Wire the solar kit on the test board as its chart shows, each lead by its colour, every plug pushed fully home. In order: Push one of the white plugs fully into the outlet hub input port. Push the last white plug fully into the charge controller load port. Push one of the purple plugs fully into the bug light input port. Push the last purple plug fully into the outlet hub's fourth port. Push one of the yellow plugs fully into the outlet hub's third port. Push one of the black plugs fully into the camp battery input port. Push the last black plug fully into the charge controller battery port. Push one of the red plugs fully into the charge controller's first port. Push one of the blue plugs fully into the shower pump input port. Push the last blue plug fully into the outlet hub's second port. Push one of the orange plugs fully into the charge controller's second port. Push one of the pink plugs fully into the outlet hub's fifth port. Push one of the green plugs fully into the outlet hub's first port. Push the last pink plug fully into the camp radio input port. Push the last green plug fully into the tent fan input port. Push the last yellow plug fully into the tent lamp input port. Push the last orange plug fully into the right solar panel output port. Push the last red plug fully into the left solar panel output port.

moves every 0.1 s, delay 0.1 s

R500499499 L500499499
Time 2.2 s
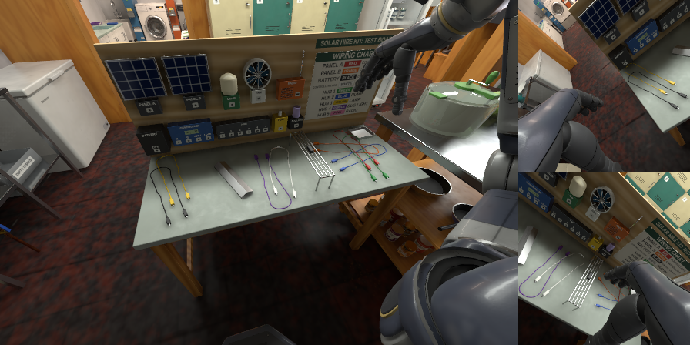C544 R563539347500600500473500596096t515488623i521606624m504606625r487607622l472604602e607551299 L389545295500600500526500403096t515512623i521394624m504394625r487393622l472396602e375545215 E485544

R500497499 L500497499
R501492499e500492500 L500492499e500492501
R501484499e500485500 L501485498e500485500
R501478498e499479501 L501478498e500479501
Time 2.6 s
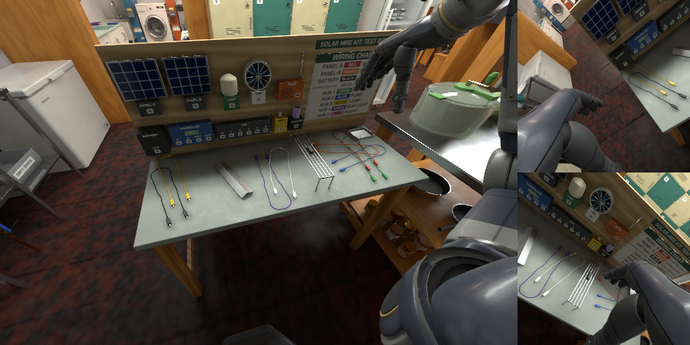C544 R563538347500600500473500596096t515488623i521606624m504606625r487607622l472604602e607550298 L389545295500600500526500403096t515512623i521394624m504394625r487393622l472396602e375545215 E485544

R500474498e498476501 L500473498e500476502
R500476499e499477501 L500476499e500477502
R500479499e500479500 L501479499e500479501
R500480499e500481500 L501480499e500480501
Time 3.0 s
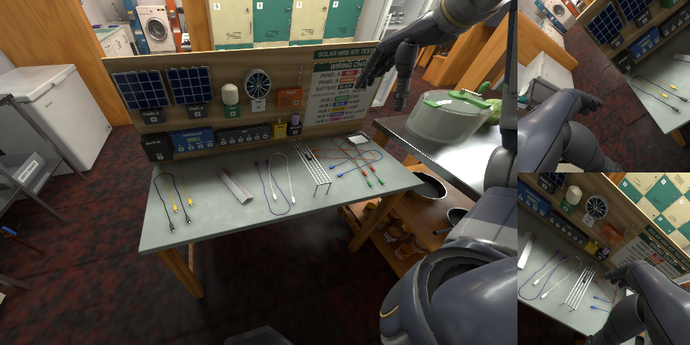C544 R563537347500600500473500596096t515488623i521606624m504606625r487607622l472604602e607550299 L389544295500600500526500403096t515512623i521394624m504394625r487393622l472396602e375545216 E485544

R500481499e500482501 L500481499e500481501
R501480498e500481501 L500480499e500481501
R501480498e500480500 L500480499e500480501
R500480499e500481500 L501481498e500481500
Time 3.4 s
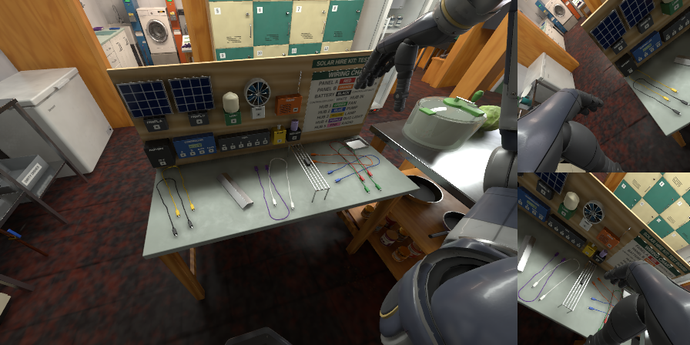C544 R563537347500600500473500596096t515488623i521606624m504606625r487607622l472604602e607549299 L389544295500600500526500403096t515512623i521394624m504394625r487393622l472396602e375544216 E485544

R500484499e500484500 L501484498e499484499
R500491499e501491500 L500491499e499490499
hold
R501500499
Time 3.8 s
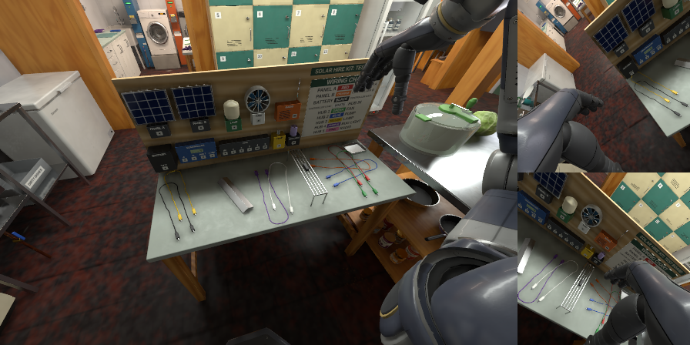C544 R563539348500600500473500596096t515488623i521606624m504606625r487607622l472604602e607551299 L389546295500600500526500403096t515512623i521394624m504394625r487393622l472396602e374546215 E485544

hold
hold
hold
Le498507508
Le496516518
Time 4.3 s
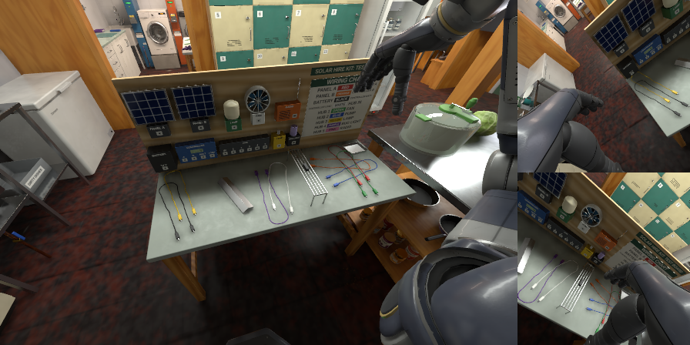C544 R563539347500600500473500596096t515488623i521606624m504606625r487607622l472604602e607551298 L389546295500600500526500403096t515512623i521394624m504394625r487393622l472396602e374547216 E485544

Le496521526
Le498519529
Le499514520
hold
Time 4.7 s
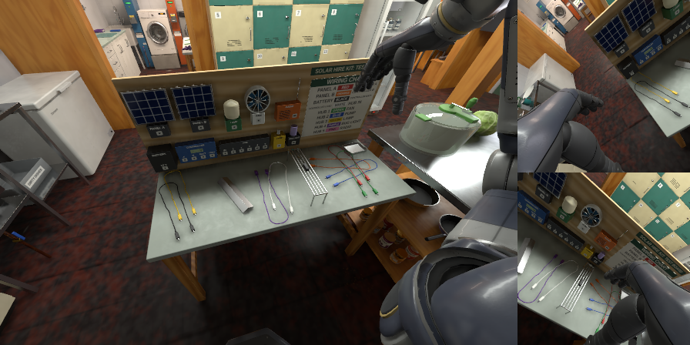C544 R563539348500600500473500596096t515488623i521606624m504606625r487607622l472604602e607551298 L389545295501600500526500403096t515512623i521394624m504394625r487393622l472396602e373554226 E485544

hold
hold
hold
hold
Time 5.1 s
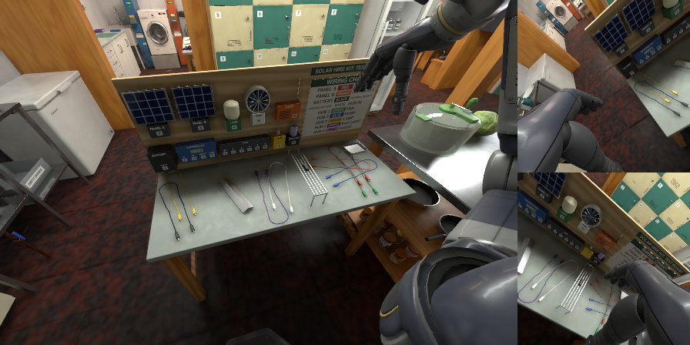C544 R563539347500600500473500596096t515488623i521606624m504606625r487607622l472604602e607551299 L389546295500600500526500403096t515512623i521394624m504394625r487393622l472396602e373554227 E485544

B501498500
B504493500
B507486500
B510480500
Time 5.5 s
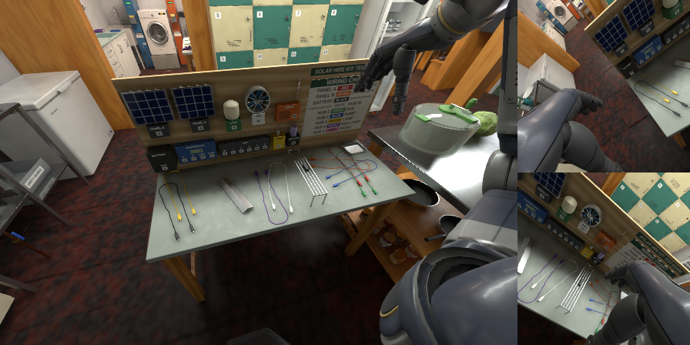C544 R563539348500600500473500596096t515488623i521606624m504606625r487607622l472604602e609551300 L389546295501600500526500403096t515512623i521394624m504394625r487393622l472396602e375554228 E485544

B514473500
B517467500
B520462500
L502499499 B522458500
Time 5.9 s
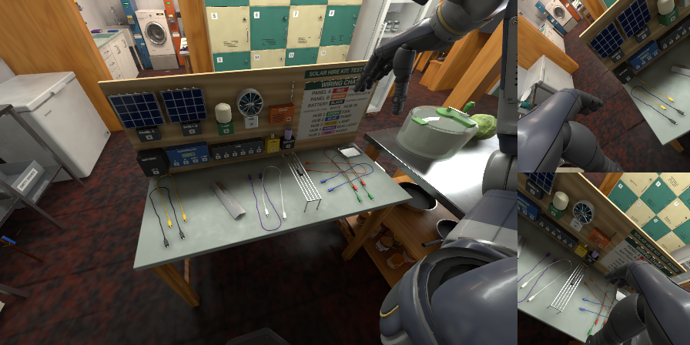C544 R563539348500600500473500596096t515488623i521606624m504606625r487607622l472604602e610551301 L389546296500600500526500403096t515512623i521394624m504394625r487393622l472396602e375554229 E485544

B524453500
B526448500
B528445500
B530442500
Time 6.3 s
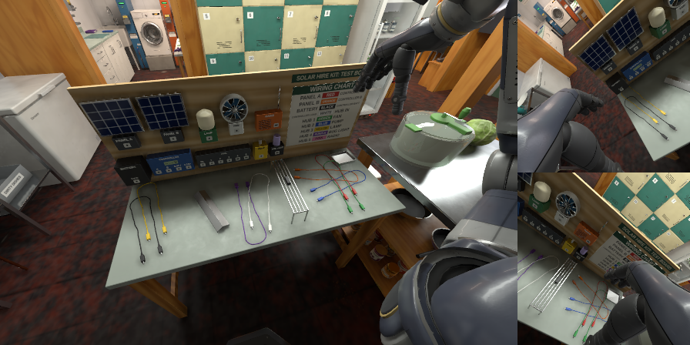C544 R563539348500600500473500596096t515488623i521606624m504606625r487607622l472604602e610551301 L389546295501600500526500403096t515512623i521394624m504394625r487393622l472396602e376554230 E485544

B531440500
B532438500
B532438500
B532437500
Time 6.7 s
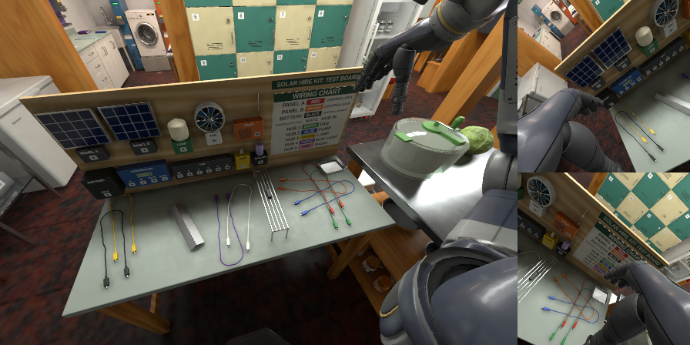C544 R563539348500600500473500596096t515488623i521606624m504606625r487607622l472604602e610551301 L389546295500600500526500403096t515512623i521394624m504394625r487393622l472396602e376554229 E485544

B532438500
B532439500
B531441500
B529443500
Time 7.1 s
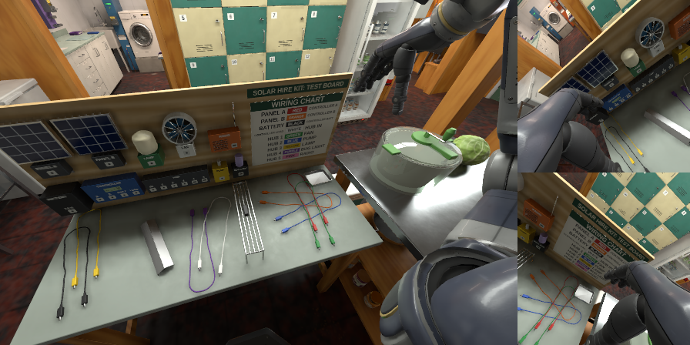C544 R563539347500600500473500596096t515488623i521606624m504606625r487607622l472604602e607551298 L389545295500600500526500403096t515512623i521394624m504394625r487393622l472396602e373554227 E485544

R499499498 B528446500
B526450500
B524454500
B521459500
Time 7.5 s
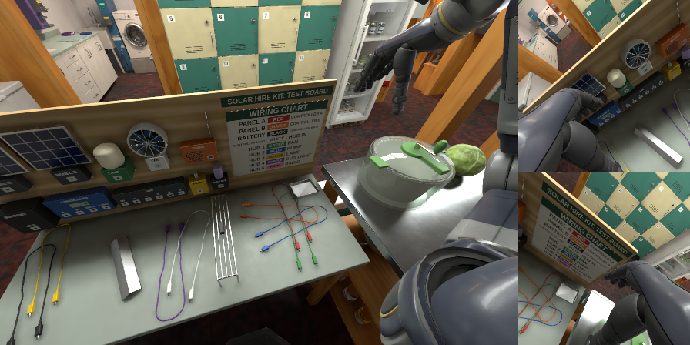C544 R563539347500600499473501596096t515488623i521606624m504606625r487607622l472604602e609551300 L389545295500600500526500403096t515512623i521394624m504394625r487393622l472396602e375554228 E485544

B518464500
B515470500
B513476500
B509482500
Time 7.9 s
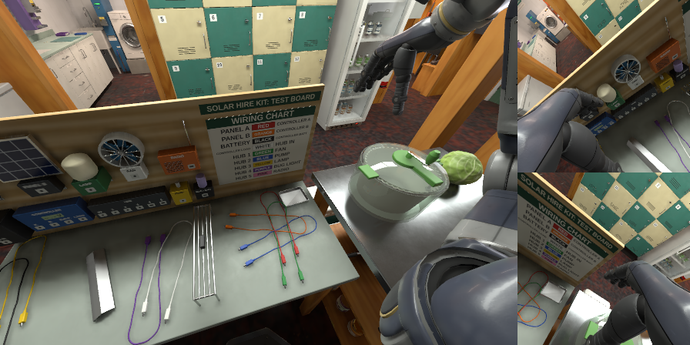C544 R563539347500600499473501596096t515488623i521606624m504606625r487607622l472604602e607551299 L389545295500600500526500403096t515512623i521394624m504394625r487393622l472396602e373554227 E485544

B506488500
hold
hold
hold
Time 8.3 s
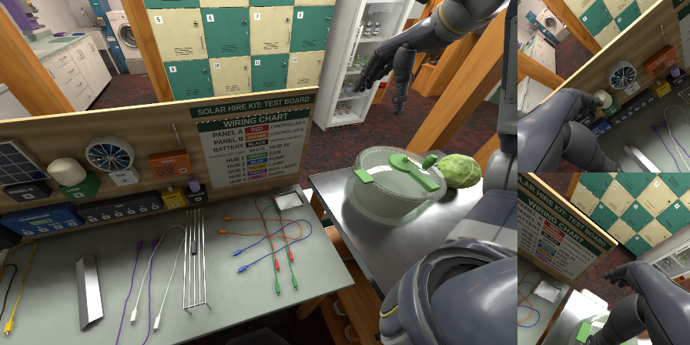C544 R563539347500600499473501596096t515488623i521606624m504606625r487607622l472604602e606551298 L389545295500600500526500403096t515512623i521394624m504394625r487393622l472396602e372554226 E485544

hold
hold
hold
hold
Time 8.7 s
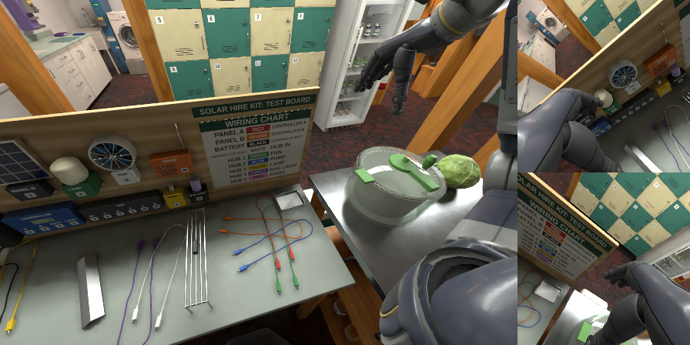C544 R563539347500600500473500596096t515488623i521606624m504606625r487607622l472604602e607551299 L389546295500600500526500403096t515512623i521394624m504394625r487393622l472396602e373554227 E485544

hold
hold
hold
E513508
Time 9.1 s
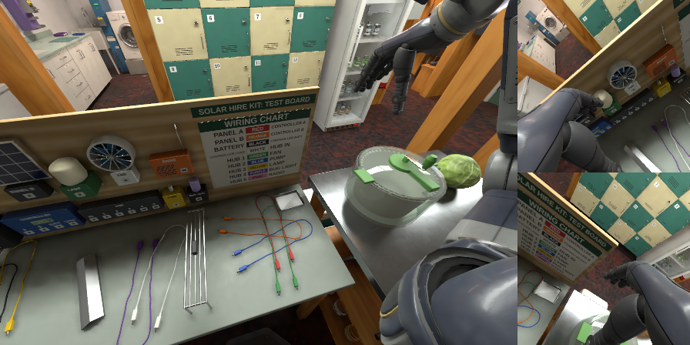C544 R563539347500600500473500596096t515488623i521606624m504606625r487607622l472604602e607551298 L389546295500600500526500403096t515512623i521394624m504394625r487393622l472396602e373554227 E485544

E535521
E555532
E557533
E539523
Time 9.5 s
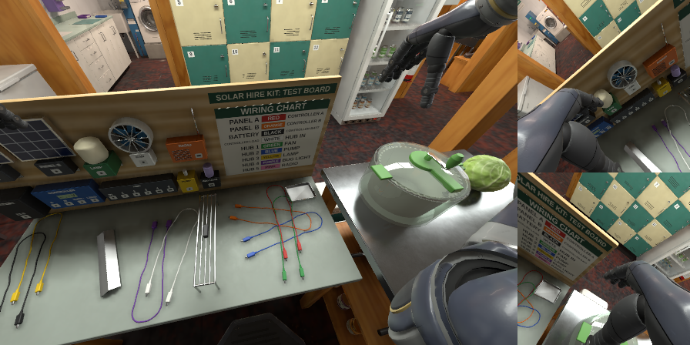C549 R581537338500600500488500599096t515488623i521606624m504606625r487607622l472604602e617549283 L401543313500600500511500401096t515512623i521394624m504394625r487393622l472396602e375552248 E494549

hold
hold
hold
hold
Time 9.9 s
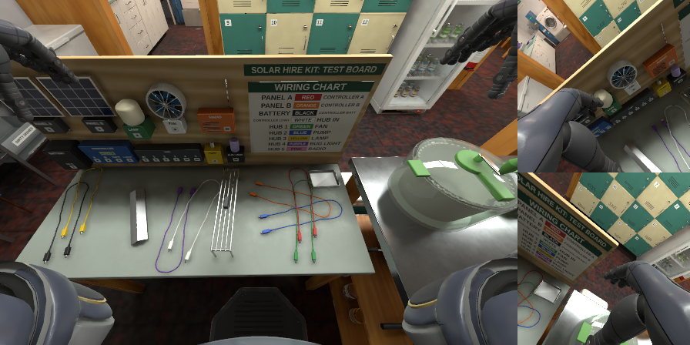C553 R591535330500600500499500600096t515488623i521606624m504606625r487607622l472604602e622547272 L410542324500600500501500400096t515512623i521394624m504394625r487393622l472396602e377551261 E500553

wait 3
Li499500500m500508500r500503501
Li497500500m500530494r500525500l501510505
Li495500500m501552474r501555484l504540505
Li495500500m502550454r502558458l507562483
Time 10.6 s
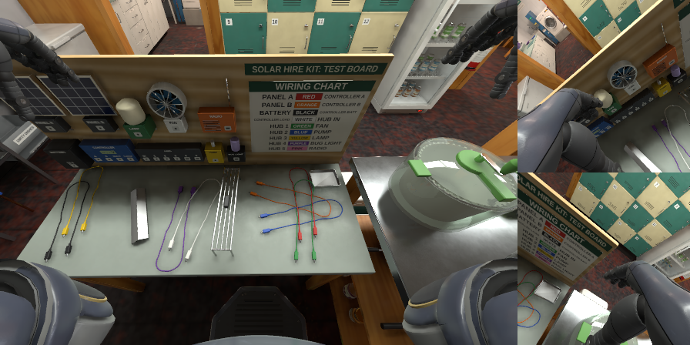C553 R591535330500600500499500600096t515488623i521606624m504606625r487607622l472604602e622547272 L410542324500600500501500400092t515512623i519394624m504416622r488411623l473403606e377551261 E500553

Lm502528458r502536447l506550456
Lm501509477l503522457
Lm500501492l500501475
Lr500499497l500500494
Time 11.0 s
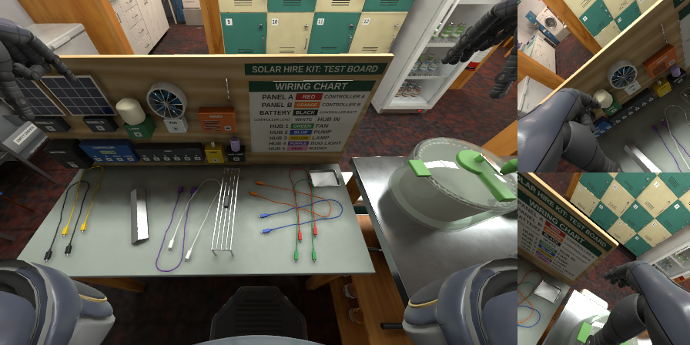C553 R591535330500600500499500600096t515488623i521606624m504606625r487607622l472604602e622547272 L410542324500600500501500400072t515512623i515395624m506456575r490460567l479461563e377551261 E500553

Lm500500499r500500499l501500498
Ll501500498
hold
L501500497t500496501i500510502
L505501490499503499500t500488502i500517502e498498493
L509502482497508497500t500489501i500516501e496496485
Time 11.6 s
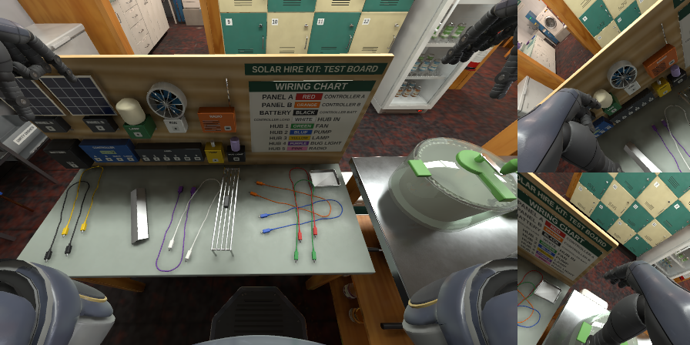C553 R591536330500600500499500600096t515488623i521606624m504606625r487607622l472604602e622547272 L411542323501600499500499400066t515510624i515401625m506456574r490460566l479461560e377551260 E500553

L512505477494514495500t500488500i500511500e495496480
L514508475492520494500t500490500i500511500e496497481
L515512474489525494500t500489500i500511500e497496483
L516515476488529494500t500488500i500512500e498495486
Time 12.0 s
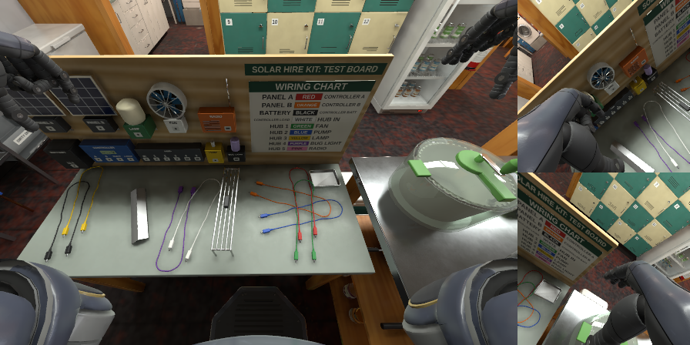C553 R591535330500600500499500600096t515488623i521606624m504606625r487607622l472604602e622547272 L417545313506599489476490404042t515494625i515419626m506456574r490460566l479461560e375549252 E500553

L516520479488531495500t500490500i500512500e499495490
L515524482489532495500t500490500i500506500e499496491
L514529484491533494500t500491500i500504500e500497496
L514533487492532493500t500499499i500506499e500500500
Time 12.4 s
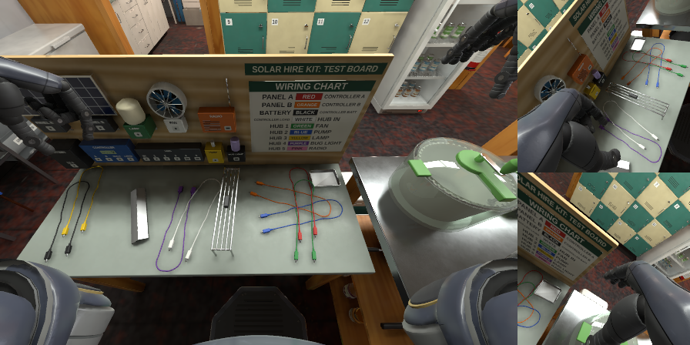C553 R591535330500600500499500600096t515488623i521606624m504606625r487607622l472604602e622547272 L423555304503595469433479428023t515481625i515430626m506456574r490460566l479461560e375547248 E500553

L513539490491531492500t501486497i502518495m500500498r500500498l500500498e501500506
L512543492491529491500t500498500i500502500m500500501r500500499l500500499e501509513
L512548495490527489500t500487497i501509497m500500499r500500499l500500499e502519521
L512553497488525489500t499502501i499491502m500500501r500500501l500500501e504524527
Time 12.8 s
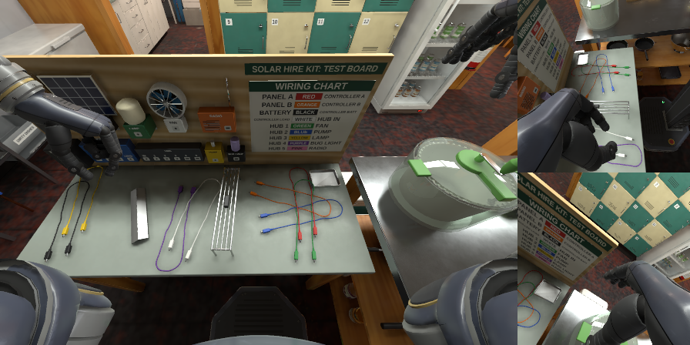C553 R591535330500600500499500600096t515488623i521606624m504606625r487607622l472604602e622547272 L428570300498591458409481464008t516472623i516442623m506456573r490460565l479461559e375549250 E500553

L512557499487522491500e507523530
L512561500488520493500i499491502e510520533
L513564501489517494500e513521534
L512565501490514495500e515522532
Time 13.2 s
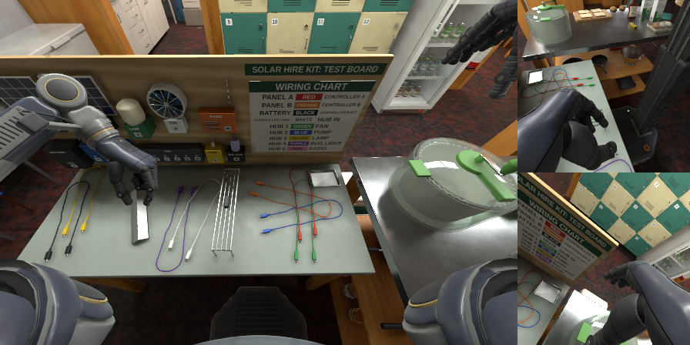C553 R591535330500600500499500600096t515488623i521606624m504606625r487607622l472604602e622547272 L434598299492580441400494504014t515474624i515433625m506456574r490460566l478461560e379561267 E500553

L511566501493511497500e518528530
L510567501495508498500e520534526
L510567501497505499500e520535519
L509566500e519533513
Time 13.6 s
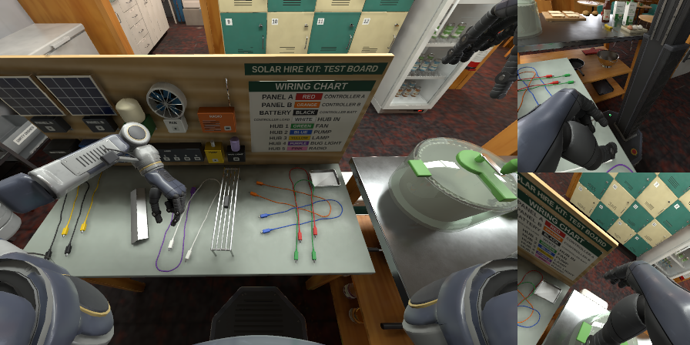C553 R591535330500600500499500600096t515488623i521606624m504606625r487607622l472604602e622547272 L439628299487573433402500520015t515474624i515433625m506456574r490460566l478461560e387575278 E500553

L506560499e517529508
L504551498e516525506
L503541497e514520505
L502532497
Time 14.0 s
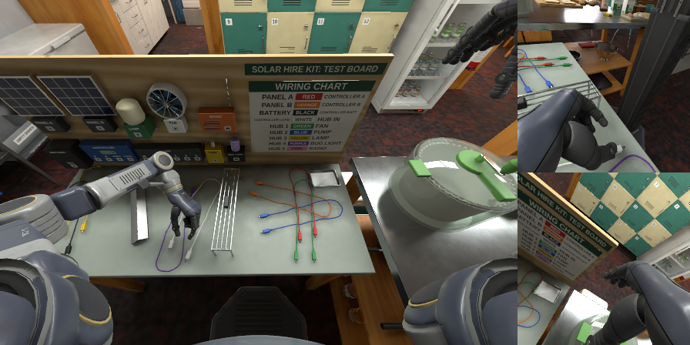C553 R591536330500600500499500600096t515488623i521606624m504606625r487607622l472604602e622547272 L442654299486573433402500521015t515474624i515433625m506456574r490460566l478461560e394587280 E500553

L501523497
L500515497
L499507498
hold
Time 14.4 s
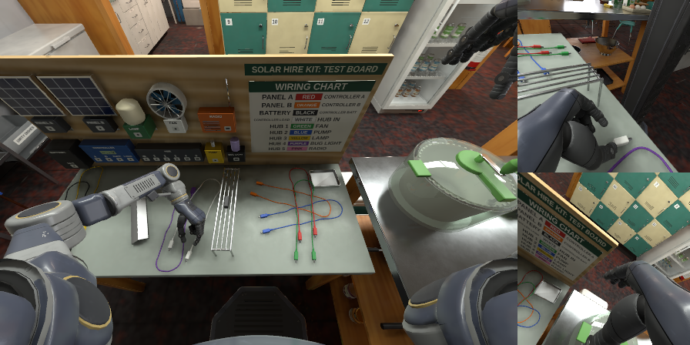C553 R591536330500600500499500600096t515488623i521606624m504606625r487607622l472604602e622548272 L442663298486573433402500521015t515474624i515433625m506456574r490460566l478461560e397591280 E500553

hold
L500499499
hold
hold
hold
L500499499
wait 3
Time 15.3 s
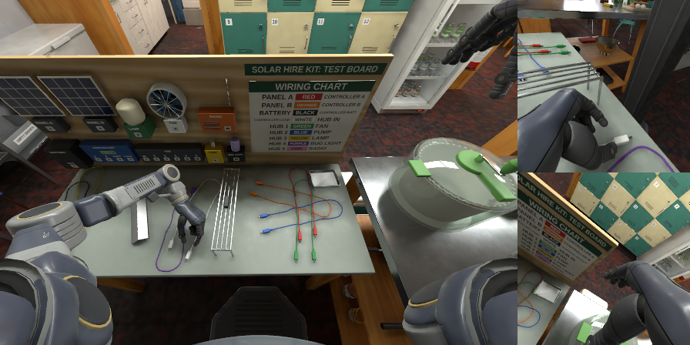C553 R591536330500600500499500600096t515488623i521606624m504606625r487607622l472604602e622548272 L442663298486573433402500521015t515474624i515433625m506456574r490460566l478461560e397591280 E500553

L499501497
L498503495500501500500
L498504495
L499503495
L499503495
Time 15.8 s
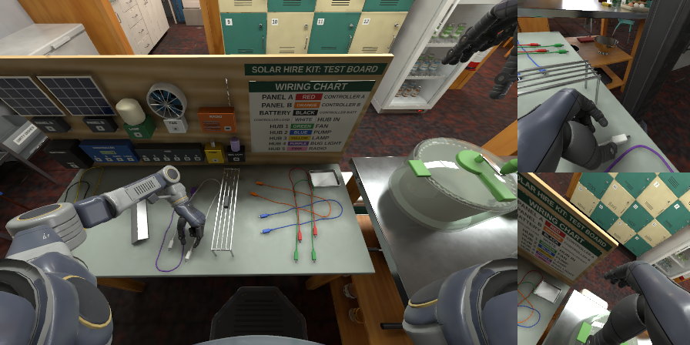C553 R591536330500600500499500600096t515488623i521606624m504606625r487607622l472604602e622548272 L441665297485573433402500522015t515474624i515433625m506456574r490460566l478461560e396591279 E500553

L498504495
L498504495
L499503495
L499503495
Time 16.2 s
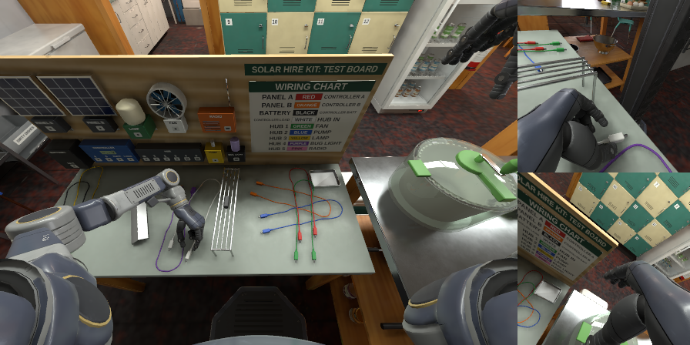C553 R591536330500600500499500600096t515488623i521606624m504606625r487607622l472604602e622548272 L441666295485573433402500522015t515474624i515433625m506456574r490460566l478461560e396592278 E500553

L499504496
L499504496
L498503495
L498503495
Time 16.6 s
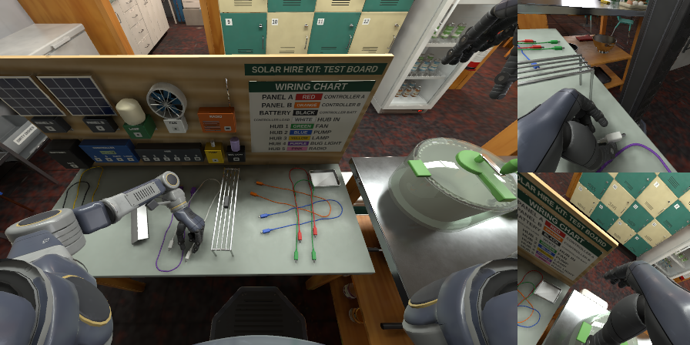C553 R591536330500600500499500600096t515488623i521606624m504606625r487607622l472604602e622548272 L441668294485573433402500522015t515474624i515433625m506456574r490460566l478461560e396593277 E500553

L499504495
L499504495e500499502
L499504496e500499502
L499503498
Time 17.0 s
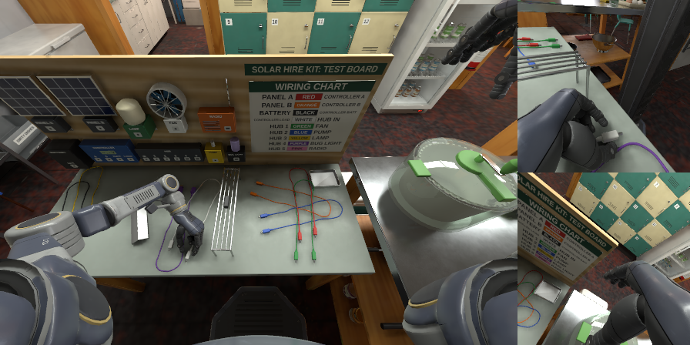C553 R591536330500600500499500600096t515488623i521606624m504606625r487607622l472604602e622547272 L440670292485573433402500522015t515474624i515433625m506456574r490460566l478461560e396593277 E500553

L499503499
L500503499
L500503499
L500503499
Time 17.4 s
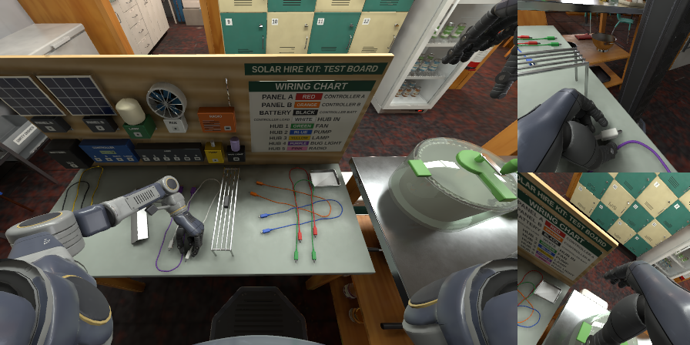C553 R591535330500600500499500600096t515488623i521606624m504606625r487607622l472604602e622547272 L440671291485573433402500522015t515474624i515433625m506456574r490460566l478461560e396594277 E500553

L500504498
L500499499
L499499498
hold
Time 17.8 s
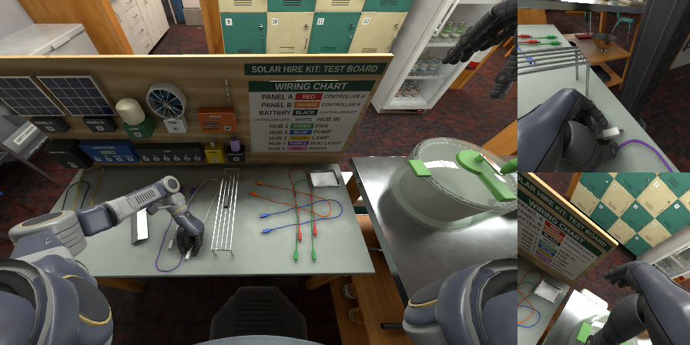C553 R591536330500600500499500600096t515488623i521606624m504606625r487607622l472604602e622547272 L440671292485573434402500522015t516474624i515433625m506456574r490460566l478461560e396594277 E500553

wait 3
L500501498
L501502497t499496500i500503500
Li500504500
Lt499495500i500504500
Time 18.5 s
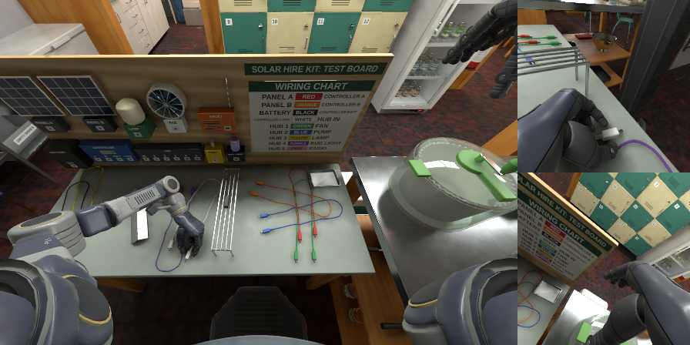C553 R591535330500600500499500600096t515488623i521606624m504606625r487607622l472604602e622547272 L440671292485573433402500522013t516474625i515435625m506456574r490460566l478461560e396594277 E500553

Lt499494500i500505500
Lt499499500i500505500
Li500505500
Li500505500
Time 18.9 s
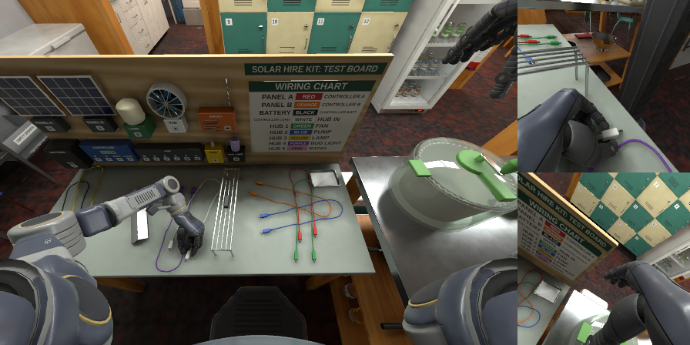C553 R591535330500600500499500600096t515488623i521606624m504606625r487607622l472604602e622547272 L440671292485573434402499522009t517473625i516441626m506456574r490460566l478461560e396594277 E500553

Li501505500
Li501505500
Li501506500
Li500505499
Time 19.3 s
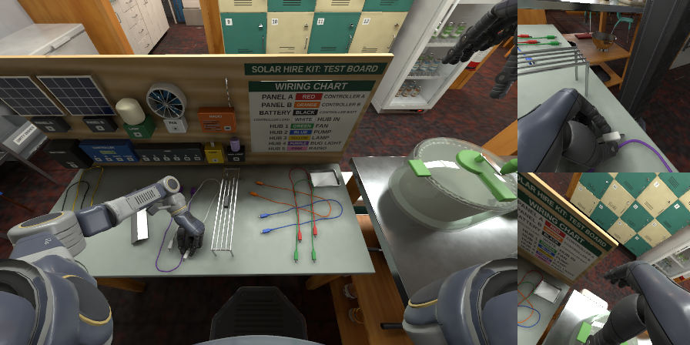C553 R591535330500600500499500600096t515488623i521606624m504606625r487607622l472604602e622547272 L440671292485573434402499522007t517473625i517446626m506456574r490460566l478461560e396594277 E500553

hold
Lt499484496i502513495m500500499r500500499l500500499
Lt501471490i505525488m500500497r500500497l501500497
Lt503461483i507533479
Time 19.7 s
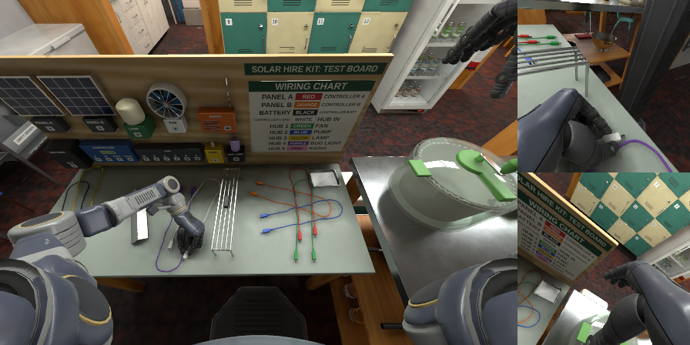C553 R591535330500600500499500600096t515488623i521606624m504606625r487607622l472604602e622547272 L440671291485573433402499522004t517472625i517450625m506456573r490460565l478461559e396594277 E500553

Li507533480m500500497r500500497l501499497
Lt503462483m500500497r500500497l501499497
Li507533480m500500497
Lt503461483i508535479m500500497r500500497l500500498
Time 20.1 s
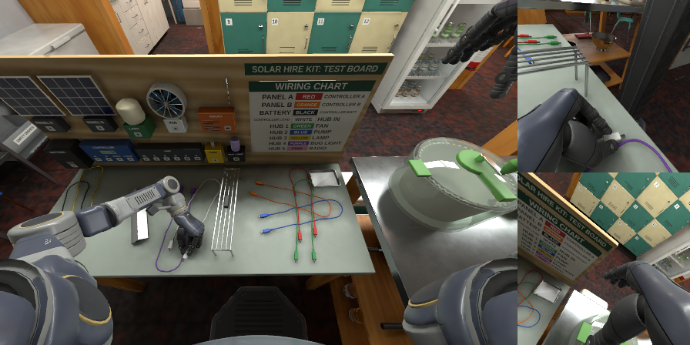C553 R591535330500600500499500600096t515488623i521606624m504606625r487607622l472604602e622547272 L440672291485573433402499522003t517471624i517450625m506456569r490460561l479460555e396594277 E500553

L500499498
L500489499m500500497r500499497l500500498
L497477501t503461482i508536477m500500497l500499498
L491467508502495501500
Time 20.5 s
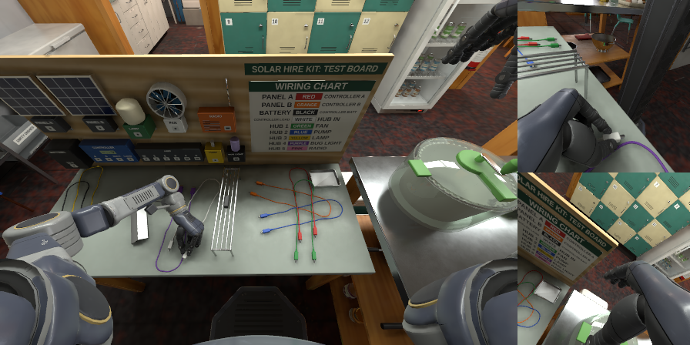C553 R591535330500600500499500600096t515488623i521606624m504606625r487607622l472604602e622547272 L440667292485573433402500522002t516470624i517449626m506456565r490460558l479460552e394592275 E500553

L485463514505489504500m500499498r500499499l500499499e478475488
L480470517509482509500e475473480
L478479518512475512500e476477471
L479486518511471514500r500499499l500499499e479480468
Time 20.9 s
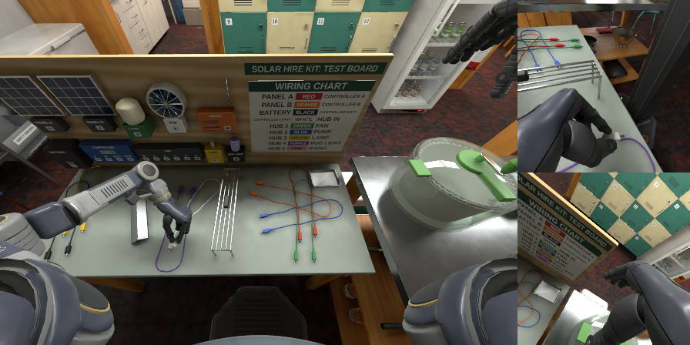C553 R591535330500600500499500600096t515488623i521606624m504606625r487607622l472604602e622547272 L433655298491579439401489500003t516470624i517449626m506455563r490459557l478459552e386584270 E500553

L481490516510471515500e483481471
L483493515508471516500
L483495515506470516500
L484496515504469515500
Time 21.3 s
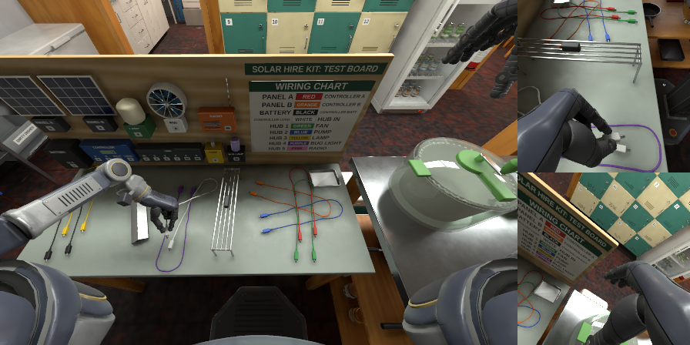C553 R591535330500600500499500600096t515488623i521606624m504606625r487607622l472604602e622547272 L424651307497585448420467450003t515470624i517449626m506455563r490458556l478458551e378574255 E500553

L485496514502469514500e494480492
L485496514500468513500
L485497513499467512500
L485497513498466509500
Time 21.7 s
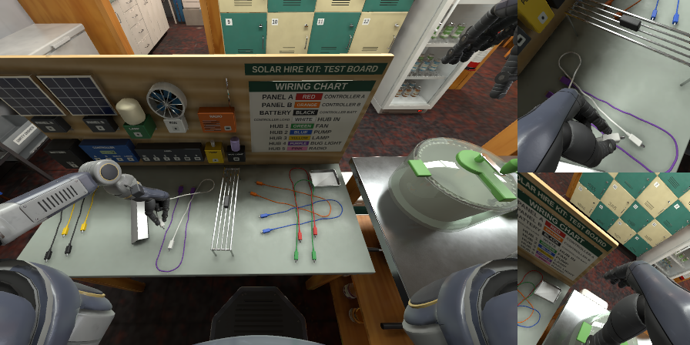C553 R591535330500600500499500600096t515488623i521606624m504606625r487607622l472604602e622547272 L418650314505586449461455420003t514470624i517449626m506455563r490458556l478458551e376566252 E500553

L485497512497466506500e499487503
L485497512498466504500e499489501
L485496512500465502500e499493497
L484497510501465499500t510462483i508536478m500500499r499499500e498495491
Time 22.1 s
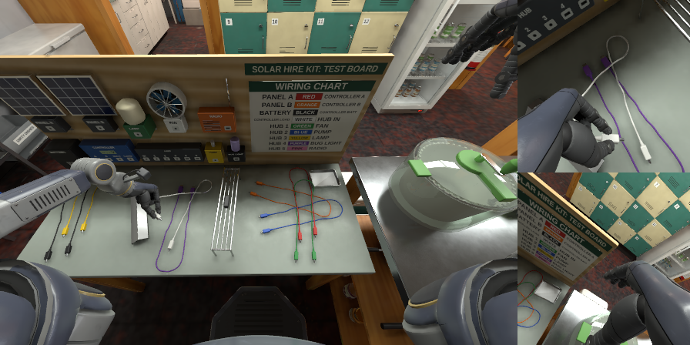C553 R591536330500600500499500600096t515488623i521606624m504606625r487607622l472604602e622547272 L412648320526585455509451413002t511469624i517449625m506455563r490458556l478458551e375561252 E500553

L484497509503466498500
L485496509506466497500
L486496509509466497500
L486497508511467498500e499502481
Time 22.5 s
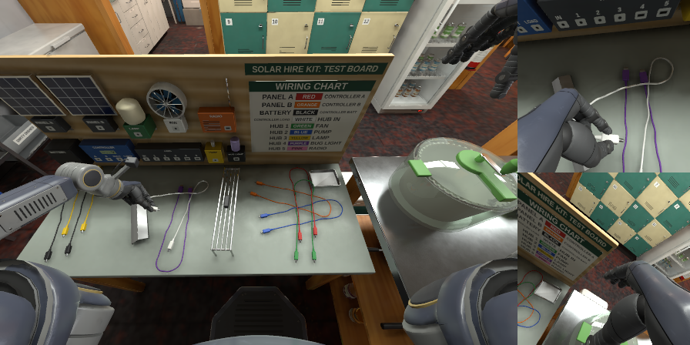C553 R591535330500600500499500600096t515488623i521606624m504606625r487607622l472604602e622547272 L406647325545586477545455423002t511469624i517449626m506455562r490457556l478458551e374561246 E500553

L487497508513468498500t512462482e500504482
L487497508515469500500e501513478
L488498509515469502500e504529478
L488497511516469504500
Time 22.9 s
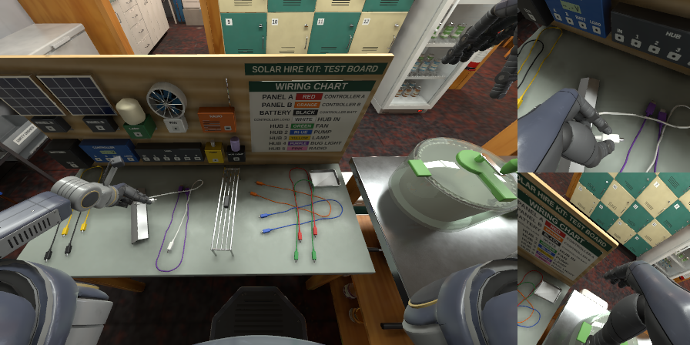C553 R591535330500600500499500600096t515488623i521606624m504606625r487607622l472604602e622547272 L400646331546586523581470449002t513469624i517449626m506455562r490457556l478458551e375567235 E500553

L486496513517470506500
L484496516517470508500
L481496521516471510500e524555510
L476497530514473511500e521542529
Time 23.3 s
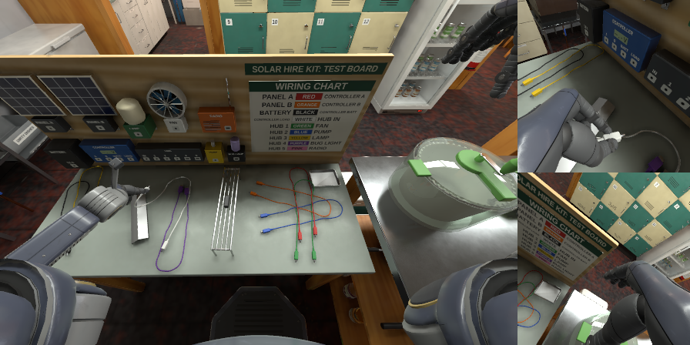C553 R591535331500600500499500600096t515488623i521606624m504606625r487607622l472604602e622547272 L391644340518579558598489484003t519470624i517449626m506455562r490457556l478458551e383591232 E500553

L473500538511477511500e517529543
L475505543506486507500t502462482e511514546
L479509544502495503500e507502544
L486510538e506498538
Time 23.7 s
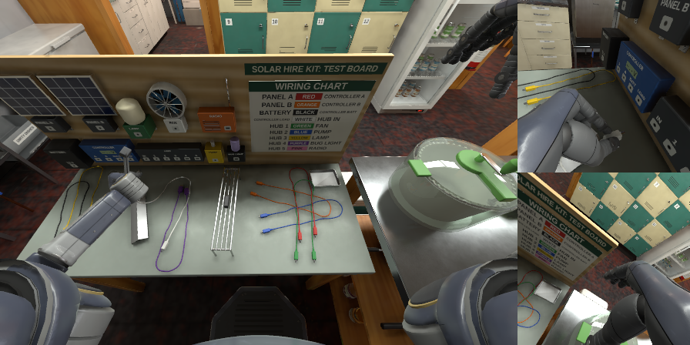C553 R591535330500600500499500600096t515488623i521606624m504606625r487607622l472604602e622547272 L380646358496573568600500505002t521469624i517449626m506455562r490457556l478458551e388598250 E500553

L493510529e506498531
L497508520t499462483e506498523
L499506514
L500503507
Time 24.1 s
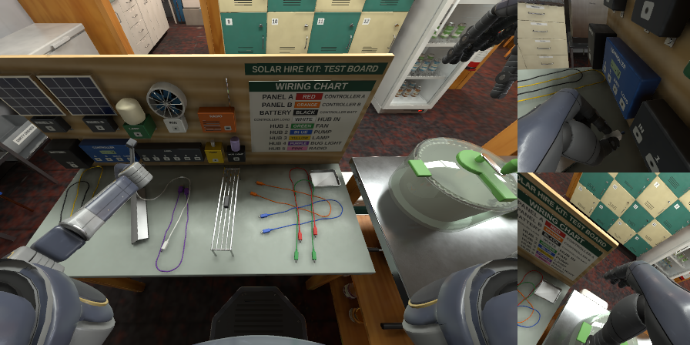C553 R591535330500600500499500600096t515488623i521606624m504606625r487607622l472604602e622547272 L378650369496573568600500505002t520469624i517448626m506455562r490457556l478458551e391598260 E500553

hold
hold
L499499500501504500500t499464484i508536479
L499499502501508500500t498467486i507533481
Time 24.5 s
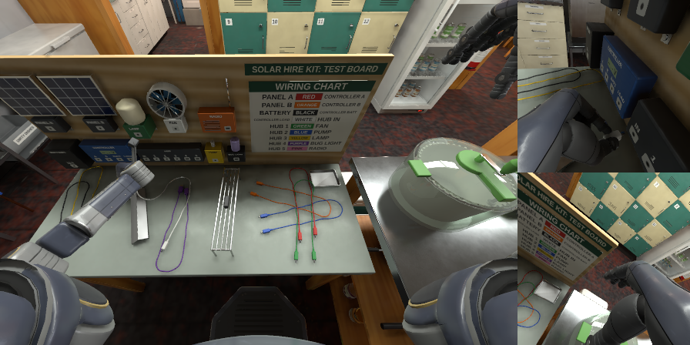C553 R591536330500600500499500600096t515488623i521606624m504606625r487607622l472604602e622547272 L378650369498573568600500503002t520469625i516448626m506455562r490457556l478458551e391598260 E500553

L499499503501509500500t498469487i507532482
L500499503501509500500t498470488i506531483
L500500503t499471489i506530485
L500500503t500472489i506529485
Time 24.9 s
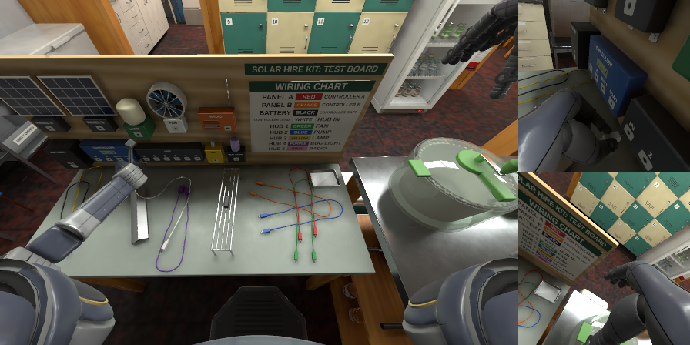C553 R591536330500600500499500600096t515488623i521606624m504606625r487607622l472604602e622547272 L378650371505572569600500492003t516469625i517448626m506455562r490457556l478458551e389597259 E500553

L501499504
L500499503i506528486
L500499502t503472490
L500499501e499497506
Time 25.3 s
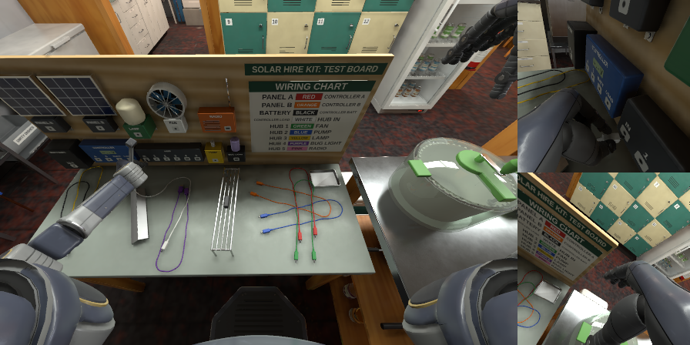C553 R591536330500600500499500600096t515488623i521606624m504606625r487607622l472604602e622547272 L378650373506572569600500492003t514470625i517448626m506455562r490457556l478458551e390597260 E500553

L501499502500498500500
L502499502500496500500
Li505527487
hold
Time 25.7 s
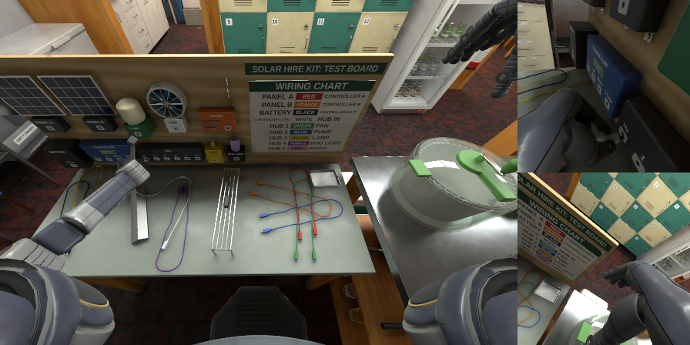C553 R591535330500600500499500600096t515488623i521606624m504606625r487607622l472604602e622547272 L378650374503572569600500495003t513470625i517449626m506455562r490457556l478458551e390596262 E500553

hold
Lt507472489i505525487
hold
hold
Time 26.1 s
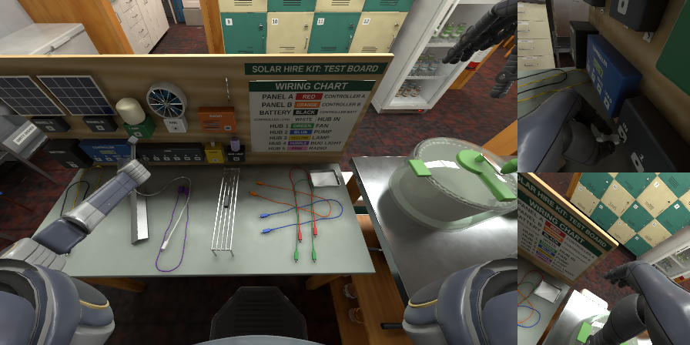C553 R591535330500600500499500600096t515488623i521606624m504606625r487607622l472604602e622547272 L378650374503572569600500495003t512470625i517449626m506455562r490457556l478458551e390596262 E500553

L500499497500501500500
L499499494t507473491i505525488
L499500492500502500500
L499500492
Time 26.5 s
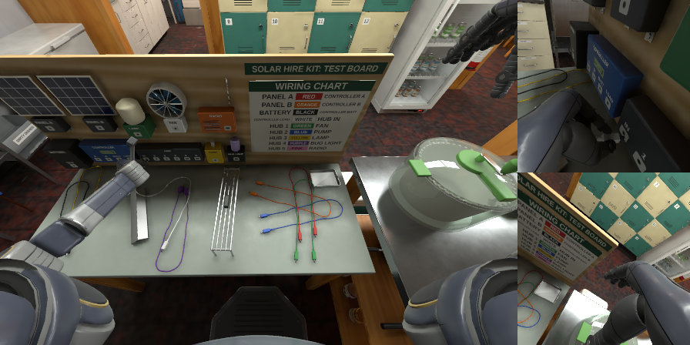C553 R591535330500600500499500600096t515488623i521606624m504606625r487607622l472604602e622547272 L378650372505572569600500493003t515469625i516448626m506455562r490457556l478458551e389596260 E500553

L499499493500502500500
L499499494
L500499496
L500500498
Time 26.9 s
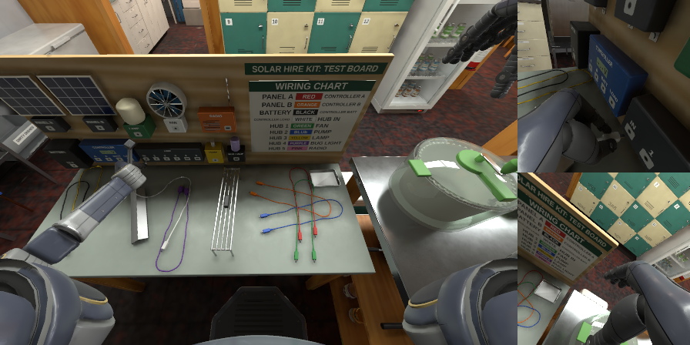C553 R591535330500600500499500600096t515488623i521606624m504606625r487607622l472604602e622547272 L378650370506572569600500492003t516469625i516447626m506455562r490457556l478458551e389596257 E500553

hold
hold
L501498499501497500500
L502497500501494500500
L503498500500492500500i505527487
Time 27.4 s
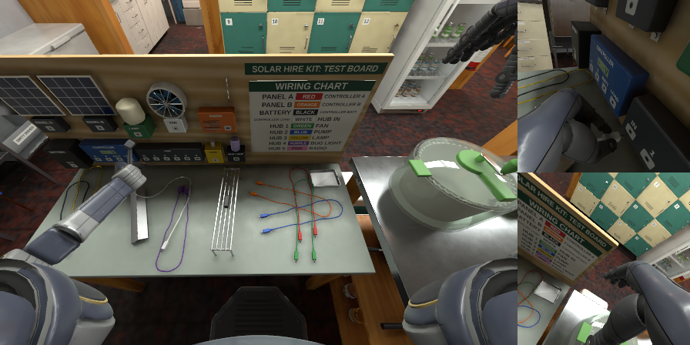C553 R591535330500600500499500600096t515488623i521606624m504606625r487607622l472604602e622547272 L378650370504572569600500495003t516469625i516447626m506455562r490457556l478458551e390597258 E500553

L502498500500492500500e505500512
L502498501501492500500
L502498501501493500500
L501499501500495500500
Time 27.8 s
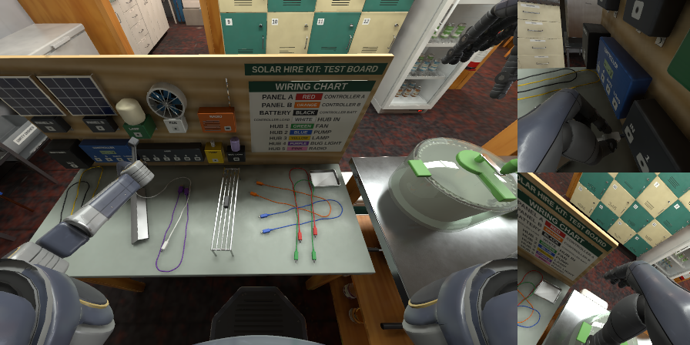C553 R591536330500600500499500600096t515488623i521606624m504606625r487607622l472604602e622547272 L379649371495572570600500507003t516469625i517448626m506455562r490457556l478458551e392598263 E500553

L500498503
L500498503
L500499503
L500500502
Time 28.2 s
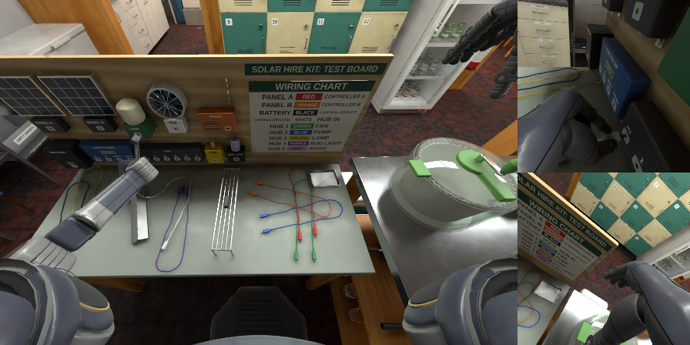C553 R591536330500600500499500600096t515488623i521606624m504606625r487607622l472604602e622547272 L379649372493572569600500510003t516469625i517448626m506455562r490457556l478458551e393598265 E500553

L500499502
L501499502
L502499502500501500500
hold
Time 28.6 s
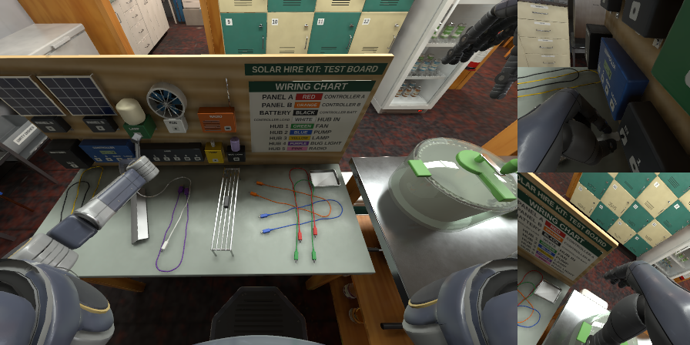C553 R591535330500600500499500600096t515488623i521606624m504606625r487607622l472604602e622547272 L379649373493572569600500510003t516469625i517448626m506455562r490457556l478458551e393598266 E500553

hold
L501501502t504469487i506532483
L501502502t506460480i509541474
Lt507458478i510542472
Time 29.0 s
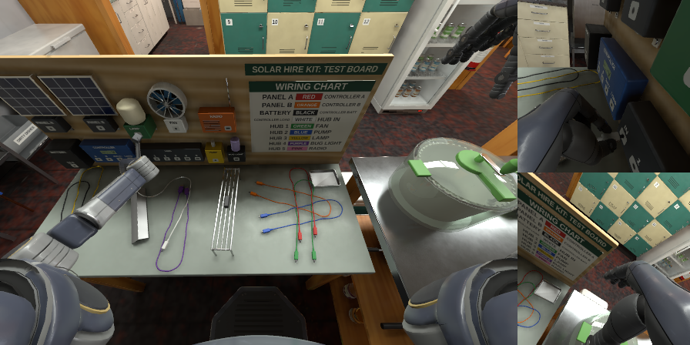C553 R591536330500600500499500600096t515488623i521606624m504606625r487607622l472604602e622547272 L379649374493572569600500509002t515469625i517448626m506455562r490457556l478458551e393598266 E500553

hold
L502499502t507459479
L503499503
hold
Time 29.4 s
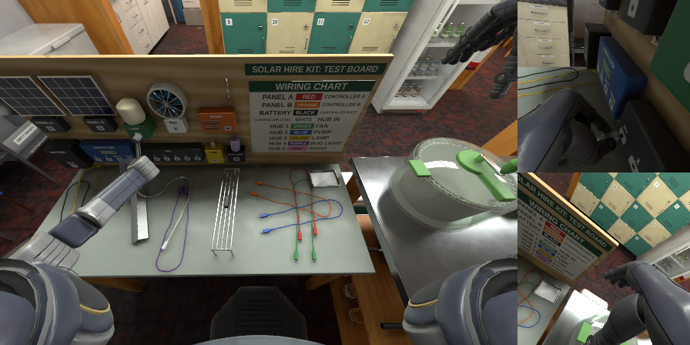C553 R591536330500600500499500600096t515488623i521606624m504606625r487607622l472604602e622547272 L379650374493572569600500509001t515468624i516447626m506455562r490457556l478458551e394598267 E500553

hold
hold
L503500503
L504501505
L505501506501502500500
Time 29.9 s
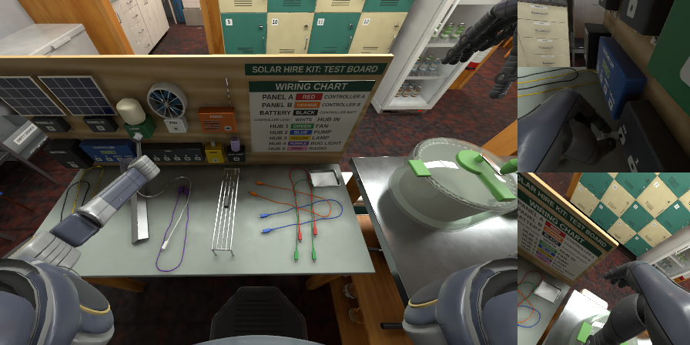C553 R591535330500600500499500600096t515488623i521606624m504606625r487607622l472604602e622547272 L379650374493572569600500510001t515467624i516447626m506455562r490457556l478458551e394598267 E500553

L505500507
L505500507
L506500508
L505501509
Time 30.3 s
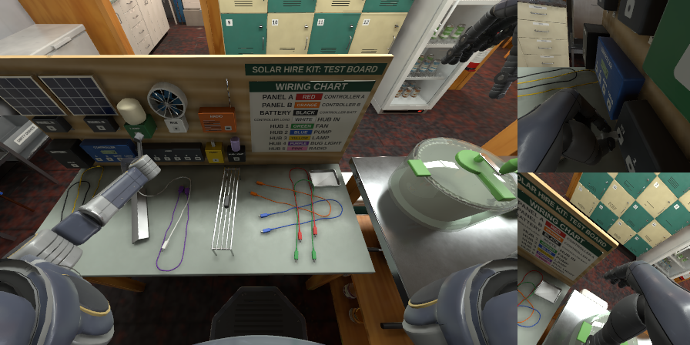C553 R591535331500600500499500600096t515488623i521606624m504606625r487607622l472604602e622548273 L379650376493572569600501509001t515466624i516446626m506455562r490457556l478458551e394598269 E500553

L505501509t507462480
hold
L505501508t509464481
hold
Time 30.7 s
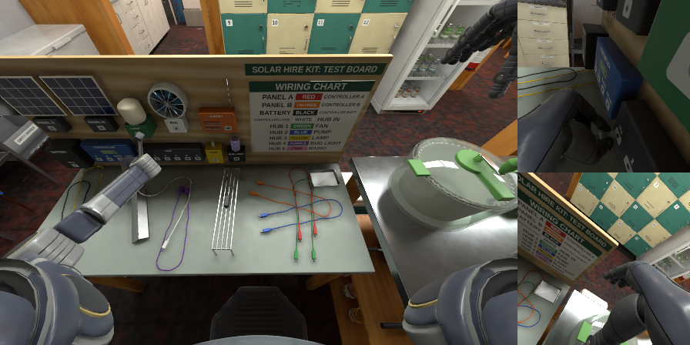C553 R591535331500600500499500600096t515488623i521606624m504606625r487607622l472604602e622548273 L379650377493572569600501509000t512465623i516444627m506455562r490457556l478458551e395598270 E500553

Lt508463480
hold
L506502508
L507502508
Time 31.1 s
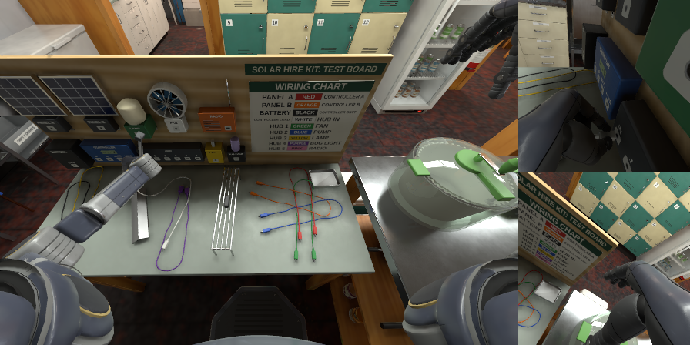C553 R591535331500600500499500600096t515488623i521606624m504606625r487607622l472604602e622548273 L379650377493572569600501509000t511464623i516443627m506455562r490457556l478458551e395598270 E500553

L506502508
L506502509t510466482i511548470
Lt510465481
hold
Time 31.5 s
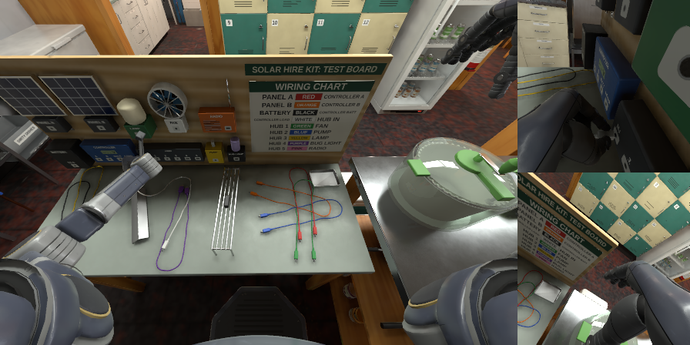C553 R591535331500600500499500600096t515488623i521606624m504606625r487607622l472604602e622548273 L379650378493572569600501510000t510462622i516442627m506455562r490457556l478458551e395598271 E500553

hold
L503501503t505481493i505527489e498497501
L501499498501501500500t501500500i500501500
L501498498500500500500t500501500i500498500
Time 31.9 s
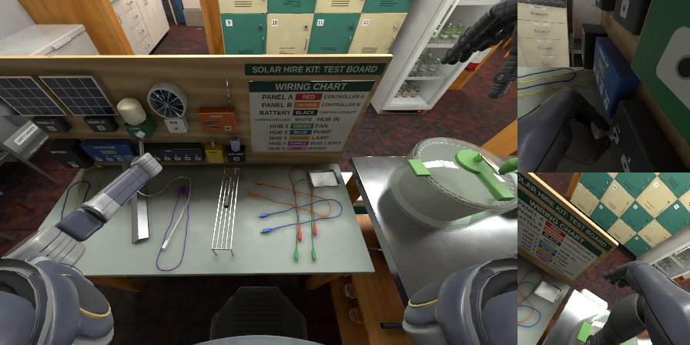C553 R591536331500600500499500600096t515488623i521606624m504606625r487607622l472604602e622548273 L379649377493572569600501509000t510463622i516442627m506455562r490457556l478458551e394597270 E500553

L501498497500501500500t500502500i499497500
L501500495500505500500t501503500i500497500
L500503493499508499500t502507500i499489499m500500502r500501502l500501501
L499503494t504513501i499485497m500501507r500502504l501503503
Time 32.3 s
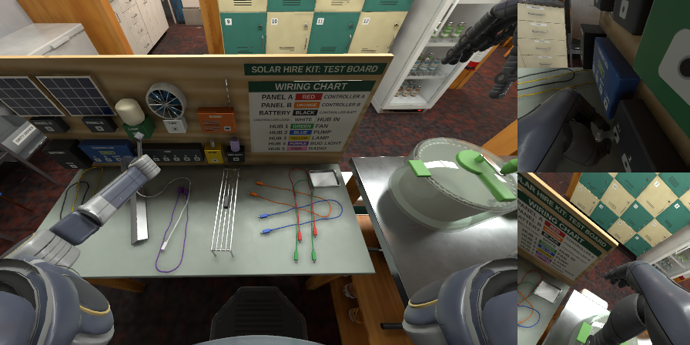C553 R591536330500600499499501600096t515488623i521606624m504606625r487607622l472604602e622547271 L379649375495572569600501507004t510467623i515441627m506455562r490457556l478458551e393597266 E500553

Lt504510501i499490497m500501505r500501503l500501504
Lt503503501i500498499m500501507r500501506l501501503
Lt502494501i500504500m500500507r500501507l501501506
Lt501494500
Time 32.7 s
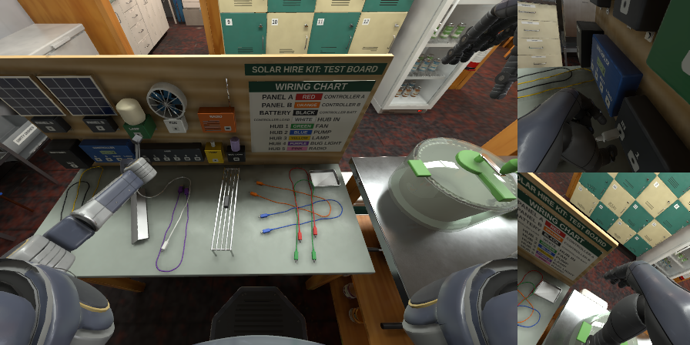C553 R591536330500600500499500600096t515488623i521606624m504606625r487607622l472604602e622547272 L380650374498573569600500502018t514477624i515429625m506457570r490459562l478460555e392598265 E500553

L500499499t500495500i500505500
Lt500496500i500504500
Li500504500
Lt500497500i500505500
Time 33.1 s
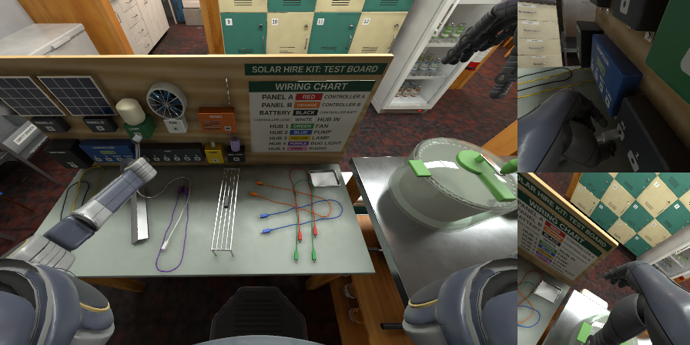C553 R591536330500600500499500600096t515488623i521606624m504606625r487607622l472604602e622547272 L380650374498573569600500502009t515470624i515435625m506456575r490460566l479461559e392598265 E500553

Lt500497500
Lt500496500i500505500
Lt500496500i500505500
Lt500496500i500505500
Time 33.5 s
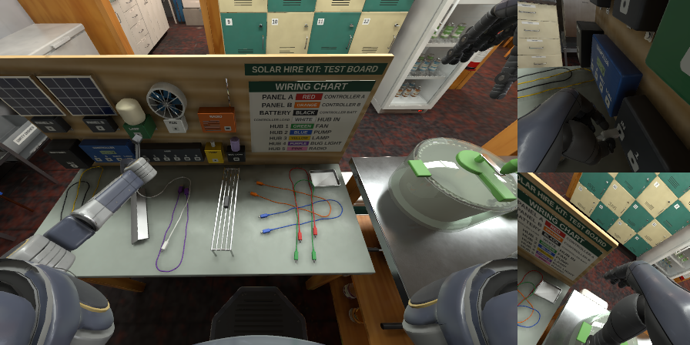C553 R591536330500600500499500600096t515488623i521606624m504606625r487607622l472604602e622547272 L380650374498573569600500502003t515466624i515440626m506456575r490460566l479461559e392598265 E500553

L500499499500501500500t501494498i501507498m500500499
Lt503478491i504522490m500500497r500500497l500499498
L500499499500500500500t505465482i507534480l501500497
Lt505462479i508537477m500500497r500500497l501500497
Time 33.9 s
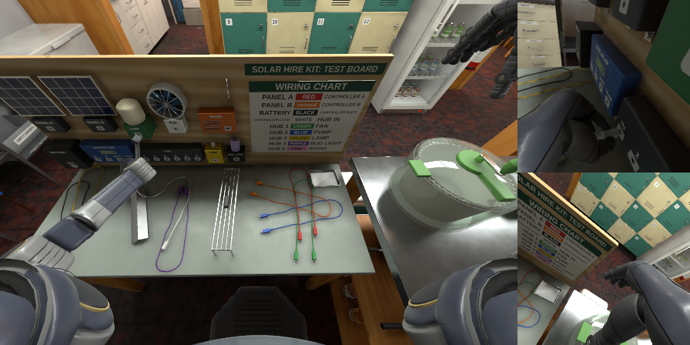C553 R591536330500600500499500600096t515488623i521606624m504606625r487607622l472604602e622547272 L380650374499573569600500501000t515464624i516442625m506456573r490460565l478461558e392598265 E500553

Lt505462479m500500497r500500497l501499498
L502499500500499500500m500500497r500500497l501499498
L503499501500498500500i508537477m500500497r500500497l500500498
L504499503500498500500m500500497r500500497l500500498
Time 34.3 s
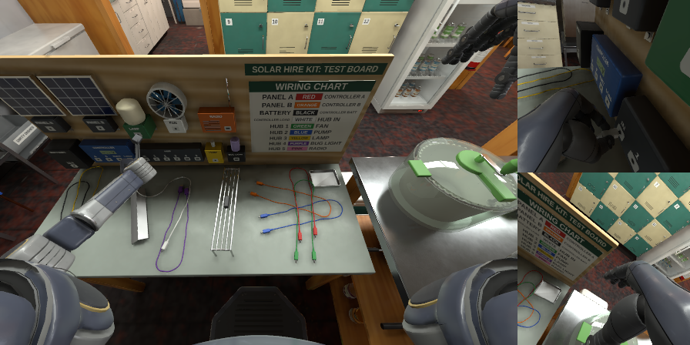C553 R591536330500600500499500600096t515488623i521606624m504606625r487607622l472604602e622547272 L380650374498573568600500503000t515463624i516442625m506456569r490460561l479460555e393598266 E500553

L504500504500498500500
L504500504m500500497r500499497l500499498
hold
Lt506464480m500500497l500499498
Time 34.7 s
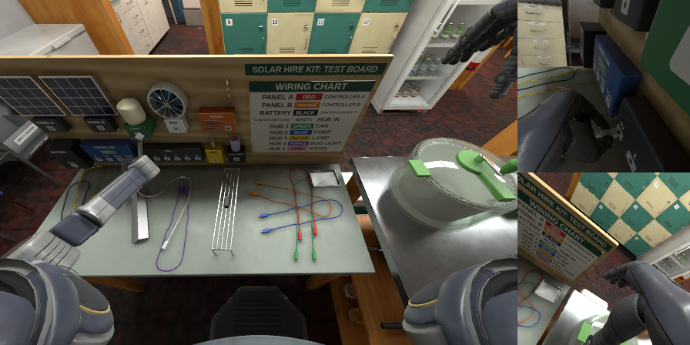C553 R591535330500600500499500600096t515488623i521606624m504606625r487607622l472604602e622548272 L380650375495573568600501506000t514462623i516441625m507456566r490459558l478460553e394598268 E500553

hold
Lt507464481m500499498r500499499l500499499
L503500504
L504501506501500500500
L505501507501499500500r500498499
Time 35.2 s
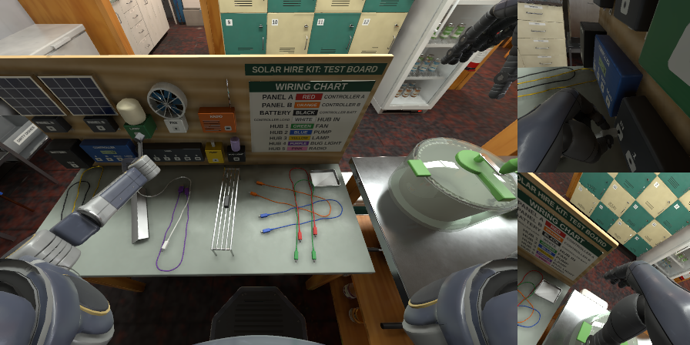C553 R591536331500600500499500600096t515488623i521606624m504606625r487607622l472604602e622548273 L380650376495573568600501507000t514462623i516441625m507455563r490458556l478458551e394598269 E500553

L505501508
L505501509
L505501509
L504501508500501499500
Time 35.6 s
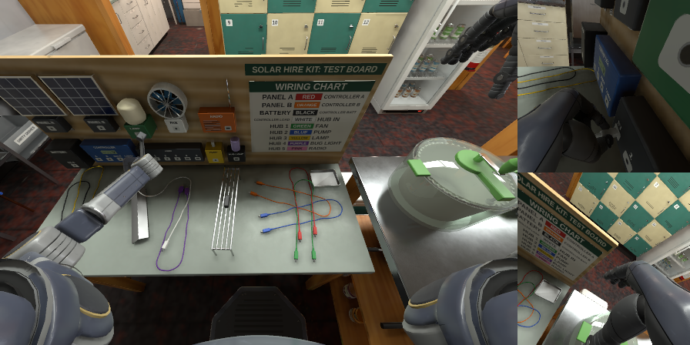C553 R591536331500600500499500600096t515488623i521606624m504606625r487607622l472604602e622548273 L380650377494573568600501509000t514462623i516441625m507455563r490457556l478458551e395598270 E500553

L504500508
hold
hold
hold
L503500503501501500500t506474488i506531485e498497501
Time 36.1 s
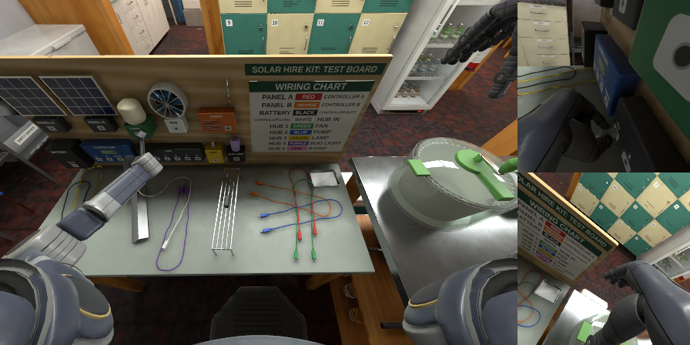C553 R591535331500600500499500600096t515488623i521606624m504606625r487607622l472604602e622548273 L380650377493573568600500509000t513461623i516440625m507455563r490457556l478458551e395598271 E500553

L501499499t502491497i502511496
L501498498500501500500t500501500i500499500
L502496496t502498500i501503499m500502511r500503510l501503509
L502491488t503490498i502513496m500502509r500503509l501503507
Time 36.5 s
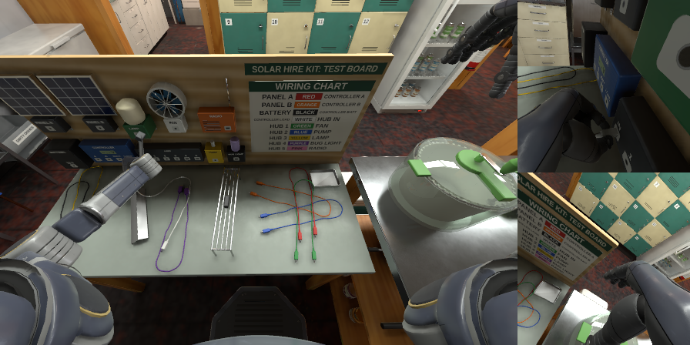C553 R591535331500600499499501600096t515488623i521606624m504606625r487607622l472604602e622547272 L380650375494573568600500509001t513463623i515438626m507455563r490457556l478458551e394597268 E500553

L503486477t503479493i504525490m500500505r500501504l501501503
L508483465t504474488i505528487m500500497r500500497l501499498e490503471
L513482456t503477488i505523488r500500497e490503465
L520485451t500507502i499497502m499500504r500501504l500500503e493505461
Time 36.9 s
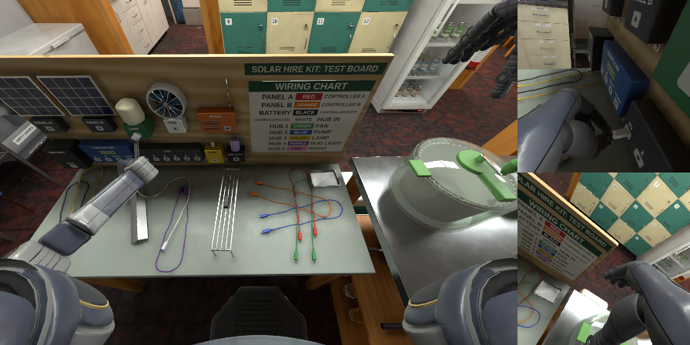C553 R591535330500600500499500600096t515488623i521606624m504606625r487607622l472604602e622547272 L383644364494573568600500509000t515456622i517447623m507457569r490459561l479460556e390598255 E500553

L516492467499501499500t501498499i500503499m499500504r500500504
L507498488t500506502i499497501m500500504
Lm500500502r500500501
L500501501500500500500
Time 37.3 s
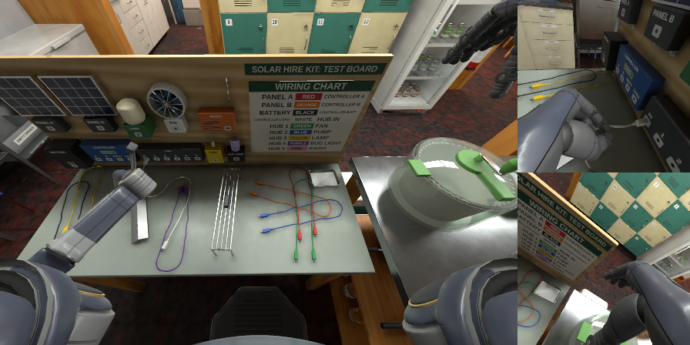C553 R591535331500600500499500600096t515488623i521606624m504606625r487607622l472604602e622547272 L388641354495573568600500508000t515460623i516445625m506457573r490460565l479461559e389600249 E500553

Li500499501
hold
L500499498
L505500493499502499500
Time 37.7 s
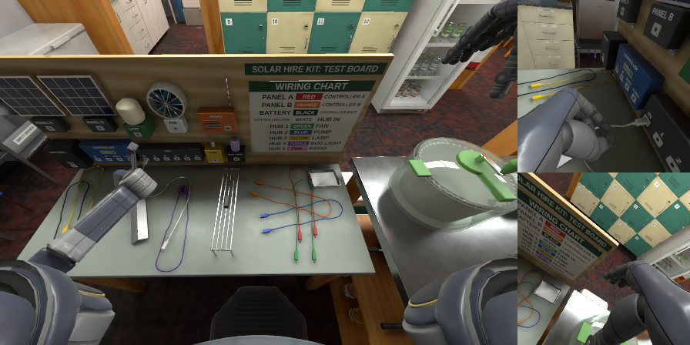C553 R591535330500600500499500600096t515488623i521606624m504606625r487607622l472604602e622547272 L388641354495573568600500508000t515462624i516443626m506457574r491460566l479461559e389600249 E500553

L512501486498504498500
L517501481496510495500
L518501479493517492500e488485476
L518500478489522491500e482473477
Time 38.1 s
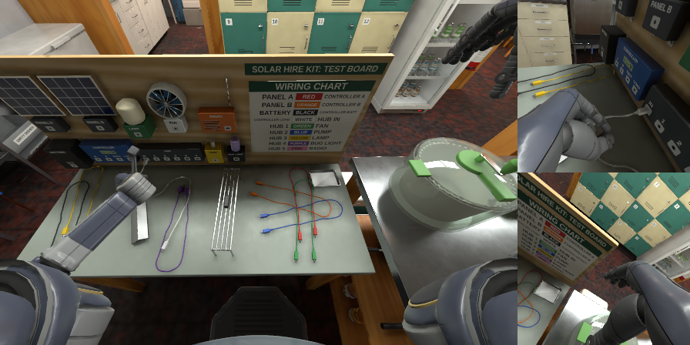C553 R591536330500600500499500600096t515488623i521606624m504606625r487607622l472604602e622547272 L394642347507577564600494497000t515462624i516443626m506457574r491460566l479461559e386597240 E500553

L519501478486527490500e480464482
L518502480484529491500e479457491
L517501482484530492500e480452501
L516500484484531494500e484454509
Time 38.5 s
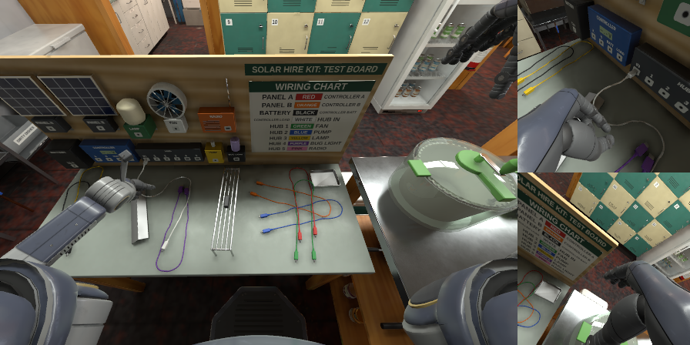C553 R591536330500600500499500600096t515488623i521606624m504606625r487607622l472604602e622548272 L404643338538585537589477461000t515462624i516443626m506457574r491460566l479461559e378580236 E500553

L515500486484531497500
L515500487485531499500
L515500488486532500500
L514500489488533502500
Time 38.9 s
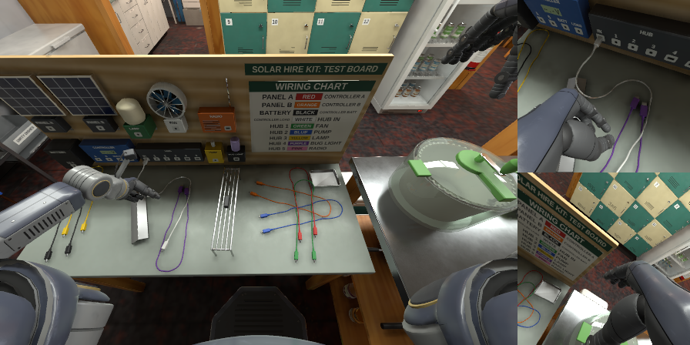C553 R591536331500600500499500600096t515488623i521606624m504606625r487607622l472604602e622547272 L411643330550587495562460433000t515462624i516443626m506457574r491460566l479461559e375567244 E500553

L514501489490534503500
L513501489493534503500e502494521
L513501489495534502500e502496517
L512501489498534502500e503500515
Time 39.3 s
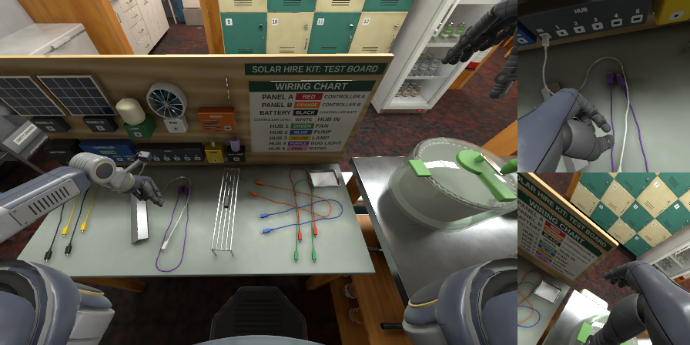C553 R591535330500600500499500600096t515488623i521606624m504606625r487607622l472604602e622547272 L417644324535585461524452416000t515462624i516443626m506457574r491460566l479461559e376564253 E500553

L511501489500535500500e503504511
L509501489501535498500e502506506
L508501490502534496500e502508504
L507502490503533493500e502511501
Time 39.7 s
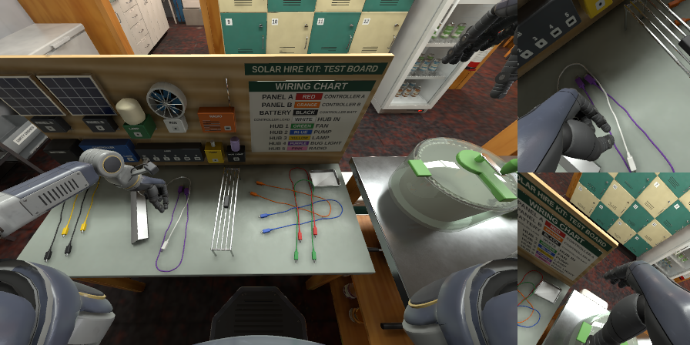C553 R591535330500600500499500600096t515488623i521606624m504606625r487607622l472604602e622547272 L420644319511585449478452415000t515462624i516443626m506457574r491460566l479461559e376566256 E500553

L507501490502533490500e503513503
L505501491501533488500e504515505
L504502492500532487500e506516510
L503502493498531486500e508515516
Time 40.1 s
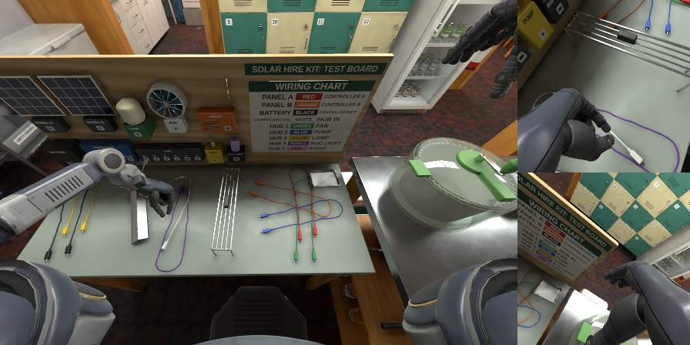C553 R591535330500600500499500600096t515488623i521606624m504606625r487607622l472604602e622547272 L423645316499586449433461437000t515462624i516443626m506457574r491460566l479461559e378572258 E500553

L502501493496531485500e510512521
L501502493494531484500e514513528
L501503493492530484500e517511533
L500503493490529485500e521509538
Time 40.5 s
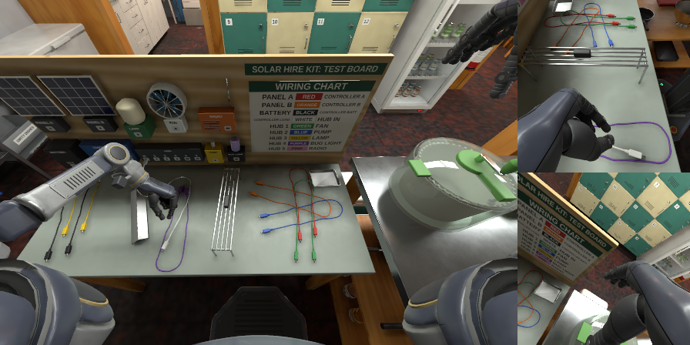C553 R591535330500600500499500600096t515488623i521606624m504606625r487607622l472604602e622547272 L423646313494583445405478478000t515462624i516443626m506457574r491460566l479461559e384578269 E500553

L499504493488529487500
L496511491488525489500
L493519488490519493500
L492525488494511496500
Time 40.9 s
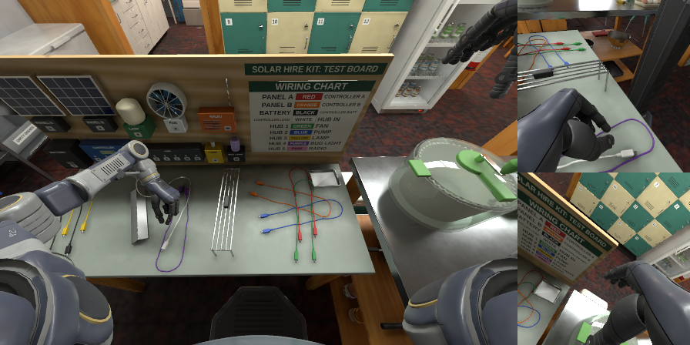C553 R591536330500600500499500600096t515488623i521606624m504606625r487607622l472604602e622547271 L422650309486575435402497519000t515462624i516443626m506457574r491460566l479461559e394583282 E500553

L493527490
L495524492500501500500
L498517494e506505503
L499510497
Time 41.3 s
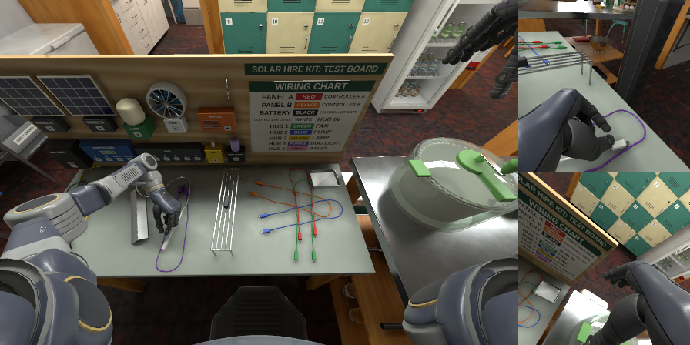C553 R591535330500600500499500600096t515488623i521606624m504606625r487607622l472604602e622547272 L419660305483573433403501525000t515462624i516443626m506457574r491460566l479461559e398588283 E500553

hold
hold
hold
L498505490501500500500
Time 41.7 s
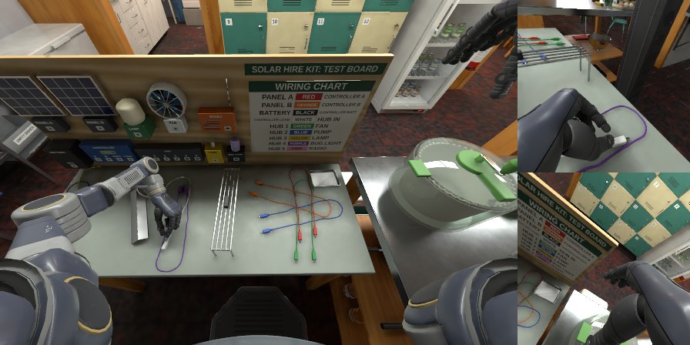C553 R591536330500600500499500600096t515488623i521606624m504606625r487607622l472604602e622547271 L419663305483573434403500525000t515462624i516443626m506457574r491460566l479461559e398588284 E500553

L496511481
L496513482501500501500
L497510488
L498508494
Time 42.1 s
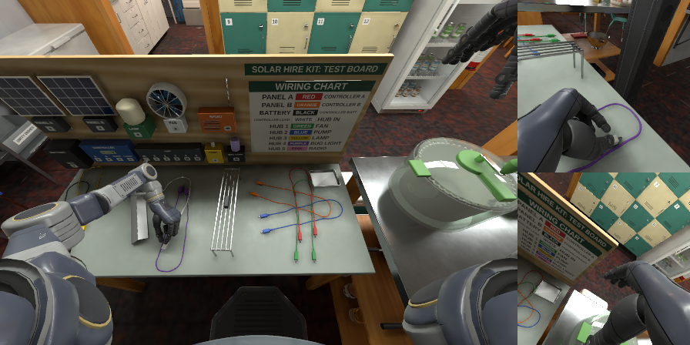C553 R591535330500600500499500600096t515488623i521606624m504606625r487607622l472604602e622547272 L418667299482573434403499525000t515462624i516443626m506457574r491460566l479461559e396591279 E500553

L501505498
L507503500
L513501500
L516499499
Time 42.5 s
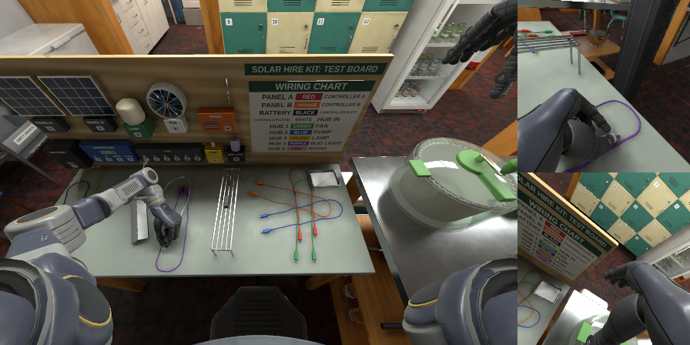C553 R591536330500600500499500600096t515488623i521606624m504606625r487607622l472604602e622547272 L419669298482573434403499525000t515462624i516443626m506457574r491460566l479461559e396592279 E500553

L515499499
L509499499
L503497499t500504500i499497500e500497503
L500493502t500512500i499489500e499495504
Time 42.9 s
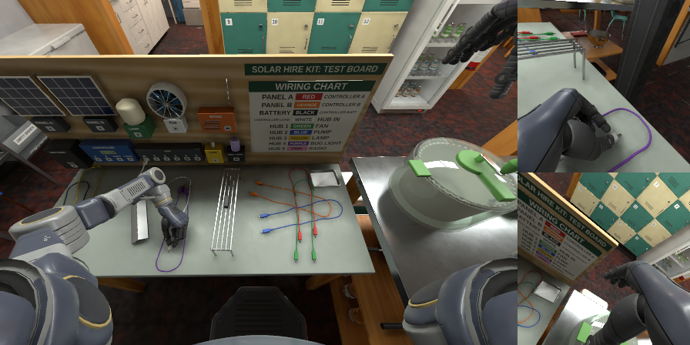C553 R591536330500600500499500600096t515488623i521606624m504606625r487607622l472604602e622547272 L425669298482573434403499526000t515462624i516443626m506457574r491460566l479461559e397592279 E500553

L501489506e500494505
L504486516e506494513
L507485523e513493520
L505491516
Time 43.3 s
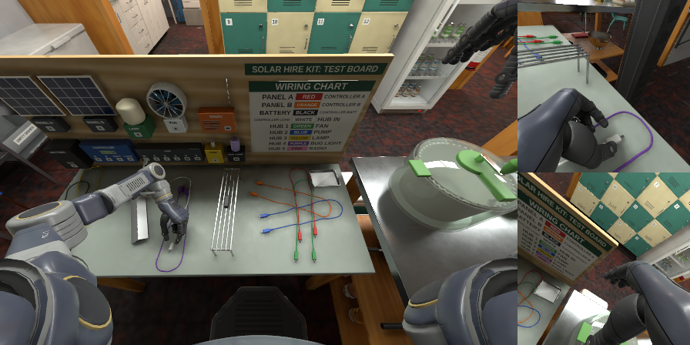C553 R591535330500600500499500600096t515488623i521606624m504606625r487607622l472604602e622547272 L426664304482574435403499525014t515474624i515433626m506457574r491460566l479461559e399589284 E500553

L501497505
L500499499
hold
hold
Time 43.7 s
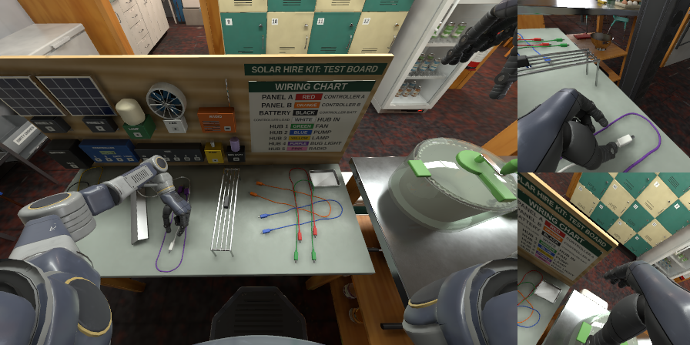C553 R591536330500600500499500600096t515488623i521606624m504606625r487607622l472604602e622548271 L427663306482573434403499525014t515474624i515433626m506457574r491460566l479461559e400589285 E500553

hold
L497504496500496499500
L494508492500492499500
L492509489500491500500
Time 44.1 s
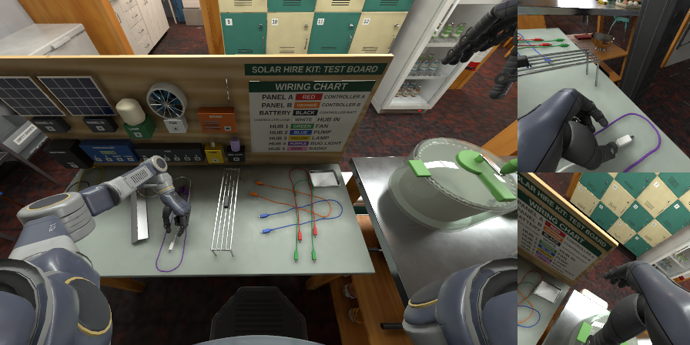C553 R591536330500600500499500600096t515488623i521606624m504606625r487607622l472604602e622548271 L426664305485573434402500521014t515474624i515433626m506457574r491460566l479461559e398590282 E500553

L493509489500491500500
L495511488
L498513488
L499512491500500500500
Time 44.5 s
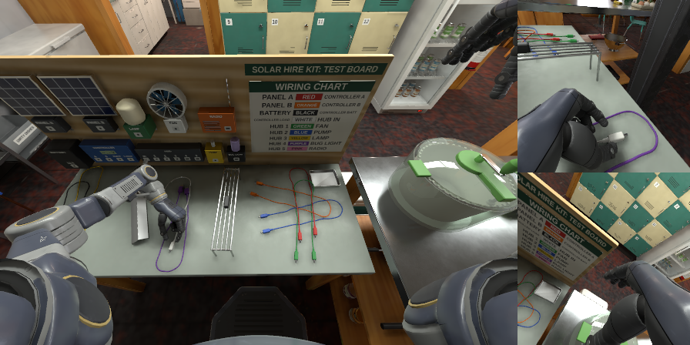C553 R591536330500600500499500600096t515488623i521606624m504606625r487607622l472604602e622548272 L424669301492573432401500511014t515474624i515433626m506457574r491460566l479461559e396593277 E500553

L499509495
L500505497
hold
Lt500495500i500505500
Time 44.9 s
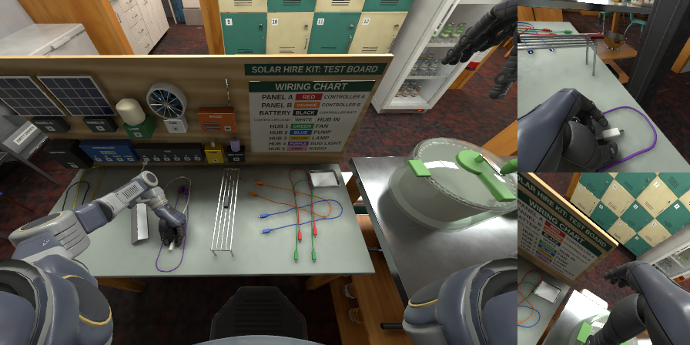C553 R591536330500600500499500600096t515488623i521606624m504606625r487607622l472604602e622548272 L423672299492573432401500511014t516474624i515433626m506457574r491460566l479461559e397595277 E500553

Li500506500
Lt499495500i500507500
Lt499496500i500508499
Lt499496500i500508499
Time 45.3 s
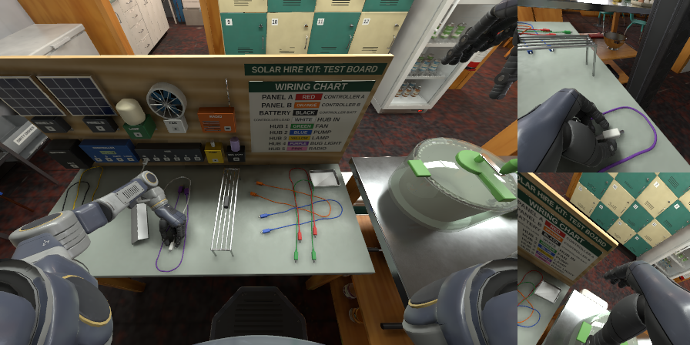C553 R591536330500600500499500600096t515488623i521606624m504606625r487607622l472604602e622548272 L424672299492573432401500511007t516469624i516438626m506457574r491460566l479461559e397595277 E500553

Lt499495500i500507500
Lt499499499i500501499
Lt500486495i502513494m500500498r500500499l500500499
Lt502473489i505525487m500500497r500500497l500500497
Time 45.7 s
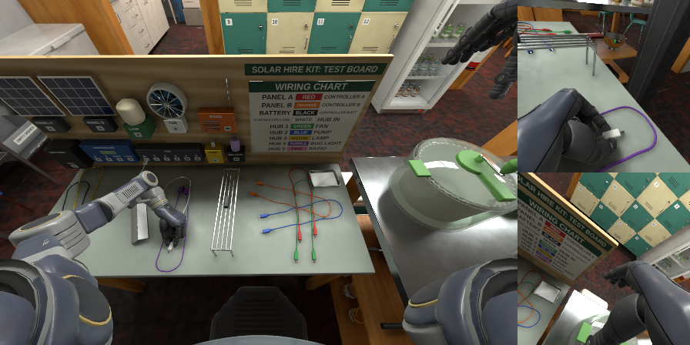C553 R591536330500600500499500600096t515488623i521606624m504606625r487607622l472604602e622548272 L424672299492573432401500511003t516468625i516443626m506457574r491460566l479461559e397595277 E500553

Lt504465483i507532481m500500497
Lt502472488i505525487m500500497r500500497l501500498
Lt501481493i504518492m500500497r500500497l501499498
Lt500486495i502514494m500500497l501499498
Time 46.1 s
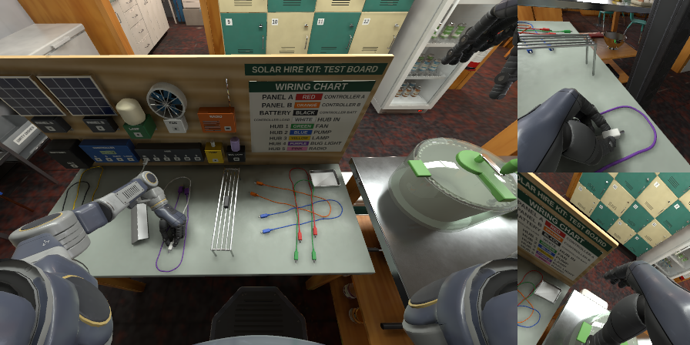C553 R591536330500600500499500600096t515488623i521606624m504606625r487607622l472604602e622548272 L424672299492573432401500511000t516466624i516444625m506456571r491460562l479460556e397595277 E500553

Lt500484495i498516494m500500497r499500497l500500498
Lt501481493i495518492m500500497l500500498
Lt502477491i503524489m500500497r500499497l500500498
L500498499t503472488i506528486m500500497r500499498l500499498
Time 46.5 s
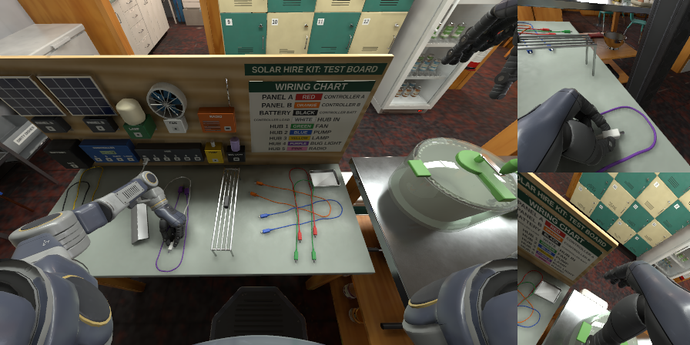C553 R591536330500600500499500600096t515488623i521606624m504606625r487607622l472604602e622548272 L424672299492573432401500511001t516466624i516444625m506456567r490460559l479460553e397595277 E500553

L500489499t503469486i506531483m500500497
L499477499t504470487i506530484m500499498r500499499l500499499e488487496
L499463499t503478492i504522490m500499498r500499499l500499499e483481494
L500453500t502484495i503516494r500499499e482478492
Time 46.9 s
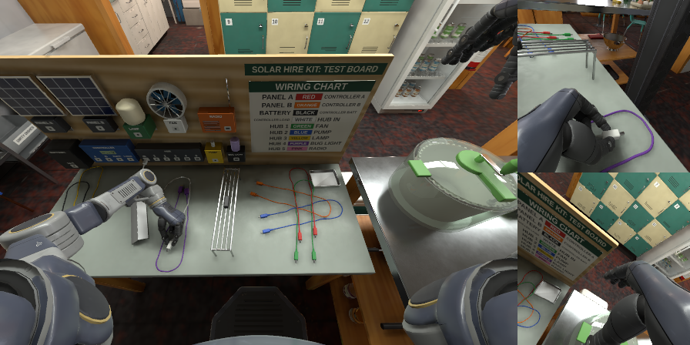C553 R591536330500600500499500600096t515488623i521606624m504606625r487607622l472604602e622547271 L423665299492573433401500512001t515466624i516444625m506456563r490459557l478459552e392590274 E500553

L500443502t502482494i503518493m500499499r499499499e482475492
L499437504500498500500t503479492i503522490r499498499e483472492
L498435507501493501500t504475490i504525488e483470489
L496439510503487503500t504472488i505528486e483465488
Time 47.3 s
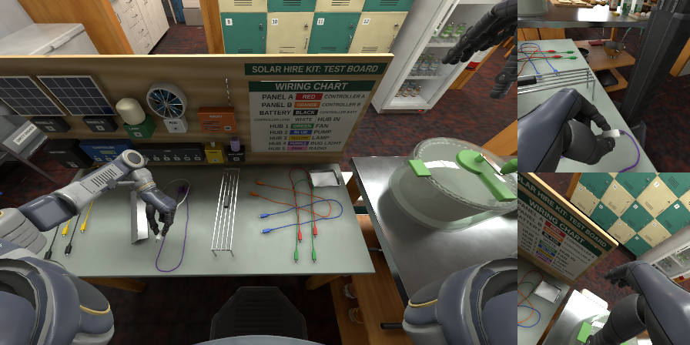C553 R591536330500600500499500600096t515488623i521606624m504606625r487607622l472604602e622547272 L423639301493574433400499509001t515466624i517444626m506455562r490457556l478458551e384577269 E500553

L494453514504479505500t505469486i506531483e484464484
L493468516505473507500t505466483i507534480e486471478
L493484516505469509500e489486475
L493494515504468510500e492499473
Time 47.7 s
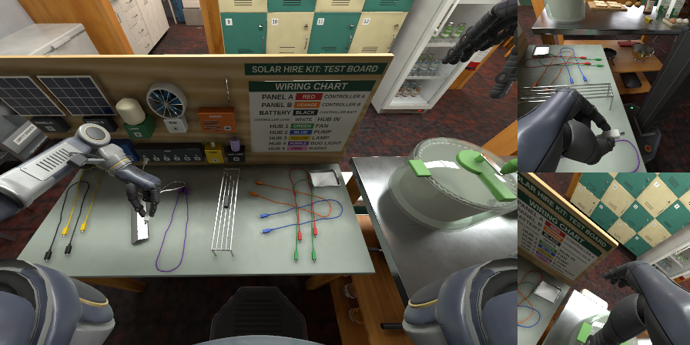C553 R591535330500600500499500600096t515488623i521606624m504606625r487607622l472604602e622547272 L421621308508579439404490475001t515465624i516444625m506455562r490457556l478458551e377565260 E500553

L492501514503468510500e493499471
L492504513502468509500e494495473
L492505512501468508500e495493475
L492506511500468508500
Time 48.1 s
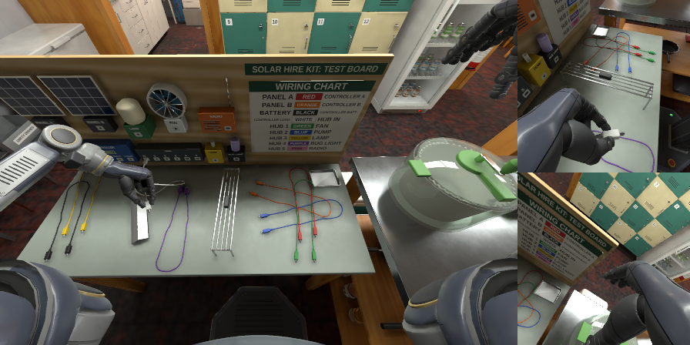C553 R591535330500600500499500600096t515488623i521606624m504606625r487607622l472604602e622547272 L418622315523583449429479432001t515465624i516444625m506455562r490457556l478458551e375563248 E500553

L491506510499468507500t505470486i506531483
L491505509499468505500t505468485i506532482
L491505509499467504500t505470486i506531483e499489483
L490505509499467503500t505475489i505526486e499485484
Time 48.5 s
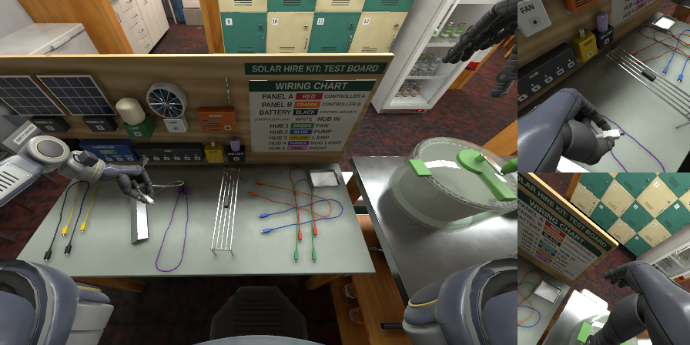C553 R591535330500600500498500600096t515488623i521606624m504606625r487607622l472604602e622547272 L415625320538585463472472408001t515465624i516444626m506455562r490457556l478458551e374560239 E500553

L489505508500467501500t504478491i504523489e499484486
L489505507500466500500t503481493i503520491e500484487
R500499499 L487505507501466500500t503484495i503516494e501484491
L487505507503467499500t503483494i500518492e501479494
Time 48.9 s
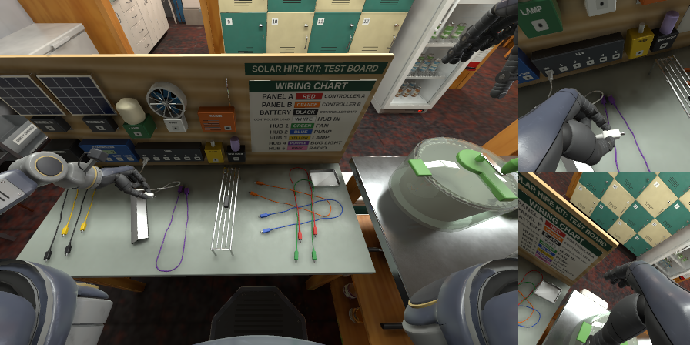C553 R591535330500600500499500600096t515488623i521606624m504606625r487607622l472604602e622547272 L410627325550585485521471407001t514465624i522444626m506454562r490457556l478458551e374553234 E500553

L487505507504468499500t505485495i497517493e501479498
L488505506505470499500t506480492i502521490e501496498
L489506506506471499500t504482494i503518493e500516493
Re499500502 L487505507507471499500i502518492e500531489
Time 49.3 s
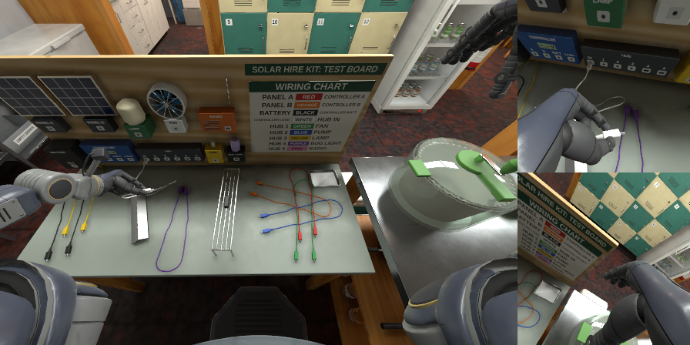C553 R591535331500600500499500600096t515488623i521606624m504606625r487607622l472604602e622547272 L405630330551585514561476425002t516466624i517444626m506454562r490457556l478458551e374551231 E500553

L485505508508471501500t502484495i502516494
L482506509509469502500t503480493i504520492
L479506511510468503500t503477491i504523490
L475507513510468505500t503474489i505527487e515558508
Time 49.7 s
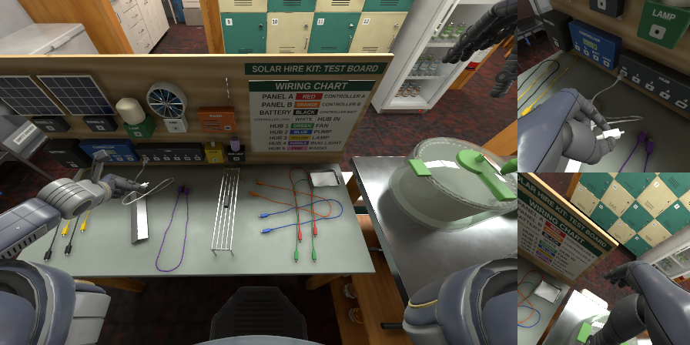C553 R591535331500600500499500600096t515488623i521606624m504606625r487607622l472604602e622547272 L397632335537581545589484456002t516466624i516444626m506454562r490457556l478458551e378574227 E500553

L472509516509468507500t504471486i506530484e515549521
L467511521508470507500t504467484i506532481e519547529
L461515526507475506500t505467483i507534480e518537533
L456519531504481505500e511520538
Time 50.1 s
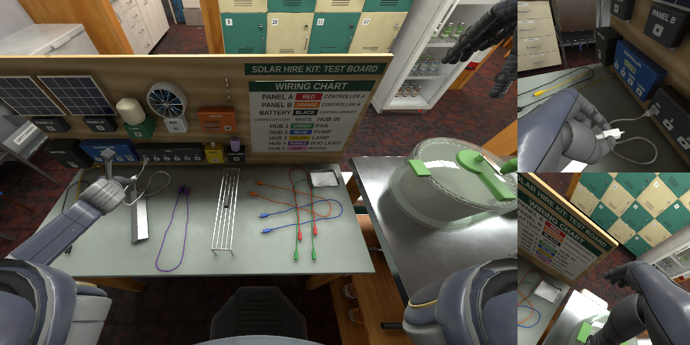C553 R591536331500600500499500600096t515488623i521606624m504606625r487607622l472604602e622548272 L383637344504576565600496498001t516465624i516444625m506454562r490457556l478458551e384594238 E500553

L458520535502489504500t504466483e506507540
L466520536501495502500e505501538
L476517533e506498535
L486514529e507498532
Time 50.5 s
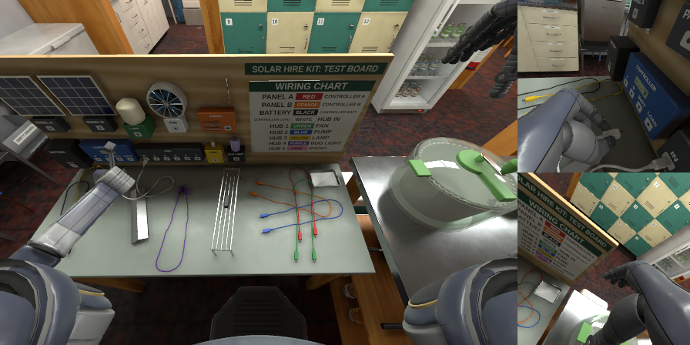C553 R591535330500600500499500600096t515488623i521606624m504606625r487607622l472604602e622547272 L366645359491573567599500513001t516465624i516444625m506454562r490457556l478458551e387595254 E500553

L493511522e507499526
L497508515e506500519
L499505509e504499513
Lt503469486i506531483e502499506
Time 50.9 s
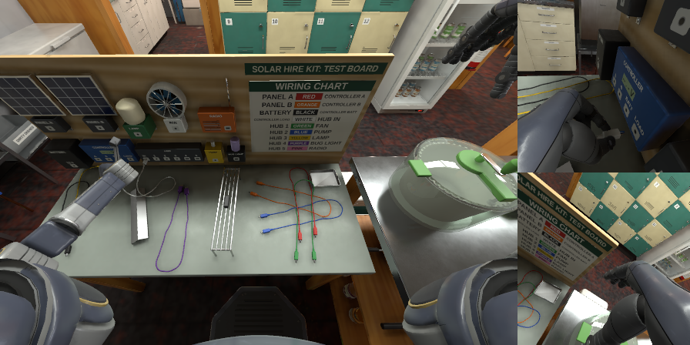C553 R591535330500600500499500600096t515488623i521606624m504606625r487607622l472604602e622547272 L363650368491574567599500513001t516465624i516444625m506454562r490457556l478458551e389595262 E500553

Lt502477491i504524489l500500499
Lt501485495i503516493r500499499
hold
hold
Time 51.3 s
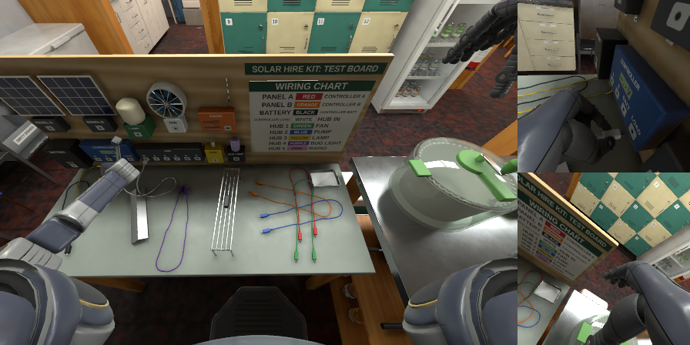C553 R591535330500600500499500600096t515488623i521606624m504606625r487607622l472604602e622547272 L363650369491573567599500513002t515466624i517444626m506454562r490456555l478458550e389595262 E500553

Ll500500501
L500499500t502486496i502514495r500501501
L499498503500501500500t502487496i502512495
L499498506500502500500t502488496i501511496l501500500
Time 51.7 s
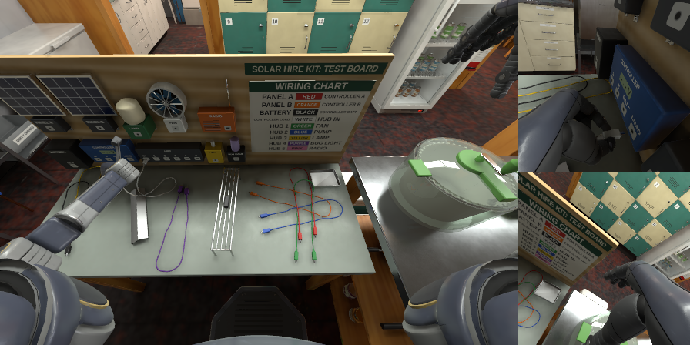C553 R591535330500600500499500600096t515488623i521606624m504606625r487607622l472604602e622547272 L363650369491574567599500512002t515466624i517444625m506454562r490457556l477458551e389594263 E500553

L499499506t502489497i501511496
L500499505t501490497i501510496
L500499503
L501499503t501490497i501510497
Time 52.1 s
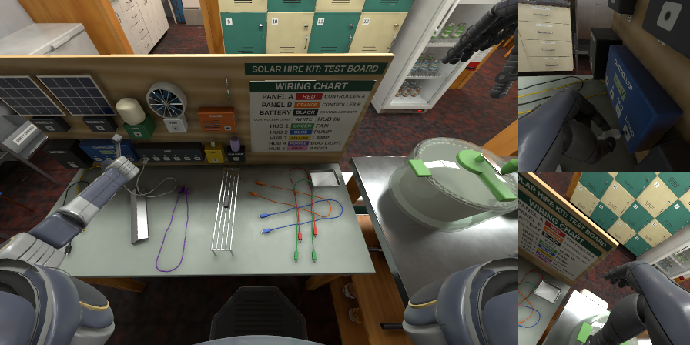C553 R591535330500600500499500600096t515488623i521606624m504606625r487607622l472604602e622547272 L362650372492574567599500511002t516466624i516443625m506454562r490457556l478458551e390594265 E500553

L501499503t501491497i501509497
L501499502500501500500
L502499503t502490497i502512496
L502500503t502487496i502513495
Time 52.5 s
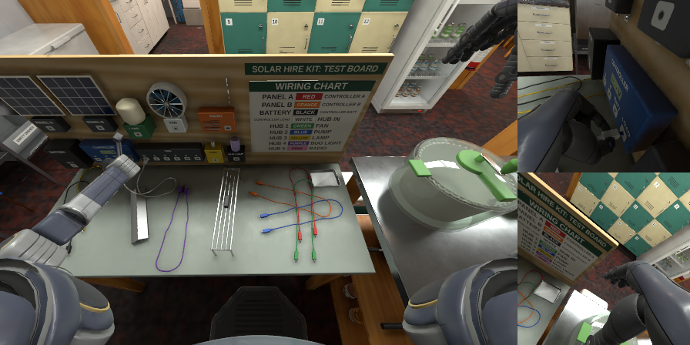C553 R591535330500600500499500600096t515488623i521606624m504606625r487607622l472604602e622547272 L363650373493574567599500510002t515466624i516443625m506454562r490457556l478458551e390594266 E500553

Lt502485495i502515494
Lt502484495i503517494
Lt503482494i503518493
Lt503481494i503519492
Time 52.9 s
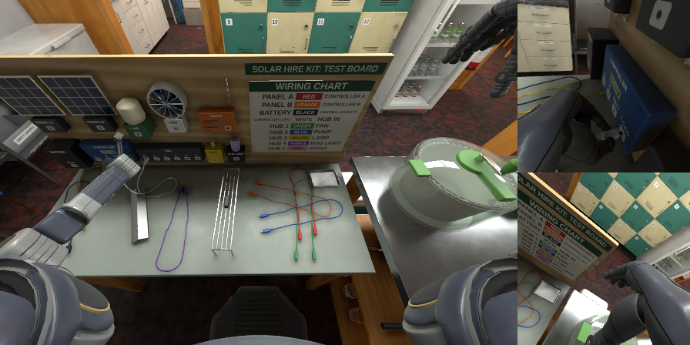C553 R591535331500600500499500600096t515488623i521606624m504606625r487607622l472604602e622547272 L363650374493574567599500510002t515466624i516443626m506454562r490457556l478458551e390594267 E500553

Li504520492
Lt504474489i505527486m500501501l500501501
Lt506463480i507538476
Lt506462479i503539475
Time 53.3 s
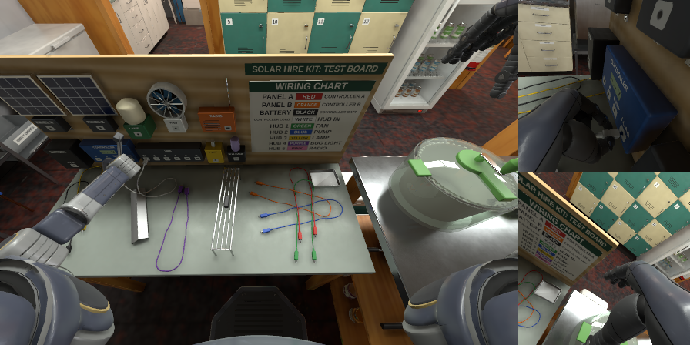C553 R591535331500600500499500600096t515488623i521606624m504606625r487607622l472604602e622547272 L362650374492574567599500511000t514464624i520443626m506455563r490457556l478458551e391594267 E500553

hold
Ll501499500
L503500502
hold
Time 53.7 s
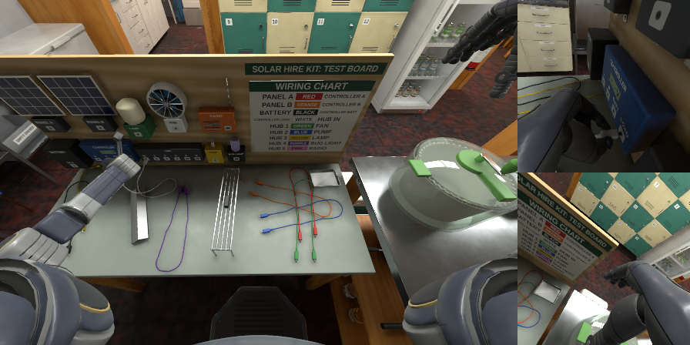C553 R591535330500600500499500600096t515488623i521606624m504606625r487607622l472604602e622547272 L362650374492574567599500511000t512463623i517443626m506455563r490457556l478458551e391594267 E500553

L505500504500502500500
L505500505
L506500507500502499500
L507501508
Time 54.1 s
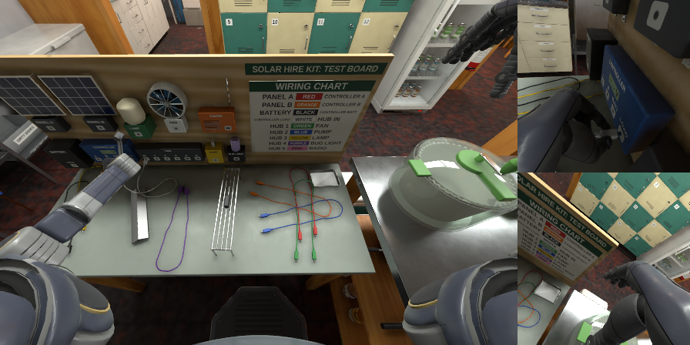C553 R591535331500600500499500600096t515488623i521606624m504606625r487607622l472604602e622547273 L363650375493574567599501510000t511462623i516442626m506455563r490457556l478458551e391593268 E500553

L507501508t509465481
L507501508501503500500
L507501509
L507501510i509542474
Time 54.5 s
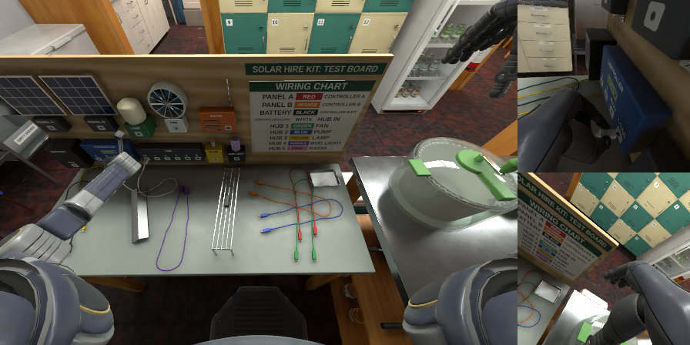C553 R591535331500600500499500600096t515488623i521606624m504606625r487607622l472604602e622547273 L362650376493574567600501510000t510461622i516442626m506455563r490457556l478458551e391593270 E500553

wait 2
Lt513467482
hold
L506501506t508479492i505528488
L502500502500501500500t502496499i501505499
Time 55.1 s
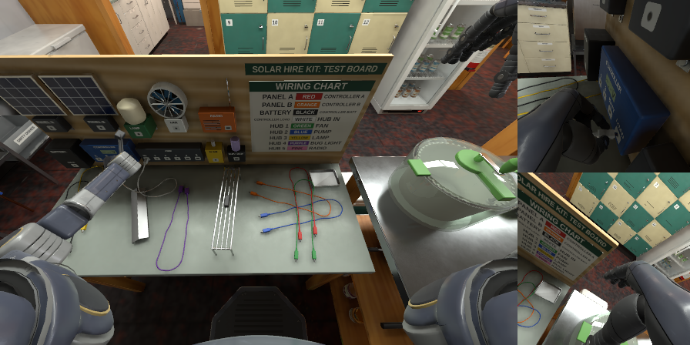C553 R591535331500600500499500600096t515488623i521606624m504606625r487607622l472604602e622548273 L362650377493574567600501510000t508460622i516441626m506455563r490457556l478458551e391593270 E500553

L500499499500500500500t500501500i500499500e498497499
L500499498t500502500i499498500
L500499497501502500500t501503500i500497499
L500500494501506499500t502506500i499495499m500500502r500501501l500501501
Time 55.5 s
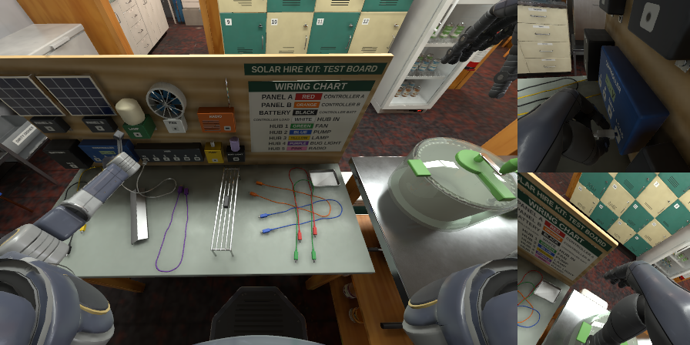C553 R591536331500600499499501600096t515488623i521606624m504606625r487607622l472604602e622547272 L362650375493574567600501509002t507463622i515438626m506455563r490457556l478458551e390593267 E500553

L500501493501507499500t505510501i500492499m500501505r500502504l500500503
Lt505508502i499495500m500501504r500501503l500501504
L501500498501502500500t505505502i500498500m500501507r500501506l501503504
Lm500500505r500501505l501503504
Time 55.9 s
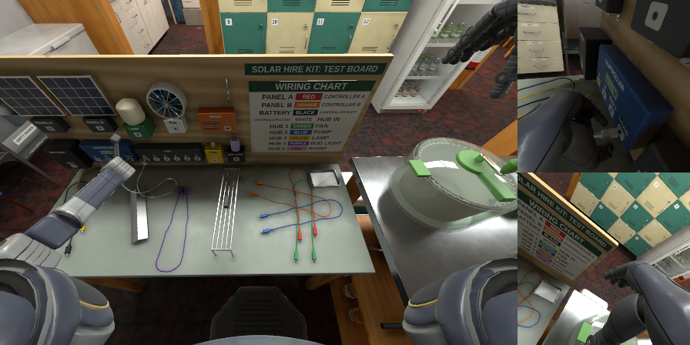C553 R591535330500600500499500600096t515488623i521606624m504606625r487607622l472604602e622548272 L363650374499573568600500502014t512473624i515431625m506457568r490459560l478459555e389593264 E500553

L500500500500500500500t502494500i500506500m500500506r500501506l501501504
Lt501494500i500505500r500500503
Lt501495500i500506500
L500499498t500496500i500506500
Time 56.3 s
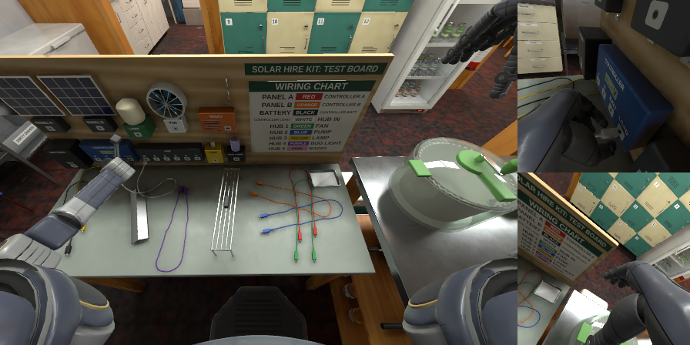C553 R591535330500600500499500600096t515488623i521606624m504606625r487607622l472604602e622548272 L362650374499573568600500502007t515469624i515436626m506457574r490460566l479461559e389593263 E500553

Lt500496500i501506500
Lt500496500i501506500
Lt500497499i501505498
Lt502482493i503520492m500500498r500500498l500500499
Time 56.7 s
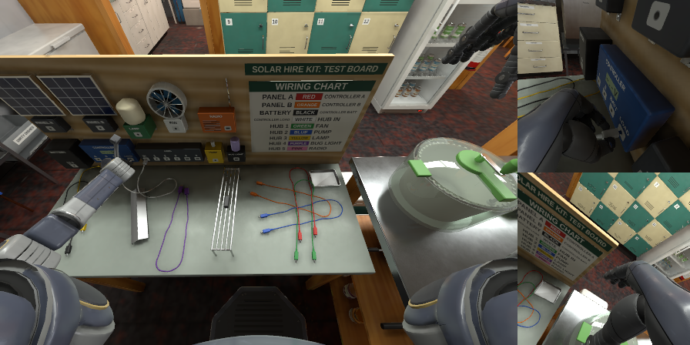C553 R591535330500600500499500600096t515488623i521606624m504606625r487607622l472604602e622548272 L362650374499573568600500502002t515466625i516441626m506457574r490460566l479461559e389593263 E500553

Lt504467484i506532482m500500497r500500497l500500497
Lt505461479i508537478m500500497r500500497
Li508537477m500500497r500500497l501499497
L502499500500499500500m500500497r500500497
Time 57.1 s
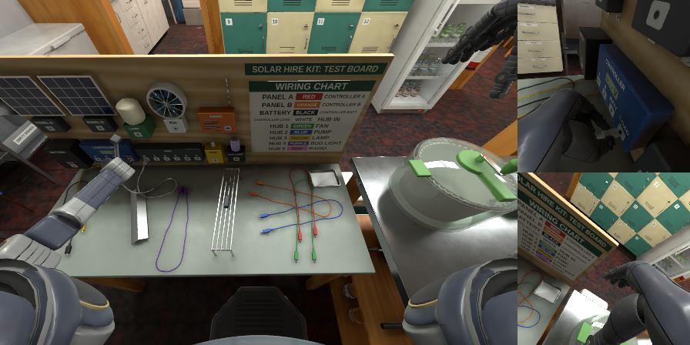C553 R591535330500600500499500600096t515488623i521606624m504606625r487607622l472604602e622548272 L362650374499573568600500502000t515464624i516443625m506457572r490460563l479461556e389594263 E500553

L503499502500498500500m500500497r500500497l501499498
L504499504500498500500i508538477m500500497r500500497l500500498
L504499505
L504499504501500500500t506464480m500500497r500499497l500500498
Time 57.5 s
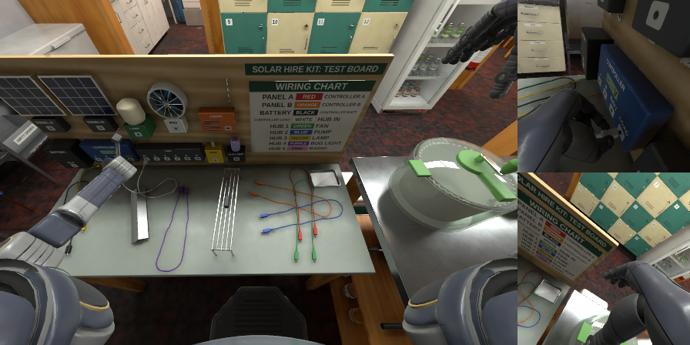C553 R591535330500600500499500600096t515488623i521606624m504606625r487607622l472604602e622548272 L363650375497573568600500505000t514463623i516442625m507456568r490460559l479460554e390594266 E500553

L503500504501500500500
L503500503m500500497l500499498
hold
Lt507465481m500499498r500499499l500499499
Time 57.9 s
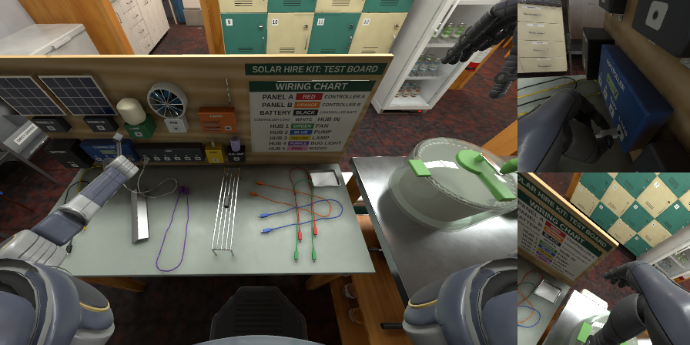C553 R591535331500600500499500600096t515488623i521606624m504606625r487607622l472604602e622548273 L363650375496573568600500506000t514463623i516442625m507456565r490459557l478459551e390594266 E500553

L504500504
L505500505500500500500
L506500507r499499499
L506500508501500500500
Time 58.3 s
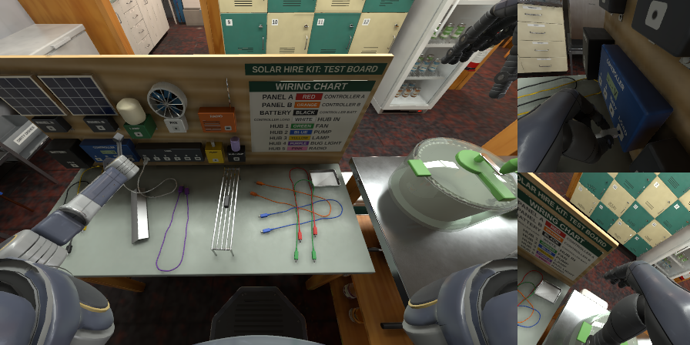C553 R591535331500600500499500600096t515488623i521606624m504606625r487607622l472604602e622548273 L363650375495574568600501507000t514463623i516442625m507455563r490458556l478458551e391594267 E500553

L507500509501500499500
L506500510
L506500510501501500500
L506500509
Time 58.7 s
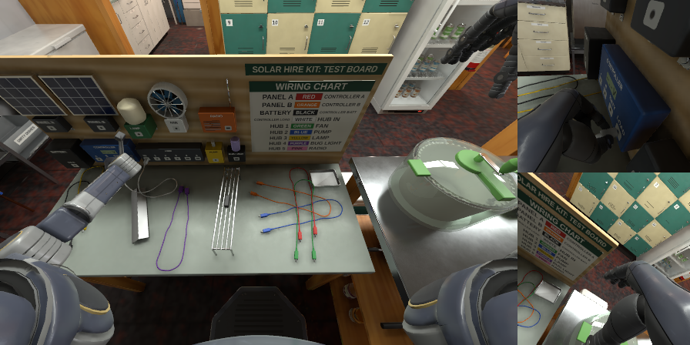C553 R591535331500600500499500600096t515488623i521606624m504606625r487607622l472604602e622548273 L363650377494573568600500509000t514462623i516441625m507455563r490457556l478458551e392594269 E500553

L506499509
hold
hold
hold
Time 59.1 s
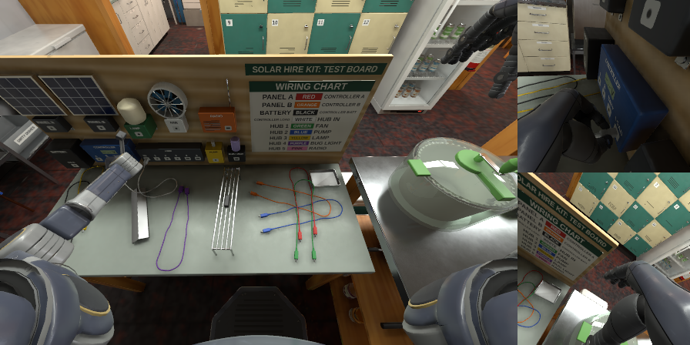C553 R591535331500600500499500600096t515488623i521606624m504606625r487607622l472604602e622548273 L363650377493573568600500510000t513462623i516441626m507455563r490457556l478458551e392594270 E500553

L503499503500501500500t505479491i505526489e499497502
L500499499500500500500t501496499i501505499e497497498
L500499498t500501500i500499500e498499498
L501497496
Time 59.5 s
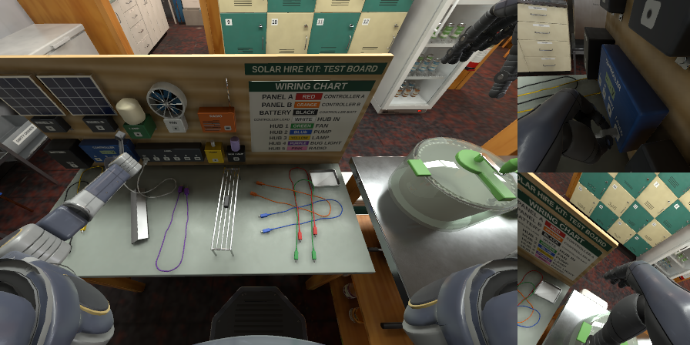C553 R591535331500600500499500600096t515488623i521606624m504606625r487607622l472604602e622547272 L363650376493574567599500510000t513463623i515440626m507455563r490457556l478458551e391593269 E500553

L501492489t500501499i500500499
L501486478t500502500i500500499
L505481466t500511501i499492499m500500502r500501502l500501502e488500467
L511480457t501511501i499491500m500503504r500501503l500501503e488500460
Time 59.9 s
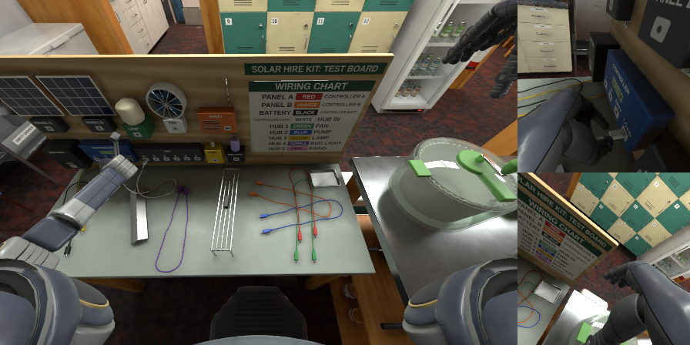C553 R591535330500600500499500600096t515488623i521606624m504606625r487607622l472604602e622547272 L364645367493573568600500510006t513467623i515436625m507455564r490458556l478459551e387594258 E500553

L522484451t502509501i500494500m500501507r500502507l501503504e493505456
L534490449m500500504l501501505e500510457
L545498454500498500500m499499506r500500503e508516468
L553506462500495500500m500501503r500500502l500500503e514521483
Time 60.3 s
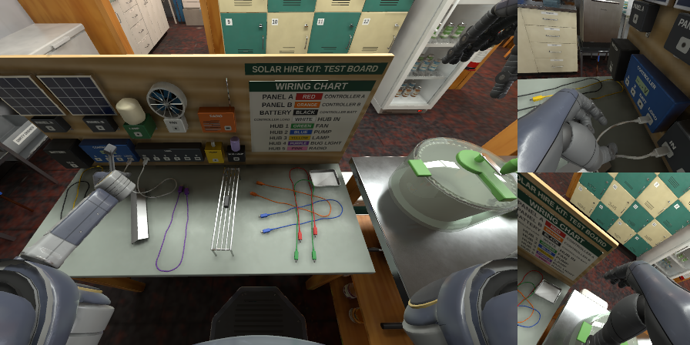C553 R591535330500600500499500600096t515488623i521606624m504606625r487607622l472604602e622547272 L378640346492573568599500511017t515475624i515430625m506457570r490460563l479461557e387598240 E500553

L560510472500493500500t500501500m500500502r500500502e520525501
L564512482500492500500m500499502r500500502l500500502e525528517
L565513495500493500500m500499502r500500502e538537526
L563515506500494500500l501500501e552542528
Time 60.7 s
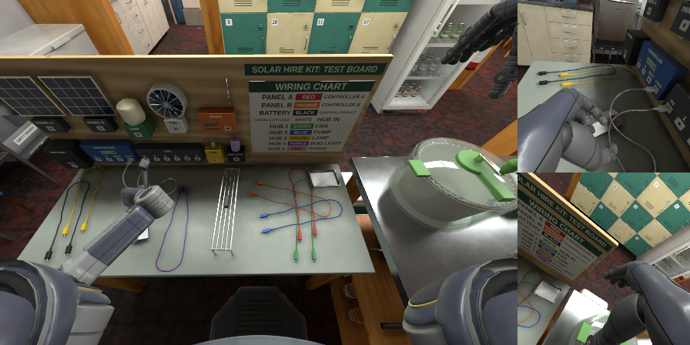C553 R591536331500600500499500600096t515488623i521606624m504606625r487607622l472604602e622548272 L405645339485573567598500521018t515476624i515430625m506456574r490460565l478461559e399611245 E500553

L554521512500496499500e557538521
L541527513500498500500e546525515
L525528510
L512526508
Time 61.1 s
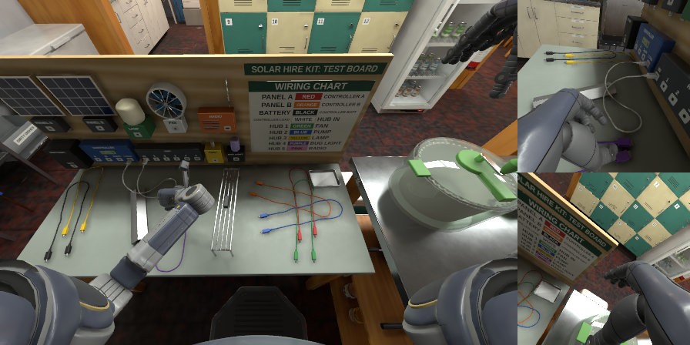C553 R591536330500600500499500600096t515488623i521606624m504606625r487607622l472604602e621548272 L423656344482573566597501526018t515476624i515430625m507456574r490460566l479461560e417622252 E500553

L503521506
L500515503
L499507500
L500502499
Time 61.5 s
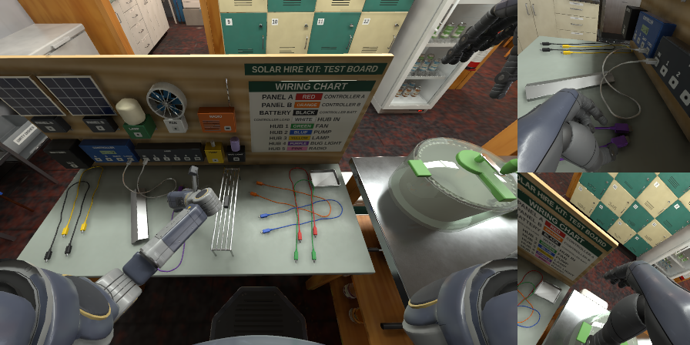C553 R591536330500600500499500600096t515488623i521606624m504606625r487607622l472604602e622548272 L424662346482573566597501526018t515476624i515430625m507456574r490460566l479461560e419623254 E500553

hold
hold
L497505509500500499500t500497500i500504500
L495511518500499499500t500489500i500511500
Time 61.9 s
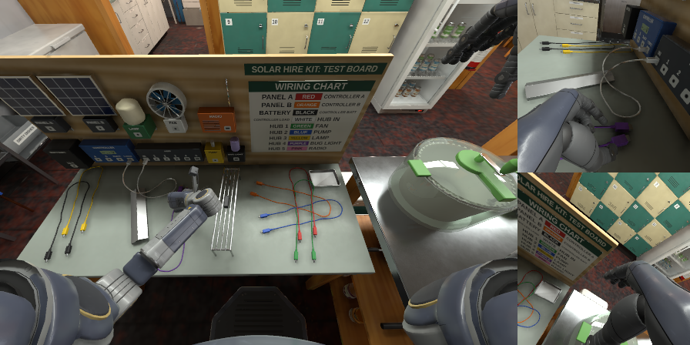C553 R591536330500600500499500600096t515488623i521606624m504606625r487607622l472604602e622548272 L424664348483573566597500525017t515476624i515431625m507456574r490460566l479461560e419623256 E500553

L495512516i500511500
L497510510t500499500i500502499
L498507504t501496499i501506498m500500499r500500499l500500499
L500504500t500498500i500502500m499500500r500500501l500501500
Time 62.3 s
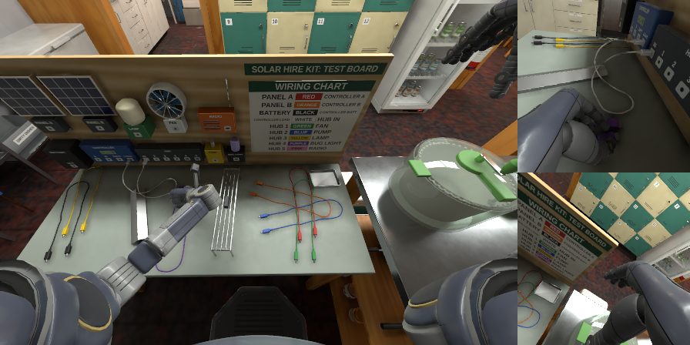C553 R591536330500600500499500600096t515488623i521606624m504606625r487607622l472604602e622548272 L423668353482573566596500526005t515468624i516440624m507456574r490460566l479461559e420622260 E500553

L505502497i500501501l500500501
L511501497t500500501r500500501l500500501e502499506
L515500498t500497499i500503499r500500499l500499499
L516500498t501492498i501508498m501500497r500500497l501500497
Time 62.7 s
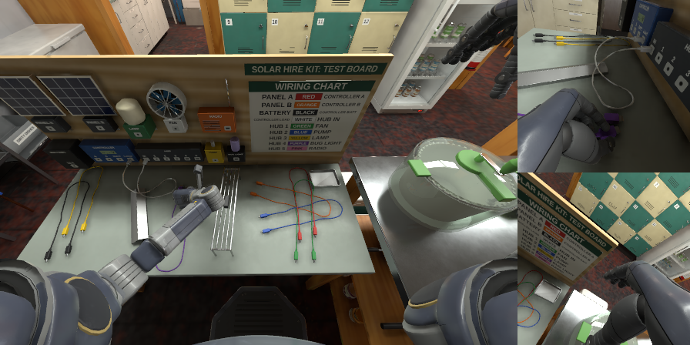C553 R591536330500600500499500600096t515488623i521606624m504606625r487607622l472604602e622548272 L426669353482573566597500526002t515466624i516441625m506456574r490460567l479461560e421622262 E500553

L515500497t501489497i502511497l501500497e510503502
L513499497m500500497r500500497l501500497e512505499
L507498498t499506502i499495502m500500503r500500502l500500502
L502497498t499510502i498490502m500500503r500500502l500500502
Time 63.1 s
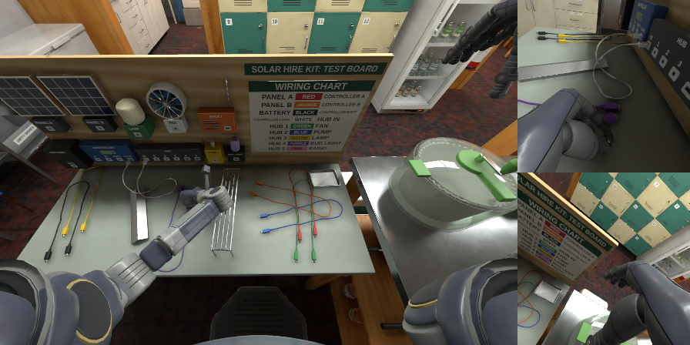C553 R591536330500600500499500600096t515488623i521606624m504606625r487607622l472604602e622547272 L433669352482573566596500526000t516460623i517447624m506456572r490460563l479461557e425623263 E500553

L500493497t499516501i498483501
L501489492r500500501l500500501
L504486482
L505486475e512511471
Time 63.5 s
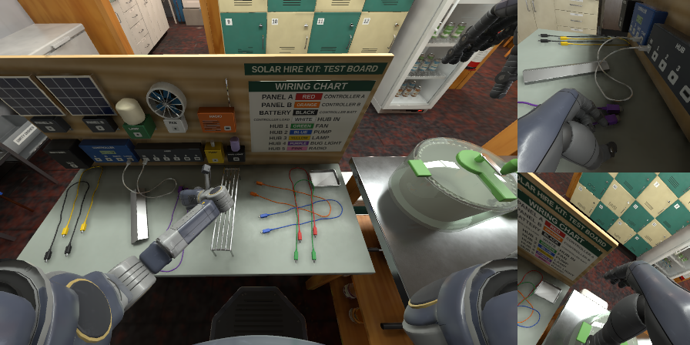C553 R591536330500600499499501600096t515488623i521606624m504606625r487607622l472604602e622547272 L434665348482573566597500526017t515475624i515431625m507456574r490460566l479461559e425624258 E500553

L503491482e513509477
hold
L499500499
hold
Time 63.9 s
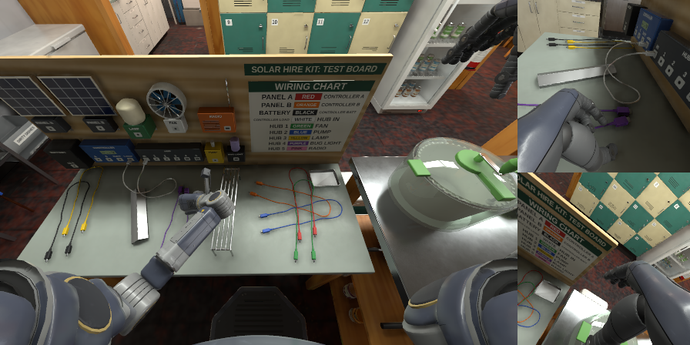C553 R591536331500600500499500600096t515488623i521606624m504606625r487607622l472604602e621548272 L435662344482573566597500526018t515476624i515430625m507456574r490460566l479461559e429627253 E500553

hold
hold
hold
hold
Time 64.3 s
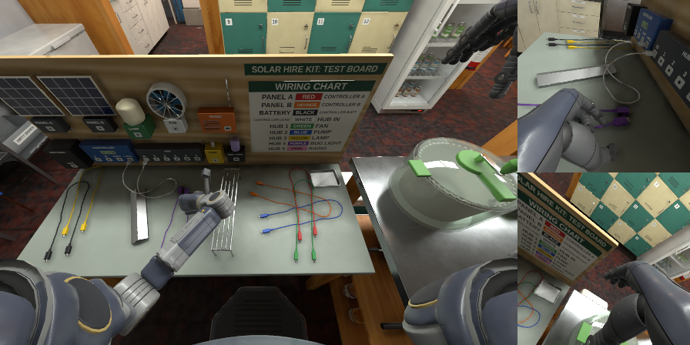C553 R591536330500600500499500600096t515488623i521606624m504606625r487607622l472604602e622548272 L435663344482573566597500526018t515476624i515430625m507456574r490460566l479461559e429627252 E500553

L492502504t500492500i500508500
L484504509t501488500i501512500
L480505510t500489500i501511500
L481505510t501492498i501509497m500500499r500500499l500500499
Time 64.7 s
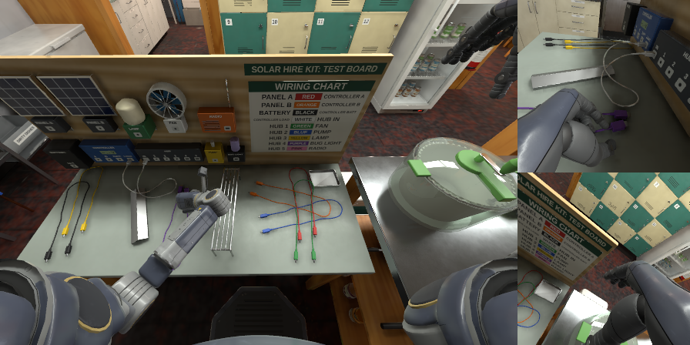C553 R591536330500600500499500600096t515488623i521606624m504606625r487607622l472604602e622548272 L431664346482573566596500526005t515467624i516439626m507456574r490460566l479461559e428626253 E500553

L482505509t500499500i500503500m499500500r500499500l501500500
L483505509t500496498i501506498r500500499
L489507509t502484494i503517493m500500498r500500498l500499498
L495509508t500499500i500501500m501500500r500500501l500500501
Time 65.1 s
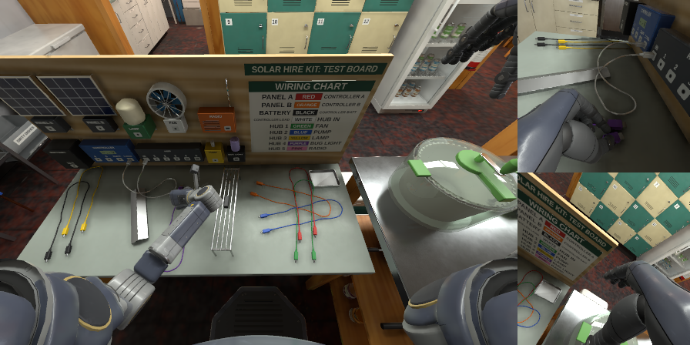C553 R591536330500600500499500600096t515488623i521606624m504606625r487607622l472604602e622548272 L423666351482573566596500526000t515461623i517447624m506456574r490460565l479461559e426625255 E500553

L498508504t500499500i500501500m501500497r500500497l500500498
L500507500t499503502i499494502m500500502r500500501l500500501e498499503
L507504498t500498500i500501500m500500501e499499504
L512502497t500490496i502511495m500500499r500500499l500500499e502499505
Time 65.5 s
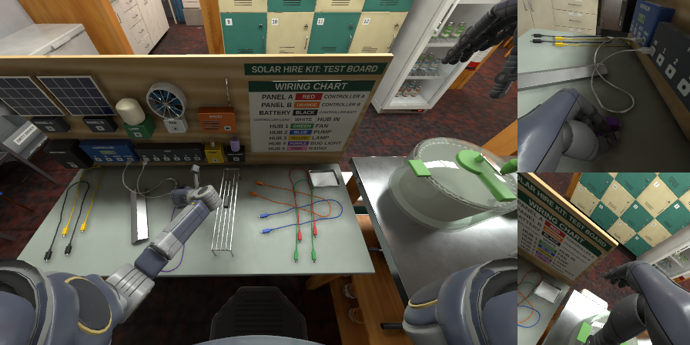C553 R591535330500600500499500600096t515488623i521606624m504606625r487607622l472604602e622548272 L424669353482573566596500526000t516460623i517446625m506456574r490460565l479461559e425624258 E500553

L515502497t499503501i499497501m500500501r500500501l500500501e504500505
L516502498e504500506
L516501497e504500506
L513500497i499496501e503499505
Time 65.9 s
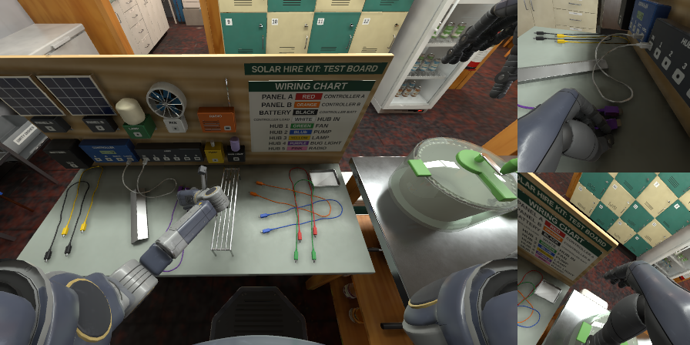C553 R591535330500600499499501600096t515488623i521606624m504606625r487607622l472604602e621547272 L431670352482573566597500526000t515463624i516444625m507456574r490460566l478461560e427624260 E500553

L508498498i500499500
L502496498t500504500i499496500
L500491496t500513500i499488500
L501488492
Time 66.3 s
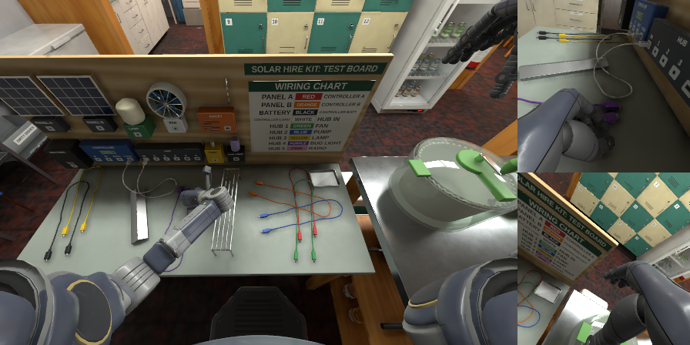C553 R591535330500600500499500600096t515488623i521606624m504606625r487607622l472604602e622547272 L433668351482573566596500526005t515468624i515438626m507456575r490460566l478461560e427624260 E500553

L504485482
L506485475
L503490482
L500497493
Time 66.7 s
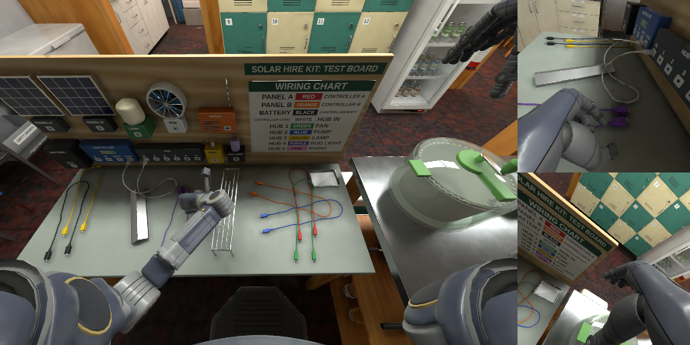C553 R591535330500600500499500600096t515488623i521606624m504606625r487607622l472604602e622547272 L435662344482573566597500526017t515476624i515431626m507456575r490460566l478461560e429627252 E500553

hold
hold
hold
hold
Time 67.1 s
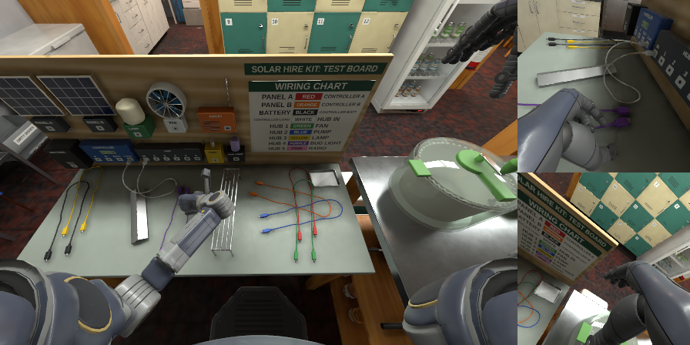C553 R591536331500600499499501600096t515488623i521606624m504606625r487607622l472604602e622547272 L435663343482573566597500526017t515476624i515431626m507456575r490460566l478461560e430627252 E500553

hold
hold
L499500500
L497501501500501500500
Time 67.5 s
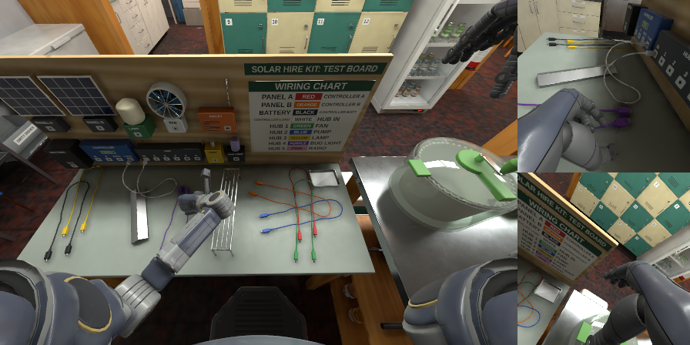C553 R591535330500600500499500600096t515488623i521606624m504606625r487607622l472604602e622547272 L435663344482573566596500526017t515476624i515431626m507456575r490460566l478461560e429627252 E500553

L495502502e496498502
L495502502
L495502502
L495502502
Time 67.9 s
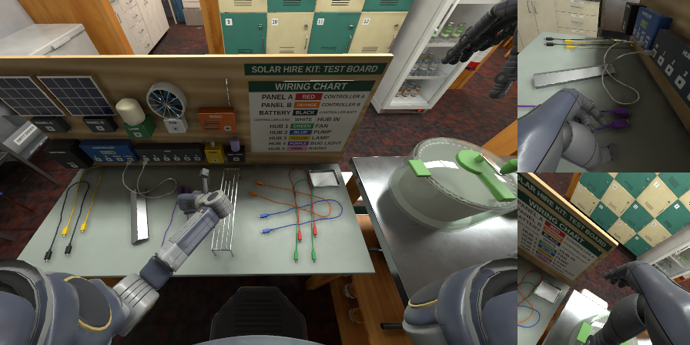C553 R591536330500600500499500600096t515488623i521606624m504606625r487607622l472604602e622548272 L433664345483573566597500525017t515476624i515431626m507456575r490460566l478461560e428627252 E500553

L495502503
L495502503501501500500
L496502502
L496502501
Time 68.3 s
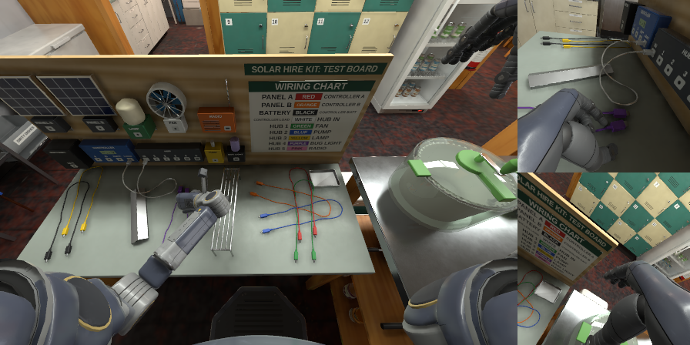C553 R591536330500600500499500600096t515488623i521606624m504606625r487607622l472604602e622548272 L431665346483573566597500524017t515476624i515431626m507456575r490460566l478461560e428626252 E500553

L495501502
L495501502
L495502502
L495502502
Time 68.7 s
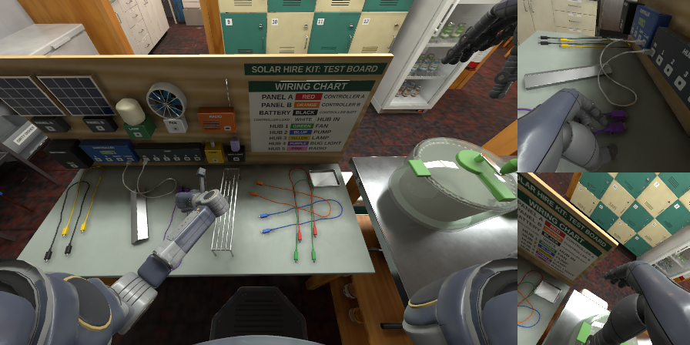C553 R591536330500600500499500600096t515488623i521606624m504606625r487607622l472604602e622548272 L430666348483573567597500524017t515476624i515431626m507456575r490460566l478461560e427626253 E500553

L495502502500501500500
L496502502
L495502502
L495502503
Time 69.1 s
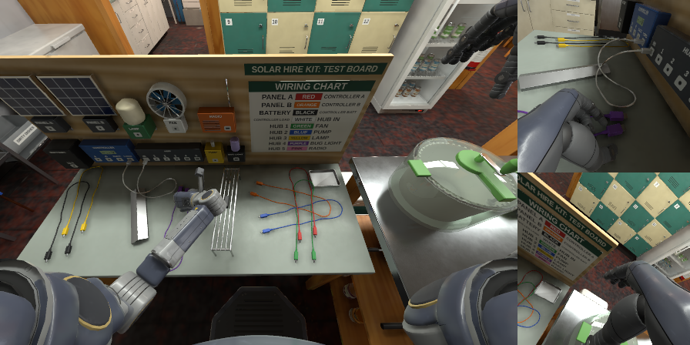C553 R591536330500600500499500600096t515488623i521606624m504606625r487607622l472604602e622548272 L428667349484573567597500524017t515476624i515431626m507456575r490460566l478461560e427626253 E500553

L495502503
L496502502
L496502502500501500500
L496502502
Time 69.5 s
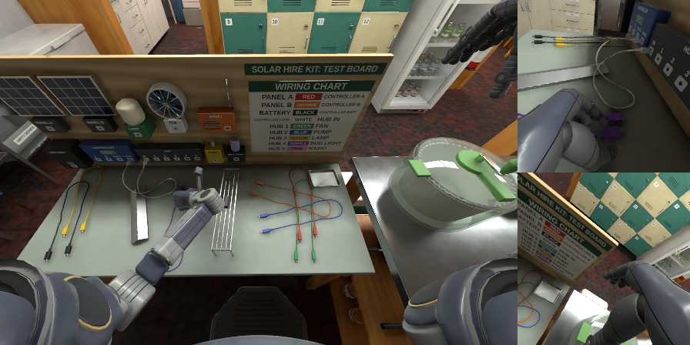C553 R591536330500600500499500600096t515488623i521606624m504606625r487607622l472604602e622548272 L426668350484573567597500523017t515476624i515431626m507456575r490460566l478461560e426626254 E500553

L496502502
L498503502
L499504502
L499503501
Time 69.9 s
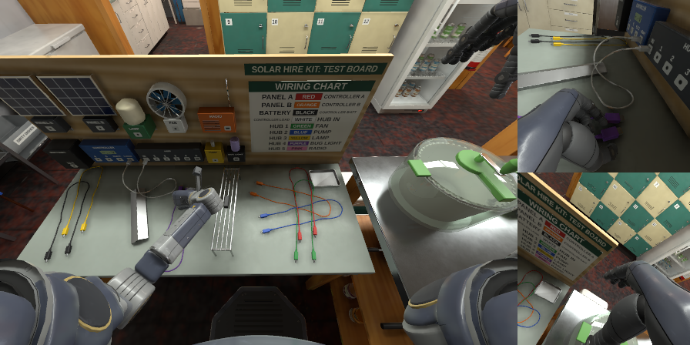C553 R591536330500600500499500600096t515488623i521606624m504606625r487607622l472604602e622548272 L425670352484573567597500523017t515476624i515431626m507456575r490460566l478461560e426625255 E500553

L499503499
L499503499
L499503499
L499503499
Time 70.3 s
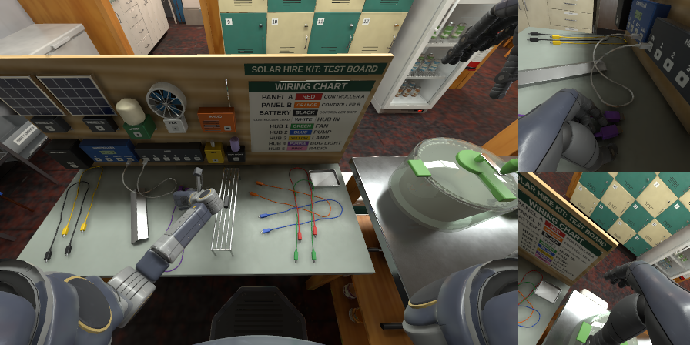C553 R591536330500600500499500600096t515488623i521606624m504606625r487607622l472604602e622548272 L425671352484573567597500523017t515476624i515431626m507456575r490460566l478461560e426625256 E500553

L500503499
L500503499
L500503499
L499504499
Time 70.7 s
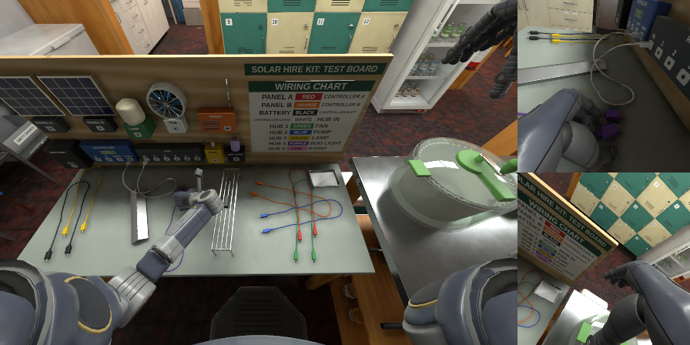C553 R591536330500600500499500600096t515488623i521606624m504606625r487607622l472604602e622548272 L425672352484573567597500523017t515476624i515431626m507456575r490460566l478461560e426625256 E500553

L499499499
hold
L499500500
hold
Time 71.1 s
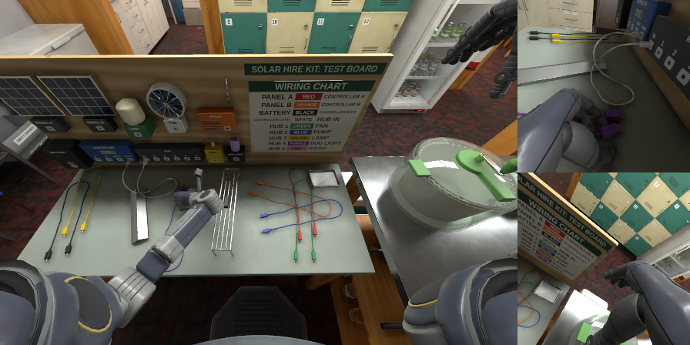C553 R591536331500600499499501600096t515488623i521606624m504606625r487607622l472604602e622548272 L425672352484573567597500523017t515476624i515431626m507456575r490460566l478461560e426625255 E500553

hold
hold
hold
L499501499t500496500i500505500
Lt500495500i500506500
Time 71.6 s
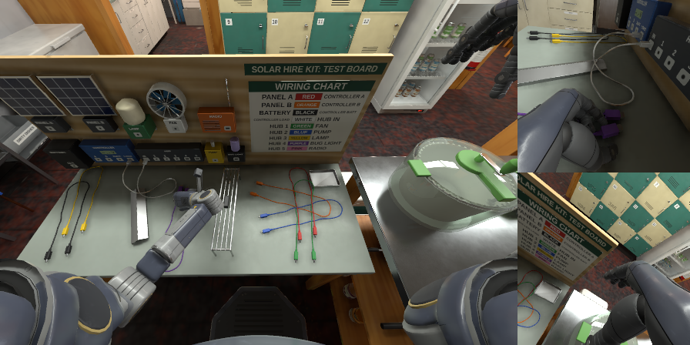C553 R591536330500600500499500600096t515488623i521606624m504606625r487607622l472604602e622548272 L425672352484573567597500523017t515475624i515431626m507456575r490460566l478461560e426625256 E500553

Li500506500
Lt499496500i500507500
Lt499496500i500507499
Li501508499
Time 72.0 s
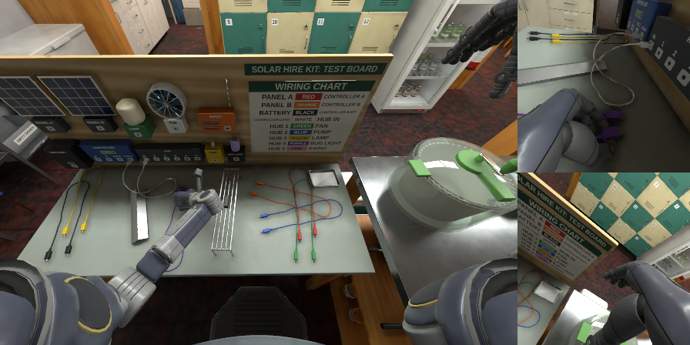C553 R591536330500600500499500600096t515488623i521606624m504606625r487607622l472604602e622548272 L425672352484573567597500523007t516470624i515439626m507456575r490460566l478461560e426625256 E500553

Lt500496500i501507500
Lt500494498i501508498m500500499
Lt501480493i503520491m500500497r500500497l501500498
Lt503468485i506531482
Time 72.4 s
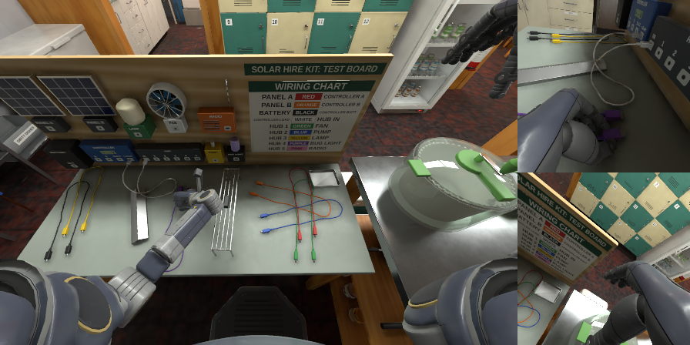C553 R591536331500600500499500600096t515488623i521606624m504606625r487607622l472604602e622548272 L425672352484573567597500523005t516469624i516442626m507456573r490460565l479461559e426625256 E500553

Lt504465483i507532481m500500497r500500497l501500497
L499501499500499500500t504464483i507533482m500500497r500500497
Lt502472488i505527487m500500497r500500497l501500497
Lm500500497r500500497
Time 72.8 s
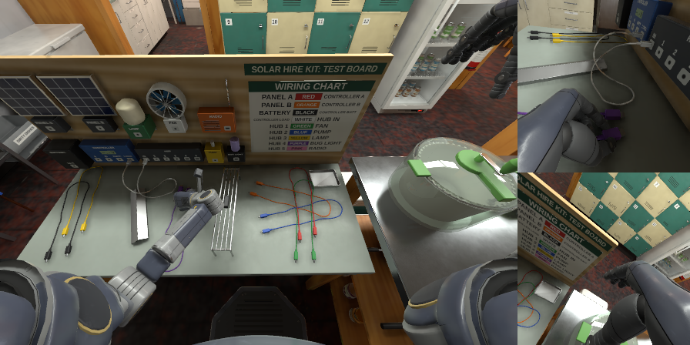C553 R591536330500600500499500600096t515488623i521606624m504606625r487607622l472604602e621548272 L425672352484573567597500523003t516467624i516442625m507456569r490460561l479461556e426625256 E500553

Lt503469486i506531484m500500497r500500497l500500498
L499498499t503466484i507534481m500500497l500500498
L499489499m500500497r500499497l500500498
L499477499t503469486i506531484m500500497l500499498
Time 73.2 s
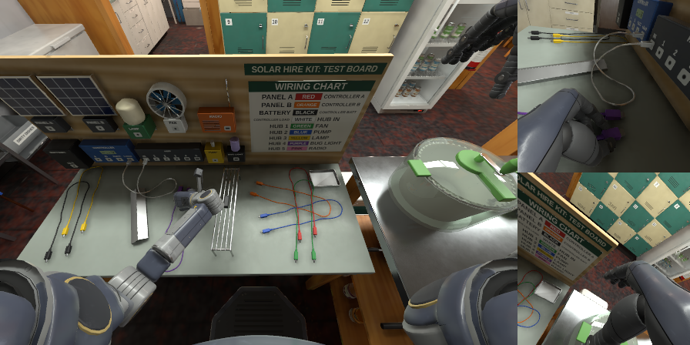C553 R591536330500600500499500600096t515488623i521606624m504606625r487607622l472604602e622548272 L425670352484573567597500524003t516467624i516442625m507456566r490460558l479461553e426625256 E500553

L500463499t502476491i504524489m500500497l500499498
L501453499t501484495i503516494m500500497r499499498e493496506
L503444500t501483494i502518493m500499498l500499499e490493513
L507438500t503479492i502522490r500498499e490490521
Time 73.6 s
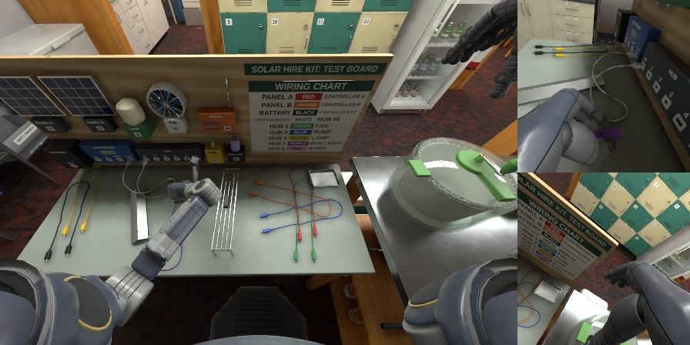C553 R591536330500600500499500600096t515488623i521606624m504606625r487607622l472604602e622548272 L426651352484573567597500524004t515468624i517442626m507456562r490459556l478459551e424624258 E500553

L512436501500501500500t504475490i504525488m500499500r500498500l500499500e491487529
L519439502500502500500t505472488i506528486e495484536
L534451504500503500500t505469486i506531484e504483541
L549465506500505500500t505466484i507534482e516485541
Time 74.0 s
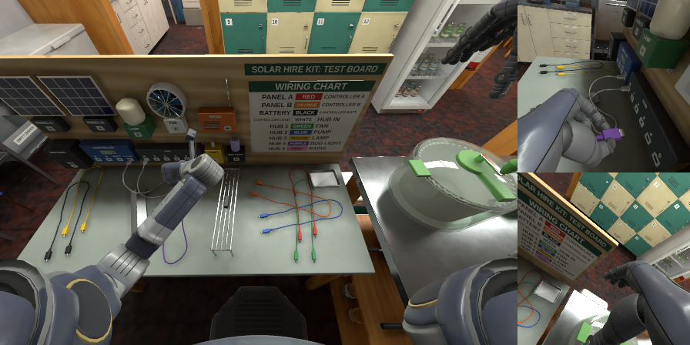C553 R591536330500600500499500600096t515488623i521606624m504606625r487607622l472604602e622548272 L436625353486573567598500521004t515467624i516442625m507455562r490457556l478458551e422618272 E500553

L558480508500508501500e530492533
L562490508500509501500i507534481e539498523
L564495508501508500500e544498517
L561501509501507500500e543496515
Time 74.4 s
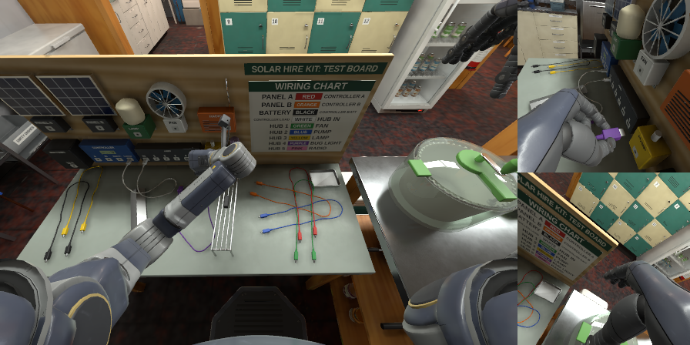C553 R591536330500600500499500600096t515488623i521606624m504606625r487607622l472604602e621547272 L463619357493573568600501509004t515467624i516442625m507455562r490457556l478458551e438615284 E500553

L547521514500505500500e533497508
L531540518e522499503
L513548518e511502498
L500547515e504504496
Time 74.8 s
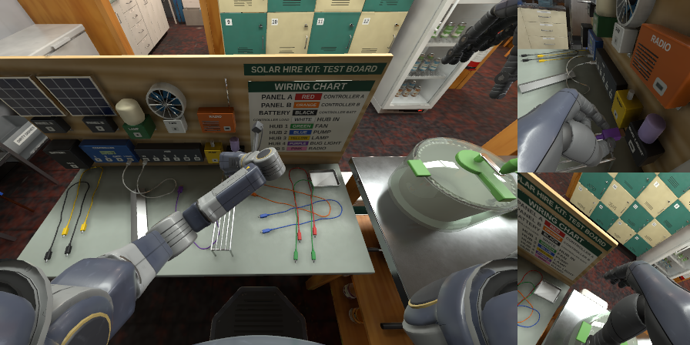C553 R591536330500600500499500600096t515488623i521606624m504606625r487607622l472604602e621548272 L478634365495573568600502505004t515467624i516442625m507455562r490457556l478458551e448615286 E500553

L495539511e501503496
L494530508
L495521505
L496514503
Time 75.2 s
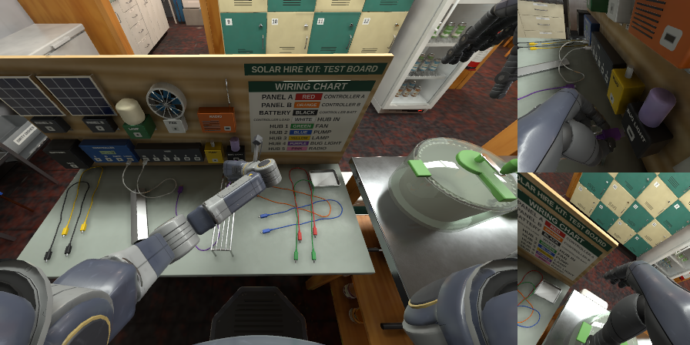C553 R591536330500600500499500600096t515488623i521606624m504606625r487607622l472604602e621548272 L476648369496573568600501505004t515467624i516442625m507455562r490457556l478458551e449616284 E500553

L497507501t505469486i506531483
Lt504476491i504524489r500499499l500499499
Lt503484495i502516494
Li502516494
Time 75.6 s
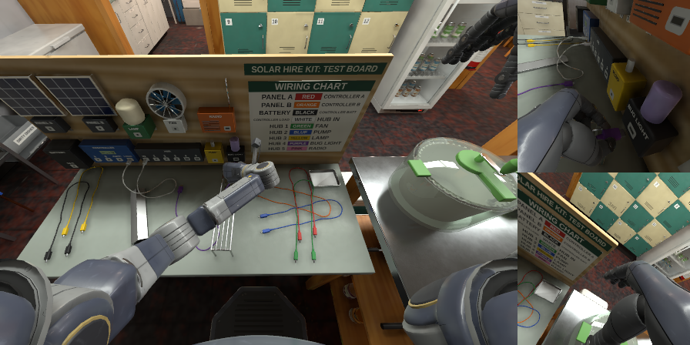C553 R591536330500600500499500600096t515488623i521606624m504606625r487607622l472604602e621548272 L476650370496573568600501505004t516468624i517442626m507455562r490456555l478457550e449616284 E500553

hold
Lr500501500l501501501
L499500502t502485496i502514495
L498501506501500500500t502487496i502512495
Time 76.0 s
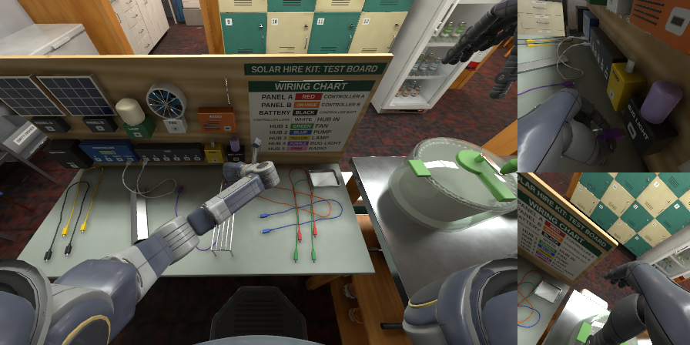C553 R591536330500600500499500600096t515488623i521606624m504606625r487607622l472604602e621548272 L476650370496573568600501505005t516468624i516442626m507455562r490457555l478458551e449616284 E500553

L498501507t502488497i501511496
L498500505t502489497
L499499504500500499500t501490497i501510497
L499499503
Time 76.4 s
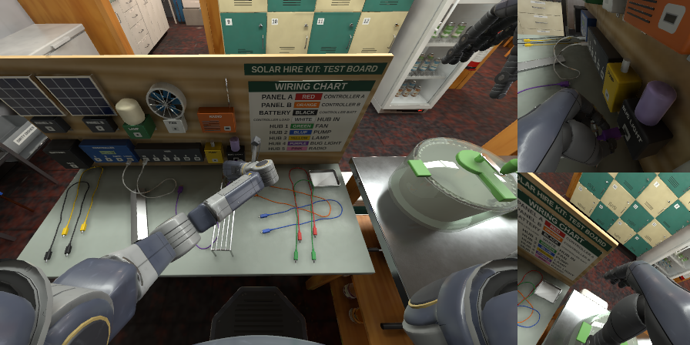C553 R591536330500600500499500600096t515488623i521606624m504606625r487607622l472604602e621548272 L475650373496573569600501505005t517468624i516441626m507455562r490457555l478458551e450615286 E500553

L499499503
L500499503t500491498
L500499503t500491498
L500500504t500489497i502513496
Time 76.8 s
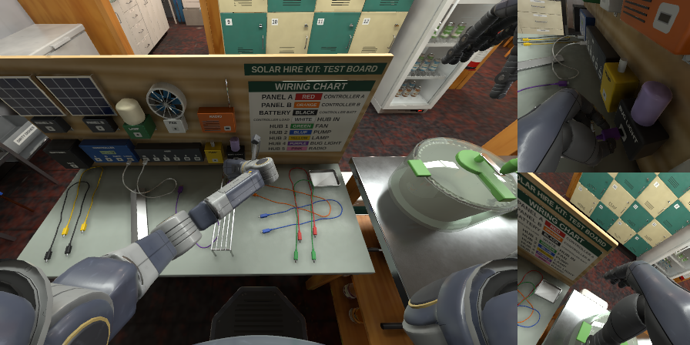C553 R591536330500600500499500600096t515488623i521606624m504606625r487607622l472604602e621548272 L476650375496573568600501505005t515468624i516441626m507455562r490457555l478458551e451614287 E500553

Lt501487496i502515495
Lt502485495i503516494
Lt502484495i503518493
Lt503482494i504520492
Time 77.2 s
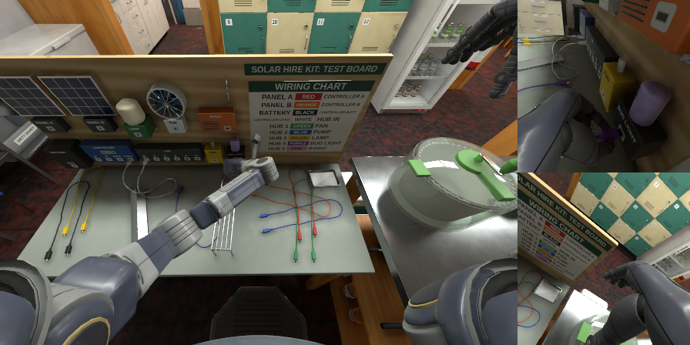C553 R591536331500600500499500600096t515488623i521606624m504606625r487607622l472604602e621548272 L476650375496573568600501505004t514467624i516441626m507455562r490457555l478458551e451614287 E500553

Li504521492
L500499502501500500500t505472488i506530485m500501501r500500501
L500499502t506462481i506539477
Lt506462480i507540476m500500501
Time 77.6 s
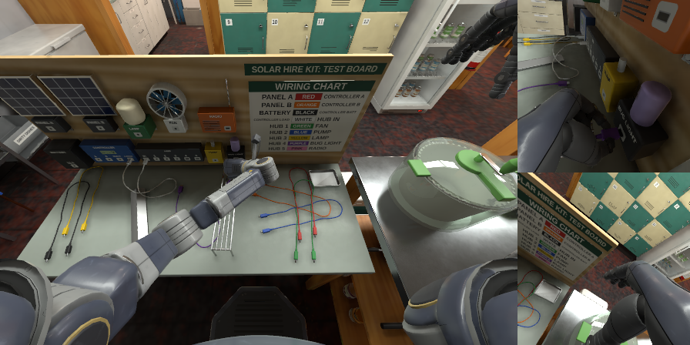C553 R591536331500600500499500600096t515488623i521606624m504606625r487607622l472604602e622548272 L476650375496573569600501506003t514467624i516441626m507455563r490457556l478458551e451613288 E500553

L500500502
hold
Lr499500499
L500500503
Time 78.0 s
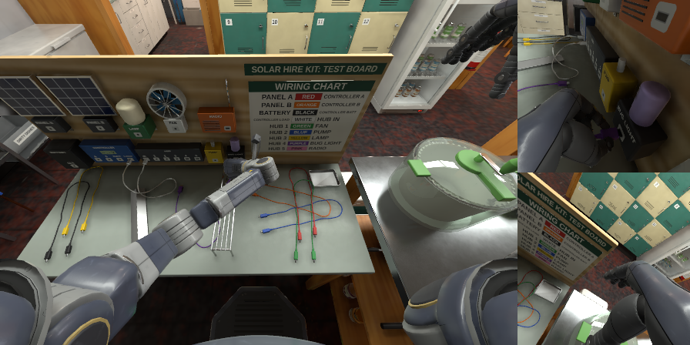C553 R591536331500600500499500600096t515488623i521606624m504606625r487607622l472604602e621548272 L476650375495573569600501506002t513465623i516441626m507455563r490457556l478458551e451613288 E500553

L501500505500500500500
L501499506
L502499506
L502500507
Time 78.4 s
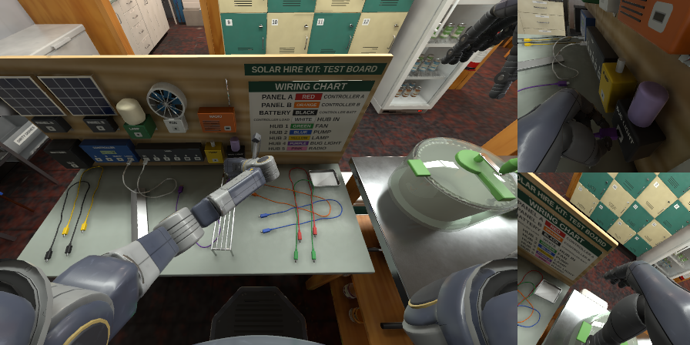C553 R591535331500600500499500600096t515488623i521606624m504606625r487607622l472604602e622548273 L476650377495573568600501507001t511463622i515439626m507455563r490457556l478458551e452612289 E500553

L502500508t509466483i509542475m500500499
L502500508
L502500509t511469484i510544474
hold
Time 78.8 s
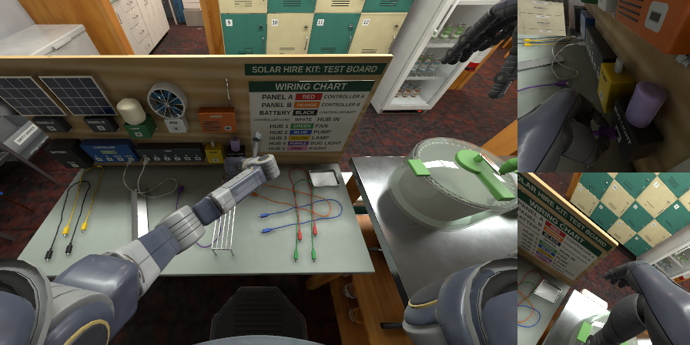C553 R591535331500600500499500600096t515488623i521606624m504606625r487607622l472604602e622548273 L476650378494573568600501507000t509461621i515437626m507455563r490457556l478458551e453612290 E500553

Lt511468483i510544475
L501501508
hold
hold
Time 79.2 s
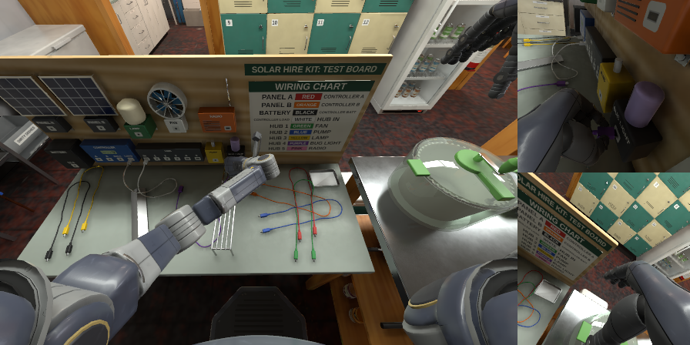C553 R591535331500600500499500600096t515488623i521606624m504606625r487607622l472604602e621548273 L476650378494573568600501507000t508460621i515436626m507455562r490457556l478458551e453612291 E500553

L501500507t511471485i509542477
L500500503t505485494i504523492
L499499499500500500500t500501500i500501500
L499499498t500501500i500498500
L499498497501501500500t500502500i500497500
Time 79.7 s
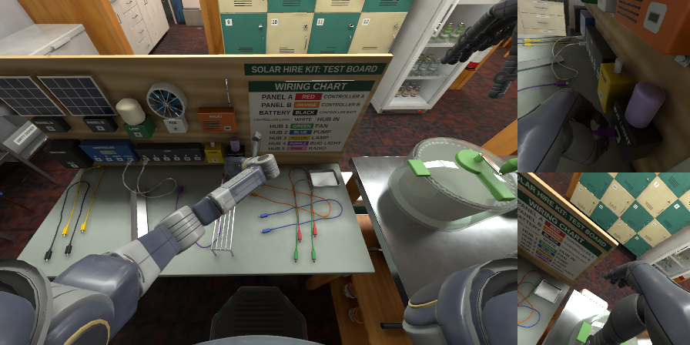C553 R591536331500600499499501600096t515488623i521606624m504606625r487607622l472604602e621548272 L476650377494573568600501507002t507462621i515434627m507455562r490457556l478458551e453612289 E500553

L499499495501503499500t501503500i500497499
L498500494500505499500t503511502i500494499m500501503r500501502l500501501
L498500496t504511503i500495499m500501506r500501504l501503503
Lt505509502i500498499r501503505l501502505
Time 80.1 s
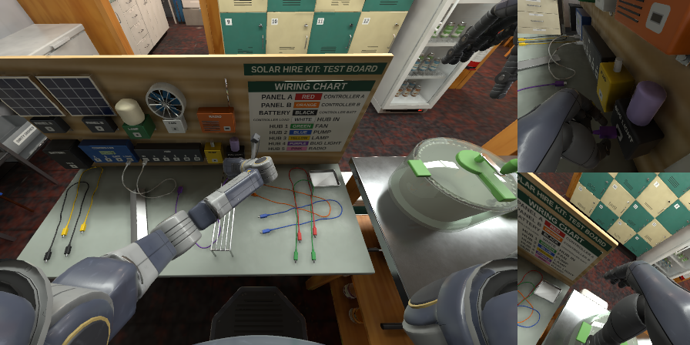C553 R591536330500600500499500600096t515488623i521606624m504606625r487607622l472604602e621548272 L476650375498573568600500502011t509469622i515429626m507456564r490458557l478459552e450614287 E500553

Lt504505501i500501500m499500506r500501506l500501503
Lt503496501i500505500m499500507r500501506l500500505
Lt502496501r500500505
Lt501496500i500506500m500500503l501500503
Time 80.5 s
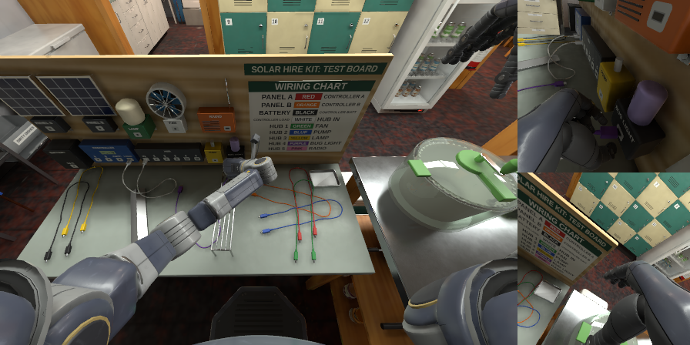C553 R591536330500600500499500600096t515488623i521606624m504606625r487607622l472604602e621548272 L476650375498573568600500502012t514471625i515431626m506456574r490460565l478461558e450614286 E500553

Lt500495500i500506500
Lt500496500i500506500
Lt500496500i500500499
Lt500496500
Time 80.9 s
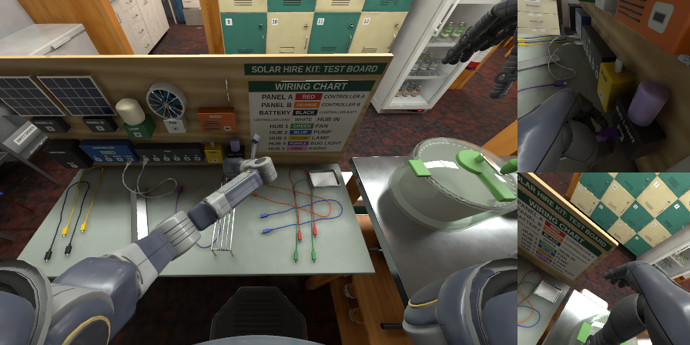C553 R591536330500600500499500600096t515488623i521606624m504606625r487607622l472604602e622548272 L476650375498573568600500502006t515467624i515435626m506456574r490460566l479461559e450614286 E500553

Lt500496500
Lt500495500
Lt501493498i501507499r500500499
Lt503479491i504522493m500500497r500500497l500499498
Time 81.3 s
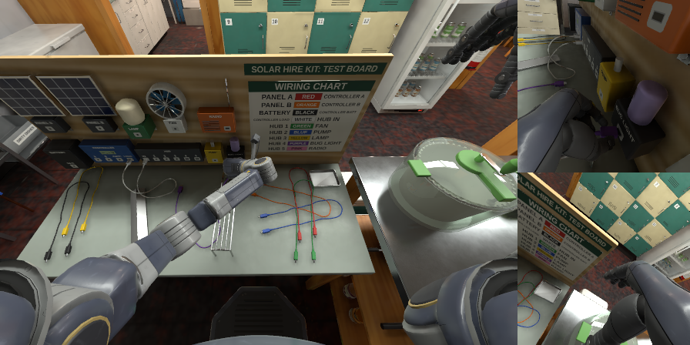C553 R591536330500600500499500600096t515488623i521606624m504606625r487607622l472604602e621548272 L476650375498573568600500502003t515463625i515434625m506456574r490460566l479461559e450614286 E500553

Lt505467482i507535484l500500497
Lt505464479i506537480m500500497r500500497l501500497
L500499499t506463479i507538480m500500497r500500497l501499498
L500499500500499500500m500500497r500500497l501499498
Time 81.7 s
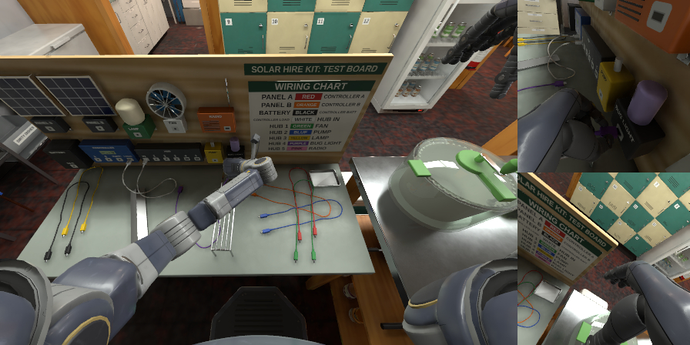C553 R591536330500600500499500600096t515488623i521606624m504606625r487607622l472604602e621547272 L476650375498573568600500502000t515461623i516436625m506456571r490460562l479460556e450614286 E500553

L501499502501498500500m500500497r500500497l500500498
L501499504501498500500m500500497r500500497l500500498
hold
Lt507465480m500500497r500499497l500499498
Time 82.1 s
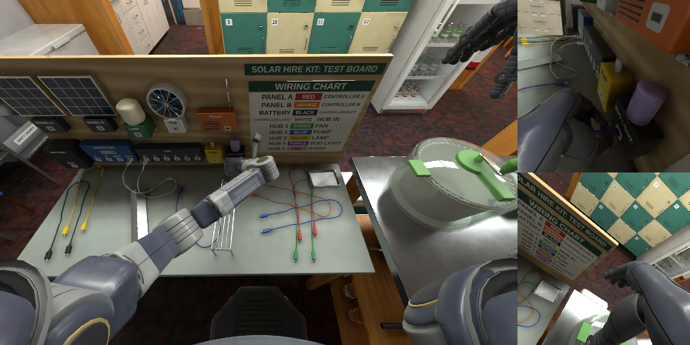C553 R591535330500600500499500600096t515488623i521606624m504606625r487607622l472604602e621548272 L476650376496573568600501505000t514461623i515436625m506456567r490460559l479460553e452613288 E500553

hold
Lm500500497l500499498
L500500503500500499500m500499498r499499499
L502500502500496499500
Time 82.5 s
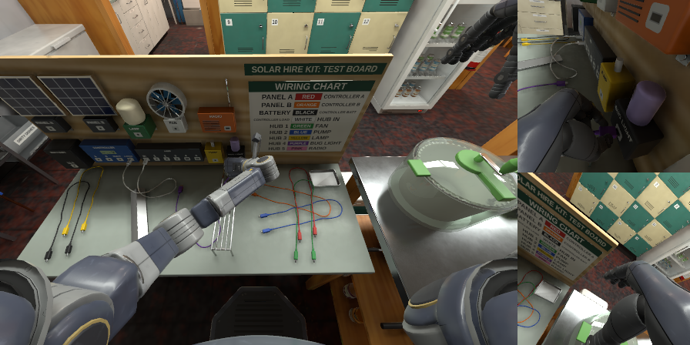C553 R591536331500600500499500600096t515488623i521606624m504606625r487607622l472604602e621548273 L476650376496573568600500505000t514461623i515436625m507456563r490459557l478459551e452613288 E500553

L504500502501493500500
L503501502500495500500r500498499
hold
L501500503
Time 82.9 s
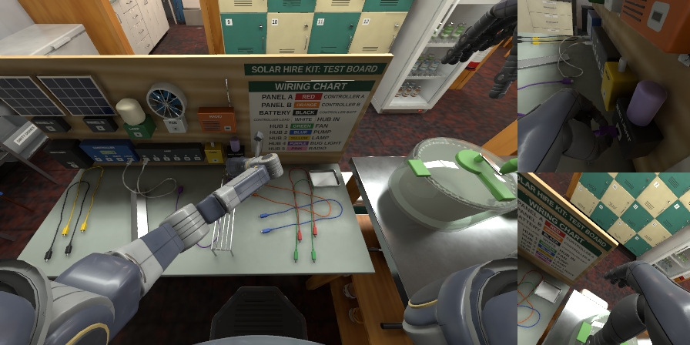C553 R591536331500600500499500600096t515488623i521606624m504606625r487607622l472604602e621548272 L477650376491573567599501513000t514460623i515435625m507455563r490457556l478459551e456611290 E500553

L501500504
hold
hold
hold
L502500505
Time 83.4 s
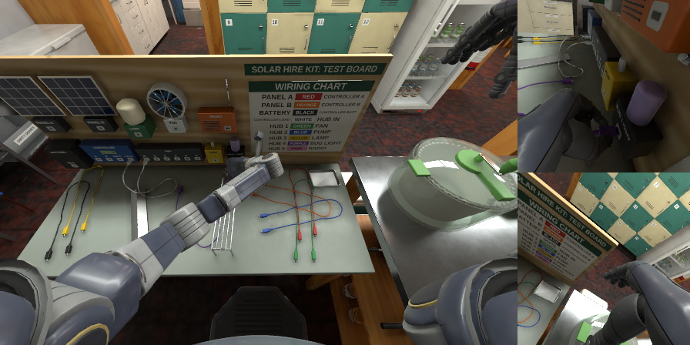C553 R591536331500600500499500600096t515488623i521606624m504606625r487607622l472604602e621548273 L477650377491573567599501513000t514460623i515435625m507455563r490457556l478459551e456610291 E500553

L502500506
L502500507t507467482
L502500508
L502500508501501499500
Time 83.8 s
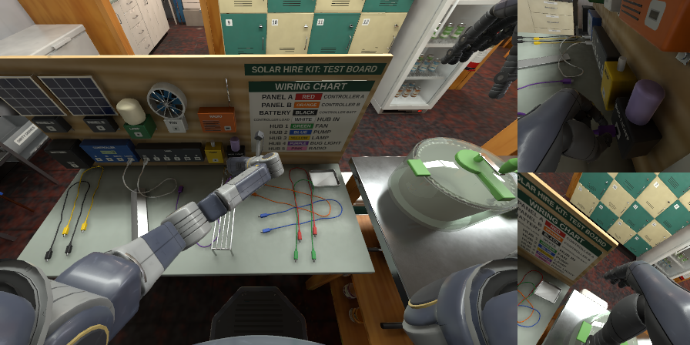C553 R591536331500600500499500600096t515488623i521606624m504606625r487607622l472604602e622548273 L478650378491573567599501513000t513459623i515434625m507455563r490457556l478459551e457610292 E500553

L501500507
L501500505i508540479
L501500505
hold
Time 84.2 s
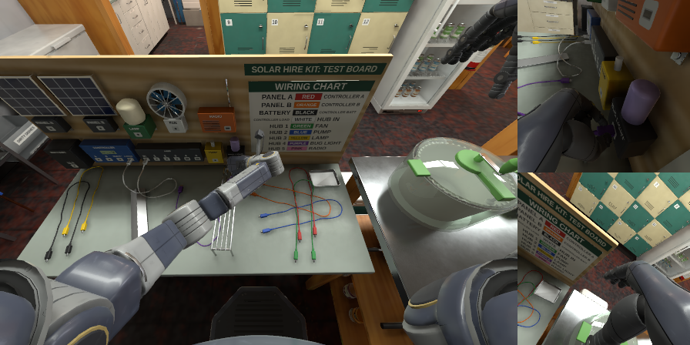C553 R591536331500600500499500600096t515488623i521606624m504606625r487607622l472604602e621548273 L478650379491573567599500513000t513459623i515434625m507455563r490457556l478459551e458609292 E500553

hold
Lt509468482
hold
Lt507475488i506531486
L500499502501501500500t503491497i502511497
L499499499500500500500t500501500i500499500
L499499498500500500500t500502500i500498500
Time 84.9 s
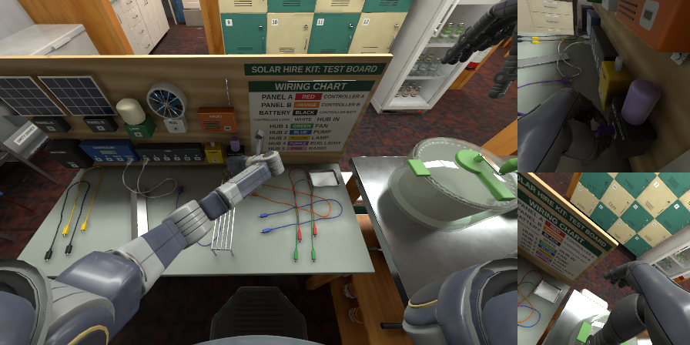C553 R591536331500600500499500600096t515488623i521606624m504606625r487607622l472604602e621548272 L478650378490573567599501514001t513460623i515433625m507455563r490457556l478459551e457609292 E500553

L499497496t500503500i500498500
L498492488t500504500i500497500e492504497
L499486479t501513501i500494500m500501505r500502504l500500503e488507494
L499480470t502512501i500496500m500502507r500501504l500501503
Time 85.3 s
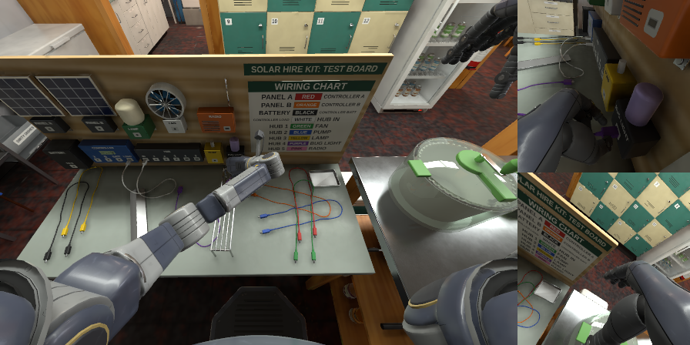C553 R591536330500600500499500600096t515488623i521606624m504606625r487607622l472604602e621547272 L477647373491573567599500513009t513466623i515428625m507456564r490458557l478459552e454611289 E500553

L499475463t502509501i501500500m500501507r500502507l501502506
L500470457t501504501i500504500m500500506r500501504l500501503e496518477
L500467453i500504500r500500503l500500503e505520469
L500468457r500500502l500500502e513518469
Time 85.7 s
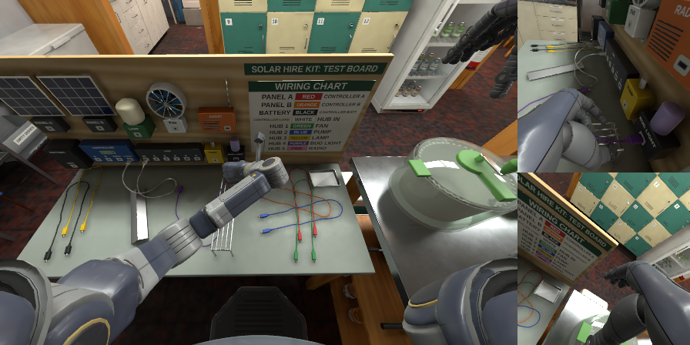C553 R591536330500600499499501600096t515488623i521606624m504606625r487607622l472604602e621547272 L478634355491573567599500513018t514476625i515429625m507457573r490459563l478460557e452619279 E500553

L500472465m500500501r500500502e522516466
L500475468r500500502e530514462
L499475468r500500502l501500501e532510461
L498474467e531506463
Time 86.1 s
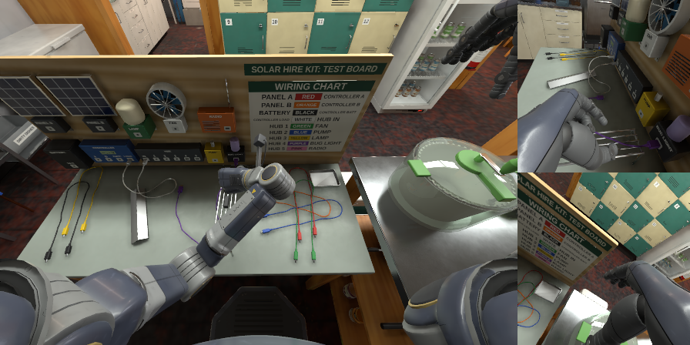C553 R591536330500600500499500600096t515488623i521606624m504606625r487607622l472604602e621548272 L478624342491574567599500513017t514476625i515430625m507457574r490459565l478460558e460624267 E500553

L498476470e527502468
L499481474e522499475
L499486481e517498482
L499490487e512498488
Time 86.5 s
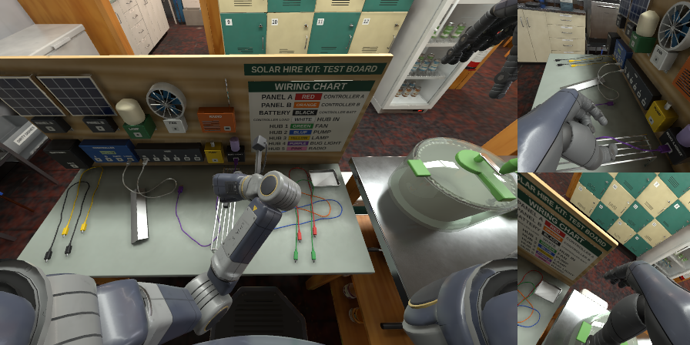C553 R591536330500600500499500600096t515488623i521606624m504606625r487607622l472604602e621548272 L478613330491573567599500513017t514476625i515430625m507457574r490459566l479460559e473626252 E500553

L500494492e507498494
Le503499498
hold
hold
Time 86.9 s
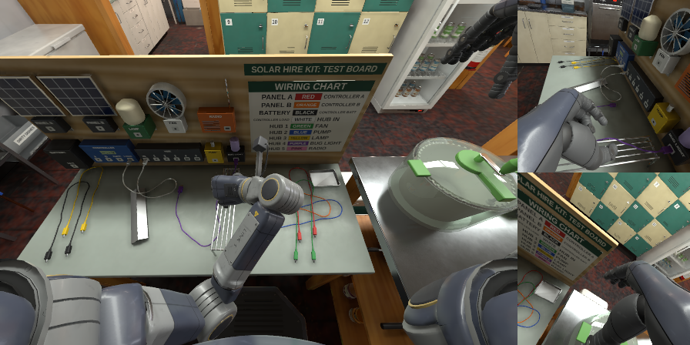C553 R591536331500600500499500600096t515488623i521606624m504606625r487607622l472604602e621548272 L478612328490573567599501513017t514476625i515430625m507457574r490459566l479460559e474625250 E500553

hold
hold
hold
L498500499
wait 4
L498499500
L498498502501500500500
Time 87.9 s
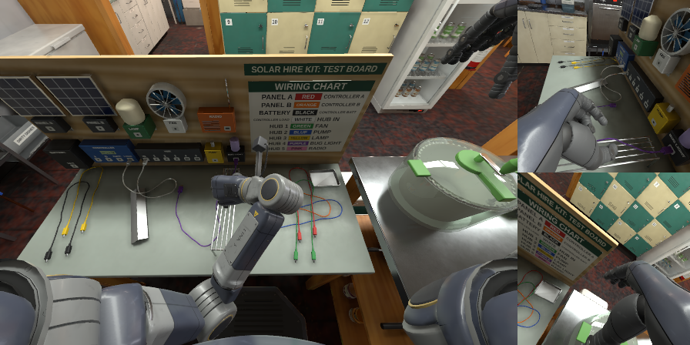C553 R591536331500600500499500600096t515488623i521606624m504606625r487607622l472604602e621548272 L478612328490573567599501513017t514476625i515430625m507457574r490459566l479460559e474625250 E500553

L497497504
L496497505502500500500e497500506
L495496507503501499500e494501508
L494496509503501500500e494501508
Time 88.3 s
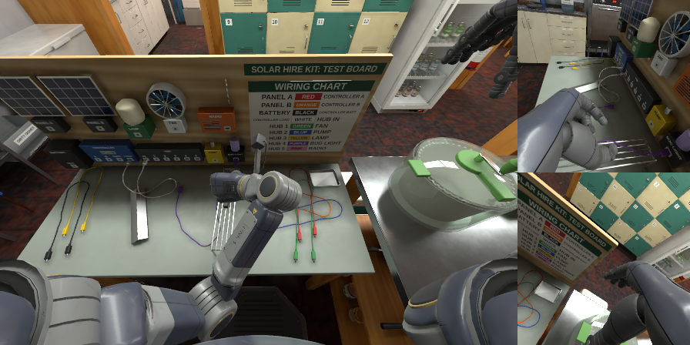C553 R591536331500600500499500600096t515488623i521606624m504606625r487607622l472604602e621548272 L477611330490572569599500513017t514476625i515430625m507457574r490459566l479460559e473625252 E500553

L493495511503501500500e495500509
L492494512504501500500e494500510
L492493513504501500500e492500511
L490493514504501501500e491500511
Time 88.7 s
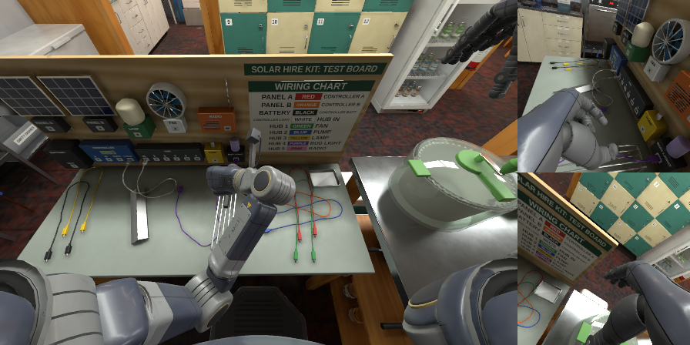C553 R591536330500600500499500600096t515488623i521606624m504606625r487607622l472604602e621547272 L474608336492568573599500512017t514476625i515430625m507457574r490459566l479460559e470625256 E500553

L488493515504501501500e489500511
L487494515504502501500e487501511
L486494516505502502500e486501511
L485494516505501502500e485500511
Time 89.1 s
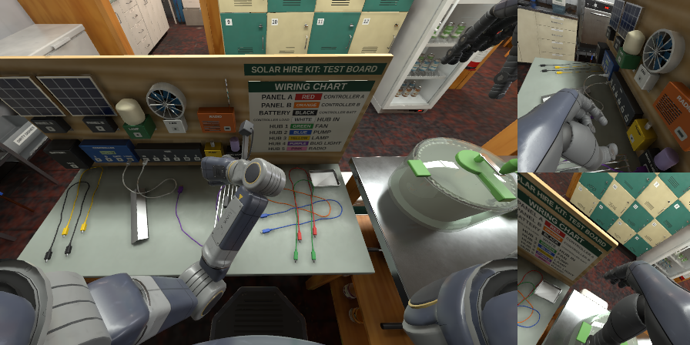C553 R591536330500600500499500600096t515488623i521606624m504606625r487607622l472604602e621548272 L470606342492564576600501510017t514476625i515430625m507457574r490459566l479460559e466626260 E500553

L484495515504502502500e483500511
L483496515504502502500e482500509
L481497515503502502500e481500508
L481498514503502503500e479499507
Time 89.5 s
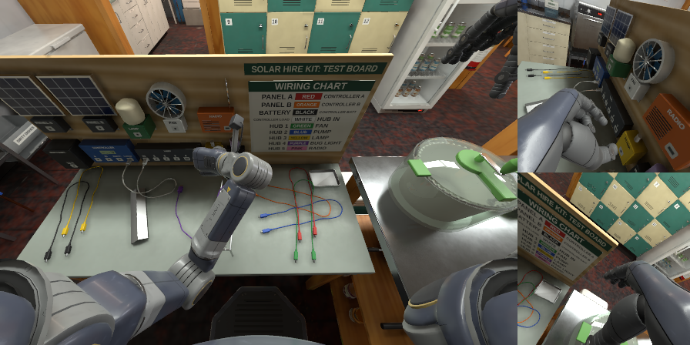C553 R591536330500600500499500600096t515488623i521606624m504606625r487607622l472604602e621547272 L463604351492559581600504507017t514476625i515430625m507457574r490459566l479460559e457626265 E500553

L480500513503502503500e478500505
L478502511502502503500e478500503
L478503510501502503500e477499502
L478505509500502503500e477499500
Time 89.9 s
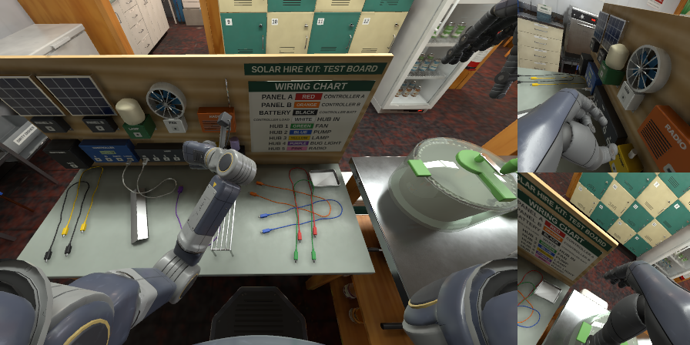C553 R591536330500600500499500600096t515488623i521606624m504606625r487607622l472604602e621547272 L454604357491556583600509505017t514476625i515430625m507457574r490459566l479460559e447625266 E500553

L477508508500502503500e477499498
L476511506499502502500e477500495
L476512504499501502500e478499494
L477514502498501502500e478499492
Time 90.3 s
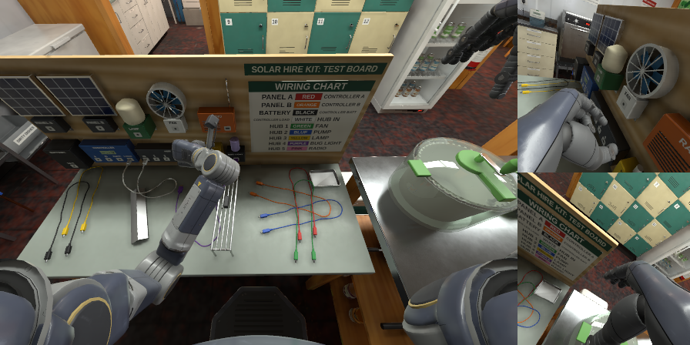C553 R591536330500600500499500600096t515488623i521606624m504606625r487607622l472604602e622548272 L444608360492556582599512502017t514476625i515430625m507457574r490459566l479460559e437625264 E500553

L477516500497501501500e479499490
L477517498497501500500e481499489
L478519497497501500500e482499487
L479520495496501499500e483499487
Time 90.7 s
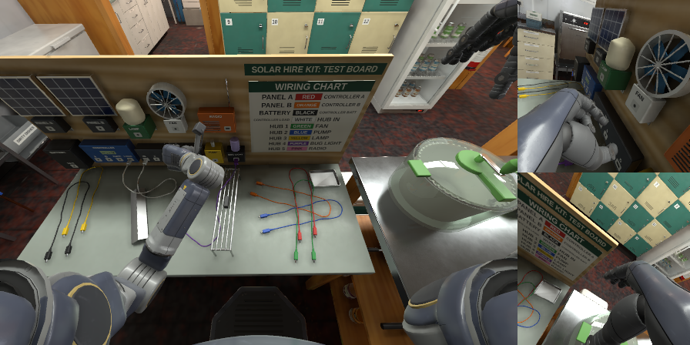C553 R591536330500600500499500600096t515488623i521606624m504606625r487607622l472604602e622548272 L434616361492559580599514499017t514476625i515430625m507457574r490459566l479460559e428625259 E500553

L480520493496501499500e485499486
L481520492496501499500e487499486
L483521491496500498500e489499486
L485521490496500497500e490499487
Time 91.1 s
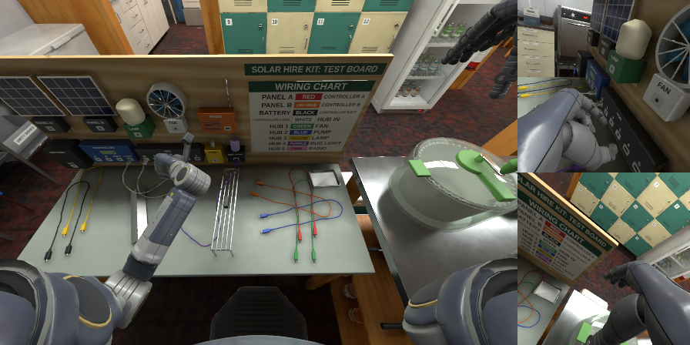C553 R591536330500600500499500600096t515488623i521606624m504606625r487607622l472604602e622548272 L426625358494564577599512497017t514476625i515430625m507457574r490459566l479460559e423625252 E500553

L486520490496500497500e491499487
L487518490496500498500e492499487
L489518489496500498500e494499488
L490517489497500497500e495499488
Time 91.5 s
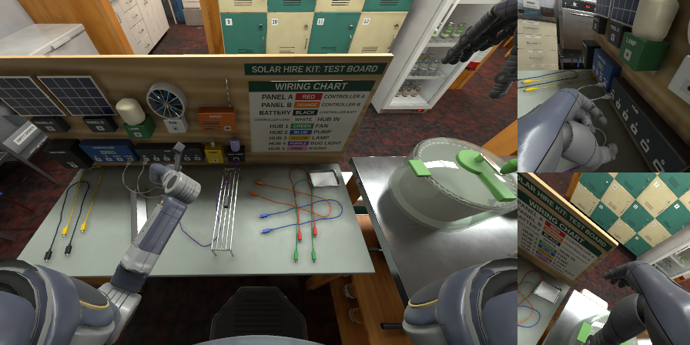C553 R591536330500600500499500600096t515488623i521606624m504606625r487607622l472604602e622548272 L421634354497568573600508497017t514476625i515430625m507457574r490459566l479460559e420625246 E500553

L492515490497500497500e496499489
L493513490497500497500e497499491
L494512491498499497500e498499492
L495510492498499497500e498499493
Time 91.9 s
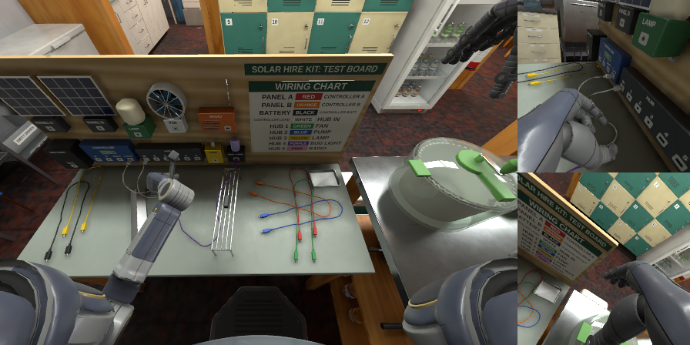C553 R591536330500600500499500600096t515488623i521606624m504606625r487607622l472604602e622548272 L418641350500572570600504497017t514476625i515430625m507457574r490459566l479460559e419624241 E500553

L496509493e499499495
L497506494499500499500
L498504495499500499500
L499502497
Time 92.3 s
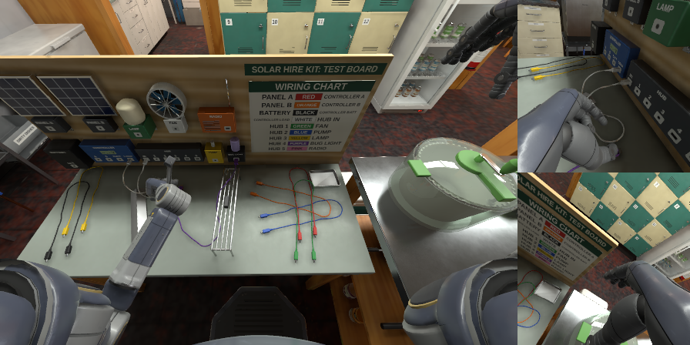C553 R591536330500600500499500600096t515488623i521606624m504606625r487607622l472604602e622548272 L416645347501573569600501497017t514476625i515430625m507457574r490459566l479460559e418624239 E500553

hold
hold
L499505498
L499511497500500499500
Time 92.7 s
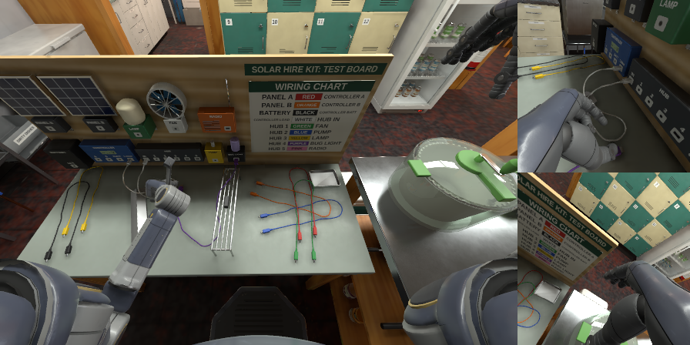C553 R591536331500600500499500600096t515488623i521606624m504606625r487607622l472604602e622548272 L416646347502573568600500497017t514476625i515430625m507457574r490459566l479460559e419624238 E500553

L499517496
L499521496
L500523498e500500498
L500523499
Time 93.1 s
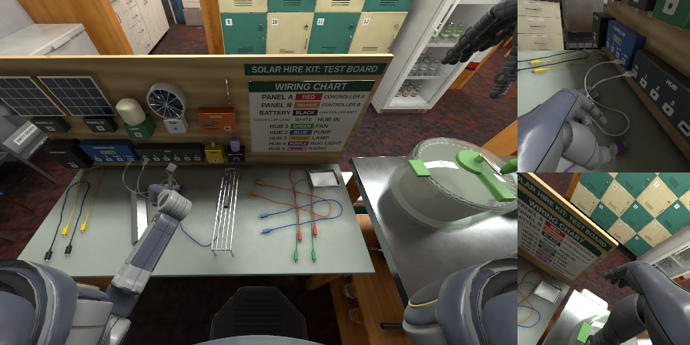C553 R591536330500600500499500600096t515488623i521606624m504606625r487607622l472604602e622548272 L416652346502573568600500497017t514476625i515430625m507457574r490459566l479460559e420625236 E500553

L499519500
L500515501
L500510501
L499506500
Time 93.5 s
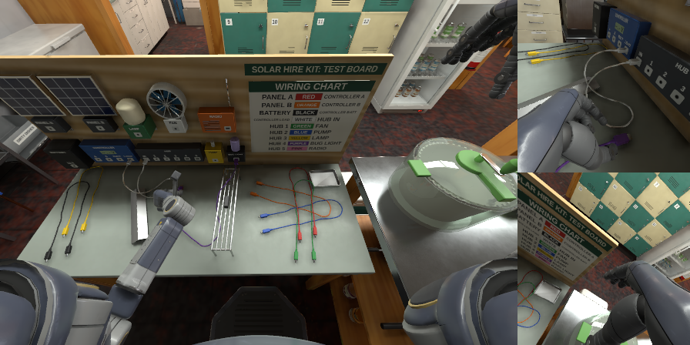C553 R591536331500600500499500600096t515488623i521606624m504606625r487607622l472604602e622548272 L416662347502573568600500497017t514476625i515430625m507457574r490459566l479460559e421625236 E500553

hold
L500501499
hold
hold
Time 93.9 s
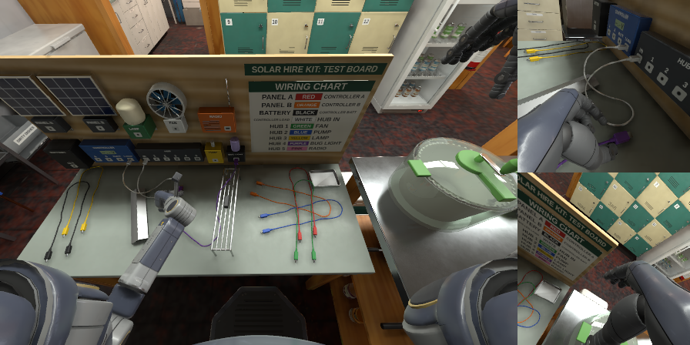C553 R591536330500600500499500600096t515488623i521606624m504606625r487607622l472604602e622548272 L416663347502573568600500497017t514476625i515430625m507457574r490459566l479460559e421625236 E500553

L500506507
L501513514
L502515515
L501514512
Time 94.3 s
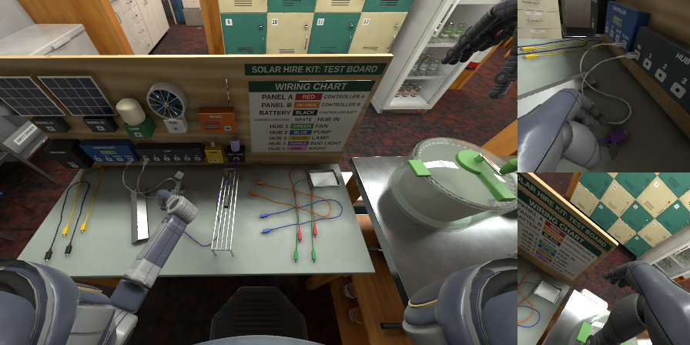C553 R591536331500600500499500600096t515488623i521606624m504606625r487607622l472604602e622548272 L417667351502573568600500497017t514476625i515430625m507457574r490459566l479460559e423626241 E500553

L499512507
L499509503
L499504501
hold
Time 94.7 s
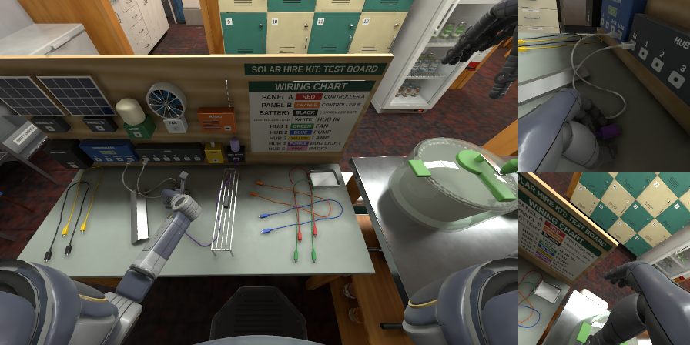C553 R591536330500600500499500600096t515488623i521606624m504606625r487607622l472604602e622548272 L417672354502573568600500497017t515476625i515430625m507457574r490459566l479460559e422626244 E500553

Lt500501500
Lt500495500i500504500
Lt500494500i500505500
Li500505500
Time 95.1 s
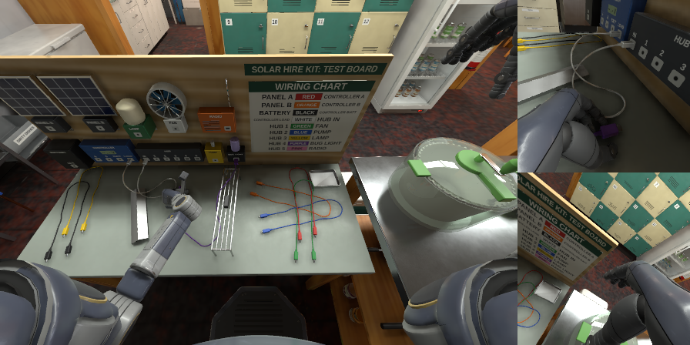C553 R591536331500600500499500600096t515488623i521606624m504606625r487607622l472604602e622548272 L417672354502573568600500497013t516472625i515433625m507457574r490459566l479460559e422626244 E500553

Lt499495500i500505500
Lt499495500i500505500
Lt499495500i500505500
Lt500494500i501506500
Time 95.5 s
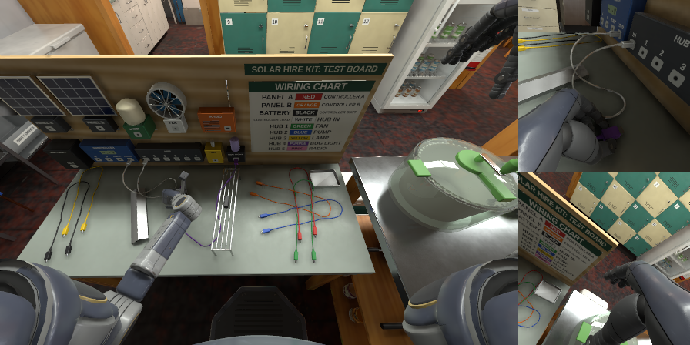C553 R591536330500600500499500600096t515488623i521606624m504606625r487607622l472604602e622548272 L417672354502573568600500497006t516468625i515437626m507457574r490459566l479460559e422626244 E500553

Lt500492498i501507498
Lt501479492i503520492m500500498r500500497l500500498
Lt503468485i506530485m500500497
Lt502476490i504523490m500500497r500500497l500500497
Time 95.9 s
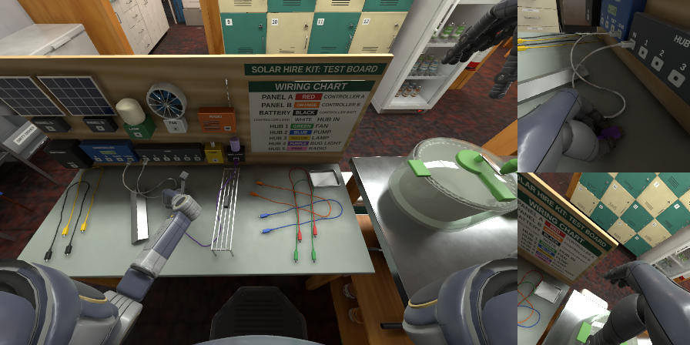C553 R591536330500600500499500600096t515488623i521606624m504606625r487607622l472604602e622548272 L417672354502573568600500497002t516465625i515440625m507457572r490459564l479460558e422626244 E500553

Lt501484494i503516494m500500497r500500497
Lm500500497r500500497l501499498
Lm500500497r500500497l501499498
Lm500500497r500500497l500499498
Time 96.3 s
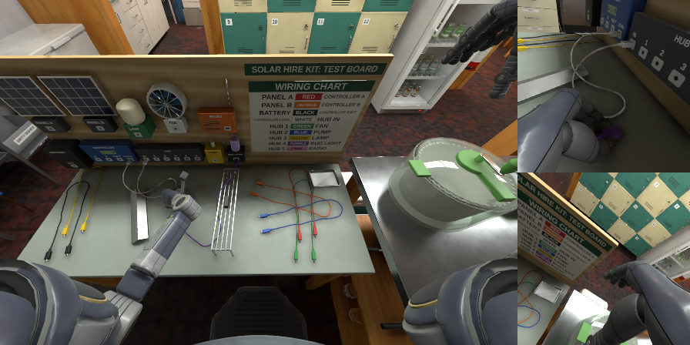C553 R591536330500600500499500600096t515488623i521606624m504606625r487607622l472604602e622548272 L417672354502573568600500497003t516466624i516440626m507456568r490459561l479460555e422626244 E500553

L500498499
L500490499m500500497r500499497l500500498e496499502
L500479498e495498501
L500467498m500500497l500499498e495498501
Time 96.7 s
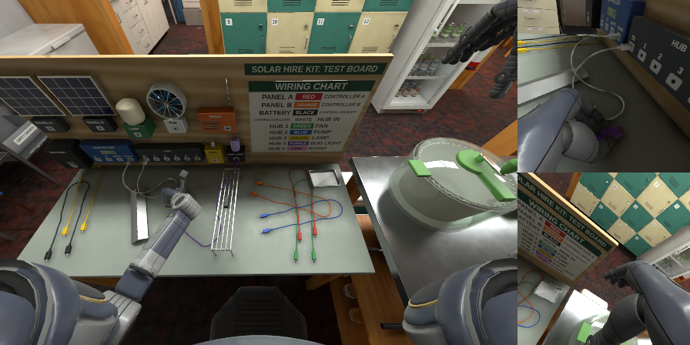C553 R591536330500600500499500600096t515488623i521606624m504606625r487607622l472604602e622548272 L417667354502573568600500497003t516466624i516440626m507456565r490459557l479459552e421625244 E500553

L502459499500499500500e495497504
L510452499500498501500m500499498r499499499e495497513
L517451502499497501500t502480492i503520492e494495524
L515472516t503476490i504523490r500499499e492491535
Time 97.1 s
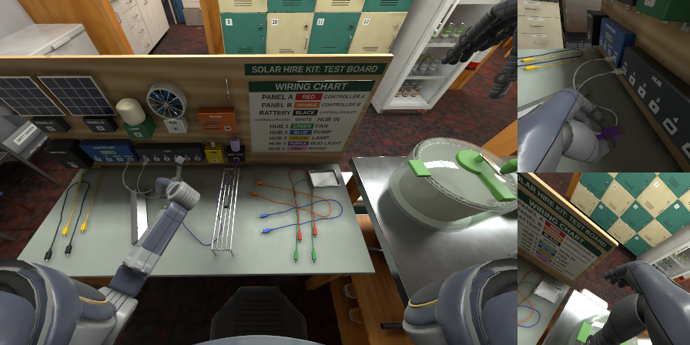C553 R591536330500600500499500600096t515488623i521606624m504606625r487607622l472604602e622548272 L421647355499574568600500500003t516466624i516440625m507455563r490458556l478458551e419624249 E500553

L509496530500499501500t503473489i505526488e493488541
L503508532t503470487i506529486e496488535
L501510525t504467484i507532483e499491525
L500508516t504466483i507533482e500494517
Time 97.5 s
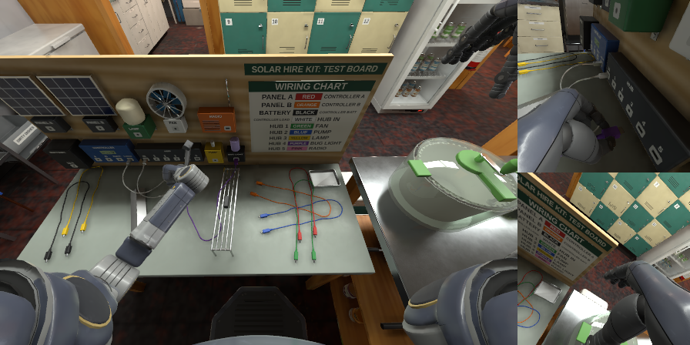C553 R591536330500600500499500600096t515488623i521606624m504606625r487607622l472604602e622548272 L423649367498574567600502501003t516465624i516440625m507455562r490457556l478458551e417619263 E500553

L499505510501500499500e500496511
L499502504t503469485i506530484
Lt502477491i504523490m500499499r499499499l500500499
Lt502485495i503516494
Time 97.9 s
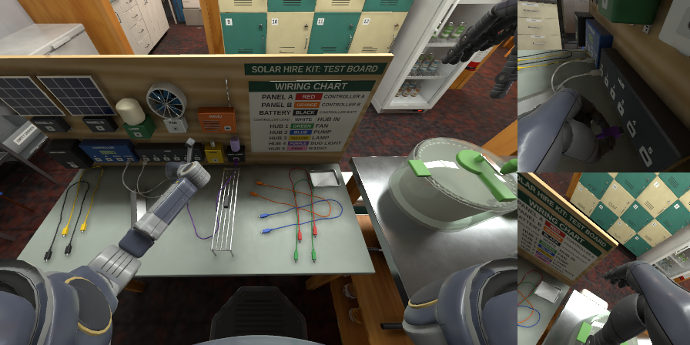C553 R591535330500600500499500600096t515488623i521606624m504606625r487607622l472604602e622548272 L423650370498574568600501501003t516465624i519440626m507455562r490457556l478458551e417618266 E500553

Lt502485495
Lt505485495i497517493m500500501
Li500516494
hold
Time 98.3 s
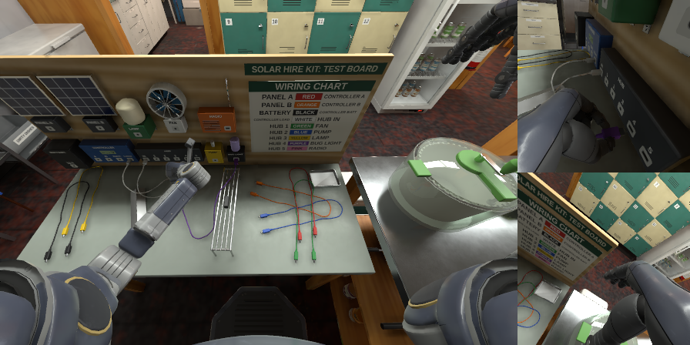C553 R591536330500600500499500600096t515488623i521606624m504606625r487607622l472604602e622548272 L423650370499574568600501501004t515466624i516440625m507454562r490457555l478458550e417618266 E500553

hold
hold
L499500503499503501500
L499500507498506502500t501486495i502513495r500500501l500500501
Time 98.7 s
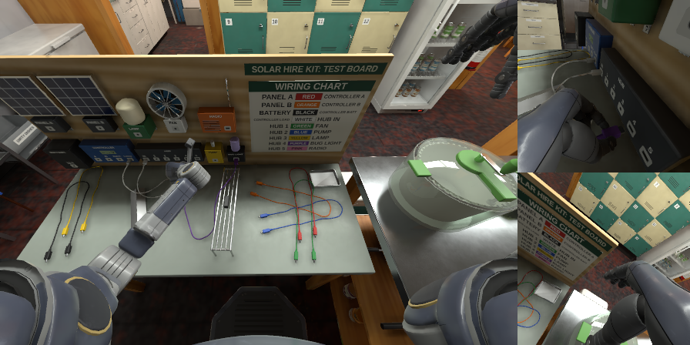C553 R591536330500600500499500600096t515488623i521606624m504606625r487607622l472604602e622548272 L423650371499574567600501499004t517466624i516440625m507455562r490457555l478458550e417618266 E500553

L499500507499504502500t501488496i502512496
L499499505t501489496i502511496
L499499503t500490497l501500500
L500499502i501510497
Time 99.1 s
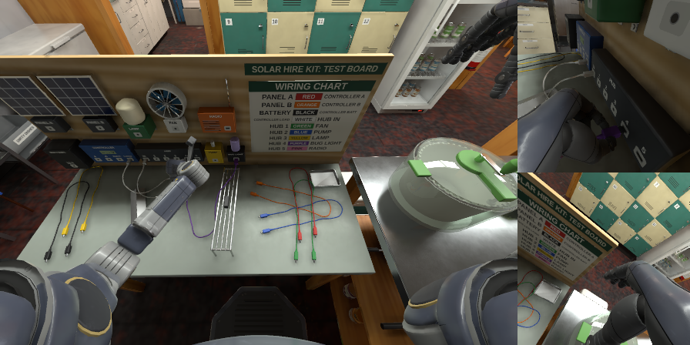C553 R591536330500600500499500600096t515488623i521606624m504606625r487607622l472604602e622548272 L423650373500575567600503496004t517466624i516439625m507455562r490457556l478458551e416617268 E500553

L500500502t500490497i501509497
L500499502
L500499502500498500500t501491498
L501500502t502489497i502511497
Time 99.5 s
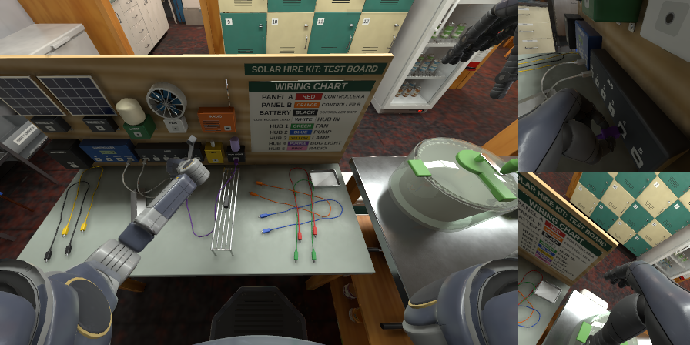C553 R591535330500600500499500600096t515488623i521606624m504606625r487607622l472604602e622548272 L423650375500575566600503497004t516466624i515439625m507454562r490457556l478458551e417616270 E500553

L501500502500499500500t502487496i502513496
Lt503485495i503515495
Lt503484494i503517494
L500499501501500500500t503483494i503519493
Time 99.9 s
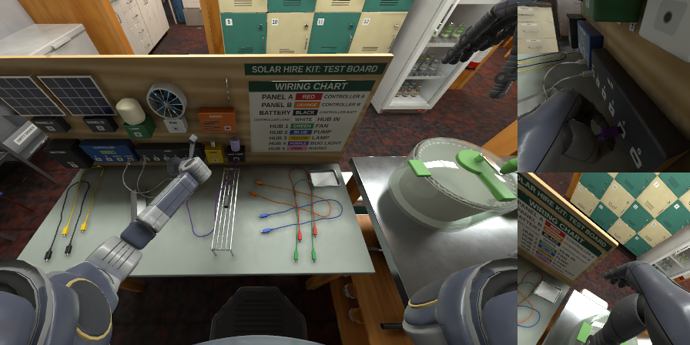C553 R591535331500600500499500600096t515488623i521606624m504606625r487607622l472604602e622548272 L424651375499575566600503498004t516465624i516439625m507454562r490457556l478458551e417616271 E500553

Lt503482494
hold
Lt503478492i504523491
Lt505466484i507534482m500501501
Lt506463480i508538478
Lt506463480
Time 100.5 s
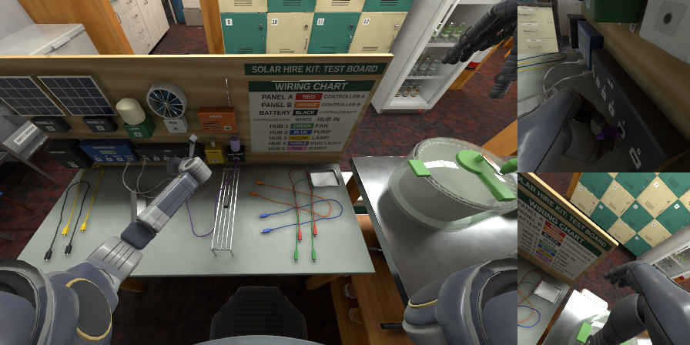C553 R591535331500600500499500600096t515488623i521606624m504606625r487607622l472604602e622548272 L424650375499575567600503499002t516464624i515439625m507455563r490457556l478458551e417616271 E500553

L500499502500500500500
Lm500499499
L501500502500499500500
L502500503500498500500
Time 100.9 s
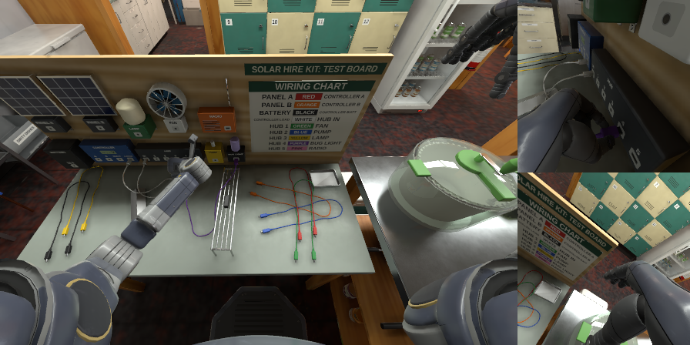C553 R591535331500600500499500600096t515488623i521606624m504606625r487607622l472604602e622548272 L424650375498575566600503499002t516464624i516439625m507455563r490457556l478458551e417616271 E500553

L503499505501497500500
L503499506501496500500
L503500507501497500500
L503500508501498499500
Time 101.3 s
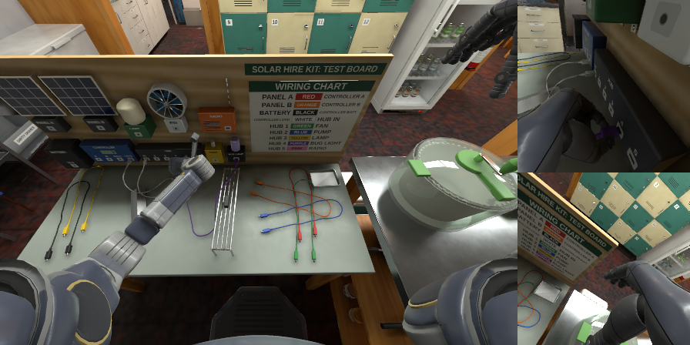C553 R591535331500600500499500600096t515488623i521606624m504606625r487607622l472604602e622548273 L424650376494575566600503505002t515463623i515438625m507455562r490457556l478458551e419615275 E500553

L503500508500498500500
L502500509
L502500510t508466482i509540478
hold
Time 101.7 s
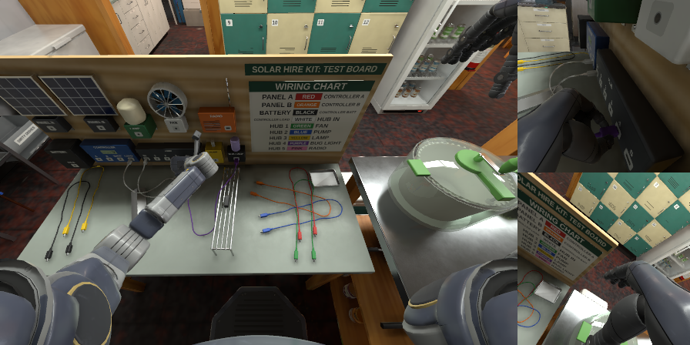C553 R591535331500600500499500600096t515488623i521606624m504606625r487607622l472604602e622548273 L424651378492575565600504509001t514462623i515437625m507455562r490457556l478458551e420614278 E500553

Lt507465481
hold
hold
L501500502t505473487i506532485
L499500499500500500500t502491497i502512497
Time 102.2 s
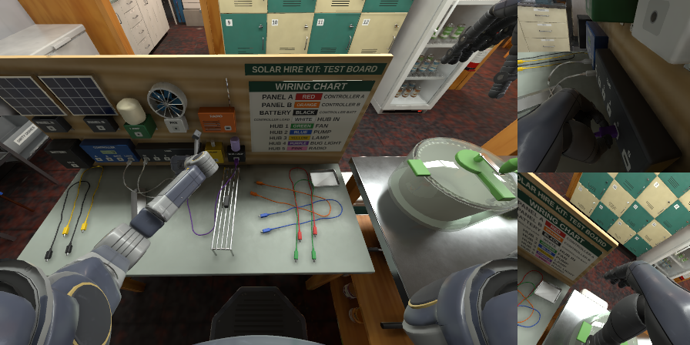C553 R591535331500600500499500600096t515488623i521606624m504606625r487607622l472604602e622548273 L424650378492575565600503509001t513462623i515437625m507455562r490457556l478458551e420614278 E500553

L500499498t500501500i500499500
L500497496
L500492488t500501500i500499500e495501493
L500486478t500502500i500499500e493504486
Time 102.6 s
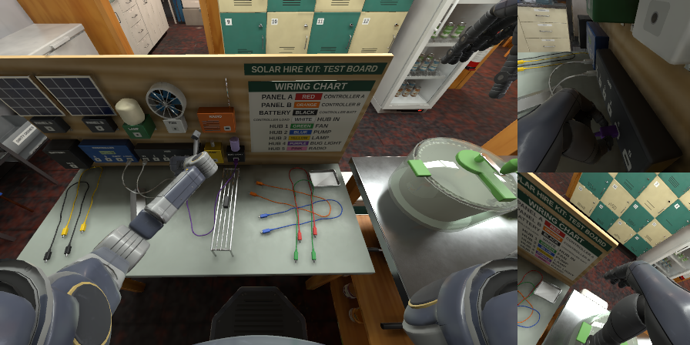C553 R591536330500600499499501600096t515488623i521606624m504606625r487607622l472604602e622547272 L424650375492575565600503509004t513464623i515434626m507455562r490457556l478458551e419614275 E500553

L501481466t500509500i500495499m500500502r500501502l500501501e494510477
L502479458500501500500t501509501i500497500m500500504r500502503l501502503e496514469
L504484454498507498500t501507501i500499500m499501506r501503504l501502506e497516457
L505490455495515495500m499500506r500501506l500500504e499515448
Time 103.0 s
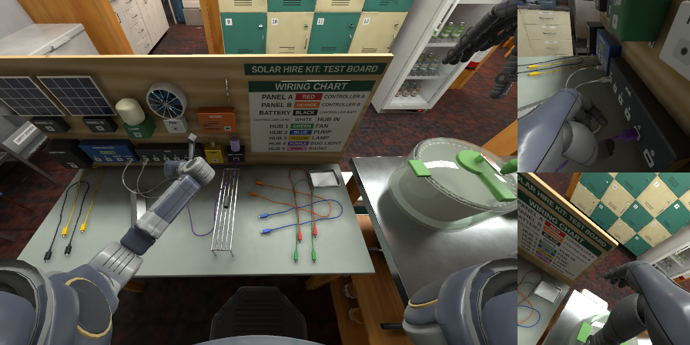C553 R591535330500600500499500600096t515488623i521606624m504606625r487607622l472604602e622548272 L426642361494576565600503506014t514472624i515431626m507455565r490458559l478460553e417620260 E500553

L504495467493523493500m500501504r500500504l500501502e497509451
L503499481491528492500t501501500i500501500m500500502r500500504l500500502e489500463
L501502489490531493500m500500502e479491477
L500502492490532494500m500500502r500500502e470484487
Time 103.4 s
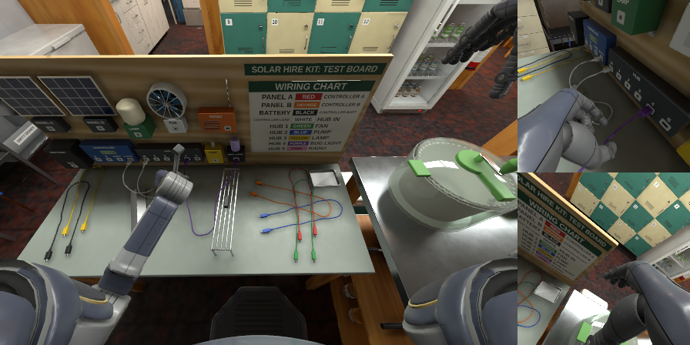C553 R591536331500600500499500600096t515488623i521606624m504606625r487607622l472604602e622548272 L429640348524582553595491471015t515474624i515431626m506456570r490460564l478460557e412621243 E500553

L501502493490532496500m500500502l501500501e466479495
L501502494490532497500m500500502r500500501e465474502
L501501494491532498500l500500501
L501500495492533499500m500500502l500501501
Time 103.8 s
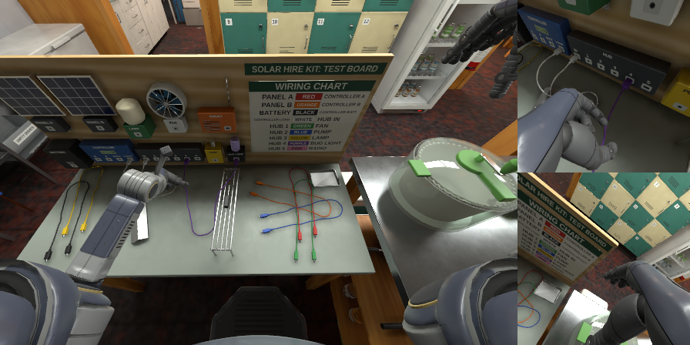C553 R591536331500600500499500600096t515488623i521606624m504606625r487607622l472604602e622548272 L431642344547585522570479432015t515474624i515432626m506456573r490460566l479460559e398611242 E500553

L502501496494533500500
L502501496496533501500
L503501495498534501500
L503501495500534499500e490484515
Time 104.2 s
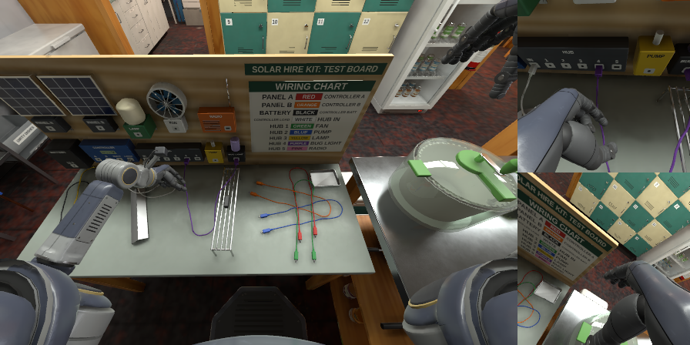C553 R591536330500600500499500600096t515488623i521606624m504606625r487607622l472604602e622548272 L432642341549586490529472408015t515474624i515432626m506456574r490460566l479461559e390602248 E500553

L504501494502533498500e494488515
L504501494503533497500
L504501494503533495500
L504502493503533494500
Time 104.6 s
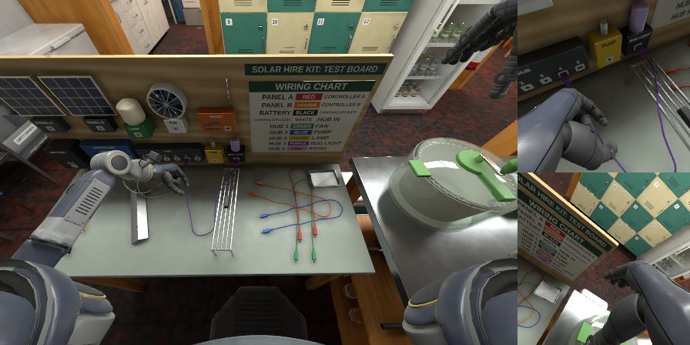C553 R591536330500600500499500600096t515488623i521606624m504606625r487607622l472604602e622548272 L433643338542585468480475405015t515474624i515432626m506456574r490460566l479461559e389598255 E500553

L505502492503533492500
L505502492502532490500
L504503492501532489500e508493531
L505503491500532489500e511491534
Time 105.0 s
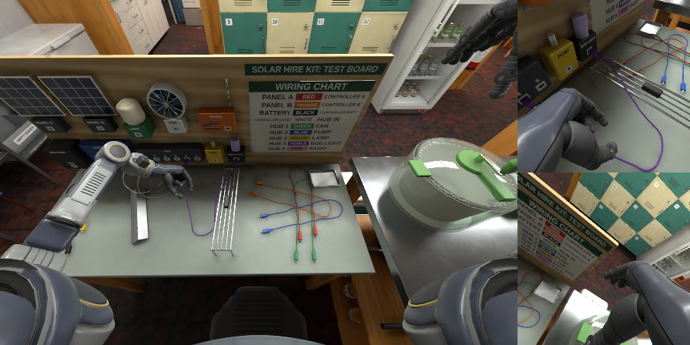C553 R591536330500600500499500600096t515488623i521606624m504606625r487607622l472604602e622548272 L435644334533581452434484426015t515474624i515432626m506456574r490460566l479461559e392596266 E500553

L506504489499531488500e517493536
L508507486497529488500e521495535
L509515481497523491500
L510522478498515494500
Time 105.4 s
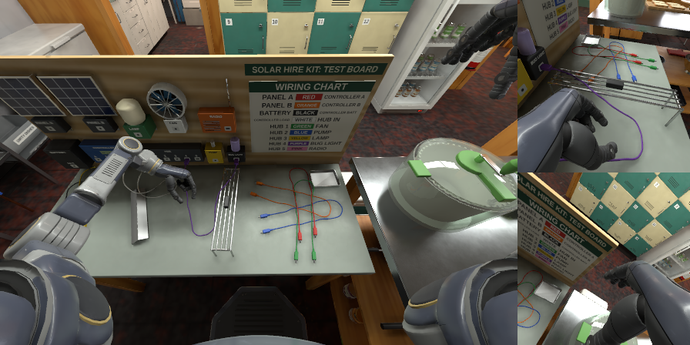C553 R591536330500600500499500600096t515488623i521606624m504606625r487607622l472604602e622548272 L438647329522575438407497463015t515474624i515432626m506456574r490460566l479461559e399595279 E500553

L507526480499508497500
L504527486
L502521491
L501514495
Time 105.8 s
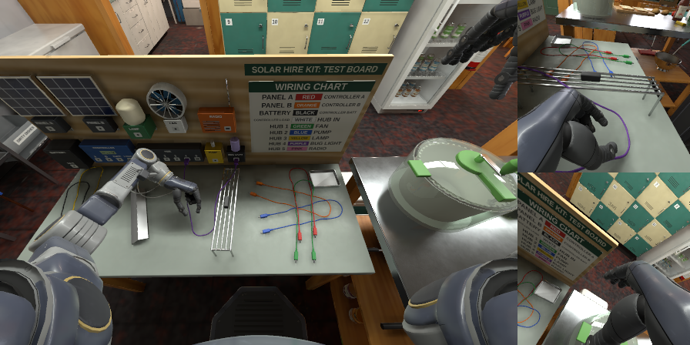C553 R591536330500600500499500600096t515488623i521606624m504606625r487607622l472604602e622548272 L441658322519573434404501473015t515474624i515432626m506456574r490460566l479461559e403600278 E500553

L501507498
L500502499
hold
hold
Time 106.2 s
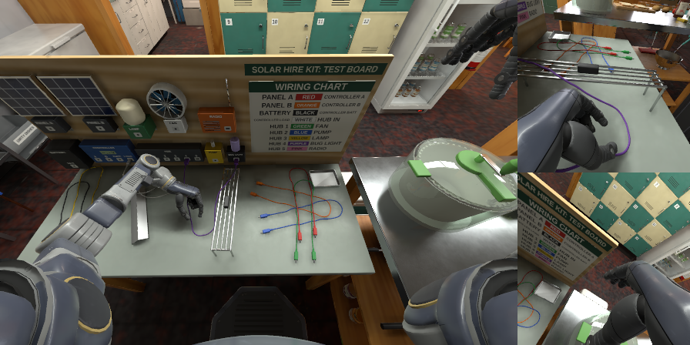C553 R591536330500600500499500600096t515488623i521606624m504606625r487607622l472604602e622548272 L441661321519573435404500473015t515474624i515432626m506456574r490460566l479461559e403601278 E500553

hold
B500504500
B500511500
B500520500
B500528500
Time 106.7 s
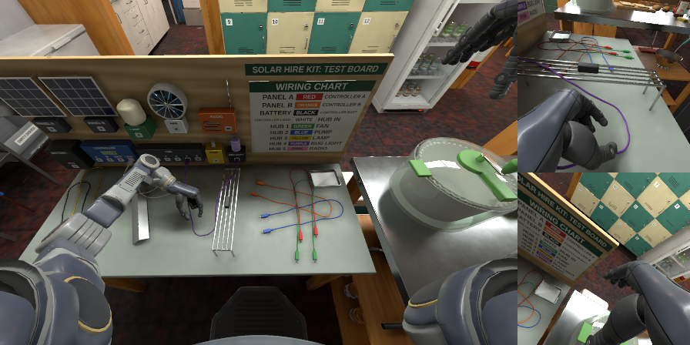C553 R591536330499600500499500600096t515488623i521606624m504606625r487607622l472604602e619548272 L440661321518573435404500473015t515474624i515432626m506456574r490460566l479461559e400601278 E500553

B500535500
B500541500
B500548500
B500553500
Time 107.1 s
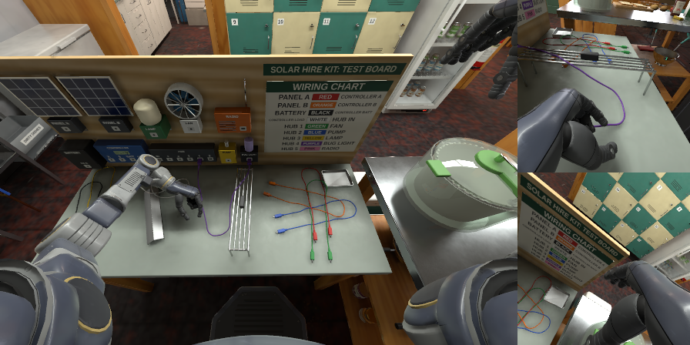C553 R591536330500600500498500600096t515488623i521606624m504606625r487607622l472604602e618548272 L440661321519573435404500473015t515474624i515432626m506456574r490460566l479461559e400601278 E500553

B500558501
B500561501
B500564500
B500567500
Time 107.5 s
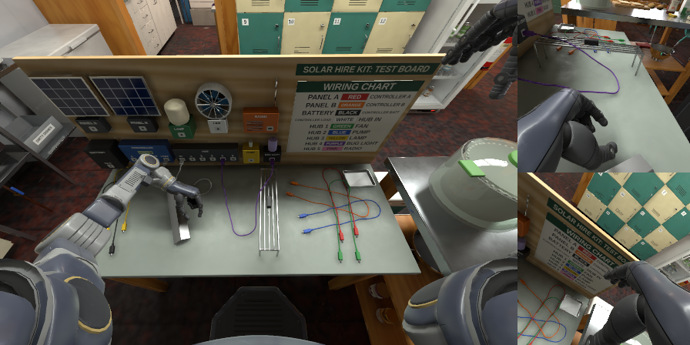C553 R591536330500600500499500600096t515488623i521606624m504606625r487607622l472604602e618548272 L441661321519573435404500473015t515474624i515432626m506456574r490460566l479461559e399601278 E500553

B501568500
B501568500
B500567500
B500565501
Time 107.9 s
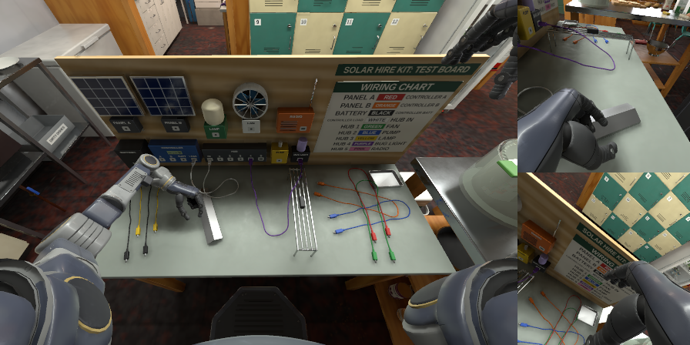C553 R591536330500600500499500600096t515488623i521606624m504606625r487607622l472604602e618548272 L441661321519573435404500473015t515474624i515432626m506456574r490460566l479461559e400601278 E500553

B500562501
B500558500
B500553500
B500548500
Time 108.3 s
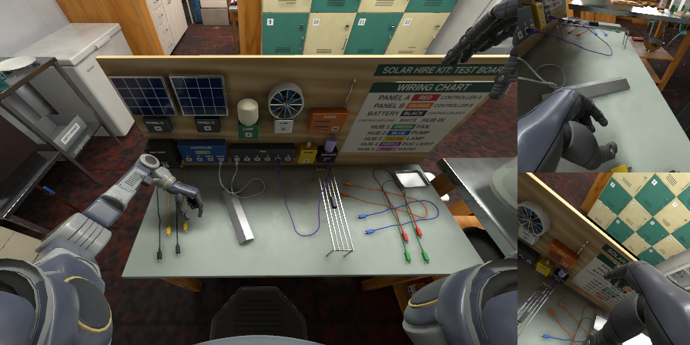C553 R591536330500600500499500600096t515488623i521606624m504606625r487607622l472604602e620548272 L441661321519573435404501473015t515474624i515432626m506456574r490460566l479461559e401601278 E500553

L502499499 B500543500
B500536500
B500528500
B500520500
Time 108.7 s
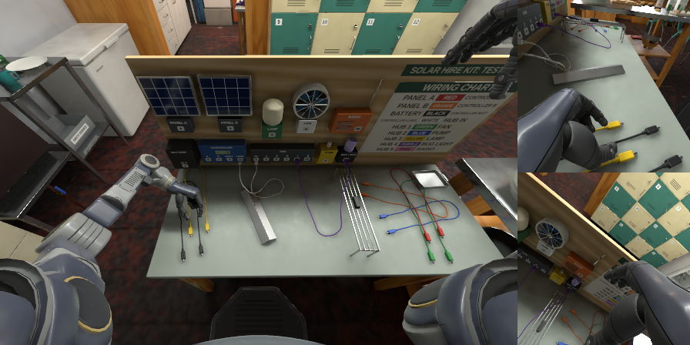C553 R591535330500600500499500600096t515488623i521606624m504606625r487607622l472604602e622548272 L441661321519573435404501473015t515474624i515432626m506456574r490460566l479461559e403601278 E500553

B500513500
hold
hold
hold
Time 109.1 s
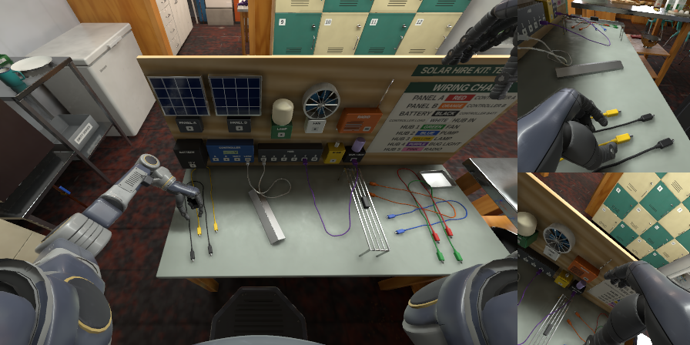C553 R592536330500600500499500600096t515488623i521606624m504606625r487607622l472604602e623548272 L441661321519573435404501473015t515474624i515432626m506456574r490460566l479461559e404601278 E500553

hold
hold
hold
hold
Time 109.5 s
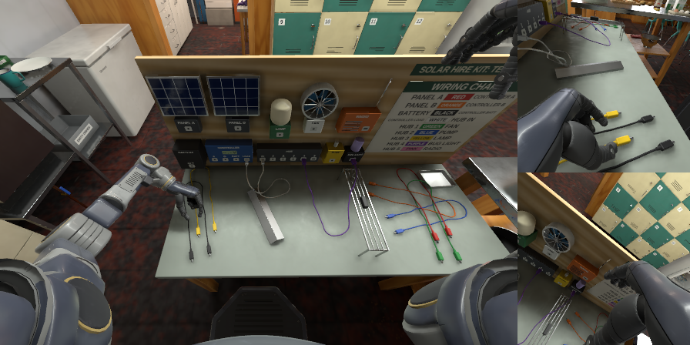C553 R591536330500600500499500600096t515488623i521606624m504606625r487607622l472604602e622548272 L441661321519573435404500473015t515474624i515432626m506456574r490460566l479461559e403601278 E500553

hold
hold
L505510490
L508521481
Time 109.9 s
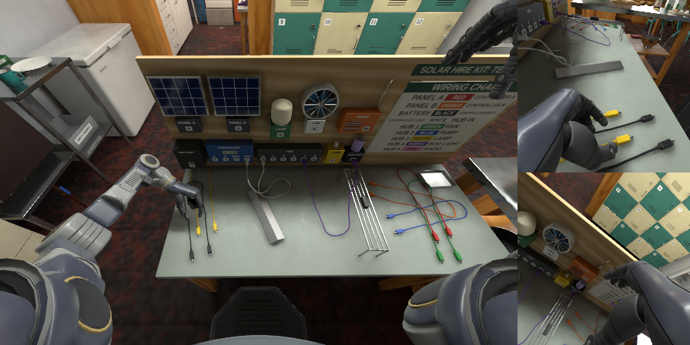C553 R591536330500600500499500600096t515488623i521606624m504606625r487607622l472604602e622548272 L441661321519573435404500473015t515474624i515432626m506456574r490460566l479461559e403602277 E500553

L507522481
L504517486
L502512491
L501509494
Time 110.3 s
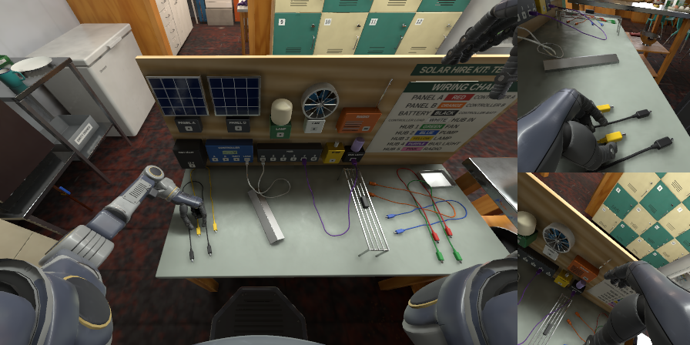C553 R591536330500600500499500600096t515488623i521606624m504606625r487607622l472604602e622548272 L444670314519573435404500473015t515474624i515432626m506456574r490460566l479461559e405607272 E500553

L500505497
hold
L500500499500500501500
Lt499497501i500505500
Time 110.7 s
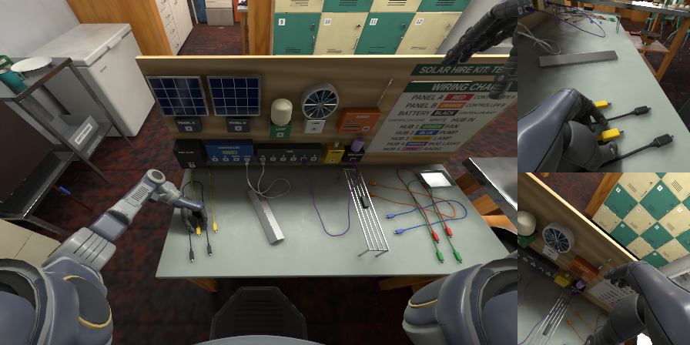C553 R591536330500600500499500600096t515488623i521606624m504606625r487607622l472604602e622548272 L444672313519573435404500473015t516474624i515432626m506456574r490460566l479461559e405607272 E500553

Lt499496500i500506500
Lt499495500i500507500
Lt499494500i500507500
Li500507500
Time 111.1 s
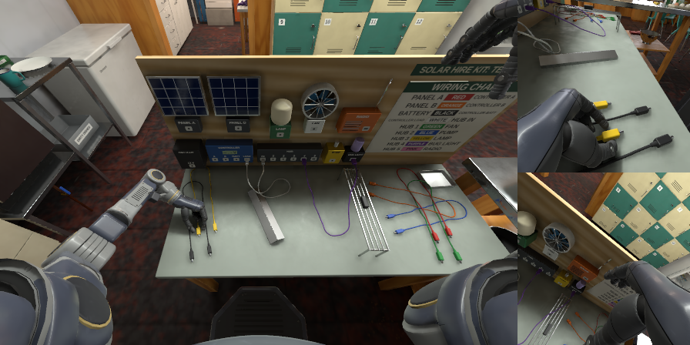C553 R591536330500600500499500600096t515488623i521606624m504606625r487607622l472604602e622548272 L444672313518573434404500473008t516470625i515438626m506456574r490460566l479461559e405607272 E500553

Lt500495500i501508500
Lt499494499i501508499
Lt500491497i502509496
Lt501478492i504522490m500501497r500500497l500499498
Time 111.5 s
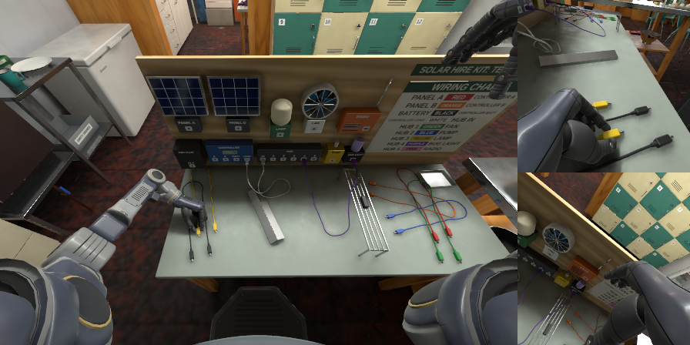C553 R591536330500600500499500600096t515488623i521606624m504606625r487607622l472604602e622548272 L444672313518573434404500473003t516467625i516443627m506456574r490460566l479461559e405607272 E500553

Lt503466484i506532482m500500497l501500497
Lm500500497r500500497l501499497
Lt503471487i505529485m500500497r500500497l501499498
L500500499t501479492i503521490m500500497r500500497l501499498
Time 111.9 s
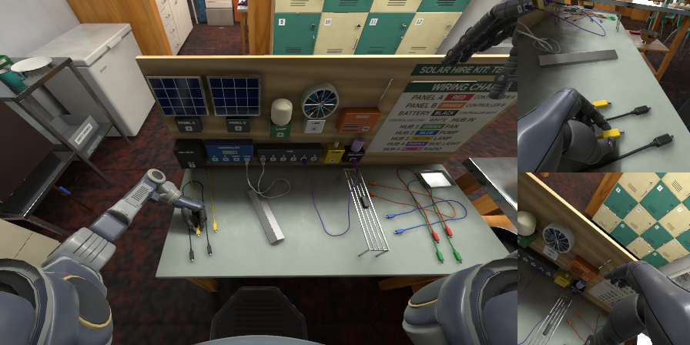C553 R591536330500600500499500600096t515488623i521606624m504606625r487607622l472604602e622548272 L444672313518573434404500473000t516465624i517444626m506456571r490460563l479461557e405607272 E500553

Lt501484494i503517493m500500497r500500497l500500498
Lm500500497r500500497l500500498
Lt501480493i502521491m500500497l500500498
Lt501483494i500518492m500500497r500499497l500499498
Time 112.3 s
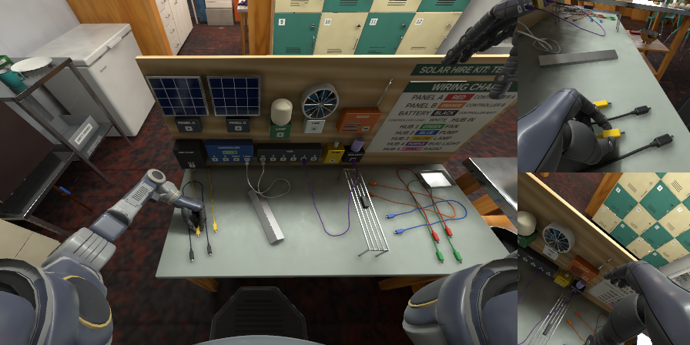C553 R591536330500600500499500600096t515488623i521606624m504606625r487607622l472604602e622548272 L444672313518573434404500473001t516466624i519444626m507456567r490460559l479460554e405607272 E500553

Lt502482494i500520492m500500497l500499498
L500493499t502480493i501521491
L500481499t501486496i502515495m500499498r499499499l500499499
L499466499t502487496i501514495e487492493
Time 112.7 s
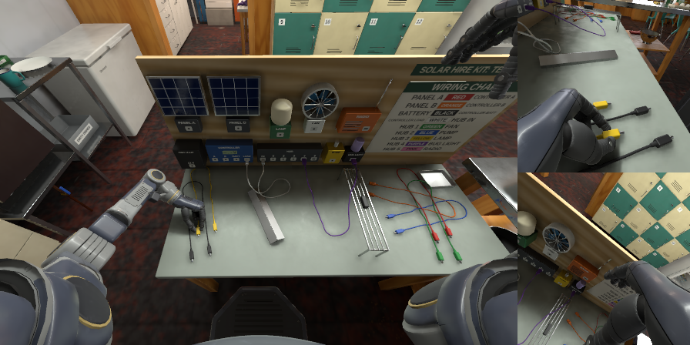C553 R591536330500600500499500600096t515488623i521606624m504606625r487607622l472604602e622548272 L444670313518573434404500473001t516466624i519444626m507456564r490459557l478459551e404607271 E500553

L499454498i499514494r499499499e483489493
L500444499t503486495r500498499e483488493
L501435499t503484494i502516493e484485496
L501430499499499499500t503481494i503518493r500499500e485482500
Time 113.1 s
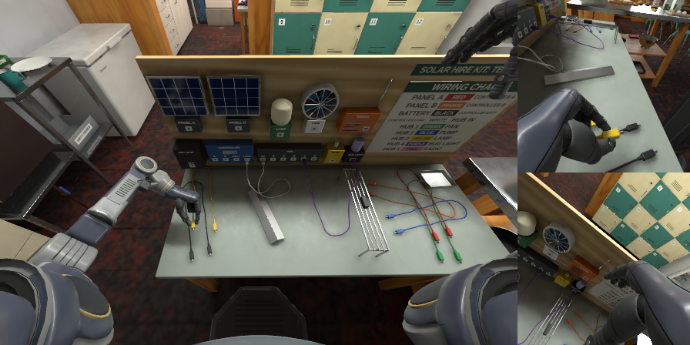C553 R591536330500600500499500600096t515488623i521606624m504606625r487607622l472604602e622548272 L444648313518574435404500473002t516466624i516444626m507455563r490457556l478458551e396601267 E500553

L500430500497498499500t503479493i504520492e483475504
L500431501494495498500t503477491i504522490e482470507
L500432502491491496500t503476490i505525488e481464505
L499435502487487494500e484470501
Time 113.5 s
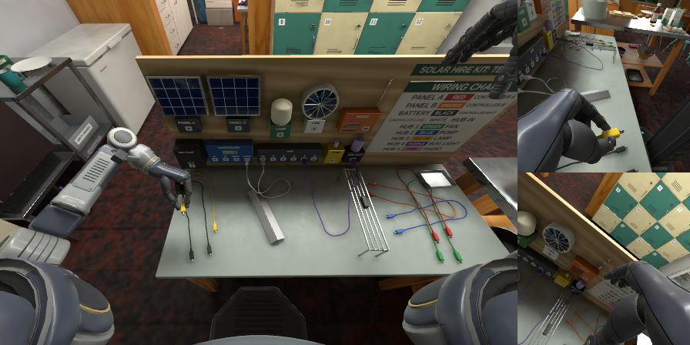C553 R591536330500600500499500600096t515488623i521606624m504606625r487607622l472604602e622548272 L444618313523570432405500468001t517465624i516443626m507455563r490457556l478458551e388588268 E500553

L498440503483482492500e490484496
L498448503481479489500e493496488
L499456503480477486500e496507481
L498464502480476484500e500519474
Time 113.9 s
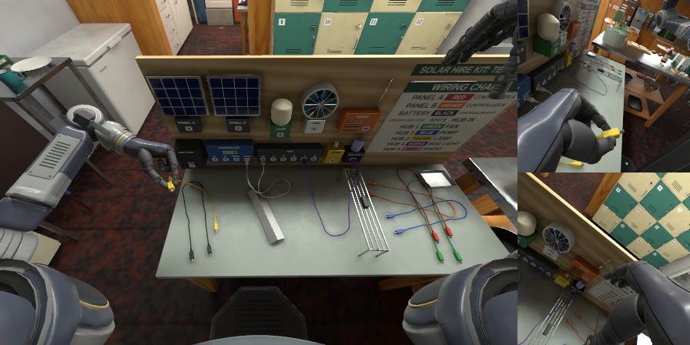C553 R591536330500600500499500600096t515488623i521606624m504606625r487607622l472604602e622548272 L445595315546551427415500447001t517465624i516444626m507455563r490457556l478458551e384584265 E500553

L498470501481475482500e502524468
L498474501483475481500e505526462
L499477500485476480500t502479492i504522490e510528459
L500478499487476478500t502481493i504520491e519534458
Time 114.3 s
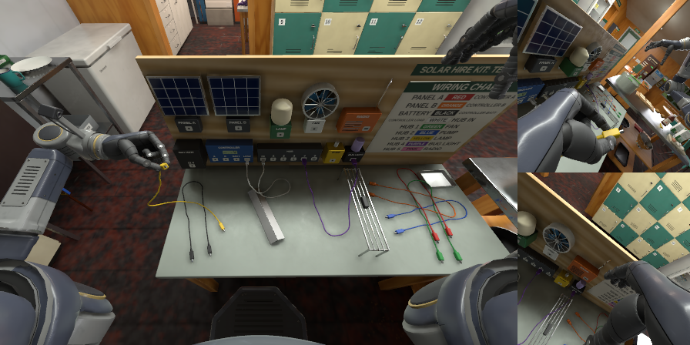C553 R591536330500600500499500600096t515488623i521606624m504606625r487607622l472604602e622548272 L446578317583511445445500417001t517465624i516444626m507455563r490457556l478458551e386596246 E500553

L502478499489476477500t501484495i503518493e534545461
L503472500491476477500t501490497i502512496e548550472
L504463502494477478500e555546485
L504451504497484484500e528522501
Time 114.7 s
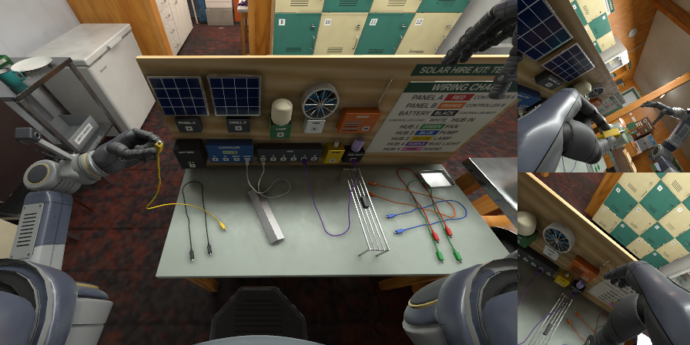C553 R591536331500600500499500600096t515488623i521606624m504606625r487607622l472604602e622548272 L447565319594473479478500402002t517466624i516443626m507455563r490457556l478458551e406616234 E500553

L504440507498493493500t501488496i502514495e484489517
L504434509e458466527
L504431509t501485495i503516494e454455531
L504430507t501483494i503518492e459450532
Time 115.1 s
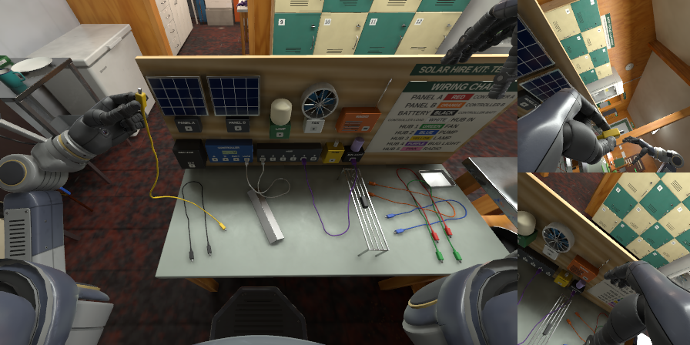C553 R591536331500600500499500600096t515488623i521606624m504606625r487607622l472604602e622548272 L448538323593464490489499401002t517466624i516443626m507455563r490457556l478458551e393605243 E500553

L505429505t502481493i504520491e465445531
L505429504t502478492i504522490e471441528
L504429503t502476490i505524489e478439525
L503434502e488448526
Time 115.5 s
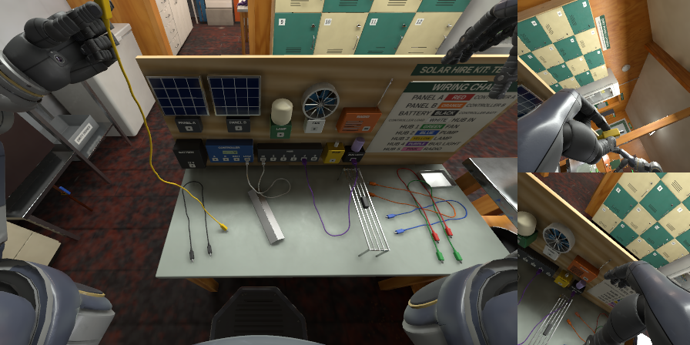C553 R591536330500600500499500600096t515488623i521606624m504606625r487607622l472604602e622548272 L450511325593464489488499401001t516466624i516444625m507455563r490457556l478458551e382586253 E500553

L502441500
L501451499t502477491
L501461499
L501471499501500499500
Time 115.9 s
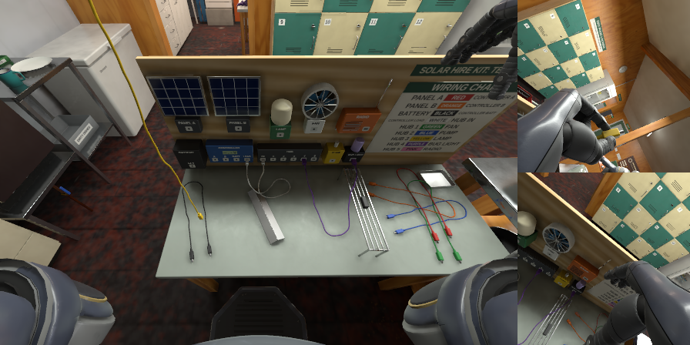C553 R591536330500600500499500600096t515488623i521606624m504606625r487607622l472604602e622548272 L450483326593464489488499401001t516466624i516444626m507455563r490457556l478458551e378562262 E500553

L500480498t501484494i503518493
L500488498t500490497i502512496
L500495499
Lt501489497
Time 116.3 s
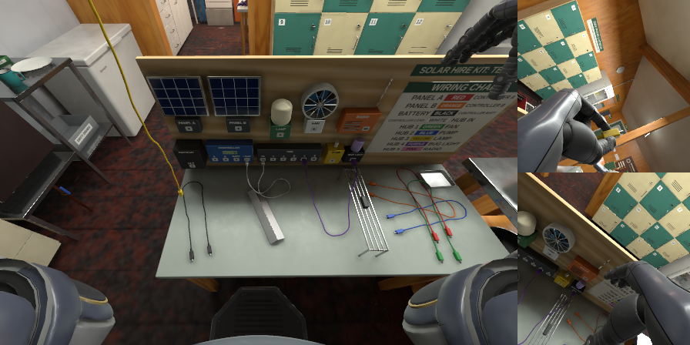C553 R591536330500600500499500600096t515488623i521606624m504606625r487607622l472604602e622548272 L451476326592463489488500401002t516466624i516443626m507455563r490457556l478458551e378558264 E500553

hold
hold
hold
hold
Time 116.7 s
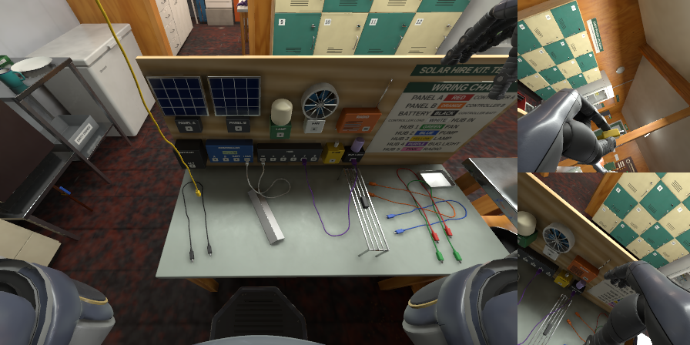C553 R591536330500600500499500600096t515488623i521606624m504606625r487607622l472604602e622548272 L451476326592463489488500401002t516467624i516444626m507455563r490457556l478458551e378558264 E500553

L500500498
hold
hold
hold
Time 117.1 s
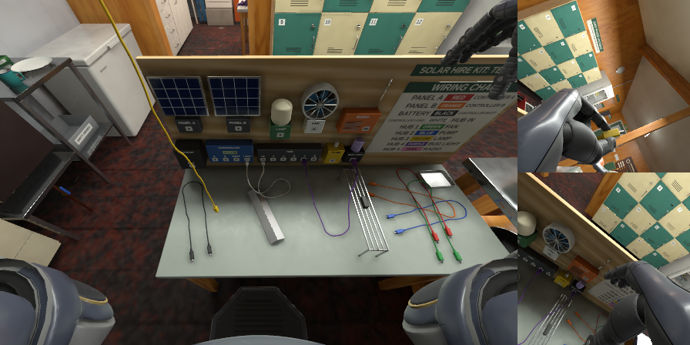C553 R591536330500600500499500600096t515488623i521606624m504606625r487607622l472604602e622548272 L451476326592463489488500401002t516467624i516444626m507455563r490457556l478458551e378558264 E500553

hold
hold
hold
hold
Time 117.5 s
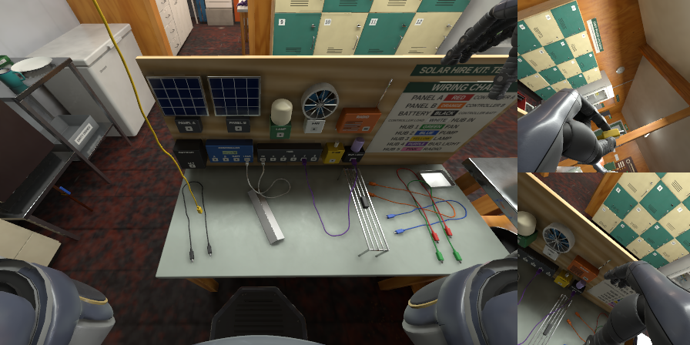C553 R591536330500600500499500600096t515488623i521606624m504606625r487607622l472604602e622548272 L451476326592463489488500401002t516467624i516444626m507455563r490457556l478458551e378558264 E500553

hold
B500498500
B500492500
B500483500
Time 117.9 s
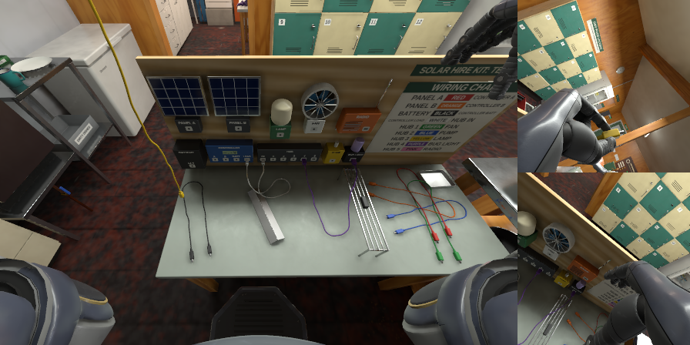C553 R591536330500600500499500600096t515488623i521606624m504606625r487607622l472604602e623548272 L451476326592463489488500401002t516467624i516444626m507455563r490457556l478458551e379558264 E500553

B500473500
B500463501
B500455501
B499448500
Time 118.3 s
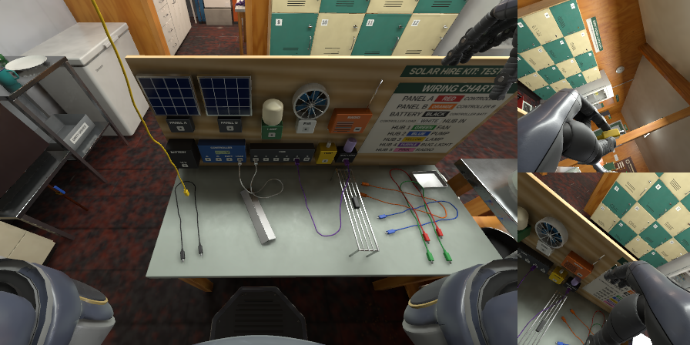C553 R592536330500600500499500600096t515488623i521606624m504606625r487607622l472604602e626548272 L451476326592463489488500401002t516467624i516444626m507455563r490457556l478458551e382558264 E500553

B499443500
B500440501
L500499498 B500439501
B500438500
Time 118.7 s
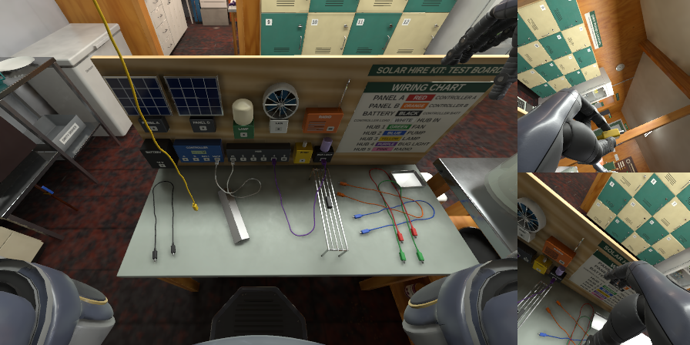C553 R591536330500600500499500600096t515488623i521606624m504606625r487607622l472604602e625548272 L451476326592463489488500401002t516467624i516444626m507455563r490457556l478458551e382558264 E500553

B500440500
B500443501
B499448501
B499455500
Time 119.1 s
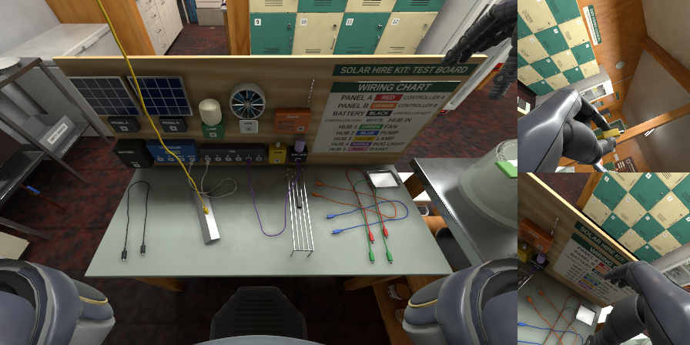C553 R591536330500600500499500600096t515488623i521606624m504606625r487607622l472604602e624548272 L451476326592463489488500401002t516467624i516444626m507455563r490457556l478458551e380558264 E500553

B500463500
B500472500
B500482500
B500492500
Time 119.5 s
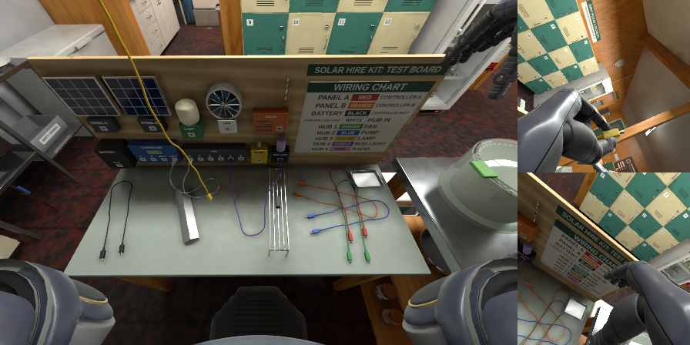C553 R591536330500600500499500600096t515488623i521606624m504606625r487607622l472604602e621548272 L450476326592463489488500401002t516467624i516444626m507455563r490457556l478458551e377559264 E500553

hold
hold
hold
hold
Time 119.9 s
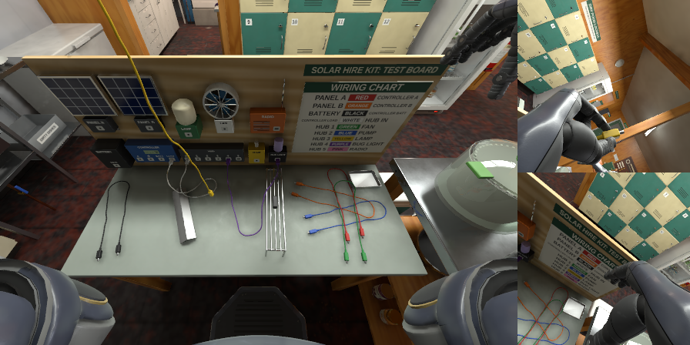C553 R591536330500600500498500600096t515488623i521606624m504606625r487607622l472604602e622548272 L450476326592463489488500401002t516467624i516444626m507455563r490457556l478458551e379558264 E500553

hold
hold
hold
hold
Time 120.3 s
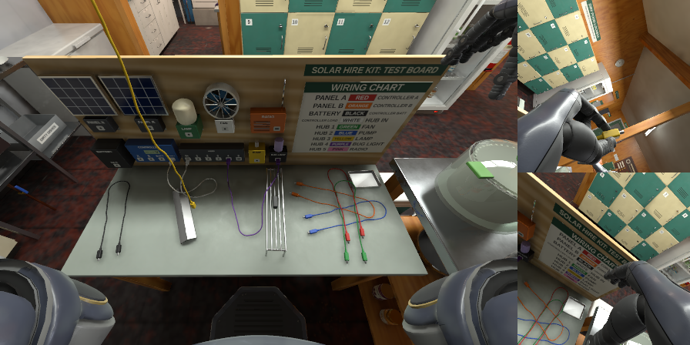C553 R591536330500600500499500600096t515488623i521606624m504606625r487607622l472604602e622548272 L451476326592463489488500401002t516467624i516444626m507455563r490457556l478458551e378558264 E500553

hold
hold
hold
hold
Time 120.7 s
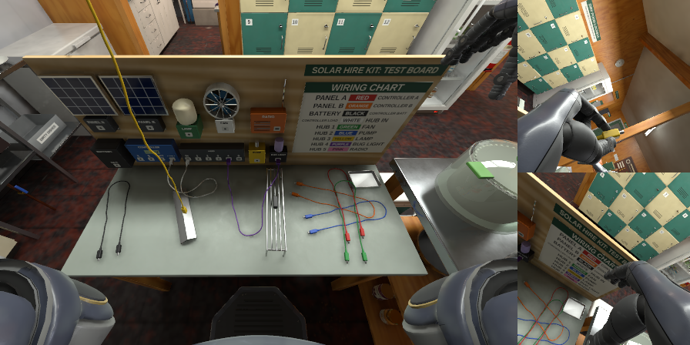C553 R591536330500600500499500600096t515488623i521606624m504606625r487607622l472604602e622548272 L451476326592463489488500401002t516467624i516444626m507455563r490457556l478458551e378558264 E500553

hold
hold
hold
hold
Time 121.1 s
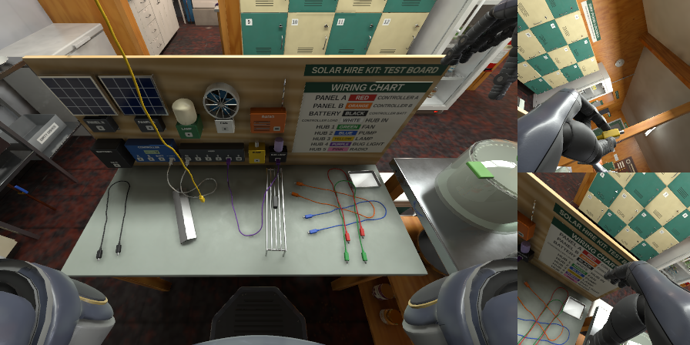C553 R591536330500600500499500600096t515488623i521606624m504606625r487607622l472604602e622548272 L451476326592463489488500401002t516467624i516444626m507455563r490457556l478458551e378558264 E500553

hold
hold
hold
hold
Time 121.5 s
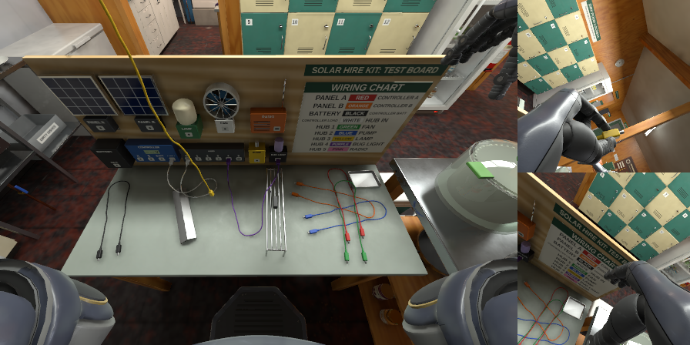C553 R591536330500600500499500600096t515488623i521606624m504606625r487607622l472604602e622548272 L451476326592463489488500401002t516467624i516444626m507455563r490457556l478458551e378558264 E500553

hold
hold
hold
hold
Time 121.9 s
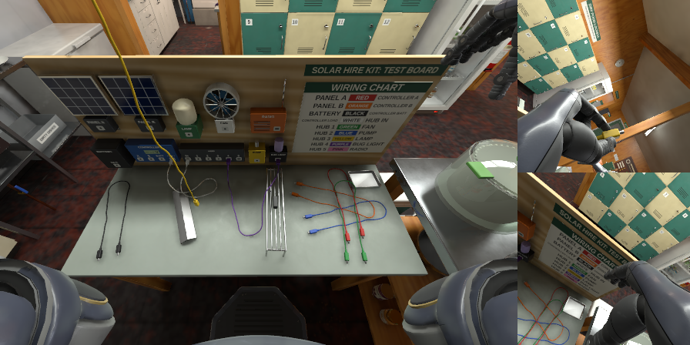C553 R591536330500600500499500600096t515488623i521606624m504606625r487607622l472604602e622548272 L451476326592463489488500401002t516467624i516444626m507455563r490457556l478458551e378558264 E500553

hold
hold
hold
hold
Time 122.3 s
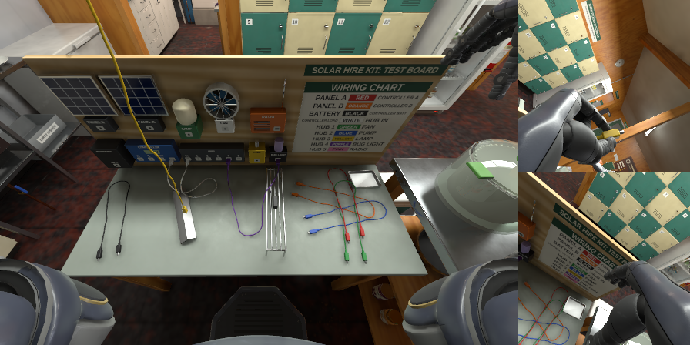C553 R591536330500600500499500600096t515488623i521606624m504606625r487607622l472604602e622548272 L451476326592463489488500401002t516467624i516444626m507455563r490457556l478458551e378558264 E500553

hold
hold
hold
hold
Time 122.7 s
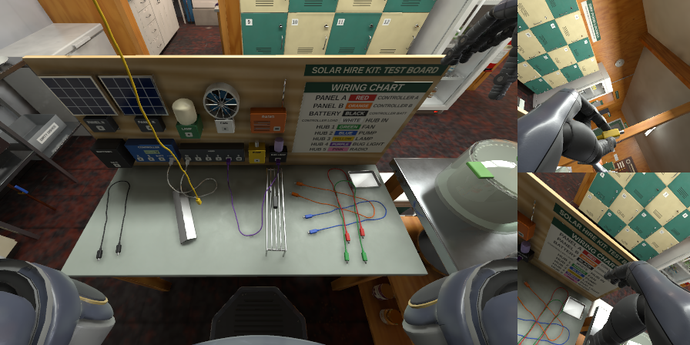C553 R591536330500600500499500600096t515488623i521606624m504606625r487607622l472604602e622548272 L451476326592463489488500401002t516467624i516444626m507455563r490457556l478458551e378558264 E500553

hold
hold
hold
hold
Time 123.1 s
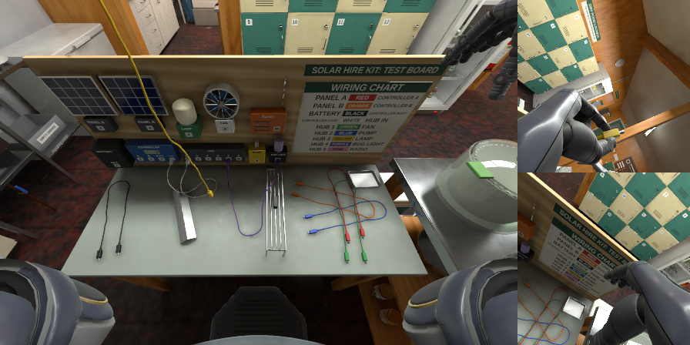C553 R591536330500600500499500600096t515488623i521606624m504606625r487607622l472604602e622548272 L451476326592463489488500401002t516467624i516444626m507455563r490457556l478458551e378558264 E500553

hold
hold
hold
hold
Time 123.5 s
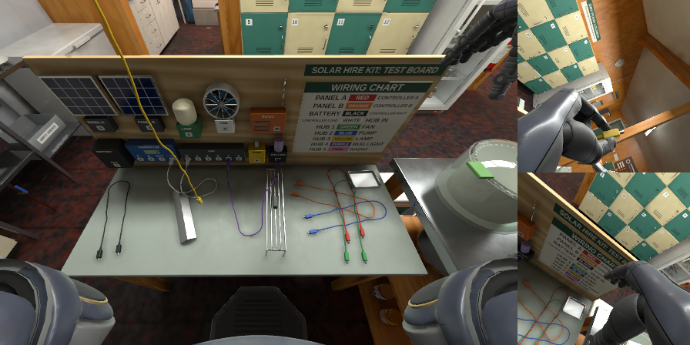C553 R591536330500600500499500600096t515488623i521606624m504606625r487607622l472604602e622548272 L451476326592463489488500401002t516467624i516444626m507455563r490457556l478458551e378558264 E500553

hold
hold
hold
hold
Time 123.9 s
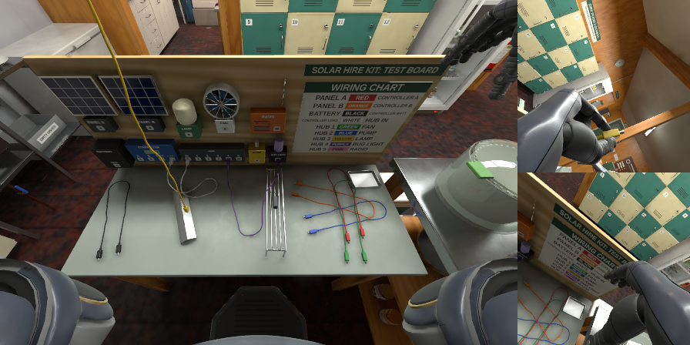C553 R591536330500600500499500600096t515488623i521606624m504606625r487607622l472604602e622548272 L451476326592463489488500401002t516467624i516444626m507455563r490457556l478458551e378558264 E500553

hold
hold
hold
hold
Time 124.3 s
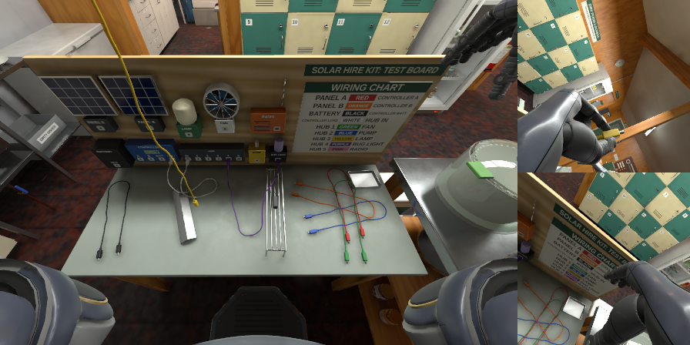C553 R591536330500600500499500600096t515488623i521606624m504606625r487607622l472604602e622548272 L451476326592463489488500401002t516467624i516444626m507455563r490457556l478458551e378558264 E500553

hold
hold
hold
hold
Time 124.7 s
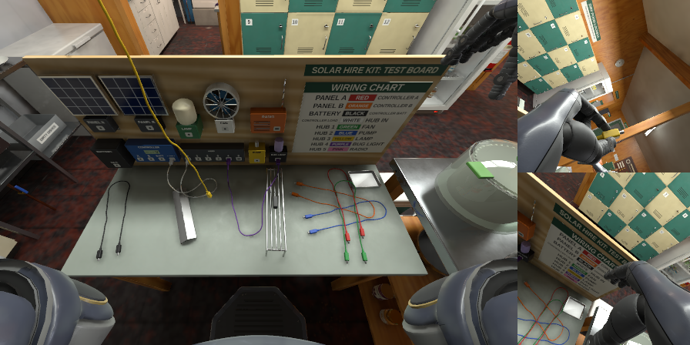C553 R591536330500600500499500600096t515488623i521606624m504606625r487607622l472604602e622548272 L451476326592463489488500401002t516467624i516444626m507455563r490457556l478458551e378558264 E500553

L495500495
L490501490
L483501486
L478502482e500515496
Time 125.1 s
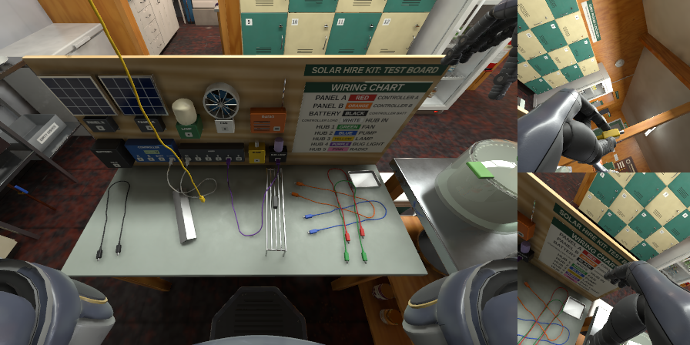C553 R591536330500600500499500600096t515488623i521606624m504606625r487607622l472604602e622548272 L448476323592463489488500401002t516467624i516444626m507455563r490457556l478458551e377560261 E500553

L472503478
L468504475t502487496i502513495
L466504473500500501500t502485495i503515494
L466504473501500502500t502482494i503518493
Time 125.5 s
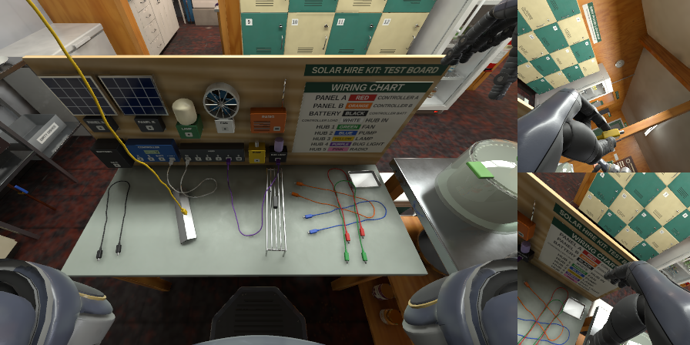C553 R591536330500600500499500600096t515488623i521606624m504606625r487607622l472604602e622548272 L437477315592463489489500401002t516467624i516444626m507455563r490457556l478458551e377566258 E500553

L468505474501499506500t502480493i503520492e500507494
L470506477501498510500t502478492i504522491e499500495
L473506479501498512500t503476491i501525488e496490489
L475505479502498515500t506476490i496524487e495483486
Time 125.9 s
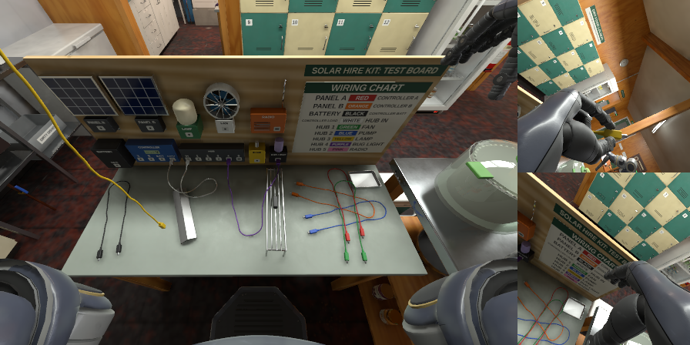C553 R591536331500600500499500600096t515488623i521606624m504606625r487607622l472604602e622548272 L421481304596473492491499400000t513465624i522445626m507455563r490457556l478458551e376567251 E500553

L476505479502497517500t509476491i502524488
L478506481501497517500i503523489
L479513482501497515500
L480520483501497512500
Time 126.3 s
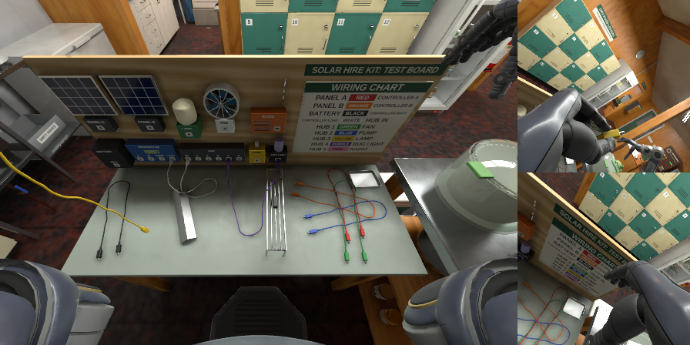C553 R591536331500600500499500600096t515488623i521606624m504606625r487607622l472604602e622548272 L412484296600495495495499400002t517467625i516445626m507455562r490457556l478458551e375560247 E500553

L486524488501498507500
L492525493500500503500e501516492
L497521496t502478492i503520491
L500516499500500501500t501485495i501513495
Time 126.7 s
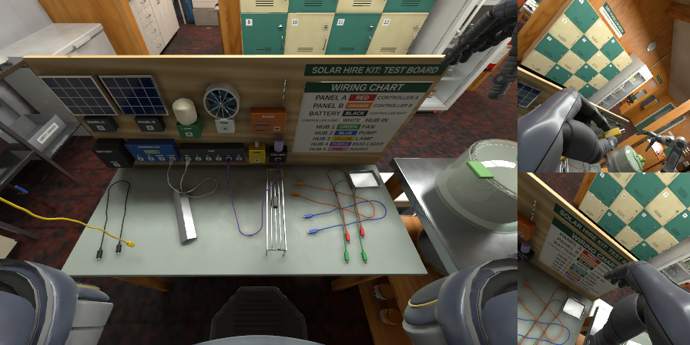C553 R591536331500600500499500600096t515488623i521606624m504606625r487607622l472604602e622548272 L405496291600506498498500400002t518467625i517445626m507455563r490457556l478458551e375566241 E500553

L500517505t501488496i501510496
L500521512
L500529521
L500538527t500489497e507527508
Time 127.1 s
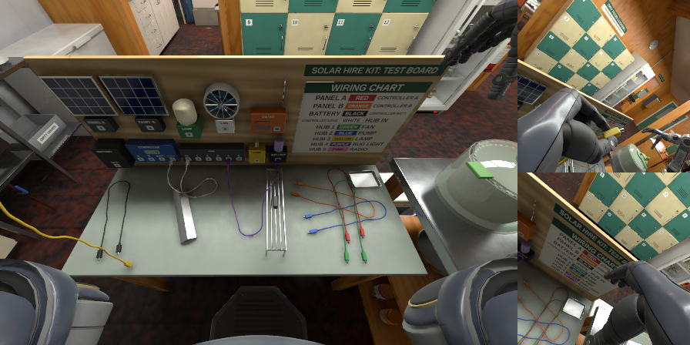C553 R591536331500600500499500600096t515488623i521606624m504606625r487607622l472604602e622548272 L405504294600507498498500400002t518466624i516444626m507455563r490457556l478458551e376571242 E500553

L501547531e510532508
L503553534t500486496i502514495e514535509
L506555534500498501500t501483495i503516494e517536508
L509556532500496502500t501481493i504519492e519536504
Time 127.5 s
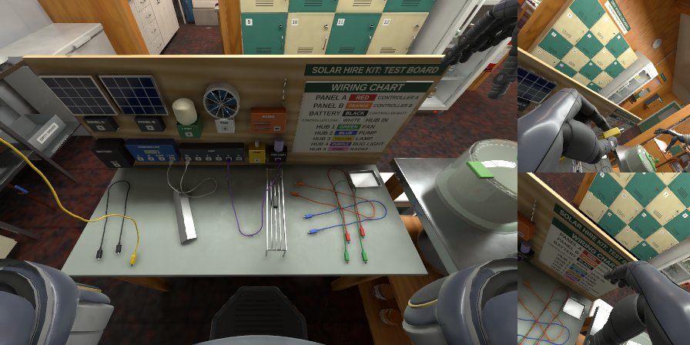C553 R591536331500600500498500600096t515488623i521606624m504606625r487607622l472604602e622548272 L405527310600507498498500400002t518466625i516444626m507455563r490457556l478458551e382589247 E500553

L514556528500492504500t501479492i504521491e521537497
L518555524500487506500t501478491i501525488e524538489
L521551519499480509500t504477491i499526487
L524547515498475511500t506477491i503525488
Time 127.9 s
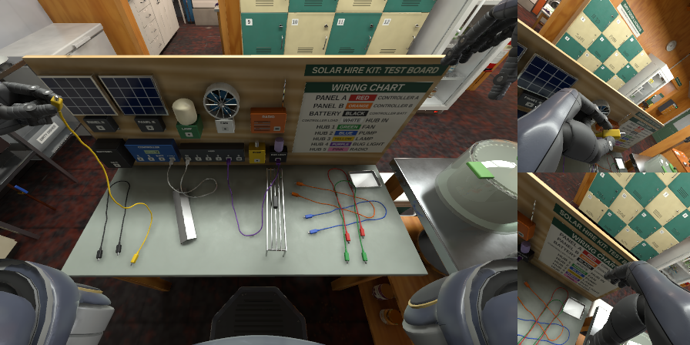C553 R591536330500600499499501600096t515488623i521606624m504606625r487607622l472604602e622548272 L411549322599512510510500400001t515465624i518444626m507455563r490457556l478458551e390601245 E500553

L524541511496472512500
L523536508495471512500
L521531507494472511500
L520528507494473510500
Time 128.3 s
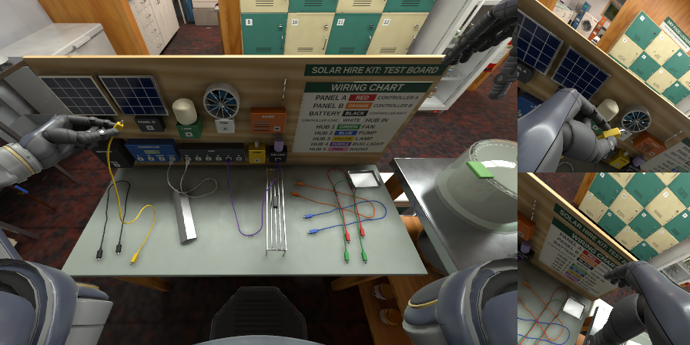C553 R591536331500600500499500600096t515488623i521606624m504606625r487607622l472604602e622548272 L421571330581531550553499415001t518466624i516444626m507455562r490457556l478458551e409619236 E500553

L517525506493475509500
L515521505493477507500
L514520505493477507500
L514521506492477506500e508503517
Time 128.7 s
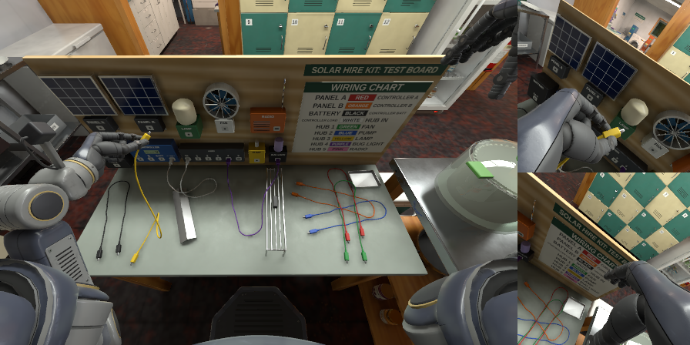C553 R591536331500600500499500600096t515488623i521606624m504606625r487607622l472604602e622548272 L428582334554546571580499440001t518466624i516444626m507455562r490457556l478458551e421625239 E500553

L514522507491477505500
L514524508491477505500
L517528509490475504500
L519530511489474503500t501476491i504524489e499487555
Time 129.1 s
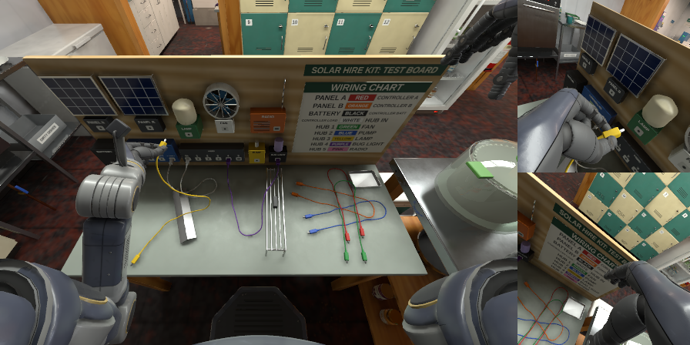C553 R591536331500600500499500600096t515488623i521606624m504606625r487607622l472604602e622548272 L434593338524559577596499471001t518466624i516444626m507455562r490457556l478458551e421624253 E500553

L519528511491477502500e504487549
L517527510493482501500e513492535
L516526510494485500500e529502521
L519534513495487499500t502479492i504522490e542510507
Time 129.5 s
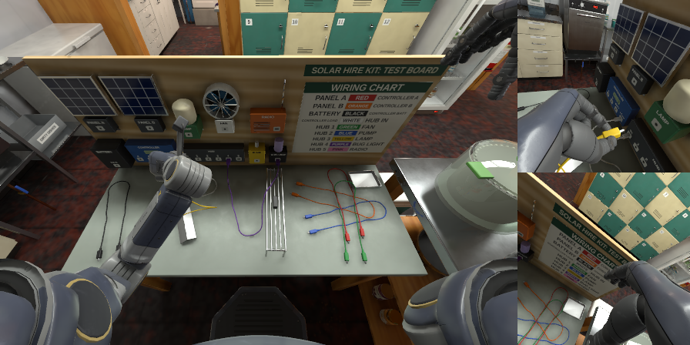C553 R591536330500600500499500600096t515488623i521606624m504606625r487607622l472604602e622548272 L442606343498569573600500503001t517466624i517444626m507455562r490457556l478458551e427621268 E500553

L525547518495489499500t501486495i502515494e542510500
L526554524497494500500t500488496i502513495e528504502
L523555529499498500500t501486495i503515494
L516551530t501483494i503518493
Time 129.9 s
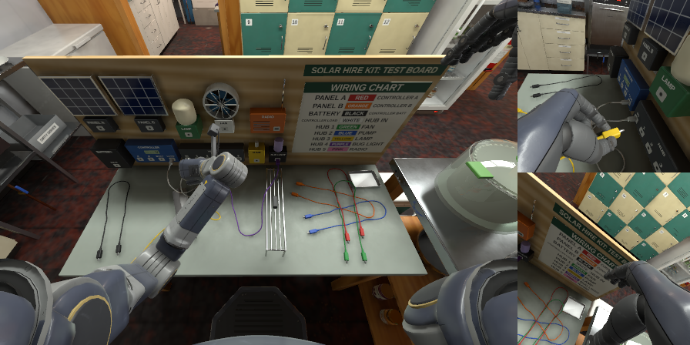C553 R591536330500600500499500600096t515488623i521606624m504606625r487607622l472604602e621548272 L452628352488573567599501517002t517466624i516444626m507455562r490457556l478458551e440624270 E500553

L511544530t501480493i504520492
L507535527t501478492i504522491
L504527522t502476491i505524489
L501518517
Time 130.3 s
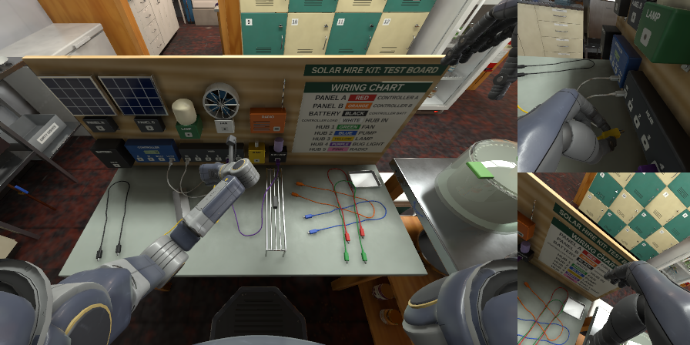C553 R591536330500600500499500600096t515488623i521606624m504606625r487607622l472604602e622548272 L456646365488573567599501517001t517466624i516444626m507455562r490457556l478458551e443621275 E500553

L500512512
L499506507
L499502502t501483494i503517493
Lt500489497i502511496
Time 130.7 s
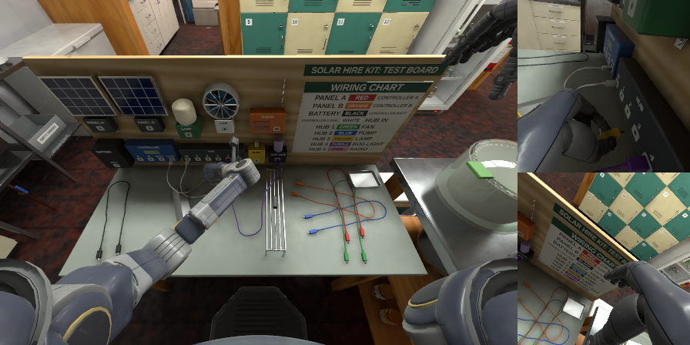C553 R591536330500600500499500600096t515488623i521606624m504606625r487607622l472604602e622548272 L457651370488573567599500517001t517466624i516444626m507455562r490457556l478458551e444620277 E500553

L499499499
hold
Lt500488496
hold
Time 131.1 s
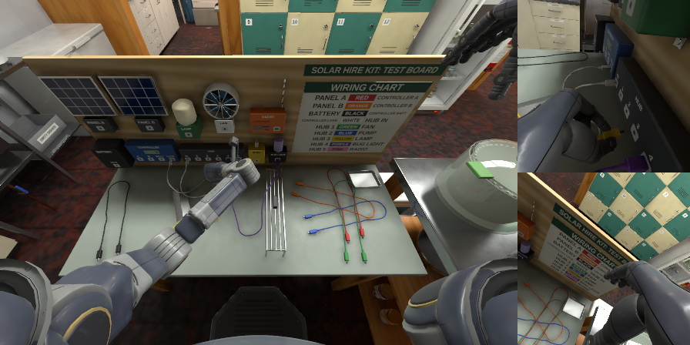C553 R591536330500600500499500600096t515488623i521606624m504606625r487607622l472604602e622548272 L457651370489573567599500516002t516467625i516444626m507455562r490457556l478458551e444620278 E500553

L498499500
hold
hold
L499499499500501500500
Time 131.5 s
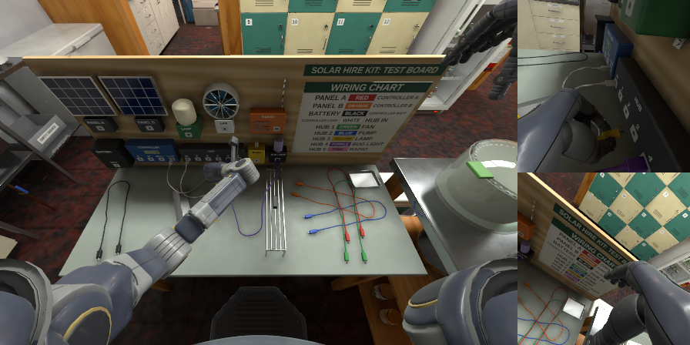C553 R591536330500600500499500600096t515488623i521606624m504606625r487607622l472604602e622548272 L456651370489573567599500516002t516467624i516444626m507455562r490457556l478458551e444620278 E500553

L499499501500504500500t501490497i502511496
L498500503500508500500i502510496
L498499504500509499500t501491498i501509497
L498499504499509499500
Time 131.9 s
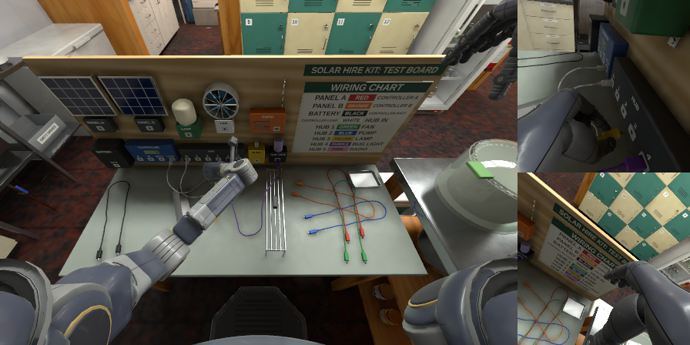C553 R591536330500600500499500600096t515488623i521606624m504606625r487607622l472604602e622548272 L456651371494573568600500508002t516467624i517444626m507455562r490457556l478458551e442621275 E500553

L499499504500506500500
L499500503m500500501
L499500503t501492498
L499499503r500501501
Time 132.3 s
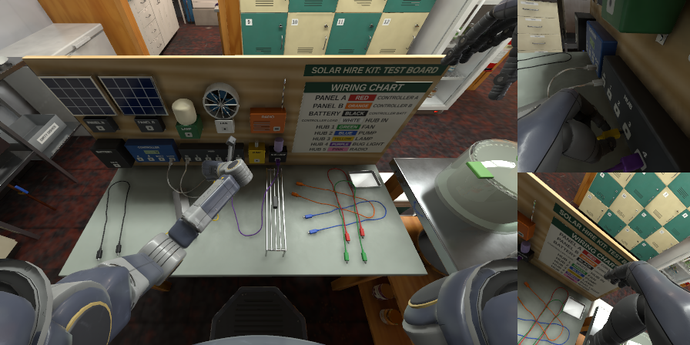C553 R591536330500600500499500600096t515488623i521606624m504606625r487607622l472604602e622548272 L456651373499574568600500501002t516467625i516443626m507455563r490457556l478458551e441621275 E500553

L499499502l500501501e498496507
L499499502i501508497m500500501e498496507
L499499502500499500500
L501499502
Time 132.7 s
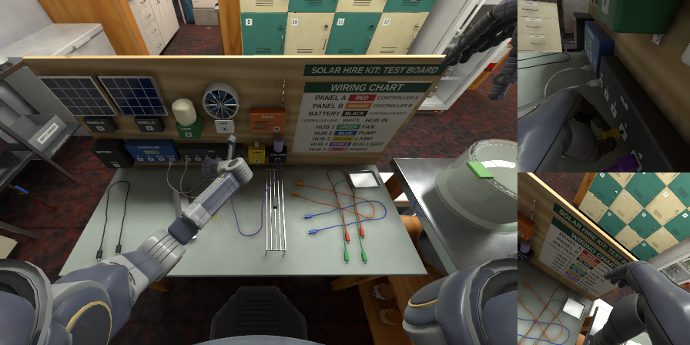C553 R591536330500600500499500600096t515488623i521606624m504606625r487607622l472604602e622548272 L456651375499574568600500502003t516467625i516443626m507455564r490458557l478459552e441620277 E500553

L501500502500499500500t501490497i502510497
L500500501t501489496i502512496m500500499r500499499l501499499
Lt501487496i502513495
Lt502487496i503515495
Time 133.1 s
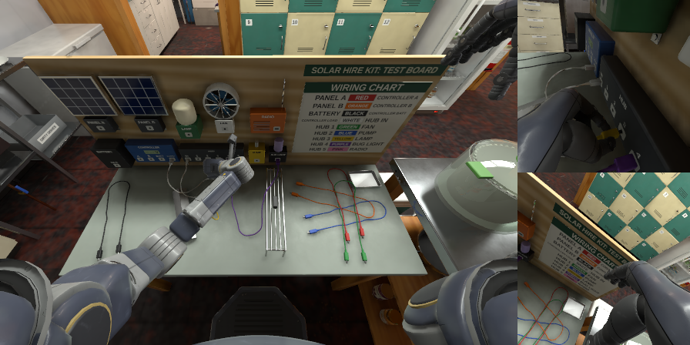C553 R591536330500600500499500600096t515488623i521606624m504606625r487607622l472604602e622548272 L457651375498574567600500503002t516466624i516443626m507455564r490457556l478458551e441620278 E500553

Lt502485495i503517494
Lt503479492i504522490
Lt504467484i506534481m500500501r500500501l500501501
L499499500t505461480i508539476
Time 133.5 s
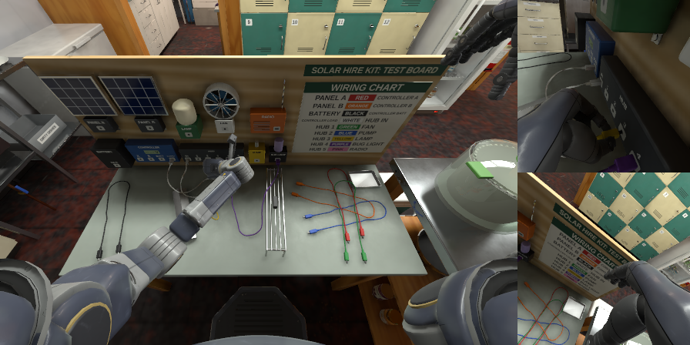C553 R591536330500600500499500600096t515488623i521606624m504606625r487607622l472604602e622548272 L457651375498574567600500503001t516466624i516444626m507455563r490457556l478458551e441620278 E500553

Lt506461479i509539476m500500499r499500500
L500499501m500500499l500499499
Li509539475r500500499
L500499501500499499500
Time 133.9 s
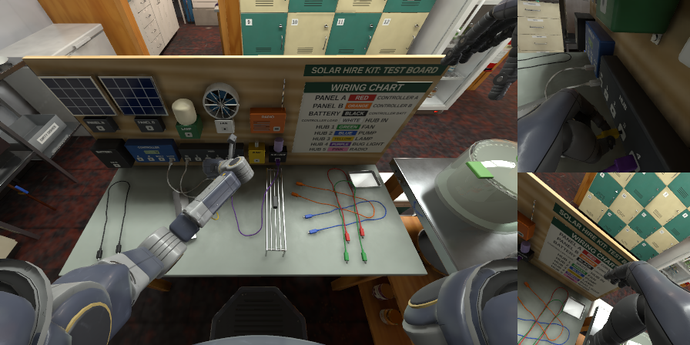C553 R591536330500600500499500600096t515488623i521606624m504606625r487607622l472604602e622548272 L457651375498574567600500503000t516464624i516444626m507455563r489457557l478458551e441620278 E500553

L501499503
L501499505501498500500
L502499506501498500500
L503499507501498500500
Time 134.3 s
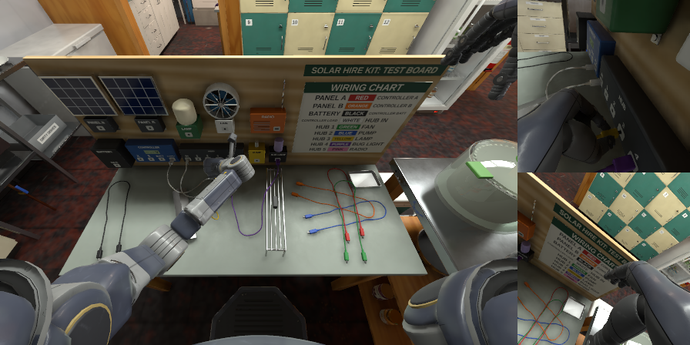C553 R591536331500600500499500600096t515488623i521606624m504606625r487607622l472604602e622548272 L457651376496574567600500506000t516464624i516443626m507455563r490457556l478458551e442618281 E500553

L502500507
L502500508
L502500509500500500500t506464481
L501499510
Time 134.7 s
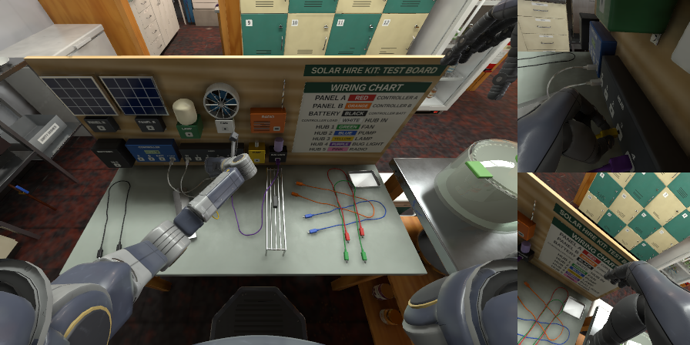C553 R591536331500600500499500600096t515488623i521606624m504606625r487607622l472604602e622548273 L457651378494574567600500508000t515463623i516442626m507455563r490457556l478458551e444617283 E500553

L501499508501501499500
hold
Lt507464480
hold
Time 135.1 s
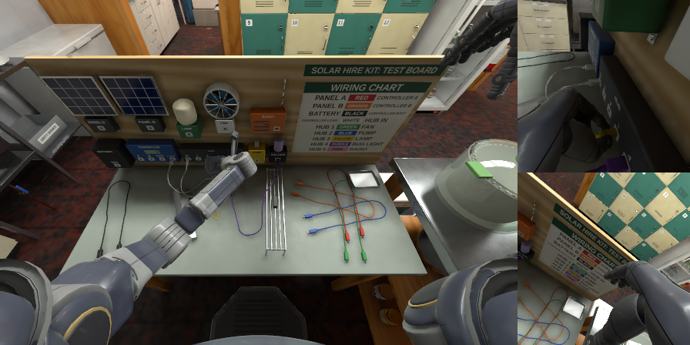C553 R591536331500600500499500600096t515488623i521606624m504606625r487607622l472604602e622548273 L457651379494574567600500509000t513462623i516441626m507455563r490457556l478458551e444617284 E500553

hold
L500499502t505476489i506530486
L499499498500500500500t501494498i501508498
L499498497t500501500i500499500
L500496496t500502500i500498500
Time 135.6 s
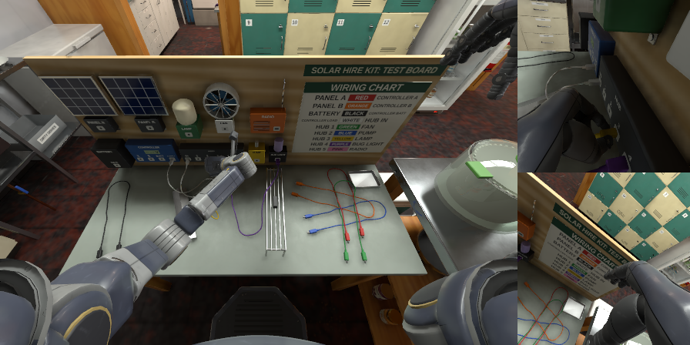C553 R591536331500600499499501600096t515488623i521606624m504606625r487607622l472604602e622548272 L457651377494574567600500509001t513463623i515440627m507455563r490457556l478458551e444617282 E500553

L500491488t500503500i500497500
L500483479t500505500i499496499m500500501r500500501l500500501
L502473471t501509501i499492499m500502504r500501502l501502503
L505464469i499494499m500501504r500502506l501503504
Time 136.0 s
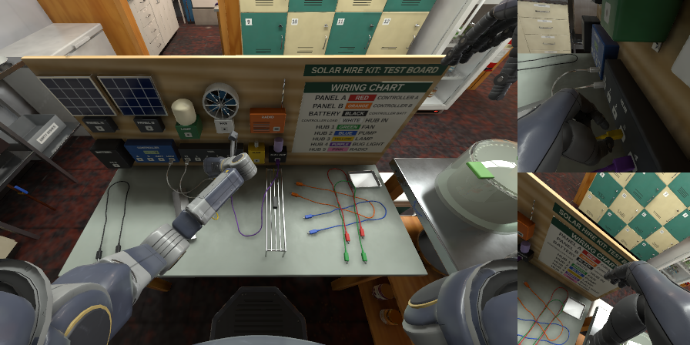C553 R591536330500600500499500600096t515488623i521606624m504606625r487607622l472604602e622548272 L457645371494574567600500509007t513468623i515436626m507455564r490457557l478458551e442620277 E500553

L510453473500503500500t501505501i500497500m500501507r500501504l500501503
L513445479500508500500l500500502e496497506
L512450487500519500500t501501500i501501500m499499504r500502503l500500502e489498502
L509462494500529500500i500501500m499500502r500502504
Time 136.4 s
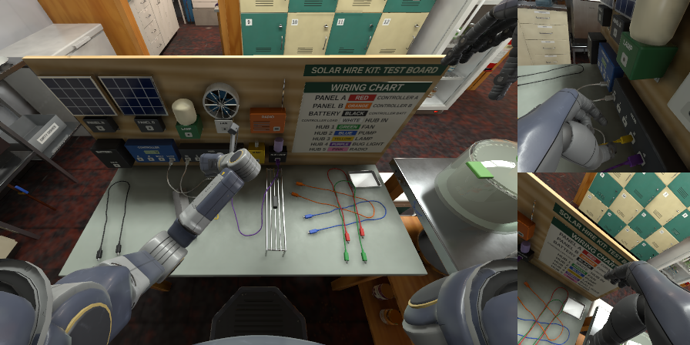C553 R591536330500600500499500600096t515488623i521606624m504606625r487607622l472604602e621548272 L463624361501574567600500499015t514474624i515431626m507457571r490459561l478460555e439620276 E500553

L505473496500533500500m500500502l500500502
L502480496500534500500m500500502
L500485496501534500500r500499501l501500502
L499488496501534500500m500500501r500499501e483504479
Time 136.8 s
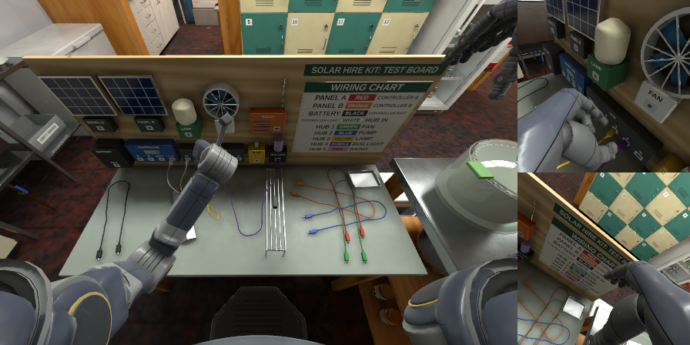C553 R591536330500600500499500600096t515488623i521606624m504606625r487607622l472604602e622548272 L467613359533574558587499451015t515474624i515431626m506457573r490461565l478460558e433624267 E500553

L499492495500535500500m500500501
L498495494500535500500l500501501
L496497493501534500500
L495498492501534500500
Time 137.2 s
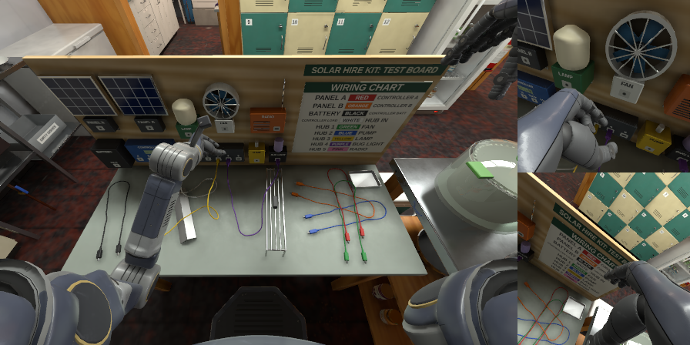C553 R591536330500600500499500600096t515488623i521606624m504606625r487607622l472604602e622548272 L467610356558574534551499414015t515474624i515431626m506457574r490460566l479461559e426624261 E500553

L495501491500535499500
L495503490499535499500
L494505489499535500500e476485512
L494507487500535500500e478483515
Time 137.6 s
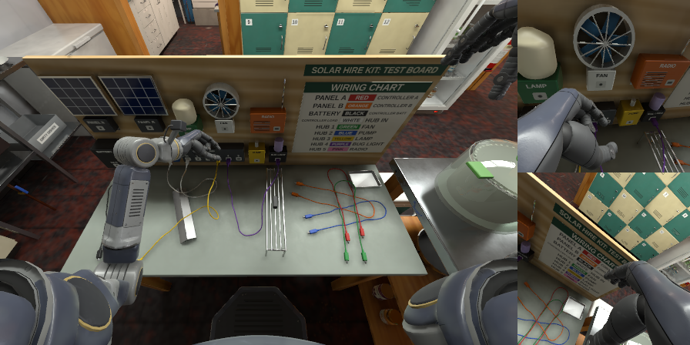C553 R591536330500600500499500600096t515488623i521606624m504606625r487607622l472604602e622548272 L467611352567574504507500400015t515474624i515431626m506457574r490460566l478461560e419621262 E500553

L493509485500534500500
L493510482500534500500
L492513479500534499500
L491517476500534499500
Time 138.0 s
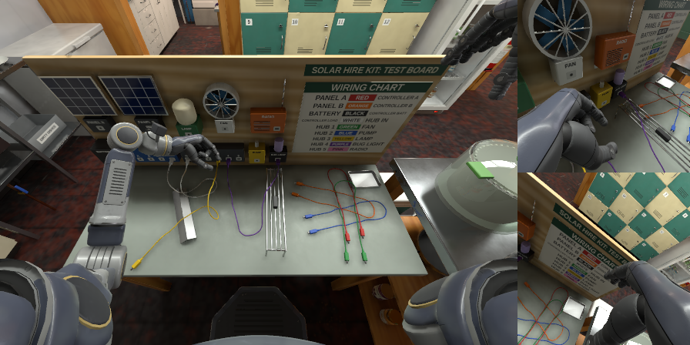C553 R591536330500600500499500600096t515488623i521606624m504606625r487607622l472604602e622548272 L463615343559574466450500413015t515474624i515431626m506457574r490460566l478461560e411613270 E500553

L489521472500533500500
L487525467500532501500
L484531461500529501500e490494498
L482536457500525500500e480492488
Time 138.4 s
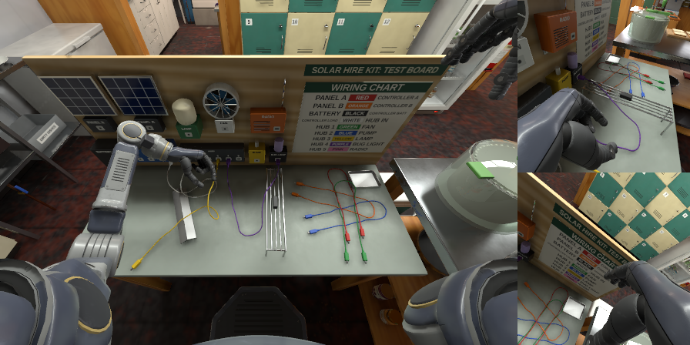C553 R591536330500600500499500600096t515488623i521606624m504606625r487607622l472604602e622548272 L457625329536573442415500447015t515474624i515431626m506457574r490460566l478461560e409610272 E500553

L480541455499517500500e476494477
L480545455499510500500e481500469
L483544460e493509467
L487540468e503513470
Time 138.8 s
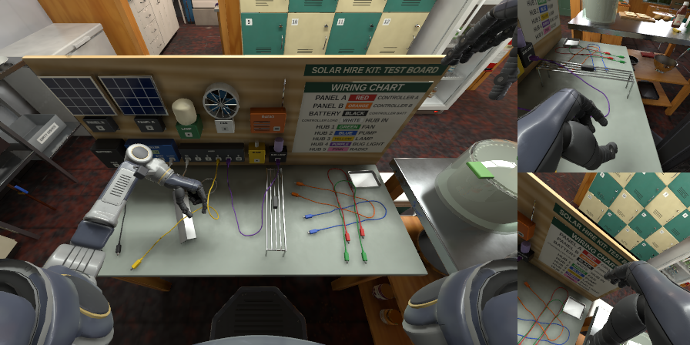C553 R591536330500600500499500600096t515488623i521606624m504606625r487607622l472604602e622548272 L449644309522573435405500468015t515474624i515431626m506457574r490460566l478461560e402610259 E500553

L492534477e506511479
L496528484
L498521490
L499514494
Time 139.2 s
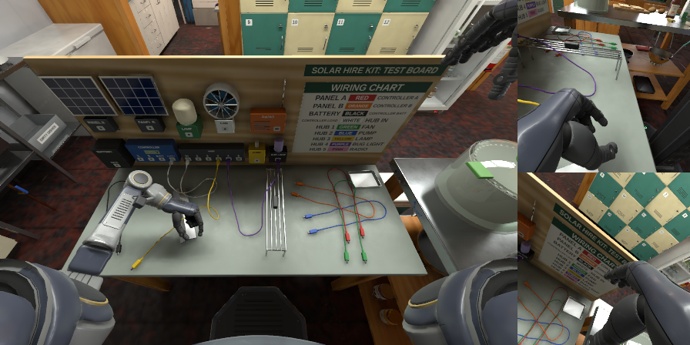C553 R591536330500600500499500600096t515488623i521606624m504606625r487607622l472604602e622548272 L446657301522573435405500468015t515474624i515431626m506457574r490460566l478461560e404614253 E500553

L499507497
hold
L500500499
hold
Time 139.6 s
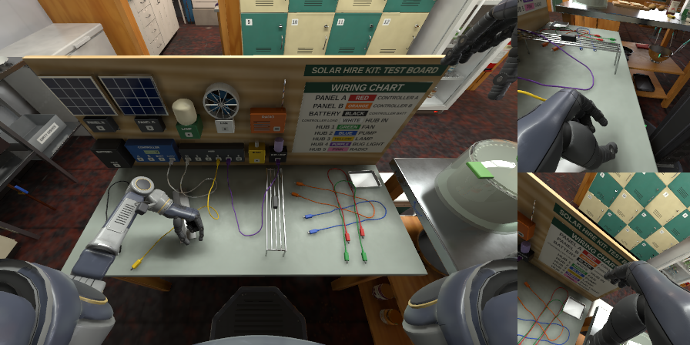C553 R591536330500600500499500600096t515488623i521606624m504606625r487607622l472604602e622548272 L446661299522573435405500468015t515474624i515431626m506457574r490460566l478461560e405615251 E500553

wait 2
B500502500
B500509500
B500520500
B500530500
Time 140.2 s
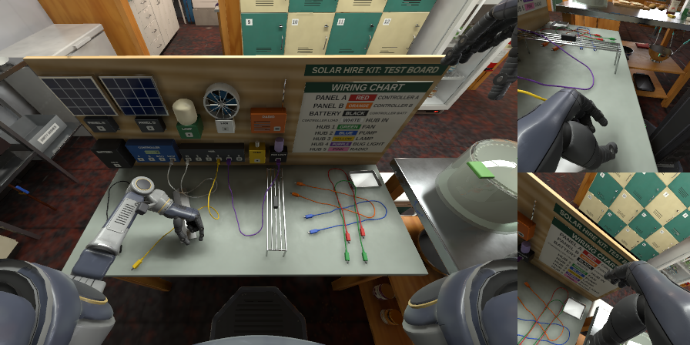C553 R591537330499600500499500600096t515488623i521606624m504606625r487607622l472604602e619548272 L445661299522573435405499468015t515474624i515431626m506457574r490460566l478461560e402615251 E500553

B500539500
B500548500
B501555500
B501559500
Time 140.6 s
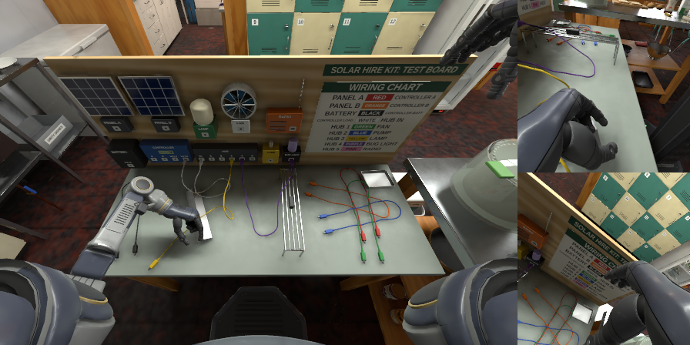C553 R591536330500600500498500600096t515488623i521606624m504606625r487607622l472604602e618548272 L445661299522573435405500468015t515474624i515431626m506457574r490460566l478461560e401615251 E500553

B500562500
B500564499
B500564499
B500563500
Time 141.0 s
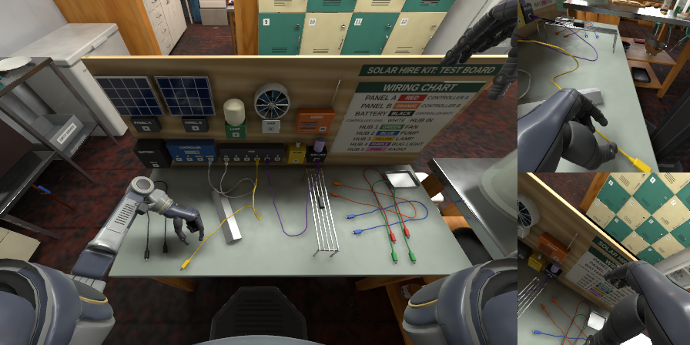C553 R591536330500600500499500600096t515488623i521606624m504606625r487607622l472604602e618548272 L446661299522573435405500468015t515474624i515431626m506457574r490460566l478461560e401615251 E500553

B500560501
B501555500
B501549500
B500541500
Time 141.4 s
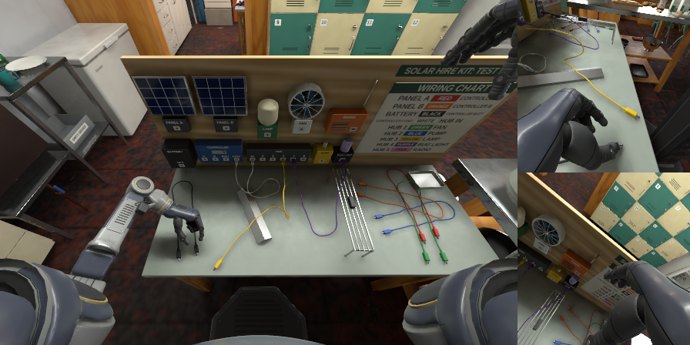C553 R591536330500600500499500600096t515488623i521606624m504606625r487607622l472604602e620548272 L446661299522573435405500468015t515474624i515431626m506457574r490460566l478461560e403615252 E500553

B500532500
B500522500
B500512500
hold
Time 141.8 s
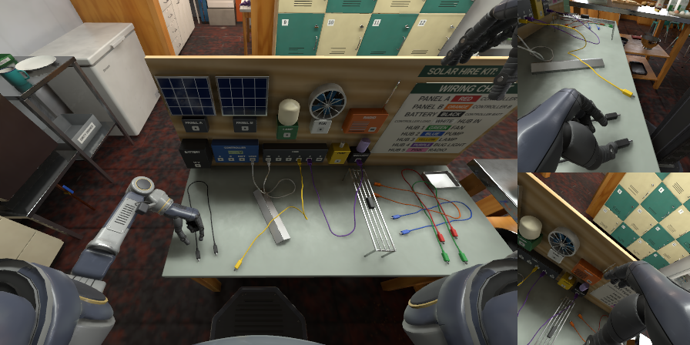C553 R592536330500600500499500600096t515488623i521606624m504606625r487607622l472604602e623548272 L447661299522573435405500468015t515474624i515431626m506457574r490460566l478461560e406615251 E500553

hold
hold
hold
hold
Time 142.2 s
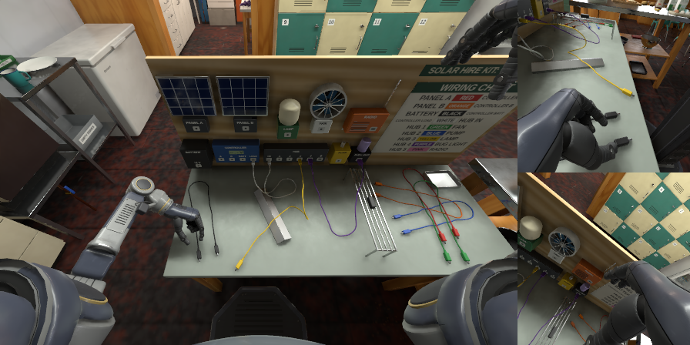C553 R591536330500600500499500600096t515488623i521606624m504606625r487607622l472604602e621548272 L445661299522573435405500468015t515474624i515431626m506457574r490460566l478461560e404615251 E500553

L501511491501501500500
L504522484
L505522484
L504517487500501500500
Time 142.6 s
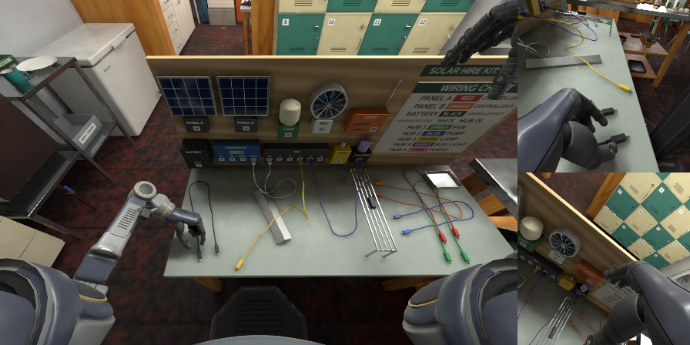C553 R591536330500600500499500600096t515488623i521606624m504606625r487607622l472604602e622548272 L447667295522573435405500468015t515474624i515431626m506457574r490460566l478461560e408618247 E500553

L502512491
L501509494
L500505497
hold
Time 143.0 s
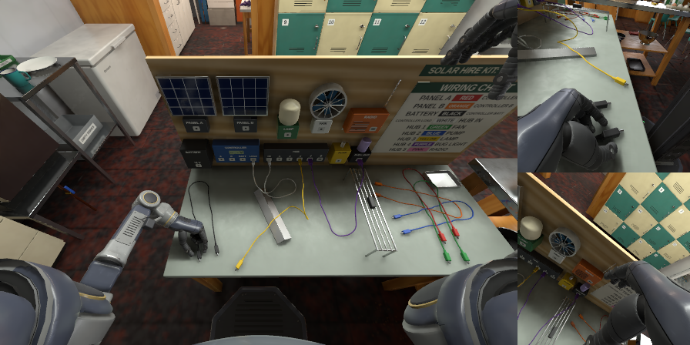C553 R591536330500600500499500600096t515488623i521606624m504606625r487607622l472604602e622548272 L448672292521573435405500469015t515474624i515432626m506457574r490460566l478461560e409619246 E500553

hold
Lt499497500i500505499
Lt499496500i500506500
hold
Lt499495500i500505500
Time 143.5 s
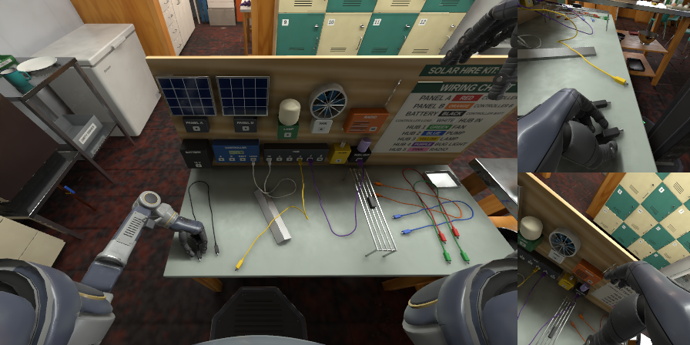C553 R591536331500600500499500600096t515488623i521606624m504606625r487607622l472604602e622548272 L448672292521573435405500469010t516472624i515436626m506457574r490460566l478461560e409619246 E500553

Lt499496500i500507500
Lt499496500i500507500
Lt499495500i501507500
Lt499495500i501509499
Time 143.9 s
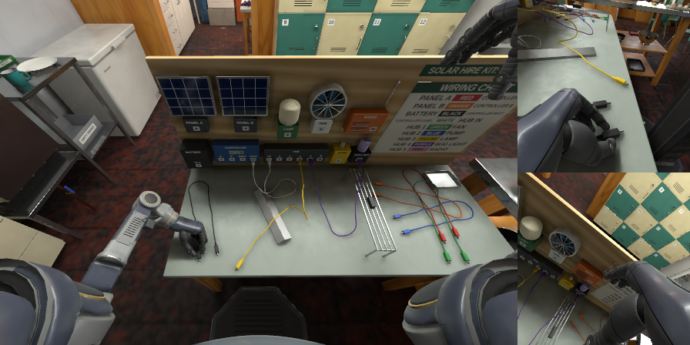C553 R591536331500600500499500600096t515488623i521606624m504606625r487607622l472604602e622548272 L448672292521573435405500469004t516467625i516441627m506457574r490460566l478461560e409619246 E500553

Lt500499500i501506499
Lt501486495i503517493m500500499r500500499l501500499
Lt502474488i505529485m500500497r500500497l501500497
Lt503464482i507536479
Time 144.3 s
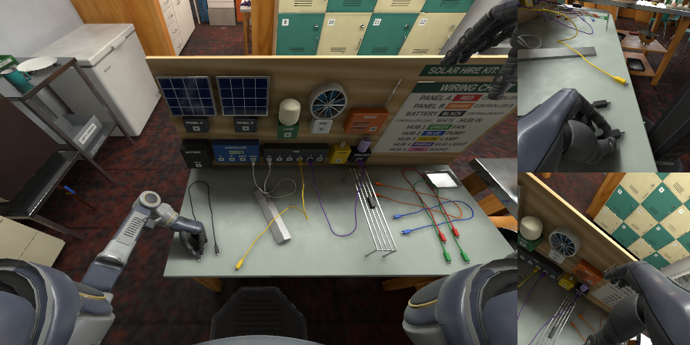C553 R591536331500600500499500600096t515488623i521606624m504606625r487607622l472604602e622548272 L448672292521573435405500469001t516466624i517444626m506457573r490460565l479461558e409619246 E500553

Lm500500497r500500497l501500497
Lt503466483m500500497r500500497l501499497
Lm500500497r500500497
Lm500500497r500500497l500500498
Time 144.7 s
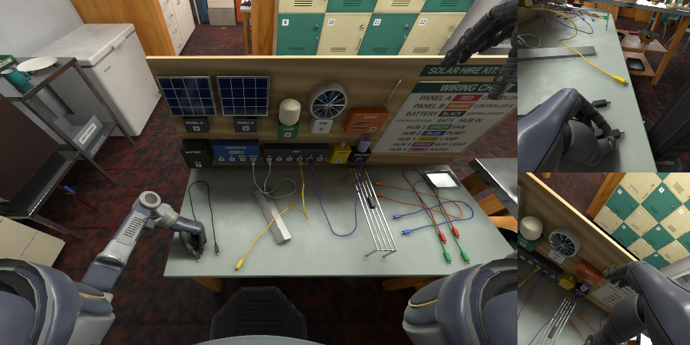C553 R591536331500600500499500600096t515488623i521606624m504606625r487607622l472604602e622548272 L448672292521573435405500469000t516466624i516445626m506456569r490460560l479460554e409619246 E500553

Lm500500497r500500497l500500498
L500499499
L500489501m500500497r500499498l500499498
L501476503t503469485i506532482m500500497
L503463510501498500500t502476491i504525488r499499498e491494504
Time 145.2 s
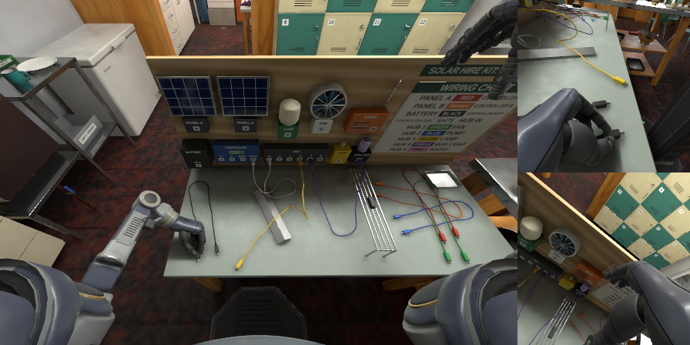C553 R591536331500600500499500600096t515488623i521606624m504606625r487607622l472604602e622548272 L448669293521573435405500469000t516466624i516445626m506456565r491460558l479460552e409619246 E500553

L506455518501496501500t502484495i503517493m500499498l500499499e489491510
L508450528501490504500r500499499e490491513
L510449535502483507500t502479492i502521491m500499499r500498499e491491514
L510453537502477509500t504475490i503524489l500499500e491491512
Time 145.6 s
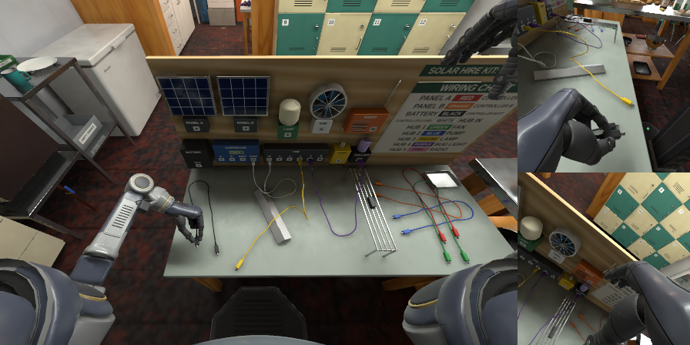C553 R591536330500600500499500600096t515488623i521606624m504606625r487607622l472604602e622548272 L451649303524576439409496459002t515467624i518444626m506455563r490459556l478459551e404615251 E500553

L510459537502473511500t504472488i503527486e492491512
L509464535501471511500t505470486i504530483e493491512
L508468533500469511500t506467484i507533481e493490513
L506473531498468510500t506465483i507534480e494490514
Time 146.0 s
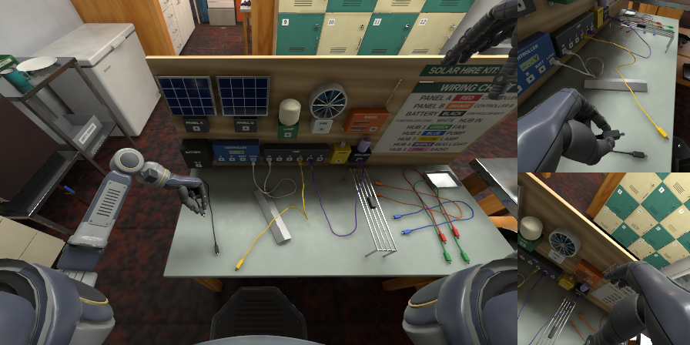C553 R591536330500600500499500600096t515488623i521606624m504606625r487607622l472604602e622548272 L455632320533582453435484426001t515466624i517444626m506455562r490457556l478458551e400610256 E500553

L505476528497467509500e495490515
L504480525497466507500e496491514
L503483522497465506500
L501486519497465504500
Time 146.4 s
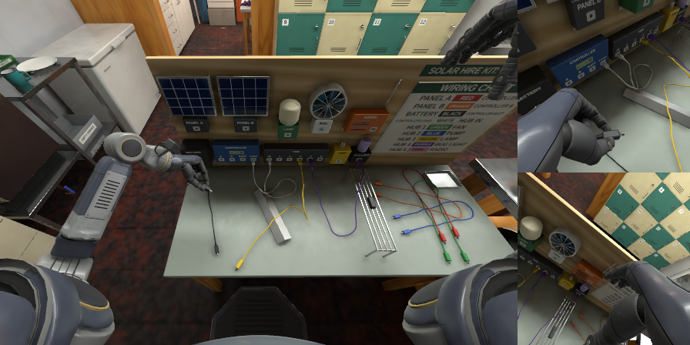C553 R591536330500600500499500600096t515488623i521606624m504606625r487607622l472604602e622548272 L458622333543585468481474405001t514466624i516445626m506455562r490457556l478458551e399606262 E500553

L500488517498465502500
L499491514500465500500
L498494512501465499500e507504506
L497497510503465498500t507465483e509506504
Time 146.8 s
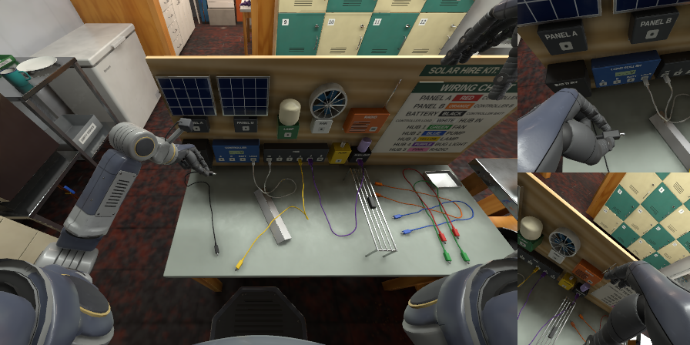C553 R591536330500600500499500600096t515488623i521606624m504606625r487607622l472604602e622548272 L458617342551585492533472410001t514466624i516445626m506455562r490457556l478458551e401607266 E500553

L496499508506465499500e513510502
L495502506508466500500e516513500
L494506504509466500500e518514500
L492510503510466502500e519514500
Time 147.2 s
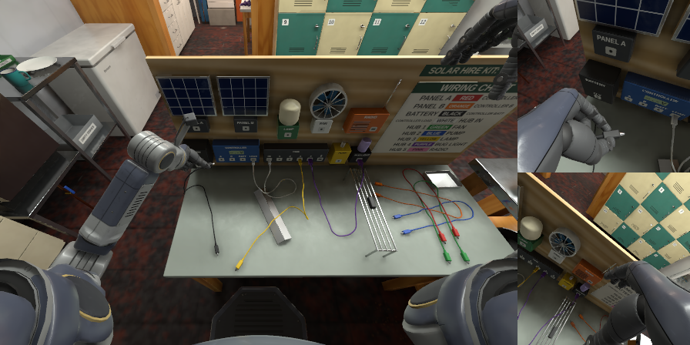C553 R591536330500600500499500600096t515488623i521606624m504606625r487607622l472604602e622548272 L456617346549584522570477432001t515466624i516445626m506455562r490457556l478458551e406611266 E500553

L491513502511467504500e520513500
L488519501512467505500e520513498
L484525501512468506500e520513496
L478535502510472507500e517512492
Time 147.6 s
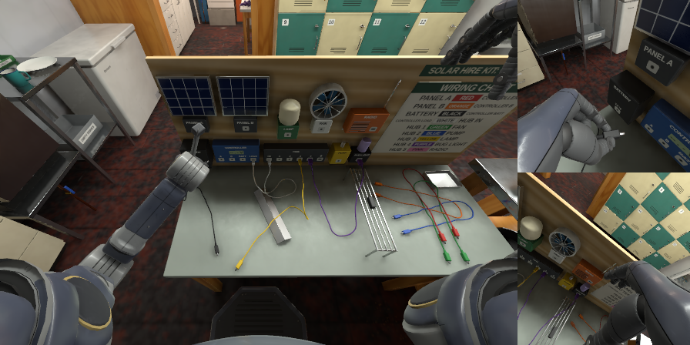C553 R591536330500600500499500600096t515488623i521606624m504606625r487607622l472604602e622548272 L450625349521578559597491478001t515466624i516445626m506455562r490457556l478458551e416618265 E500553

L473545505508477507500t507468485i506531484e512510489
L474547511505487505500t506471487i505528486e506506491
L478542517t506474489i505525488e501502496
L484532521500499500500t505472487i506529485e500498505
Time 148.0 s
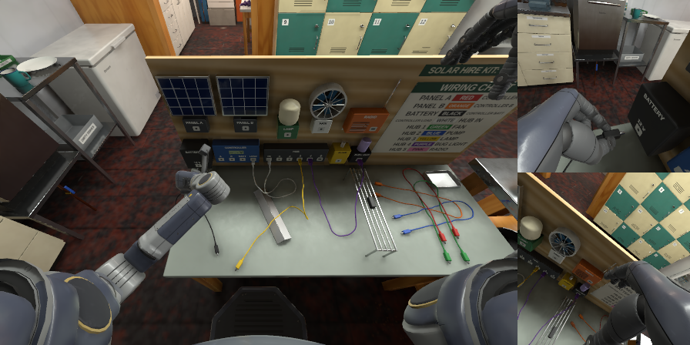C553 R591536330500600500499500600096t515488623i521606624m504606625r487607622l472604602e622548272 L439644353496573569600501505001t517465624i516444626m506455562r490457556l478458551e419621261 E500553

L491523521t504468485i506532483e500495513
L496514517t503466483i508534481
L498507512
L499502506t502469486i507532483
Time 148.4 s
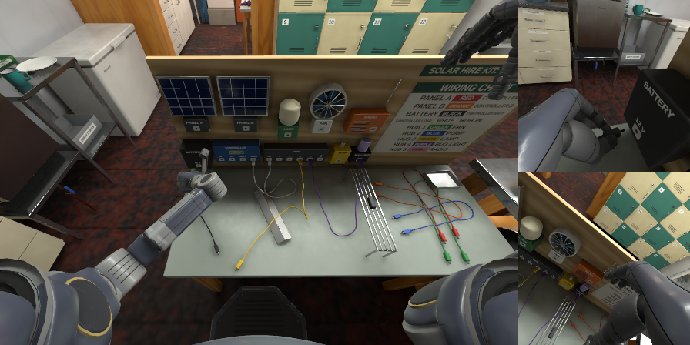C553 R591536330500600500499500600096t515488623i521606624m504606625r487607622l472604602e622548272 L436653362496573568600501505000t519465624i516444626m506455562r490457556l478458551e420619266 E500553

L500500501t500477491i505525489r500499499
Lt499484494i503517493m500499499l500500499
Lt499484495
Lt499486495i503517493
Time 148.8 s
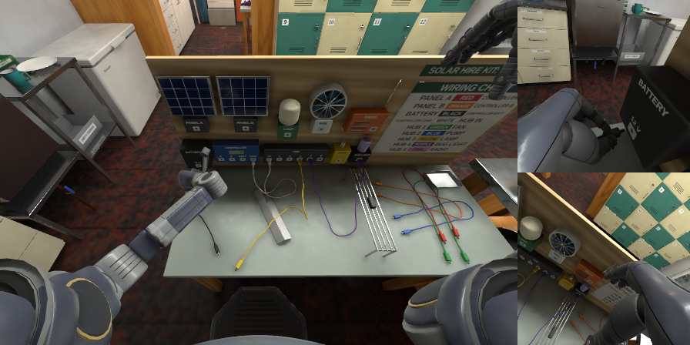C553 R591536330500600500499500600096t515488623i521606624m504606625r487607622l472604602e622548272 L436653363496573569600500505001t518465624i516443626m506454562r490457555l478458550e420619267 E500553

L499500501499503500500t499487496i502515495m500501501r500500501l500500501
L498500502499507500500t499488496i502513495
L498499502499508499500t499489497i502512496
L499499502499507499500t500490497i502511496l501500500
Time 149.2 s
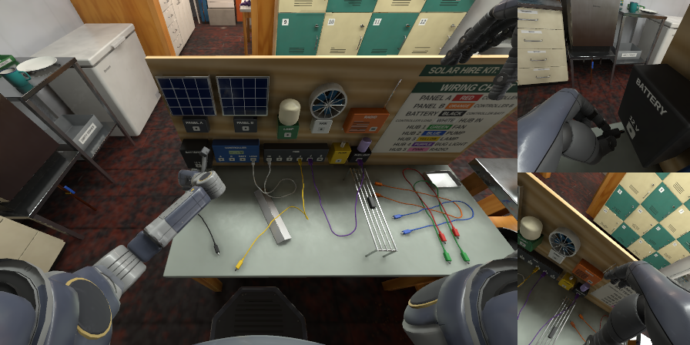C553 R591536330500600500499500600096t515488623i521606624m504606625r487607622l472604602e622548272 L435654364501574568600500498002t517466624i516444626m506455563r490457556l478458551e418619264 E500553

L499499503
L499500504
L500500504500501500500t500490497i502510497
L500499503
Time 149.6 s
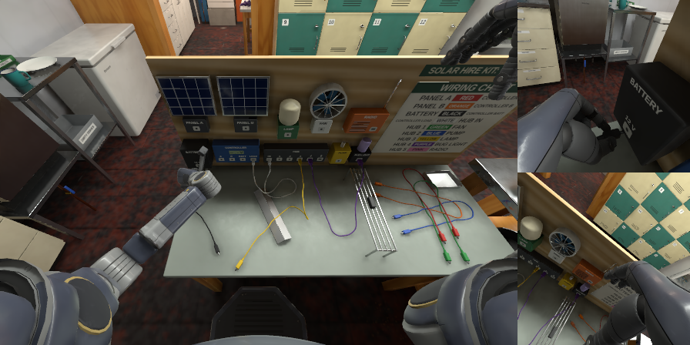C553 R591536330500600500499500600096t515488623i521606624m504606625r487607622l472604602e622548272 L436654366504574567600500494002t517467624i516444626m506455563r490457556l478458551e417619265 E500553

L500499503500499500500
L500499502500497500500t500491497
L501499502500496500500
L501499503500496500500t501490497i501512495
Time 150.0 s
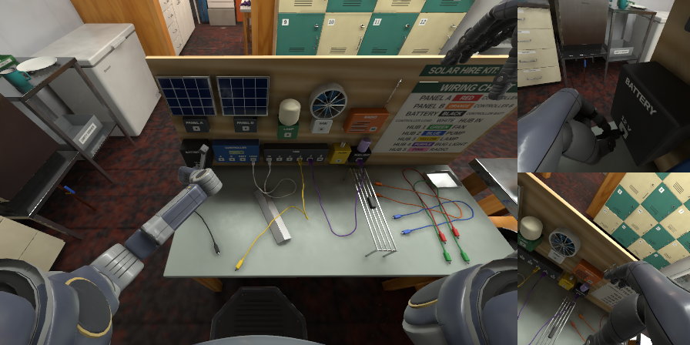C553 R591536330500600500499500600096t515488623i521606624m504606625r487607622l472604602e622548272 L436654367503574567600500496002t515466624i517443626m506455563r490457556l478458551e419618268 E500553

Lt503488497i502514495
L501500502t504486496i503516494
Lt504484495i503517493
Lt505483494i503520492
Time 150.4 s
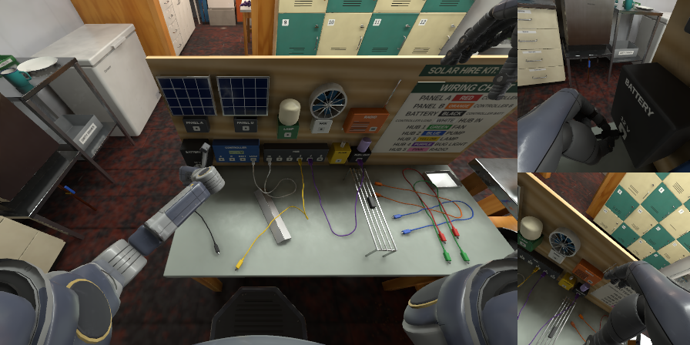C553 R591536331500600500499500600096t515488623i521606624m504606625r487607622l472604602e622548272 L436654368501575566600500499001t514465624i517443626m506455563r490457556l478458551e419618270 E500553

L500500501t505480493i503523491
L500500499501501500500t505479492i502524489
L500500496501502500500t506479492i500524489
L499499493500503500500
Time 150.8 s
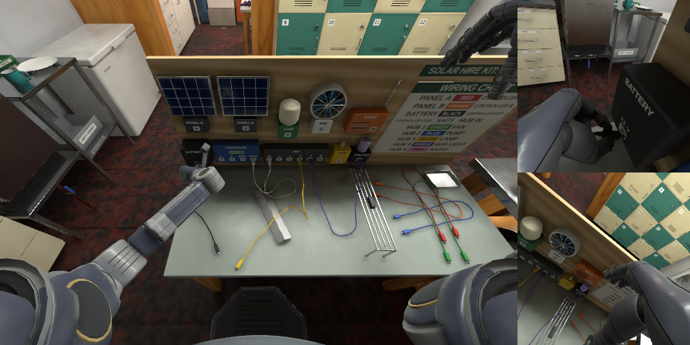C553 R591536331500600500499500600096t515488623i521606624m504606625r487607622l472604602e622548272 L436654368501574567600500498001t514465624i519444626m506455563r490457556l478458551e419618269 E500553

L498499491t506485495i501517493e495501492
L498499491500502500500t504490497i500511496
L498499493500502500500
L499500496t501489497i501511496
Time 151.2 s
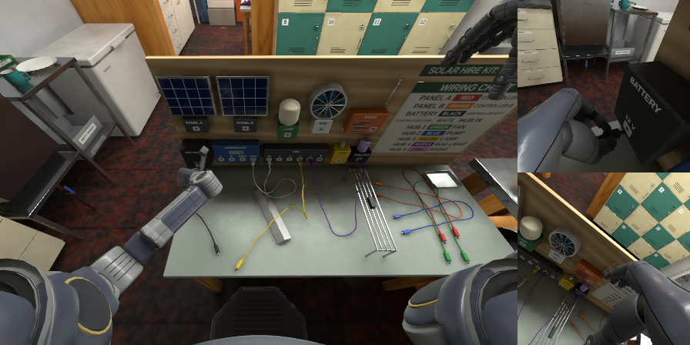C553 R591536330500600500499500600096t515488623i521606624m504606625r487607622l472604602e622548272 L436653364504574567600500494002t518466624i516444626m506455563r490457556l478458551e417619264 E500553

L499500498t500489497
hold
hold
L499501501502501499500
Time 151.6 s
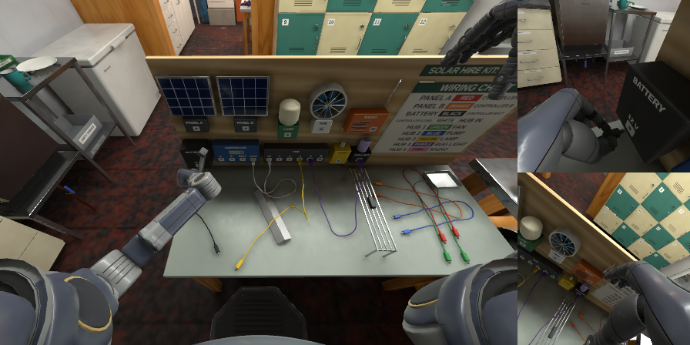C553 R591536330500600500499500600096t515488623i521606624m504606625r487607622l472604602e622548272 L436654364504575567600500494002t518467624i516444626m506455563r490457556l478458551e417619263 E500553

L498502504504502499500t500490497i502510497
L498502504t499491497i501509497
L499500504
L499499504
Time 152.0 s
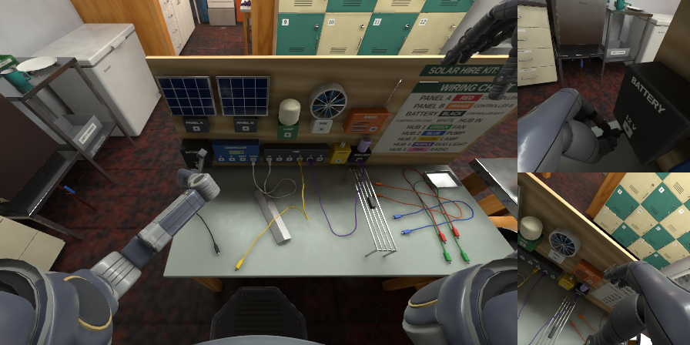C553 R591536330500600500499500600096t515488623i521606624m504606625r487607622l472604602e622548272 L435654366506572569600500492002t517466624i516443626m506455563r490457556l478458551e417619263 E500553

L499499503t500492498i501509497l500501501
L499500502m500500501
L500500501500499500500
L501499502500497500500r500501501
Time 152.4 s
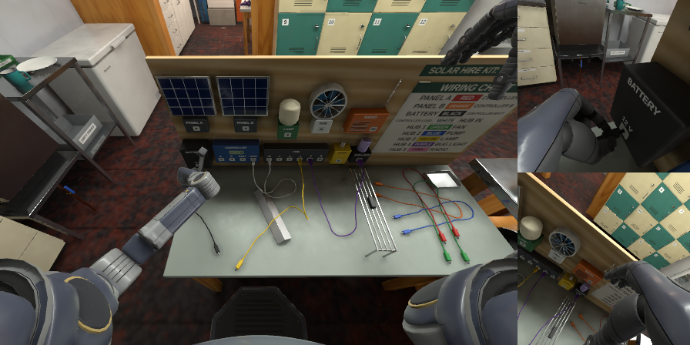C553 R591536330500600500499500600096t515488623i521606624m504606625r487607622l472604602e622548272 L435654367506572569600500492002t517467624i516444626m506455563r490457556l478459551e417619264 E500553

L502499502500497500500t500491497
L501499502501498500500t501489497i502511497r499500500
Lt501488497i502512496
Lt501487496i503515495m500500499
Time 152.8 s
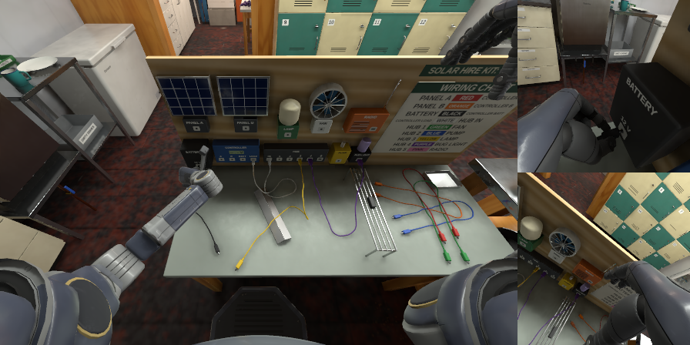C553 R591536330500600500499500600096t515488623i521606624m504606625r487607622l472604602e622548272 L436654368503572569600500496002t516466624i516443626m507455564r490457557l478459552e418619267 E500553

Lt501486495i503517493r500500499l501499499
Lt502481493i504522491l501500500
Lt504469485i507533482m500500501r500500501
L501499501t505461479i509539476r500500501
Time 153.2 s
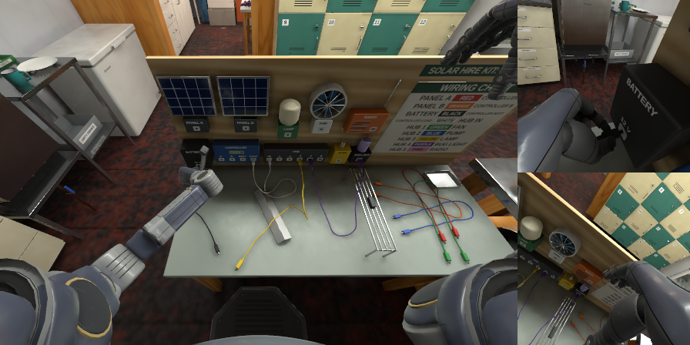C553 R591536331500600500499500600096t515488623i521606624m504606625r487607622l472604602e622548272 L436654368503572569600500496001t516466624i516444626m507455563r490457556l478458551e419619267 E500553

L501498501500500500500i509539475r500500499
Li509540474m500500499r500500499
L501499501500500500500l500499499
L501499502500499500500
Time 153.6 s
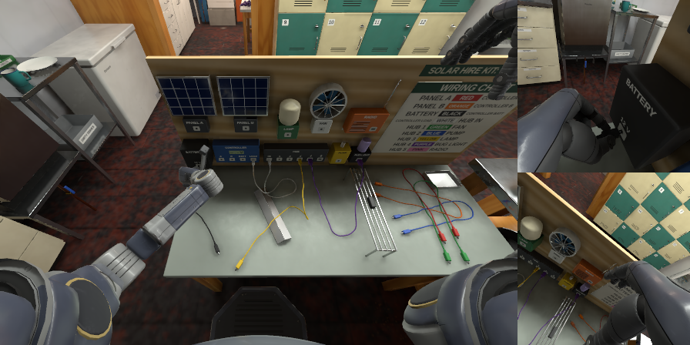C553 R591536331500600500499500600096t515488623i521606624m504606625r487607622l472604602e622548272 L436654368502572569600500497000t516464624i516443626m507455563r490457556l478459551e419618267 E500553

L502499503500497500500
L503499504501496500500
L503500506501495500500
L503500507500495500500
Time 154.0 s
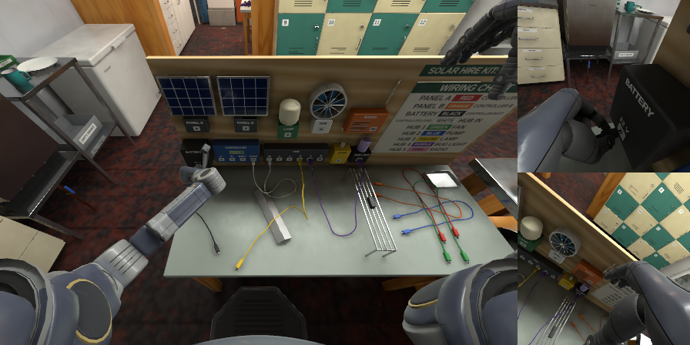C553 R591536331500600500499500600096t515488623i521606624m504606625r487607622l472604602e622548273 L436654369498572569600500502000t516463623i516443626m507455563r490457556l478458551e421618271 E500553

L503499507501497499500
L503499508501498499500
L502499509501499500500t506465482i509543474
L502499509
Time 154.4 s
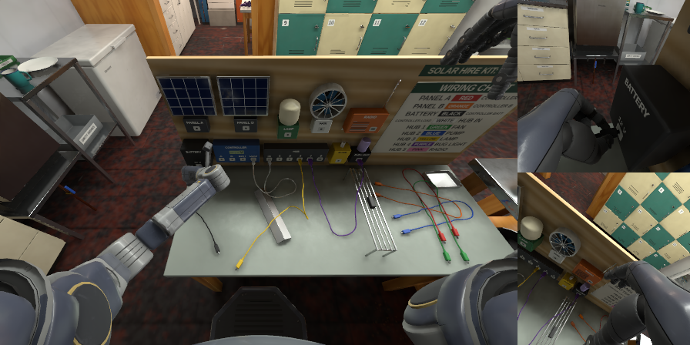C553 R591536331500600500499500600096t515488623i521606624m504606625r487607622l472604602e622548273 L437654370494573569600500508000t514462623i516441626m507455563r490457556l478458551e423617275 E500553

Lt507467482i510544473
L501500506
hold
hold
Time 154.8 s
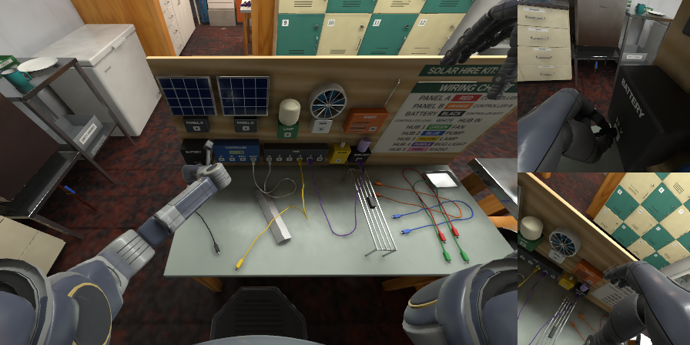C553 R591536331500600500499500600096t515488623i521606624m504606625r487607622l472604602e622548273 L437654371494572569600500509000t514461623i515441627m507455563r490457556l478458551e423617276 E500553

L500500502t505475488i507536482
L499500498t502491497i502513496
L499499498500500500500t499500500i500499500e497499499
L500497496t499501500i499497500e497499500
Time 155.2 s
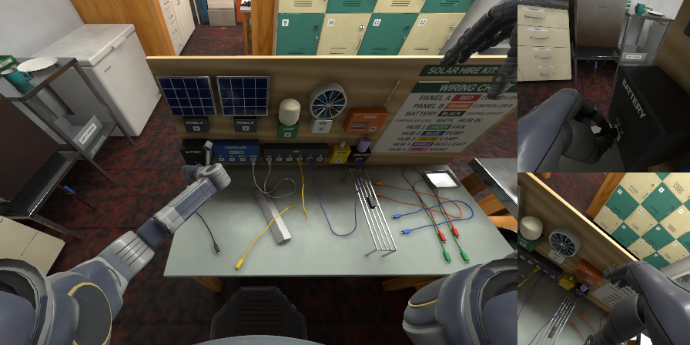C553 R591536331500600499499501600096t515488623i521606624m504606625r487607622l472604602e622548272 L436654370494572569600500508000t515463623i515441627m507455563r490457556l478458551e422617274 E500553

L501491488t500502500i500497500e496503493
L502486477t500503499i500497499e496506485
L507480466t501510500i500492498m500501505r500501502l500502503e498508479
L515478460500501499500t501508501i500494499m500501504r500502506l500501503e501510477
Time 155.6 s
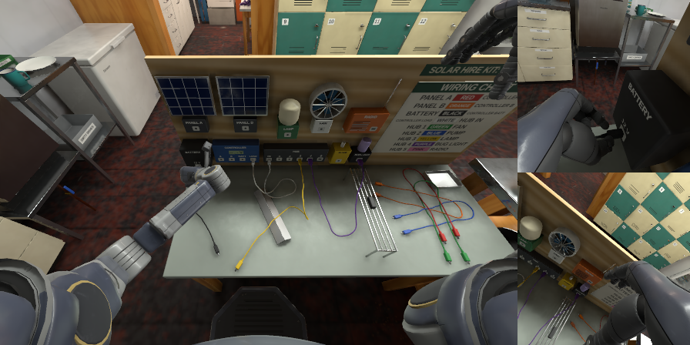C553 R591536330500600500499500600096t515488623i521606624m504606625r487607622l472604602e622548272 L437649363494572569600500509005t514466623i515436626m507455563r490457556l478458551e421619267 E500553

L526483463498508497500t501506502m500501507r500501504l501502506e501509478
L534490470495516495500i500501500m500501506l501500504e500507480
L530497480491524493500t500501500i500501500m500500506r500500502l500500503e493503480
L522500489489530492500t500501500m500500502l500500502e484498482
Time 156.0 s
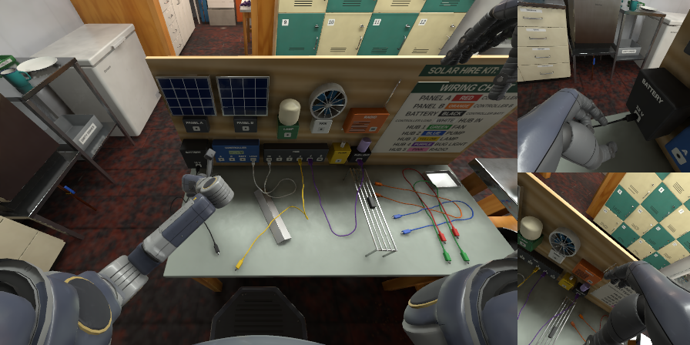C553 R591536330500600500499500600096t515488623i521606624m504606625r487607622l472604602e622548272 L450643348510576564599494491014t515474625i515431625m507457571r490459561l478460557e420622258 E500553

L515501494489532493500m500500502r500500502e477493487
L511502495489533495500r500500502e474487494
L509502495489533497500r500500502l501500501e471483500
L508501495489534498500r500500502e471479506
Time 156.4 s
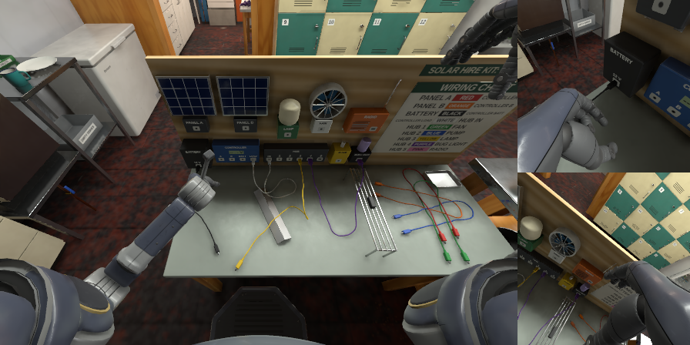C553 R591536330500600500499500600096t515488623i521606624m504606625r487607622l472604602e622548272 L459644345543582537583480448015t515474624i515432625m507457574r490459564l478460558e409618254 E500553

L507501495491534499500l500501501e471477509
L506501495493534500500r500501501l500501501e473475511
L505502493496535501500r500501501e476475511
L504501493498535500500
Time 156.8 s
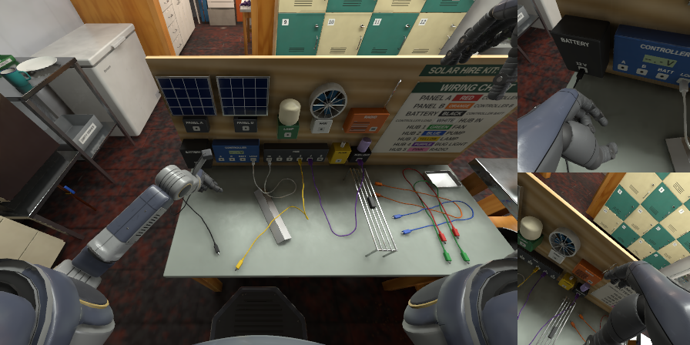C553 R591536330500600500499500600096t515488623i521606624m504606625r487607622l472604602e622548272 L463645341553585501547471417015t515474624i515432625m507457574r490460565l478461560e398607258 E500553

L503501492500535499500
L503501491503535498500
L501502489504535496500
L500502488505534495500
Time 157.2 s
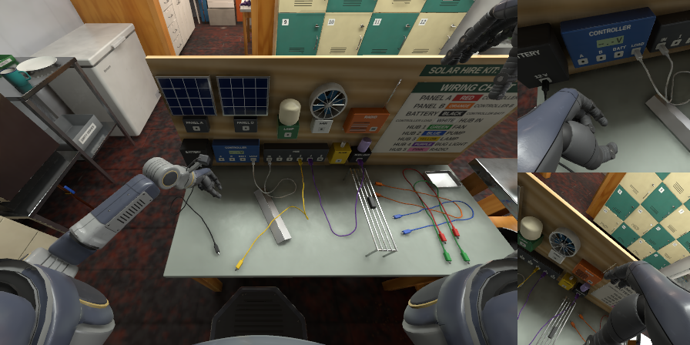C553 R591536330500600500499500600096t515488623i521606624m504606625r487607622l472604602e622548272 L465646336548584475497473404015t515474624i515432625m507457574r490460566l478461560e392600260 E500553

L500502486505534492500
L499502484504534490500
L498502482504533488500
L496503478503532487500
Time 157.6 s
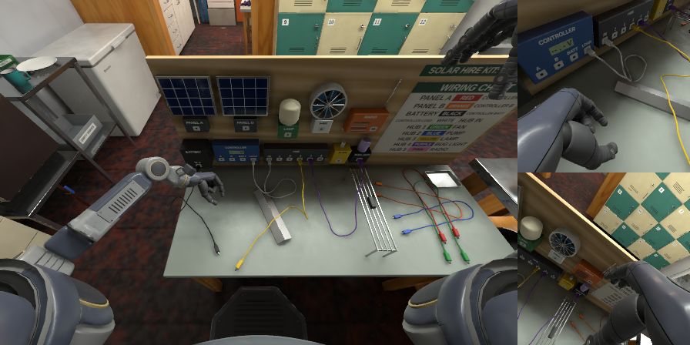C553 R591536330500600500499500600096t515488623i521606624m504606625r487607622l472604602e622548272 L464647330541581457447483417015t515474624i515432625m507457574r490460566l478461560e393601261 E500553

L494506472501532486500e507503509
L492508467499530487500
L491515462499521491500
L490522460499511495500
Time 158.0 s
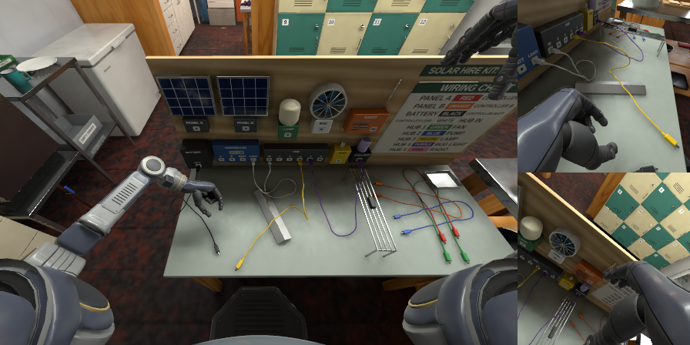C553 R591536330500600500499500600096t515488623i521606624m504606625r487607622l472604602e622548272 L461650316533574441414498449015t515474624i515432625m507457574r490460566l478461560e396604261 E500553

L493524467
L496524478e502507485
L499521488
L500515494
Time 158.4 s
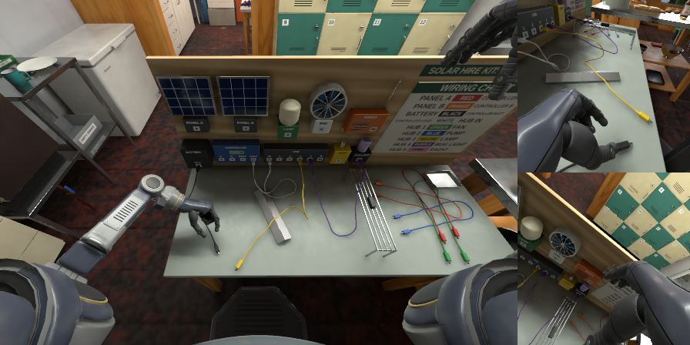C553 R591536330500600500499500600096t515488623i521606624m504606625r487607622l472604602e622548272 L459660304532573439411500454015t515474624i515432625m507457574r490460566l478461560e397608254 E500553

L501508497
hold
hold
L499499499
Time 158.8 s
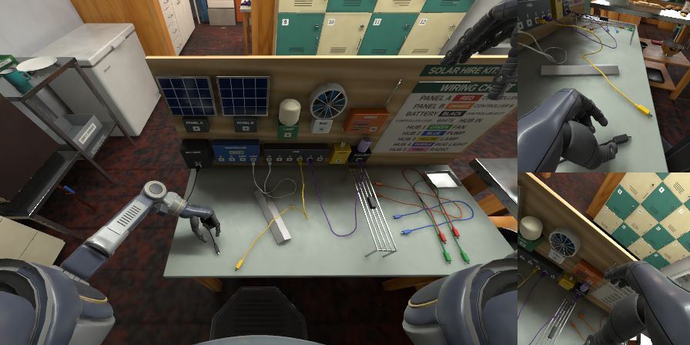C553 R591536330500600500499500600096t515488623i521606624m504606625r487607622l472604602e622548272 L459663303532572439411500454015t515474624i515432625m507457574r490460566l478461560e398609253 E500553

L500500499
L503506494501500500500
L506513489502500500500
L507516487
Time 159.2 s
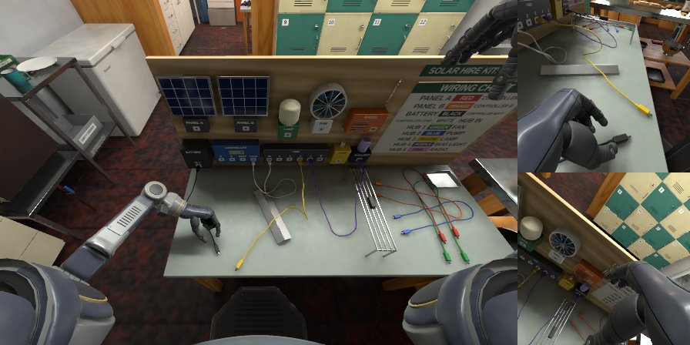C553 R591536330500600500499500600096t515488623i521606624m504606625r487607622l472604602e622548272 L460665301532573440411500454015t515474624i515432625m507457574r490460566l478461560e399611251 E500553

L506515488
L503512491
L502509495
L501505498
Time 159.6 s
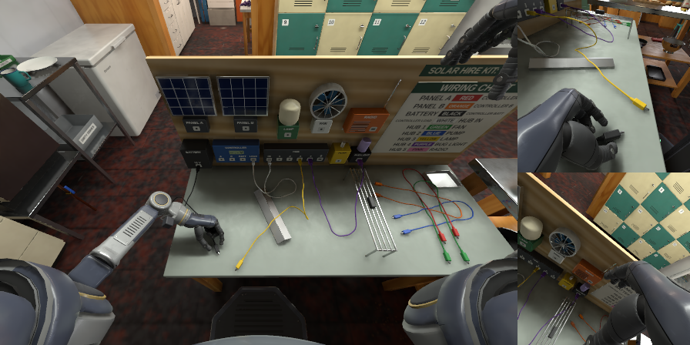C553 R591536330500600500499500600096t515488623i521606624m504606625r487607622l472604602e622548272 L462672298532574440411500454015t515474624i515432625m507457574r490460566l478461560e401613248 E500553

hold
hold
Lt499495500i500505500
hold
Lt499495500i500505500
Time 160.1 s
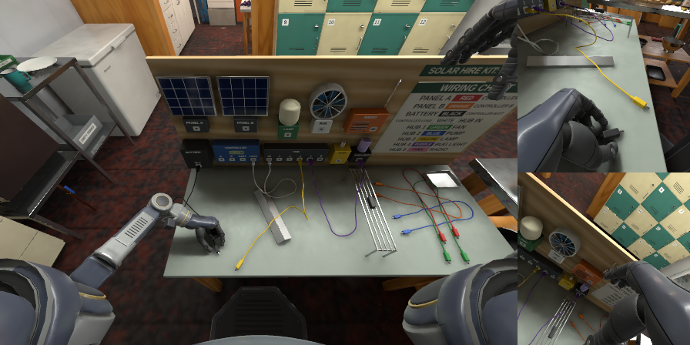C553 R591536330500600500499500600096t515488623i521606624m504606625r487607622l472604602e622548272 L463672297531574440411500454012t516473625i515434626m507457574r490460566l478461560e402613248 E500553

Lt499495500i500505500
Lt499495500i500505500
Lt499495500i501506500
Lt499494500i501506500
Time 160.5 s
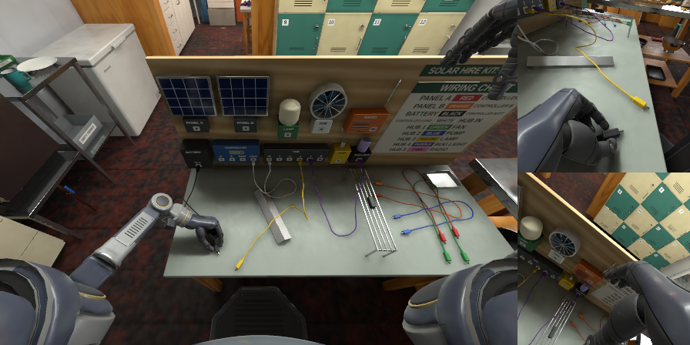C553 R591536331500600500499500600096t515488623i521606624m504606625r487607622l472604602e622548272 L463672297532574440411500454005t516468625i516439626m507457574r490460566l478461560e401613248 E500553

Lt498494500
Lt500486495i502513495m500499499r500500499l500500499
Lt501473488i504526487m500500497r500500497l501500497
Lt503464481i507535480m500500497
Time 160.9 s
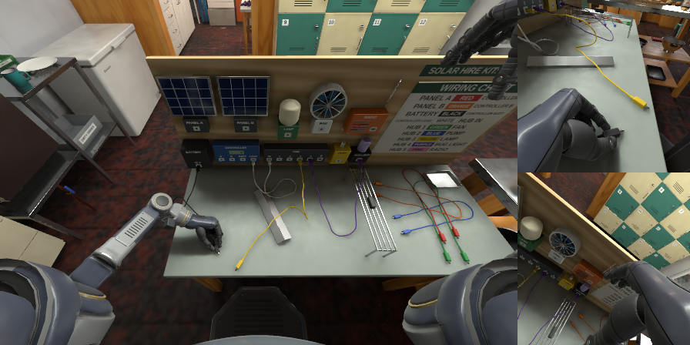C553 R591536331500600500499500600096t515488623i521606624m504606625r487607622l472604602e622548272 L463672297531574440411500454001t517465625i516442626m507457573r490460565l478461559e402613248 E500553

Lt502471487i505527486m500500497r500500497l501499497
Lt501480492i502520491m500500497r500500497l501499497
Lt500484494i503516494m500500497
Lm500500497r500500497l500500498
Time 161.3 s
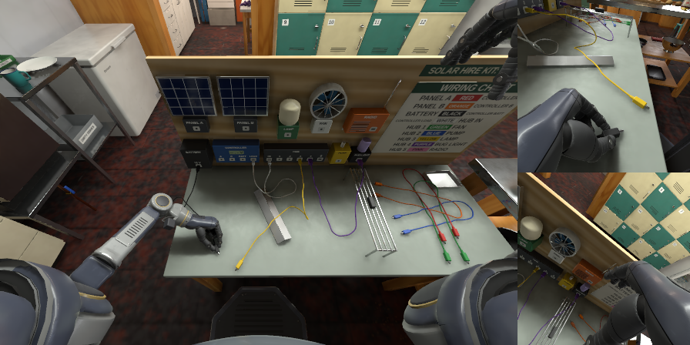C553 R591536331500600500499500600096t515488623i521606624m504606625r487607622l472604602e622548272 L463672297531574440411500454000t517465625i516443625m507457569r490460561l479460555e402613248 E500553

Lm500500497l500500498
Lm500500497r500499497l500500498
L500494500
L500483502m500499497l500499498e493494502
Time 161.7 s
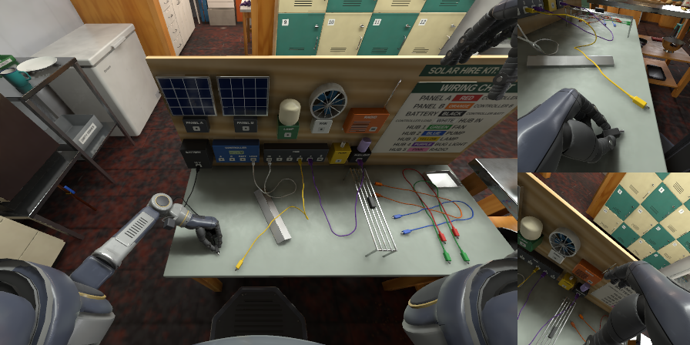C553 R591536330500600500499500600096t515488623i521606624m504606625r487607622l472604602e622548272 L463672297531574440411500454000t516465624i517442626m507456565r490460558l479460553e401613248 E500553

L501472510500498501500e490491506
L503465521500495502500t502484494i502517493r500499499e491490512
L505466533501488505500e493489515
L507473543501480509500e493489514
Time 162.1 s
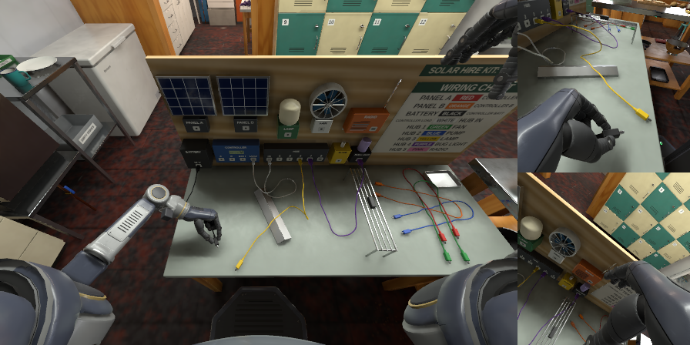C553 R591536330500600500499500600096t515488623i521606624m504606625r487607622l472604602e622548272 L464660305533575442414498448001t516465624i516442626m507455563r490459557l478459551e397608252 E500553

L508481545501474512500t502481493i503518492r499499499l500499500e494490513
L508487542500470513500t503478491i504521490
L507491538498468512500t504474489i505524488
L506493535497468511500t504471487i506527487r500499500
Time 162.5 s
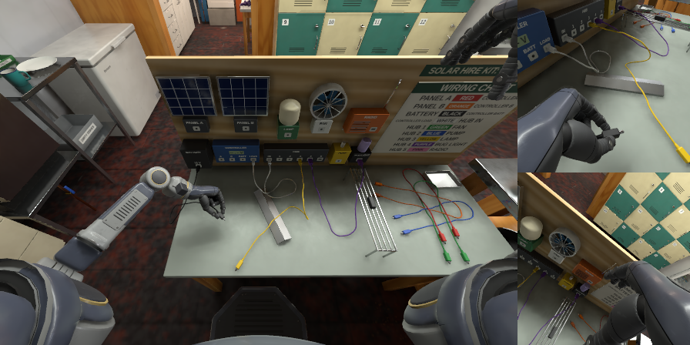C553 R591536330500600500499500600096t515488623i521606624m504606625r487607622l472604602e622548272 L467652324539581456443484419001t516465624i516443625m507455563r490458556l478458551e395604258 E500553

L506495532497467510500t504469485i506530484
L505496529496466509500t504466483i507533482
L505496525496465506500
L505496521497465504500e511505513
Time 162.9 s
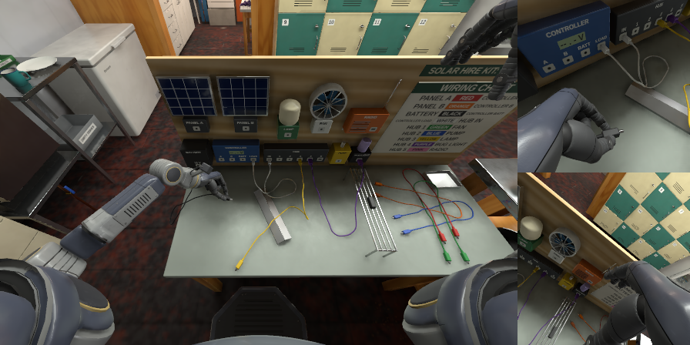C553 R591536330500600500499500600096t515488623i521606624m504606625r487607622l472604602e622548272 L470650339545585472491473404000t517464624i516443625m507455563r490457556l478458551e397603265 E500553

L505497518498465502500i507533481e515509511
L505497516500465501500e519514508
L505497513503465500500e523518505
L505497510505465499500e525519503
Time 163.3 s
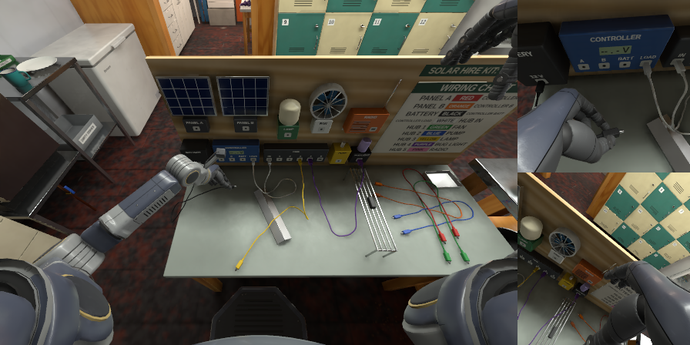C553 R591536330500600500499500600096t515488623i521606624m504606625r487607622l472604602e622548272 L472649348552585497542472414000t517464624i516443625m507455563r490457556l478458551e405609269 E500553

L506497508507465499500e528518504
L507497506509465501500e531516507
L508497504510466502500e534512513
L509497503511467503500e536508518
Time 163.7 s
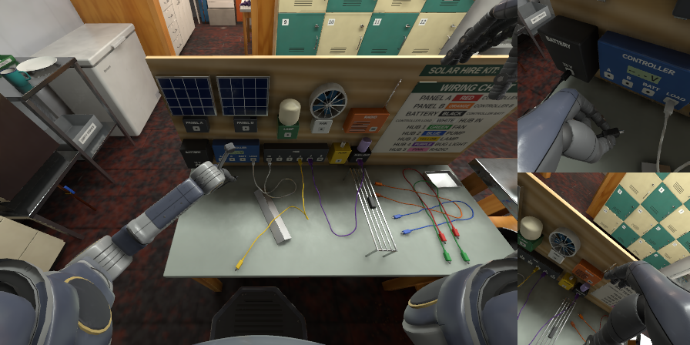C553 R591536330500600500499500600096t515488623i521606624m504606625r487607622l472604602e622548272 L475647354544584533580480444000t517464624i516443625m507455563r490457556l478458551e418616272 E500553

L511497502512467505500e540503525
L513497501512467508500e545497530
L514498505511472508500e547491531
L516502515508479506500e547490525
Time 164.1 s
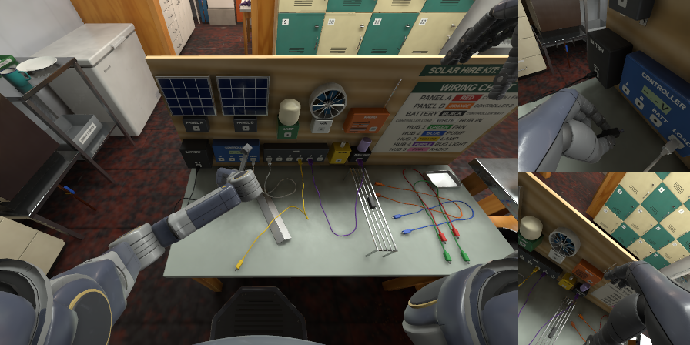C553 R591536330500600500499500600096t515488623i521606624m504606625r487607622l472604602e622548272 L479645356513578562599495486000t517464624i516443625m507455563r490457556l478458551e436615284 E500553

L514507522505487504500t503473488i505527486m500499499r500500499l500500499e540491517
L508511524t502480492i504521491
L502511522t503476490i505525489
L499509516t503473488i505528486
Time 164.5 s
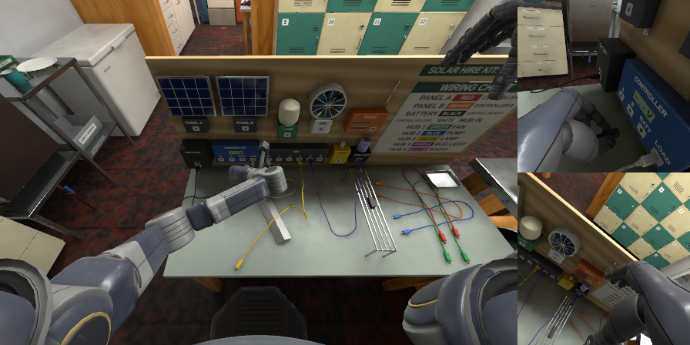C553 R591536330500600500499500600096t515488623i521606624m504606625r487607622l472604602e621548272 L483649367498574568600501502001t517464624i516442625m507455562r490457555l478458550e448611290 E500553

L499505509t504470486i507531484
L499501503t503471487i506530485
Lt502479492i504523490
Lt502485495i503517493
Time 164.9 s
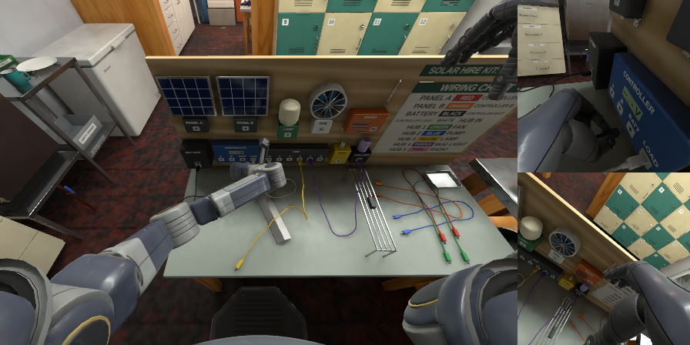C553 R591536330500600500499500600096t515488623i521606624m504606625r487607622l472604602e622548272 L483651370499574567600500502000t517464624i516442625m507455562r490457555l478458550e449610291 E500553

hold
hold
hold
hold
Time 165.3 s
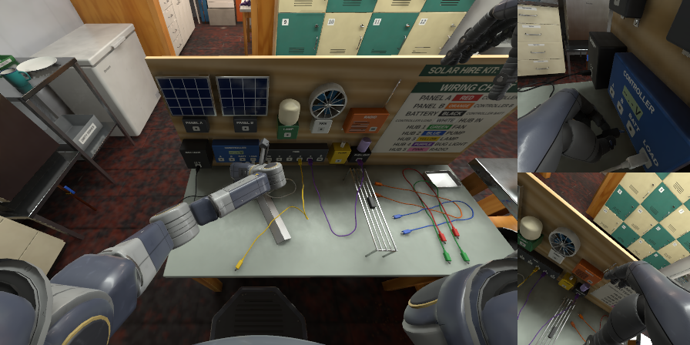C553 R591536330500600500499500600096t515488623i521606624m504606625r487607622l472604602e622548272 L483651370499574567600500502001t517465624i516443625m507455562r490457555l478458550e449610291 E500553

hold
hold
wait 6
L499500502t501485495i502515495l501500501
L498500505t501486495i502513495
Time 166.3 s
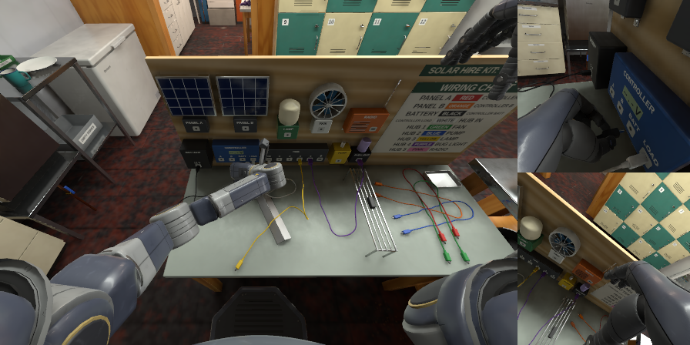C553 R591536330500600500499500600096t515488623i521606624m504606625r487607622l472604602e622548272 L483651371499574567600500502001t517465624i516443625m507455562r490457555l478458550e450610291 E500553

L498499505500501499500t501488496i502512496
L499499504t501489497i502511496m500500501
L499499503t501490497
L499499503i502510496
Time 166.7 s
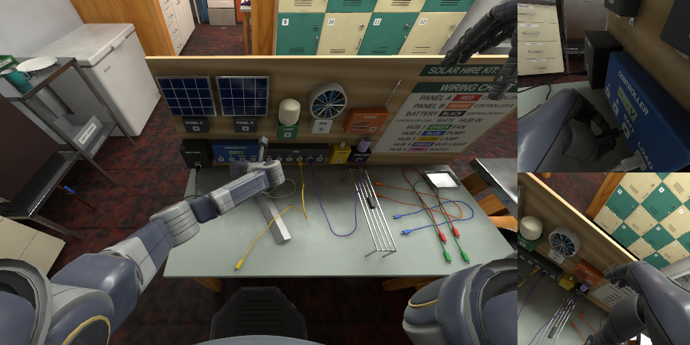C553 R591536330500600500499500600096t515488623i521606624m504606625r487607622l472604602e622548272 L483651373500574567600500501002t517465625i516442625m507455563r490457556l478458551e450609292 E500553

L499499502500500500500t501490497
L500499502i501509497
L500499502500499500500t501491497
L500499502500498500500
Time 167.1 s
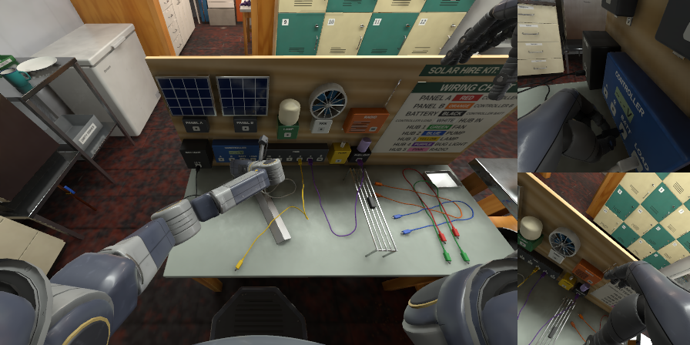C553 R591536330500600500499500600096t515488623i521606624m504606625r487607622l472604602e622548272 L483651374499574567600500501002t516465624i516442625m507454563r490457556l478458551e451608293 E500553

L500500502t501490497i502512496
Lt502488496i502514495
Lt502486496i502515495
Lt503484495i503517494
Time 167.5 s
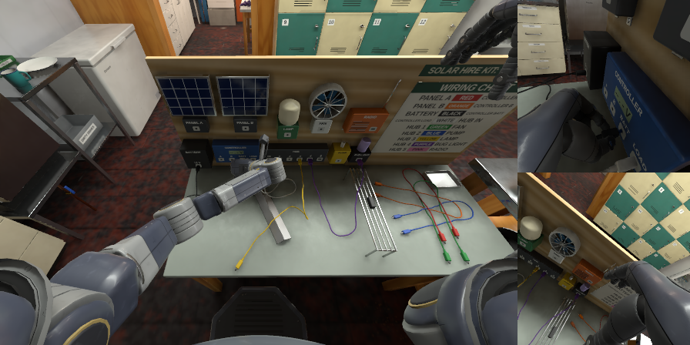C553 R591536330500600500499500600096t515488623i521606624m504606625r487607622l472604602e621548272 L483651375498574567600500503001t516465624i516442625m507454563r490457556l478458551e452608293 E500553

Lt503479492i504522490r500500501
Lt505467484i507534481m500501501
L499499501t506463480i508538477m500501500
Lt506462479i507538476
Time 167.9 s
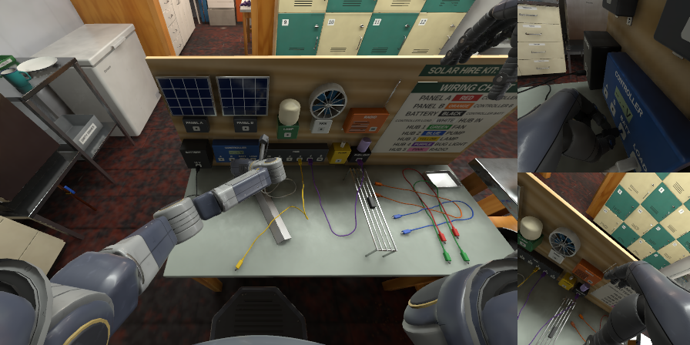C553 R591536330500600500499500600096t515488623i521606624m504606625r487607622l472604602e622548272 L483651375498574567600500503000t516464624i516443625m507455563r490457557l478458551e452608293 E500553

Lr500500499
hold
L499500502500499500500
L500500503500498500500
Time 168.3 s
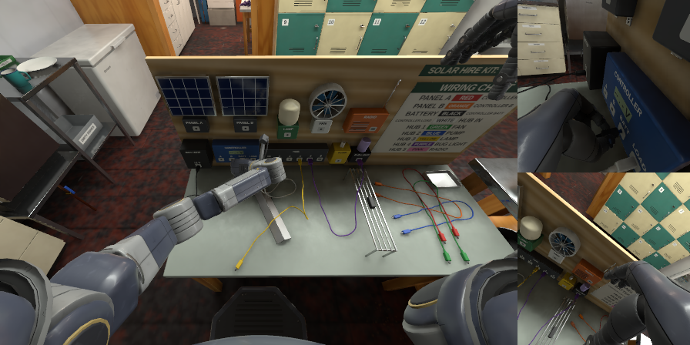C553 R591536330500600500499500600096t515488623i521606624m504606625r487607622l472604602e622548272 L483651375498575567600500503000t516463624i516442625m507455563r490457556l478458551e452608294 E500553

L501499505501498499500
L501499506501498499500
L502500507500498500500
L502500508500498500500
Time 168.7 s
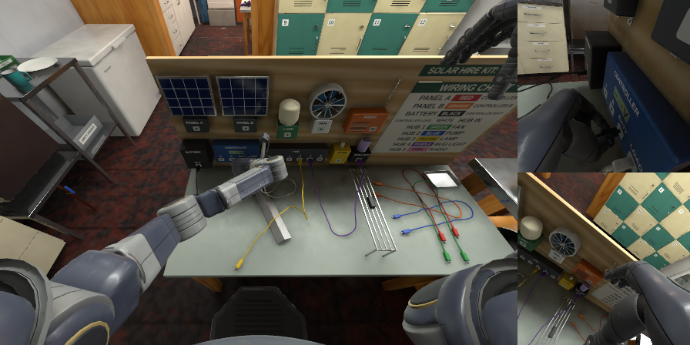C553 R591536331500600500499500600096t515488623i521606624m504606625r487607622l472604602e622548273 L483651376495575566600500507000t516462623i516442625m507455563r490457556l478458551e455606295 E500553

L501499509t506464480
L500499509
L500500508
Lt507466481
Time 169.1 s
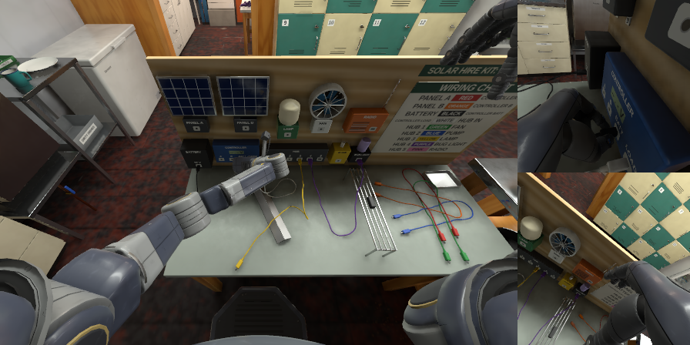C553 R591536331500600500499500600096t515488623i521606624m504606625r487607622l472604602e622548273 L483651378494575566600500509000t514461623i516440626m507455563r490457556l478458551e457605296 E500553

L501500506
hold
hold
L500500502t504482493i504523491
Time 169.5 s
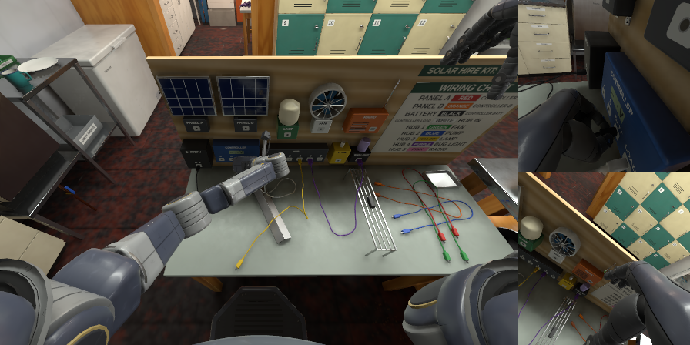C553 R591536331500600500499500600096t515488623i521606624m504606625r487607622l472604602e622548273 L483651378494575566600500509000t514461623i515440626m507455563r490457556l478458551e457605297 E500553

L499499499500500500500t500501500i500501500
L499499498t500501500i500499500
L500497496
L499492487t500501500i500500499
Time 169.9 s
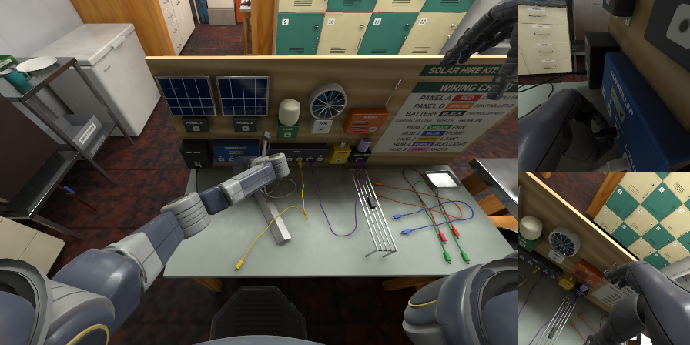C553 R591536330500600499499501600096t515488623i521606624m504606625r487607622l472604602e621548272 L483651376494575566600501509002t514463623i515437626m507455563r490457556l478458551e456605295 E500553

L500485477t500502500i500499500
L503479467t500510500i500493499m500500503r500500503l500502502
L506476461500501499500t501510501i500494500m500501504r500501504l501503503
L512479463497509497500t501508501m500502505r500502507l500502505e492519480
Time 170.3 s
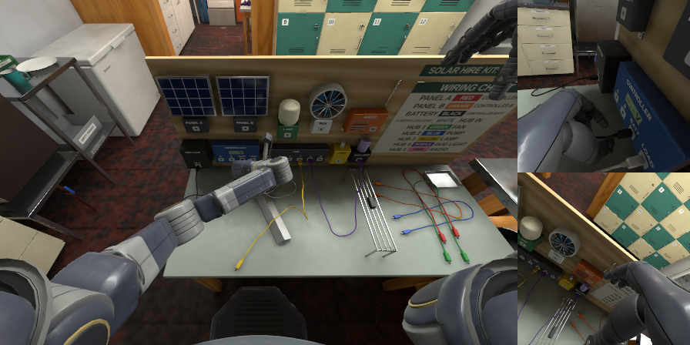C553 R591536330500600500499500600096t515488623i521606624m504606625r487607622l472604602e622548272 L485642364495575566600500508011t515470623i515432625m507456566r490458558l478460553e451610291 E500553

L516484470495519495500m499501507e489521476
L513491481493526494500m499500506r500499503l500500502
L509496491491530493500m499499504r500500502l501500502
L506498495490532494500t500501500r500500502
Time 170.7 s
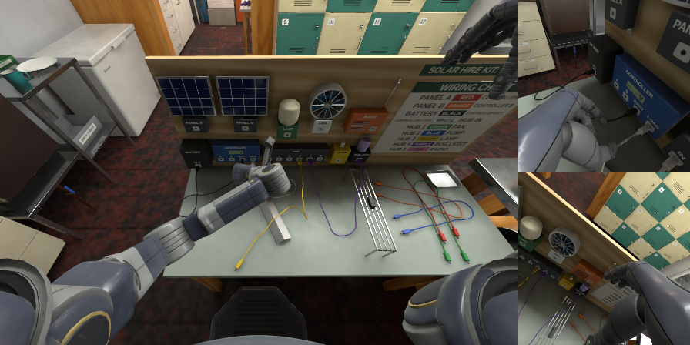C553 R591536330500600500499500600096t515488623i521606624m504606625r487607622l472604602e621548272 L493638355525581554595489472015t515474624i515431626m506457573r490459564l479461557e443618281 E500553

L505498496490533495500m500500502l500500502e475504488
L505498496490533497500r500501501l500500502e477500493
L506499496491533499500r500501501e481498497
L506499496492533500500e483496501
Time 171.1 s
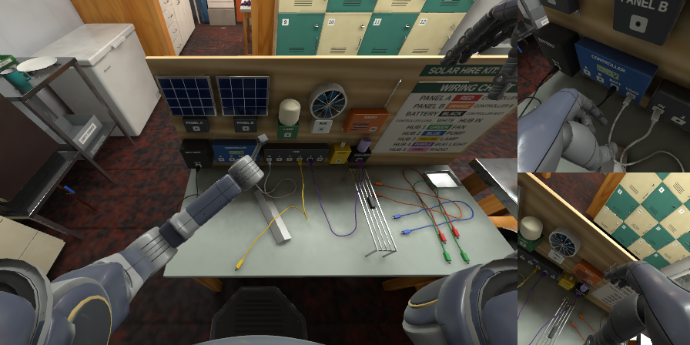C553 R591536330500600500499500600096t515488623i521606624m504606625r487607622l472604602e622548272 L497638352548585522570477432015t515475624i515431626m506457574r490460566l479461559e434619277 E500553

L505499496493534500500m500499500e484493505
L505499496495534501500e485491507
L506499495497534501500e487490509
L506499493499534500500e489490509
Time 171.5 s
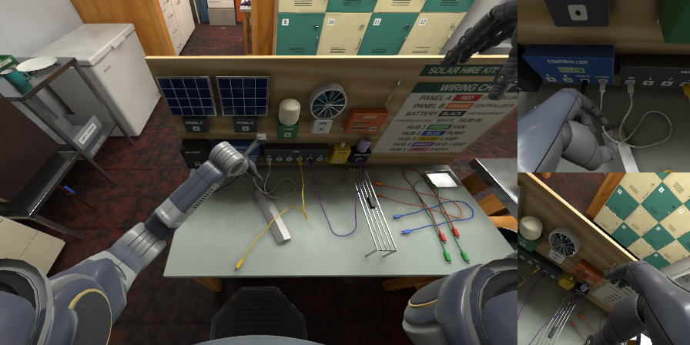C553 R591536330500600500499500600096t515488623i521606624m504606625r487607622l472604602e622548272 L500638349550586488528471408016t515475624i515431626m506456574r490460566l479461559e427615280 E500553

L506499493500534500500
L507499492501535499500
L507499491502535497500
L507499490502534495500
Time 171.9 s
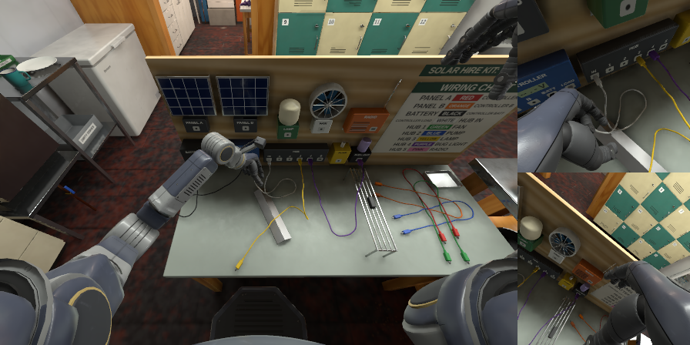C553 R591536330500600500499500600096t515488623i521606624m504606625r487607622l472604602e622548272 L503638345539585465477472407016t515475624i515431626m506456574r490460566l479461559e424611284 E500553

L507500489502533494500
L508500487502533492500
L508499486502533490500
L509499485501533489500
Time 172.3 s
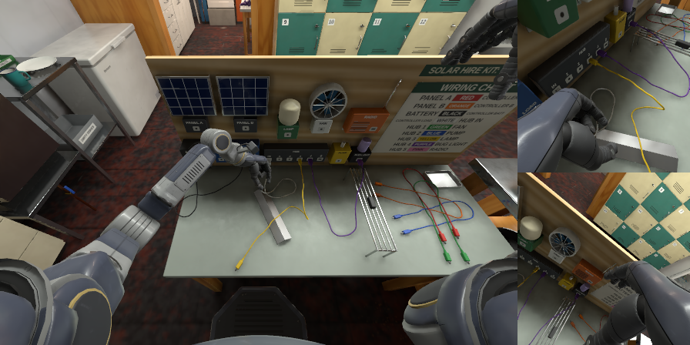C553 R591536330500600500499500600096t515488623i521606624m504606625r487607622l472604602e622548272 L506637339527582450432480430016t515475624i515431626m506456574r490460566l479461559e426608288 E500553

L510500482499533489500e514489516
L511500479497532488500e518488517
L512500476496531488500e523490516
L514501471496527490500
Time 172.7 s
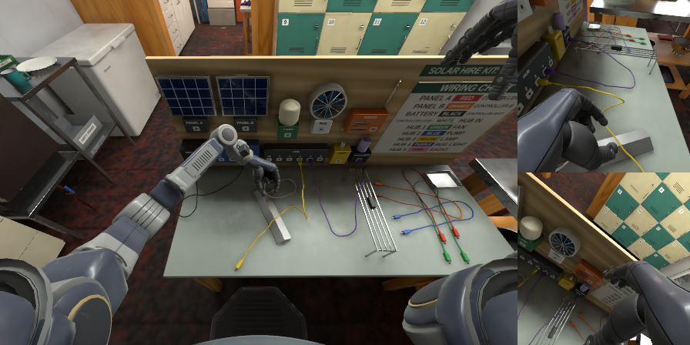C553 R591536330500600500499500600096t515488623i521606624m504606625r487607622l472604602e622548272 L511638330514577437404494471016t515475624i515431626m506456574r490460566l479461559e434604295 E500553

L515502468496521493500
L513504468497512496500
L511505471
L507507479
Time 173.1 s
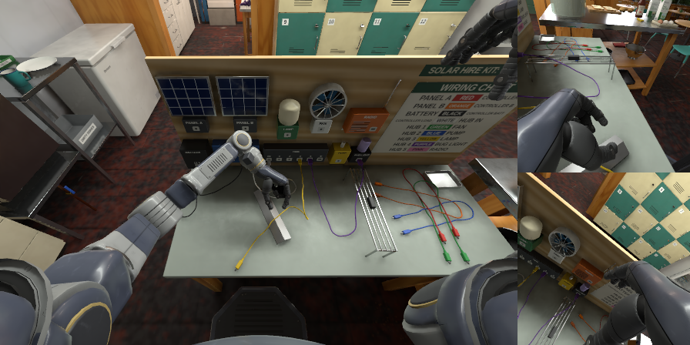C553 R591536330500600500499500600096t515488623i521606624m504606625r487607622l472604602e621548272 L517639317505573432400500492016t515475624i515431626m506456574r490460566l479461559e438607293 E500553

L503507488
L501505494
hold
L499500499
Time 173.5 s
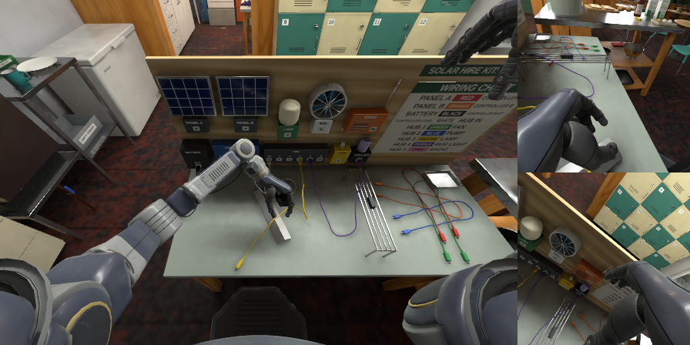C553 R591536330500600500499500600096t515488623i521606624m504606625r487607622l472604602e622548272 L519642314506573432400500491016t515475624i515431626m506456574r490460566l479461559e438609291 E500553

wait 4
L499499499
hold
hold
B500498500
B500494500
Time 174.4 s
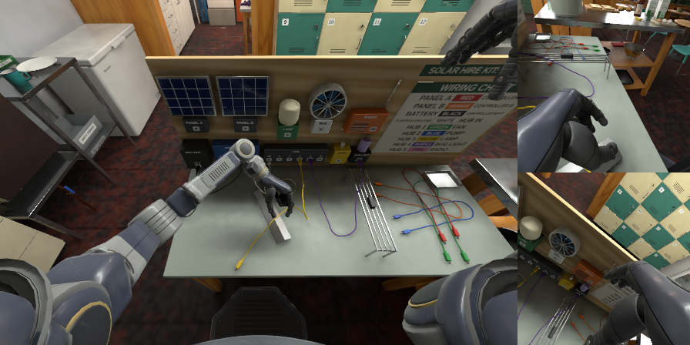C553 R591536330500600500499500600096t515488623i521606624m504606625r487607622l472604602e622548272 L519641314506573432400500491016t515475624i515431626m506456574r490460566l479461559e439609291 E500553

B500489500
B500483500
B501477500
B501471500
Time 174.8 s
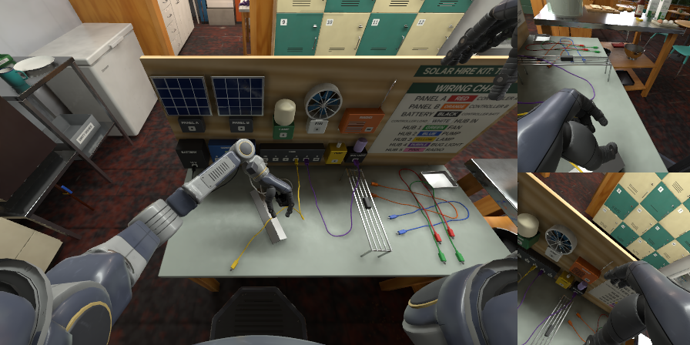C553 R591536330500600500499500600096t515488623i521606624m504606625r487607622l472604602e621548272 L519641314506573432400500491016t515475624i515431626m506456574r490460566l479461559e438609291 E500553

B501466500
B501462500
B501457500
B500453500
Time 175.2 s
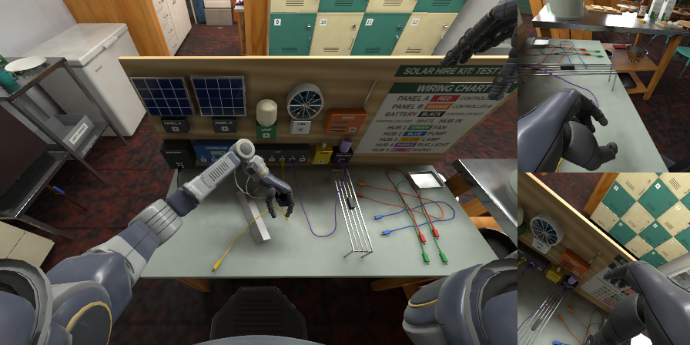C553 R591536330500600500499500600096t515488623i521606624m504606625r487607622l472604602e622548272 L519641314506573432400500491016t515475624i515431626m506456574r490460566l479461559e439609291 E500553

B500449500
B501446499
B502443499
B501440500
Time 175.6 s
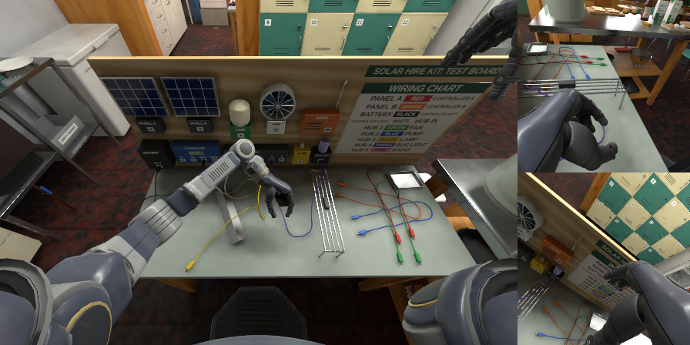C553 R591536330500600500499500600096t515488623i521606624m504606625r487607622l472604602e622548272 L519641314506573432400500491016t515475624i515431626m506456574r490460566l479461559e439609292 E500553

B501438500
B501437500
B501437500
B501437500
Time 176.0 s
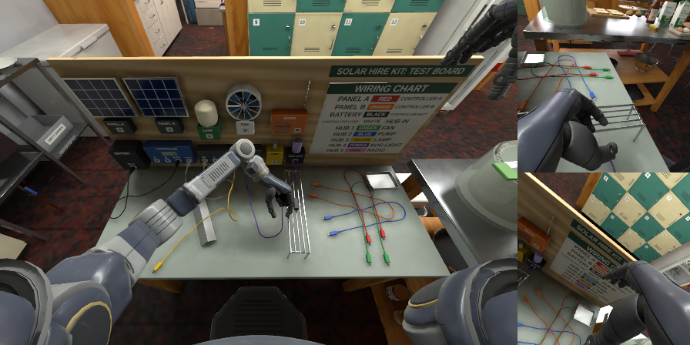C553 R591536330500600500499500600096t515488623i521606624m504606625r487607622l472604602e621548272 L518641314506573432400500491016t515475624i515431626m506456574r490460566l479461559e438609291 E500553

B502437500
B502438500
B501439500
B501441499
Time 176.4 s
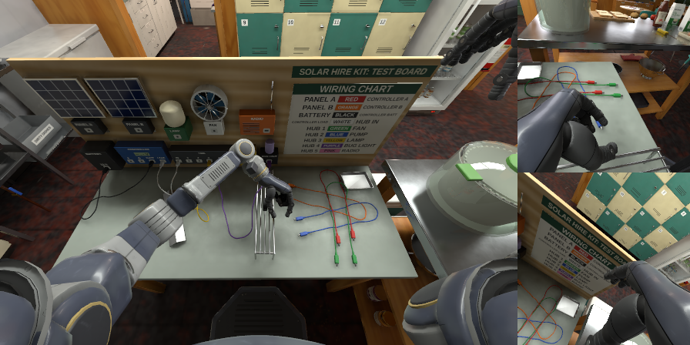C553 R591536330500600499499501600096t515488623i521606624m504606625r487607622l472604602e621548272 L518641314506573432400500491016t515475624i515431626m506456574r490460566l479461559e438609291 E500553

B501443499
B501447500
B501450500
B501454500
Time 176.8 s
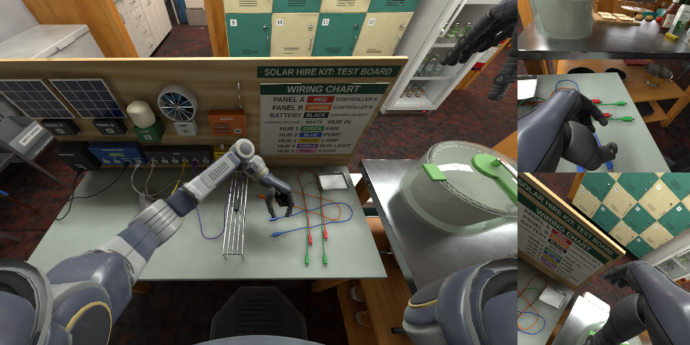C553 R591536330500600500499500600096t515488623i521606624m504606625r487607622l472604602e621548272 L518641314506573432400500491016t515475624i515431626m506456574r490460566l479461559e438609291 E500553

B501459500
B500464500
B500468500
B501473500
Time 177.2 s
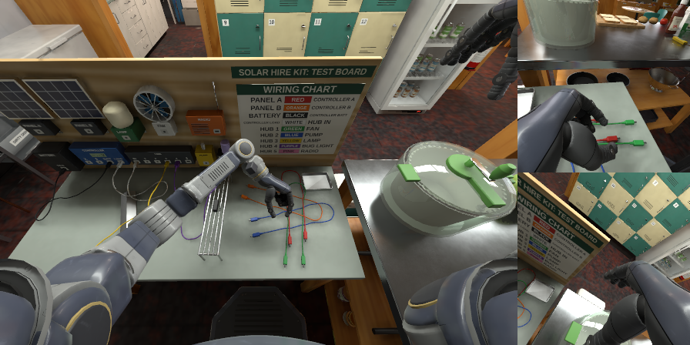C553 R591536330500600500499500600096t515488623i521606624m504606625r487607622l472604602e621548272 L518641314506573432400500491016t515475624i515431626m506456574r490460566l479461559e438609291 E500553

B501479500
B500485500
B500491500
hold
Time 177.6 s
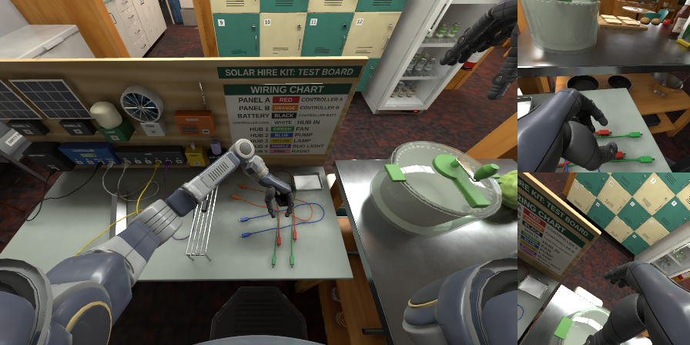C553 R591536330500600500499500600096t515488623i521606624m504606625r487607622l472604602e621548272 L518641314506573432400499491016t515475624i515431626m506456574r490460566l479461559e437609291 E500553

hold
hold
hold
hold
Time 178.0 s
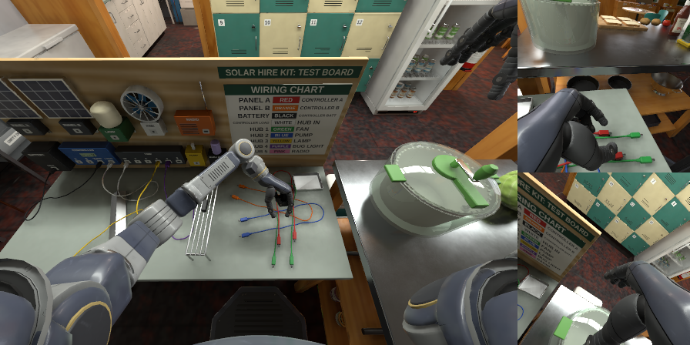C553 R591536330500600500498500600096t515488623i521606624m504606625r487607622l472604602e622548272 L519641314506573432400500491016t515475624i515431626m506456574r490460566l479461559e439609291 E500553

L500506498
L499514497
L499521497
L499526497
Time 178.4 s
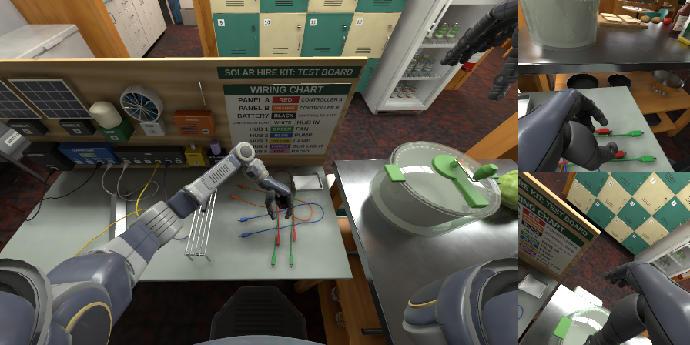C553 R591536330500600500499500600096t515488623i521606624m504606625r487607622l472604602e621548272 L518647313506573432400500491016t515475624i515431626m506456574r490460566l479461559e439610290 E500553

L499529496
L499528495
L500523495
L500518495
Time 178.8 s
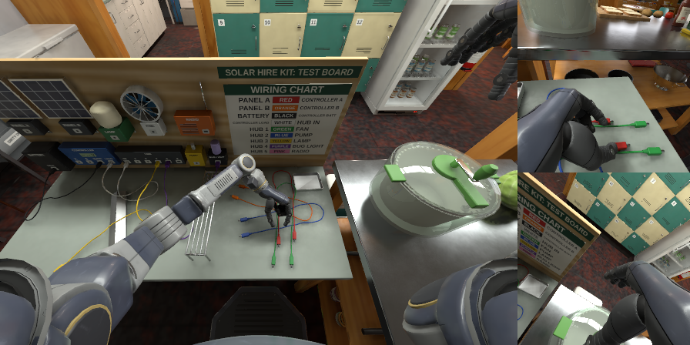C553 R591536330500600500499500600096t515488623i521606624m504606625r487607622l472604602e622548272 L519659312506573432400500491016t515475624i515431626m506456574r490460566l479461559e442612288 E500553

L499513497
L499508498
L499503498
R498499499
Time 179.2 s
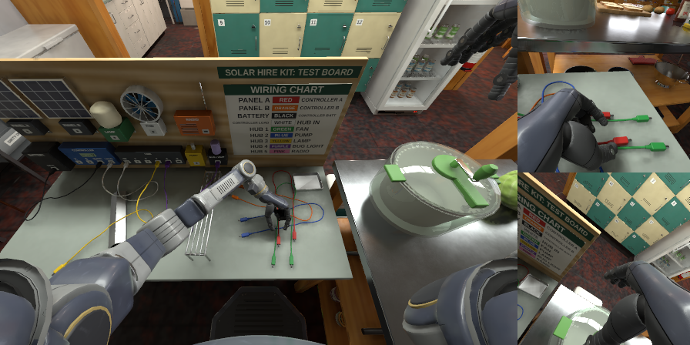C553 R591536330500600500499500600096t515488623i521606624m504606625r487607622l472604602e622548272 L519663311506573432400500491016t515475624i515431626m506456574r490460566l479461559e442613287 E500553

hold
hold
L500503494500502500500t500497501i500505500
L500506489500504499500t500496501i500506500
L500506486500504499500t500495500i500506500
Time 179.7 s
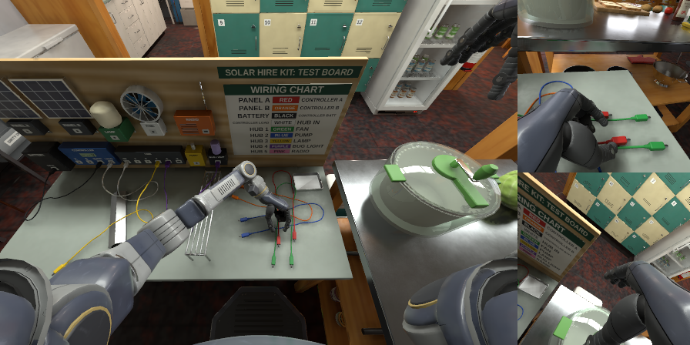C553 R591536330500600500499500600096t515488623i521606624m504606625r487607622l472604602e621548272 L519665309504573432400500494012t515472625i516435626m506456574r490460566l479461559e443614286 E500553

L500506486500503500500t500494500i500506500
L500508488501502500500t500494500i500506500
L499510490t500495500i501506500e499501498
L499509494t500496499i501505499e500500501
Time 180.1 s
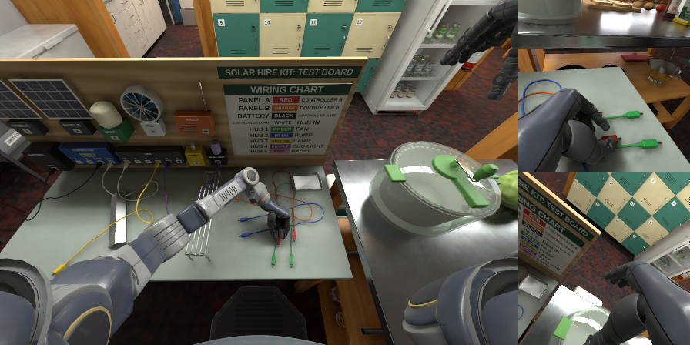C553 R591536330500600500499500600096t515488623i521606624m504606625r487607622l472604602e621548272 L519669304502573432400500498002t515466625i516442626m506456574r490460566l479461559e443615284 E500553

L499506498t501487496i502513495m500500498r500500498l500500498
L499503499t500498500i499500500m500501500r499500500l501500500
L500501499500500500500i499496501m500500501r500500501l500500501
L503500499t499500500i500501500m500500501r500500501l500500501
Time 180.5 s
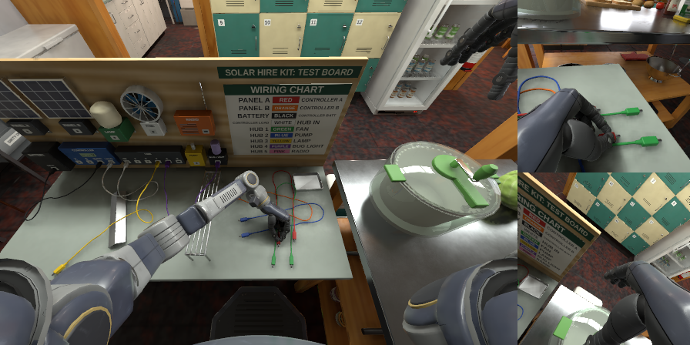C553 R591536330500600500499500600096t515488623i521606624m504606625r487607622l472604602e621548272 L519670304502573432400500497000t516460624i516445625m506457574r490460566l479461559e443615285 E500553

L507500499t499494498i501507497m500500497r500499498l500499498
L509500499t499502500i500499500m500500499r500499500l501500500
L509500499t498503501m500500501r500500501l500500501
Lt498504501
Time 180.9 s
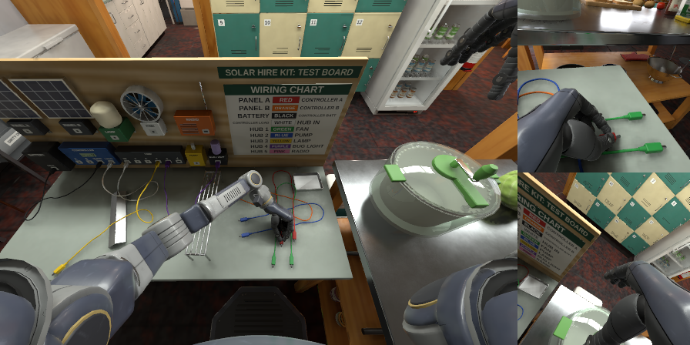C553 R591536330500600500499500600096t515488623i521606624m504606625r487607622l472604602e622548272 L523670304502573432400500498000t516462624i516445625m506457573r490459566l479461559e446614286 E500553

L501500499
L499499499t497501500
L499496499t497506500i499494500
L499492501t497510500i499491501
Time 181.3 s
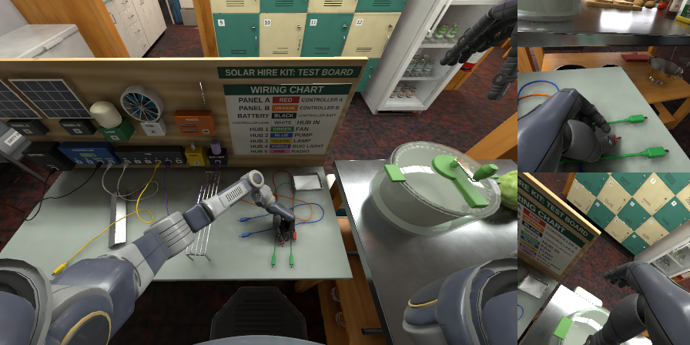C553 R591536330500600500499500600096t515488623i521606624m504606625r487607622l472604602e621548272 L524670304502573432400500497000t515465625i516443625m506456574r490460566l478461560e446614286 E500553

L499488506t499509500
L499485517t501503500
L499485524i500498500
L499491516
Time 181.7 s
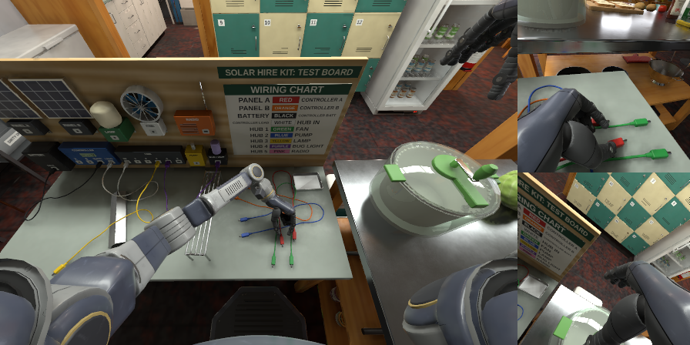C553 R591536330500600500499500600096t515488623i521606624m504606625r487607622l472604602e621548272 L523664311502573432400500497011t514472625i515436626m506456574r490460566l478461560e448611291 E500553

L499497505
hold
hold
hold
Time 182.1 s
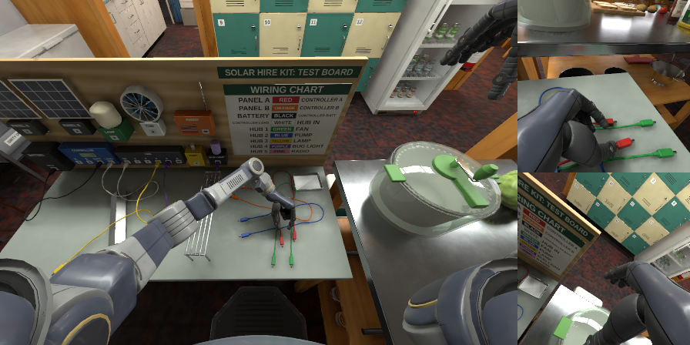C553 R591536330500600500499500600096t515488623i521606624m504606625r487607622l472604602e621548272 L523664312502573432400500497011t515472625i516435626m506456574r490460566l478461560e448610291 E500553

hold
hold
L499500499
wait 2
L496506491500499500500
L494513484500497500500
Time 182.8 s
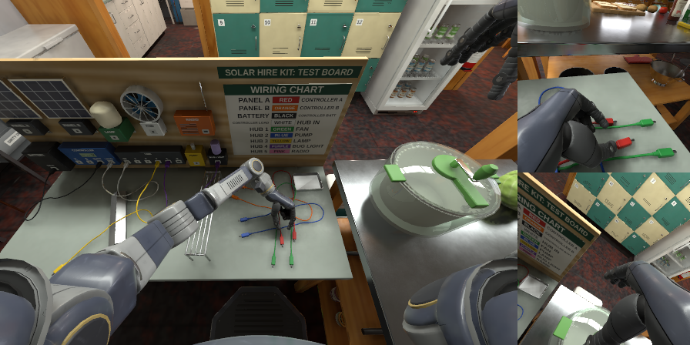C553 R591536330500600500499500600096t515488623i521606624m504606625r487607622l472604602e621548272 L523664312502573432400500497011t515472625i516435626m506456574r490460566l478461560e447611290 E500553

L496516483
L499514486
L500512491
L499510495
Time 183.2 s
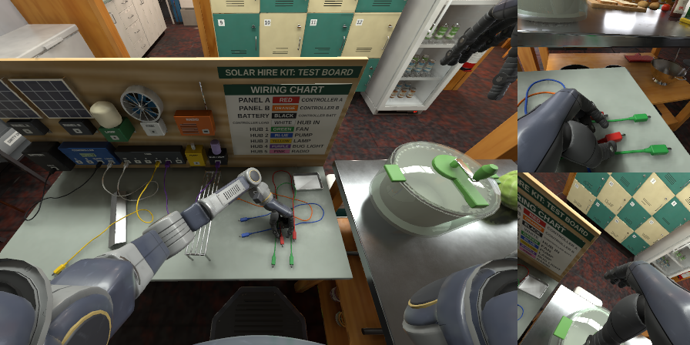C553 R591536330500600500499500600096t515488623i521606624m504606625r487607622l472604602e622548272 L522671306504573432400500495011t515472625i516435626m506456574r490460566l478461560e446615286 E500553

L499505497
hold
Lt499495500i500505500
Lt499494500i500506500
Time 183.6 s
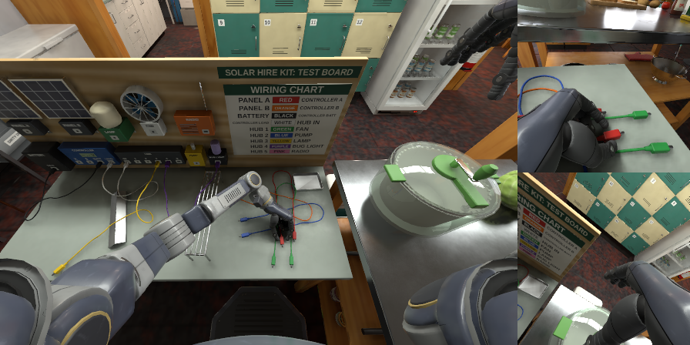C553 R591536330500600500499500600096t515488623i521606624m504606625r487607622l472604602e621548272 L522672305504573432400500495011t516472625i516435626m506456574r490460566l478461560e446615285 E500553

R499499498 Lt499494500i500506500
Lt499494500i501506500
Lt499494500i501506500
Lt499492497i501508497r500500499
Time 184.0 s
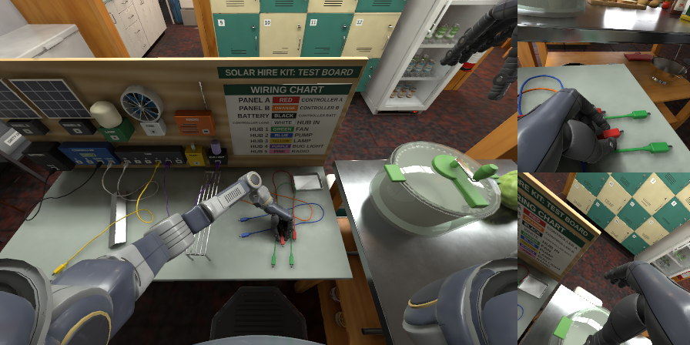C553 R591536330500600500499500600096t515488623i521606624m504606625r487607622l472604602e622548272 L522672305504573432400500495003t516467626i516442627m506456574r490460566l478461560e446615285 E500553

Lt501478491i504521490m500500497r500500497l501500498
Lt502466483i506531482
Lt503462481i505535479m500500497r500500497l501500497
Lt503466484i503532482m500500497r500500497
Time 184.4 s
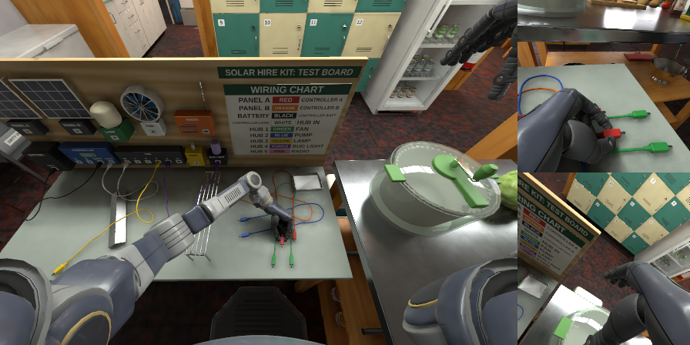C553 R591536330500600500499500600096t515488623i521606624m504606625r487607622l472604602e622548272 L522673305503573432400500495000t516465624i518444625m506456571r490460563l479461558e446615285 E500553

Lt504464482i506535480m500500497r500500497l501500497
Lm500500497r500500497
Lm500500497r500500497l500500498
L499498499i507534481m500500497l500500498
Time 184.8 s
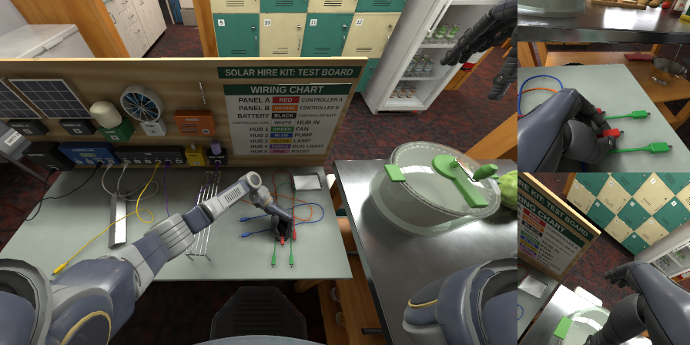C553 R591536330500600500499500600096t515488623i521606624m504606625r487607622l472604602e621548272 L522673305504573432400500495000t516465624i516444625m506456568r490460560l479461554e446615285 E500553

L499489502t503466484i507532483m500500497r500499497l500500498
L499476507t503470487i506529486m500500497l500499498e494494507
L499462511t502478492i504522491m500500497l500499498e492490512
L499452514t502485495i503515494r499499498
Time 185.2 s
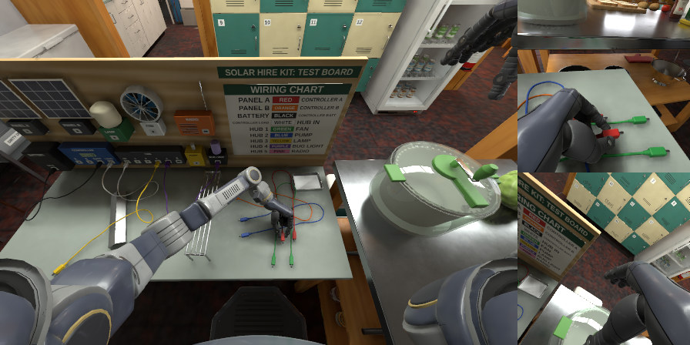C553 R591536330500600500499500600096t515488623i521606624m504606625r487607622l472604602e621548272 L522663308504574432400500495000t515465624i516443626m506456564r490459557l479460552e443613287 E500553

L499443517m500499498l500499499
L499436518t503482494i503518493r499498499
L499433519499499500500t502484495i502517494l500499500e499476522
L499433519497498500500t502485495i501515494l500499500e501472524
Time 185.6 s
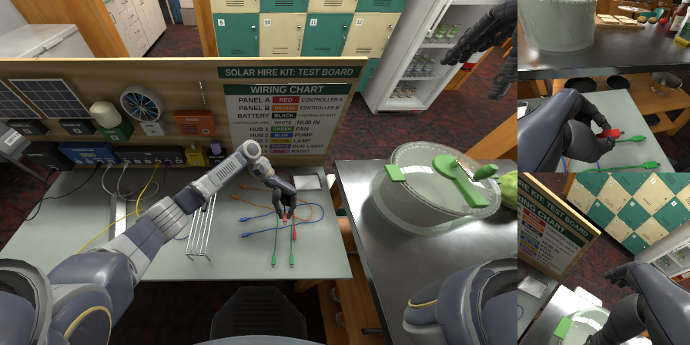C553 R591536330500600500499500600096t515488623i521606624m504606625r487607622l472604602e621548272 L522636316504573432400500494001t515465625i517443626m506455562r490457556l478459551e442605295 E500553

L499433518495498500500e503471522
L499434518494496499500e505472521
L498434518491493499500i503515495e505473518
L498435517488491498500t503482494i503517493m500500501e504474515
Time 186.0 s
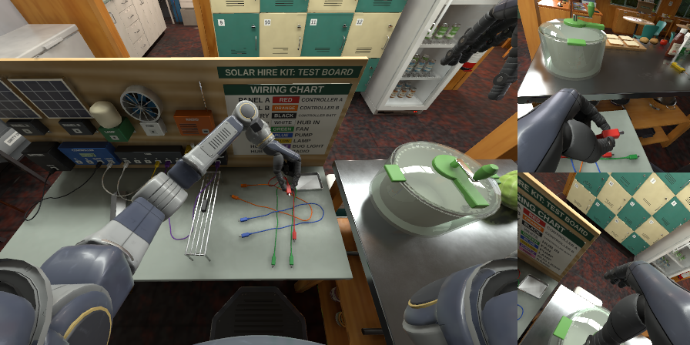C553 R591536330500600500499500600096t515488623i521606624m504606625r487607622l472604602e621548272 L522610324508568427401500489001t515465625i516443626m506455562r490457556l478458551e443596302 E500553

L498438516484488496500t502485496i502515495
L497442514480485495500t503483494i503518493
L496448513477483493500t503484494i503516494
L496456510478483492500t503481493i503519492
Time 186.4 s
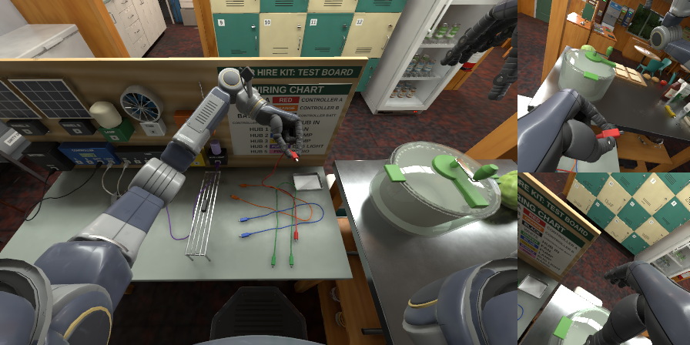C553 R591536330500600500499500600096t515488623i521606624m504606625r487607622l472604602e621548272 L522580331531542415406500466001t515465625i517443626m506455563r490457556l478458551e442588306 E500553

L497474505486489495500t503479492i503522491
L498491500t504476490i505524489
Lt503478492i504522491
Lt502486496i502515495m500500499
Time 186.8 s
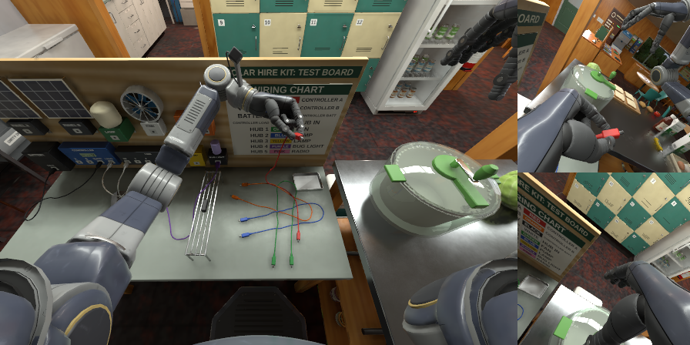C553 R591536330500600500499500600096t515488623i521606624m504606625r487607622l472604602e622548272 L522572333541530414410500457001t515465624i516443626m506455563r490457556l478458551e441590305 E500553

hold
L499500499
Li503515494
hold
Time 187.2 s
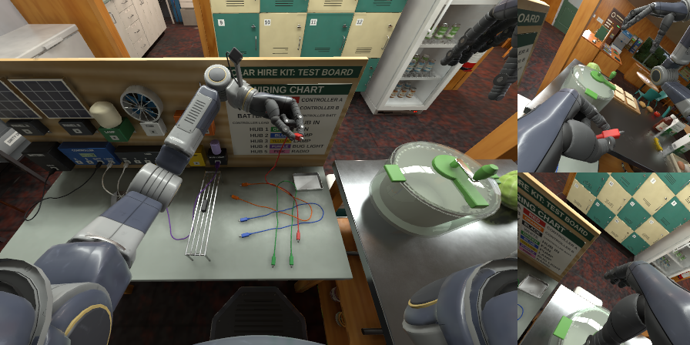C553 R591536330500600500499500600096t515488623i521606624m504606625r487607622l472604602e622548272 L522573333541529414410500457002t515466625i516443626m506455562r490457556l478458551e441590305 E500553

hold
hold
hold
hold
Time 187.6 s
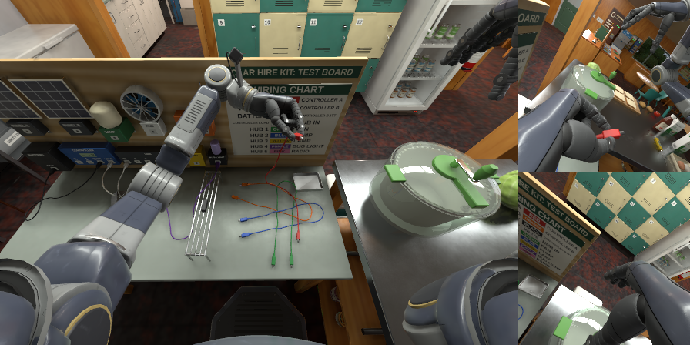C553 R591536330500600500499500600096t515488623i521606624m504606625r487607622l472604602e622548272 L522573333541530414410500457002t515466625i517443626m506455562r490457556l478458551e441590305 E500553

hold
hold
Lt503484495i502514495m500500501
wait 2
L497491499e498493503
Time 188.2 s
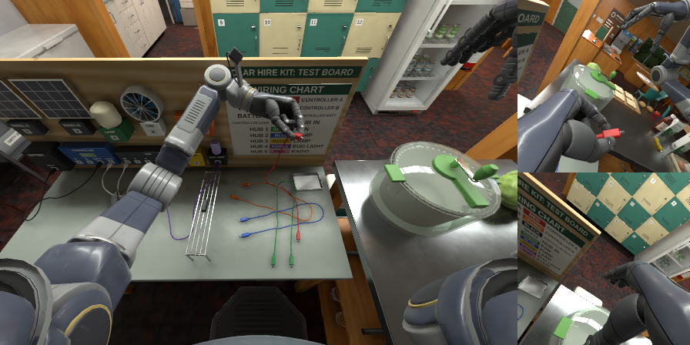C553 R591536330500600500499500600096t515488623i521606624m504606625r487607622l472604602e622548272 L522573333541530414410500457001t516465625i517443626m506455563r490457556l478458551e441590305 E500553

L496479500e497487506
L493465501
L491454502
L490444504498498499500
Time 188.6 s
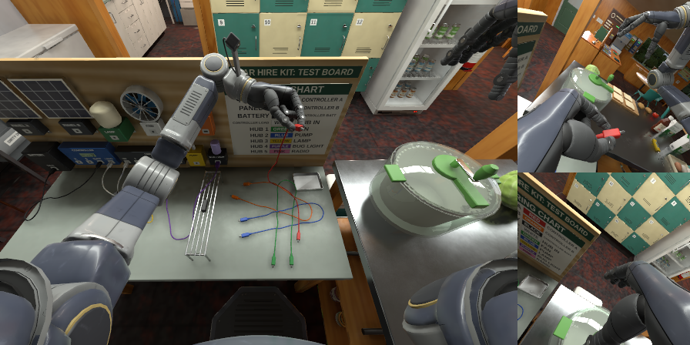C553 R591536330500600500499500600096t515488623i521606624m504606625r487607622l472604602e622548272 L520561334541530414410500457001t516465625i517443626m506455563r490457556l478458551e440582309 E500553

L488437505495496497500e499468510
L487437505490492494500e493477506
L487442505485487491500
L487450505481483487500t503484495i501515494
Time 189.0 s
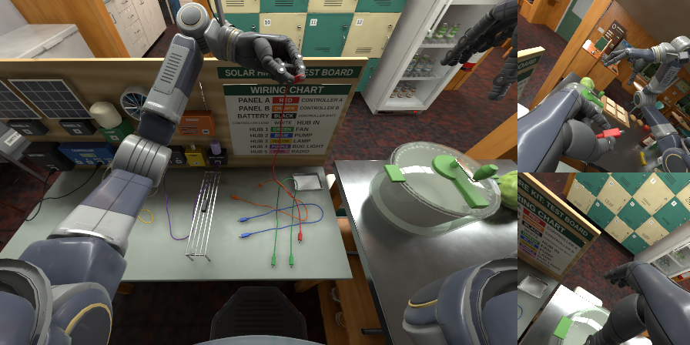C553 R591536330500600500499500600096t515488623i521606624m504606625r487607622l472604602e621548272 L516534337551518416414500448001t516465625i517443626m506455563r490457556l478458551e437574311 E500553

L489458504479481484500t503483494i501517493
L490460503479480482500t504480493i503519492
L490458503481480481500t503477491i504522491e490524489
L490450504486485484500t503474489i504524489e492501498
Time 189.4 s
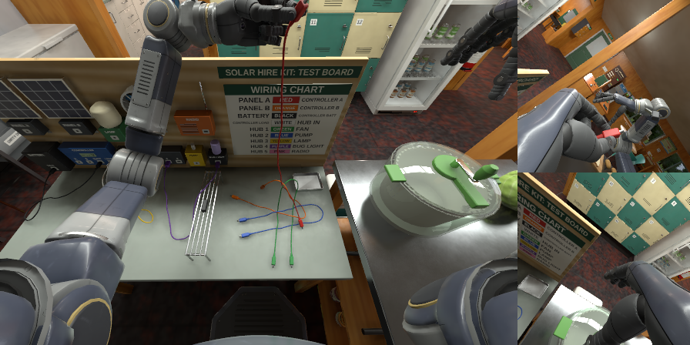C553 R591536330500600500499500600096t515488623i521606624m504606625r487607622l472604602e622548272 L513514340573479435433500426001t517465625i518443626m506455563r490457556l478458551e432584307 E500553

L489440506493492490500t504472488i503527487e497474509
L491433504497496495500t504471487i504529485e501456514
L494431502e503446513
L496435499i506529486e506444510
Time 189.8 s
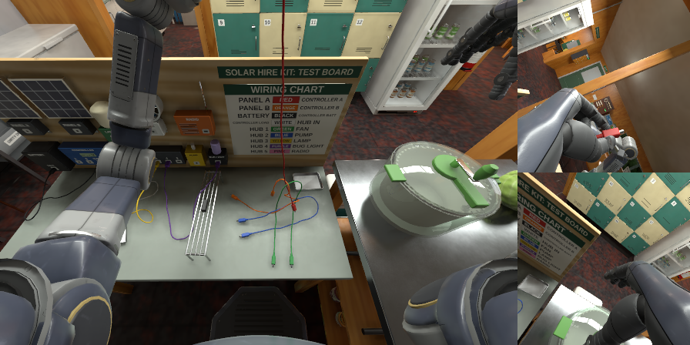C553 R591536330500600500499500600096t515488623i521606624m504606625r487607622l472604602e622548272 L510490343576464446442500419000t516465625i516443626m507455563r490457556l478458551e431573310 E500553

Re500500500 L497442496e506450505
L497453495
L497463495
L498473496
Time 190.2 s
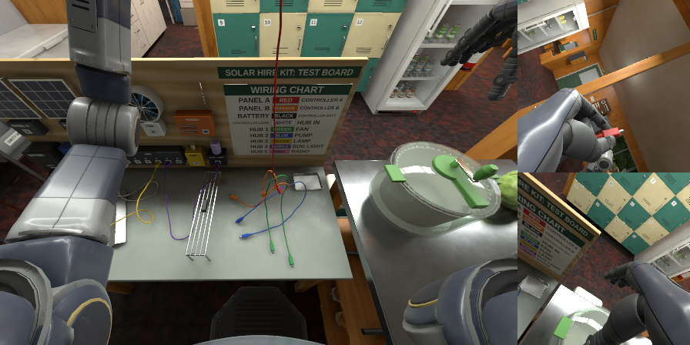C553 R591536330500600500499500600096t515488623i521606624m504606625r487607622l472604602e622548271 L508463343576464446442500419000t516464624i516443626m507455563r490457556l478458551e434548313 E500553

L499481497
L499490498
L498496498
hold
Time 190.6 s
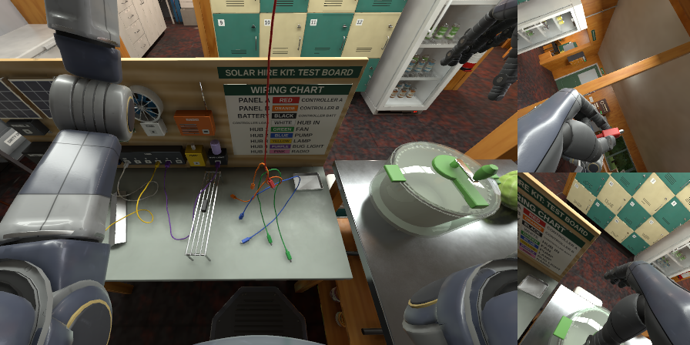C553 R591536330500600500499500600096t515488623i521606624m504606625r487607622l472604602e622548271 L509456342576463446442500418000t516464624i516443626m507455563r490457556l478458551e436543312 E500553

hold
hold
hold
hold
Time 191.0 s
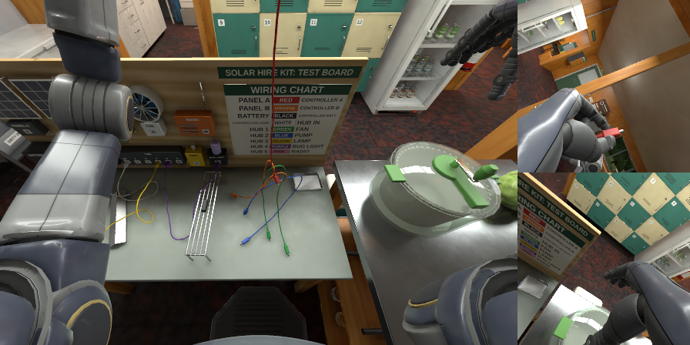C553 R591536330500600500499500600096t515488623i521606624m504606625r487607622l472604602e622548271 L508456342576463446442500418000t516464624i516443626m507455563r490457556l478458551e436543312 E500553

hold
hold
hold
hold
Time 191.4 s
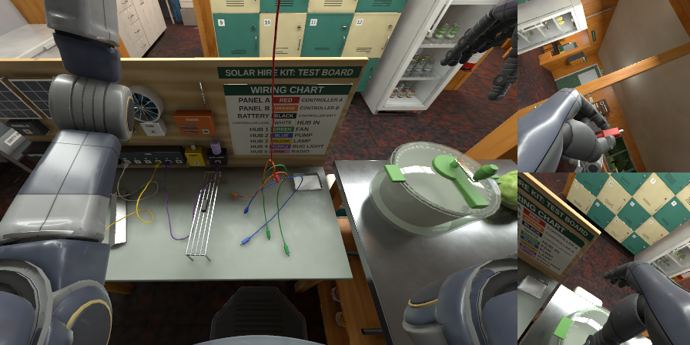C553 R591536330500600500499500600096t515488623i521606624m504606625r487607622l472604602e622548271 L508456342576463446442500418000t516464624i516443626m507455563r490457556l478458551e435543312 E500553

hold
hold
hold
hold
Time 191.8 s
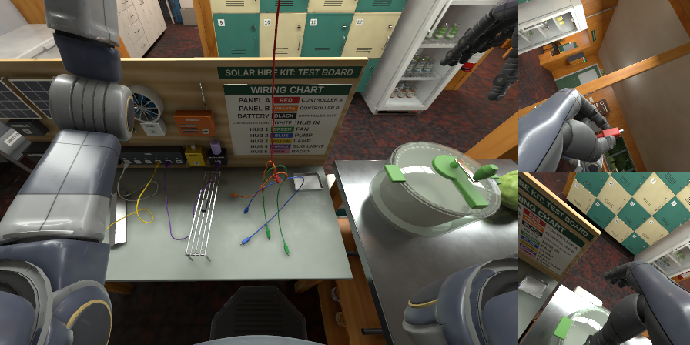C553 R591536330500600500499500600096t515488623i521606624m504606625r487607622l472604602e622548271 L508456342576463446442500418000t516464624i516443626m507455563r490457556l478458551e435543312 E500553

hold
hold
hold
hold
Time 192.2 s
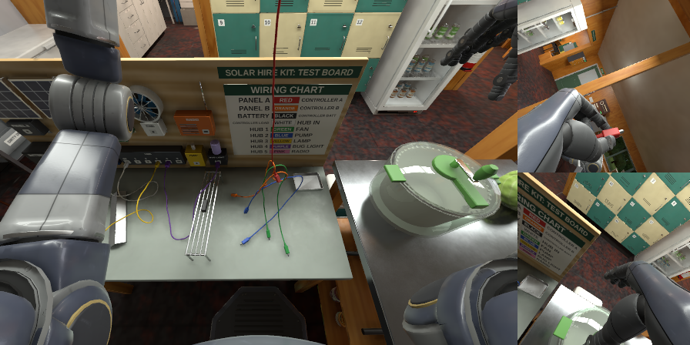C553 R591536330500600500499500600096t515488623i521606624m504606625r487607622l472604602e622548271 L508456342576463446442500418000t516464624i516443626m507455563r490457556l478458551e435543312 E500553

Lt503472487i506529485
hold
hold
hold
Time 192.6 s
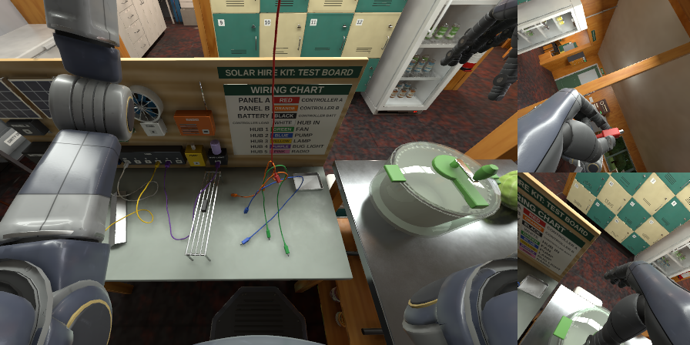C553 R591536330500600500499500600096t515488623i521606624m504606625r487607622l472604602e622548271 L508456342576463446442500418000t516465624i516443626m507455563r490457556l478458551e435543312 E500553

hold
hold
hold
hold
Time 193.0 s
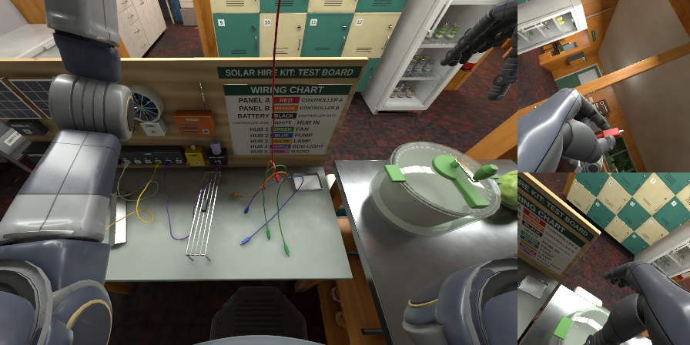C553 R591536330500600500499500600096t515488623i521606624m504606625r487607622l472604602e622548271 L508456342576463446442500418001t516465624i516443626m507455563r490457556l478458551e435543312 E500553

hold
hold
hold
hold
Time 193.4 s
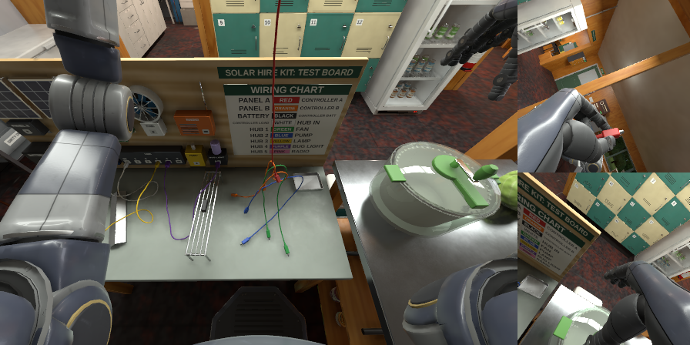C553 R591536330500600500499500600096t515488623i521606624m504606625r487607622l472604602e622548271 L508456342576463446442500418001t516465624i516443626m507455563r490457556l478458551e435543312 E500553

hold
hold
hold
hold
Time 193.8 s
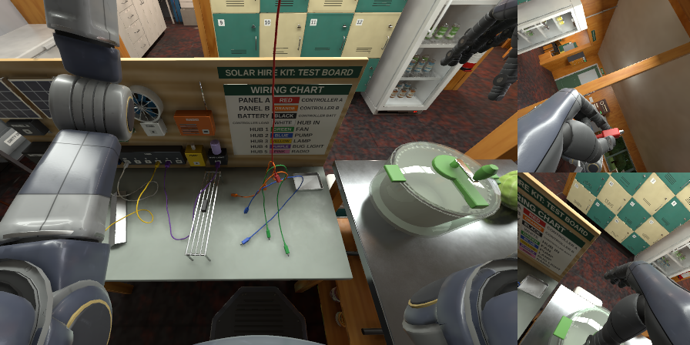C553 R591536330500600500499500600096t515488623i521606624m504606625r487607622l472604602e622548271 L508456342576463446442500418001t516465624i516443626m507455563r490457556l478458551e435543312 E500553

L499499498
R498495498e499497502 L499495498e500495500
R499489498e499490502 L499489498e500489500
R499483499e499484501 L498483498e500483500
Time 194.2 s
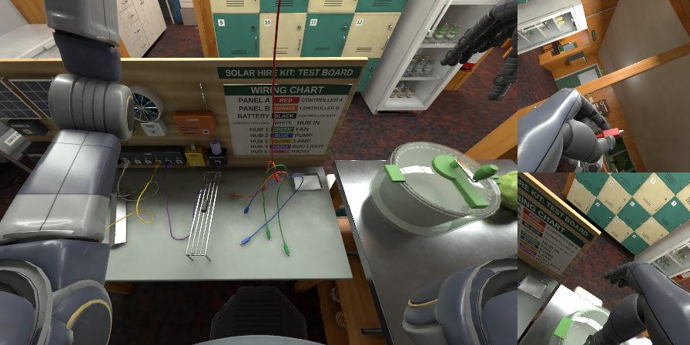C553 R591536330500600500499500600096t515488623i521606624m504606625r487607622l472604602e622547272 L509456342576463446442500418001t516465624i516443626m507455563r490457556l478458551e435542312 E500553

R499478498e499479501 L498478497e501479500
R498473498e498475502 L498473497e502474499
R498477499e499478502 L498477498e502477500
R498479499e499480502 L498480498e502480500
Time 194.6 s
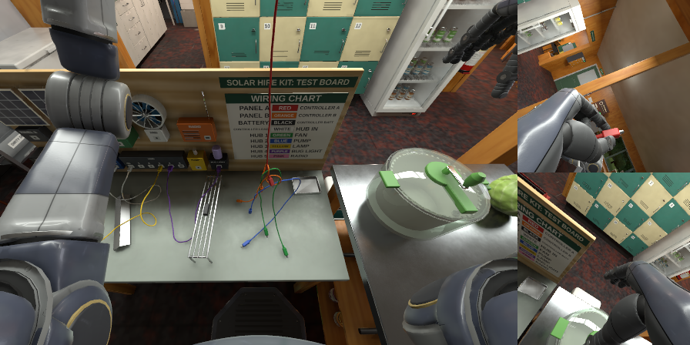C553 R591534330500600500499500600096t515488623i521606624m504606625r487607622l472604602e621545272 L509454342576463446442500418001t516465624i516443626m507455563r490457556l478458551e436540312 E500553

R499482499e499483501 L498482499e501483500
R499483498e500484501 L499483498e501483500
R499483498e500484501 L499483498e501484501
R499479498e500480501 L498480498e501480500
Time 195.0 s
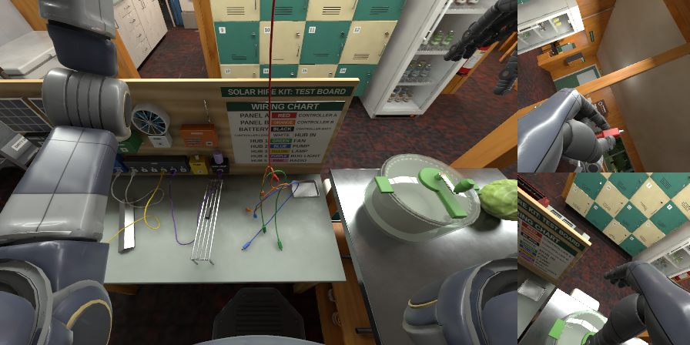C553 R591534330500600500499500600096t515488623i521606624m504606625r487607622l472604602e621545272 L509454342576463446442500418001t516465624i516443626m507455563r490457556l478458551e436540312 E500553

R498480498e499481501 L498480498e501481500
R498482498e500483501 L498483497e501483500
R498484499e500485502 L498484498e501485500
R499482499e500483502 L498482499e501482500
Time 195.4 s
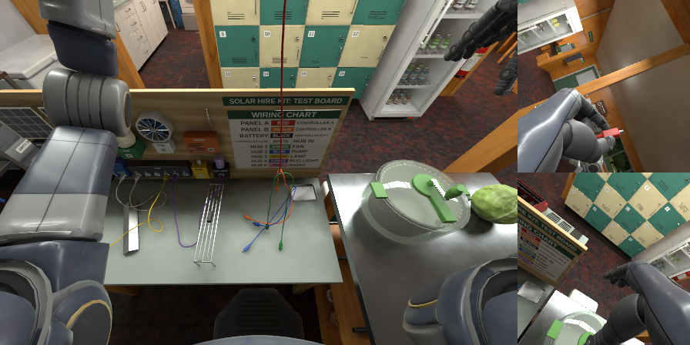C553 R591534330500600500499500600096t515488623i521606624m504606625r487607622l472604602e621545272 L508454342576463446442500418001t516465624i516443626m507455563r490457556l478458551e436540312 E500553

R499480499e500481501 L499480498e501481500
R499480498e500480501 L499480497e501480500
R498482498e500483501 L499483497e500483500
R498487498e500488500 L498488498e499488501
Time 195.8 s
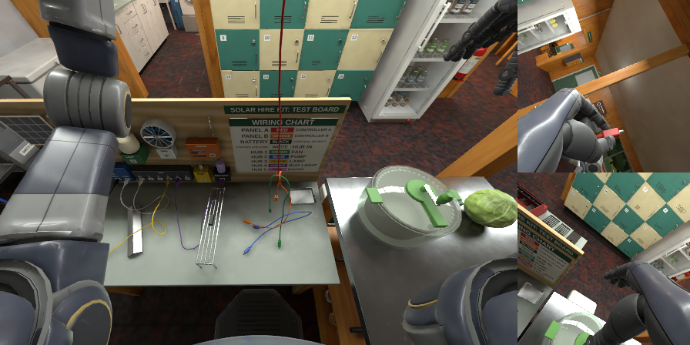C553 R591534330500600499499500600096t515488623i521606624m504606625r487607622l472604602e621545272 L509454342576463446442500418001t516465624i516443626m507455563r490457556l478458551e436540312 E500553

Re501494500 Lt502472488i506529485e500494501
L498498499
hold
hold
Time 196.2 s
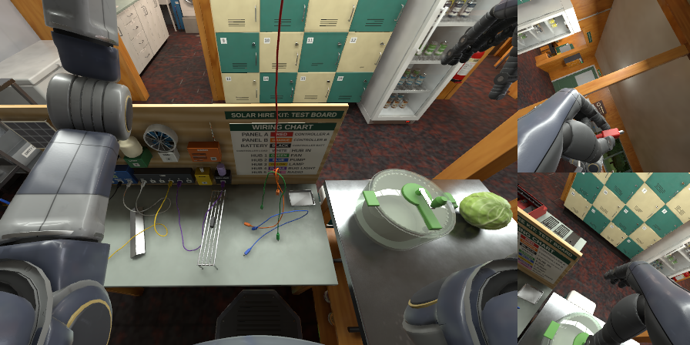C553 R591536330500600500499500600096t515488623i521606624m504606625r487607622l472604602e622548271 L509456342576463446442500418001t515465624i516443626m507455563r490457556l478458551e435543312 E500553

hold
hold
hold
hold
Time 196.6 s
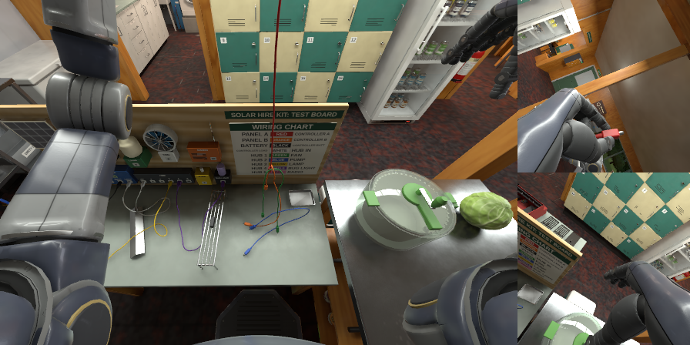C553 R591536330500600500499500600096t515488623i521606624m504606625r487607622l472604602e622547271 L509455342576463446442500418000t514465624i516443626m507455563r490457556l478458551e435542312 E500553

hold
L498499498t505472488
hold
hold
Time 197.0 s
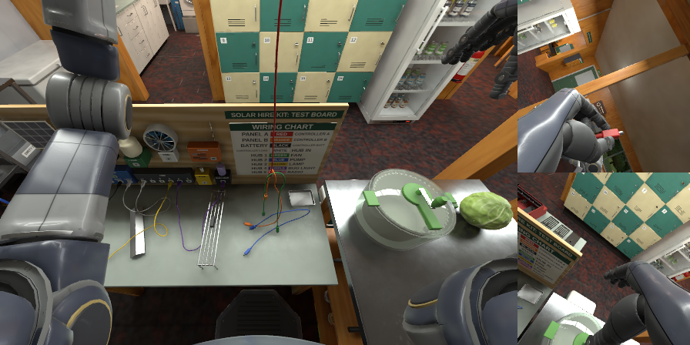C553 R591536330500600500499500600096t515488623i521606624m504606625r487607622l472604602e622547271 L509455342576463446442500418000t514465624i516443626m507455563r490457556l478458551e435542312 E500553

hold
hold
hold
hold
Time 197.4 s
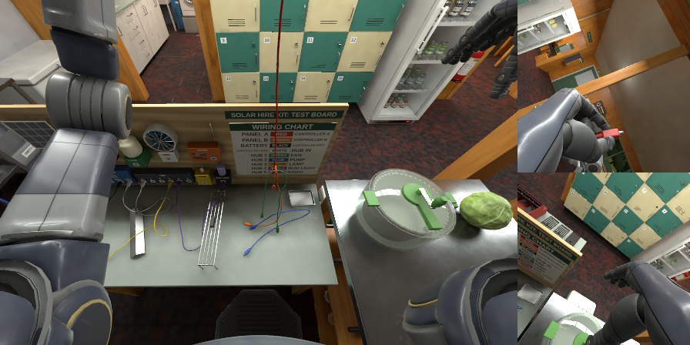C553 R591536330500600500499500600096t515488623i521606624m504606625r487607622l472604602e622547271 L508455342576463446442500418001t514465624i516443626m507455563r490457556l478458551e435542312 E500553

hold
hold
hold
hold
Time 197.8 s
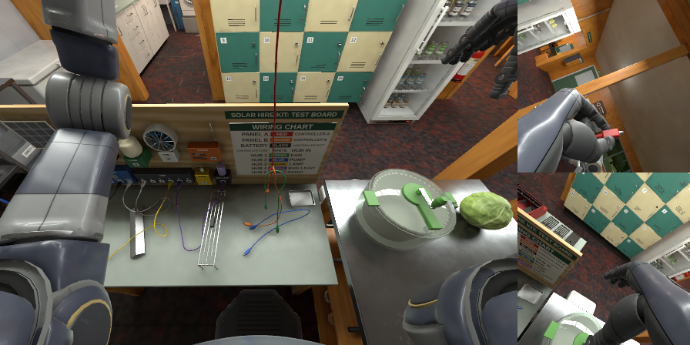C553 R591536330500600500499500600096t515488623i521606624m504606625r487607622l472604602e622547271 L509455342576463446442500418001t514465624i516443626m507455563r490457556l478458551e435542312 E500553

hold
hold
hold
hold
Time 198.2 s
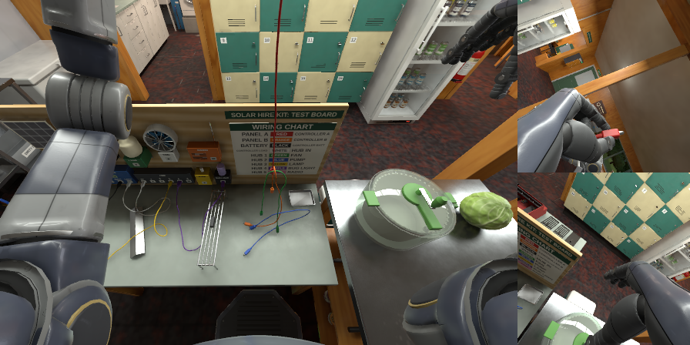C553 R591536330500600500499500600096t515488623i521606624m504606625r487607622l472604602e622547271 L509455342576463446442500418001t514465624i516443626m507455563r490457556l478458551e435542312 E500553

hold
hold
hold
hold
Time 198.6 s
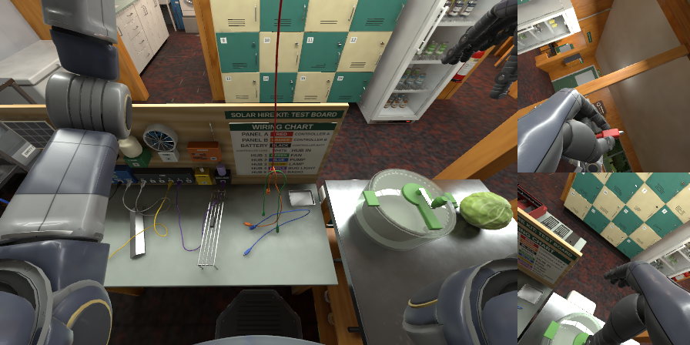C553 R591536330500600500499500600096t515488623i521606624m504606625r487607622l472604602e622547271 L509455342576463446442500418001t514465624i516443626m507455563r490457556l478458551e435542312 E500553

hold
hold
hold
hold
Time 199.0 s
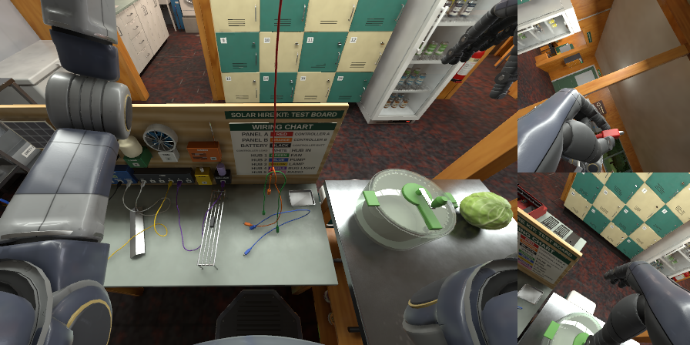C553 R591536330500600500499500600096t515488623i521606624m504606625r487607622l472604602e622547271 L509455342576463446442500418001t514465624i516443626m507455563r490457556l478458551e435542312 E500553

Lt506471488
hold
hold
hold
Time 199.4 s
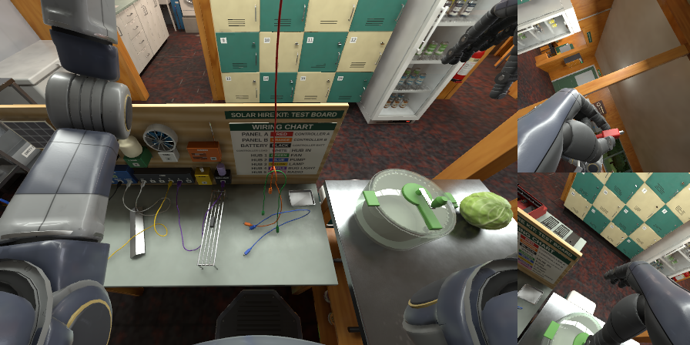C553 R591536330500600500499500600096t515488623i521606624m504606625r487607622l472604602e622547271 L509455342576463446442500418001t515465625i516444626m507455563r490457556l478458551e435542312 E500553

hold
hold
hold
hold
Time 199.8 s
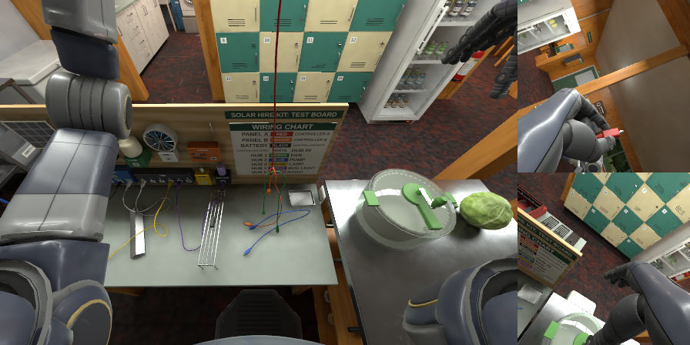C553 R591536330500600500499500600096t515488623i521606624m504606625r487607622l472604602e622547271 L509455342576463446442500418001t516465625i516444626m507455563r490457556l478458551e435542312 E500553

hold
hold
hold
hold
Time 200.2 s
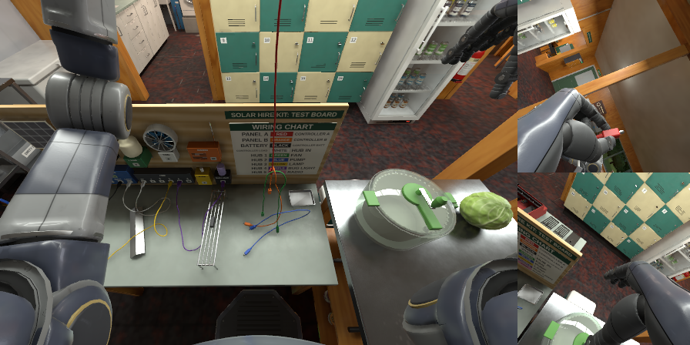C553 R591536330500600500499500600096t515488623i521606624m504606625r487607622l472604602e622547271 L509455342576463446442500418001t516465625i516444626m507455563r490457556l478458551e435542312 E500553

hold
hold
hold
hold
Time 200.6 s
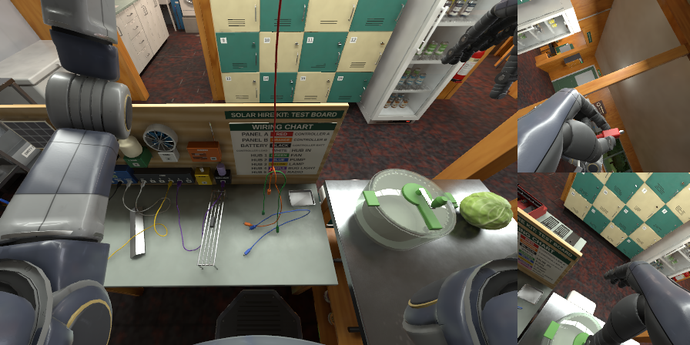C553 R591536330500600500499500600096t515488623i521606624m504606625r487607622l472604602e622547271 L509455342576463446442500418001t516465625i516444626m507455563r490457556l478458551e435542312 E500553

hold
hold
hold
hold
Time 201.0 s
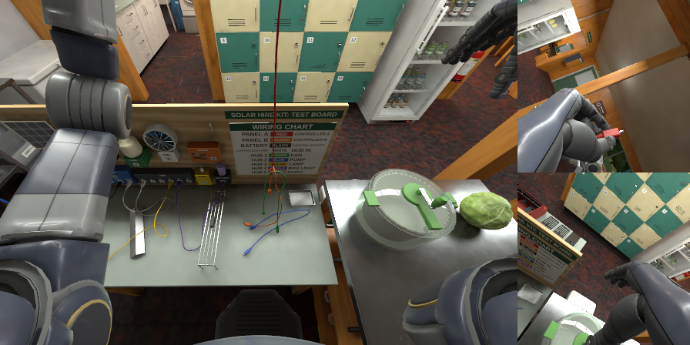C553 R591536330500600500499500600096t515488623i521606624m504606625r487607622l472604602e622547271 L509455342576463446442500418001t516465625i516444626m507455563r490457556l478458551e435542312 E500553

L493506497500497499500
L488513496499493499500
L486515495498486498500
L488513493498481496500
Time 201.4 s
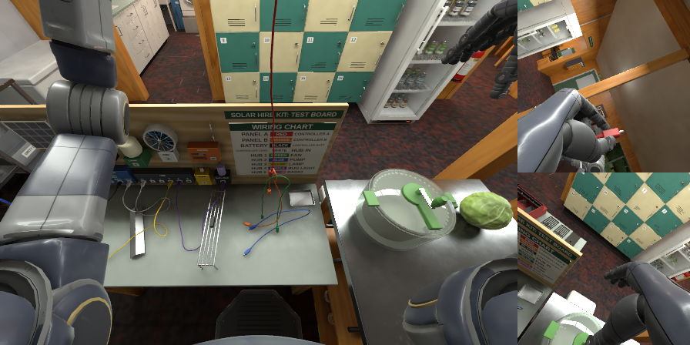C553 R591536330500600500499500600096t515488623i521606624m504606625r487607622l472604602e621547271 L506459342580462453449499414001t516465625i516444626m507455563r490457556l478458551e427549311 E500553

L491511492498478495500
L493510492498477495500
L495509492499478495500t502479492i504521491
L497508493500481496500t501486495i503514495m500500499
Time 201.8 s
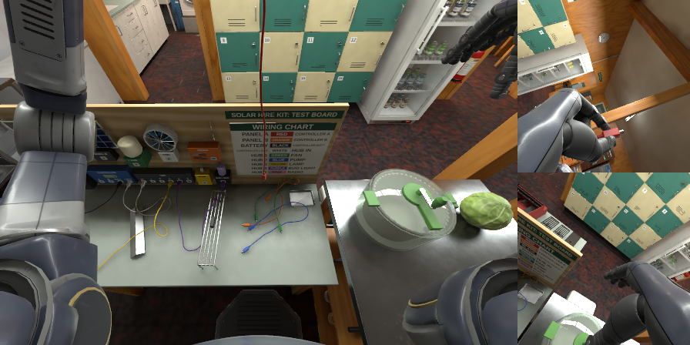C553 R591535330500600500499500600096t515488623i521606624m504606625r487607622l472604602e622547271 L503464341588455483481499402001t516465625i516444626m507455563r490457556l478458551e410549303 E500553

L498507493500483497500t501484495i503515494
L497507494500483496500t501485496i502514495e513512509
L496509495500480495500t501483494i502517493e530527520
Re500500500 L493511496500480494500t502479493i503520492m500500501e536532520
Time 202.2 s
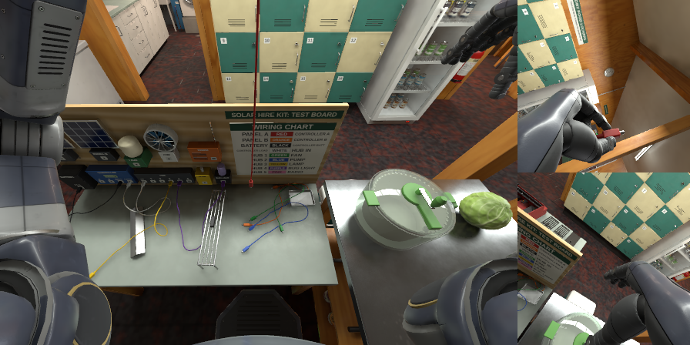C553 R591536330500600500499500600096t515488623i521606624m504606625r487607622l472604602e622548272 L502468339587450507508501400002t516466625i516443626m507455562r490457556l478458551e412554305 E500553

L490514496500485495500t503476491i504522490e529532513
L489514495500491497500t503474489i504525488e518528506
L489512496t504472488i504528486e511524502
L491509498i505527487e506518500
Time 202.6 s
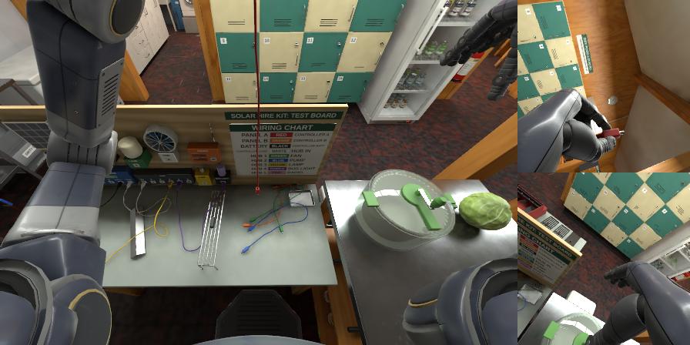C553 R591537330500600500499500600096t515488623i521606624m504606625r487607622l472604602e621548271 L498474338581446523527500404001t516465625i516444626m507455563r490457556l478458551e420565308 E500553

Lt503480493i504519492m500500499e501508499
Lt502486496i503514495
Lt502486495i500515494
hold
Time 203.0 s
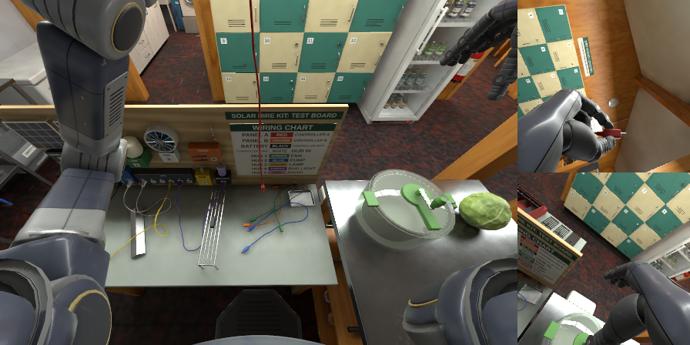C553 R591536330500600500499500600096t515488623i521606624m504606625r487607622l472604602e622548271 L497476338581446523527500404001t515465625i520443626m507455562r490457556l478458551e421567308 E500553

Lt504485495
hold
L498499497
hold
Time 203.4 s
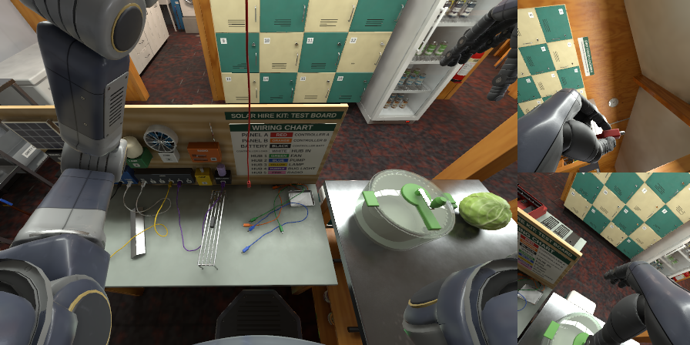C553 R591536330500600500499500600096t515488623i521606624m504606625r487607622l472604602e622548271 L497476338581446523527500404002t516466625i517443626m507455562r490457556l478458551e421567308 E500553

hold
hold
hold
R499499498
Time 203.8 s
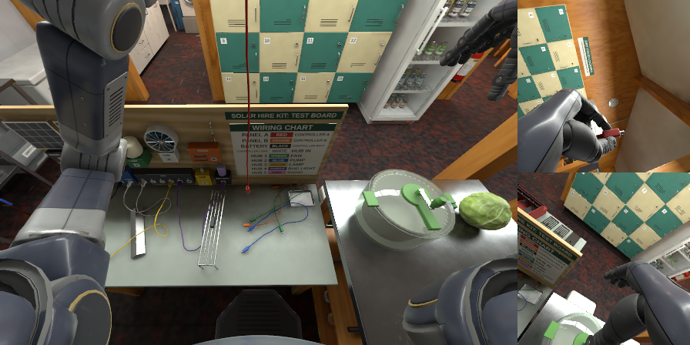C553 R591536330500600500499500600096t515488623i521606624m504606625r487607622l472604602e622548271 L497476338581446523527500404002t516466625i517443626m507455562r490457556l478458551e421567308 E500553

hold
hold
hold
B500501500
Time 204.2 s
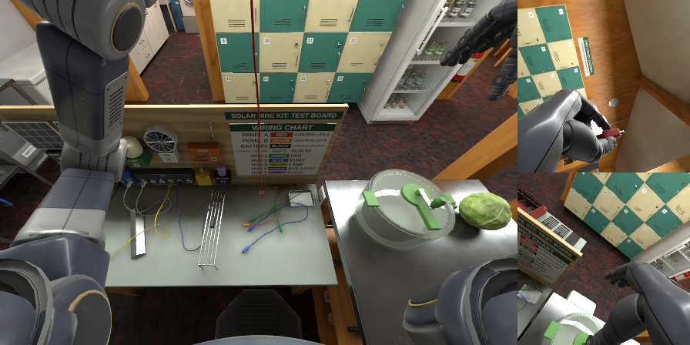C553 R591536330500600500499500600096t515488623i521606624m504606625r487607622l472604602e622548271 L497476338581446523527500404002t516466625i517443626m507455562r490457556l478458551e421567308 E500553

B500505500
Li501514495m500500501 B500512500
B500520500
B499528500
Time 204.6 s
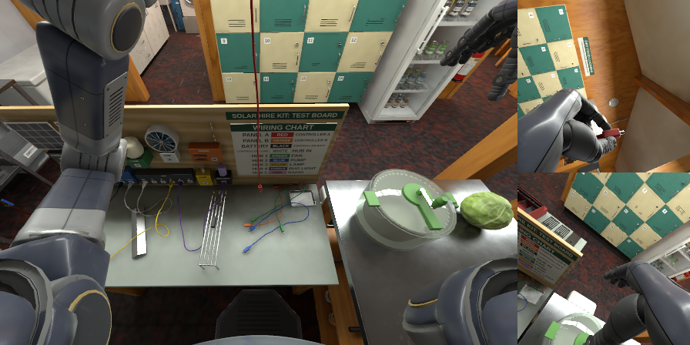C553 R591537330499600500499500600096t515488623i521606624m504606625r487607622l472604602e618548271 L497476338581446523527500404002t516466625i516443626m507455562r490457556l478458551e418567308 E500553

B499534501
B499540501
L497499498 B499546500
B499551500
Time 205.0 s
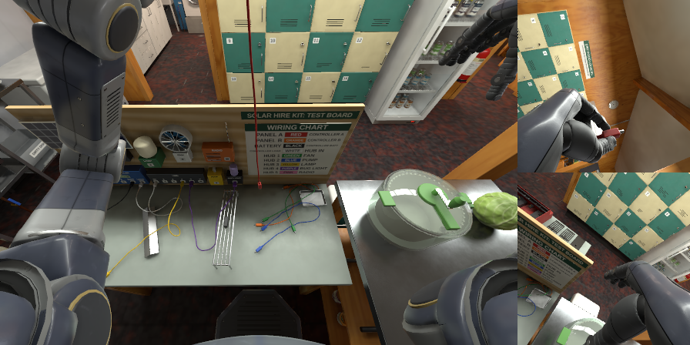C553 R590536330500600500498500600096t515488623i521606624m504606625r487607622l472604602e619548271 L496476338581446523527500404002t517466625i516443626m507455563r490457556l478458551e417567308 E500553

B500555501
B499559501
B499563500
B499565500
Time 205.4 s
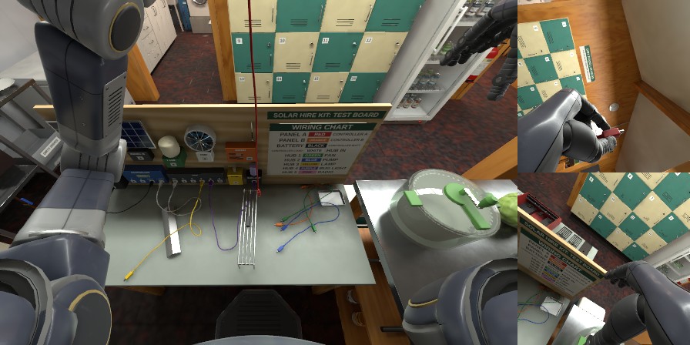C553 R591537330500600500499500600096t515488623i521606624m504606625r487607622l472604602e617548271 L497476338581446523527500404002t517466625i516443626m507455563r490457556l478458551e416567308 E500553

B499567501
B499568501
B499568501
B499567501
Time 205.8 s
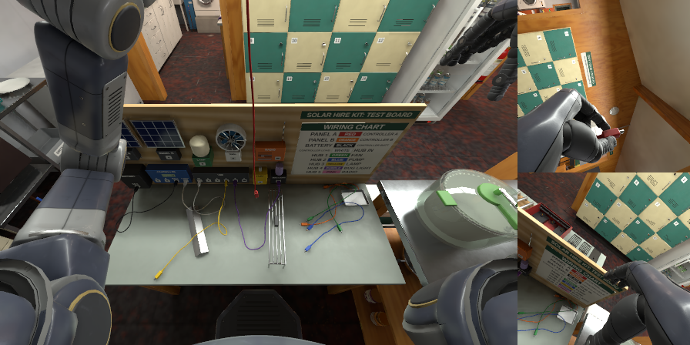C553 R591536330500600500499500600096t515488623i521606624m504606625r487607622l472604602e618548271 L497476338581446523527500404002t517466625i516443626m507455563r490457556l478458551e417567308 E500553

B499565500
Lt501485495 B499563500
B499560501
B499556501
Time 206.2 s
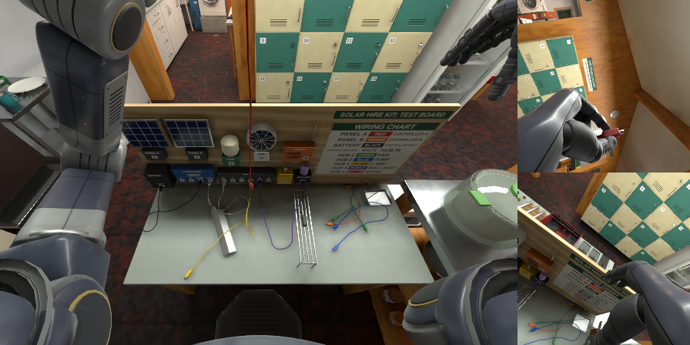C553 R591536330500600500499500600096t515488623i521606624m504606625r487607622l472604602e619548271 L497476338581446523527500404002t516466625i516443626m507455563r490457556l478458551e418567308 E500553

B499551500
B499546500
B499541500
B499535501
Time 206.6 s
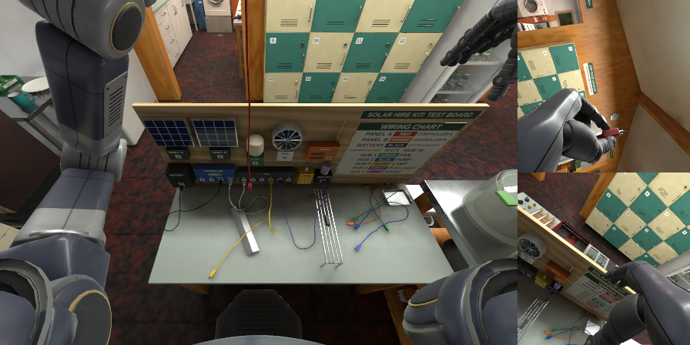C553 R591536330500600500499500600096t515488623i521606624m504606625r487607622l472604602e623548271 L497476338581445523527500404002t516466625i516443626m507455563r490457556l478458551e422567308 E500553

B500528501
B500521500
B500514500
B500506500
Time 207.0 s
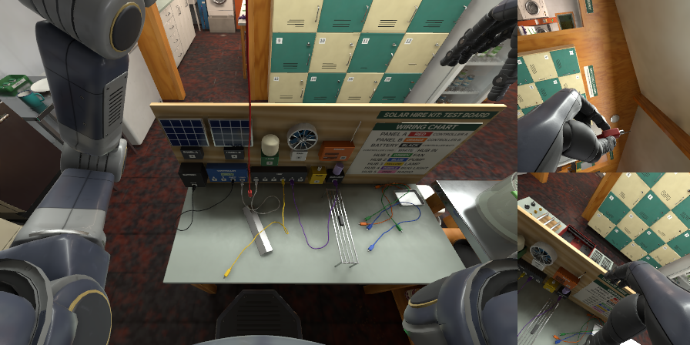C553 R591536330500600500499500600096t515488623i521606624m504606625r487607622l472604602e623548271 L497476338581445523527500404002t516466625i516443626m507455563r490457556l478458551e422567308 E500553

hold
hold
hold
Lt500485495i503515494
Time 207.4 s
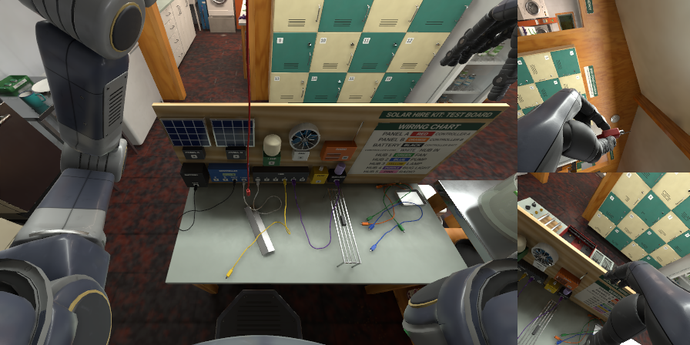C553 R591536330500600500499500600096t515488623i521606624m504606625r487607622l472604602e622548271 L497476338581446523527500404002t516466625i516443626m507455563r490457556l478458551e421567308 E500553

hold
hold
hold
hold
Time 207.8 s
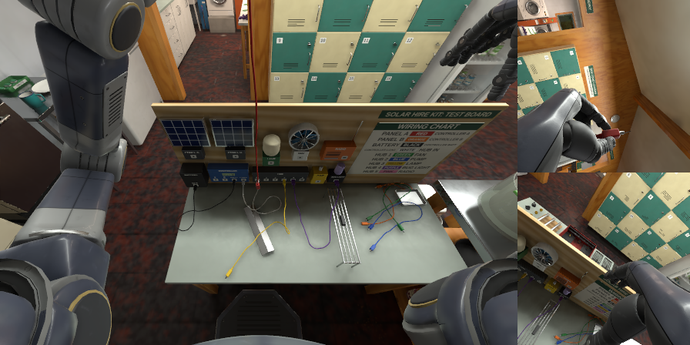C553 R591536330500600500499500600096t515488623i521606624m504606625r487607622l472604602e622548271 L497476338581446523527500404001t515465625i517443626m507455563r490457556l478458551e421567308 E500553

hold
hold
hold
hold
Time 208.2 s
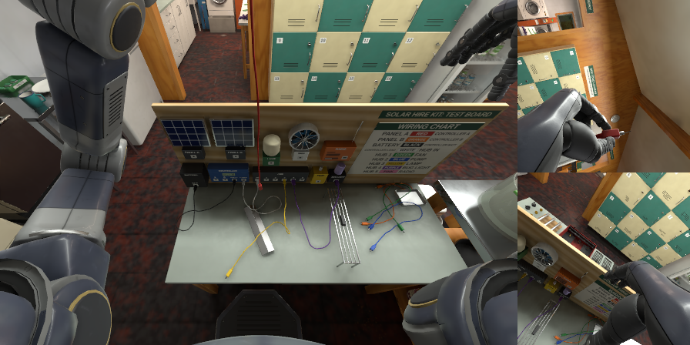C553 R591536330500600500499500600096t515488623i521606624m504606625r487607622l472604602e622548271 L497476338581446523527500404001t515465625i517443626m507455563r490457556l478458551e421567308 E500553

Lt503485496
hold
hold
hold
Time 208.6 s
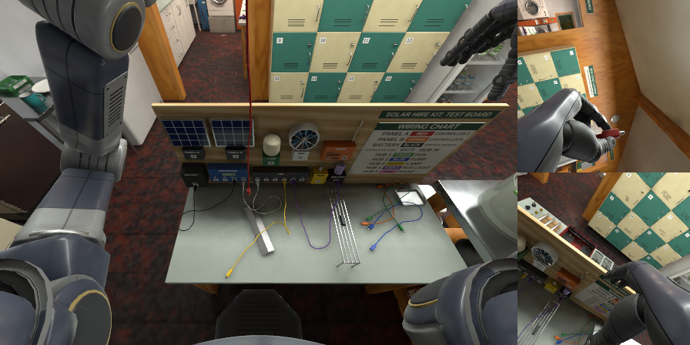C553 R591536330500600500499500600096t515488623i521606624m504606625r487607622l472604602e622548271 L497476338581446523527500404002t515466625i517443626m507455563r490457556l478458551e421567308 E500553

hold
L498500498
R498503498e499504501 L498504498e500505500
R498510498e499511501 L498510498e500511500
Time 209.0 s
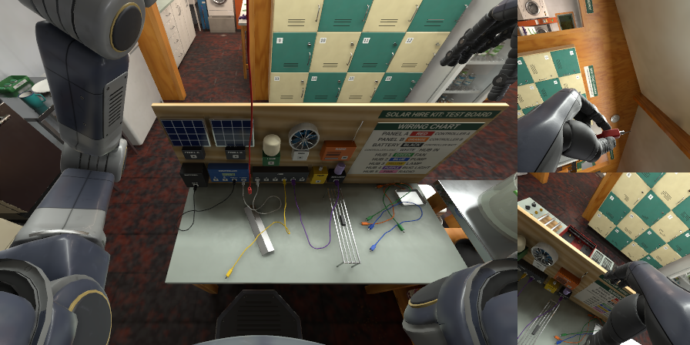C553 R591536330500600500499500600096t515488623i521606624m504606625r487607622l472604602e622549271 L497476338581446523527500404002t515466625i517443626m507455563r490457556l478458551e421568308 E500553

R499516499e500517501 L498516499e500517500
R499521499e500521501 L499521499e500522500
R499526499e500526501 L499526499e501528499
R499525498e500525501 L499525498e501527499
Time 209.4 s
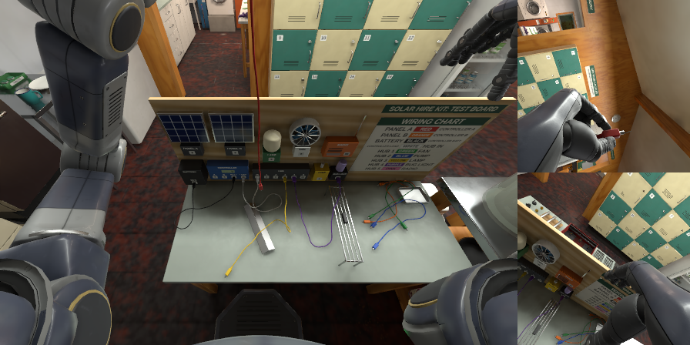C553 R591537330500600500499500600096t515488623i521606624m504606625r487607622l472604602e622550271 L497476338581446523527500404002t515466625i517443626m507455563r490457556l478458551e421569308 E500553

R499521498e500522501 L499521497e500523500
R499520498e500521501 L499521497e500522500
R498520498e500520501 L498520498e500521500
R498520499e500521501 L498520499e500522500
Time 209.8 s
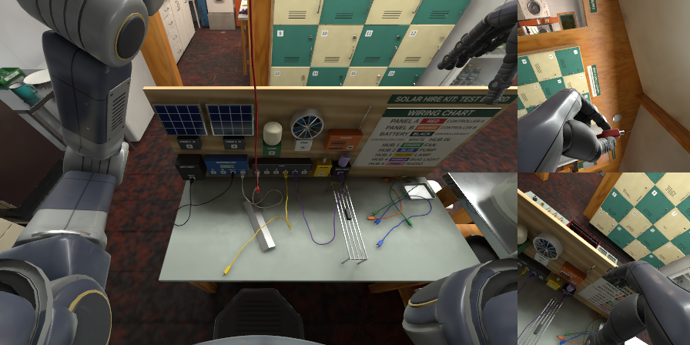C553 R591538330500600500499500600096t515488623i521606624m504606625r487607622l472604602e622550271 L497478338581446523527500404002t515466625i517443626m507455563r490457556l478458551e421569308 E500553

R499520499e499521501 L498520499e500522500
R499521499e499521501 L499521498e500522500
R499520498e499521501 L499520498e500521500
R499518498e499520502 L499519498t503484495i501514495e500520500
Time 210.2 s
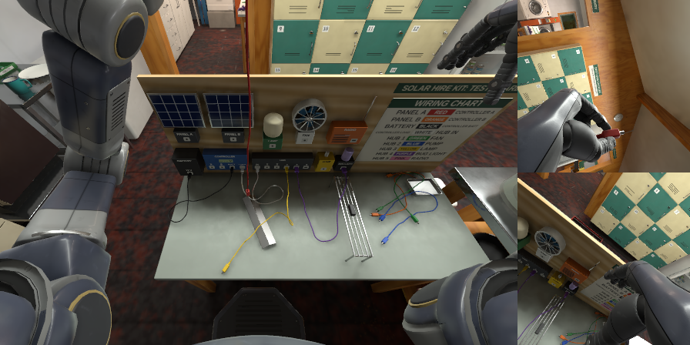C553 R591538330500600500499500600096t515488623i521606624m504606625r487607622l472604602e622550271 L497477338581446523527500404002t515466625i517443626m507455563r490457556l478458551e421570308 E500553

R499514498e499516502 L499514498e500516501
R498508499e499509501 L499508498e500509501
hold
hold
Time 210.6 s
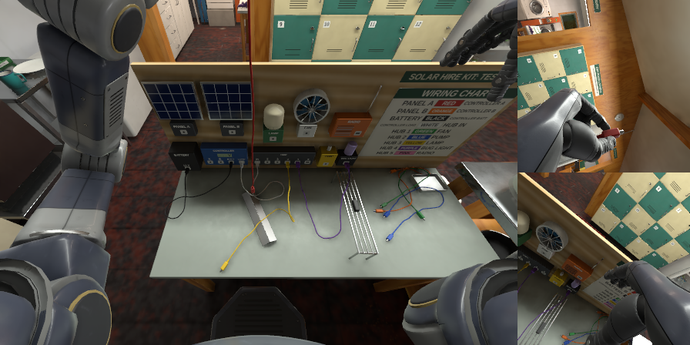C553 R591536330500600500499500600096t515488623i521606624m504606625r487607622l472604602e622548271 L497476338581446523527500404001t516465625i516443626m507455563r490457556l478458551e421567308 E500553

hold
R499500498
hold
hold
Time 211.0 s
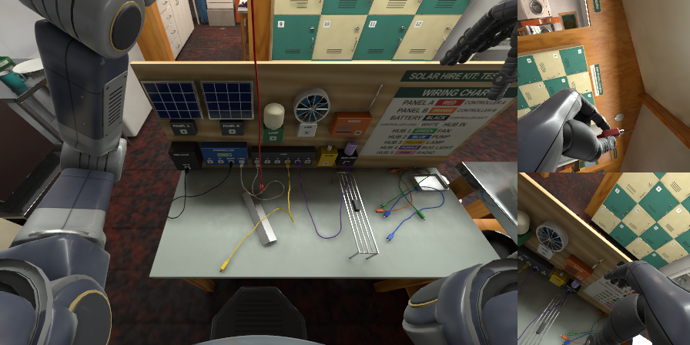C553 R591536330500600500499500600096t515488623i521606624m504606625r487607622l472604602e622548271 L497476338581446523527500404001t516465625i516443626m507455563r490457556l478458551e421567308 E500553

hold
hold
hold
hold
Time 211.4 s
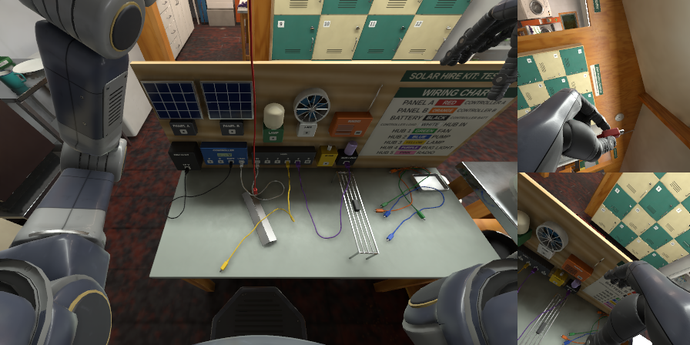C553 R591536330500600500499500600096t515488623i521606624m504606625r487607622l472604602e622548271 L497476338581446523527500404001t516465625i516443626m507455563r490457556l478458551e421567308 E500553

hold
hold
hold
hold
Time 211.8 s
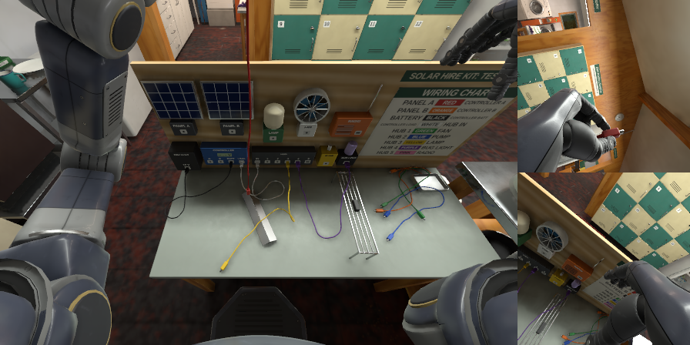C553 R591536330500600500499500600096t515488623i521606624m504606625r487607622l472604602e622548271 L497476338581446523527500404001t516465625i516443626m507455563r490457556l478458551e421567308 E500553

hold
hold
Lt501485495
hold
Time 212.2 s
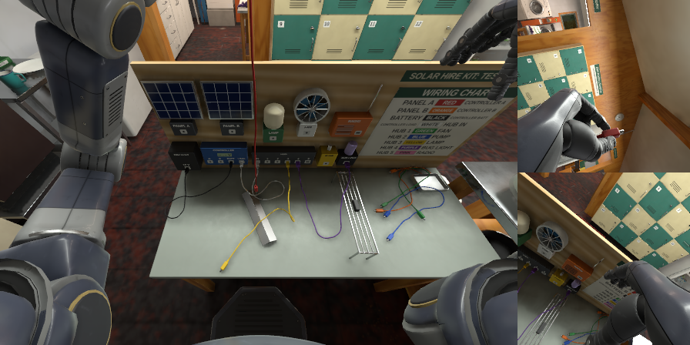C553 R591536330500600500499500600096t515488623i521606624m504606625r487607622l472604602e622548271 L497476338581446523527500404001t516465625i516443626m507455563r490457556l478458551e421567308 E500553

hold
hold
hold
hold
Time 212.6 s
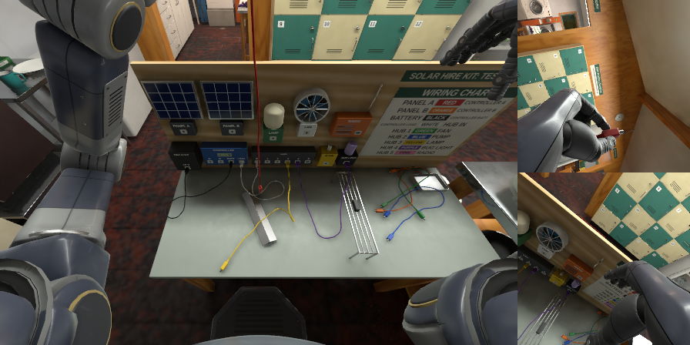C553 R591536330500600500499500600096t515488623i521606624m504606625r487607622l472604602e622548271 L497476338581446523527500404001t516465625i516443626m507455563r490457556l478458551e421567308 E500553

hold
L491500495
L483501491
L474502487
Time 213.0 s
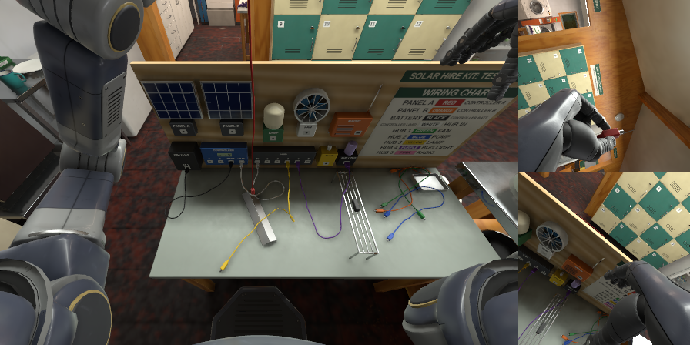C553 R591536330500600500499500600096t515488623i521606624m504606625r487607622l472604602e622548271 L494476337581446523527500404001t516465625i516443626m507455563r490457556l478458551e418568307 E500553

L466502483e473506485
L457504479e465509478
L450505476t501484494i503517494e463514472
L448506475500499502500t502481493i504519492e463513467
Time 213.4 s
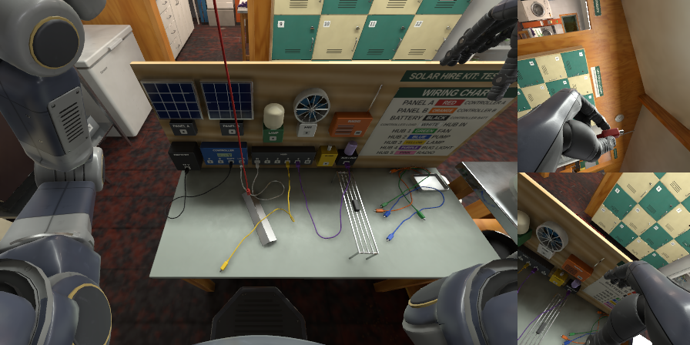C553 R591536330500600500499500600096t515488623i521606624m504606625r487607622l472604602e622548271 L479478330581446523527499404001t516465625i516443626m507455563r490457556l478458551e405572298 E500553

L450506475499497504500t502479492i504522491e463510464
L453507476498495508500t502476491i503525489
L457508477496493511500t504473489i502527487
L463508479494491515500t505471487i504529485
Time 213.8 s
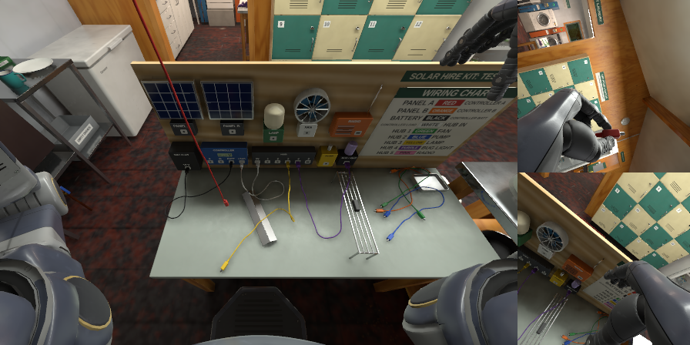C553 R591536330500600500499500600096t515488623i521606624m504606625r487607622l472604602e622548271 L458481320583453530534499406001t514465625i517443626m507455563r490457556l478458551e389574281 E500553

L469507482493488519500t506471487
L472506483491487520500
L473507483489487520500
L472513483489488518500e483479462
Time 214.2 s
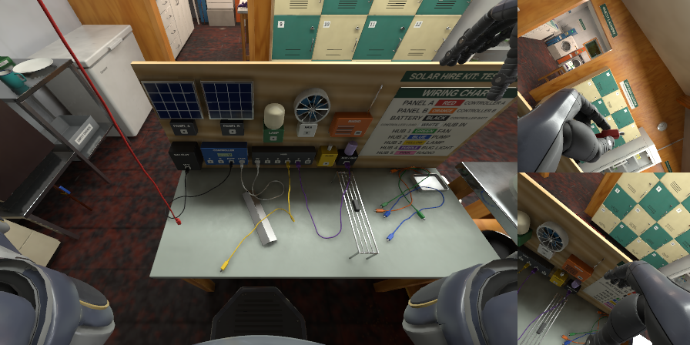C553 R591536330500600500499500600096t515488623i521606624m504606625r487607622l472604602e622548272 L444486313585482550550499414000t514464624i516443626m507455563r490457556l478458551e379563266 E500553

L472519483491489515500e489491465
L478524487493492510500
L485527492496496506500
L492524496
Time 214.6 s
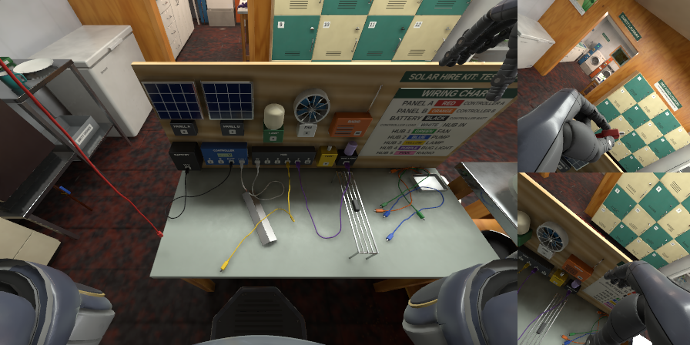C553 R591537331500600500499500600096t515488623i521606624m504606625r487607622l472604602e622548272 L433497307578505562562500422000t514464624i516443626m507455563r490457556l478458551e376566255 E500553

L497520499t506474489i504526488
L499520505t506477491i504523490
L499522513t505485495i502515494m500500499
L498529521t505486495
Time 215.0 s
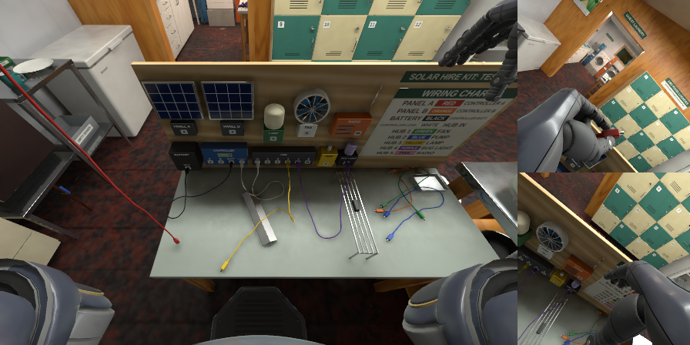C553 R591537331500600500499500600096t515488623i521606624m504606625r487607622l472604602e622548272 L431506309578507562562500422001t516465625i516443626m507455563r490457556l478458551e379577255 E500553

L497539527t503484495i503516494e519545503
L497548532500499500500t501484495
L497554535t501481493i503519493
L499556536499498501500t501478492i503521491m500500501
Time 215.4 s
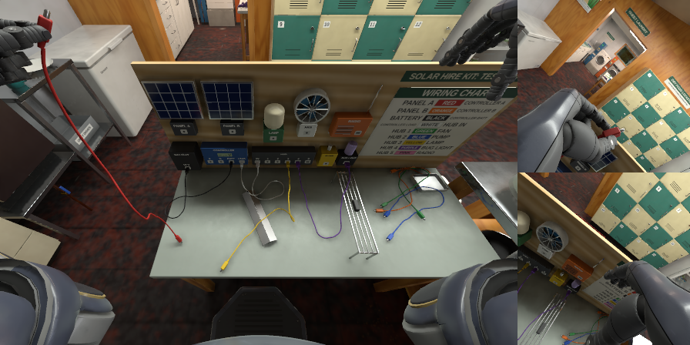C553 R591536331500600500499500600096t515488623i521606624m504606625r487607622l472604602e622548272 L430525322578507563563500422001t518465625i517443626m507455562r490457556l478458551e391601256 E500553

L500558534498496503500t502476490i504524489
L501559531496493504500t502473489i503527487e544540487
L502559528495490506500t504471487i502529485e542533486
L505557523492485508500e540526490
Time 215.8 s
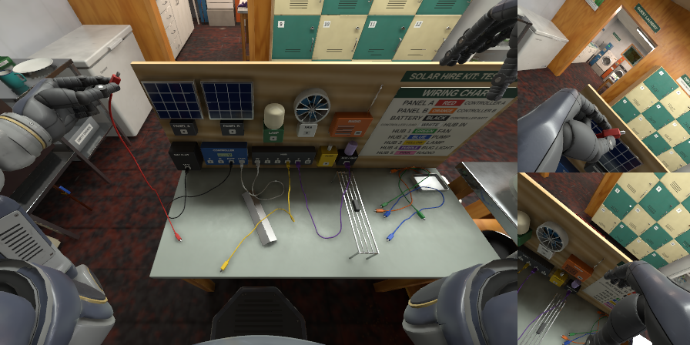C553 R591536330500600500499500600096t515488623i521606624m504606625r487607622l472604602e622548271 L430551337573513567568500427001t516465625i516443626m507455563r490457556l478458551e411619251 E500553

L507555517488480510500e535519495
L509547510485477511500e525510503
L510539505484476510500e514503513
L510535502483475509500e504496525
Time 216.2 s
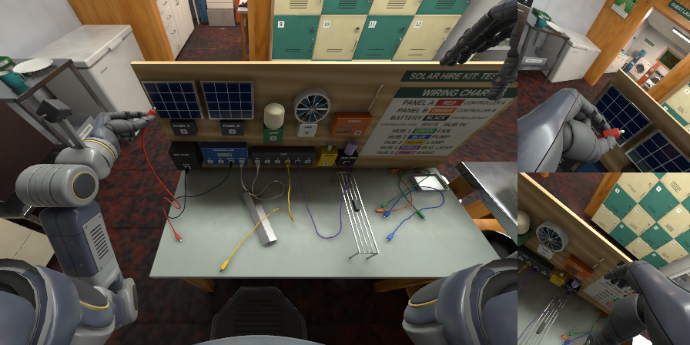C553 R591536330500600500499500600096t515488623i521606624m504606625r487607622l472604602e622548272 L432575345547536580586500450001t516465625i516443626m507455563r490457556l478458551e423625252 E500553

L509535502481473507500e498490538
L509536502480472505500e499485546
L511539503480473504500e506485544
L512547504484479502500e512495523
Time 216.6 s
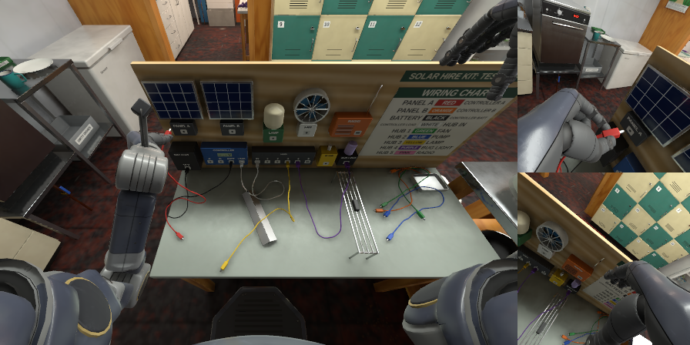C553 R591536330500600500499500600096t515488623i521606624m504606625r487607622l472604602e622548272 L436592346511562578599499487000t516465625i516443626m507455563r490457556l478458551e424620268 E500553

L512557504489485501500e515506498
L512564503494492500500t503473488i505527487e515514479
L512565505t502478491i504522490m500500499e514515470
L511565512t503475490i505525489e511510477
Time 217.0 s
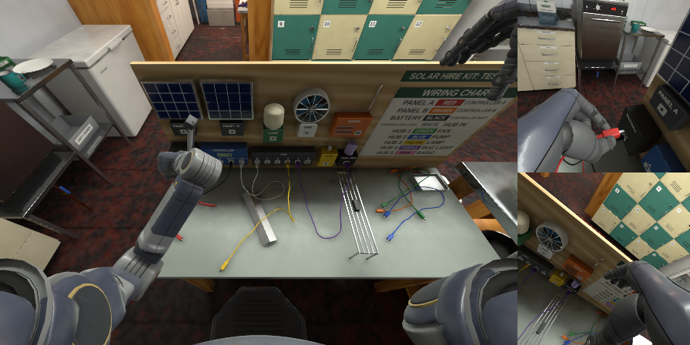C553 R591536330500600500499500600096t515488623i521606624m504606625r487607622l472604602e622548271 L441619348496573569600500506001t516465625i516443626m507455563r490457556l478458551e431625261 E500553

L511562521500500500500t504472488i505528486
L508554528t504471487i505529485
L506544532
L503532530
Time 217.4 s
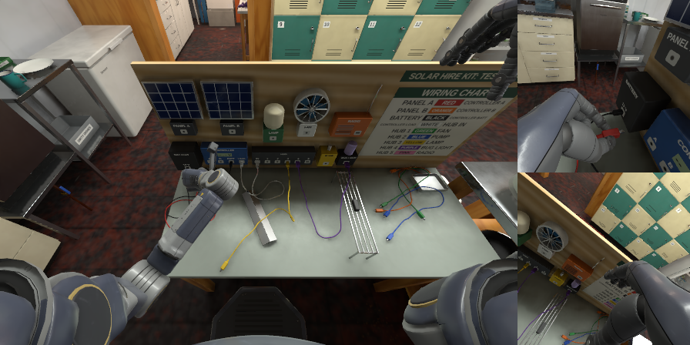C553 R591536330500600500499500600096t515488623i521606624m504606625r487607622l472604602e622548272 L446645358495573569600501506001t516465625i516443626m507455562r490457556l478458551e433625263 E500553

R499499498 L501521526
L500513520
L500508513
L499504507
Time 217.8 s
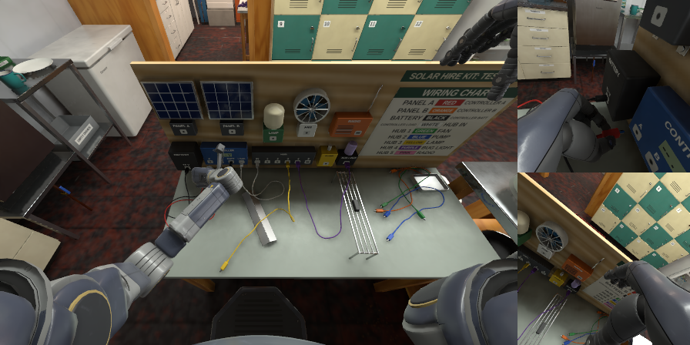C553 R591536330500600500499500600096t515488623i521606624m504606625r487607622l472604602e622548271 L447654368495573569600501506001t516465625i516443626m507455562r490457556l478458551e434622271 E500553

Lt501476490i504524489
Lt500484495i502516494
Lt500485495i502515494
hold
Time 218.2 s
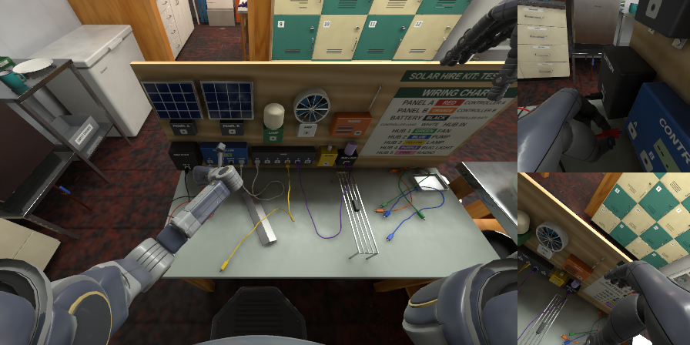C553 R591536330500600500499500600096t515488623i521606624m504606625r487607622l472604602e622548271 L447655370496573569600500506001t515465625i516443626m507455562r490457556l478458551e434622271 E500553

hold
hold
L500500500
hold
hold
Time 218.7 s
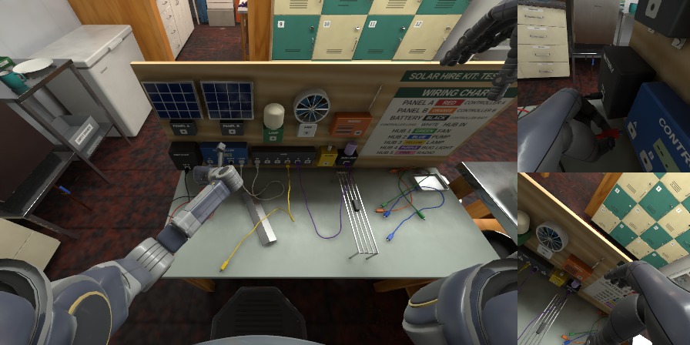C553 R591536330500600500499500600096t515488623i521606624m504606625r487607622l472604602e622548271 L447655370496573569600500506001t515465625i516443626m507455562r490457556l478458551e434622271 E500553

hold
L499499502t502486496i503515495
L499498505500499499500t501487496i502513496
L500498506t501488496i502512496
L500499505t501489497e499495509
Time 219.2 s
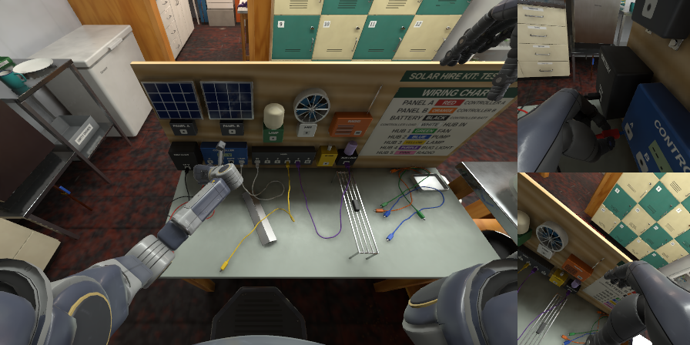C553 R591536330500600500499500600096t515488623i521606624m504606625r487607622l472604602e622548271 L447655372496573569600500507002t515465625i516443626m507455562r490457556l478458551e434621273 E500553

L499500503i501511496m500500501
L498500502
L499499502500500500500t501489497
L499499502i502510497r500500501
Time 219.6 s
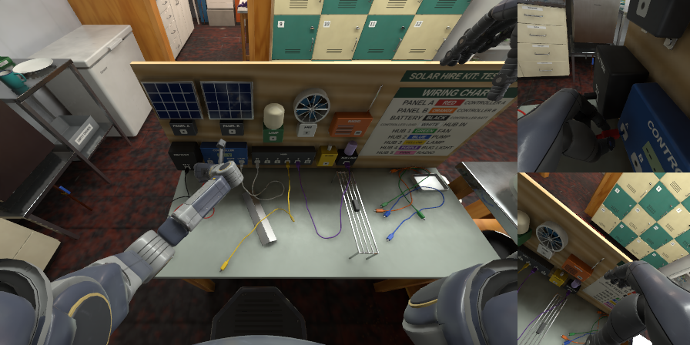C553 R591536330500600500499500600096t515488623i521606624m504606625r487607622l472604602e622548271 L447655374495573568600500507002t514466625i516443626m507455563r490457556l478458551e434620276 E500553

L500499502t501490497m500500501
L501499503l501501501
Lt502489497i502512496
Lt502487496i502514495
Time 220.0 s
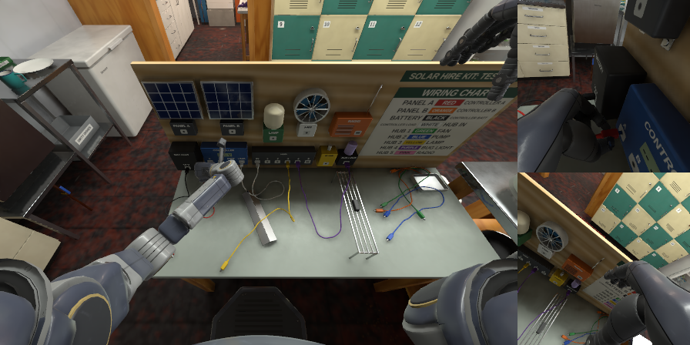C553 R591536330500600500499500600096t515488623i521606624m504606625r487607622l472604602e622548272 L447655375495573568600500507001t514465625i516442626m507455564r490457557l478459552e434619277 E500553

Lt502486496i502516495m500500499r500500499l500499499
L500500500t503485495i503517494
Lt503483494i503518493
Lt503482494i503520492
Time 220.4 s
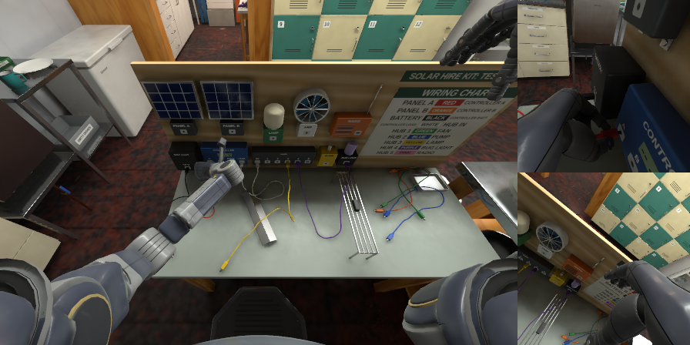C553 R591536330500600500499500600096t515488623i521606624m504606625r487607622l472604602e622548272 L447655375495573568600500507001t514464624i517442626m507455563r490457556l478458551e435619277 E500553

hold
Li503518493
hold
Lt505472488i506529486m500500501r500500501l501501501
Lt507461479i509540476
Lt507460478i509541475
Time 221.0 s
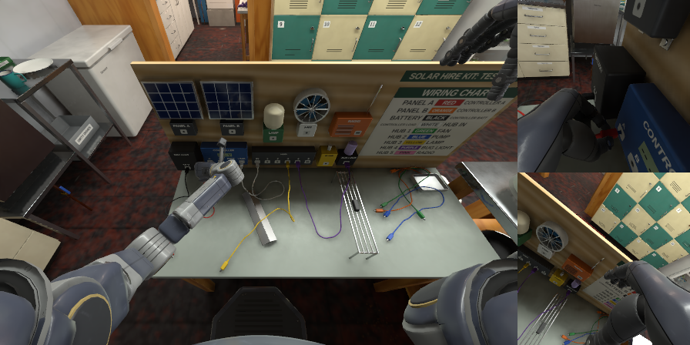C553 R591536330500600500499500600096t515488623i521606624m504606625r487607622l472604602e622548272 L447655375495573568600500507000t513464624i516443626m507455563r490457556l478459551e435619277 E500553

Li509541474r500499499
Lt508460478m500500499l500499499
L501500501
L502500502
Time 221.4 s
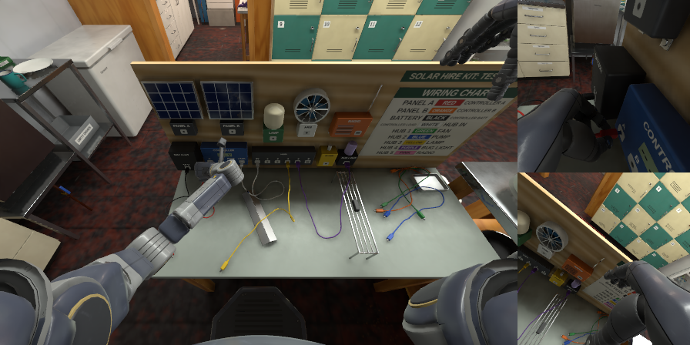C553 R591536330500600500499500600096t515488623i521606624m504606625r487607622l472604602e622548271 L447655375495573568600500507000t512463624i516442626m507455563r490457556l478458551e435619277 E500553

L502500503
L503500505
L504500506
L504499507
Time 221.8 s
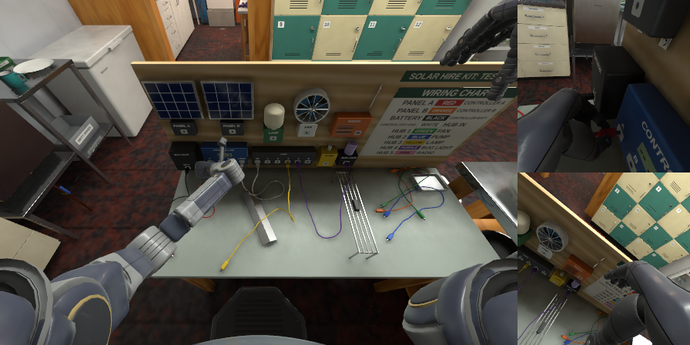C553 R591536331500600500499500600096t515488623i521606624m504606625r487607622l472604602e622548272 L448655376495573568600500508000t511460623i516440627m507455563r490457556l478458551e435618279 E500553

L504500507t510465480i510546473
L504500508t510467481i510547471
L503500508i510547472
L503500508t512469483i510549471
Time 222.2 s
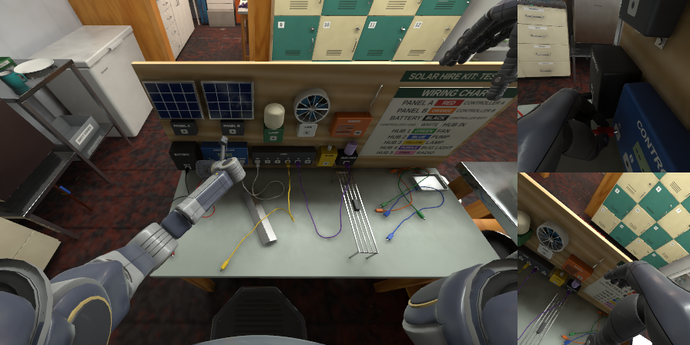C553 R591536331500600500499500600096t515488623i521606624m504606625r487607622l472604602e622548272 L448655377494573568600500508000t508456622i515437627m507455563r490457556l478458551e436617281 E500553

hold
Lt512468481i510548472
hold
Lt511470483i509545475
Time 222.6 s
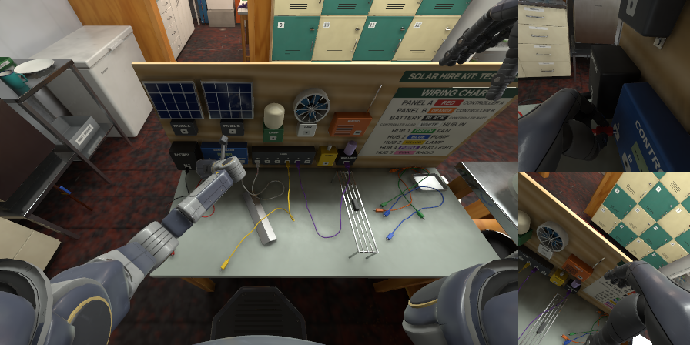C553 R591536331500600500499500600096t515488623i521606624m504606625r487607622l472604602e622548273 L448655378494573568600500509000t507456621i515437627m507455563r490457556l478458551e436617281 E500553

L502500504500501500500t506485494i504525492
L500499499t501501501i500501500
L499499497t501502501i500499500
L499498497t500503500i499498499
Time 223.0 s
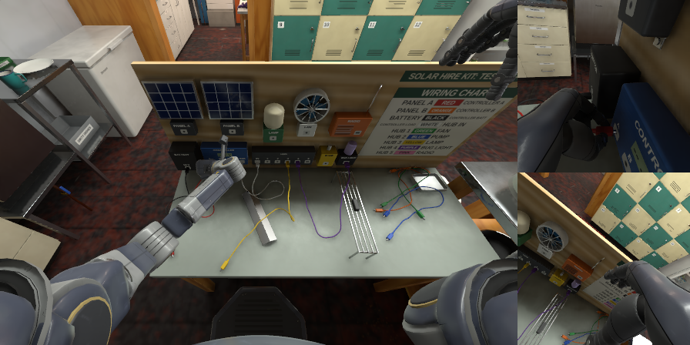C553 R591536331500600500499500600096t515488623i521606624m504606625r487607622l472604602e622548272 L448655377494574568600500508000t507457622i515435628m507455563r490457556l478458551e436618280 E500553

L498499495500503500500t501503499i500497499
L496500493500507500500t503510501i500495499m500501503r500502502l500501502
L496500493501507500500t506516502i500496499m500500504r500501503l500501503
Lt506512502i500499499m500500506r500502507l501502506
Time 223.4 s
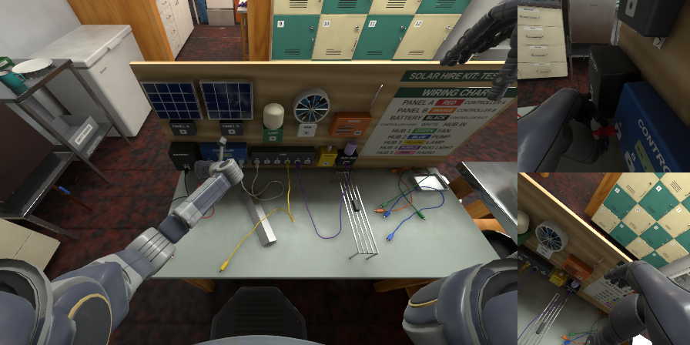C553 R591536330500600500499500600096t515488623i521606624m504606625r487607622l472604602e622548271 L447655375499574568600500502006t509465622i515431626m507456564r490458557l478459552e433620274 E500553

Li500501499m499500506r500500505l501501503
Lt503500501i500502500m499501507r500501506l501502505
Lt501496501i500505500r500501504
Li500505500
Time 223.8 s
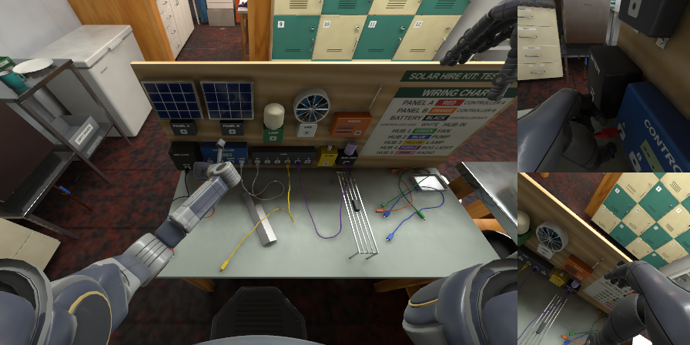C553 R591536330500600500499500600096t515488623i521606624m504606625r487607622l472604602e622548271 L447655374500573568600500500014t515473624i515431626m506457572r490459564l479461558e433620274 E500553

Lt500495500i500506500
Lt500495500i500506500
Lt500495500i500506500
Lt500496500i501507500
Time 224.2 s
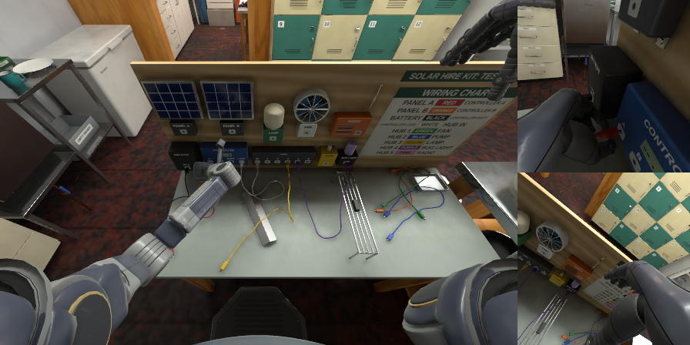C553 R591536330500600500499500600096t515488623i521606624m504606625r487607622l472604602e622548271 L447655374500573568600500500005t515467625i515438626m506457574r490460566l479461559e433620274 E500553

Lt500495500i500502500
Lt501491497i502510496
Lt503476490i505525489m500500497r500500497l500499498
Lt505464481i508537479l501500497
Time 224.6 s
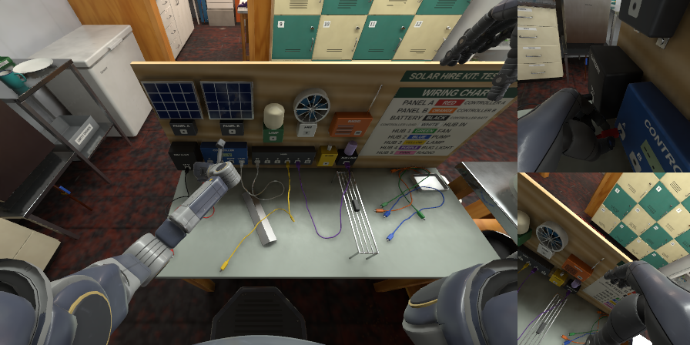C553 R591536330500600500499500600096t515488623i521606624m504606625r487607622l472604602e622548271 L447655374500573568600500500001t515464625i516441626m506456574r490460566l479461559e433620274 E500553

L500499500500499499500t505461478i508538476m500500497r500500497l501499497
L501498500500498499500i508539476m500500497r500500497l501499497
L502499502500498500500m500500497r500500497
L503499504500498500500i508540476m500500497r500500497l500500498
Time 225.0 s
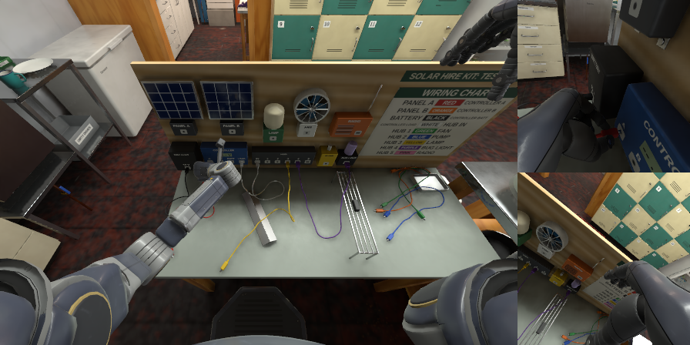C553 R591536330500600500499500600096t515488623i521606624m504606625r487607622l472604602e622548271 L447655375499573568600500502000t515462624i516441626m506456570r490460562l479460555e434620275 E500553

L503499504m500500497r500500497l500500498
hold
L501500503501500500500m500500497r500499498l500499498
hold
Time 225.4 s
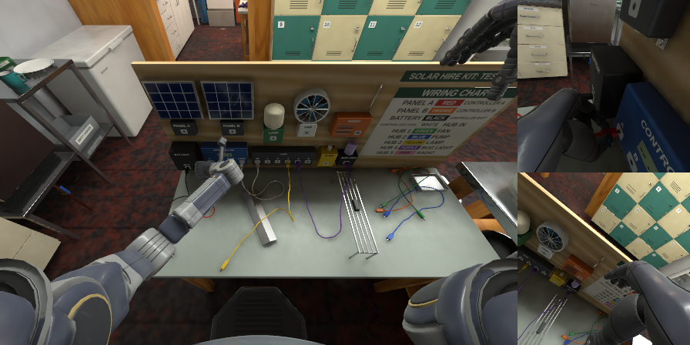C553 R591536331500600500499500600096t515488623i521606624m504606625r487607622l472604602e622548272 L448655376497573568600500505000t514461623i516440626m506456566r490460558l479460553e435619277 E500553

Lm500500497r500499498
hold
Li509542475m500499498r499499499l500499499
L502499503
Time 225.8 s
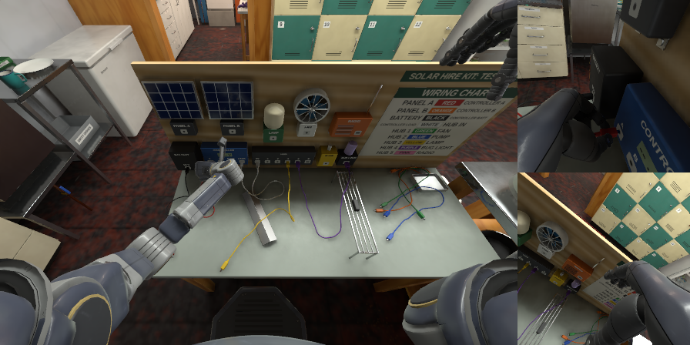C553 R591536331500600500499500600096t515488623i521606624m504606625r487607622l472604602e622548272 L448655376496573568600500505000t513460623i516440626m506456563r490459556l478459551e435619277 E500553

L504499505500500500500
L504499506500499500500r500499499
L504500506501499499500
L504500507501500499500
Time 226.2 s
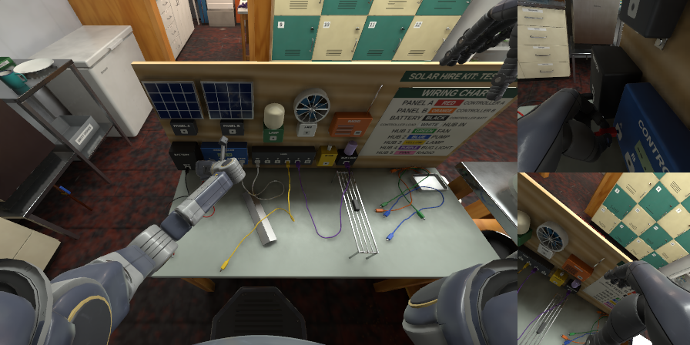C553 R591536331500600500499500600096t515488623i521606624m504606625r487607622l472604602e622548272 L448655376494573568600500508000t513459622i515439626m506455562r490458556l478458551e436618280 E500553

L504500508
L503499509t508467482i510544474r500499500
L503499508
L502500505
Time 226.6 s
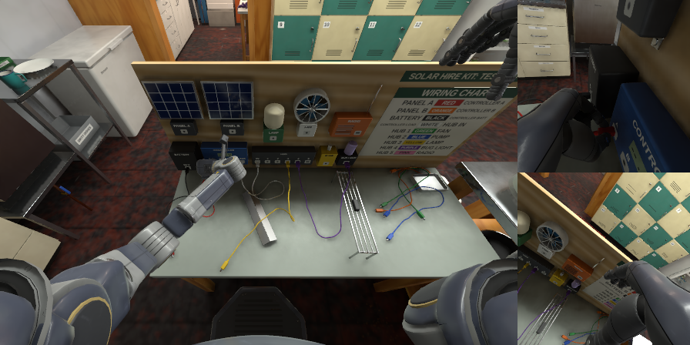C553 R591536331500600500499500600096t515488623i521606624m504606625r487607622l472604602e622548272 L449655378494574567600500509000t512457622i515437626m506455562r490457556l478458551e437617281 E500553

L502499505
hold
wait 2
Ri499500500m500491500r500498500
Ri497500500m500470494r500475500l501490505
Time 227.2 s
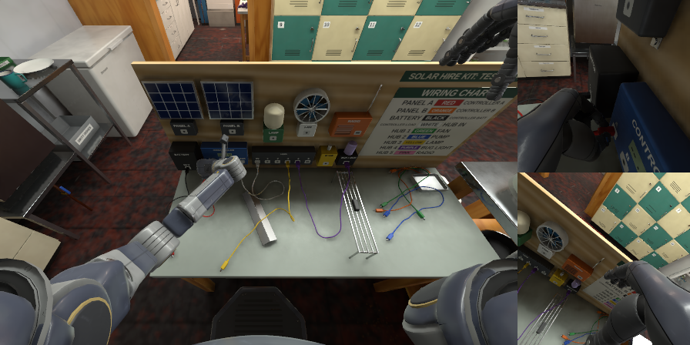C553 R591536331500600500499500600096t515488623i521606624m504606625r487607622l472604602e622548272 L449655378494574567600500509000t512457622i515437626m506455562r490457556l478458551e437617281 E500553

Ri495500500m501448474r501445484l504460505
Ri495500500m502451454r502442458l507438483 Lt509470483i510546473
Rm502472458r502464448l506450456
Rr501489463l503478457
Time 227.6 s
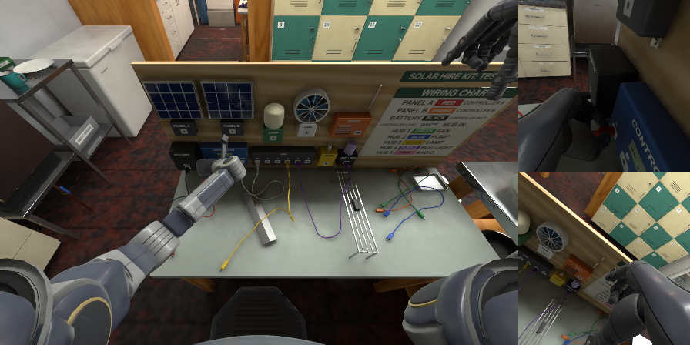C553 R591536331500600500499500600073t515488623i516605624m505547588r489544591l478548597e622548272 L449655378494574567600500509000t512457622i515437626m506455562r490457556l478458551e437617281 E500553

Rr501499485l500499478
Rl500500494
Rr500500499l501500498
Rl501500498 L501499504t506479491i506533486
L500499501500501500500t501495498i501508498
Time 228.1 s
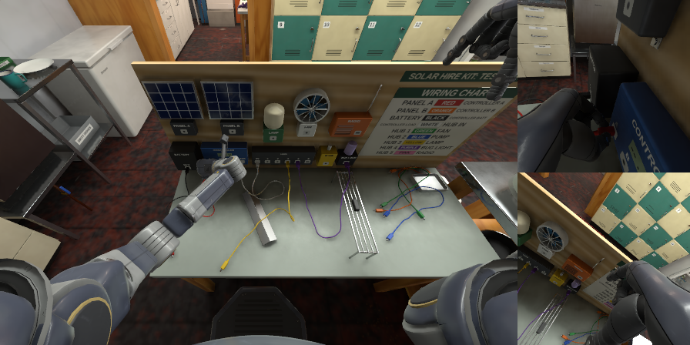C553 R591536331500600500499500600072t515488623i515605624m506544575r490540567l479538563e622548272 L449655378494574567600500509000t512457622i515437626m506455562r490457556l478458551e437617281 E500553

Rl500500498 L500499499500500500500t500501500i500499500
L500498498t500501500i500497500
L500496494t500503500i500497500
L498490485t501507500i500497499m500500501r500501501l500500501e493504492
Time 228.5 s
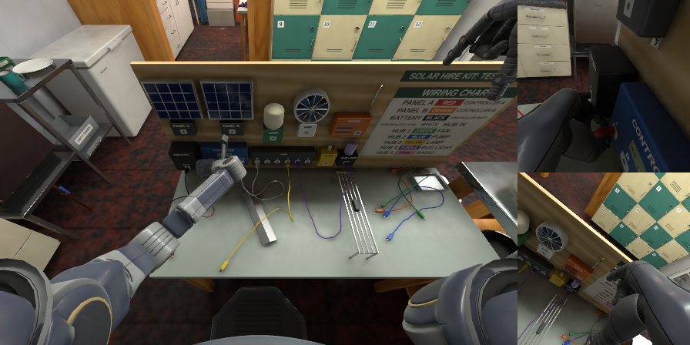C553 R591536330500600499499501600072t515488623i515605624m506544575r490540566l479539560e622548271 L448654376494574567600500509001t512460622i515433627m506455562r490457556l478458551e436618279 E500553

L494483476t502512501i500495499m500501505r500502504l500502504
L487474470t502511502i500498499m500501504r500501503l501503504
L478468468i500501500m500501507r500501506l500501504
L464463473500501500500t501504501m500500504l500500502
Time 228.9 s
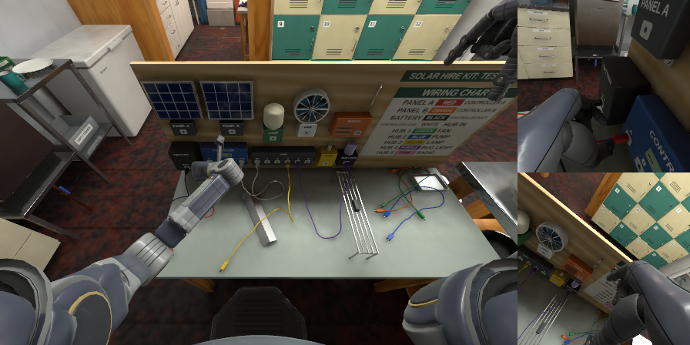C553 R591536330500600500499500600072t515488623i515605624m506544575r490540566l479539560e622548271 L445645366495574568600500508014t514471624i515430626m506456567r490458559l478461554e431622269 E500553

L451460481500502500500i500502500m500499504l500500502e485506474
L443461489500504500500t501501500m500500502r500500502e483502479
L440463493500507500500m500500502r500500502l501500502e483500482
L441462491500511500500m500500502r500500502e483499481
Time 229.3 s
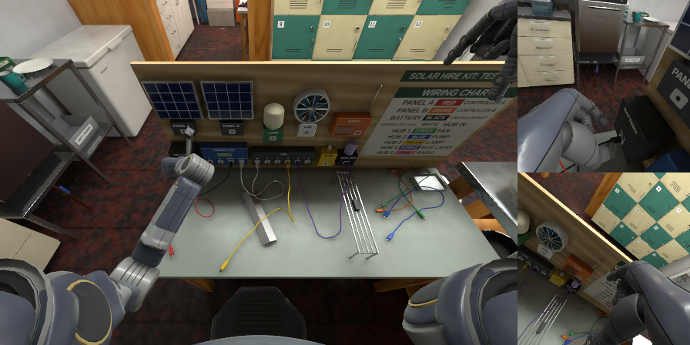C553 R591536330500600500499500600072t515488623i515605624m506544575r490540566l479539560e622548271 L424628359499574567600499503015t515474624i515432626m506456571r490459564l478461557e425624258 E500553

L447459484501515501500m500500502l500500502e483498480
L457455473501518501500m500500502r500501501
L469455464500519501500l500500501
L482459461500516501500
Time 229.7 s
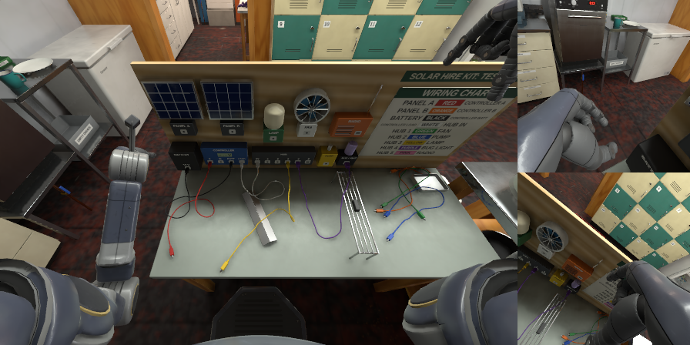C553 R591536330500600500499500600072t515488623i515605624m506544575r490540566l479539560e622548271 L403609350514573567598499479015t515474624i515432626m506456574r490460566l478461559e418623249 E500553

L492466463500512500500
L497474469500508500500e487495492
L499481476500505500500
L500487483500503500500
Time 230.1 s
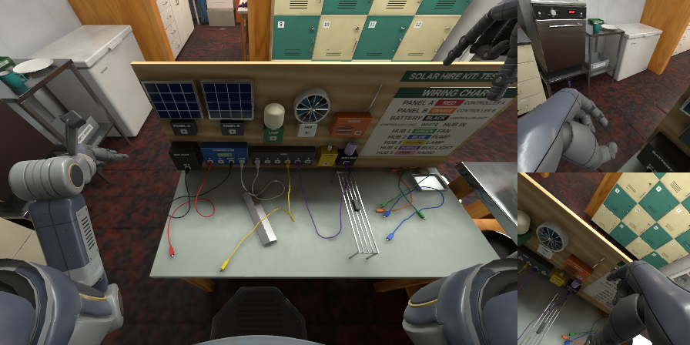C553 R591536331500600500499500600072t515488623i515605624m506544575r490540566l479539560e622548272 L400595335524573564593501464015t515474624i515432626m506456574r490460566l478461559e413621246 E500553

L500491488
hold
hold
L500500499
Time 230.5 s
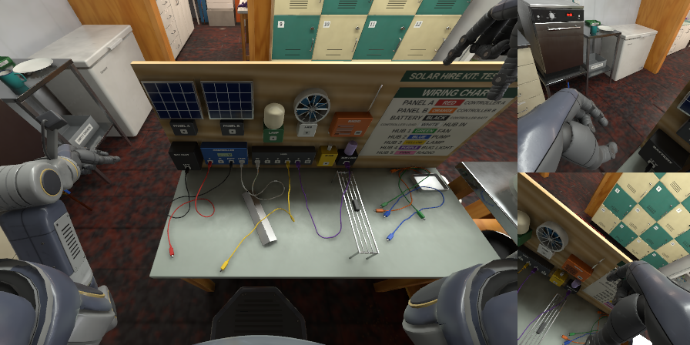C553 R591536331500600500499500600072t515488623i515605624m506544575r490540566l479539560e622548272 L400592331526573563593500462015t515474624i515432626m506456574r490460566l478461559e412621245 E500553

hold
hold
B500498500
B501490500
B501477500
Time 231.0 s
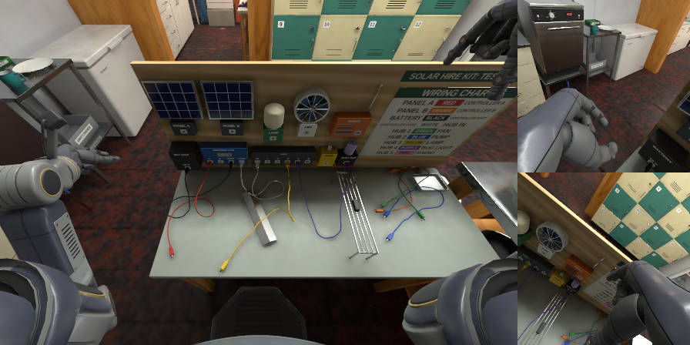C553 R591536330500600500499500600072t515488623i515605624m506544575r490540566l479539560e623548272 L401593331526573563593500462015t515474624i515432626m506456574r490460566l478461559e414621245 E500553

B502463500
B503453500
L507497499 B503448499
B502448499
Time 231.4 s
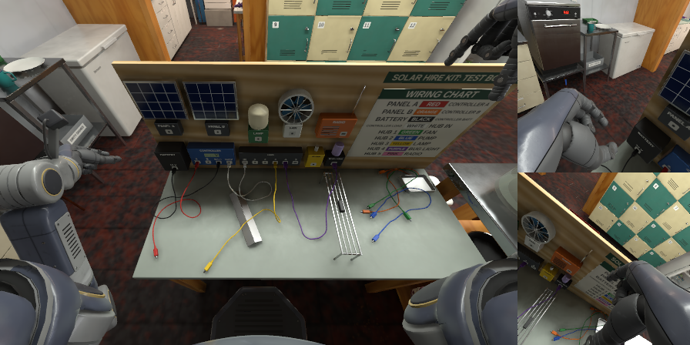C553 R592536331500600500499500600072t515488623i515605624m506544575r490540566l479539560e622548271 L401592331526573563592500462015t515474624i515432626m506456574r490460566l478461559e412621245 E500553

B502452500
L495501498500500499500 B502461500
B502474500
B501488500
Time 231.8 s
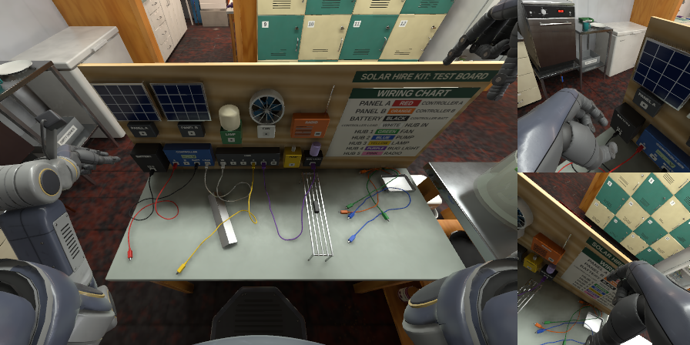C553 R590537330499600500499500600072t515488623i515605624m506544575r490540566l479539560e620548272 L400592331526573563593500462015t515474624i515432626m506456574r490460566l478461559e410621245 E500553

hold
L495501498
hold
hold
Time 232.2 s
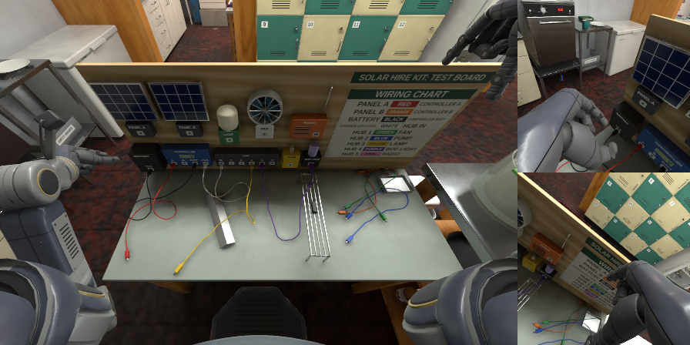C553 R591536330500600500498500600072t515488623i515605624m506544575r490540566l479539560e623548272 L400593331526573563593499462015t515474624i515432626m506456574r490460566l478461559e413621245 E500553

hold
hold
hold
hold
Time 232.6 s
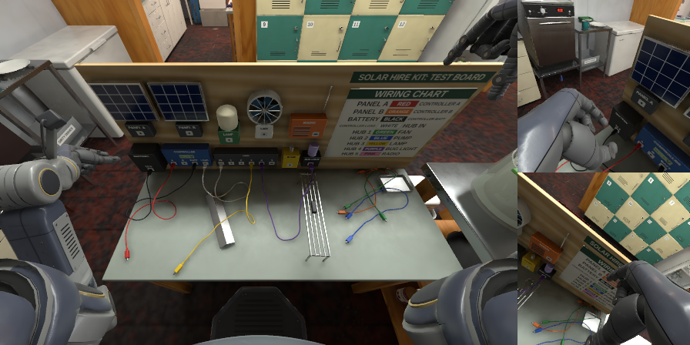C553 R591536331500600500499500600072t515488623i515605624m506544575r490540566l479539560e622548272 L400592331526573563593500462015t515474624i515432626m506456574r490460566l478461559e412621245 E500553

hold
hold
hold
hold
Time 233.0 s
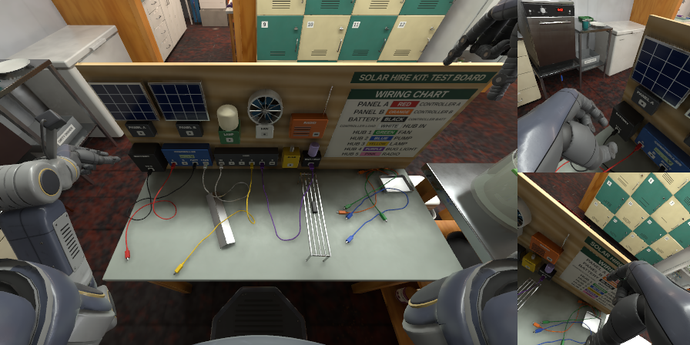C553 R591536330500600500499500600072t515488623i515605624m506544575r490540566l479539560e622548272 L400592331526573563593500462015t515474624i515432626m506456574r490460566l478461559e412621245 E500553

hold
hold
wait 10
R506507492500499501500t500508502i500486502e506506487
R514516485500498502500t500512502i500483502e512513472
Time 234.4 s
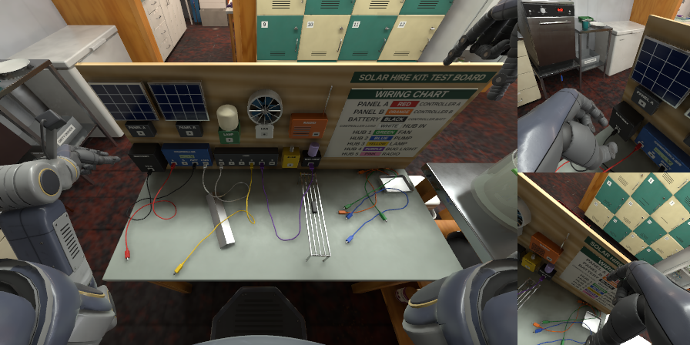C553 R591537330500600500498500600071t515488623i515605624m506544575r490540566l479539560e623549269 L400592331526573563593500462015t515474624i515432626m506456574r490460566l478461559e412621245 E500553

R521526479500495505500t500511501i500485501e514520460
R525534475500492509500t500510500i500489500e513526448
R528543472499489513500t500509500i500489500e509533440
R528549471498486516500t500510500i500489500e501538448 Le499500501
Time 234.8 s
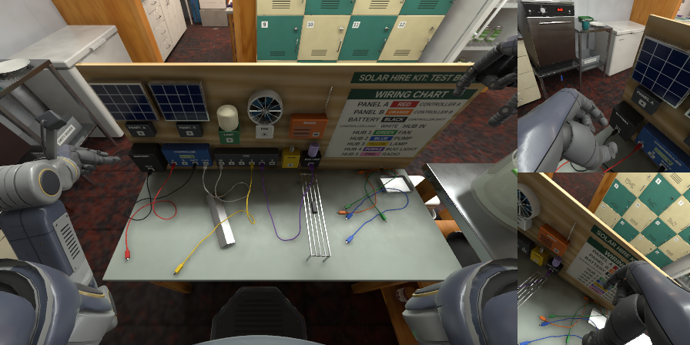C553 R601550321490599498489501599046t515503625i515584626m506544575r490540566l479539560e629560247 L400592331526573563593500462015t515474624i515432626m506456574r490460566l478461559e412621246 E500553

R524553476496484518500t500510500i500489500e494546469
R518556481495483519500t500509500i500492500e490546488
R511560487494483519500t500508500i500494500e489540495
R505562492493483517500t500509500i500495500e491528497
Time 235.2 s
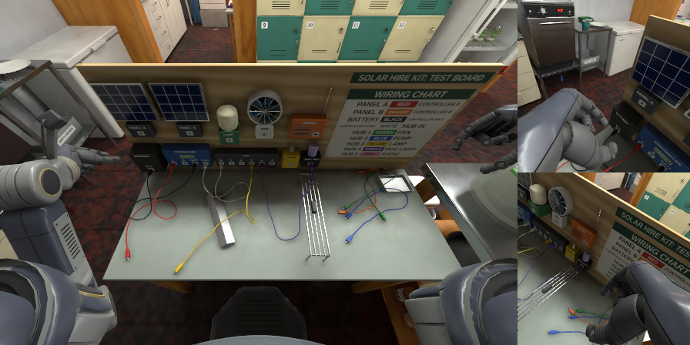C553 R609574312464592487465500594028t515515625i515572626m506544575r490540566l479539560e625580239 L400592331526573563593500462015t515474624i515432626m506456574r490460566l478461559e412621246 E500553

R498564495493485514500i500498500e492522500
R493565497493487512500t500509498i501488497m500500498r500500499l500501498e492519503
R490566500494489510500t500503500i500499500m500500499r501500500l500500499e491520508
R488567503495491508500t500508498i501493498r500500499l500500499e489522512
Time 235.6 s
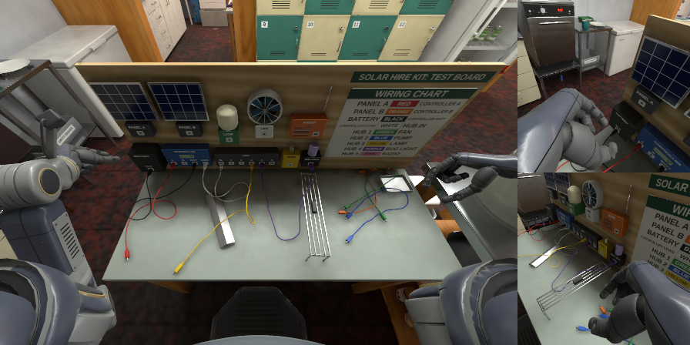C553 R608603309450580468445500584014t515525624i516563624m506544573r490540566l478539559e621589239 L400592331526573563593500462015t515474624i515432626m506456574r490460566l478461559e412621245 E500553

R485567504496493505500t501517495i502486495m500500497r500500497l501501498e487524513
R484566504497495503500t499500500i499504500m500500501r500500501l500500501e486523512
R484566504498497502500t499494502e485522511
R484565503i498512503r500500502e485520510
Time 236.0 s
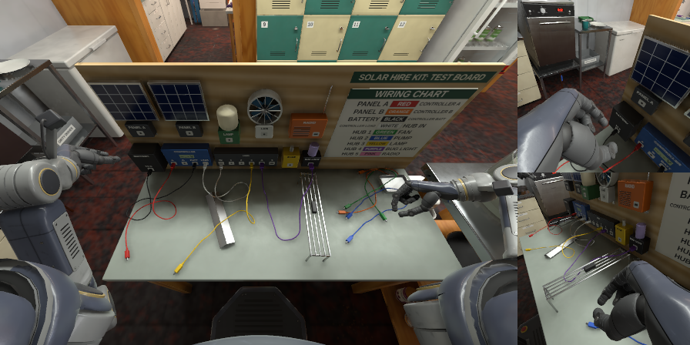C553 R601632311447573458437500578005t515532623i516560623m506544573r490540565l479539559e615599245 L400592331526573563593500462015t515474624i515432626m506456574r490460566l478461559e412621245 E500553

R485559502500500500500e485517508
R487550500e487514508
R490540499e490511507
R493532498
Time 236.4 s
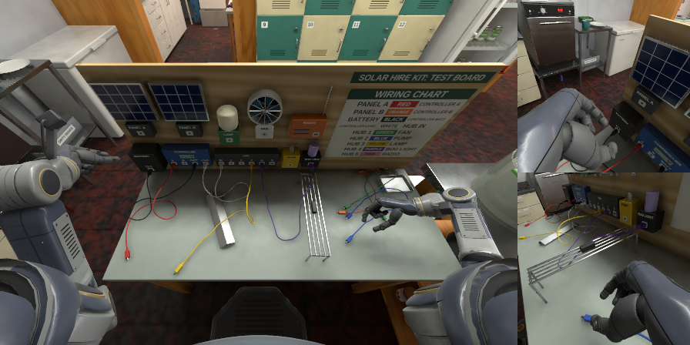C553 R596655312446573457437500578015t514526624i515568625m506544574r490540566l478539560e610605248 L400592331526573563593500462015t515474624i515432626m506456574r490460566l478461559e412621245 E500553

R495523498
R497514498
R499506499
R499501499
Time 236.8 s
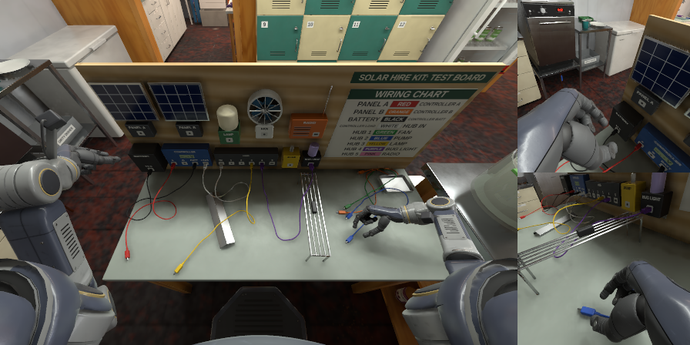C553 R594667311447573457437500578015t514526624i515568625m506544574r490540566l478539560e607608250 L400592331526573563593500462015t515474624i515432626m506456574r490460566l478461559e412621245 E500553

hold
hold
hold
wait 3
R494506495500499500500
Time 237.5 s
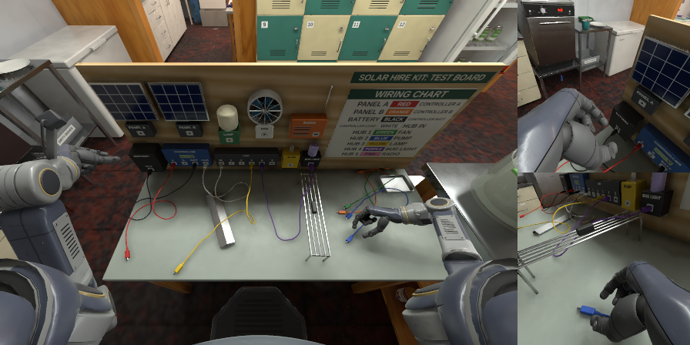C553 R593667311447573457437500578015t514526624i515568625m506544574r490540566l478539560e607608250 L400592331526573563593500462015t515474624i515432626m506456574r490460566l478461559e412621245 E500553

R489514492
R488516491500499499500
R490515491
R493512493
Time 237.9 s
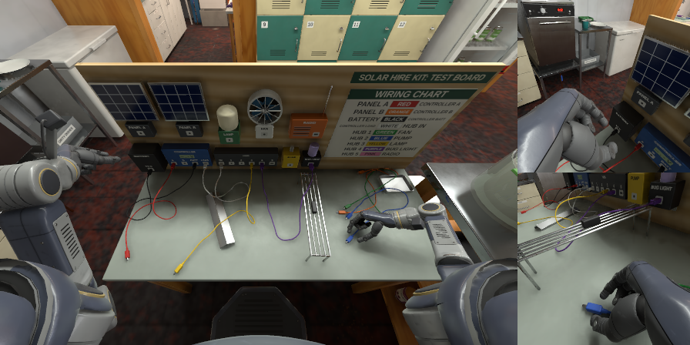C553 R589673308448573456436500577015t514526624i515568625m506544574r490540566l478539560e604611247 L400592331526573563593500462015t515474624i515432626m506456574r490460566l478461559e412621245 E500553

R496509496
R498505498
hold
Rt499505500i500497500
Rt499506500i500496500
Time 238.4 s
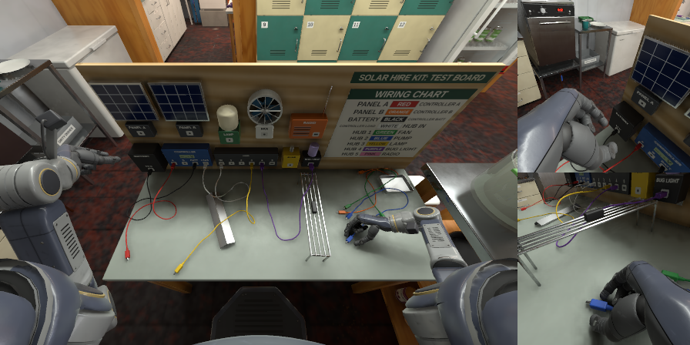C553 R588676307448573456436500577014t516526625i515567625m506544574r490540566l478539560e603612247 L400592331526573563593500462015t515474624i515432626m506456574r490460566l478461559e412621245 E500553

Rt499507500
Rt499506500i500495500
R500501499t499505499
Rt499506499i501495500
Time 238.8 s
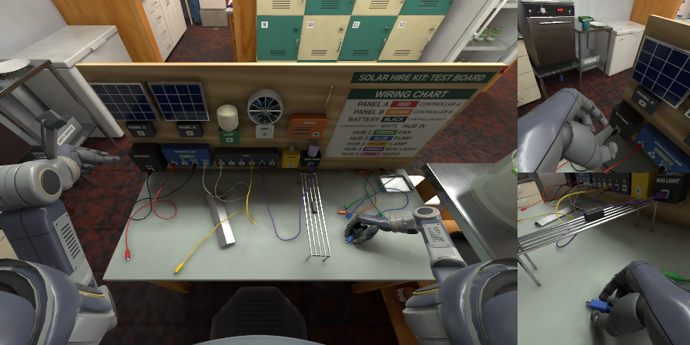C553 R588676307448573456436500577005t516533625i515563626m506544574r490540566l478539560e603612247 L400592331526573563593500462015t515474624i515432626m506456574r490460566l478461559e413621245 E500553

Rt499505500i501494500
Ri500494500
Rt499505498i500493498l501500499
Rt501518492i503480491m500500497r500500497l501501498
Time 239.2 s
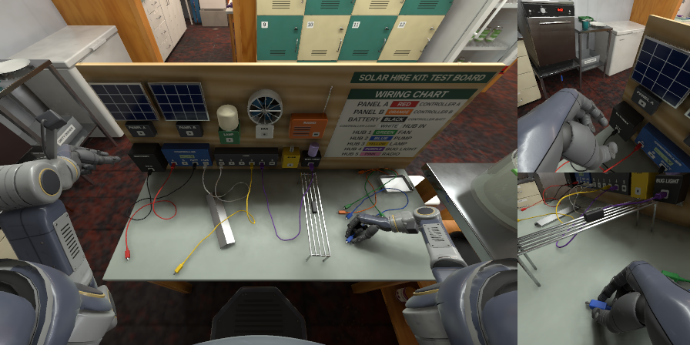C553 R588676307448573456436500577001t516536625i516561626m506544574r490540566l478539560e603612247 L400592331526573563593500462015t515474624i515432626m506456574r490460566l478461559e413621245 E500553

Rt503530484i506469483l501500497
Rt504534482i507468482m500500497r500500497l501500497
Rm500500497r500500497
Rm500500497r500500497l500500497
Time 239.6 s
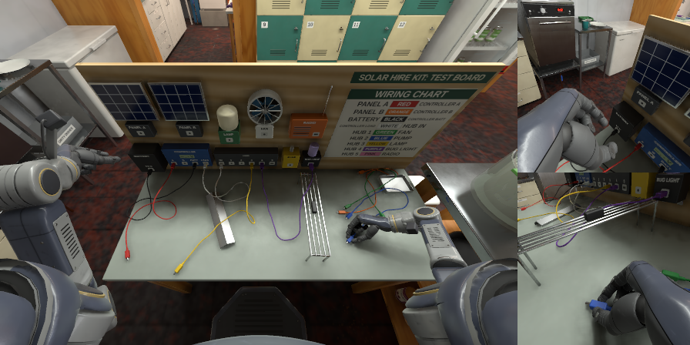C553 R588676307448573456436500577000t516537624i516558625m507544570r490540562l479539556e603612247 L400592331526573563593500462015t515474624i515432626m506456574r490460566l478461559e412621245 E500553

Rm500500497r500500497
Rt503533483m500500497r500500497l500500498
Rm500500497r500501497l500501498
R500498499t503532484i506469484m500500497
R500489499t503530485i506471485m500500497l500501498
R499476499t502527488i505474488m500500497r499501498e505496490
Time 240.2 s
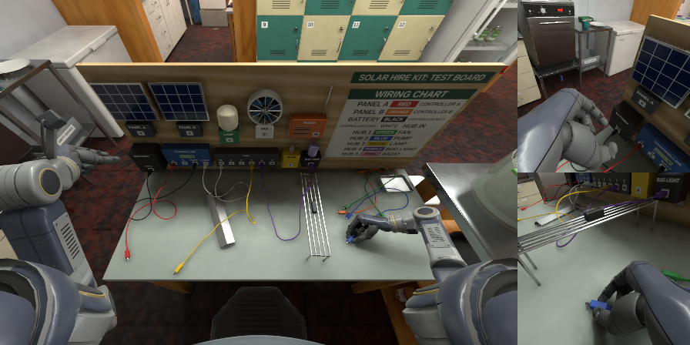C553 R588676307448573456436500577000t516537624i516558625m507544566r491540558l479540553e603612247 L400592331526573563593500462015t515474624i515432626m506456574r490460566l478461559e412621245 E500553

R500462499t501519493i503481493l500501498e508494486
R500452499t500512496i502488496m500501498e508493486
R500442500t501513495i502486495r500502499l500501499e509491488
R500435500t502516494i503483494e512488491
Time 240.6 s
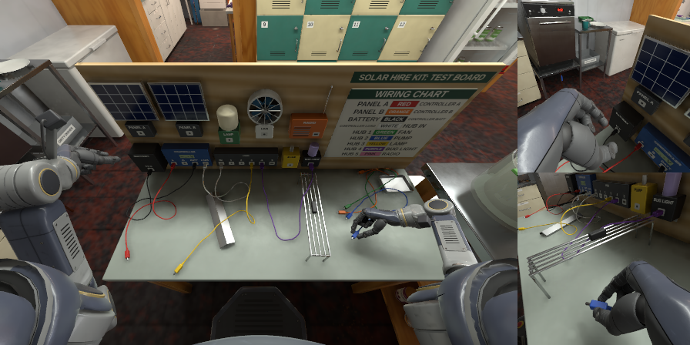C553 R588657307448574456436501577000t515537624i516559625m507545562r490541556l478541551e607609240 L400592331526573563593500462015t515474624i515432626m506456574r490460566l478461559e412621245 E500553

R500433499500500501500t502519493i503481492e513486494
R500433499t502521491i504478490e515484498
R500432500t503524490i505476489e516481502
R501432500499501501500t503527488i504474488e517478505
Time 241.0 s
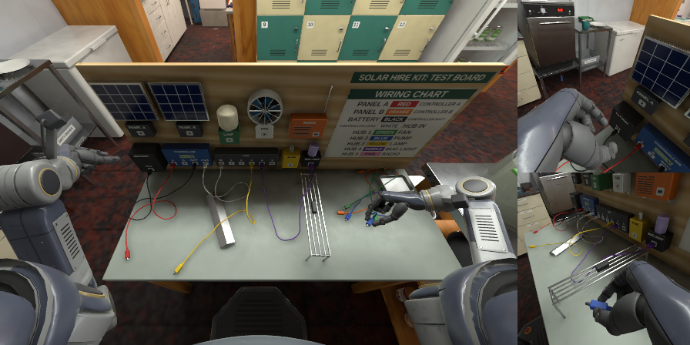C553 R588628307448574457436500577000t515537624i517559625m507545562r490543556l478542550e613602238 L400592331526573563593500462015t515474624i515432626m506456574r490460566l478461559e412621246 E500553

R501432501498503502500e517475506
R501433501498505504500i505475488m500500501e521466502
R502433501497508505500t504526488e520464498
R503434501496511507500e514471498
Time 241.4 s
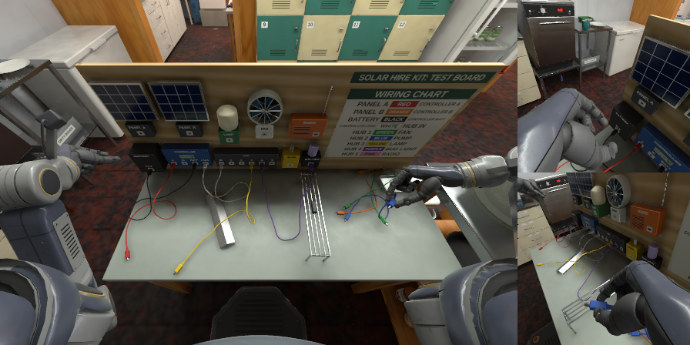C553 R589598308444571458441501580000t514537624i516559625m507545562r490543556l478542550e622588239 L400592331526573563593500462015t515474624i515432626m506456574r490460566l478461559e412621245 E500553

R504436501496516509500e509478496
R505439501495520512500e506483490
R505446501495523515500e502493487
R505453501496526516500e497503482
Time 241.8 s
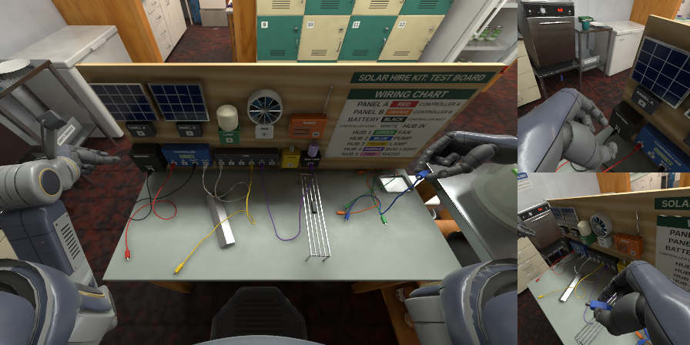C553 R590571309425559470463500593000t514537624i516559625m507545563r490543556l478542550e624581235 L400592331526573563593500462015t515474624i515432626m506456574r490460566l478461559e412621245 E500553

R505462500497527517500e491516480
R504470499498528518500t505523490i504478490e485529485
R504476499500529519500t506525489i505476489e478542492
R503480499503529518500t506526488i504474488e472546498
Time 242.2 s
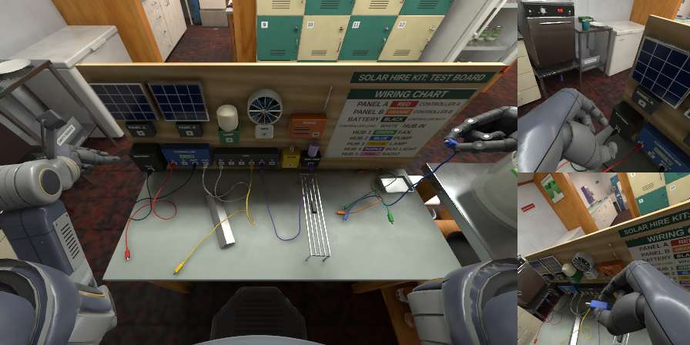C553 R591554311407537504504500600000t515538624i518559625m507545563r490543556l478542550e618592228 L400592331526573563593500462015t515474624i515432626m506456574r490460566l478461559e412621246 E500553

R502484498505528517500t505523491i502477490e467547503
R501487498506528517500t503515495i502486495m500500499e463546509
R501489499508529517500t502511496i502489496e459544515
R500489500510528515500t502513495i502487495e456540520
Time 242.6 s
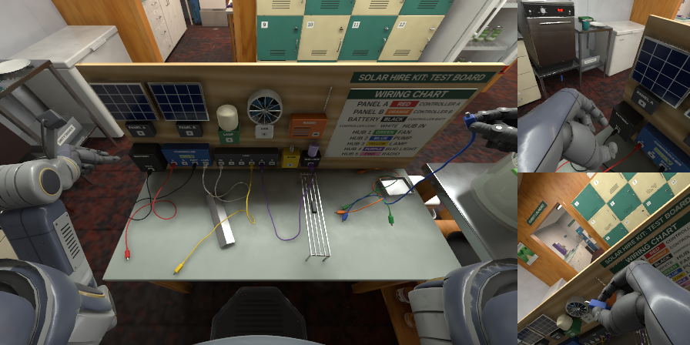C553 R593547312412510547547499588000t517537624i516559625m507545562r490543556l478542550e602613232 L400592331526573563593500462015t515474624i515432626m506456574r490460566l478461559e412621246 E500553

R499489500511528514500t502516494i503484494e453534524
R500489500512528513500t502518493i503481493m500500501e450529525
R500488501513528511500t502521491i504479491e452523518
R501486503514527509500t503525489i505475489e459516511
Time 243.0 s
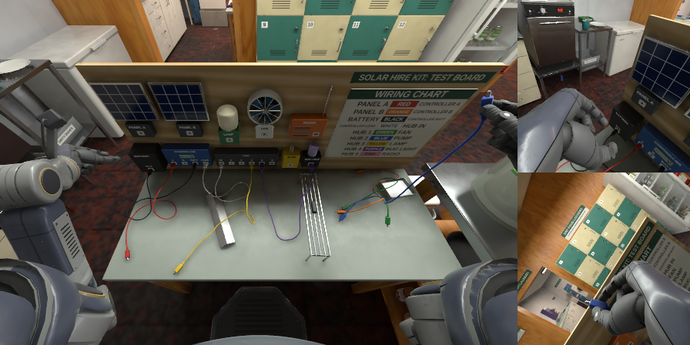C553 R594541314441483579580500560000t517537624i516559625m507545562r490543556l478542550e581626241 L400592331526573563593500462015t515474624i515432626m506456574r490460566l478461559e412621245 E500553

R504475506513523507500t503526489i504474488e491503513
R507463510510518504500e529488525
R511455514506511502500e552472543
R515450516e557459556
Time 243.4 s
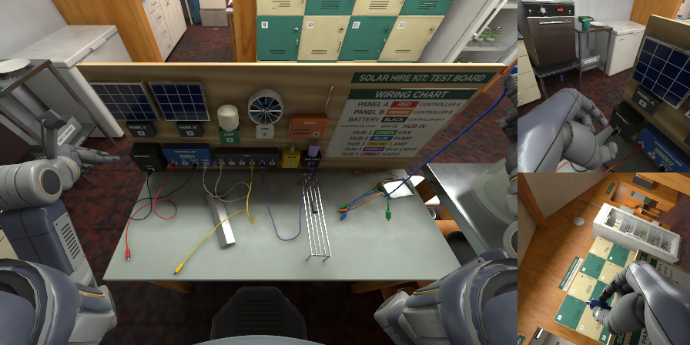C553 R597528319469465588594499533000t516538624i516559625m507545563r490543556l478542550e589621253 L401593331526573563593500462015t515474624i515432626m506456574r490460566l478461559e413621246 E500553

R515445515501501501500e554447553
R512440512e550437542
R508436508e543431533
R505434505e533428527
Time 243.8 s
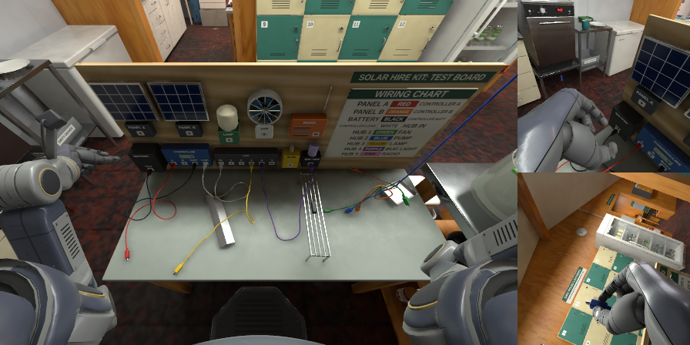C553 R603503325471464588595500531000t516538624i516559625m507545563r490543556l478542550e610594272 L400592331526573563593500462015t515474624i515432626m506456574r490460566l478461559e412621245 E500553

R503436503e523431521
R501443501e515439514
R500452500e508451510
R500461499e504461506
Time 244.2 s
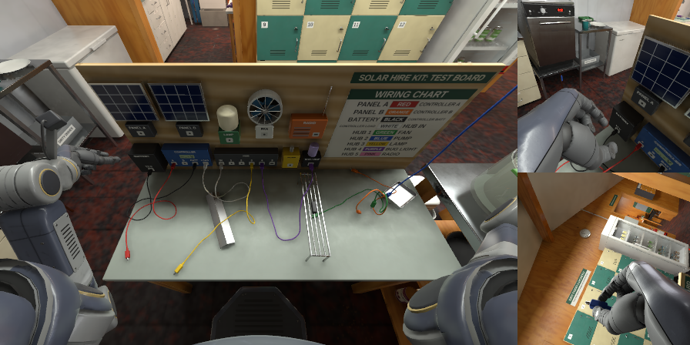C553 R605477327471464589595500531000t517538624i516559625m507545563r490543556l478542550e618567279 L400592331526573563593500462015t515474624i515432626m506456574r490460566l478461559e412621245 E500553

R500470499t502523490i504476489e502472503
R500479498t502520491i504478491m500500499
R500488498t501512496i501486495
R500495498t502510496i498488495
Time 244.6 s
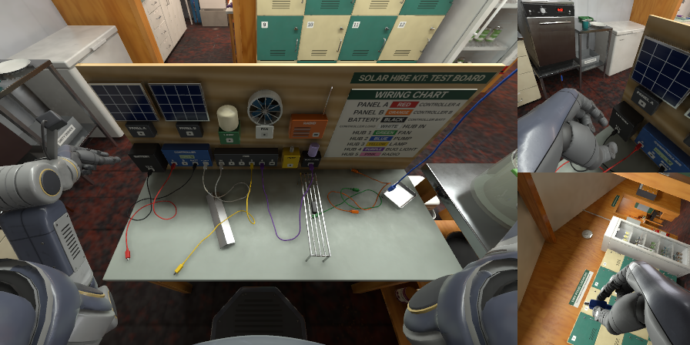C553 R605465327471464589595500531000t516538624i520560626m507545562r490543556l478542550e618557280 L400593331526573563593500462015t515474624i515432626m506456574r490460566l478461559e413621245 E500553

hold
Ri501488496
hold
hold
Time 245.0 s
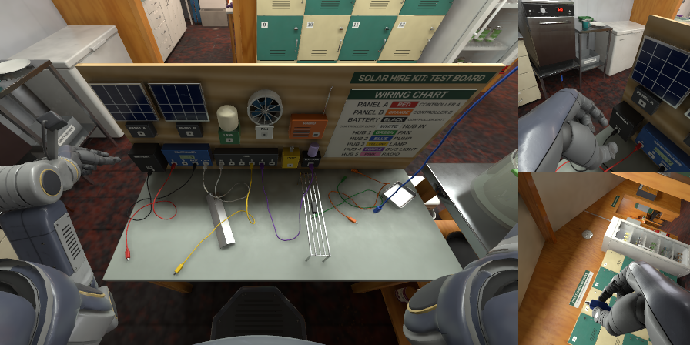C553 R605465328471464589595500531001t517537624i516559625m507545562r490543556l478542550e618557280 L400593331526573563593500462015t515474624i515432626m506456574r490460566l478461559e413621245 E500553

hold
R500500497
hold
hold
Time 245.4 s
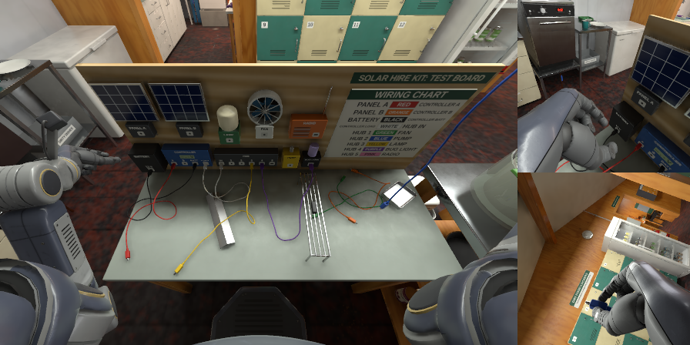C553 R605465327471464589595500531001t517537624i516560625m507545562r490543556l478542550e618557280 L400593331526573563593500462015t515474624i515432626m506456574r490460566l478461559e413621245 E500553

hold
hold
hold
hold
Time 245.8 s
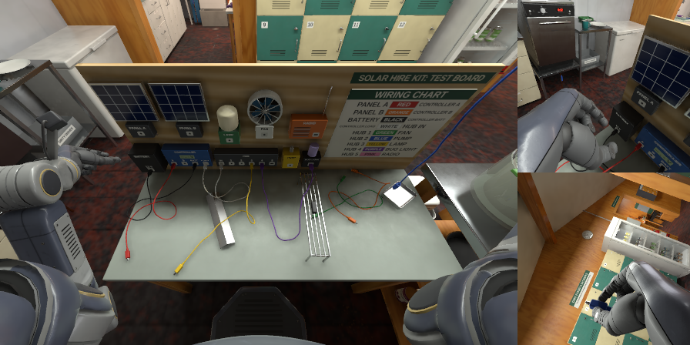C553 R605465327471464589595500531001t517537624i516560625m507545562r490543556l478542550e618557280 L400593331526573563593500462015t515474624i515432626m506456574r490460566l478461559e413621245 E500553

hold
hold
hold
hold
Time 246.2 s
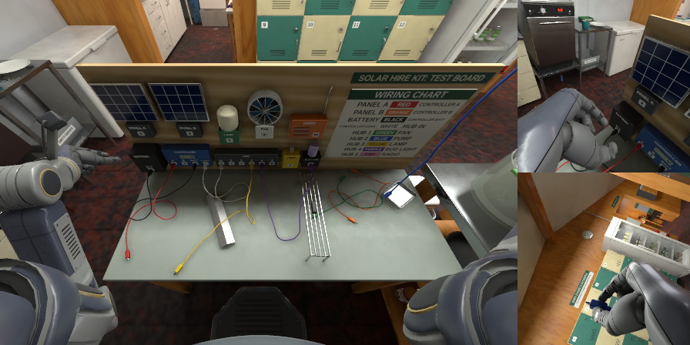C553 R605465327471464589595500531001t517537624i516560625m507545562r490543556l478542550e618557280 L400593331526573563593500462015t515474624i515432626m506456574r490460566l478461559e413621245 E500553

hold
hold
hold
hold
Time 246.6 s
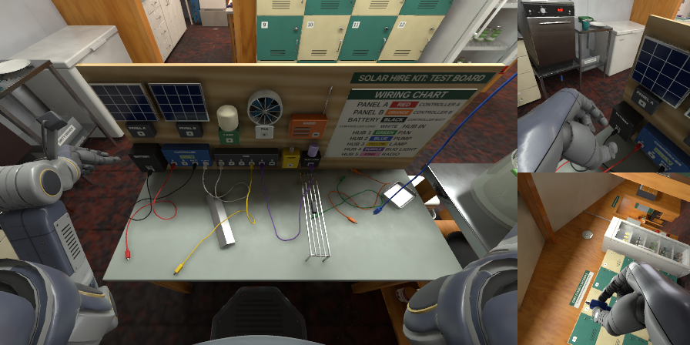C553 R605465327471464589595500531001t517537624i516560625m507545562r490543556l478542550e618557280 L400593331526573563593500462015t515474624i515432626m506456574r490460566l478461559e413621245 E500553

hold
hold
Rt500511496m500500501
hold
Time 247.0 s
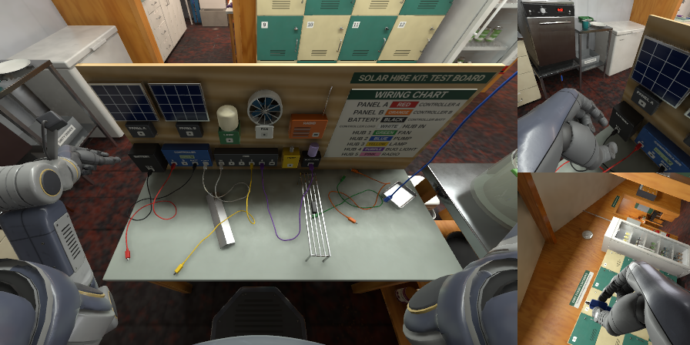C553 R605465327471464589595500531001t517537624i516560625m507545562r490543556l478542550e618557280 L400593331526573563593500462015t515474624i515432626m506456574r490460566l478461559e413621245 E500553

hold
hold
hold
hold
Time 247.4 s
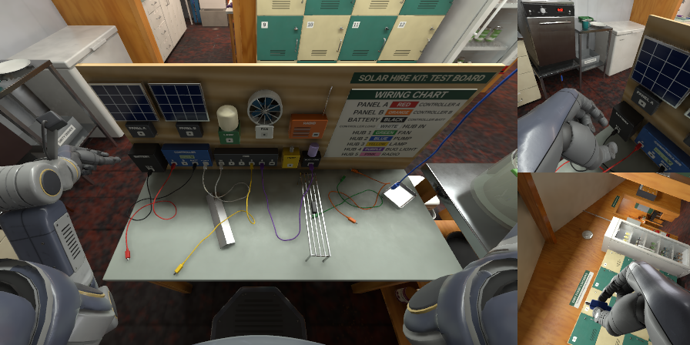C553 R605465327471464589595500531001t516537623i516560625m507545563r490543556l478542550e618557280 L400593331526573563593500462015t515474624i515432626m506456574r490460566l478461559e413621245 E500553

hold
hold
hold
hold
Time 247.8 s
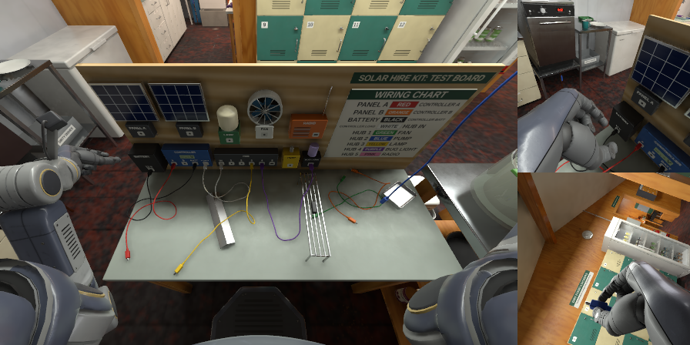C553 R605465327471464589595500531001t516537623i516560625m507545563r490543556l478542550e618557280 L400593331526573563593500462015t515474624i515432626m506456574r490460566l478461559e413621245 E500553

hold
hold
hold
hold
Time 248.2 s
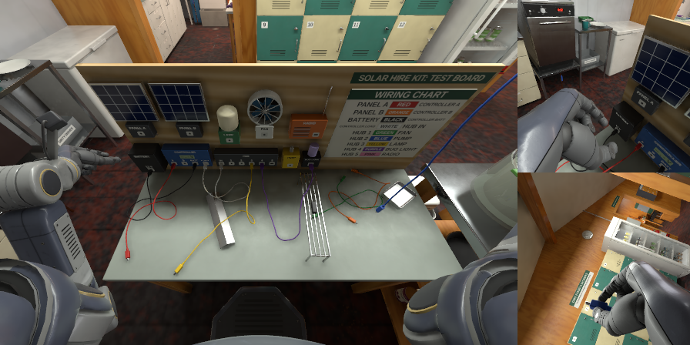C553 R605465327471464589595500531001t516537623i516560625m507545563r490543556l478542550e618557280 L400593331526573563593500462015t515474624i515432626m506456574r490460566l478461559e413621245 E500553

hold
hold
hold
hold
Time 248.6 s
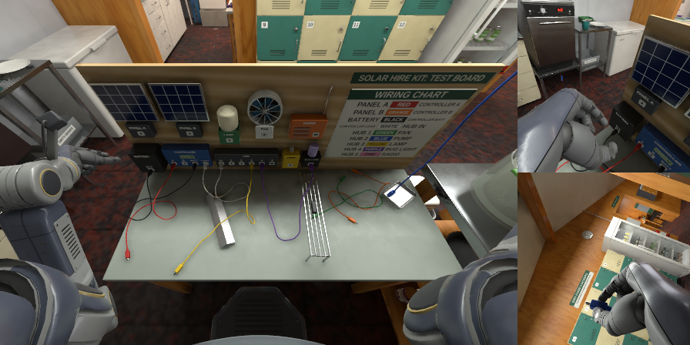C553 R605465327471464589595500531001t516537623i516560625m507545563r490543556l478542550e618557280 L400593331526573563593500462015t515474624i515432626m506456574r490460566l478461559e413621245 E500553

hold
hold
hold
hold
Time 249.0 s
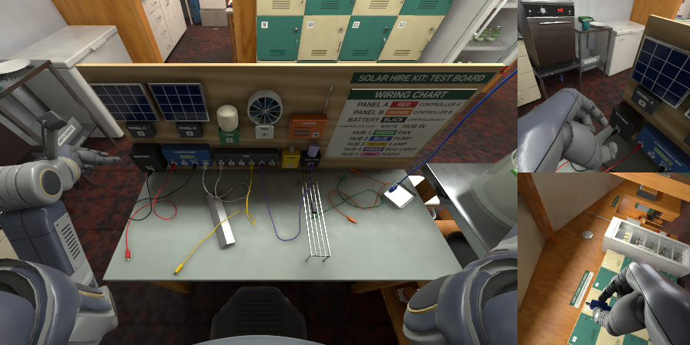C553 R605465327471464589595500531001t516537623i516560625m507545563r490543556l478542550e618557280 L400593331526573563593500462015t515474624i515432626m506456574r490460566l478461559e413621245 E500553

hold
hold
hold
hold
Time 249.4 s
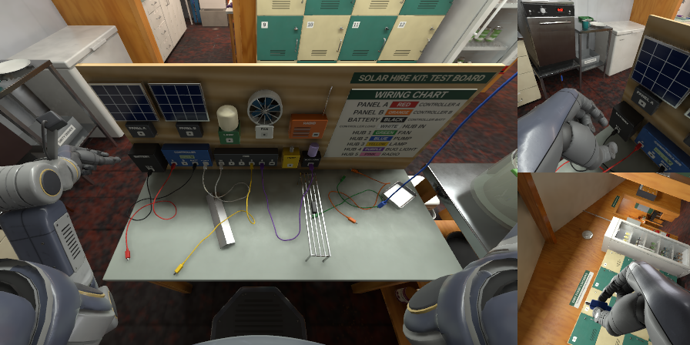C553 R605465327471464589595500531001t516537623i516560625m507545563r490543556l478542550e618557280 L400593331526573563593500462015t515474624i515432626m506456574r490460566l478461559e413621245 E500553

hold
hold
hold
hold
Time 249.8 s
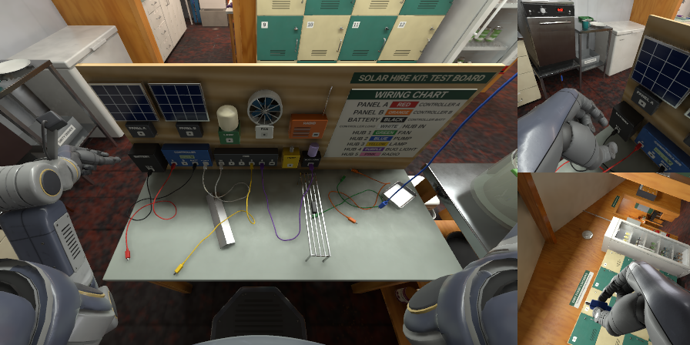C553 R605465327471464589595500531001t516537623i516560625m507545563r490543556l478542550e618557280 L400593331526573563593500462015t515474624i515432626m506456574r490460566l478461559e413621245 E500553

hold
hold
hold
hold
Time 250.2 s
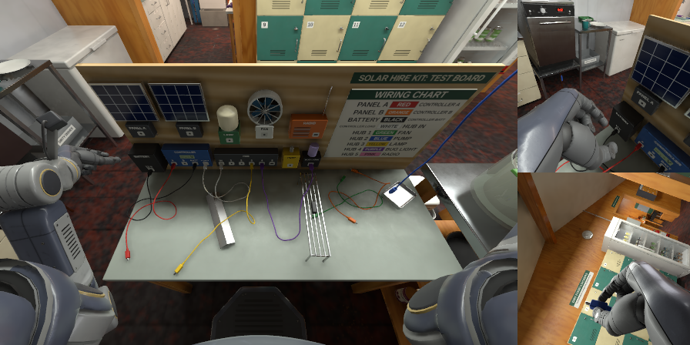C553 R605465327471464589595500531001t516537623i516560625m507545563r490543556l478542550e618557280 L400593331526573563593500462015t515474624i515432626m506456574r490460566l478461559e413621245 E500553

hold
hold
hold
hold
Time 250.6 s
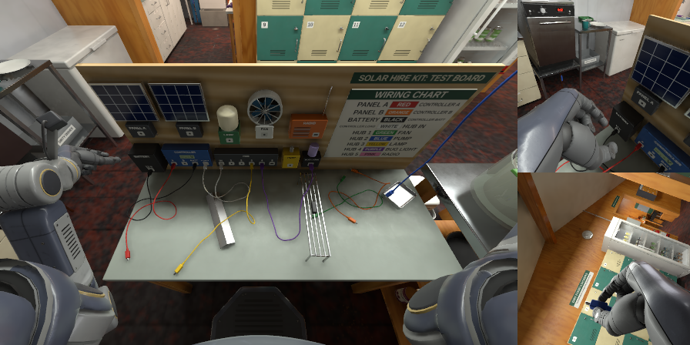C553 R605465327471464589595500531001t516537623i516560625m507545563r490543556l478542550e618557280 L400593331526573563593500462015t515474624i515432626m506456574r490460566l478461559e413621245 E500553

hold
hold
hold
hold
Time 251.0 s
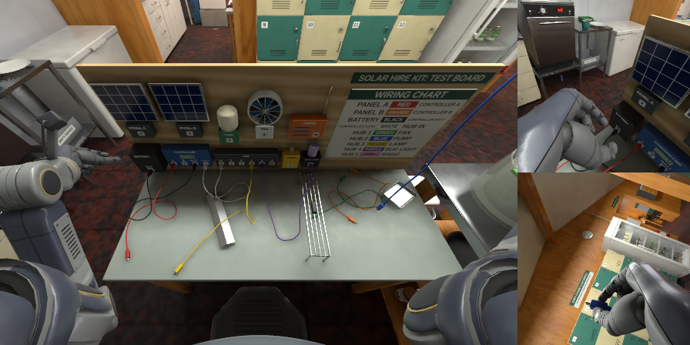C553 R605465327471464589595500531001t516537623i516560625m507545563r490543556l478542550e618557280 L400593331526573563593500462015t515474624i515432626m506456574r490460566l478461559e413621245 E500553

hold
hold
hold
hold
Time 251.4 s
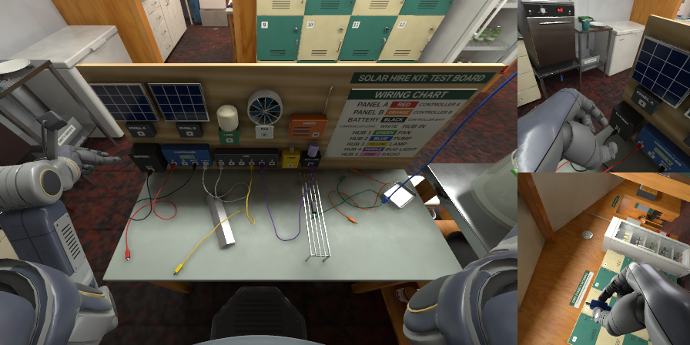C553 R605465327471464589595500531001t516537623i516560625m507545563r490543556l478542550e618557280 L400593331526573563593500462015t515474624i515432626m506456574r490460566l478461559e413621245 E500553

hold
hold
hold
hold
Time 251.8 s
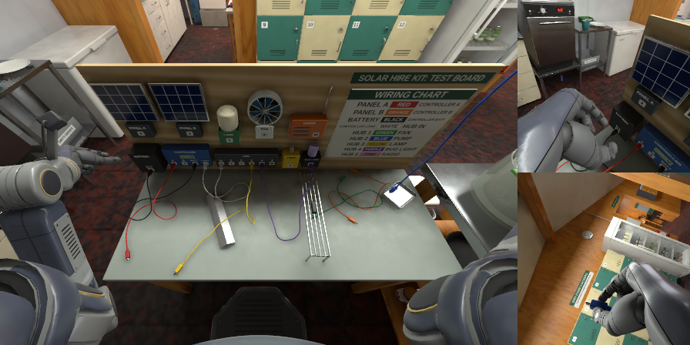C553 R605465327471464589595500531001t516537623i516560625m507545563r490543556l478542550e618557280 L400593331526573563593500462015t515474624i515432626m506456574r490460566l478461559e413621245 E500553

hold
hold
hold
hold
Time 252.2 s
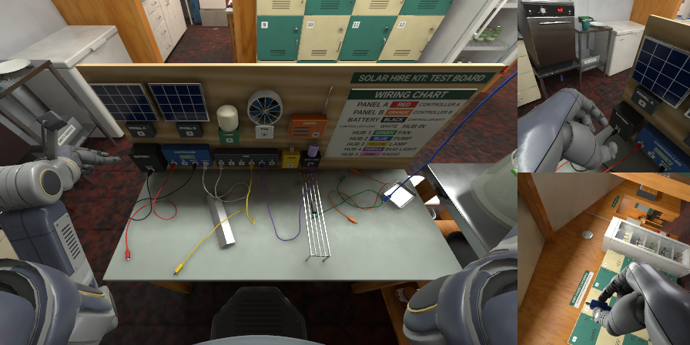C553 R605465327471464589595500531001t516537623i516560625m507545563r490543556l478542550e618557280 L400593331526573563593500462015t515474624i515432626m506456574r490460566l478461559e413621245 E500553

hold
hold
hold
hold
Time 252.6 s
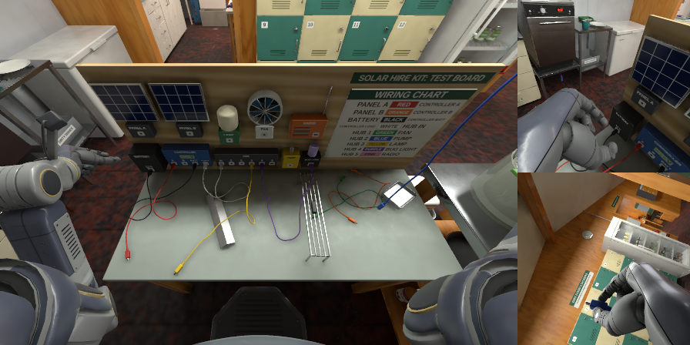C553 R605465327471464589595500531001t516537623i516560625m507545563r490543556l478542550e618557280 L400593331526573563593500462015t515474624i515432626m506456574r490460566l478461559e413621245 E500553

hold
hold
hold
hold
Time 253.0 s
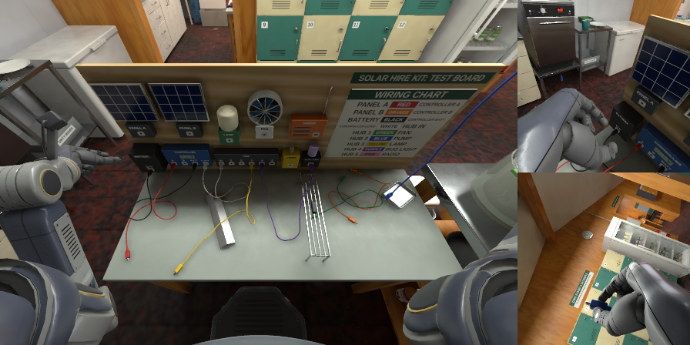C553 R605465327471464589595500531001t516537623i516560625m507545563r490543556l478542550e618557280 L400593331526573563593500462015t515474624i515432626m506456574r490460566l478461559e413621245 E500553

hold
hold
hold
hold
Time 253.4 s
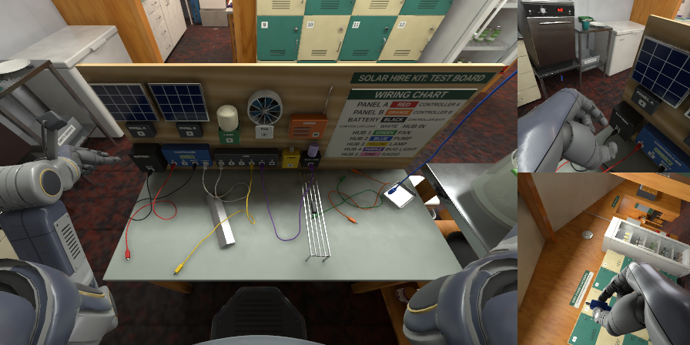C553 R605465327471464589595500531001t516537623i516560625m507545563r490543556l478542550e618557280 L400593331526573563593500462015t515474624i515432626m506456574r490460566l478461559e413621245 E500553

hold
hold
hold
R496499500
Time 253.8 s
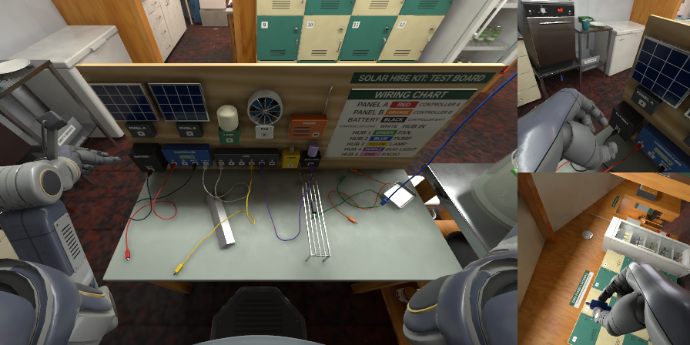C553 R605465327471464589595500531001t516537623i516560625m507545563r490543556l478542550e618557280 L400593331526573563593500462015t515474624i515432626m506456574r490460566l478461559e413621245 E500553

R492499502
R488499505
R485499507
R481499509
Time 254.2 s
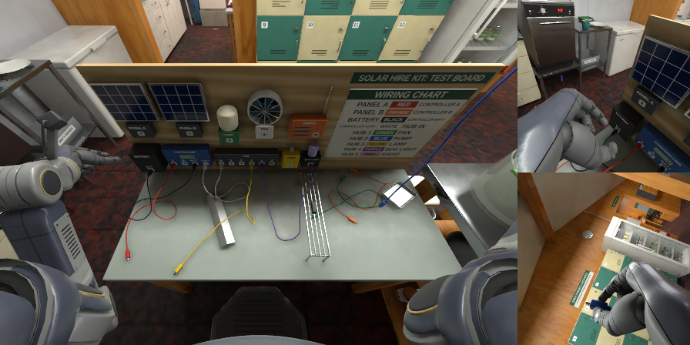C553 R602465329471464589595500531001t516537623i516560625m507545563r490543556l478542550e617556281 L400593331526573563593500462015t515474624i515432626m506456574r490460566l478461559e413621245 E500553

R478500510e494495509
R474500512e493493510
R470500514e490492514
R465500516e486489517
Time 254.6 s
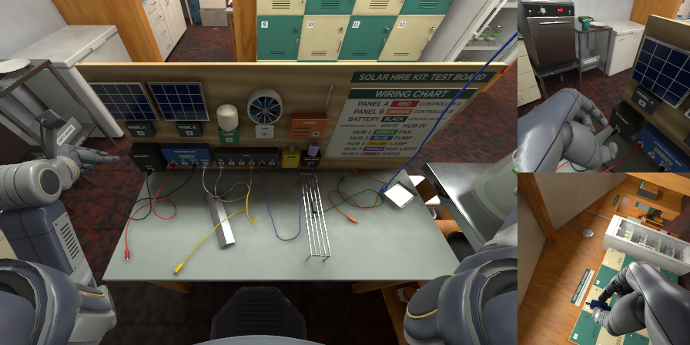C553 R591464335471464589595500531001t516537623i516560625m507545563r490543556l478542550e613552287 L400592331526573563593500462015t515474624i515432626m506456574r490460566l478461559e412620245 E500553

R461500516e485487517
R457501516500499500500e482486518
R453502515e478485520
R448504510500496500500e476486520
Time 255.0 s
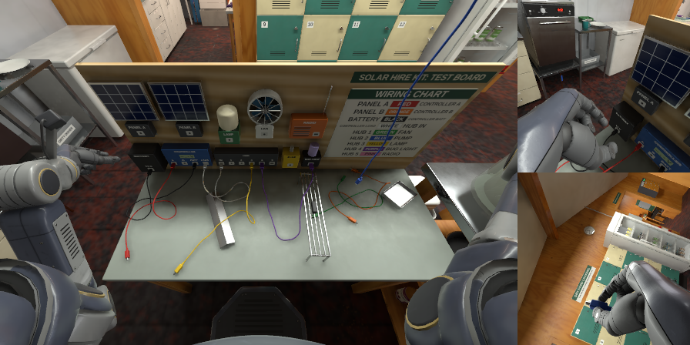C553 R573465342471464588595500531001t516537623i516560625m507545563r490543556l478542550e605546295 L400592331526573563593500462015t515474624i515432626m506456574r490460566l478461559e412621245 E500553

R445505504500493500500e476487518
R444507496500489500500e477492517
R445508490500484500500e477498516
R447509487500480499500e480504514
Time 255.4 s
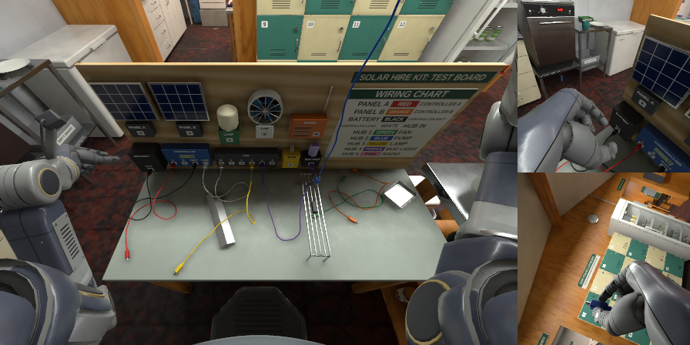C553 R551468344462463585591500541001t516537623i516560625m507545563r490543556l478542550e597542301 L401592331526573563593500462015t515474624i515432626m506456574r490460566l478461559e413621245 E500553

R450510485500479499500t501513496i503484495e480509514
R453511484500480500500t501516495i503482493l500500501e479509513
R455513484500482500500t501514495i503484494e482509511
R461518483500486500500t501512497i502488496e485510509
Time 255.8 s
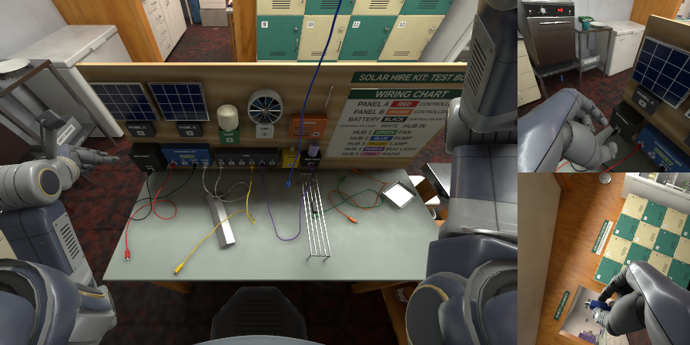C553 R528472337439463570575500566001t516536624i516559625m507545563r490543556l478542550e588545307 L400592331526573563593500462015t515474624i515432626m506456574r490460566l478461559e412621245 E500553

R467523481500489500500t501512496e485510507
R475527479500492500500e490511505
R482529478500495500500e492509503
R489529479t502513496i502487495e490513505
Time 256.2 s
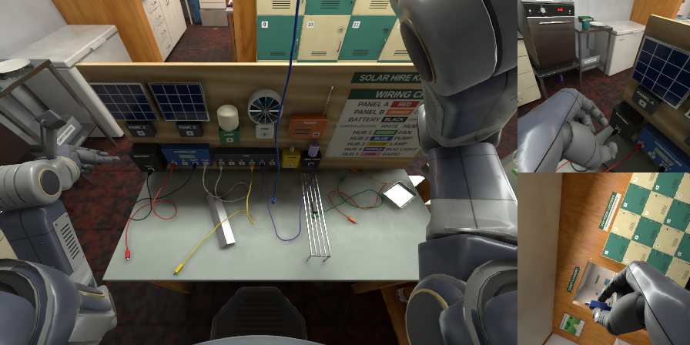C553 R511484328427463558562500578001t516536624i516559625m507545563r490543556l478542551e581550311 L401592331526573563593500462015t515474624i515432626m506456574r490460566l478461559e413621245 E500553

R494528482t502516494i502484493e485522508
R497526484t502519493i503481492e487521505
R498523486t503521491i504479491e488519504
R499518488t503524490i504477490e487517503
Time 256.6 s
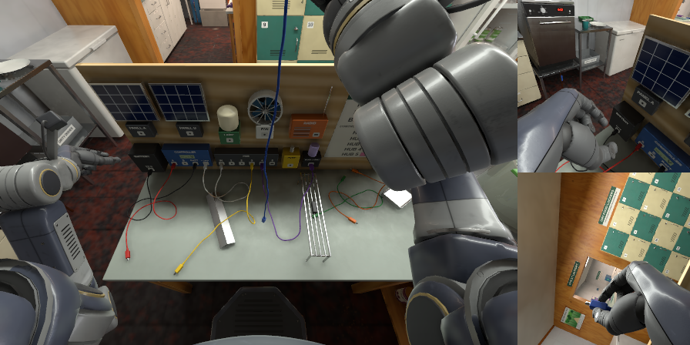C553 R508496320427463557561500579000t516536624i516559625m507545563r490543556l478542551e575558313 L400592331526573563593500462015t515474624i515432626m506456574r490460566l478461559e413621245 E500553

R499515490t503521492i502479491e491514502
R500511492t502513496i498486495m500500499l501500499e494511501
R501509495t504511497i499488496e495514501
R502513503t504511496e499527497
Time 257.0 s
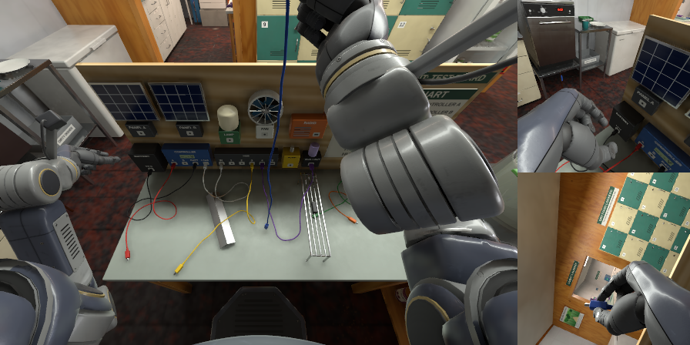C553 R508502317427463557561500579001t515537624i516559625m507545562r490543556l478542551e571563314 L401592331526573563593500462015t515474624i515432626m506456574r490460566l478461559e413621245 E500553

R504519511i501488496e504544491
R506528520t502512496l500500501e516559481
R507537526
R509545530t501513495i502487495m499500501
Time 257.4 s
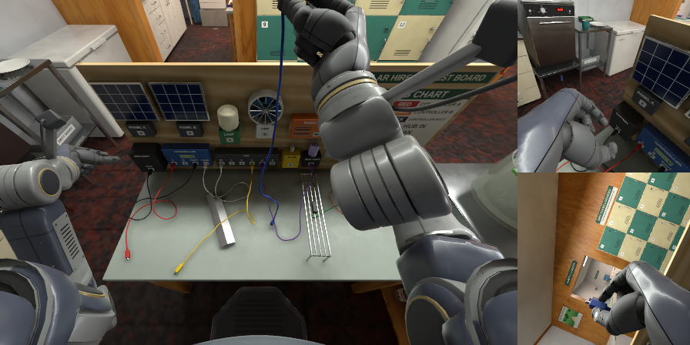C553 R509513324427463557561500579001t517536624i516559625m507545562r490543556l478542551e577586305 L401592331526573563592500462015t515474624i515432626m506456574r490460566l478461559e413621245 E500553

R510551532e535564441
R511555533t501516494i503484494e528555434
R510556532t501519493i503482493e516546434
R510557529499500498500t502521492i504479491e500542436
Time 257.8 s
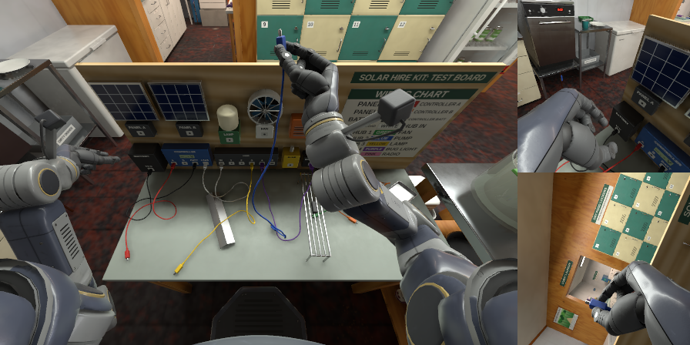C553 R513536339427463557562500579000t517537624i516559625m506545563r490543556l478542551e588611278 L400592331526573563592500462015t515474624i515432626m506456574r490460566l478461559e412621245 E500553

R510558525497502497500t502524490i505477489e478543434
R510559520495506494500t502526489i504474488e459539435
R510558513492509491500e458527445
R510552504487513488500e470515463
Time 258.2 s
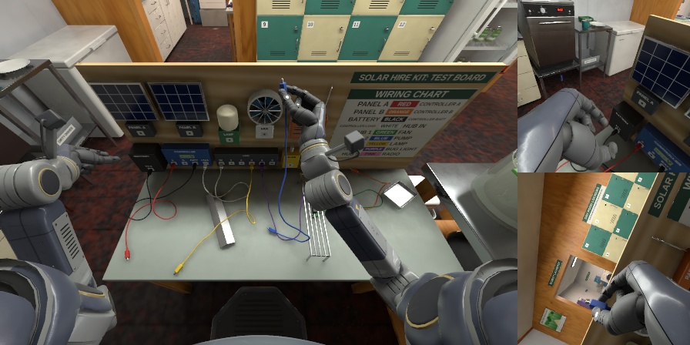C553 R517563350428472564567500575000t517537624i516559625m506545563r490543556l478542551e574627250 L400593331526573563592500462015t515474624i515432626m506456574r490460566l478461559e413621245 E500553

R509546498483516485500e479507481
R508540495481518485500e491502502
R507536494479519485500e503497525
R506532494477520487500e507492546
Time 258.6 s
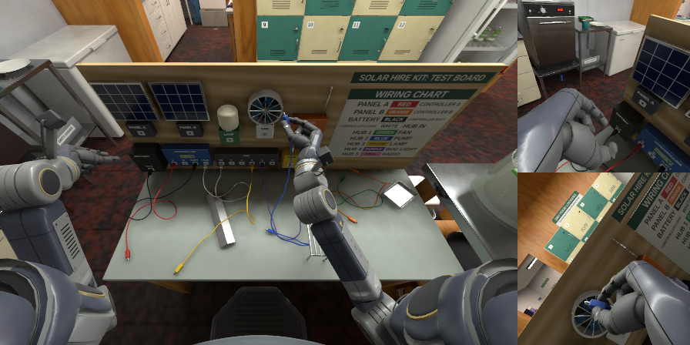C553 R521584351444505583583500556000t517537624i517559625m506545563r490543556l478542551e570629250 L401592331526573563593500462015t515474624i515432626m506456574r490460566l478461559e413621246 E500553

R505530495476520489500e501487557
R505529495476520491500e492484557
R505530495475520492500e483484550
R505533496475520494500e474490533
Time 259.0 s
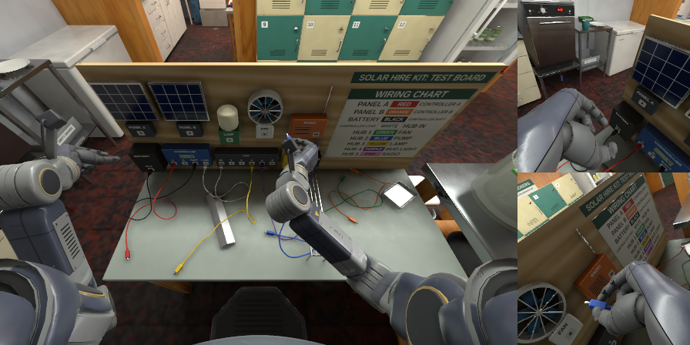C553 R525600349474543586596500529000t517537624i517559625m506545563r490543556l478542551e566623271 L400592331526573563593500462015t515474624i515432626m506456574r490460566l478461559e413621245 E500553

R506538496476519497500e468498513
R509548497480515498500e475506492
R511557499485511499500t503522491i503477490
R513560508492506500500t501514495i501485494m500500499
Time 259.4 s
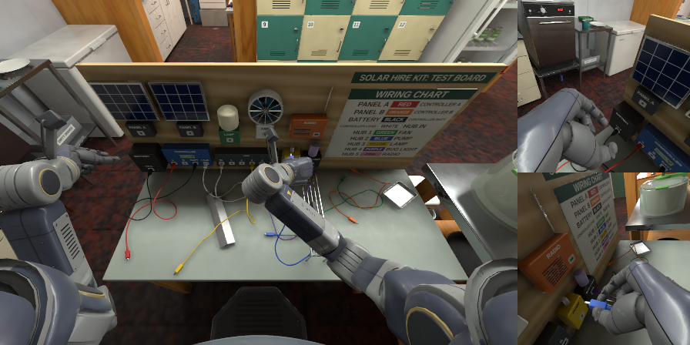C553 R529620347498571571600500504000t517537624i517559625m506545563r490543556l478542551e557625270 L401593331526573563593500462015t515474624i515432626m506456574r490460566l478461559e413621245 E500553

R513558518t502516494i502483493
R511550524t502519492i504480492
R508540527t502522491i504478491
R505529526t502525489i504475488m500500501
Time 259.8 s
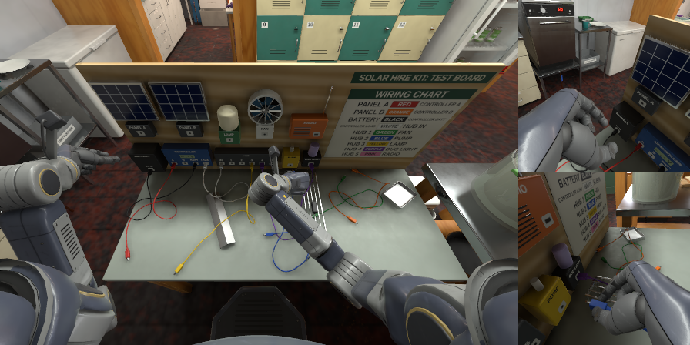C553 R534645355500574567600499500000t517537624i518559625m506545562r490543556l478542551e558626267 L401593331526573563593500462015t515474624i515432626m506456574r490460566l478461559e413621245 E500553

R503521522t503526488i502473487
R502514516
R502508511t505525489i503474488
R502503505t505522491i504477490
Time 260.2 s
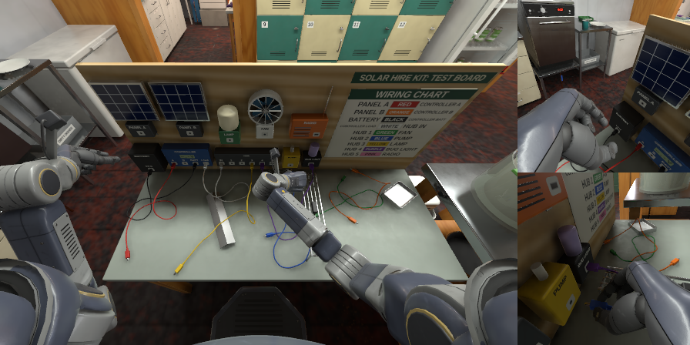C553 R535654364500574568600500500000t515537624i516559625m506545563r490543556l478542551e557624271 L401593331526573563593500462015t515474624i515432626m506456574r490460566l478461559e413621245 E500553

Rt504514495i502485494m500500499
Rt503511496i502489496
Rt501511496
Rt500511496
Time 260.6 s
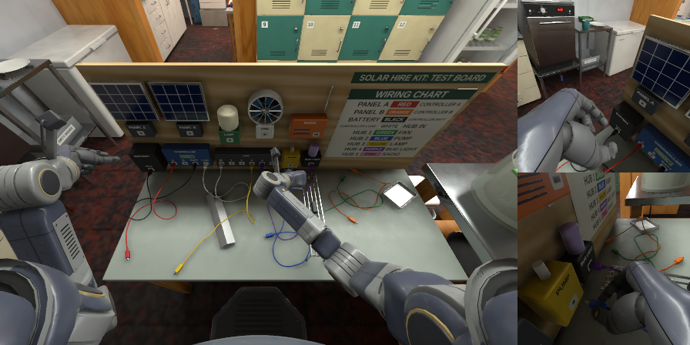C553 R535655365500574568600500500000t518537624i516559625m506545562r490543556l478542551e557624271 L401593331526573563593500462015t515474624i515432626m506456574r490460566l478461559e413621245 E500553

Rm500500501
R501499500
R501499501
hold
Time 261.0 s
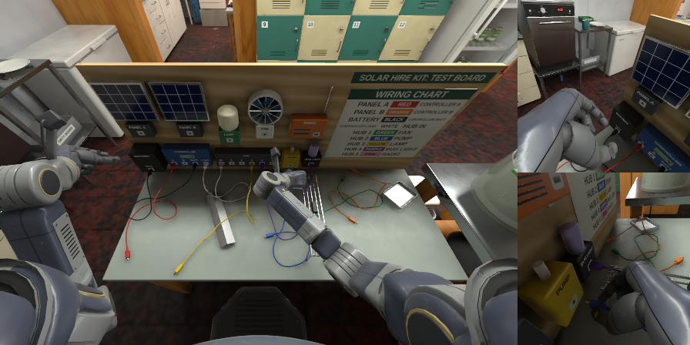C553 R535655365500574568600500500001t518537624i516559625m506545563r490543556l478542551e557624271 L401593331526573563593500462015t515474624i515432626m506456574r490460566l478461559e413621245 E500553

hold
hold
R500499502497498500500t499510497i502489497
R500498505494496500500t499508497i502491497
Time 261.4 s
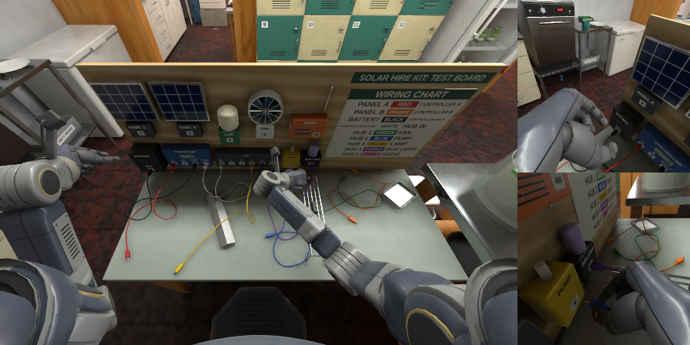C553 R535655366500574567600500501001t518537624i516559625m506545563r490543556l478542551e557624272 L401593331526573563593500462015t515474624i515432626m506456574r490460566l478461559e413621245 E500553

R500498507493495500500t499508498
R500499507493495500500t500507498i501492497
R500499505i500493498
R501499504
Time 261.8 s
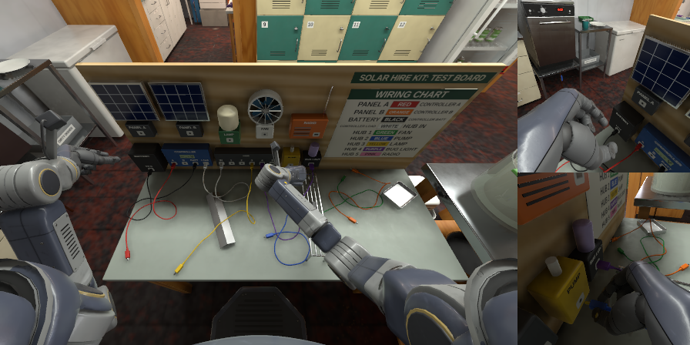C553 R534654369495580559600500508001t516536624i516559625m506545563r490543556l478542551e557622275 L401593331526573563593500462015t515474624i515432626m506456574r490460566l478461559e413621245 E500553

R501499503
R501500502t500507498m500500501r500500501
R500500502i501493498
R500499502
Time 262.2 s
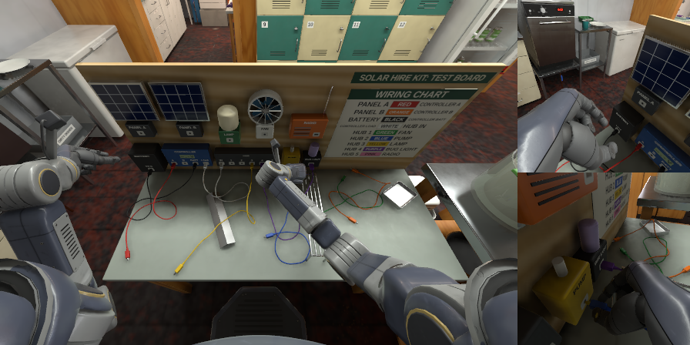C553 R535655370495580559600500508001t516536624i516560625m506545563r490543556l478542551e557622276 L401593331526573563593500462015t515474624i515432626m506456574r490460566l478461559e413621245 E500553

R500499502500502500500
R499499502500503500500
Rt501508498i501492498
Rt501509497i501490497
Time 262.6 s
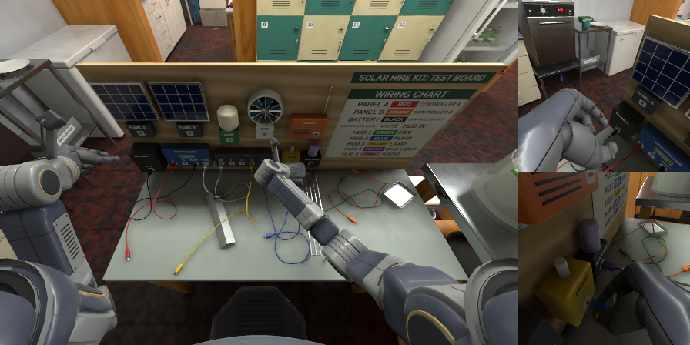C553 R534654371497581559600500505001t516536624i516560625m506545563r490543557l478542551e555621278 L401593331526573563593500462015t515474624i515432626m506456574r490460566l478461559e413621245 E500553

R500500501t501511497i502488496r500500499
Rt501512496i502486495m500500499
Rt502513496i503485495
Rt502514495i503484494
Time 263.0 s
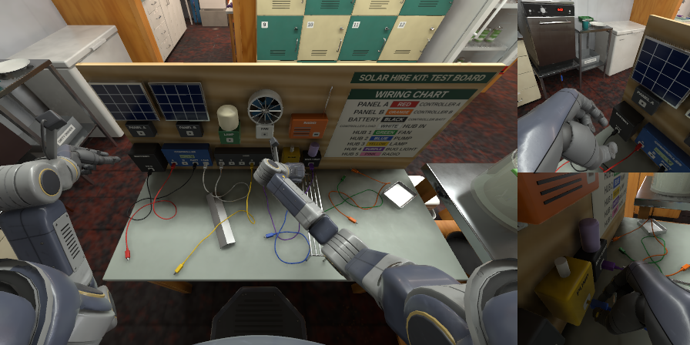C553 R534655371497581559600500505000t516537624i516560625m506545563r490543556l478542551e555621278 L401593331526573563593500462015t515474624i515432626m506456574r490460566l478461559e413621245 E500553

Rt502515494
R500499501t503526488i505473487m500500501r500500501
R500498501t505537479i508463478
Ri508462478
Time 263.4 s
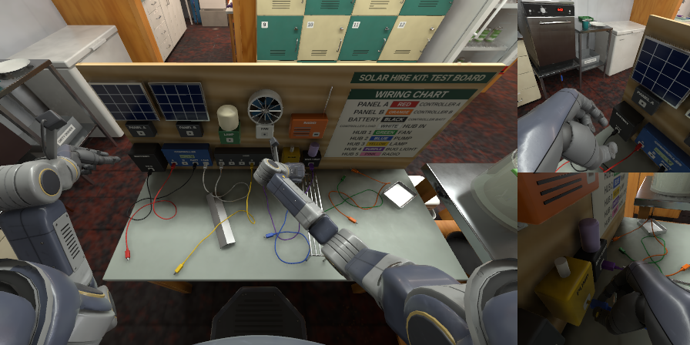C553 R534654372497581559600500505000t516538624i516559625m506545563r490543556l478542551e555620279 L401593331526573563593500462015t515474624i515432626m506456574r490460566l478461559e413621245 E500553

Rr500500499
R499499501500501501500
Rt505535480m500500499
R499499502501502500500
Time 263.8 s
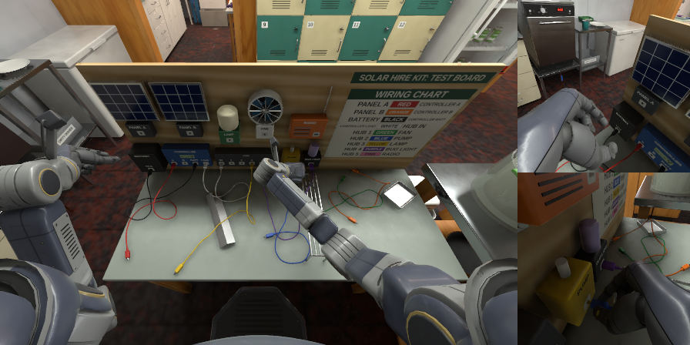C553 R534654372497581559600500504000t516539623i516560625m506545563r490543556l478542551e555620279 L400593331526573563593500462015t515474624i515432626m506456574r490460566l478461559e413621245 E500553

R498499504501503500500
R497499505501504500500
R497499506500505500500
R497499507500504500500
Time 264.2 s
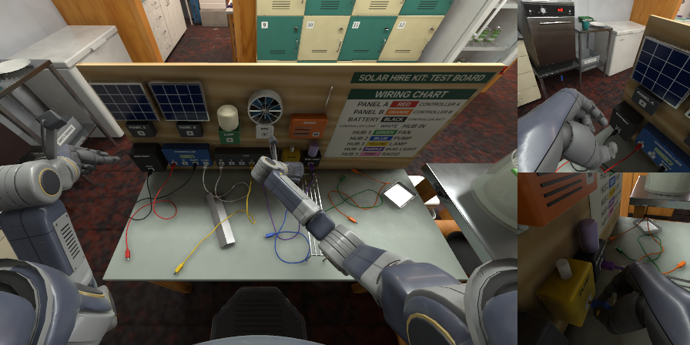C553 R533654373501581559600500498000t516539623i516560625m506545562r490543556l478542551e552618283 L400592331526573563593500462015t515474624i515432626m506456574r490460566l478461559e413621246 E500553

R497500508501502500500
R498499509501501501500
R499499510
Rt507533482i509460477
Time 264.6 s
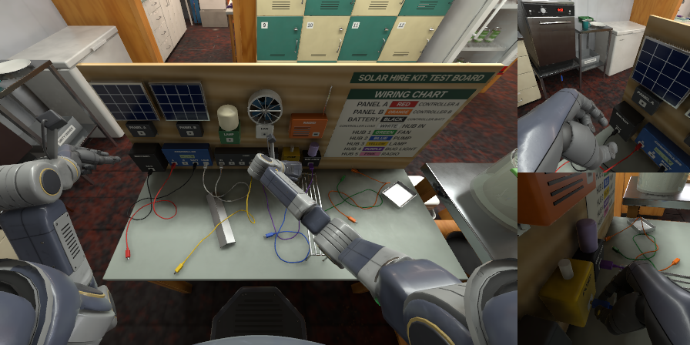C553 R533654374504581558600500493000t514541622i515561625m506545562r490543556l478542551e550617286 L400592332526573563593500462015t515474624i515432626m506456574r490460566l478461559e413621246 E500553

hold
hold
hold
hold
R499499502501499500500t505522490i505471487
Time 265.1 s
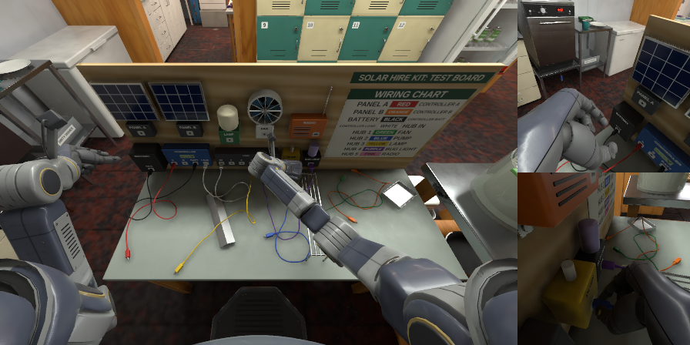C553 R533655375504581558600500493000t513541622i515562625m506545562r490543556l478542551e550616285 L400592332526573563593500462015t515474624i515432626m506456574r490460566l478461559e413621246 E500553

R501499499500500500500t501505498i501493498
R501498498t500499500i500501500e504500501
R500496496t499498500i499503500
R500492489t499497500i499503500
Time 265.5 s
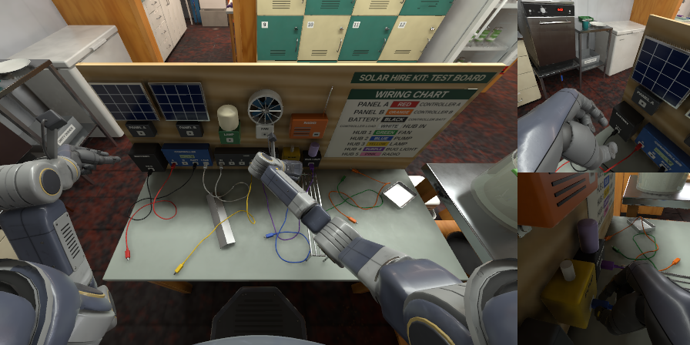C553 R534654373504581558600500493001t514538623i515564626m506545562r490543556l478542551e552617284 L401593331526573563592500462015t515474624i515432626m506456574r490460566l478461559e413621245 E500553

R501486480t500494500i500504500m500500501r500500501l500500501
R501481470t501490501i500505500m500499505r500500503l501498503
R502475463t501491501i500502499m500497506r500499503l500499503
R501470457t501494501m500498508r500498506l501498505
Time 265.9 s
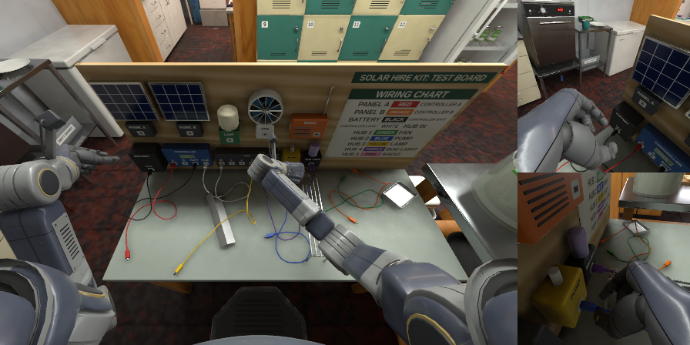C553 R533647363504581558600500493011t514531623i515569626m506544566r490543558l478540553e555621277 L401592331526573563593500462015t515474624i515432626m506456574r490460566l478461559e413621245 E500553

R501467455t501497501i500499500m500500507r500499504l500500503
R501471461m500502504r499500504l500500503
R501475469m500501502r500500502l500500502e494506486
R500477474i500499500m500501501r500500502e480508478
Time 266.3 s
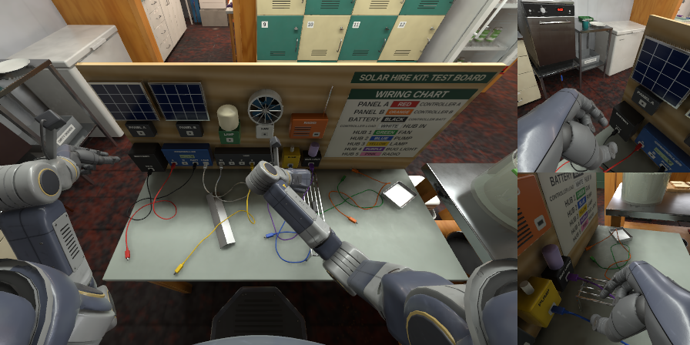C553 R534634346504581558600501493015t515526624i515569626m506543573r490541563l478540557e555625269 L401592331526573563593500462015t515474624i515432626m506456574r490460566l478461559e413621245 E500553

R500479474l501500501e471509471
R501479474r500499501l501500501e470507470
R502479474r500499501e472504473
R502480475r500499501e475501476
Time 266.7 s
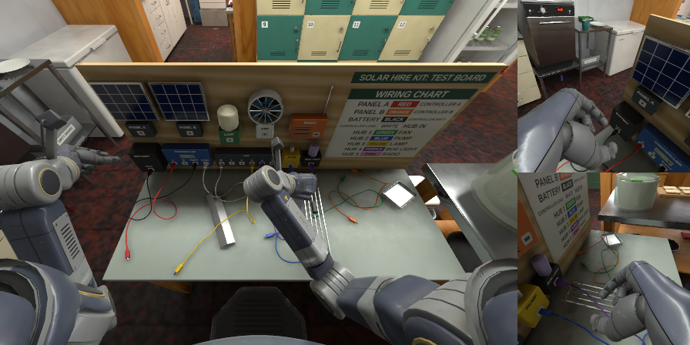C553 R534624335503581558600501493015t515526625i515568626m507544574r490541565l479540559e543628256 L401592331526573563593500462015t515474624i515432626m506456574r490460566l478461559e413621245 E500553

R502482478e477499479
R501485482e481498484
R501490486e487498489
R501494492e492499494
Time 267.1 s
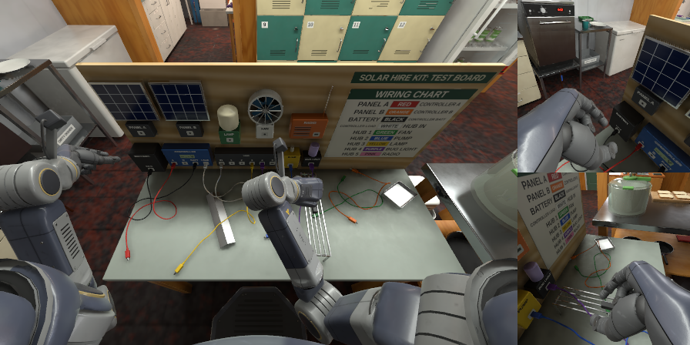C553 R534617326503581558600500493015t515526625i515568626m507544574r490540566l479540559e535628249 L401592331526573563593500462015t515474624i515432626m506456574r490460566l478461559e413621245 E500553

hold
hold
R501500499
hold
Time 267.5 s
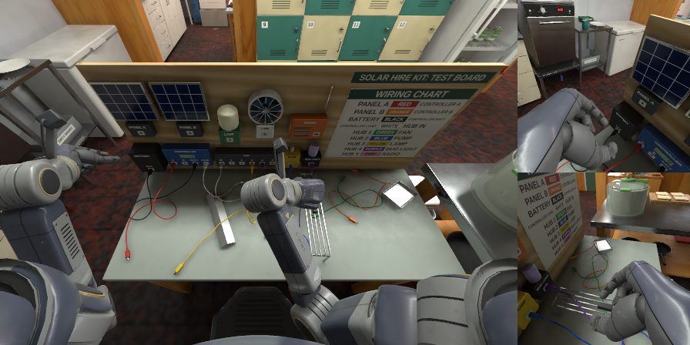C553 R534616325504581558600500493015t515526625i515568626m507544574r490540566l479540559e534627248 L401592331526573563593500462015t515474624i515432626m506456574r490460566l478461559e413621245 E500553

hold
R501500498
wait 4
R501500500501500501500
R500499501501500503500
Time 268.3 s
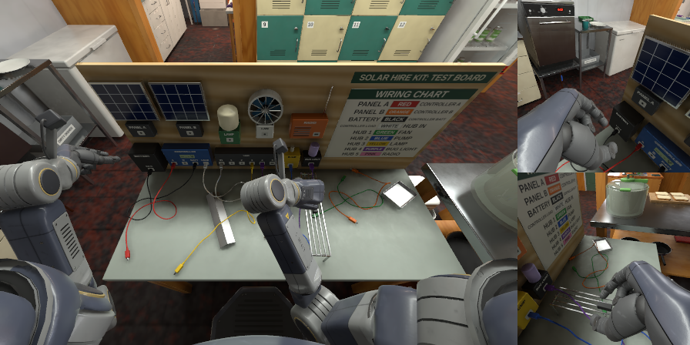C553 R534616325504581558600500493015t515526625i515568626m507544574r490540566l479540559e535628248 L401592331526573563593500462015t515474624i515432626m506456574r490460566l478461559e413621245 E500553

R498498502501500505500
R497498504502500507500e499499506
R496497506503499508500e501499508
R495496508503499509500e501499509
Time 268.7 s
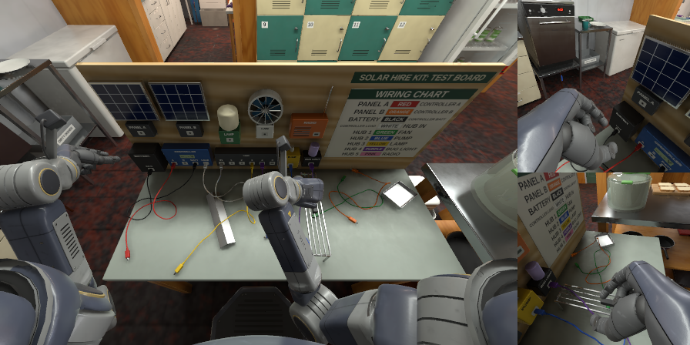C553 R532615327497580560599509493015t515526625i515568626m507544574r490540566l479540559e534627250 L401592331526573563593500462015t515474624i515432626m506456574r490460566l478461559e413621245 E500553

R493495509503499511500e500498511
R493493510504498513500e500498512
R492491510505498514500e501498513
R491488511506497515500e503498515
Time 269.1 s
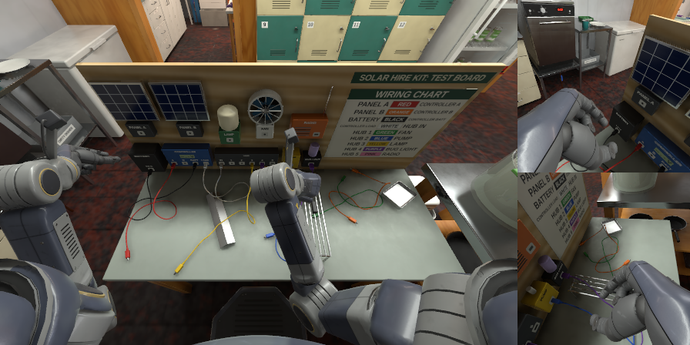C553 R528613332482575564596526496015t515526625i515568626m507544574r490540566l479540559e534626255 L401592331526573563593500462015t515474624i515432626m506456574r490460566l478461559e413621245 E500553

R491485512506497516500e504497516
R491483512506497516500e505496517
R491480512507496517500e508496518
R491478511507495517500e510497519
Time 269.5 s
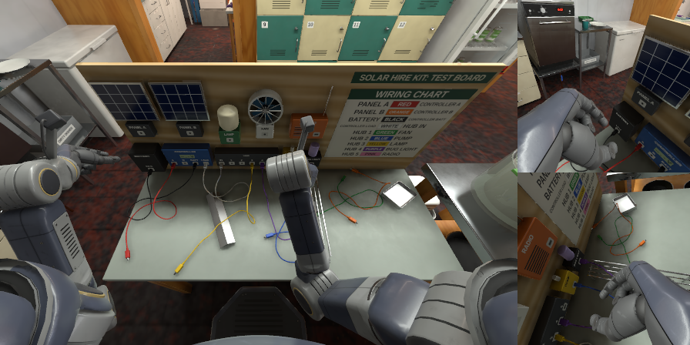C553 R522606338462562569587549504015t515526625i515568626m507544574r490540566l479540559e537625263 L401593331526573563593500462015t515474624i515432626m506456574r490460566l478461559e413621245 E500553

R492475509507495516500e512496520
R493474506508494515500e516496520
R494474504508493514500e519496519
R496475502507493512500e521495518
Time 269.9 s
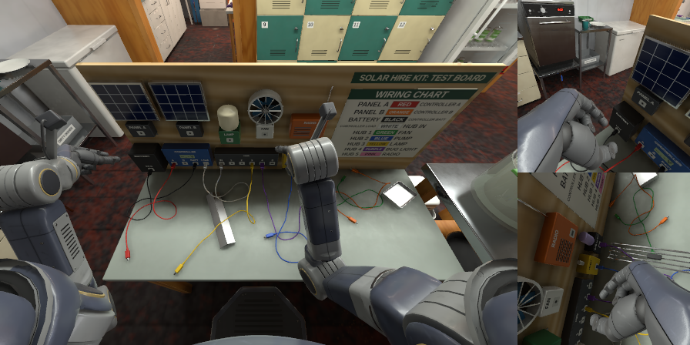C553 R518594342444543571572567517015t515526625i515568626m507544574r490540566l479540559e543623272 L401592331526573563593500462015t515474624i515432626m506456574r490460566l478461559e413621245 E500553

R497476499506493510500e524494516
R499480496506492506500e528495513
R502486495506493502500e530496510
R507494496506494496500e532497505
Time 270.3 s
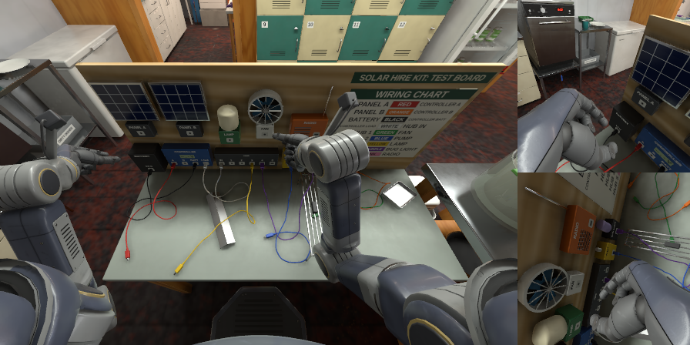C553 R516584341432529567561573530015t515526625i515568626m507544574r490540566l479540559e555621278 L401593331526573563592500462015t515474624i515432626m506456574r490460566l478461559e413621245 E500553

R511500498506496490500e532498500
R513506499506497486500e531498495
R514509498506498484500e529499492
R515512497505498483500e527500490
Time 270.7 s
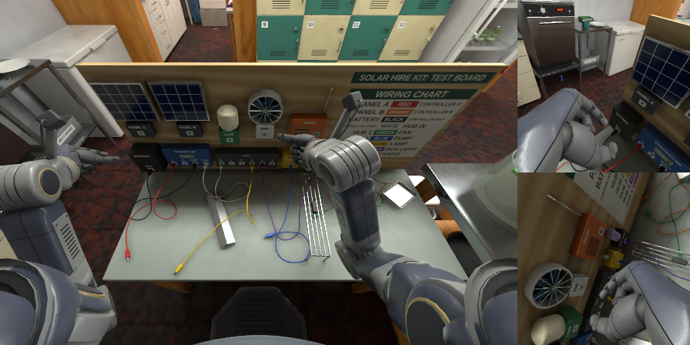C553 R520586341433534566570559540015t515526625i515568626m507544574r490540566l479540559e568620277 L401593331526573563592500462015t515474624i515432626m506456574r490460566l478461559e413621245 E500553

R514514497505497483500e526500488
R513515496504497484500e525499487
R512515494502497485500e523498486
R511516493501497485500e520498485
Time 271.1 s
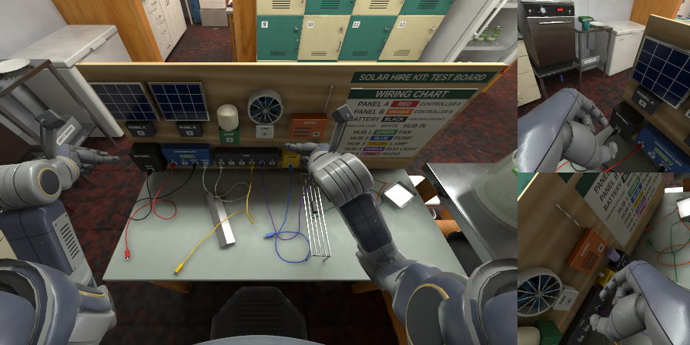C553 R527592340441546566580537547015t515526625i515568626m507544574r490540566l479540559e579620271 L400592331526573563593500462015t515474624i515432626m506456574r490460566l478461559e413621245 E500553

R510517492501496486500e519499484
R509517491500496488500e517499484
R508516490499496489500e515499484
R507516489499496489500e513498484
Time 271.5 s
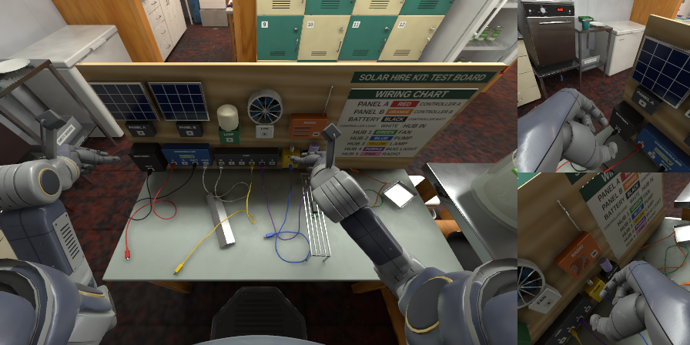C553 R530599337447555564583521551015t515526625i515568626m507544574r490540566l479540559e585619265 L400592331526573563593500462015t515474624i515432626m506456574r490460566l478461559e412621245 E500553

R506516489499496490500e512499484
R505515489499496491500
R504514489498496492500
R503512489498497494500e506499486
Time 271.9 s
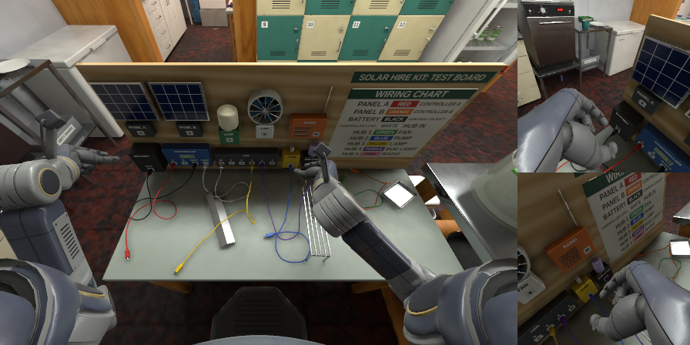C553 R533607332453565560582508557015t515526625i515568626m507544574r490540566l479540559e592619257 L400592331526573563592500462015t515474624i515432626m506456574r490460566l478461559e412621245 E500553

R502511490498497495500e504500486
R502510490499497495500e504500487
R501509491499497495500e504500489
R501508492499497496500e503500491
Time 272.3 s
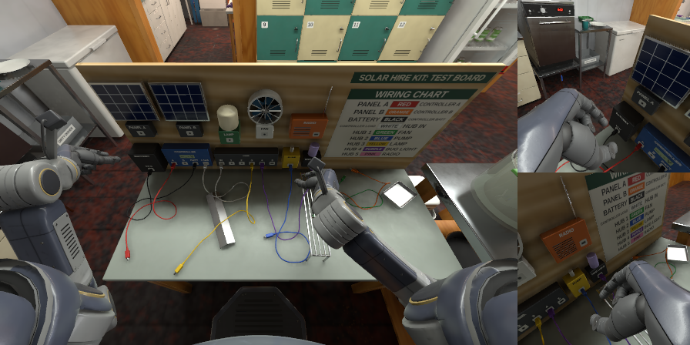C553 R534613328455570556580502560015t515526625i515568626m507544574r490540566l479540559e594619251 L400592331526573563593500462015t515474624i515432626m506456574r490460566l478461559e412621245 E500553

R501506493498498497500e502500492
R501504494499498498500e501500494
R500503495e501500495
R500503496499499499500e500500497
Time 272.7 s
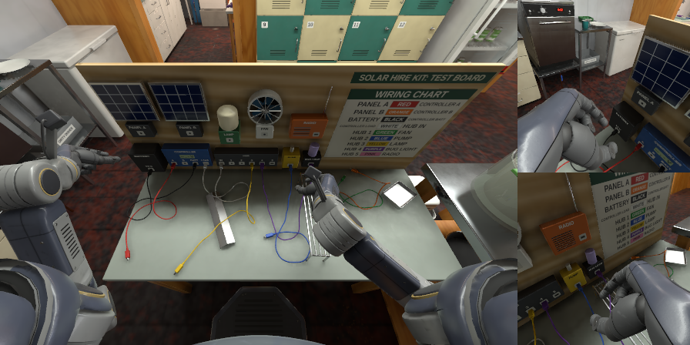C553 R535615325456573553578500563015t515526625i515568626m507544574r490540566l479540559e595618248 L400592331526573563593500462015t515474624i515432626m506456574r490460566l478461559e412621245 E500553

Re499500498
hold
hold
hold
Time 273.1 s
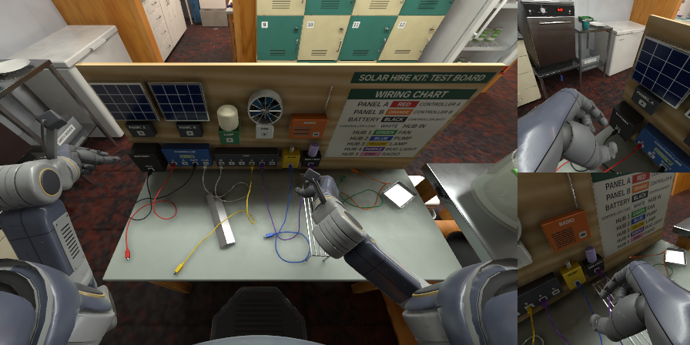C553 R534616325457573552577500564015t515526625i515568626m507544574r490540566l479540559e595619247 L400593331526573563593500462015t515474624i515432626m506456574r490460566l478461559e413621245 E500553

B500505500
B499517500
B499532500
B499542500
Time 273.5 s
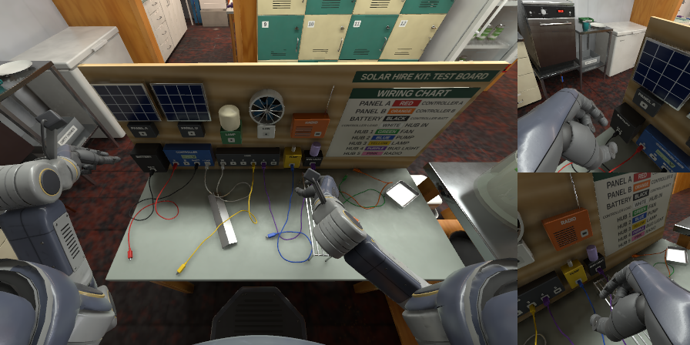C553 R533617325456573552577501564015t515526625i515568626m507544574r490540566l479540559e593619247 L400592331525573563593501462015t515474624i515432626m506456574r490460566l478461559e412621245 E500553

B499545500
B499540500
B499528500
hold
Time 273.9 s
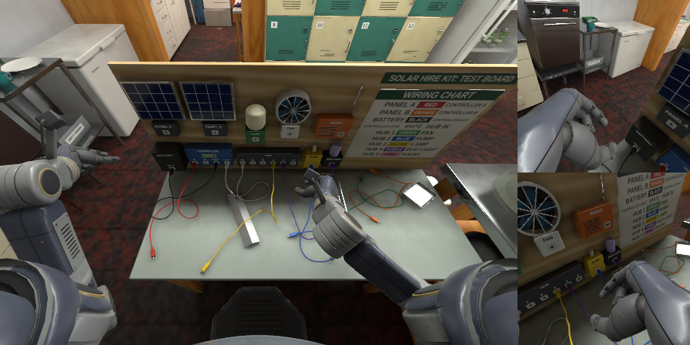C553 R535616325457574552577500564015t515526625i515568626m507544574r490540566l479540559e598619247 L401593331527573563593499462015t515474624i515432626m506456574r490460566l478461559e416621245 E500553

hold
hold
hold
hold
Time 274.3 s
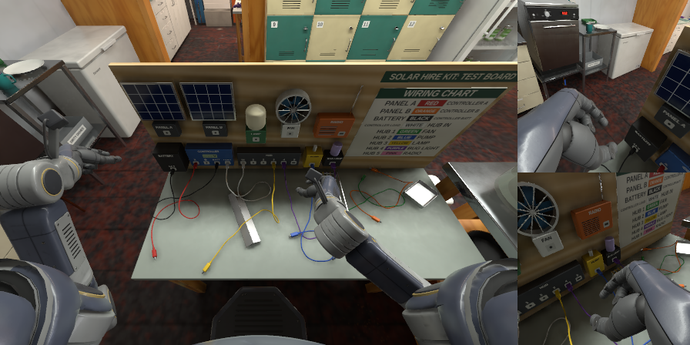C553 R534616325456573552577501564015t515526625i515568626m507544574r490540566l479540559e593618247 L400592331526573563592500462015t515474624i515432626m506456574r490460566l478461559e411621245 E500553

hold
hold
hold
hold
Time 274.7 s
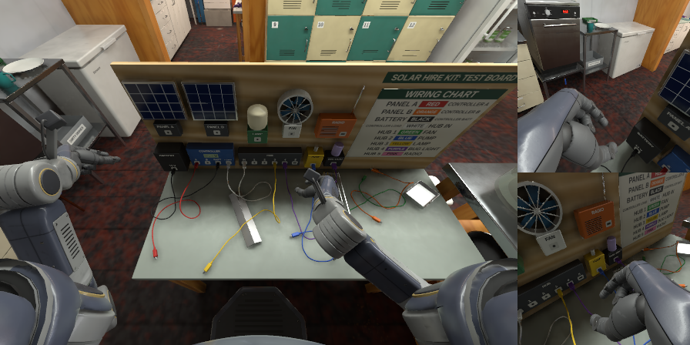C553 R535616325457573552577500564015t515526625i515568626m507544574r490540566l479540559e595619247 L401593331526573563593500462015t515474624i515432626m506456574r490460566l478461559e413621245 E500553

hold
R502506497497497500500i500499500
R503513495493493500500
R505516495488489499500
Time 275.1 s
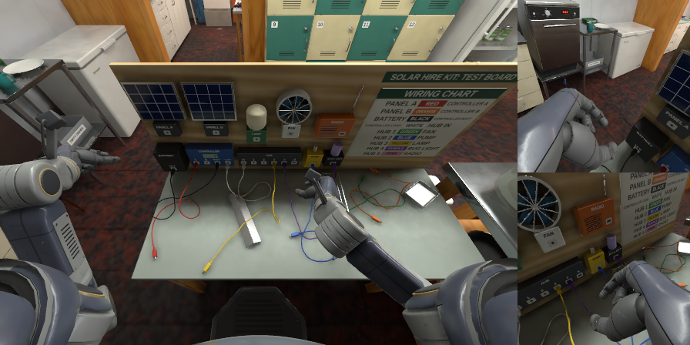C553 R535619324454576546574504567014t515526625i515568626m507544574r490540566l479540559e598617246 L401593331526573563593500462015t515474624i515432626m506456574r490460566l478461559e413621245 E500553

R507517495484485499500
R507518496481480497500
R506518496481475496500
R504518495486472495500
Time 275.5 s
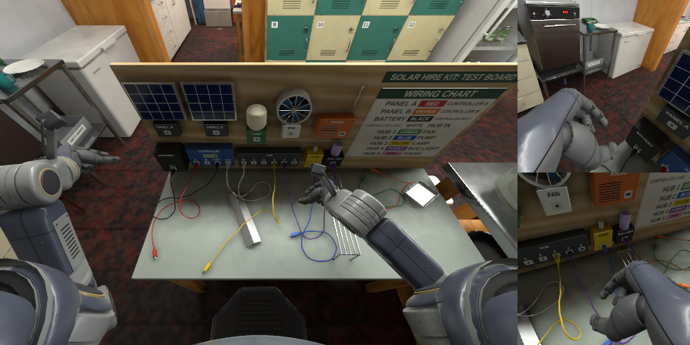C553 R537628321450586510552521583014t515526625i515567626m507544574r490540566l479540559e605610248 L400592331526573563593500462015t515474624i515432626m506456574r490460566l478461559e412621245 E500553

R503518494491470495500
R504519493498469497500
R505520492505468500500
R506525489510469502500e515482470
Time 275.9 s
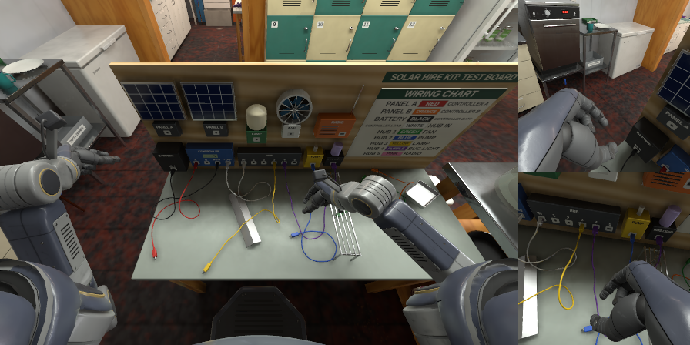C553 R539637318456588484510523597014t515526625i515567626m507544574r490540566l479540559e613602244 L400593331526573563592500462015t515474624i515432626m506456574r490460566l478461559e413621245 E500553

R506530487512473504500e512482469
R505537487509482504500
R503543488505491503500
R500539491
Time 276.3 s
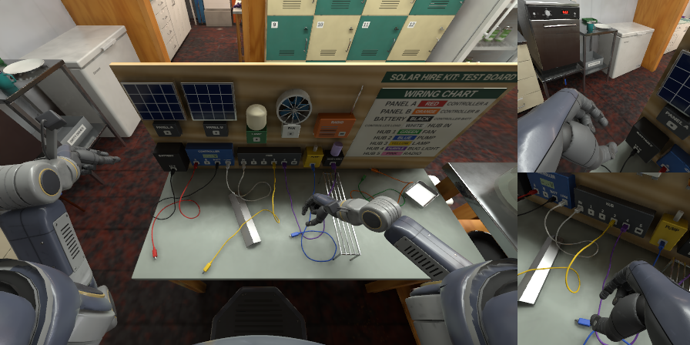C553 R542653313457588482481510598014t515526625i515567626m507544574r490540566l479540559e616597234 L400592331526573563593500462015t515474624i515432626m506456574r490460566l478461559e412621245 E500553

R498531494
R497522496
R498514498
R499507498
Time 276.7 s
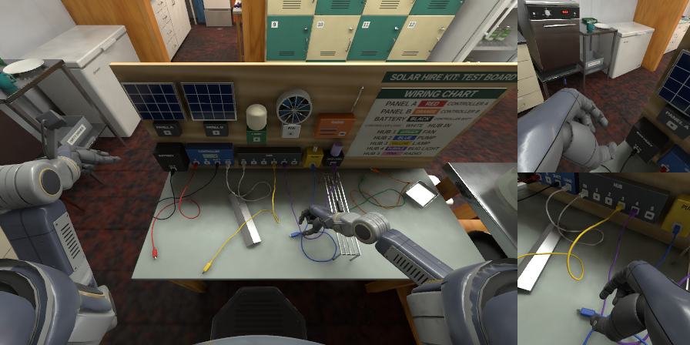C553 R541663311456588482480510598014t515526625i515567626m507544574r490540566l479540559e614600232 L400593331526573563593500462015t515474624i515432626m506456574r490460566l478461559e413621245 E500553

hold
hold
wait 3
R499499500
hold
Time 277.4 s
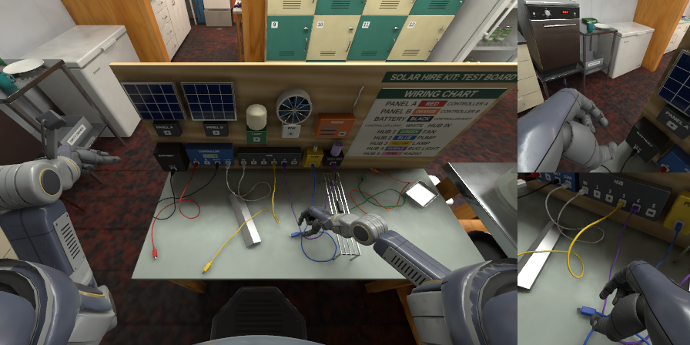C553 R540664311456588482480510598014t515526625i515567626m507544574r490540566l479540559e613601232 L400593331526573563593500462015t515474624i515432626m506456574r490460566l478461559e413621245 E500553

hold
hold
R498511499500496503500t500501500i500499500
R497522499499493505500
R497522499499495504500
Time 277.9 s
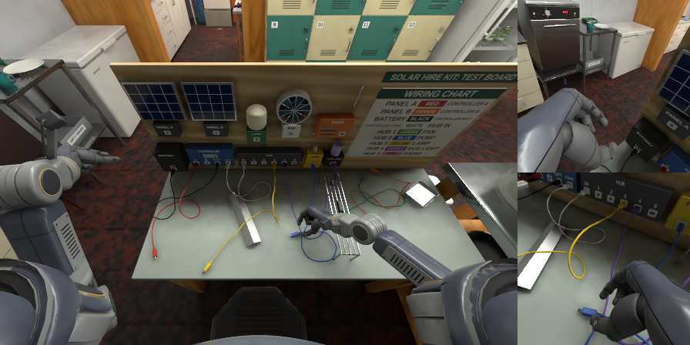C553 R540666311455587481478510597014t515526625i515567626m507544574r490540566l479540559e614600234 L400593331526573563593500462015t515474624i515432626m506456574r490460566l478461559e413621246 E500553

R496517498
R495514496
R495510496
R497505498
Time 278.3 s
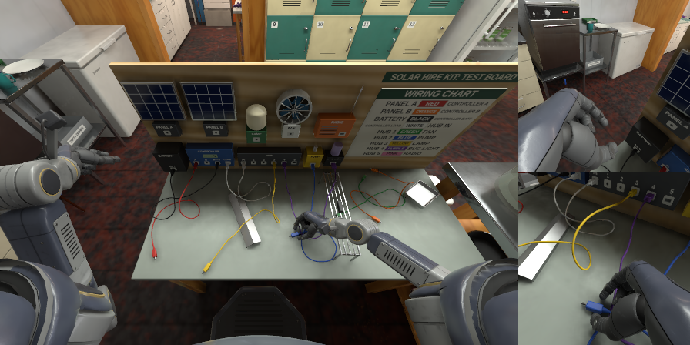C553 R538675310453586478473510596013t515527625i515567626m507544574r490540566l479540559e613602238 L400593331526573563593500462015t515474624i515432626m506456574r490460566l478461559e412621245 E500553

hold
hold
Rt500504500i500495500
Rt500505500
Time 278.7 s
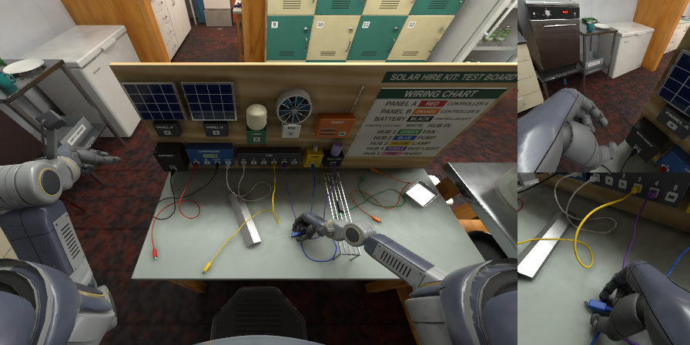C553 R537675310453586478473510596012t515528625i515566626m507544574r490540566l479540559e613602238 L400593331526573563593500462015t515474624i515432626m506456574r490460566l478461559e413621245 E500553

Rt500505500i500494500
Rt500505500i501494500
Rt500505500i501494500
Rt500505500i501494500
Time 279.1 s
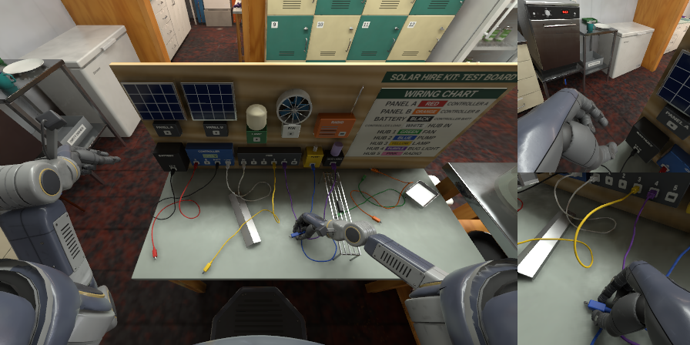C553 R537675310453586478473510596003t515533625i516559626m507544574r490540566l479540559e613602238 L400593331526573563593500462015t515474624i515432626m506456574r490460566l478461559e413621245 E500553

Rt501512496i502487495m500500499r500500499
Rt503525489i505474487m500500497r500500497l500500497
Rt505535481i507466479
Ri507467481m500500497r500500497
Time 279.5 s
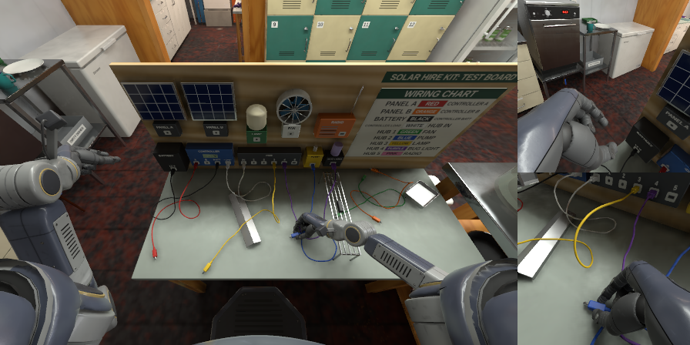C553 R537675310453586478473510596000t515535624i516556625m507544571r490540563l479540557e613602238 L400593331526573563593500462015t515474624i515432626m506456574r490460566l478461559e413621245 E500553

Rt504535482i507467481m500500497r500500497l501501498
Rm500500497l501501498
Rt504534483m500500497r500500497l500501498
R500498499t505533485i507468483m500500497l500500498
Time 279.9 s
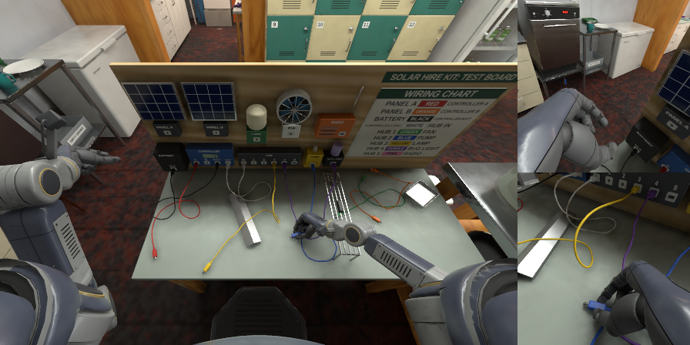C553 R537675310453586478473510596000t515535624i516557625m507544568r490540560l479541554e613602238 L400593331526573563593500462015t515474624i515432626m506456574r490460566l478461559e413621245 E500553

R497489499t504530487i506471485m500500497r500501497l500500498
R492477500t504528488i506473487m500500497l500501498
R487465503t503526489i505474487m500500497l500501498
R483456507t503525489i505475488m500501498r499501499
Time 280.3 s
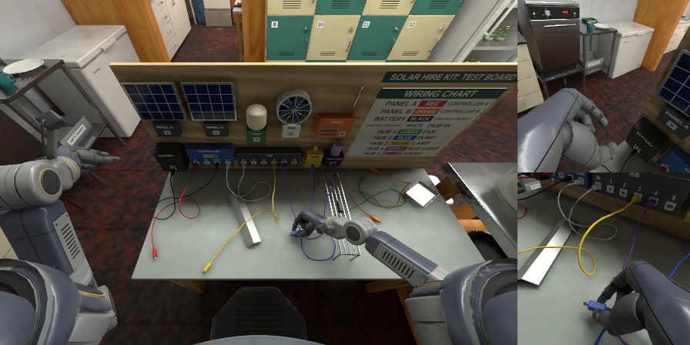C553 R534666311453586478473510596000t515536624i516557625m507544564r490541557l478541552e613602237 L400592331526573563593500462015t515474624i515432626m506456574r490460566l478461559e412621245 E500553

R480449515500502500500t503524490i505475489
R478448524500506500500i504476489r500501499
R478457536501513501500t503523491r500501499
R481470545501521501500
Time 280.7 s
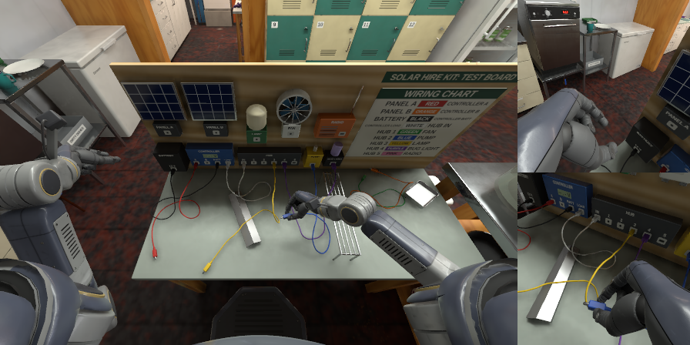C553 R525645322451586484483509598000t515536624i518558626m507545563r490542556l478542551e608608247 L400593331526573563593500462015t515474624i515432626m506456574r490460566l478461559e413621245 E500553

R486484547501527502500r500501499
R489494544502530502500t504522492e459527521
R491500538503532501500i502476489e457524517
R492503533503533501500e457520516
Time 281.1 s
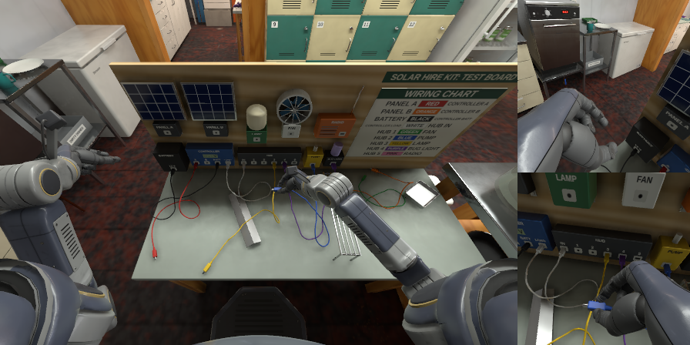C553 R519641343447585508526507596000t514536624i518557626m507545563r490543556l478542551e590619257 L400592331526573563593500462015t515474624i515432626m506456574r490460566l478461559e413621245 E500553

R492504527503534501500e461513519
R492504521503534500500e467505526
R492504517503534499500e471499533
R492503514503535499500t505522491e470493539
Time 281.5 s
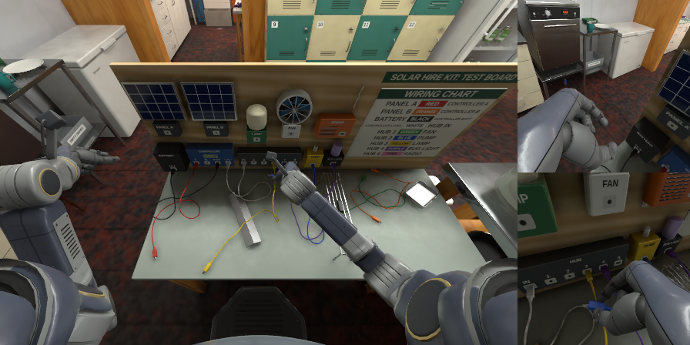C553 R516642354459584536570505571001t514536624i517557626m507545563r490543556l478542551e576622268 L400593331526573563593500462015t515474624i515432626m506456574r490460566l478461559e413621245 E500553

R491502510503535499500e467489540
R490503507503534499500e462486538
R488503502503534499500e457485534
R486504499502532499500e453483529
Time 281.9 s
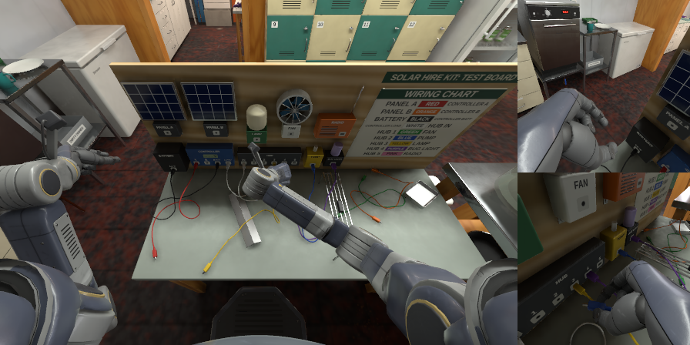C553 R513644358481582553595501532001t515536624i517557626m507545563r490543556l478542551e564619280 L401593331526573563593500462015t515474624i515432626m506456574r490460566l478461559e413621245 E500553

R484511503501525499500e456483522
R485518510501517499500
R491519516501509500500
R497516520
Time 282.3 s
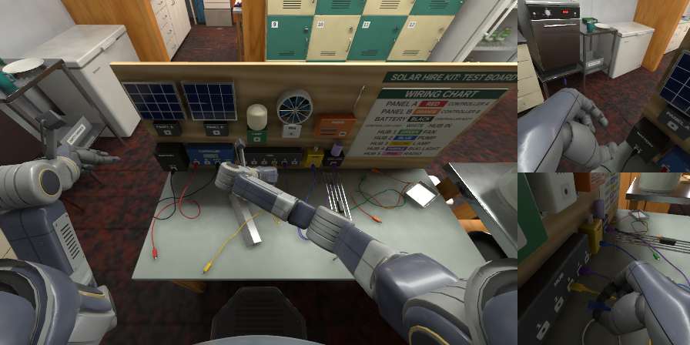C553 R507650363502581558600499497001t515536624i517557626m507545563r490543556l478542551e543610291 L401593331526573563593500462015t515474624i515432626m506456574r490460566l478461559e413621245 E500553

R501511518t505522492i503477490
R501507513
R501503506
hold
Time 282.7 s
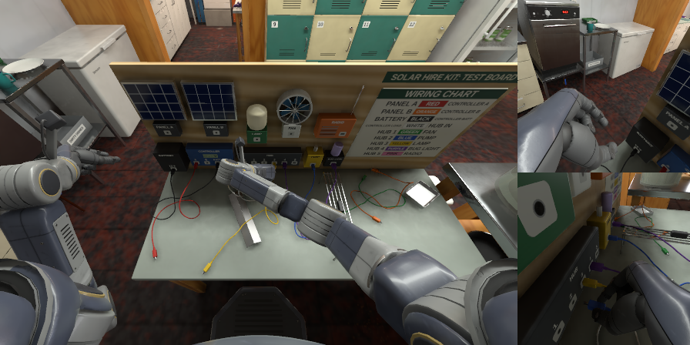C553 R507654369502581558600500497001t517536624i516557626m507545563r490543556l478542551e539607293 L401592331526573563593500462015t515474624i515432626m506456574r490460566l478461559e413621245 E500553

hold
hold
hold
hold
hold
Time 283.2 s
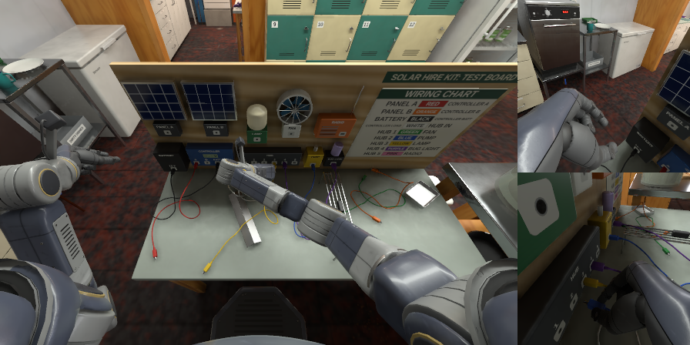C553 R507654369502581558600500498001t517536624i516557626m507545563r490543556l478542551e539607293 L401593331526573563593500462015t515474624i515432626m506456574r490460566l478461559e413621245 E500553

R502499499
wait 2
R501500499
Rt502522491
R501499500500498500500t502523490i505476489
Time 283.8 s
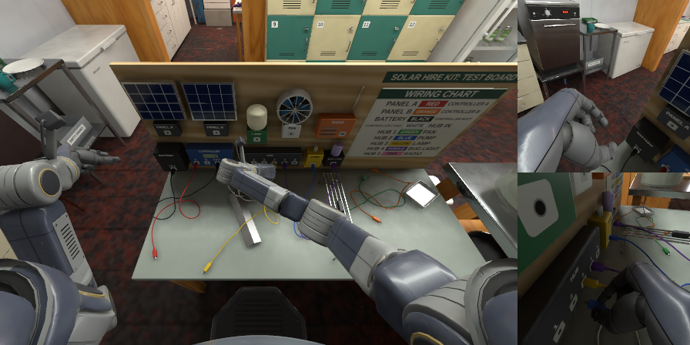C553 R507654369502581558600500498001t517536624i516557626m507545563r490543556l478542551e540607293 L401593331526573563593500462015t515474624i515432626m506456574r490460566l478461559e413621245 E500553

R500499502499496500500
R500499503499494500500
R500499504500493500500
R500499503500495500500
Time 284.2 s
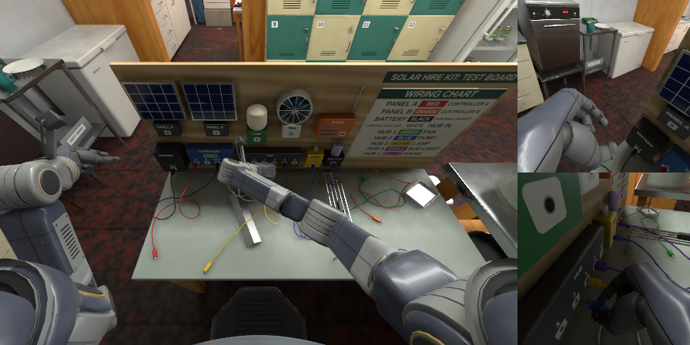C553 R507654370498582557600500505001t517536624i516558626m507545563r490543556l478542551e542608293 L401593331526573563593500462015t515474624i515432626m506456574r490460566l478461559e413621245 E500553

R501499503
R501499504
R501499503t501523491i505475489
R501499502
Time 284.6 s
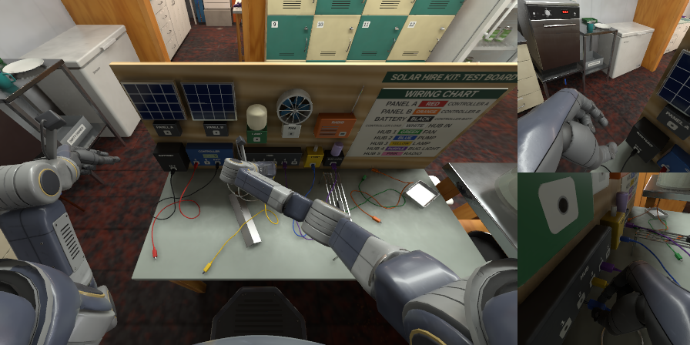C553 R506654372496582557600499508001t517536624i516558626m507545563r490543556l478542551e542608293 L401593331526573563593500462015t515474624i515432626m506456574r490460566l478461559e413621245 E500553

R501499502
R500499502500501501500
R499500502500502500500
R499499502500502500500
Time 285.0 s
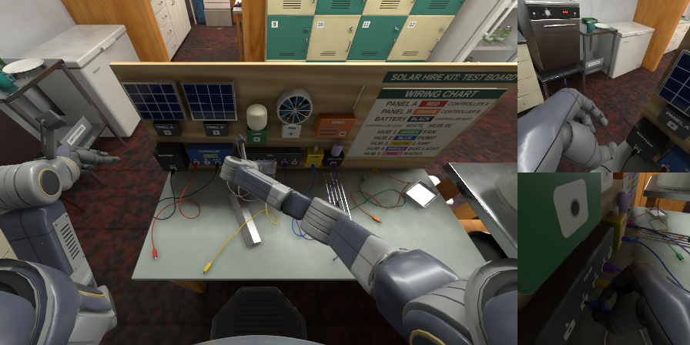C553 R506654373497582557600500506001t516536624i516558626m507545563r490543556l478542551e540606294 L401592331526573563593500462015t515474624i515432626m506456574r490460566l478461559e413621245 E500553

hold
hold
hold
R500499501501500500500t502527488i506471485
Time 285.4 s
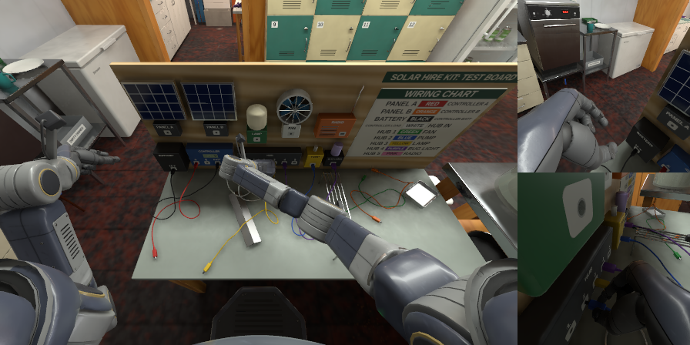C553 R506654374498582557600500505001t516536624i516558626m507545563r490543556l478542551e539606294 L401593331526573563593500462015t515474624i515432626m506456574r490460566l478461559e413621245 E500553

Rt504536481i508462477
Rt505537479i509461475
Rt505538479i509461475
R499499501
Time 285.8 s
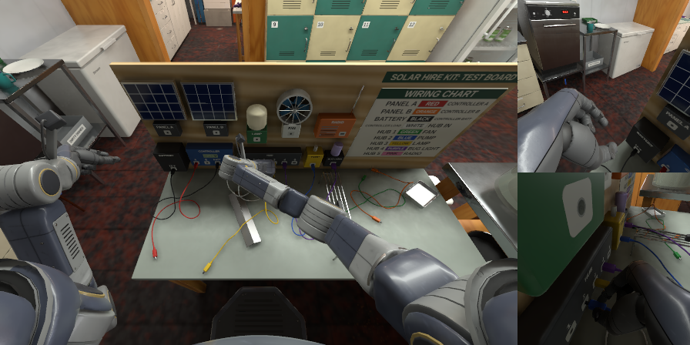C553 R506654374498582557600499504000t516537624i516558626m507545563r490543556l478542551e539606294 L401592331526573563593500462015t515474624i515432626m506456574r490460566l478461559e413621245 E500553

R499499502500501500500
R499499503500503501500t504536480
R498499505501504501500
R497499506501504500500
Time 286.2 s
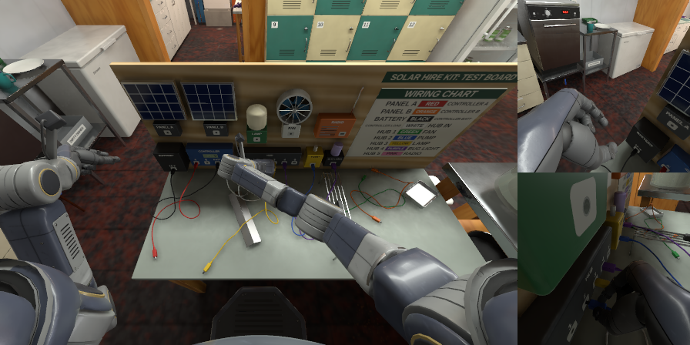C553 R506654374500582557600500501000t515537624i516558626m507545563r490543556l478542551e536604296 L401592331526573563593500462015t515474624i515432626m506456574r490460566l478461559e413621245 E500553

R497499506501504500500
R497499507501504501500
R498499508
R498499509t506533482
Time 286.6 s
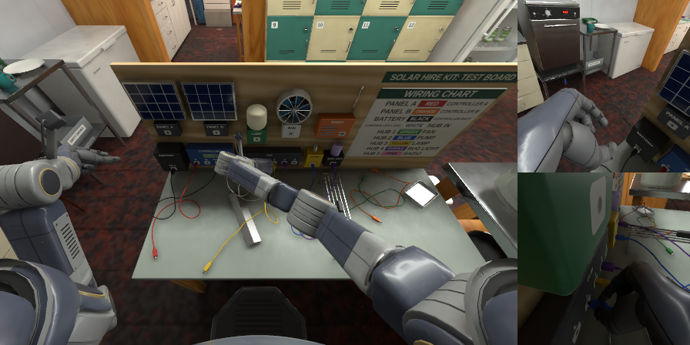C553 R505654376504582557600499494000t514539623i515560626m507545563r490543556l478542551e531600297 L401592331526573563593500462015t515474624i515432626m506456574r490460566l478461559e413621246 E500553

R499499509
Rt508532483i510457473
R498499505501500500500
hold
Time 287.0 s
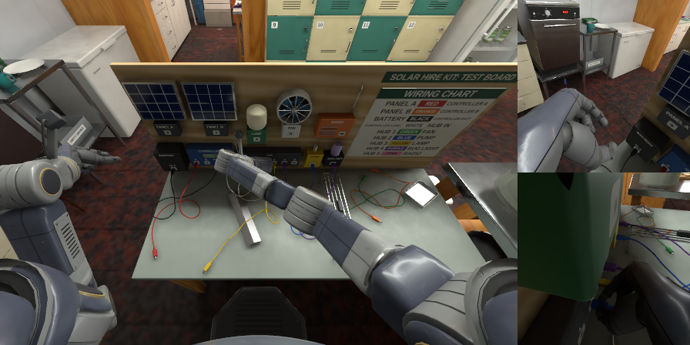C553 R505654377504582557600499493000t513540622i515560626m507545563r490543556l478542551e529599297 L401592332526573563593500462015t515474624i515432626m506456574r490460566l478461559e413621246 E500553

hold
R500499502500499500500t506525489i507465483
R501499499500500500500t502509497i502487496
R501499498t499500500i500501500
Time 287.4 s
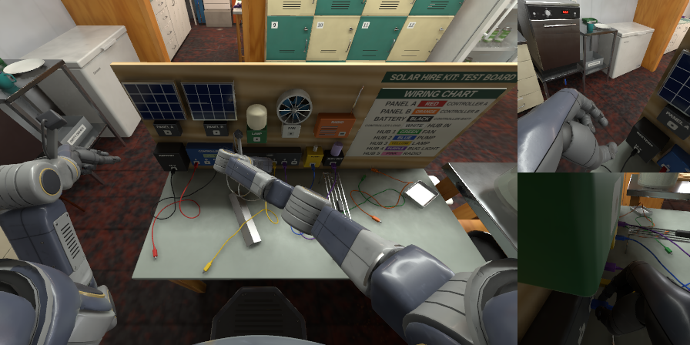C553 R505654377505583556600499492000t513539623i515560626m507545563r490543556l478542551e529599297 L401592332526573563593500462015t515474624i515432626m506456574r490460566l478461559e413621246 E500553

R500497496t500499500i500503500
R501491488t500497499i500503499
R502484480t500496499i500503499
R506473473t501490501i500506500m500498503r500500503l500500503e524513497
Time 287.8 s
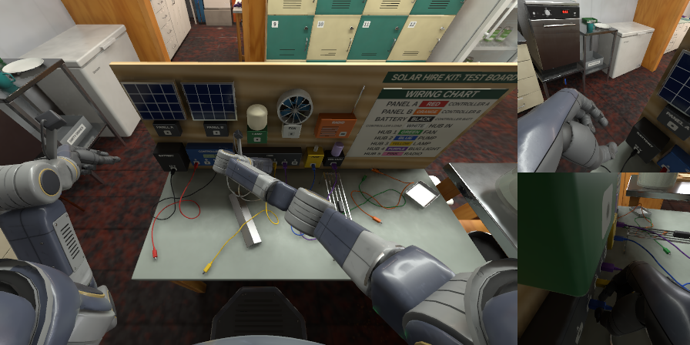C553 R506652373505582556600499492003t513537622i515564626m507545563r490543556l478542551e535603295 L401593331526573563593500462015t515474624i515432626m506456574r490460566l478461559e413621245 E500553

R512463473500499500500t501491502i499504500m500499503r500499504l500499503
R522456486501494500500t502493502i500501500m500498508r500498507l501498506
R532453502502487500500m500499507r500499504
R537459510503478500500r500500503l500500503
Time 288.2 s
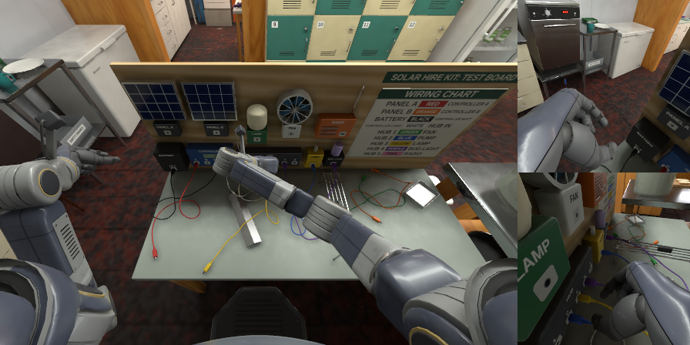C553 R512635366500582558600500500014t514527624i515568626m507543569r490541562l479540556e550608294 L401593331526573563593500462015t515474624i515432626m506456574r490460566l478461559e413621245 E500553

R538468510504471500500m499501503r500500502l500500502e559511485
R539473505505469501500e561512474
R539475500505468502500m500501502r500500502
R542476493504468502500r500500502l500499501
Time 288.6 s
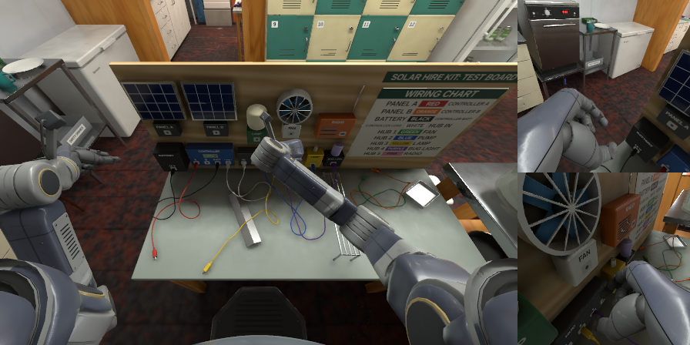C553 R527621369474578556591500542015t515526625i515568626m506543573r490541564l479540559e576614283 L401592331526573563592500462015t515474624i515432626m506456574r490460566l478461559e413621245 E500553

R547475486504471502500m500500501e543511449
R552475480504476503500r500499501e536507450
R556475474503482502500e528503454
R557476470502489501500e521500460
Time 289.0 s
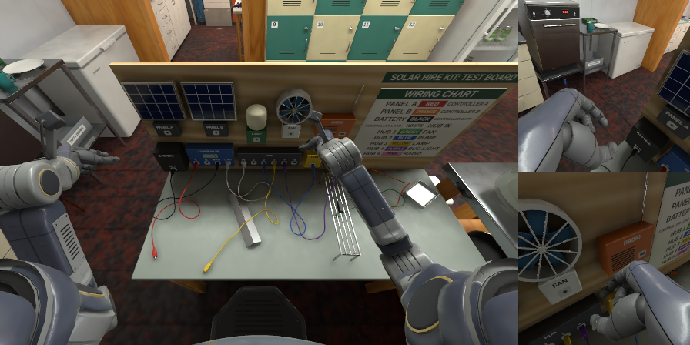C553 R547610362450574545567500574015t515526625i515568626m506543574r490540566l478539560e592617262 L400592331526573563592500462015t515474624i515432626m506456574r490460566l478461559e413621245 E500553

R556478467500495500500e516499465
R555479465e513497469
R554480464e512496471
R549483467e511495475
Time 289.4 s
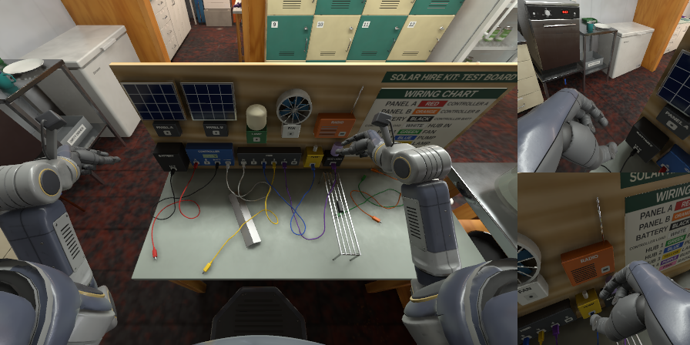C553 R571600348446573542561499579015t515526625i515568626m506543574r490540566l478539560e597617247 L400593331526573563592500462015t515474624i515432626m506456574r490460566l478461559e413621245 E500553

R543486471e510494480
R534488476e508494485
R527491481e507495489
R519494487e505496492
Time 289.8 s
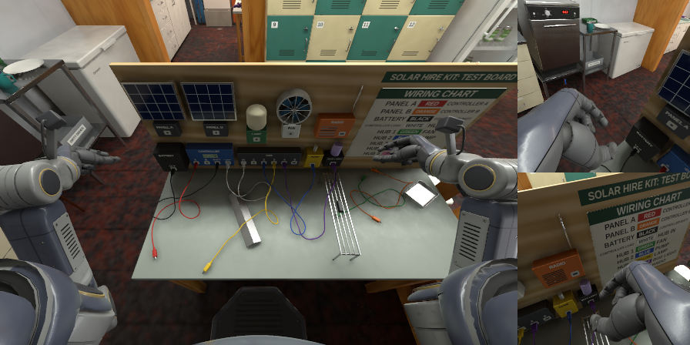C553 R587595338446573542561499579015t515526625i515568626m506543574r490540566l478539560e600615241 L400592331526573563592500462015t515474624i515432626m506456574r490460566l478461559e412621245 E500553

R512495491
R506497495
hold
hold
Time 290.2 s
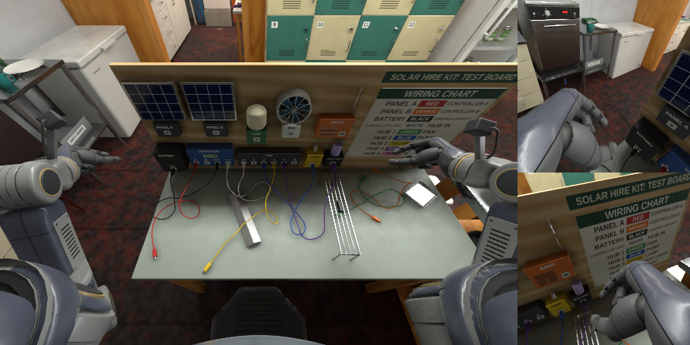C553 R593593334446573542561500579015t515526625i515568626m506543574r490540566l478539560e602614238 L400593331526573563593500462015t515474624i515432626m506456574r490460566l478461559e412621245 E500553

hold
hold
hold
R499500498
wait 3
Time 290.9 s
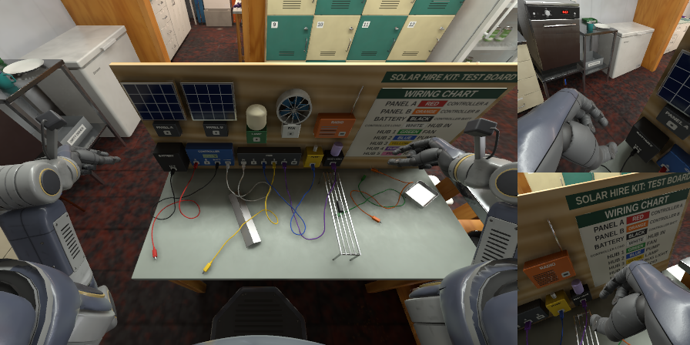C553 R593593334446573542561500579015t515526625i515568626m506543574r490540566l478539560e601614238 L400593331526573563593500462015t515474624i515432626m506456574r490460566l478461559e412621245 E500553

Re496503505
Re489509513
Re484512518
Re483511519
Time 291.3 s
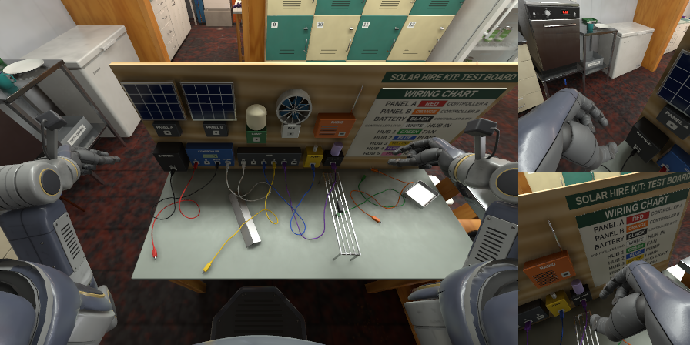C553 R593593334446573542561500579015t515526625i515568626m506543574r490540566l478539560e597617243 L400592331526573563593500462015t515474624i515432626m506456574r490460566l478461559e412621245 E500553

Re484510519
R500499499e484508519
Re485507518
Re486505516
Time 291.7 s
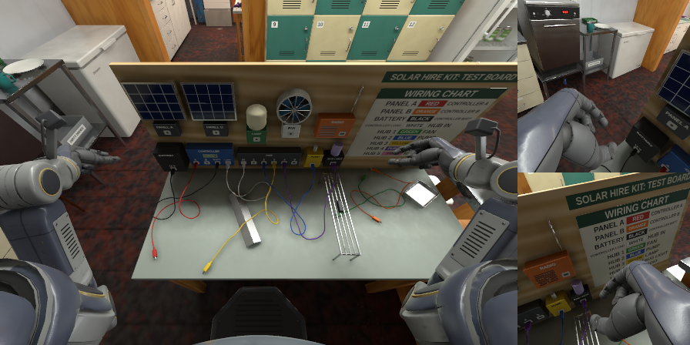C553 R593593334446573542561500579015t515526625i515568626m506543574r490540566l478539560e590621250 L400592331526573563593500462015t515474624i515432626m506456574r490460566l478461559e412621245 E500553

hold
hold
hold
B500498500
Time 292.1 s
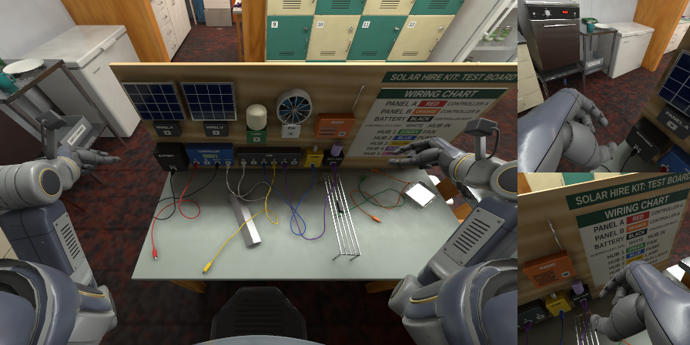C553 R593593334446573542561500579015t515526625i515568626m506543574r490540566l478539560e588621253 L400593331526573563593500462015t515474624i515432626m506456574r490460566l478461559e413621245 E500553

B500492500
B500484500
B500475500
B500467500
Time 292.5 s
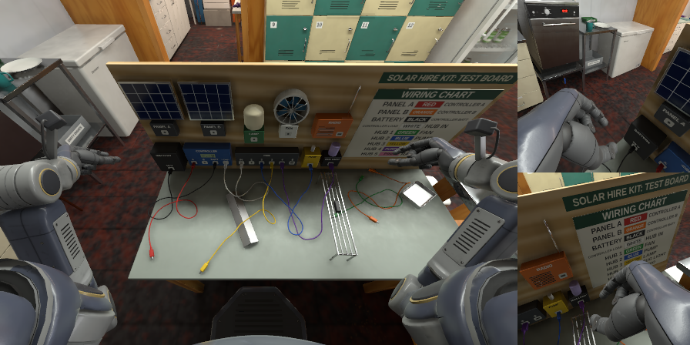C553 R593592334447574542561500579015t515526625i515568626m506543574r490540566l478539560e590621252 L401593331526573563592499462015t515474624i515432626m506456574r490460566l478461559e414621245 E500553

B500460501
B500453501
B500447500
B500443500
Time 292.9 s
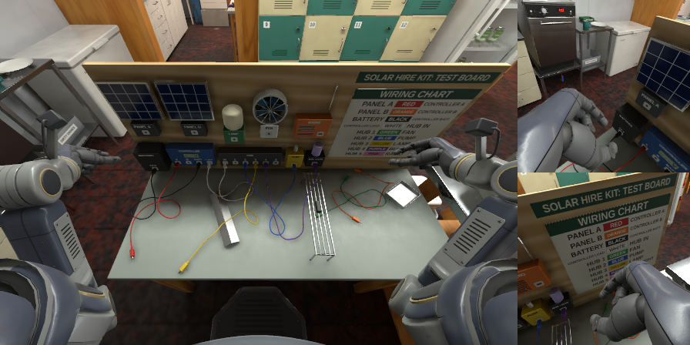C553 R593592334447573542561500579015t515526625i515568626m506543574r490540566l478539560e589621253 L401593331526573563592500462015t515474624i515432626m506456574r490460566l478461559e413621245 E500553

B500439500
B500436501
B500435501
B500434500
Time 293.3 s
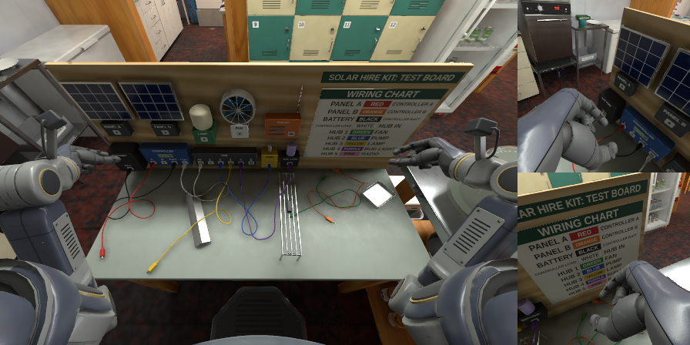C553 R593593334446573542561500579015t515526625i515568626m506543574r490540566l478539560e585621252 L400593331526573563593500462015t515474624i515432626m506456574r490460566l478461559e409621245 E500553

B500435500
B500437500
B501439500
B501443501
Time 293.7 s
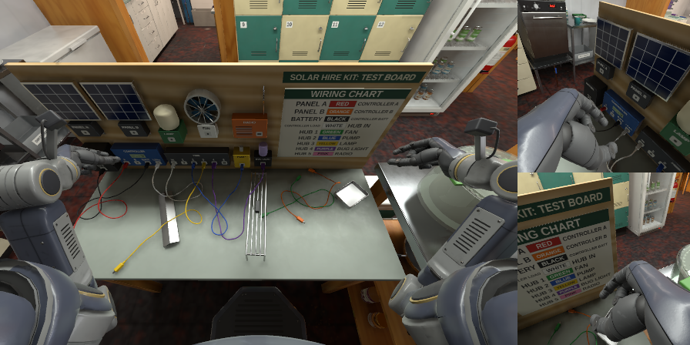C553 R593593334446573542561500579015t515526625i515568626m506543574r490540566l478539560e588621253 L400592331526573563593500462015t515474624i515432626m506456574r490460566l478461559e412621245 E500553

B500449501
B500455500
B500461500
B500468500
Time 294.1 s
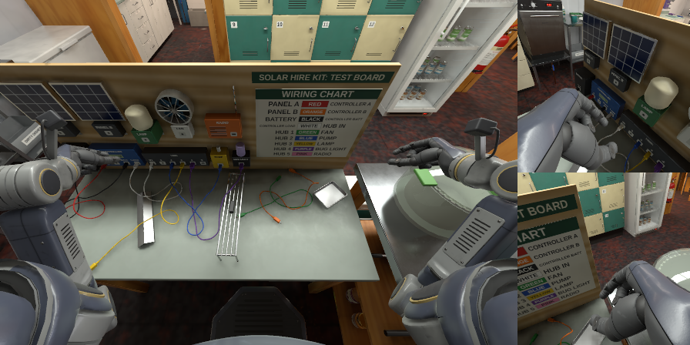C553 R593593334446573542561500579015t515526625i515568626m506543574r490540566l478539560e587621253 L400592331526573563593500462015t515474624i515432626m506456574r490460566l478461559e412621245 E500553

B500476500
B500484500
hold
hold
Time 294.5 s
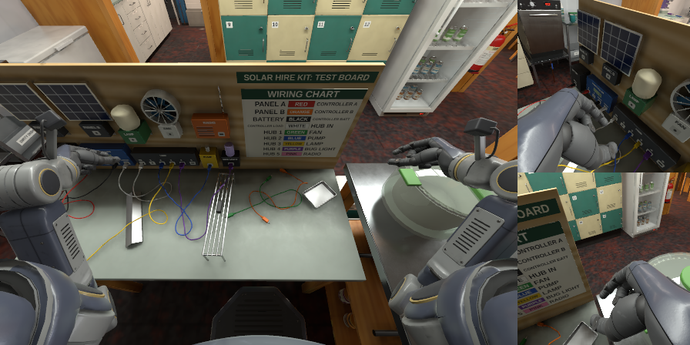C553 R592593334446573542561500579015t515526625i515568626m506543574r490540566l478539560e587621253 L400592331526573563593500462015t515474624i515432626m506456574r490460566l478461559e411621245 E500553

hold
hold
hold
hold
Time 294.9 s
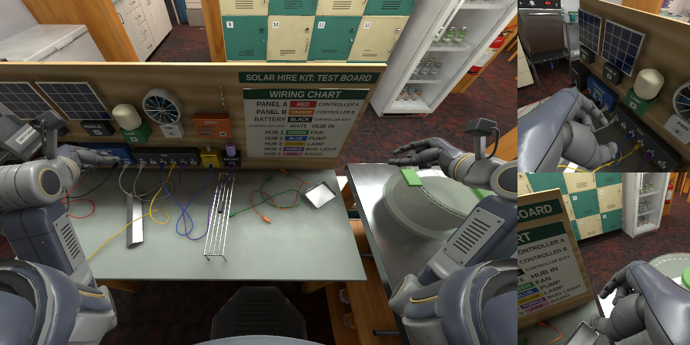C553 R593592334446573542561500579015t515526625i515568626m506543574r490540566l478539560e589621253 L401593331526573563593500462015t515474624i515432626m506456574r490460566l478461559e413621245 E500553

L511502503t500499500i500503499
L520507509500501500500t501492499i501509498m500500499r500500499l501500499
L530511514500505500500t500497499i500504499m500500501r500499500l501500500
L539514518499509500500t501490498i501509498m500500498r500499498l500500499
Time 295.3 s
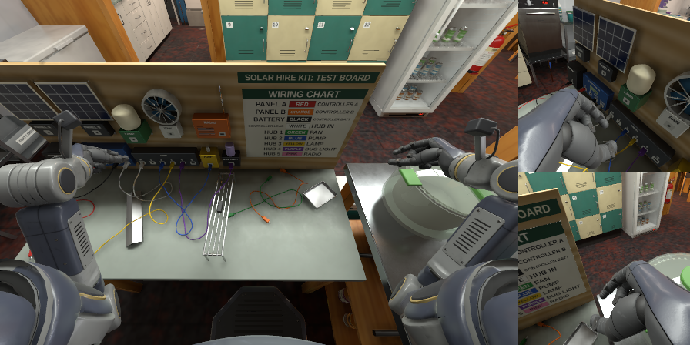C553 R593593334446573542561500579015t515526625i515568626m506543574r490540566l478539560e588621253 L409595335528573562591500459007t515469624i516438624m506456574r490460565l479461559e416622247 E500553

L547517521499514500500t499503501i499496501m500500501r500500501l500500501e508503505
L552519523499518501500e506502505
L553519522499521501500e504501507
L552519521498523501500t500502500e501499509
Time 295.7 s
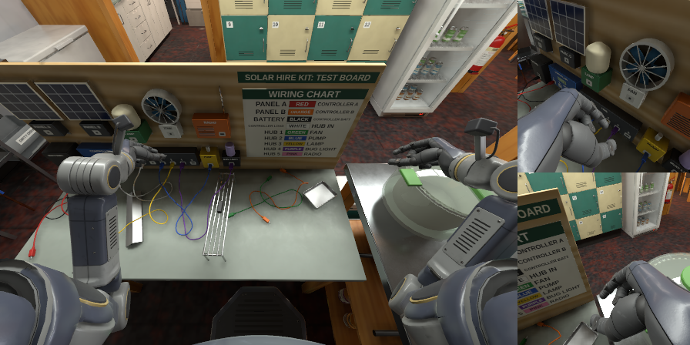C553 R593593334446573542561500579015t515526625i515568626m506543574r490540566l478539560e588621253 L431604345542575551578500437011t515471624i515435625m506456574r490460566l479461560e418623250 E500553

L550519520498526501500e497496510
L548519518499528501500e493494512
L545519515499529501500
L542518512499530501500
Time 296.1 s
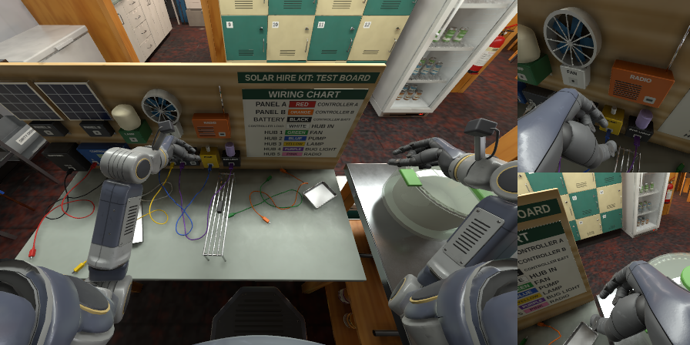C553 R593593334446573542561500579015t515526625i515568626m506543574r490540566l478539560e588621252 L453613353557577528546498411012t515472624i515434625m506456575r490460566l479461560e416621255 E500553

L540517509499531502500
L537517506499532502500
L536518502500532502500
L535518499501532502500e494485525
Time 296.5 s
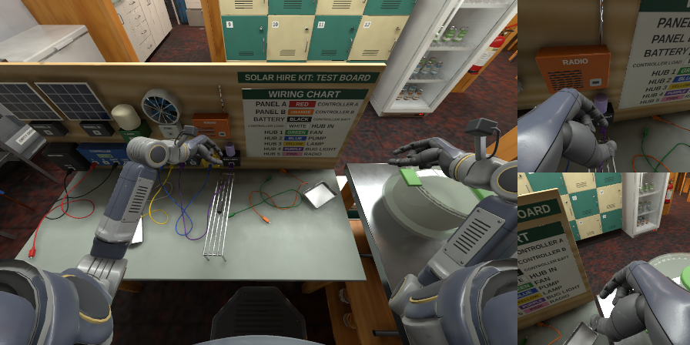C553 R593593334446573542561500579015t515526625i515568626m506543574r490540566l478539560e588621252 L471621355560580497499497400012t515472624i515434625m506456575r490460566l479461560e412615265 E500553

L535520493501532502500e497486525
L535522488501531502500
L536525481501529502500
L537529474501526502500
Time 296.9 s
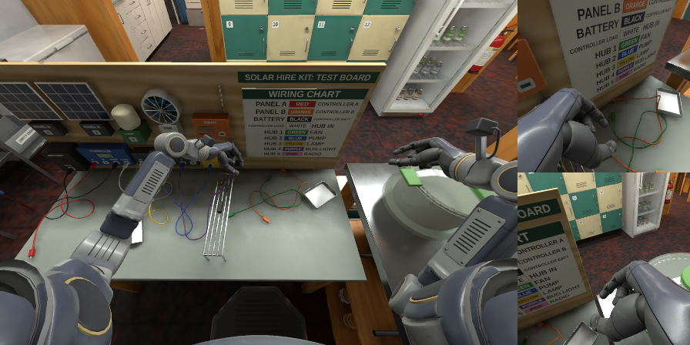C553 R593592333446573542561500579015t515526625i515568626m506543574r490540566l478539560e588621252 L487632349550582471454497411012t515472624i515434625m506456575r490460566l479461560e413611275 E500553

L536535468501519502500
L533540465500512501500
L525541469e513516482
L518540477501501500500e511515480
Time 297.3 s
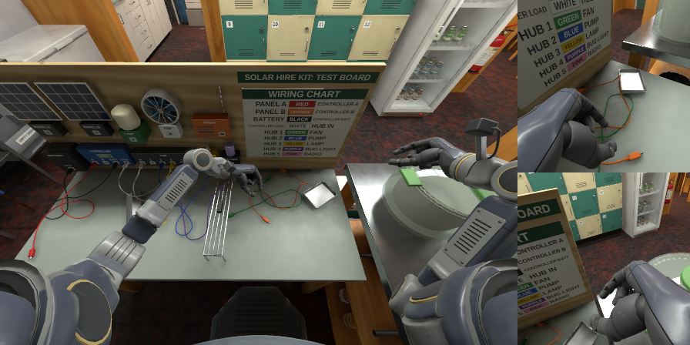C553 R593593333446573542561500579015t515526625i515568626m506543574r490540566l478539560e588621252 L501649335541583462436496423012t515472624i515434625m506456575r490460566l479461560e419617271 E500553

L511535485e510512484
L506529490e508508489
L503522494
L501514497
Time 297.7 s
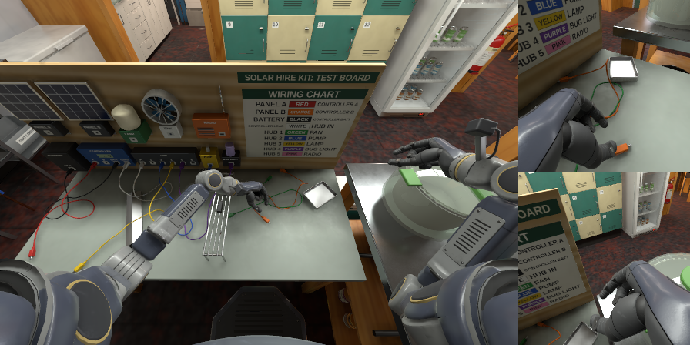C553 R593593334446573542561500579015t515526625i515568626m506543574r490540566l478539560e588622252 L505661331541583462436497423012t515472624i515434625m506456575r490460566l479461560e422621266 E500553

L500507498
hold
hold
hold
L498510494
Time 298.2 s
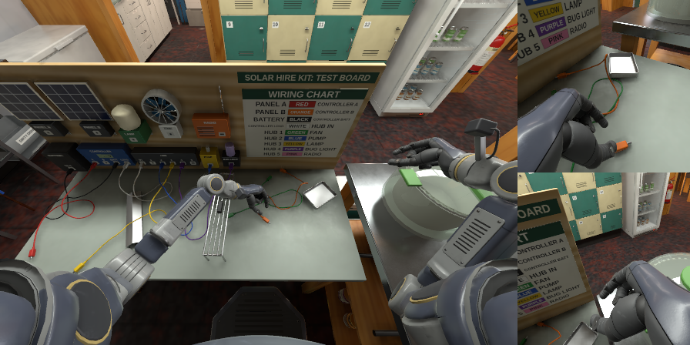C553 R593593334446573542561500579015t515526625i515568626m506543574r490540566l478539560e588622252 L505664330541583463436497423012t515472624i515434625m506456575r490460566l479461560e424622265 E500553

L498521490
L501522490
L503517493500501500500
L504513495
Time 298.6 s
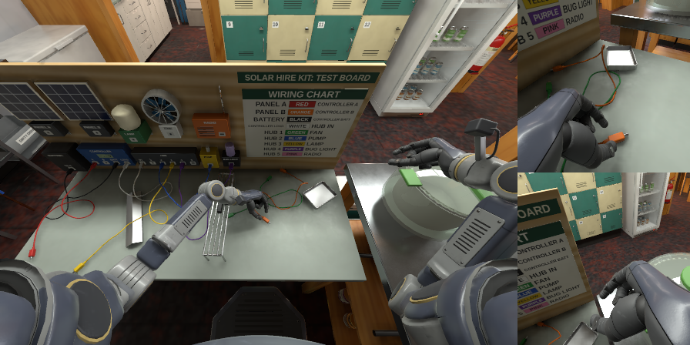C553 R593593334446573542561500579015t515526625i515568626m506543574r490540566l478539560e588622252 L505672327541583462436497423012t515472624i515434625m506456575r490460566l479461560e426624261 E500553

L503510496
L501506497
hold
hold
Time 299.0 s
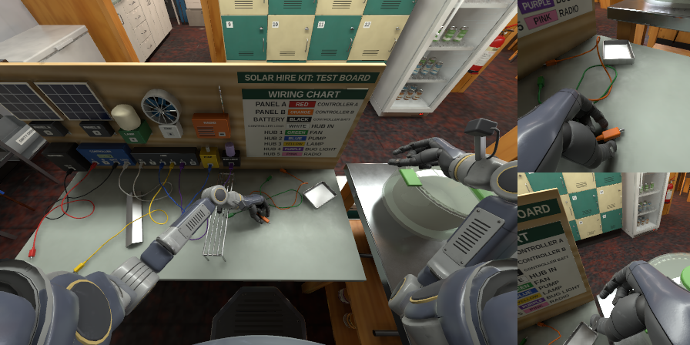C553 R593593334446573542561500579015t515526625i515568626m506543574r490540566l478539560e588622252 L506676326541583462436497423012t515472624i515434625m506456575r490460566l479461560e427624261 E500553

Lt500496500i500503500
Lt500495500i500504500
Li500505500
Lt500496500i500505500
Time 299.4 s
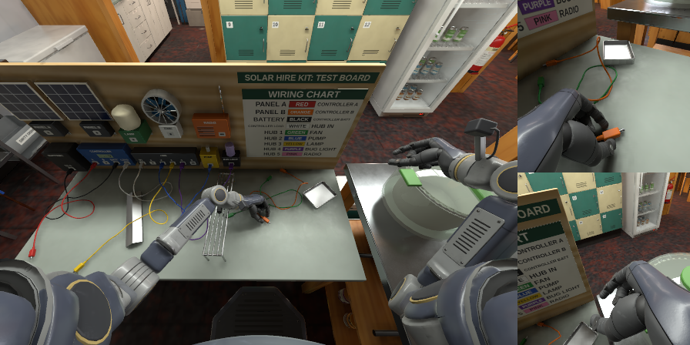C553 R593593334446573542561500579015t515526625i515568626m506543574r490540566l478539560e588622252 L506676326541583462436497423006t515468624i515437625m506456574r490460566l479461560e427624261 E500553

Lt500496500i500505500
Li501506500
Lt500501500
Lt501488496i502514495m500500498r500500498l500500499
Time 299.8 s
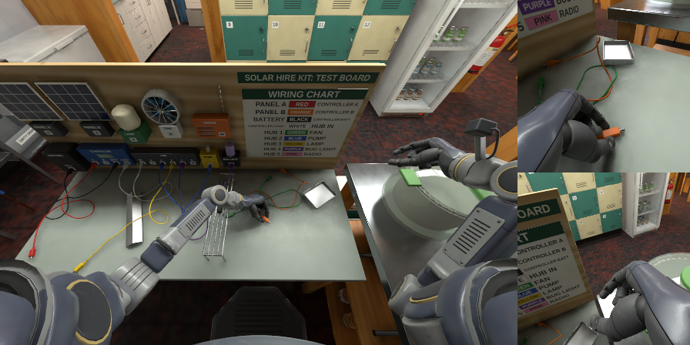C553 R593593334446573542561500579015t515526625i515568626m506543574r490540566l478539560e588622252 L506676326541583462436497423003t515466625i516441626m506456574r490460566l479461560e427624261 E500553

Lt503474489i504525488m500500497r500500497l500500497
Lt505464482i507532482m500500497r500500497
Lm500500497r500500497l501500497
Lt504471487i504526487m500500497r500500497
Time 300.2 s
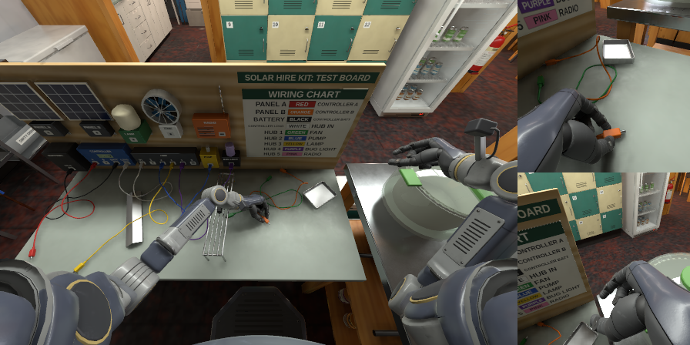C553 R593593334446573542561500579015t515526625i515568626m506543574r490540566l478539560e588622252 L506676326541583462436496423000t515464624i517443625m506456571r490460563l479461557e427624261 E500553

Lt503480492i503518492m500500497r500500497l501499498
Lt502483494i502514494m500500497r500500497l500499498
Lt503481493i503516493m500500497l500500498
L500498499t503477491i504521491m500500497r500499497l500500498
L501488499t503480492i504519492m500500497l500499498
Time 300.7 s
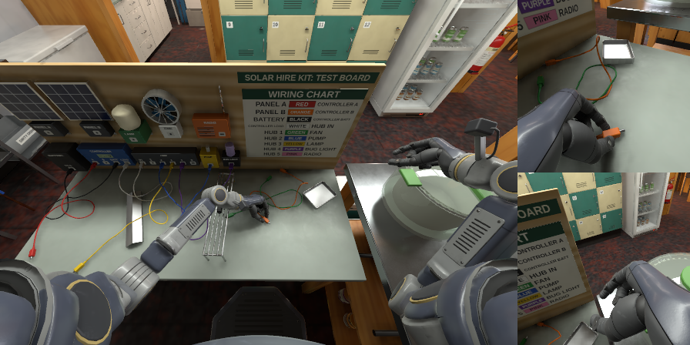C553 R593593334446573542561500579015t515526625i515568626m506543574r490540566l478539560e588622252 L506676326541583462436496423000t515464624i516442625m507456567r490460559l479460553e427624261 E500553

L502475499t502486495i502513495m500500497r500499498l500499498e494497504
L503461499t502487496r499499498e491495507
L504451499m500499498l500499499e491493510
L505440500t503484495i502516494r499499499e491490517
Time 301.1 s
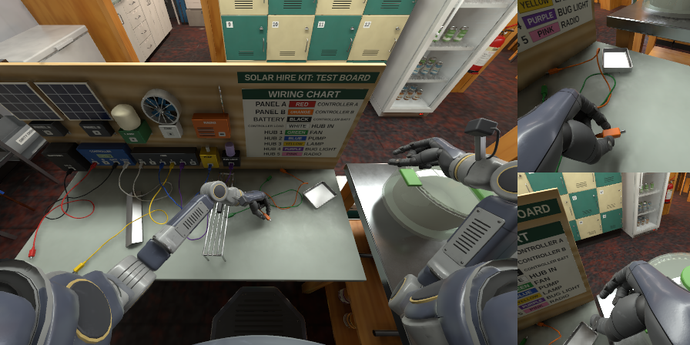C553 R593593334446573542561500579015t515526625i515568626m506543574r490540566l478539560e588621252 L507666326541583462436496423000t515464624i516442625m507456564r490459557l479459551e425623262 E500553

L506433500499500499500t503481493i503518493r500498500e490487524
L506431500498499498500t504479492i504521492e490483528
L505431501497498496500t504476490i505523490r500499500e492481529
L503432502495497493500t504474489i503526488e495482527
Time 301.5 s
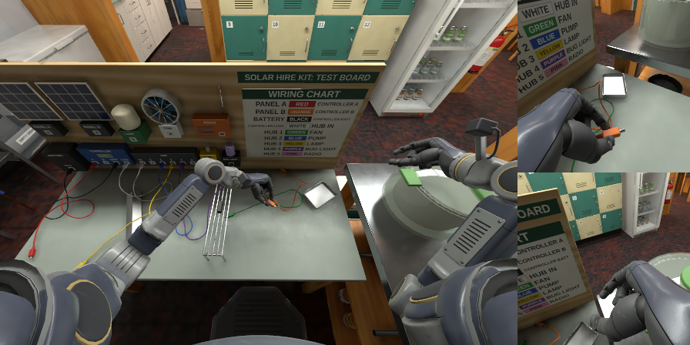C553 R593593334446573542561500579015t515526625i515568626m506543574r490540566l478539560e588621252 L510634326543582462437496422000t515464624i519442626m507455562r490457556l478458551e419615274 E500553

L501435503492495489500t505473488i503527487e497485521
L499442505488492482500i505526487e499494508
L497449506485490477500
L496456505485488474500
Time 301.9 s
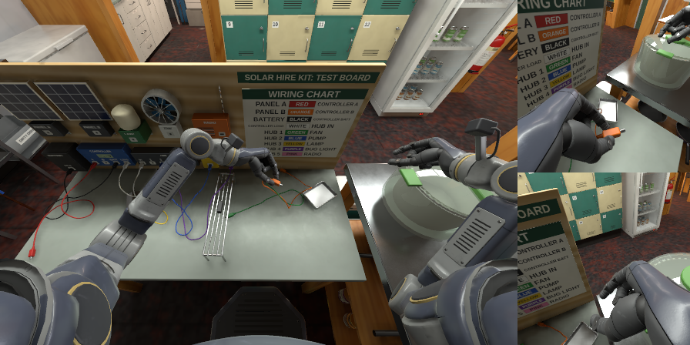C553 R593593333446573542561500579015t515526625i515568626m506543574r490540566l478539560e588621252 L511606328562565456444497417000t515464624i516442625m507455562r490457556l478458551e419612278 E500553

L496459504486487473500
L497457504487488472500
L498453504489489473500t504480492i503519492
L499445504491491478500t503484494i502516494e504501500
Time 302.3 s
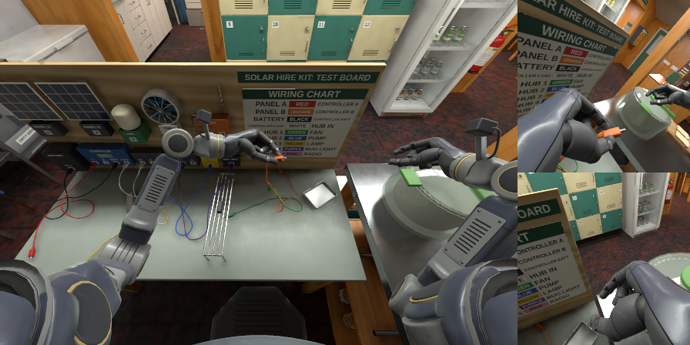C553 R593592333446573542561500579015t515526625i515568626m506543574r490540566l478539560e588621252 L511585331589524461460499408000t515464624i517442625m507455562r490457556l478458551e424619271 E500553

L500439503494493484500t503487496i501513495r500500499e496490516
L500441502497496491500t503488496i501512495
L499447501499498495500t503485495i503515494
L499456499t502482493i503518493
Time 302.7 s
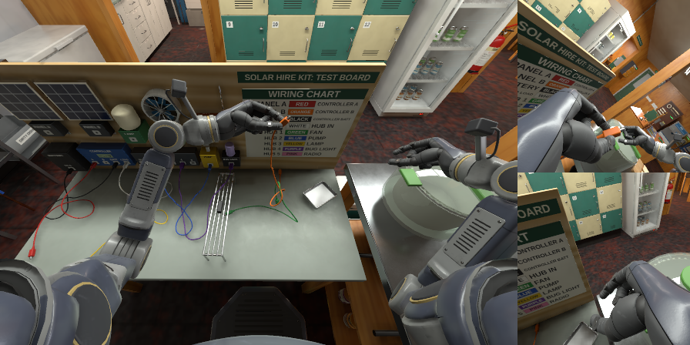C553 R593593334446573542561500579015t515526625i515568626m506543574r490540566l478539560e588621252 L512559333595503468468500405001t517464624i516442625m507455562r490457556l478458551e421612281 E500553

L499466499t502479492i503521492
L499476499t502481493i502519493
L500484498t502485495i501516494
L500491498t502488496i500513495
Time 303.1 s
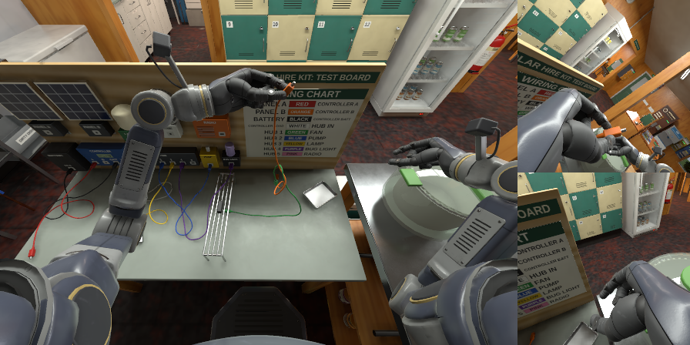C553 R593592333446573542561500579015t515526625i515568626m506543574r490540566l478539560e588621252 L511545333595502469469500405000t516464624i517442626m507455562r490457555l478458551e420605288 E500553

hold
hold
hold
hold
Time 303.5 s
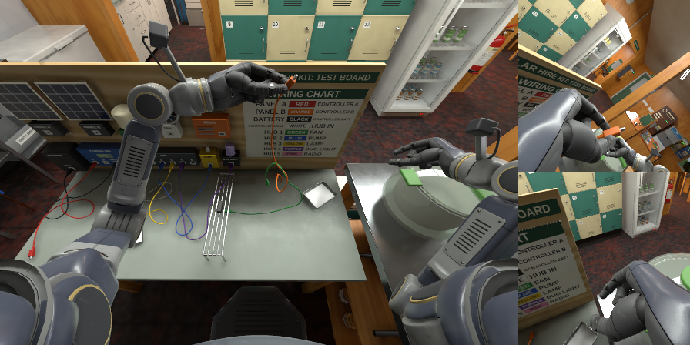C553 R593592333446573542561500579015t515526625i515568626m506543574r490540566l478539560e588621252 L512544333595502469469500405001t516464624i516441626m507455562r490457556l478458551e420605288 E500553

hold
hold
hold
hold
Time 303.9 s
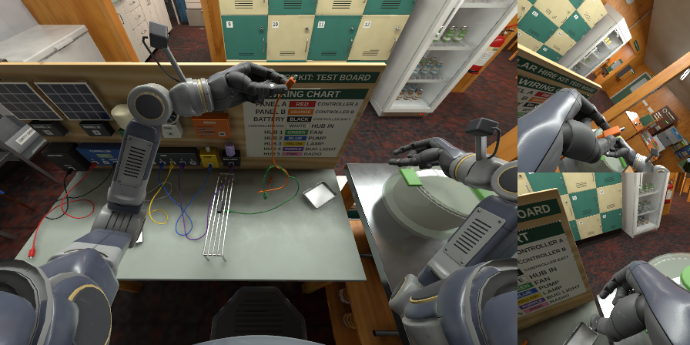C553 R593592333446573542561500579015t515526625i515568626m506543574r490540566l478539560e588621252 L512544333595502469469500405001t516464624i516441626m507455562r490457555l478458551e420605288 E500553

hold
hold
hold
hold
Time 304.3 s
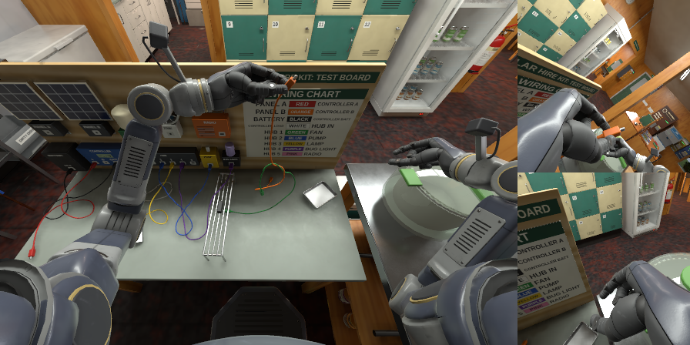C553 R593592333446573542561500579015t515526625i515568626m506543574r490540566l478539560e588621252 L512544333595502469469500405001t516464624i516441626m507455562r490457555l478458551e420605288 E500553

hold
Lt500488496
hold
hold
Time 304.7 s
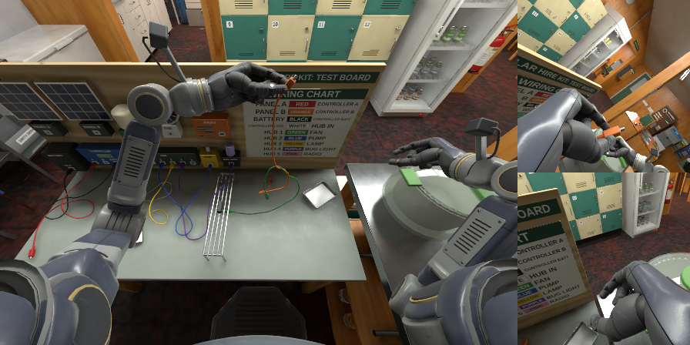C553 R593592333446573542561500579015t515526625i515568626m506543574r490540566l478539560e588621252 L512544333595502469469500405001t516464624i516441626m507455562r490457555l478458551e420605288 E500553

hold
hold
hold
hold
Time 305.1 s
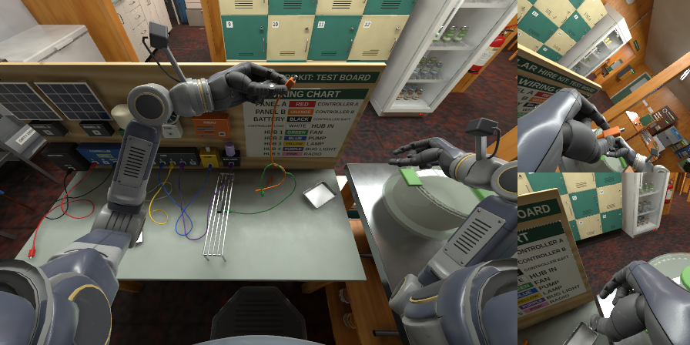C553 R593592333446573542561500579015t515526625i515568626m506543574r490540566l478539560e588621252 L512544333595502469469500405001t515464624i516441626m507455562r490457555l478458551e420605288 E500553

hold
hold
hold
hold
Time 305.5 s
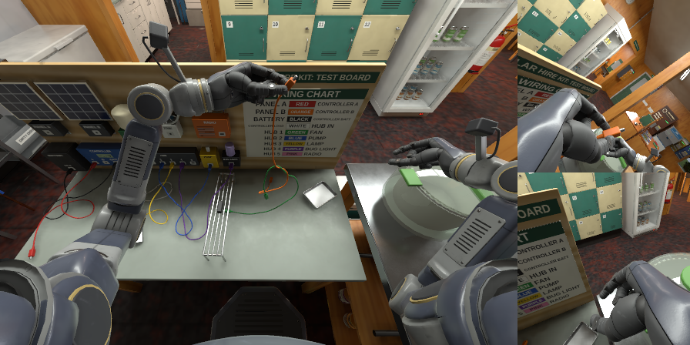C553 R593592333446573542561500579015t515526625i515568626m506543574r490540566l478539560e588621252 L512544333595502469469500405001t515464624i516441626m507455562r490457556l478458551e420605288 E500553

hold
hold
hold
hold
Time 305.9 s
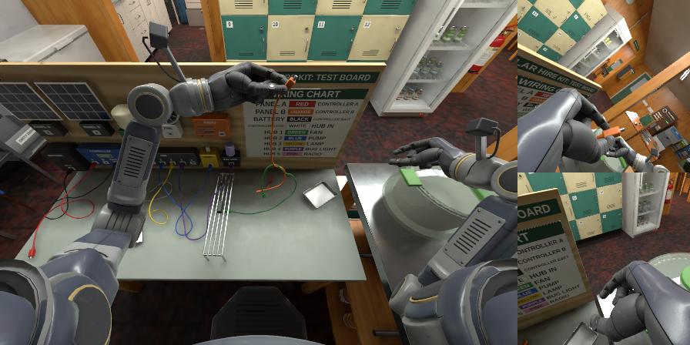C553 R593592333446573542561500579015t515526625i515568626m506543574r490540566l478539560e588621252 L512544333595502469469500405001t515464624i516441626m507455562r490457555l478458551e420605288 E500553

hold
hold
hold
hold
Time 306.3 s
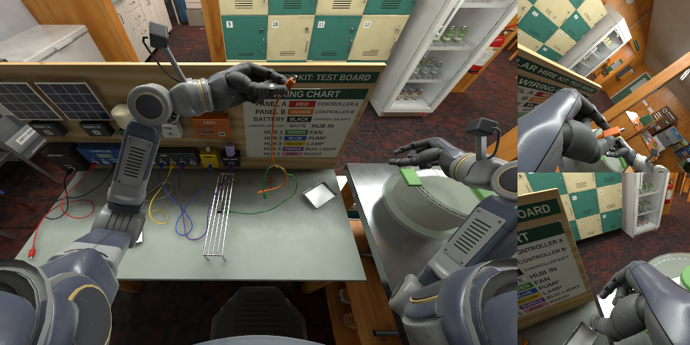C553 R593592333446573542561500579015t515526625i515568626m506543574r490540566l478539560e588621252 L512544333595502469469500405001t515464624i516441626m507455562r490457555l478458551e420605288 E500553

hold
hold
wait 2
R497499500t500499500
R489498504500499500500t500498500i500501500
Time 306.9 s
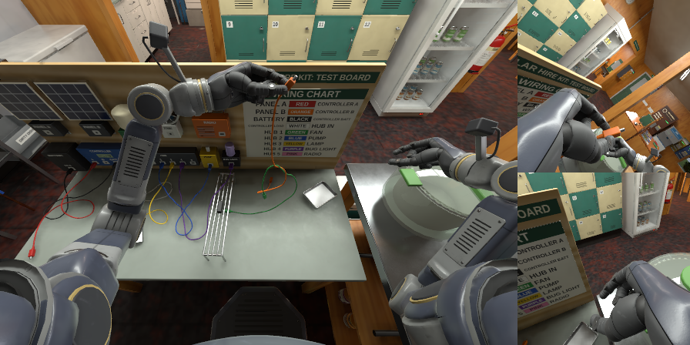C553 R593592333446573542561500579015t515526625i515568626m506543574r490540566l478539560e588621252 L512544333595502469469500405001t515464624i516441626m507455562r490457555l478458551e420605288 E500553

R479496510500498500500
R468495516500494500500
R459495521500490500500
R451496525500485500500
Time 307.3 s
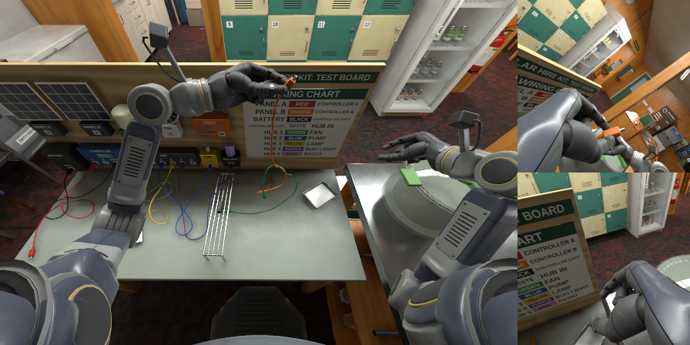C553 R582591339443573538556500583017t515524625i516569626m506543574r490540566l478539560e588620258 L512544333595502469469500405001t515464624i516441626m507455562r490457555l478458551e420605288 E500553

R447498527501480500500
R449504525501475500500e504490521
R456512521500471500500
R465524513500469501500
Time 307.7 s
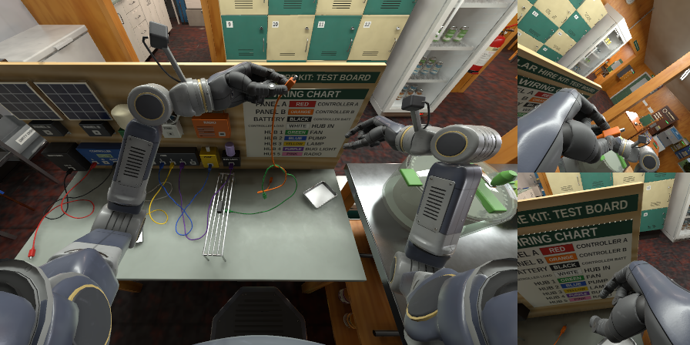C553 R559592350435574517525500597017t515524625i516569626m506543574r490540566l478539560e590616267 L512544333595502469469500405001t515464624i516441626m507455562r490457556l478458551e420605288 E500553

R474536506501470501500
R484549498501475500500
R491557492501481500500
R493555488500489500500
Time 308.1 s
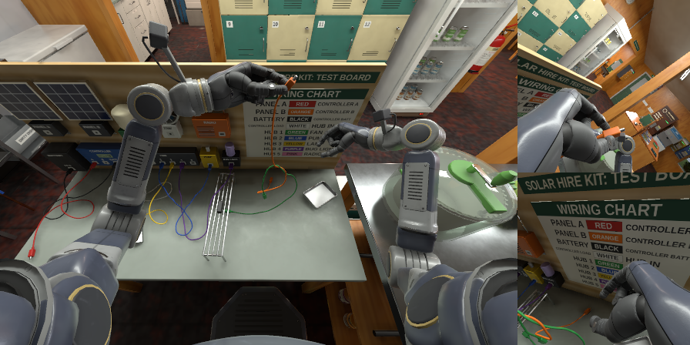C553 R549610350433573489484500599017t515524625i516569626m506543574r490540566l478539560e585619265 L512544333595502469469500405001t515464624i516442626m507455562r490457555l478458551e420605288 E500553

R493549487500496500500
R491539489
R490529492
R491520495
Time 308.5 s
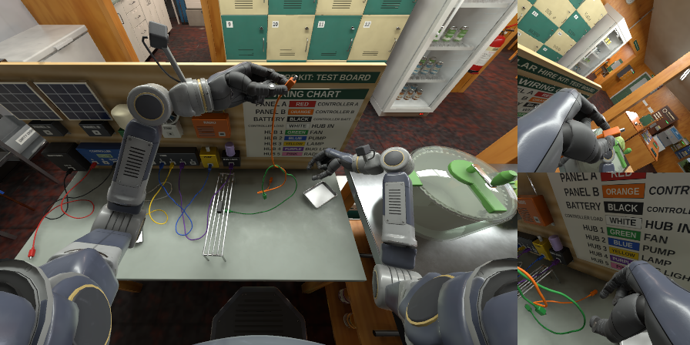C553 R546630346433573484477500597017t515524625i516569626m506543574r490540566l478539560e577625257 L512544333595502469469500405001t515464624i516442626m507455562r490457555l478458551e420605288 E500553

R492513496
hold
hold
R500499499
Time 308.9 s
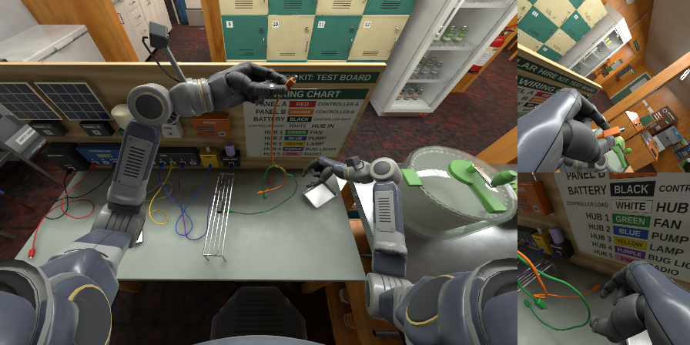C553 R543635345434573484477500597017t515524625i516569626m506543574r490540566l478539560e575626255 L512544333595502469469500405001t515464624i516442626m507455562r490457556l478458551e420605288 E500553

hold
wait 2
R495505499t500502500i499499500
R490510498t500506499i500495499m500500499r500500499e498501496
R487512497t500504500i500497500m500500499r499500500
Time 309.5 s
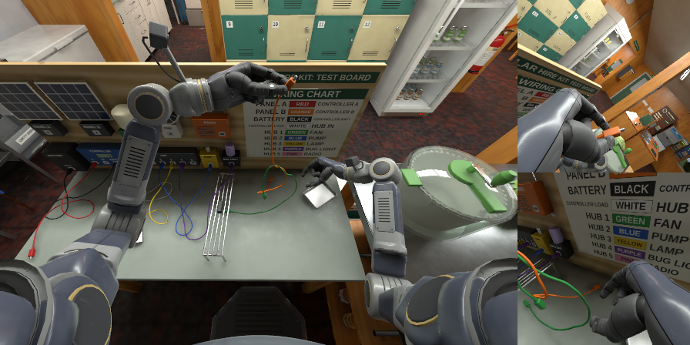C553 R542637345434573484477500597016t515525625i515568626m506543574r490540566l478539560e575626254 L512544333595502469469500405001t515464624i516442626m507455562r490457556l478458551e420605288 E500553

R488511498t500505499i500495499
R490510498t500500501i499500500m500500501
R493507497t500499500
R495505498r501500500
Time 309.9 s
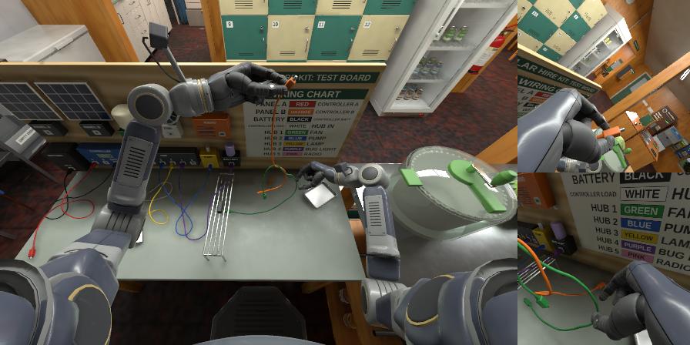C553 R537642344434573484477500597010t515529624i515565625m506543574r489540566l478539560e572627252 L512544333595502469469500405001t515464624i516442626m507455562r490457555l478458551e420605288 E500553

R497503498
hold
R499499499
Rt500504500i500497500
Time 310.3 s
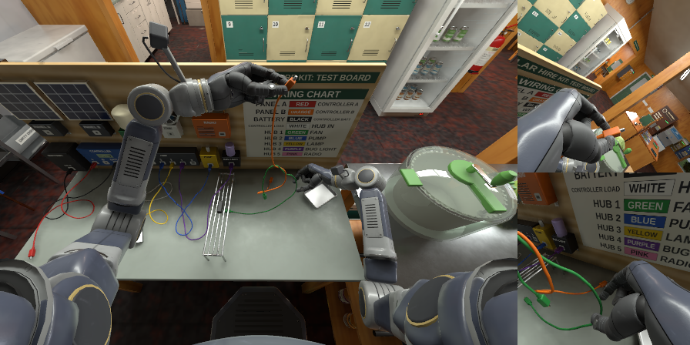C553 R536643344434573485477500597011t515528624i515566625m506543574r490540566l478539560e571628252 L512544333595502469469500405001t515464624i516442626m507455562r490457555l478458551e420605288 E500553

Rt500505500i500496500
Ri500496500
Rt500504500i500495500
Rt500504500i500495500
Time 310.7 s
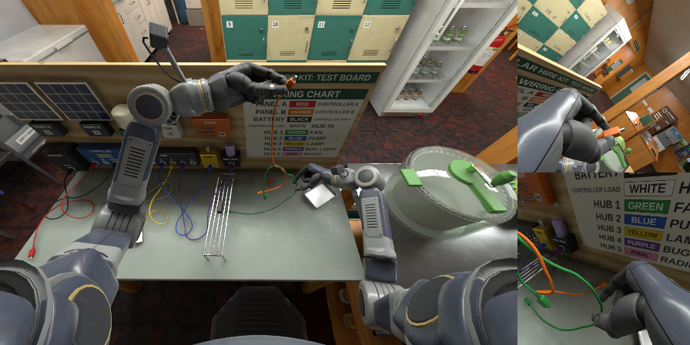C553 R536643344434573485477500597005t515532624i515562625m506543574r490540566l478539560e572628252 L512544333595502469469500405001t515464624i516442626m507455562r490457555l478458551e420605288 E500553

Rt500504500i501495500
Rt500504500i501495500
Rt500504500i501495500
Rt500504500i500495500
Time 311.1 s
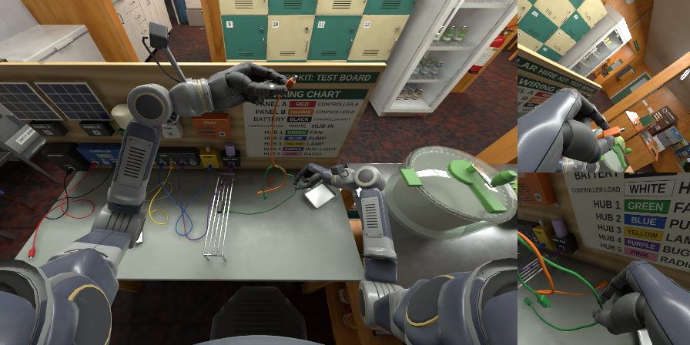C553 R536643344434573485477500597000t515537624i516556626m506543574r490540566l478539560e572628252 L512544333595502469469500405001t515464624i516442626m507455562r490457555l478458551e420605288 E500553

Rt500504500i500495499
Rt500505500i501494499
Rt500507499i501494498
Rt500507499
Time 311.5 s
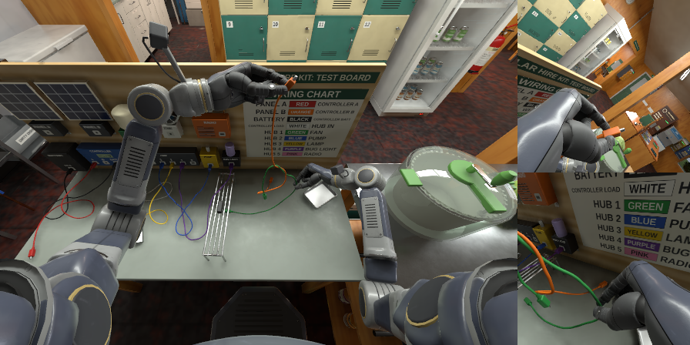C553 R536643344434573485477500597000t515539625i516554626m506543574r490540566l478539560e572628252 L512544333595502469469500405001t515464624i516442626m507455562r490457555l478458551e420605288 E500553

Rt500505498i501494498
Rt501510496i502489496m500500498r500500498l501501498
Rt501515494i503483494m500500497r500500497
Rt501517494i503483494m500500497l501500497
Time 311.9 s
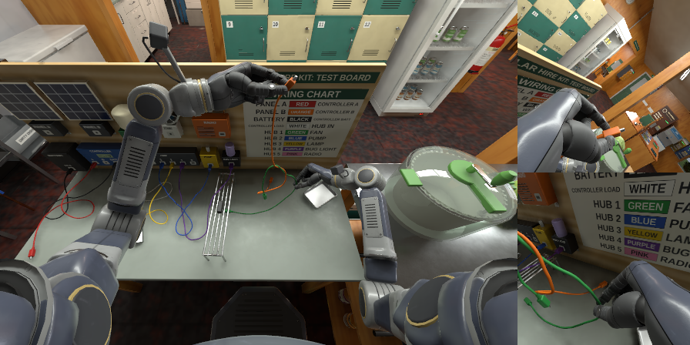C553 R536643344434573485477500597000t515541625i517553626m506543573r490540565l479539558e572628252 L512544333595502469469500405001t515464624i516442626m507455562r490457556l478458551e420605288 E500553

Rm500500497r500500497l500500497
Rm500500497r500500497
Rm500500497r500500497l500500498
Ri500484493m500500497r500500497l501501498
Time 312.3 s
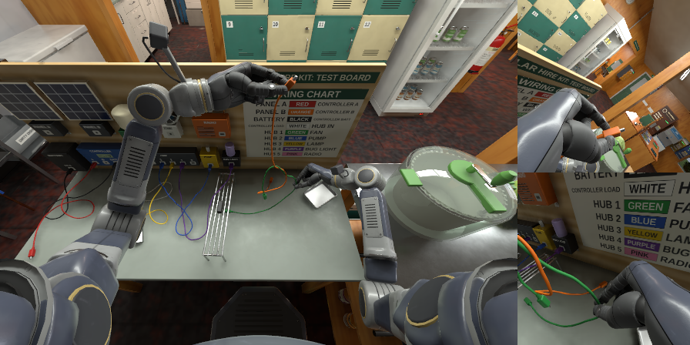C553 R536643344434573485477500597000t516541625i520552626m506544569r491540561l479539555e572628252 L512544333595502469469500405001t515464624i516442626m507455562r490457555l478458551e420605288 E500553

Rm500500497l501501498
Rm500500497r499501497l500501498
Rm500500497
Rl500501498
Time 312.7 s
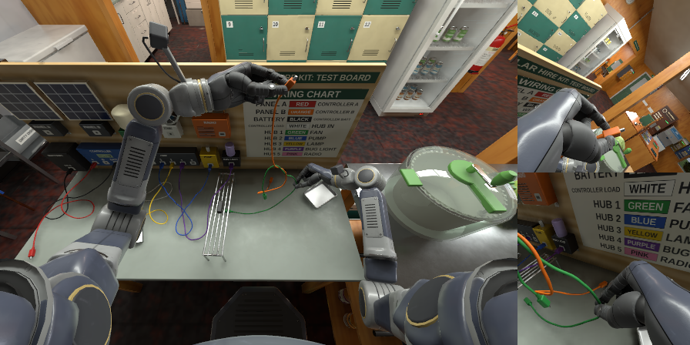C553 R536643344434573485477500597000t515542625i518552626m506544566r490540558l479540553e572628252 L512544333595502469469500405001t515464624i516442626m507455562r490457556l478458551e420605288 E500553

Rm500501498r500501499l500501499
hold
Rm500501499r500502499
hold
R500503497 L499494499
R500508494 L499486499e495488508
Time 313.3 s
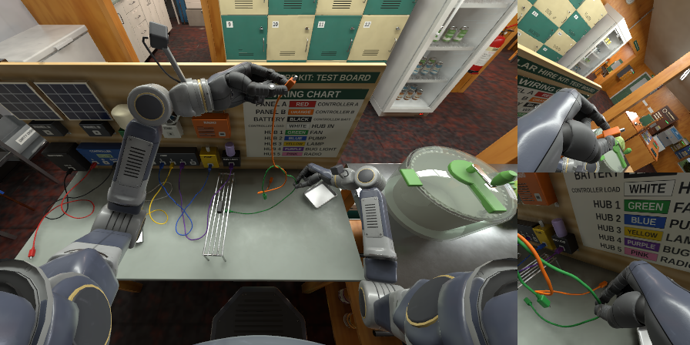C553 R536643344434573485477500597000t514542625i518552626m506545563r490543556l478542551e571628252 L512544333595502469469500405001t515464624i516442626m507455562r490457555l478458551e420604289 E500553

R499511492500499500500 L500479499
R499512491 L500474498
R499515490500497500500 L499470498
R498517487500494500500 L498465499
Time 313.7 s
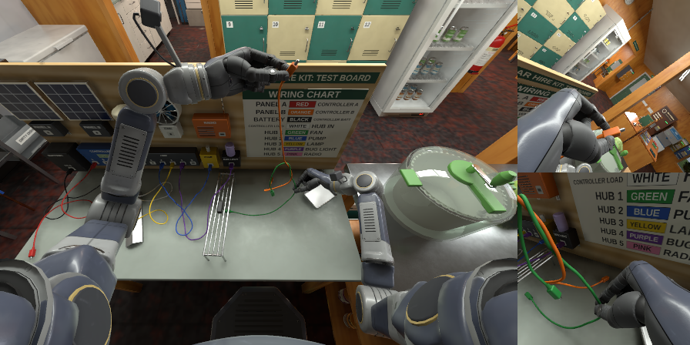C553 R536649341434573484476500597000t514542625i518552626m506545563r490543556l478542551e568629248 L511534333595502469469500405001t515464624i516441626m507455562r490457555l478458551e418596295 E500553

R497518486500493500500 L498460500499498499500
R496518486500492500500 L497456500499497498500e496466517
R496518486500490500500 L495456501499494496500e495469513
R497516487500489500500 L492459502499490494500e495475508
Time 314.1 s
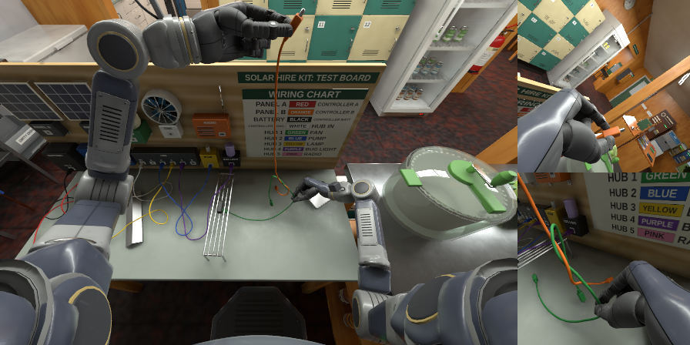C553 R534657334436573476465500594000t515542625i518552626m506545563r490543556l478542551e567629247 L510516334596500472472499404001t515464624i516442626m507455562r490457555l478458551e416581302 E500553

R497515489500491500500 L491463502499487491500e495480504
R497514489500492500500 L490466503499485490500
R497513490500494500500 L491471502499483489500
R498513491500496500500 L491474502499482487500
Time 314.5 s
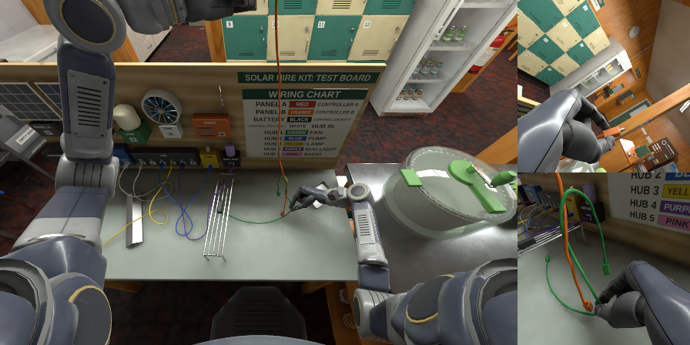C553 R533664330440573467452500588000t514543624i518552626m506545563r490543556l478542551e568629248 L506500337599487492492500400001t515464624i516442626m507455562r490457555l478458551e414574304 E500553

R498511492500497500500 L492473502500482487500t502487496i503515495
R499509495 L491469503501483488500
R499507496 L490465503501486490500e512481510
R499506497 L490464503501489492500t502484494i502517493e509475508
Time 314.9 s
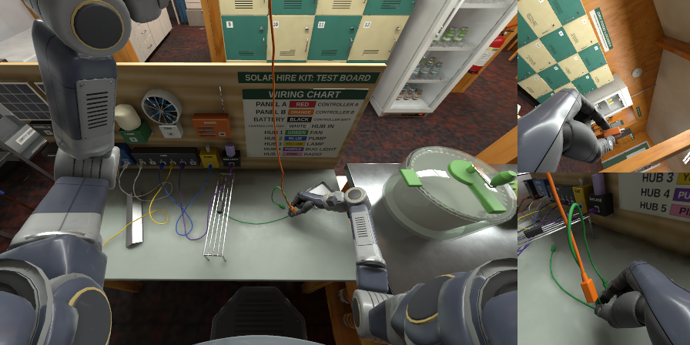C553 R533668327441573465449500586000t514542624i518552626m506545563r490543556l478542551e567629247 L502487340594469517518500402001t515465624i517442626m507455562r490457555l478458551e419567307 E500553

R500504498 L491464502501492495500t502486495i501514494
L492464501501496497500t502488496i501513495
R500500499 L494468500
L496474500500499500500e501476500
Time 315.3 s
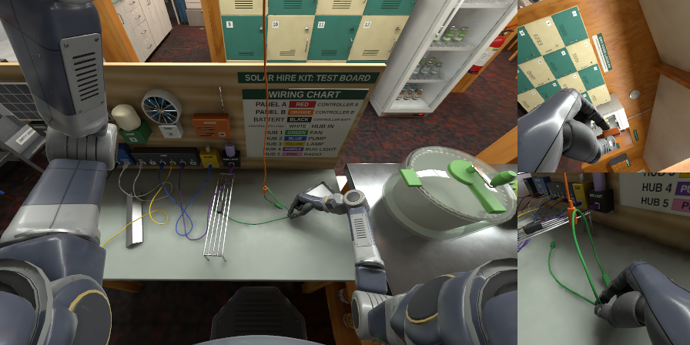C553 R533670327441573465450500586000t514543624i518552626m506545563r490543556l478542551e567629247 L498471341589463526527500404001t515465624i516442625m507455562r490457555l478458551e422556310 E500553

L497478499
L497481498
L497485498
L498488499
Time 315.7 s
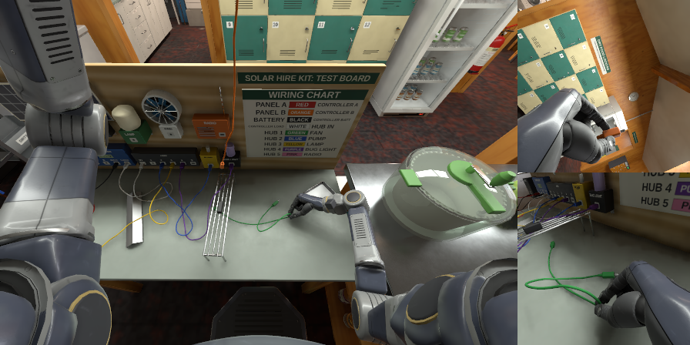C553 R533670327441573465450500586000t514543624i518552626m506545563r490543556l478542551e567629247 L497462342589463526528500404001t516465624i516442625m507455562r490457555l478458551e422548309 E500553

L499493499
L500497498
hold
hold
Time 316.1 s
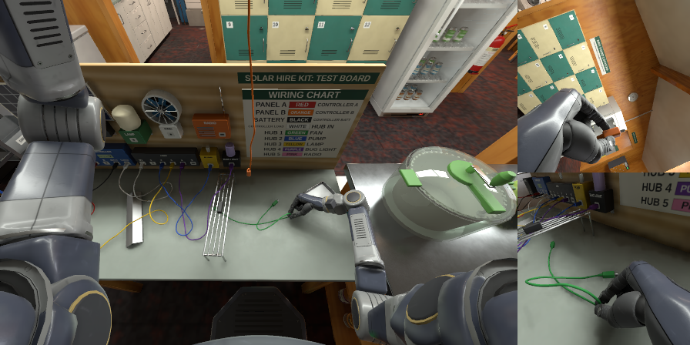C553 R533670327441573465450500586000t514543624i518552626m506545563r490543556l478542551e567629247 L497460342589463526528500404001t516465624i516442625m507455562r490457555l478458551e423547309 E500553

hold
hold
hold
hold
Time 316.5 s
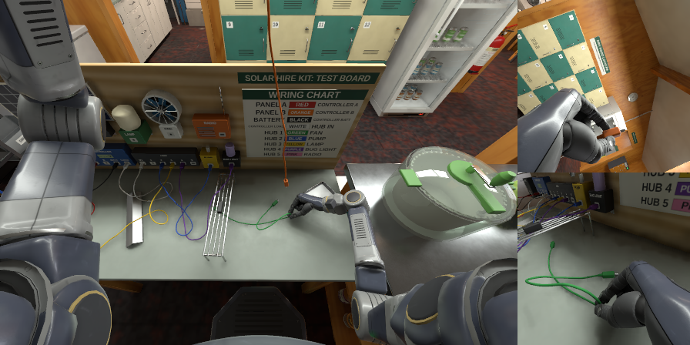C553 R533670327441573465450500586000t514543624i518552626m506545563r490543556l478542551e567629247 L497460342589463526528500404001t516465624i516442625m507455562r490457555l478458551e423547309 E500553

hold
hold
hold
hold
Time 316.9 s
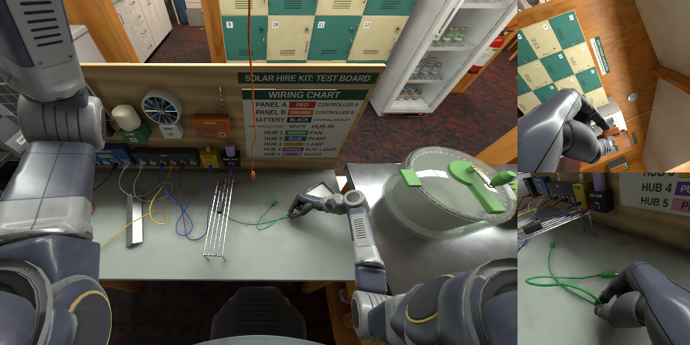C553 R533670327441573465450500586000t514543624i518552626m506545563r490543556l478542551e567629247 L497460342589463526528500404001t516465624i516442625m507455562r490457555l478458551e423547309 E500553

R500505499
R500511499i502484494
R500511499t502508496i501491496m500499502r500500502l500499501
R500509499t500495499i497503499m500500506r500499504l501497503
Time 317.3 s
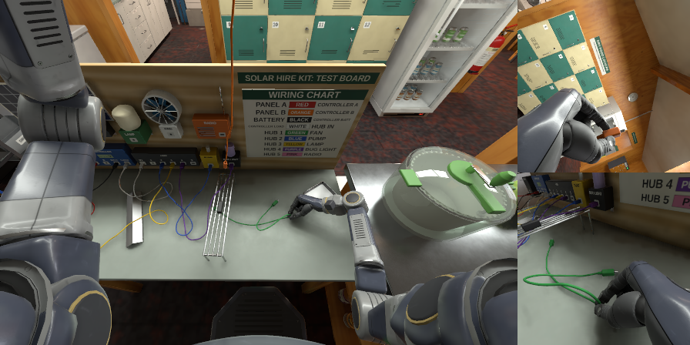C553 R533674327441573465450500586000t516543624i522551626m506545563r490543556l478542551e567629247 L497460342589463526528500404001t516465624i516442625m507455562r490457555l478458551e423547309 E500553

Rt499486500i495513500m500498508r500499506l501498507
R500499499t501485501i497516500m500499508r500499504
R501489500i497513500m500500506l500500504
R502478501t500496500i498505500m500500502r500500502
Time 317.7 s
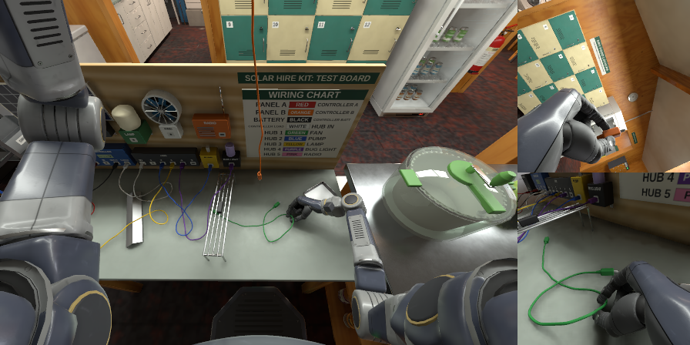C553 R533675326441573465449500586009t515530624i517564625m506543572r490541562l479539558e567629247 L497460342589463526528500404001t516465624i516442625m507455562r490457555l478458551e423547309 E500553

R505466502i499500500m500500501l500500501
R508458503r500500502
R514451505r500500502e517497510
R521451508501499499500
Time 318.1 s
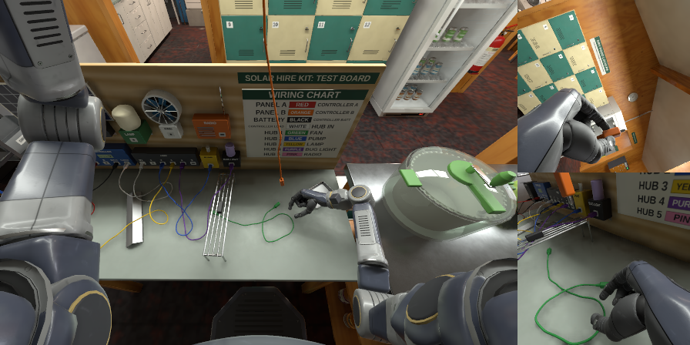C553 R536659328441573466450500586012t515528624i515566625m506543574r490541564l479539559e570629249 L497460342589463526528500404001t516465624i516442625m507455562r490457555l478458551e423547309 E500553

R532473512504499494500t500501500r500499501
R539499514507498488500r500499501
R537512512511498481500
R530514510514498477500
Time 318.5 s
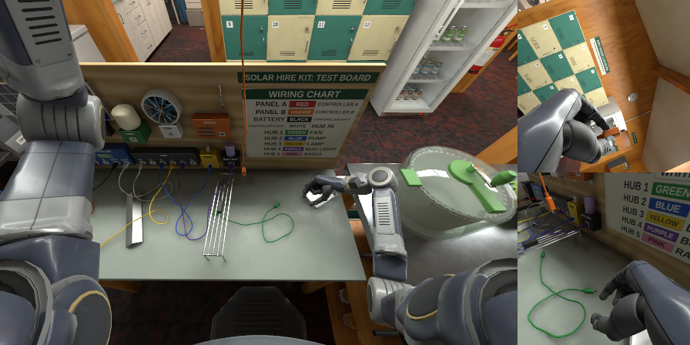C553 R551651334452583471448500585011t515528624i515566625m506543574r490540566l479539559e577626254 L497459342589463526528500404001t516465624i516442625m507455562r490457555l478458551e423546309 E500553

R527515509513498479500
R527517508510499484500
R522520507506500491500
R516521505502500496500
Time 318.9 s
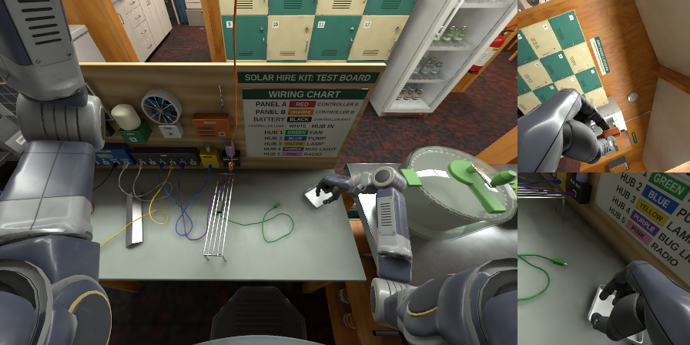C553 R564659339477596486446500584011t515529624i515566625m506543574r490540566l479539559e578626252 L497459342589463526528500404001t516465624i516442625m507455562r490457555l478458551e423546309 E500553

R510517503
R503512501
R500506499
hold
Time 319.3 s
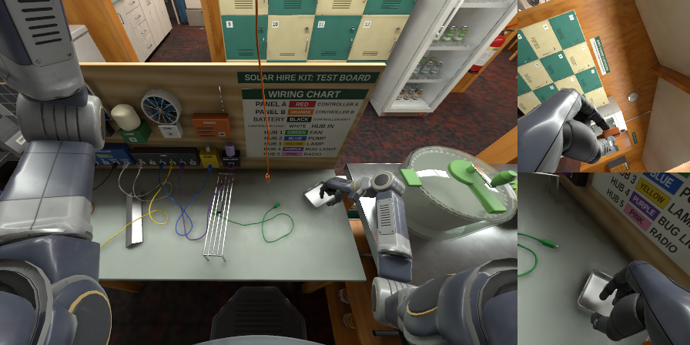C553 R567665341479597486446500584011t515529624i515566625m506543574r490540566l479539559e578626253 L497459342589463526528500404001t516465624i516442625m507455562r490457555l478458551e423546309 E500553

hold
hold
hold
hold
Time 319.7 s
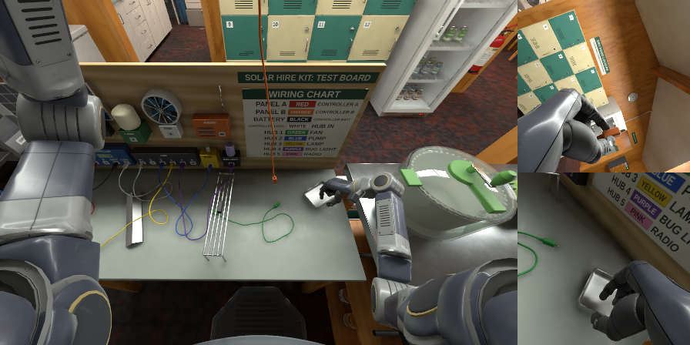C553 R567666341479597487446500584011t515529624i515566625m506543574r490540566l479539559e578626253 L497459342589463526528500404001t516465624i516442625m507455562r490457555l478458551e423546309 E500553

hold
hold
hold
hold
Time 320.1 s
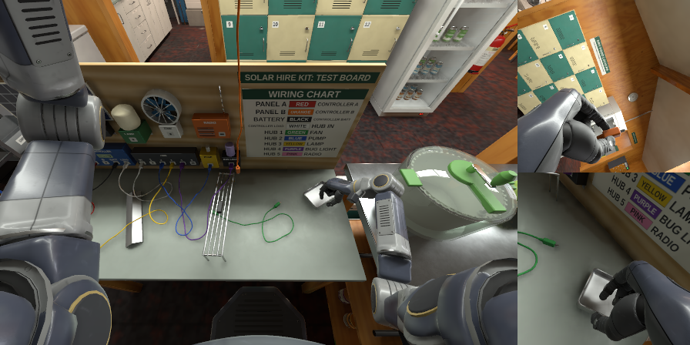C553 R567666341479597487446500584011t515529624i515566625m506543574r490540566l479539559e578626253 L497459342589463526528500404001t516465624i516442625m507455562r490457555l478458551e423546309 E500553

hold
hold
hold
hold
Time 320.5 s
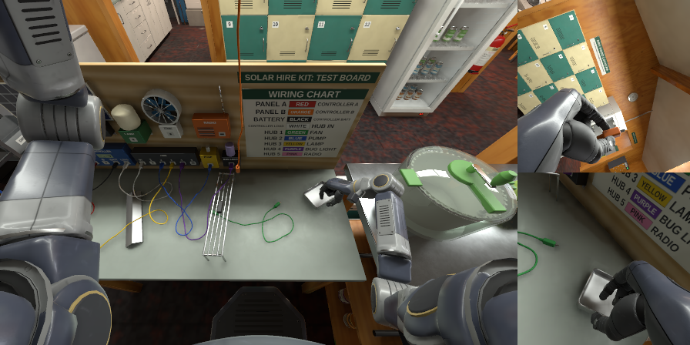C553 R567666341479597487446500584011t515529624i515566625m506543574r490540566l479539559e578626253 L497459342589463526528500404001t516465624i516442625m507455562r490457555l478458551e423546309 E500553

hold
hold
R500501499
R500507499
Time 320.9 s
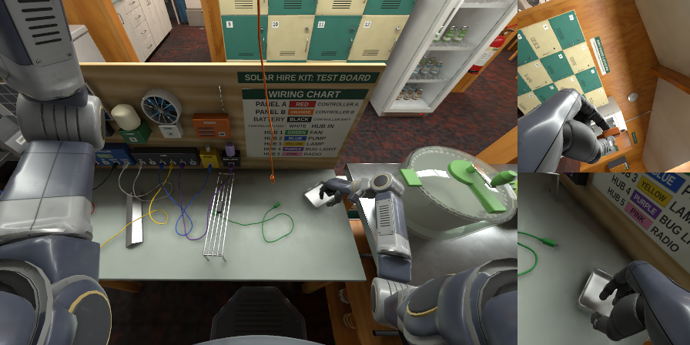C553 R567666341479597487446500584011t515529624i515566625m506543574r490540566l479539559e578626253 L497459342589463526528500404001t516465624i516442625m507455562r490457555l478458551e423546309 E500553

R499514499
R499517499
R499515499
R500511499 Lt500487496i502512496
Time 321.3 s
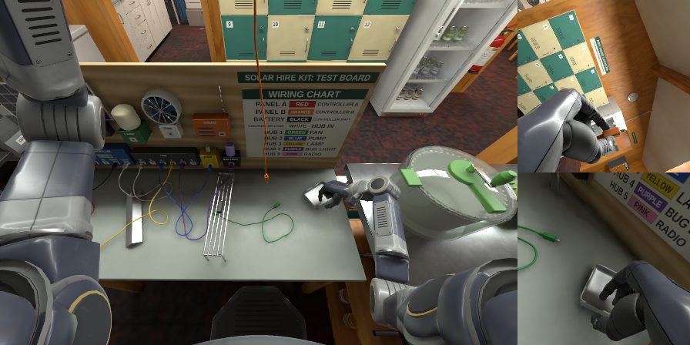C553 R567672341479597486446500584011t515529624i515566625m506543574r490540566l479539559e577626252 L497459342589463526528500404001t516465624i516442625m507455562r490457555l478458551e423546309 E500553

R500507499
R500503499
hold
hold
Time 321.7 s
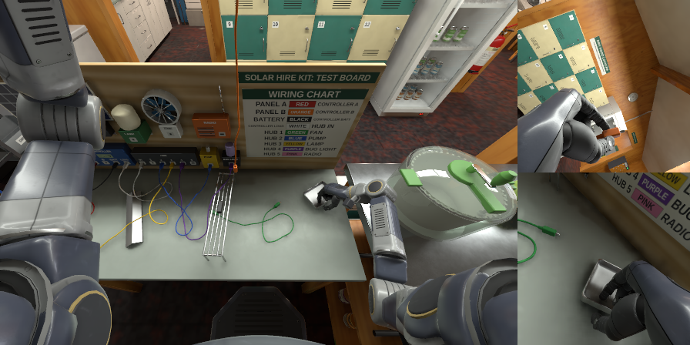C553 R567675341479597487446500584011t515529624i515565625m506543574r490540566l479539559e576626252 L497459342589463526528500404001t514464624i516442626m507455562r490457555l478458551e423546309 E500553

Rt500503500i500497500
Rt500504500i500496500
Rt500504500
Rt500504500i500495500 Lt502488496
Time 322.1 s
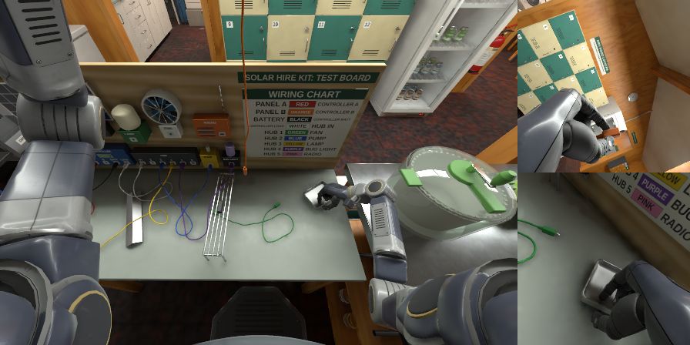C553 R567675341479597487446500584007t515532624i515564625m506543574r490540566l479539559e577626252 L497459342589463526528500404001t514464624i516442626m507455562r490457555l478458551e423546309 E500553

Rt500504500i500495500
Rt500504500i501495500
Rt500504500i501494500
Rt500504500i501495500
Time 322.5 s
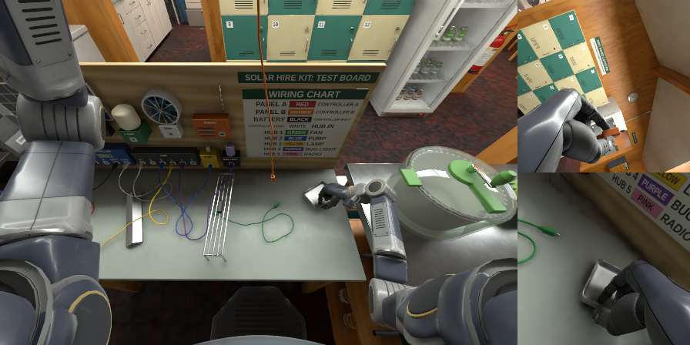C553 R567675341479597487446500584000t515536624i516559626m506543574r490540566l479539559e577626252 L497459342589463526528500404001t515464624i516442626m507455562r490457555l478458551e423546309 E500553

Rt500504500i501494500
Rt500504500i501494499
Rt500503499
Rt501508497i501491496m500500498r500500498l500500498
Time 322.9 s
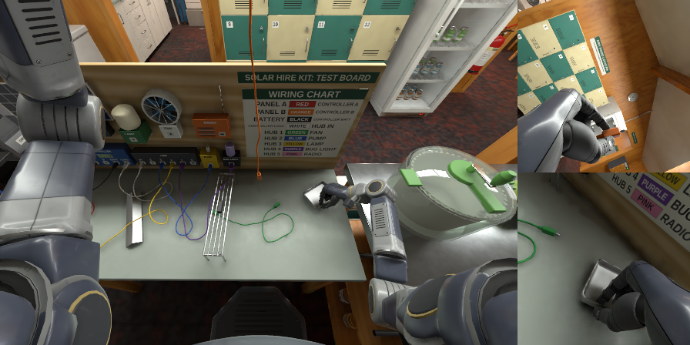C553 R567675341479597487446500584000t515539625i517554626m506543574r490540566l479539559e576626252 L497459342589463526528500404001t515464624i516442626m507455562r490457555l478458551e423546309 E500553

Rt501513495i502486494m500500497r500500497l501500497
Rt501513495m500500497r500500497
Rt501514495m500500497r500500497l501501497
R499500501500502500500m500500497r500500497
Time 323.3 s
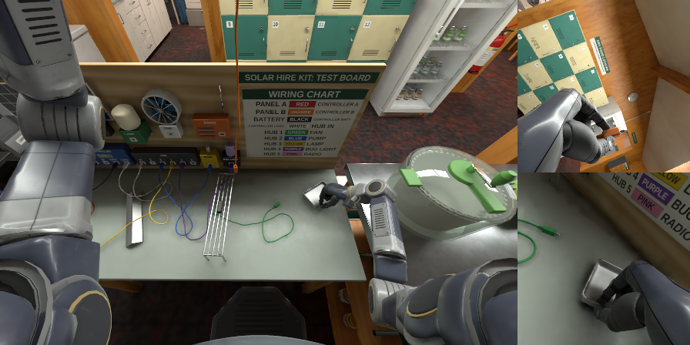C553 R567675341479597487446500584000t515540624i516553625m506543571r490540563l479539556e576626252 L497459342589463526528500404001t515464624i516442626m507455562r490457555l478458551e423546309 E500553

R498500503500505500500m500500497r500500497l500500498
R497500506500508500500m500500497r500500497l500500498e500500498
R496500508500511500500
R496499510500513500500t502514495m500500497r500501497l500501498 Lt503488496
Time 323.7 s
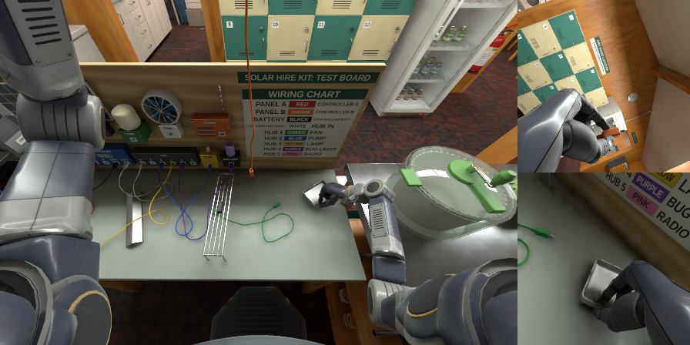C553 R566675343478597488454500589000t515540624i516553625m506543567r490540559l479540553e576627252 L497459342589463526528500404001t515464624i516442626m507455562r490457555l478458551e423546309 E500553

R495499512500514500500
R496499513501515500500t502509497i502491497m500500497
R495499512501515500500t502506498i501495498m500501498r499501499l500501499
R495499512500514500500m500501499r499502500l500501500
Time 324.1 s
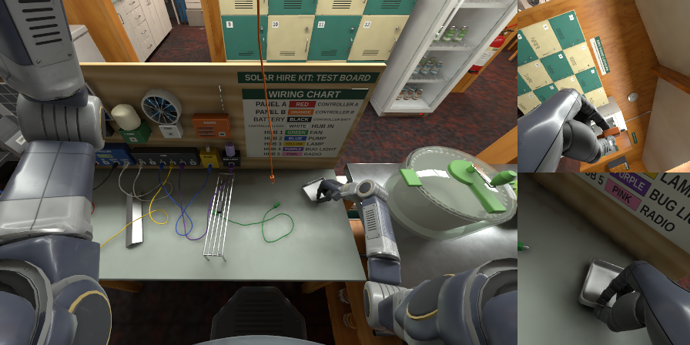C553 R564675349476597494475500597000t515540624i517553625m506544564r491541557l479541552e573628251 L497459342589463526528500404001t516464624i516442626m507455562r490457555l478458551e423546309 E500553

R496499511500513500500m500501501
R497500510501512499500l500500501
R497500509501510499500
R497499507500507500500
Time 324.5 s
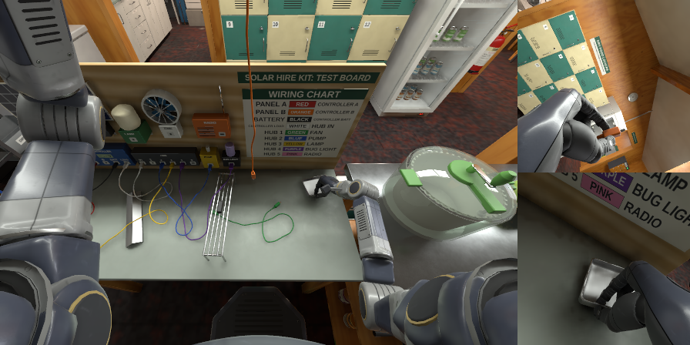C553 R563675354475597499494500600000t515540624i517553625m506545564r490543557l478542552e571628252 L497459342589463526528500404001t516464624i516442626m507455562r490457555l478458551e423546309 E500553

R498499504500505500500
R499499502500503500500
Rt501504499i500496499r500500501
Rt500501500i500498500r500500501
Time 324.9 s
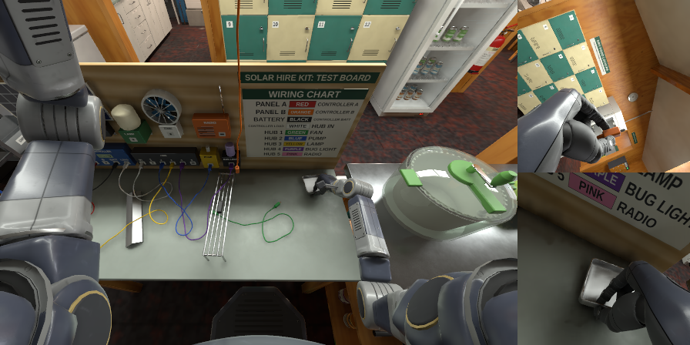C553 R562675356475597500500500600000t515540624i517554625m506545564r490543557l478542552e571628252 L497459342589463526528500404001t516464624i516442626m507455562r490457555l478458551e423546309 E500553

Rt500499500i500501500r500500499
Rt500498500i500502500r500500499
Rt500497500i500503500
Rt501496500i500504500
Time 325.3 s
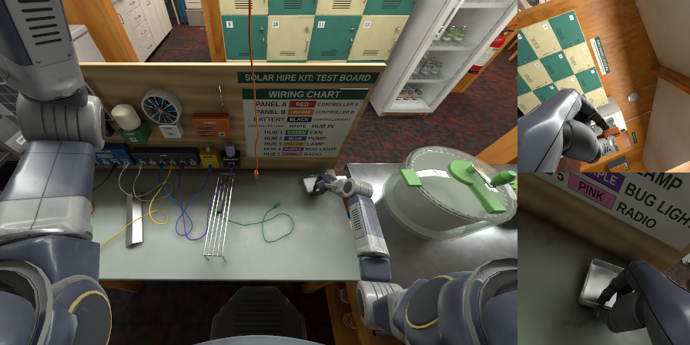C553 R562675356475597500500500600000t514538624i516555626m506545565r490543557l478542552e571628252 L497459342589463526528500404001t516464624i516442626m507455562r490457555l478458551e423546309 E500553

Rt501492500i499511499m500500502r500499504l500500502
Rt500493500m500499507l501498505
Rt500495500i499506500l500499503
Rt500497500m500501504r500500502l500500503
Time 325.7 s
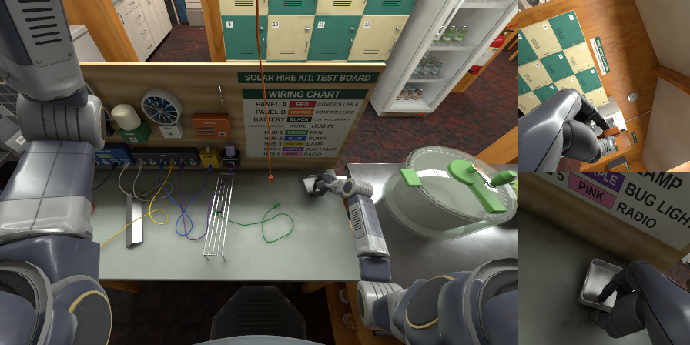C553 R562675356475597500500500600009t515530624i516565625m507544569r490541561l478540556e571628252 L497459342589463526528500404001t516464624i516442626m507455562r490457555l478458551e423546309 E500553

R500499499m500500502r500500502l500500502
R500494499m500500502r500500502
R500487498r500500502
R500476495m500500502r500500502l501500501
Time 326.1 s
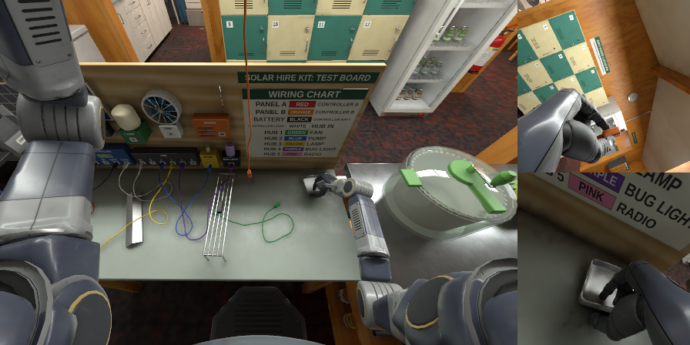C553 R562673356475597500500500600011t515528624i515566625m507544573r490541563l478540558e571628252 L497459342589463526528500404001t516464624i516442626m507455562r490457555l478458551e423546309 E500553

R500467491
R500464486r500499501l500499501
R500467483r500499501l500499501 Lt500488496
R499480488
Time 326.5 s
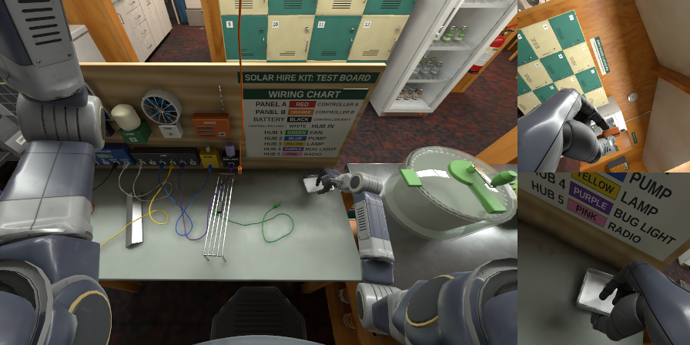C553 R562661353475597500500500600011t515528624i515566625m507544574r490541565l479540559e570628250 L497459342589463526528500404001t516464624i516442626m507455562r490457555l478458551e423546309 E500553

R499493495
hold
hold
R500500499
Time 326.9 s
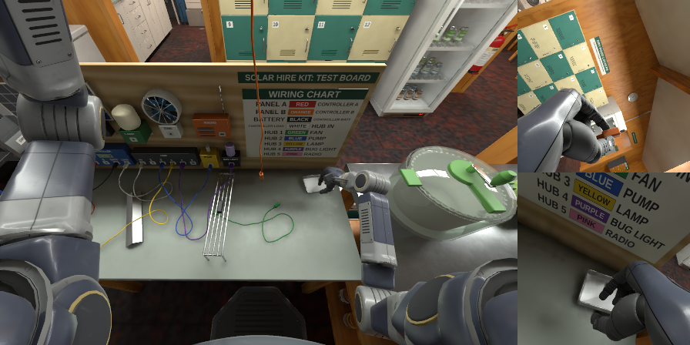C553 R562656350475597500500500600011t515528624i515566625m507544574r490540566l478539560e569629249 L497459342589463526528500404001t515464624i516442626m507455562r490457555l478458551e423546309 E500553

hold
Rt500499500i500501500
R500493498t500498500i500502500
R499481498t500498500
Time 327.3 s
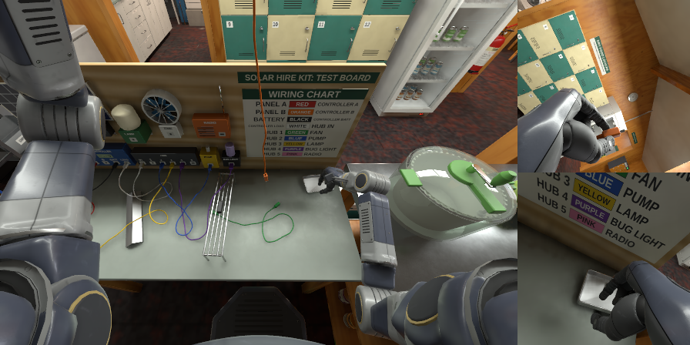C553 R562656350475597500500500600012t515528624i515566625m507544574r490540566l478539560e569628249 L497459342589463526528500404001t515464624i516442626m507455562r490457555l478458551e423546309 E500553

R499468495500501500500e510497506
R498458490499502501500e512497507
R497452481498507502500e508497506
R496449471495514504500
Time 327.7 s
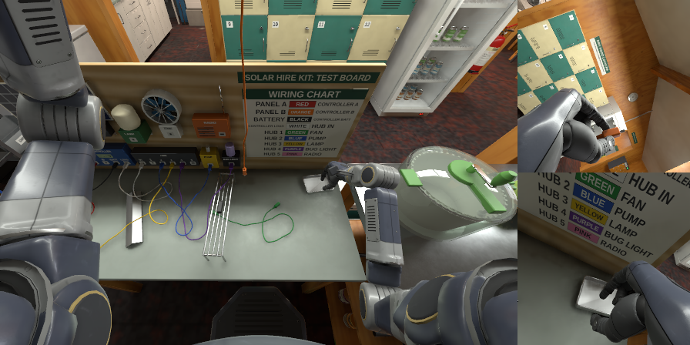C553 R562641346474597500503501600015t515526624i515568625m507544574r490540566l478539560e572627251 L497459342589463526528500404001t515464624i516442626m507455562r490457555l478458551e423546309 E500553

R499453467494521507500
R503460468494526509500 Lt502488496
R509467473496529510500
R515471480499530510500
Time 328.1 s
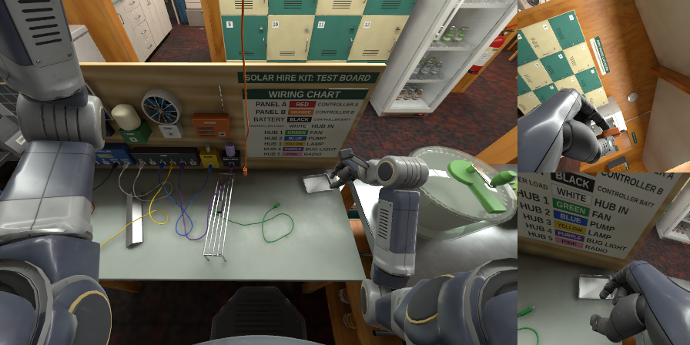C553 R562621334465593504536510593015t515526624i516568625m507544574r490540566l478539560e573627253 L497459342589463526528500404001t515464624i516442626m507455562r490457555l478458551e423546309 E500553

R522472486504530509500
R528473490508529508500
R534473494512528507500
R540472498514525505500
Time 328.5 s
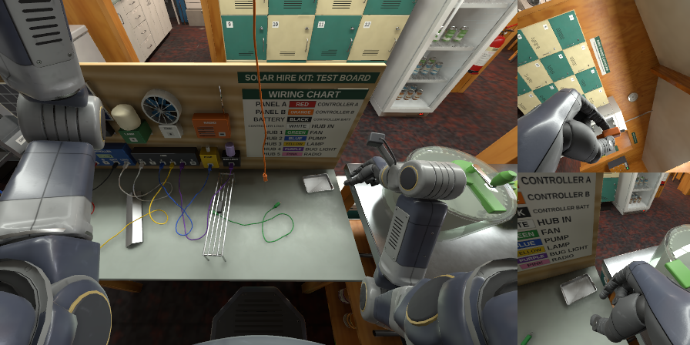C553 R573609329459587529572511569015t515526624i516568625m507544574r490540566l478539560e572627252 L497459342589463526528500404001t515464624i516442626m507455562r490457555l478458551e423546309 E500553

R542474501514521503500e507498500
R541476503512517501500
R536480504510512500500
R529484504507508500500
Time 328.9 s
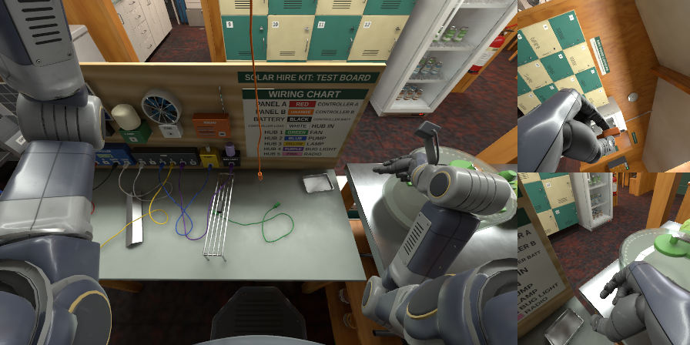C553 R591597332469577556589503546015t515526624i516568625m507544574r490540566l478539560e575626254 L497459342589463526528500404001t515464624i516442626m507455562r490457555l478458551e423546309 E500553

R521488503504505500500
R514491502502503500500
R508494501
hold
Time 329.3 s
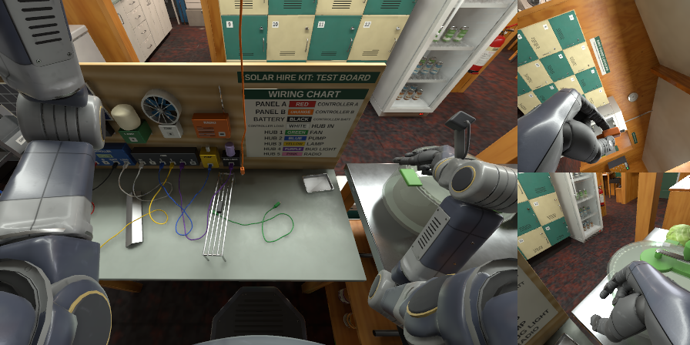C553 R600593334472573562592501540015t515526624i516568625m507544574r490540566l478539560e579625256 L497459342589463526528500404001t515464624i516442626m507455562r490457555l478458551e423546309 E500553

hold
hold
hold
hold
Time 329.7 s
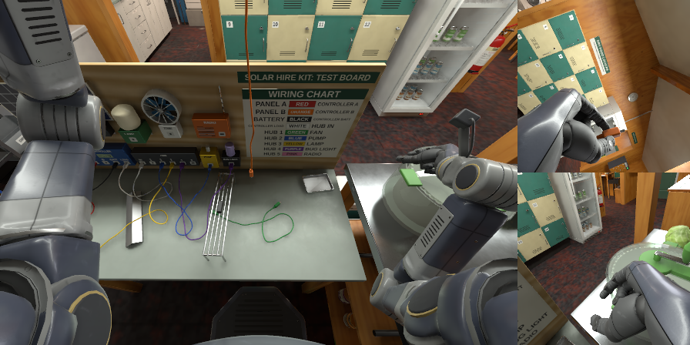C553 R600593334472573562592501540015t515526624i516568625m507544574r490540566l478539560e579625256 L497459342589463526528500404001t515464624i516442626m507455562r490457555l478458551e423546309 E500553

hold
R499500499
hold
hold
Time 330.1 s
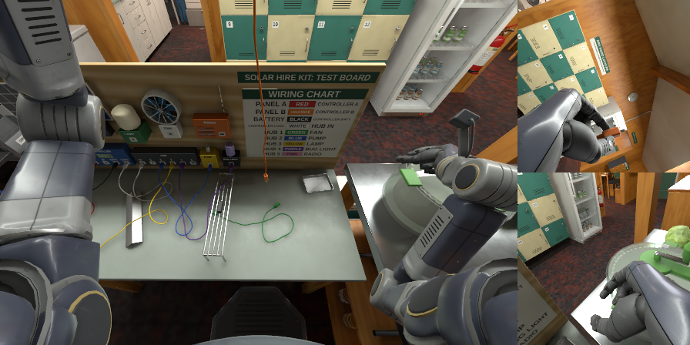C553 R600593334472573562592501540015t515526624i516568625m507544574r490540566l478539560e579625256 L497459342589463526528500404001t515464624i516442626m507455562r490457555l478458551e423546309 E500553

hold
hold
B500502500
B500508500
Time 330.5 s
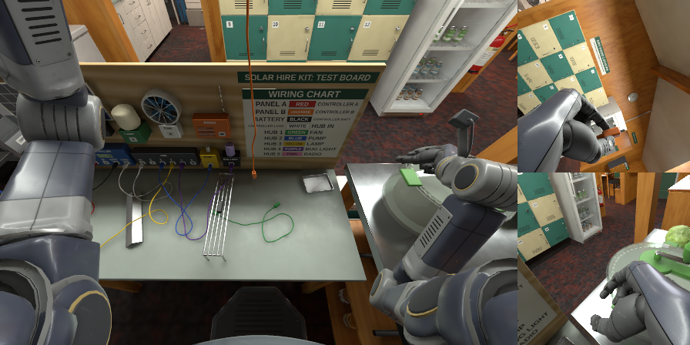C553 R600593334472573562592501540015t515526624i516568625m507544574r490540566l478539560e579625256 L497459342589463526528500404001t515464624i516442626m507455562r490457555l478458551e423546309 E500553

B500516500
B501525500
B501532500
B501539500
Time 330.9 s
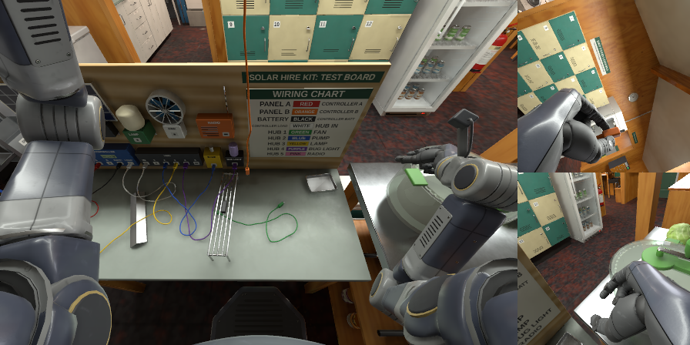C553 R599593334472573562592501540015t515526624i516568625m507544574r490540566l478539560e575625256 L496459342589463526528500404001t515464624i516442626m507455562r490457555l478458551e419547309 E500553

B501545500
B501551500
B501556500
B501560500
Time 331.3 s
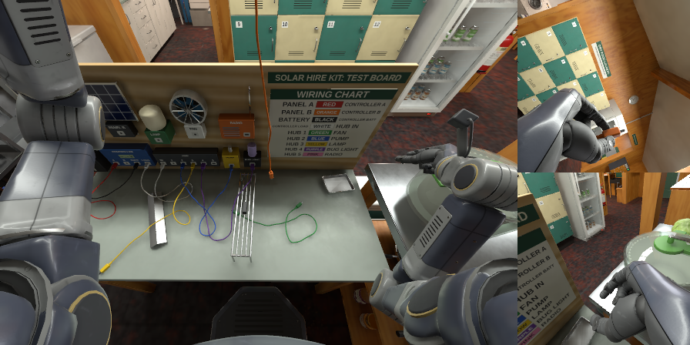C553 R600593334472573562592501540015t515526624i516568625m507544574r490540566l478539560e575625256 L496459342589463526528500404001t515464624i516442626m507455562r490457555l478458551e419546309 E500553

B501563500
B501566500
B502568500
B502568500
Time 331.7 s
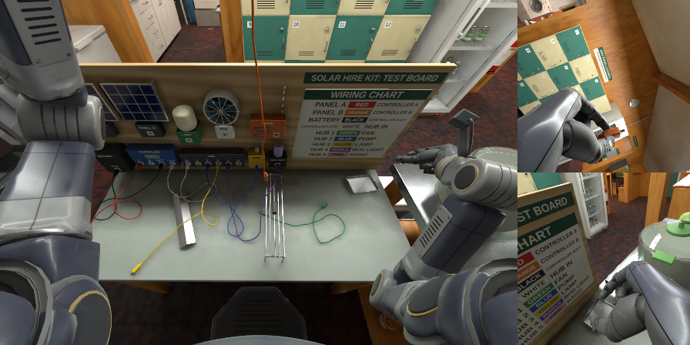C553 R600593334472573562592501540015t515526624i516568625m507544574r490540566l478539560e575625256 L496459342589463526528500404001t515464624i516442626m507455562r490457555l478458551e419546309 E500553

B502568500
B501566500
B501564500
B501561500
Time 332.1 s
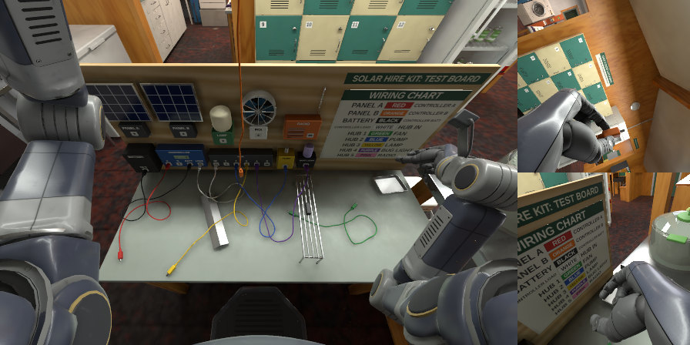C553 R600593334473573562592500540015t515526624i516568625m507544574r490540566l478539560e576625256 L497459342589463526528499404001t515464624i516442626m507455562r490457555l478458551e420546309 E500553

B501557500
B501551500
B501546500
B501540500
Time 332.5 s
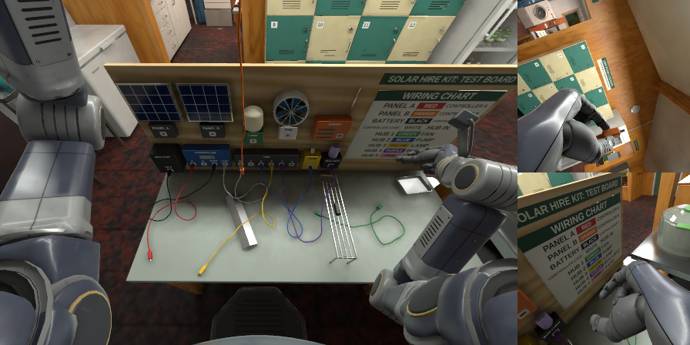C553 R600592334473573562592500540015t515526624i516568625m507544574r490540566l478539560e578625256 L496459342589463526528500404001t515464624i516442626m507455562r490457555l478458551e421546309 E500553

B501532500
B501525500
B500518500
B500510500
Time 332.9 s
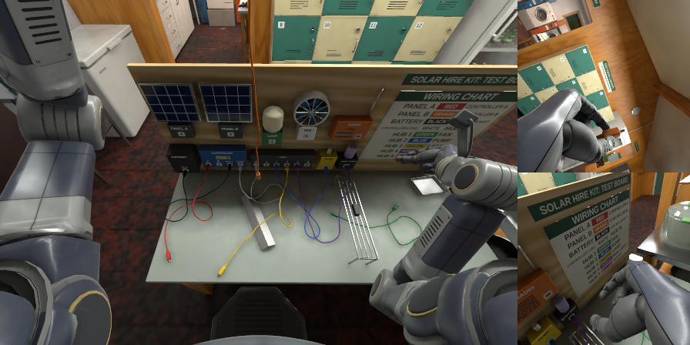C553 R600592334473573562592500540015t515526624i516568625m507544574r490540566l478539560e579625256 L497459342589463526528499404001t515464624i516442626m507455562r490457555l478458551e423546309 E500553

hold
hold
hold
hold
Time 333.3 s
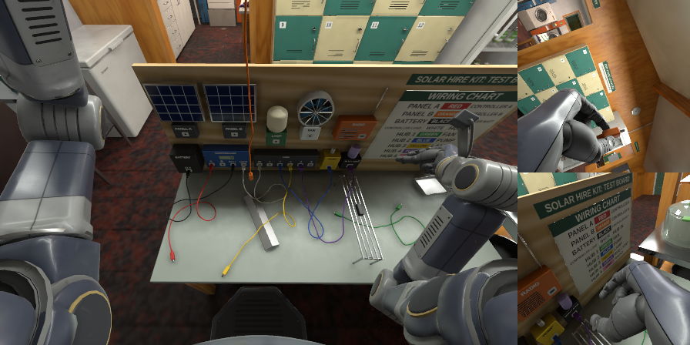C553 R600593334473573562592501540015t515526624i516568625m507544574r490540566l478539560e579625256 L497459342589463526528500404001t515464624i516442626m507455562r490457555l478458551e423546309 E500553

hold
hold
hold
hold
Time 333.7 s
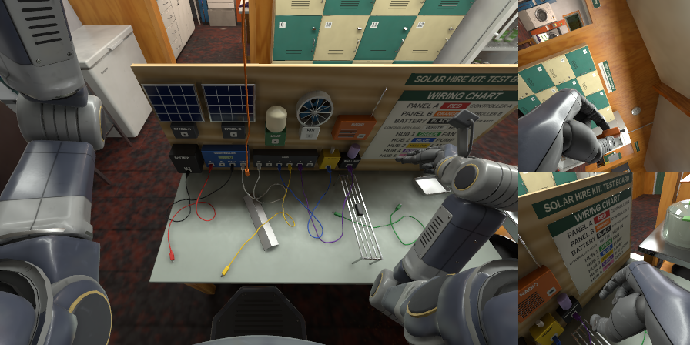C553 R600593334473573562592501540015t515526624i516568625m507544574r490540566l478539560e579625256 L497459342589463526528500404001t515464624i516442626m507455562r490457555l478458551e423546309 E500553

hold
hold
hold
Lt503488496
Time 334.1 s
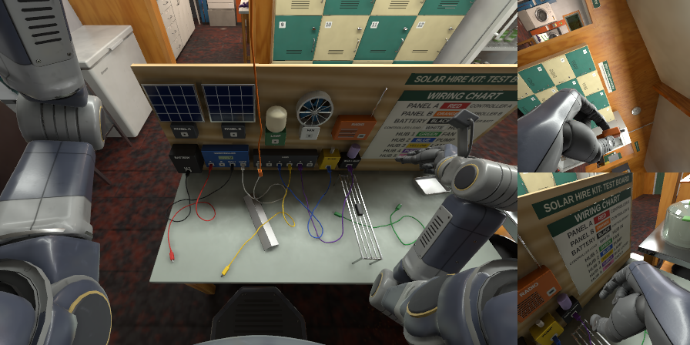C553 R600593334472573562592501540015t515526624i516568625m507544574r490540566l478539560e579625256 L497459342589463526528500404001t515464624i516442626m507455562r490457555l478458551e423546309 E500553

hold
hold
hold
hold
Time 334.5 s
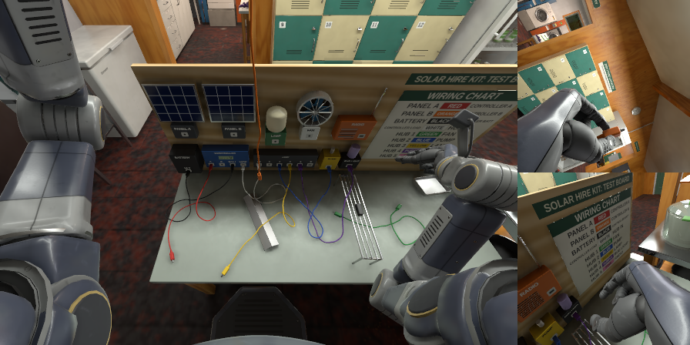C553 R600593334473573562592501540015t515526624i516568625m507544574r490540566l478539560e579625256 L497459342589463526528500404001t516464624i516442626m507455562r490457555l478458551e423546309 E500553

hold
hold
hold
hold
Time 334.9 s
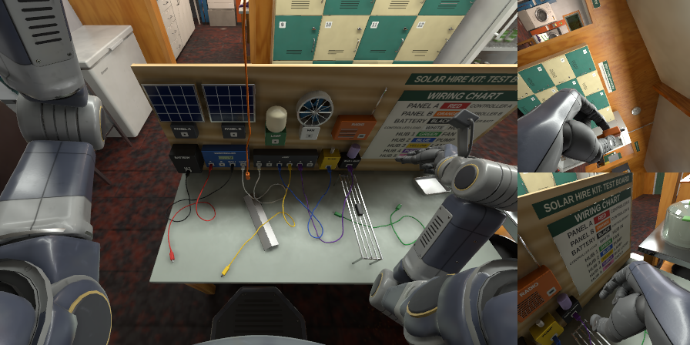C553 R600593334472573562592501540015t515526624i516568625m507544574r490540566l478539560e579625256 L497459342589463526528500404001t516464624i516442626m507455562r490457555l478458551e423546309 E500553

hold
hold
hold
hold
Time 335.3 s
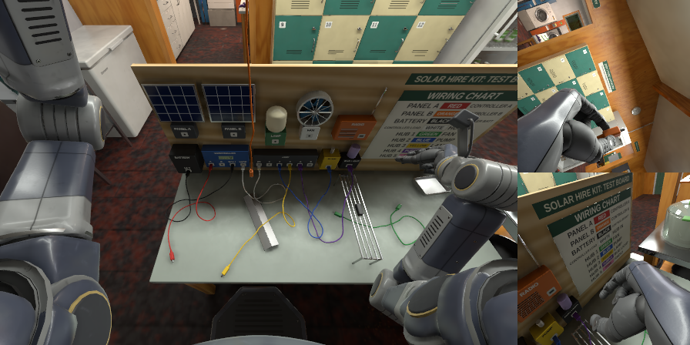C553 R600593334472573562592501540015t515526624i516568625m507544574r490540566l478539560e579625256 L497459342589463526528500404001t516464624i516442626m507455562r490457555l478458551e423546309 E500553

hold
Lt500488496i502513495
hold
hold
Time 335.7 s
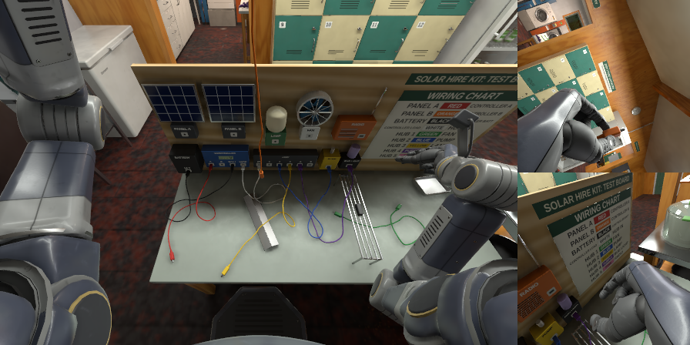C553 R600593334472573562592501540015t515526624i516568625m507544574r490540566l478539560e579625256 L497459342589463526528500404001t516464624i516442625m507455562r490457555l478458551e423546309 E500553

hold
hold
hold
hold
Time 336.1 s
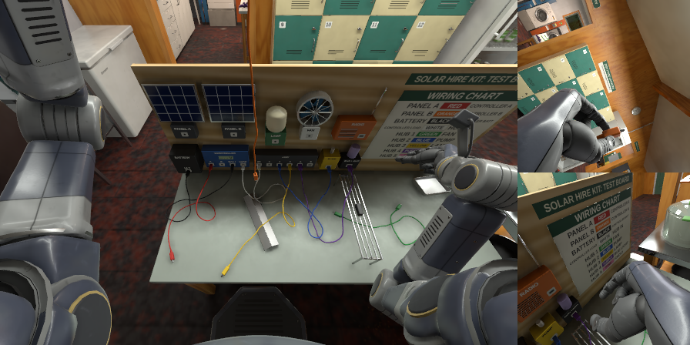C553 R600593334472573562592501540015t515526624i516568625m507544574r490540566l478539560e579625256 L497459342589463526528500404001t515464624i516442625m507455562r490457555l478458551e423546309 E500553

hold
hold
hold
L494504500
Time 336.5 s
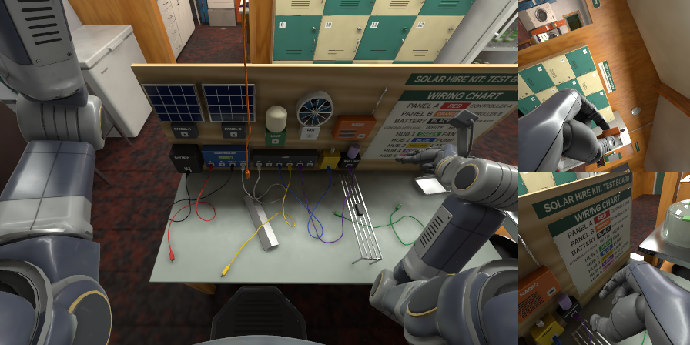C553 R600593334472573562592501540015t515526624i516568625m507544574r490540566l478539560e579625256 L497459342589463526528500404001t515464624i516442625m507455562r490457555l478458551e423546309 E500553

L489509501
L483515503
L477519504
L470523503500499501500e480527491
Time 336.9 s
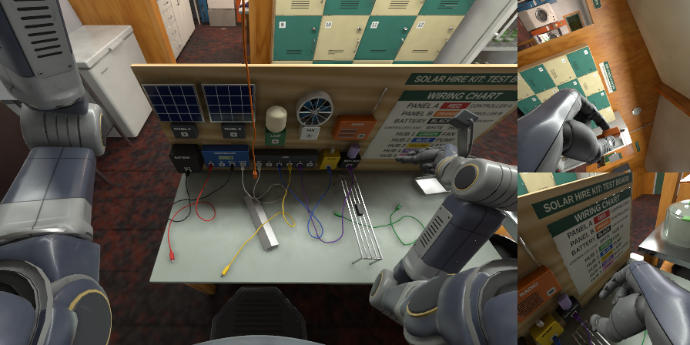C553 R600593334472573562592501540015t515526624i516568625m507544574r490540566l478539560e579625256 L491465343589463526528499404001t515464624i516442625m507455562r490457555l478458551e418554308 E500553

L465526501499498503500e473527486
L463525497498496505500t501486496i502514495e473522484
L463521494498494507500t502483494i503517493e473513482
L467515491496492511500t502481493i503519492
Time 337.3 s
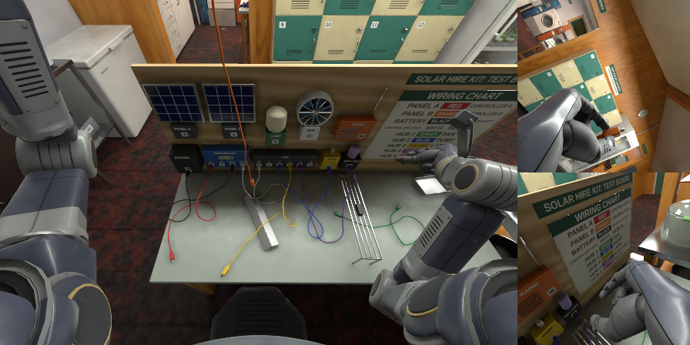C553 R600593334472573562592501540015t515526624i516568625m507544574r490540566l478539560e579625256 L476476343590468531533499406001t515464624i516442625m507455562r490457555l478458551e407564301 E500553

L471511487494490514500t503478491i504522490
L474511484494489514500t503475490i505524489
L475513482494490513500t503473488i505527487
L475516478495491511500
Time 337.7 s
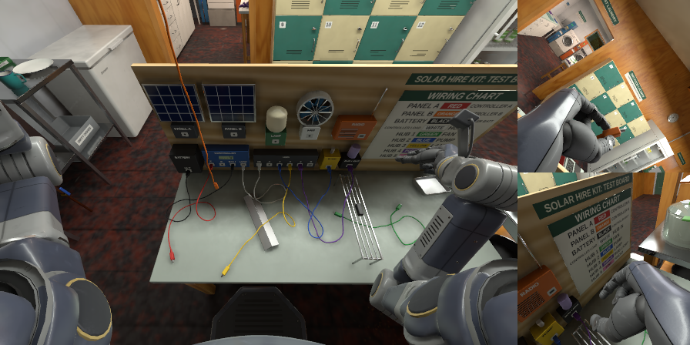C553 R600593334473573562592501540015t515526624i516568625m507544574r490540566l478539560e579625256 L465482340588486545545499411000t515464624i517442625m507455562r490457555l478458551e398559295 E500553

L476520475495493509500e478501477
L482525470497496506500e482510478
L488528467499498503500e487519481
L493526470
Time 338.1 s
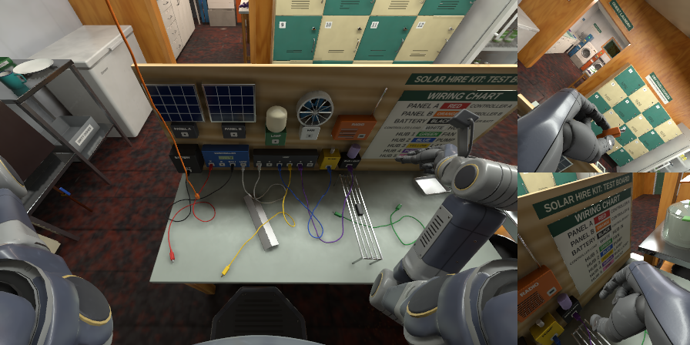C553 R600593334473573562592501540015t515526624i516568625m507544574r490540566l478539560e579624256 L454493327584501555555500416000t515463624i517442625m507455562r490457555l478458551e388561283 E500553

L496521474
L498516480
L499512487
L499514499t504477490i503524489
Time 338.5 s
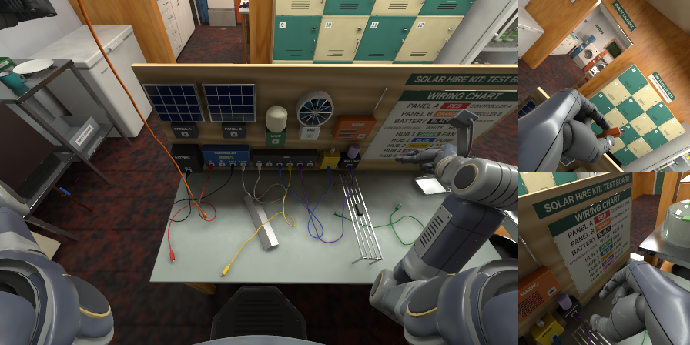C553 R600593334473573562592501540015t515526624i516568625m507544574r490540566l478539560e579625256 L452502318583502555555500417000t515463624i517442625m507455562r490457555l478458551e387569279 E500553

L499520510t503485495i502516494
L499529519t503489496i500513495
L498538525
L498547529t503487496i502514495e525562485
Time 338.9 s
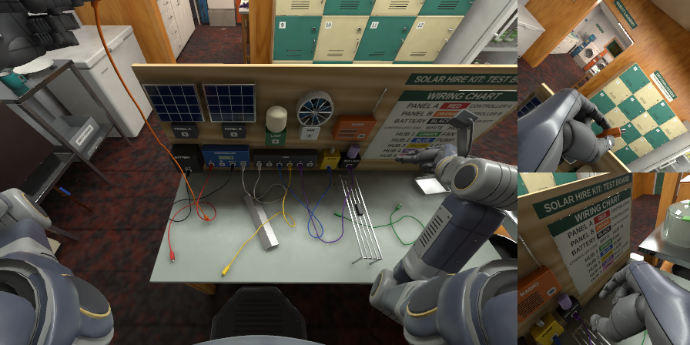C553 R600593334473573562592501540015t515526624i516568625m507544574r490540566l478539560e579625256 L451513324584502555555500416001t516464624i516442625m507455562r490457555l478458551e392586278 E500553

L499553531t503483494i503516494e533565477
L499557529499499501500t502480493i503519493e540562472
L501559526498497502500t503478491i504522491e543554468
L502560522497494504500t503476490i505524489e543544467
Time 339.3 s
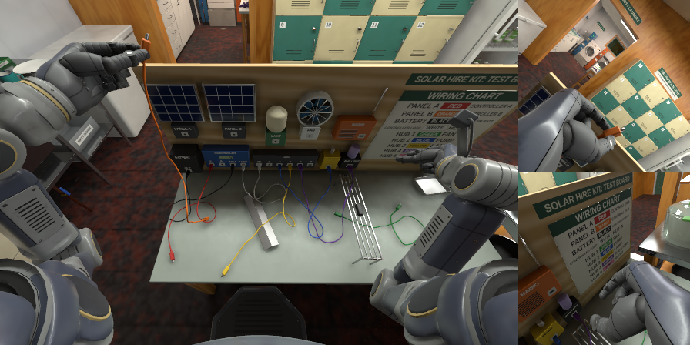C553 R600593334473573562592501540015t515526624i516568625m507544574r490540566l478539560e579625256 L451537337583503555555500417000t516464624i516442626m507455562r490457555l478458551e409613266 E500553

L504560517495490507500t503474488i505527487e542536469
L506558510492485510500e540526475
L508554505489481512500e535518481
L508548502486478512500e526510493
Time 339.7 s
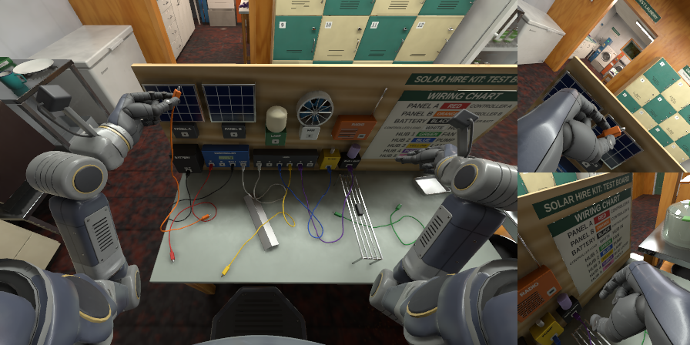C553 R600593334473573562592501540015t515526624i516568625m507544574r490540566l478539560e579625256 L452564345571518568569500428000t516463624i517442626m507455562r490457555l478458551e427626254 E500553

L508543500484476512500e516504506
L507540500483475511500e507497521
L506539501482475510500e503492533
L506539503481475508500e504488540
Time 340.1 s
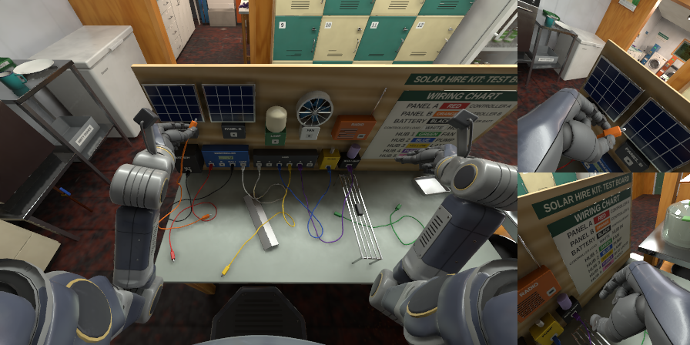C553 R600593334473573562592501540015t515526624i516568625m507544574r490540566l478539560e579625256 L455585346539547579590499456000t516463624i517442626m507455562r490457555l478458551e432626261 E500553

L507540503481475507500e508486541
L507544503481476505500e517491531
L507549504482478502500e530499513
L508555505486484501500e531506494
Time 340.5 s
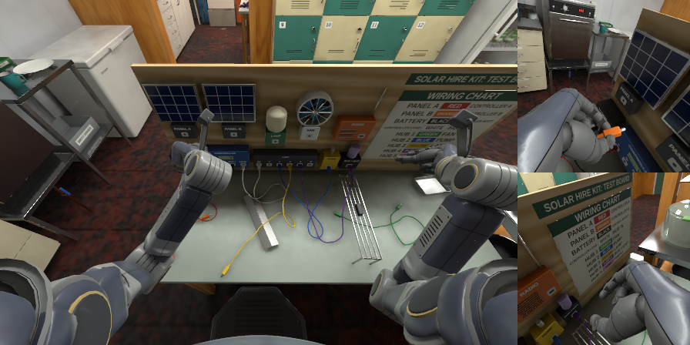C553 R600593334473573562592501540015t515526624i516568625m507544574r490540566l478539560e579624256 L457605347506570571600500491000t516463624i517442626m507455562r490457555l478458551e440622272 E500553

L508561507490489500500t502478491i503524489e519508487
L505563513495494500500t503476490i504526488e507506488
L503560519t503474489i504527487e501504491
L502553522
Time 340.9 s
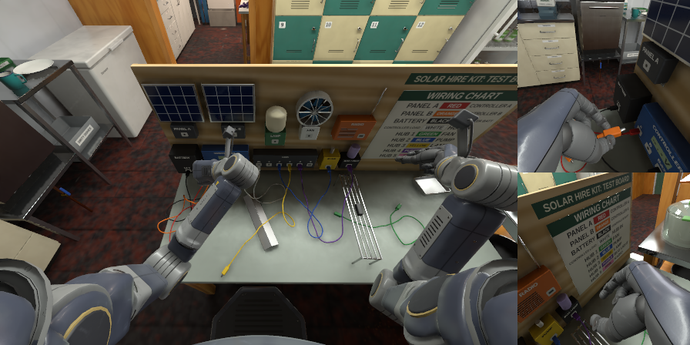C553 R600593334472573562592501540015t515526624i516568625m507544574r490540566l478539560e579625256 L460633352496579561600501506000t516464624i516442625m507455562r490457555l478458551e445625267 E500553

L502543524
L501532523
L500523520
L500515515
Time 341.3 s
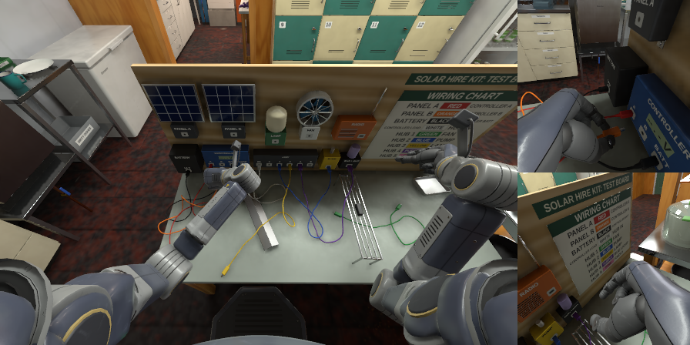C553 R600593334473573562592501540015t515526624i516568625m507544574r490540566l478539560e579625256 L461651362495579561600501506000t516464624i516442625m507455562r490457555l478458551e446624270 E500553

L499509509
L499504504t502477491i504524489
Lt501485495i503516494
Lt500489496i501513495
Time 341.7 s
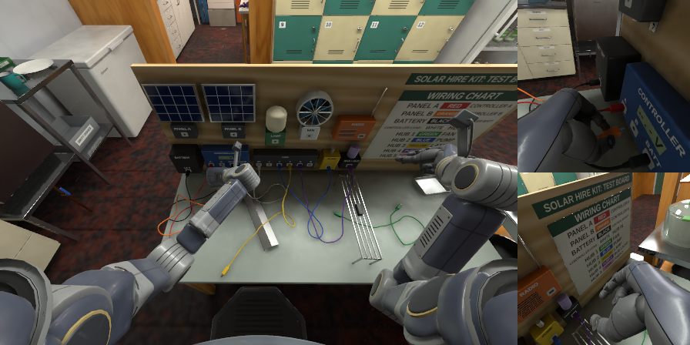C553 R600593334472573562592501540015t515526624i516568625m507544574r490540566l478539560e579625256 L461655365496579562600501506000t516464624i518442626m507455562r490457555l478458551e446623272 E500553

Lt501489496
Lt502488496
Li502512496
hold
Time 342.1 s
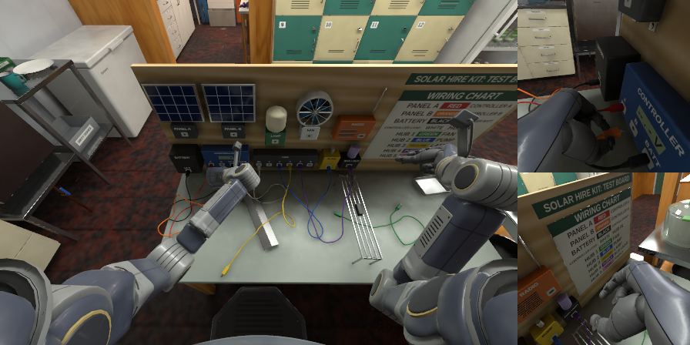C553 R600593334472573562592501540015t515526624i516568625m507544574r490540566l478539560e579625256 L461655366496579562600500506001t516465624i516442625m507455562r490457555l478458551e446623272 E500553

hold
L499499503499503499500t502489497i502511496
L498499507499506499500t501490497i501510496
L498499507t501491497i501509497
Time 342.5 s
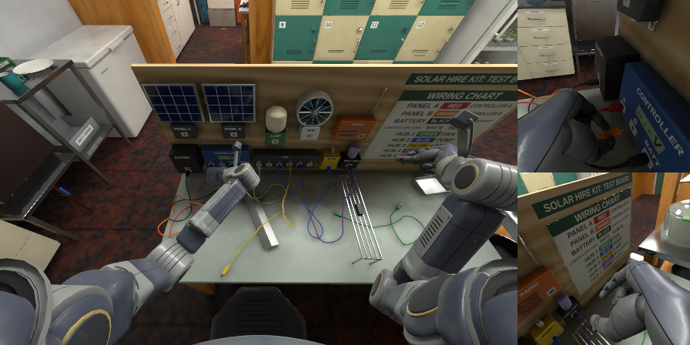C553 R600593334472573562592501540015t515526624i516568625m507544574r490540566l478539560e579625256 L461655366498579561600500504001t516465624i516442626m507455562r490457555l478458551e446623272 E500553

L499499505i501508497
L499499503t501492498i501508498
L499500502m500500501
L499499502i501508498r500500501
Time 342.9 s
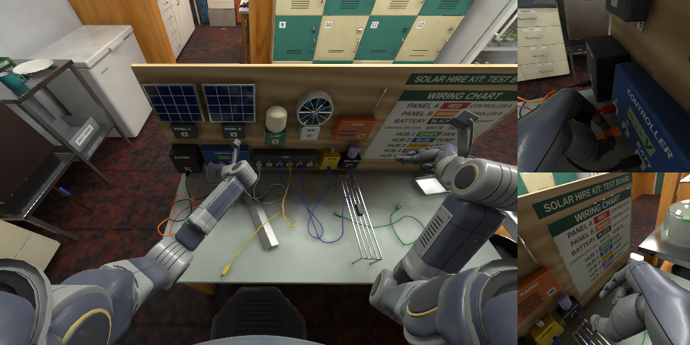C553 R600593334472573562592501540015t515526624i516568625m507544574r490540566l478539560e579625256 L460655369500579561600500500002t516465624i516441626m507455562r490457555l478458551e446623273 E500553

L500499502t500493498
L500499502500499500500l500501501
L501499503
L501499502500499500500t502492498i502509497
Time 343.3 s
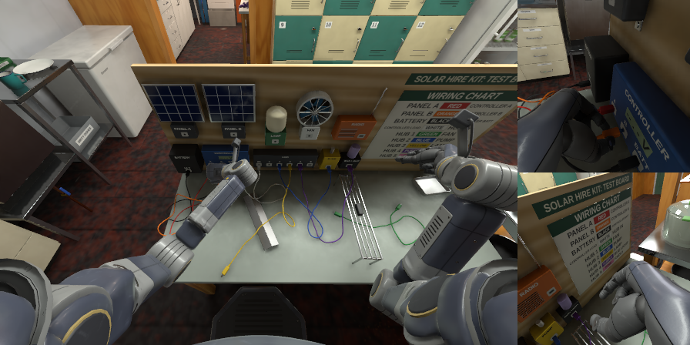C553 R600593334472573562592501540015t515526624i516568625m507544574r490540566l478539560e579625256 L460655370500580561600500501002t515465624i516441626m507455563r490457556l478458551e446622274 E500553

Lt503490497i502511496
Lt503488496i502512495l501499500
Lt503487496i502513495r500500499
Lt502485495i502515495
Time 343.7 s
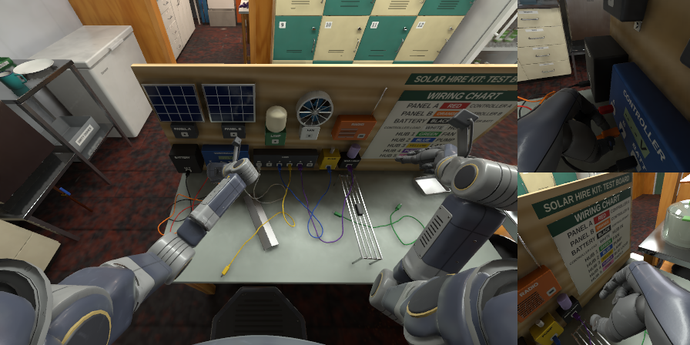C553 R600593334472573562592501540015t515526624i516568625m507544574r490540566l478539560e579625256 L461655371499580560600500502001t515465624i516442625m507455563r490457557l478459552e447622275 E500553

Lt503485495l500500499
Li503516494
hold
Lt503484494
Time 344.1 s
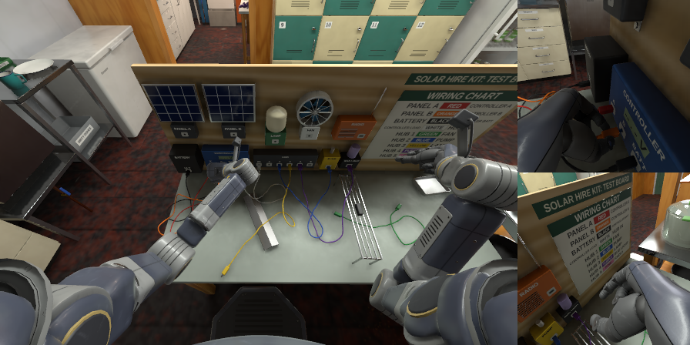C553 R600593334472573562592501540015t515526624i516568625m507544574r490540566l478539560e579625256 L461655371499580560600500502001t515464624i516442625m507455563r490457556l478458551e447622275 E500553

Lt504473488i505527487r500500501l500500501
Lt506462479i508537477
L499500501t506462479i508538477
Lr499500500
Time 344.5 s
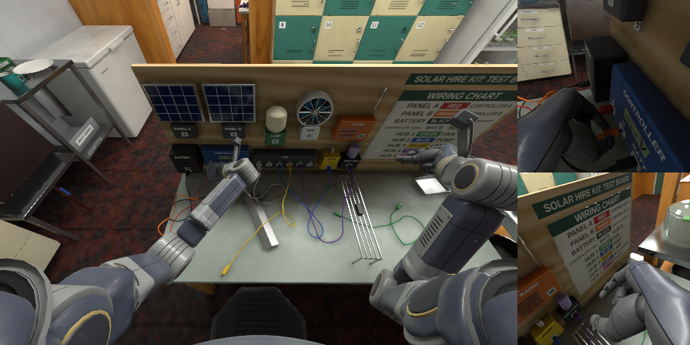C553 R600593334472573562592501540015t515526624i516568625m507544574r490540566l478539560e579625256 L461655371499580560600500502000t515463624i516442625m507455563r490457557l478458551e447622275 E500553

L500499501
Lr500500499l501500499
L501499502500499500500
L502499504500498500500
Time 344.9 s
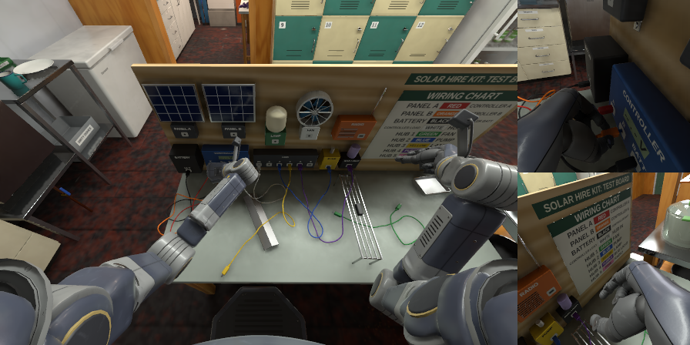C553 R600593334472573562592501540015t515526624i516568625m507544574r490540566l478539560e579625256 L460655371499580560600500502000t515463623i516442625m507455563r490457556l478458551e447621276 E500553

L503500505501498500500
L503500506501498499500
L503499507
L503499508501499500500
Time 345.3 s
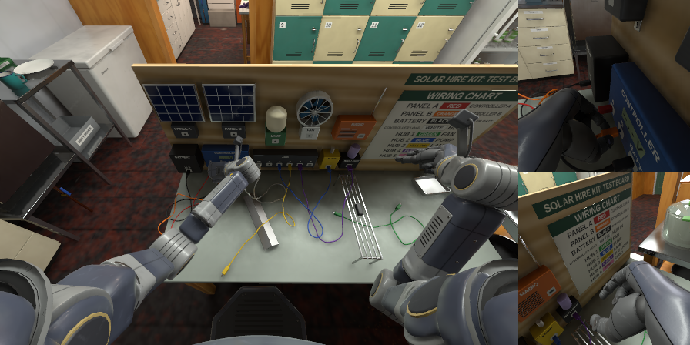C553 R600593334472573562592501540015t515526624i516568625m507544574r490540566l478539560e579625257 L461655372496580560600500507000t514462623i516441626m507455563r490457556l478458551e448620279 E500553

L502500509t508465481m500500499
L502500510
hold
Lt507465480i509540476
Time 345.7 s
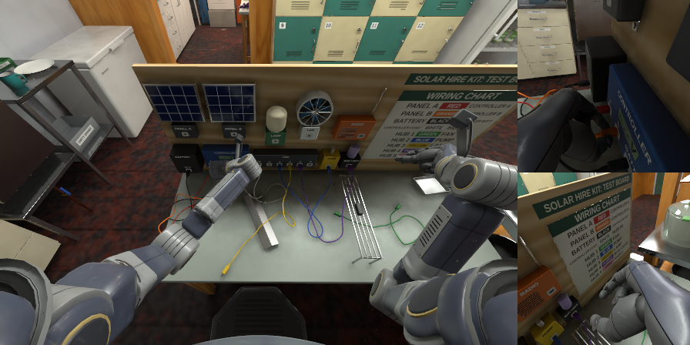C553 R600593335472573562592501540015t515526624i516568625m507544574r490540566l478539560e579625257 L461655374495580560600500508000t513461623i516440626m507455562r490457556l478458551e449619281 E500553

hold
hold
L501499502500501499500t505476489i506529487
L499499499500500500500t501495498i501508498
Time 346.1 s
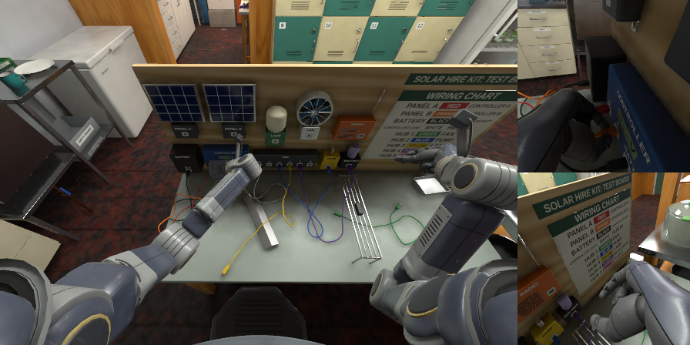C553 R600593334473573562592501540015t515526624i516568625m507544574r490540566l478539560e579625257 L461655374495580560600500508000t513461623i515440626m507455562r490457556l478458551e449619281 E500553

L499499498t500501500i500499500
L500497496t500502500i500498500
L499491488t500503500i500497500
L496484479t500506500i499496499m500500501r500500501l500500501
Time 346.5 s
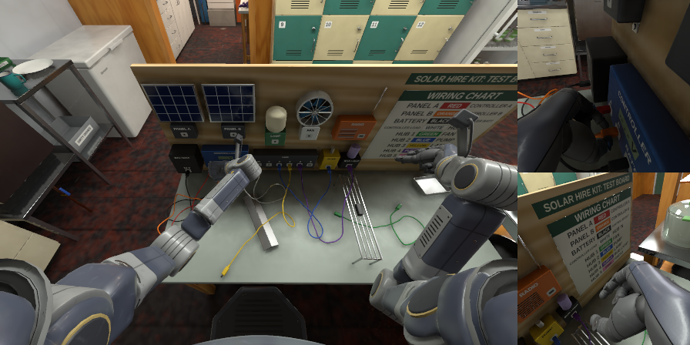C553 R600593334472573562592501540015t515526624i516568625m507544574r490540566l478539560e579625255 L461653370495580560600500508003t513464623i515437626m507455562r490457556l478458551e448620277 E500553

L488475473t501509501i499494499m500501505r500500503l500502503
L479467474t502508501i500496500m500503506r500501504l501503504e486509482
L464462486500502500500m500500505r500502507l500501504e483506486
L451461499500506500500t501503501m500500503r500501504l500500503e482503489
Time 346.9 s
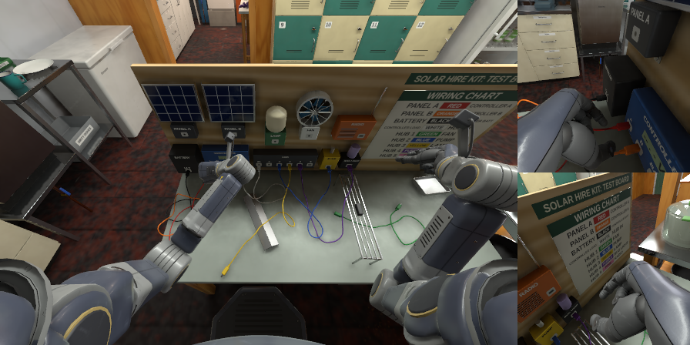C553 R600593334472573562592501540015t515526624i516568625m507544574r490540566l478539560e579625256 L452639362496580560600500507013t514473624i515431626m507457568r490459561l479461555e443624270 E500553

L444464509501513500500i500501500r500499503l500500502e480502487
L445469513501520500500m499500502r500500502l500500502
L451471510502527500500m499500502r500501503
L459473504503531500500m500500502l500500502
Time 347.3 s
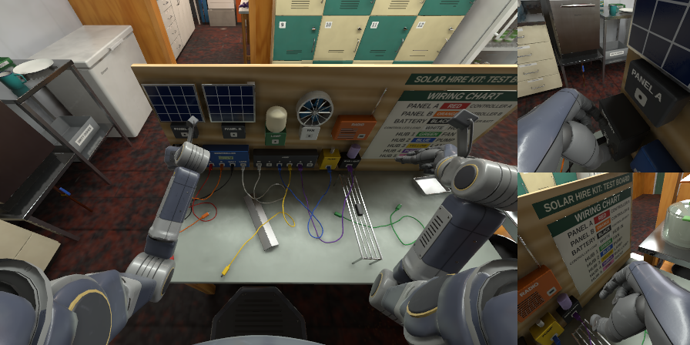C553 R600593334472573562592501540015t515526624i516568625m507544574r490540566l478539560e579625256 L430625366514579559597499477015t514474625i515432626m506457570r490459565l478460557e435625263 E500553

L467475496503533499500m500500502
L473476490503534499500m500500502l501500501
L479477484503534499500m500500502l501500501
L484477477502534498500m500500502
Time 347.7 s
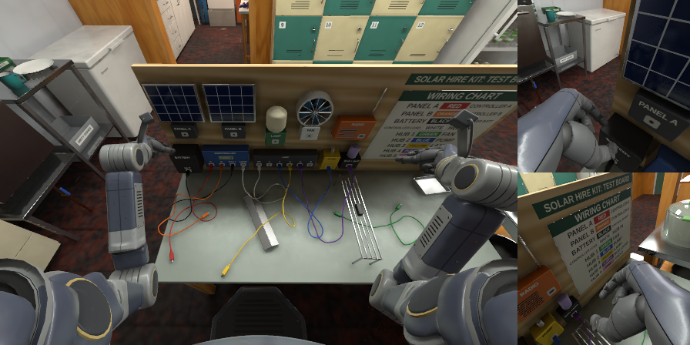C553 R600593334472573562592501540015t515526624i516568625m507544574r490540566l478539560e579625256 L419615362543576548574499433015t514474625i515432626m506457573r490460566l479461559e427625259 E500553

L488475469501533498500e471490499
L492474462501532498500
L496475460501528498500
L499478461501523498500
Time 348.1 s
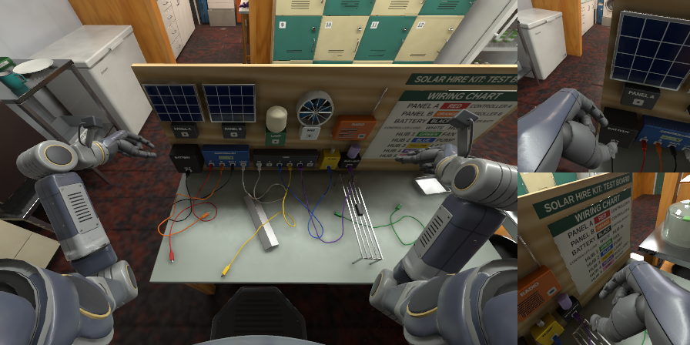C553 R600593334472573562592501540015t515526624i516568625m507544574r490540566l478539560e579625256 L416603346562574525537500407015t514474625i515432626m506457574r490460566l479461559e416620258 E500553

L501482466500517499500
L502486472499512499500
L502490479499507499500
L501494485499503499500
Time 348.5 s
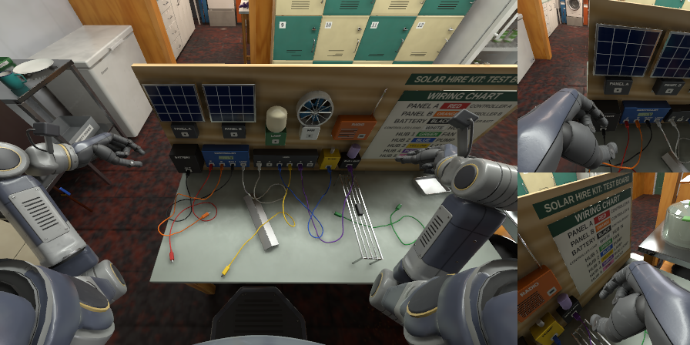C553 R600593334473573562592501540015t515526624i516568625m507544574r490540566l478539560e579625256 L416597334567573514519501402015t514474625i515432626m506457574r490460566l479461559e412618257 E500553

L501497492
L501499497
hold
hold
hold
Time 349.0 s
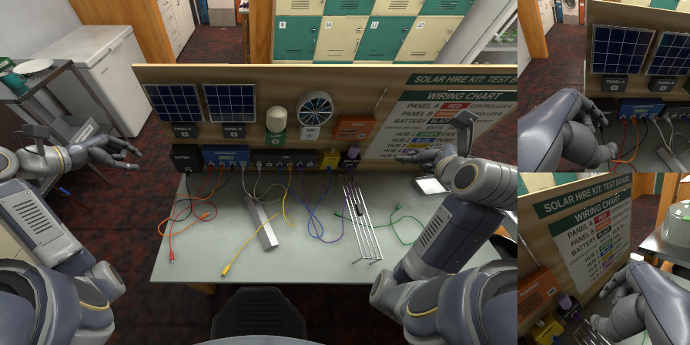C553 R600593334473573562592501540015t515526624i516568625m507544574r490540566l478539560e579625256 L416596332567573512518500402015t514474625i515432626m506457574r490460566l479461559e412618257 E500553

hold
L501499499
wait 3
E508500
E529499
E561498
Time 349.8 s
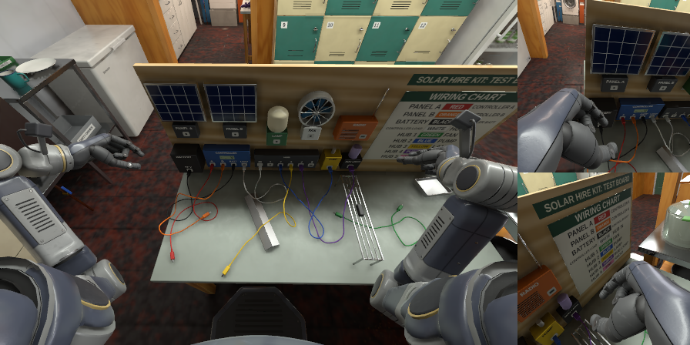C553 R604593330475573563593501536015t515526624i516568625m507544574r490540566l478539560e580625253 L421596335568573510514500401015t514474625i515432626m506457574r490460566l479461559e413618261 E502553

E594497
E620496
E635495
E637495
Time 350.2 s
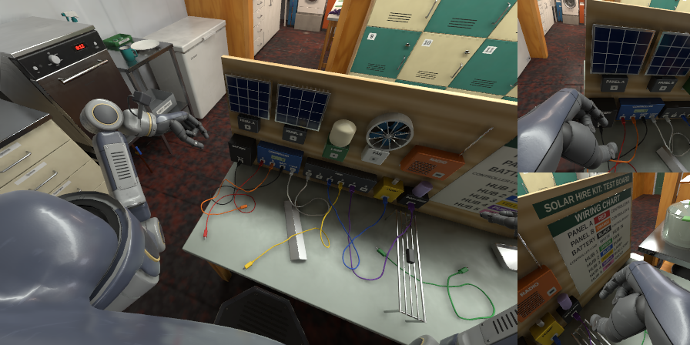C552 R639593273506573568600501490015t515526624i516568625m507544574r490540566l478539560e583625215 L477596360565573478468500405015t514474625i515432626m506457574r490460566l479461559e437619297 E529552

E625496
E601497
E567498
hold
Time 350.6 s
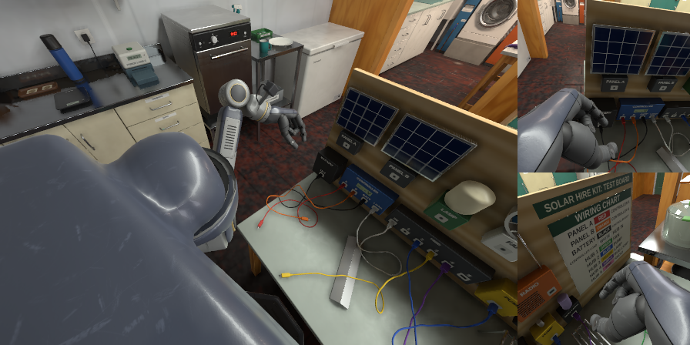C551 R644593204537573557584501446015t515526624i516568625m507544574r490540566l478539560e568625178 L541597356547573451428500431015t514474625i515432626m506457574r490460566l479461559e476619319 E556551

hold
hold
hold
hold
hold
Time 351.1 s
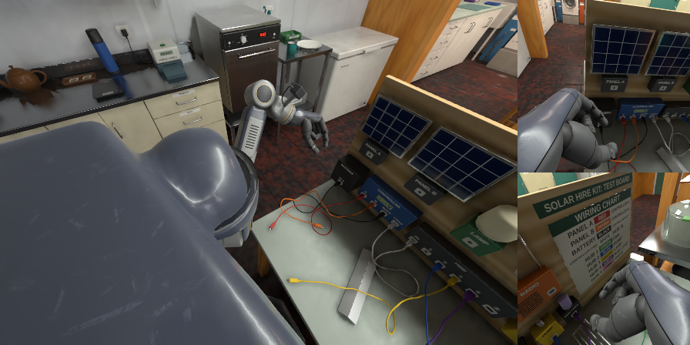C551 R643593197539573555581501442015t515526624i516568625m507544574r490540566l478539560e565625175 L547597354545573448425500434015t514474625i515432626m506457574r490460566l479461559e481619320 E559551

hold
B499501499
B495505495
B490511490
B486517486
B482523482
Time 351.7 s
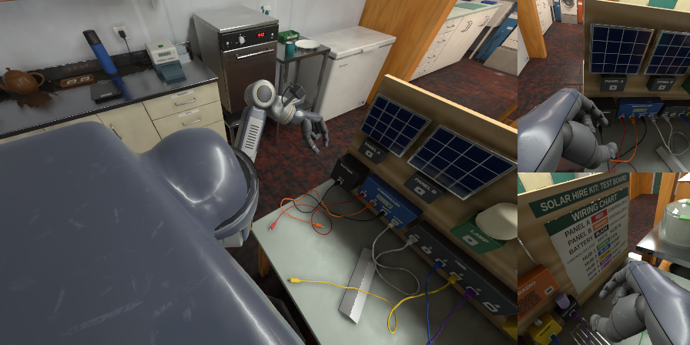C551 R642594197539573556581501442015t515526624i516568625m507544574r490540566l478539560e562625176 L547597354545573449425500434015t514474625i515432626m506457574r490460566l479461559e478619321 E559551

L496500501 B477528477
B473532473
B470536469
B468541466
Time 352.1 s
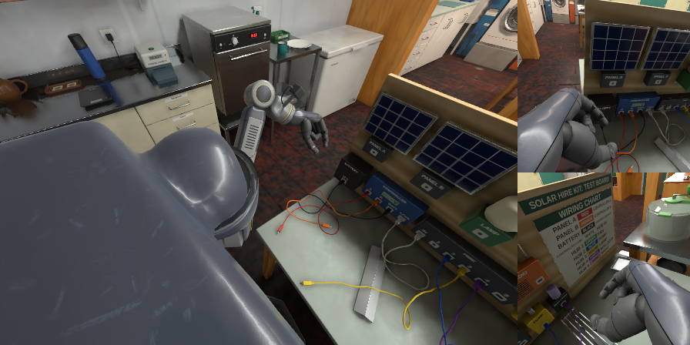C551 R643594197539573555581501442015t515526624i516568625m507544574r490540566l478539560e561625175 L547597354545573448425500434015t514474625i515432626m506457574r490460566l479461559e479619321 E559551

B465545463
B462548460
B460550458
B458552456
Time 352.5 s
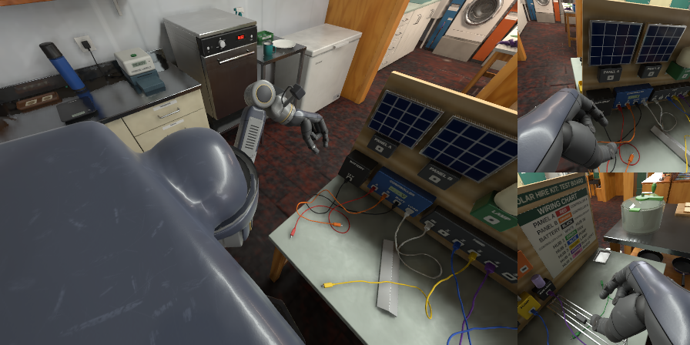C551 R643594197539573555581501442015t515526624i516568625m507544574r490540566l478539560e560625175 L547597354545573448425500434015t514474625i515432626m506457574r490460566l479461559e478619321 E559551

B457554455
B456555454
B456556454
B457556454
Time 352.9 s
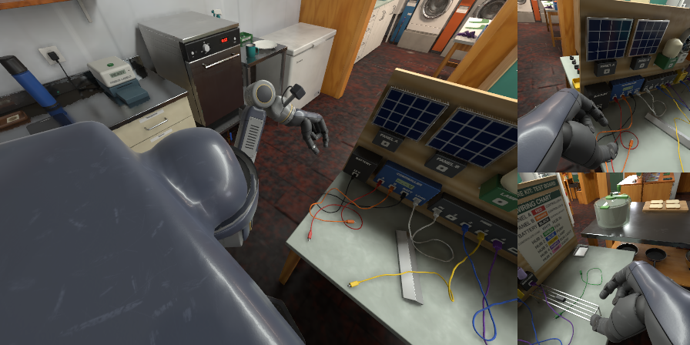C551 R643594197539573556581501442015t515526624i516568625m507544574r490540566l478539560e565625176 L547597354545573449425500434015t514474625i515432626m506457574r490460566l479461559e481619320 E559551

B457555455
B458553456
B460551457
B462548459
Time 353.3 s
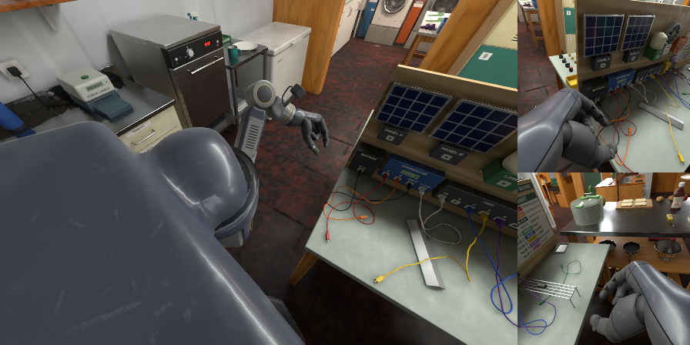C551 R643593197539573555581500442015t515526624i516568625m507544574r490540566l478539560e566625175 L547597354545573448425500434015t514474625i515432626m506457574r490460566l479461559e481619320 E559551

B463545462
B466542465
B470538468
B473533472
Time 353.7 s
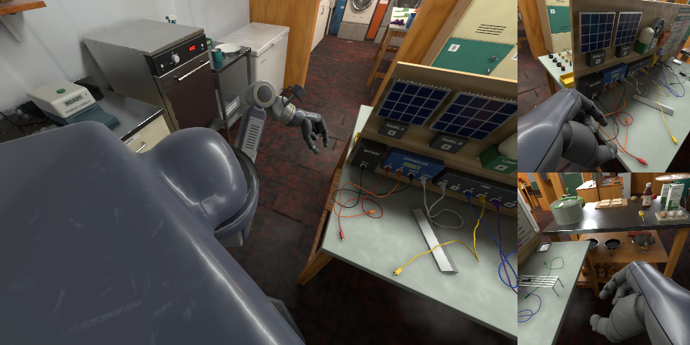C551 R643593197540573555581500442015t515526624i516568625m507544574r490540566l478539560e566625175 L547597354545573448425500434015t514474625i515432626m506457574r490460566l479461559e481619320 E559551

B476528476
B481523480
B485518485
B489513489
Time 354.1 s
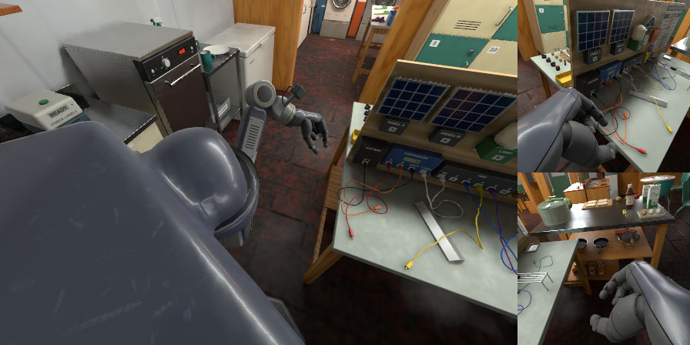C551 R643593197540573555581500442015t515526624i516568625m507544574r490540566l478539560e565625175 L547597354545573448425500434015t514474625i515432626m506457574r490460566l479461559e481619320 E559551

B494507494
hold
hold
hold
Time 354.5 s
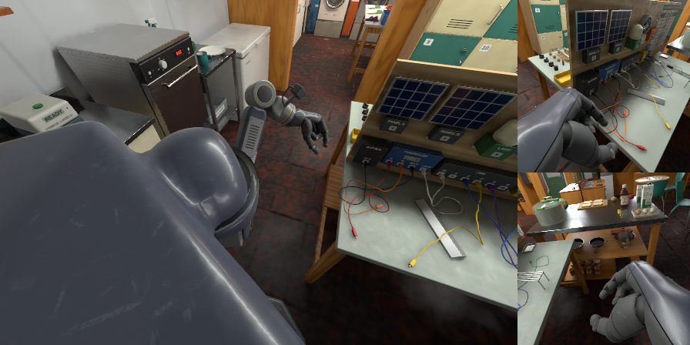C551 R643593197540573555581500441015t515526624i516568625m507544574r490540566l478539560e566625175 L547597354545573448425500434015t514474625i515432626m506457574r490460566l479461559e481619319 E559551

hold
hold
hold
hold
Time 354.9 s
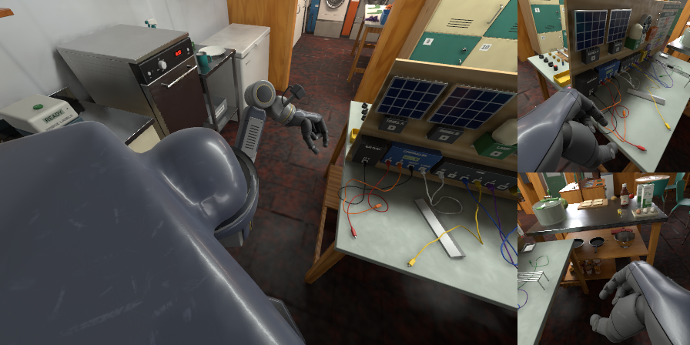C551 R643593197539573555581500442015t515526624i516568625m507544574r490540566l478539560e565625175 L547597354545573448425500434015t514474625i515432626m506457574r490460566l479461559e481619320 E559551

hold
hold
B500501499
B501505498
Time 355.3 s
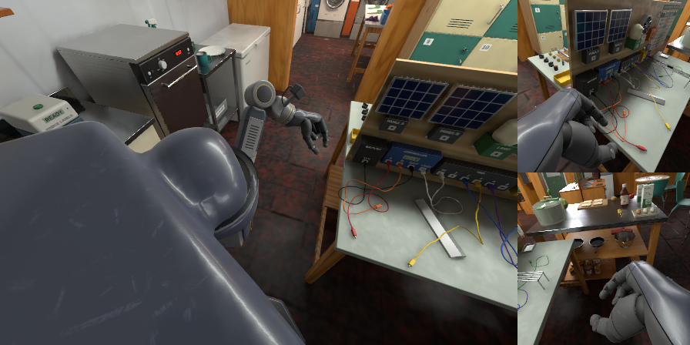C551 R643594197539573555581501442015t515526624i516568625m507544574r490540566l478539560e565625175 L547597354545573448425500434015t514474625i515432626m506457574r490460566l479461559e481619320 E559551

B501509496
B501513494
B502516493
B503520491
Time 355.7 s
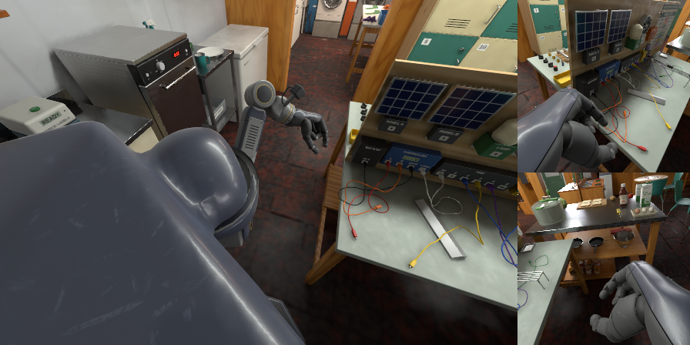C551 R643594197539573556581501442015t515526624i516568625m507544574r490540566l478539560e564625176 L547597354545573449425500434015t514474625i515432626m506457574r490460566l479461559e480619321 E559551

B503524489
B503528487
B504531486
B505534484
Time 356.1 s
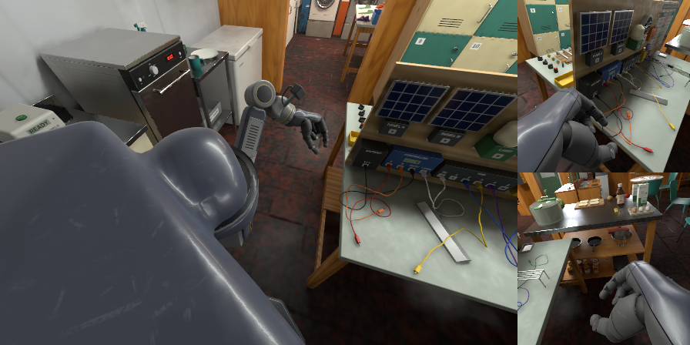C551 R643594197539573555581501442015t515526624i516568625m507544574r490540566l478539560e564625177 L547597354545573449425500434015t514474625i515432626m506457574r490460566l479461559e480619322 E559551

B505538483
B505541481
B506544480
B507547479
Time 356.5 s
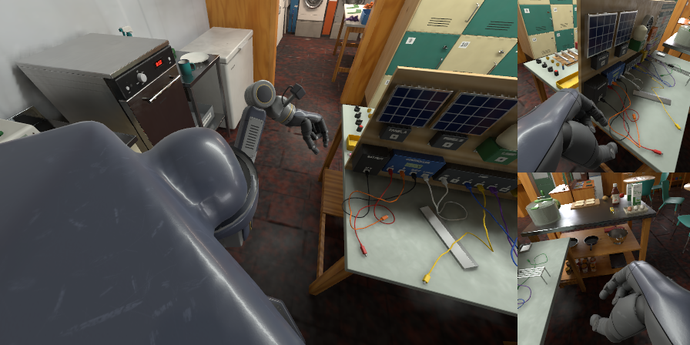C551 R643594197539573555581501442015t515526624i516568625m507544574r490540566l478539560e564625177 L547597354545573448425500434015t514474625i515432626m506457574r490460566l479461559e480619322 E559551

B507550477
B507553476
B508555475
B508558473
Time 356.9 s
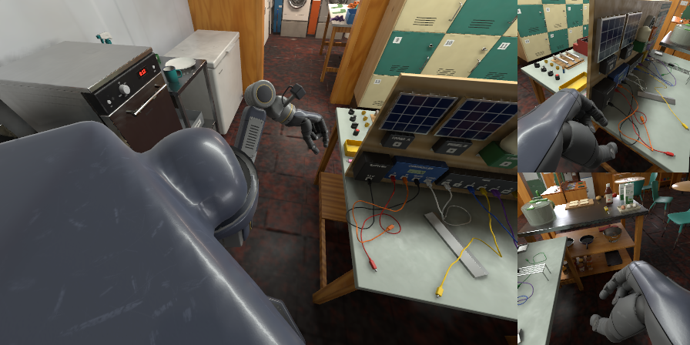C551 R643594197539573555581501442015t515526624i516568625m507544574r490540566l478539560e563625178 L547597354545573448425500434015t514474625i515432626m506457574r490460566l479461559e480619323 E559551

B508560472
B509562472
B509563471
B509565470
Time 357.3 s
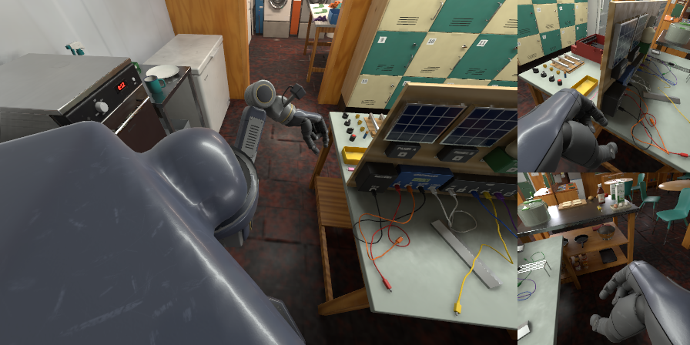C551 R643593197539573555581501442015t515526624i516568625m507544574r490540566l478539560e563625178 L547597354545573448425500434015t514474625i515432626m506457574r490460566l479461559e481619323 E559551

B510566470
B510567469
B510569468
B510570468
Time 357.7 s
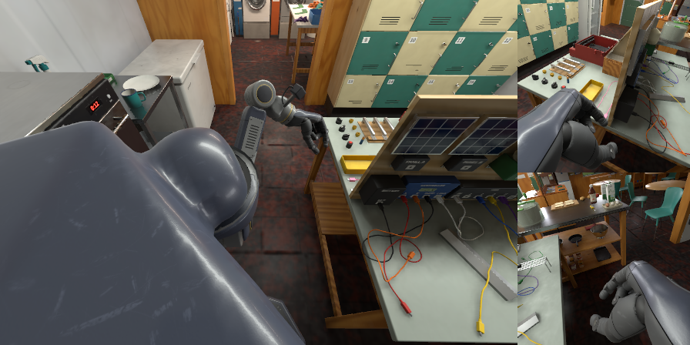C551 R643593197539573555581501442015t515526624i516568625m507544574r490540566l478539560e563625178 L547597354545573448425500434015t514474625i515432626m506457574r490460566l479461559e480619324 E559551

B510570468
B510570468
B510570468
B510570468
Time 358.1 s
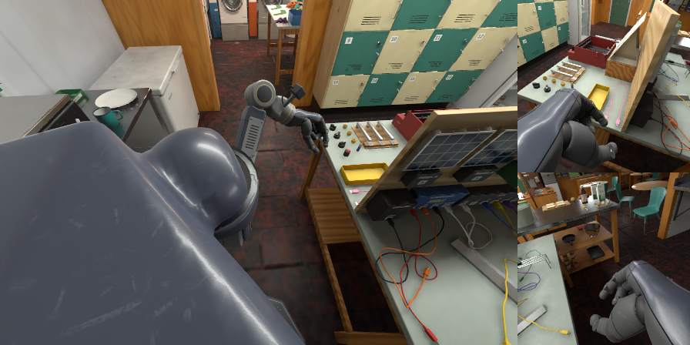C551 R643593197540573555581500442015t515526624i516568625m507544574r490540566l478539560e563625178 L547597354545573448425500434015t514474625i515432626m506457574r490460566l479461559e481619323 E559551

B511570468
B511570468
B510569468
B509568469
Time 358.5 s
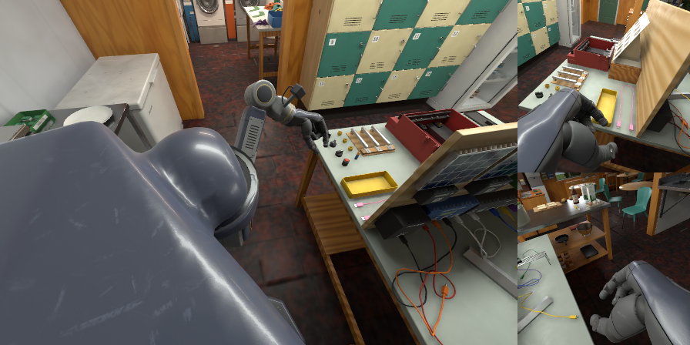C551 R643593197539573555581501442015t515526624i516568625m507544574r490540566l478539560e563625178 L547597354545573448425500434015t514474625i515432626m506457574r490460566l479461559e480619323 E559551

B509566470
B510565470
B510564470
B509562471
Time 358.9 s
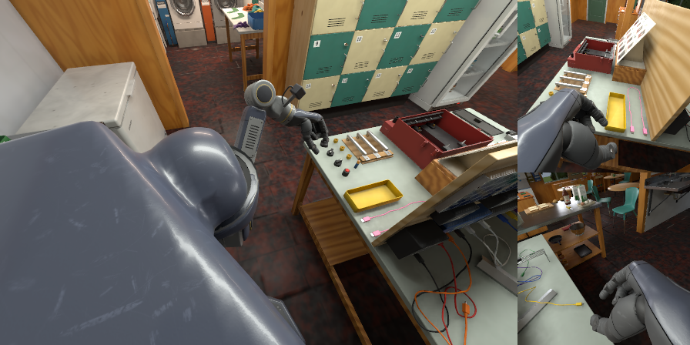C551 R643593197540573555581500441015t515526624i516568625m507544574r490540566l478539560e564625178 L547597354545573448425500434015t514474625i515432626m506457574r490460566l479461559e481619323 E559551

B508560473
B508558474
B508556474
B507553475
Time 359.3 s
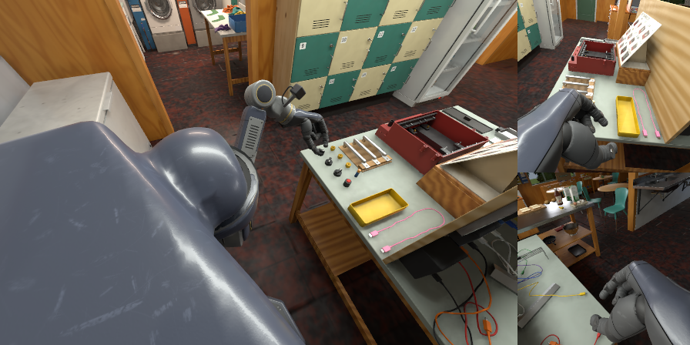C551 R643593197540573555581500442015t515526624i516568625m507544574r490540566l478539560e564625177 L547597354545573448425500434015t514474625i515432626m506457574r490460566l479461559e481619322 E559551

B507551477
B507548479
B506545480
B505542481
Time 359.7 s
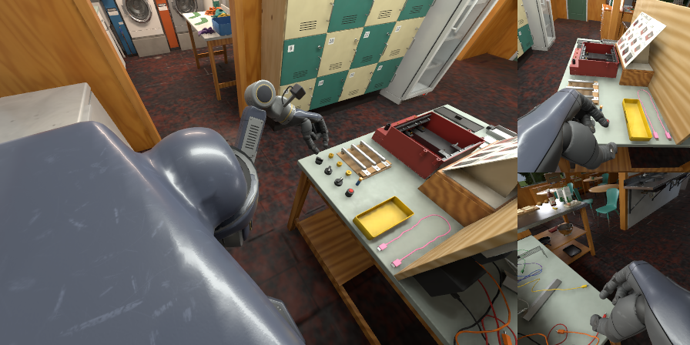C551 R643593197540573555581500441015t515526624i516568625m507544574r490540566l478539560e564625177 L547597354545573448425500434015t514474625i515432626m506457574r490460566l479461559e481619322 E559551

B505539482
B505535483
B504532485
B503528487
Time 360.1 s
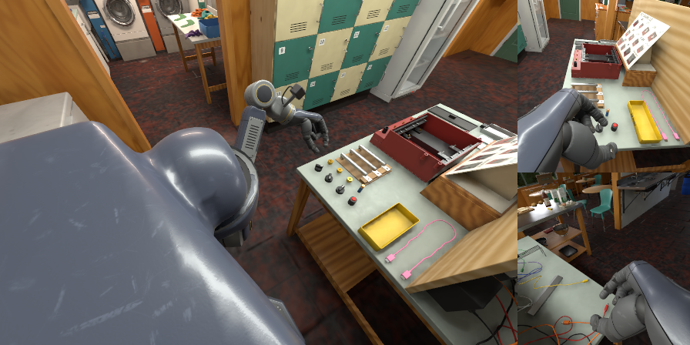C551 R643593197540573555581500441015t515526624i516568625m507544574r490540566l478539560e564625176 L547597354545573448425500434015t514474625i515432626m506457574r490460566l479461559e481619321 E559551

B503525489
B503521490
B502517492
B502513494
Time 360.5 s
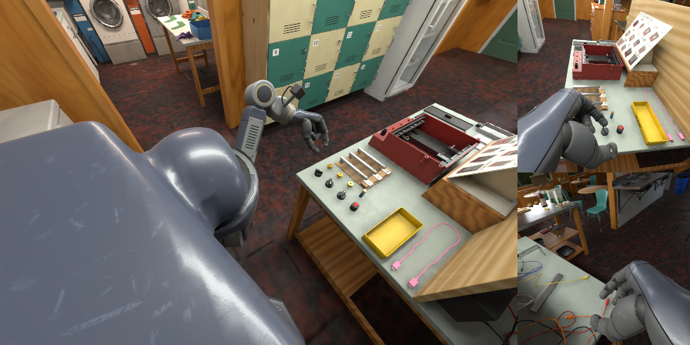C551 R643593197540573555581500441015t515526624i516568625m507544574r490540566l478539560e565625175 L547597354545573448425500434015t514474625i515432626m506457574r490460566l479461559e481619320 E559551

B501510496
B501506497
hold
hold
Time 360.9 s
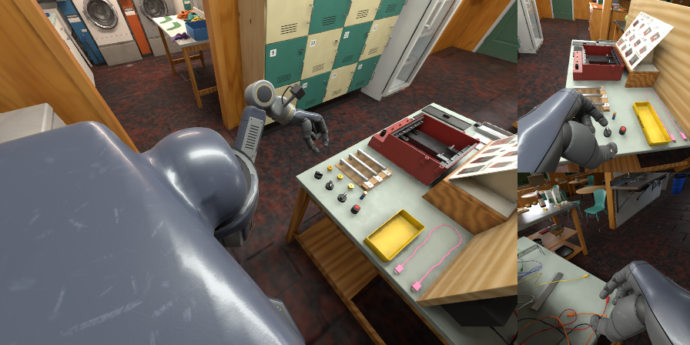C551 R643593197540573555581500441015t515526624i516568625m507544574r490540566l478539560e565625175 L547597354545573448425500434015t514474625i515432626m506457574r490460566l479461559e481619319 E559551

hold
E491499
E469497
E436494
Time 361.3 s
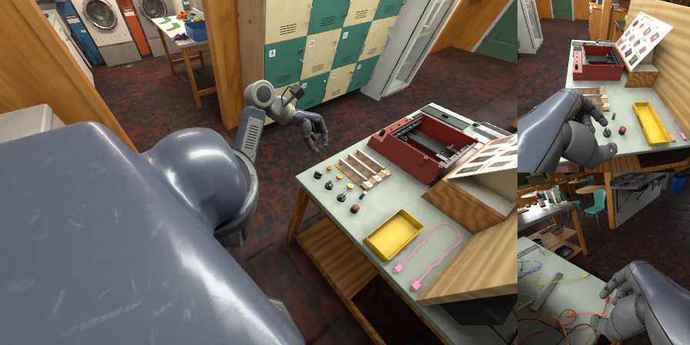C551 R643594200538573556582501443015t515526624i516568625m507544574r490540566l478539560e566625177 L544597355546573449426500433015t514474625i515432626m506457574r490460566l479461559e479619319 E558551

E403491
E378488
E364486
E364486
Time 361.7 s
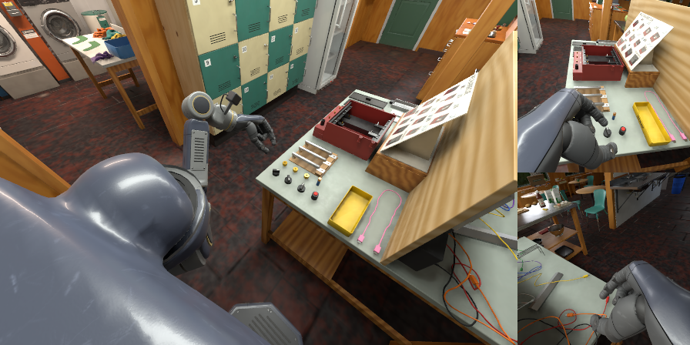C548 R642594260512573567598501482015t515526624i516568625m507544574r490540566l478539560e582626207 L489598360563573473460500408015t514474625i515432626m506457574r490460566l479461559e443620301 E534548

E376488
E402491
E436494
hold
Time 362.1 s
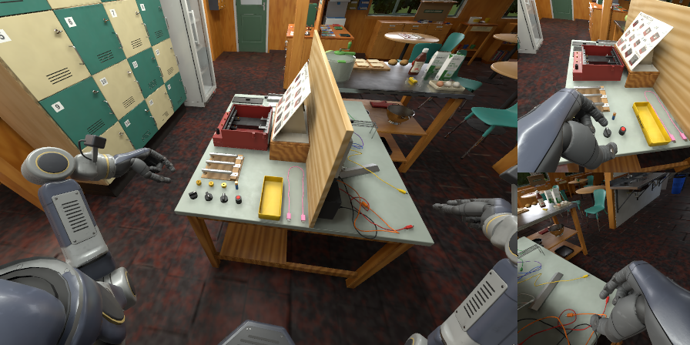C546 R608596325477573564594501533015t515526624i516568625m507544574r490540566l478539560e581628248 L424599336568573507511500401015t514474625i515432626m506457574r490460566l479461559e414621262 E504545

hold
hold
hold
hold
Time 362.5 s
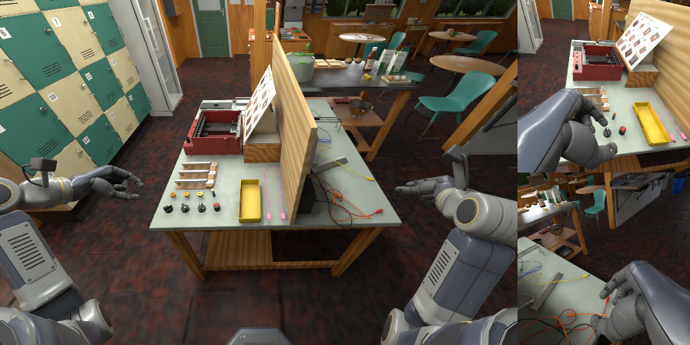C545 R600596332472573562592501540015t515526624i516568625m507544574r490540566l478539560e579628254 L416599329567573512518500402015t514474625i515432626m506457574r490460566l479461559e412621255 E500545

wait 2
B504500495
B514498485
B526495473
B536493462
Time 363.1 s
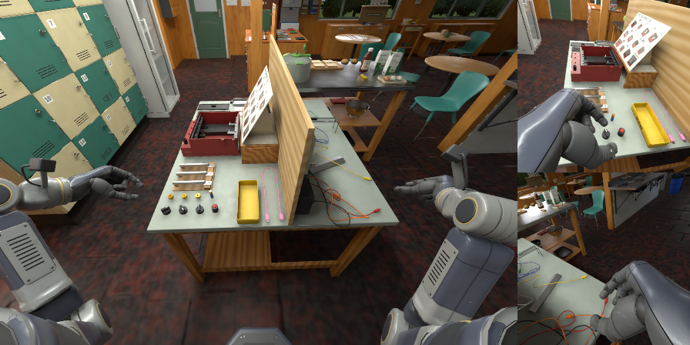C545 R600595333473573563592500540015t515526624i516568625m507544574r490540566l478539560e581628257 L417599330567573513518500402015t514474625i515432626m506457574r490460566l479461559e413622260 E500545

B544492453
B549491448
B550490447
B548490449
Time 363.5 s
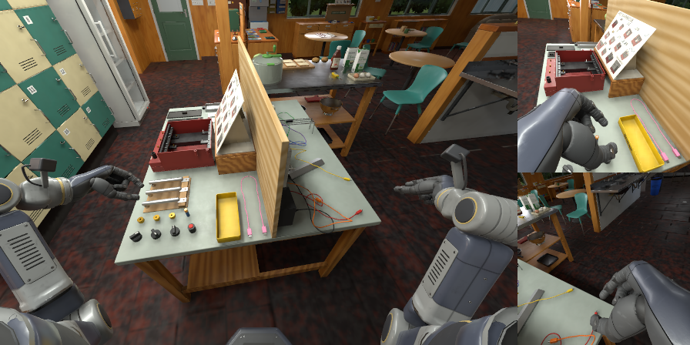C545 R600596332473573562592501540015t515526624i516568625m507544574r490540566l478539560e581628255 L417599330567573512518500402015t514474625i515432626m506457574r490460566l479461559e413621259 E500545

B543491454
B535493463
B524496474
B512498486
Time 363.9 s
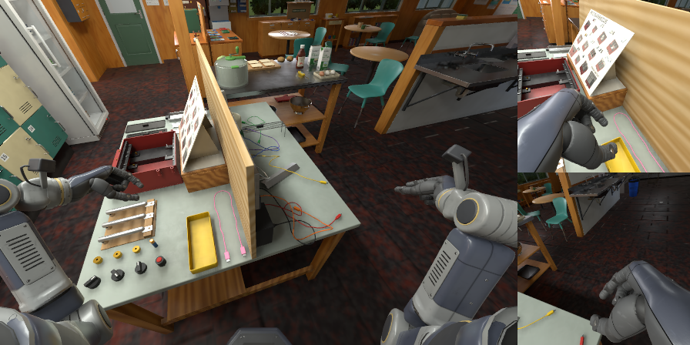C545 R600596331472573562592501540015t515526624i516568625m507544574r490540566l478539560e579628253 L416599329567573512518499402015t514474625i515432626m506457574r490460566l479461559e412621255 E500545

hold
hold
hold
hold
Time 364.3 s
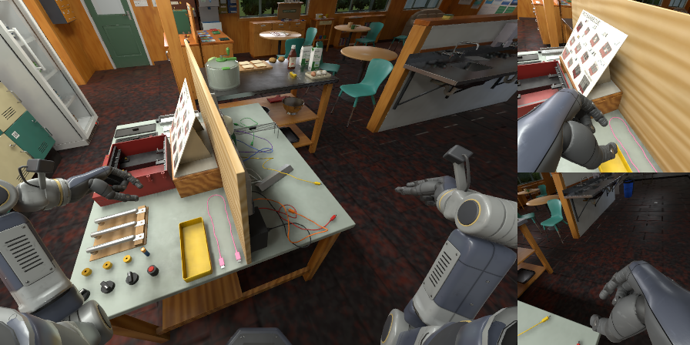C545 R600595332472573562592500540015t515526624i516568625m507544574r490540566l478539560e579628254 L416599329567573513518500402015t514474625i515432626m506457574r490460566l479461559e412622255 E500545

hold
hold
hold
hold
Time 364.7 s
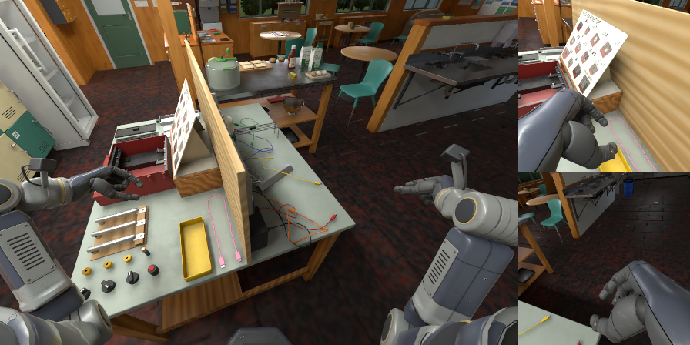C545 R600596332472573562592501540015t515526624i516568625m507544574r490540566l478539560e579628254 L416599329567573512518500402015t514474625i515432626m506457574r490460566l479461559e412621255 E500545

hold
hold
E511508
E536528
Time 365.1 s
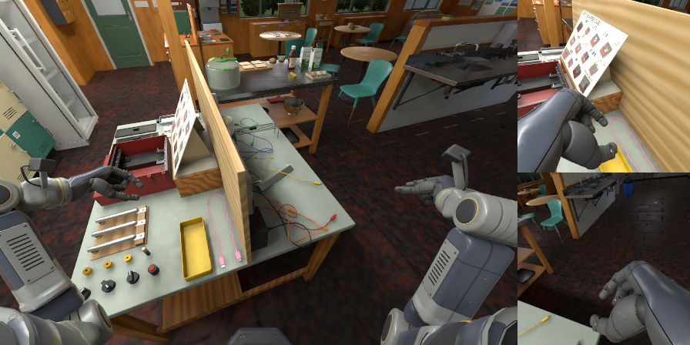C545 R600596332473573562592501540015t515526624i516568625m507544574r490540566l478539560e579628254 L417599330567573512518500402015t514474625i515432626m506457574r490460566l479461559e412621255 E500545

E567552
E588569
E590570
E569554
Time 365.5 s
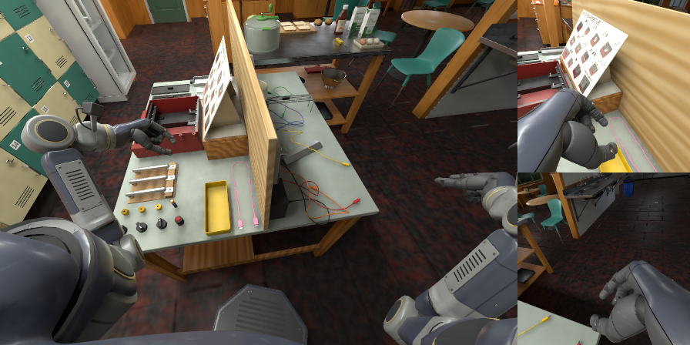C558 R626591304491573567599501512015t515526624i516568625m507544574r490540566l478539560e584623235 L449594353568573493490500401015t514474625i515432626m506457574r490460566l479461559e424617283 E516558

hold
hold
hold
hold
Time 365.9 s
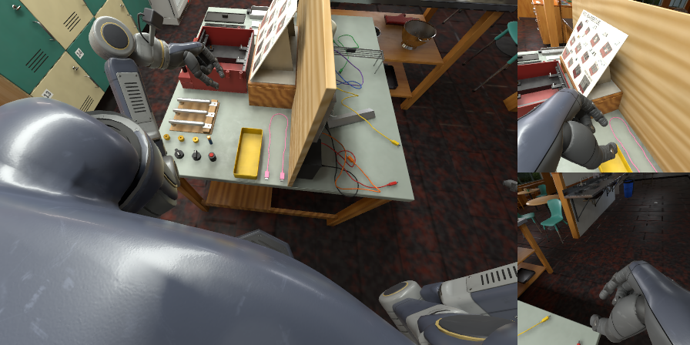C566 R637588282504573568600501494015t515526624i516568625m507544574r490540566l478539560e583620222 L473592363565573480471500404015t514474625i515432626m506457574r490460566l479461559e435614299 E527566

hold
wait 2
L508505494500501500500t501499500i500501500
L517511489500503500500
L525516484500507501500t500499500
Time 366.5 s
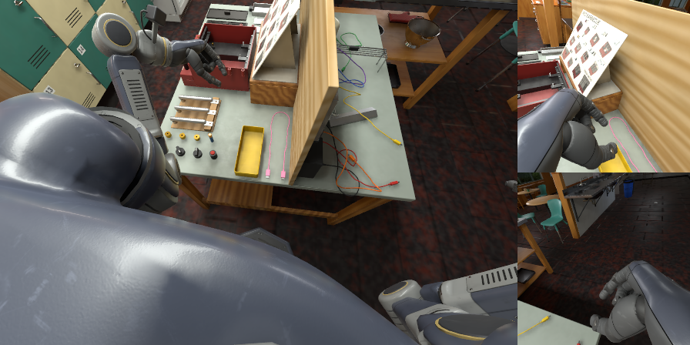C566 R638588282504573568600500494015t515526624i516568625m507544574r490540566l478539560e583620222 L476593362565573479470500405014t515474625i515432626m506457574r490460566l479461559e437616297 E527566

L531520480501512501500
L536525477501517501500
L539528477501522501500
L538528478501526501500
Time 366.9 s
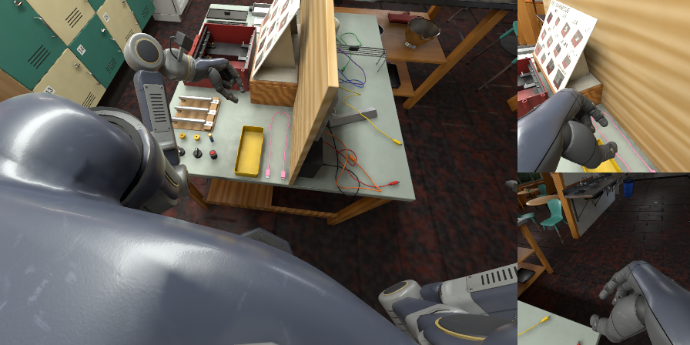C566 R637588282504573568600501494015t515526624i516568625m507544574r490540566l478539560e583620222 L490603353558574467450500413013t515473625i515433626m506457574r490460566l479461559e443620292 E527566

L534526480501527502500
L529525482502528502500
L526525484502529501500
L522525486502530501500
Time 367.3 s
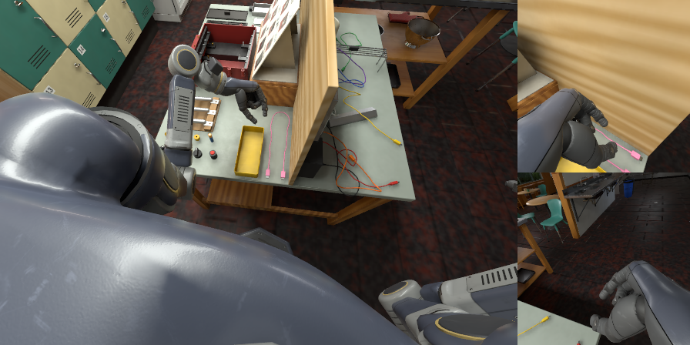C566 R637588282504573568600501494015t515526624i516568625m507544574r490540566l478539560e583620222 L504615344538576448419500442013t515473625i515433626m506457574r490460566l479461559e446619296 E527566

L518525487502530501500e501490522
L515527488502530500500
L512531489503529500500
L508539489503526500500
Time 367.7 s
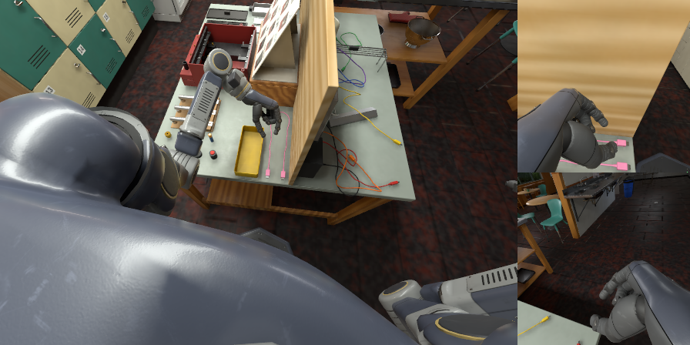C566 R637588282504573568600501494015t515526624i516568625m507544574r490540566l478539560e583620222 L511628339510578438401500485013t515473625i515433626m506457574r490460566l479461559e448614305 E527566

L504546489502522500500
L501548490501513500500
L498545492
L497538494501501500500
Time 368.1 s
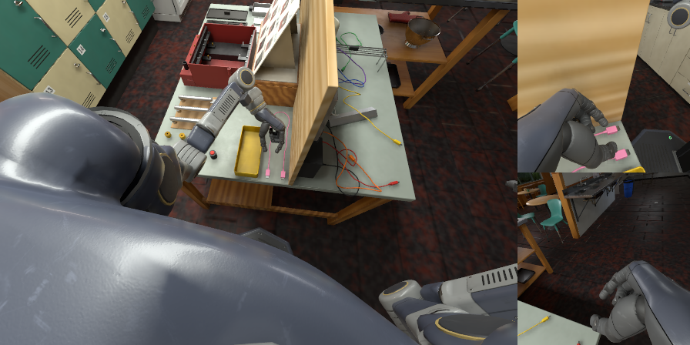C566 R637588282504573568600501494015t515526624i516568625m507544574r490540566l478539560e583620222 L512648334493579439401500512013t515473625i515433626m506457574r490460566l479461559e450615305 E527566

L497529495
L499520496
L500513498
L499507498
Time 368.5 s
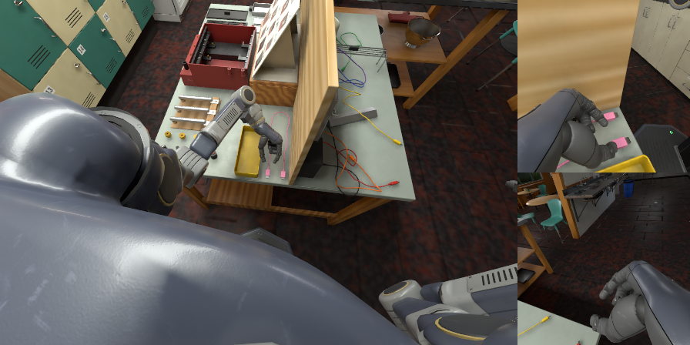C566 R637588282504573568600501494015t515526624i516568625m507544574r490540566l478539560e583620222 L511660333493579440401500512013t515473625i515433626m506457574r490460566l479461559e451616304 E527566

hold
hold
hold
L500509496t500499500i500501500
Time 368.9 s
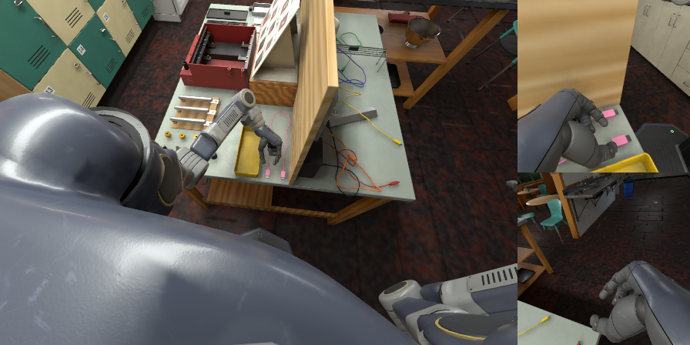C566 R637588282504573568600501494015t515526624i516568625m507544574r490540566l478539560e583620222 L511661332493580440401500512013t515473625i515433626m506457574r490460566l479461559e451616303 E527566

L499518492501499499500
L499519490e497503493
L498516491
L498513493
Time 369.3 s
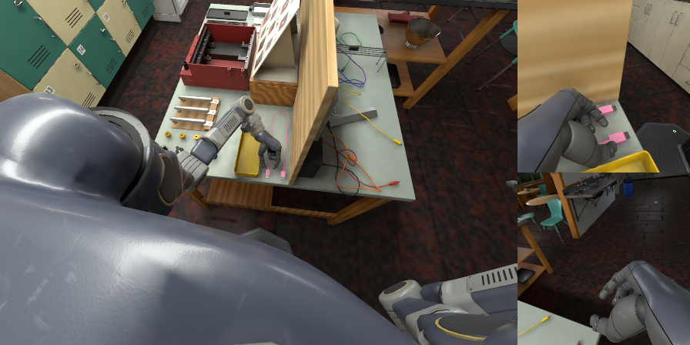C566 R637588282504573568600501494015t515526624i516568625m507544574r490540566l478539560e583620222 L511668329494580441401500511012t515472625i515433626m506457574r490460566l479461559e451618300 E527566

L499510494
hold
hold
L499501499
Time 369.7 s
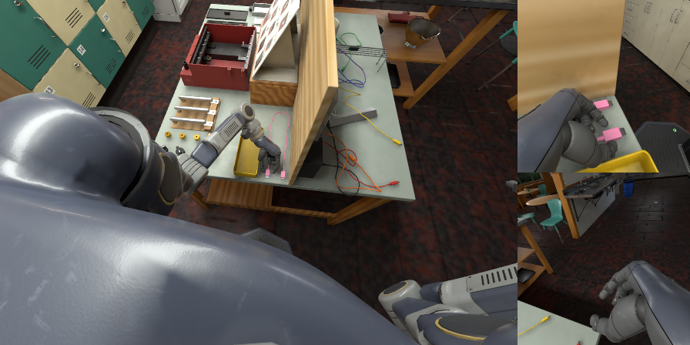C566 R637588282504573568600501494015t515526624i516568625m507544574r490540566l478539560e583620222 L511671328494580441401500511012t516472625i515433626m506457574r490460566l479461559e451618299 E527566

Lt499495500i500506500
hold
Lt499495500i500507500
Lt499494499i501507499
Lt499496499i501508499
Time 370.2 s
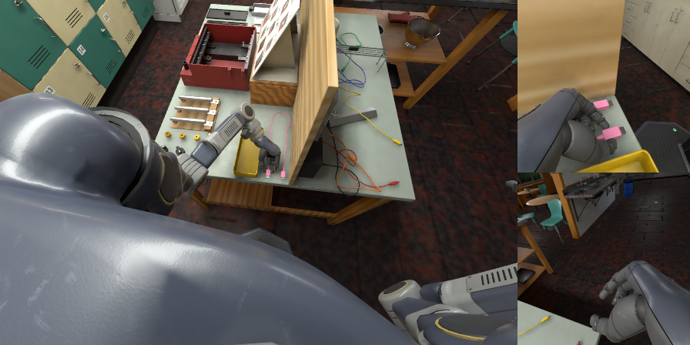C566 R637588282504573568600501494015t515526624i516568625m507544574r490540566l478539560e583620222 L511671328494580441401501511006t516469625i516439626m506457574r490460566l479461559e451618299 E527566

Lt500486496i502514495m500500499r500500499l500500499
Lt502473489i505526488m500500497r500500497l500500497
Lt503463482i507534481
Lm500500497r500500497l501500497
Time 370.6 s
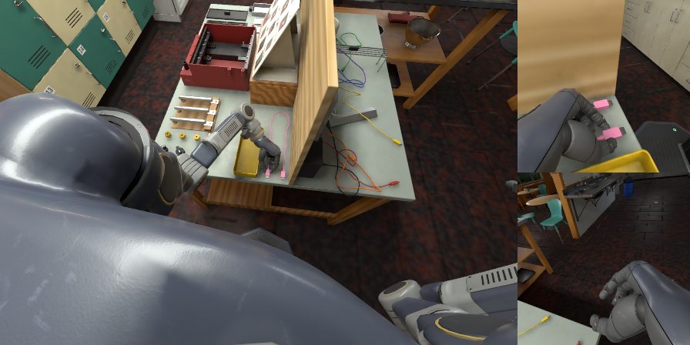C566 R637588282504573568600501494015t515526624i516568625m507544574r490540566l478539560e583620222 L511671328494580441401500511003t517467624i516442626m506457572r490460564l479460557e451618299 E527566

Lt503463482i507534481m500500497r500500497
Lt503464482m500500497r500500497l501499498
Lm500500497r500500497l500500498
hold
L499494499t503466484i507532483m500500497r500499497l500500498
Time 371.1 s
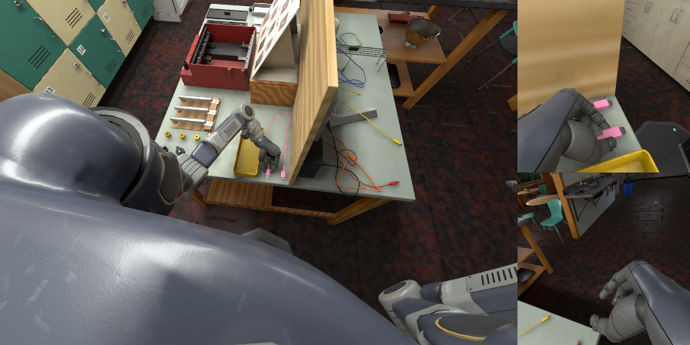C566 R637588282504573568600501494015t515526624i516568625m507544574r490540566l478539560e583620222 L511672328494580441401501511003t517467624i516442626m506457568r491460560l479460554e451618299 E527566

L499482499t502468485i506531484m500500497l500499498
L500468499t502475490i505525489m500500497
L500456499t500483494i503517493m500500497r499499498l500499498
L499445499t501484495i503516494m500499498
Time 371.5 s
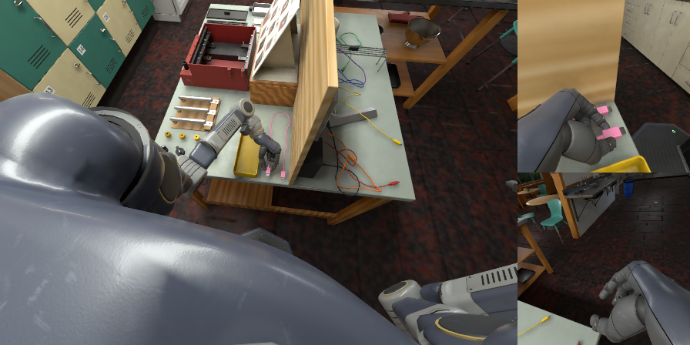C566 R637588282504573568600501494015t515526624i516568625m507544574r490540566l478539560e583620222 L511662328494580441401501511003t516467624i516441626m507456564r491459557l479459552e450619298 E527566

L499435499t501481494i503519493r499499499l500499499
L500430499t502478492i504521491m500499499r500498499e492489519
L500430499t502475491i504524490e482479530
L499430499t502473489i505526488r500499500e476470537
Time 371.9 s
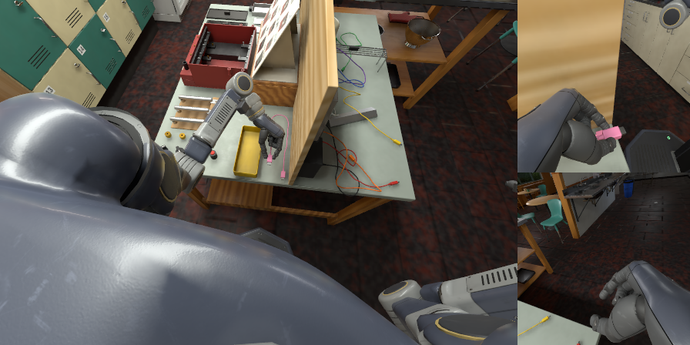C566 R637588282504573568600501494015t515526624i516568625m507544574r490540566l478539560e583620222 L511633328494581441401500511004t516467625i517441626m507455562r490457555l478458550e445614305 E527566

L499429499t503471488i503529486e474462541
L499429499t505472488e474453542
L499429499e476445540
L499429499i506528487
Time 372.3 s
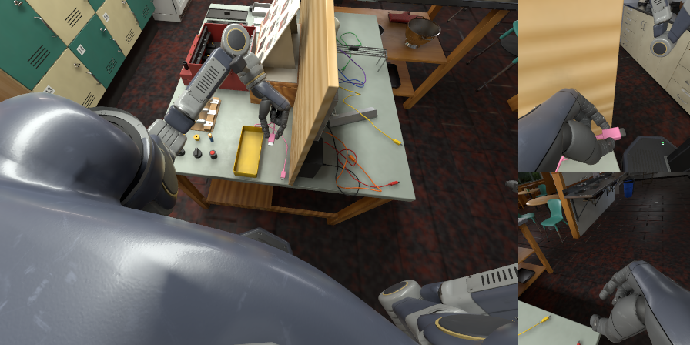C566 R637588282504573568600501494015t515526624i516568625m507544574r490540566l478539560e583620222 L511602328493581442401500511003t515467624i516441626m507455562r490457556l478458550e434594323 E527566

L500429499
L501429498498499500500
L500429499497498500500e508458522
L500429500495495500500e506454519
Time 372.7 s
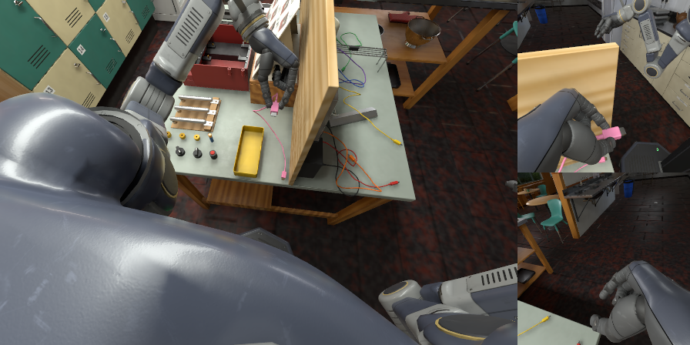C566 R637588282504573568600501494015t515526624i516568625m507544574r490540566l478539560e583620222 L511571327494580440401500510003t515466624i516441626m507455562r490457556l478458550e436577333 E527566

L499429500493492500500
L498432500490487500500
L498438500485481499500e494473503
L497447500482477497500e482485496
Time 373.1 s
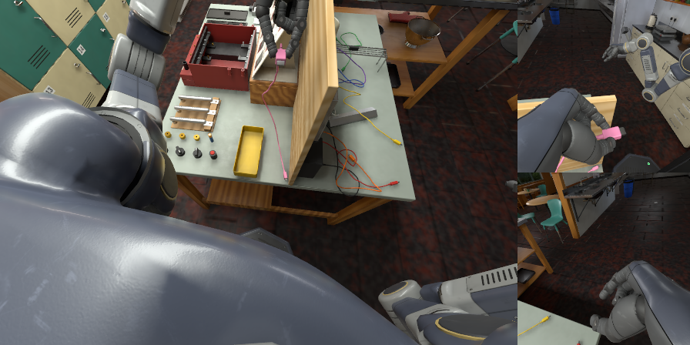C566 R637588282504573568600501494015t515526624i516568625m507544574r490540566l478539560e583620222 L511542327504573431400500494003t515466624i516441626m507455562r490457556l478458550e436561337 E527566

L496457501480474495500
L495465500480473493500
L495469499480472491500t505475490i505525489
L495471498481472489500t504483494i503517493
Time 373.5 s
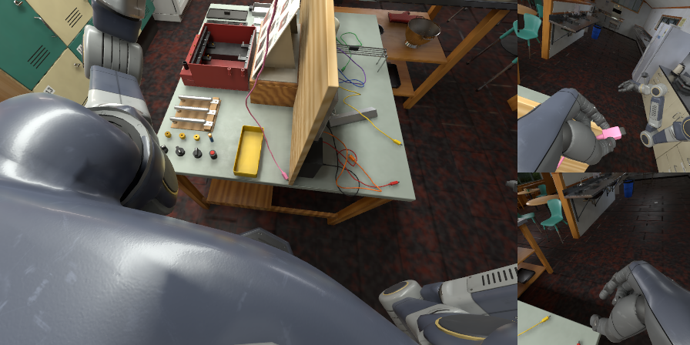C566 R637588282504573568600501494015t515526624i516568625m507544574r490540566l478539560e583620222 L510523328539549422410500456003t515466624i516441626m507455562r490457556l478458550e425562332 E527566

L495473497482472487500t503487496i502514496e469513478
L496474497484473486500t501485495i502515495e469510476
L497474496486473485500
L497473496487472483500t500487496i502515495
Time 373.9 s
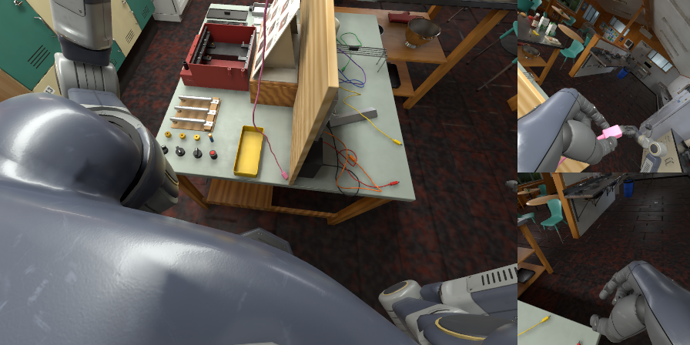C566 R637588282504573568600501494015t515526624i516568625m507544574r490540566l478539560e583620222 L510510328576518438436500423004t518466624i515440626m507455562r490457556l478458550e411566322 E527566

L497472496489472481500t500486496i503517494
L498472495492475482500t501483494i504519492
L499474495494479484500t501480492i504522491m500500501e471463470
L500476496495482486500t501482494i503518493e476457472
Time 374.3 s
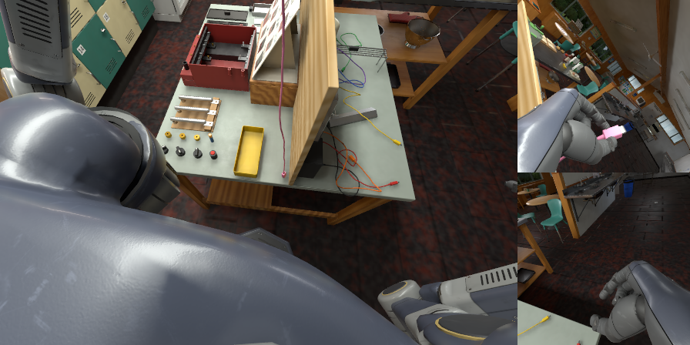C566 R638588282504573568600501494015t515526624i516568625m507544574r490540566l478539560e583620222 L510497328595489472472500404004t517467625i517441626m507455562r490457556l478458550e398557309 E527566

L500473497497482486500t502478492i503522491e494462491
L499465500498481485500t501484495i502515494e513470517
L496458505499481484500t501485495e529474534
L490457516500486487500t501482494i500518493e532490537
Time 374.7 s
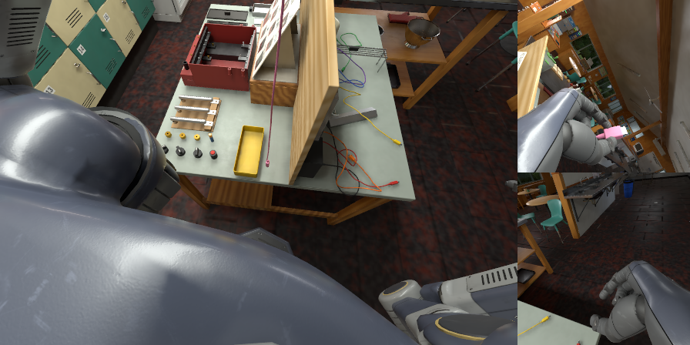C566 R638588282504573568600500494015t515526624i516568625m507544574r490540566l478539560e584620222 L510483329595468500500500400004t517467624i517441626m507455563r490457556l478458550e402542314 E527566

L485463525500492492500t502479493i503521492e523502526
L483477529499496496500t502482494i503518494
L484488525t501485495i502516494m500500499
L487495518t501487496i500515495
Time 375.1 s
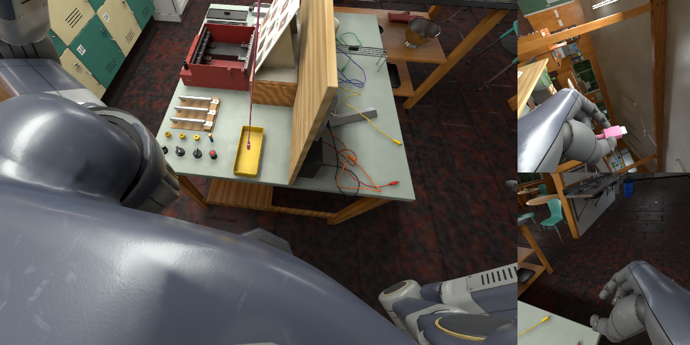C566 R637588282504573568600501494015t515526624i516568625m507544574r490540566l478539560e583620222 L504469340591459510511499401004t517467624i517440626m507455563r490457556l478458550e407544319 E527566

L492498512
L497499506
hold
hold
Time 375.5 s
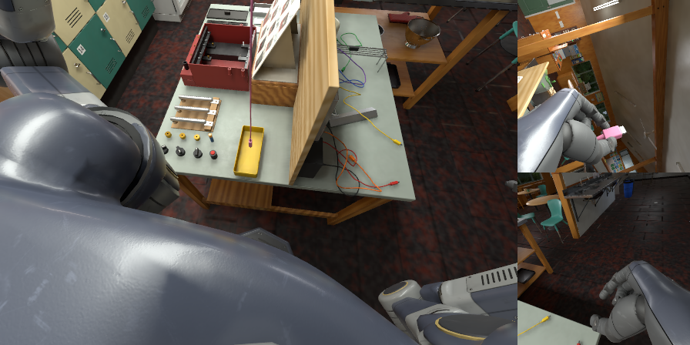C566 R638588282504573568600501494015t515526624i516568625m507544574r490540566l478539560e583620222 L501469345591459510511499401004t517467624i515440626m507455562r490457556l478458550e407546320 E527566

hold
hold
hold
hold
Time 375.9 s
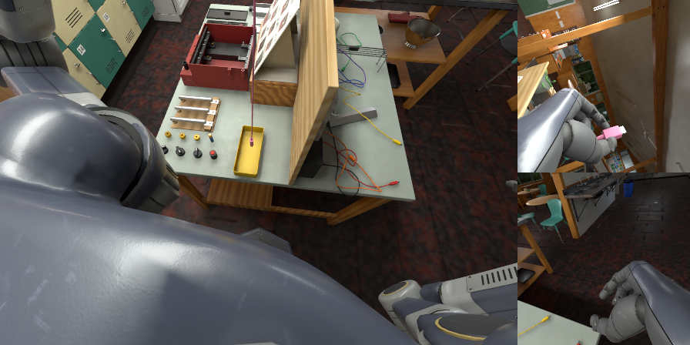C566 R638588282504573568600501494015t515526624i516568625m507544574r490540566l478539560e583620222 L501469345590459510511499401004t517467624i515440626m507455562r490457556l478458550e407546320 E527566

L500500498
hold
hold
L499499498
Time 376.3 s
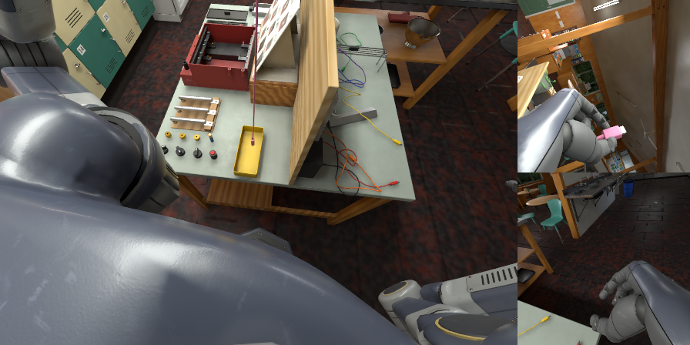C566 R638588282504573568600501494015t515526624i516568625m507544574r490540566l478539560e583620222 L501469345591459510511499401004t517467624i515440626m507455562r490457556l478458550e407546320 E527566

hold
hold
hold
hold
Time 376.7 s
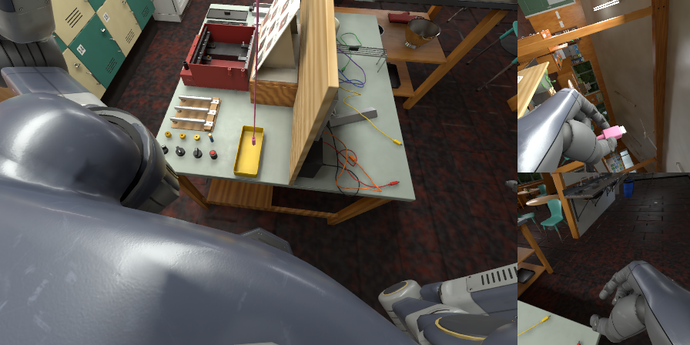C566 R638588282504573568600501494015t515526624i516568625m507544574r490540566l478539560e583620222 L501469345590459510511499401004t517467624i515440626m507455562r490457556l478458550e407546320 E527566

hold
hold
B500499501
B499496504
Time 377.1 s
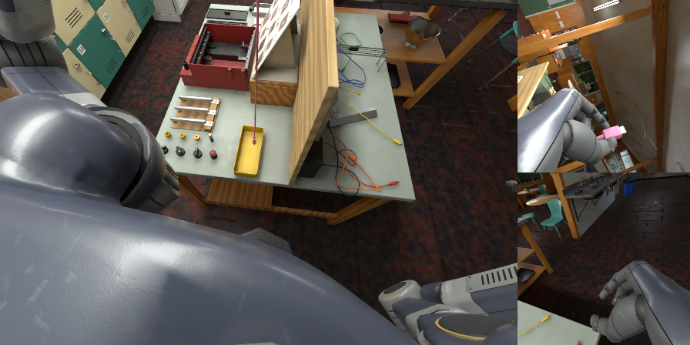C566 R638588282504573568600501494015t515526624i516568625m507544574r490540566l478539560e583620222 L501469345590459510511499401004t517467624i515440626m507455562r490457556l478458550e407546320 E527566

B497492508
B496489511
B495486513
B494482516
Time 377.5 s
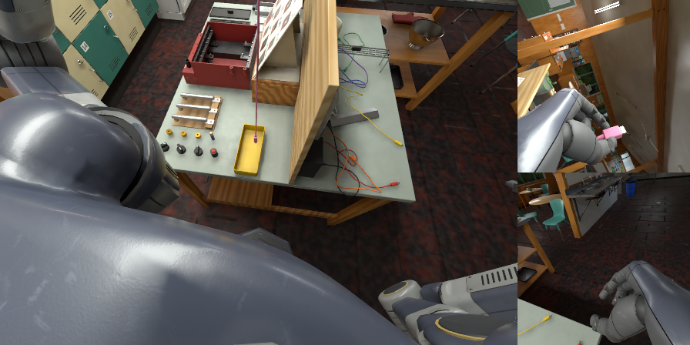C566 R638588282504573568600500494015t515526624i516568625m507544574r490540566l478539560e584620221 L501469345590459510511499401004t517467624i515440626m507455562r490457556l478458550e407546319 E527566

Lt500487496m500500501 B493479520
B492476523
B491473526
B491470529
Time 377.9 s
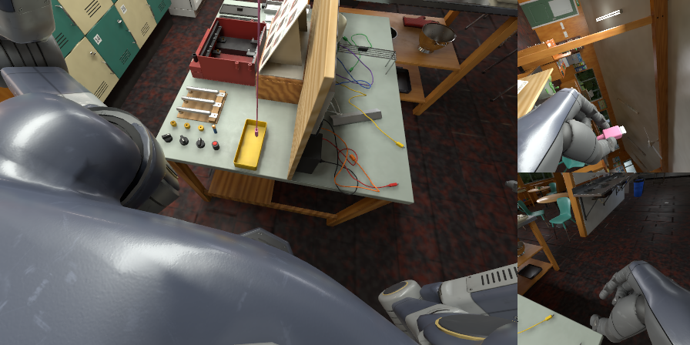C566 R638588282504573568600500494015t515526624i516568625m507544574r490540566l478539560e583620222 L501469345590459510511499401004t517467624i515440626m507455563r490457556l478458550e407546319 E527566

B490467532
B489464534
B488461537
B487459540
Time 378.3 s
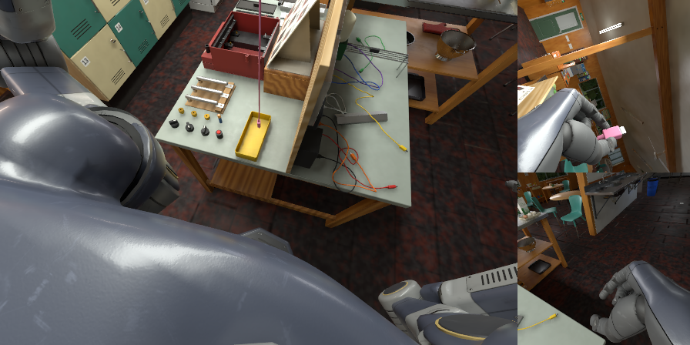C566 R638588282504573568600500494015t515526624i516568625m507544574r490540566l478539560e585620221 L501469345590459510511499401004t517467624i515440626m507455563r490457556l478458550e407546316 E527566

B486456542
B486453544
B485451547
B485448550
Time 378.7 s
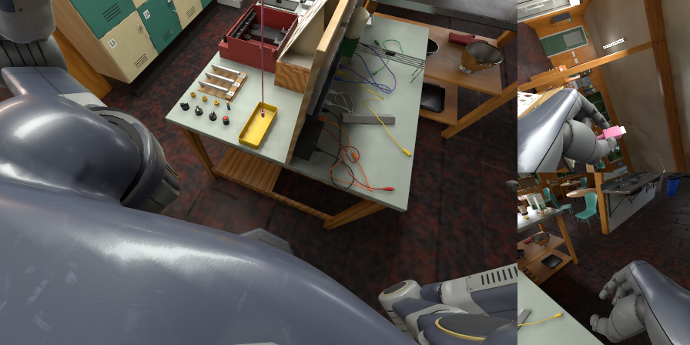C566 R638588282504573568600500494015t515526624i516568625m507544574r490540566l478539560e586620222 L501469345590459510511499401004t516467624i515440626m507455563r490457556l478458550e407546316 E527566

B484446552
B483444554
B483442555
B483440557
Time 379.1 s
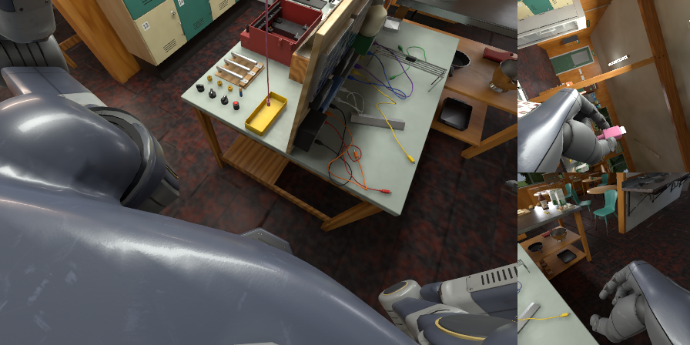C566 R638588282504573568600500494015t515526624i516568625m507544574r490540566l478539560e586620221 L501469345590459510511499401004t516467624i515440626m507455563r490457556l478458550e408546315 E527566

B482438559
B481436561
B481435562
B481434563
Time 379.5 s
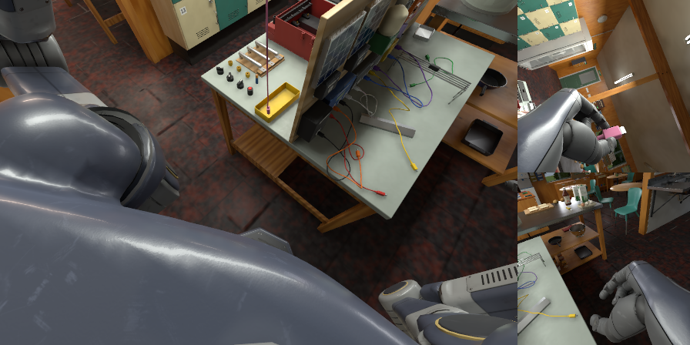C566 R638588282504573568600500494015t515526624i516568625m507544574r490540566l478539560e586620221 L501469345590459510511499401004t516467624i515440626m507455563r490457556l478458550e408546315 E527566

B481432564
B481431566
B480430567
B480429567
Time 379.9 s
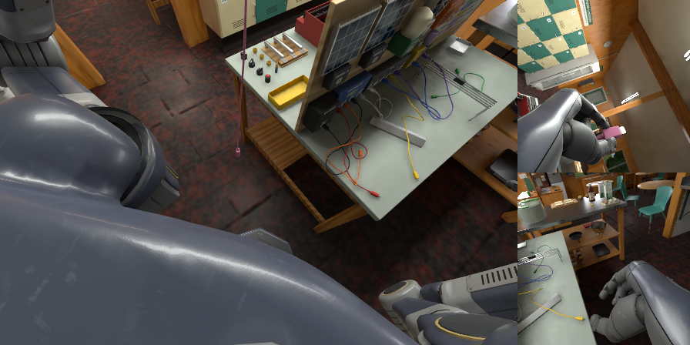C566 R638588282504573568600500494015t515526624i516568625m507544574r490540566l478539560e587620222 L501469345590459510511499401004t516467624i515440626m507455563r490457556l478458550e408546315 E527566

B480429567
B480428568
B480428569
B480428569
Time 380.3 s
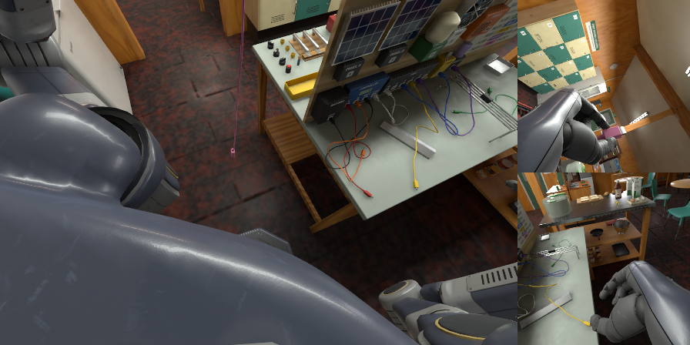C566 R638588282504573568600500494015t515526624i516568625m507544574r490540566l478539560e587620222 L501469345590459510511499401004t516467624i515440626m507455563r490457556l478458550e408546315 E527566

B480428568
B480428568
B480428568
B480429568
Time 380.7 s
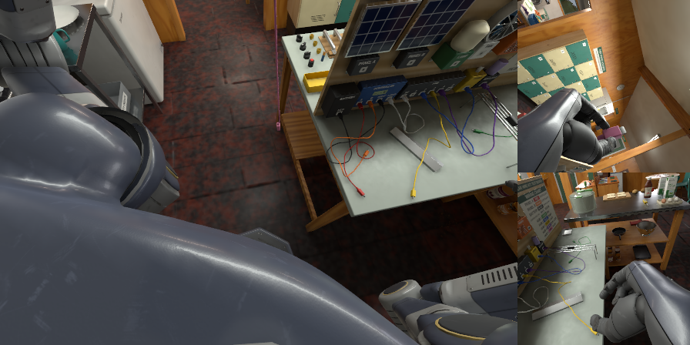C566 R638588282504573568600500494015t515526624i516568625m507544574r490540566l478539560e584620222 L501469345590459510511499401004t516467624i515440626m507455563r490457556l478458550e407546320 E527566

B480429568
B480430567
B480431565
B481432564
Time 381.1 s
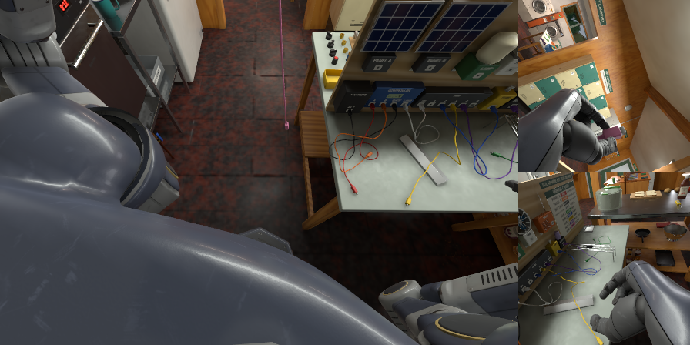C566 R638588282504573568600501494015t515526624i516568625m507544574r490540566l478539560e586620222 L501469345590459510511499401004t516467624i515440626m507455563r490457556l478458550e408546315 E527566

B481433564
B481435563
B482436561
B482438559
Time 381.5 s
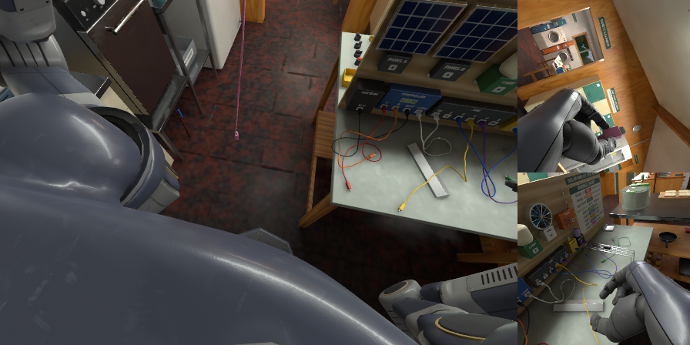C566 R638588282504573568600501494015t515526624i516568625m507544574r490540566l478539560e586620222 L501469345591459510511499401004t516467624i515440626m507455563r490457556l478458550e407546315 E527566

B482440557
B483442555
B484443554
B484445552
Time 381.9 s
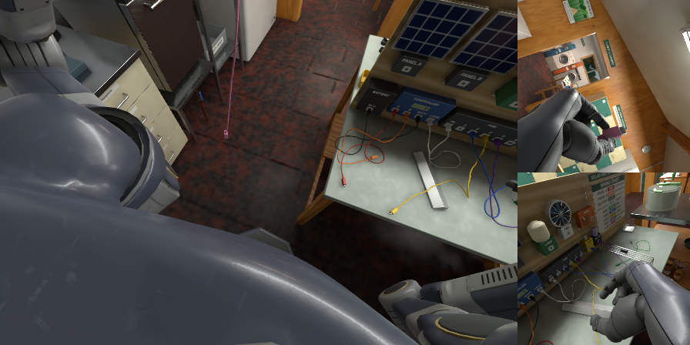C566 R638588282504573568600501494015t515526624i516568625m507544574r490540566l478539560e586620222 L501469345590459510511499401004t516467624i515440626m507455563r490457556l478458550e407546316 E527566

B484448550
B485451548
B486453545
B486455542
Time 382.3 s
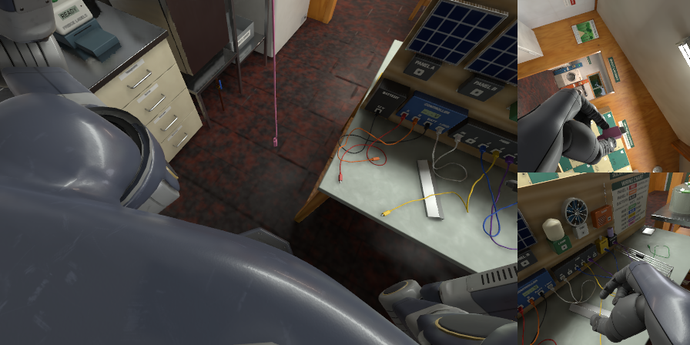C566 R638588282504573568600501494015t515526624i516568625m507544574r490540566l478539560e585620222 L501469345591459510511499401004t516467624i515440626m507455563r490457556l478458550e407546317 E527566

B487458540
B488461538
B489464535
Lt500487496i503516494 B489467532
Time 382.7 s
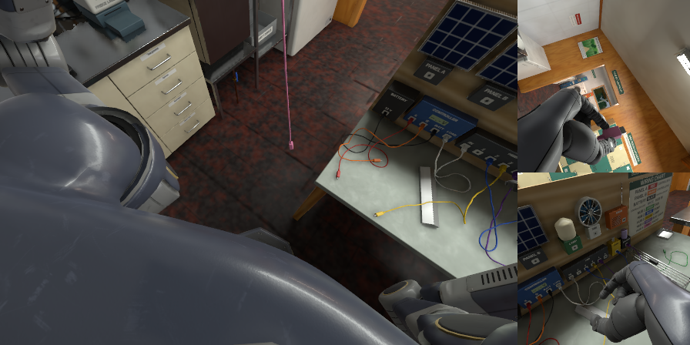C566 R638588282504573568600501494015t515526624i516568625m507544574r490540566l478539560e585620222 L501469345591459510511499401004t516467624i515440626m507455563r490457556l478458550e407546318 E527566

B490470529
B491472526
B492475523
B493479521
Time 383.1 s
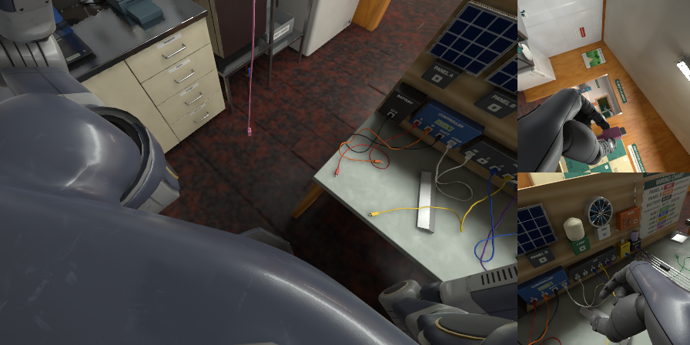C566 R638588282504573568600501494015t515526624i516568625m507544574r490540566l478539560e584620222 L501469345590459510511499401004t516468625i516441626m507455563r490457556l478458550e407546318 E527566

B494483518
B495485514
B496488511
B498492508
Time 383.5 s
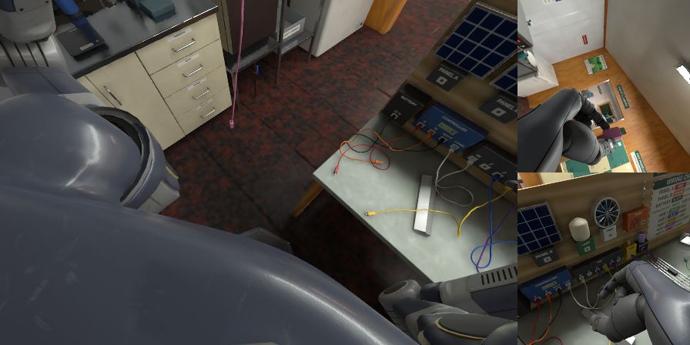C566 R638588282504573568600501494015t515526624i516568625m507544574r490540566l478539560e584620222 L501469345590459510511499401005t516468625i516441626m507455563r490457556l478458550e407546319 E527566

B499496504
hold
hold
hold
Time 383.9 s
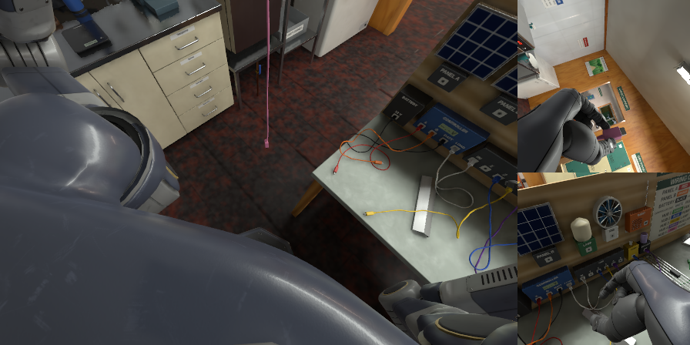C566 R637588282504573568600501494015t515526624i516568625m507544574r490540566l478539560e583620222 L501469345591459510511499401005t516468625i516441626m507455563r490457556l478458550e406546320 E527566

hold
hold
hold
Lt502486496i502514495
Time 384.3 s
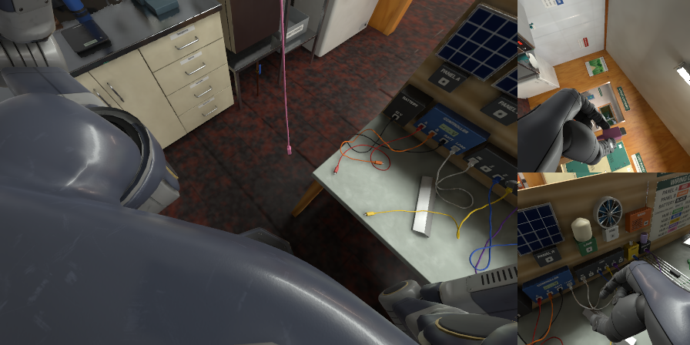C566 R638588282504573568600501494015t515526624i516568625m507544574r490540566l478539560e583620222 L501469345590459510511499401005t516468625i516441626m507455563r490457556l478458550e407546320 E527566

hold
hold
hold
hold
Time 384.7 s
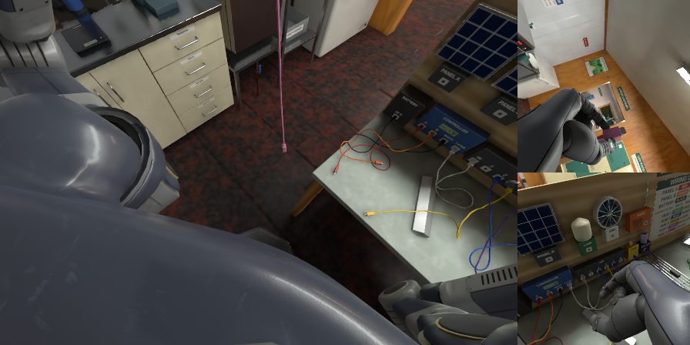C566 R638588282504573568600501494015t515526624i516568625m507544574r490540566l478539560e583620222 L501469345590459510511499401005t516468625i516441626m507455563r490457556l478458550e407546320 E527566

B500496499
B500490496
B500483494
B500477491
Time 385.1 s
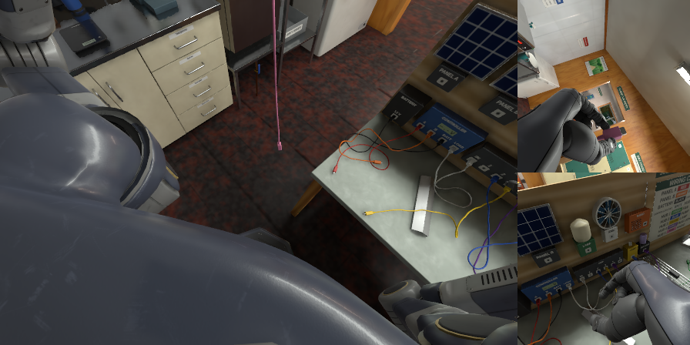C566 R638588282504573568600500494015t515526624i516568625m507544574r490540566l478539560e586620221 L501469345590458510511499401005t516468625i516441626m507455563r490457556l478458550e409546319 E527566

B500471489
B500465487
B500460485
B500455482
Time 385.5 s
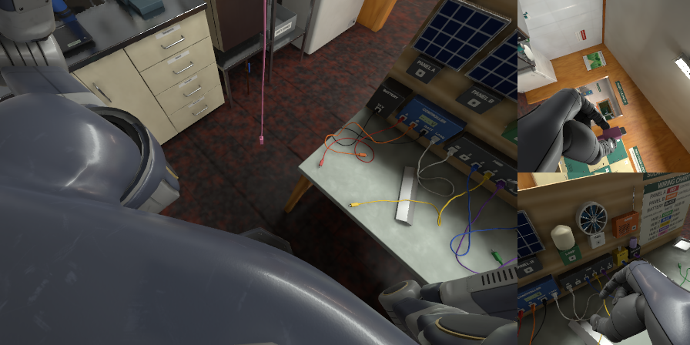C566 R638588282504573568600500493015t515526624i516568625m507544574r490540566l478539560e586620220 L501469345591459510511499401005t516468625i516441626m507455563r490457556l478458550e410546319 E527566

B499450481
B499445479
B499441478
B499438477
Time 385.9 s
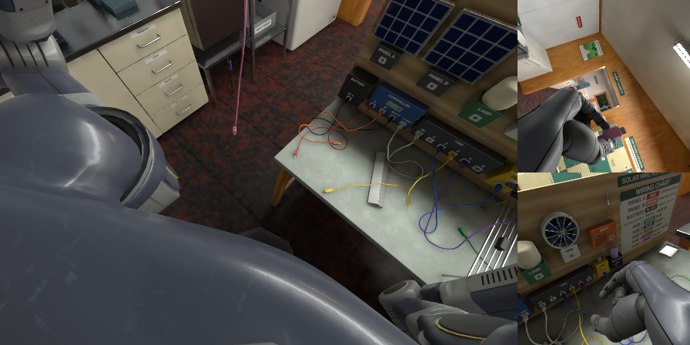C566 R638588282504573568600500494015t515526624i516568625m507544574r490540566l478539560e587620219 L501469345590459510511499401005t516468625i516441626m507455563r490457556l478458550e411546319 E527566

B499436476
B499434474
B499432474
B499432474
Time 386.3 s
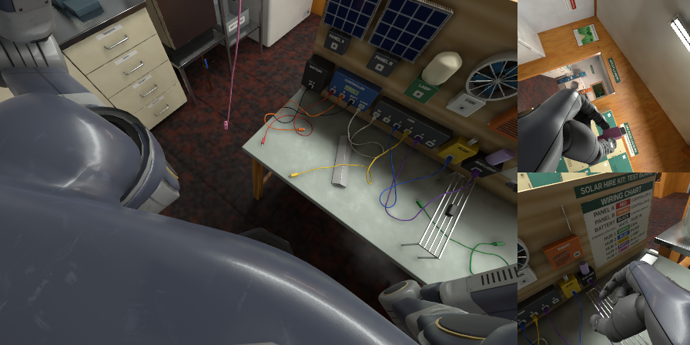C566 R638588282504573568600500494015t515526624i516568625m507544574r490540566l478539560e587620219 L501469345590459510511499401005t516468625i516441626m507455563r490457556l478458550e411546319 E527566

B499431474
B499431474
B499433474
B499435475
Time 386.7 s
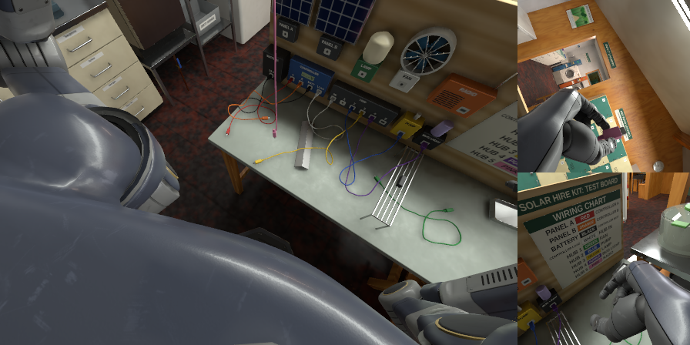C566 R637588282504573568600501494015t515526624i516568625m507544574r490540566l478539560e583620222 L501469345590459510511499401005t516468625i516441626m507455563r490457556l478458550e407546319 E527566

B499436476
Lt503485496 B499439477
B499443478
B500447479
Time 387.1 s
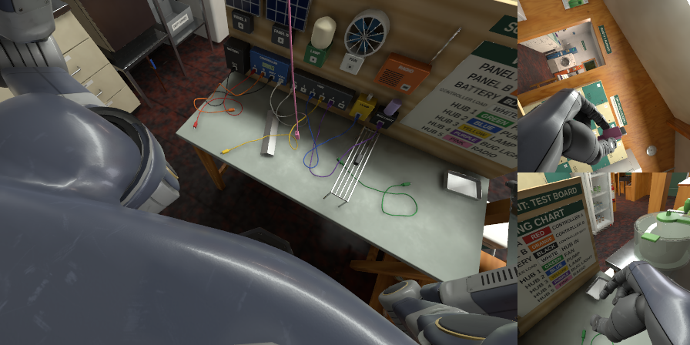C566 R637588282504573568600501494015t515526624i516568625m507544574r490540566l478539560e585620220 L501469345591459510511499401005t517468625i516441626m507455563r490457556l478458550e410546319 E527566

B500451481
B500455483
B499461485
B500467488
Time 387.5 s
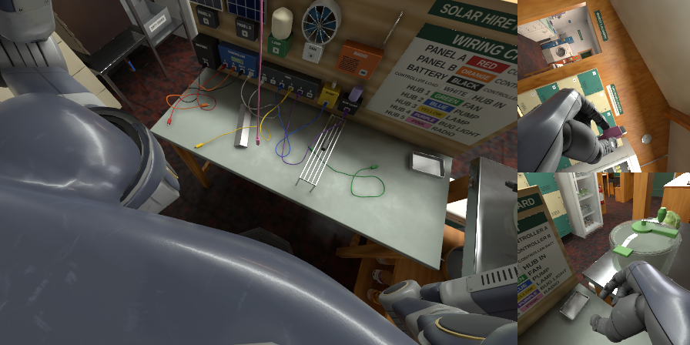C566 R637588282504573568600501494015t515526624i516568625m507544574r490540566l478539560e584620221 L501469345591459510511499401005t518468625i516441626m507455563r490457556l478458550e408546319 E527566

B500473490
Lt500485495 B500479492
B500485494
B500491497
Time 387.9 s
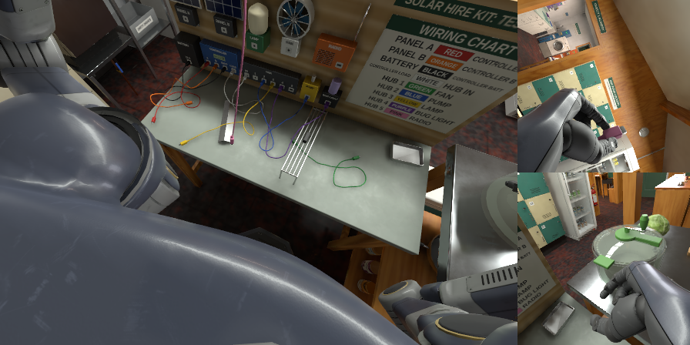C566 R637588282504573568600501494015t515526624i516568625m507544574r490540566l478539560e583620222 L501469345591459510511499401004t517468625i516441626m507455563r490457556l478458550e407546320 E527566

hold
hold
hold
hold
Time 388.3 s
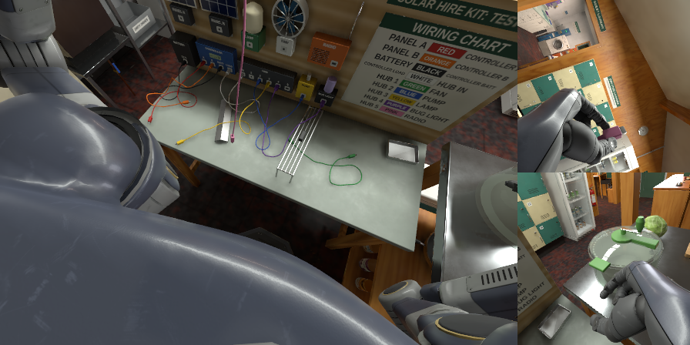C566 R637588282504573568600501494015t515526624i516568625m507544574r490540566l478539560e583620222 L501469345590459510511499401004t517468625i516441626m507455563r490457556l478458550e407546320 E527566

hold
hold
hold
hold
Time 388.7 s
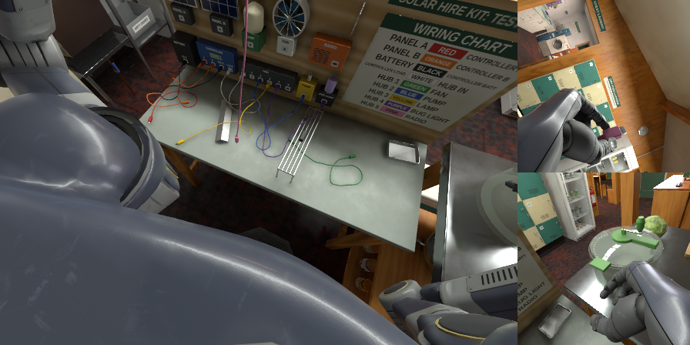C566 R637588282504573568600501494015t515526624i516568625m507544574r490540566l478539560e583620222 L501469345591459510511499401004t517468625i516441626m507455563r490457556l478458550e407546320 E527566

E491495
E467484
E437469
E413457
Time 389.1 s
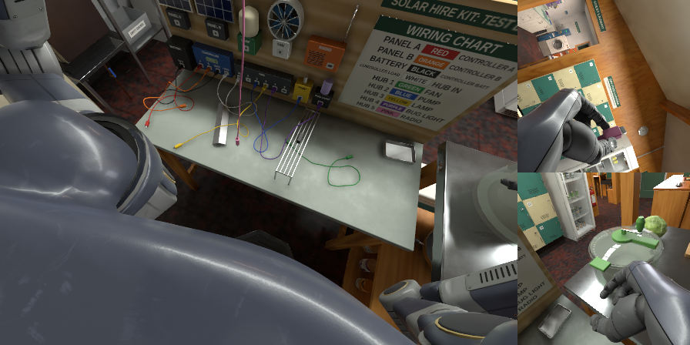C564 R633589291499573568600501501015t515526624i516568625m507544574r490540566l478539560e584621227 L493469344589459517518499402004t517468625i516441626m507455563r490457556l478458550e401547311 E523564

E409455
E428465
hold
hold
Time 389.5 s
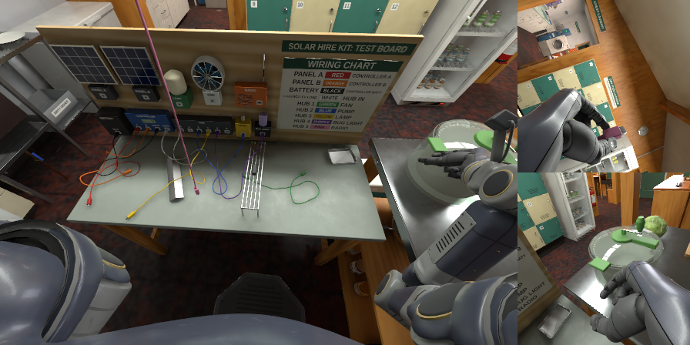C554 R604592330475573563593501536015t515526624i516568625m507544574r490540566l478539560e580624253 L454473330578459548552499414004t517468625i516441626m507455563r490457556l478458550e379550267 E502554

hold
hold
hold
hold
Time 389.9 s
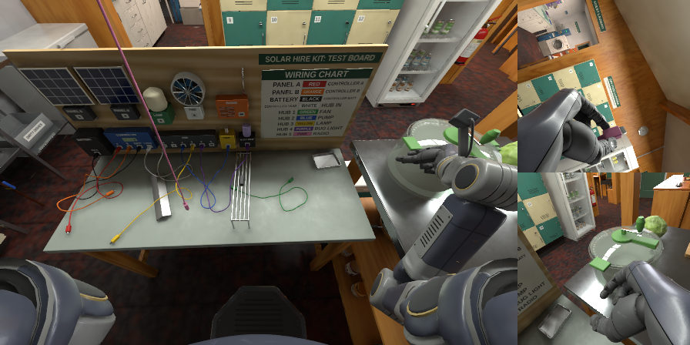C553 R600593334473573562592501540015t515526624i516568625m507544574r490540566l478539560e579625256 L450473328576459550555499416004t517468625i516441626m507455563r490457556l478458550e378551263 E500553

hold
hold
hold
hold
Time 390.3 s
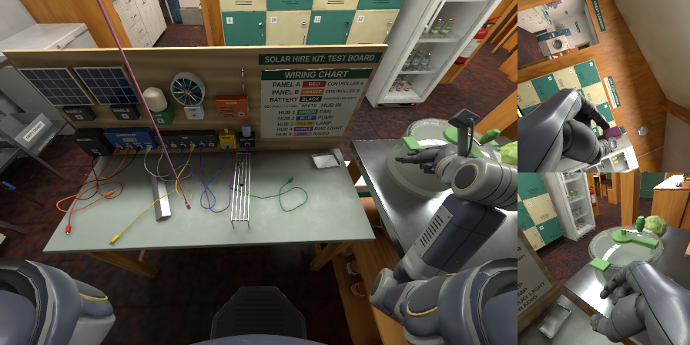C553 R600593334473573562592501540015t515526624i516568625m507544574r490540566l478539560e579625256 L450473328576459550555499416004t517468625i516441626m507455563r490457556l478458550e378551262 E500553

hold
hold
hold
hold
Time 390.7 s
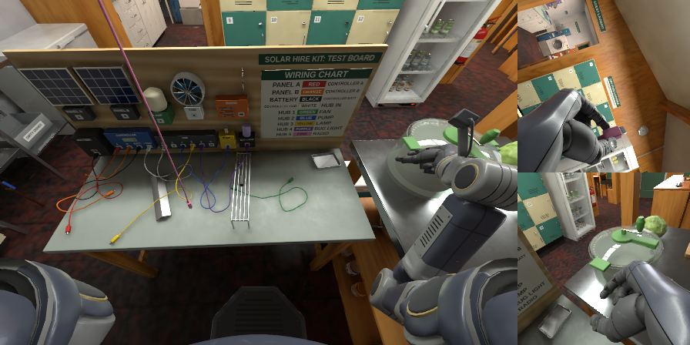C553 R600593334473573562592501540015t515526624i516568625m507544574r490540566l478539560e579625256 L450473328576459550555499416004t517468625i516441626m507455563r490457556l478458550e378551263 E500553

hold
hold
hold
hold
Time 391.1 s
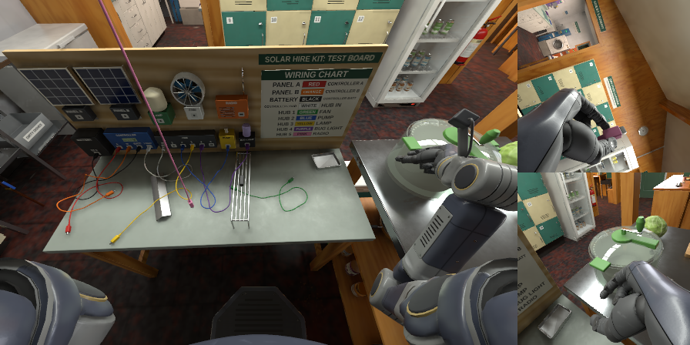C553 R600593334473573562592501540015t515526624i516568625m507544574r490540566l478539560e579625256 L450473328576459550555499416004t517468625i516441626m507455563r490457556l478458550e378551263 E500553

hold
hold
hold
hold
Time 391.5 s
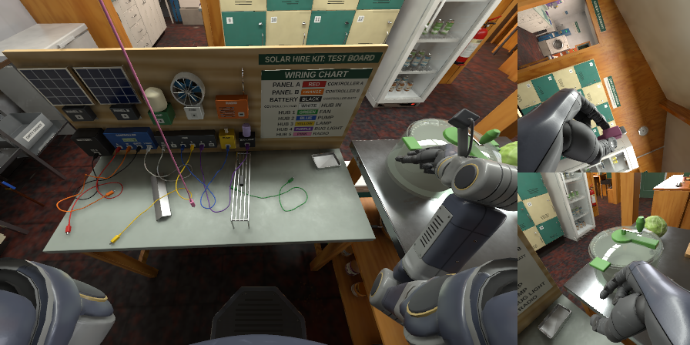C553 R600593334473573562592501540015t515526624i516568625m507544574r490540566l478539560e579625256 L450473328576459550555499416004t517468625i516441626m507455563r490457556l478458550e378551263 E500553

hold
hold
hold
hold
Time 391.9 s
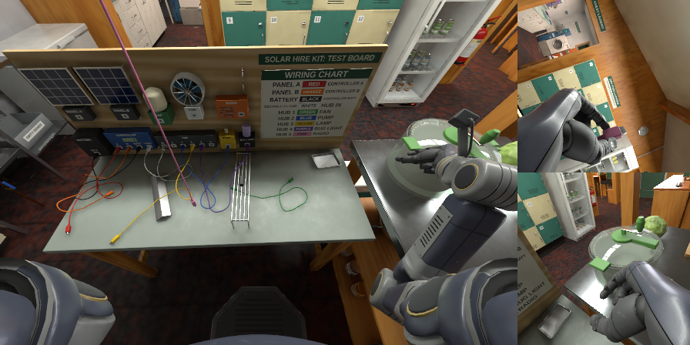C553 R600593334473573562592501540015t515526624i516568625m507544574r490540566l478539560e579625256 L450473328576459550555499416004t517468625i516441626m507455563r490457556l478458550e378551263 E500553

hold
hold
hold
hold
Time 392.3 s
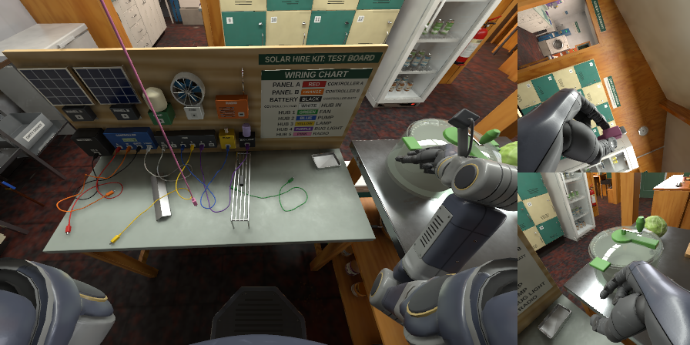C553 R600593334473573562592501540015t515526624i516568625m507544574r490540566l478539560e579625256 L450473328576459550555499416004t517468625i516441626m507455563r490457556l478458550e378551263 E500553

hold
hold
hold
hold
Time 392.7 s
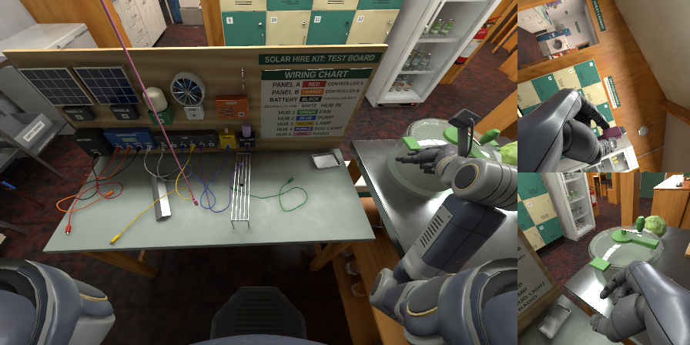C553 R600593334473573562592501540015t515526624i516568625m507544574r490540566l478539560e579625256 L450473328576459550555499416004t517468625i516441626m507455563r490457556l478458550e378551263 E500553

hold
hold
hold
Lt500486496
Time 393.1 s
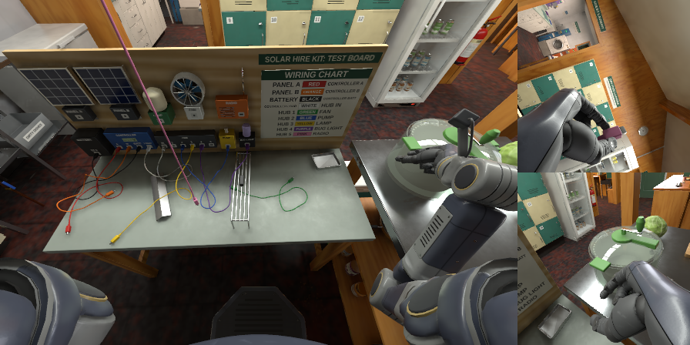C553 R600593334473573562592501540015t515526624i516568625m507544574r490540566l478539560e579625256 L450473328576459550555499416004t517468625i516441626m507455563r490457556l478458550e378551263 E500553

hold
hold
hold
hold
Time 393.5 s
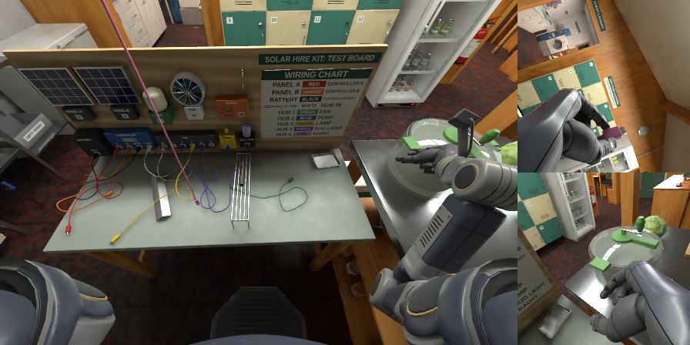C553 R600593334473573562592501540015t515526624i516568625m507544574r490540566l478539560e579625256 L450473328576459550555499416005t517468625i516441626m507455563r490457556l478458550e378551263 E500553

hold
hold
hold
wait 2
B503500501
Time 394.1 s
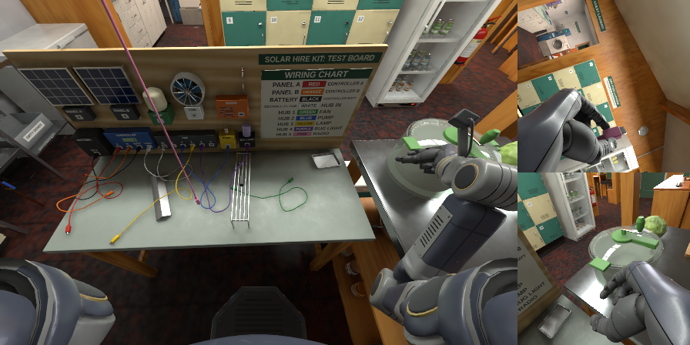C553 R600593334473573562592501540015t515526624i516568625m507544574r490540566l478539560e579625256 L450473328576459550555499416005t517468625i516441626m507455563r490457556l478458550e378551263 E500553

B513498502
B527497505
B538496507
B544495508
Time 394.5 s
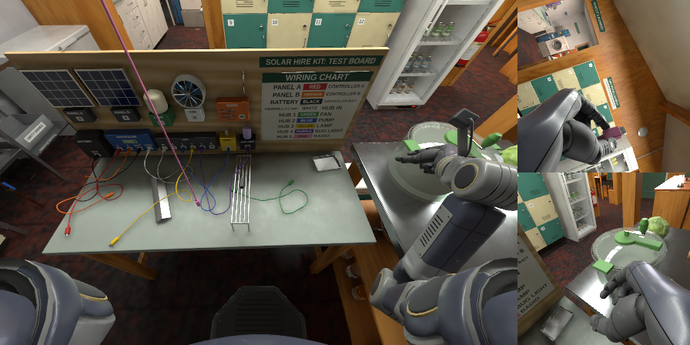C553 R600592335473573563592500540015t515526624i516568625m507544574r490540566l478539560e580625259 L450473328576458550555500416005t517468625i516441626m507455563r490457556l478458550e378551266 E500553

B545494508
B541495507
B531497506
B518498504
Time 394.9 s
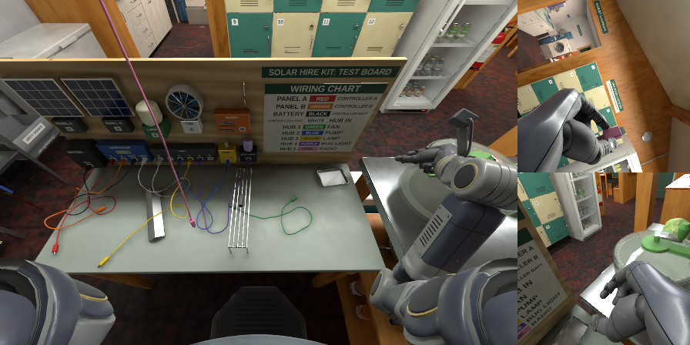C553 R600593333473574562592501540015t515526624i516568625m507544574r490540566l478539560e579624255 L450474328576459551555499416005t517468625i516441626m507455563r490457556l478458550e377551261 E500553

hold
hold
hold
hold
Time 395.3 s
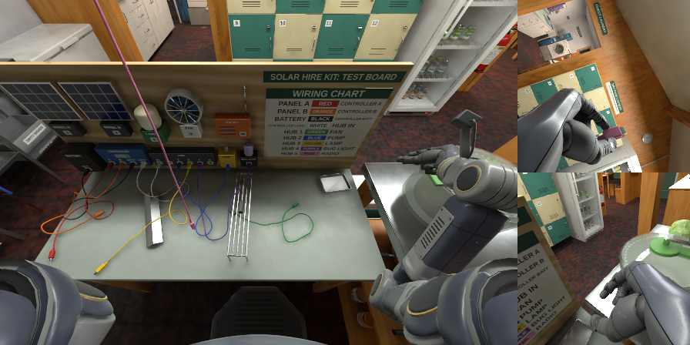C553 R600592333473573563592500540015t515526624i516568625m507544574r490540566l478539560e579625256 L450473327576458550555499416005t517468625i516441626m507455563r490457556l478458550e378551262 E500553

hold
hold
hold
hold
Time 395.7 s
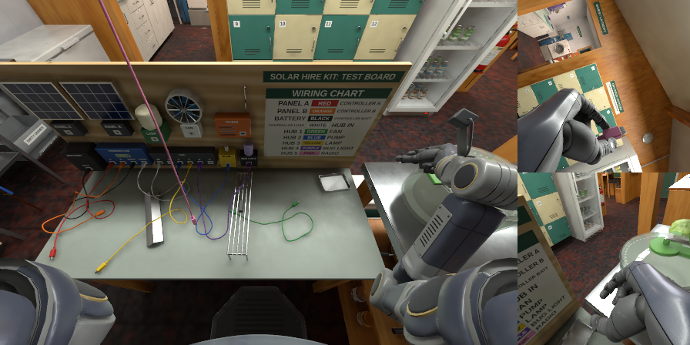C553 R600593334473573562592501540015t515526624i516568625m507544574r490540566l478539560e579625255 L450473328576459550555499416005t517468625i516441626m507455563r490457556l478458550e378551262 E500553

hold
hold
hold
hold
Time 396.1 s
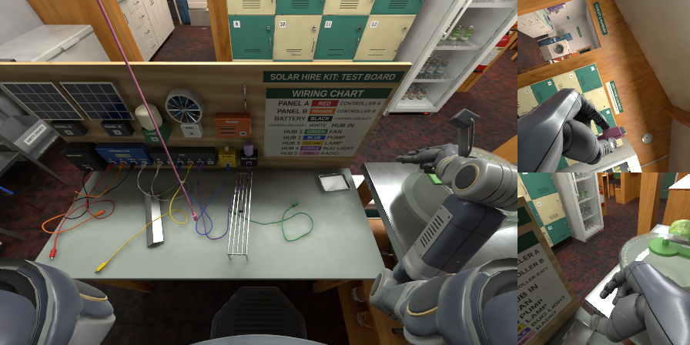C553 R600593334473573562592500540015t515526624i516568625m507544574r490540566l478539560e579625256 L450473328576459550555499416005t517468625i516441626m507455563r490457556l478458550e378551263 E500553

hold
hold
hold
hold
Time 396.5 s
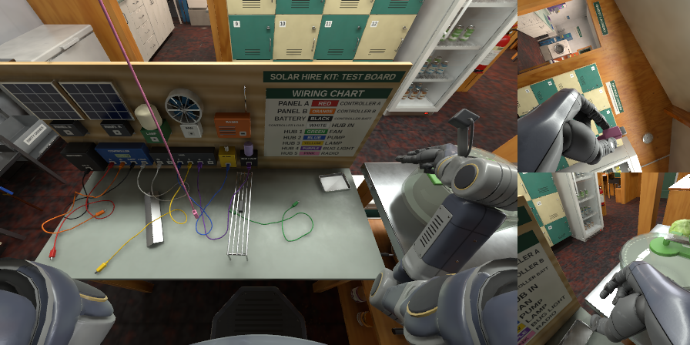C553 R600593334473573562592501540015t515526624i516568625m507544574r490540566l478539560e579625256 L450473328576459550555499416005t517468625i516441626m507455563r490457556l478458550e378551262 E500553

hold
hold
hold
hold
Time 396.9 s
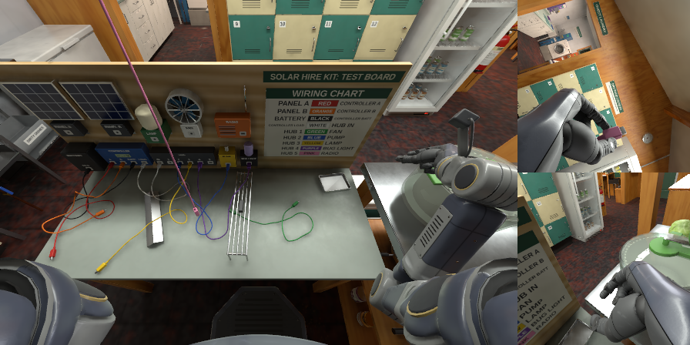C553 R600593334473573562592501540015t515526624i516568625m507544574r490540566l478539560e579625256 L450473328576459550555499416005t517468625i516441626m507455563r490457556l478458550e378551262 E500553

hold
hold
hold
hold
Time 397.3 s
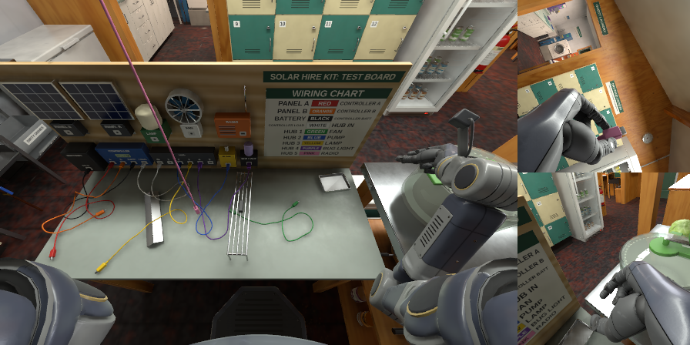C553 R600593334473573562592501540015t515526624i516568625m507544574r490540566l478539560e579625256 L450473328576459550555499416005t517468625i516441626m507455563r490457556l478458550e378551263 E500553

hold
hold
hold
hold
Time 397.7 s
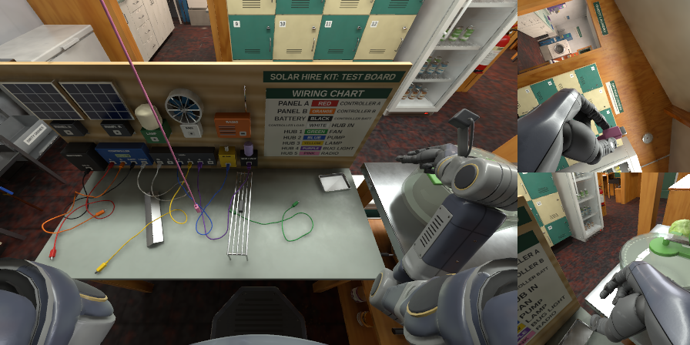C553 R600593334473573562592501540015t515526624i516568625m507544574r490540566l478539560e579625256 L450473328576459550555499416005t517468625i516441626m507455563r490457556l478458550e378551262 E500553

hold
hold
hold
Lt501485495i502513495
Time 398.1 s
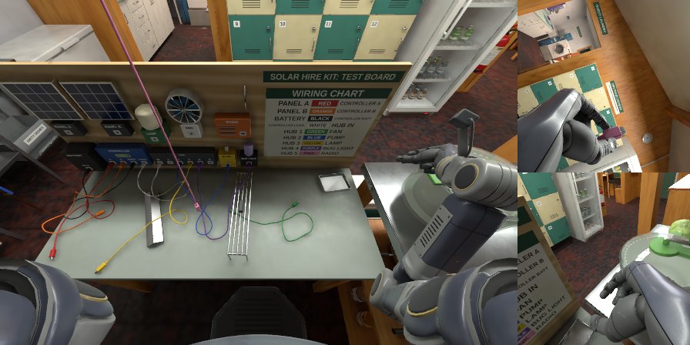C553 R600593334473573562592501540015t515526624i516568625m507544574r490540566l478539560e579625256 L450473328576459550555499416005t517468625i516441626m507455563r490457556l478458550e378551263 E500553

hold
hold
hold
hold
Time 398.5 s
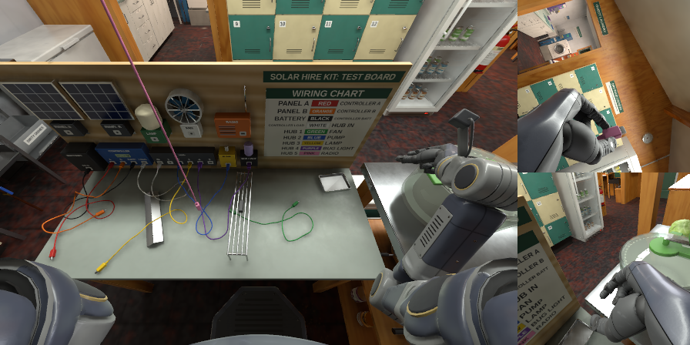C553 R600593334473573562592501540015t515526624i516568625m507544574r490540566l478539560e579625256 L450473328576459550555499416004t517467625i516440626m507455563r490457556l478458550e378551263 E500553

hold
hold
hold
hold
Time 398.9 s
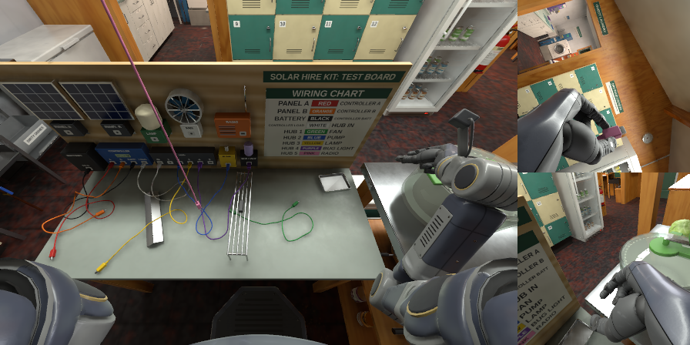C553 R600593334473573562592501540015t515526624i516568625m507544574r490540566l478539560e579625256 L450473328576459550555499416004t517467624i516440626m507455563r490457556l478458550e378551263 E500553

hold
hold
hold
hold
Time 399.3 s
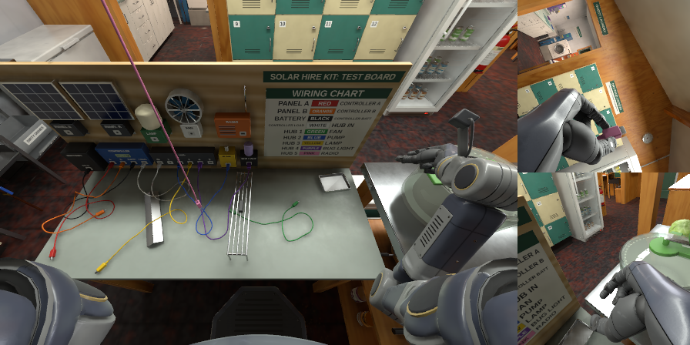C553 R600593334473573562592501540015t515526624i516568625m507544574r490540566l478539560e579625256 L450473328576459550555499416004t517467624i516440626m507455563r490457556l478458550e378551263 E500553

hold
hold
hold
hold
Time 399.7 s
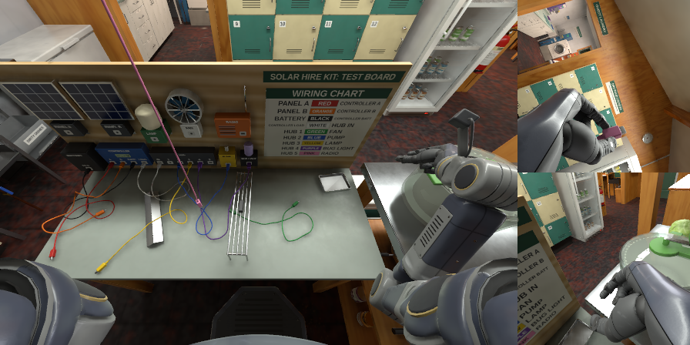C553 R600593334473573562592501540015t515526624i516568625m507544574r490540566l478539560e579625256 L450473328576459550555499416004t517467624i516440626m507455563r490457556l478458550e378551263 E500553

hold
hold
hold
hold
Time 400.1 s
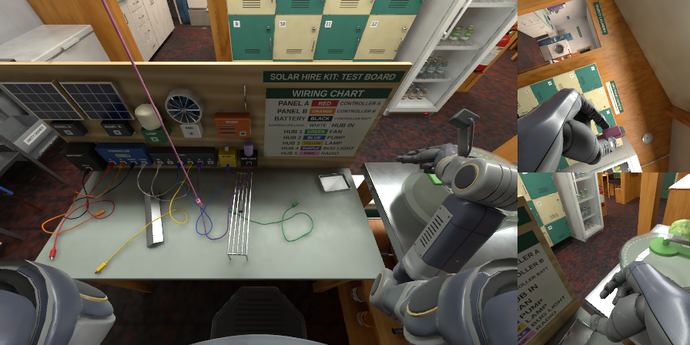C553 R600593334473573562592501540015t515526624i516568625m507544574r490540566l478539560e579625256 L450473328576459550555499416004t517467624i516440626m507455563r490457556l478458550e378551263 E500553

hold
hold
hold
hold
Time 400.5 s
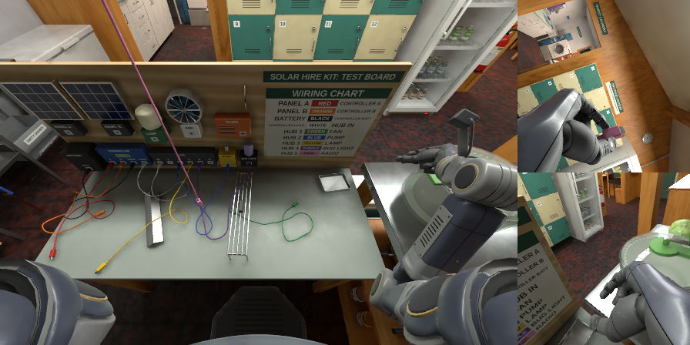C553 R600593334473573562592501540015t515526624i516568625m507544574r490540566l478539560e579625256 L450473328576459550555499416004t517467624i516440626m507455563r490457556l478458550e378551263 E500553

hold
hold
hold
hold
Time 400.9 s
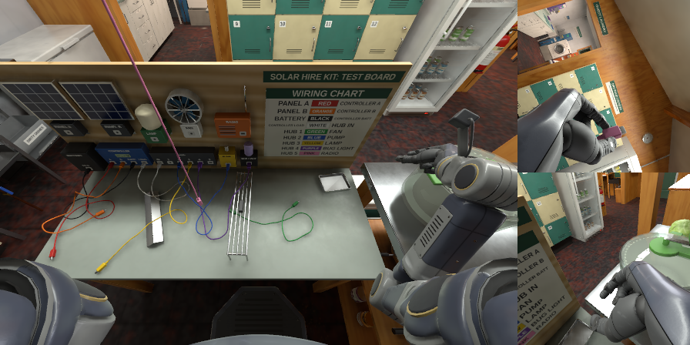C553 R600593334473573562592501540015t515526624i516568625m507544574r490540566l478539560e579625256 L450473328576459550555499416004t517467624i516440626m507455563r490457556l478458550e378551263 E500553

hold
L498500494
L496501490
L494503485
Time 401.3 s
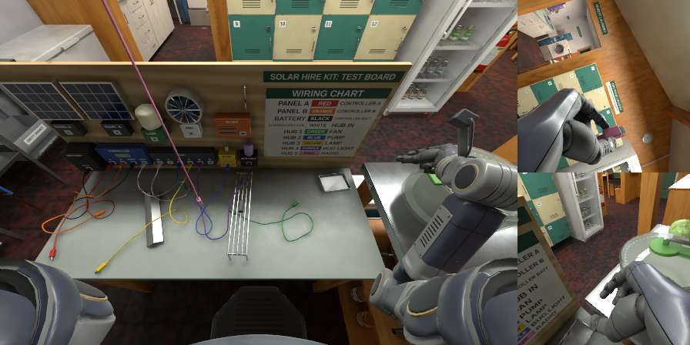C553 R600593334473573562592501540015t515526624i516568625m507544574r490540566l478539560e579625256 L450473327576459550555499416004t517467624i516440626m507455563r490457556l478458550e377552261 E500553

L491504481
L488506476e495513480
L487508474499500502500e494514475
L488509476497500505500
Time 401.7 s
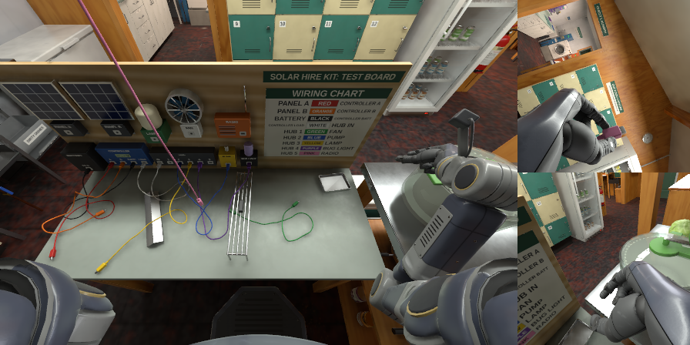C553 R600593334473573562592501540015t515526624i516568625m507544574r490540566l478539560e579625256 L445476318576459551555499417004t517467624i516440626m507455563r490457556l478458550e375557253 E500553

L490510481495500509500t501483495i503517494
L490511484493501511500t501481493i503520492
L491511485493501512500t502478492i504523491
L492510486493500512500t502475490i504525489
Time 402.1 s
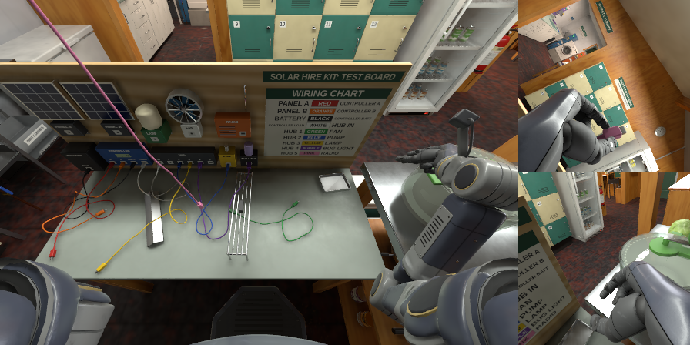C553 R600593334473573562592501540015t515526624i516568625m507544574r490540566l478539560e579625256 L440481310581474553555499416004t517467624i515441626m507455563r490457556l478458550e374559245 E500553

L493510487492500513500t502473489i505527488
L494513487493501512500t503472488i506528487
L495516487494501510500i504529486e499505487
L495521488496500507500t503475490i505526489e501511487
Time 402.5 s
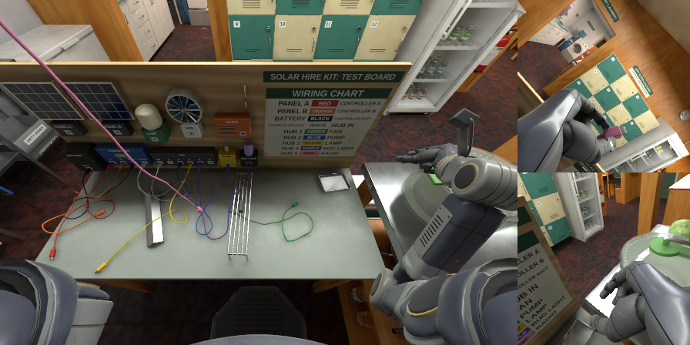C553 R600593334473573562592501540015t515526624i516568625m507544574r490540566l478539560e579625256 L437488305584495554555500416003t517466624i516441626m507455563r490457556l478458550e374559240 E500553

L496525489497500505500t502473489i505527488
L498524491t502481493i504521492m500500499
L499520494t502479492i504522491
L500516496t502481493i503521492
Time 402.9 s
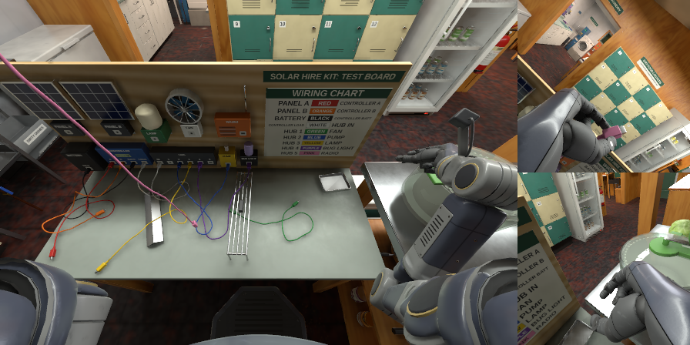C553 R600592334473573562592501540015t515526624i516568625m507544574r490540566l478539560e580624256 L436498301584502555555500416004t517466624i517440626m507455562r490457556l478458550e375569237 E500553

L501513497t501487496i501515495
L501515504
L501520512
L502529520
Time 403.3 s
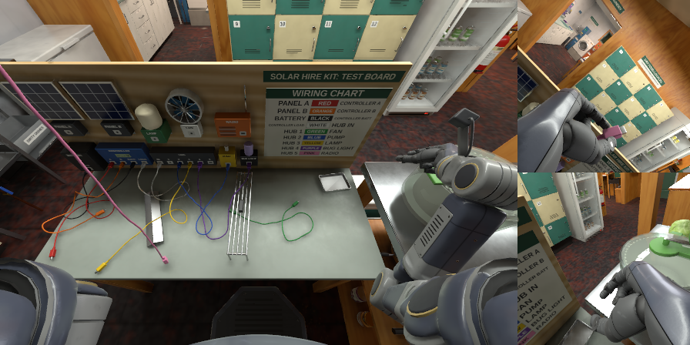C553 R600592334473573562592501540015t515526624i516568625m507544574r490540566l478539560e580624256 L436506303584502555555500416004t517467625i516440626m507455562r490457556l478458550e377577238 E500553

L503538526t501485495i503516494m500500501e515539507
L503547531
L503553532500499501500t501482494i503519493
L504557532t502479492i503521491
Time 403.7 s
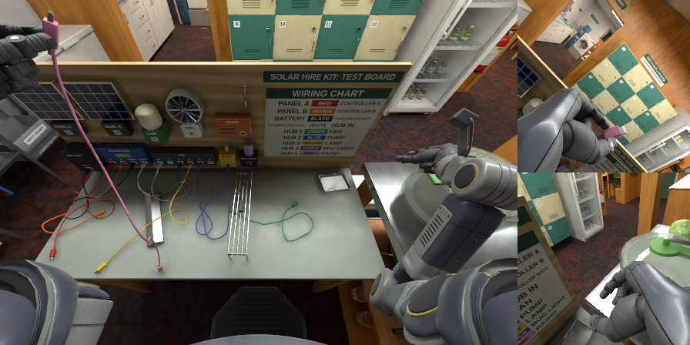C553 R600593334473573562592501540015t515526624i516568625m507544574r490540566l478539560e579625256 L437524315584502554554500416004t517467625i516441626m507455563r490457556l478458550e388598242 E500553

L505558530499497502500t502477491i504524490e546552497
L507559527497494505500t503474489i505526488e546542492
L507559523495490508500t503472488i506528487e547536492
L507558518491485511500i505529486e544529495
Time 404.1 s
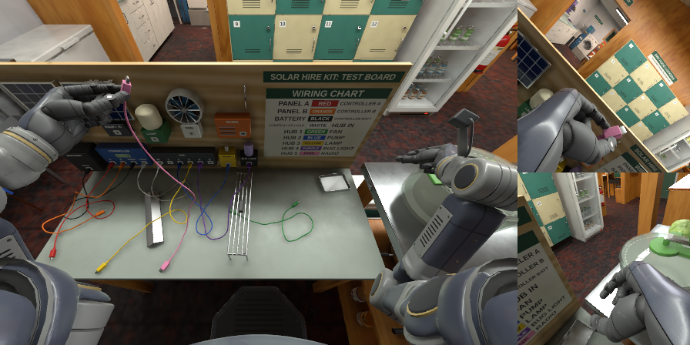C553 R600593334473573562592501540015t515526624i516568625m507544574r490540566l478539560e579625256 L439551329580507559559500419003t517466624i516441626m507455563r490457556l478458550e409619240 E500553

L507554514488481513500e538523498
L507547510487480513500e528514505
L506540508486480513500e516507512
L506538508484478512500e502499523
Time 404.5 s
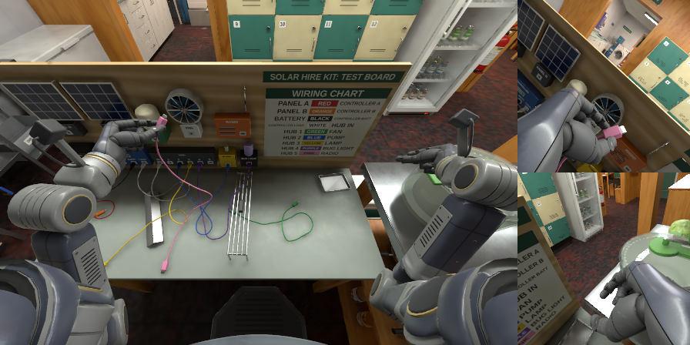C553 R600593334473573562592501540015t515526624i516568625m507544574r490540566l478539560e579624256 L442574336559532574578500438003t517466624i516441626m507455563r490457556l478458550e422626242 E500553

L506539508482476512500e491493537
L505539509481476511500e488488550
L505540511480476509500e494484555
L506544513481476507500e504486549
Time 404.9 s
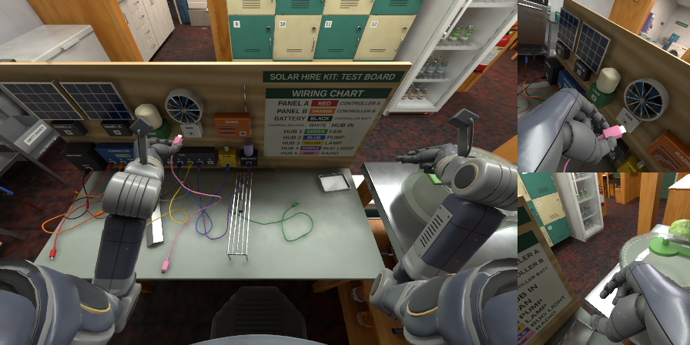C553 R600593334473573562592501540015t515526624i516568625m507544574r490540566l478539560e579624256 L444593340525560576595501468003t517466624i516441626m507455563r490457556l478458550e420621260 E500553

L507548513482478505500e513491538
L507554515485483503500e516498520
L507559517489488501500e515503505
L505562521493494500500e511505497
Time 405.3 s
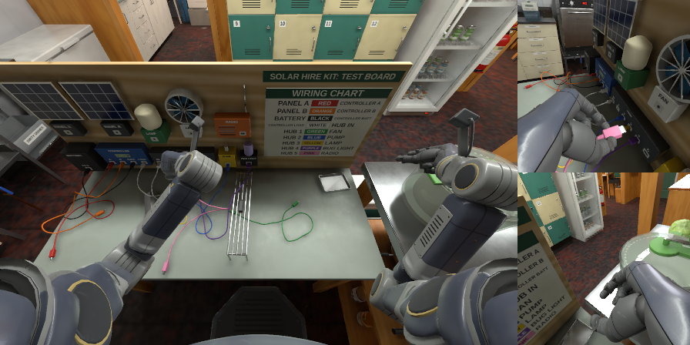C553 R600593334473573562592501540015t515526624i516568625m507544574r490540566l478539560e579625256 L446617346500578562600503497003t517466624i516441626m507455563r490457556l478458550e426620269 E500553

L504560525497498500500e508505495
L503554527e506502500
L502546528e504498507
L501535526e503496511
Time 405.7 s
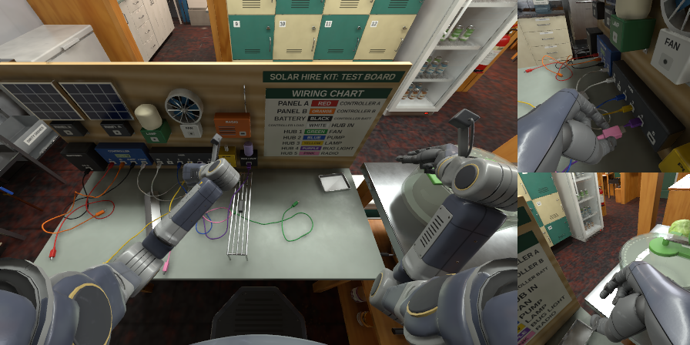C553 R600593334473573562592501540015t515526624i516568625m507544574r490540566l478539560e579625256 L447642357496581558600504501003t517466624i516441626m507455563r490457556l478458550e429621270 E500553

L500526522e503495512
L500518517e502495510
L499511511
L499506506t501473489i505528487
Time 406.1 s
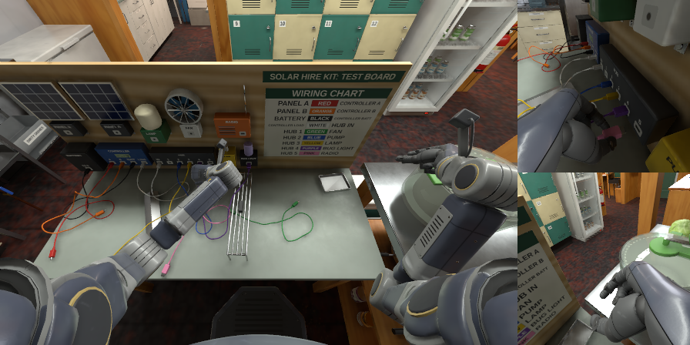C553 R600593334473573562592501540015t515526624i516568625m507544574r490540566l478539560e579625256 L448654366497581559600504500003t517466624i516441626m507455563r490457556l478458550e430619275 E500553

Lt500481493i504520492m500500499
Lt499487496i502514495
Lt500487496i501515495
Lt502487496
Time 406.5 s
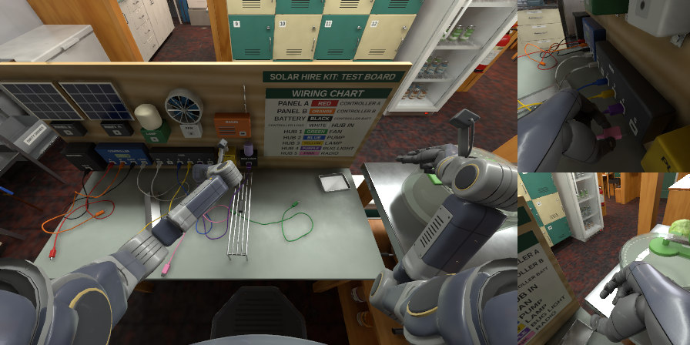C553 R600593334473573562592501540015t515526624i516568625m507544574r490540566l478539560e579625256 L448655368497581559600503500004t515467624i516441626m507455562r490457556l478458550e430619275 E500553

Lm500500501
hold
L499499500
hold
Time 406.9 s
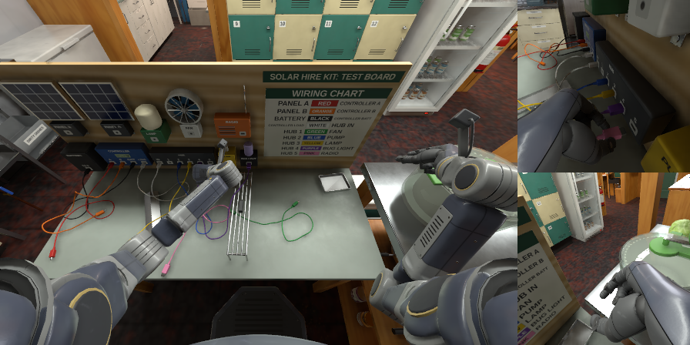C553 R600593334473573562592501540015t515526624i516568625m507544574r490540566l478539560e579625256 L447655368497581559600503500004t516467624i516440626m507455563r490457556l478458550e430619275 E500553

hold
L500500503500497501500
L501500507500495502500t502488496i502513495
L502500507500496501500t502489497i502512496
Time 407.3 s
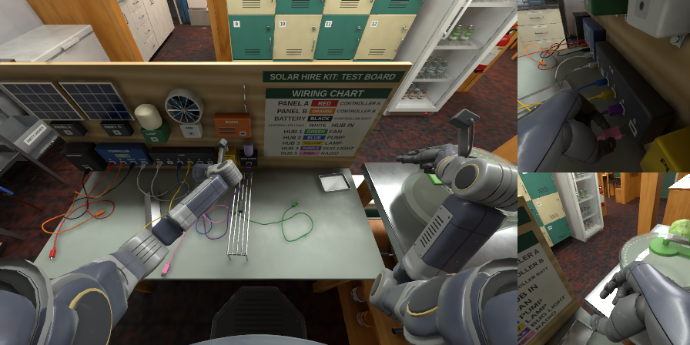C553 R600593334473573562592501540015t515526624i516568625m507544574r490540566l478539560e579625256 L447655369495581558600504503004t516467624i516440626m507455563r490457556l478458550e432618279 E500553

L501499505t502490497i502511496
L499499503i501510497
L499499502t501490497
L499499502t501491498i501509497
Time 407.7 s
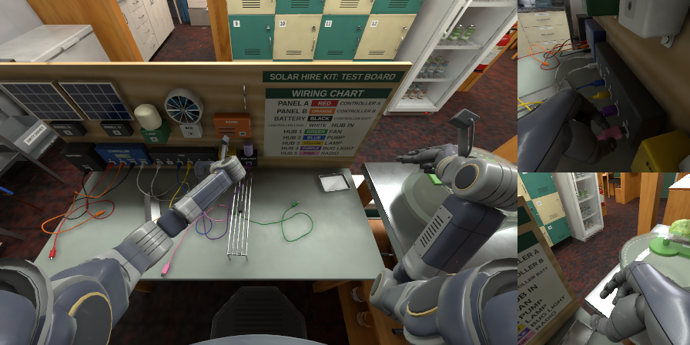C553 R600593334473573562592501540015t515526624i516568625m507544574r490540566l478539560e579625256 L448655371493581558600505505005t517468624i516440626m507455563r490457556l478458550e433616280 E500553

L500499502l500500501
L501500503r500500501
L501500503t502489497i502511497
Lt502488496i502512496
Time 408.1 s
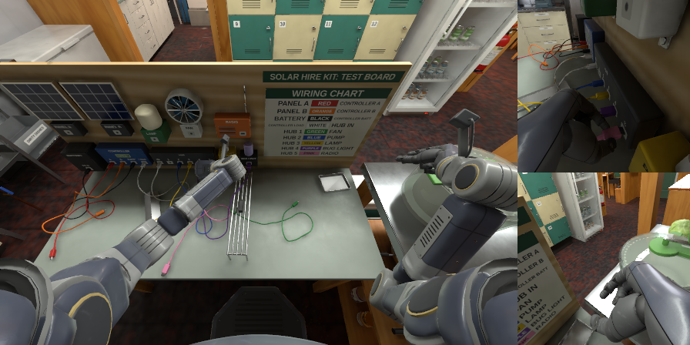C553 R600593334473573562592501540015t515526624i516568625m507544574r490540566l478539560e579625256 L448655373493581558600505506005t516468625i516440626m507455563r490457556l478458551e433616282 E500553

Lt502487496i502514495r500500499
Lt503486496i503516495
Lt503484495i503517494
Lt503479493i504522492
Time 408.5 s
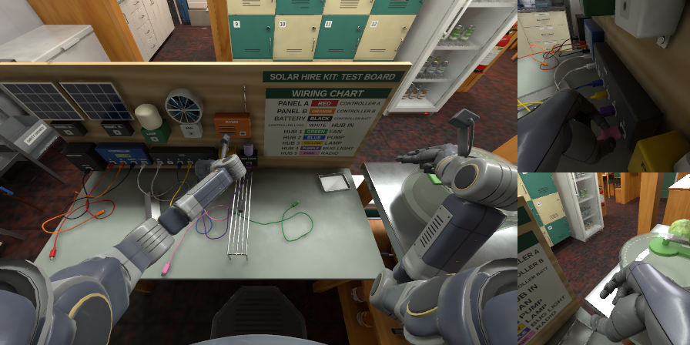C553 R600593334473573562592501540015t515526624i516568625m507544574r490540566l478539560e579625256 L448655373493581558600505506004t516467624i516440626m507455563r490457556l478458551e434616282 E500553

L499499502t505468485i507533483m500500501r500500501
Lt506461479i508540476
L499500502t506461479
Lm500500499r500500499
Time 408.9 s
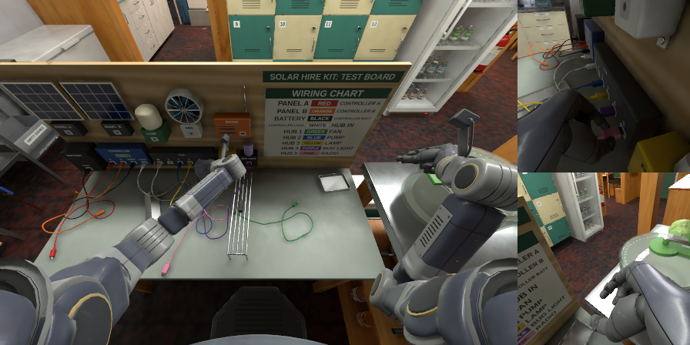C553 R600593334473573562592501540015t515526624i516568625m507544574r490540566l478539560e579625256 L448655373493581558600505505002t516465624i516440626m507455564r490457557l478458551e433616282 E500553

hold
L499500502
L500500504
L501499506
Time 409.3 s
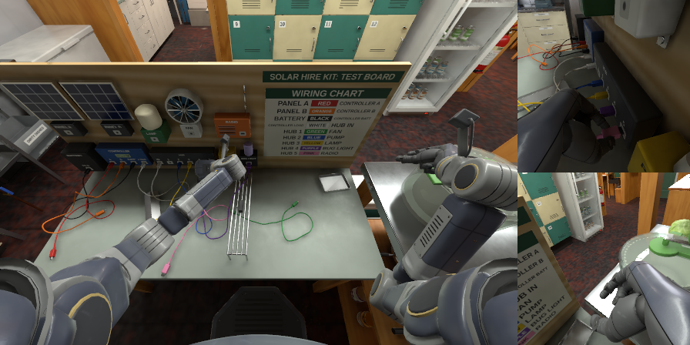C553 R600593334473573562592501540015t515526624i516568625m507544574r490540566l478539560e579625256 L448655373493581558600505505002t515465624i515440626m507455563r490457556l478458551e434616282 E500553

L501499507
L501500507501500500500
L502500508t508464481i510542475
L502499509501500500500
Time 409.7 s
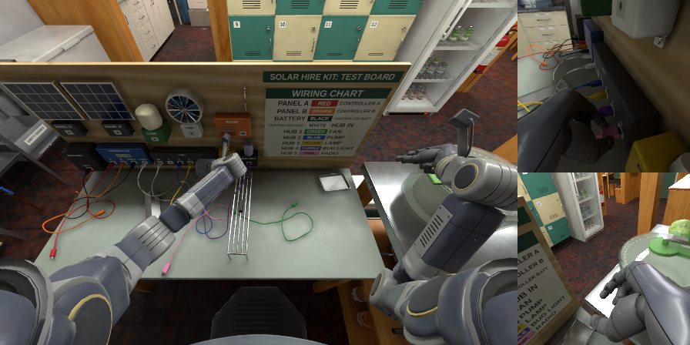C553 R600593334473573562592501540015t515526624i516568625m507544574r490540566l478539560e579625257 L448655374492581558600505506001t514464623i515439626m507455563r490457556l478458551e434615284 E500553

L501500509
L501500508
hold
Lt506463480i509542475
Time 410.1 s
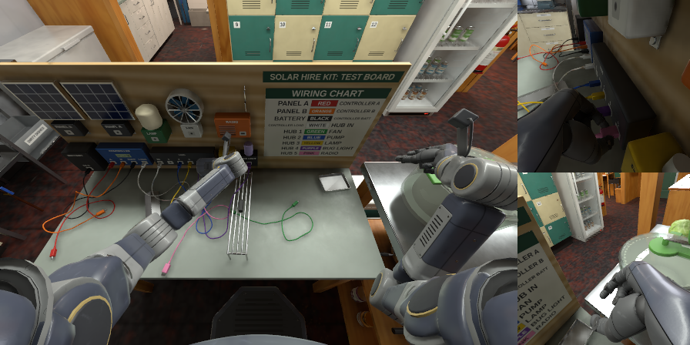C553 R600593334473573562592501540015t515526624i516568625m507544574r490540566l478539560e579625257 L448655376491581558600505507001t514463623i515438626m507455563r490457556l478458551e435614286 E500553

hold
hold
L500500502t506472487i507534484
L499500498501500500500t502490497i502513497
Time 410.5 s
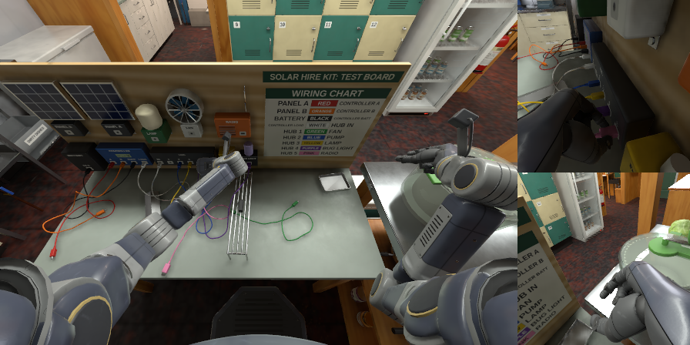C553 R600593334473573562592501540015t515526624i516568625m507544574r490540566l478539560e579625257 L448655376492581558600505507001t513463623i515438626m507455563r490457556l478458551e435614285 E500553

L499499498t500501500i500499500
L500497496t500502500i500498500
L500489490t500503499i500498499
L500480483t500504499i500497499e492503494
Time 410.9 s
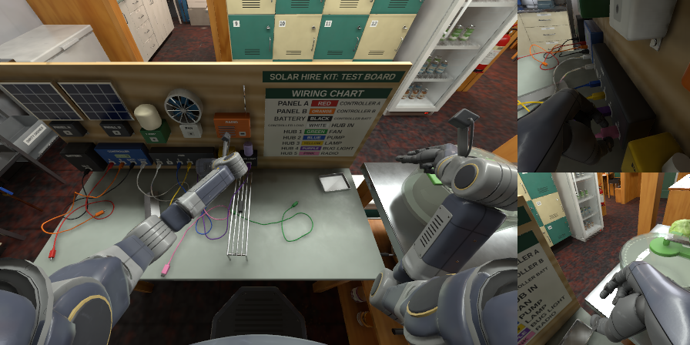C553 R600593334473573562592501540015t515526624i516568625m507544574r490540566l478539560e579625255 L448653373491581558600505507005t513465623i515435626m507455563r490457556l478458551e434615282 E500553

L502471475t501510500i500493499m500501505r500500503l501502503e491503492
L505464469t502509502i500495500m500501504r500501504l500501503
L514460463m499502507r500502507l500501504
L525461460t501501501i500501500m499500508r500502507l501501506
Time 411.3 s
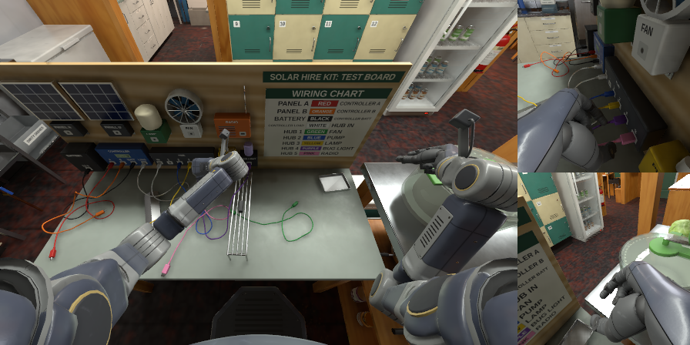C553 R600593334473573562592501540015t515526624i516568625m507544574r490540566l478539560e579625256 L452638360492581559600505507017t515475624i515429626m507457568r490459561l478460555e432618278 E500553

L541472463500505500500i500503500
L553484469501510500500l501501503e529511492
L556496476502517499500r500500501e528514484
L554504481503523498500
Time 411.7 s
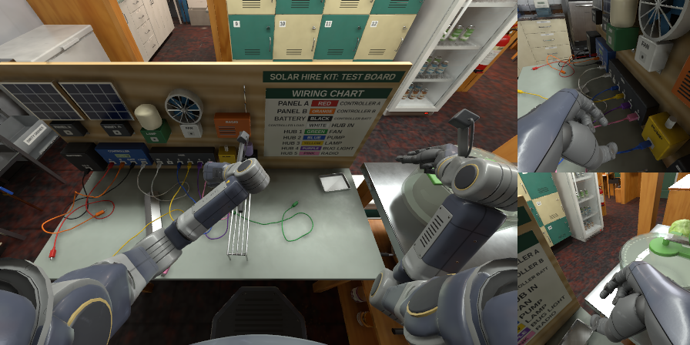C553 R600593334473573562592501540015t515526624i516568625m507544574r490540566l478539560e579625256 L473630347502580560600504492015t515475624i515432626m506456574r490460566l479461560e441621275 E500553

L550506485504527498500
L547506487504529497500
L547506487503530496500e494507482
L549506487503529496500e495505487
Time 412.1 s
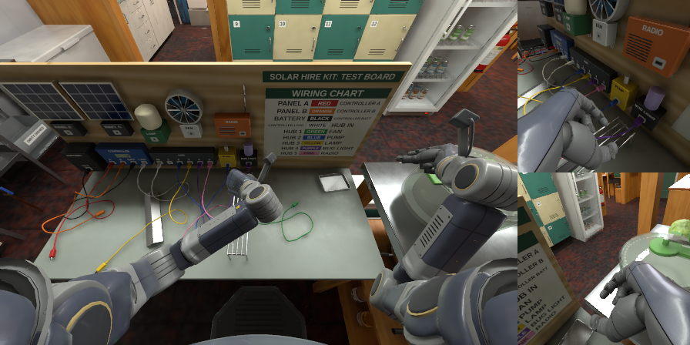C553 R600593334473573562592501540015t515526624i516568625m507544574r490540566l478539560e579625256 L496632341530576557587502451015t515474624i515432626m506456574r490460566l479461560e441625267 E500553

L554509486502525496500e501501497
L557515486502520497500e507498506
L552528489501513498500e512497511
L544542491500506499500e517497512
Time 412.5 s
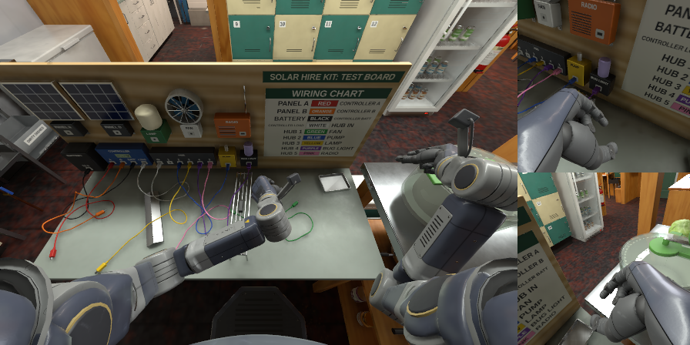C553 R600593334473573562592501540015t515526624i516568625m507544574r490540566l478539560e579625256 L521640336549573547569500428015t515474624i515432626m506456574r490460566l479461560e443624269 E500553

L531547495500502499500e515497508
L519546498e511498503
L509540499e508500501
L503532500e505500500
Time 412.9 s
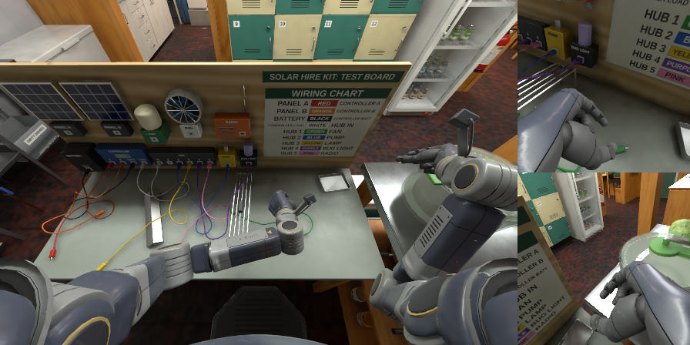C553 R600593334473573562592501540015t515526624i516568625m507544574r490540566l478539560e579625256 L531660335550573546568500427015t515474624i515432626m506456574r490460566l479461560e449624271 E500553

L501523501
L500515500
L500507500
hold
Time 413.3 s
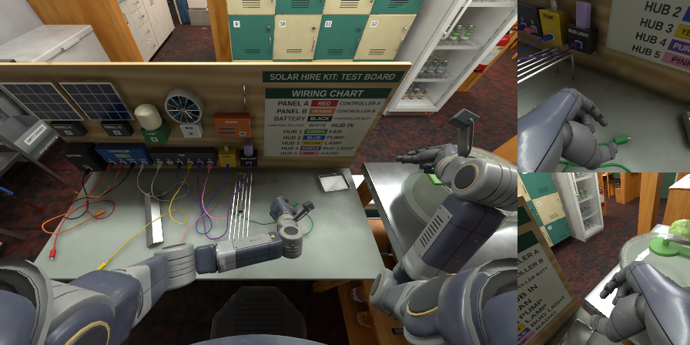C553 R600593334473573562592501540015t515526624i516568625m507544574r490540566l478539560e579625256 L532667335550573546568500427015t515474624i515432626m506456574r490460566l479461560e450624271 E500553

hold
hold
L503506504
L508513508
L509515509
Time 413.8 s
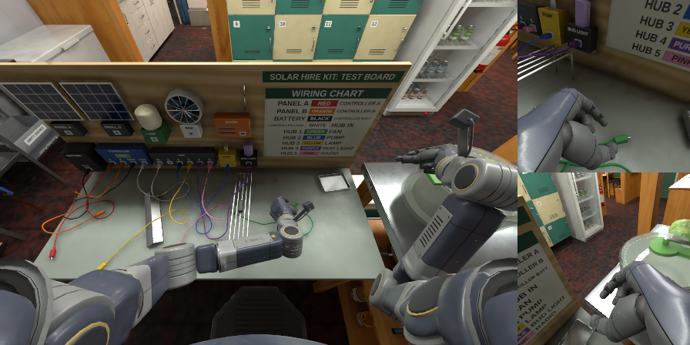C553 R600593334473573562592501540015t515526624i516568625m507544574r490540566l478539560e579625256 L533669337550573546568500427015t515474624i515432626m506456574r490460566l479461560e453623273 E500553

L508515507
L505512505
L502508502
L500504500
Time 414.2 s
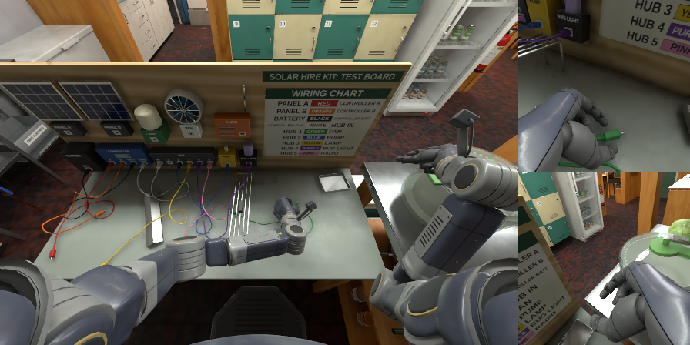C553 R600593334473573562592501540015t515526624i516568625m507544574r490540566l478539560e579625256 L536675340550573546568500427015t515474624i515432626m506456574r490460566l479461560e457621275 E500553

hold
hold
Lt500496500i500505500
Lt500495500i500506500
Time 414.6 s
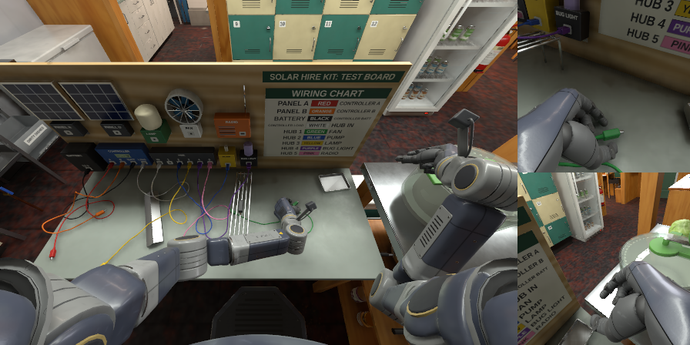C553 R600593334473573562592501540015t515526624i516568625m507544574r490540566l478539560e579625256 L537676340550573546568500427014t515474624i515433626m506456574r490460566l479461560e457621276 E500553

Li500506500
Lt500496500i501507500
Lt500496500i501507500
Lt500496500i501507500
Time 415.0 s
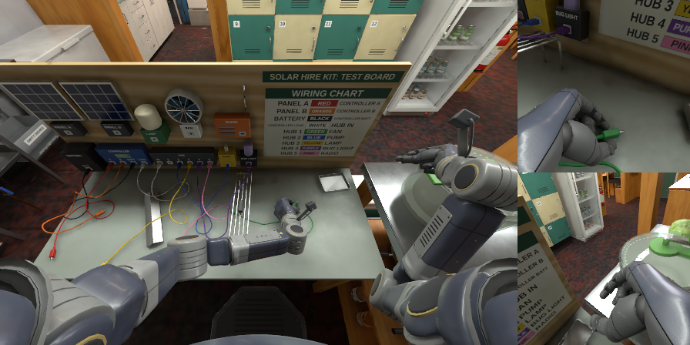C553 R600593334473573562592501540015t515526624i516568625m507544574r490540566l478539560e579625256 L537676340550573546568500427004t516468624i516442626m506456574r490460566l479461560e457621276 E500553

Lt499495500i500507500
Lt500494498i501508497
Lt502480492i504521490m500500498r500500498l500500498
Lt502474488i505526486m500500497r500500497
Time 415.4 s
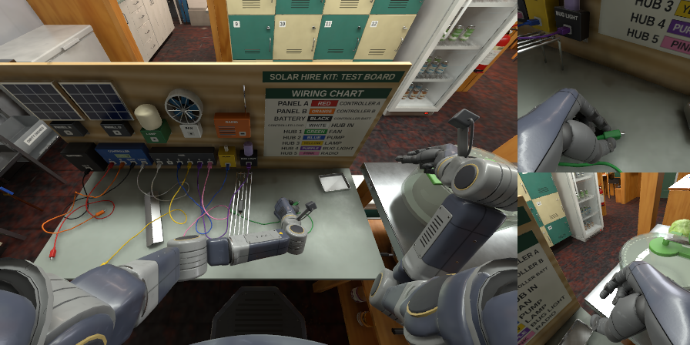C553 R600593334473573562592501540015t515526624i516568625m507544574r490540566l478539560e579625256 L537676340550573546568500427001t516467624i516445626m506456574r490460566l479461559e457621276 E500553

Lt501481493i503517492m500500497l501500497
Lt501484495i503516494m500500497r500500497
Lm500500497r500500497l501499497
Lm500500497r500500497
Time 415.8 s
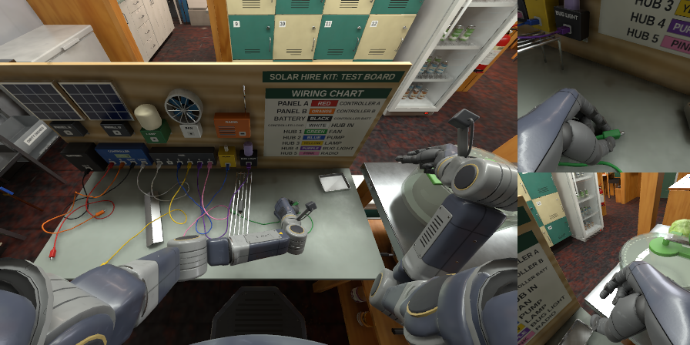C553 R600593334473573562592501540015t515526624i516568625m507544574r490540566l478539560e579625256 L537676340550573546568500427001t515466624i517445626m506456569r490460562l480461556e457621276 E500553

hold
L500498499t502485495i502516493m500500497r500500497l500500498
L501489498
L503476497t502486495i502514494m500500497r500499497l500500498
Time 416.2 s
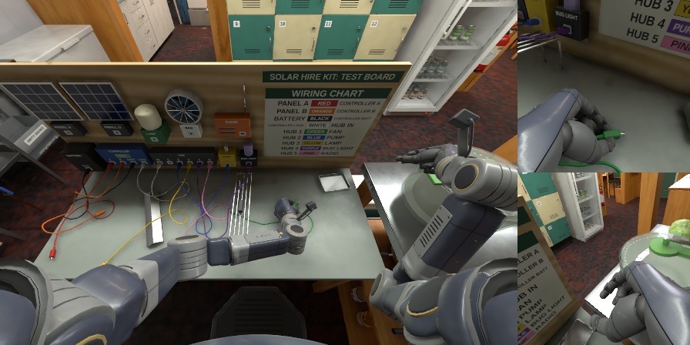C553 R600593334473573562592501540015t515526624i516568625m507544574r490540566l478539560e579625256 L537674340550573546568500427001t515466624i516445626m506456566r491460559l479460553e457621276 E500553

L504464496m500500497l500499498e497497506
L505454495t501487496r499499499e499495509
L507444495t502486495i502515494m500499498r499499499l500499499e502494511
L508437495t502483494i502518492e507491513
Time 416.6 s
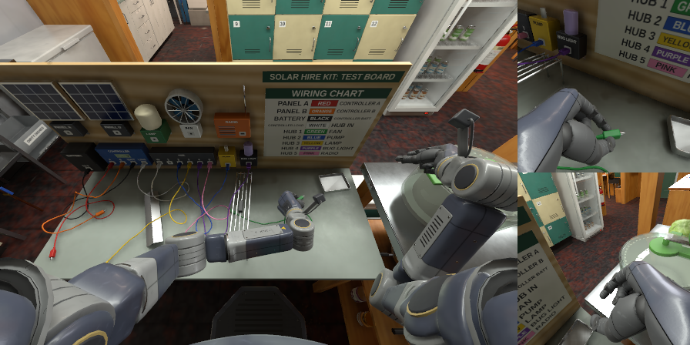C553 R600593334473573562592501540015t515526624i516568625m507544574r490540566l478539560e579625256 L540655338550573546568500427001t515466624i516445626m506456563r490459557l479459551e457619279 E500553

L509435494t502481493i503520491r500498499l500499500e511488516
L509434493501501500500t503478492i505522490e515484518
L508434494502501499500t503475490i505524488e516482519
L507434495502500498500t504473488i504527486e518480519
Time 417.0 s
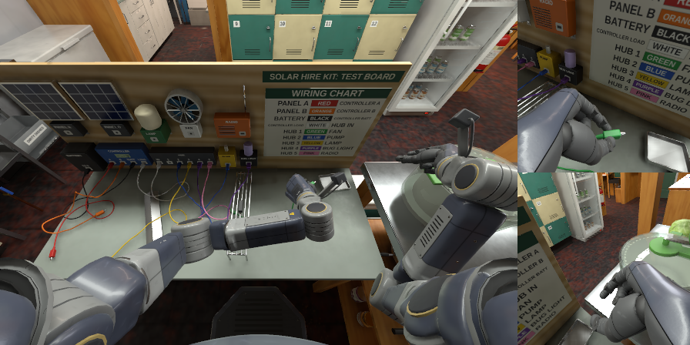C553 R600593334473573562592501540015t515526624i516568625m507544574r490540566l478539560e579625256 L544626336551572547567500426001t515466624i516445625m506455562r490457556l478458551e462613286 E500553

L506435495503501497500e518479518
L504435496505502495500e515480516
L501437498508502490500t504474489e507484513
L499439499511503486500t502481493i503520491e500488510
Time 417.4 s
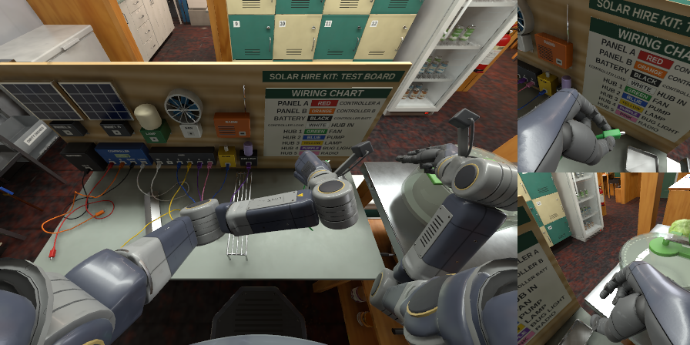C553 R600593334473573562592501540015t515526624i516568625m507544574r490540566l478539560e579625256 L546597335558564551566500424000t516465624i517445625m506455562r490457556l478458551e468604293 E500553

L498443500514504482500t503479492i504522490e492495507
L497447501517505479500t502487496i501515494l500500499e486500504
L497448501517506478500t503485495i502517493e485502503
L497447501516506479500t503481493i504519492e489500503
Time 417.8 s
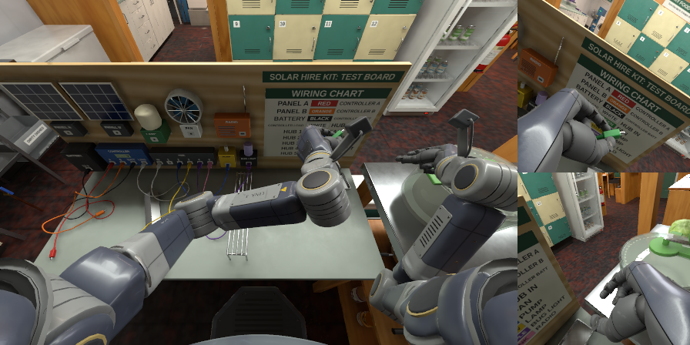C553 R600593334473573562592501540015t515526624i516568625m507544574r490540566l478539560e579625256 L546572336576531557560500420001t516466624i516445625m506455562r490457556l478458550e463603296 E500553

L497443502513504482500t503478491i504522490e497492507
L498439502510503485500t503476490i504524488l500500501e505483512
L499436500507503490500t502483494i503517493e513473516
L499437500504502495500t502489497i502512496e518465518
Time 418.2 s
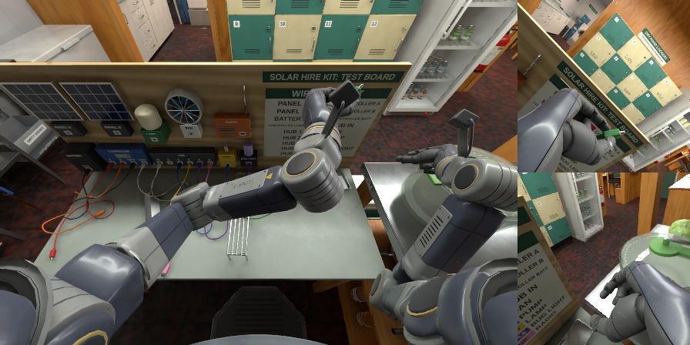C553 R600593334473573562592501540015t515526624i516568625m507544574r490540566l478539560e579625256 L546544337583504555555500417001t516466624i516445625m506455562r490457556l478458551e465596301 E500553

L498441499e519462516
L498448499500500499500i502513495e518463512
L498458498e515469508
L498468498e511476505
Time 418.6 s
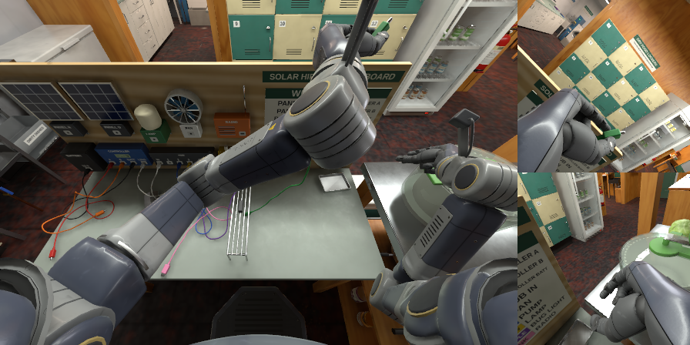C553 R600593334473573562592501540015t515526624i516568625m507544574r490540566l478539560e579625256 L546521337584502555555500416002t516467624i516445626m506455562r490457556l478458551e473580306 E500553

L499477499t501487496e507483503
L499484499
L498492498
L498497498
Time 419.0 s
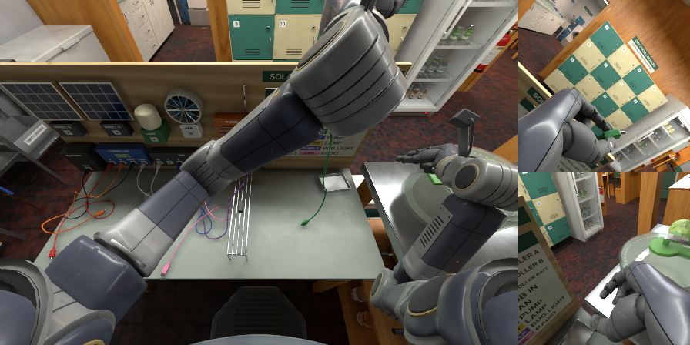C553 R600593334473573562592501540015t515526624i516568625m507544574r490540566l478539560e579625256 L546514337584503555555500416002t516467624i516445626m506455562r490457556l478458551e476574307 E500553

hold
hold
hold
hold
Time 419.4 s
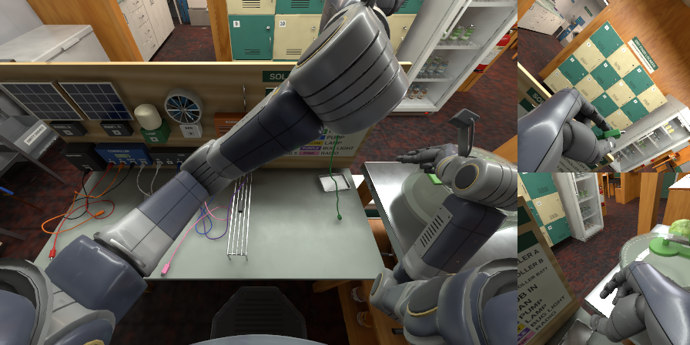C553 R600593334473573562592501540015t515526624i516568625m507544574r490540566l478539560e579625256 L546514337584502555555500416002t516467624i516445626m506455562r490457556l478458551e476574307 E500553

hold
L498500498
hold
hold
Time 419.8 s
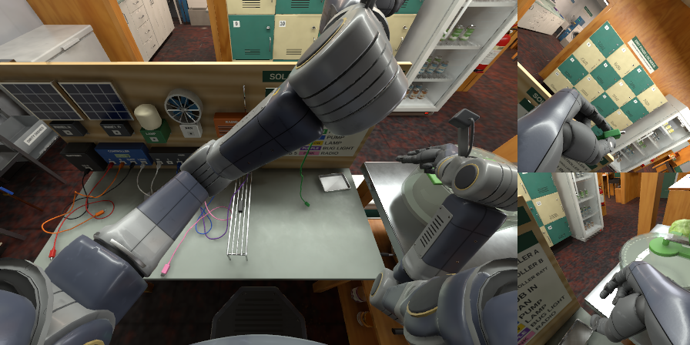C553 R600593334473573562592501540015t515526624i516568625m507544574r490540566l478539560e579625256 L546514337584502555555500416002t516467624i516445626m506455562r490457556l478458551e476574307 E500553

L498499499
hold
hold
hold
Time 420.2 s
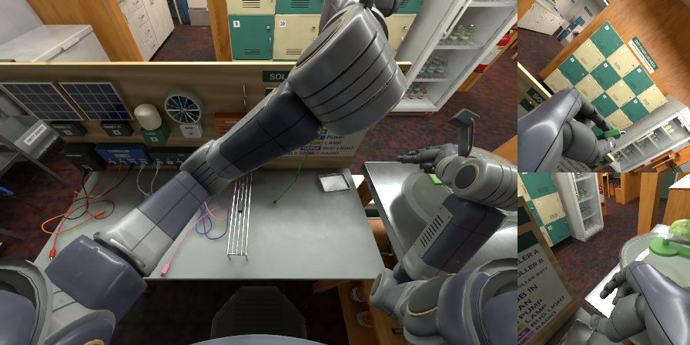C553 R600593334473573562592501540015t515526624i516568625m507544574r490540566l478539560e579625256 L546514337584502555555500416002t516467624i516445626m506455562r490457556l478458551e476574307 E500553

hold
hold
hold
hold
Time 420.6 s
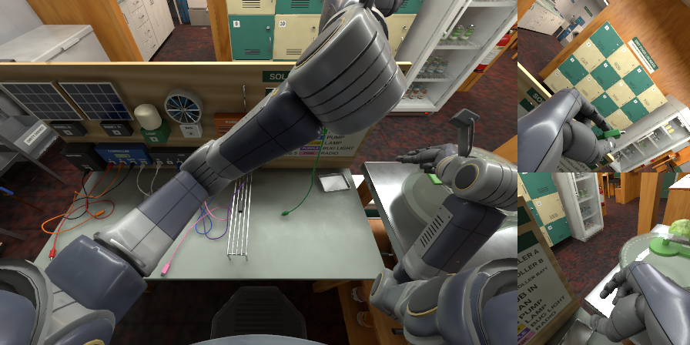C553 R600593334473573562592501540015t515526624i516568625m507544574r490540566l478539560e579625256 L546514337584502555555500416002t516467624i516445626m506455562r490457556l478458551e476574307 E500553

L497488498
L495476498
L493465499e506472503
L490457501501501498500e504469503
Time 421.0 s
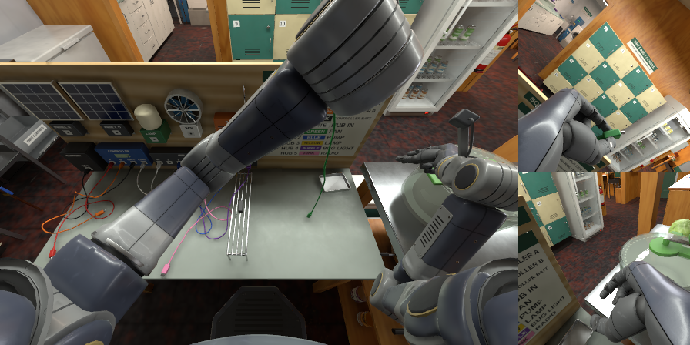C553 R600593334473573562592501540015t515526624i516568625m507544574r490540566l478539560e579625256 L545505337584502555555500416002t516467624i516445626m506455562r490457556l478458551e478567308 E500553

L485452504504505493500e495479505
L480453507507510488500t501486495i502513495
L478461510509514483500t502483494i503516494
L478469510510517479500t502480493i503519492
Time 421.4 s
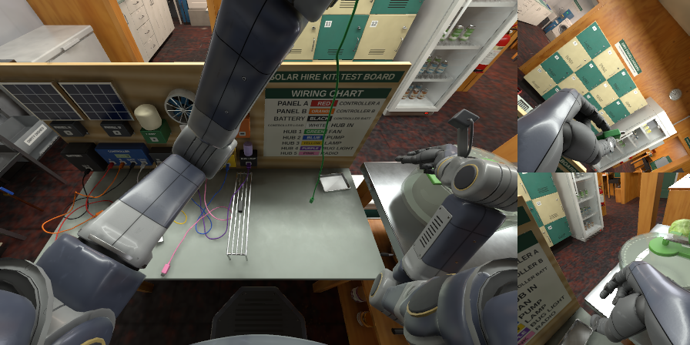C553 R600593334473573562592501540015t515526624i516568625m507544574r490540566l478539560e579625256 L538485340589484542543499410001t516466624i516445626m506455562r490457556l478458551e474563310 E500553

L478470509507514482500t502478491i504522490
L478468507504509488500t503476490i501525487e489498504
L481469503503505493500t505484495i496518492l501500500e490487505
L484473499t508487496i500515494
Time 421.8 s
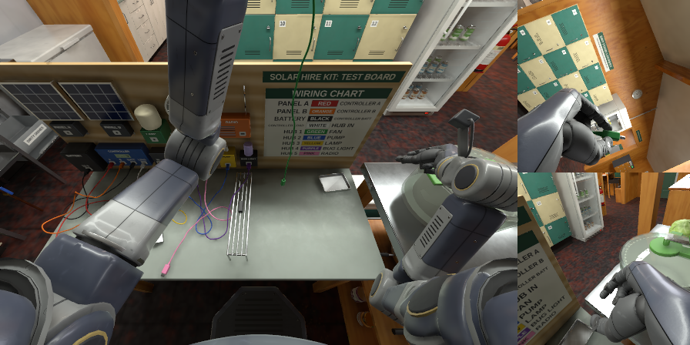C553 R600593334473573562592501540015t515526624i516568625m507544574r490540566l478539560e579625255 L530472343589464527528499404000t512465623i518445626m506455562r490457556l478458551e470565311 E500553

L488480499t508488496i501512495
L492487499
L495493499t503488496
Lt500488496
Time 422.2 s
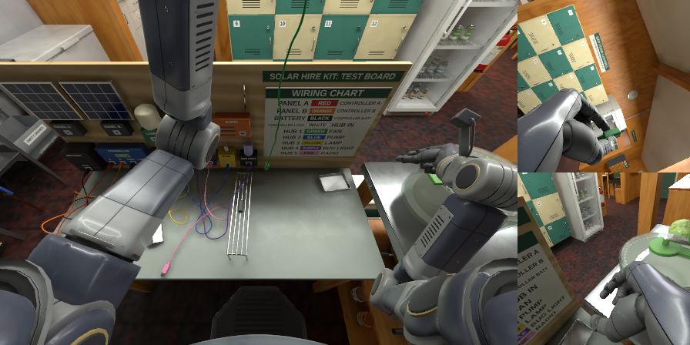C553 R600592334473573562592501540015t515526624i516568625m507544574r490540566l478539560e579624256 L526464343589463526528500404001t518466624i516444626m506455562r490457556l478458551e468558312 E500553

hold
hold
hold
B500502500
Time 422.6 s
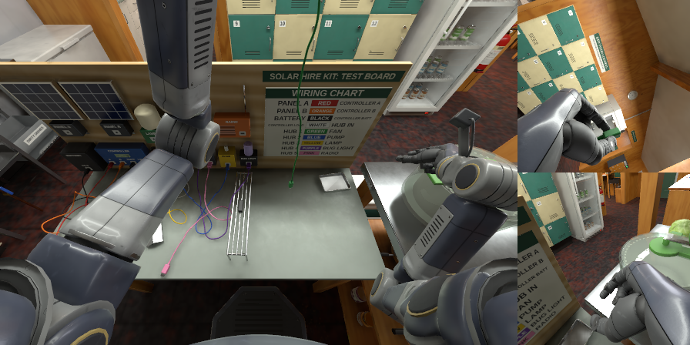C553 R600593334473573562592501540015t515526624i516568625m507544574r490540566l478539560e579624256 L526464343589463526528500404001t517466624i516444626m506455562r490457556l478458551e468558312 E500553

B500509500
B501522500
B501536500
B501547500
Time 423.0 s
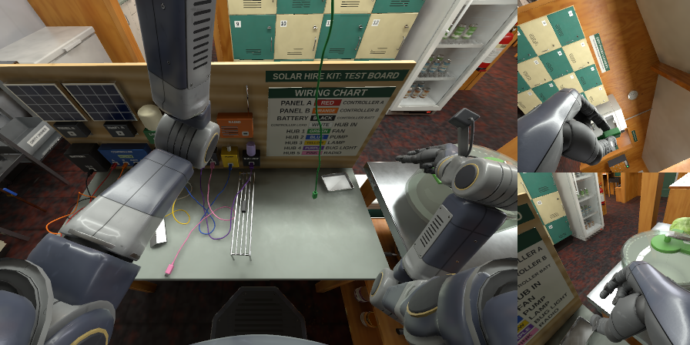C553 R599593334472573562592501540015t515526624i516568625m507544574r490540566l478539560e576624256 L525464343589463526528500404001t517466624i516444626m506455562r490457556l478458551e465558312 E500553

B501555501
B501559501
B501559501
B501556500
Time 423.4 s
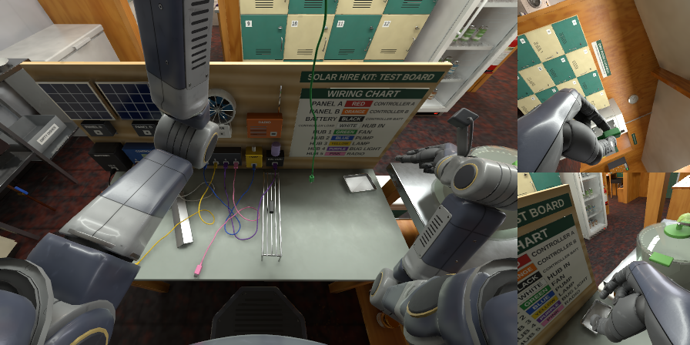C553 R600592334473573562592500540015t515526624i516568625m507544574r490540566l478539560e580624256 L525464343589462526528500404001t517466624i516444626m506455562r490457556l478458551e469558312 E500553

B501550500
B500540500
Lt499488496 B500529501
B500516500
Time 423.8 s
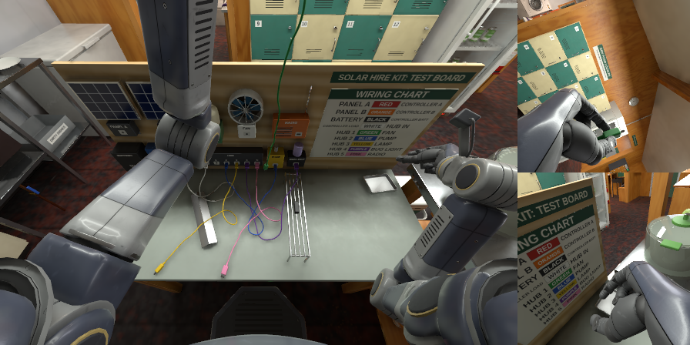C553 R601592334473573562592500540015t515526624i516568625m507544574r490540566l478539560e581624256 L526464343589462526528500404001t517466624i516444626m506455562r490457556l478458551e470558312 E500553

hold
hold
hold
hold
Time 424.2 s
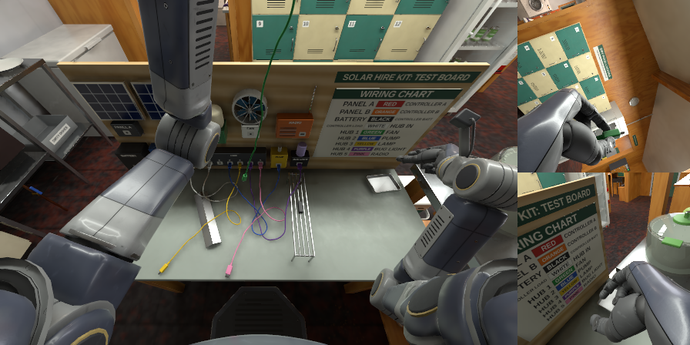C553 R600593334472573562592501540015t515526624i516568625m507544574r490540566l478539560e578624256 L526464343589463526528500404001t515466624i516444626m506455562r490457556l478458551e468558312 E500553

hold
hold
hold
hold
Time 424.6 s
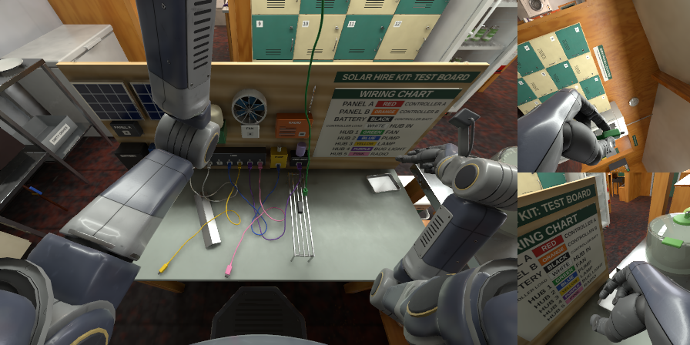C553 R600592334473573562592500540015t515526624i516568625m507544574r490540566l478539560e580624256 L526464343589463526528500404001t515466624i516444626m506455562r490457556l478458551e469558312 E500553

hold
R499499499 L499499498
R498499499
hold
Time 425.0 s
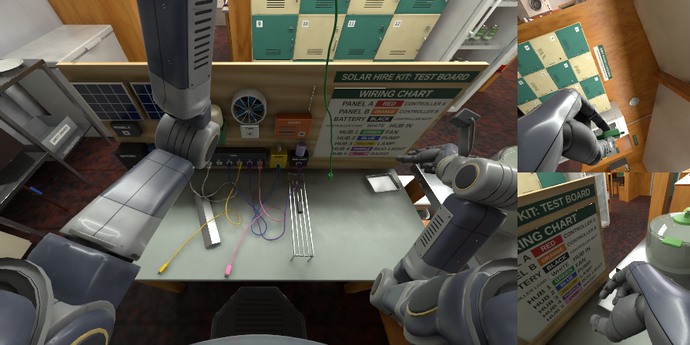C553 R600593334473573562592501540015t515526624i516568625m507544574r490540566l478539560e579624256 L526464343589463526528500404001t515466624i516444626m506455562r490457556l478458551e468558312 E500553

hold
hold
hold
hold
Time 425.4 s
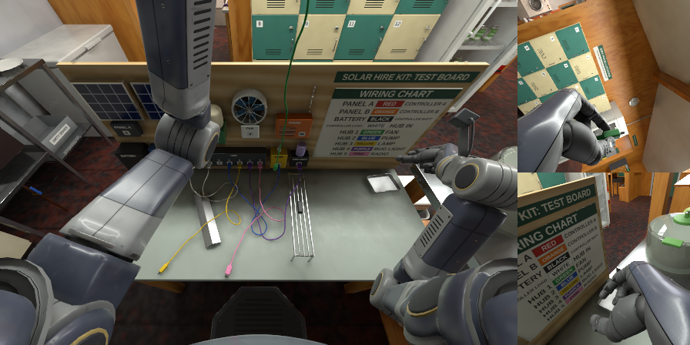C553 R600593334473573562592501540015t515526624i516568625m507544574r490540566l478539560e579624256 L526464343589463526528500404001t515466624i516444626m506455562r490457556l478458551e468558312 E500553

hold
hold
hold
hold
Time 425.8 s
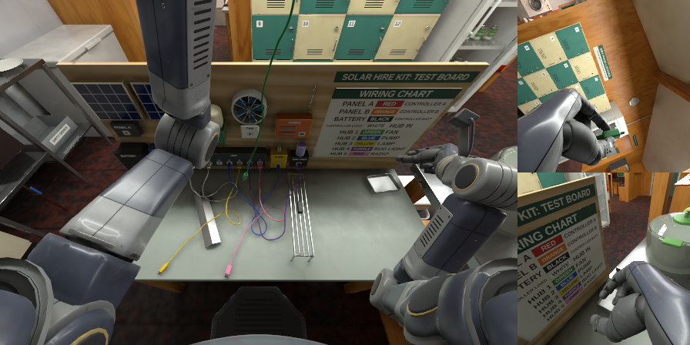C553 R600593334473573562592501540015t515526624i516568625m507544574r490540566l478539560e579624256 L526464343589463526528500404001t515466624i516444626m506455562r490457556l478458551e468558312 E500553

hold
hold
hold
hold
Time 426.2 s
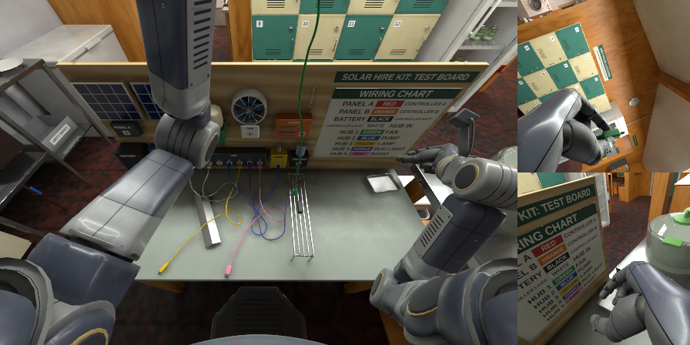C553 R600593334473573562592501540015t515526624i516568625m507544574r490540566l478539560e579624256 L526464343589463526528500404001t515466624i516444626m506455562r490457556l478458551e468558312 E500553

Lt502488496
hold
hold
hold
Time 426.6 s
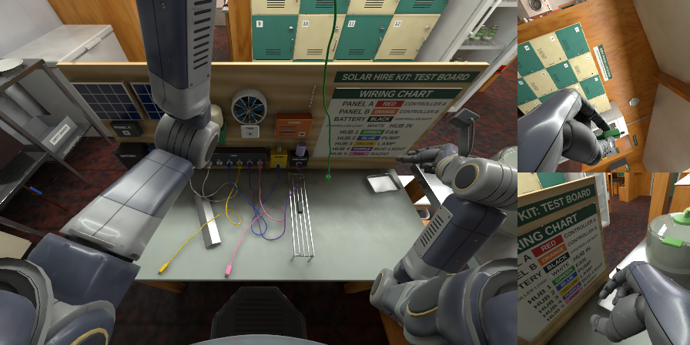C553 R600593334473573562592501540015t515526624i516568625m507544574r490540566l478539560e579624256 L526464343589463526528500404001t516466624i516444625m506455562r490457556l478458551e468558312 E500553

hold
hold
hold
hold
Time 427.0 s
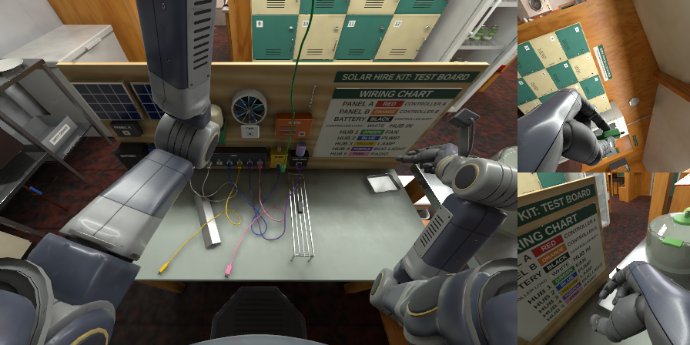C553 R600593334473573562592501540015t515526624i516568625m507544574r490540566l478539560e579624256 L526464343589463526528500404001t516466624i516445625m506455562r490457556l478458551e468558312 E500553

hold
hold
hold
hold
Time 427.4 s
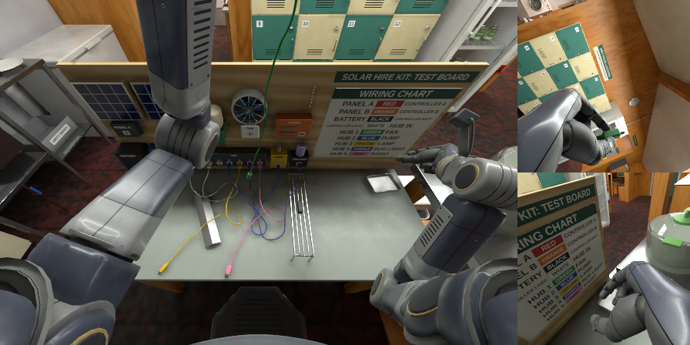C553 R600593334473573562592501540015t515526624i516568625m507544574r490540566l478539560e579624256 L526464343589463526528500404001t516466624i516444625m506455562r490457556l478458551e468558312 E500553

hold
hold
hold
hold
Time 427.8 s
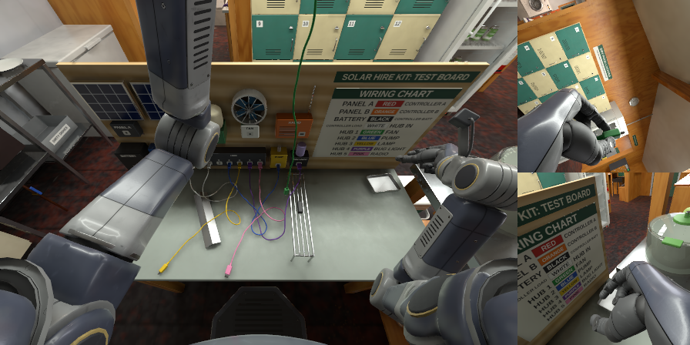C553 R600593334473573562592501540015t515526624i516568625m507544574r490540566l478539560e579624256 L526464343589463526528500404001t516466624i516445625m506455562r490457556l478458551e468558312 E500553

hold
hold
hold
hold
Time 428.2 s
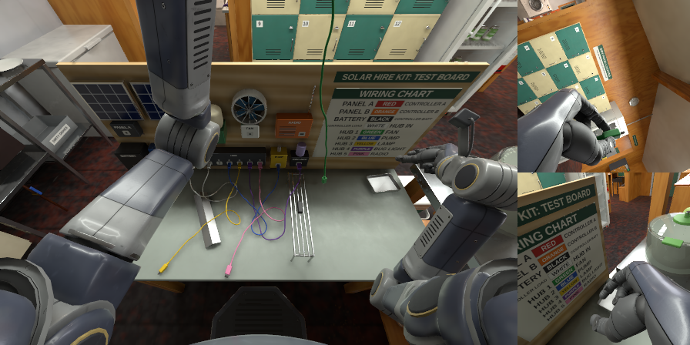C553 R600593334473573562592501540015t515526624i516568625m507544574r490540566l478539560e579624256 L526464343589463526528500404001t516466624i516445625m506455562r490457556l478458551e468558312 E500553

hold
hold
hold
hold
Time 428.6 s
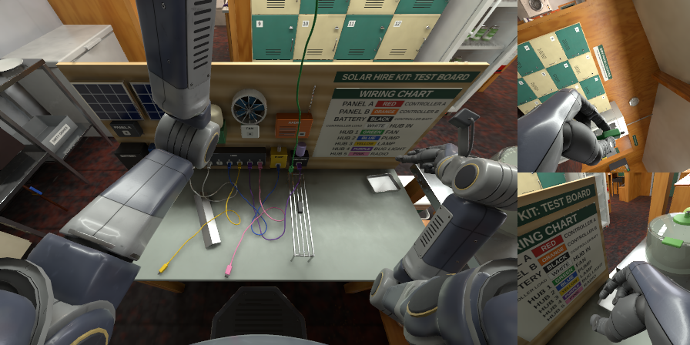C553 R600593334473573562592501540015t515526624i516568625m507544574r490540566l478539560e579624256 L526464343589463526528500404001t516466624i516445625m506455562r490457556l478458551e468558312 E500553

hold
hold
hold
hold
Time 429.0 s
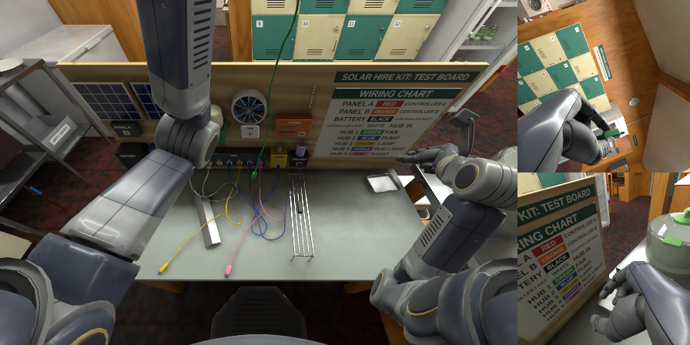C553 R600593334473573562592501540015t515526624i516568625m507544574r490540566l478539560e579624256 L526464343589463526528500404001t516466624i516445625m506455562r490457556l478458551e468558312 E500553

hold
hold
hold
hold
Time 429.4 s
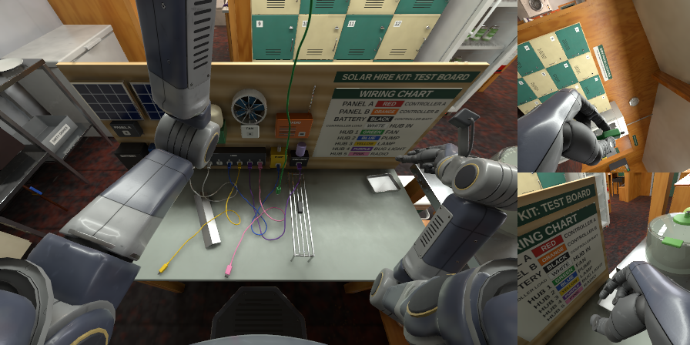C553 R600593334473573562592501540015t515526624i516568625m507544574r490540566l478539560e579624256 L526464343589463526528500404001t516466624i516445625m506455562r490457556l478458551e468558312 E500553

hold
hold
hold
hold
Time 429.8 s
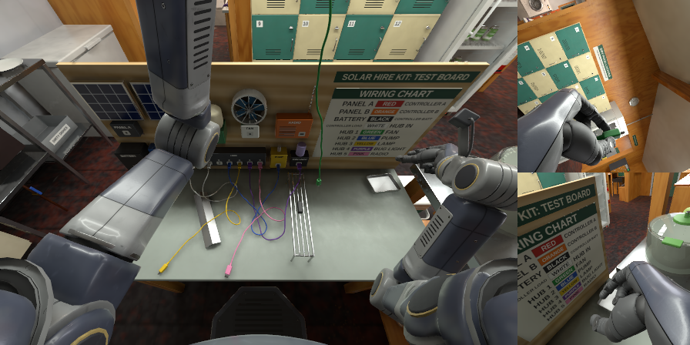C553 R600593334473573562592501540015t515526624i516568625m507544574r490540566l478539560e579624256 L526464343589463526528500404001t516466624i516445625m506455562r490457556l478458551e468558312 E500553

hold
hold
hold
hold
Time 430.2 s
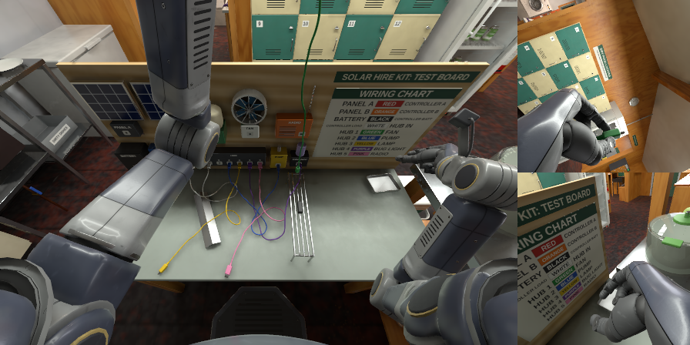C553 R600593334473573562592501540015t515526624i516568625m507544574r490540566l478539560e579624256 L526464343589463526528500404001t516466624i516445625m506455562r490457556l478458551e468558312 E500553

hold
hold
hold
hold
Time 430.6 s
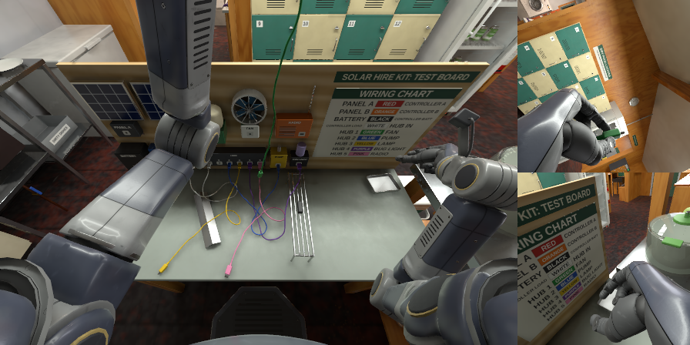C553 R600593334473573562592501540015t515526624i516568625m507544574r490540566l478539560e579624256 L526464343589463526528500404001t516466624i516445625m506455562r490457556l478458551e468558312 E500553

hold
hold
hold
hold
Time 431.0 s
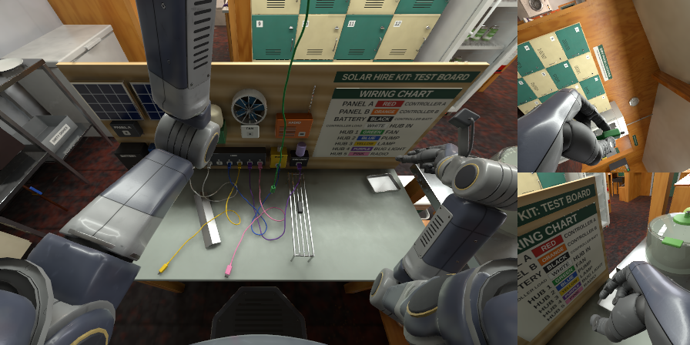C553 R600593334473573562592501540015t515526624i516568625m507544574r490540566l478539560e579624256 L526464343589463526528500404001t516466624i516445625m506455562r490457556l478458551e468558312 E500553

hold
hold
hold
hold
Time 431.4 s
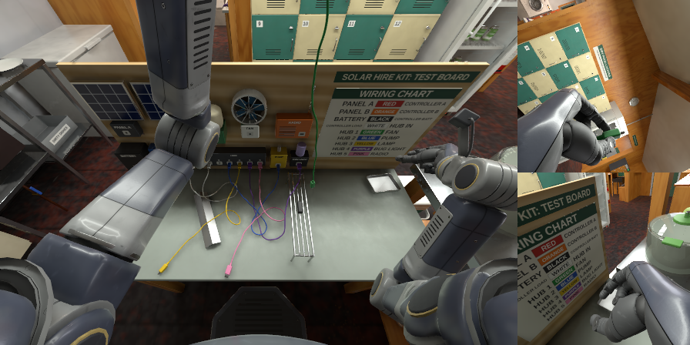C553 R600593334473573562592501540015t515526624i516568625m507544574r490540566l478539560e579624256 L526464343589463526528500404001t516466624i516445625m506455562r490457556l478458551e468558312 E500553

hold
hold
hold
hold
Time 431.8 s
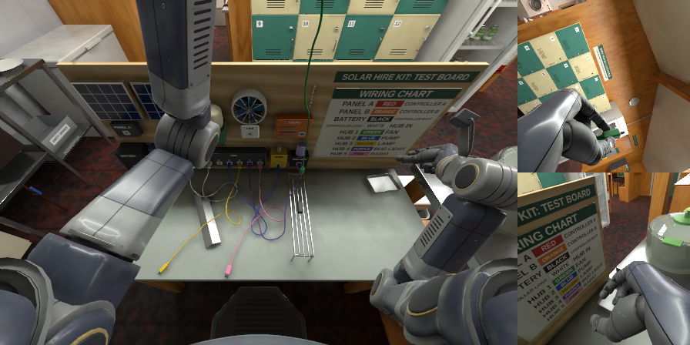C553 R600593334473573562592501540015t515526624i516568625m507544574r490540566l478539560e579624256 L526464343589463526528500404001t516466624i516445625m506455562r490457556l478458551e468558312 E500553

hold
L495499499
L491500499
L486500498
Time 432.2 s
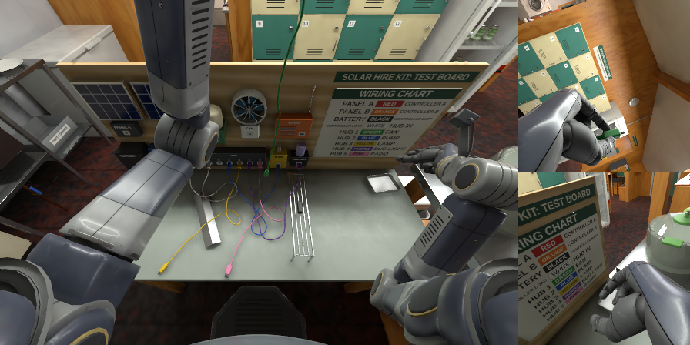C553 R600593334473573562592501540015t515526624i516568625m507544574r490540566l478539560e579624256 L524464343589463526528500404001t516466624i516445625m506455562r490457556l478458551e467558312 E500553

L481499498
L477499498
L474499499
L470500498e483502503
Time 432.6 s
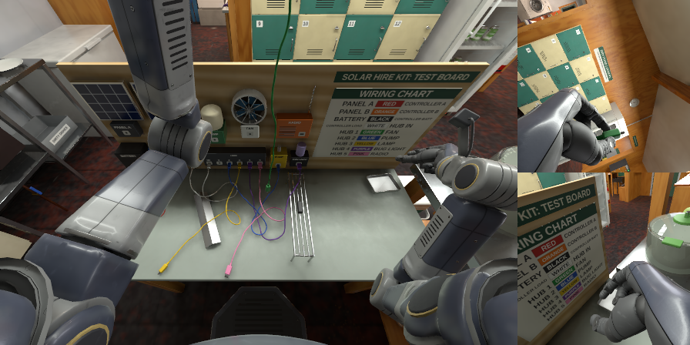C553 R600593334473573562592501540015t515526624i516568625m507544574r490540566l478539560e579624256 L515464343589463526528500404001t516466624i516445625m506455562r490457556l478458551e463559313 E500553

L465500498e480503503
L460500498e477504503
L456501499
L452501499
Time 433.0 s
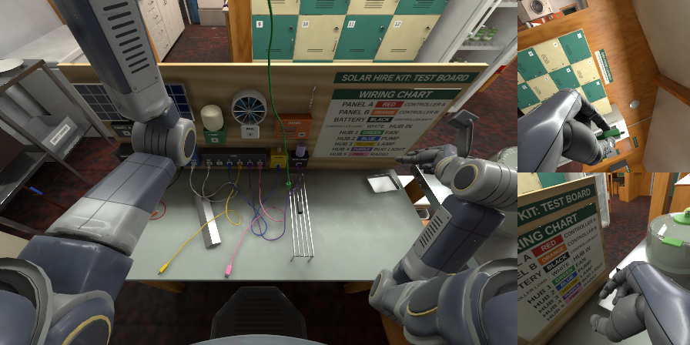C553 R600593334473573562592501540015t515526624i516568625m507544574r490540566l478539560e579625256 L498465343589463526528500404001t516466624i516445625m506455562r490457556l478458551e454561314 E500553

L449502497
L445504496500498501500
L442506496500495501500t502486496i502514495e467505498
L441509494499490503500t502483495i503516494e463503496
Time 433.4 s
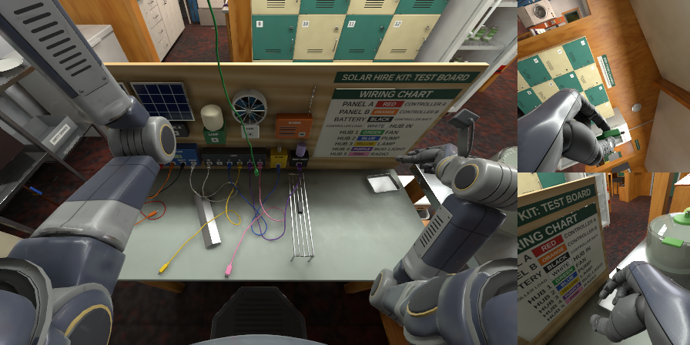C553 R600593334473573562592501540015t515526624i516568625m507544574r490540566l478539560e579625256 L475467342588463529531500405001t516466624i516444625m506455562r490457556l478458551e441563314 E500553

L444512493498485504500t502488496i502512495e464502494
L452513490497479506500t502487496i502514495
L460515490496473507500t502484495i503517493
L468514490495469507500t503481493i504520492
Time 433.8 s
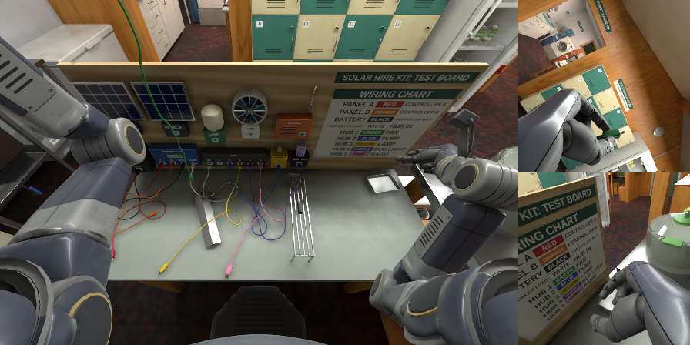C553 R600593334473573562592501540015t515526624i516568625m507544574r490540566l478539560e579625256 L453474340577473557559500419001t516466624i516444626m506455562r490457556l478458551e426562311 E500553

L473513491493468507500t503478492i504522490
L474513491492468506500t503476490i505525488
L473514491492468505500t503473488i505527486e477482490
L471516488493471504500e477485488
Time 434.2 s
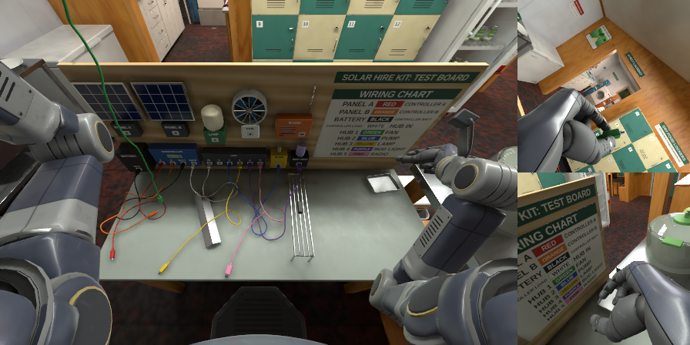C553 R600593334473573562592501540015t515526624i516568625m507544574r490540566l478539560e579625256 L440480338548485587587500452001t516465624i516445626m506455562r490457556l478458551e418557308 E500553

L470517486493476503500t503474489i505527486e476490487
L474515485495484502500e465493479
L479514485497490501500e450489463
L480515484497493500500t503477491i504524489e448488454
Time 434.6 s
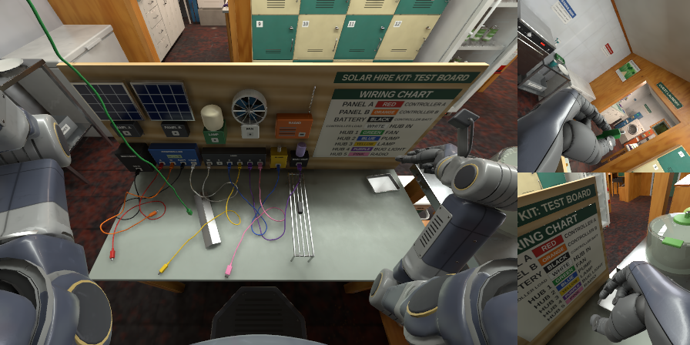C553 R600593334473573562592501540015t515526624i516568625m507544574r490540566l478539560e579625256 L426488332517494598599500483000t516465624i516445626m506455562r490457556l478458551e400550296 E500553

L479517480498494500500t503479492i504522490e456492452
L478519476498495500500t503477490i504525488e465502457
L479520474t504474489i505527486e472510459
L482518475499499500500e475513459
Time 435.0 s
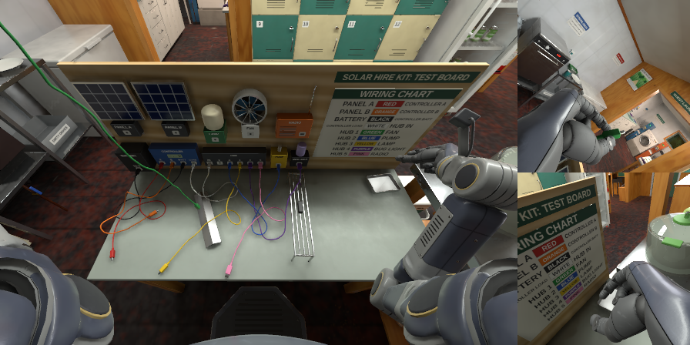C553 R600592334473573562592501540015t515526624i516568625m507544574r490540566l478539560e580624256 L417496323509497599600500491000t516465624i517445626m506455562r490457556l478458551e384550276 E500553

L485516477t503476490i504526487e480513461
L487514479t503478491i504523489e486513466
L490511483t502486496i502515494e489512469
L492509486t502489496i502513495e492510471
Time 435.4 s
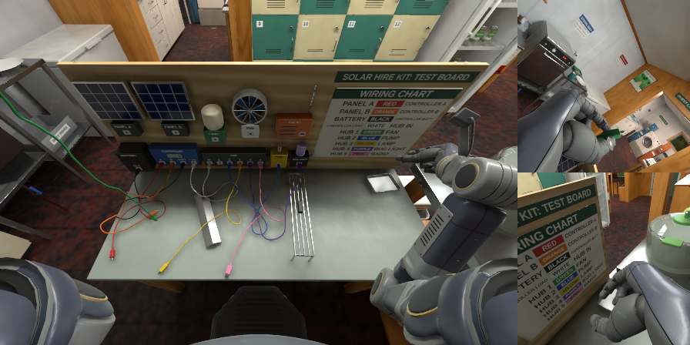C553 R600592334473573562592500540015t515526624i516568625m507544574r490540566l478539560e580624256 L411503314509497600600500491001t516465624i516445626m506455562r490457556l478458551e377556260 E500553

L494507488e493510476
L496505491t502488496i502512495e497507484
L501510500e499508493
L507517510e501510501
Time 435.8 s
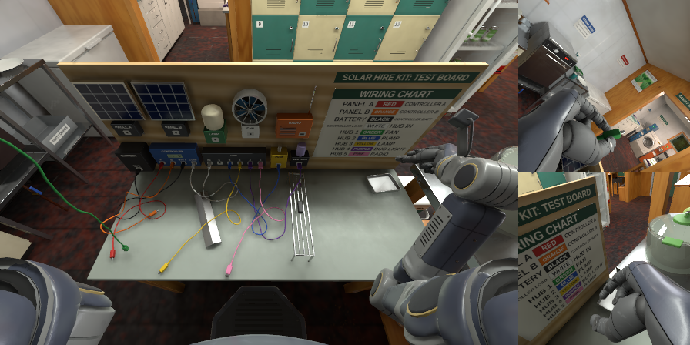C553 R600592334473573562592500540015t515526624i516568625m507544574r490540566l478539560e580625256 L409507312509497600600500491002t516466624i516445625m506455562r490457556l478458551e375560253 E500553

L511527518e502517506
L515536524e504521509
L518545528e506525510
L521552530t502485495i503515494e511533515
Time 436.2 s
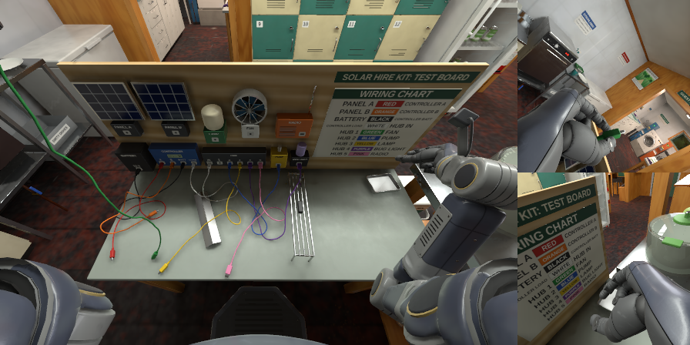C553 R600593334473573562592501540015t515526624i516568625m507544574r490540566l478539560e579624256 L415522322509497600600500491002t516466624i516445625m506455562r490457556l478458551e377569256 E500553

L522556529t502482494i503518493e522553522
L523558527t503479492i504520491e533570517
L524560523t503477491i505523490e533564501
L524560519t503475490i505525488e533557485
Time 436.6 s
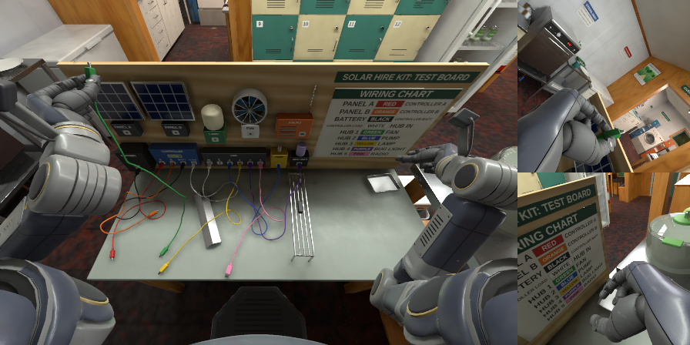C553 R600592334473573562592501540015t515526624i516568625m507544574r490540566l478539560e580624256 L425548335509497600600500491001t516466624i516445625m506455562r490457556l478458551e389594261 E500553

L524560514496499501500t503473489i505527487e537553481
L525561510492499501500t503475490i505525488e540545482
L524558509485497501500t502483494i503517493e537533496
L523554509478495501500t502488496i502512495e541527510
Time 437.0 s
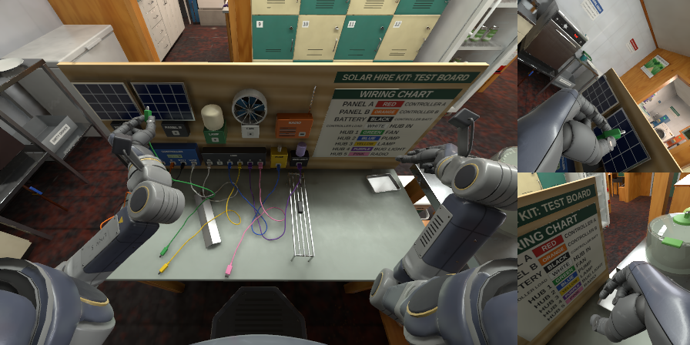C553 R600592334473573562592501540015t515526624i516568625m507544574r490540566l478539560e579625256 L436576341506510599600500494001t516466624i517445626m506455562r490457556l478458551e405614256 E500553

L522551509474494501500e549525515
L521549508472494501500e551521517
L521550508472494500500e546514518
L521552509473494499500e540507517
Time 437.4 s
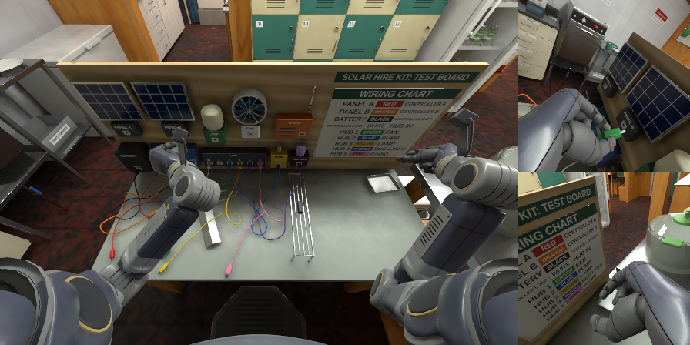C553 R600592334473573562592501540015t515526624i516568625m507544574r490540566l478539560e579624256 L445600345497549587600500503001t516466624i517444626m506455562r490457556l478458551e426623263 E500553

L521555511477495499500e535505510
L522558513482497499500t501486495i502515494e524502507
L519560518489498499500t502483494i503518492e513500506
L515560523495499499500t502480493i503521491e507499506
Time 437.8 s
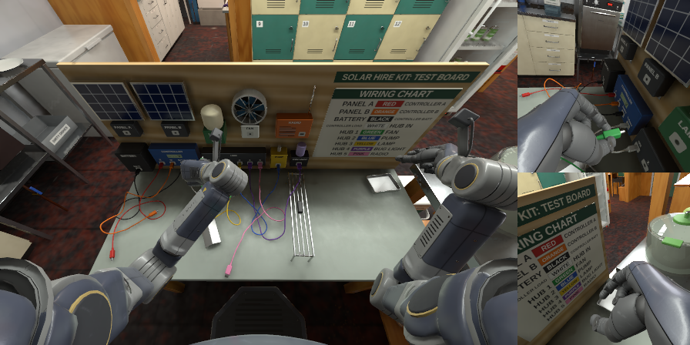C553 R600593334473573562592501540015t515526624i516568625m507544574r490540566l478539560e579625256 L454627351493571570600501509001t516466624i519444626m506455562r490457556l478458551e437625267 E500553

L511555525t503477491i502524489
L507546526t504475490i501526487
L504535524t505474489i503527486
L502526521t506473489i505526487
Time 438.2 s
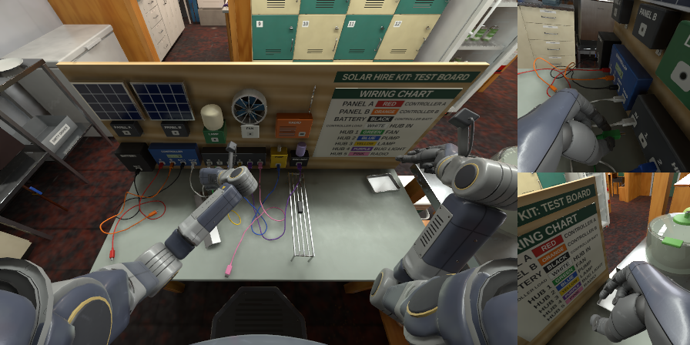C553 R600592334473573562592501540015t515526624i516568625m507544574r490540566l478539560e579624256 L457648362493573568600501510001t515466624i516445625m506455562r490457556l478458551e440623271 E500553

L501518515i505526487
L499511510
L499505505500500499500t504475489i505525488
Lt503483494i503517493
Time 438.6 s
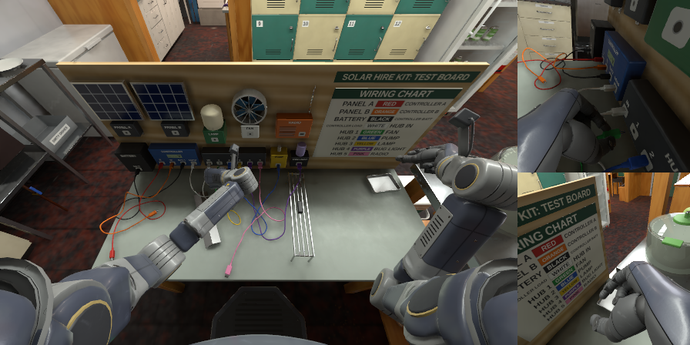C553 R600592334473573562592501540015t515526624i516568625m507544574r490540566l478539560e579624256 L458655367493573568600500509001t516466624i516445625m506455562r490457556l478458551e441622274 E500553

L500499500t503488496i502512495
hold
Li501513495
Lt501488496
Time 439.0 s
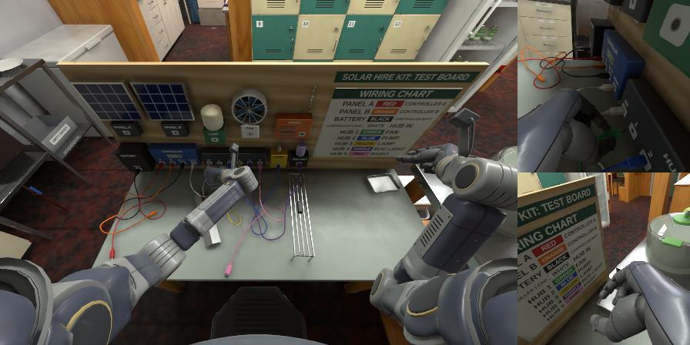C553 R600592334473573562592501540015t515526624i516568625m507544574r490540566l478539560e579624256 L458655367494573568600500509001t517466624i516444625m506455562r490457556l478458551e441622274 E500553

hold
hold
hold
hold
L498500501499503500500t501490497i502512496
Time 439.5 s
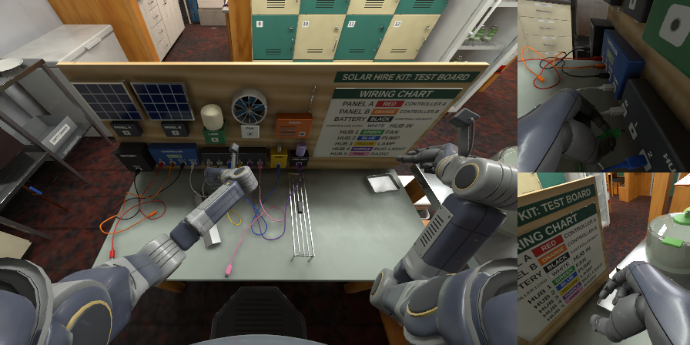C553 R600592334473573562592501540015t515526624i516568625m507544574r490540566l478539560e579624256 L458654367494573568600500509001t517466624i516444626m506455562r490457556l478458551e441622274 E500553

L498499502498507500500t500491497i502511496
L497499503498508500500t500492498i502510497
L498499504498507500500t500492498
L498499504499504500500i501509497
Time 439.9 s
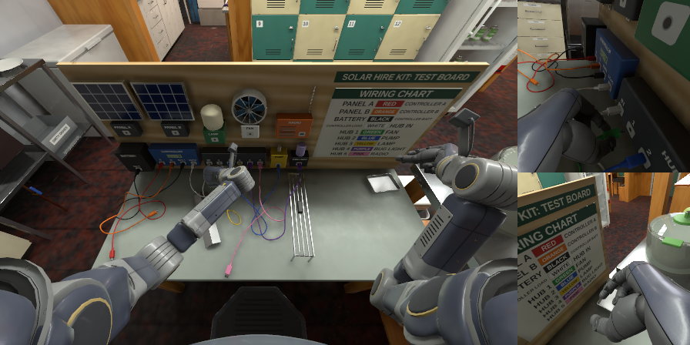C553 R600592334473573562592501540015t515526624i516568625m507544574r490540566l478539560e579624256 L457655369500575566600500500002t516466624i516444626m506455562r490457556l478458551e439622272 E500553

L499499503500502500500t501492498i501508497
L499499503m500500501
L499499503i501507498
L500499502t501493498r500500501
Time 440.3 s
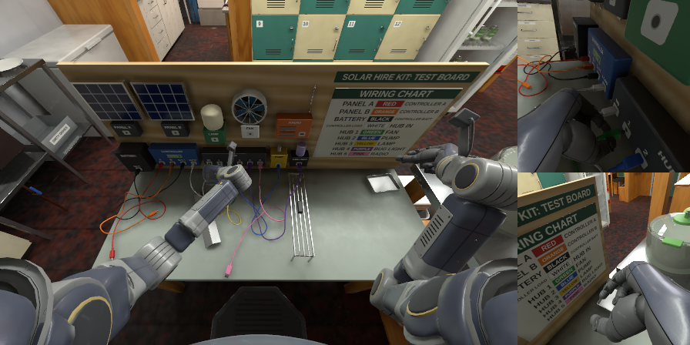C553 R600592334473573562592501540015t515526624i516568625m507544574r490540566l478539560e579624256 L457654370502575566600500497002t516467624i516444626m506455563r490457556l478458551e438622273 E500553

L500500502500499500500
L500500502500498500500
L501499502500498500500t501493498i501509497l500500501
L501499502t502491497i502510496
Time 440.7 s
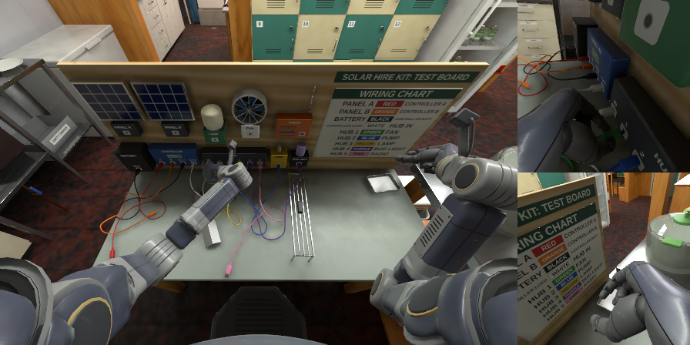C553 R600592334473573562592501540015t515526624i516568625m507544574r490540566l478539560e579624256 L457655372500575566600500499002t515466624i516444626m506455563r490457557l478458551e439621275 E500553

Lt502490497i502512496r500500499
Lt502488496i502513495l500500499
Lt502487496i502514495m500500499
Lt503485495i503516493
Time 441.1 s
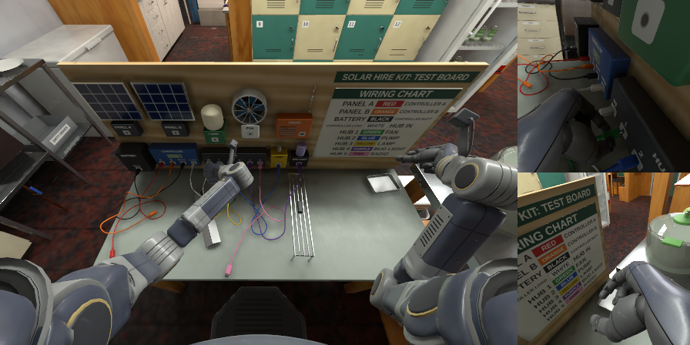C553 R600592334473573562592501540015t515526624i516568625m507544574r490540566l478539560e579624256 L458655372500576566600500500001t515466624i516444626m506455563r490457556l478458551e440621276 E500553

L501499502501499500500i503516494
L501499503
L501499503501499500500
L501499503
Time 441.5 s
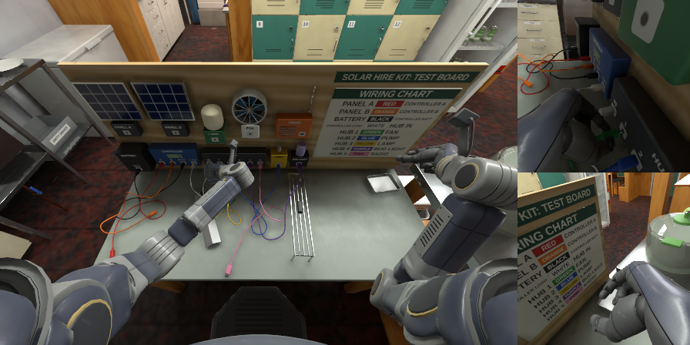C553 R600592334473573562592501540015t515526624i516568625m507544574r490540566l478539560e579624256 L458655372499575566600500501001t515465624i516444626m506455563r490457556l478458551e440621277 E500553

L501499503500500500500
hold
hold
L501498503t505477491i505526487m500500501r500500501l501500501
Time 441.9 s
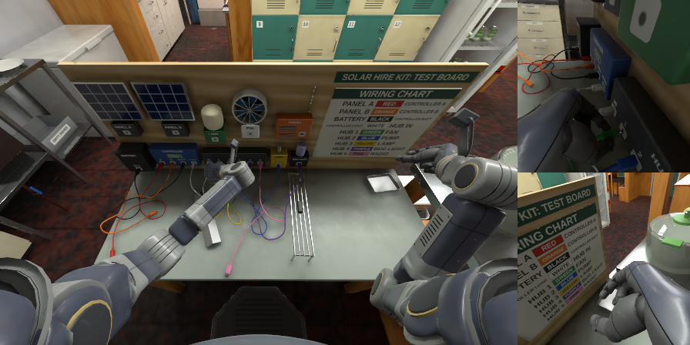C553 R600592334473573562592501540015t515526624i516568625m507544574r490540566l478539560e579624256 L458655372498576565600501502001t515465623i516444626m506455563r490457556l478458551e440620277 E500553

Lt507465482i508537477
L501498503t508463481i509538476r499500500
L501498503501500500500t508463480i509538476
L502498504m500500499l500500499
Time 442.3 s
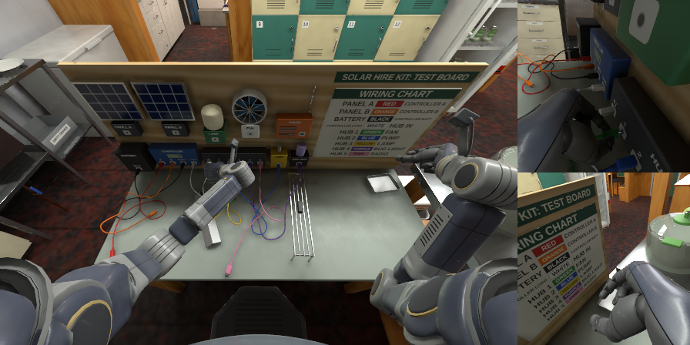C553 R600592334473573562592501540015t515526624i516568625m507544574r490540566l478539560e579624257 L458655372498576565600501502000t515464623i516445625m506455563r490457557l478458552e440620277 E500553

hold
L502499505501499499500
L503499507501498499500
L504498508501497500500
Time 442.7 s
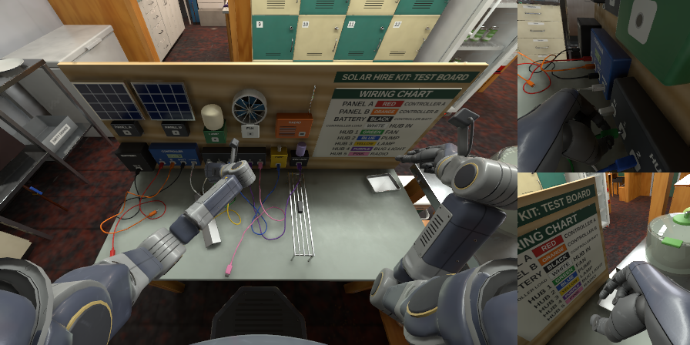C553 R600592334473573562592501540015t515526624i516568625m507544574r490540566l478539560e579624257 L458655373497576565600500504000t514463623i516443626m506455563r489457556l478458551e441620279 E500553

L504498509501498500500t508466482i509540475
L503498510
L503498511t507466482
L503500508501500500500e500494508
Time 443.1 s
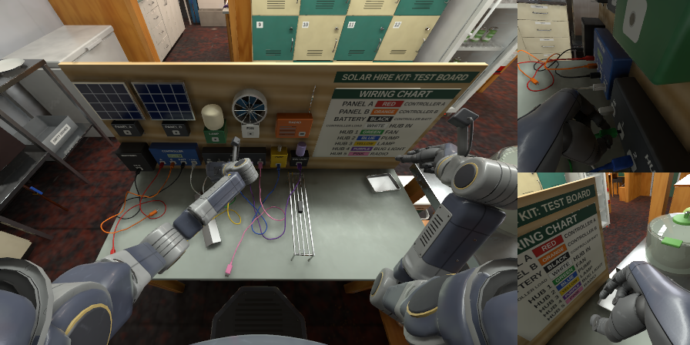C553 R600592334473573562592501540015t515526624i516568625m507544574r490540566l478539560e579624257 L458654374495576565600500508000t514462622i516442626m506455563r489457556l478458551e443618282 E500553

L503499506
Lt506466481i509543474
hold
hold
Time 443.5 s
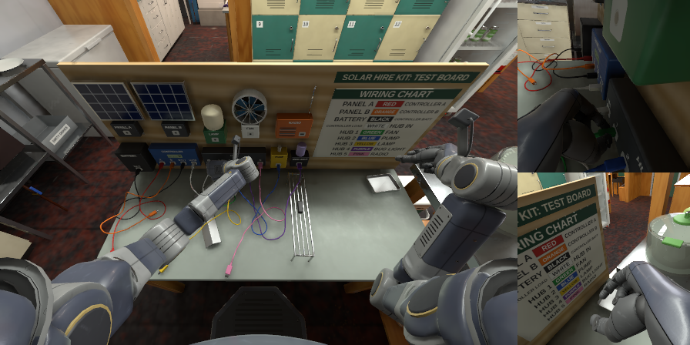C553 R600592334473573562592500540015t515526624i516568625m507544574r490540566l478539560e579625256 L459655375494575565600501509000t513460622i516441626m506455563r489457556l478458551e443617283 E500553

hold
L501499500t503482493i504525490
L500499498501500500500t500501500i500501500
L500498498t500501500i499498500
L500496497t499499499i498500499
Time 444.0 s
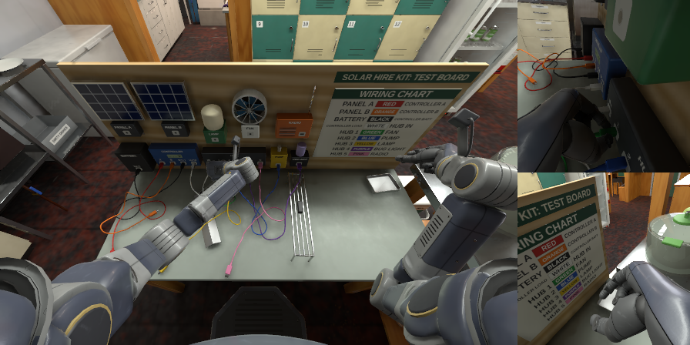C553 R600593334473573562592501540015t515526624i516568625m507544574r490540566l478539560e579624256 L458655375494575566600501509000t514462623i517439627m506455562r489457556l478458551e443617282 E500553

L499491488t499500499i499500499
L499483478t500502500i500499500
L499473471t500513501i499490499m500501504r500501502l500501503
L498463468500501500500t501513502i499491499r500502506
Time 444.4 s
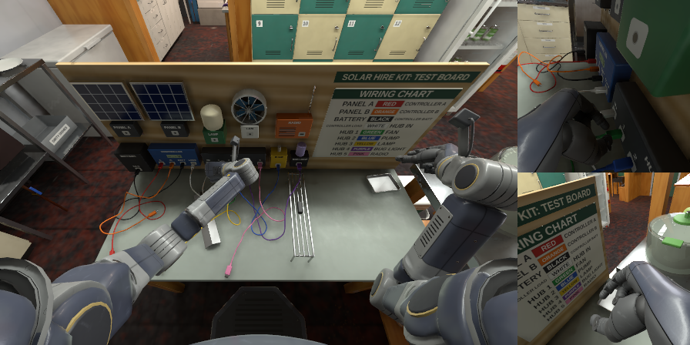C553 R600593334473573562592501540015t515526624i516568625m507544574r490540566l478539560e579625256 L458649368494575566600501509002t513463622i516437627m506455563r489457556l478458551e440621276 E500553

L498452470499504499500m500501508r500501505l501502506
L497446475497509498500t501504501i500499500m500500505l501501503e489502493
L495453483495519496500t501502501m500499504r500500502l500500503e484501493
L494465491492529494500i500501500m500500502r500500502l500500502e481501489
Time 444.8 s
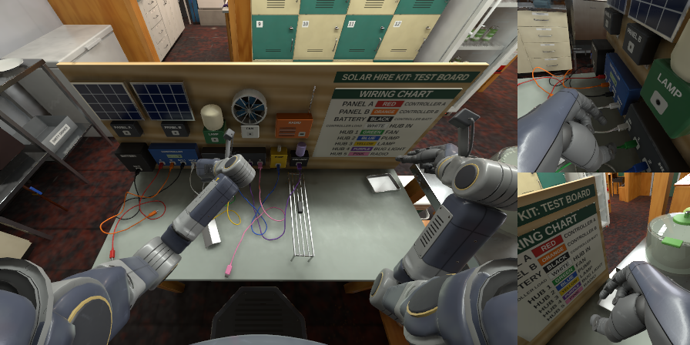C553 R600593334473573562592501540015t515526624i516568625m507544574r490540566l478539560e579625256 L458631357500576565600499501017t514475624i515429626m506456570r490459562l478460556e437622272 E500553

L494474495491533494500m500500502e482500490
L494480496491533494500m500500502r500500502l501500501e482497495
L495484497491533496500m500500502l501500501e481495501
L497487497491534498500e481492506
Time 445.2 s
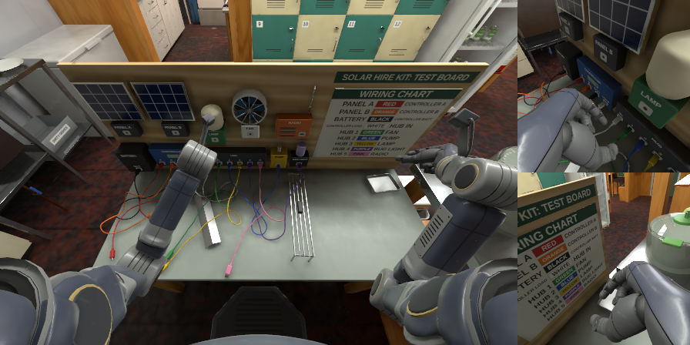C553 R600593334473573562592501540015t515526624i516568625m507544574r490540566l478539560e579625256 L457618354538582542586485452018t515476625i515429626m506456573r490459564l478460558e427621269 E500553

L498490496492535499500m500500501r500501501e481489508
L498492495492534500500l500501501e480487509
L498495494493534501500r500501501
L499496493494535501500
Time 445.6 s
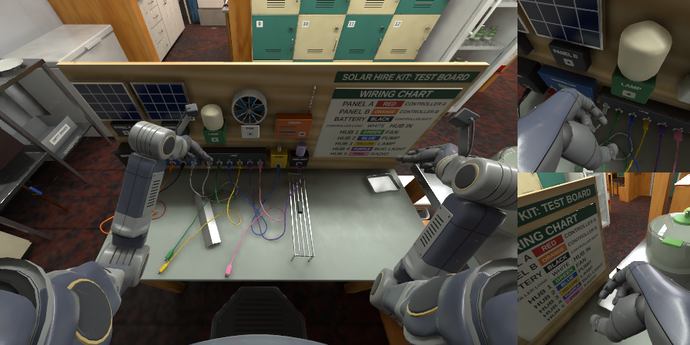C553 R600593334473573562592501540015t515526624i516568625m507544574r490540566l478539560e579625256 L457614351552585507552476418018t515476625i515429626m507456574r490460566l479461559e419616272 E500553

L500497492496535501500
L501499491498535501500
L501501490499535501500
L501502489500535500500
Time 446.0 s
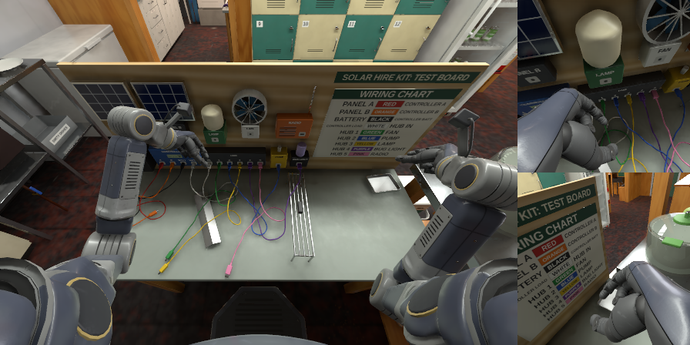C553 R600593334473573562592501540015t515526624i516568625m507544574r490540566l478539560e579625256 L457614347545586476503471404018t515476625i515429626m507456574r490460566l478461560e414611277 E500553

L501503488501535498500
L501504486501535497500e493491507
L501506485501535496500
L501508483501534494500e493490506
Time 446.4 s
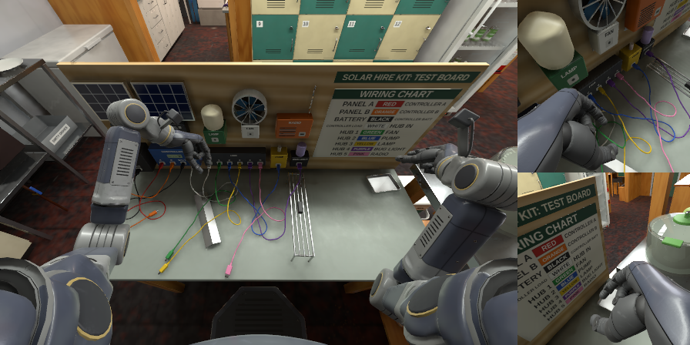C553 R600592334473573562592501540015t515526624i516568625m507544574r490540566l478539560e579624256 L457615340529585456452473416018t515476625i515429626m507456574r490460566l478461560e412607280 E500553

L501509481500534492500e487486505
L500511480499534492500e484482505
L501514478498533491500e486482506
L501516475497533491500e489483507
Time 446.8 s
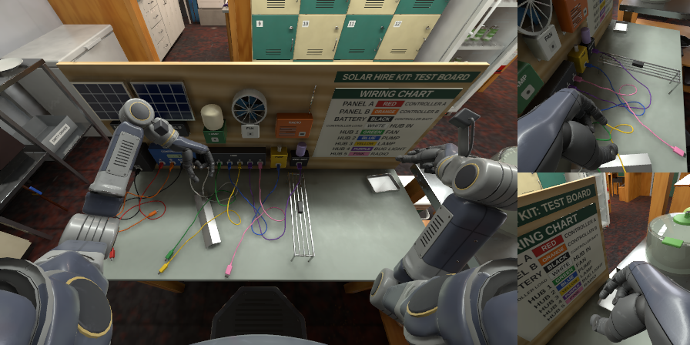C553 R600592334473573562592501540015t515526624i516568625m507544574r490540566l478539560e579624256 L457620332513582444414481452018t515476625i515429626m507456574r490460566l478461560e406600282 E500553

L501519471495533491500e492484508
L501523467494532491500e495486508
L501529462493530492500e496488505
L501534457493527493500e495489503
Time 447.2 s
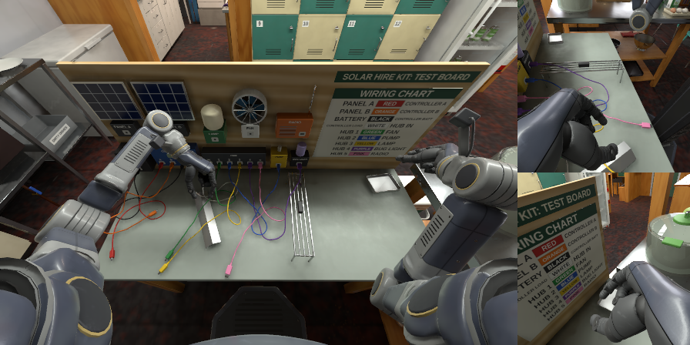C553 R600592334473573562592501540015t515526624i516568625m507544574r490540566l478539560e579624256 L457629318494577436400493501018t515476625i515429626m507456574r490460566l478461560e403594284 E500553

L500540452494519495500e492496495
L499544451496511497500e492510483
L498544456499505499500e495519476
L498541464e498519476
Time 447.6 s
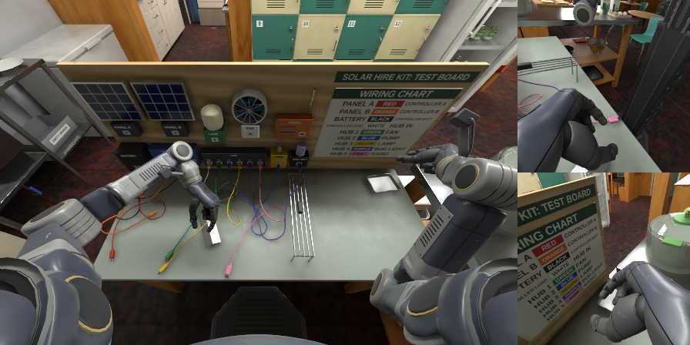C553 R600592334473573562592501540015t515526624i516568625m507544574r490540566l478539560e579624256 L456647298482572433404500526018t515476625i515429626m507456574r490460566l478461560e400597278 E500553

L499534474500500500500e500515482
L499528483
L499521490
L499514494
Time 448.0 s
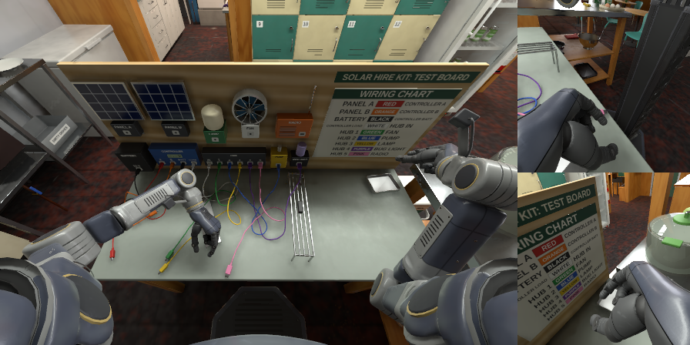C553 R600592334473573562592501540015t515526624i516568625m507544574r490540566l478539560e580624256 L456662288482572433404500527018t515476625i515429626m507456574r490460566l478461560e400603272 E500553

L500507496
L500502498
hold
hold
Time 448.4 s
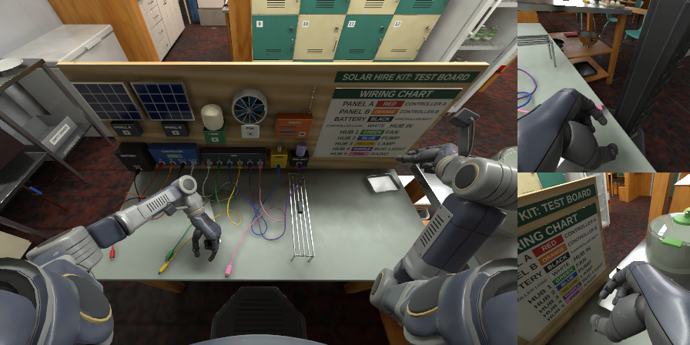C553 R600592334473573562592501540015t515526624i516568625m507544574r490540566l478539560e579624256 L456665287482572434404500527018t515476625i515429626m507456574r490460566l478461560e401603271 E500553

hold
hold
L500499500
L501499500
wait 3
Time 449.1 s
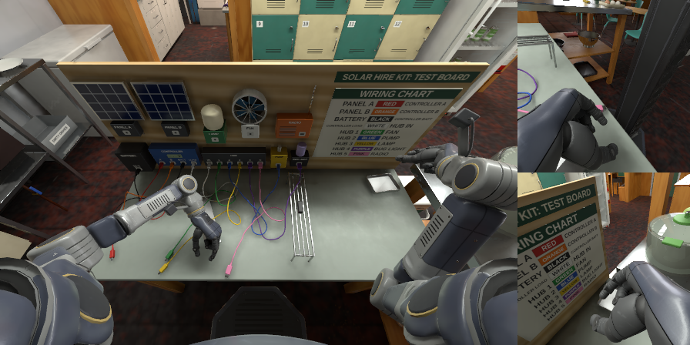C553 R600592334473573562592501540015t515526624i516568625m507544574r490540566l478539560e579624256 L456665287482572434404500527018t515476625i515429626m507456574r490460566l478461560e401603272 E500553

B500496500
B500484500
B501469500
B502459500
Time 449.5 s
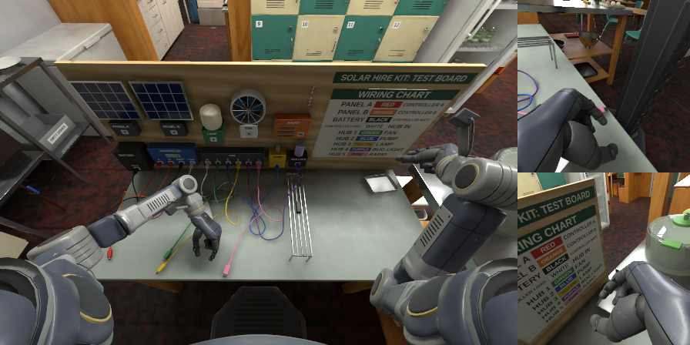C553 R601592334473574562592500540015t515526624i516568625m507544574r490540566l478539560e583624256 L458665287482573434404501527018t515476625i515429626m507456574r490460566l478461560e404603272 E500553

B501457500
B501463500
B501477500
hold
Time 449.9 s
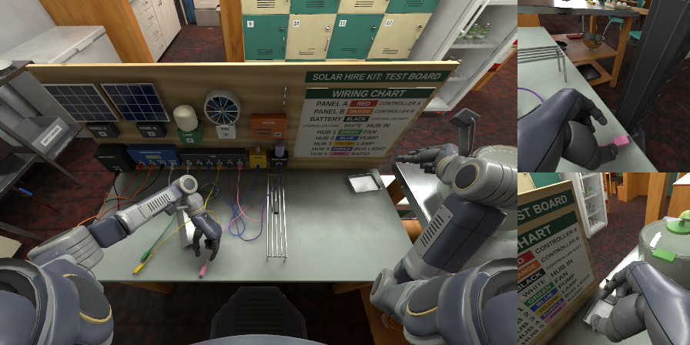C553 R599593334472573562592501540015t515526624i516568625m507544574r490540566l478539560e575624256 L455664287481572434404499527018t515476625i515429626m507456574r490460566l478461560e396603271 E500553

hold
hold
hold
hold
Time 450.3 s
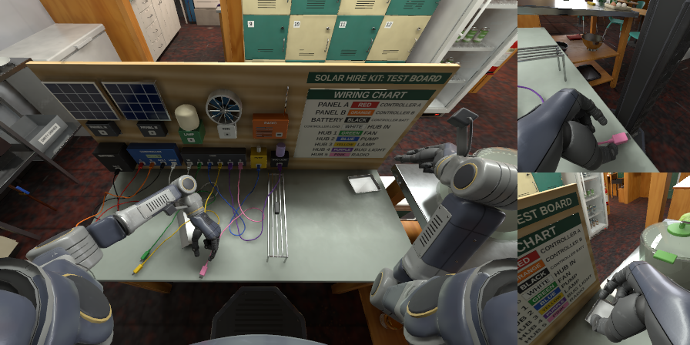C553 R601592334473573562592500540015t515526624i516568625m507544574r490540566l478539560e581624256 L457665287482573434404500527018t515476625i515429626m507456574r490460566l478461560e403603272 E500553

hold
hold
hold
hold
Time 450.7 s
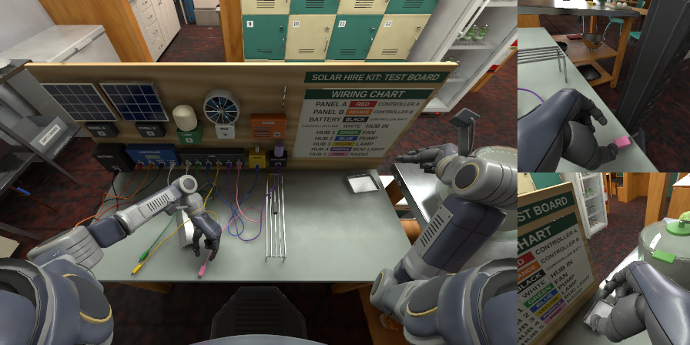C553 R600593334473573562592501540015t515526624i516568625m507544574r490540566l478539560e579624256 L456665287482572434404500527018t515476625i515429626m507456574r490460566l478461560e401603272 E500553

L496511491
L495522483501501500500
L496522482
L496517486
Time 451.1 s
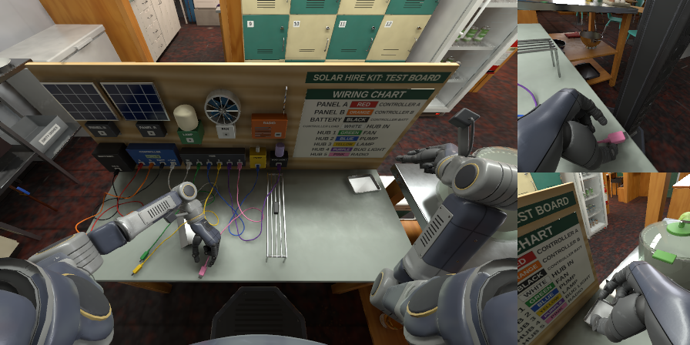C553 R600592334473573562592501540015t515526624i516568625m507544574r490540566l478539560e579624256 L455672282481573434404500528018t515476625i515429626m507456574r490460566l478461560e401606268 E500553

L497513491
L498509495
L499505497
hold
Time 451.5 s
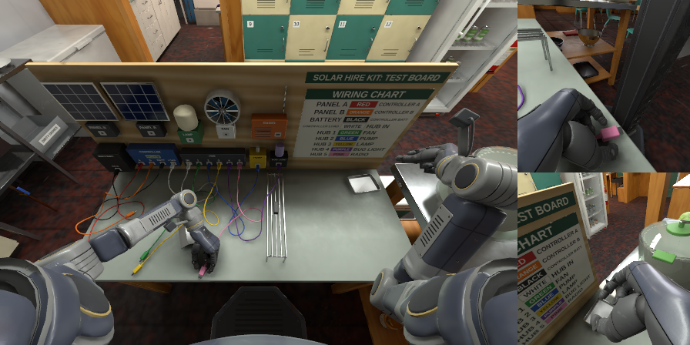C553 R600592334473573562592501540015t515526624i516568625m507544574r490540566l478539560e579624256 L454676280481573434404500527018t516476625i515430626m507456574r490460566l478461560e402608266 E500553

L500502499501500500500t499495500i500505500
Lt499494500
Li500506500
Lt499494500i500507500
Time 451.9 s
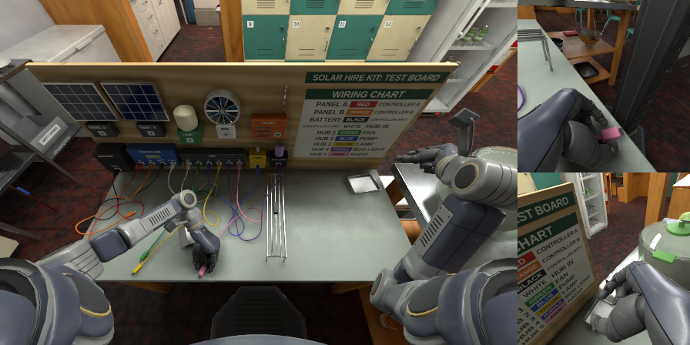C553 R600592334473573562592501540015t515526624i516568625m507544574r490540566l478539560e579625256 L454676280482573435404500527013t516472625i515432626m507456574r490460566l478461560e402608266 E500553

L498502499t499495499i500507499
Lt499494499i500509499
Lt499495499i500508499
Lt499500500i500502500
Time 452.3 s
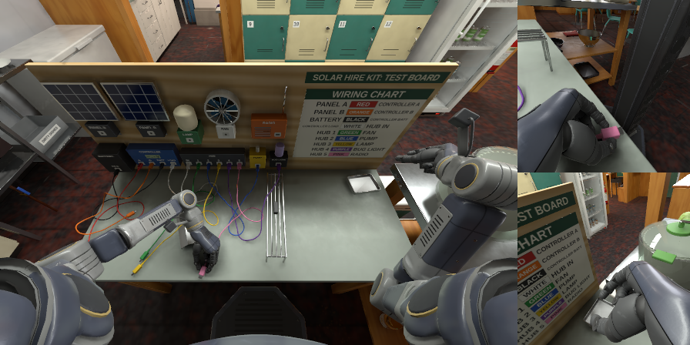C553 R600592334473573562592501540015t515526624i516568625m507544574r490540566l478539560e579624256 L454676280482573434404501527005t516467624i516438626m507456574r490460566l478461560e402608266 E500553

Lt500487496i502515495m500500499r500500499l501499499
Lt502473489i505528487m500500497r500500497l501500497
Lt504464483i507536481l501500497
Lm500500497r500500497l501500497
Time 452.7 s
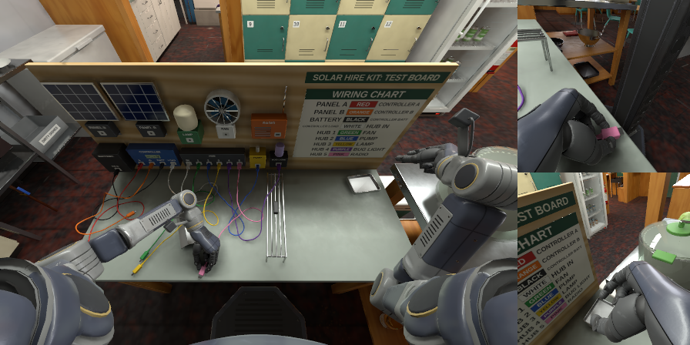C553 R600592334473573562592501540015t515526624i516568625m507544574r490540566l478539560e579624256 L454676280482573435404500527003t516466624i516440625m507456572r490460564l479461558e402608266 E500553

Lm500500497r500500497l501499497
Lm500500497
Lm500500497r500500497l500500498
L499499499m500500497r500499497l500500498
L500490500
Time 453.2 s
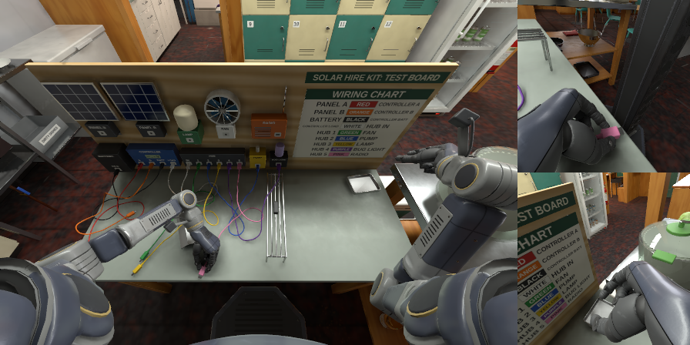C553 R600592334473573562592501540015t515526624i516568625m507544574r490540566l478539560e579624256 L454676280481573435404500527002t516465624i516440625m507456567r490460559l479460554e401608266 E500553

L503478503t503468485i506532484m500500497r500499498l500499498e494492504
L509467511500499500500t502475490i505525489m500500497r500499498e494489510
L515461518500497500500t501483495i503518494r500499498l500499498e498490514
L521458527500491500500t501482494i504520493m500499498l500499499e501491515
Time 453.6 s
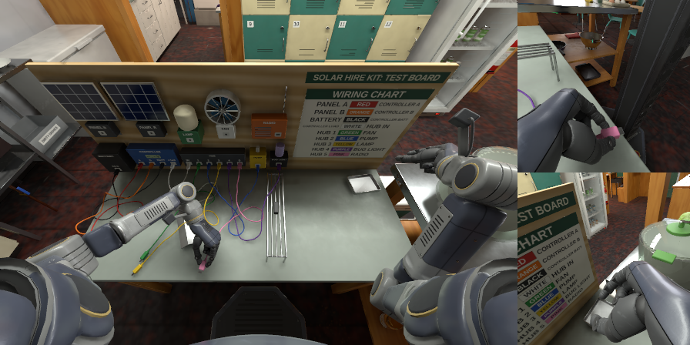C553 R600592334473573562592501540015t515526624i516568625m507544574r490540566l478539560e580624256 L458663285483574435403500525003t516466624i515440626m507456564r490459557l478459551e399604269 E500553

L526458534500484500500t501478491i504523490r500499499e502492515
L528462536500479500500t502474489i504526488r500498499l500499500e502494512
L527466536499476499500t504471487i501530485e501496507
L526469535500473499500t509468485i501532483e500498502
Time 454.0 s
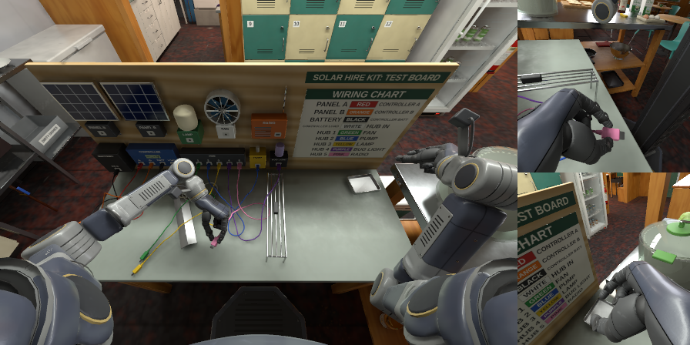C553 R600592334473573562592501540015t515526624i516568625m507544574r490540566l478539560e579624256 L470646300503573432400500496002t511465624i518441626m507455562r490457556l478458551e400601274 E500553

L526472534500471500500t511465483i505535481e498500497
L524475532500469500500t511464482i506534481e497502494
L523478530500469499500i507534482e496503490
L521480528501468499500
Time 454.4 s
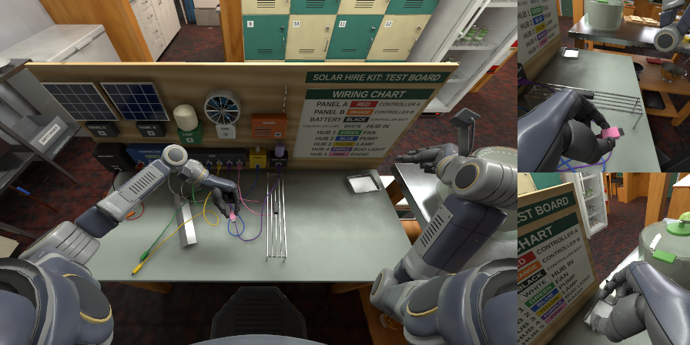C553 R600592334473573562592501540015t515526624i516568625m507544574r490540566l478539560e580624256 L482634316532573440412500453003t517466624i516441625m507455562r490457555l478458551e399601272 E500553

L520481525501467500500
L519483522501467500500
L517485520501467500500t502465482
L516486518500466500500e496500493
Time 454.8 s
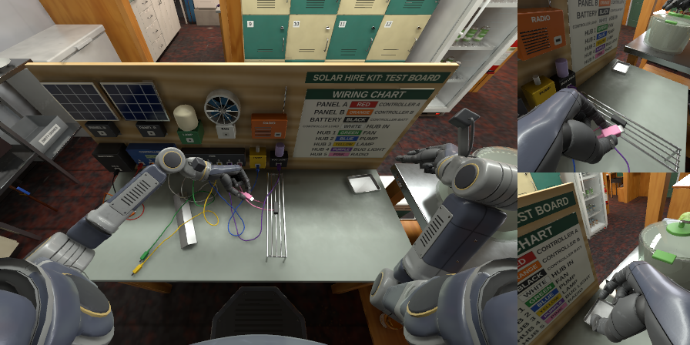C553 R600592334473573562592501540015t515526624i516568625m507544574r490540566l478539560e579624256 L491627326554574459440500420002t520465624i516440626m507455562r490457555l478458551e398603268 E500553

L516487515500467500500e500502497
L515488513501468500500e512513498
L515488512501468500500t500466483i507535481
L515489512501467500500
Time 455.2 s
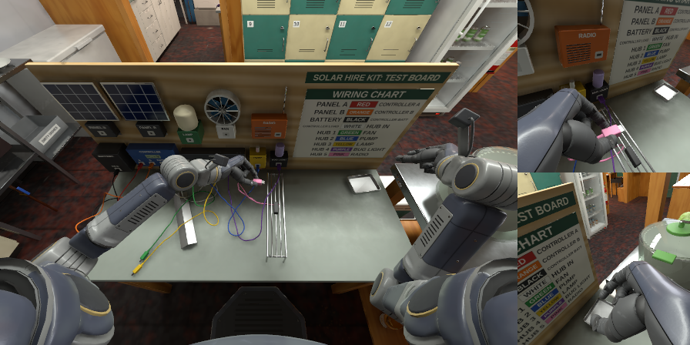C553 R600592334473573562592501540015t515526624i516568625m507544574r490540566l478539560e580624256 L499621335567574493490500400002t519465624i516440626m507455562r490457555l478458551e402608266 E500553

L514489512501466500500
L513490511501466500500
L513492509500466501500e546511524
L513493508500466501500e544500534
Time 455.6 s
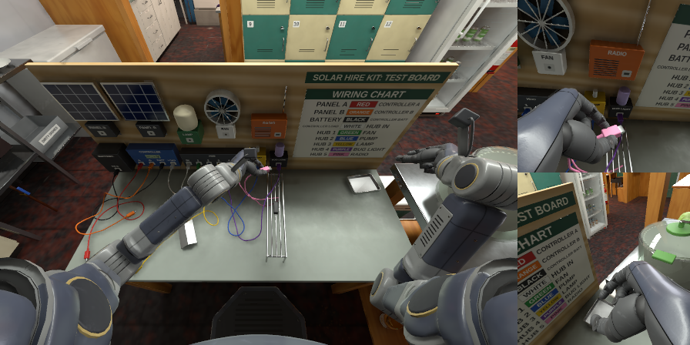C553 R600592334473573562592501540015t515526624i516568625m507544574r490540566l478539560e579624256 L504617342562574527540500408002t519465624i516440626m507455562r490457555l478458551e422618272 E500553

L512493508501465501500e547493538
L512494507501465501500e551488539
L513494506500467500500e553483535
L512495505500471500500
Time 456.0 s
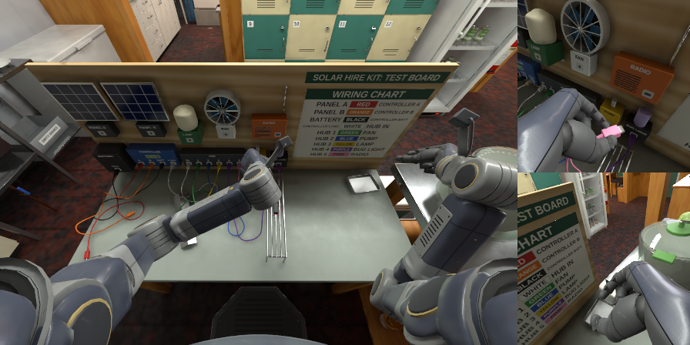C553 R600592334473573562592501540015t515526624i516568625m507544574r490540566l478539560e579624256 L509614347541574554580500439002t519465624i516440626m507455562r490457555l478458551e443613288 E500553

L509496503500476501500
L507495503500479500500e541493503
L507495503501481500500t499469486i506533483e548506484
L507497502500483500500t498477491i505526489e550511473
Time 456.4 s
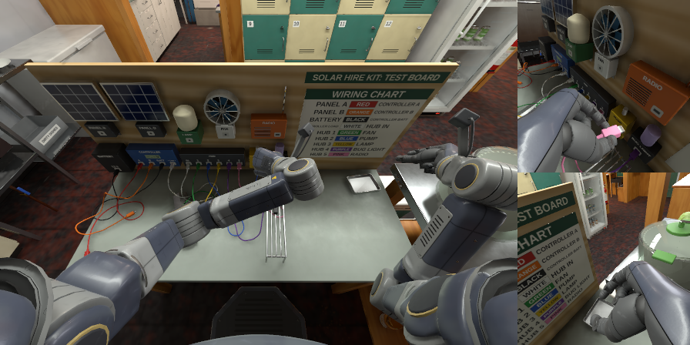C553 R600593334473573562592501540015t515526624i516568625m507544574r490540566l478539560e579624256 L512612349520573565595501469002t518465624i516440626m507455562r490457555l478458551e463610289 E500553

L506499502500483500500t497483494i503520492l500500499e547505473
L506499503500483501500t499478492i504524490e543496479
L507500511500485501500t501480493i504521492e540487488
L510502523500486500500t503483494i502518493e537478498
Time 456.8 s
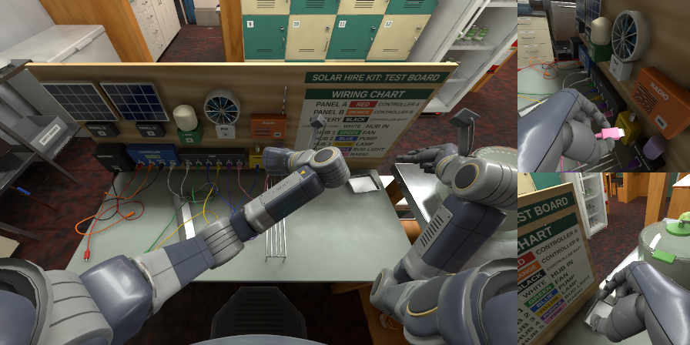C553 R600593334473573562592501540015t515526624i516568625m507544574r490540566l478539560e579624256 L515612353503574567600502494002t511465624i521441626m507455562r490457555l478458550e482609280 E500553

L509503529501490499500t506483495l501500501e528474506
L505503529t508479493i501521491
L500502524t508475490i502524489
L498501517t508472488i501527487
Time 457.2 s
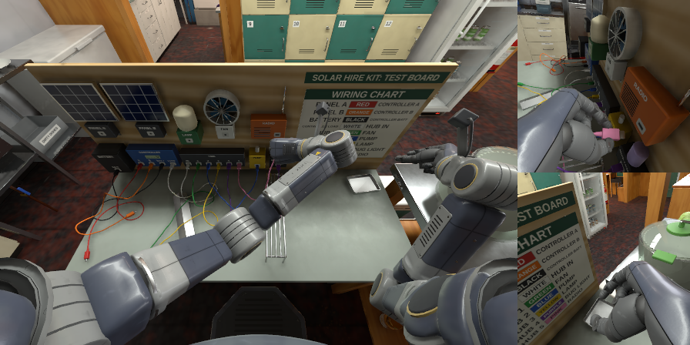C553 R600593334473573562592501540015t515526624i516568625m507544574r490540566l478539560e578625256 L517614365497574567600501503003t513466624i520441626m507455562r490457556l478458551e490600283 E500553

L498499509t508474489i501525488
L498499503500500500500t507482494i502517494
hold
Lt502482494
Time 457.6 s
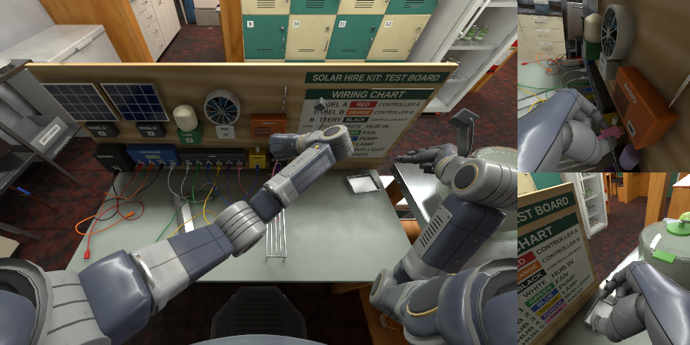C553 R600593334473573562592501540015t515526624i516568625m507544574r490540566l478539560e579625256 L517614368497574567600501503004t518466625i516440626m507455562r490457556l478458551e490598285 E500553

Lt500482494
hold
hold
L499499498
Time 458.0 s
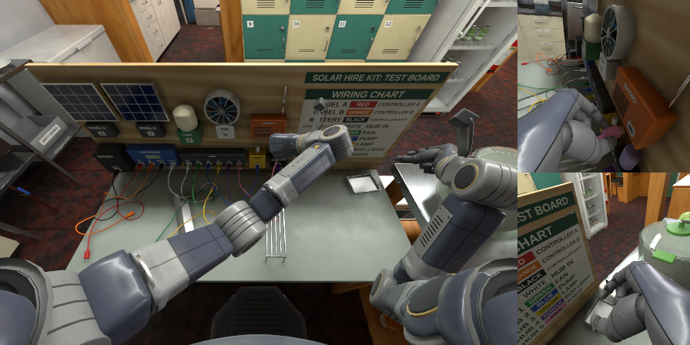C553 R600593334473573562592501540015t515526624i516568625m507544574r490540566l478539560e579625256 L517614367497574567600501503004t518466625i516440626m507455562r490457556l478458551e490598285 E500553

hold
hold
L498499499
hold
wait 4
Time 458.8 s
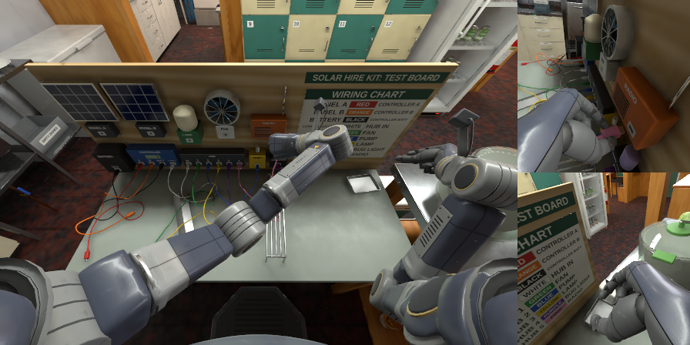C553 R600593334473573562592501540015t515526624i516568625m507544574r490540566l478539560e579625256 L517614367497574567600501503004t518466625i516440626m507455562r490457556l478458551e490599285 E500553

L499499500499502500500t500484495i502517494
L498498502499505501500t500486495i502515494
L498498502499505501500t499487496i502514495
L498499502499505500500t500488496i502513496
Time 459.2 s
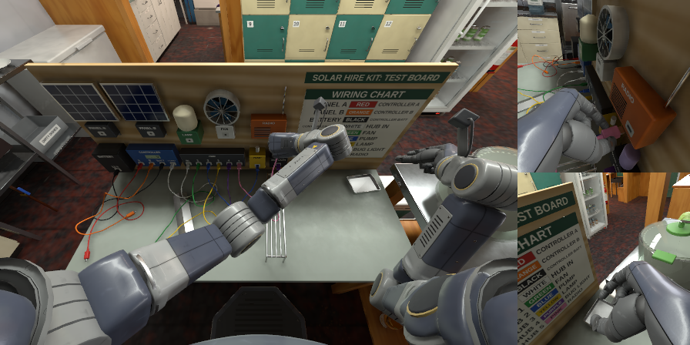C553 R600593334473573562592501540015t515526624i516568625m507544574r490540566l478539560e579625256 L517613368500575566600502498004t517466625i515440626m507455562r490457556l478458551e489600285 E500553

L499499503t500489496i502512496
L499499503t500489497
L499499503t500490497i502511496
L499500503
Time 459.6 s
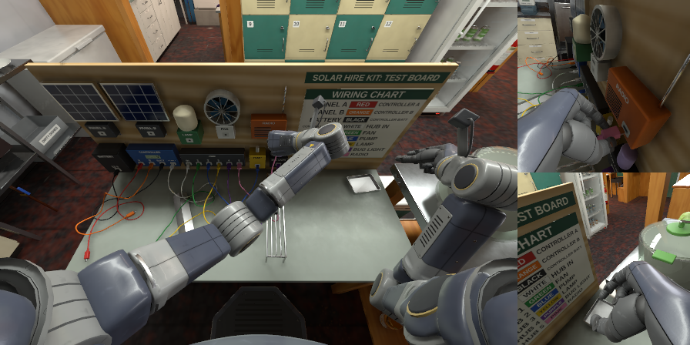C553 R600593334473573562592501540015t515526624i516568625m507544574r490540566l478539560e579625256 L517613370502575566600502495005t516467625i516440626m507455562r490457556l478458551e489599286 E500553

L499499502i501510497
L499499501
L499499501500498500500
L500499502
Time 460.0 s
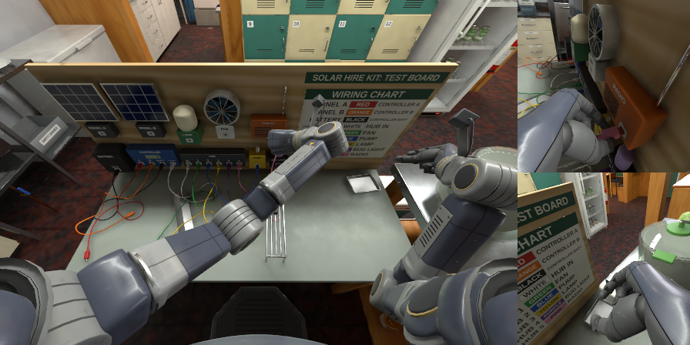C553 R600593334473573562592501540015t515526624i516568625m507544574r490540566l478539560e579625256 L517614371501575566600502496004t515467624i515440626m507455562r490457556l478458551e489598286 E500553

L500499501500499500500
Lt503489497i502513496
Lt503487496i502515495
Lt503485495i503516494
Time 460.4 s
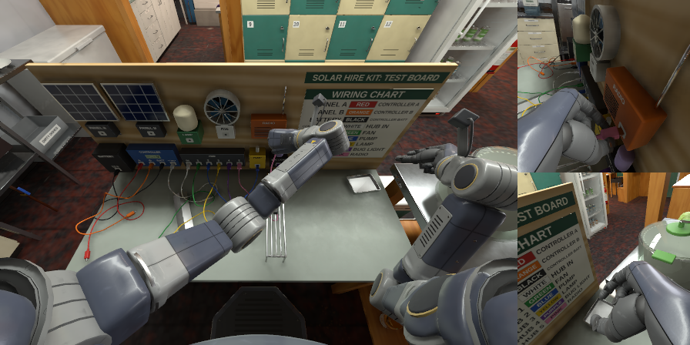C553 R600593334473573562592501540015t515526624i516568625m507544574r490540566l478539560e579625256 L517614372500575566600502497004t515466624i515439626m507455562r490457556l478458551e490597287 E500553

Lt504481493i504520492
L499499498t504477491i504524490
L499499495
L499499494501501500500t503481493i499521491
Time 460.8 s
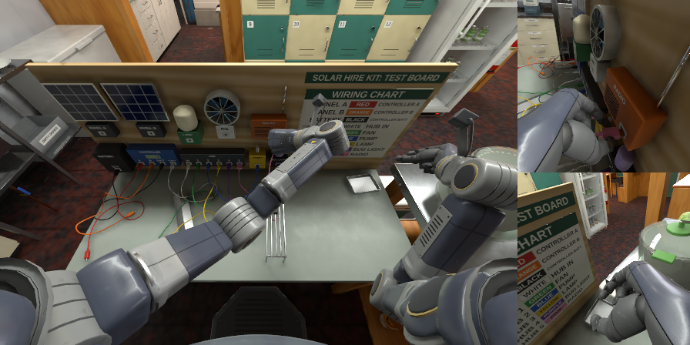C553 R600593334473573562592501540015t515526624i516568625m507544574r490540566l478539560e579625256 L517613371500575566600502497002t513465624i525441626m507455562r490457556l478458551e490598286 E500553

L499499493501502500500t506484495i494519492
L498500492t508491498i495512496
L498499492500501500500t507488497i502510497
hold
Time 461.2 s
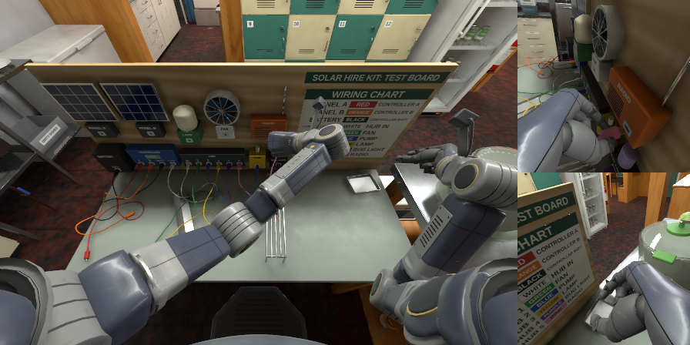C553 R600593334473573562592501540015t515526624i516568625m507544574r490540566l478539560e579625256 L517613368502575566600502495004t519467625i516440626m507455562r490457556l478458551e488601285 E500553

Lt501488496
L499500499
Lt499489497i502512496
hold
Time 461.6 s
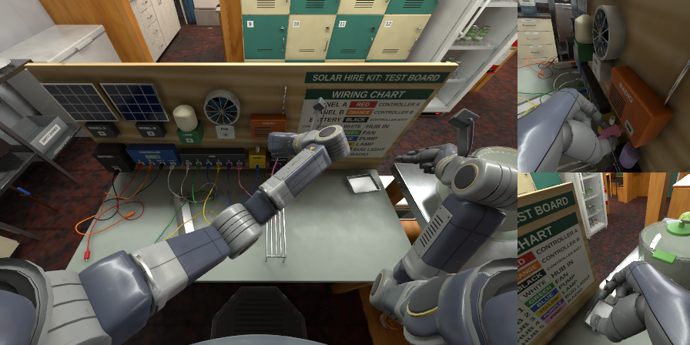C553 R600593334473573562592501540015t515526624i516568625m507544574r490540566l478539560e579625256 L517614368502575566600503495004t519466624i516439626m507455562r490457556l478458551e488601284 E500553

L498499499499503501500t498491498i501511497
L498499500499506503500i501510497
L498500501499507503500
L498501502500507503500t500491497i501509497m500500501r499500500
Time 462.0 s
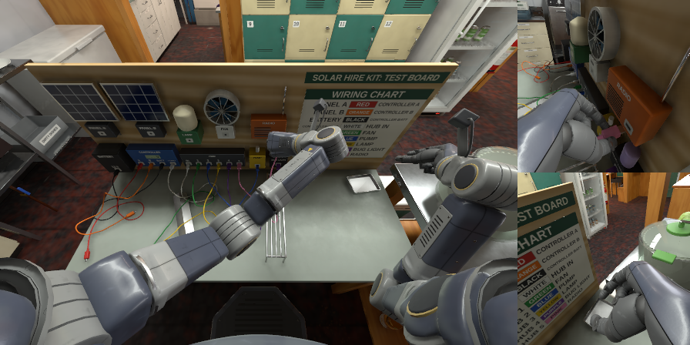C553 R600593334473573562592501540015t515526624i516568625m507544574r490540566l478539560e579625256 L517614368504576565599506487005t517467625i515440626m507455562r490457556l478458551e486603284 E500553

L498500503500504502500r499500501
L498499503
L499499503
L499499502t500492498m500500501r500501500l500501501
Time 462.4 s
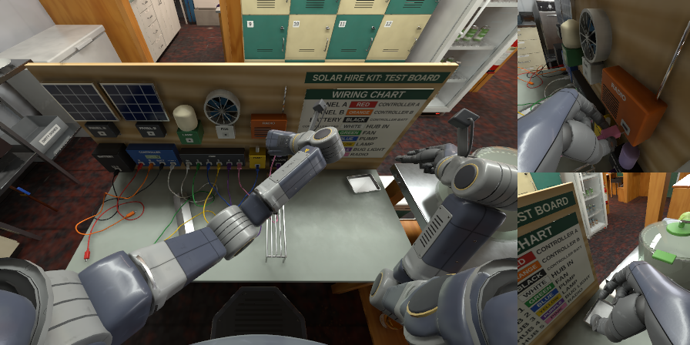C553 R600593334473573562592501540015t515526624i516568625m507544574r490540566l478539560e579625256 L517614370505576564598507484004t517467625i515439626m507455563r489457556l478458551e486603284 E500553

L499499502
L499499502500499500500
L500499501500497500500
L501499501500496500500
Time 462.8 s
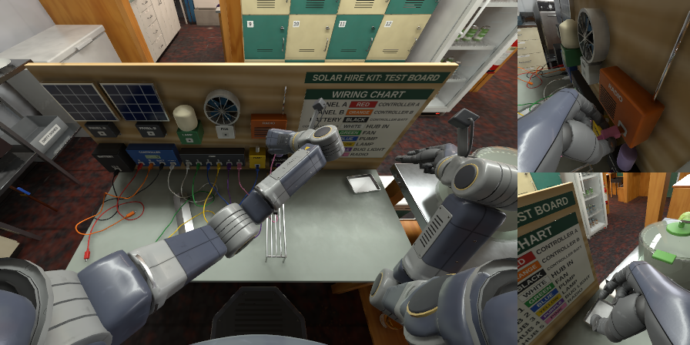C553 R600593334473573562592501540015t515526624i516568625m507544574r490540566l478539560e579625256 L517614371504576564599508485005t517467625i515440626m507455564r490458557l478459552e486602285 E500553

hold
L499499500501499499500t501490497i501510497
Lt502489496i502512496r500499500
Lt502487496i502514496m500500499l501499499
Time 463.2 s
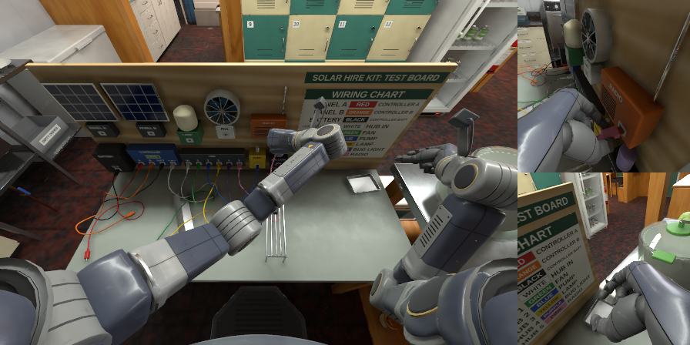C553 R600593334473573562592501540015t515526624i516568625m507544574r490540566l478539560e579625256 L517614372502576565599507489004t516466624i515439626m507455564r490457557l478459552e488600286 E500553

Lt502486496i503515495r500499499
Lt502482494i503519493
L499500498500501500500t502478492i504524490
L499500495500502500500t503477492
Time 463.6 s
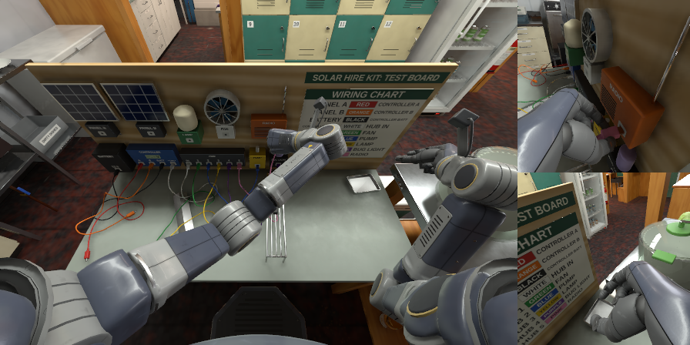C553 R600593334473573562592501540015t515526624i516568625m507544574r490540566l478539560e579625256 L517614371502576565599507488003t516466624i518440626m507455563r490457556l478458551e487600286 E500553

L498499494500502500500t502481493i501521491
L498499493500502500500t505483494i495519492
L498500492500502500500t508491497i496513495
L498499493500502500500t507489497i502511497
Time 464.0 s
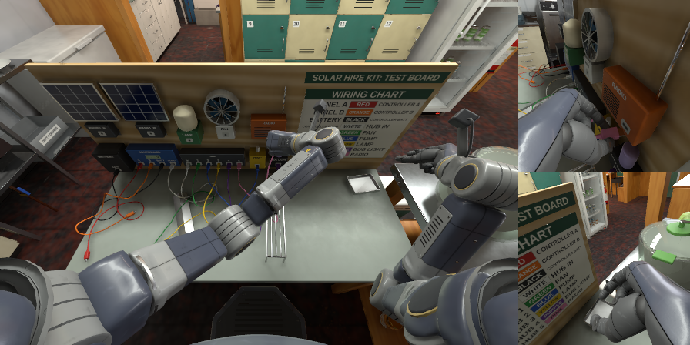C553 R600593334473573562592501540015t515526624i516568625m507544574r490540566l478539560e579625256 L517614369504576565599507485004t517467625i516440626m507455563r490457556l478458551e486603284 E500553

L498499495t503488497
Lt499488497
hold
hold
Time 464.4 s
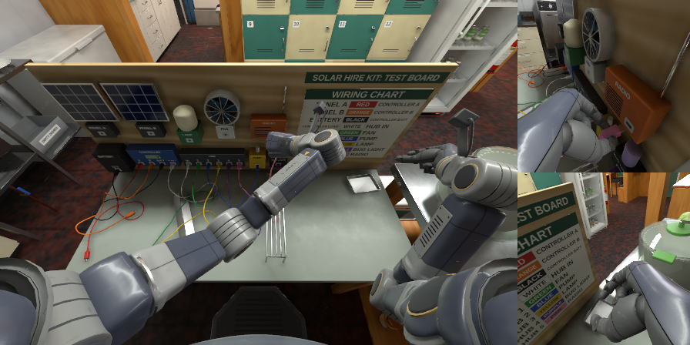C553 R600593334473573562592501540015t515526624i516568625m507544574r490540566l478539560e579625256 L517614368505576564598507484004t519466625i516439626m507455563r490457556l478458551e485604283 E500553

hold
hold
hold
hold
L499498501497498500500
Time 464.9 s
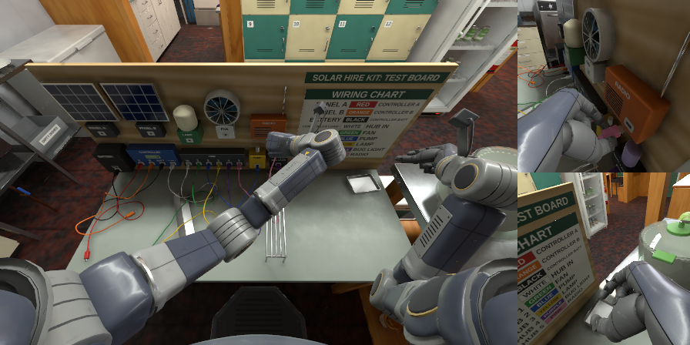C553 R600593334473573562592501540015t515526624i516568625m507544574r490540566l478539560e579625256 L517614368505576565598507484004t518466625i516439626m507455563r490457556l478458551e485604283 E500553

L500496502494496500500t500490497
L501496502493495501500t499491497i501511496
L501496502493495501500
L501496502492495500500i502510497
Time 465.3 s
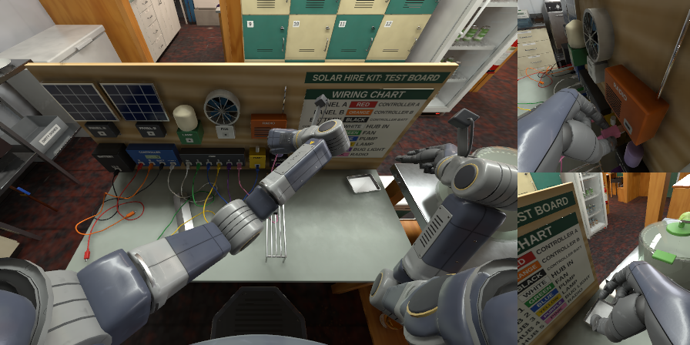C553 R600593334473573562592501540015t515526624i516568625m507544574r490540566l478539560e579625256 L517613369500582557599507490005t517467625i515440626m507455563r490457556l478458551e490596287 E500553

L500496502493496500500i501509497
L499497502496498500500m500500501l500500501
L499498502t501491498r500501501
L499499502
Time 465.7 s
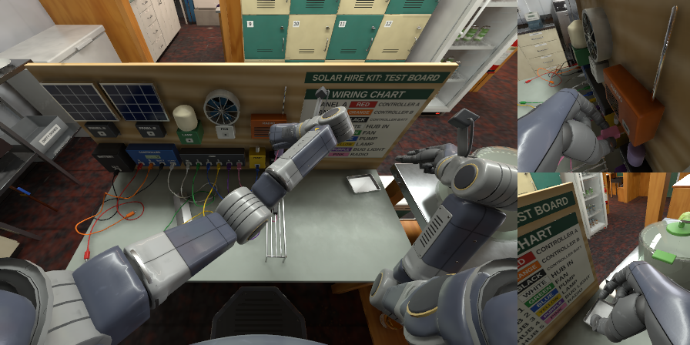C553 R600593334473573562592501540015t515526624i516568625m507544574r490540566l478539560e579625256 L518612370498586551600507494005t516467625i515440626m507455563r490457556l478458551e493590289 E500553

L499499502
L499499502
L499499502500499500500i501509498l501501500
L499500502500498500500
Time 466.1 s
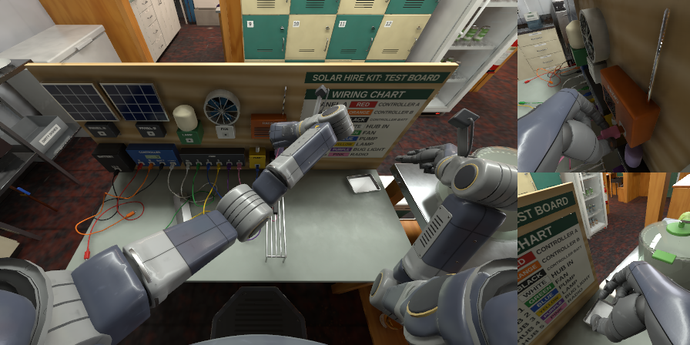C553 R600593334473573562592501540015t515526624i516568625m507544574r490540566l478539560e579625256 L518612371497586551600507494005t516467625i515440626m507455564r490458557l478458552e493589290 E500553

L500499502500498500500
L499499502500498500500t502489496i502511496
Lt502488496i502513495r500499499l500499500
Lt503487496i503515495m500500499
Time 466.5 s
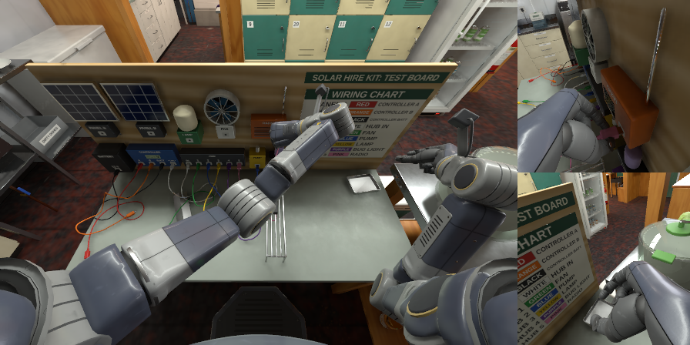C553 R600593334473573562592501540015t515526624i516568625m507544574r490540566l478539560e579625256 L518612372496586550600507497004t515466624i515440626m507455564r490457557l478459552e494586291 E500553

Lt503485495i502516494l500499499
Lt504481494i503520493
L499499497501501500500t504477492i504523491
L499500495t505477491
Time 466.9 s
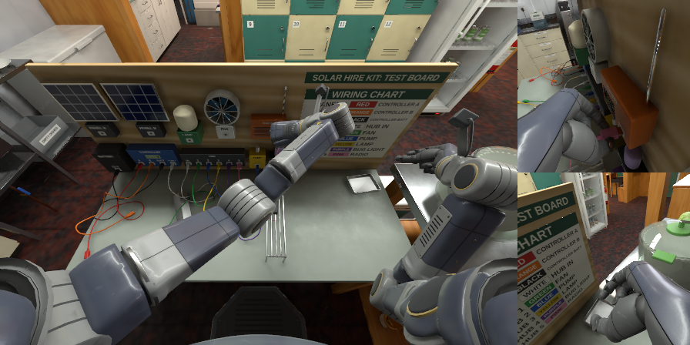C553 R600593334473573562592501540015t515526624i516568625m507544574r490540566l478539560e579625256 L518612372496586551600507497003t515466624i515440626m507455563r490457556l478458551e494587291 E500553

L498500493500502500500t504480493i504520492
L498499492t502487496i502514495r500500499
L498499492500501500500t501490497i501512496
L499499493
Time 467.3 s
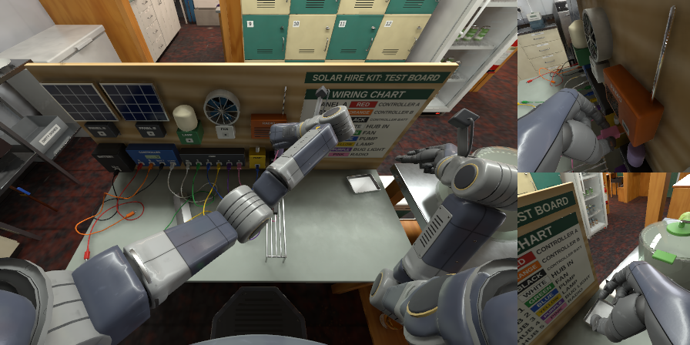C553 R600593334473573562592501540015t515526624i516568625m507544574r490540566l478539560e579625256 L518612369497586551600507494004t516466625i515440626m507455563r490457556l478458551e493590289 E500553

Lt501489497
L498499498
hold
hold
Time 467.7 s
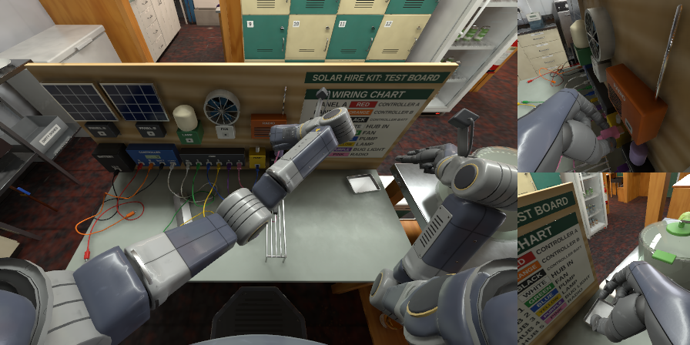C553 R600593334473573562592501540015t515526624i516568625m507544574r490540566l478539560e579625256 L518612368497586551600507494004t516467625i515440626m507455563r490457555l478458551e493591289 E500553

hold
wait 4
L498501501503500497500
L497502503505500495500t501489497i502510497
L497502504t501490497
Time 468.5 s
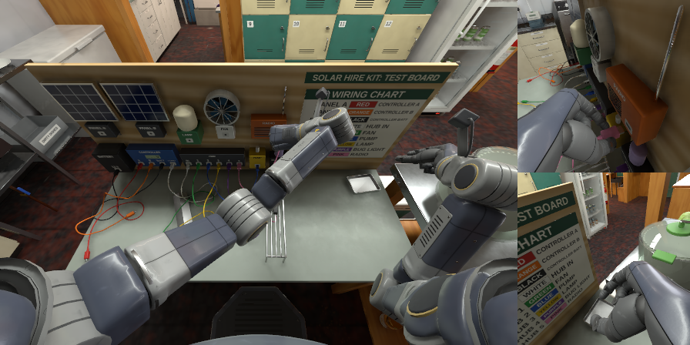C553 R600593334473573562592501540015t515526624i516568625m507544574r490540566l478539560e579625256 L517613369499585553600504494004t516467625i515440626m507455563r490457555l478458551e491593288 E500553

L498500504
L499499503t501491497i501509497r500500501
L499499502m499500501l500500501
L499499502
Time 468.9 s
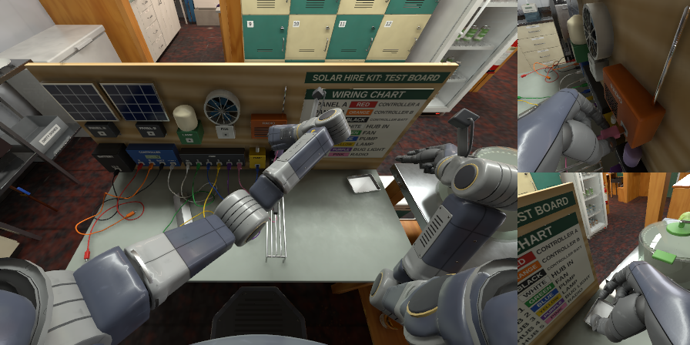C553 R600593334473573562592501540015t515526624i516568625m507544574r490540566l478539560e579625256 L517613371500584554600503495005t516467625i516440626m507455563r490457556l478458551e491592289 E500553

L499499502500499499500
L500499501500498499500t501492498l501501501
L500499502500498500500t502490498i502511497l501501500
Lt502489497i502512496
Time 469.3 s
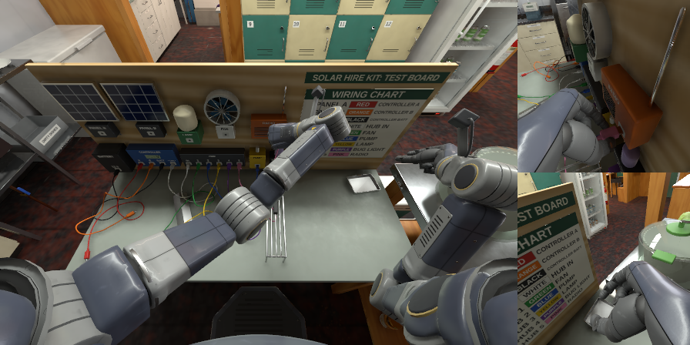C553 R600593334473573562592501540015t515526624i516568625m507544574r490540566l478539560e579625256 L517613372500584554600502497004t516467624i515439626m506455563r490457557l478459552e493590290 E500553

Lt502487496i502514495
L499500500501500500500t502486496i502516495m500500499r500500499l500499500
Lt503484495i503517494
Lt503480493i504522492
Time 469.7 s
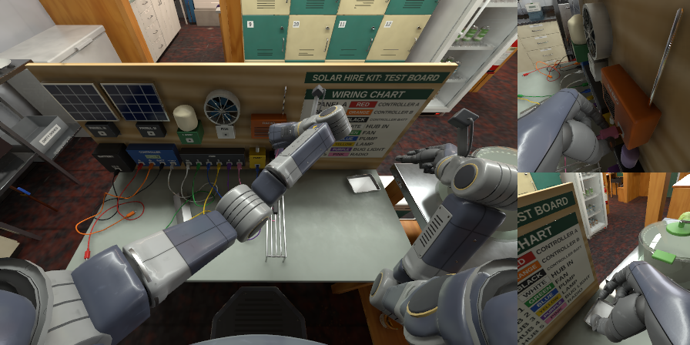C553 R600593334473573562592501540015t515526624i516568625m507544574r490540566l478539560e579625256 L517613373499584554600503497004t515466624i515439626m506455563r490457556l478458551e493590290 E500553

L499500501t505468485i507533483m500500501r500500501l501501500
L499501501t506461479i508540477
Lt506461479r499500500
Li509540476l500499500
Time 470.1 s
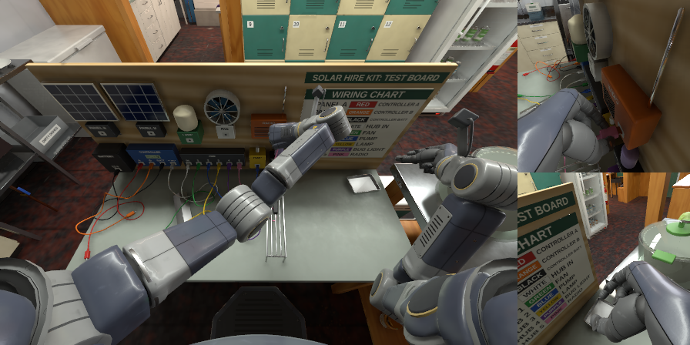C553 R600593334473573562592501540015t515526624i516568625m507544574r490540566l478539560e579625256 L517613373499584554600503497002t516465624i516440626m506455563r490457557l479459551e493590290 E500553

L499500501500499500500m500500499r500500499
hold
L500500503500498500500
L501500504500497500500
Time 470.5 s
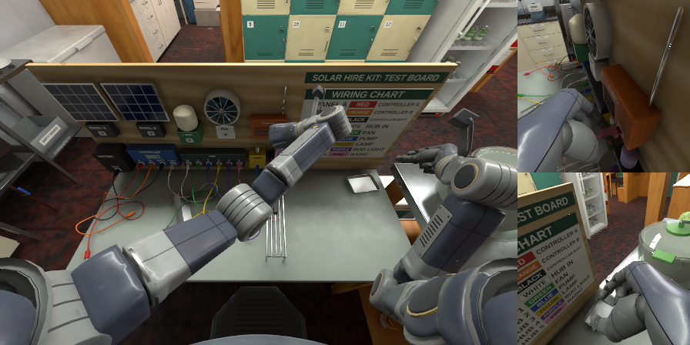C553 R600593334473573562592501540015t515526624i516568625m507544574r490540566l478539560e579625256 L517613373498584554600503499002t515464624i515439626m506455563r490457556l478458551e493588291 E500553

L501500505501497499500
L501501506501497499500
L501501507500497500500
L501500507500498500500t509464481
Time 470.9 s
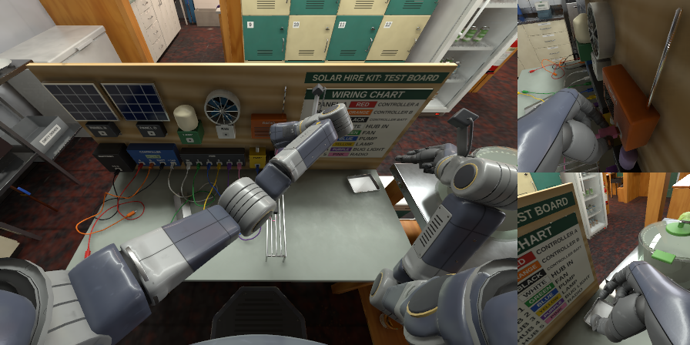C553 R600593334473573562592501540015t515526624i516568625m507544574r490540566l478539560e579625257 L518613374495584554600503505001t513463623i515438626m506455563r490457556l478458551e496582293 E500553

L501500508
L500501509
hold
Li510543475
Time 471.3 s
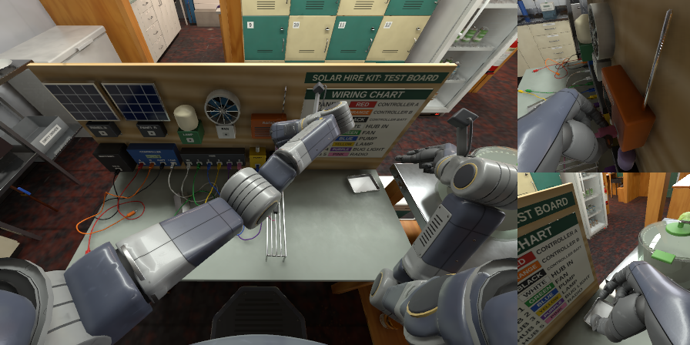C553 R600593335473573562592501540015t515526624i516568625m507544574r490540566l478539560e579625257 L518613376494584553600503506001t513462623i515437626m506455563r490457556l478458551e497578294 E500553

L500500505
hold
hold
L499500501t508473488i507534484
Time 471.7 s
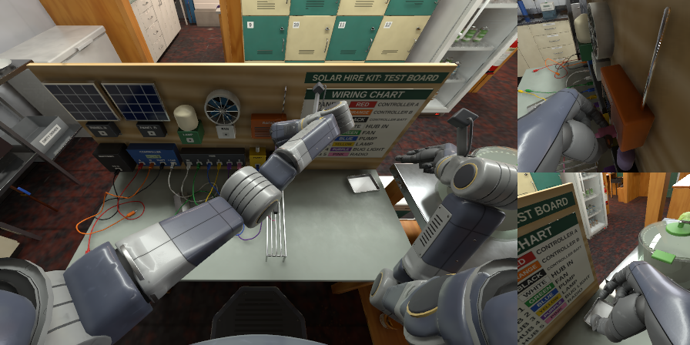C553 R600593335473573562592501540015t515526624i516568625m507544574r490540566l478539560e579625257 L518613376494584553600503506001t513462623i515437626m506455563r490457556l478458551e497578294 E500553

L499499498t503491497i502513497
L499498497500500500500t499500500i500499500
L500497495
L499495487t500501499i500499499
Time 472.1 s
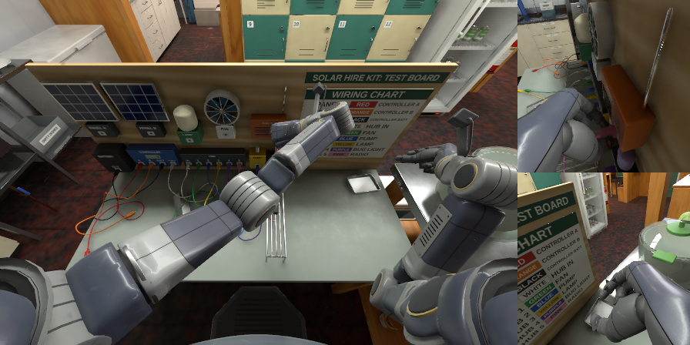C553 R600593334473573562592501540015t515526624i516568625m507544574r490540566l478539560e579625256 L518613374494584553600503506004t513464624i515435627m506455563r490457556l478458551e496581292 E500553

L496492476t500502499i500499499
L491488470t501509500i500494499m500500502r500501502l500501501
L487487469t501509501i500496500m500501505l500502503
L485486469500501500500i500499500m500500506r500502506l501502506e502527476
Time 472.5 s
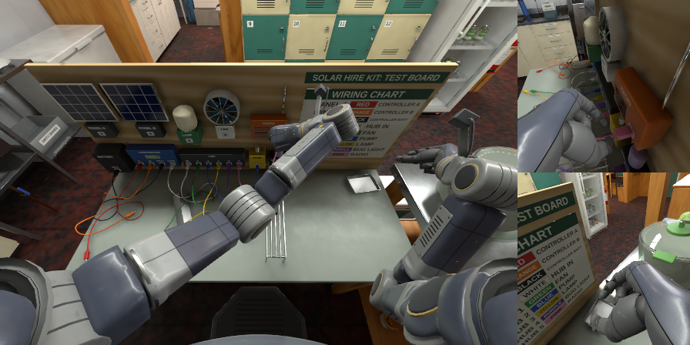C553 R600593334473573562592501540015t515526624i516568625m507544574r490540566l478539560e579625256 L516609364495584554600503506011t514469623i515431625m506455564r490458557l478459552e492593287 E500553

L475481465m500500506r500501504l500500504e514528458
L465478461500502501500m500500502l500500503e513527452
L461480464501509501500m500500502r500500502l500500502e502527457
L461483470501518501500i500501500m500500502e493527463
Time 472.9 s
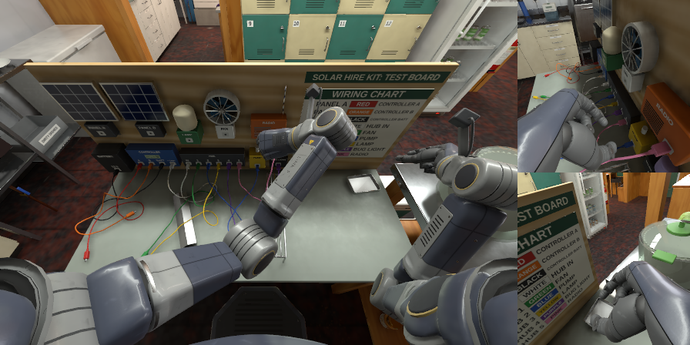C553 R600593334472573562592501540015t515526624i516568625m507544574r490540566l478539560e579624256 L505601349498584554600502501015t514473624i515431626m506456570r490459562l478460557e496606268 E500553

L463485476501524501500r500500502e490524466
L466487480502528501500m500500502r500500502l501500501e486522472
L470490483502531500500m500500502r500500502e480520482
L474492485502533500500m500500502l500501501
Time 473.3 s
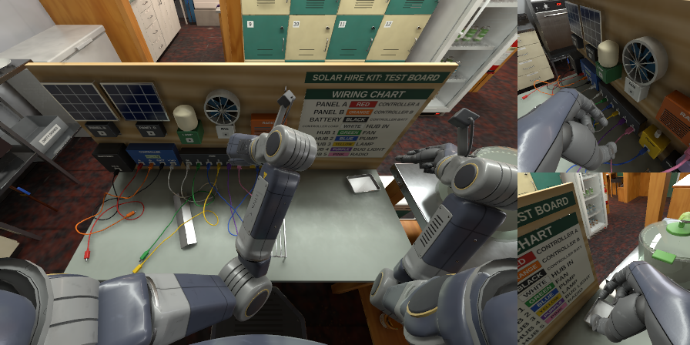C553 R600592334473573562592501540015t515526624i516568625m507544574r490540566l478539560e579624256 L491595339519583552593502462015t514474624i515432626m506456572r490459565l479460559e490616257 E500553

L476493488502533499500m500500502r500501501l500501501
L478494489501533499500
L480495490501533499500
L482496490501533499500
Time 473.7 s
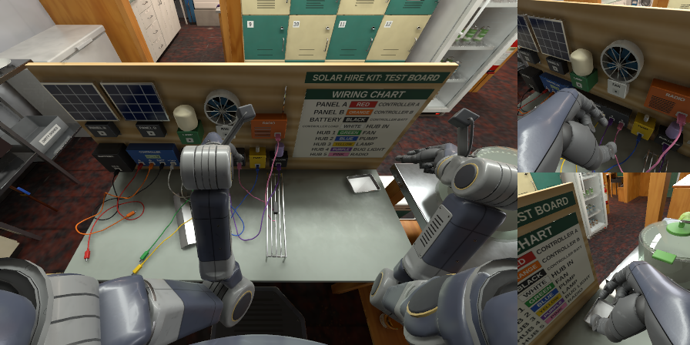C553 R600593334473573562592501540015t515526624i516568625m507544574r490540566l478539560e579625256 L482592334544582537563501422014t514474624i515432626m506456574r490460566l479461560e482620259 E500553

L486497492501528499500
L491497495501518499500
L495498496501511499500
L497500497500508500500
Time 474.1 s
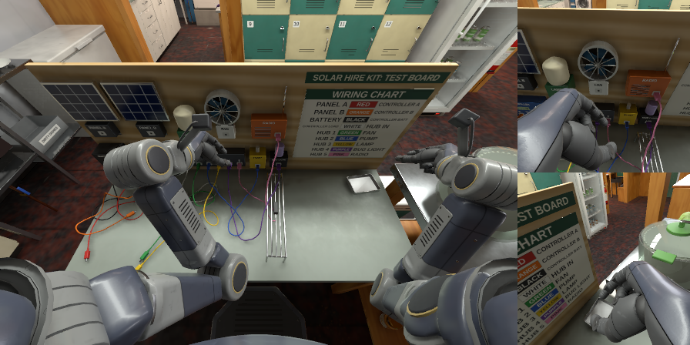C553 R600593334473573562592501540015t515526624i516568625m507544574r490540566l478539560e579624256 L478591330556581520532502405014t514474624i515432626m506456574r490460566l479461560e481618267 E500553

L497500497500507500500
L496499498500508499500
L495497499501508499500e488500513
L494495500502507500500e462510513
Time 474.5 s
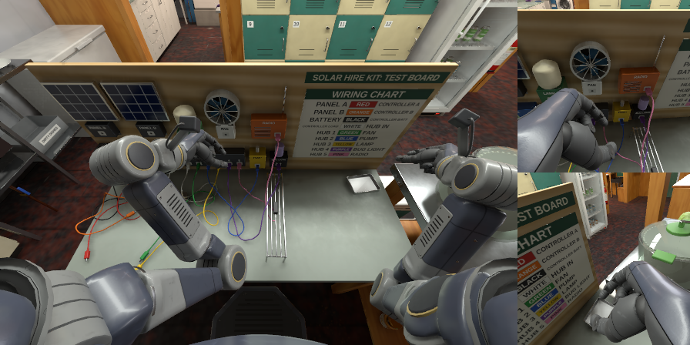C553 R600593334473573562592501540015t515526624i516568625m507544574r490540566l478539560e579624256 L477591329558580514522502402014t514474624i515432626m506456574r490460566l479461560e480617270 E500553

L495499498500508500500e442517508
L494504495498513499500e440513505
L493503494499518498500e449506504
L493501494500519498500e458501505
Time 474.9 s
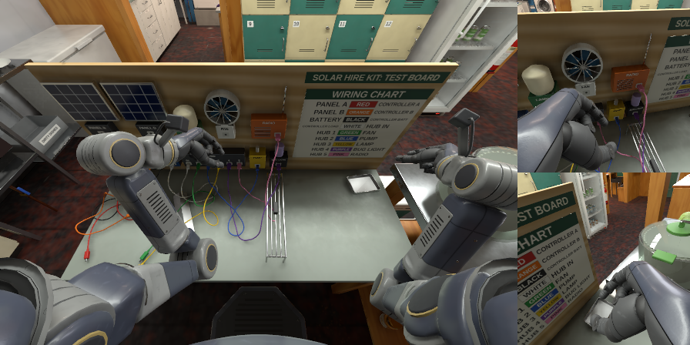C553 R600592334473573562592501540015t515526624i516568625m507544574r490540566l478539560e579624256 L475591328560580503503502400014t514474624i515432626m506456574r490460566l479461560e454622275 E500553

L492500495500522498500e459497506
L491501494499529498500e455493507
L490502494499533498500e454489507
L489502493499533498500e456486507
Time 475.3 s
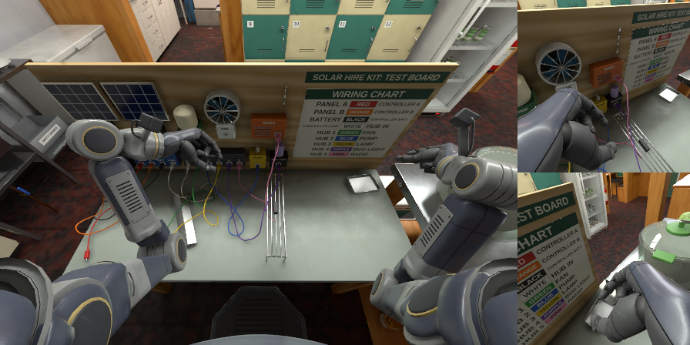C553 R600592334473573562592501540015t515526624i516568625m507544574r490540566l478539560e579624256 L471591325558579479465501406014t514474624i515432626m506456574r490460566l479461560e435619277 E500553

L490502493499533498500e458483507
L491504492499533499500e460479508
L492505492499533499500e462475509
L493506491499534499500e463470511
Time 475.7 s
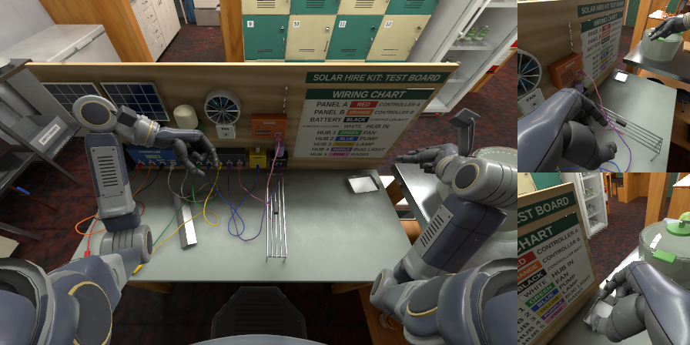C553 R600592334473573562592501540015t515526624i516568625m507544574r490540566l478539560e580624256 L467593321541577452424500435014t514474624i515432626m506456574r490460566l479461560e417610280 E500553

L494507490498534499500e465466512
L494508489498533499500e469461514
L494510488498533500500e474456516
L494513487498533500500e480452518
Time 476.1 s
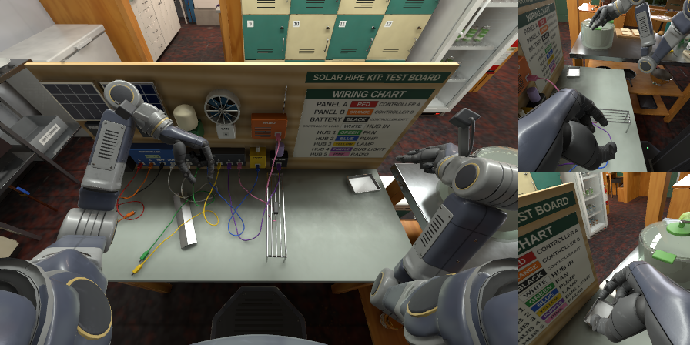C553 R600592334473573562592501540015t515526624i516568625m507544574r490540566l478539560e580624256 L463596316512575435402500482014t514474624i515432626m506456574r490460566l479461560e404593286 E500553

L494518484498532500500e486452518
L492523481499532500500e494456518
L490532476499527501500e496466511
L488544471499518501500e492479500
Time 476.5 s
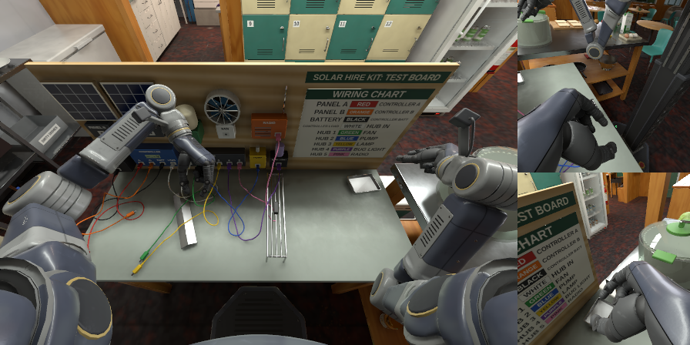C553 R600592334473573562592501540015t515526624i516568625m507544574r490540566l478539560e579624256 L458605309479573435405500530014t514474624i515432626m506456574r490460566l479461560e399575292 E500553

L486553468500510500500e489486494
L486557468e489500489
L488558470e491515485
L491560473e496526485
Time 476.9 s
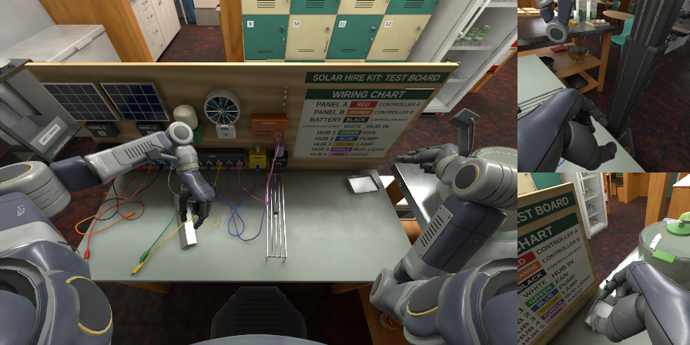C553 R600592334473573562592501540015t515526624i516568625m507544574r490540566l478539560e579624256 L452629296471573438410500543014t514474624i515432626m506456574r490460566l479461560e394575287 E500553

L492557477e500527487
L494552481e504526490
L496543486e506522493
L497535490e506519494
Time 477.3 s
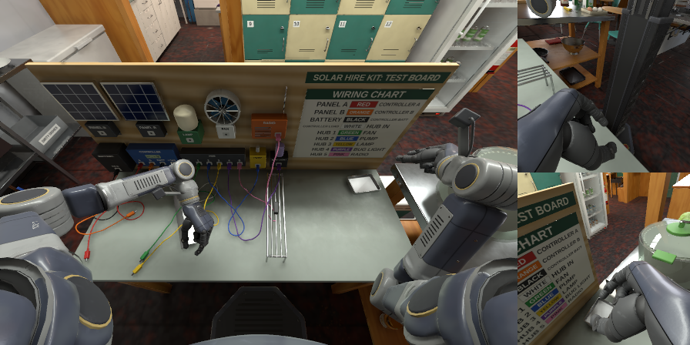C553 R600592334473573562592501540015t515526624i516568625m507544574r490540566l478539560e579624256 L450654287471573438409500542014t514474624i515432626m506456574r490460566l479461560e395586282 E500553

L497526493e505518493
L498518495
L499510497
hold
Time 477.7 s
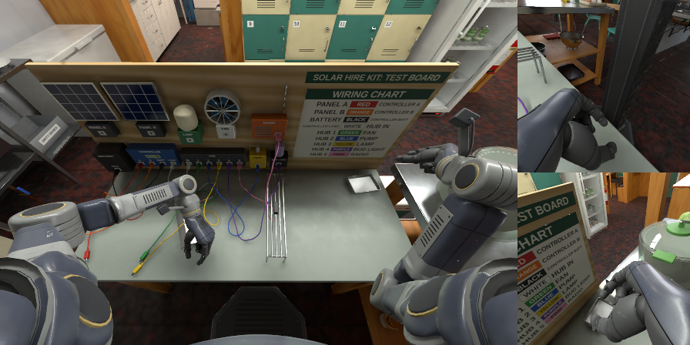C553 R600592334473573562592501540015t515526624i516568625m507544574r490540566l478539560e580624256 L448664284471573438409500542014t514474624i515432626m506456574r490460566l479461560e397591280 E500553

hold
L500499499
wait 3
L501500499
hold
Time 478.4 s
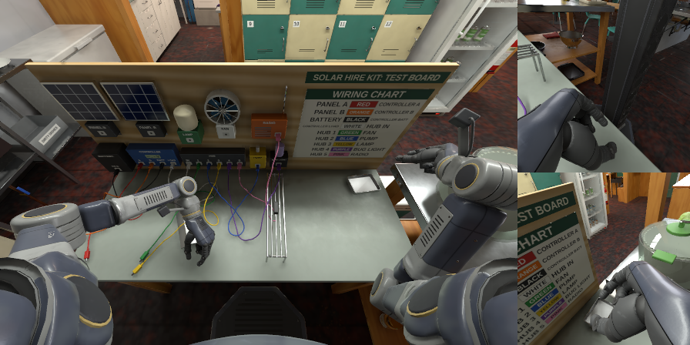C553 R600592334473573562592501540015t515526624i516568625m507544574r490540566l478539560e580624256 L448665284471573438409500542014t514474624i515432626m506456574r490460566l479461560e397591280 E500553

hold
hold
B500503500
B500513500
B500527500
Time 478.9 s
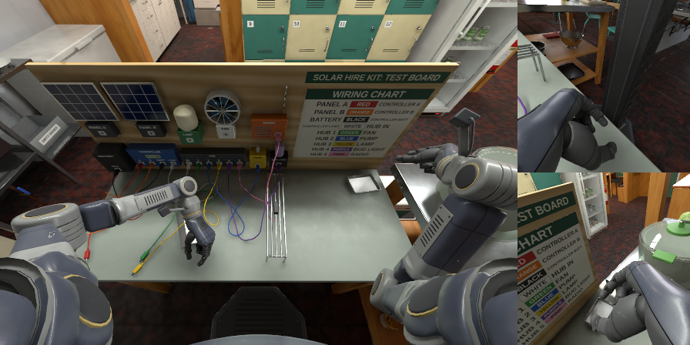C553 R600593334472573562592501540015t515526624i516568625m507544574r490540566l478539560e577624256 L448665284471573438409500542014t514474624i515432626m506456574r490460566l479461560e395592280 E500553

B501540500
L494501500 B501549500
B501555500
B501557500
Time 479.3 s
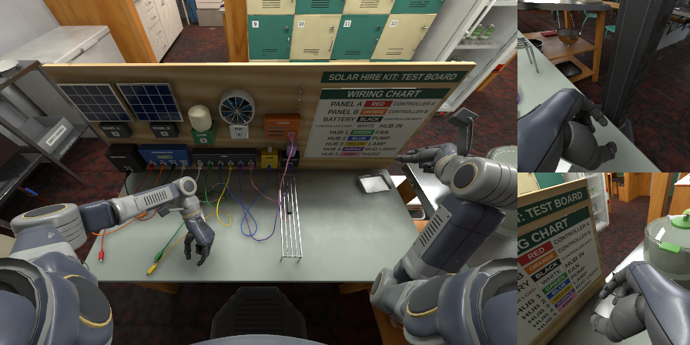C553 R599592334473573562592500540015t515526624i516568625m507544574r490540566l478539560e576624256 L448665284471573438409500542014t514474624i515432626m506456574r490460566l479461560e393592280 E500553

B501555500
B500548500
B500539500
B501527500
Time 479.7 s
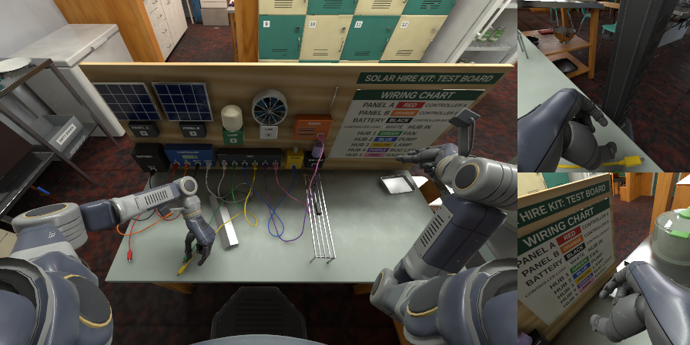C553 R601592334473573562592500540015t515526624i516568625m507544574r490540566l478539560e579624256 L449665284471573438409500542014t514474624i515432626m506456574r490460566l479461560e397591280 E500553

B501513500
hold
hold
hold
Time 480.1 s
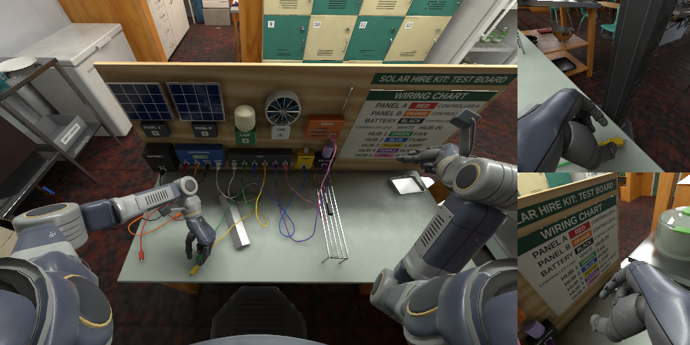C553 R601592334473573562592501540015t515526624i516568625m507544574r490540566l478539560e580624256 L450665284471573438409500542014t514474624i515432626m506456574r490460566l479461560e398592280 E500553

hold
hold
hold
hold
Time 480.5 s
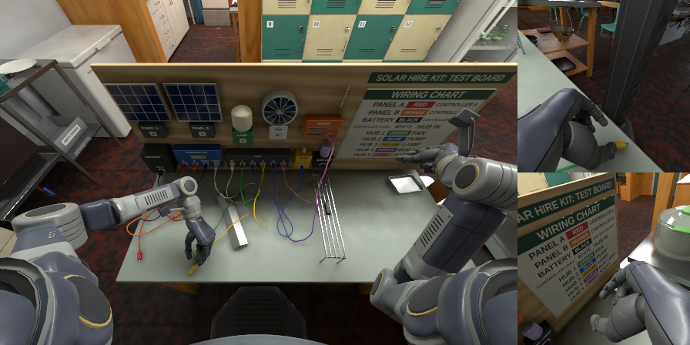C553 R600592334473573562592500540015t515526624i516568625m507544574r490540566l478539560e580624256 L449665284471573438409500542014t514474624i515432626m506456574r490460566l479461560e397592280 E500553

hold
L501491499
L500483501
L501481508
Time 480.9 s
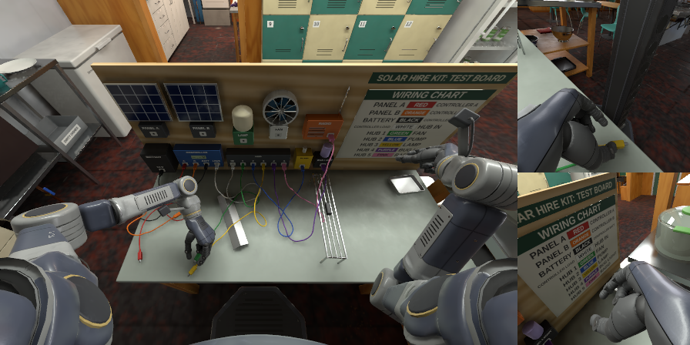C553 R600592334473573562592501540015t515526624i516568625m507544574r490540566l478539560e579624256 L449662284471573438409500542014t514474624i515432626m506456574r490460566l479461560e396590280 E500553

L502484516
L503496523
L503509527e520502520
L502517518e519505516
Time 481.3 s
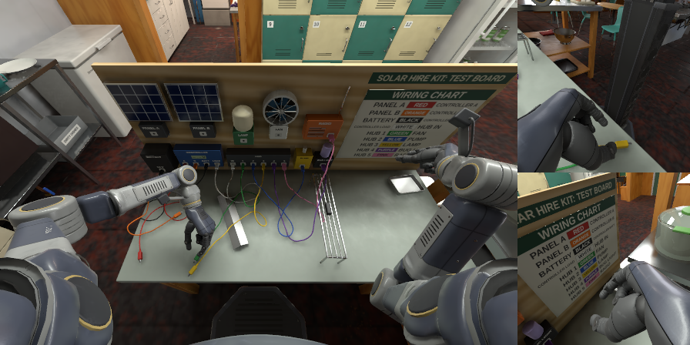C553 R600592334473573562592500540015t515526624i516568625m507544574r490540566l478539560e580624256 L450659293471573438409500542014t514474624i515432626m506456574r490460566l479461560e401589286 E500553

L500519506e513507507
L499516499
L498511498
L499505498
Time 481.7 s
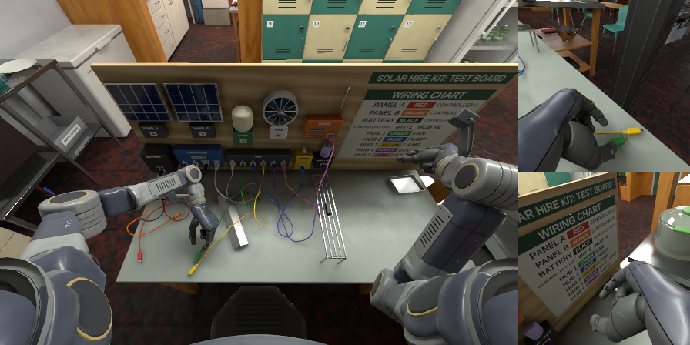C553 R600593334473573562592501540015t515526624i516568625m507544574r490540566l478539560e579625256 L450666296471573438409500542014t514474624i515432626m506456574r490460566l479461560e405592288 E500553

hold
hold
L501508501t501498500i500504499
L501516502501501500500t502487497i502515496m500500498r500499498l500500498
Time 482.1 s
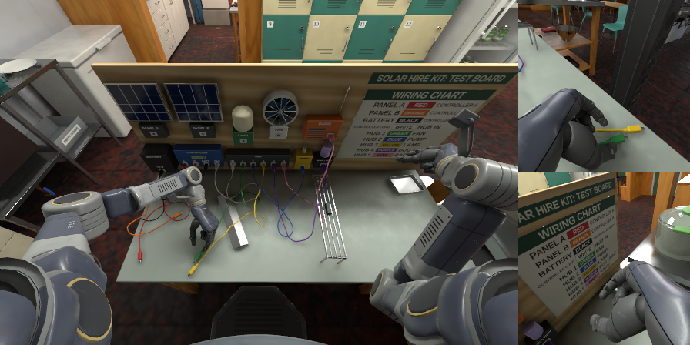C553 R600593334473573562592501540015t515526624i516568625m507544574r490540566l478539560e579625256 L450667296471573438409500542014t514474624i515432626m506456574r490460566l479461560e406593288 E500553

L500517500t501498500i500504499m499500500r500499500l501500500
L499514497t501487496i501512496m500500498r500500499l500500499
L497510493t499505502i499494502m500500501r500500501l500500501
L495506490t500495499i500503499m500500499r500500499l500500499
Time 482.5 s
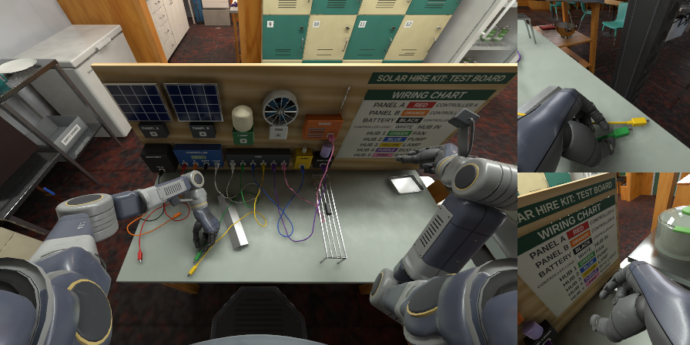C553 R600593334473573562592501540015t515526624i516568625m507544574r490540566l478539560e579624256 L449674296470573439410500543000t516463622i516444622m506456573r490460565l479461559e408596288 E500553

L494504488t499508503i498492503m500500502r500500501l500500501
L495503488t500505501e493499495
L497501493
Lt499504501i500496501
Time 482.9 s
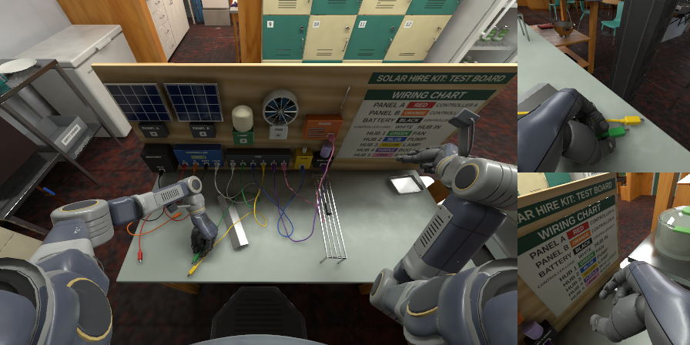C553 R600592334473573562592501540015t515526624i516568625m507544574r490540566l478539560e579624256 L448676292471573439410500543005t516468624i515438625m506456574r490460566l478461560e406596286 E500553

L499501498t499503500
Lt499497500i500503500
Lt499496500i500505500
hold
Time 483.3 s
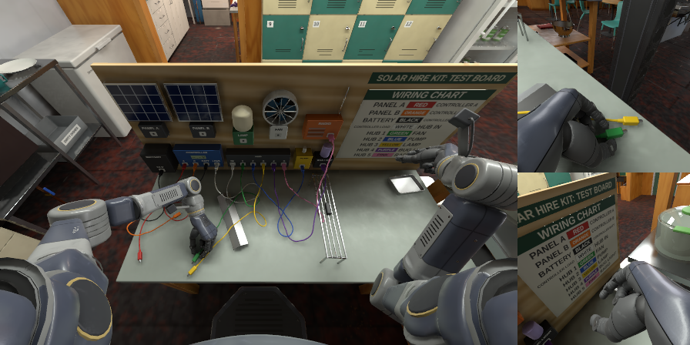C553 R600592334473573562592501540015t515526624i516568625m507544574r490540566l478539560e579624256 L447676291471573439410500543008t516470624i516438626m506456574r490460566l478461560e405596285 E500553

Lt499496500i500506500
Lt499496500i500506500
Lt499499499i500503499
Lt501486495i503514494m500500498r500500499l501500498
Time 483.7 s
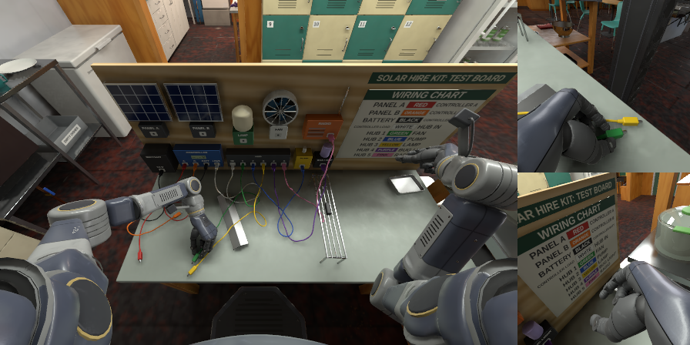C553 R600592334473573562592501540015t515526624i516568625m507544574r490540566l478539560e579624256 L447676291471573439410500543003t516467625i516442627m506456574r490460566l478461560e405596285 E500553

Lt502473488i505526486m500500497r500500497
Lt504465483i507533481m500500497l501500497
Li506532482m500500497r500500497
Lm500500497r500500497l501500497
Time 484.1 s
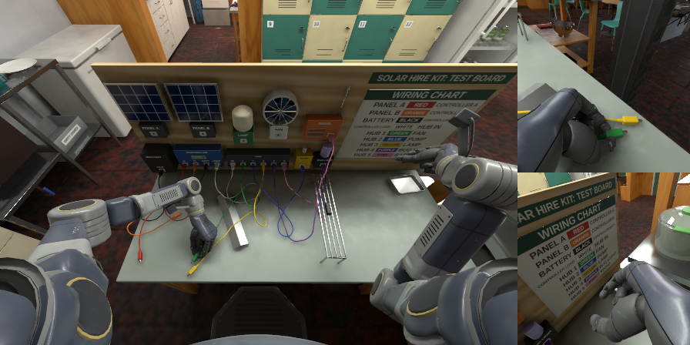C553 R600592334473573562592501540015t515526624i516568625m507544574r490540566l478539560e580624256 L447676291470573439410500543000t516465624i516444625m506456571r490460563l479461557e405596285 E500553

Lm500500497r500500497
Lm500500497r500500497l500500498
Lt502474489i505525488
L500500499500503500500t500491497i501509497m500500501r500500501
L501499499500505500500t500501500i500499500l500500501
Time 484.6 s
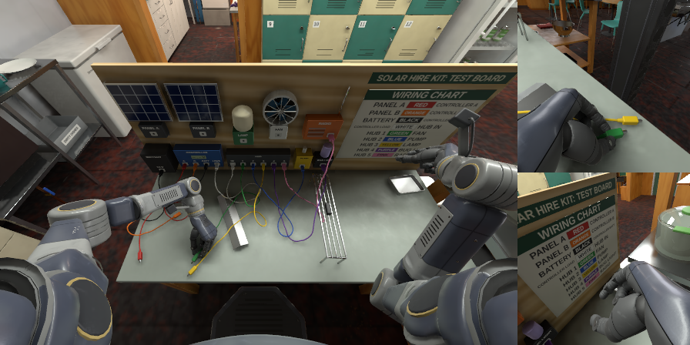C553 R600592334473573562592501540015t515526624i516568625m507544574r490540566l478539560e579624256 L447676291470573439410500544000t516465624i516444625m506456567r491460559l479461554e406596286 E500553

L500499498t500502500i500498500
L498499497t500503500i500497500
L497500496t500503500i499497500
L498501496t500503500i499495500m500500502r500500502l500500502
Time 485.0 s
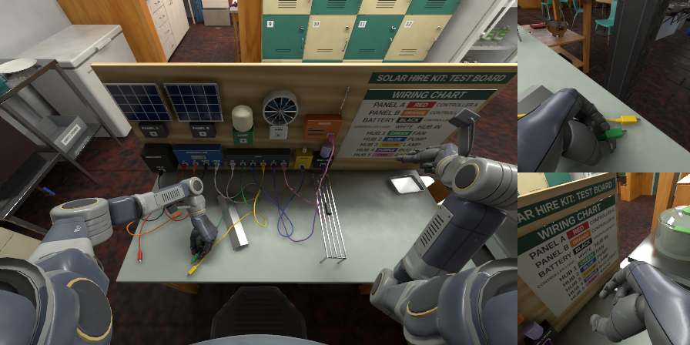C553 R600592334473573562592501540015t515526624i516568625m507544574r490540566l478539560e579624256 L447676290468573440412499547005t516469624i516441625m506456569r491460561l479461555e406596286 E500553

L499501497m500501503r500500503
Lt499501500i499495500m500501503r499499503
Li499495501m500500502r500500502l500500502
Lt499496501i500501501m500500502r500500502l500500503
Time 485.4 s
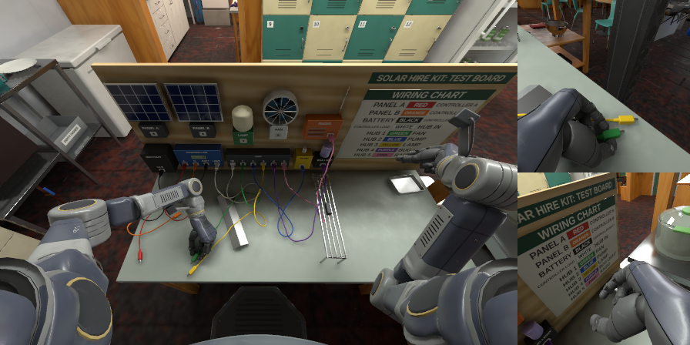C553 R600592334473573562592501540015t515526624i516568625m507544574r490540566l478539560e579624256 L446676290468573440412500547008t516470624i515438625m507457573r490460564l478461557e405596285 E500553

Lr500500502
Lt499495500i500503500
Lt499493499i501505500
hold
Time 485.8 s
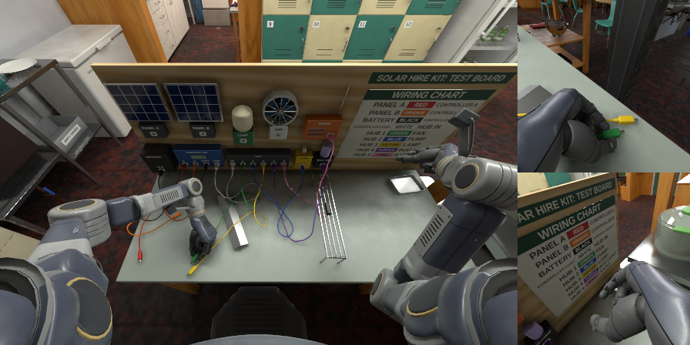C553 R600592334473573562592501540015t515526624i516568625m507544574r490540566l478539560e579624256 L446676290468573440412500547003t516466625i516440626m507457574r490460566l478461560e405596285 E500553

Lt499498499i500502499
Lt500484495i502515495m500500499r500500498l501500498
Lt502471488i505528487m500500497r500500497
Lt503463482i507535481r500500497l501500497
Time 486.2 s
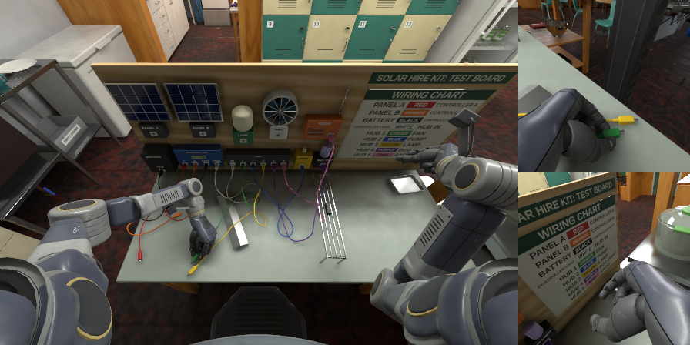C553 R600592334473573562592501540015t515526624i516568625m507544574r490540566l478539560e579624256 L446676290468573440412500547000t516465624i516442626m507457573r490460565l479461559e405596285 E500553

Lm500500497r500500497
Lm500500497r500500497l501500497
Lm500500497r500500497
Lm500500497r500500497l500500498
Lm500500497r500500497l500500498
hold
Lm500500497r500499498l500499498e501505497
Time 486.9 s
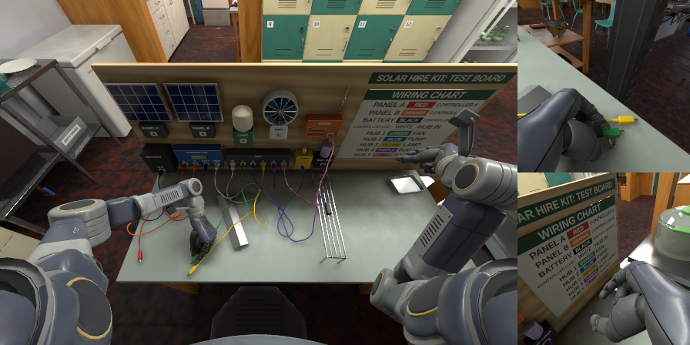C553 R600592334473573562592501540015t515526624i516568625m507544574r490540566l478539560e579624256 L446676290468573440412500547000t516464624i516442626m507456567r491460559l479461554e405596285 E500553

Le502513490
Le504519484
Lm500499498r499499499l500499499e506521483
Le508521484
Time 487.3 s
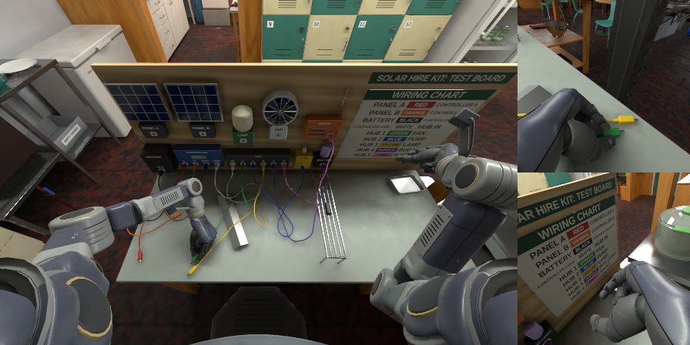C553 R600592334473573562592501540015t515526624i516568625m507544574r490540566l478539560e579625256 L446676290468573440412500547000t516464624i516442626m507456564r491459557l479460552e407603279 E500553

Le510520484
Lr500498499l500499499e512519485
Le513519486
L500499500e513517488
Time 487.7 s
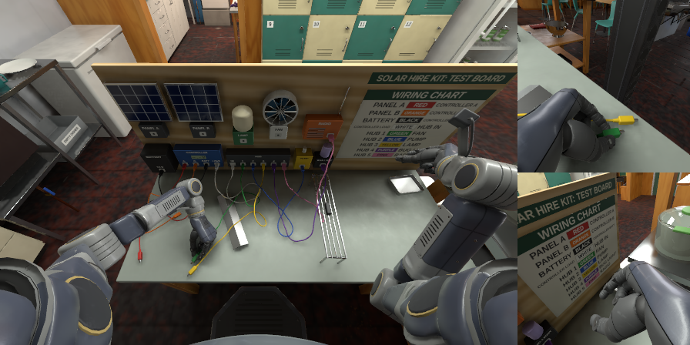C553 R600593334473573562592501540015t515526624i516568625m507544574r490540566l478539560e579625256 L446676290468573440412500547000t516464624i516442626m507455563r490457556l478459551e411612273 E500553

L501490501e507509493
L504478503
L511468511502498500500t503471487i506528486
L519463520504495501500t502479492i504521491m500499499r500499499
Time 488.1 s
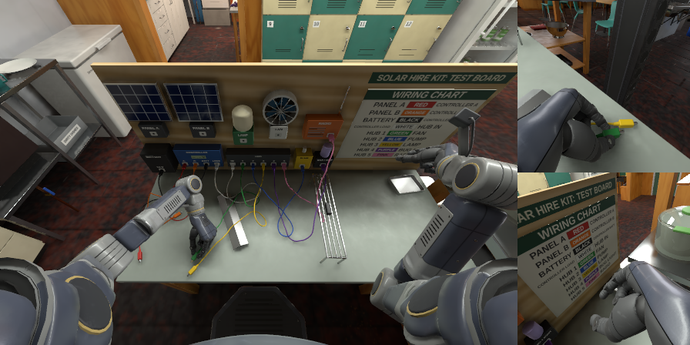C553 R600592334473573562592501540015t515526624i516568625m507544574r490540566l478539560e580624256 L448669291468574440412499547000t516464624i516442626m507455563r490457556l478458551e412613271 E500553

L527464528507488504500t501481493i503519492r500500499
L532469533510480506500t502478491i504522490
L532474534512475507500t503474489i505525488e500494509
L530479532513473509500t503470487i506529486
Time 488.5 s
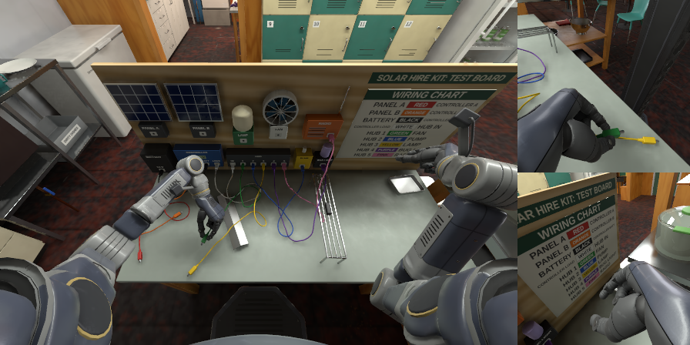C553 R600592334473573562592501540015t515526624i516568625m507544574r490540566l478539560e579624256 L460655305476579444404488525001t516464624i517442626m507454562r490457555l478458550e413610276 E500553

L529483530512472511500t504467484i505532483m500501501
L528485528511471512500t504464482i507534481r500500501
L526487526510470512500
L525488525508470512500
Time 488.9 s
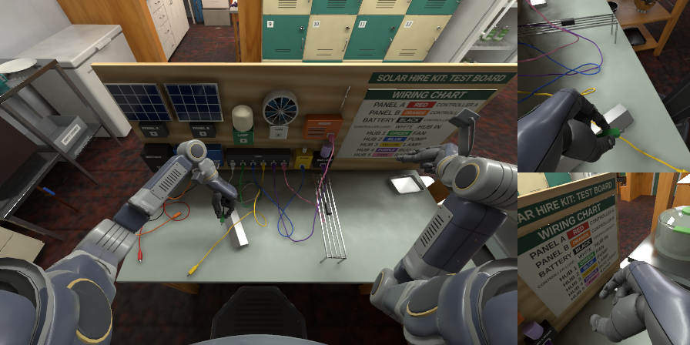C553 R600592334473573562592501540015t515526624i516568625m507544574r490540566l478539560e580624256 L473647319484585449406471480000t516464624i516442625m507455563r490457556l478458550e415609279 E500553

L524489524506469513500t505465482e507492515
L522490523504469513500
L520490521502468511500
L519490519501467510500
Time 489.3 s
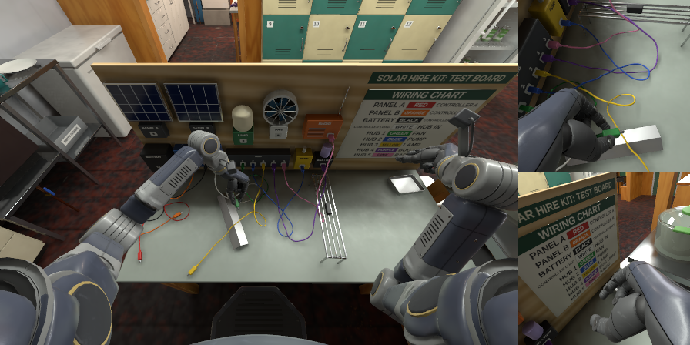C553 R600592334473573562592501540015t515526624i516568625m507544574r490540566l478539560e579624256 L484643330491586450433457439000t516463624i516442626m507455563r490457556l478458550e419606287 E500553

L518490517500467508500
L516490516499466506500
L514490515499466504500e512494512
L513491514500466502500e511495509
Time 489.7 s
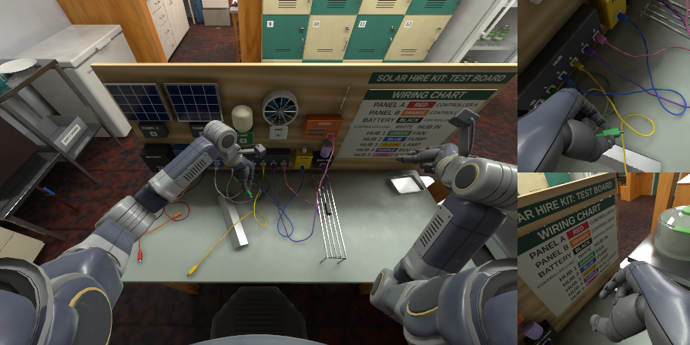C553 R600592334473573562592501540015t515526624i516568625m507544574r490540566l478539560e579624256 L492639338508585448477451416000t516463624i516442626m507455563r490457556l478458550e425603293 E500553

L512491512501465499500e511499505
L512490509502466498500
L511490507504466497500
L511491507506466496500t504468484i506532483
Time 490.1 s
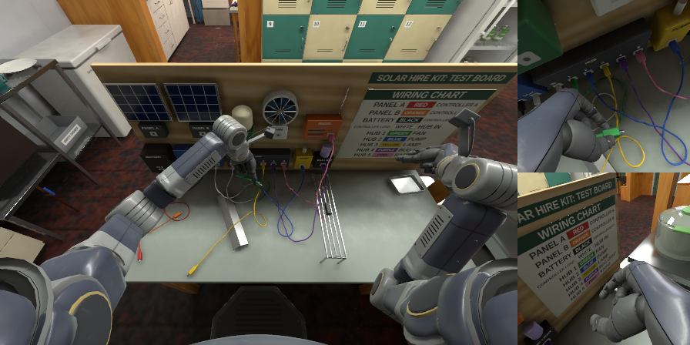C553 R600592334473573562592501540015t515526624i516568625m507544574r490540566l478539560e579624256 L499635344533586461521452415000t516463624i516442626m507455563r490457556l478458550e430604293 E500553

L510491505508467496500t503475489i505525488m500499499r499500499
L510490504510468497500t502482493i503519492
L511490503513468498500t502483494i503517493e514504499
L511490501514468499500e517502502
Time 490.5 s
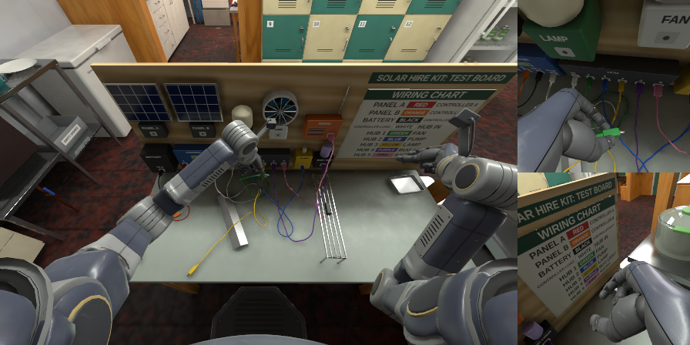C553 R600592334473573562592501540015t515526624i516568625m507544574r490540566l478539560e579624256 L504631348549587494559461429001t516464624i516442626m507454562r489457555l478458550e435607292 E500553

L512489500515469500500e523500505
L512489500515470502500e530496508
L513489500516470505500t503479492i503521492m500501501e537491510
L512489499515471506500t503481493i502519493e541488510
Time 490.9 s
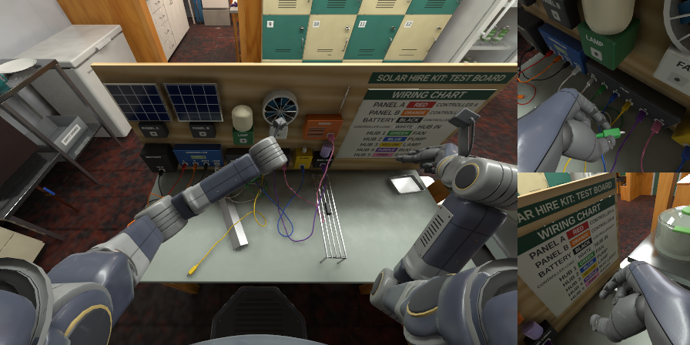C553 R600592334473573562592501540015t515526624i516568625m507544574r490540566l478539560e579624256 L509626350540584536587477457001t516464624i518442626m507454562r489457555l478458550e448606295 E500553

L509490499511479505500t503477491i498523490
L507491500507488503500t507484494i493518492e526497500
L507491501505492501500t509484494i499518492e532513482
L503495499503492503500i502517493e537523468
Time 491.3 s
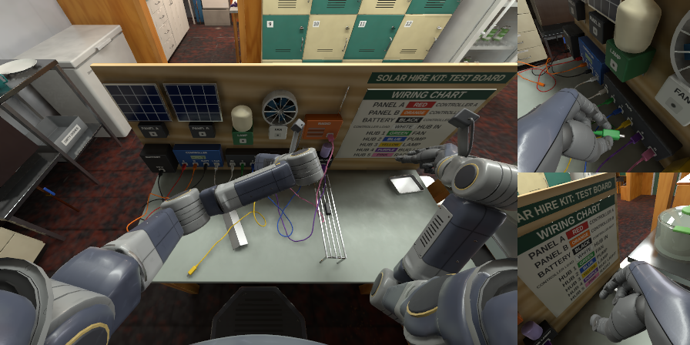C553 R600593334473573562592501540015t515526624i516568625m507544574r490540566l478539560e579624256 L512621352521579557597488480000t515464624i516442626m507455563r489457555l478458550e462606294 E500553

L500498498503492504500t504480493i503518493e532516471
L501498498504492504500t501477491i504521491e526507481
L503496499504492503500t500478492i504520492e523501486
L507491504504491504500t499483493i503517493e527492492
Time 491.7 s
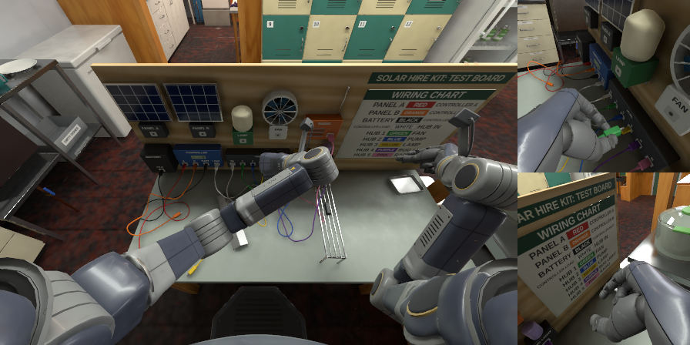C553 R600592334473573562592501540015t515526624i516568625m507544574r490540566l478539560e579624256 L513620352510577563599494492000t520464624i516442626m507455563r489457555l478458550e475610284 E500553

L512482513505490505500t499483494e534478502
L513481520504491504500e531472509
L508488525e519474512
L503495525501499500500
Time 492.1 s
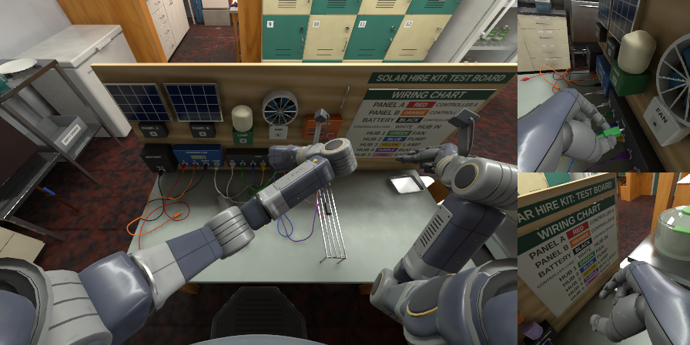C553 R600592334473573562592501540015t515526624i516568625m507544574r490540566l478539560e579624256 L518613359496574567600500505000t518464624i516442626m507455563r489457555l478458550e487600287 E500553

L499499519t502479492i504521492
L498500510t502476490i504524489
Lt502477491i503523490
Lt502483494i498518492
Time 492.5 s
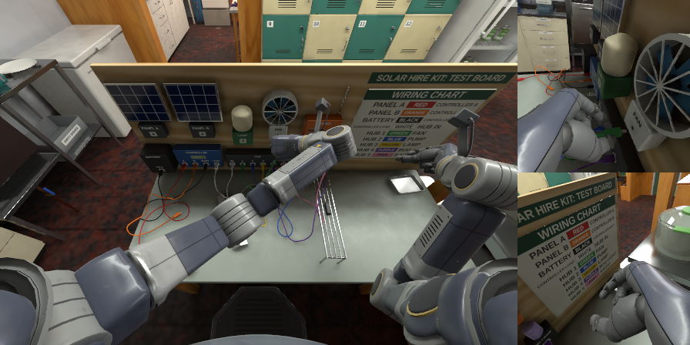C553 R600592334473573562592501540015t515526624i516568625m507544574r490540566l478539560e579624256 L518614366496574568600500505000t517463624i520442626m507455563r489457555l478458550e488596289 E500553

Li501518493
Li503517494
hold
hold
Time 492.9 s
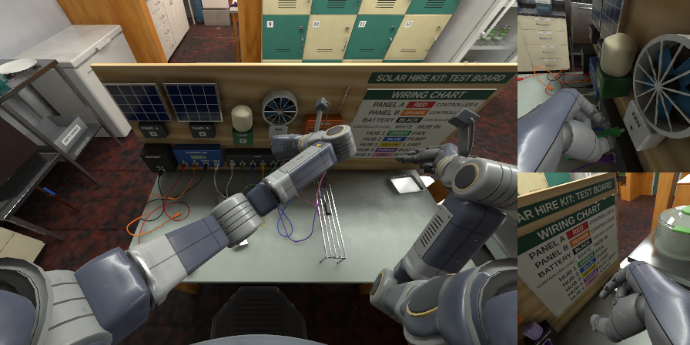C553 R600593334473573562592501540015t515526624i516568625m507544574r490540566l478539560e579624256 L518613366496574568600500505000t517464624i516442626m507455563r489457555l478458550e488596289 E500553

L498499499
L498499499
L498499499
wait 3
L498499500500502500500
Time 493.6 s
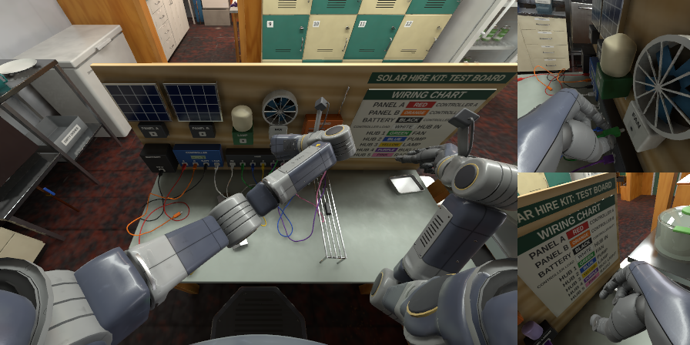C553 R600593334473573562592501540015t515526624i516568625m507544574r490540566l478539560e579624256 L518613366496574568600500505000t517464624i516441626m507455563r489457555l478458550e488597289 E500553

L497499501500505500500t501485495i503516494
L497499502499506500500t501487496i503515495
L498499503499505500500t500488496i502513495
L499499503500503500500t500489496
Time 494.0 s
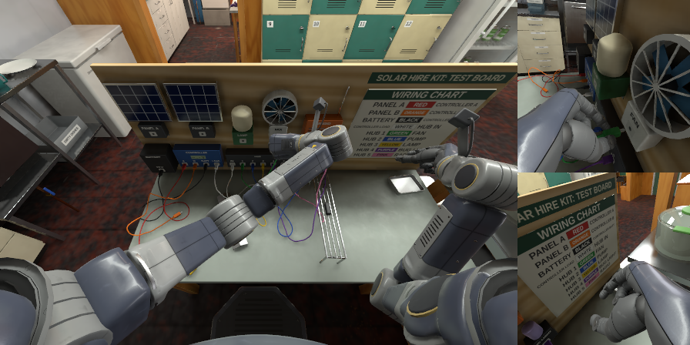C553 R600593334473573562592501540015t515526624i516568625m507544574r490540566l478539560e579624256 L517613367501574567600500499001t517464625i517442626m507455563r489457555l478458550e485599289 E500553

L499499503i501512496
L498499503i502511496
L498499503t501489497
L499499502
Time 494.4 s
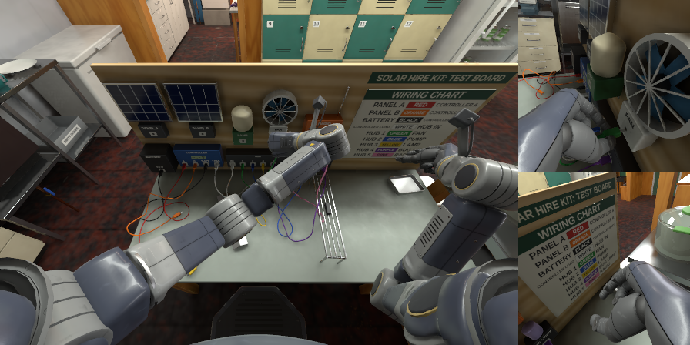C553 R600593334473573562592501540015t515526624i516568625m507544574r490540566l478539560e579624256 L517613369502574567600500497001t517464624i516442626m507455563r489457555l478458550e485598290 E500553

L499499501t501490497
L500499501500499500500
L500499502500498500500i501510497
L500499501500498500500t501489496i502511496
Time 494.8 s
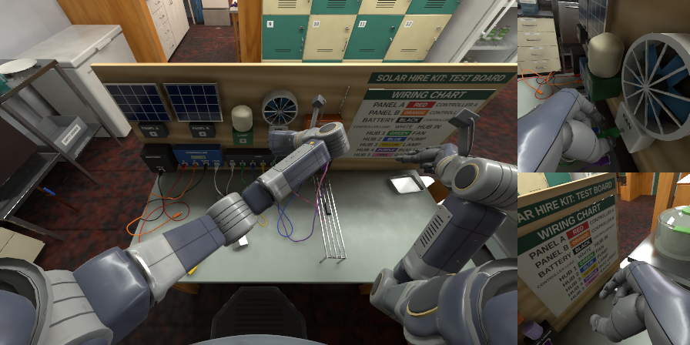C553 R600592334473573562592501540015t515526624i516568625m507544574r490540566l478539560e579624256 L518613370501574567600500498001t517465625i516442626m507455563r489457555l478458550e486596290 E500553

Lt501487496i502513496
Lt501485495i503516494
Lt501483494i503517493
Lt502478491i504523490r500500501l500500501
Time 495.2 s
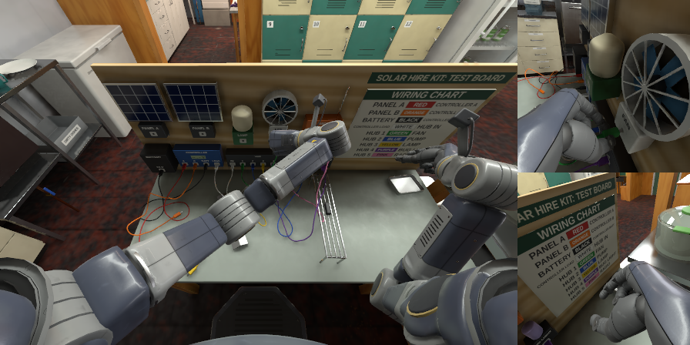C553 R600593334473573562592501540015t515526624i516568625m507544574r490540566l478539560e579624256 L518613371500575567600500500001t516464624i516442626m507455563r489457555l478458550e487596290 E500553

Lt504466483i507534481m500500501
Lt505461479i508539477
Li507539476
Lm500500499
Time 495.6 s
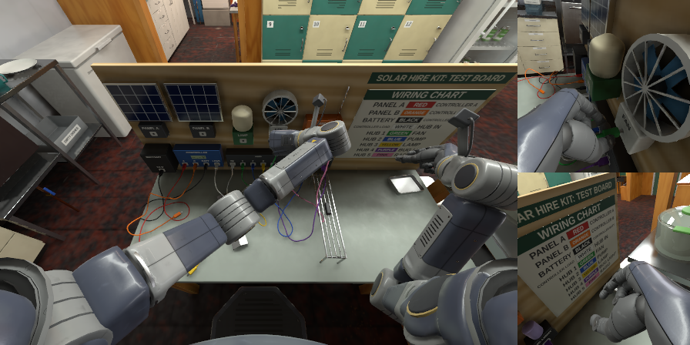C553 R600592334473573562592501540015t515526624i516568625m507544574r490540566l478539560e579624256 L518613371500574567600500500000t516463624i516442625m507455564r489457556l478458551e487596290 E500553

L499500500r500500499
L499500501500499499500
L500500502500498499500
L501499503500497500500
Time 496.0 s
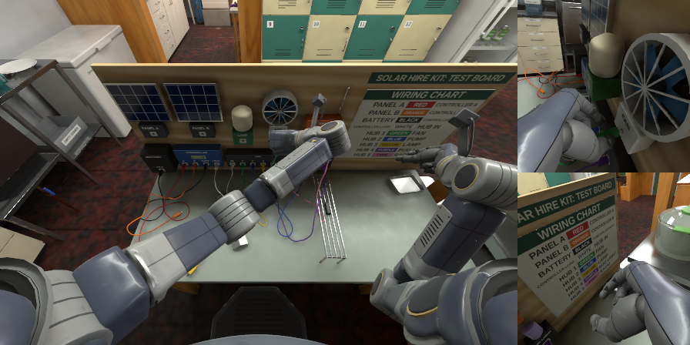C553 R600592334473573562592501540015t515526624i516568625m507544574r490540566l478539560e579624256 L518613371500575567600500501000t516463624i516442625m507455563r490457556l478458551e487595291 E500553

L502500505500496500500
L502500506501496500500
L501500506
L500500507500499499500
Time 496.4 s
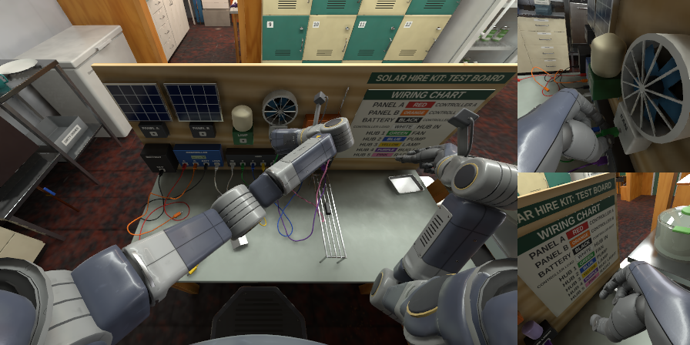C553 R600592334473573562592501540015t515526624i516568625m507544574r490540566l478539560e579625257 L518613372495574567600500506000t515462624i516441625m507455563r490457556l478458551e490591292 E500553

L500500508
L500500509
L500501508501501500500
hold
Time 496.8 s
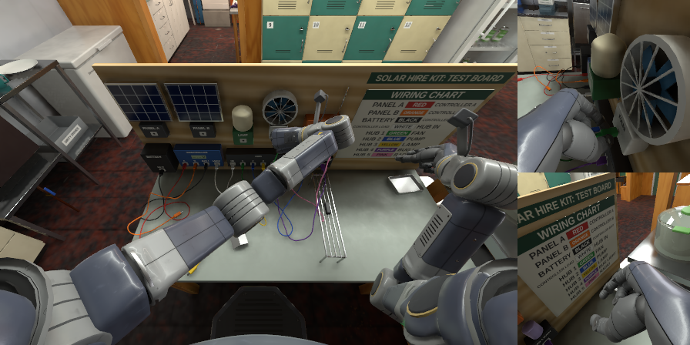C553 R600592335473573562592501540015t515526624i516568625m507544574r490540566l478539560e579625257 L518613374495575566600500508000t514461623i516440626m507455563r490457556l478458551e492588293 E500553

hold
Lt509465481
Lt507473487i507533484
L499500501t502490497i502512497
L499499498500500500500t500501500i500499500
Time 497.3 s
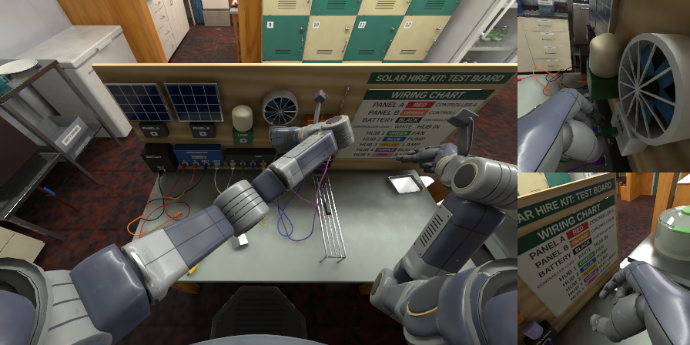C553 R600592334473573562592501540015t515526624i516568625m507544574r490540566l478539560e579624257 L518613374495574567600500508000t514461624i515439626m507455563r490457556l478458551e491589293 E500553

L498499498t500502500i500498500
L499497495t500503499i500497499
L498494485t500503499i500497499
L497491475t500510500i499492499m500501505r500502504l501502502
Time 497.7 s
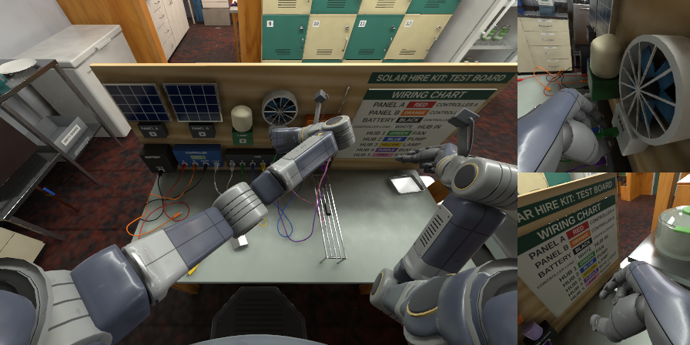C553 R600593334473573562592501540015t515526624i516568625m507544574r490540566l478539560e579624255 L518612370494575566600501508004t514465623i515436625m507455563r490457556l478458551e490591290 E500553

L496488471t501509501i500495500m500501504r500501503l500501503
L496486471i500498500m499500506r500502507l501502505e500516487
L496485472500500500500m499500506l501500504e512518473
L492481468500505500500i500501500m500500503r500500504l501500502e514523462
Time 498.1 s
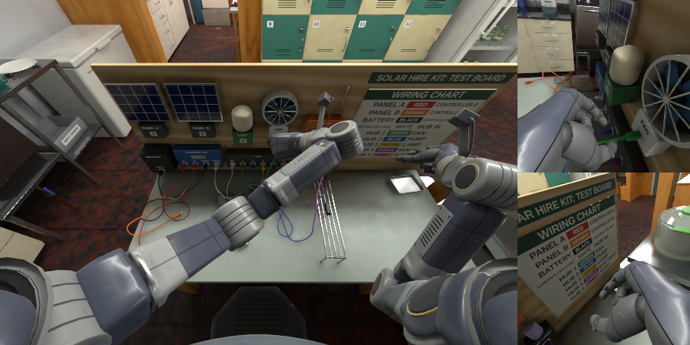C553 R600592334473573562592501540015t515526624i516568625m507544574r490540566l478539560e579624256 L517606358495575566600500507015t515473624i515431625m506456570r490460563l478460556e491599284 E500553

L486474463500510500500m500500502r500500502l500500502e506526460
L482473465501517500500m500500502r500500502e498527464
L483479474501526501500l500500502e491527465
L484485482500532501500m500500502e485525470
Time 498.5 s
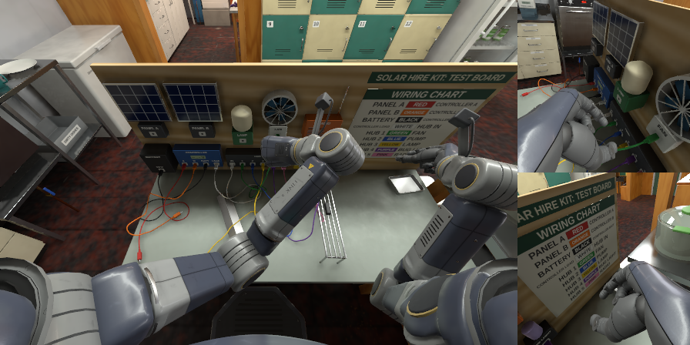C553 R600592334472573562592501540015t515526624i516568625m507544574r490540566l478539560e579624256 L512596344514575565598500480015t515474624i515431625m506457572r490460565l478460558e490612267 E500553

L486489487500534500500m500500502r500500501l501500501
L488491489501535500500
L490492490501535500500l501501501
L491494491501535500500
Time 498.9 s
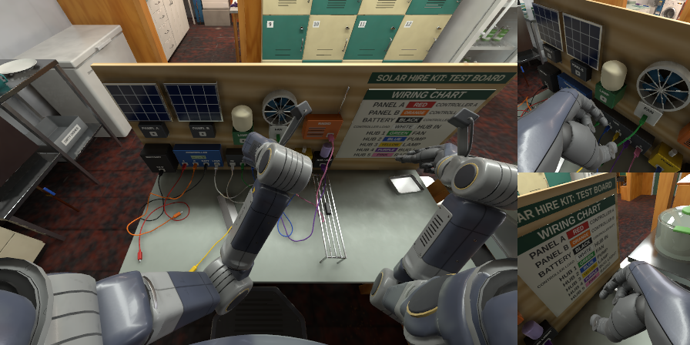C553 R600593334472573562592501540015t515526624i516568625m507544574r490540566l478539560e579624256 L508592339545575549574499433015t515474624i515432625m506457574r490460566l479461560e480620261 E500553

L491495492501535500500
L492495492501535500500
L493496492500535500500
L494498493500535500500
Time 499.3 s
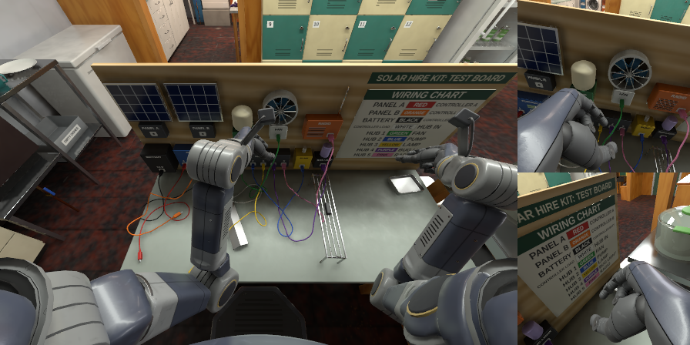C553 R600592334473573562592501540015t515526624i516568625m507544574r490540566l478539560e579624256 L506591335564574519530500404015t515474624i515432625m506457574r490460566l479461560e474622264 E500553

L494498493500535500500
L495499493500536500500
L495499493500536499500
L496500493500535499500
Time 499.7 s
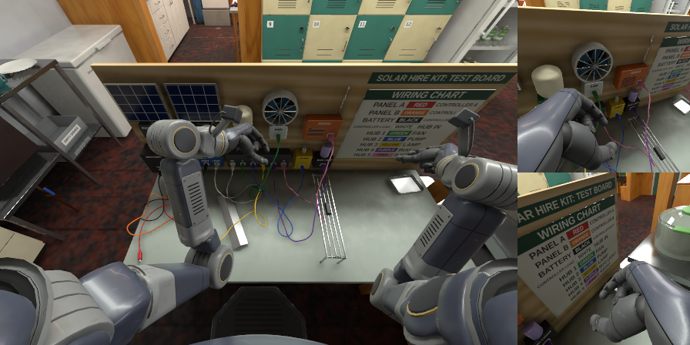C553 R600593334473573562592501540015t515526624i516568625m507544574r490540566l478539560e579624256 L504590331565574484476500403015t515474624i515432625m506457574r490460566l479461560e472618274 E500553

L497500492500535499500e482489528
L497501492500536500500e463492529
L496503491500536500500e453491527
L496504490500535500500e454488524
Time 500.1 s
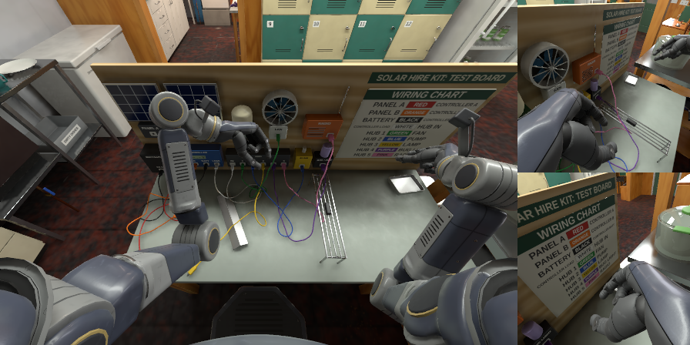C553 R600592334473573562592501540015t515526624i516568625m507544574r490540566l478539560e579624256 L502591326547574452429500429015t515474624i515432625m506457574r490460566l479461560e458614286 E500553

L497505489499535500500e459483523
L499506488499535500500e463478523
L499507487499534500500e467474523
L499508486499534500500e472469523
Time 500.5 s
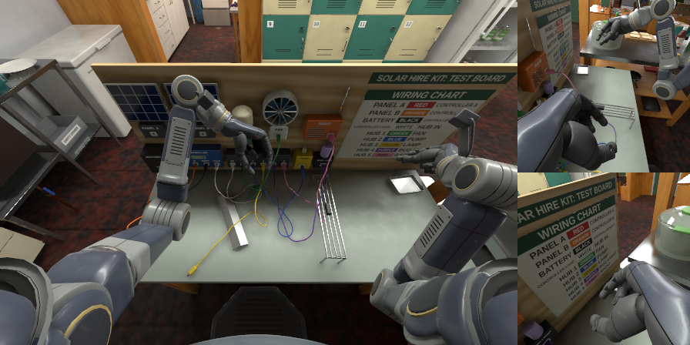C553 R600593334473573562592501540015t515526624i516568625m507544574r490540566l478539560e579624256 L500593321516574434403500476015t515474624i515432625m506457574r490460566l479461560e442605296 E500553

L498509485500535500500e477464523
L497511482500535500500e482460523
L497514479499534500500e488459521
L495519475499533500500e494463517
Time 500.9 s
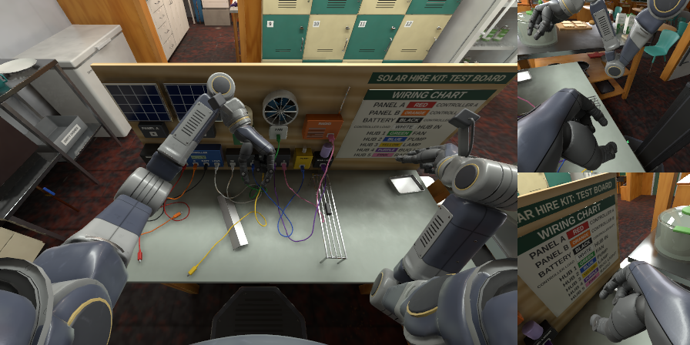C553 R600592334473573562592501540015t515526624i516568625m507544574r490540566l478539560e579624256 L498598313480573435404499529015t515474624i515432625m506457574r490460566l479461560e433588305 E500553

L493526468500532500500e500474511
L491533461500526500500e496487504
L488541455500515500500e482496497
L485548452500506500500e473499493
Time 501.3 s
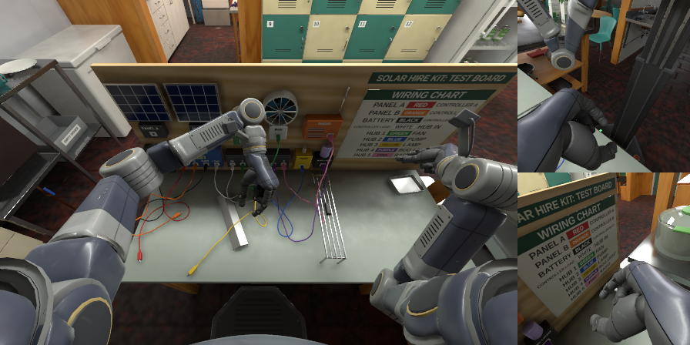C553 R600593334472573562592501540015t515526624i516568625m507544574r490540566l478539560e579624256 L493613298457573447422499562015t515474624i515432625m506457574r490460566l479461560e429581308 E500553

L484551452e473510487
L486549456500500499500e479523482
L489544461e484526481
L491538469e488521484
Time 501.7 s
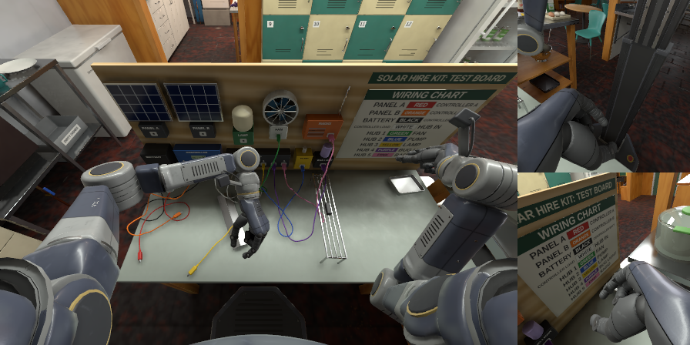C553 R600592334473573562592501540015t515526624i516568625m507544574r490540566l478539560e580624256 L488634279456573447423500564015t515474624i515432625m506457574r490460566l479461560e420588301 E500553

L493532477e492516487
L495525484
L496517489
L498511494
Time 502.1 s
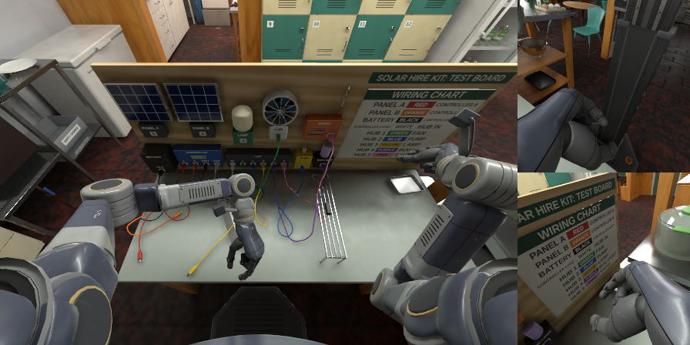C553 R600592334473573562592501540015t515526624i516568625m507544574r490540566l478539560e579624256 L485646272457573447423500563015t515474624i515432625m506457574r490460566l479461560e418594296 E500553

hold
hold
hold
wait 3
L500500499
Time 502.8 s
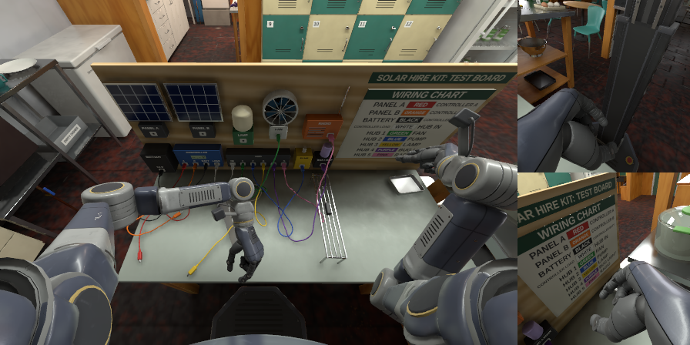C553 R600592334473573562592501540015t515526624i516568625m507544574r490540566l478539560e579624256 L485647271457573447423500563015t515474624i515432625m506457574r490460566l479461560e418594296 E500553

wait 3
B500503500
B500514500
B500529500
B500542500
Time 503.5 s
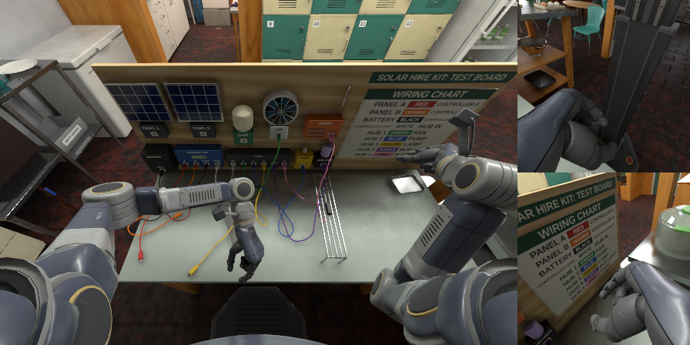C553 R599593334472573562592501540015t515526624i516568625m507544574r490540566l478539560e575624256 L484647271456573447423499563015t515474624i515432625m506457574r490460566l479461560e413594296 E500553

B500551500
B499554500
B499551500
B500543500
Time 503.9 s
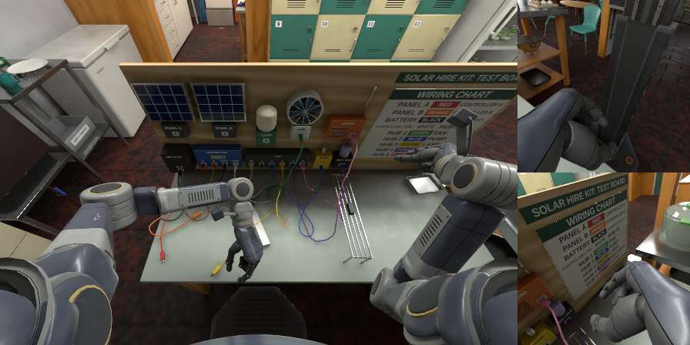C553 R600592334473573562592500540015t515526624i516568625m507544574r490540566l478539560e578624256 L486647271457573447423500563015t515474624i515432625m506457574r490460566l479461560e416594295 E500553

B500530500
B500514500
hold
hold
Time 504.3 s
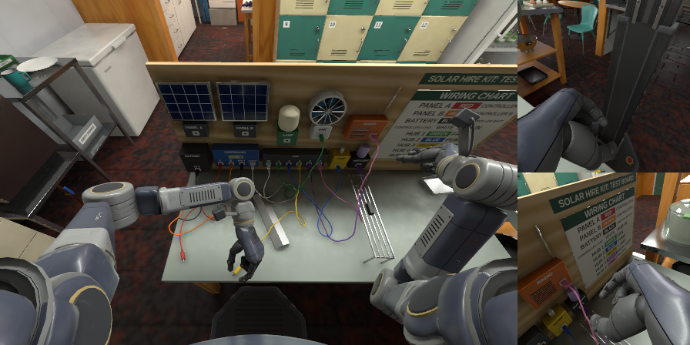C553 R601592334473573562592500540015t515526624i516568625m507544574r490540566l478539560e582624256 L487647271457573447423500563015t515474624i515432625m506457574r490460566l479461560e420594296 E500553

hold
hold
hold
hold
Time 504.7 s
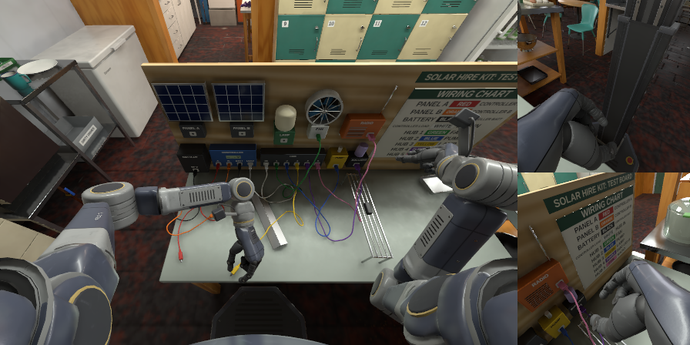C553 R600592334472573562592501540015t515526624i516568625m507544574r490540566l478539560e579624256 L485647271457573447423500563015t515474624i515432625m506457574r490460566l479461560e417594296 E500553

hold
hold
L502505505
L502511511
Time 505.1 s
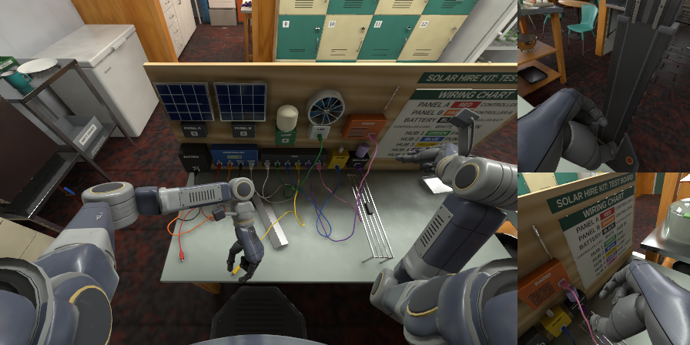C553 R600592334473573562592501540015t515526624i516568625m507544574r490540566l478539560e579624256 L485647272457573447423500563015t515474624i515432625m506457574r490460566l479461560e418595296 E500553

L502516517
L503520521
L503523521
L502524518
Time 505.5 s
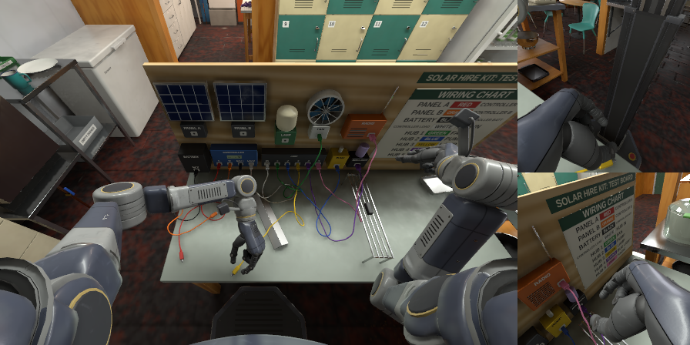C553 R600592334473573562592501540015t515526624i516568625m507544574r490540566l478539560e580624256 L487655280457573447423500563015t515474624i515432625m506457574r490460566l479461560e425597298 E500553

L501522511e514503503
L499519504e509503501
L498515500e505504499
L498510498
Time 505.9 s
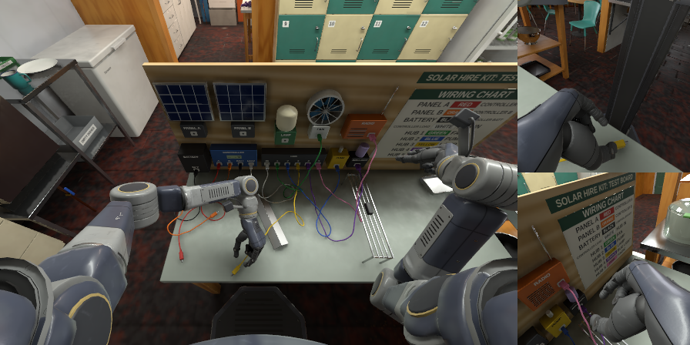C553 R600592334473573562592501540015t515526624i516568625m507544574r490540566l478539560e579624256 L487665284457573447423500563015t515474624i515432625m506457574r490460566l479461560e429599298 E500553

L498505498
hold
hold
hold
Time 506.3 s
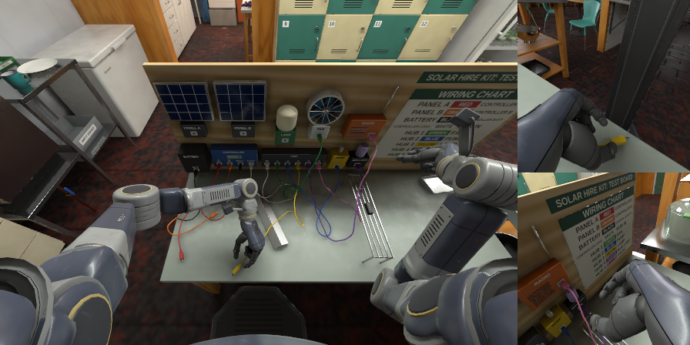C553 R600592334473573562592501540015t515526624i516568625m507544574r490540566l478539560e580624256 L487667284457573447423500563015t515474624i515432625m506457574r490460566l479461560e429599298 E500553

L498506496
L495513493
L493516491
L492515491
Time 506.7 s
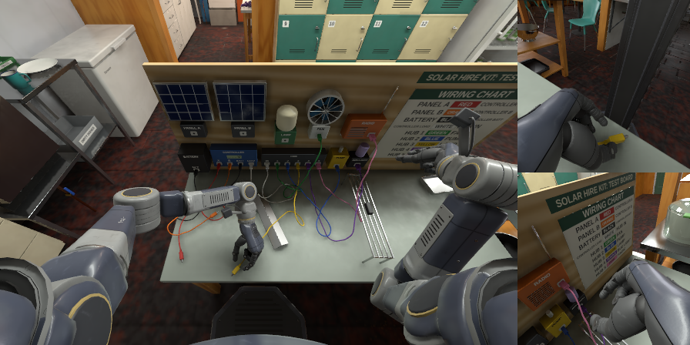C553 R600592334473573562592501540015t515526624i516568625m507544574r490540566l478539560e579624256 L485671282457573447423500563015t515474624i515432625m506457574r490460566l479461560e429601296 E500553

L494513493501500500500
L496509495
L498505497
hold
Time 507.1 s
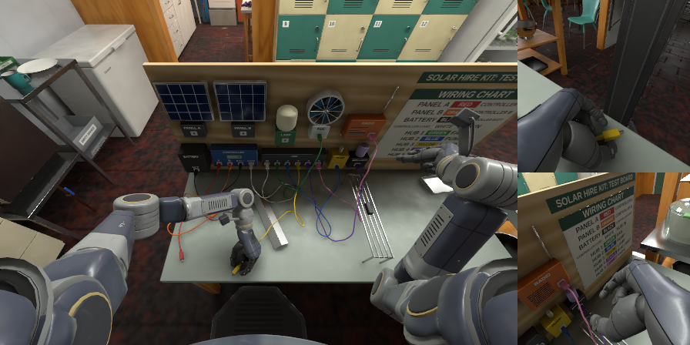C553 R600592334473573562592501540015t515526624i516568625m507544574r490540566l478539560e579624256 L483675280457573447423500563014t516474624i516432625m506457574r490460566l479461560e428603294 E500553

L499501499t500498500i500503500l500500499
Lt500491498i501509498m500500498r500500498l500499498
Lt501479494i502520494m500500497r500500497l500500497
Lt503469488i505530487m500500497r500500497l501500497
Lm500500497r500500497l501500497
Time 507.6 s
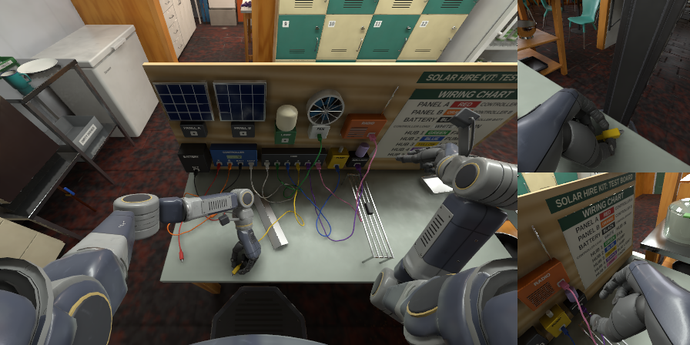C553 R600592334473573562592501540015t515526624i516568625m507544574r490540566l478539560e580624256 L483676280457573448423499563000t516465622i516441623m507457572r490460564l479461557e428603294 E500553

Lt501484494i503516494m500500497r500500497
Lt500491497i501509497m500500497r500500497l500500498
Lt501490497i502510497m500500497r500500497l500500498
Lt501489497i502511497m500500497l500499498
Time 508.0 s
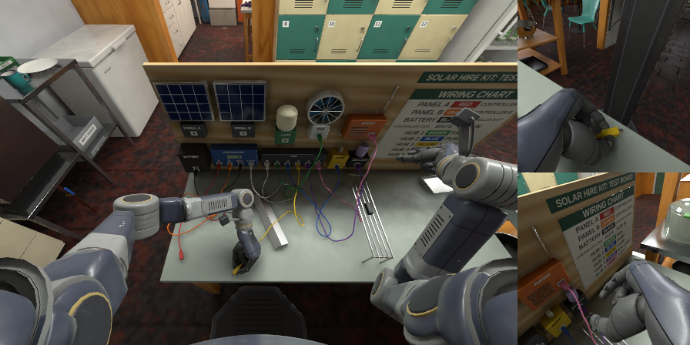C553 R600592334473573562592501540015t515526624i516568625m507544574r490540566l478539560e580624256 L483676280457573448423499563000t516464622i516441623m507457568r490460561l479461555e428603294 E500553

Lm500500497r500499497l500499498
L500498500
L500489501t501487496i502513496m500499498l500499498e497493504
L500477503e493489506
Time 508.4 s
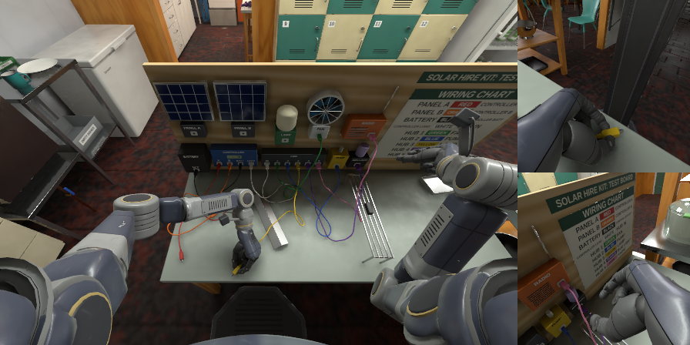C553 R600592334473573562592501540015t515526624i516568625m507544574r490540566l478539560e579624256 L484675280456573448423499563000t516464623i517441624m507456565r490459557l478460552e428602294 E500553

L502466510500498500500m500499498r500499499l500499499e491486508
L505459518500495500500e492483510
R499499499 L508455528500488500500e489482508
L509455536500480500500t501483494i502517493r500498499e486483505
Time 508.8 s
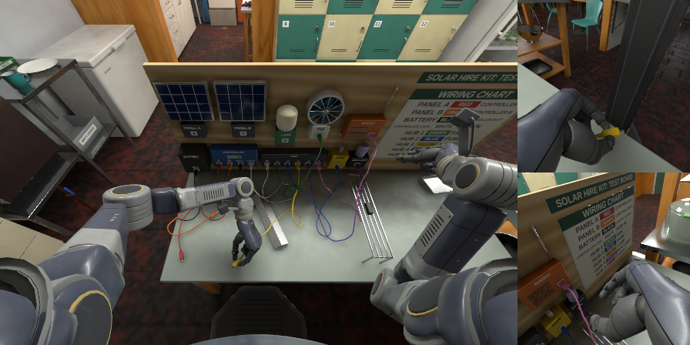C553 R600592334473573562592501540015t515526624i516568625m507544574r490540566l478539560e579624256 L485659286460574446419499559001t516464623i517441625m507455563r490458556l478458551e423595298 E500553

L508460538499475500500t502480492i503521491e484487501
L508466536499471499500t502477490i503524489e480490496
L508470534500469500500t503474488i502527486
L507473532500468500500t507472486i499529484
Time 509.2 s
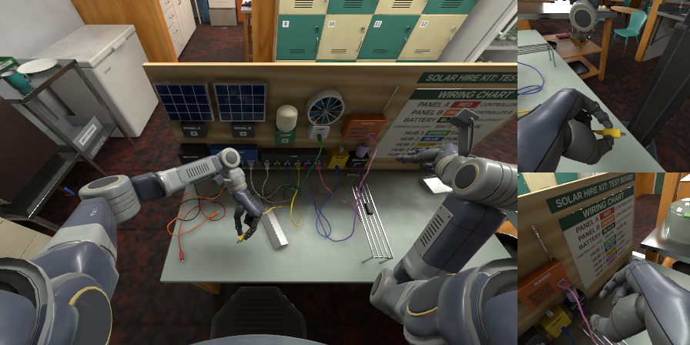C553 R600592334473573562592501540015t515526624i516568625m507544574r490540566l478539560e579624256 L490643303485573434403500522000t512462622i521442625m507455563r490457556l478458551e415590296 E500553

L506477528500468500500t510471485i502530483
L505479526500468500500t511470485e476498484
L506481524501468500500t511470485e476498482
L506483521501467500500e477499480
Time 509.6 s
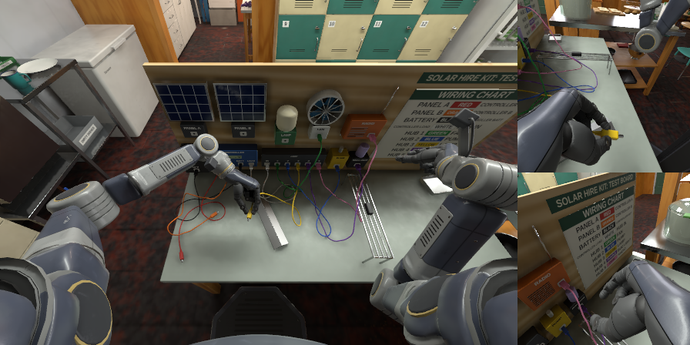C553 R600592334473573562592501540015t515526624i516568625m507544574r490540566l478539560e579624256 L495632316517573434404499473000t511462623i517442625m507455563r490457556l478458551e404590289 E500553

L505484518500467499500e478499479
L505485517500467500500e479496481
L505487515500467500500e480490484
L505488513500467500500t510472487i504527486e482483489
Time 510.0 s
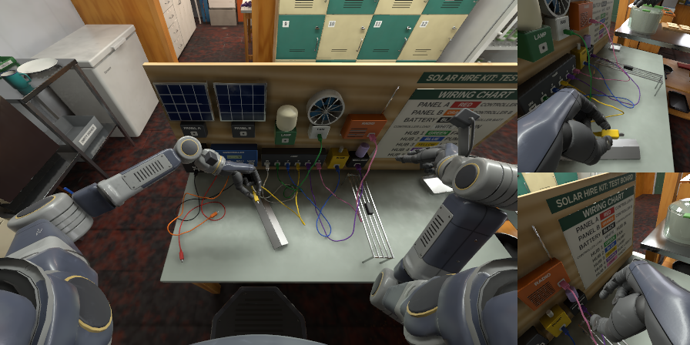C553 R600592334473573562592501540015t515526624i516568625m507544574r490540566l478539560e580624256 L498626324544574448424499435000t512463623i517442625m507455563r490457556l478458551e397588283 E500553

L505489510500471500500t510469485i505530484e486479496
L505491507500475499500t510469484e492485499
L505492506500477499500t507475489i504523489e499505496
L505492505500476500500t503483494i502515494m500499499r499500499l500499499e507525492
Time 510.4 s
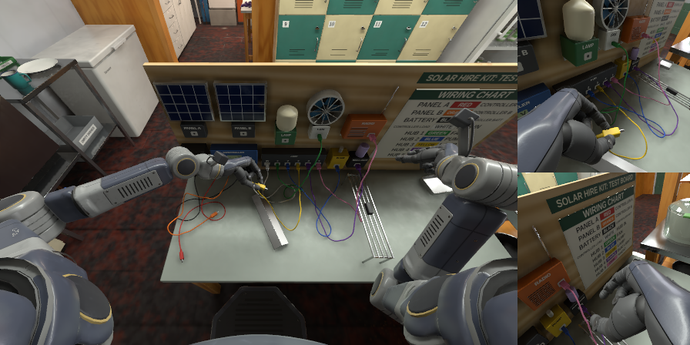C553 R600592334473573562592501540015t515526624i516568625m507544574r490540566l478539560e580625256 L501622331563574475463499407000t519463623i516442624m507455562r490457556l478458551e391583279 E500553

L505492506500475500500t499485495i502513495
L506492507501473500500t499480492i504519492
L507492508500470501500t499477490i504523490m500500501l501500501
L508492508500467501500t500474488i504526487r500500501e544538508
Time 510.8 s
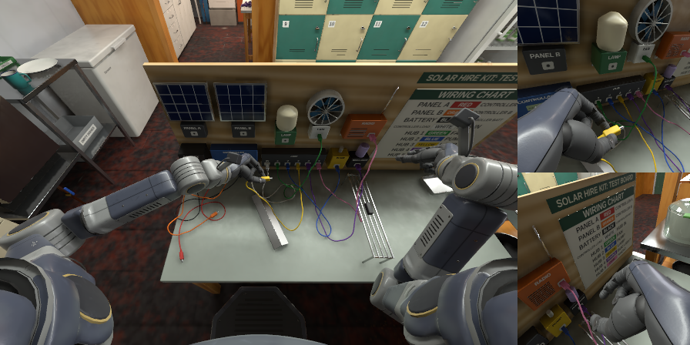C553 R600592334473573562592501540015t515526624i516568625m507544574r490540566l478539560e580624256 L504618335568573501501500400001t519463623i519441625m507454562r490457555l478457550e402601276 E500553

L508493507500465500500t502471486i502530484e549528516
L509493506500465500500t504470485i504531483e553519523
L510494505500466501500e558509529
L511495504500466501500e561501530
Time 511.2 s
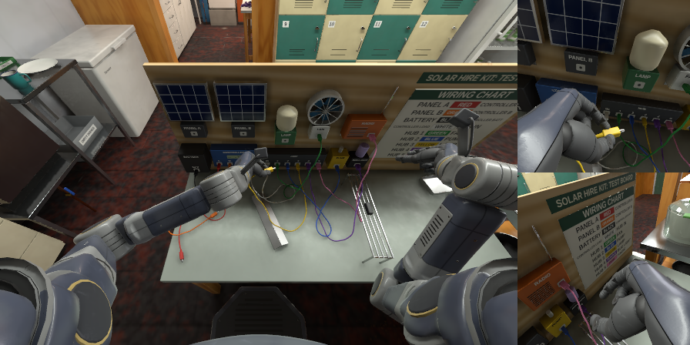C553 R600592334473573562592501540015t515526624i516568625m507544574r490540566l478539560e579624256 L507615340559573533550499413000t517463623i516441625m507454563r490457556l478458551e424609286 E500553

L512495503500466500500e563494528
L511496502500470500500e556491521
L509497500500478501500e542494511
L506497500500485501500t503472486i506529485e535504497
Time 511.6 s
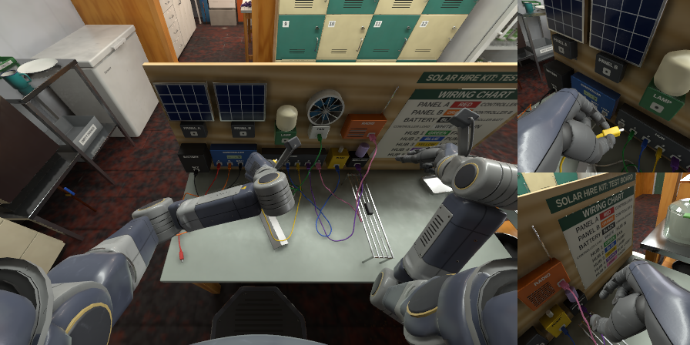C553 R600592334473573562592501540015t515526624i516568625m507544574r490540566l478539560e579624256 L511613342538573557584499445000t517463623i516441625m507454563r490457556l478458551e446607294 E500553

L506495500501488499500t502480491i504522490m500500499r500500499l500500499e538518479
L505498500500488500500t501488496i503514495e542525466
L504500500500488501500t501485494i502517493e542519466
L506500501500485500500t502481492i502521491e545510470
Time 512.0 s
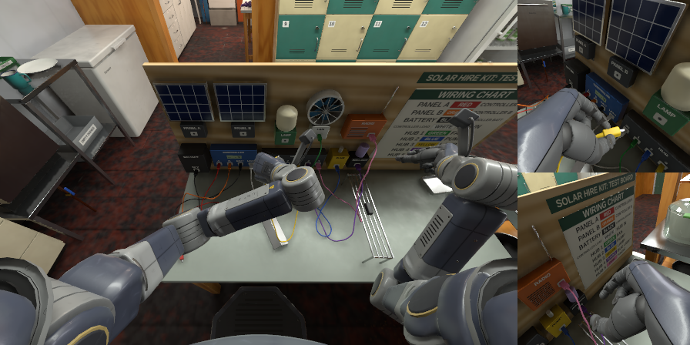C553 R600592334473573562592501540015t515526624i516568625m507544574r490540566l478539560e579624256 L513612343526574562593499463001t517464623i518441625m507454562r490457555l478458550e464615283 E500553

L509498502500482500500t502477490i504524489m500500501l500500501e550501472
L511498501500481500500t502481492i502521491e550492475
L514499505501482500500t502484494i499517492e546484483
L520501515501485500500t502488496i500514495e543474494
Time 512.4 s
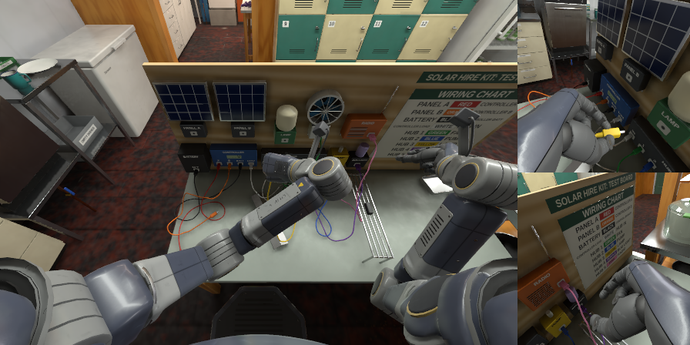C553 R600592334473573562592501540015t515526624i516568625m507544574r490540566l478539560e579624256 L517611345508574567599500488000t516463623i520441625m507454563r490457555l477458551e485612273 E500553

L521502523500489500500t503486495i499516493e537469502
L514503526i502515494e523474507
L505503524t503482493i503519492e510483510
L499501519t503478491i503522490
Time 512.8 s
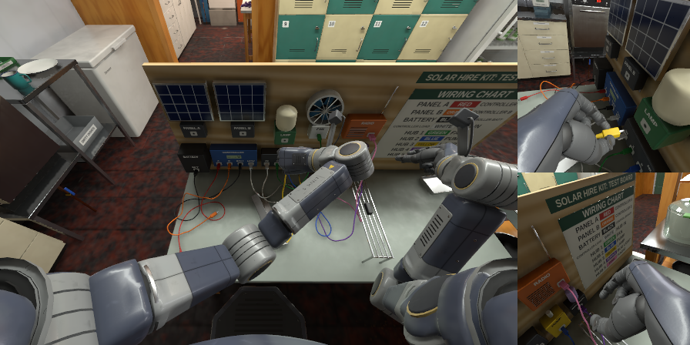C553 R600593334473573562592501540015t515526624i516568625m507544574r490540566l478539560e579624256 L524613355499574567600501502001t516464623i516441625m507454563r490457555l477458551e496601275 E500553

L498500511t503479492i503521491
L498499504t502487496i500513495m500500499l501500500
Li495514494
Lt506488496
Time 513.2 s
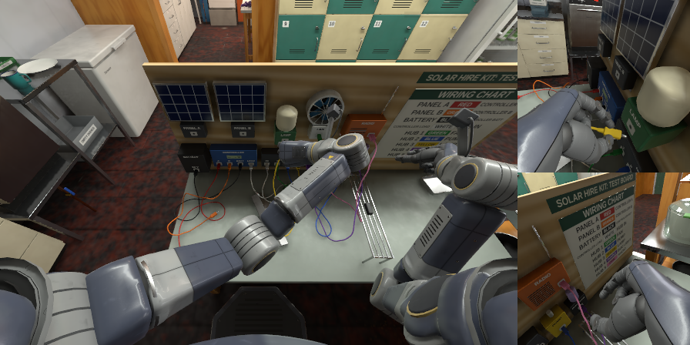C553 R600592334473573562592501540015t515526624i516568625m507544574r490540566l478539560e579624256 L524613359499574567600500501000t514462623i524442625m507454562r490457555l478458551e497599277 E500553

L499500499i500513495m500500501
hold
hold
hold
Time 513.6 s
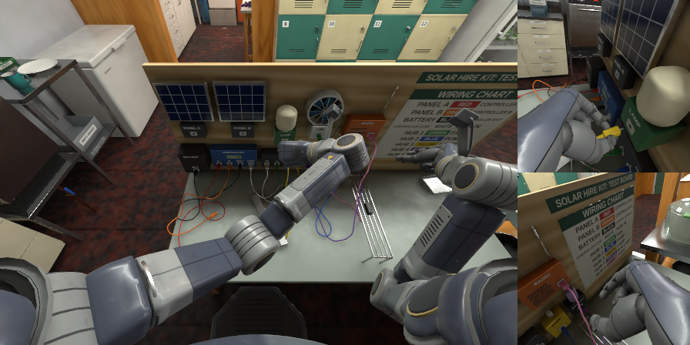C553 R600592334473573562592501540015t515526624i516568625m507544574r490540566l478539560e579624256 L524613359499574567600500501001t518464624i516442625m507455563r490457555l478458551e496600277 E500553

hold
hold
Lt500486495
hold
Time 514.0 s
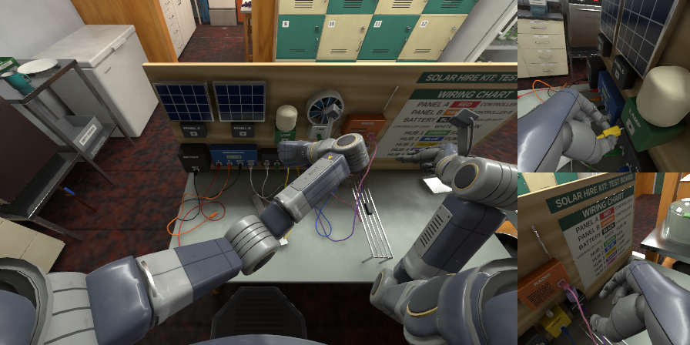C553 R600592334473573562592501540015t515526624i516568625m507544574r490540566l478539560e579624256 L524613359499574567600500501001t518464624i516441625m507454563r490457555l478458551e496600277 E500553

hold
hold
hold
L498499500500503500500t501488496i502512496
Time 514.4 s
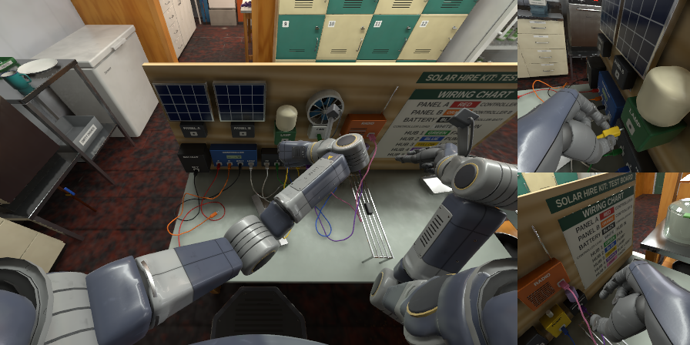C553 R600592334473573562592501540015t515526624i516568625m507544574r490540566l478539560e579624256 L524613359499574567600500501001t517464624i516441625m507454563r490457555l478458551e496600277 E500553

L496499501500506500500t500490496i501510496
L495499502500507500500t500491497i501509497
L496499502501506500500t500492497i501508497
L498499502501504500500i501507498
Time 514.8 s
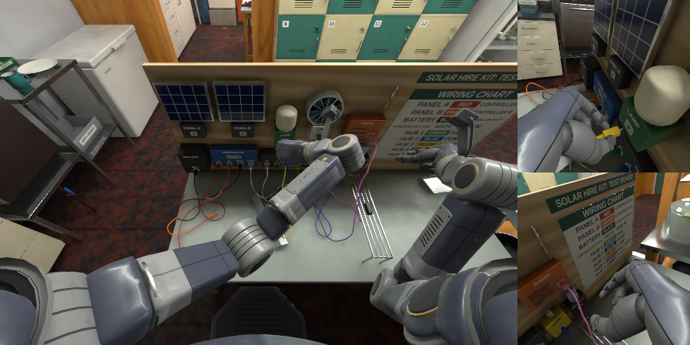C553 R600592334473573562592501540015t515526624i516568625m507544574r490540566l478539560e579624256 L523613360504574567600500494001t517464624i516441625m507454563r490457555l478458551e494603276 E500553

L499500502t500493498
L499499503i501506498
L499499503t500494498
L499499502
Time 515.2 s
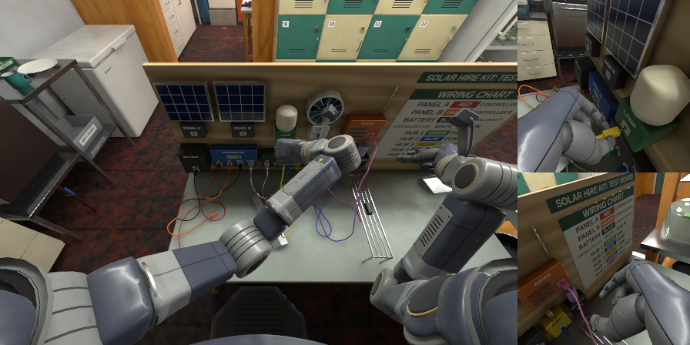C553 R600592334473573562592501540015t515526624i516568625m507544574r490540566l478539560e579624256 L523613362506573568600500491002t516464624i516441625m507454563r490457555l478458551e493603277 E500553

L499500501500499500500
L499499501500497500500t500494498
L500499501500496500500
L500499501
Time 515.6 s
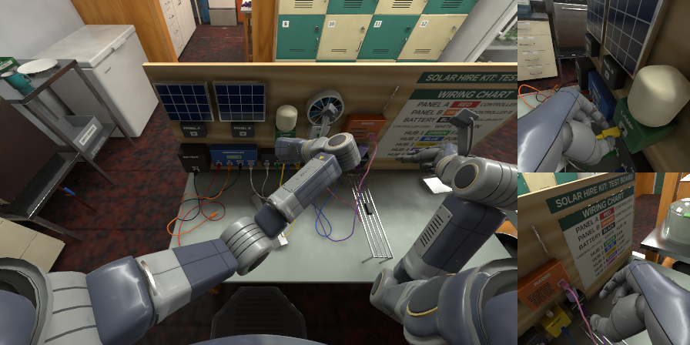C553 R600592334473573562592501540015t515526624i516568625m507544574r490540566l478539560e579624256 L523613363504574568600500494002t515464623i516441625m507454563r490457555l478458551e495601278 E500553

Lt501492498i501508498
Lt501491497i501510497
Lt502489496i502511496
L499499500t503485495i503516494r500500501l500501500
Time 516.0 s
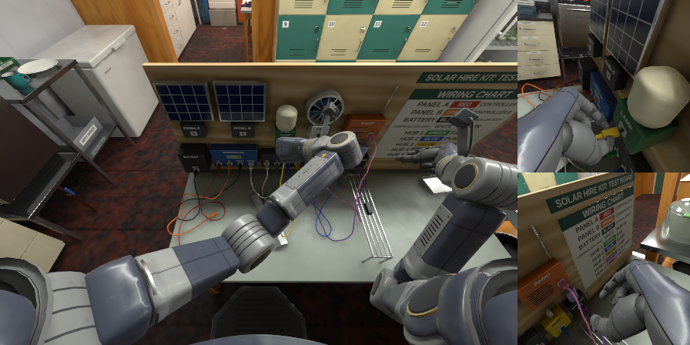C553 R600592334473573562592501540015t515526624i516568625m507544574r490540566l478539560e579624256 L523613363503574568600501495001t515464623i516441625m507454563r490457555l478458551e495601278 E500553

L499499498t503481493i504519492
L499499495500502499500i503519492
L498499493t502484494i501517493
L498500492500502500500t502491497i499510496r500500499
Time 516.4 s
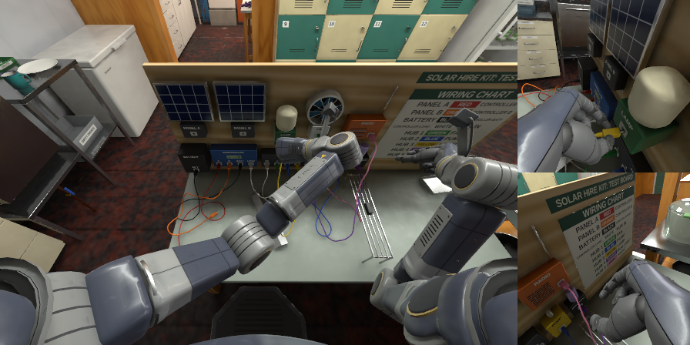C553 R600593334473573562592501540015t515526624i516568625m507544574r490540566l478539560e579624256 L523613362505574567600500493000t515463623i518441625m507454563r490457556l478458551e494602277 E500553

L498499492t502493498i501508498
L498499493500502500500
hold
L499500498
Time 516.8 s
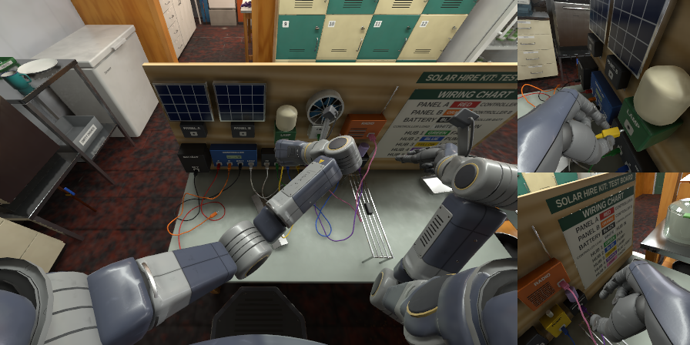C553 R600592334473573562592501540015t515526624i516568625m507544574r490540566l478539560e579624256 L523613360507574567600500491002t515464624i516441625m507454563r490457555l478459551e493605275 E500553

hold
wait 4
L498499498
hold
hold
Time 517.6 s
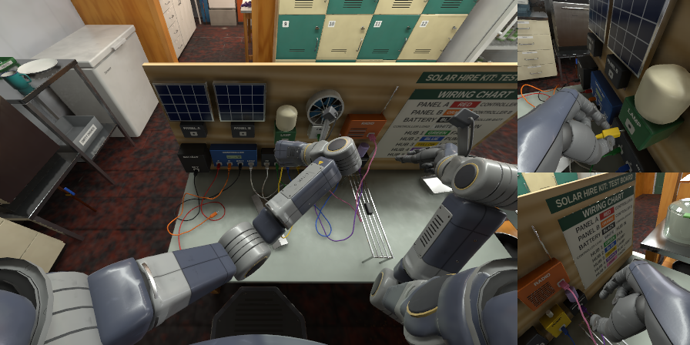C553 R600592334473573562592501540015t515526624i516568625m507544574r490540566l478539560e579624256 L523613359507574567600500491002t515464624i516441625m507454563r490457555l478459551e492605275 E500553

L499499499
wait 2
L499500501500497500500
L499501503500493500500t501494498i500507498
L500501503500492500500i500506498
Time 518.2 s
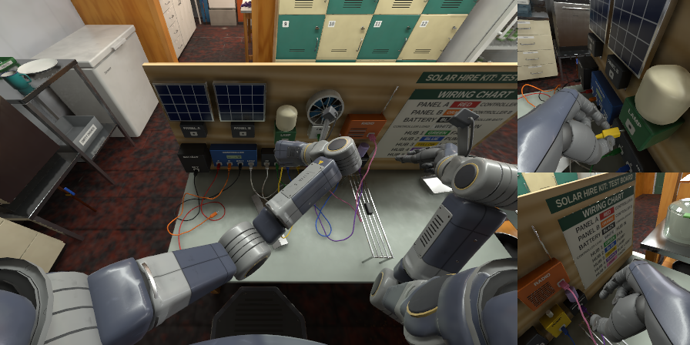C553 R600592334473573562592501540015t515526624i516568625m507544574r490540566l478539560e579624256 L523614360504574567600500494002t515464624i516441625m507454563r490457555l478459551e494602276 E500553

L500501503500493500500
L499500503t501495499m500501500r500500501
L498499503500499500500l501500501
L498499503m500501501
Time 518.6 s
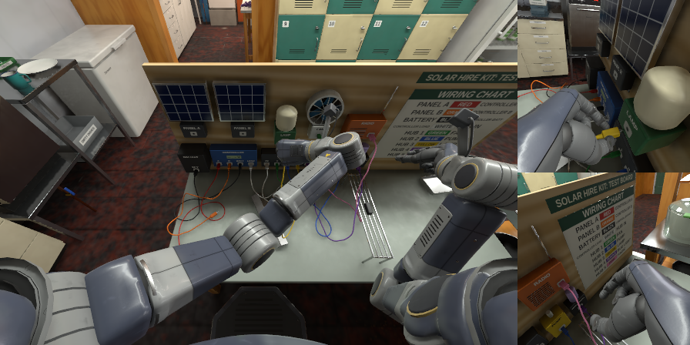C553 R600592334473573562592501540015t515526624i516568625m507544574r490540566l478539560e579624256 L523614362498574567600500502002t515465624i516441625m507455563r490457556l478459551e496599278 E500553

L499499503
L499499502t500494498i501505498
L499499502i501506498
L500499502500499500500i501505498
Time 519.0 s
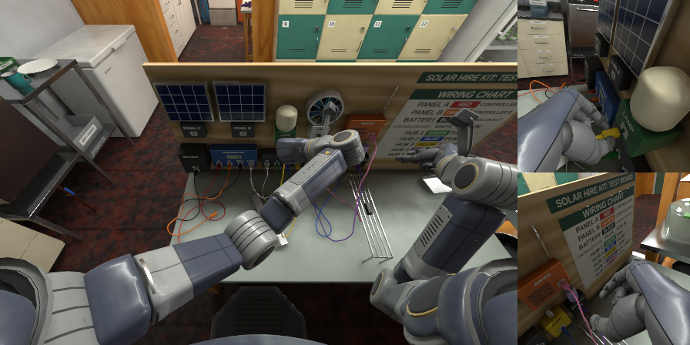C553 R600592334473573562592501540015t515526624i516568625m507544574r490540566l478539560e579624256 L523614363498574567600500502001t515464624i516441625m507456564r490457557l478459551e496598279 E500553

L500499502i501506498
Lt502493498i501508498
Lt502491497i501510497m500499499
Lt503490497i502511497
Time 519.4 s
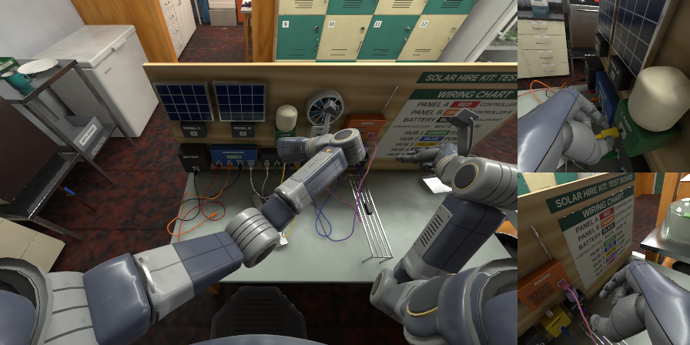C553 R600592334473573562592501540015t515526624i516568625m507544574r490540566l478539560e579624256 L523614364498574567600500503001t514464623i516440625m507456564r490457557l478459551e497596280 E500553

Lt502489497i502513496r500500499
Lt503483494i503518493
Lt505472487i506529486m499501501r500501500
L499499501t506465480i508536479
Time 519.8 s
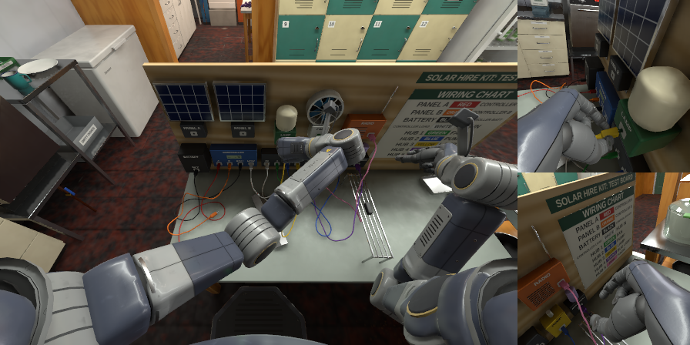C553 R600592334473573562592501540015t515526624i516568625m507544574r490540566l478539560e579624256 L523614364498574567600500503000t514463623i516441625m507455563r490457556l478459551e497596280 E500553

Lr499500500
Lt506465480i508537478m500499499r500499499
L499499501501499500500
Lt507466481l500500499
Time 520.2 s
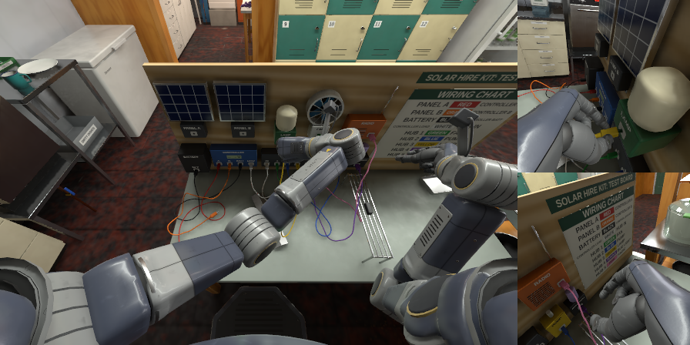C553 R600592334473573562592501540015t515526624i516568625m507544574r490540566l478539560e579624256 L523614364497574567600500503000t514461623i516441625m506455563r490457556l478459551e497596280 E500553

L500499503500499500500
L501499504500499500500
L501499505501499499500
L501499507501498499500
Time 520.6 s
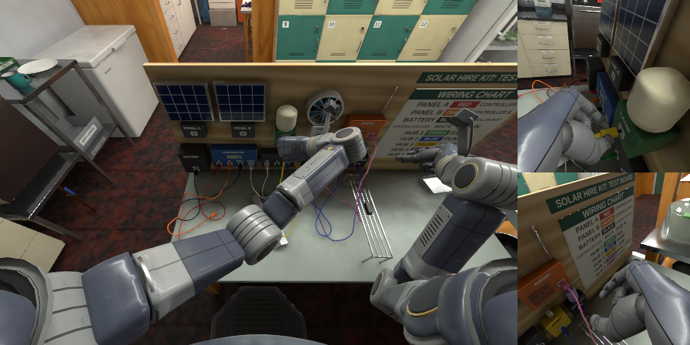C553 R600592334473573562592501540015t515526624i516568625m507544574r490540566l478539560e579624257 L524614365496574567600501506000t514461623i516440625m506455563r490457556l478459551e498594281 E500553

L501500507
L501500508
L501500509
L500500510
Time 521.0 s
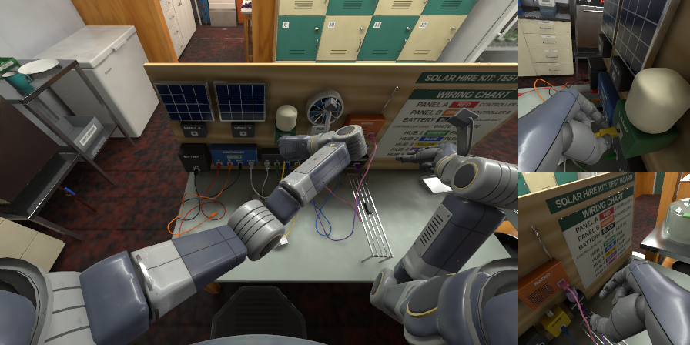C553 R600592335473573562592501540015t515526624i516568625m507544574r490540566l478539560e579624257 L524614366494574567600501508000t512460622i516440625m506455563r490457556l478459551e500591283 E500553

L500500510
hold
hold
hold
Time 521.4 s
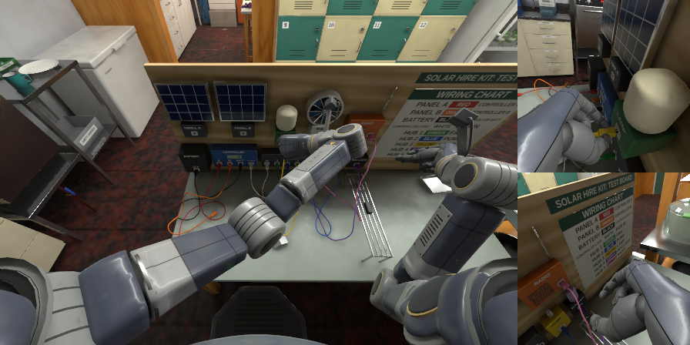C553 R600592335473573562592500540015t515526624i516568625m507544574r490540566l478539560e579624258 L524614367494574567600501508000t511459621i515439625m506455563r490457556l478459551e500590284 E500553

hold
L501500509
L501500510
L500500511t509468483
hold
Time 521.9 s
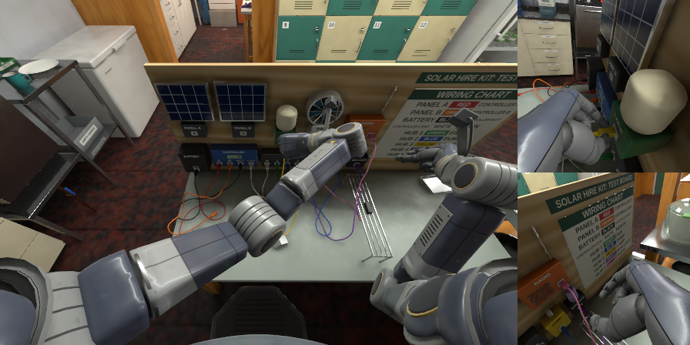C553 R600592335473573562592501540015t515526624i516568625m507544574r490540566l478539560e579624257 L524613368494574567600500508000t511459621i515439625m506455563r490457556l478459551e500589284 E500553

hold
L500502507
hold
Lt507476488i506532485
L499501503500500500500t502491497i502512497
L499499499t500501500i500499500
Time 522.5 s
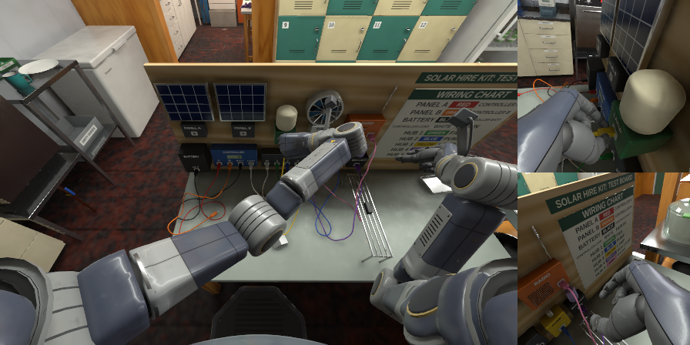C553 R600592335473573562592501540015t515526624i516568625m507544574r490540566l478539560e579624257 L524613368494574567600501509000t510459622i515438626m506455563r490457556l478459551e500589284 E500553

L499498498t500502500i500498500
L499498496t500503500i500497500
L498495485t500504500i500497500
L497492472t503511501i500495499m500501505r500502504l501501503
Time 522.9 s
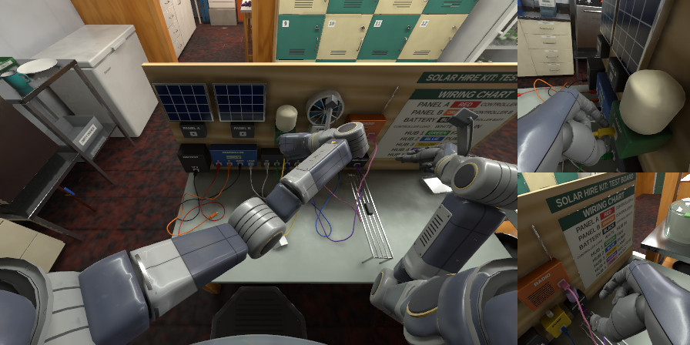C553 R600593334473573562592501540015t515526624i516568625m507544574r490540566l478539560e579624256 L524612364494574567600500508003t510463622i515434626m506455563r490457556l478459551e499592281 E500553

L494491460501500500500t504510502i500498499m500501504l500501503
L490491452t504508502m500500505r500502507l501502506e496530469
L478496450500501500500m500500503l500501503e494535458
L465502451500501500500m500502505r500500504e485538454
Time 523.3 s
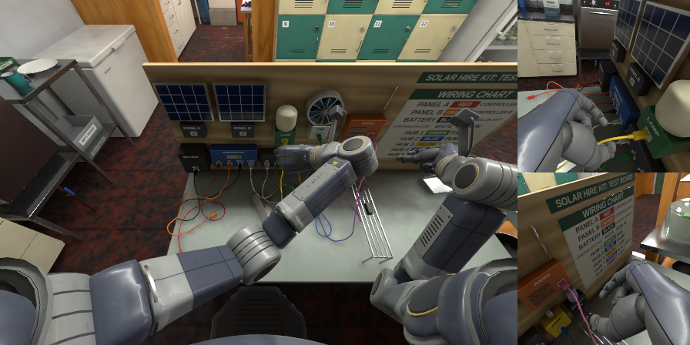C553 R600592334473573562592501540015t515526624i516568625m507544574r490540566l478539560e579624256 L519609345496574567600500507015t514473624i515432625m506456568r490460563l478461556e496606268 E500553

L459506456501502501500m500502504r500500502l500500502e477536458
L458507462501503501500m500501504r500500502e472531465
L464507470501503501500r500500502e473524472
L472506476l501500502e478516478
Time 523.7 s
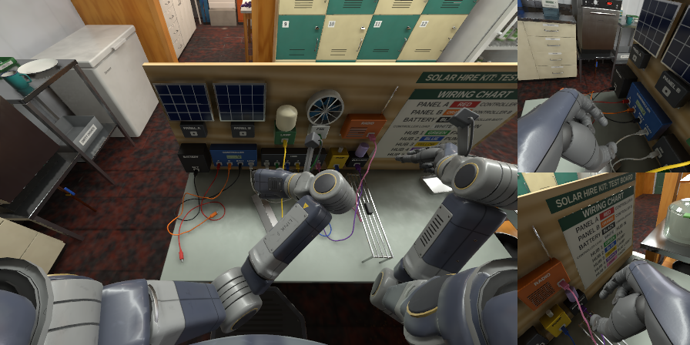C553 R600592334472573562592501540015t515526624i516568625m507544574r490540566l478539560e579624256 L505611330499573568600500502014t514474624i515432625m506458573r490460565l478461558e488618255 E500553

L480504482500500500500m500499501e485510484
L486503488500500500500e490506489
L492501493
hold
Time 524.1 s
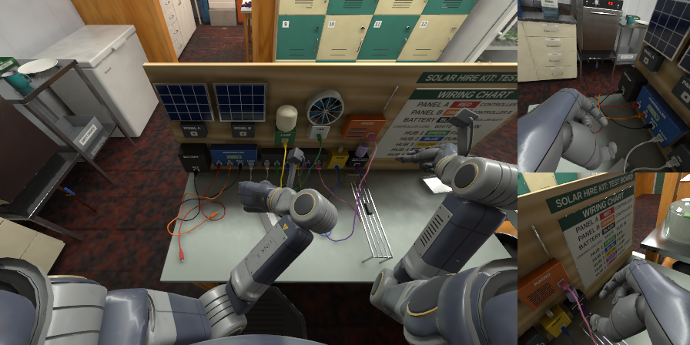C553 R600593334473573562592501540015t515526624i516568625m507544574r490540566l478539560e579624256 L497613323499572569600500501015t514474624i515432625m506457574r490459566l479461559e480623246 E500553

L498500499
hold
hold
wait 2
L499499500500501500500
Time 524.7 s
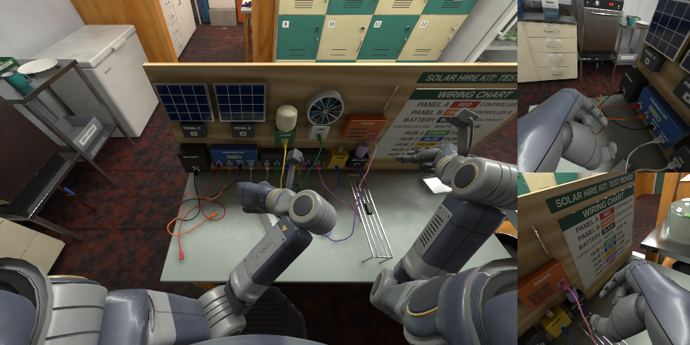C553 R600593334473573562592501540015t515526624i516568625m507544574r490540566l478539560e579624256 L497613323499573569600500501015t514474624i515432625m506457574r490459566l479461559e480623246 E500553

L500497502500502499500
L500495504501503499500e499500506
L500493506501504498500e497501509
L500492507501505498500e497500510
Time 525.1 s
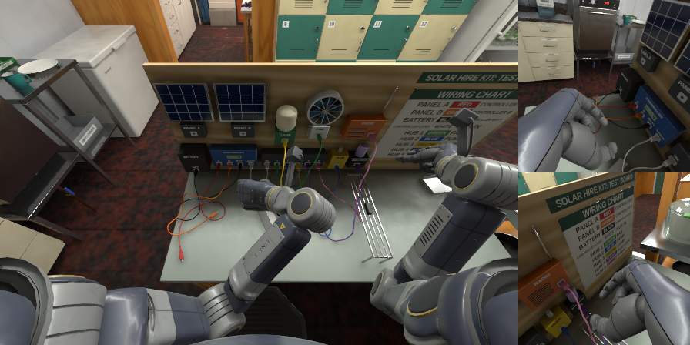C553 R600592334473573562592501540015t515526624i516568625m507544574r490540566l478539560e579624256 L497611325503572569600499497015t514474624i515432625m506457574r490459566l479461559e479624248 E500553

L501490509502506498500e496500511
L501488510503508497500e494501513
L501486511503509497500e492501515
L501485511503510498500e491500516
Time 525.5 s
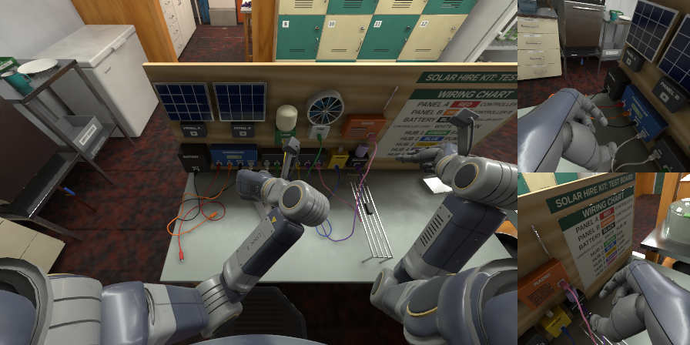C553 R600592334473573562592501540015t515526624i516568625m507544574r490540566l478539560e579624256 L499606330514570571599495486015t514474624i515432625m506457574r490459566l479461559e477624254 E500553

L502484511503512499500e489500517
L502483510504513500500e487500517
L503483509505514501500e484500517
L503484507505516501500e482500516
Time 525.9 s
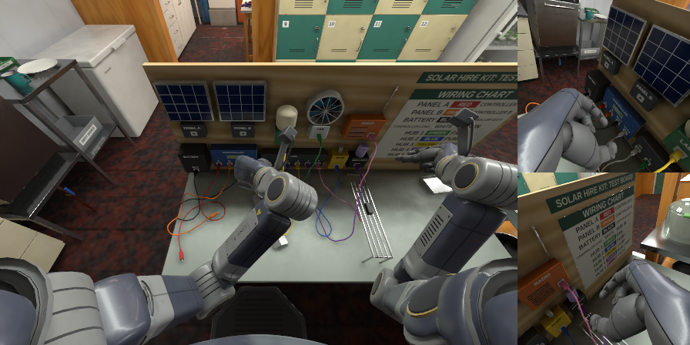C553 R600592334473573562592501540015t515526624i516568625m507544574r490540566l478539560e579624256 L501599335527566570594497466015t514474624i515432625m506457574r490459566l479461559e471624261 E500553

L503485504504516502500e481501516
L503486501504515503500e479500515
L502489500505514503500e477500514
L499494499505511503500e475500512
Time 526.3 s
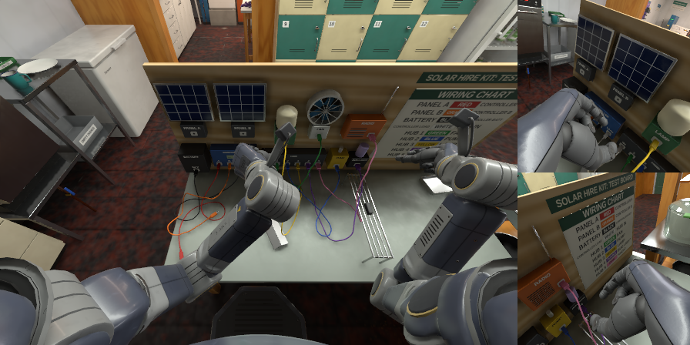C553 R600592334473573562592501540015t515526624i516568625m507544574r490540566l478539560e579624256 L503593337541563566584503446015t514474624i515432625m506457574r490459566l479461559e462624268 E500553

L497498499504508502500e475500510
L495501498502506501500e475499508
L495505496501506502500e474498506
L495508495500506502500e474499504
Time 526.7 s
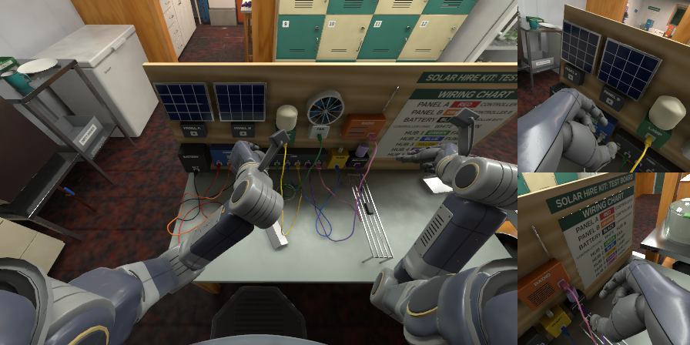C553 R600592334473573562592501540015t515526624i516568625m507544574r490540566l478539560e579624256 L502594336546562564577508437015t514474624i515432625m506457574r490459566l479461559e450623271 E500553

L494510494499506502500e474499502
L494512492498505502500e475499500
L494514491497505502500e476498498
L494516490497505502500e477499497
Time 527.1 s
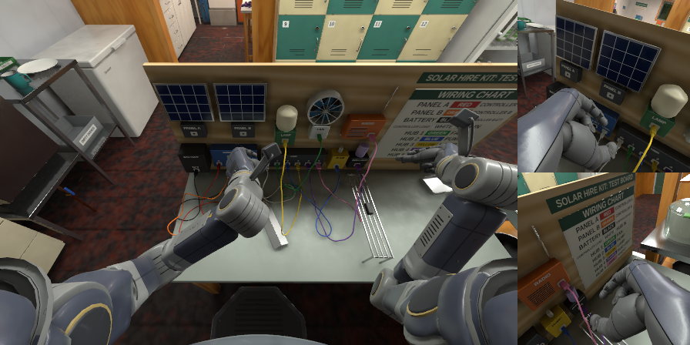C553 R600593334473573562592501540015t515526624i516568625m507544574r490540566l478539560e579624256 L500599333549565558571509431015t514474624i515432625m506457574r490459566l479461559e440623271 E500553

L494516489496504502500e479499496
L494515489495504501500e482498496
L495514489495504501500e484498495
L495514489495503501500e486499495
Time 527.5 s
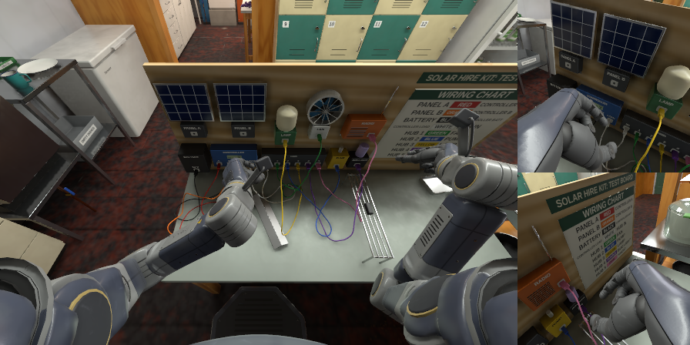C553 R600592334473573562592501540015t515526624i516568625m507544574r490540566l478539560e579624256 L498606328551569551567505426015t514474624i515432625m506457574r490459566l479461559e431622269 E500553

L496512490496502501500e488499495
L496511491496502501500e489499496
L497509492496502500500e491499496
L497507493e493500497
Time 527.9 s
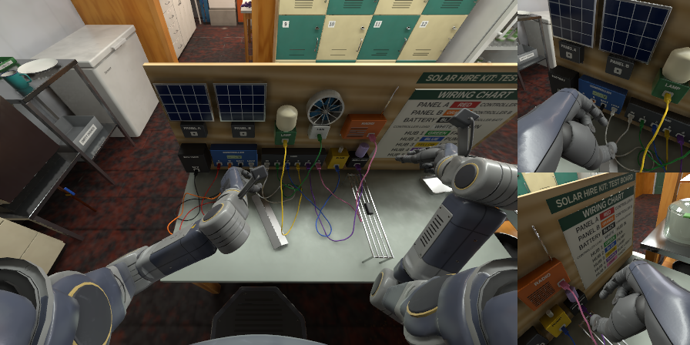C553 R600592334473573562592501540015t515526624i516568625m507544574r490540566l478539560e579624256 L497612324552572545564501423015t514474624i515432625m506457574r490459566l479461559e427622266 E500553

L498504494498501500500e496500498
L499502496
hold
L499500499
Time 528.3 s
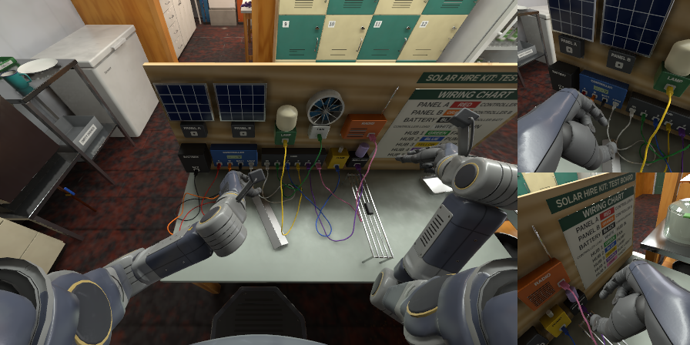C553 R600592334473573562592501540015t515526624i516568625m507544574r490540566l478539560e579624256 L497613323553573543564500423015t514474624i515432625m506457574r490459566l479461559e426622266 E500553

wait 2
L489504499
L478509499e473496481
L467514499e450480486
L459519499e436468484
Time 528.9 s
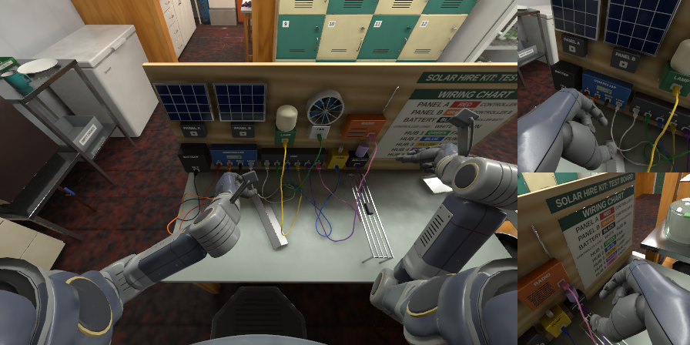C553 R600592334472573562592501540015t515526624i516568625m507544574r490540566l478539560e579624256 L490616323553573544564500423015t514474624i515432625m506457574r490459566l479461559e413618260 E500553

L451524499e434459470
L446527498e439453457
L444531497e450450451
L445536497e465454451
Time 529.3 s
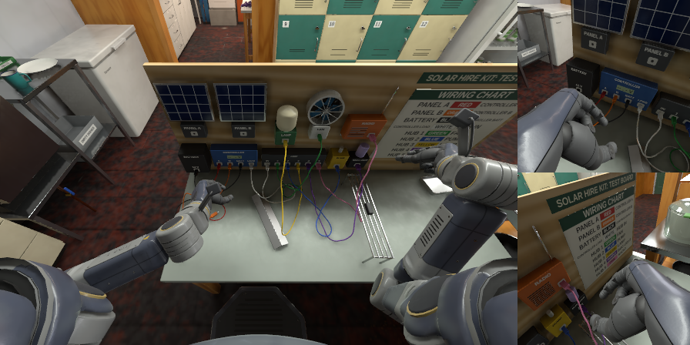C553 R600592334473573562592501540015t515526624i516568625m507544574r490540566l478539560e580624256 L469627323553573544564500423015t514474624i515432625m506457574r490459566l479461559e388599242 E500553

L451541498e482468457
L458547498e496485465
L472550498e501498484
L486548499e506510496
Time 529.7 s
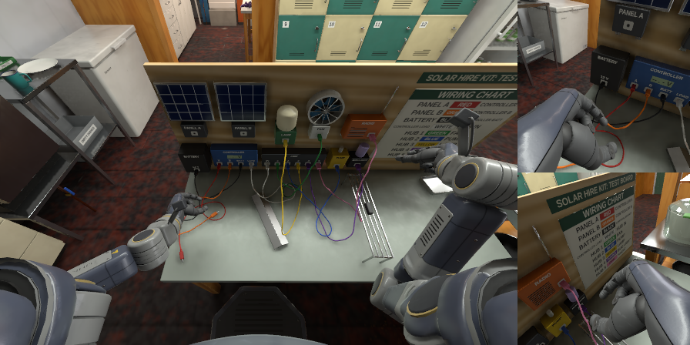C553 R600592334473573562592501540015t515526624i516568625m507544574r490540566l478539560e580624257 L449647322553573544564500423015t514474624i515432625m506457574r490459566l479461559e384590228 E500553

L496541500e512519497
L501533500
L503523500
L502515500
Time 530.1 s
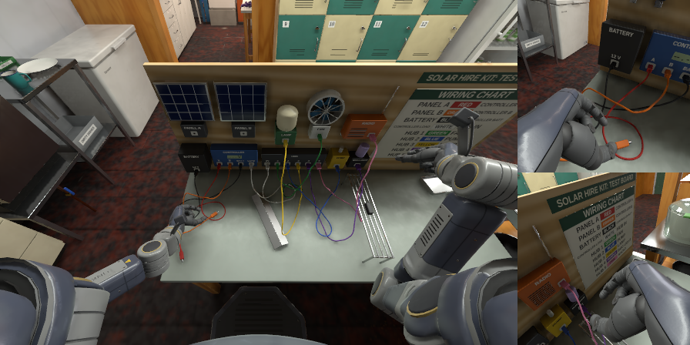C553 R600592334473573562592501540015t515526624i516568625m507544574r490540566l478539560e580624256 L447664322553573543563500423015t514474624i515432625m506457574r490459566l479461559e389598226 E500553

L501508500
hold
hold
hold
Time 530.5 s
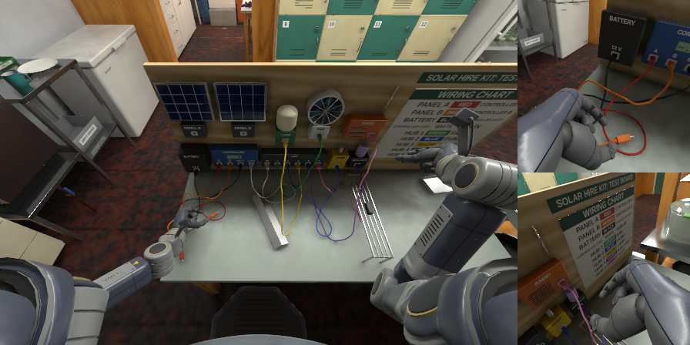C553 R600592334473573562592501540015t515526624i516568625m507544574r490540566l478539560e580624256 L448667323553573543564500423015t514474624i515432625m506457574r490459566l479461559e390600226 E500553

hold
hold
L501499500
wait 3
L506507505
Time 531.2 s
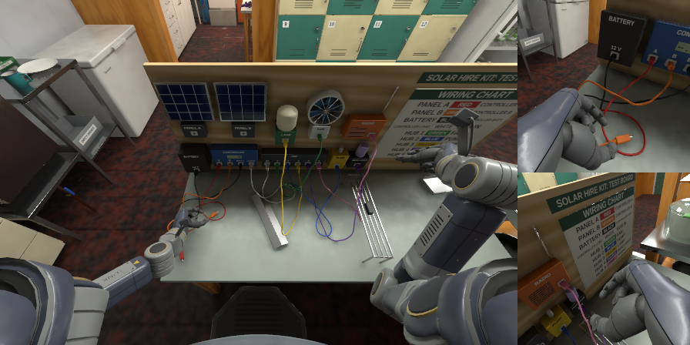C553 R600592334473573562592501540015t515526624i516568625m507544574r490540566l478539560e580624256 L448667323553573543564500423015t514474624i515432625m506457574r490459566l479461559e390600226 E500553

L511514511500500501500t501492498i501507498m500500499r500500499l500500499
L511517512t501498500i500502500m500500501r500501500l500500501
L509516508i499501501m500500501l500500501
L506512504t500497500i500503500m500499500r499500500l501500500
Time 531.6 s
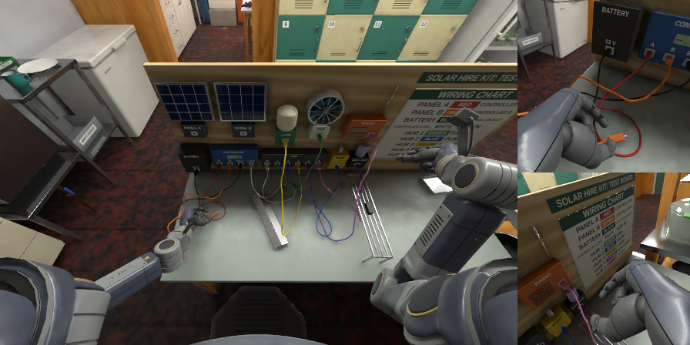C553 R600592334473573562592501540015t515526624i516568625m507544574r490540566l478539560e580624256 L452673327552573543563500423009t515470623i516435625m506457574r490460566l479461560e395607230 E500553

L504508501t502481494i503518494m500500497r500500498l500500497e505505505
L502504500t500496499i500505499m499500500r500499500l500500499
Lt499506502i498494502m500500501r500500501l500500501
Lt499509502i498493502
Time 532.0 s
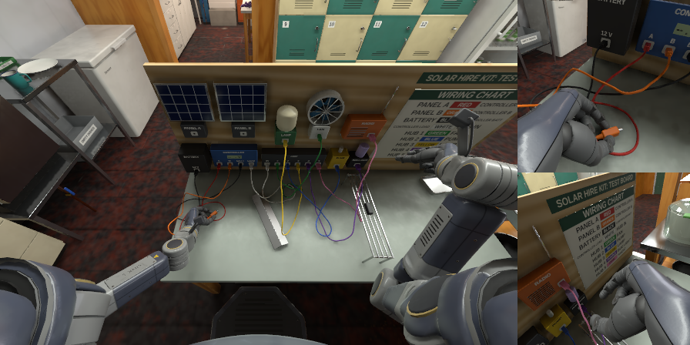C553 R600592334473573562592501540015t515526624i516568625m507544574r490540566l478539560e579624256 L453676328552573543564501423002t516465623i516440624m506457573r490460565l479461558e396608232 E500553

Lt499501501i500501500
Lt501483495i503517495m500500498r500499498l500500498
Lt502470487i505529487m500500497r500500497
Lt503468485i506529485m500500497r500500497l501500497
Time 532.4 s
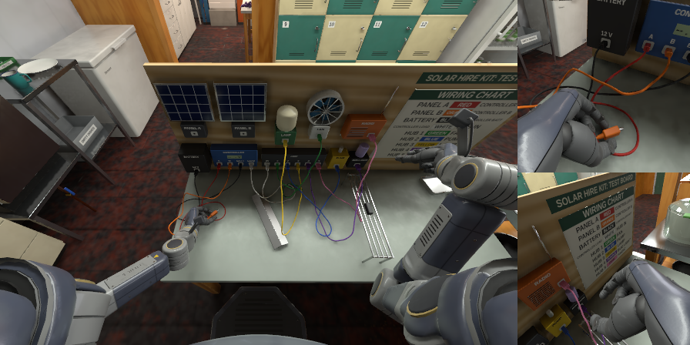C553 R600592334473573562592501540015t515526624i516568625m507544574r490540566l478539560e579624256 L453676328552573543564500423001t517465623i516442624m507456573r490460565l479461559e396608232 E500553

Lt502476490i504523490m500500497r500500497l501499497
Lt501484494i502515494m500500497r500500497
Lt500487496i502512496m500500497r500500497l500500498
Lt501483494i503517494m500500497r500500497l500500498
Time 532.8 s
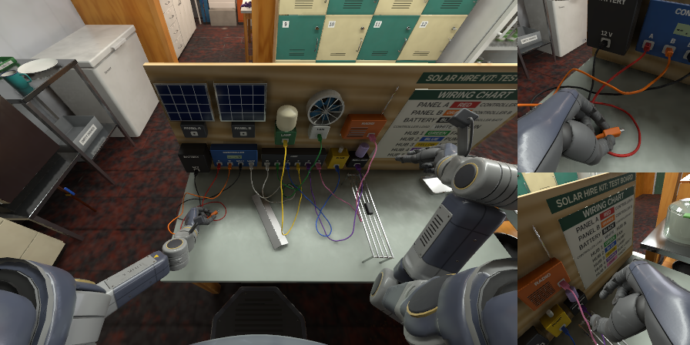C553 R600592334473573562592501540015t515526624i516568625m507544574r490540566l478539560e579624256 L453676328552573543564500423000t516464623i516442624m507456569r490460561l479460555e396608232 E500553

Lt500486496i502513496m500500497l500500498
Lt501482494i503517493m500500497r500499497l500499498
L500501499t501479492i503520491m500500497l500499498
Lt502476490i504524489
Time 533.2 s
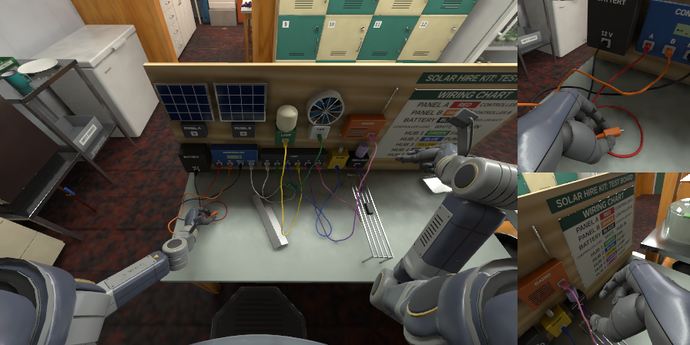C553 R600592334473573562592501540015t515526624i516568625m507544574r490540566l478539560e579624256 L453676328552573543564500423000t516464624i516442625m507456565r490459558l478459553e396608232 E500553

L500498500t502472487i505527487m500499498r500499499l500499499
L499488501t503469485i506530484
L499475503t503471486i505528485l500499499
L499462507t502478492i503521491m500499499r499499499
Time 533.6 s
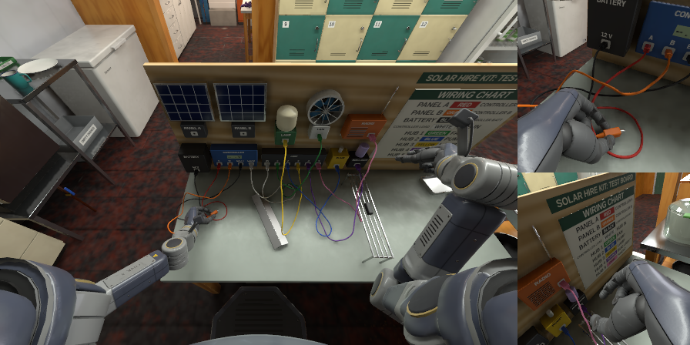C553 R600592334473573562592501540015t515526624i516568625m507544574r490540566l478539560e579624256 L453672329552574543564500423000t516463623i517442625m507455563r490458557l478458551e394606233 E500553

L498453515500498500500t501486495i502515495e482480521
L496450529500495500500r500499499e486484532
L495451541501491500500r500499499e496492540
L497456548501485500500t501484494i502518493m500501500e510505545
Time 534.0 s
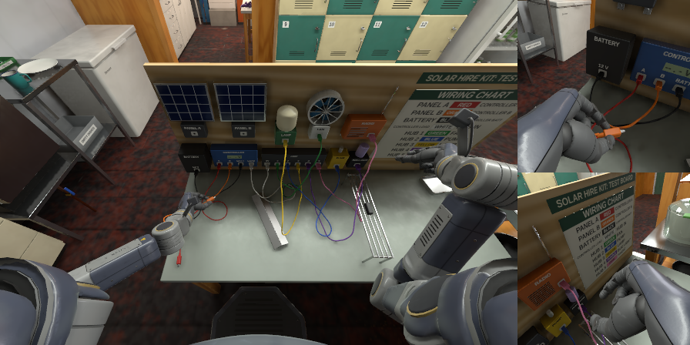C553 R600592334473573562592500540015t515526624i516568625m507544574r490540566l478539560e580624257 L451652339550574546568500427001t516463624i516441625m507454562r490457556l478458551e388599246 E500553

L500462549500479500500i503518493e524516550
L506467542500475500500t502480492i504521491e536520554
L512470533501473500500t503475489i505526488m500500501e544517557
L522471520501472500500t503472487i505529485e550510559
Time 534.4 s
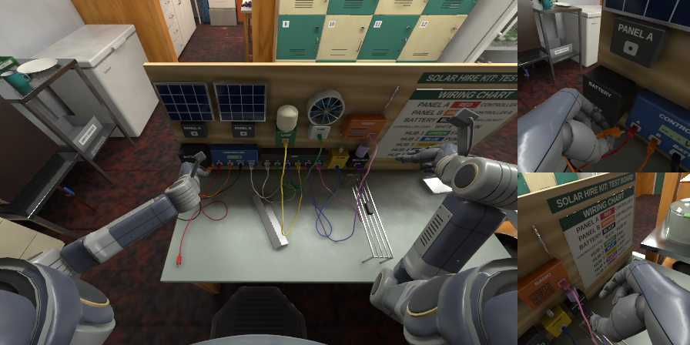C553 R600592334473573562592500540015t515526624i516568625m507544574r490540566l478539560e580624256 L452636359533574559588500452000t515463624i517441625m507455562r490457555l478458550e402606269 E500553

L530471508501471500500t504469485i506532483e556501559
L528476500501478500500t504468484i506533482
L520485496501488501500
L512491495501494501500t505468483
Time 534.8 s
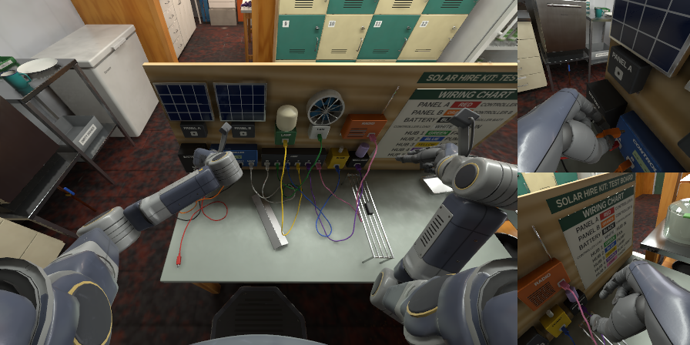C553 R600592334473573562592501540015t515526624i516568625m507544574r490540566l478539560e579624256 L462625363510574567599500485000t515463623i516442625m507455563r490457555l478458550e420605288 E500553

L510493495501496500500t504475489i505526488m500500499
L510493495500496500500t503483494i503518493r500499499
L511493495500496500500t503486495i503515494
L512493495500496500500t502486495
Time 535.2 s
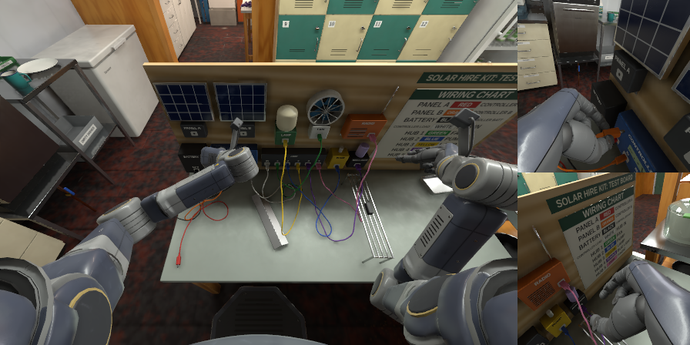C553 R600592334473573562592500540015t515526624i516568625m507544574r490540566l478539560e580624256 L467622361505574567600501492000t515463624i517441625m507455562r490456555l478458550e426604292 E500553

L514491496501497499500r500500501
L517488497502498498500e532519492
L514490495500497500500e548535476
L521490493499496501500t503483494i502517493m500500501e556527479
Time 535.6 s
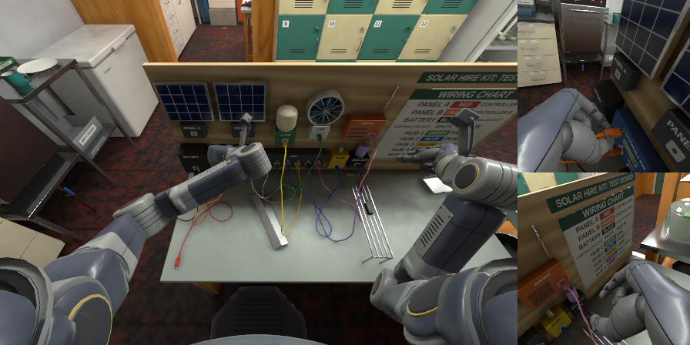C553 R600592334473573562592501540015t515526624i516568625m507544574r490540566l478539560e579624256 L473618360504572569600499495000t515463624i517441625m507455562r490456556l478458551e434607292 E500553

L531486497500496501500t503478491i503522490e560512487
L529489507t504475489i504525488e546499498
L519495517t503478491i503522491e525490508
L508497520t503479491i504521491
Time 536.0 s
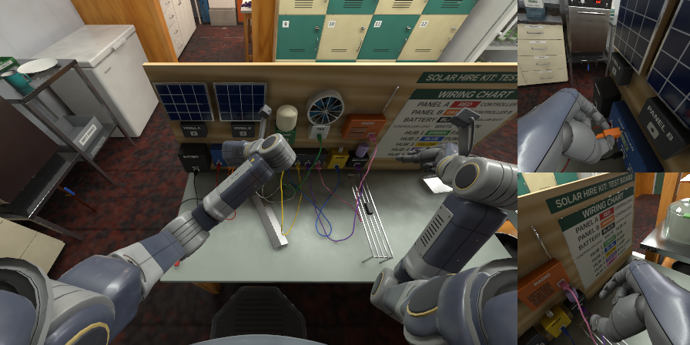C553 R600592334473573562592501540015t515526624i516568625m507544574r490540566l478539560e579624256 L485613362499574568600500500000t515463624i516442625m507455563r490456556l478458551e458612288 E500553

L502499515t503484494i499517493m500500499r500500499
L499500507t507486495i491514493
Lt512490497
Lt513487496i498515494
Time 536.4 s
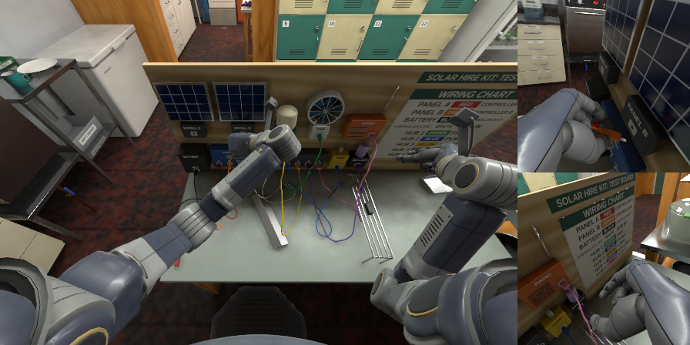C553 R600592334473573562592501540015t515526624i516568625m507544574r490540566l478539560e579624256 L487613367499574568600500501000t509461622i520442625m507455562r490456555l478458550e460610289 E500553

Lm500500501
Li500514495
Lt502483494i502513495
hold
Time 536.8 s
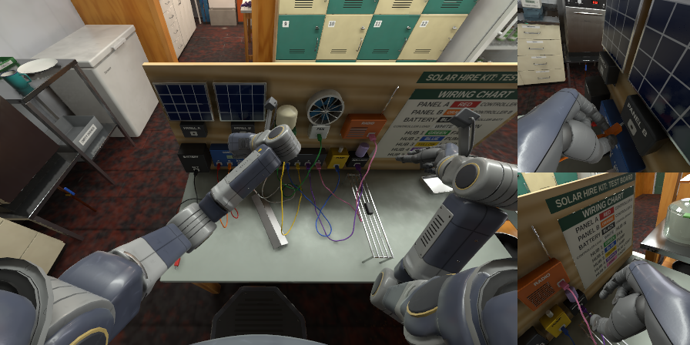C553 R600592334473573562592501540015t515526624i516568625m507544574r490540566l478539560e579624256 L486613367499573568600500500001t520464624i516441625m507455563r490457555l478458550e460610290 E500553

L498500499
Lt500485494i503515494
hold
hold
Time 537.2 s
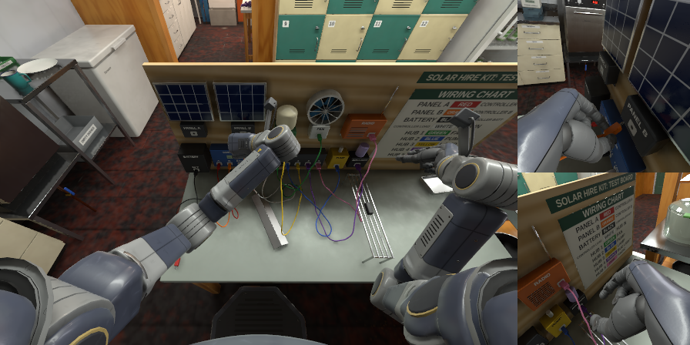C553 R600592334473573562592501540015t515526624i516568625m507544574r490540566l478539560e579624256 L486613367500573568600500500000t519463624i516440625m507455563r490457555l478458550e460610290 E500553

hold
hold
hold
L499498499497502500500t500488496i501514495
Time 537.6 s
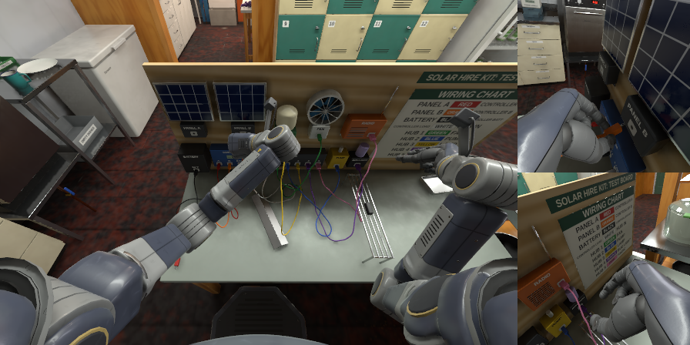C553 R600592334473573562592501540015t515526624i516568625m507544574r490540566l478539560e579624256 L486613367500573568600500500000t518463624i517440625m507455563r490457555l478458550e460610290 E500553

L498498500493503501500t500489497i501512496
L498498501492504501500t500490497i501511497
L499498501492504500500t501491497i502510497
L499498501492504500500
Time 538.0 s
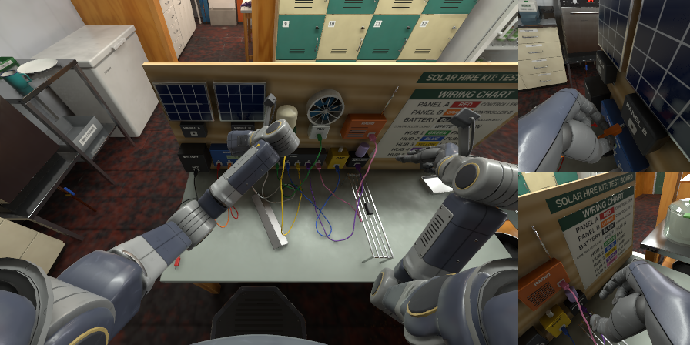C553 R600592334473573562592501540015t515526624i516568625m507544574r490540566l478539560e579624256 L486613368502580560600501495001t516464624i516440625m507455563r490457555l478458550e460608292 E500553

L499498501493504501500t501492497i501509497
L498498501493504501500
L498498501492504500500
L498498501492504500500t501492498
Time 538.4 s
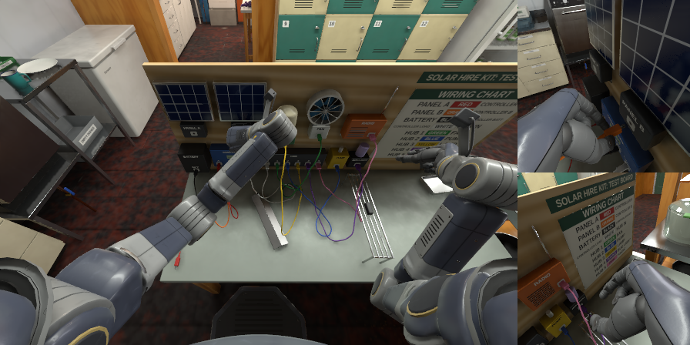C553 R600592334473573562592501540015t515526624i516568625m507544574r490540566l478539560e579624256 L486613368505586550599501489001t516464624i516441625m507455563r490457555l478458550e460606294 E500553

L499498502493504501500
L499499503i501508498
L499499503499501500500
L499499502
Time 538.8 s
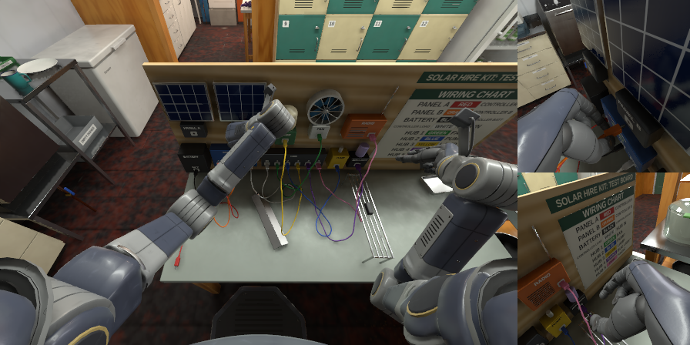C553 R600592334473573562592501540015t515526624i516568625m507544574r490540566l478539560e579624256 L486613369506590543599501485001t516464624i516440626m507455563r490457555l478458550e461604296 E500553

L499499502
L499499502500499500500
L499499502
L500500501500497500500
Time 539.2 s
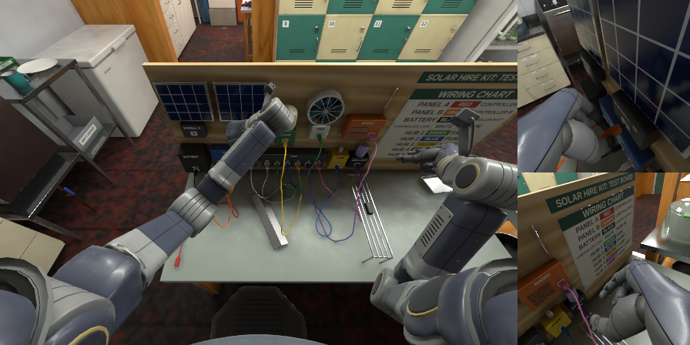C553 R600592334473573562592501540015t515526624i516568625m507544574r490540566l478539560e579624256 L486612371506590543599501485001t516464624i516440626m507455563r490457555l478458550e461603297 E500553

L500500501500496500500
L500499500500497500500
Lt500491497i502511496
Lt500489496i502513495
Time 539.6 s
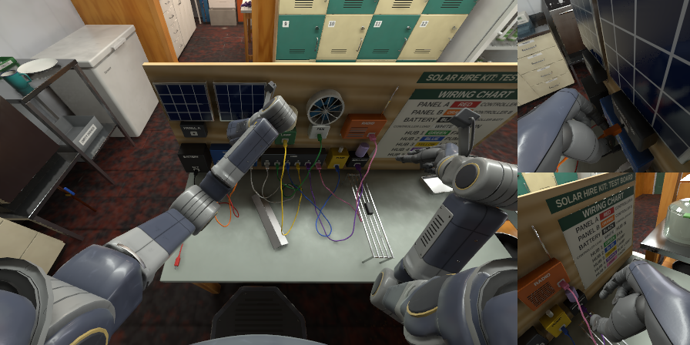C553 R600592334473573562592501540015t515526624i516568625m507544574r490540566l478539560e579624256 L487612372504590543599501490001t516464624i516440626m507455563r490457555l478458550e463601297 E500553

Lt500493498i502509497
hold
Lt501488496i502512496r500500501l501501501
Lt502479492i504521492m499500501r500501502
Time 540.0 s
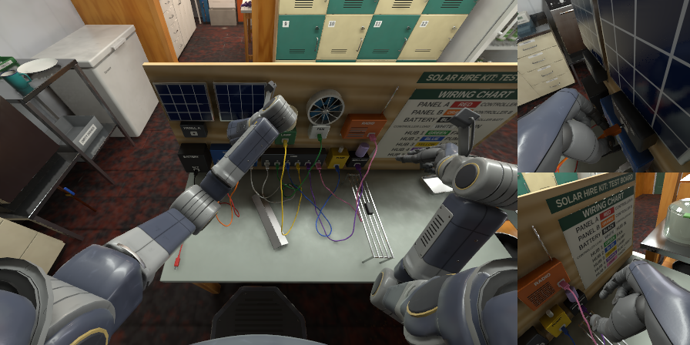C553 R600592334473573562592501540015t515526624i516568625m507544574r490540566l478539560e579624256 L486612372504590543599501490002t516464624i516441625m507455563r490457555l478458550e463601297 E500553

L499500500t503469485i505530485
Lt502473488i503528486r499500500
L501500501501500499500t503471486i502533483m500500499
Lt505468483i505536480
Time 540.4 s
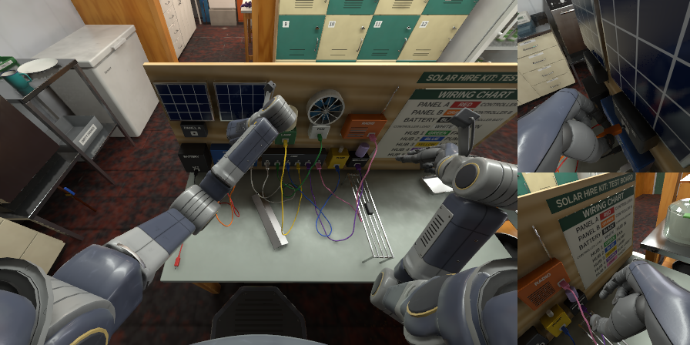C553 R600592334473573562592501540015t515526624i516568625m507544574r490540566l478539560e580624256 L486613372504590543599501490000t515462623i517440625m506455564r490457557l478459551e463601297 E500553

L501499500500499500500t507464479i508538477r500500499
L501499501500496500500
L502500502500494500500t506465480
L502500504500493500500
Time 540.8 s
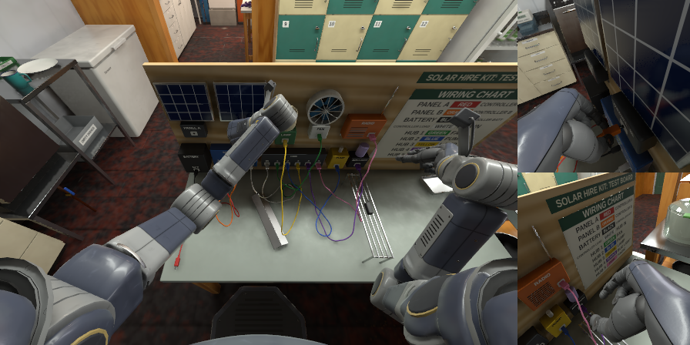C553 R600592334473573562592501540015t515526624i516568625m507544574r490540566l478539560e580624256 L487613372502590543600500495000t515461623i516440625m506455563r490457556l478459551e465600298 E500553

L502500505500493500500
L502500505500495500500
L501500505501497499500
L500500506501498499500
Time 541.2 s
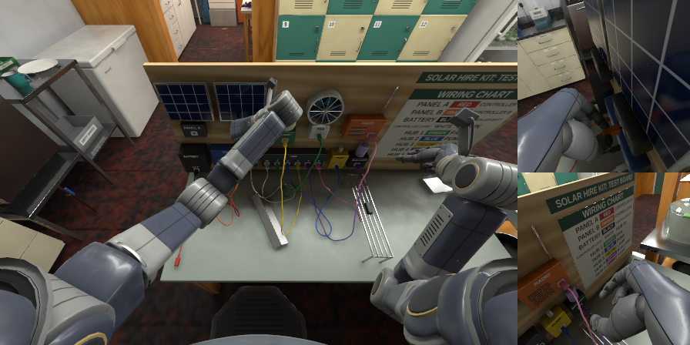C553 R600592334473573562592501540015t515526624i516568625m507544574r490540566l478539560e579624257 L487612374498590542600501504000t513461623i516440625m506455563r490457556l478459551e468596300 E500553

L500500507
L501501507
L501501506t510468482
hold
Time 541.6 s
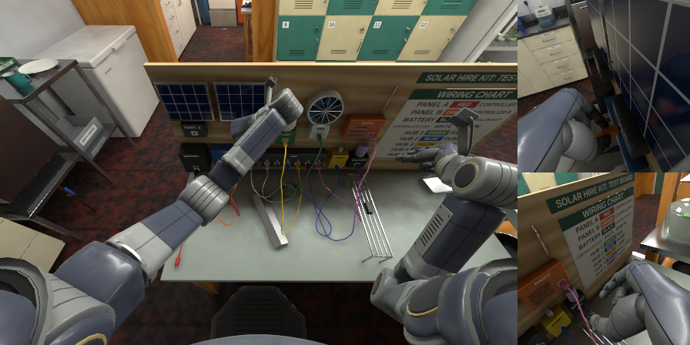C553 R600592335473573562592501540015t515526624i516568625m507544574r490540566l478539560e580624257 L487612375497590543600501506000t511460622i515439626m506455563r490457556l478459551e469595301 E500553

hold
L501502506
hold
L501502507
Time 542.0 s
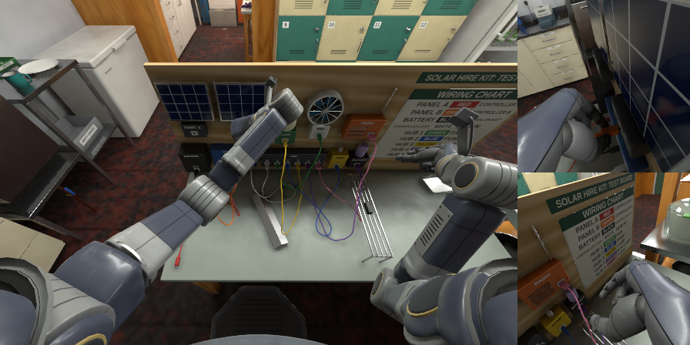C553 R600592335473573562592500540015t515526624i516568625m507544574r490540566l478539560e580624257 L487612375497590543600501506000t512460622i515439626m506455563r490457556l478459551e469595301 E500553

L501502507
hold
L501500505t511468483
hold
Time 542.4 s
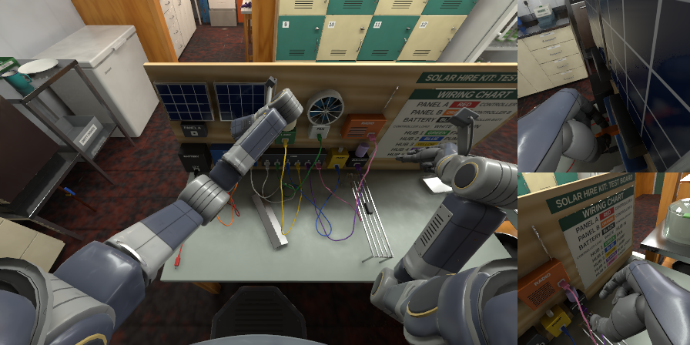C553 R600592335473573562592500540015t515526624i516568625m507544574r490540566l478539560e580624257 L487613376497590542600501506000t512460622i515439625m506455563r490457556l478459551e469595301 E500553

hold
L500499501500501500500t506483493i504522491
L499499498500500500500t500500499i500501500
L499498497t500501500i500498500
L500496495t500502500i500497500
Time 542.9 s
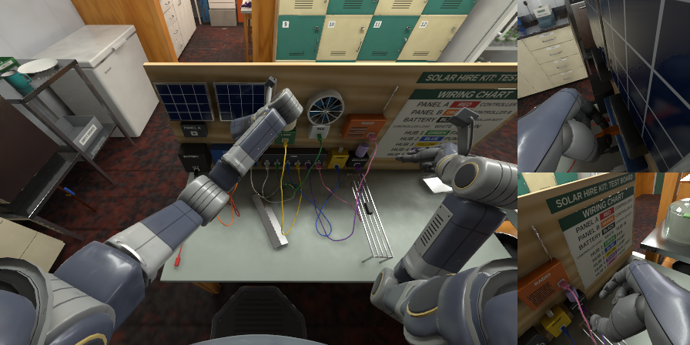C553 R600592334473573562592501540015t515526624i516568625m507544574r490540566l478539560e580624256 L487613374497591542600501506000t512462622i515438626m506455563r490457556l478459551e469596300 E500553

L500494489t500503500i500497500e515510486
L498493482t501509500i500494499m500500502r500501502l500501502e526518475
L493491475t502510501i500494499m500503504r500501504l500501504e528520470
L485485467i500498500m500500505l500501503e529519465
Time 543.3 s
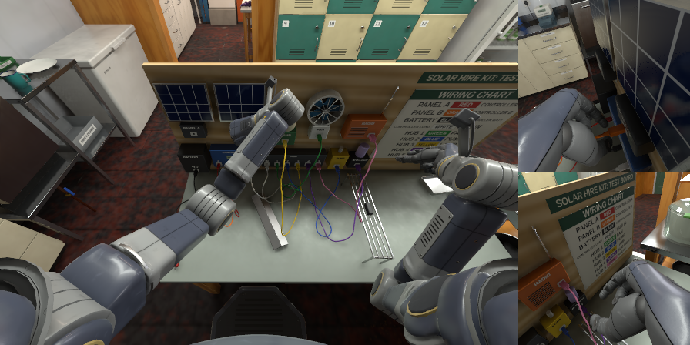C553 R600592334473573562592501540015t515526624i516568625m507544574r490540566l478539560e579624256 L487610369498591542600500506009t512468623i515432625m506455564r490458557l478460552e477602291 E500553

L474479463500501501500t502504501i500501500m500500506r500501506l501501505e525518463
L461474464500505501500t501502501m500500506l501501504e515516468
L454474469501512500500m500500502r500501504l501501504e508515474
L456478477502522500500m500500502r500500502e504514477
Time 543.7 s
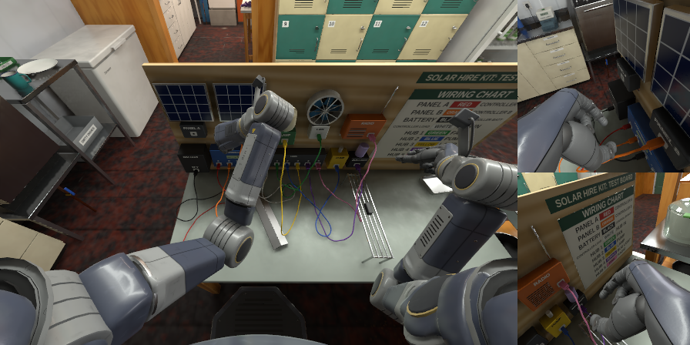C553 R600593334472573562592501540015t515526624i516568625m507544574r490540566l478539560e579625256 L474601354501590543600500499015t514474624i515431625m506457571r490459564l479461558e484610277 E500553

L462484484503530500500m500500502l500500501e499512482
L468488489503533500500m500500502r500500501e491510492
L473491491503533500500m500500502
L476493492503533499500
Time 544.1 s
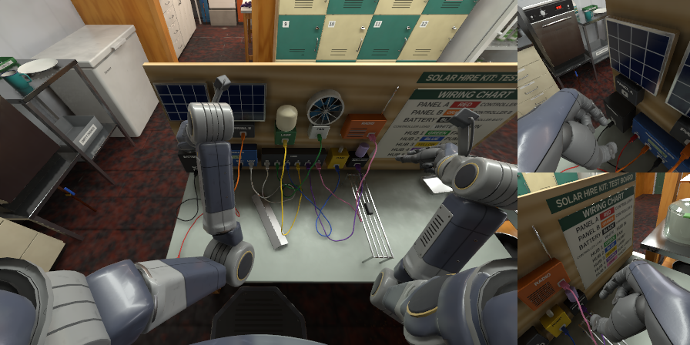C553 R600592334473573562592501540015t515526624i516568625m507544574r490540566l478539560e579624256 L460594348521589541589499455015t514474624i515431625m506457573r490459566l478461560e482614273 E500553

L479494493503534498500
L481495494503534498500
L484496494503530498500
L489497495502522499500
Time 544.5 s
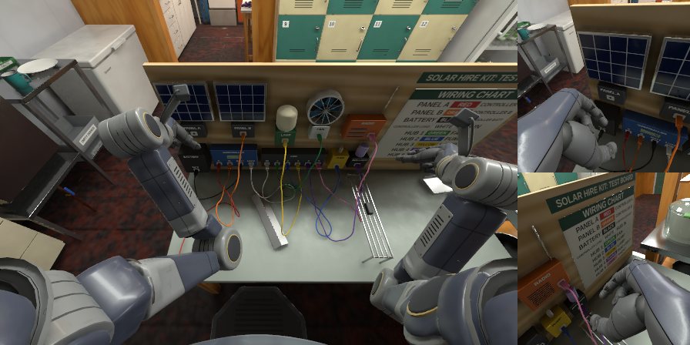C553 R600592334473573562592501540015t515526624i516568625m507544574r490540566l478539560e579624256 L452592345542586529556500417015t514474624i515431625m506457574r490459566l478461560e474612282 E500553

L494499497501515499500
L496499498501511499500
L495499497501511499500e488498509
L493496499502511499500e464508505
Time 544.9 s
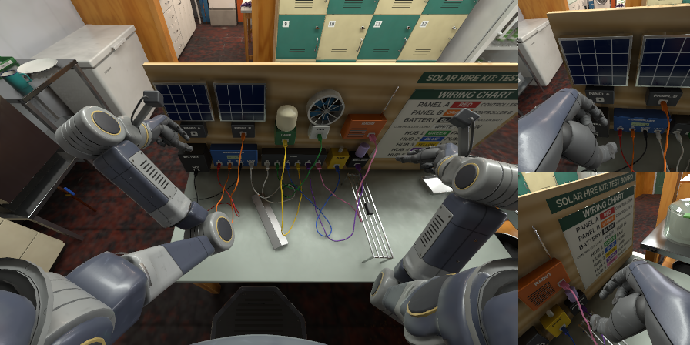C553 R600592334473573562592501540015t515526624i516568625m507544574r490540566l478539560e579624256 L450591344549585520536501407015t514474624i515431625m506457574r490459566l478461560e470610287 E500553

L493498499501512499500e438518495
L493503496499515498500e433517489
L493504495499517497500e446508491
L494502496500518497500e458501495
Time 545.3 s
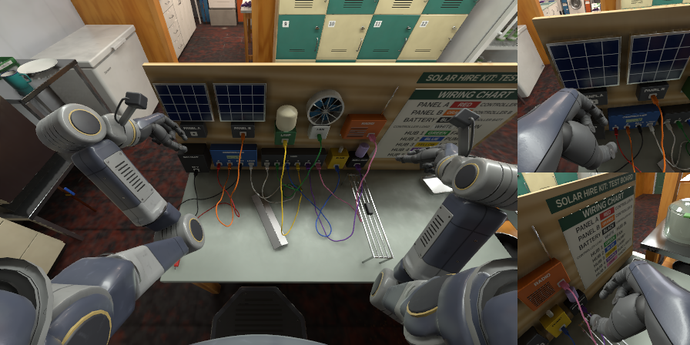C553 R600592334473573562592501540015t515526624i516568625m507544574r490540566l478539560e580624256 L447591343553584509516501401015t514474624i515431625m506457574r490459566l478461560e444616284 E500553

L494501496500522498500e459497496
L492502495500528497500e453492496
L490503494499533496500e451487495
L490504494499534496500e452482496
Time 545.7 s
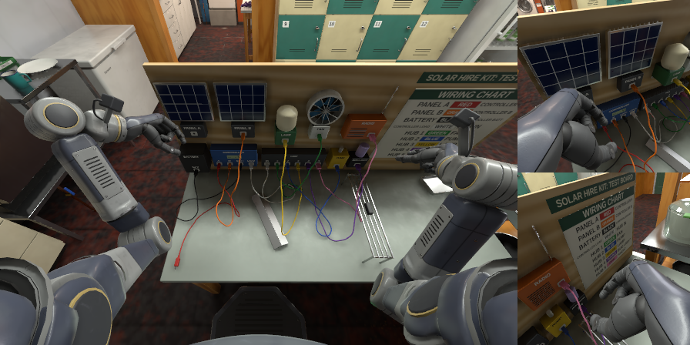C553 R600592334473573562592501540015t515526624i516568625m507544574r490540566l478539560e579624256 L444592340556582487478500403015t514474624i515431625m506457574r490459566l478461560e424612282 E500553

L491505493499534497500e454477497
L492507492498534497500e456472498
L493508491497533497500e459466500
L494510490498533498500e462460502
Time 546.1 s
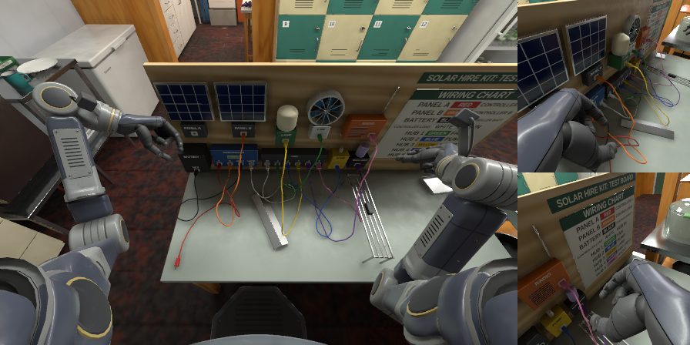C553 R600592334473573562592501540015t515526624i516568625m507544574r490540566l478539560e580624256 L440595336545579458431500427015t514474624i515431625m506457574r490459566l478461560e405600281 E500553

L495511488498533498500e466455504
L495513487497531498500e473451508
L495517485497529499500e481450510
L495523480497529499500e489453511
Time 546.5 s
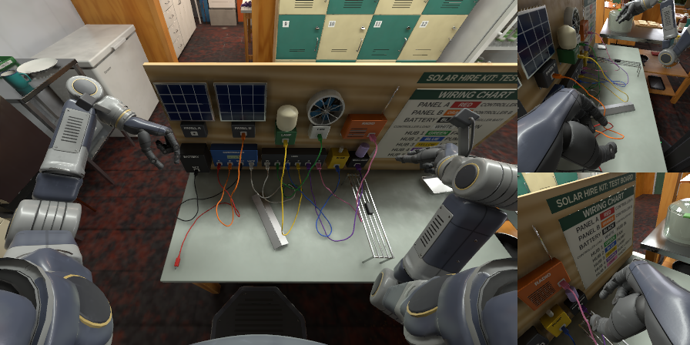C553 R600592334473573562592501540015t515526624i516568625m507544574r490540566l478539560e580624256 L437600330521576438405500468015t514474624i515431625m506457574r490459566l478461560e393580283 E500553

L494531474497527499500e494461509
L493541468499519500500e492481497
L492550462499510500500e489502484
L492556460e489518477
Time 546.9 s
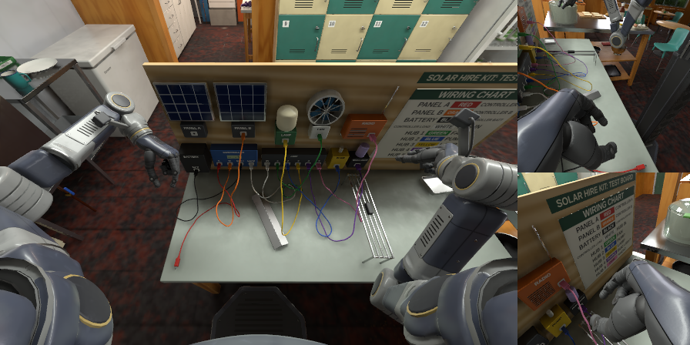C553 R600592334473573562592501540015t515526624i516568625m507544574r490540566l478539560e579624256 L433616318499573432400500501015t514474624i515431625m506457574r490459566l478461560e388571281 E500553

L494557462e491525475
L496558466e496528477
L498558470e500527480
L499553475e504525486
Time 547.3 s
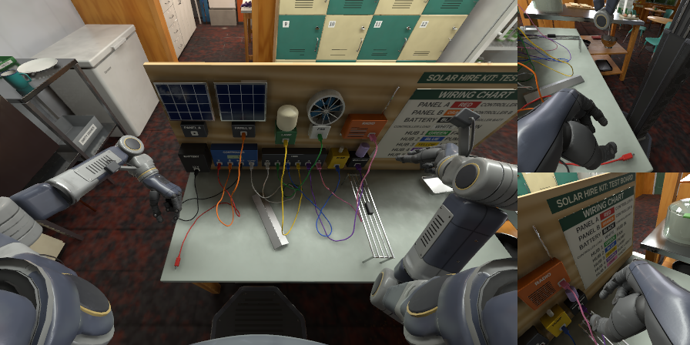C553 R600592334473573562592500540015t515526624i516568625m507544574r490540566l478539560e580624256 L431642303499573431400501503015t514474624i515431625m506457574r490459566l478461560e387582271 E500553

L499546480e506522490
L499538485e506517495
L500530489
L500521493
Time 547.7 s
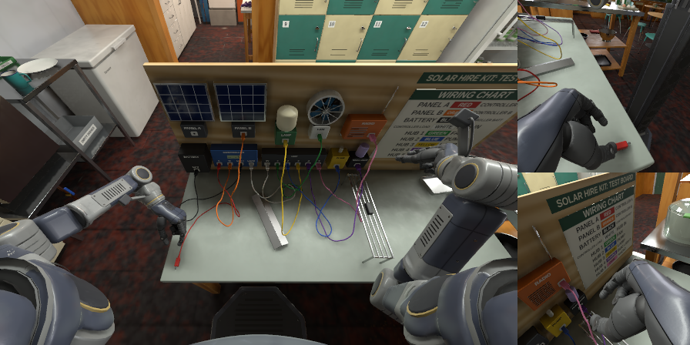C553 R600592334473573562592501540015t515526624i516568625m507544574r490540566l478539560e580624256 L430661294499573431400501503015t514474624i515431625m506457574r490459566l478461560e389591268 E500553

L500513496
L500506498
hold
hold
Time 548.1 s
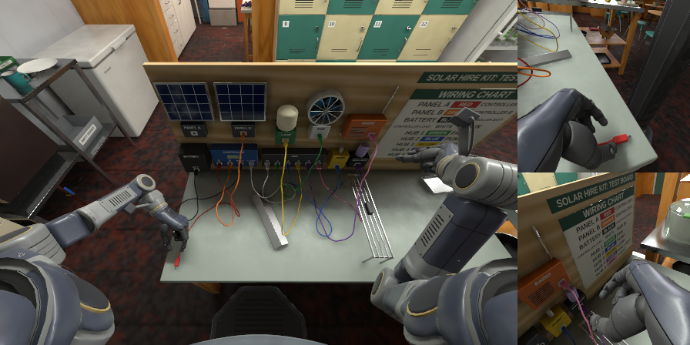C553 R600592334473573562592501540015t515526624i516568625m507544574r490540566l478539560e580624256 L430666293498573432400501503015t514474624i515431625m506457574r490459566l478461560e390593268 E500553

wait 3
L501499499
L502499499
hold
hold
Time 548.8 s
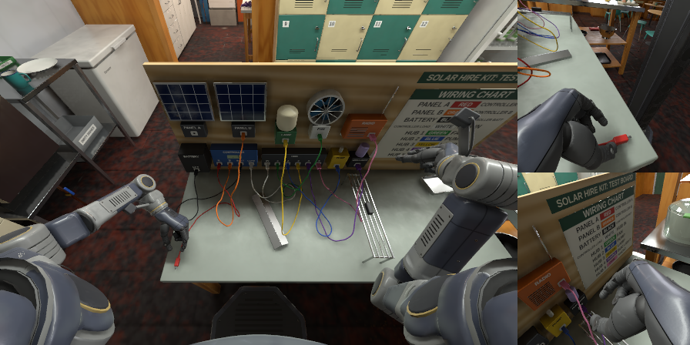C553 R600592334473573562592501540015t515526624i516568625m507544574r490540566l478539560e580624256 L430666293498573432400500503015t514474624i515431625m506457574r490459566l478461560e390592268 E500553

L500501498
L500507493501500501500
L500514487
L501516486
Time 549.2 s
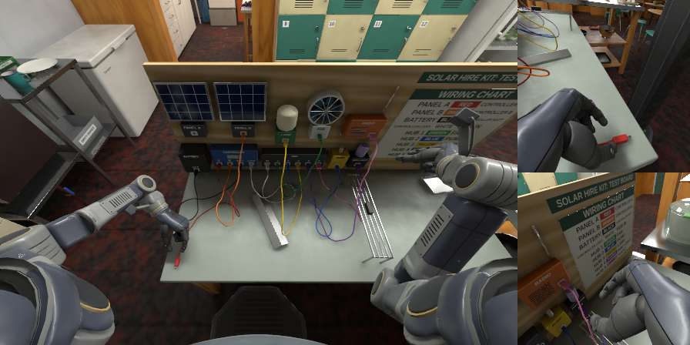C553 R600592334473573562592501540015t515526624i516568625m507544574r490540566l478539560e580624256 L430668292498573432400500503015t514474624i515431625m506457574r490459566l478461560e390593267 E500553

L500516487
L500513491
L500509494
hold
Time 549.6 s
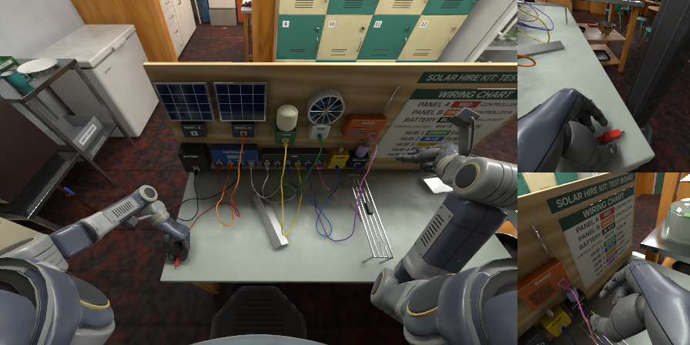C553 R600592334473573562592501540015t515526624i516568625m507544574r490540566l478539560e580624256 L431675287498573432400500503015t514474624i515431625m506457574r490459566l478461560e392597264 E500553

hold
Lt500495499i501505499
Lt501483496i502516496m500500498r500500498l501499498
L500501499t502471490i504527490m500500497r500500497
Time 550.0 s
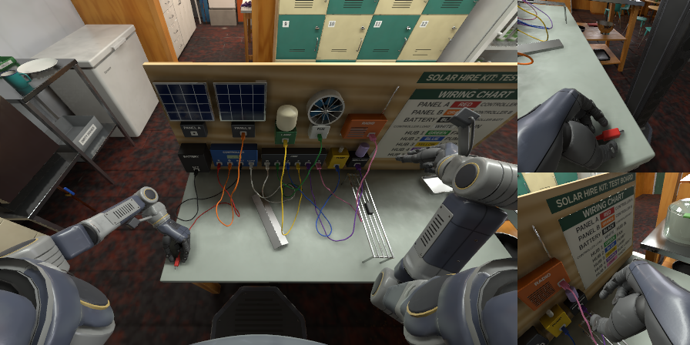C553 R600592334473573562592501540015t515526624i516568625m507544574r490540566l478539560e580624256 L430676287498573432400499503005t516468623i516438624m506457573r490459565l479461559e391597264 E500553

Lt503469486i505528487m500500497r500500497l501500497
Lt501480492i502519492m500500497r500500497l501500497
Lt500487496i501512496m500500497r500500497
L500500499t500490497i501510497m500500497r500500497l500500498
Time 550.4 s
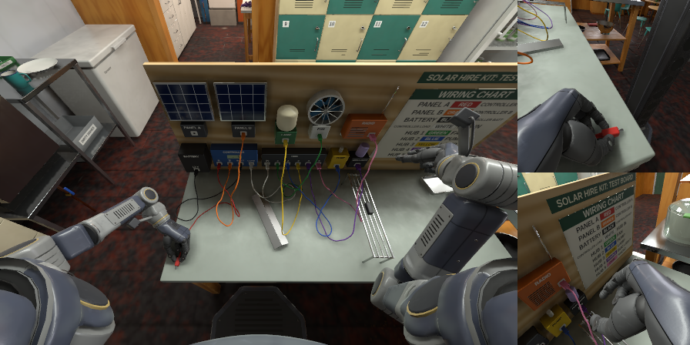C553 R600592334473573562592501540015t515526624i516568625m507544574r490540566l478539560e580624256 L430676287498573432400500503000t516463623i516441623m506457569r490459561l479461555e392597264 E500553

Lt501486495i502513496m500500497r500500497l500500498e500497503
Lt501482493i503517493m500500497l500500498
Lt502479491i504520491m500500497r500499497l500499498
L500498499t501481492i503519492m500500497l500499498
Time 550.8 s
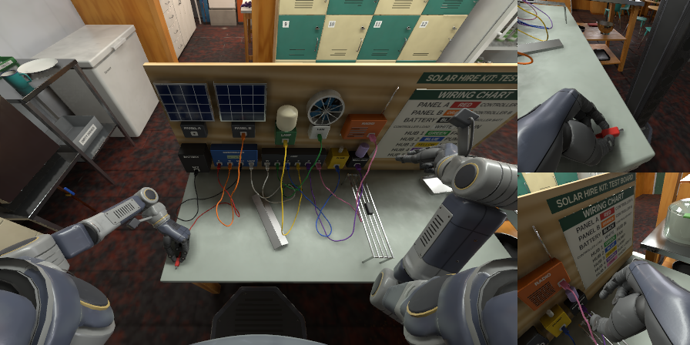C553 R600592334473573562592501540015t515526624i516568625m507544574r490540566l478539560e580624256 L430676287498573432400500503000t516463623i517441624m507457565r490459558l479460553e391597265 E500553

L500489500t502477490i503523490m500499498
L499477501t502484494i502516494m500499498r500499498l500499499
L496465506502497501500t501488496i502511496m500499499l500499499
L492458512504492504500m500499499r499499499l500499499e482476489
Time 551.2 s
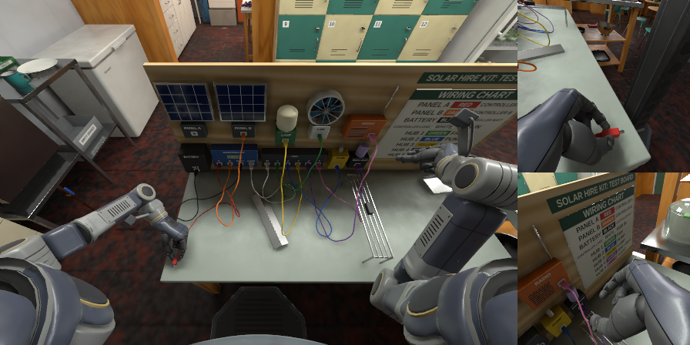C553 R600592334473573562592501540015t515526624i516568625m507544574r490540566l478539560e580624256 L430667288498574433400499501000t515464623i517441624m507456563r490458556l478459551e388592262 E500553

L489460516506485509500i501512496r499499500e480473482
L488466519508478513500e481475474
L490473519509474515500r500499500e484477472
L491479517508473516500e487477474
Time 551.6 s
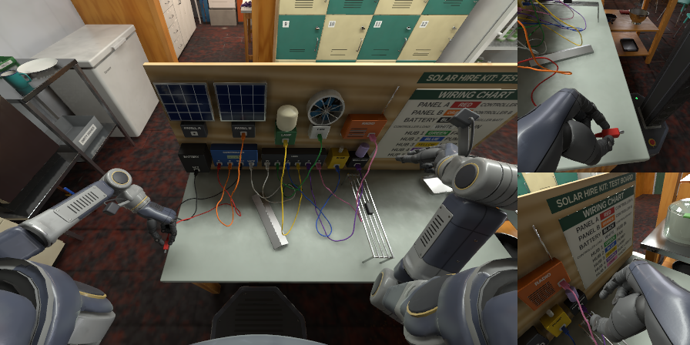C553 R600592334473573562592500540015t515526624i516568625m507544574r490540566l478539560e580624256 L425652297503582442406482470001t515464623i517441624m507455562r490457556l478458551e380581252 E500553

L492483516506472517500
L493485516504471517500t502487496
L494486516502471516500
L495487516500471515500t503484495i502516494e495477499
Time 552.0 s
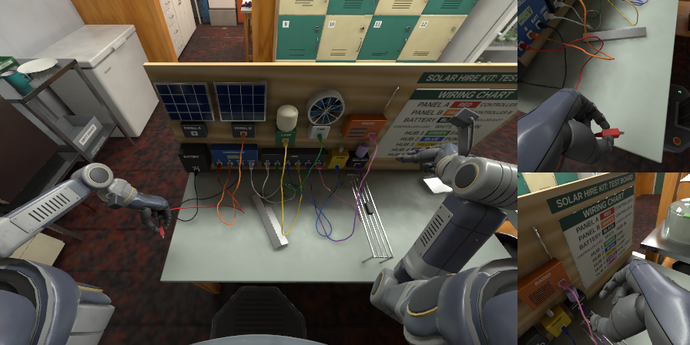C553 R600592334473573562592501540015t515526624i516568625m507544574r490540566l478539560e580624256 L421645305504586449435464433001t514463623i517441624m507455562r490457556l478458551e376572245 E500553

L496488515499470513500t503486495i502515494e496476504
L497489514498469512500e497478506
L497489513497468509500t503483493i503518493e499481509
L497489513496467506500t502486495i502515495e500484510
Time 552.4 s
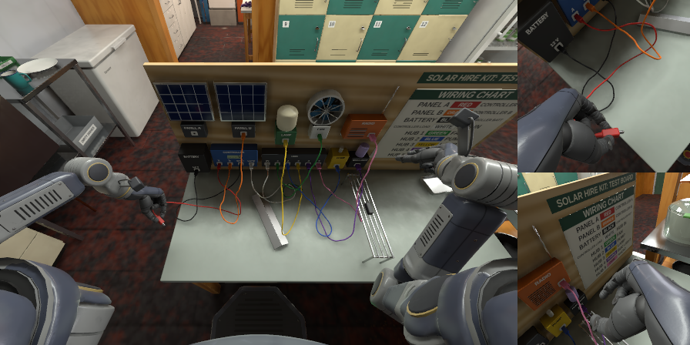C553 R600592334473573562592501540015t515526624i516568625m507544574r490540566l478539560e580624256 L420640312513586450479453414000t515463623i516441624m507455562r490457556l478458551e375562247 E500553

L497490513497467504500t502488496i502513495e500488507
L498489513499467502500t502486495i502515494e500491503
L499489511501466500500t502488496i502514495e499493496
L500489510504466498500e499494492
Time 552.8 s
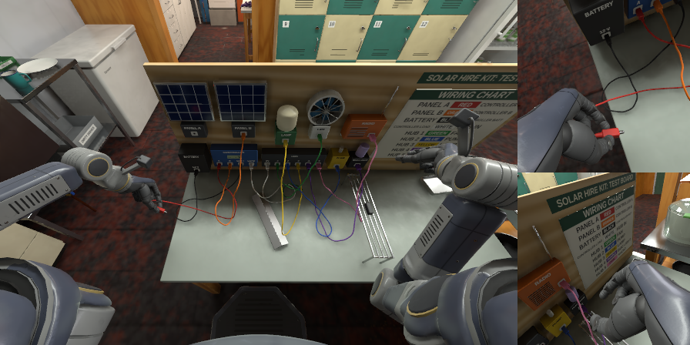C553 R600592334473573562592501540015t515526624i516568625m507544574r490540566l478539560e580624256 L419636318534585460525451416001t515463623i516441624m507455562r490457556l478458551e375558247 E500553

L501489510507467497500i502513495
L503489510509468497500
L505489509511469497500
L506489509513470499500
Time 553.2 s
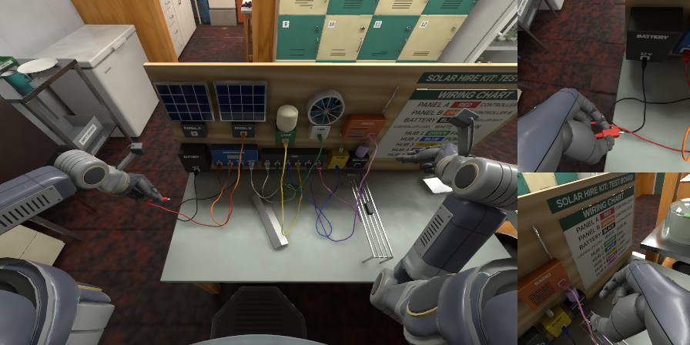C553 R600592334473573562592500540015t515526624i516568625m507544574r490540566l478539560e580624256 L421631324549587492561459432001t515464623i516441624m507455562r490457556l478458551e374558242 E500553

L508490509514470501500
L510490510516471502500t502485495i502515495
L513488512517471504500t502482493i503518493e505530520
L515487515517472506500t503478491i504521491e509532537
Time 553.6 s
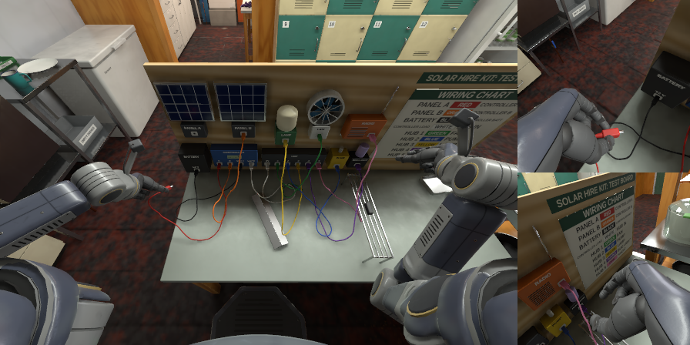C553 R600592334473573562592500540015t515526624i516568625m507544574r490540566l478539560e580624256 L425626331541585533587475457000t515463623i516441625m507455562r490457556l478458551e375567245 E500553

L518485519517472508500t503476489i504525488e517533557
L521484522517473510500t504473487i502527486e528531572
L526481531514476510500t507471485i499530483e540523580
L530479539511481509500t510472486e549513577
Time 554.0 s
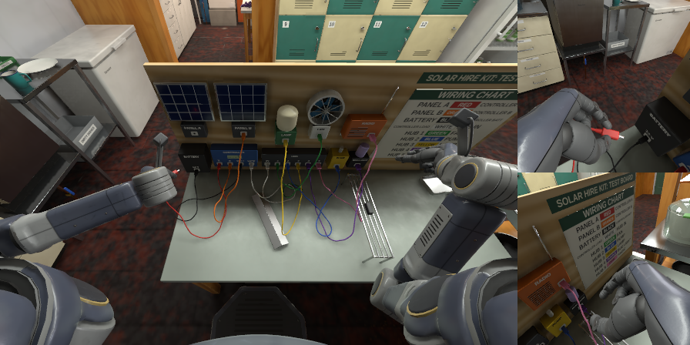C553 R600592334473573562592500540015t515526624i516568625m507544574r490540566l478539560e580624256 L432619342510577563599494490000t510461622i518442624m507455562r490457556l478458551e386580273 E500553

L528483542506489506500e543502559
L521487541t512471485i505530484e532495539
L513491536e521493524
L507496529e515495515
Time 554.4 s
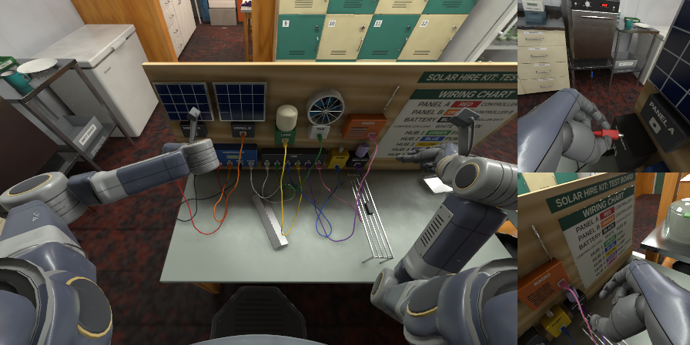C553 R600592334473573562592501540015t515526624i516568625m507544574r490540566l478539560e579624256 L441613360500574568600500500000t513463623i516442624m507455562r490457556l478458551e400579292 E500553

L502499521e510496510
L500500514
L500500507t502473487i505526487
Lt500480492i504519492r500499499
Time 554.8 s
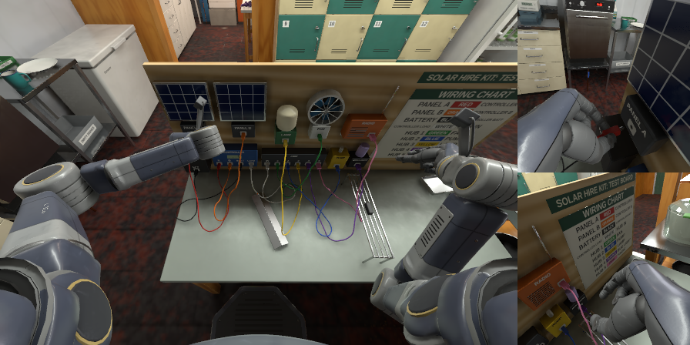C553 R600592334473573562592501540015t515526624i516568625m507544574r490540566l478539560e580624256 L442613368500574568600500500000t519463623i516442624m507455562r490457556l478458551e403578295 E500553

Lt498488496i502512496
hold
Li499513495
hold
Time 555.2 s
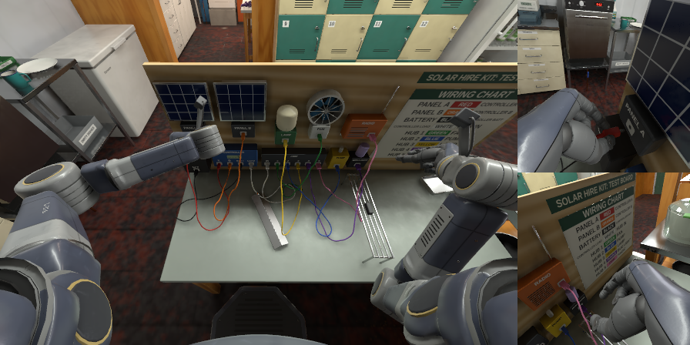C553 R600592334473573562592501540015t515526624i516568625m507544574r490540566l478539560e580624256 L442613368500574568600500500001t516464624i516441625m507455562r490456555l478458550e403578295 E500553

hold
L499500498
hold
hold
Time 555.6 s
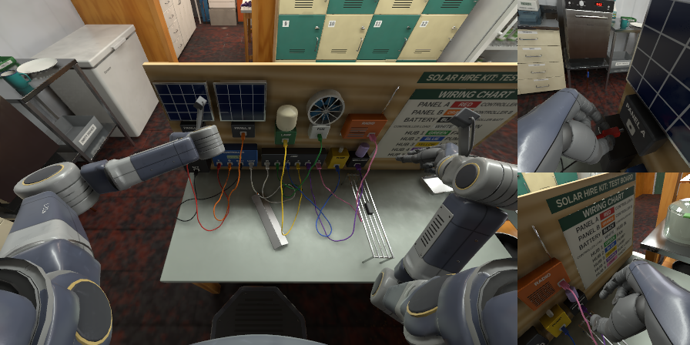C553 R600592334473573562592501540015t515526624i516568625m507544574r490540566l478539560e580624256 L442613368500574568600500500001t516464624i516441625m507455562r490456555l478458550e403578295 E500553

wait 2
L499499502t500489496i502511496r500501500
L499499505501501500500t500491497i502509497
L499499505t500492497
L499499504t500493498i501508497
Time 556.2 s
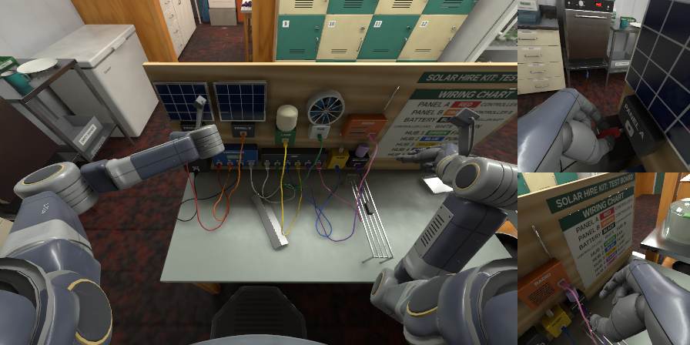C553 R600592334473573562592501540015t515526624i516568625m507544574r490540566l478539560e580624256 L442613369501573568600500499001t516464623i516441625m507455562r490457555l478458550e403578295 E500553

L500499503t500494498i501507497
L500499502
L500499502i501506498
L500499502
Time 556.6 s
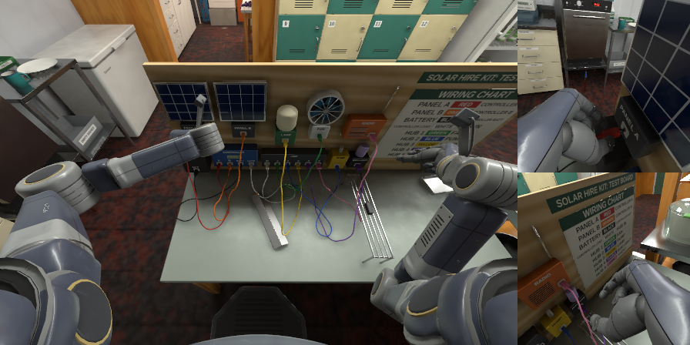C553 R600592334473573562592501540015t515526624i516568625m507544574r490540566l478539560e580624256 L441613371501573568600500499002t515465624i516441624m507455562r490457555l478458550e404578295 E500553

L501499502500498500500t500494498
L501499502
L501500501501499500500
L501500500t501492498i501509498
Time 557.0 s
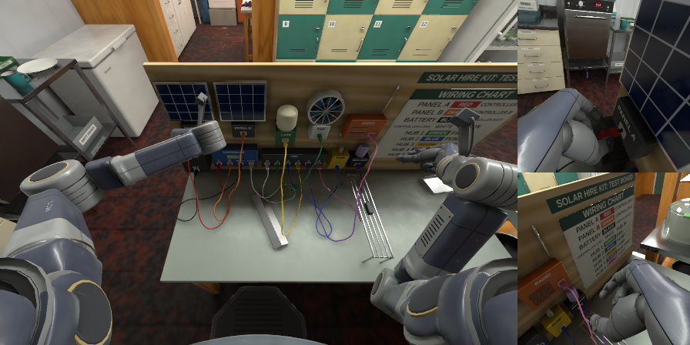C553 R600592334473573562592501540015t515526624i516568625m507544574r490540566l478539560e580624256 L442613372499573568600500501002t515464623i516440624m507455562r490457555l478458550e405578297 E500553

Lt501490497i501510497
Lt501488496i502512496
Lt502483494i503518493m500500501r500500501l500500501
Lt504471486i506529485m500500502
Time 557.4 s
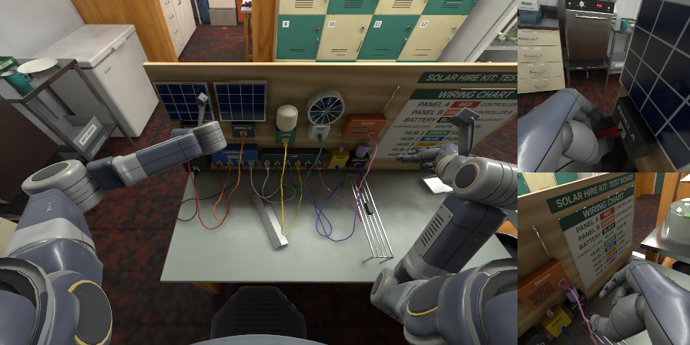C553 R600592334473573562592501540015t515526624i516568625m507544574r490540566l478539560e580624256 L442613372499573569600500501001t515463623i516441625m507455562r490457556l478458551e405578297 E500553

L500500500t505465482i507534480m500500501
Lt505465481i508536479l501500500
L500500500500500500500
Lr500500499
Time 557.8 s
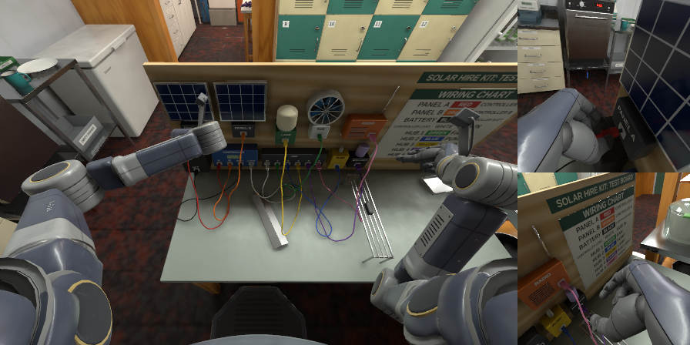C553 R600592334473573562592501540015t515526624i516568625m507544574r490540566l478539560e580624256 L442613372499573569600500502000t514462623i516441624m507455563r490457556l478458551e405578297 E500553

L501499501500499500500
L502499502500498500500
L503500503500498500500
L503500504500498500500
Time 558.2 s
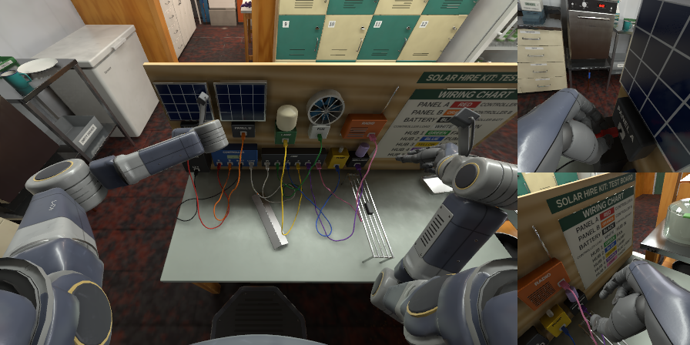C553 R600592334473573562592500540015t515526624i516568625m507544574r490540566l478539560e580624257 L442613373497573568600500504000t514462623i516441624m507455563r490457556l478458551e407578298 E500553

L503500505500497500500
L503500506
L503501507501499499500e505497504
L503501508
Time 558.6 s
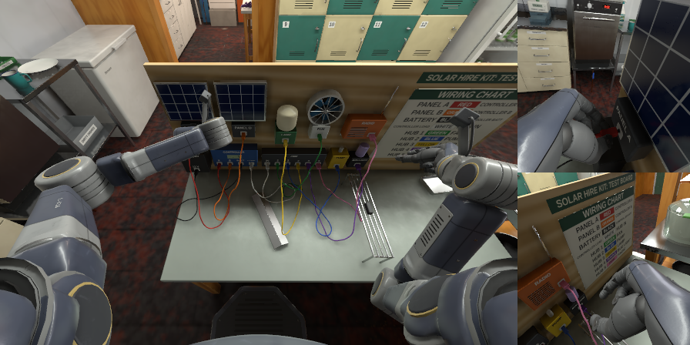C553 R600592334473573562592500540015t515526624i516568625m507544574r490540566l478539560e580624257 L442613374494573568600500509000t513461623i516441624m507455563r490457556l478458551e409578300 E500553

L502500508
L502501508
L503501506500501500500
hold
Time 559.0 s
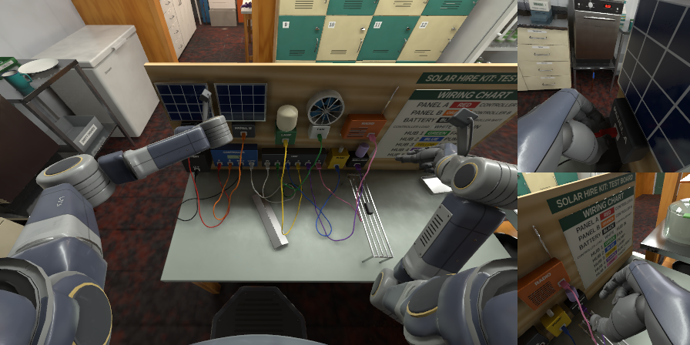C553 R600592334473573562592500540015t515526624i516568625m507544574r490540566l478539560e580624257 L442613375494573568600500509000t512461622i516440625m507455563r490457556l478458551e410578301 E500553

L503501504
hold
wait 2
L502500501500500500500t507473488i506530485
L501499499t502489496i502512496
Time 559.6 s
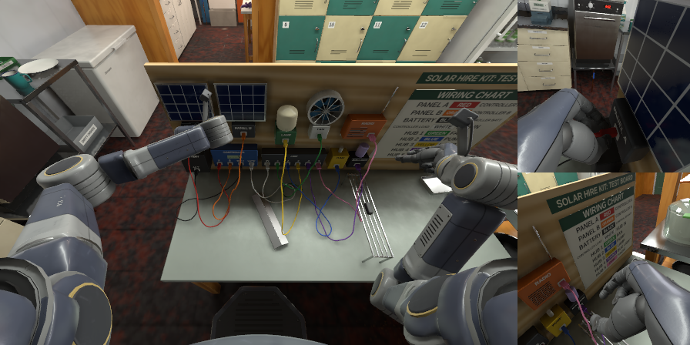C553 R600592334473573562592500540015t515526624i516568625m507544574r490540566l478539560e580624257 L442613375493573568600500509000t513461623i516440625m507455563r490457556l478458551e410578301 E500553

L501499498t499500500i500499500
L501497495t500502500i500498500
L500494486t500503500i500498500
L500490475t500504500i500498500
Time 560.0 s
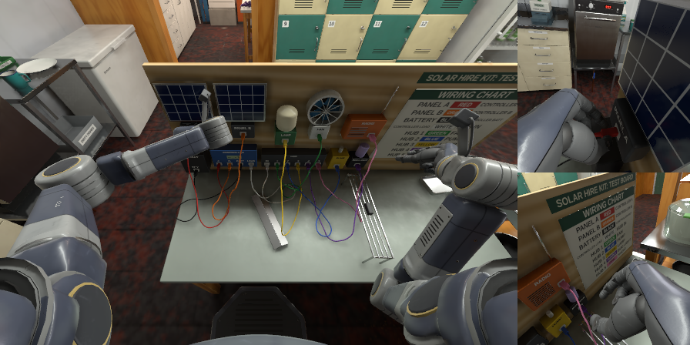C553 R600592334473573562592501540015t515526624i516568625m507544574r490540566l478539560e579624255 L442612372494573568600500509003t512463623i515436625m507455563r490457556l478458551e408578298 E500553

L501482466t501509501i500494500m500500503r500502503l500501501e491496495
L502473464499502499500t502509501i500496500m500501507r500502506l500502505e487484496
L502471476495512495500m500500506r500502506l500501504e477479489
L501475490491523491500m500500506r500500503l500501503e468482478
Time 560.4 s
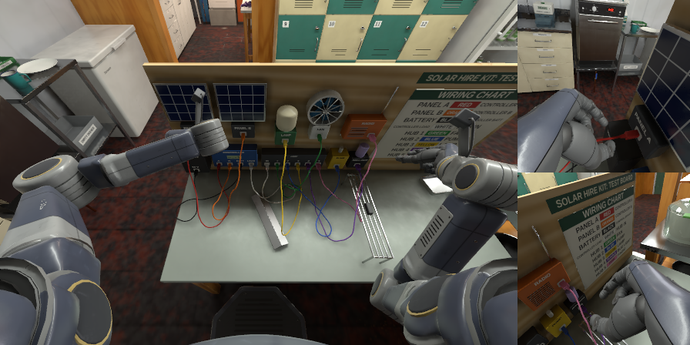C553 R600592334473573562592501540015t515526624i516568625m507544574r490540566l478539560e579624256 L444602359502575566600497501014t514472624i516432625m507456569r490459561l478460555e401573295 E500553

L499482497488530491500m500500502r500500502l501502503e466488470
L499487498488532492500m499500502r500500502l501501503e470494468
L500492496488532494500m499500502e475497470
L500495494489533496500r500500502l500500502e481500473
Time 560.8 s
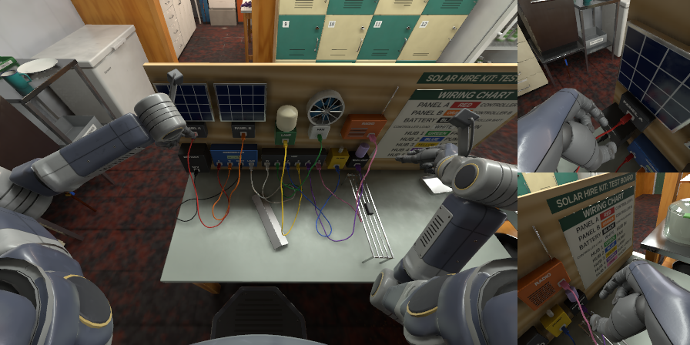C553 R600592334473573562592501540015t515526624i516568625m507544574r490540566l478539560e580624256 L445597357537583542589481458015t514473624i516432625m506456572r490460564l479461558e389569282 E500553

L500497493490534497500t501501500r500500502e485502476
L501499491492534499500m500501501l500500501e489502481
L501501488495534500500e492504484
L502504485497534500500e494508485
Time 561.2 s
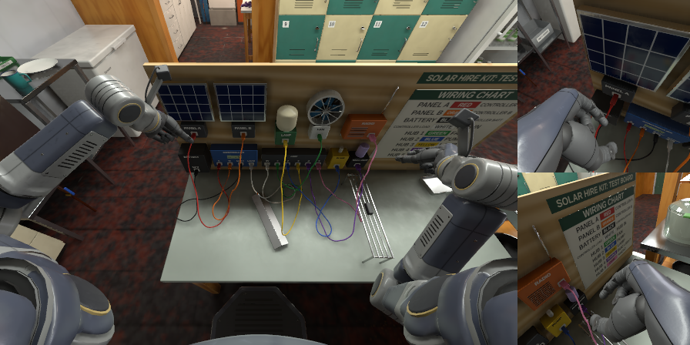C553 R600592334473573562592501540015t515526624i516568625m507544574r490540566l478539560e580624256 L446596353551585511562473426015t515474624i516432625m506456574r490460566l479461559e384570275 E500553

L502506482499535500500e496513485
L502507480502535499500e497516484
L503509476505534497500e498522480
L503512473506533495500e500526478
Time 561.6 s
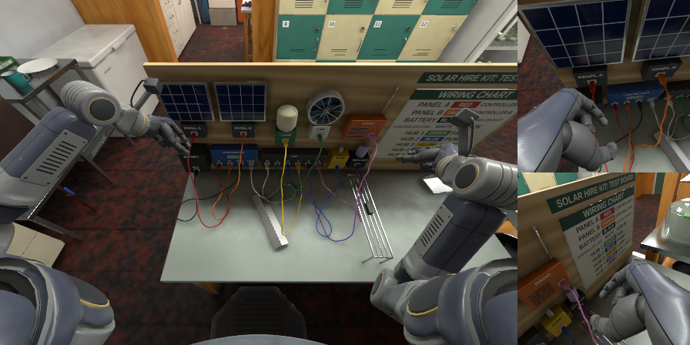C553 R600592334473573562592501540015t515526624i516568625m507544574r490540566l478539560e580624256 L448599343551584482510474404015t515474624i516432625m506457574r490460566l479461559e382577265 E500553

L503514469507533493500
L502515466507532491500
L502517462506531489500
L503519460505530488500
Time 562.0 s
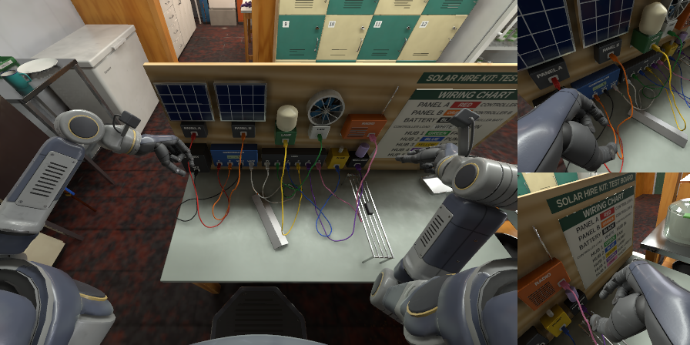C553 R600592334473573562592501540015t515526624i516568625m507544574r490540566l478539560e580624256 L449606328550580466461486409015t515474624i516432625m506457574r490460566l479461559e385591254 E500553

L503519461504527489500e511523482
L503518464502522491500e509518485
L503516468501516493500e508515486
L502514473500512495500
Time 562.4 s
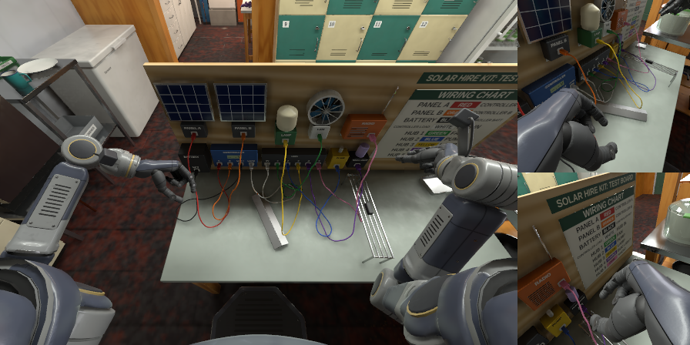C553 R600592334473573562592501540015t515526624i516568625m507544574r490540566l478539560e580624256 L450614312548575454432498427015t515474624i516432625m506457574r490460566l479461559e389601246 E500553

L501510479500507497500
L501507485
L501503492
hold
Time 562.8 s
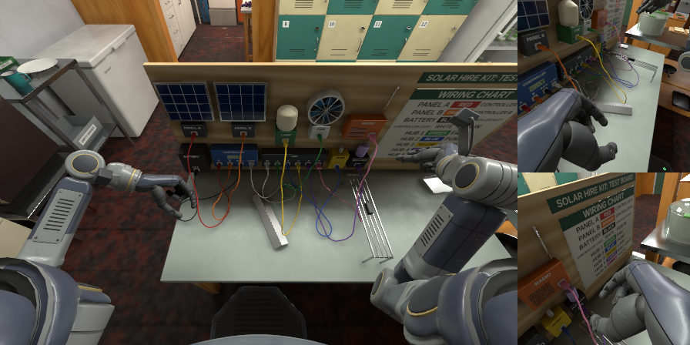C553 R600592334473573562592501540015t515526624i516568625m507544574r490540566l478539560e580624256 L451617305547573451427500431015t515474624i516432625m506457574r490460566l479461559e392604242 E500553

hold
hold
hold
hold
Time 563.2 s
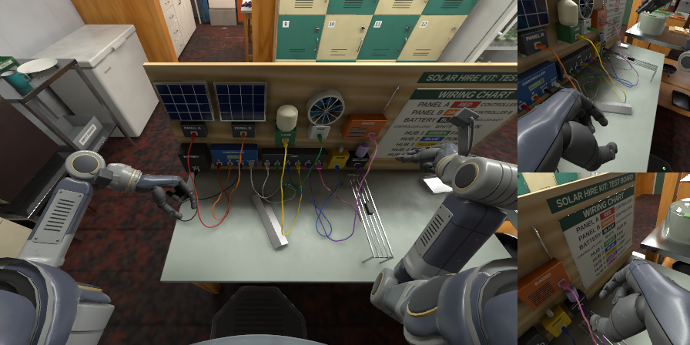C553 R600592334473573562592501540015t515526624i516568625m507544574r490540566l478539560e580624256 L451617305547573451427500431015t515474624i516432625m506457574r490460566l479461559e392604242 E500553

hold
hold
hold
hold
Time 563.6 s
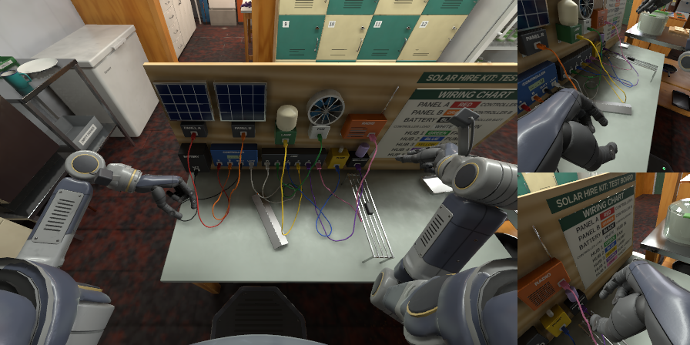C553 R600592334473573562592501540015t515526624i516568625m507544574r490540566l478539560e580624256 L451617305547573451427500431015t515474624i516432625m506457574r490460566l479461559e392604242 E500553

hold
hold
hold
hold
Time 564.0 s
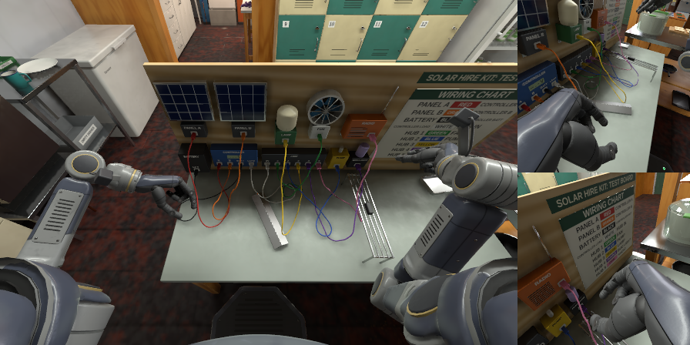C553 R600592334473573562592501540015t515526624i516568625m507544574r490540566l478539560e580624256 L451617305547573451427500431015t515474624i516432625m506457574r490460566l479461559e392604242 E500553

done
